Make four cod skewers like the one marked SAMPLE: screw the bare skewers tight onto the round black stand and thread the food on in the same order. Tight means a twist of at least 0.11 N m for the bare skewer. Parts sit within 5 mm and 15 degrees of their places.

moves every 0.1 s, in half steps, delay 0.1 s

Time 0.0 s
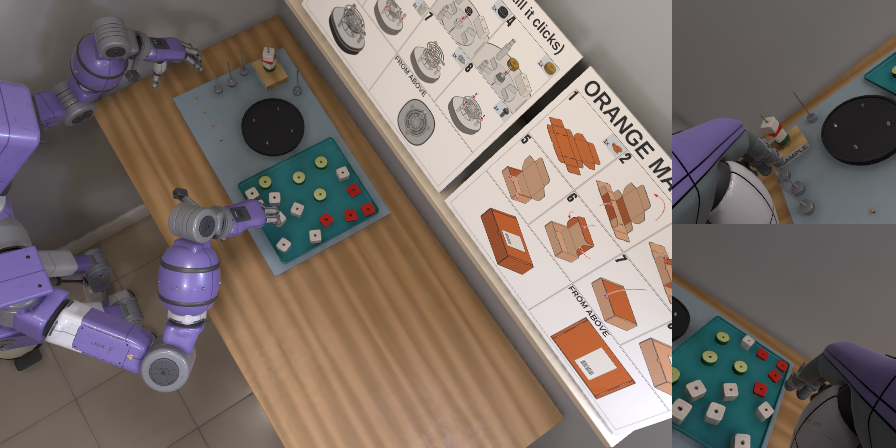C571 R471815358500600500587500549096t515488623i521606624m504606625r487607622e437804281 L422824458500600500413500451096t515512623i521394624m504394625r487393622e356835443

hold
B501498500
B505494500
B510489500
B516483500
B521477500
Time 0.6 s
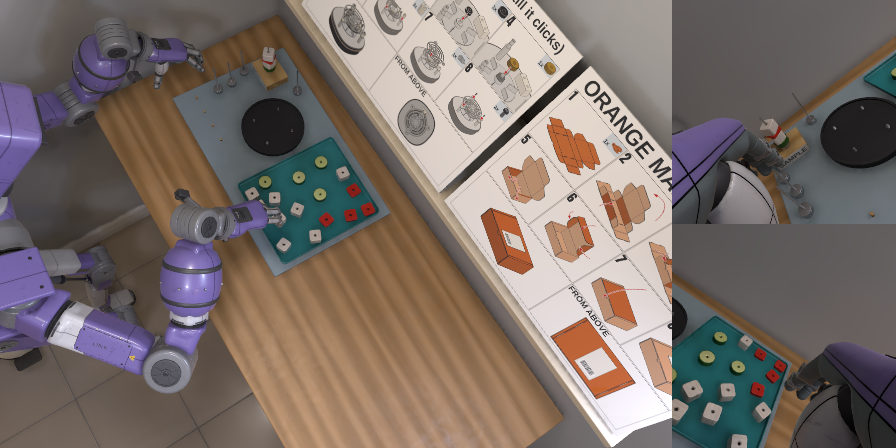C571 R473814357500600500587500549096t515488623i521606624m504606625r487607622e440804280 L424824457500600500413500451096t515512623i521394624m504394625r487393622e359835442

B525472499
B528468499
B531465499
B532464500
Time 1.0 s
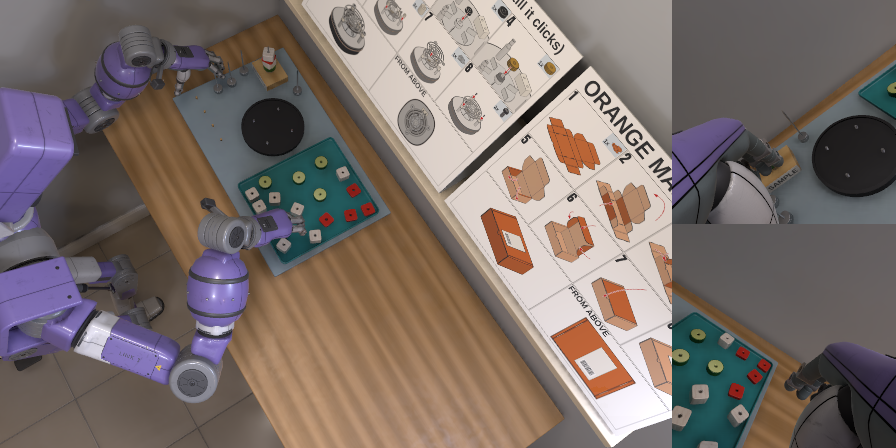C571 R488814352500600500588500548096t515488623i521606624m504606625r487607622e454804275 L438824452500600500412500452096t515512623i521394624m504394625r487393622e373835437

B533463500
B533462500
B533462500
B532464499
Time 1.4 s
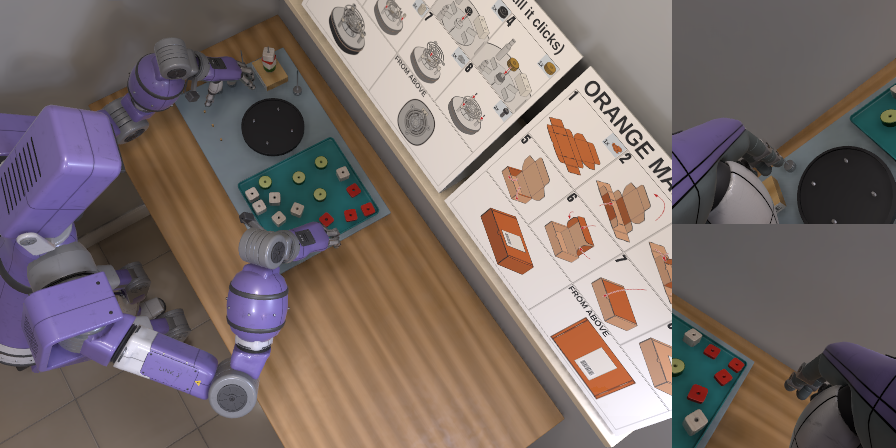C571 R507815345500600500588500548096t515488623i521606624m504606625r487607622e473804269 L457824446500600500412500452096t515512623i521394624m504394625r487393622e392835430

B529467499
B526471499
B522476500
B517482500
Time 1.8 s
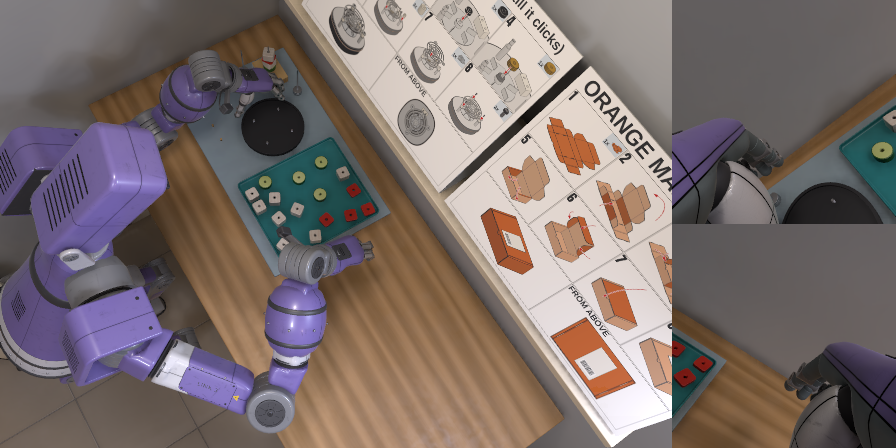C571 R525815338500600500588500548096t515488623i521606624m504606625r487607622e490804262 L475824439500600500412500452096t515512623i521394624m504394625r487393622e410835424

B512486500
B507492500
hold
hold
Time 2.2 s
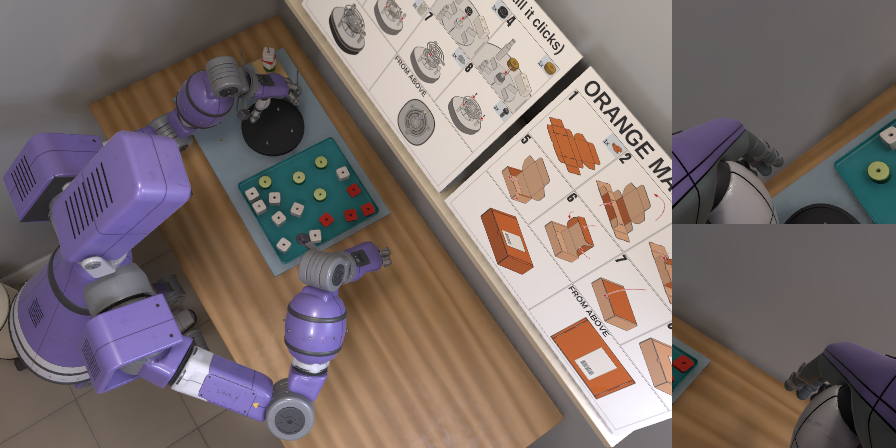C571 R533815335500600500588500548096t515488623i521606624m504606625r487607622e498804259 L483824436500600500412500452096t515512623i521394624m504394625r487393622e417835421

hold
hold
hold
hold
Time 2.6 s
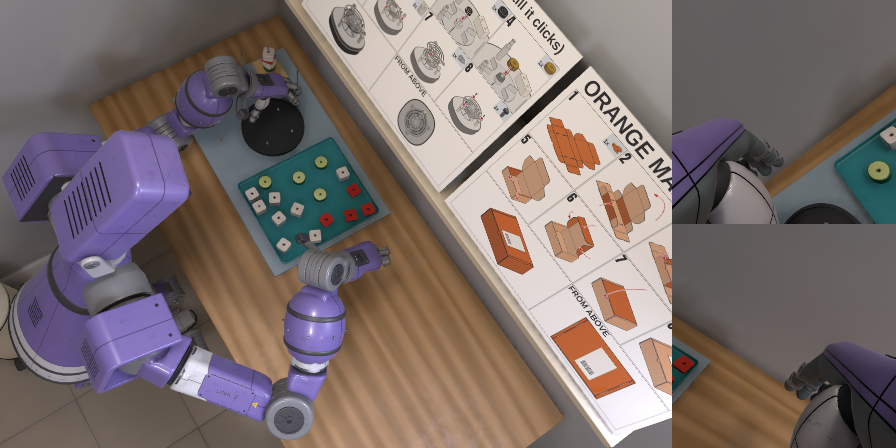C571 R532815336500600500588500548096t515488623i521606624m504606625r487607622e498804260 L483824437500600500412500452096t515512623i521394624m504394625r487393622e417835421

Lr500501500
Li501500500m501500500r500518501
Li502500500r500547490
Li502500500m502500500r502562461
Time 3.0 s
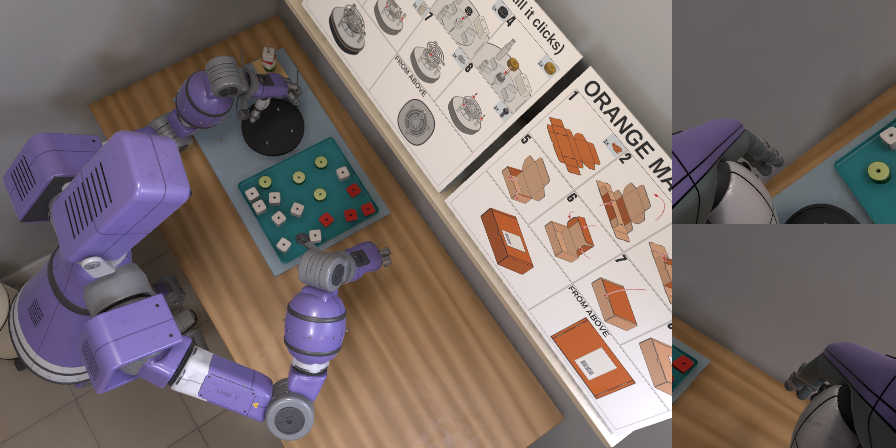C571 R532815336500600500588500548096t515488623i521606624m504606625r487607622e498804260 L483824436500600500412500452096t515512623i522395624m504394625r487405623e417835421

Lr503544450
Lr502518457
hold
Lr500500493
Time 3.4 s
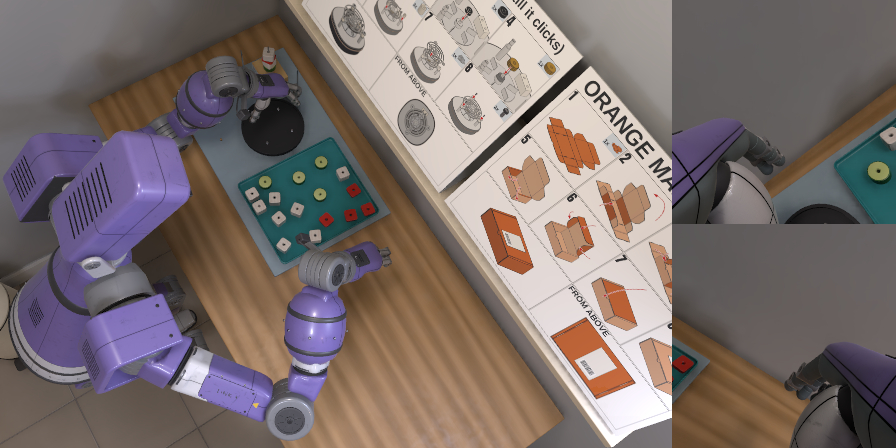C571 R532815336500600500588500548096t515488623i521606624m504606625r487607622e498804260 L483824436500600500412500452096t515512623i523394624m506394625r490460570e417835421

Lr500500498
Le481488524
Le460472549
Le450460563
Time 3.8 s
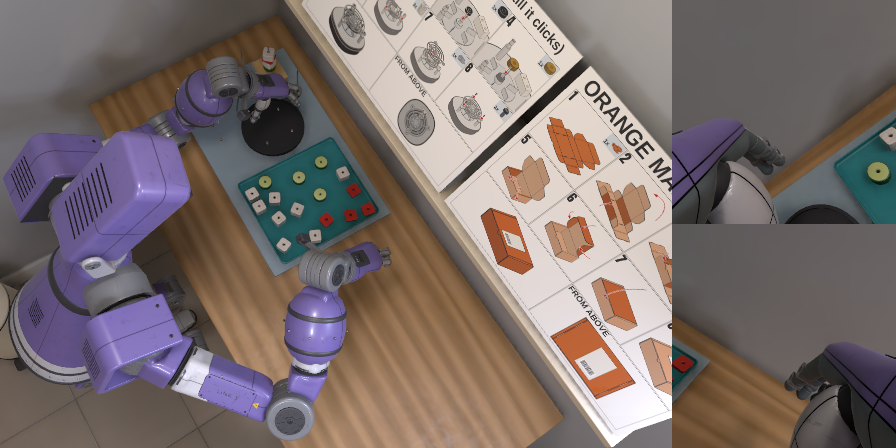C571 R532815335500600500588500548096t515488623i521606624m504606625r487607622e498804260 L483824436500600500412500452096t515512623i523394624m506394625r490460566e416834423

Le450452561
Le449446559
L500498500e452438554
Le456436548
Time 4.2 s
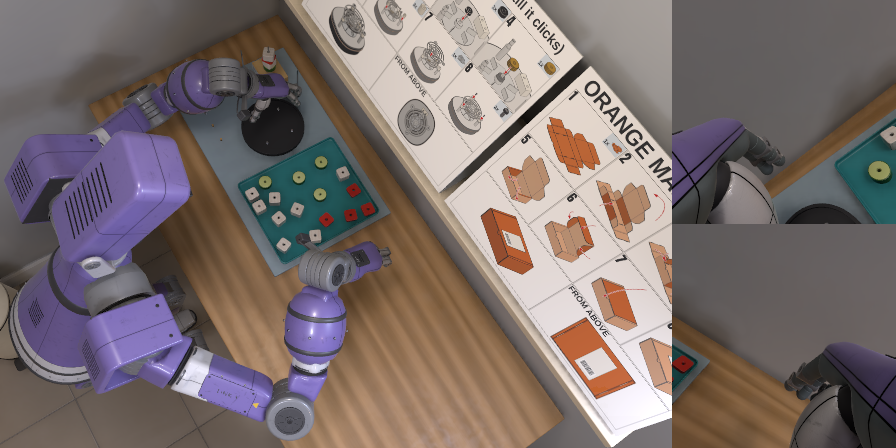C571 R532815336500600500588500548096t515488623i521606624m504606625r487607622e498804260 L483824436500600501412500452096t515512623i523394624m506394625r490460566e406825435

Le459434543
Le461432537
Le467432530
Le470432525
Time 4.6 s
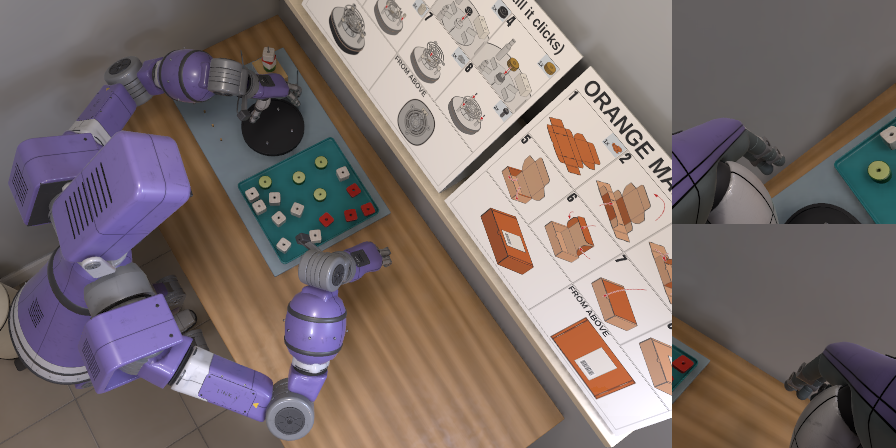C571 R532815336500600500588500548096t515488623i521606624m504606625r487607622e498804260 L483824436500600501412500452096t515512623i523394624m506394625r490460566e398811444

Le474434520
Le479438515
Le485438510
Le483442508
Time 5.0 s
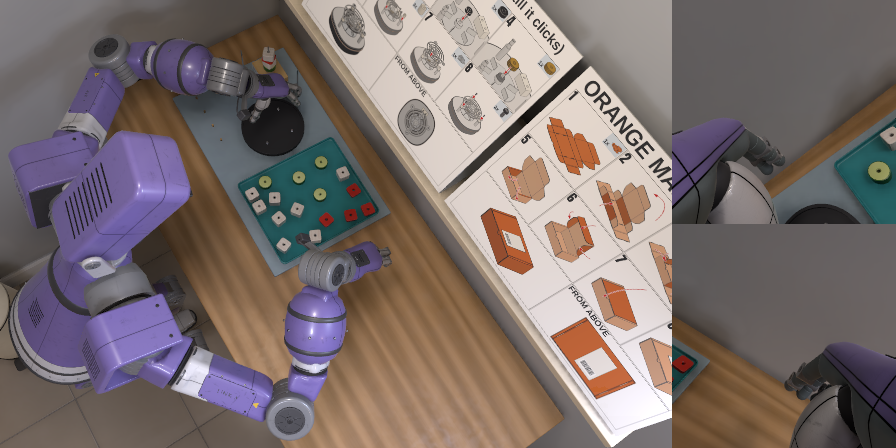C571 R532815336500600500588500548096t515488623i521606624m504606625r487607622e498804260 L483824437500600500412500452096t515512623i523394624m506394625r490460566e393798448

Le486442505
Le491444502
Le492442500
L500500500e490444499
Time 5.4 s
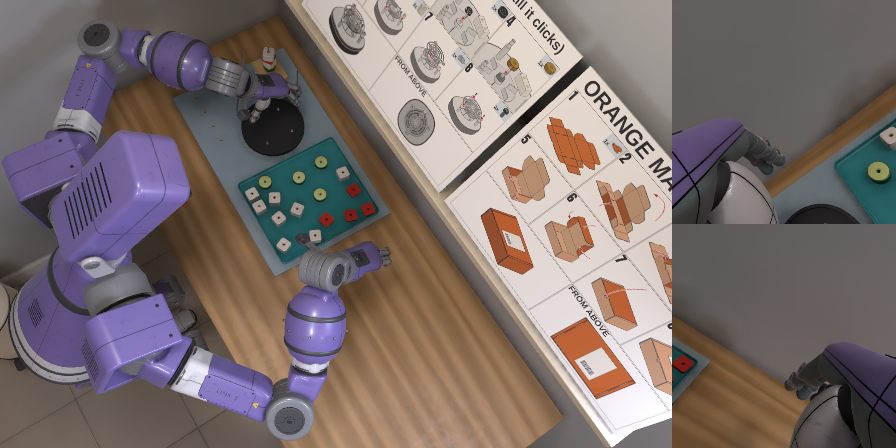C571 R532815336500600500588500548096t515488623i521606624m504606625r487607622e498804259 L483824436500600500412500452096t515512623i523394624m506394625r490460566e391786450

Le495450497
hold
L500498500
hold
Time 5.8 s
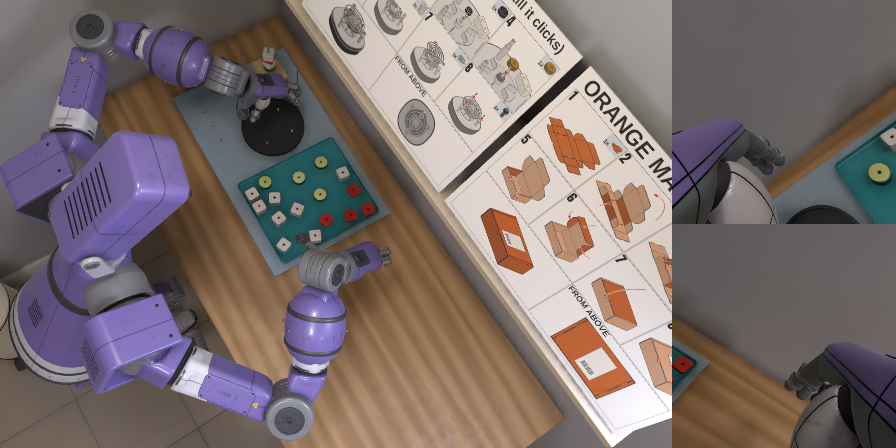C571 R532815336500600500588500548096t515488623i521606624m504606625r487607622e498804259 L483824436500600500412500452096t515512623i523394624m506394625r490460566e389776449

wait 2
L501500502500498500500t500495501i500509501m500506500
L500502506498496499500t500489501i500514501m500511500
L503506513499492498500t500488501i501514500m500512500
L503508519497486497500t500487500i501511500m500512500
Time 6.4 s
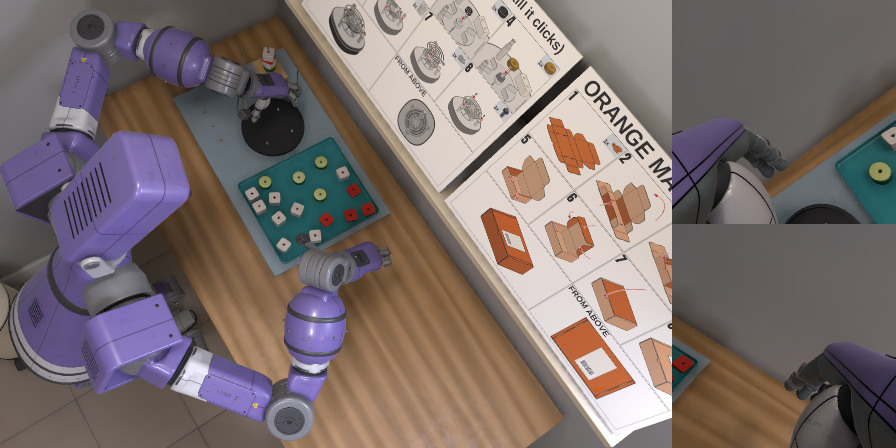C571 R532815335500600500588500548096t515488623i521606624m504606625r487607622e498804259 L483824437500600500413500451090t515507624i523404626m506400625r490460566e390777449

L503508526497482497500t500488500i500512500m500512500
L504510532497478495500t500487500i500513500m500512500
L504514538496474493500t500487500i500512500m500512500
L505516545496470493500t500489500i500510500m500512500
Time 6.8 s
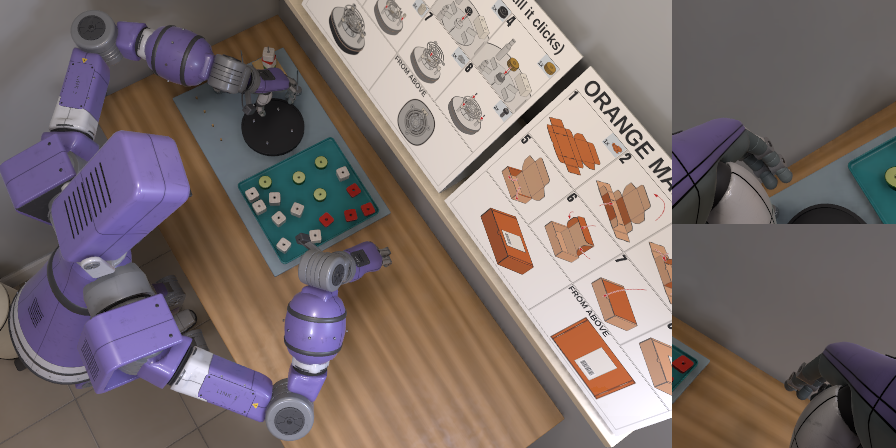C571 R532815336500600500588500548096t515488623i521606624m504606625r487607622e498804259 L484826442503600497419501441059t515491624i524419625m506415625r490460566e389778449

L506516547494468492500t500490500i500505500m500511500
L507518552494466490500t500498500i500504500m500505500
L507520552496464491500t500498500m500503500
L506520553496462491500i500501500e513506499
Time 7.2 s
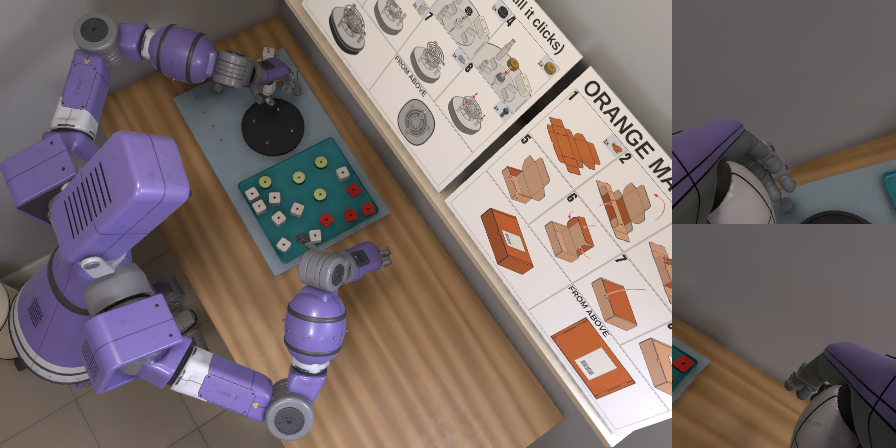C571 R532815335500600500588500548096t515488623i521606624m504606625r487607622e498804259 L485829452510599494435502424036t515479624i524429625m506428625r490460566e390780449

L507520552497462489500t500491498i499504499m500505498r500500498e513504499
L506520553499462489500t500499500i500501500m500501500r500499500
L507518552501464490500t500494499i500503499m500503499r500500499
L507520550501464490500t500502501i500498501m500498501r500500501
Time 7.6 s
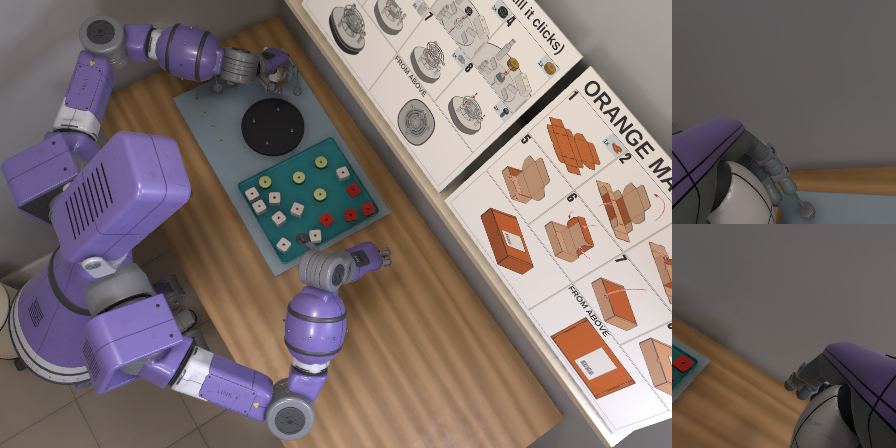C571 R532815335500600500588500548096t515488623i521606624m504606625r487607622e498804260 L487834463518598496458504409028t515475623i523432625m506432624r490460565e392782449

L506518547499464489500
L505518543501468490500
L506514539503472490500i500499500
L504514532502476492500
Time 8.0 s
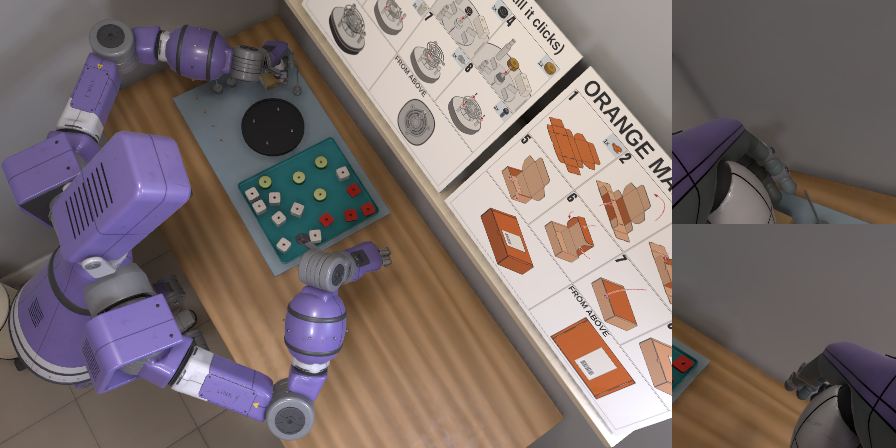C571 R532815336500600500588500548096t515488623i521606624m504606625r487607622e498804260 L489837473526597501482505402031t515476624i523430626m506430625r490460566e396785449

L503510526502480494500
L503508521501484496500
L502506515501488498500
L502504509501492498500
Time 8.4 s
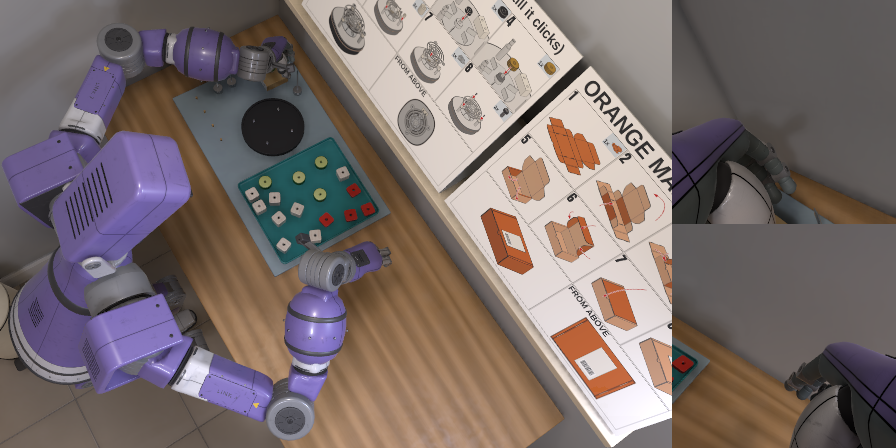C571 R532815336500600500588500548096t515488623i521606624m504606625r487607622e498804260 L490840479529595505497507400032t515477624i523430626m506430625r490460566e400786448

L501502504
hold
hold
hold
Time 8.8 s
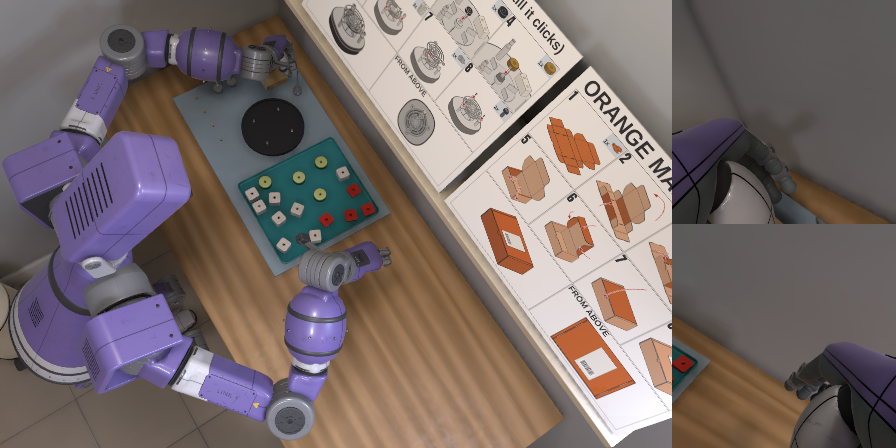C571 R532815336500600500588500548096t515488623i521606624m504606625r487607622e498804260 L490840480530595507501507400032t515477624i523430626m506430625r490460566e401787448

L502510499e502496499
L506524500
L513544499
L516564500
L521580499
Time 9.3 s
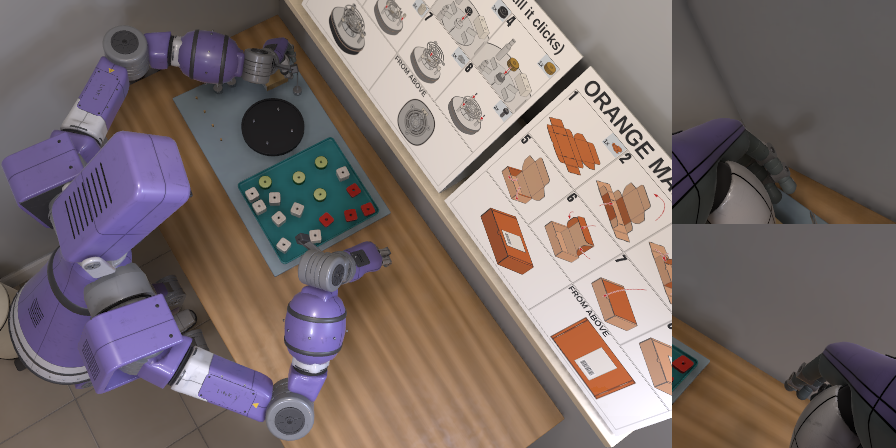C571 R532815335500600500588500548096t515488623i521606624m504606625r487607622e498804260 L491845480530595507501507400032t515477624i523430626m506430625r490460566e402788447

L523588500
L521584499e536534483
L515568498
L511550499
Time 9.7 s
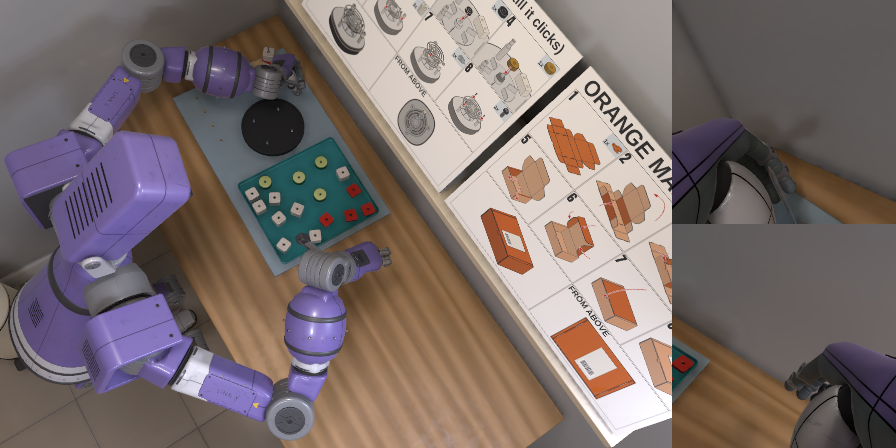C571 R532815336500600500588500548096t515488623i521606624m504606625r487607622e498804260 L496862480530595506501507400032t515477624i523430626m506430625r490460566e409796444

L504538499
L502522501
L500516500
L500510500
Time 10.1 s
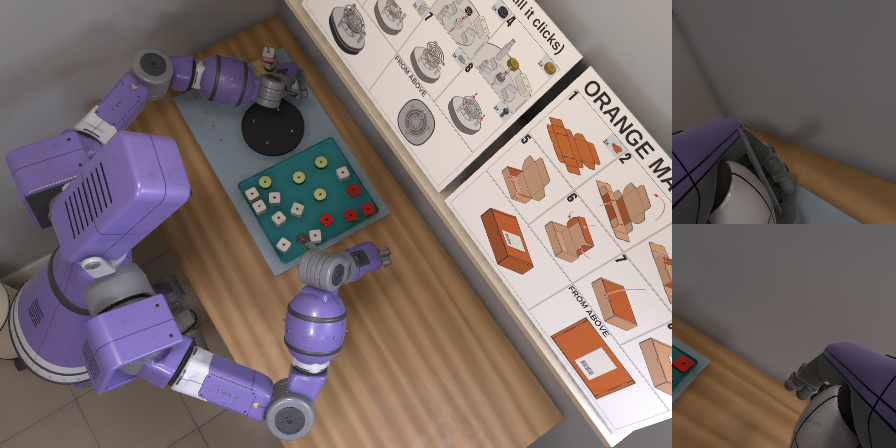C571 R532815336500600500588500548096t515488623i521606624m504606625r487607622e498804260 L497870480530595507501507400032t515477624i523430626m506430625r490460566e412800442

L500512500
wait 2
L500508500
L500506500
L500502500
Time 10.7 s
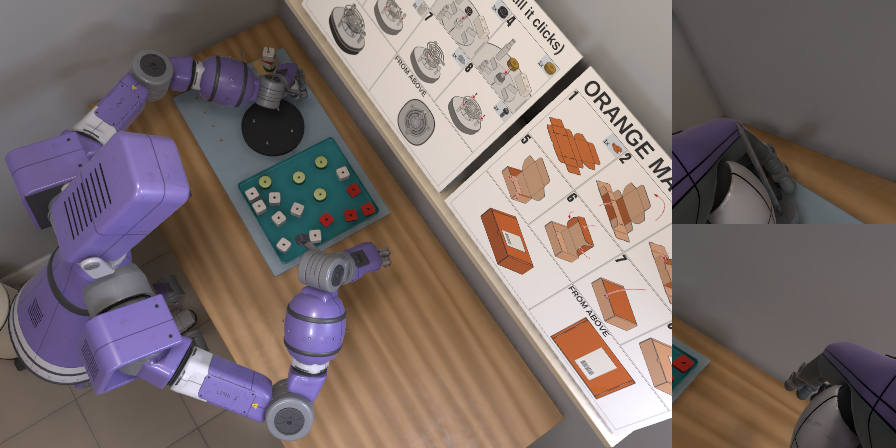C571 R532815335500600500588500548096t515488623i521606624m504606625r487607622e498804259 L497870480530595506501506400031t515476624i523430626m506429625r490460566e412800442

L500500500
L500498500t500502501
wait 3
Lt500498500m499503501
Lt500491499m499505498
Lt500490499m499505498
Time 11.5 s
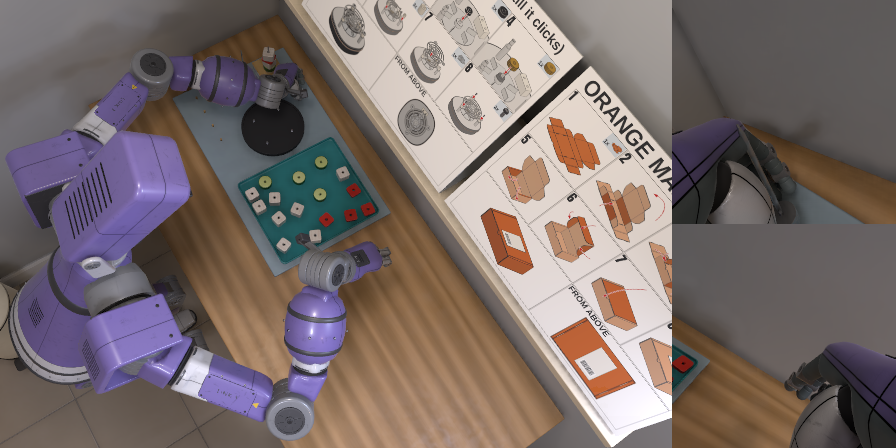C571 R532815336500600500588500548096t515488623i521606624m504606625r487607622e498804260 L497870480530595507501507400032t515477625i523430626m506430626r490460566e412800442

Lt501491499m499505498
Lm499505498
Lt501494499
Lm499505498
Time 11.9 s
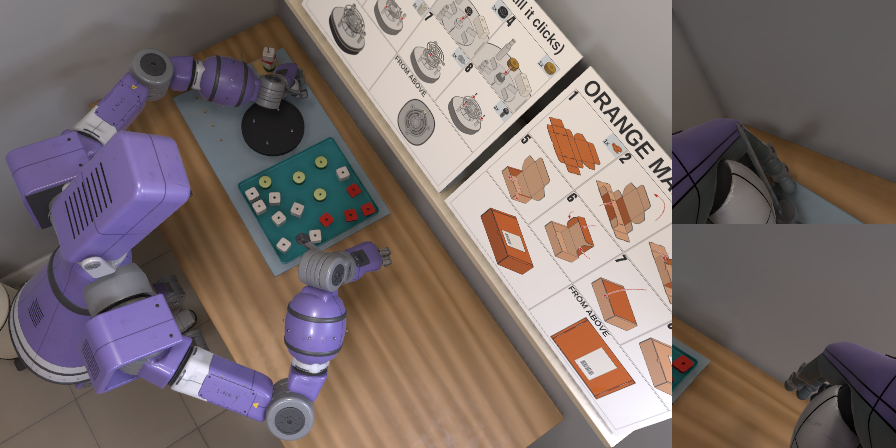C571 R532815336500600500588500548096t515488623i521606624m504606625r487607622e498804260 L497870480530595507501507400022t516469625i523430626m504434624r490460566e412800442

Lt499495499m499505498
Lt498496499
Lt498497499
Lt497498499m501505498
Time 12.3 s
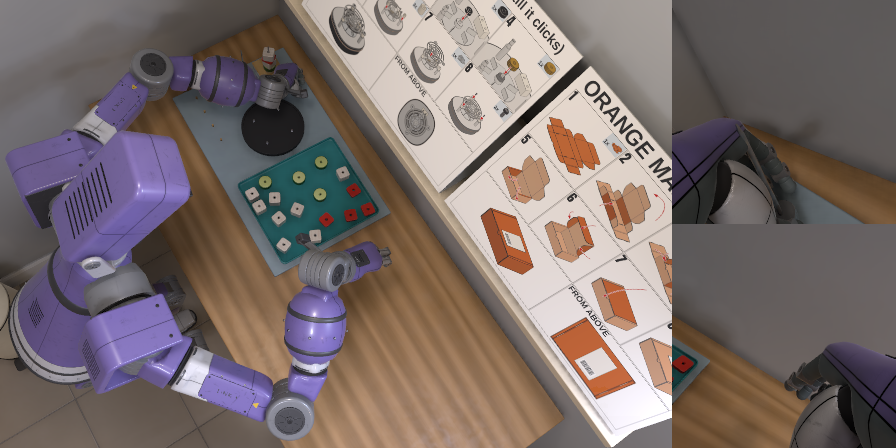C571 R532815336500600500588500548096t515488623i521606624m504606625r487607622e498804260 L497870480530595507501507400021t516469625i523430626m502435623r490460566e412800442

hold
hold
L500498500
L500492500
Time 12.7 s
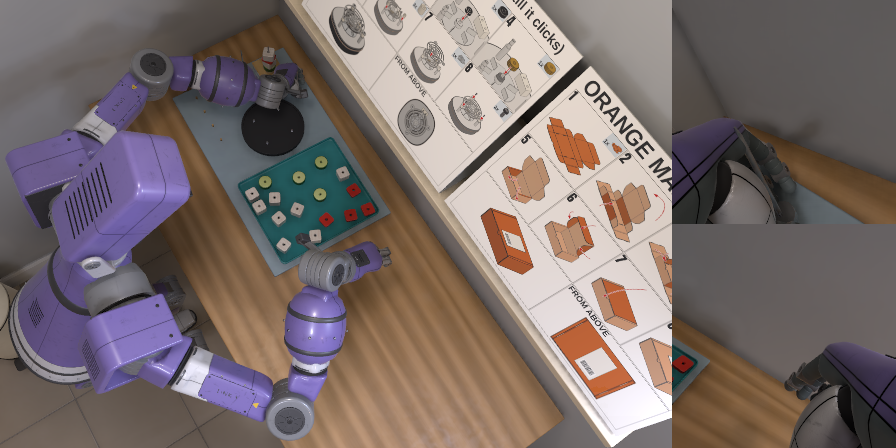C571 R532815336500600500588500548096t515488623i521606624m504606625r487607622e498804260 L497870480530595507501507400023t515470625i523430626m503435623r490460566e412800442

L499480496500498500500
L499468489500492500500
L498464477500476500500
L496466460500460500500e530484487
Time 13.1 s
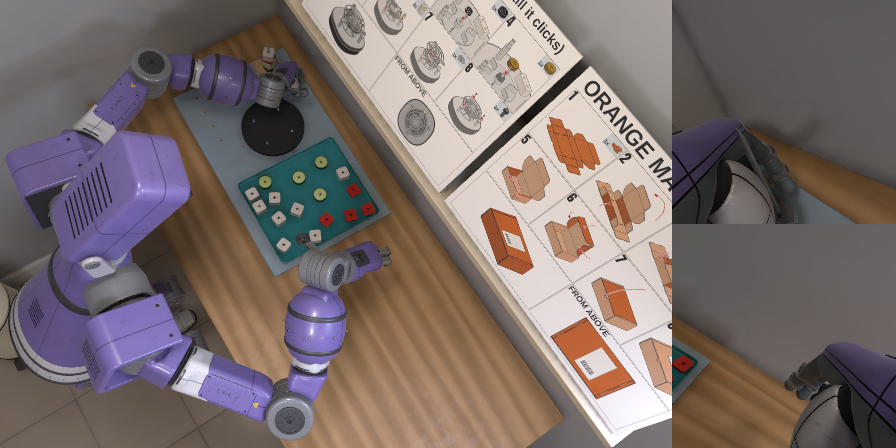C571 R532815336500600500588500548096t515488623i521606624m504606625r487607622e498804260 L497866479530595507503507400023t514471625i523430626m503436623r490460566e412799443

L497476441500444500500e552490475
L496484429500432500500e571502461
L495494420499422502500e582514448
L495494418499418502500e586518434
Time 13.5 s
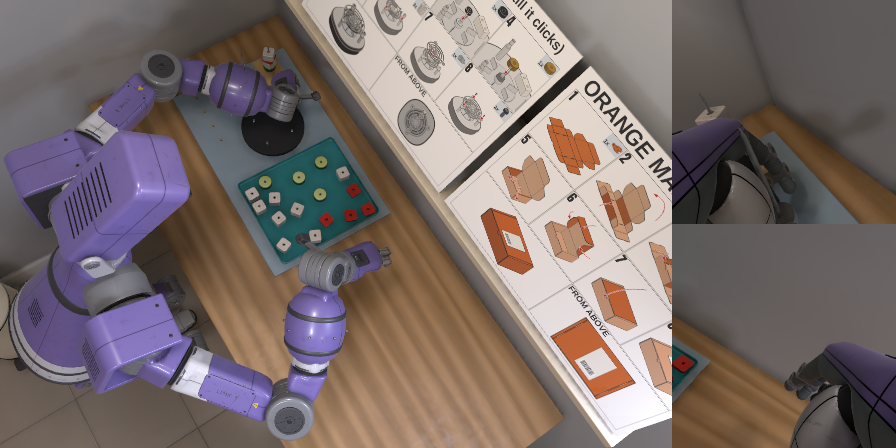C571 R532815336500600500588500548096t515488623i521606624m504606625r487607622e498804260 L496861469526595518538506408023t514471625i523430626m503436623r490460566e421797438

L494498415499416502500e584522425
L495496418499418502500e580518418
L494500428499428502500
L496498439499438502500
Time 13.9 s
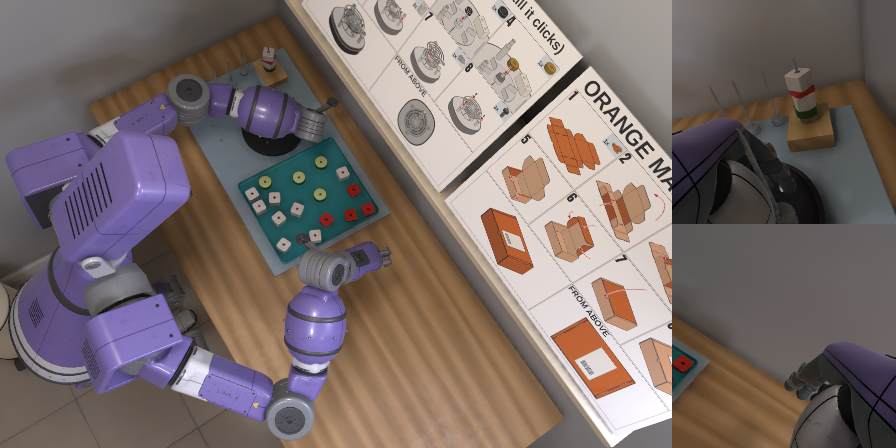C571 R532815336500600500588500548096t515488623i521606624m504606625r487607622e498804260 L494860453512595528582506444023t514471625i523430626m503436623r490460566e437801424

L495498455499454502500
L498498470500472500500e528494464
L499500487500486500500
hold
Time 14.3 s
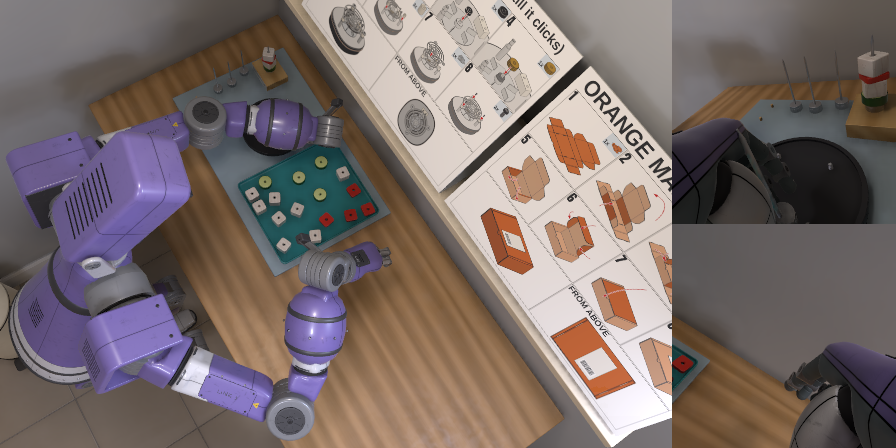C571 R532815335500600500588500548096t515488623i521606624m504606625r487607622e498804260 L493860443502595531596507474023t514471625i523430626m503436623r490460566e446802413

L500500500
hold
hold
L501502504
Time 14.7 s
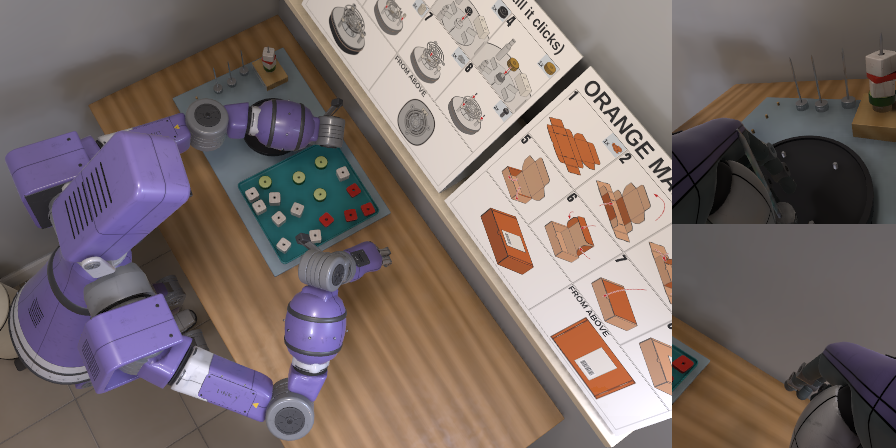C571 R532815336500600500588500548096t515488623i521606624m504606625r487607622e498804259 L493859442501595531597507476023t514471625i523430626m503436623r490460566e446801412

L501506511
L502512517
L500516523
L501516521
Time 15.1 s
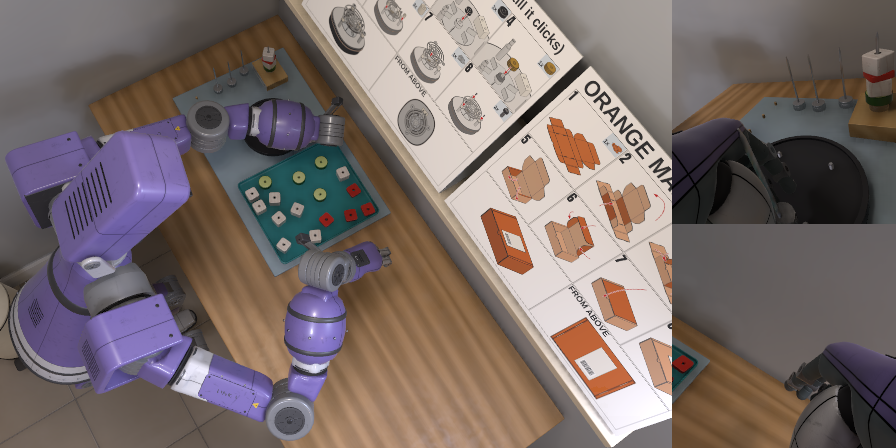C571 R532815336500600500588500548096t515488623i521606624m504606625r487607622e498804259 L493861444501595530597507476023t514471625i523430626m503436623r490460566e447802410

L502516517
L502516509
L501514502
L500510500
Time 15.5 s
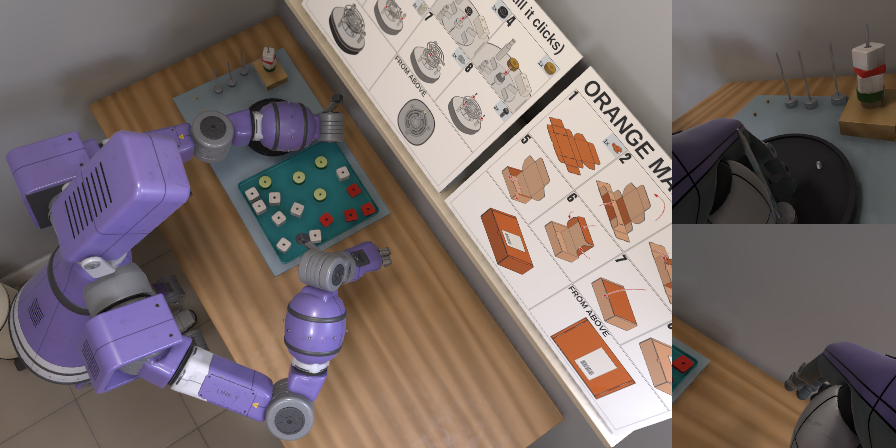C571 R532815336500600500588500548096t515488623i521606624m504606625r487607622e498804259 L493864448501595530597507476023t514471625i523430626m503436623r490460566e449804405

L500510500
L500508500
L500506500
hold
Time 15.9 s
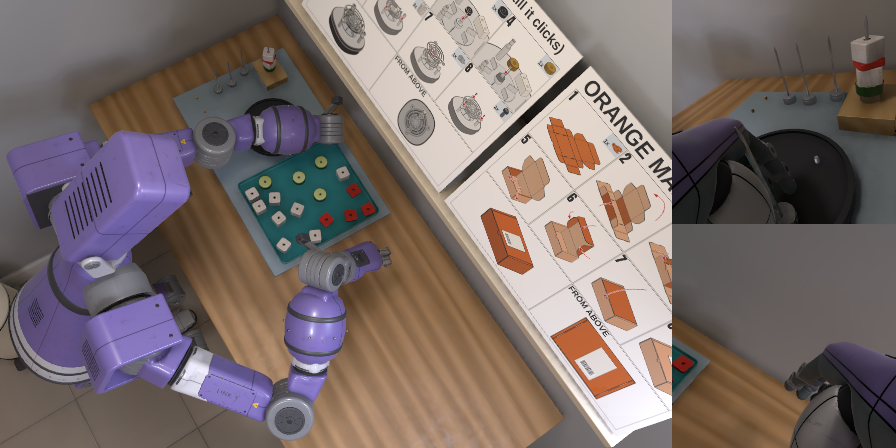C571 R532815336500600500588500548096t515488623i521606624m504606625r487607622e498804259 L493866448501595531597507476023t514471625i523430626m503436623r490460566e450805402

hold
L502502501500510500500
L502502501500522500500
L500500500500538500500
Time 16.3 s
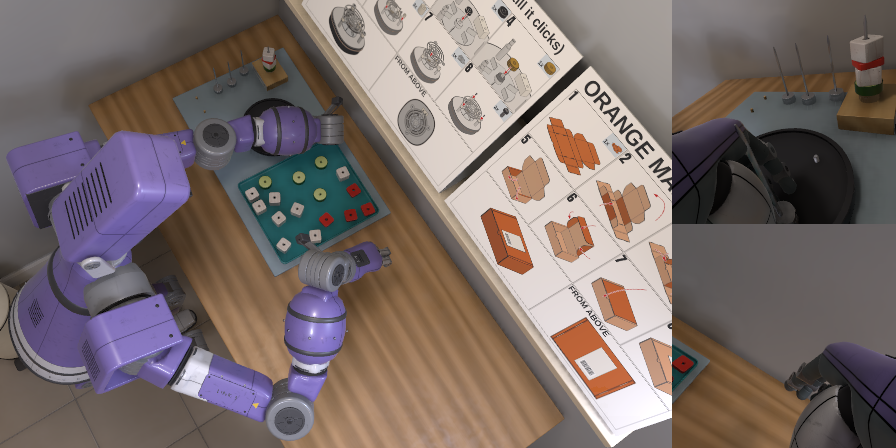C571 R532815335500600500588500548096t515488623i521606624m504606625r487607622e498804259 L494866448502595531596507474023t515470625i523430626m503435623r490460566e449805404

L500500500500552500500
L500500500500566500500e438480585
L500502500500582500500
L498502499498596499500
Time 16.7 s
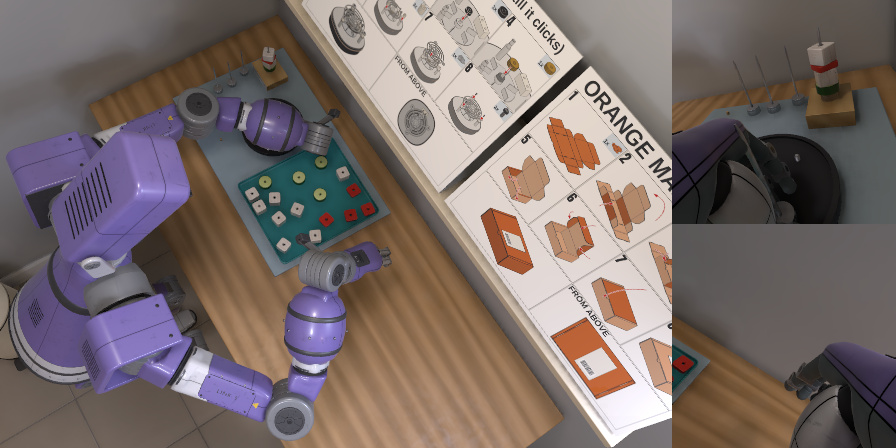C571 R532815335500600500588500548096t515488623i521606624m504606625r487607622e498804259 L494866448512595529582507443022t515470625i523430626m503435623r490460566e438803422

L498500499498604499500e413466578
L498500499498606499500
L500500500500606500500
L500500500500608500500e399476552
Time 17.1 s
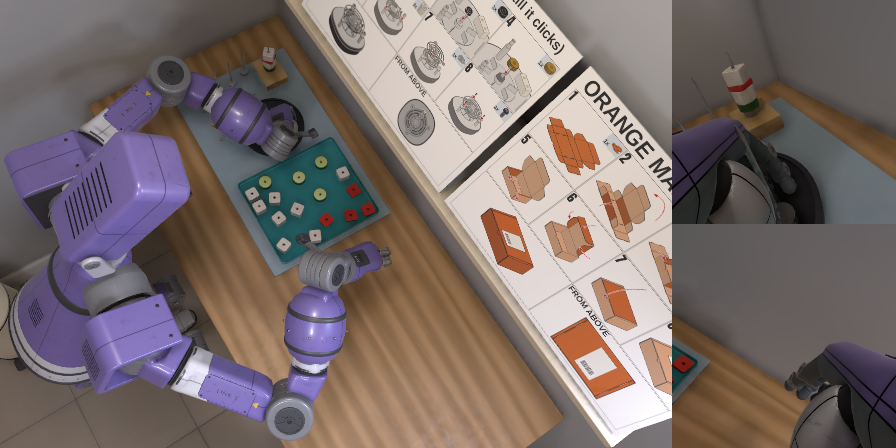C571 R532815335500600500588500548096t515488623i521606624m504606625r487607622e498804259 L494866447528595514525507403023t515471625i523430626m503436623r490460566e421797438

L500500500499606502500
L500500500499608502500e413474531
L498502499498608499500
L498500499498596499500e460466512
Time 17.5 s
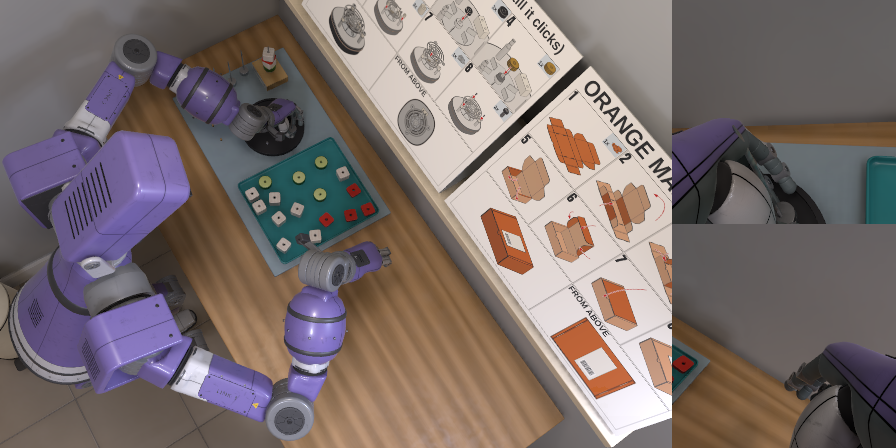C571 R532815336500600500588500548096t515488623i521606624m504606625r487607622e498804259 L494867446528596492452507412023t515471625i523430626m503436623r490460566e402792447

L499500502499562498500
L501498502501534498500t498498500
L501498502500520500500
L502500501500518500500t498496499
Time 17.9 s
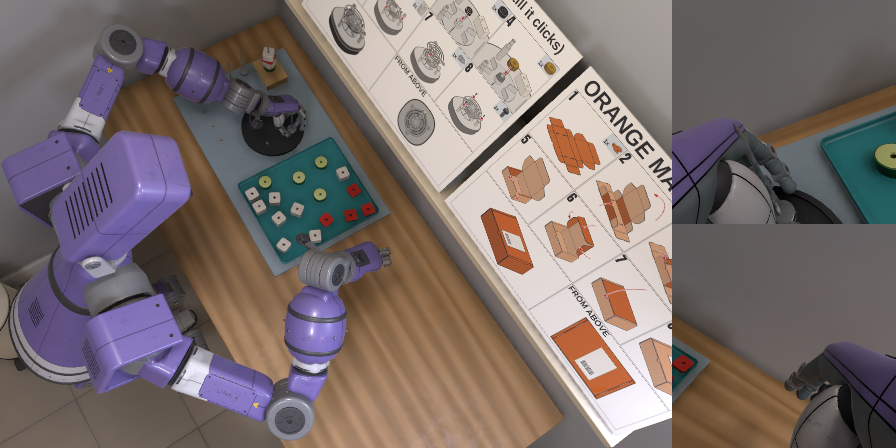C571 R532815335500600500588500548096t515488623i521606624m504606625r487607622e498804260 L494866445522595478416507445023t515470625i523430626m503435623r490460566e397787449

L502500501498518499500t498494499
L501502498498518499500t498495499
L501502496500518500500t498495499
L504502499502516501500e532472488
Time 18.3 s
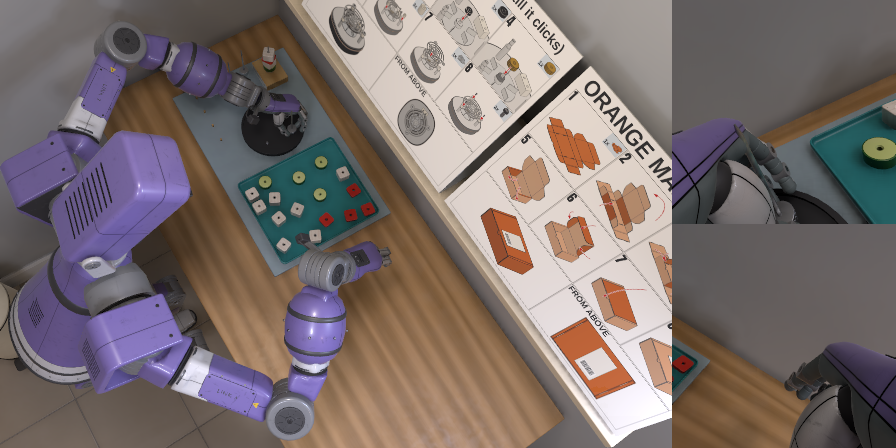C571 R532815336500600500588500548096t515488623i521606624m504606625r487607622e498804260 L494867445519595475410506457022t515470625i523430626m503436623r490460566e400782448

L506502500502516501500e495522503
L501498502500516500500e459566514
L497498505500518500500t499496499
L497498505500524500500
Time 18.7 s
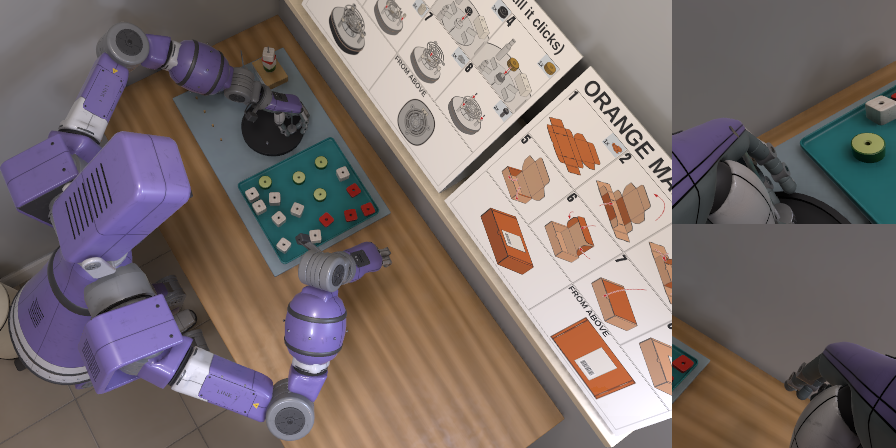C571 R532815335500600500588500548096t515488623i521606624m504606625r487607622e498804260 L494867445516595474406507467023t514471625i523430626m503437623r490460566e399785448

L499498502500538500500e488562499
L499498504500548500500m500504498
L499500504500554500500t497496498
L499500504500556500500
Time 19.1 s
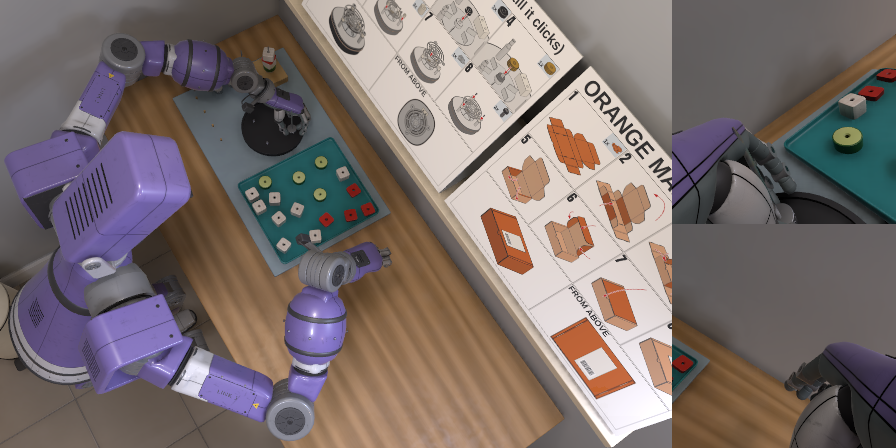C571 R532815335500600500588500548096t515488623i521606624m504606625r487607622e498804260 L494866445508595471401506491023t515471625i523430626m503437623r490460566e397797448

L499500504500564500500
L499498504500566500500
L499498504500552500500
L499498504500532500500
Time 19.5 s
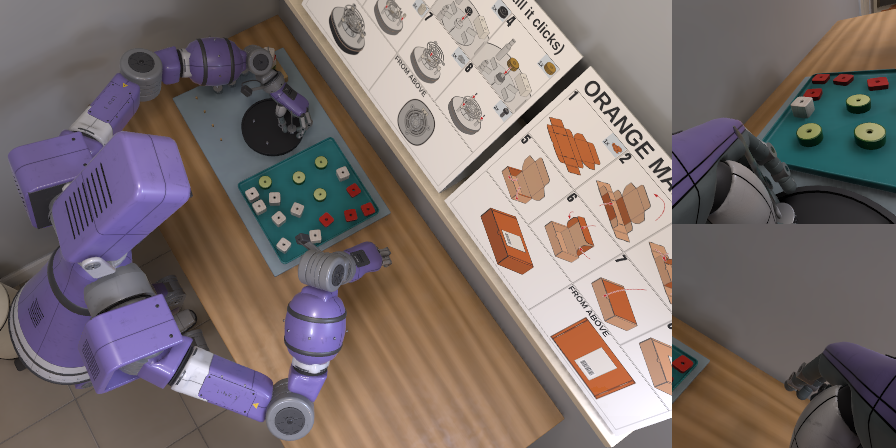C571 R532815335500600500588500548096t515488623i521606624m504606625r487607622e498804260 L493867445496595469406507533023t515471624i523430626m503437622r490460566e408804443

L499498502502514501500
hold
hold
hold
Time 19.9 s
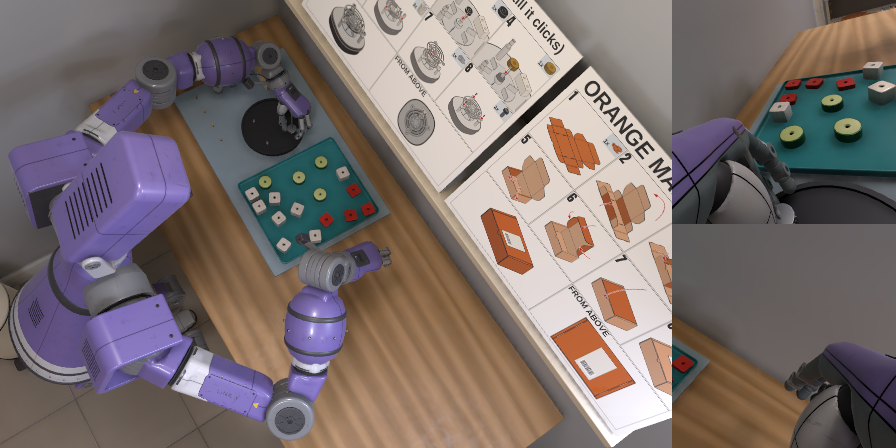C571 R532815336500600500588500548096t515488623i521606624m504606625r487607622e498804260 L493866445492595470412507547023t515472624i523430626m503437622r490460566e415805440

L501498504507502506500t498498500m500502499
L502498507512504509500t500499500m500501500
L502498509510502509500t500501500i500499500m500499500
L502500509503496505500i500499500
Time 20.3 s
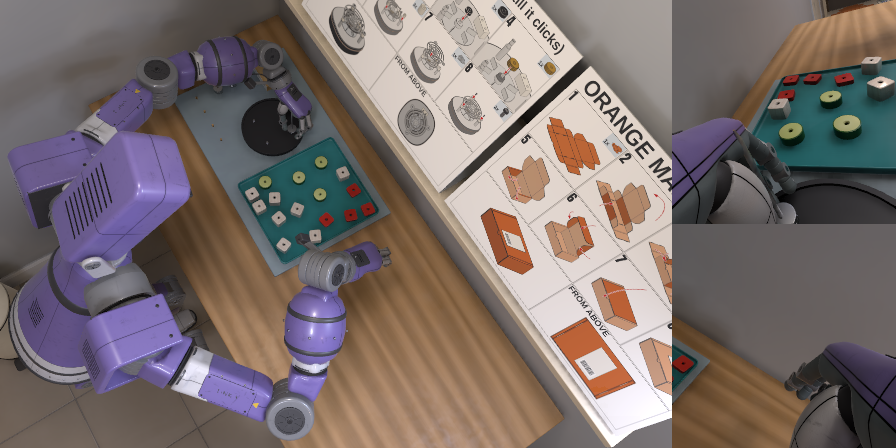C571 R532815335500600500588500548096t515488623i521606624m504606625r487607622e498804260 L493866446489596474412502548024t515472625i523430626m503437622r490460566e416804440

L500502508501486502500i500501500
L499502504500474500500i500502500
L498500501500456500500t500502500m501500501
L496500501500438500500m502498502e422474535
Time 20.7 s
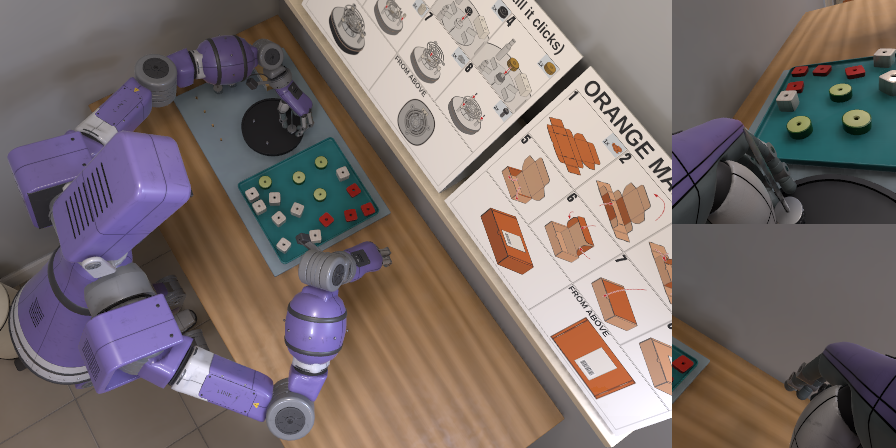C571 R532815336500600500588500548096t515488623i521606624m504606625r487607622e498804260 L493866447489596475408500540025t515473625i523430626m503436622r490460566e414803441

L496500501501434498500i500501500m503497502
L496500499501436498500
L497500497500436500500m501498501e465450515
L499498498500440500500
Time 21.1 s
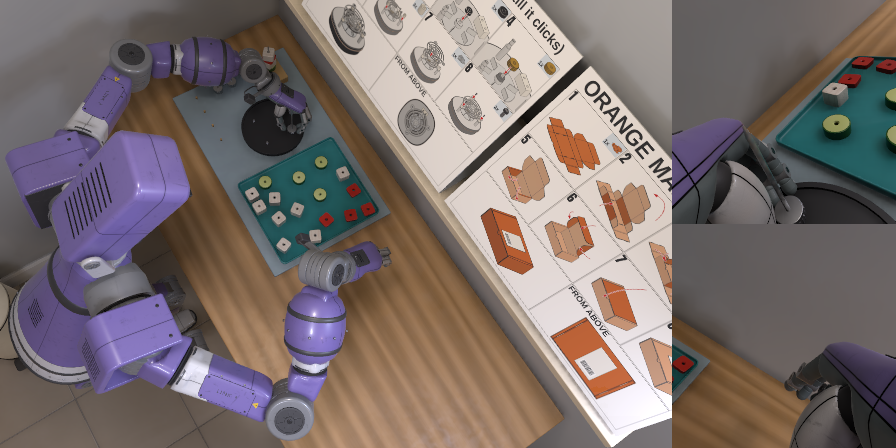C571 R532815336500600500588500548096t515488623i521606624m504606625r487607622e498804259 L493867447500596473400499497027t515475625i523431626m506433624r490460566e400797447

L499498498500448500500
L497500497498454499500e495472503
L499500498498454499500m501499500
L498502499500450500500
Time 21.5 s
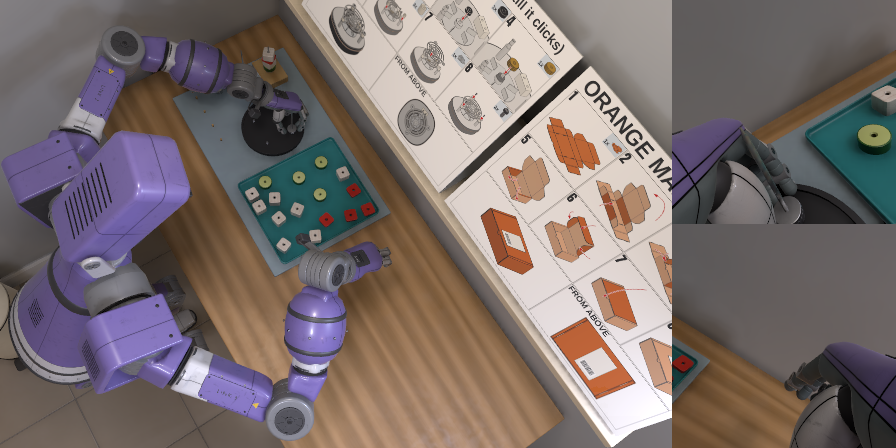C571 R532815335500600500588500548096t515488623i521606624m504606625r487607622e498804260 L493866447510596475408499461028t515475625i523431626m506432625r490460566e398788448

L501498498500436500500
L499500498501422498500
L501498498502410499500
L501498496502402501500
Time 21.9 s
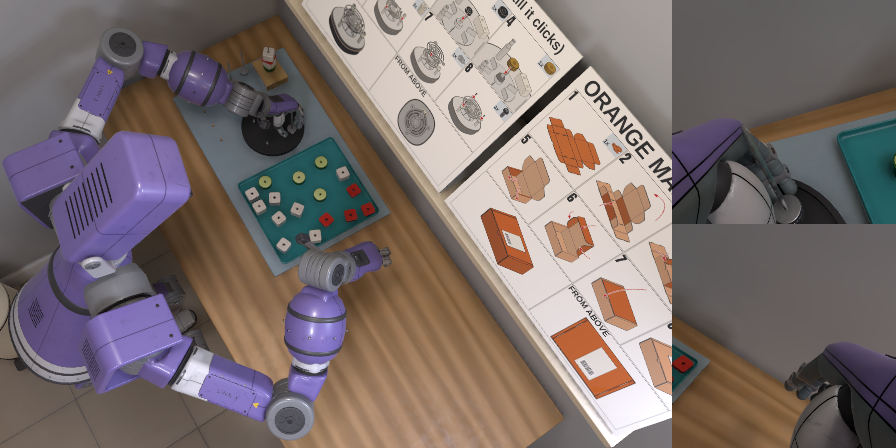C571 R532815336500600500588500548096t515488623i521606624m504606625r487607622e498804260 L492867446520596481433499426028t515475625i523431626m507431625r490460566e397791448

L502500494500396500500e582518472
L502502494500394500500
L503500497502394501500
L502504494501394502500e600526444
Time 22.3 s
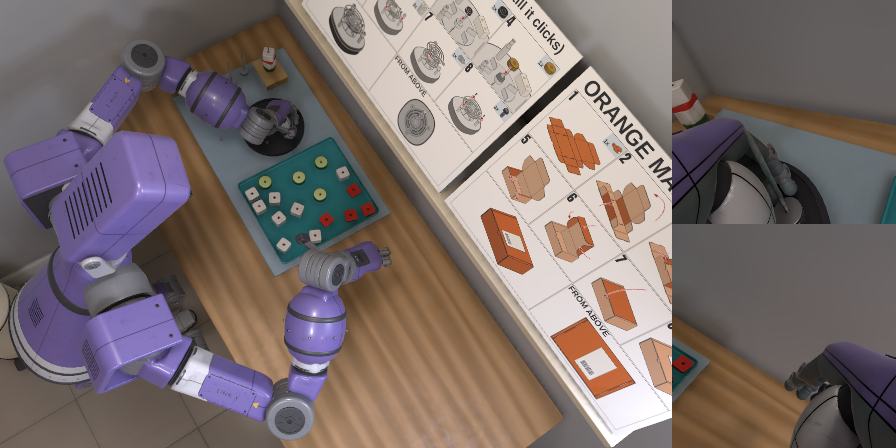C571 R532815336500600500588500548096t515488623i521606624m504606625r487607622e498804260 L493866446529596499498499400028t515475625i523431626m507431625r490460566e411795444

L503502495499392502500
L504502493499392502500
L503502495499400502500
L503502495499414502500e575516421
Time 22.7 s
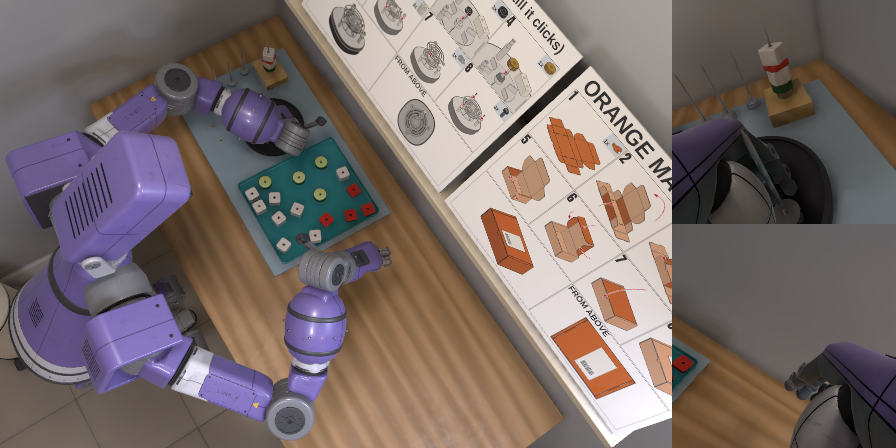C571 R532815336500600500588500548096t515488623i521606624m504606625r487607622e498804260 L493866447522596519567499426028t515475625i523431626m507431625r490460566e430801431

L501502496499434502500
L501500496500454500500
L499502498500474500500
hold
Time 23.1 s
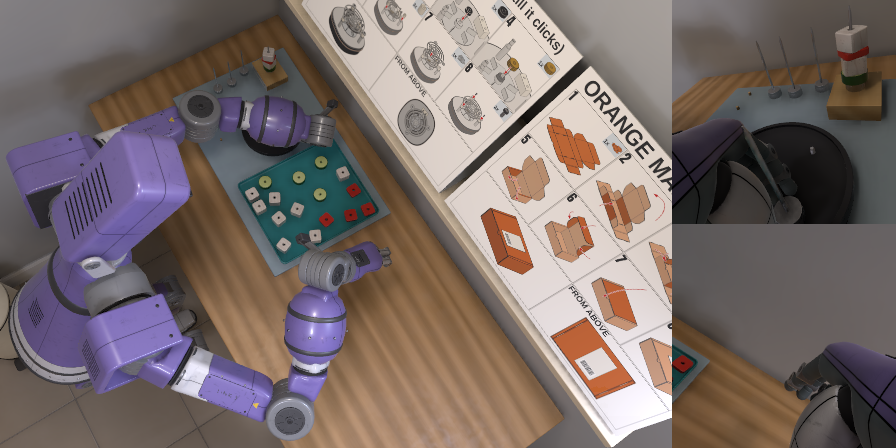C571 R532815335500600500588500548096t515488623i521606624m504606625r487607622e498804260 L493867446509596526594500467028t515475625i523431626m507431625r490460566e442804417

hold
hold
L501500502t500494500i500506500m500505500
hold
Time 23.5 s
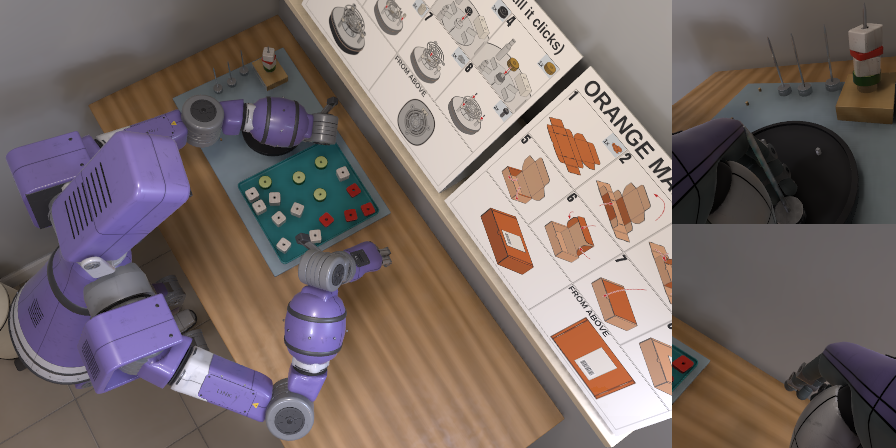C571 R532815336500600500588500548096t515488623i521606624m504606625r487607622e498804260 L493867446508596527596500471028t515475625i523432626m507431625r490460566e443804416

Lt500494500i500506500
L500500500500502500500t500499499i500502499m499500500
Lt500495498i500504499m500502499
L500500500500504500500t501490497i499505498m500504498r500500497
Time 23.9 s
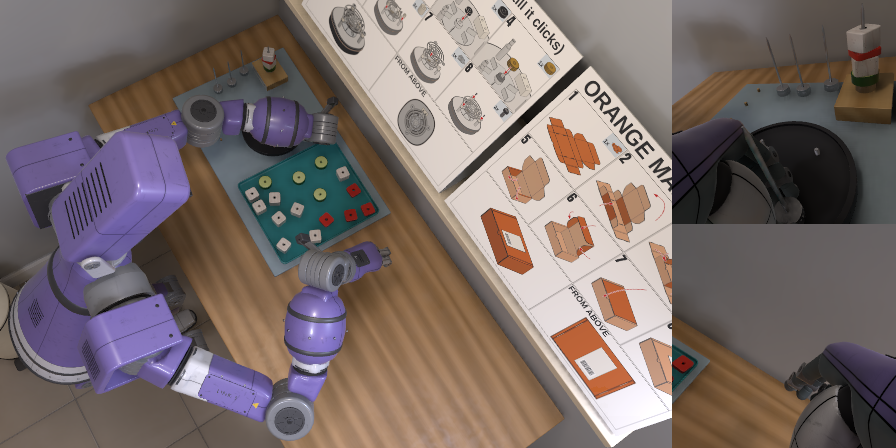C571 R532815336500600500588500548096t515488623i521606624m504606625r487607622e498804259 L493867446508596527596500471021t515471625i524436626m506435625r490460566e443804416

L500500500500512500500t501487497i499506498m500505498
L500500500500524500500i499507498r500500497
L498498501500544500500r500500497
L497500503500564500500t500490497e447484565
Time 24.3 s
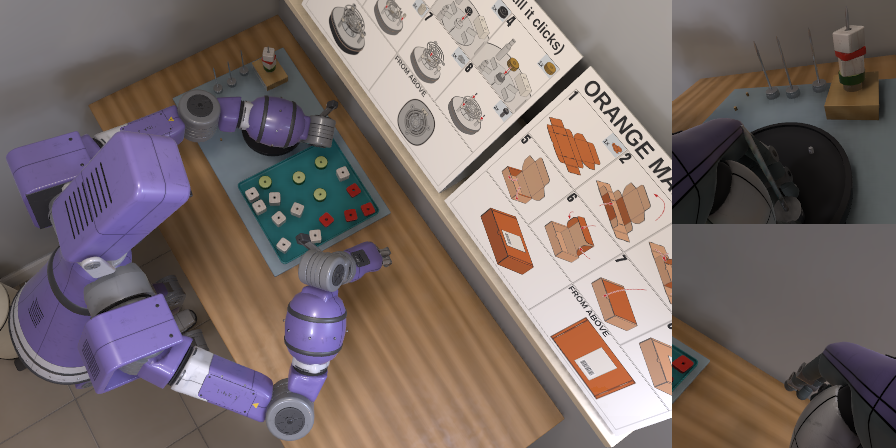C571 R532815335500600500588500548096t515488623i521606624m504606625r487607622e498804259 L493867446511596525591500459018t515469624i524436625m506435625r490460563e441804419

L495500503500584500500m500505498r500500497
L495500505500598500500
L497500505499604502500t501489497r500499497e413470570
L497500505499606502500
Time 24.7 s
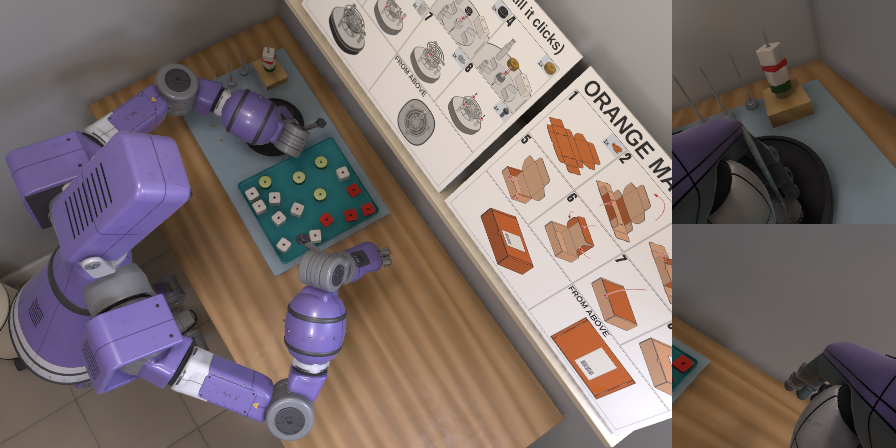C571 R532815335500600500588500548096t515488623i521606624m504606625r487607622e498804259 L493867446524596515551500414018t515470624i524437625m506436625r490460559e427800433

L497500505498606499500
L498500506498606499500m500504499r500499498e403476546
L500500506500606500500
L500500506500606500500
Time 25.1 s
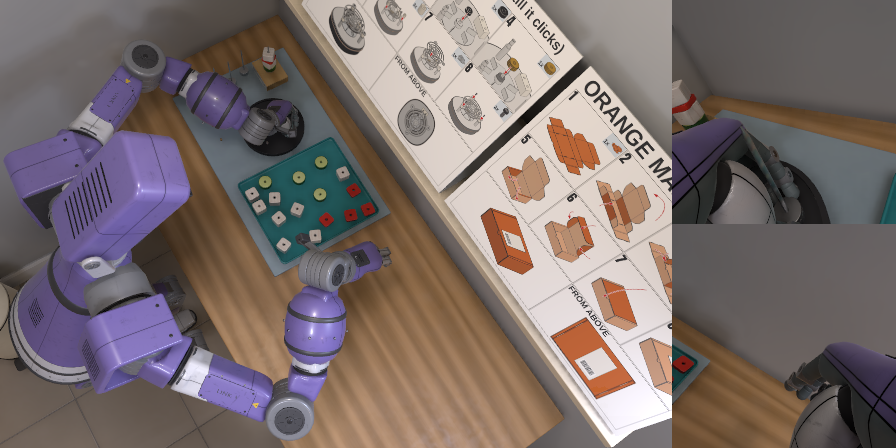C571 R532815336500600500588500548096t515488623i521606624m504606625r487607622e498804259 L493867446527596494479500402018t515470624i524437625m506436625r490458557e409795444

L500500506498596499500e441478517
L501502504498586499500
L501502502498576499500e495466503
L501500504500562500500
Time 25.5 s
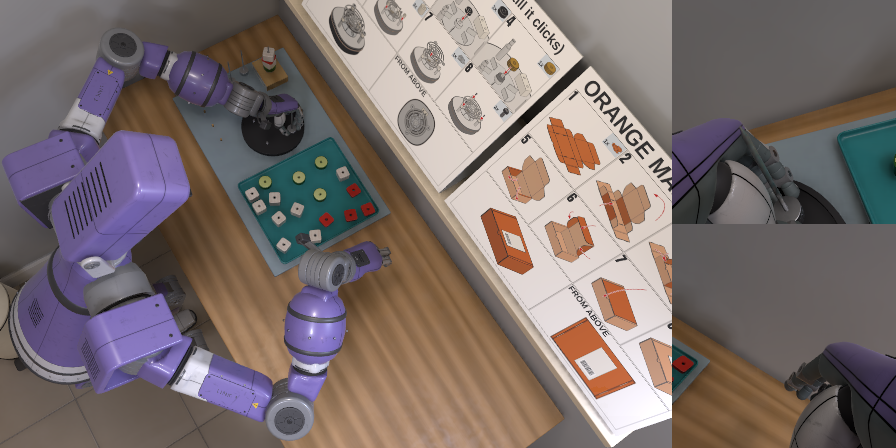C571 R532815336500600500588500548096t515488623i521606624m504606625r487607622e498804259 L493867447517596479423499436018t515469624i524436626m506435625r490458556e397791448

L503500505500548500500t501491498m500506498r500499500
L503500505500544500500
L503500505500544500500e498536499
L503500503500550500500e497562497
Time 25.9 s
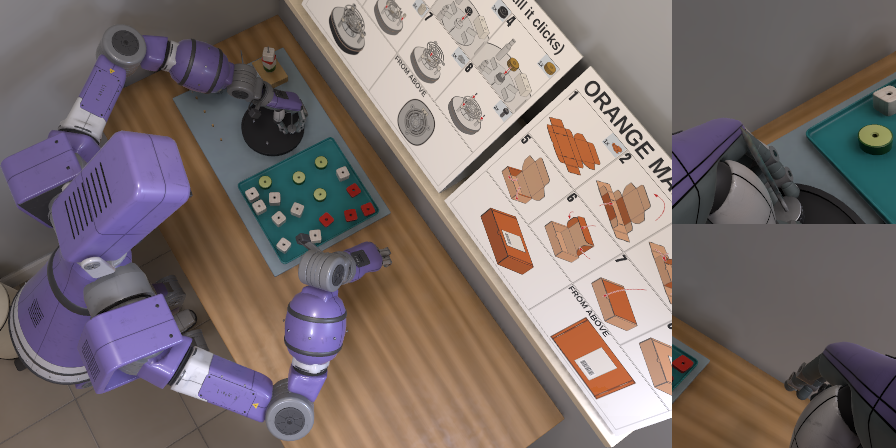C571 R532815335500600500588500548096t515488623i521606624m504606625r487607622e498804259 L493867447508596474406499467018t516469624i524436626m506436625r490457556e399787448

L503500503500560500500e508574492
L505500503501566498500e529572483
L504502501501570498500
L504500501501574498500t499489496m500504498
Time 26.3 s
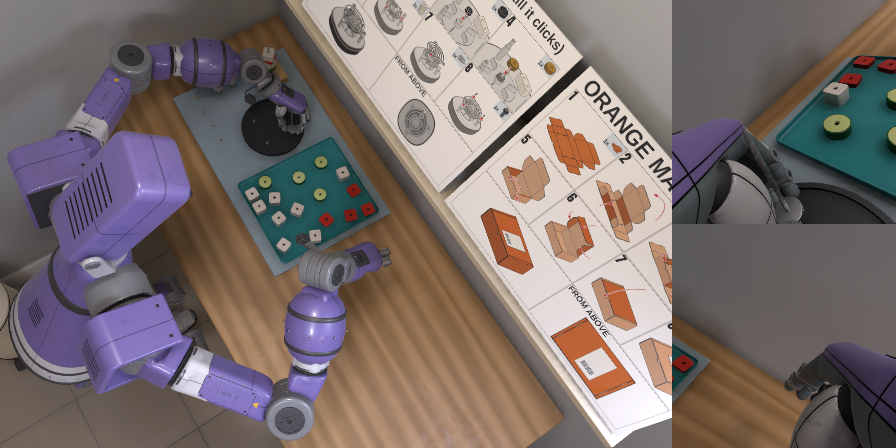C571 R532815335500600500588500548096t515488623i521606624m504606625r487607622e498804260 L493867447497596473400499508018t516470625i524437625m506436625r490457556e401800446

L504500499500568500500
L502500499500548500500
L502500501500530500500
hold
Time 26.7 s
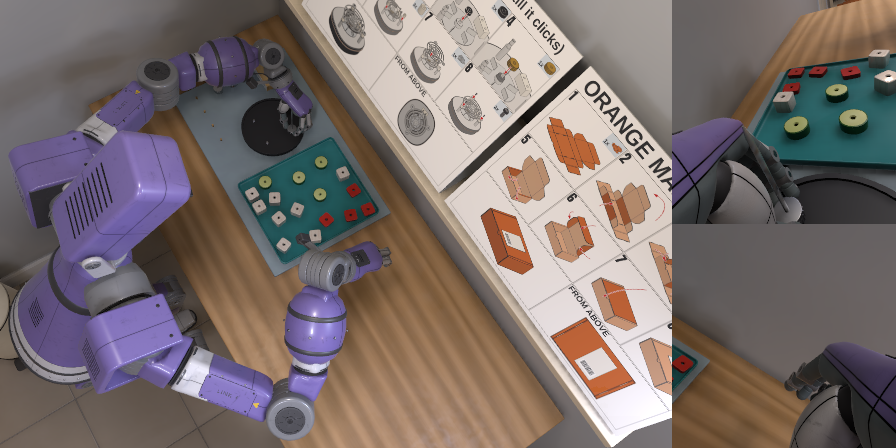C571 R532815336500600500588500548096t515488623i521606624m504606625r487607622e498804260 L493867447487596475412500547018t516470624i524437625m506436625r490457556e416805439

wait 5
L499500502
hold
hold
L499500502t499494499i499504499m500502499
L499500502500498500500t500499500i500501500m500501500
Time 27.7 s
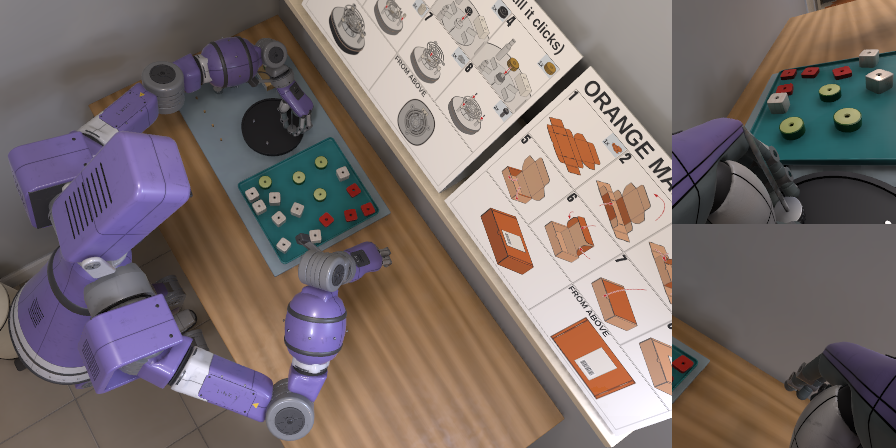C571 R532815335500600500588500548096t515488623i521606624m504606625r487607622e498804260 L493867447486596476413500550018t516470624i524437625m506436625r490457556e419805437

Lt500501500i500499500m500499500
L499500502500496500500t500502500i500499500m500498500
L499500502500488500500t500502500i500498500m500498500
L498500501502476501500t500502500i500498500m500498500
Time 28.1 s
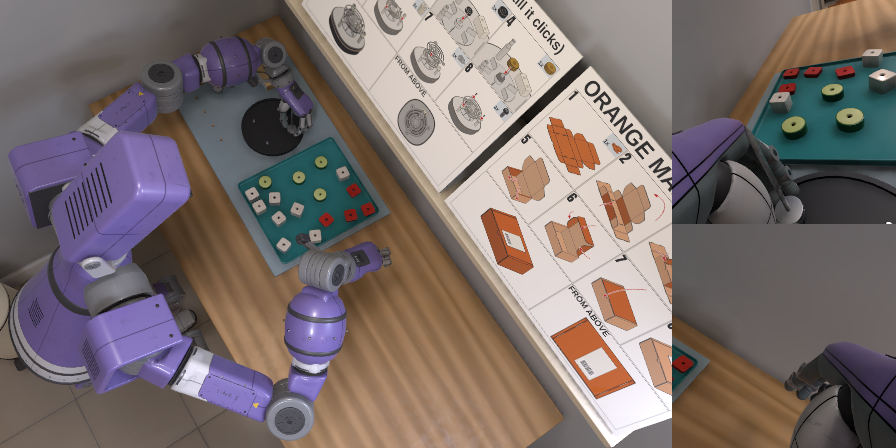C571 R532815335500600500588500548096t515488623i521606624m504606625r487607622e498804260 L493867447487596476412500548022t516472624i524435626m506434625r490457556e419805438

L498500501502454501500m500499500
L496498501500438500500
L496498499501432498500e418472534
L497498497501432498500i500499500r500501501
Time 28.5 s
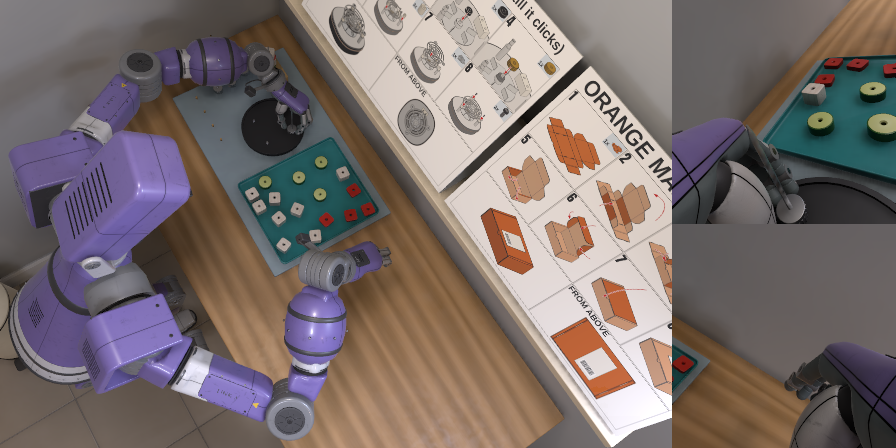C571 R532815336500600500588500548096t515488623i521606624m504606625r487607622e498804260 L493867448495596473401499516025t516473624i525433626m506433625r490457556e406804444

L497500497499432498500r500501502
L497498497498436499500t500501500i499499500m500499500r500501505
L497500497498442499500r500502506e486458507
L499500498498446499500r500502506
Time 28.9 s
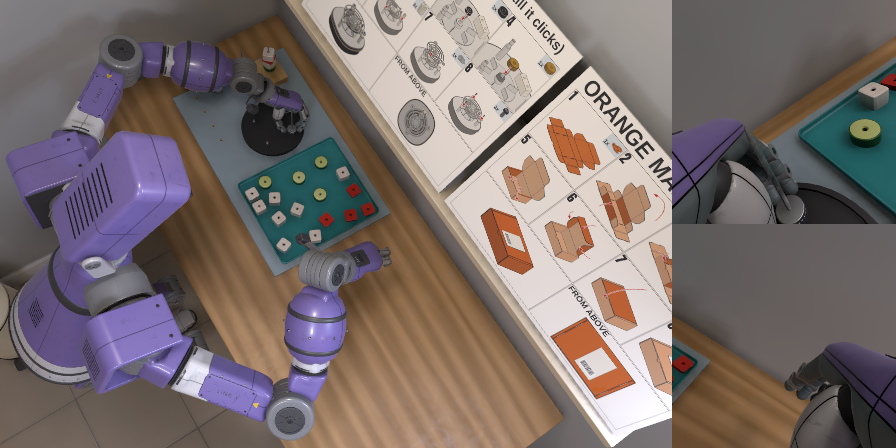C571 R532815336500600500588500548096t515488623i521606624m504606625r487607622e498804260 L493866447507596474405499470026t516474624i524432626m506432625r490458560e396797448

L499500498500446500500r500501505
L497502497500436500500
L499498498501426498500
L501498498501414498500e527518493
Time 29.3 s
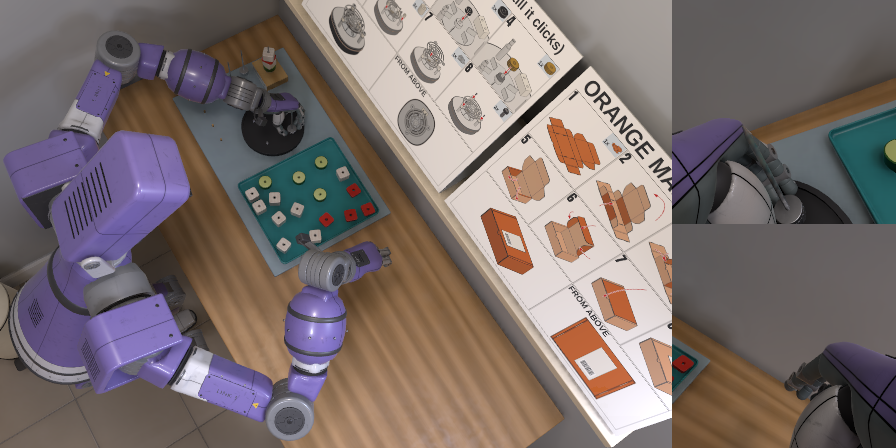C571 R532815336500600500588500548096t515488623i521606624m504606625r487607622e498804259 L492867447517596479425499434027t516474624i524432626m506432625r490460565e394794449

L502498499502404501500
L503500497502396501500
L502502494500394500500e589522468
L502502494500390500500
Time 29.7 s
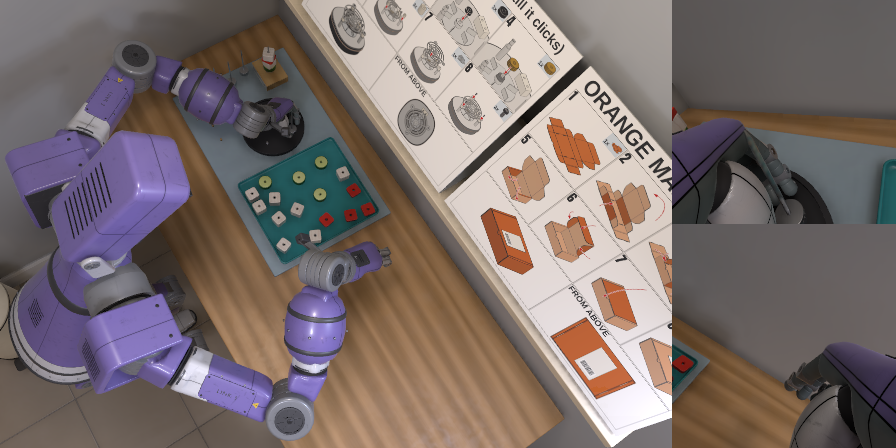C571 R532815336500600500588500548096t515488623i521606624m504606625r487607622e498804260 L493866447528596495482500402027t516474624i524432626m506432625r490460566e403798446

L501500496501392502500
L502500494501392502500e600524436
L503502495499394502500
L504502493499396502500
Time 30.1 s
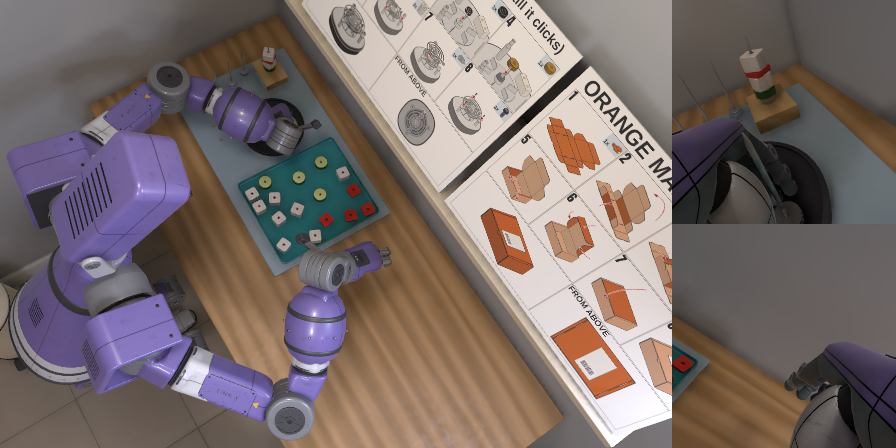C571 R532815336500600500588500548096t515488623i521606624m504606625r487607622e498804260 L493866447524596516555500416027t515474624i524432626m506432625r490460566e422803436

L503504495499406504500
L503502495499424502500
L501502496500448500500
L499502498500468500500
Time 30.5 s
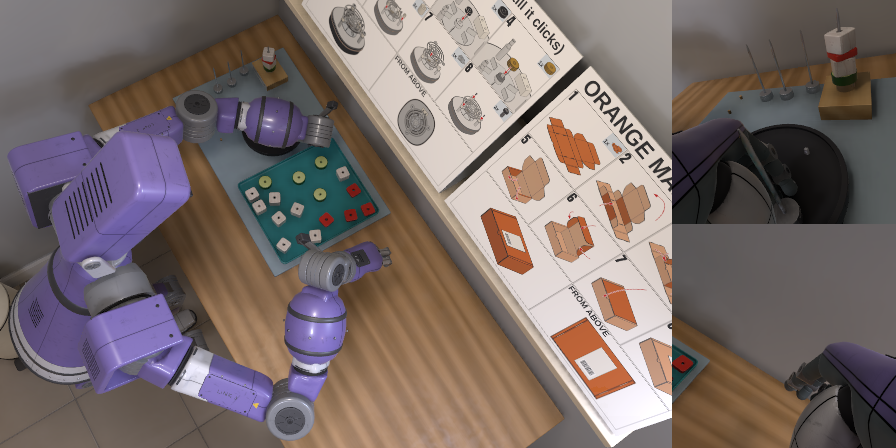C571 R532815335500600500588500548096t515488623i521606624m504606625r487607622e498804260 L493867447510596525593500463027t515474624i524432626m506432625r490460566e439807420

L499500502500484500500
hold
hold
hold
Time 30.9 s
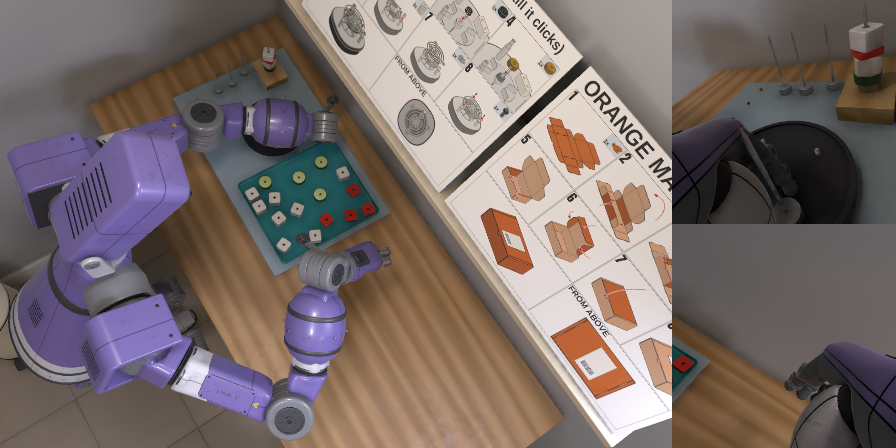C571 R532815336500600500588500548096t515488623i521606624m504606625r487607622e498804260 L493867447508596526596500473027t515474624i524432626m506432625r490460566e443807414

L500500500t500497500i500506499m500503500
L501500498502502501500t500496500m500504500
Li500506499m500504500
L500500500500502500500t499496500i500499500m500502500
Lt500499500i500501500m500501500
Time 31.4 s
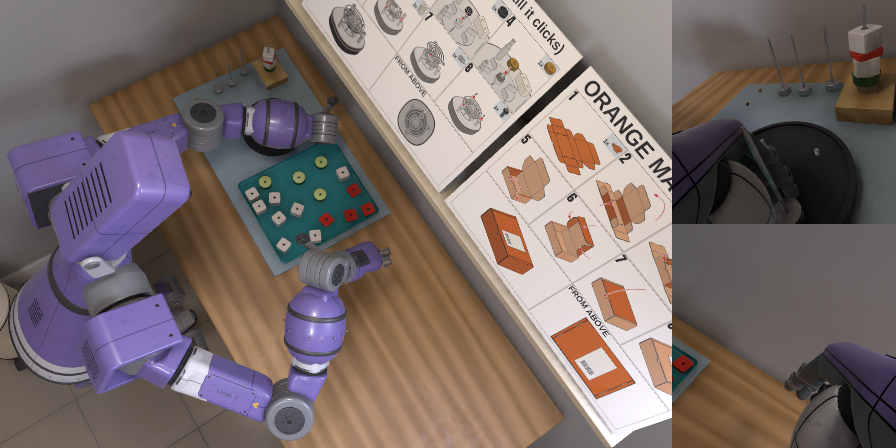C571 R532815336500600500588500548096t515488623i521606624m504606625r487607622e498804260 L493867446508596527596500472021t516472624i524437625m507435625r490460566e443807414

L500500500500504500500t500494498i499503499m500502499r500500499
L500500500500512500500t501491497i499505499m500504498r500500497
L500500500500524500500t500494498i499503499e477496533
L498500501500544500500t500494499i500504499r500500497
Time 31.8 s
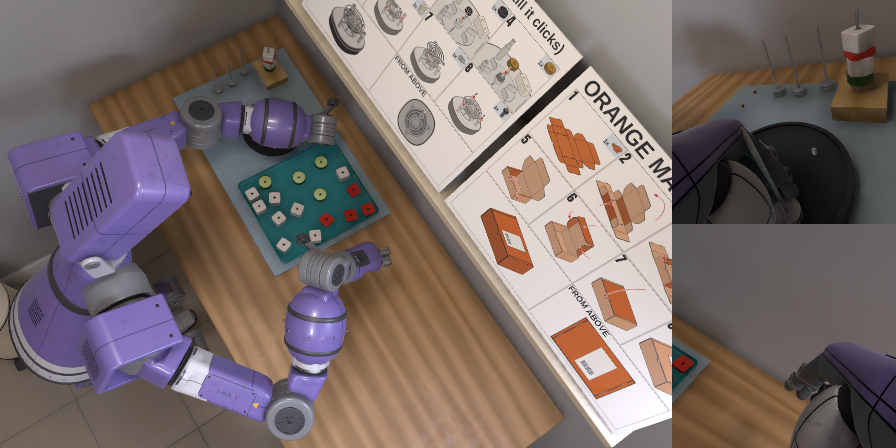C571 R532815336500600500588500548096t515488623i521606624m504606625r487607622e498804259 L493867446509596526594500466019t516470624i523436625m507435625r490460564e442807416

L498500501500564500500t500494499m500505499r500500497
L495500503500586500500t500492498i500505499
L495500503499600502500t500491498r500499497e417478577
L497500503499604502500t500490497m499505498r500499497
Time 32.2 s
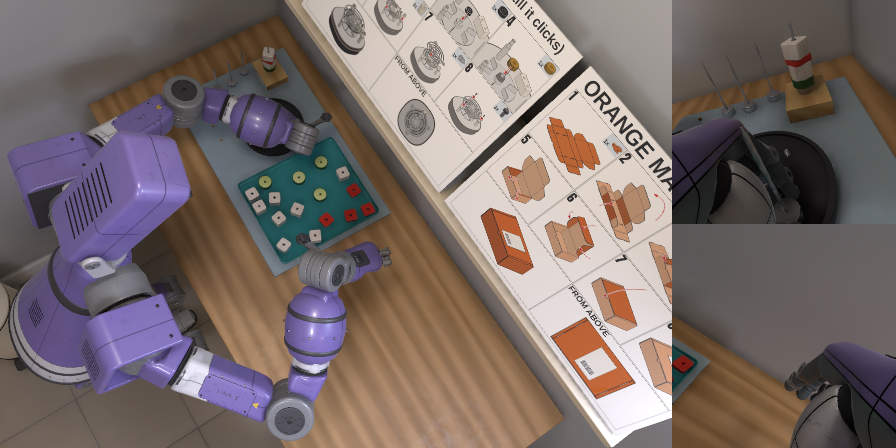C571 R532815335500600500588500548096t515488623i521606624m504606625r487607622e498804259 L493867447521596519567500426018t516470624i524438625m507436625r490460560e431806429

L497500505498608501500i499504499
L497500505498606499500r500499498e402472557
L498500506498606499500r500499498
L498500506500606500500
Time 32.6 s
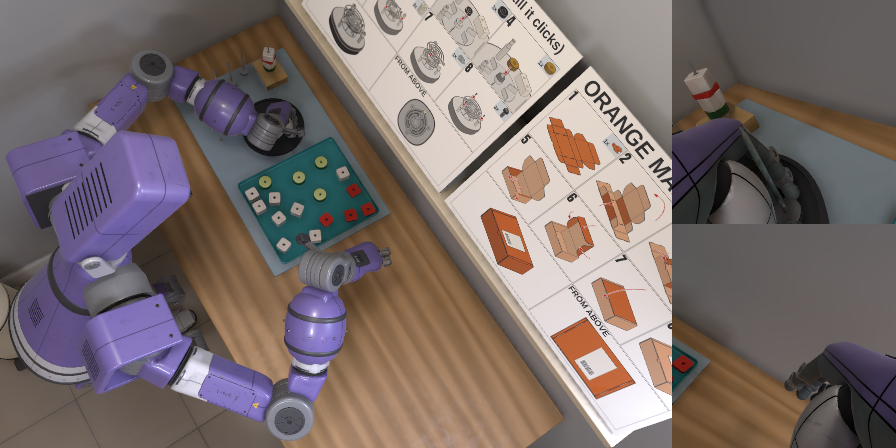C571 R532815335500600500588500548096t515488623i521606624m504606625r487607622e498804259 L493867446527596500498500400018t517470624i524437625m506436625r490458557e412800442

L500500506500606500500e420478528
L500500506498598499500
L500502506498590499500e464470511
L500502506498578499500t498491498i499506498r500499500
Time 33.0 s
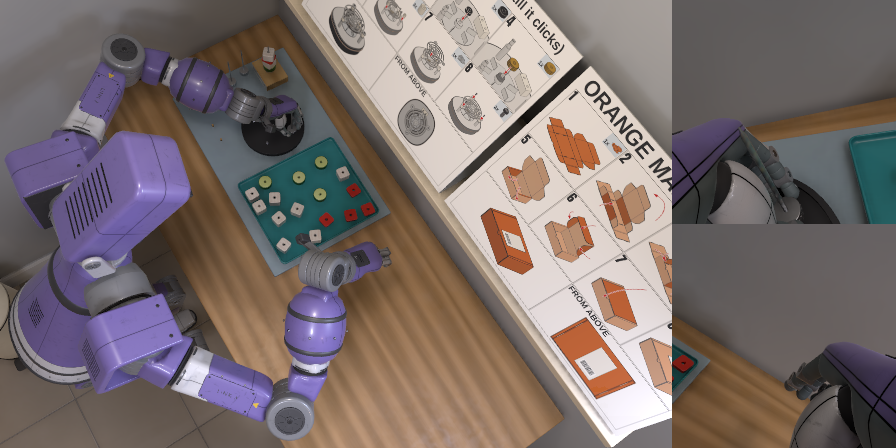C571 R532815335500600500588500548096t515488623i521606624m504606625r487607622e498804260 L493867446520596482433500426018t517469624i524437625m506436625r490458556e397796448

L500500506500566500500
L503500505500554500500
L502500507500550500500
L504500507500552500500
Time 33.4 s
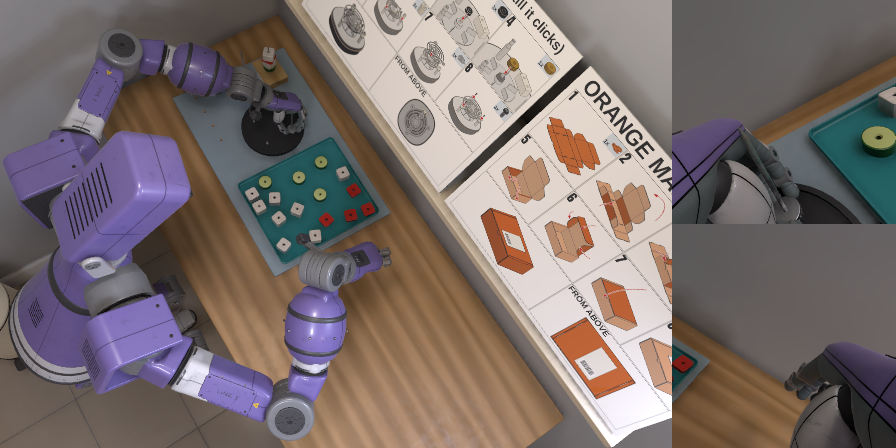C571 R532815335500600500588500548096t515488623i521606624m504606625r487607622e498804259 L493867447509596475407499463018t516469624i524437625m506435625r490457556e396791449

L505500505500558500500e515554490
L505500505500564500500e527568483
L505502505498568499500
L505502505498570499500
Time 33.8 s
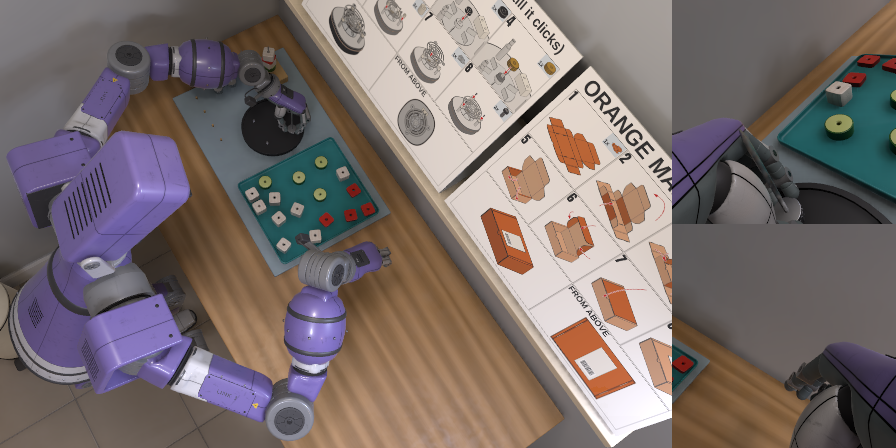C571 R532815335500600500588500548096t515488623i521606624m504606625r487607622e498804259 L493867447498596474400499505018t516469624i524437625m506436625r490457556e400800447

L505500503498570499500t497491497m501505498
L504500501498554499500
L504500501498536499500
L501500502
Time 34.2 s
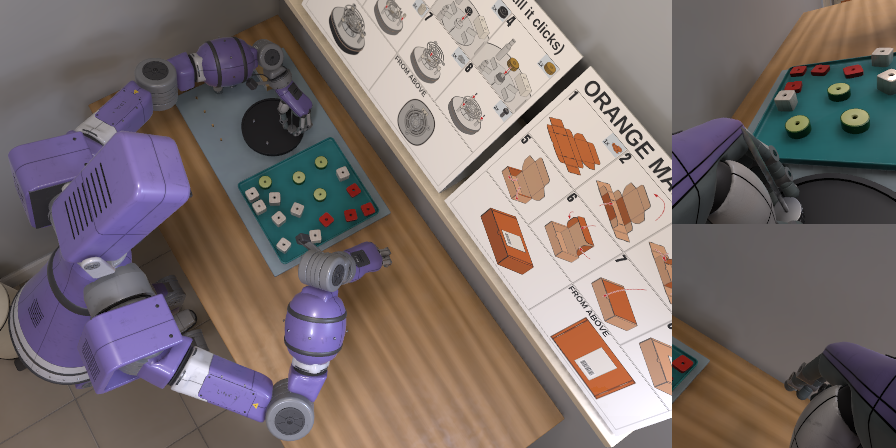C571 R532815335500600500588500548096t515488623i521606624m504606625r487607622e498804259 L493867447487596476411500546018t516470624i524437625m507436625r490457556e415806439

L501500502500506500500
hold
hold
L501500502500498500500t498494498i499504499m500504499
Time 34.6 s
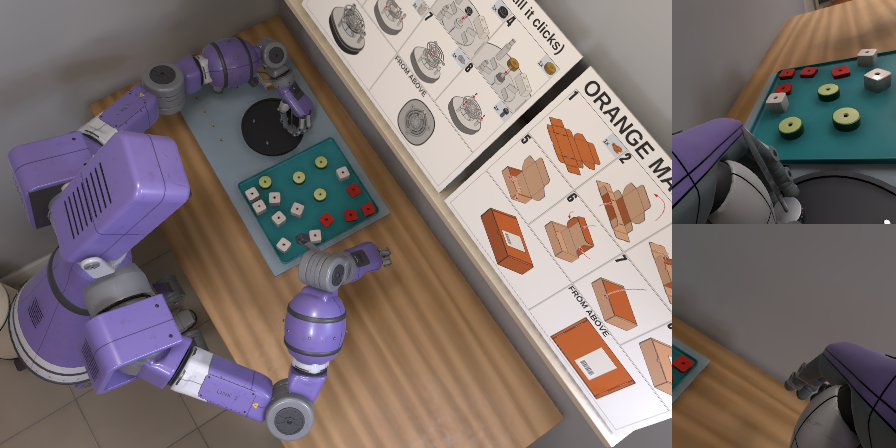C571 R532815335500600500588500548096t515488623i521606624m504606625r487607622e498804259 L493867447486596476414500551018t516470624i524437625m507436625r490457556e420806437

L501500502500496500500t499498500i500501500m500501500
Lt500501500i500499500m500499500
L501500502500494500500t500501500i500499500m500499500
L499500502500486500500t500502500i500498500m500498500
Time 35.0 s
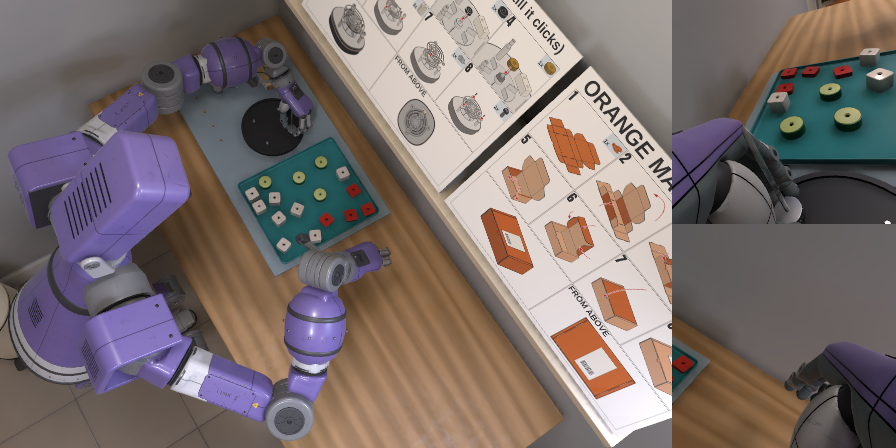C571 R532815335500600500588500548096t515488623i521606624m504606625r487607622e498804259 L493867447486596476413500549021t516471624i524435625m507434625r490457556e419806437

L499500502500476500500t500502500i500498500m500498500
L498500501500456500500
L498498499500438500500
L494498498501428498500i500499500r500501503e413476537
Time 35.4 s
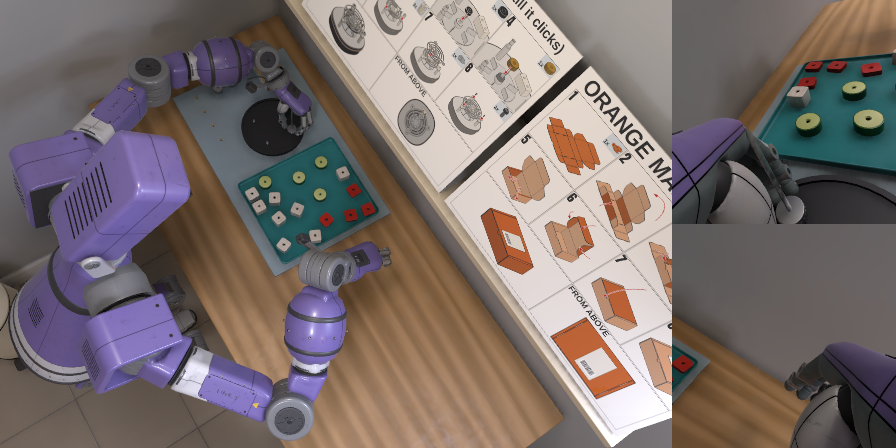C571 R532815336500600500588500548096t515488623i521606624m504606625r487607622e498804259 L493867448491596474404499528025t516473624i524433625m507432625r490457556e411805441

L494498498501430498500t499501500r500501505
L496498499499432498500m500499500r500501505
L499498498498436499500t499501500i499499500r500501505
L497500495498442499500r500501504e485466508
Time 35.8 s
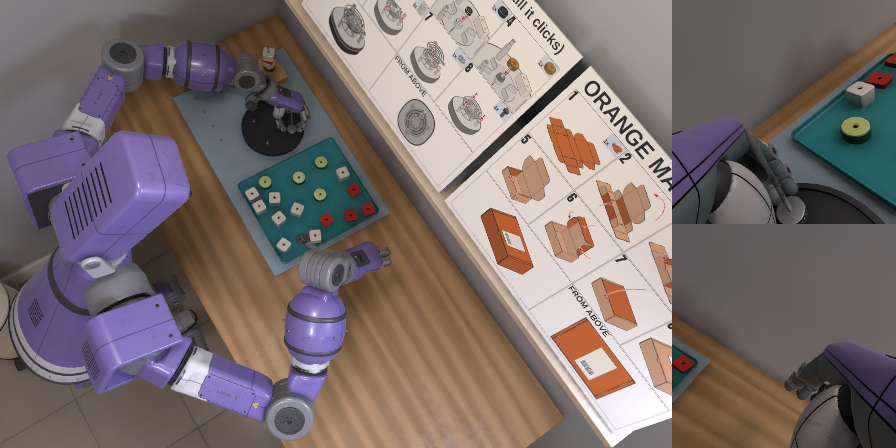C571 R532815335500600500588500548096t515488623i521606624m504606625r487607622e498804259 L493866447505596474402500479026t515474624i524433625m507432625r490458561e396800447

L497500495498444499500t500501500r500501504
L499500498500442500500
L499502498500432500500
L501500498501424498500
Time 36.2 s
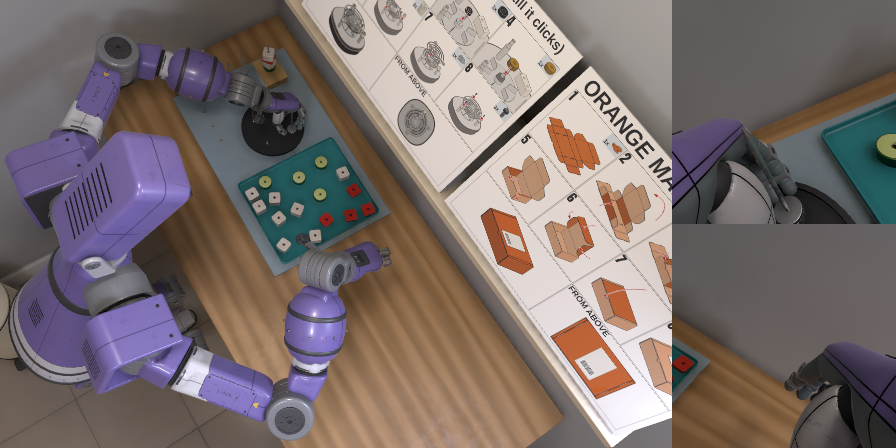C571 R532815335500600500588500548096t515488623i521606624m504606625r487607622e498804260 L492866447515596478419499442028t515475624i523432625m507431625r490459566e394796449

L501498498501412498500e534518490
L501498498502402499500
L501500496502396501500
L502502494500392500500e595524463
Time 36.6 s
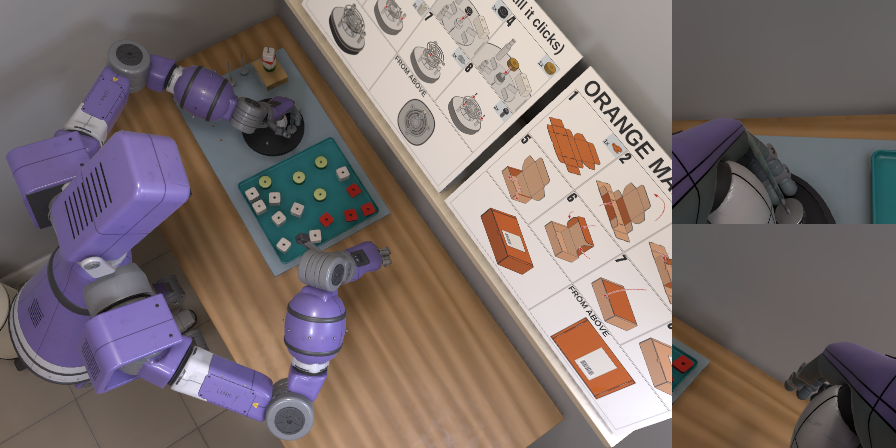C571 R532815336500600500588500548096t515488623i521606624m504606625r487607622e498804260 L493866447527596491468500405028t515475624i523432625m507431625r490459566e399799447

L502500494499392502500
L503498495501392502500
L503502495501394502500e601524434
L503504495499392502500
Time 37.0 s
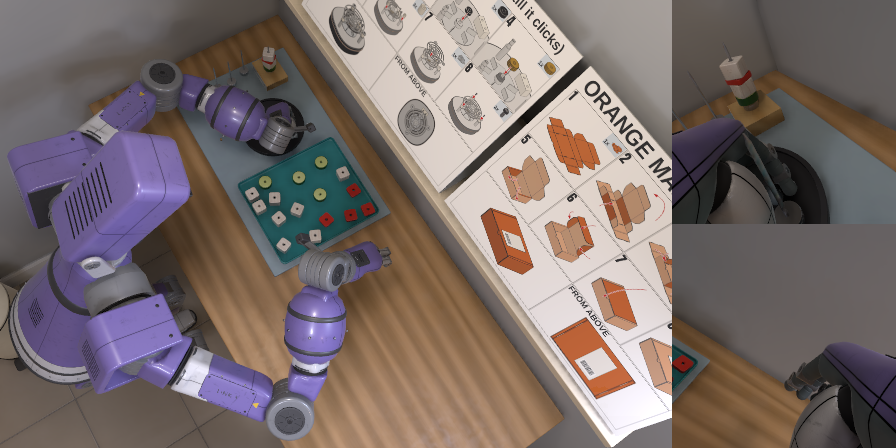C571 R532815336500600500588500548096t515488623i521606624m504606625r487607622e498804260 L493866447526596512542500409028t515475624i523432625m507431625r490459566e418805438

L503502495499398502500
L502504494499412502500
L501504496499432502500
L501502498499454502500
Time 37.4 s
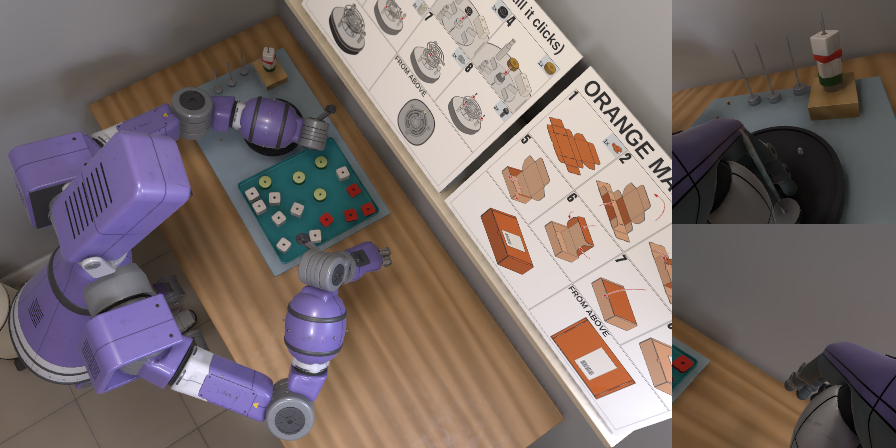C571 R532815335500600500588500548096t515488623i521606624m504606625r487607622e498804260 L493867447513596525589500455028t515475624i523432625m507431625r490459566e436808423

L501500498500474500500
hold
hold
hold
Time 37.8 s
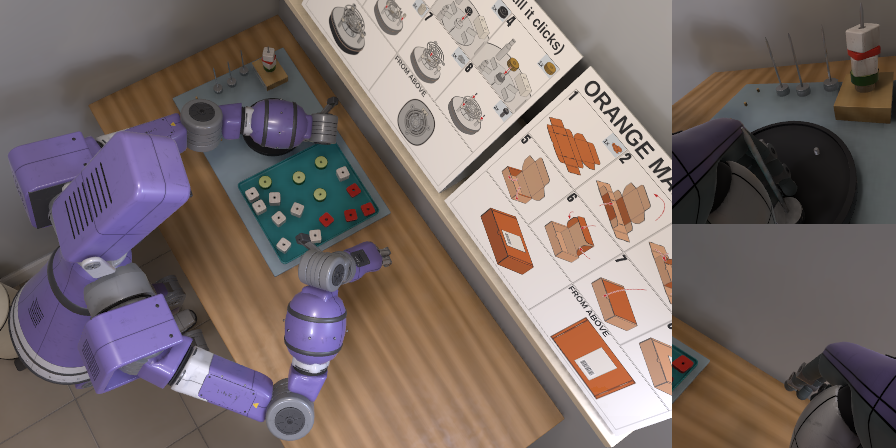C571 R532815336500600500588500548096t515488623i521606624m504606625r487607622e498804260 L493867446508596526596500471028t515475624i523432625m507431625r490459566e442808415

Lt500496500i500505500m499505500
hold
Lt500496500i500505500m500505500
L500502500500502500500t500497500i500505500m500501500
Lt500498499i500502499m500502499
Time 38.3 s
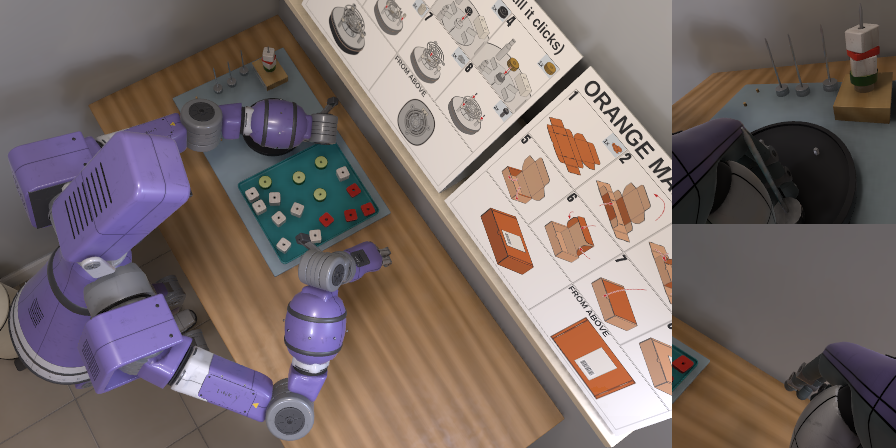C571 R532815336500600500588500548096t515488623i521606624m504606625r487607622e498804260 L493867446508596526595500470021t515472624i523436626m506435626r490459566e442808415

L500500500500504500500t500494498i500503498m500504498r500500499
L500500500500512500500t500491498i499504498m500505498r500500497
L500500500500524500500t500494499i499504499m500504499e477498531
L498500501500544500500t500494499r500500497
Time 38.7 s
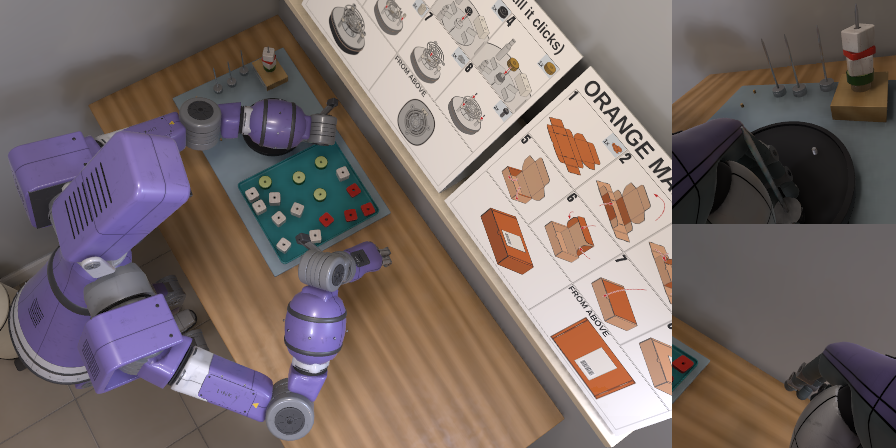C571 R532815336500600500588500548096t515488623i521606624m504606625r487607622e498804260 L493867446509596526594500466019t516470624i524436625m506436625r490459565e441808417

L497500503500564500500m500505498r500500497
L497500503500584500500t500493498i499505499
L497500503500598500500t500491498m500505498r500500497e415482577
L497500503500604500500
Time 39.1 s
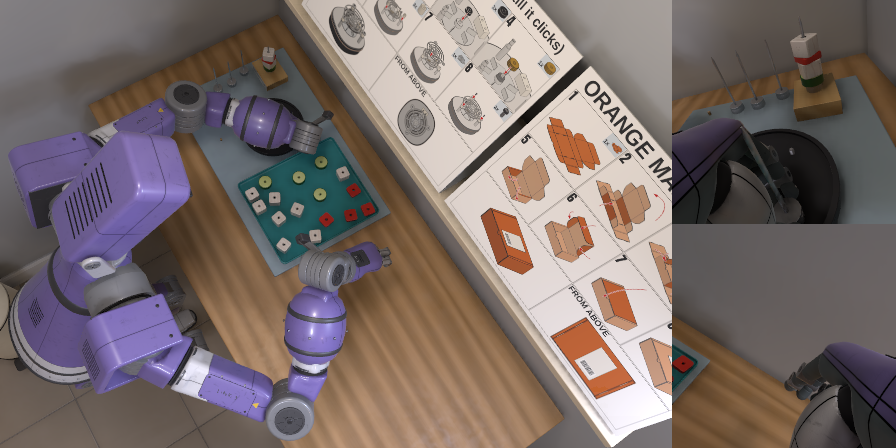C571 R532815335500600500588500548096t515488623i521606624m504606625r487607622e498804260 L493867447519596520572500430019t515471624i523437625m506436625r490459561e430808429

L497500505499606502500r500499497
L497500505499604502500t500490497e403472555
L498500506498606499500
L500500506498606499500r500499498
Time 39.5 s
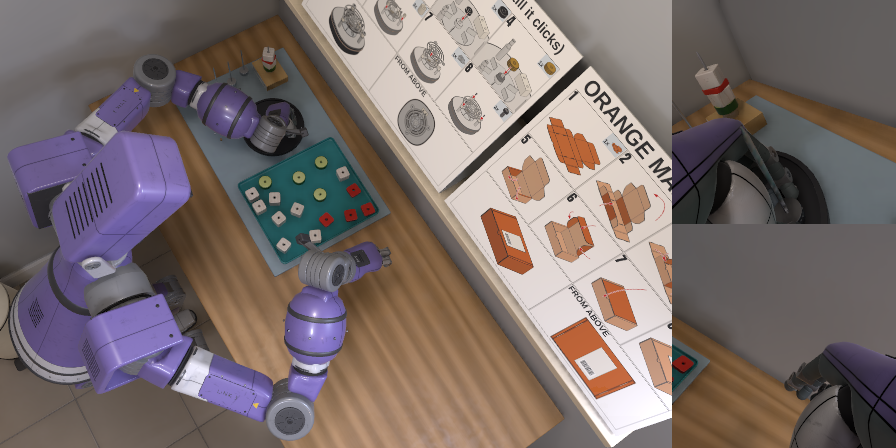C571 R532815335500600500588500548096t515488623i521606624m504606625r487607622e498804260 L493867447527596502505501400019t516470624i523437625m506437625r490458557e411803442

L500500506498604499500e422474527
L501502504500596500500
L501502504498590499500e468470510
L501502504498580499500
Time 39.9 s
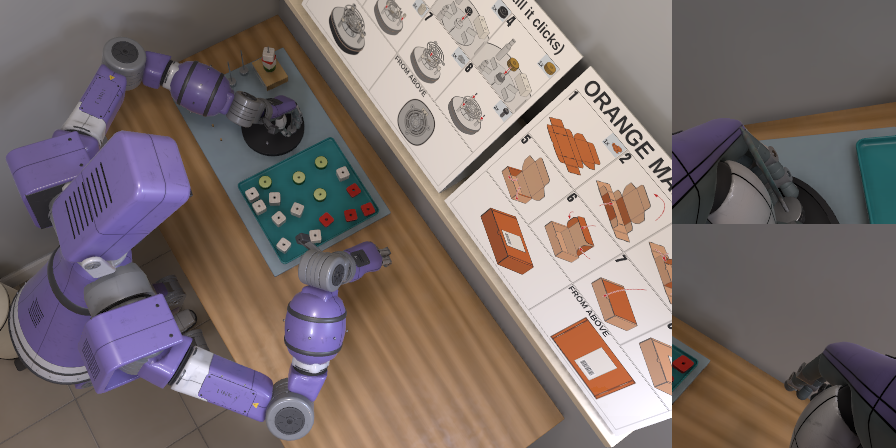C571 R532815336500600500588500548096t515488623i521606624m504606625r487607622e498804260 L493867447521596484438500422018t516470624i523436626m506436625r490457556e396798448

L501500504498566499500t499493498i499507498m500506498r500499500
L503502505500556500500
L503500505500552500500
L503500505500554500500
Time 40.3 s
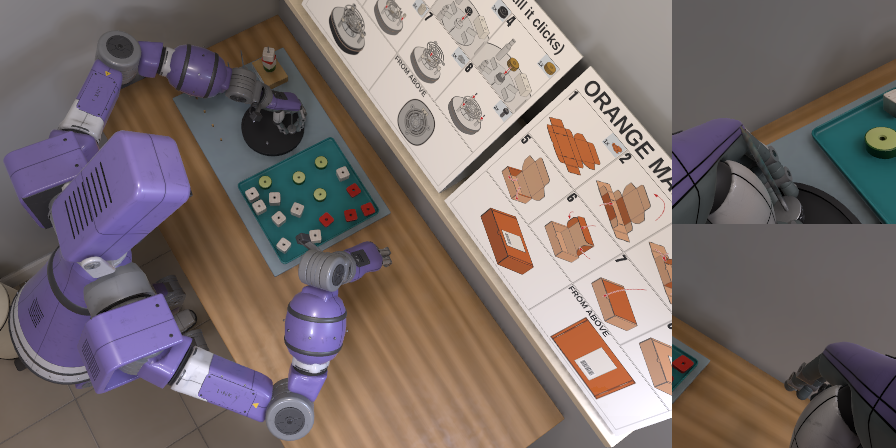C571 R532815336500600500588500548096t515488623i521606624m504606625r487607622e498804259 L493867447510596475408500461018t516469624i523436625m506436625r490457556e395794448

L505500503500562500500e524554488
L505500503500570500500e539568479
L503500503498570499500
L503500503498572501500
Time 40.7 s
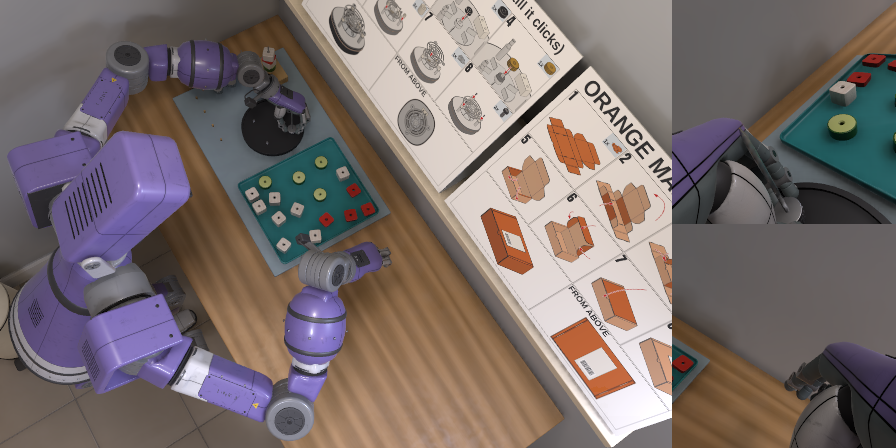C571 R532815335500600500588500548096t515488623i521606624m504606625r487607622e498804259 L493867447499597474400499503018t516470624i523437625m506436625r490456556e400803446

L504500501498566501500
L502500501498548499500
L502500501500528500500t498491498
L499500502500512500500
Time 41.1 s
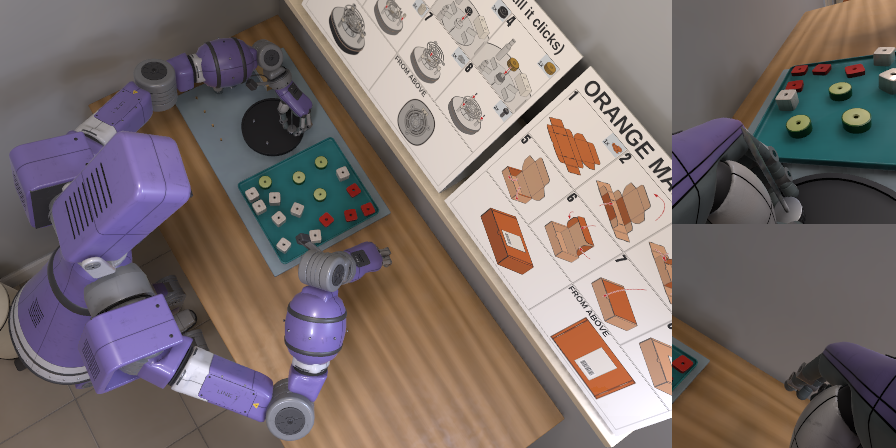C571 R532815335500600500588500548096t515488623i521606624m504606625r487607622e498804260 L493867447488596476411500545018t516470624i523437625m506436625r490456556e416807439

L499500502
hold
hold
Lt499495499i500503499m500503499
L499500502499498502500t500499500i500501500m500501500
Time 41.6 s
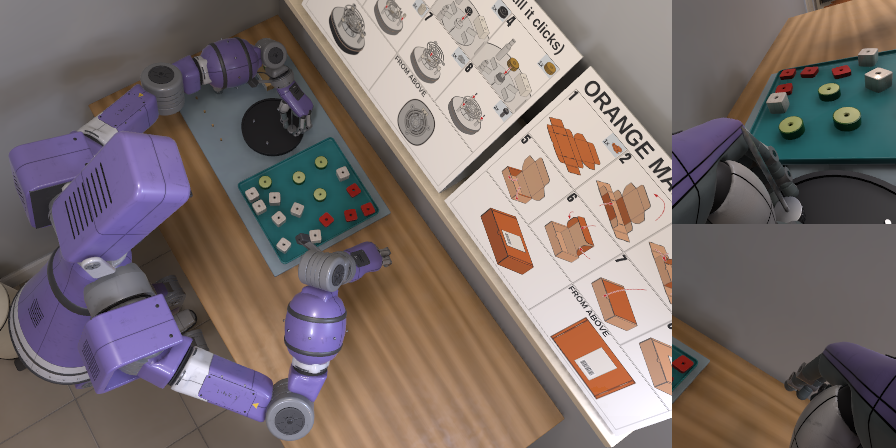C571 R532815335500600500588500548096t515488623i521606624m504606625r487607622e498804260 L493867447487596477414500550018t516470624i523436625m506436625r490456556e419807437

L499500502499496502500t500501500i500499500m500499500
L500500500500494500500t500502500i500499500m500499500
L500500500500488500500t500502500i500498500m500498500
L499500502500476500500t500502500i500498500m500498500
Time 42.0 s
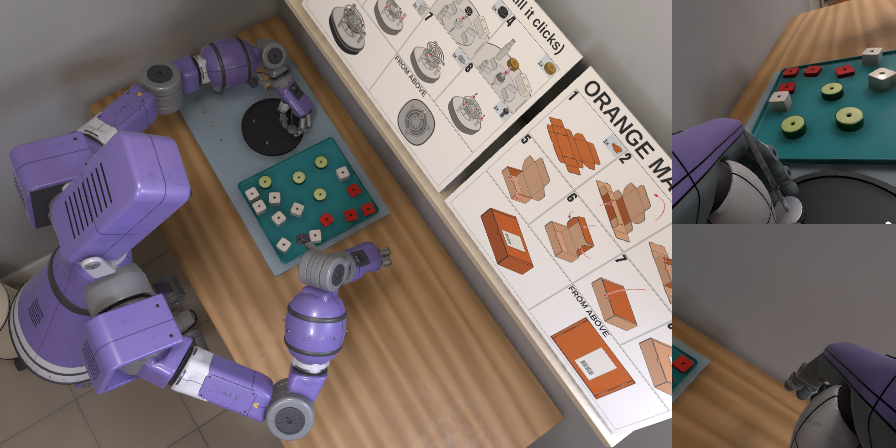C571 R532815336500600500588500548096t515488623i521606624m504606625r487607622e498804260 L493867447487596476412500548022t516472624i524434626m506434626r490456556e418806438

L498500501500456500500m500498500
L496498501500438500500i499498500r500501501
L494498498501430498500m500498500
L496498499501430498500i500499500r500501502
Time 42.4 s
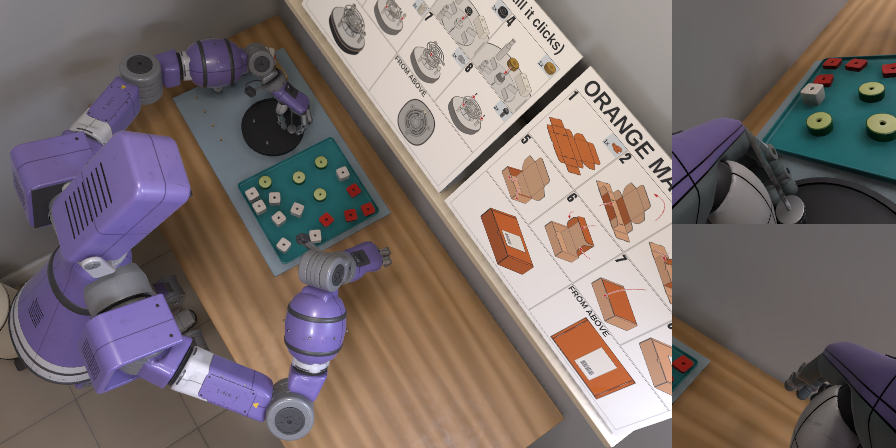C571 R532815336500600500588500548096t515488623i521606624m504606625r487607622e498804260 L493867448495596474401499516026t516473624i523432626m507432625r490457556e406806443

L497498497499430498500t499501500r500501505
L497498497498432499500r500501505
L497500495498436499500t499501500r500501506
L499500498500438500500r500501505
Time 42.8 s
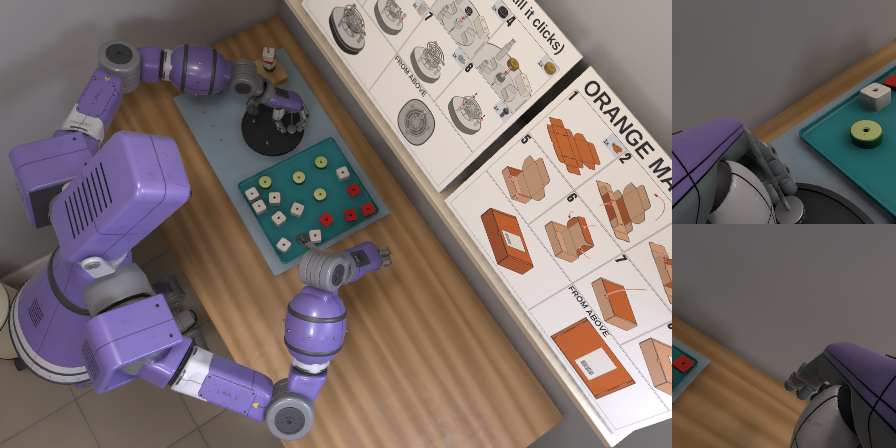C571 R532815335500600500588500548096t515488623i521606624m504606625r487607622e498804259 L492867447508596474405499468027t516474624i524432626m507431625r490458561e394802448

L499500498500432500500r500501504
L499500498501422498500
L499500498501414498500
L501498498501404498500e547526486
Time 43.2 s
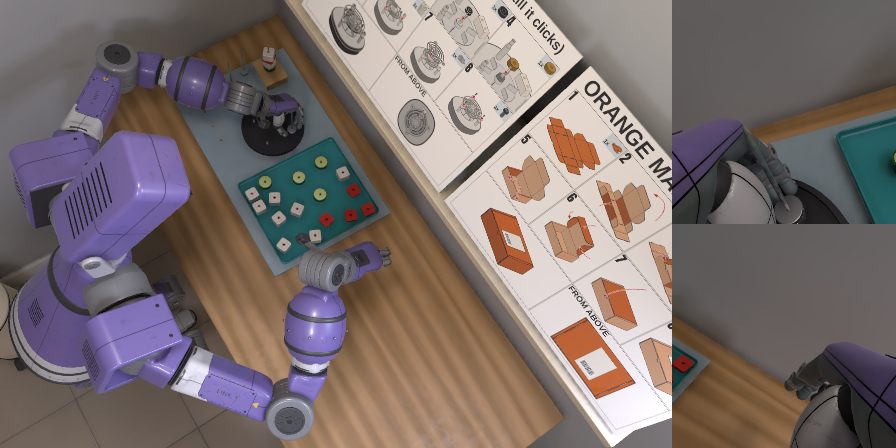C571 R532815336500600500588500548096t515488623i521606624m504606625r487607622e498804260 L492867447520596481432500427028t515474624i524432626m507431625r490460566e392802448

L503498497502396501500
L502500494502394501500
L502502494502392501500e599526456
L501502496500394500500
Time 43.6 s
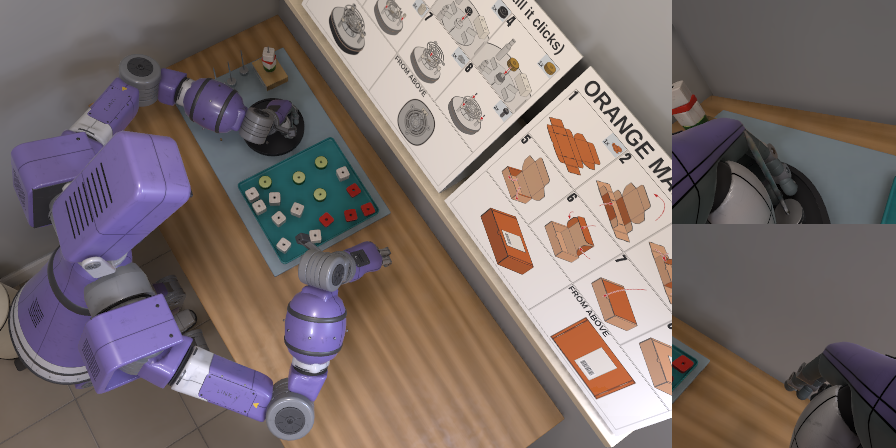C571 R532815336500600500588500548096t515488623i521606624m504606625r487607622e498804260 L493866447528596499497500400028t515474624i524432626m507431625r490460566e404808443

L503500495499394502500
L502504494499392504500
L503504495499398504500e600508421
L503504495499406502500
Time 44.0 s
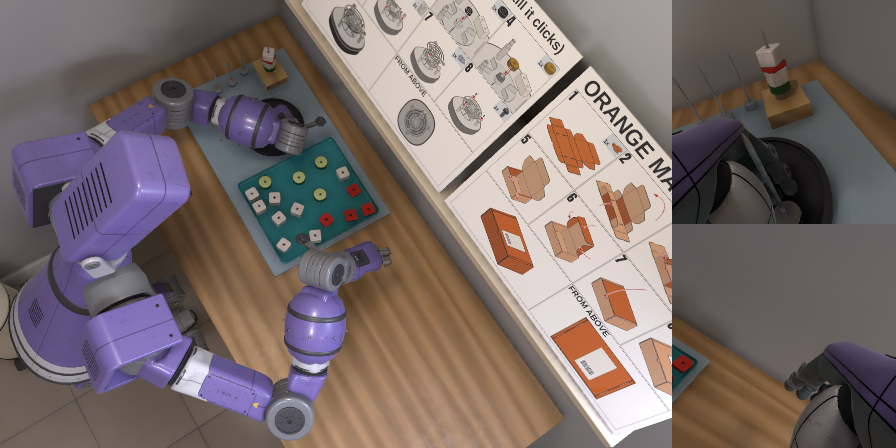C571 R532815336500600500588500548096t515488623i521606624m504606625r487607622e498804260 L493866447522596518566500425028t515474624i524432626m507431625r490460566e424813431

L503500497501422502500
L499504496501444502500
L499502496500466500500
L501502498500484500500
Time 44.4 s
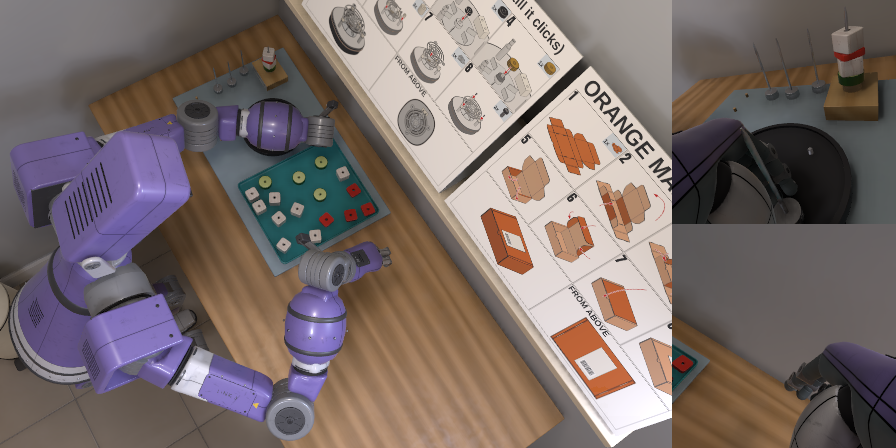C571 R532815335500600500588500548096t515488623i521606624m504606625r487607622e498804260 L493867446509596526594501465028t515474624i524432626m507431625r490460566e439812417

hold
hold
hold
Lt500498500i500504500m500504500
Lt500496500i500506500m500505500
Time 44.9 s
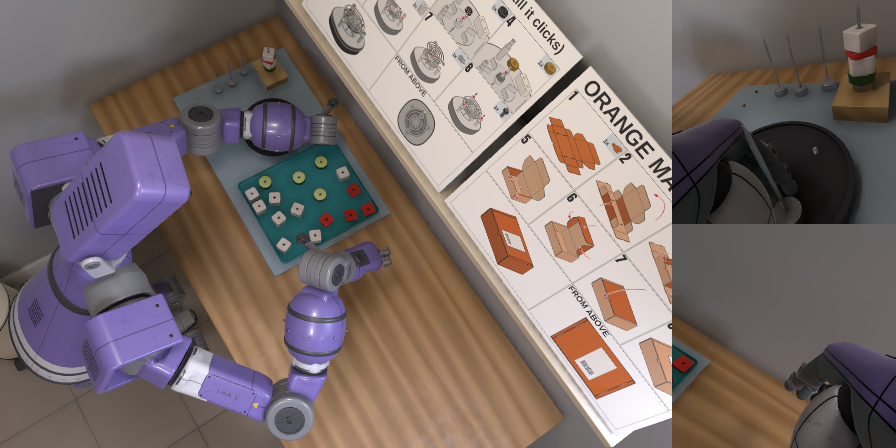C571 R532815336500600500588500548096t515488623i521606624m504606625r487607622e498804260 L493867446508596527595501469028t515474624i524432626m507431625r490460566e442811414

L500500500501502498500i500506500m500505500
Lt500496500i500506500m500505500
L500500500498502499500t499500500i500502499m500501499
L502502501498504499500t500495499i499503499m500503499r500500499
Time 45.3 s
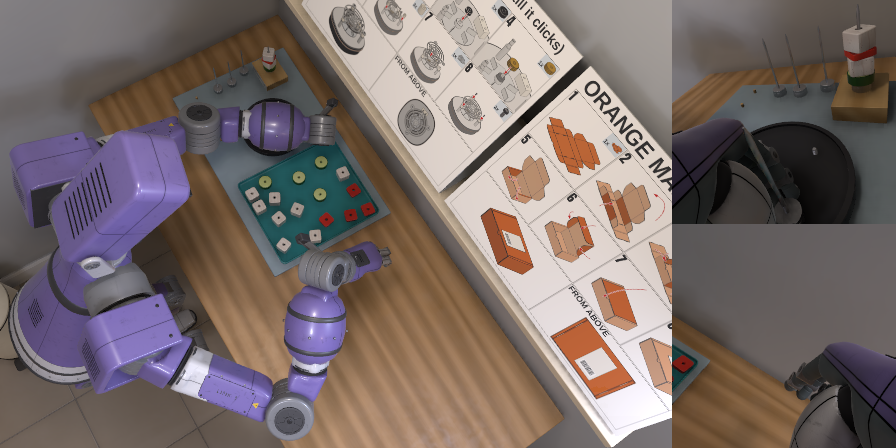C571 R532815336500600500588500548096t515488623i521606624m504606625r487607622e498804260 L493867446509596527595500468020t515472624i524437626m507436626r490460566e441811415

L500502500500512500500t500491497i499505498m499504498r500500497
L500500500500524500500t501489497i499506498m499506498
L499500502500544500500i499507498r500500497
L498500501500564500500i499507498m500506498r500500497e440506563
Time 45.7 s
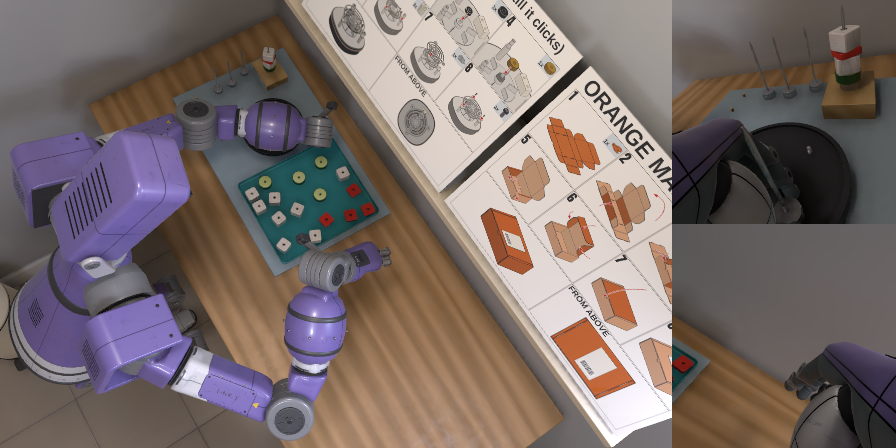C571 R532815336500600500588500548096t515488623i521606624m504606625r487607622e498804259 L493867446512596525590500457018t516470624i524437626m506436625r490460563e438812418

L495500503500584500500
L497500503500598500500r500500497
L497500503500604500500e406482572
L497500503500606500500t500490497r500499497
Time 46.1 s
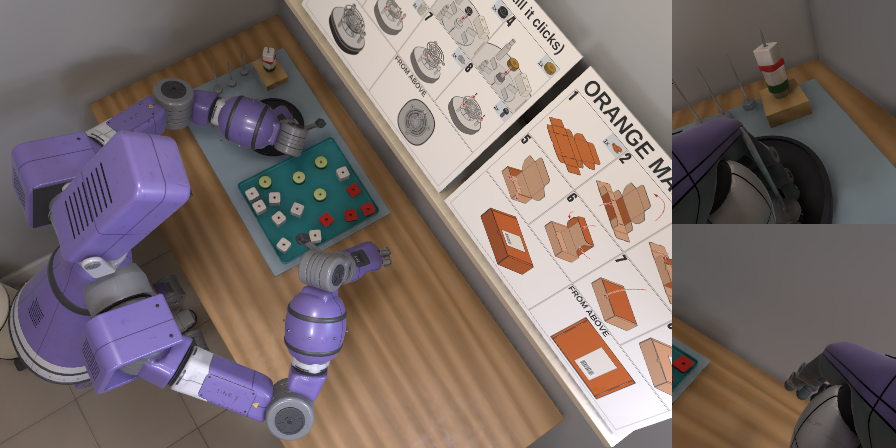C571 R532815335500600500588500548096t515488623i521606624m504606625r487607622e498804260 L493867446524596514550500413018t516470624i524438625m506436625r490460560e424813431

L497500505500606500500
L498500506498604501500e405472547
L498500506498604501500r500499498
L501500504498606499500
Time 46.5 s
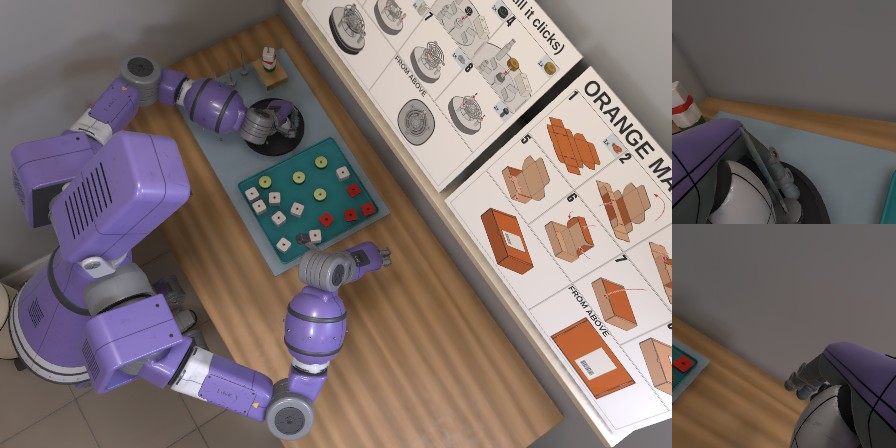C571 R532815335500600500588500548096t515488623i521606624m504606625r487607622e498804259 L493867447526596494476500403018t516470624i524438625m506437625r490459557e404808443

L501502504498596499500e443472518
L501502504498588499500e468466512
L501502502498578499500
L501502504498570499500
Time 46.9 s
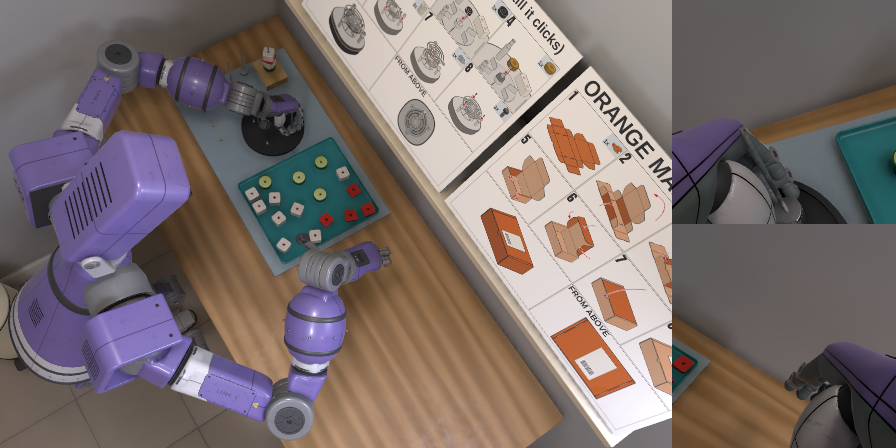C571 R532815336500600500588500548096t515488623i521606624m504606625r487607622e498804259 L493867447516596479421500438018t516470624i524437626m506436625r490458556e393802448

L501502504498562499500
L503502505500560500500t498490498r500499500
L503502503500562500500
L503500503500566500500e540540484
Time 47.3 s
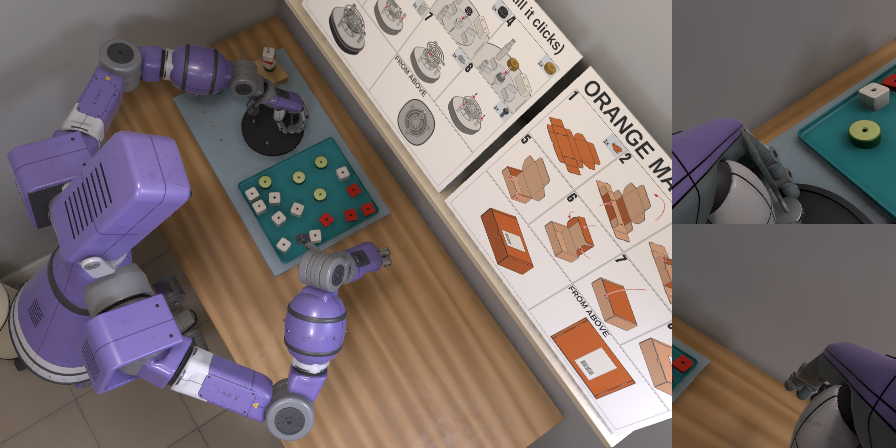C571 R532815335500600500588500548096t515488623i521606624m504606625r487607622e498804259 L493867447506596474402500479018t516470624i524437626m506437625r490457556e394800448

L503500503498570499500e554550475
L503502503498572501500
L503502503498570501500
L504500501498558501500
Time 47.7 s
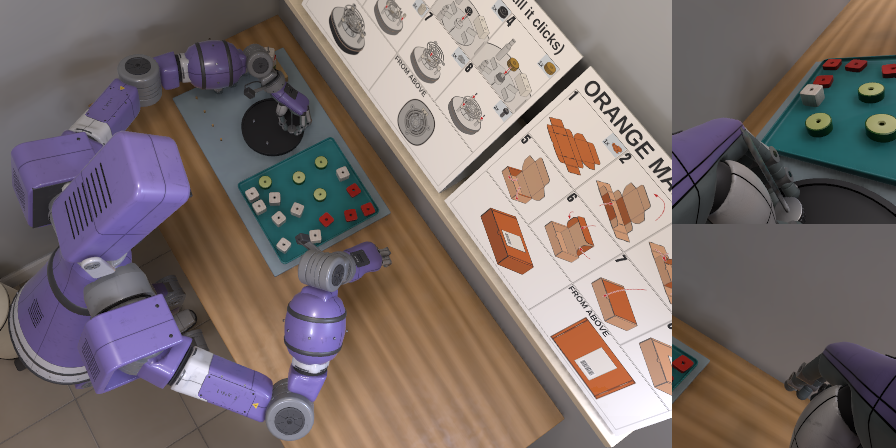C571 R532815335500600500588500548096t515488623i521606624m504606625r487607622e498804260 L493867447492596475404500528018t516470624i524437626m506436625r490457556e405808443

L502500501498538499500
L500500500500520500500
hold
hold
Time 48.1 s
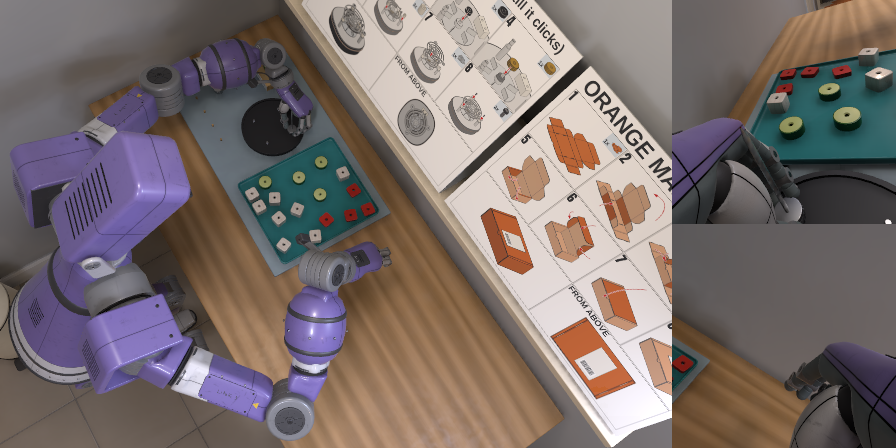C571 R532815335500600500588500548096t515488623i521606624m504606625r487607622e498804260 L493867447487596477414501551018t516470624i524437626m506436625r490457556e418808437

L499500502498498501500t498492498i499506499m500504499
L499500502498496501500t499497499i500502499m500502499
Lt500501500i500499500m500499500
L500500500499494502500t500501500m500499500
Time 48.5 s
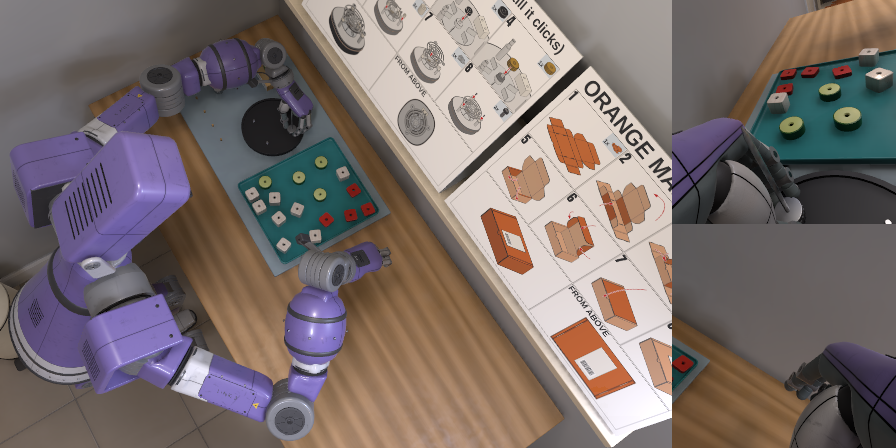C571 R532815335500600500588500548096t515488623i521606624m504606625r487607622e498804260 L493867447487596477413501550019t516470624i525436626m506436625r490457556e418808437

L500500500499488502500t500502500i500498500m500498500
L498500499499476502500t500502500i500498500m500498500
L498500501500458500500t500504500i500497500m500497500
L498498501500440500500t500502500m500497500
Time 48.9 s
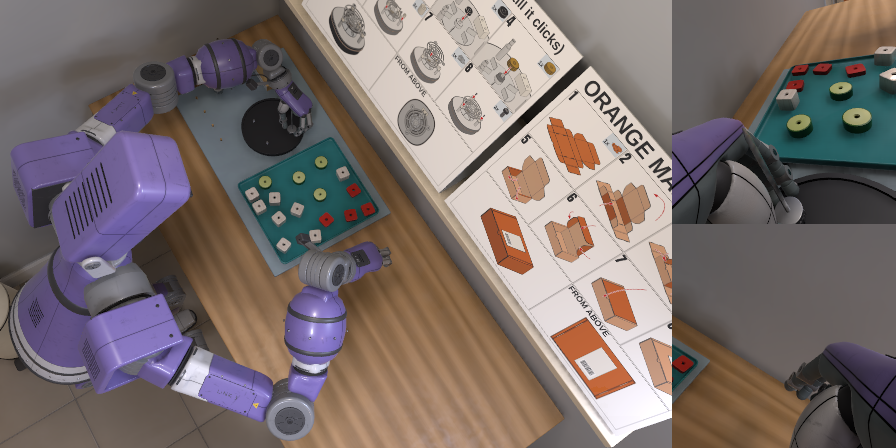C571 R532815335500600500588500548096t515488623i521606624m504606625r487607622e498804260 L493867447489596475408499539024t516473624i525434626m506433625r490457556e414809439

L496498501498430499500m500497500
L496498499499426498500i500499500m500499500e426478528
L495500497499426498500t499500500r500502505
L495498495498430499500i499499500m500501500r500503506
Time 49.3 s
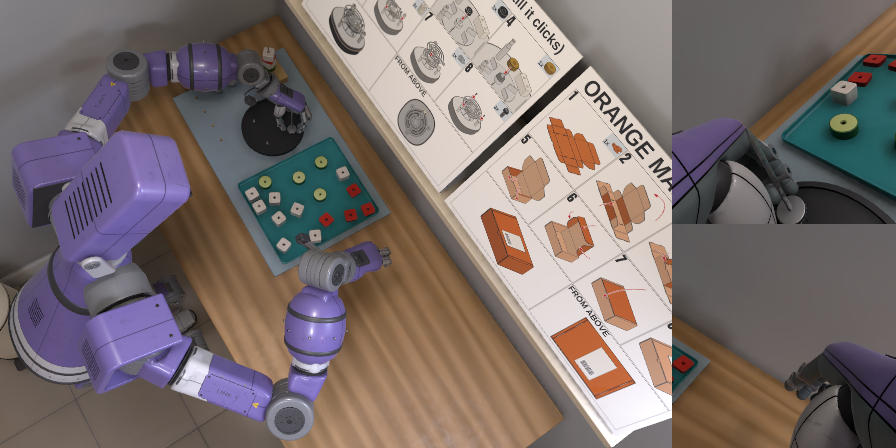C571 R532815336500600500588500548096t515488623i521606624m504606625r487607622e498804260 L493867448502596474400500491028t516474624i524432626m506431625r490457556e398807446

L498500493498430499500r500502508e468506504
L499500496500426500500e477536494
L499502498500416500500r500500504e492552485
L500498500501406498500
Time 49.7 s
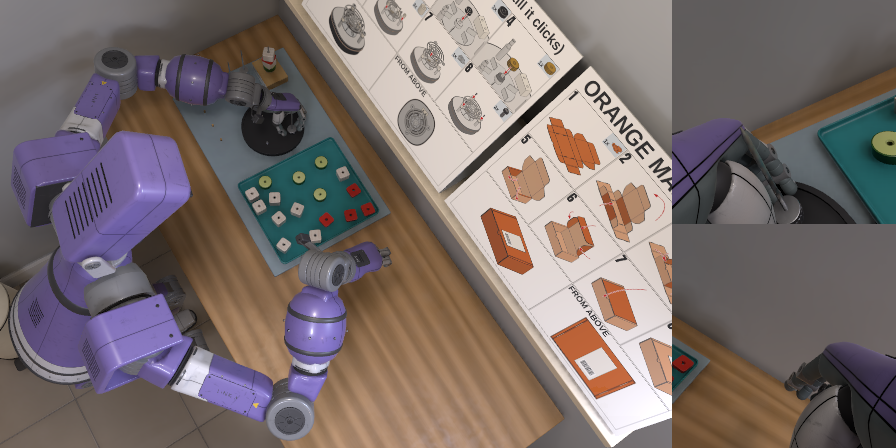C571 R532815335500600500588500548096t515488623i521606624m504606625r487607622e498804260 L492867447515596477418499443028t515475624i524431626m506431625r490460564e390807447

L501498498501398498500
L501500496502396501500
L501500496502396501500e582534466
L501502496499394502500e596524459
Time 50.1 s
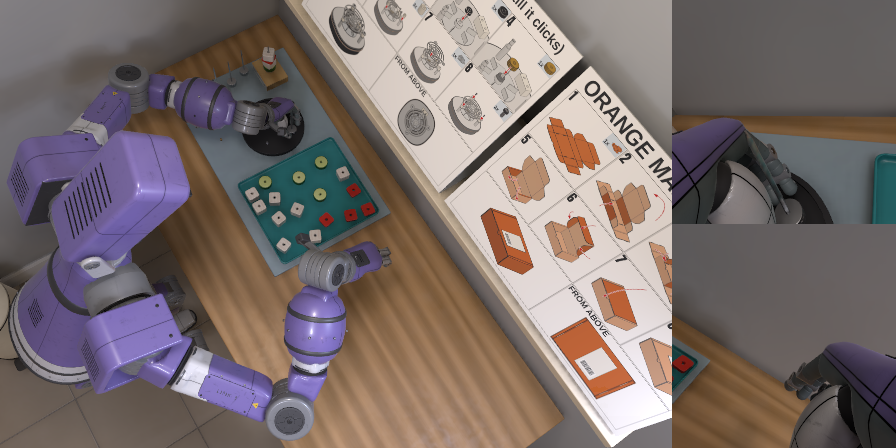C571 R532815336500600500588500548096t515488623i521606624m504606625r487607622e498804260 L493866446527596493474500403028t515475624i523431626m506431625r490460566e397816443

L501502496499396502500
L502502494499396502500e607514440
L502502494501398504500
L502502494501402504500e601490434
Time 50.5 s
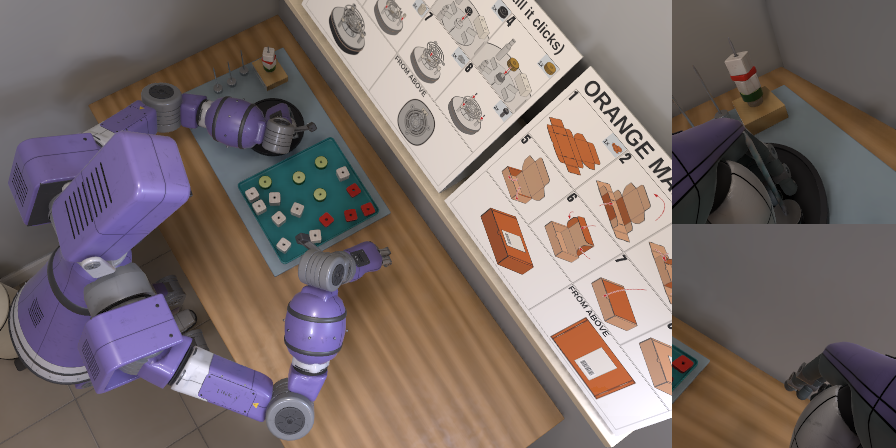C571 R532815336500600500588500548096t515488623i521606624m504606625r487607622e498804260 L493866447527596512544499410028t515475624i523431626m506431625r490460566e416821433

L502506492499412504500e592466444
L501502496499428502500e575452458
L501500498499448502500
L501502498500470500500
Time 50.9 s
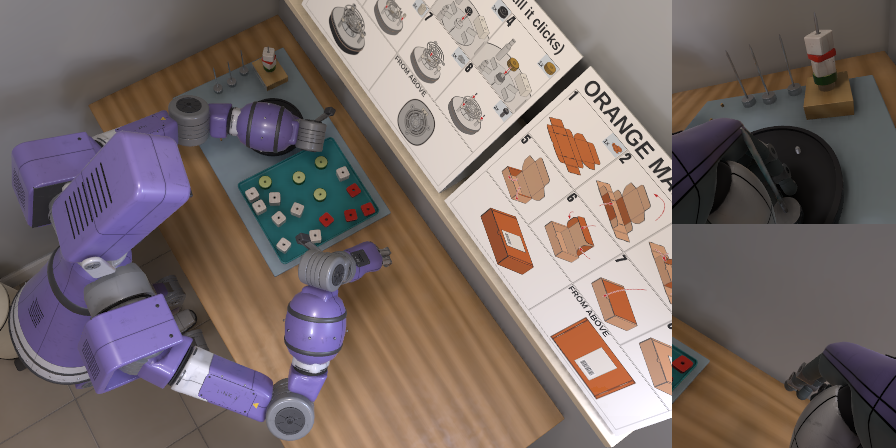C571 R532815335500600500588500548096t515488623i521606624m504606625r487607622e498804260 L493867447514596524586500449028t515475624i523431626m506432625r490460566e434815422

L501502498500486500500
hold
hold
hold
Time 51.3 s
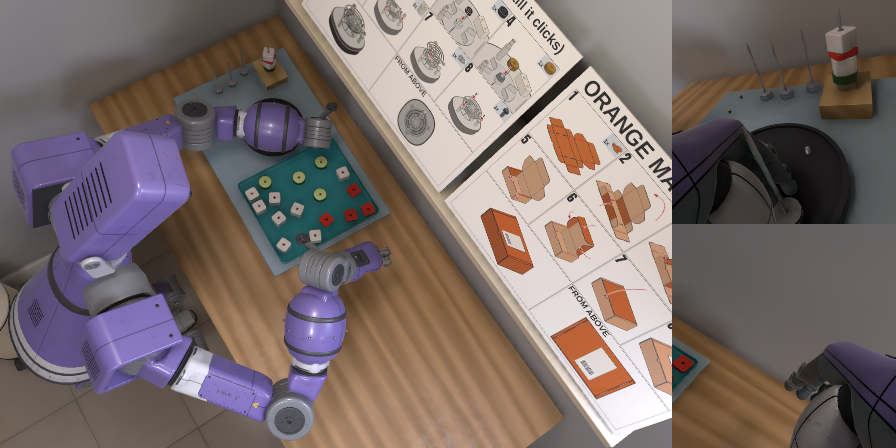C571 R532815336500600500588500548096t515488623i521606624m504606625r487607622e498804260 L493867446512596526591500458028t515475624i523431626m506432625r490460566e438814418

hold
hold
L501502498
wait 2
Lt500499500i500503499m500501500
L501502498498500499500t500495500i500507499m500505500
L500502500498502499500i500506500
L500502500t500495500i500502500m500505500
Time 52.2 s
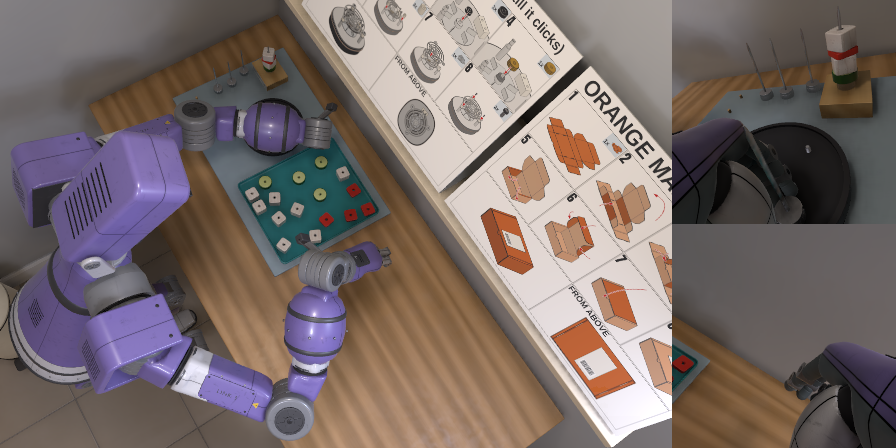C571 R532815335500600500588500548096t515488623i521606624m504606625r487607622e498804260 L493867446512596525591500458022t515472624i524435625m506434625r490460566e438814418

Lt500499500m500501500
Lt500491497i499504498m500503498r500500499
L500504500500502500500t501482494i499509497m499507497r500500497
L500502500500504500500t502478492i499511497m499510496
L500502500500510500500r500500497
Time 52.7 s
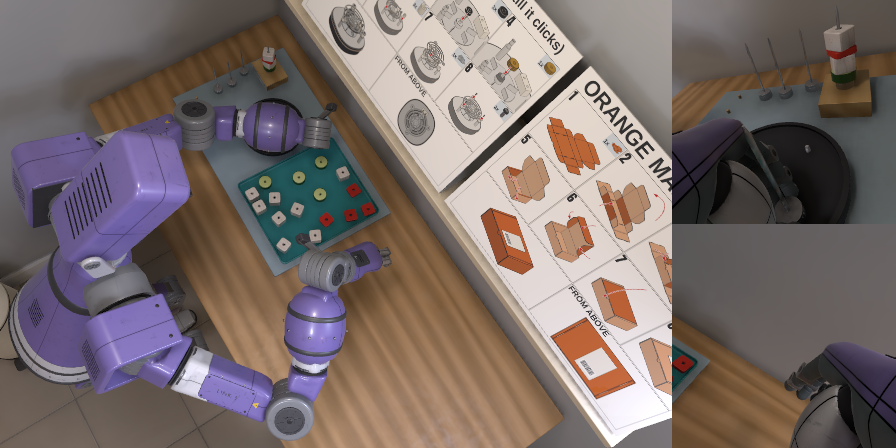C571 R532815336500600500588500548096t515488623i521606624m504606625r487607622e498804259 L493867446512596525590500457019t516470624i524436625m506435624r490460565e437814418

L498502499500522500500i498511497m500510497r500500497e479500523
L498502501500542500500t501480493
L497502503500562500500r500500497
L497502503500580500500
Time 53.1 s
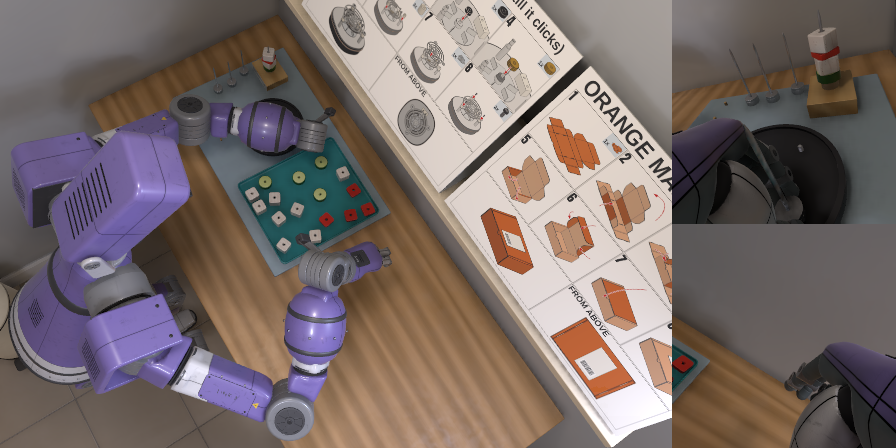C571 R532815335500600500588500548096t515488623i521606624m504606625r487607622e498804259 L493867446515596523582500443017t517469624i524436625m506436625r490460561e433814423

L497502505498594499500r500499497e412490572
L497502505498602499500
L498502506498604499500
L499502504500604500500t500480493r500499499e403472553
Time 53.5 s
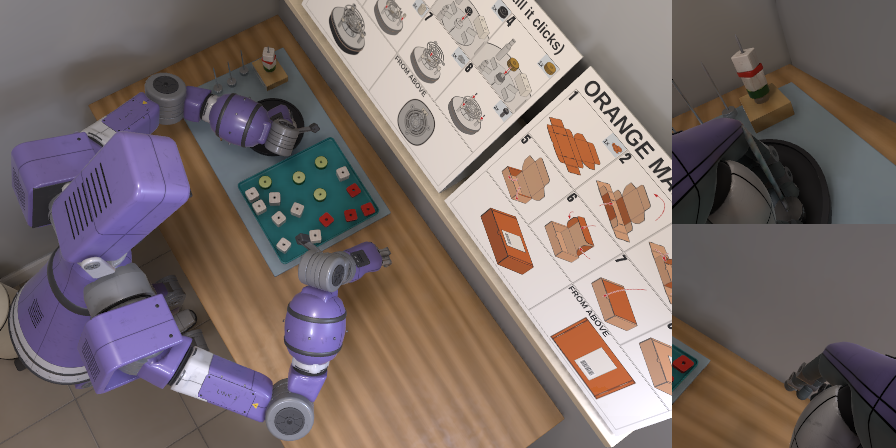C571 R532815335500600500588500548096t515488623i521606624m504606625r487607622e498804260 L493867446526596509533500406017t516469624i524437625m506437624r490459557e417813436

L501502504499606498500
L501502504498604499500
L501502504498602499500r500499499e432472523
L501504502498596499500
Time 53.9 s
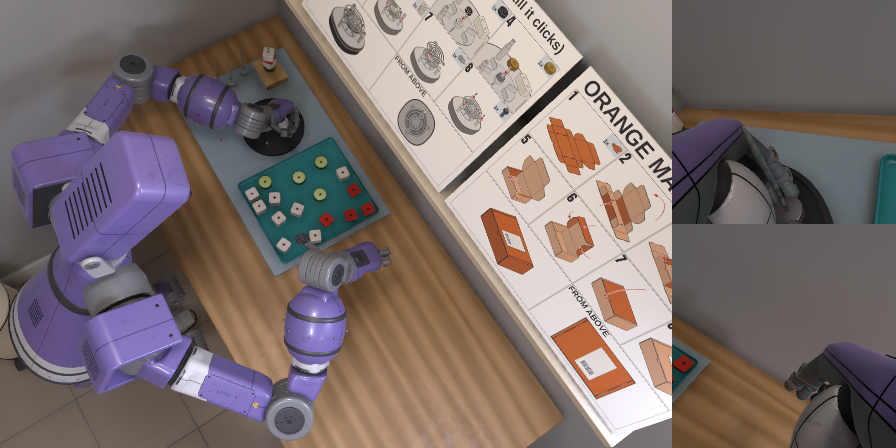C571 R532815336500600500588500548096t515488623i521606624m504606625r487607622e498804260 L492867447525596490463500407017t516469624i524437625m506437624r490458557e398808445

L502504501499586498500e476466512
L502504501499578498500
L502504501498572499500
L502504499500566500500
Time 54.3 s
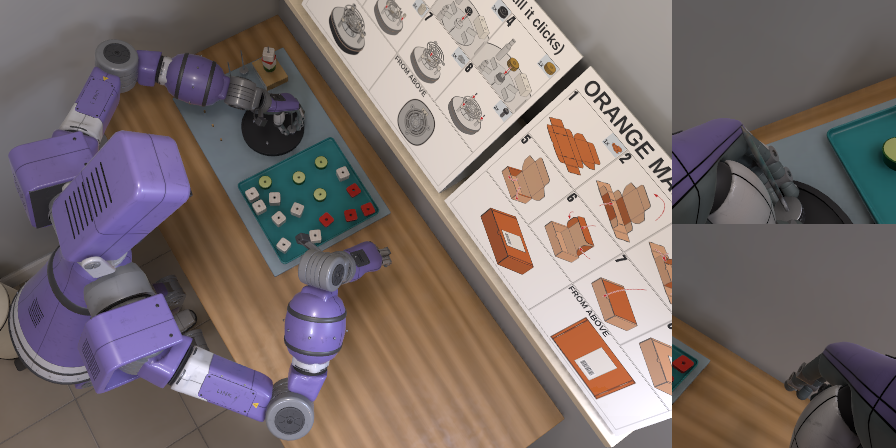C571 R532815336500600500588500548096t515488623i521606624m504606625r487607622e498804260 L493867447514596477416500446017t516469624i524437625m506436624r490457556e392801448

L502504499500564500500
L504502499500566500500
L504502499498574499500e549546478
L503502497498576499500t498480493i498511496m500508497
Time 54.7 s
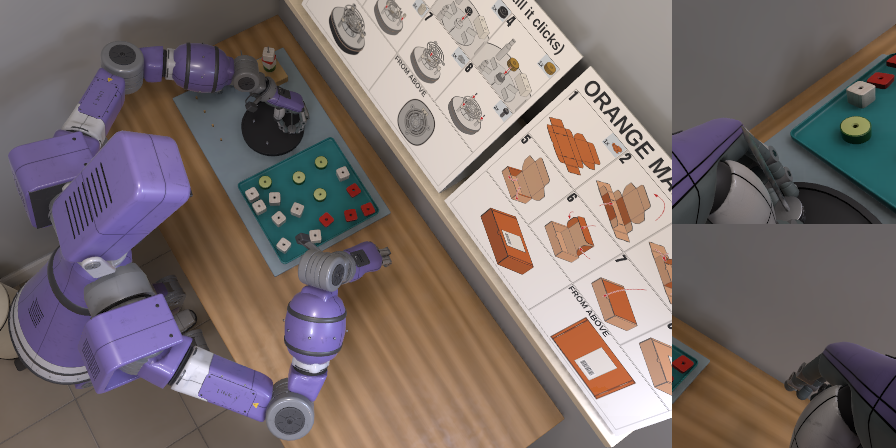C571 R532815336500600500588500548096t515488623i521606624m504606625r487607622e498804260 L493867447502596473401499489017t517469624i524436625m506437624r490457556e397803447

L503502497498572499500
L502502494500564500500
L500502494500550500500t495479493m500506498
L500502494500532500500
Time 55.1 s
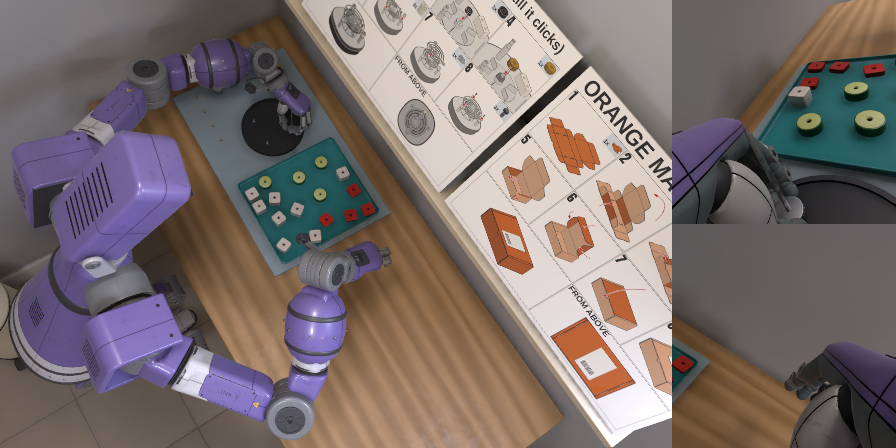C571 R532815336500600500588500548096t515488623i521606624m504606625r487607622e498804260 L493867447490596475407500537017t519469624i523436625m506438624r490457556e411808441

L499502496499516502500t493479493i499511497m501507498
hold
hold
Lt492479492
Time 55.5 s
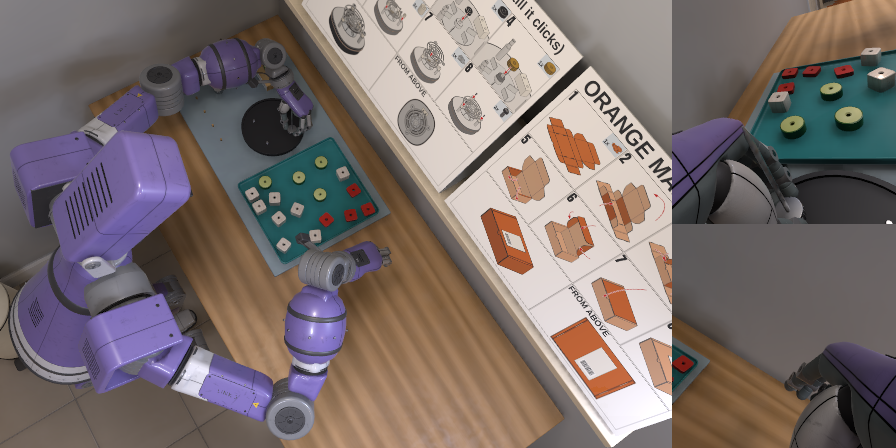C571 R532815336500600500588500548096t515488623i521606624m504606625r487607622e498804260 L493867447487596476413500549017t519469624i523437625m505437624r490457556e418808437

Lt495487496i499506498m500504499
L499502498t499498500i500501500m500501500
L499500498498500499500t500501500i500499500m500499500
Lt500501500i500498500m500498500
L498500499500494500500t499501500i500497500m500497500
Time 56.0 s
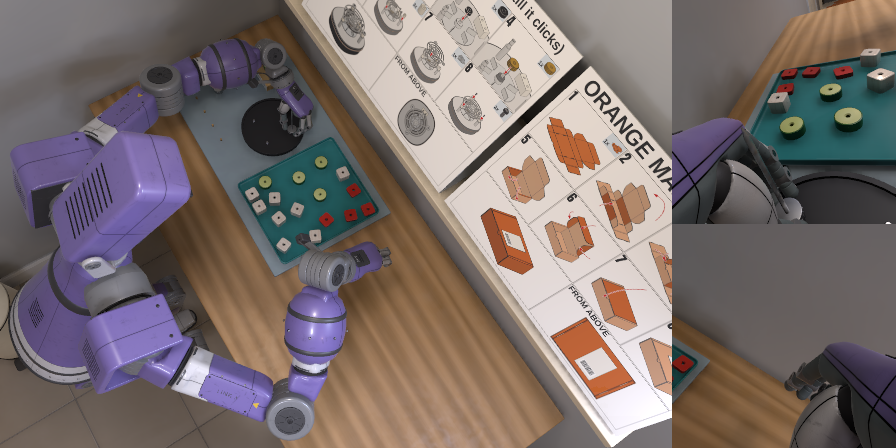C571 R532815335500600500588500548096t515488623i521606624m504606625r487607622e498804260 L493867447487596476413501549020t520471625i523436625m505437624r490457556e418808437

L499500502499486502500t499502500i500497500m500497500
L498500501499470502500t500503499m500497500
L498500501500448500500m500497500
L496500501502432501500t500501500e407488537
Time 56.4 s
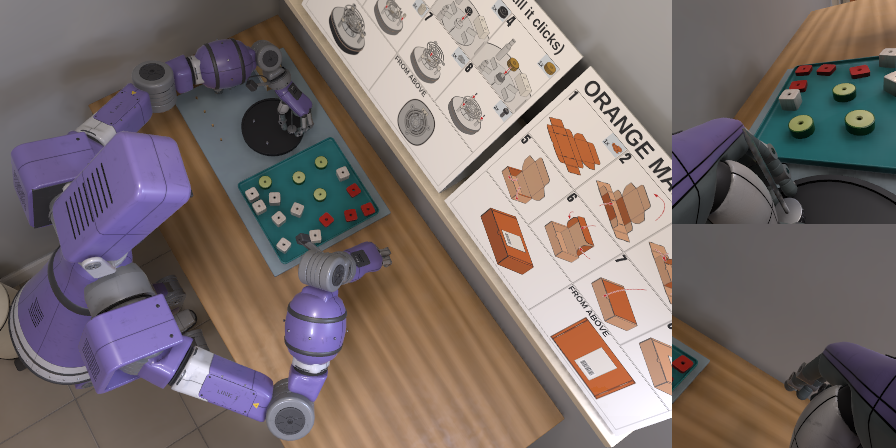C571 R532815335500600500588500548096t515488623i521606624m504606625r487607622e498804260 L493867447490596474407500536025t519473624i523433625m505433624r490457556e413809440

L494502500500426500500
L496502499499432498500
L497502497499450498500t499501500m501501501r500501503
L499502498499470498500
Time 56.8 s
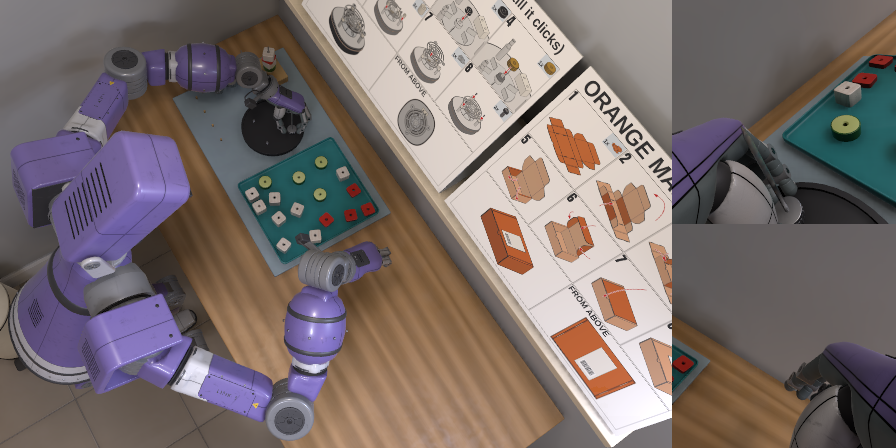C571 R532815335500600500588500548096t515488623i521606624m504606625r487607622e498804260 L493867447503596473401500488027t519474625i523432625m505432624r490457556e397806446

L500502500500484500500
Lt499500500m500501500
hold
hold
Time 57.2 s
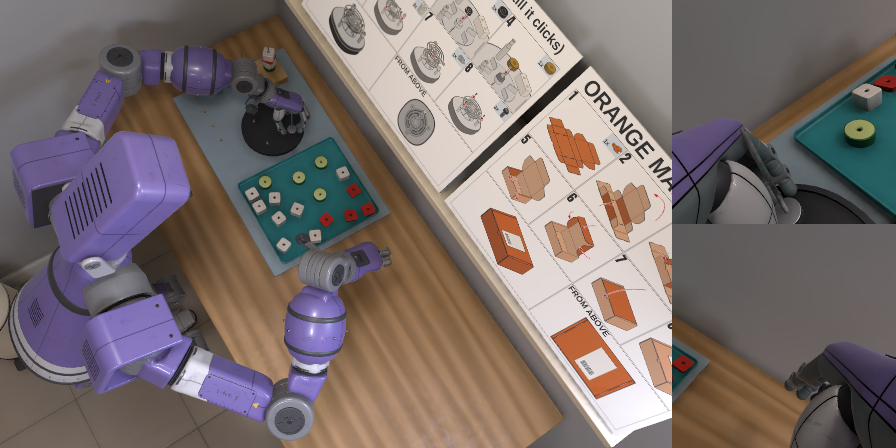C571 R532815335500600500588500548096t515488623i521606624m504606625r487607622e498804260 L493867447506596473402501478027t518475624i523432625m506433625r490458559e394804447

Lt497496500i500504500m500504501r500502507
L499504502499502502500t497495500
Li500504500m500504500r500501506
Lt499500500i500504500m500506500
Li500505500m500501500
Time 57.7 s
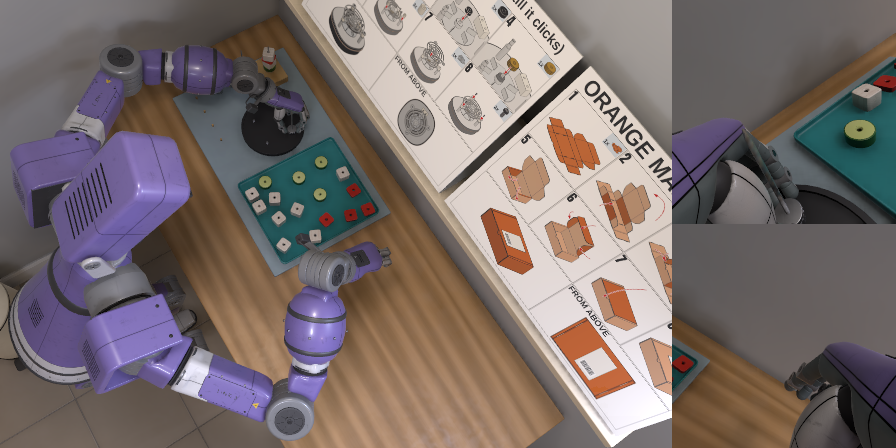C571 R532815335500600500588500548096t515488623i521606624m504606625r487607622e498804260 L493867447506596473402500479021t516472625i523437625m506436625r490460566e394804447

L498504499499502502500t500494498i500502499m500502499
Lt501484496i499504498m500505497r500500498
L496504499499504502500t502477493i499508497m499509496r500500497
L498504499500508500500t501477493i498510497m499511496
L500504500500514500500i498511497r500500497
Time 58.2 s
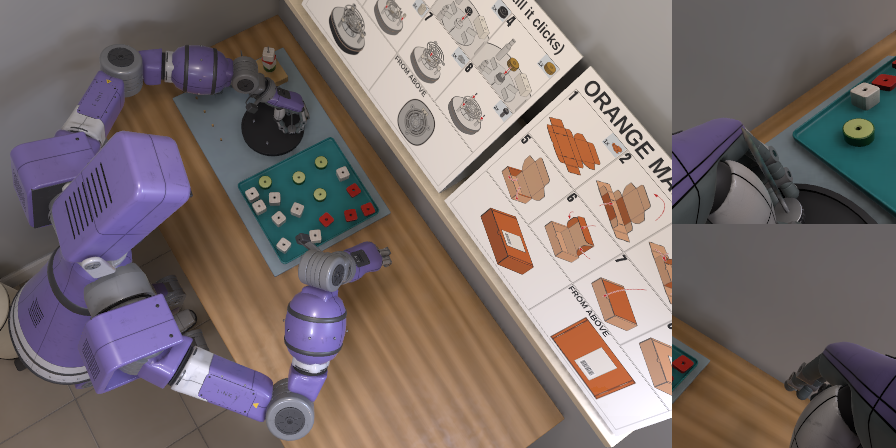C571 R532815335500600500588500548096t515488623i521606624m504606625r487607622e498804260 L493867447505596473402500480018t516469624i524437625m506436625r490460564e394804447

L502504501499528502500i498511496r500500497
L502504501499542502500
L502504499500556500500r500500497
L502504499498562499500
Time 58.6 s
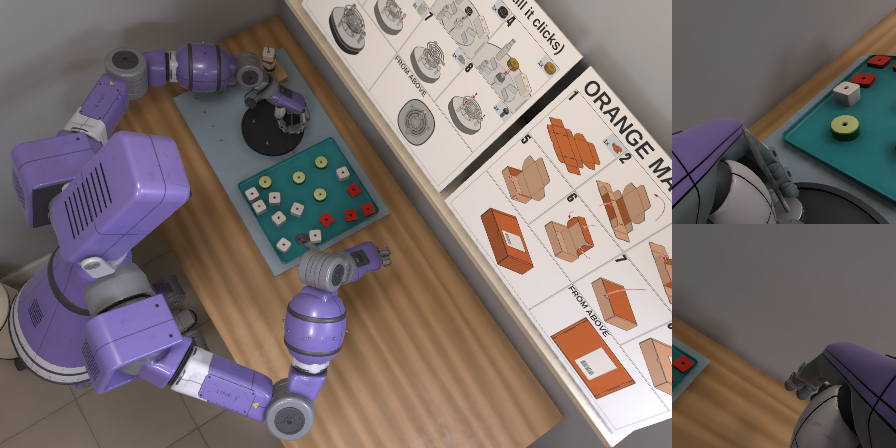C571 R532815335500600500588500548096t515488623i521606624m504606625r487607622e498804260 L493867447500596473400500498017t518469624i523437625m505438624r490460561e398806446

L501504496498560499500t496479492m501509497r500499497
L501502496500552500500
L499502496499540502500t492479492m501507497r500499498
L499502496499526502500
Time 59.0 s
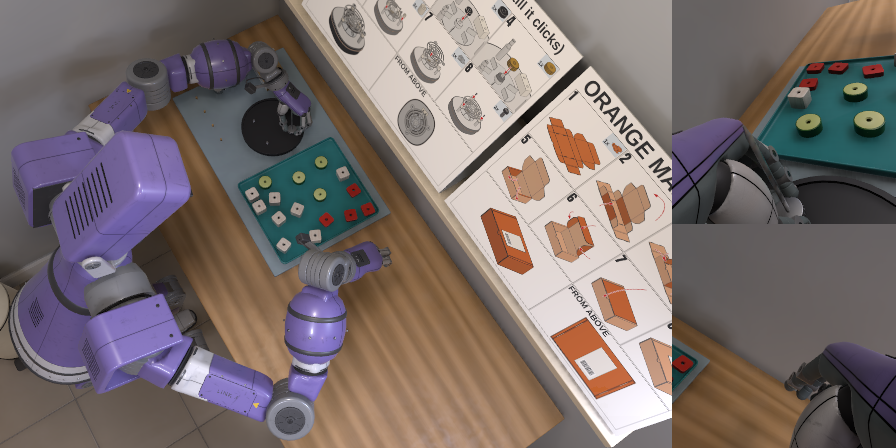C571 R532815336500600500588500548096t515488623i521606624m504606625r487607622e498804260 L493867447491596474407500536016t522469624i523437625m505439624r490459558e411809440

Lt489480492r500499499
hold
hold
L497500497t494490497i499506498m500504499
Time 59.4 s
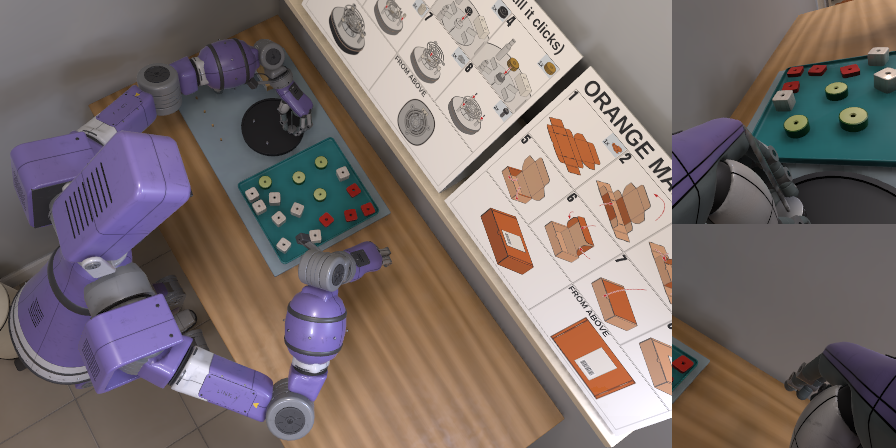C571 R532815336500600500588500548096t515488623i521606624m504606625r487607622e498804260 L493867447487596476411500546016t521469624i523437625m505438624r490458556e416808438

L497498497t501500500i501500500m500501500
L497498497500500500500t501501500i500499500m500499500
Lt501502500i500499500m500499500
L499494498t500502500i499498500m500498500
L499488498498500499500t500503500i500497500m500498500e498488506
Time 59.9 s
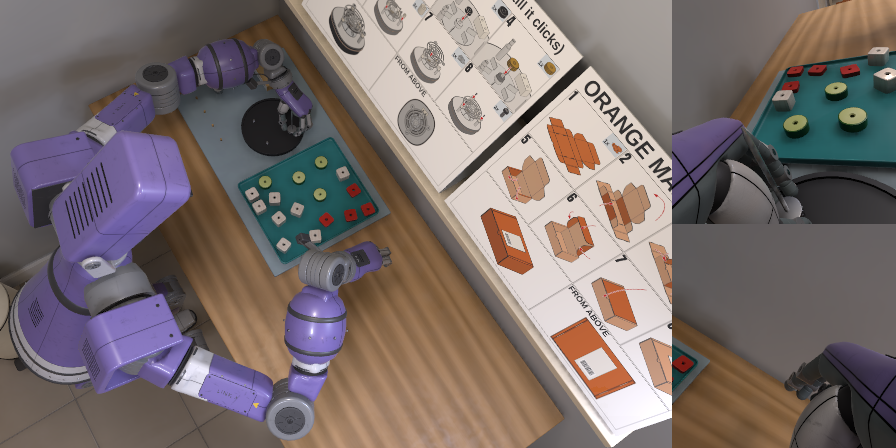C571 R532815336500600500588500548096t515488623i521606624m504606625r487607622e498804260 L493867447488596476411500545020t523470624i523435625m505436625r490458556e415808439

L500476500498492499500t497505500i500495500m501495500r500501504
L499462502500482500500t495505500i500497500m501494500r500501505
L499444502500466500500t494503500i500498500m501496500r500501505
L498426501500450500500t496502500r500501505
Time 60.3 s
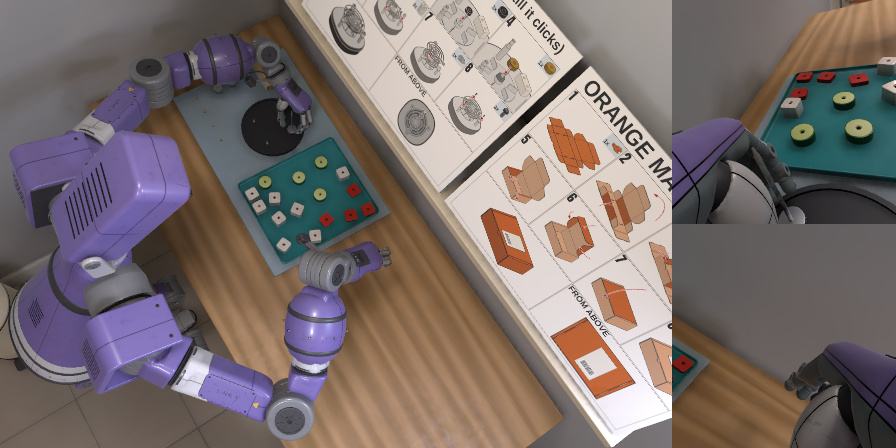C571 R532815336500600500588500548096t515488623i521606624m504606625r487607622e498804259 L493861447489596475407500537030t519475624i523430625m506430625r490459560e412806441

L494418500499434498500t497501500r500501505
L494412500499422498500
L487422503499418498500
L478432504499418498500
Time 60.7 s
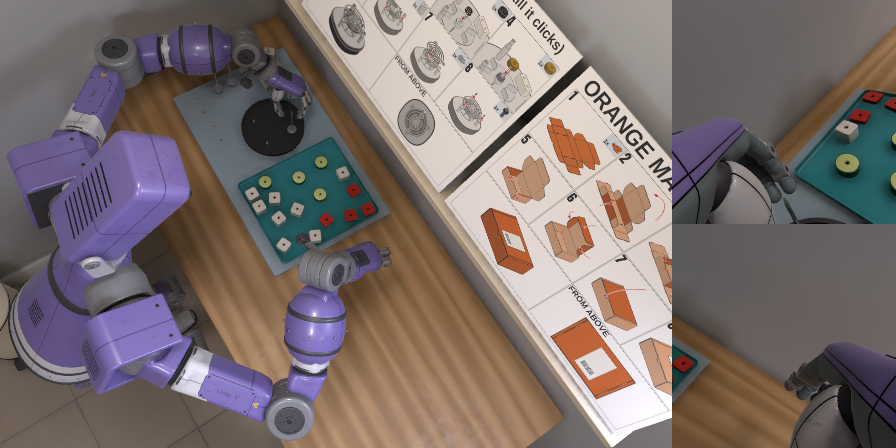C571 R532815336500600500588500548096t515488623i521606624m504606625r487607622e498804259 L492844447503596473400501490032t515477624i523430625m506429625r490460566e395798448

L461454512497418497500m500500501e433464509
L447470521499416498500
L432490529499416498500
L425498534501418498500
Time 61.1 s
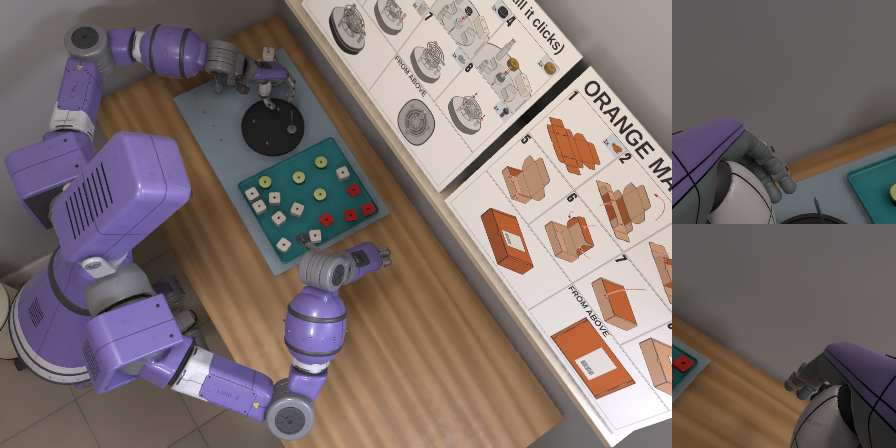C571 R532815335500600500588500548096t515488623i521606624m504606625r487607622e498804260 L484836451520596479422502437032t515477624i523430625m506429625r490460566e381790450

L420506535501418498500
L422508535502416501500
L420510536502414501500
L420508535502416501500e498496499
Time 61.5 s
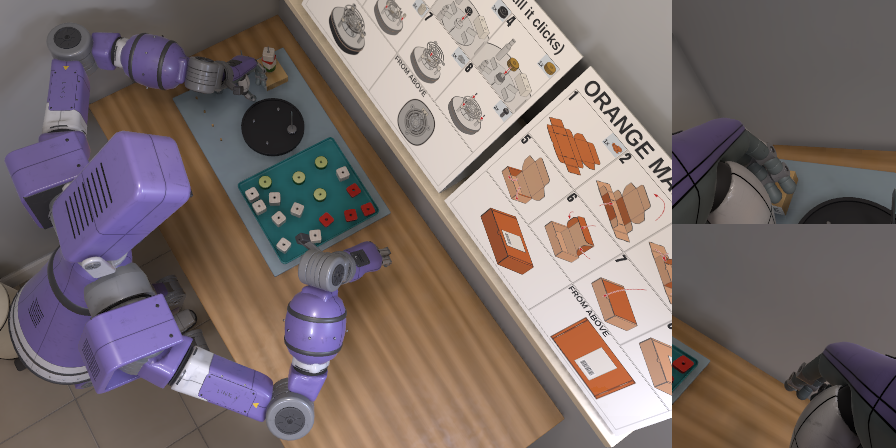C571 R532815336500600500588500548096t515488623i521606624m504606625r487607622e498804260 L468836459529595495470504405032t515477624i523430625m506429626r490460566e372790450

L420508536502416501500
L422508537501416502500
L425510534501418504500
L425510534501418504500
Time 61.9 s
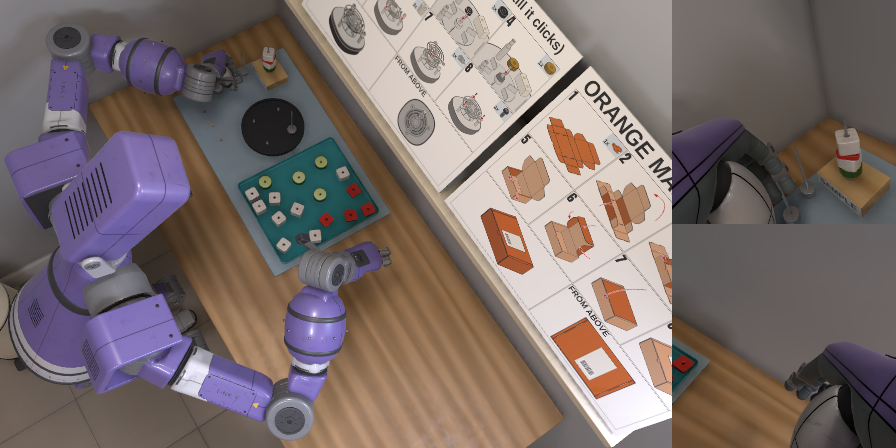C571 R532815335500600500588500548096t515488623i521606624m504606625r487607622e498804260 L452838467528595513528505404032t515477624i523430625m506429626r490460566e371790450

L432508531501426502500
L441508528499434502500
L457506520499452502500
L474504512499468504500e512496501
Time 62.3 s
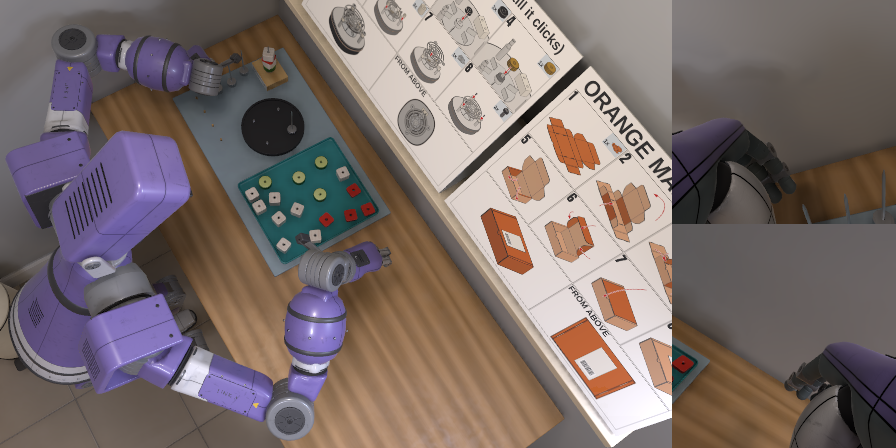C571 R532815336500600500588500548096t515488623i521606624m504606625r487607622e498804260 L438839473518595525570506429032t515477624i523430625m506429626r490460566e373792450

L486504505
L495500503499494502500
hold
hold
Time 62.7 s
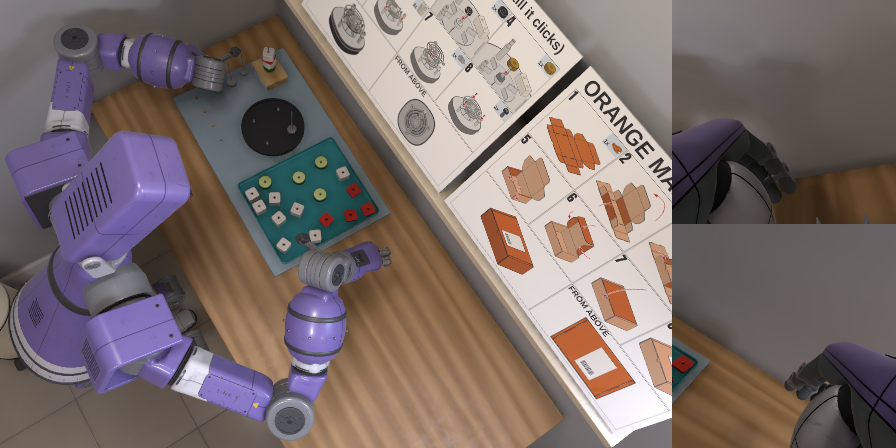C571 R532815336500600500588500548096t515488623i521606624m504606625r487607622e498804260 L436839475514595527577507436032t515477624i523430625m506429626r490460566e375791450

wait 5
L502510501
L505522503
L508544508
L509562513
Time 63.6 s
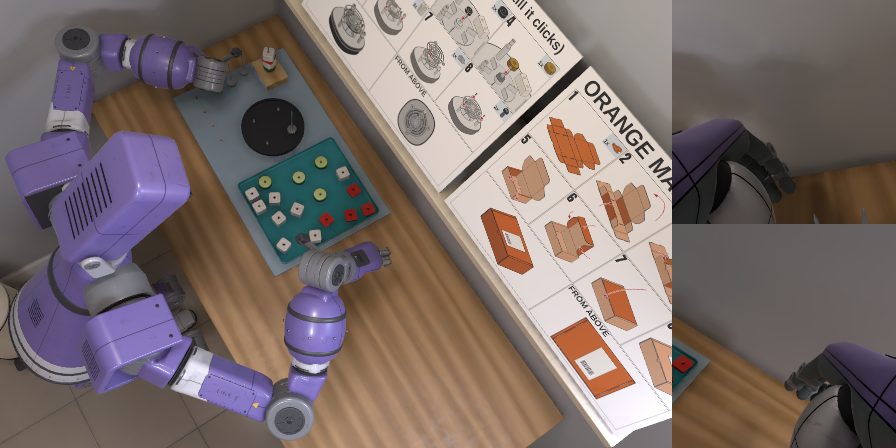C571 R532815335500600500588500548096t515488623i521606624m504606625r487607622e498804260 L436841475514595527577507436032t515477624i523430625m506429626r490460566e375792450

L512578516
L514588516
L513584514e521524497
L510570511502500499500
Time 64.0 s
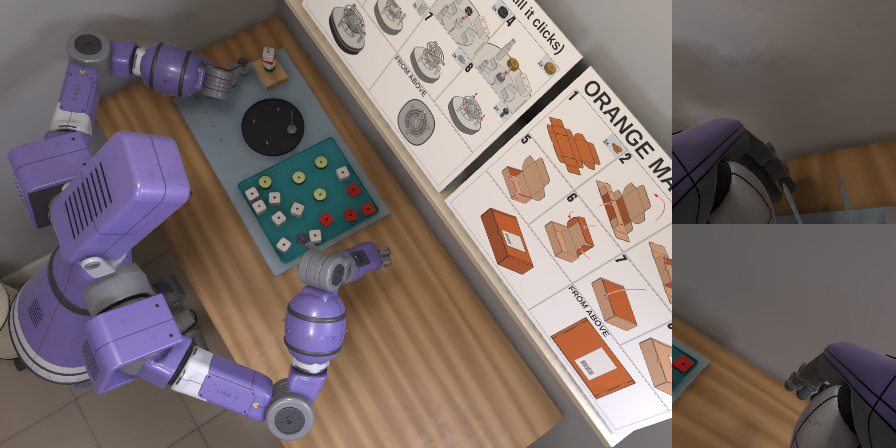C571 R532815335500600500588500548096t515488623i521606624m504606625r487607622e498804260 L439857478514595526577507436032t515477624i523430625m506429626r490460566e379797449

L506552508
L503538505
L501522502
L502512501
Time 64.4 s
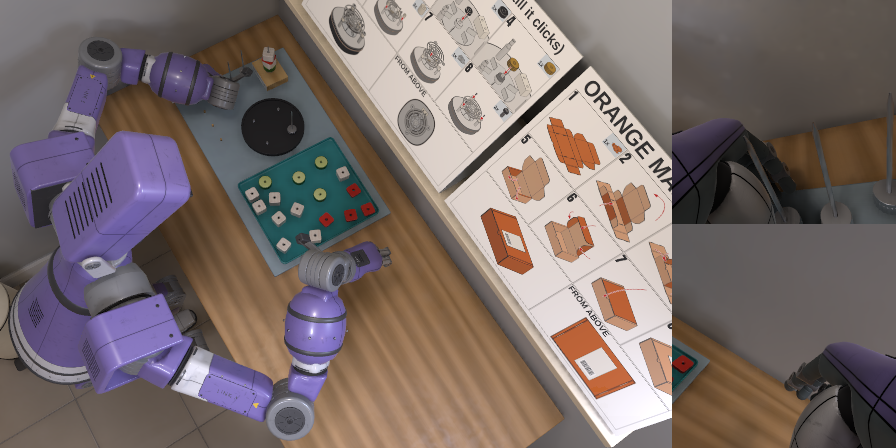C571 R532815336500600500588500548096t515488623i521606624m504606625r487607622e498804260 L440868480514595528577507436032t515477624i523430625m506429626r490460566e383801449

L500506500
hold
hold
hold
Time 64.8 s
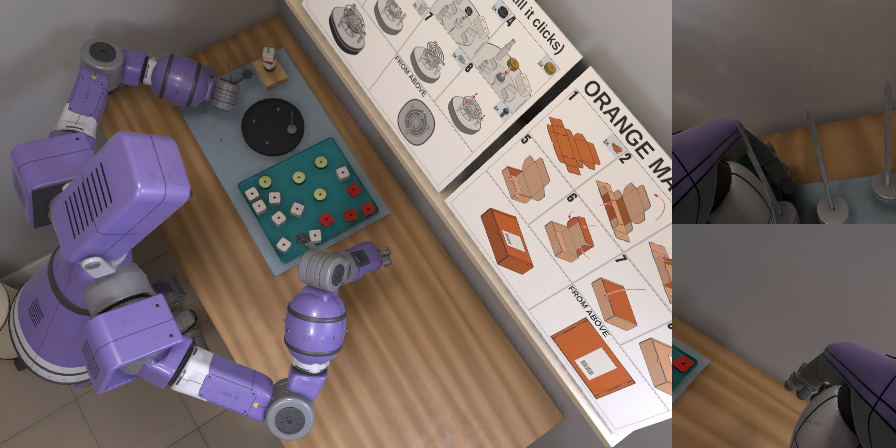C571 R532815336500600500588500548096t515488623i521606624m504606625r487607622e498804260 L440870480514595527577507436032t515477624i523430625m506429626r490460566e383802449

Lt500495500m499503500
Lm499505498
Lt500495500m499505498
Lt501495500m499505498
Lm499505498
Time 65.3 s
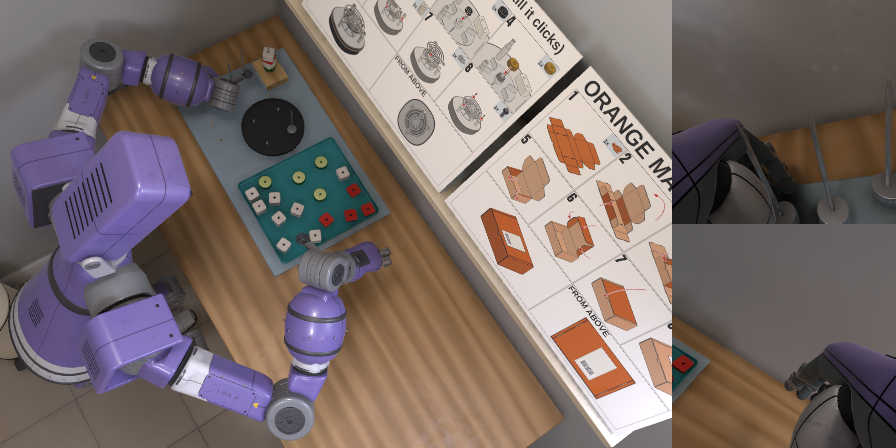C571 R532815336500600500588500548096t515488623i521606624m504606625r487607622e498804260 L440870480514595527577507436025t515472624i523430625m505434624r490460566e383802449

Lt501493500m499505498
Lt500492499m499505498
Lt500491498m499505498
Lt499493498
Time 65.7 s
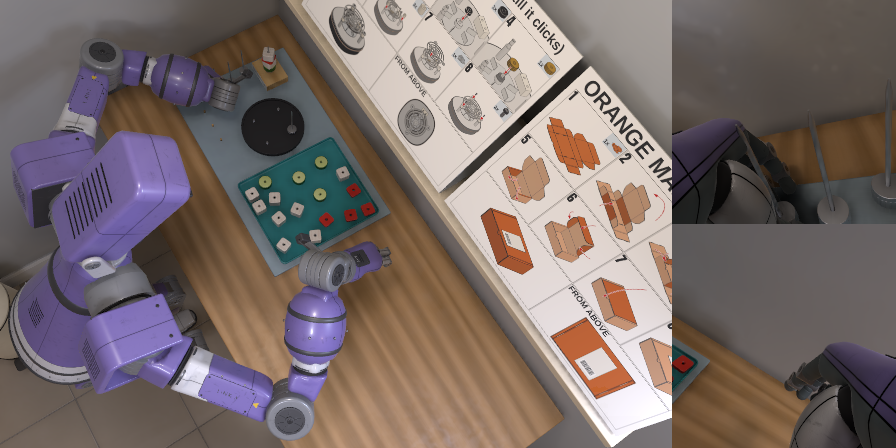C571 R532815335500600500588500548096t515488623i521606624m504606625r487607622e498804260 L440870480514595527577507436022t517469625i523430625m503435623r490460566e383802449

Lt498494499
Lt497495499
hold
hold
L501498498
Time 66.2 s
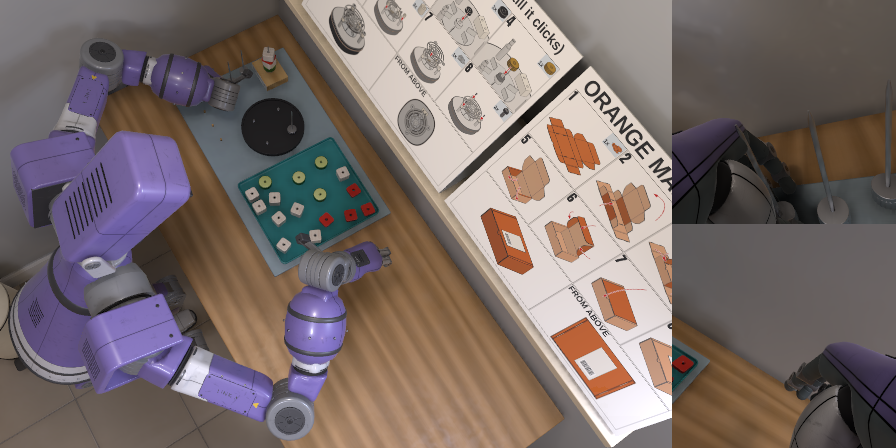C571 R532815336500600500588500548096t515488623i521606624m504606625r487607622e498804260 L440870480514595528577507436021t516469625i523430625m502435623r490460566e383802449

L501492498
L503482497
L506472493
L513468481500502500500
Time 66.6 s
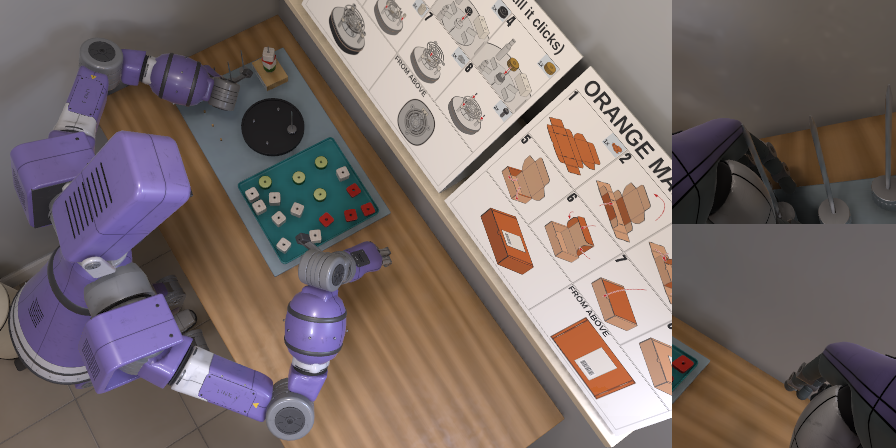C571 R532815336500600500588500548096t515488623i521606624m504606625r487607622e498804260 L441868479514595528577507436021t515469625i523430625m502435623r490460566e383802449

L523468467500504500500
L539474448500506500500e533496499
L549482434500508500500e547500496
L558490422500508500500e556508492
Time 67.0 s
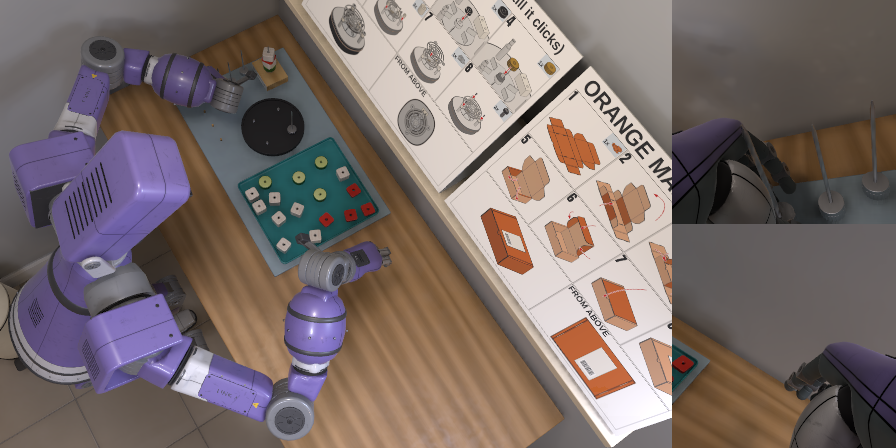C571 R532815336500600500588500548096t515488623i521606624m504606625r487607622e498804260 L445862473515595527575507434021t515469625i523430625m502435623r490460566e386800449

L560494417498508499500e563514488
L562496417498510499500e569516483
L562496415500510500500e574508480
L560498417500510500500e578494478
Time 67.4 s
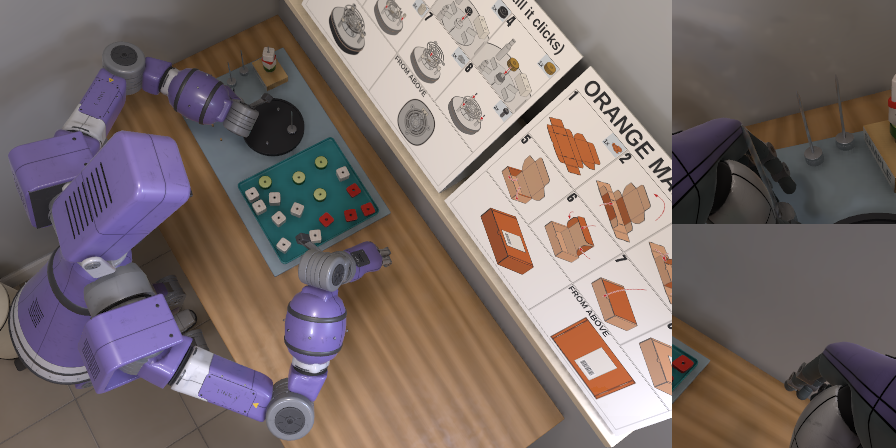C571 R532815336500600500588500548096t515488623i521606624m504606625r487607622e498804260 L457860456517595526571506430021t515469625i523430625m502435623r490460566e398802447

L559496419500508500500e581482474
L553496427500508500500e574482472
L543496439499506502500e561486475
L530498458498504501500e540490482
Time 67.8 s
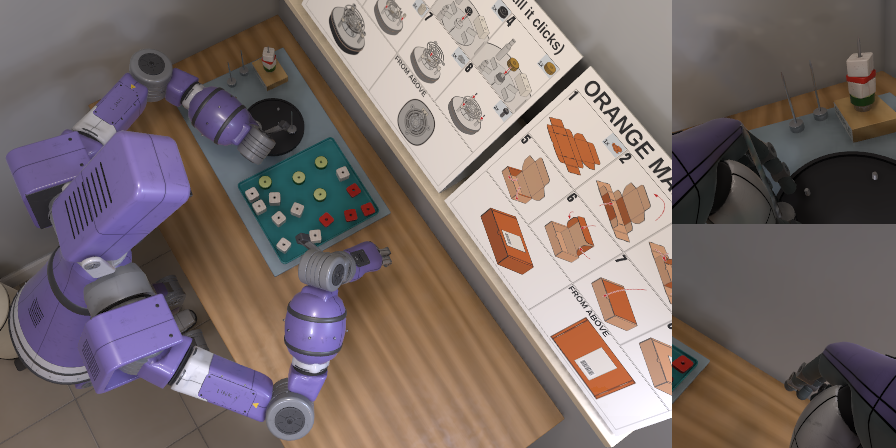C571 R532815335500600500588500548096t515488623i521606624m504606625r487607622e498804260 L469860440519595525566507426021t515469625i523430625m502435623r490460566e414800441

L519498474498504499500e524494488
L509498488
hold
hold
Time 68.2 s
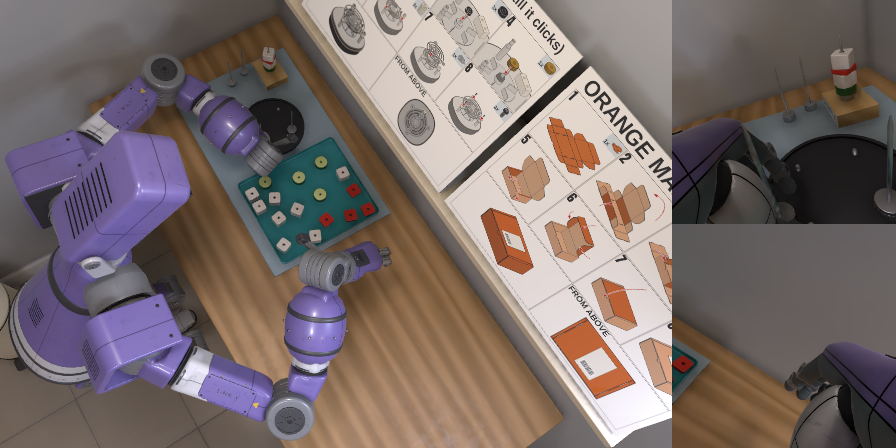C571 R532815336500600500588500548096t515488623i521606624m504606625r487607622e498804260 L474859433519595524564507424021t515469625i523430625m502435623r490460566e420799438

hold
L503504503
L506508508
L511512513
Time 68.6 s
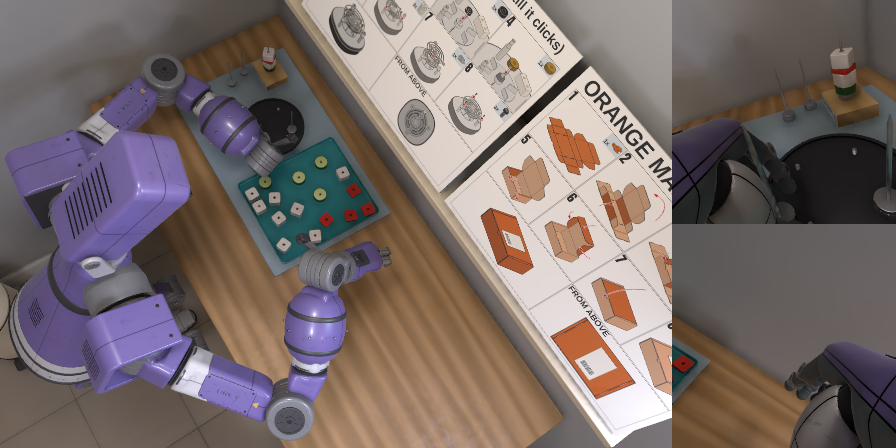C571 R532815336500600500588500548096t515488623i521606624m504606625r487607622e498804260 L474860434519595524564506424021t515469625i523430625m502435623r490460566e420799438

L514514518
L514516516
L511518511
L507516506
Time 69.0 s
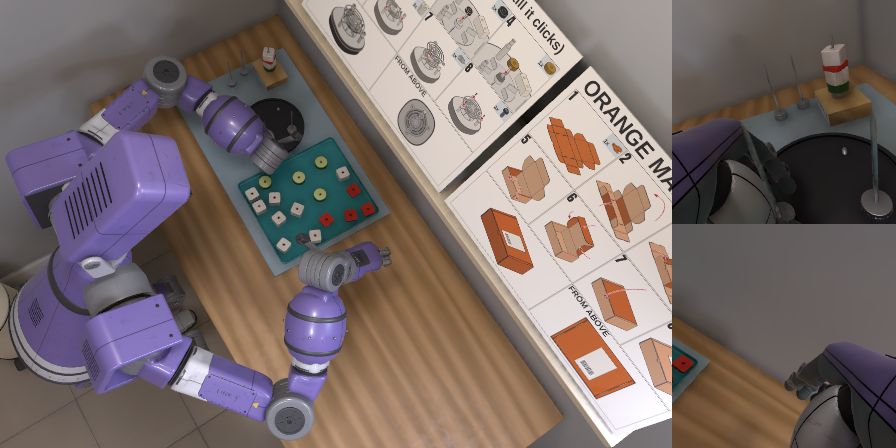C571 R532815336500600500588500548096t515488623i521606624m504606625r487607622e498804260 L477863437519595524564506424021t515469625i523430625m502435623r490460566e421800438

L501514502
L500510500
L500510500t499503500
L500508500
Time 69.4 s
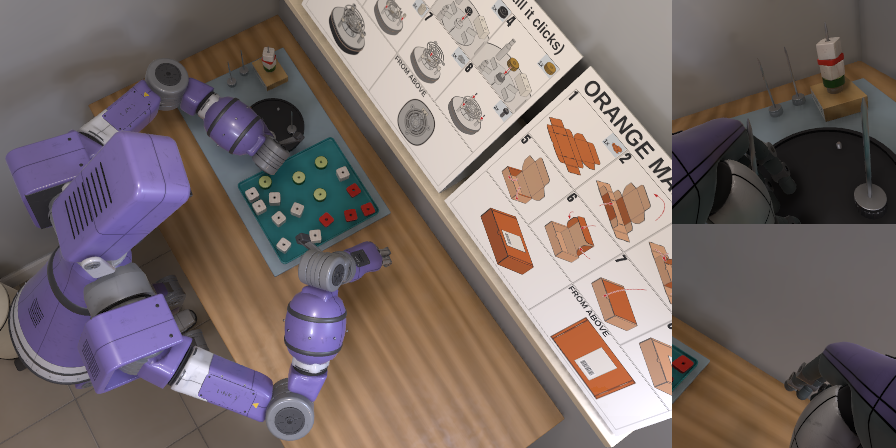C571 R532815336500600500588500548096t515488623i521606624m504606625r487607622e498804260 L477865437519595524564506424014t514464624i523430625m503440621r490460566e421802437

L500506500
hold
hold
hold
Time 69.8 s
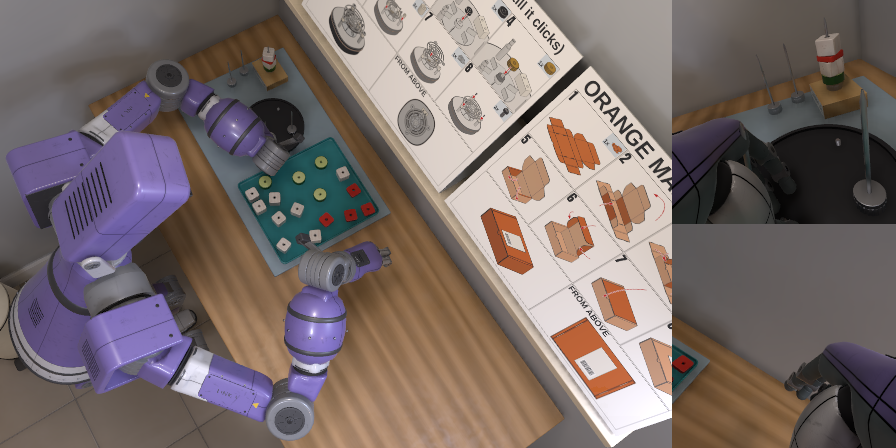C571 R532815336500600500588500548096t515488623i521606624m504606625r487607622e498804260 L477867437519595524564506424018t513468624i523430625m503440621r490460566e421802437

Lt502510500i500499500m502489504
L500498500500498500500t502515500i500493500m503483504
Lt501516500i500491500m503483503
hold
hold
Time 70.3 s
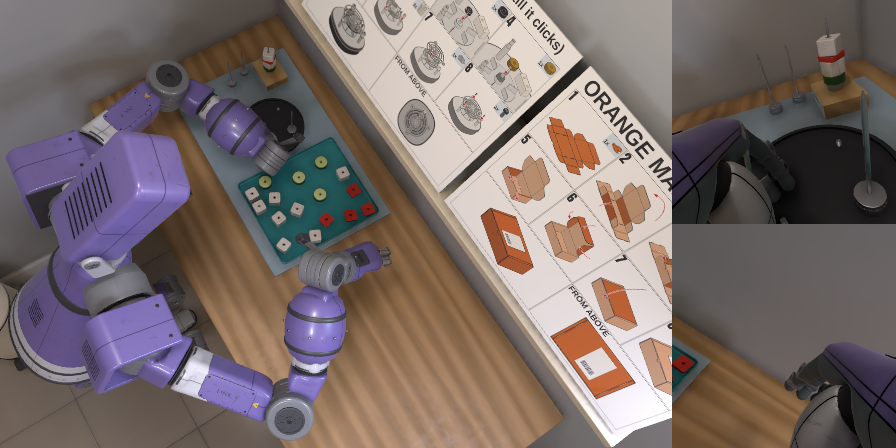C571 R532815336500600500588500548096t515488623i521606624m504606625r487607622e498804260 L477867437519595524565506424041t515481624i523424625m506425625r490460566e421802437

hold
Lm500499500
hold
L498500499
L497500497
L495498497
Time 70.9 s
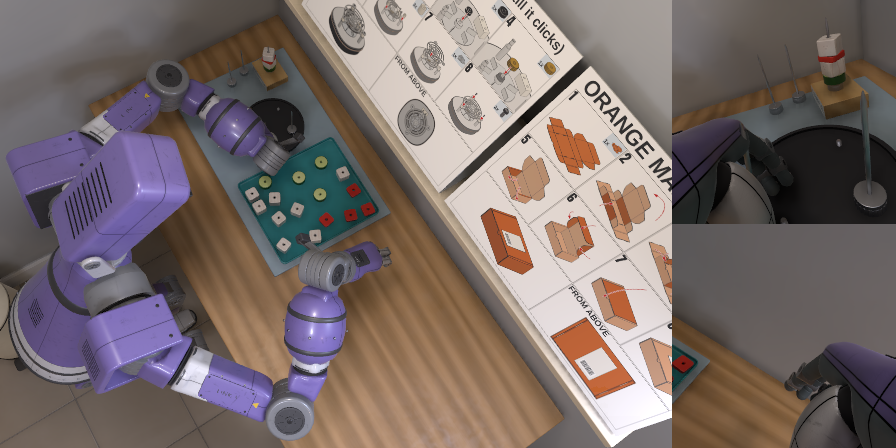C571 R532815336500600500588500548096t515488623i521606624m504606625r487607622e498804260 L477866437519595524565506424050t515486624i523421625m506421625r490460566e421802437

L493498494
L491498494
L490498491
L490498491
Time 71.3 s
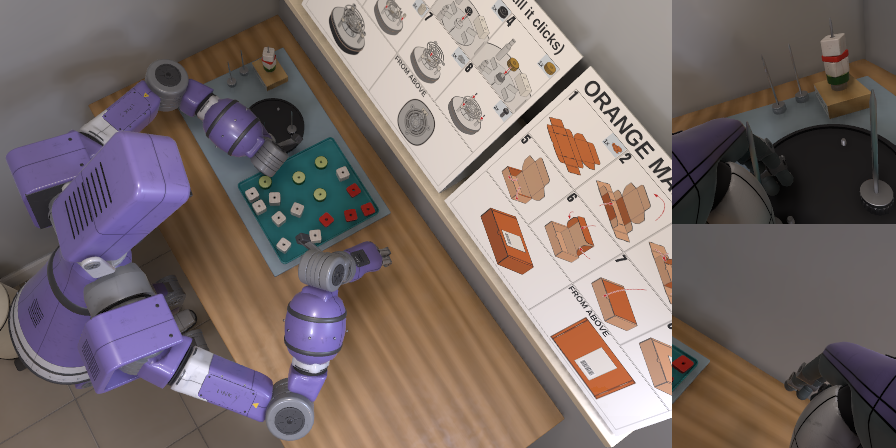C571 R532815336500600500588500548096t515488623i521606624m504606625r487607622e498804260 L476866436519595524565506424050t515486624i523421625m506421625r490460566e421802437

L492498492
L492498492
L491498494
L493500496
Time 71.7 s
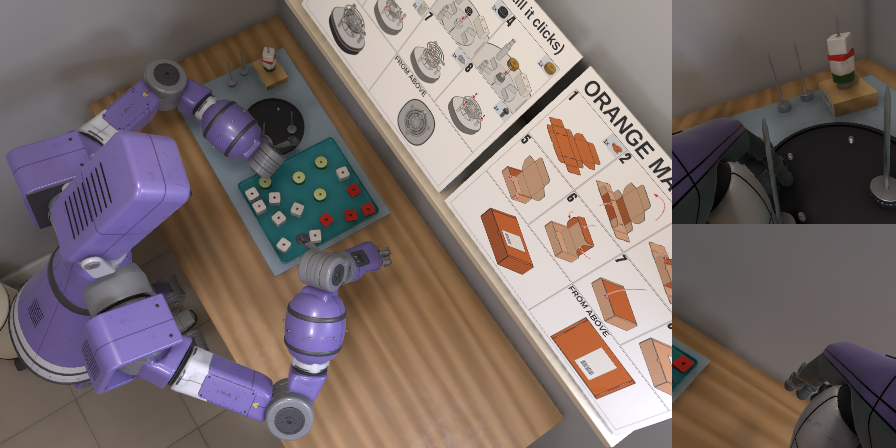C571 R532815336500600500588500548096t515488623i521606624m504606625r487607622e498804260 L474866435519595524565506424050t515486624i523421625m506421625r490460566e420803438

L497500497
L499500498
hold
hold
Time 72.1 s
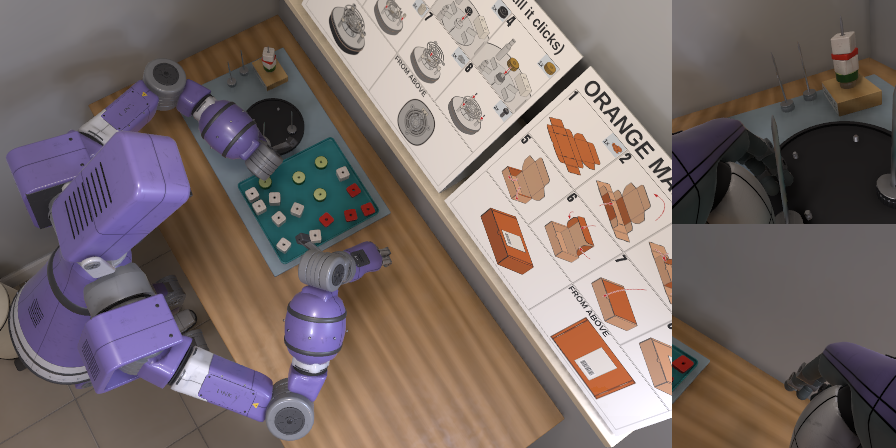C571 R532815336500600500588500548096t515488623i521606624m504606625r487607622e498804260 L473865434519595524565506424050t515486624i523421625m506421625r490460566e420803438

hold
L500500500498500501500t500495500i500505500m500505500
L502500501495500503500
L504502501491500504500t500495500i500505500m500505500
L504502499486500505500t500496500i500504500m500505500
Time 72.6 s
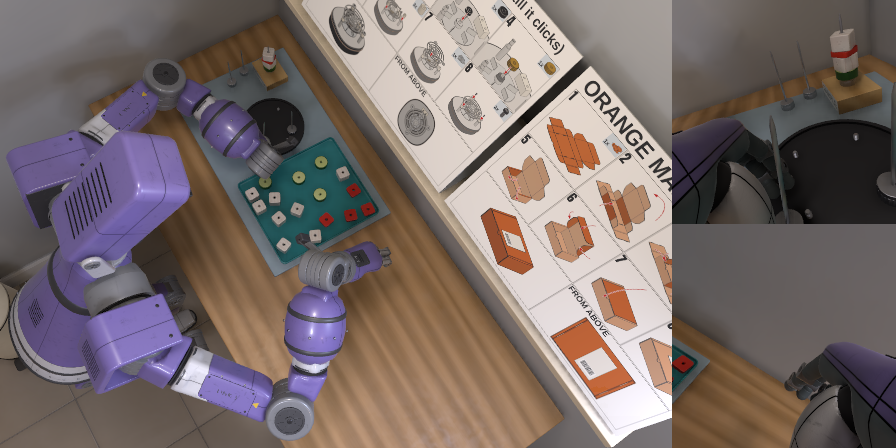C571 R532815336500600500588500548096t515488623i521606624m504606625r487607622e498804260 L473866434518596522565506424042t515482624i523425625m506425625r490460566e419803438

L504502499484500506500t500496500i500504500m500504500
L504502499482500506500t500496500m500503500
L506504500482500506500t500497499m500502499
L504504501484500504500t500499500m500501500
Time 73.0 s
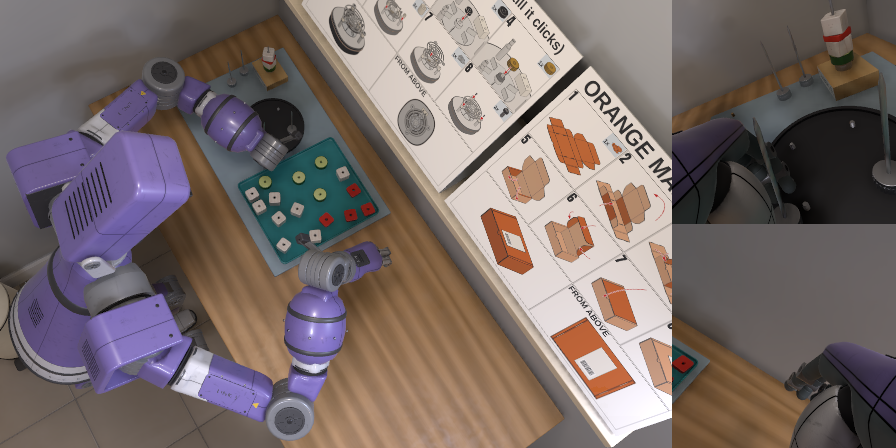C571 R532815336500600500588500548096t515488623i521606624m504606625r487607622e498804260 L474866433514598511565499424033t515477624i523429625m506429625r490460566e419802438

L502502499489500503500t500498500i500501500m500502500
L502500501491500502500t500494499i500503499m500503499r500500498
Lt500500501i501500500m500499500r500500501
Lt500502500i500499500r500500501
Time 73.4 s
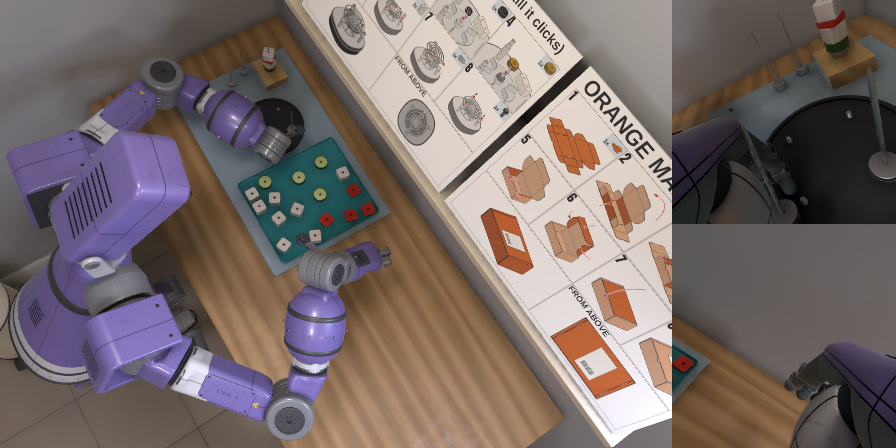C571 R532815336500600500588500548096t515488623i521606624m504606625r487607622e498804260 L475867433512599503565494424027t515473624i523431625m506432625r490460565e419802438

Lm500498501r500500501
hold
Lt500495501m499503501
Lt500496500m499505498
Lt500495500m499505498
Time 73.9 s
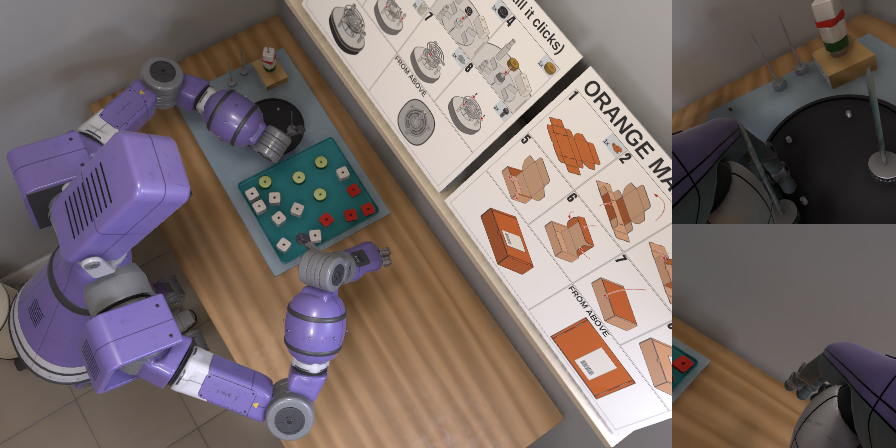C571 R532815336500600500588500548096t515488623i521606624m504606625r487607622e498804260 L475867433512599503565494424031t515476624i523430625m506430626r490460566e419802438

Lt501495500m499505498
Lm499505498
Lt501494500m499505498
Lt500492499m499505498
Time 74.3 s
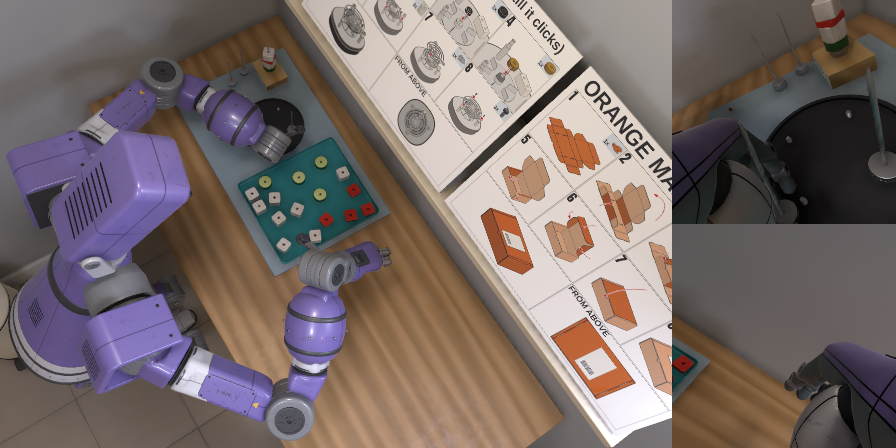C571 R532815336500600500588500548096t515488623i521606624m504606625r487607622e498804260 L475867433512599503565494424023t516471625i523430625m504435624r490460566e419802438

Lm499505498
Lt499495499
Lt498497499
Lt497500499m501505498
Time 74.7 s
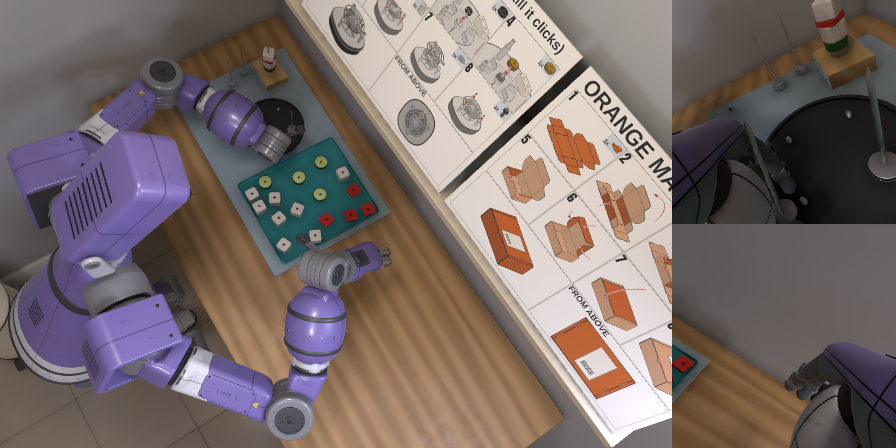C571 R532815336500600500588500548096t515488623i521606624m504606625r487607622e498804260 L475867433512599503565494424021t517469625i523430625m502436623r490460566e419802438

hold
hold
hold
L500496500502500501500
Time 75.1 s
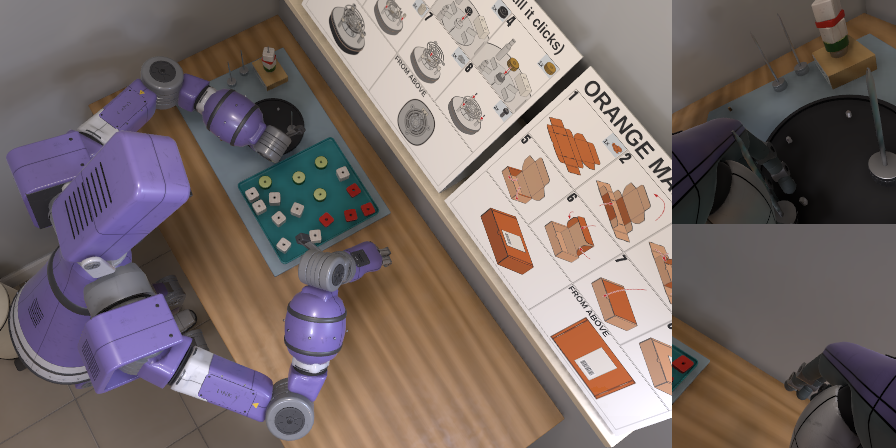C571 R532815336500600500588500548096t515488623i521606624m504606625r487607622e498804260 L475867433512599503565494424024t515472625i523430625m503437623r490460566e419802438

L500492500504500499500
L500490500509500496500
L498490499516500494500
L496490499520500493500
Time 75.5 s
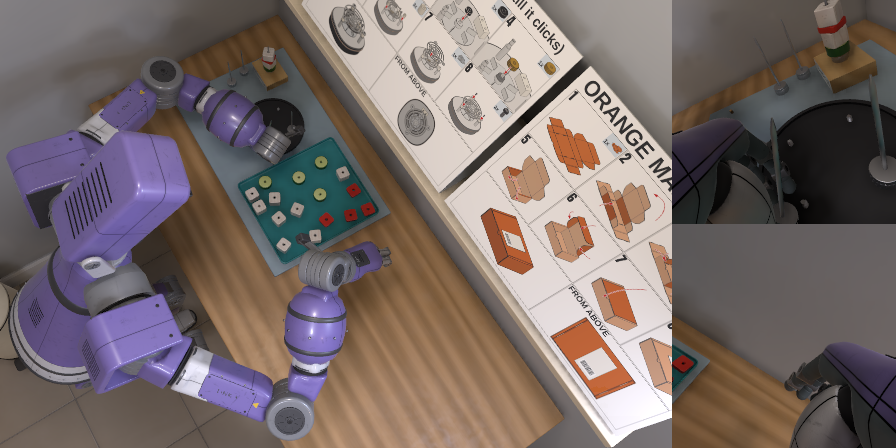C571 R532815336500600500588500548096t515488623i521606624m504606625r487607622e498804260 L475865433513599506565496424024t514472625i523430625m503437623r490460566e419802438

L496488499522500494500
L496490499520500495500
L496494499516500496500
L498496499509500496500
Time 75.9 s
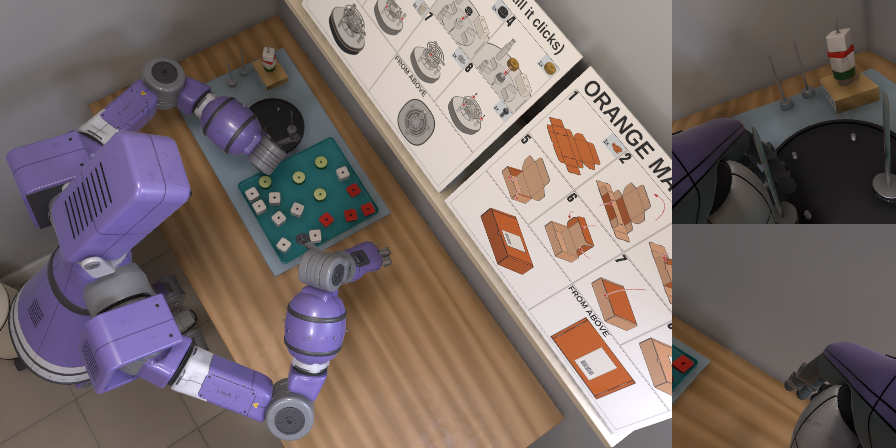C571 R532815336500600500588500548096t515488623i521606624m504606625r487607622e498804260 L474863433517596520565504424024t514473625i523430625m503437623r490460566e420802438

hold
hold
hold
L501500502501500498500
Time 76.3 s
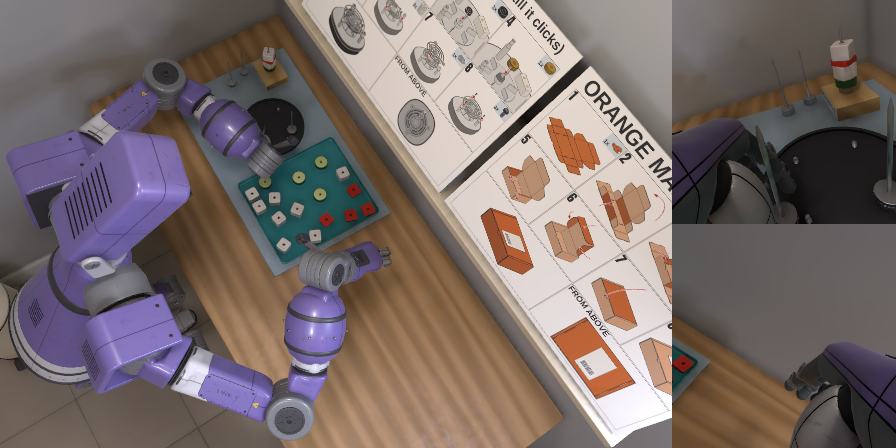C571 R532815336500600500588500548096t515488623i521606624m504606625r487607622e498804260 L474863433519595524565507424024t514473625i523430625m503437623r490460566e420802438

L504502507501500496500
L509502513502500494500
L510502517502500492500
L510504515501500490500
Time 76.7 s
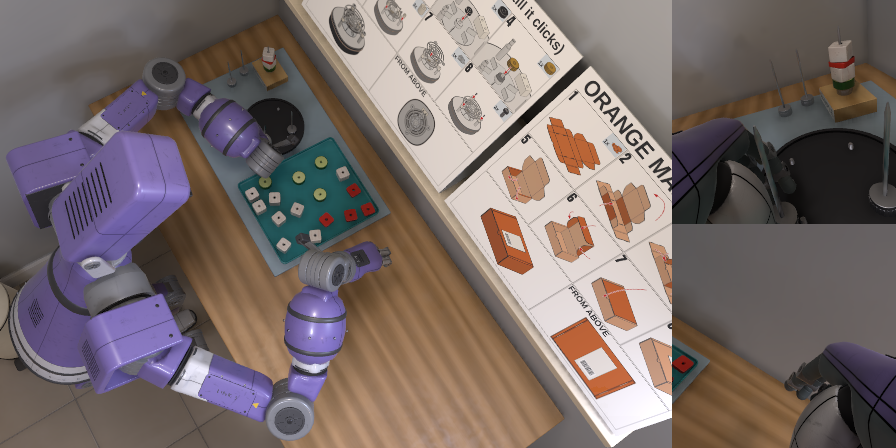C571 R532815336500600500588500548096t515488623i521606624m504606625r487607622e498804260 L475863435521595525565505424024t514473625i523430625m503437623r490460566e419802438

L509508513500500492500
L504510507
L501512502501500498500
L500512500
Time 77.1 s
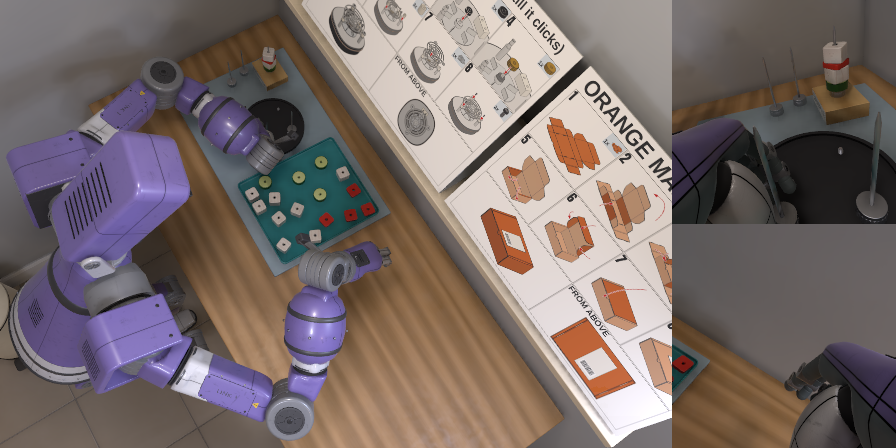C571 R532815336500600500588500548096t515488623i521606624m504606625r487607622e498804260 L477864438526593525565502424024t514473625i523430625m503437623r490460566e418803439

L500510500
L500508500
hold
hold
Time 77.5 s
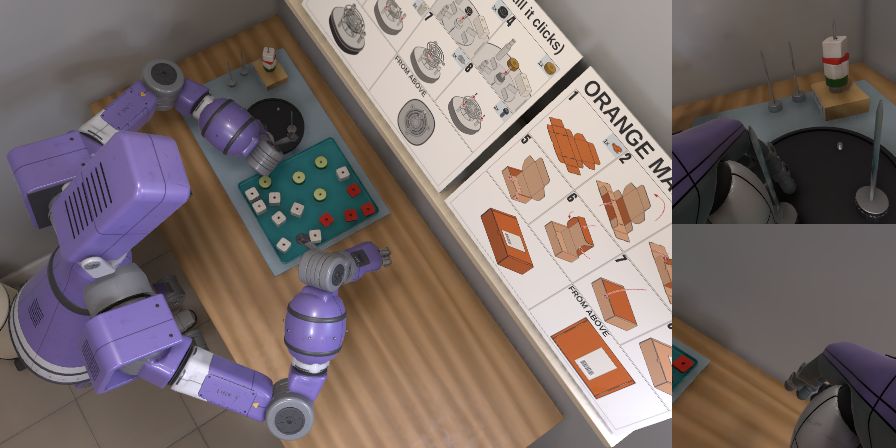C571 R532815336500600500588500548096t515488623i521606624m504606625r487607622e498804260 L477866438526593526565502424024t514473625i523430625m503437623r490460566e418804438

hold
L500502500500510500500
L500500500500524500500
L500500500500544500500
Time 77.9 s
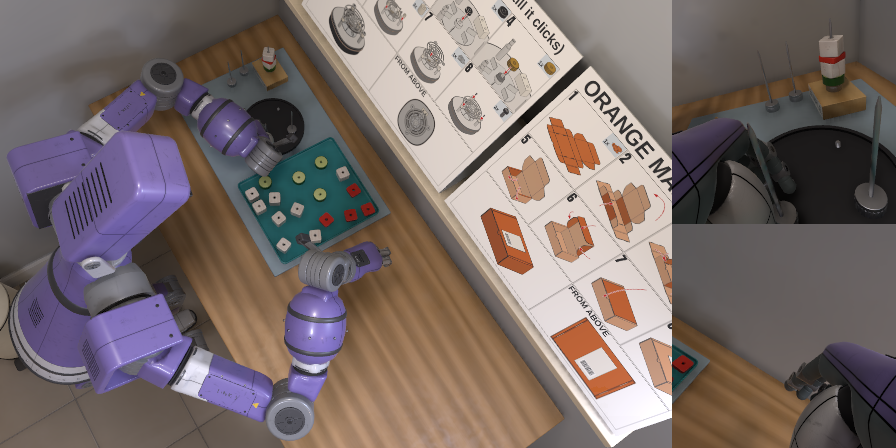C571 R532815335500600500588500548096t515488623i521606624m504606625r487607622e498804260 L477867437527593524562502421024t514472625i523430625m503438623r490460566e418804439

L499500502500562500500t500495499e451476528
L501500502500580500500t500491499
L501500502500592500500t500490498
L501498502498602499500t500490498e396468534
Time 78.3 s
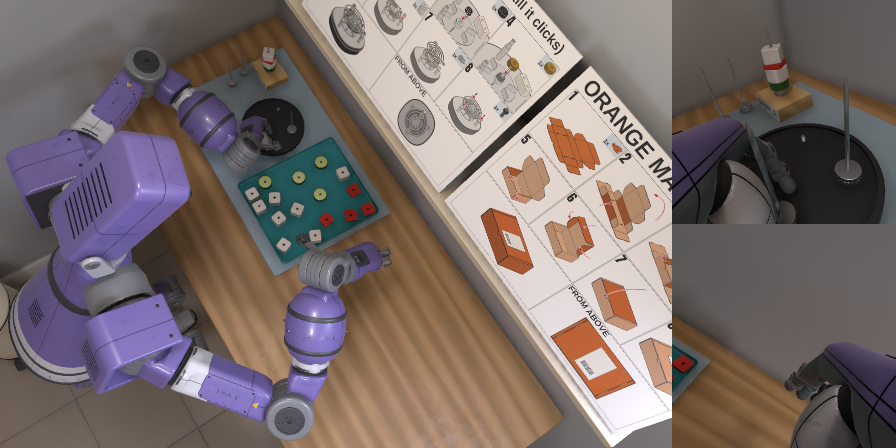C571 R532815335500600500588500548096t515488623i521606624m504606625r487607622e498804259 L477867437535593509519503402022t515471625i523430625m503437623r490460566e408800444

L501498502498604499500t499491498
L501498502500604500500e400470517
L501498502500604500500
L501500502498592499500
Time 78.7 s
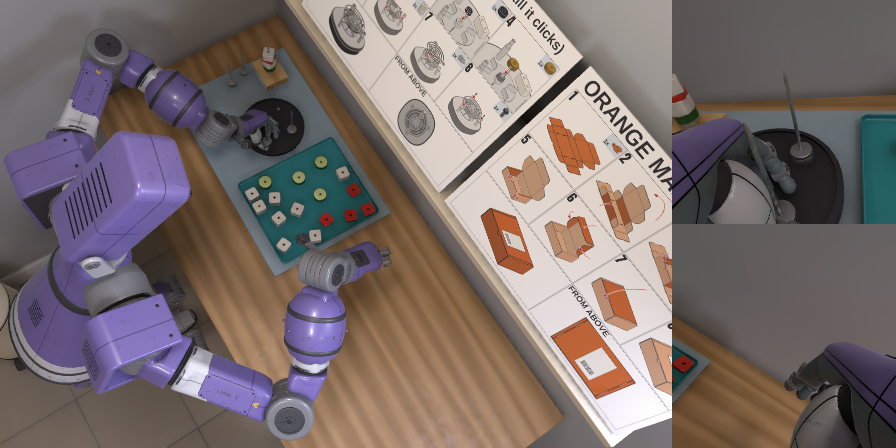C571 R532814336500600500588500548096t515488623i521606624m504606625r487607622e498804260 L477867436531594484448502415022t515470625i523430625m503437623r490460566e387794450

L501500502498582499500e479464503
L504498501499570498500
L504496501499548498500
L504498501498528499500
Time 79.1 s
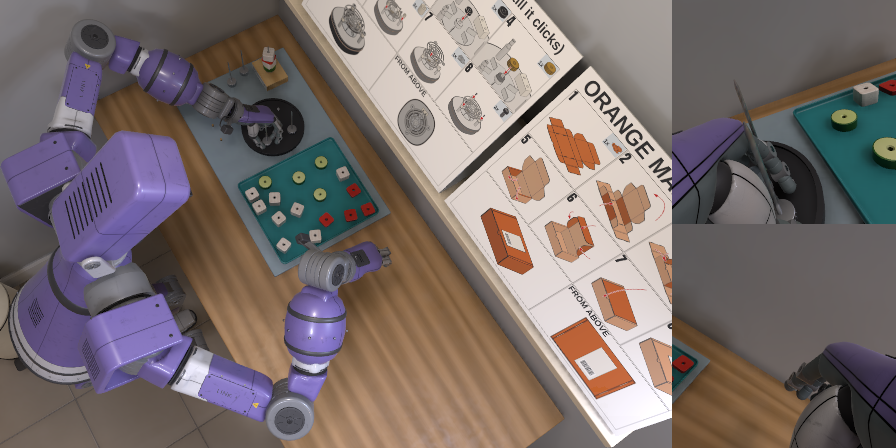C571 R532815336500600500588500548096t515488623i521606624m504606625r487607622e498804260 L477867436518593469411502454021t515470625i523430625m503436623r490460566e382787450

L502498501498520499500
L502500499500520500500e530462496
L502498499500518500500
L506500502502516501500
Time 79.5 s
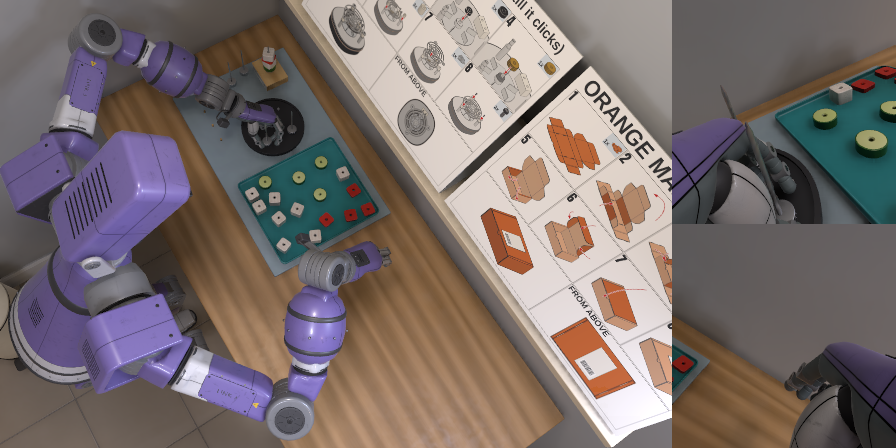C571 R532815336500600500588500548096t515488623i521606624m504606625r487607622e498804260 L477867435513593466405502468022t515470625i523430625m503436623r490460566e387780450

L503500503502516501500
L502498501500520500500t498497499
L502498501498520499500
L502498501498520499500t497496498
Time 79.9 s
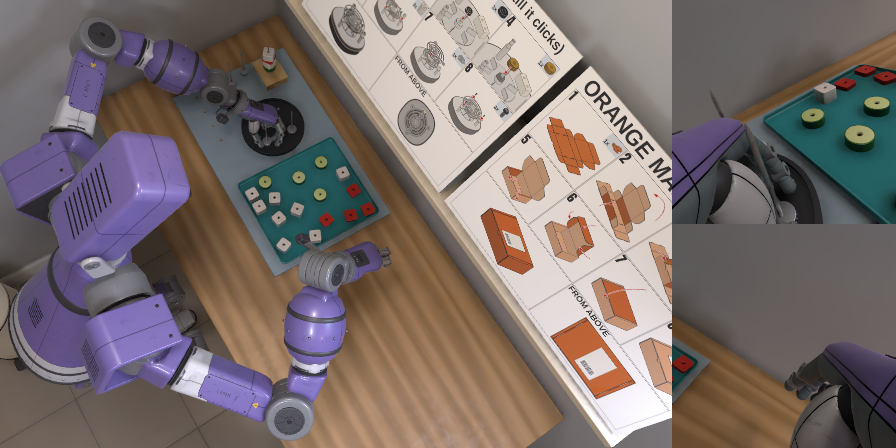C571 R532815336500600500588500548096t515488623i521606624m504606625r487607622e498804260 L477867436509593465402502480023t515472625i523430625m503438623r490460566e386783450

L500498500500526500500t497495498m500504498
L500500500502546501500t497493498
L500500500500564500500t497490497
L502498499498572499500
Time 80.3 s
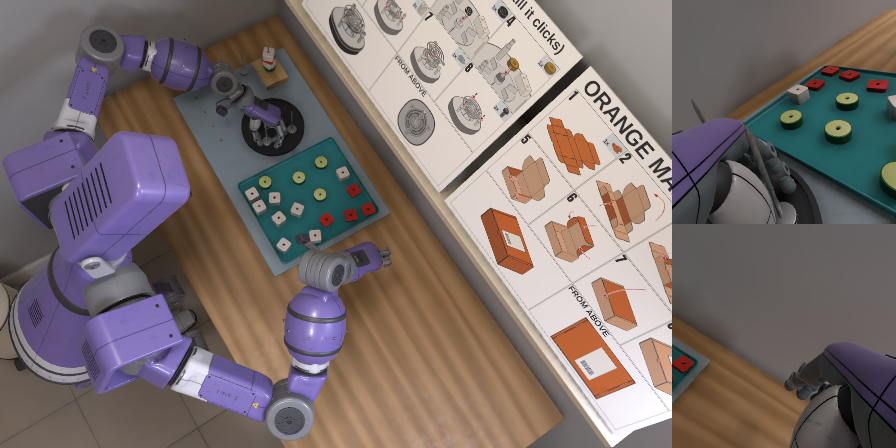C571 R532815335500600500588500548096t515488623i521606624m504606625r487607622e498804260 L477867435500593464400502506023t515472625i523430625m503438622r490460566e386791450

L502498499498574499500
L502498499500564500500
L502498499500544500500t497494499
L502498499500526500500t497493499
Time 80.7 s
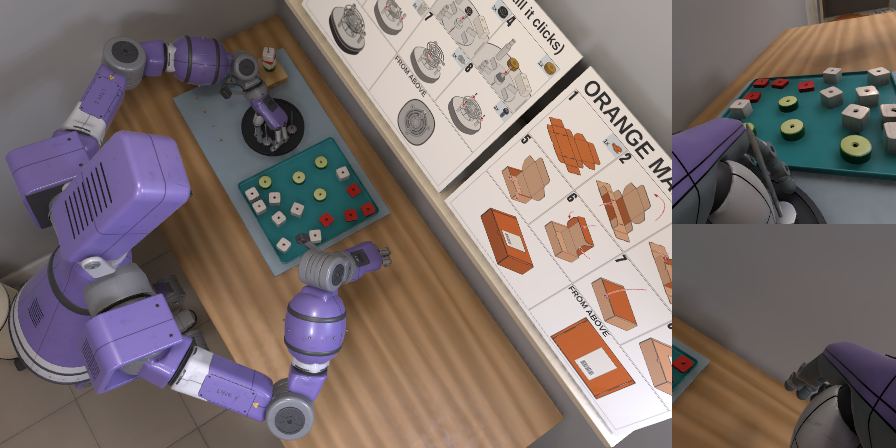C571 R532815336500600500588500548096t515488623i521606624m504606625r487607622e498804260 L476867435484593467413502550023t515472625i523430625m503438622r490460566e397798448

L500498500499512502500
L500498500t497491498
Lt497489498
hold
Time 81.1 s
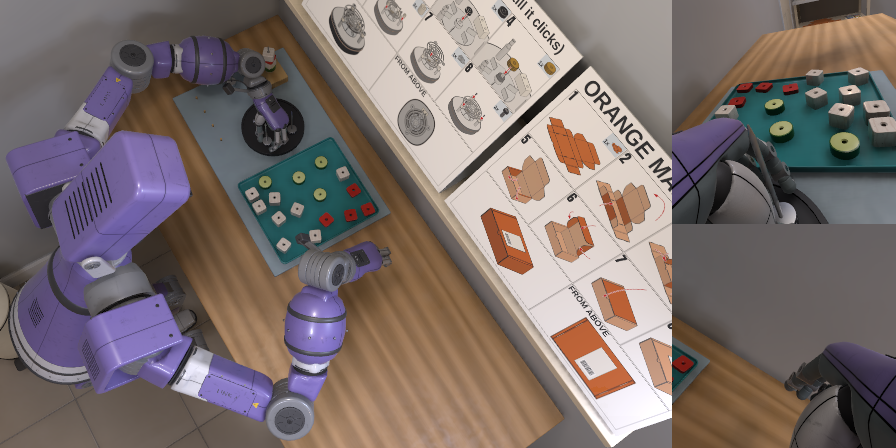C571 R532815336500600500588500548096t515488623i521606624m504606625r487607622e498804260 L476867435481593468417502556023t514472625i523430625m502438622r490460566e401799446

L500500500507500498500t498495499m500502499
L500498500516502494500t500501500m500501500e484480506
L499498502519500493500i500499500m500499500
L502498509511498497500t500502500i500498500m500499500
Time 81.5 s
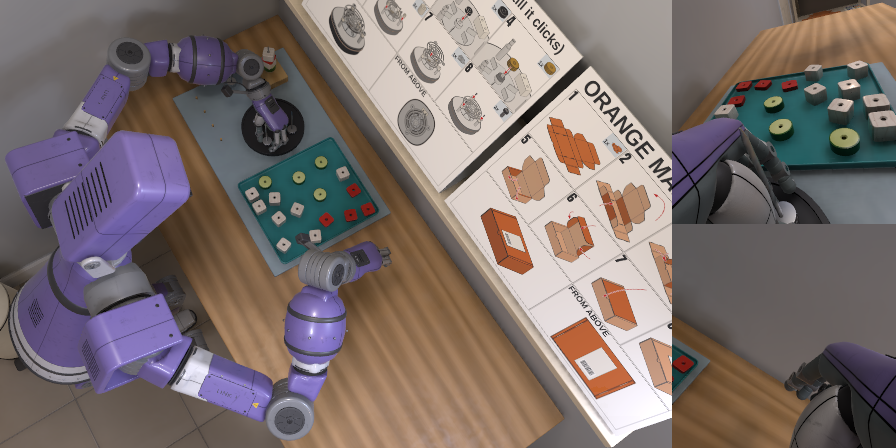C571 R532815336500600500588500548096t515488623i521606624m504606625r487607622e498804260 L476866436483595475418501557024t515473626i523430625m502437623r490460566e400798447

L500502508502492501500i500499500
L500500506500484500500i500502500
L498500501500468500500t500503499i500503500m501498501
L496500501500448500500t500502499i500503500m502498502
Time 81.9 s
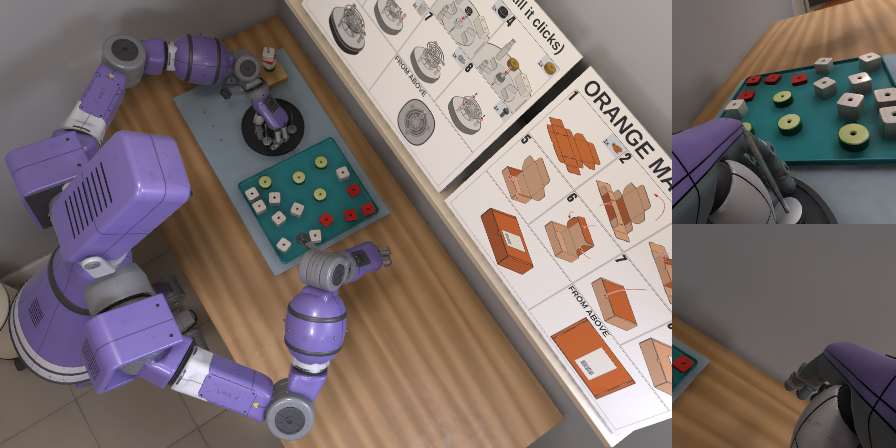C571 R532815336500600500588500548096t515488623i521606624m504606625r487607622e498804259 L477866437486596476413500550026t515474626i523430625m502436623r490460566e397796448

L496500501500438500500t500501499m503497502e445472510
L496500501502438501500m503497501
L498500499502440501500m502498501
L496500499500442500500
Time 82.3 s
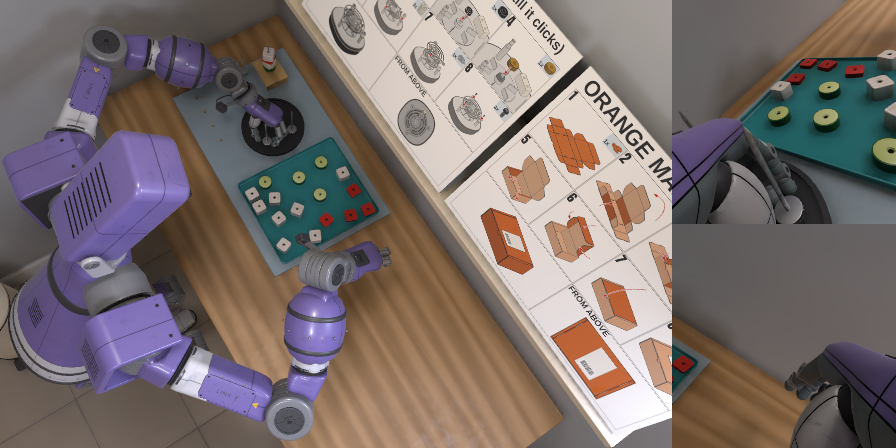C571 R532815336500600500588500548096t515488623i521606624m504606625r487607622e498804259 L476866437496596473401499510028t515475624i523432625m506432625r490460566e388791450

L497500497499448498500
L497500497498452499500e487486501
L499500496500456500500e479512501
L498500499500456500500
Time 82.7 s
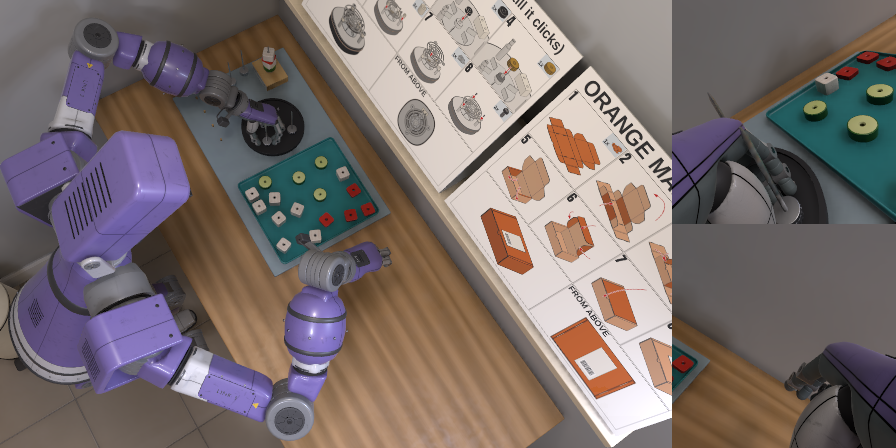C571 R532815335500600500588500548096t515488623i521606624m504606625r487607622e498804259 L476867437506596473403499474028t515475624i523432625m506432625r490460566e384785450

L498500499500446500500e473542499
L498502499500428500500
L498500501502412501500
L501498498502402499500
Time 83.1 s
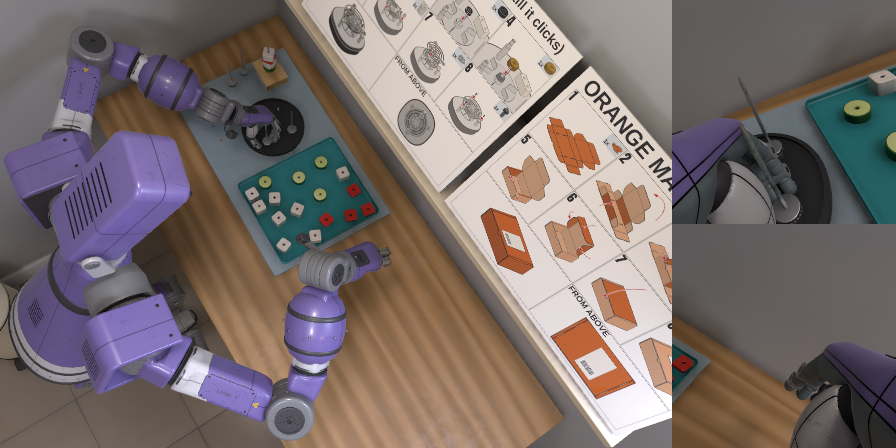C571 R532815336500600500588500548096t515488623i521606624m504606625r487607622e498804260 L476867436517596478423499436029t515475624i523432625m506432625r490460566e380793450

L501498496502398499500
L502500494502396499500
L502502494502400501500e599530479
L500502494501410502500
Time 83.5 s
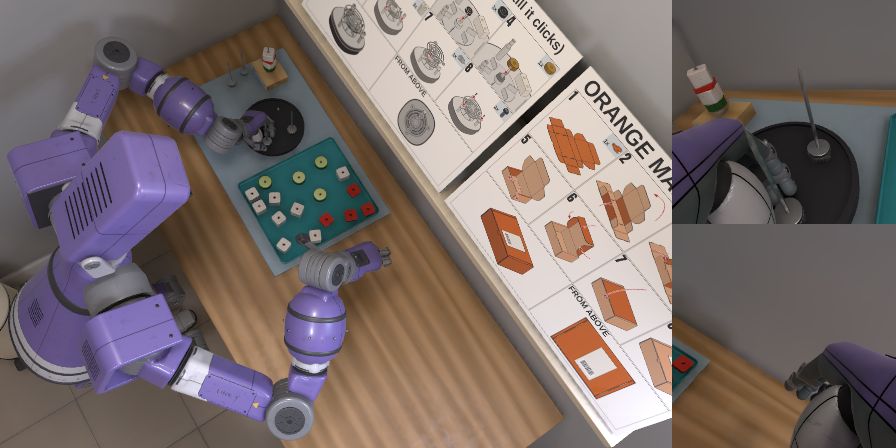C571 R532815336500600500588500548096t515488623i521606624m504606625r487607622e498804260 L476866436528596495483500401028t515475624i523432625m506432625r490460566e391800448

L502502494501426502500e580518474
L501502496499448502500e557506480
L501502498499468502500
L498502499499484502500
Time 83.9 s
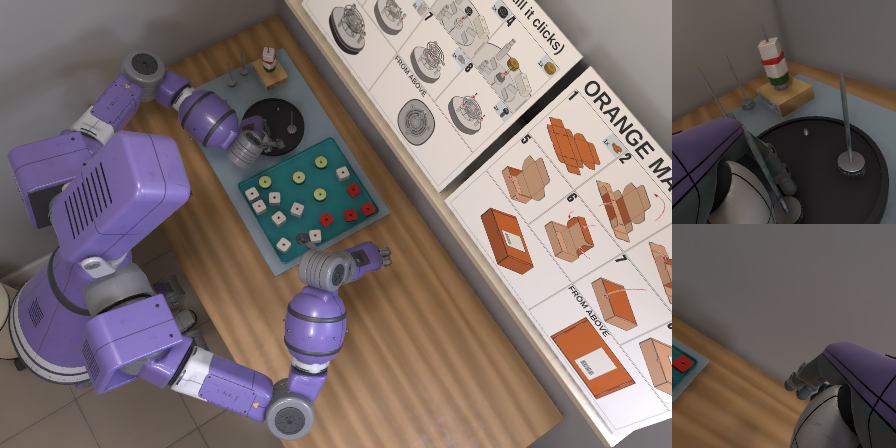C571 R532815336500600500588500548096t515488623i521606624m504606625r487607622e498804260 L476866436527596508530500404028t515475624i523432625m506432625r490460566e407803444

hold
L500500500
hold
Lt500496500i500502500m500504500
Lt500495500i500503500m500505500
Lt500495500i500504500m500505500
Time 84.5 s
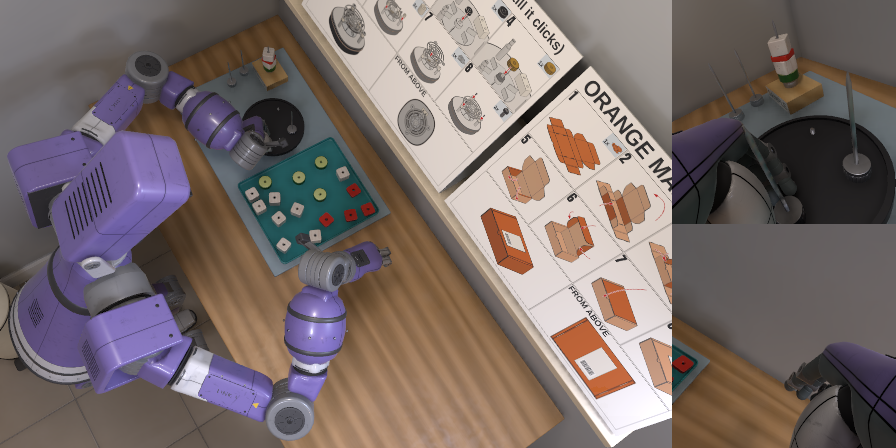C571 R532815336500600500588500548096t515488623i521606624m504606625r487607622e498804260 L476867436526596509533500406027t515475624i523432625m506433625r490460566e409804443

L502500501t500495500i500504501
L502500501500502500500t501500500m500500499
Lt501496499i500500499m500503499
L500500500500504500500t501492497i500502498m500505498r500500498
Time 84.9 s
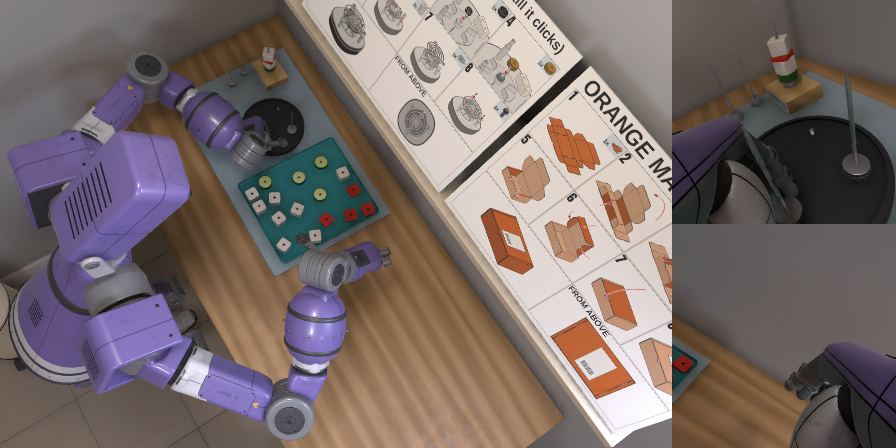C571 R532815336500600500588500548096t515488623i521606624m504606625r487607622e498804260 L476867436526596509533500406021t514471625i524435626m506435626r490460566e409804443

L500500500500512500500t501490497i500503498m500506498r500500497
L499500502500526500500t501493498i500503499m500505498r500500497
L499500502500544500500r500500497
L499498504500564500500t500493499r500500497e442476522
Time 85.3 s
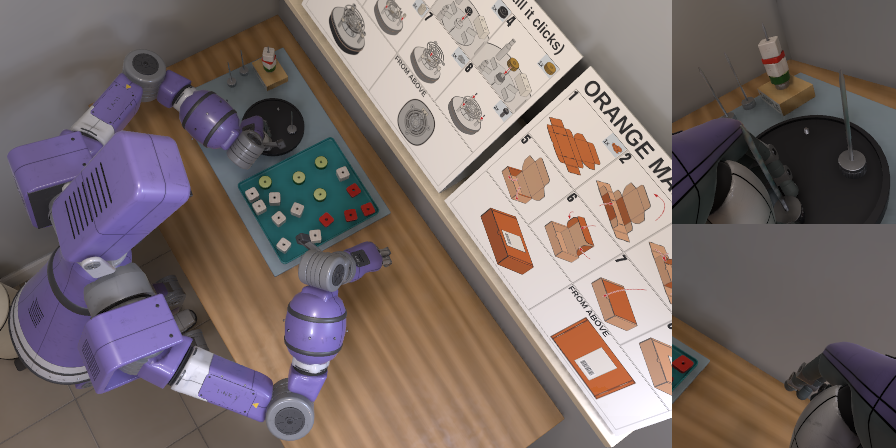C571 R532815335500600500588500548096t515488623i521606624m504606625r487607622e498804259 L476867436526596507524500403019t515470624i524435625m506436625r490460563e406803444

L501500504500582500500t500492498r500500497
L501500504500596500500m500505499r500500497
L501500504498604499500t500491498i499503500r500499497e407470516
L503500505498602499500t500490497m500506498
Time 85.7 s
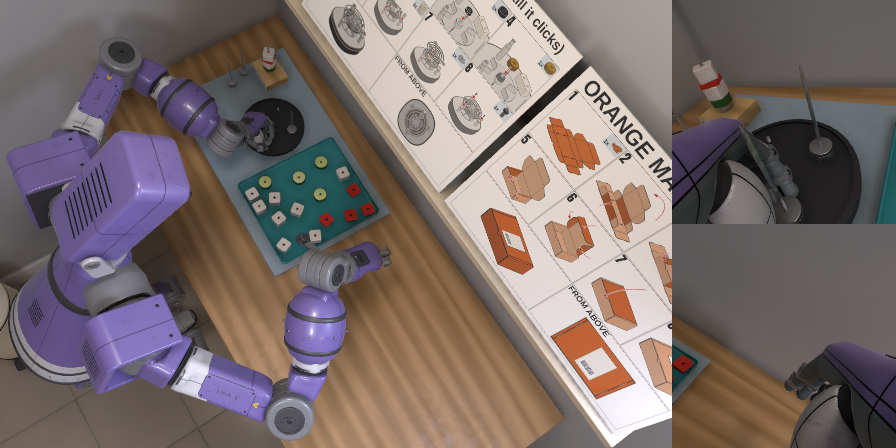C571 R532815335500600500588500548096t515488623i521606624m504606625r487607622e498804260 L476867436525596492470500405019t515470624i524436625m506436625r490460560e392799448

L503500505498592499500i499504499r500499498
L501500502498584499500r500499498e474468503
L502500501498574499500
L502500501498562499500r500499499
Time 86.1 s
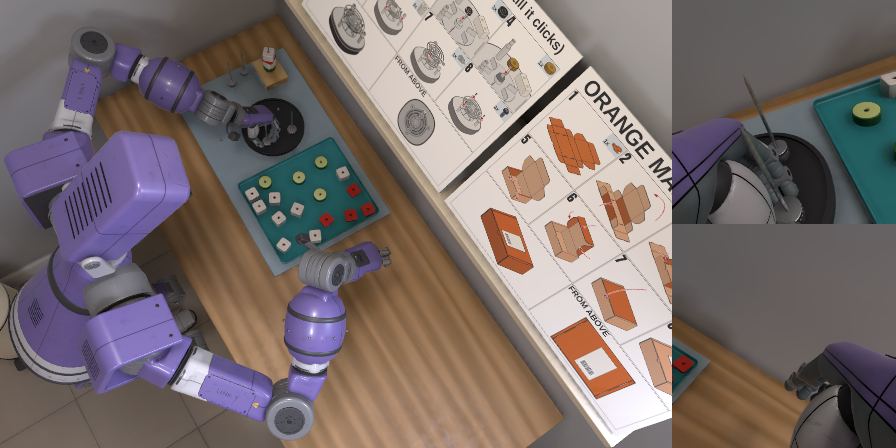C571 R532815336500600500588500548096t515488623i521606624m504606625r487607622e498804260 L476867437514596477417499444019t515469624i524436625m506436625r490458557e380792450

L502500501501554498500
L504500501501550498500
L504500501500552500500e517520498
L504500501500558500500e518546496
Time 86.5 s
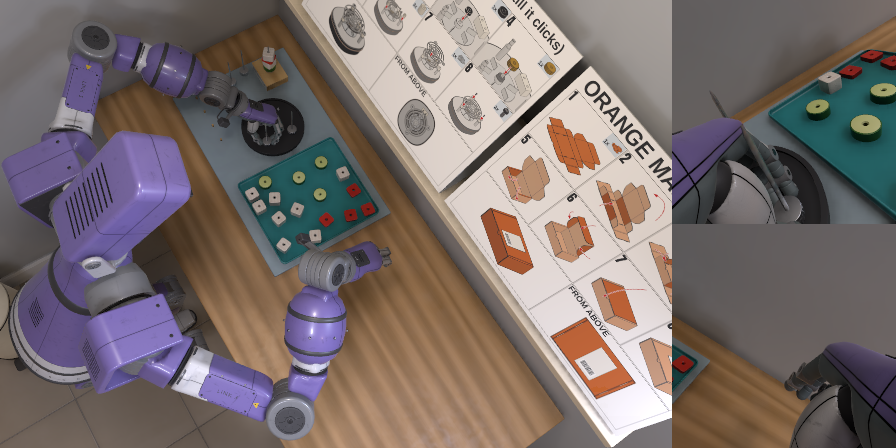C571 R532815336500600500588500548096t515488623i521606624m504606625r487607622e498804260 L476867437505596473402500481018t515469624i524436625m506436625r490457556e383788450

L504500499500564500500e522556494
L504500499500568500500
L502500499498570499500
L503498497498566499500
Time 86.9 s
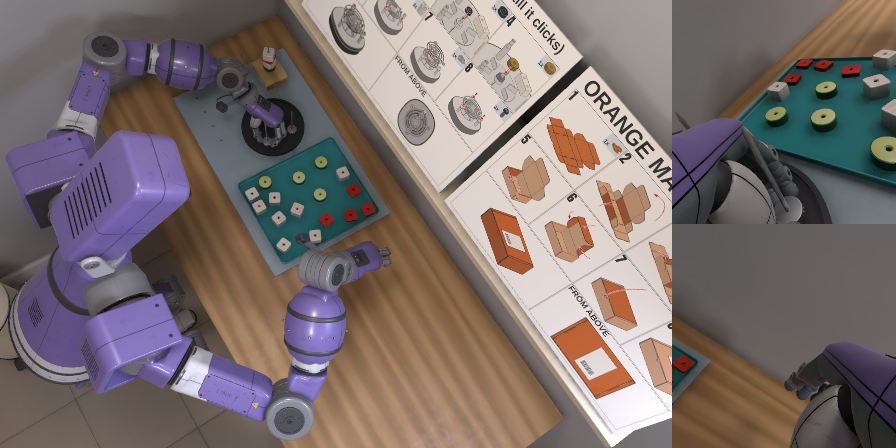C571 R532815336500600500588500548096t515488623i521606624m504606625r487607622e498804259 L476867437493596474403499524019t516470624i524436625m506437625r490457556e388797449

L502498499500550500500
L502500499500532500500
L501500498
hold
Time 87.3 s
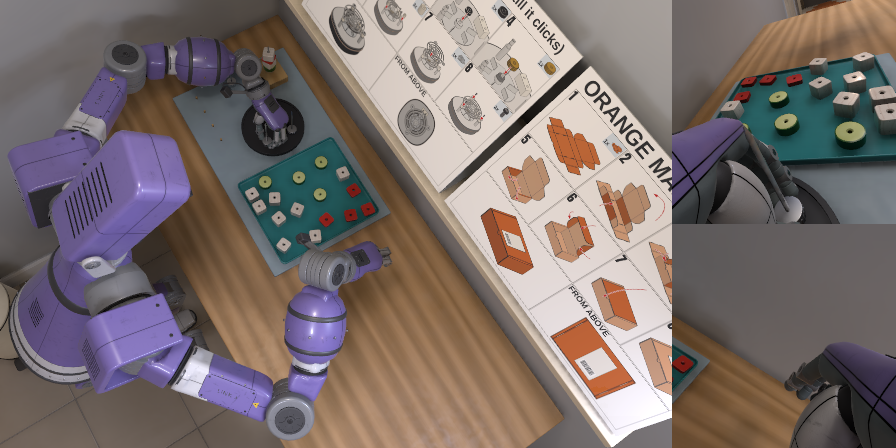C571 R532815336500600500588500548096t515488623i521606624m504606625r487607622e498804260 L477867437484596477418500557019t515470624i524436625m506437625r490457556e398801447

hold
Lt500493499i500502500m500504499
Lt500498500i500501500m500501500
L500500500500498500500t500501500i500499500m500499500
L498500499500496500500t500501500i500498500m500498500
L498500499500488500500t500502500i500497500m500498500
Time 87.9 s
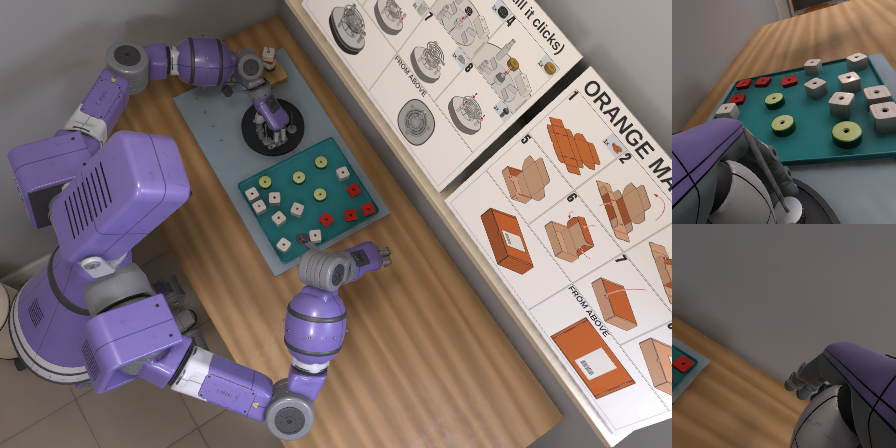C571 R532815336500600500588500548096t515488623i521606624m504606625r487607622e498804259 L477867437484596477419500558020t515471624i524436625m506436626r490457556e398801447

L498500499500476500500m500498500
L498500501502458501500t500502500i500499500
L496498501502442501500i500501500
L496498501501434498500i500501500m500498500r500501502e441472511
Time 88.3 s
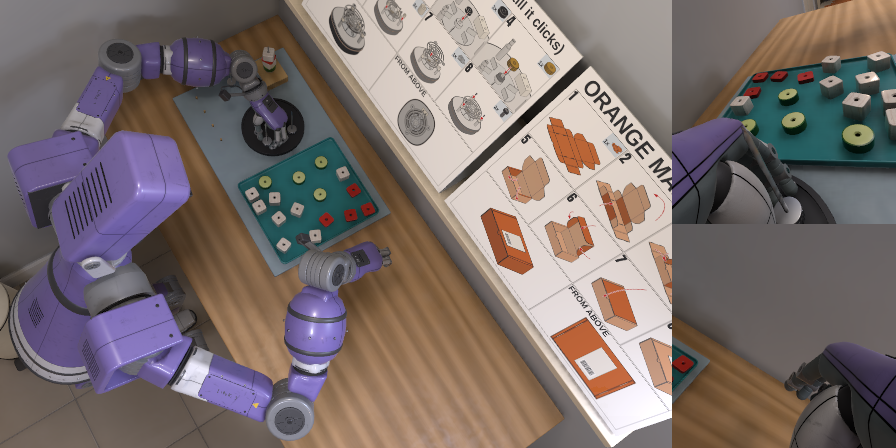C571 R532815336500600500588500548096t515488623i521606624m504606625r487607622e498804259 L476867437487596475410499543025t515473624i524433625m506434626r490457556e393800448

L496500501501434498500i500499500r500501505
L496500501500434500500i500499500r500501505
L499500498500438500500r500501504
L497498495498442499500r500501504
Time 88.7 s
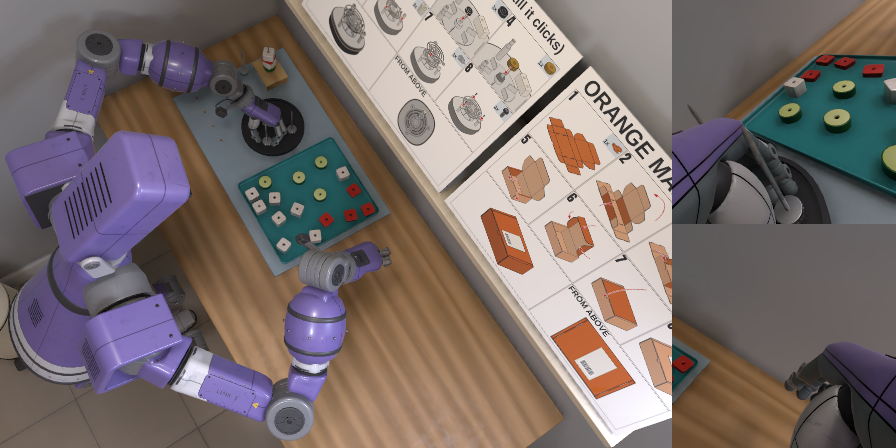C571 R532815335500600500588500548096t515488623i521606624m504606625r487607622e498804259 L476867437500596473400499498027t515474624i524433625m506432626r490459560e383795450

L497500497498446499500i500499500r500501504e482506499
L498500499500440500500
L498502499502432501500r500500502
L500498500502424499500
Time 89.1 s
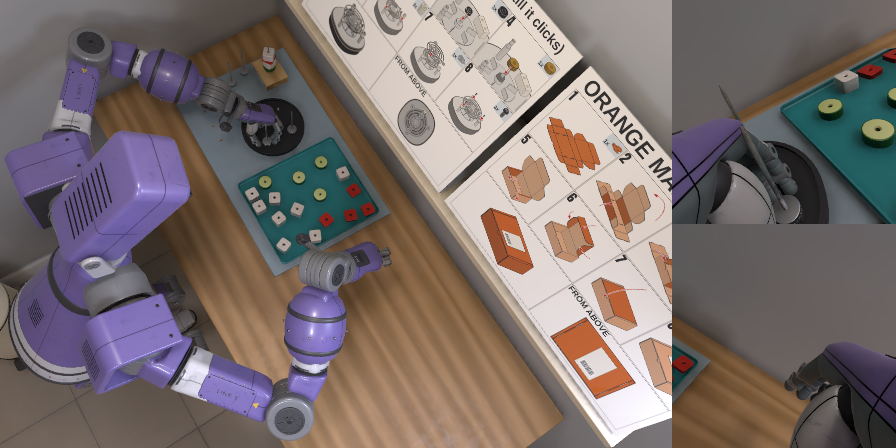C571 R532815336500600500588500548096t515488623i521606624m504606625r487607622e498804260 L476867436510596474409499459027t515474624i524432625m506432626r490460565e378794450

L501498498501414498500
L501500496501404498500
L501500496502398501500
L501500496502398501500
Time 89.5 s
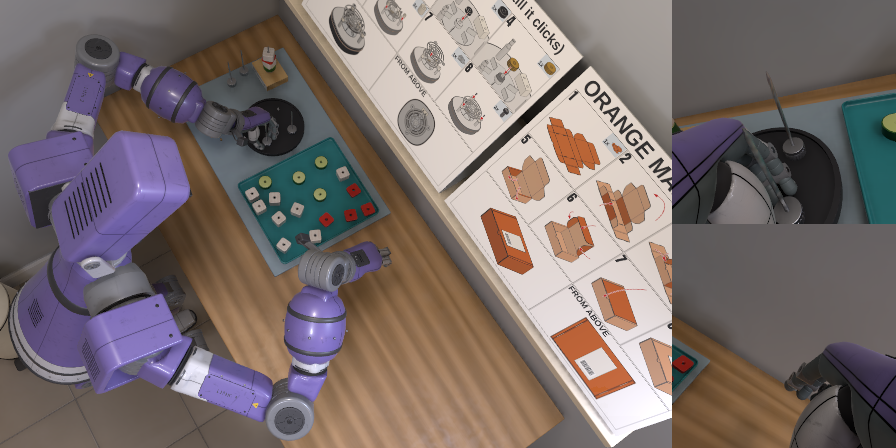C571 R532815336500600500588500548096t515488623i521606624m504606625r487607622e498804260 L476866436523596485448499415027t515474624i524432625m506432626r490460566e383800449

L499502496502404501500
L499504496501416502500e586528473
L501502496501438502500
L501502496499458502500
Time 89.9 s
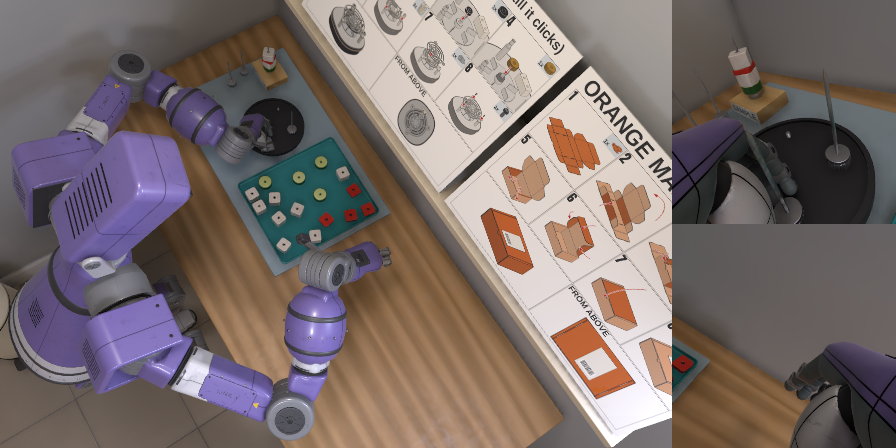C571 R532815336500600500588500548096t515488623i521606624m504606625r487607622e498804260 L476866436528596503511500401027t515474624i524432625m506432626r490460566e400808445

L499504498499476502500
hold
hold
Lt500499500m500501500
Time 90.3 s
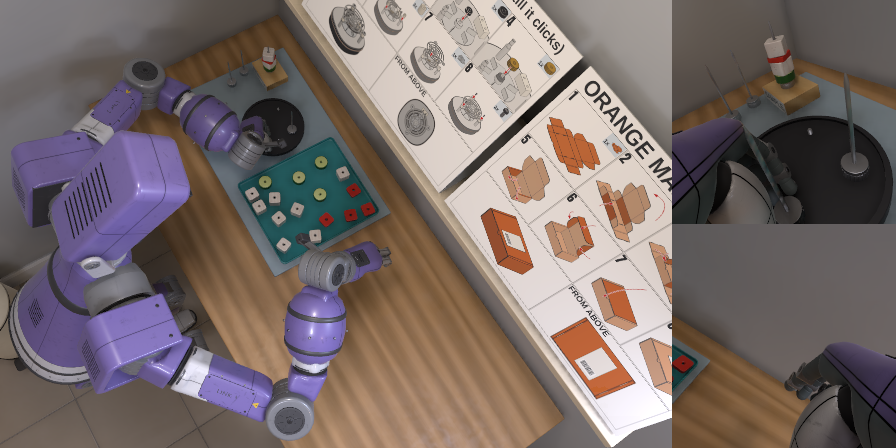C571 R532815336500600500588500548096t515488623i521606624m504606625r487607622e498804260 L476867436527596509531500405027t515474624i524432625m506432626r490460566e406810442

Lt500495500i500504500m500506500
hold
L500500500499502502500t500495500i500504500m500506499
Lt500501500i500504500m500501499
Lt501497499i500501500m500503499
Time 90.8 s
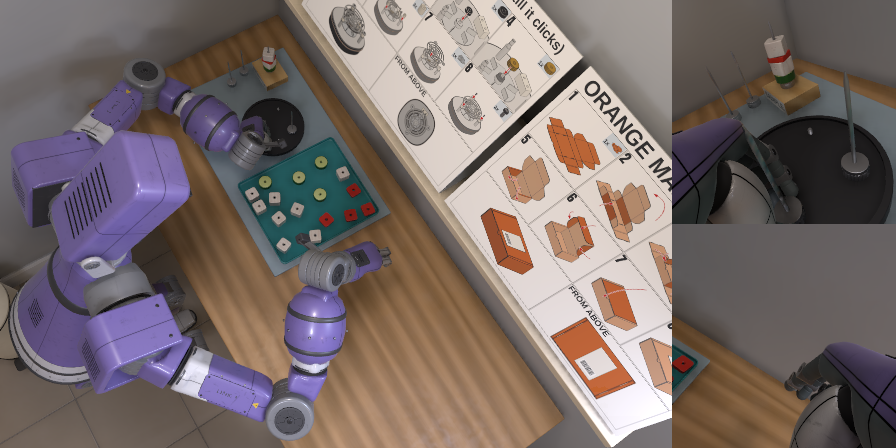C571 R532815336500600500588500548096t515488623i521606624m504606625r487607622e498804259 L476867436526596509531500405021t515471625i524435625m506436626r490460566e406810442

L500500500500504500500t501493498i499502499m500505498r500500499
L500500500500512500500t501489497i499503499m500506498r500500497
L500500500500522500500t501492498m500505498
L499500502500542500500t500492498r500500497
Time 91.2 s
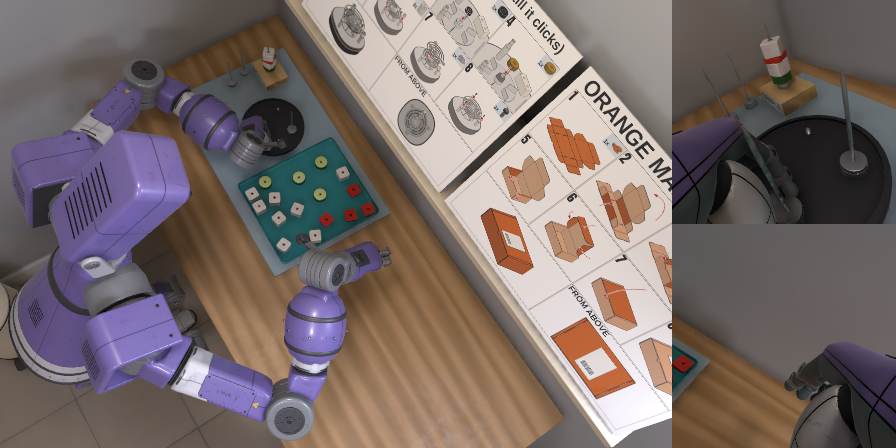C571 R532815335500600500588500548096t515488623i521606624m504606625r487607622e498804259 L476867436526596508527500404019t515470624i524435625m506436626r490460564e405809442

L501500504500562500500m500505498r500500497e442474524
L501500504498580499500
L501500504498592499500t500491498i500504499r500500497
L501500504498602499500
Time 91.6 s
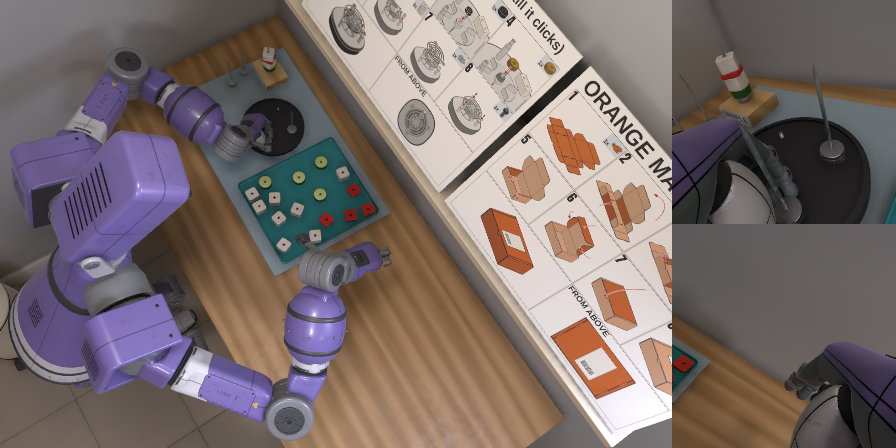C571 R532815335500600500588500548096t515488623i521606624m504606625r487607622e498804259 L476867436526596497488500401019t515470624i524435625m506436625r490460561e395805447

L501500504498602499500t500489497i499504499m500506498r500499497e425462511
L503500503498596499500i499505499
L504500501498586499500e474466505
L502500501498576499500r500499499
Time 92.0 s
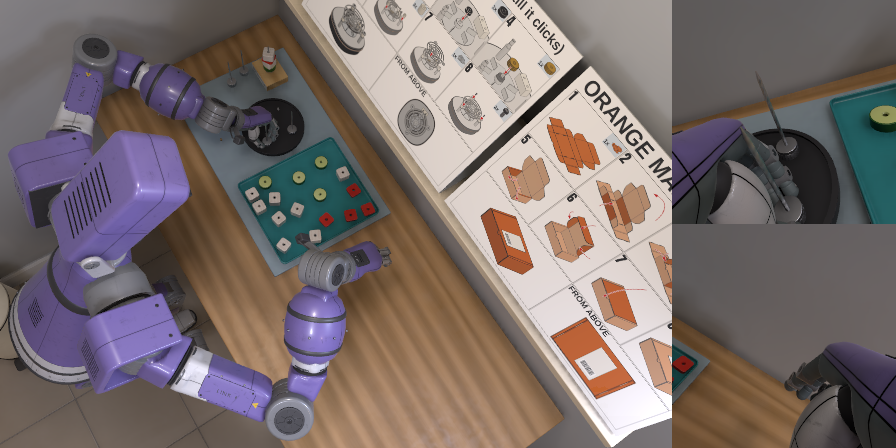C571 R532815336500600500588500548096t515488623i521606624m504606625r487607622e498804259 L476867437517597480426499433018t515469624i524435625m506436625r490459557e379798449

L502500501499568498500
L504500501499562498500
L504500501500558500500
L504500501500560500500
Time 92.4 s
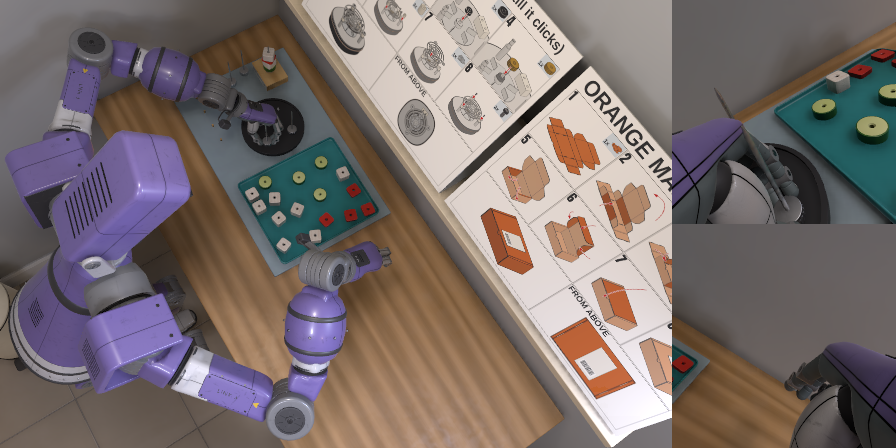C571 R532815336500600500588500548096t515488623i521606624m504606625r487607622e498804260 L476867437506596473403499476018t515469624i524436625m506436626r490458556e380794450

L504500499500568500500e531538494
L504500499498570499500
L502500499498570499500
L503500497498570499500
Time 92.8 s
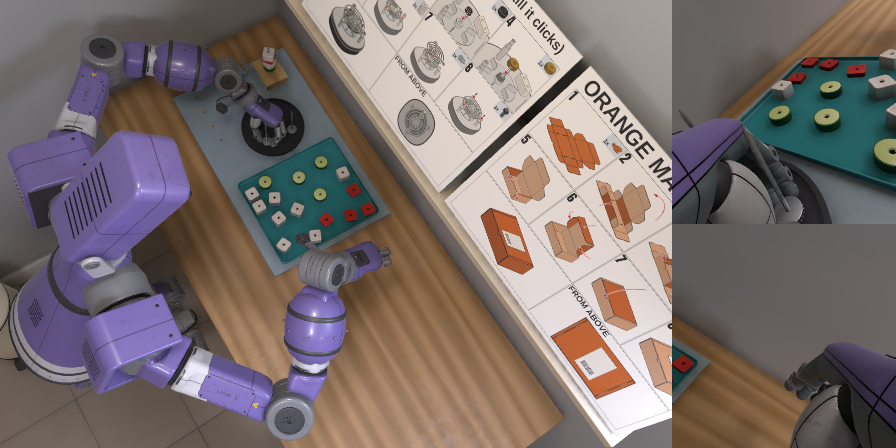C571 R532815336500600500588500548096t515488623i521606624m504606625r487607622e498804259 L476867437493596473402499520018t515470624i524436625m506437625r490458556e386800449

L503500497500556500500
L501500496500538500500
L501500498500518500500
hold
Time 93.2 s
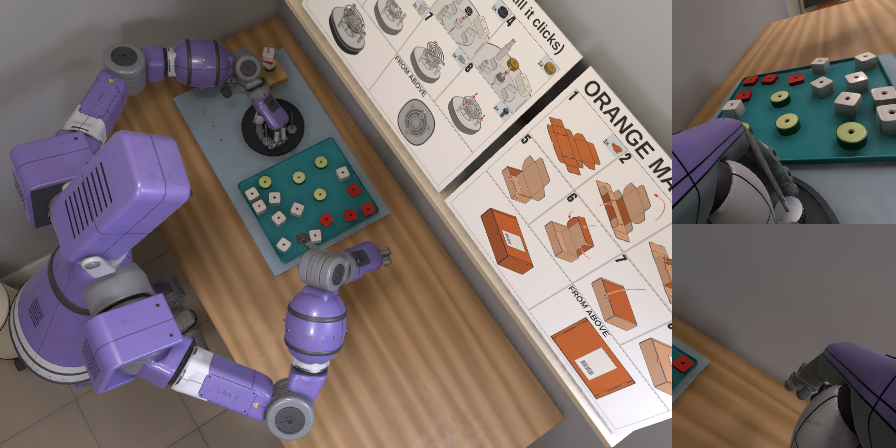C571 R532815336500600500588500548096t515488623i521606624m504606625r487607622e498804260 L476867437484596477417500556018t515470624i524436625m506437626r490458556e397803447

hold
Lt500491498i499504499m500504499r500499499
L500500500502498501500t500497499i500501499m500502499r500499500
Lt500501500i500499500m500499500r500501500
L498500499502496501500t500501500r500501501
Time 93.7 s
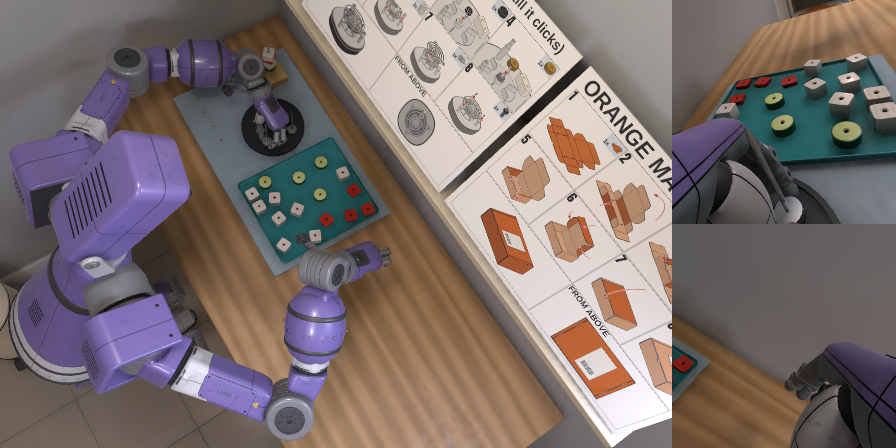C571 R532815336500600500588500548096t515488623i521606624m504606625r487607622e498804259 L477867437483596477419500558019t514470624i523436625m506437626r490457556e398804446

L498500499500488500500t500501500i500498500m500498500
L498500499500476500500t500502500i500497500m500497500
L498500499500458500500t500503500i500497500m500497500
L496498501502442499500
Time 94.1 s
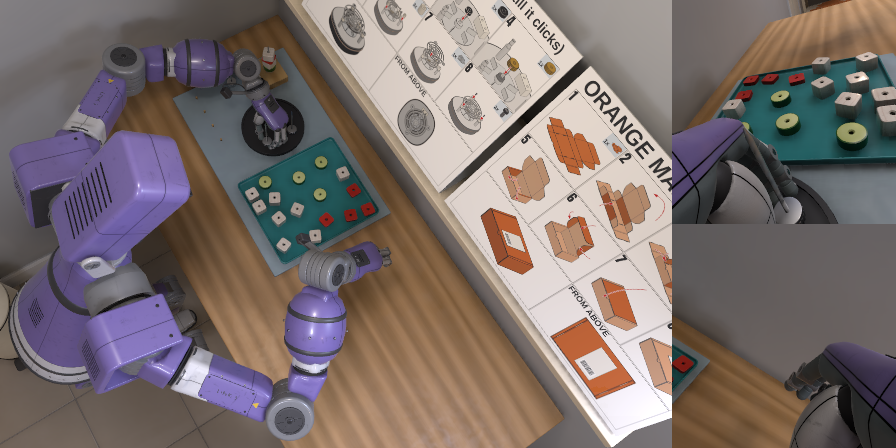C571 R532815336500600500588500548096t515488623i521606624m504606625r487607622e498804259 L476867437485596476414499551024t514473624i524434625m506434626r490458557e395803447

L495498503502432499500m500498500r500501503
L496498501501430498500
L496500499500430500500r500501505
L497500497500432500500t501500500r500501505
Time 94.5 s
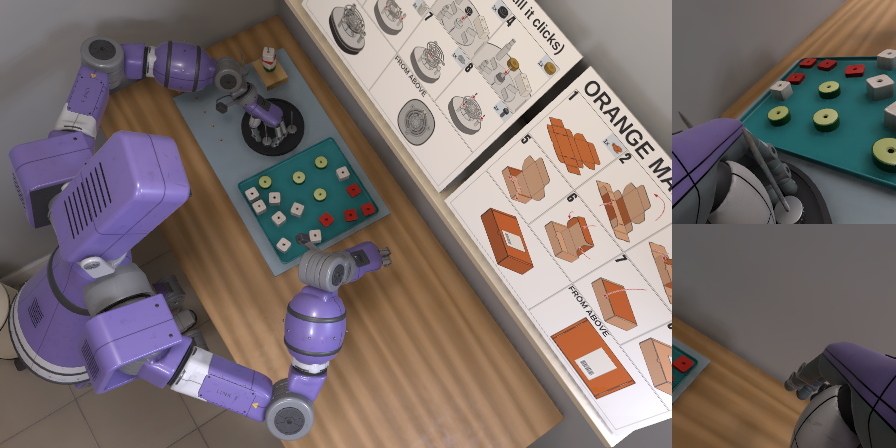C571 R532815336500600500588500548096t515488623i521606624m504606625r487607622e498804259 L476867437497596473400499509028t514475624i524432625m506431626r490459559e383800449

L499498498498436499500r500501505
L499500498498438499500
L498500499500432500500r500500502
L498500499502426499500
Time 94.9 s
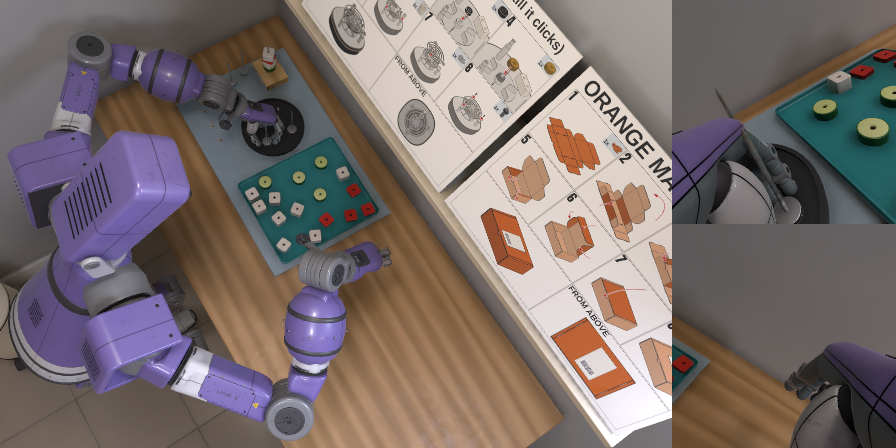C571 R532815335500600500588500548096t515488623i521606624m504606625r487607622e498804259 L476867437508596474407498464028t515475624i524432625m506431626r490460565e378797449

L498500499502418499500
L501500496502408499500
L501500496500400500500e569534491
L501500496500396500500
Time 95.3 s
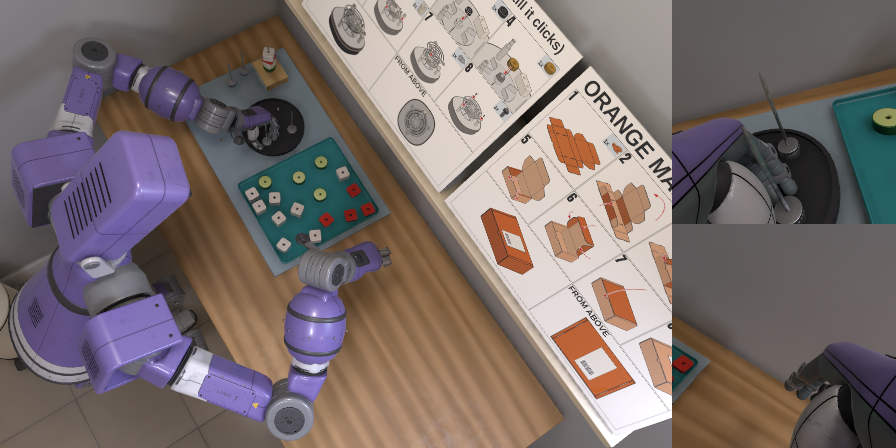C571 R532815336500600500588500548096t515488623i521606624m504606625r487607622e498804259 L476866437521596483440499420028t515475624i524432625m506431626r490460566e381803448

L501500496502402501500
L500502494501412502500
L499504496501430502500e575526475
L501504498501450502500
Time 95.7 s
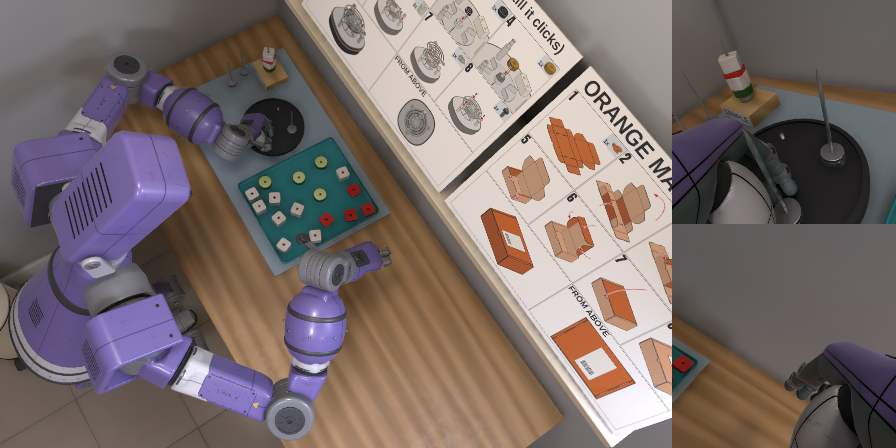C571 R532815336500600500588500548096t515488623i521606624m504606625r487607622e498804260 L476866436528596501504499400028t515475624i524432625m506431626r490460566e397811445

L501502498501468502500
hold
hold
hold
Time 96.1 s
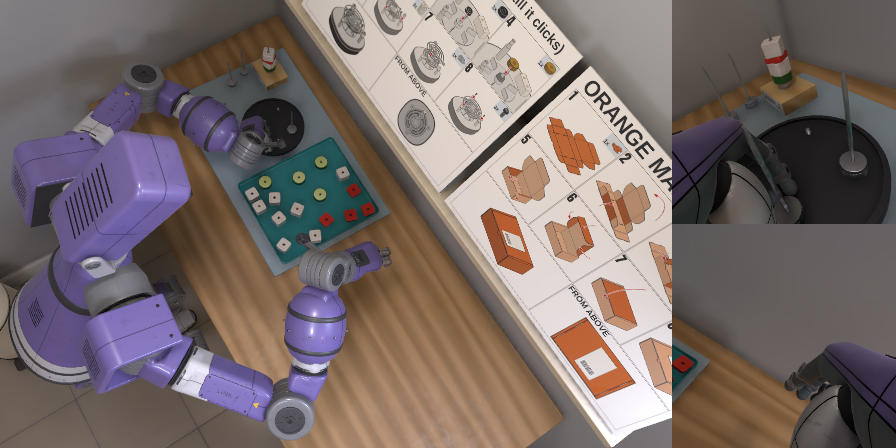C571 R532815336500600500588500548096t515488623i521606624m504606625r487607622e498804260 L476867436526596508529500404028t515475624i524432625m506431626r490460566e405813442

Lt500499500i500501500m500502500
L499500502t500495500i500505500m500506500
hold
L499500502500502500500t500496500i500505500m500506499
Lt500501500m500501499
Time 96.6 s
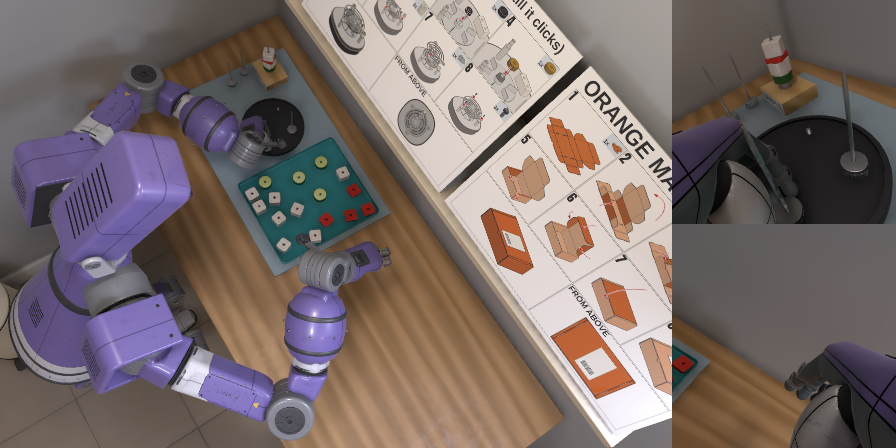C571 R532815336500600500588500548096t515488623i521606624m504606625r487607622e498804260 L476867436526596508529500404021t515472624i524435626m506435626r490460566e405813442

L500500500500504500500t500496499m500503499
L500500500500512500500t501491497i499503498m500504498r500500498
L500500500500522500500t501487497i499505498m500506498r500500497
L499500502500542500500
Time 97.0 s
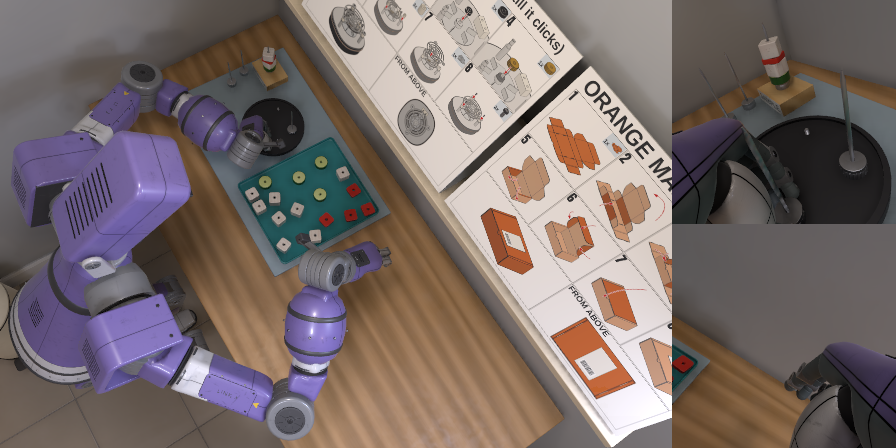C571 R532815336500600500588500548096t515488623i521606624m504606625r487607622e498804260 L476867436526596507525500403020t515471624i524436626m507436626r490460565e404813442

L499500504500560500500r500500497
L499500504500578500500t500490497r500500497e423464525
L501500504498592499500
L501500504498602499500r500500497
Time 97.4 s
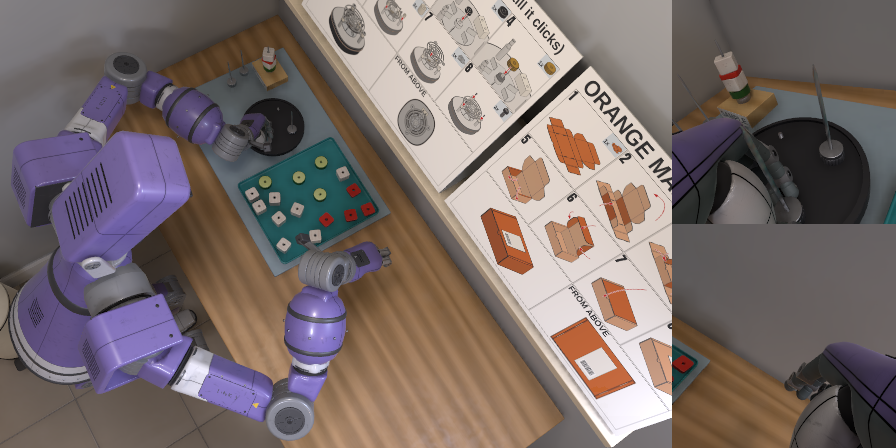C571 R532815335500600500588500548096t515488623i521606624m504606625r487607622e498804260 L476867436527596497487500401019t516470624i524436625m507437625r490460561e393809446

L501500504498602499500
L501500504498594499500r500499497
L501500502498586499500e478464506
L501500502498578499500
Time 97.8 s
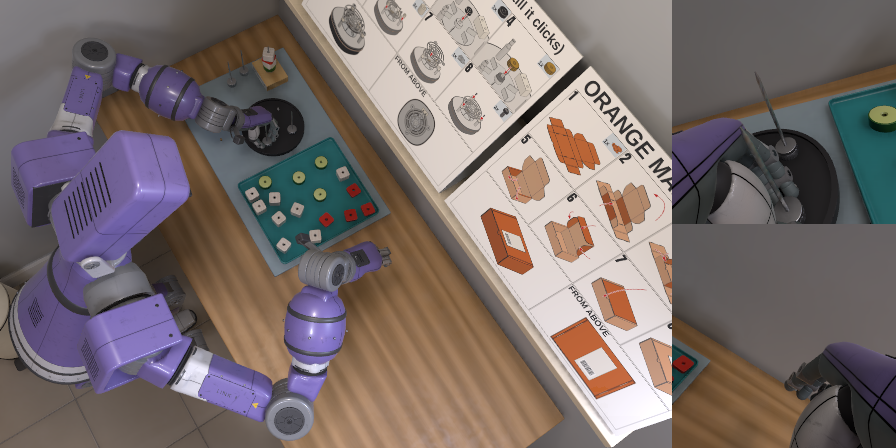C571 R532815336500600500588500548096t515488623i521606624m504606625r487607622e498804259 L476867437517596480426499433019t516470624i524436625m507436625r490460558e378801449

L501500502498568499500t499491498m499506498r500499499
L501500502498562499500
L504502501500558500500
L504502501500564500500r499499499
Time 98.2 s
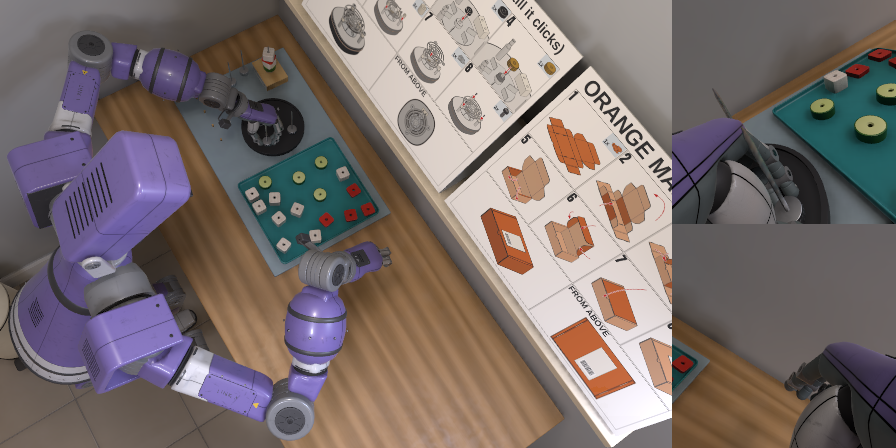C571 R532815335500600500588500548096t515488623i521606624m504606625r487607622e498804260 L476867437505596473403499477018t516470624i524436625m506436625r490458556e379796450

L504500501498568499500e537532493
L504500499498570499500
L502500499498570499500
L502500499500566500500
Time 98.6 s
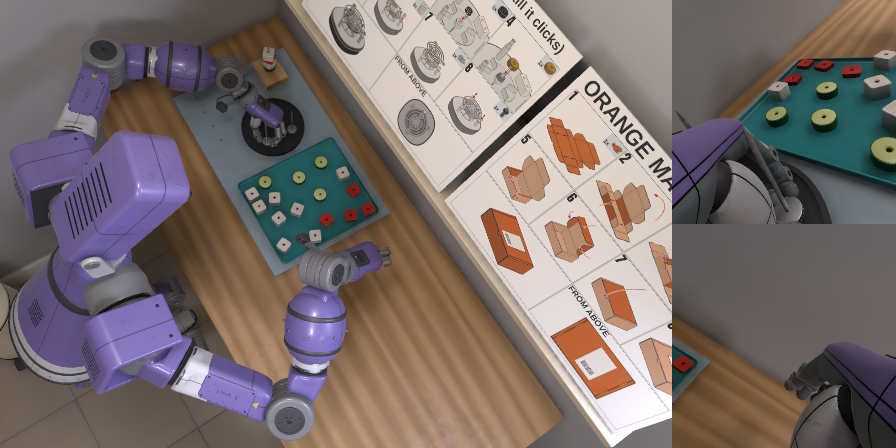C571 R532815336500600500588500548096t515488623i521606624m504606625r487607622e498804259 L476867437493596473403499523018t516470624i524436625m506437625r489457555e386801448

L502500499500552500500
L502500499500534500500
L500500500500516500500t498490497
hold
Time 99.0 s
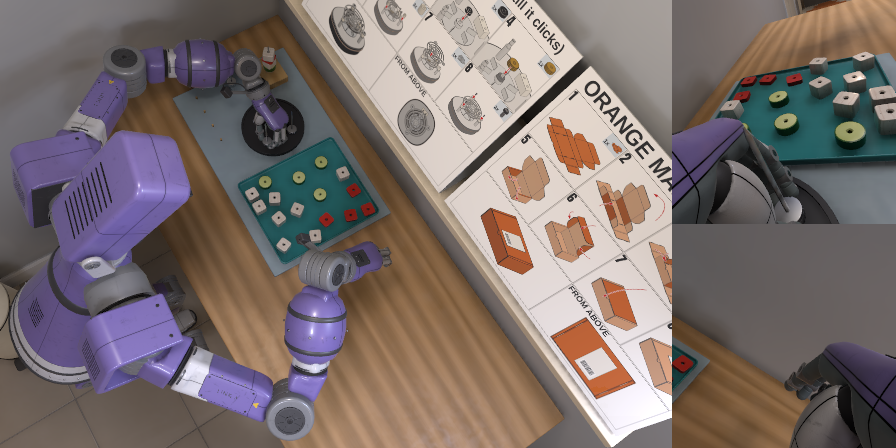C571 R532815336500600500588500548096t515488623i521606624m504606625r487607622e498804259 L476867437484596477418500557018t516470624i524436625m506437625r489457555e397805446

hold
Lt499493498i499504499m500504499
L500500500500498500500t500498500i500501500m500501500
Lt500501500i500499500m500499500
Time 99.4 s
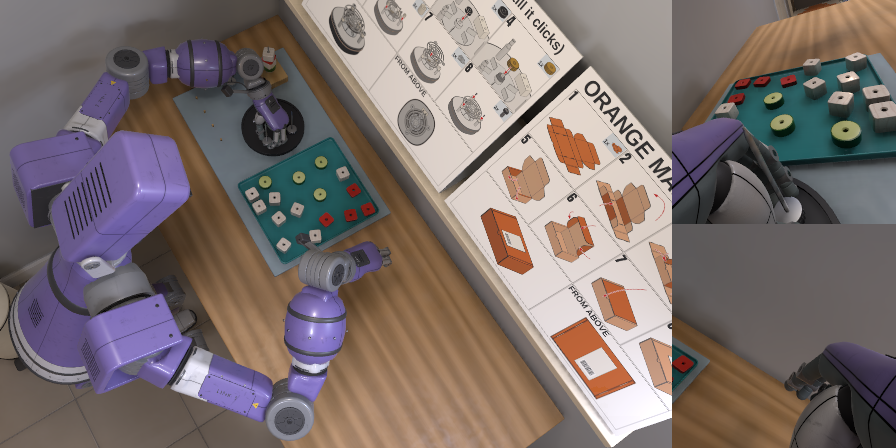C571 R532815336500600500588500548096t515488623i521606624m504606625r487607622e498804259 L476867437483596478419500559019t515470624i524436625m506437626r489457555e398805446

L500500500500496500500t500501500i500498500m500498500
L498500501500488500500t500502500i500498500m500498500
L498500501500476500500t500502500i500497500m500497500
L498500501500458500500t500502500m500497500
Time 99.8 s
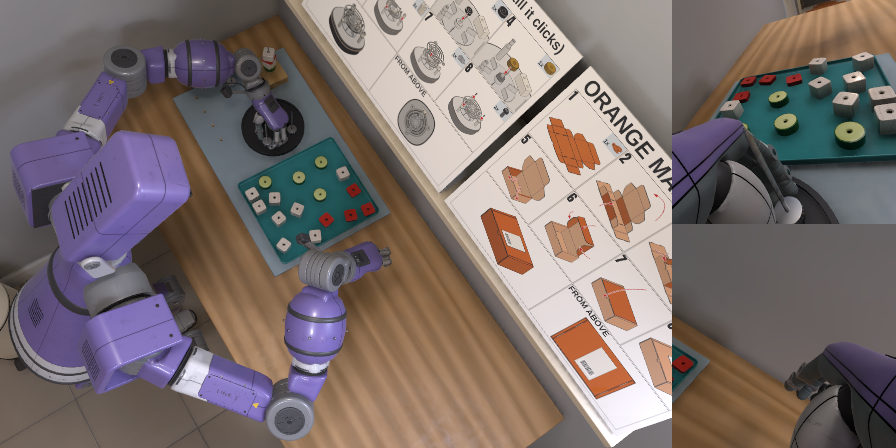C571 R532815336500600500588500548096t515488623i521606624m504606625r487607622e498804259 L476867437485596477415500553023t515473624i524434625m506434626r489457555e397805446

L496498501500440500500i500499500
L496498501502432501500m500498500e437474512
L496500499502430501500r500501502
L496500499501428498500r500501505
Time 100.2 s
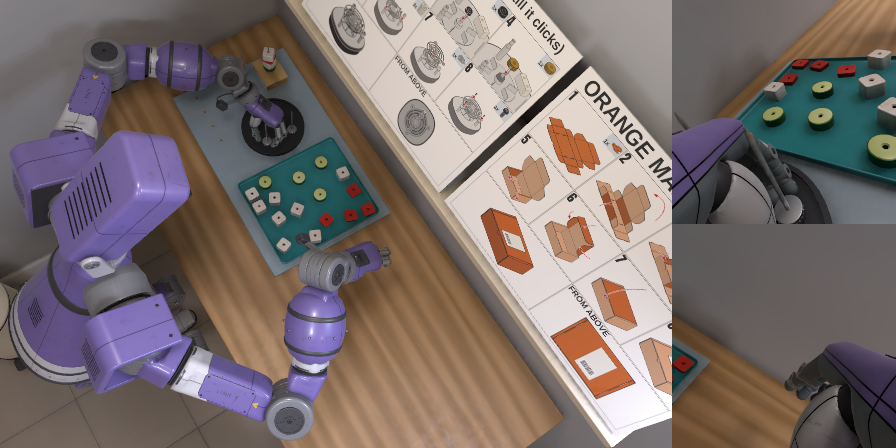C571 R532815336500600500588500548096t515488623i521606624m504606625r487607622e498804259 L476867437494596473401498515027t515474624i524432625m506432626r489457555e386802449

L497498497499430498500i500499500
L497498497498434499500r501501505
L499500498500436500500r501501504
L499502498502428501500t500501500m501500500r501501504
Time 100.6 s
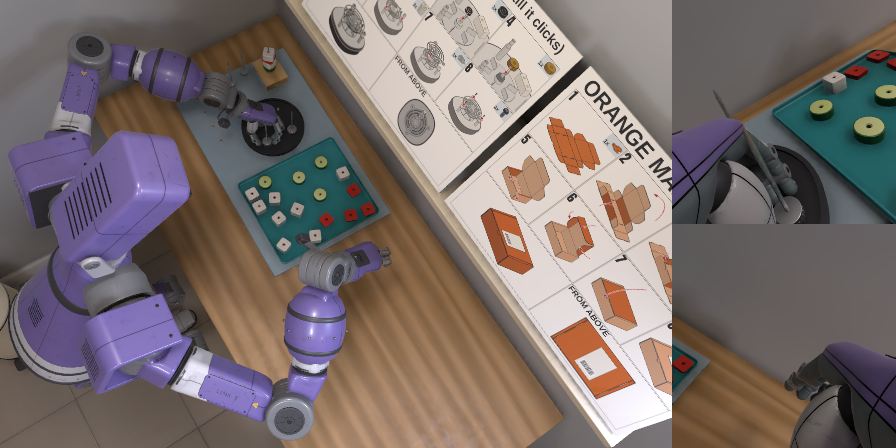C571 R532815336500600500588500548096t515488623i521606624m504606625r487607622e498804260 L476866437508596474406499467027t515474624i524432625m506431626r490459561e378798449

L498500499502420501500r500501503
L499498498501412498500
L501498498502404499500r500500501
L501500496502398501500r500500501
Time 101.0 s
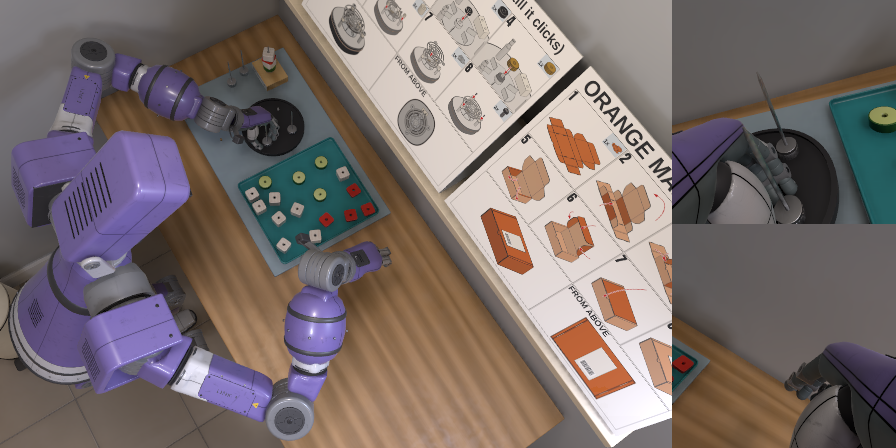C571 R532815336500600500588500548096t515488623i521606624m504606625r487607622e498804260 L476866436521596482438499422028t515475624i524431625m507431626r490460565e379802449

L501502496502396501500e594540482
L501502496502404501500
L501502496501416502500
L501504496501436502500
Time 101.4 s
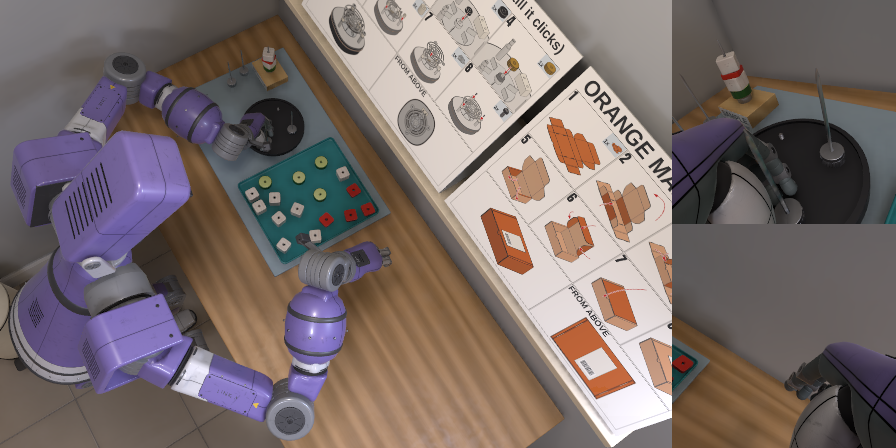C571 R532815336500600500588500548096t515488623i521606624m504606625r487607622e498804260 L476866436528596500503500400028t515475624i524431625m507431626r490460566e395810445

L501504498501456502500
L501502498501474502500
L500500500499488502500
hold
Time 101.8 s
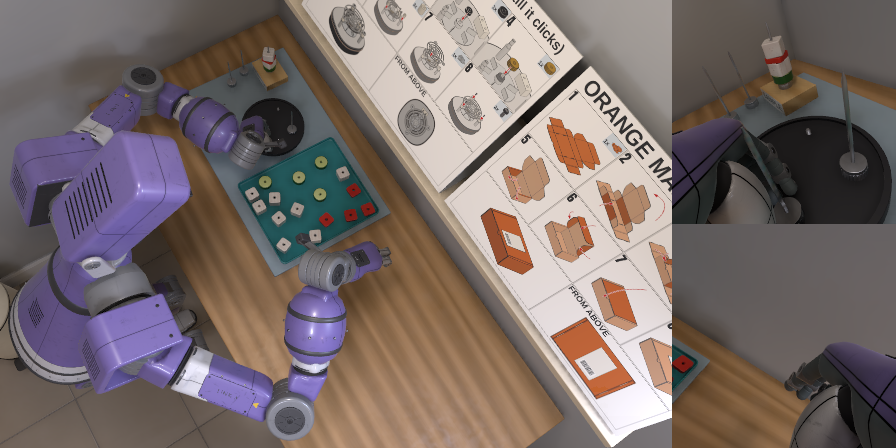C571 R532815336500600500588500548096t515488623i521606624m504606625r487607622e498804260 L476867436526596509530500405028t515475624i524431625m507431626r490460566e404815441

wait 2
Lt500495500i500505500m500506500
L501500498500502500500
Lt500495500i500505500m500506500
L500502500500502500500t500498500i500505500m500501499
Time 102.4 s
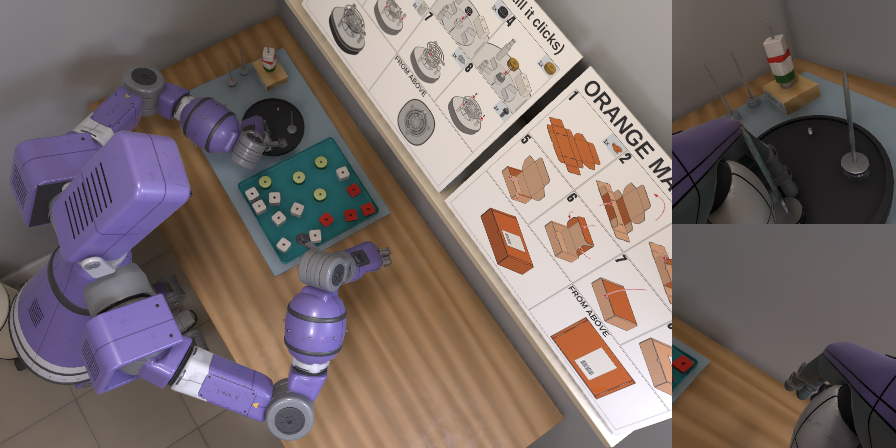C571 R532815336500600500588500548096t515488623i521606624m504606625r487607622e498804260 L476867436526596508531500405022t515472624i524435625m507435626r490460566e405815441

Lt500497499i500502499m500503498
L500502500500504500500t500492498i499503499m499505498r500500498e499492504
L500500500500512500500t501490497i499504498m499506498r500500497
L498500499500522500500t500493498i499503499m500505499
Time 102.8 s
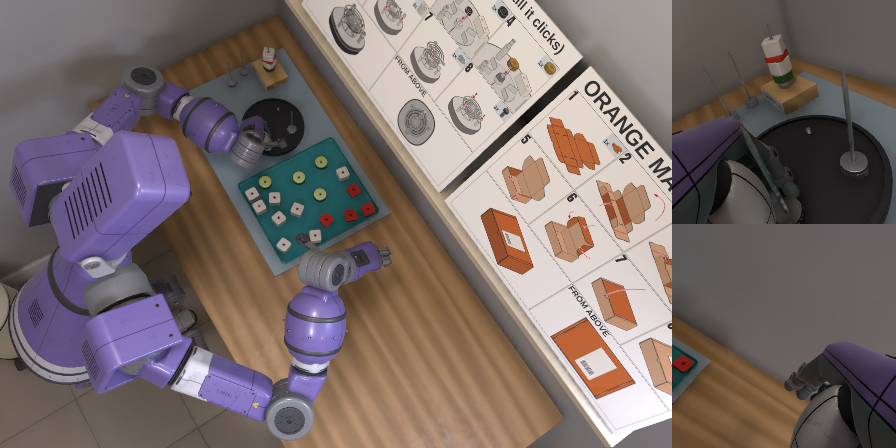C571 R532815336500600500588500548096t515488623i521606624m504606625r487607622e498804260 L476867436526596508529500404020t515471624i524436625m507436625r490460565e405814441

L498500501500542500500r500500497
L499500504500560500500r500500497
L499500504500580500500t499493498i499504499
L501500504498594499500t499491498i499505499r500500497e410458526
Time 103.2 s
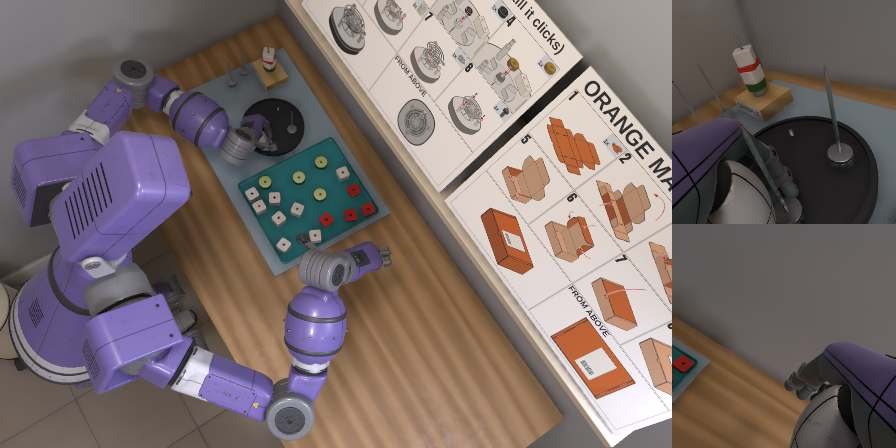C571 R532815336500600500588500548096t515488623i521606624m504606625r487607622e498804260 L476867436527596501502500400019t516470624i524436625m507436626r490460561e397811444

L501500504498602499500t499490498m500505498
L501500504498602499500t499489497r500499497
L501502504498596499500t500490497m499506498
L501502502498586499500e471462507
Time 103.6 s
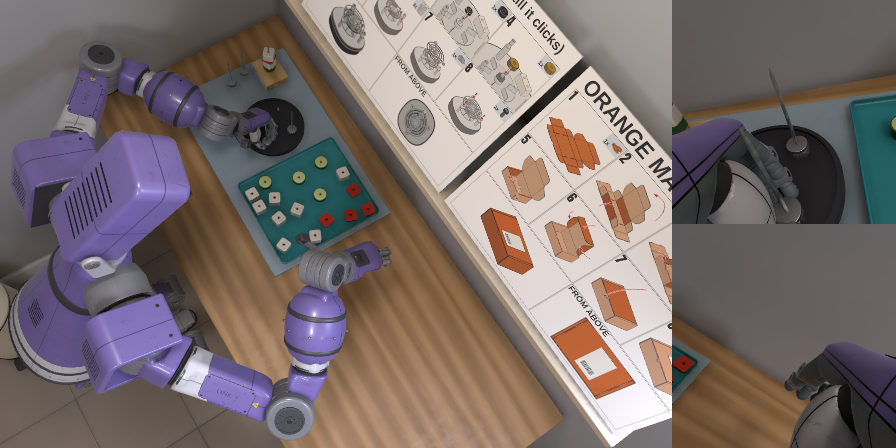C571 R532815336500600500588500548096t515488623i521606624m504606625r487607622e498804260 L476867437520596483438499421019t516470624i523436625m507436625r490460558e380804448

L501502502498576499500r500499499
L501502502498568499500
L501502502498564499500
L501502502500564500500t499491497i500506498r500499499
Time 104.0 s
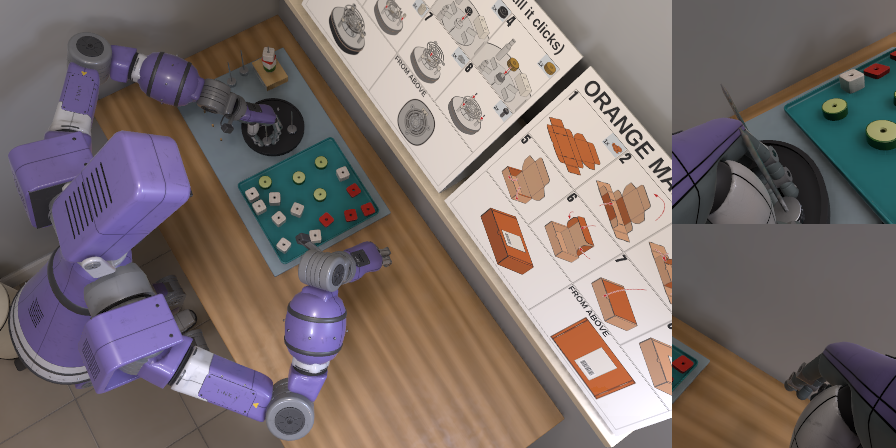C571 R532815336500600500588500548096t515488623i521606624m504606625r487607622e498804260 L476867437508596474406499466018t516470624i523436625m506437625r490458557e378797449

L503502503500566500500
L504502501500568500500e537534493
L504500501498570499500
L502500501498570499500
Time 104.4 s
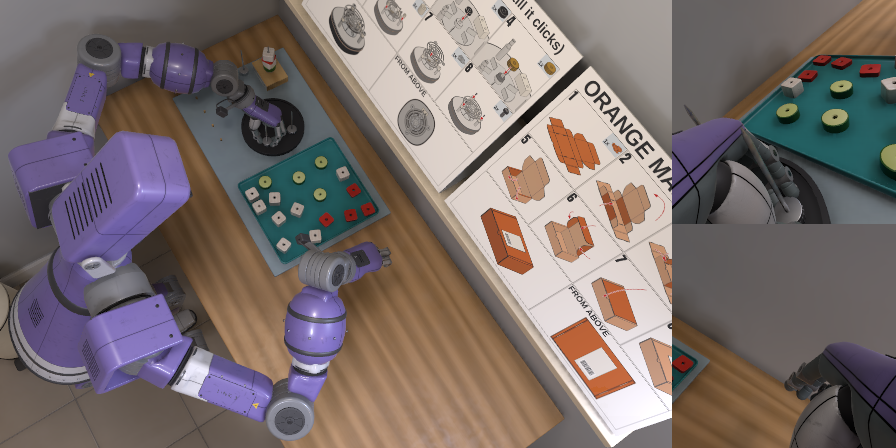C571 R532815335500600500588500548096t515488623i521606624m504606625r487607622e498804260 L476867437496596474401499512018t516470624i524437625m506437625r490457556e384800449

L502500499498568499500
L502500499500550500500t498490498i499505499m501504499
L500500500500532500500
L500500500
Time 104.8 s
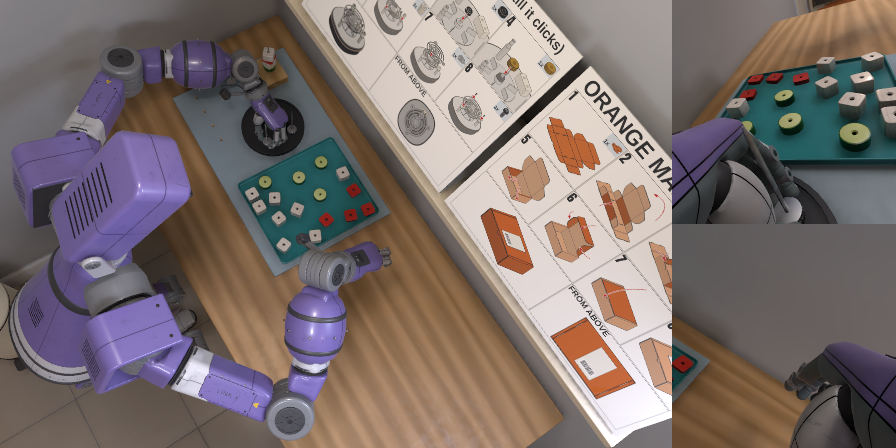C571 R532815336500600500588500548096t515488623i521606624m504606625r487607622e498804260 L476867437485596476415500553018t516470624i524437625m506437625r490457556e395805447

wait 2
Lt499494498i499503499m500504498
Lt500499500i500501500m500501500
L500502500500498500500t500501500i500499500m500499500
L500502500500496500500t500501500i500498500m500498500
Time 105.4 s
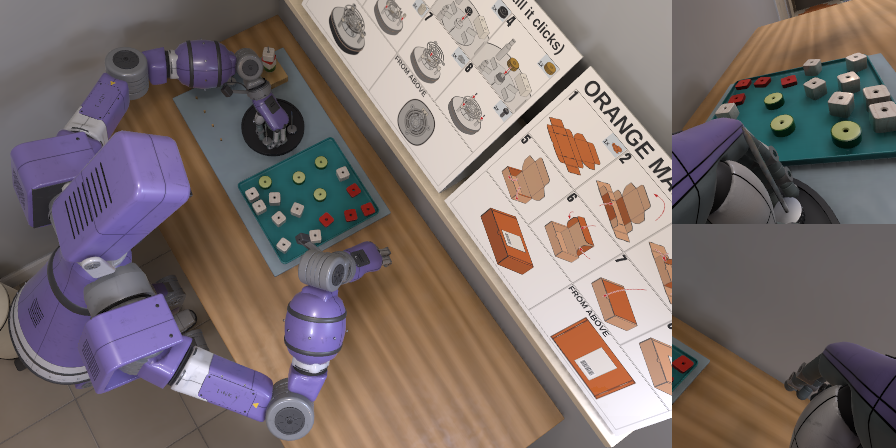C571 R532815336500600500588500548096t515488623i521606624m504606625r487607622e498804260 L476867437484596477419500558019t515471624i524436625m507436626r490457556e398806446

L498500501500488500500t500502500i500498500m500497500
L498500501500478500500t500502500i500497500m500497500
L498498499500458500500t500503500i500497500m500496500
L498498499500442500500t500501500e441480513
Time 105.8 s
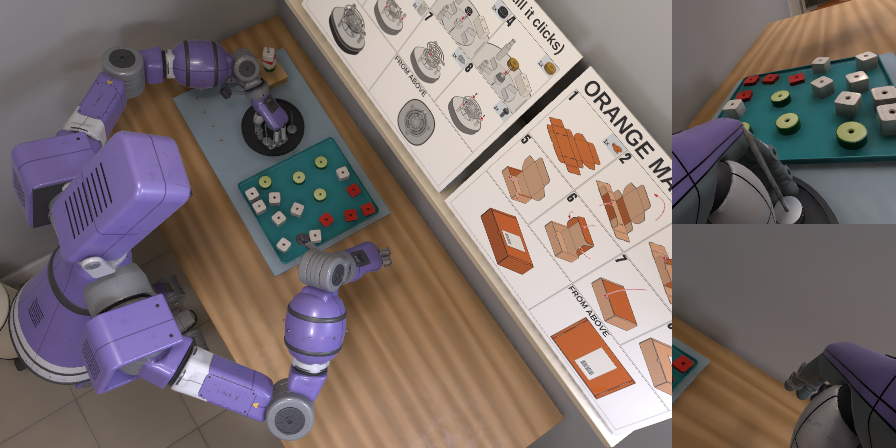C571 R532815336500600500588500548096t515488623i521606624m504606625r487607622e498804260 L476867437486596476414500551024t515473624i524434626m507433626r490457556e395805447

L496498501500432500500t500501500
L496500501502428501500r500502504
L496498499500428500500r500502506
L497498497501430498500m500501500r500502506
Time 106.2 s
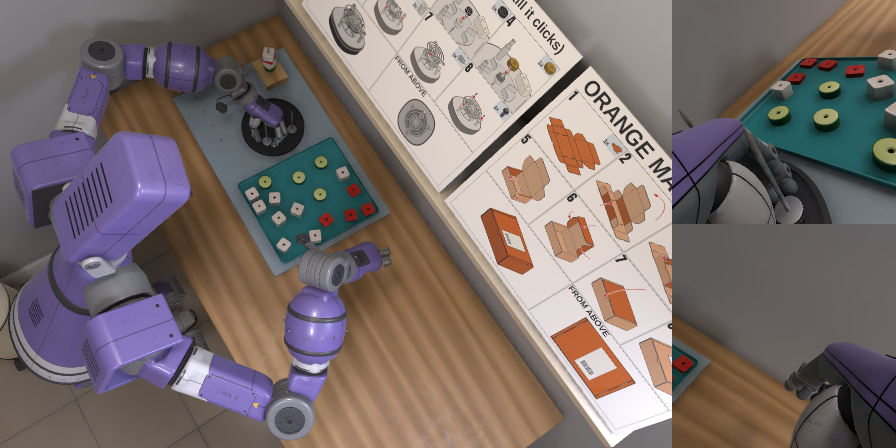C571 R532815335500600500588500548096t515488623i521606624m504606625r487607622e498804260 L476867437496596473400499509028t515474624i524432625m507431626r490458556e383801449

L497500497499432498500r500501505
L497500497500432500500r500500504
L499500498500426500500r500500503
L500500500500422500500
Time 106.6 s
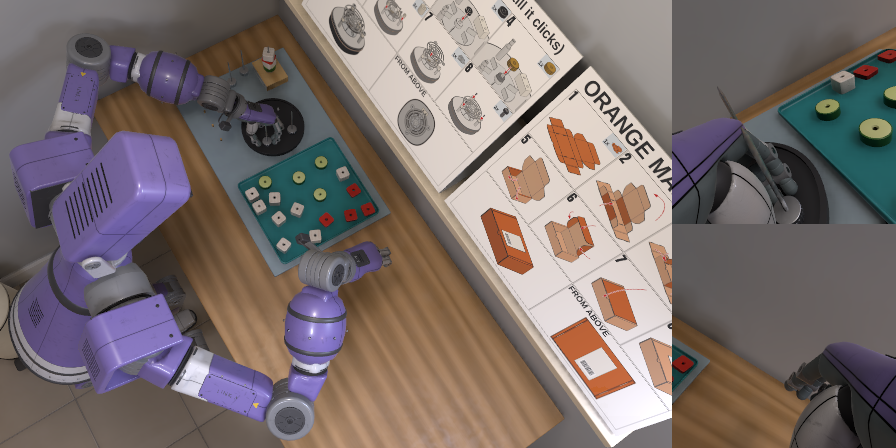C571 R532815336500600500588500548096t515488623i521606624m504606625r487607622e498804260 L476867436510596475408499461028t515475624i524432625m507431626r490460564e377799449

L499500498501416498500r500500501
L499500498502406499500
L501500496502398501500
L501502496502398501500e592540481
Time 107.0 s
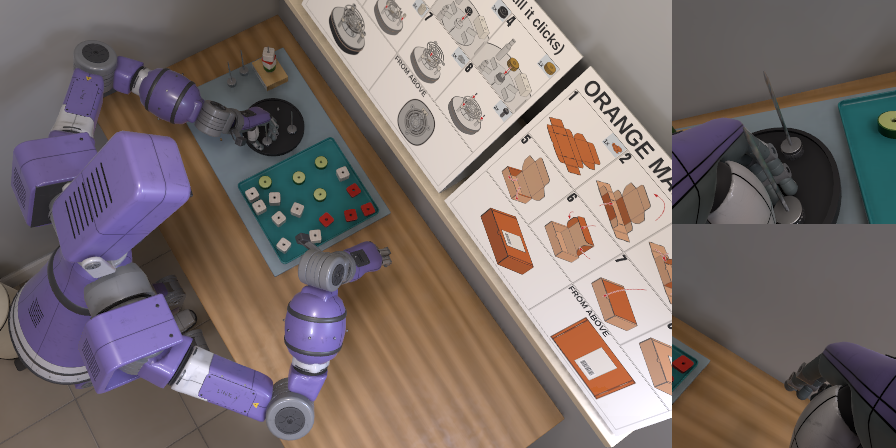C571 R532815336500600500588500548096t515488623i521606624m504606625r487607622e498804260 L476866436523596485445500416028t515475624i524432625m507431626r490460566e381805448

L501502496501406502500
L501502496501420502500
L499506496499438502500
L501504498501458502500
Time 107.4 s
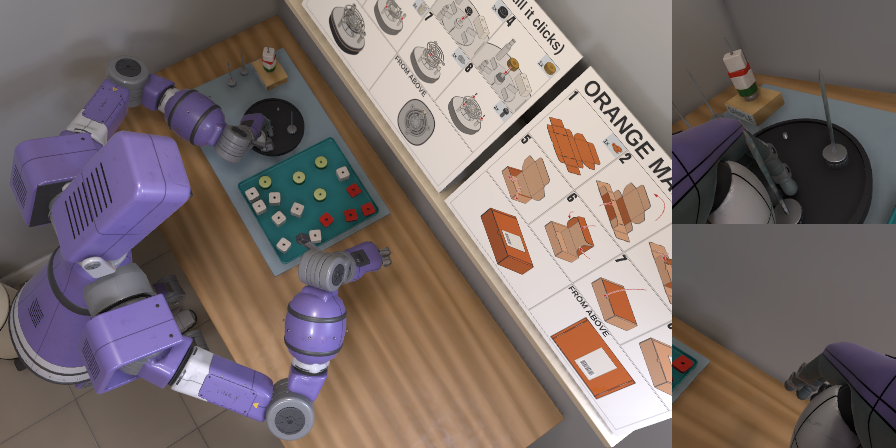C571 R532815335500600500588500548096t515488623i521606624m504606625r487607622e498804260 L476866436528596502507500400028t515475624i524432625m507431626r490460566e398813444

L500502500501476502500
L500502500499490502500
hold
hold
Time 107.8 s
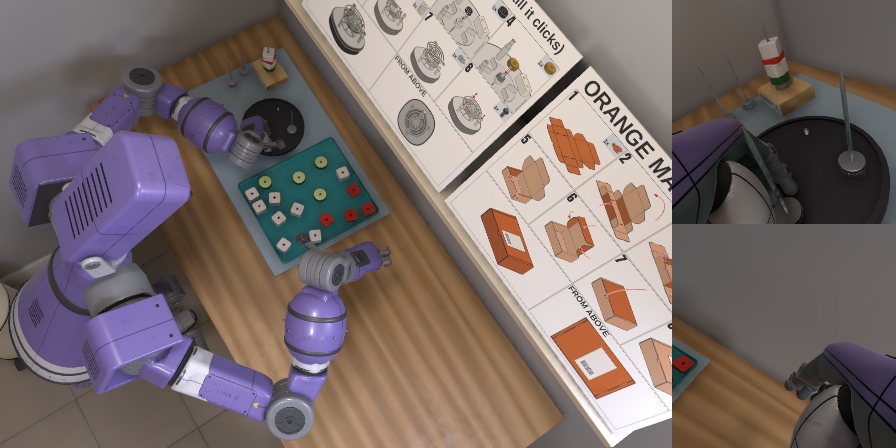C571 R532815336500600500588500548096t515488623i521606624m504606625r487607622e498804260 L476867436527596508527500404028t515475624i524432625m507431626r490460566e404816441

Li500501500m500501500
Lt500495500i500505500m500506500
hold
L501500498500502500500t500495500i500506500m500506500
Lt500501500i500506500m499500500
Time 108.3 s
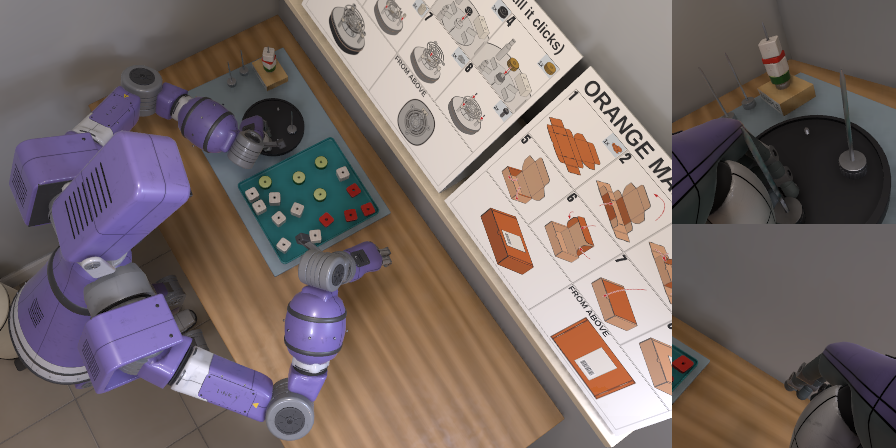C571 R532815336500600500588500548096t515488623i521606624m504606625r487607622e498804260 L476867436526596508527500404021t515472625i524436626m507435626r490460566e404816441

L501502498500502500500t500498499i499502499m499502499
L500502500500504500500t501493498i499503498m499505498r500500499
L500502500500512500500t501488497i499505498m500507498r500500497
L498500499500522500500t501488497
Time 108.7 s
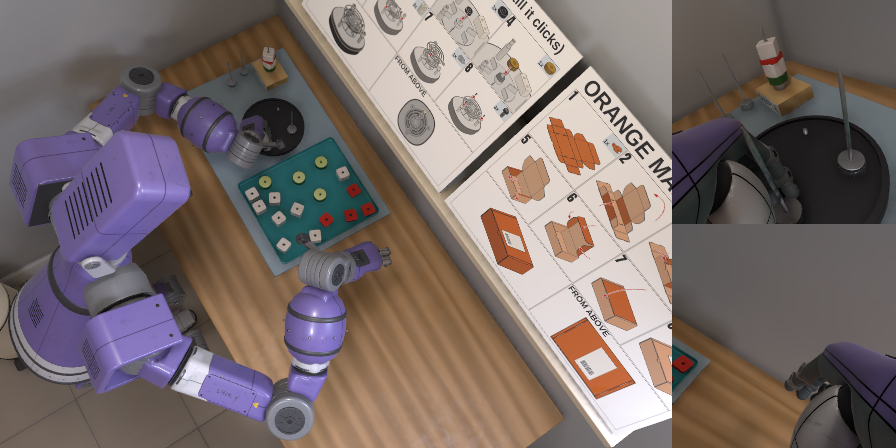C571 R532815336500600500588500548096t515488623i521606624m504606625r487607622e498804260 L476867436526596507525500403019t515471624i524437625m506436625r490460565e403815441

L498500499500540500500m500506498r500500497e462478519
L499500502498560499500t500490497i499506498r500500497
L501502504498580499500t499490497
L501502504498592499500r500500497
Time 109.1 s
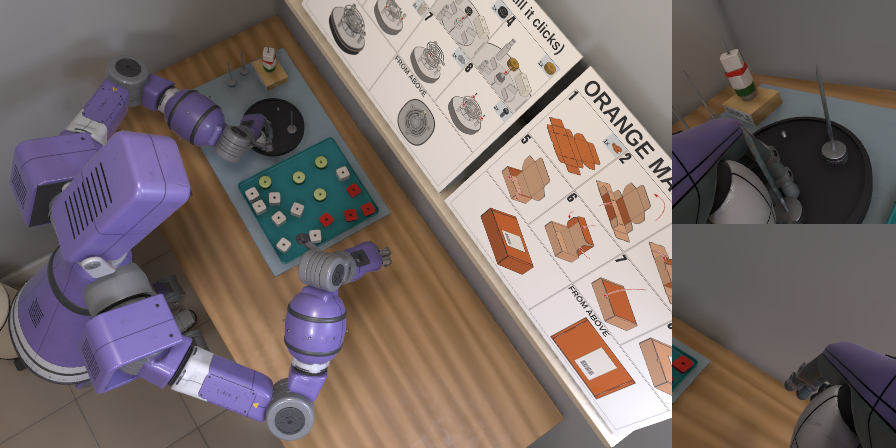C571 R532815336500600500588500548096t515488623i521606624m504606625r487607622e498804260 L476867436527596498492500400018t516470624i524437625m506437625r490460561e396812444

L501500504500600500500e416456519
L501502502500600500500r500499497
L501502502498594499500
L499502502498586499500e476464506
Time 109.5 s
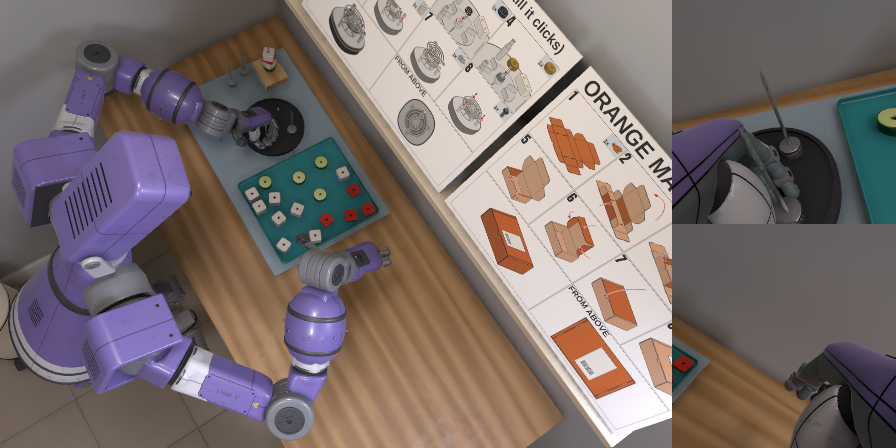C571 R532815336500600500588500548096t515488623i521606624m504606625r487607622e498804260 L476867437518597481430500429018t516470624i524437625m506437625r490459558e380804448

L501502502498574499500t498490497r500499499
L502502501498568499500
L502502501498564499500
L501502502498564499500r500499499
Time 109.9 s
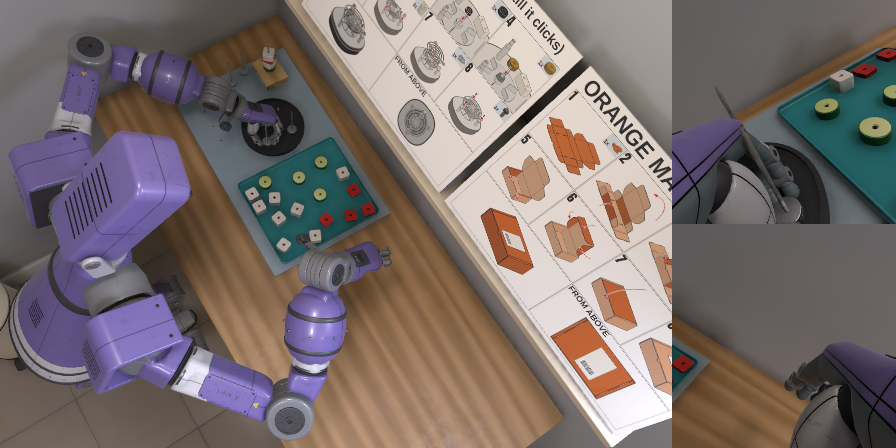C571 R532815335500600500588500548096t515488623i521606624m504606625r487607622e498804260 L476867437507596474404500473018t515470624i524437625m506436625r490458557e378798449

L503502503500566500500
L504502501500570500500e541536492
L504502499500572500500
L502502499498570499500
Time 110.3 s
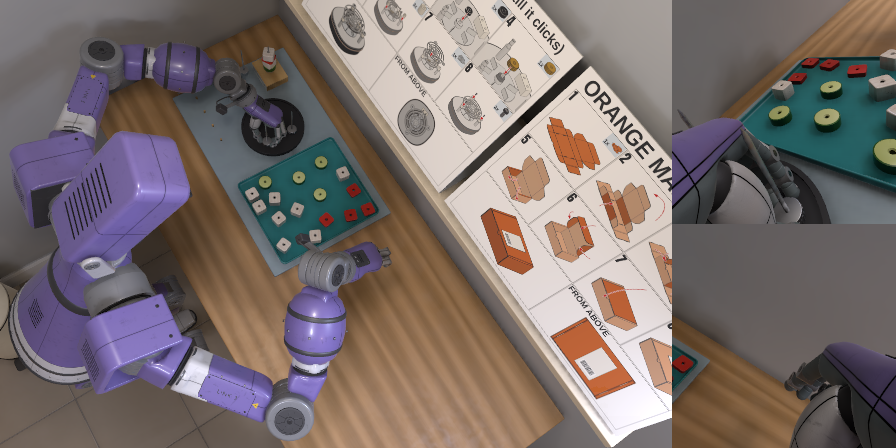C571 R532815335500600500588500548096t515488623i521606624m504606625r487607622e498804259 L476867437494596473402500520018t515470624i524437625m506437625r490457556e384801449

L502500499500564500500
L502500499499548502500
L502500501499528502500
L500500500500514500500
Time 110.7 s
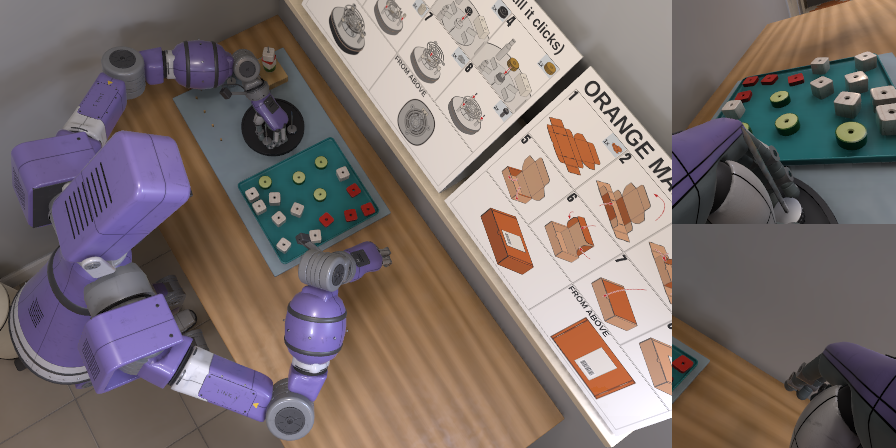C571 R532815336500600500588500548096t515488623i521606624m504606625r487607622e498804260 L476867437484596477417500556018t515470624i524437625m506437625r490457556e395806446

hold
hold
L500502500500498500500t499491498i499505499m500504499
Lt500496499i499502499m500502499
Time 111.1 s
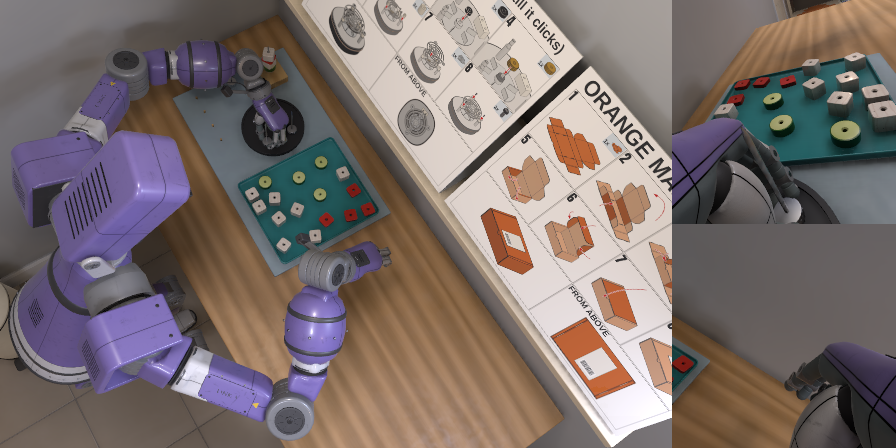C571 R532815336500600500588500548096t515488623i521606624m504606625r487607622e498804260 L476867437484596478419500559018t515470624i524437625m506437625r490457556e398806446

L499502502500498500500t500501500i500499500m500499500
L499500502499496502500
L499500502499488502500t500501500i500498500m500498500
L498500499500478500500t500502500i500498500m500497500
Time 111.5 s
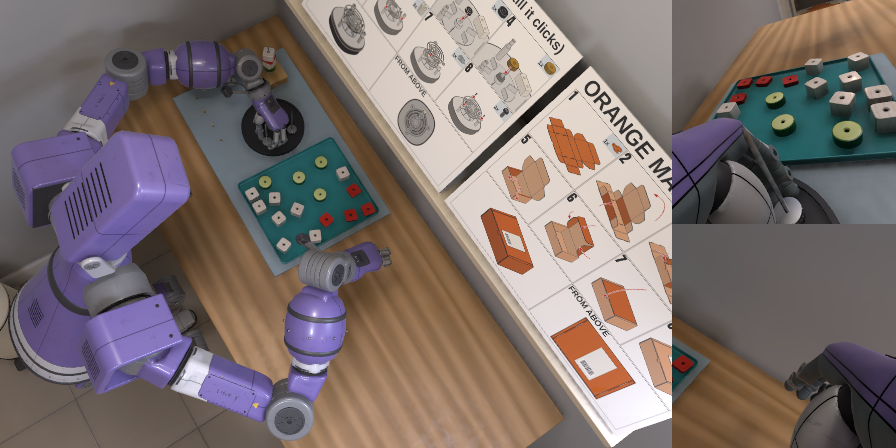C571 R532815335500600500588500548096t515488623i521606624m504606625r487607622e498804260 L476867437484596477418500557021t515472624i524436625m506436625r490457556e397806446

L496498501500460500500t500502500i500497500
L496498501502442501500t500502500i500498500m500497500
L496498501502432501500t500501500m500499500e437474512
L496500499500428500500m500499500r500501502
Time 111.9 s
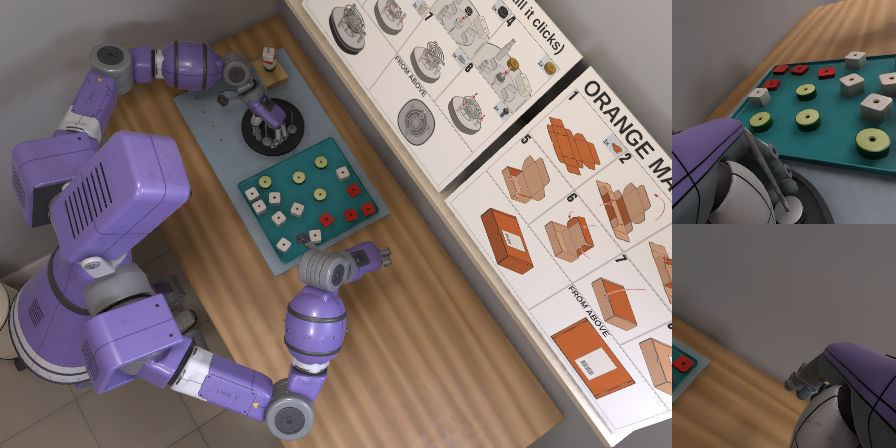C571 R532815336500600500588500548096t515488623i521606624m504606625r487607622e498804260 L476867437491596474404499528026t515474624i524433625m506432625r490457556e389804448

L496498499501428498500i500499500r500501505
L497500497501428498500r500501505
L497498497499430498500r500501506
L497500497498430499500r500501505
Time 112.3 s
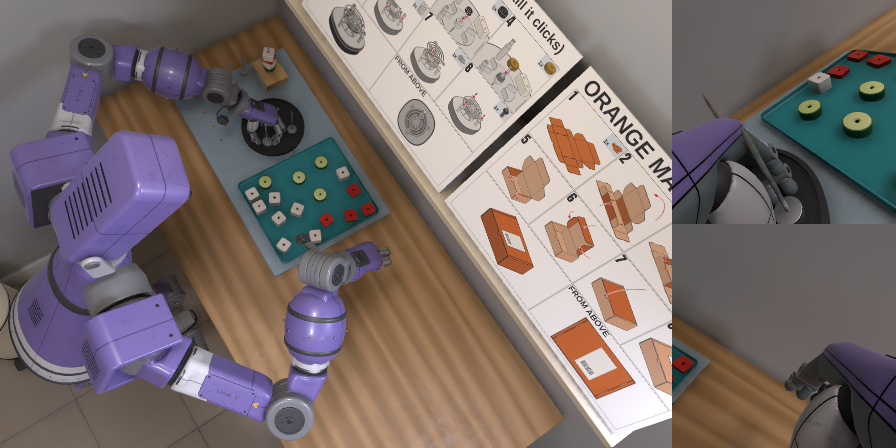C571 R532815336500600500588500548096t515488623i521606624m504606625r487607622e498804260 L476867437505596474403499478027t515474624i524432625m506432625r490458561e379799449

L499500498500428500500r500501504
L501500498500422500500
L501500498501414498500
L499500498502406499500
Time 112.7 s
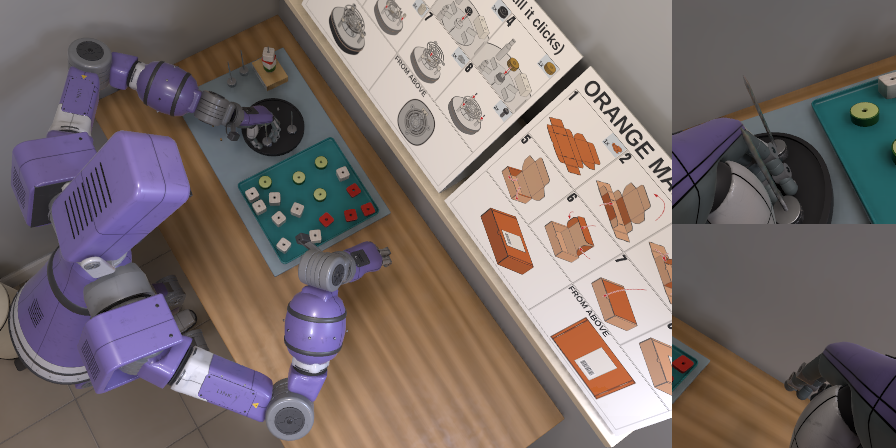C571 R532815336500600500588500548096t515488623i521606624m504606625r487607622e498804260 L476867436518596479426499433027t515474624i524432625m506432625r490460565e377802449

L501500498502400501500
L501500498502400501500r500500501e590542483
L501502496501410502500
L501504496501422502500t500501500
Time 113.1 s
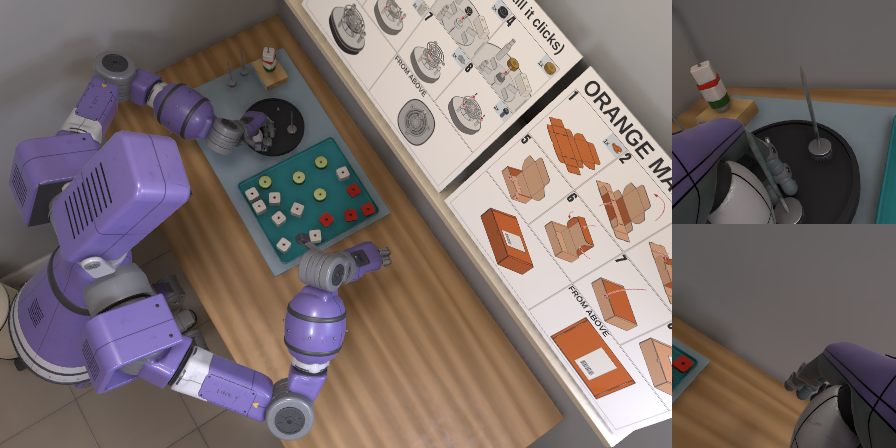C571 R532815336500600500588500548096t515488623i521606624m504606625r487607622e498804260 L476867436528596496485500401027t515474624i524432625m506432625r490460566e389810446

L501504496501444502500
L499504498501462502500
L498502499499480502500
hold
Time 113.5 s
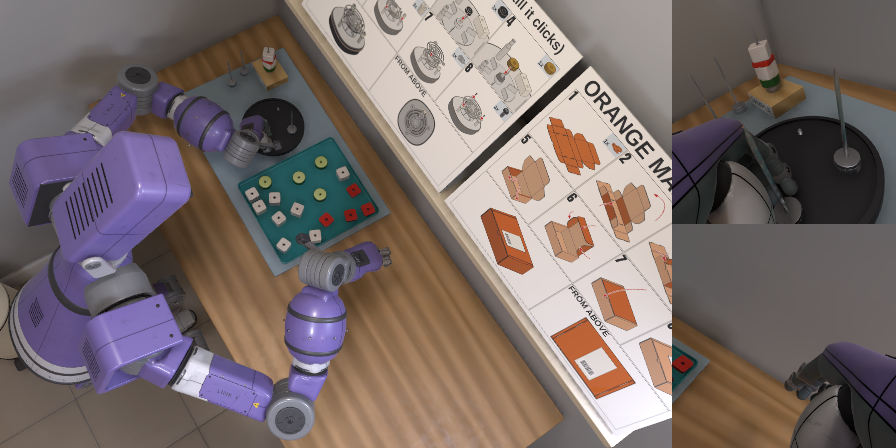C571 R532815336500600500588500548096t515488623i521606624m504606625r487607622e498804260 L476867436527596506521500402028t515475624i524432625m506432625r490460566e401816442

hold
Lt500499500i500501500m500501500
Lt500496500i500504500m500504500
L500502500500502500500
Lt500496500i500504500m500504500
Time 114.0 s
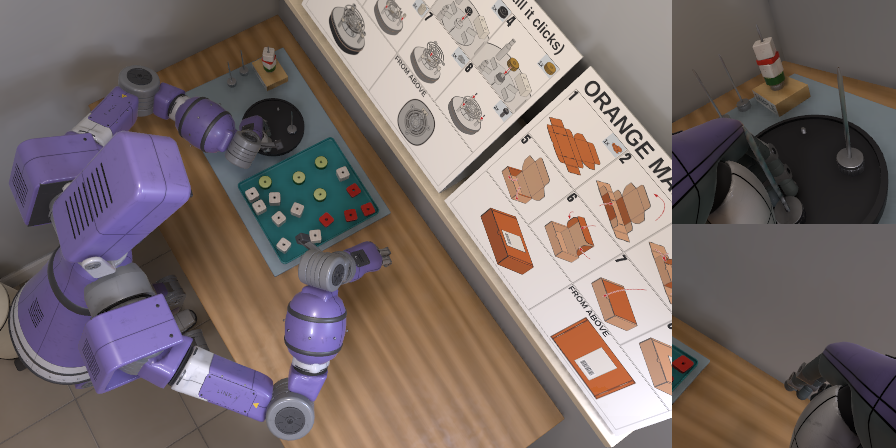C571 R532815336500600500588500548096t515488623i521606624m504606625r487607622e498804260 L476867436527596506523500403024t515473624i524434625m506434625r490460566e402816441

L500500500500502500500t500497500i499505500m500504500
L500500500500504500500t500501500i499500500m501500500
L500502500500512500500t500496499i499502499m500501499r500500499
L500502500500522500500t501491498i499504499m500503499r500500497e483486510
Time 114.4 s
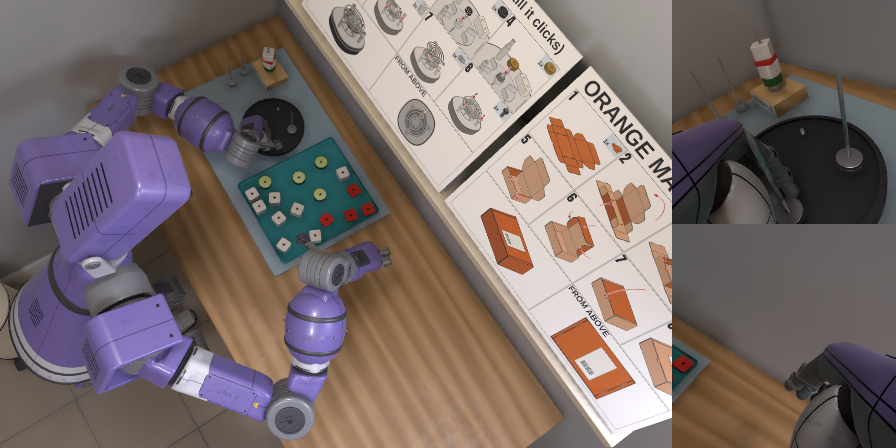C571 R532815336500600500588500548096t515488623i521606624m504606625r487607622e498804260 L476867436527596506520500402021t515472624i524435626m507435625r490460566e401816441

L499500502500540500500t501489497i499506498m499505498
L499500502500558500500r500500497
L501500504500576500500i499507498m500505498r500500497
L501500504498590501500r500500497e418458521
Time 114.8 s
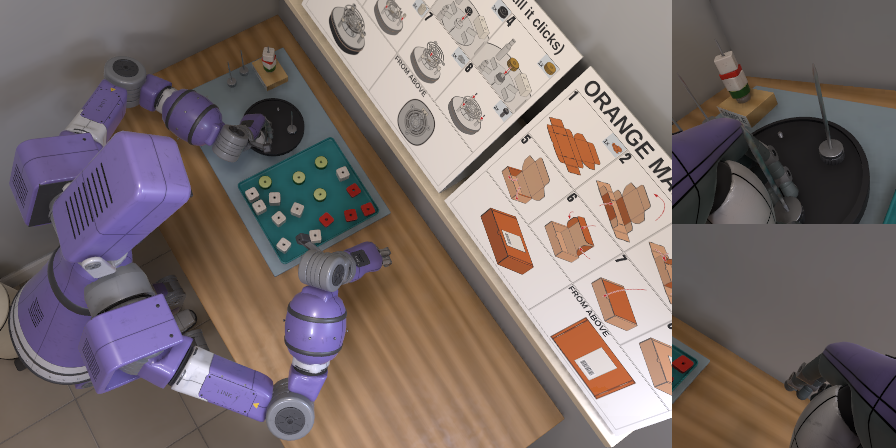C571 R532815336500600500588500548096t515488623i521606624m504606625r487607622e498804260 L476867436527596497488501401018t516470624i523436625m506436625r490460563e394813445

L501500504498598501500t500490498i500506499r500500497
L501502504498598499500t499490498m500505499r500500497
L501502502498592499500
L501502502498582499500r500499498e480464507
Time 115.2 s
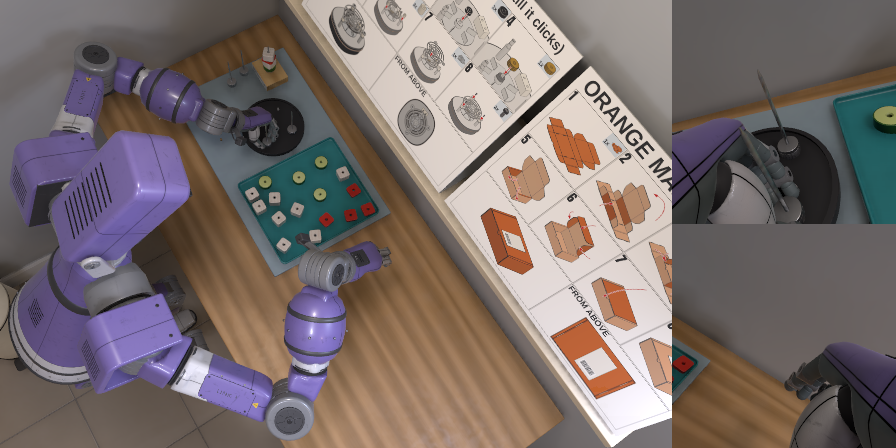C571 R532815336500600500588500548096t515488623i521606624m504606625r487607622e498804260 L476867437518596481429499430018t516470624i524436625m506436625r490459559e379805448

L501502502498576499500
L501502502498570499500
L502502501498564499500r500499499
L504502501500566500500
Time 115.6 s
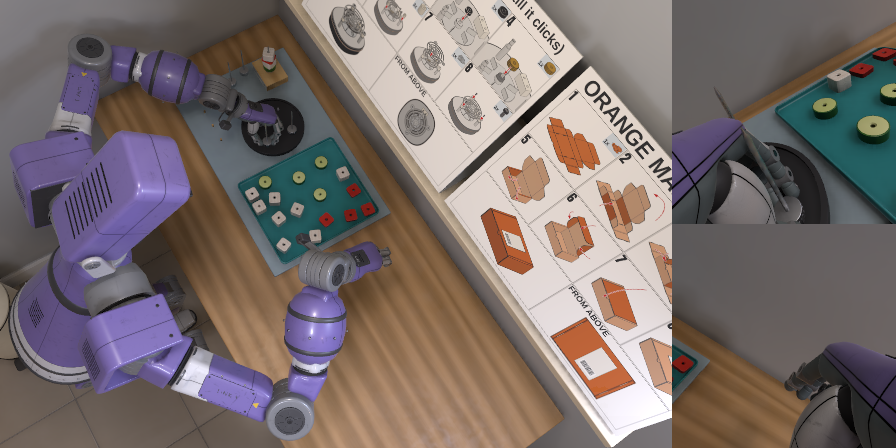C571 R532815335500600500588500548096t515488623i521606624m504606625r487607622e498804259 L476867437506596474403499475018t515469624i524436626m506436625r490458557e378799449

L504502501500570500500
L504502501500574500500r499499499e546536492
L504502499498574499500
L502502499498570499500
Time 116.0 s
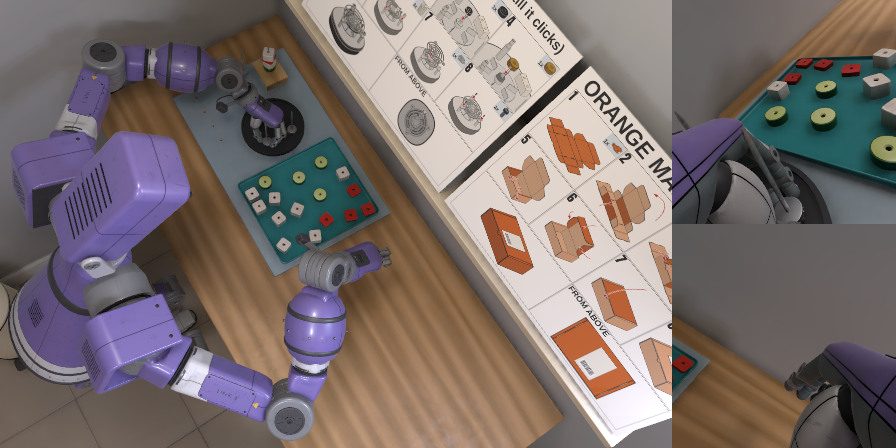C571 R532815335500600500588500548096t515488623i521606624m504606625r487607622e498804260 L476867437493596474403499524018t515470624i524437626m506437625r490457556e385802448

L502502499498558499500
L501502498500540500500
L501502498500522500500
hold
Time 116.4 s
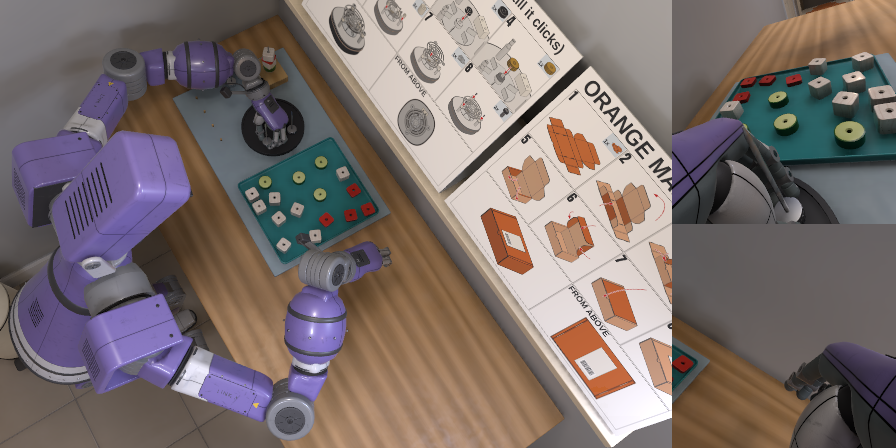C571 R532815336500600500588500548096t515488623i521606624m504606625r487607622e498804260 L476867437485596477418500557018t515470624i524437625m506437625r489457556e396807446

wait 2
Lt500495498i499502499m500502499
Lt500501500i500499500m500499500
L500502500502498501500
L500500500502496501500t500501500i500498500m500498500
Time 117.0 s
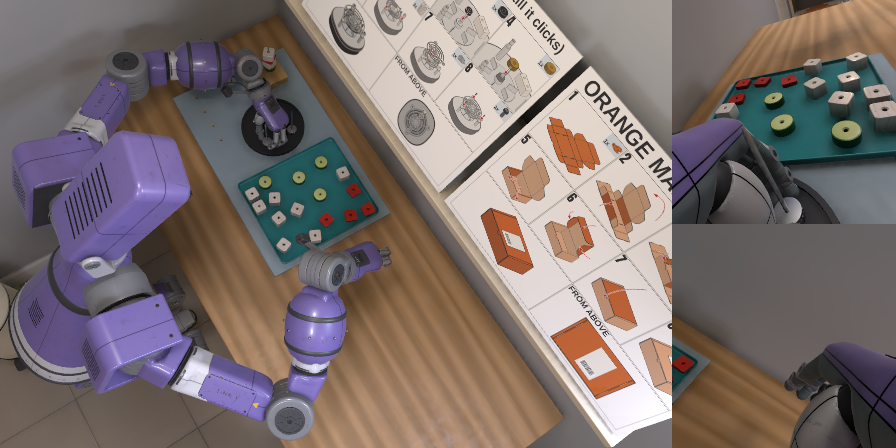C571 R532815336500600500588500548096t515488623i521606624m504606625r487607622e498804260 L476867437484596477419500558020t515471624i524436625m506436625r489457556e397807446

L498500499500486500500t500502500i500498500m500497500
L498500501500474500500t500503500i500497500m500496500
L498498501500452500500t500503500m500496501
L497498503500434500500i500498500e436478514
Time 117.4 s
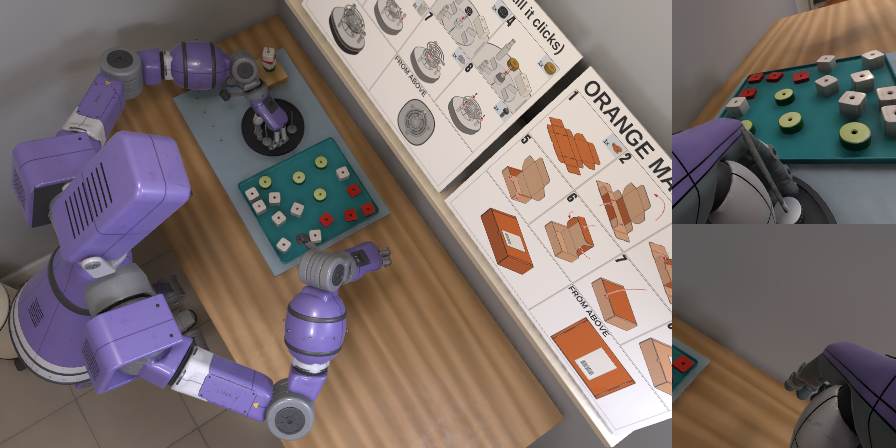C571 R532815336500600500588500548096t515488623i521606624m504606625r487607622e498804260 L476867437487596476411499546026t515474624i524433625m506433624r489457556e394806446

L496498501500428500500
L496498501500428500500m500499500
L497498497500432500500
L497500497501432498500m500501500r500502504
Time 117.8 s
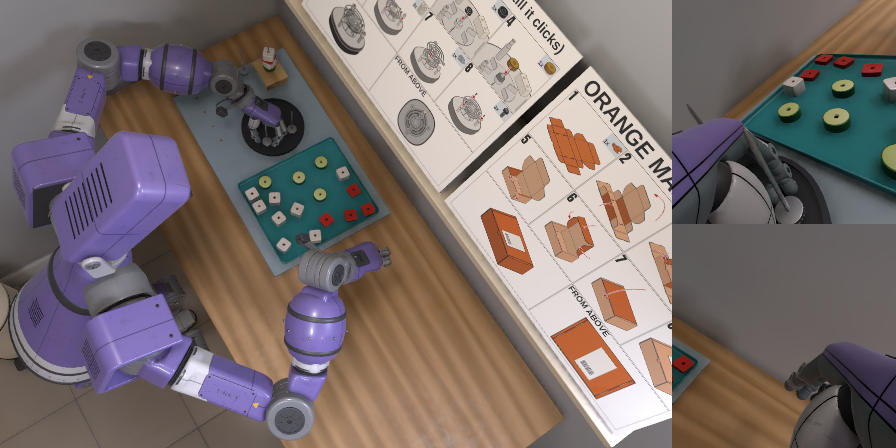C571 R532815335500600500588500548096t515488623i521606624m504606625r487607622e498804260 L476867437499596473400499499029t515475624i524432625m506431625r489457556e382802449

L497500495501432498500r500501505
L497500497498432499500r501501505
L499498498500426500500t500499500r501501505
L498500499500418500500r500501505
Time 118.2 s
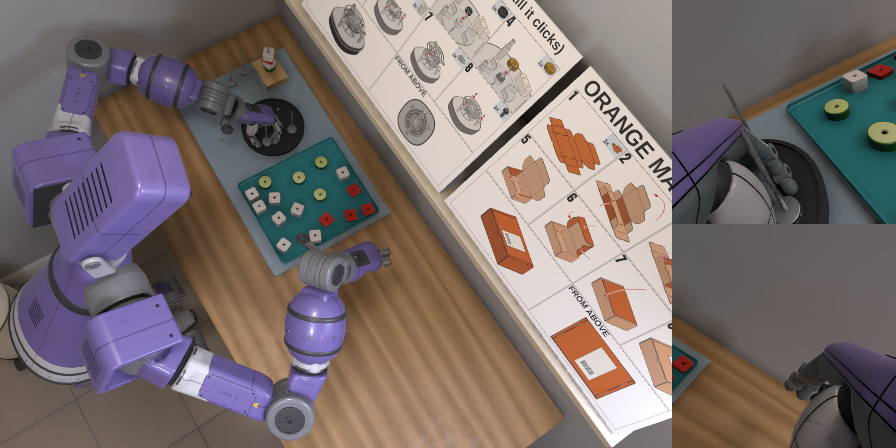C571 R532815335500600500588500548096t515488623i521606624m504606625r487607622e498804260 L476867436512596475412499453029t515475624i524432625m506431625r490458561e376801449

L501500498502408499500
L501500498502400499500
L501500496502396499500
L501502496502404501500e587542478
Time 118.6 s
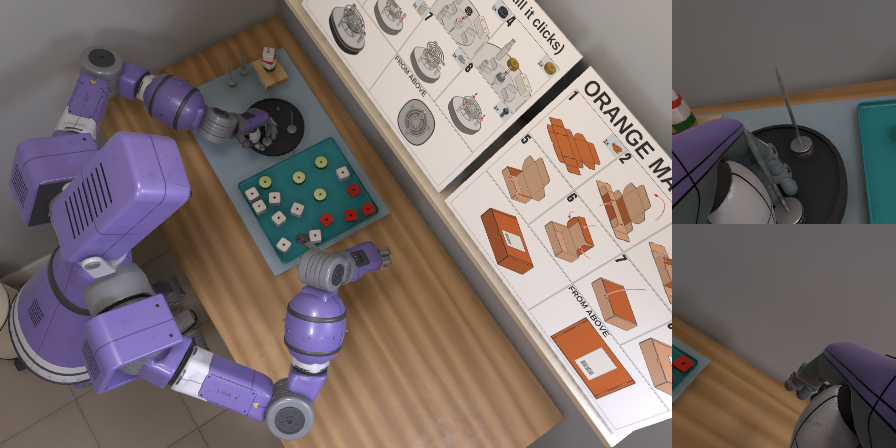C571 R532815336500600500588500548096t515488623i521606624m504606625r487607622e498804260 L476866436525596489459500409027t515474624i524432625m506432625r490459565e382807447

L501504496501422502500
L501504496501444502500
L499508496499464502500r501501501
L498502499499484502500
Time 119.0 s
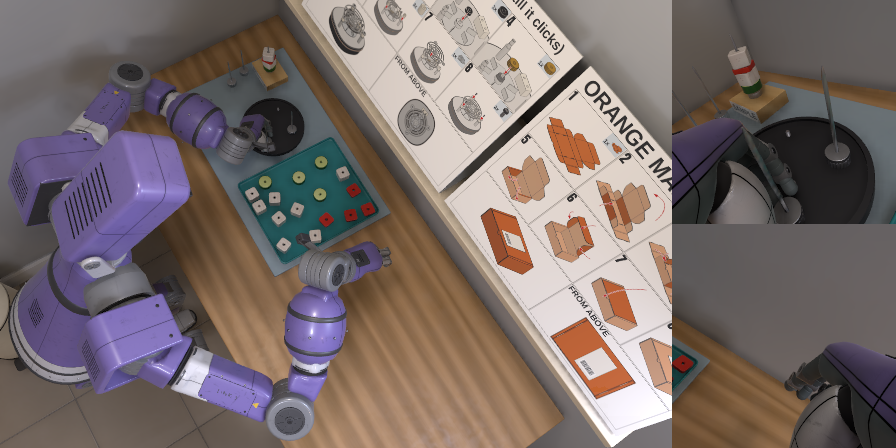C571 R532815336500600500588500548096t515488623i521606624m504606625r487607622e498804260 L476867436528596502507500400027t515474624i524432625m506432625r490459565e396815443

L498502499499494502500
L500502500
Lm500499500
Lt500496500i500504500m500504500
Lt500495500i500505500
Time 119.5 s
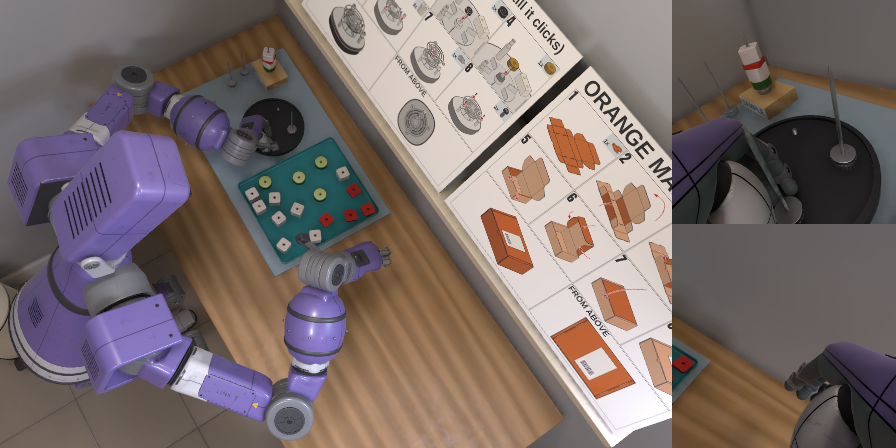C571 R532815336500600500588500548096t515488623i521606624m504606625r487607622e498804259 L476867436527596503512500401027t515474624i524432625m506432625r490460566e399816442

L502502501500502500500i500506500m500504500
Lt500498500i499506500m500505500
Lt500494498i499503499m500502499r500500499
Lt501485496i498506498m500505498r500500497
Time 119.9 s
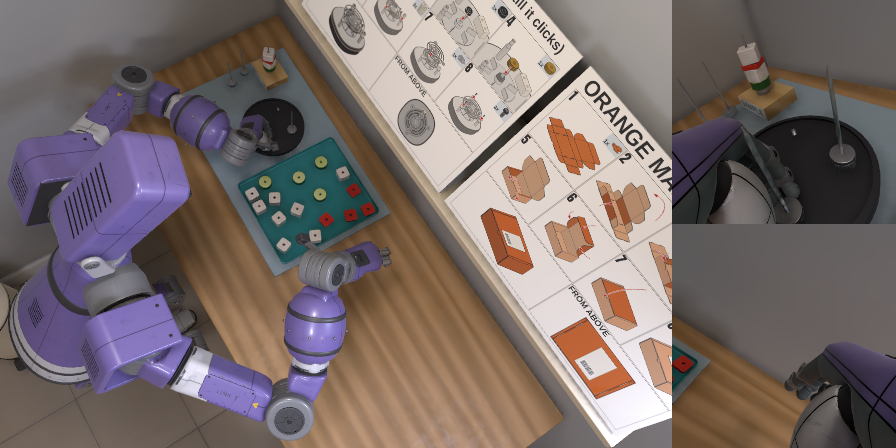C571 R532815336500600500588500548096t515488623i521606624m504606625r487607622e498804259 L476867436527596504512500401020t515472625i524437626m506436625r490460566e399816442

L501502498500502500500t502477492i498510496m500509496
Lr500500497
L500502500500506500500i498512496m500511496r500500497
L499502502500514500500
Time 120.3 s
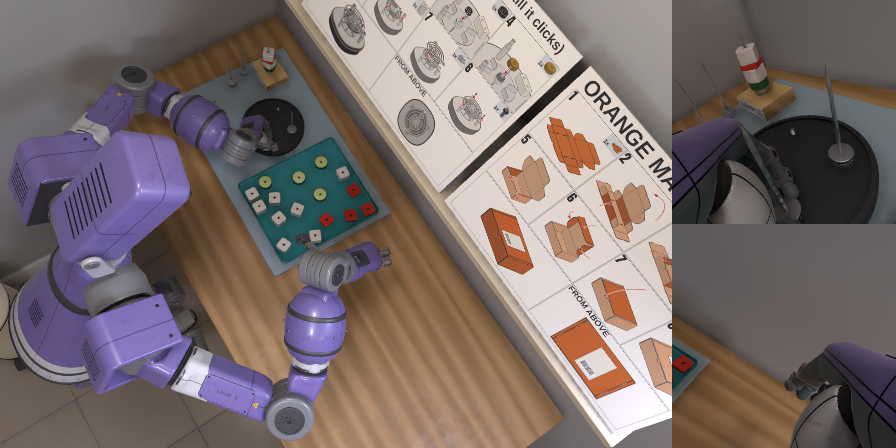C571 R532815335500600500588500548096t515488623i521606624m504606625r487607622e498804259 L476867436527596503511500401017t515469624i524437625m506436625r490460563e399816442

L499500502500528500500r500500497
L499500504500552500500r500500497
L501502504498572499500e431462525
L500502506498592499500t501479493r500499498
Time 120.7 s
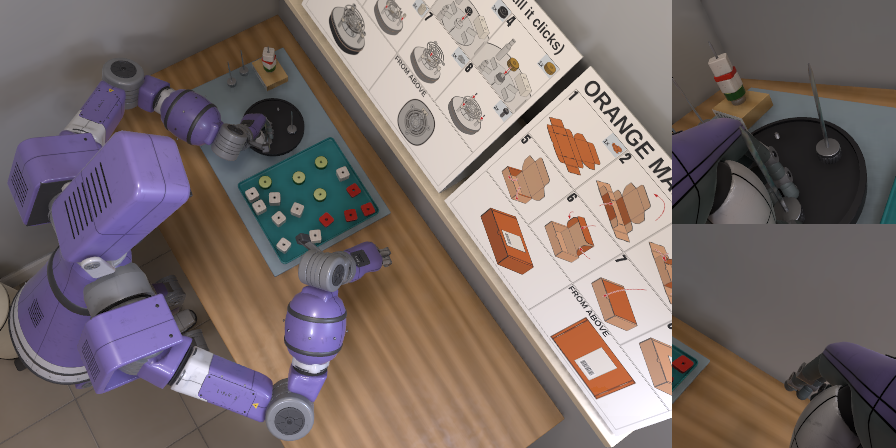C571 R532815335500600500588500548096t515488623i521606624m504606625r487607622e498804259 L476867436527596496483500401017t516469624i523437625m506436625r491460559e393814444

L501502504498600499500
L501502504500602500500
L501502502500594500500i499511496r499499499e464456509
L501502502498584499500
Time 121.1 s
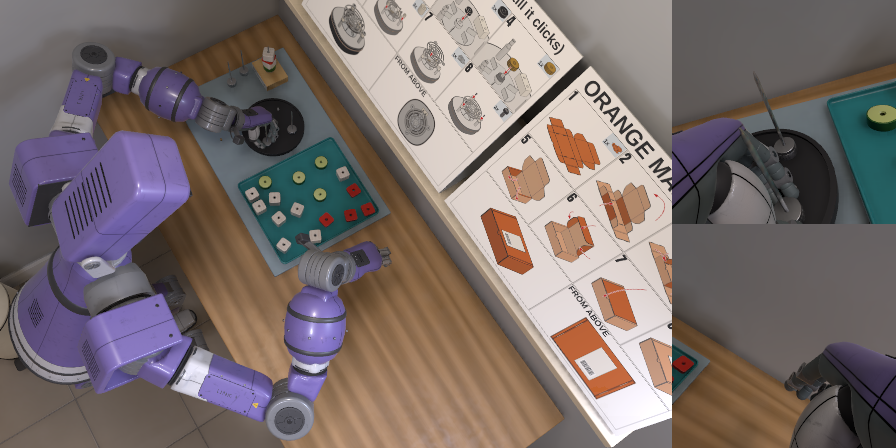C571 R532815336500600500588500548096t515488623i521606624m504606625r487607622e498804260 L476867437517596480425499434017t516469624i523437625m506436625r490459558e378805448

L502502501498572499500
L502502501498564499500r500499499
L504502501500564500500
L504502501500566500500
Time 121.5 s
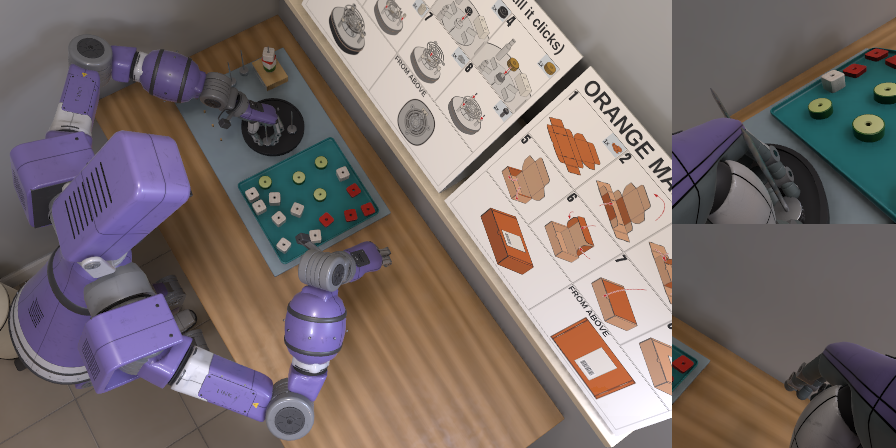C571 R532815336500600500588500548096t515488623i521606624m504606625r487607622e498804260 L476867437505596473402499479017t516469624i525437625m506436625r490458556e378799449

L504502499500568500500
L503502497498570499500t498480493m500509497e546538490
L503502497498574499500i498511497m500508497r500499500
L502502494498572499500t496478492
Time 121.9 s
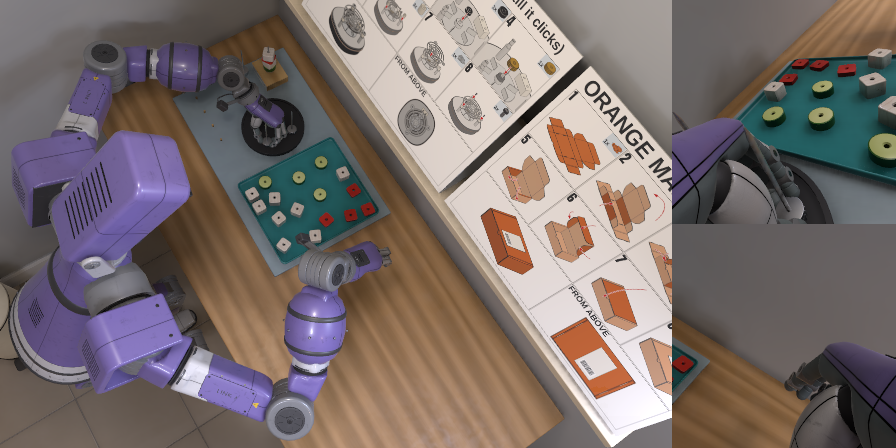C571 R532815336500600500588500548096t515488623i521606624m504606625r487607622e498804260 L476867437492596474404499526017t519469624i524437625m506437624r490457556e385803448

L502502494500558500500
L500502494500538500500t495478492i498512496
hold
L496500493499508502500
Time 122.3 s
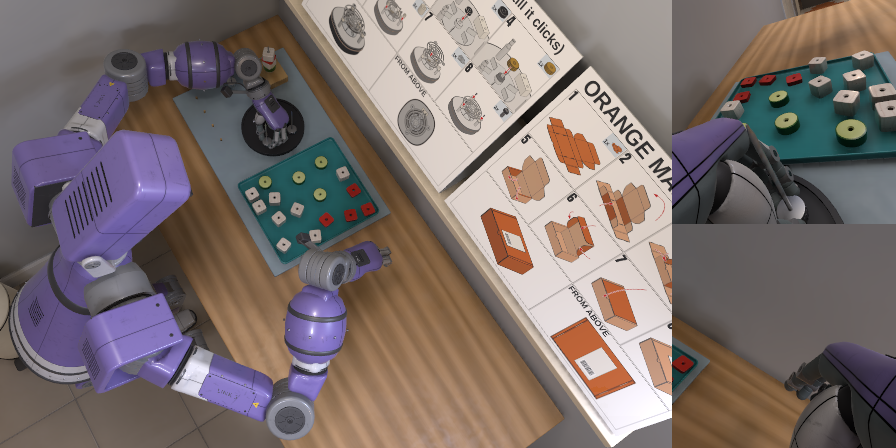C571 R532815336500600500588500548096t515488623i521606624m504606625r487607622e498804260 L477867438485596478418500557017t518469624i525436626m505438624r490457556e396807446

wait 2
Lt496486496i498508498m501504499
L496498493499500502500t499497499i500502499m500501499
L498496493t500501500i500499500m500499500
L497498495499500502500t500501500i500498500m500498500
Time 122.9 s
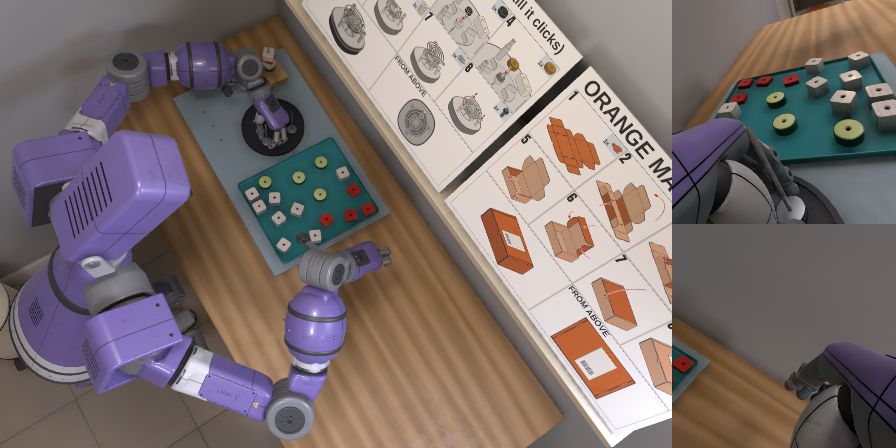C571 R532815336500600500588500548096t515488623i521606624m504606625r487607622e498804259 L477867437485596478418500558018t518470624i524436626m505438624r490457556e397807445

L499494498t501501500i500497500m500498500
L498490499502498501500t501501500i500497500m500498500
L499478502502492501500t500505500i500495500m500495500r500501502
L499466502500484500500t498505500m501495501r500501505
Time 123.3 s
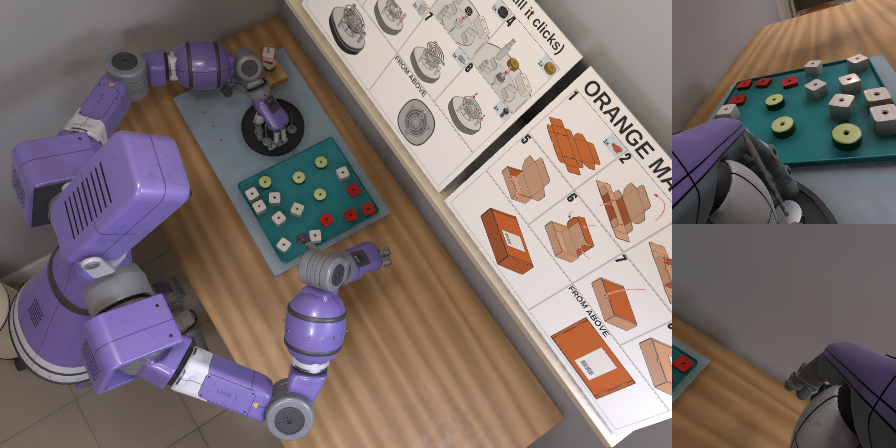C571 R532815335500600500588500548096t515488623i521606624m504606625r487607622e498804259 L476866437484596477418500557023t518472625i525434625m505435624r490457556e397807446

L498450501498470499500r500501505
L498438501498454499500t498501500i499499500r500501505
L498430501501438498500r500501504e427454516
L495426503501426498500t499500500r500502504
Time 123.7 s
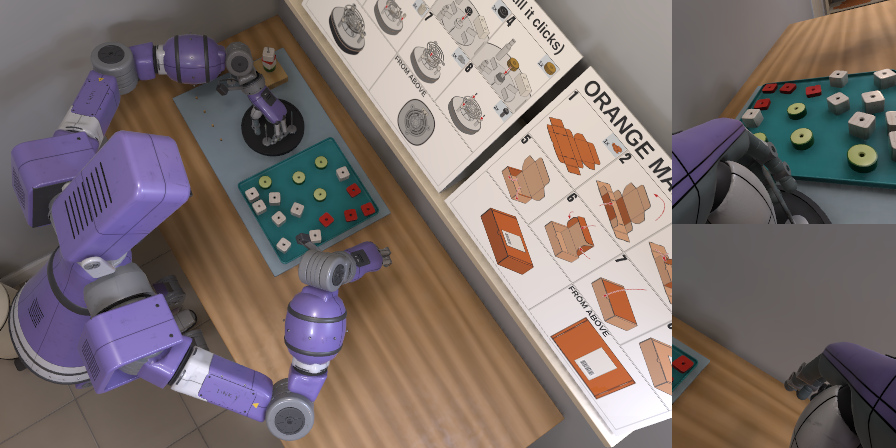C571 R532815336500600500588500548096t515488623i521606624m504606625r487607622e498804259 L476857437489596474408500540032t516477625i524430626m506430625r490458562e389803448

L490430508499420498500
L484444514497420497500r500501502
L476460527499420498500
L467474537499420498500
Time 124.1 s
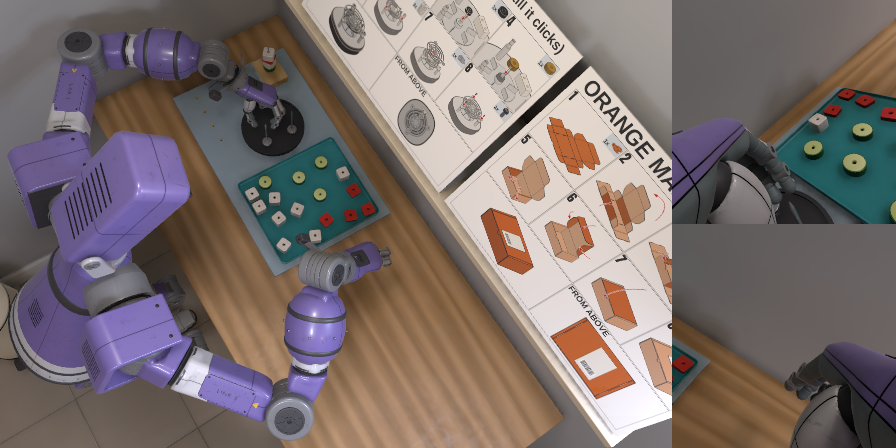C571 R532815335500600500588500548096t515488623i521606624m504606625r487607622e498804260 L475843439505596473401501486032t516477625i523429625m506430625r490460566e374794450

L460486549499418498500
L456496556501420498500
L453500560501420498500
L453500560501420498500
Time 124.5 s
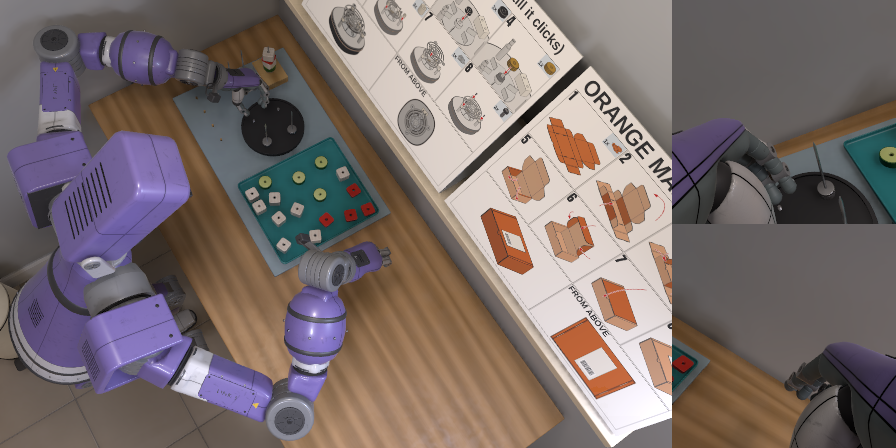C571 R532815335500600500588500548096t515488623i521606624m504606625r487607622e498804260 L468839448520596480424503436032t516477625i523429625m506430625r490460566e364791448

L455500558502420499500
L455502560502418499500
L457502559502418499500e521500506
L455502558502418501500
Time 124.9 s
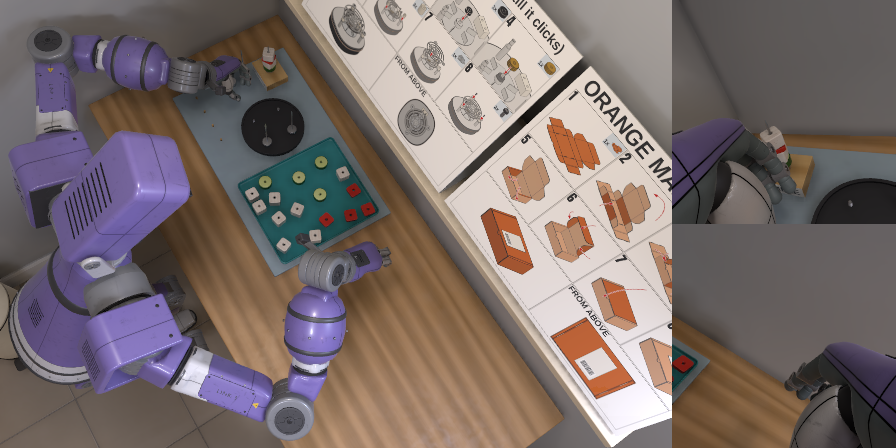C571 R532815335500600500588500548096t515488623i521606624m504606625r487607622e498804260 L459839461530595495470505405032t516477625i523429625m506430625r490460566e361791448

L457500559501420502500
L460502558501422502500
L463502552501428502500
L468502541501440502500
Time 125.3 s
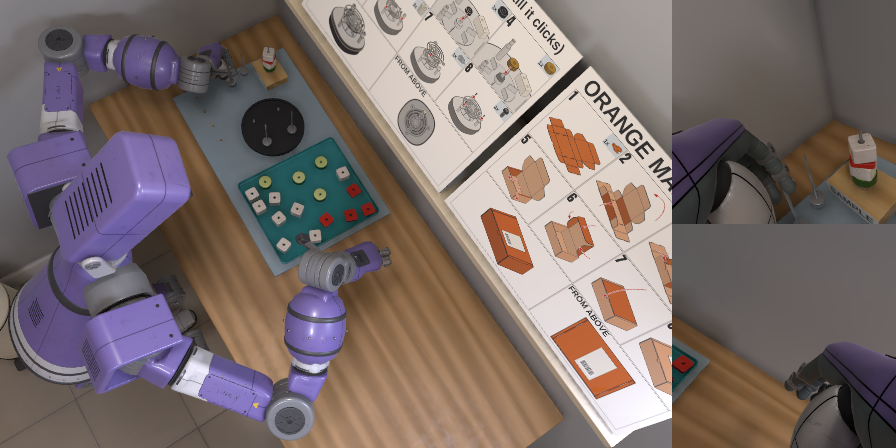C571 R532815335500600500588500548096t515488623i521606624m504606625r487607622e498804260 L450839474528595513526506404032t516477625i523429625m506430625r490460566e368792449

L478502529501456502500
L486502521501470502500
hold
L497500503500496500500
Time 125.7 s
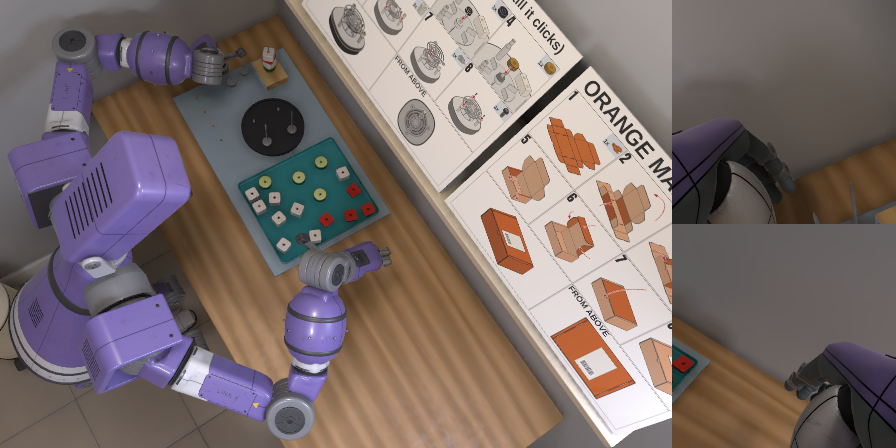C571 R532815336500600500588500548096t515488623i521606624m504606625r487607622e498804260 L445839481521595522556507417032t516477625i523429625m506430625r490460566e374794450

hold
hold
L502512501
L505526503
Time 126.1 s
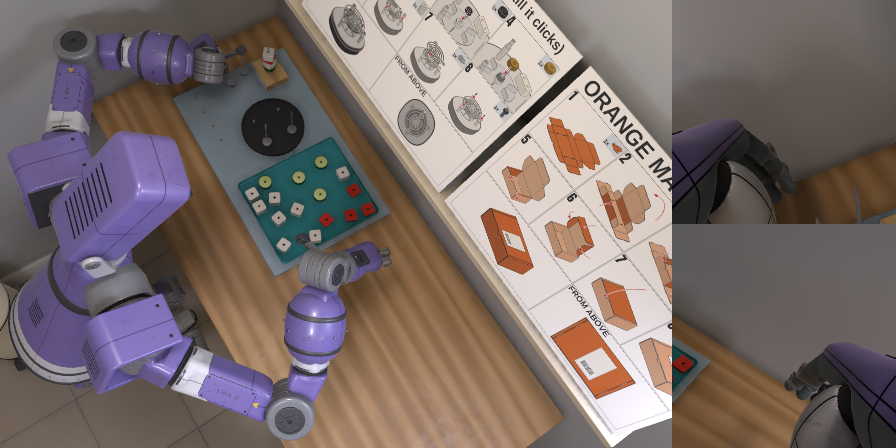C571 R532815336500600500588500548096t515488623i521606624m504606625r487607622e498804260 L444839481521595523557507418032t516477625i523429625m506430625r490460566e374794450

L511546507
L514562510
L516580510e523522498
L517588513e528524497
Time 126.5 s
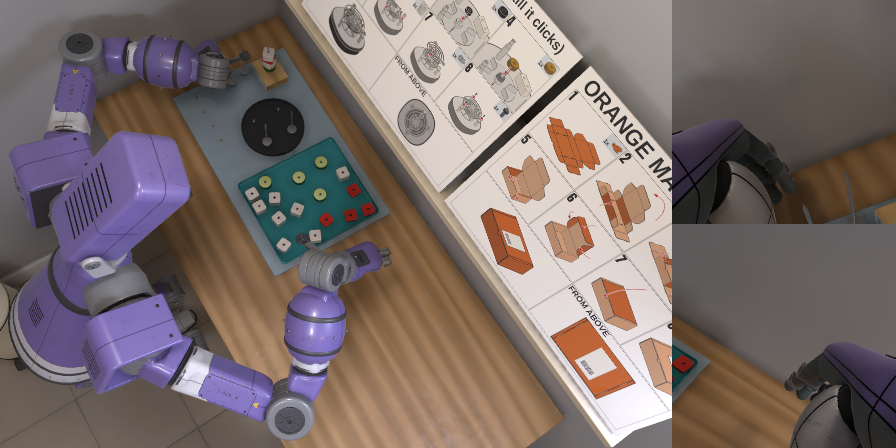C571 R532815335500600500588500548096t515488623i521606624m504606625r487607622e498804260 L446847482521595523557507418032t516477625i523429625m506430625r490460566e376797449

L515584512
L512572509
L507556506
L503538503
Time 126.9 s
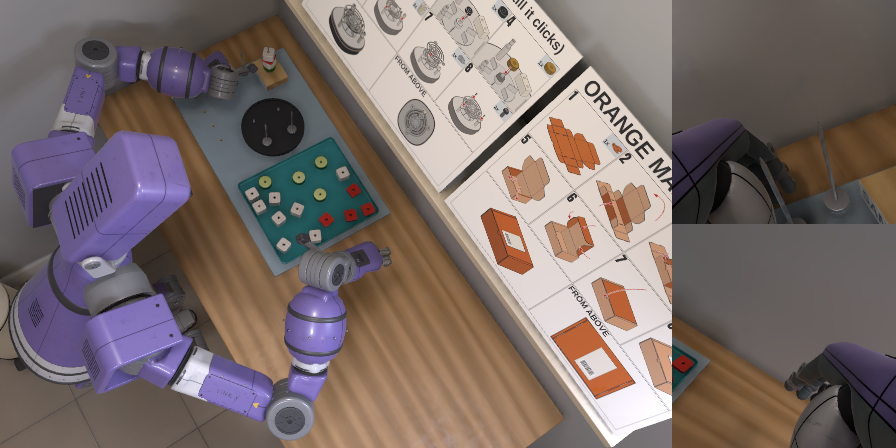C571 R532815336500600500588500548096t515488623i521606624m504606625r487607622e498804260 L449864485521595523557507418032t515477625i523429625m506430625r490460566e381802449

L502522501
L501512498
hold
hold
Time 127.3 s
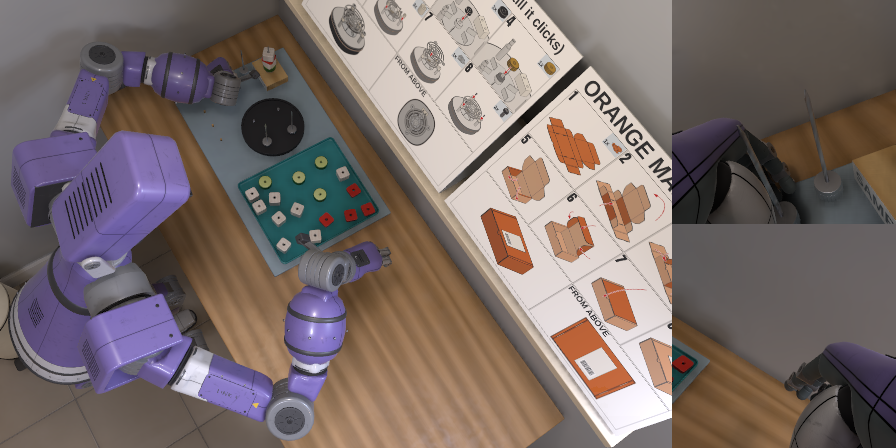C571 R532815336500600500588500548096t515488623i521606624m504606625r487607622e498804260 L450870485521595523557507418032t516477625i523429625m506430625r490460566e383805448

L499500502
hold
Lt500494500m499503501
Lt500497500m499505498
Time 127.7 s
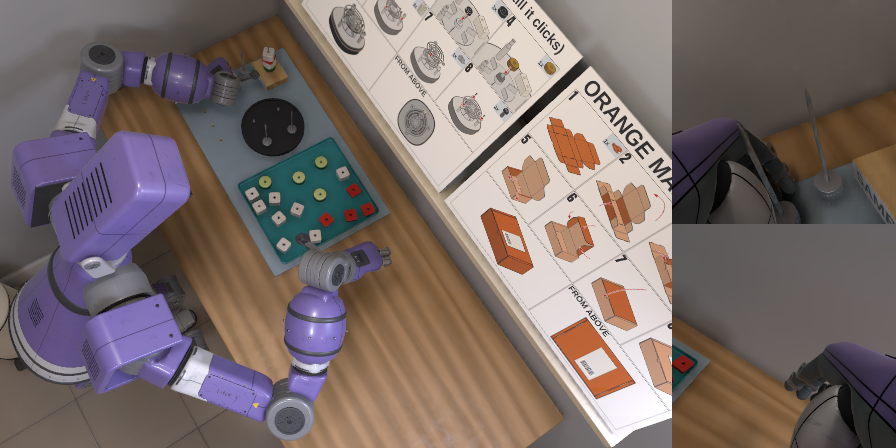C571 R532815335500600500588500548096t515488623i521606624m504606625r487607622e498804260 L450870485521595523557507418032t515477625i523429625m506430625r490460566e383805448

Lt500494500m499505498
Lt500495500m499505498
Lm499505498
Lt500493499m499505498
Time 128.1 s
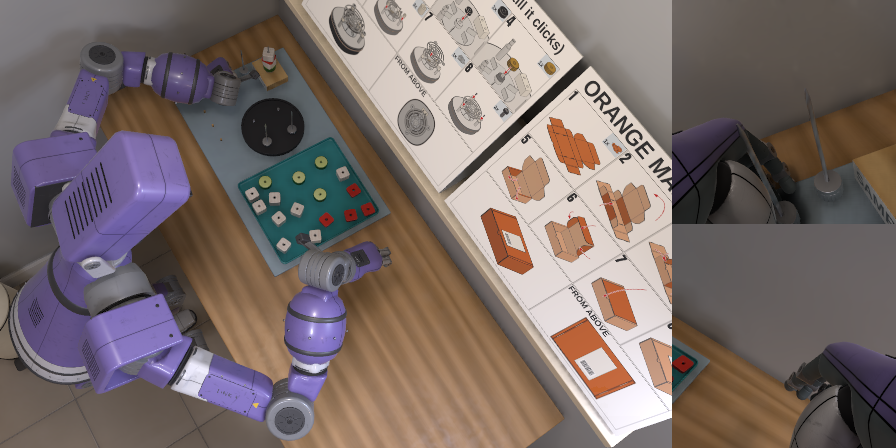C571 R532815336500600500588500548096t515488623i521606624m504606625r487607622e498804260 L450870485521595523557507418024t516471625i523429625m505435624r490460566e383805448

Lt500492499m499505498
Lt500491498
Lm500505498
Lt498494499
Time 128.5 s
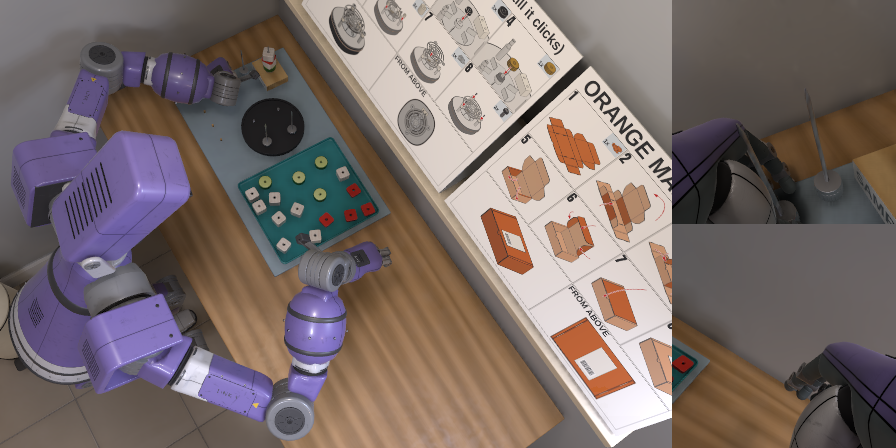C571 R532815335500600500588500548096t515488623i521606624m504606625r487607622e498804260 L450870485521595523557507418022t516469625i523429625m503436624r490460566e383805448

Lt498495499
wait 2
L500498500
L501492498500498500500
L503480497
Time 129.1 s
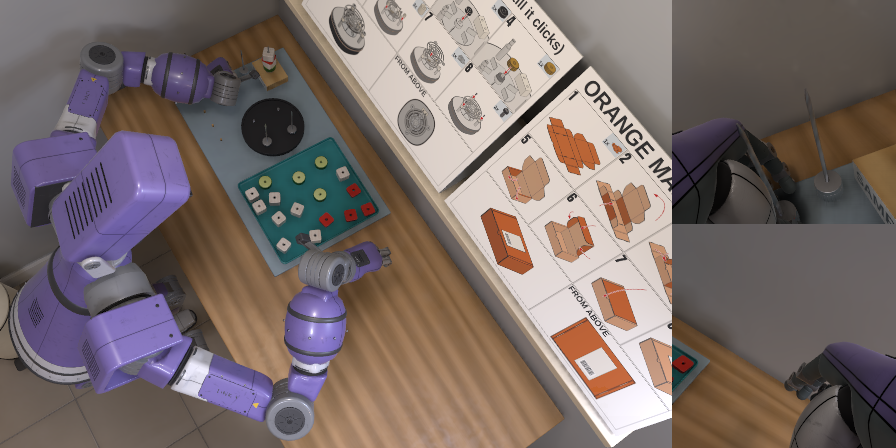C571 R532815336500600500588500548096t515488623i521606624m504606625r487607622e498804260 L450870485521595523557507418022t516470625i523429625m503436624r490460566e383805448

L510468492500496500500
L526464480500492500500
L542466466500486500500
L563476451500478500500e582506489
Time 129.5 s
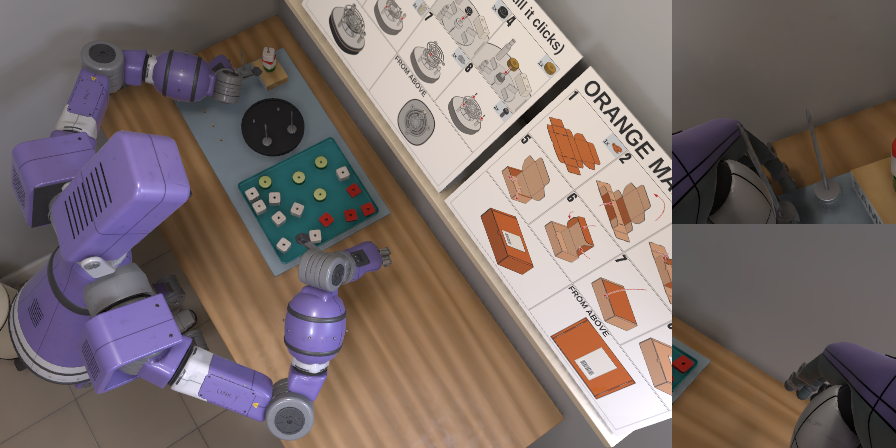C571 R532815336500600500588500548096t515488623i521606624m504606625r487607622e498804260 L452864483520595523560507420022t516470625i523429625m503436624r490460566e385804448

L578484440500472500500e605510479
L586490434499470502500e617516467
L587494430499470502500e620518456
L577494438500472500500e604512451
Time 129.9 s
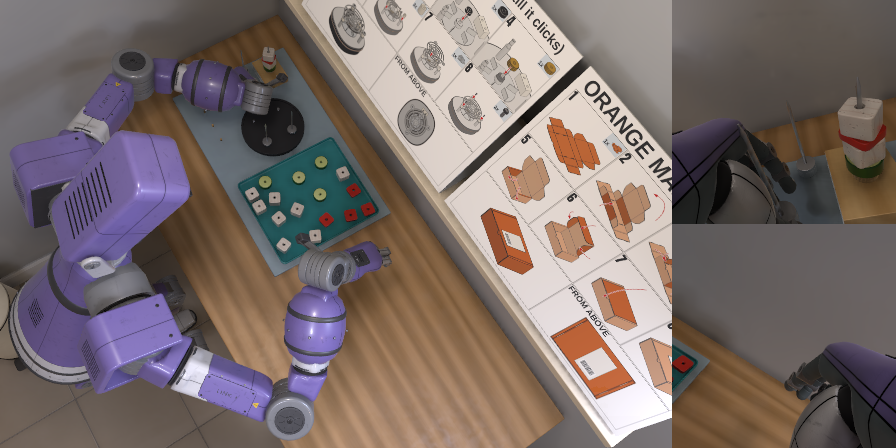C571 R532815336500600500588500548096t515488623i521606624m504606625r487607622e498804260 L467861472516595526573507432022t516470625i523429625m503436624r490460566e404806444

L566494447500476500500e588504451
L547498463500484500500e564498461
L529500477500490500500e540494475
L515498492e518492488
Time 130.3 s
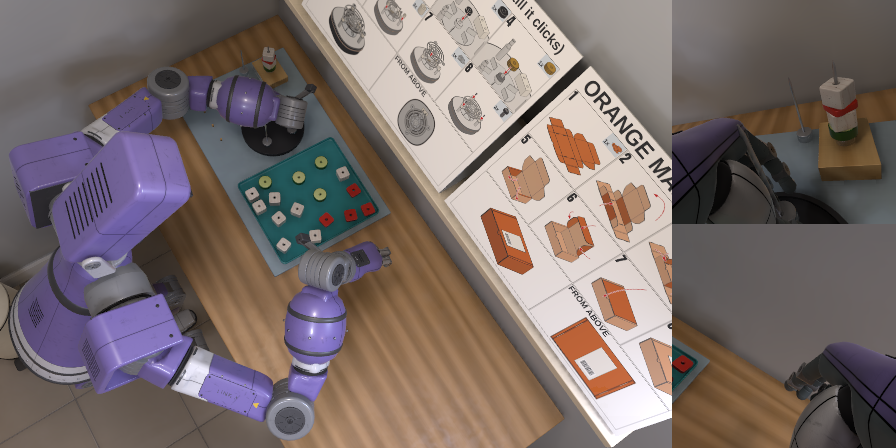C571 R532815335500600500588500548096t515488623i521606624m504606625r487607622e498804260 L480860461510595528584507446022t516470625i523429625m503436624r490460566e423807434

hold
hold
hold
L501502502
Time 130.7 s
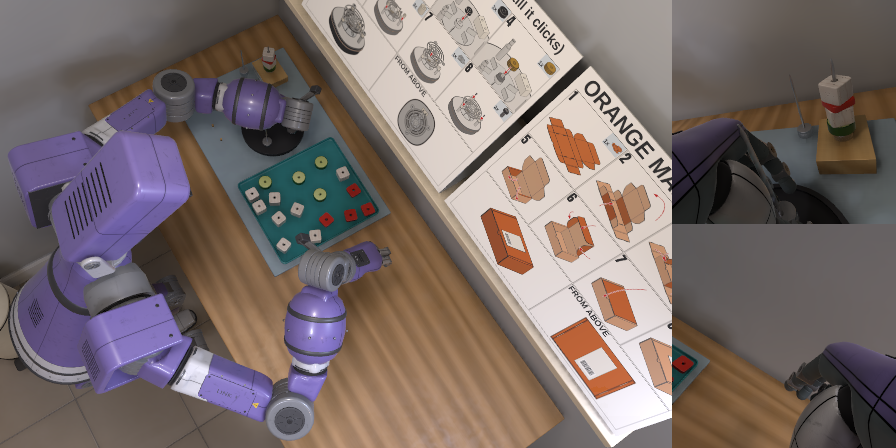C571 R532815336500600500588500548096t515488623i521606624m504606625r487607622e498804260 L482860460510595529585507448022t516470625i523429625m503436624r490460566e426806433

L502506507
L505512514
L507516520
L507518519
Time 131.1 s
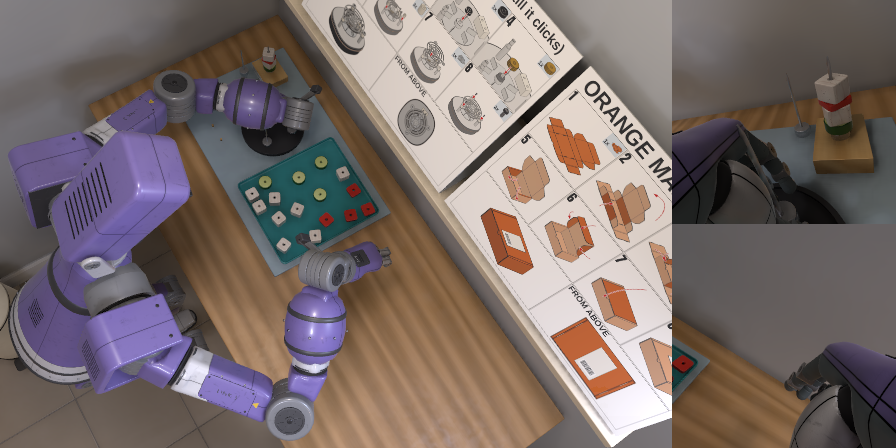C571 R532815336500600500588500548096t515488623i521606624m504606625r487607622e498804260 L482861461510595529585507447022t516470625i523429625m503436624r490460566e426807432

L505516514
L502514507502500499500
L501514502
L502512501
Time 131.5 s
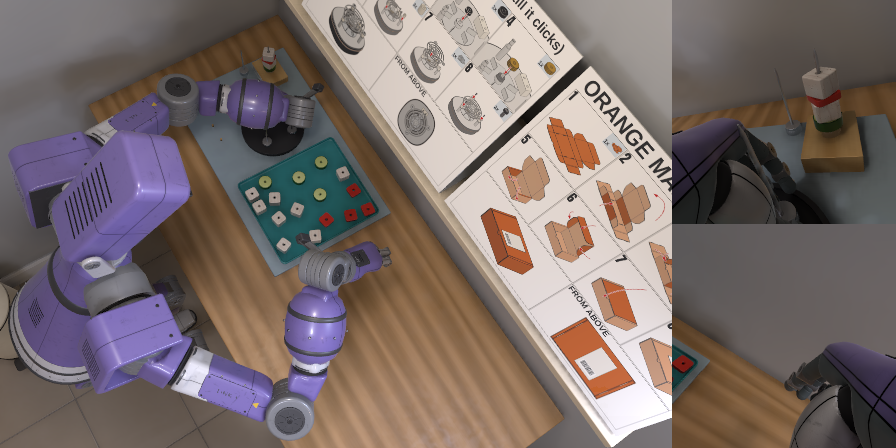C571 R532815336500600500588500548096t515488623i521606624m504606625r487607622e498804260 L484864464510595529585507448022t516470625i523429625m503436624r490460566e428808431

L500510500
L500506500
L500508500
hold
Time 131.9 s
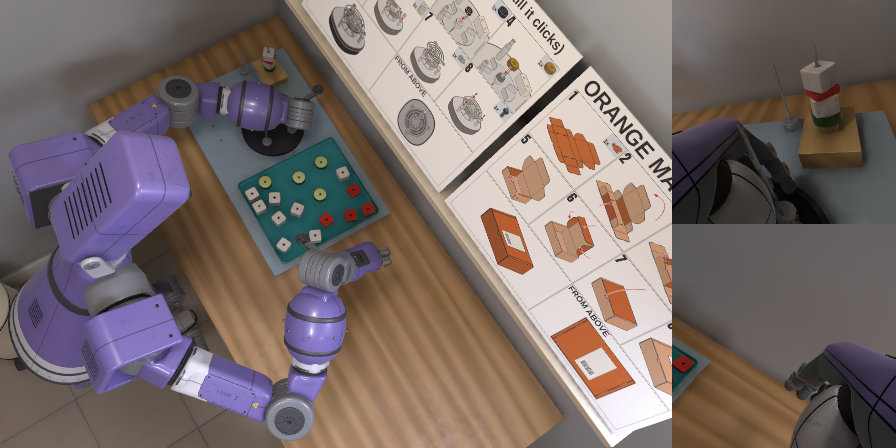C571 R532815335500600500588500548096t515488623i521606624m504606625r487607622e498804260 L484866464511595529585506447022t516470625i523429625m503436624r490460566e428809430

hold
L498506499501510502500
L498506501501524502500
L499504502501544502500
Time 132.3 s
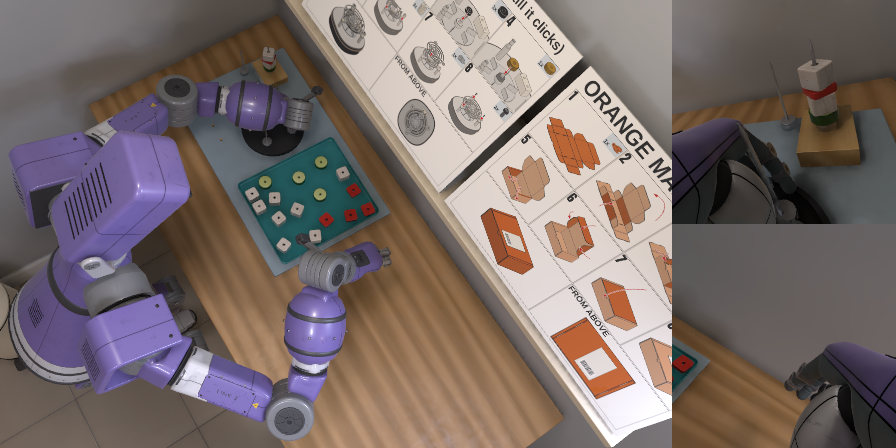C571 R532815335500600500588500548096t515488623i521606624m504606625r487607622e498804259 L484867464512595528582506444022t517469625i523429625m503435623r490460566e427809431

L499502502500562500500e438488545
L498500501500582500500
L498500501500596500500
L499500502500602500500e394474546
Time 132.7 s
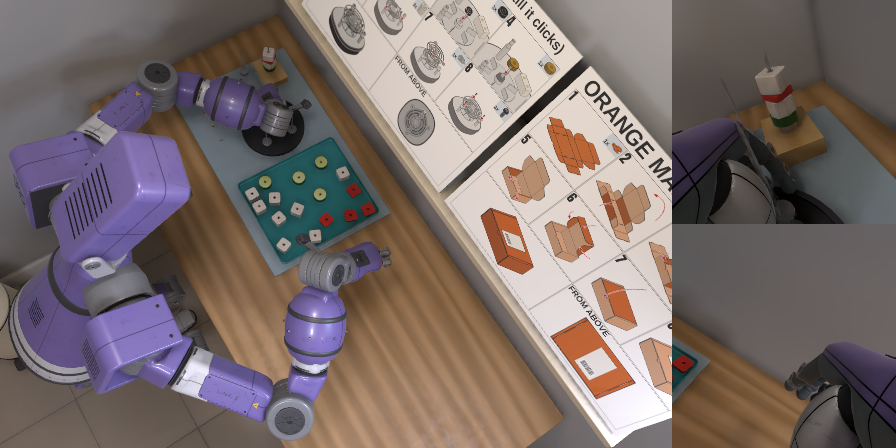C571 R532815335500600500588500548096t515488623i521606624m504606625r487607622e498804260 L484867464524595520546507412021t517469625i523429625m503436623r490460566e415807439

L499500502500604500500
L499498502500604500500
L498500501500602500500e412472520
L499500502498598499500
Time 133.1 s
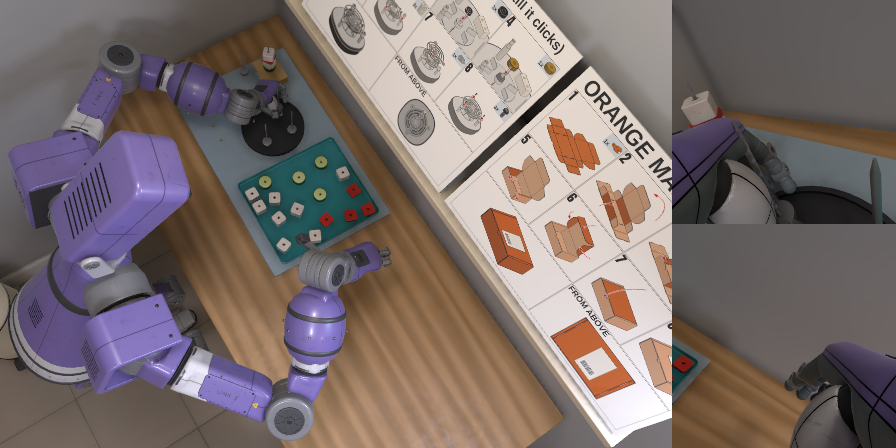C571 R532815335500600500588500548096t515488623i521606624m504606625r487607622e498804259 L484867463530595499476507403021t517469625i523429625m503436623r490460566e394802447

L499498502498592499500e456468509
L499498502498578499500
L501498502501560498500
L501498502501546498500
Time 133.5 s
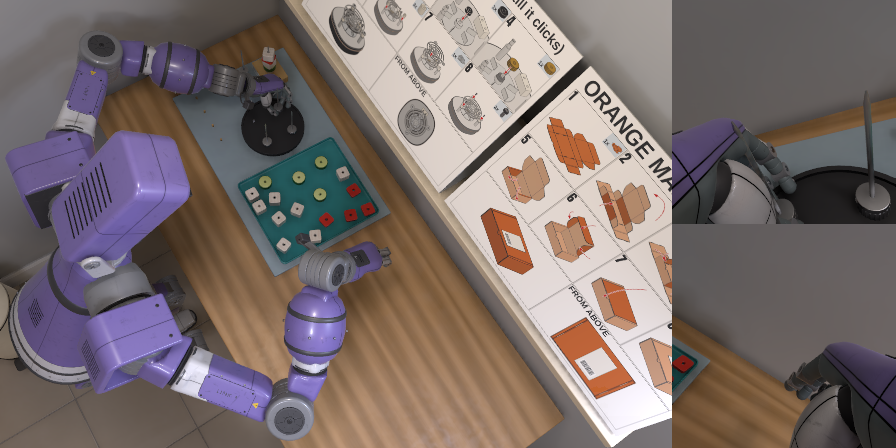C571 R532815336500600500588500548096t515488623i521606624m504606625r487607622e498804259 L484867462524595482425506434021t517469625i523429625m503436623r490460566e384796450

L501498502501540498500
L501498504500540500500
L501498504500544500500
L501498502500552500500e514544493
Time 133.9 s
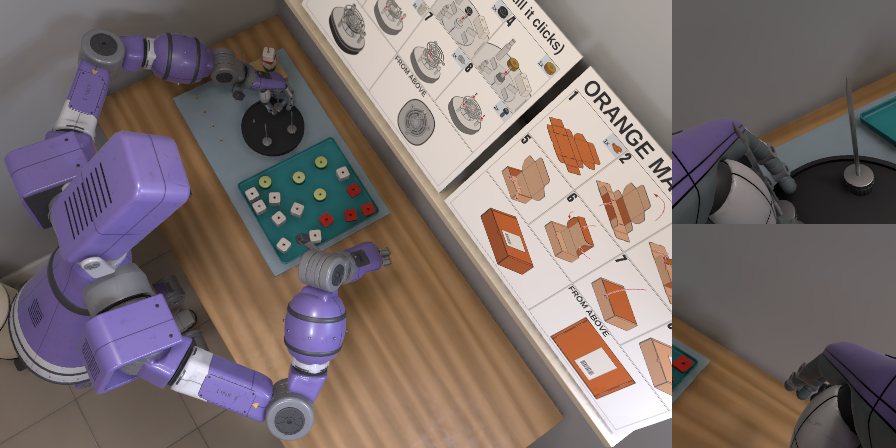C571 R532815335500600500588500548096t515488623i521606624m504606625r487607622e498804260 L484867462518595476409506459021t517470625i523429625m503437623r490460566e385794450

L503496503500558500500t496499499e526558488
L501496502500558500500t495500498m500504498
L501498502498564499500t494501498
L502498501498566499500t495498498m500504498
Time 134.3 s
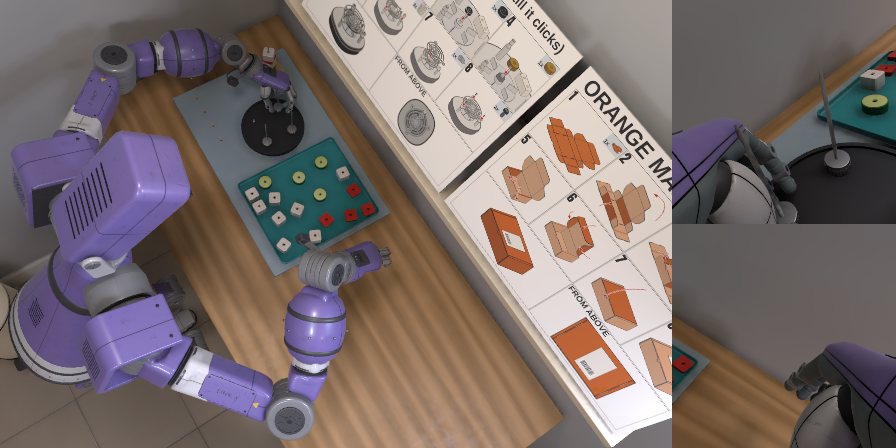C571 R532815336500600500588500548096t515488623i521606624m504606625r487607622e498804260 L484867462507595471400506497024t516473625i523429625m503438623r490460566e391804448

L501498498498556499500t497493498
L501498498500538500500t497491499
L500498500500520500500
hold
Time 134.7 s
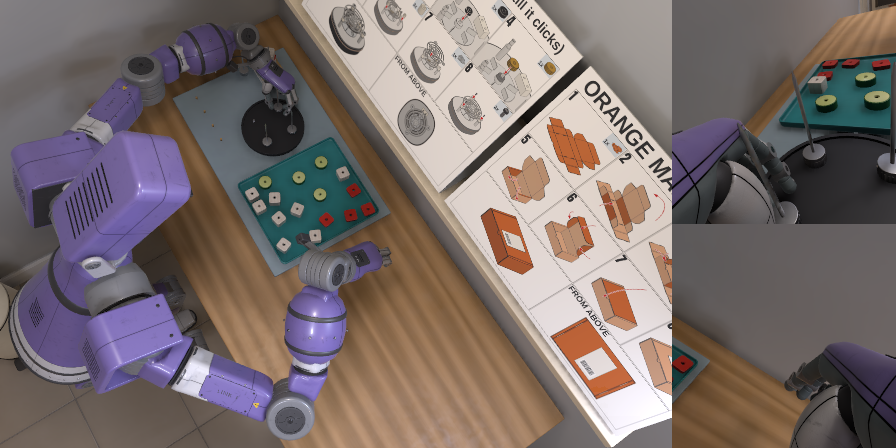C571 R532815336500600500588500548096t515488623i521606624m504606625r487607622e498804260 L483867462497595470405507531024t514473625i523429625m503439622r490460566e407807443

hold
Lm500504498
L501500498501500502500t498494499
L500500500504502507500t499498500m500501500
L499500502509504513500t500501500m500499500
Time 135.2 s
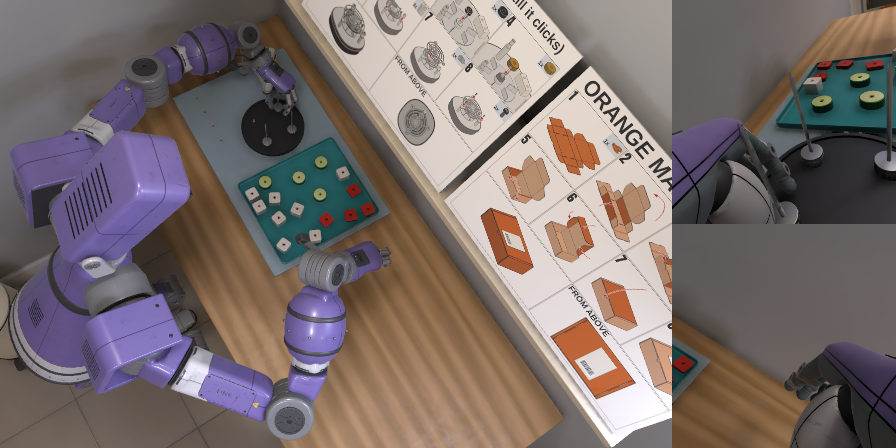C571 R532815336500600500588500548096t515488623i521606624m504606625r487607622e498804260 L483867462497595470406507532024t513473625i523429625m502439622r490460566e409807442

L501500504508502510500i500498500m500499500
L500498506503498505500t500502500m500499500
L498500506502490501500i500501500
L497500503502478501500t500502500i500503500m501499501
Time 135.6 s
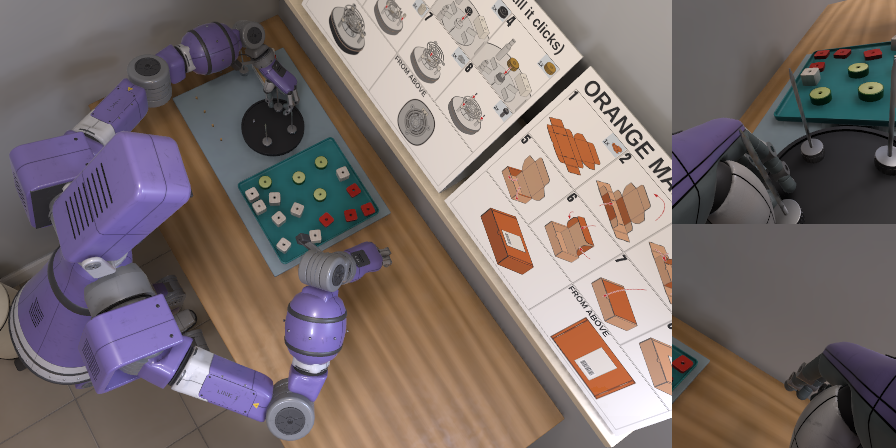C571 R532815335500600500588500548096t515488623i521606624m504606625r487607622e498804260 L483866463491596474406500533027t514474625i523428626m502437622r490460566e411805442

L496502501500458500500m502497502
L496500501500442500500t501500499i500502500m502496502
L496498499500434500500m503496502
L497500497501432498500e431468519
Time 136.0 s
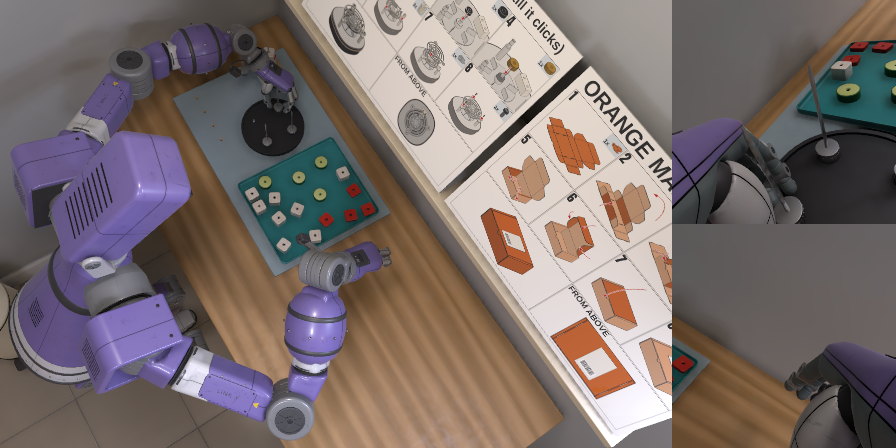C571 R532815336500600500588500548096t515488623i521606624m504606625r487607622e498804260 L483867464497596473400499507028t514476625i523431626m504435624r490460566e398805446

L497500497499432498500
L497500497499436498500
L497500497498438499500
L499500496498440499500e481498501
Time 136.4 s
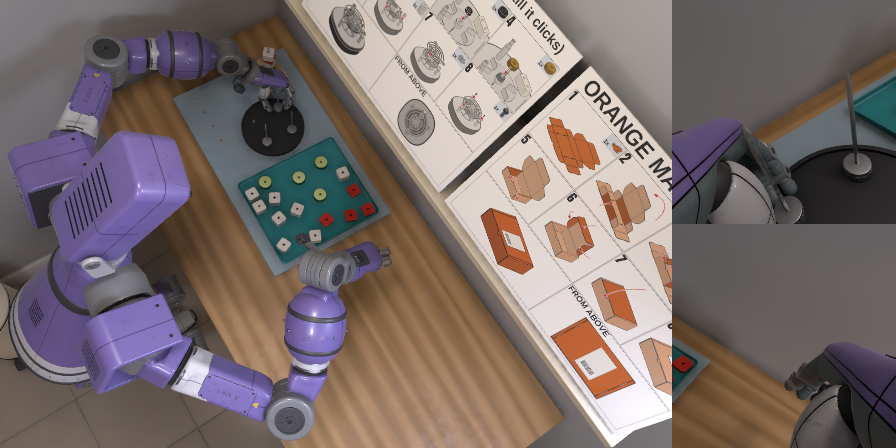C571 R532815335500600500588500548096t515488623i521606624m504606625r487607622e498804260 L483867464510596475408500461028t515475624i523431625m506432625r490460566e386798449

L499500498500436500500
L499500498500428500500
L500498500502422499500m500499500
L501498498502412499500
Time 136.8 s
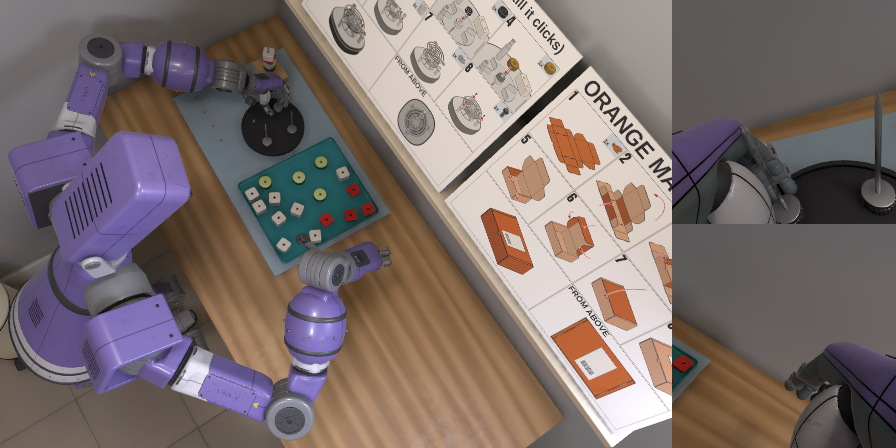C571 R532815336500600500588500548096t515488623i521606624m504606625r487607622e498804260 L482867463520596481434499425028t515475624i523431625m506432625r490460566e384799449

L501500496500402500500e561520489
L502500494500396500500
L503500497502394501500
L503504495501394502500e604524466
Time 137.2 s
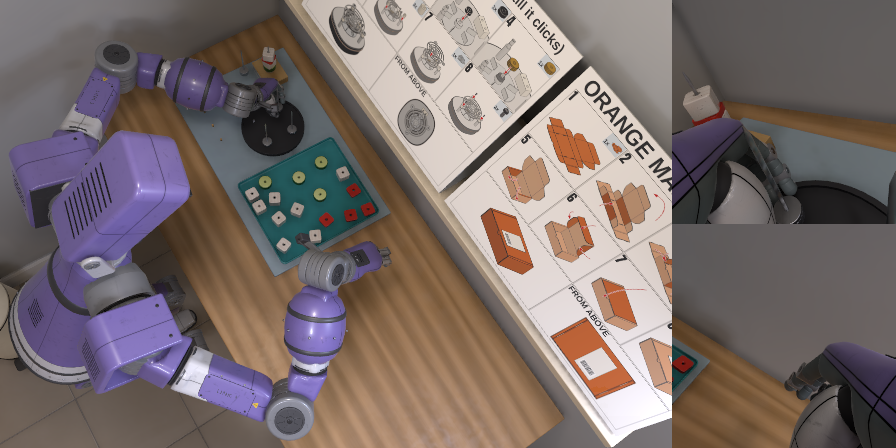C571 R532815336500600500588500548096t515488623i521606624m504606625r487607622e498804260 L483866463528596498493500400029t515475624i523431625m506431625r490460566e394803447

L503502495499396502500
L503500495499404502500
L502502494499418502500
L501502496499442502500
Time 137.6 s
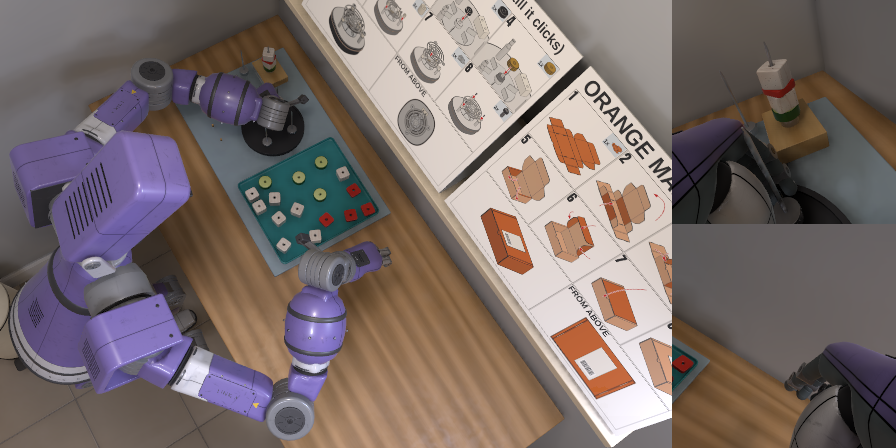C571 R532815336500600500588500548096t515488623i521606624m504606625r487607622e498804260 L483866463523596517560499420029t515475624i523432625m506431625r490460566e414808439

L501502498499460502500
L500500500499480502500
hold
hold
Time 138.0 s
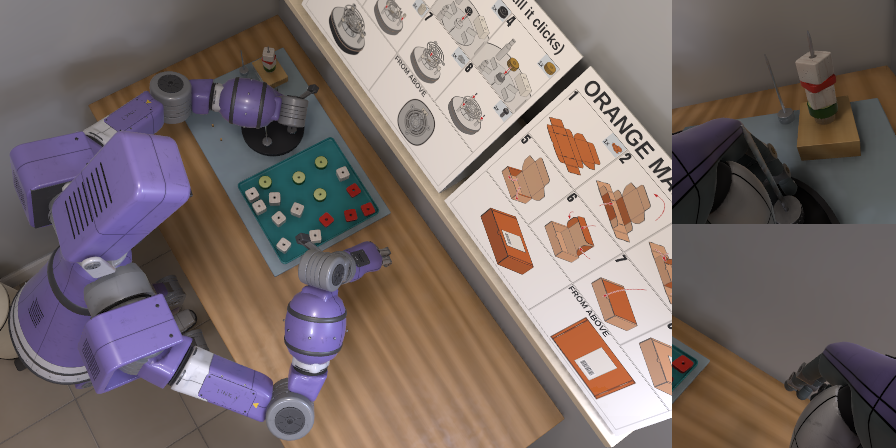C571 R532815336500600500588500548096t515488623i521606624m504606625r487607622e498804260 L483867463516596523582500443029t515475624i523432625m506431625r490460566e423810433

hold
Lt500496500i500505500m500505500
Lt500495500
L499500502500502500500i500506500m500505500
L500500500t500496500i500501500m500501500
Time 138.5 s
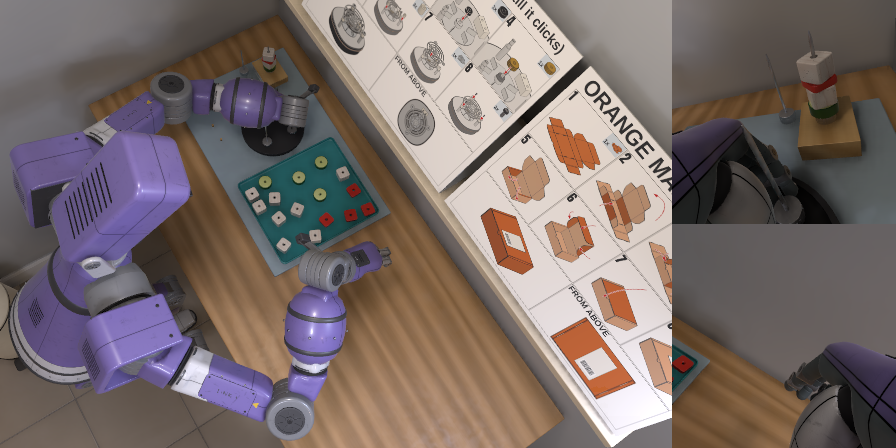C571 R532815336500600500588500548096t515488623i521606624m504606625r487607622e498804260 L483867463516596523582500443023t515472624i524434626m506434626r490460566e423810433

L500500500500502500500t501498499i500502499m500501499
L500500500500504500500t501494499i500503499m500503499r500500499
L500500500500512500500t501490497i499506498m500506498r500500497
L500500500500522500500t501489497i499506498m500506498e479492517
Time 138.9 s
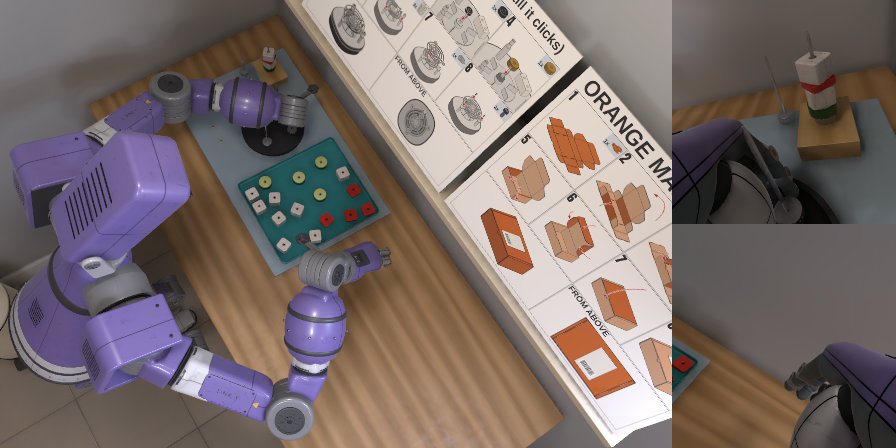C571 R532815335500600500588500548096t515488623i521606624m504606625r487607622e498804260 L483867463516596522581500441020t515471624i524436625m506435625r490460566e423810434

L498500501500542500500i499507498m500506498r500500497
L497500503500562500500m500506498r500500497
L497500503500580500500
L497500503500594500500r500500497e408476544
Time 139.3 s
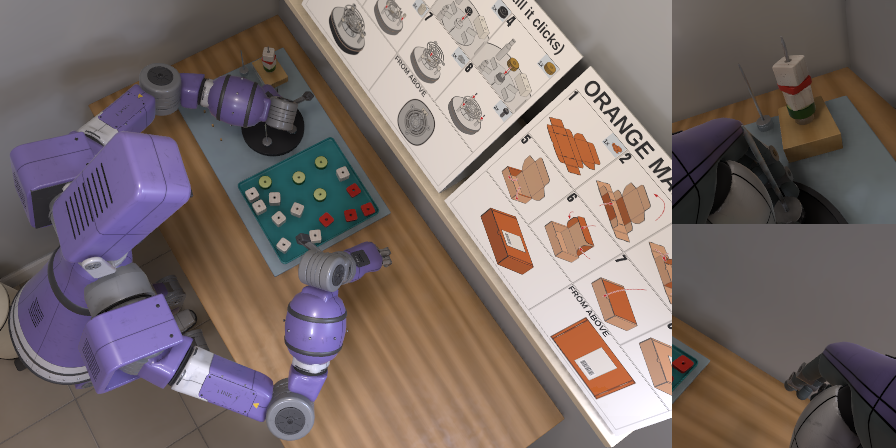C571 R532815335500600500588500548096t515488623i521606624m504606625r487607622e498804260 L483867463522596517561500421018t515470624i524437625m506436625r490460562e415808439

L498500506498600499500
L498500506498602499500t500489497r500499497
L499500504498604499500
L501500504500602500500e426472515
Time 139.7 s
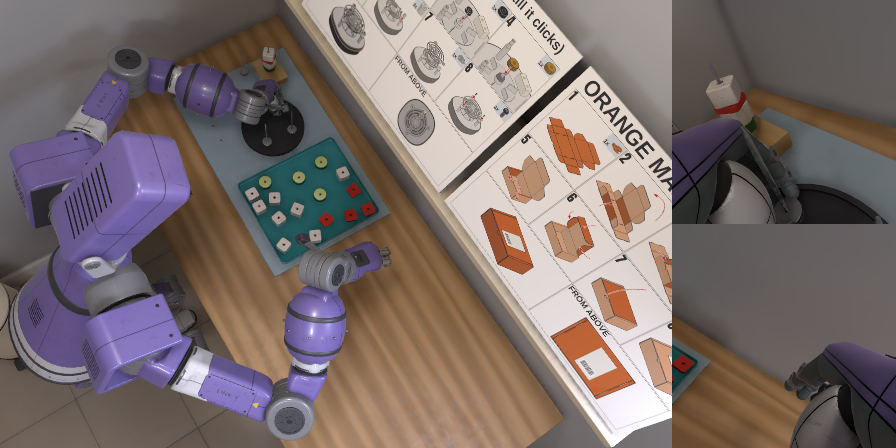C571 R532815336500600500588500548096t515488623i521606624m504606625r487607622e498804260 L483867463527596499497500400018t515470624i524437625m506437625r490460559e396804447

L501502504498594499500r500499498
L501502502498586499500e471472507
L501502502498576499500
L501500502498564499500r500499499
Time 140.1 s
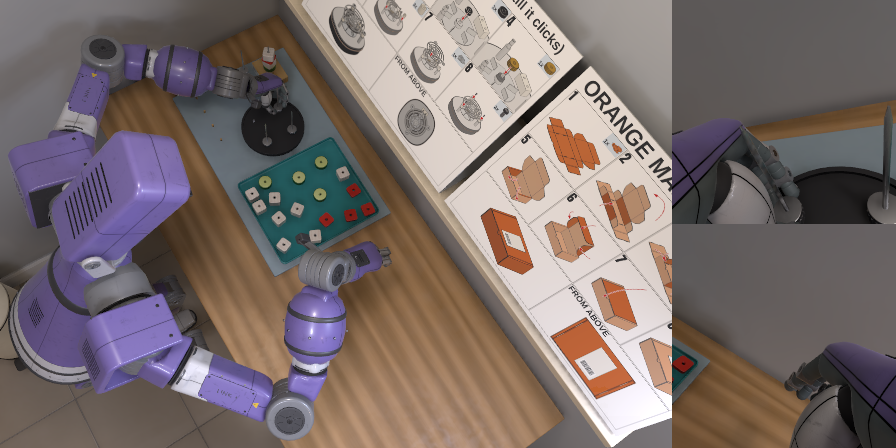C571 R532815336500600500588500548096t515488623i521606624m504606625r487607622e498804260 L483867463520596482435500424018t515469624i524436625m506436625r490458556e385799449

L501502502498560499500
L503502503498558499500
L503500503500560500500
L503500503500568500500e541546486
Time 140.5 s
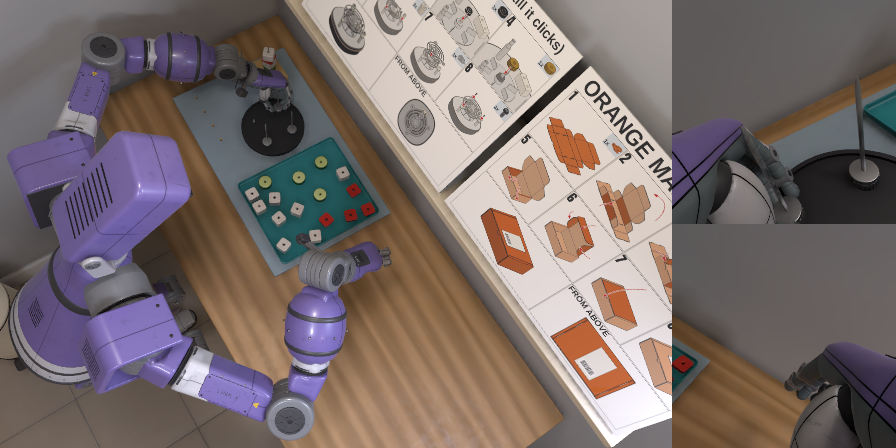C571 R532815335500600500588500548096t515488623i521606624m504606625r487607622e498804260 L483867464511596475409500459018t515469624i524437625m506436625r490457555e386798449

L504500501500572500500
L504502501498574499500
L504502501500572500500
L502500499500556500500
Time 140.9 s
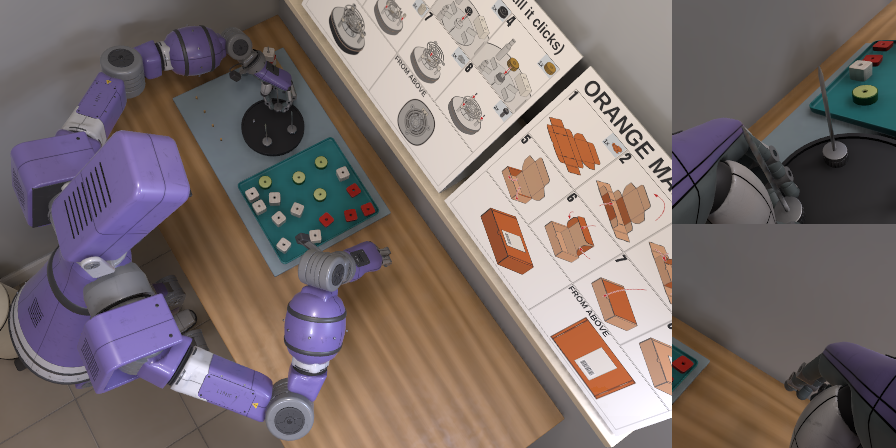C571 R532815336500600500588500548096t515488623i521606624m504606625r487607622e498804259 L483867464498596472400500507018t515470624i524437625m506437625r490457555e398806446

L502500499502538501500
L500500500502520501500
L500500500
hold
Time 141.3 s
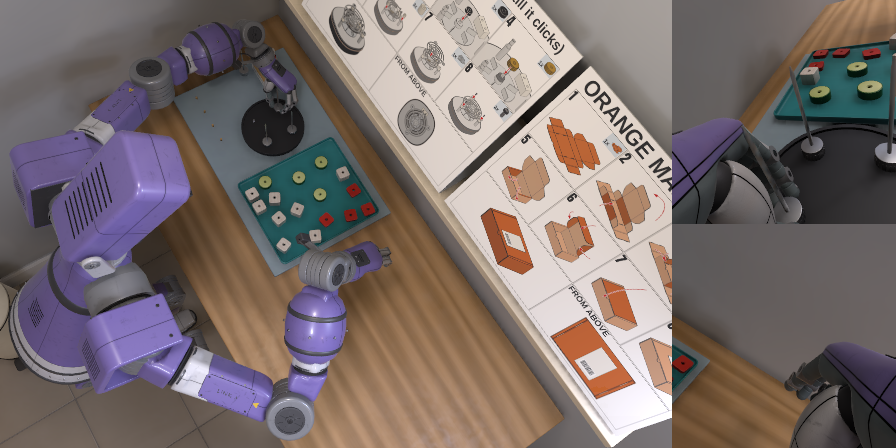C571 R532815336500600500588500548096t515488623i521606624m504606625r487607622e498804260 L483867464491596474406500535018t515470624i524437625m506437625r490457555e413806440

Lt501493498i499504499m500504498
Lt501494499i499503499m500503499
L500500500500498500500t500498500i500501500m500501500
Lt499500500i500499500m500499500
L498500499500498500500t500501500m500499500
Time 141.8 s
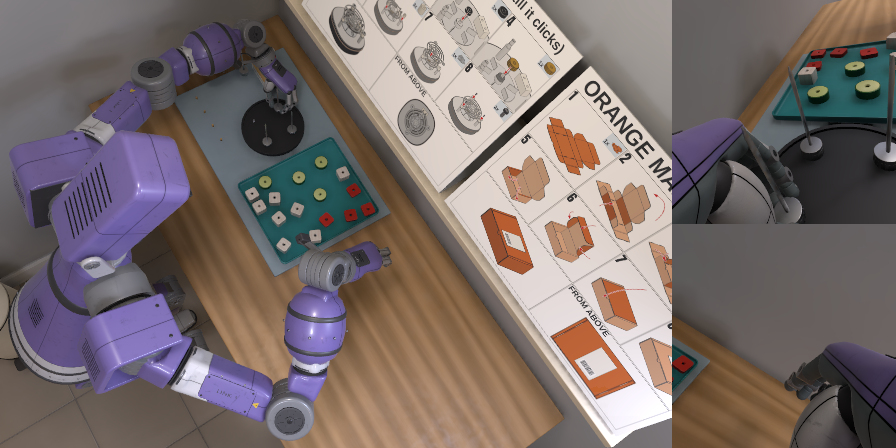C571 R532815336500600500588500548096t515488623i521606624m504606625r487607622e498804259 L483867464490596474407500536019t515471624i524437625m506436625r490457555e413806440

L500502500500496500500t500501500i500498500m500498500
L500500500500490500500t500502500i500498500m500498500
L498500501500478500500t500503500i500497500m500497500
L496500501500460500500i500498500
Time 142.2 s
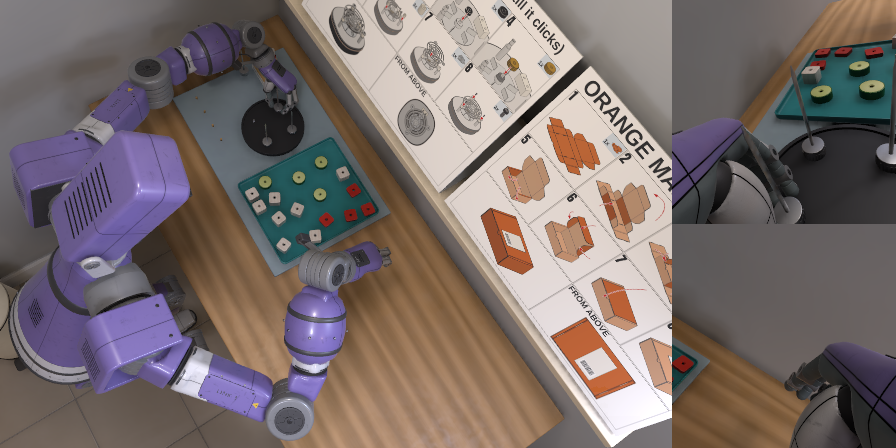C571 R532815336500600500588500548096t515488623i521606624m504606625r487607622e498804259 L483867464491596474405500532023t514473624i524434625m506434625r490457555e411806441

L496500501500442500500r500501504
L496498499500432500500i500499500r500501505
L496498499501428498500r500501505
L497500497501430498500r500501505
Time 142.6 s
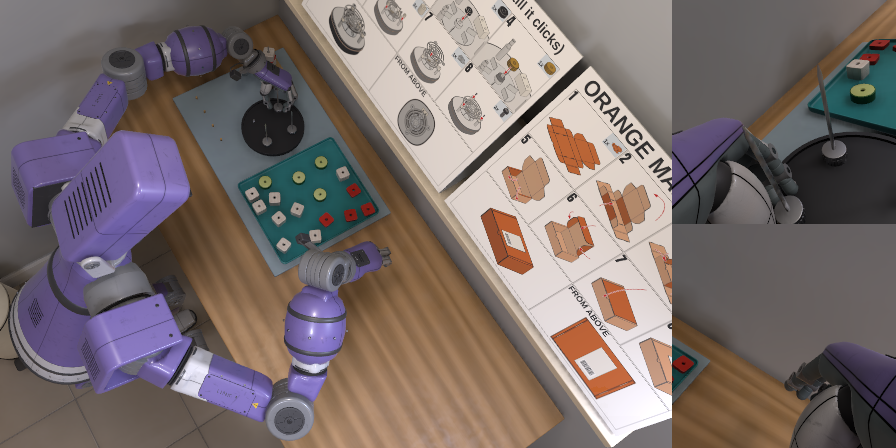C571 R532815336500600500588500548096t515488623i521606624m504606625r487607622e498804259 L483867464500596473400499496027t514475624i524432625m506432625r490458559e394806447

L497500497499432498500r500501505
L497500495498434499500r500501504
L499500496498436499500
L499500498500430500500r500500501
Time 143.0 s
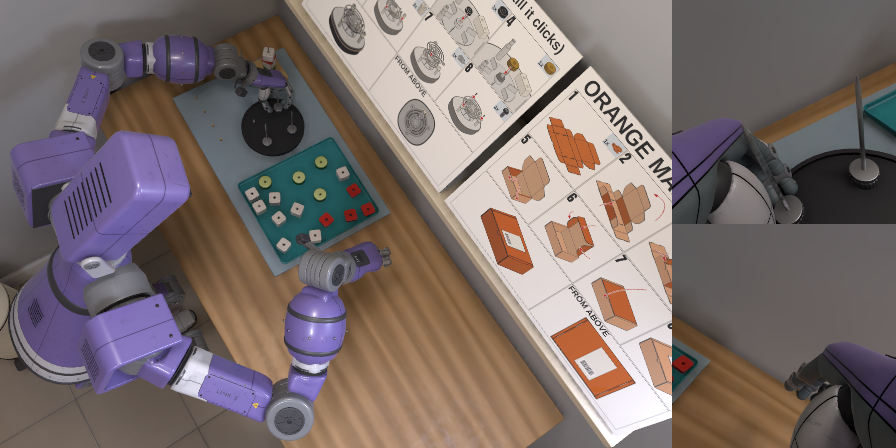C571 R532815335500600500588500548096t515488623i521606624m504606625r487607622e498804259 L482867463513596476413499450028t514475624i524432625m506432625r490460565e384801449

L499500498500424500500r500500501
L501498498502418499500m501500500
L501498498502408499500
L501500496500398500500e568526487
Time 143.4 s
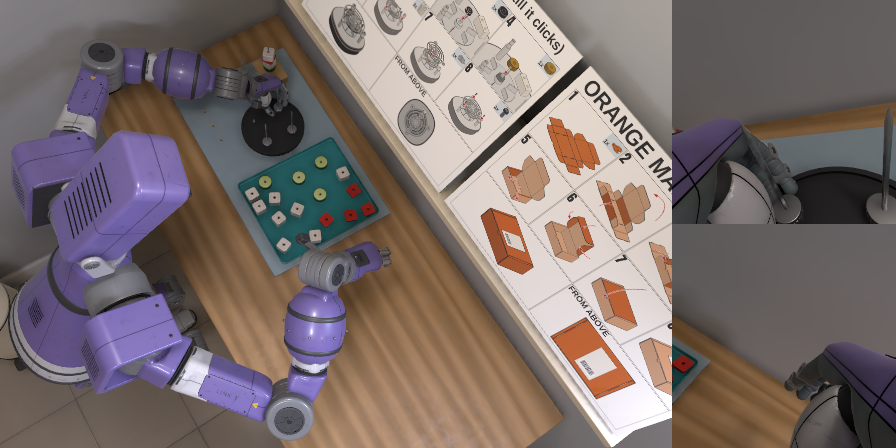C571 R532815336500600500588500548096t515488623i521606624m504606625r487607622e498804259 L482867463523596486449500414028t514475624i524432625m506432625r490460566e384803448

L503500497500394500500
L503500497501394502500
L502502494501396502500e605526462
L502502494499402502500
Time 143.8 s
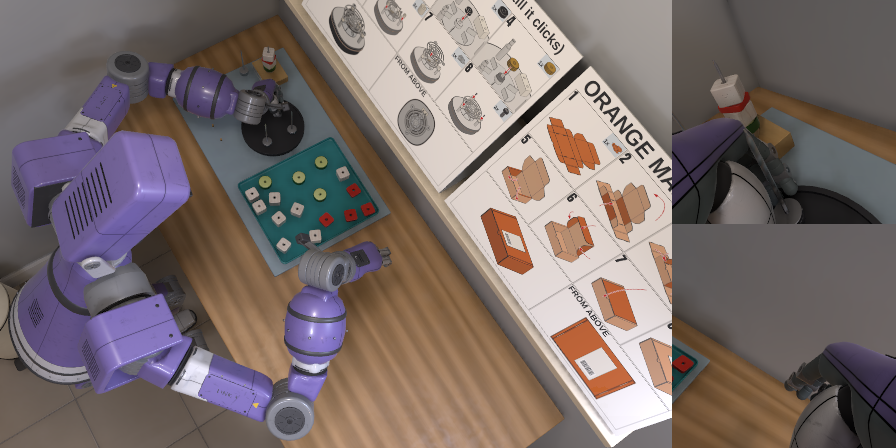C571 R532815336500600500588500548096t515488623i521606624m504606625r487607622e498804260 L483866463528596505519500402028t514475624i524432625m507432625r490460566e400809444

L503502495499410502500
L501504496499426504500
L501504496499448502500
L501500498499470502500
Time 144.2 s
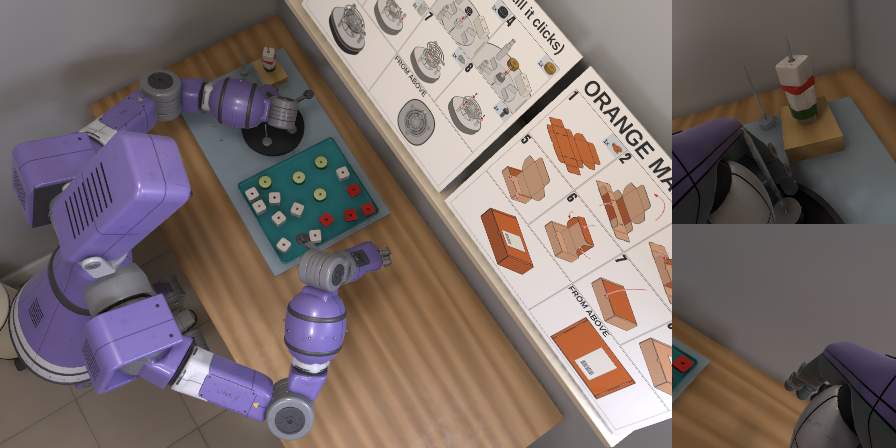C571 R532815335500600500588500548096t515488623i521606624m504606625r487607622e498804260 L483867463519596520573500431028t514475624i524432625m507432625r490460566e418813435

L501500498499486502500
hold
hold
Lt501499500i499501500m500501500
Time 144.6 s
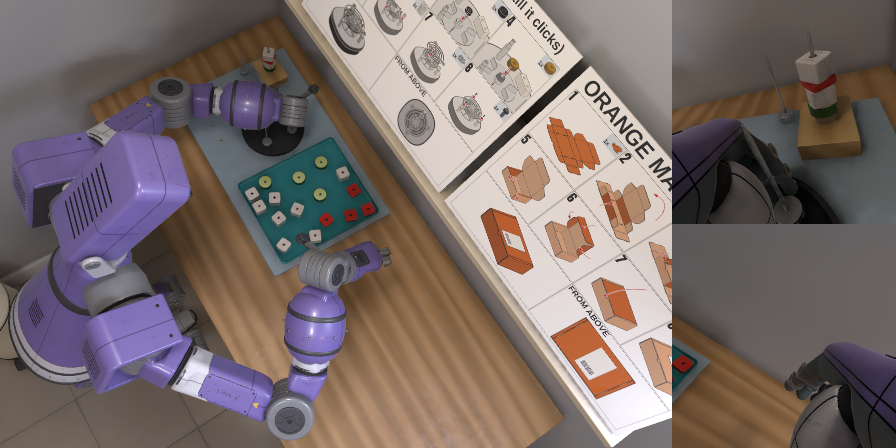C571 R532815336500600500588500548096t515488623i521606624m504606625r487607622e498804260 L483867463516596522582500442028t514475624i524432625m507432625r490460566e423813432

Lt501495500i499505500m500505500
L499500502501502498500i500505500
Lt500495500i500505500m500505500
L500500500500502500500t499500500i500501500m500501500
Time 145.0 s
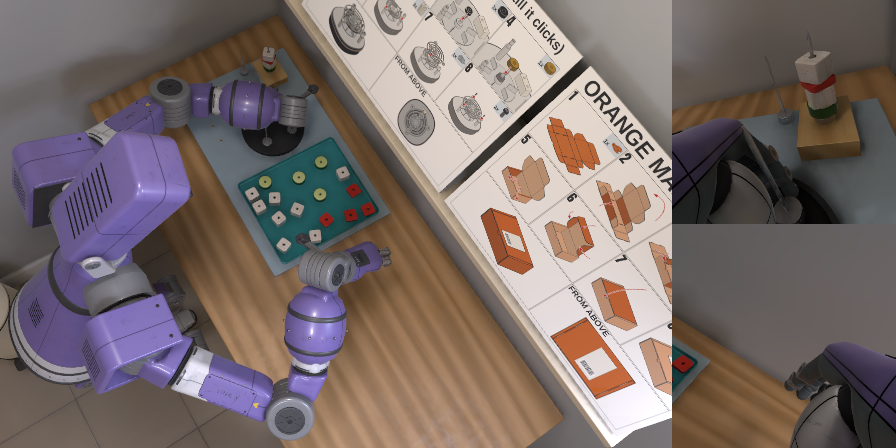C571 R532815336500600500588500548096t515488623i521606624m504606625r487607622e498804260 L483867463516596522581500442021t515472625i524435626m507435626r490460566e422813432

L500500500500504500500t500495499i500502499m499502499r500500499
L500500500500512500500t501491498i499504499m499504498r500500497
L500500500500522500500t501488496i499506498m499506497e479492517
L498500501500542500500t501489497m500506498r500500497
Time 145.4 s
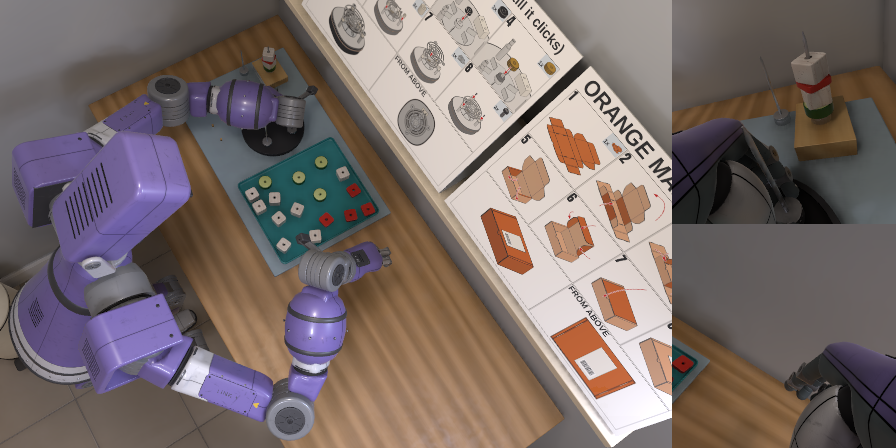C571 R532815336500600500588500548096t515488623i521606624m504606625r487607622e498804260 L483867463518596522578500437019t515470624i524436625m506436625r490460564e421813433

L497500503500560500500t500489497i499507498m500507498r500500497
L497500503500582500500
L497500503500594500500m500506498r500500497e406478543
L497500503500600500500r500499497
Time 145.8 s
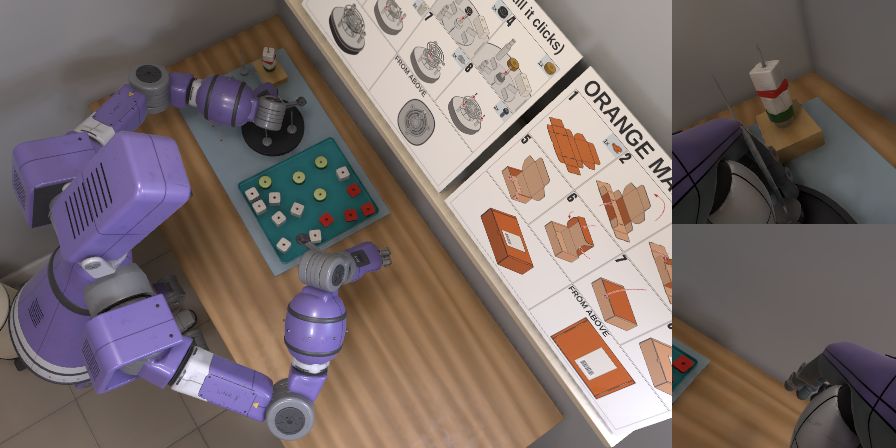C571 R532815335500600500588500548096t515488623i521606624m504606625r487607622e498804260 L483867463525596511540500408018t516470624i524437625m506437625r490460561e409812440

L498500506500600500500
L498500506500604500500r500499498
L499500504498602499500e427468518
L501502504498594499500t499489497r500499498
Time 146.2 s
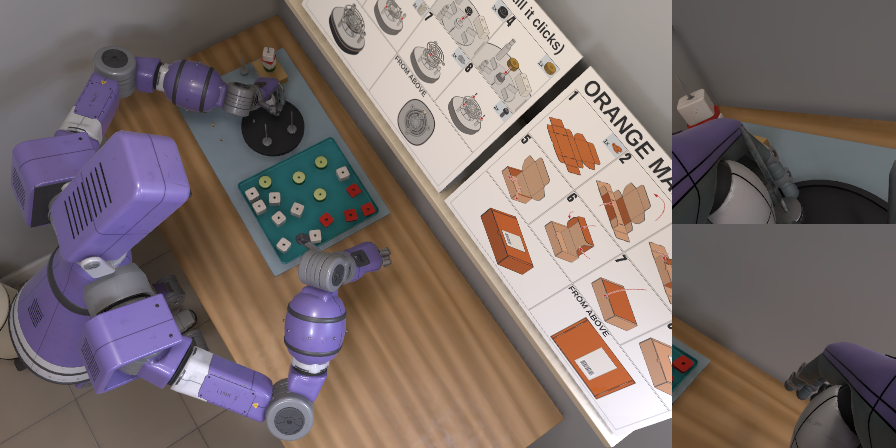C571 R532815335500600500588500548096t515488623i521606624m504606625r487607622e498804259 L483867463526596492470501405018t516470624i524437625m506437625r490459558e390806447

L501502504498584499500e471468509
L501502502498574499500
L501502504498568499500
L501500504500564500500
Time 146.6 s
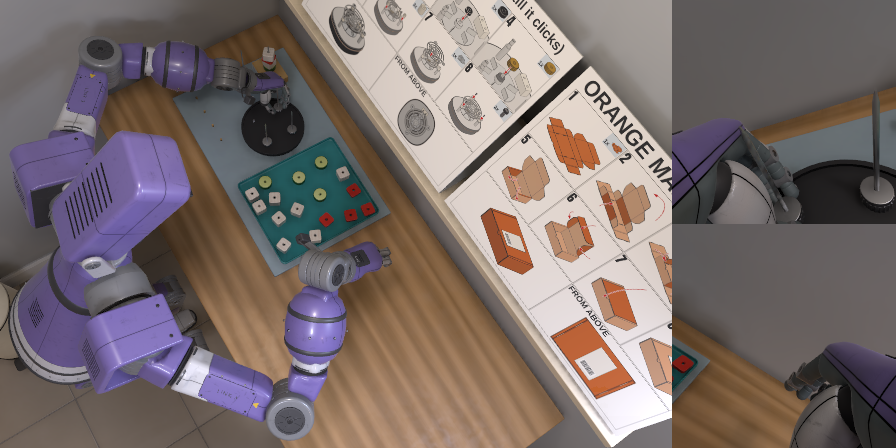C571 R532815335500600500588500548096t515488623i521606624m504606625r487607622e498804260 L483867463517596479422500438018t515469624i524437625m506436625r490458556e383800449

L501500504500562500500
L503500503500566500500
L503500503498568499500e549540486
L503500503498570499500
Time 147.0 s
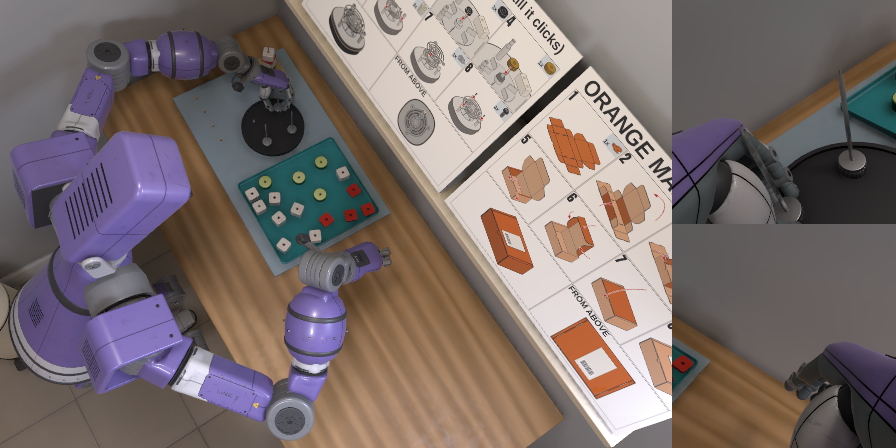C571 R532815335500600500588500548096t515488623i521606624m504606625r487607622e498804260 L483867464506597474402500479018t516470624i524436625m506436625r490458556e387802448

L503502503498570499500
L504502501500566500500
L504500501498550501500
L502500501498532501500
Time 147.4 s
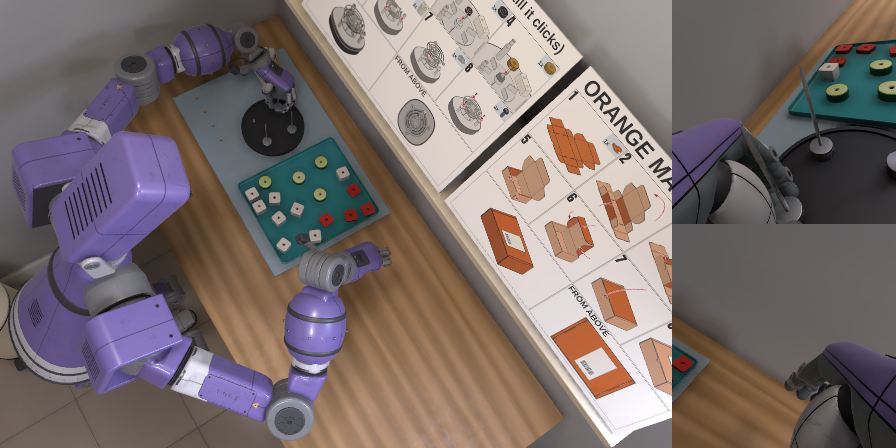C571 R532815335500600500588500548096t515488623i521606624m504606625r487607622e498804260 L483867464494596474403501526018t516470624i524436625m506437625r490458556e403808444

L500500500499516502500t497489497r500499500
hold
L500500500
hold
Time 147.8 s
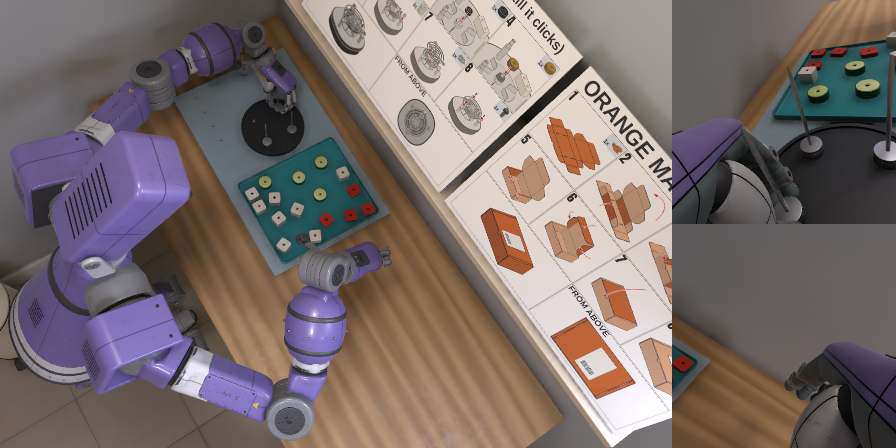C571 R532815335500600500588500548096t515488623i521606624m504606625r487607622e498804260 L483867464490596475407500536018t516470624i524436625m506436625r490457556e412807440

Lt498493498i499505499m500504498
Lt500498500i500501500m500501500
L500500500498498499500t500501500i500499500m500499500
Lt500501500i500499500m500499500
L500502500500494500500t500502500i500498500m500498500
L500500500499486502500t500502500i500498500m500498500
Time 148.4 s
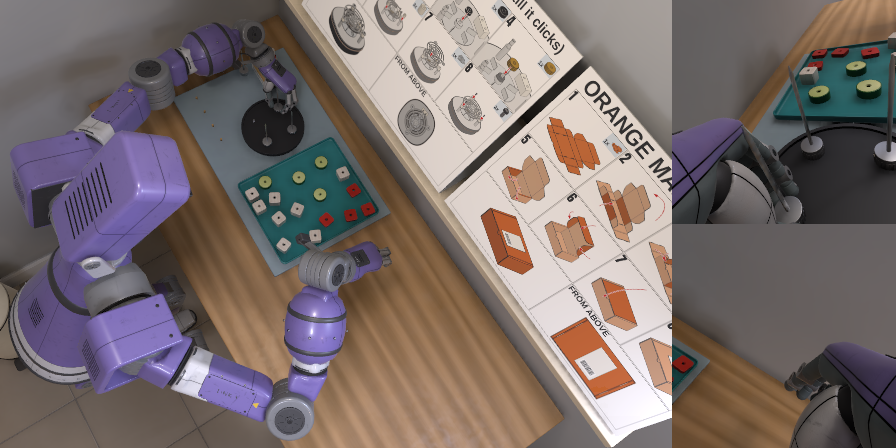C571 R532815336500600500588500548096t515488623i521606624m504606625r487607622e498804260 L483867464491596475406500535022t516472625i524435626m506435626r490457556e412807441

L498500499500474500500t500503500i500497500m500497500
L498500499500456500500m500497500
L496498501500438500500r500501503
L494498498498430499500
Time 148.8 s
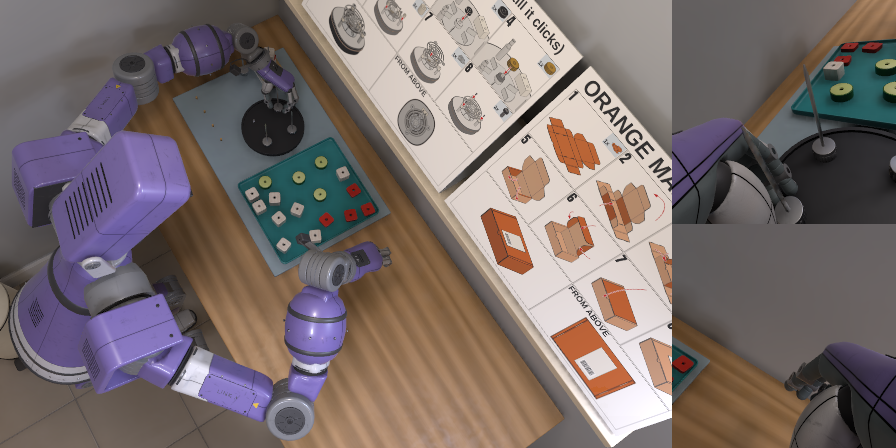C571 R532815336500600500588500548096t515488623i521606624m504606625r487607622e498804260 L483867464496596474401499512028t516474625i524432626m506432626r490457556e402808444

L495498497499428498500t499500500r500502505e424474519
L497500497501428498500r500501505
L497500495499430498500r500501505
L499500496498434499500r500501504
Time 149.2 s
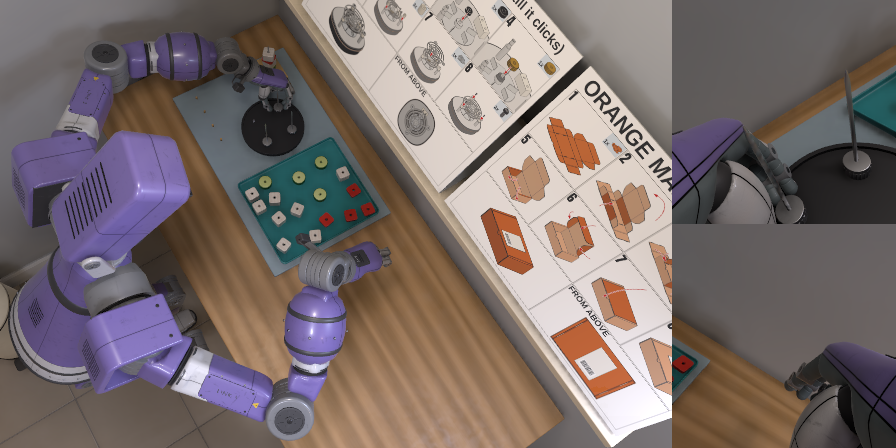C571 R532815335500600500588500548096t515488623i521606624m504606625r487607622e498804260 L482867464510596476407500463028t515475625i524431626m506431626r490459562e386803448

L499500496498434499500
L499500498500430500500
L499500498501424498500r500500501
L501498498501414498500
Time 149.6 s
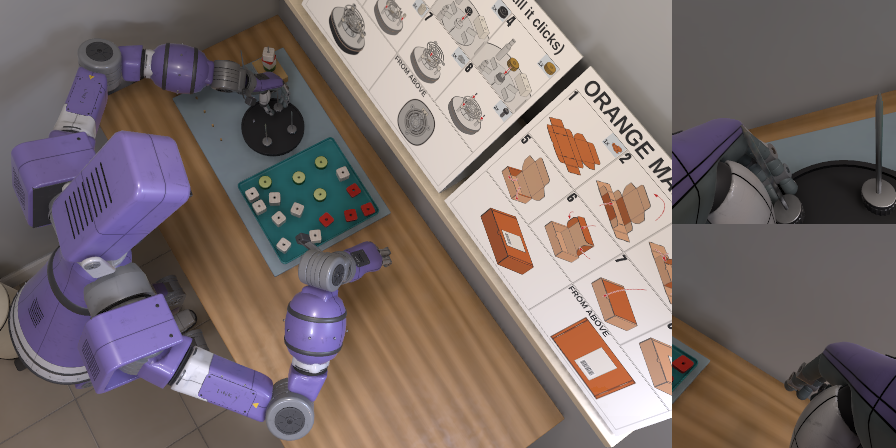C571 R532815336500600500588500548096t515488623i521606624m504606625r487607622e498804260 L482867463520596482435499424028t515475625i524431626m506431626r490460565e383802449

L501498498500404500500
L503500497500396500500
L503502495502394501500
L503502495501396502500e602528467
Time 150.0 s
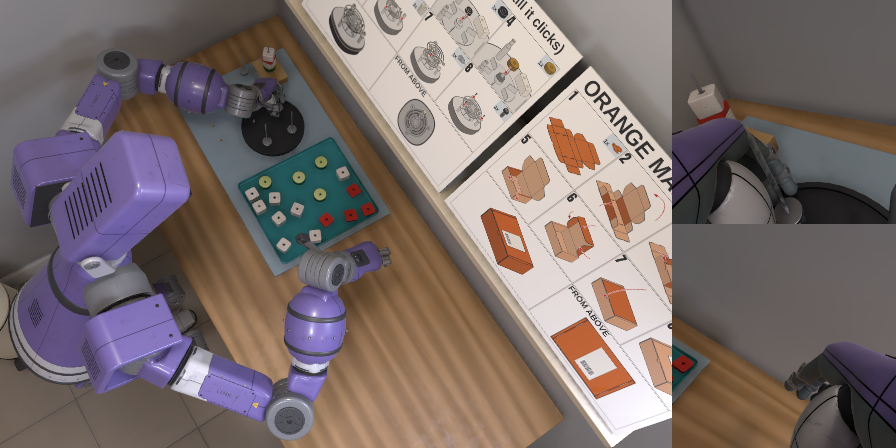C571 R532815336500600500588500548096t515488623i521606624m504606625r487607622e498804260 L483866463529596499497500400028t515475625i524431626m506431626r490460566e391808446

L502502494499396502500
L503500495499402502500
L502504494499414502500
L501504496499434504500
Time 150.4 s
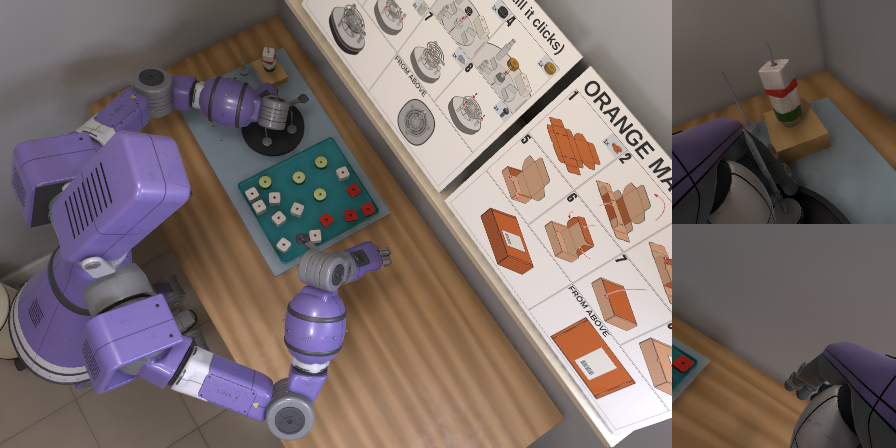C571 R532815336500600500588500548096t515488623i521606624m504606625r487607622e498804260 L483866463523596517561499421028t515475625i524431626m506431626r490460566e411813439

L501504498499454502500
L501500498499474502500e531494484
hold
hold
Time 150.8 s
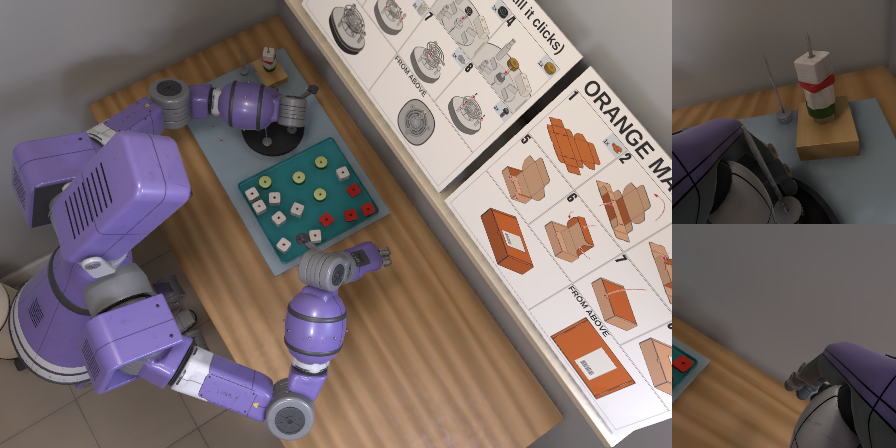C571 R532815336500600500588500548096t515488623i521606624m504606625r487607622e498804260 L483867463516596523581500442028t515475625i524431626m506431626r490460566e422814432

L500502500500500500500
hold
Lt500494500i500506500m500506500
hold
Li500507500m500506500
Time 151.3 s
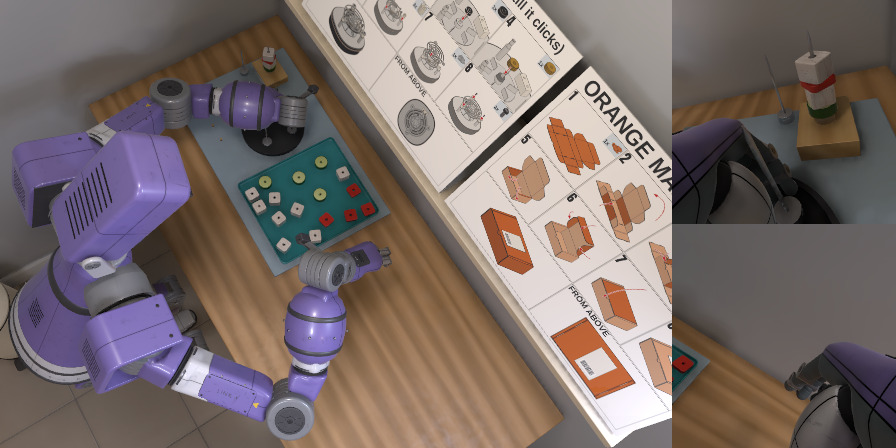C571 R532815336500600500588500548096t515488623i521606624m504606625r487607622e498804260 L483867463516596523581500442026t515474625i524433626m506432626r490460566e422814432

L500500500500502500500t500499499i500502499m500501499
Lt500494498i499503498m500503498r500500499
L500502500500502500500t501490497i499505498m500505498r500500497
L500500500500506500500t501488497i499506498m500506498
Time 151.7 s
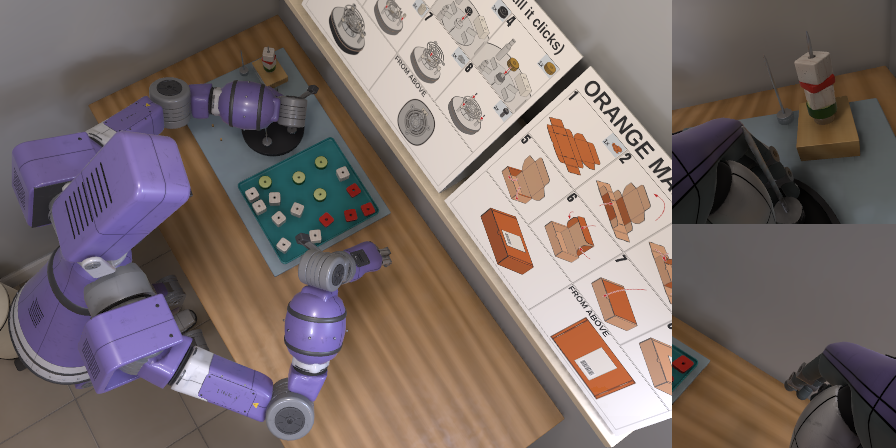C571 R532815336500600500588500548096t515488623i521606624m504606625r487607622e498804260 L483867463516596523581500441020t515471624i524436625m506435625r490460566e422814432

L498500499500516500500r500500497
L498500501500532500500i499506499r500500497
L498500501500552500500
L497500503500572500500r500500497
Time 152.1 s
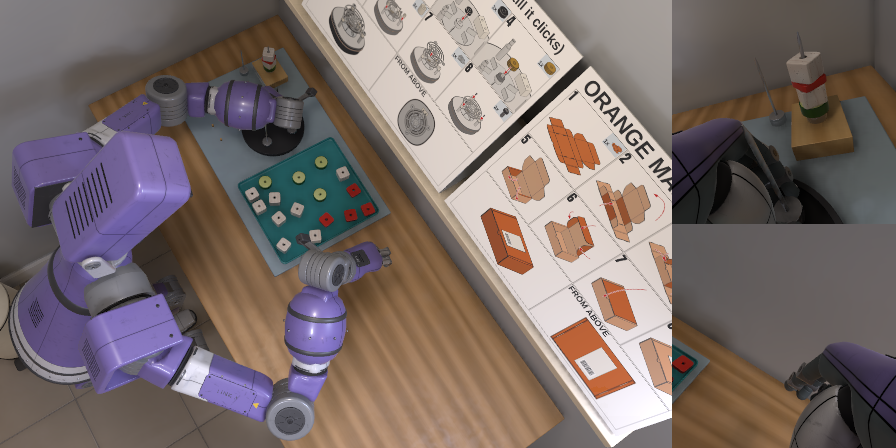C571 R532815335500600500588500548096t515488623i521606624m504606625r487607622e498804260 L483867463519596521574500432018t516470624i524436625m506436625r490460562e419814435

L497500505498588499500e409480546
L497500505498600499500t500489497r500499497
L498500506500604500500
L498500506500604500500e405468528
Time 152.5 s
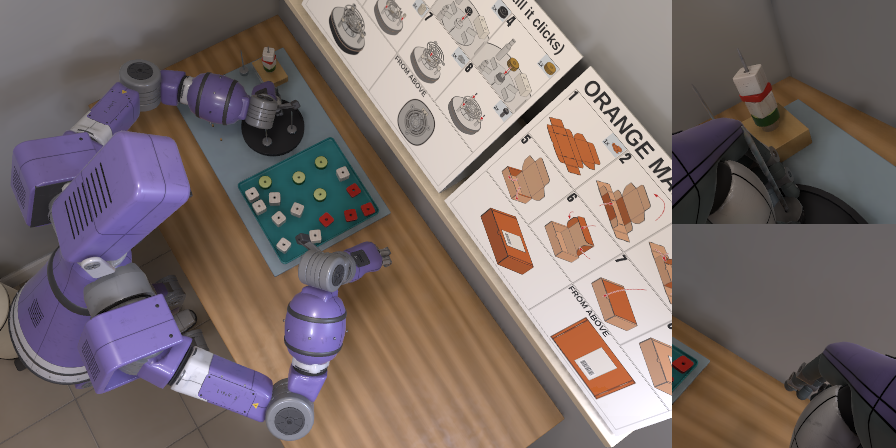C571 R532815335500600500588500548096t515488623i521606624m504606625r487607622e498804259 L483867463527596507524500403018t516470624i524437626m506437625r490459559e402811443

L498500506498602499500i499506498r500499498
L501502504498600499500
L501502504498590499500e460472510
L501502502498582499500
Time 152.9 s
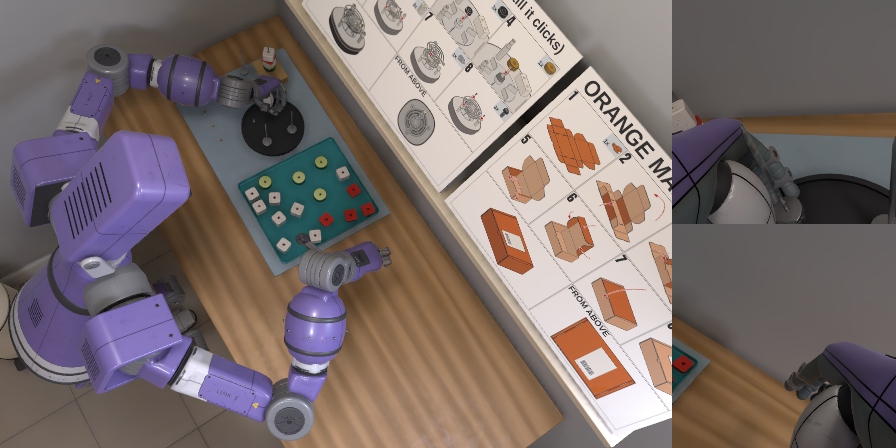C571 R532815336500600500588500548096t515488623i521606624m504606625r487607622e498804259 L483867463524596487453500412018t516470624i524437626m506436625r490458556e385805448

L501502502498574499500
L501502504501566498500
L501502504501562498500
L503502503500564500500
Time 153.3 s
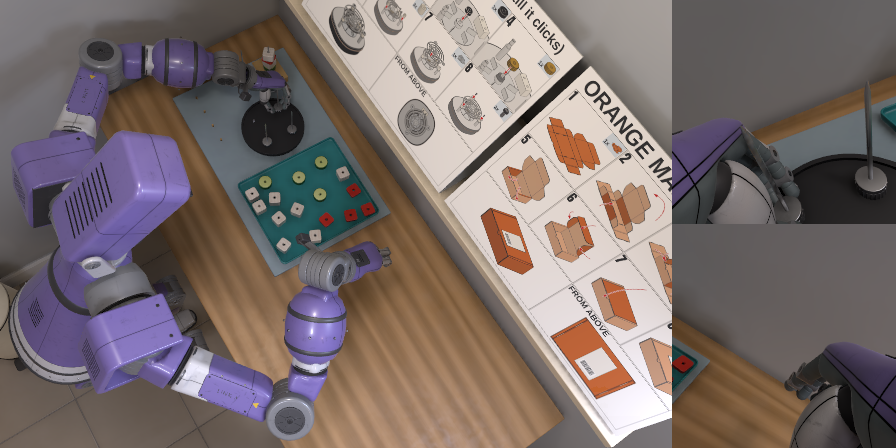C571 R532815336500600500588500548096t515488623i521606624m504606625r487607622e498804260 L483867463514596477415500448018t515469624i524436626m506436625r490458556e384802449

L505500503499568502500
L505500503498570499500e564534484
L503500503498572499500
L504502501498570499500
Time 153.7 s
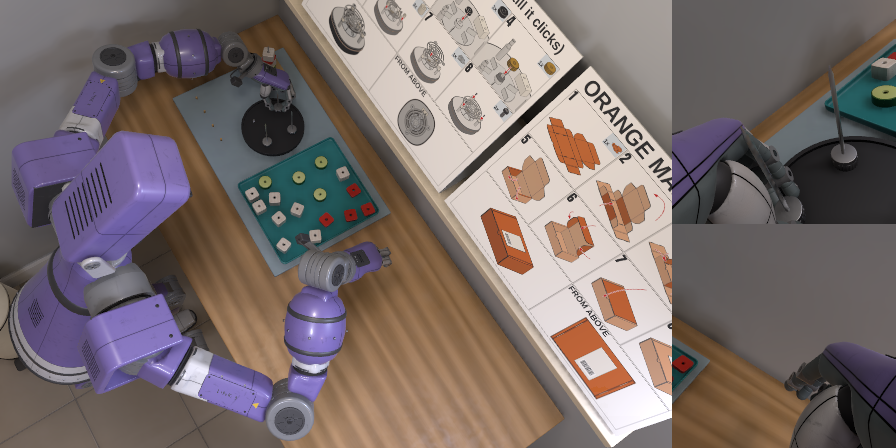C571 R532815335500600500588500548096t515488623i521606624m504606625r487607622e498804260 L483867464502596473400500493018t516470624i524436625m506436625r490458556e392806447

L504500499500558500500
L502500499500538500500
L500500500500522500500
L500500500
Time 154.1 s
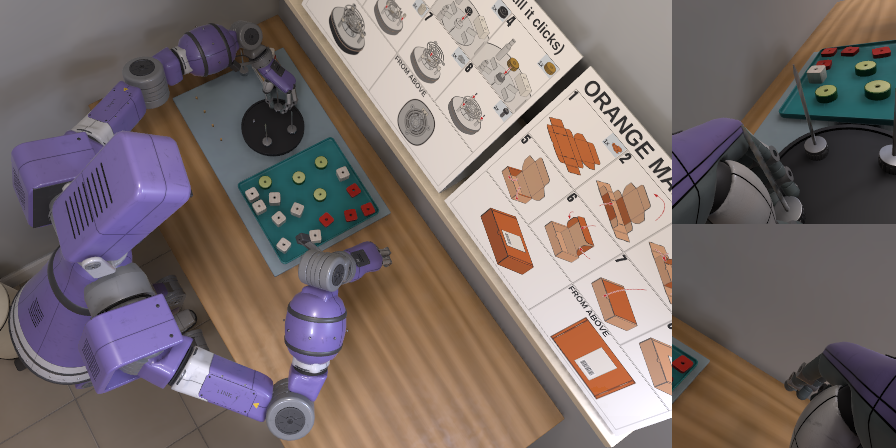C571 R532815336500600500588500548096t515488623i521606624m504606625r487607622e498804260 L483867464492596474405501532018t516470624i524436625m506437625r490458556e410808441

Lt498490497r500499500
hold
Lt499491498i499506499m500504499
Lt500496499i499502499m500502499
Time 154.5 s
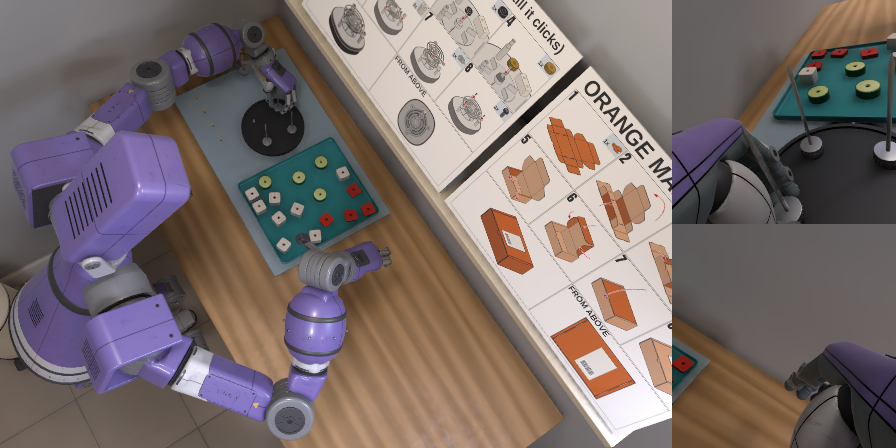C571 R532815336500600500588500548096t515488623i521606624m504606625r487607622e498804260 L483867464491596474407501536018t515470624i524436625m506436625r490457556e413808440

L500500500499498502500t501500500i500499500m500499500r500501500
Lt501501500
L500500500500496500500t500502500i500498500m500498500
L500500500500490500500t500502500i500498500m500498500
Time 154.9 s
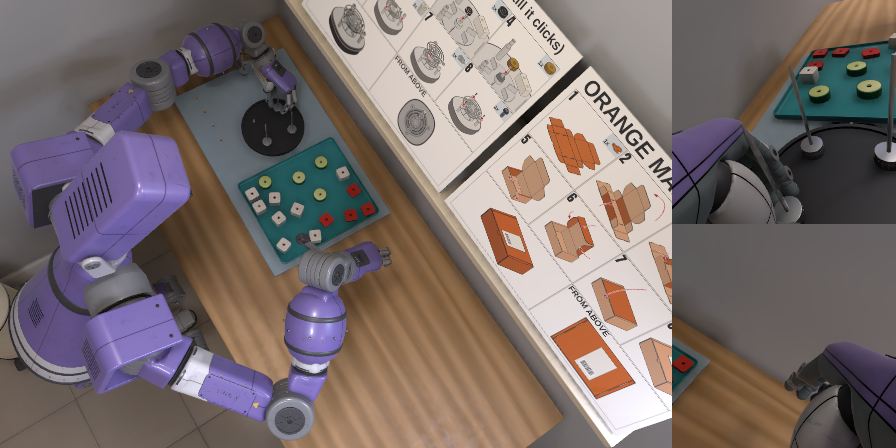C571 R532815336500600500588500548096t515488623i521606624m504606625r487607622e498804260 L483867464490596474406500535021t516471624i524435626m506435625r490458556e413808440

L498500499500480500500t500503500i500497500m500496500
L498500501500462500500
L496498501500444500500r500501504
L494498500500432500500
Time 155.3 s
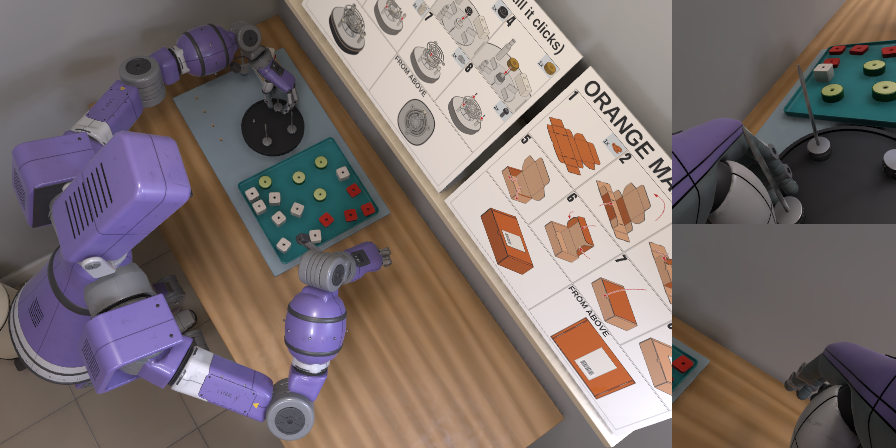C571 R532815335500600500588500548096t515488623i521606624m504606625r487607622e498804260 L483867464494596473402500520027t516474624i524432626m506432625r490458556e404809443

L494498498501428498500r500501505
L497500497501426498500t499500500r500501505e434470515
L497500495499428498500i499500500r500501505
L499498496499432498500r500500504
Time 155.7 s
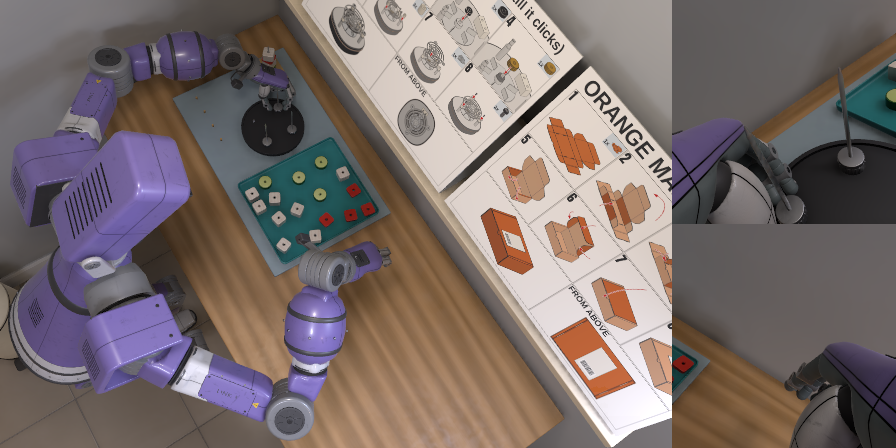C571 R532815336500600500588500548096t515488623i521606624m504606625r487607622e498804260 L482867464507596475404499471028t516475624i524432626m506431625r490459562e387805448

L499500496498434499500
L499500496500426500500
L499500498500420500500r500500501
L501498498501414498500
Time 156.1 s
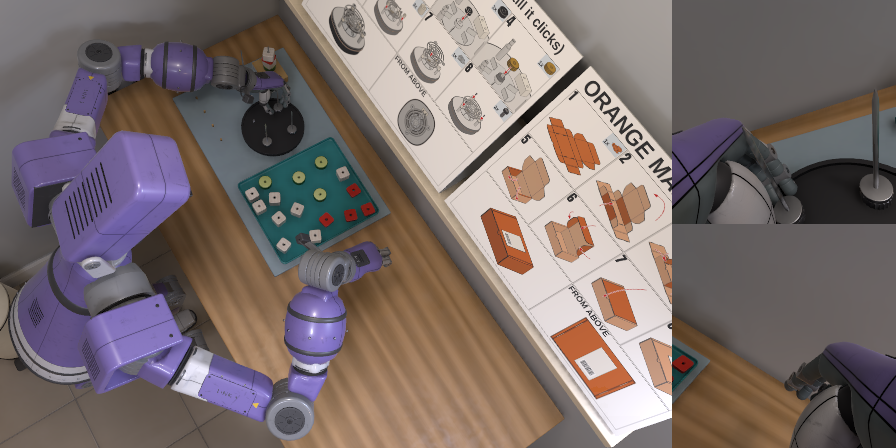C571 R532815336500600500588500548096t515488623i521606624m504606625r487607622e498804260 L482867463519596480429499429028t515475624i523432626m506431625r490459565e382803448

L501500498500404500500
L503500497500398500500
L503500495500394500500
L501502496501396502500
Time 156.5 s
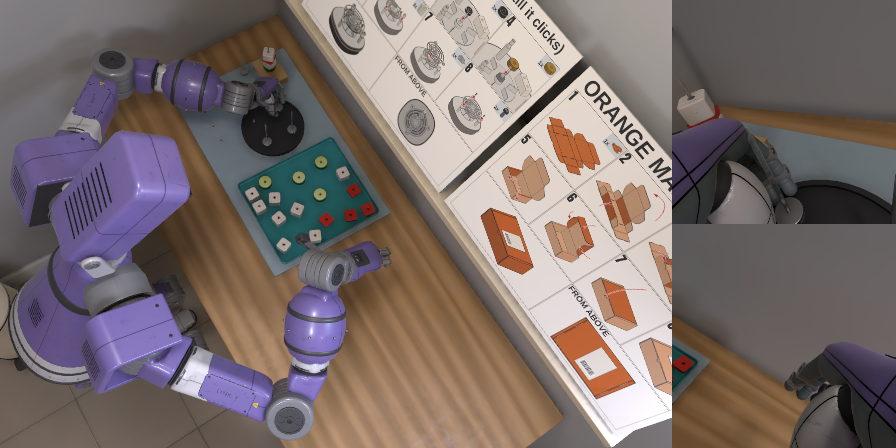C571 R532815336500600500588500548096t515488623i521606624m504606625r487607622e498804260 L483866463528596496487499401028t515475624i523432626m506431625r490460566e391809446

L502502494501396502500e608526459
L502502494499404502500
L503502495499414502500
L501504496499432504500
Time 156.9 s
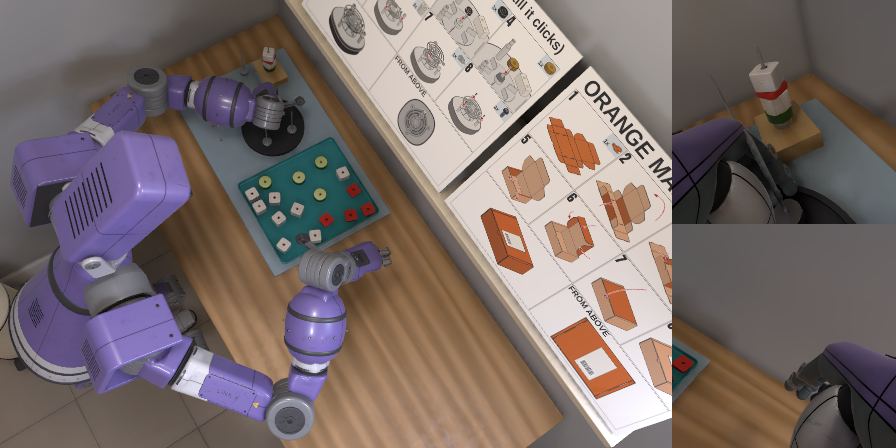C571 R532815336500600500588500548096t515488623i521606624m504606625r487607622e498804260 L483866463525596515554499416028t515475624i523432626m506431625r490460566e410815439

L501504496499454504500
L501502498499474502500
L501500498500490500500
hold
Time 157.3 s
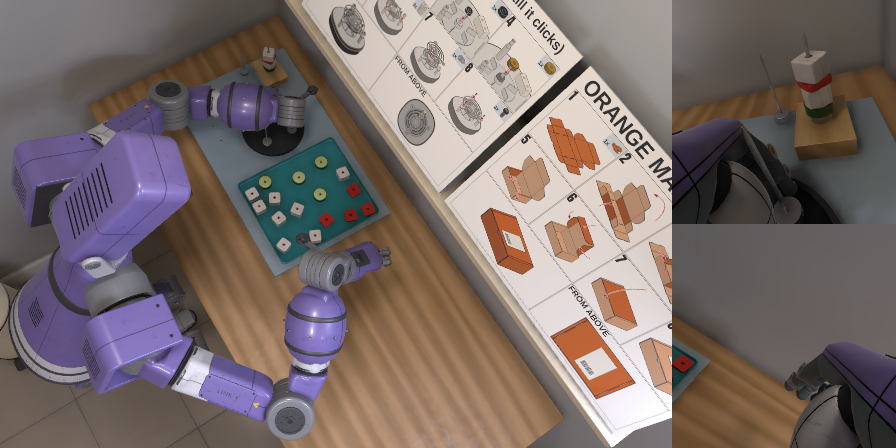C571 R532815336500600500588500548096t515488623i521606624m504606625r487607622e498804260 L483867463517596522580500440028t515475624i523432626m506431625r490460566e422816432

hold
L500502500
hold
hold
L499502502
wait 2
Lm500500501
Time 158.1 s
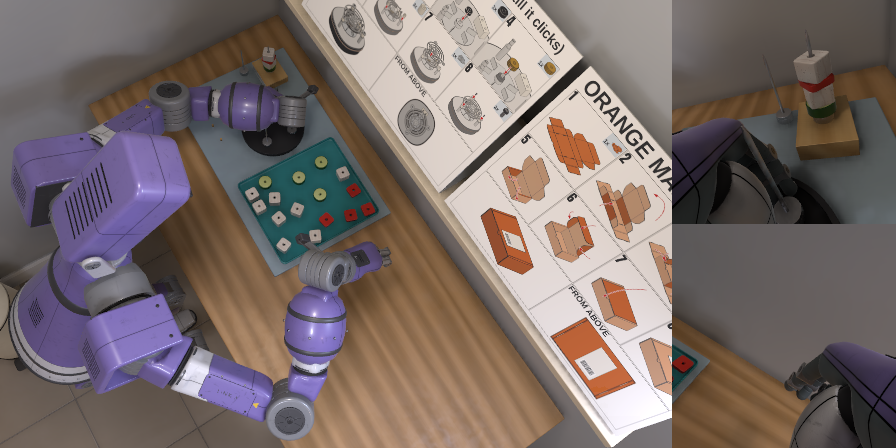C571 R532815335500600500588500548096t515488623i521606624m504606625r487607622e498804260 L483867463516596522581500441027t515475624i523432626m506432625r490460566e422816432

hold
Lt500497500i500503500m500502501
Lt500495500i500506500m500505500
L500502500500502500500t500495500m500505500
Lt501500500i500506500m500506500
Lt500498499i500502499m500501499
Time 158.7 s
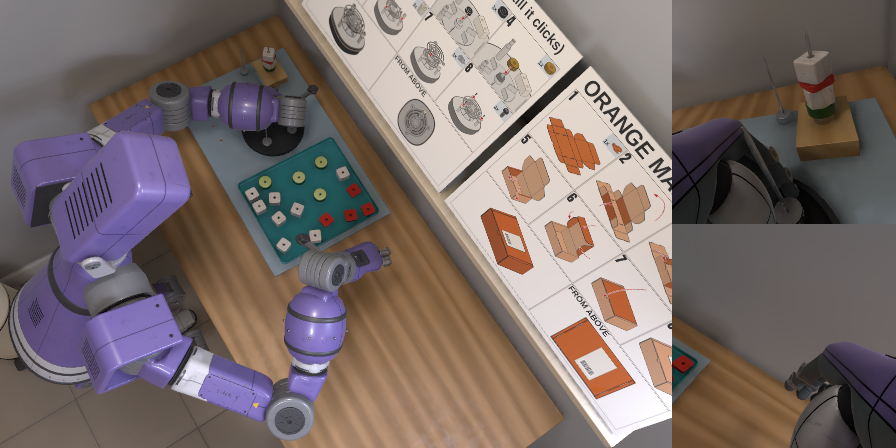C571 R532815335500600500588500548096t515488623i521606624m504606625r487607622e498804260 L483867463516596522580500440021t515472625i524436626m506436626r490460566e422816432

L501502498500502500500t501493498i500503499m500502499r500500499
L502502499500504500500t501487497i499504498m500503498r500500497
L500500500500512500500t501487497i499506498m500505498
L500500500500522500500r500500497
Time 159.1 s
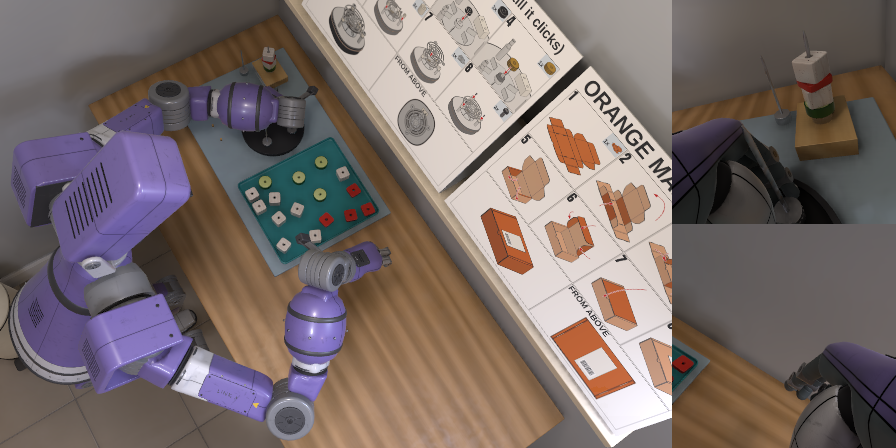C571 R532815336500600500588500548096t515488623i521606624m504606625r487607622e498804260 L483867463517596522579500439019t515470624i524437625m506436625r490459564e421816432

L498500501500542500500t500490497i499507498r500500497e455492529
L497500503498560499500
L497500503498580499500r500500497
L497500505500594500500
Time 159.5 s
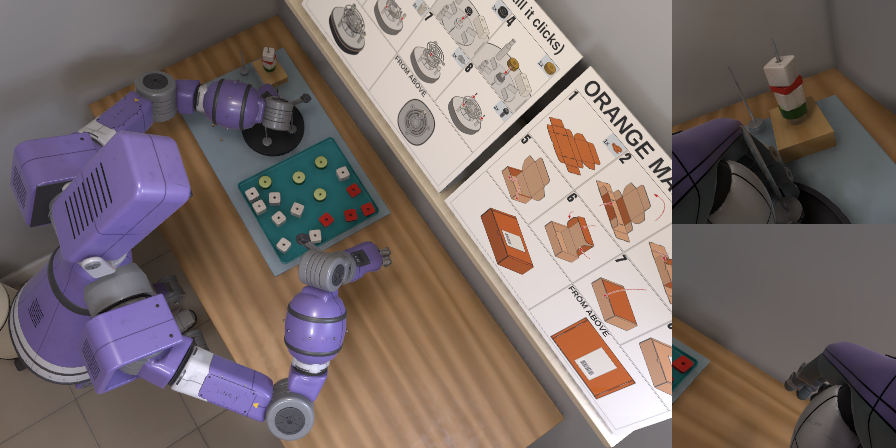C571 R532815335500600500588500548096t515488623i521606624m504606625r487607622e498804260 L483867463523596515555500416018t516470624i524437625m506436625r490459561e413815437

L497500505500602500500r500499497e397472543
L498500506498602499500
L499500504498602499500
L499500504499600498500r500499498e427468516
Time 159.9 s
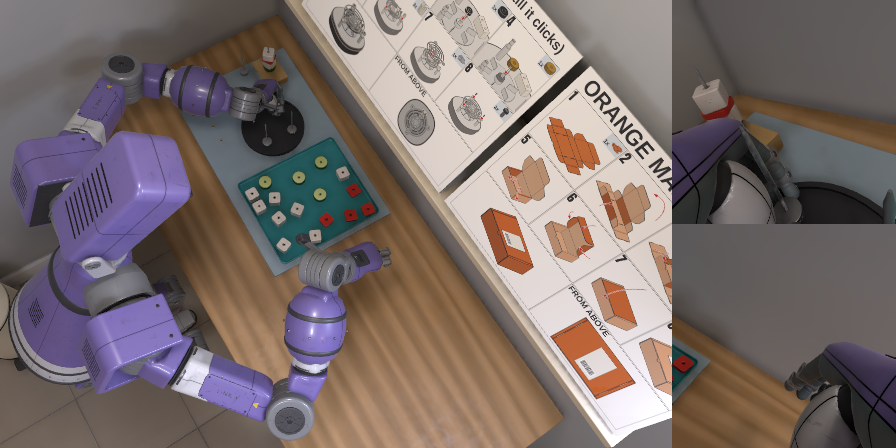C571 R532815336500600500588500548096t515488623i521606624m504606625r487607622e498804260 L483867463527596496486500401018t516470624i524437625m506437625r490459558e394811445

L499502504498594499500
L499502504498584499500e473468509
L501502502498576499500
L501502502499570498500
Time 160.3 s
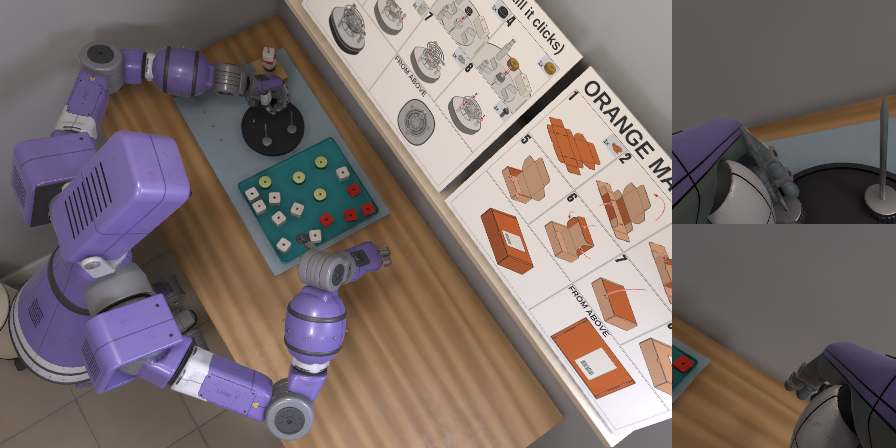C571 R532815336500600500588500548096t515488623i521606624m504606625r487607622e498804259 L483867463519596481429500429018t516470624i524436625m506436624r490458556e383804448

L501502504500566500500
L501502504500564500500
L503500503500568500500
L503500503498572499500e560534485
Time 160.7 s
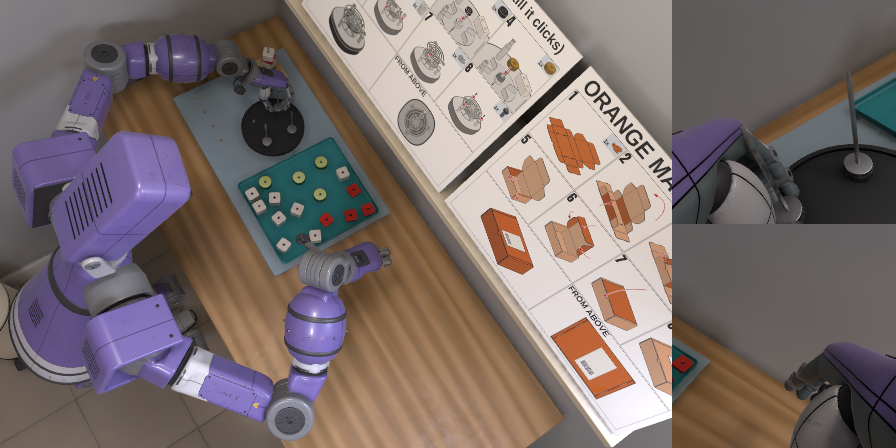C571 R532815335500600500588500548096t515488623i521606624m504606625r487607622e498804260 L483867464508596475405500470018t516470624i524436625m506436625r490458556e386804448

L503502503498574499500
L503502503498572499500t498490498r500499500
L502500501499562502500
L502500501499544502500
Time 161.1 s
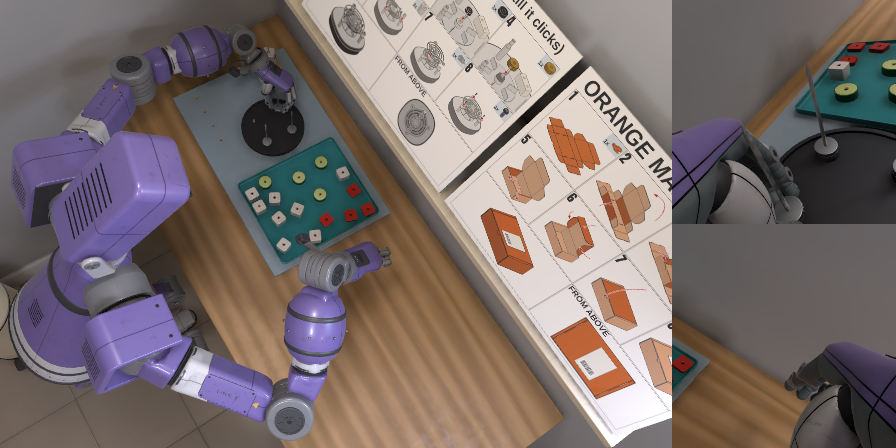C571 R532815335500600500588500548096t515488623i521606624m504606625r487607622e498804260 L483867464495596474402501520018t516470624i524437625m506436625r490457556e400809444

L500500500499526502500
hold
hold
hold
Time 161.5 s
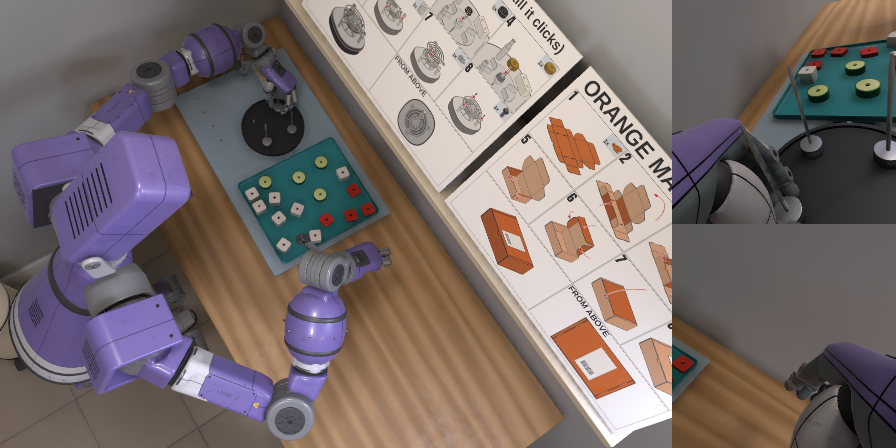C571 R532815335500600500588500548096t515488623i521606624m504606625r487607622e498804260 L483867464490596475407500536018t515470624i524436625m506436625r490457556e413808440

Lt499495499i499504499m500502500
L498500499500498500500t501500500i500501500m500501500
Lt500501500i500499500m500499500
L498502499498496499500t500502500i500498500m500498500
L500502500498488501500t500502500i500498500m500498500
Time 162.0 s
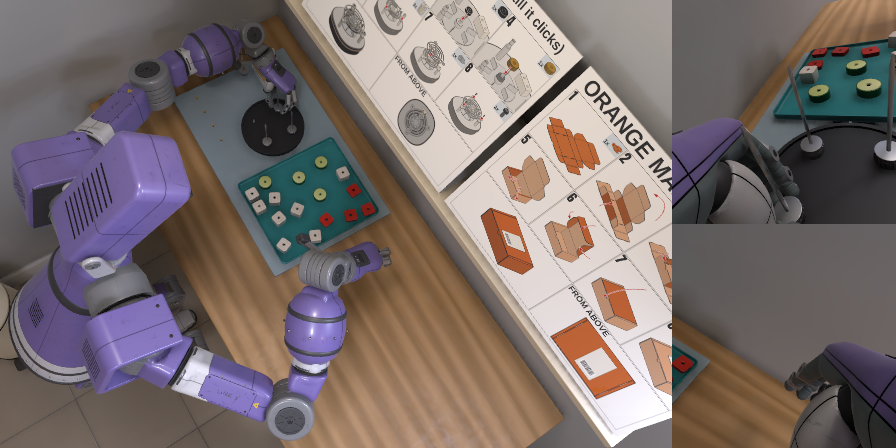C571 R532815336500600500588500548096t515488623i521606624m504606625r487607622e498804260 L483867464491596475406500535021t516471625i524435626m506435625r490457556e412808441

L498500499499476502500t500503500i500498500m500497500
L498500501502458501500i500498500m500496500
L496498501500440500500
L496498499501430498500
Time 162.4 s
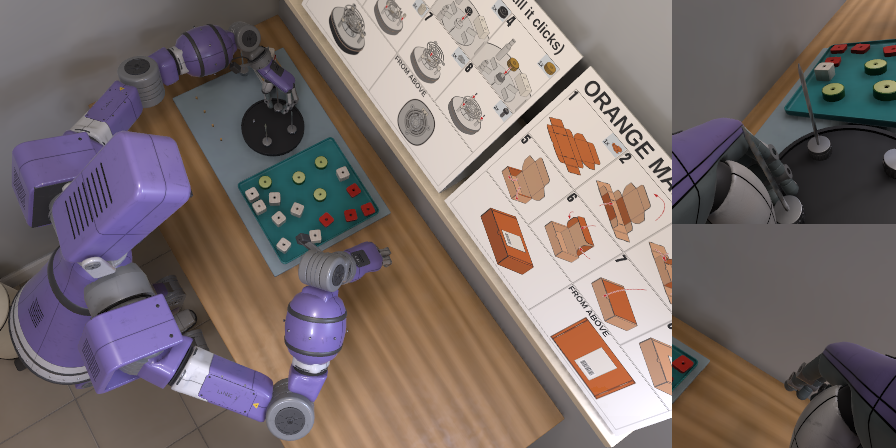C571 R532815335500600500588500548096t515488623i521606624m504606625r487607622e498804260 L483867464494596474402499519026t516474625i524433626m507432625r490457556e403809444

L496498499501426498500t500501500i500499500
L497498497499426498500m500501501r500502504
L497498495499428498500r500503506
L497500495498430499500m500501500r500503507
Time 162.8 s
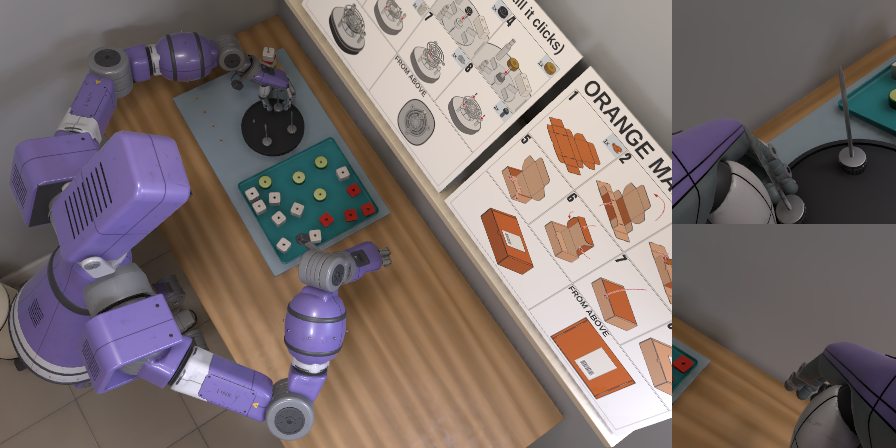C571 R532815335500600500588500548096t515488623i521606624m504606625r487607622e498804260 L482867464508596475405500469028t515475625i524431626m506431625r490457557e386807447

L499500496498430499500r500501506
L499500496500424500500
L499498498501420498500
L501498498501412498500r500500501
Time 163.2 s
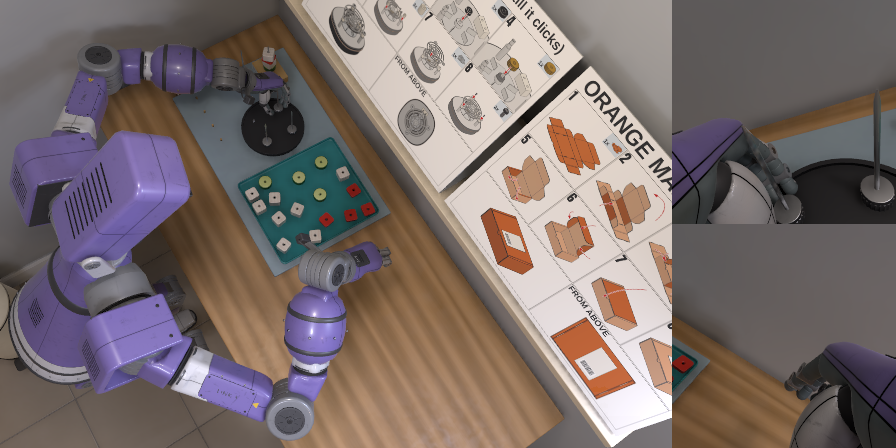C571 R532815336500600500588500548096t515488623i521606624m504606625r487607622e498804260 L482867463519596481432499427028t515475625i524431626m506432625r490460565e382806448

L501500498500402500500
L503502497500396500500e579532482
L503500497502394501500
L503500497501398502500
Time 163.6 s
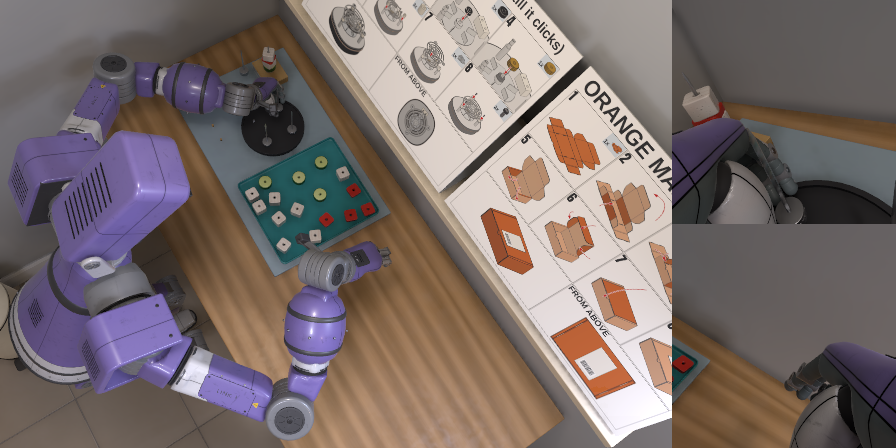C571 R532815336500600500588500548096t515488623i521606624m504606625r487607622e498804260 L483867463529596497492499400028t515475625i524431626m506432625r490460566e391812445

L502502494499398502500
L502504494499408504500e599514454
L502504494499422504500
L503502497499442502500
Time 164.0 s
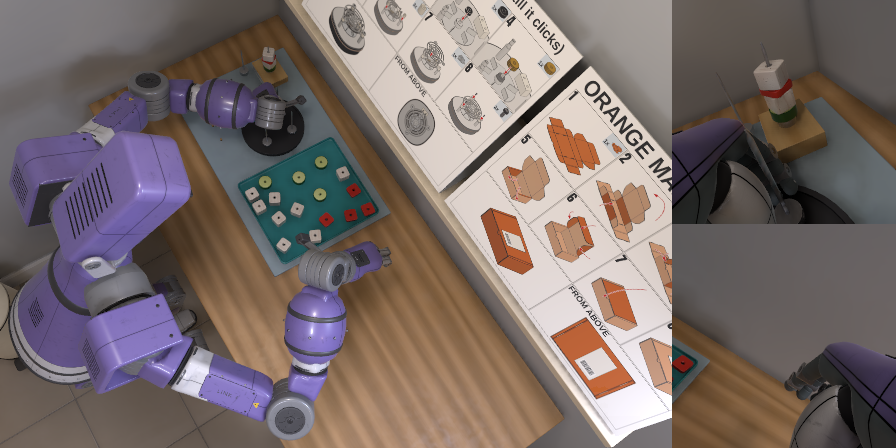C571 R532815336500600500588500548096t515488623i521606624m504606625r487607622e498804260 L483867463524596516557499418028t515475625i524431626m506432625r490460566e411817437

L501504496499462502500
L501502498499480502500
hold
hold
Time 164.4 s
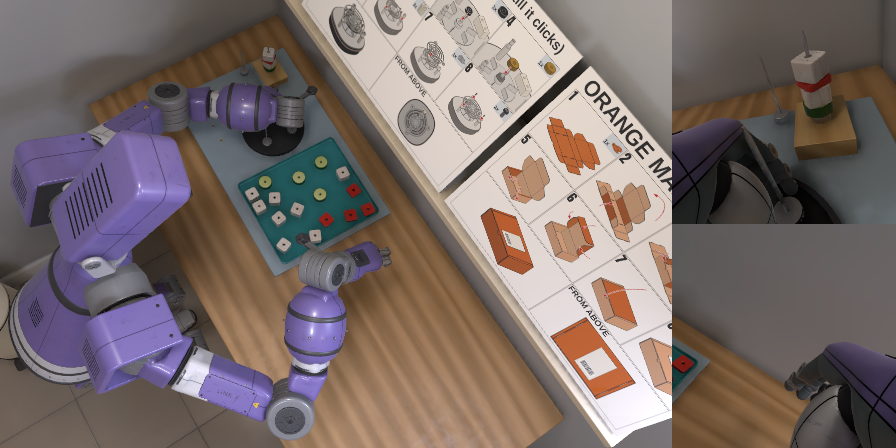C571 R532815336500600500588500548096t515488623i521606624m504606625r487607622e498804260 L483867463517596522579500439028t515475625i524431626m506432625r490460566e421817432

Lt500498500i499503500m500501501
Lt500494500i499507500m500504501
L500500500500502500500m500505500
L500502500t500495500i500507500m500506500
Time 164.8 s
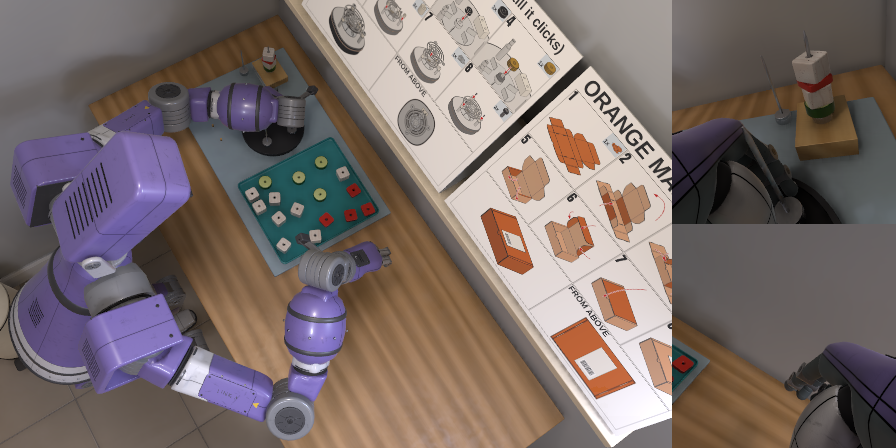C571 R532815336500600500588500548096t515488623i521606624m504606625r487607622e498804260 L483867463517596522580500439024t515473625i524434626m507433626r490460566e421817432

L500502500500502500500t500500499i500502499m500506499
L500502500500504500500t500495498i500504498m500502499
L500502500500512500500t500490497i499505498m499503498r500499498
L500502500500522500500t501486497i499507498m499504498r500500497
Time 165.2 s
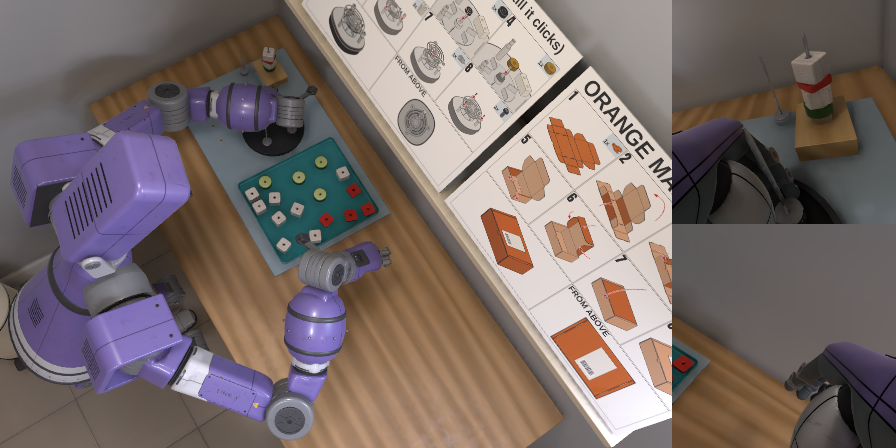C571 R532815336500600500588500548096t515488623i521606624m504606625r487607622e498804260 L483867463517596522578500438020t515472624i524437626m507437626r490460566e421817432

L499502502500540500500r500500497
L497502503500560500500i499508498r500500497e436492537
L497502505498582499500r500500497
L497502505498594499500
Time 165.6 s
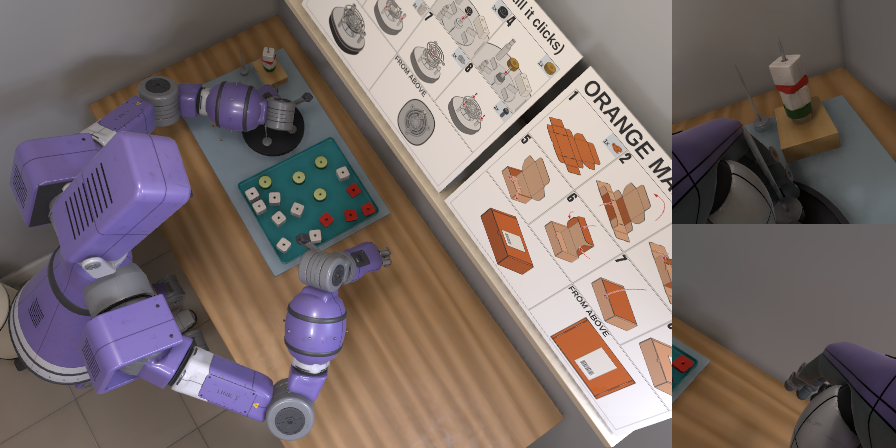C571 R532815335500600500588500548096t515488623i521606624m504606625r487607622e498804260 L483867463522596517559501419018t516470624i524437626m506437625r490460562e413817437

L497502505500600500500t500488497r500499497e398472541
L498502506500602500500
L498502506498604499500
L499502504498602499500r500499498
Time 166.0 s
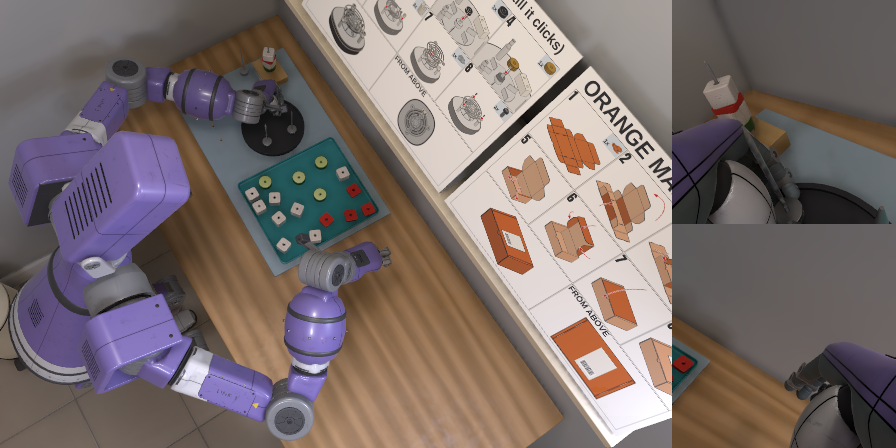C571 R532815335500600500588500548096t515488623i521606624m504606625r487607622e498804260 L483867463527596499495500400018t516470625i524438626m506437625r490459559e393812445

L499502504498594499500
L501504502500586500500e475466510
L501504502500580500500r500499499
L501504504498572499500
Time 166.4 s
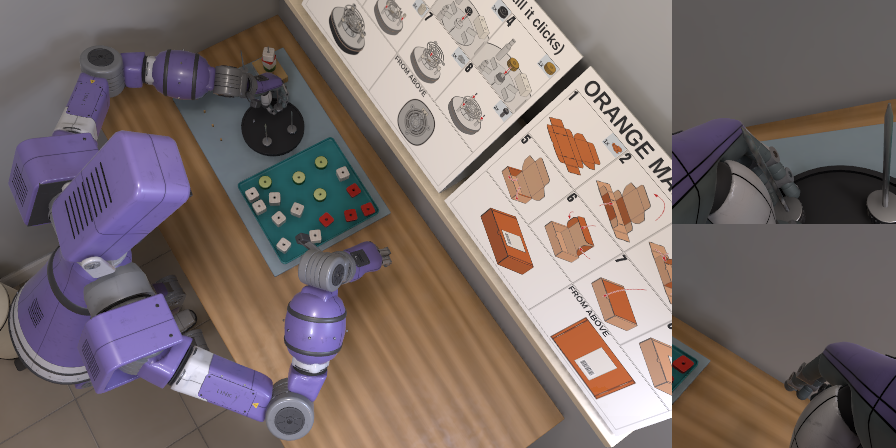C571 R532815336500600500588500548096t515488623i521606624m504606625r487607622e498804260 L483867463520596482434500425018t516469624i524437626m506436625r490458557e383806448

L501504504498568499500
L501504504500566500500
L503504503500570500500
L503502503498574499500
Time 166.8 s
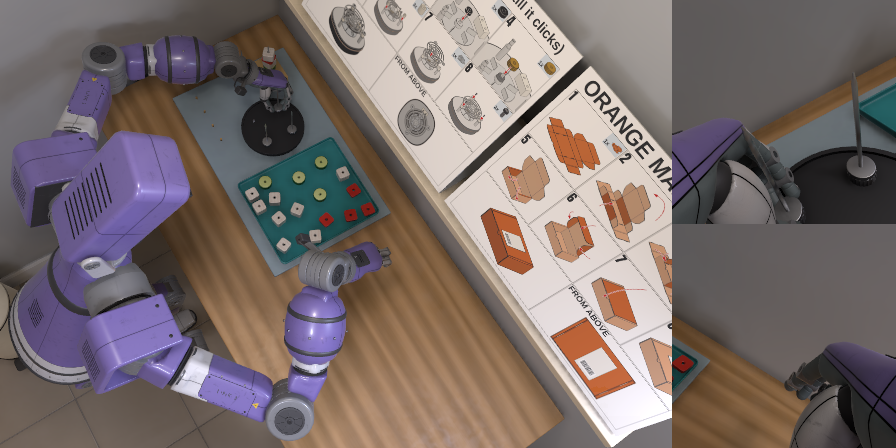C571 R532815335500600500588500548096t515488623i521606624m504606625r487607622e498804259 L483867464509596475406499465018t516469624i524437626m506437625r490457556e386805448

L503502503498574499500
L504502501500574500500
L502502501500560500500
L500502500500542500500
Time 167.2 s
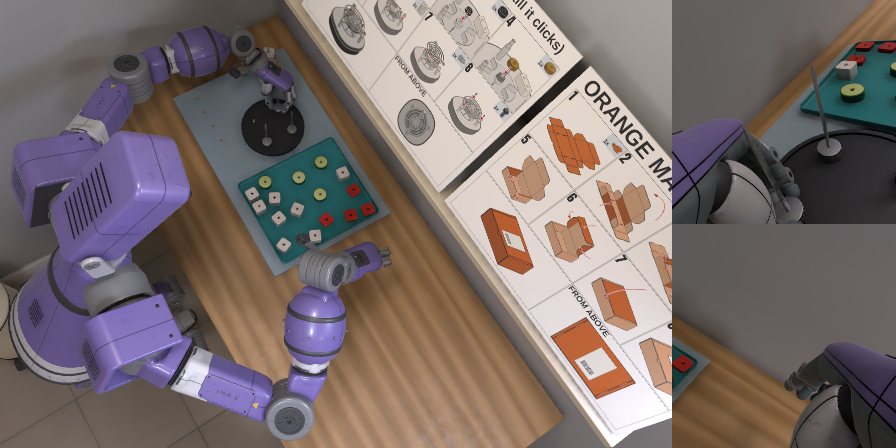C571 R532815335500600500588500548096t515488623i521606624m504606625r487607622e498804260 L483867464495596473401500516018t516470625i524437626m506437625r490457556e401809444

L500502500500524500500
hold
hold
Lt499489497m501504499
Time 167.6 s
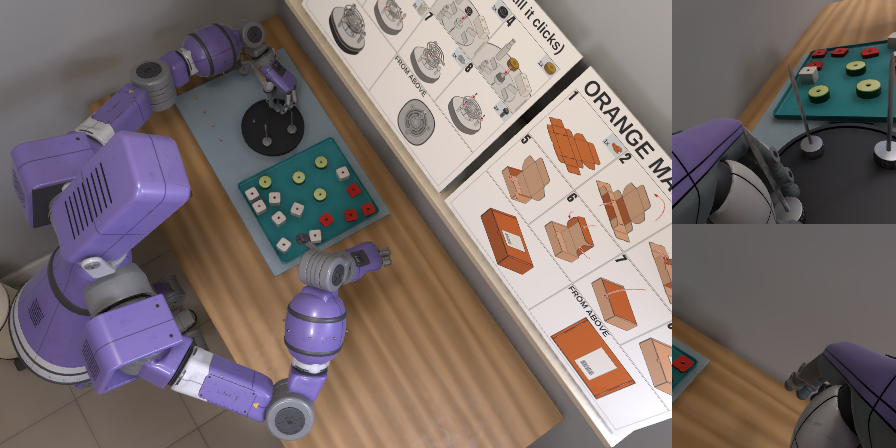C571 R532815335500600500588500548096t515488623i521606624m504606625r487607622e498804260 L483867464491596474407500535018t516470625i524437626m506437625r490457556e413808440

Lt499495499i499504499m500502500
Lt501500500i500499500m499500500
L500502500500498500500t500501500m500499500
L500502500500494500500t500502500i500498500m500498500
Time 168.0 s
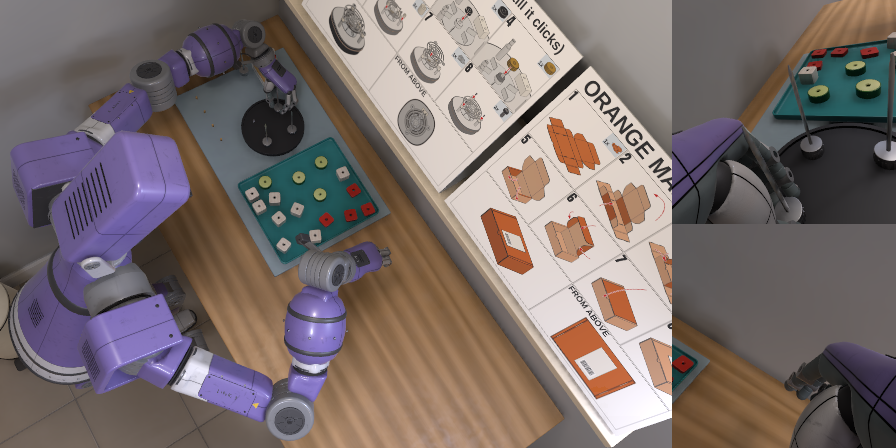C571 R532815335500600500588500548096t515488623i521606624m504606625r487607622e498804260 L483867464491596475407500536019t516470625i524436626m506436625r490457556e413808440

L498502501499486502500t500502500i500498500m500497500
L498500501499474502500t500503500i500497500m500496500
L498500501500452500500t500503500i500496500m500495501e413500531
L496498501500434500500m500495501
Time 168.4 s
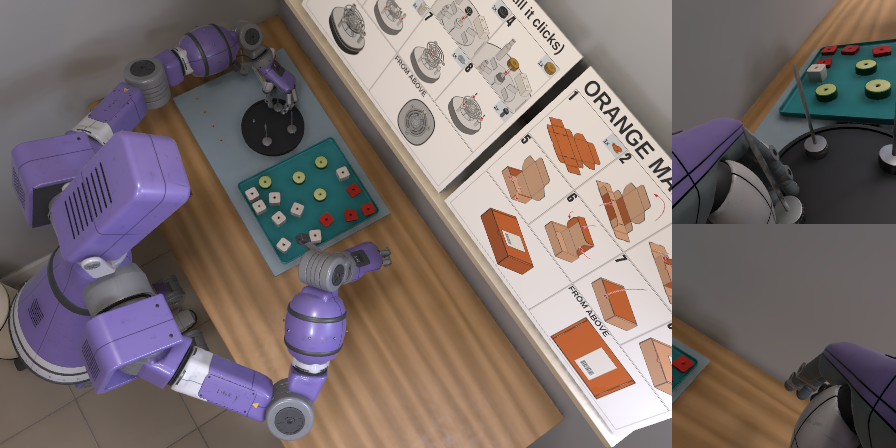C571 R532815335500600500588500548096t515488623i521606624m504606625r487607622e498804260 L483867464492596474404499526024t516473625i525434626m506434625r490457556e407809442

L494498498498428499500i500499500
L495498497501428498500
L497500495501430498500i500499500m500501500r500501502
L497500495499432498500i500499500r500501503
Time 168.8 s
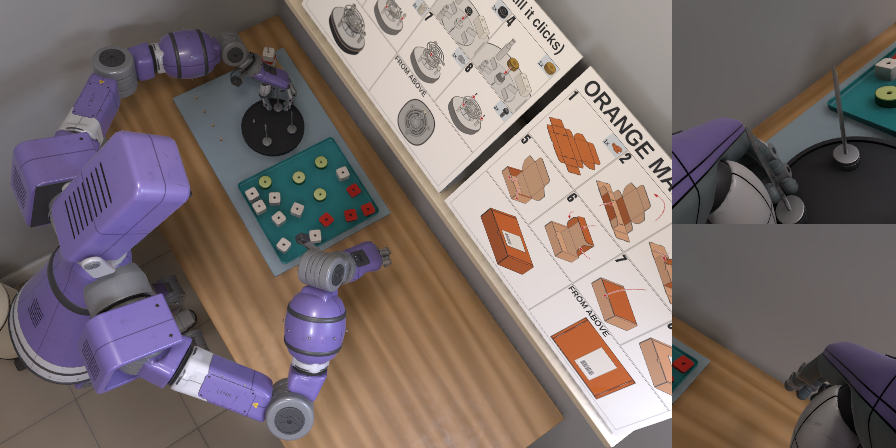C571 R532815336500600500588500548096t515488623i521606624m504606625r487607622e498804260 L482867464505596474402499478030t515475625i525431626m506429625r490457556e388806447

L499500496499434498500i499500500m500502500r500502505
L499500498498436499500m500502500r500501504
L499500498500428500500
L499500498500416500500r500500502
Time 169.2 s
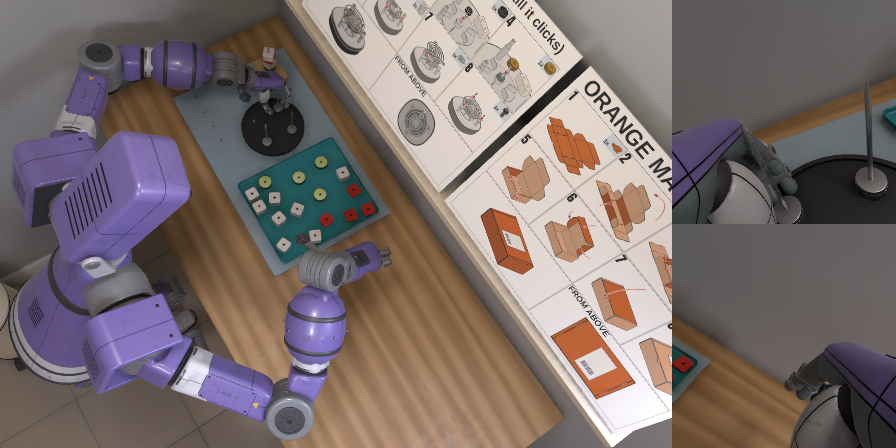C571 R532815335500600500588500548096t515488623i521606624m504606625r487607622e498804260 L482867463517596479422500437029t515475625i524431626m506431625r490459561e382803448

L501498498501408498500r500501502
L502498499500400500500m501500500r500501502
L503500497500394500500r500501502e584530481
L502502494502388501500r500500502
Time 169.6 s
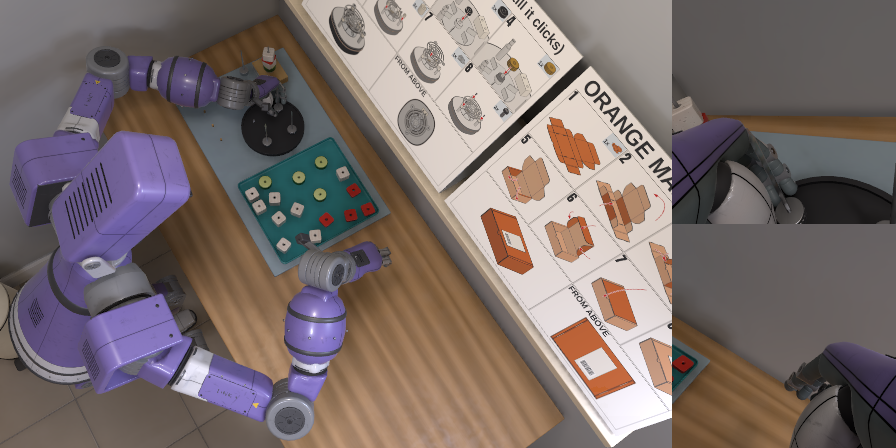C571 R532815336500600500588500548096t515488623i521606624m504606625r487607622e498804260 L482866463527596492474500404028t515475625i524431626m506432625r490460563e388808447

L502502494501394502500r500500502
L502504494499404502500
L503504495499420502500e588514459
L501504496499444504500
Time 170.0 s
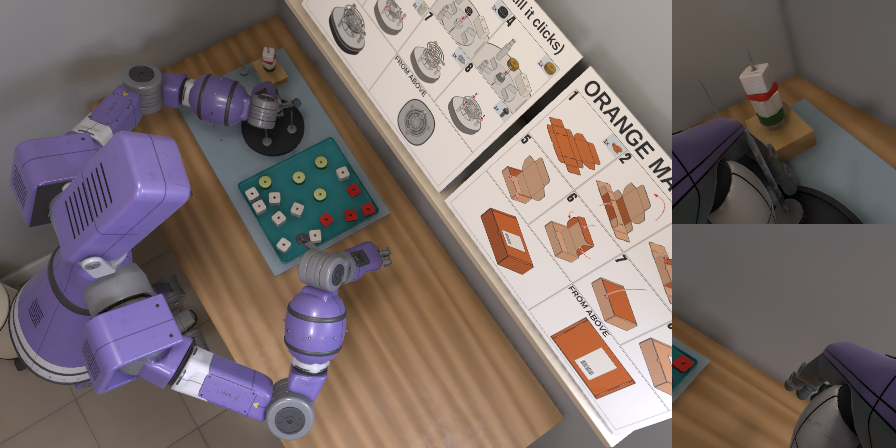C571 R532815335500600500588500548096t515488623i521606624m504606625r487607622e498804260 L483867463526596512545499411028t515475625i524431626m507432625r490460566e407814440

L501502498499464502500
L499502498499484502500
L501502498i500501499m500499500
L500502500
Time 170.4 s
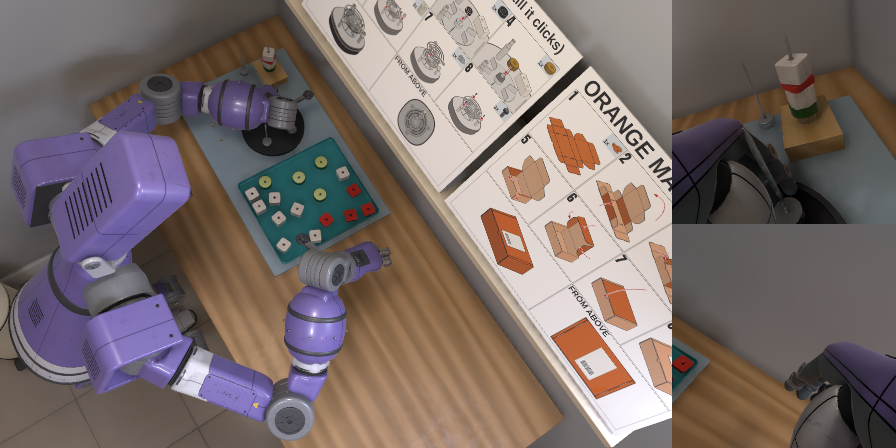C571 R532815336500600500588500548096t515488623i521606624m504606625r487607622e498804260 L483867463521596519569500427028t515475625i524431626m507432625r490460566e416815435

L500502500500500500500
Lt500495499i500504500m500503500
Lt500494499m500504500
Li500504500m500504500
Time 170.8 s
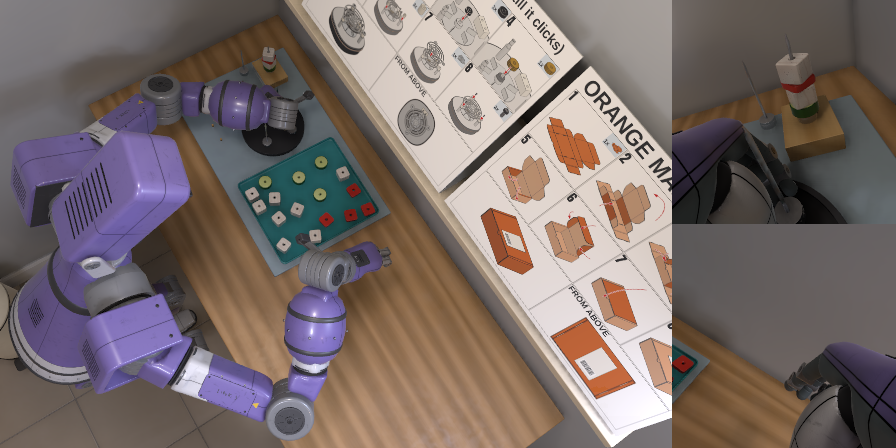C571 R532815335500600500588500548096t515488623i521606624m504606625r487607622e498804260 L483867463520596519569500427024t516473624i524434625m507433625r490460566e416815435

Lt499501500i500504500m500504500
L502502501500502500500i500499500m500502500
Lt500494498i500502499m499502499
Lt501484496i499506498m499506498r500500497
L501502498500502500500t502477493i498511497m499510496
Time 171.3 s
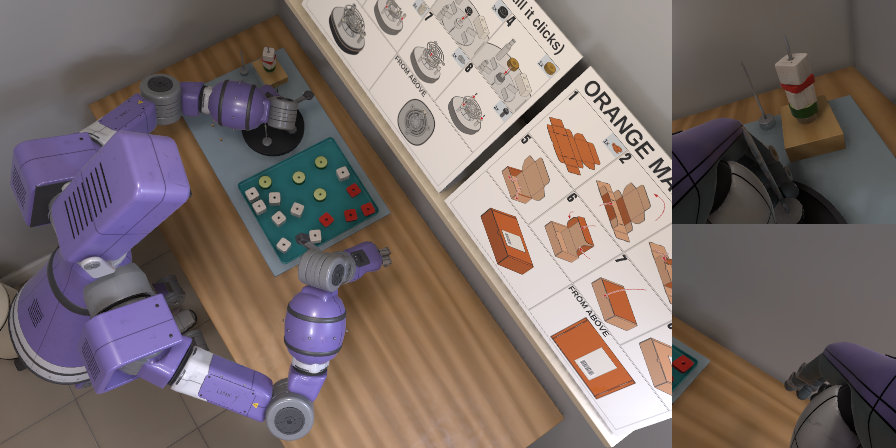C571 R532815336500600500588500548096t515488623i521606624m504606625r487607622e498804260 L483867463520596519568500427021t515472624i524436625m507436625r490460566e416815435

L500500500500504500500t502479493r500500497
L498502501500514500500i498511497m500511496r500500497
L498502501500528500500t502481494
L497502503500552500500t500486496i499508497m500508497r500500497
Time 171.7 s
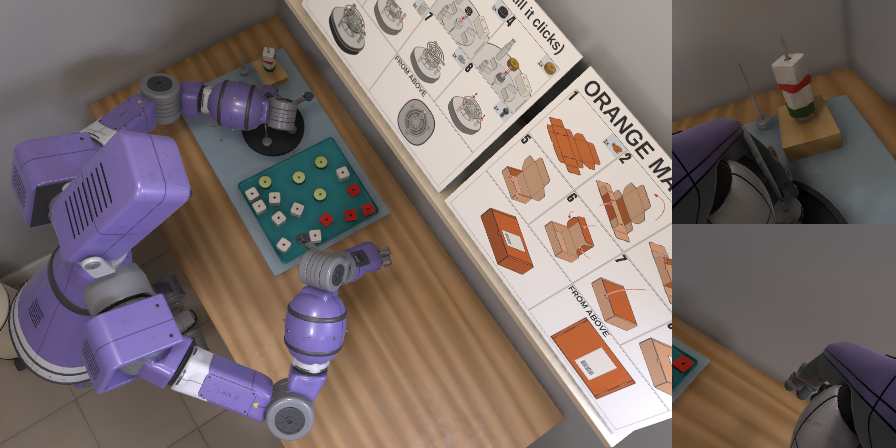C571 R532815335500600500588500548096t515488623i521606624m504606625r487607622e498804260 L483867463521596518565500424017t516469624i523437625m506437625r490460562e415815436

L499502504498572499500t500484495i499509497r500499497e426482538
L498502506498592499500t500481494i499510497m500509497
L498502506500602500500t500479493i499511497m500509496r500499498
L498502506500608500500t500482494i499509497m500508497r500499498
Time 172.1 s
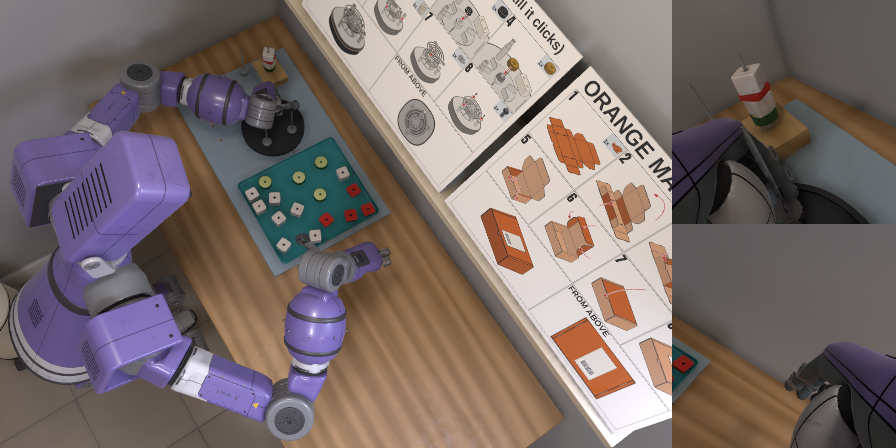C571 R532815335500600500588500548096t515488623i521606624m504606625r487607622e498804260 L483867463527596506523500403017t516470624i523437625m506437624r490459558e401812443

L501502504500606500500t500480493i498510497m499509496e418464521
L501502504498600499500t500479493r500499499
L501502502498592499500r500499499
L501502502499582498500t500480493e481474507
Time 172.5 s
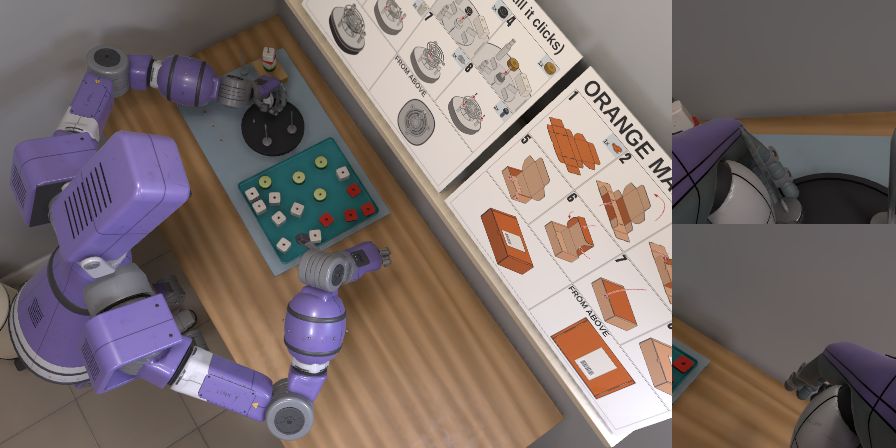C571 R532815336500600500588500548096t515488623i521606624m504606625r487607622e498804260 L483867463523596487452500412017t516469624i523437625m506437624r490458556e385806448

L501502502499574498500
L501502502500566500500
L501502502500564500500
L503502503500566500500
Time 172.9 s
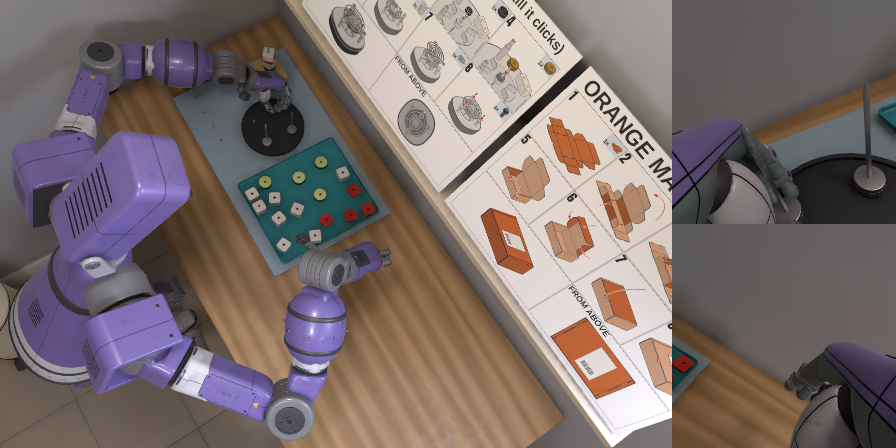C571 R532815335500600500588500548096t515488623i521606624m504606625r487607622e498804260 L483867463513596476414499449017t515469624i523437625m505437624r490457556e384802449

L503502503500570500500
L504502501500572500500e565538480
L504502501500574500500
L502502499501572498500t496480493i499512496m501508497
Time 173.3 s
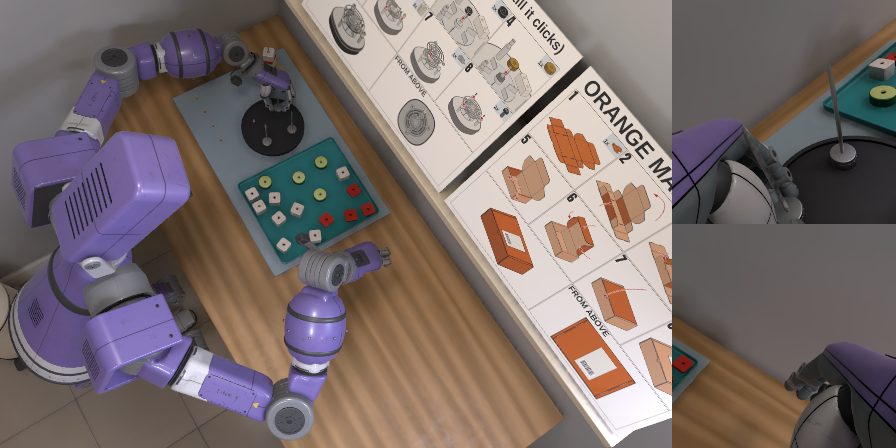C571 R532815336500600500588500548096t515488623i521606624m504606625r487607622e498804260 L483867464501596473400499494017t518469624i523437625m505438624r490457556e393807446

L503502497501556498500
L501502496500538500500t493481493
hold
L499500496501508502500
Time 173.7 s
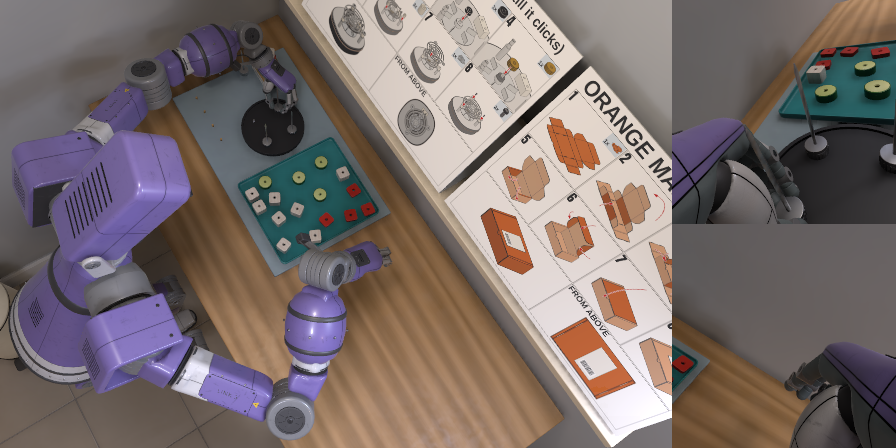C571 R532815336500600500588500548096t515488623i521606624m504606625r487607622e498804260 L483867464492596474405501532017t519469624i524437625m505438624r490457556e411808441

hold
hold
Lt497487496i499508498m500505498
L499502498499500502500t499497500i500502500m500501500
L499502498499498502500t500501500i500499500m500499500
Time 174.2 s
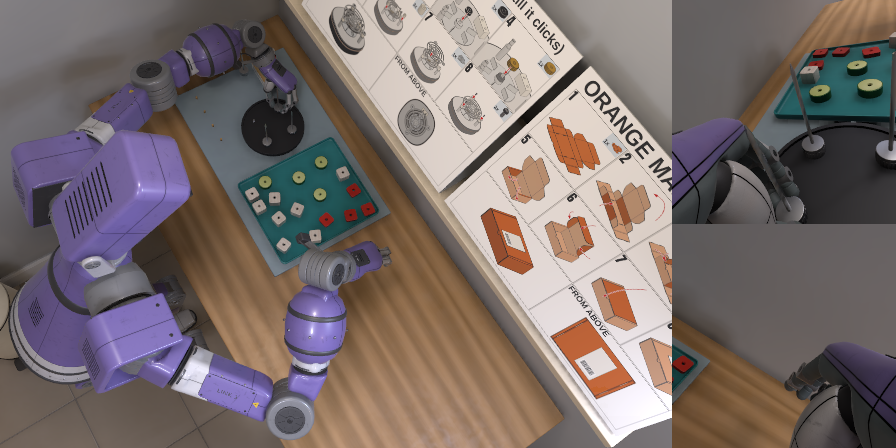C571 R532815336500600500588500548096t515488623i521606624m504606625r487607622e498804260 L483867464491596474406500535017t516470624i524437625m505438624r490457556e413808440

L499502498500496500500t500501500i500499500m500498500
L498500499502490501500t500501500i500498500m500497500
L498500501502478501500t500502500i500497500m500497500
L498498501500460500500
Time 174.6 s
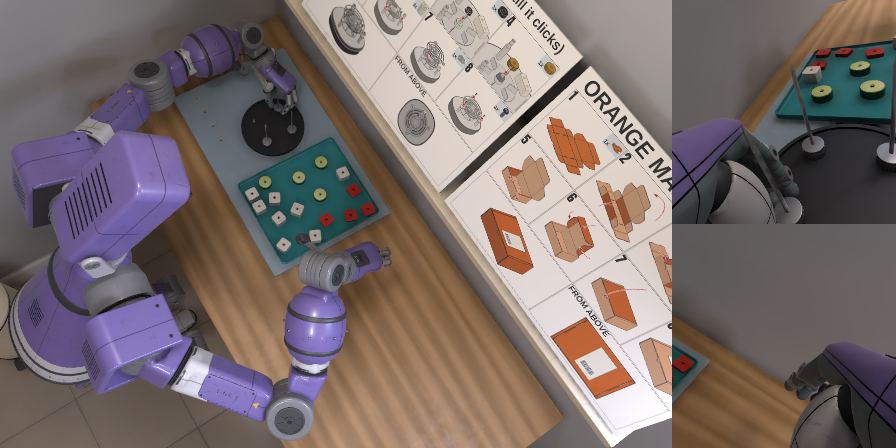C571 R532815335500600500588500548096t515488623i521606624m504606625r487607622e498804259 L483867464492596474405500532021t515472624i524435626m505436624r490457556e410809441

L496498501500442500500m500498500
L496498501500430500500i500499500e404486526
L494498498500424500500m501499501r500502505
L497498497499426498500t500501500m501499501r500501505
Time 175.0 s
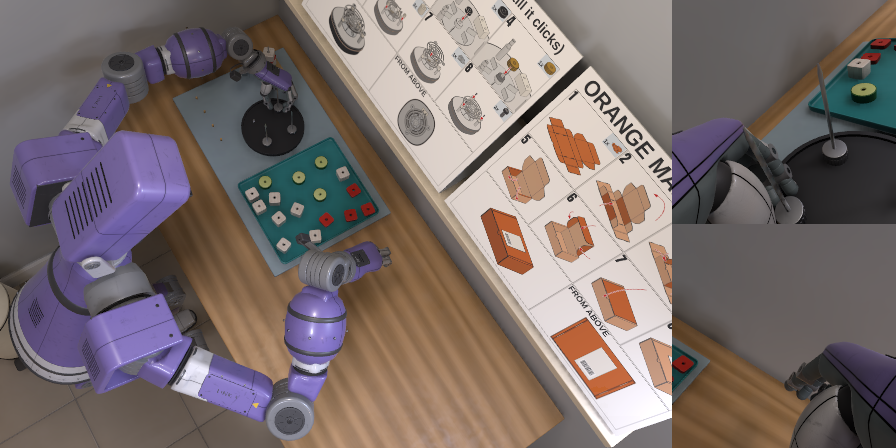C571 R532815336500600500588500548096t515488623i521606624m504606625r487607622e498804259 L483867464500596473400499495025t515474624i524433625m505433624r490457556e393808446

L497500495499428498500m501499501r500501505
L499500496499440498500r500501505
L501500498501458498500m500499500r500501505
L500500500501474498500
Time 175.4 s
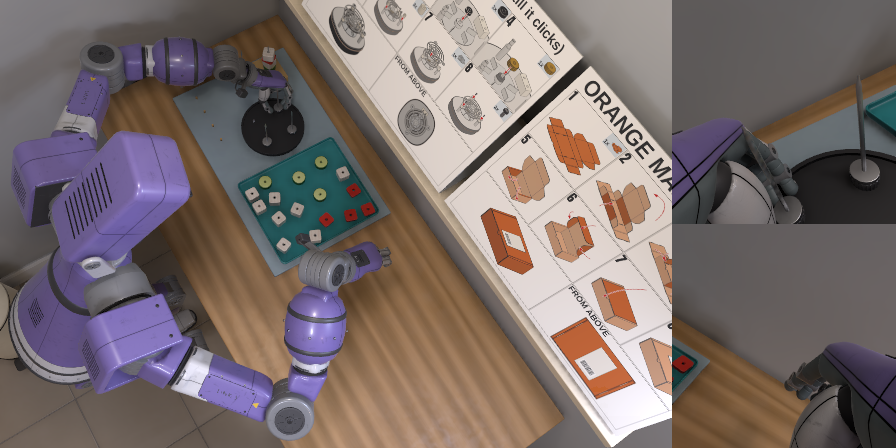C571 R532815335500600500588500548096t515488623i521606624m504606625r487607622e498804260 L482867463514596476414500449027t515474624i524432625m506432625r490459562e383804448

L499502502500488500500
hold
hold
hold
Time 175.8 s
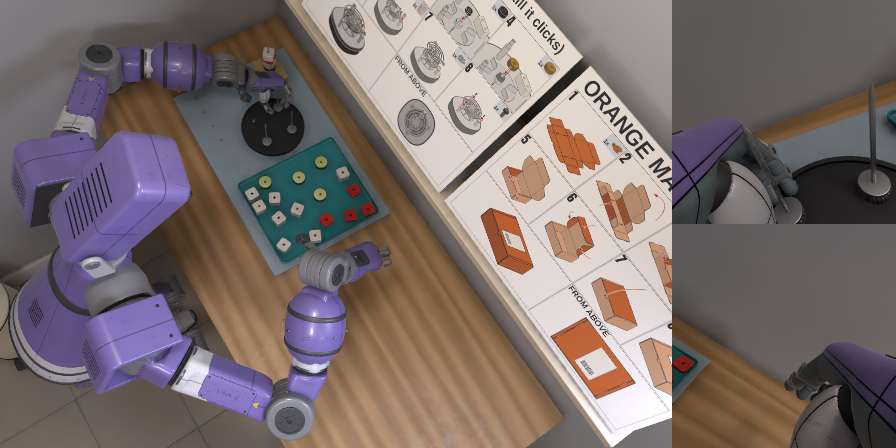C571 R532815336500600500588500548096t515488623i521606624m504606625r487607622e498804260 L483867464517596478420500440027t515474624i524432625m506432625r490459566e382804448

Lt500495500i499505500m500504500
L500502500
L500502500498502499500i500506500m500504500
Lt500501500i500501500m500504501
L500502500499502502500t500496499i500503499m500501500
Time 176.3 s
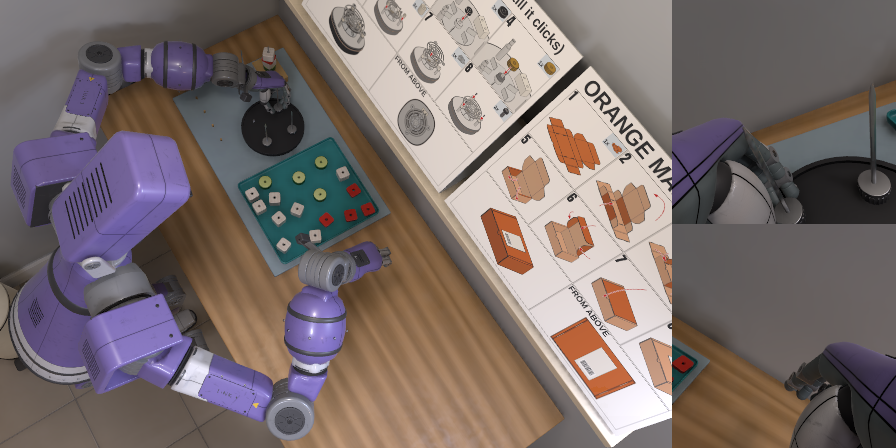C571 R532815336500600500588500548096t515488623i521606624m504606625r487607622e498804260 L483867464517596478420500440021t515472625i524436626m506435625r490459566e382804448

Lt501486496i499507498m500504498r500500498
Lt502477493i498511497m500508496r500500497
L499502498500502500500t503476492i498512496m499510496
L500502500500508500500i498513496m499510496r500500497
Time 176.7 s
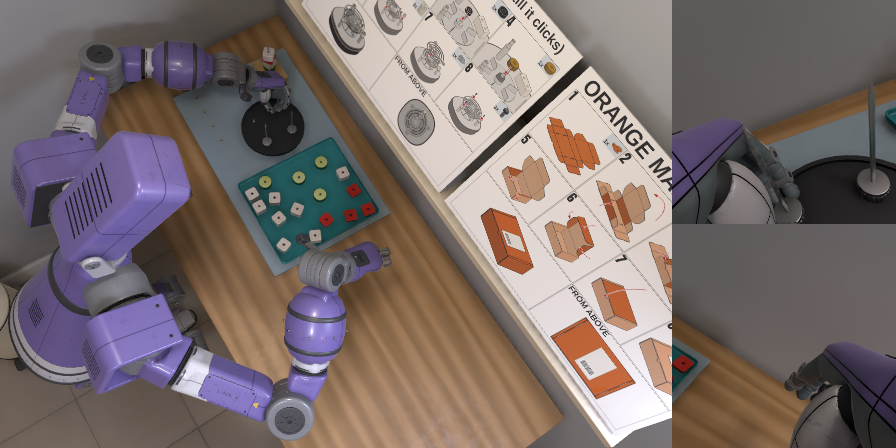C571 R532815335500600500588500548096t515488623i521606624m504606625r487607622e498804260 L483867463516596478419500441017t515469624i524437626m506436625r490459563e383804448

L500502500500516500500r500500497
L502502501500528500500m500511496
L502502501500540500500t502478492r500499497
L502502499500554500500
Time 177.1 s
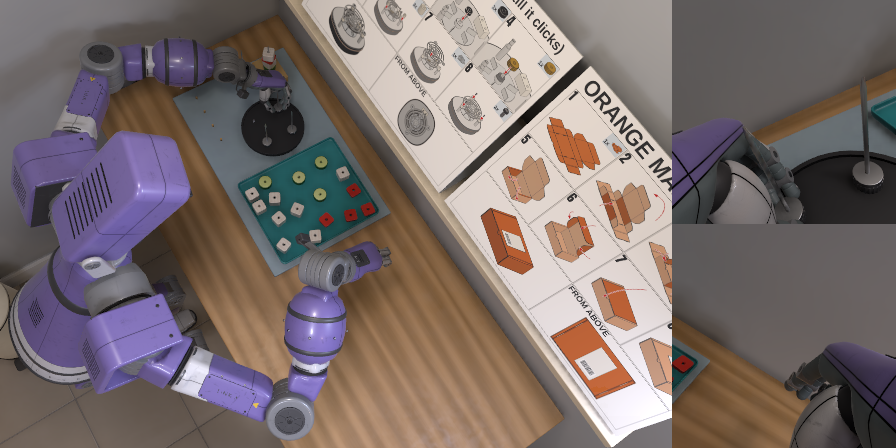C571 R532815336500600500588500548096t515488623i521606624m504606625r487607622e498804260 L483867464513596476412500453017t517469624i524437626m505437624r490459560e383804448

L502502499500564500500
L503502497500570500500t496477492i497514495m501508497r500499498
L503502495498570501500
L505502491498564501500t494478492i497516494m501506497r500499498
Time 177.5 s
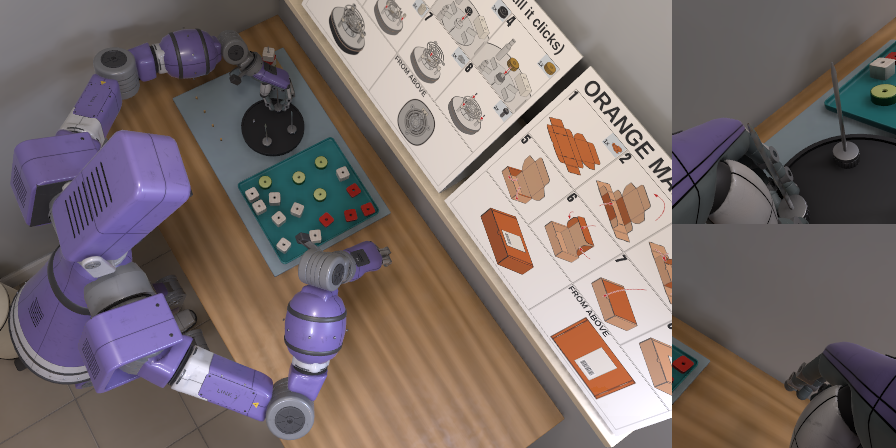C571 R532815336500600500588500548096t515488623i521606624m504606625r487607622e498804260 L483867465502596473400500494016t520468624i524435626m505439624r490458557e391808447

L503502488498554499500
L502502486500538500500t497480493i498519494
L500500485499526502500t502482494i498519494
L499500487499516502500
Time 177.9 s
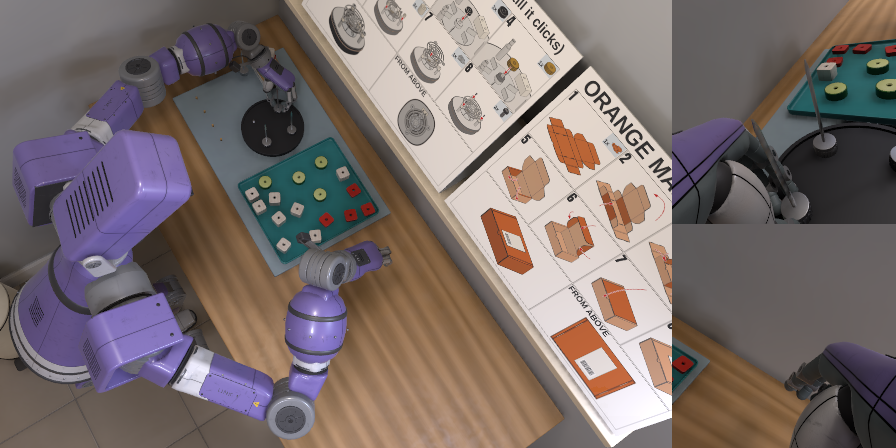C571 R533815336500600500588500548096t515488623i521606624m504606625r487607622e498804260 L483867465494596474403501526013t514466623i524434626m505442623r490457556e406809443

Lt501482493m501502499
hold
hold
L498498493499500502500t500491497i499510497m500501499
L498496493t500501500i500501500m499500500
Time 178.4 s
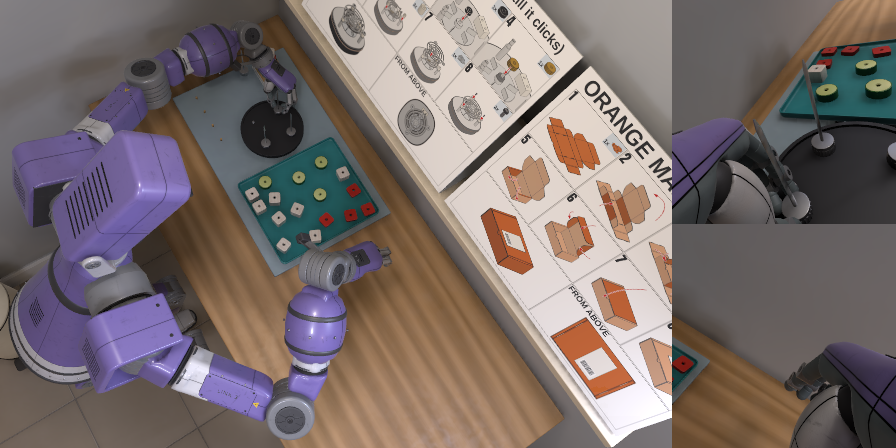C571 R532815336500600500588500548096t515488623i521606624m504606625r487607622e498804260 L483867464493596474405501530013t515466623i524434626m506442623r490457556e409809441

Lt500501500i500499500m500499500
L497496495499500502500t500502500i500499500m500498500
L497494495t501502500i500498499m501497500
L499488496498498499500t501503500i500498499m501496500
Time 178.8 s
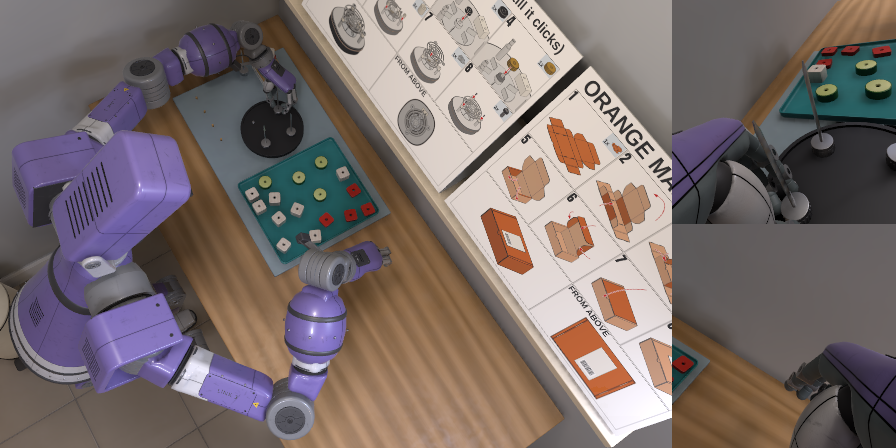C571 R532815336500600500588500548096t515488623i521606624m504606625r487607622e498804260 L483867464492596474404500530017t514468623i524432626m505441623r490457556e408809442

L499474498498490499500t500506500i499496499m501491501r500501504
L496458501500480500500t500506501i499497500m501490502r500502506e453480521
L490446508500464500500t500505501i500499500m500493502r500503507e424470529
L487434509498446499500i500502500m500498501r500501505
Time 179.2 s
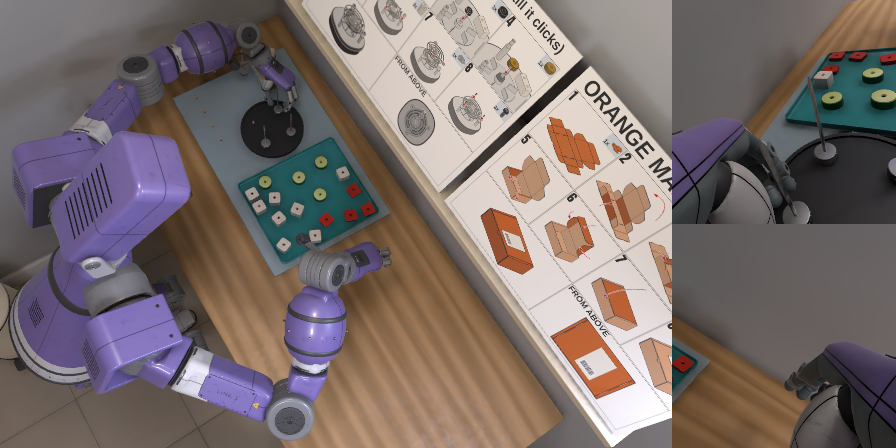C571 R532815335500600500588500548096t515488623i521606624m504606625r487607622e498804259 L483862464494596473403500523028t515474624i523428625m506432624r490458559e403807444

L483430510499430498500r500500504
L483422510499422496500
L481426509499418496500
L480432511499416498500r500500501
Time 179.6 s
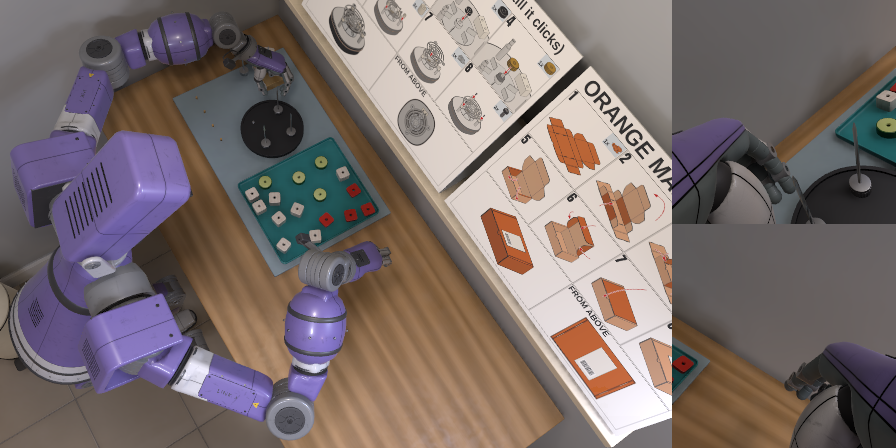C571 R532815336500600500588500548096t515488623i521606624m504606625r487607622e498804260 L480848466507596474402501478031t515476624i523430625m506430625r490460565e384799449

L474444518499416498500
L466456526499414498500
L455474536501414496500
L449486542503414497500
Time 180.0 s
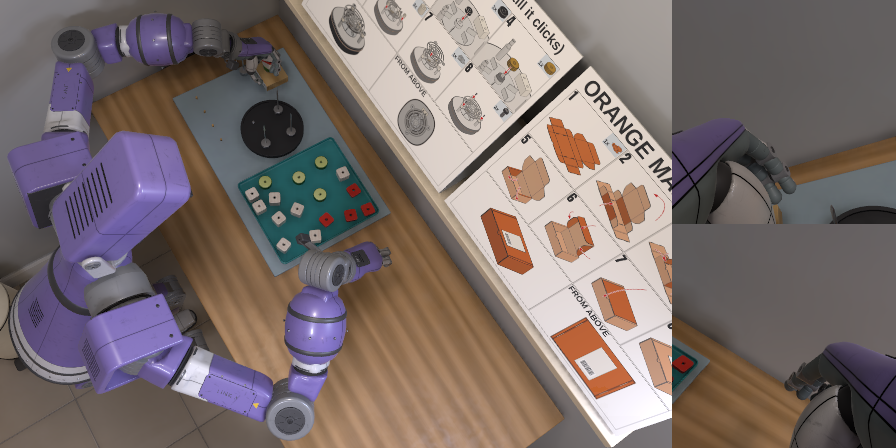C571 R532815335500600500588500548096t515488623i521606624m504606625r487607622e498804260 L475837470522596482431503428031t515476624i523430625m506430625r490460566e372793450

L446498548502414499500
L443506549500414500500e510500501
L446512548500414500500e518500503
L448516546502416501500
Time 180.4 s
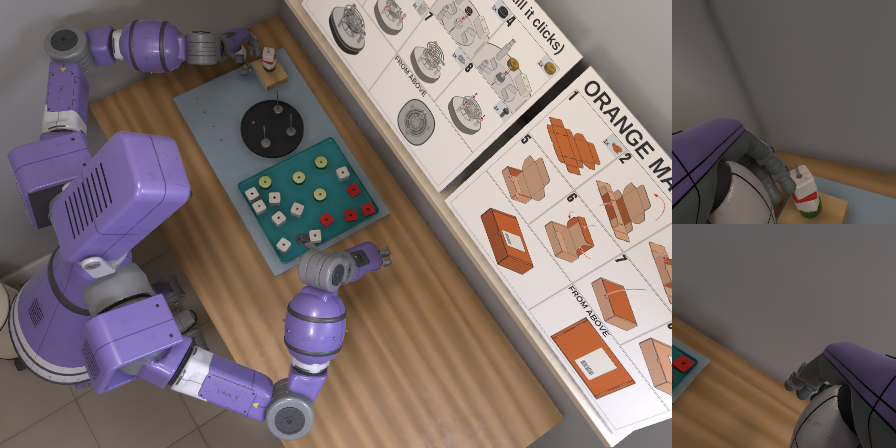C571 R532815336500600500588500548096t515488623i521606624m504606625r487607622e498804260 L465835480530595500485505401031t515476624i523430625m506430625r490460566e370792449

L451520543501422502500
L459518537501434502500
L468516527501450502500
L481512516501468502500
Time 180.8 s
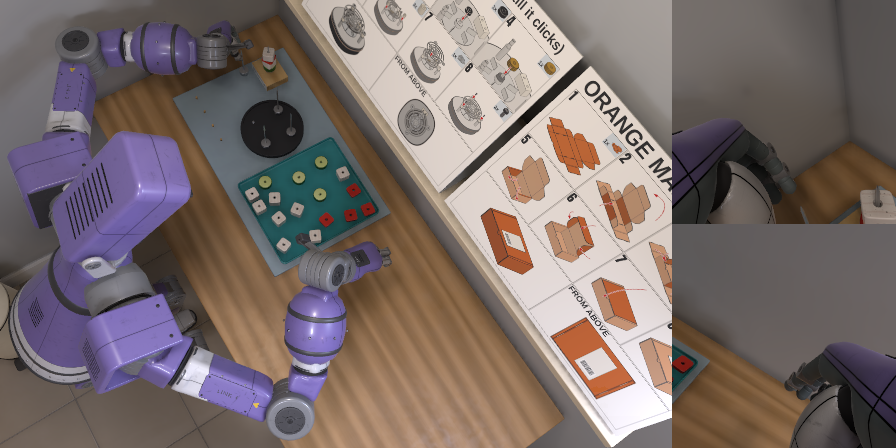C571 R532815336500600500588500548096t515488623i521606624m504606625r487607622e498804260 L455838489527595517537506407031t515476624i523430625m506430625r490460566e376794450

L492506506499484502500
hold
hold
hold
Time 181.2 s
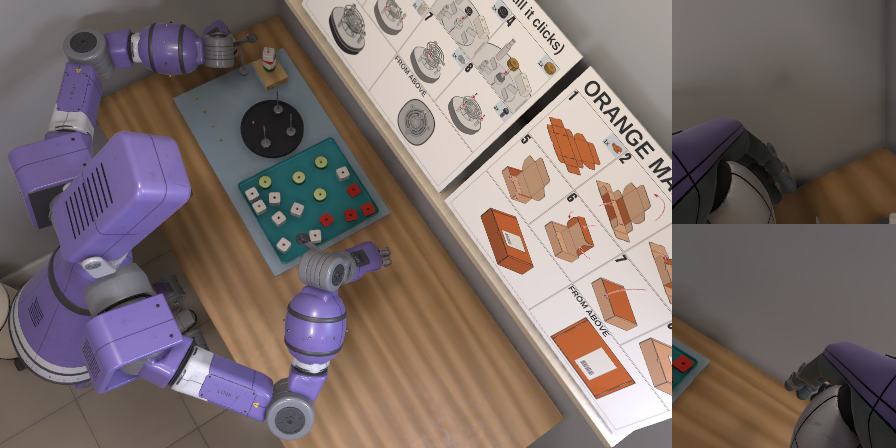C571 R532815336500600500588500548096t515488623i521606624m504606625r487607622e498804260 L452839491523595520551506414031t515476624i523430625m506430625r490460566e379795450

L501512502
L505524503
L509546505
L514560508
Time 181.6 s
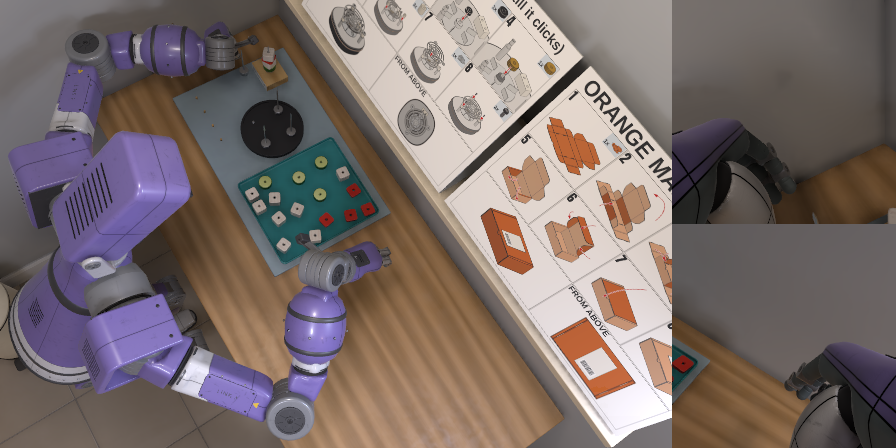C571 R532815336500600500588500548096t515488623i521606624m504606625r487607622e498804260 L453842492523595520550506414031t515476624i523430625m506430625r490460566e380796450

L516580510e524522496
L520588512
L516586509
L513576506
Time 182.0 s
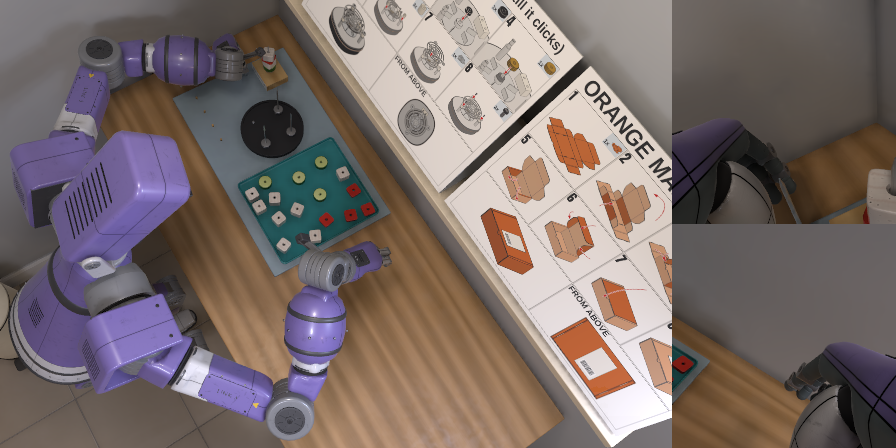C571 R532815336500600500588500548096t515488623i521606624m504606625r487607622e498804260 L456858494523595520550506414031t515476624i523430625m506430625r490460566e384800449

L509554505
L503536503
L502524501
L500514500
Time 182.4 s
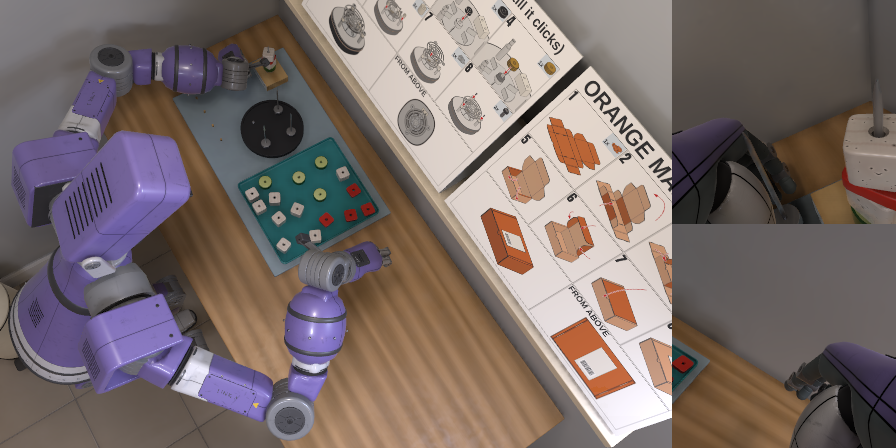C571 R532815336500600500588500548096t515488623i521606624m504606625r487607622e498804260 L458869495523595520550506414031t515476624i523430625m506430625r490460566e388806447

hold
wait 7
L501500502
hold
hold
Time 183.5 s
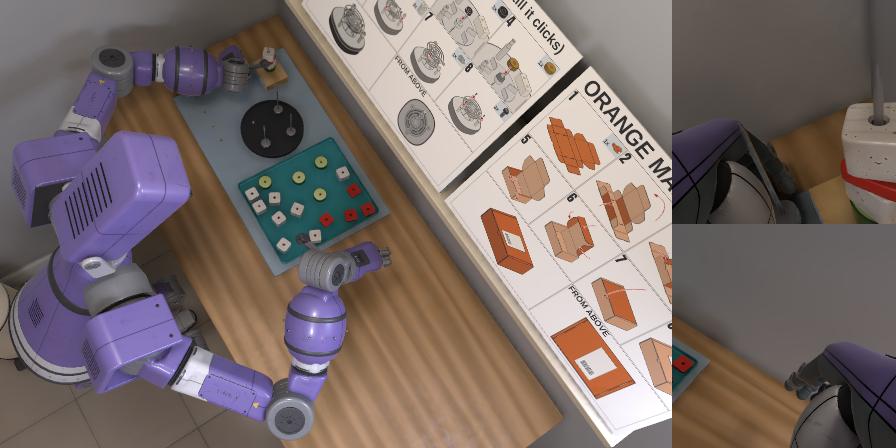C571 R532815335500600500588500548096t515488623i521606624m504606625r487607622e498804260 L458870495523595520550506414031t515476624i523430625m506430625r490460566e389806447

hold
Lt501494500m499503501
Lm499505498
Lt501494500m499505498
Lt501495500m499505498
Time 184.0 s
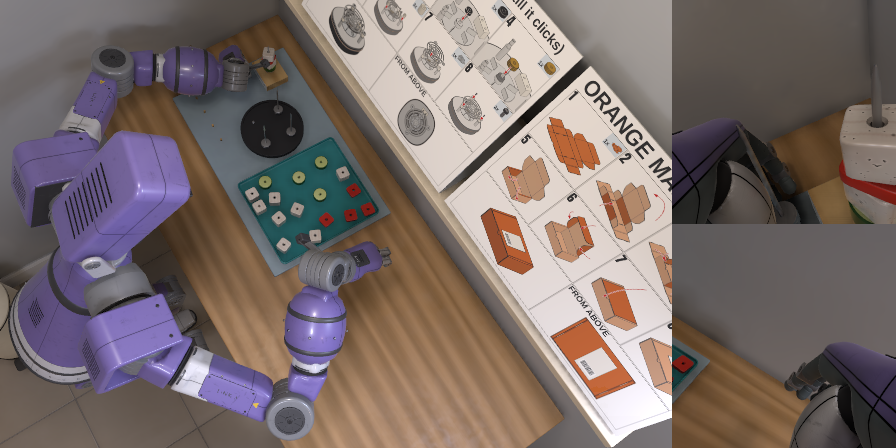C571 R532815336500600500588500548096t515488623i521606624m504606625r487607622e498804260 L458870495523595520550506414026t515472625i523430625m505433625r490460566e389806447

Lt501492499m499505498
Lt501490498m499505498
Lt500491498m499505498
Lt499493498
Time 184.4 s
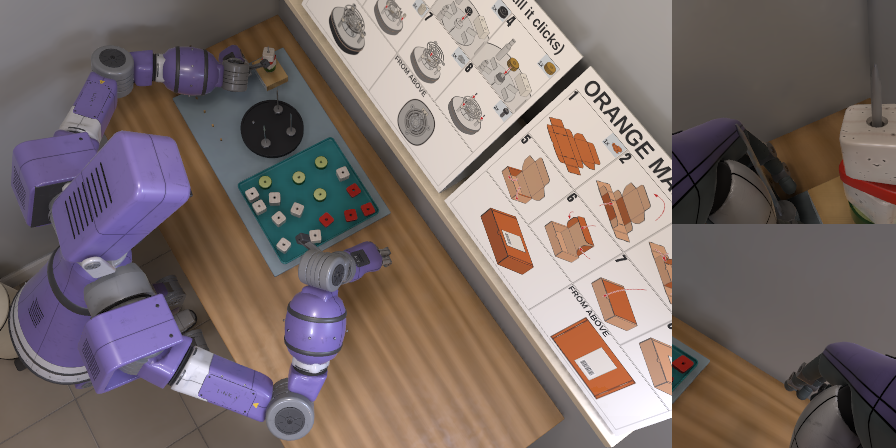C571 R532815336500600500588500548096t515488623i521606624m504606625r487607622e498804260 L458870495523595520550506414021t517469625i523430625m504435624r490460566e389806447

Lt497494499
Lt497496499
hold
hold
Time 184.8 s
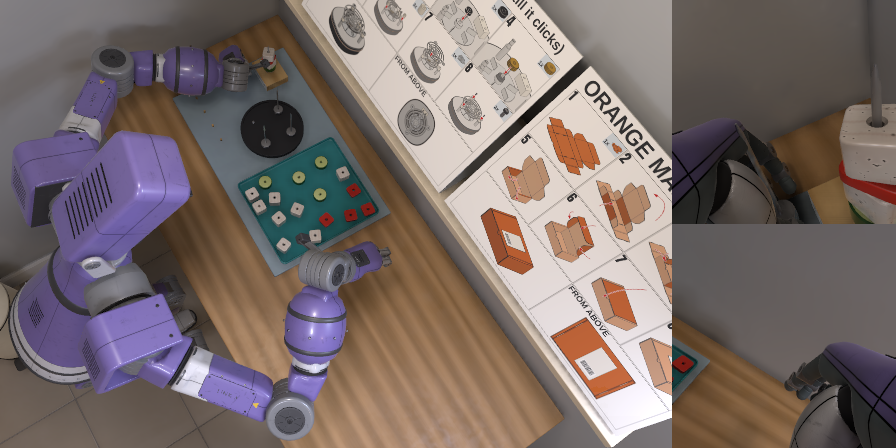C571 R532815336500600500588500548096t515488623i521606624m504606625r487607622e498804260 L458870495523595520550506414021t517468625i523430625m503435624r490460566e389806447

L500496500
L501492498
L501482496
L503472490500498500500
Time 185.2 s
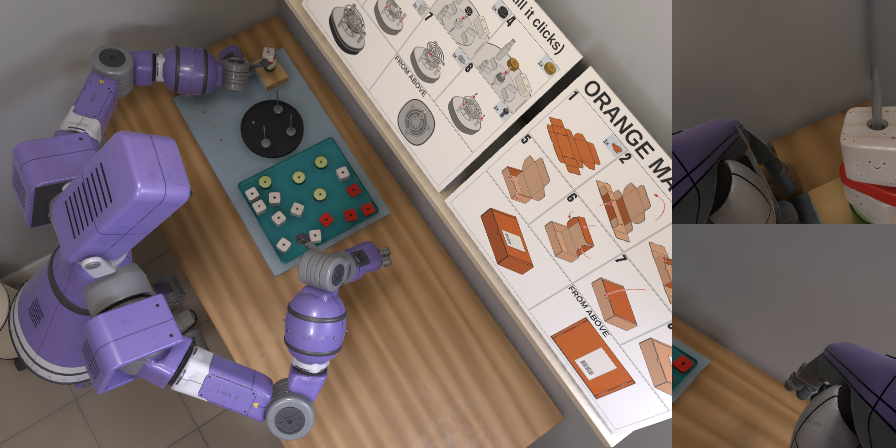C571 R532815336500600500588500548096t515488623i521606624m504606625r487607622e498804260 L458869495523595520550506414021t516469625i523430625m503435624r490460566e389806447

L504466476500496500500
L505466458500492500500e505486503
L509474436500486500500
L512480418500482500500
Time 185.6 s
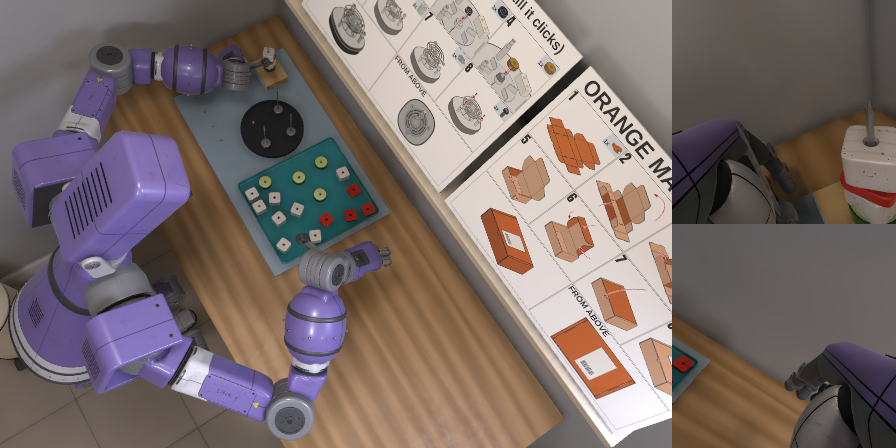C571 R532815336500600500588500548096t515488623i521606624m504606625r487607622e498804260 L459863490522595521553506415021t516469625i523430625m503435624r490460566e388804448

L514490402499480502500
L515494398499478502500
L516496395500478500500e549516486
L515496396500480500500e556502486
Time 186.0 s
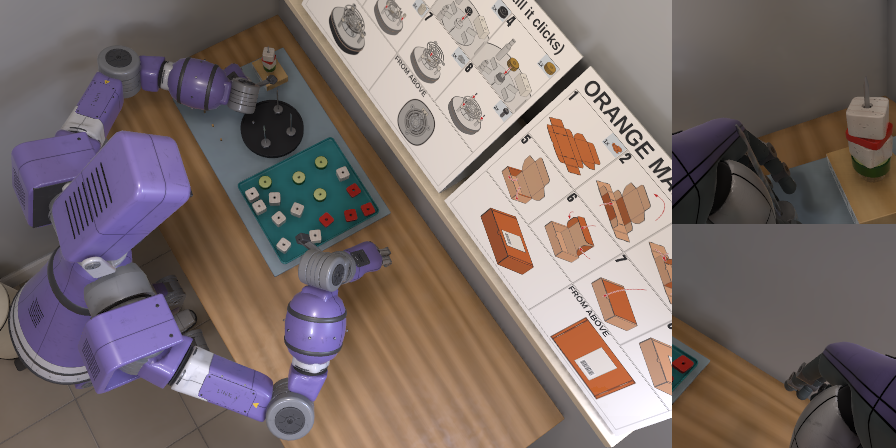C571 R532815336500600500588500548096t515488623i521606624m504606625r487607622e498804260 L461860472519595524564507423021t516469625i523430625m503435624r490460566e394806446

L515498407499482502500e558476491
L512498425499484502500e558460493
L508498446499488502500e545462494
L505498466498492499500e528474495
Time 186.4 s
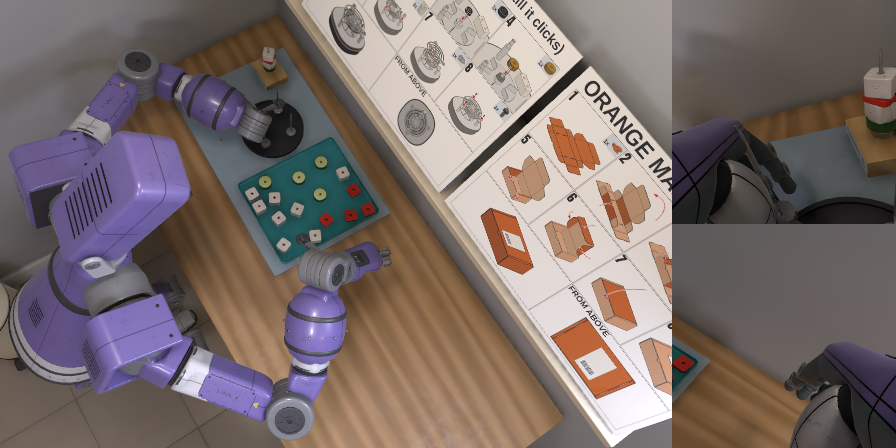C571 R532815335500600500588500548096t515488623i521606624m504606625r487607622e498804260 L463860453516595527573507432021t516469625i523430625m503435624r490460566e405803444

L500500484e513486497
hold
L500498500499500502500
hold
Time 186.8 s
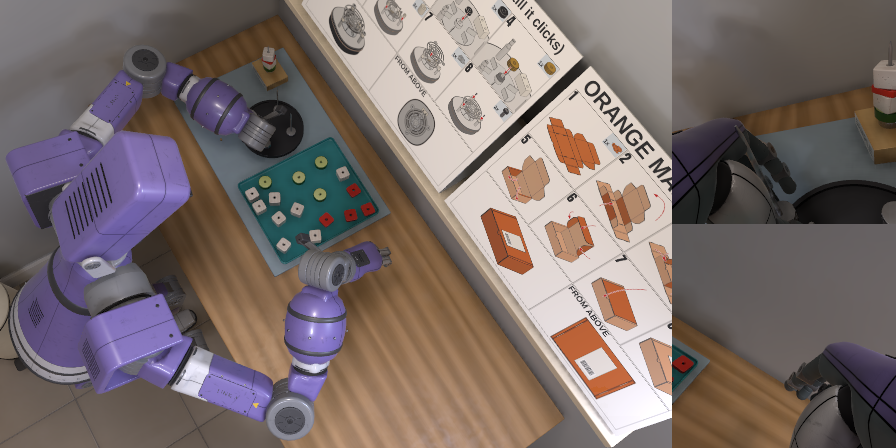C571 R532815336500600500588500548096t515488623i521606624m504606625r487607622e498804260 L464859449515595527575506435021t516469625i523430625m503435624r490460566e409799444

hold
L503504505
L506508508
L509512513
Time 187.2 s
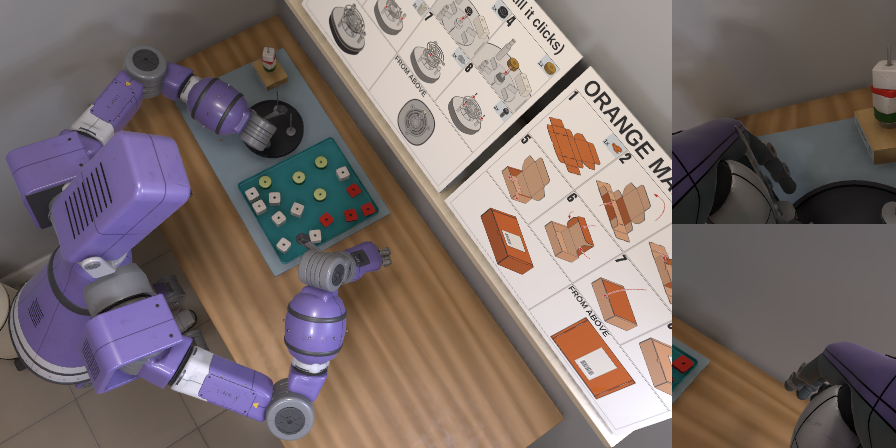C571 R532815336500600500588500548096t515488623i521606624m504606625r487607622e498804260 L464860449515595527575507435021t516469625i523430625m503435624r490460566e409799444

L512514518
L512518518
L509518513
L505514505
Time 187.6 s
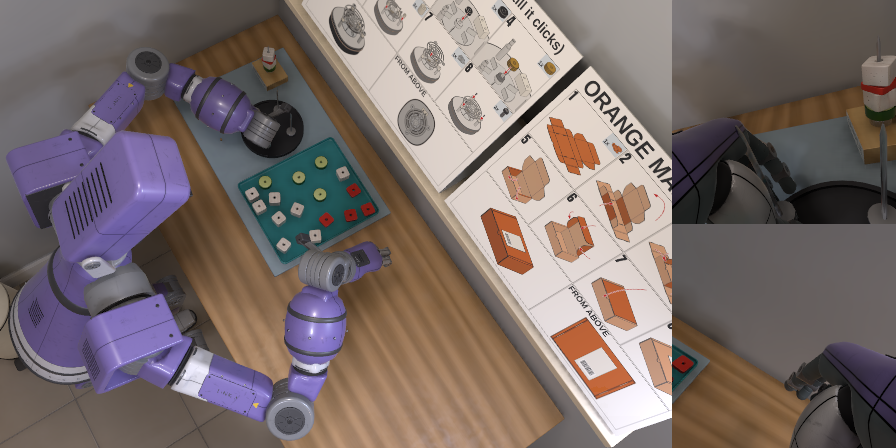C571 R532815336500600500588500548096t515488623i521606624m504606625r487607622e498804260 L466863452514595527575507435021t516469625i523430625m503435624r490460566e411801443

L501512502
L500512500
L500512500
L500508500
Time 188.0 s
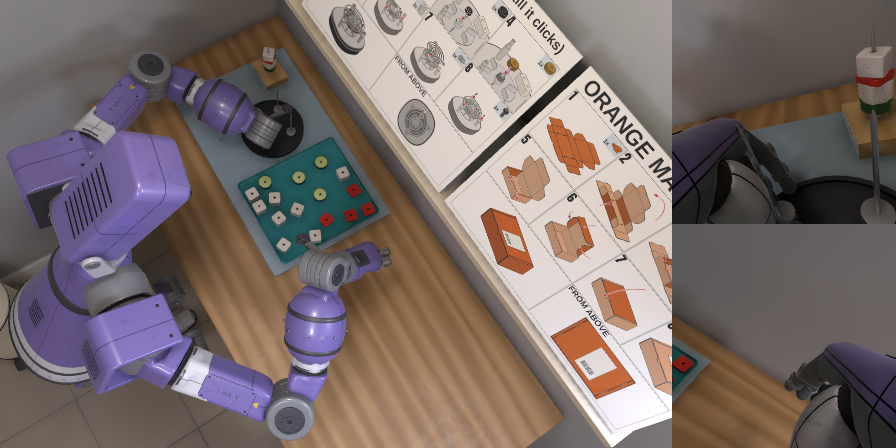C571 R532815335500600500588500548096t515488623i521606624m504606625r487607622e498804260 L467865453515595527575507435021t516469625i523430625m503435624r490460566e411802442

L498504499
L498502499
hold
hold
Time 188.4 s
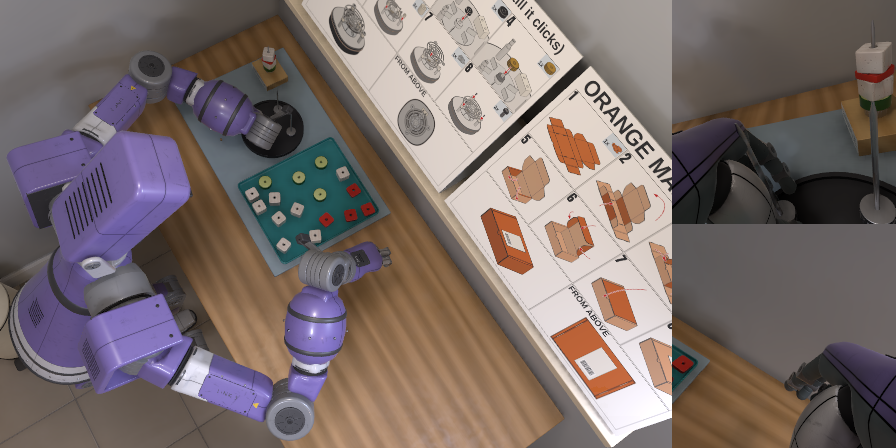C571 R532815335500600500588500548096t515488623i521606624m504606625r487607622e498804260 L467866453515595527575507435022t516470625i523430625m503436623r490460566e411803442

L500502500500510500500
L500502500500522500500
L498500501501542498500
L498500501500564500500e444476524
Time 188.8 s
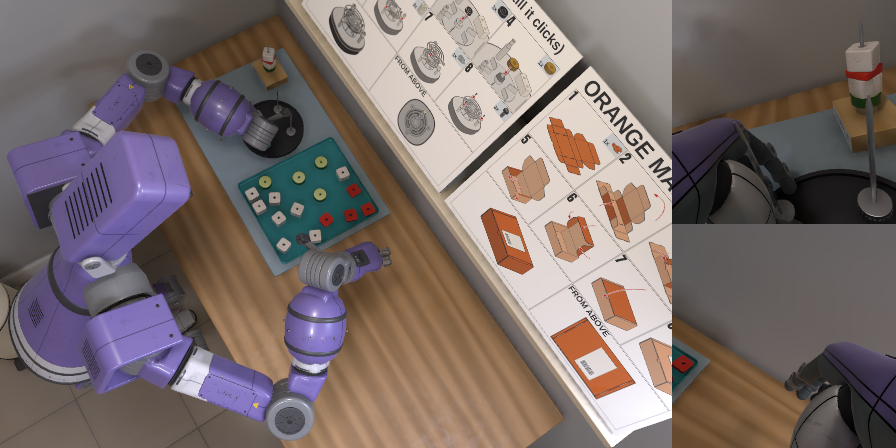C571 R532815335500600500588500548096t515488623i521606624m504606625r487607622e498804260 L467867453517595525568507427021t516469625i523430625m503436623r490460566e410802443

L498500501500584500500
L498500501500596500500
L498500501500602500500e390472522
L498500501500604500500
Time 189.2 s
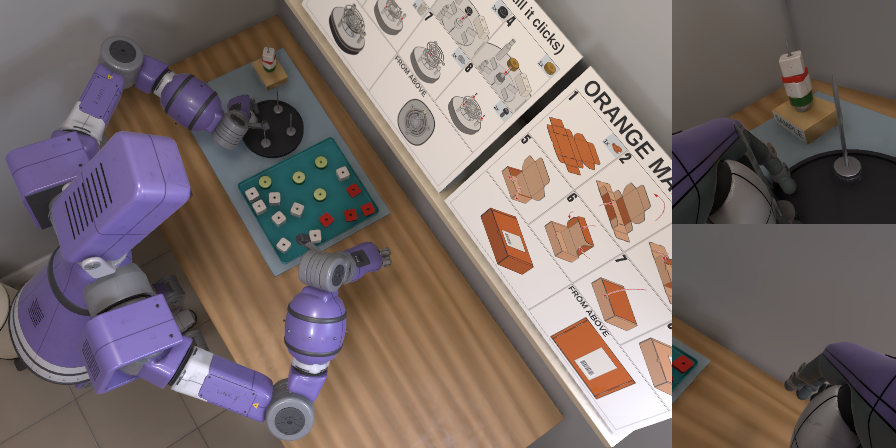C571 R532815335500600500588500548096t515488623i521606624m504606625r487607622e498804260 L467867452528595511515507401021t517470625i523430625m503436623r490460566e395798448

L498500501498606499500
L498498501498604499500
L499498502499596498500e429478495
L499500502499582498500
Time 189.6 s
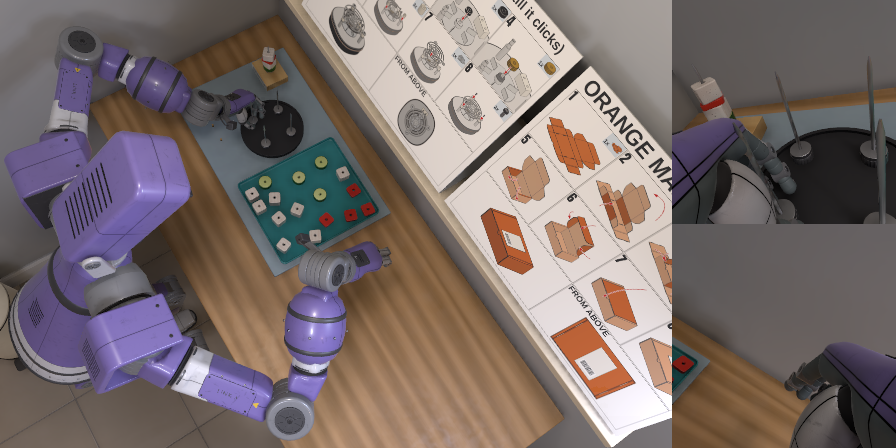C571 R532815336500600500588500548096t515488623i521606624m504606625r487607622e498804260 L467867452527596489445506417021t517469625i523430625m503436623r490460566e373793450

L499500502499570498500e488476499
L499498502501556498500
L501496502501540498500
L502498501500532500500
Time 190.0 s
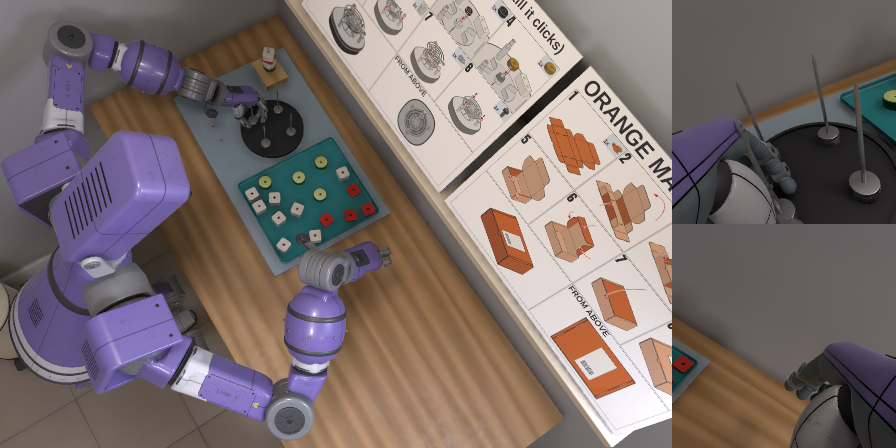C571 R532815336500600500588500548096t515488623i521606624m504606625r487607622e498804260 L466867451520595477414506450021t516468625i523430625m503436623r490460566e369788449

L501498502500530500500e516486502
L501498502500530500500
L499498502500532500500
L501498502500538500500
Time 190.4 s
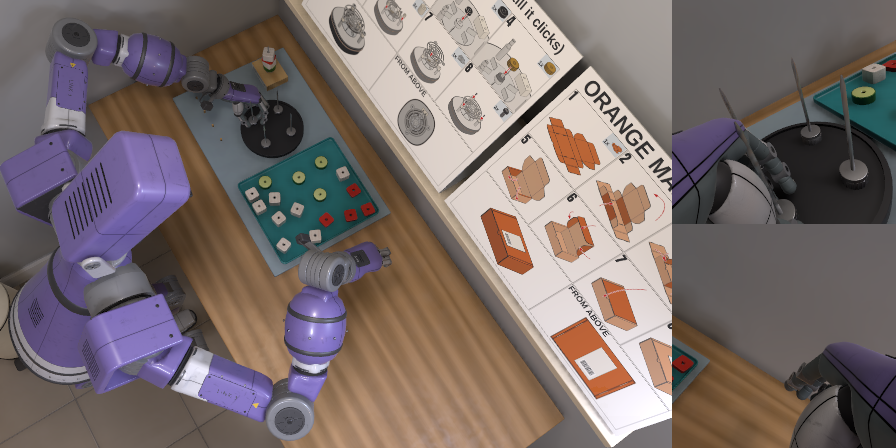C571 R532815335500600500588500548096t515488623i521606624m504606625r487607622e498804260 L466867451515595473405506469021t517469625i523430625m503436623r490460566e372786450

L501498502500550500500e506546500
L502498501501558498500
L499498502499562498500t497498499e535542499
L500496500498566499500t496499499m500504498
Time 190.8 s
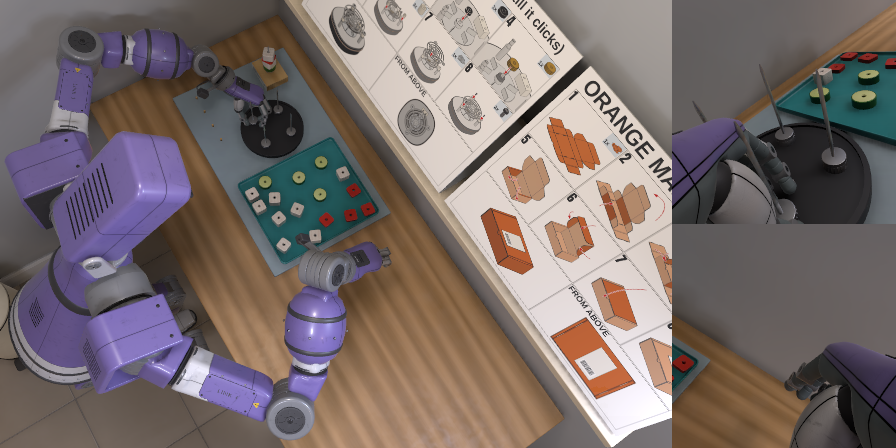C571 R532815336500600500588500548096t515488623i521606624m504606625r487607622e498805260 L466867451505595470400506504021t517470625i523430625m503437623r490460566e374793450

L500498500498566499500t495499499
L500498500500554500500
L500498500500534500500t496496498
L498498499499518502500t497494498m501504498
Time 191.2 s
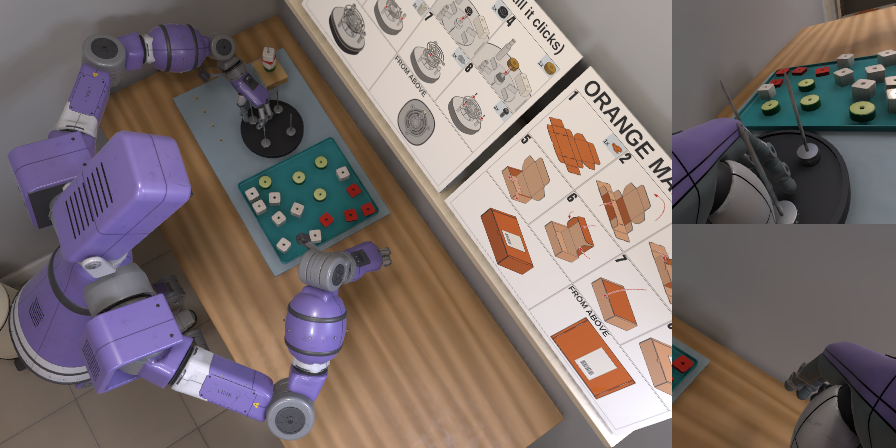C571 R532815336500600500588500548096t515488623i521606624m504606625r487607622e498804260 L466866452494595470410507542023t514472625i523430625m502437623r490460566e385799449

hold
hold
L500500500502500501500t500495500
L500500500507502506500t500498500m500502499
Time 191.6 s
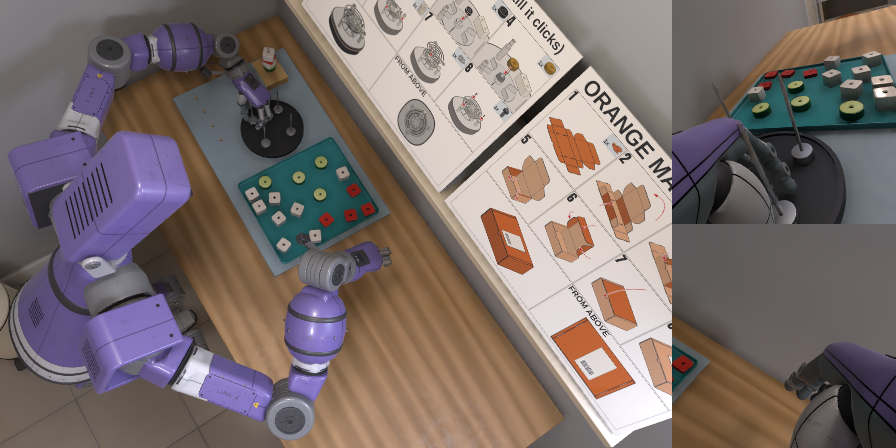C571 R532815336500600500588500548096t515488623i521606624m504606625r487607622e498804260 L466867452491595470412507547023t512471624i523430625m502436623r490460566e388799449

L501498502512504509500t500500499m499500500
L503498505509502506500t500502499i500499500m500499500
L502500507503496503500i500501500
L500502506499486502500i500502500
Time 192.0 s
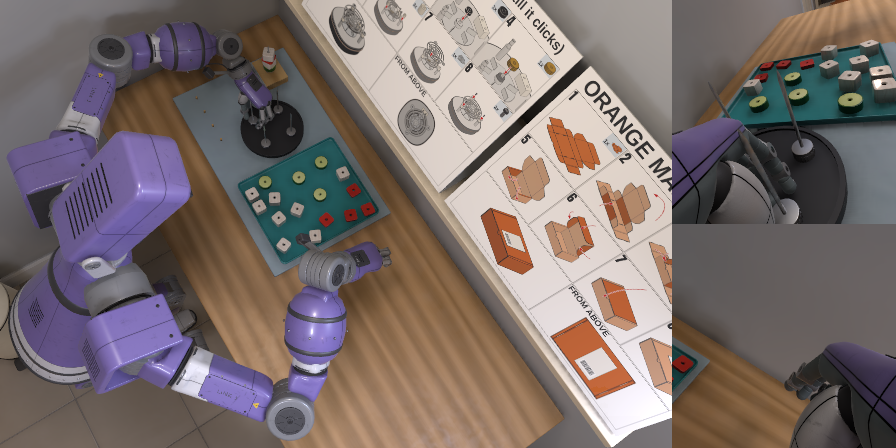C571 R532815335500600500588500548096t515488623i521606624m504606625r487607622e498804260 L466866452487596476412501548025t513472624i523429625m502435623r490460566e390798449

L499500504500476500500t500502501m501499501
L498500501500458500500t501502500m502499501
L496500499502442501500m503498502
L496500499502432501500t502501500m502498501e435472503
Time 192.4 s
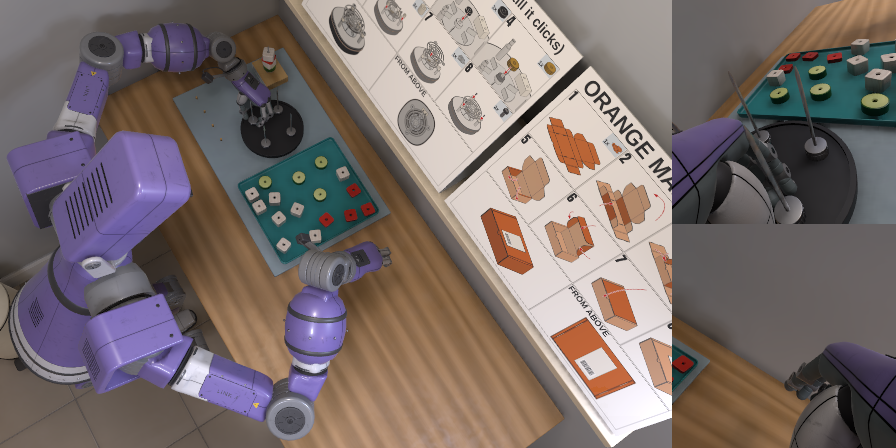C571 R532815336500600500588500548096t515488623i521606624m504606625r487607622e498804260 L466867453492596473404499527026t513474624i523432625m504434624r490460566e385797449

L496498499501432498500m502498501
L496500499501434498500e459468499
L496498499500440500500
L499498498498446499500
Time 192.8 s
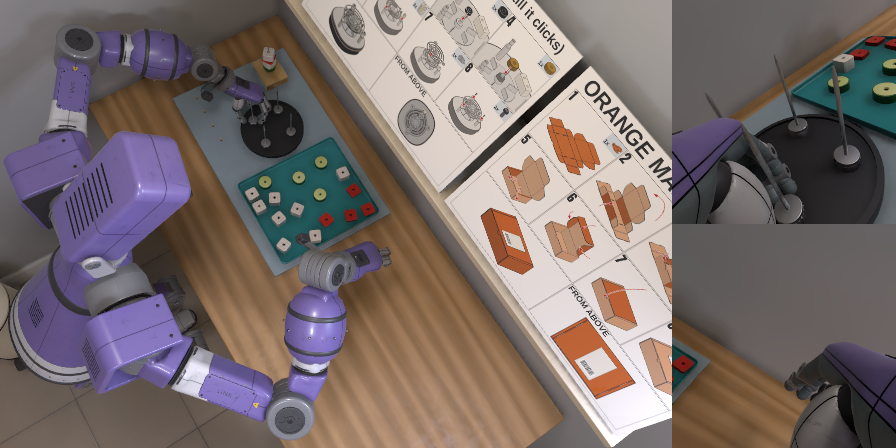C571 R532814336500600500588500548096t515488623i521606624m504606625r487607622e498804260 L466867453505596474402500480028t515475624i523432625m506432625r490460566e373791450

L497502497498450499500e480504497
L499500498500448500500
L498500499500442500500
L501500498500436500500
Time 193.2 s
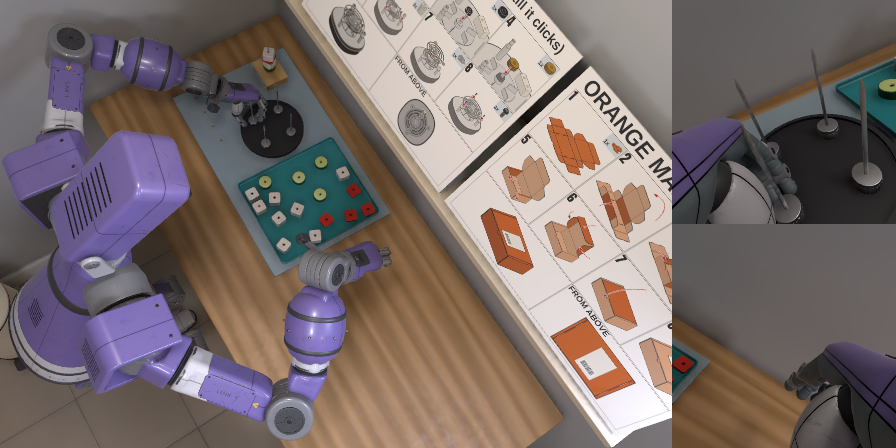C571 R532815336500600500588500548096t515488623i521606624m504606625r487607622e498804260 L465867452514596477415499447028t515475624i523432625m506432625r490460566e369790449

L498500499501428498500
L501498498502416499500
L501498498502406501500
L501500496500398500500
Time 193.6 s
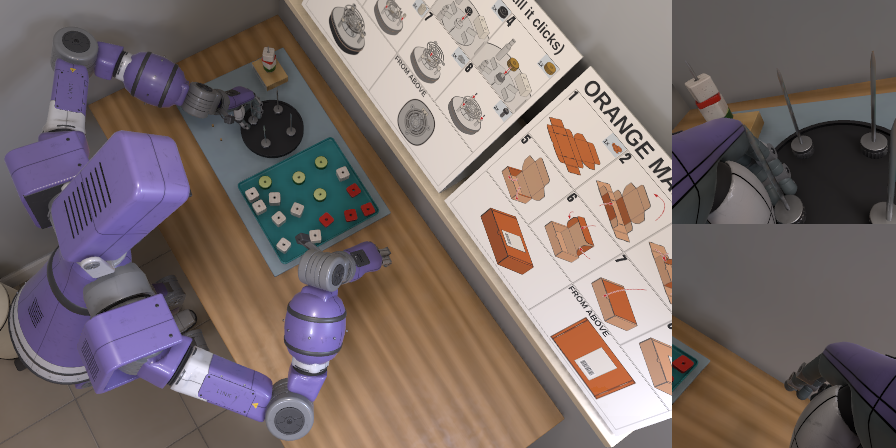C571 R532815336500600500588500548096t515488623i521606624m504606625r487607622e498804260 L465866452525596487455500411028t515475624i523432625m506432625r490460566e371793449

L501502496500396500500
L503502495502396501500e608524492
L503502495501400502500
L503500495501408502500
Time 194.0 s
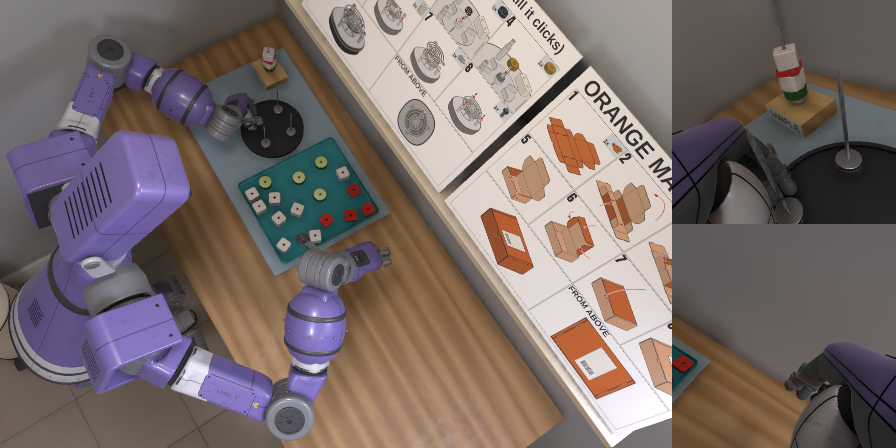C571 R532815336500600500588500548096t515488623i521606624m504606625r487607622e498804260 L466866452528596507525500403028t515475624i523432625m506432625r490460566e388799449

L502500494499420504500
L501502496499442502500e557512482
L502502499499462502500
L502500501499482502500
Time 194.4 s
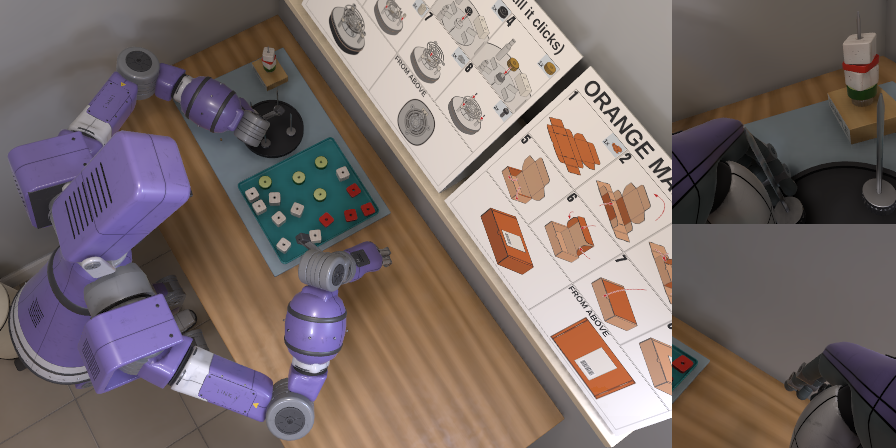C571 R532815336500600500588500548096t515488623i521606624m504606625r487607622e498804260 L466867452521596519568500427028t515475624i523432625m506432625r490460566e404803445

hold
hold
Lt500498500i500502500m500502500
Lt500495500i500505500m500505500
L500500500500502500500t500495500
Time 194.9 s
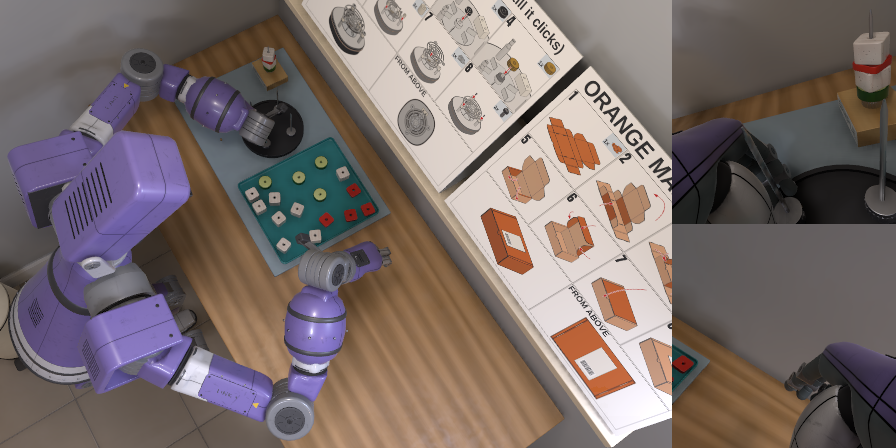C571 R532815336500600500588500548096t515488623i521606624m504606625r487607622e498804260 L466866452519596520572500430026t515474624i523433625m506433625r490460566e406803444

Lt500495500i500505500m500505500
Lt500499500i500501500m500501500
L500500500500504500500t500495499i500502499m500502499r500500499
L500502500500512500500t501491497i499504498m500504498r500500497
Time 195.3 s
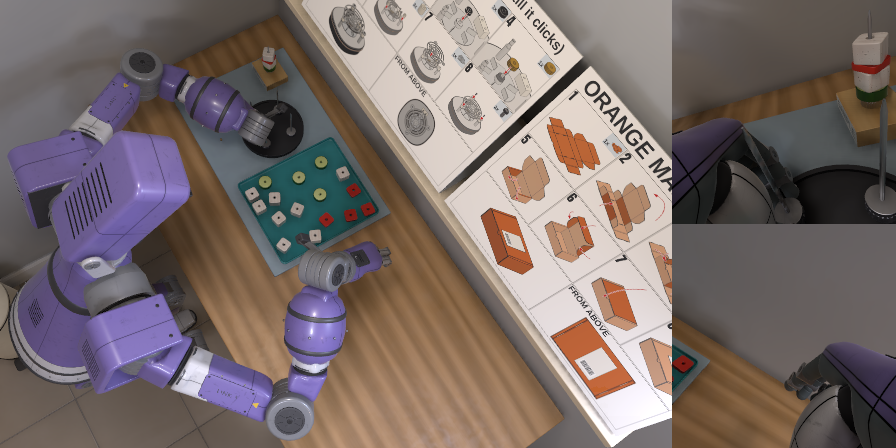C571 R532815336500600500588500548096t515488623i521606624m504606625r487607622e498804260 L466866452519596520571500430021t515472625i524436626m506436626r490460566e406803444

L498502499500522500500t501488496i499505498m500505497
L498500501500542500500t501490497m500505498r500500497
L498500501500562500500t500489497i500506499m500505498r500500497
L497500503500582500500
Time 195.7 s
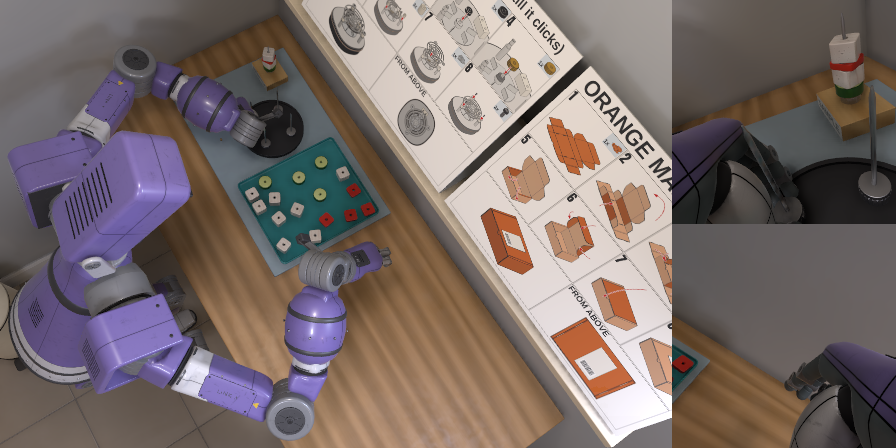C571 R532815335500600500588500548096t515488623i521606624m504606625r487607622e498804260 L466867452523596515554500416019t516470624i523436625m506436625r490460563e402802445

L497500505498594499500i499506499r500500497e406470520
L498500506498602499500
L499500504498602499500r500499497
L499500504501606498500
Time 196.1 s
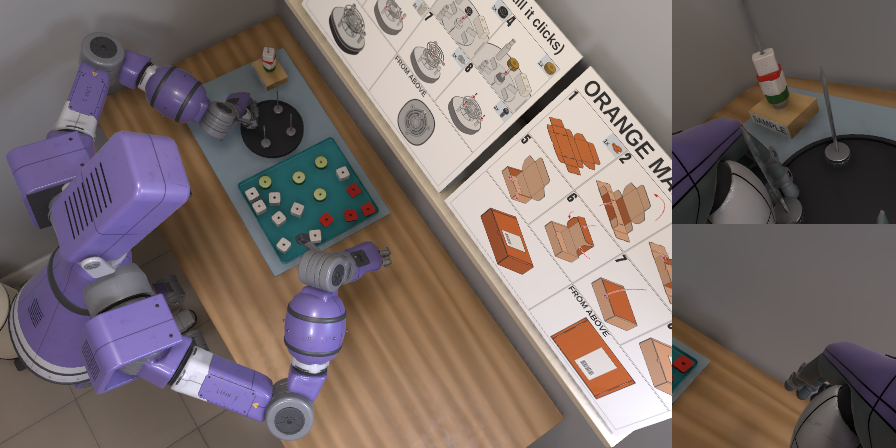C571 R532815335500600500588500548096t515488623i521606624m504606625r487607622e498804260 L466867452527596497490500400018t515470624i524437625m506436625r490459559e385797449

L499502504499602498500
L499502504498588499500r500499498e455478496
L501502502498576499500
L501502502498568499500
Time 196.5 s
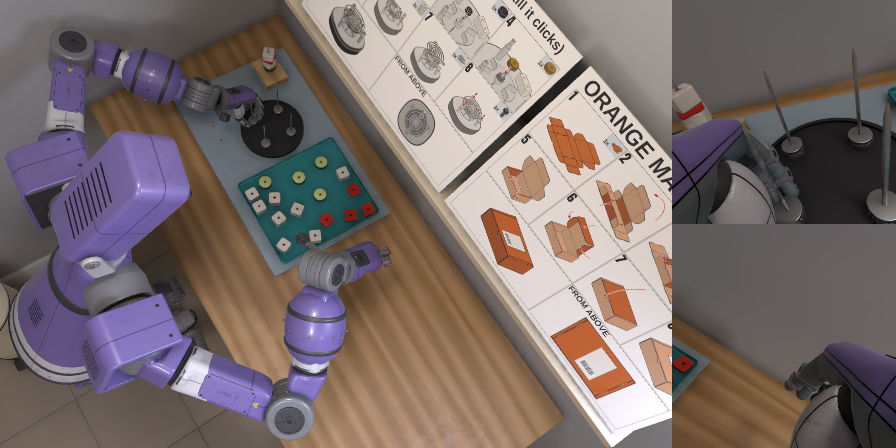C571 R532815336500600500588500548096t515488623i521606624m504606625r487607622e498804260 L465867452519596481431500428018t516469624i524436626m506436625r490458557e369793449

L501502502498560499500
L501500502500554500500e512484503
L501500502500552500500
L501502502500552500500
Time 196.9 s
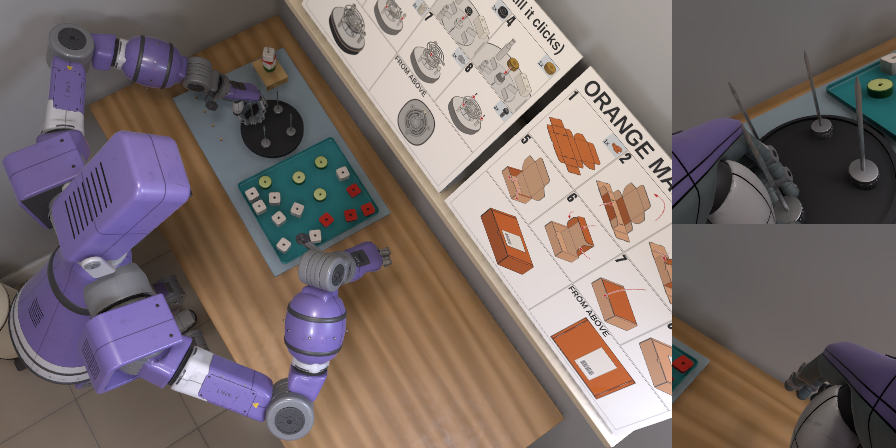C571 R532815335500600500588500548096t515488623i521606624m504606625r487607622e498804260 L466867453510596475407500462018t515469624i524436626m506436625r490458556e370790449

L502502501500560500500e523532500
L504502501500570500500
L504500501498574499500
L504500499500576500500t499491498i499507498r500499500
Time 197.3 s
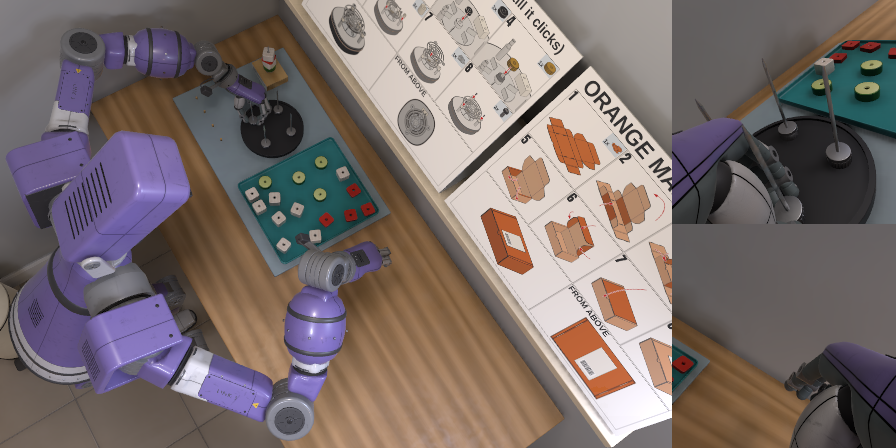C571 R532815336500600500588500548096t515488623i521606624m504606625r487607622e498804260 L466867453498596472400500505018t516469624i524436626m506436625r490458556e375795450

L502500499500570500500
L502500499500552500500
L501500498500534500500
hold
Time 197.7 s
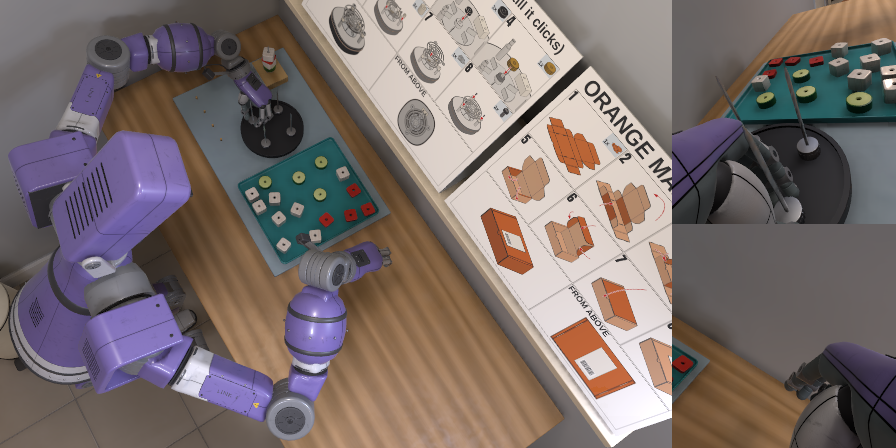C571 R532815336500600500588500548096t515488623i521606624m504606625r487607622e498804260 L466867453487596475411500546018t515470624i524437625m506436625r490457556e388799449

hold
Lt501490497
Lt501495499i500503499m500503499
Lt500501500i500499500m500499500
L500500500500498500500
L500500500500496500500t500502500i500498500m500498500
L498500499500488500500t500502500i500498500m500498500
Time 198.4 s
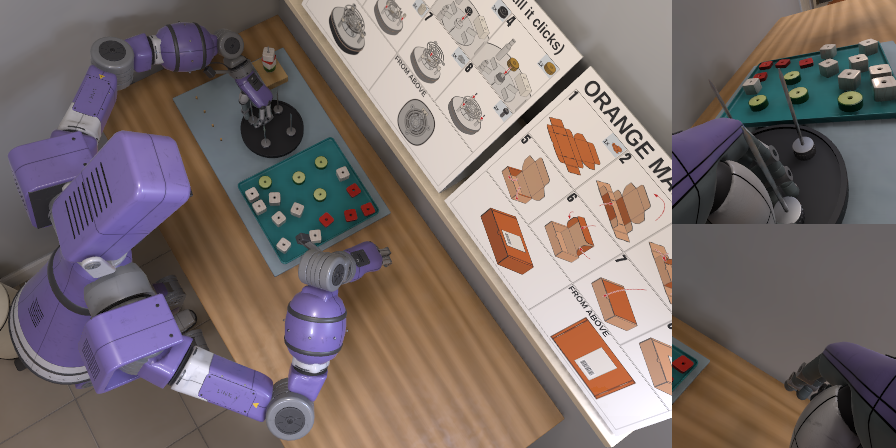C571 R532815336500600500588500548096t515488623i521606624m504606625r487607622e498804260 L466867453486596476413500549021t514471624i524435626m506435625r490457556e390800448

L498500499500478500500t500503500i500497500m500497500
L498500501500458500500
L498500501500440500500i500498500m500499500r500501502
L496500501500432500500r500501505
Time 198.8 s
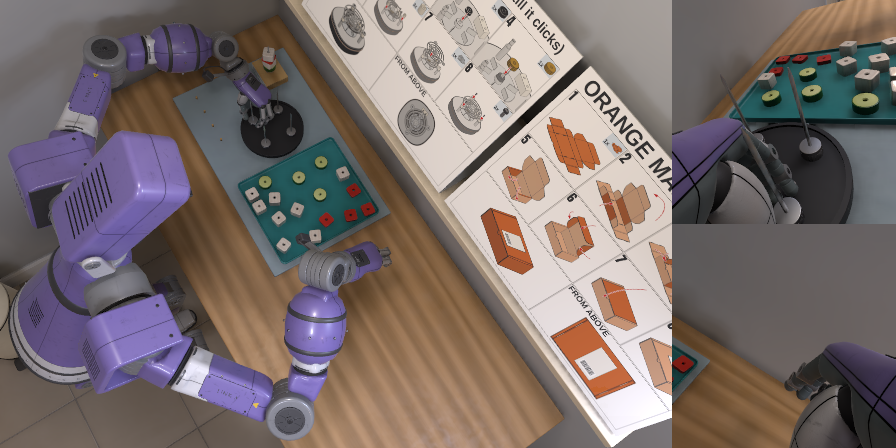C571 R532815336500600500588500548096t515488623i521606624m504606625r487607622e498804260 L466867453490596474406500534027t514474624i524433626m506432625r490457556e384799449

L496498501502430499500t501500500r500501505e442468501
L496498499502432499500r500501505
L497498497501436498500r500501504
L497500495498444499500r500501504
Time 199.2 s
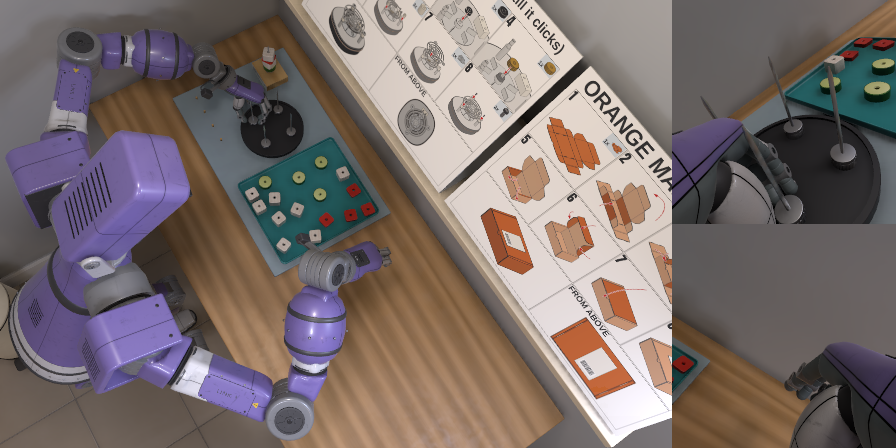C571 R532815336500600500588500548096t515488623i521606624m504606625r487607622e498804260 L466866453503596474401500485028t515474624i524432626m506432625r490458561e372793449

L499500498498444499500r500501503
L498500499498444499500
L498500499500438500500
L498500499500432500500
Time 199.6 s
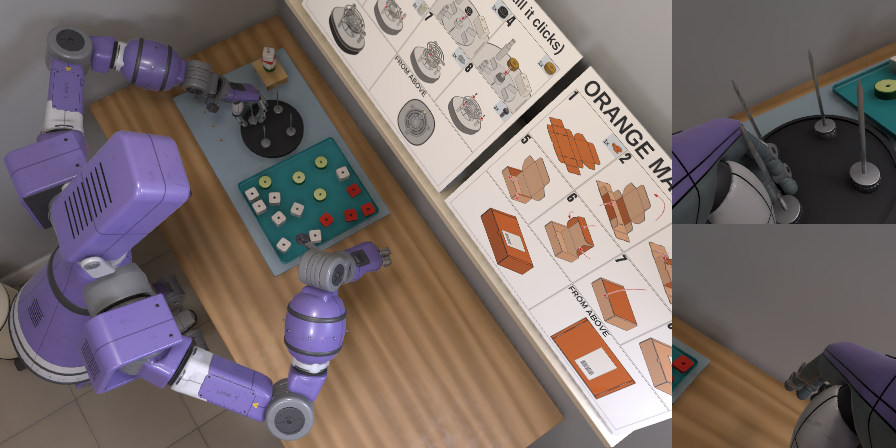C571 R532815336500600500588500548096t515488623i521606624m504606625r487607622e498804260 L465867452514596476414499448028t515474624i524432626m506432625r490460566e368792449

L501500498502424501500
L501500498502412501500
L501498496502402499500
L501500496501398498500
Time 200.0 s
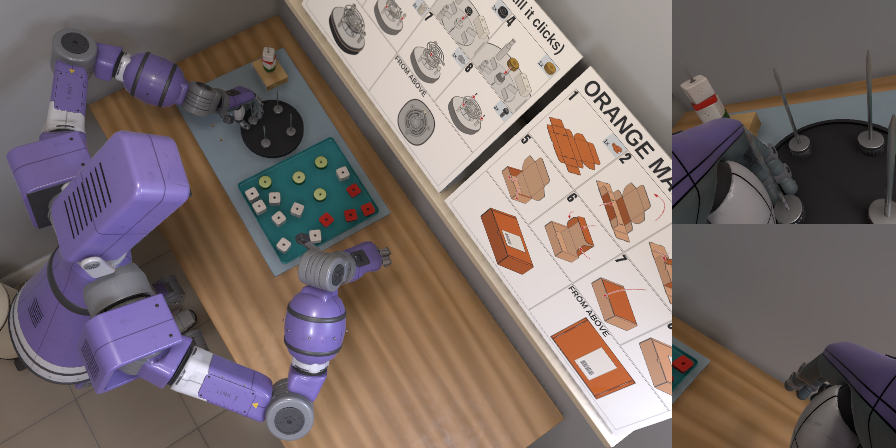C571 R532815336500600500588500548096t515488623i521606624m504606625r487607622e498804260 L465867452524596486453499412028t515474624i524432626m506432625r490460566e371795449

L502500494500396500500e600530496
L503502495499394502500
L503500495501402504500
L501502496501414504500e591524477
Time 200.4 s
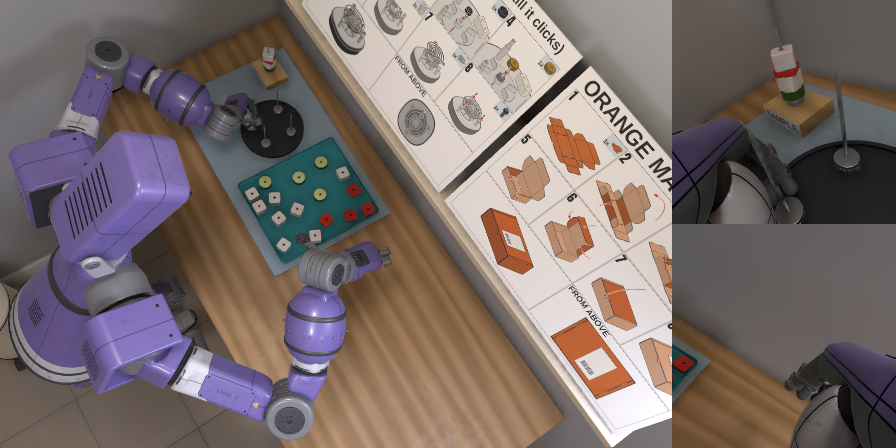C571 R532815336500600500588500548096t515488623i521606624m504606625r487607622e498804260 L466866452528596506523499403028t515474624i524432626m506432625r490460566e389802448

L501502496499428502500
L503502497499450502500
L501504498499470502500
hold
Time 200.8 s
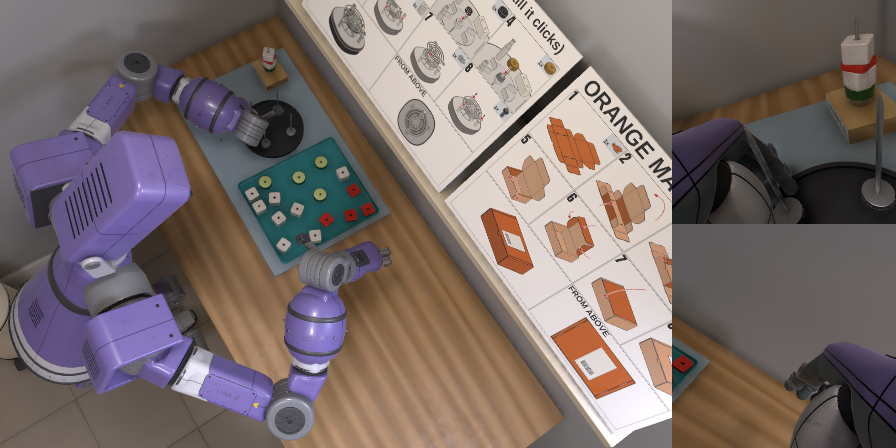C571 R532815336500600500588500548096t515488623i521606624m504606625r487607622e498804260 L466866452521596519567499426028t515474624i524432626m506432625r490460566e404806444

hold
L500500500499500502500
hold
hold
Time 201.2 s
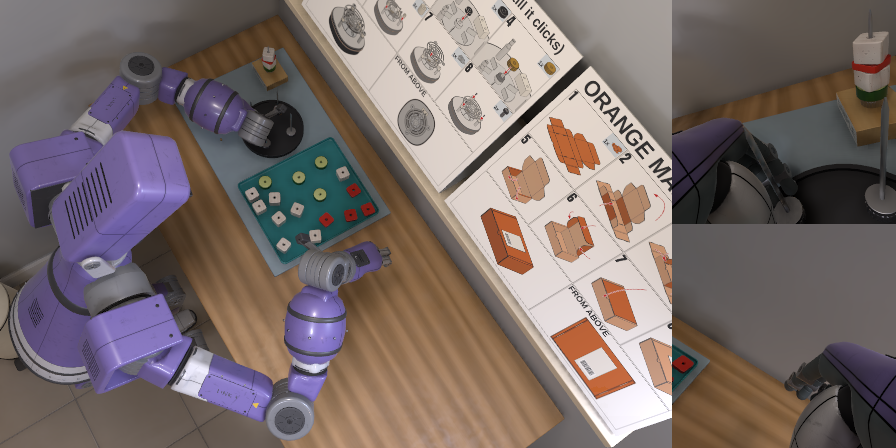C571 R532815336500600500588500548096t515488623i521606624m504606625r487607622e498804260 L466867452519596520571500430028t515474624i524432626m506432625r490460566e405807444

Lt500496500i500505500m500504500
Lt500495500i500506500
L500500500501502498500i500506500m500504500
Lt500501500i500506500m500505500
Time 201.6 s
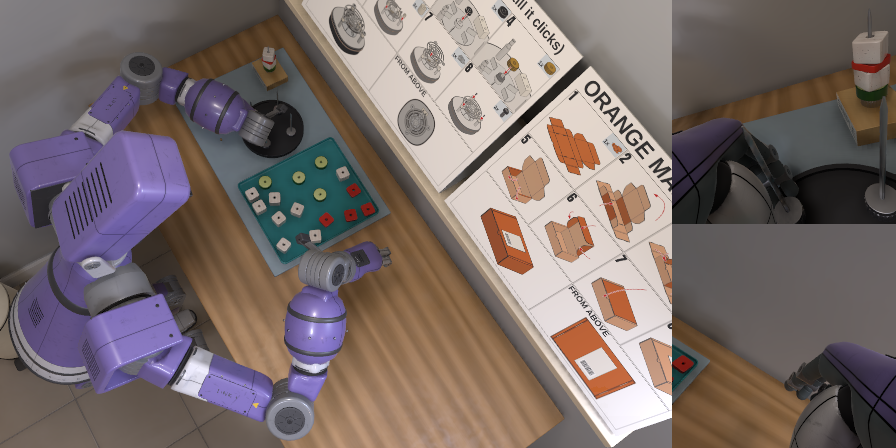C571 R532815336500600500588500548096t515488623i521606624m504606625r487607622e498804260 L466867452519596520571500430022t515472624i524435626m506435625r490460566e405807443

L500500500500502500500t500498499i499502499m500501499
L501500498500504500500t501493498i499503498m500502499r500500499
L502500499500512500500t501487497i499504498m500503498r500500497
L500500500500522500500i499506498m500504498
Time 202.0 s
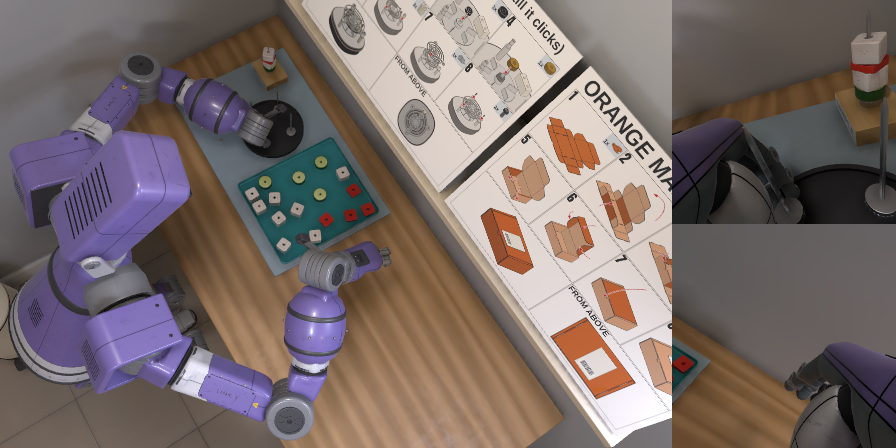C571 R532815336500600500588500548096t515488623i521606624m504606625r487607622e498804260 L466867452520596520570500429020t515471624i524436626m506436625r490460566e405806444

L498500501500542500500t500490497i499507498m500505498r500500497
L497500503500562500500r500500497e443478520
L497500503500582500500t500491498
L497500505498592499500r500500497
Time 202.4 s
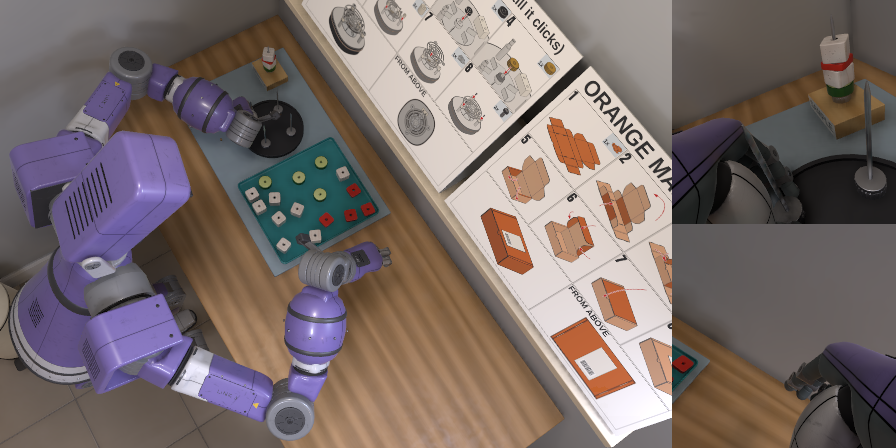C571 R532815335500600500588500548096t515488623i521606624m504606625r487607622e498804260 L466867452524596513547500412019t515470624i524437625m506436625r490460562e398804446

L498500506498600499500e399468514
L499500504500602500500r500499497
L501500504500602500500
L501500504498600499500
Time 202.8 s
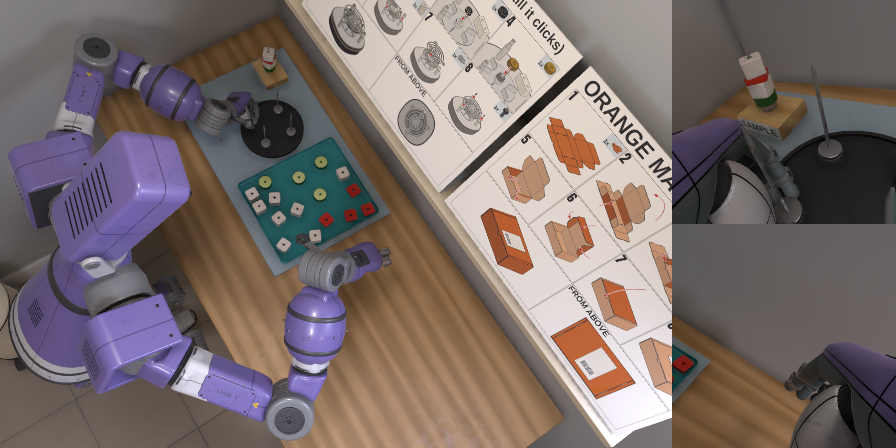C571 R532815336500600500588500548096t515488623i521606624m504606625r487607622e498804260 L466867452526596495480500402018t515470624i524437625m506436625r490459558e378798449

L501500502498590499500r500499499e451474497
L501500502499578498500
L501502502499568498500
L501500502498562499500r500499499
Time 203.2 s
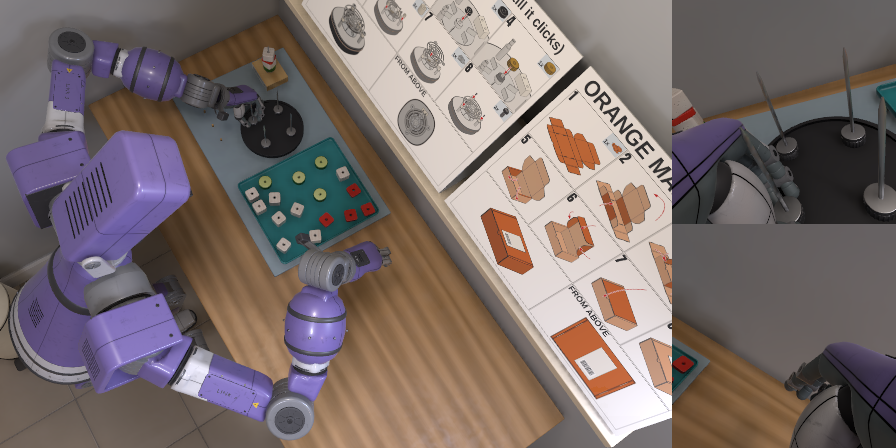C571 R532815336500600500588500548096t515488623i521606624m504606625r487607622e498804260 L466867452518596480426499433018t515470624i524437625m507436625r490458557e368794449

L501500502500556500500
L501500502500552500500
L501500502500554500500
L504500501500562500500
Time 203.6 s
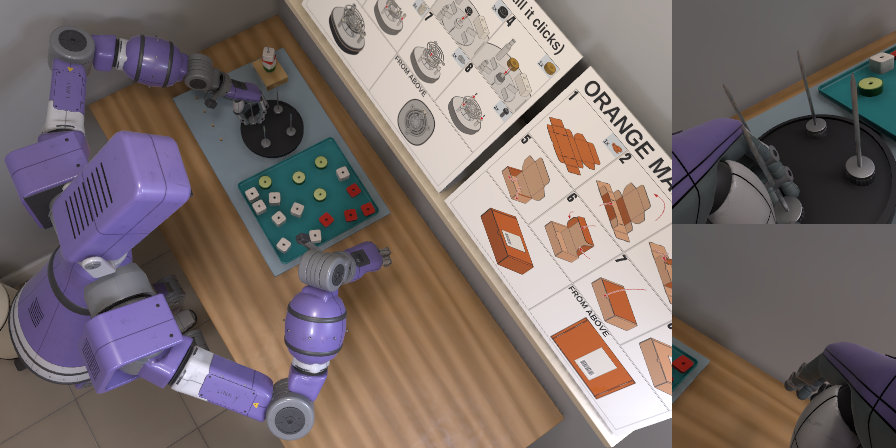C571 R532815336500600500588500548096t515488623i521606624m504606625r487607622e498804260 L466867453508596474405499468018t515470624i524436625m507436625r490457556e370792449

L504500501500570500500e540538498
L504500499499576498500
L502500499499574498500
L502500499501566498500
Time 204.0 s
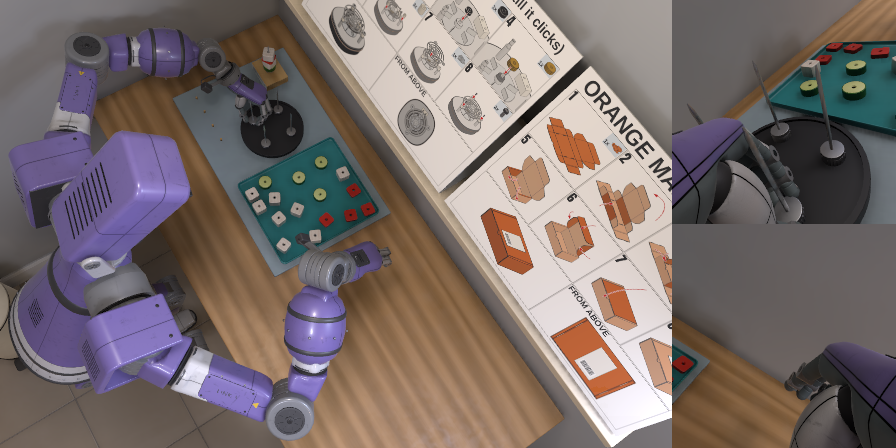C571 R532815336500600500588500548096t515488623i521606624m504606625r487607622e498804260 L466867453496596473401499514018t515470624i524437625m507436625r490457556e378799449

L502500499500548500500
L501500498500530500500
Lt500494498i499504499m500503499
hold
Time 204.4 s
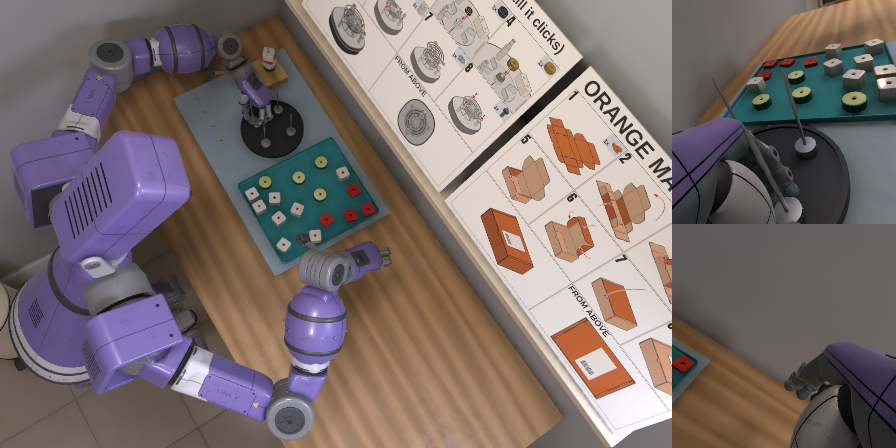C571 R532815336500600500588500548096t515488623i521606624m504606625r487607622e498804260 L466867453487596475412501548018t515470624i524437625m506436625r490457556e389802448

Lt501492498i499505499
Lt501491498
Lt500495498i500503499m500502499
L500500500t500499500i500501500m500501500
Lt500501500i500499500m500499500
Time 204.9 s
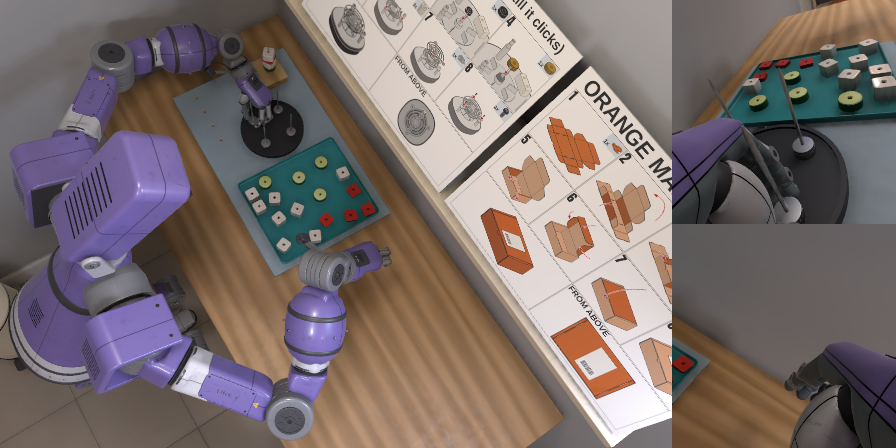C571 R532815336500600500588500548096t515488623i521606624m504606625r487607622e498804260 L466867453487596476413500549019t515470624i524436625m507436625r490457556e390802448

L500500500500498500500t500502500i500498500m500498500
L500500500500494500500t500502500i500498500m500498500
L498500499500486500500t500502500i500497500m500498500
L498498499500472500500i500498500
L498498501500452500500i500498500r500501502
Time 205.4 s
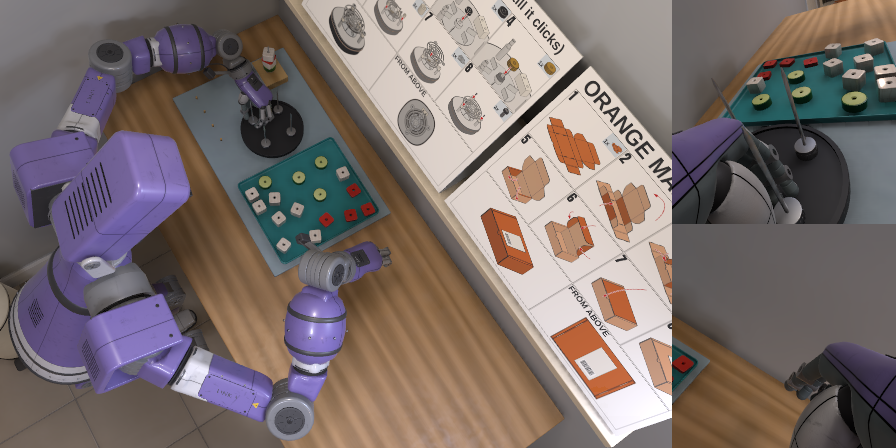C571 R532815336500600500588500548096t515488623i521606624m504606625r487607622e498804260 L466867453488596475411500545024t515473624i524434626m507433625r490457556e388802448

L496498501500438500500t500501500m500499500r500501505e434476505
L496500501502428501500r500503506
L496500501502426501500r500502506
L496500499500430500500r500501505
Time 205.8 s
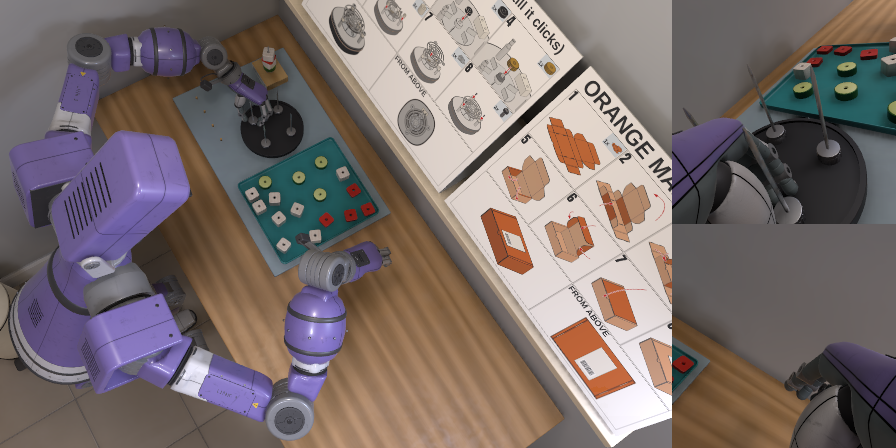C571 R532815336500600500588500548096t515488623i521606624m504606625r487607622e498804260 L466867453498596473400499506027t515474624i524432626m507432625r490459560e376798449

L497498497499438498500
L497498495499442498500r500500502
L499500498500442500500
L499500498500438500500r500500501
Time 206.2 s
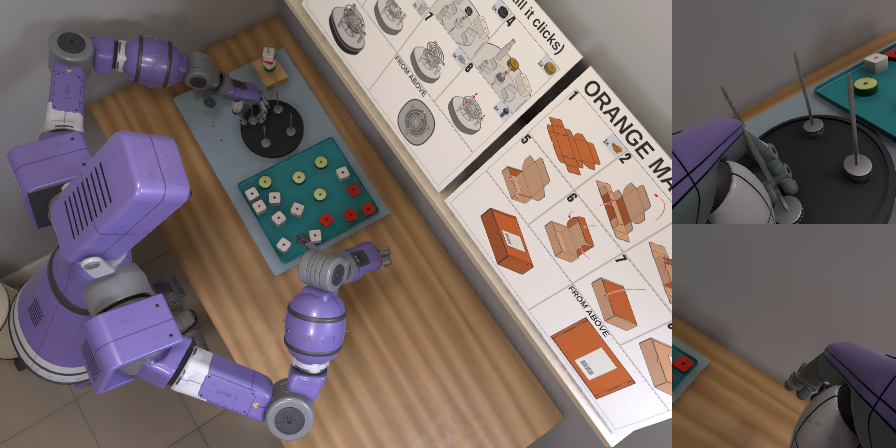C571 R532815336500600500588500548096t515488623i521606624m504606625r487607622e498804260 L465866452510596475408500462027t515474624i524432626m507432625r490460565e368794449

L498500499500434500500
L498500499500428500500
L501500498500416500500
L501500496502404499500
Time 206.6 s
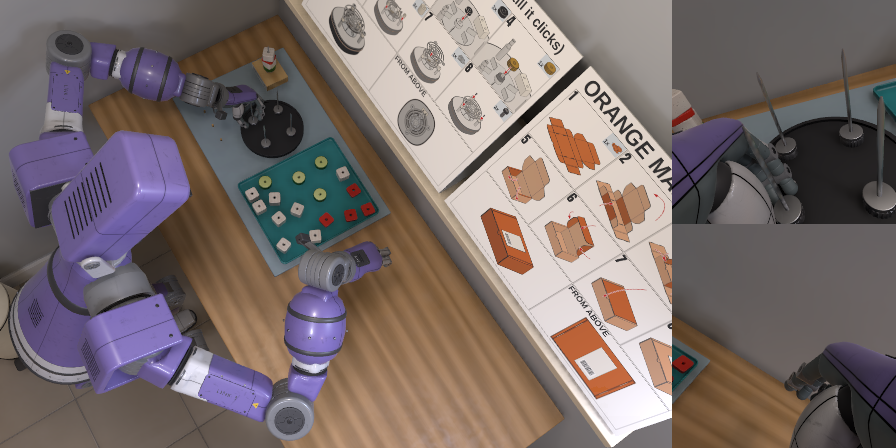C571 R532815336500600500588500548096t515488623i521606624m504606625r487607622e498804260 L465867452520596481434499425027t515474624i524432626m507432625r490460566e368796449

L503500497502396501500e580530503
L503500497502394501500
L503498497501398502500
L502502494499400502500e604532482
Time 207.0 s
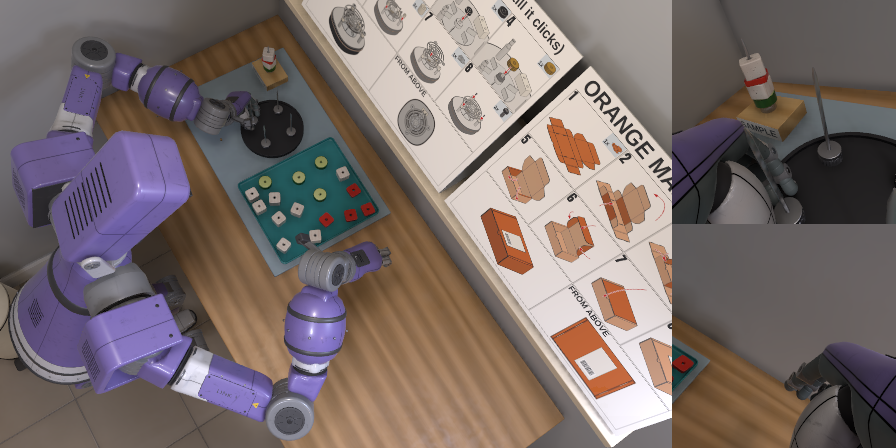C571 R532815335500600500588500548096t515488623i521606624m504606625r487607622e498804260 L466866452528596499498500400027t515474624i524432626m507432625r490460566e381802449

L502504494499408502500
L503502497501426502500
L501504496499446504500
L501502498499464502500
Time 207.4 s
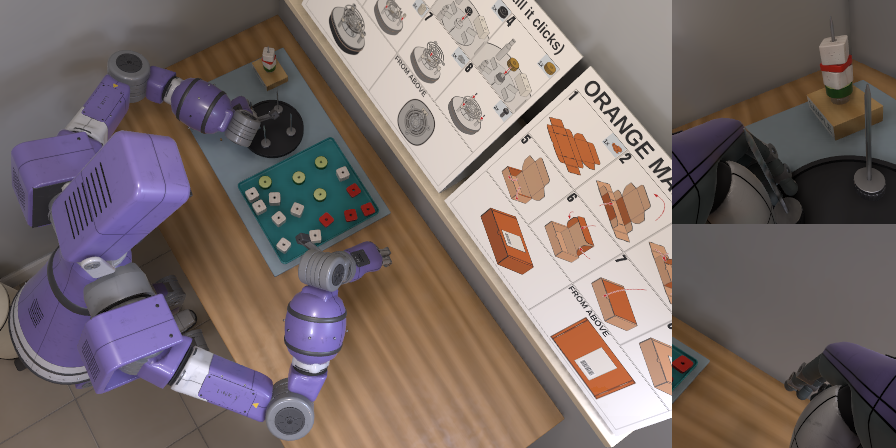C571 R532815336500600500588500548096t515488623i521606624m504606625r487607622e498804260 L466866452524596516557500418027t515474624i524432626m507432625r490460566e399808445

L499502498499482502500
hold
L500500500
hold
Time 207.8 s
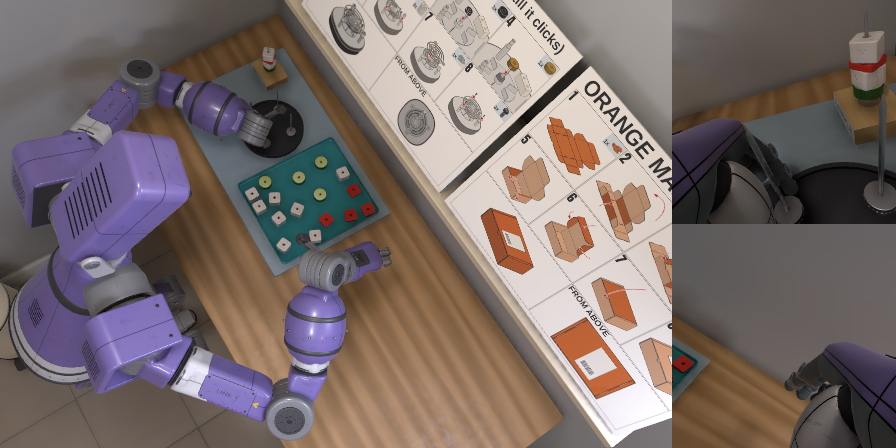C571 R532815336500600500588500548096t515488623i521606624m504606625r487607622e498804260 L466867452520596519570500428027t515474624i524432626m507432625r490460566e404810443

Lt500498500i500504500m500502500
Lt500496500i500506500m500504500
Lm500504500
L500500500500502500500t500496500i499504499m500504500
Lt500501500i499502499m499500500
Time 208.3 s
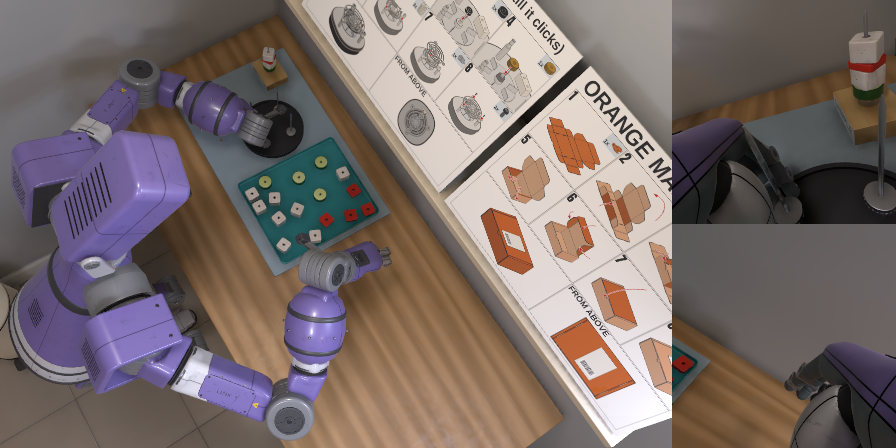C571 R532815336500600500588500548096t515488623i521606624m504606625r487607622e498804260 L466867452520596519569500428021t515471624i524436626m507435625r490460566e404810443

L502500501500502500500t501496499i499504499m500501499r500500499
L500500500500504500500t501492498i499506499m500503499r500500497
L500500500500512500500t501489497i499507498m500505498
L500500500500522500500i499507498r500500497e483488510
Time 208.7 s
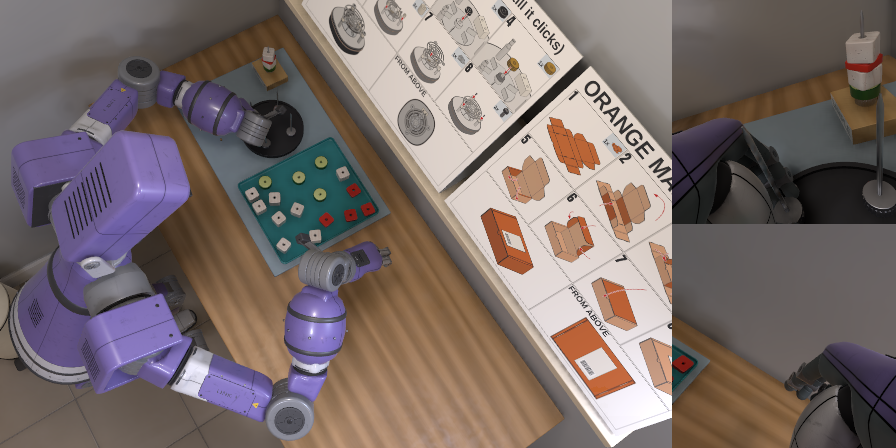C571 R532815336500600500588500548096t515488623i521606624m504606625r487607622e498804260 L466867452520596519567500426019t515470624i524437626m506435625r490460564e403810443

L499500502500540500500i499508498m500505498r500500497
L497500503500560500500
L497500503498580499500r500500497
L499500504498594499500i499507498r500499497e406466520
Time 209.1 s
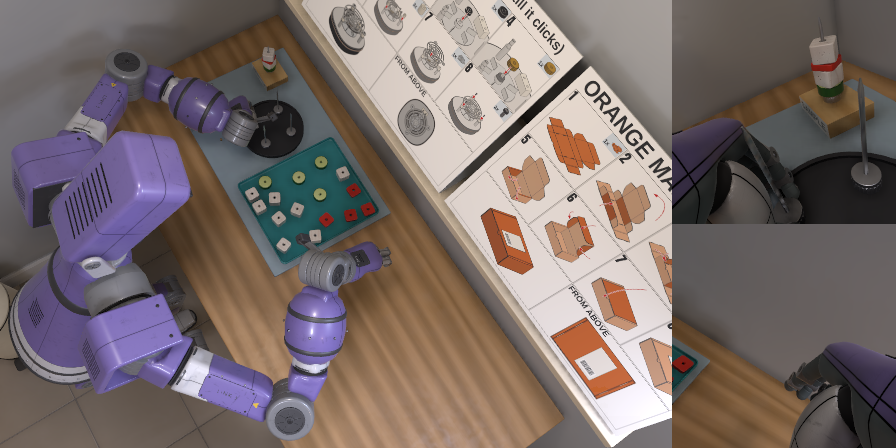C571 R532815335500600500588500548096t515488623i521606624m504606625r487607622e498804260 L466867452525596511540500408018t515470624i524437626m506436625r490460561e396807446

L499500504500600500500
L499500504500604500500r500499498
L501502504498602499500
L501502504498600499500r500499498
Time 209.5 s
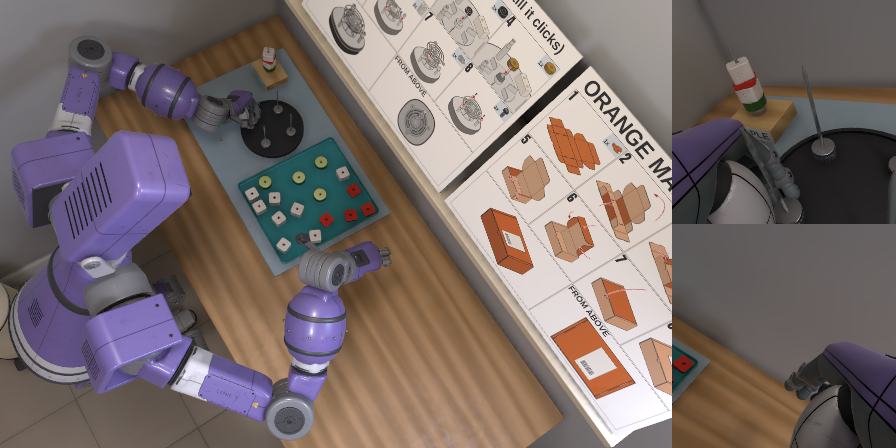C571 R532815336500600500588500548096t515488623i521606624m504606625r487607622e498804260 L466867452525596492470500405018t515470624i524437626m506436625r490459558e377801449

L499502504499588498500e455470498
L501502502499574498500
L501502502498566499500
L501502502498562499500
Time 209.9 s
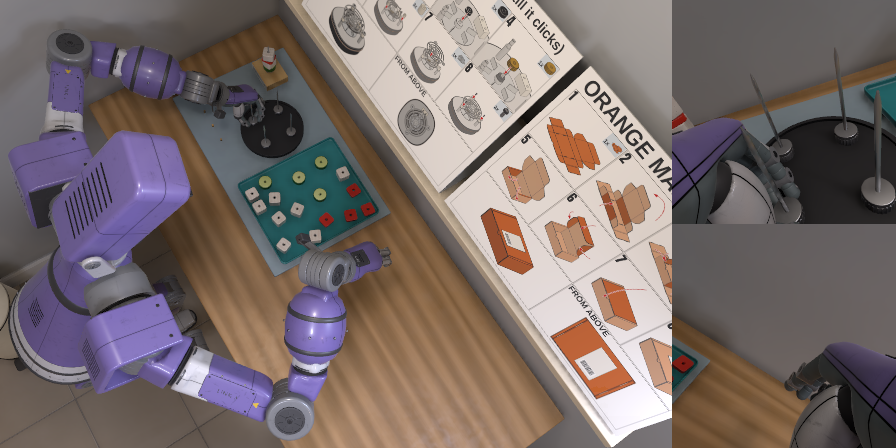C571 R532815336500600500588500548096t515488623i521606624m504606625r487607622e498804260 L466867452517596478421500438018t515470624i524437626m506436625r490458556e367795449

L501502502500560500500
L501502502500558500500
L501502502500558500500
L504502501500568500500e537532500
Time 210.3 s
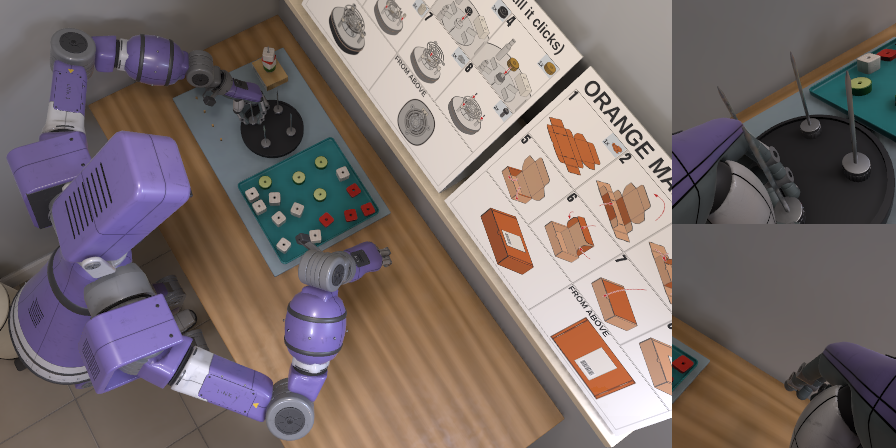C571 R532815335500600500588500548096t515488623i521606624m504606625r487607622e498804260 L466867453506596473403500476018t515470624i524437626m506436625r490458556e370794449

L504500501500574500500
L502500499500576500500
L502500499500574500500
L502500499500560500500
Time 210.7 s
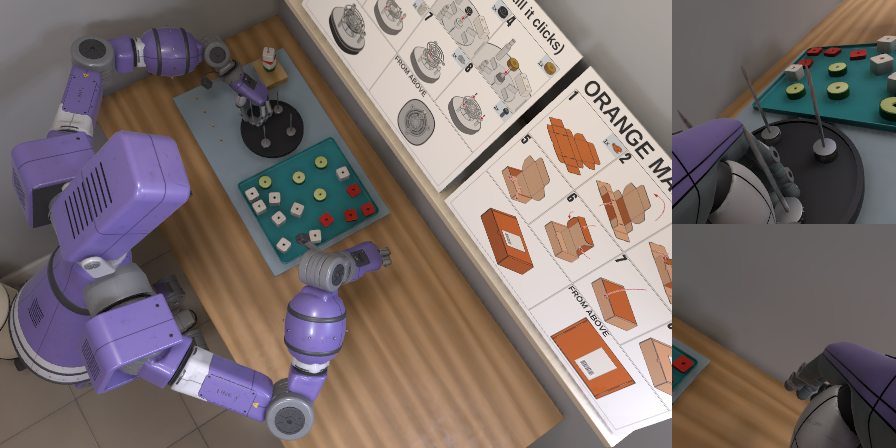C571 R532815336500600500588500548096t515488623i521606624m504606625r487607622e498804260 L466867453493596473403500526018t515470624i524437626m506436625r490458556e379800449

L502500499500542500500
L500500500500522500500
Lt499491498m500503499r500499500
Lt499494499i499505499m500502500
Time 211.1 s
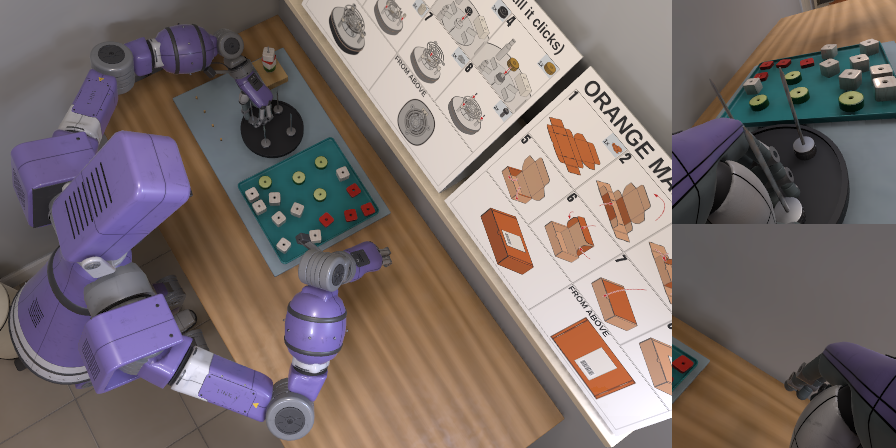C571 R532815336500600500588500548096t515488623i521606624m504606625r487607622e498804260 L466867453486596475413500550018t515470624i524437626m506436625r490458556e390803448

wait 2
Lt500497499i500502499m500501499
Lt500501500i500500499m500500499
L500502500500498500500i500499500m500499500
Lt500502500i500498500m500498500
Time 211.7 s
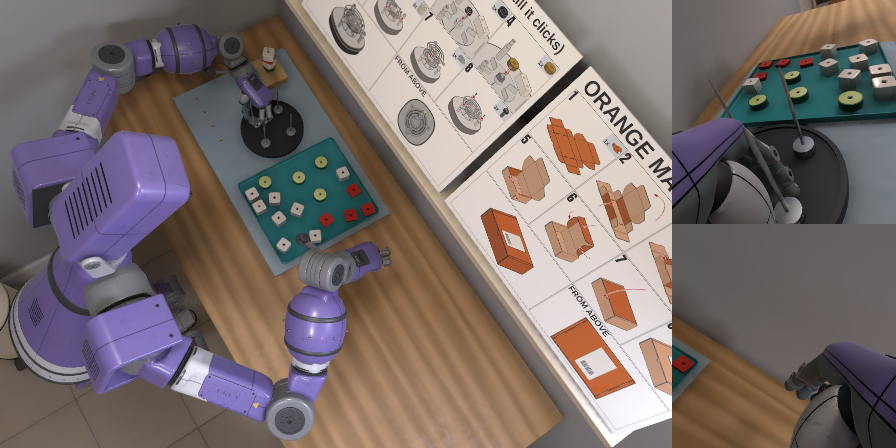C571 R532815336500600500588500548096t515488623i521606624m504606625r487607622e498804260 L466867453486596476413500549021t514471624i525436626m506435625r490457556e390803448

L500500500500492500500t500502500i500498500m500498500
L498498499500482500500t500503500i500497500m500497500
L498498499500464500500i500496500m500499500r500501502
L496498501500446500500t501501500i499497500m500499500r500501505
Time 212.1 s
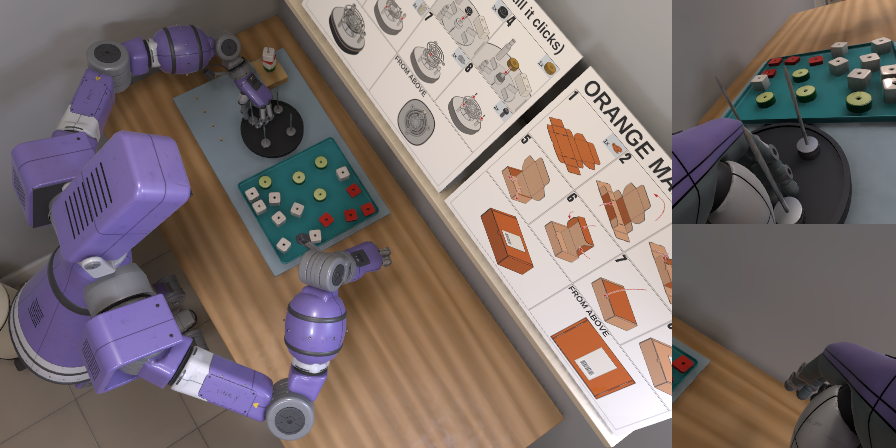C571 R532815336500600500588500548096t515488623i521606624m504606625r487607622e498804260 L466867453488596474409500541026t514474624i525433626m506432625r490457556e387803448

L496498501500434500500i499499500r500501505
L496498501502426501500r500501506
L496500499502424501500r500501505
L497500497501430498500r500501504
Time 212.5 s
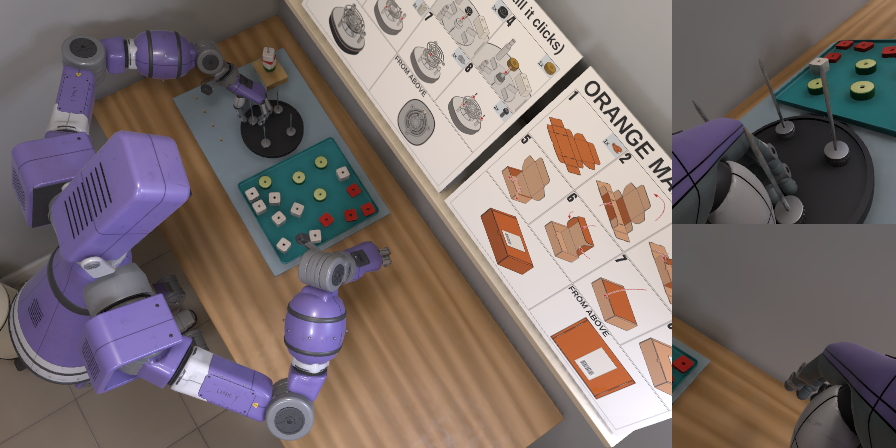C571 R532815336500600500588500548096t515488623i521606624m504606625r487607622e498804260 L466867453500596473400499495028t515474624i524431626m507432625r490459563e374800449

L497498497499436498500r500501502
L497500497498440499500
L499500498500436500500
L499500498500432500500
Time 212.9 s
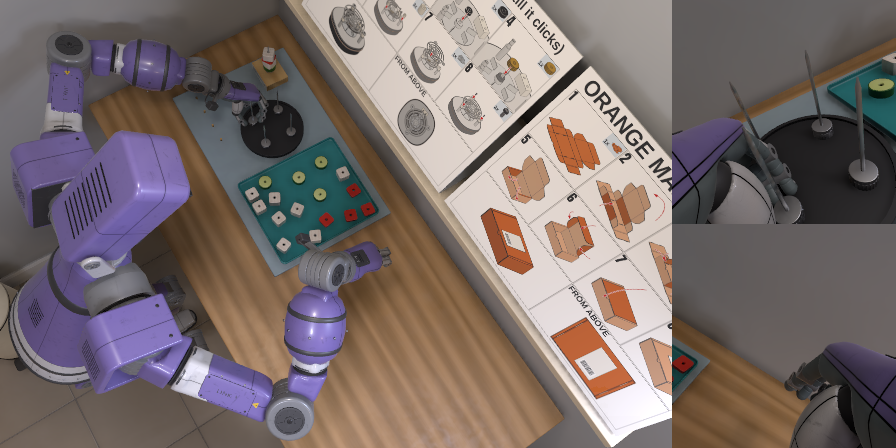C571 R532815336500600500588500548096t515488623i521606624m504606625r487607622e498804260 L465867452512596475413499452028t515474624i524431626m507432625r490460566e367796448

L501498498501432498500
L501500498500422500500
L501500498502408501500
L501500496502398501500e570532502
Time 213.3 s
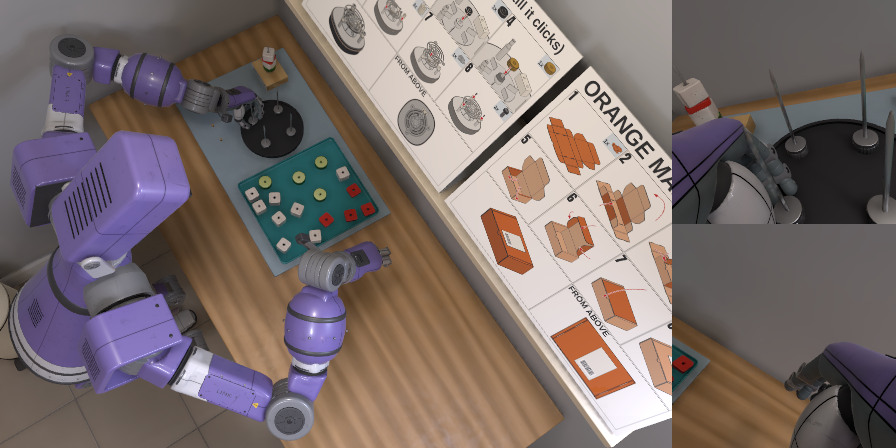C571 R532815336500600500588500548096t515488623i521606624m504606625r487607622e498804260 L465866452523596485448499414028t515474624i524431626m507432625r490460566e368799448

L501500496502396501500
L503500497500396500500
L502504494499398502500e606540485
L502504494501408502500
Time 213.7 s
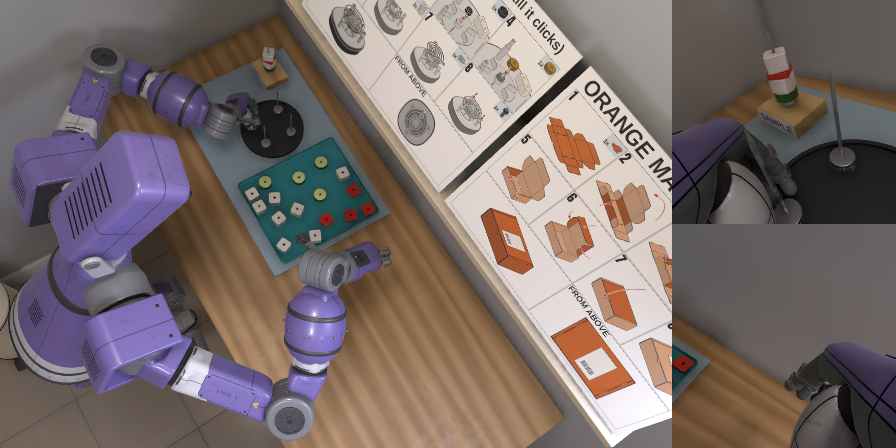C571 R532815336500600500588500548096t515488623i521606624m504606625r487607622e498804260 L466866452529596504518499402028t515474624i524431626m507432625r490460566e383806448

L503502497501420504500
L501502496499440504500
L501504498499460502500
L501504498499480502500
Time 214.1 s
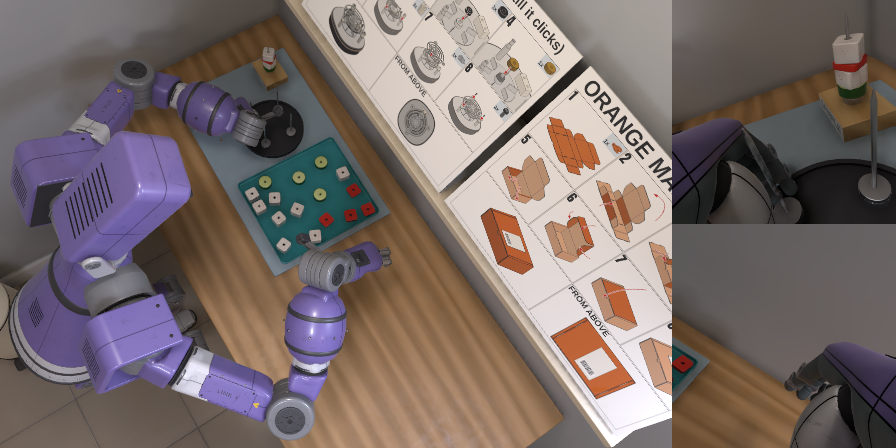C571 R532815336500600500588500548096t515488623i521606624m504606625r487607622e498804260 L466867452522596517563500423028t515474624i524431626m507432625r490460566e400812443

hold
L500500500500498500500
hold
hold
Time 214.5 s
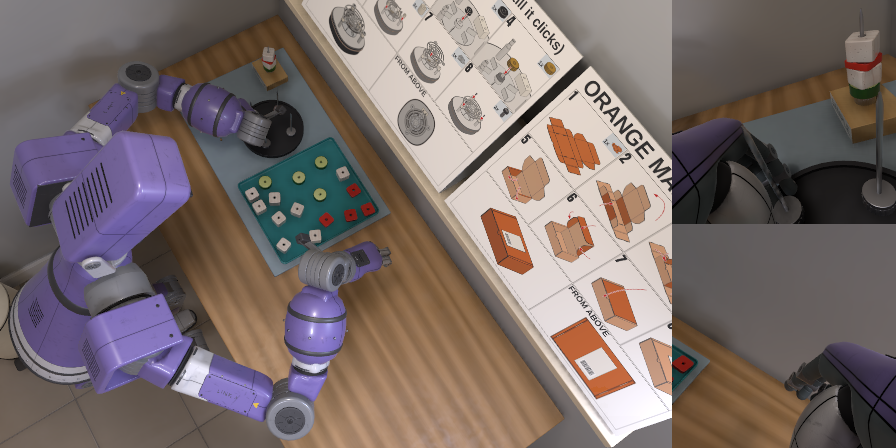C571 R532815336500600500588500548096t515488623i521606624m504606625r487607622e498804260 L466867452520596519568500427028t515474624i524431626m507432625r490460566e402814442

Li500502499
L500500500500502500500t500496500i500506499m500504500
Li500505500
L500500500500502500500t500496500m500504500
L500500500t500496500i500498500m500499500
L500500500500504500500t500497499i500501499m500501499
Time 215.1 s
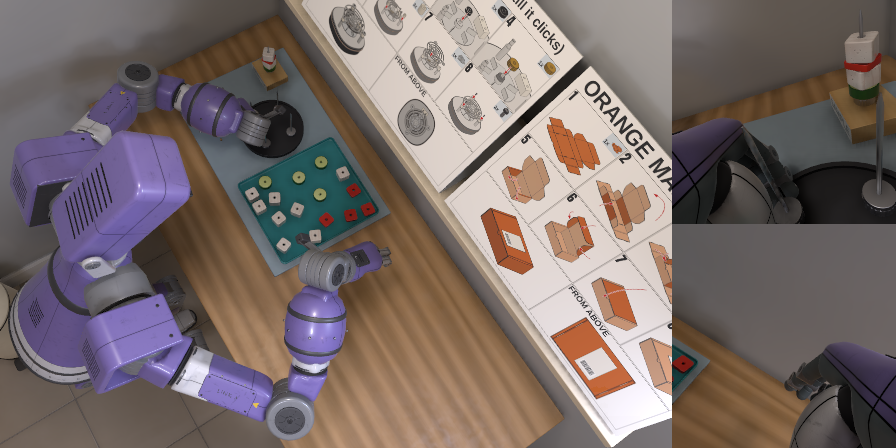C571 R532815336500600500588500548096t515488623i521606624m504606625r487607622e498804260 L466867452521596519567500426021t515472624i524436626m507434625r490460566e402814442

L500500500500512500500t501494498i499504498m500504498r500500498
L498500501500522500500t501491497i499506499m499507498r500500497
L498500501500540500500r500500497e465480515
L497500503500560500500t500491498m500504499r500500497
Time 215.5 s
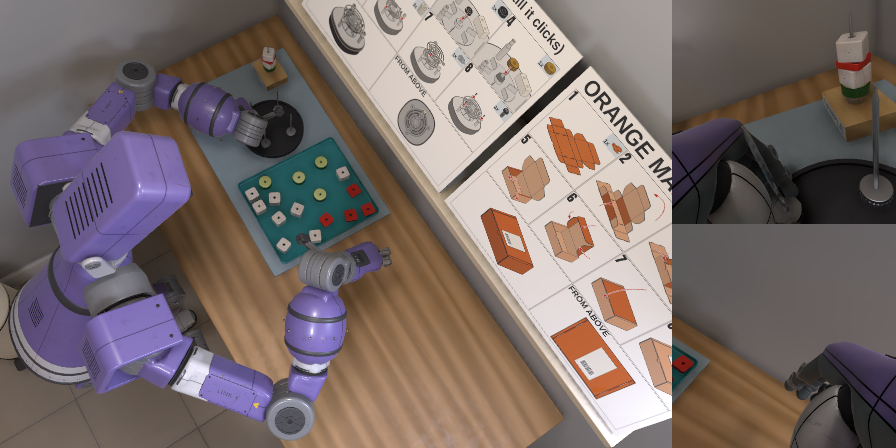C571 R532815336500600500588500548096t515488623i521606624m504606625r487607622e498804260 L466867452522596517561500421019t516470624i523436625m506435625r490460564e400813443

L497500503500578500500m500504499r500500497
L497500505500592500500
L498500506500600500500r500499497
L498500506498602499500e404454509
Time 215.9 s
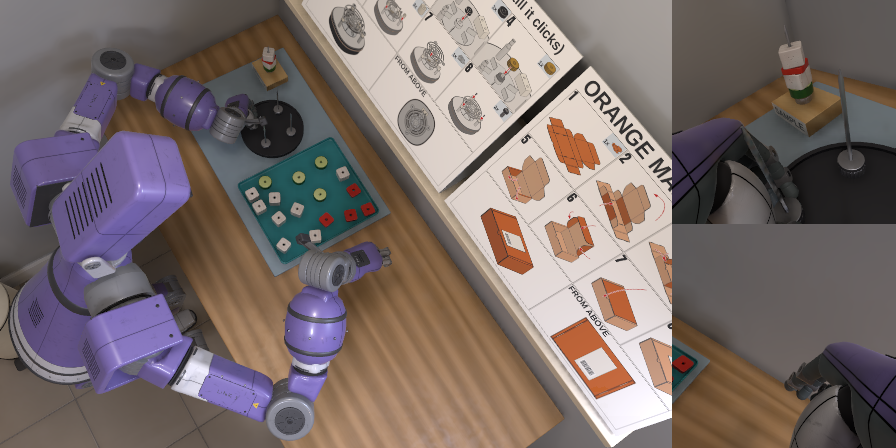C571 R532815335500600500588500548096t515488623i521606624m504606625r487607622e498804260 L466867452527596504514500401019t516470624i523436625m506436625r490460560e386807447

L499502504498602499500
L499502504498600499500t498490498r500499498
L501502504498590499500
L501502504498576499500e484478500
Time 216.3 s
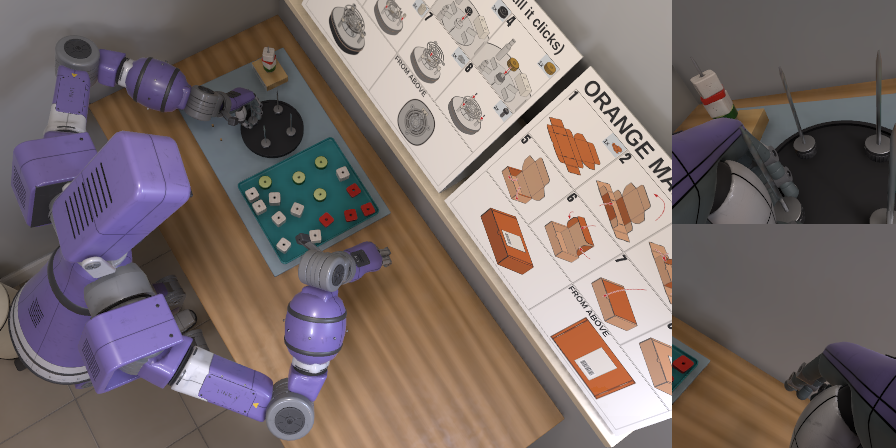C571 R532815336500600500588500548096t515488623i521606624m504606625r487607622e498804260 L466867452522596485445499416018t516469624i523436625m506436625r490458558e369799448

L501502502498568499500t498492497i499506498r500499499
L501502504499564498500
L501502504501560498500
L501502504500560500500
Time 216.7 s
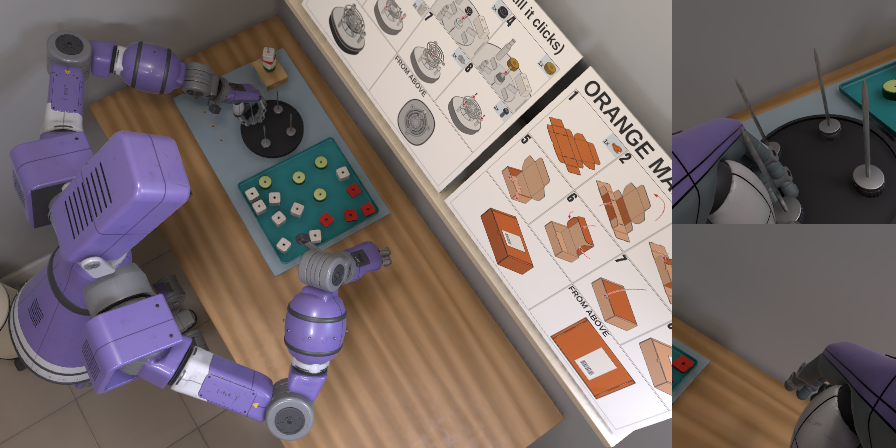C571 R532815336500600500588500548096t515488623i521606624m504606625r487607622e498804260 L466867452512596475411499453018t515469624i523436625m506436625r490457556e367796449

L503502503499564502500
L503502503498572501500e546532500
L503500503498578499500
L504500501498576499500
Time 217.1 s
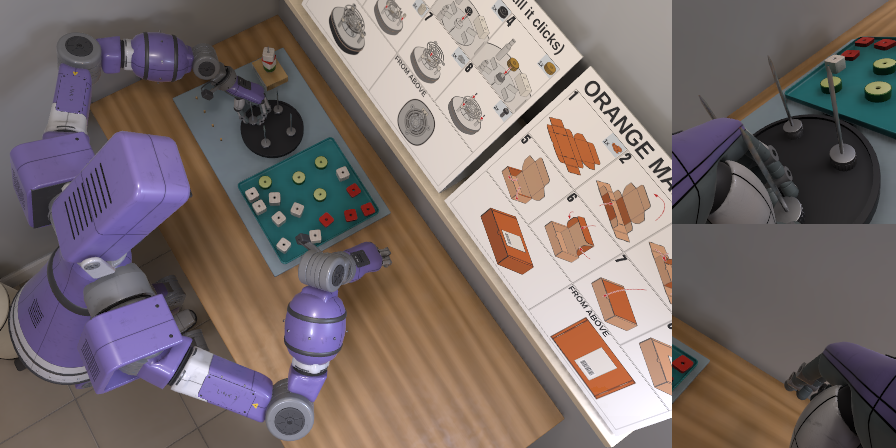C571 R532815335500600500588500548096t515488623i521606624m504606625r487607622e498804259 L466867453500596473400499497018t515470624i523436625m506436625r490457556e374799449

L504500501498568499500
L502500501498552499500
L502500501498536499500
hold
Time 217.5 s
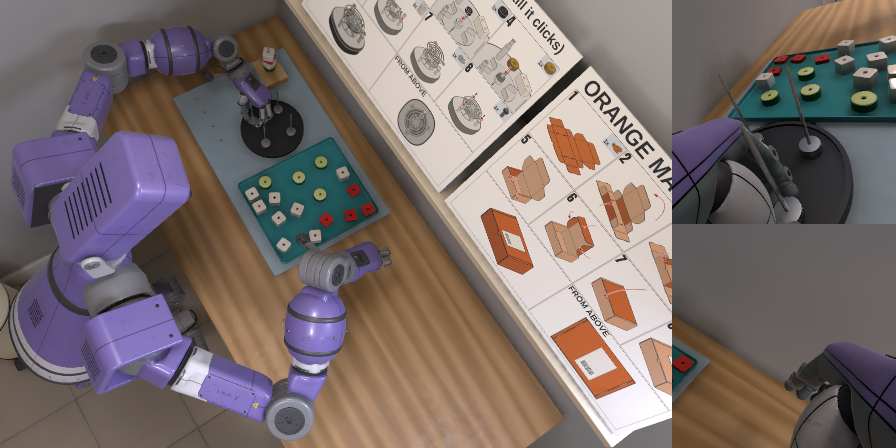C571 R532815335500600500588500548096t515488623i521606624m504606625r487607622e498804260 L466867453489596475410500543018t515470624i523436625m506436625r490457556e387804448

L500500500499506502500
hold
hold
L500500500500498500500t498494498i500504499m500503499
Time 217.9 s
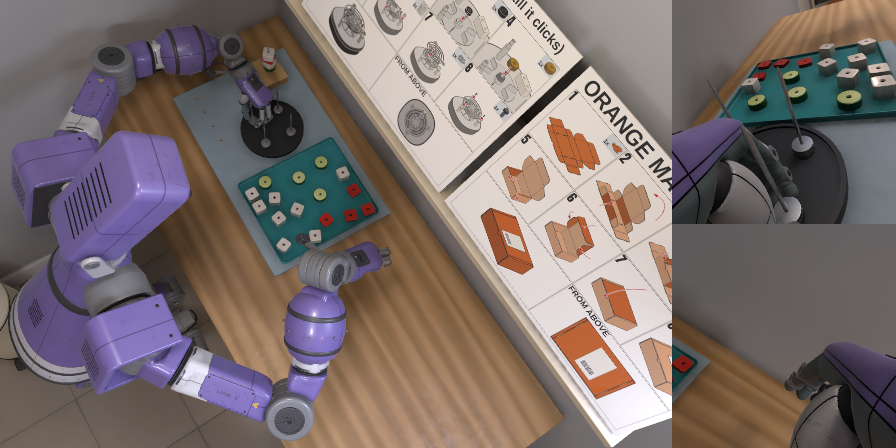C571 R532815335500600500588500548096t515488623i521606624m504606625r487607622e498804260 L466867453486596476413500550018t515470624i523436625m506436625r490457556e390805447

Lt499498500i500501500m500501500
L499500502500498500500t500501500i500499500m500499500
L499500502500496500500i500498500m500499500
L500500500500488500500t500502500i500498500m500498500
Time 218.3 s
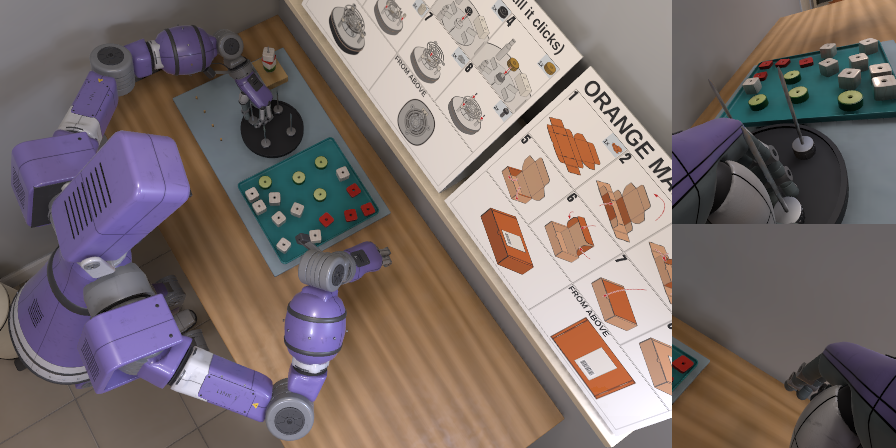C571 R532815335500600500588500548096t515488623i521606624m504606625r487607622e498804260 L466867453487596476413500549020t515471624i524435625m506435625r490457556e389805447

L500500500500478500500m500498500
L498498501500460500500
L496498501500442500500
L494498498500428500500t500501500i500499500m500499500r500501503e428470506
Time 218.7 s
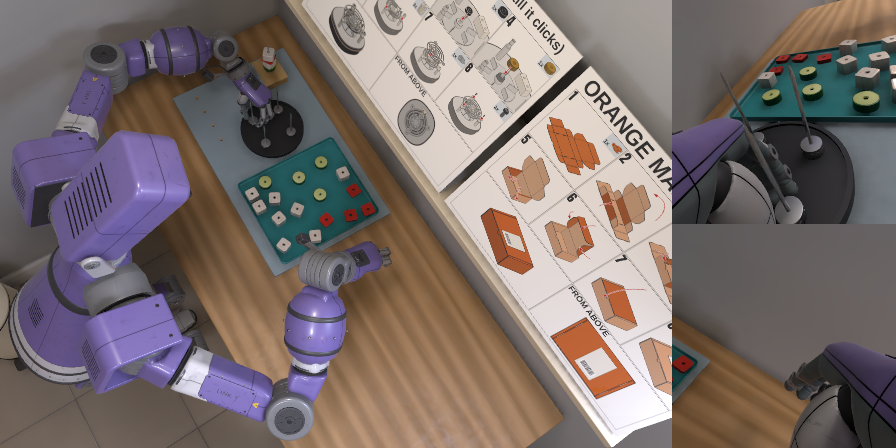C571 R532815336500600500588500548096t515488623i521606624m504606625r487607622e498804260 L466867453490596474406500535024t515472624i524434625m506433625r490457556e384804448

L496498499500424500500r500502505
L496498499500426500500
L497500497500432500500t500501500i500499500r500501504
L497500497499436498500r500501504
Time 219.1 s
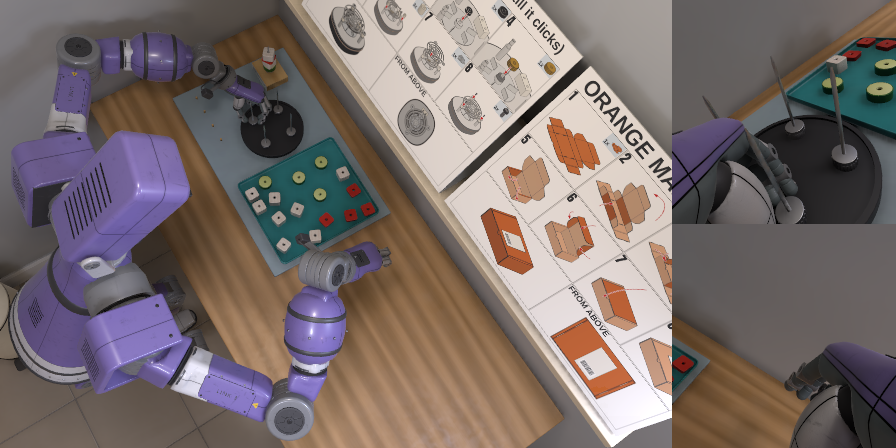C571 R532815335500600500588500548096t515488623i521606624m504606625r487607622e498804260 L466867453503596473401499484026t515473624i524433625m506432625r490459560e371798449

L499500498499436498500t501501500r500501504
L499500498500436500500
L499500498500430500500r500500502
L501498498500424500500
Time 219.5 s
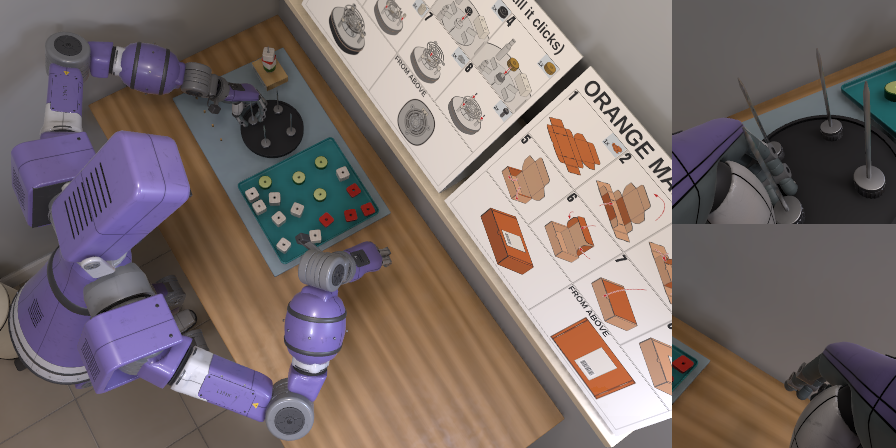C571 R532815336500600500588500548096t515488623i521606624m504606625r487607622e498804260 L465867452515596477418499443027t515474624i524432625m506432625r490460565e366797448

L501500498500414500500
L501500498502404501500
L501500496502398501500
L501500496502394501500e597542495
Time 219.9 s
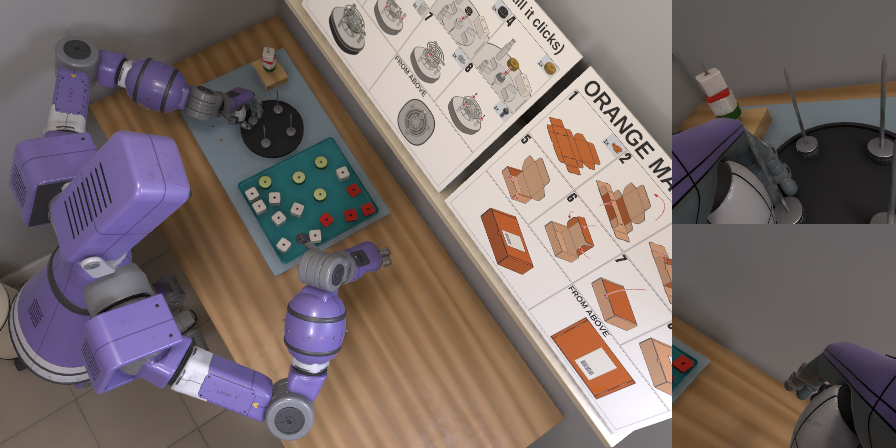C571 R532815336500600500588500548096t515488623i521606624m504606625r487607622e498804260 L465867452526596489464499407027t515474624i524432625m506432625r490460566e372802448

L501502496501398502500
L503502497501402502500
L503502495499414502500
L502504494499428502500
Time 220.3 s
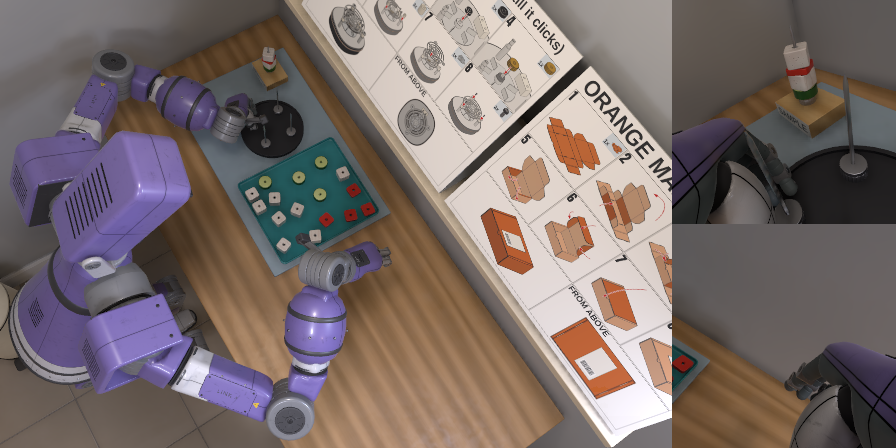C571 R532815336500600500588500548096t515488623i521606624m504606625r487607622e498804260 L466866452527596509534500406027t515474624i524432625m506432625r490460566e391810446

L501504496499450504500e553514481
L501502498499470504500
L500500500499486502500
hold
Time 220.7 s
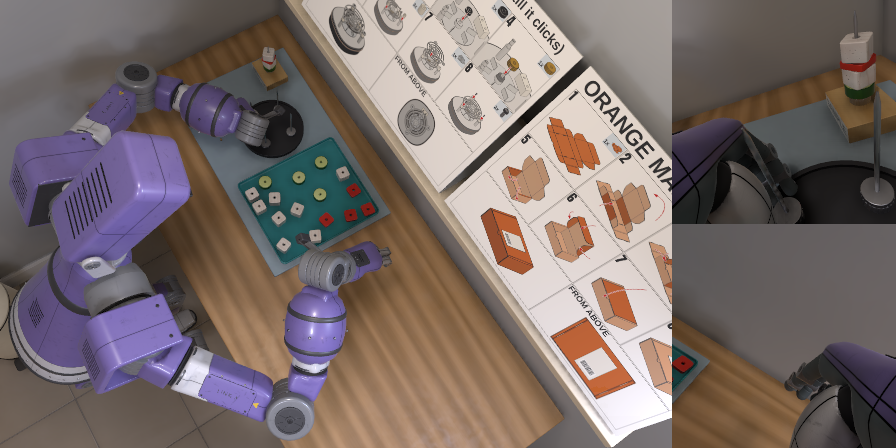C571 R532815336500600500588500548096t515488623i521606624m504606625r487607622e498804260 L466867452521596518567500425027t515474624i524432625m506432625r490460566e402814442

hold
Li500501500m501500500
L500502500t500497500i500505500m500504500
L500502500502502501500
Lt500497500i500505500m500504500
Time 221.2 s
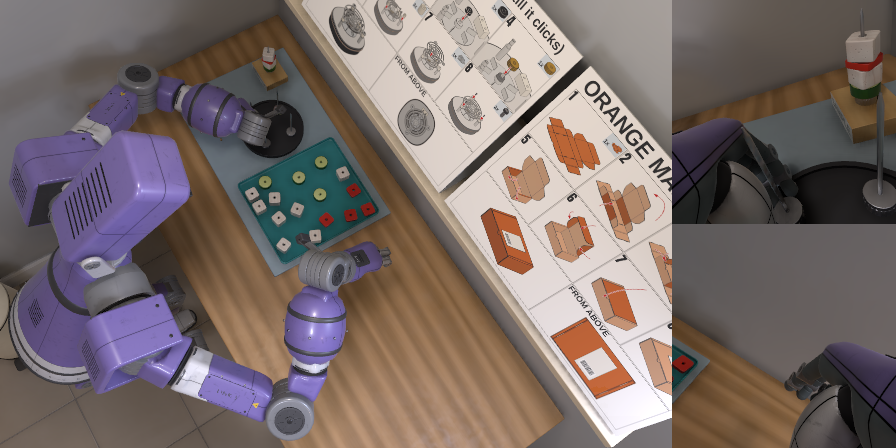C571 R532815336500600500588500548096t515488623i521606624m504606625r487607622e498804260 L466867452520596518568500427023t515473624i524435625m506434625r490460566e402814442

L500500500500502500500t500497500i500501500m500504500
L500500500498504499500t500499500i500501500m500501500
L500500500500512500500t500495499i499503499m500502499r500500498
L500502500500522500500t500491497i499506498m500504498r500500497
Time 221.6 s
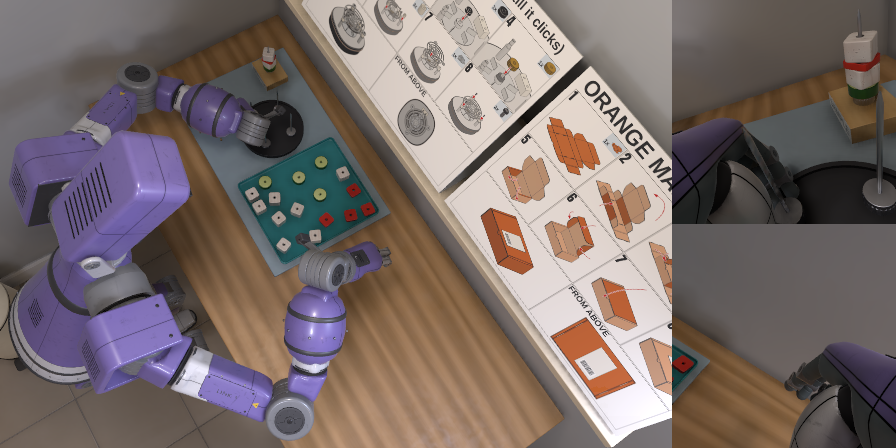C571 R532815336500600500588500548096t515488623i521606624m504606625r487607622e498804260 L466867452520596518566500425021t516472624i524436626m506436625r490460566e402814442

L499502502500540500500t500494499i499504499m500503499
L498500501500560500500t500495499r500500497
L497500503500580500500r500500497
L499500504498594499500e406458525
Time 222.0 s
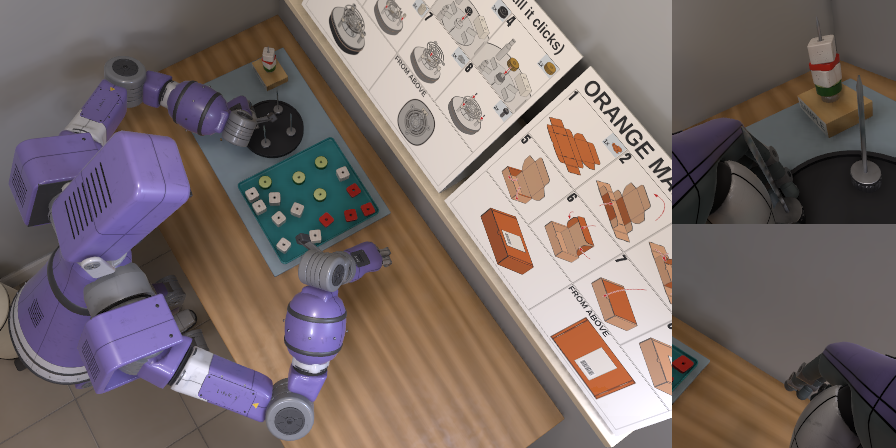C571 R532815335500600500588500548096t515488623i521606624m504606625r487607622e498804260 L466867452525596511538501408019t516471624i524436625m506436625r490460562e395812444

L499500504498600499500t500493498i499505499m500503499r500500497
L499502504498602499500t500492498
L499502504498602499500t500491497m500504498r500499497
L499502504498600499500i500505498
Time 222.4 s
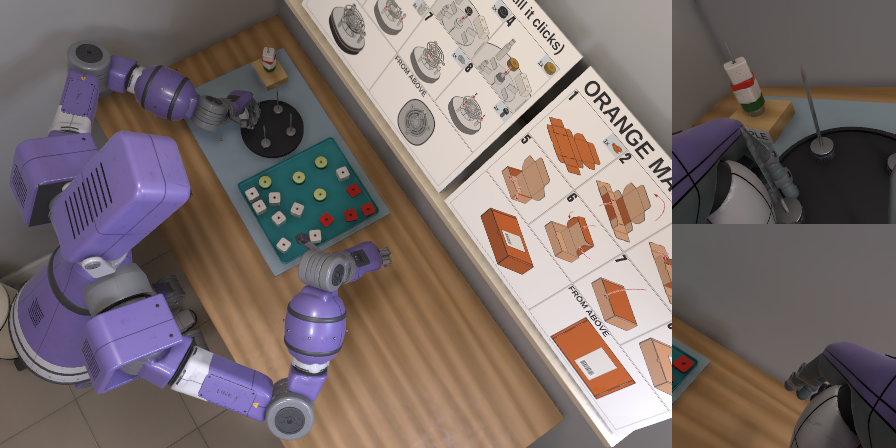C571 R532815336500600500588500548096t515488623i521606624m504606625r487607622e498804260 L466867452525596492470500405019t516470624i523437626m506436625r490460559e376804448

L501502504498590499500t499492498r500499498e459466499
L501502502498576499500i499506498r500499499
L501502502498570499500
L501502502498566499500r500499499
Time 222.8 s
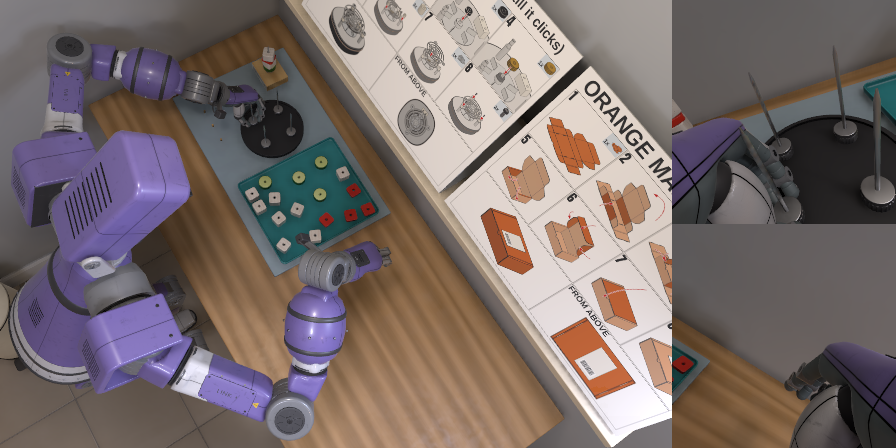C571 R532815336500600500588500548096t515488623i521606624m504606625r487607622e498804260 L466867452516596478421499439018t515470624i524436625m506436624r490458557e367798448

L501502502498562499500
L501502502498558499500
L501502502500562500500
L503502503500570500500
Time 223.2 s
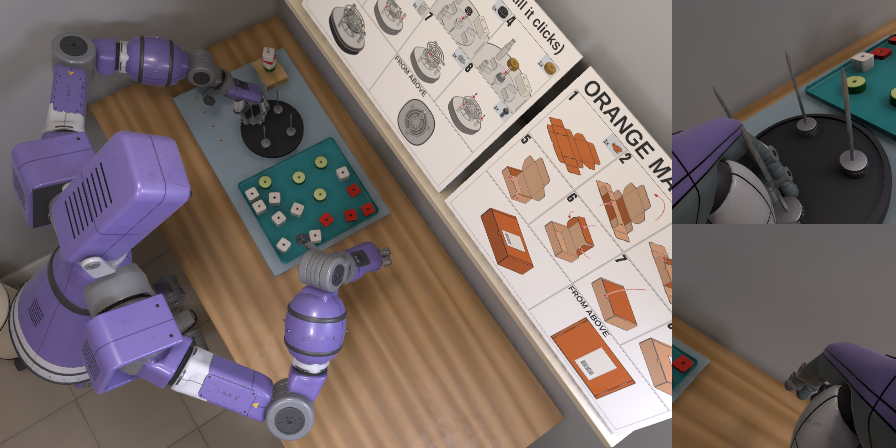C571 R532815335500600500588500548096t515488623i521606624m504606625r487607622e498804260 L466867453505596473402499479018t516470624i524436625m506436624r490458556e369797449

L504500501498576499500
L504500501498574499500
L502500499498568499500
L502500499500554500500
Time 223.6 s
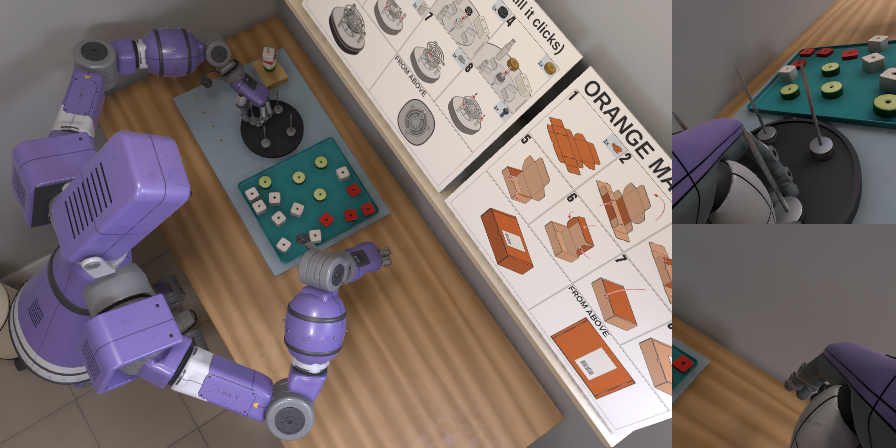C571 R532815336500600500588500548096t515488623i521606624m504606625r487607622e498804260 L466867453492596474405500530018t516470624i524436625m506436624r490458556e380802449

L502500501499536502500
L500500500499518502500
hold
hold
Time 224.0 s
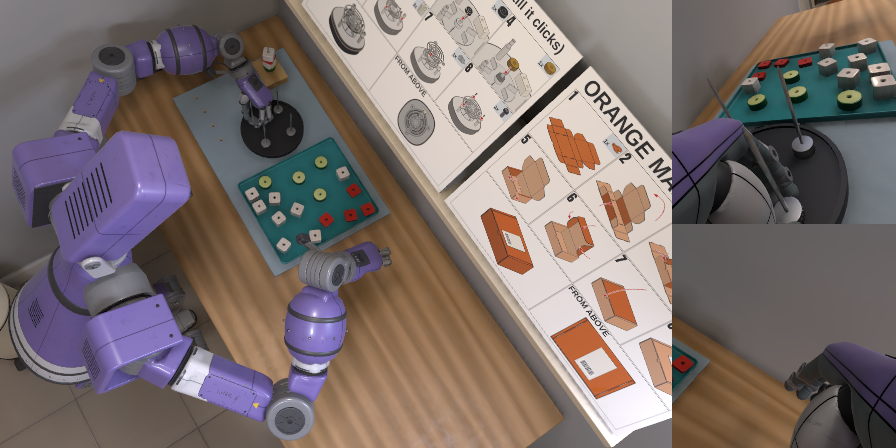C571 R532815335500600500588500548096t515488623i521606624m504606625r487607622e498804260 L466867453486596476413500550018t516470624i524437625m506436624r490458556e390805447

Lt499494498i500504499m500503499
L500500500500498500500t500498500i500501500m500501500
Lt500501500i500499500m500499500
L500500500500496500500t500501500i500499500
L498500499500486500500t500502500i500498500m500498500e482492504
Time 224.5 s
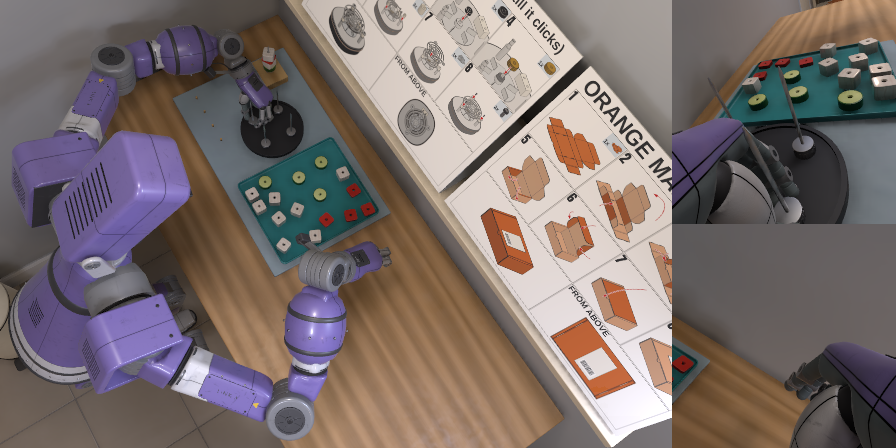C571 R532815336500600500588500548096t515488623i521606624m504606625r487607622e498804260 L466867453486596476413500549020t516471624i524436625m506436625r490458556e390805447

L498498501500474500500t500502500i500498500m500498500
L498498501500452500500m500498500
L496498501502434501500
L496498501502428501500i500499500r500501503
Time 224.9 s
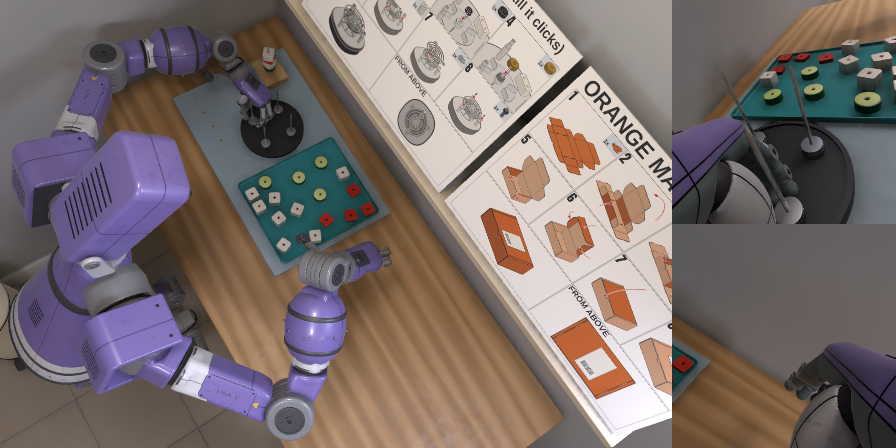C571 R532815336500600500588500548096t515488623i521606624m504606625r487607622e498804260 L466867453490596474405499532025t515473624i524434625m506433625r490457556e383803448

L496498499501428498500t500501500i500499500m500499500r500501505
L497500497501432498500i500499500r500501505
L497498497501434498500r500501505e467476499
L497498497498438499500m500499501r500501505
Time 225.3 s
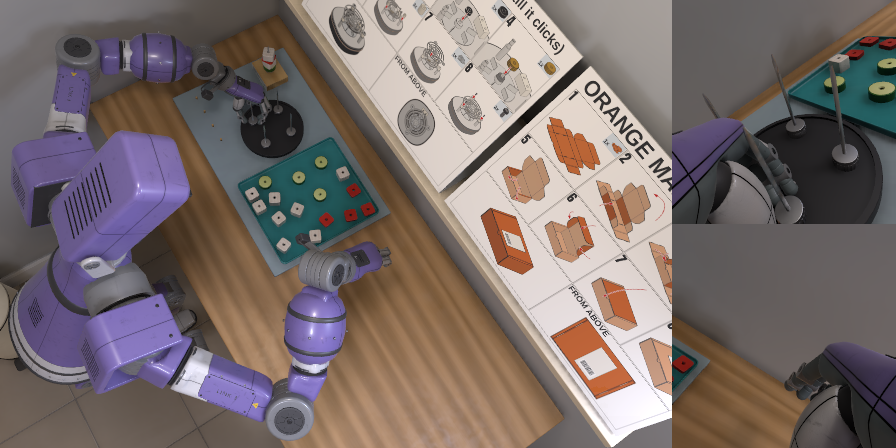C571 R532815336500600500588500548096t515488623i521606624m504606625r487607622e498804260 L465867453504596474402499482026t515474624i524432625m506432625r490459560e370798449

L499500498498438499500
L499502498500436500500
L499500498500428500500r500500501
L499498498501420498500
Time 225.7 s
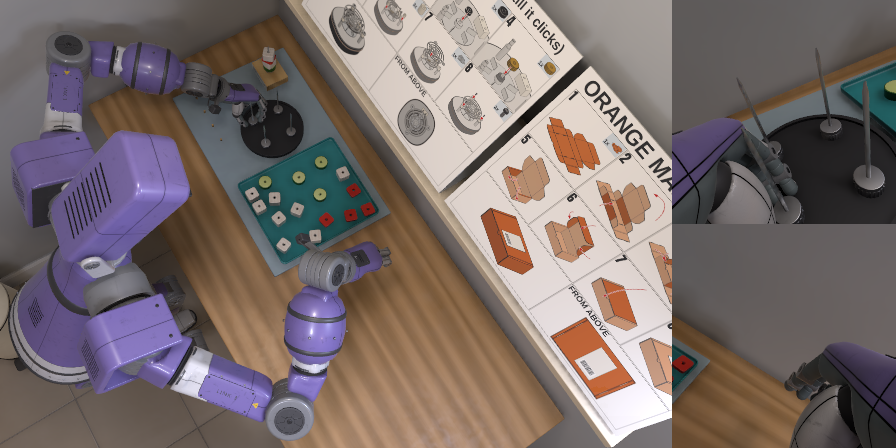C571 R532815336500600500588500548096t515488623i521606624m504606625r487607622e498804259 L465867452515596477418499443027t515474624i524432625m506431625r490460565e367797448

L501498498502412499500
L501500498502402501500
L501502496500392500500e585540500
L501502496500390500500
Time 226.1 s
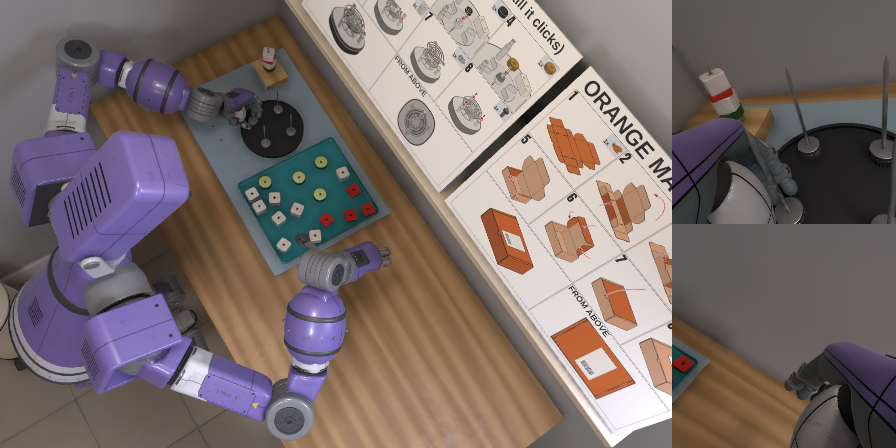C571 R532815336500600500588500548096t515488623i521606624m504606625r487607622e498804260 L465866452526596490466500406027t515474624i524432625m506431626r490460566e372802448

L503502495501394502500
L502502494501408504500
L502504494501424504500e580528478
L501504498501448502500
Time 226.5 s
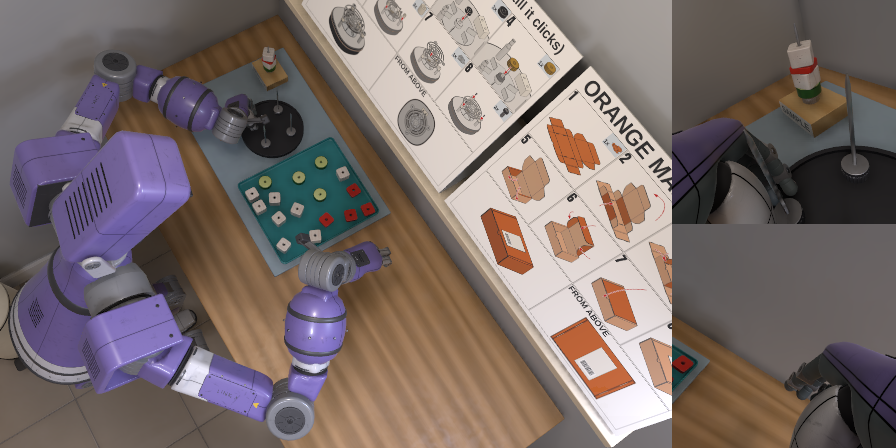C571 R532815336500600500588500548096t515488623i521606624m504606625r487607622e498804260 L466867452527596510536499407027t515474624i524432625m506431626r490460566e392810446

L501502498499472502500
L499502498499488502500
L500502500
hold
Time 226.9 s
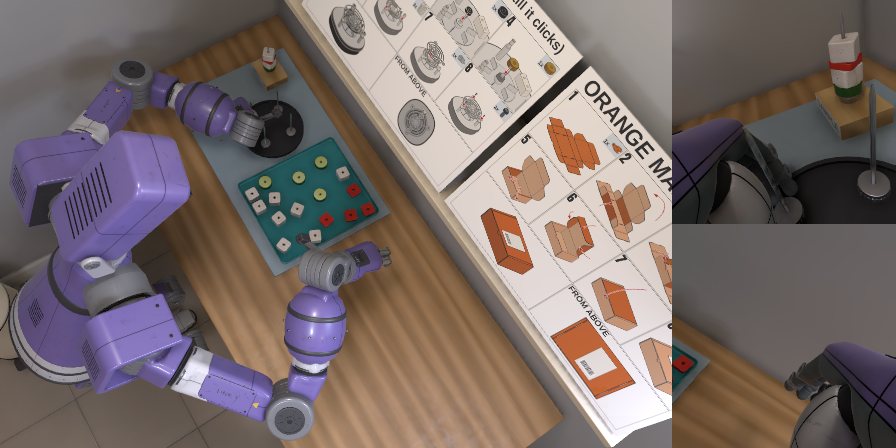C571 R532815336500600500588500548096t515488623i521606624m504606625r487607622e498804260 L466867452523596516558500419027t515474624i524432625m506432625r490460566e399813443

hold
Lt500501500
Lt500499500i500503500m500503500
Lt500496500i500505500m500505500
Li500505500
Li500506500m500505500
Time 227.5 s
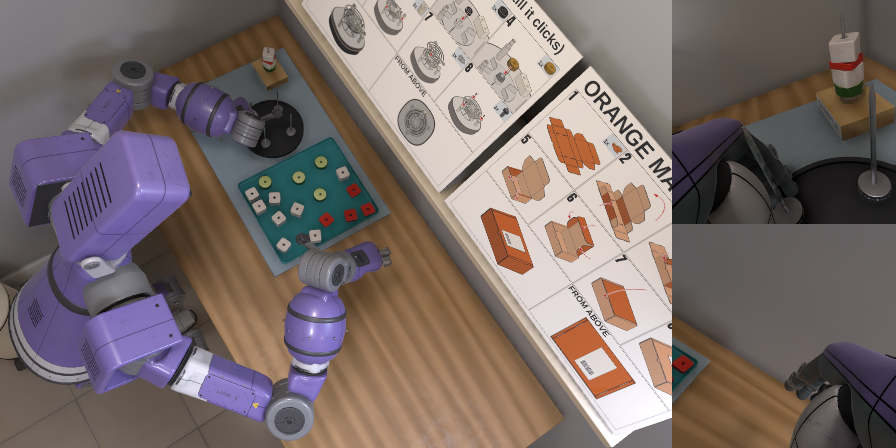C571 R532815336500600500588500548096t515488623i521606624m504606625r487607622e498804260 L466867452522596516558500419024t515473624i524435626m506434625r490460566e399813443

L500502500498502499500t500501500i500501500m500501500
Lt500492498i499504498m500504498r500500499
Lt501483495i498507497m500507497r500500497
L502502499500502500500t502477493i498511497m499510496
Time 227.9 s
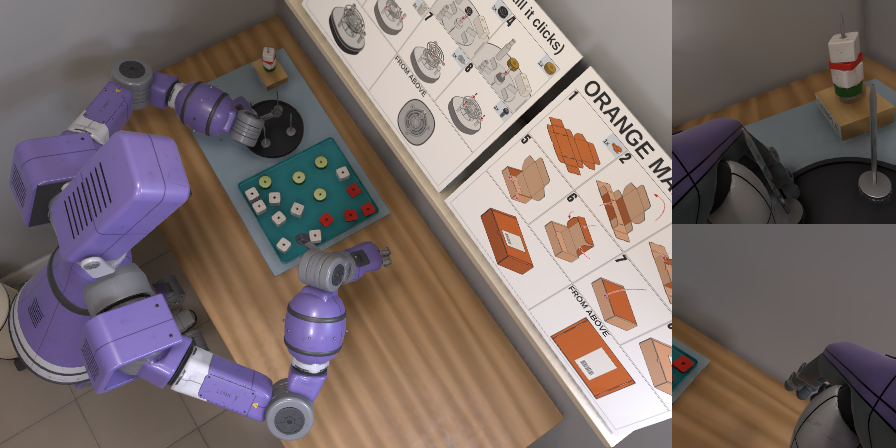C571 R532815336500600500588500548096t515488623i521606624m504606625r487607622e498804260 L466867452522596516558500418020t515472624i524437626m506436625r490460565e399812443

L501500498500504500500t502479493i498511497r500500497
L500500500500512500500m499510496r500500497
L498502499500524500500i498512496m500511496
L498502501500546500500r500500497
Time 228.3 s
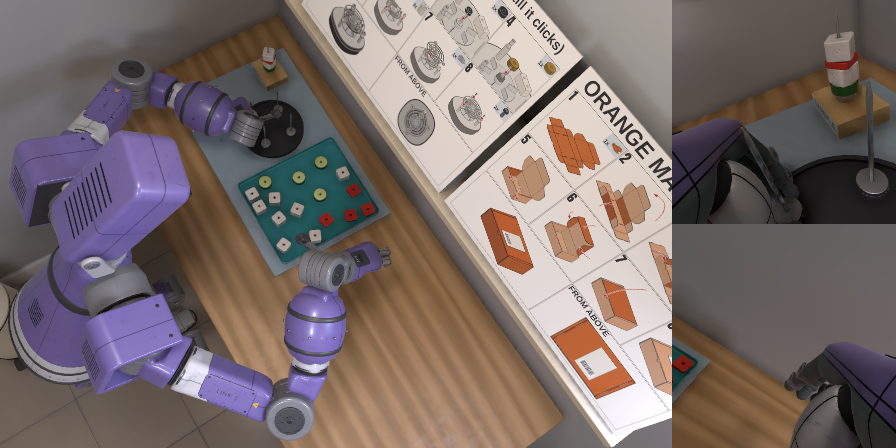C571 R532815336500600500588500548096t515488623i521606624m504606625r487607622e498804260 L466867452523596515555500416017t516469624i524437626m505437625r490460562e398812444

L497502503500568500500
L498502506500590500500t500481493m500510496r500499497e411460522
L498502506500602500500
L499502504498610499500
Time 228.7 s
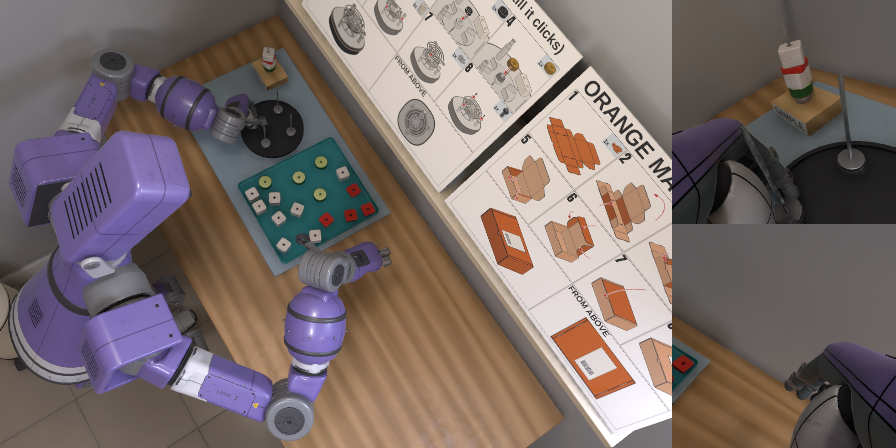C571 R532815335500600500588500548096t515488623i521606624m504606625r487607622e498804260 L466867452527596504514500401017t517470624i524438625m506438625r490459558e386807447

L499502504498610499500t499480493r500499499
L499502504498598499500
L499502502498586499500e463468500
L501502502498578499500r500499499
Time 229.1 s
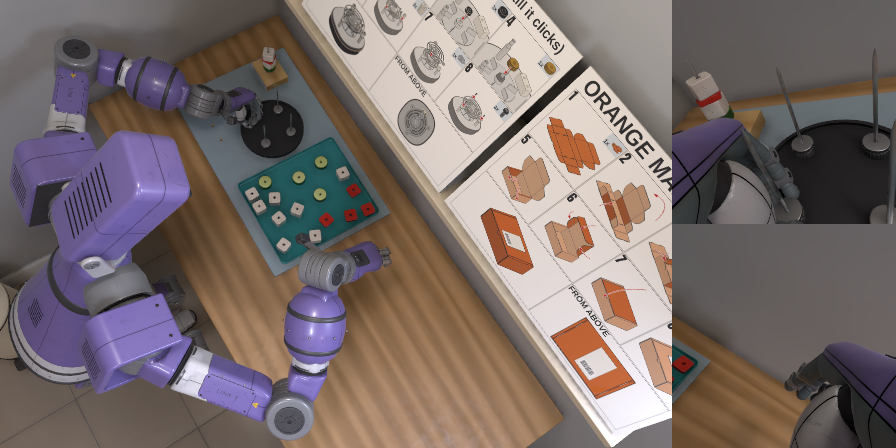C571 R532815336500600500588500548096t515488623i521606624m504606625r487607622e498804260 L466867452522596484443499418017t516469624i524437625m505437625r490458557e369800448

L501502502499570498500
L502502501499562498500
L502502501500560500500
L502502501500562500500
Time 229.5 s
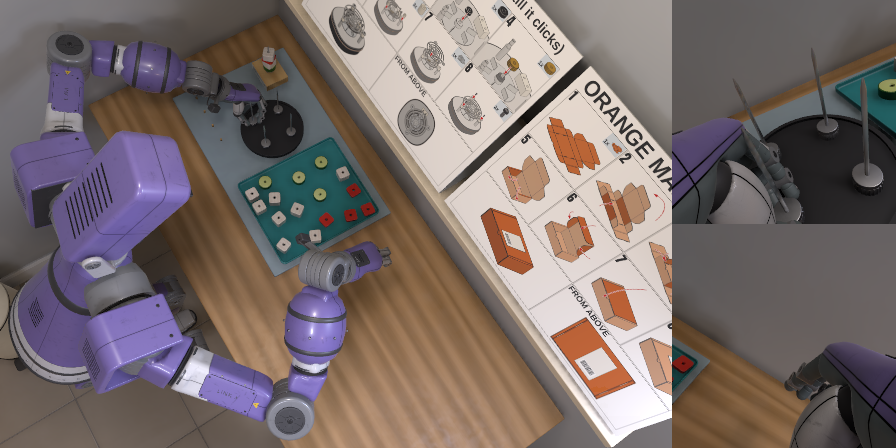C571 R532815336500600500588500548096t515488623i521606624m504606625r487607622e498804260 L466867452512596475410500456017t516469623i524438625m505437625r490457556e367796449

L502502501500564500500
L502502501500568500500e542532499
L502502501500572500500
L502502499498576499500t497480494m501509497
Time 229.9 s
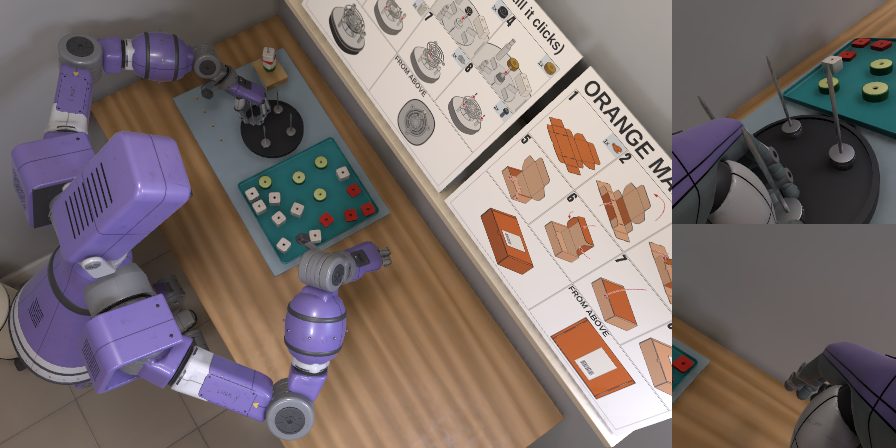C571 R532815336500600500588500548096t515488623i521606624m504606625r487607622e498804260 L466867453500596473400499499017t517469624i524437625m505438625r490457556e374799449

L503502497498570499500
L501502496500554500500
L499502496500534500500t494480493
hold
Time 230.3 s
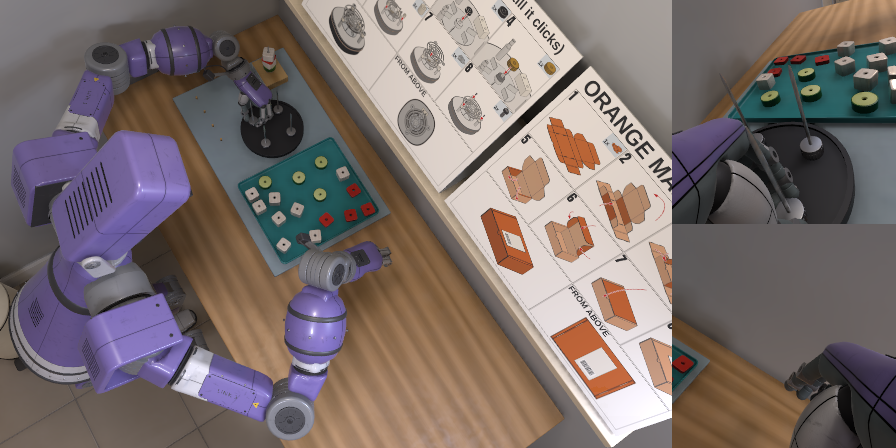C571 R532815336500600500588500548096t515488623i521606624m504606625r487607622e498804260 L466867453488596475410501543017t520470624i523437625m506438625r490457556e387805448

Lt492479492m500507497
L495502495501504502500
hold
hold
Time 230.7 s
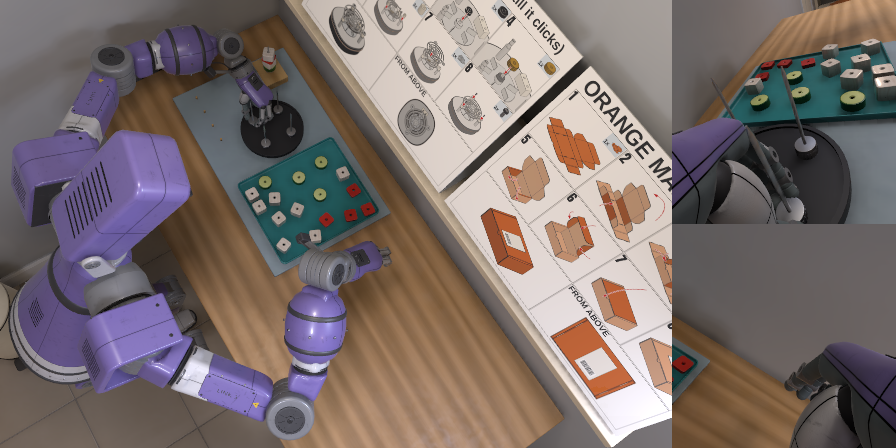C571 R532815336500600500588500548096t515488623i521606624m504606625r487607622e498804260 L466867453487596476413501549017t516470624i523437626m505438625r490457556e390805447

L497502497500500500500t497488496i499507498m501505498
Lt500498500i500501500m500501500
L497502497501498502500t500501500i500499500m500499500
L499502498501498502500t500501500i500499500m500498500
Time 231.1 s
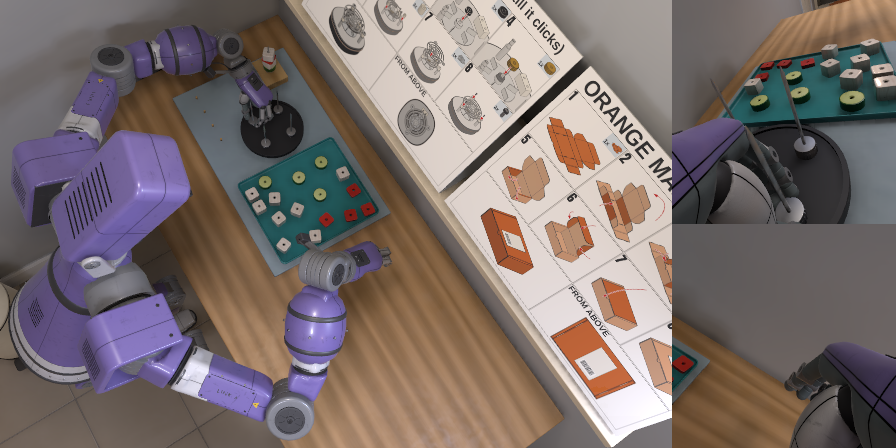C571 R532815336500600500588500548096t515488623i521606624m504606625r487607622e498804260 L466867453487596475413501549019t516471624i524436626m505438625r490457556e389805447

L498500499502488501500t500502500i500498500m500497500
L498500501500476500500t500502500i500497500m500497500
L496498501500454500500t500503500i500496500m500496501e446482508
L495498503500436500500m500497501
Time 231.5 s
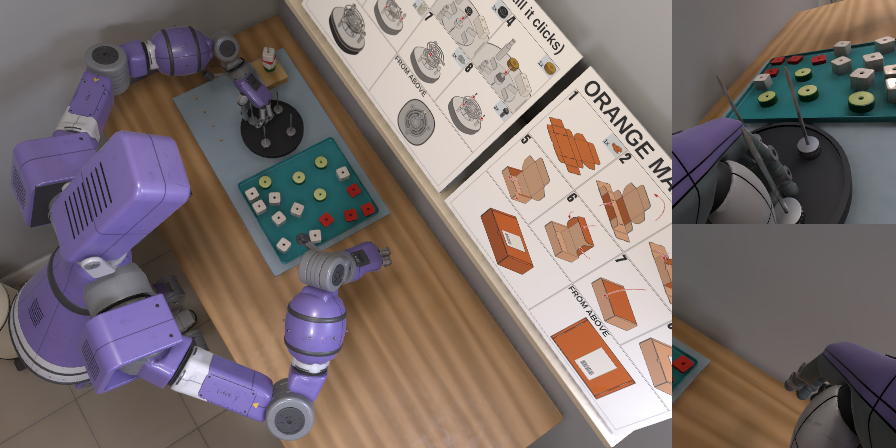C571 R532815335500600500588500548096t515488623i521606624m504606625r487607622e498804259 L466867453489596474408500538024t516473624i524434626m505435624r490457556e386805448

L495500503502428501500t500501500i500499500m500497500
L496502501500428500500
L499502498499444498500m500499500
L499502498499462498500
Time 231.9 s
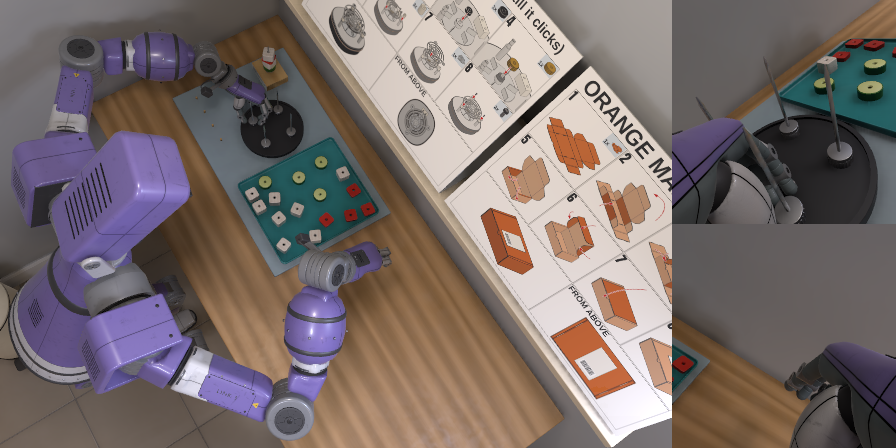C571 R532815335500600500588500548096t515488623i521606624m504606625r487607622e498804260 L466867453502596473400500490028t516475624i524432626m505432624r490457556e373800449

L500502500500482500500i500499500
L500502500m500501500
L500502500500498500500
hold
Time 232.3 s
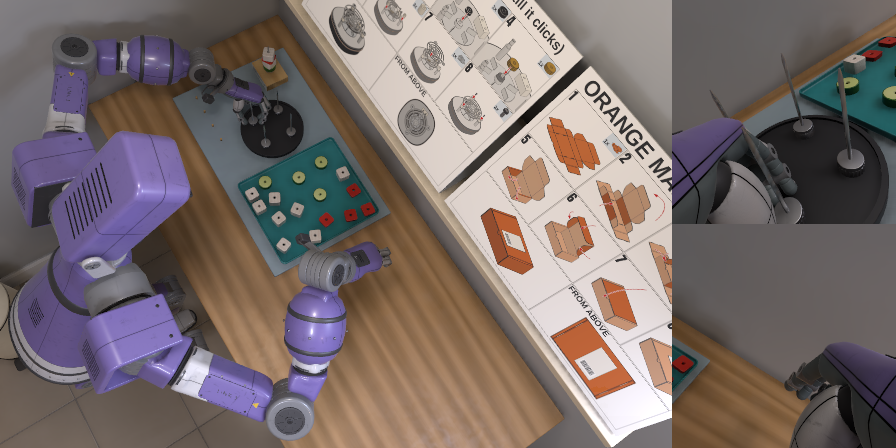C571 R532815335500600500588500548096t515488623i521606624m504606625r487607622e498804260 L466867453506596473402500479028t516475624i524431626m505432625r490457556e370799449

hold
Lt499497500i500504500m501501501r500503510
L498502499499502502500t499495500i500506500m501503501
Lt499495500i500506500m501503501
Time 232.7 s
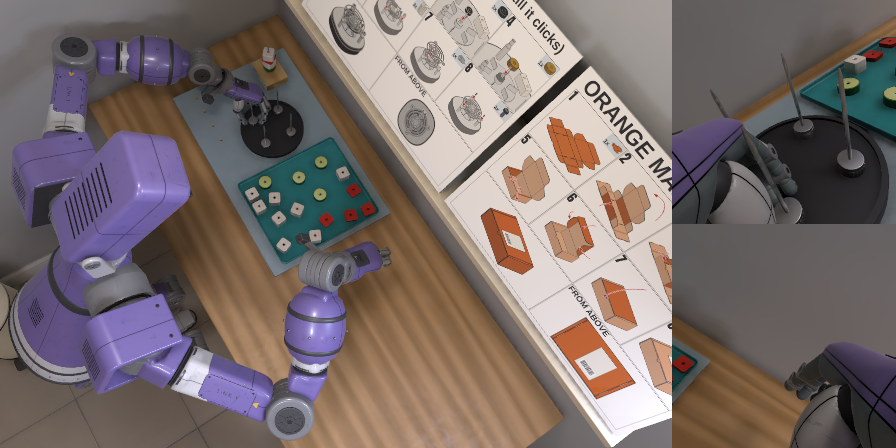C571 R532815335500600500588500548096t515488623i521606624m504606625r487607622e498804260 L466867453507596473402501478025t515473624i524433626m505433625r490459561e369799449

Lt500495500i500507499m501504500r500500503
Lt500499500i500502500m500501500
Lt501491497i499506498m500504498r500500499
L498502499500502500500t502482494i498509497m500507497r500500497
L500502500500504500500t502477492i498512496m500510496
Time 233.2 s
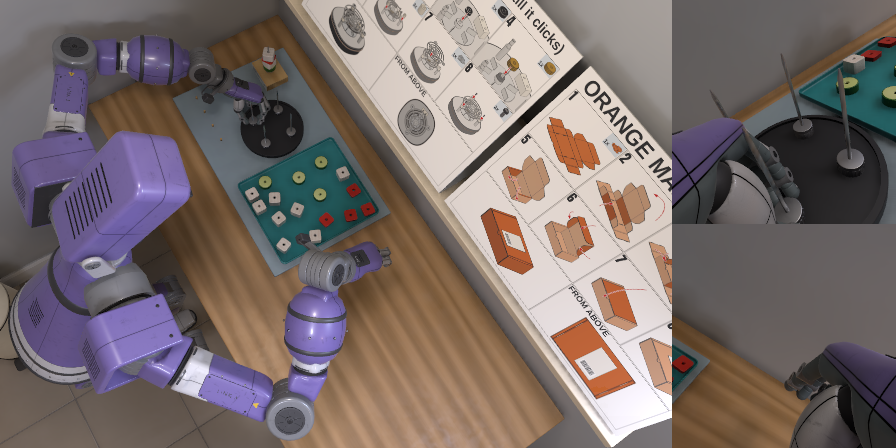C571 R532815335500600500588500548096t515488623i521606624m504606625r487607622e498804260 L466867453506596473402500479019t515470624i524437626m506435625r490460565e370799449

L500502500499508502500t502479493i498512496r500500497
L500502500499516502500t502482494i498511496r500500497
L502502501500528500500t501485495i498510497m499508497
L502502499500540500500t501482494i498511496m499509497r500500497
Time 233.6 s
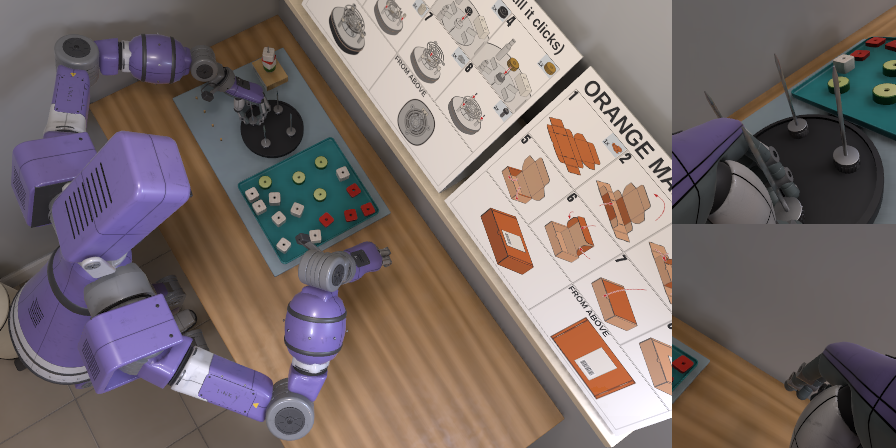C571 R532815335500600500588500548096t515488623i521606624m504606625r487607622e498804260 L466867453503596473401500487017t516469624i524437626m506436624r490460561e371799449

L502502499500554500500t500480493i498512496
L502502499500560500500t499479492m500509497r500499497e556514500
L502500499498560499500i499513496
L501500498500552500500t496479493m501507498r500499498
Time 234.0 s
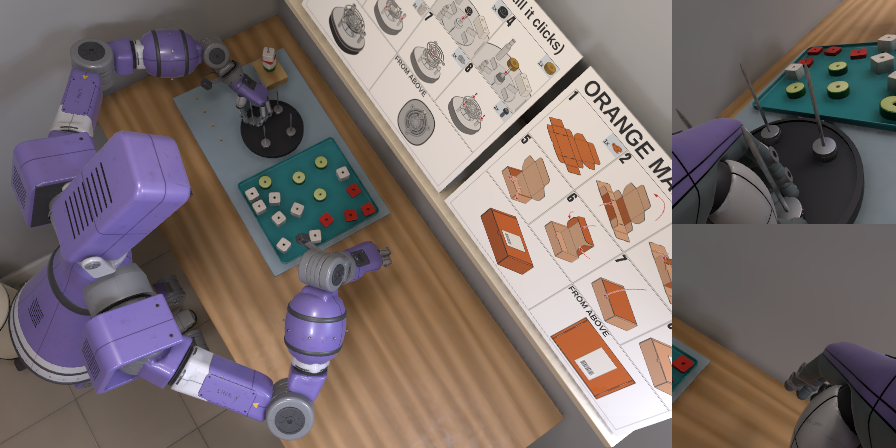C571 R532815336500600500588500548096t515488623i521606624m504606625r487607622e498804260 L466867453493596473403500524016t520469624i523437625m505437624r490459558e379802449

L501500498500538500500
L499500498500524500500t493479492r500499499
L499500498499512502500
Lt491480492m501508497r500498499
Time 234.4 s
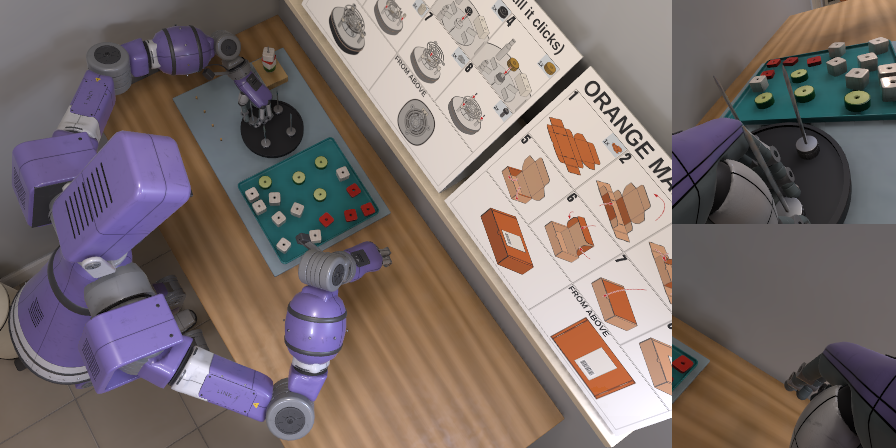C571 R532815336500600500588500548096t515488623i521606624m504606625r487607622e498804260 L466867453488596475411501546015t521468624i525438625m505437624r490458556e387804448

hold
hold
L500498500t495490497i499505499m500505499
L500492500t501500500i500499500m500501500r500501500
L500478500t500501500m500499500
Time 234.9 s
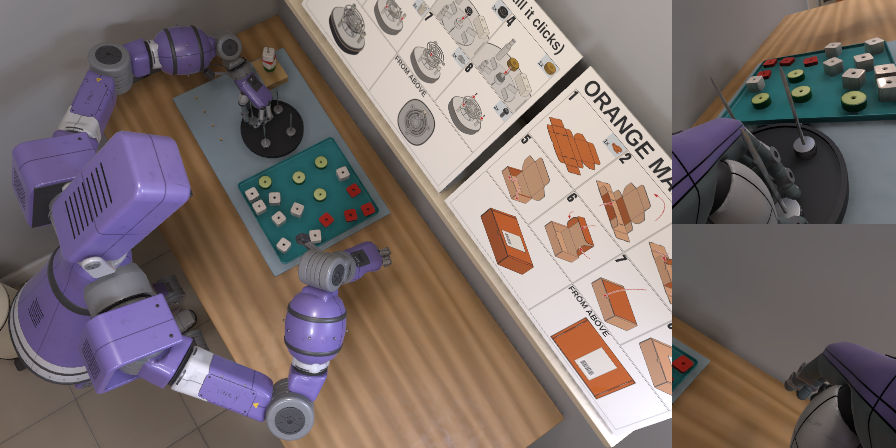C571 R532815336500600500588500548096t515488623i521606624m504606625r487607622e498804260 L466867452487596475411500546016t520468624i525438625m505436625r490457556e388804448

L500458500500500500500t500501500i500499500m500498500
L502436499500498500500t500502500i500497500m500498499
L504416499500494500500t498507500i500492500m500493500r500501504
L507402498500492500500t497507500i499493500m501495500r500502506
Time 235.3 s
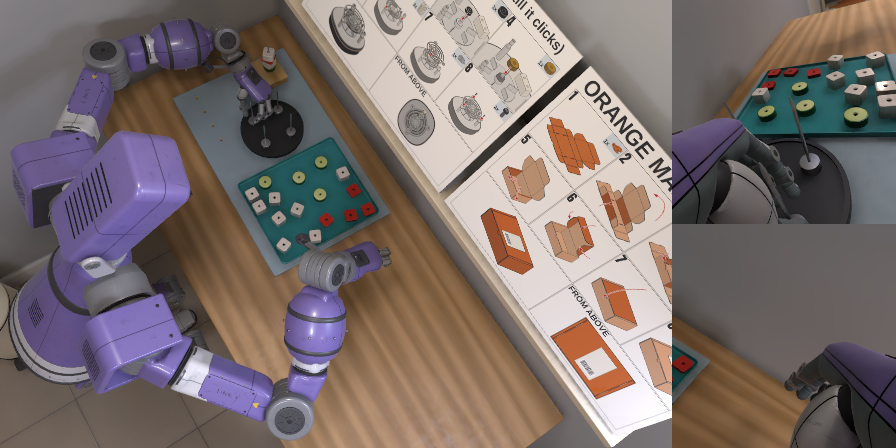C571 R532815336500600500588500548096t515488623i521606624m504606625r487607622e498804260 L466857452487596475411500545020t520470624i525436625m505434625r490458556e387802449

L507396498500492500500t496505500r500503506e488456507
L507404498500494500500r500501506
L505418497500494500500t498501500
L503442497r500499503
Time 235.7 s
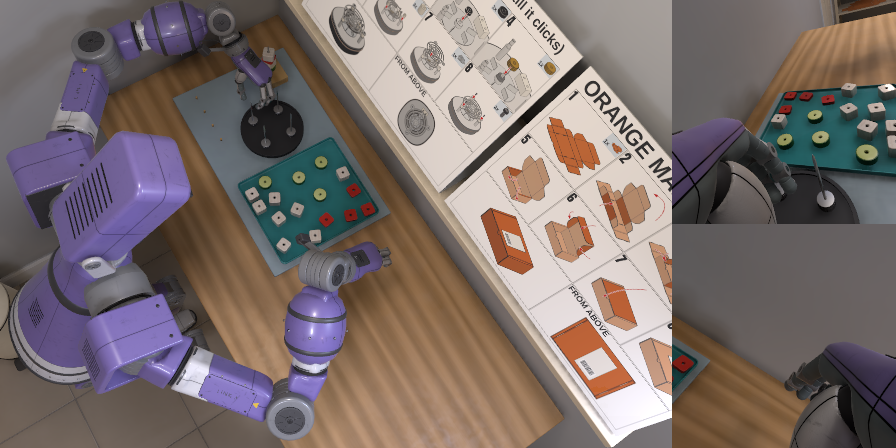C571 R532815335500600500588500548096t515488623i521606624m504606625r487607622e498804260 L467837452489596475409500541031t516476624i524430625m506430625r490460564e384794450

L502464499500498500500
L502484501r500500501
L502494501
L500500500
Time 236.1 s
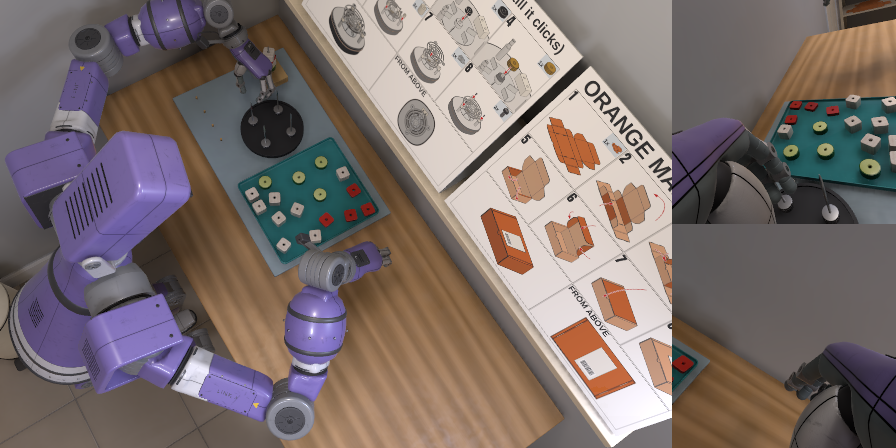C571 R532815336500600500588500548096t515488623i521606624m504606625r487607622e498804260 L468830452489596475408500539031t516476624i524430625m506430625r490460566e384791450

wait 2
B500497500
B500490500
B500482500
B501475500
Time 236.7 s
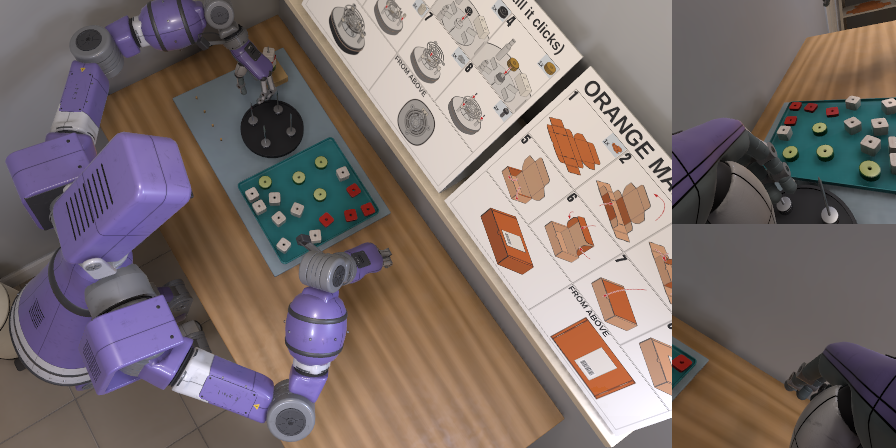C571 R533815334500600500588500548096t515488623i521606624m504606625r487607622e499804258 L469831450489596475408500539031t516476624i524430625m506430625r490460566e385791449

B501469500
B501467500
B501465500
B501466500
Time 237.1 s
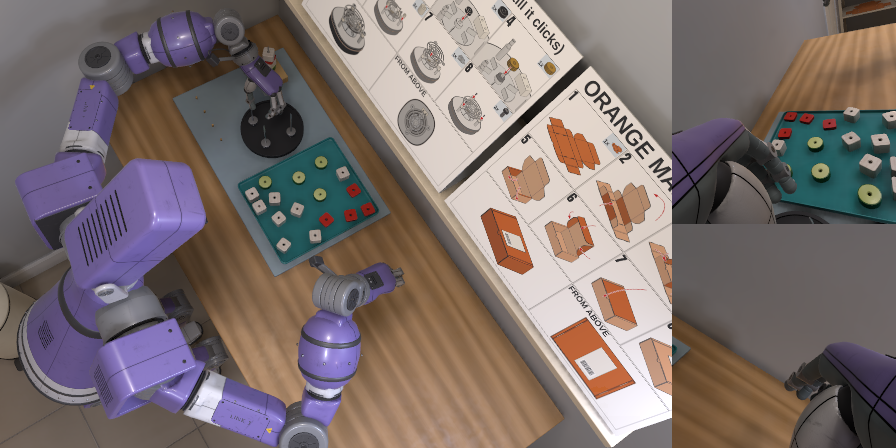C571 R540815323500600500588500548096t515488623i521606624m504606625r487607622e505804248 L475830439489596475408500539031t516476624i524430625m506430625r490460566e391791439

B501469500
B501473500
B501478500
B501485500
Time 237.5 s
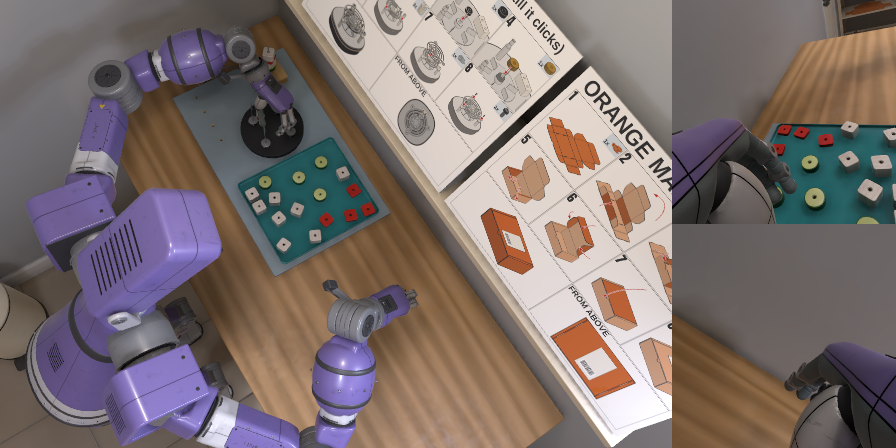C571 R546815312500600500588500548096t515488623i521606624m504606625r487607622e511804237 L482830428489596475408500539031t516476624i524430625m506430625r490460566e397791428

B500493500
hold
hold
hold
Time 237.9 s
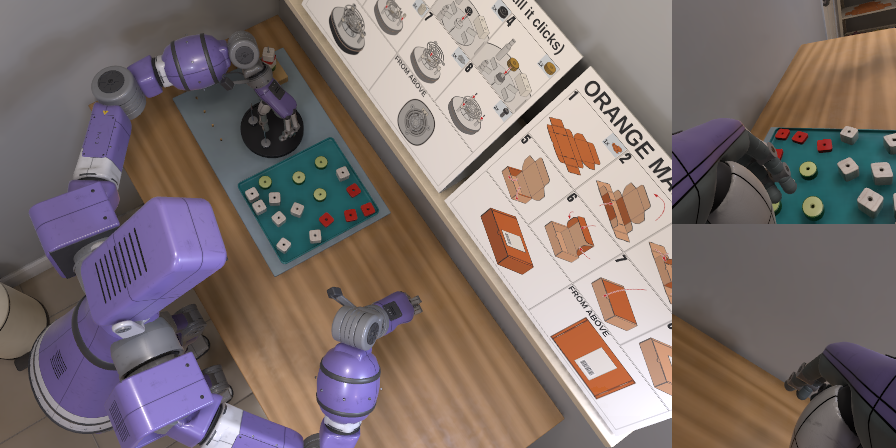C571 R548815309500600500588500548096t515488623i521606624m504606625r487607622e513804233 L483830425489596475408500539031t516476624i524430625m506430625r490460566e399791424

hold
hold
hold
hold
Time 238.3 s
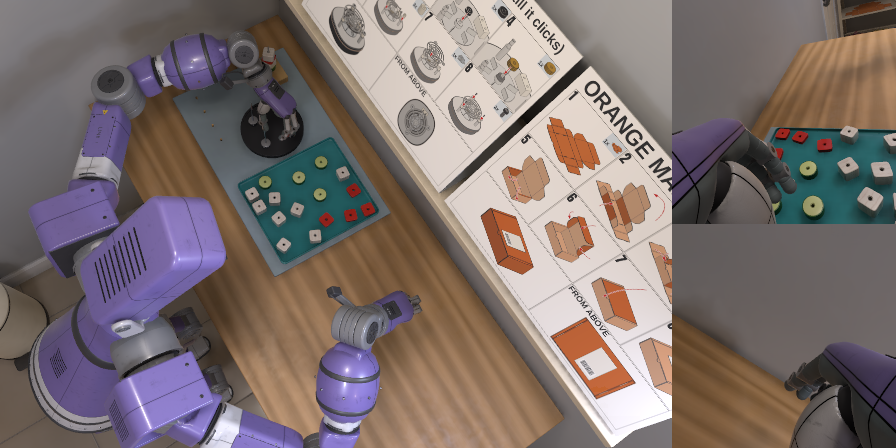C571 R548815309500600500588500548096t515488623i521606624m504606625r487607622e513804234 L483830425489596475408500539031t516476624i524430625m506430625r490460566e399791424

Lt499501500i500499500
Lt499507502i499492502m500507496
Lt499519502i496479502m499518483
Lt500528500i496471500m499526464
Lt501528497i495474496m501518457
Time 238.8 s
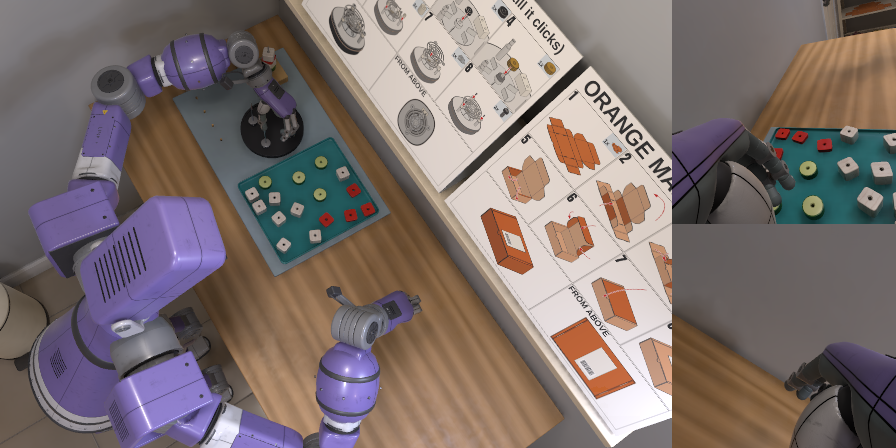C571 R548815309500600500588500548096t515488623i521606624m504606625r487607622e513804234 L483830425489596475408500539040t515484626i523420628m506438619r490460566e399791424

Li494485496m501506473
Lt500509498m501501489
Lm500500495
hold
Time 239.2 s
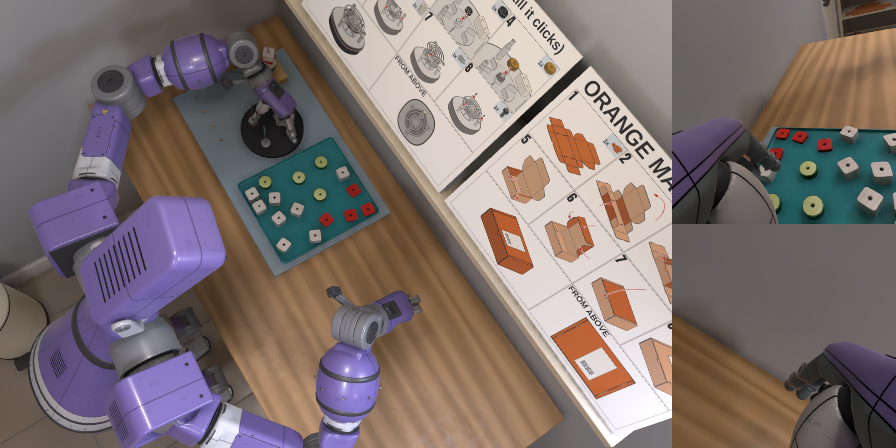C571 R548815310500600500588500548096t515488623i521606624m504606625r487607622e513804234 L483830425489596475408500539071t515512623i516396624m506456578r490460566e399791424

R502498499502502501500 Lt500491501i500505501
R507494498507504504500 L499504498500498500500t500488502i500511502
R513488497511506507500 L498510493500496500500t500487501i500511501
R516484494514508508500 L494516490500494500500t500488500i500512500
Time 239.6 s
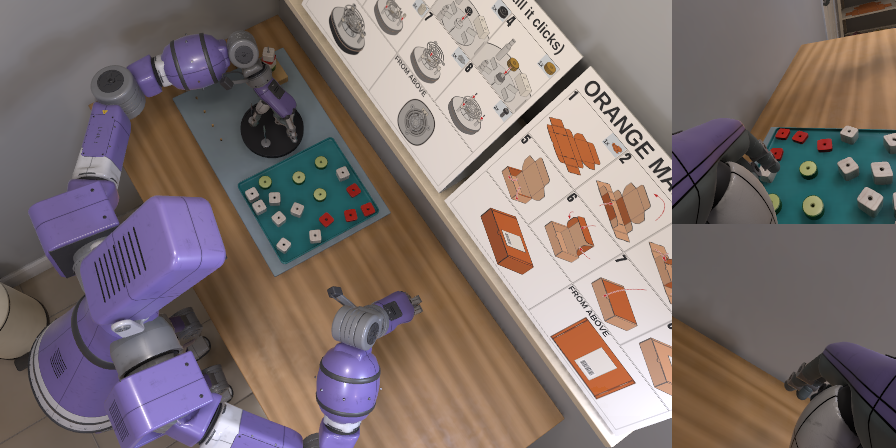C571 R548814309499600502588500547096t515488623i521606624m504606625r487607622e513804233 L483831425489596475408500539061t515505624i515400625m506456574r490460566e399791424

R518482494516508509500 L491522487500492500500t500490500i500512500
R516486494516508509500 L490528483500490500500t500489500i500512500
R514490495513506506500 L487534478500486500500t500498500i500502500
R507494498 L486540474500484500500t500491500i500507500m500500499r500500499
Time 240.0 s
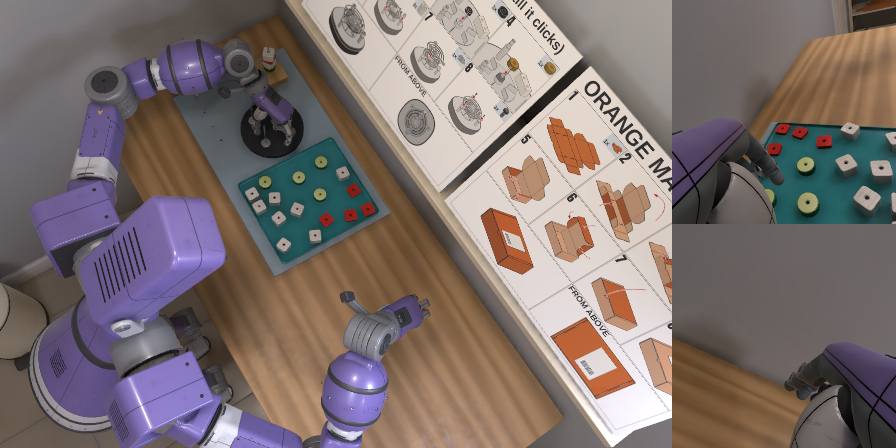C571 R551811309494599513591500542096t515488623i521606624m504606625r487607622e513804232 L482835423490596474406500534040t515491625i515416625m506456574r490460566e395792424

L483548471500482500500t500499500i500504500m500501500r500500501
L483550471501480498500t500497500i500505500r500500501
L482550468501480498500t500497500i500503500
L482548468502480501500t500493499i501508499m500500499r500500499
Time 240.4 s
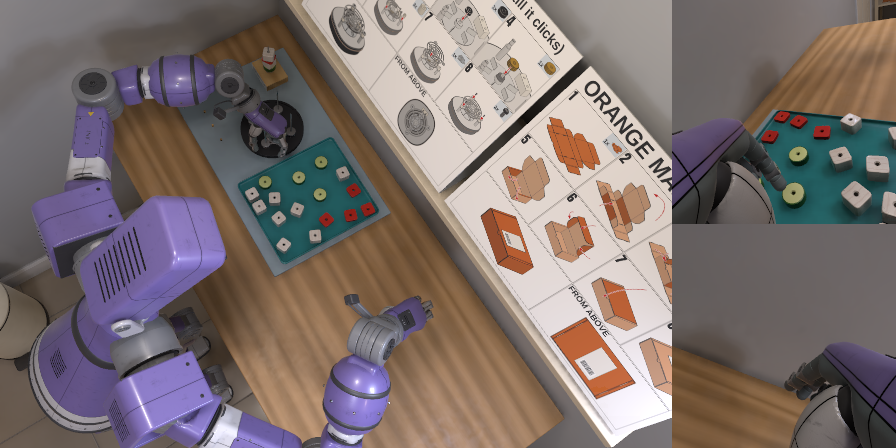C571 R552810309493598516591500541096t515488623i521606624m504606625r487607622e512804231 L479844417494596474402500522032t515487625i515421625m506457574r490460566e386794423

L485544471502482501500t500501500i500501500m500499500r500500499
L486540474501484498500t500499500
L487534478501486498500t500501500
L490528483500490500500
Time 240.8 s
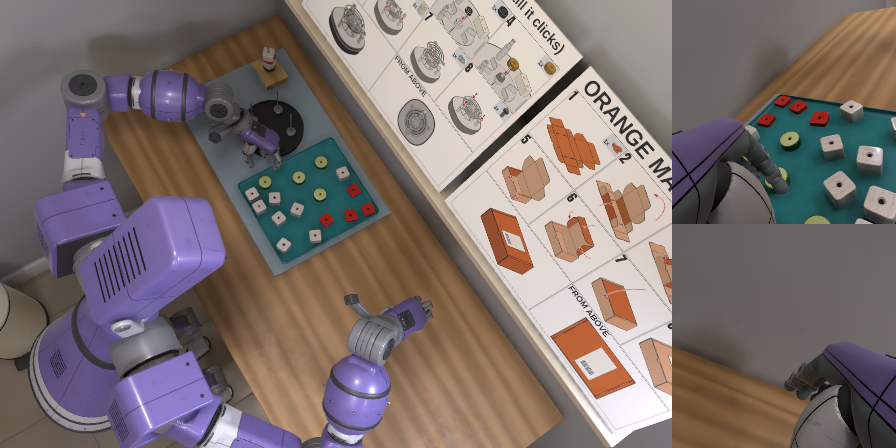C571 R552810309493598516591500541096t515488623i521606624m504606625r487607622e512804231 L476854411498597474400500509029t515484625i515424625m506456574r490460566e380794422

L493520488500492500500
L496514491500494500500
L497508495
L499504498
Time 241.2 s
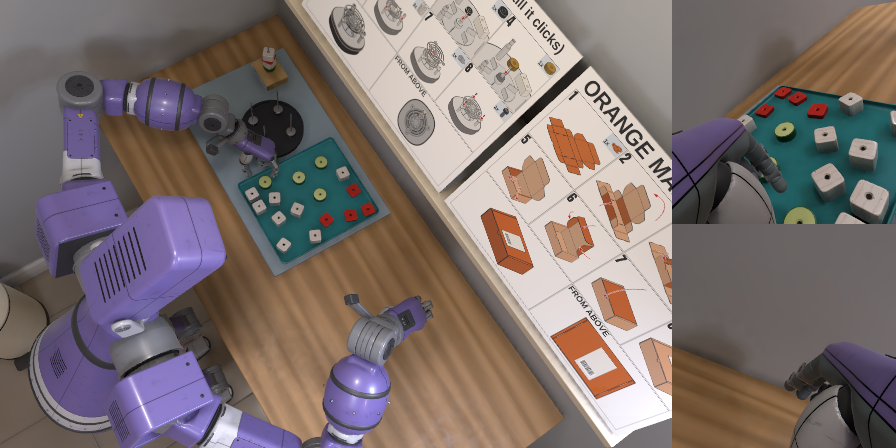C571 R552810309493598516591500541096t515488623i521606624m504606625r487607622e512804231 L474858408499597474400500502028t515483624i515423625m506456574r490460566e378795422

hold
hold
L504506499
L506512500
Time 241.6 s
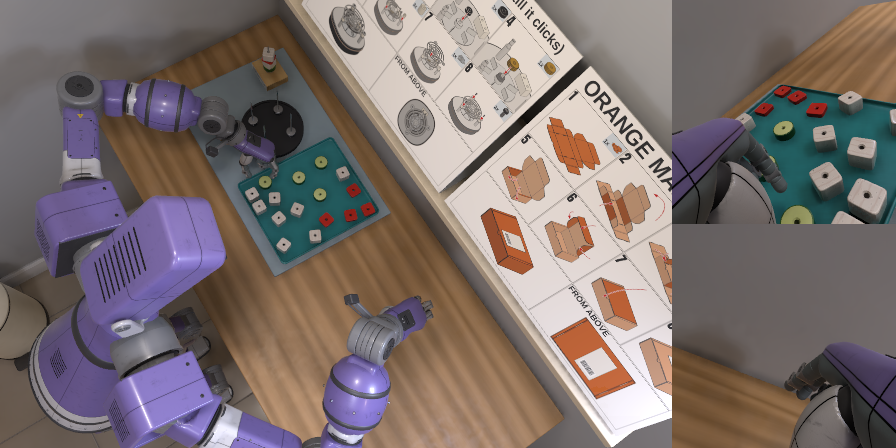C571 R552810309493598516591500541096t515488623i521606624m504606625r487607622e512804231 L474859408500597474400500502028t515483624i515423625m506456574r490460566e378795422

L509524498
L511536499
L508542500
L504540501
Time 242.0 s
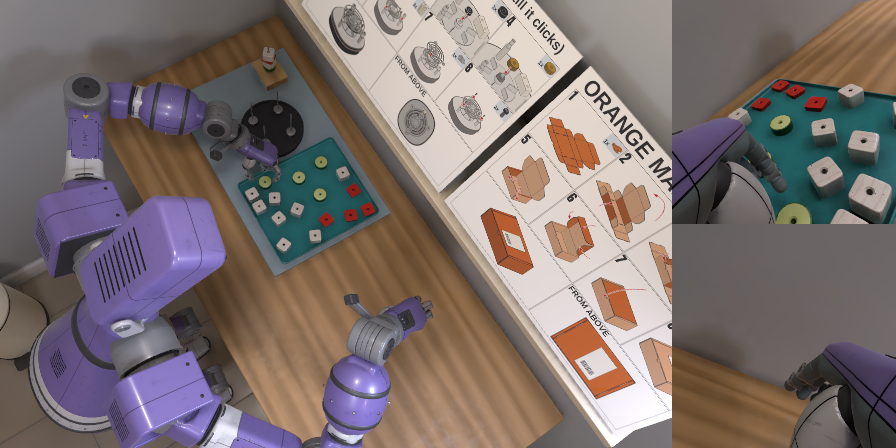C571 R552810309493598516591500541096t515488623i521606624m504606625r487607622e512804231 L476864407499597474400500502028t515483624i515423625m506456574r490460566e380797422

L500528500
L500516500e506498502
hold
hold
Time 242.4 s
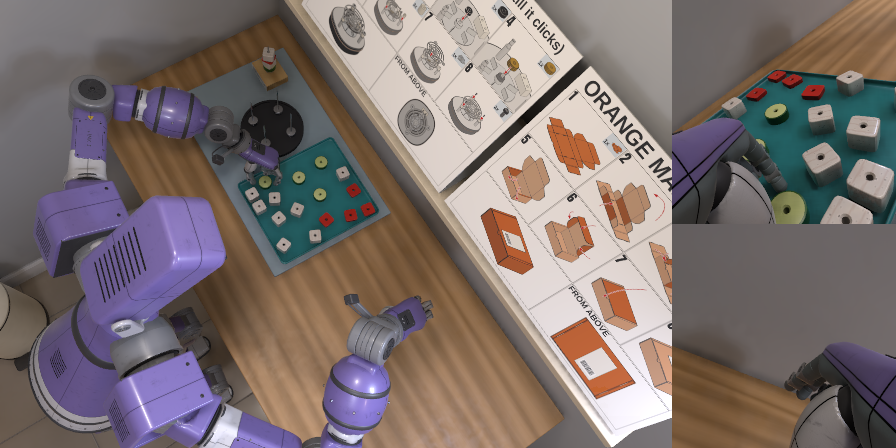C571 R552810309493598516591500541096t515488623i521606624m504606625r487607622e512804231 L476870408499597474400500502028t515483624i515423625m506456574r490460566e382799422

hold
Lt500497500i500503500
Lt500495500i500505500
Li500505500
L500500500500502500500t500496500i500505500
Lt500496500i500505500
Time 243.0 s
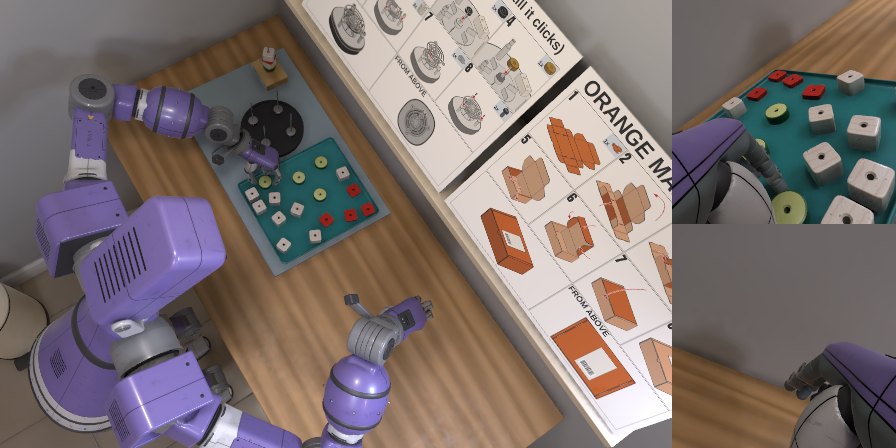C571 R552810309493598516591500541096t515488623i521606624m504606625r487607622e512804231 L476870408500597474400500502023t516480624i515427625m506456574r490460566e382798422

Li500505500
L500498500t499499500i500502500
L500492500t500495499i501506499m500500498r500500499
L501480502t500492498i501509498m500500497r500500497
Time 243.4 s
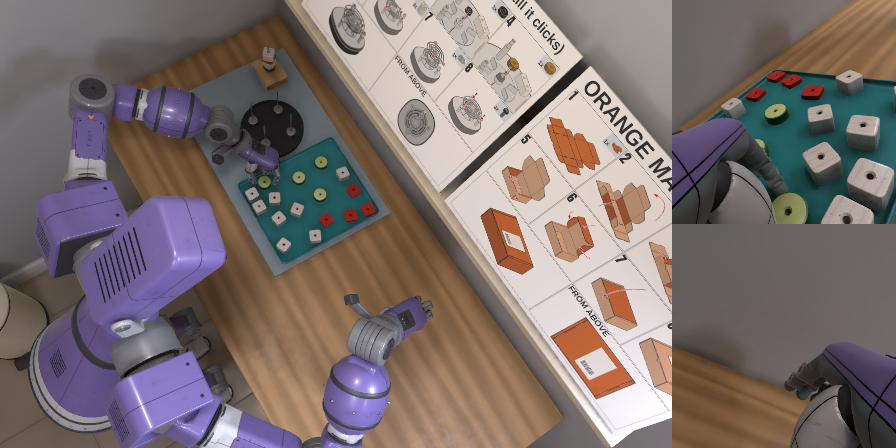C571 R552810309493598516591500541096t515488623i521606624m504606625r487607622e512804231 L476869408499597474400500503020t516478625i515430626m506456574r490460566e382798422

L502466509m500500497
L503448519500498500500t500491498i500509498m500500497r500500497
L504434530500496500500m500500497r500500497
L505422545500494500500i501509498m500500497
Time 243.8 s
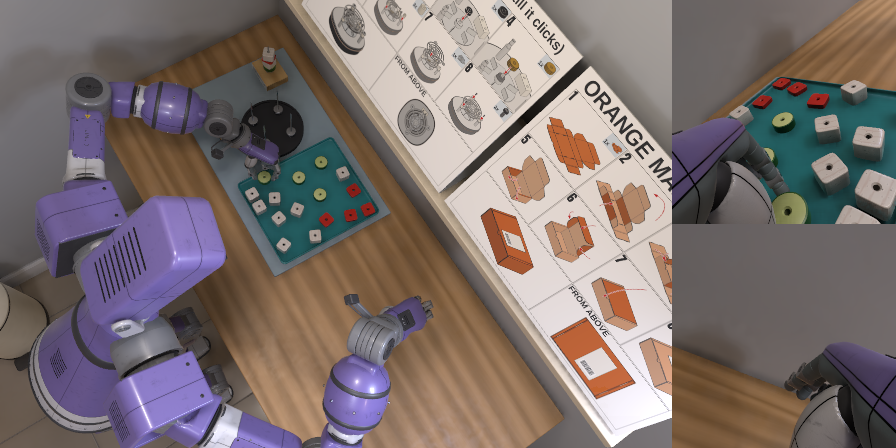C571 R552810309493598516591500541096t515488623i521606624m504606625r487607622e512804231 L476863410499597474400500502018t515477624i515431625m506456571r490460563e381796422

L506416555500494500500m500500497r500500497
L507418560500492500500
L510418565500492500500m500500497r500499497
L508432570499492502500
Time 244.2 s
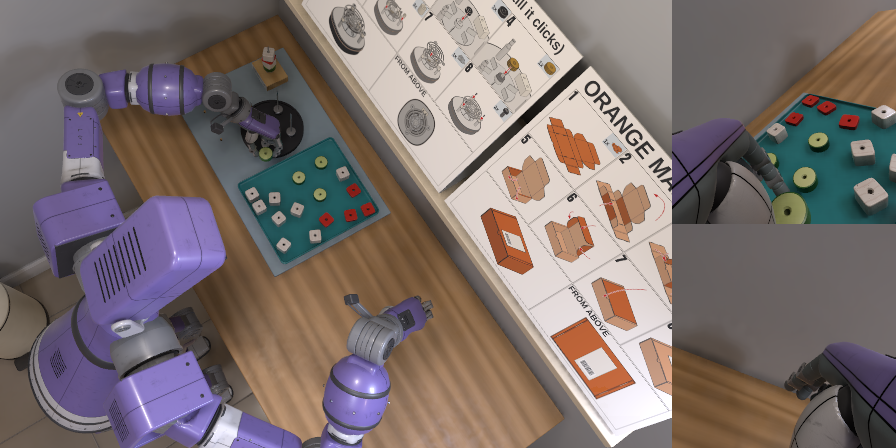C571 R552810309493598516591500541096t515488623i521606624m504606625r487607622e512804231 L477846420501597474400500497018t515477624i515431625m506456567r490460559e380793422

L510446577499492502500t501491499m500500497r500499498
L511470584500492500500
L512486592500492500500m500499498r500499499e538496504
L512502601500492500500
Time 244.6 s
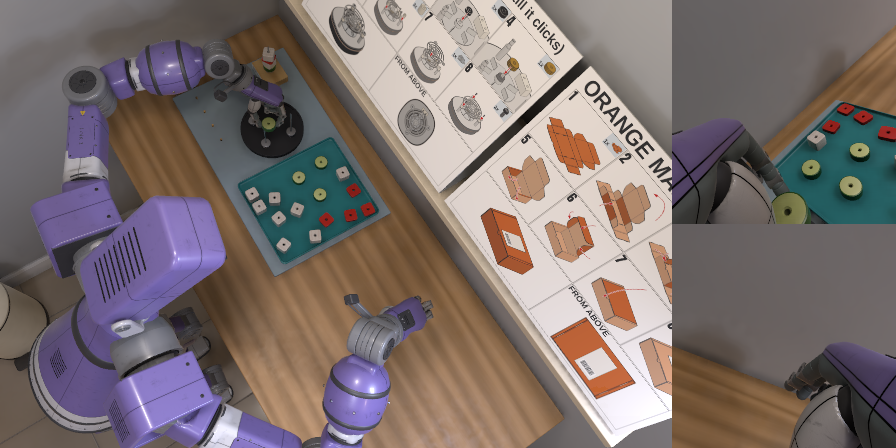C571 R552810309493598516591500541096t515488623i521606624m504606625r487607622e512804231 L480835435502597474400500492018t516477624i515431625m506456564r490458557e385791423

L512510601502492501500
L511516590502492501500
L509512575502494501500
L506508555502496501500
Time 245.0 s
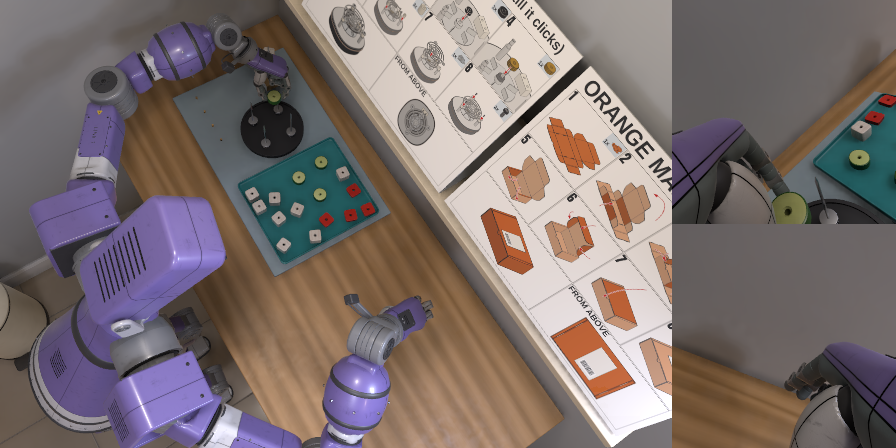C571 R552810309493599516591500541096t515488623i521606624m504606625r487607622e512804231 L482836455503596474401500486019t516477625i515431625m506455563r490458556e397792424

L503504534502496501500
L502502517
hold
hold
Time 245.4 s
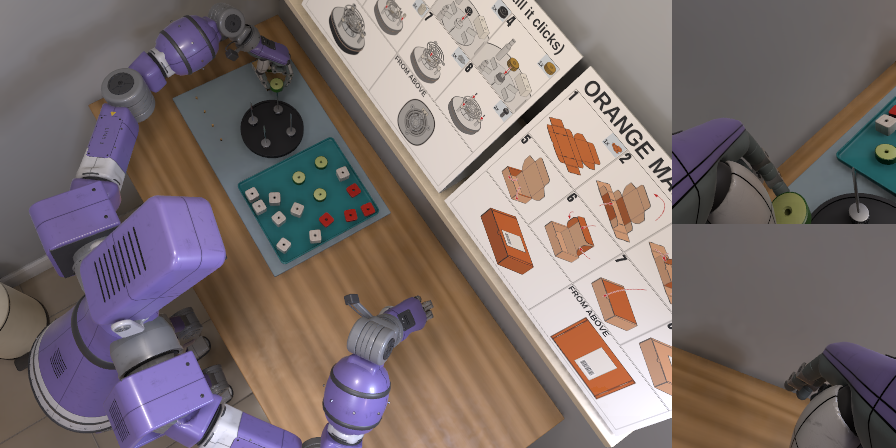C571 R552810309493598516591500541096t515488623i521606624m504606625r487607622e512804231 L483837463504596474401500484019t516477625i515431625m506455563r490458556e404793424

hold
hold
L501502498
L502508494
L502514494
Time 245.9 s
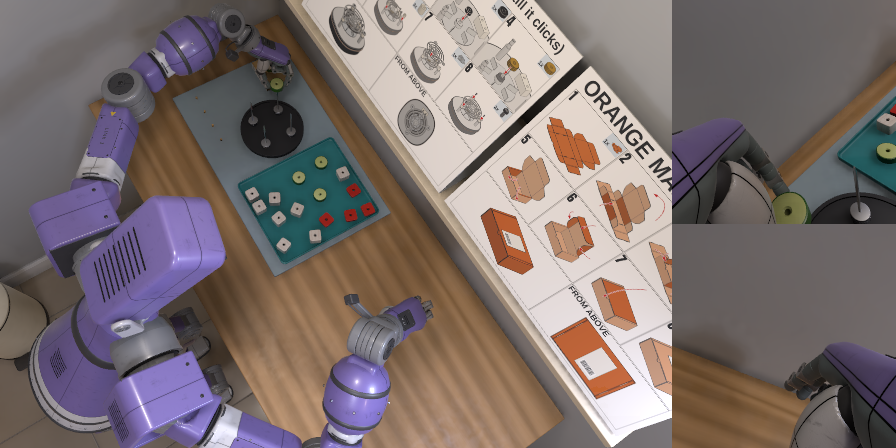C571 R552810309493598516591500541096t515488623i521606624m504606625r487607622e512804231 L483837463504597474401500484019t516477625i515431625m506455563r490458556e404793424

L501524496
L501534498501500498500
L500552500
L499564502
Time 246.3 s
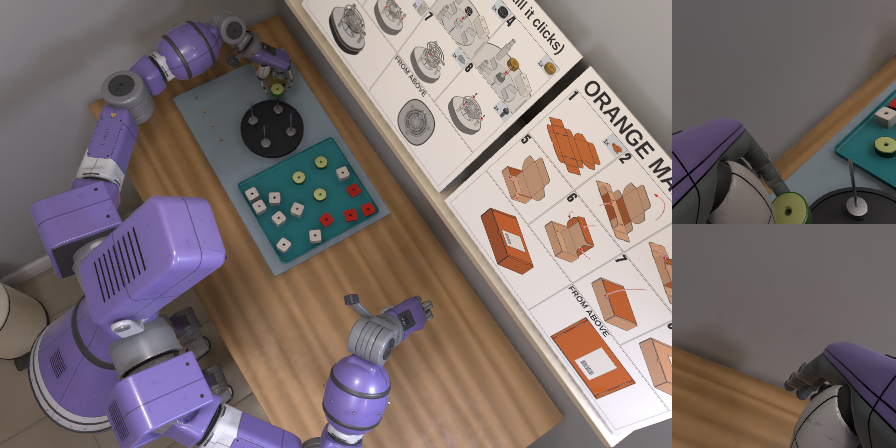C571 R552810309493598516591500541096t515488623i521606624m504606625r487607622e512804231 L483843462504597475401500484019t516477625i515431625m506455563r490458556e404795423

L500574500t499491498r499499500
L500576500e512524495
L500566500
L499552502
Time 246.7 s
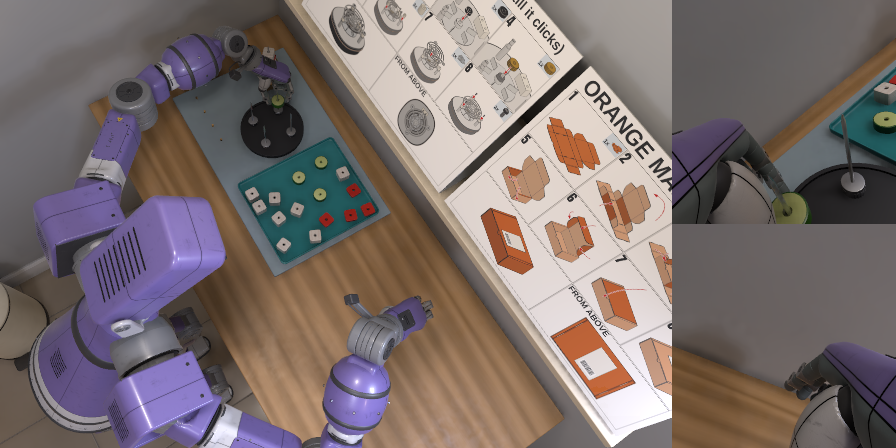C571 R552810309493598516591500541096t515488623i521606624m504606625r487607622e512804231 L483858462504597474401500484019t516477624i515431625m506455563r489457556e405800422

L499534502
L499518502
hold
L500504500
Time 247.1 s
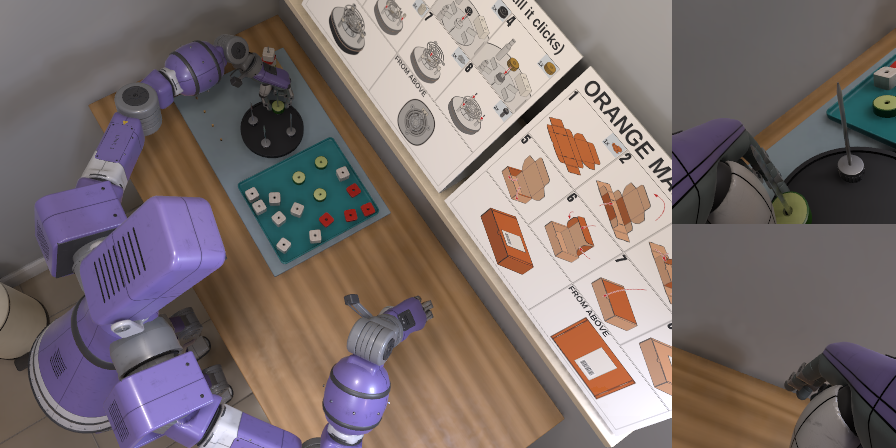C571 R552810309493598516591500541096t515488623i521606624m504606625r487607622e512804231 L483864463505597475401501484019t516477624i515431625m506455563r489457556e407804421

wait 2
Lt499493499i501507499
L499500502500498500500t499498500i500502500
Lt500501500i500499500
L500500500500498500500t500501500i500499500
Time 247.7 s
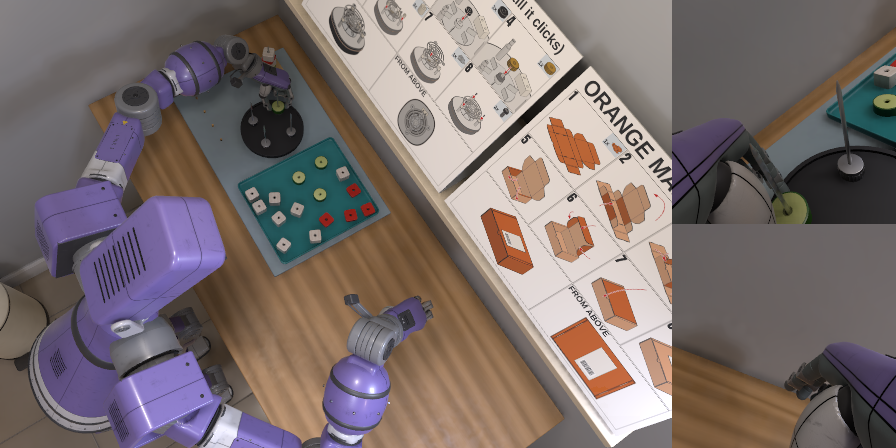C571 R552810309493598516591500541096t515488623i521606624m504606625r487607622e512804231 L483864463505597475401500483019t516477625i515431626m506455563r489457556e407804421

L500498500t500502500i500498500
L500492500t500502500i500498500
L500476500t500505500i500494500m500501502r500501501
L500460500m500501505r500501505
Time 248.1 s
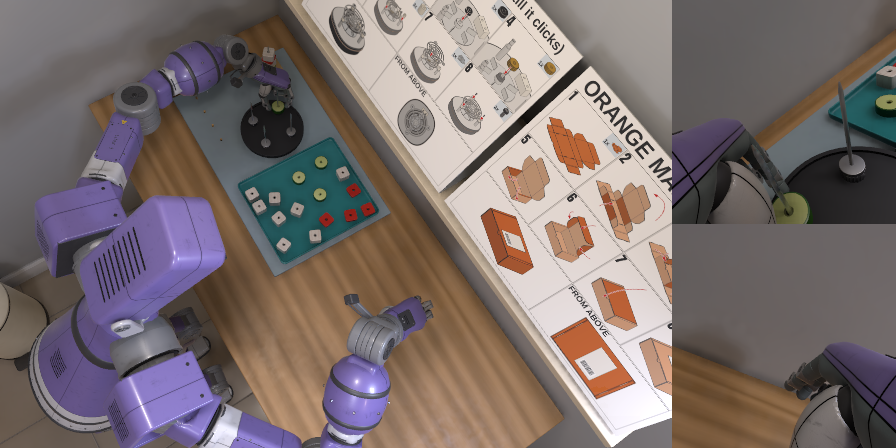C571 R552810309493598516591500541096t515488623i521606624m504606625r487607622e512804231 L483863463505597475402500483023t516479625i515429626m506455563r489457556e407803422

L500438500t499503500m500502507r501503507
L501424498m500501507r501502507
L504416493t499500500m500500506
L510422484r500500503
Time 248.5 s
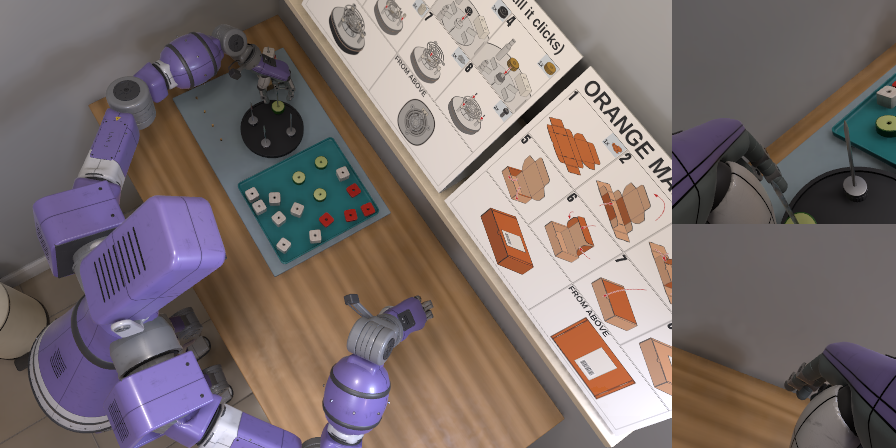C571 R552810309493598516591500541096t515488623i521606624m504606625r487607622e512804231 L483852463505597475402501483028t515483625i515423626m506457570r490460563e404799423

L522448471
L533480455m500500501e495486503
L546510438500502500500
L553530427
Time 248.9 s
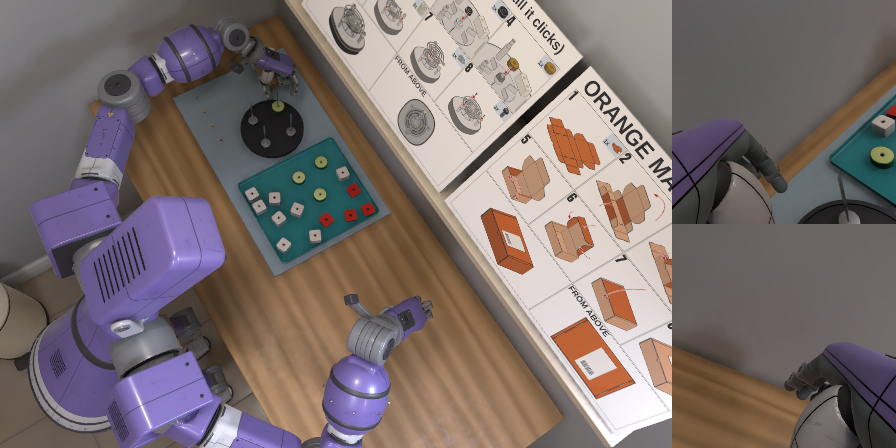C571 R552810309493598516591500541096t515488623i521606624m504606625r487607622e512804231 L487841457505597475402500483028t515483625i515423626m506457574r490460566e402794424

L557544420
L559548419
L559546420
L556544424500502500500e535510495
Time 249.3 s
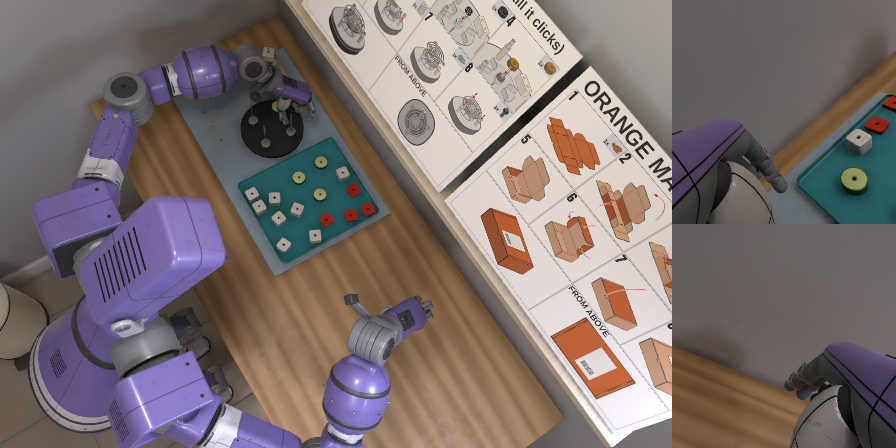C571 R552810309493598516591500541096t515488623i521606624m504606625r487607622e512804231 L498849441504597475401500483028t515483625i515423626m506457574r490460566e404797423

L550540431
L543534439
L530524456
L519516474
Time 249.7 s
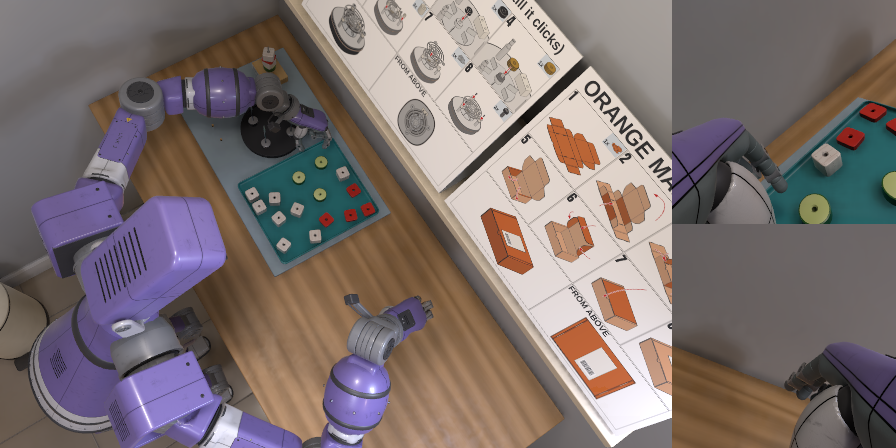C571 R552810309493598516591500541096t515488623i521606624m504606625r487607622e513804231 L509857427504597475401500484028t515483625i515423626m506457574r490460566e411799422

L507506488
hold
L500500500
hold
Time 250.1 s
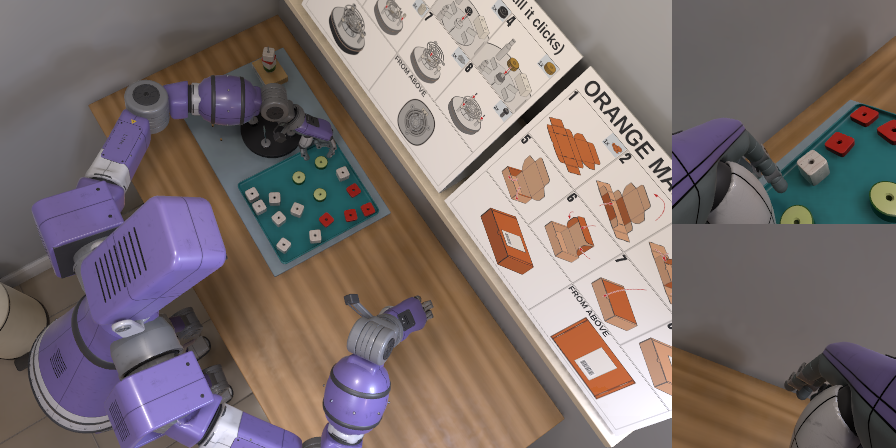C571 R552810309493598516591500541096t515488623i521606624m504606625r487607622e513804231 L511859423504597475401500484028t515483625i515423626m506457574r490460566e413800421

hold
L504506501
L508512502
L510526501498500499500
L510536501
L506542502
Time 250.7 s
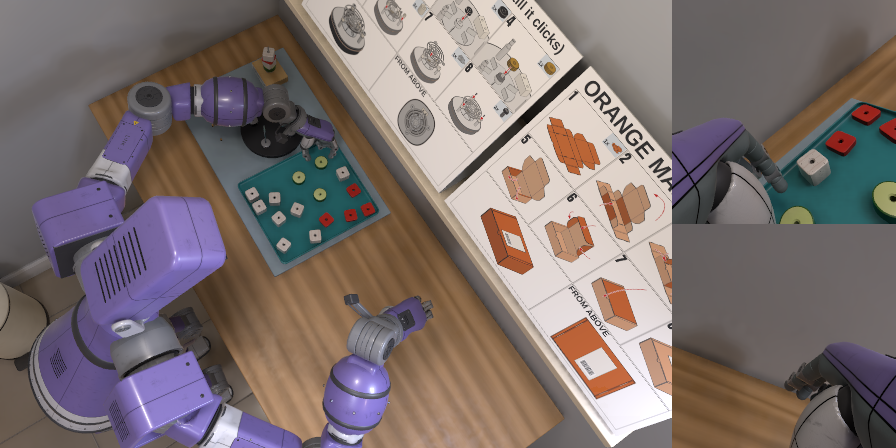C571 R552810309493598516591500541096t515488623i521606624m504606625r487607622e513804231 L513861423504597474401500484028t515483625i515423626m506457574r490460566e415802421

L504536501
L502528501
L500516500
L500506500
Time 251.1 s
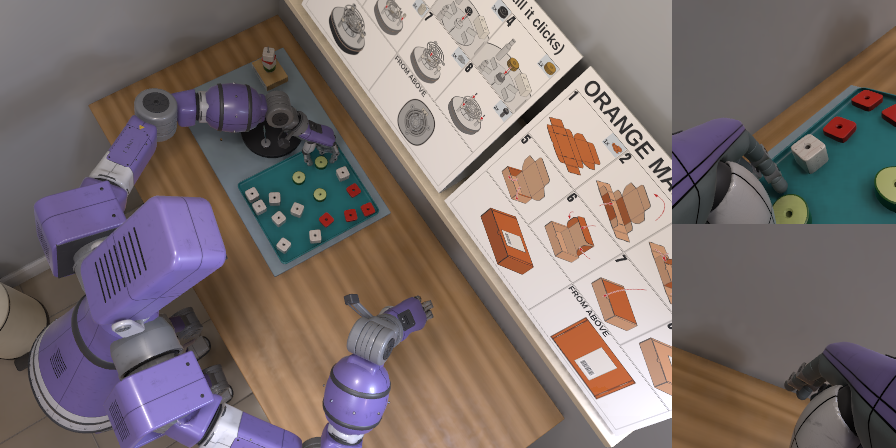C571 R552810309493598516591500541096t515488623i521606624m504606625r487607622e513804231 L514869423504596474401500484028t515483625i515423626m506457574r490460566e417806419

L500502500
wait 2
Lt500495500i500506500
L500502500500502500500
Lt500494500i500506500
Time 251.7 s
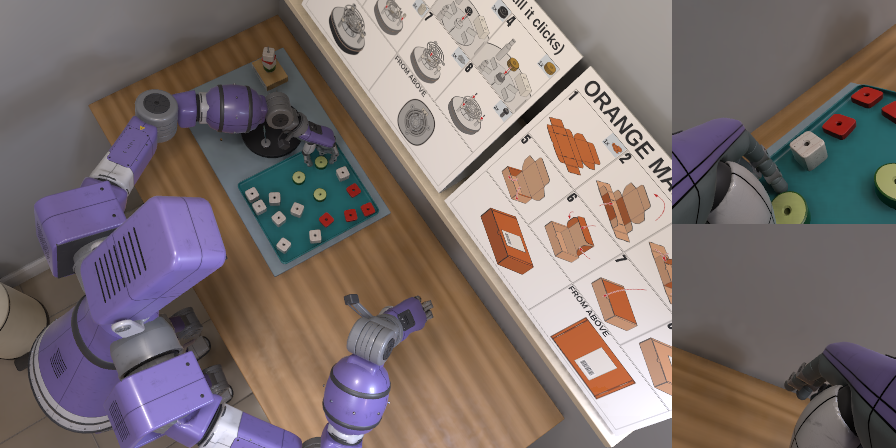C571 R552810309493598516591500541096t515488623i521606624m504606625r487607622e513804231 L514869423504597474401500484026t515482625i515426626m506457574r490460566e417806419

L500502500500502500500t500495500i500506500
Lt500495500i500506500
L500502500500502500500t500498499i500502499
L500498500t500494498i501506498m500500499r500500499
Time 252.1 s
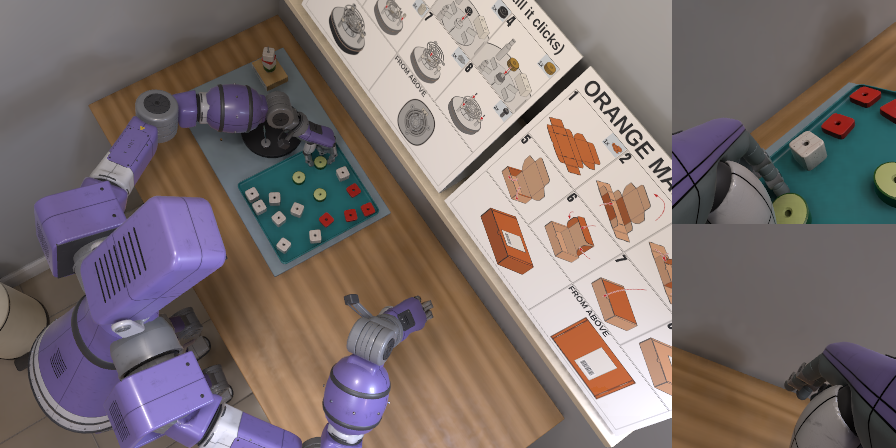C571 R552810309493598516591500541096t515488623i521606624m504606625r487607622e513804231 L514869423504597474401500485020t516479625i515431626m506457574r490460566e417806419

L500492500t500490498i501510498m500500497r500500497
L497476503i501509498
L490460508m500500497r500500497
L477442515t500493499i501507498m500500497r500500497e472468513
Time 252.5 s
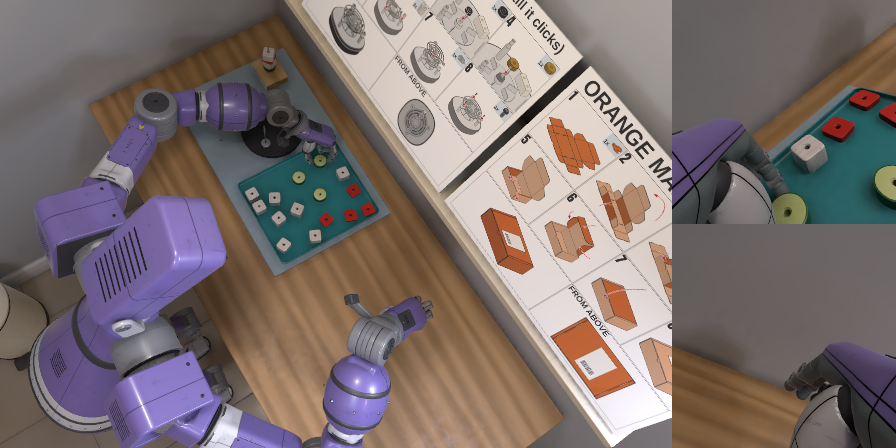C571 R552810309493598516591500541096t515488623i521606624m504606625r487607622e513804231 L513867424504597474401500486019t516478624i515432625m506457571r490460563e417805419

L463428521t500495499i500504499m500500497e458460516
L450416530t500496499m500500497r500499498e446458517
L441416536i500505499m500499498
L435422541500498500500t500494499i501506499r500499499
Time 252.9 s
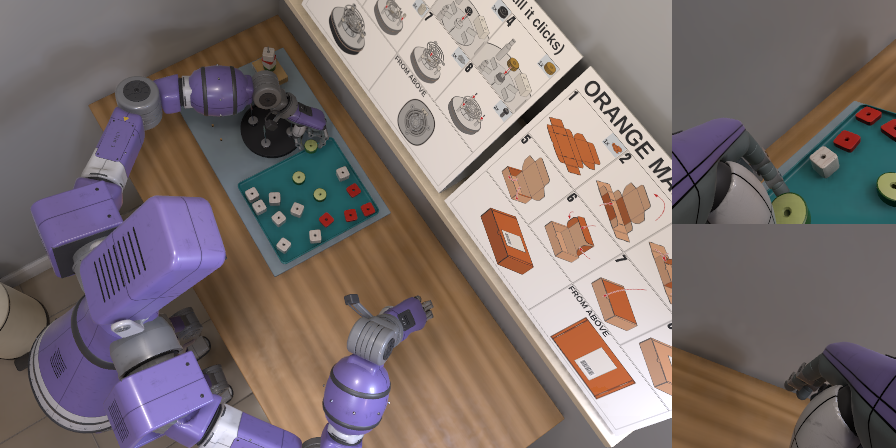C571 R552810309493598516591500541096t515488623i521606624m504606625r487607622e512804231 L505852429504597474401500486020t516479624i515431625m506457567r490459560e409798422

L430428543t500493499i501507499
L423448548t500492499m500500499r500499498
L418464550t500491499i501508499m500500498
L409484554i501509498m500500497r500499498
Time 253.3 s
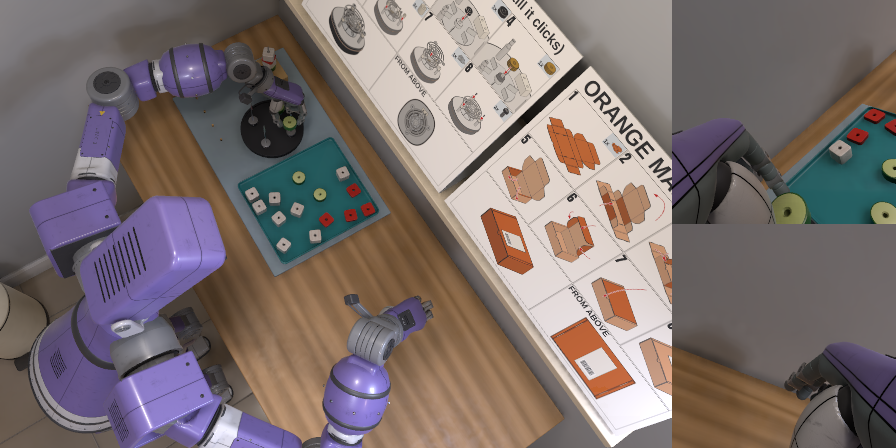C571 R552810309493598516591500541096t515488623i521606624m504606625r487607622e512804231 L490839438505597475401501485020t516478624i515431626m506456566r490458559e396793424

L406494558t500495499i501507498m500500498
L413500553t500496499i501505499m500500501r500501500
L428500545i500504499m500500503r500501502
L448500532
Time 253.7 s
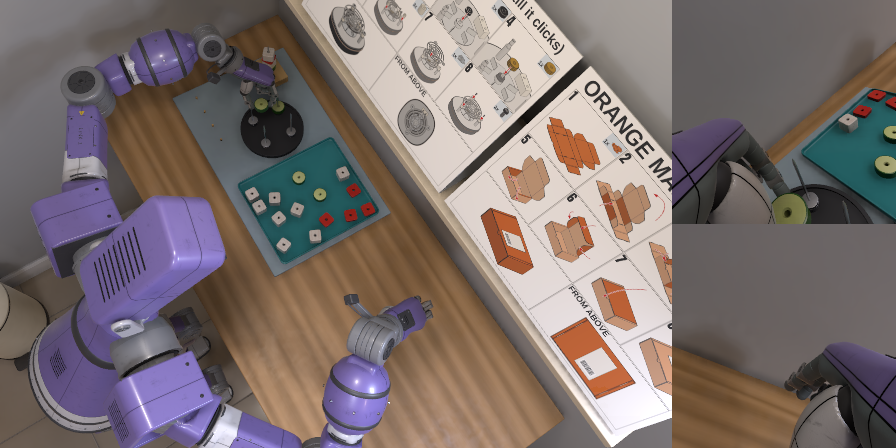C571 R552810309493598516591500541096t515488623i521606624m504606625r487607622e512804231 L472837449505597475401501485020t515479624i516432625m506456565r490458558e383791423

L467500522499498502500m500500502r500500502
L483500510
hold
L500500500
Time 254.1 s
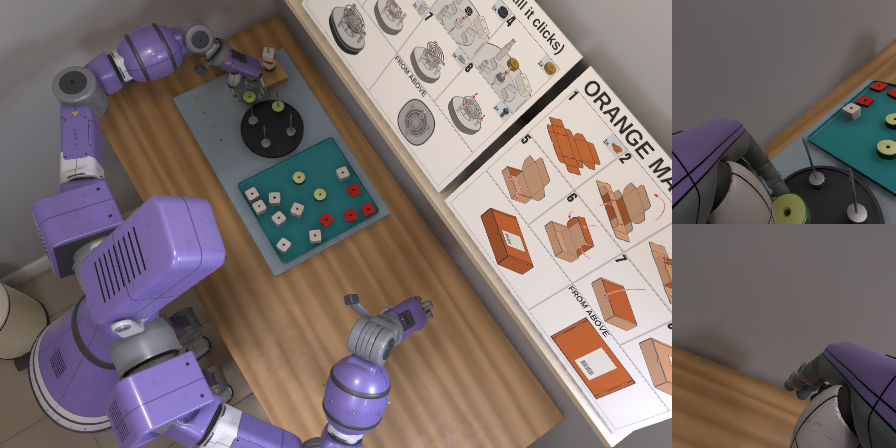C571 R552810309493598516591500541096t515488623i521606624m504606625r487607622e512804231 L466837453504597474401500484020t515479624i515431625m507456567r490458560e379791422

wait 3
L502504499
L502510499
L501516498
L501526498
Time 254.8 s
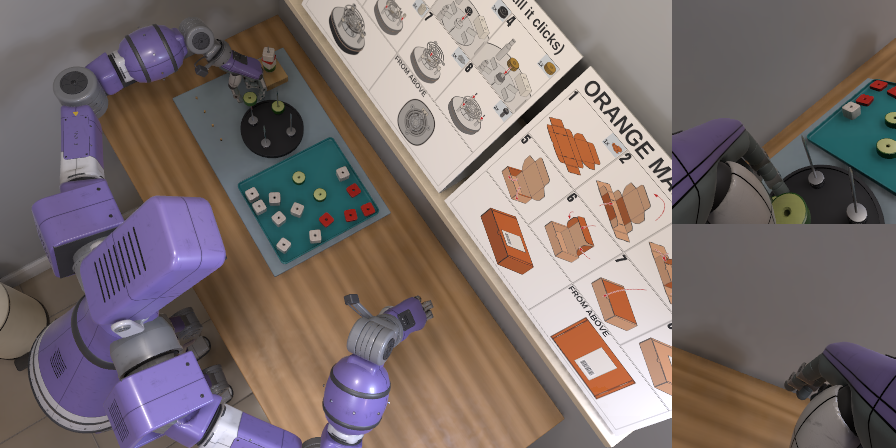C571 R552810309493598516591500541096t515488623i521606624m504606625r487607622e512804231 L466838453504597474401500484020t515478624i515431625m507456567r490458560e379791422

L500538500
L500554500e506506502
L500566500
L500570500
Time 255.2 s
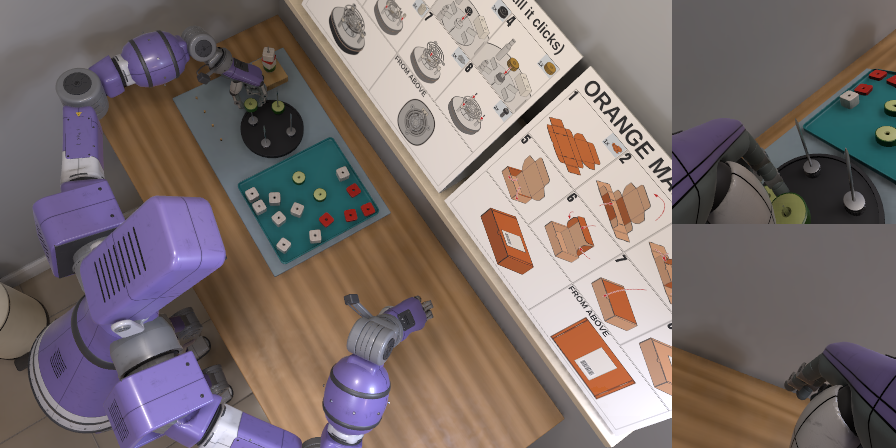C571 R552810309493598516591500541096t515488623i521606624m504606625r487607622e512804231 L466847453504597474401500484020t515478624i515431625m507456567r490458560e380792422

L500572500
L500562500
L500550500
L501530498
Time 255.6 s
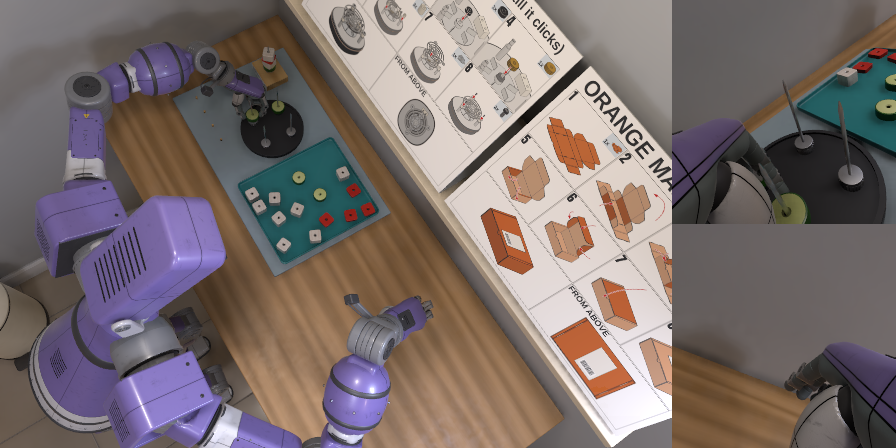C571 R552810309493598516591500541096t515488623i521606624m504606625r487607622e512804231 L466861453504597474401500484020t515478624i515431625m507456567r490458560e382796422

L500516500
hold
hold
hold
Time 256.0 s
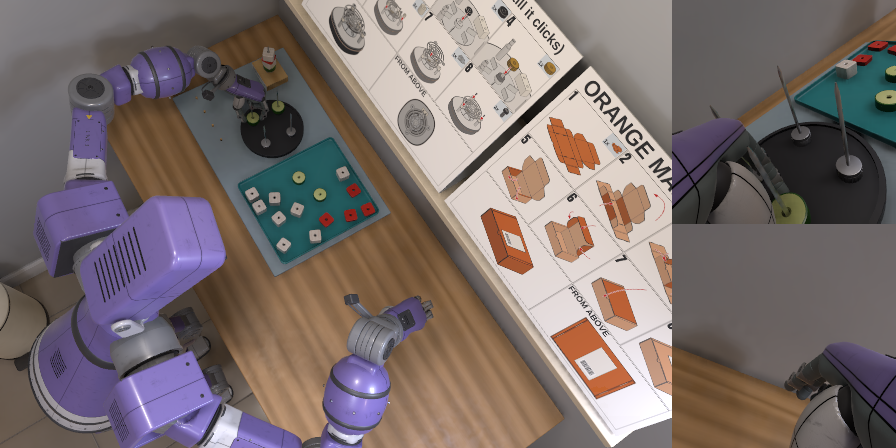C571 R552810309493598516591500541096t515488623i521606624m504606625r487607622e512804231 L466864453504597474401500484020t515478624i515431625m507456567r490458560e383798422

Lt500498500i501502500
L500500500500498500500t500501500i500501500
Li500499500
L498500499500498500500t500502500i500498500
L498498499t500502500i500497500
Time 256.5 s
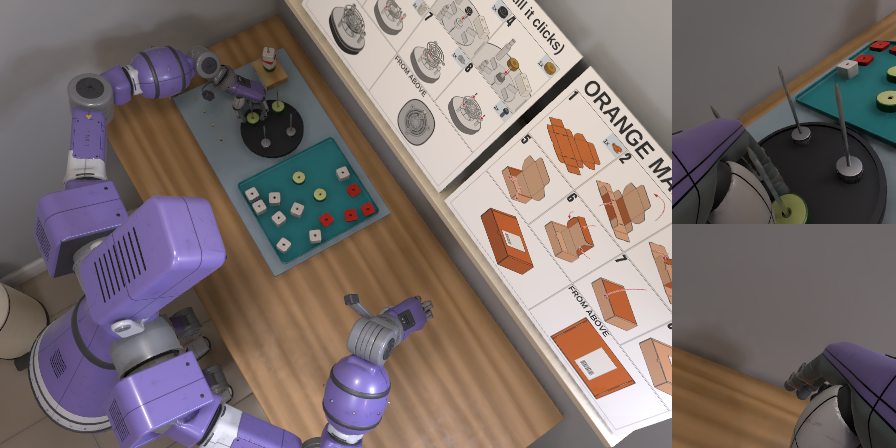C571 R552810309493598516591500541096t515488623i521606624m504606625r487607622e512804231 L467864452504597474401500483022t515480624i515430626m506456567r490458560e383798422

L500492500t500503500i500497500
L499476502500498500500i500495500m500501503r500501503
L499460502500496500500m500501505r500501504
L500438500500494500500m500500505r500501504
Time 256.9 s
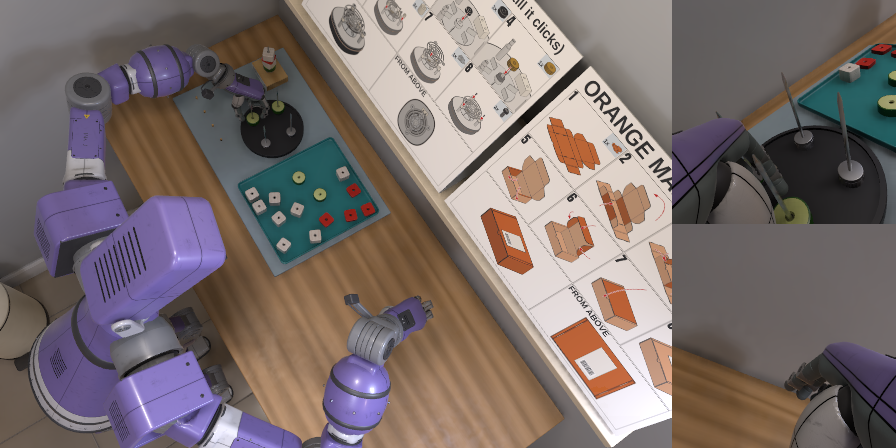C571 R552810309493598516591500541096t515488623i521606624m504606625r487607622e512804231 L466861453505597475402500482027t515483624i515425626m506457569r490459561e382797422

L501420498502492501500r500501503
L501412490502490501500m500500502
L500416477502488501500
L499434456500488500500r500500501
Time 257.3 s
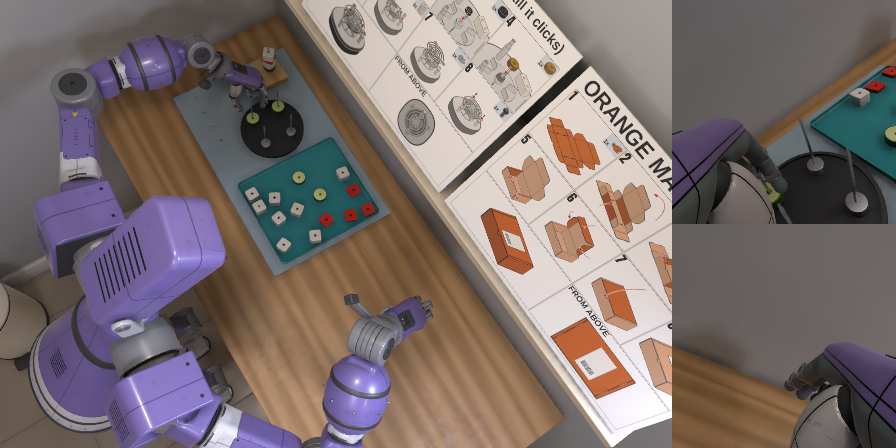C571 R552810309493598516591500541096t515488623i521606624m504606625r487607622e512804231 L466845451506597476403500476028t515483624i515424626m506457573r490460565e377792422

L499454435502488501500
L499476413502486501500
L500490399502486501500
L500502392500486500500
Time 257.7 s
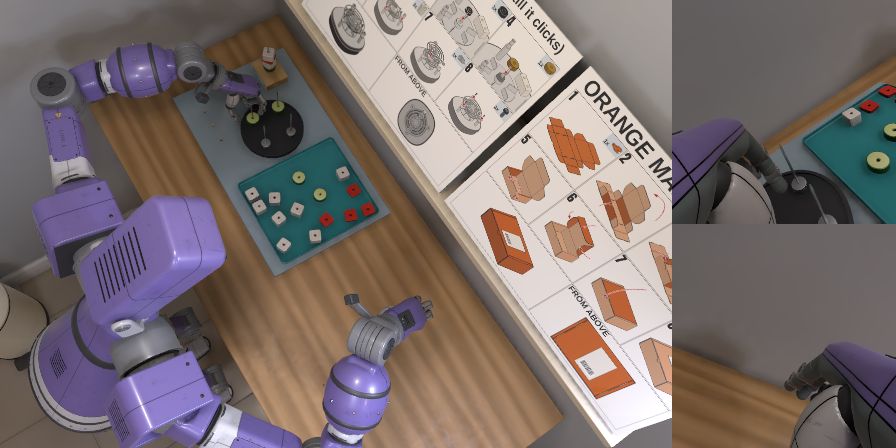C571 R552810309493598516591500541096t515488623i521606624m504606625r487607622e512804231 L466837437508597479406500466028t515483624i515424626m506457574r490460566e369788419

L500512392500486500500
L500526401500486500500
L500542407500488500500
L500560417499488502500
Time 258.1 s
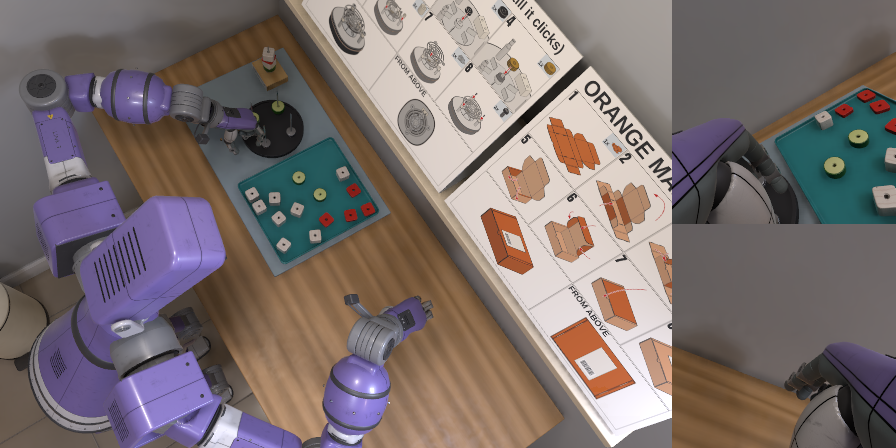C571 R552810309493598516591500541096t515488623i521606624m504606625r487607622e512804231 L466840416510598481410501457028t515483624i515424626m506457574r490460566e364787417

L500572423499486502500
L501568436500488500500
L500560446500490500500
L500546461500492500500
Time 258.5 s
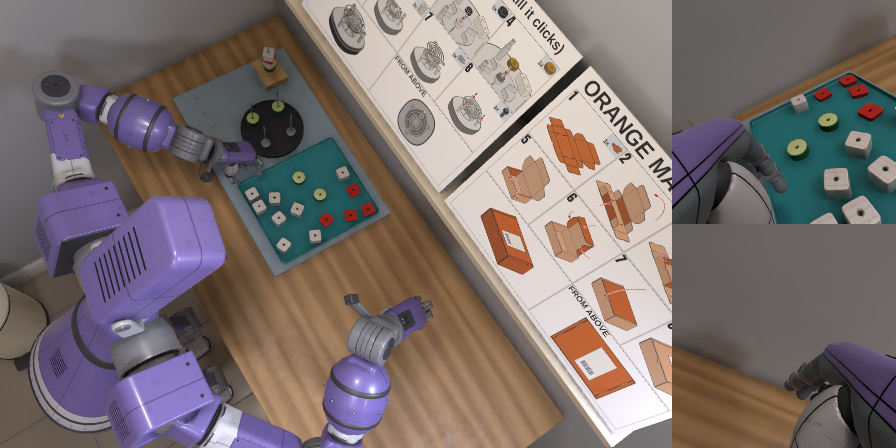C571 R552810309493598516591500541096t515488623i521606624m504606625r487607622e512804231 L466854401511598482413500450028t515483624i515424626m506457574r490460566e367790419

L500530475e519512505
L501514488500498500500e514502504
hold
hold
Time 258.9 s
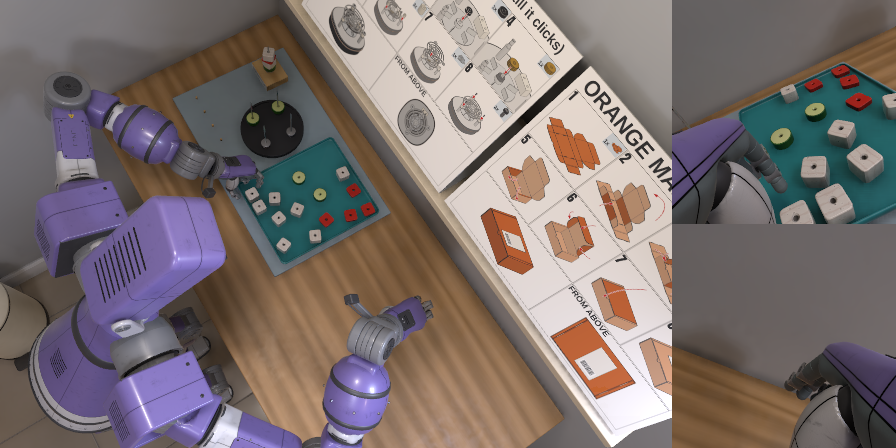C571 R552810309493598516591500541096t515488623i521606624m504606625r487607622e512804231 L466859397511598482415500447028t515483624i515424626m506457574r490460566e371793420

hold
L499502502t500498500i500503500
L501504502500498500500t500493499i500507499m500500499r500500498
L503506503t500498500i500502500m500500501r500499500
L506508502500498500500m500500501r500500501
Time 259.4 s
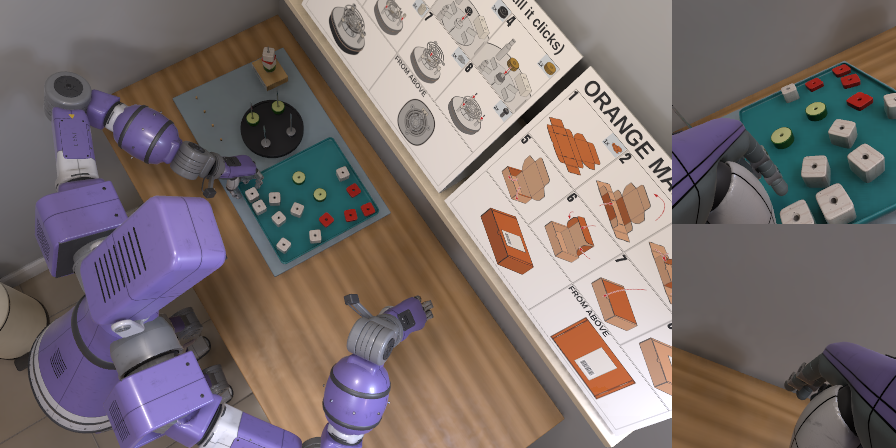C571 R552810309493598516591500541096t515488623i521606624m504606625r487607622e512804231 L466859397511598482415500447022t515479624i515428625m506457573r490460565e372793420

L508510502502498501500r500500501
L507514504502496501500i500499500
L505520503
L502524501
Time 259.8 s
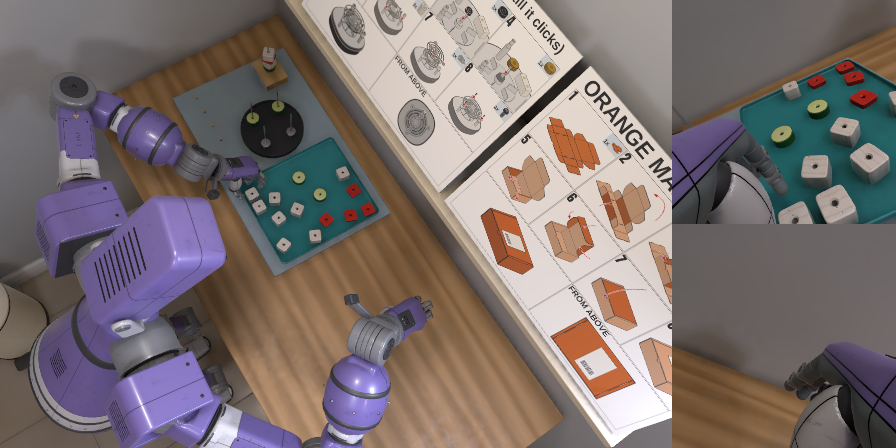C571 R552810309493598516591500541096t515488623i521606624m504606625r487607622e512804231 L468862398512598483417500445024t515481624i515426626m506457575r490460566e374794421

L500524500
L500522500
L500516500
L500510500
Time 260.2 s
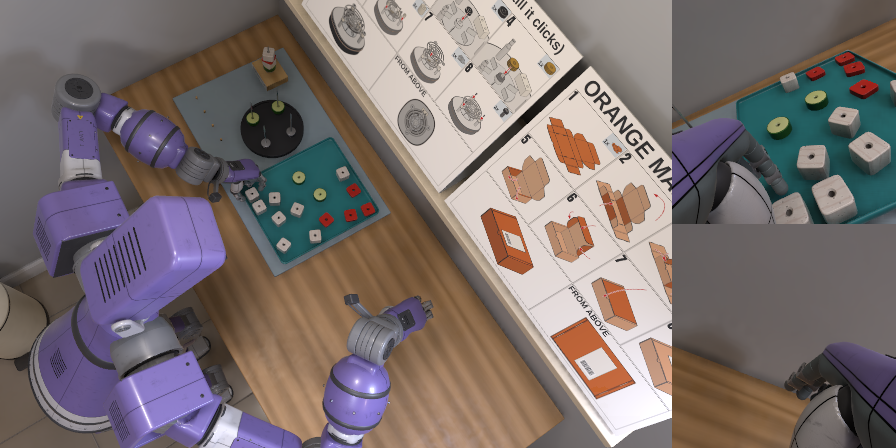C571 R552810309493598516591500541096t515488623i521606624m504606625r487607622e512804231 L468867398512598483417500445024t515481624i515426625m506457575r490460566e375796421

hold
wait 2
Lt500495500i500505500
hold
L500500500500502500500t500495500i500505500
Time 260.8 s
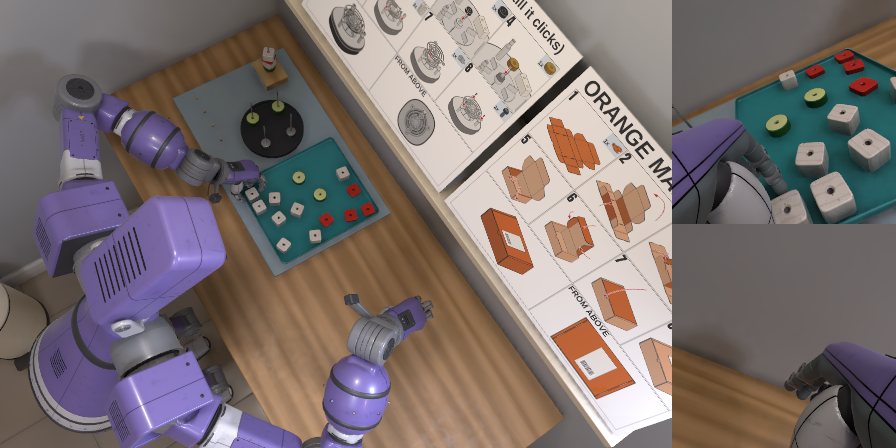C571 R552810309493598516591500541096t515488623i521606624m504606625r487607622e512804231 L468867398512598483417500445023t515480624i515427625m506457575r490460566e375797421

Lt500496500i500505500
Lt500496500i500505500
L500500500500502500500t500496500i500503500
L500496500t500497499i500504499m500500499
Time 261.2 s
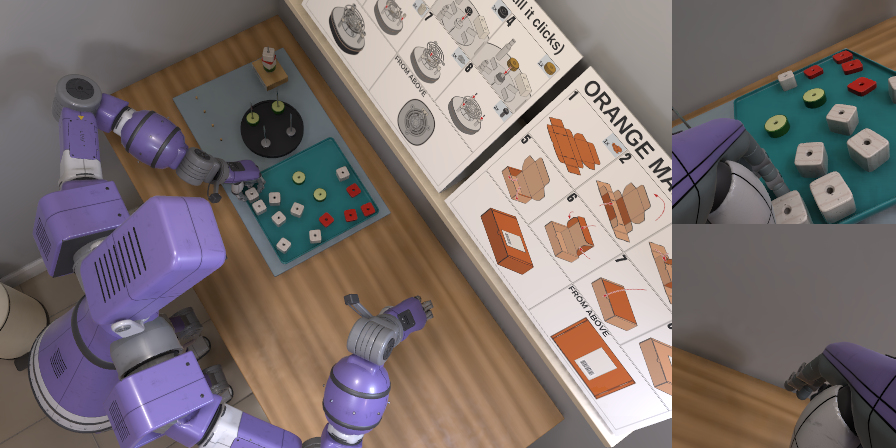C571 R552810309493598516591500541096t515488623i521606624m504606625r487607622e512804231 L468867398512598483416500446015t515475624i515432626m507457575r490460566e375796421

L501490502t500493498i501508498m500500497r500500497
L503476505t500492498i501509497
L503462511t500491498i501510498m500500497r500500497
L505442526i501509498m500500497r500500497
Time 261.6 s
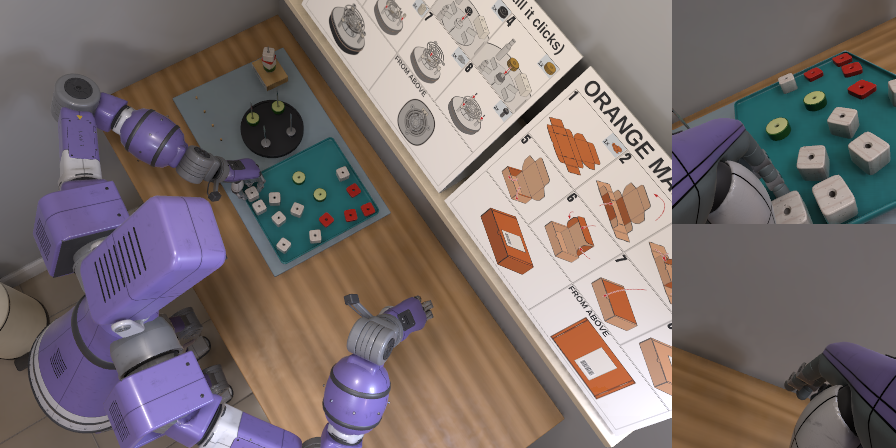C571 R552810309493598516591500541096t515488623i521606624m504606625r487607622e512804231 L468865398511598483416500446014t515474624i515433625m507457572r490460564e375796421

L509428542t501491498m500500497
L514420557499502502500m500500497r500500497
L515414568
L516416573500504500500m500500497r500499497
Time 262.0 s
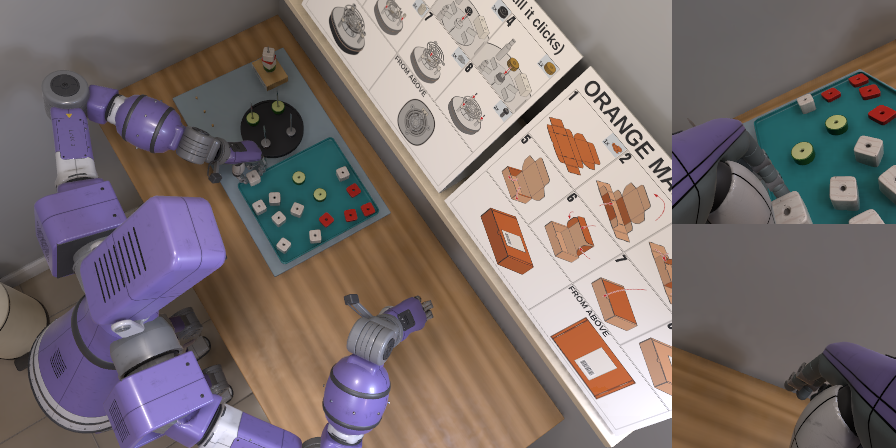C571 R552810309493598516591500541096t515488623i521606624m504606625r487607622e512804231 L470851406511598483415500447014t515474624i515434625m507457569r490460561e371791420

L517420575
L520436580m500500497r500499498
L522452587500502500500
L524474597m500499498r500499498
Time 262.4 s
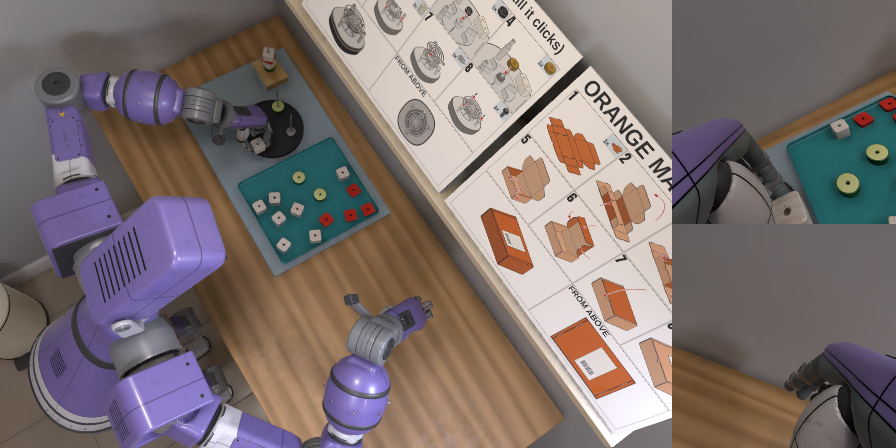C571 R552810309493598516591500541096t515488623i521606624m504606625r487607622e512804231 L473835421511598483414500448014t515474624i515434625m507457565r490459558e372789420

L522494603500502500500
L524506610500502500500e544500512
L524512610
L523510599502502499500
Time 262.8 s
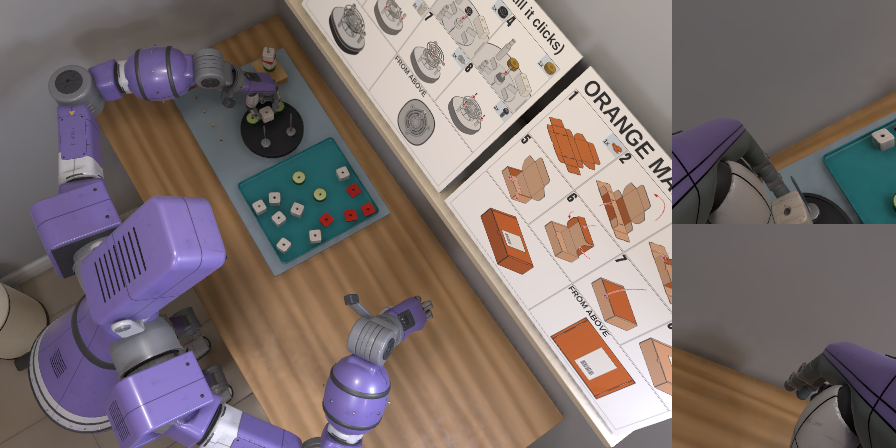C571 R552810309493598516591500541096t515488623i521606624m504606625r487607622e513804231 L478833442510598481413499450014t515474624i515434625m507456564r490458556e379789422

L518510586
L513508561
L508506539502500501500
L504504518
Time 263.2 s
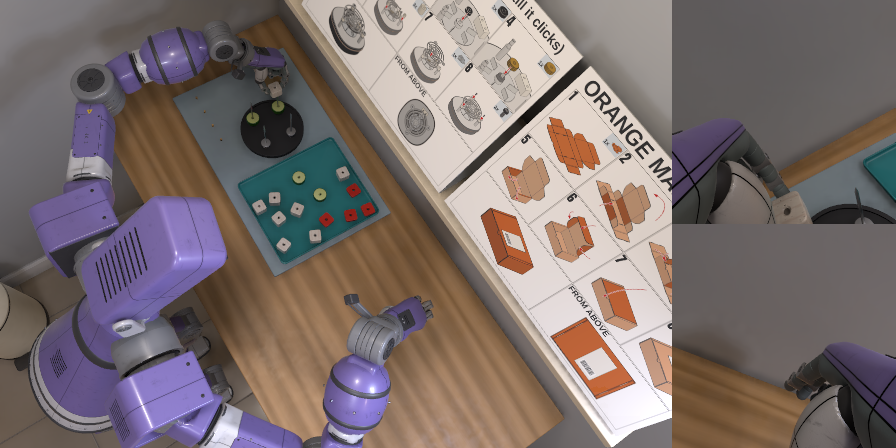C571 R552810309493598516591500541096t515488623i521606624m504606625r487607622e513805232 L482834460510598481413500451014t515474624i515434625m507456564r490458556e389790424

L500502506
hold
hold
L500504500
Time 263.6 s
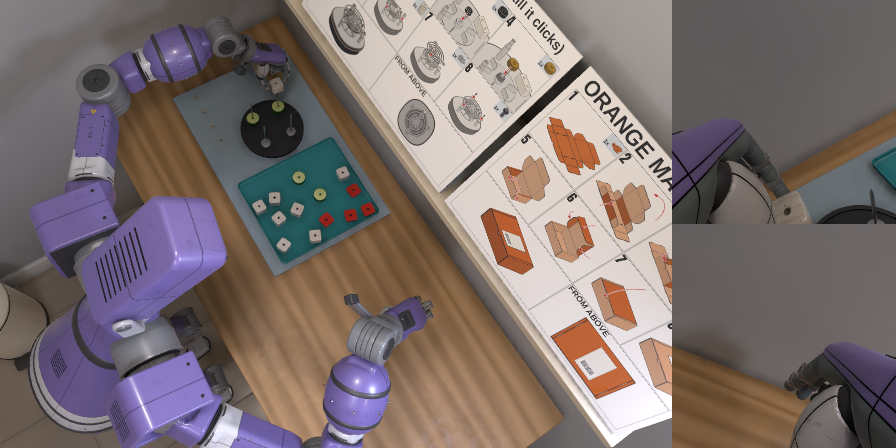C571 R552810309493598516591500541096t515488623i521606624m504606625r487607622e513805232 L483835462510598482413500451014t515474624i515434625m507456564r490458556e391791424

L502508501
L501516502
L499524502
L500538500
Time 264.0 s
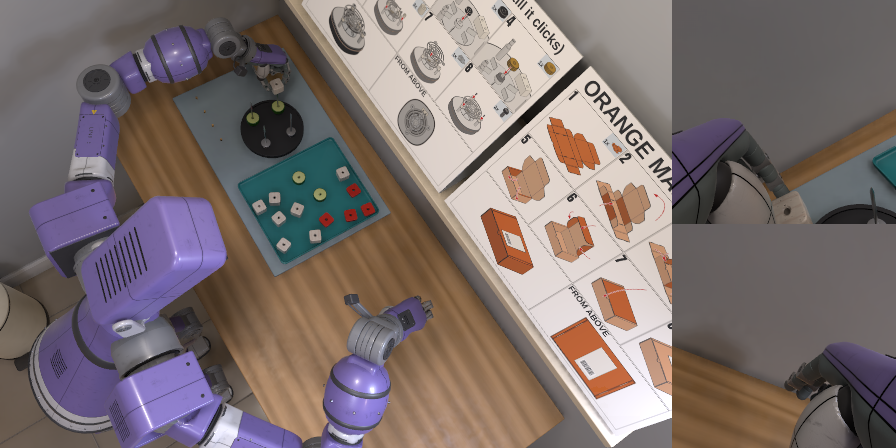C571 R552810309493598516591500541096t515488623i521606624m504606625r487607622e513805232 L483836462510598482413500451014t515474624i515434625m507456564r490458556e392791424

L500552500
L500566500
L500572500
L500564500
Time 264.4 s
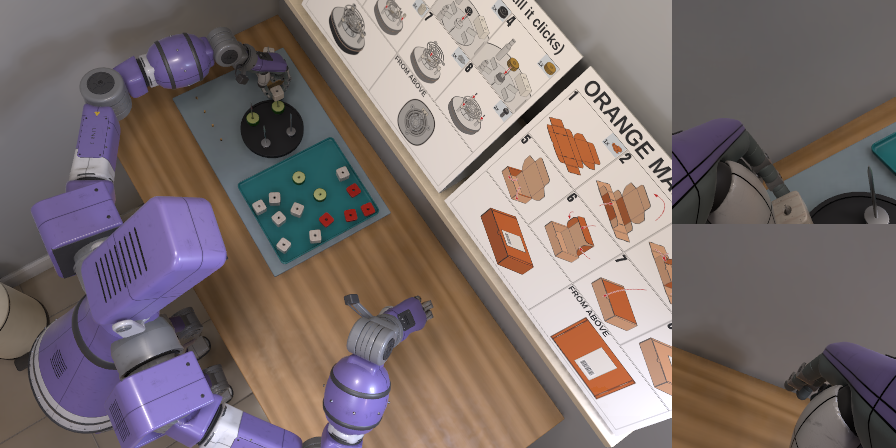C571 R552810309493598516591500541096t515488623i521606624m504606625r487607622e513805232 L483846462510598482413500451014t515474624i515434625m507456564r490458556e392794424

L500552500
L500532500
L500518500
hold
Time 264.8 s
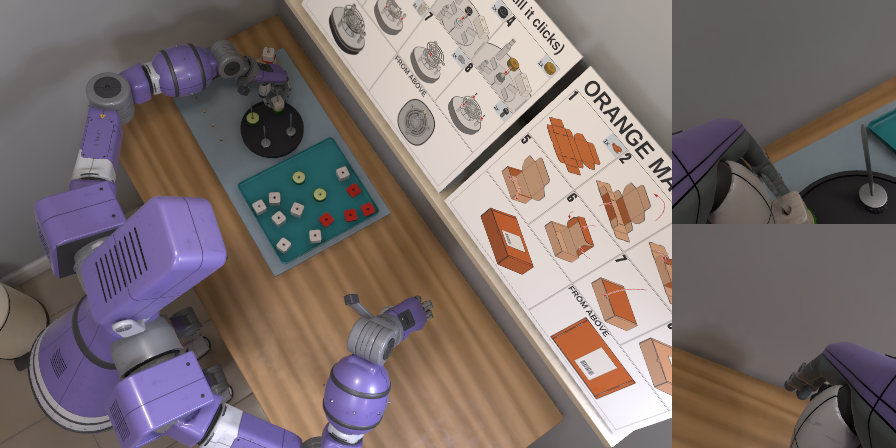C571 R552810309493598516591500541096t515488623i521606624m504606625r487607622e513805232 L483857462510598482413500451014t515474624i515434625m507456564r490458556e393798424

L500502500
hold
hold
Lt500496499i501504499
L500500500500498500500t500501500i500501500
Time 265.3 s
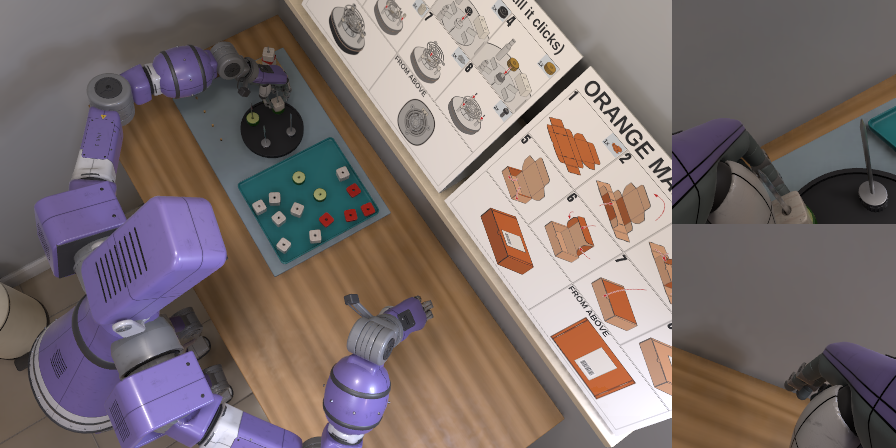C571 R552810309493598516591500541096t515488623i521606624m504606625r487607622e513805232 L483858462510598482413500451014t515474624i515434625m507456564r490458556e393798424

Li500499500
L500500500500498500500t500501500i500498500
L500496500500498500500t500502500i500498500
L500490500t500503500i500497500
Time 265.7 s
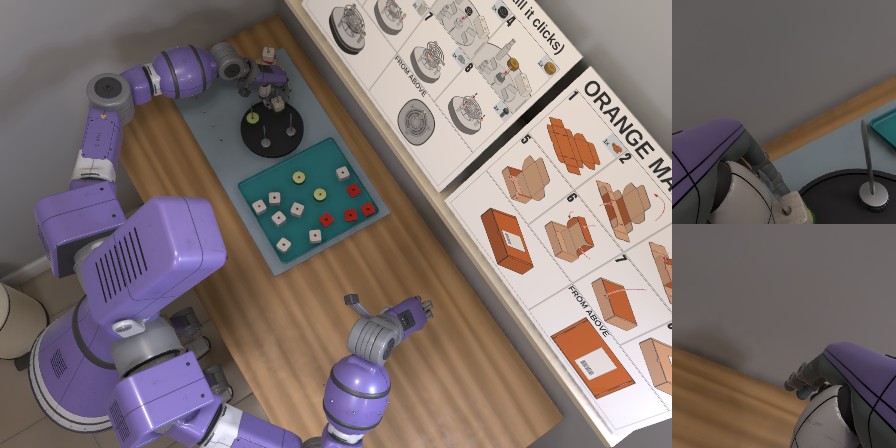C571 R552810309493598516591500541096t515488623i521606624m504606625r487607622e513805232 L483858462510598482414500450017t515476624i515432626m507456564r490458556e393798424

L500474500t500505500i500494500m500501504r500501504
L500458500i500495500m500501507r500502506
L501436498500502500500t500502500m500501507r500502506
L505422495m499500506r500501506e498470501
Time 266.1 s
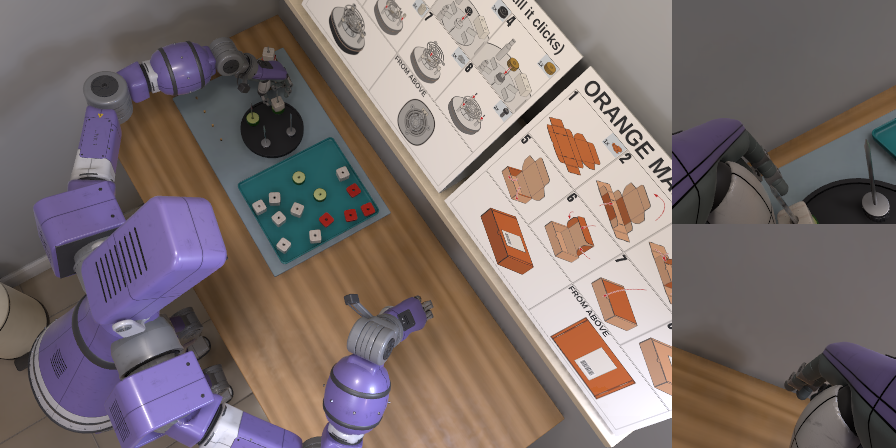C571 R552810309493598516591500541096t515488623i521606624m504606625r487607622e513805232 L483852462510598482414500449024t515480624i515426626m507457569r490459560e392797424

L517418482500504500500
L530434467500504500500m500500503r500500503
L548460446500504500500
L563476434500504500500
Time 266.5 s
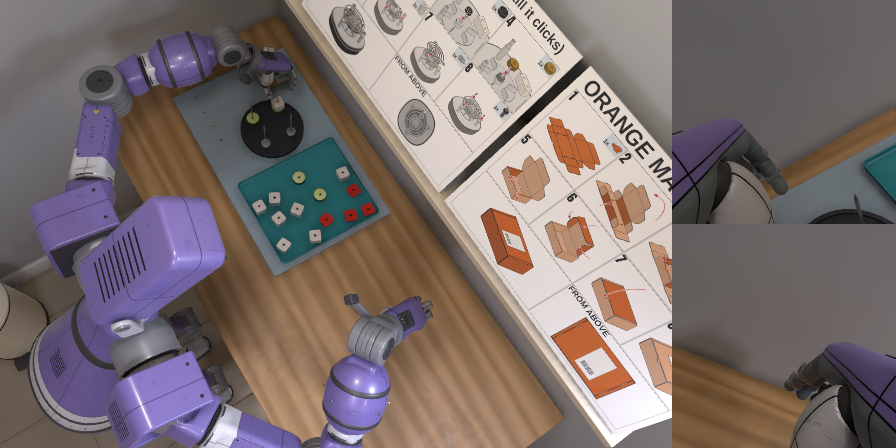C571 R552810309493598516591500541096t515488623i521606624m504606625r487607622e512804231 L487837458510598482413500451024t515481624i515425626m506457574r490460565e393792424

L573492422
R500500500 L576498419500504500500
L577506415e555500496
L573514420500504500500e555500494
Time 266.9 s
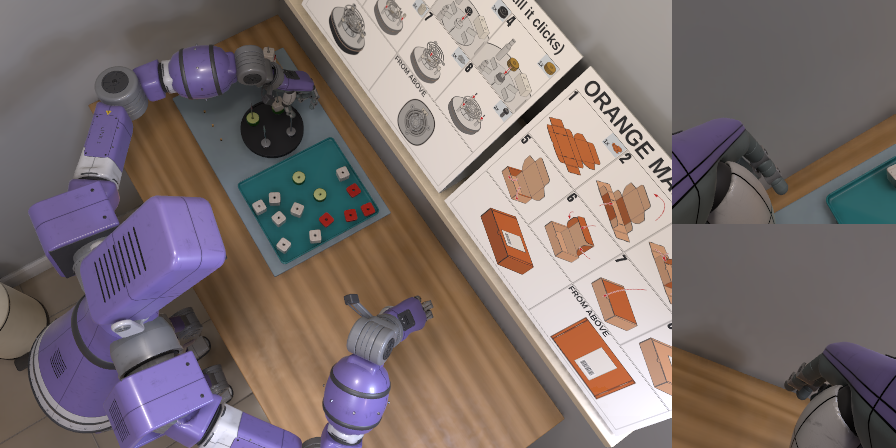C571 R552810309493598516591500541096t515488623i521606624m504606625r487607622e512804231 L502835441509598482411500454024t515481624i515425626m507457574r490460566e401792424

L568530425e556508492
L562548432500504500500e553518489
L559564435
L555574442500504500500
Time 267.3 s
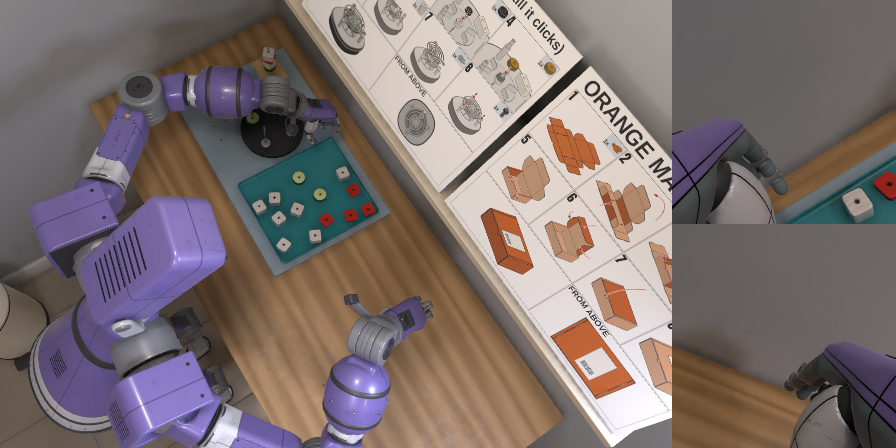C571 R552810309493598516591500541096t515488623i521606624m504606625r487607622e513804231 L516843426509598482410500456024t515481624i515425626m507457574r490460566e412793422

L547572448
L539562457501502498500
L527544468501502498500
L518530480
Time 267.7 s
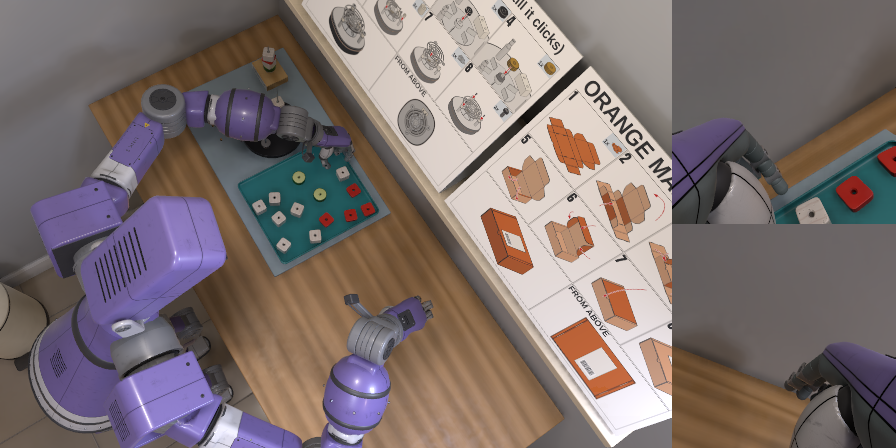C571 R552810309493599516591500541096t515488623i521606624m504606625r487607622e513804231 L525856416508598482409500458024t515481624i515425626m507457574r490460566e423800418

L509514490
hold
hold
hold
L502500501t500498500i500503500
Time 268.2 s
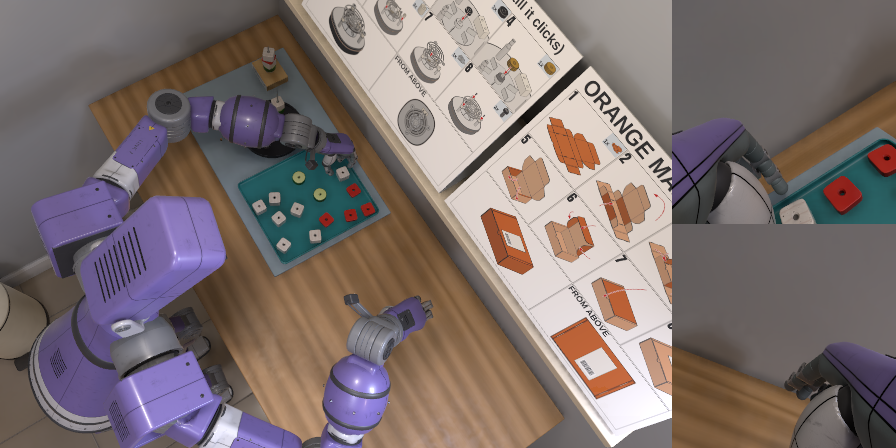C571 R552810309493598516591500541096t515488623i521606624m504606625r487607622e512804231 L526859414509598482409500458024t515481624i515425626m507457574r490460566e425802417

L504502501t500494499i500507499m500499498r500500499
L508508502t500499500i500502500m500499500r500500501
L508512502t500500501
L508518502t500501500r500500501
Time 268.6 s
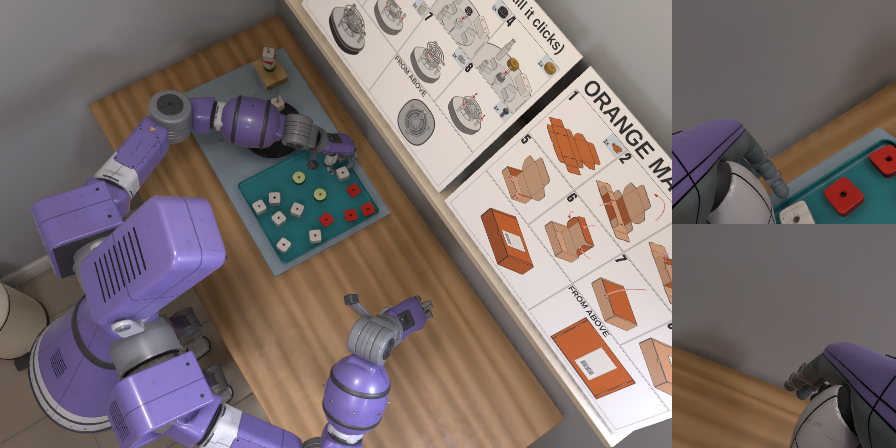C571 R552810309493598516591500541096t515488623i521606624m504606625r487607622e513804231 L527860415509598482409500458020t515477624i515429625m507456573r490460566e426802417

L505522503
L504526501
L502526501
L500522500
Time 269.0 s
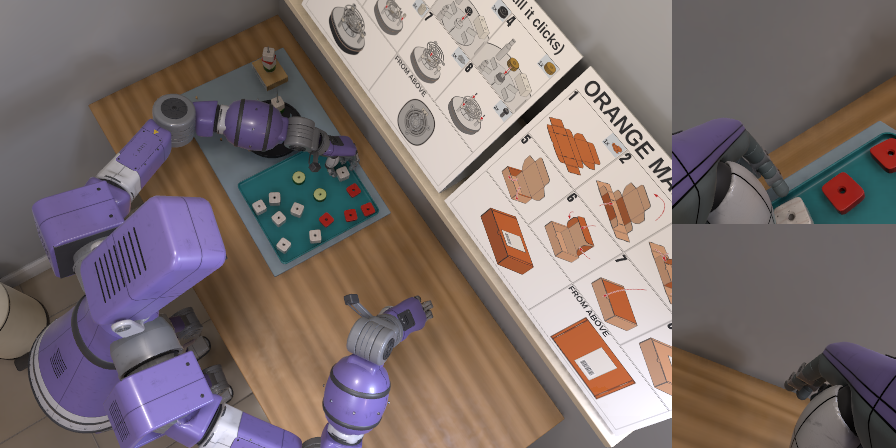C571 R552810309493598516591500541096t515488623i521606624m504606625r487607622e512804231 L528864415509598481409500458021t515478624i515428626m507456574r490460566e428804415

L500516500
hold
hold
hold
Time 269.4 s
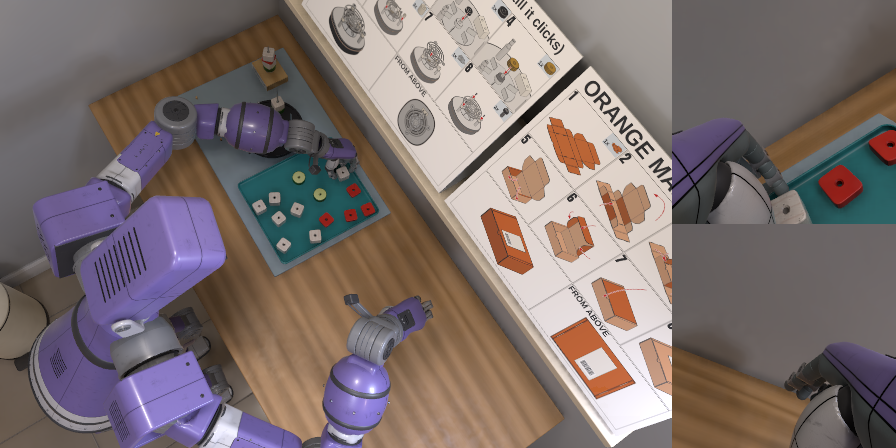C571 R552810309493598516591500541096t515488623i521606624m504606625r487607622e512804231 L528867415509598481409500458021t515478624i515428626m507456574r490460566e428806415

Lt500498501i500504500
L499500502500502500500t500496501i500506500
Li500506500
L500500500498502499500t500495500i500506500
Lt500497499i500503499
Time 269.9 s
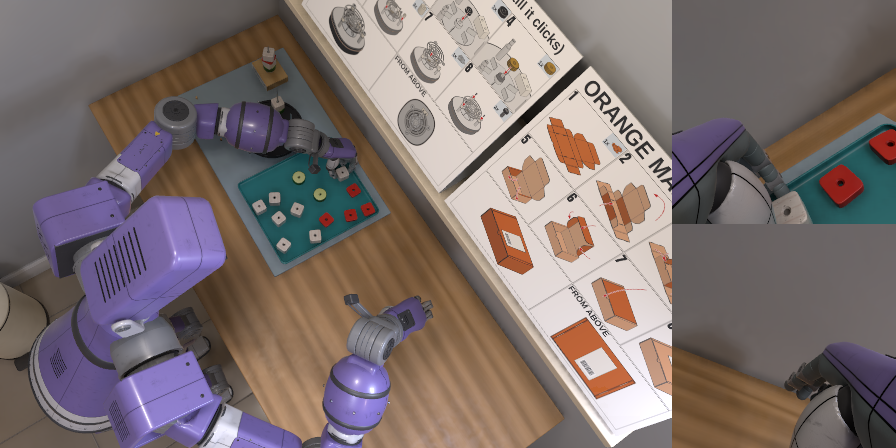C571 R552810309493598516591500541096t515488623i521606624m504606625r487607622e513804231 L528867415509598481409500459016t515475625i515432626m507456574r490460566e428806415

L500500500500502500500t500493498i501507498m500500498r500500498
L500496500t500490497i501509497m500500497r500500497
L500490500m500500497r500500497
L495478505i501509498m500500497r500500497e494482507
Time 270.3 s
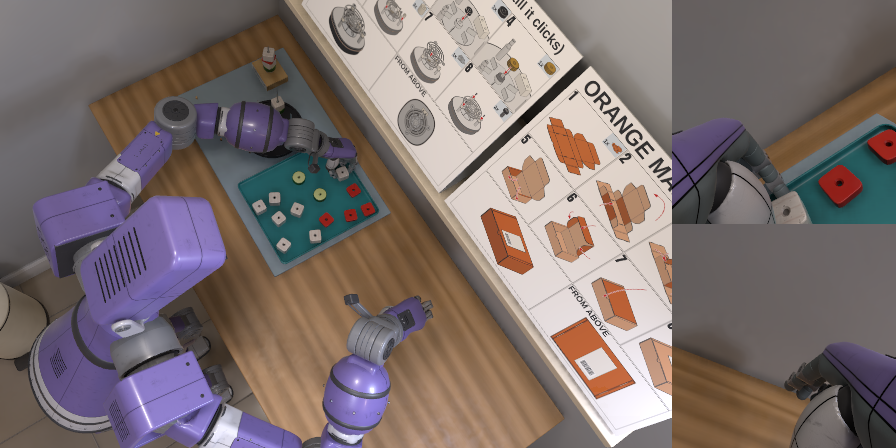C571 R552810309493598516591500541096t515488623i521606624m504606625r487607622e512804231 L528867415508598481408500460014t515474624i515434625m507456572r490460564e428806415

L485466508t501491498m500500497r500500497
L468452518500498500500m500500497r500500497
L452446526
L435440541500496500500m500500497r500499497
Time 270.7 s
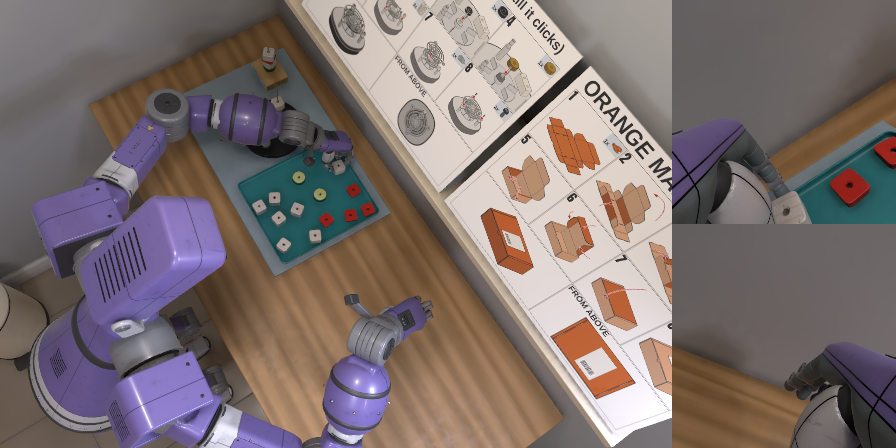C571 R552810309493598516591500541096t515488623i521606624m504606625r487607622e512804231 L524859418509598481409500459014t515474624i515434625m507456568r490460560e424802417

L424438546
L419442549498496501500
L416442550498496501500m500500497r500499498
L416444550499496502500
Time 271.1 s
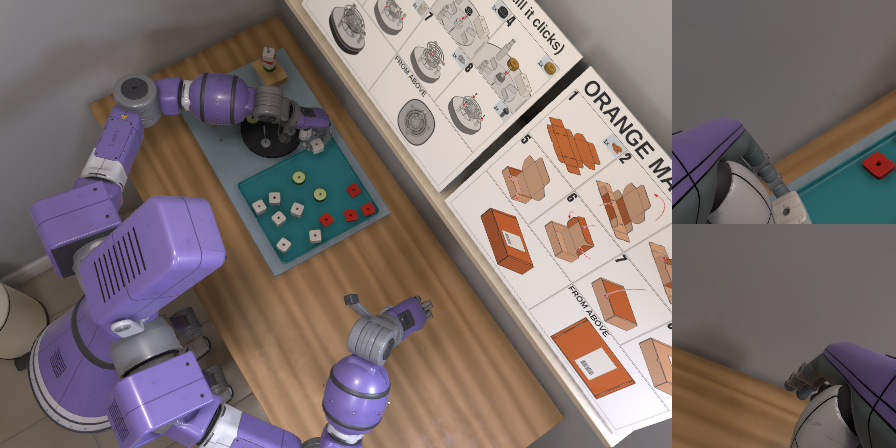C571 R552810309493598516591500541096t515488623i521606624m504606625r487607622e512804231 L508847427509598481410500457014t515474624i515434625m507456566r490459558e409796423

L413446553500496500500e415468506
L413458553m500499499r500499499
L408466556499496502500
L406480556499496502500
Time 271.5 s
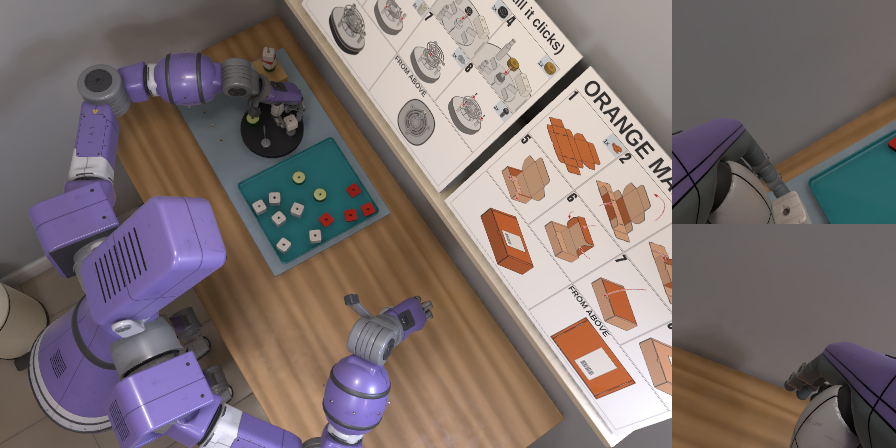C571 R552810309493598516591500541096t515488623i521606624m504606625r487607622e513804231 L491837438510598482411501454014t515474624i515434625m507455563r490458556e392791424

L406490556
L414498551500496500500
L428498545
L446500533
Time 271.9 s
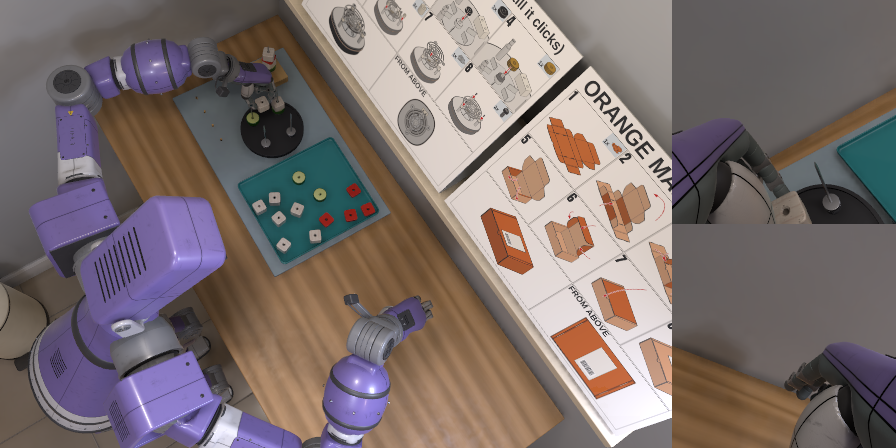C571 R552810309493598516591500541096t515488623i521606624m504606625r487607622e513804231 L472835449511598482412501452015t515474624i515434625m507455563r490457556e377789422

L466500520
L485500510
hold
L500500500
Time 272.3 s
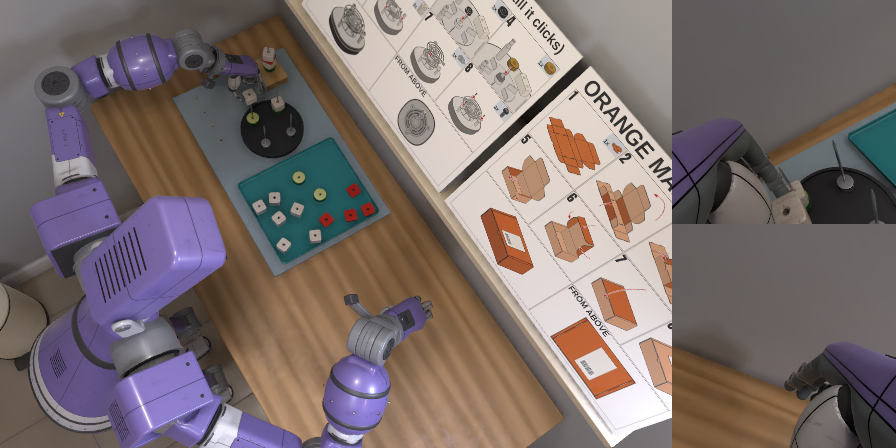C571 R552810309493598516591500541096t515488623i521606624m504606625r487607622e513804231 L466835453510598482412501452015t515474624i515434625m507455563r490457556e371788420

hold
L500500500500498500500
L501502498
hold
L501508498
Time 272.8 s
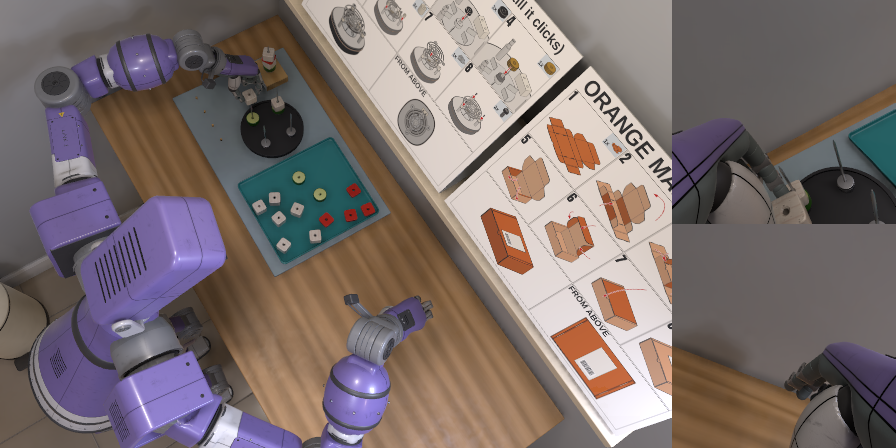C571 R552810309493598516591500541096t515488623i521606624m504606625r487607622e513804231 L466835453511598482413500451015t515474624i515434625m507455563r490457556e371788420

L501514498498500501500
L501524498
L502532499
L500544500
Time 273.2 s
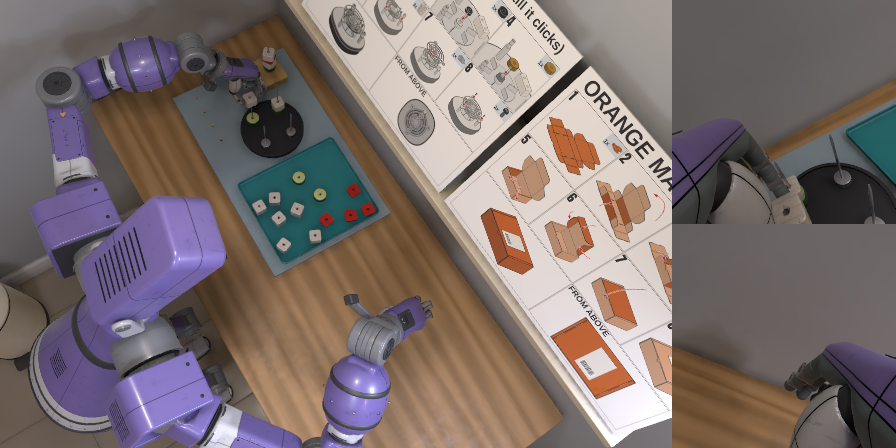C571 R552810309493598516591500541096t515488623i521606624m504606625r487607622e513804231 L466838452510598481413499451015t515474624i515434625m507455563r490457556e372789420

L500556500
L498564499
L500564500
L500556500
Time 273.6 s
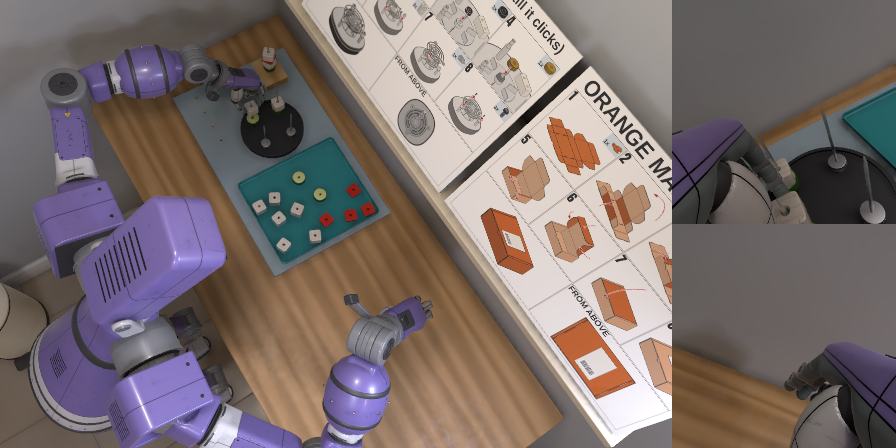C571 R552810309493598516591500541096t515488623i521606624m504606625r487607622e513804231 L466850452510598481413499451015t515474624i515434625m507455563r490457556e372791421

L500544500
L500526500
L500514500
hold
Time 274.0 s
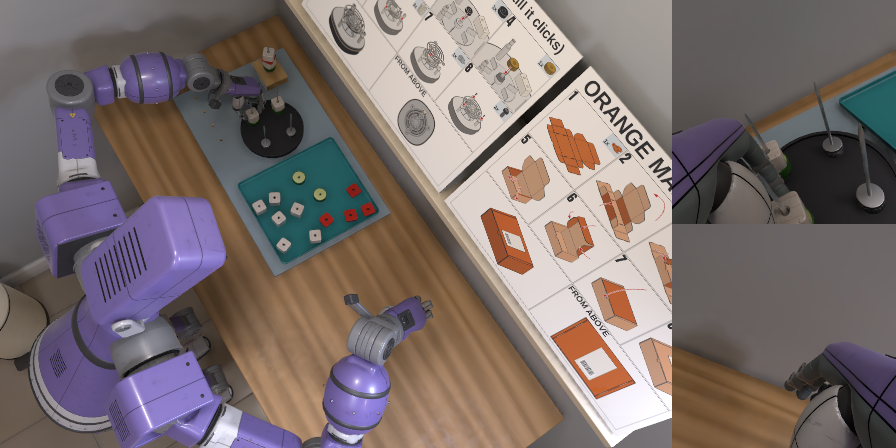C571 R552810309493598516591500541096t515488623i521606624m504606625r487607622e513804231 L466858452510598481413499451015t515474624i515434625m507455563r490457556e374793421

L500502500
hold
hold
Lt501494499i501507498
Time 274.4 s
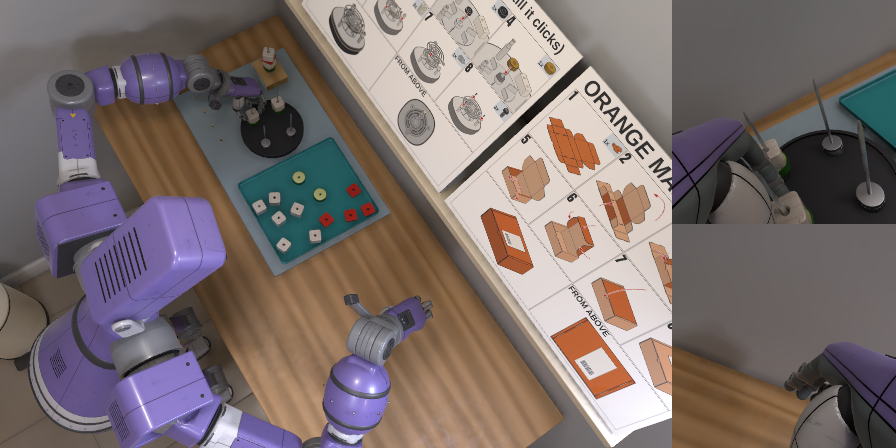C571 R552810309493598516591500541096t515488623i521606624m504606625r487607622e513804231 L466858452510598481413499451015t515474624i515434625m507455563r490457556e374793421

L500500500500498500500t500498500i500502500
Lt500501500i500499500
L498498499500496500500t500501500i500498500
L498496499t500502500i500498500
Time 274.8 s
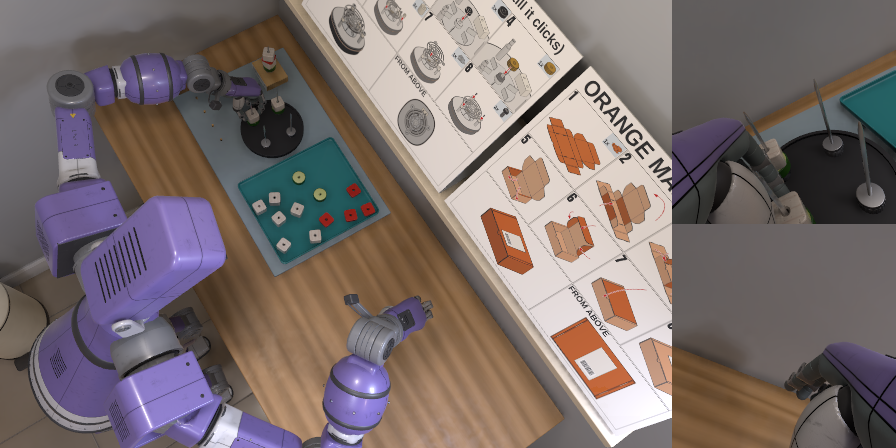C571 R552810309493598516591500541096t515488623i521606624m504606625r487607622e513804231 L466858452510598481413499450017t515475624i515432626m507455563r490457556e374793421

L500490500t500502500i500498500
L500474500t500505500i500494500m500501502r500501502
L500456500t500507500i500492500m500501505r500501505
L500434500t500505500m500502507r500501505
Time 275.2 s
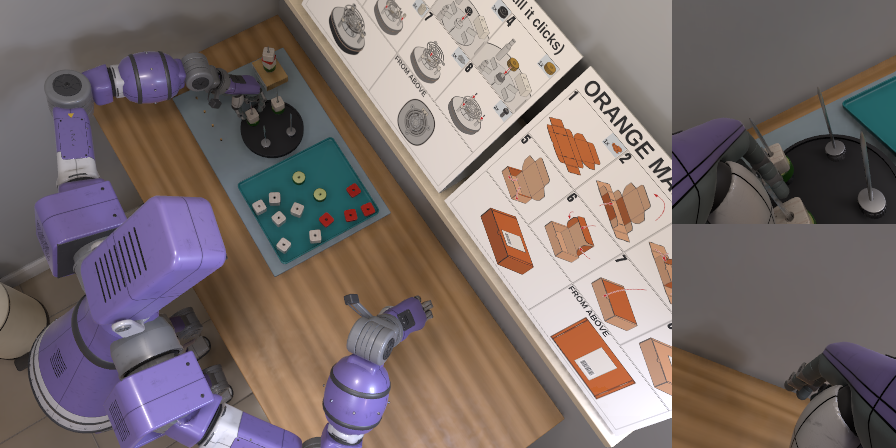C571 R552810309493598516591500541096t515488623i521606624m504606625r487607622e513804231 L466855452510598482414499449022t515479624i515428626m507455564r490458557e373792421

L502416499m499501507r500501506
L506418493498502499500m499500506r500501505
L515432481r500501504
L529464462498502499500
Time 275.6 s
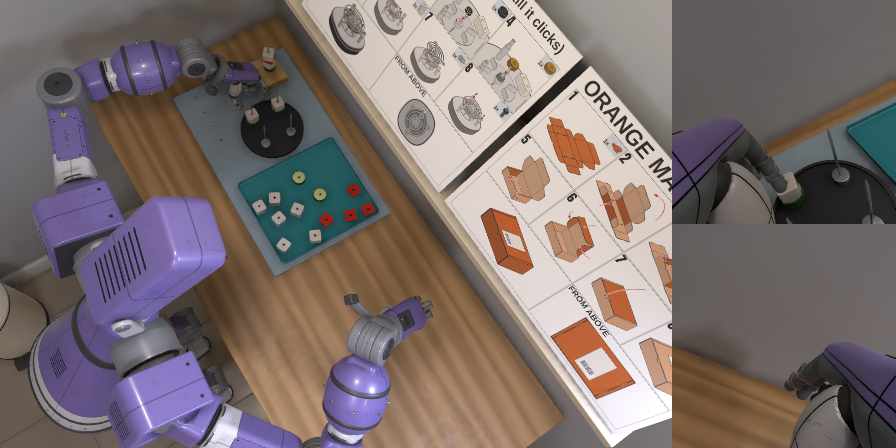C571 R552810309493598516591500541096t515488623i521606624m504606625r487607622e513804231 L467839451511598481414500450028t515483624i515423626m506457572r490459564e371789420

L541496447499502498500m500500501r500500501e515494506
L549526432r500500501e523502506
L555542426498500499500e533510509
L559556419496500499500e545520510
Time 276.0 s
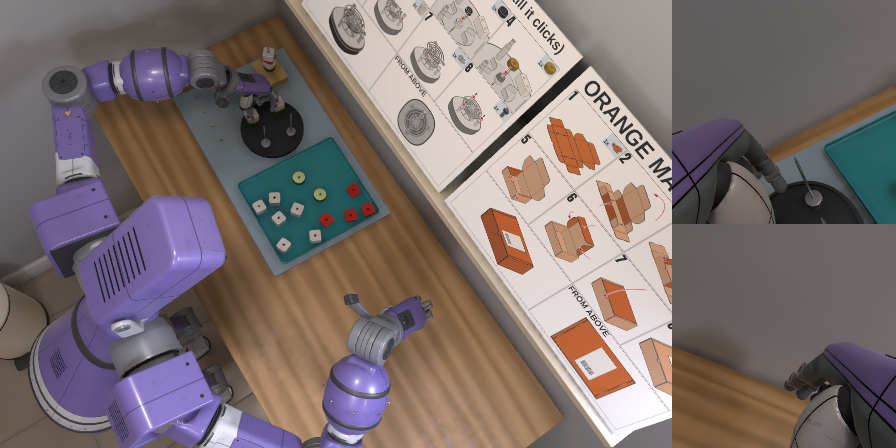C571 R552810309493598516591500541096t515488623i521606624m504606625r487607622e512804231 L475839440511597480413500450028t515483624i515423626m506457574r490460566e374789421

L561556419e549522509
L559556419e554522508
L556554422498502499500
L553548427
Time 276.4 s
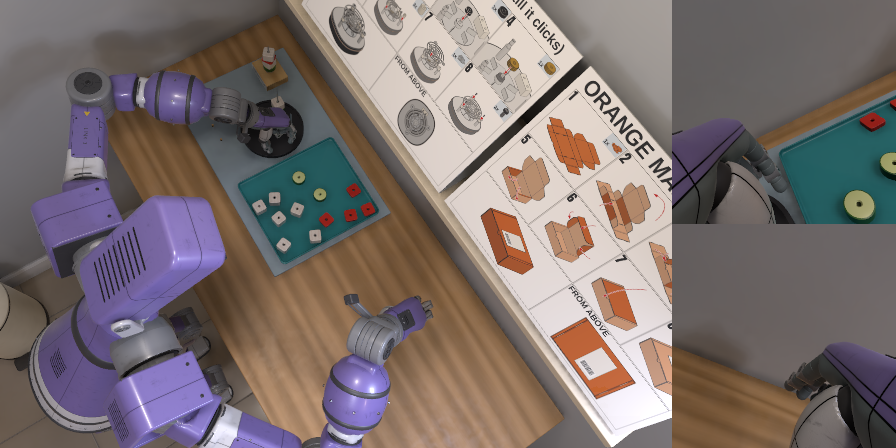C571 R552810309493599516591500541096t515488623i521606624m504606625r487607622e512804231 L487851423512597479413500450028t515483624i515423626m506457574r490460566e384793423

L546542438499500498500
L532528457499500498500
L520518472
L510508486
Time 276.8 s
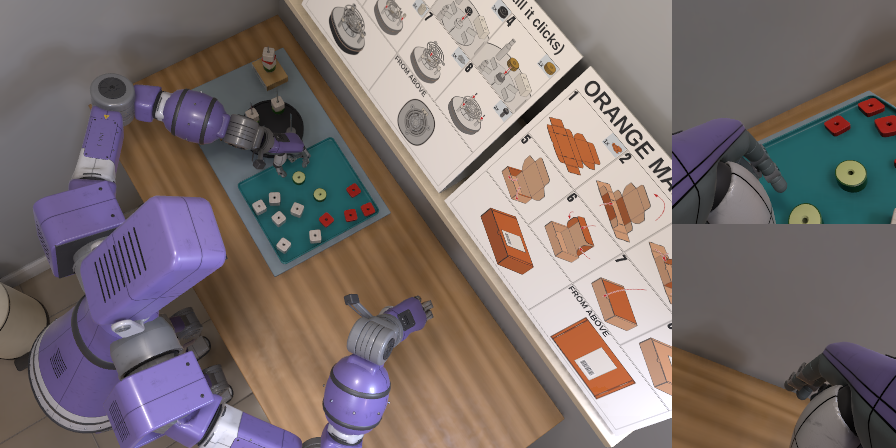C571 R552810309493598516591500541096t515488623i521606624m504606625r487607622e512804231 L496858412512597477413500451028t515483624i515423626m506457574r490460566e394798423

hold
hold
hold
L503506503
L507512504
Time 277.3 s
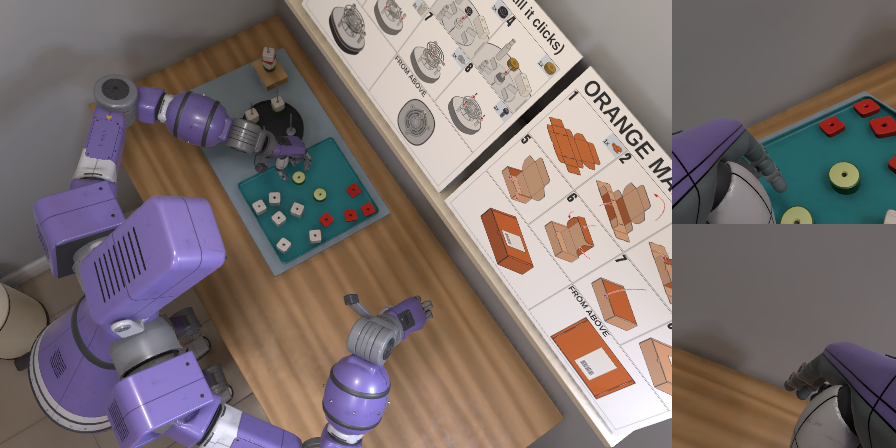C571 R552810309493598516591500541096t515488623i521606624m504606625r487607622e512804231 L497859410513597477413500451028t515483624i515423626m506457574r490460566e396799423

L509526505
L509536505
L505542503
L502538501
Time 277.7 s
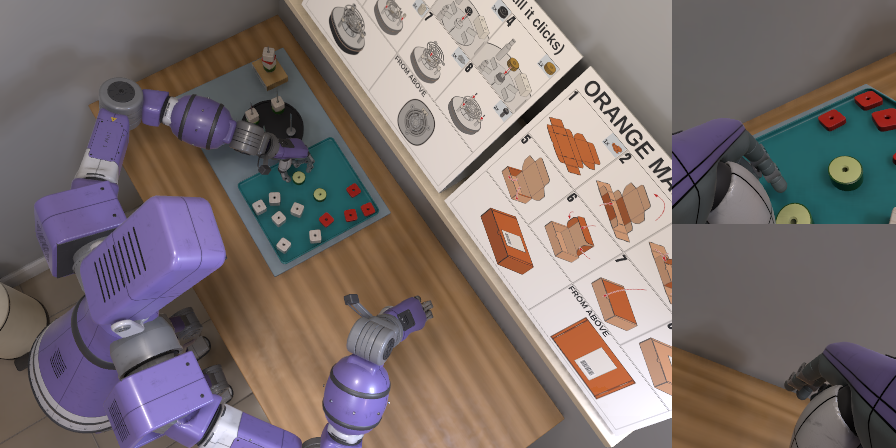C571 R552810309493598516591500541096t515488623i521606624m504606625r487607622e512804231 L498865411512597477413500451028t515483624i515423626m506457574r490460566e398801423

L500526500
L500516500
L500506500
hold
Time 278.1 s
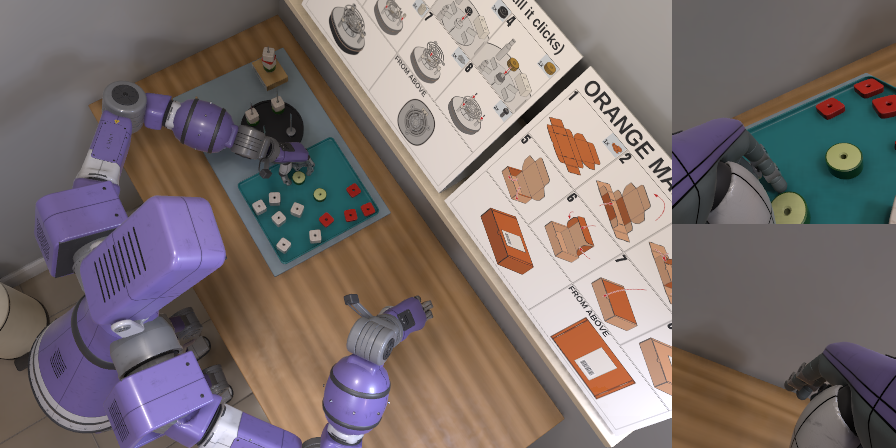C571 R552810309493598516591500541096t515488623i521606624m504606625r487607622e512804231 L499869411513597477413500451028t515483624i515423626m506457574r490460566e399804422

hold
L500502500500502500500t500495500i500506500
hold
Li500506500
L499502502500502500500t500496500i500506500
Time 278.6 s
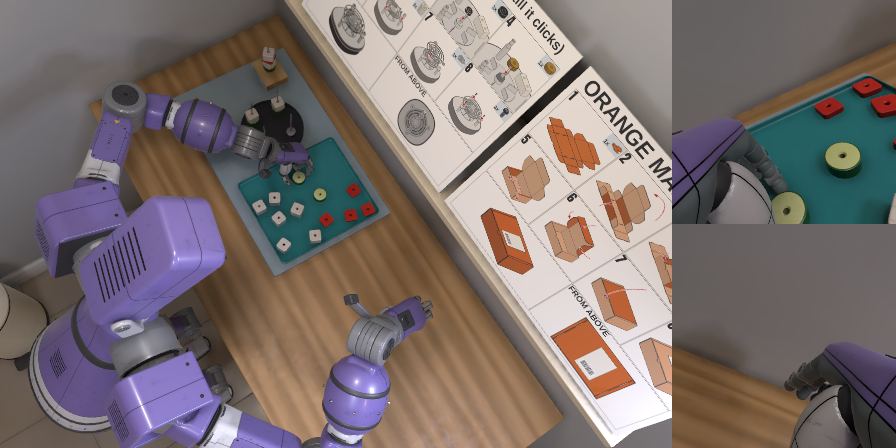C571 R552810309493598516591500541096t515488623i521606624m504606625r487607622e512804231 L499870411512597477412500452023t515480624i515427626m506457574r490460566e399804422

Lt500496500i500506500
L500500500t500499500i500507500
L500498500t500496499i500505498
L500494500t500492498i501509497m500500497r500500497e501490502
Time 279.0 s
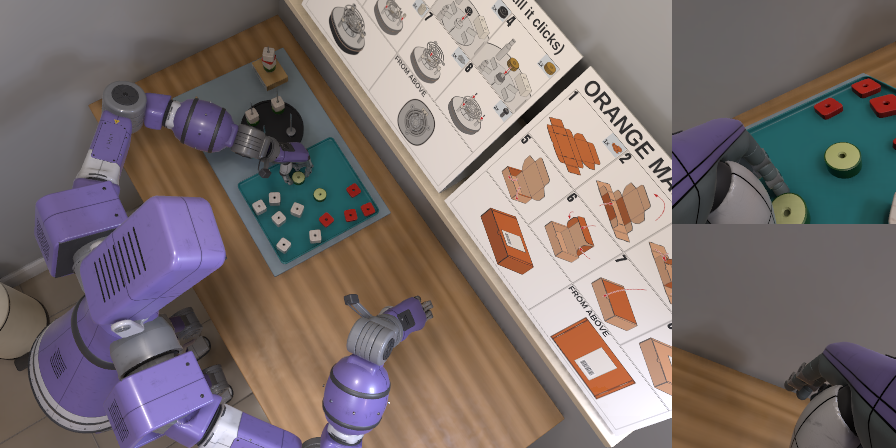C571 R552810309493598516591500541096t515488623i521606624m504606625r487607622e512804231 L499869411512597477412500453020t515479625i515430626m506457574r490460566e399804422

L499482504t501490498
L500468508t501490498i501508498m500500497r500500497
L497452518500498500500m500500497r500500497
L495438528500494500500m500500497r500500497
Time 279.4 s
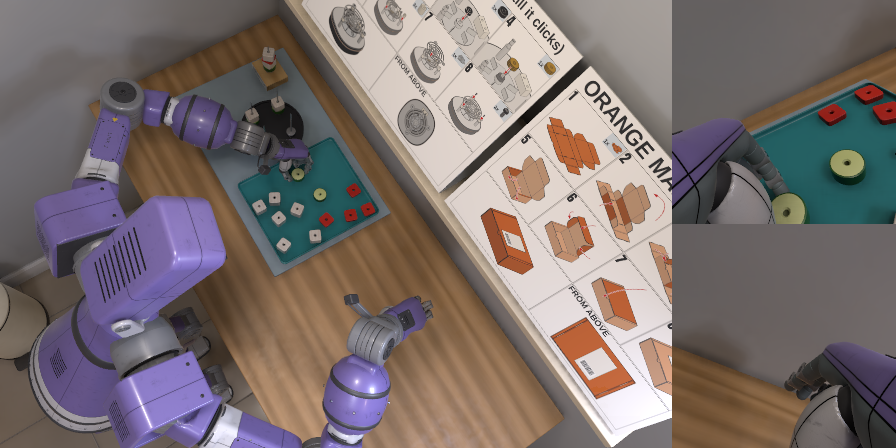C571 R552810309493598516591500541096t515488623i521606624m504606625r487607622e512804231 L498865413512597477412500452019t515478624i515431625m506457571r490460563e398801423

L493428542500492500500m500500497r500500497
L490424553500490500500m500500497r500500497
L488422561500488500500
L487424565499488502500m500500497r500499497
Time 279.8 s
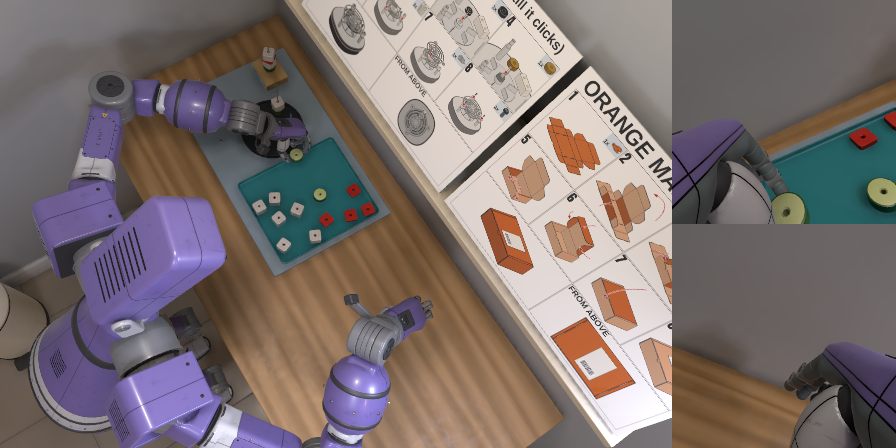C571 R552810309493598516591500541096t515488623i521606624m504606625r487607622e512804231 L497850422514597478415500447019t515478624i515431625m506456567r490460559e395796424

L488438569499488502500
L486452575500488500500
L487470573500490500500m500499498r500499499e494484500
L487482565500492500500
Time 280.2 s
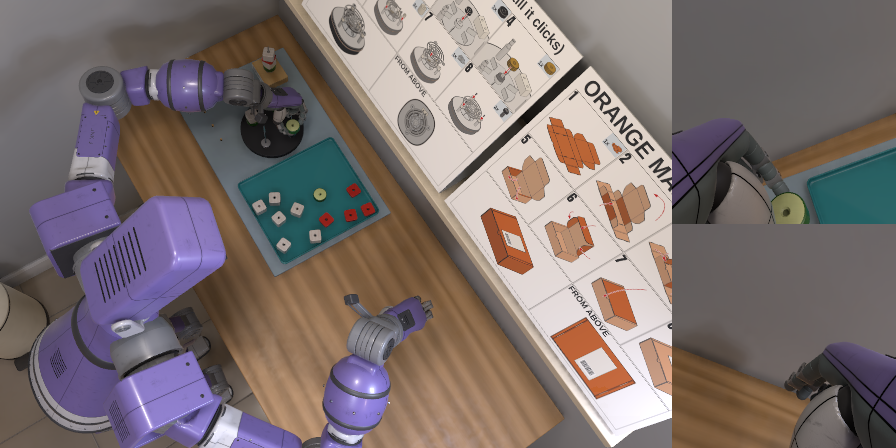C571 R552810309493598516591500541096t515488623i521606624m504606625r487607622e512804231 L494838436515597479420500440019t515478624i515431625m506456564r490459557e392792424

L491494547502494501500
L494500529502496501500
L498500516
hold
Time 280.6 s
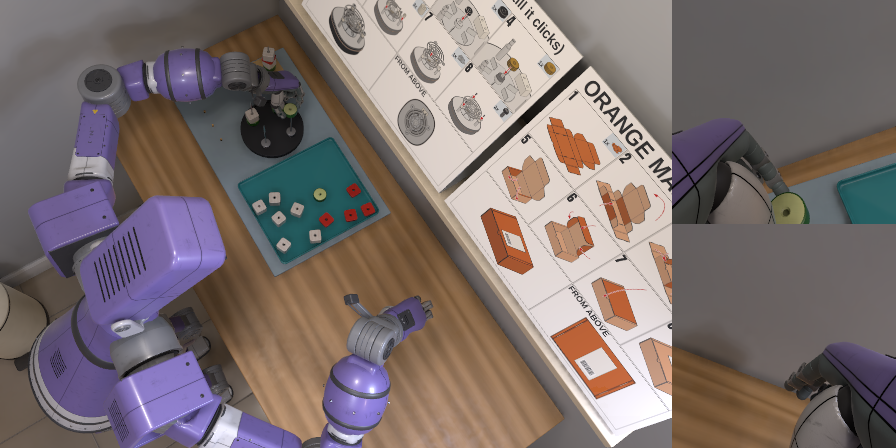C571 R552810309493598516591500541096t515488623i521606624m504606625r487607622e512804231 L492837445516597480422500437019t515478624i515431625m506455563r490458556e392791424

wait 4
L501500498
hold
hold
hold
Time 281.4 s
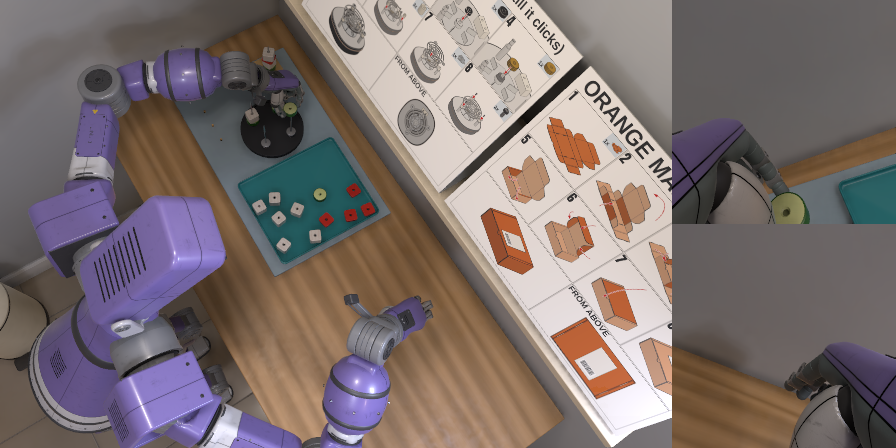C571 R552810309493598516591500541096t515488623i521606624m504606625r487607622e512804231 L492837445516597480422500437019t515478624i515431625m506455563r490458556e392791424

L502502501
L502504499
L501510498
L501514498
L501526498
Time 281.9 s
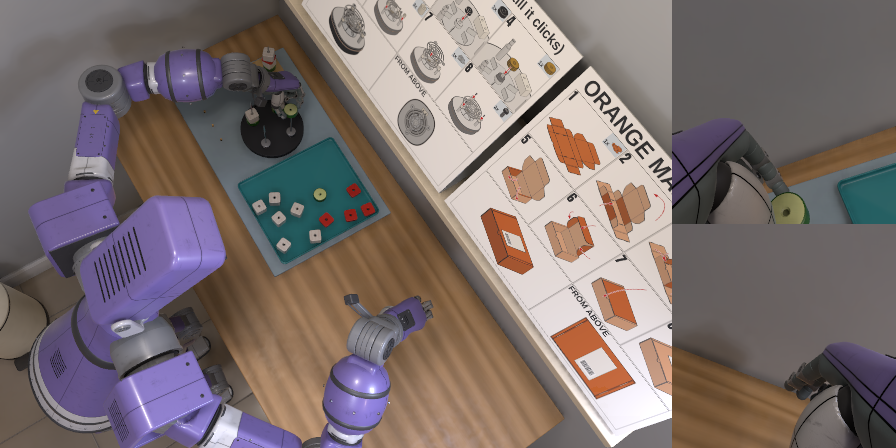C571 R552810309493598516591500541096t515488623i521606624m504606625r487607622e512804231 L493838445516597480422500437019t515478624i515431625m506455563r490458556e392791424

L501536498
L500552500t499491499r500499500
L500564500
L500574500
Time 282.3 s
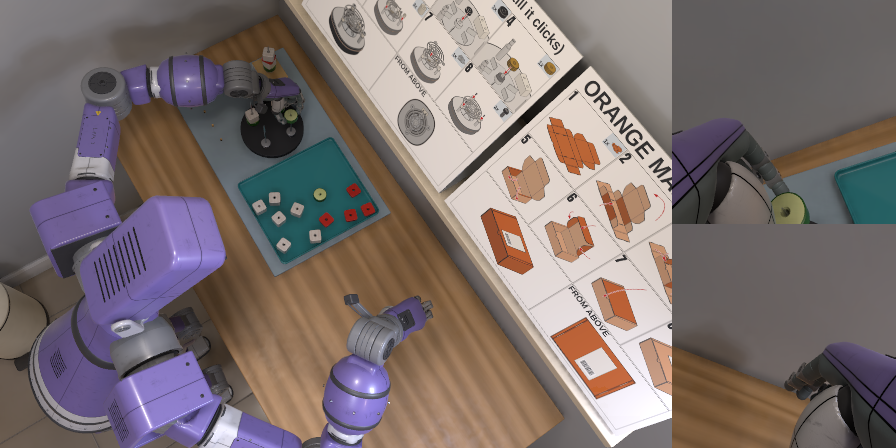C571 R552810309493598516591500541096t515488623i521606624m504606625r487607622e512804231 L493847445516597480422500437019t515478624i515431625m506455563r490457556e392793424

L500574500
L500566500
L500550500
L500530500
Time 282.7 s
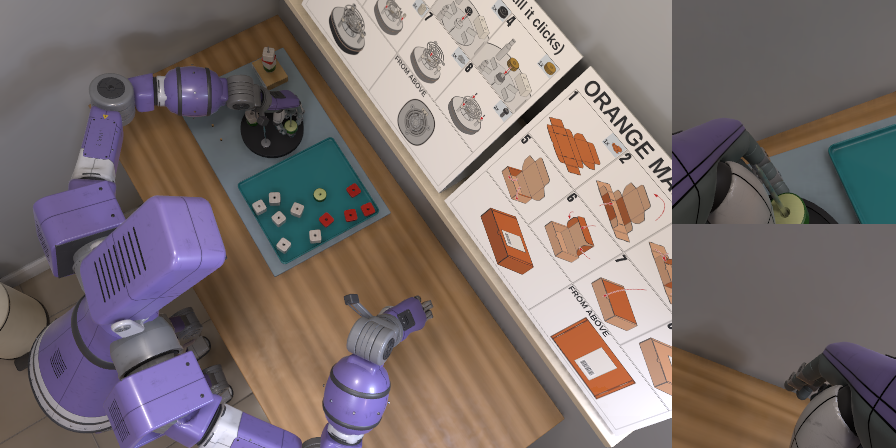C571 R552810309493598516591500541096t515488623i521606624m504606625r487607622e512804231 L493861445516597480422500437019t514478625i515431625m506455563r490457556e394798423

L500516500e502498501
Lt501491498
hold
hold
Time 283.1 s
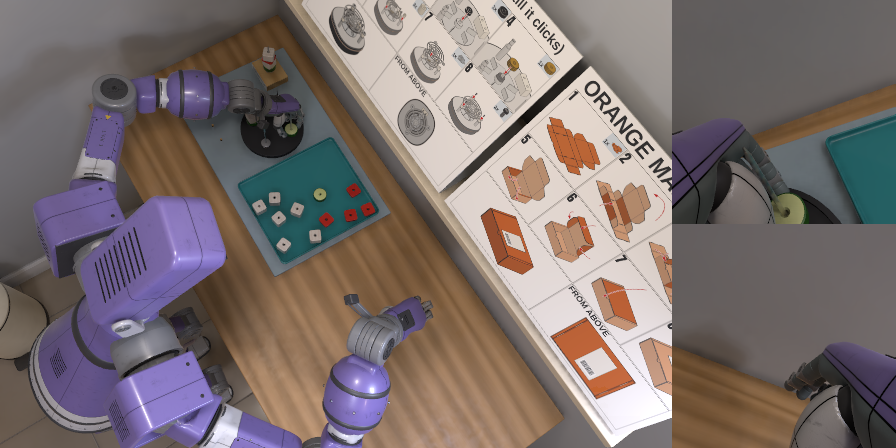C571 R552810309493598516591500541096t515488623i521606624m504606625r487607622e513804231 L493864445516597480422500437019t514478624i515431625m506455563r490457556e395799423

L499500502498498499500t501496499i501504499
Lt499500500i500501500
L500500500500498500500t500501500i500499500
Lt500502500i500498500
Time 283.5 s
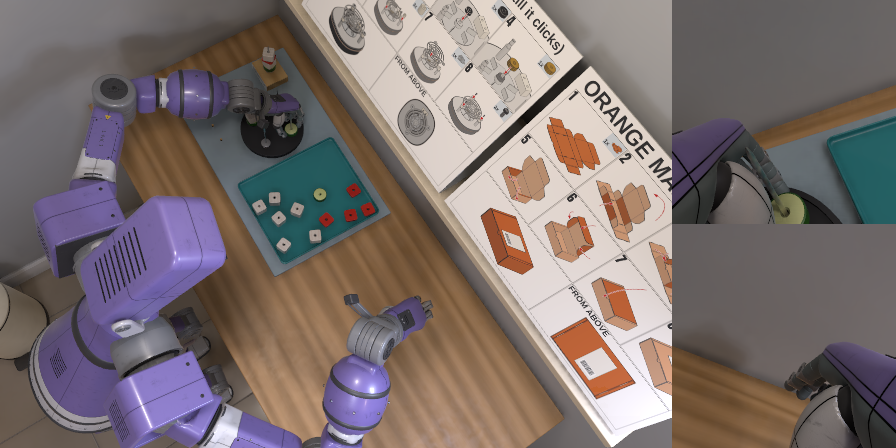C571 R552810309493598516591500541096t515488623i521606624m504606625r487607622e513804231 L493864445516596479423500436021t514479624i515430625m506455563r490457556e395799423

L500498500500498500500t500502500i500498500
L500492500t500503500i500497500
L500476500t500504500i500496500m500501504r500501504
L500458500i500496500m500502507r500501505
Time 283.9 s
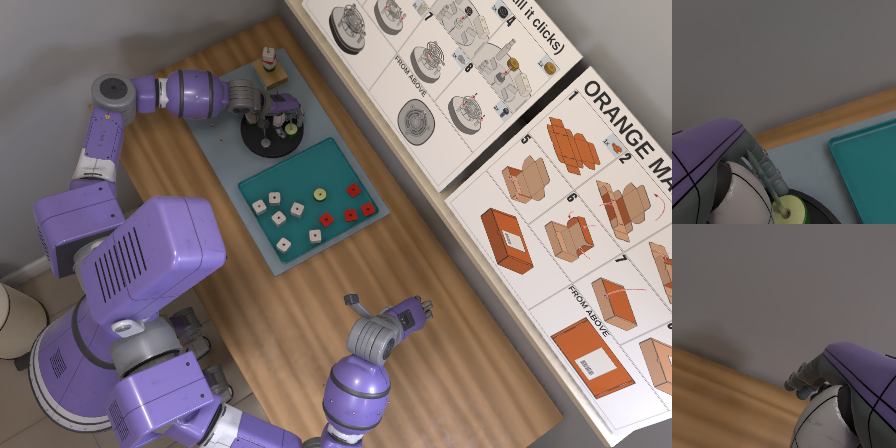C571 R552810309493598516591500541096t515488623i521606624m504606625r487607622e513804231 L493863445517597480424500436025t514481624i515427625m506455563r490457556e395799423

L500436500t501501500m500502507r500501505
L501422498m500500506r500501505
L504414493i500499500m500499505r500501505
L507426481r500501504
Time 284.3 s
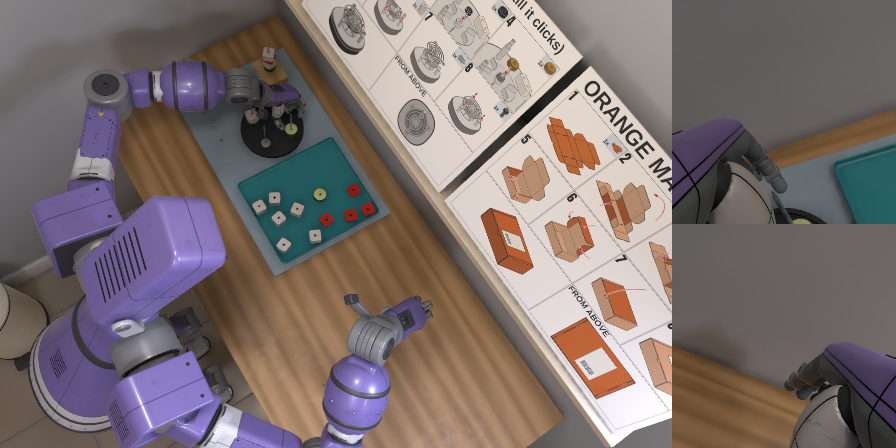C571 R552810309493598516591500541096t515488623i521606624m504606625r487607622e513804231 L493849445517597480424500435027t515483624i515424625m506457571r490459563e393795424

L514452462500502500500
L523480444
L532512426e523500500
L536534412
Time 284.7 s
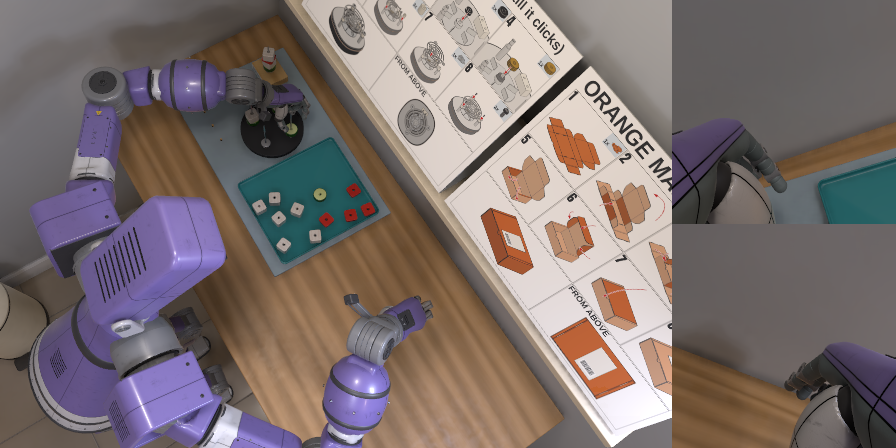C571 R552810309493598516591500541096t515488623i521606624m504606625r487607622e513804231 L496841436517596480423500436028t515483624i515423625m506457574r490459566e393793424

L537542408
L537548408
L537544408500502500500
L538544407e554524492
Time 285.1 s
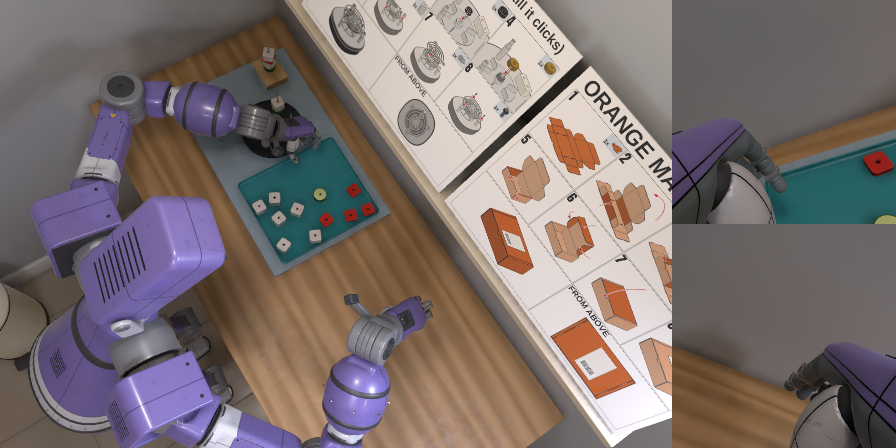C571 R552810309493598516591500541096t515488623i521606624m504606625r487607622e512804231 L504850417517597480423500436028t515483624i515423625m506457574r490459566e401796423

L535538416e553522489
L529534429e546522490
L519524451e534518490
L510516470
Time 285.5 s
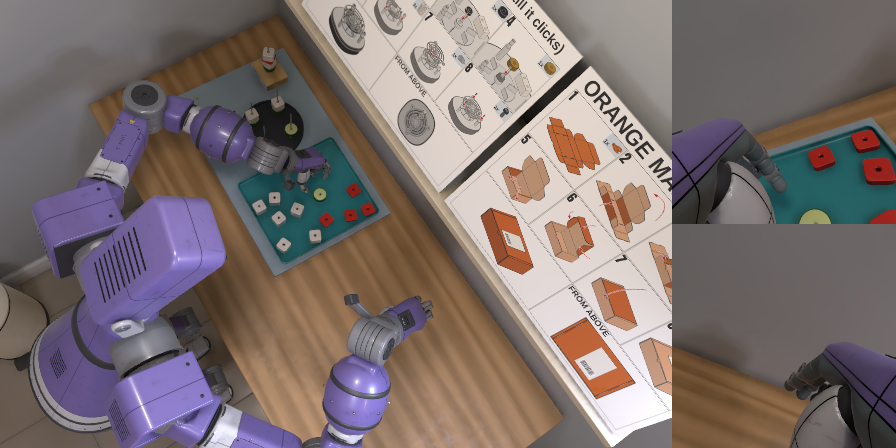C571 R552810309493598516591500541096t515488623i521606624m504606625r487607622e512804231 L510858401516597480423500437028t515483624i515423625m506457574r490459566e411801421

L506506485
L502504494
hold
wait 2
L501506502
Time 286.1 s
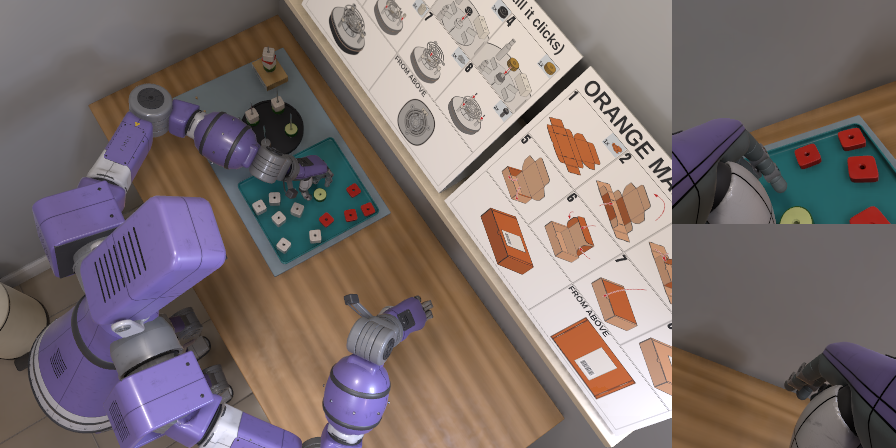C571 R552810309493598516591500541096t515488623i521606624m504606625r487607622e512804231 L511859398516597480423500437028t515483624i515423625m506457574r490459566e414803420

L505512505
L507526506
L509536506
L505540503
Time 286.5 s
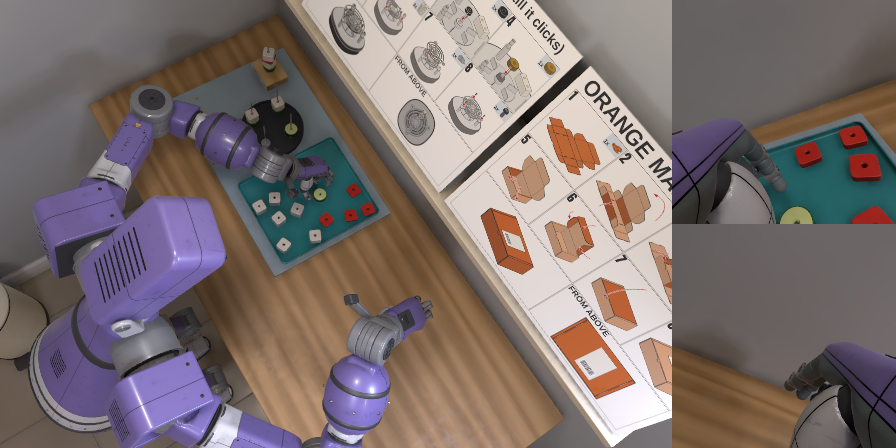C571 R552810309493598516591500541096t515488623i521606624m504606625r487607622e512804231 L512861399516597480423500437028t515483624i515423625m506457574r490459566e415804420

L503538503
L501526502
L499518502
hold
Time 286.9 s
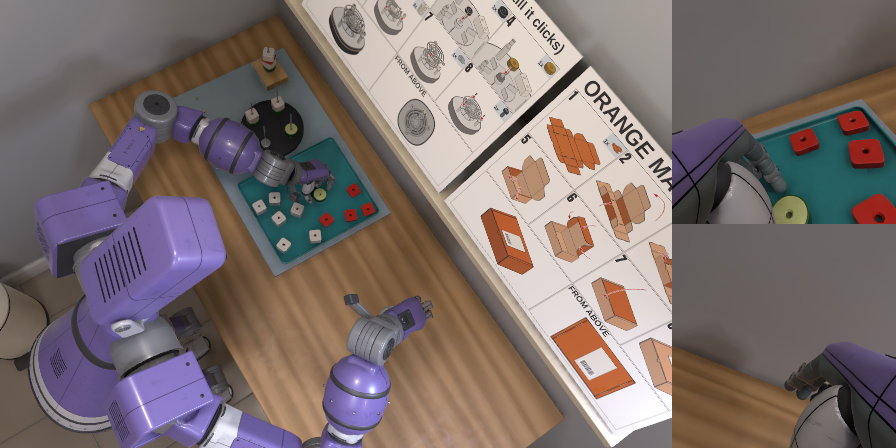C571 R552810309493598516591500541096t515488623i521606624m504606625r487607622e512804231 L513869400516597480423500437028t515483624i515423625m506457574r490459566e416807419

L501502498
hold
hold
L500500500500502500500t500497500i500502500
Lt500495500i500505500
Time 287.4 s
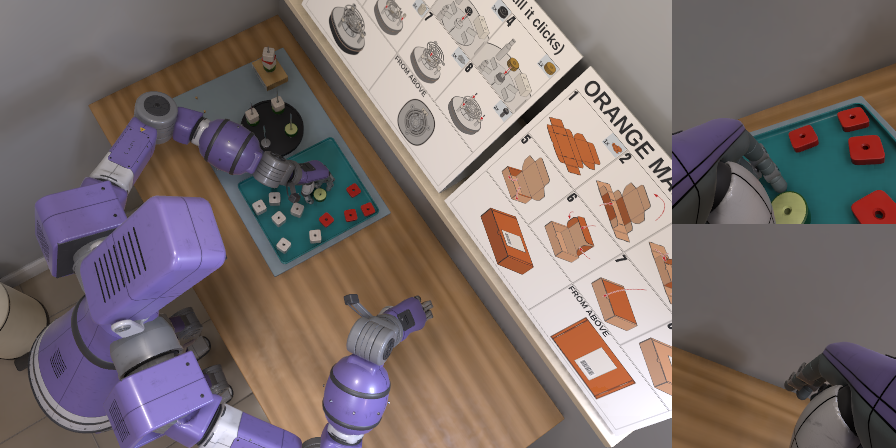C571 R552810309493598516591500541096t515488623i521606624m504606625r487607622e512804231 L513870400516597480423500437028t515483624i515423625m506457574r490459566e416808419

L500500500500502500500
Lt500496500i500504500
Lt500496500i500504500
L499500502500502500500t500496500i500504500
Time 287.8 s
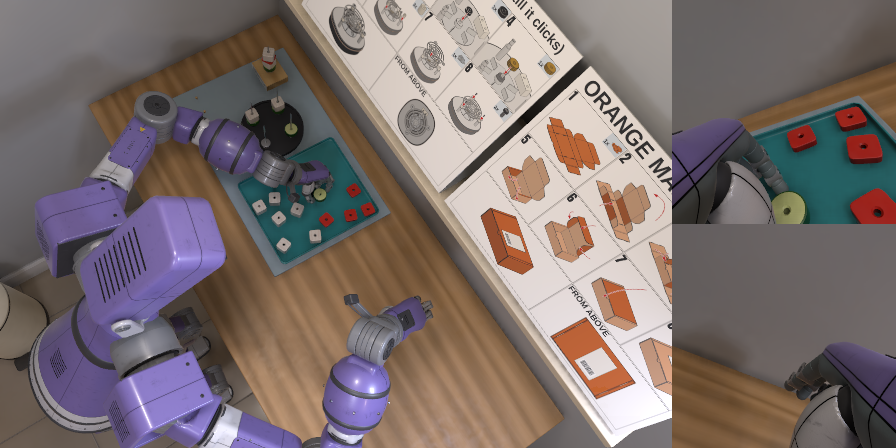C571 R552810309493598516591500541096t515488623i521606624m504606625r487607622e512804231 L513870399516597479422500438021t515478624i515428625m506457574r490459566e416808419

L499498502t500496500i500504500
L499494502t500499500i500501500
L497482503t500495499i500506499m500500499r500500499
L492470508t500492498i501509498m500500497r500500497
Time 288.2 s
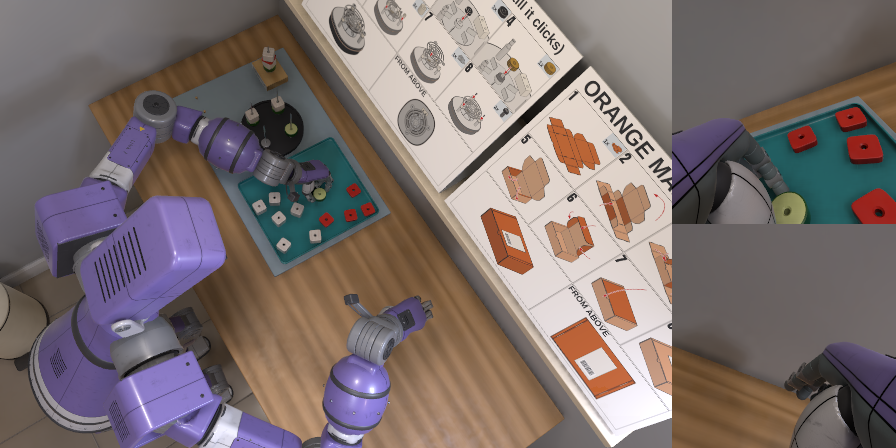C571 R552810309493598516591500541096t515488623i521606624m504606625r487607622e512804231 L513869400516597479421500439018t515477625i515429626m506457574r490459566e415807419

L481458518e478470513
L469452529t500491498i501509498m500500497r500500497
L458446542m500500497r500500497
L447444552500498500500t501491498m500500497
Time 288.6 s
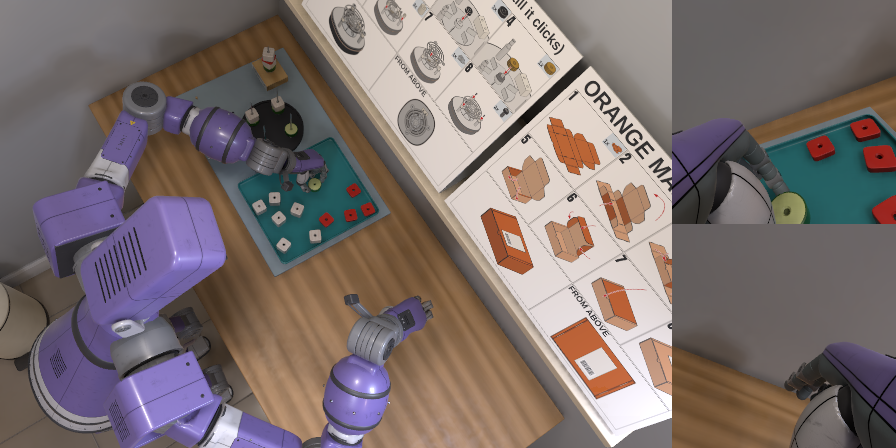C571 R552810309493598516591500541096t515488623i521606624m504606625r487607622e512804231 L508860404516597480421500438017t515476624i515431625m506456570r490459562e411802421

L439442558m500500497r500500497
L436444561
L433444563m500500497r500499497
L436446560
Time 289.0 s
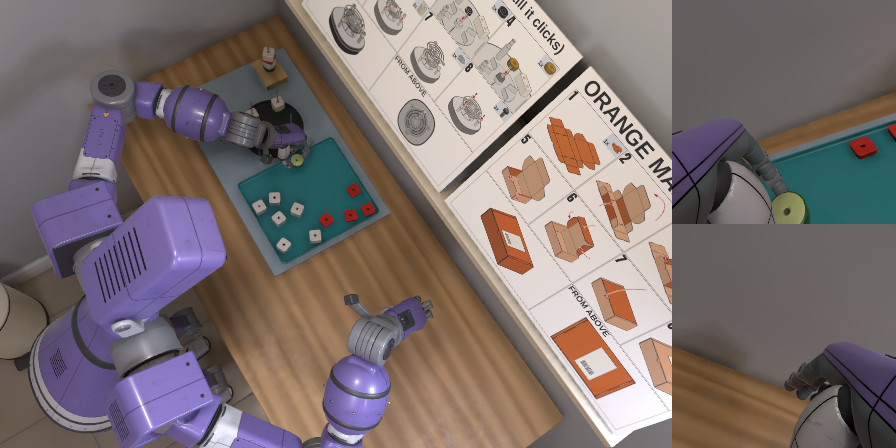C571 R552810309493598516591500541096t515488623i521606624m504606625r487607622e512804231 L496848416517597480422500438017t515475624i515431625m506456567r490459559e396796424

L436452561m500500497r500499498
L436460561
L441472559500498500500m500499498r499499499
L450480549
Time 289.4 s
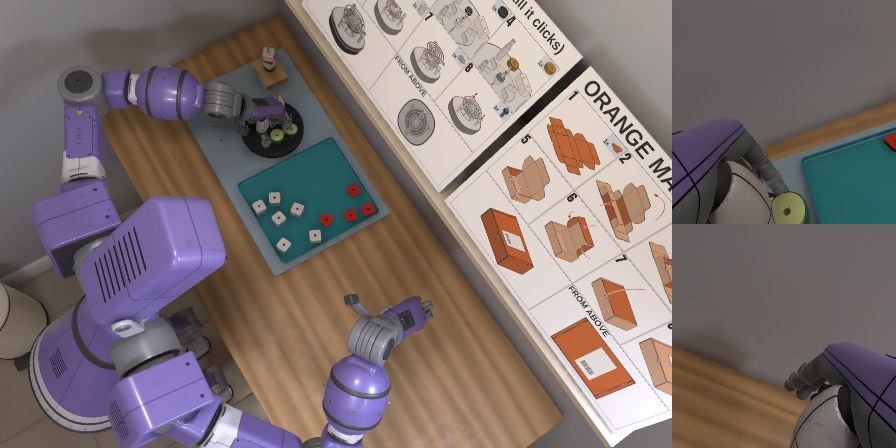C571 R552810309493598516591500541096t515488623i521606624m504606625r487607622e512804231 L482839429517597480422500438017t515475624i515431625m506456564r490458557e381791423

L464492534
L477498523499500502500
L489502511
hold
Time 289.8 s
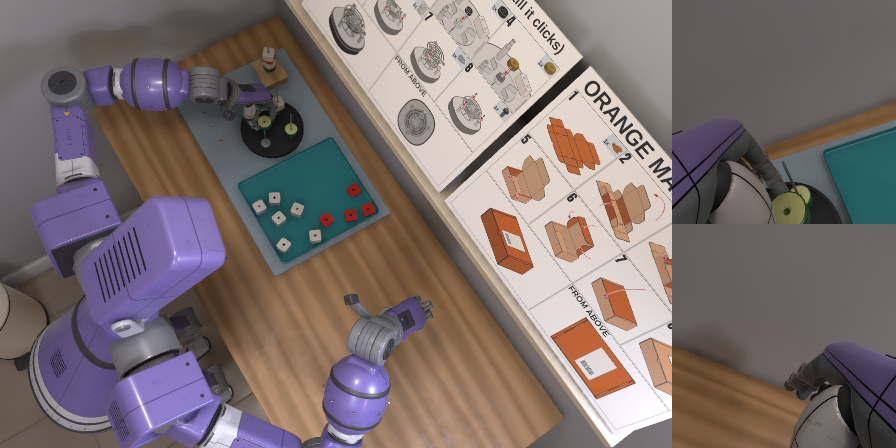C571 R552810309493598516591500541096t515488623i521606624m504606625r487607622e512804231 L476837436516597480422500437017t515475624i515431625m506455563r489457556e374789421

L500500500
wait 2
L500502500
L501506498
L499514498
L499520498
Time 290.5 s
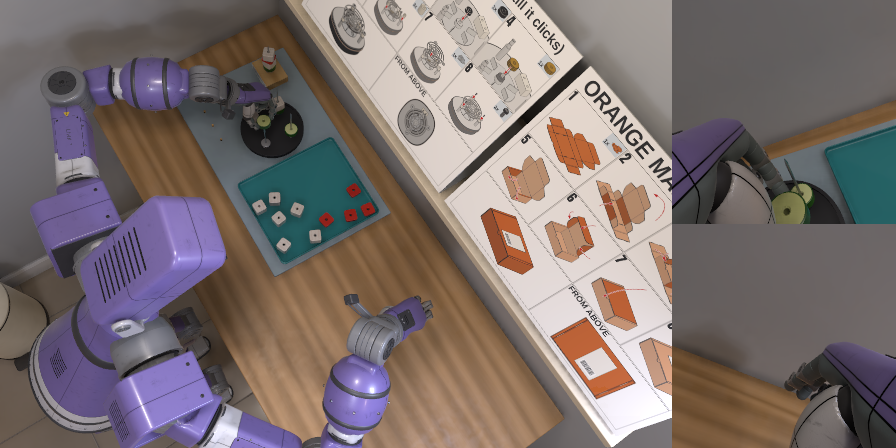C571 R552810309493598516591500541096t515488623i521606624m504606625r487607622e513804231 L475838436516597480422500437017t515475624i515431625m506455563r489457556e374789421

L500532500
L500544500
L500558500
L500566500
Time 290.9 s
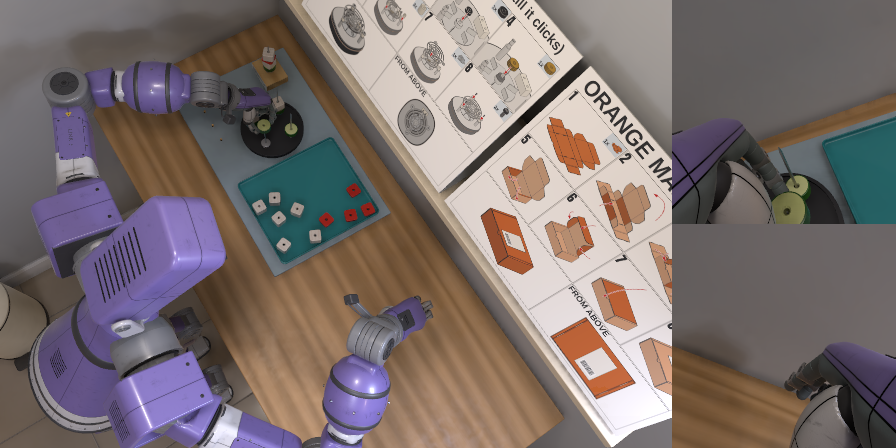C571 R552810309493598516591500541096t515488623i521606624m504606625r487607622e513804231 L475844435516597480422500437017t515475624i515431625m506455563r489457556e374790421

L500568500e510508503
L499564502
L500554500
L498544499
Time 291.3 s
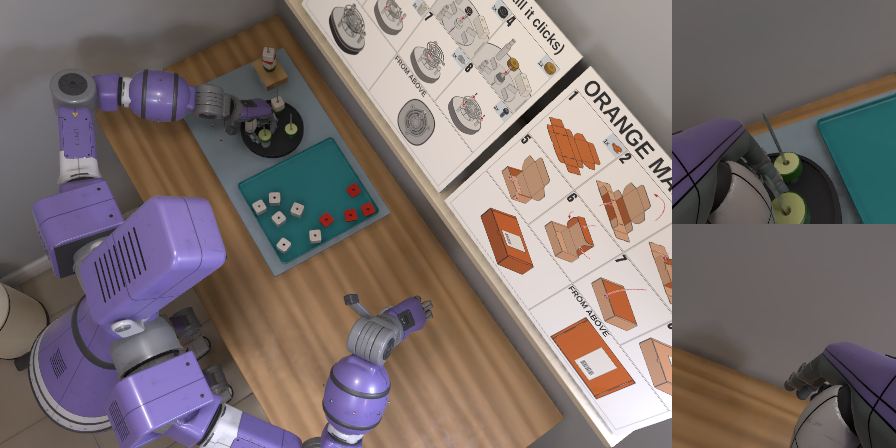C571 R552810309493598516591500541096t515488623i521606624m504606625r487607622e512804231 L475857436516597480422500437017t515475624i515431625m506455563r489457556e376792421

L500528500
L500514500
hold
L500502500
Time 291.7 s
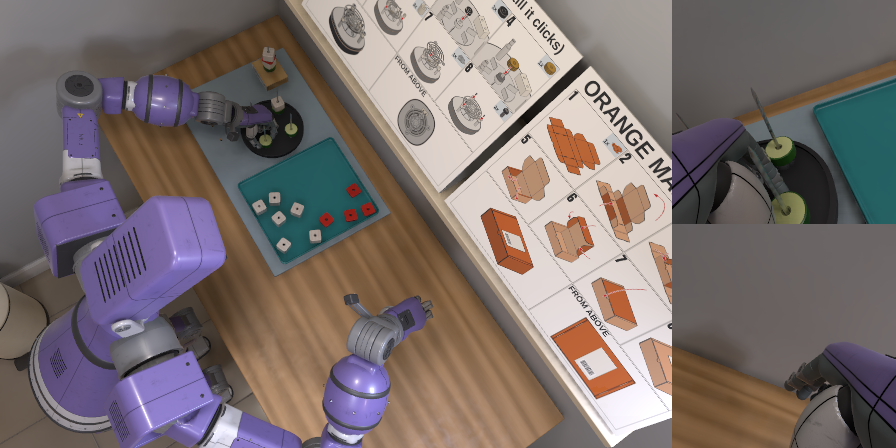C571 R552810309493598516591500541096t515488623i521606624m504606625r487607622e512804231 L475864435516597480422500437017t515475624i515431625m506455563r489457556e377794422

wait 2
Lt500494499i501507499
L500500500500498500500t500498500i500502500
Lt500501500i500499500
L500500500500498500500t500501500i500499500
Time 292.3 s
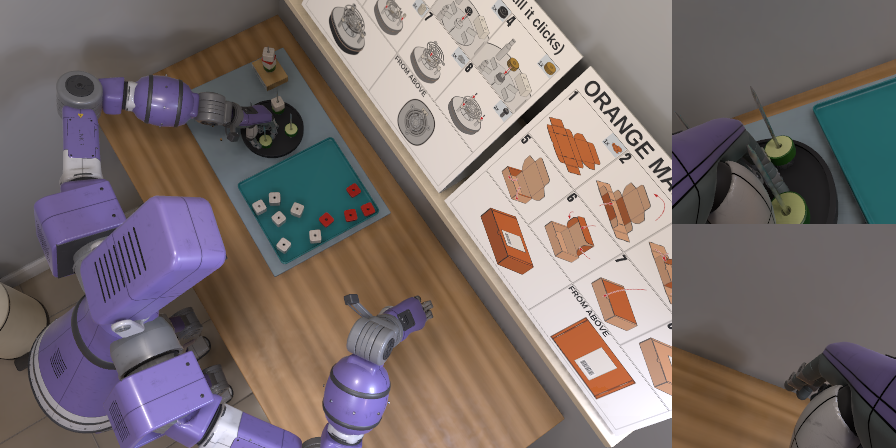C571 R552810309493598516591500541096t515488623i521606624m504606625r487607622e512804231 L475864435516597480423500437018t515476624i515430625m506455563r489457556e377794422

L500496500500498500500t500502500i500498500
L500490500t500502500i500498500
L500472500500496500500t500505500i500495500m500500502r500501501
L500454500500490500500t500505500m500501506r500501505
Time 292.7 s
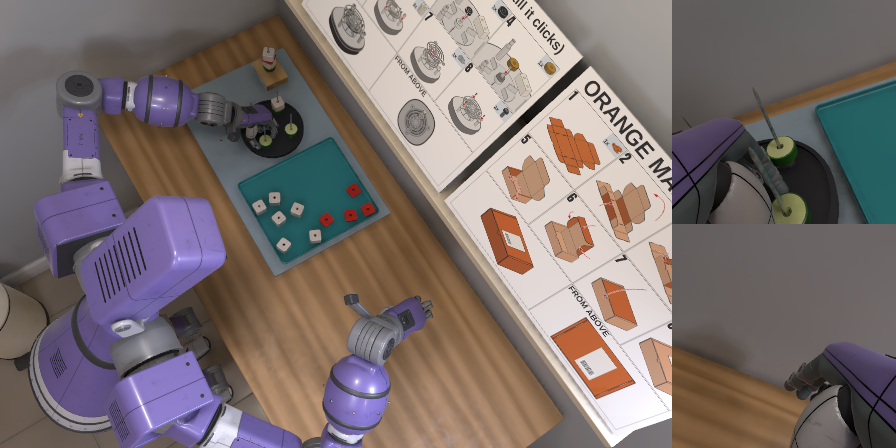C571 R552810309493598516591500541096t515488623i521606624m504606625r487607622e512804231 L475863435517597480423500436021t515478624i515428625m506455563r489457556e377794422

L500430500502480501500r501502506
L499416496502472501500m500500506r501502506
L502414486501464502500i500499500m500500506r500501505
L503432472501460502500
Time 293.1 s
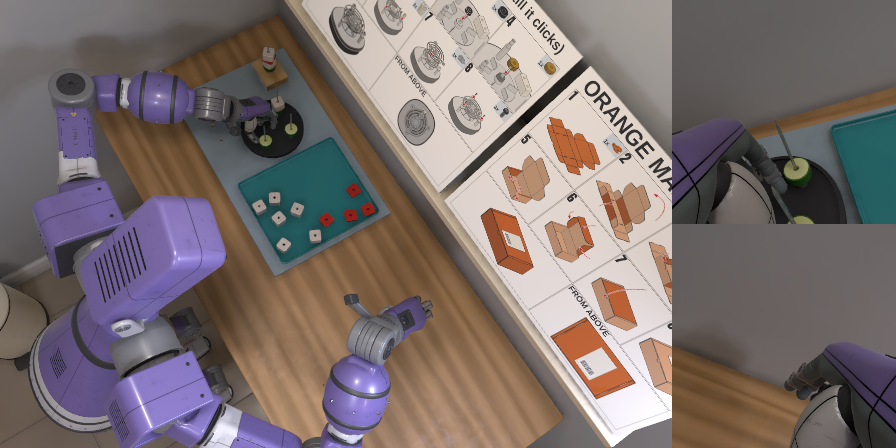C571 R552810309493598516591500541096t515488623i521606624m504606625r487607622e512804231 L475850435519597483432500426027t515483624i515424625m506456569r490460562e375791421

L509468451501458502500m500500503
L515498429501456502500r500500501e555506513
L518530412501456504500
L518546401501456504500
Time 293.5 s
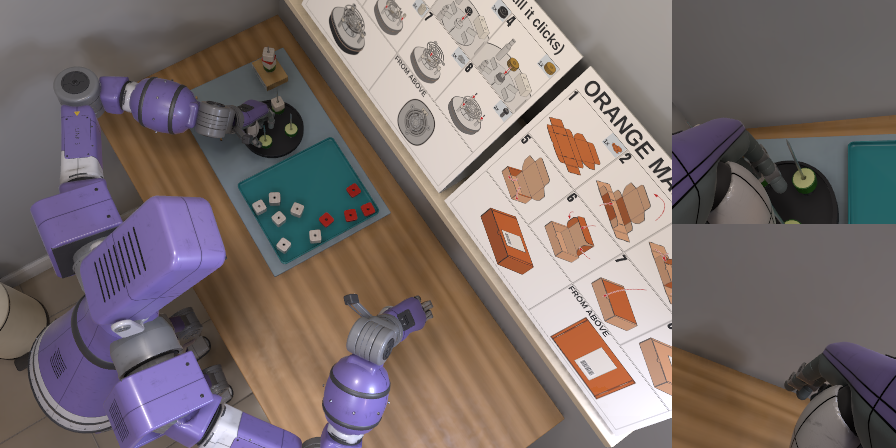C571 R552810309493598516591500541096t515488623i521606624m504606625r487607622e512804231 L477842426522597490457500410028t515483624i515423625m506456574r490460565e381791423

L518556395499456504500
L520554396499458502500
L518550403501462502500e624548479
L516546417501466504500e609544473
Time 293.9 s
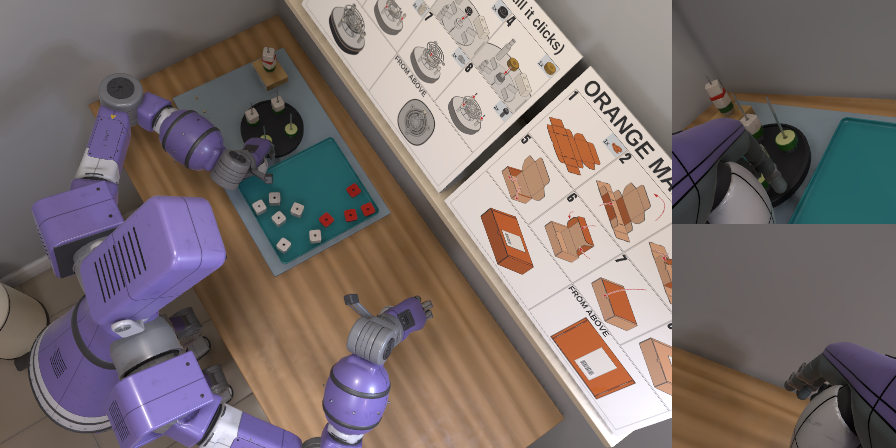C571 R552810309493599516591500541096t515488623i521606624m504606625r487607622e512804231 L480851406523597497487500401028t515483624i515423625m506456574r490460566e403799423

L511532443499476504500e575532475
L506522462499486502500
L503510482499492502500
hold
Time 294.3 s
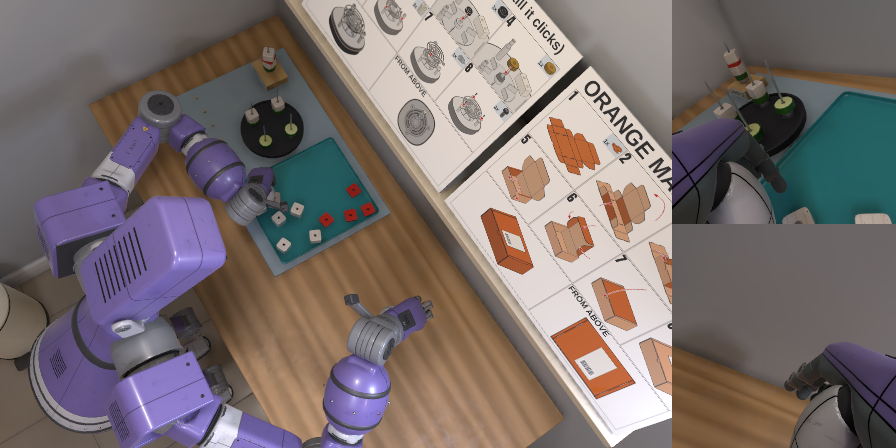C571 R552810309493598516591500541096t515488623i521606624m504606625r487607622e512804231 L483858394521598501505500400028t515483624i515423625m506456574r490460566e419806418

L501500498
hold
L500502500t500497500i500503500
L499502502
L499504504t501492499i501507499m500500498r500500498
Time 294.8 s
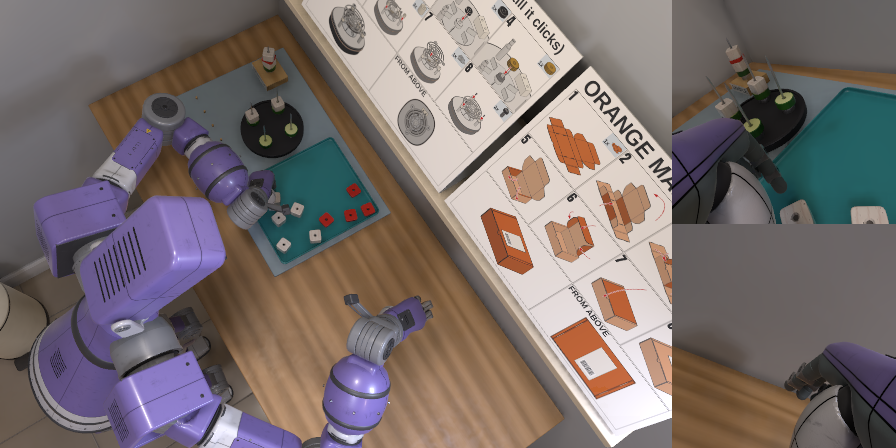C571 R552810309493598516591500541096t515488623i521606624m504606625r487607622e512804231 L483859393521598501507500400026t515482624i515425626m506456574r490460566e420807417

L501506504t500499500i500501500m500500501r501500500
L500510506t500496499i500505499m499500500
L500514508t500501500i500500501m500500501r500500501
L498516508t500497500i500503500
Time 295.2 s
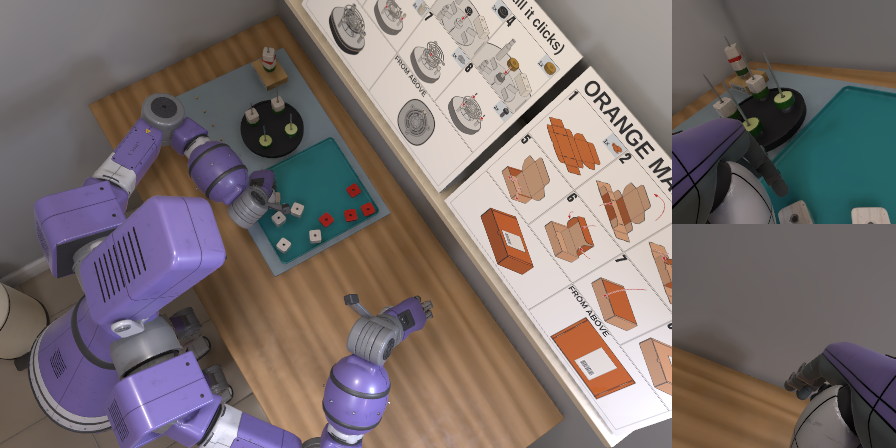C571 R552810309493598516591500541096t515488623i521606624m504606625r487607622e512804231 L483860394520598501507500400019t515477624i515429625m506457574r491460566e420807418

L499522504501502498500t500501500i500499500
L499526502
L499526502t500502500
L500524500
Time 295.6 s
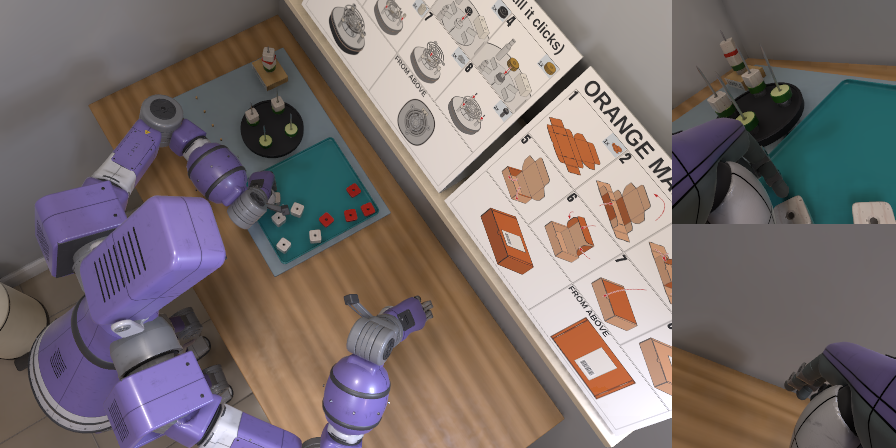C571 R552810309493598516591500541096t515488623i521606624m504606625r487607622e512804231 L483865395521598501506500400020t515478624i515429625m506456574r490460566e418809418

L500518500
L502510501
L500504500
hold
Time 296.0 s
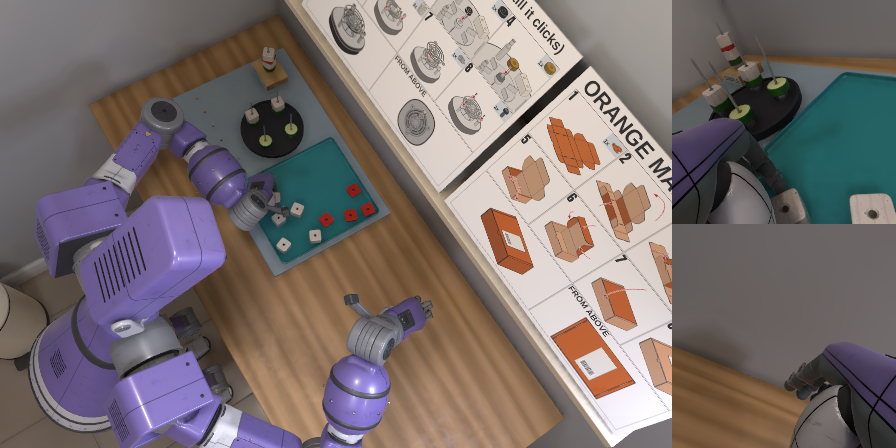C571 R552810309493598516591500541096t515488623i521606624m504606625r487607622e512804231 L483868395521598501506500400021t515478624i515428625m506456574r490460566e418811417

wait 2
Lt500496500i500504500
hold
L500500500500502500500i500504500
Lt500497500i500504500
Lt500501500i500499500
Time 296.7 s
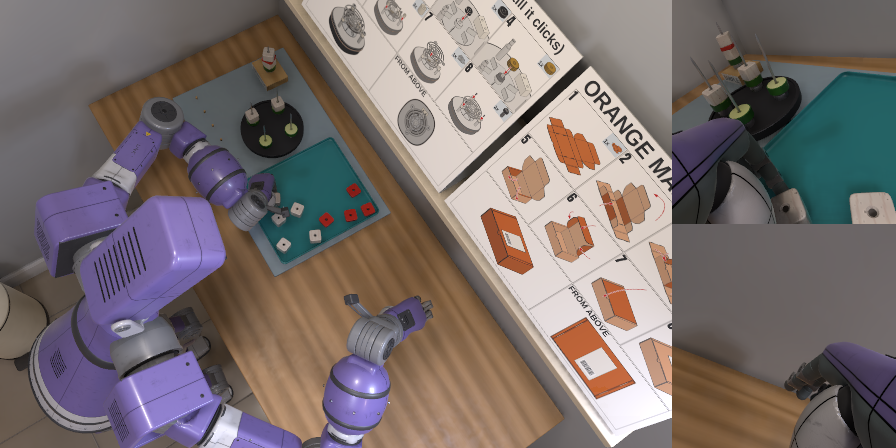C571 R552810309493598516591500541096t515488623i521606624m504606625r487607622e512804231 L483868395521598501505500400016t515475624i515431625m506456574r490460566e418811417

L500500500500502500500t500497499i500503499
L500496500t500493498i501508498m500500497r500500497
L502490501t500493499
L502476507500504500500m500500497r500500497
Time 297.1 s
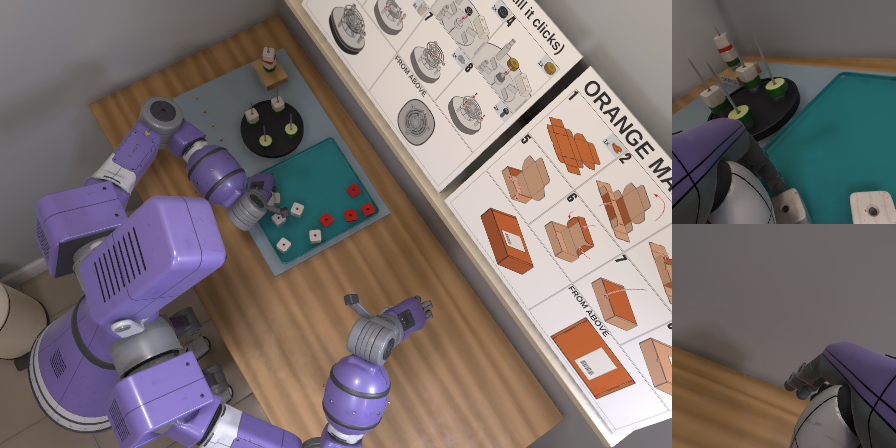C571 R552810309493598516591500541096t515488623i521606624m504606625r487607622e512804231 L483868395521598501504500400014t515474624i515433625m507456572r490460564e418811417

L504464518500512500500t501493499m500500497r500500497e484468514
L506450539500524500500m500500497
L509442558500536500500t501492499m500500497r500500497
L514436578499550502500
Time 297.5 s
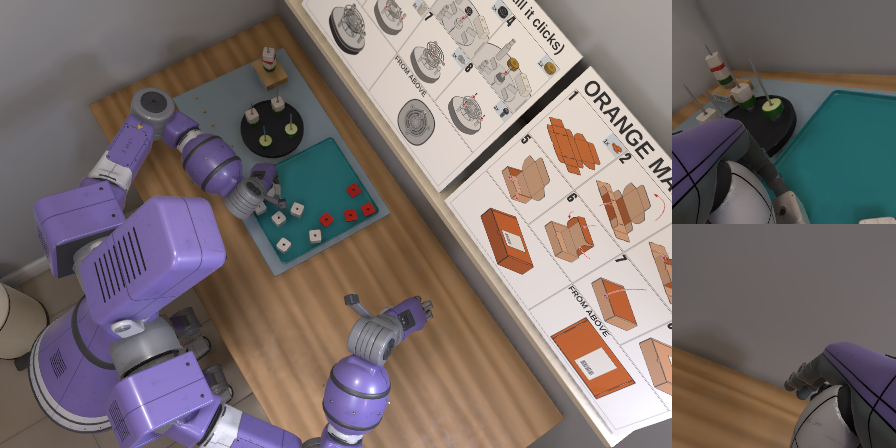C571 R552810309493598516591500541096t515488623i521606624m504606625r487607622e512804231 L484860400521598499492500400014t516474624i516433625m507456568r490460561e414805420

L517436590499558502500i500507499m500500497r500499497
L519436598498562499500
L518436602499564498500
L518442602501564498500t500493498i501508498m500499498r500499498
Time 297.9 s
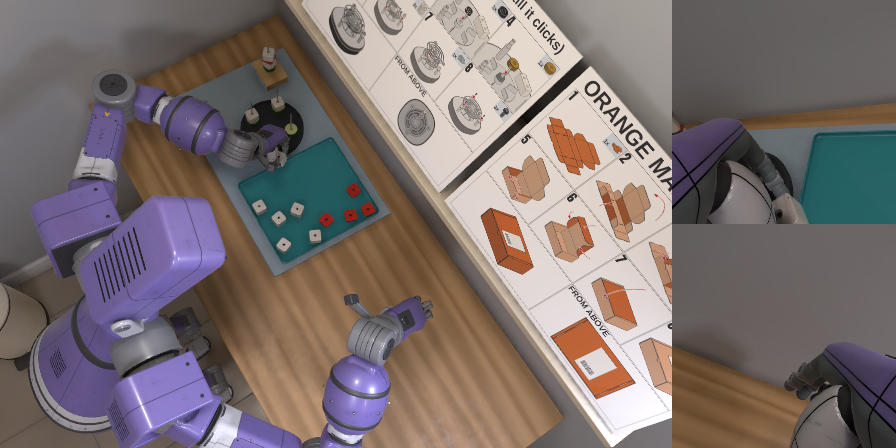C571 R552810309493598516591500541096t515488623i521606624m504606625r487607622e512804231 L487847418517598490453499412013t516473624i515433625m507456565r490459558e397795424

L519448600501564498500
L520460594501558498500
L519470584499548498500i501507498m500499499r500499499
L514484564501536498500e520492501
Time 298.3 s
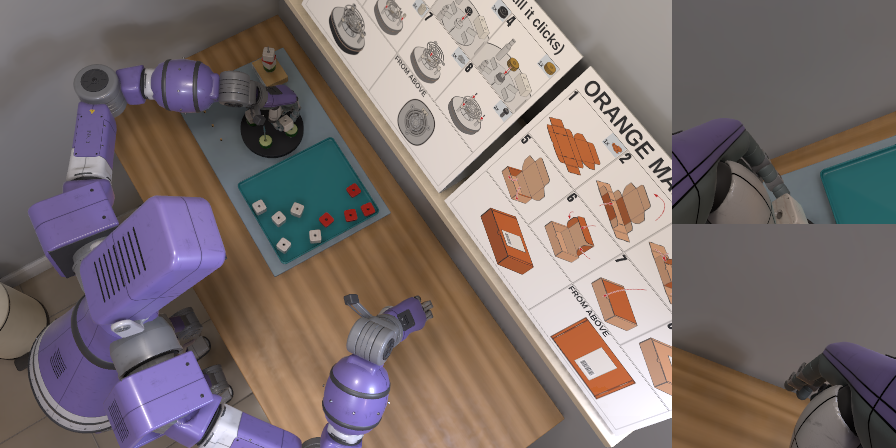C571 R552810309493598516591500541096t515488623i521606624m504606625r487607622e512804231 L491837438512598483420499439014t515474624i515434625m507455564r490458556e390790424

L508494541501524498500
L503498519
L501502504
hold
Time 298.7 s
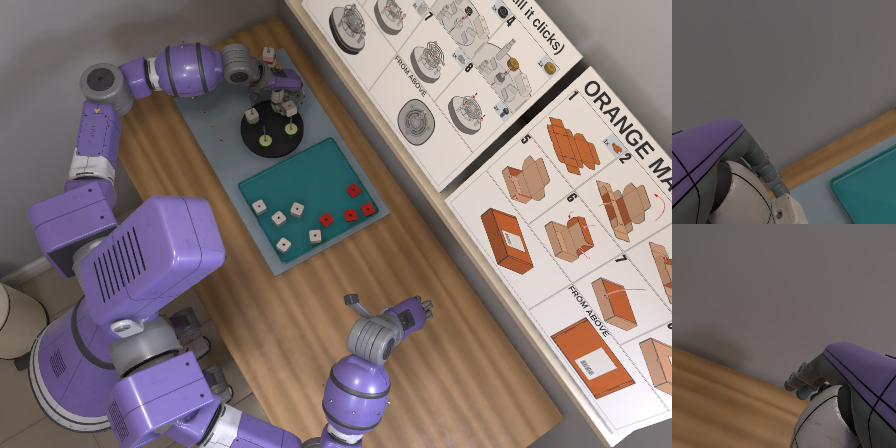C571 R552810309493598516591500541096t515488623i521606624m504606625r487607622e512804231 L493836445510598481413500451014t515473624i515434625m507454563r490457555e393790424

hold
L502502501
L504504499
L505506497
L505510495502498501500
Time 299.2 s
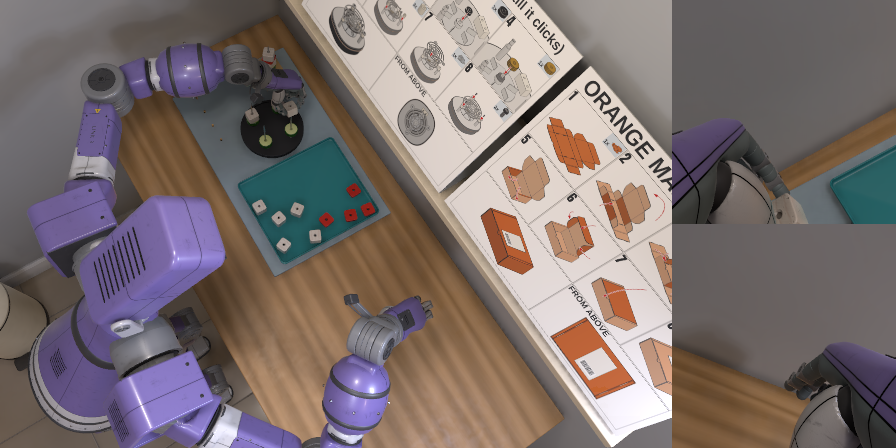C571 R552810309493598516591500541096t515488623i521606624m504606625r487607622e512804231 L493836445510598482413500451014t515473624i515434625m507454563r490457555e394790424

L505518497
L502528499
L500540500
L502554501
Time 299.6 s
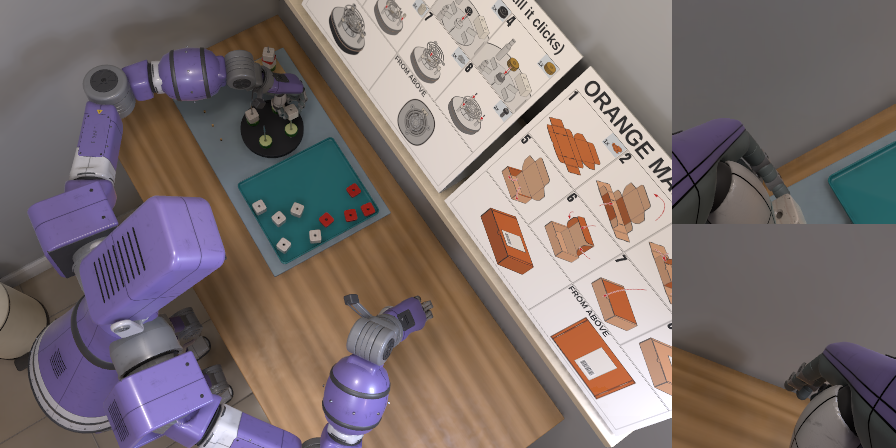C571 R552810309493598516591500541096t515488623i521606624m504606625r487607622e512804231 L494840444510598482413500450015t515474624i515434625m507454563r490457555e394791424

L502564501
L501568502
L500562500
L500550500t499491498i501505499
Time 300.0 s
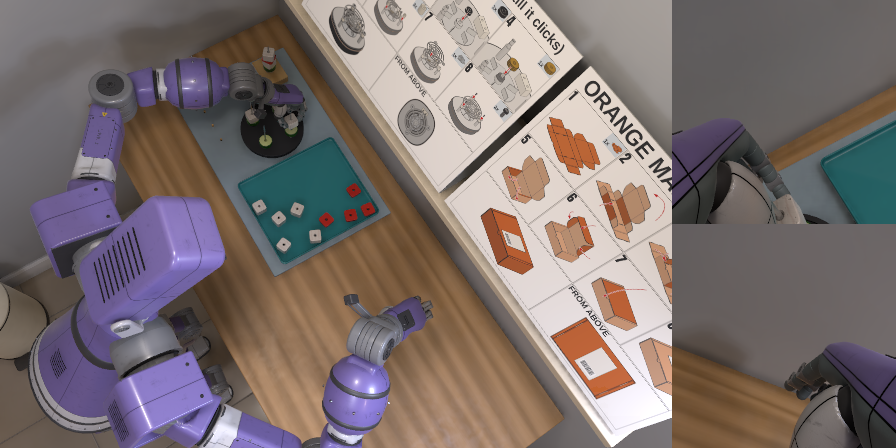C571 R552810309493598516591500541096t515488623i521606624m504606625r487607622e512804231 L494853444510598482413500451015t516475624i515435624m507454563r490457555e395795424

L502532501
L501516502
hold
L499504502
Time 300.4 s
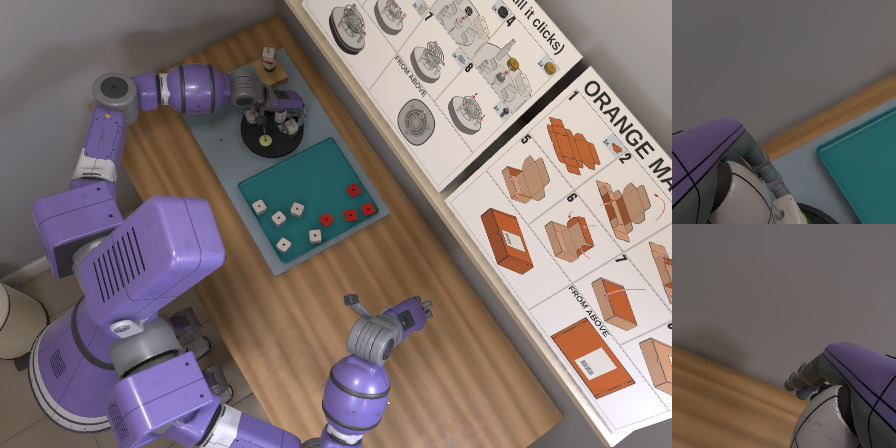C571 R552810309493598516591500541096t515488623i521606624m504606625r487607622e512804231 L494859444510598482413500450015t516475624i515435625m507454563r490457555e396797423

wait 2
Lt499495499i500502500
L500504500500498500500t499500500i500501500
Lt500501500i500499500
L500502500500498500500t500502500i500498500
L499498502t500502500i500497500
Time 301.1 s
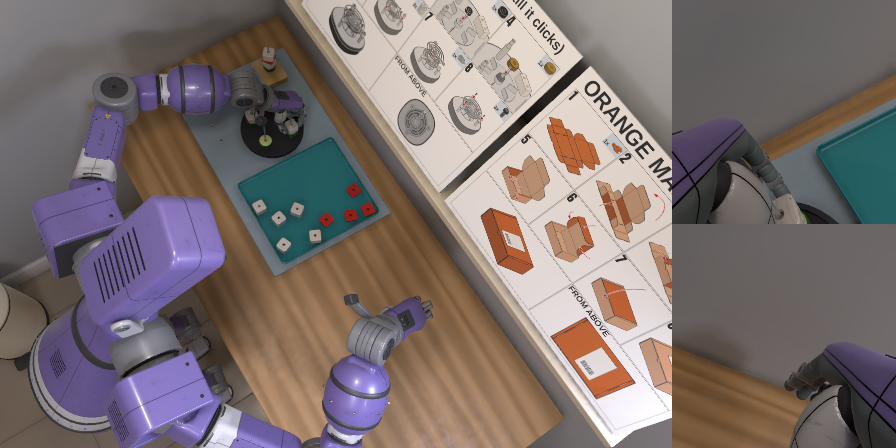C571 R552810309493598516591500541096t515488623i521606624m504606625r487607622e512804231 L494859444511598483414501450017t515477624i515434625m507454563r490457555e396798423

L500490500500498500500t500503500i500497500
L500474500500496500500t500503500i500495500m500501504r500501504e497482503
L500458500500494500500i500495500m500502507r500501505
L501434498500490500500m500502507r500500507
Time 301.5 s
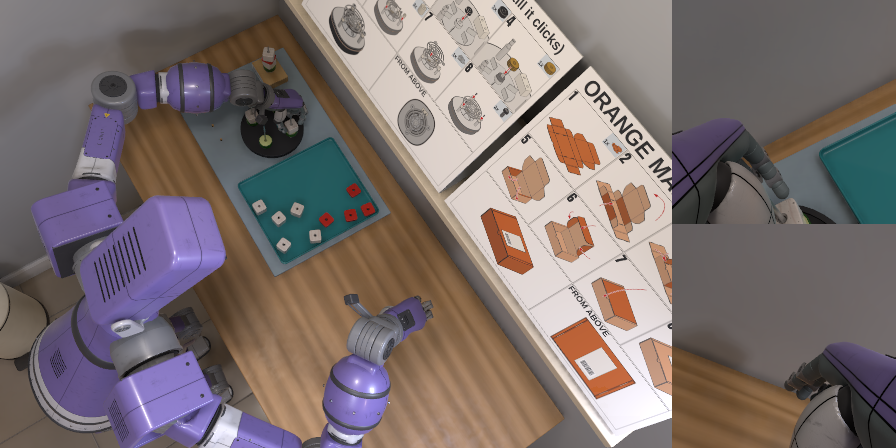C571 R552810309493598516591500541096t515488623i521606624m504606625r487607622e512804231 L494856444511598483415501448022t515480624i515429625m507455565r490458557e396796424

L500424492500484500500i500498500m500500506r500501506
L500430477500480500500m500500504r500501505
L501452459499476502500m499500503
L505482435498474501500r500501502
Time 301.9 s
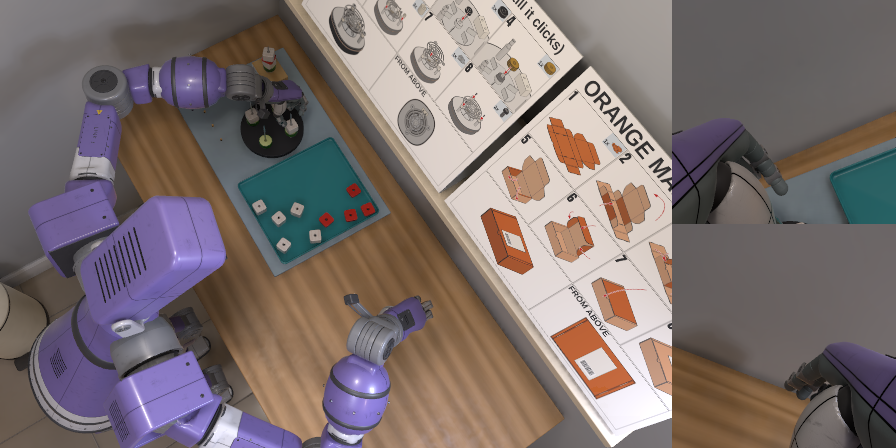C571 R552810309493598516591500541096t515488623i521606624m504606625r487607622e513804231 L494842441513598484422501438024t515480624i515427625m507456573r490459565e393792424

L506508415500474500500m500500501
L506530402500474500500i500499500
L505538396500474500500
L506542392498474499500e549518496
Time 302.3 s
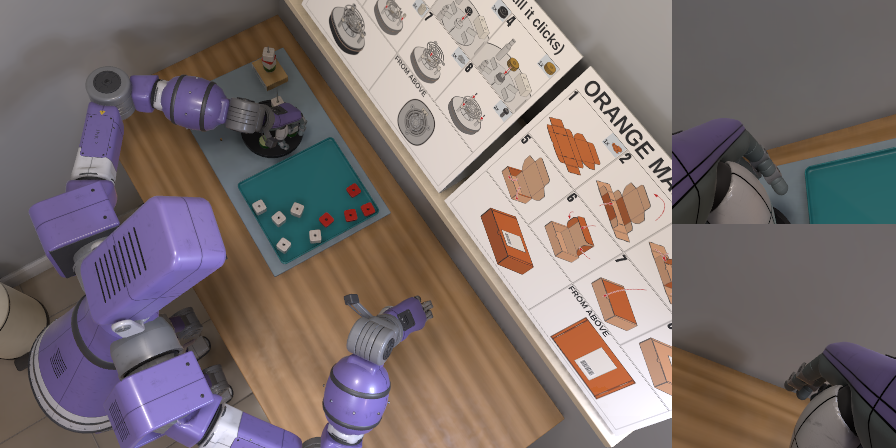C571 R552810309493598516591500541096t515488623i521606624m504606625r487607622e513804231 L495844424516598487435501424024t515480624i515426625m506457574r490460566e395792424

L506544392498474499500e560524493
L508542394500474500500e573528489
L506542394499474502500e583534483
L506536406500476500500e580534478
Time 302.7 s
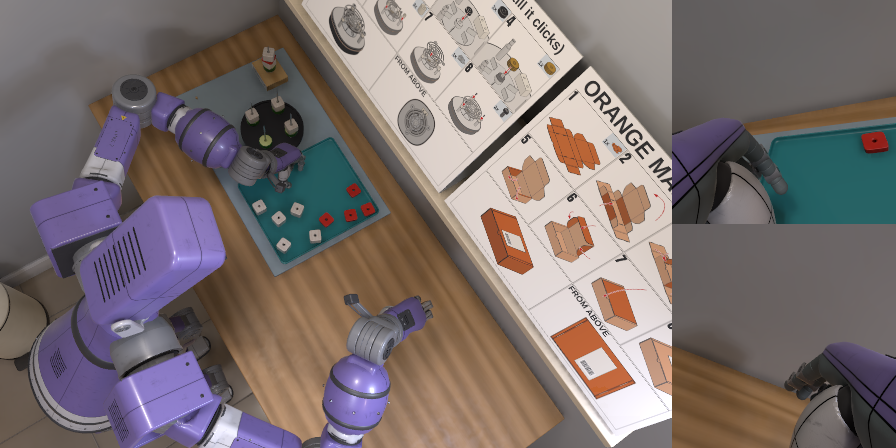C571 R552810309493599516591500541096t515488623i521606624m504606625r487607622e512804231 L496853402518598490450501414024t515481624i515425625m506457574r490460566e407797423

L505532419500480500500e571534476
L503522443500486500500e551524479
L502514463499492502500
L501508482
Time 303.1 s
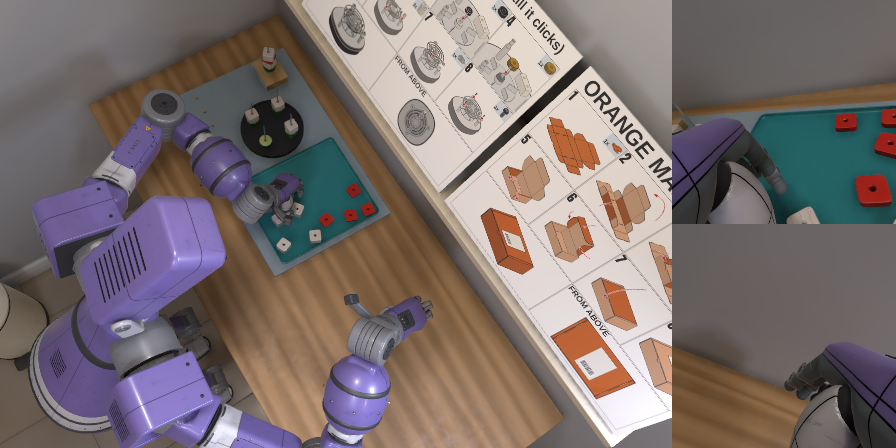C571 R552810309493598516591500541096t515488623i521606624m504606625r487607622e512804231 L497858387520598493461501408024t515481624i515425625m506457574r490460566e421804418

hold
hold
hold
L501504504498498499500
L502510507
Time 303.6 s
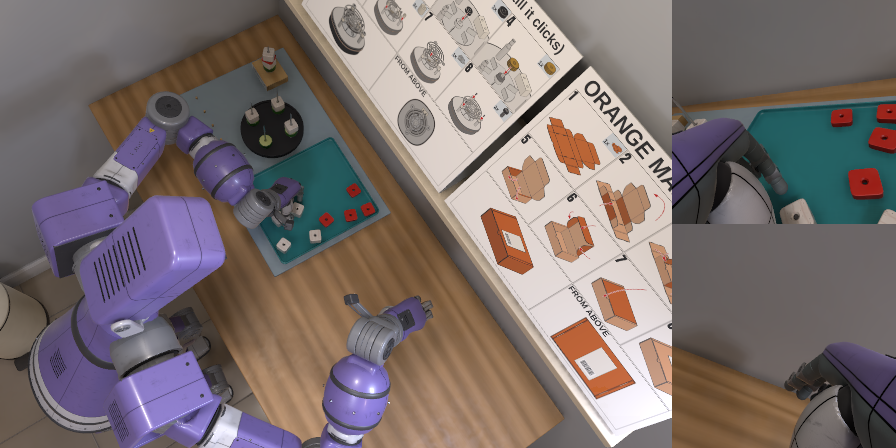C571 R552810309493598516591500541096t515488623i521606624m504606625r487607622e512804231 L497859386519598493462500408024t515481624i515425625m506457574r490460566e423805417

L504522509
L504532507
L503534505
L501532502
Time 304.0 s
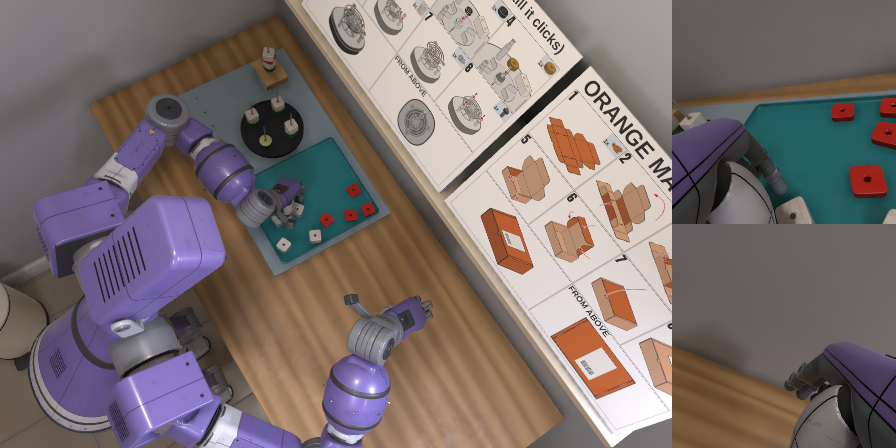C571 R552810309493598516591500541096t515488623i521606624m504606625r487607622e512804231 L498864387519598492463500407024t515481624i515425625m506457574r490460566e422807417

L501522502
L500514500
hold
hold
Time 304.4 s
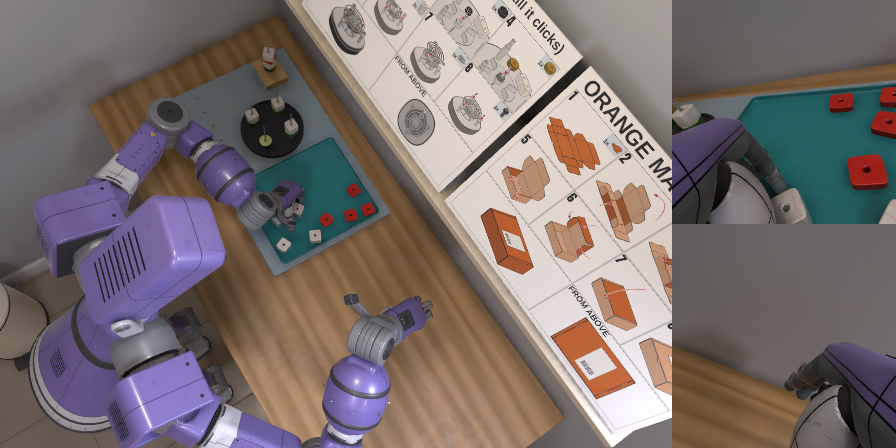C571 R552810309493598516591500541096t515488623i521606624m504606625r487607622e512804231 L498868387519598492463500407024t515481624i515425625m506457574r490460566e422809416

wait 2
Lt500497500i500501500
Lt500495500i500503500
L500500500500502500500
Lt500496500i500503500
L500500500500502500500t500496500i500503500
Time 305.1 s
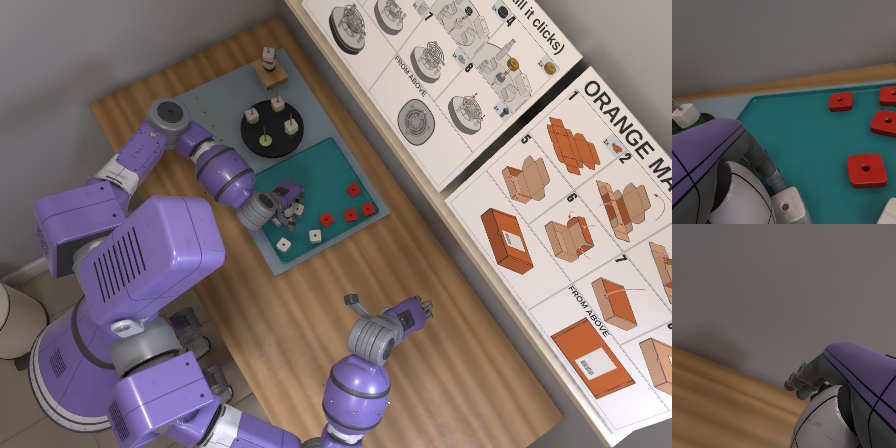C571 R552810309493598516591500541096t515488623i521606624m504606625r487607622e512804231 L498868387519598492462500407019t515476624i515428625m506457574r490460566e422809416

Li500503500
L500498500t500496500i500503500
L499492502t500499500i500503500
L498482506500502500500t500497499i500502500
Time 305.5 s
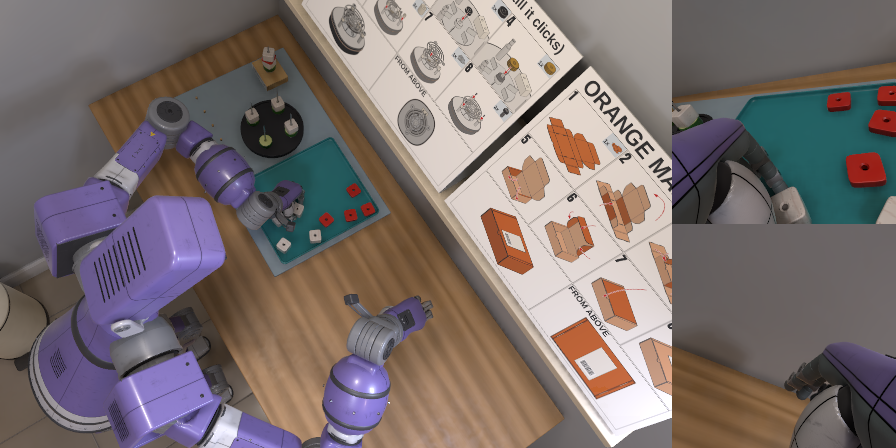C571 R552810309493598516591500541096t515488623i521606624m504606625r487607622e512804231 L498868387519598492461500408015t516473624i515430625m507457574r490460566e422809416

L495470511500506500500t500493498i501506499m500500497r500500497
L487460524500510500500t500492498i501507499e470466521
L481450540500516500500t500492498i501508498m500500497r500500497
L474446559500524500500m500500497r500500497
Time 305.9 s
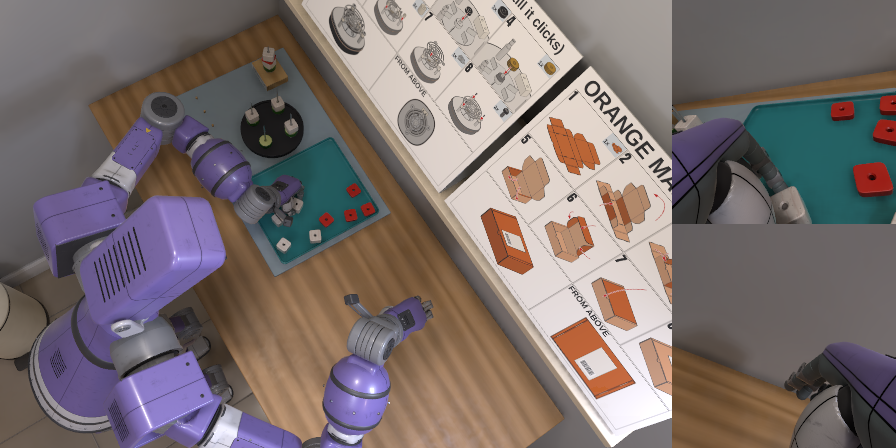C571 R552810309493598516591500541096t515488623i521606624m504606625r487607622e512804231 L497863390519598491458500409013t515472624i516431625m507456572r490460564e419805419

L469442570500528500500m500500497
L465444577500530500500m500500497r500500497
L464444581500532500500m500500497r500499497
L463446583498534499500
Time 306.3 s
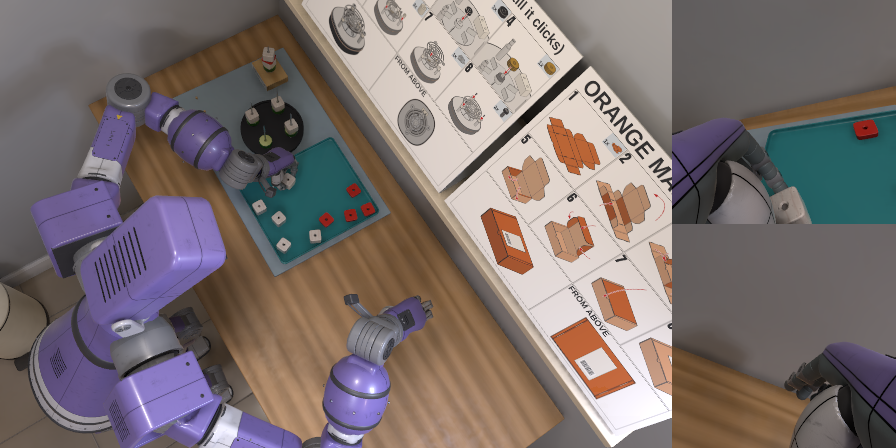C571 R552810309493598516591500541096t515488623i521606624m504606625r487607622e513804231 L491851403517598488442500419013t515472624i516431625m507456568r490460561e401796424

L461446585498534499500m500500497r500499497
L461450585500534500500
L461460583500532500500
L467472576500528500500t501493499m500499498r500499499
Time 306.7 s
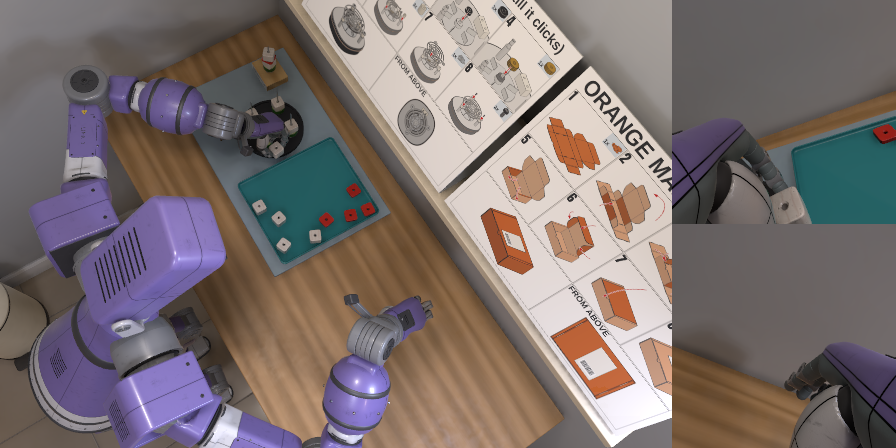C571 R552810309493598516591500541096t515488623i521606624m504606625r487607622e513804231 L483840420514598484424500435013t515472624i516431625m507456565r490459557e382790423

L470482566500524500500
L479490548502518501500
L485498531502512501500
L494502513
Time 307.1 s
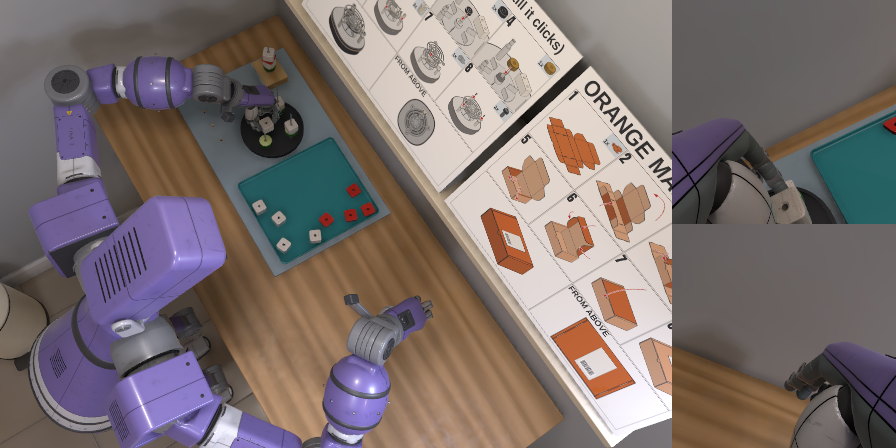C571 R552810309493598516591500541096t515488623i521606624m504606625r487607622e513804231 L477836434511598482414500448013t515472624i516431625m507455563r490458556e375789422

hold
L500500500500500500500
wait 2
L498500499
L498502499
L496508499
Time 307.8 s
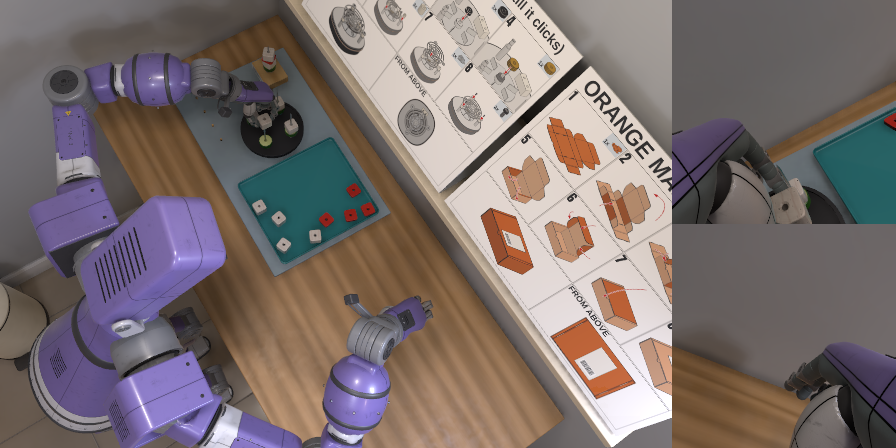C571 R552810309493598516591500541096t515488623i521606624m504606625r487607622e513804231 L476836436510598482413500451013t515472624i516431625m507455563r490458556e375789421

L496514499
L498522501t502492498r500499500
L500530500
L500544500
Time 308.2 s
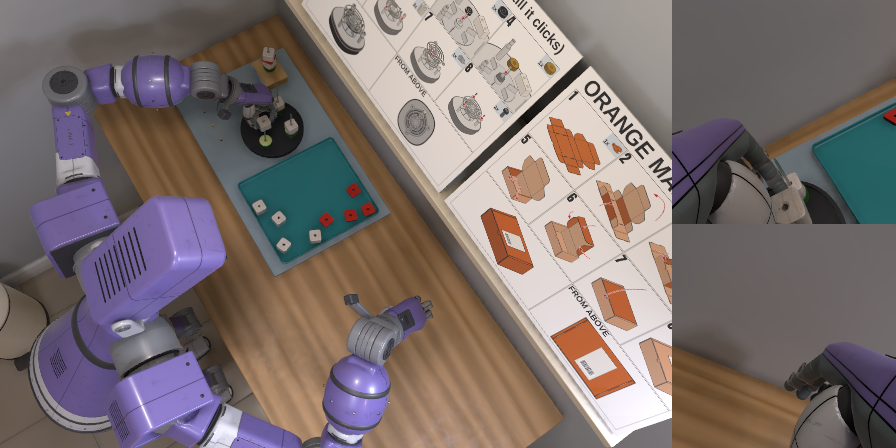C571 R552810309493598516591500541096t515488623i521606624m504606625r487607622e513804231 L475839436511598482413500451013t516472624i516431625m507455563r490457556e374789421

L500556500
L500564500e508504502
L500566500
L500554500
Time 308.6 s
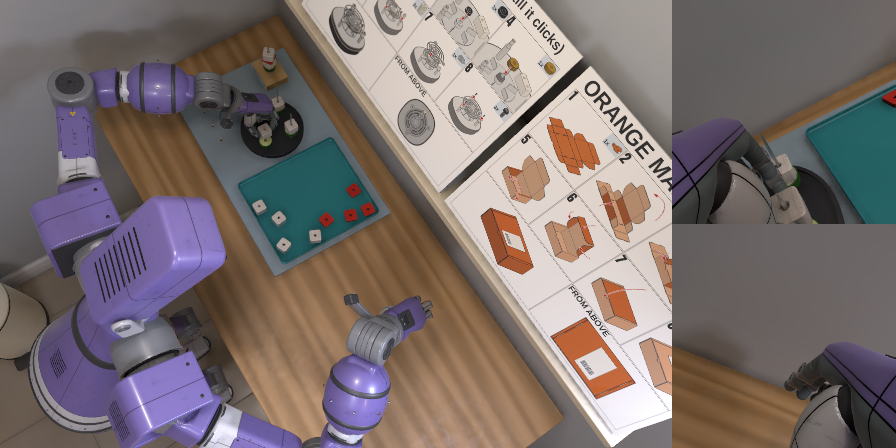C571 R552810309493598516591500541096t515488623i521606624m504606625r487607622e512804231 L475851436510598482413500451013t516472624i516431625m507455563r490457556e376791421

L498546499
L500526500
L500514500
L500504500
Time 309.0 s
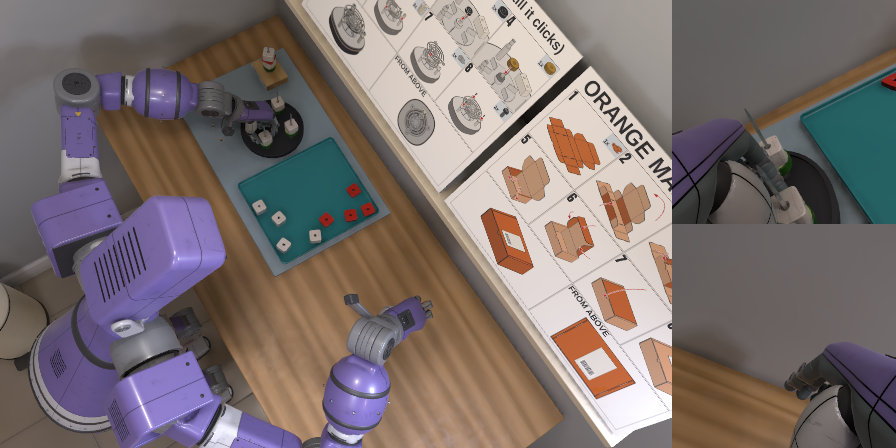C571 R552810309493598516591500541096t515488623i521606624m504606625r487607622e512804231 L475859436510598482413500451013t516472624i516431625m507455563r490457556e377792422

L500502500
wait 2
Lt500496499i500504499
Lt499500500i500500501
L500500500500498500500t500501500i500499500
Lt500502500i500499500
L500498500t500502500i500498500
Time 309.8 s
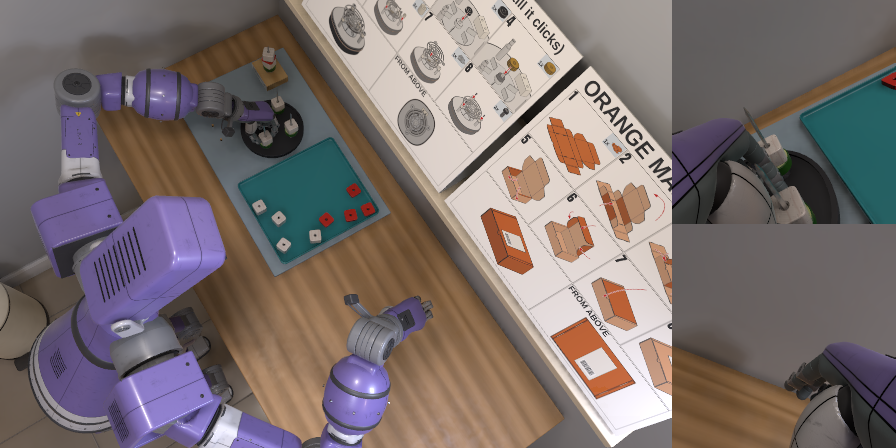C571 R552810309493598516591500541096t515488623i521606624m504606625r487607622e512804231 L475859436511598482413500450015t516473624i515430626m507455563r490457556e377792422

L500492500t500503500i500497500
L500476500500498500500t500507500i500495500m500501504r500502504
L500458500m500502507r500501505
L501438498500496500500t499505500i500499500m500501508r500501505
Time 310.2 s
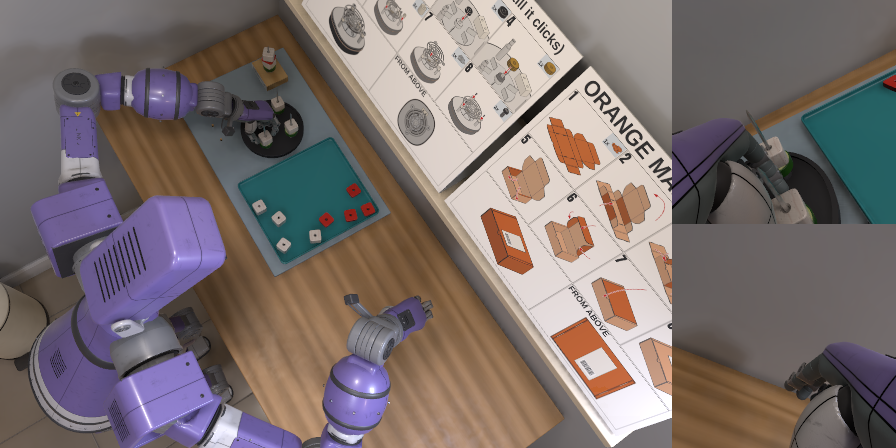C571 R552810309493598516591500541096t515488623i521606624m504606625r487607622e512804231 L475857435511598482414500449020t516477624i515427625m507456564r490457557e377792422

L503426495500496500500m500500506r500501505
L512430485500494500500m500499504r500501505
L522446471499494502500i499500500r500501504
L538474450499494502500i500499500m500500502
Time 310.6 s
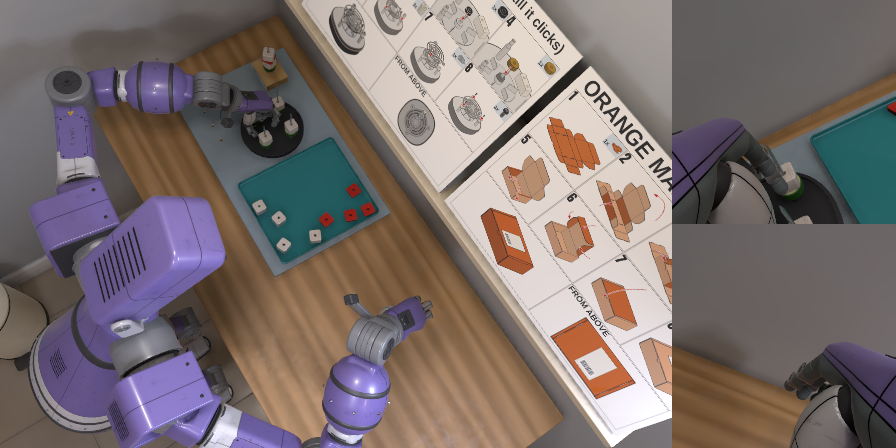C571 R552810309493598516591500541096t515488623i521606624m504606625r487607622e512804231 L476844434512598482415500447025t515481624i515425625m507457572r490459564e375789421

L551500433500492500500
L558522422500492500500e559506512
L562532417500492500500
L564534416500492500500
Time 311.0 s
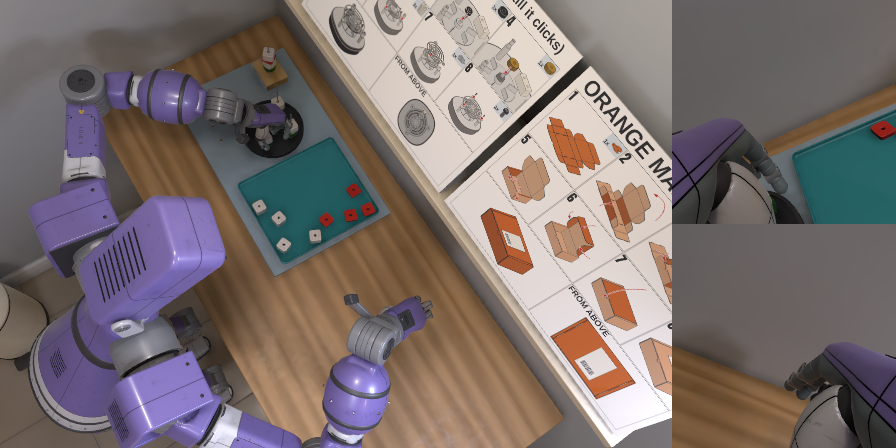C571 R552810309493599516591500541096t515488623i521606624m504606625r487607622e512804231 L485842422512598483418500442026t515481624i515425625m507457574r490460566e384790423

L562534415500492500500
L562534415500494500500
L563534413500494500500
L562536415500492500500e596526482
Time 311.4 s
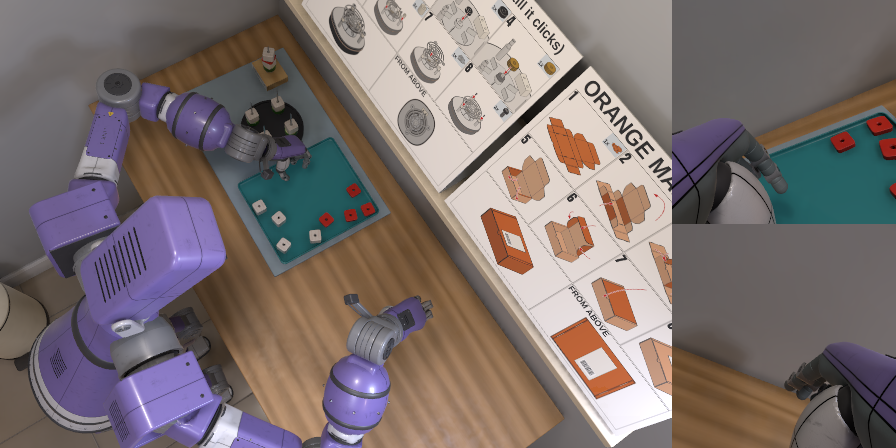C571 R552810309493599516591500541096t515488623i521606624m504606625r487607622e513804231 L498849404512598484422500438026t515481624i515424625m507457574r490460566e402795424

L562534417501492498500e596524476
L555530428501494498500
L546526438500494500500
L533516455
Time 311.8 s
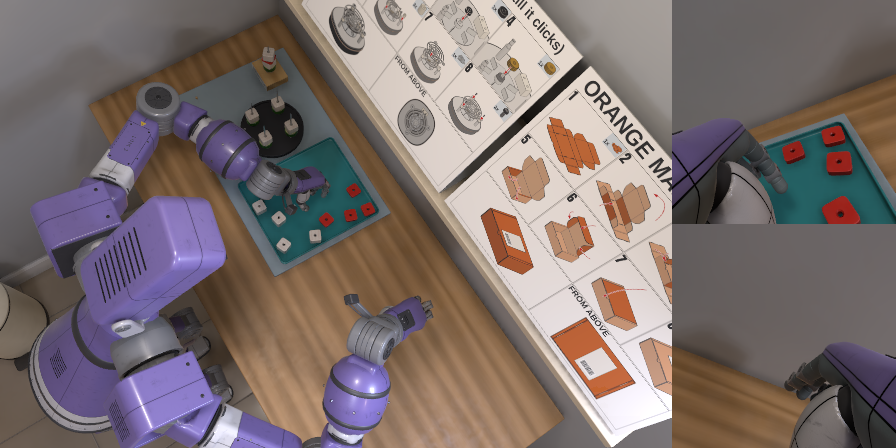C571 R552810309493599516591500541096t515488623i521606624m504606625r487607622e513804231 L511856387514598484425500434026t515481624i515424625m507457574r490460566e421800419

L521512468500498500500
L509506488
L503502495
hold
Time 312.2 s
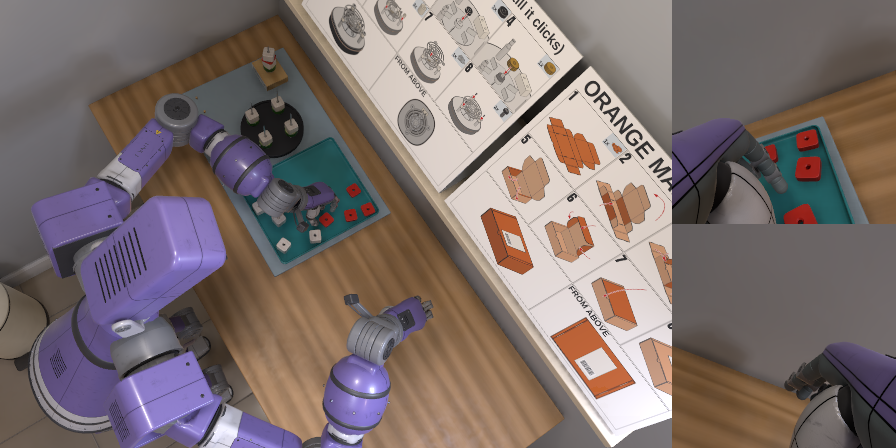C571 R552810309493598516591500541096t515488623i521606624m504606625r487607622e513804231 L516859380514598484426500432026t515481624i515424625m507457574r490460566e429803415

hold
L501502502t500498500i500501500
L503504503500498500500t500494499i500505499m500500499r500500499
L505508505t500498500i500502500m499500500r500501500
L507510506500498500500t500498500i500502500r500501500
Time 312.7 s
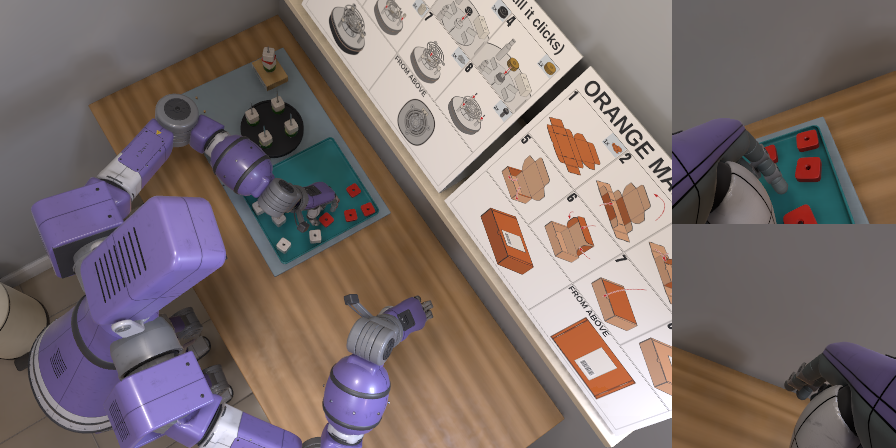C571 R552810309493598516591500541096t515488623i521606624m504606625r487607622e513804231 L516859381514598485427500432023t515479624i515426625m507457574r490460566e429804415

L507514506500498500500t500494499i500505499m500500498r500500498
L505518503500498500500t500501500i499500500m500500501r500499500
L503526503500498500500m500500501
L501532502i500497501e503510495
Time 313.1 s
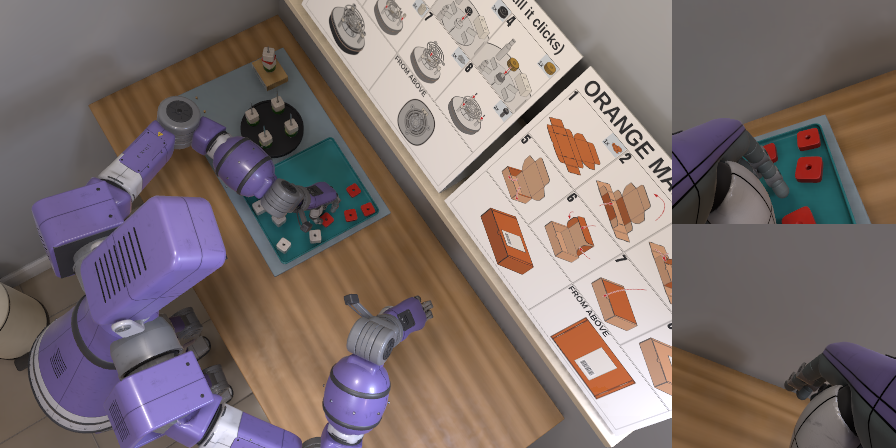C571 R552810309493598516591500541096t515488623i521606624m504606625r487607622e513804231 L517862382514598485428500431016t515475624i515430624m506457573r490460565e430805414

L500532500r500500501
L500530500
L500522500
L500512500
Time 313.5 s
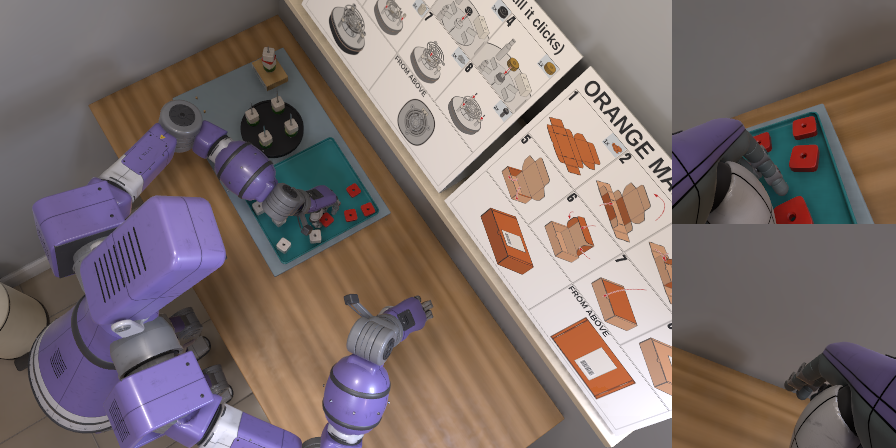C571 R552810309493598516591500541096t515488623i521606624m504606625r487607622e512804231 L517868382514598485428500431022t515479624i515427625m506457574r490460566e430807413

L500506500
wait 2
Lt500496500i500505500
hold
Lt500495500
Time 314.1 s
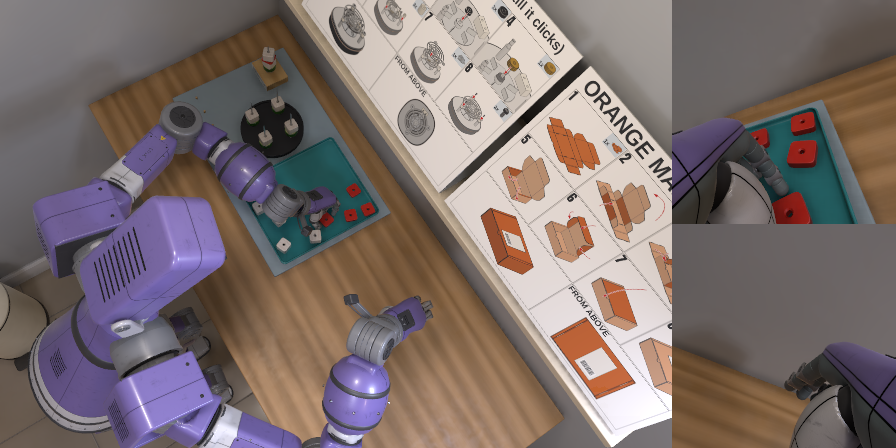C571 R552810309493598516591500541096t515488623i521606624m504606625r487607622e512804231 L518870382514598485428500431022t515479624i515427626m506457574r490460566e430808413

L500504500500502500500t500496500i500506500
hold
L500504500500502500500t499500500i500501500
L498500499t500496499i500505498m500500499r500500499
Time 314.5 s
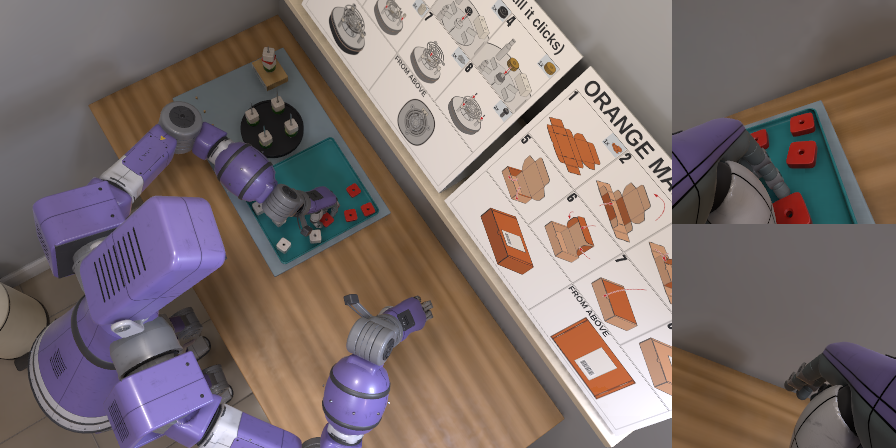C571 R552810309493598516591500541096t515488623i521606624m504606625r487607622e512804231 L518870382515598485427500431016t515476624i515431626m506457574r490460566e430808413

L498494501t500491498i501509497m500500497r500500497
L496480507i501509498
L493466517500502500500m500500497r500500497
L484454535500504500500m500500497r500500497
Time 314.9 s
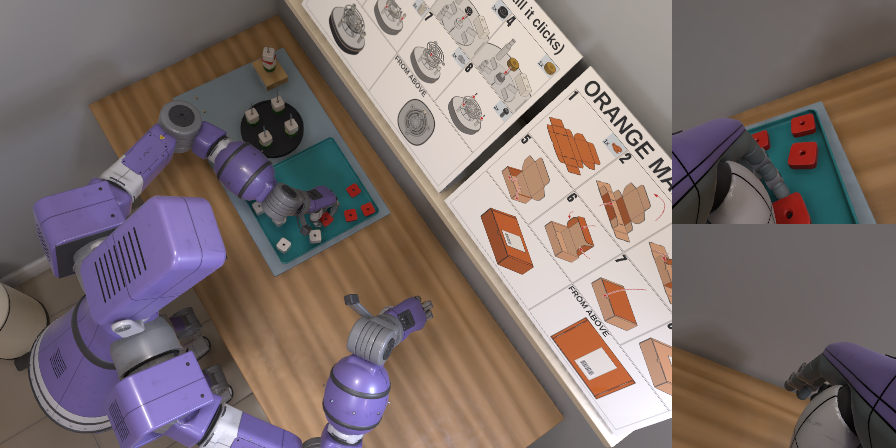C571 R552810309493598516591500541096t515488623i521606624m504606625r487607622e512804231 L517868383514598485427500432015t515475624i515432625m506457572r490460564e429808414

L477446554500506500500m500500497e455460529
L468444574500506500500t501492498m500500497r500500497e437454533
L462446587500508500500e428458530
L460446597500508500500m500500497r500499497e423462525
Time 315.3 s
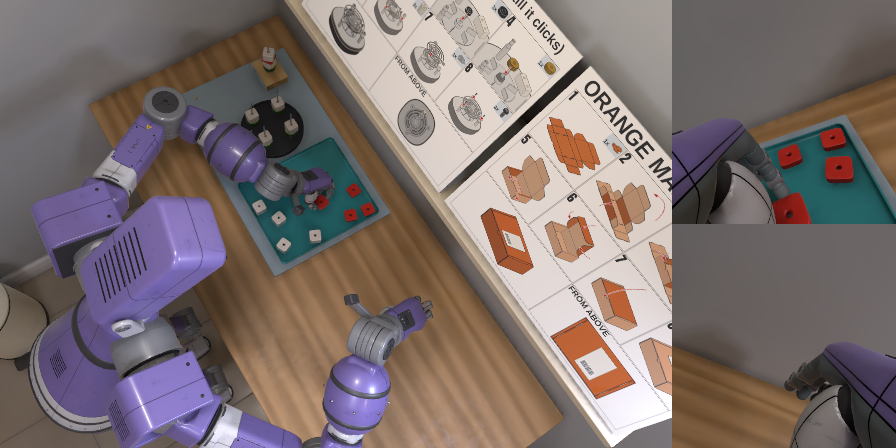C571 R552810309493598516591500541096t515488623i521606624m504606625r487607622e513804231 L513858393514598484425500434015t515475624i515432625m506457568r490459561e421800419

L458450594499508502500e424468519
L460448595500508500500m500500497r500499498e428470514
L458450594500508500500e435472510
L460450597500508500500m500499498r500499498
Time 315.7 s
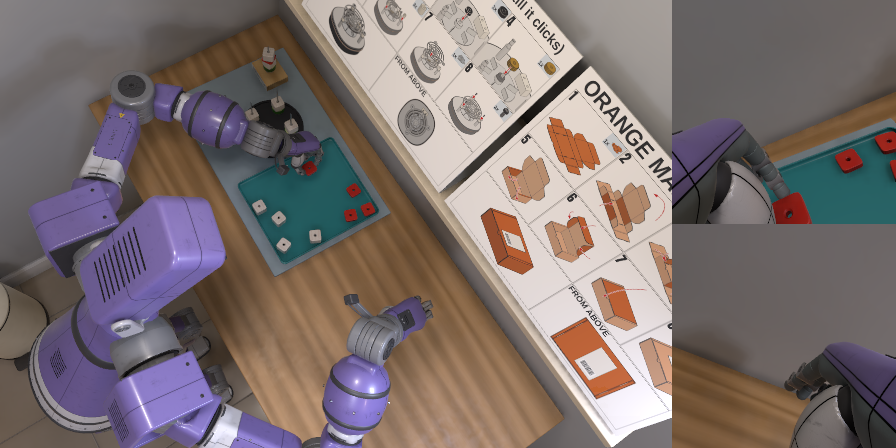C571 R552810309493598516591500541096t515488623i521606624m504606625r487607622e512804231 L504847412513598484421500439015t515475624i515432625m506457565r490458558e405793423

L457458598499508502500
L457470600500508500500
L457482600500510500500
L454492603500510500500
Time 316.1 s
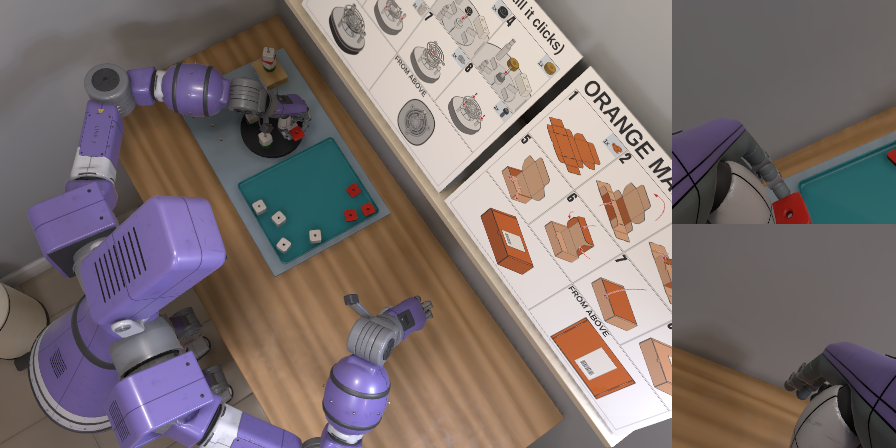C571 R552810309493598516591500541096t515488623i521606624m504606625r487607622e512804231 L496838432512598483418500443016t515475624i515432625m506456563r490457556e394790424

L456496602500508500500
L458500594500506500500
L466502582502506501500e502496501
L474502557502506501500
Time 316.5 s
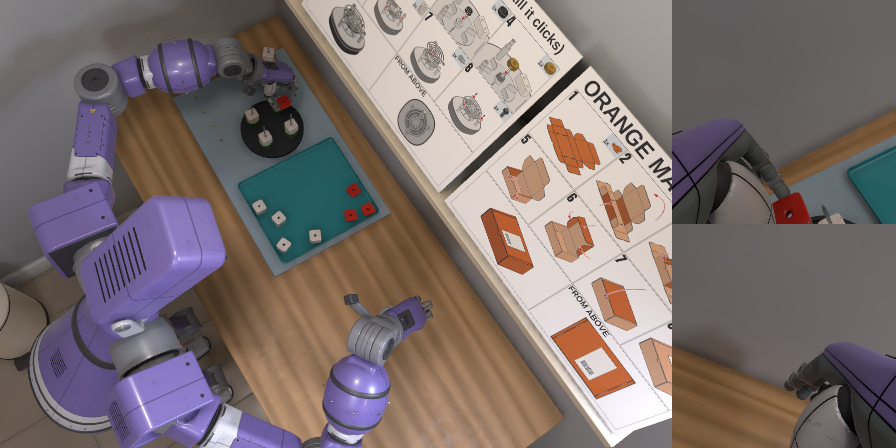C571 R552810309493598516591500541096t515488623i521606624m504606625r487607622e512804231 L487837453511598481414500448016t515475624i515432625m506456563r490457556e390790424

L484498537
L493500517
hold
hold
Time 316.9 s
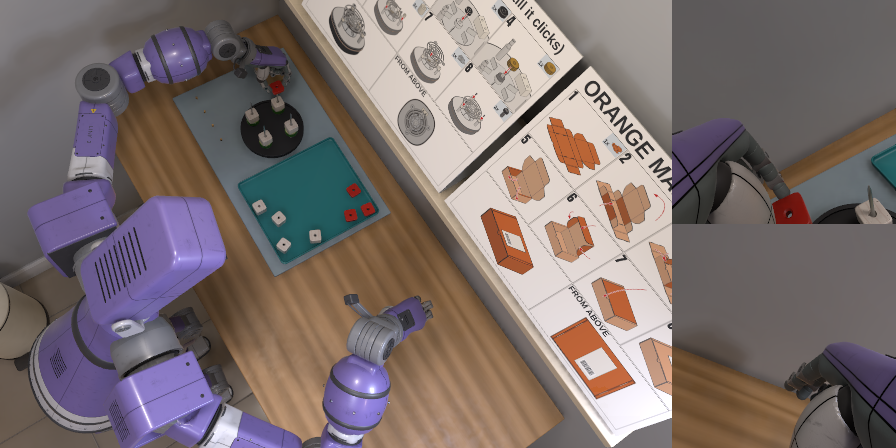C571 R552810309493598516591500541096t515488623i521606624m504606625r487607622e513804231 L483837462511598482413500451016t515475624i515432625m506456563r490457556e391790424

hold
L500502500
L500506500
L500512500
L500520500500502500500
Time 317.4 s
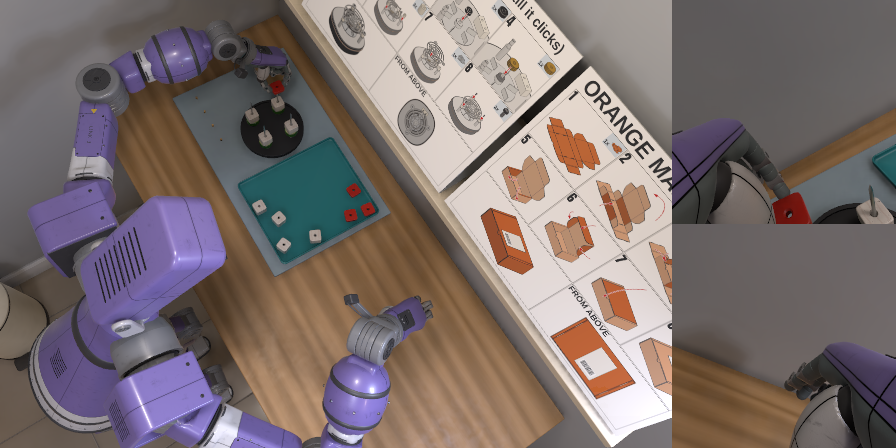C571 R552810309493598516591500541096t515488623i521606624m504606625r487607622e513804231 L483838462511598482413500451016t515475624i515432625m506456563r490457556e391790424

L499530502
L499538502
L500548500
L501554498
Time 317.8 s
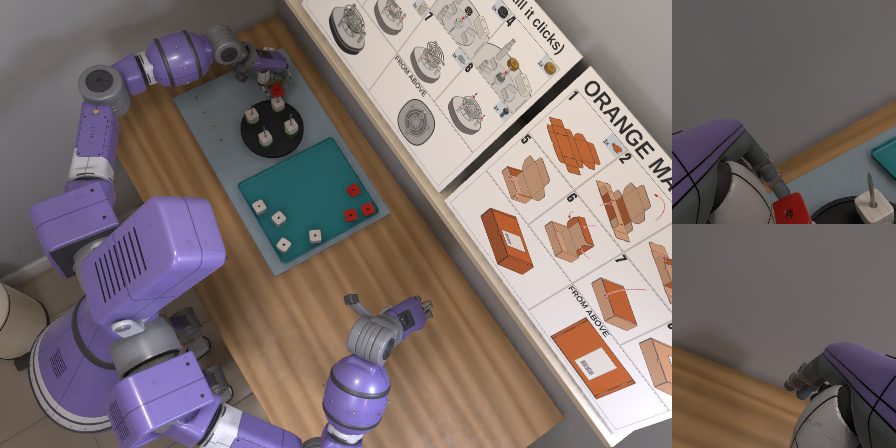C571 R552810309493598516591500541096t515488623i521606624m504606625r487607622e513804231 L483843462510598482413500451016t515475624i515432625m506456563r490457556e392792424

L500548500
L500538500
L500524500
L500514500
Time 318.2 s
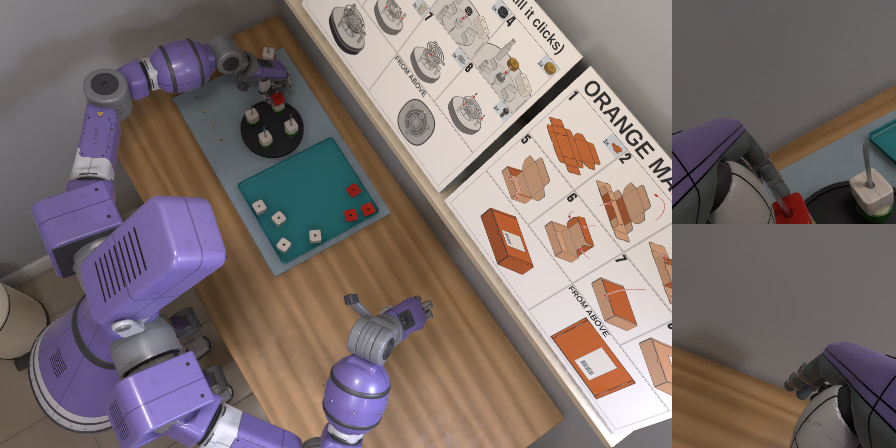C571 R552810309493598516591500541096t515488623i521606624m504606625r487607622e513804231 L483853462510598482413500451016t515475624i515432625m506456563r490457556e393795424

L500504500
hold
hold
Lt501493499i500507499m500499500r500499500
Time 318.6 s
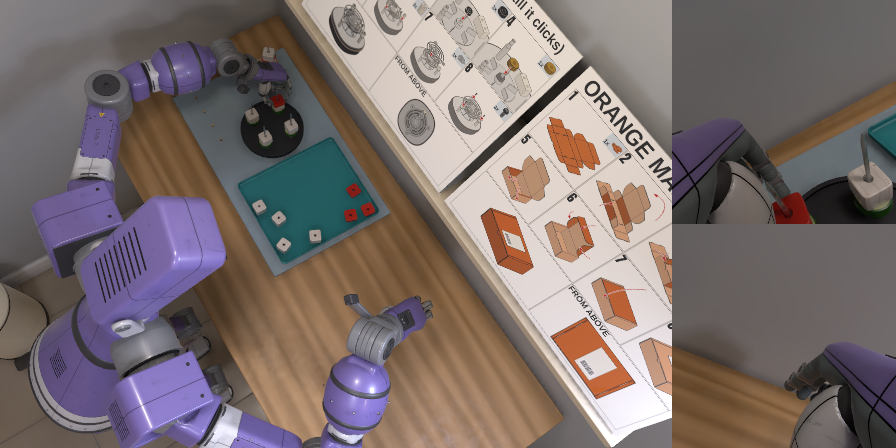C571 R552810309493598516591500541096t515488623i521606624m504606625r487607622e513804231 L483855462510598482413500451016t515475624i515432625m506456563r490457556e393795424

Lt501496499i500504499r500500501
L500500500500498500500t500499500i500502500m500500501r500500501
Lt500501500i501500500m500501500r500501500
L500500500500498500500t500501500i501499500r500500499
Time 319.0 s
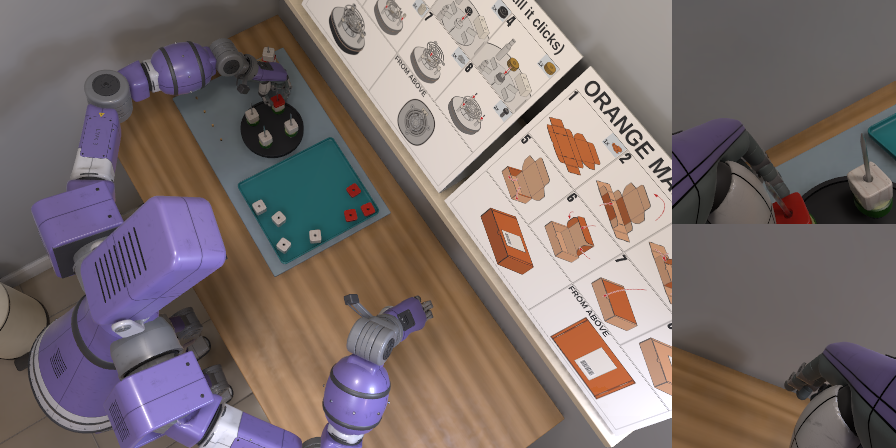C571 R552810309493598516591500541096t515488623i521606624m504606625r487607622e513804231 L483855462510598482413500451017t515475624i515432625m506455563r490457556e393795424

L500500500500498500500t500502500i501498500
L500496500t500502500i500497500
L500490500t500505500i500495500m500500502r500501502
L500472500t500504500m500501506r500501505
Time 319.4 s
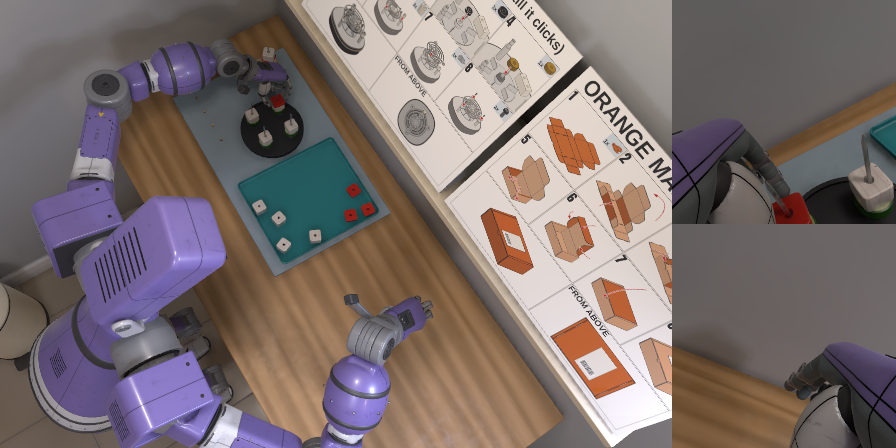C571 R552810309493598516591500541096t515488623i521606624m504606625r487607622e513804231 L483854462511598482414500450019t515477624i516429626m506456563r490457555e392795424

L501456498500502500500m500501507r500502508
L504440493500504500500m500500506r500502506
L510436484500506500500t500501500i499499500m500499505r500501505e501476502
L524448465500508500500
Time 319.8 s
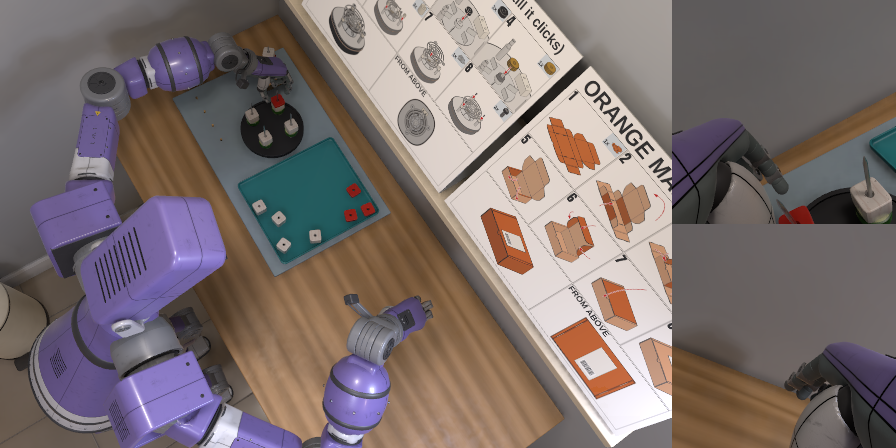C571 R552810309493598516591500541096t515488623i521606624m504606625r487607622e513804231 L483846461511598482413500451025t515481624i516425626m506457570r490460563e392793424

L535470445499508502500r500500502
L549498426499508502500m500500501
L557516412500508500500
L561528405500510500500m500500501
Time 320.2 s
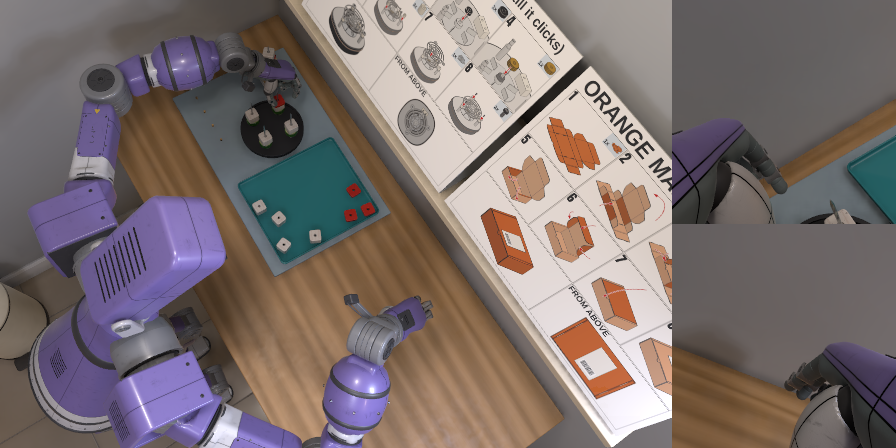C571 R552810309493598516591500541096t515488623i521606624m504606625r487607622e513804231 L490839451509598481410500455026t515481624i515424626m506456573r490460566e394790424

L561528405500510500500e542504499
L563528405500510500500
L561528405500508500500
L559530404498508499500
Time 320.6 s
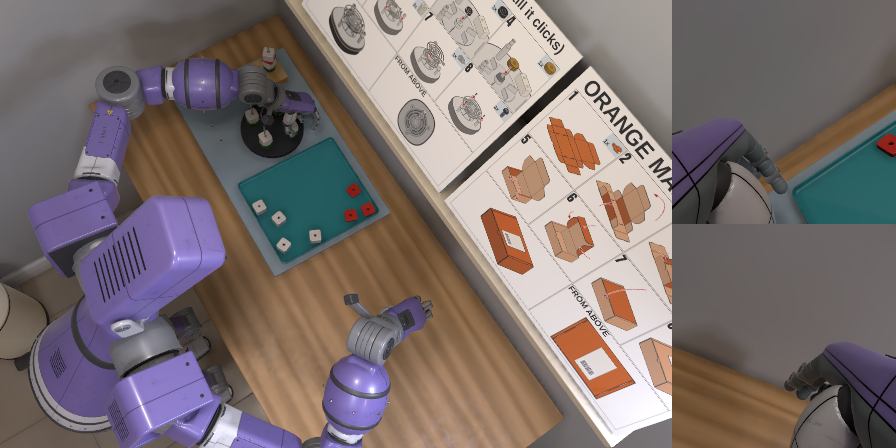C571 R552810309493598516591500541096t515488623i521606624m504606625r487607622e512804231 L502845432508598481408500462026t515482624i515424626m506456574r490460566e402792424

L560528406499508498500
L561530403500510500500e566512487
L560528406500510500500e569510483
L563526405500510500500e572512478
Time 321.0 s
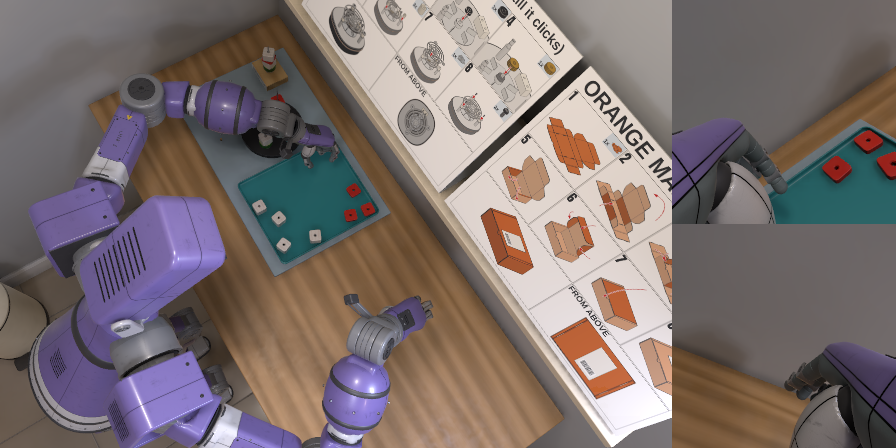C571 R552810309493599516591500541096t515488623i521606624m504606625r487607622e512804231 L514851412506598480405500467026t515482624i515424626m506456574r490460566e414795422

L560526408501508498500e572518472
L554526415501508498500e566518470
L546522428500506500500
L532518449500504500500
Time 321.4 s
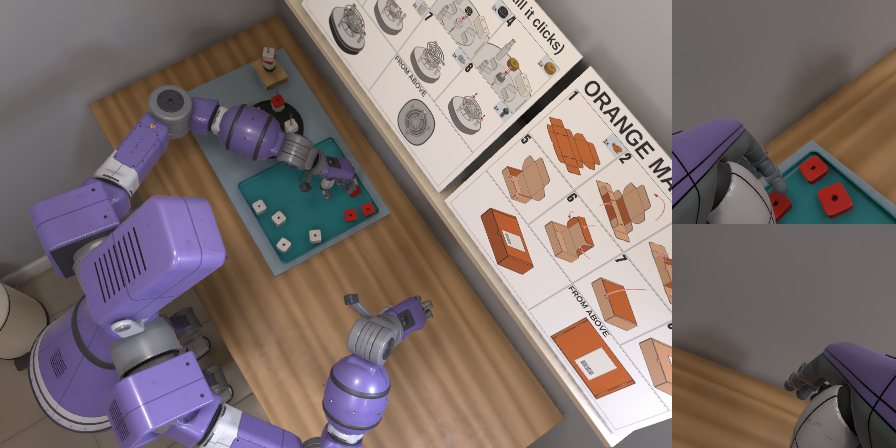C571 R552810309493598516591500541096t515488623i521606624m504606625r487607622e512804231 L527856393506598480404500474026t515482624i515424626m506456574r490460566e428798416

L522508464
L510504484
hold
hold
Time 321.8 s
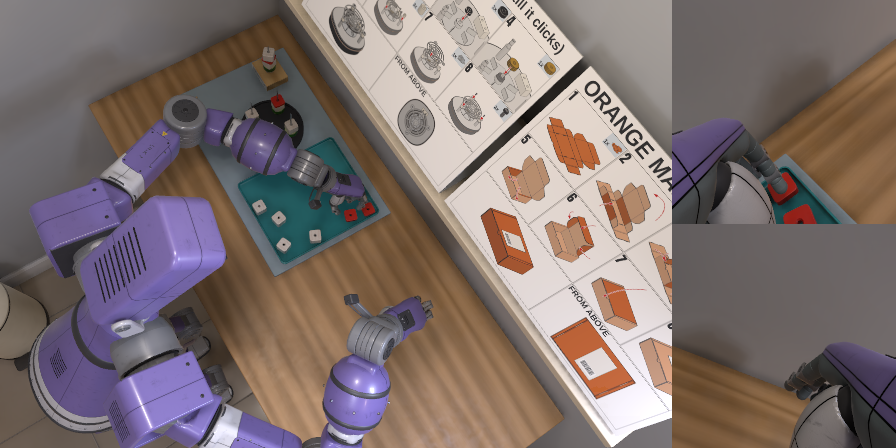C571 R552810309493598516591500541096t515488623i521606624m504606625r487607622e512804231 L532859385505598480403500475026t515482624i515424626m506456574r490460566e435800413

hold
L500502500t500499500i500502500
L502504501t500496500i500506499m500500499
L506506502t500498501i500503500m500500501
L510510503500502500500t500499500i500503500m500500501
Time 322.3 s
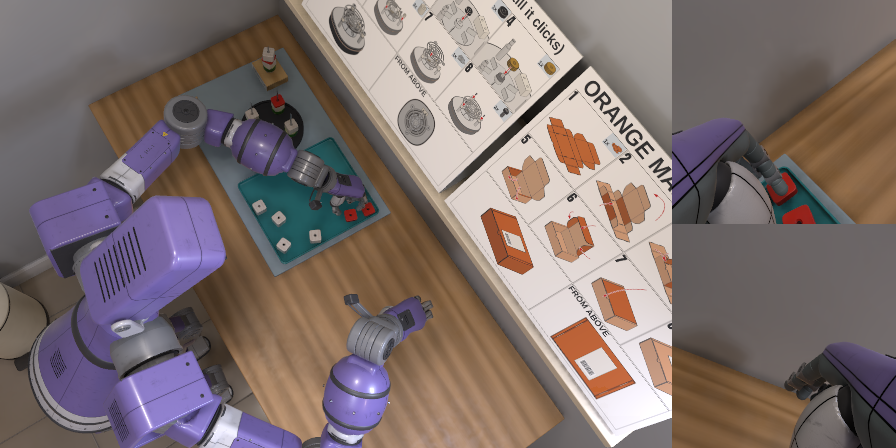C571 R552810309493598516591500541096t515488623i521606624m504606625r487607622e512804231 L532859385505598480403500475022t515480624i515428625m506456574r490460566e435800413

L510514503t500494499i501506499m500500499r500499499
L508520502t500498500i500502500m500500499r500499500
L504526501i500499500m499500500r500500501
L502532501m500500501
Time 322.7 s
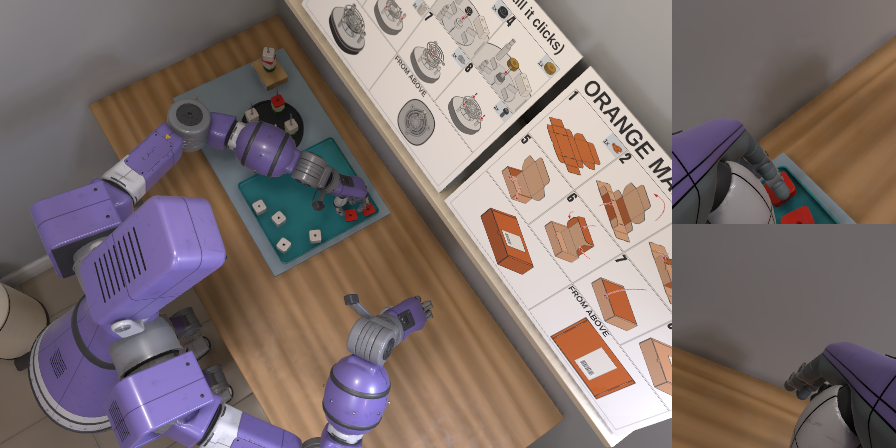C571 R552810309493598516591500541096t515488623i521606624m504606625r487607622e512804231 L534863386505598480403500476017t515476624i515431625m506457573r490459565e436802411

L500532500
L500530500
L500522500
L500514500
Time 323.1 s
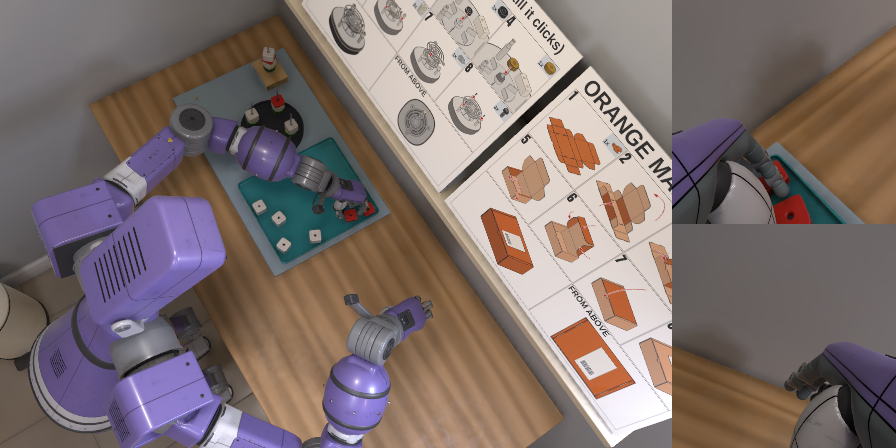C571 R552810309493598516591500541096t515488623i521606624m504606625r487607622e512804231 L534869386505598480403500476020t515477625i515429625m506457574r490460566e437805410

hold
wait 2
Lt500494500i500504500
hold
L500504500500502500500t500494500i500504500
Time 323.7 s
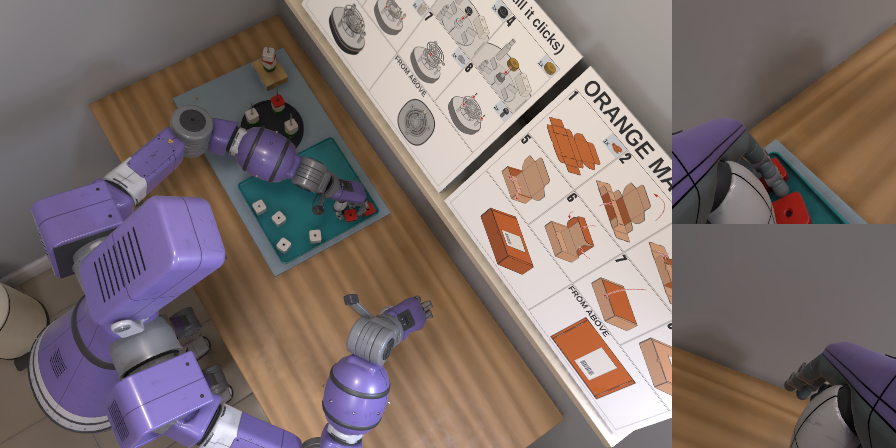C571 R552810309493598516591500541096t515488623i521606624m504606625r487607622e512804231 L534870386505598480403500476019t515477625i515429625m506457574r490460566e437806410

Lt500497499i500501500
L500504500500502500500t500493498i500506499m500500499r500500498
Lt500490497i501509498m500500497r500500497
L500500500
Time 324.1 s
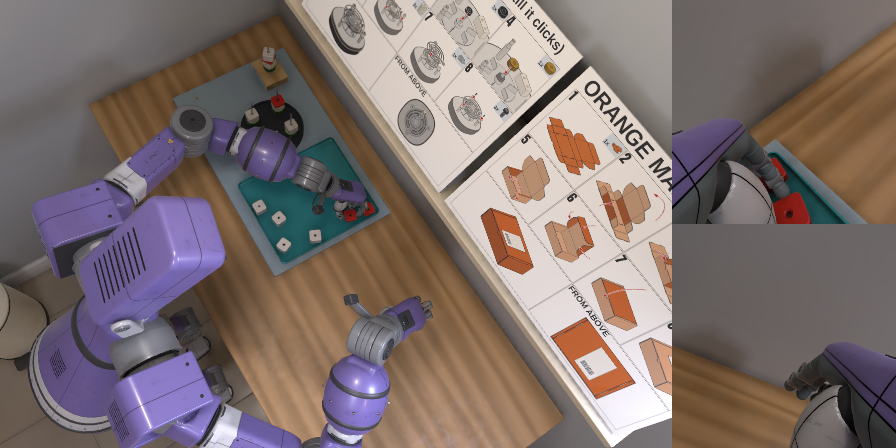C571 R552810309493598516591500541096t515488623i521606624m504606625r487607622e512804231 L534870386505598480403500477016t515475625i515431626m506457574r490460566e437806410

L499494502t500491498i501509498m500500497r500500497
L495482505m500500497r500500497e496484507
L489468511t500494499i500506498m500500497r500500497
L474456526500496500500t500496500i500504499m500500497r500500497
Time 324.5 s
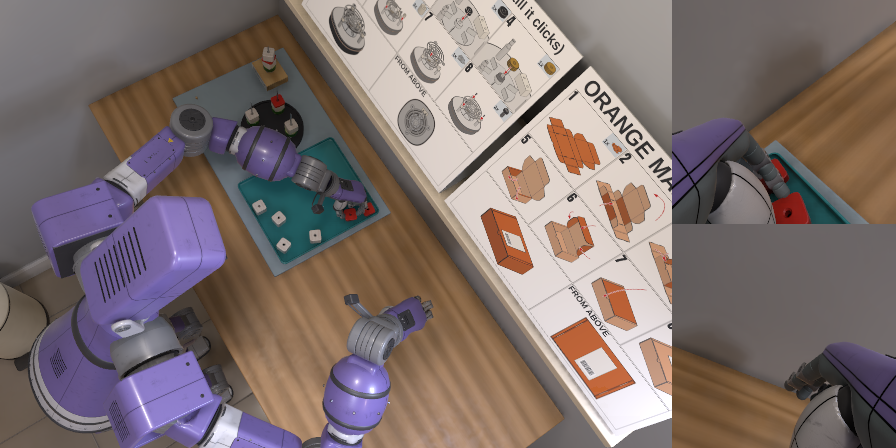C571 R552810309493598516591500541096t515488623i521606624m504606625r487607622e512804231 L533868386505598480403500477015t515474624i515432625m506456570r490460562e437805410

L461450539500494500500r500499498
L446450554500494500500
L435450565500492500500t501494499i501505499r500499500
L430452568499492502500t501493498i501506499e423468533
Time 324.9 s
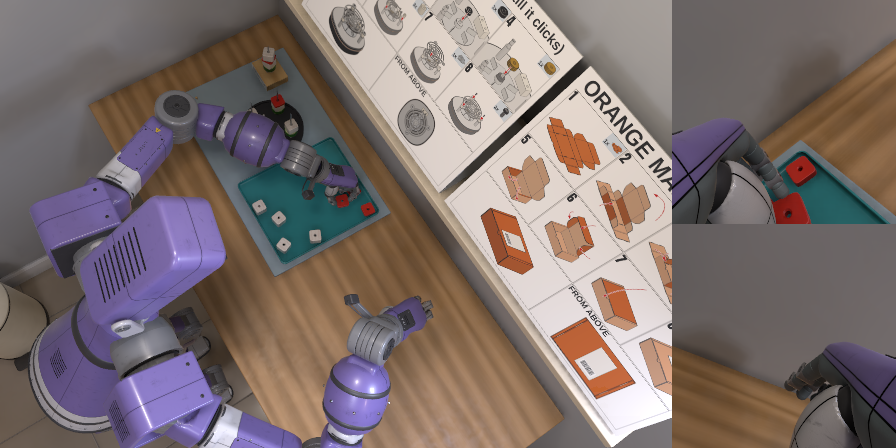C571 R552810309493598516591500541096t515488623i521606624m504606625r487607622e512804231 L526859394506598480403501474016t515475625i515431625m507456567r490459559e427799416

L427450571499492502500t501492498i501507499m500499499r500499500e417466530
L425452571499492502500i501508498m500499498r500499499e417470523
L427454571498490499500t500492498i501510498m500499498r500499498e417476517
L429454572498490499500m500500497r500499498
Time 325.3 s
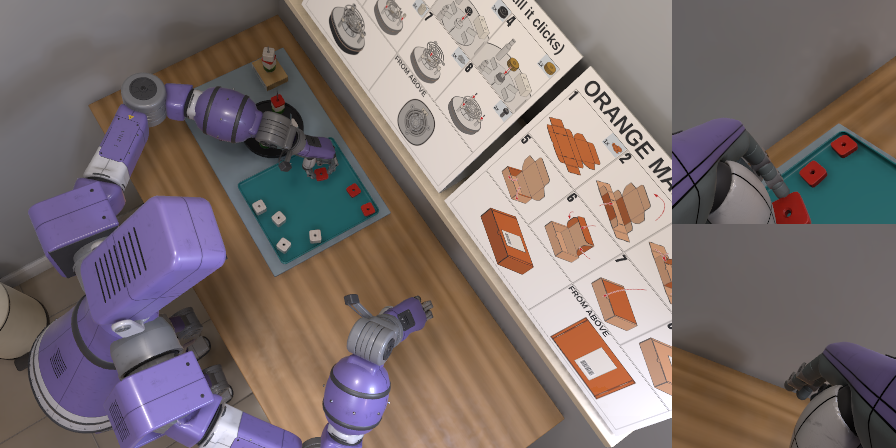C571 R552810309493598516591500541096t515488623i521606624m504606625r487607622e513804231 L511849408507598481405500468015t515474624i515431625m507456566r490458559e411794423

L427458571499492502500i501509498m500500498r500499498
L427464571499492502500i501508498
L426470573500492500500t501493499i501507499
L424482575499492502500t501495499i501504499m500500502r500501501
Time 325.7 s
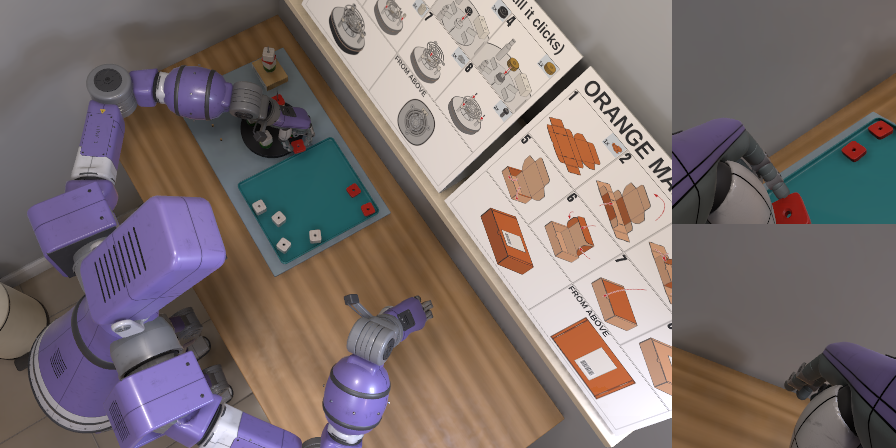C571 R552810309493598516591500541096t515488623i521606624m504606625r487607622e512804231 L496840423508598481408500462015t515474624i515432625m507455563r490457557e394790424

L422488576499490502500m500500503r500501502
L422496576500490500500t500495499r500501503
L424498575500492500500m500501502
L427502571500492500500
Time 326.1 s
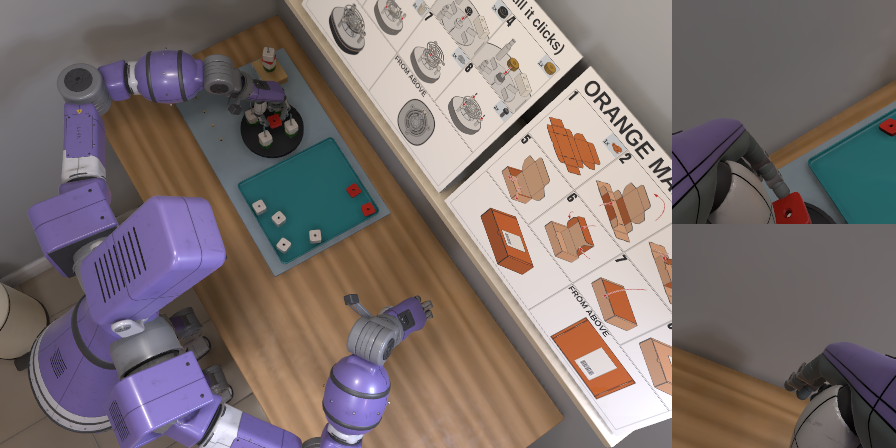C571 R552810309493598516591500541096t515488623i521606624m504606625r487607622e512804231 L480837439509598481410500456016t515474624i515431625m507455566r490458558e380789423

L438502560499494502500
L458500541502496501500
L472500526502496501500
L489500511
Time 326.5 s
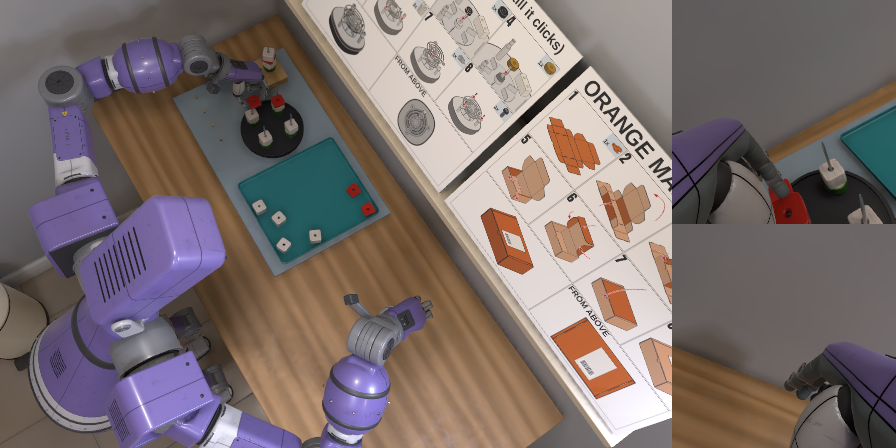C571 R552810309493598516591500541096t515488623i521606624m504606625r487607622e512804231 L468837451510598482412500452015t515474624i515431625m507456567r490458559e372788421

L497500505
hold
hold
L500502500
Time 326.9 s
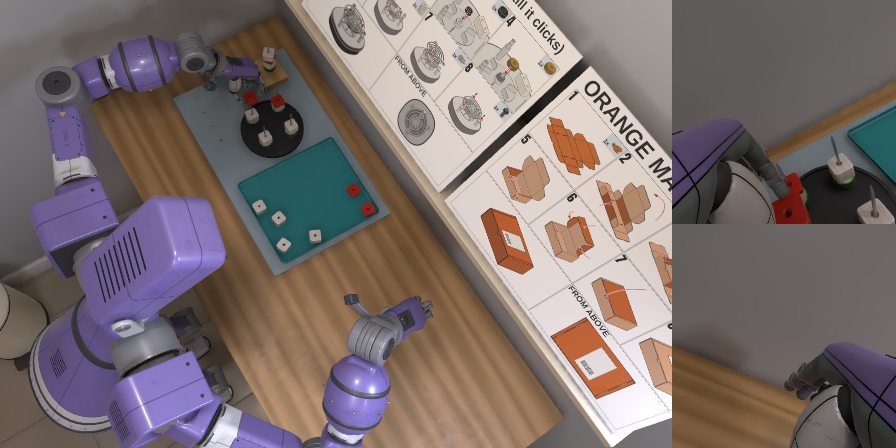C571 R552810309493598516591500541096t515488623i521606624m504606625r487607622e512804231 L466837453510598482413500451015t515474624i515431625m507456567r490458559e371788420

L498504499
L499508498
L499514498498500499500
L500526500
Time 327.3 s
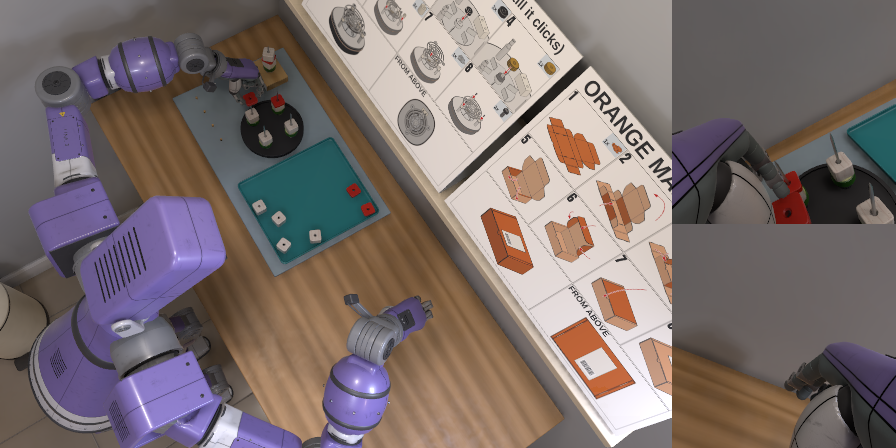C571 R552810309493598516591500541096t515488623i521606624m504606625r487607622e512804231 L466838452510598482413500451015t515474624i515431625m507456567r490458559e371788420

L500536500
L500548500
L500554500
L500554500
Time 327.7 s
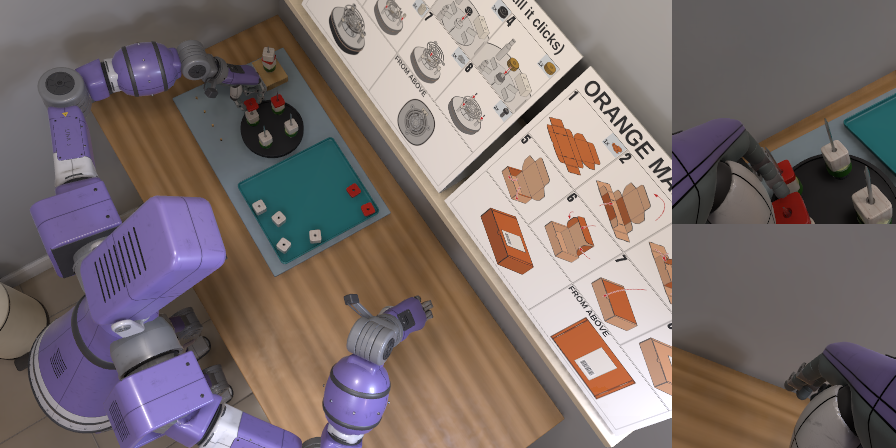C571 R552810309493598516591500541096t515488623i521606624m504606625r487607622e512804231 L466846452510598481413500451015t515474624i515431625m507456567r490458559e372789420

L500544500
L500526500
L500516500
hold
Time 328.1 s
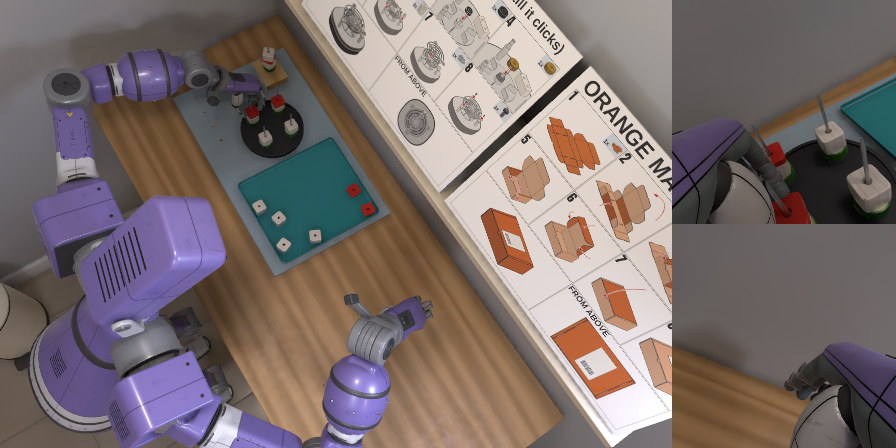C571 R552810309493598516591500541096t515488623i521606624m504606625r487607622e512804231 L466854452511598481413500451015t515474624i515431625m507456567r490458559e373791421

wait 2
Lt500498500i500503500
L498500499500498500500t500501500i500501500
Li500499500
L500500500500498500500t500501500i500498500
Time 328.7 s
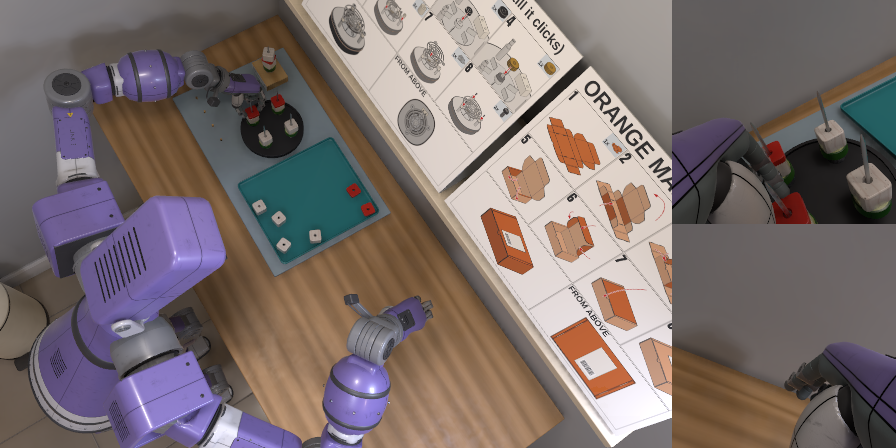C571 R552810309493598516591500541096t515488623i521606624m504606625r487607622e512804231 L466854452511598482413500451016t515475625i515431625m507456567r490458559e373791421

L500496500t500502500i500497500
L500492500500498500500t500503500i500497500
L500478500500496500500t500506500i500496500m500500503r500501502
L501462498500492500500m500500505r500501504
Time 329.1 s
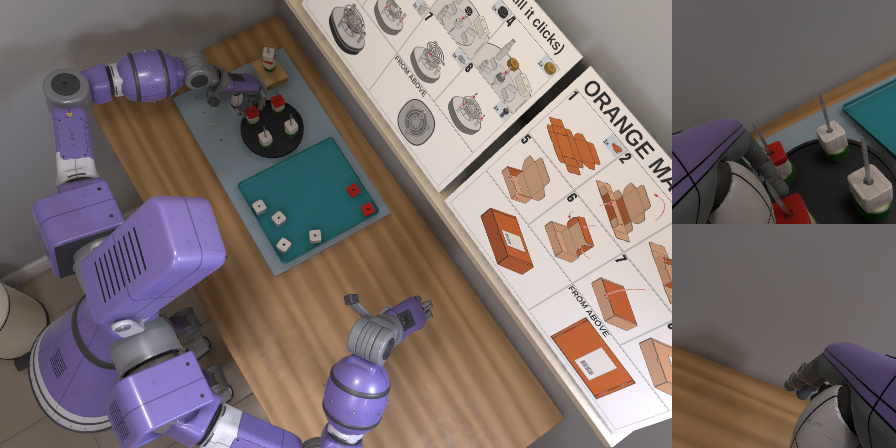C571 R552810309493598516591500541096t515488623i521606624m504606625r487607622e512804231 L466854452511598482414500450020t515477625i515428625m507456567r490458559e373791421

L505444497500484500500m500500505r500501505
L510436492499476502500m500500504r500501504
L526438480499466502500
L541450470500460500500e522486510
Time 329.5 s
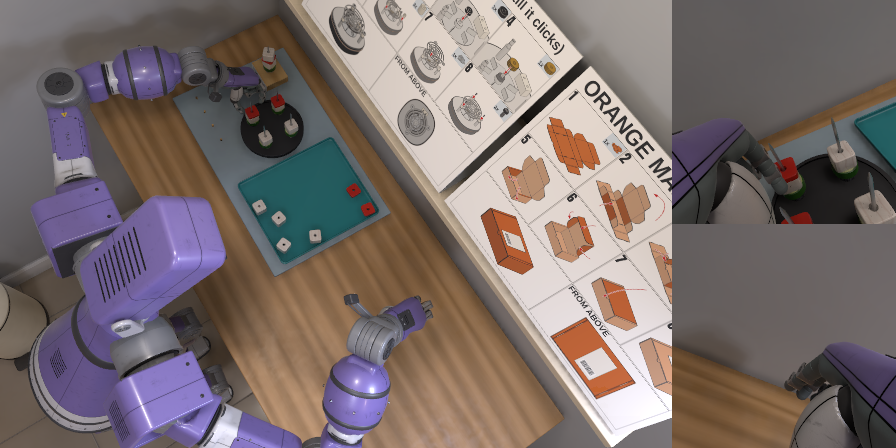C571 R552810309493598516591500541096t515488623i521606624m504606625r487607622e512804231 L467844452512598483419500441026t514482625i515425625m507457573r490459565e371789420

L561466456500456500500r500500501e544488514
L574480447500456500500e572498517
L586496436500456500500e597506518
L588500435500456500500e610506513
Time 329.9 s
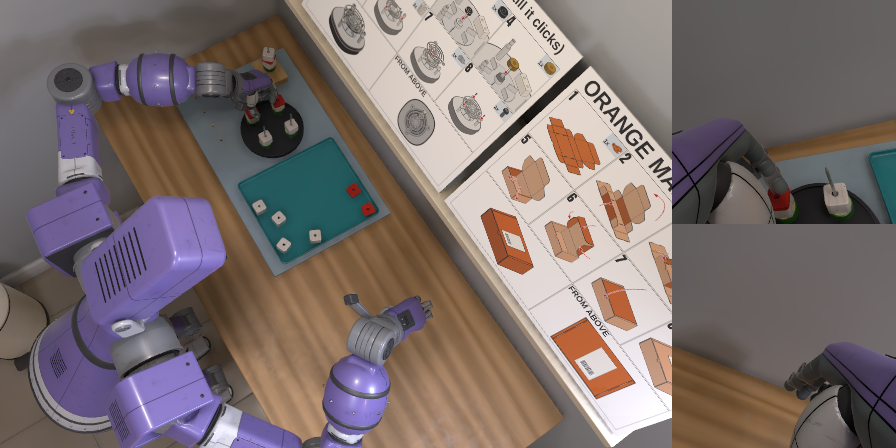C571 R552810309493598516591500541096t515488623i521606624m504606625r487607622e513804231 L478836444517598487440499420026t515482625i515425625m507457574r490460566e380788423

L590502435500456500500e625504507
L590500435500456500500
L588502435500454500500
L586506436500456500500
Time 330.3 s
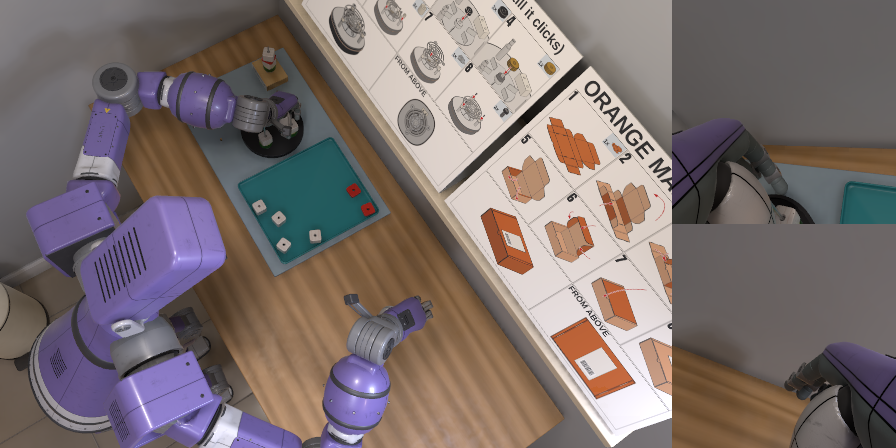C571 R552810309493599516591500541096t515488623i521606624m504606625r487607622e513804231 L496836431520598493468499405026t515482625i515425625m507457574r490460566e404789424

L583518439500456500500
L582530441502456501500e630512446
L578544442502456501500e623518434
L575552446500456500500e616526423
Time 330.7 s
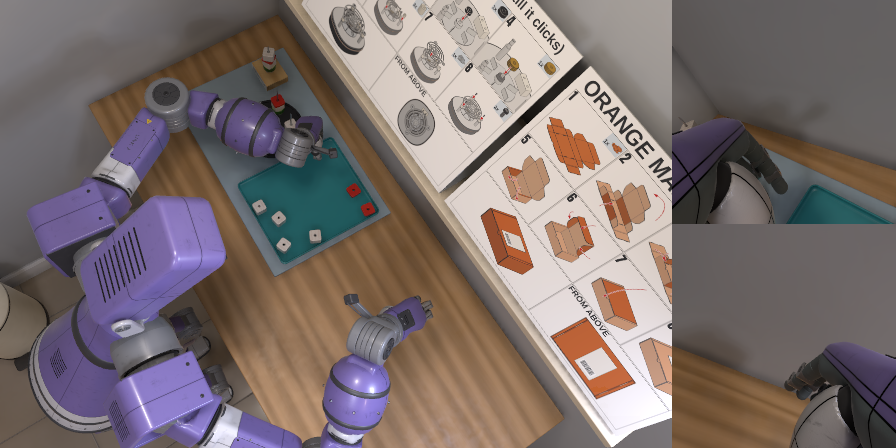C571 R552810309493599516591500541096t515488623i521606624m504606625r487607622e513804231 L513839418521598499499499400026t515482625i515425625m507457574r490460566e431791416

L572562447500456500500e609534411
L570564448500458500500
L562556453502462501500
L552546462502468501500
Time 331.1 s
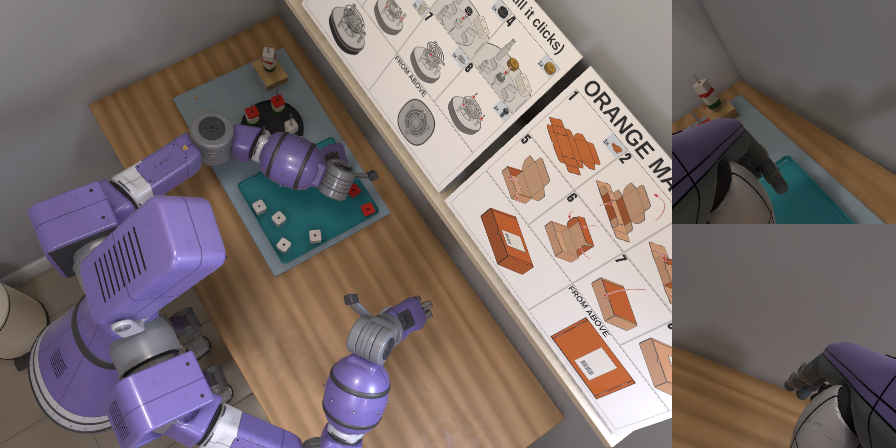C571 R552810309493599516591500541096t515488623i521606624m504606625r487607622e512804231 L528851407520598505530499405026t515482625i515425625m507457574r490460566e454797398

L536532474501478498500
L523520483501486498500
L510510494
hold
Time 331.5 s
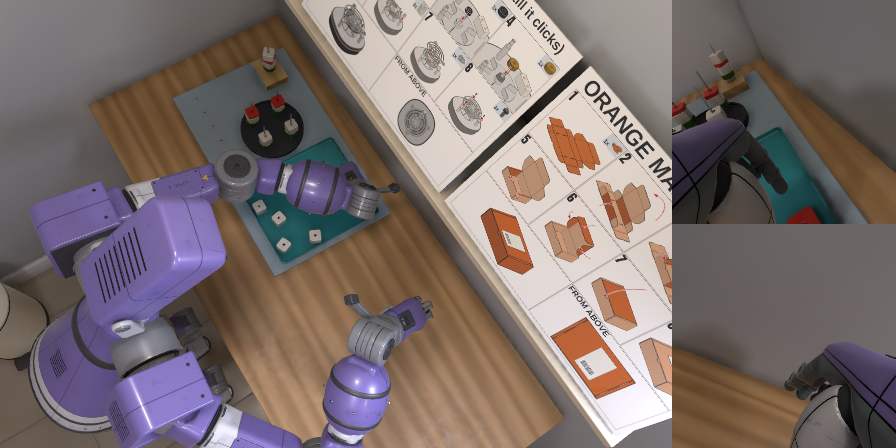C571 R552810309493599516591500541096t515488623i521606624m504606625r487607622e512804231 L536858401518598509547500411026t515482625i515425625m507457574r490460566e465801380

hold
hold
hold
hold
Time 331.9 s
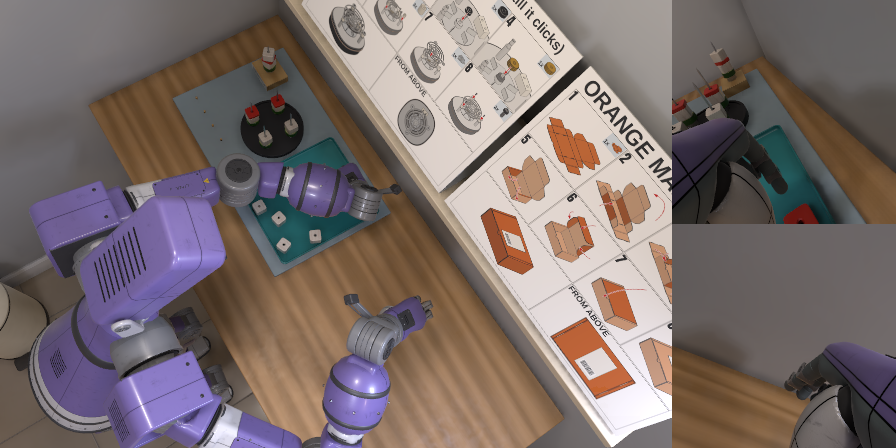C571 R552810309493598516591500541096t515488623i521606624m504606625r487607622e512804231 L537859401518598509547500412026t515482625i515425625m507457574r490460566e466801378

L499504504
L496512507
L495526509
L495538509
L498544506
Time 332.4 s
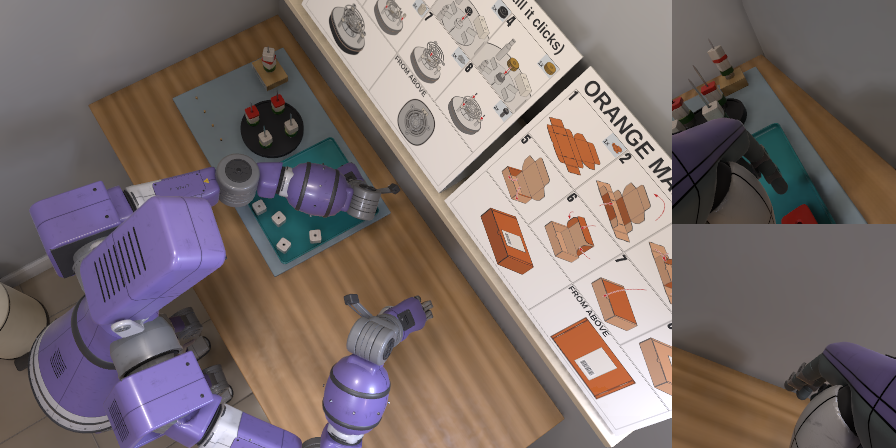C571 R552810309493598516591500541096t515488623i521606624m504606625r487607622e512804231 L536862403518598509547500412026t515482625i515425625m507457574r490460566e465803379

L499540502
L500528500
L500516500
L500506500
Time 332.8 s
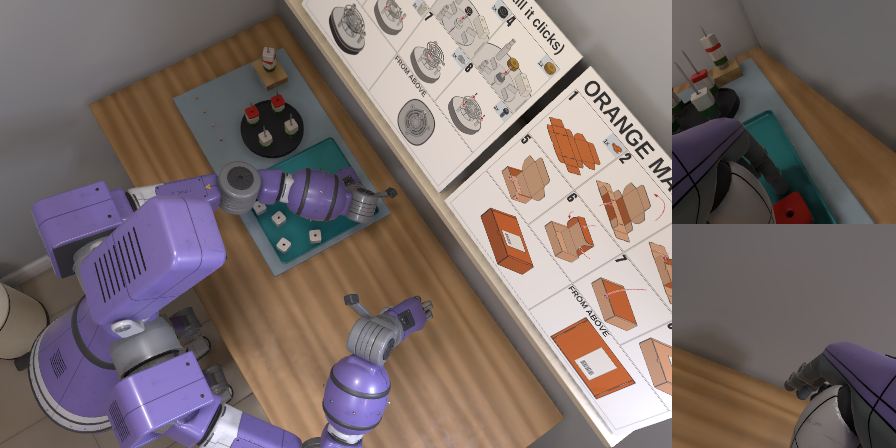C571 R552810309493598516591500541096t515488623i521606624m504606625r487607622e512804231 L536869403518598509547500412026t515482625i515425625m507457574r490460566e465807376

hold
Lt501500500
hold
Lt501497500i500503500
Lt500495500i500505500
Li500505500
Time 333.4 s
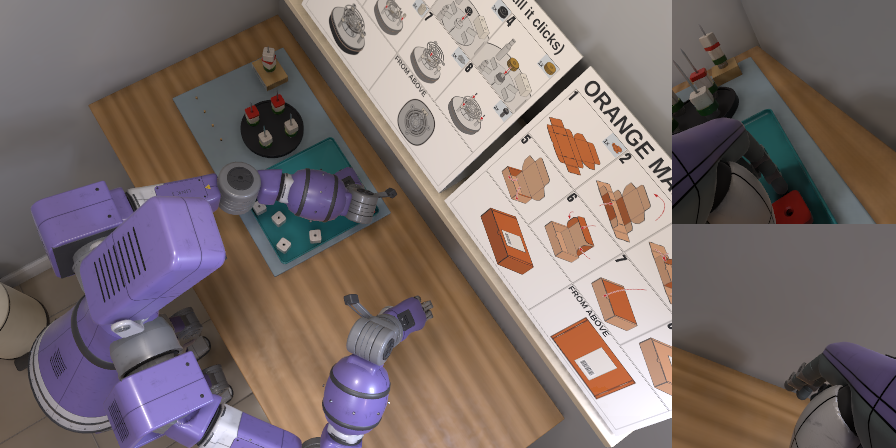C571 R552810309493598516591500541096t515488623i521606624m504606625r487607622e512804231 L536870403518598509547500412026t515482624i515425625m507457574r490460566e465807376

Lt500495500i500505500
L500504500500502500500t500495500i500505500
Lt500495500i500505500
L499502502502502501500t500495500i500506500
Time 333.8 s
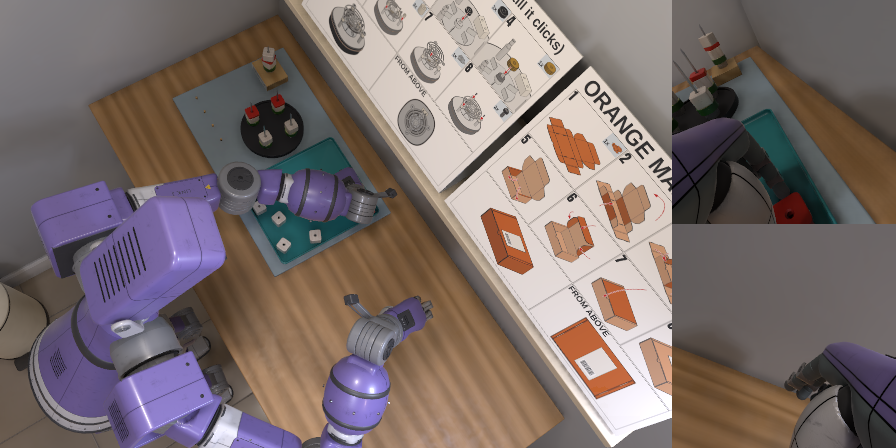C571 R552810309493598516591500541096t515488623i521606624m504606625r487607622e512804231 L536870403519598509546499411018t515478625i515431626m507457574r490460566e465807376

L499500502t500497499i500503499
L498494501500502500500t500492498i501507498m500500498r500500498
L494482507500506500500t500490497i501509497m500500497r500500497
L488466513500512500500t500492498i501507498m500500497
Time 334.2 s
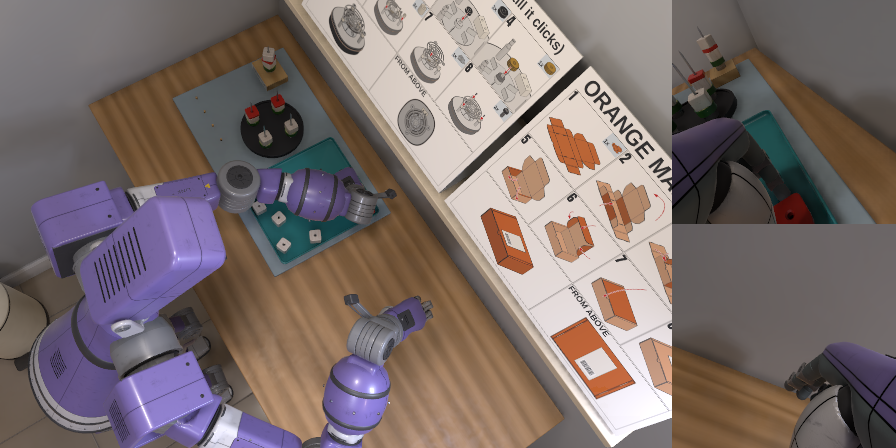C571 R552810309493598516591500541096t515488623i521606624m504606625r487607622e512804231 L536869403519598509545500411016t515476625i515433625m507457573r490460566e465807378

L476454527500528500500t500495499i500505499m500500497r500500497e453470589
L460446541500544500500m500500497r500500497
L443446557499560502500t501494499m500500497
L433444565498572501500i501507499r500499498
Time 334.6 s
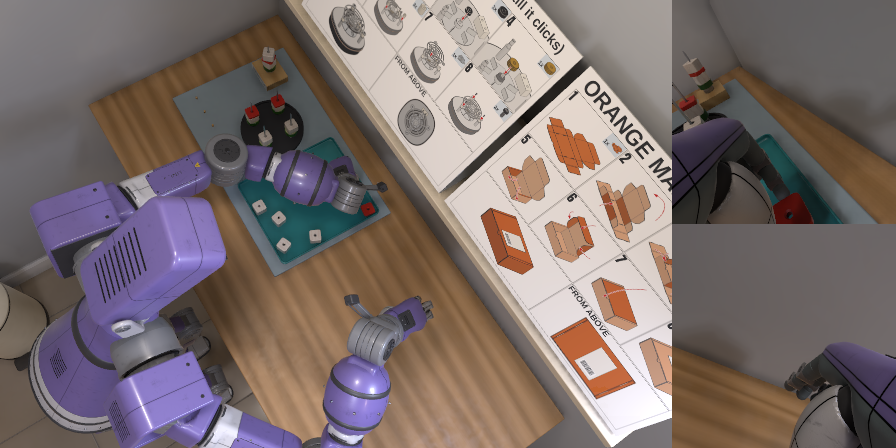C571 R552810309493598516591500541096t515488623i521606624m504606625r487607622e512804231 L532861408520598506528500404016t515476624i515433625m507456569r490460562e456802394

L428446568498578499500t501493499m500499498r500499498
L425444571498580499500t500492499i501509498m500499498r500499498e349458590
L425444573500582500500t500491498m500500497r500499498e349458569
L429444572500582500500m500500497r500499498
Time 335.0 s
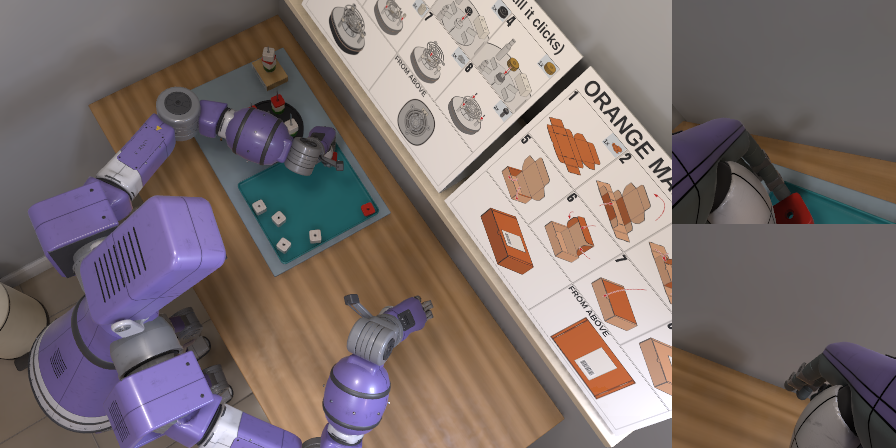C571 R552810309493598516591500541096t515488623i521606624m504606625r487607622e512804231 L517850421520598495476500403016t515476624i515433626m507456566r490459559e428794417

L429454572498580501500r500499498
L431458573498578501500i502509498
L437470566498570499500
L442480561499562498500
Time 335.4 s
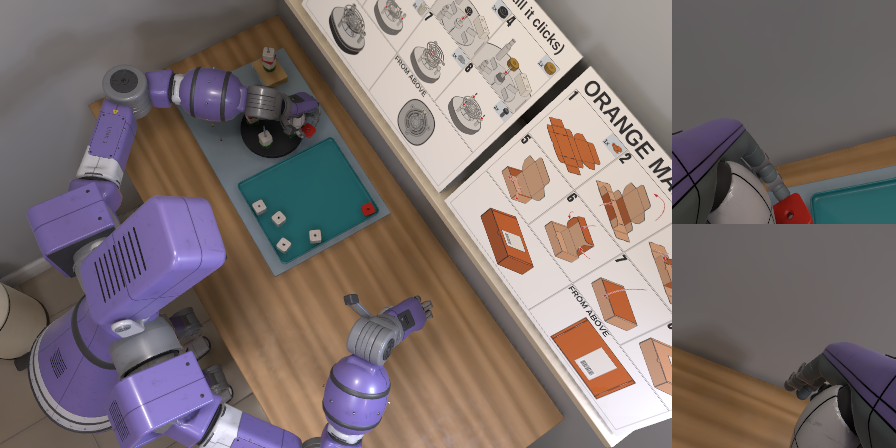C571 R552810309493598516591500541096t515488623i521606624m504606625r487607622e513804231 L503840435513598485428499431016t515476624i515433626m507456564r490457557e403789424

L459490545499544498500
L471496532501530498500
L488498513501516498500
L495500505
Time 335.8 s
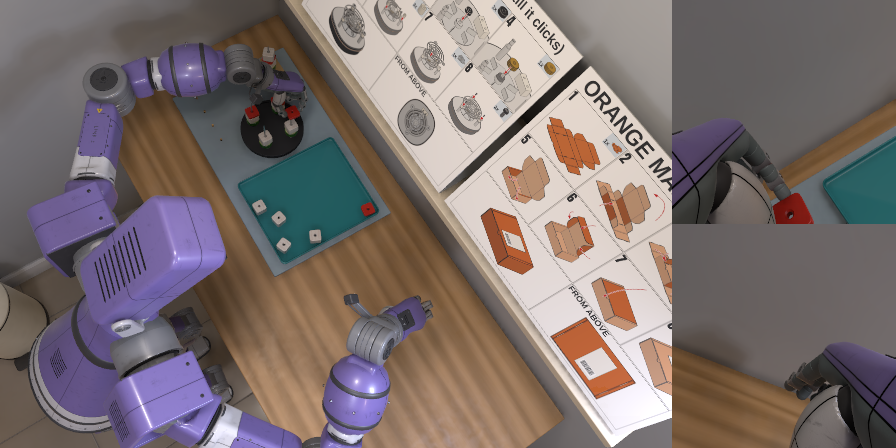C571 R552810309493598516591500541096t515488623i521606624m504606625r487607622e513804231 L493837444509598481409500459016t515476624i516433626m507456563r490457557e395789424

Lt501494499i500506498
Lt501496500i500505499m500500501r500500501
Lm500500503r500501502
L502502501r500501503
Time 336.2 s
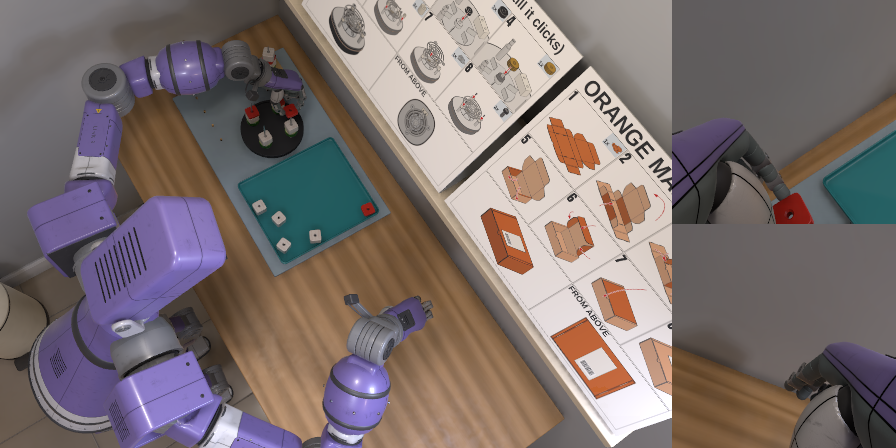C571 R552810309493598516591500541096t515488623i521606624m504606625r487607622e513804231 L493837445509598481408501461017t515476624i515433625m507456564r490457557e394790424

L501504502499500502500m500500503
L501508502
L499514502
L499524502
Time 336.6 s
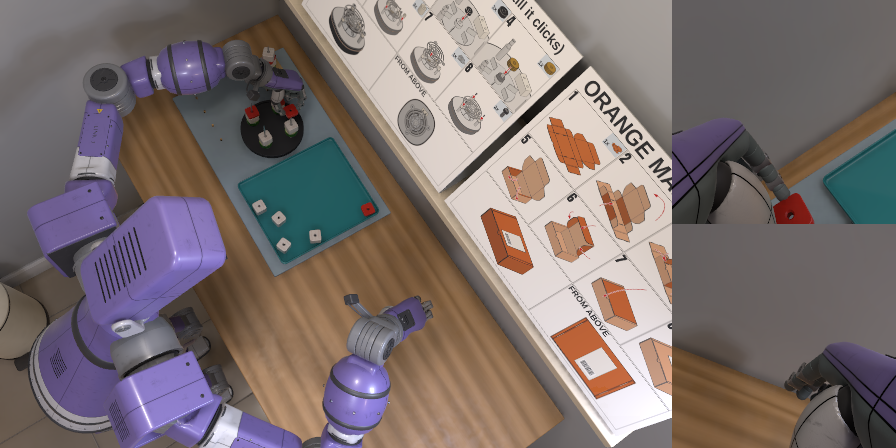C571 R552810309493598516591500541096t515488623i521606624m504606625r487607622e513804231 L493838445508598480408500461017t515476625i515433626m507456567r490458559e395790424

L499532502502500501500
L500544500e504506499
L500556500e504510499
L500554500e504512499
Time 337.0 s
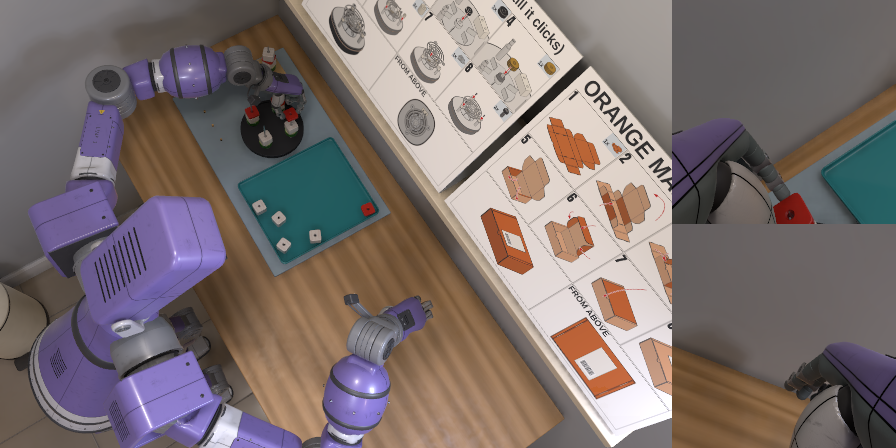C571 R552810309493598516591500541096t515488623i521606624m504606625r487607622e512804231 L493844446508598481408500461017t515476625i515433626m507456567r490458560e395791424

L498550499
L500530500
L500518500
hold
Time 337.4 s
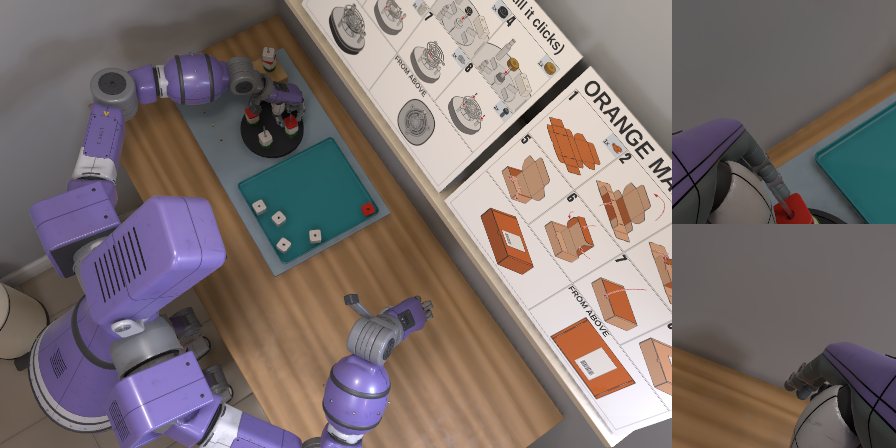C571 R552810309493598516591500541096t515488623i521606624m504606625r487607622e512804231 L493854446508598481408500461017t515476625i515433626m507456567r490458560e396794424

hold
hold
L500500500500498500500t500497499i500502499
Lt500499500i500501500
L500500500500498500500t500501500i500499500
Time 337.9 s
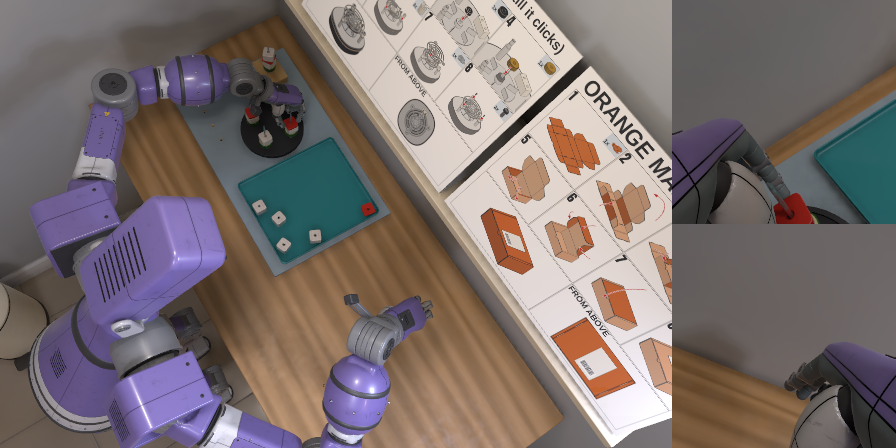C571 R552810309493598516591500541096t515488623i521606624m504606625r487607622e512804231 L493855445508598481408500461017t515477625i515433626m507456567r490458560e396794424

L500500500500498500500t500502500i500499500
L500498500t500502500i500498500
L500492500t500503500i500497500
L500476500t500505500i500493500m500500502r500501502
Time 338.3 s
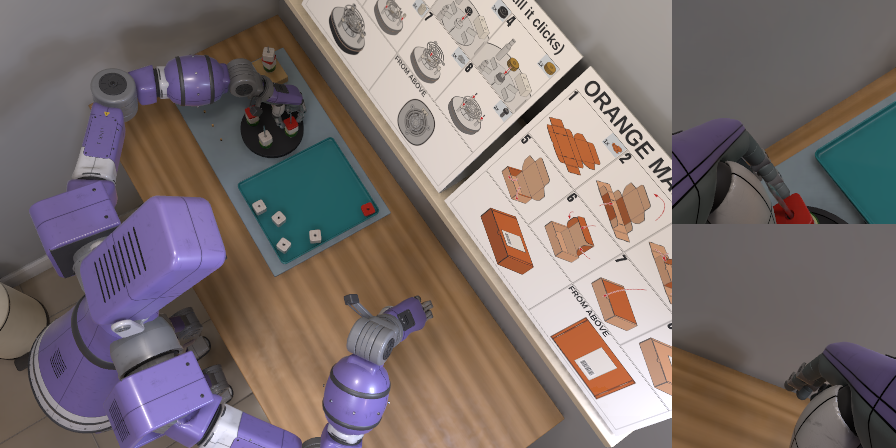C571 R552810309493598516591500541096t515488623i521606624m504606625r487607622e512804231 L493854445508598481409500459020t515478625i515431626m507456567r490458560e396794424

L500460500500502500500t500503500r500501504
L505444495500504500500m499501505r500501505
L513436489502506501500m499501505
L528448474502508501500r500500502
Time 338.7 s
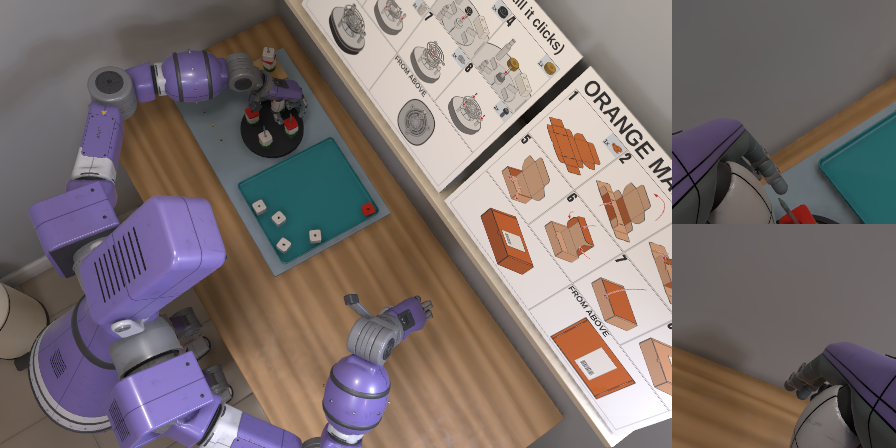C571 R552810309493598516591500541096t515488623i521606624m504606625r487607622e512804231 L493847445508598481408500460027t515482625i515425626m507456570r490459563e396792424

L542468459502508501500r500500501
L556498445501508502500r500500501e546494498
L568516433501510502500e559500495
L574528427502510501500e569506491
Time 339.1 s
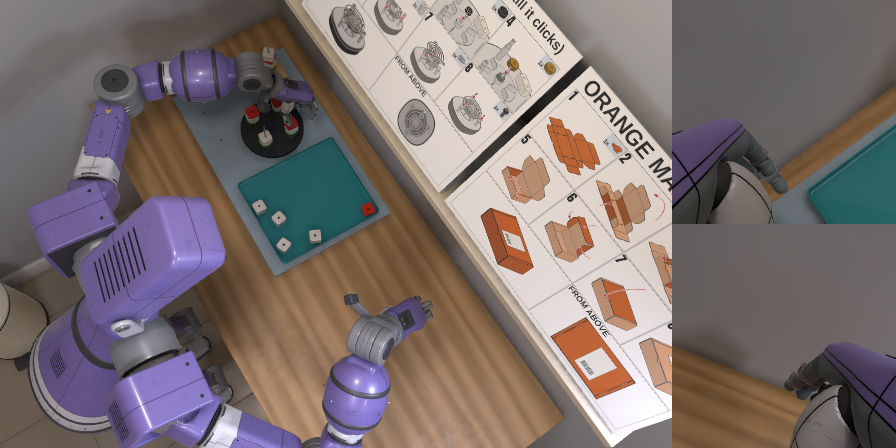C571 R552810309493598516591500541096t515488623i521606624m504606625r487607622e512804231 L501840438506598482406500466027t515482625i515424626m506457574r490460565e402790424

L576534425502508501500
L576534425502508501500
L576538425502510501500
L576534425504510499500
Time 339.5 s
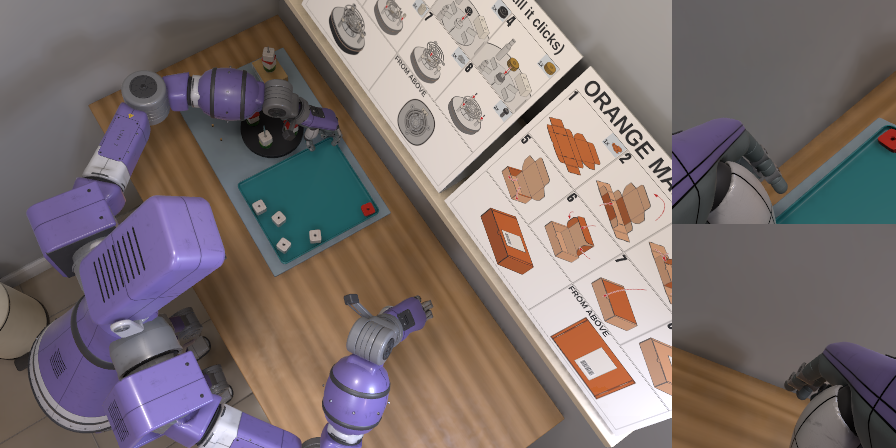C571 R552810309493599516591500541096t515488623i521606624m504606625r487607622e512804231 L516847422504598483404499472027t515482625i515424626m506457574r490460566e416792421

L576534425504510499500e577512469
L578532424502510499500e583512462
L575532427502508501500e580514455
L568528433502508501500
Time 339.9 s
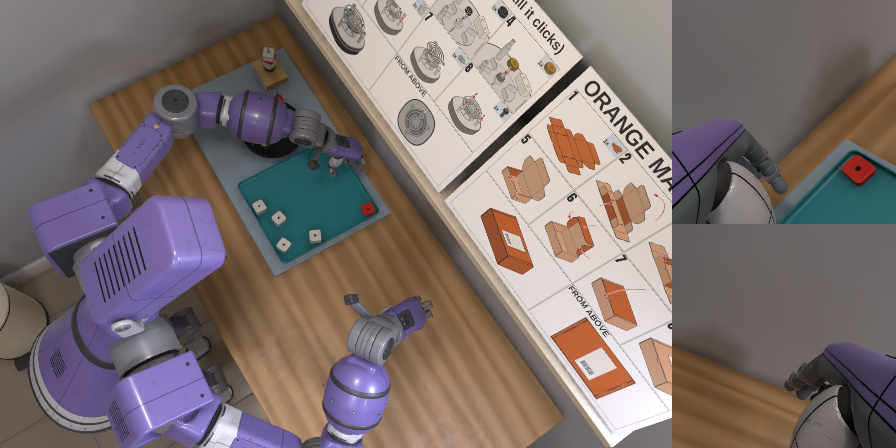C571 R552810309493599516591500541096t515488623i521606624m504606625r487607622e513804231 L532854407503599485402499479027t515482625i515424626m506457574r490460566e433795415

L557526443502506499500
L540518459502504499500
L526512474
L513504489
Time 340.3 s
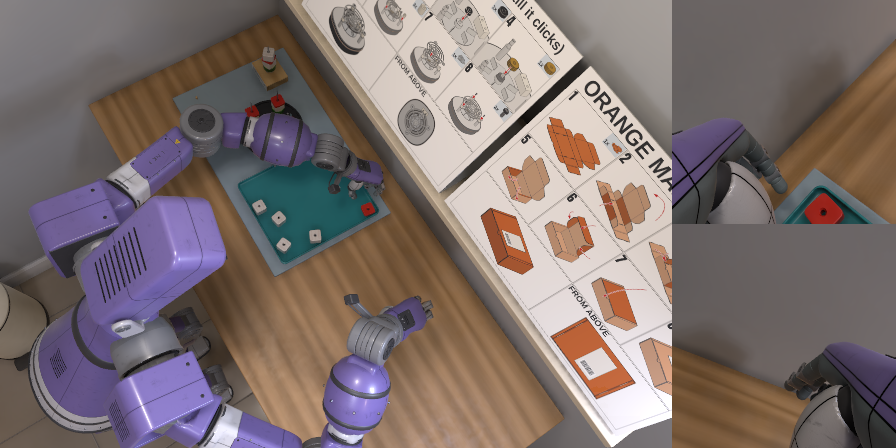C571 R552810309493599516591500541096t515488623i521606624m504606625r487607622e512804231 L543859395501599486401499483027t515482625i515424626m506457574r490460566e445799406

hold
hold
L500500500500502500500
hold
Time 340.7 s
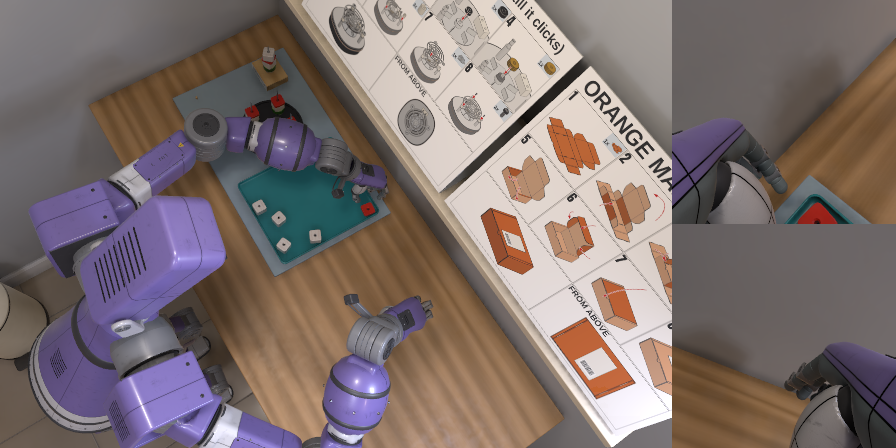C571 R552810309493598516591500541096t515488623i521606624m504606625r487607622e512804231 L545859394502599486401499484027t515482625i515424626m506457574r490460566e447799404

hold
L501502498t500496500i500504500
L501506496t500491500i500509500
L500512492t500487500i500513500
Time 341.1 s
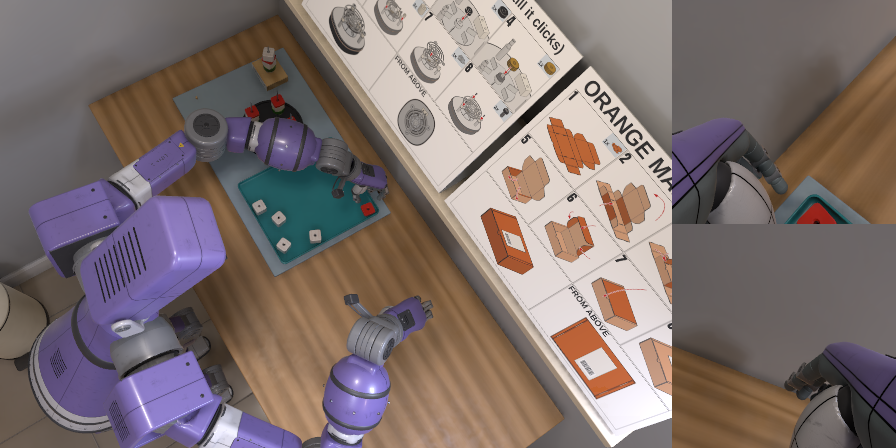C571 R552810309493598516591500541096t515488623i521606624m504606625r487607622e512804231 L545860393502599486401499484024t515480625i515426626m506457574r490460566e447799404

L501518490t500488500i501513500
L501520488t500488500i501512500
L501520488t500495498i500506498
L502518492501500498500t500499499i500503499
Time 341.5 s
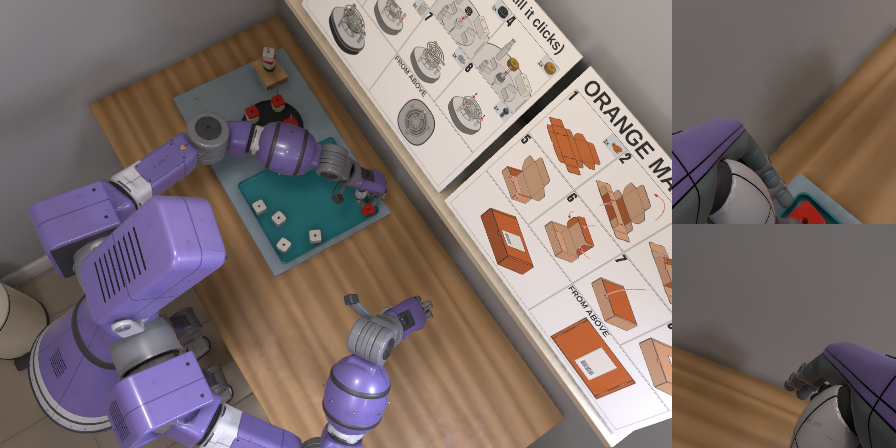C571 R552810309493598516591500541096t515488623i521606624m504606625r487607622e512804231 L545863391501599486401499484001t515466625i516441626m506457574r490460566e447801403

L502516494t500499500i500502500
L501514498t501495499i501505499m500500499r500500499
L501512498t501491498i502509498m500500497r500500497
L500510500t500501500i500499500m500500501r500500501
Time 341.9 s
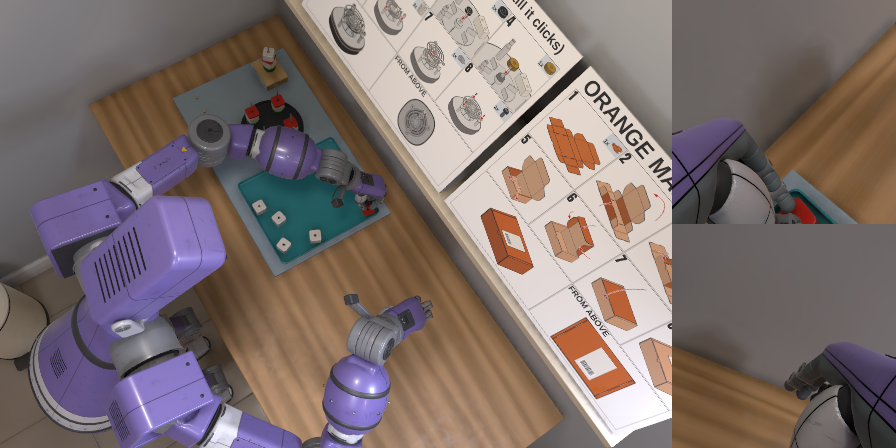C571 R552810309493598516591500541096t515488623i521606624m504606625r487607622e512804231 L546866390502599486401500484000t516462624i517446624m506457573r490460565e448803403

L500510500t500499500i499500500m500500501r500500501
L500506500t499502501i499496501m500500502r500500502
L498504499t500499500i500501500
L494504498t500495498i501505498m500500497r500500497
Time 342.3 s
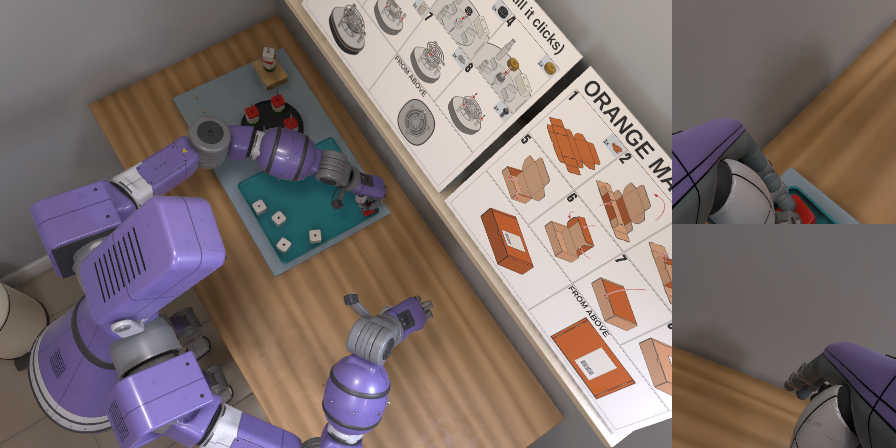C571 R552810309493598516591500541096t515488623i521606624m504606625r487607622e512804231 L546868390502599486401500484000t515461624i516446625m506457574r490460566e448804402

L488504499t500502501i500498501m500499500r500501500
L484504500i499496501m500500501r500500501
L482504499i500497501e486492515
L480504499t500497499i500504498m500500499r500499499e486490515
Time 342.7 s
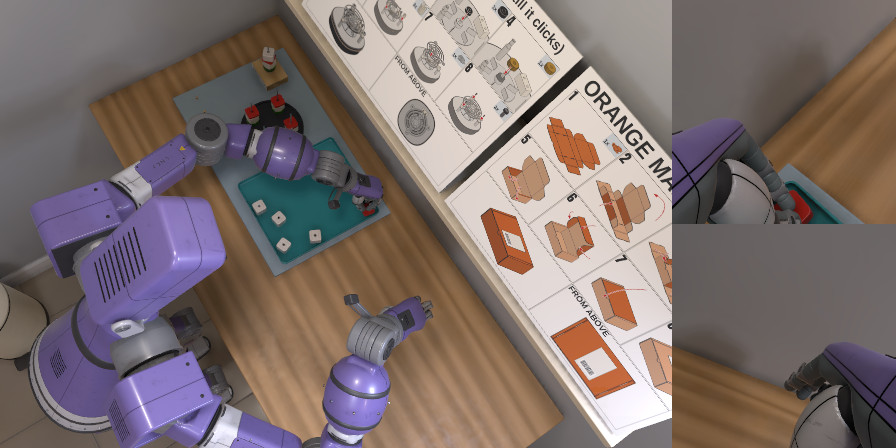C571 R552810309493598516591500541096t515488623i521606624m504606625r487607622e512804231 L543868390503599486401501484000t515461624i516444625m506456574r490460566e446804404

L480500499m500500497r500500497
L484490500t500501500i500499500m500500501r500500501
L490476499m500500502r500500501
L496466501r500500502
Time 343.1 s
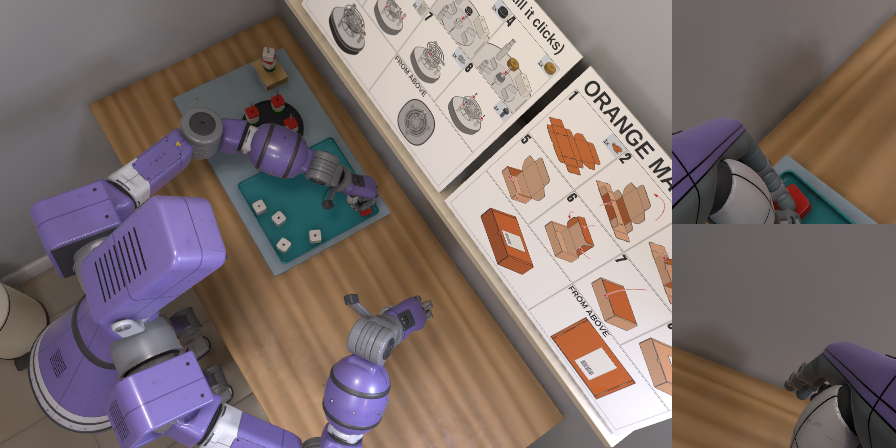C571 R552810309493598516591500541096t515488623i521606624m504606625r487607622e512804231 L540866390502599486401500484000t515461624i516446624m506457574r490460565e443802407

L498462501
L500470500
L500480500
hold
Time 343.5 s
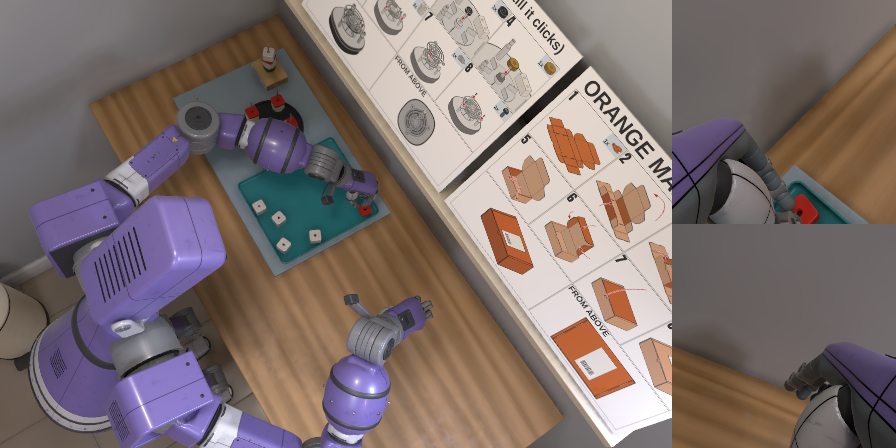C571 R552810309493598516591500541096t515488623i521606624m504606625r487607622e512804231 L539860390502599486401500484000t515462624i516444625m506456575r490460566e442799408

L500496500
hold
hold
L504506499
L508512500
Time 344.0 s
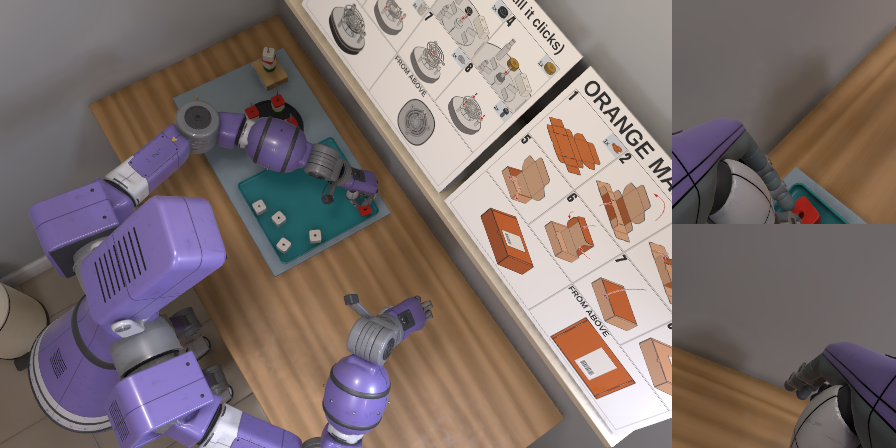C571 R552810309493598516591500541096t515488623i521606624m504606625r487607622e512804231 L539859390502599486401500484000t515462624i516444625m506456575r490460566e442798408

L512522501
L516526500
L515528500
L512526501
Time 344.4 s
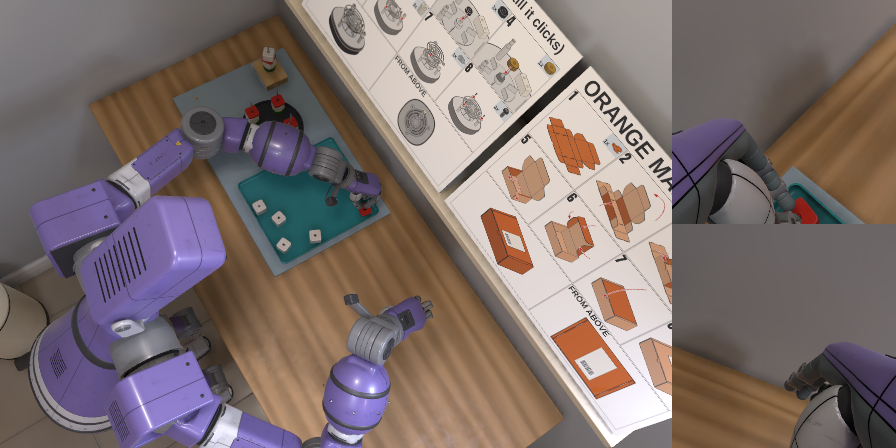C571 R552810309493598516591500541096t515488623i521606624m504606625r487607622e512804231 L542864390502599486401500484000t515462624i516444625m506456575r490460566e444800406

L506520502
L502516501
L500512500
L500510500
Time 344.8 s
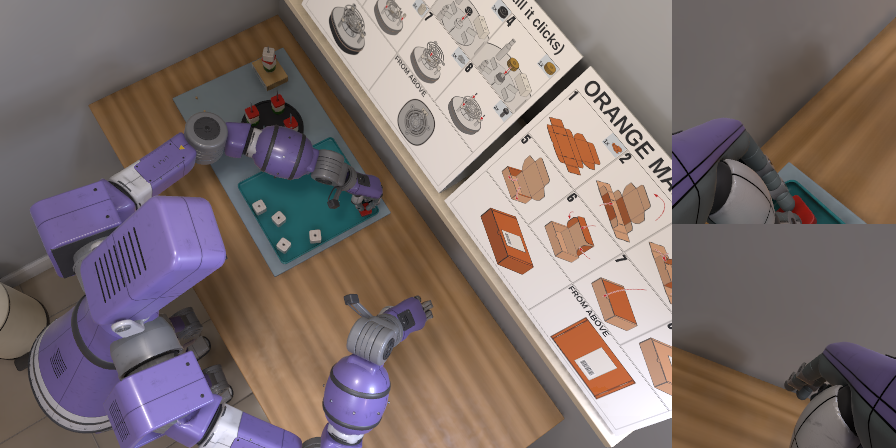C571 R552810309493598516591500541096t515488623i521606624m504606625r487607622e513804231 L543867390502599486401500484000t515462624i516444625m506456575r490460566e446803404

L498508499
L494508498
L490508499
L486508498t500502501
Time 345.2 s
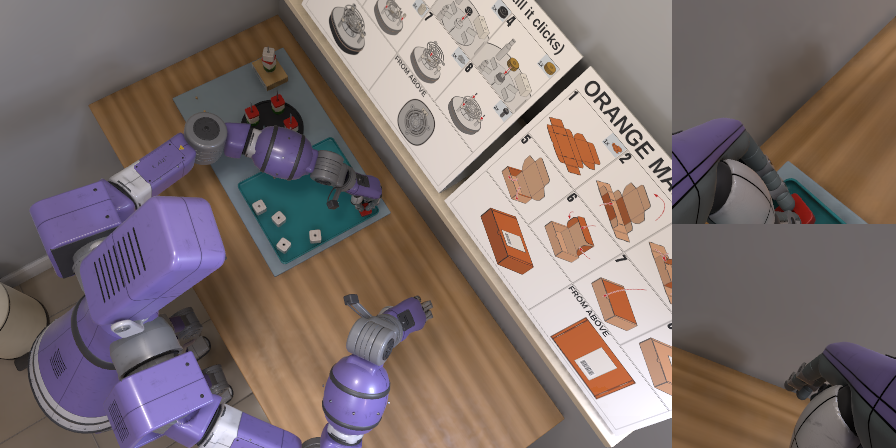C571 R552810309493598516591500541096t515488623i521606624m504606625r487607622e512804231 L543868390503599486401500484000t515461624i516444625m506456575r490460566e446803404

L482506497i499499501
L480504499e486492513
L482494499t500504502
L488482499t500501500i500501500
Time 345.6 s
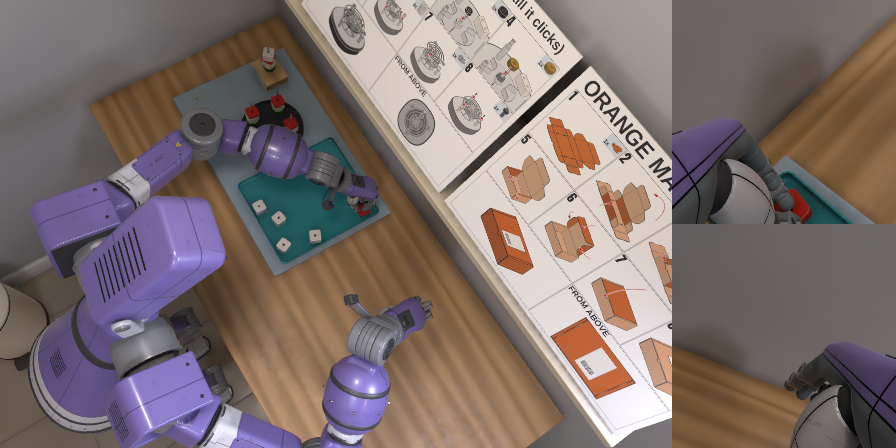C571 R552810309493598516591500541096t515488623i521606624m504606625r487607622e512804231 L540867389503599487401501485000t515463624i516442626m506456575r490460566e443802406

L494466498
L498460499t500499499
L499468502
L500480500
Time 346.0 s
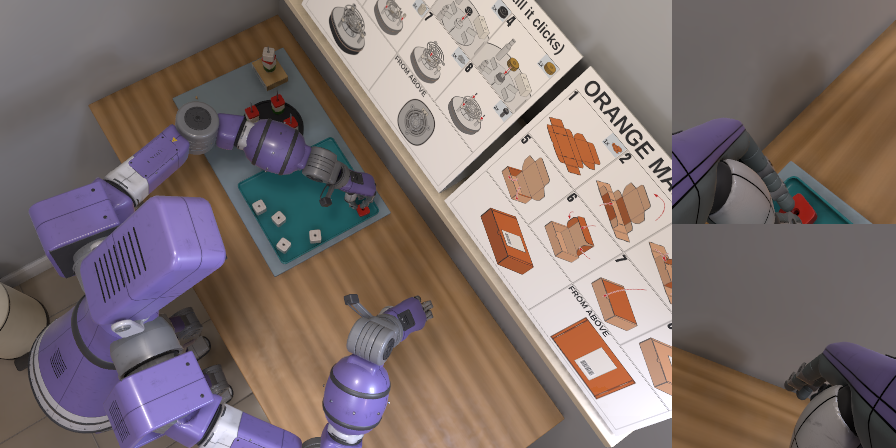C571 R552810309493598516591500541096t515488623i521606624m504606625r487607622e512804231 L539861389503599486401500484000t515463624i516443626m506456575r490460566e441799408

L502488501
hold
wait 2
L500496500t500505500i499495499
L500492500500498500500t500511500i499489499
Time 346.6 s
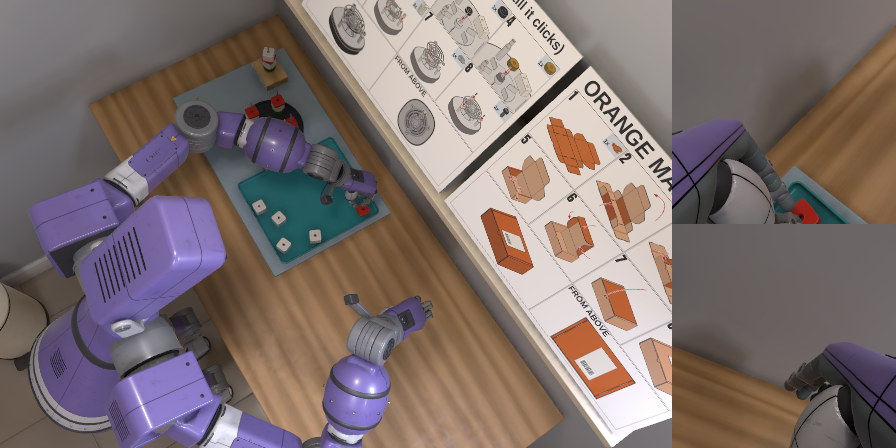C571 R552810309493598516591500541096t515488623i521606624m504606625r487607622e512804231 L539859389502599486401500484000t515463624i516443626m506456575r490460566e441798409

L500490500498492499500t500516500i499484500
L502492499496484499500t500514500i499485500
L504496499494474498500i500491500
L507502498492468498500
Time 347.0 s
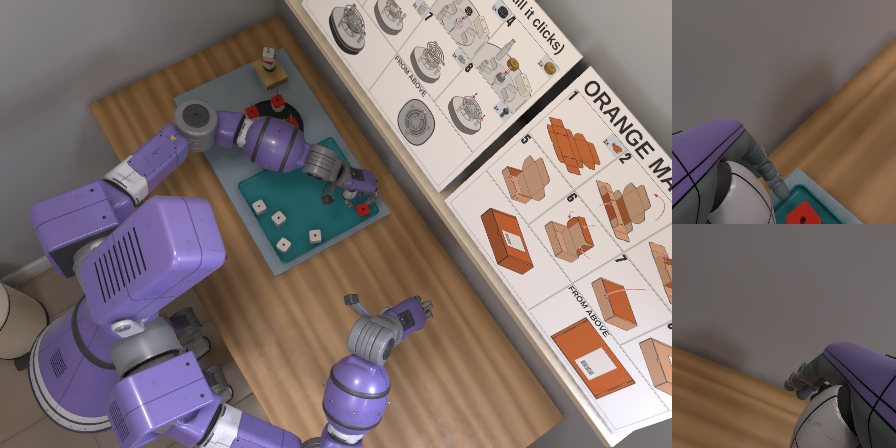C571 R552810309493598516591500541096t515488623i521606624m504606625r487607622e512804231 L539857389503599485402500479020t515478624i515429625m506456575r490460566e441797409

L504510499492470498500e505502497
L504512499494478498500
L502506501496488499500
hold
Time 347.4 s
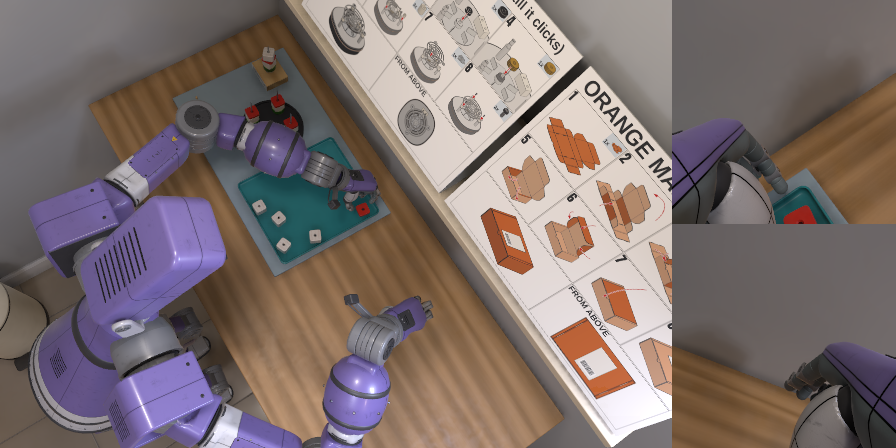C571 R552810309493598516591500541096t515488623i521606624m504606625r487607622e513804231 L540859389508598481408500460026t515481624i515425625m506456575r490460566e442798408

hold
L500502500
hold
hold
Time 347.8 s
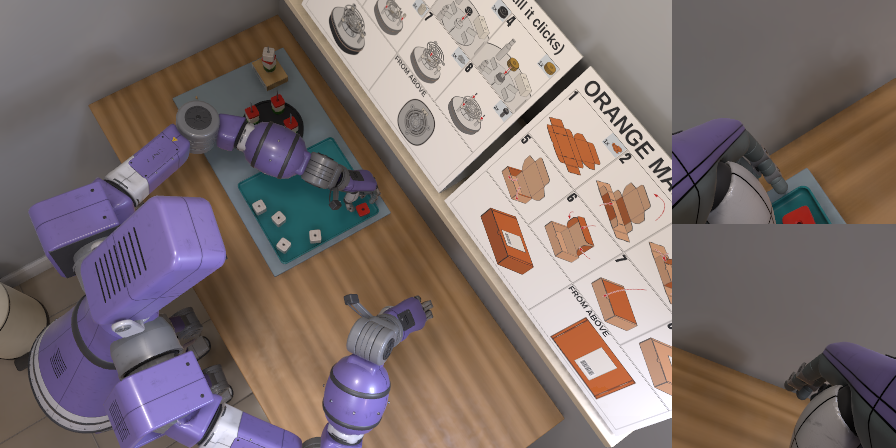C571 R552810309493598516591500541096t515488623i521606624m504606625r487607622e513804231 L540859389508598481409500459026t515481624i515425625m506456575r490460566e442798408

Lt500496500i500504500
L502504501t500495500m500500499r500500499
L505508503t500498500i500501500r499500500
L507512504t500498500i500501500r499500500
L507514504t500494499i500506499m500500499r500500499
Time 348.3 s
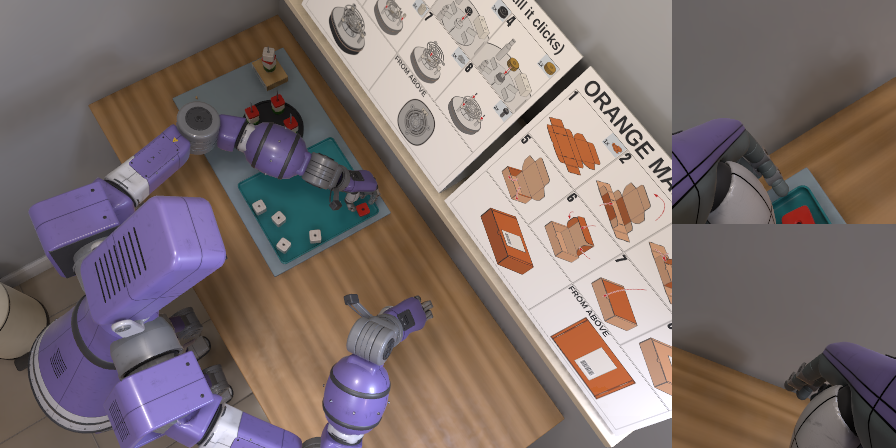C571 R552810309493598516591500541096t515488623i521606624m504606625r487607622e513804231 L541860389508598481409500459020t515478624i515428625m506456574r490460566e442799408

L506518502502498499500t500499500i500501500m500500501r501500500
L503526503t500495499i500505499m500500499r501500499
L501532502500500500500t500503501i499498501m500500501r500500501
L499532502
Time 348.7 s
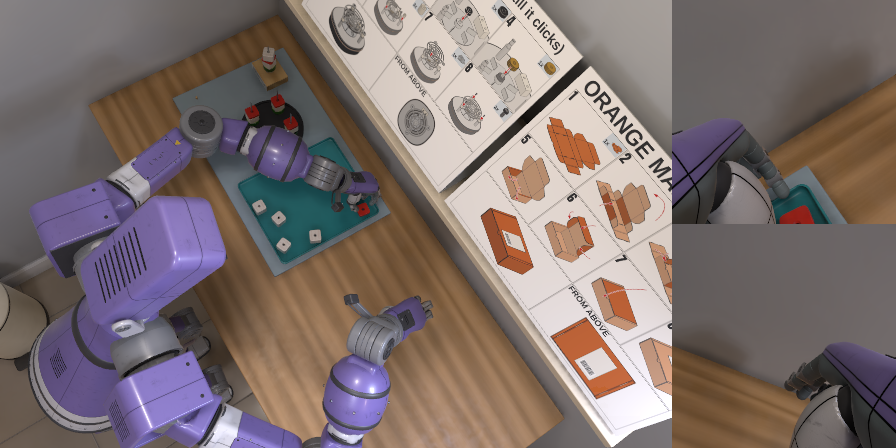C571 R552810309493598516591500541096t515488623i521606624m504606625r487607622e513804231 L542864390509598482409501458016t515475624i516430625m506456574r490460565e444801407

L500528500
L500522500t500502500
L501514498
hold
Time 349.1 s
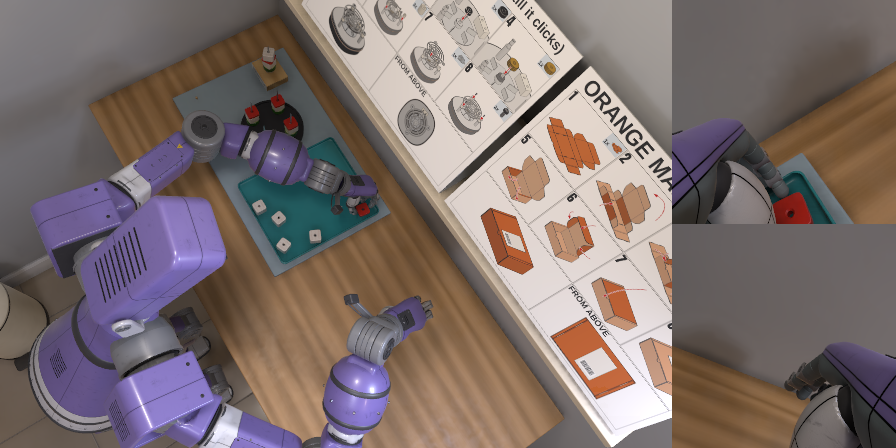C571 R552810309493598516591500541096t515488623i521606624m504606625r487607622e513804231 L542869390509598481409500458019t515477625i515429626m506457574r490460566e444804406

hold
Lt500497500i500505500
Lt500495500i500507500
L500504500500502500500
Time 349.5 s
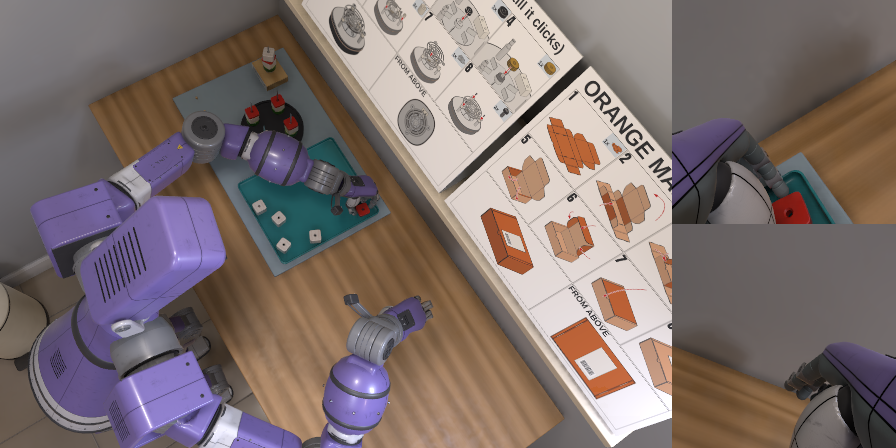C571 R552810309493598516591500541096t515488623i521606624m504606625r487607622e513804231 L542870390509598481409500458019t515477624i515430626m506457574r490460566e444804405

Lt500499500i500504499
Lt501495499i501507498m500500499r500500499
Lt501490498i502511497m500500497r500500497
L498502499
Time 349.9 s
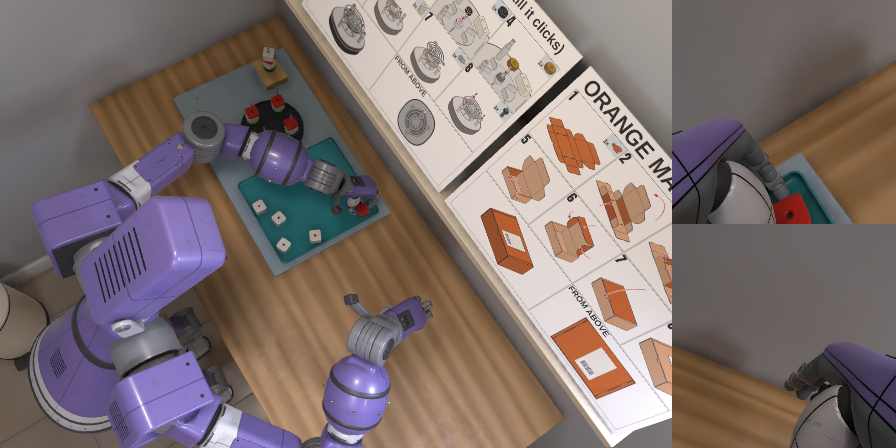C571 R552810309493598516591500541096t515488623i521606624m504606625r487607622e513804231 L542869390509598481409500459016t515476625i515433626m506457574r490460566e444804405

L498496501m500500497r500500497
L495484505m500500497r500500497
L489470510m500500497
L473460517t500493499i500507499m500500497r500500497e472472526
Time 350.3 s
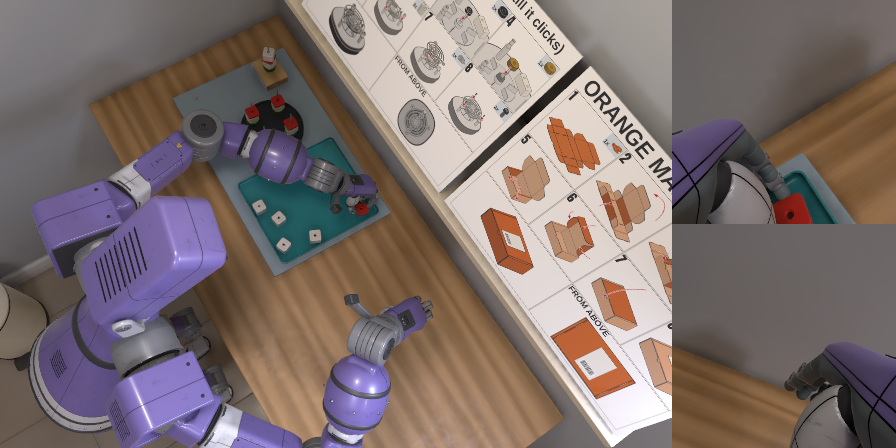C571 R552810309493598516591500541096t515488623i521606624m504606625r487607622e513804231 L541868390509598481409500459016t515476625i515433626m506456570r490460562e443804406

L457456530t500495499i500505499m500500497
L439454542500498500500r500499498
L426456551499496502500t501494499r500499500
L420456553t501493499i501506499
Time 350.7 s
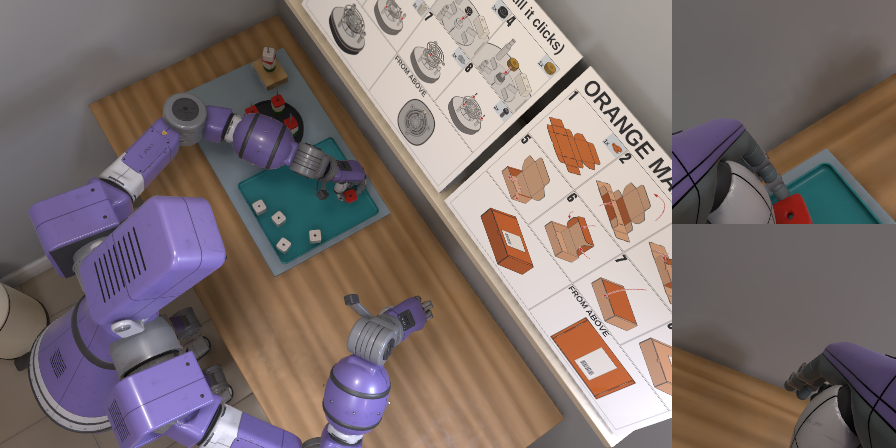C571 R552810309493598516591500541096t515488623i521606624m504606625r487607622e512804231 L531859397509598482409501458016t515476625i515433626m506456566r490459559e434798413

L417458554500496500500t501492498i501507498r500499500e413470539
L414458558t500491498i501508498m500499499r500499499
L416458558499496502500i501509498r500499498
L416456558t500490498i501510498m500499498r500499498
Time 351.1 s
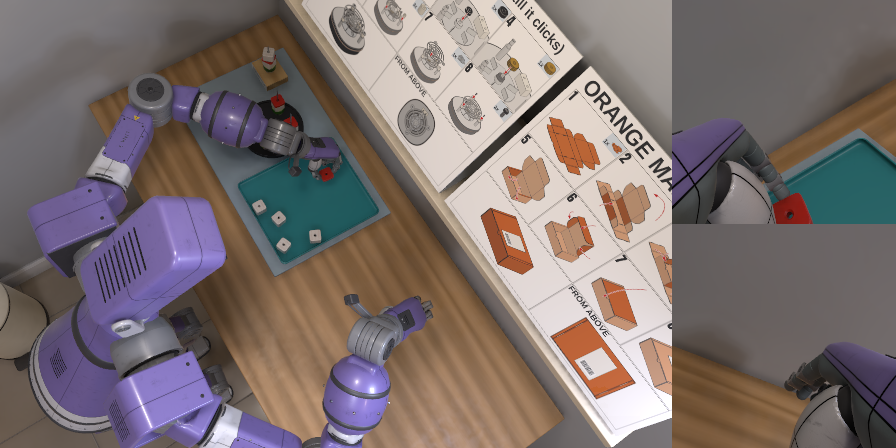C571 R552810309493598516591500541096t515488623i521606624m504606625r487607622e512804231 L514850409510598482410501456016t515476624i515433626m506456566r490458559e417793421

L417460554498498501500t501490498r500499498
L417460556498496499500m500500498
L414462558500496500500
L414470558499496502500
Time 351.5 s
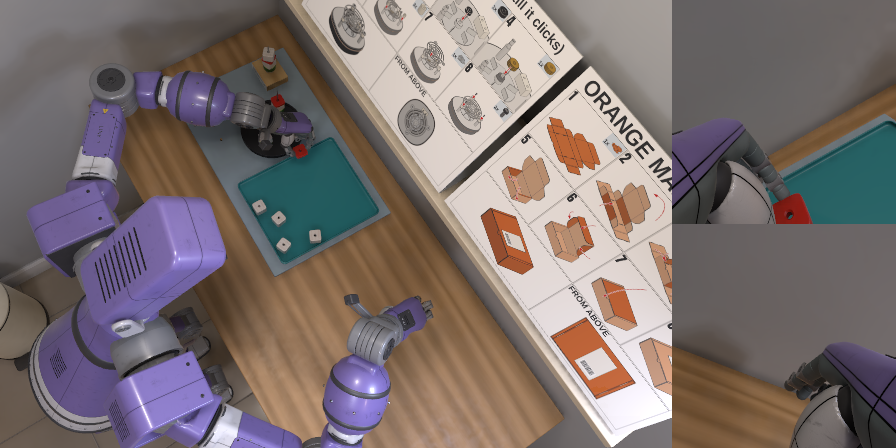C571 R552810309493598516591500541096t515488623i521606624m504606625r487607622e512804231 L497841420511598482412501453016t515475624i515433626m507455564r490457557e398789424

L414478558
L426486553499498502500
L434492544500498500500t501494499i501507499
L454498531500498500500t501495499i501505499m500500502r500501501
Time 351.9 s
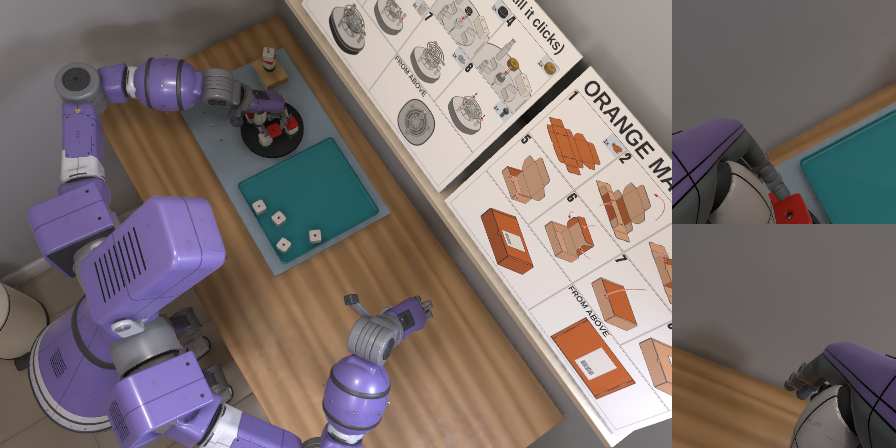C571 R552810309493598516591500541096t515488623i521606624m504606625r487607622e512804231 L481837432510598482412500452016t515476624i515433626m507455563r490457556e381788423

L470500521m500500503r500501502
L487500511t500495499m500501504r500501503
L495500505
hold
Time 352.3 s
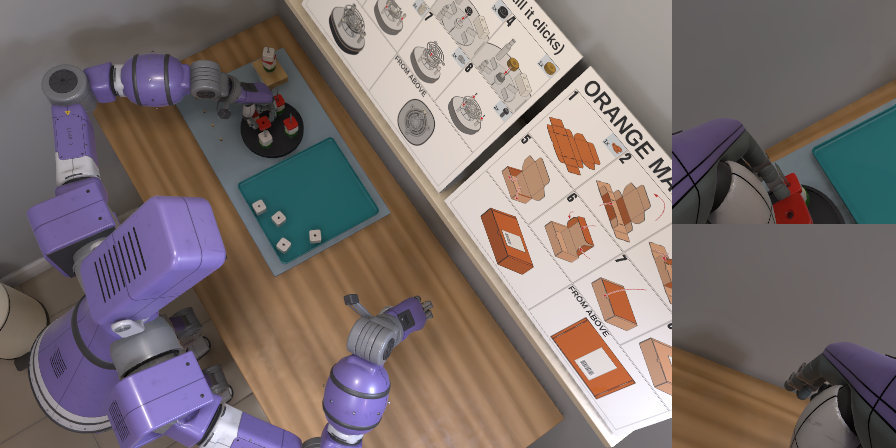C571 R552810309493598516591500541096t515488623i521606624m504606625r487607622e512804231 L476837435511598482413501451016t515476624i515433626m507456566r490458559e375788421

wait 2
L502504501499498502500
L501508502
L501516502
L499524502
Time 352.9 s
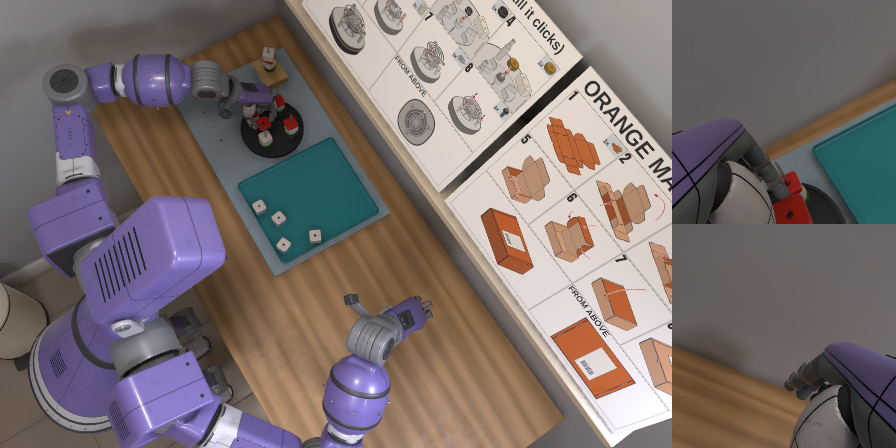C571 R552810309493598516591500541096t515488623i521606624m504606625r487607622e512804231 L476838436510598482413500450016t515476624i515433626m507457567r490458560e375788421

L500534500
L500548500
L500556500
L500554500e506502502
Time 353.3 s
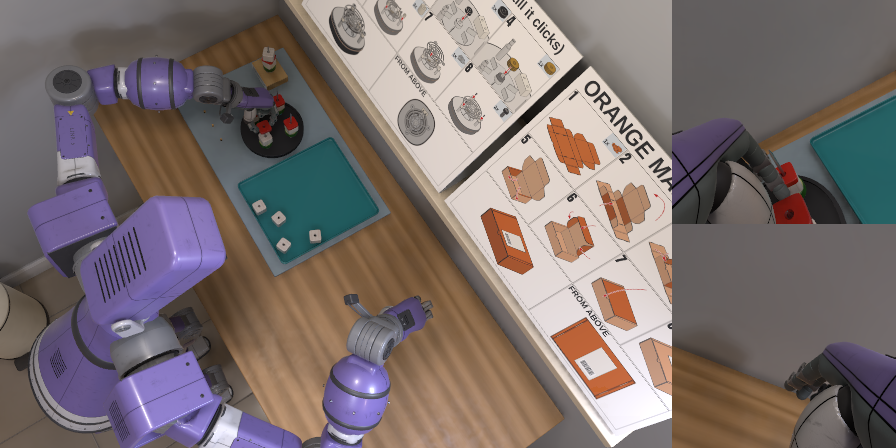C571 R552810309493598516591500541096t515488623i521606624m504606625r487607622e512804231 L476845436510598482413500450016t515476624i515433626m507457567r490458560e376789422

L500544500
L500528500
L498518499500498500500
hold
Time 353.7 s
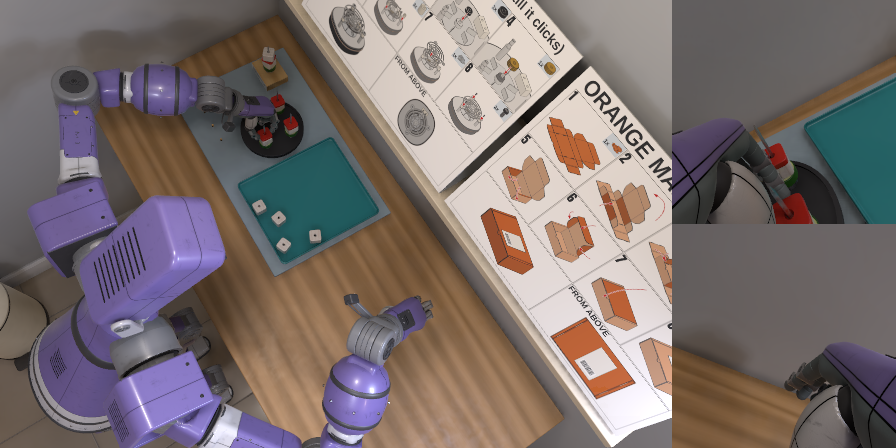C571 R552810309493598516591500541096t515488623i521606624m504606625r487607622e512804231 L476854436510598482413499450016t515476624i515433626m507457567r490458560e377790422

hold
hold
Lt500497499i500503499
L500500500500498500500t499500500i500501500
Lt500501500i500499500
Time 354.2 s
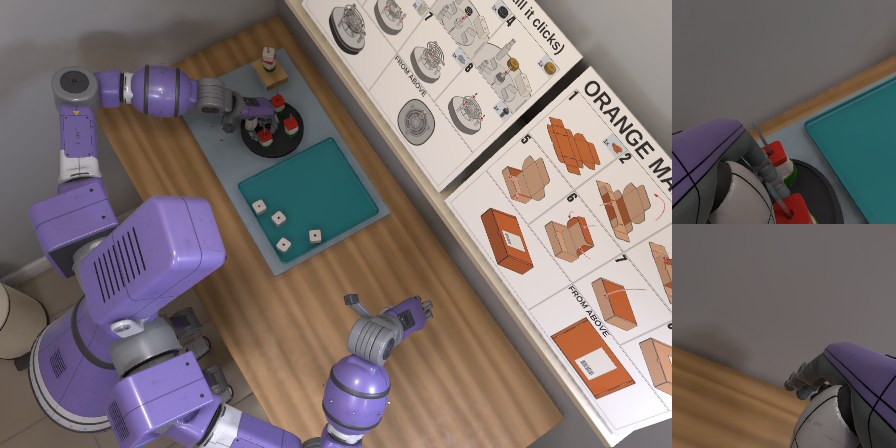C571 R552810309493598516591500541096t515488623i521606624m504606625r487607622e512804231 L476854436510598482414500450017t515476624i515432626m507457567r490458560e377790422

L500500500500498500500t500502500i500498500
L500496500t500502500i500498500
L500492500t500503500i500497500
L500478500t500505500i500493500m500500502r500501502
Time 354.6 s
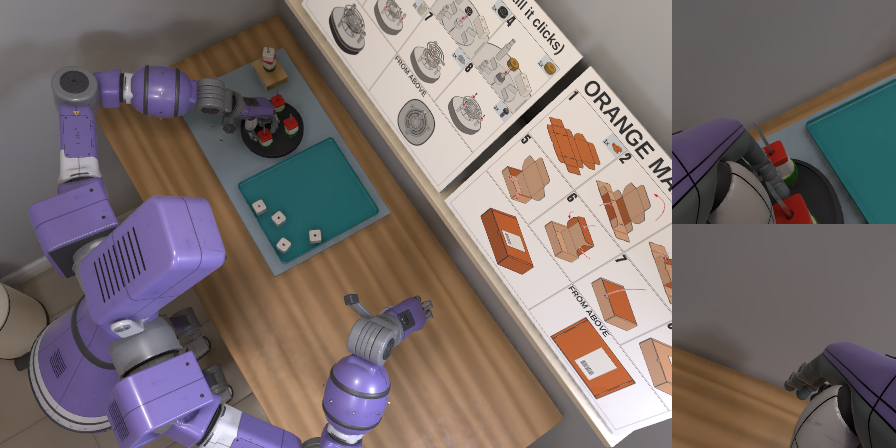C571 R552810309493598516591500541096t515488623i521606624m504606625r487607622e512804231 L476854436510598482414500448020t514478624i515430626m507456567r490458560e377790422

L500464500500498500500t500503500r500501504
L501448496500496500500i500497500m500500505r500501505
L504440486500496500500t501500500m500500505r500501504
L506448471500494500500
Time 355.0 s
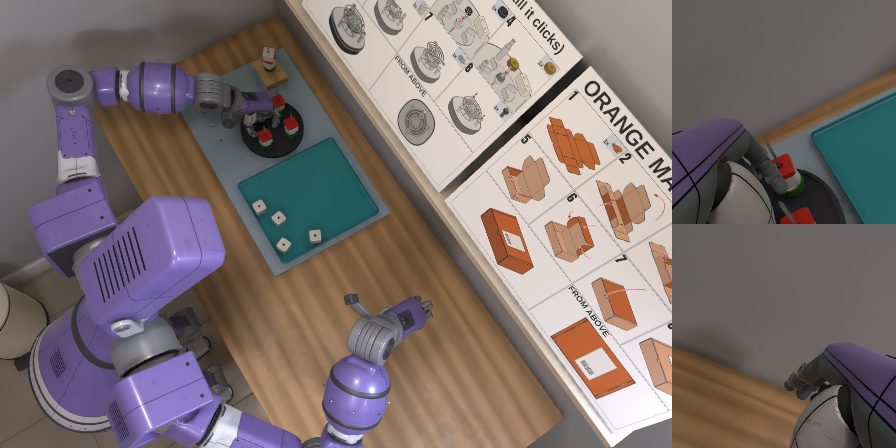C571 R552810309493598516591500541096t515488623i521606624m504606625r487607622e512804231 L476846435511598483415500447026t514482624i515424626m507457571r490459564e376789422

L507468452500492500500
L510496432500492500500r500500501
L514518417500492500500m500500501
L515534405498492499500
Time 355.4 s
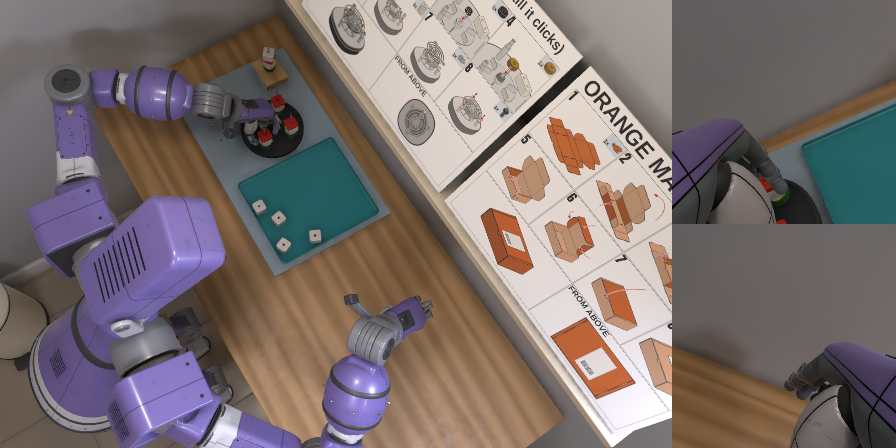C571 R552810309493598516591500541096t515488623i521606624m504606625r487607622e512804231 L477841424512598484418500442026t515482624i515425626m507457574r490460566e376788422

L516538401498492499500
L516540401500492500500e551510510
L516540401500492500500
L516540403500492500500
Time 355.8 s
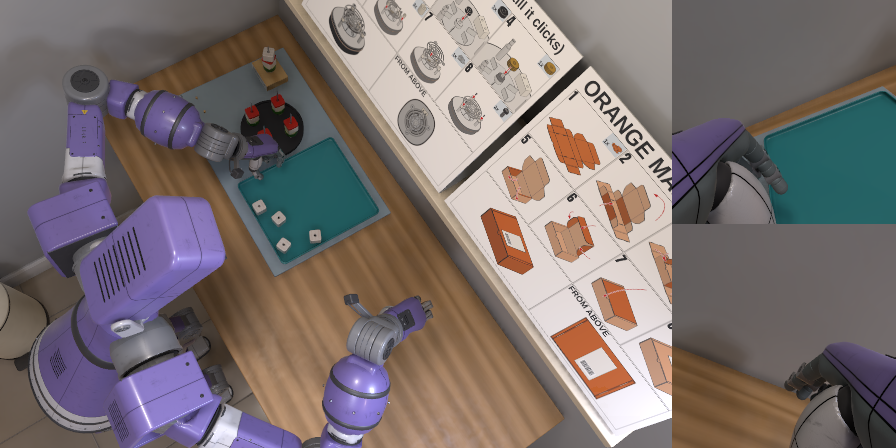C571 R552810309493599516591500541096t515488623i521606624m504606625r487607622e512804231 L481849404513598484422501438026t515482624i515425626m507457574r490460566e383790423

L515540405499492502500
L515534413500492500500
L511528426500494500500
L508522448498496499500e552518493
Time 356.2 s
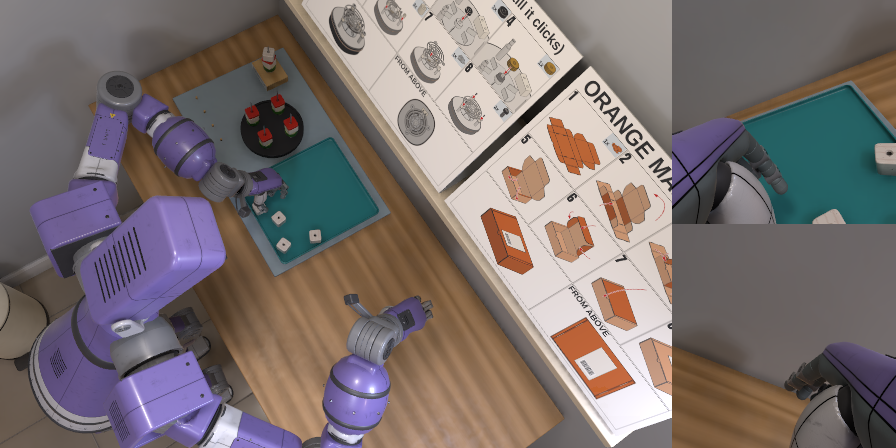C571 R552810309493599516591500541096t515488623i521606624m504606625r487607622e512804231 L484856386514598485425501433026t515482624i515425626m507457574r490460566e398796424

L505514466
L502506484500498500500
hold
hold
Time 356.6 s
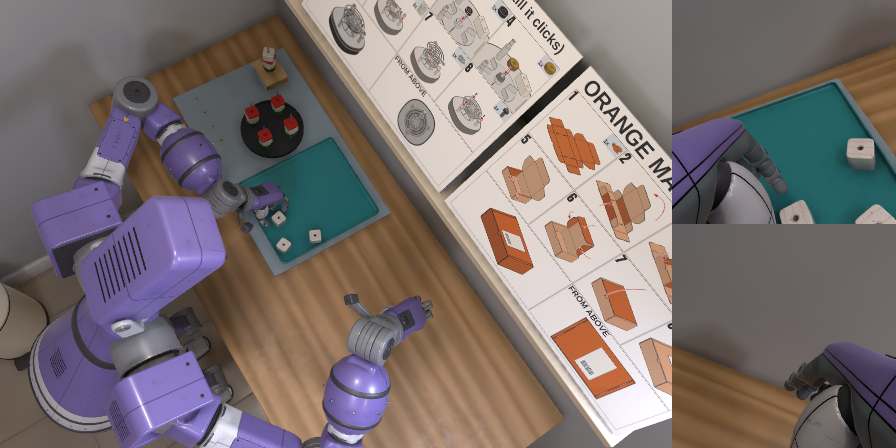C571 R552810309493598516591500541096t515488623i521606624m504606625r487607622e512804231 L484859380514598485427500432026t515482624i515425626m507457574r490460566e406799423

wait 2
L503506503t500499500i500501499
L505512505
L507524506i500501500
L507532506
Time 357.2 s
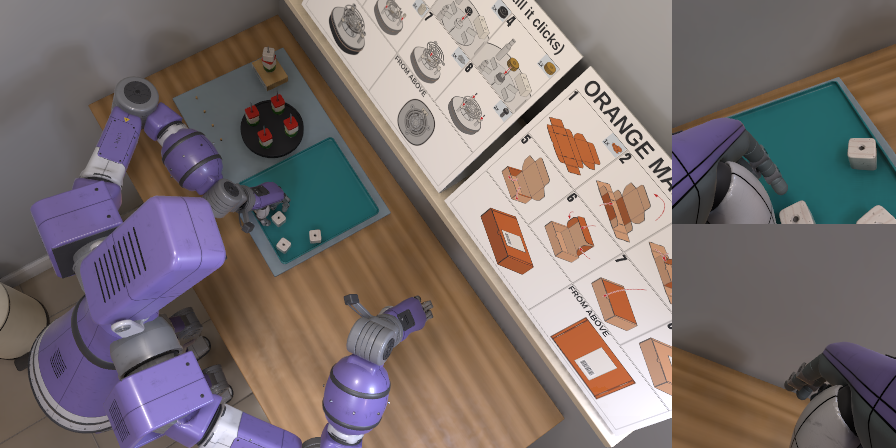C571 R552810309493598516591500541096t515488623i521606624m504606625r487607622e512804231 L485860380514598485427500432025t515481624i515426625m507457574r490460566e406799423

L505534503
L501532502
L501524502
L500514500
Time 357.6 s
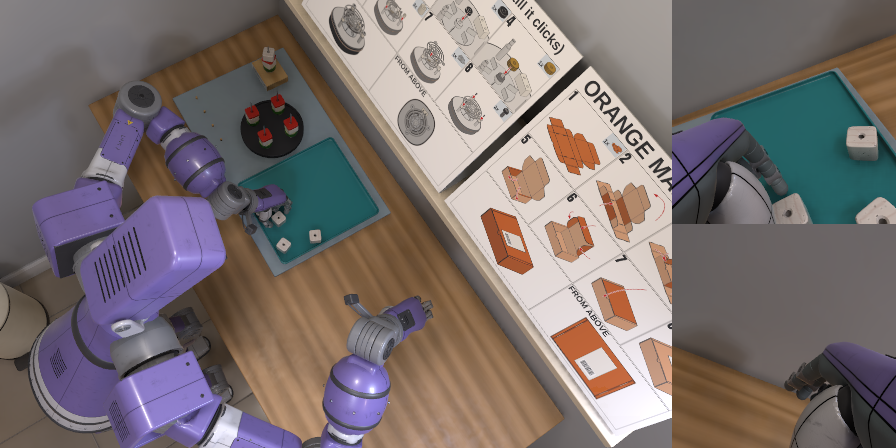C571 R552810309493598516591500541096t515488623i521606624m504606625r487607622e512804231 L486866381514598485427500432025t515481624i515426626m507457574r490460566e407803422

hold
L500502500
hold
hold
L500500500499502502500t500497500i500504500
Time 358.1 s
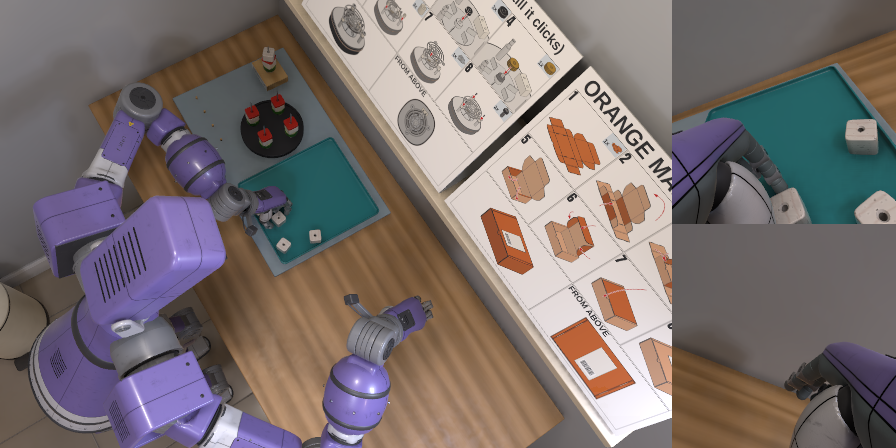C571 R552810309493598516591500541096t515488623i521606624m504606625r487607622e512804231 L486868381514598485427500432025t515481624i515426626m507457574r490460566e407804422

Lt500495500i500506500
L500498500500502500500i500506500
Lt500496500i500506500
L500500500t500496500i500506500
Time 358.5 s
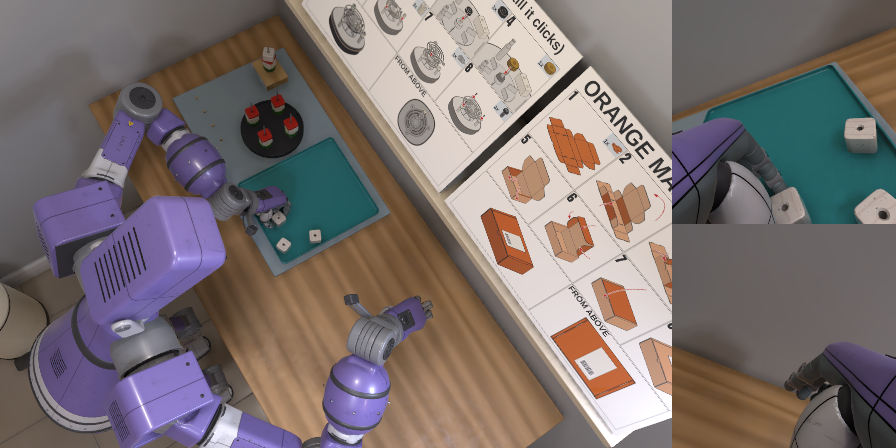C571 R552810309493598516591500541096t515488623i521606624m504606625r487607622e512804231 L486868381513598485426500433018t515477624i515431626m507457574r490460566e407803422

L500500500500502500500t499496500i500507500
L500498500t500497500i501504499
L499492502t500493498i501508497m500500497r500500498
L500482508t501491498i501509497r500500497
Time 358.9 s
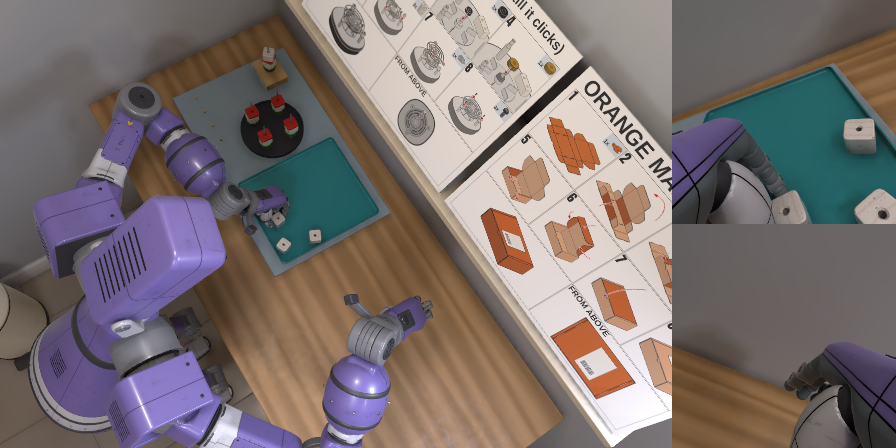C571 R552810309493598516591500541096t515488623i521606624m504606625r487607622e512804231 L486868381513598484425500434015t515476625i515434626m507457574r490460566e406803422

L500470516t501489497i501510497m500500497
L499462533500502500500m500500497r500500497e475468508
L499456551500504500500t501490498m500500497r500500497
L497454574500506500500m500500497
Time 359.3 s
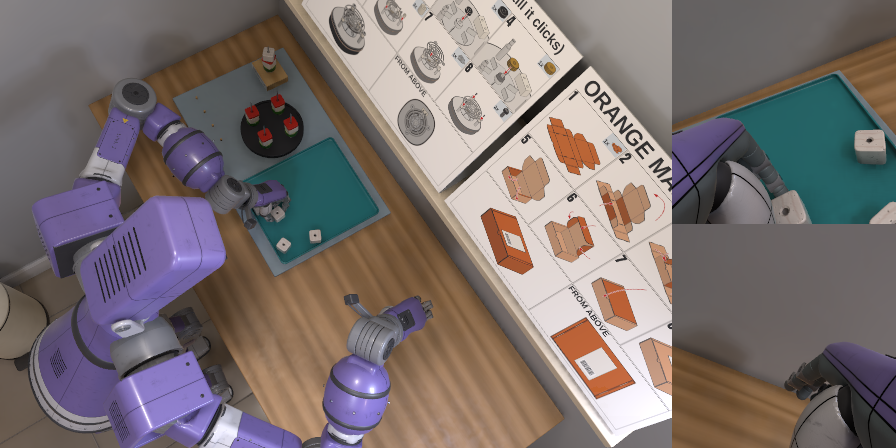C571 R552810309493598516591500541096t515488623i521606624m504606625r487607622e512804231 L486863384513598485425500434014t515475624i515435625m507456571r490460563e403800423

L495456590500508500500m500500497r500500497
L496458600500508500500
L497458603500508500500m500500497r500499497
L496458600500508500500
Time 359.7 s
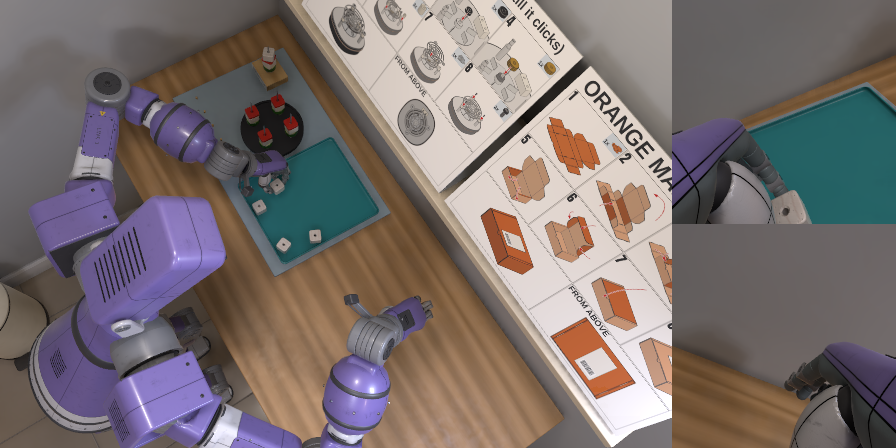C571 R552810309493598516591500541096t515488623i521606624m504606625r487607622e512804231 L485854402512598484422500438014t515475624i515435625m507456567r490460559e391793424

L495458602500506500500m500500497r500499498
L495460602500506500500
L497460605500508500500e486482498
L496464600500508500500m500499499r500499499
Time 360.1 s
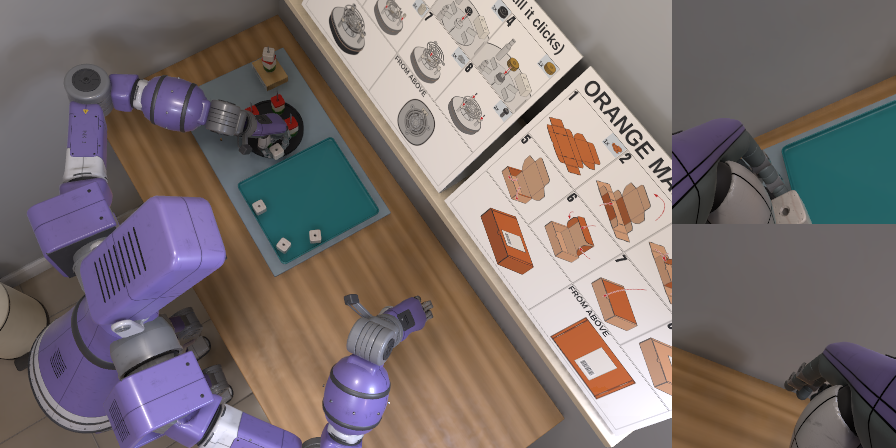C571 R552810309493598516591500541096t515488623i521606624m504606625r487607622e512804231 L485845423512598483419500442015t515475624i515435625m507456564r490458557e384789423

L495462602501508498500
L495470602502508501500
L495476602502508501500
L498488591502506501500
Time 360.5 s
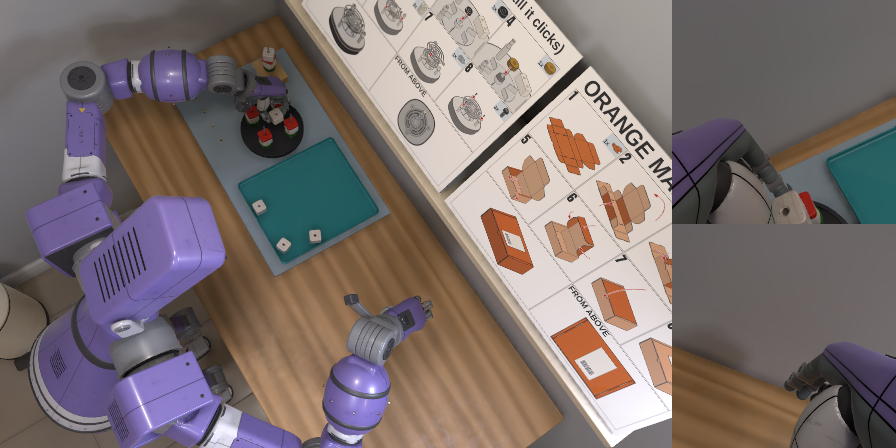C571 R552810309493598516591500541096t515488623i521606624m504606625r487607622e512804231 L484838444511598482416500446015t515475624i515435625m507455563r490457556e384787423

L498494578500506500500
L498498555
L496500536502502499500
L498500516
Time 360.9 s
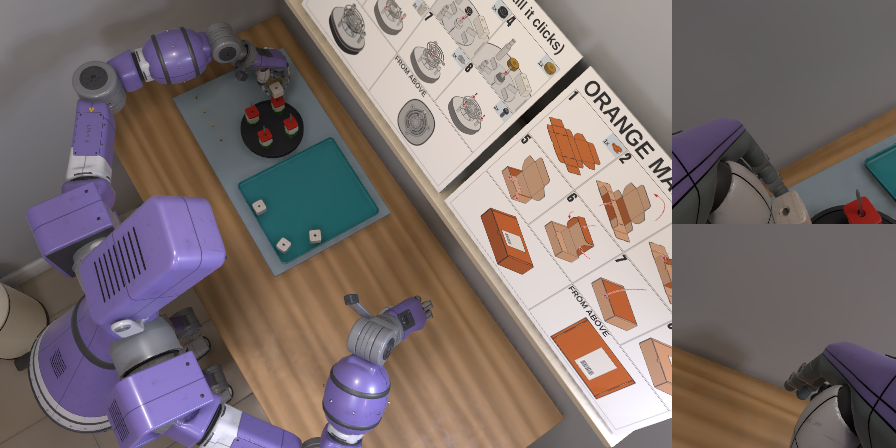C571 R552810309493598516591500541096t515488623i521606624m504606625r487607622e512804231 L483836460510598481413499450015t515475624i515435625m507455563r490457556e391788424

hold
L500500500
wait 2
L502502501
L502502501499502502500
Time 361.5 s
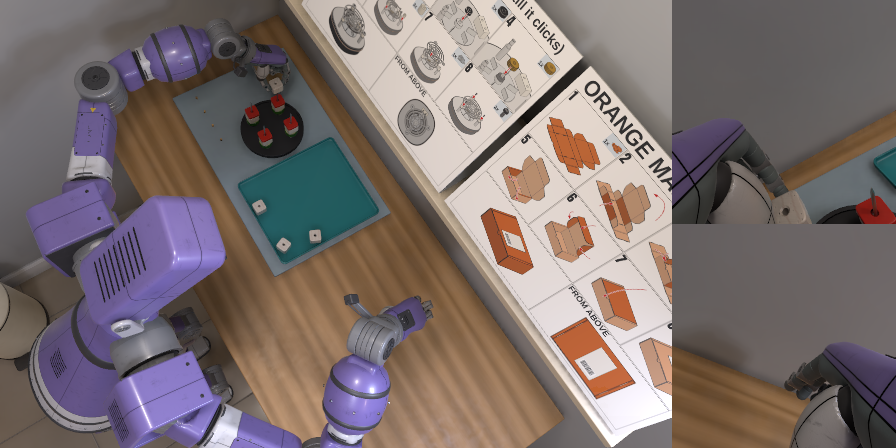C571 R552810309493598516591500541096t515488623i521606624m504606625r487607622e512804231 L483836462511598482413500450015t515475624i515435625m507455563r490457556e391788424

L504508501
L504512501
L502522501
L500530500e502502501
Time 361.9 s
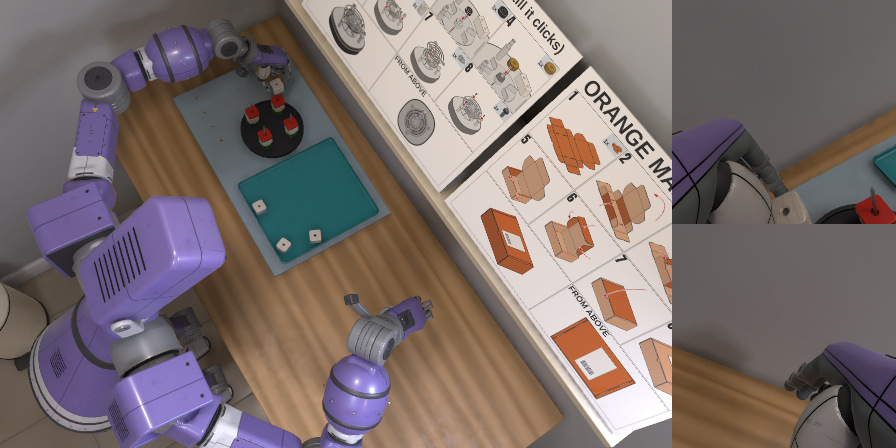C571 R552810309493598516591500541096t515488623i521606624m504606625r487607622e512804231 L484837462510598482413500451015t515475624i515435625m507455563r490457556e392788424

L500540500
L500546500
L500546500
L500540500
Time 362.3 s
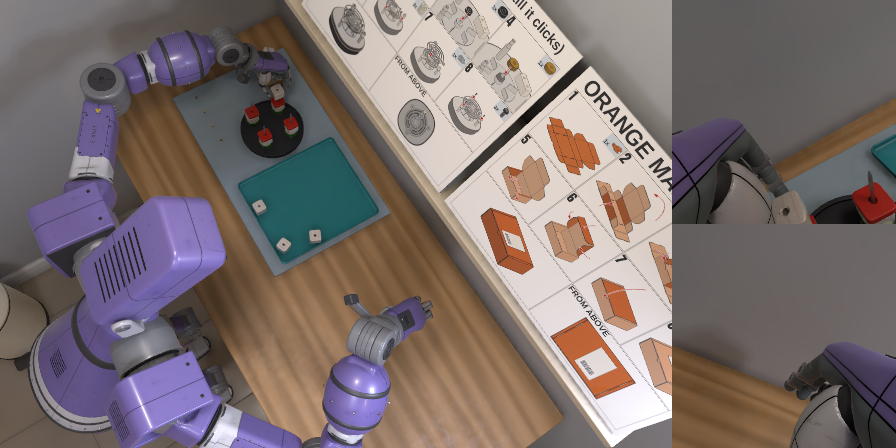C571 R552810309493598516591500541096t515488623i521606624m504606625r487607622e512804231 L484845462509598482413499451015t515475624i515435625m507455563r490457556e393790424

L500526500
L500516500
hold
hold
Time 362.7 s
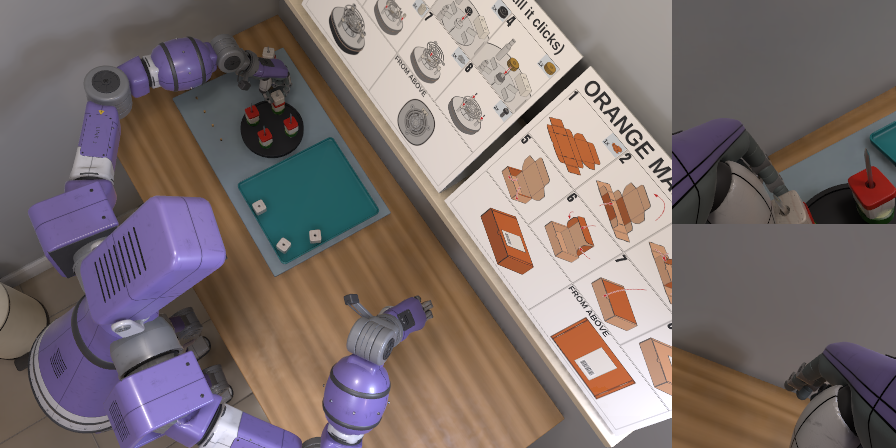C571 R552810309493598516591500541096t515488623i521606624m504606625r487607622e512804231 L484851462510598482413500451015t515475624i515435625m507455563r490457556e394792424

Lt501492499i501507499
Lt500497500i500502500
L500500500498498499500t500501500i500499500
Lt500501500
L500498500500498500500t500502500i500498500
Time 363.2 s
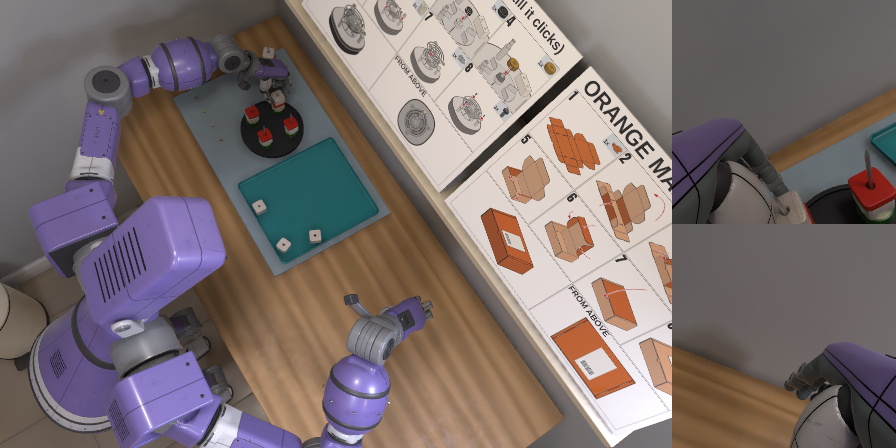C571 R552810309493598516591500541096t515488623i521606624m504606625r487607622e512804231 L484851462510598481413499450017t515477625i515434626m507455563r490457556e394792424

L500492500t500502500i500498500
L500476500t500506500i500493500m500500502r500501502
L499460498t500504500m500501506r500501505
L498448485t500502500r500502506
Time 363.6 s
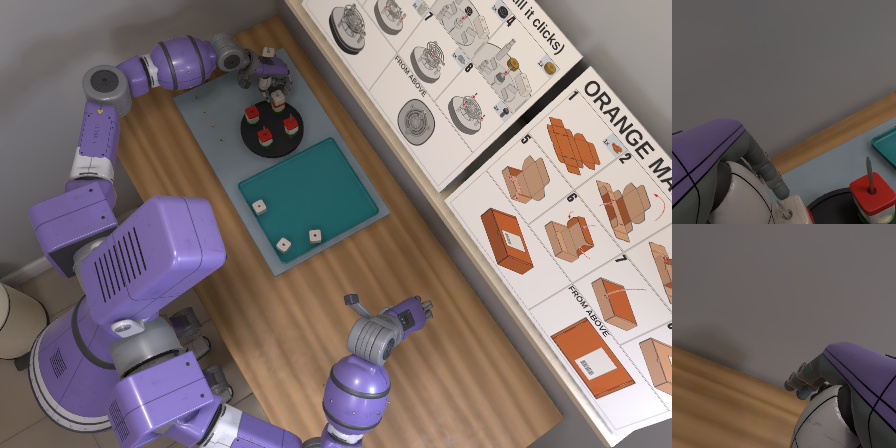C571 R552810309493598516591500541096t515488623i521606624m504606625r487607622e512804231 L484848462510598482413500450023t515480625i515429626m507455564r490458557e393791424

L495446465m499500506r500502506
L491456442500498500500t500499500i500499500m499500506r500501505
L486470420
L485486403
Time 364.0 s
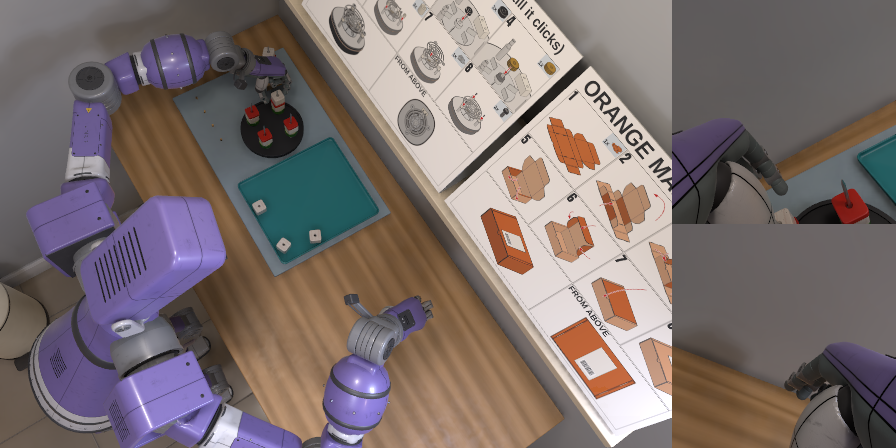C571 R552810309493598516591500541096t515488623i521606624m504606625r487607622e512804231 L482838454510598482414500449025t515481625i515426626m506456572r490460564e388788424

L483494394r500500501
L482500390m500500501
L481502387
L482506390498498499500
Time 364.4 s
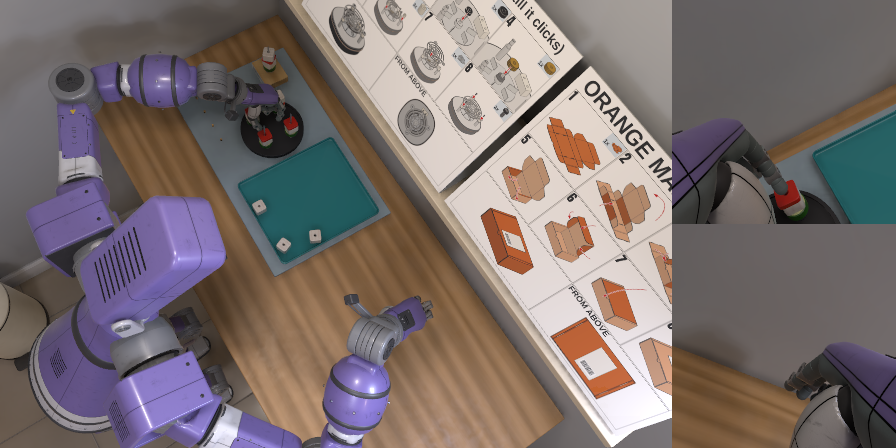C571 R552810309493598516591500541096t515488623i521606624m504606625r487607622e512804231 L478837432510598483414500449025t515481625i515425626m506457574r490460566e378787422

L483516394
L484532398e496498499
L485546403
L486558407
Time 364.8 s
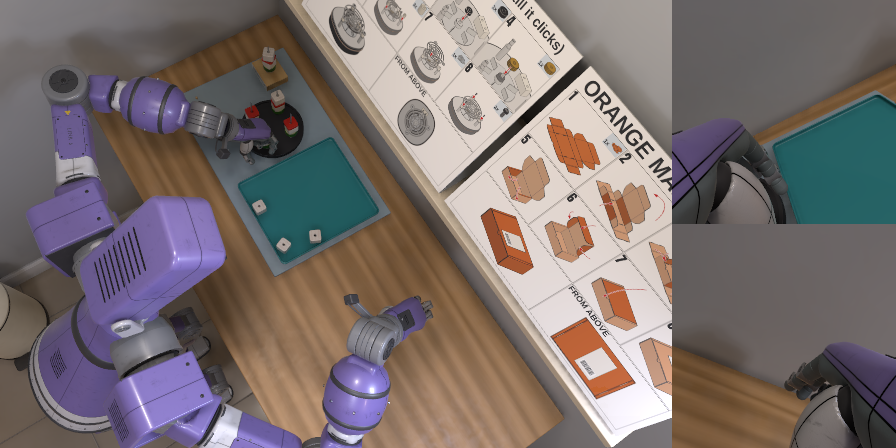C571 R552810309493598516591500541096t515488623i521606624m504606625r487607622e512804231 L475841411511598483415500448025t515481625i515425626m506457574r490460566e374788421

L485568411499498502500
L487562424
L490554435
L494538455498500499500
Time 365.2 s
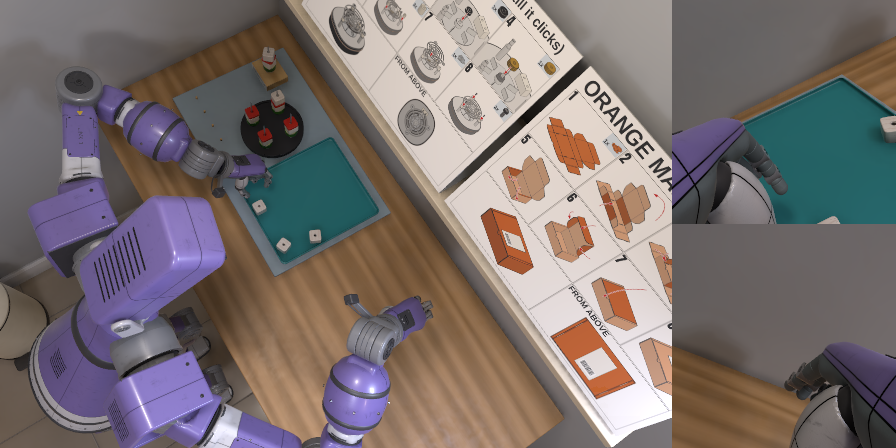C571 R552810309493598516591500541096t515488623i521606624m504606625r487607622e512804231 L472854393511598483415500447024t515481625i515425626m506457574r490460566e378791422

L494526469
L496512484
hold
hold
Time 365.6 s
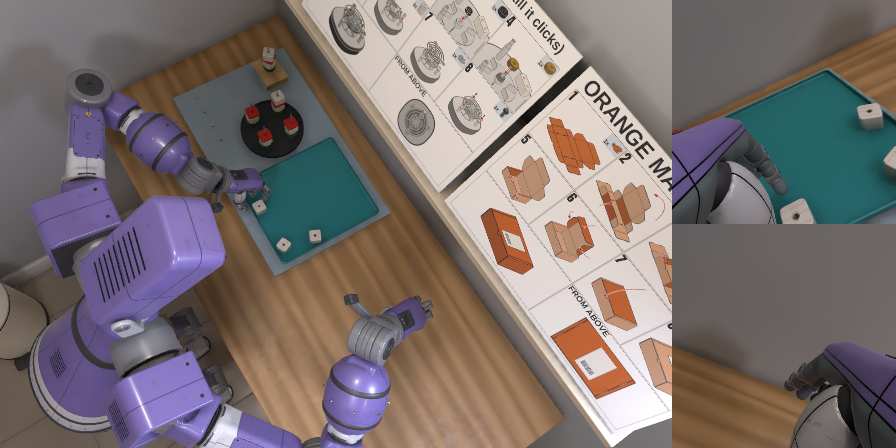C571 R552810309493598516591500541096t515488623i521606624m504606625r487607622e512804231 L471859388511598482415500447024t515481625i515425626m506457574r490460566e382794423

hold
hold
hold
L501500502
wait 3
L500502500
L502504501
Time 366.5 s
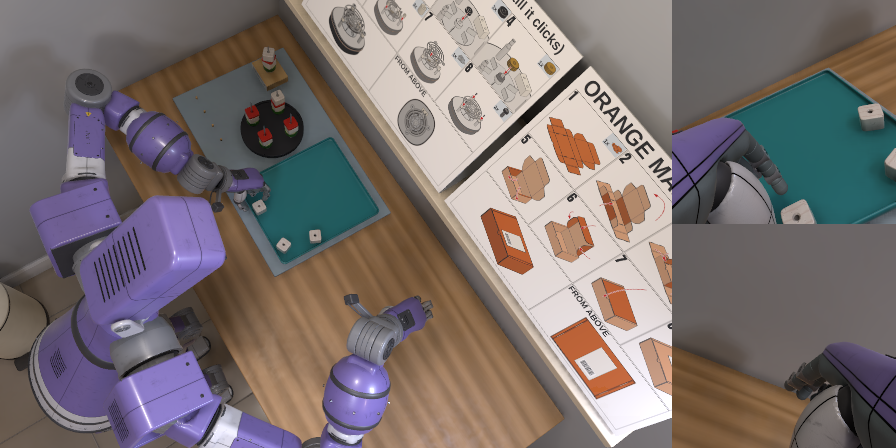C571 R552810309493598516591500541096t515488623i521606624m504606625r487607622e512804231 L471859388511598482415500447024t515481625i515425626m506457574r490460566e382794423

L503506503
L505508503
L507512504
L507514504
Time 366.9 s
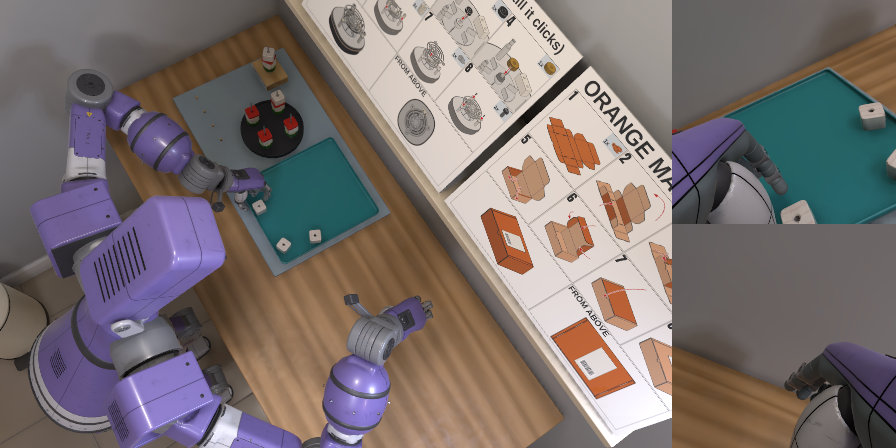C571 R552810309493598516591500541096t515488623i521606624m504606625r487607622e512804231 L472860389511598482415500447024t515481625i515425626m506457574r490460566e382794423

L505518503
L504522501
L502524501
L500524500
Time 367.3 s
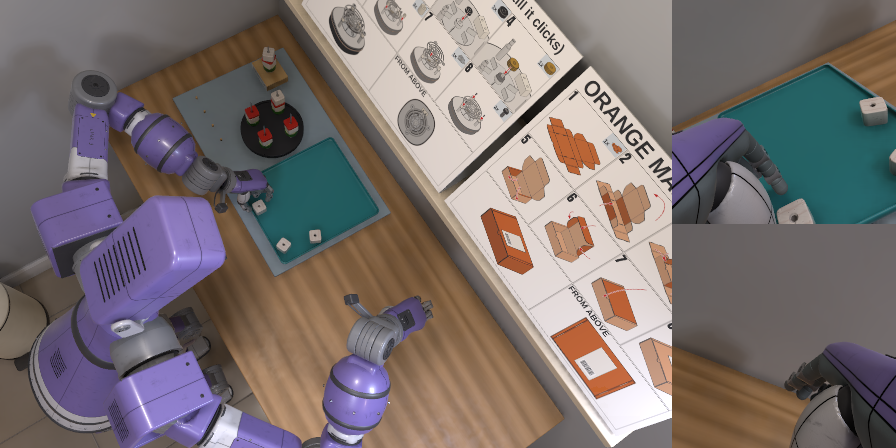C571 R552810309493598516591500541096t515488623i521606624m504606625r487607622e512804231 L473863389511598482415500447024t515481625i515425626m506457574r490460566e384795423

L500518500
L500510500
L500504500
hold
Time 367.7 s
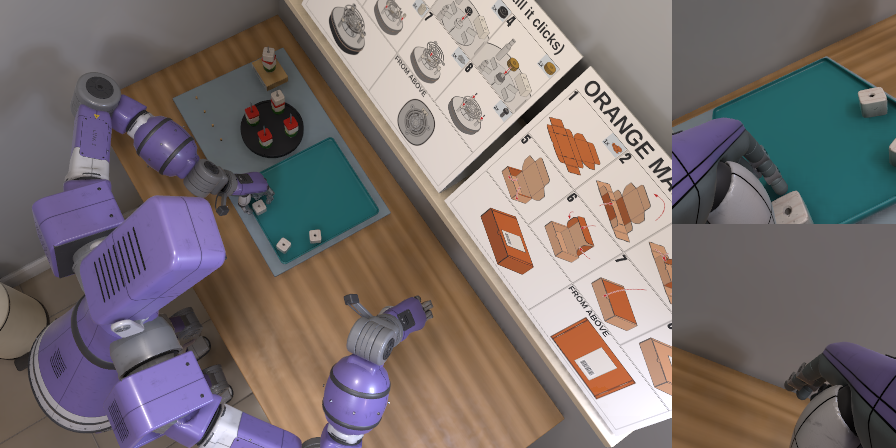C571 R552810309493598516591500541096t515488623i521606624m504606625r487607622e512804231 L473867389511598482415500447024t515481625i515425626m506457574r490460566e385797423

hold
hold
Lt500494500i500506500
hold
L499500502500502500500i500506500
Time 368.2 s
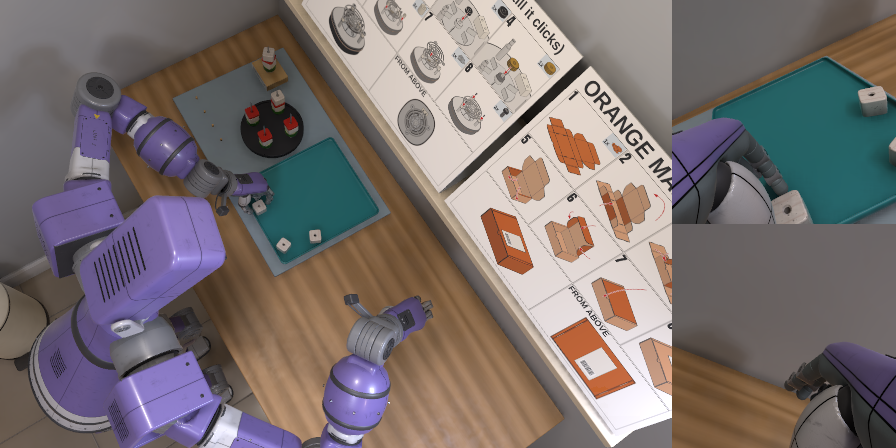C571 R552810309493598516591500541096t515488623i521606624m504606625r487607622e512804231 L473867389511598482415500447020t515478625i515428626m506457574r490460566e385797423

Lt500495500i500506500
L500500500t500495500i500506500
Lt500499499i500503499
L501496498500502500500t500495498i501506498m500500499r500500499
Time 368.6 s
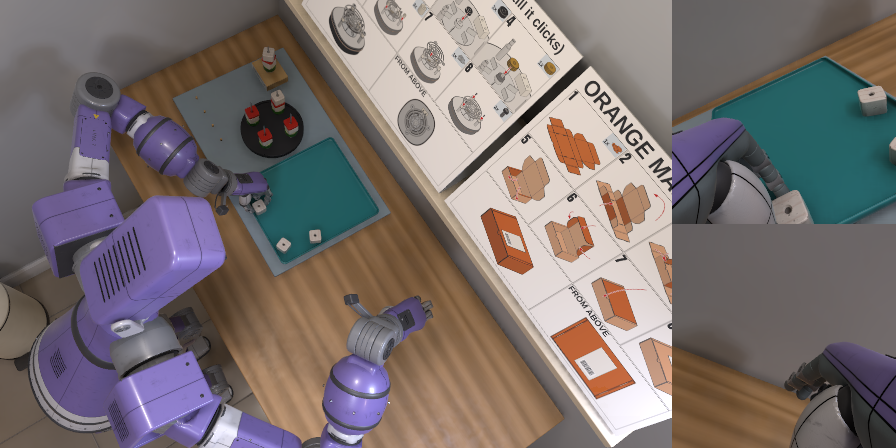C571 R552810309493598516591500541096t515488623i521606624m504606625r487607622e512804231 L473867389511598482415500448014t515474625i515432626m506457574r490460566e385797423

L500492500t500491497i501510497m500500497r500500497
L500482506t501490498i501509498
L499470512m500500497r500500497
L497456526m500500497r500500497
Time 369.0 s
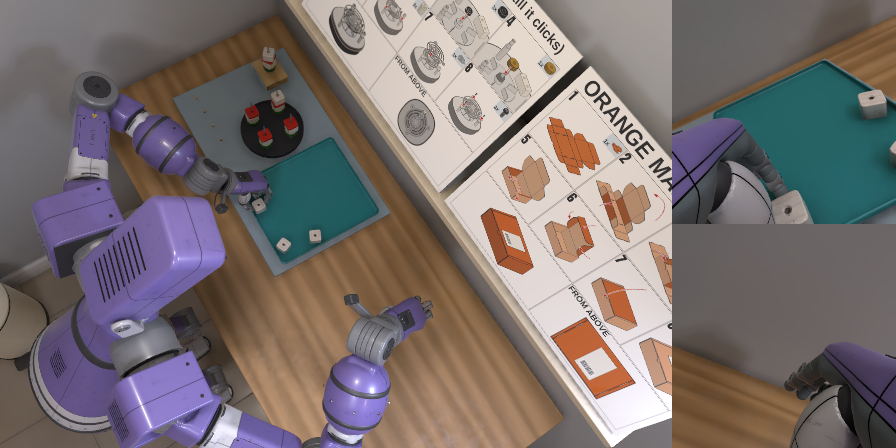C571 R552810309493598516591500541096t515488623i521606624m504606625r487607622e512804231 L473865390510598482414500449014t515474624i515433625m506457571r490460563e384796423

L495448542m500500497
L494440562m500500497r500500497
L492440577
L492440585500502500500m500500497r500499497
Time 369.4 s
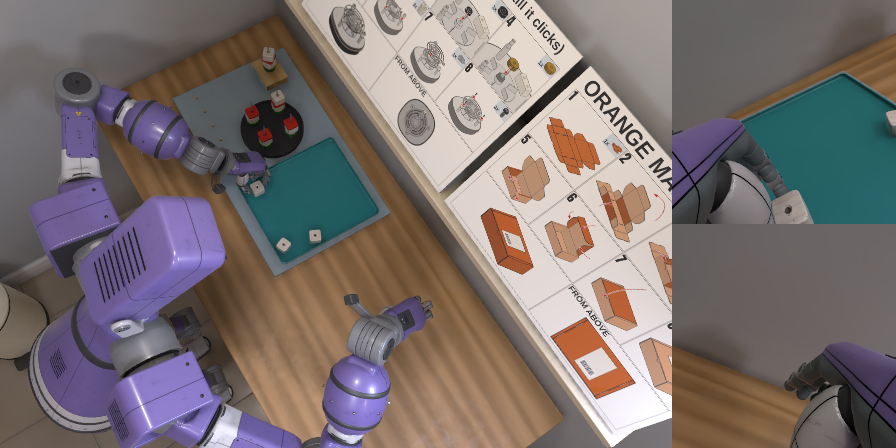C571 R552810309493598516591500541096t515488623i521606624m504606625r487607622e512804231 L472854400510598482414500449014t515474624i515433625m506456568r490460560e377791422

L491440587
L491442587m500500497r500499498
L490444591
L490454592502502501500
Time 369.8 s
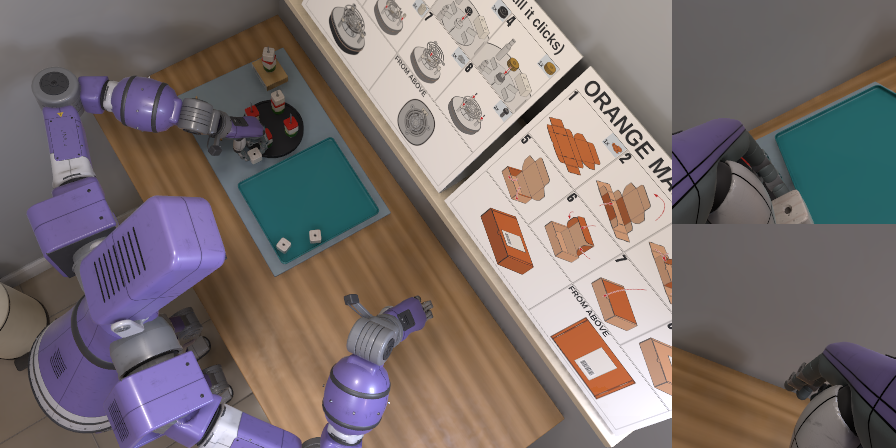C571 R552810309493598516591500541096t515488623i521606624m504606625r487607622e512804231 L470841418510598482414500449014t515474624i515433625m506456565r490459557e369788420

L489466594m500499499r500498499
L488478598
L488486600
L488496590500502500500
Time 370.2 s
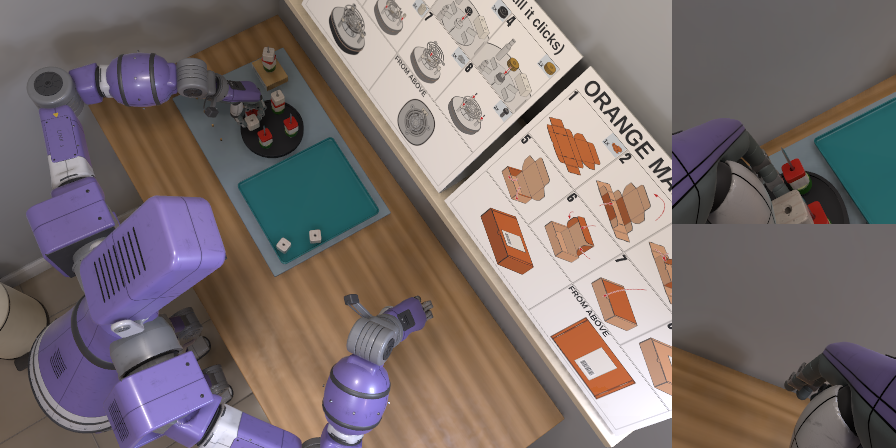C571 R552810309493598516591500541096t515488623i521606624m504606625r487607622e512804231 L468835438510598482413500450014t515474624i515433625m506456563r490457556e368787419

L492500575
L494502552
L497500534
L498500516
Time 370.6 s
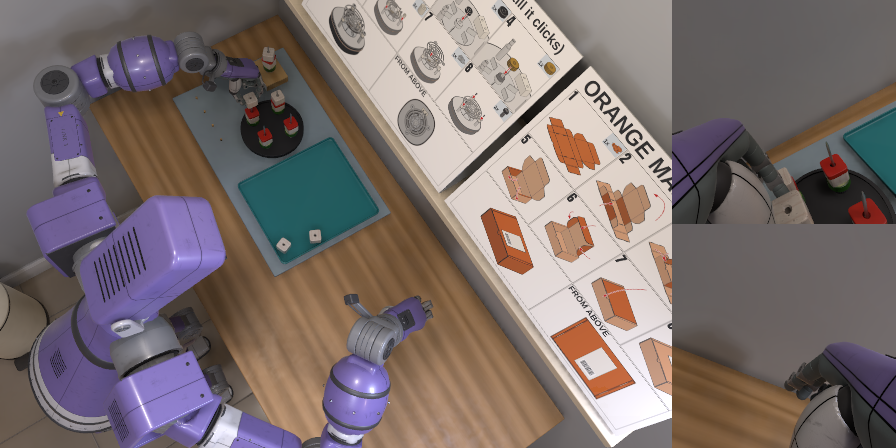C571 R552810309493598516591500541096t515488623i521606624m504606625r487607622e512804231 L466835451510598482413500451014t515474624i515433625m506455563r490457556e371787420

L500500506
hold
hold
L498502499
L498508499
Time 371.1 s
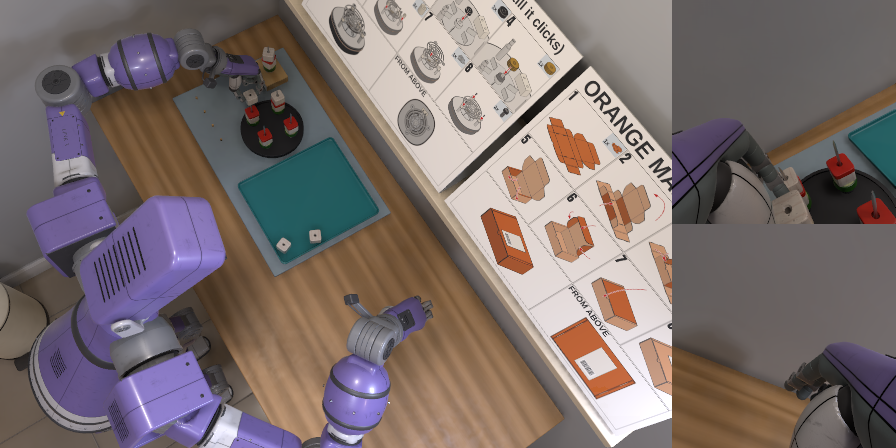C571 R552810309493598516591500541096t515488623i521606624m504606625r487607622e512804231 L466835453510598482413500451014t515474624i515433625m506455563r490457556e372787420

L498516501
L500524500
L500538500
L498548499
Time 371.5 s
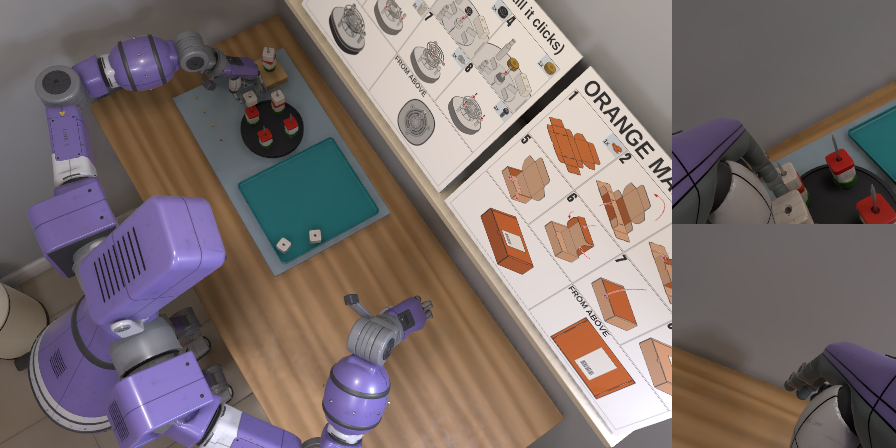C571 R552810309493598516591500541096t515488623i521606624m504606625r487607622e512804231 L466838453510598482413500451014t515474624i515433625m506455563r490457556e372788420

L498552499
L500548500
L500532500
L500518500
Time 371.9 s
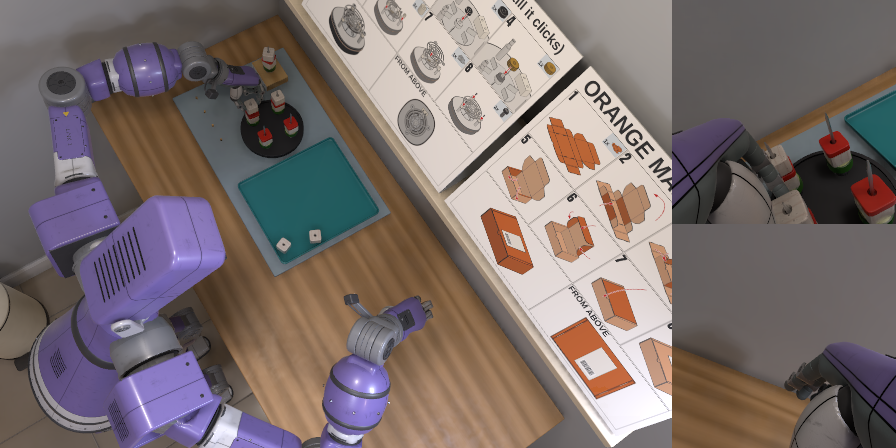C571 R552810309493598516591500541096t515488623i521606624m504606625r487607622e512804231 L466847453510598482413500451014t515474624i515433625m506455563r490457556e372789421

L500506500
hold
hold
L500500500500498500500t500494499i501507499
Lt500498500i500502500
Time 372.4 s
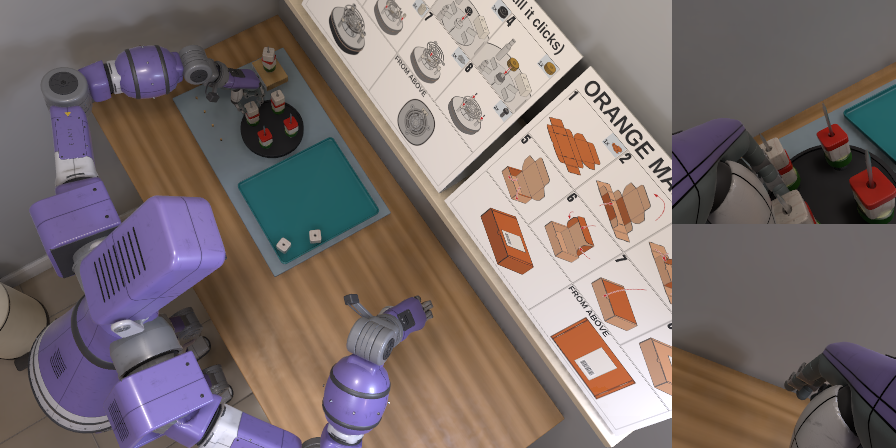C571 R552810309493598516591500541096t515488623i521606624m504606625r487607622e512804231 L466850453510598482413500451014t515474624i515433625m506455563r490457556e373790421

L500500500500498500500t500501500i500499500
L500500500500498500500t500501500i500499500
L500496500t500502500i500498500
L500492500t500502500i500498500
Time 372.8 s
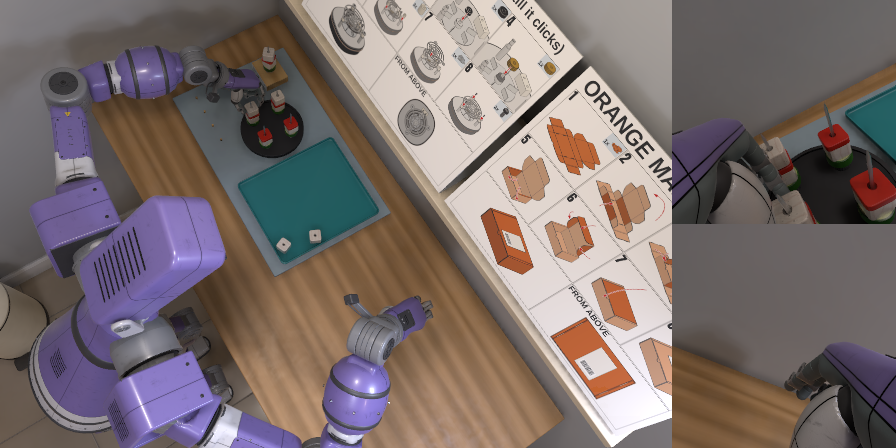C571 R552810309493598516591500541096t515488623i521606624m504606625r487607622e512804231 L466850453510598482414500450017t515475624i515432626m506455563r490457556e373790421

L501480498t500505500i500494500m500500502r500501502
L504472493500502500500m500501506r500501505
L513468476500506500500m500502507r500503506
L521472460500508500500m500501507r500502507
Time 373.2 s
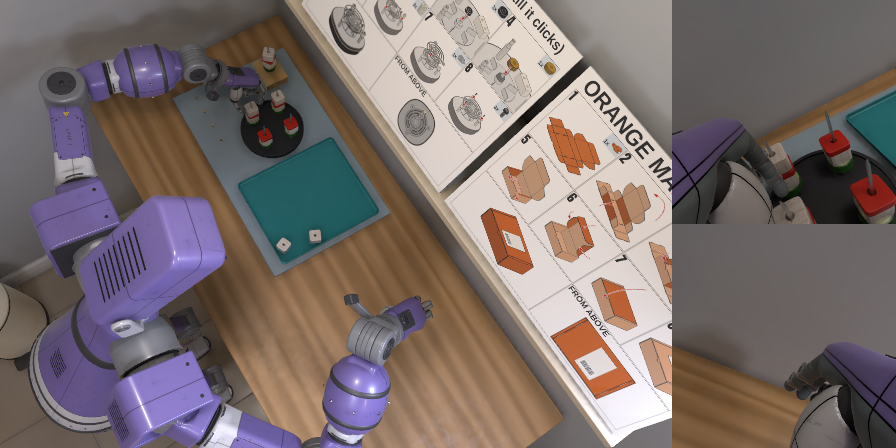C571 R552810309493598516591500541096t515488623i521606624m504606625r487607622e512804231 L466846452510598482414500450023t515479624i515426626m506456566r490458558e372789420

L531488438500510500500m500500505r500501505
L542502422500512500500
L547514409500514500500r500500502
L551518404500514500500m500499501
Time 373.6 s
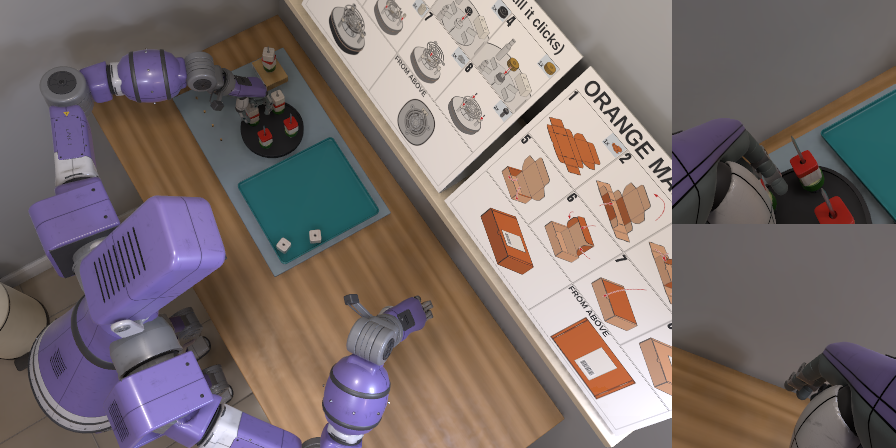C571 R552810309493598516591500541096t515488623i521606624m504606625r487607622e512804231 L472843441509598482410500456024t515480624i515425626m506457573r490460565e374789421

L548520405498514499500e535502509
L548522405498514499500m500500501
L551520404500514500500
L549522401500512500500
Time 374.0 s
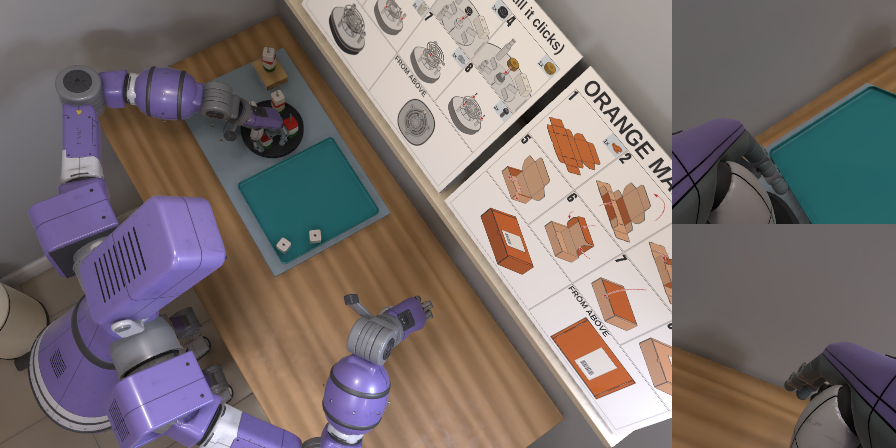C571 R552810309493599516591500541096t515488623i521606624m504606625r487607622e512804231 L482847421507598481406500465025t515480624i515425626m506456574r490460566e381790423

L548522405500512500500
L551522404500514500500
L550520406500514500500
L549520403500514500500
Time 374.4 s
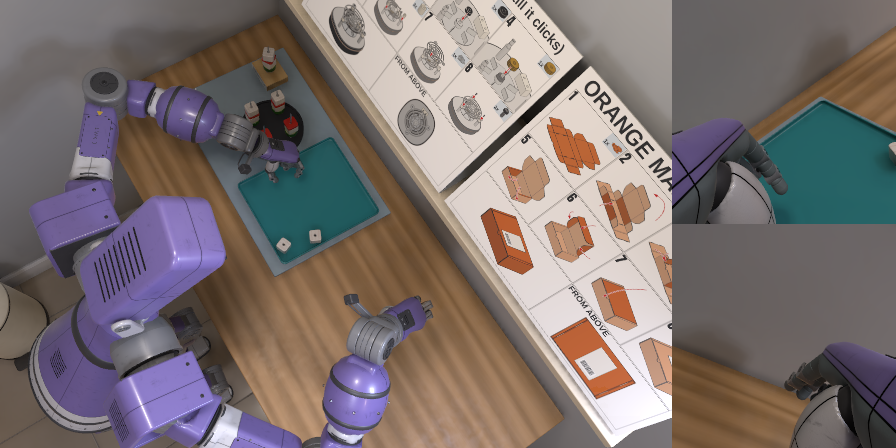C571 R552810309493599516591500541096t515488623i521606624m504606625r487607622e512804231 L492852401505598480403500474024t515480624i515425626m506457574r490460566e394794424

L549522401498514499500e581516491
L548522407498512499500
L543518416501510498500
L536516429500510500500
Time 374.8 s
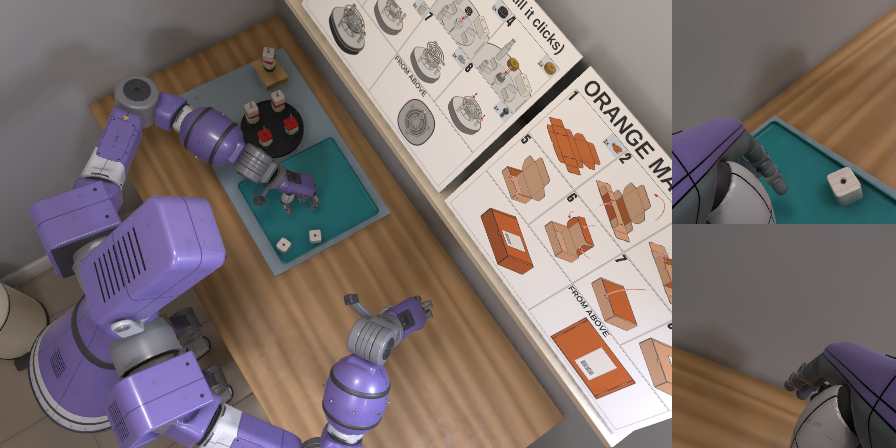C571 R552810309493599516591500541096t515488623i521606624m504606625r487607622e512804231 L502856381503598479401500483024t515480624i515425626m506457574r490460566e410798422

L526510451
L517508467500504500500
hold
L503500497
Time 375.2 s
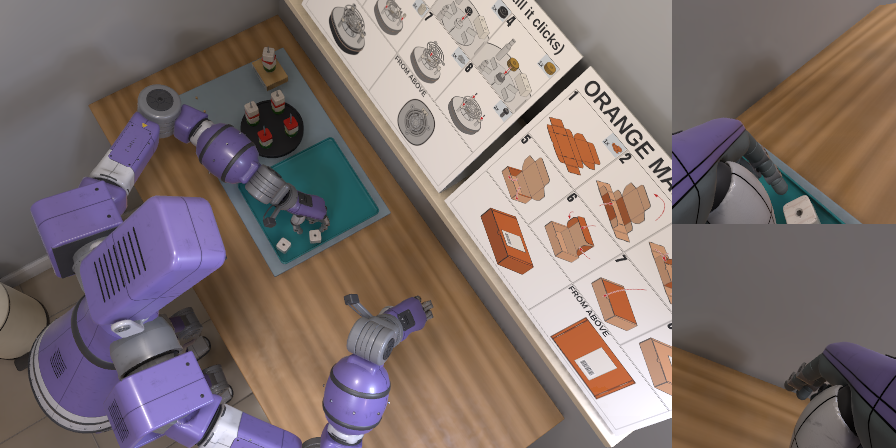C571 R552810309493598516591500541096t515488623i521606624m504606625r487607622e512804231 L508859370502598479401499488024t515480624i515425626m506457574r490460566e420801419

hold
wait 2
L502502501
L504506501
L508508500
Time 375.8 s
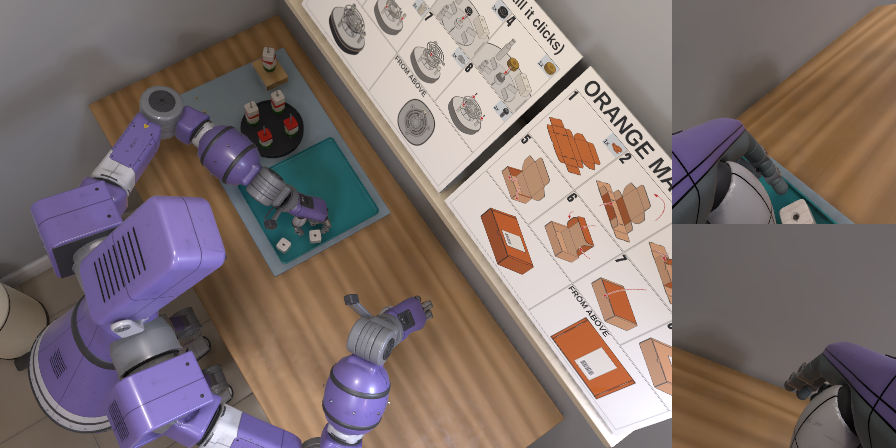C571 R552810309493598516591500541096t515488623i521606624m504606625r487607622e512804231 L508859370502598479401500488024t515480624i515425626m506457574r490460566e420802419

L508512500
L508514500
L506518502
L504522501501502498500
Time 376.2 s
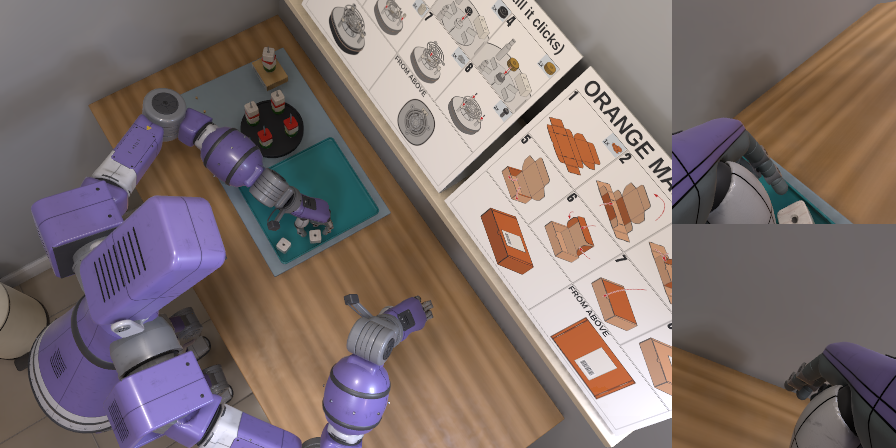C571 R552810309493598516591500541096t515488623i521606624m504606625r487607622e512804231 L510862370502598479401500488024t515480624i515425626m506457574r490460566e422803418

L502524501
L500522500
L500518500
L500512500
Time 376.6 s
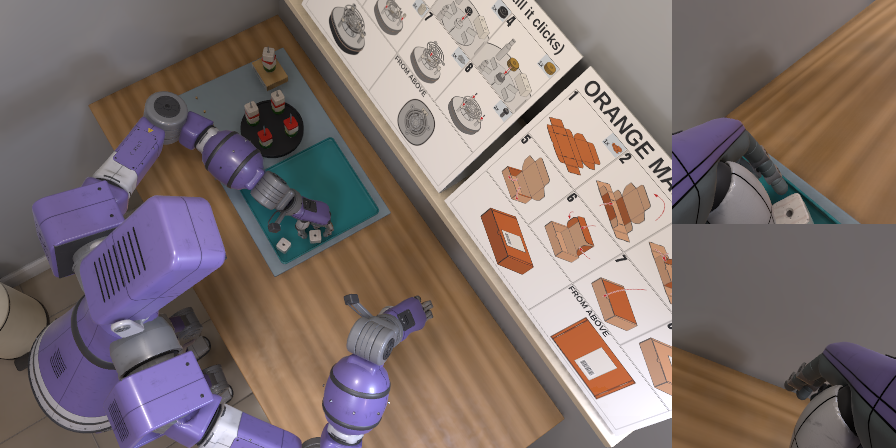C571 R552810309493598516591500541096t515488623i521606624m504606625r487607622e512804231 L510866370502598480401500489024t515480624i515425626m506457574r490460566e422805417

hold
hold
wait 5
L501500498t500495500i500507500
hold
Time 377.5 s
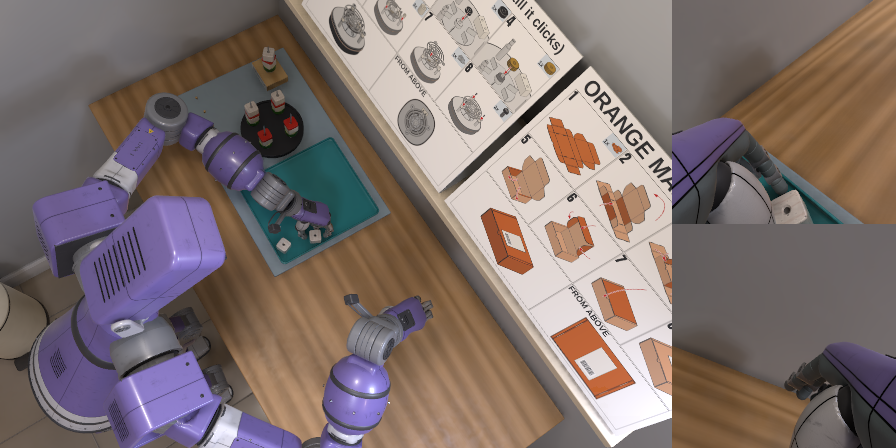C571 R552810309493598516591500541096t515488623i521606624m504606625r487607622e512804231 L510867370503598480401500489024t515480624i515425626m506457574r490460566e422806417

Lt500495500i500507500
L500500500500502500500t500496500i500508500
Lt500496500i500507500
Lt500499500i500504499
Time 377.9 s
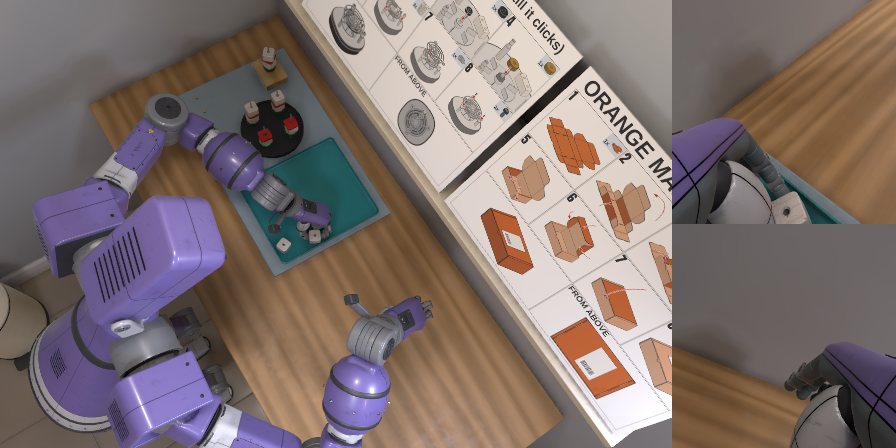C571 R552810309493598516591500541096t515488623i521606624m504606625r487607622e512804231 L510867369502598480401500490015t515475625i515433626m506457574r490460566e422806417

L499496502t500494498i501507497m500500498r500500499
L499492502t501490498i502509497m500500497r500500497
L498482506m500500497e498482506
L497472512t501489498i501509498m500500497r500500497
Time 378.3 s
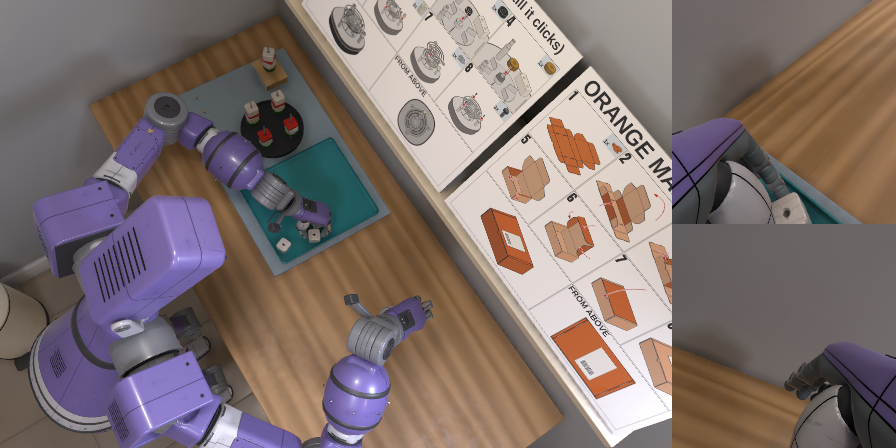C571 R552810309493598516591500541096t515488623i521606624m504606625r487607622e512804231 L510866370502598480401500490014t515475624i515435625m506457572r490460564e422806417

L492462529500496500500t501490498m500500497r500500497
L489456547500492500500t501491498m500500497
L484454568499488502500m500500497r500500497
L480454584499486502500
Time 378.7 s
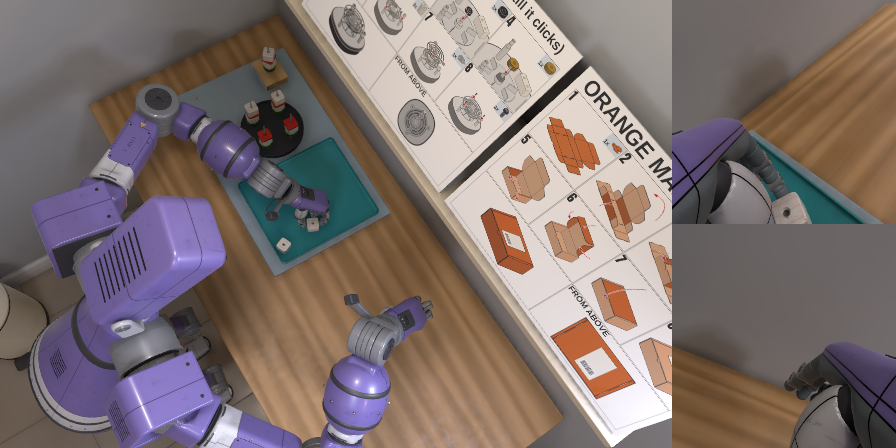C571 R552810309493598516591500541096t515488623i521606624m504606625r487607622e512804231 L509858377503598480401501486014t515475624i515435626m507456569r490460561e418801420

L477456593500486500500m500500497r500499497
L477458593500486500500
L476460597500484500500m500500497r500499498e452468510
L478460598500484500500e457472507
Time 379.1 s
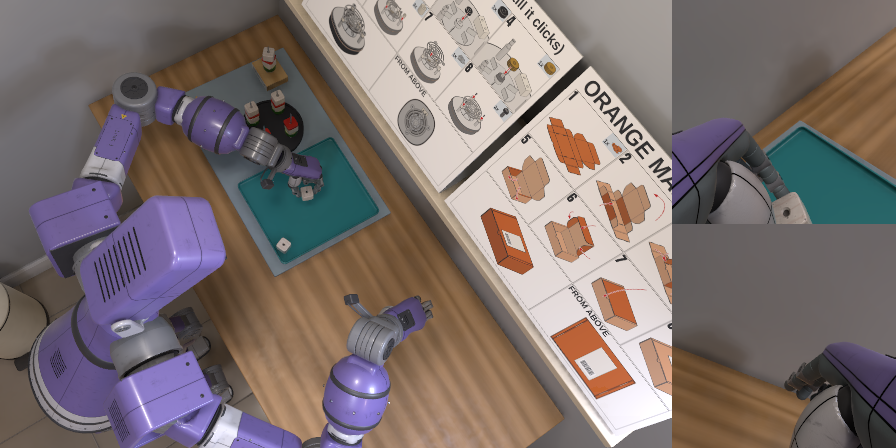C571 R552810309493598516591500541096t515488623i521606624m504606625r487607622e512804231 L504849396505598480403500476014t515475624i515435626m507456565r490459558e408795423

L478458598500484500500e457476505
L477460595500486500500m500499499r500499499
L477460595500486500500
L477464593499484502500
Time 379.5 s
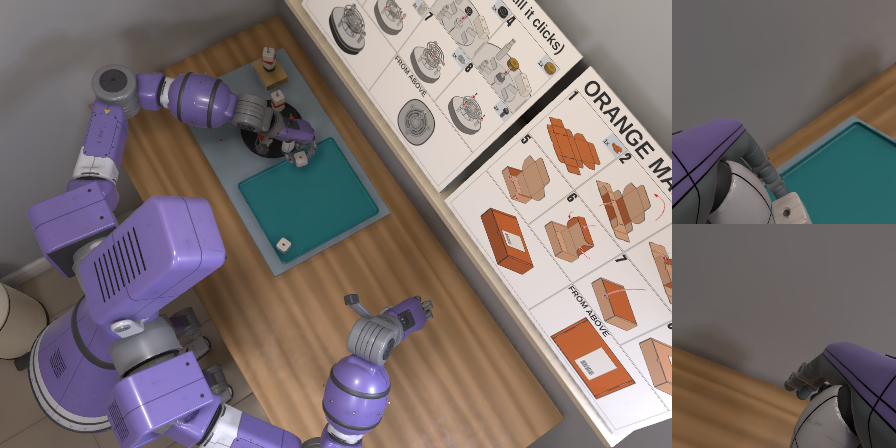C571 R552810309493598516591500541096t515488623i521606624m504606625r487607622e512804231 L499841415508598480406500466014t515475624i515435626m507456563r490458556e399790424

L478470598500484500500
L478478598502484501500
L479488587502486501500
L482492574500488500500
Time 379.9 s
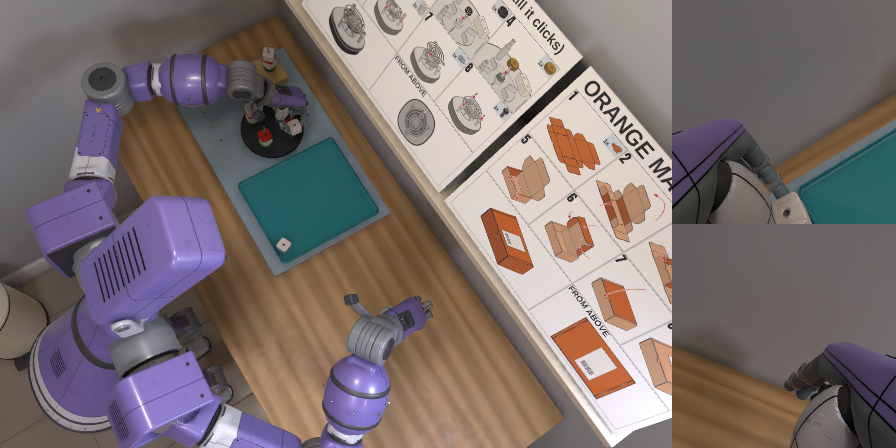C571 R552810309493598516591500541096t515488623i521606624m504606625r487607622e512804231 L495835435509598481410500456015t515475624i515435626m507455563r490458556e394789424

L486498552500492500500
L491500535
L496500515
hold
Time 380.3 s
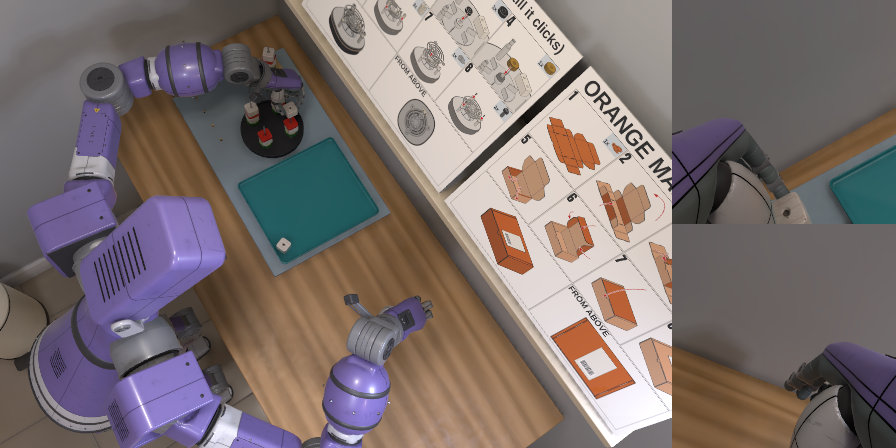C571 R552810309493598516591500541096t515488623i521606624m504606625r487607622e512804231 L492835445510598482413500452015t515475624i515435626m507455563r490458556e394789424

L502498501500498500500
hold
L500500500
hold
L500504500
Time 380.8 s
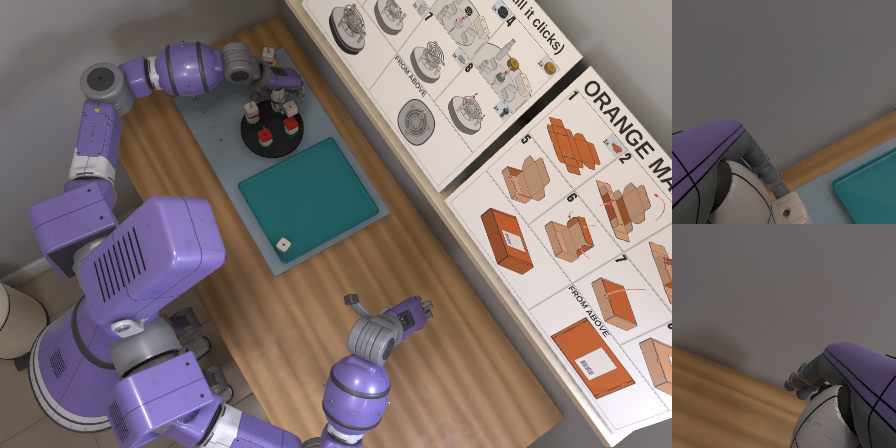C571 R552810309493598516591500541096t515488623i521606624m504606625r487607622e512804231 L493835445510598482413500451015t515475624i515435626m507455563r490458556e394789424

L502508499
L502516499
L502524501
L500538500e500504500
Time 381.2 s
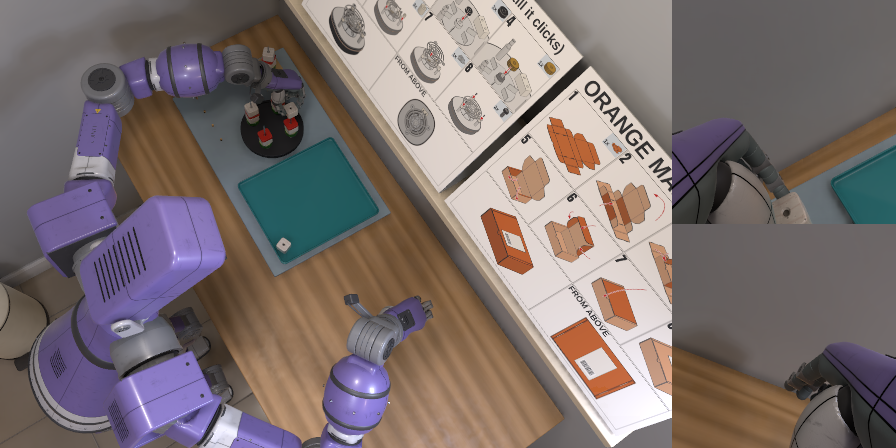C571 R552810309493598516591500541096t515488623i521606624m504606625r487607622e512804231 L493837445510598482413500451015t515475624i515435626m507455563r490458556e394790424

L500548500
L500550500
L500546500
L500534500
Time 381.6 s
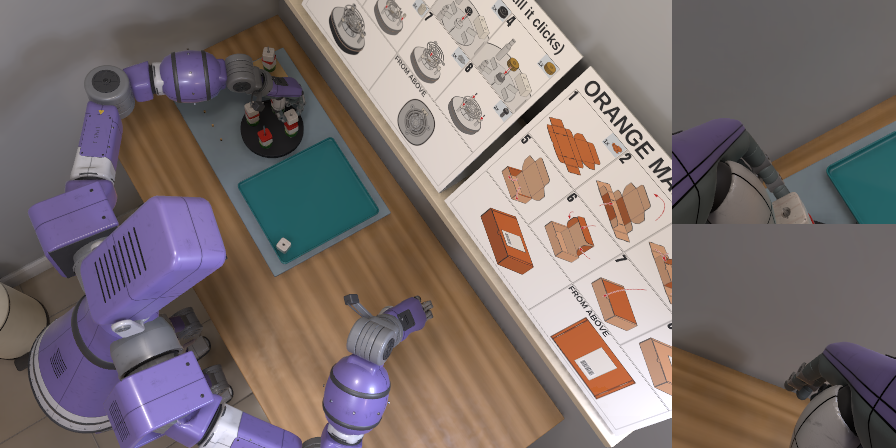C571 R552810309493598516591500541096t515488623i521606624m504606625r487607622e512804231 L493846445510598482413500451015t515475624i515435626m507455563r490458556e394791424

L500518500
L500506500
hold
hold
Lt500495499i501505499
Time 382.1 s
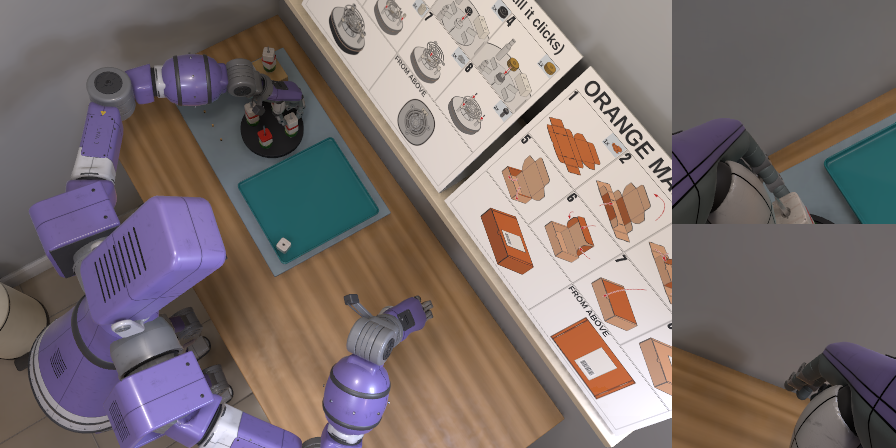C571 R552810309493598516591500541096t515488623i521606624m504606625r487607622e512804231 L493850445510598482413500451015t515475624i515435626m507455563r490458556e395793424

L500500500500498500500t499500500i500501500
Lt500501500i500499500
L500500500500498500500t500502500i500498500
L500498500t500502500i500498500
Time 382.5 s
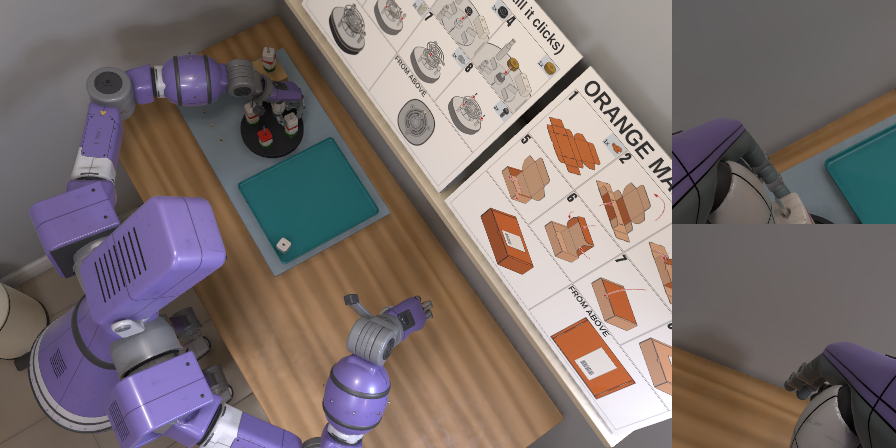C571 R552810309493598516591500541096t515488623i521606624m504606625r487607622e512804231 L493850445510598482413500450017t515477625i515433626m507455563r490458556e395793424

L499492498t500503500i500497500
L498482491500502500500t500505500i500493500m500501504r500501504
L498472483500508500500t500503500m500500506r500502506
L499460465500516500500m500500506r500502506
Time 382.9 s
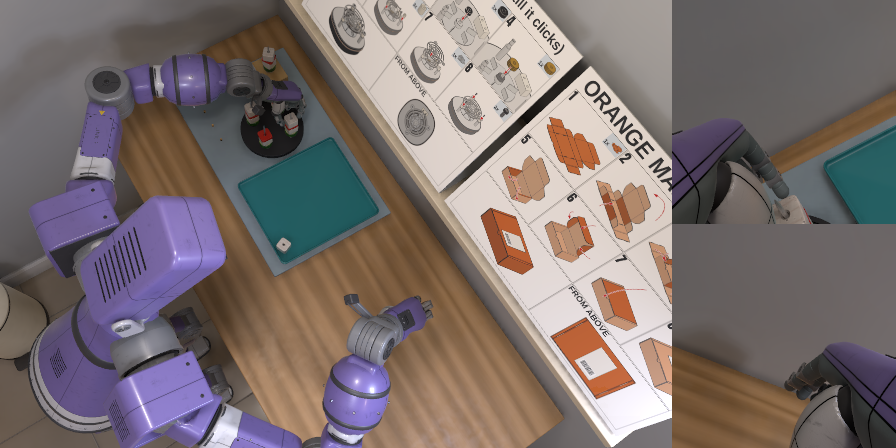C571 R552810309493598516591500541096t515488623i521606624m504606625r487607622e512804231 L493848444510598482413500451023t515480625i515428626m507456565r490458558e394792424

L498454446500524500500m499500506r500501505
L497462427500532500500m499501505r500500504
L497476412500538500500
L497494402500540500500m500500502r500500502e498496499
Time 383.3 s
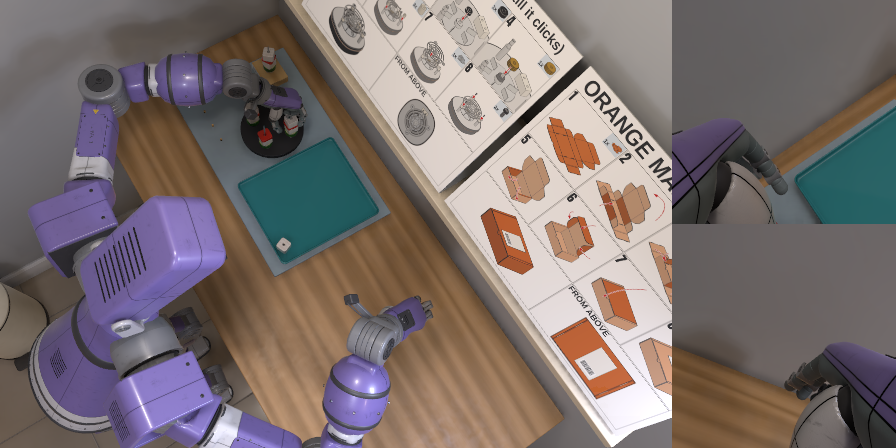C571 R552810309493598516591500541096t515488623i521606624m504606625r487607622e512804231 L492840432507598481405500468025t515481625i515425626m506457573r490460565e392791424

L496510400500542500500e500498500
L496524398498542499500e506504500
L496534400498542501500
L497536396499542502500
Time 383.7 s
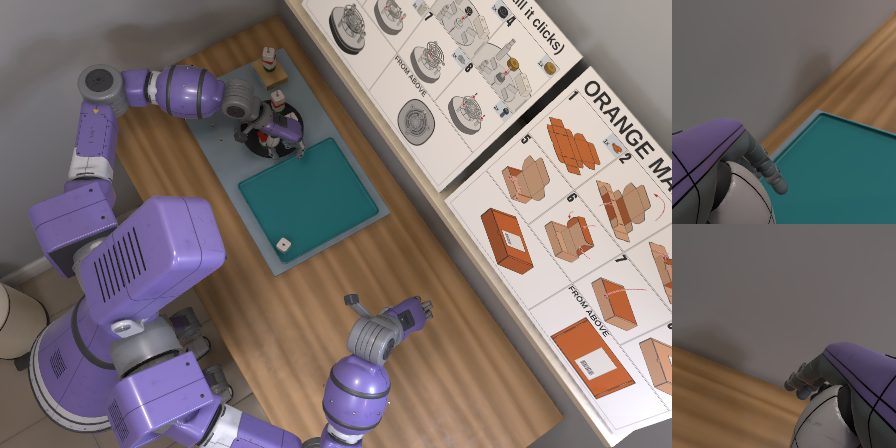C571 R552810309493598516591500541096t515488623i521606624m504606625r487607622e512804231 L491842411501598480400500496025t515481625i515425626m506457574r490460566e392790424

L495538395499542502500
L495536397498540499500
L496536400498540499500
L496536398500542500500e542516497
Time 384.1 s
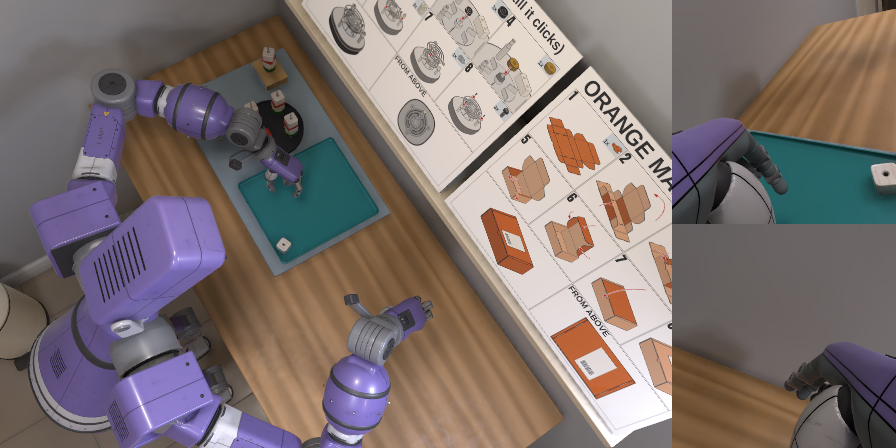C571 R552810309493598516591500541096t515488623i521606624m504606625r487607622e512804231 L490850390495598480403500526025t515481625i515425626m506457574r490460566e397794424

L498536400500540500500e549516495
L497532410498536499500e547516494
L495526426498530499500
L496518445500522500500
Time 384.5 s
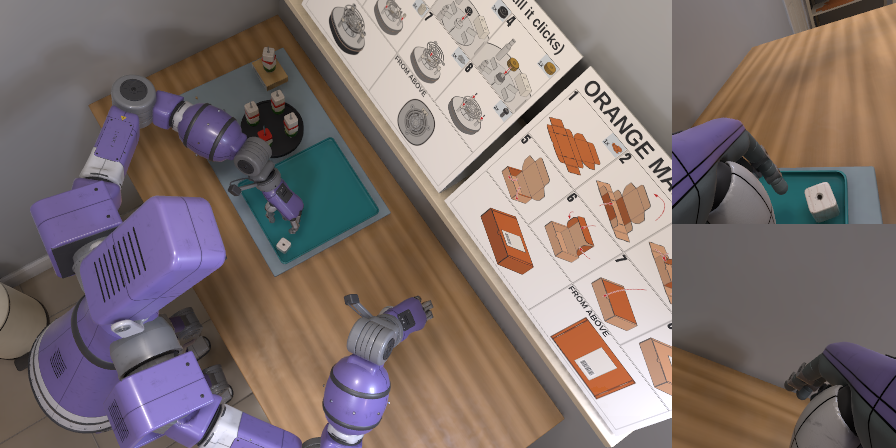C571 R552810309493599516591500541096t515488623i521606624m504606625r487607622e512804231 L489857371490598482414500551025t515481625i515425626m506457574r490460566e406798423

L499510467500514500500
L500506484
hold
hold
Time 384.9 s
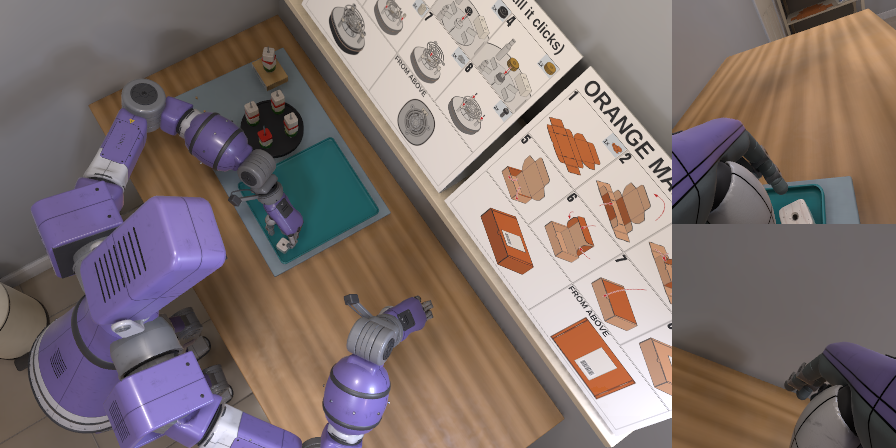C571 R552810309493598516591500541096t515488623i521606624m504606625r487607622e512804231 L488859364488598483419500558025t515481625i515425626m506457574r490460566e411800422

hold
L500502500
L502504499
L505506497500502500500
L507508496
L507512496500502500500
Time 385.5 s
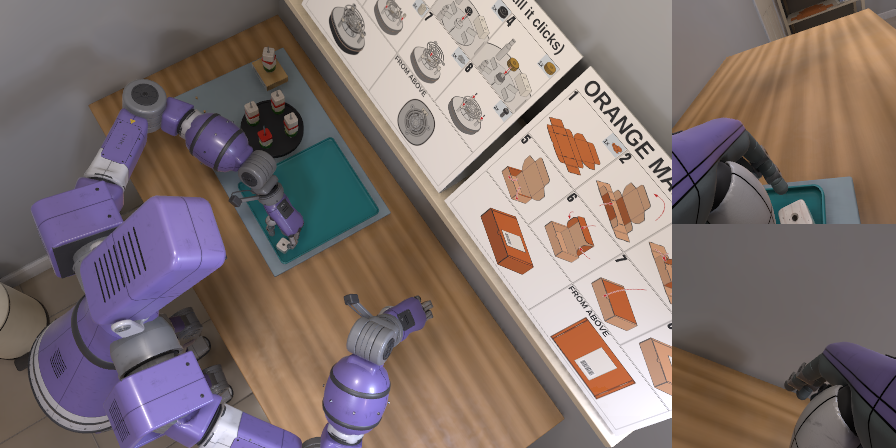C571 R552810309493598516591500541096t515488623i521606624m504606625r487607622e512804231 L489860364488598483419500558025t515481625i515425626m506457574r490460566e411800422

L505516495500502500500
L503520497500502500500
L503524497500502500500
L502526499
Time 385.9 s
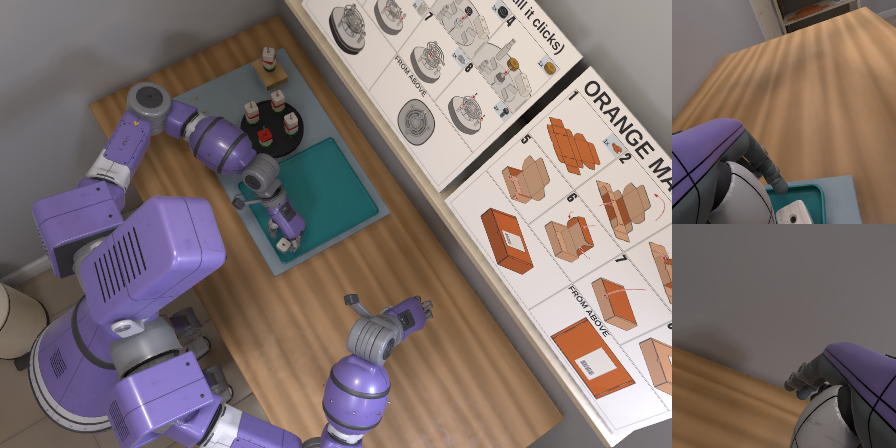C571 R552810309493598516591500541096t515488623i521606624m504606625r487607622e512804231 L490863363488598483420500560025t515481625i515425626m506457574r490460566e413802421

L500526500
L499520502
L500510500
L500504500
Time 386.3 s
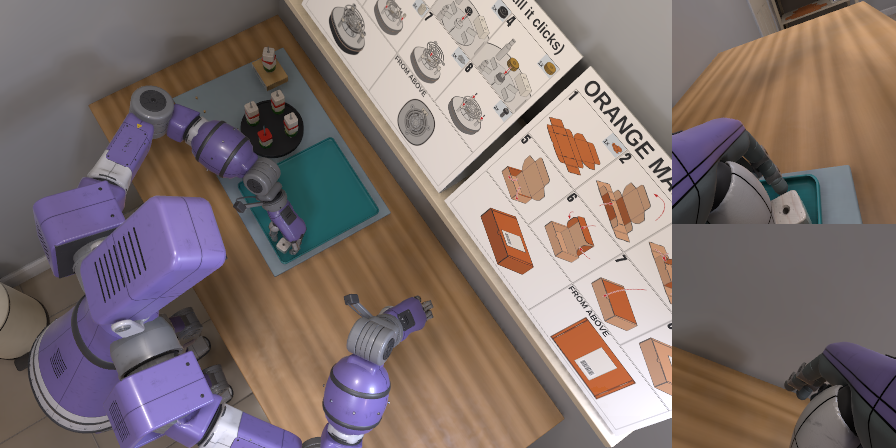C571 R552810309493598516591500541096t515488623i521606624m504606625r487607622e512804231 L490868363487598483420500560025t515481625i515425626m506457574r490460566e414804420

hold
hold
hold
Lt500494500i500507500
hold
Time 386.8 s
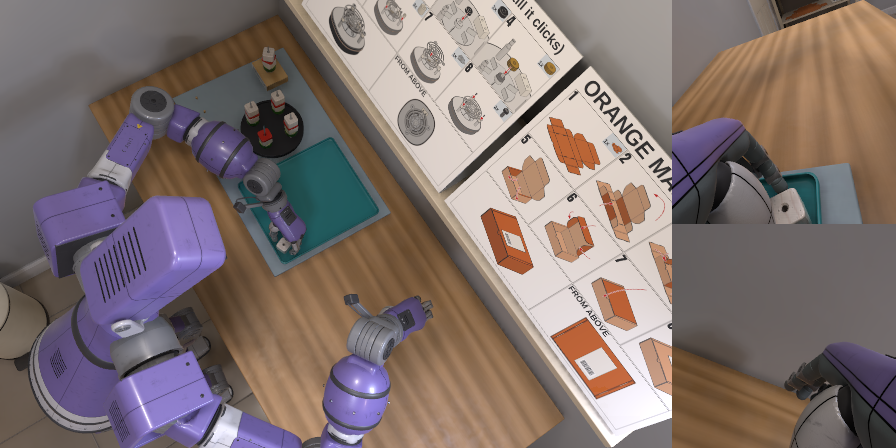C571 R552810309493598516591500541096t515488623i521606624m504606625r487607622e512804231 L490868363488598483420500560025t515481625i515425626m506457574r490460566e414805420

L500500500500502500500i500507500
Lt500495500i500507500
L500500500500502500500t500495500i500507500
Lt500499500i500504499
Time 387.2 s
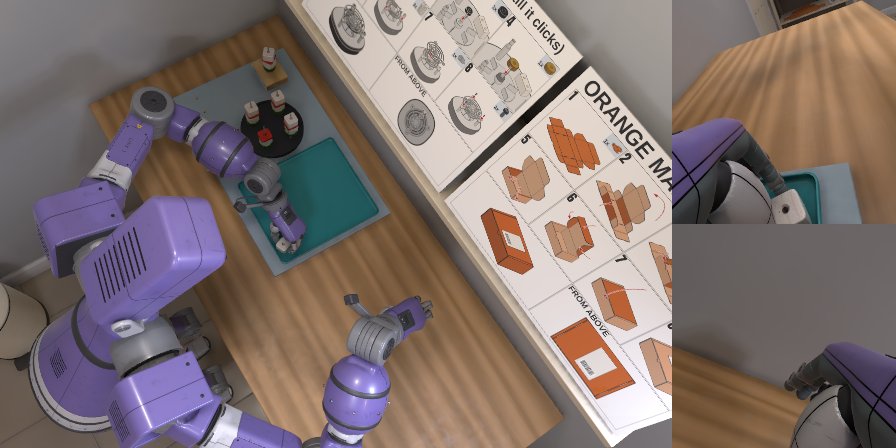C571 R552810309493598516591500541096t515488623i521606624m504606625r487607622e512804231 L490868363487598483421500561015t515475625i515433626m506457574r490460566e414805420

L500496500t501495498i501507497m500500499r500500499
L499492502t501491497i502510496m500500497r500500497
L500480508500498500500t501489498i501509498
L497468518500492500500m500500497r500500497
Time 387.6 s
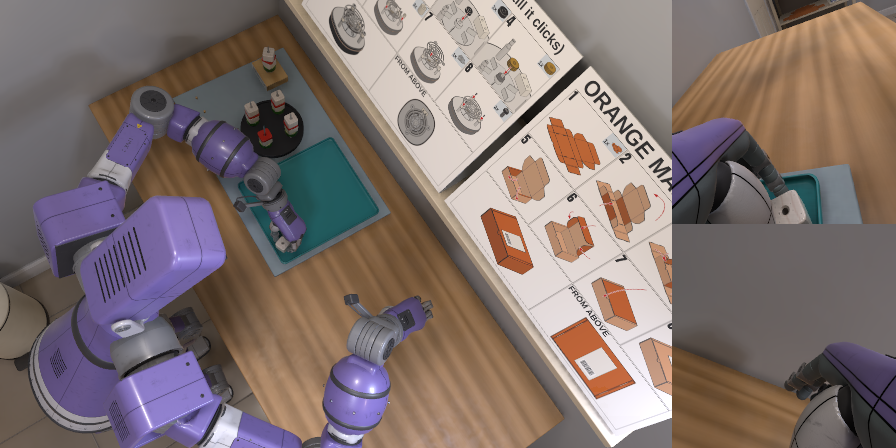C571 R552810309493598516591500541096t515488623i521606624m504606625r487607622e512804231 L490867363487598484421500561014t515475624i516435625m506456572r490460564e414804420

L492456537500482500500m500500497r500500497
L487450557500474500500t500491498m500500497
L483450580500464500500m500500497r500500497e432462515
L479454592500456500500
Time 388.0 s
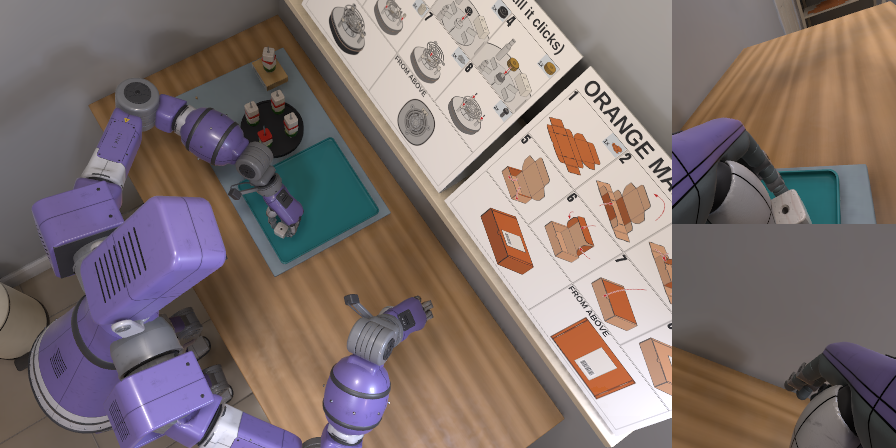C571 R552810309493598516591500541096t515488623i521606624m504606625r487607622e512804231 L488858372490598482413500549014t515474625i515434626m506456568r490460561e407800422

L479454600500452500500t501491498m500500497r500499497
L477456600499452502500
L479454602500452500500m500500497r500499498
L478454606500452500500
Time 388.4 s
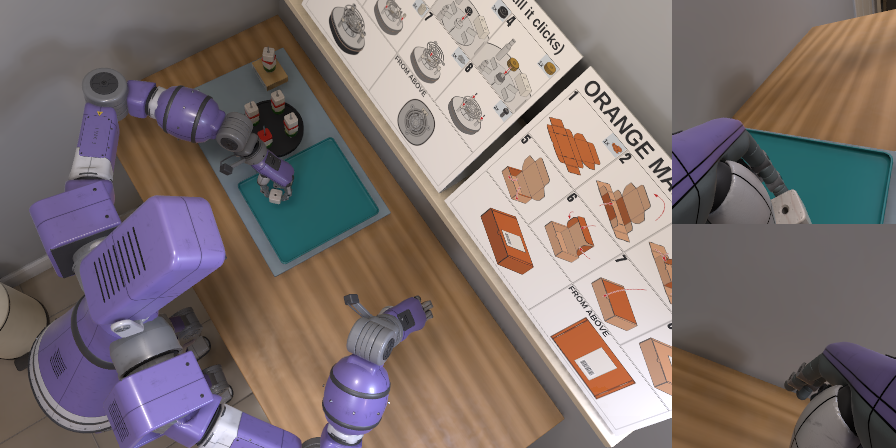C571 R552810309493598516591500541096t515488623i521606624m504606625r487607622e512804231 L484848392496598479402500517014t515474625i515434626m506456565r490459558e392794424

L476454605500452500500m500499498r500499499
L477456601500452500500
L479462602502452501500
L479472602501454502500r500499499
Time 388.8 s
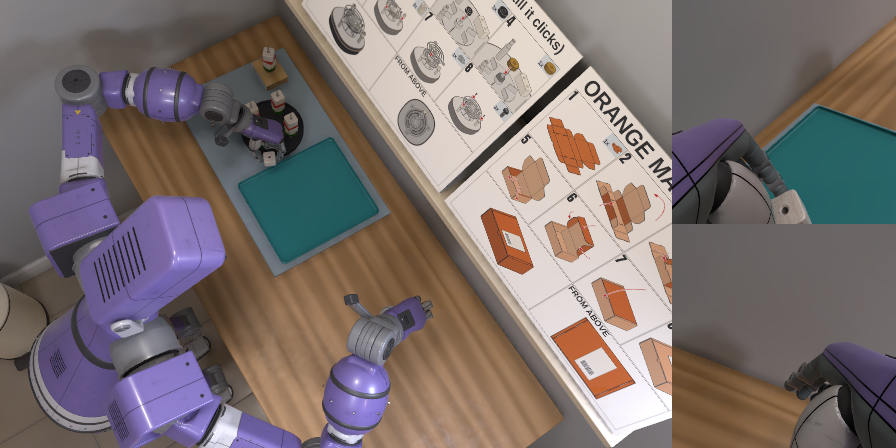C571 R552810309493598516591500541096t515488623i521606624m504606625r487607622e512804231 L480839414504598479401500483015t515474625i515434626m506455563r490458557e380790423

L478482596499458502500
L482490582500462500500
L488496561502472501500
L492498537502482501500
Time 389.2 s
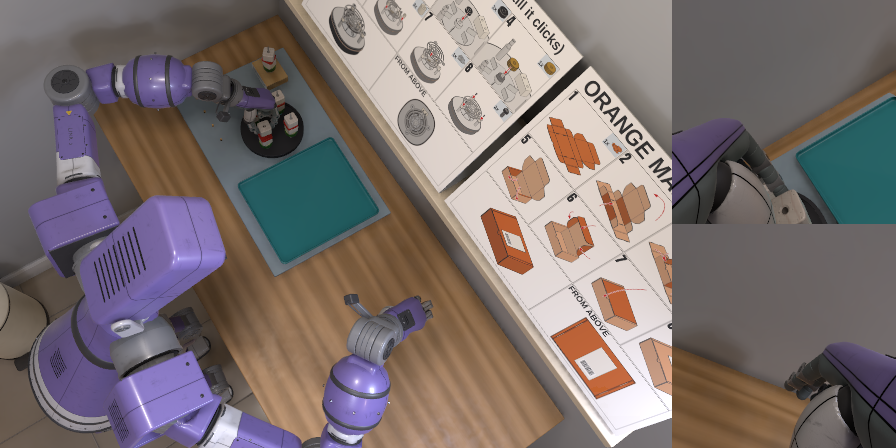C571 R552810309493598516591500541096t515488623i521606624m504606625r487607622e512804231 L476836432509598481410500455015t515474625i515434626m506455563r490457556e376789422

L495500517
hold
hold
hold
L502504501
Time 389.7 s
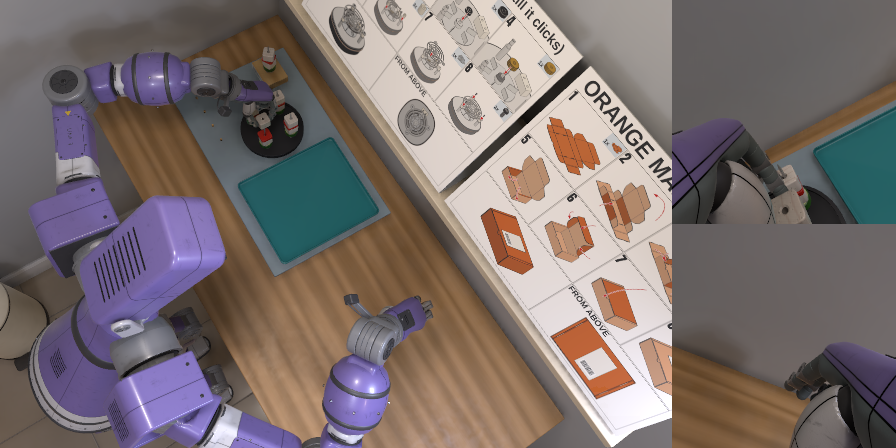C571 R552810309493598516591500541096t515488623i521606624m504606625r487607622e512804231 L475836436510598482413500451015t515474625i515434626m506455563r490457556e375788421

L502508501
L500516500
L500524500
L500538500
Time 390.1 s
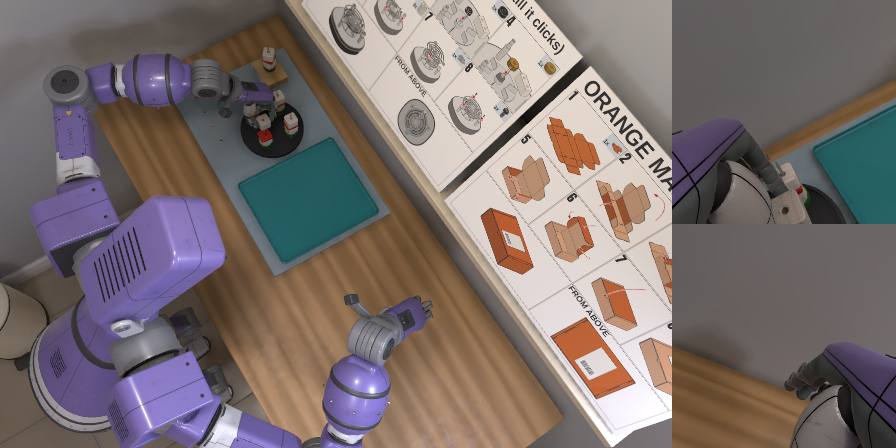C571 R552810309493598516591500541096t515488623i521606624m504606625r487607622e512804231 L476838436510598482413500451015t515474625i515434626m506455563r490457556e375789421

L502548501
L500552500e506504502
L500546500e504500501
L500532500501500498500
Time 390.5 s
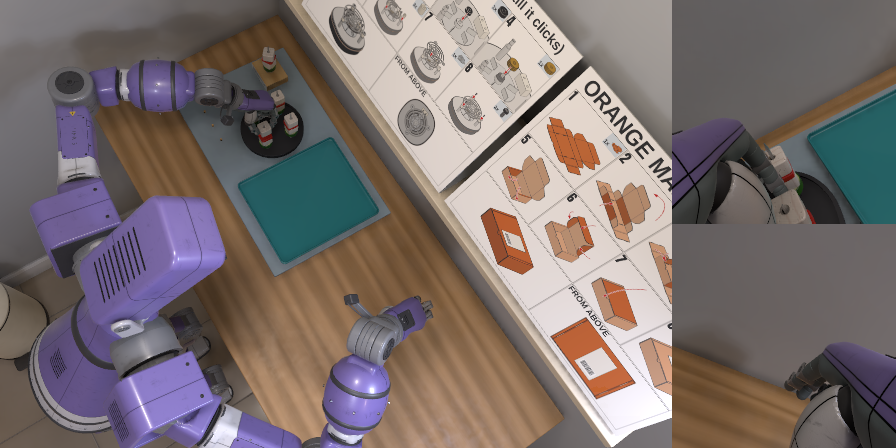C571 R552810309493598516591500541096t515488623i521606624m504606625r487607622e512804231 L476848436510598482413500451015t515475625i515434626m506455563r490457556e376790422

L500518500
hold
L500502500
hold
hold
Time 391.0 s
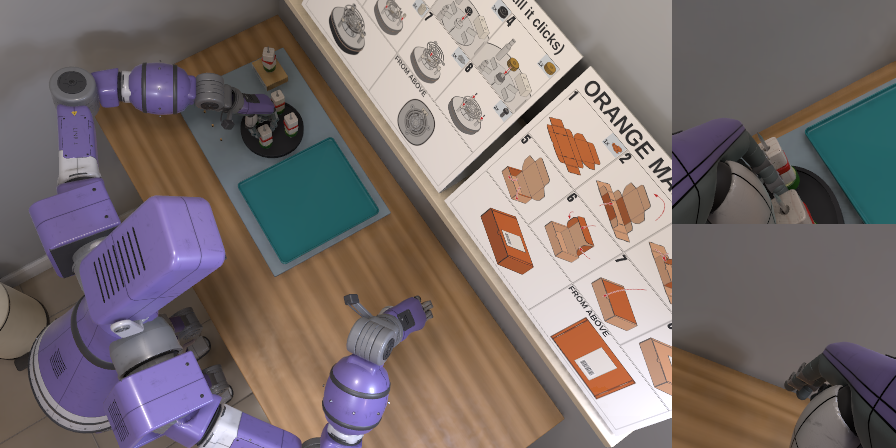C571 R552810309493598516591500541096t515488623i521606624m504606625r487607622e512804231 L476851436511598482413500451015t515475625i515434626m506455563r490457556e376790422

Lt499493498i501507498
L500500500500498500500t500498500i501502500
Lt500501500i500499500
L500500500500498500500i500499500
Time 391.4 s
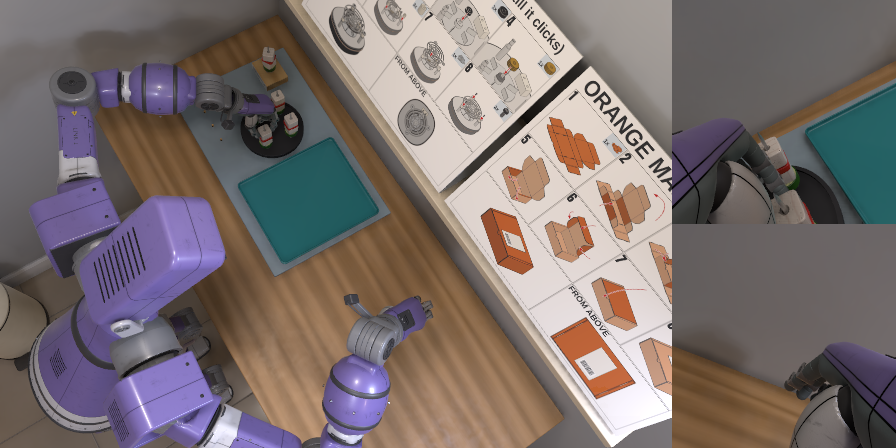C571 R552810309493598516591500541096t515488623i521606624m504606625r487607622e512804231 L476851436511598482413500450016t515475625i515434626m506455563r490457556e376790422

L500496500t501502500i500498500
L499492502t501502500i500498500
L495478505t500505500i500494500m500500502r500501502
L487466511i500493500m500501506r500501505
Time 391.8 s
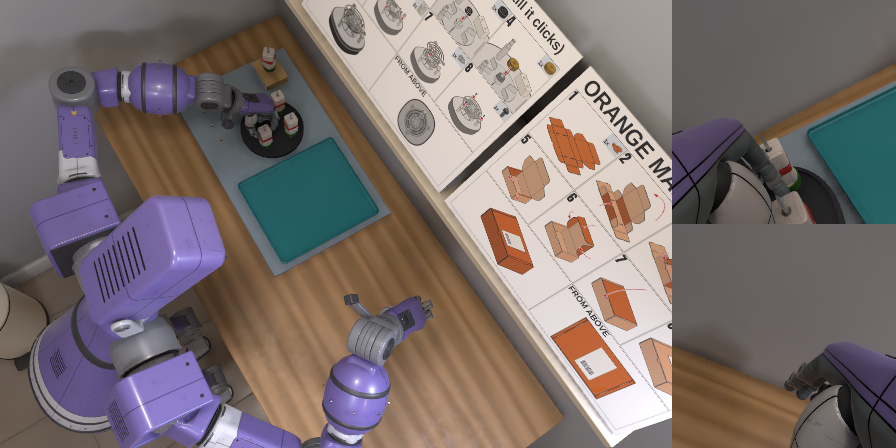C571 R552810309493598516591500541096t515488623i521606624m504606625r487607622e512804231 L476850436511598482413500450019t516478625i515431626m506455563r490457556e376790422

L473452522i500495500m500500506r500503506
L460442535t500501500m500500506r500502506
L444432545500502500500m500500505r500501505
L437430551m500501504r500500504
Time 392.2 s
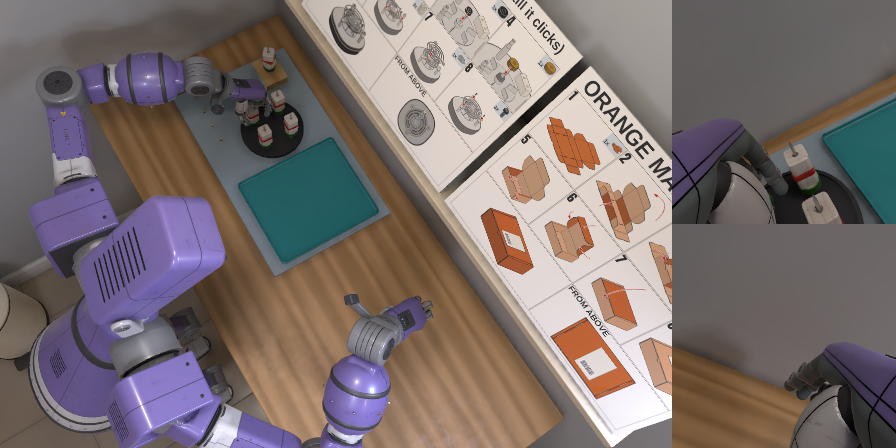C571 R552810309493598516591500541096t515488623i521606624m504606625r487607622e512804231 L469839441511598482413500450026t515481625i515425626m506456570r490460563e371788420

L434430555m500500503
L435430557500502500500m500500502
L441438550
L449446542499502502500
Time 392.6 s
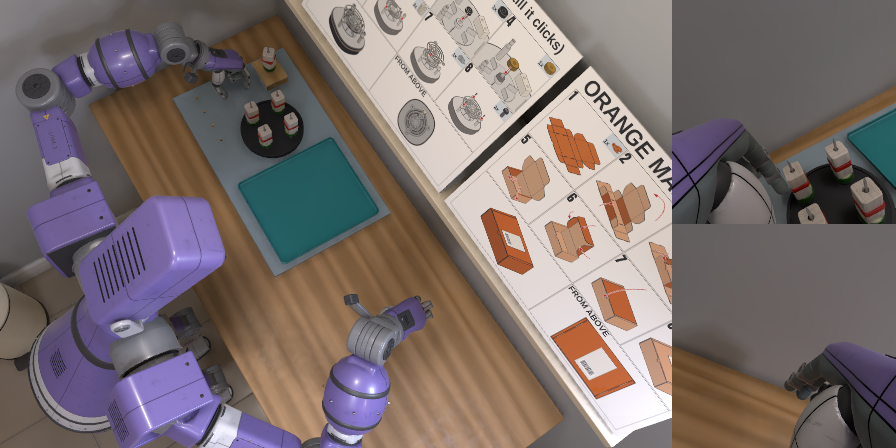C571 R552810309493598516591500541096t515488623i521606624m504606625r487607622e512804231 L456825453511598482413501451025t515481625i515425626m506456574r490460566e364786417

L465464530
L478478519
L489488510
hold
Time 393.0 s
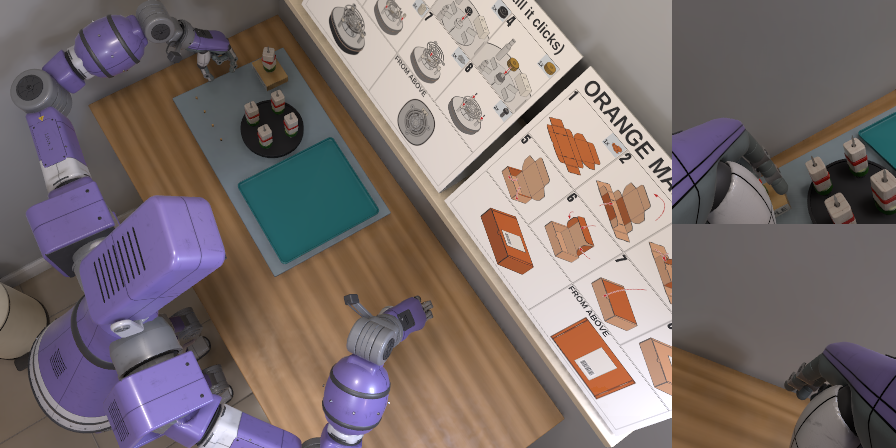C571 R552810309493598516591500541096t515488623i521606624m504606625r487607622e512804231 L449818458510598482412500452025t515481625i515425626m506456574r490460566e362785416

hold
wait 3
L502502501
hold
hold
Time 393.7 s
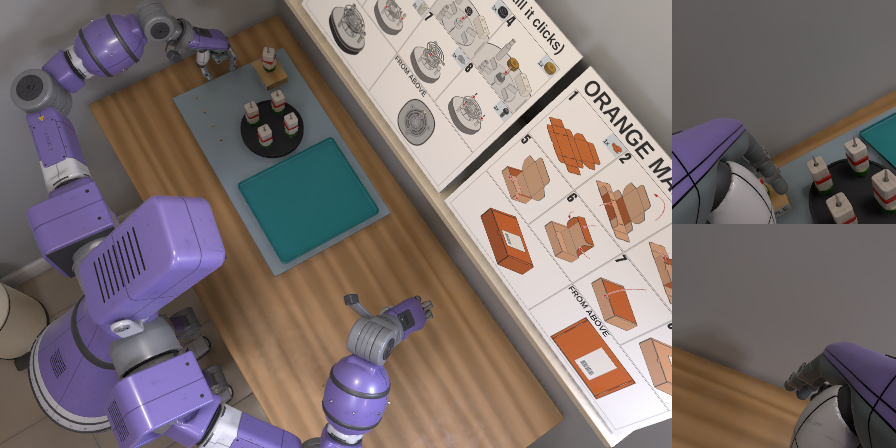C571 R552810309493598516591500541096t515488623i521606624m504606625r487607622e512804231 L449818458510598482412500452025t515481625i515425626m506456574r490460566e362785416

hold
hold
hold
hold
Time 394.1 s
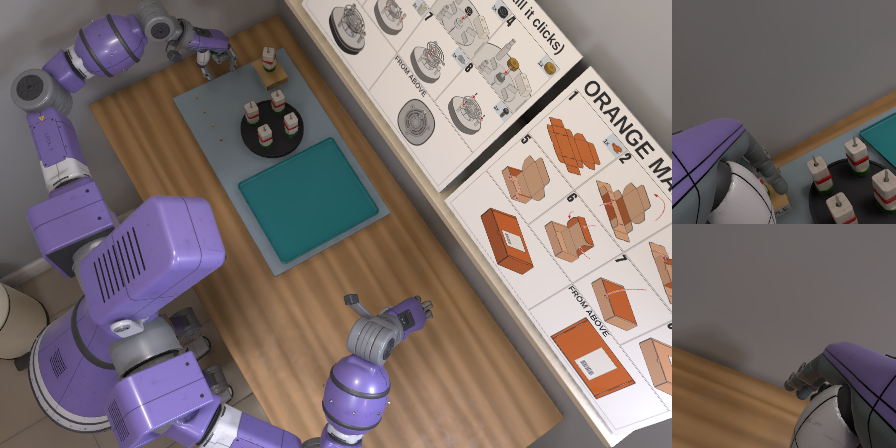C571 R552810309493598516591500541096t515488623i521606624m504606625r487607622e512804231 L449818458510598482412500452025t515481625i515425626m506456574r490460566e362785417

hold
hold
hold
hold
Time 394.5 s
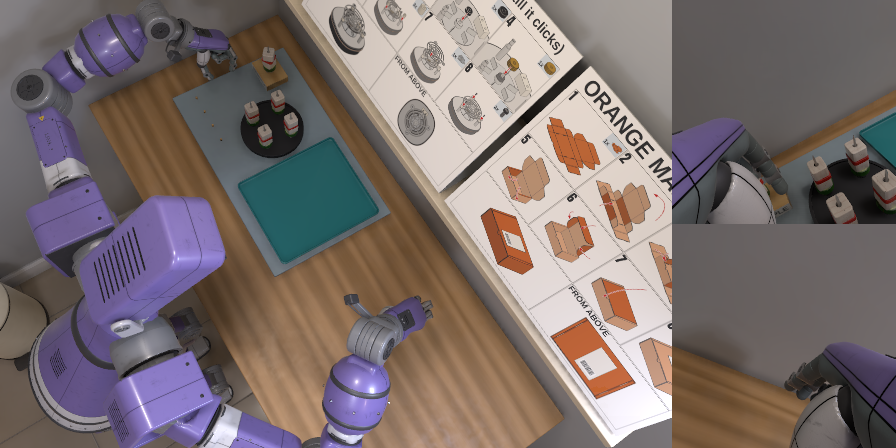C571 R552810309493598516591500541096t515488623i521606624m504606625r487607622e512804231 L449818458510598482412500452025t515481625i515425626m506456574r490460566e362785417

done
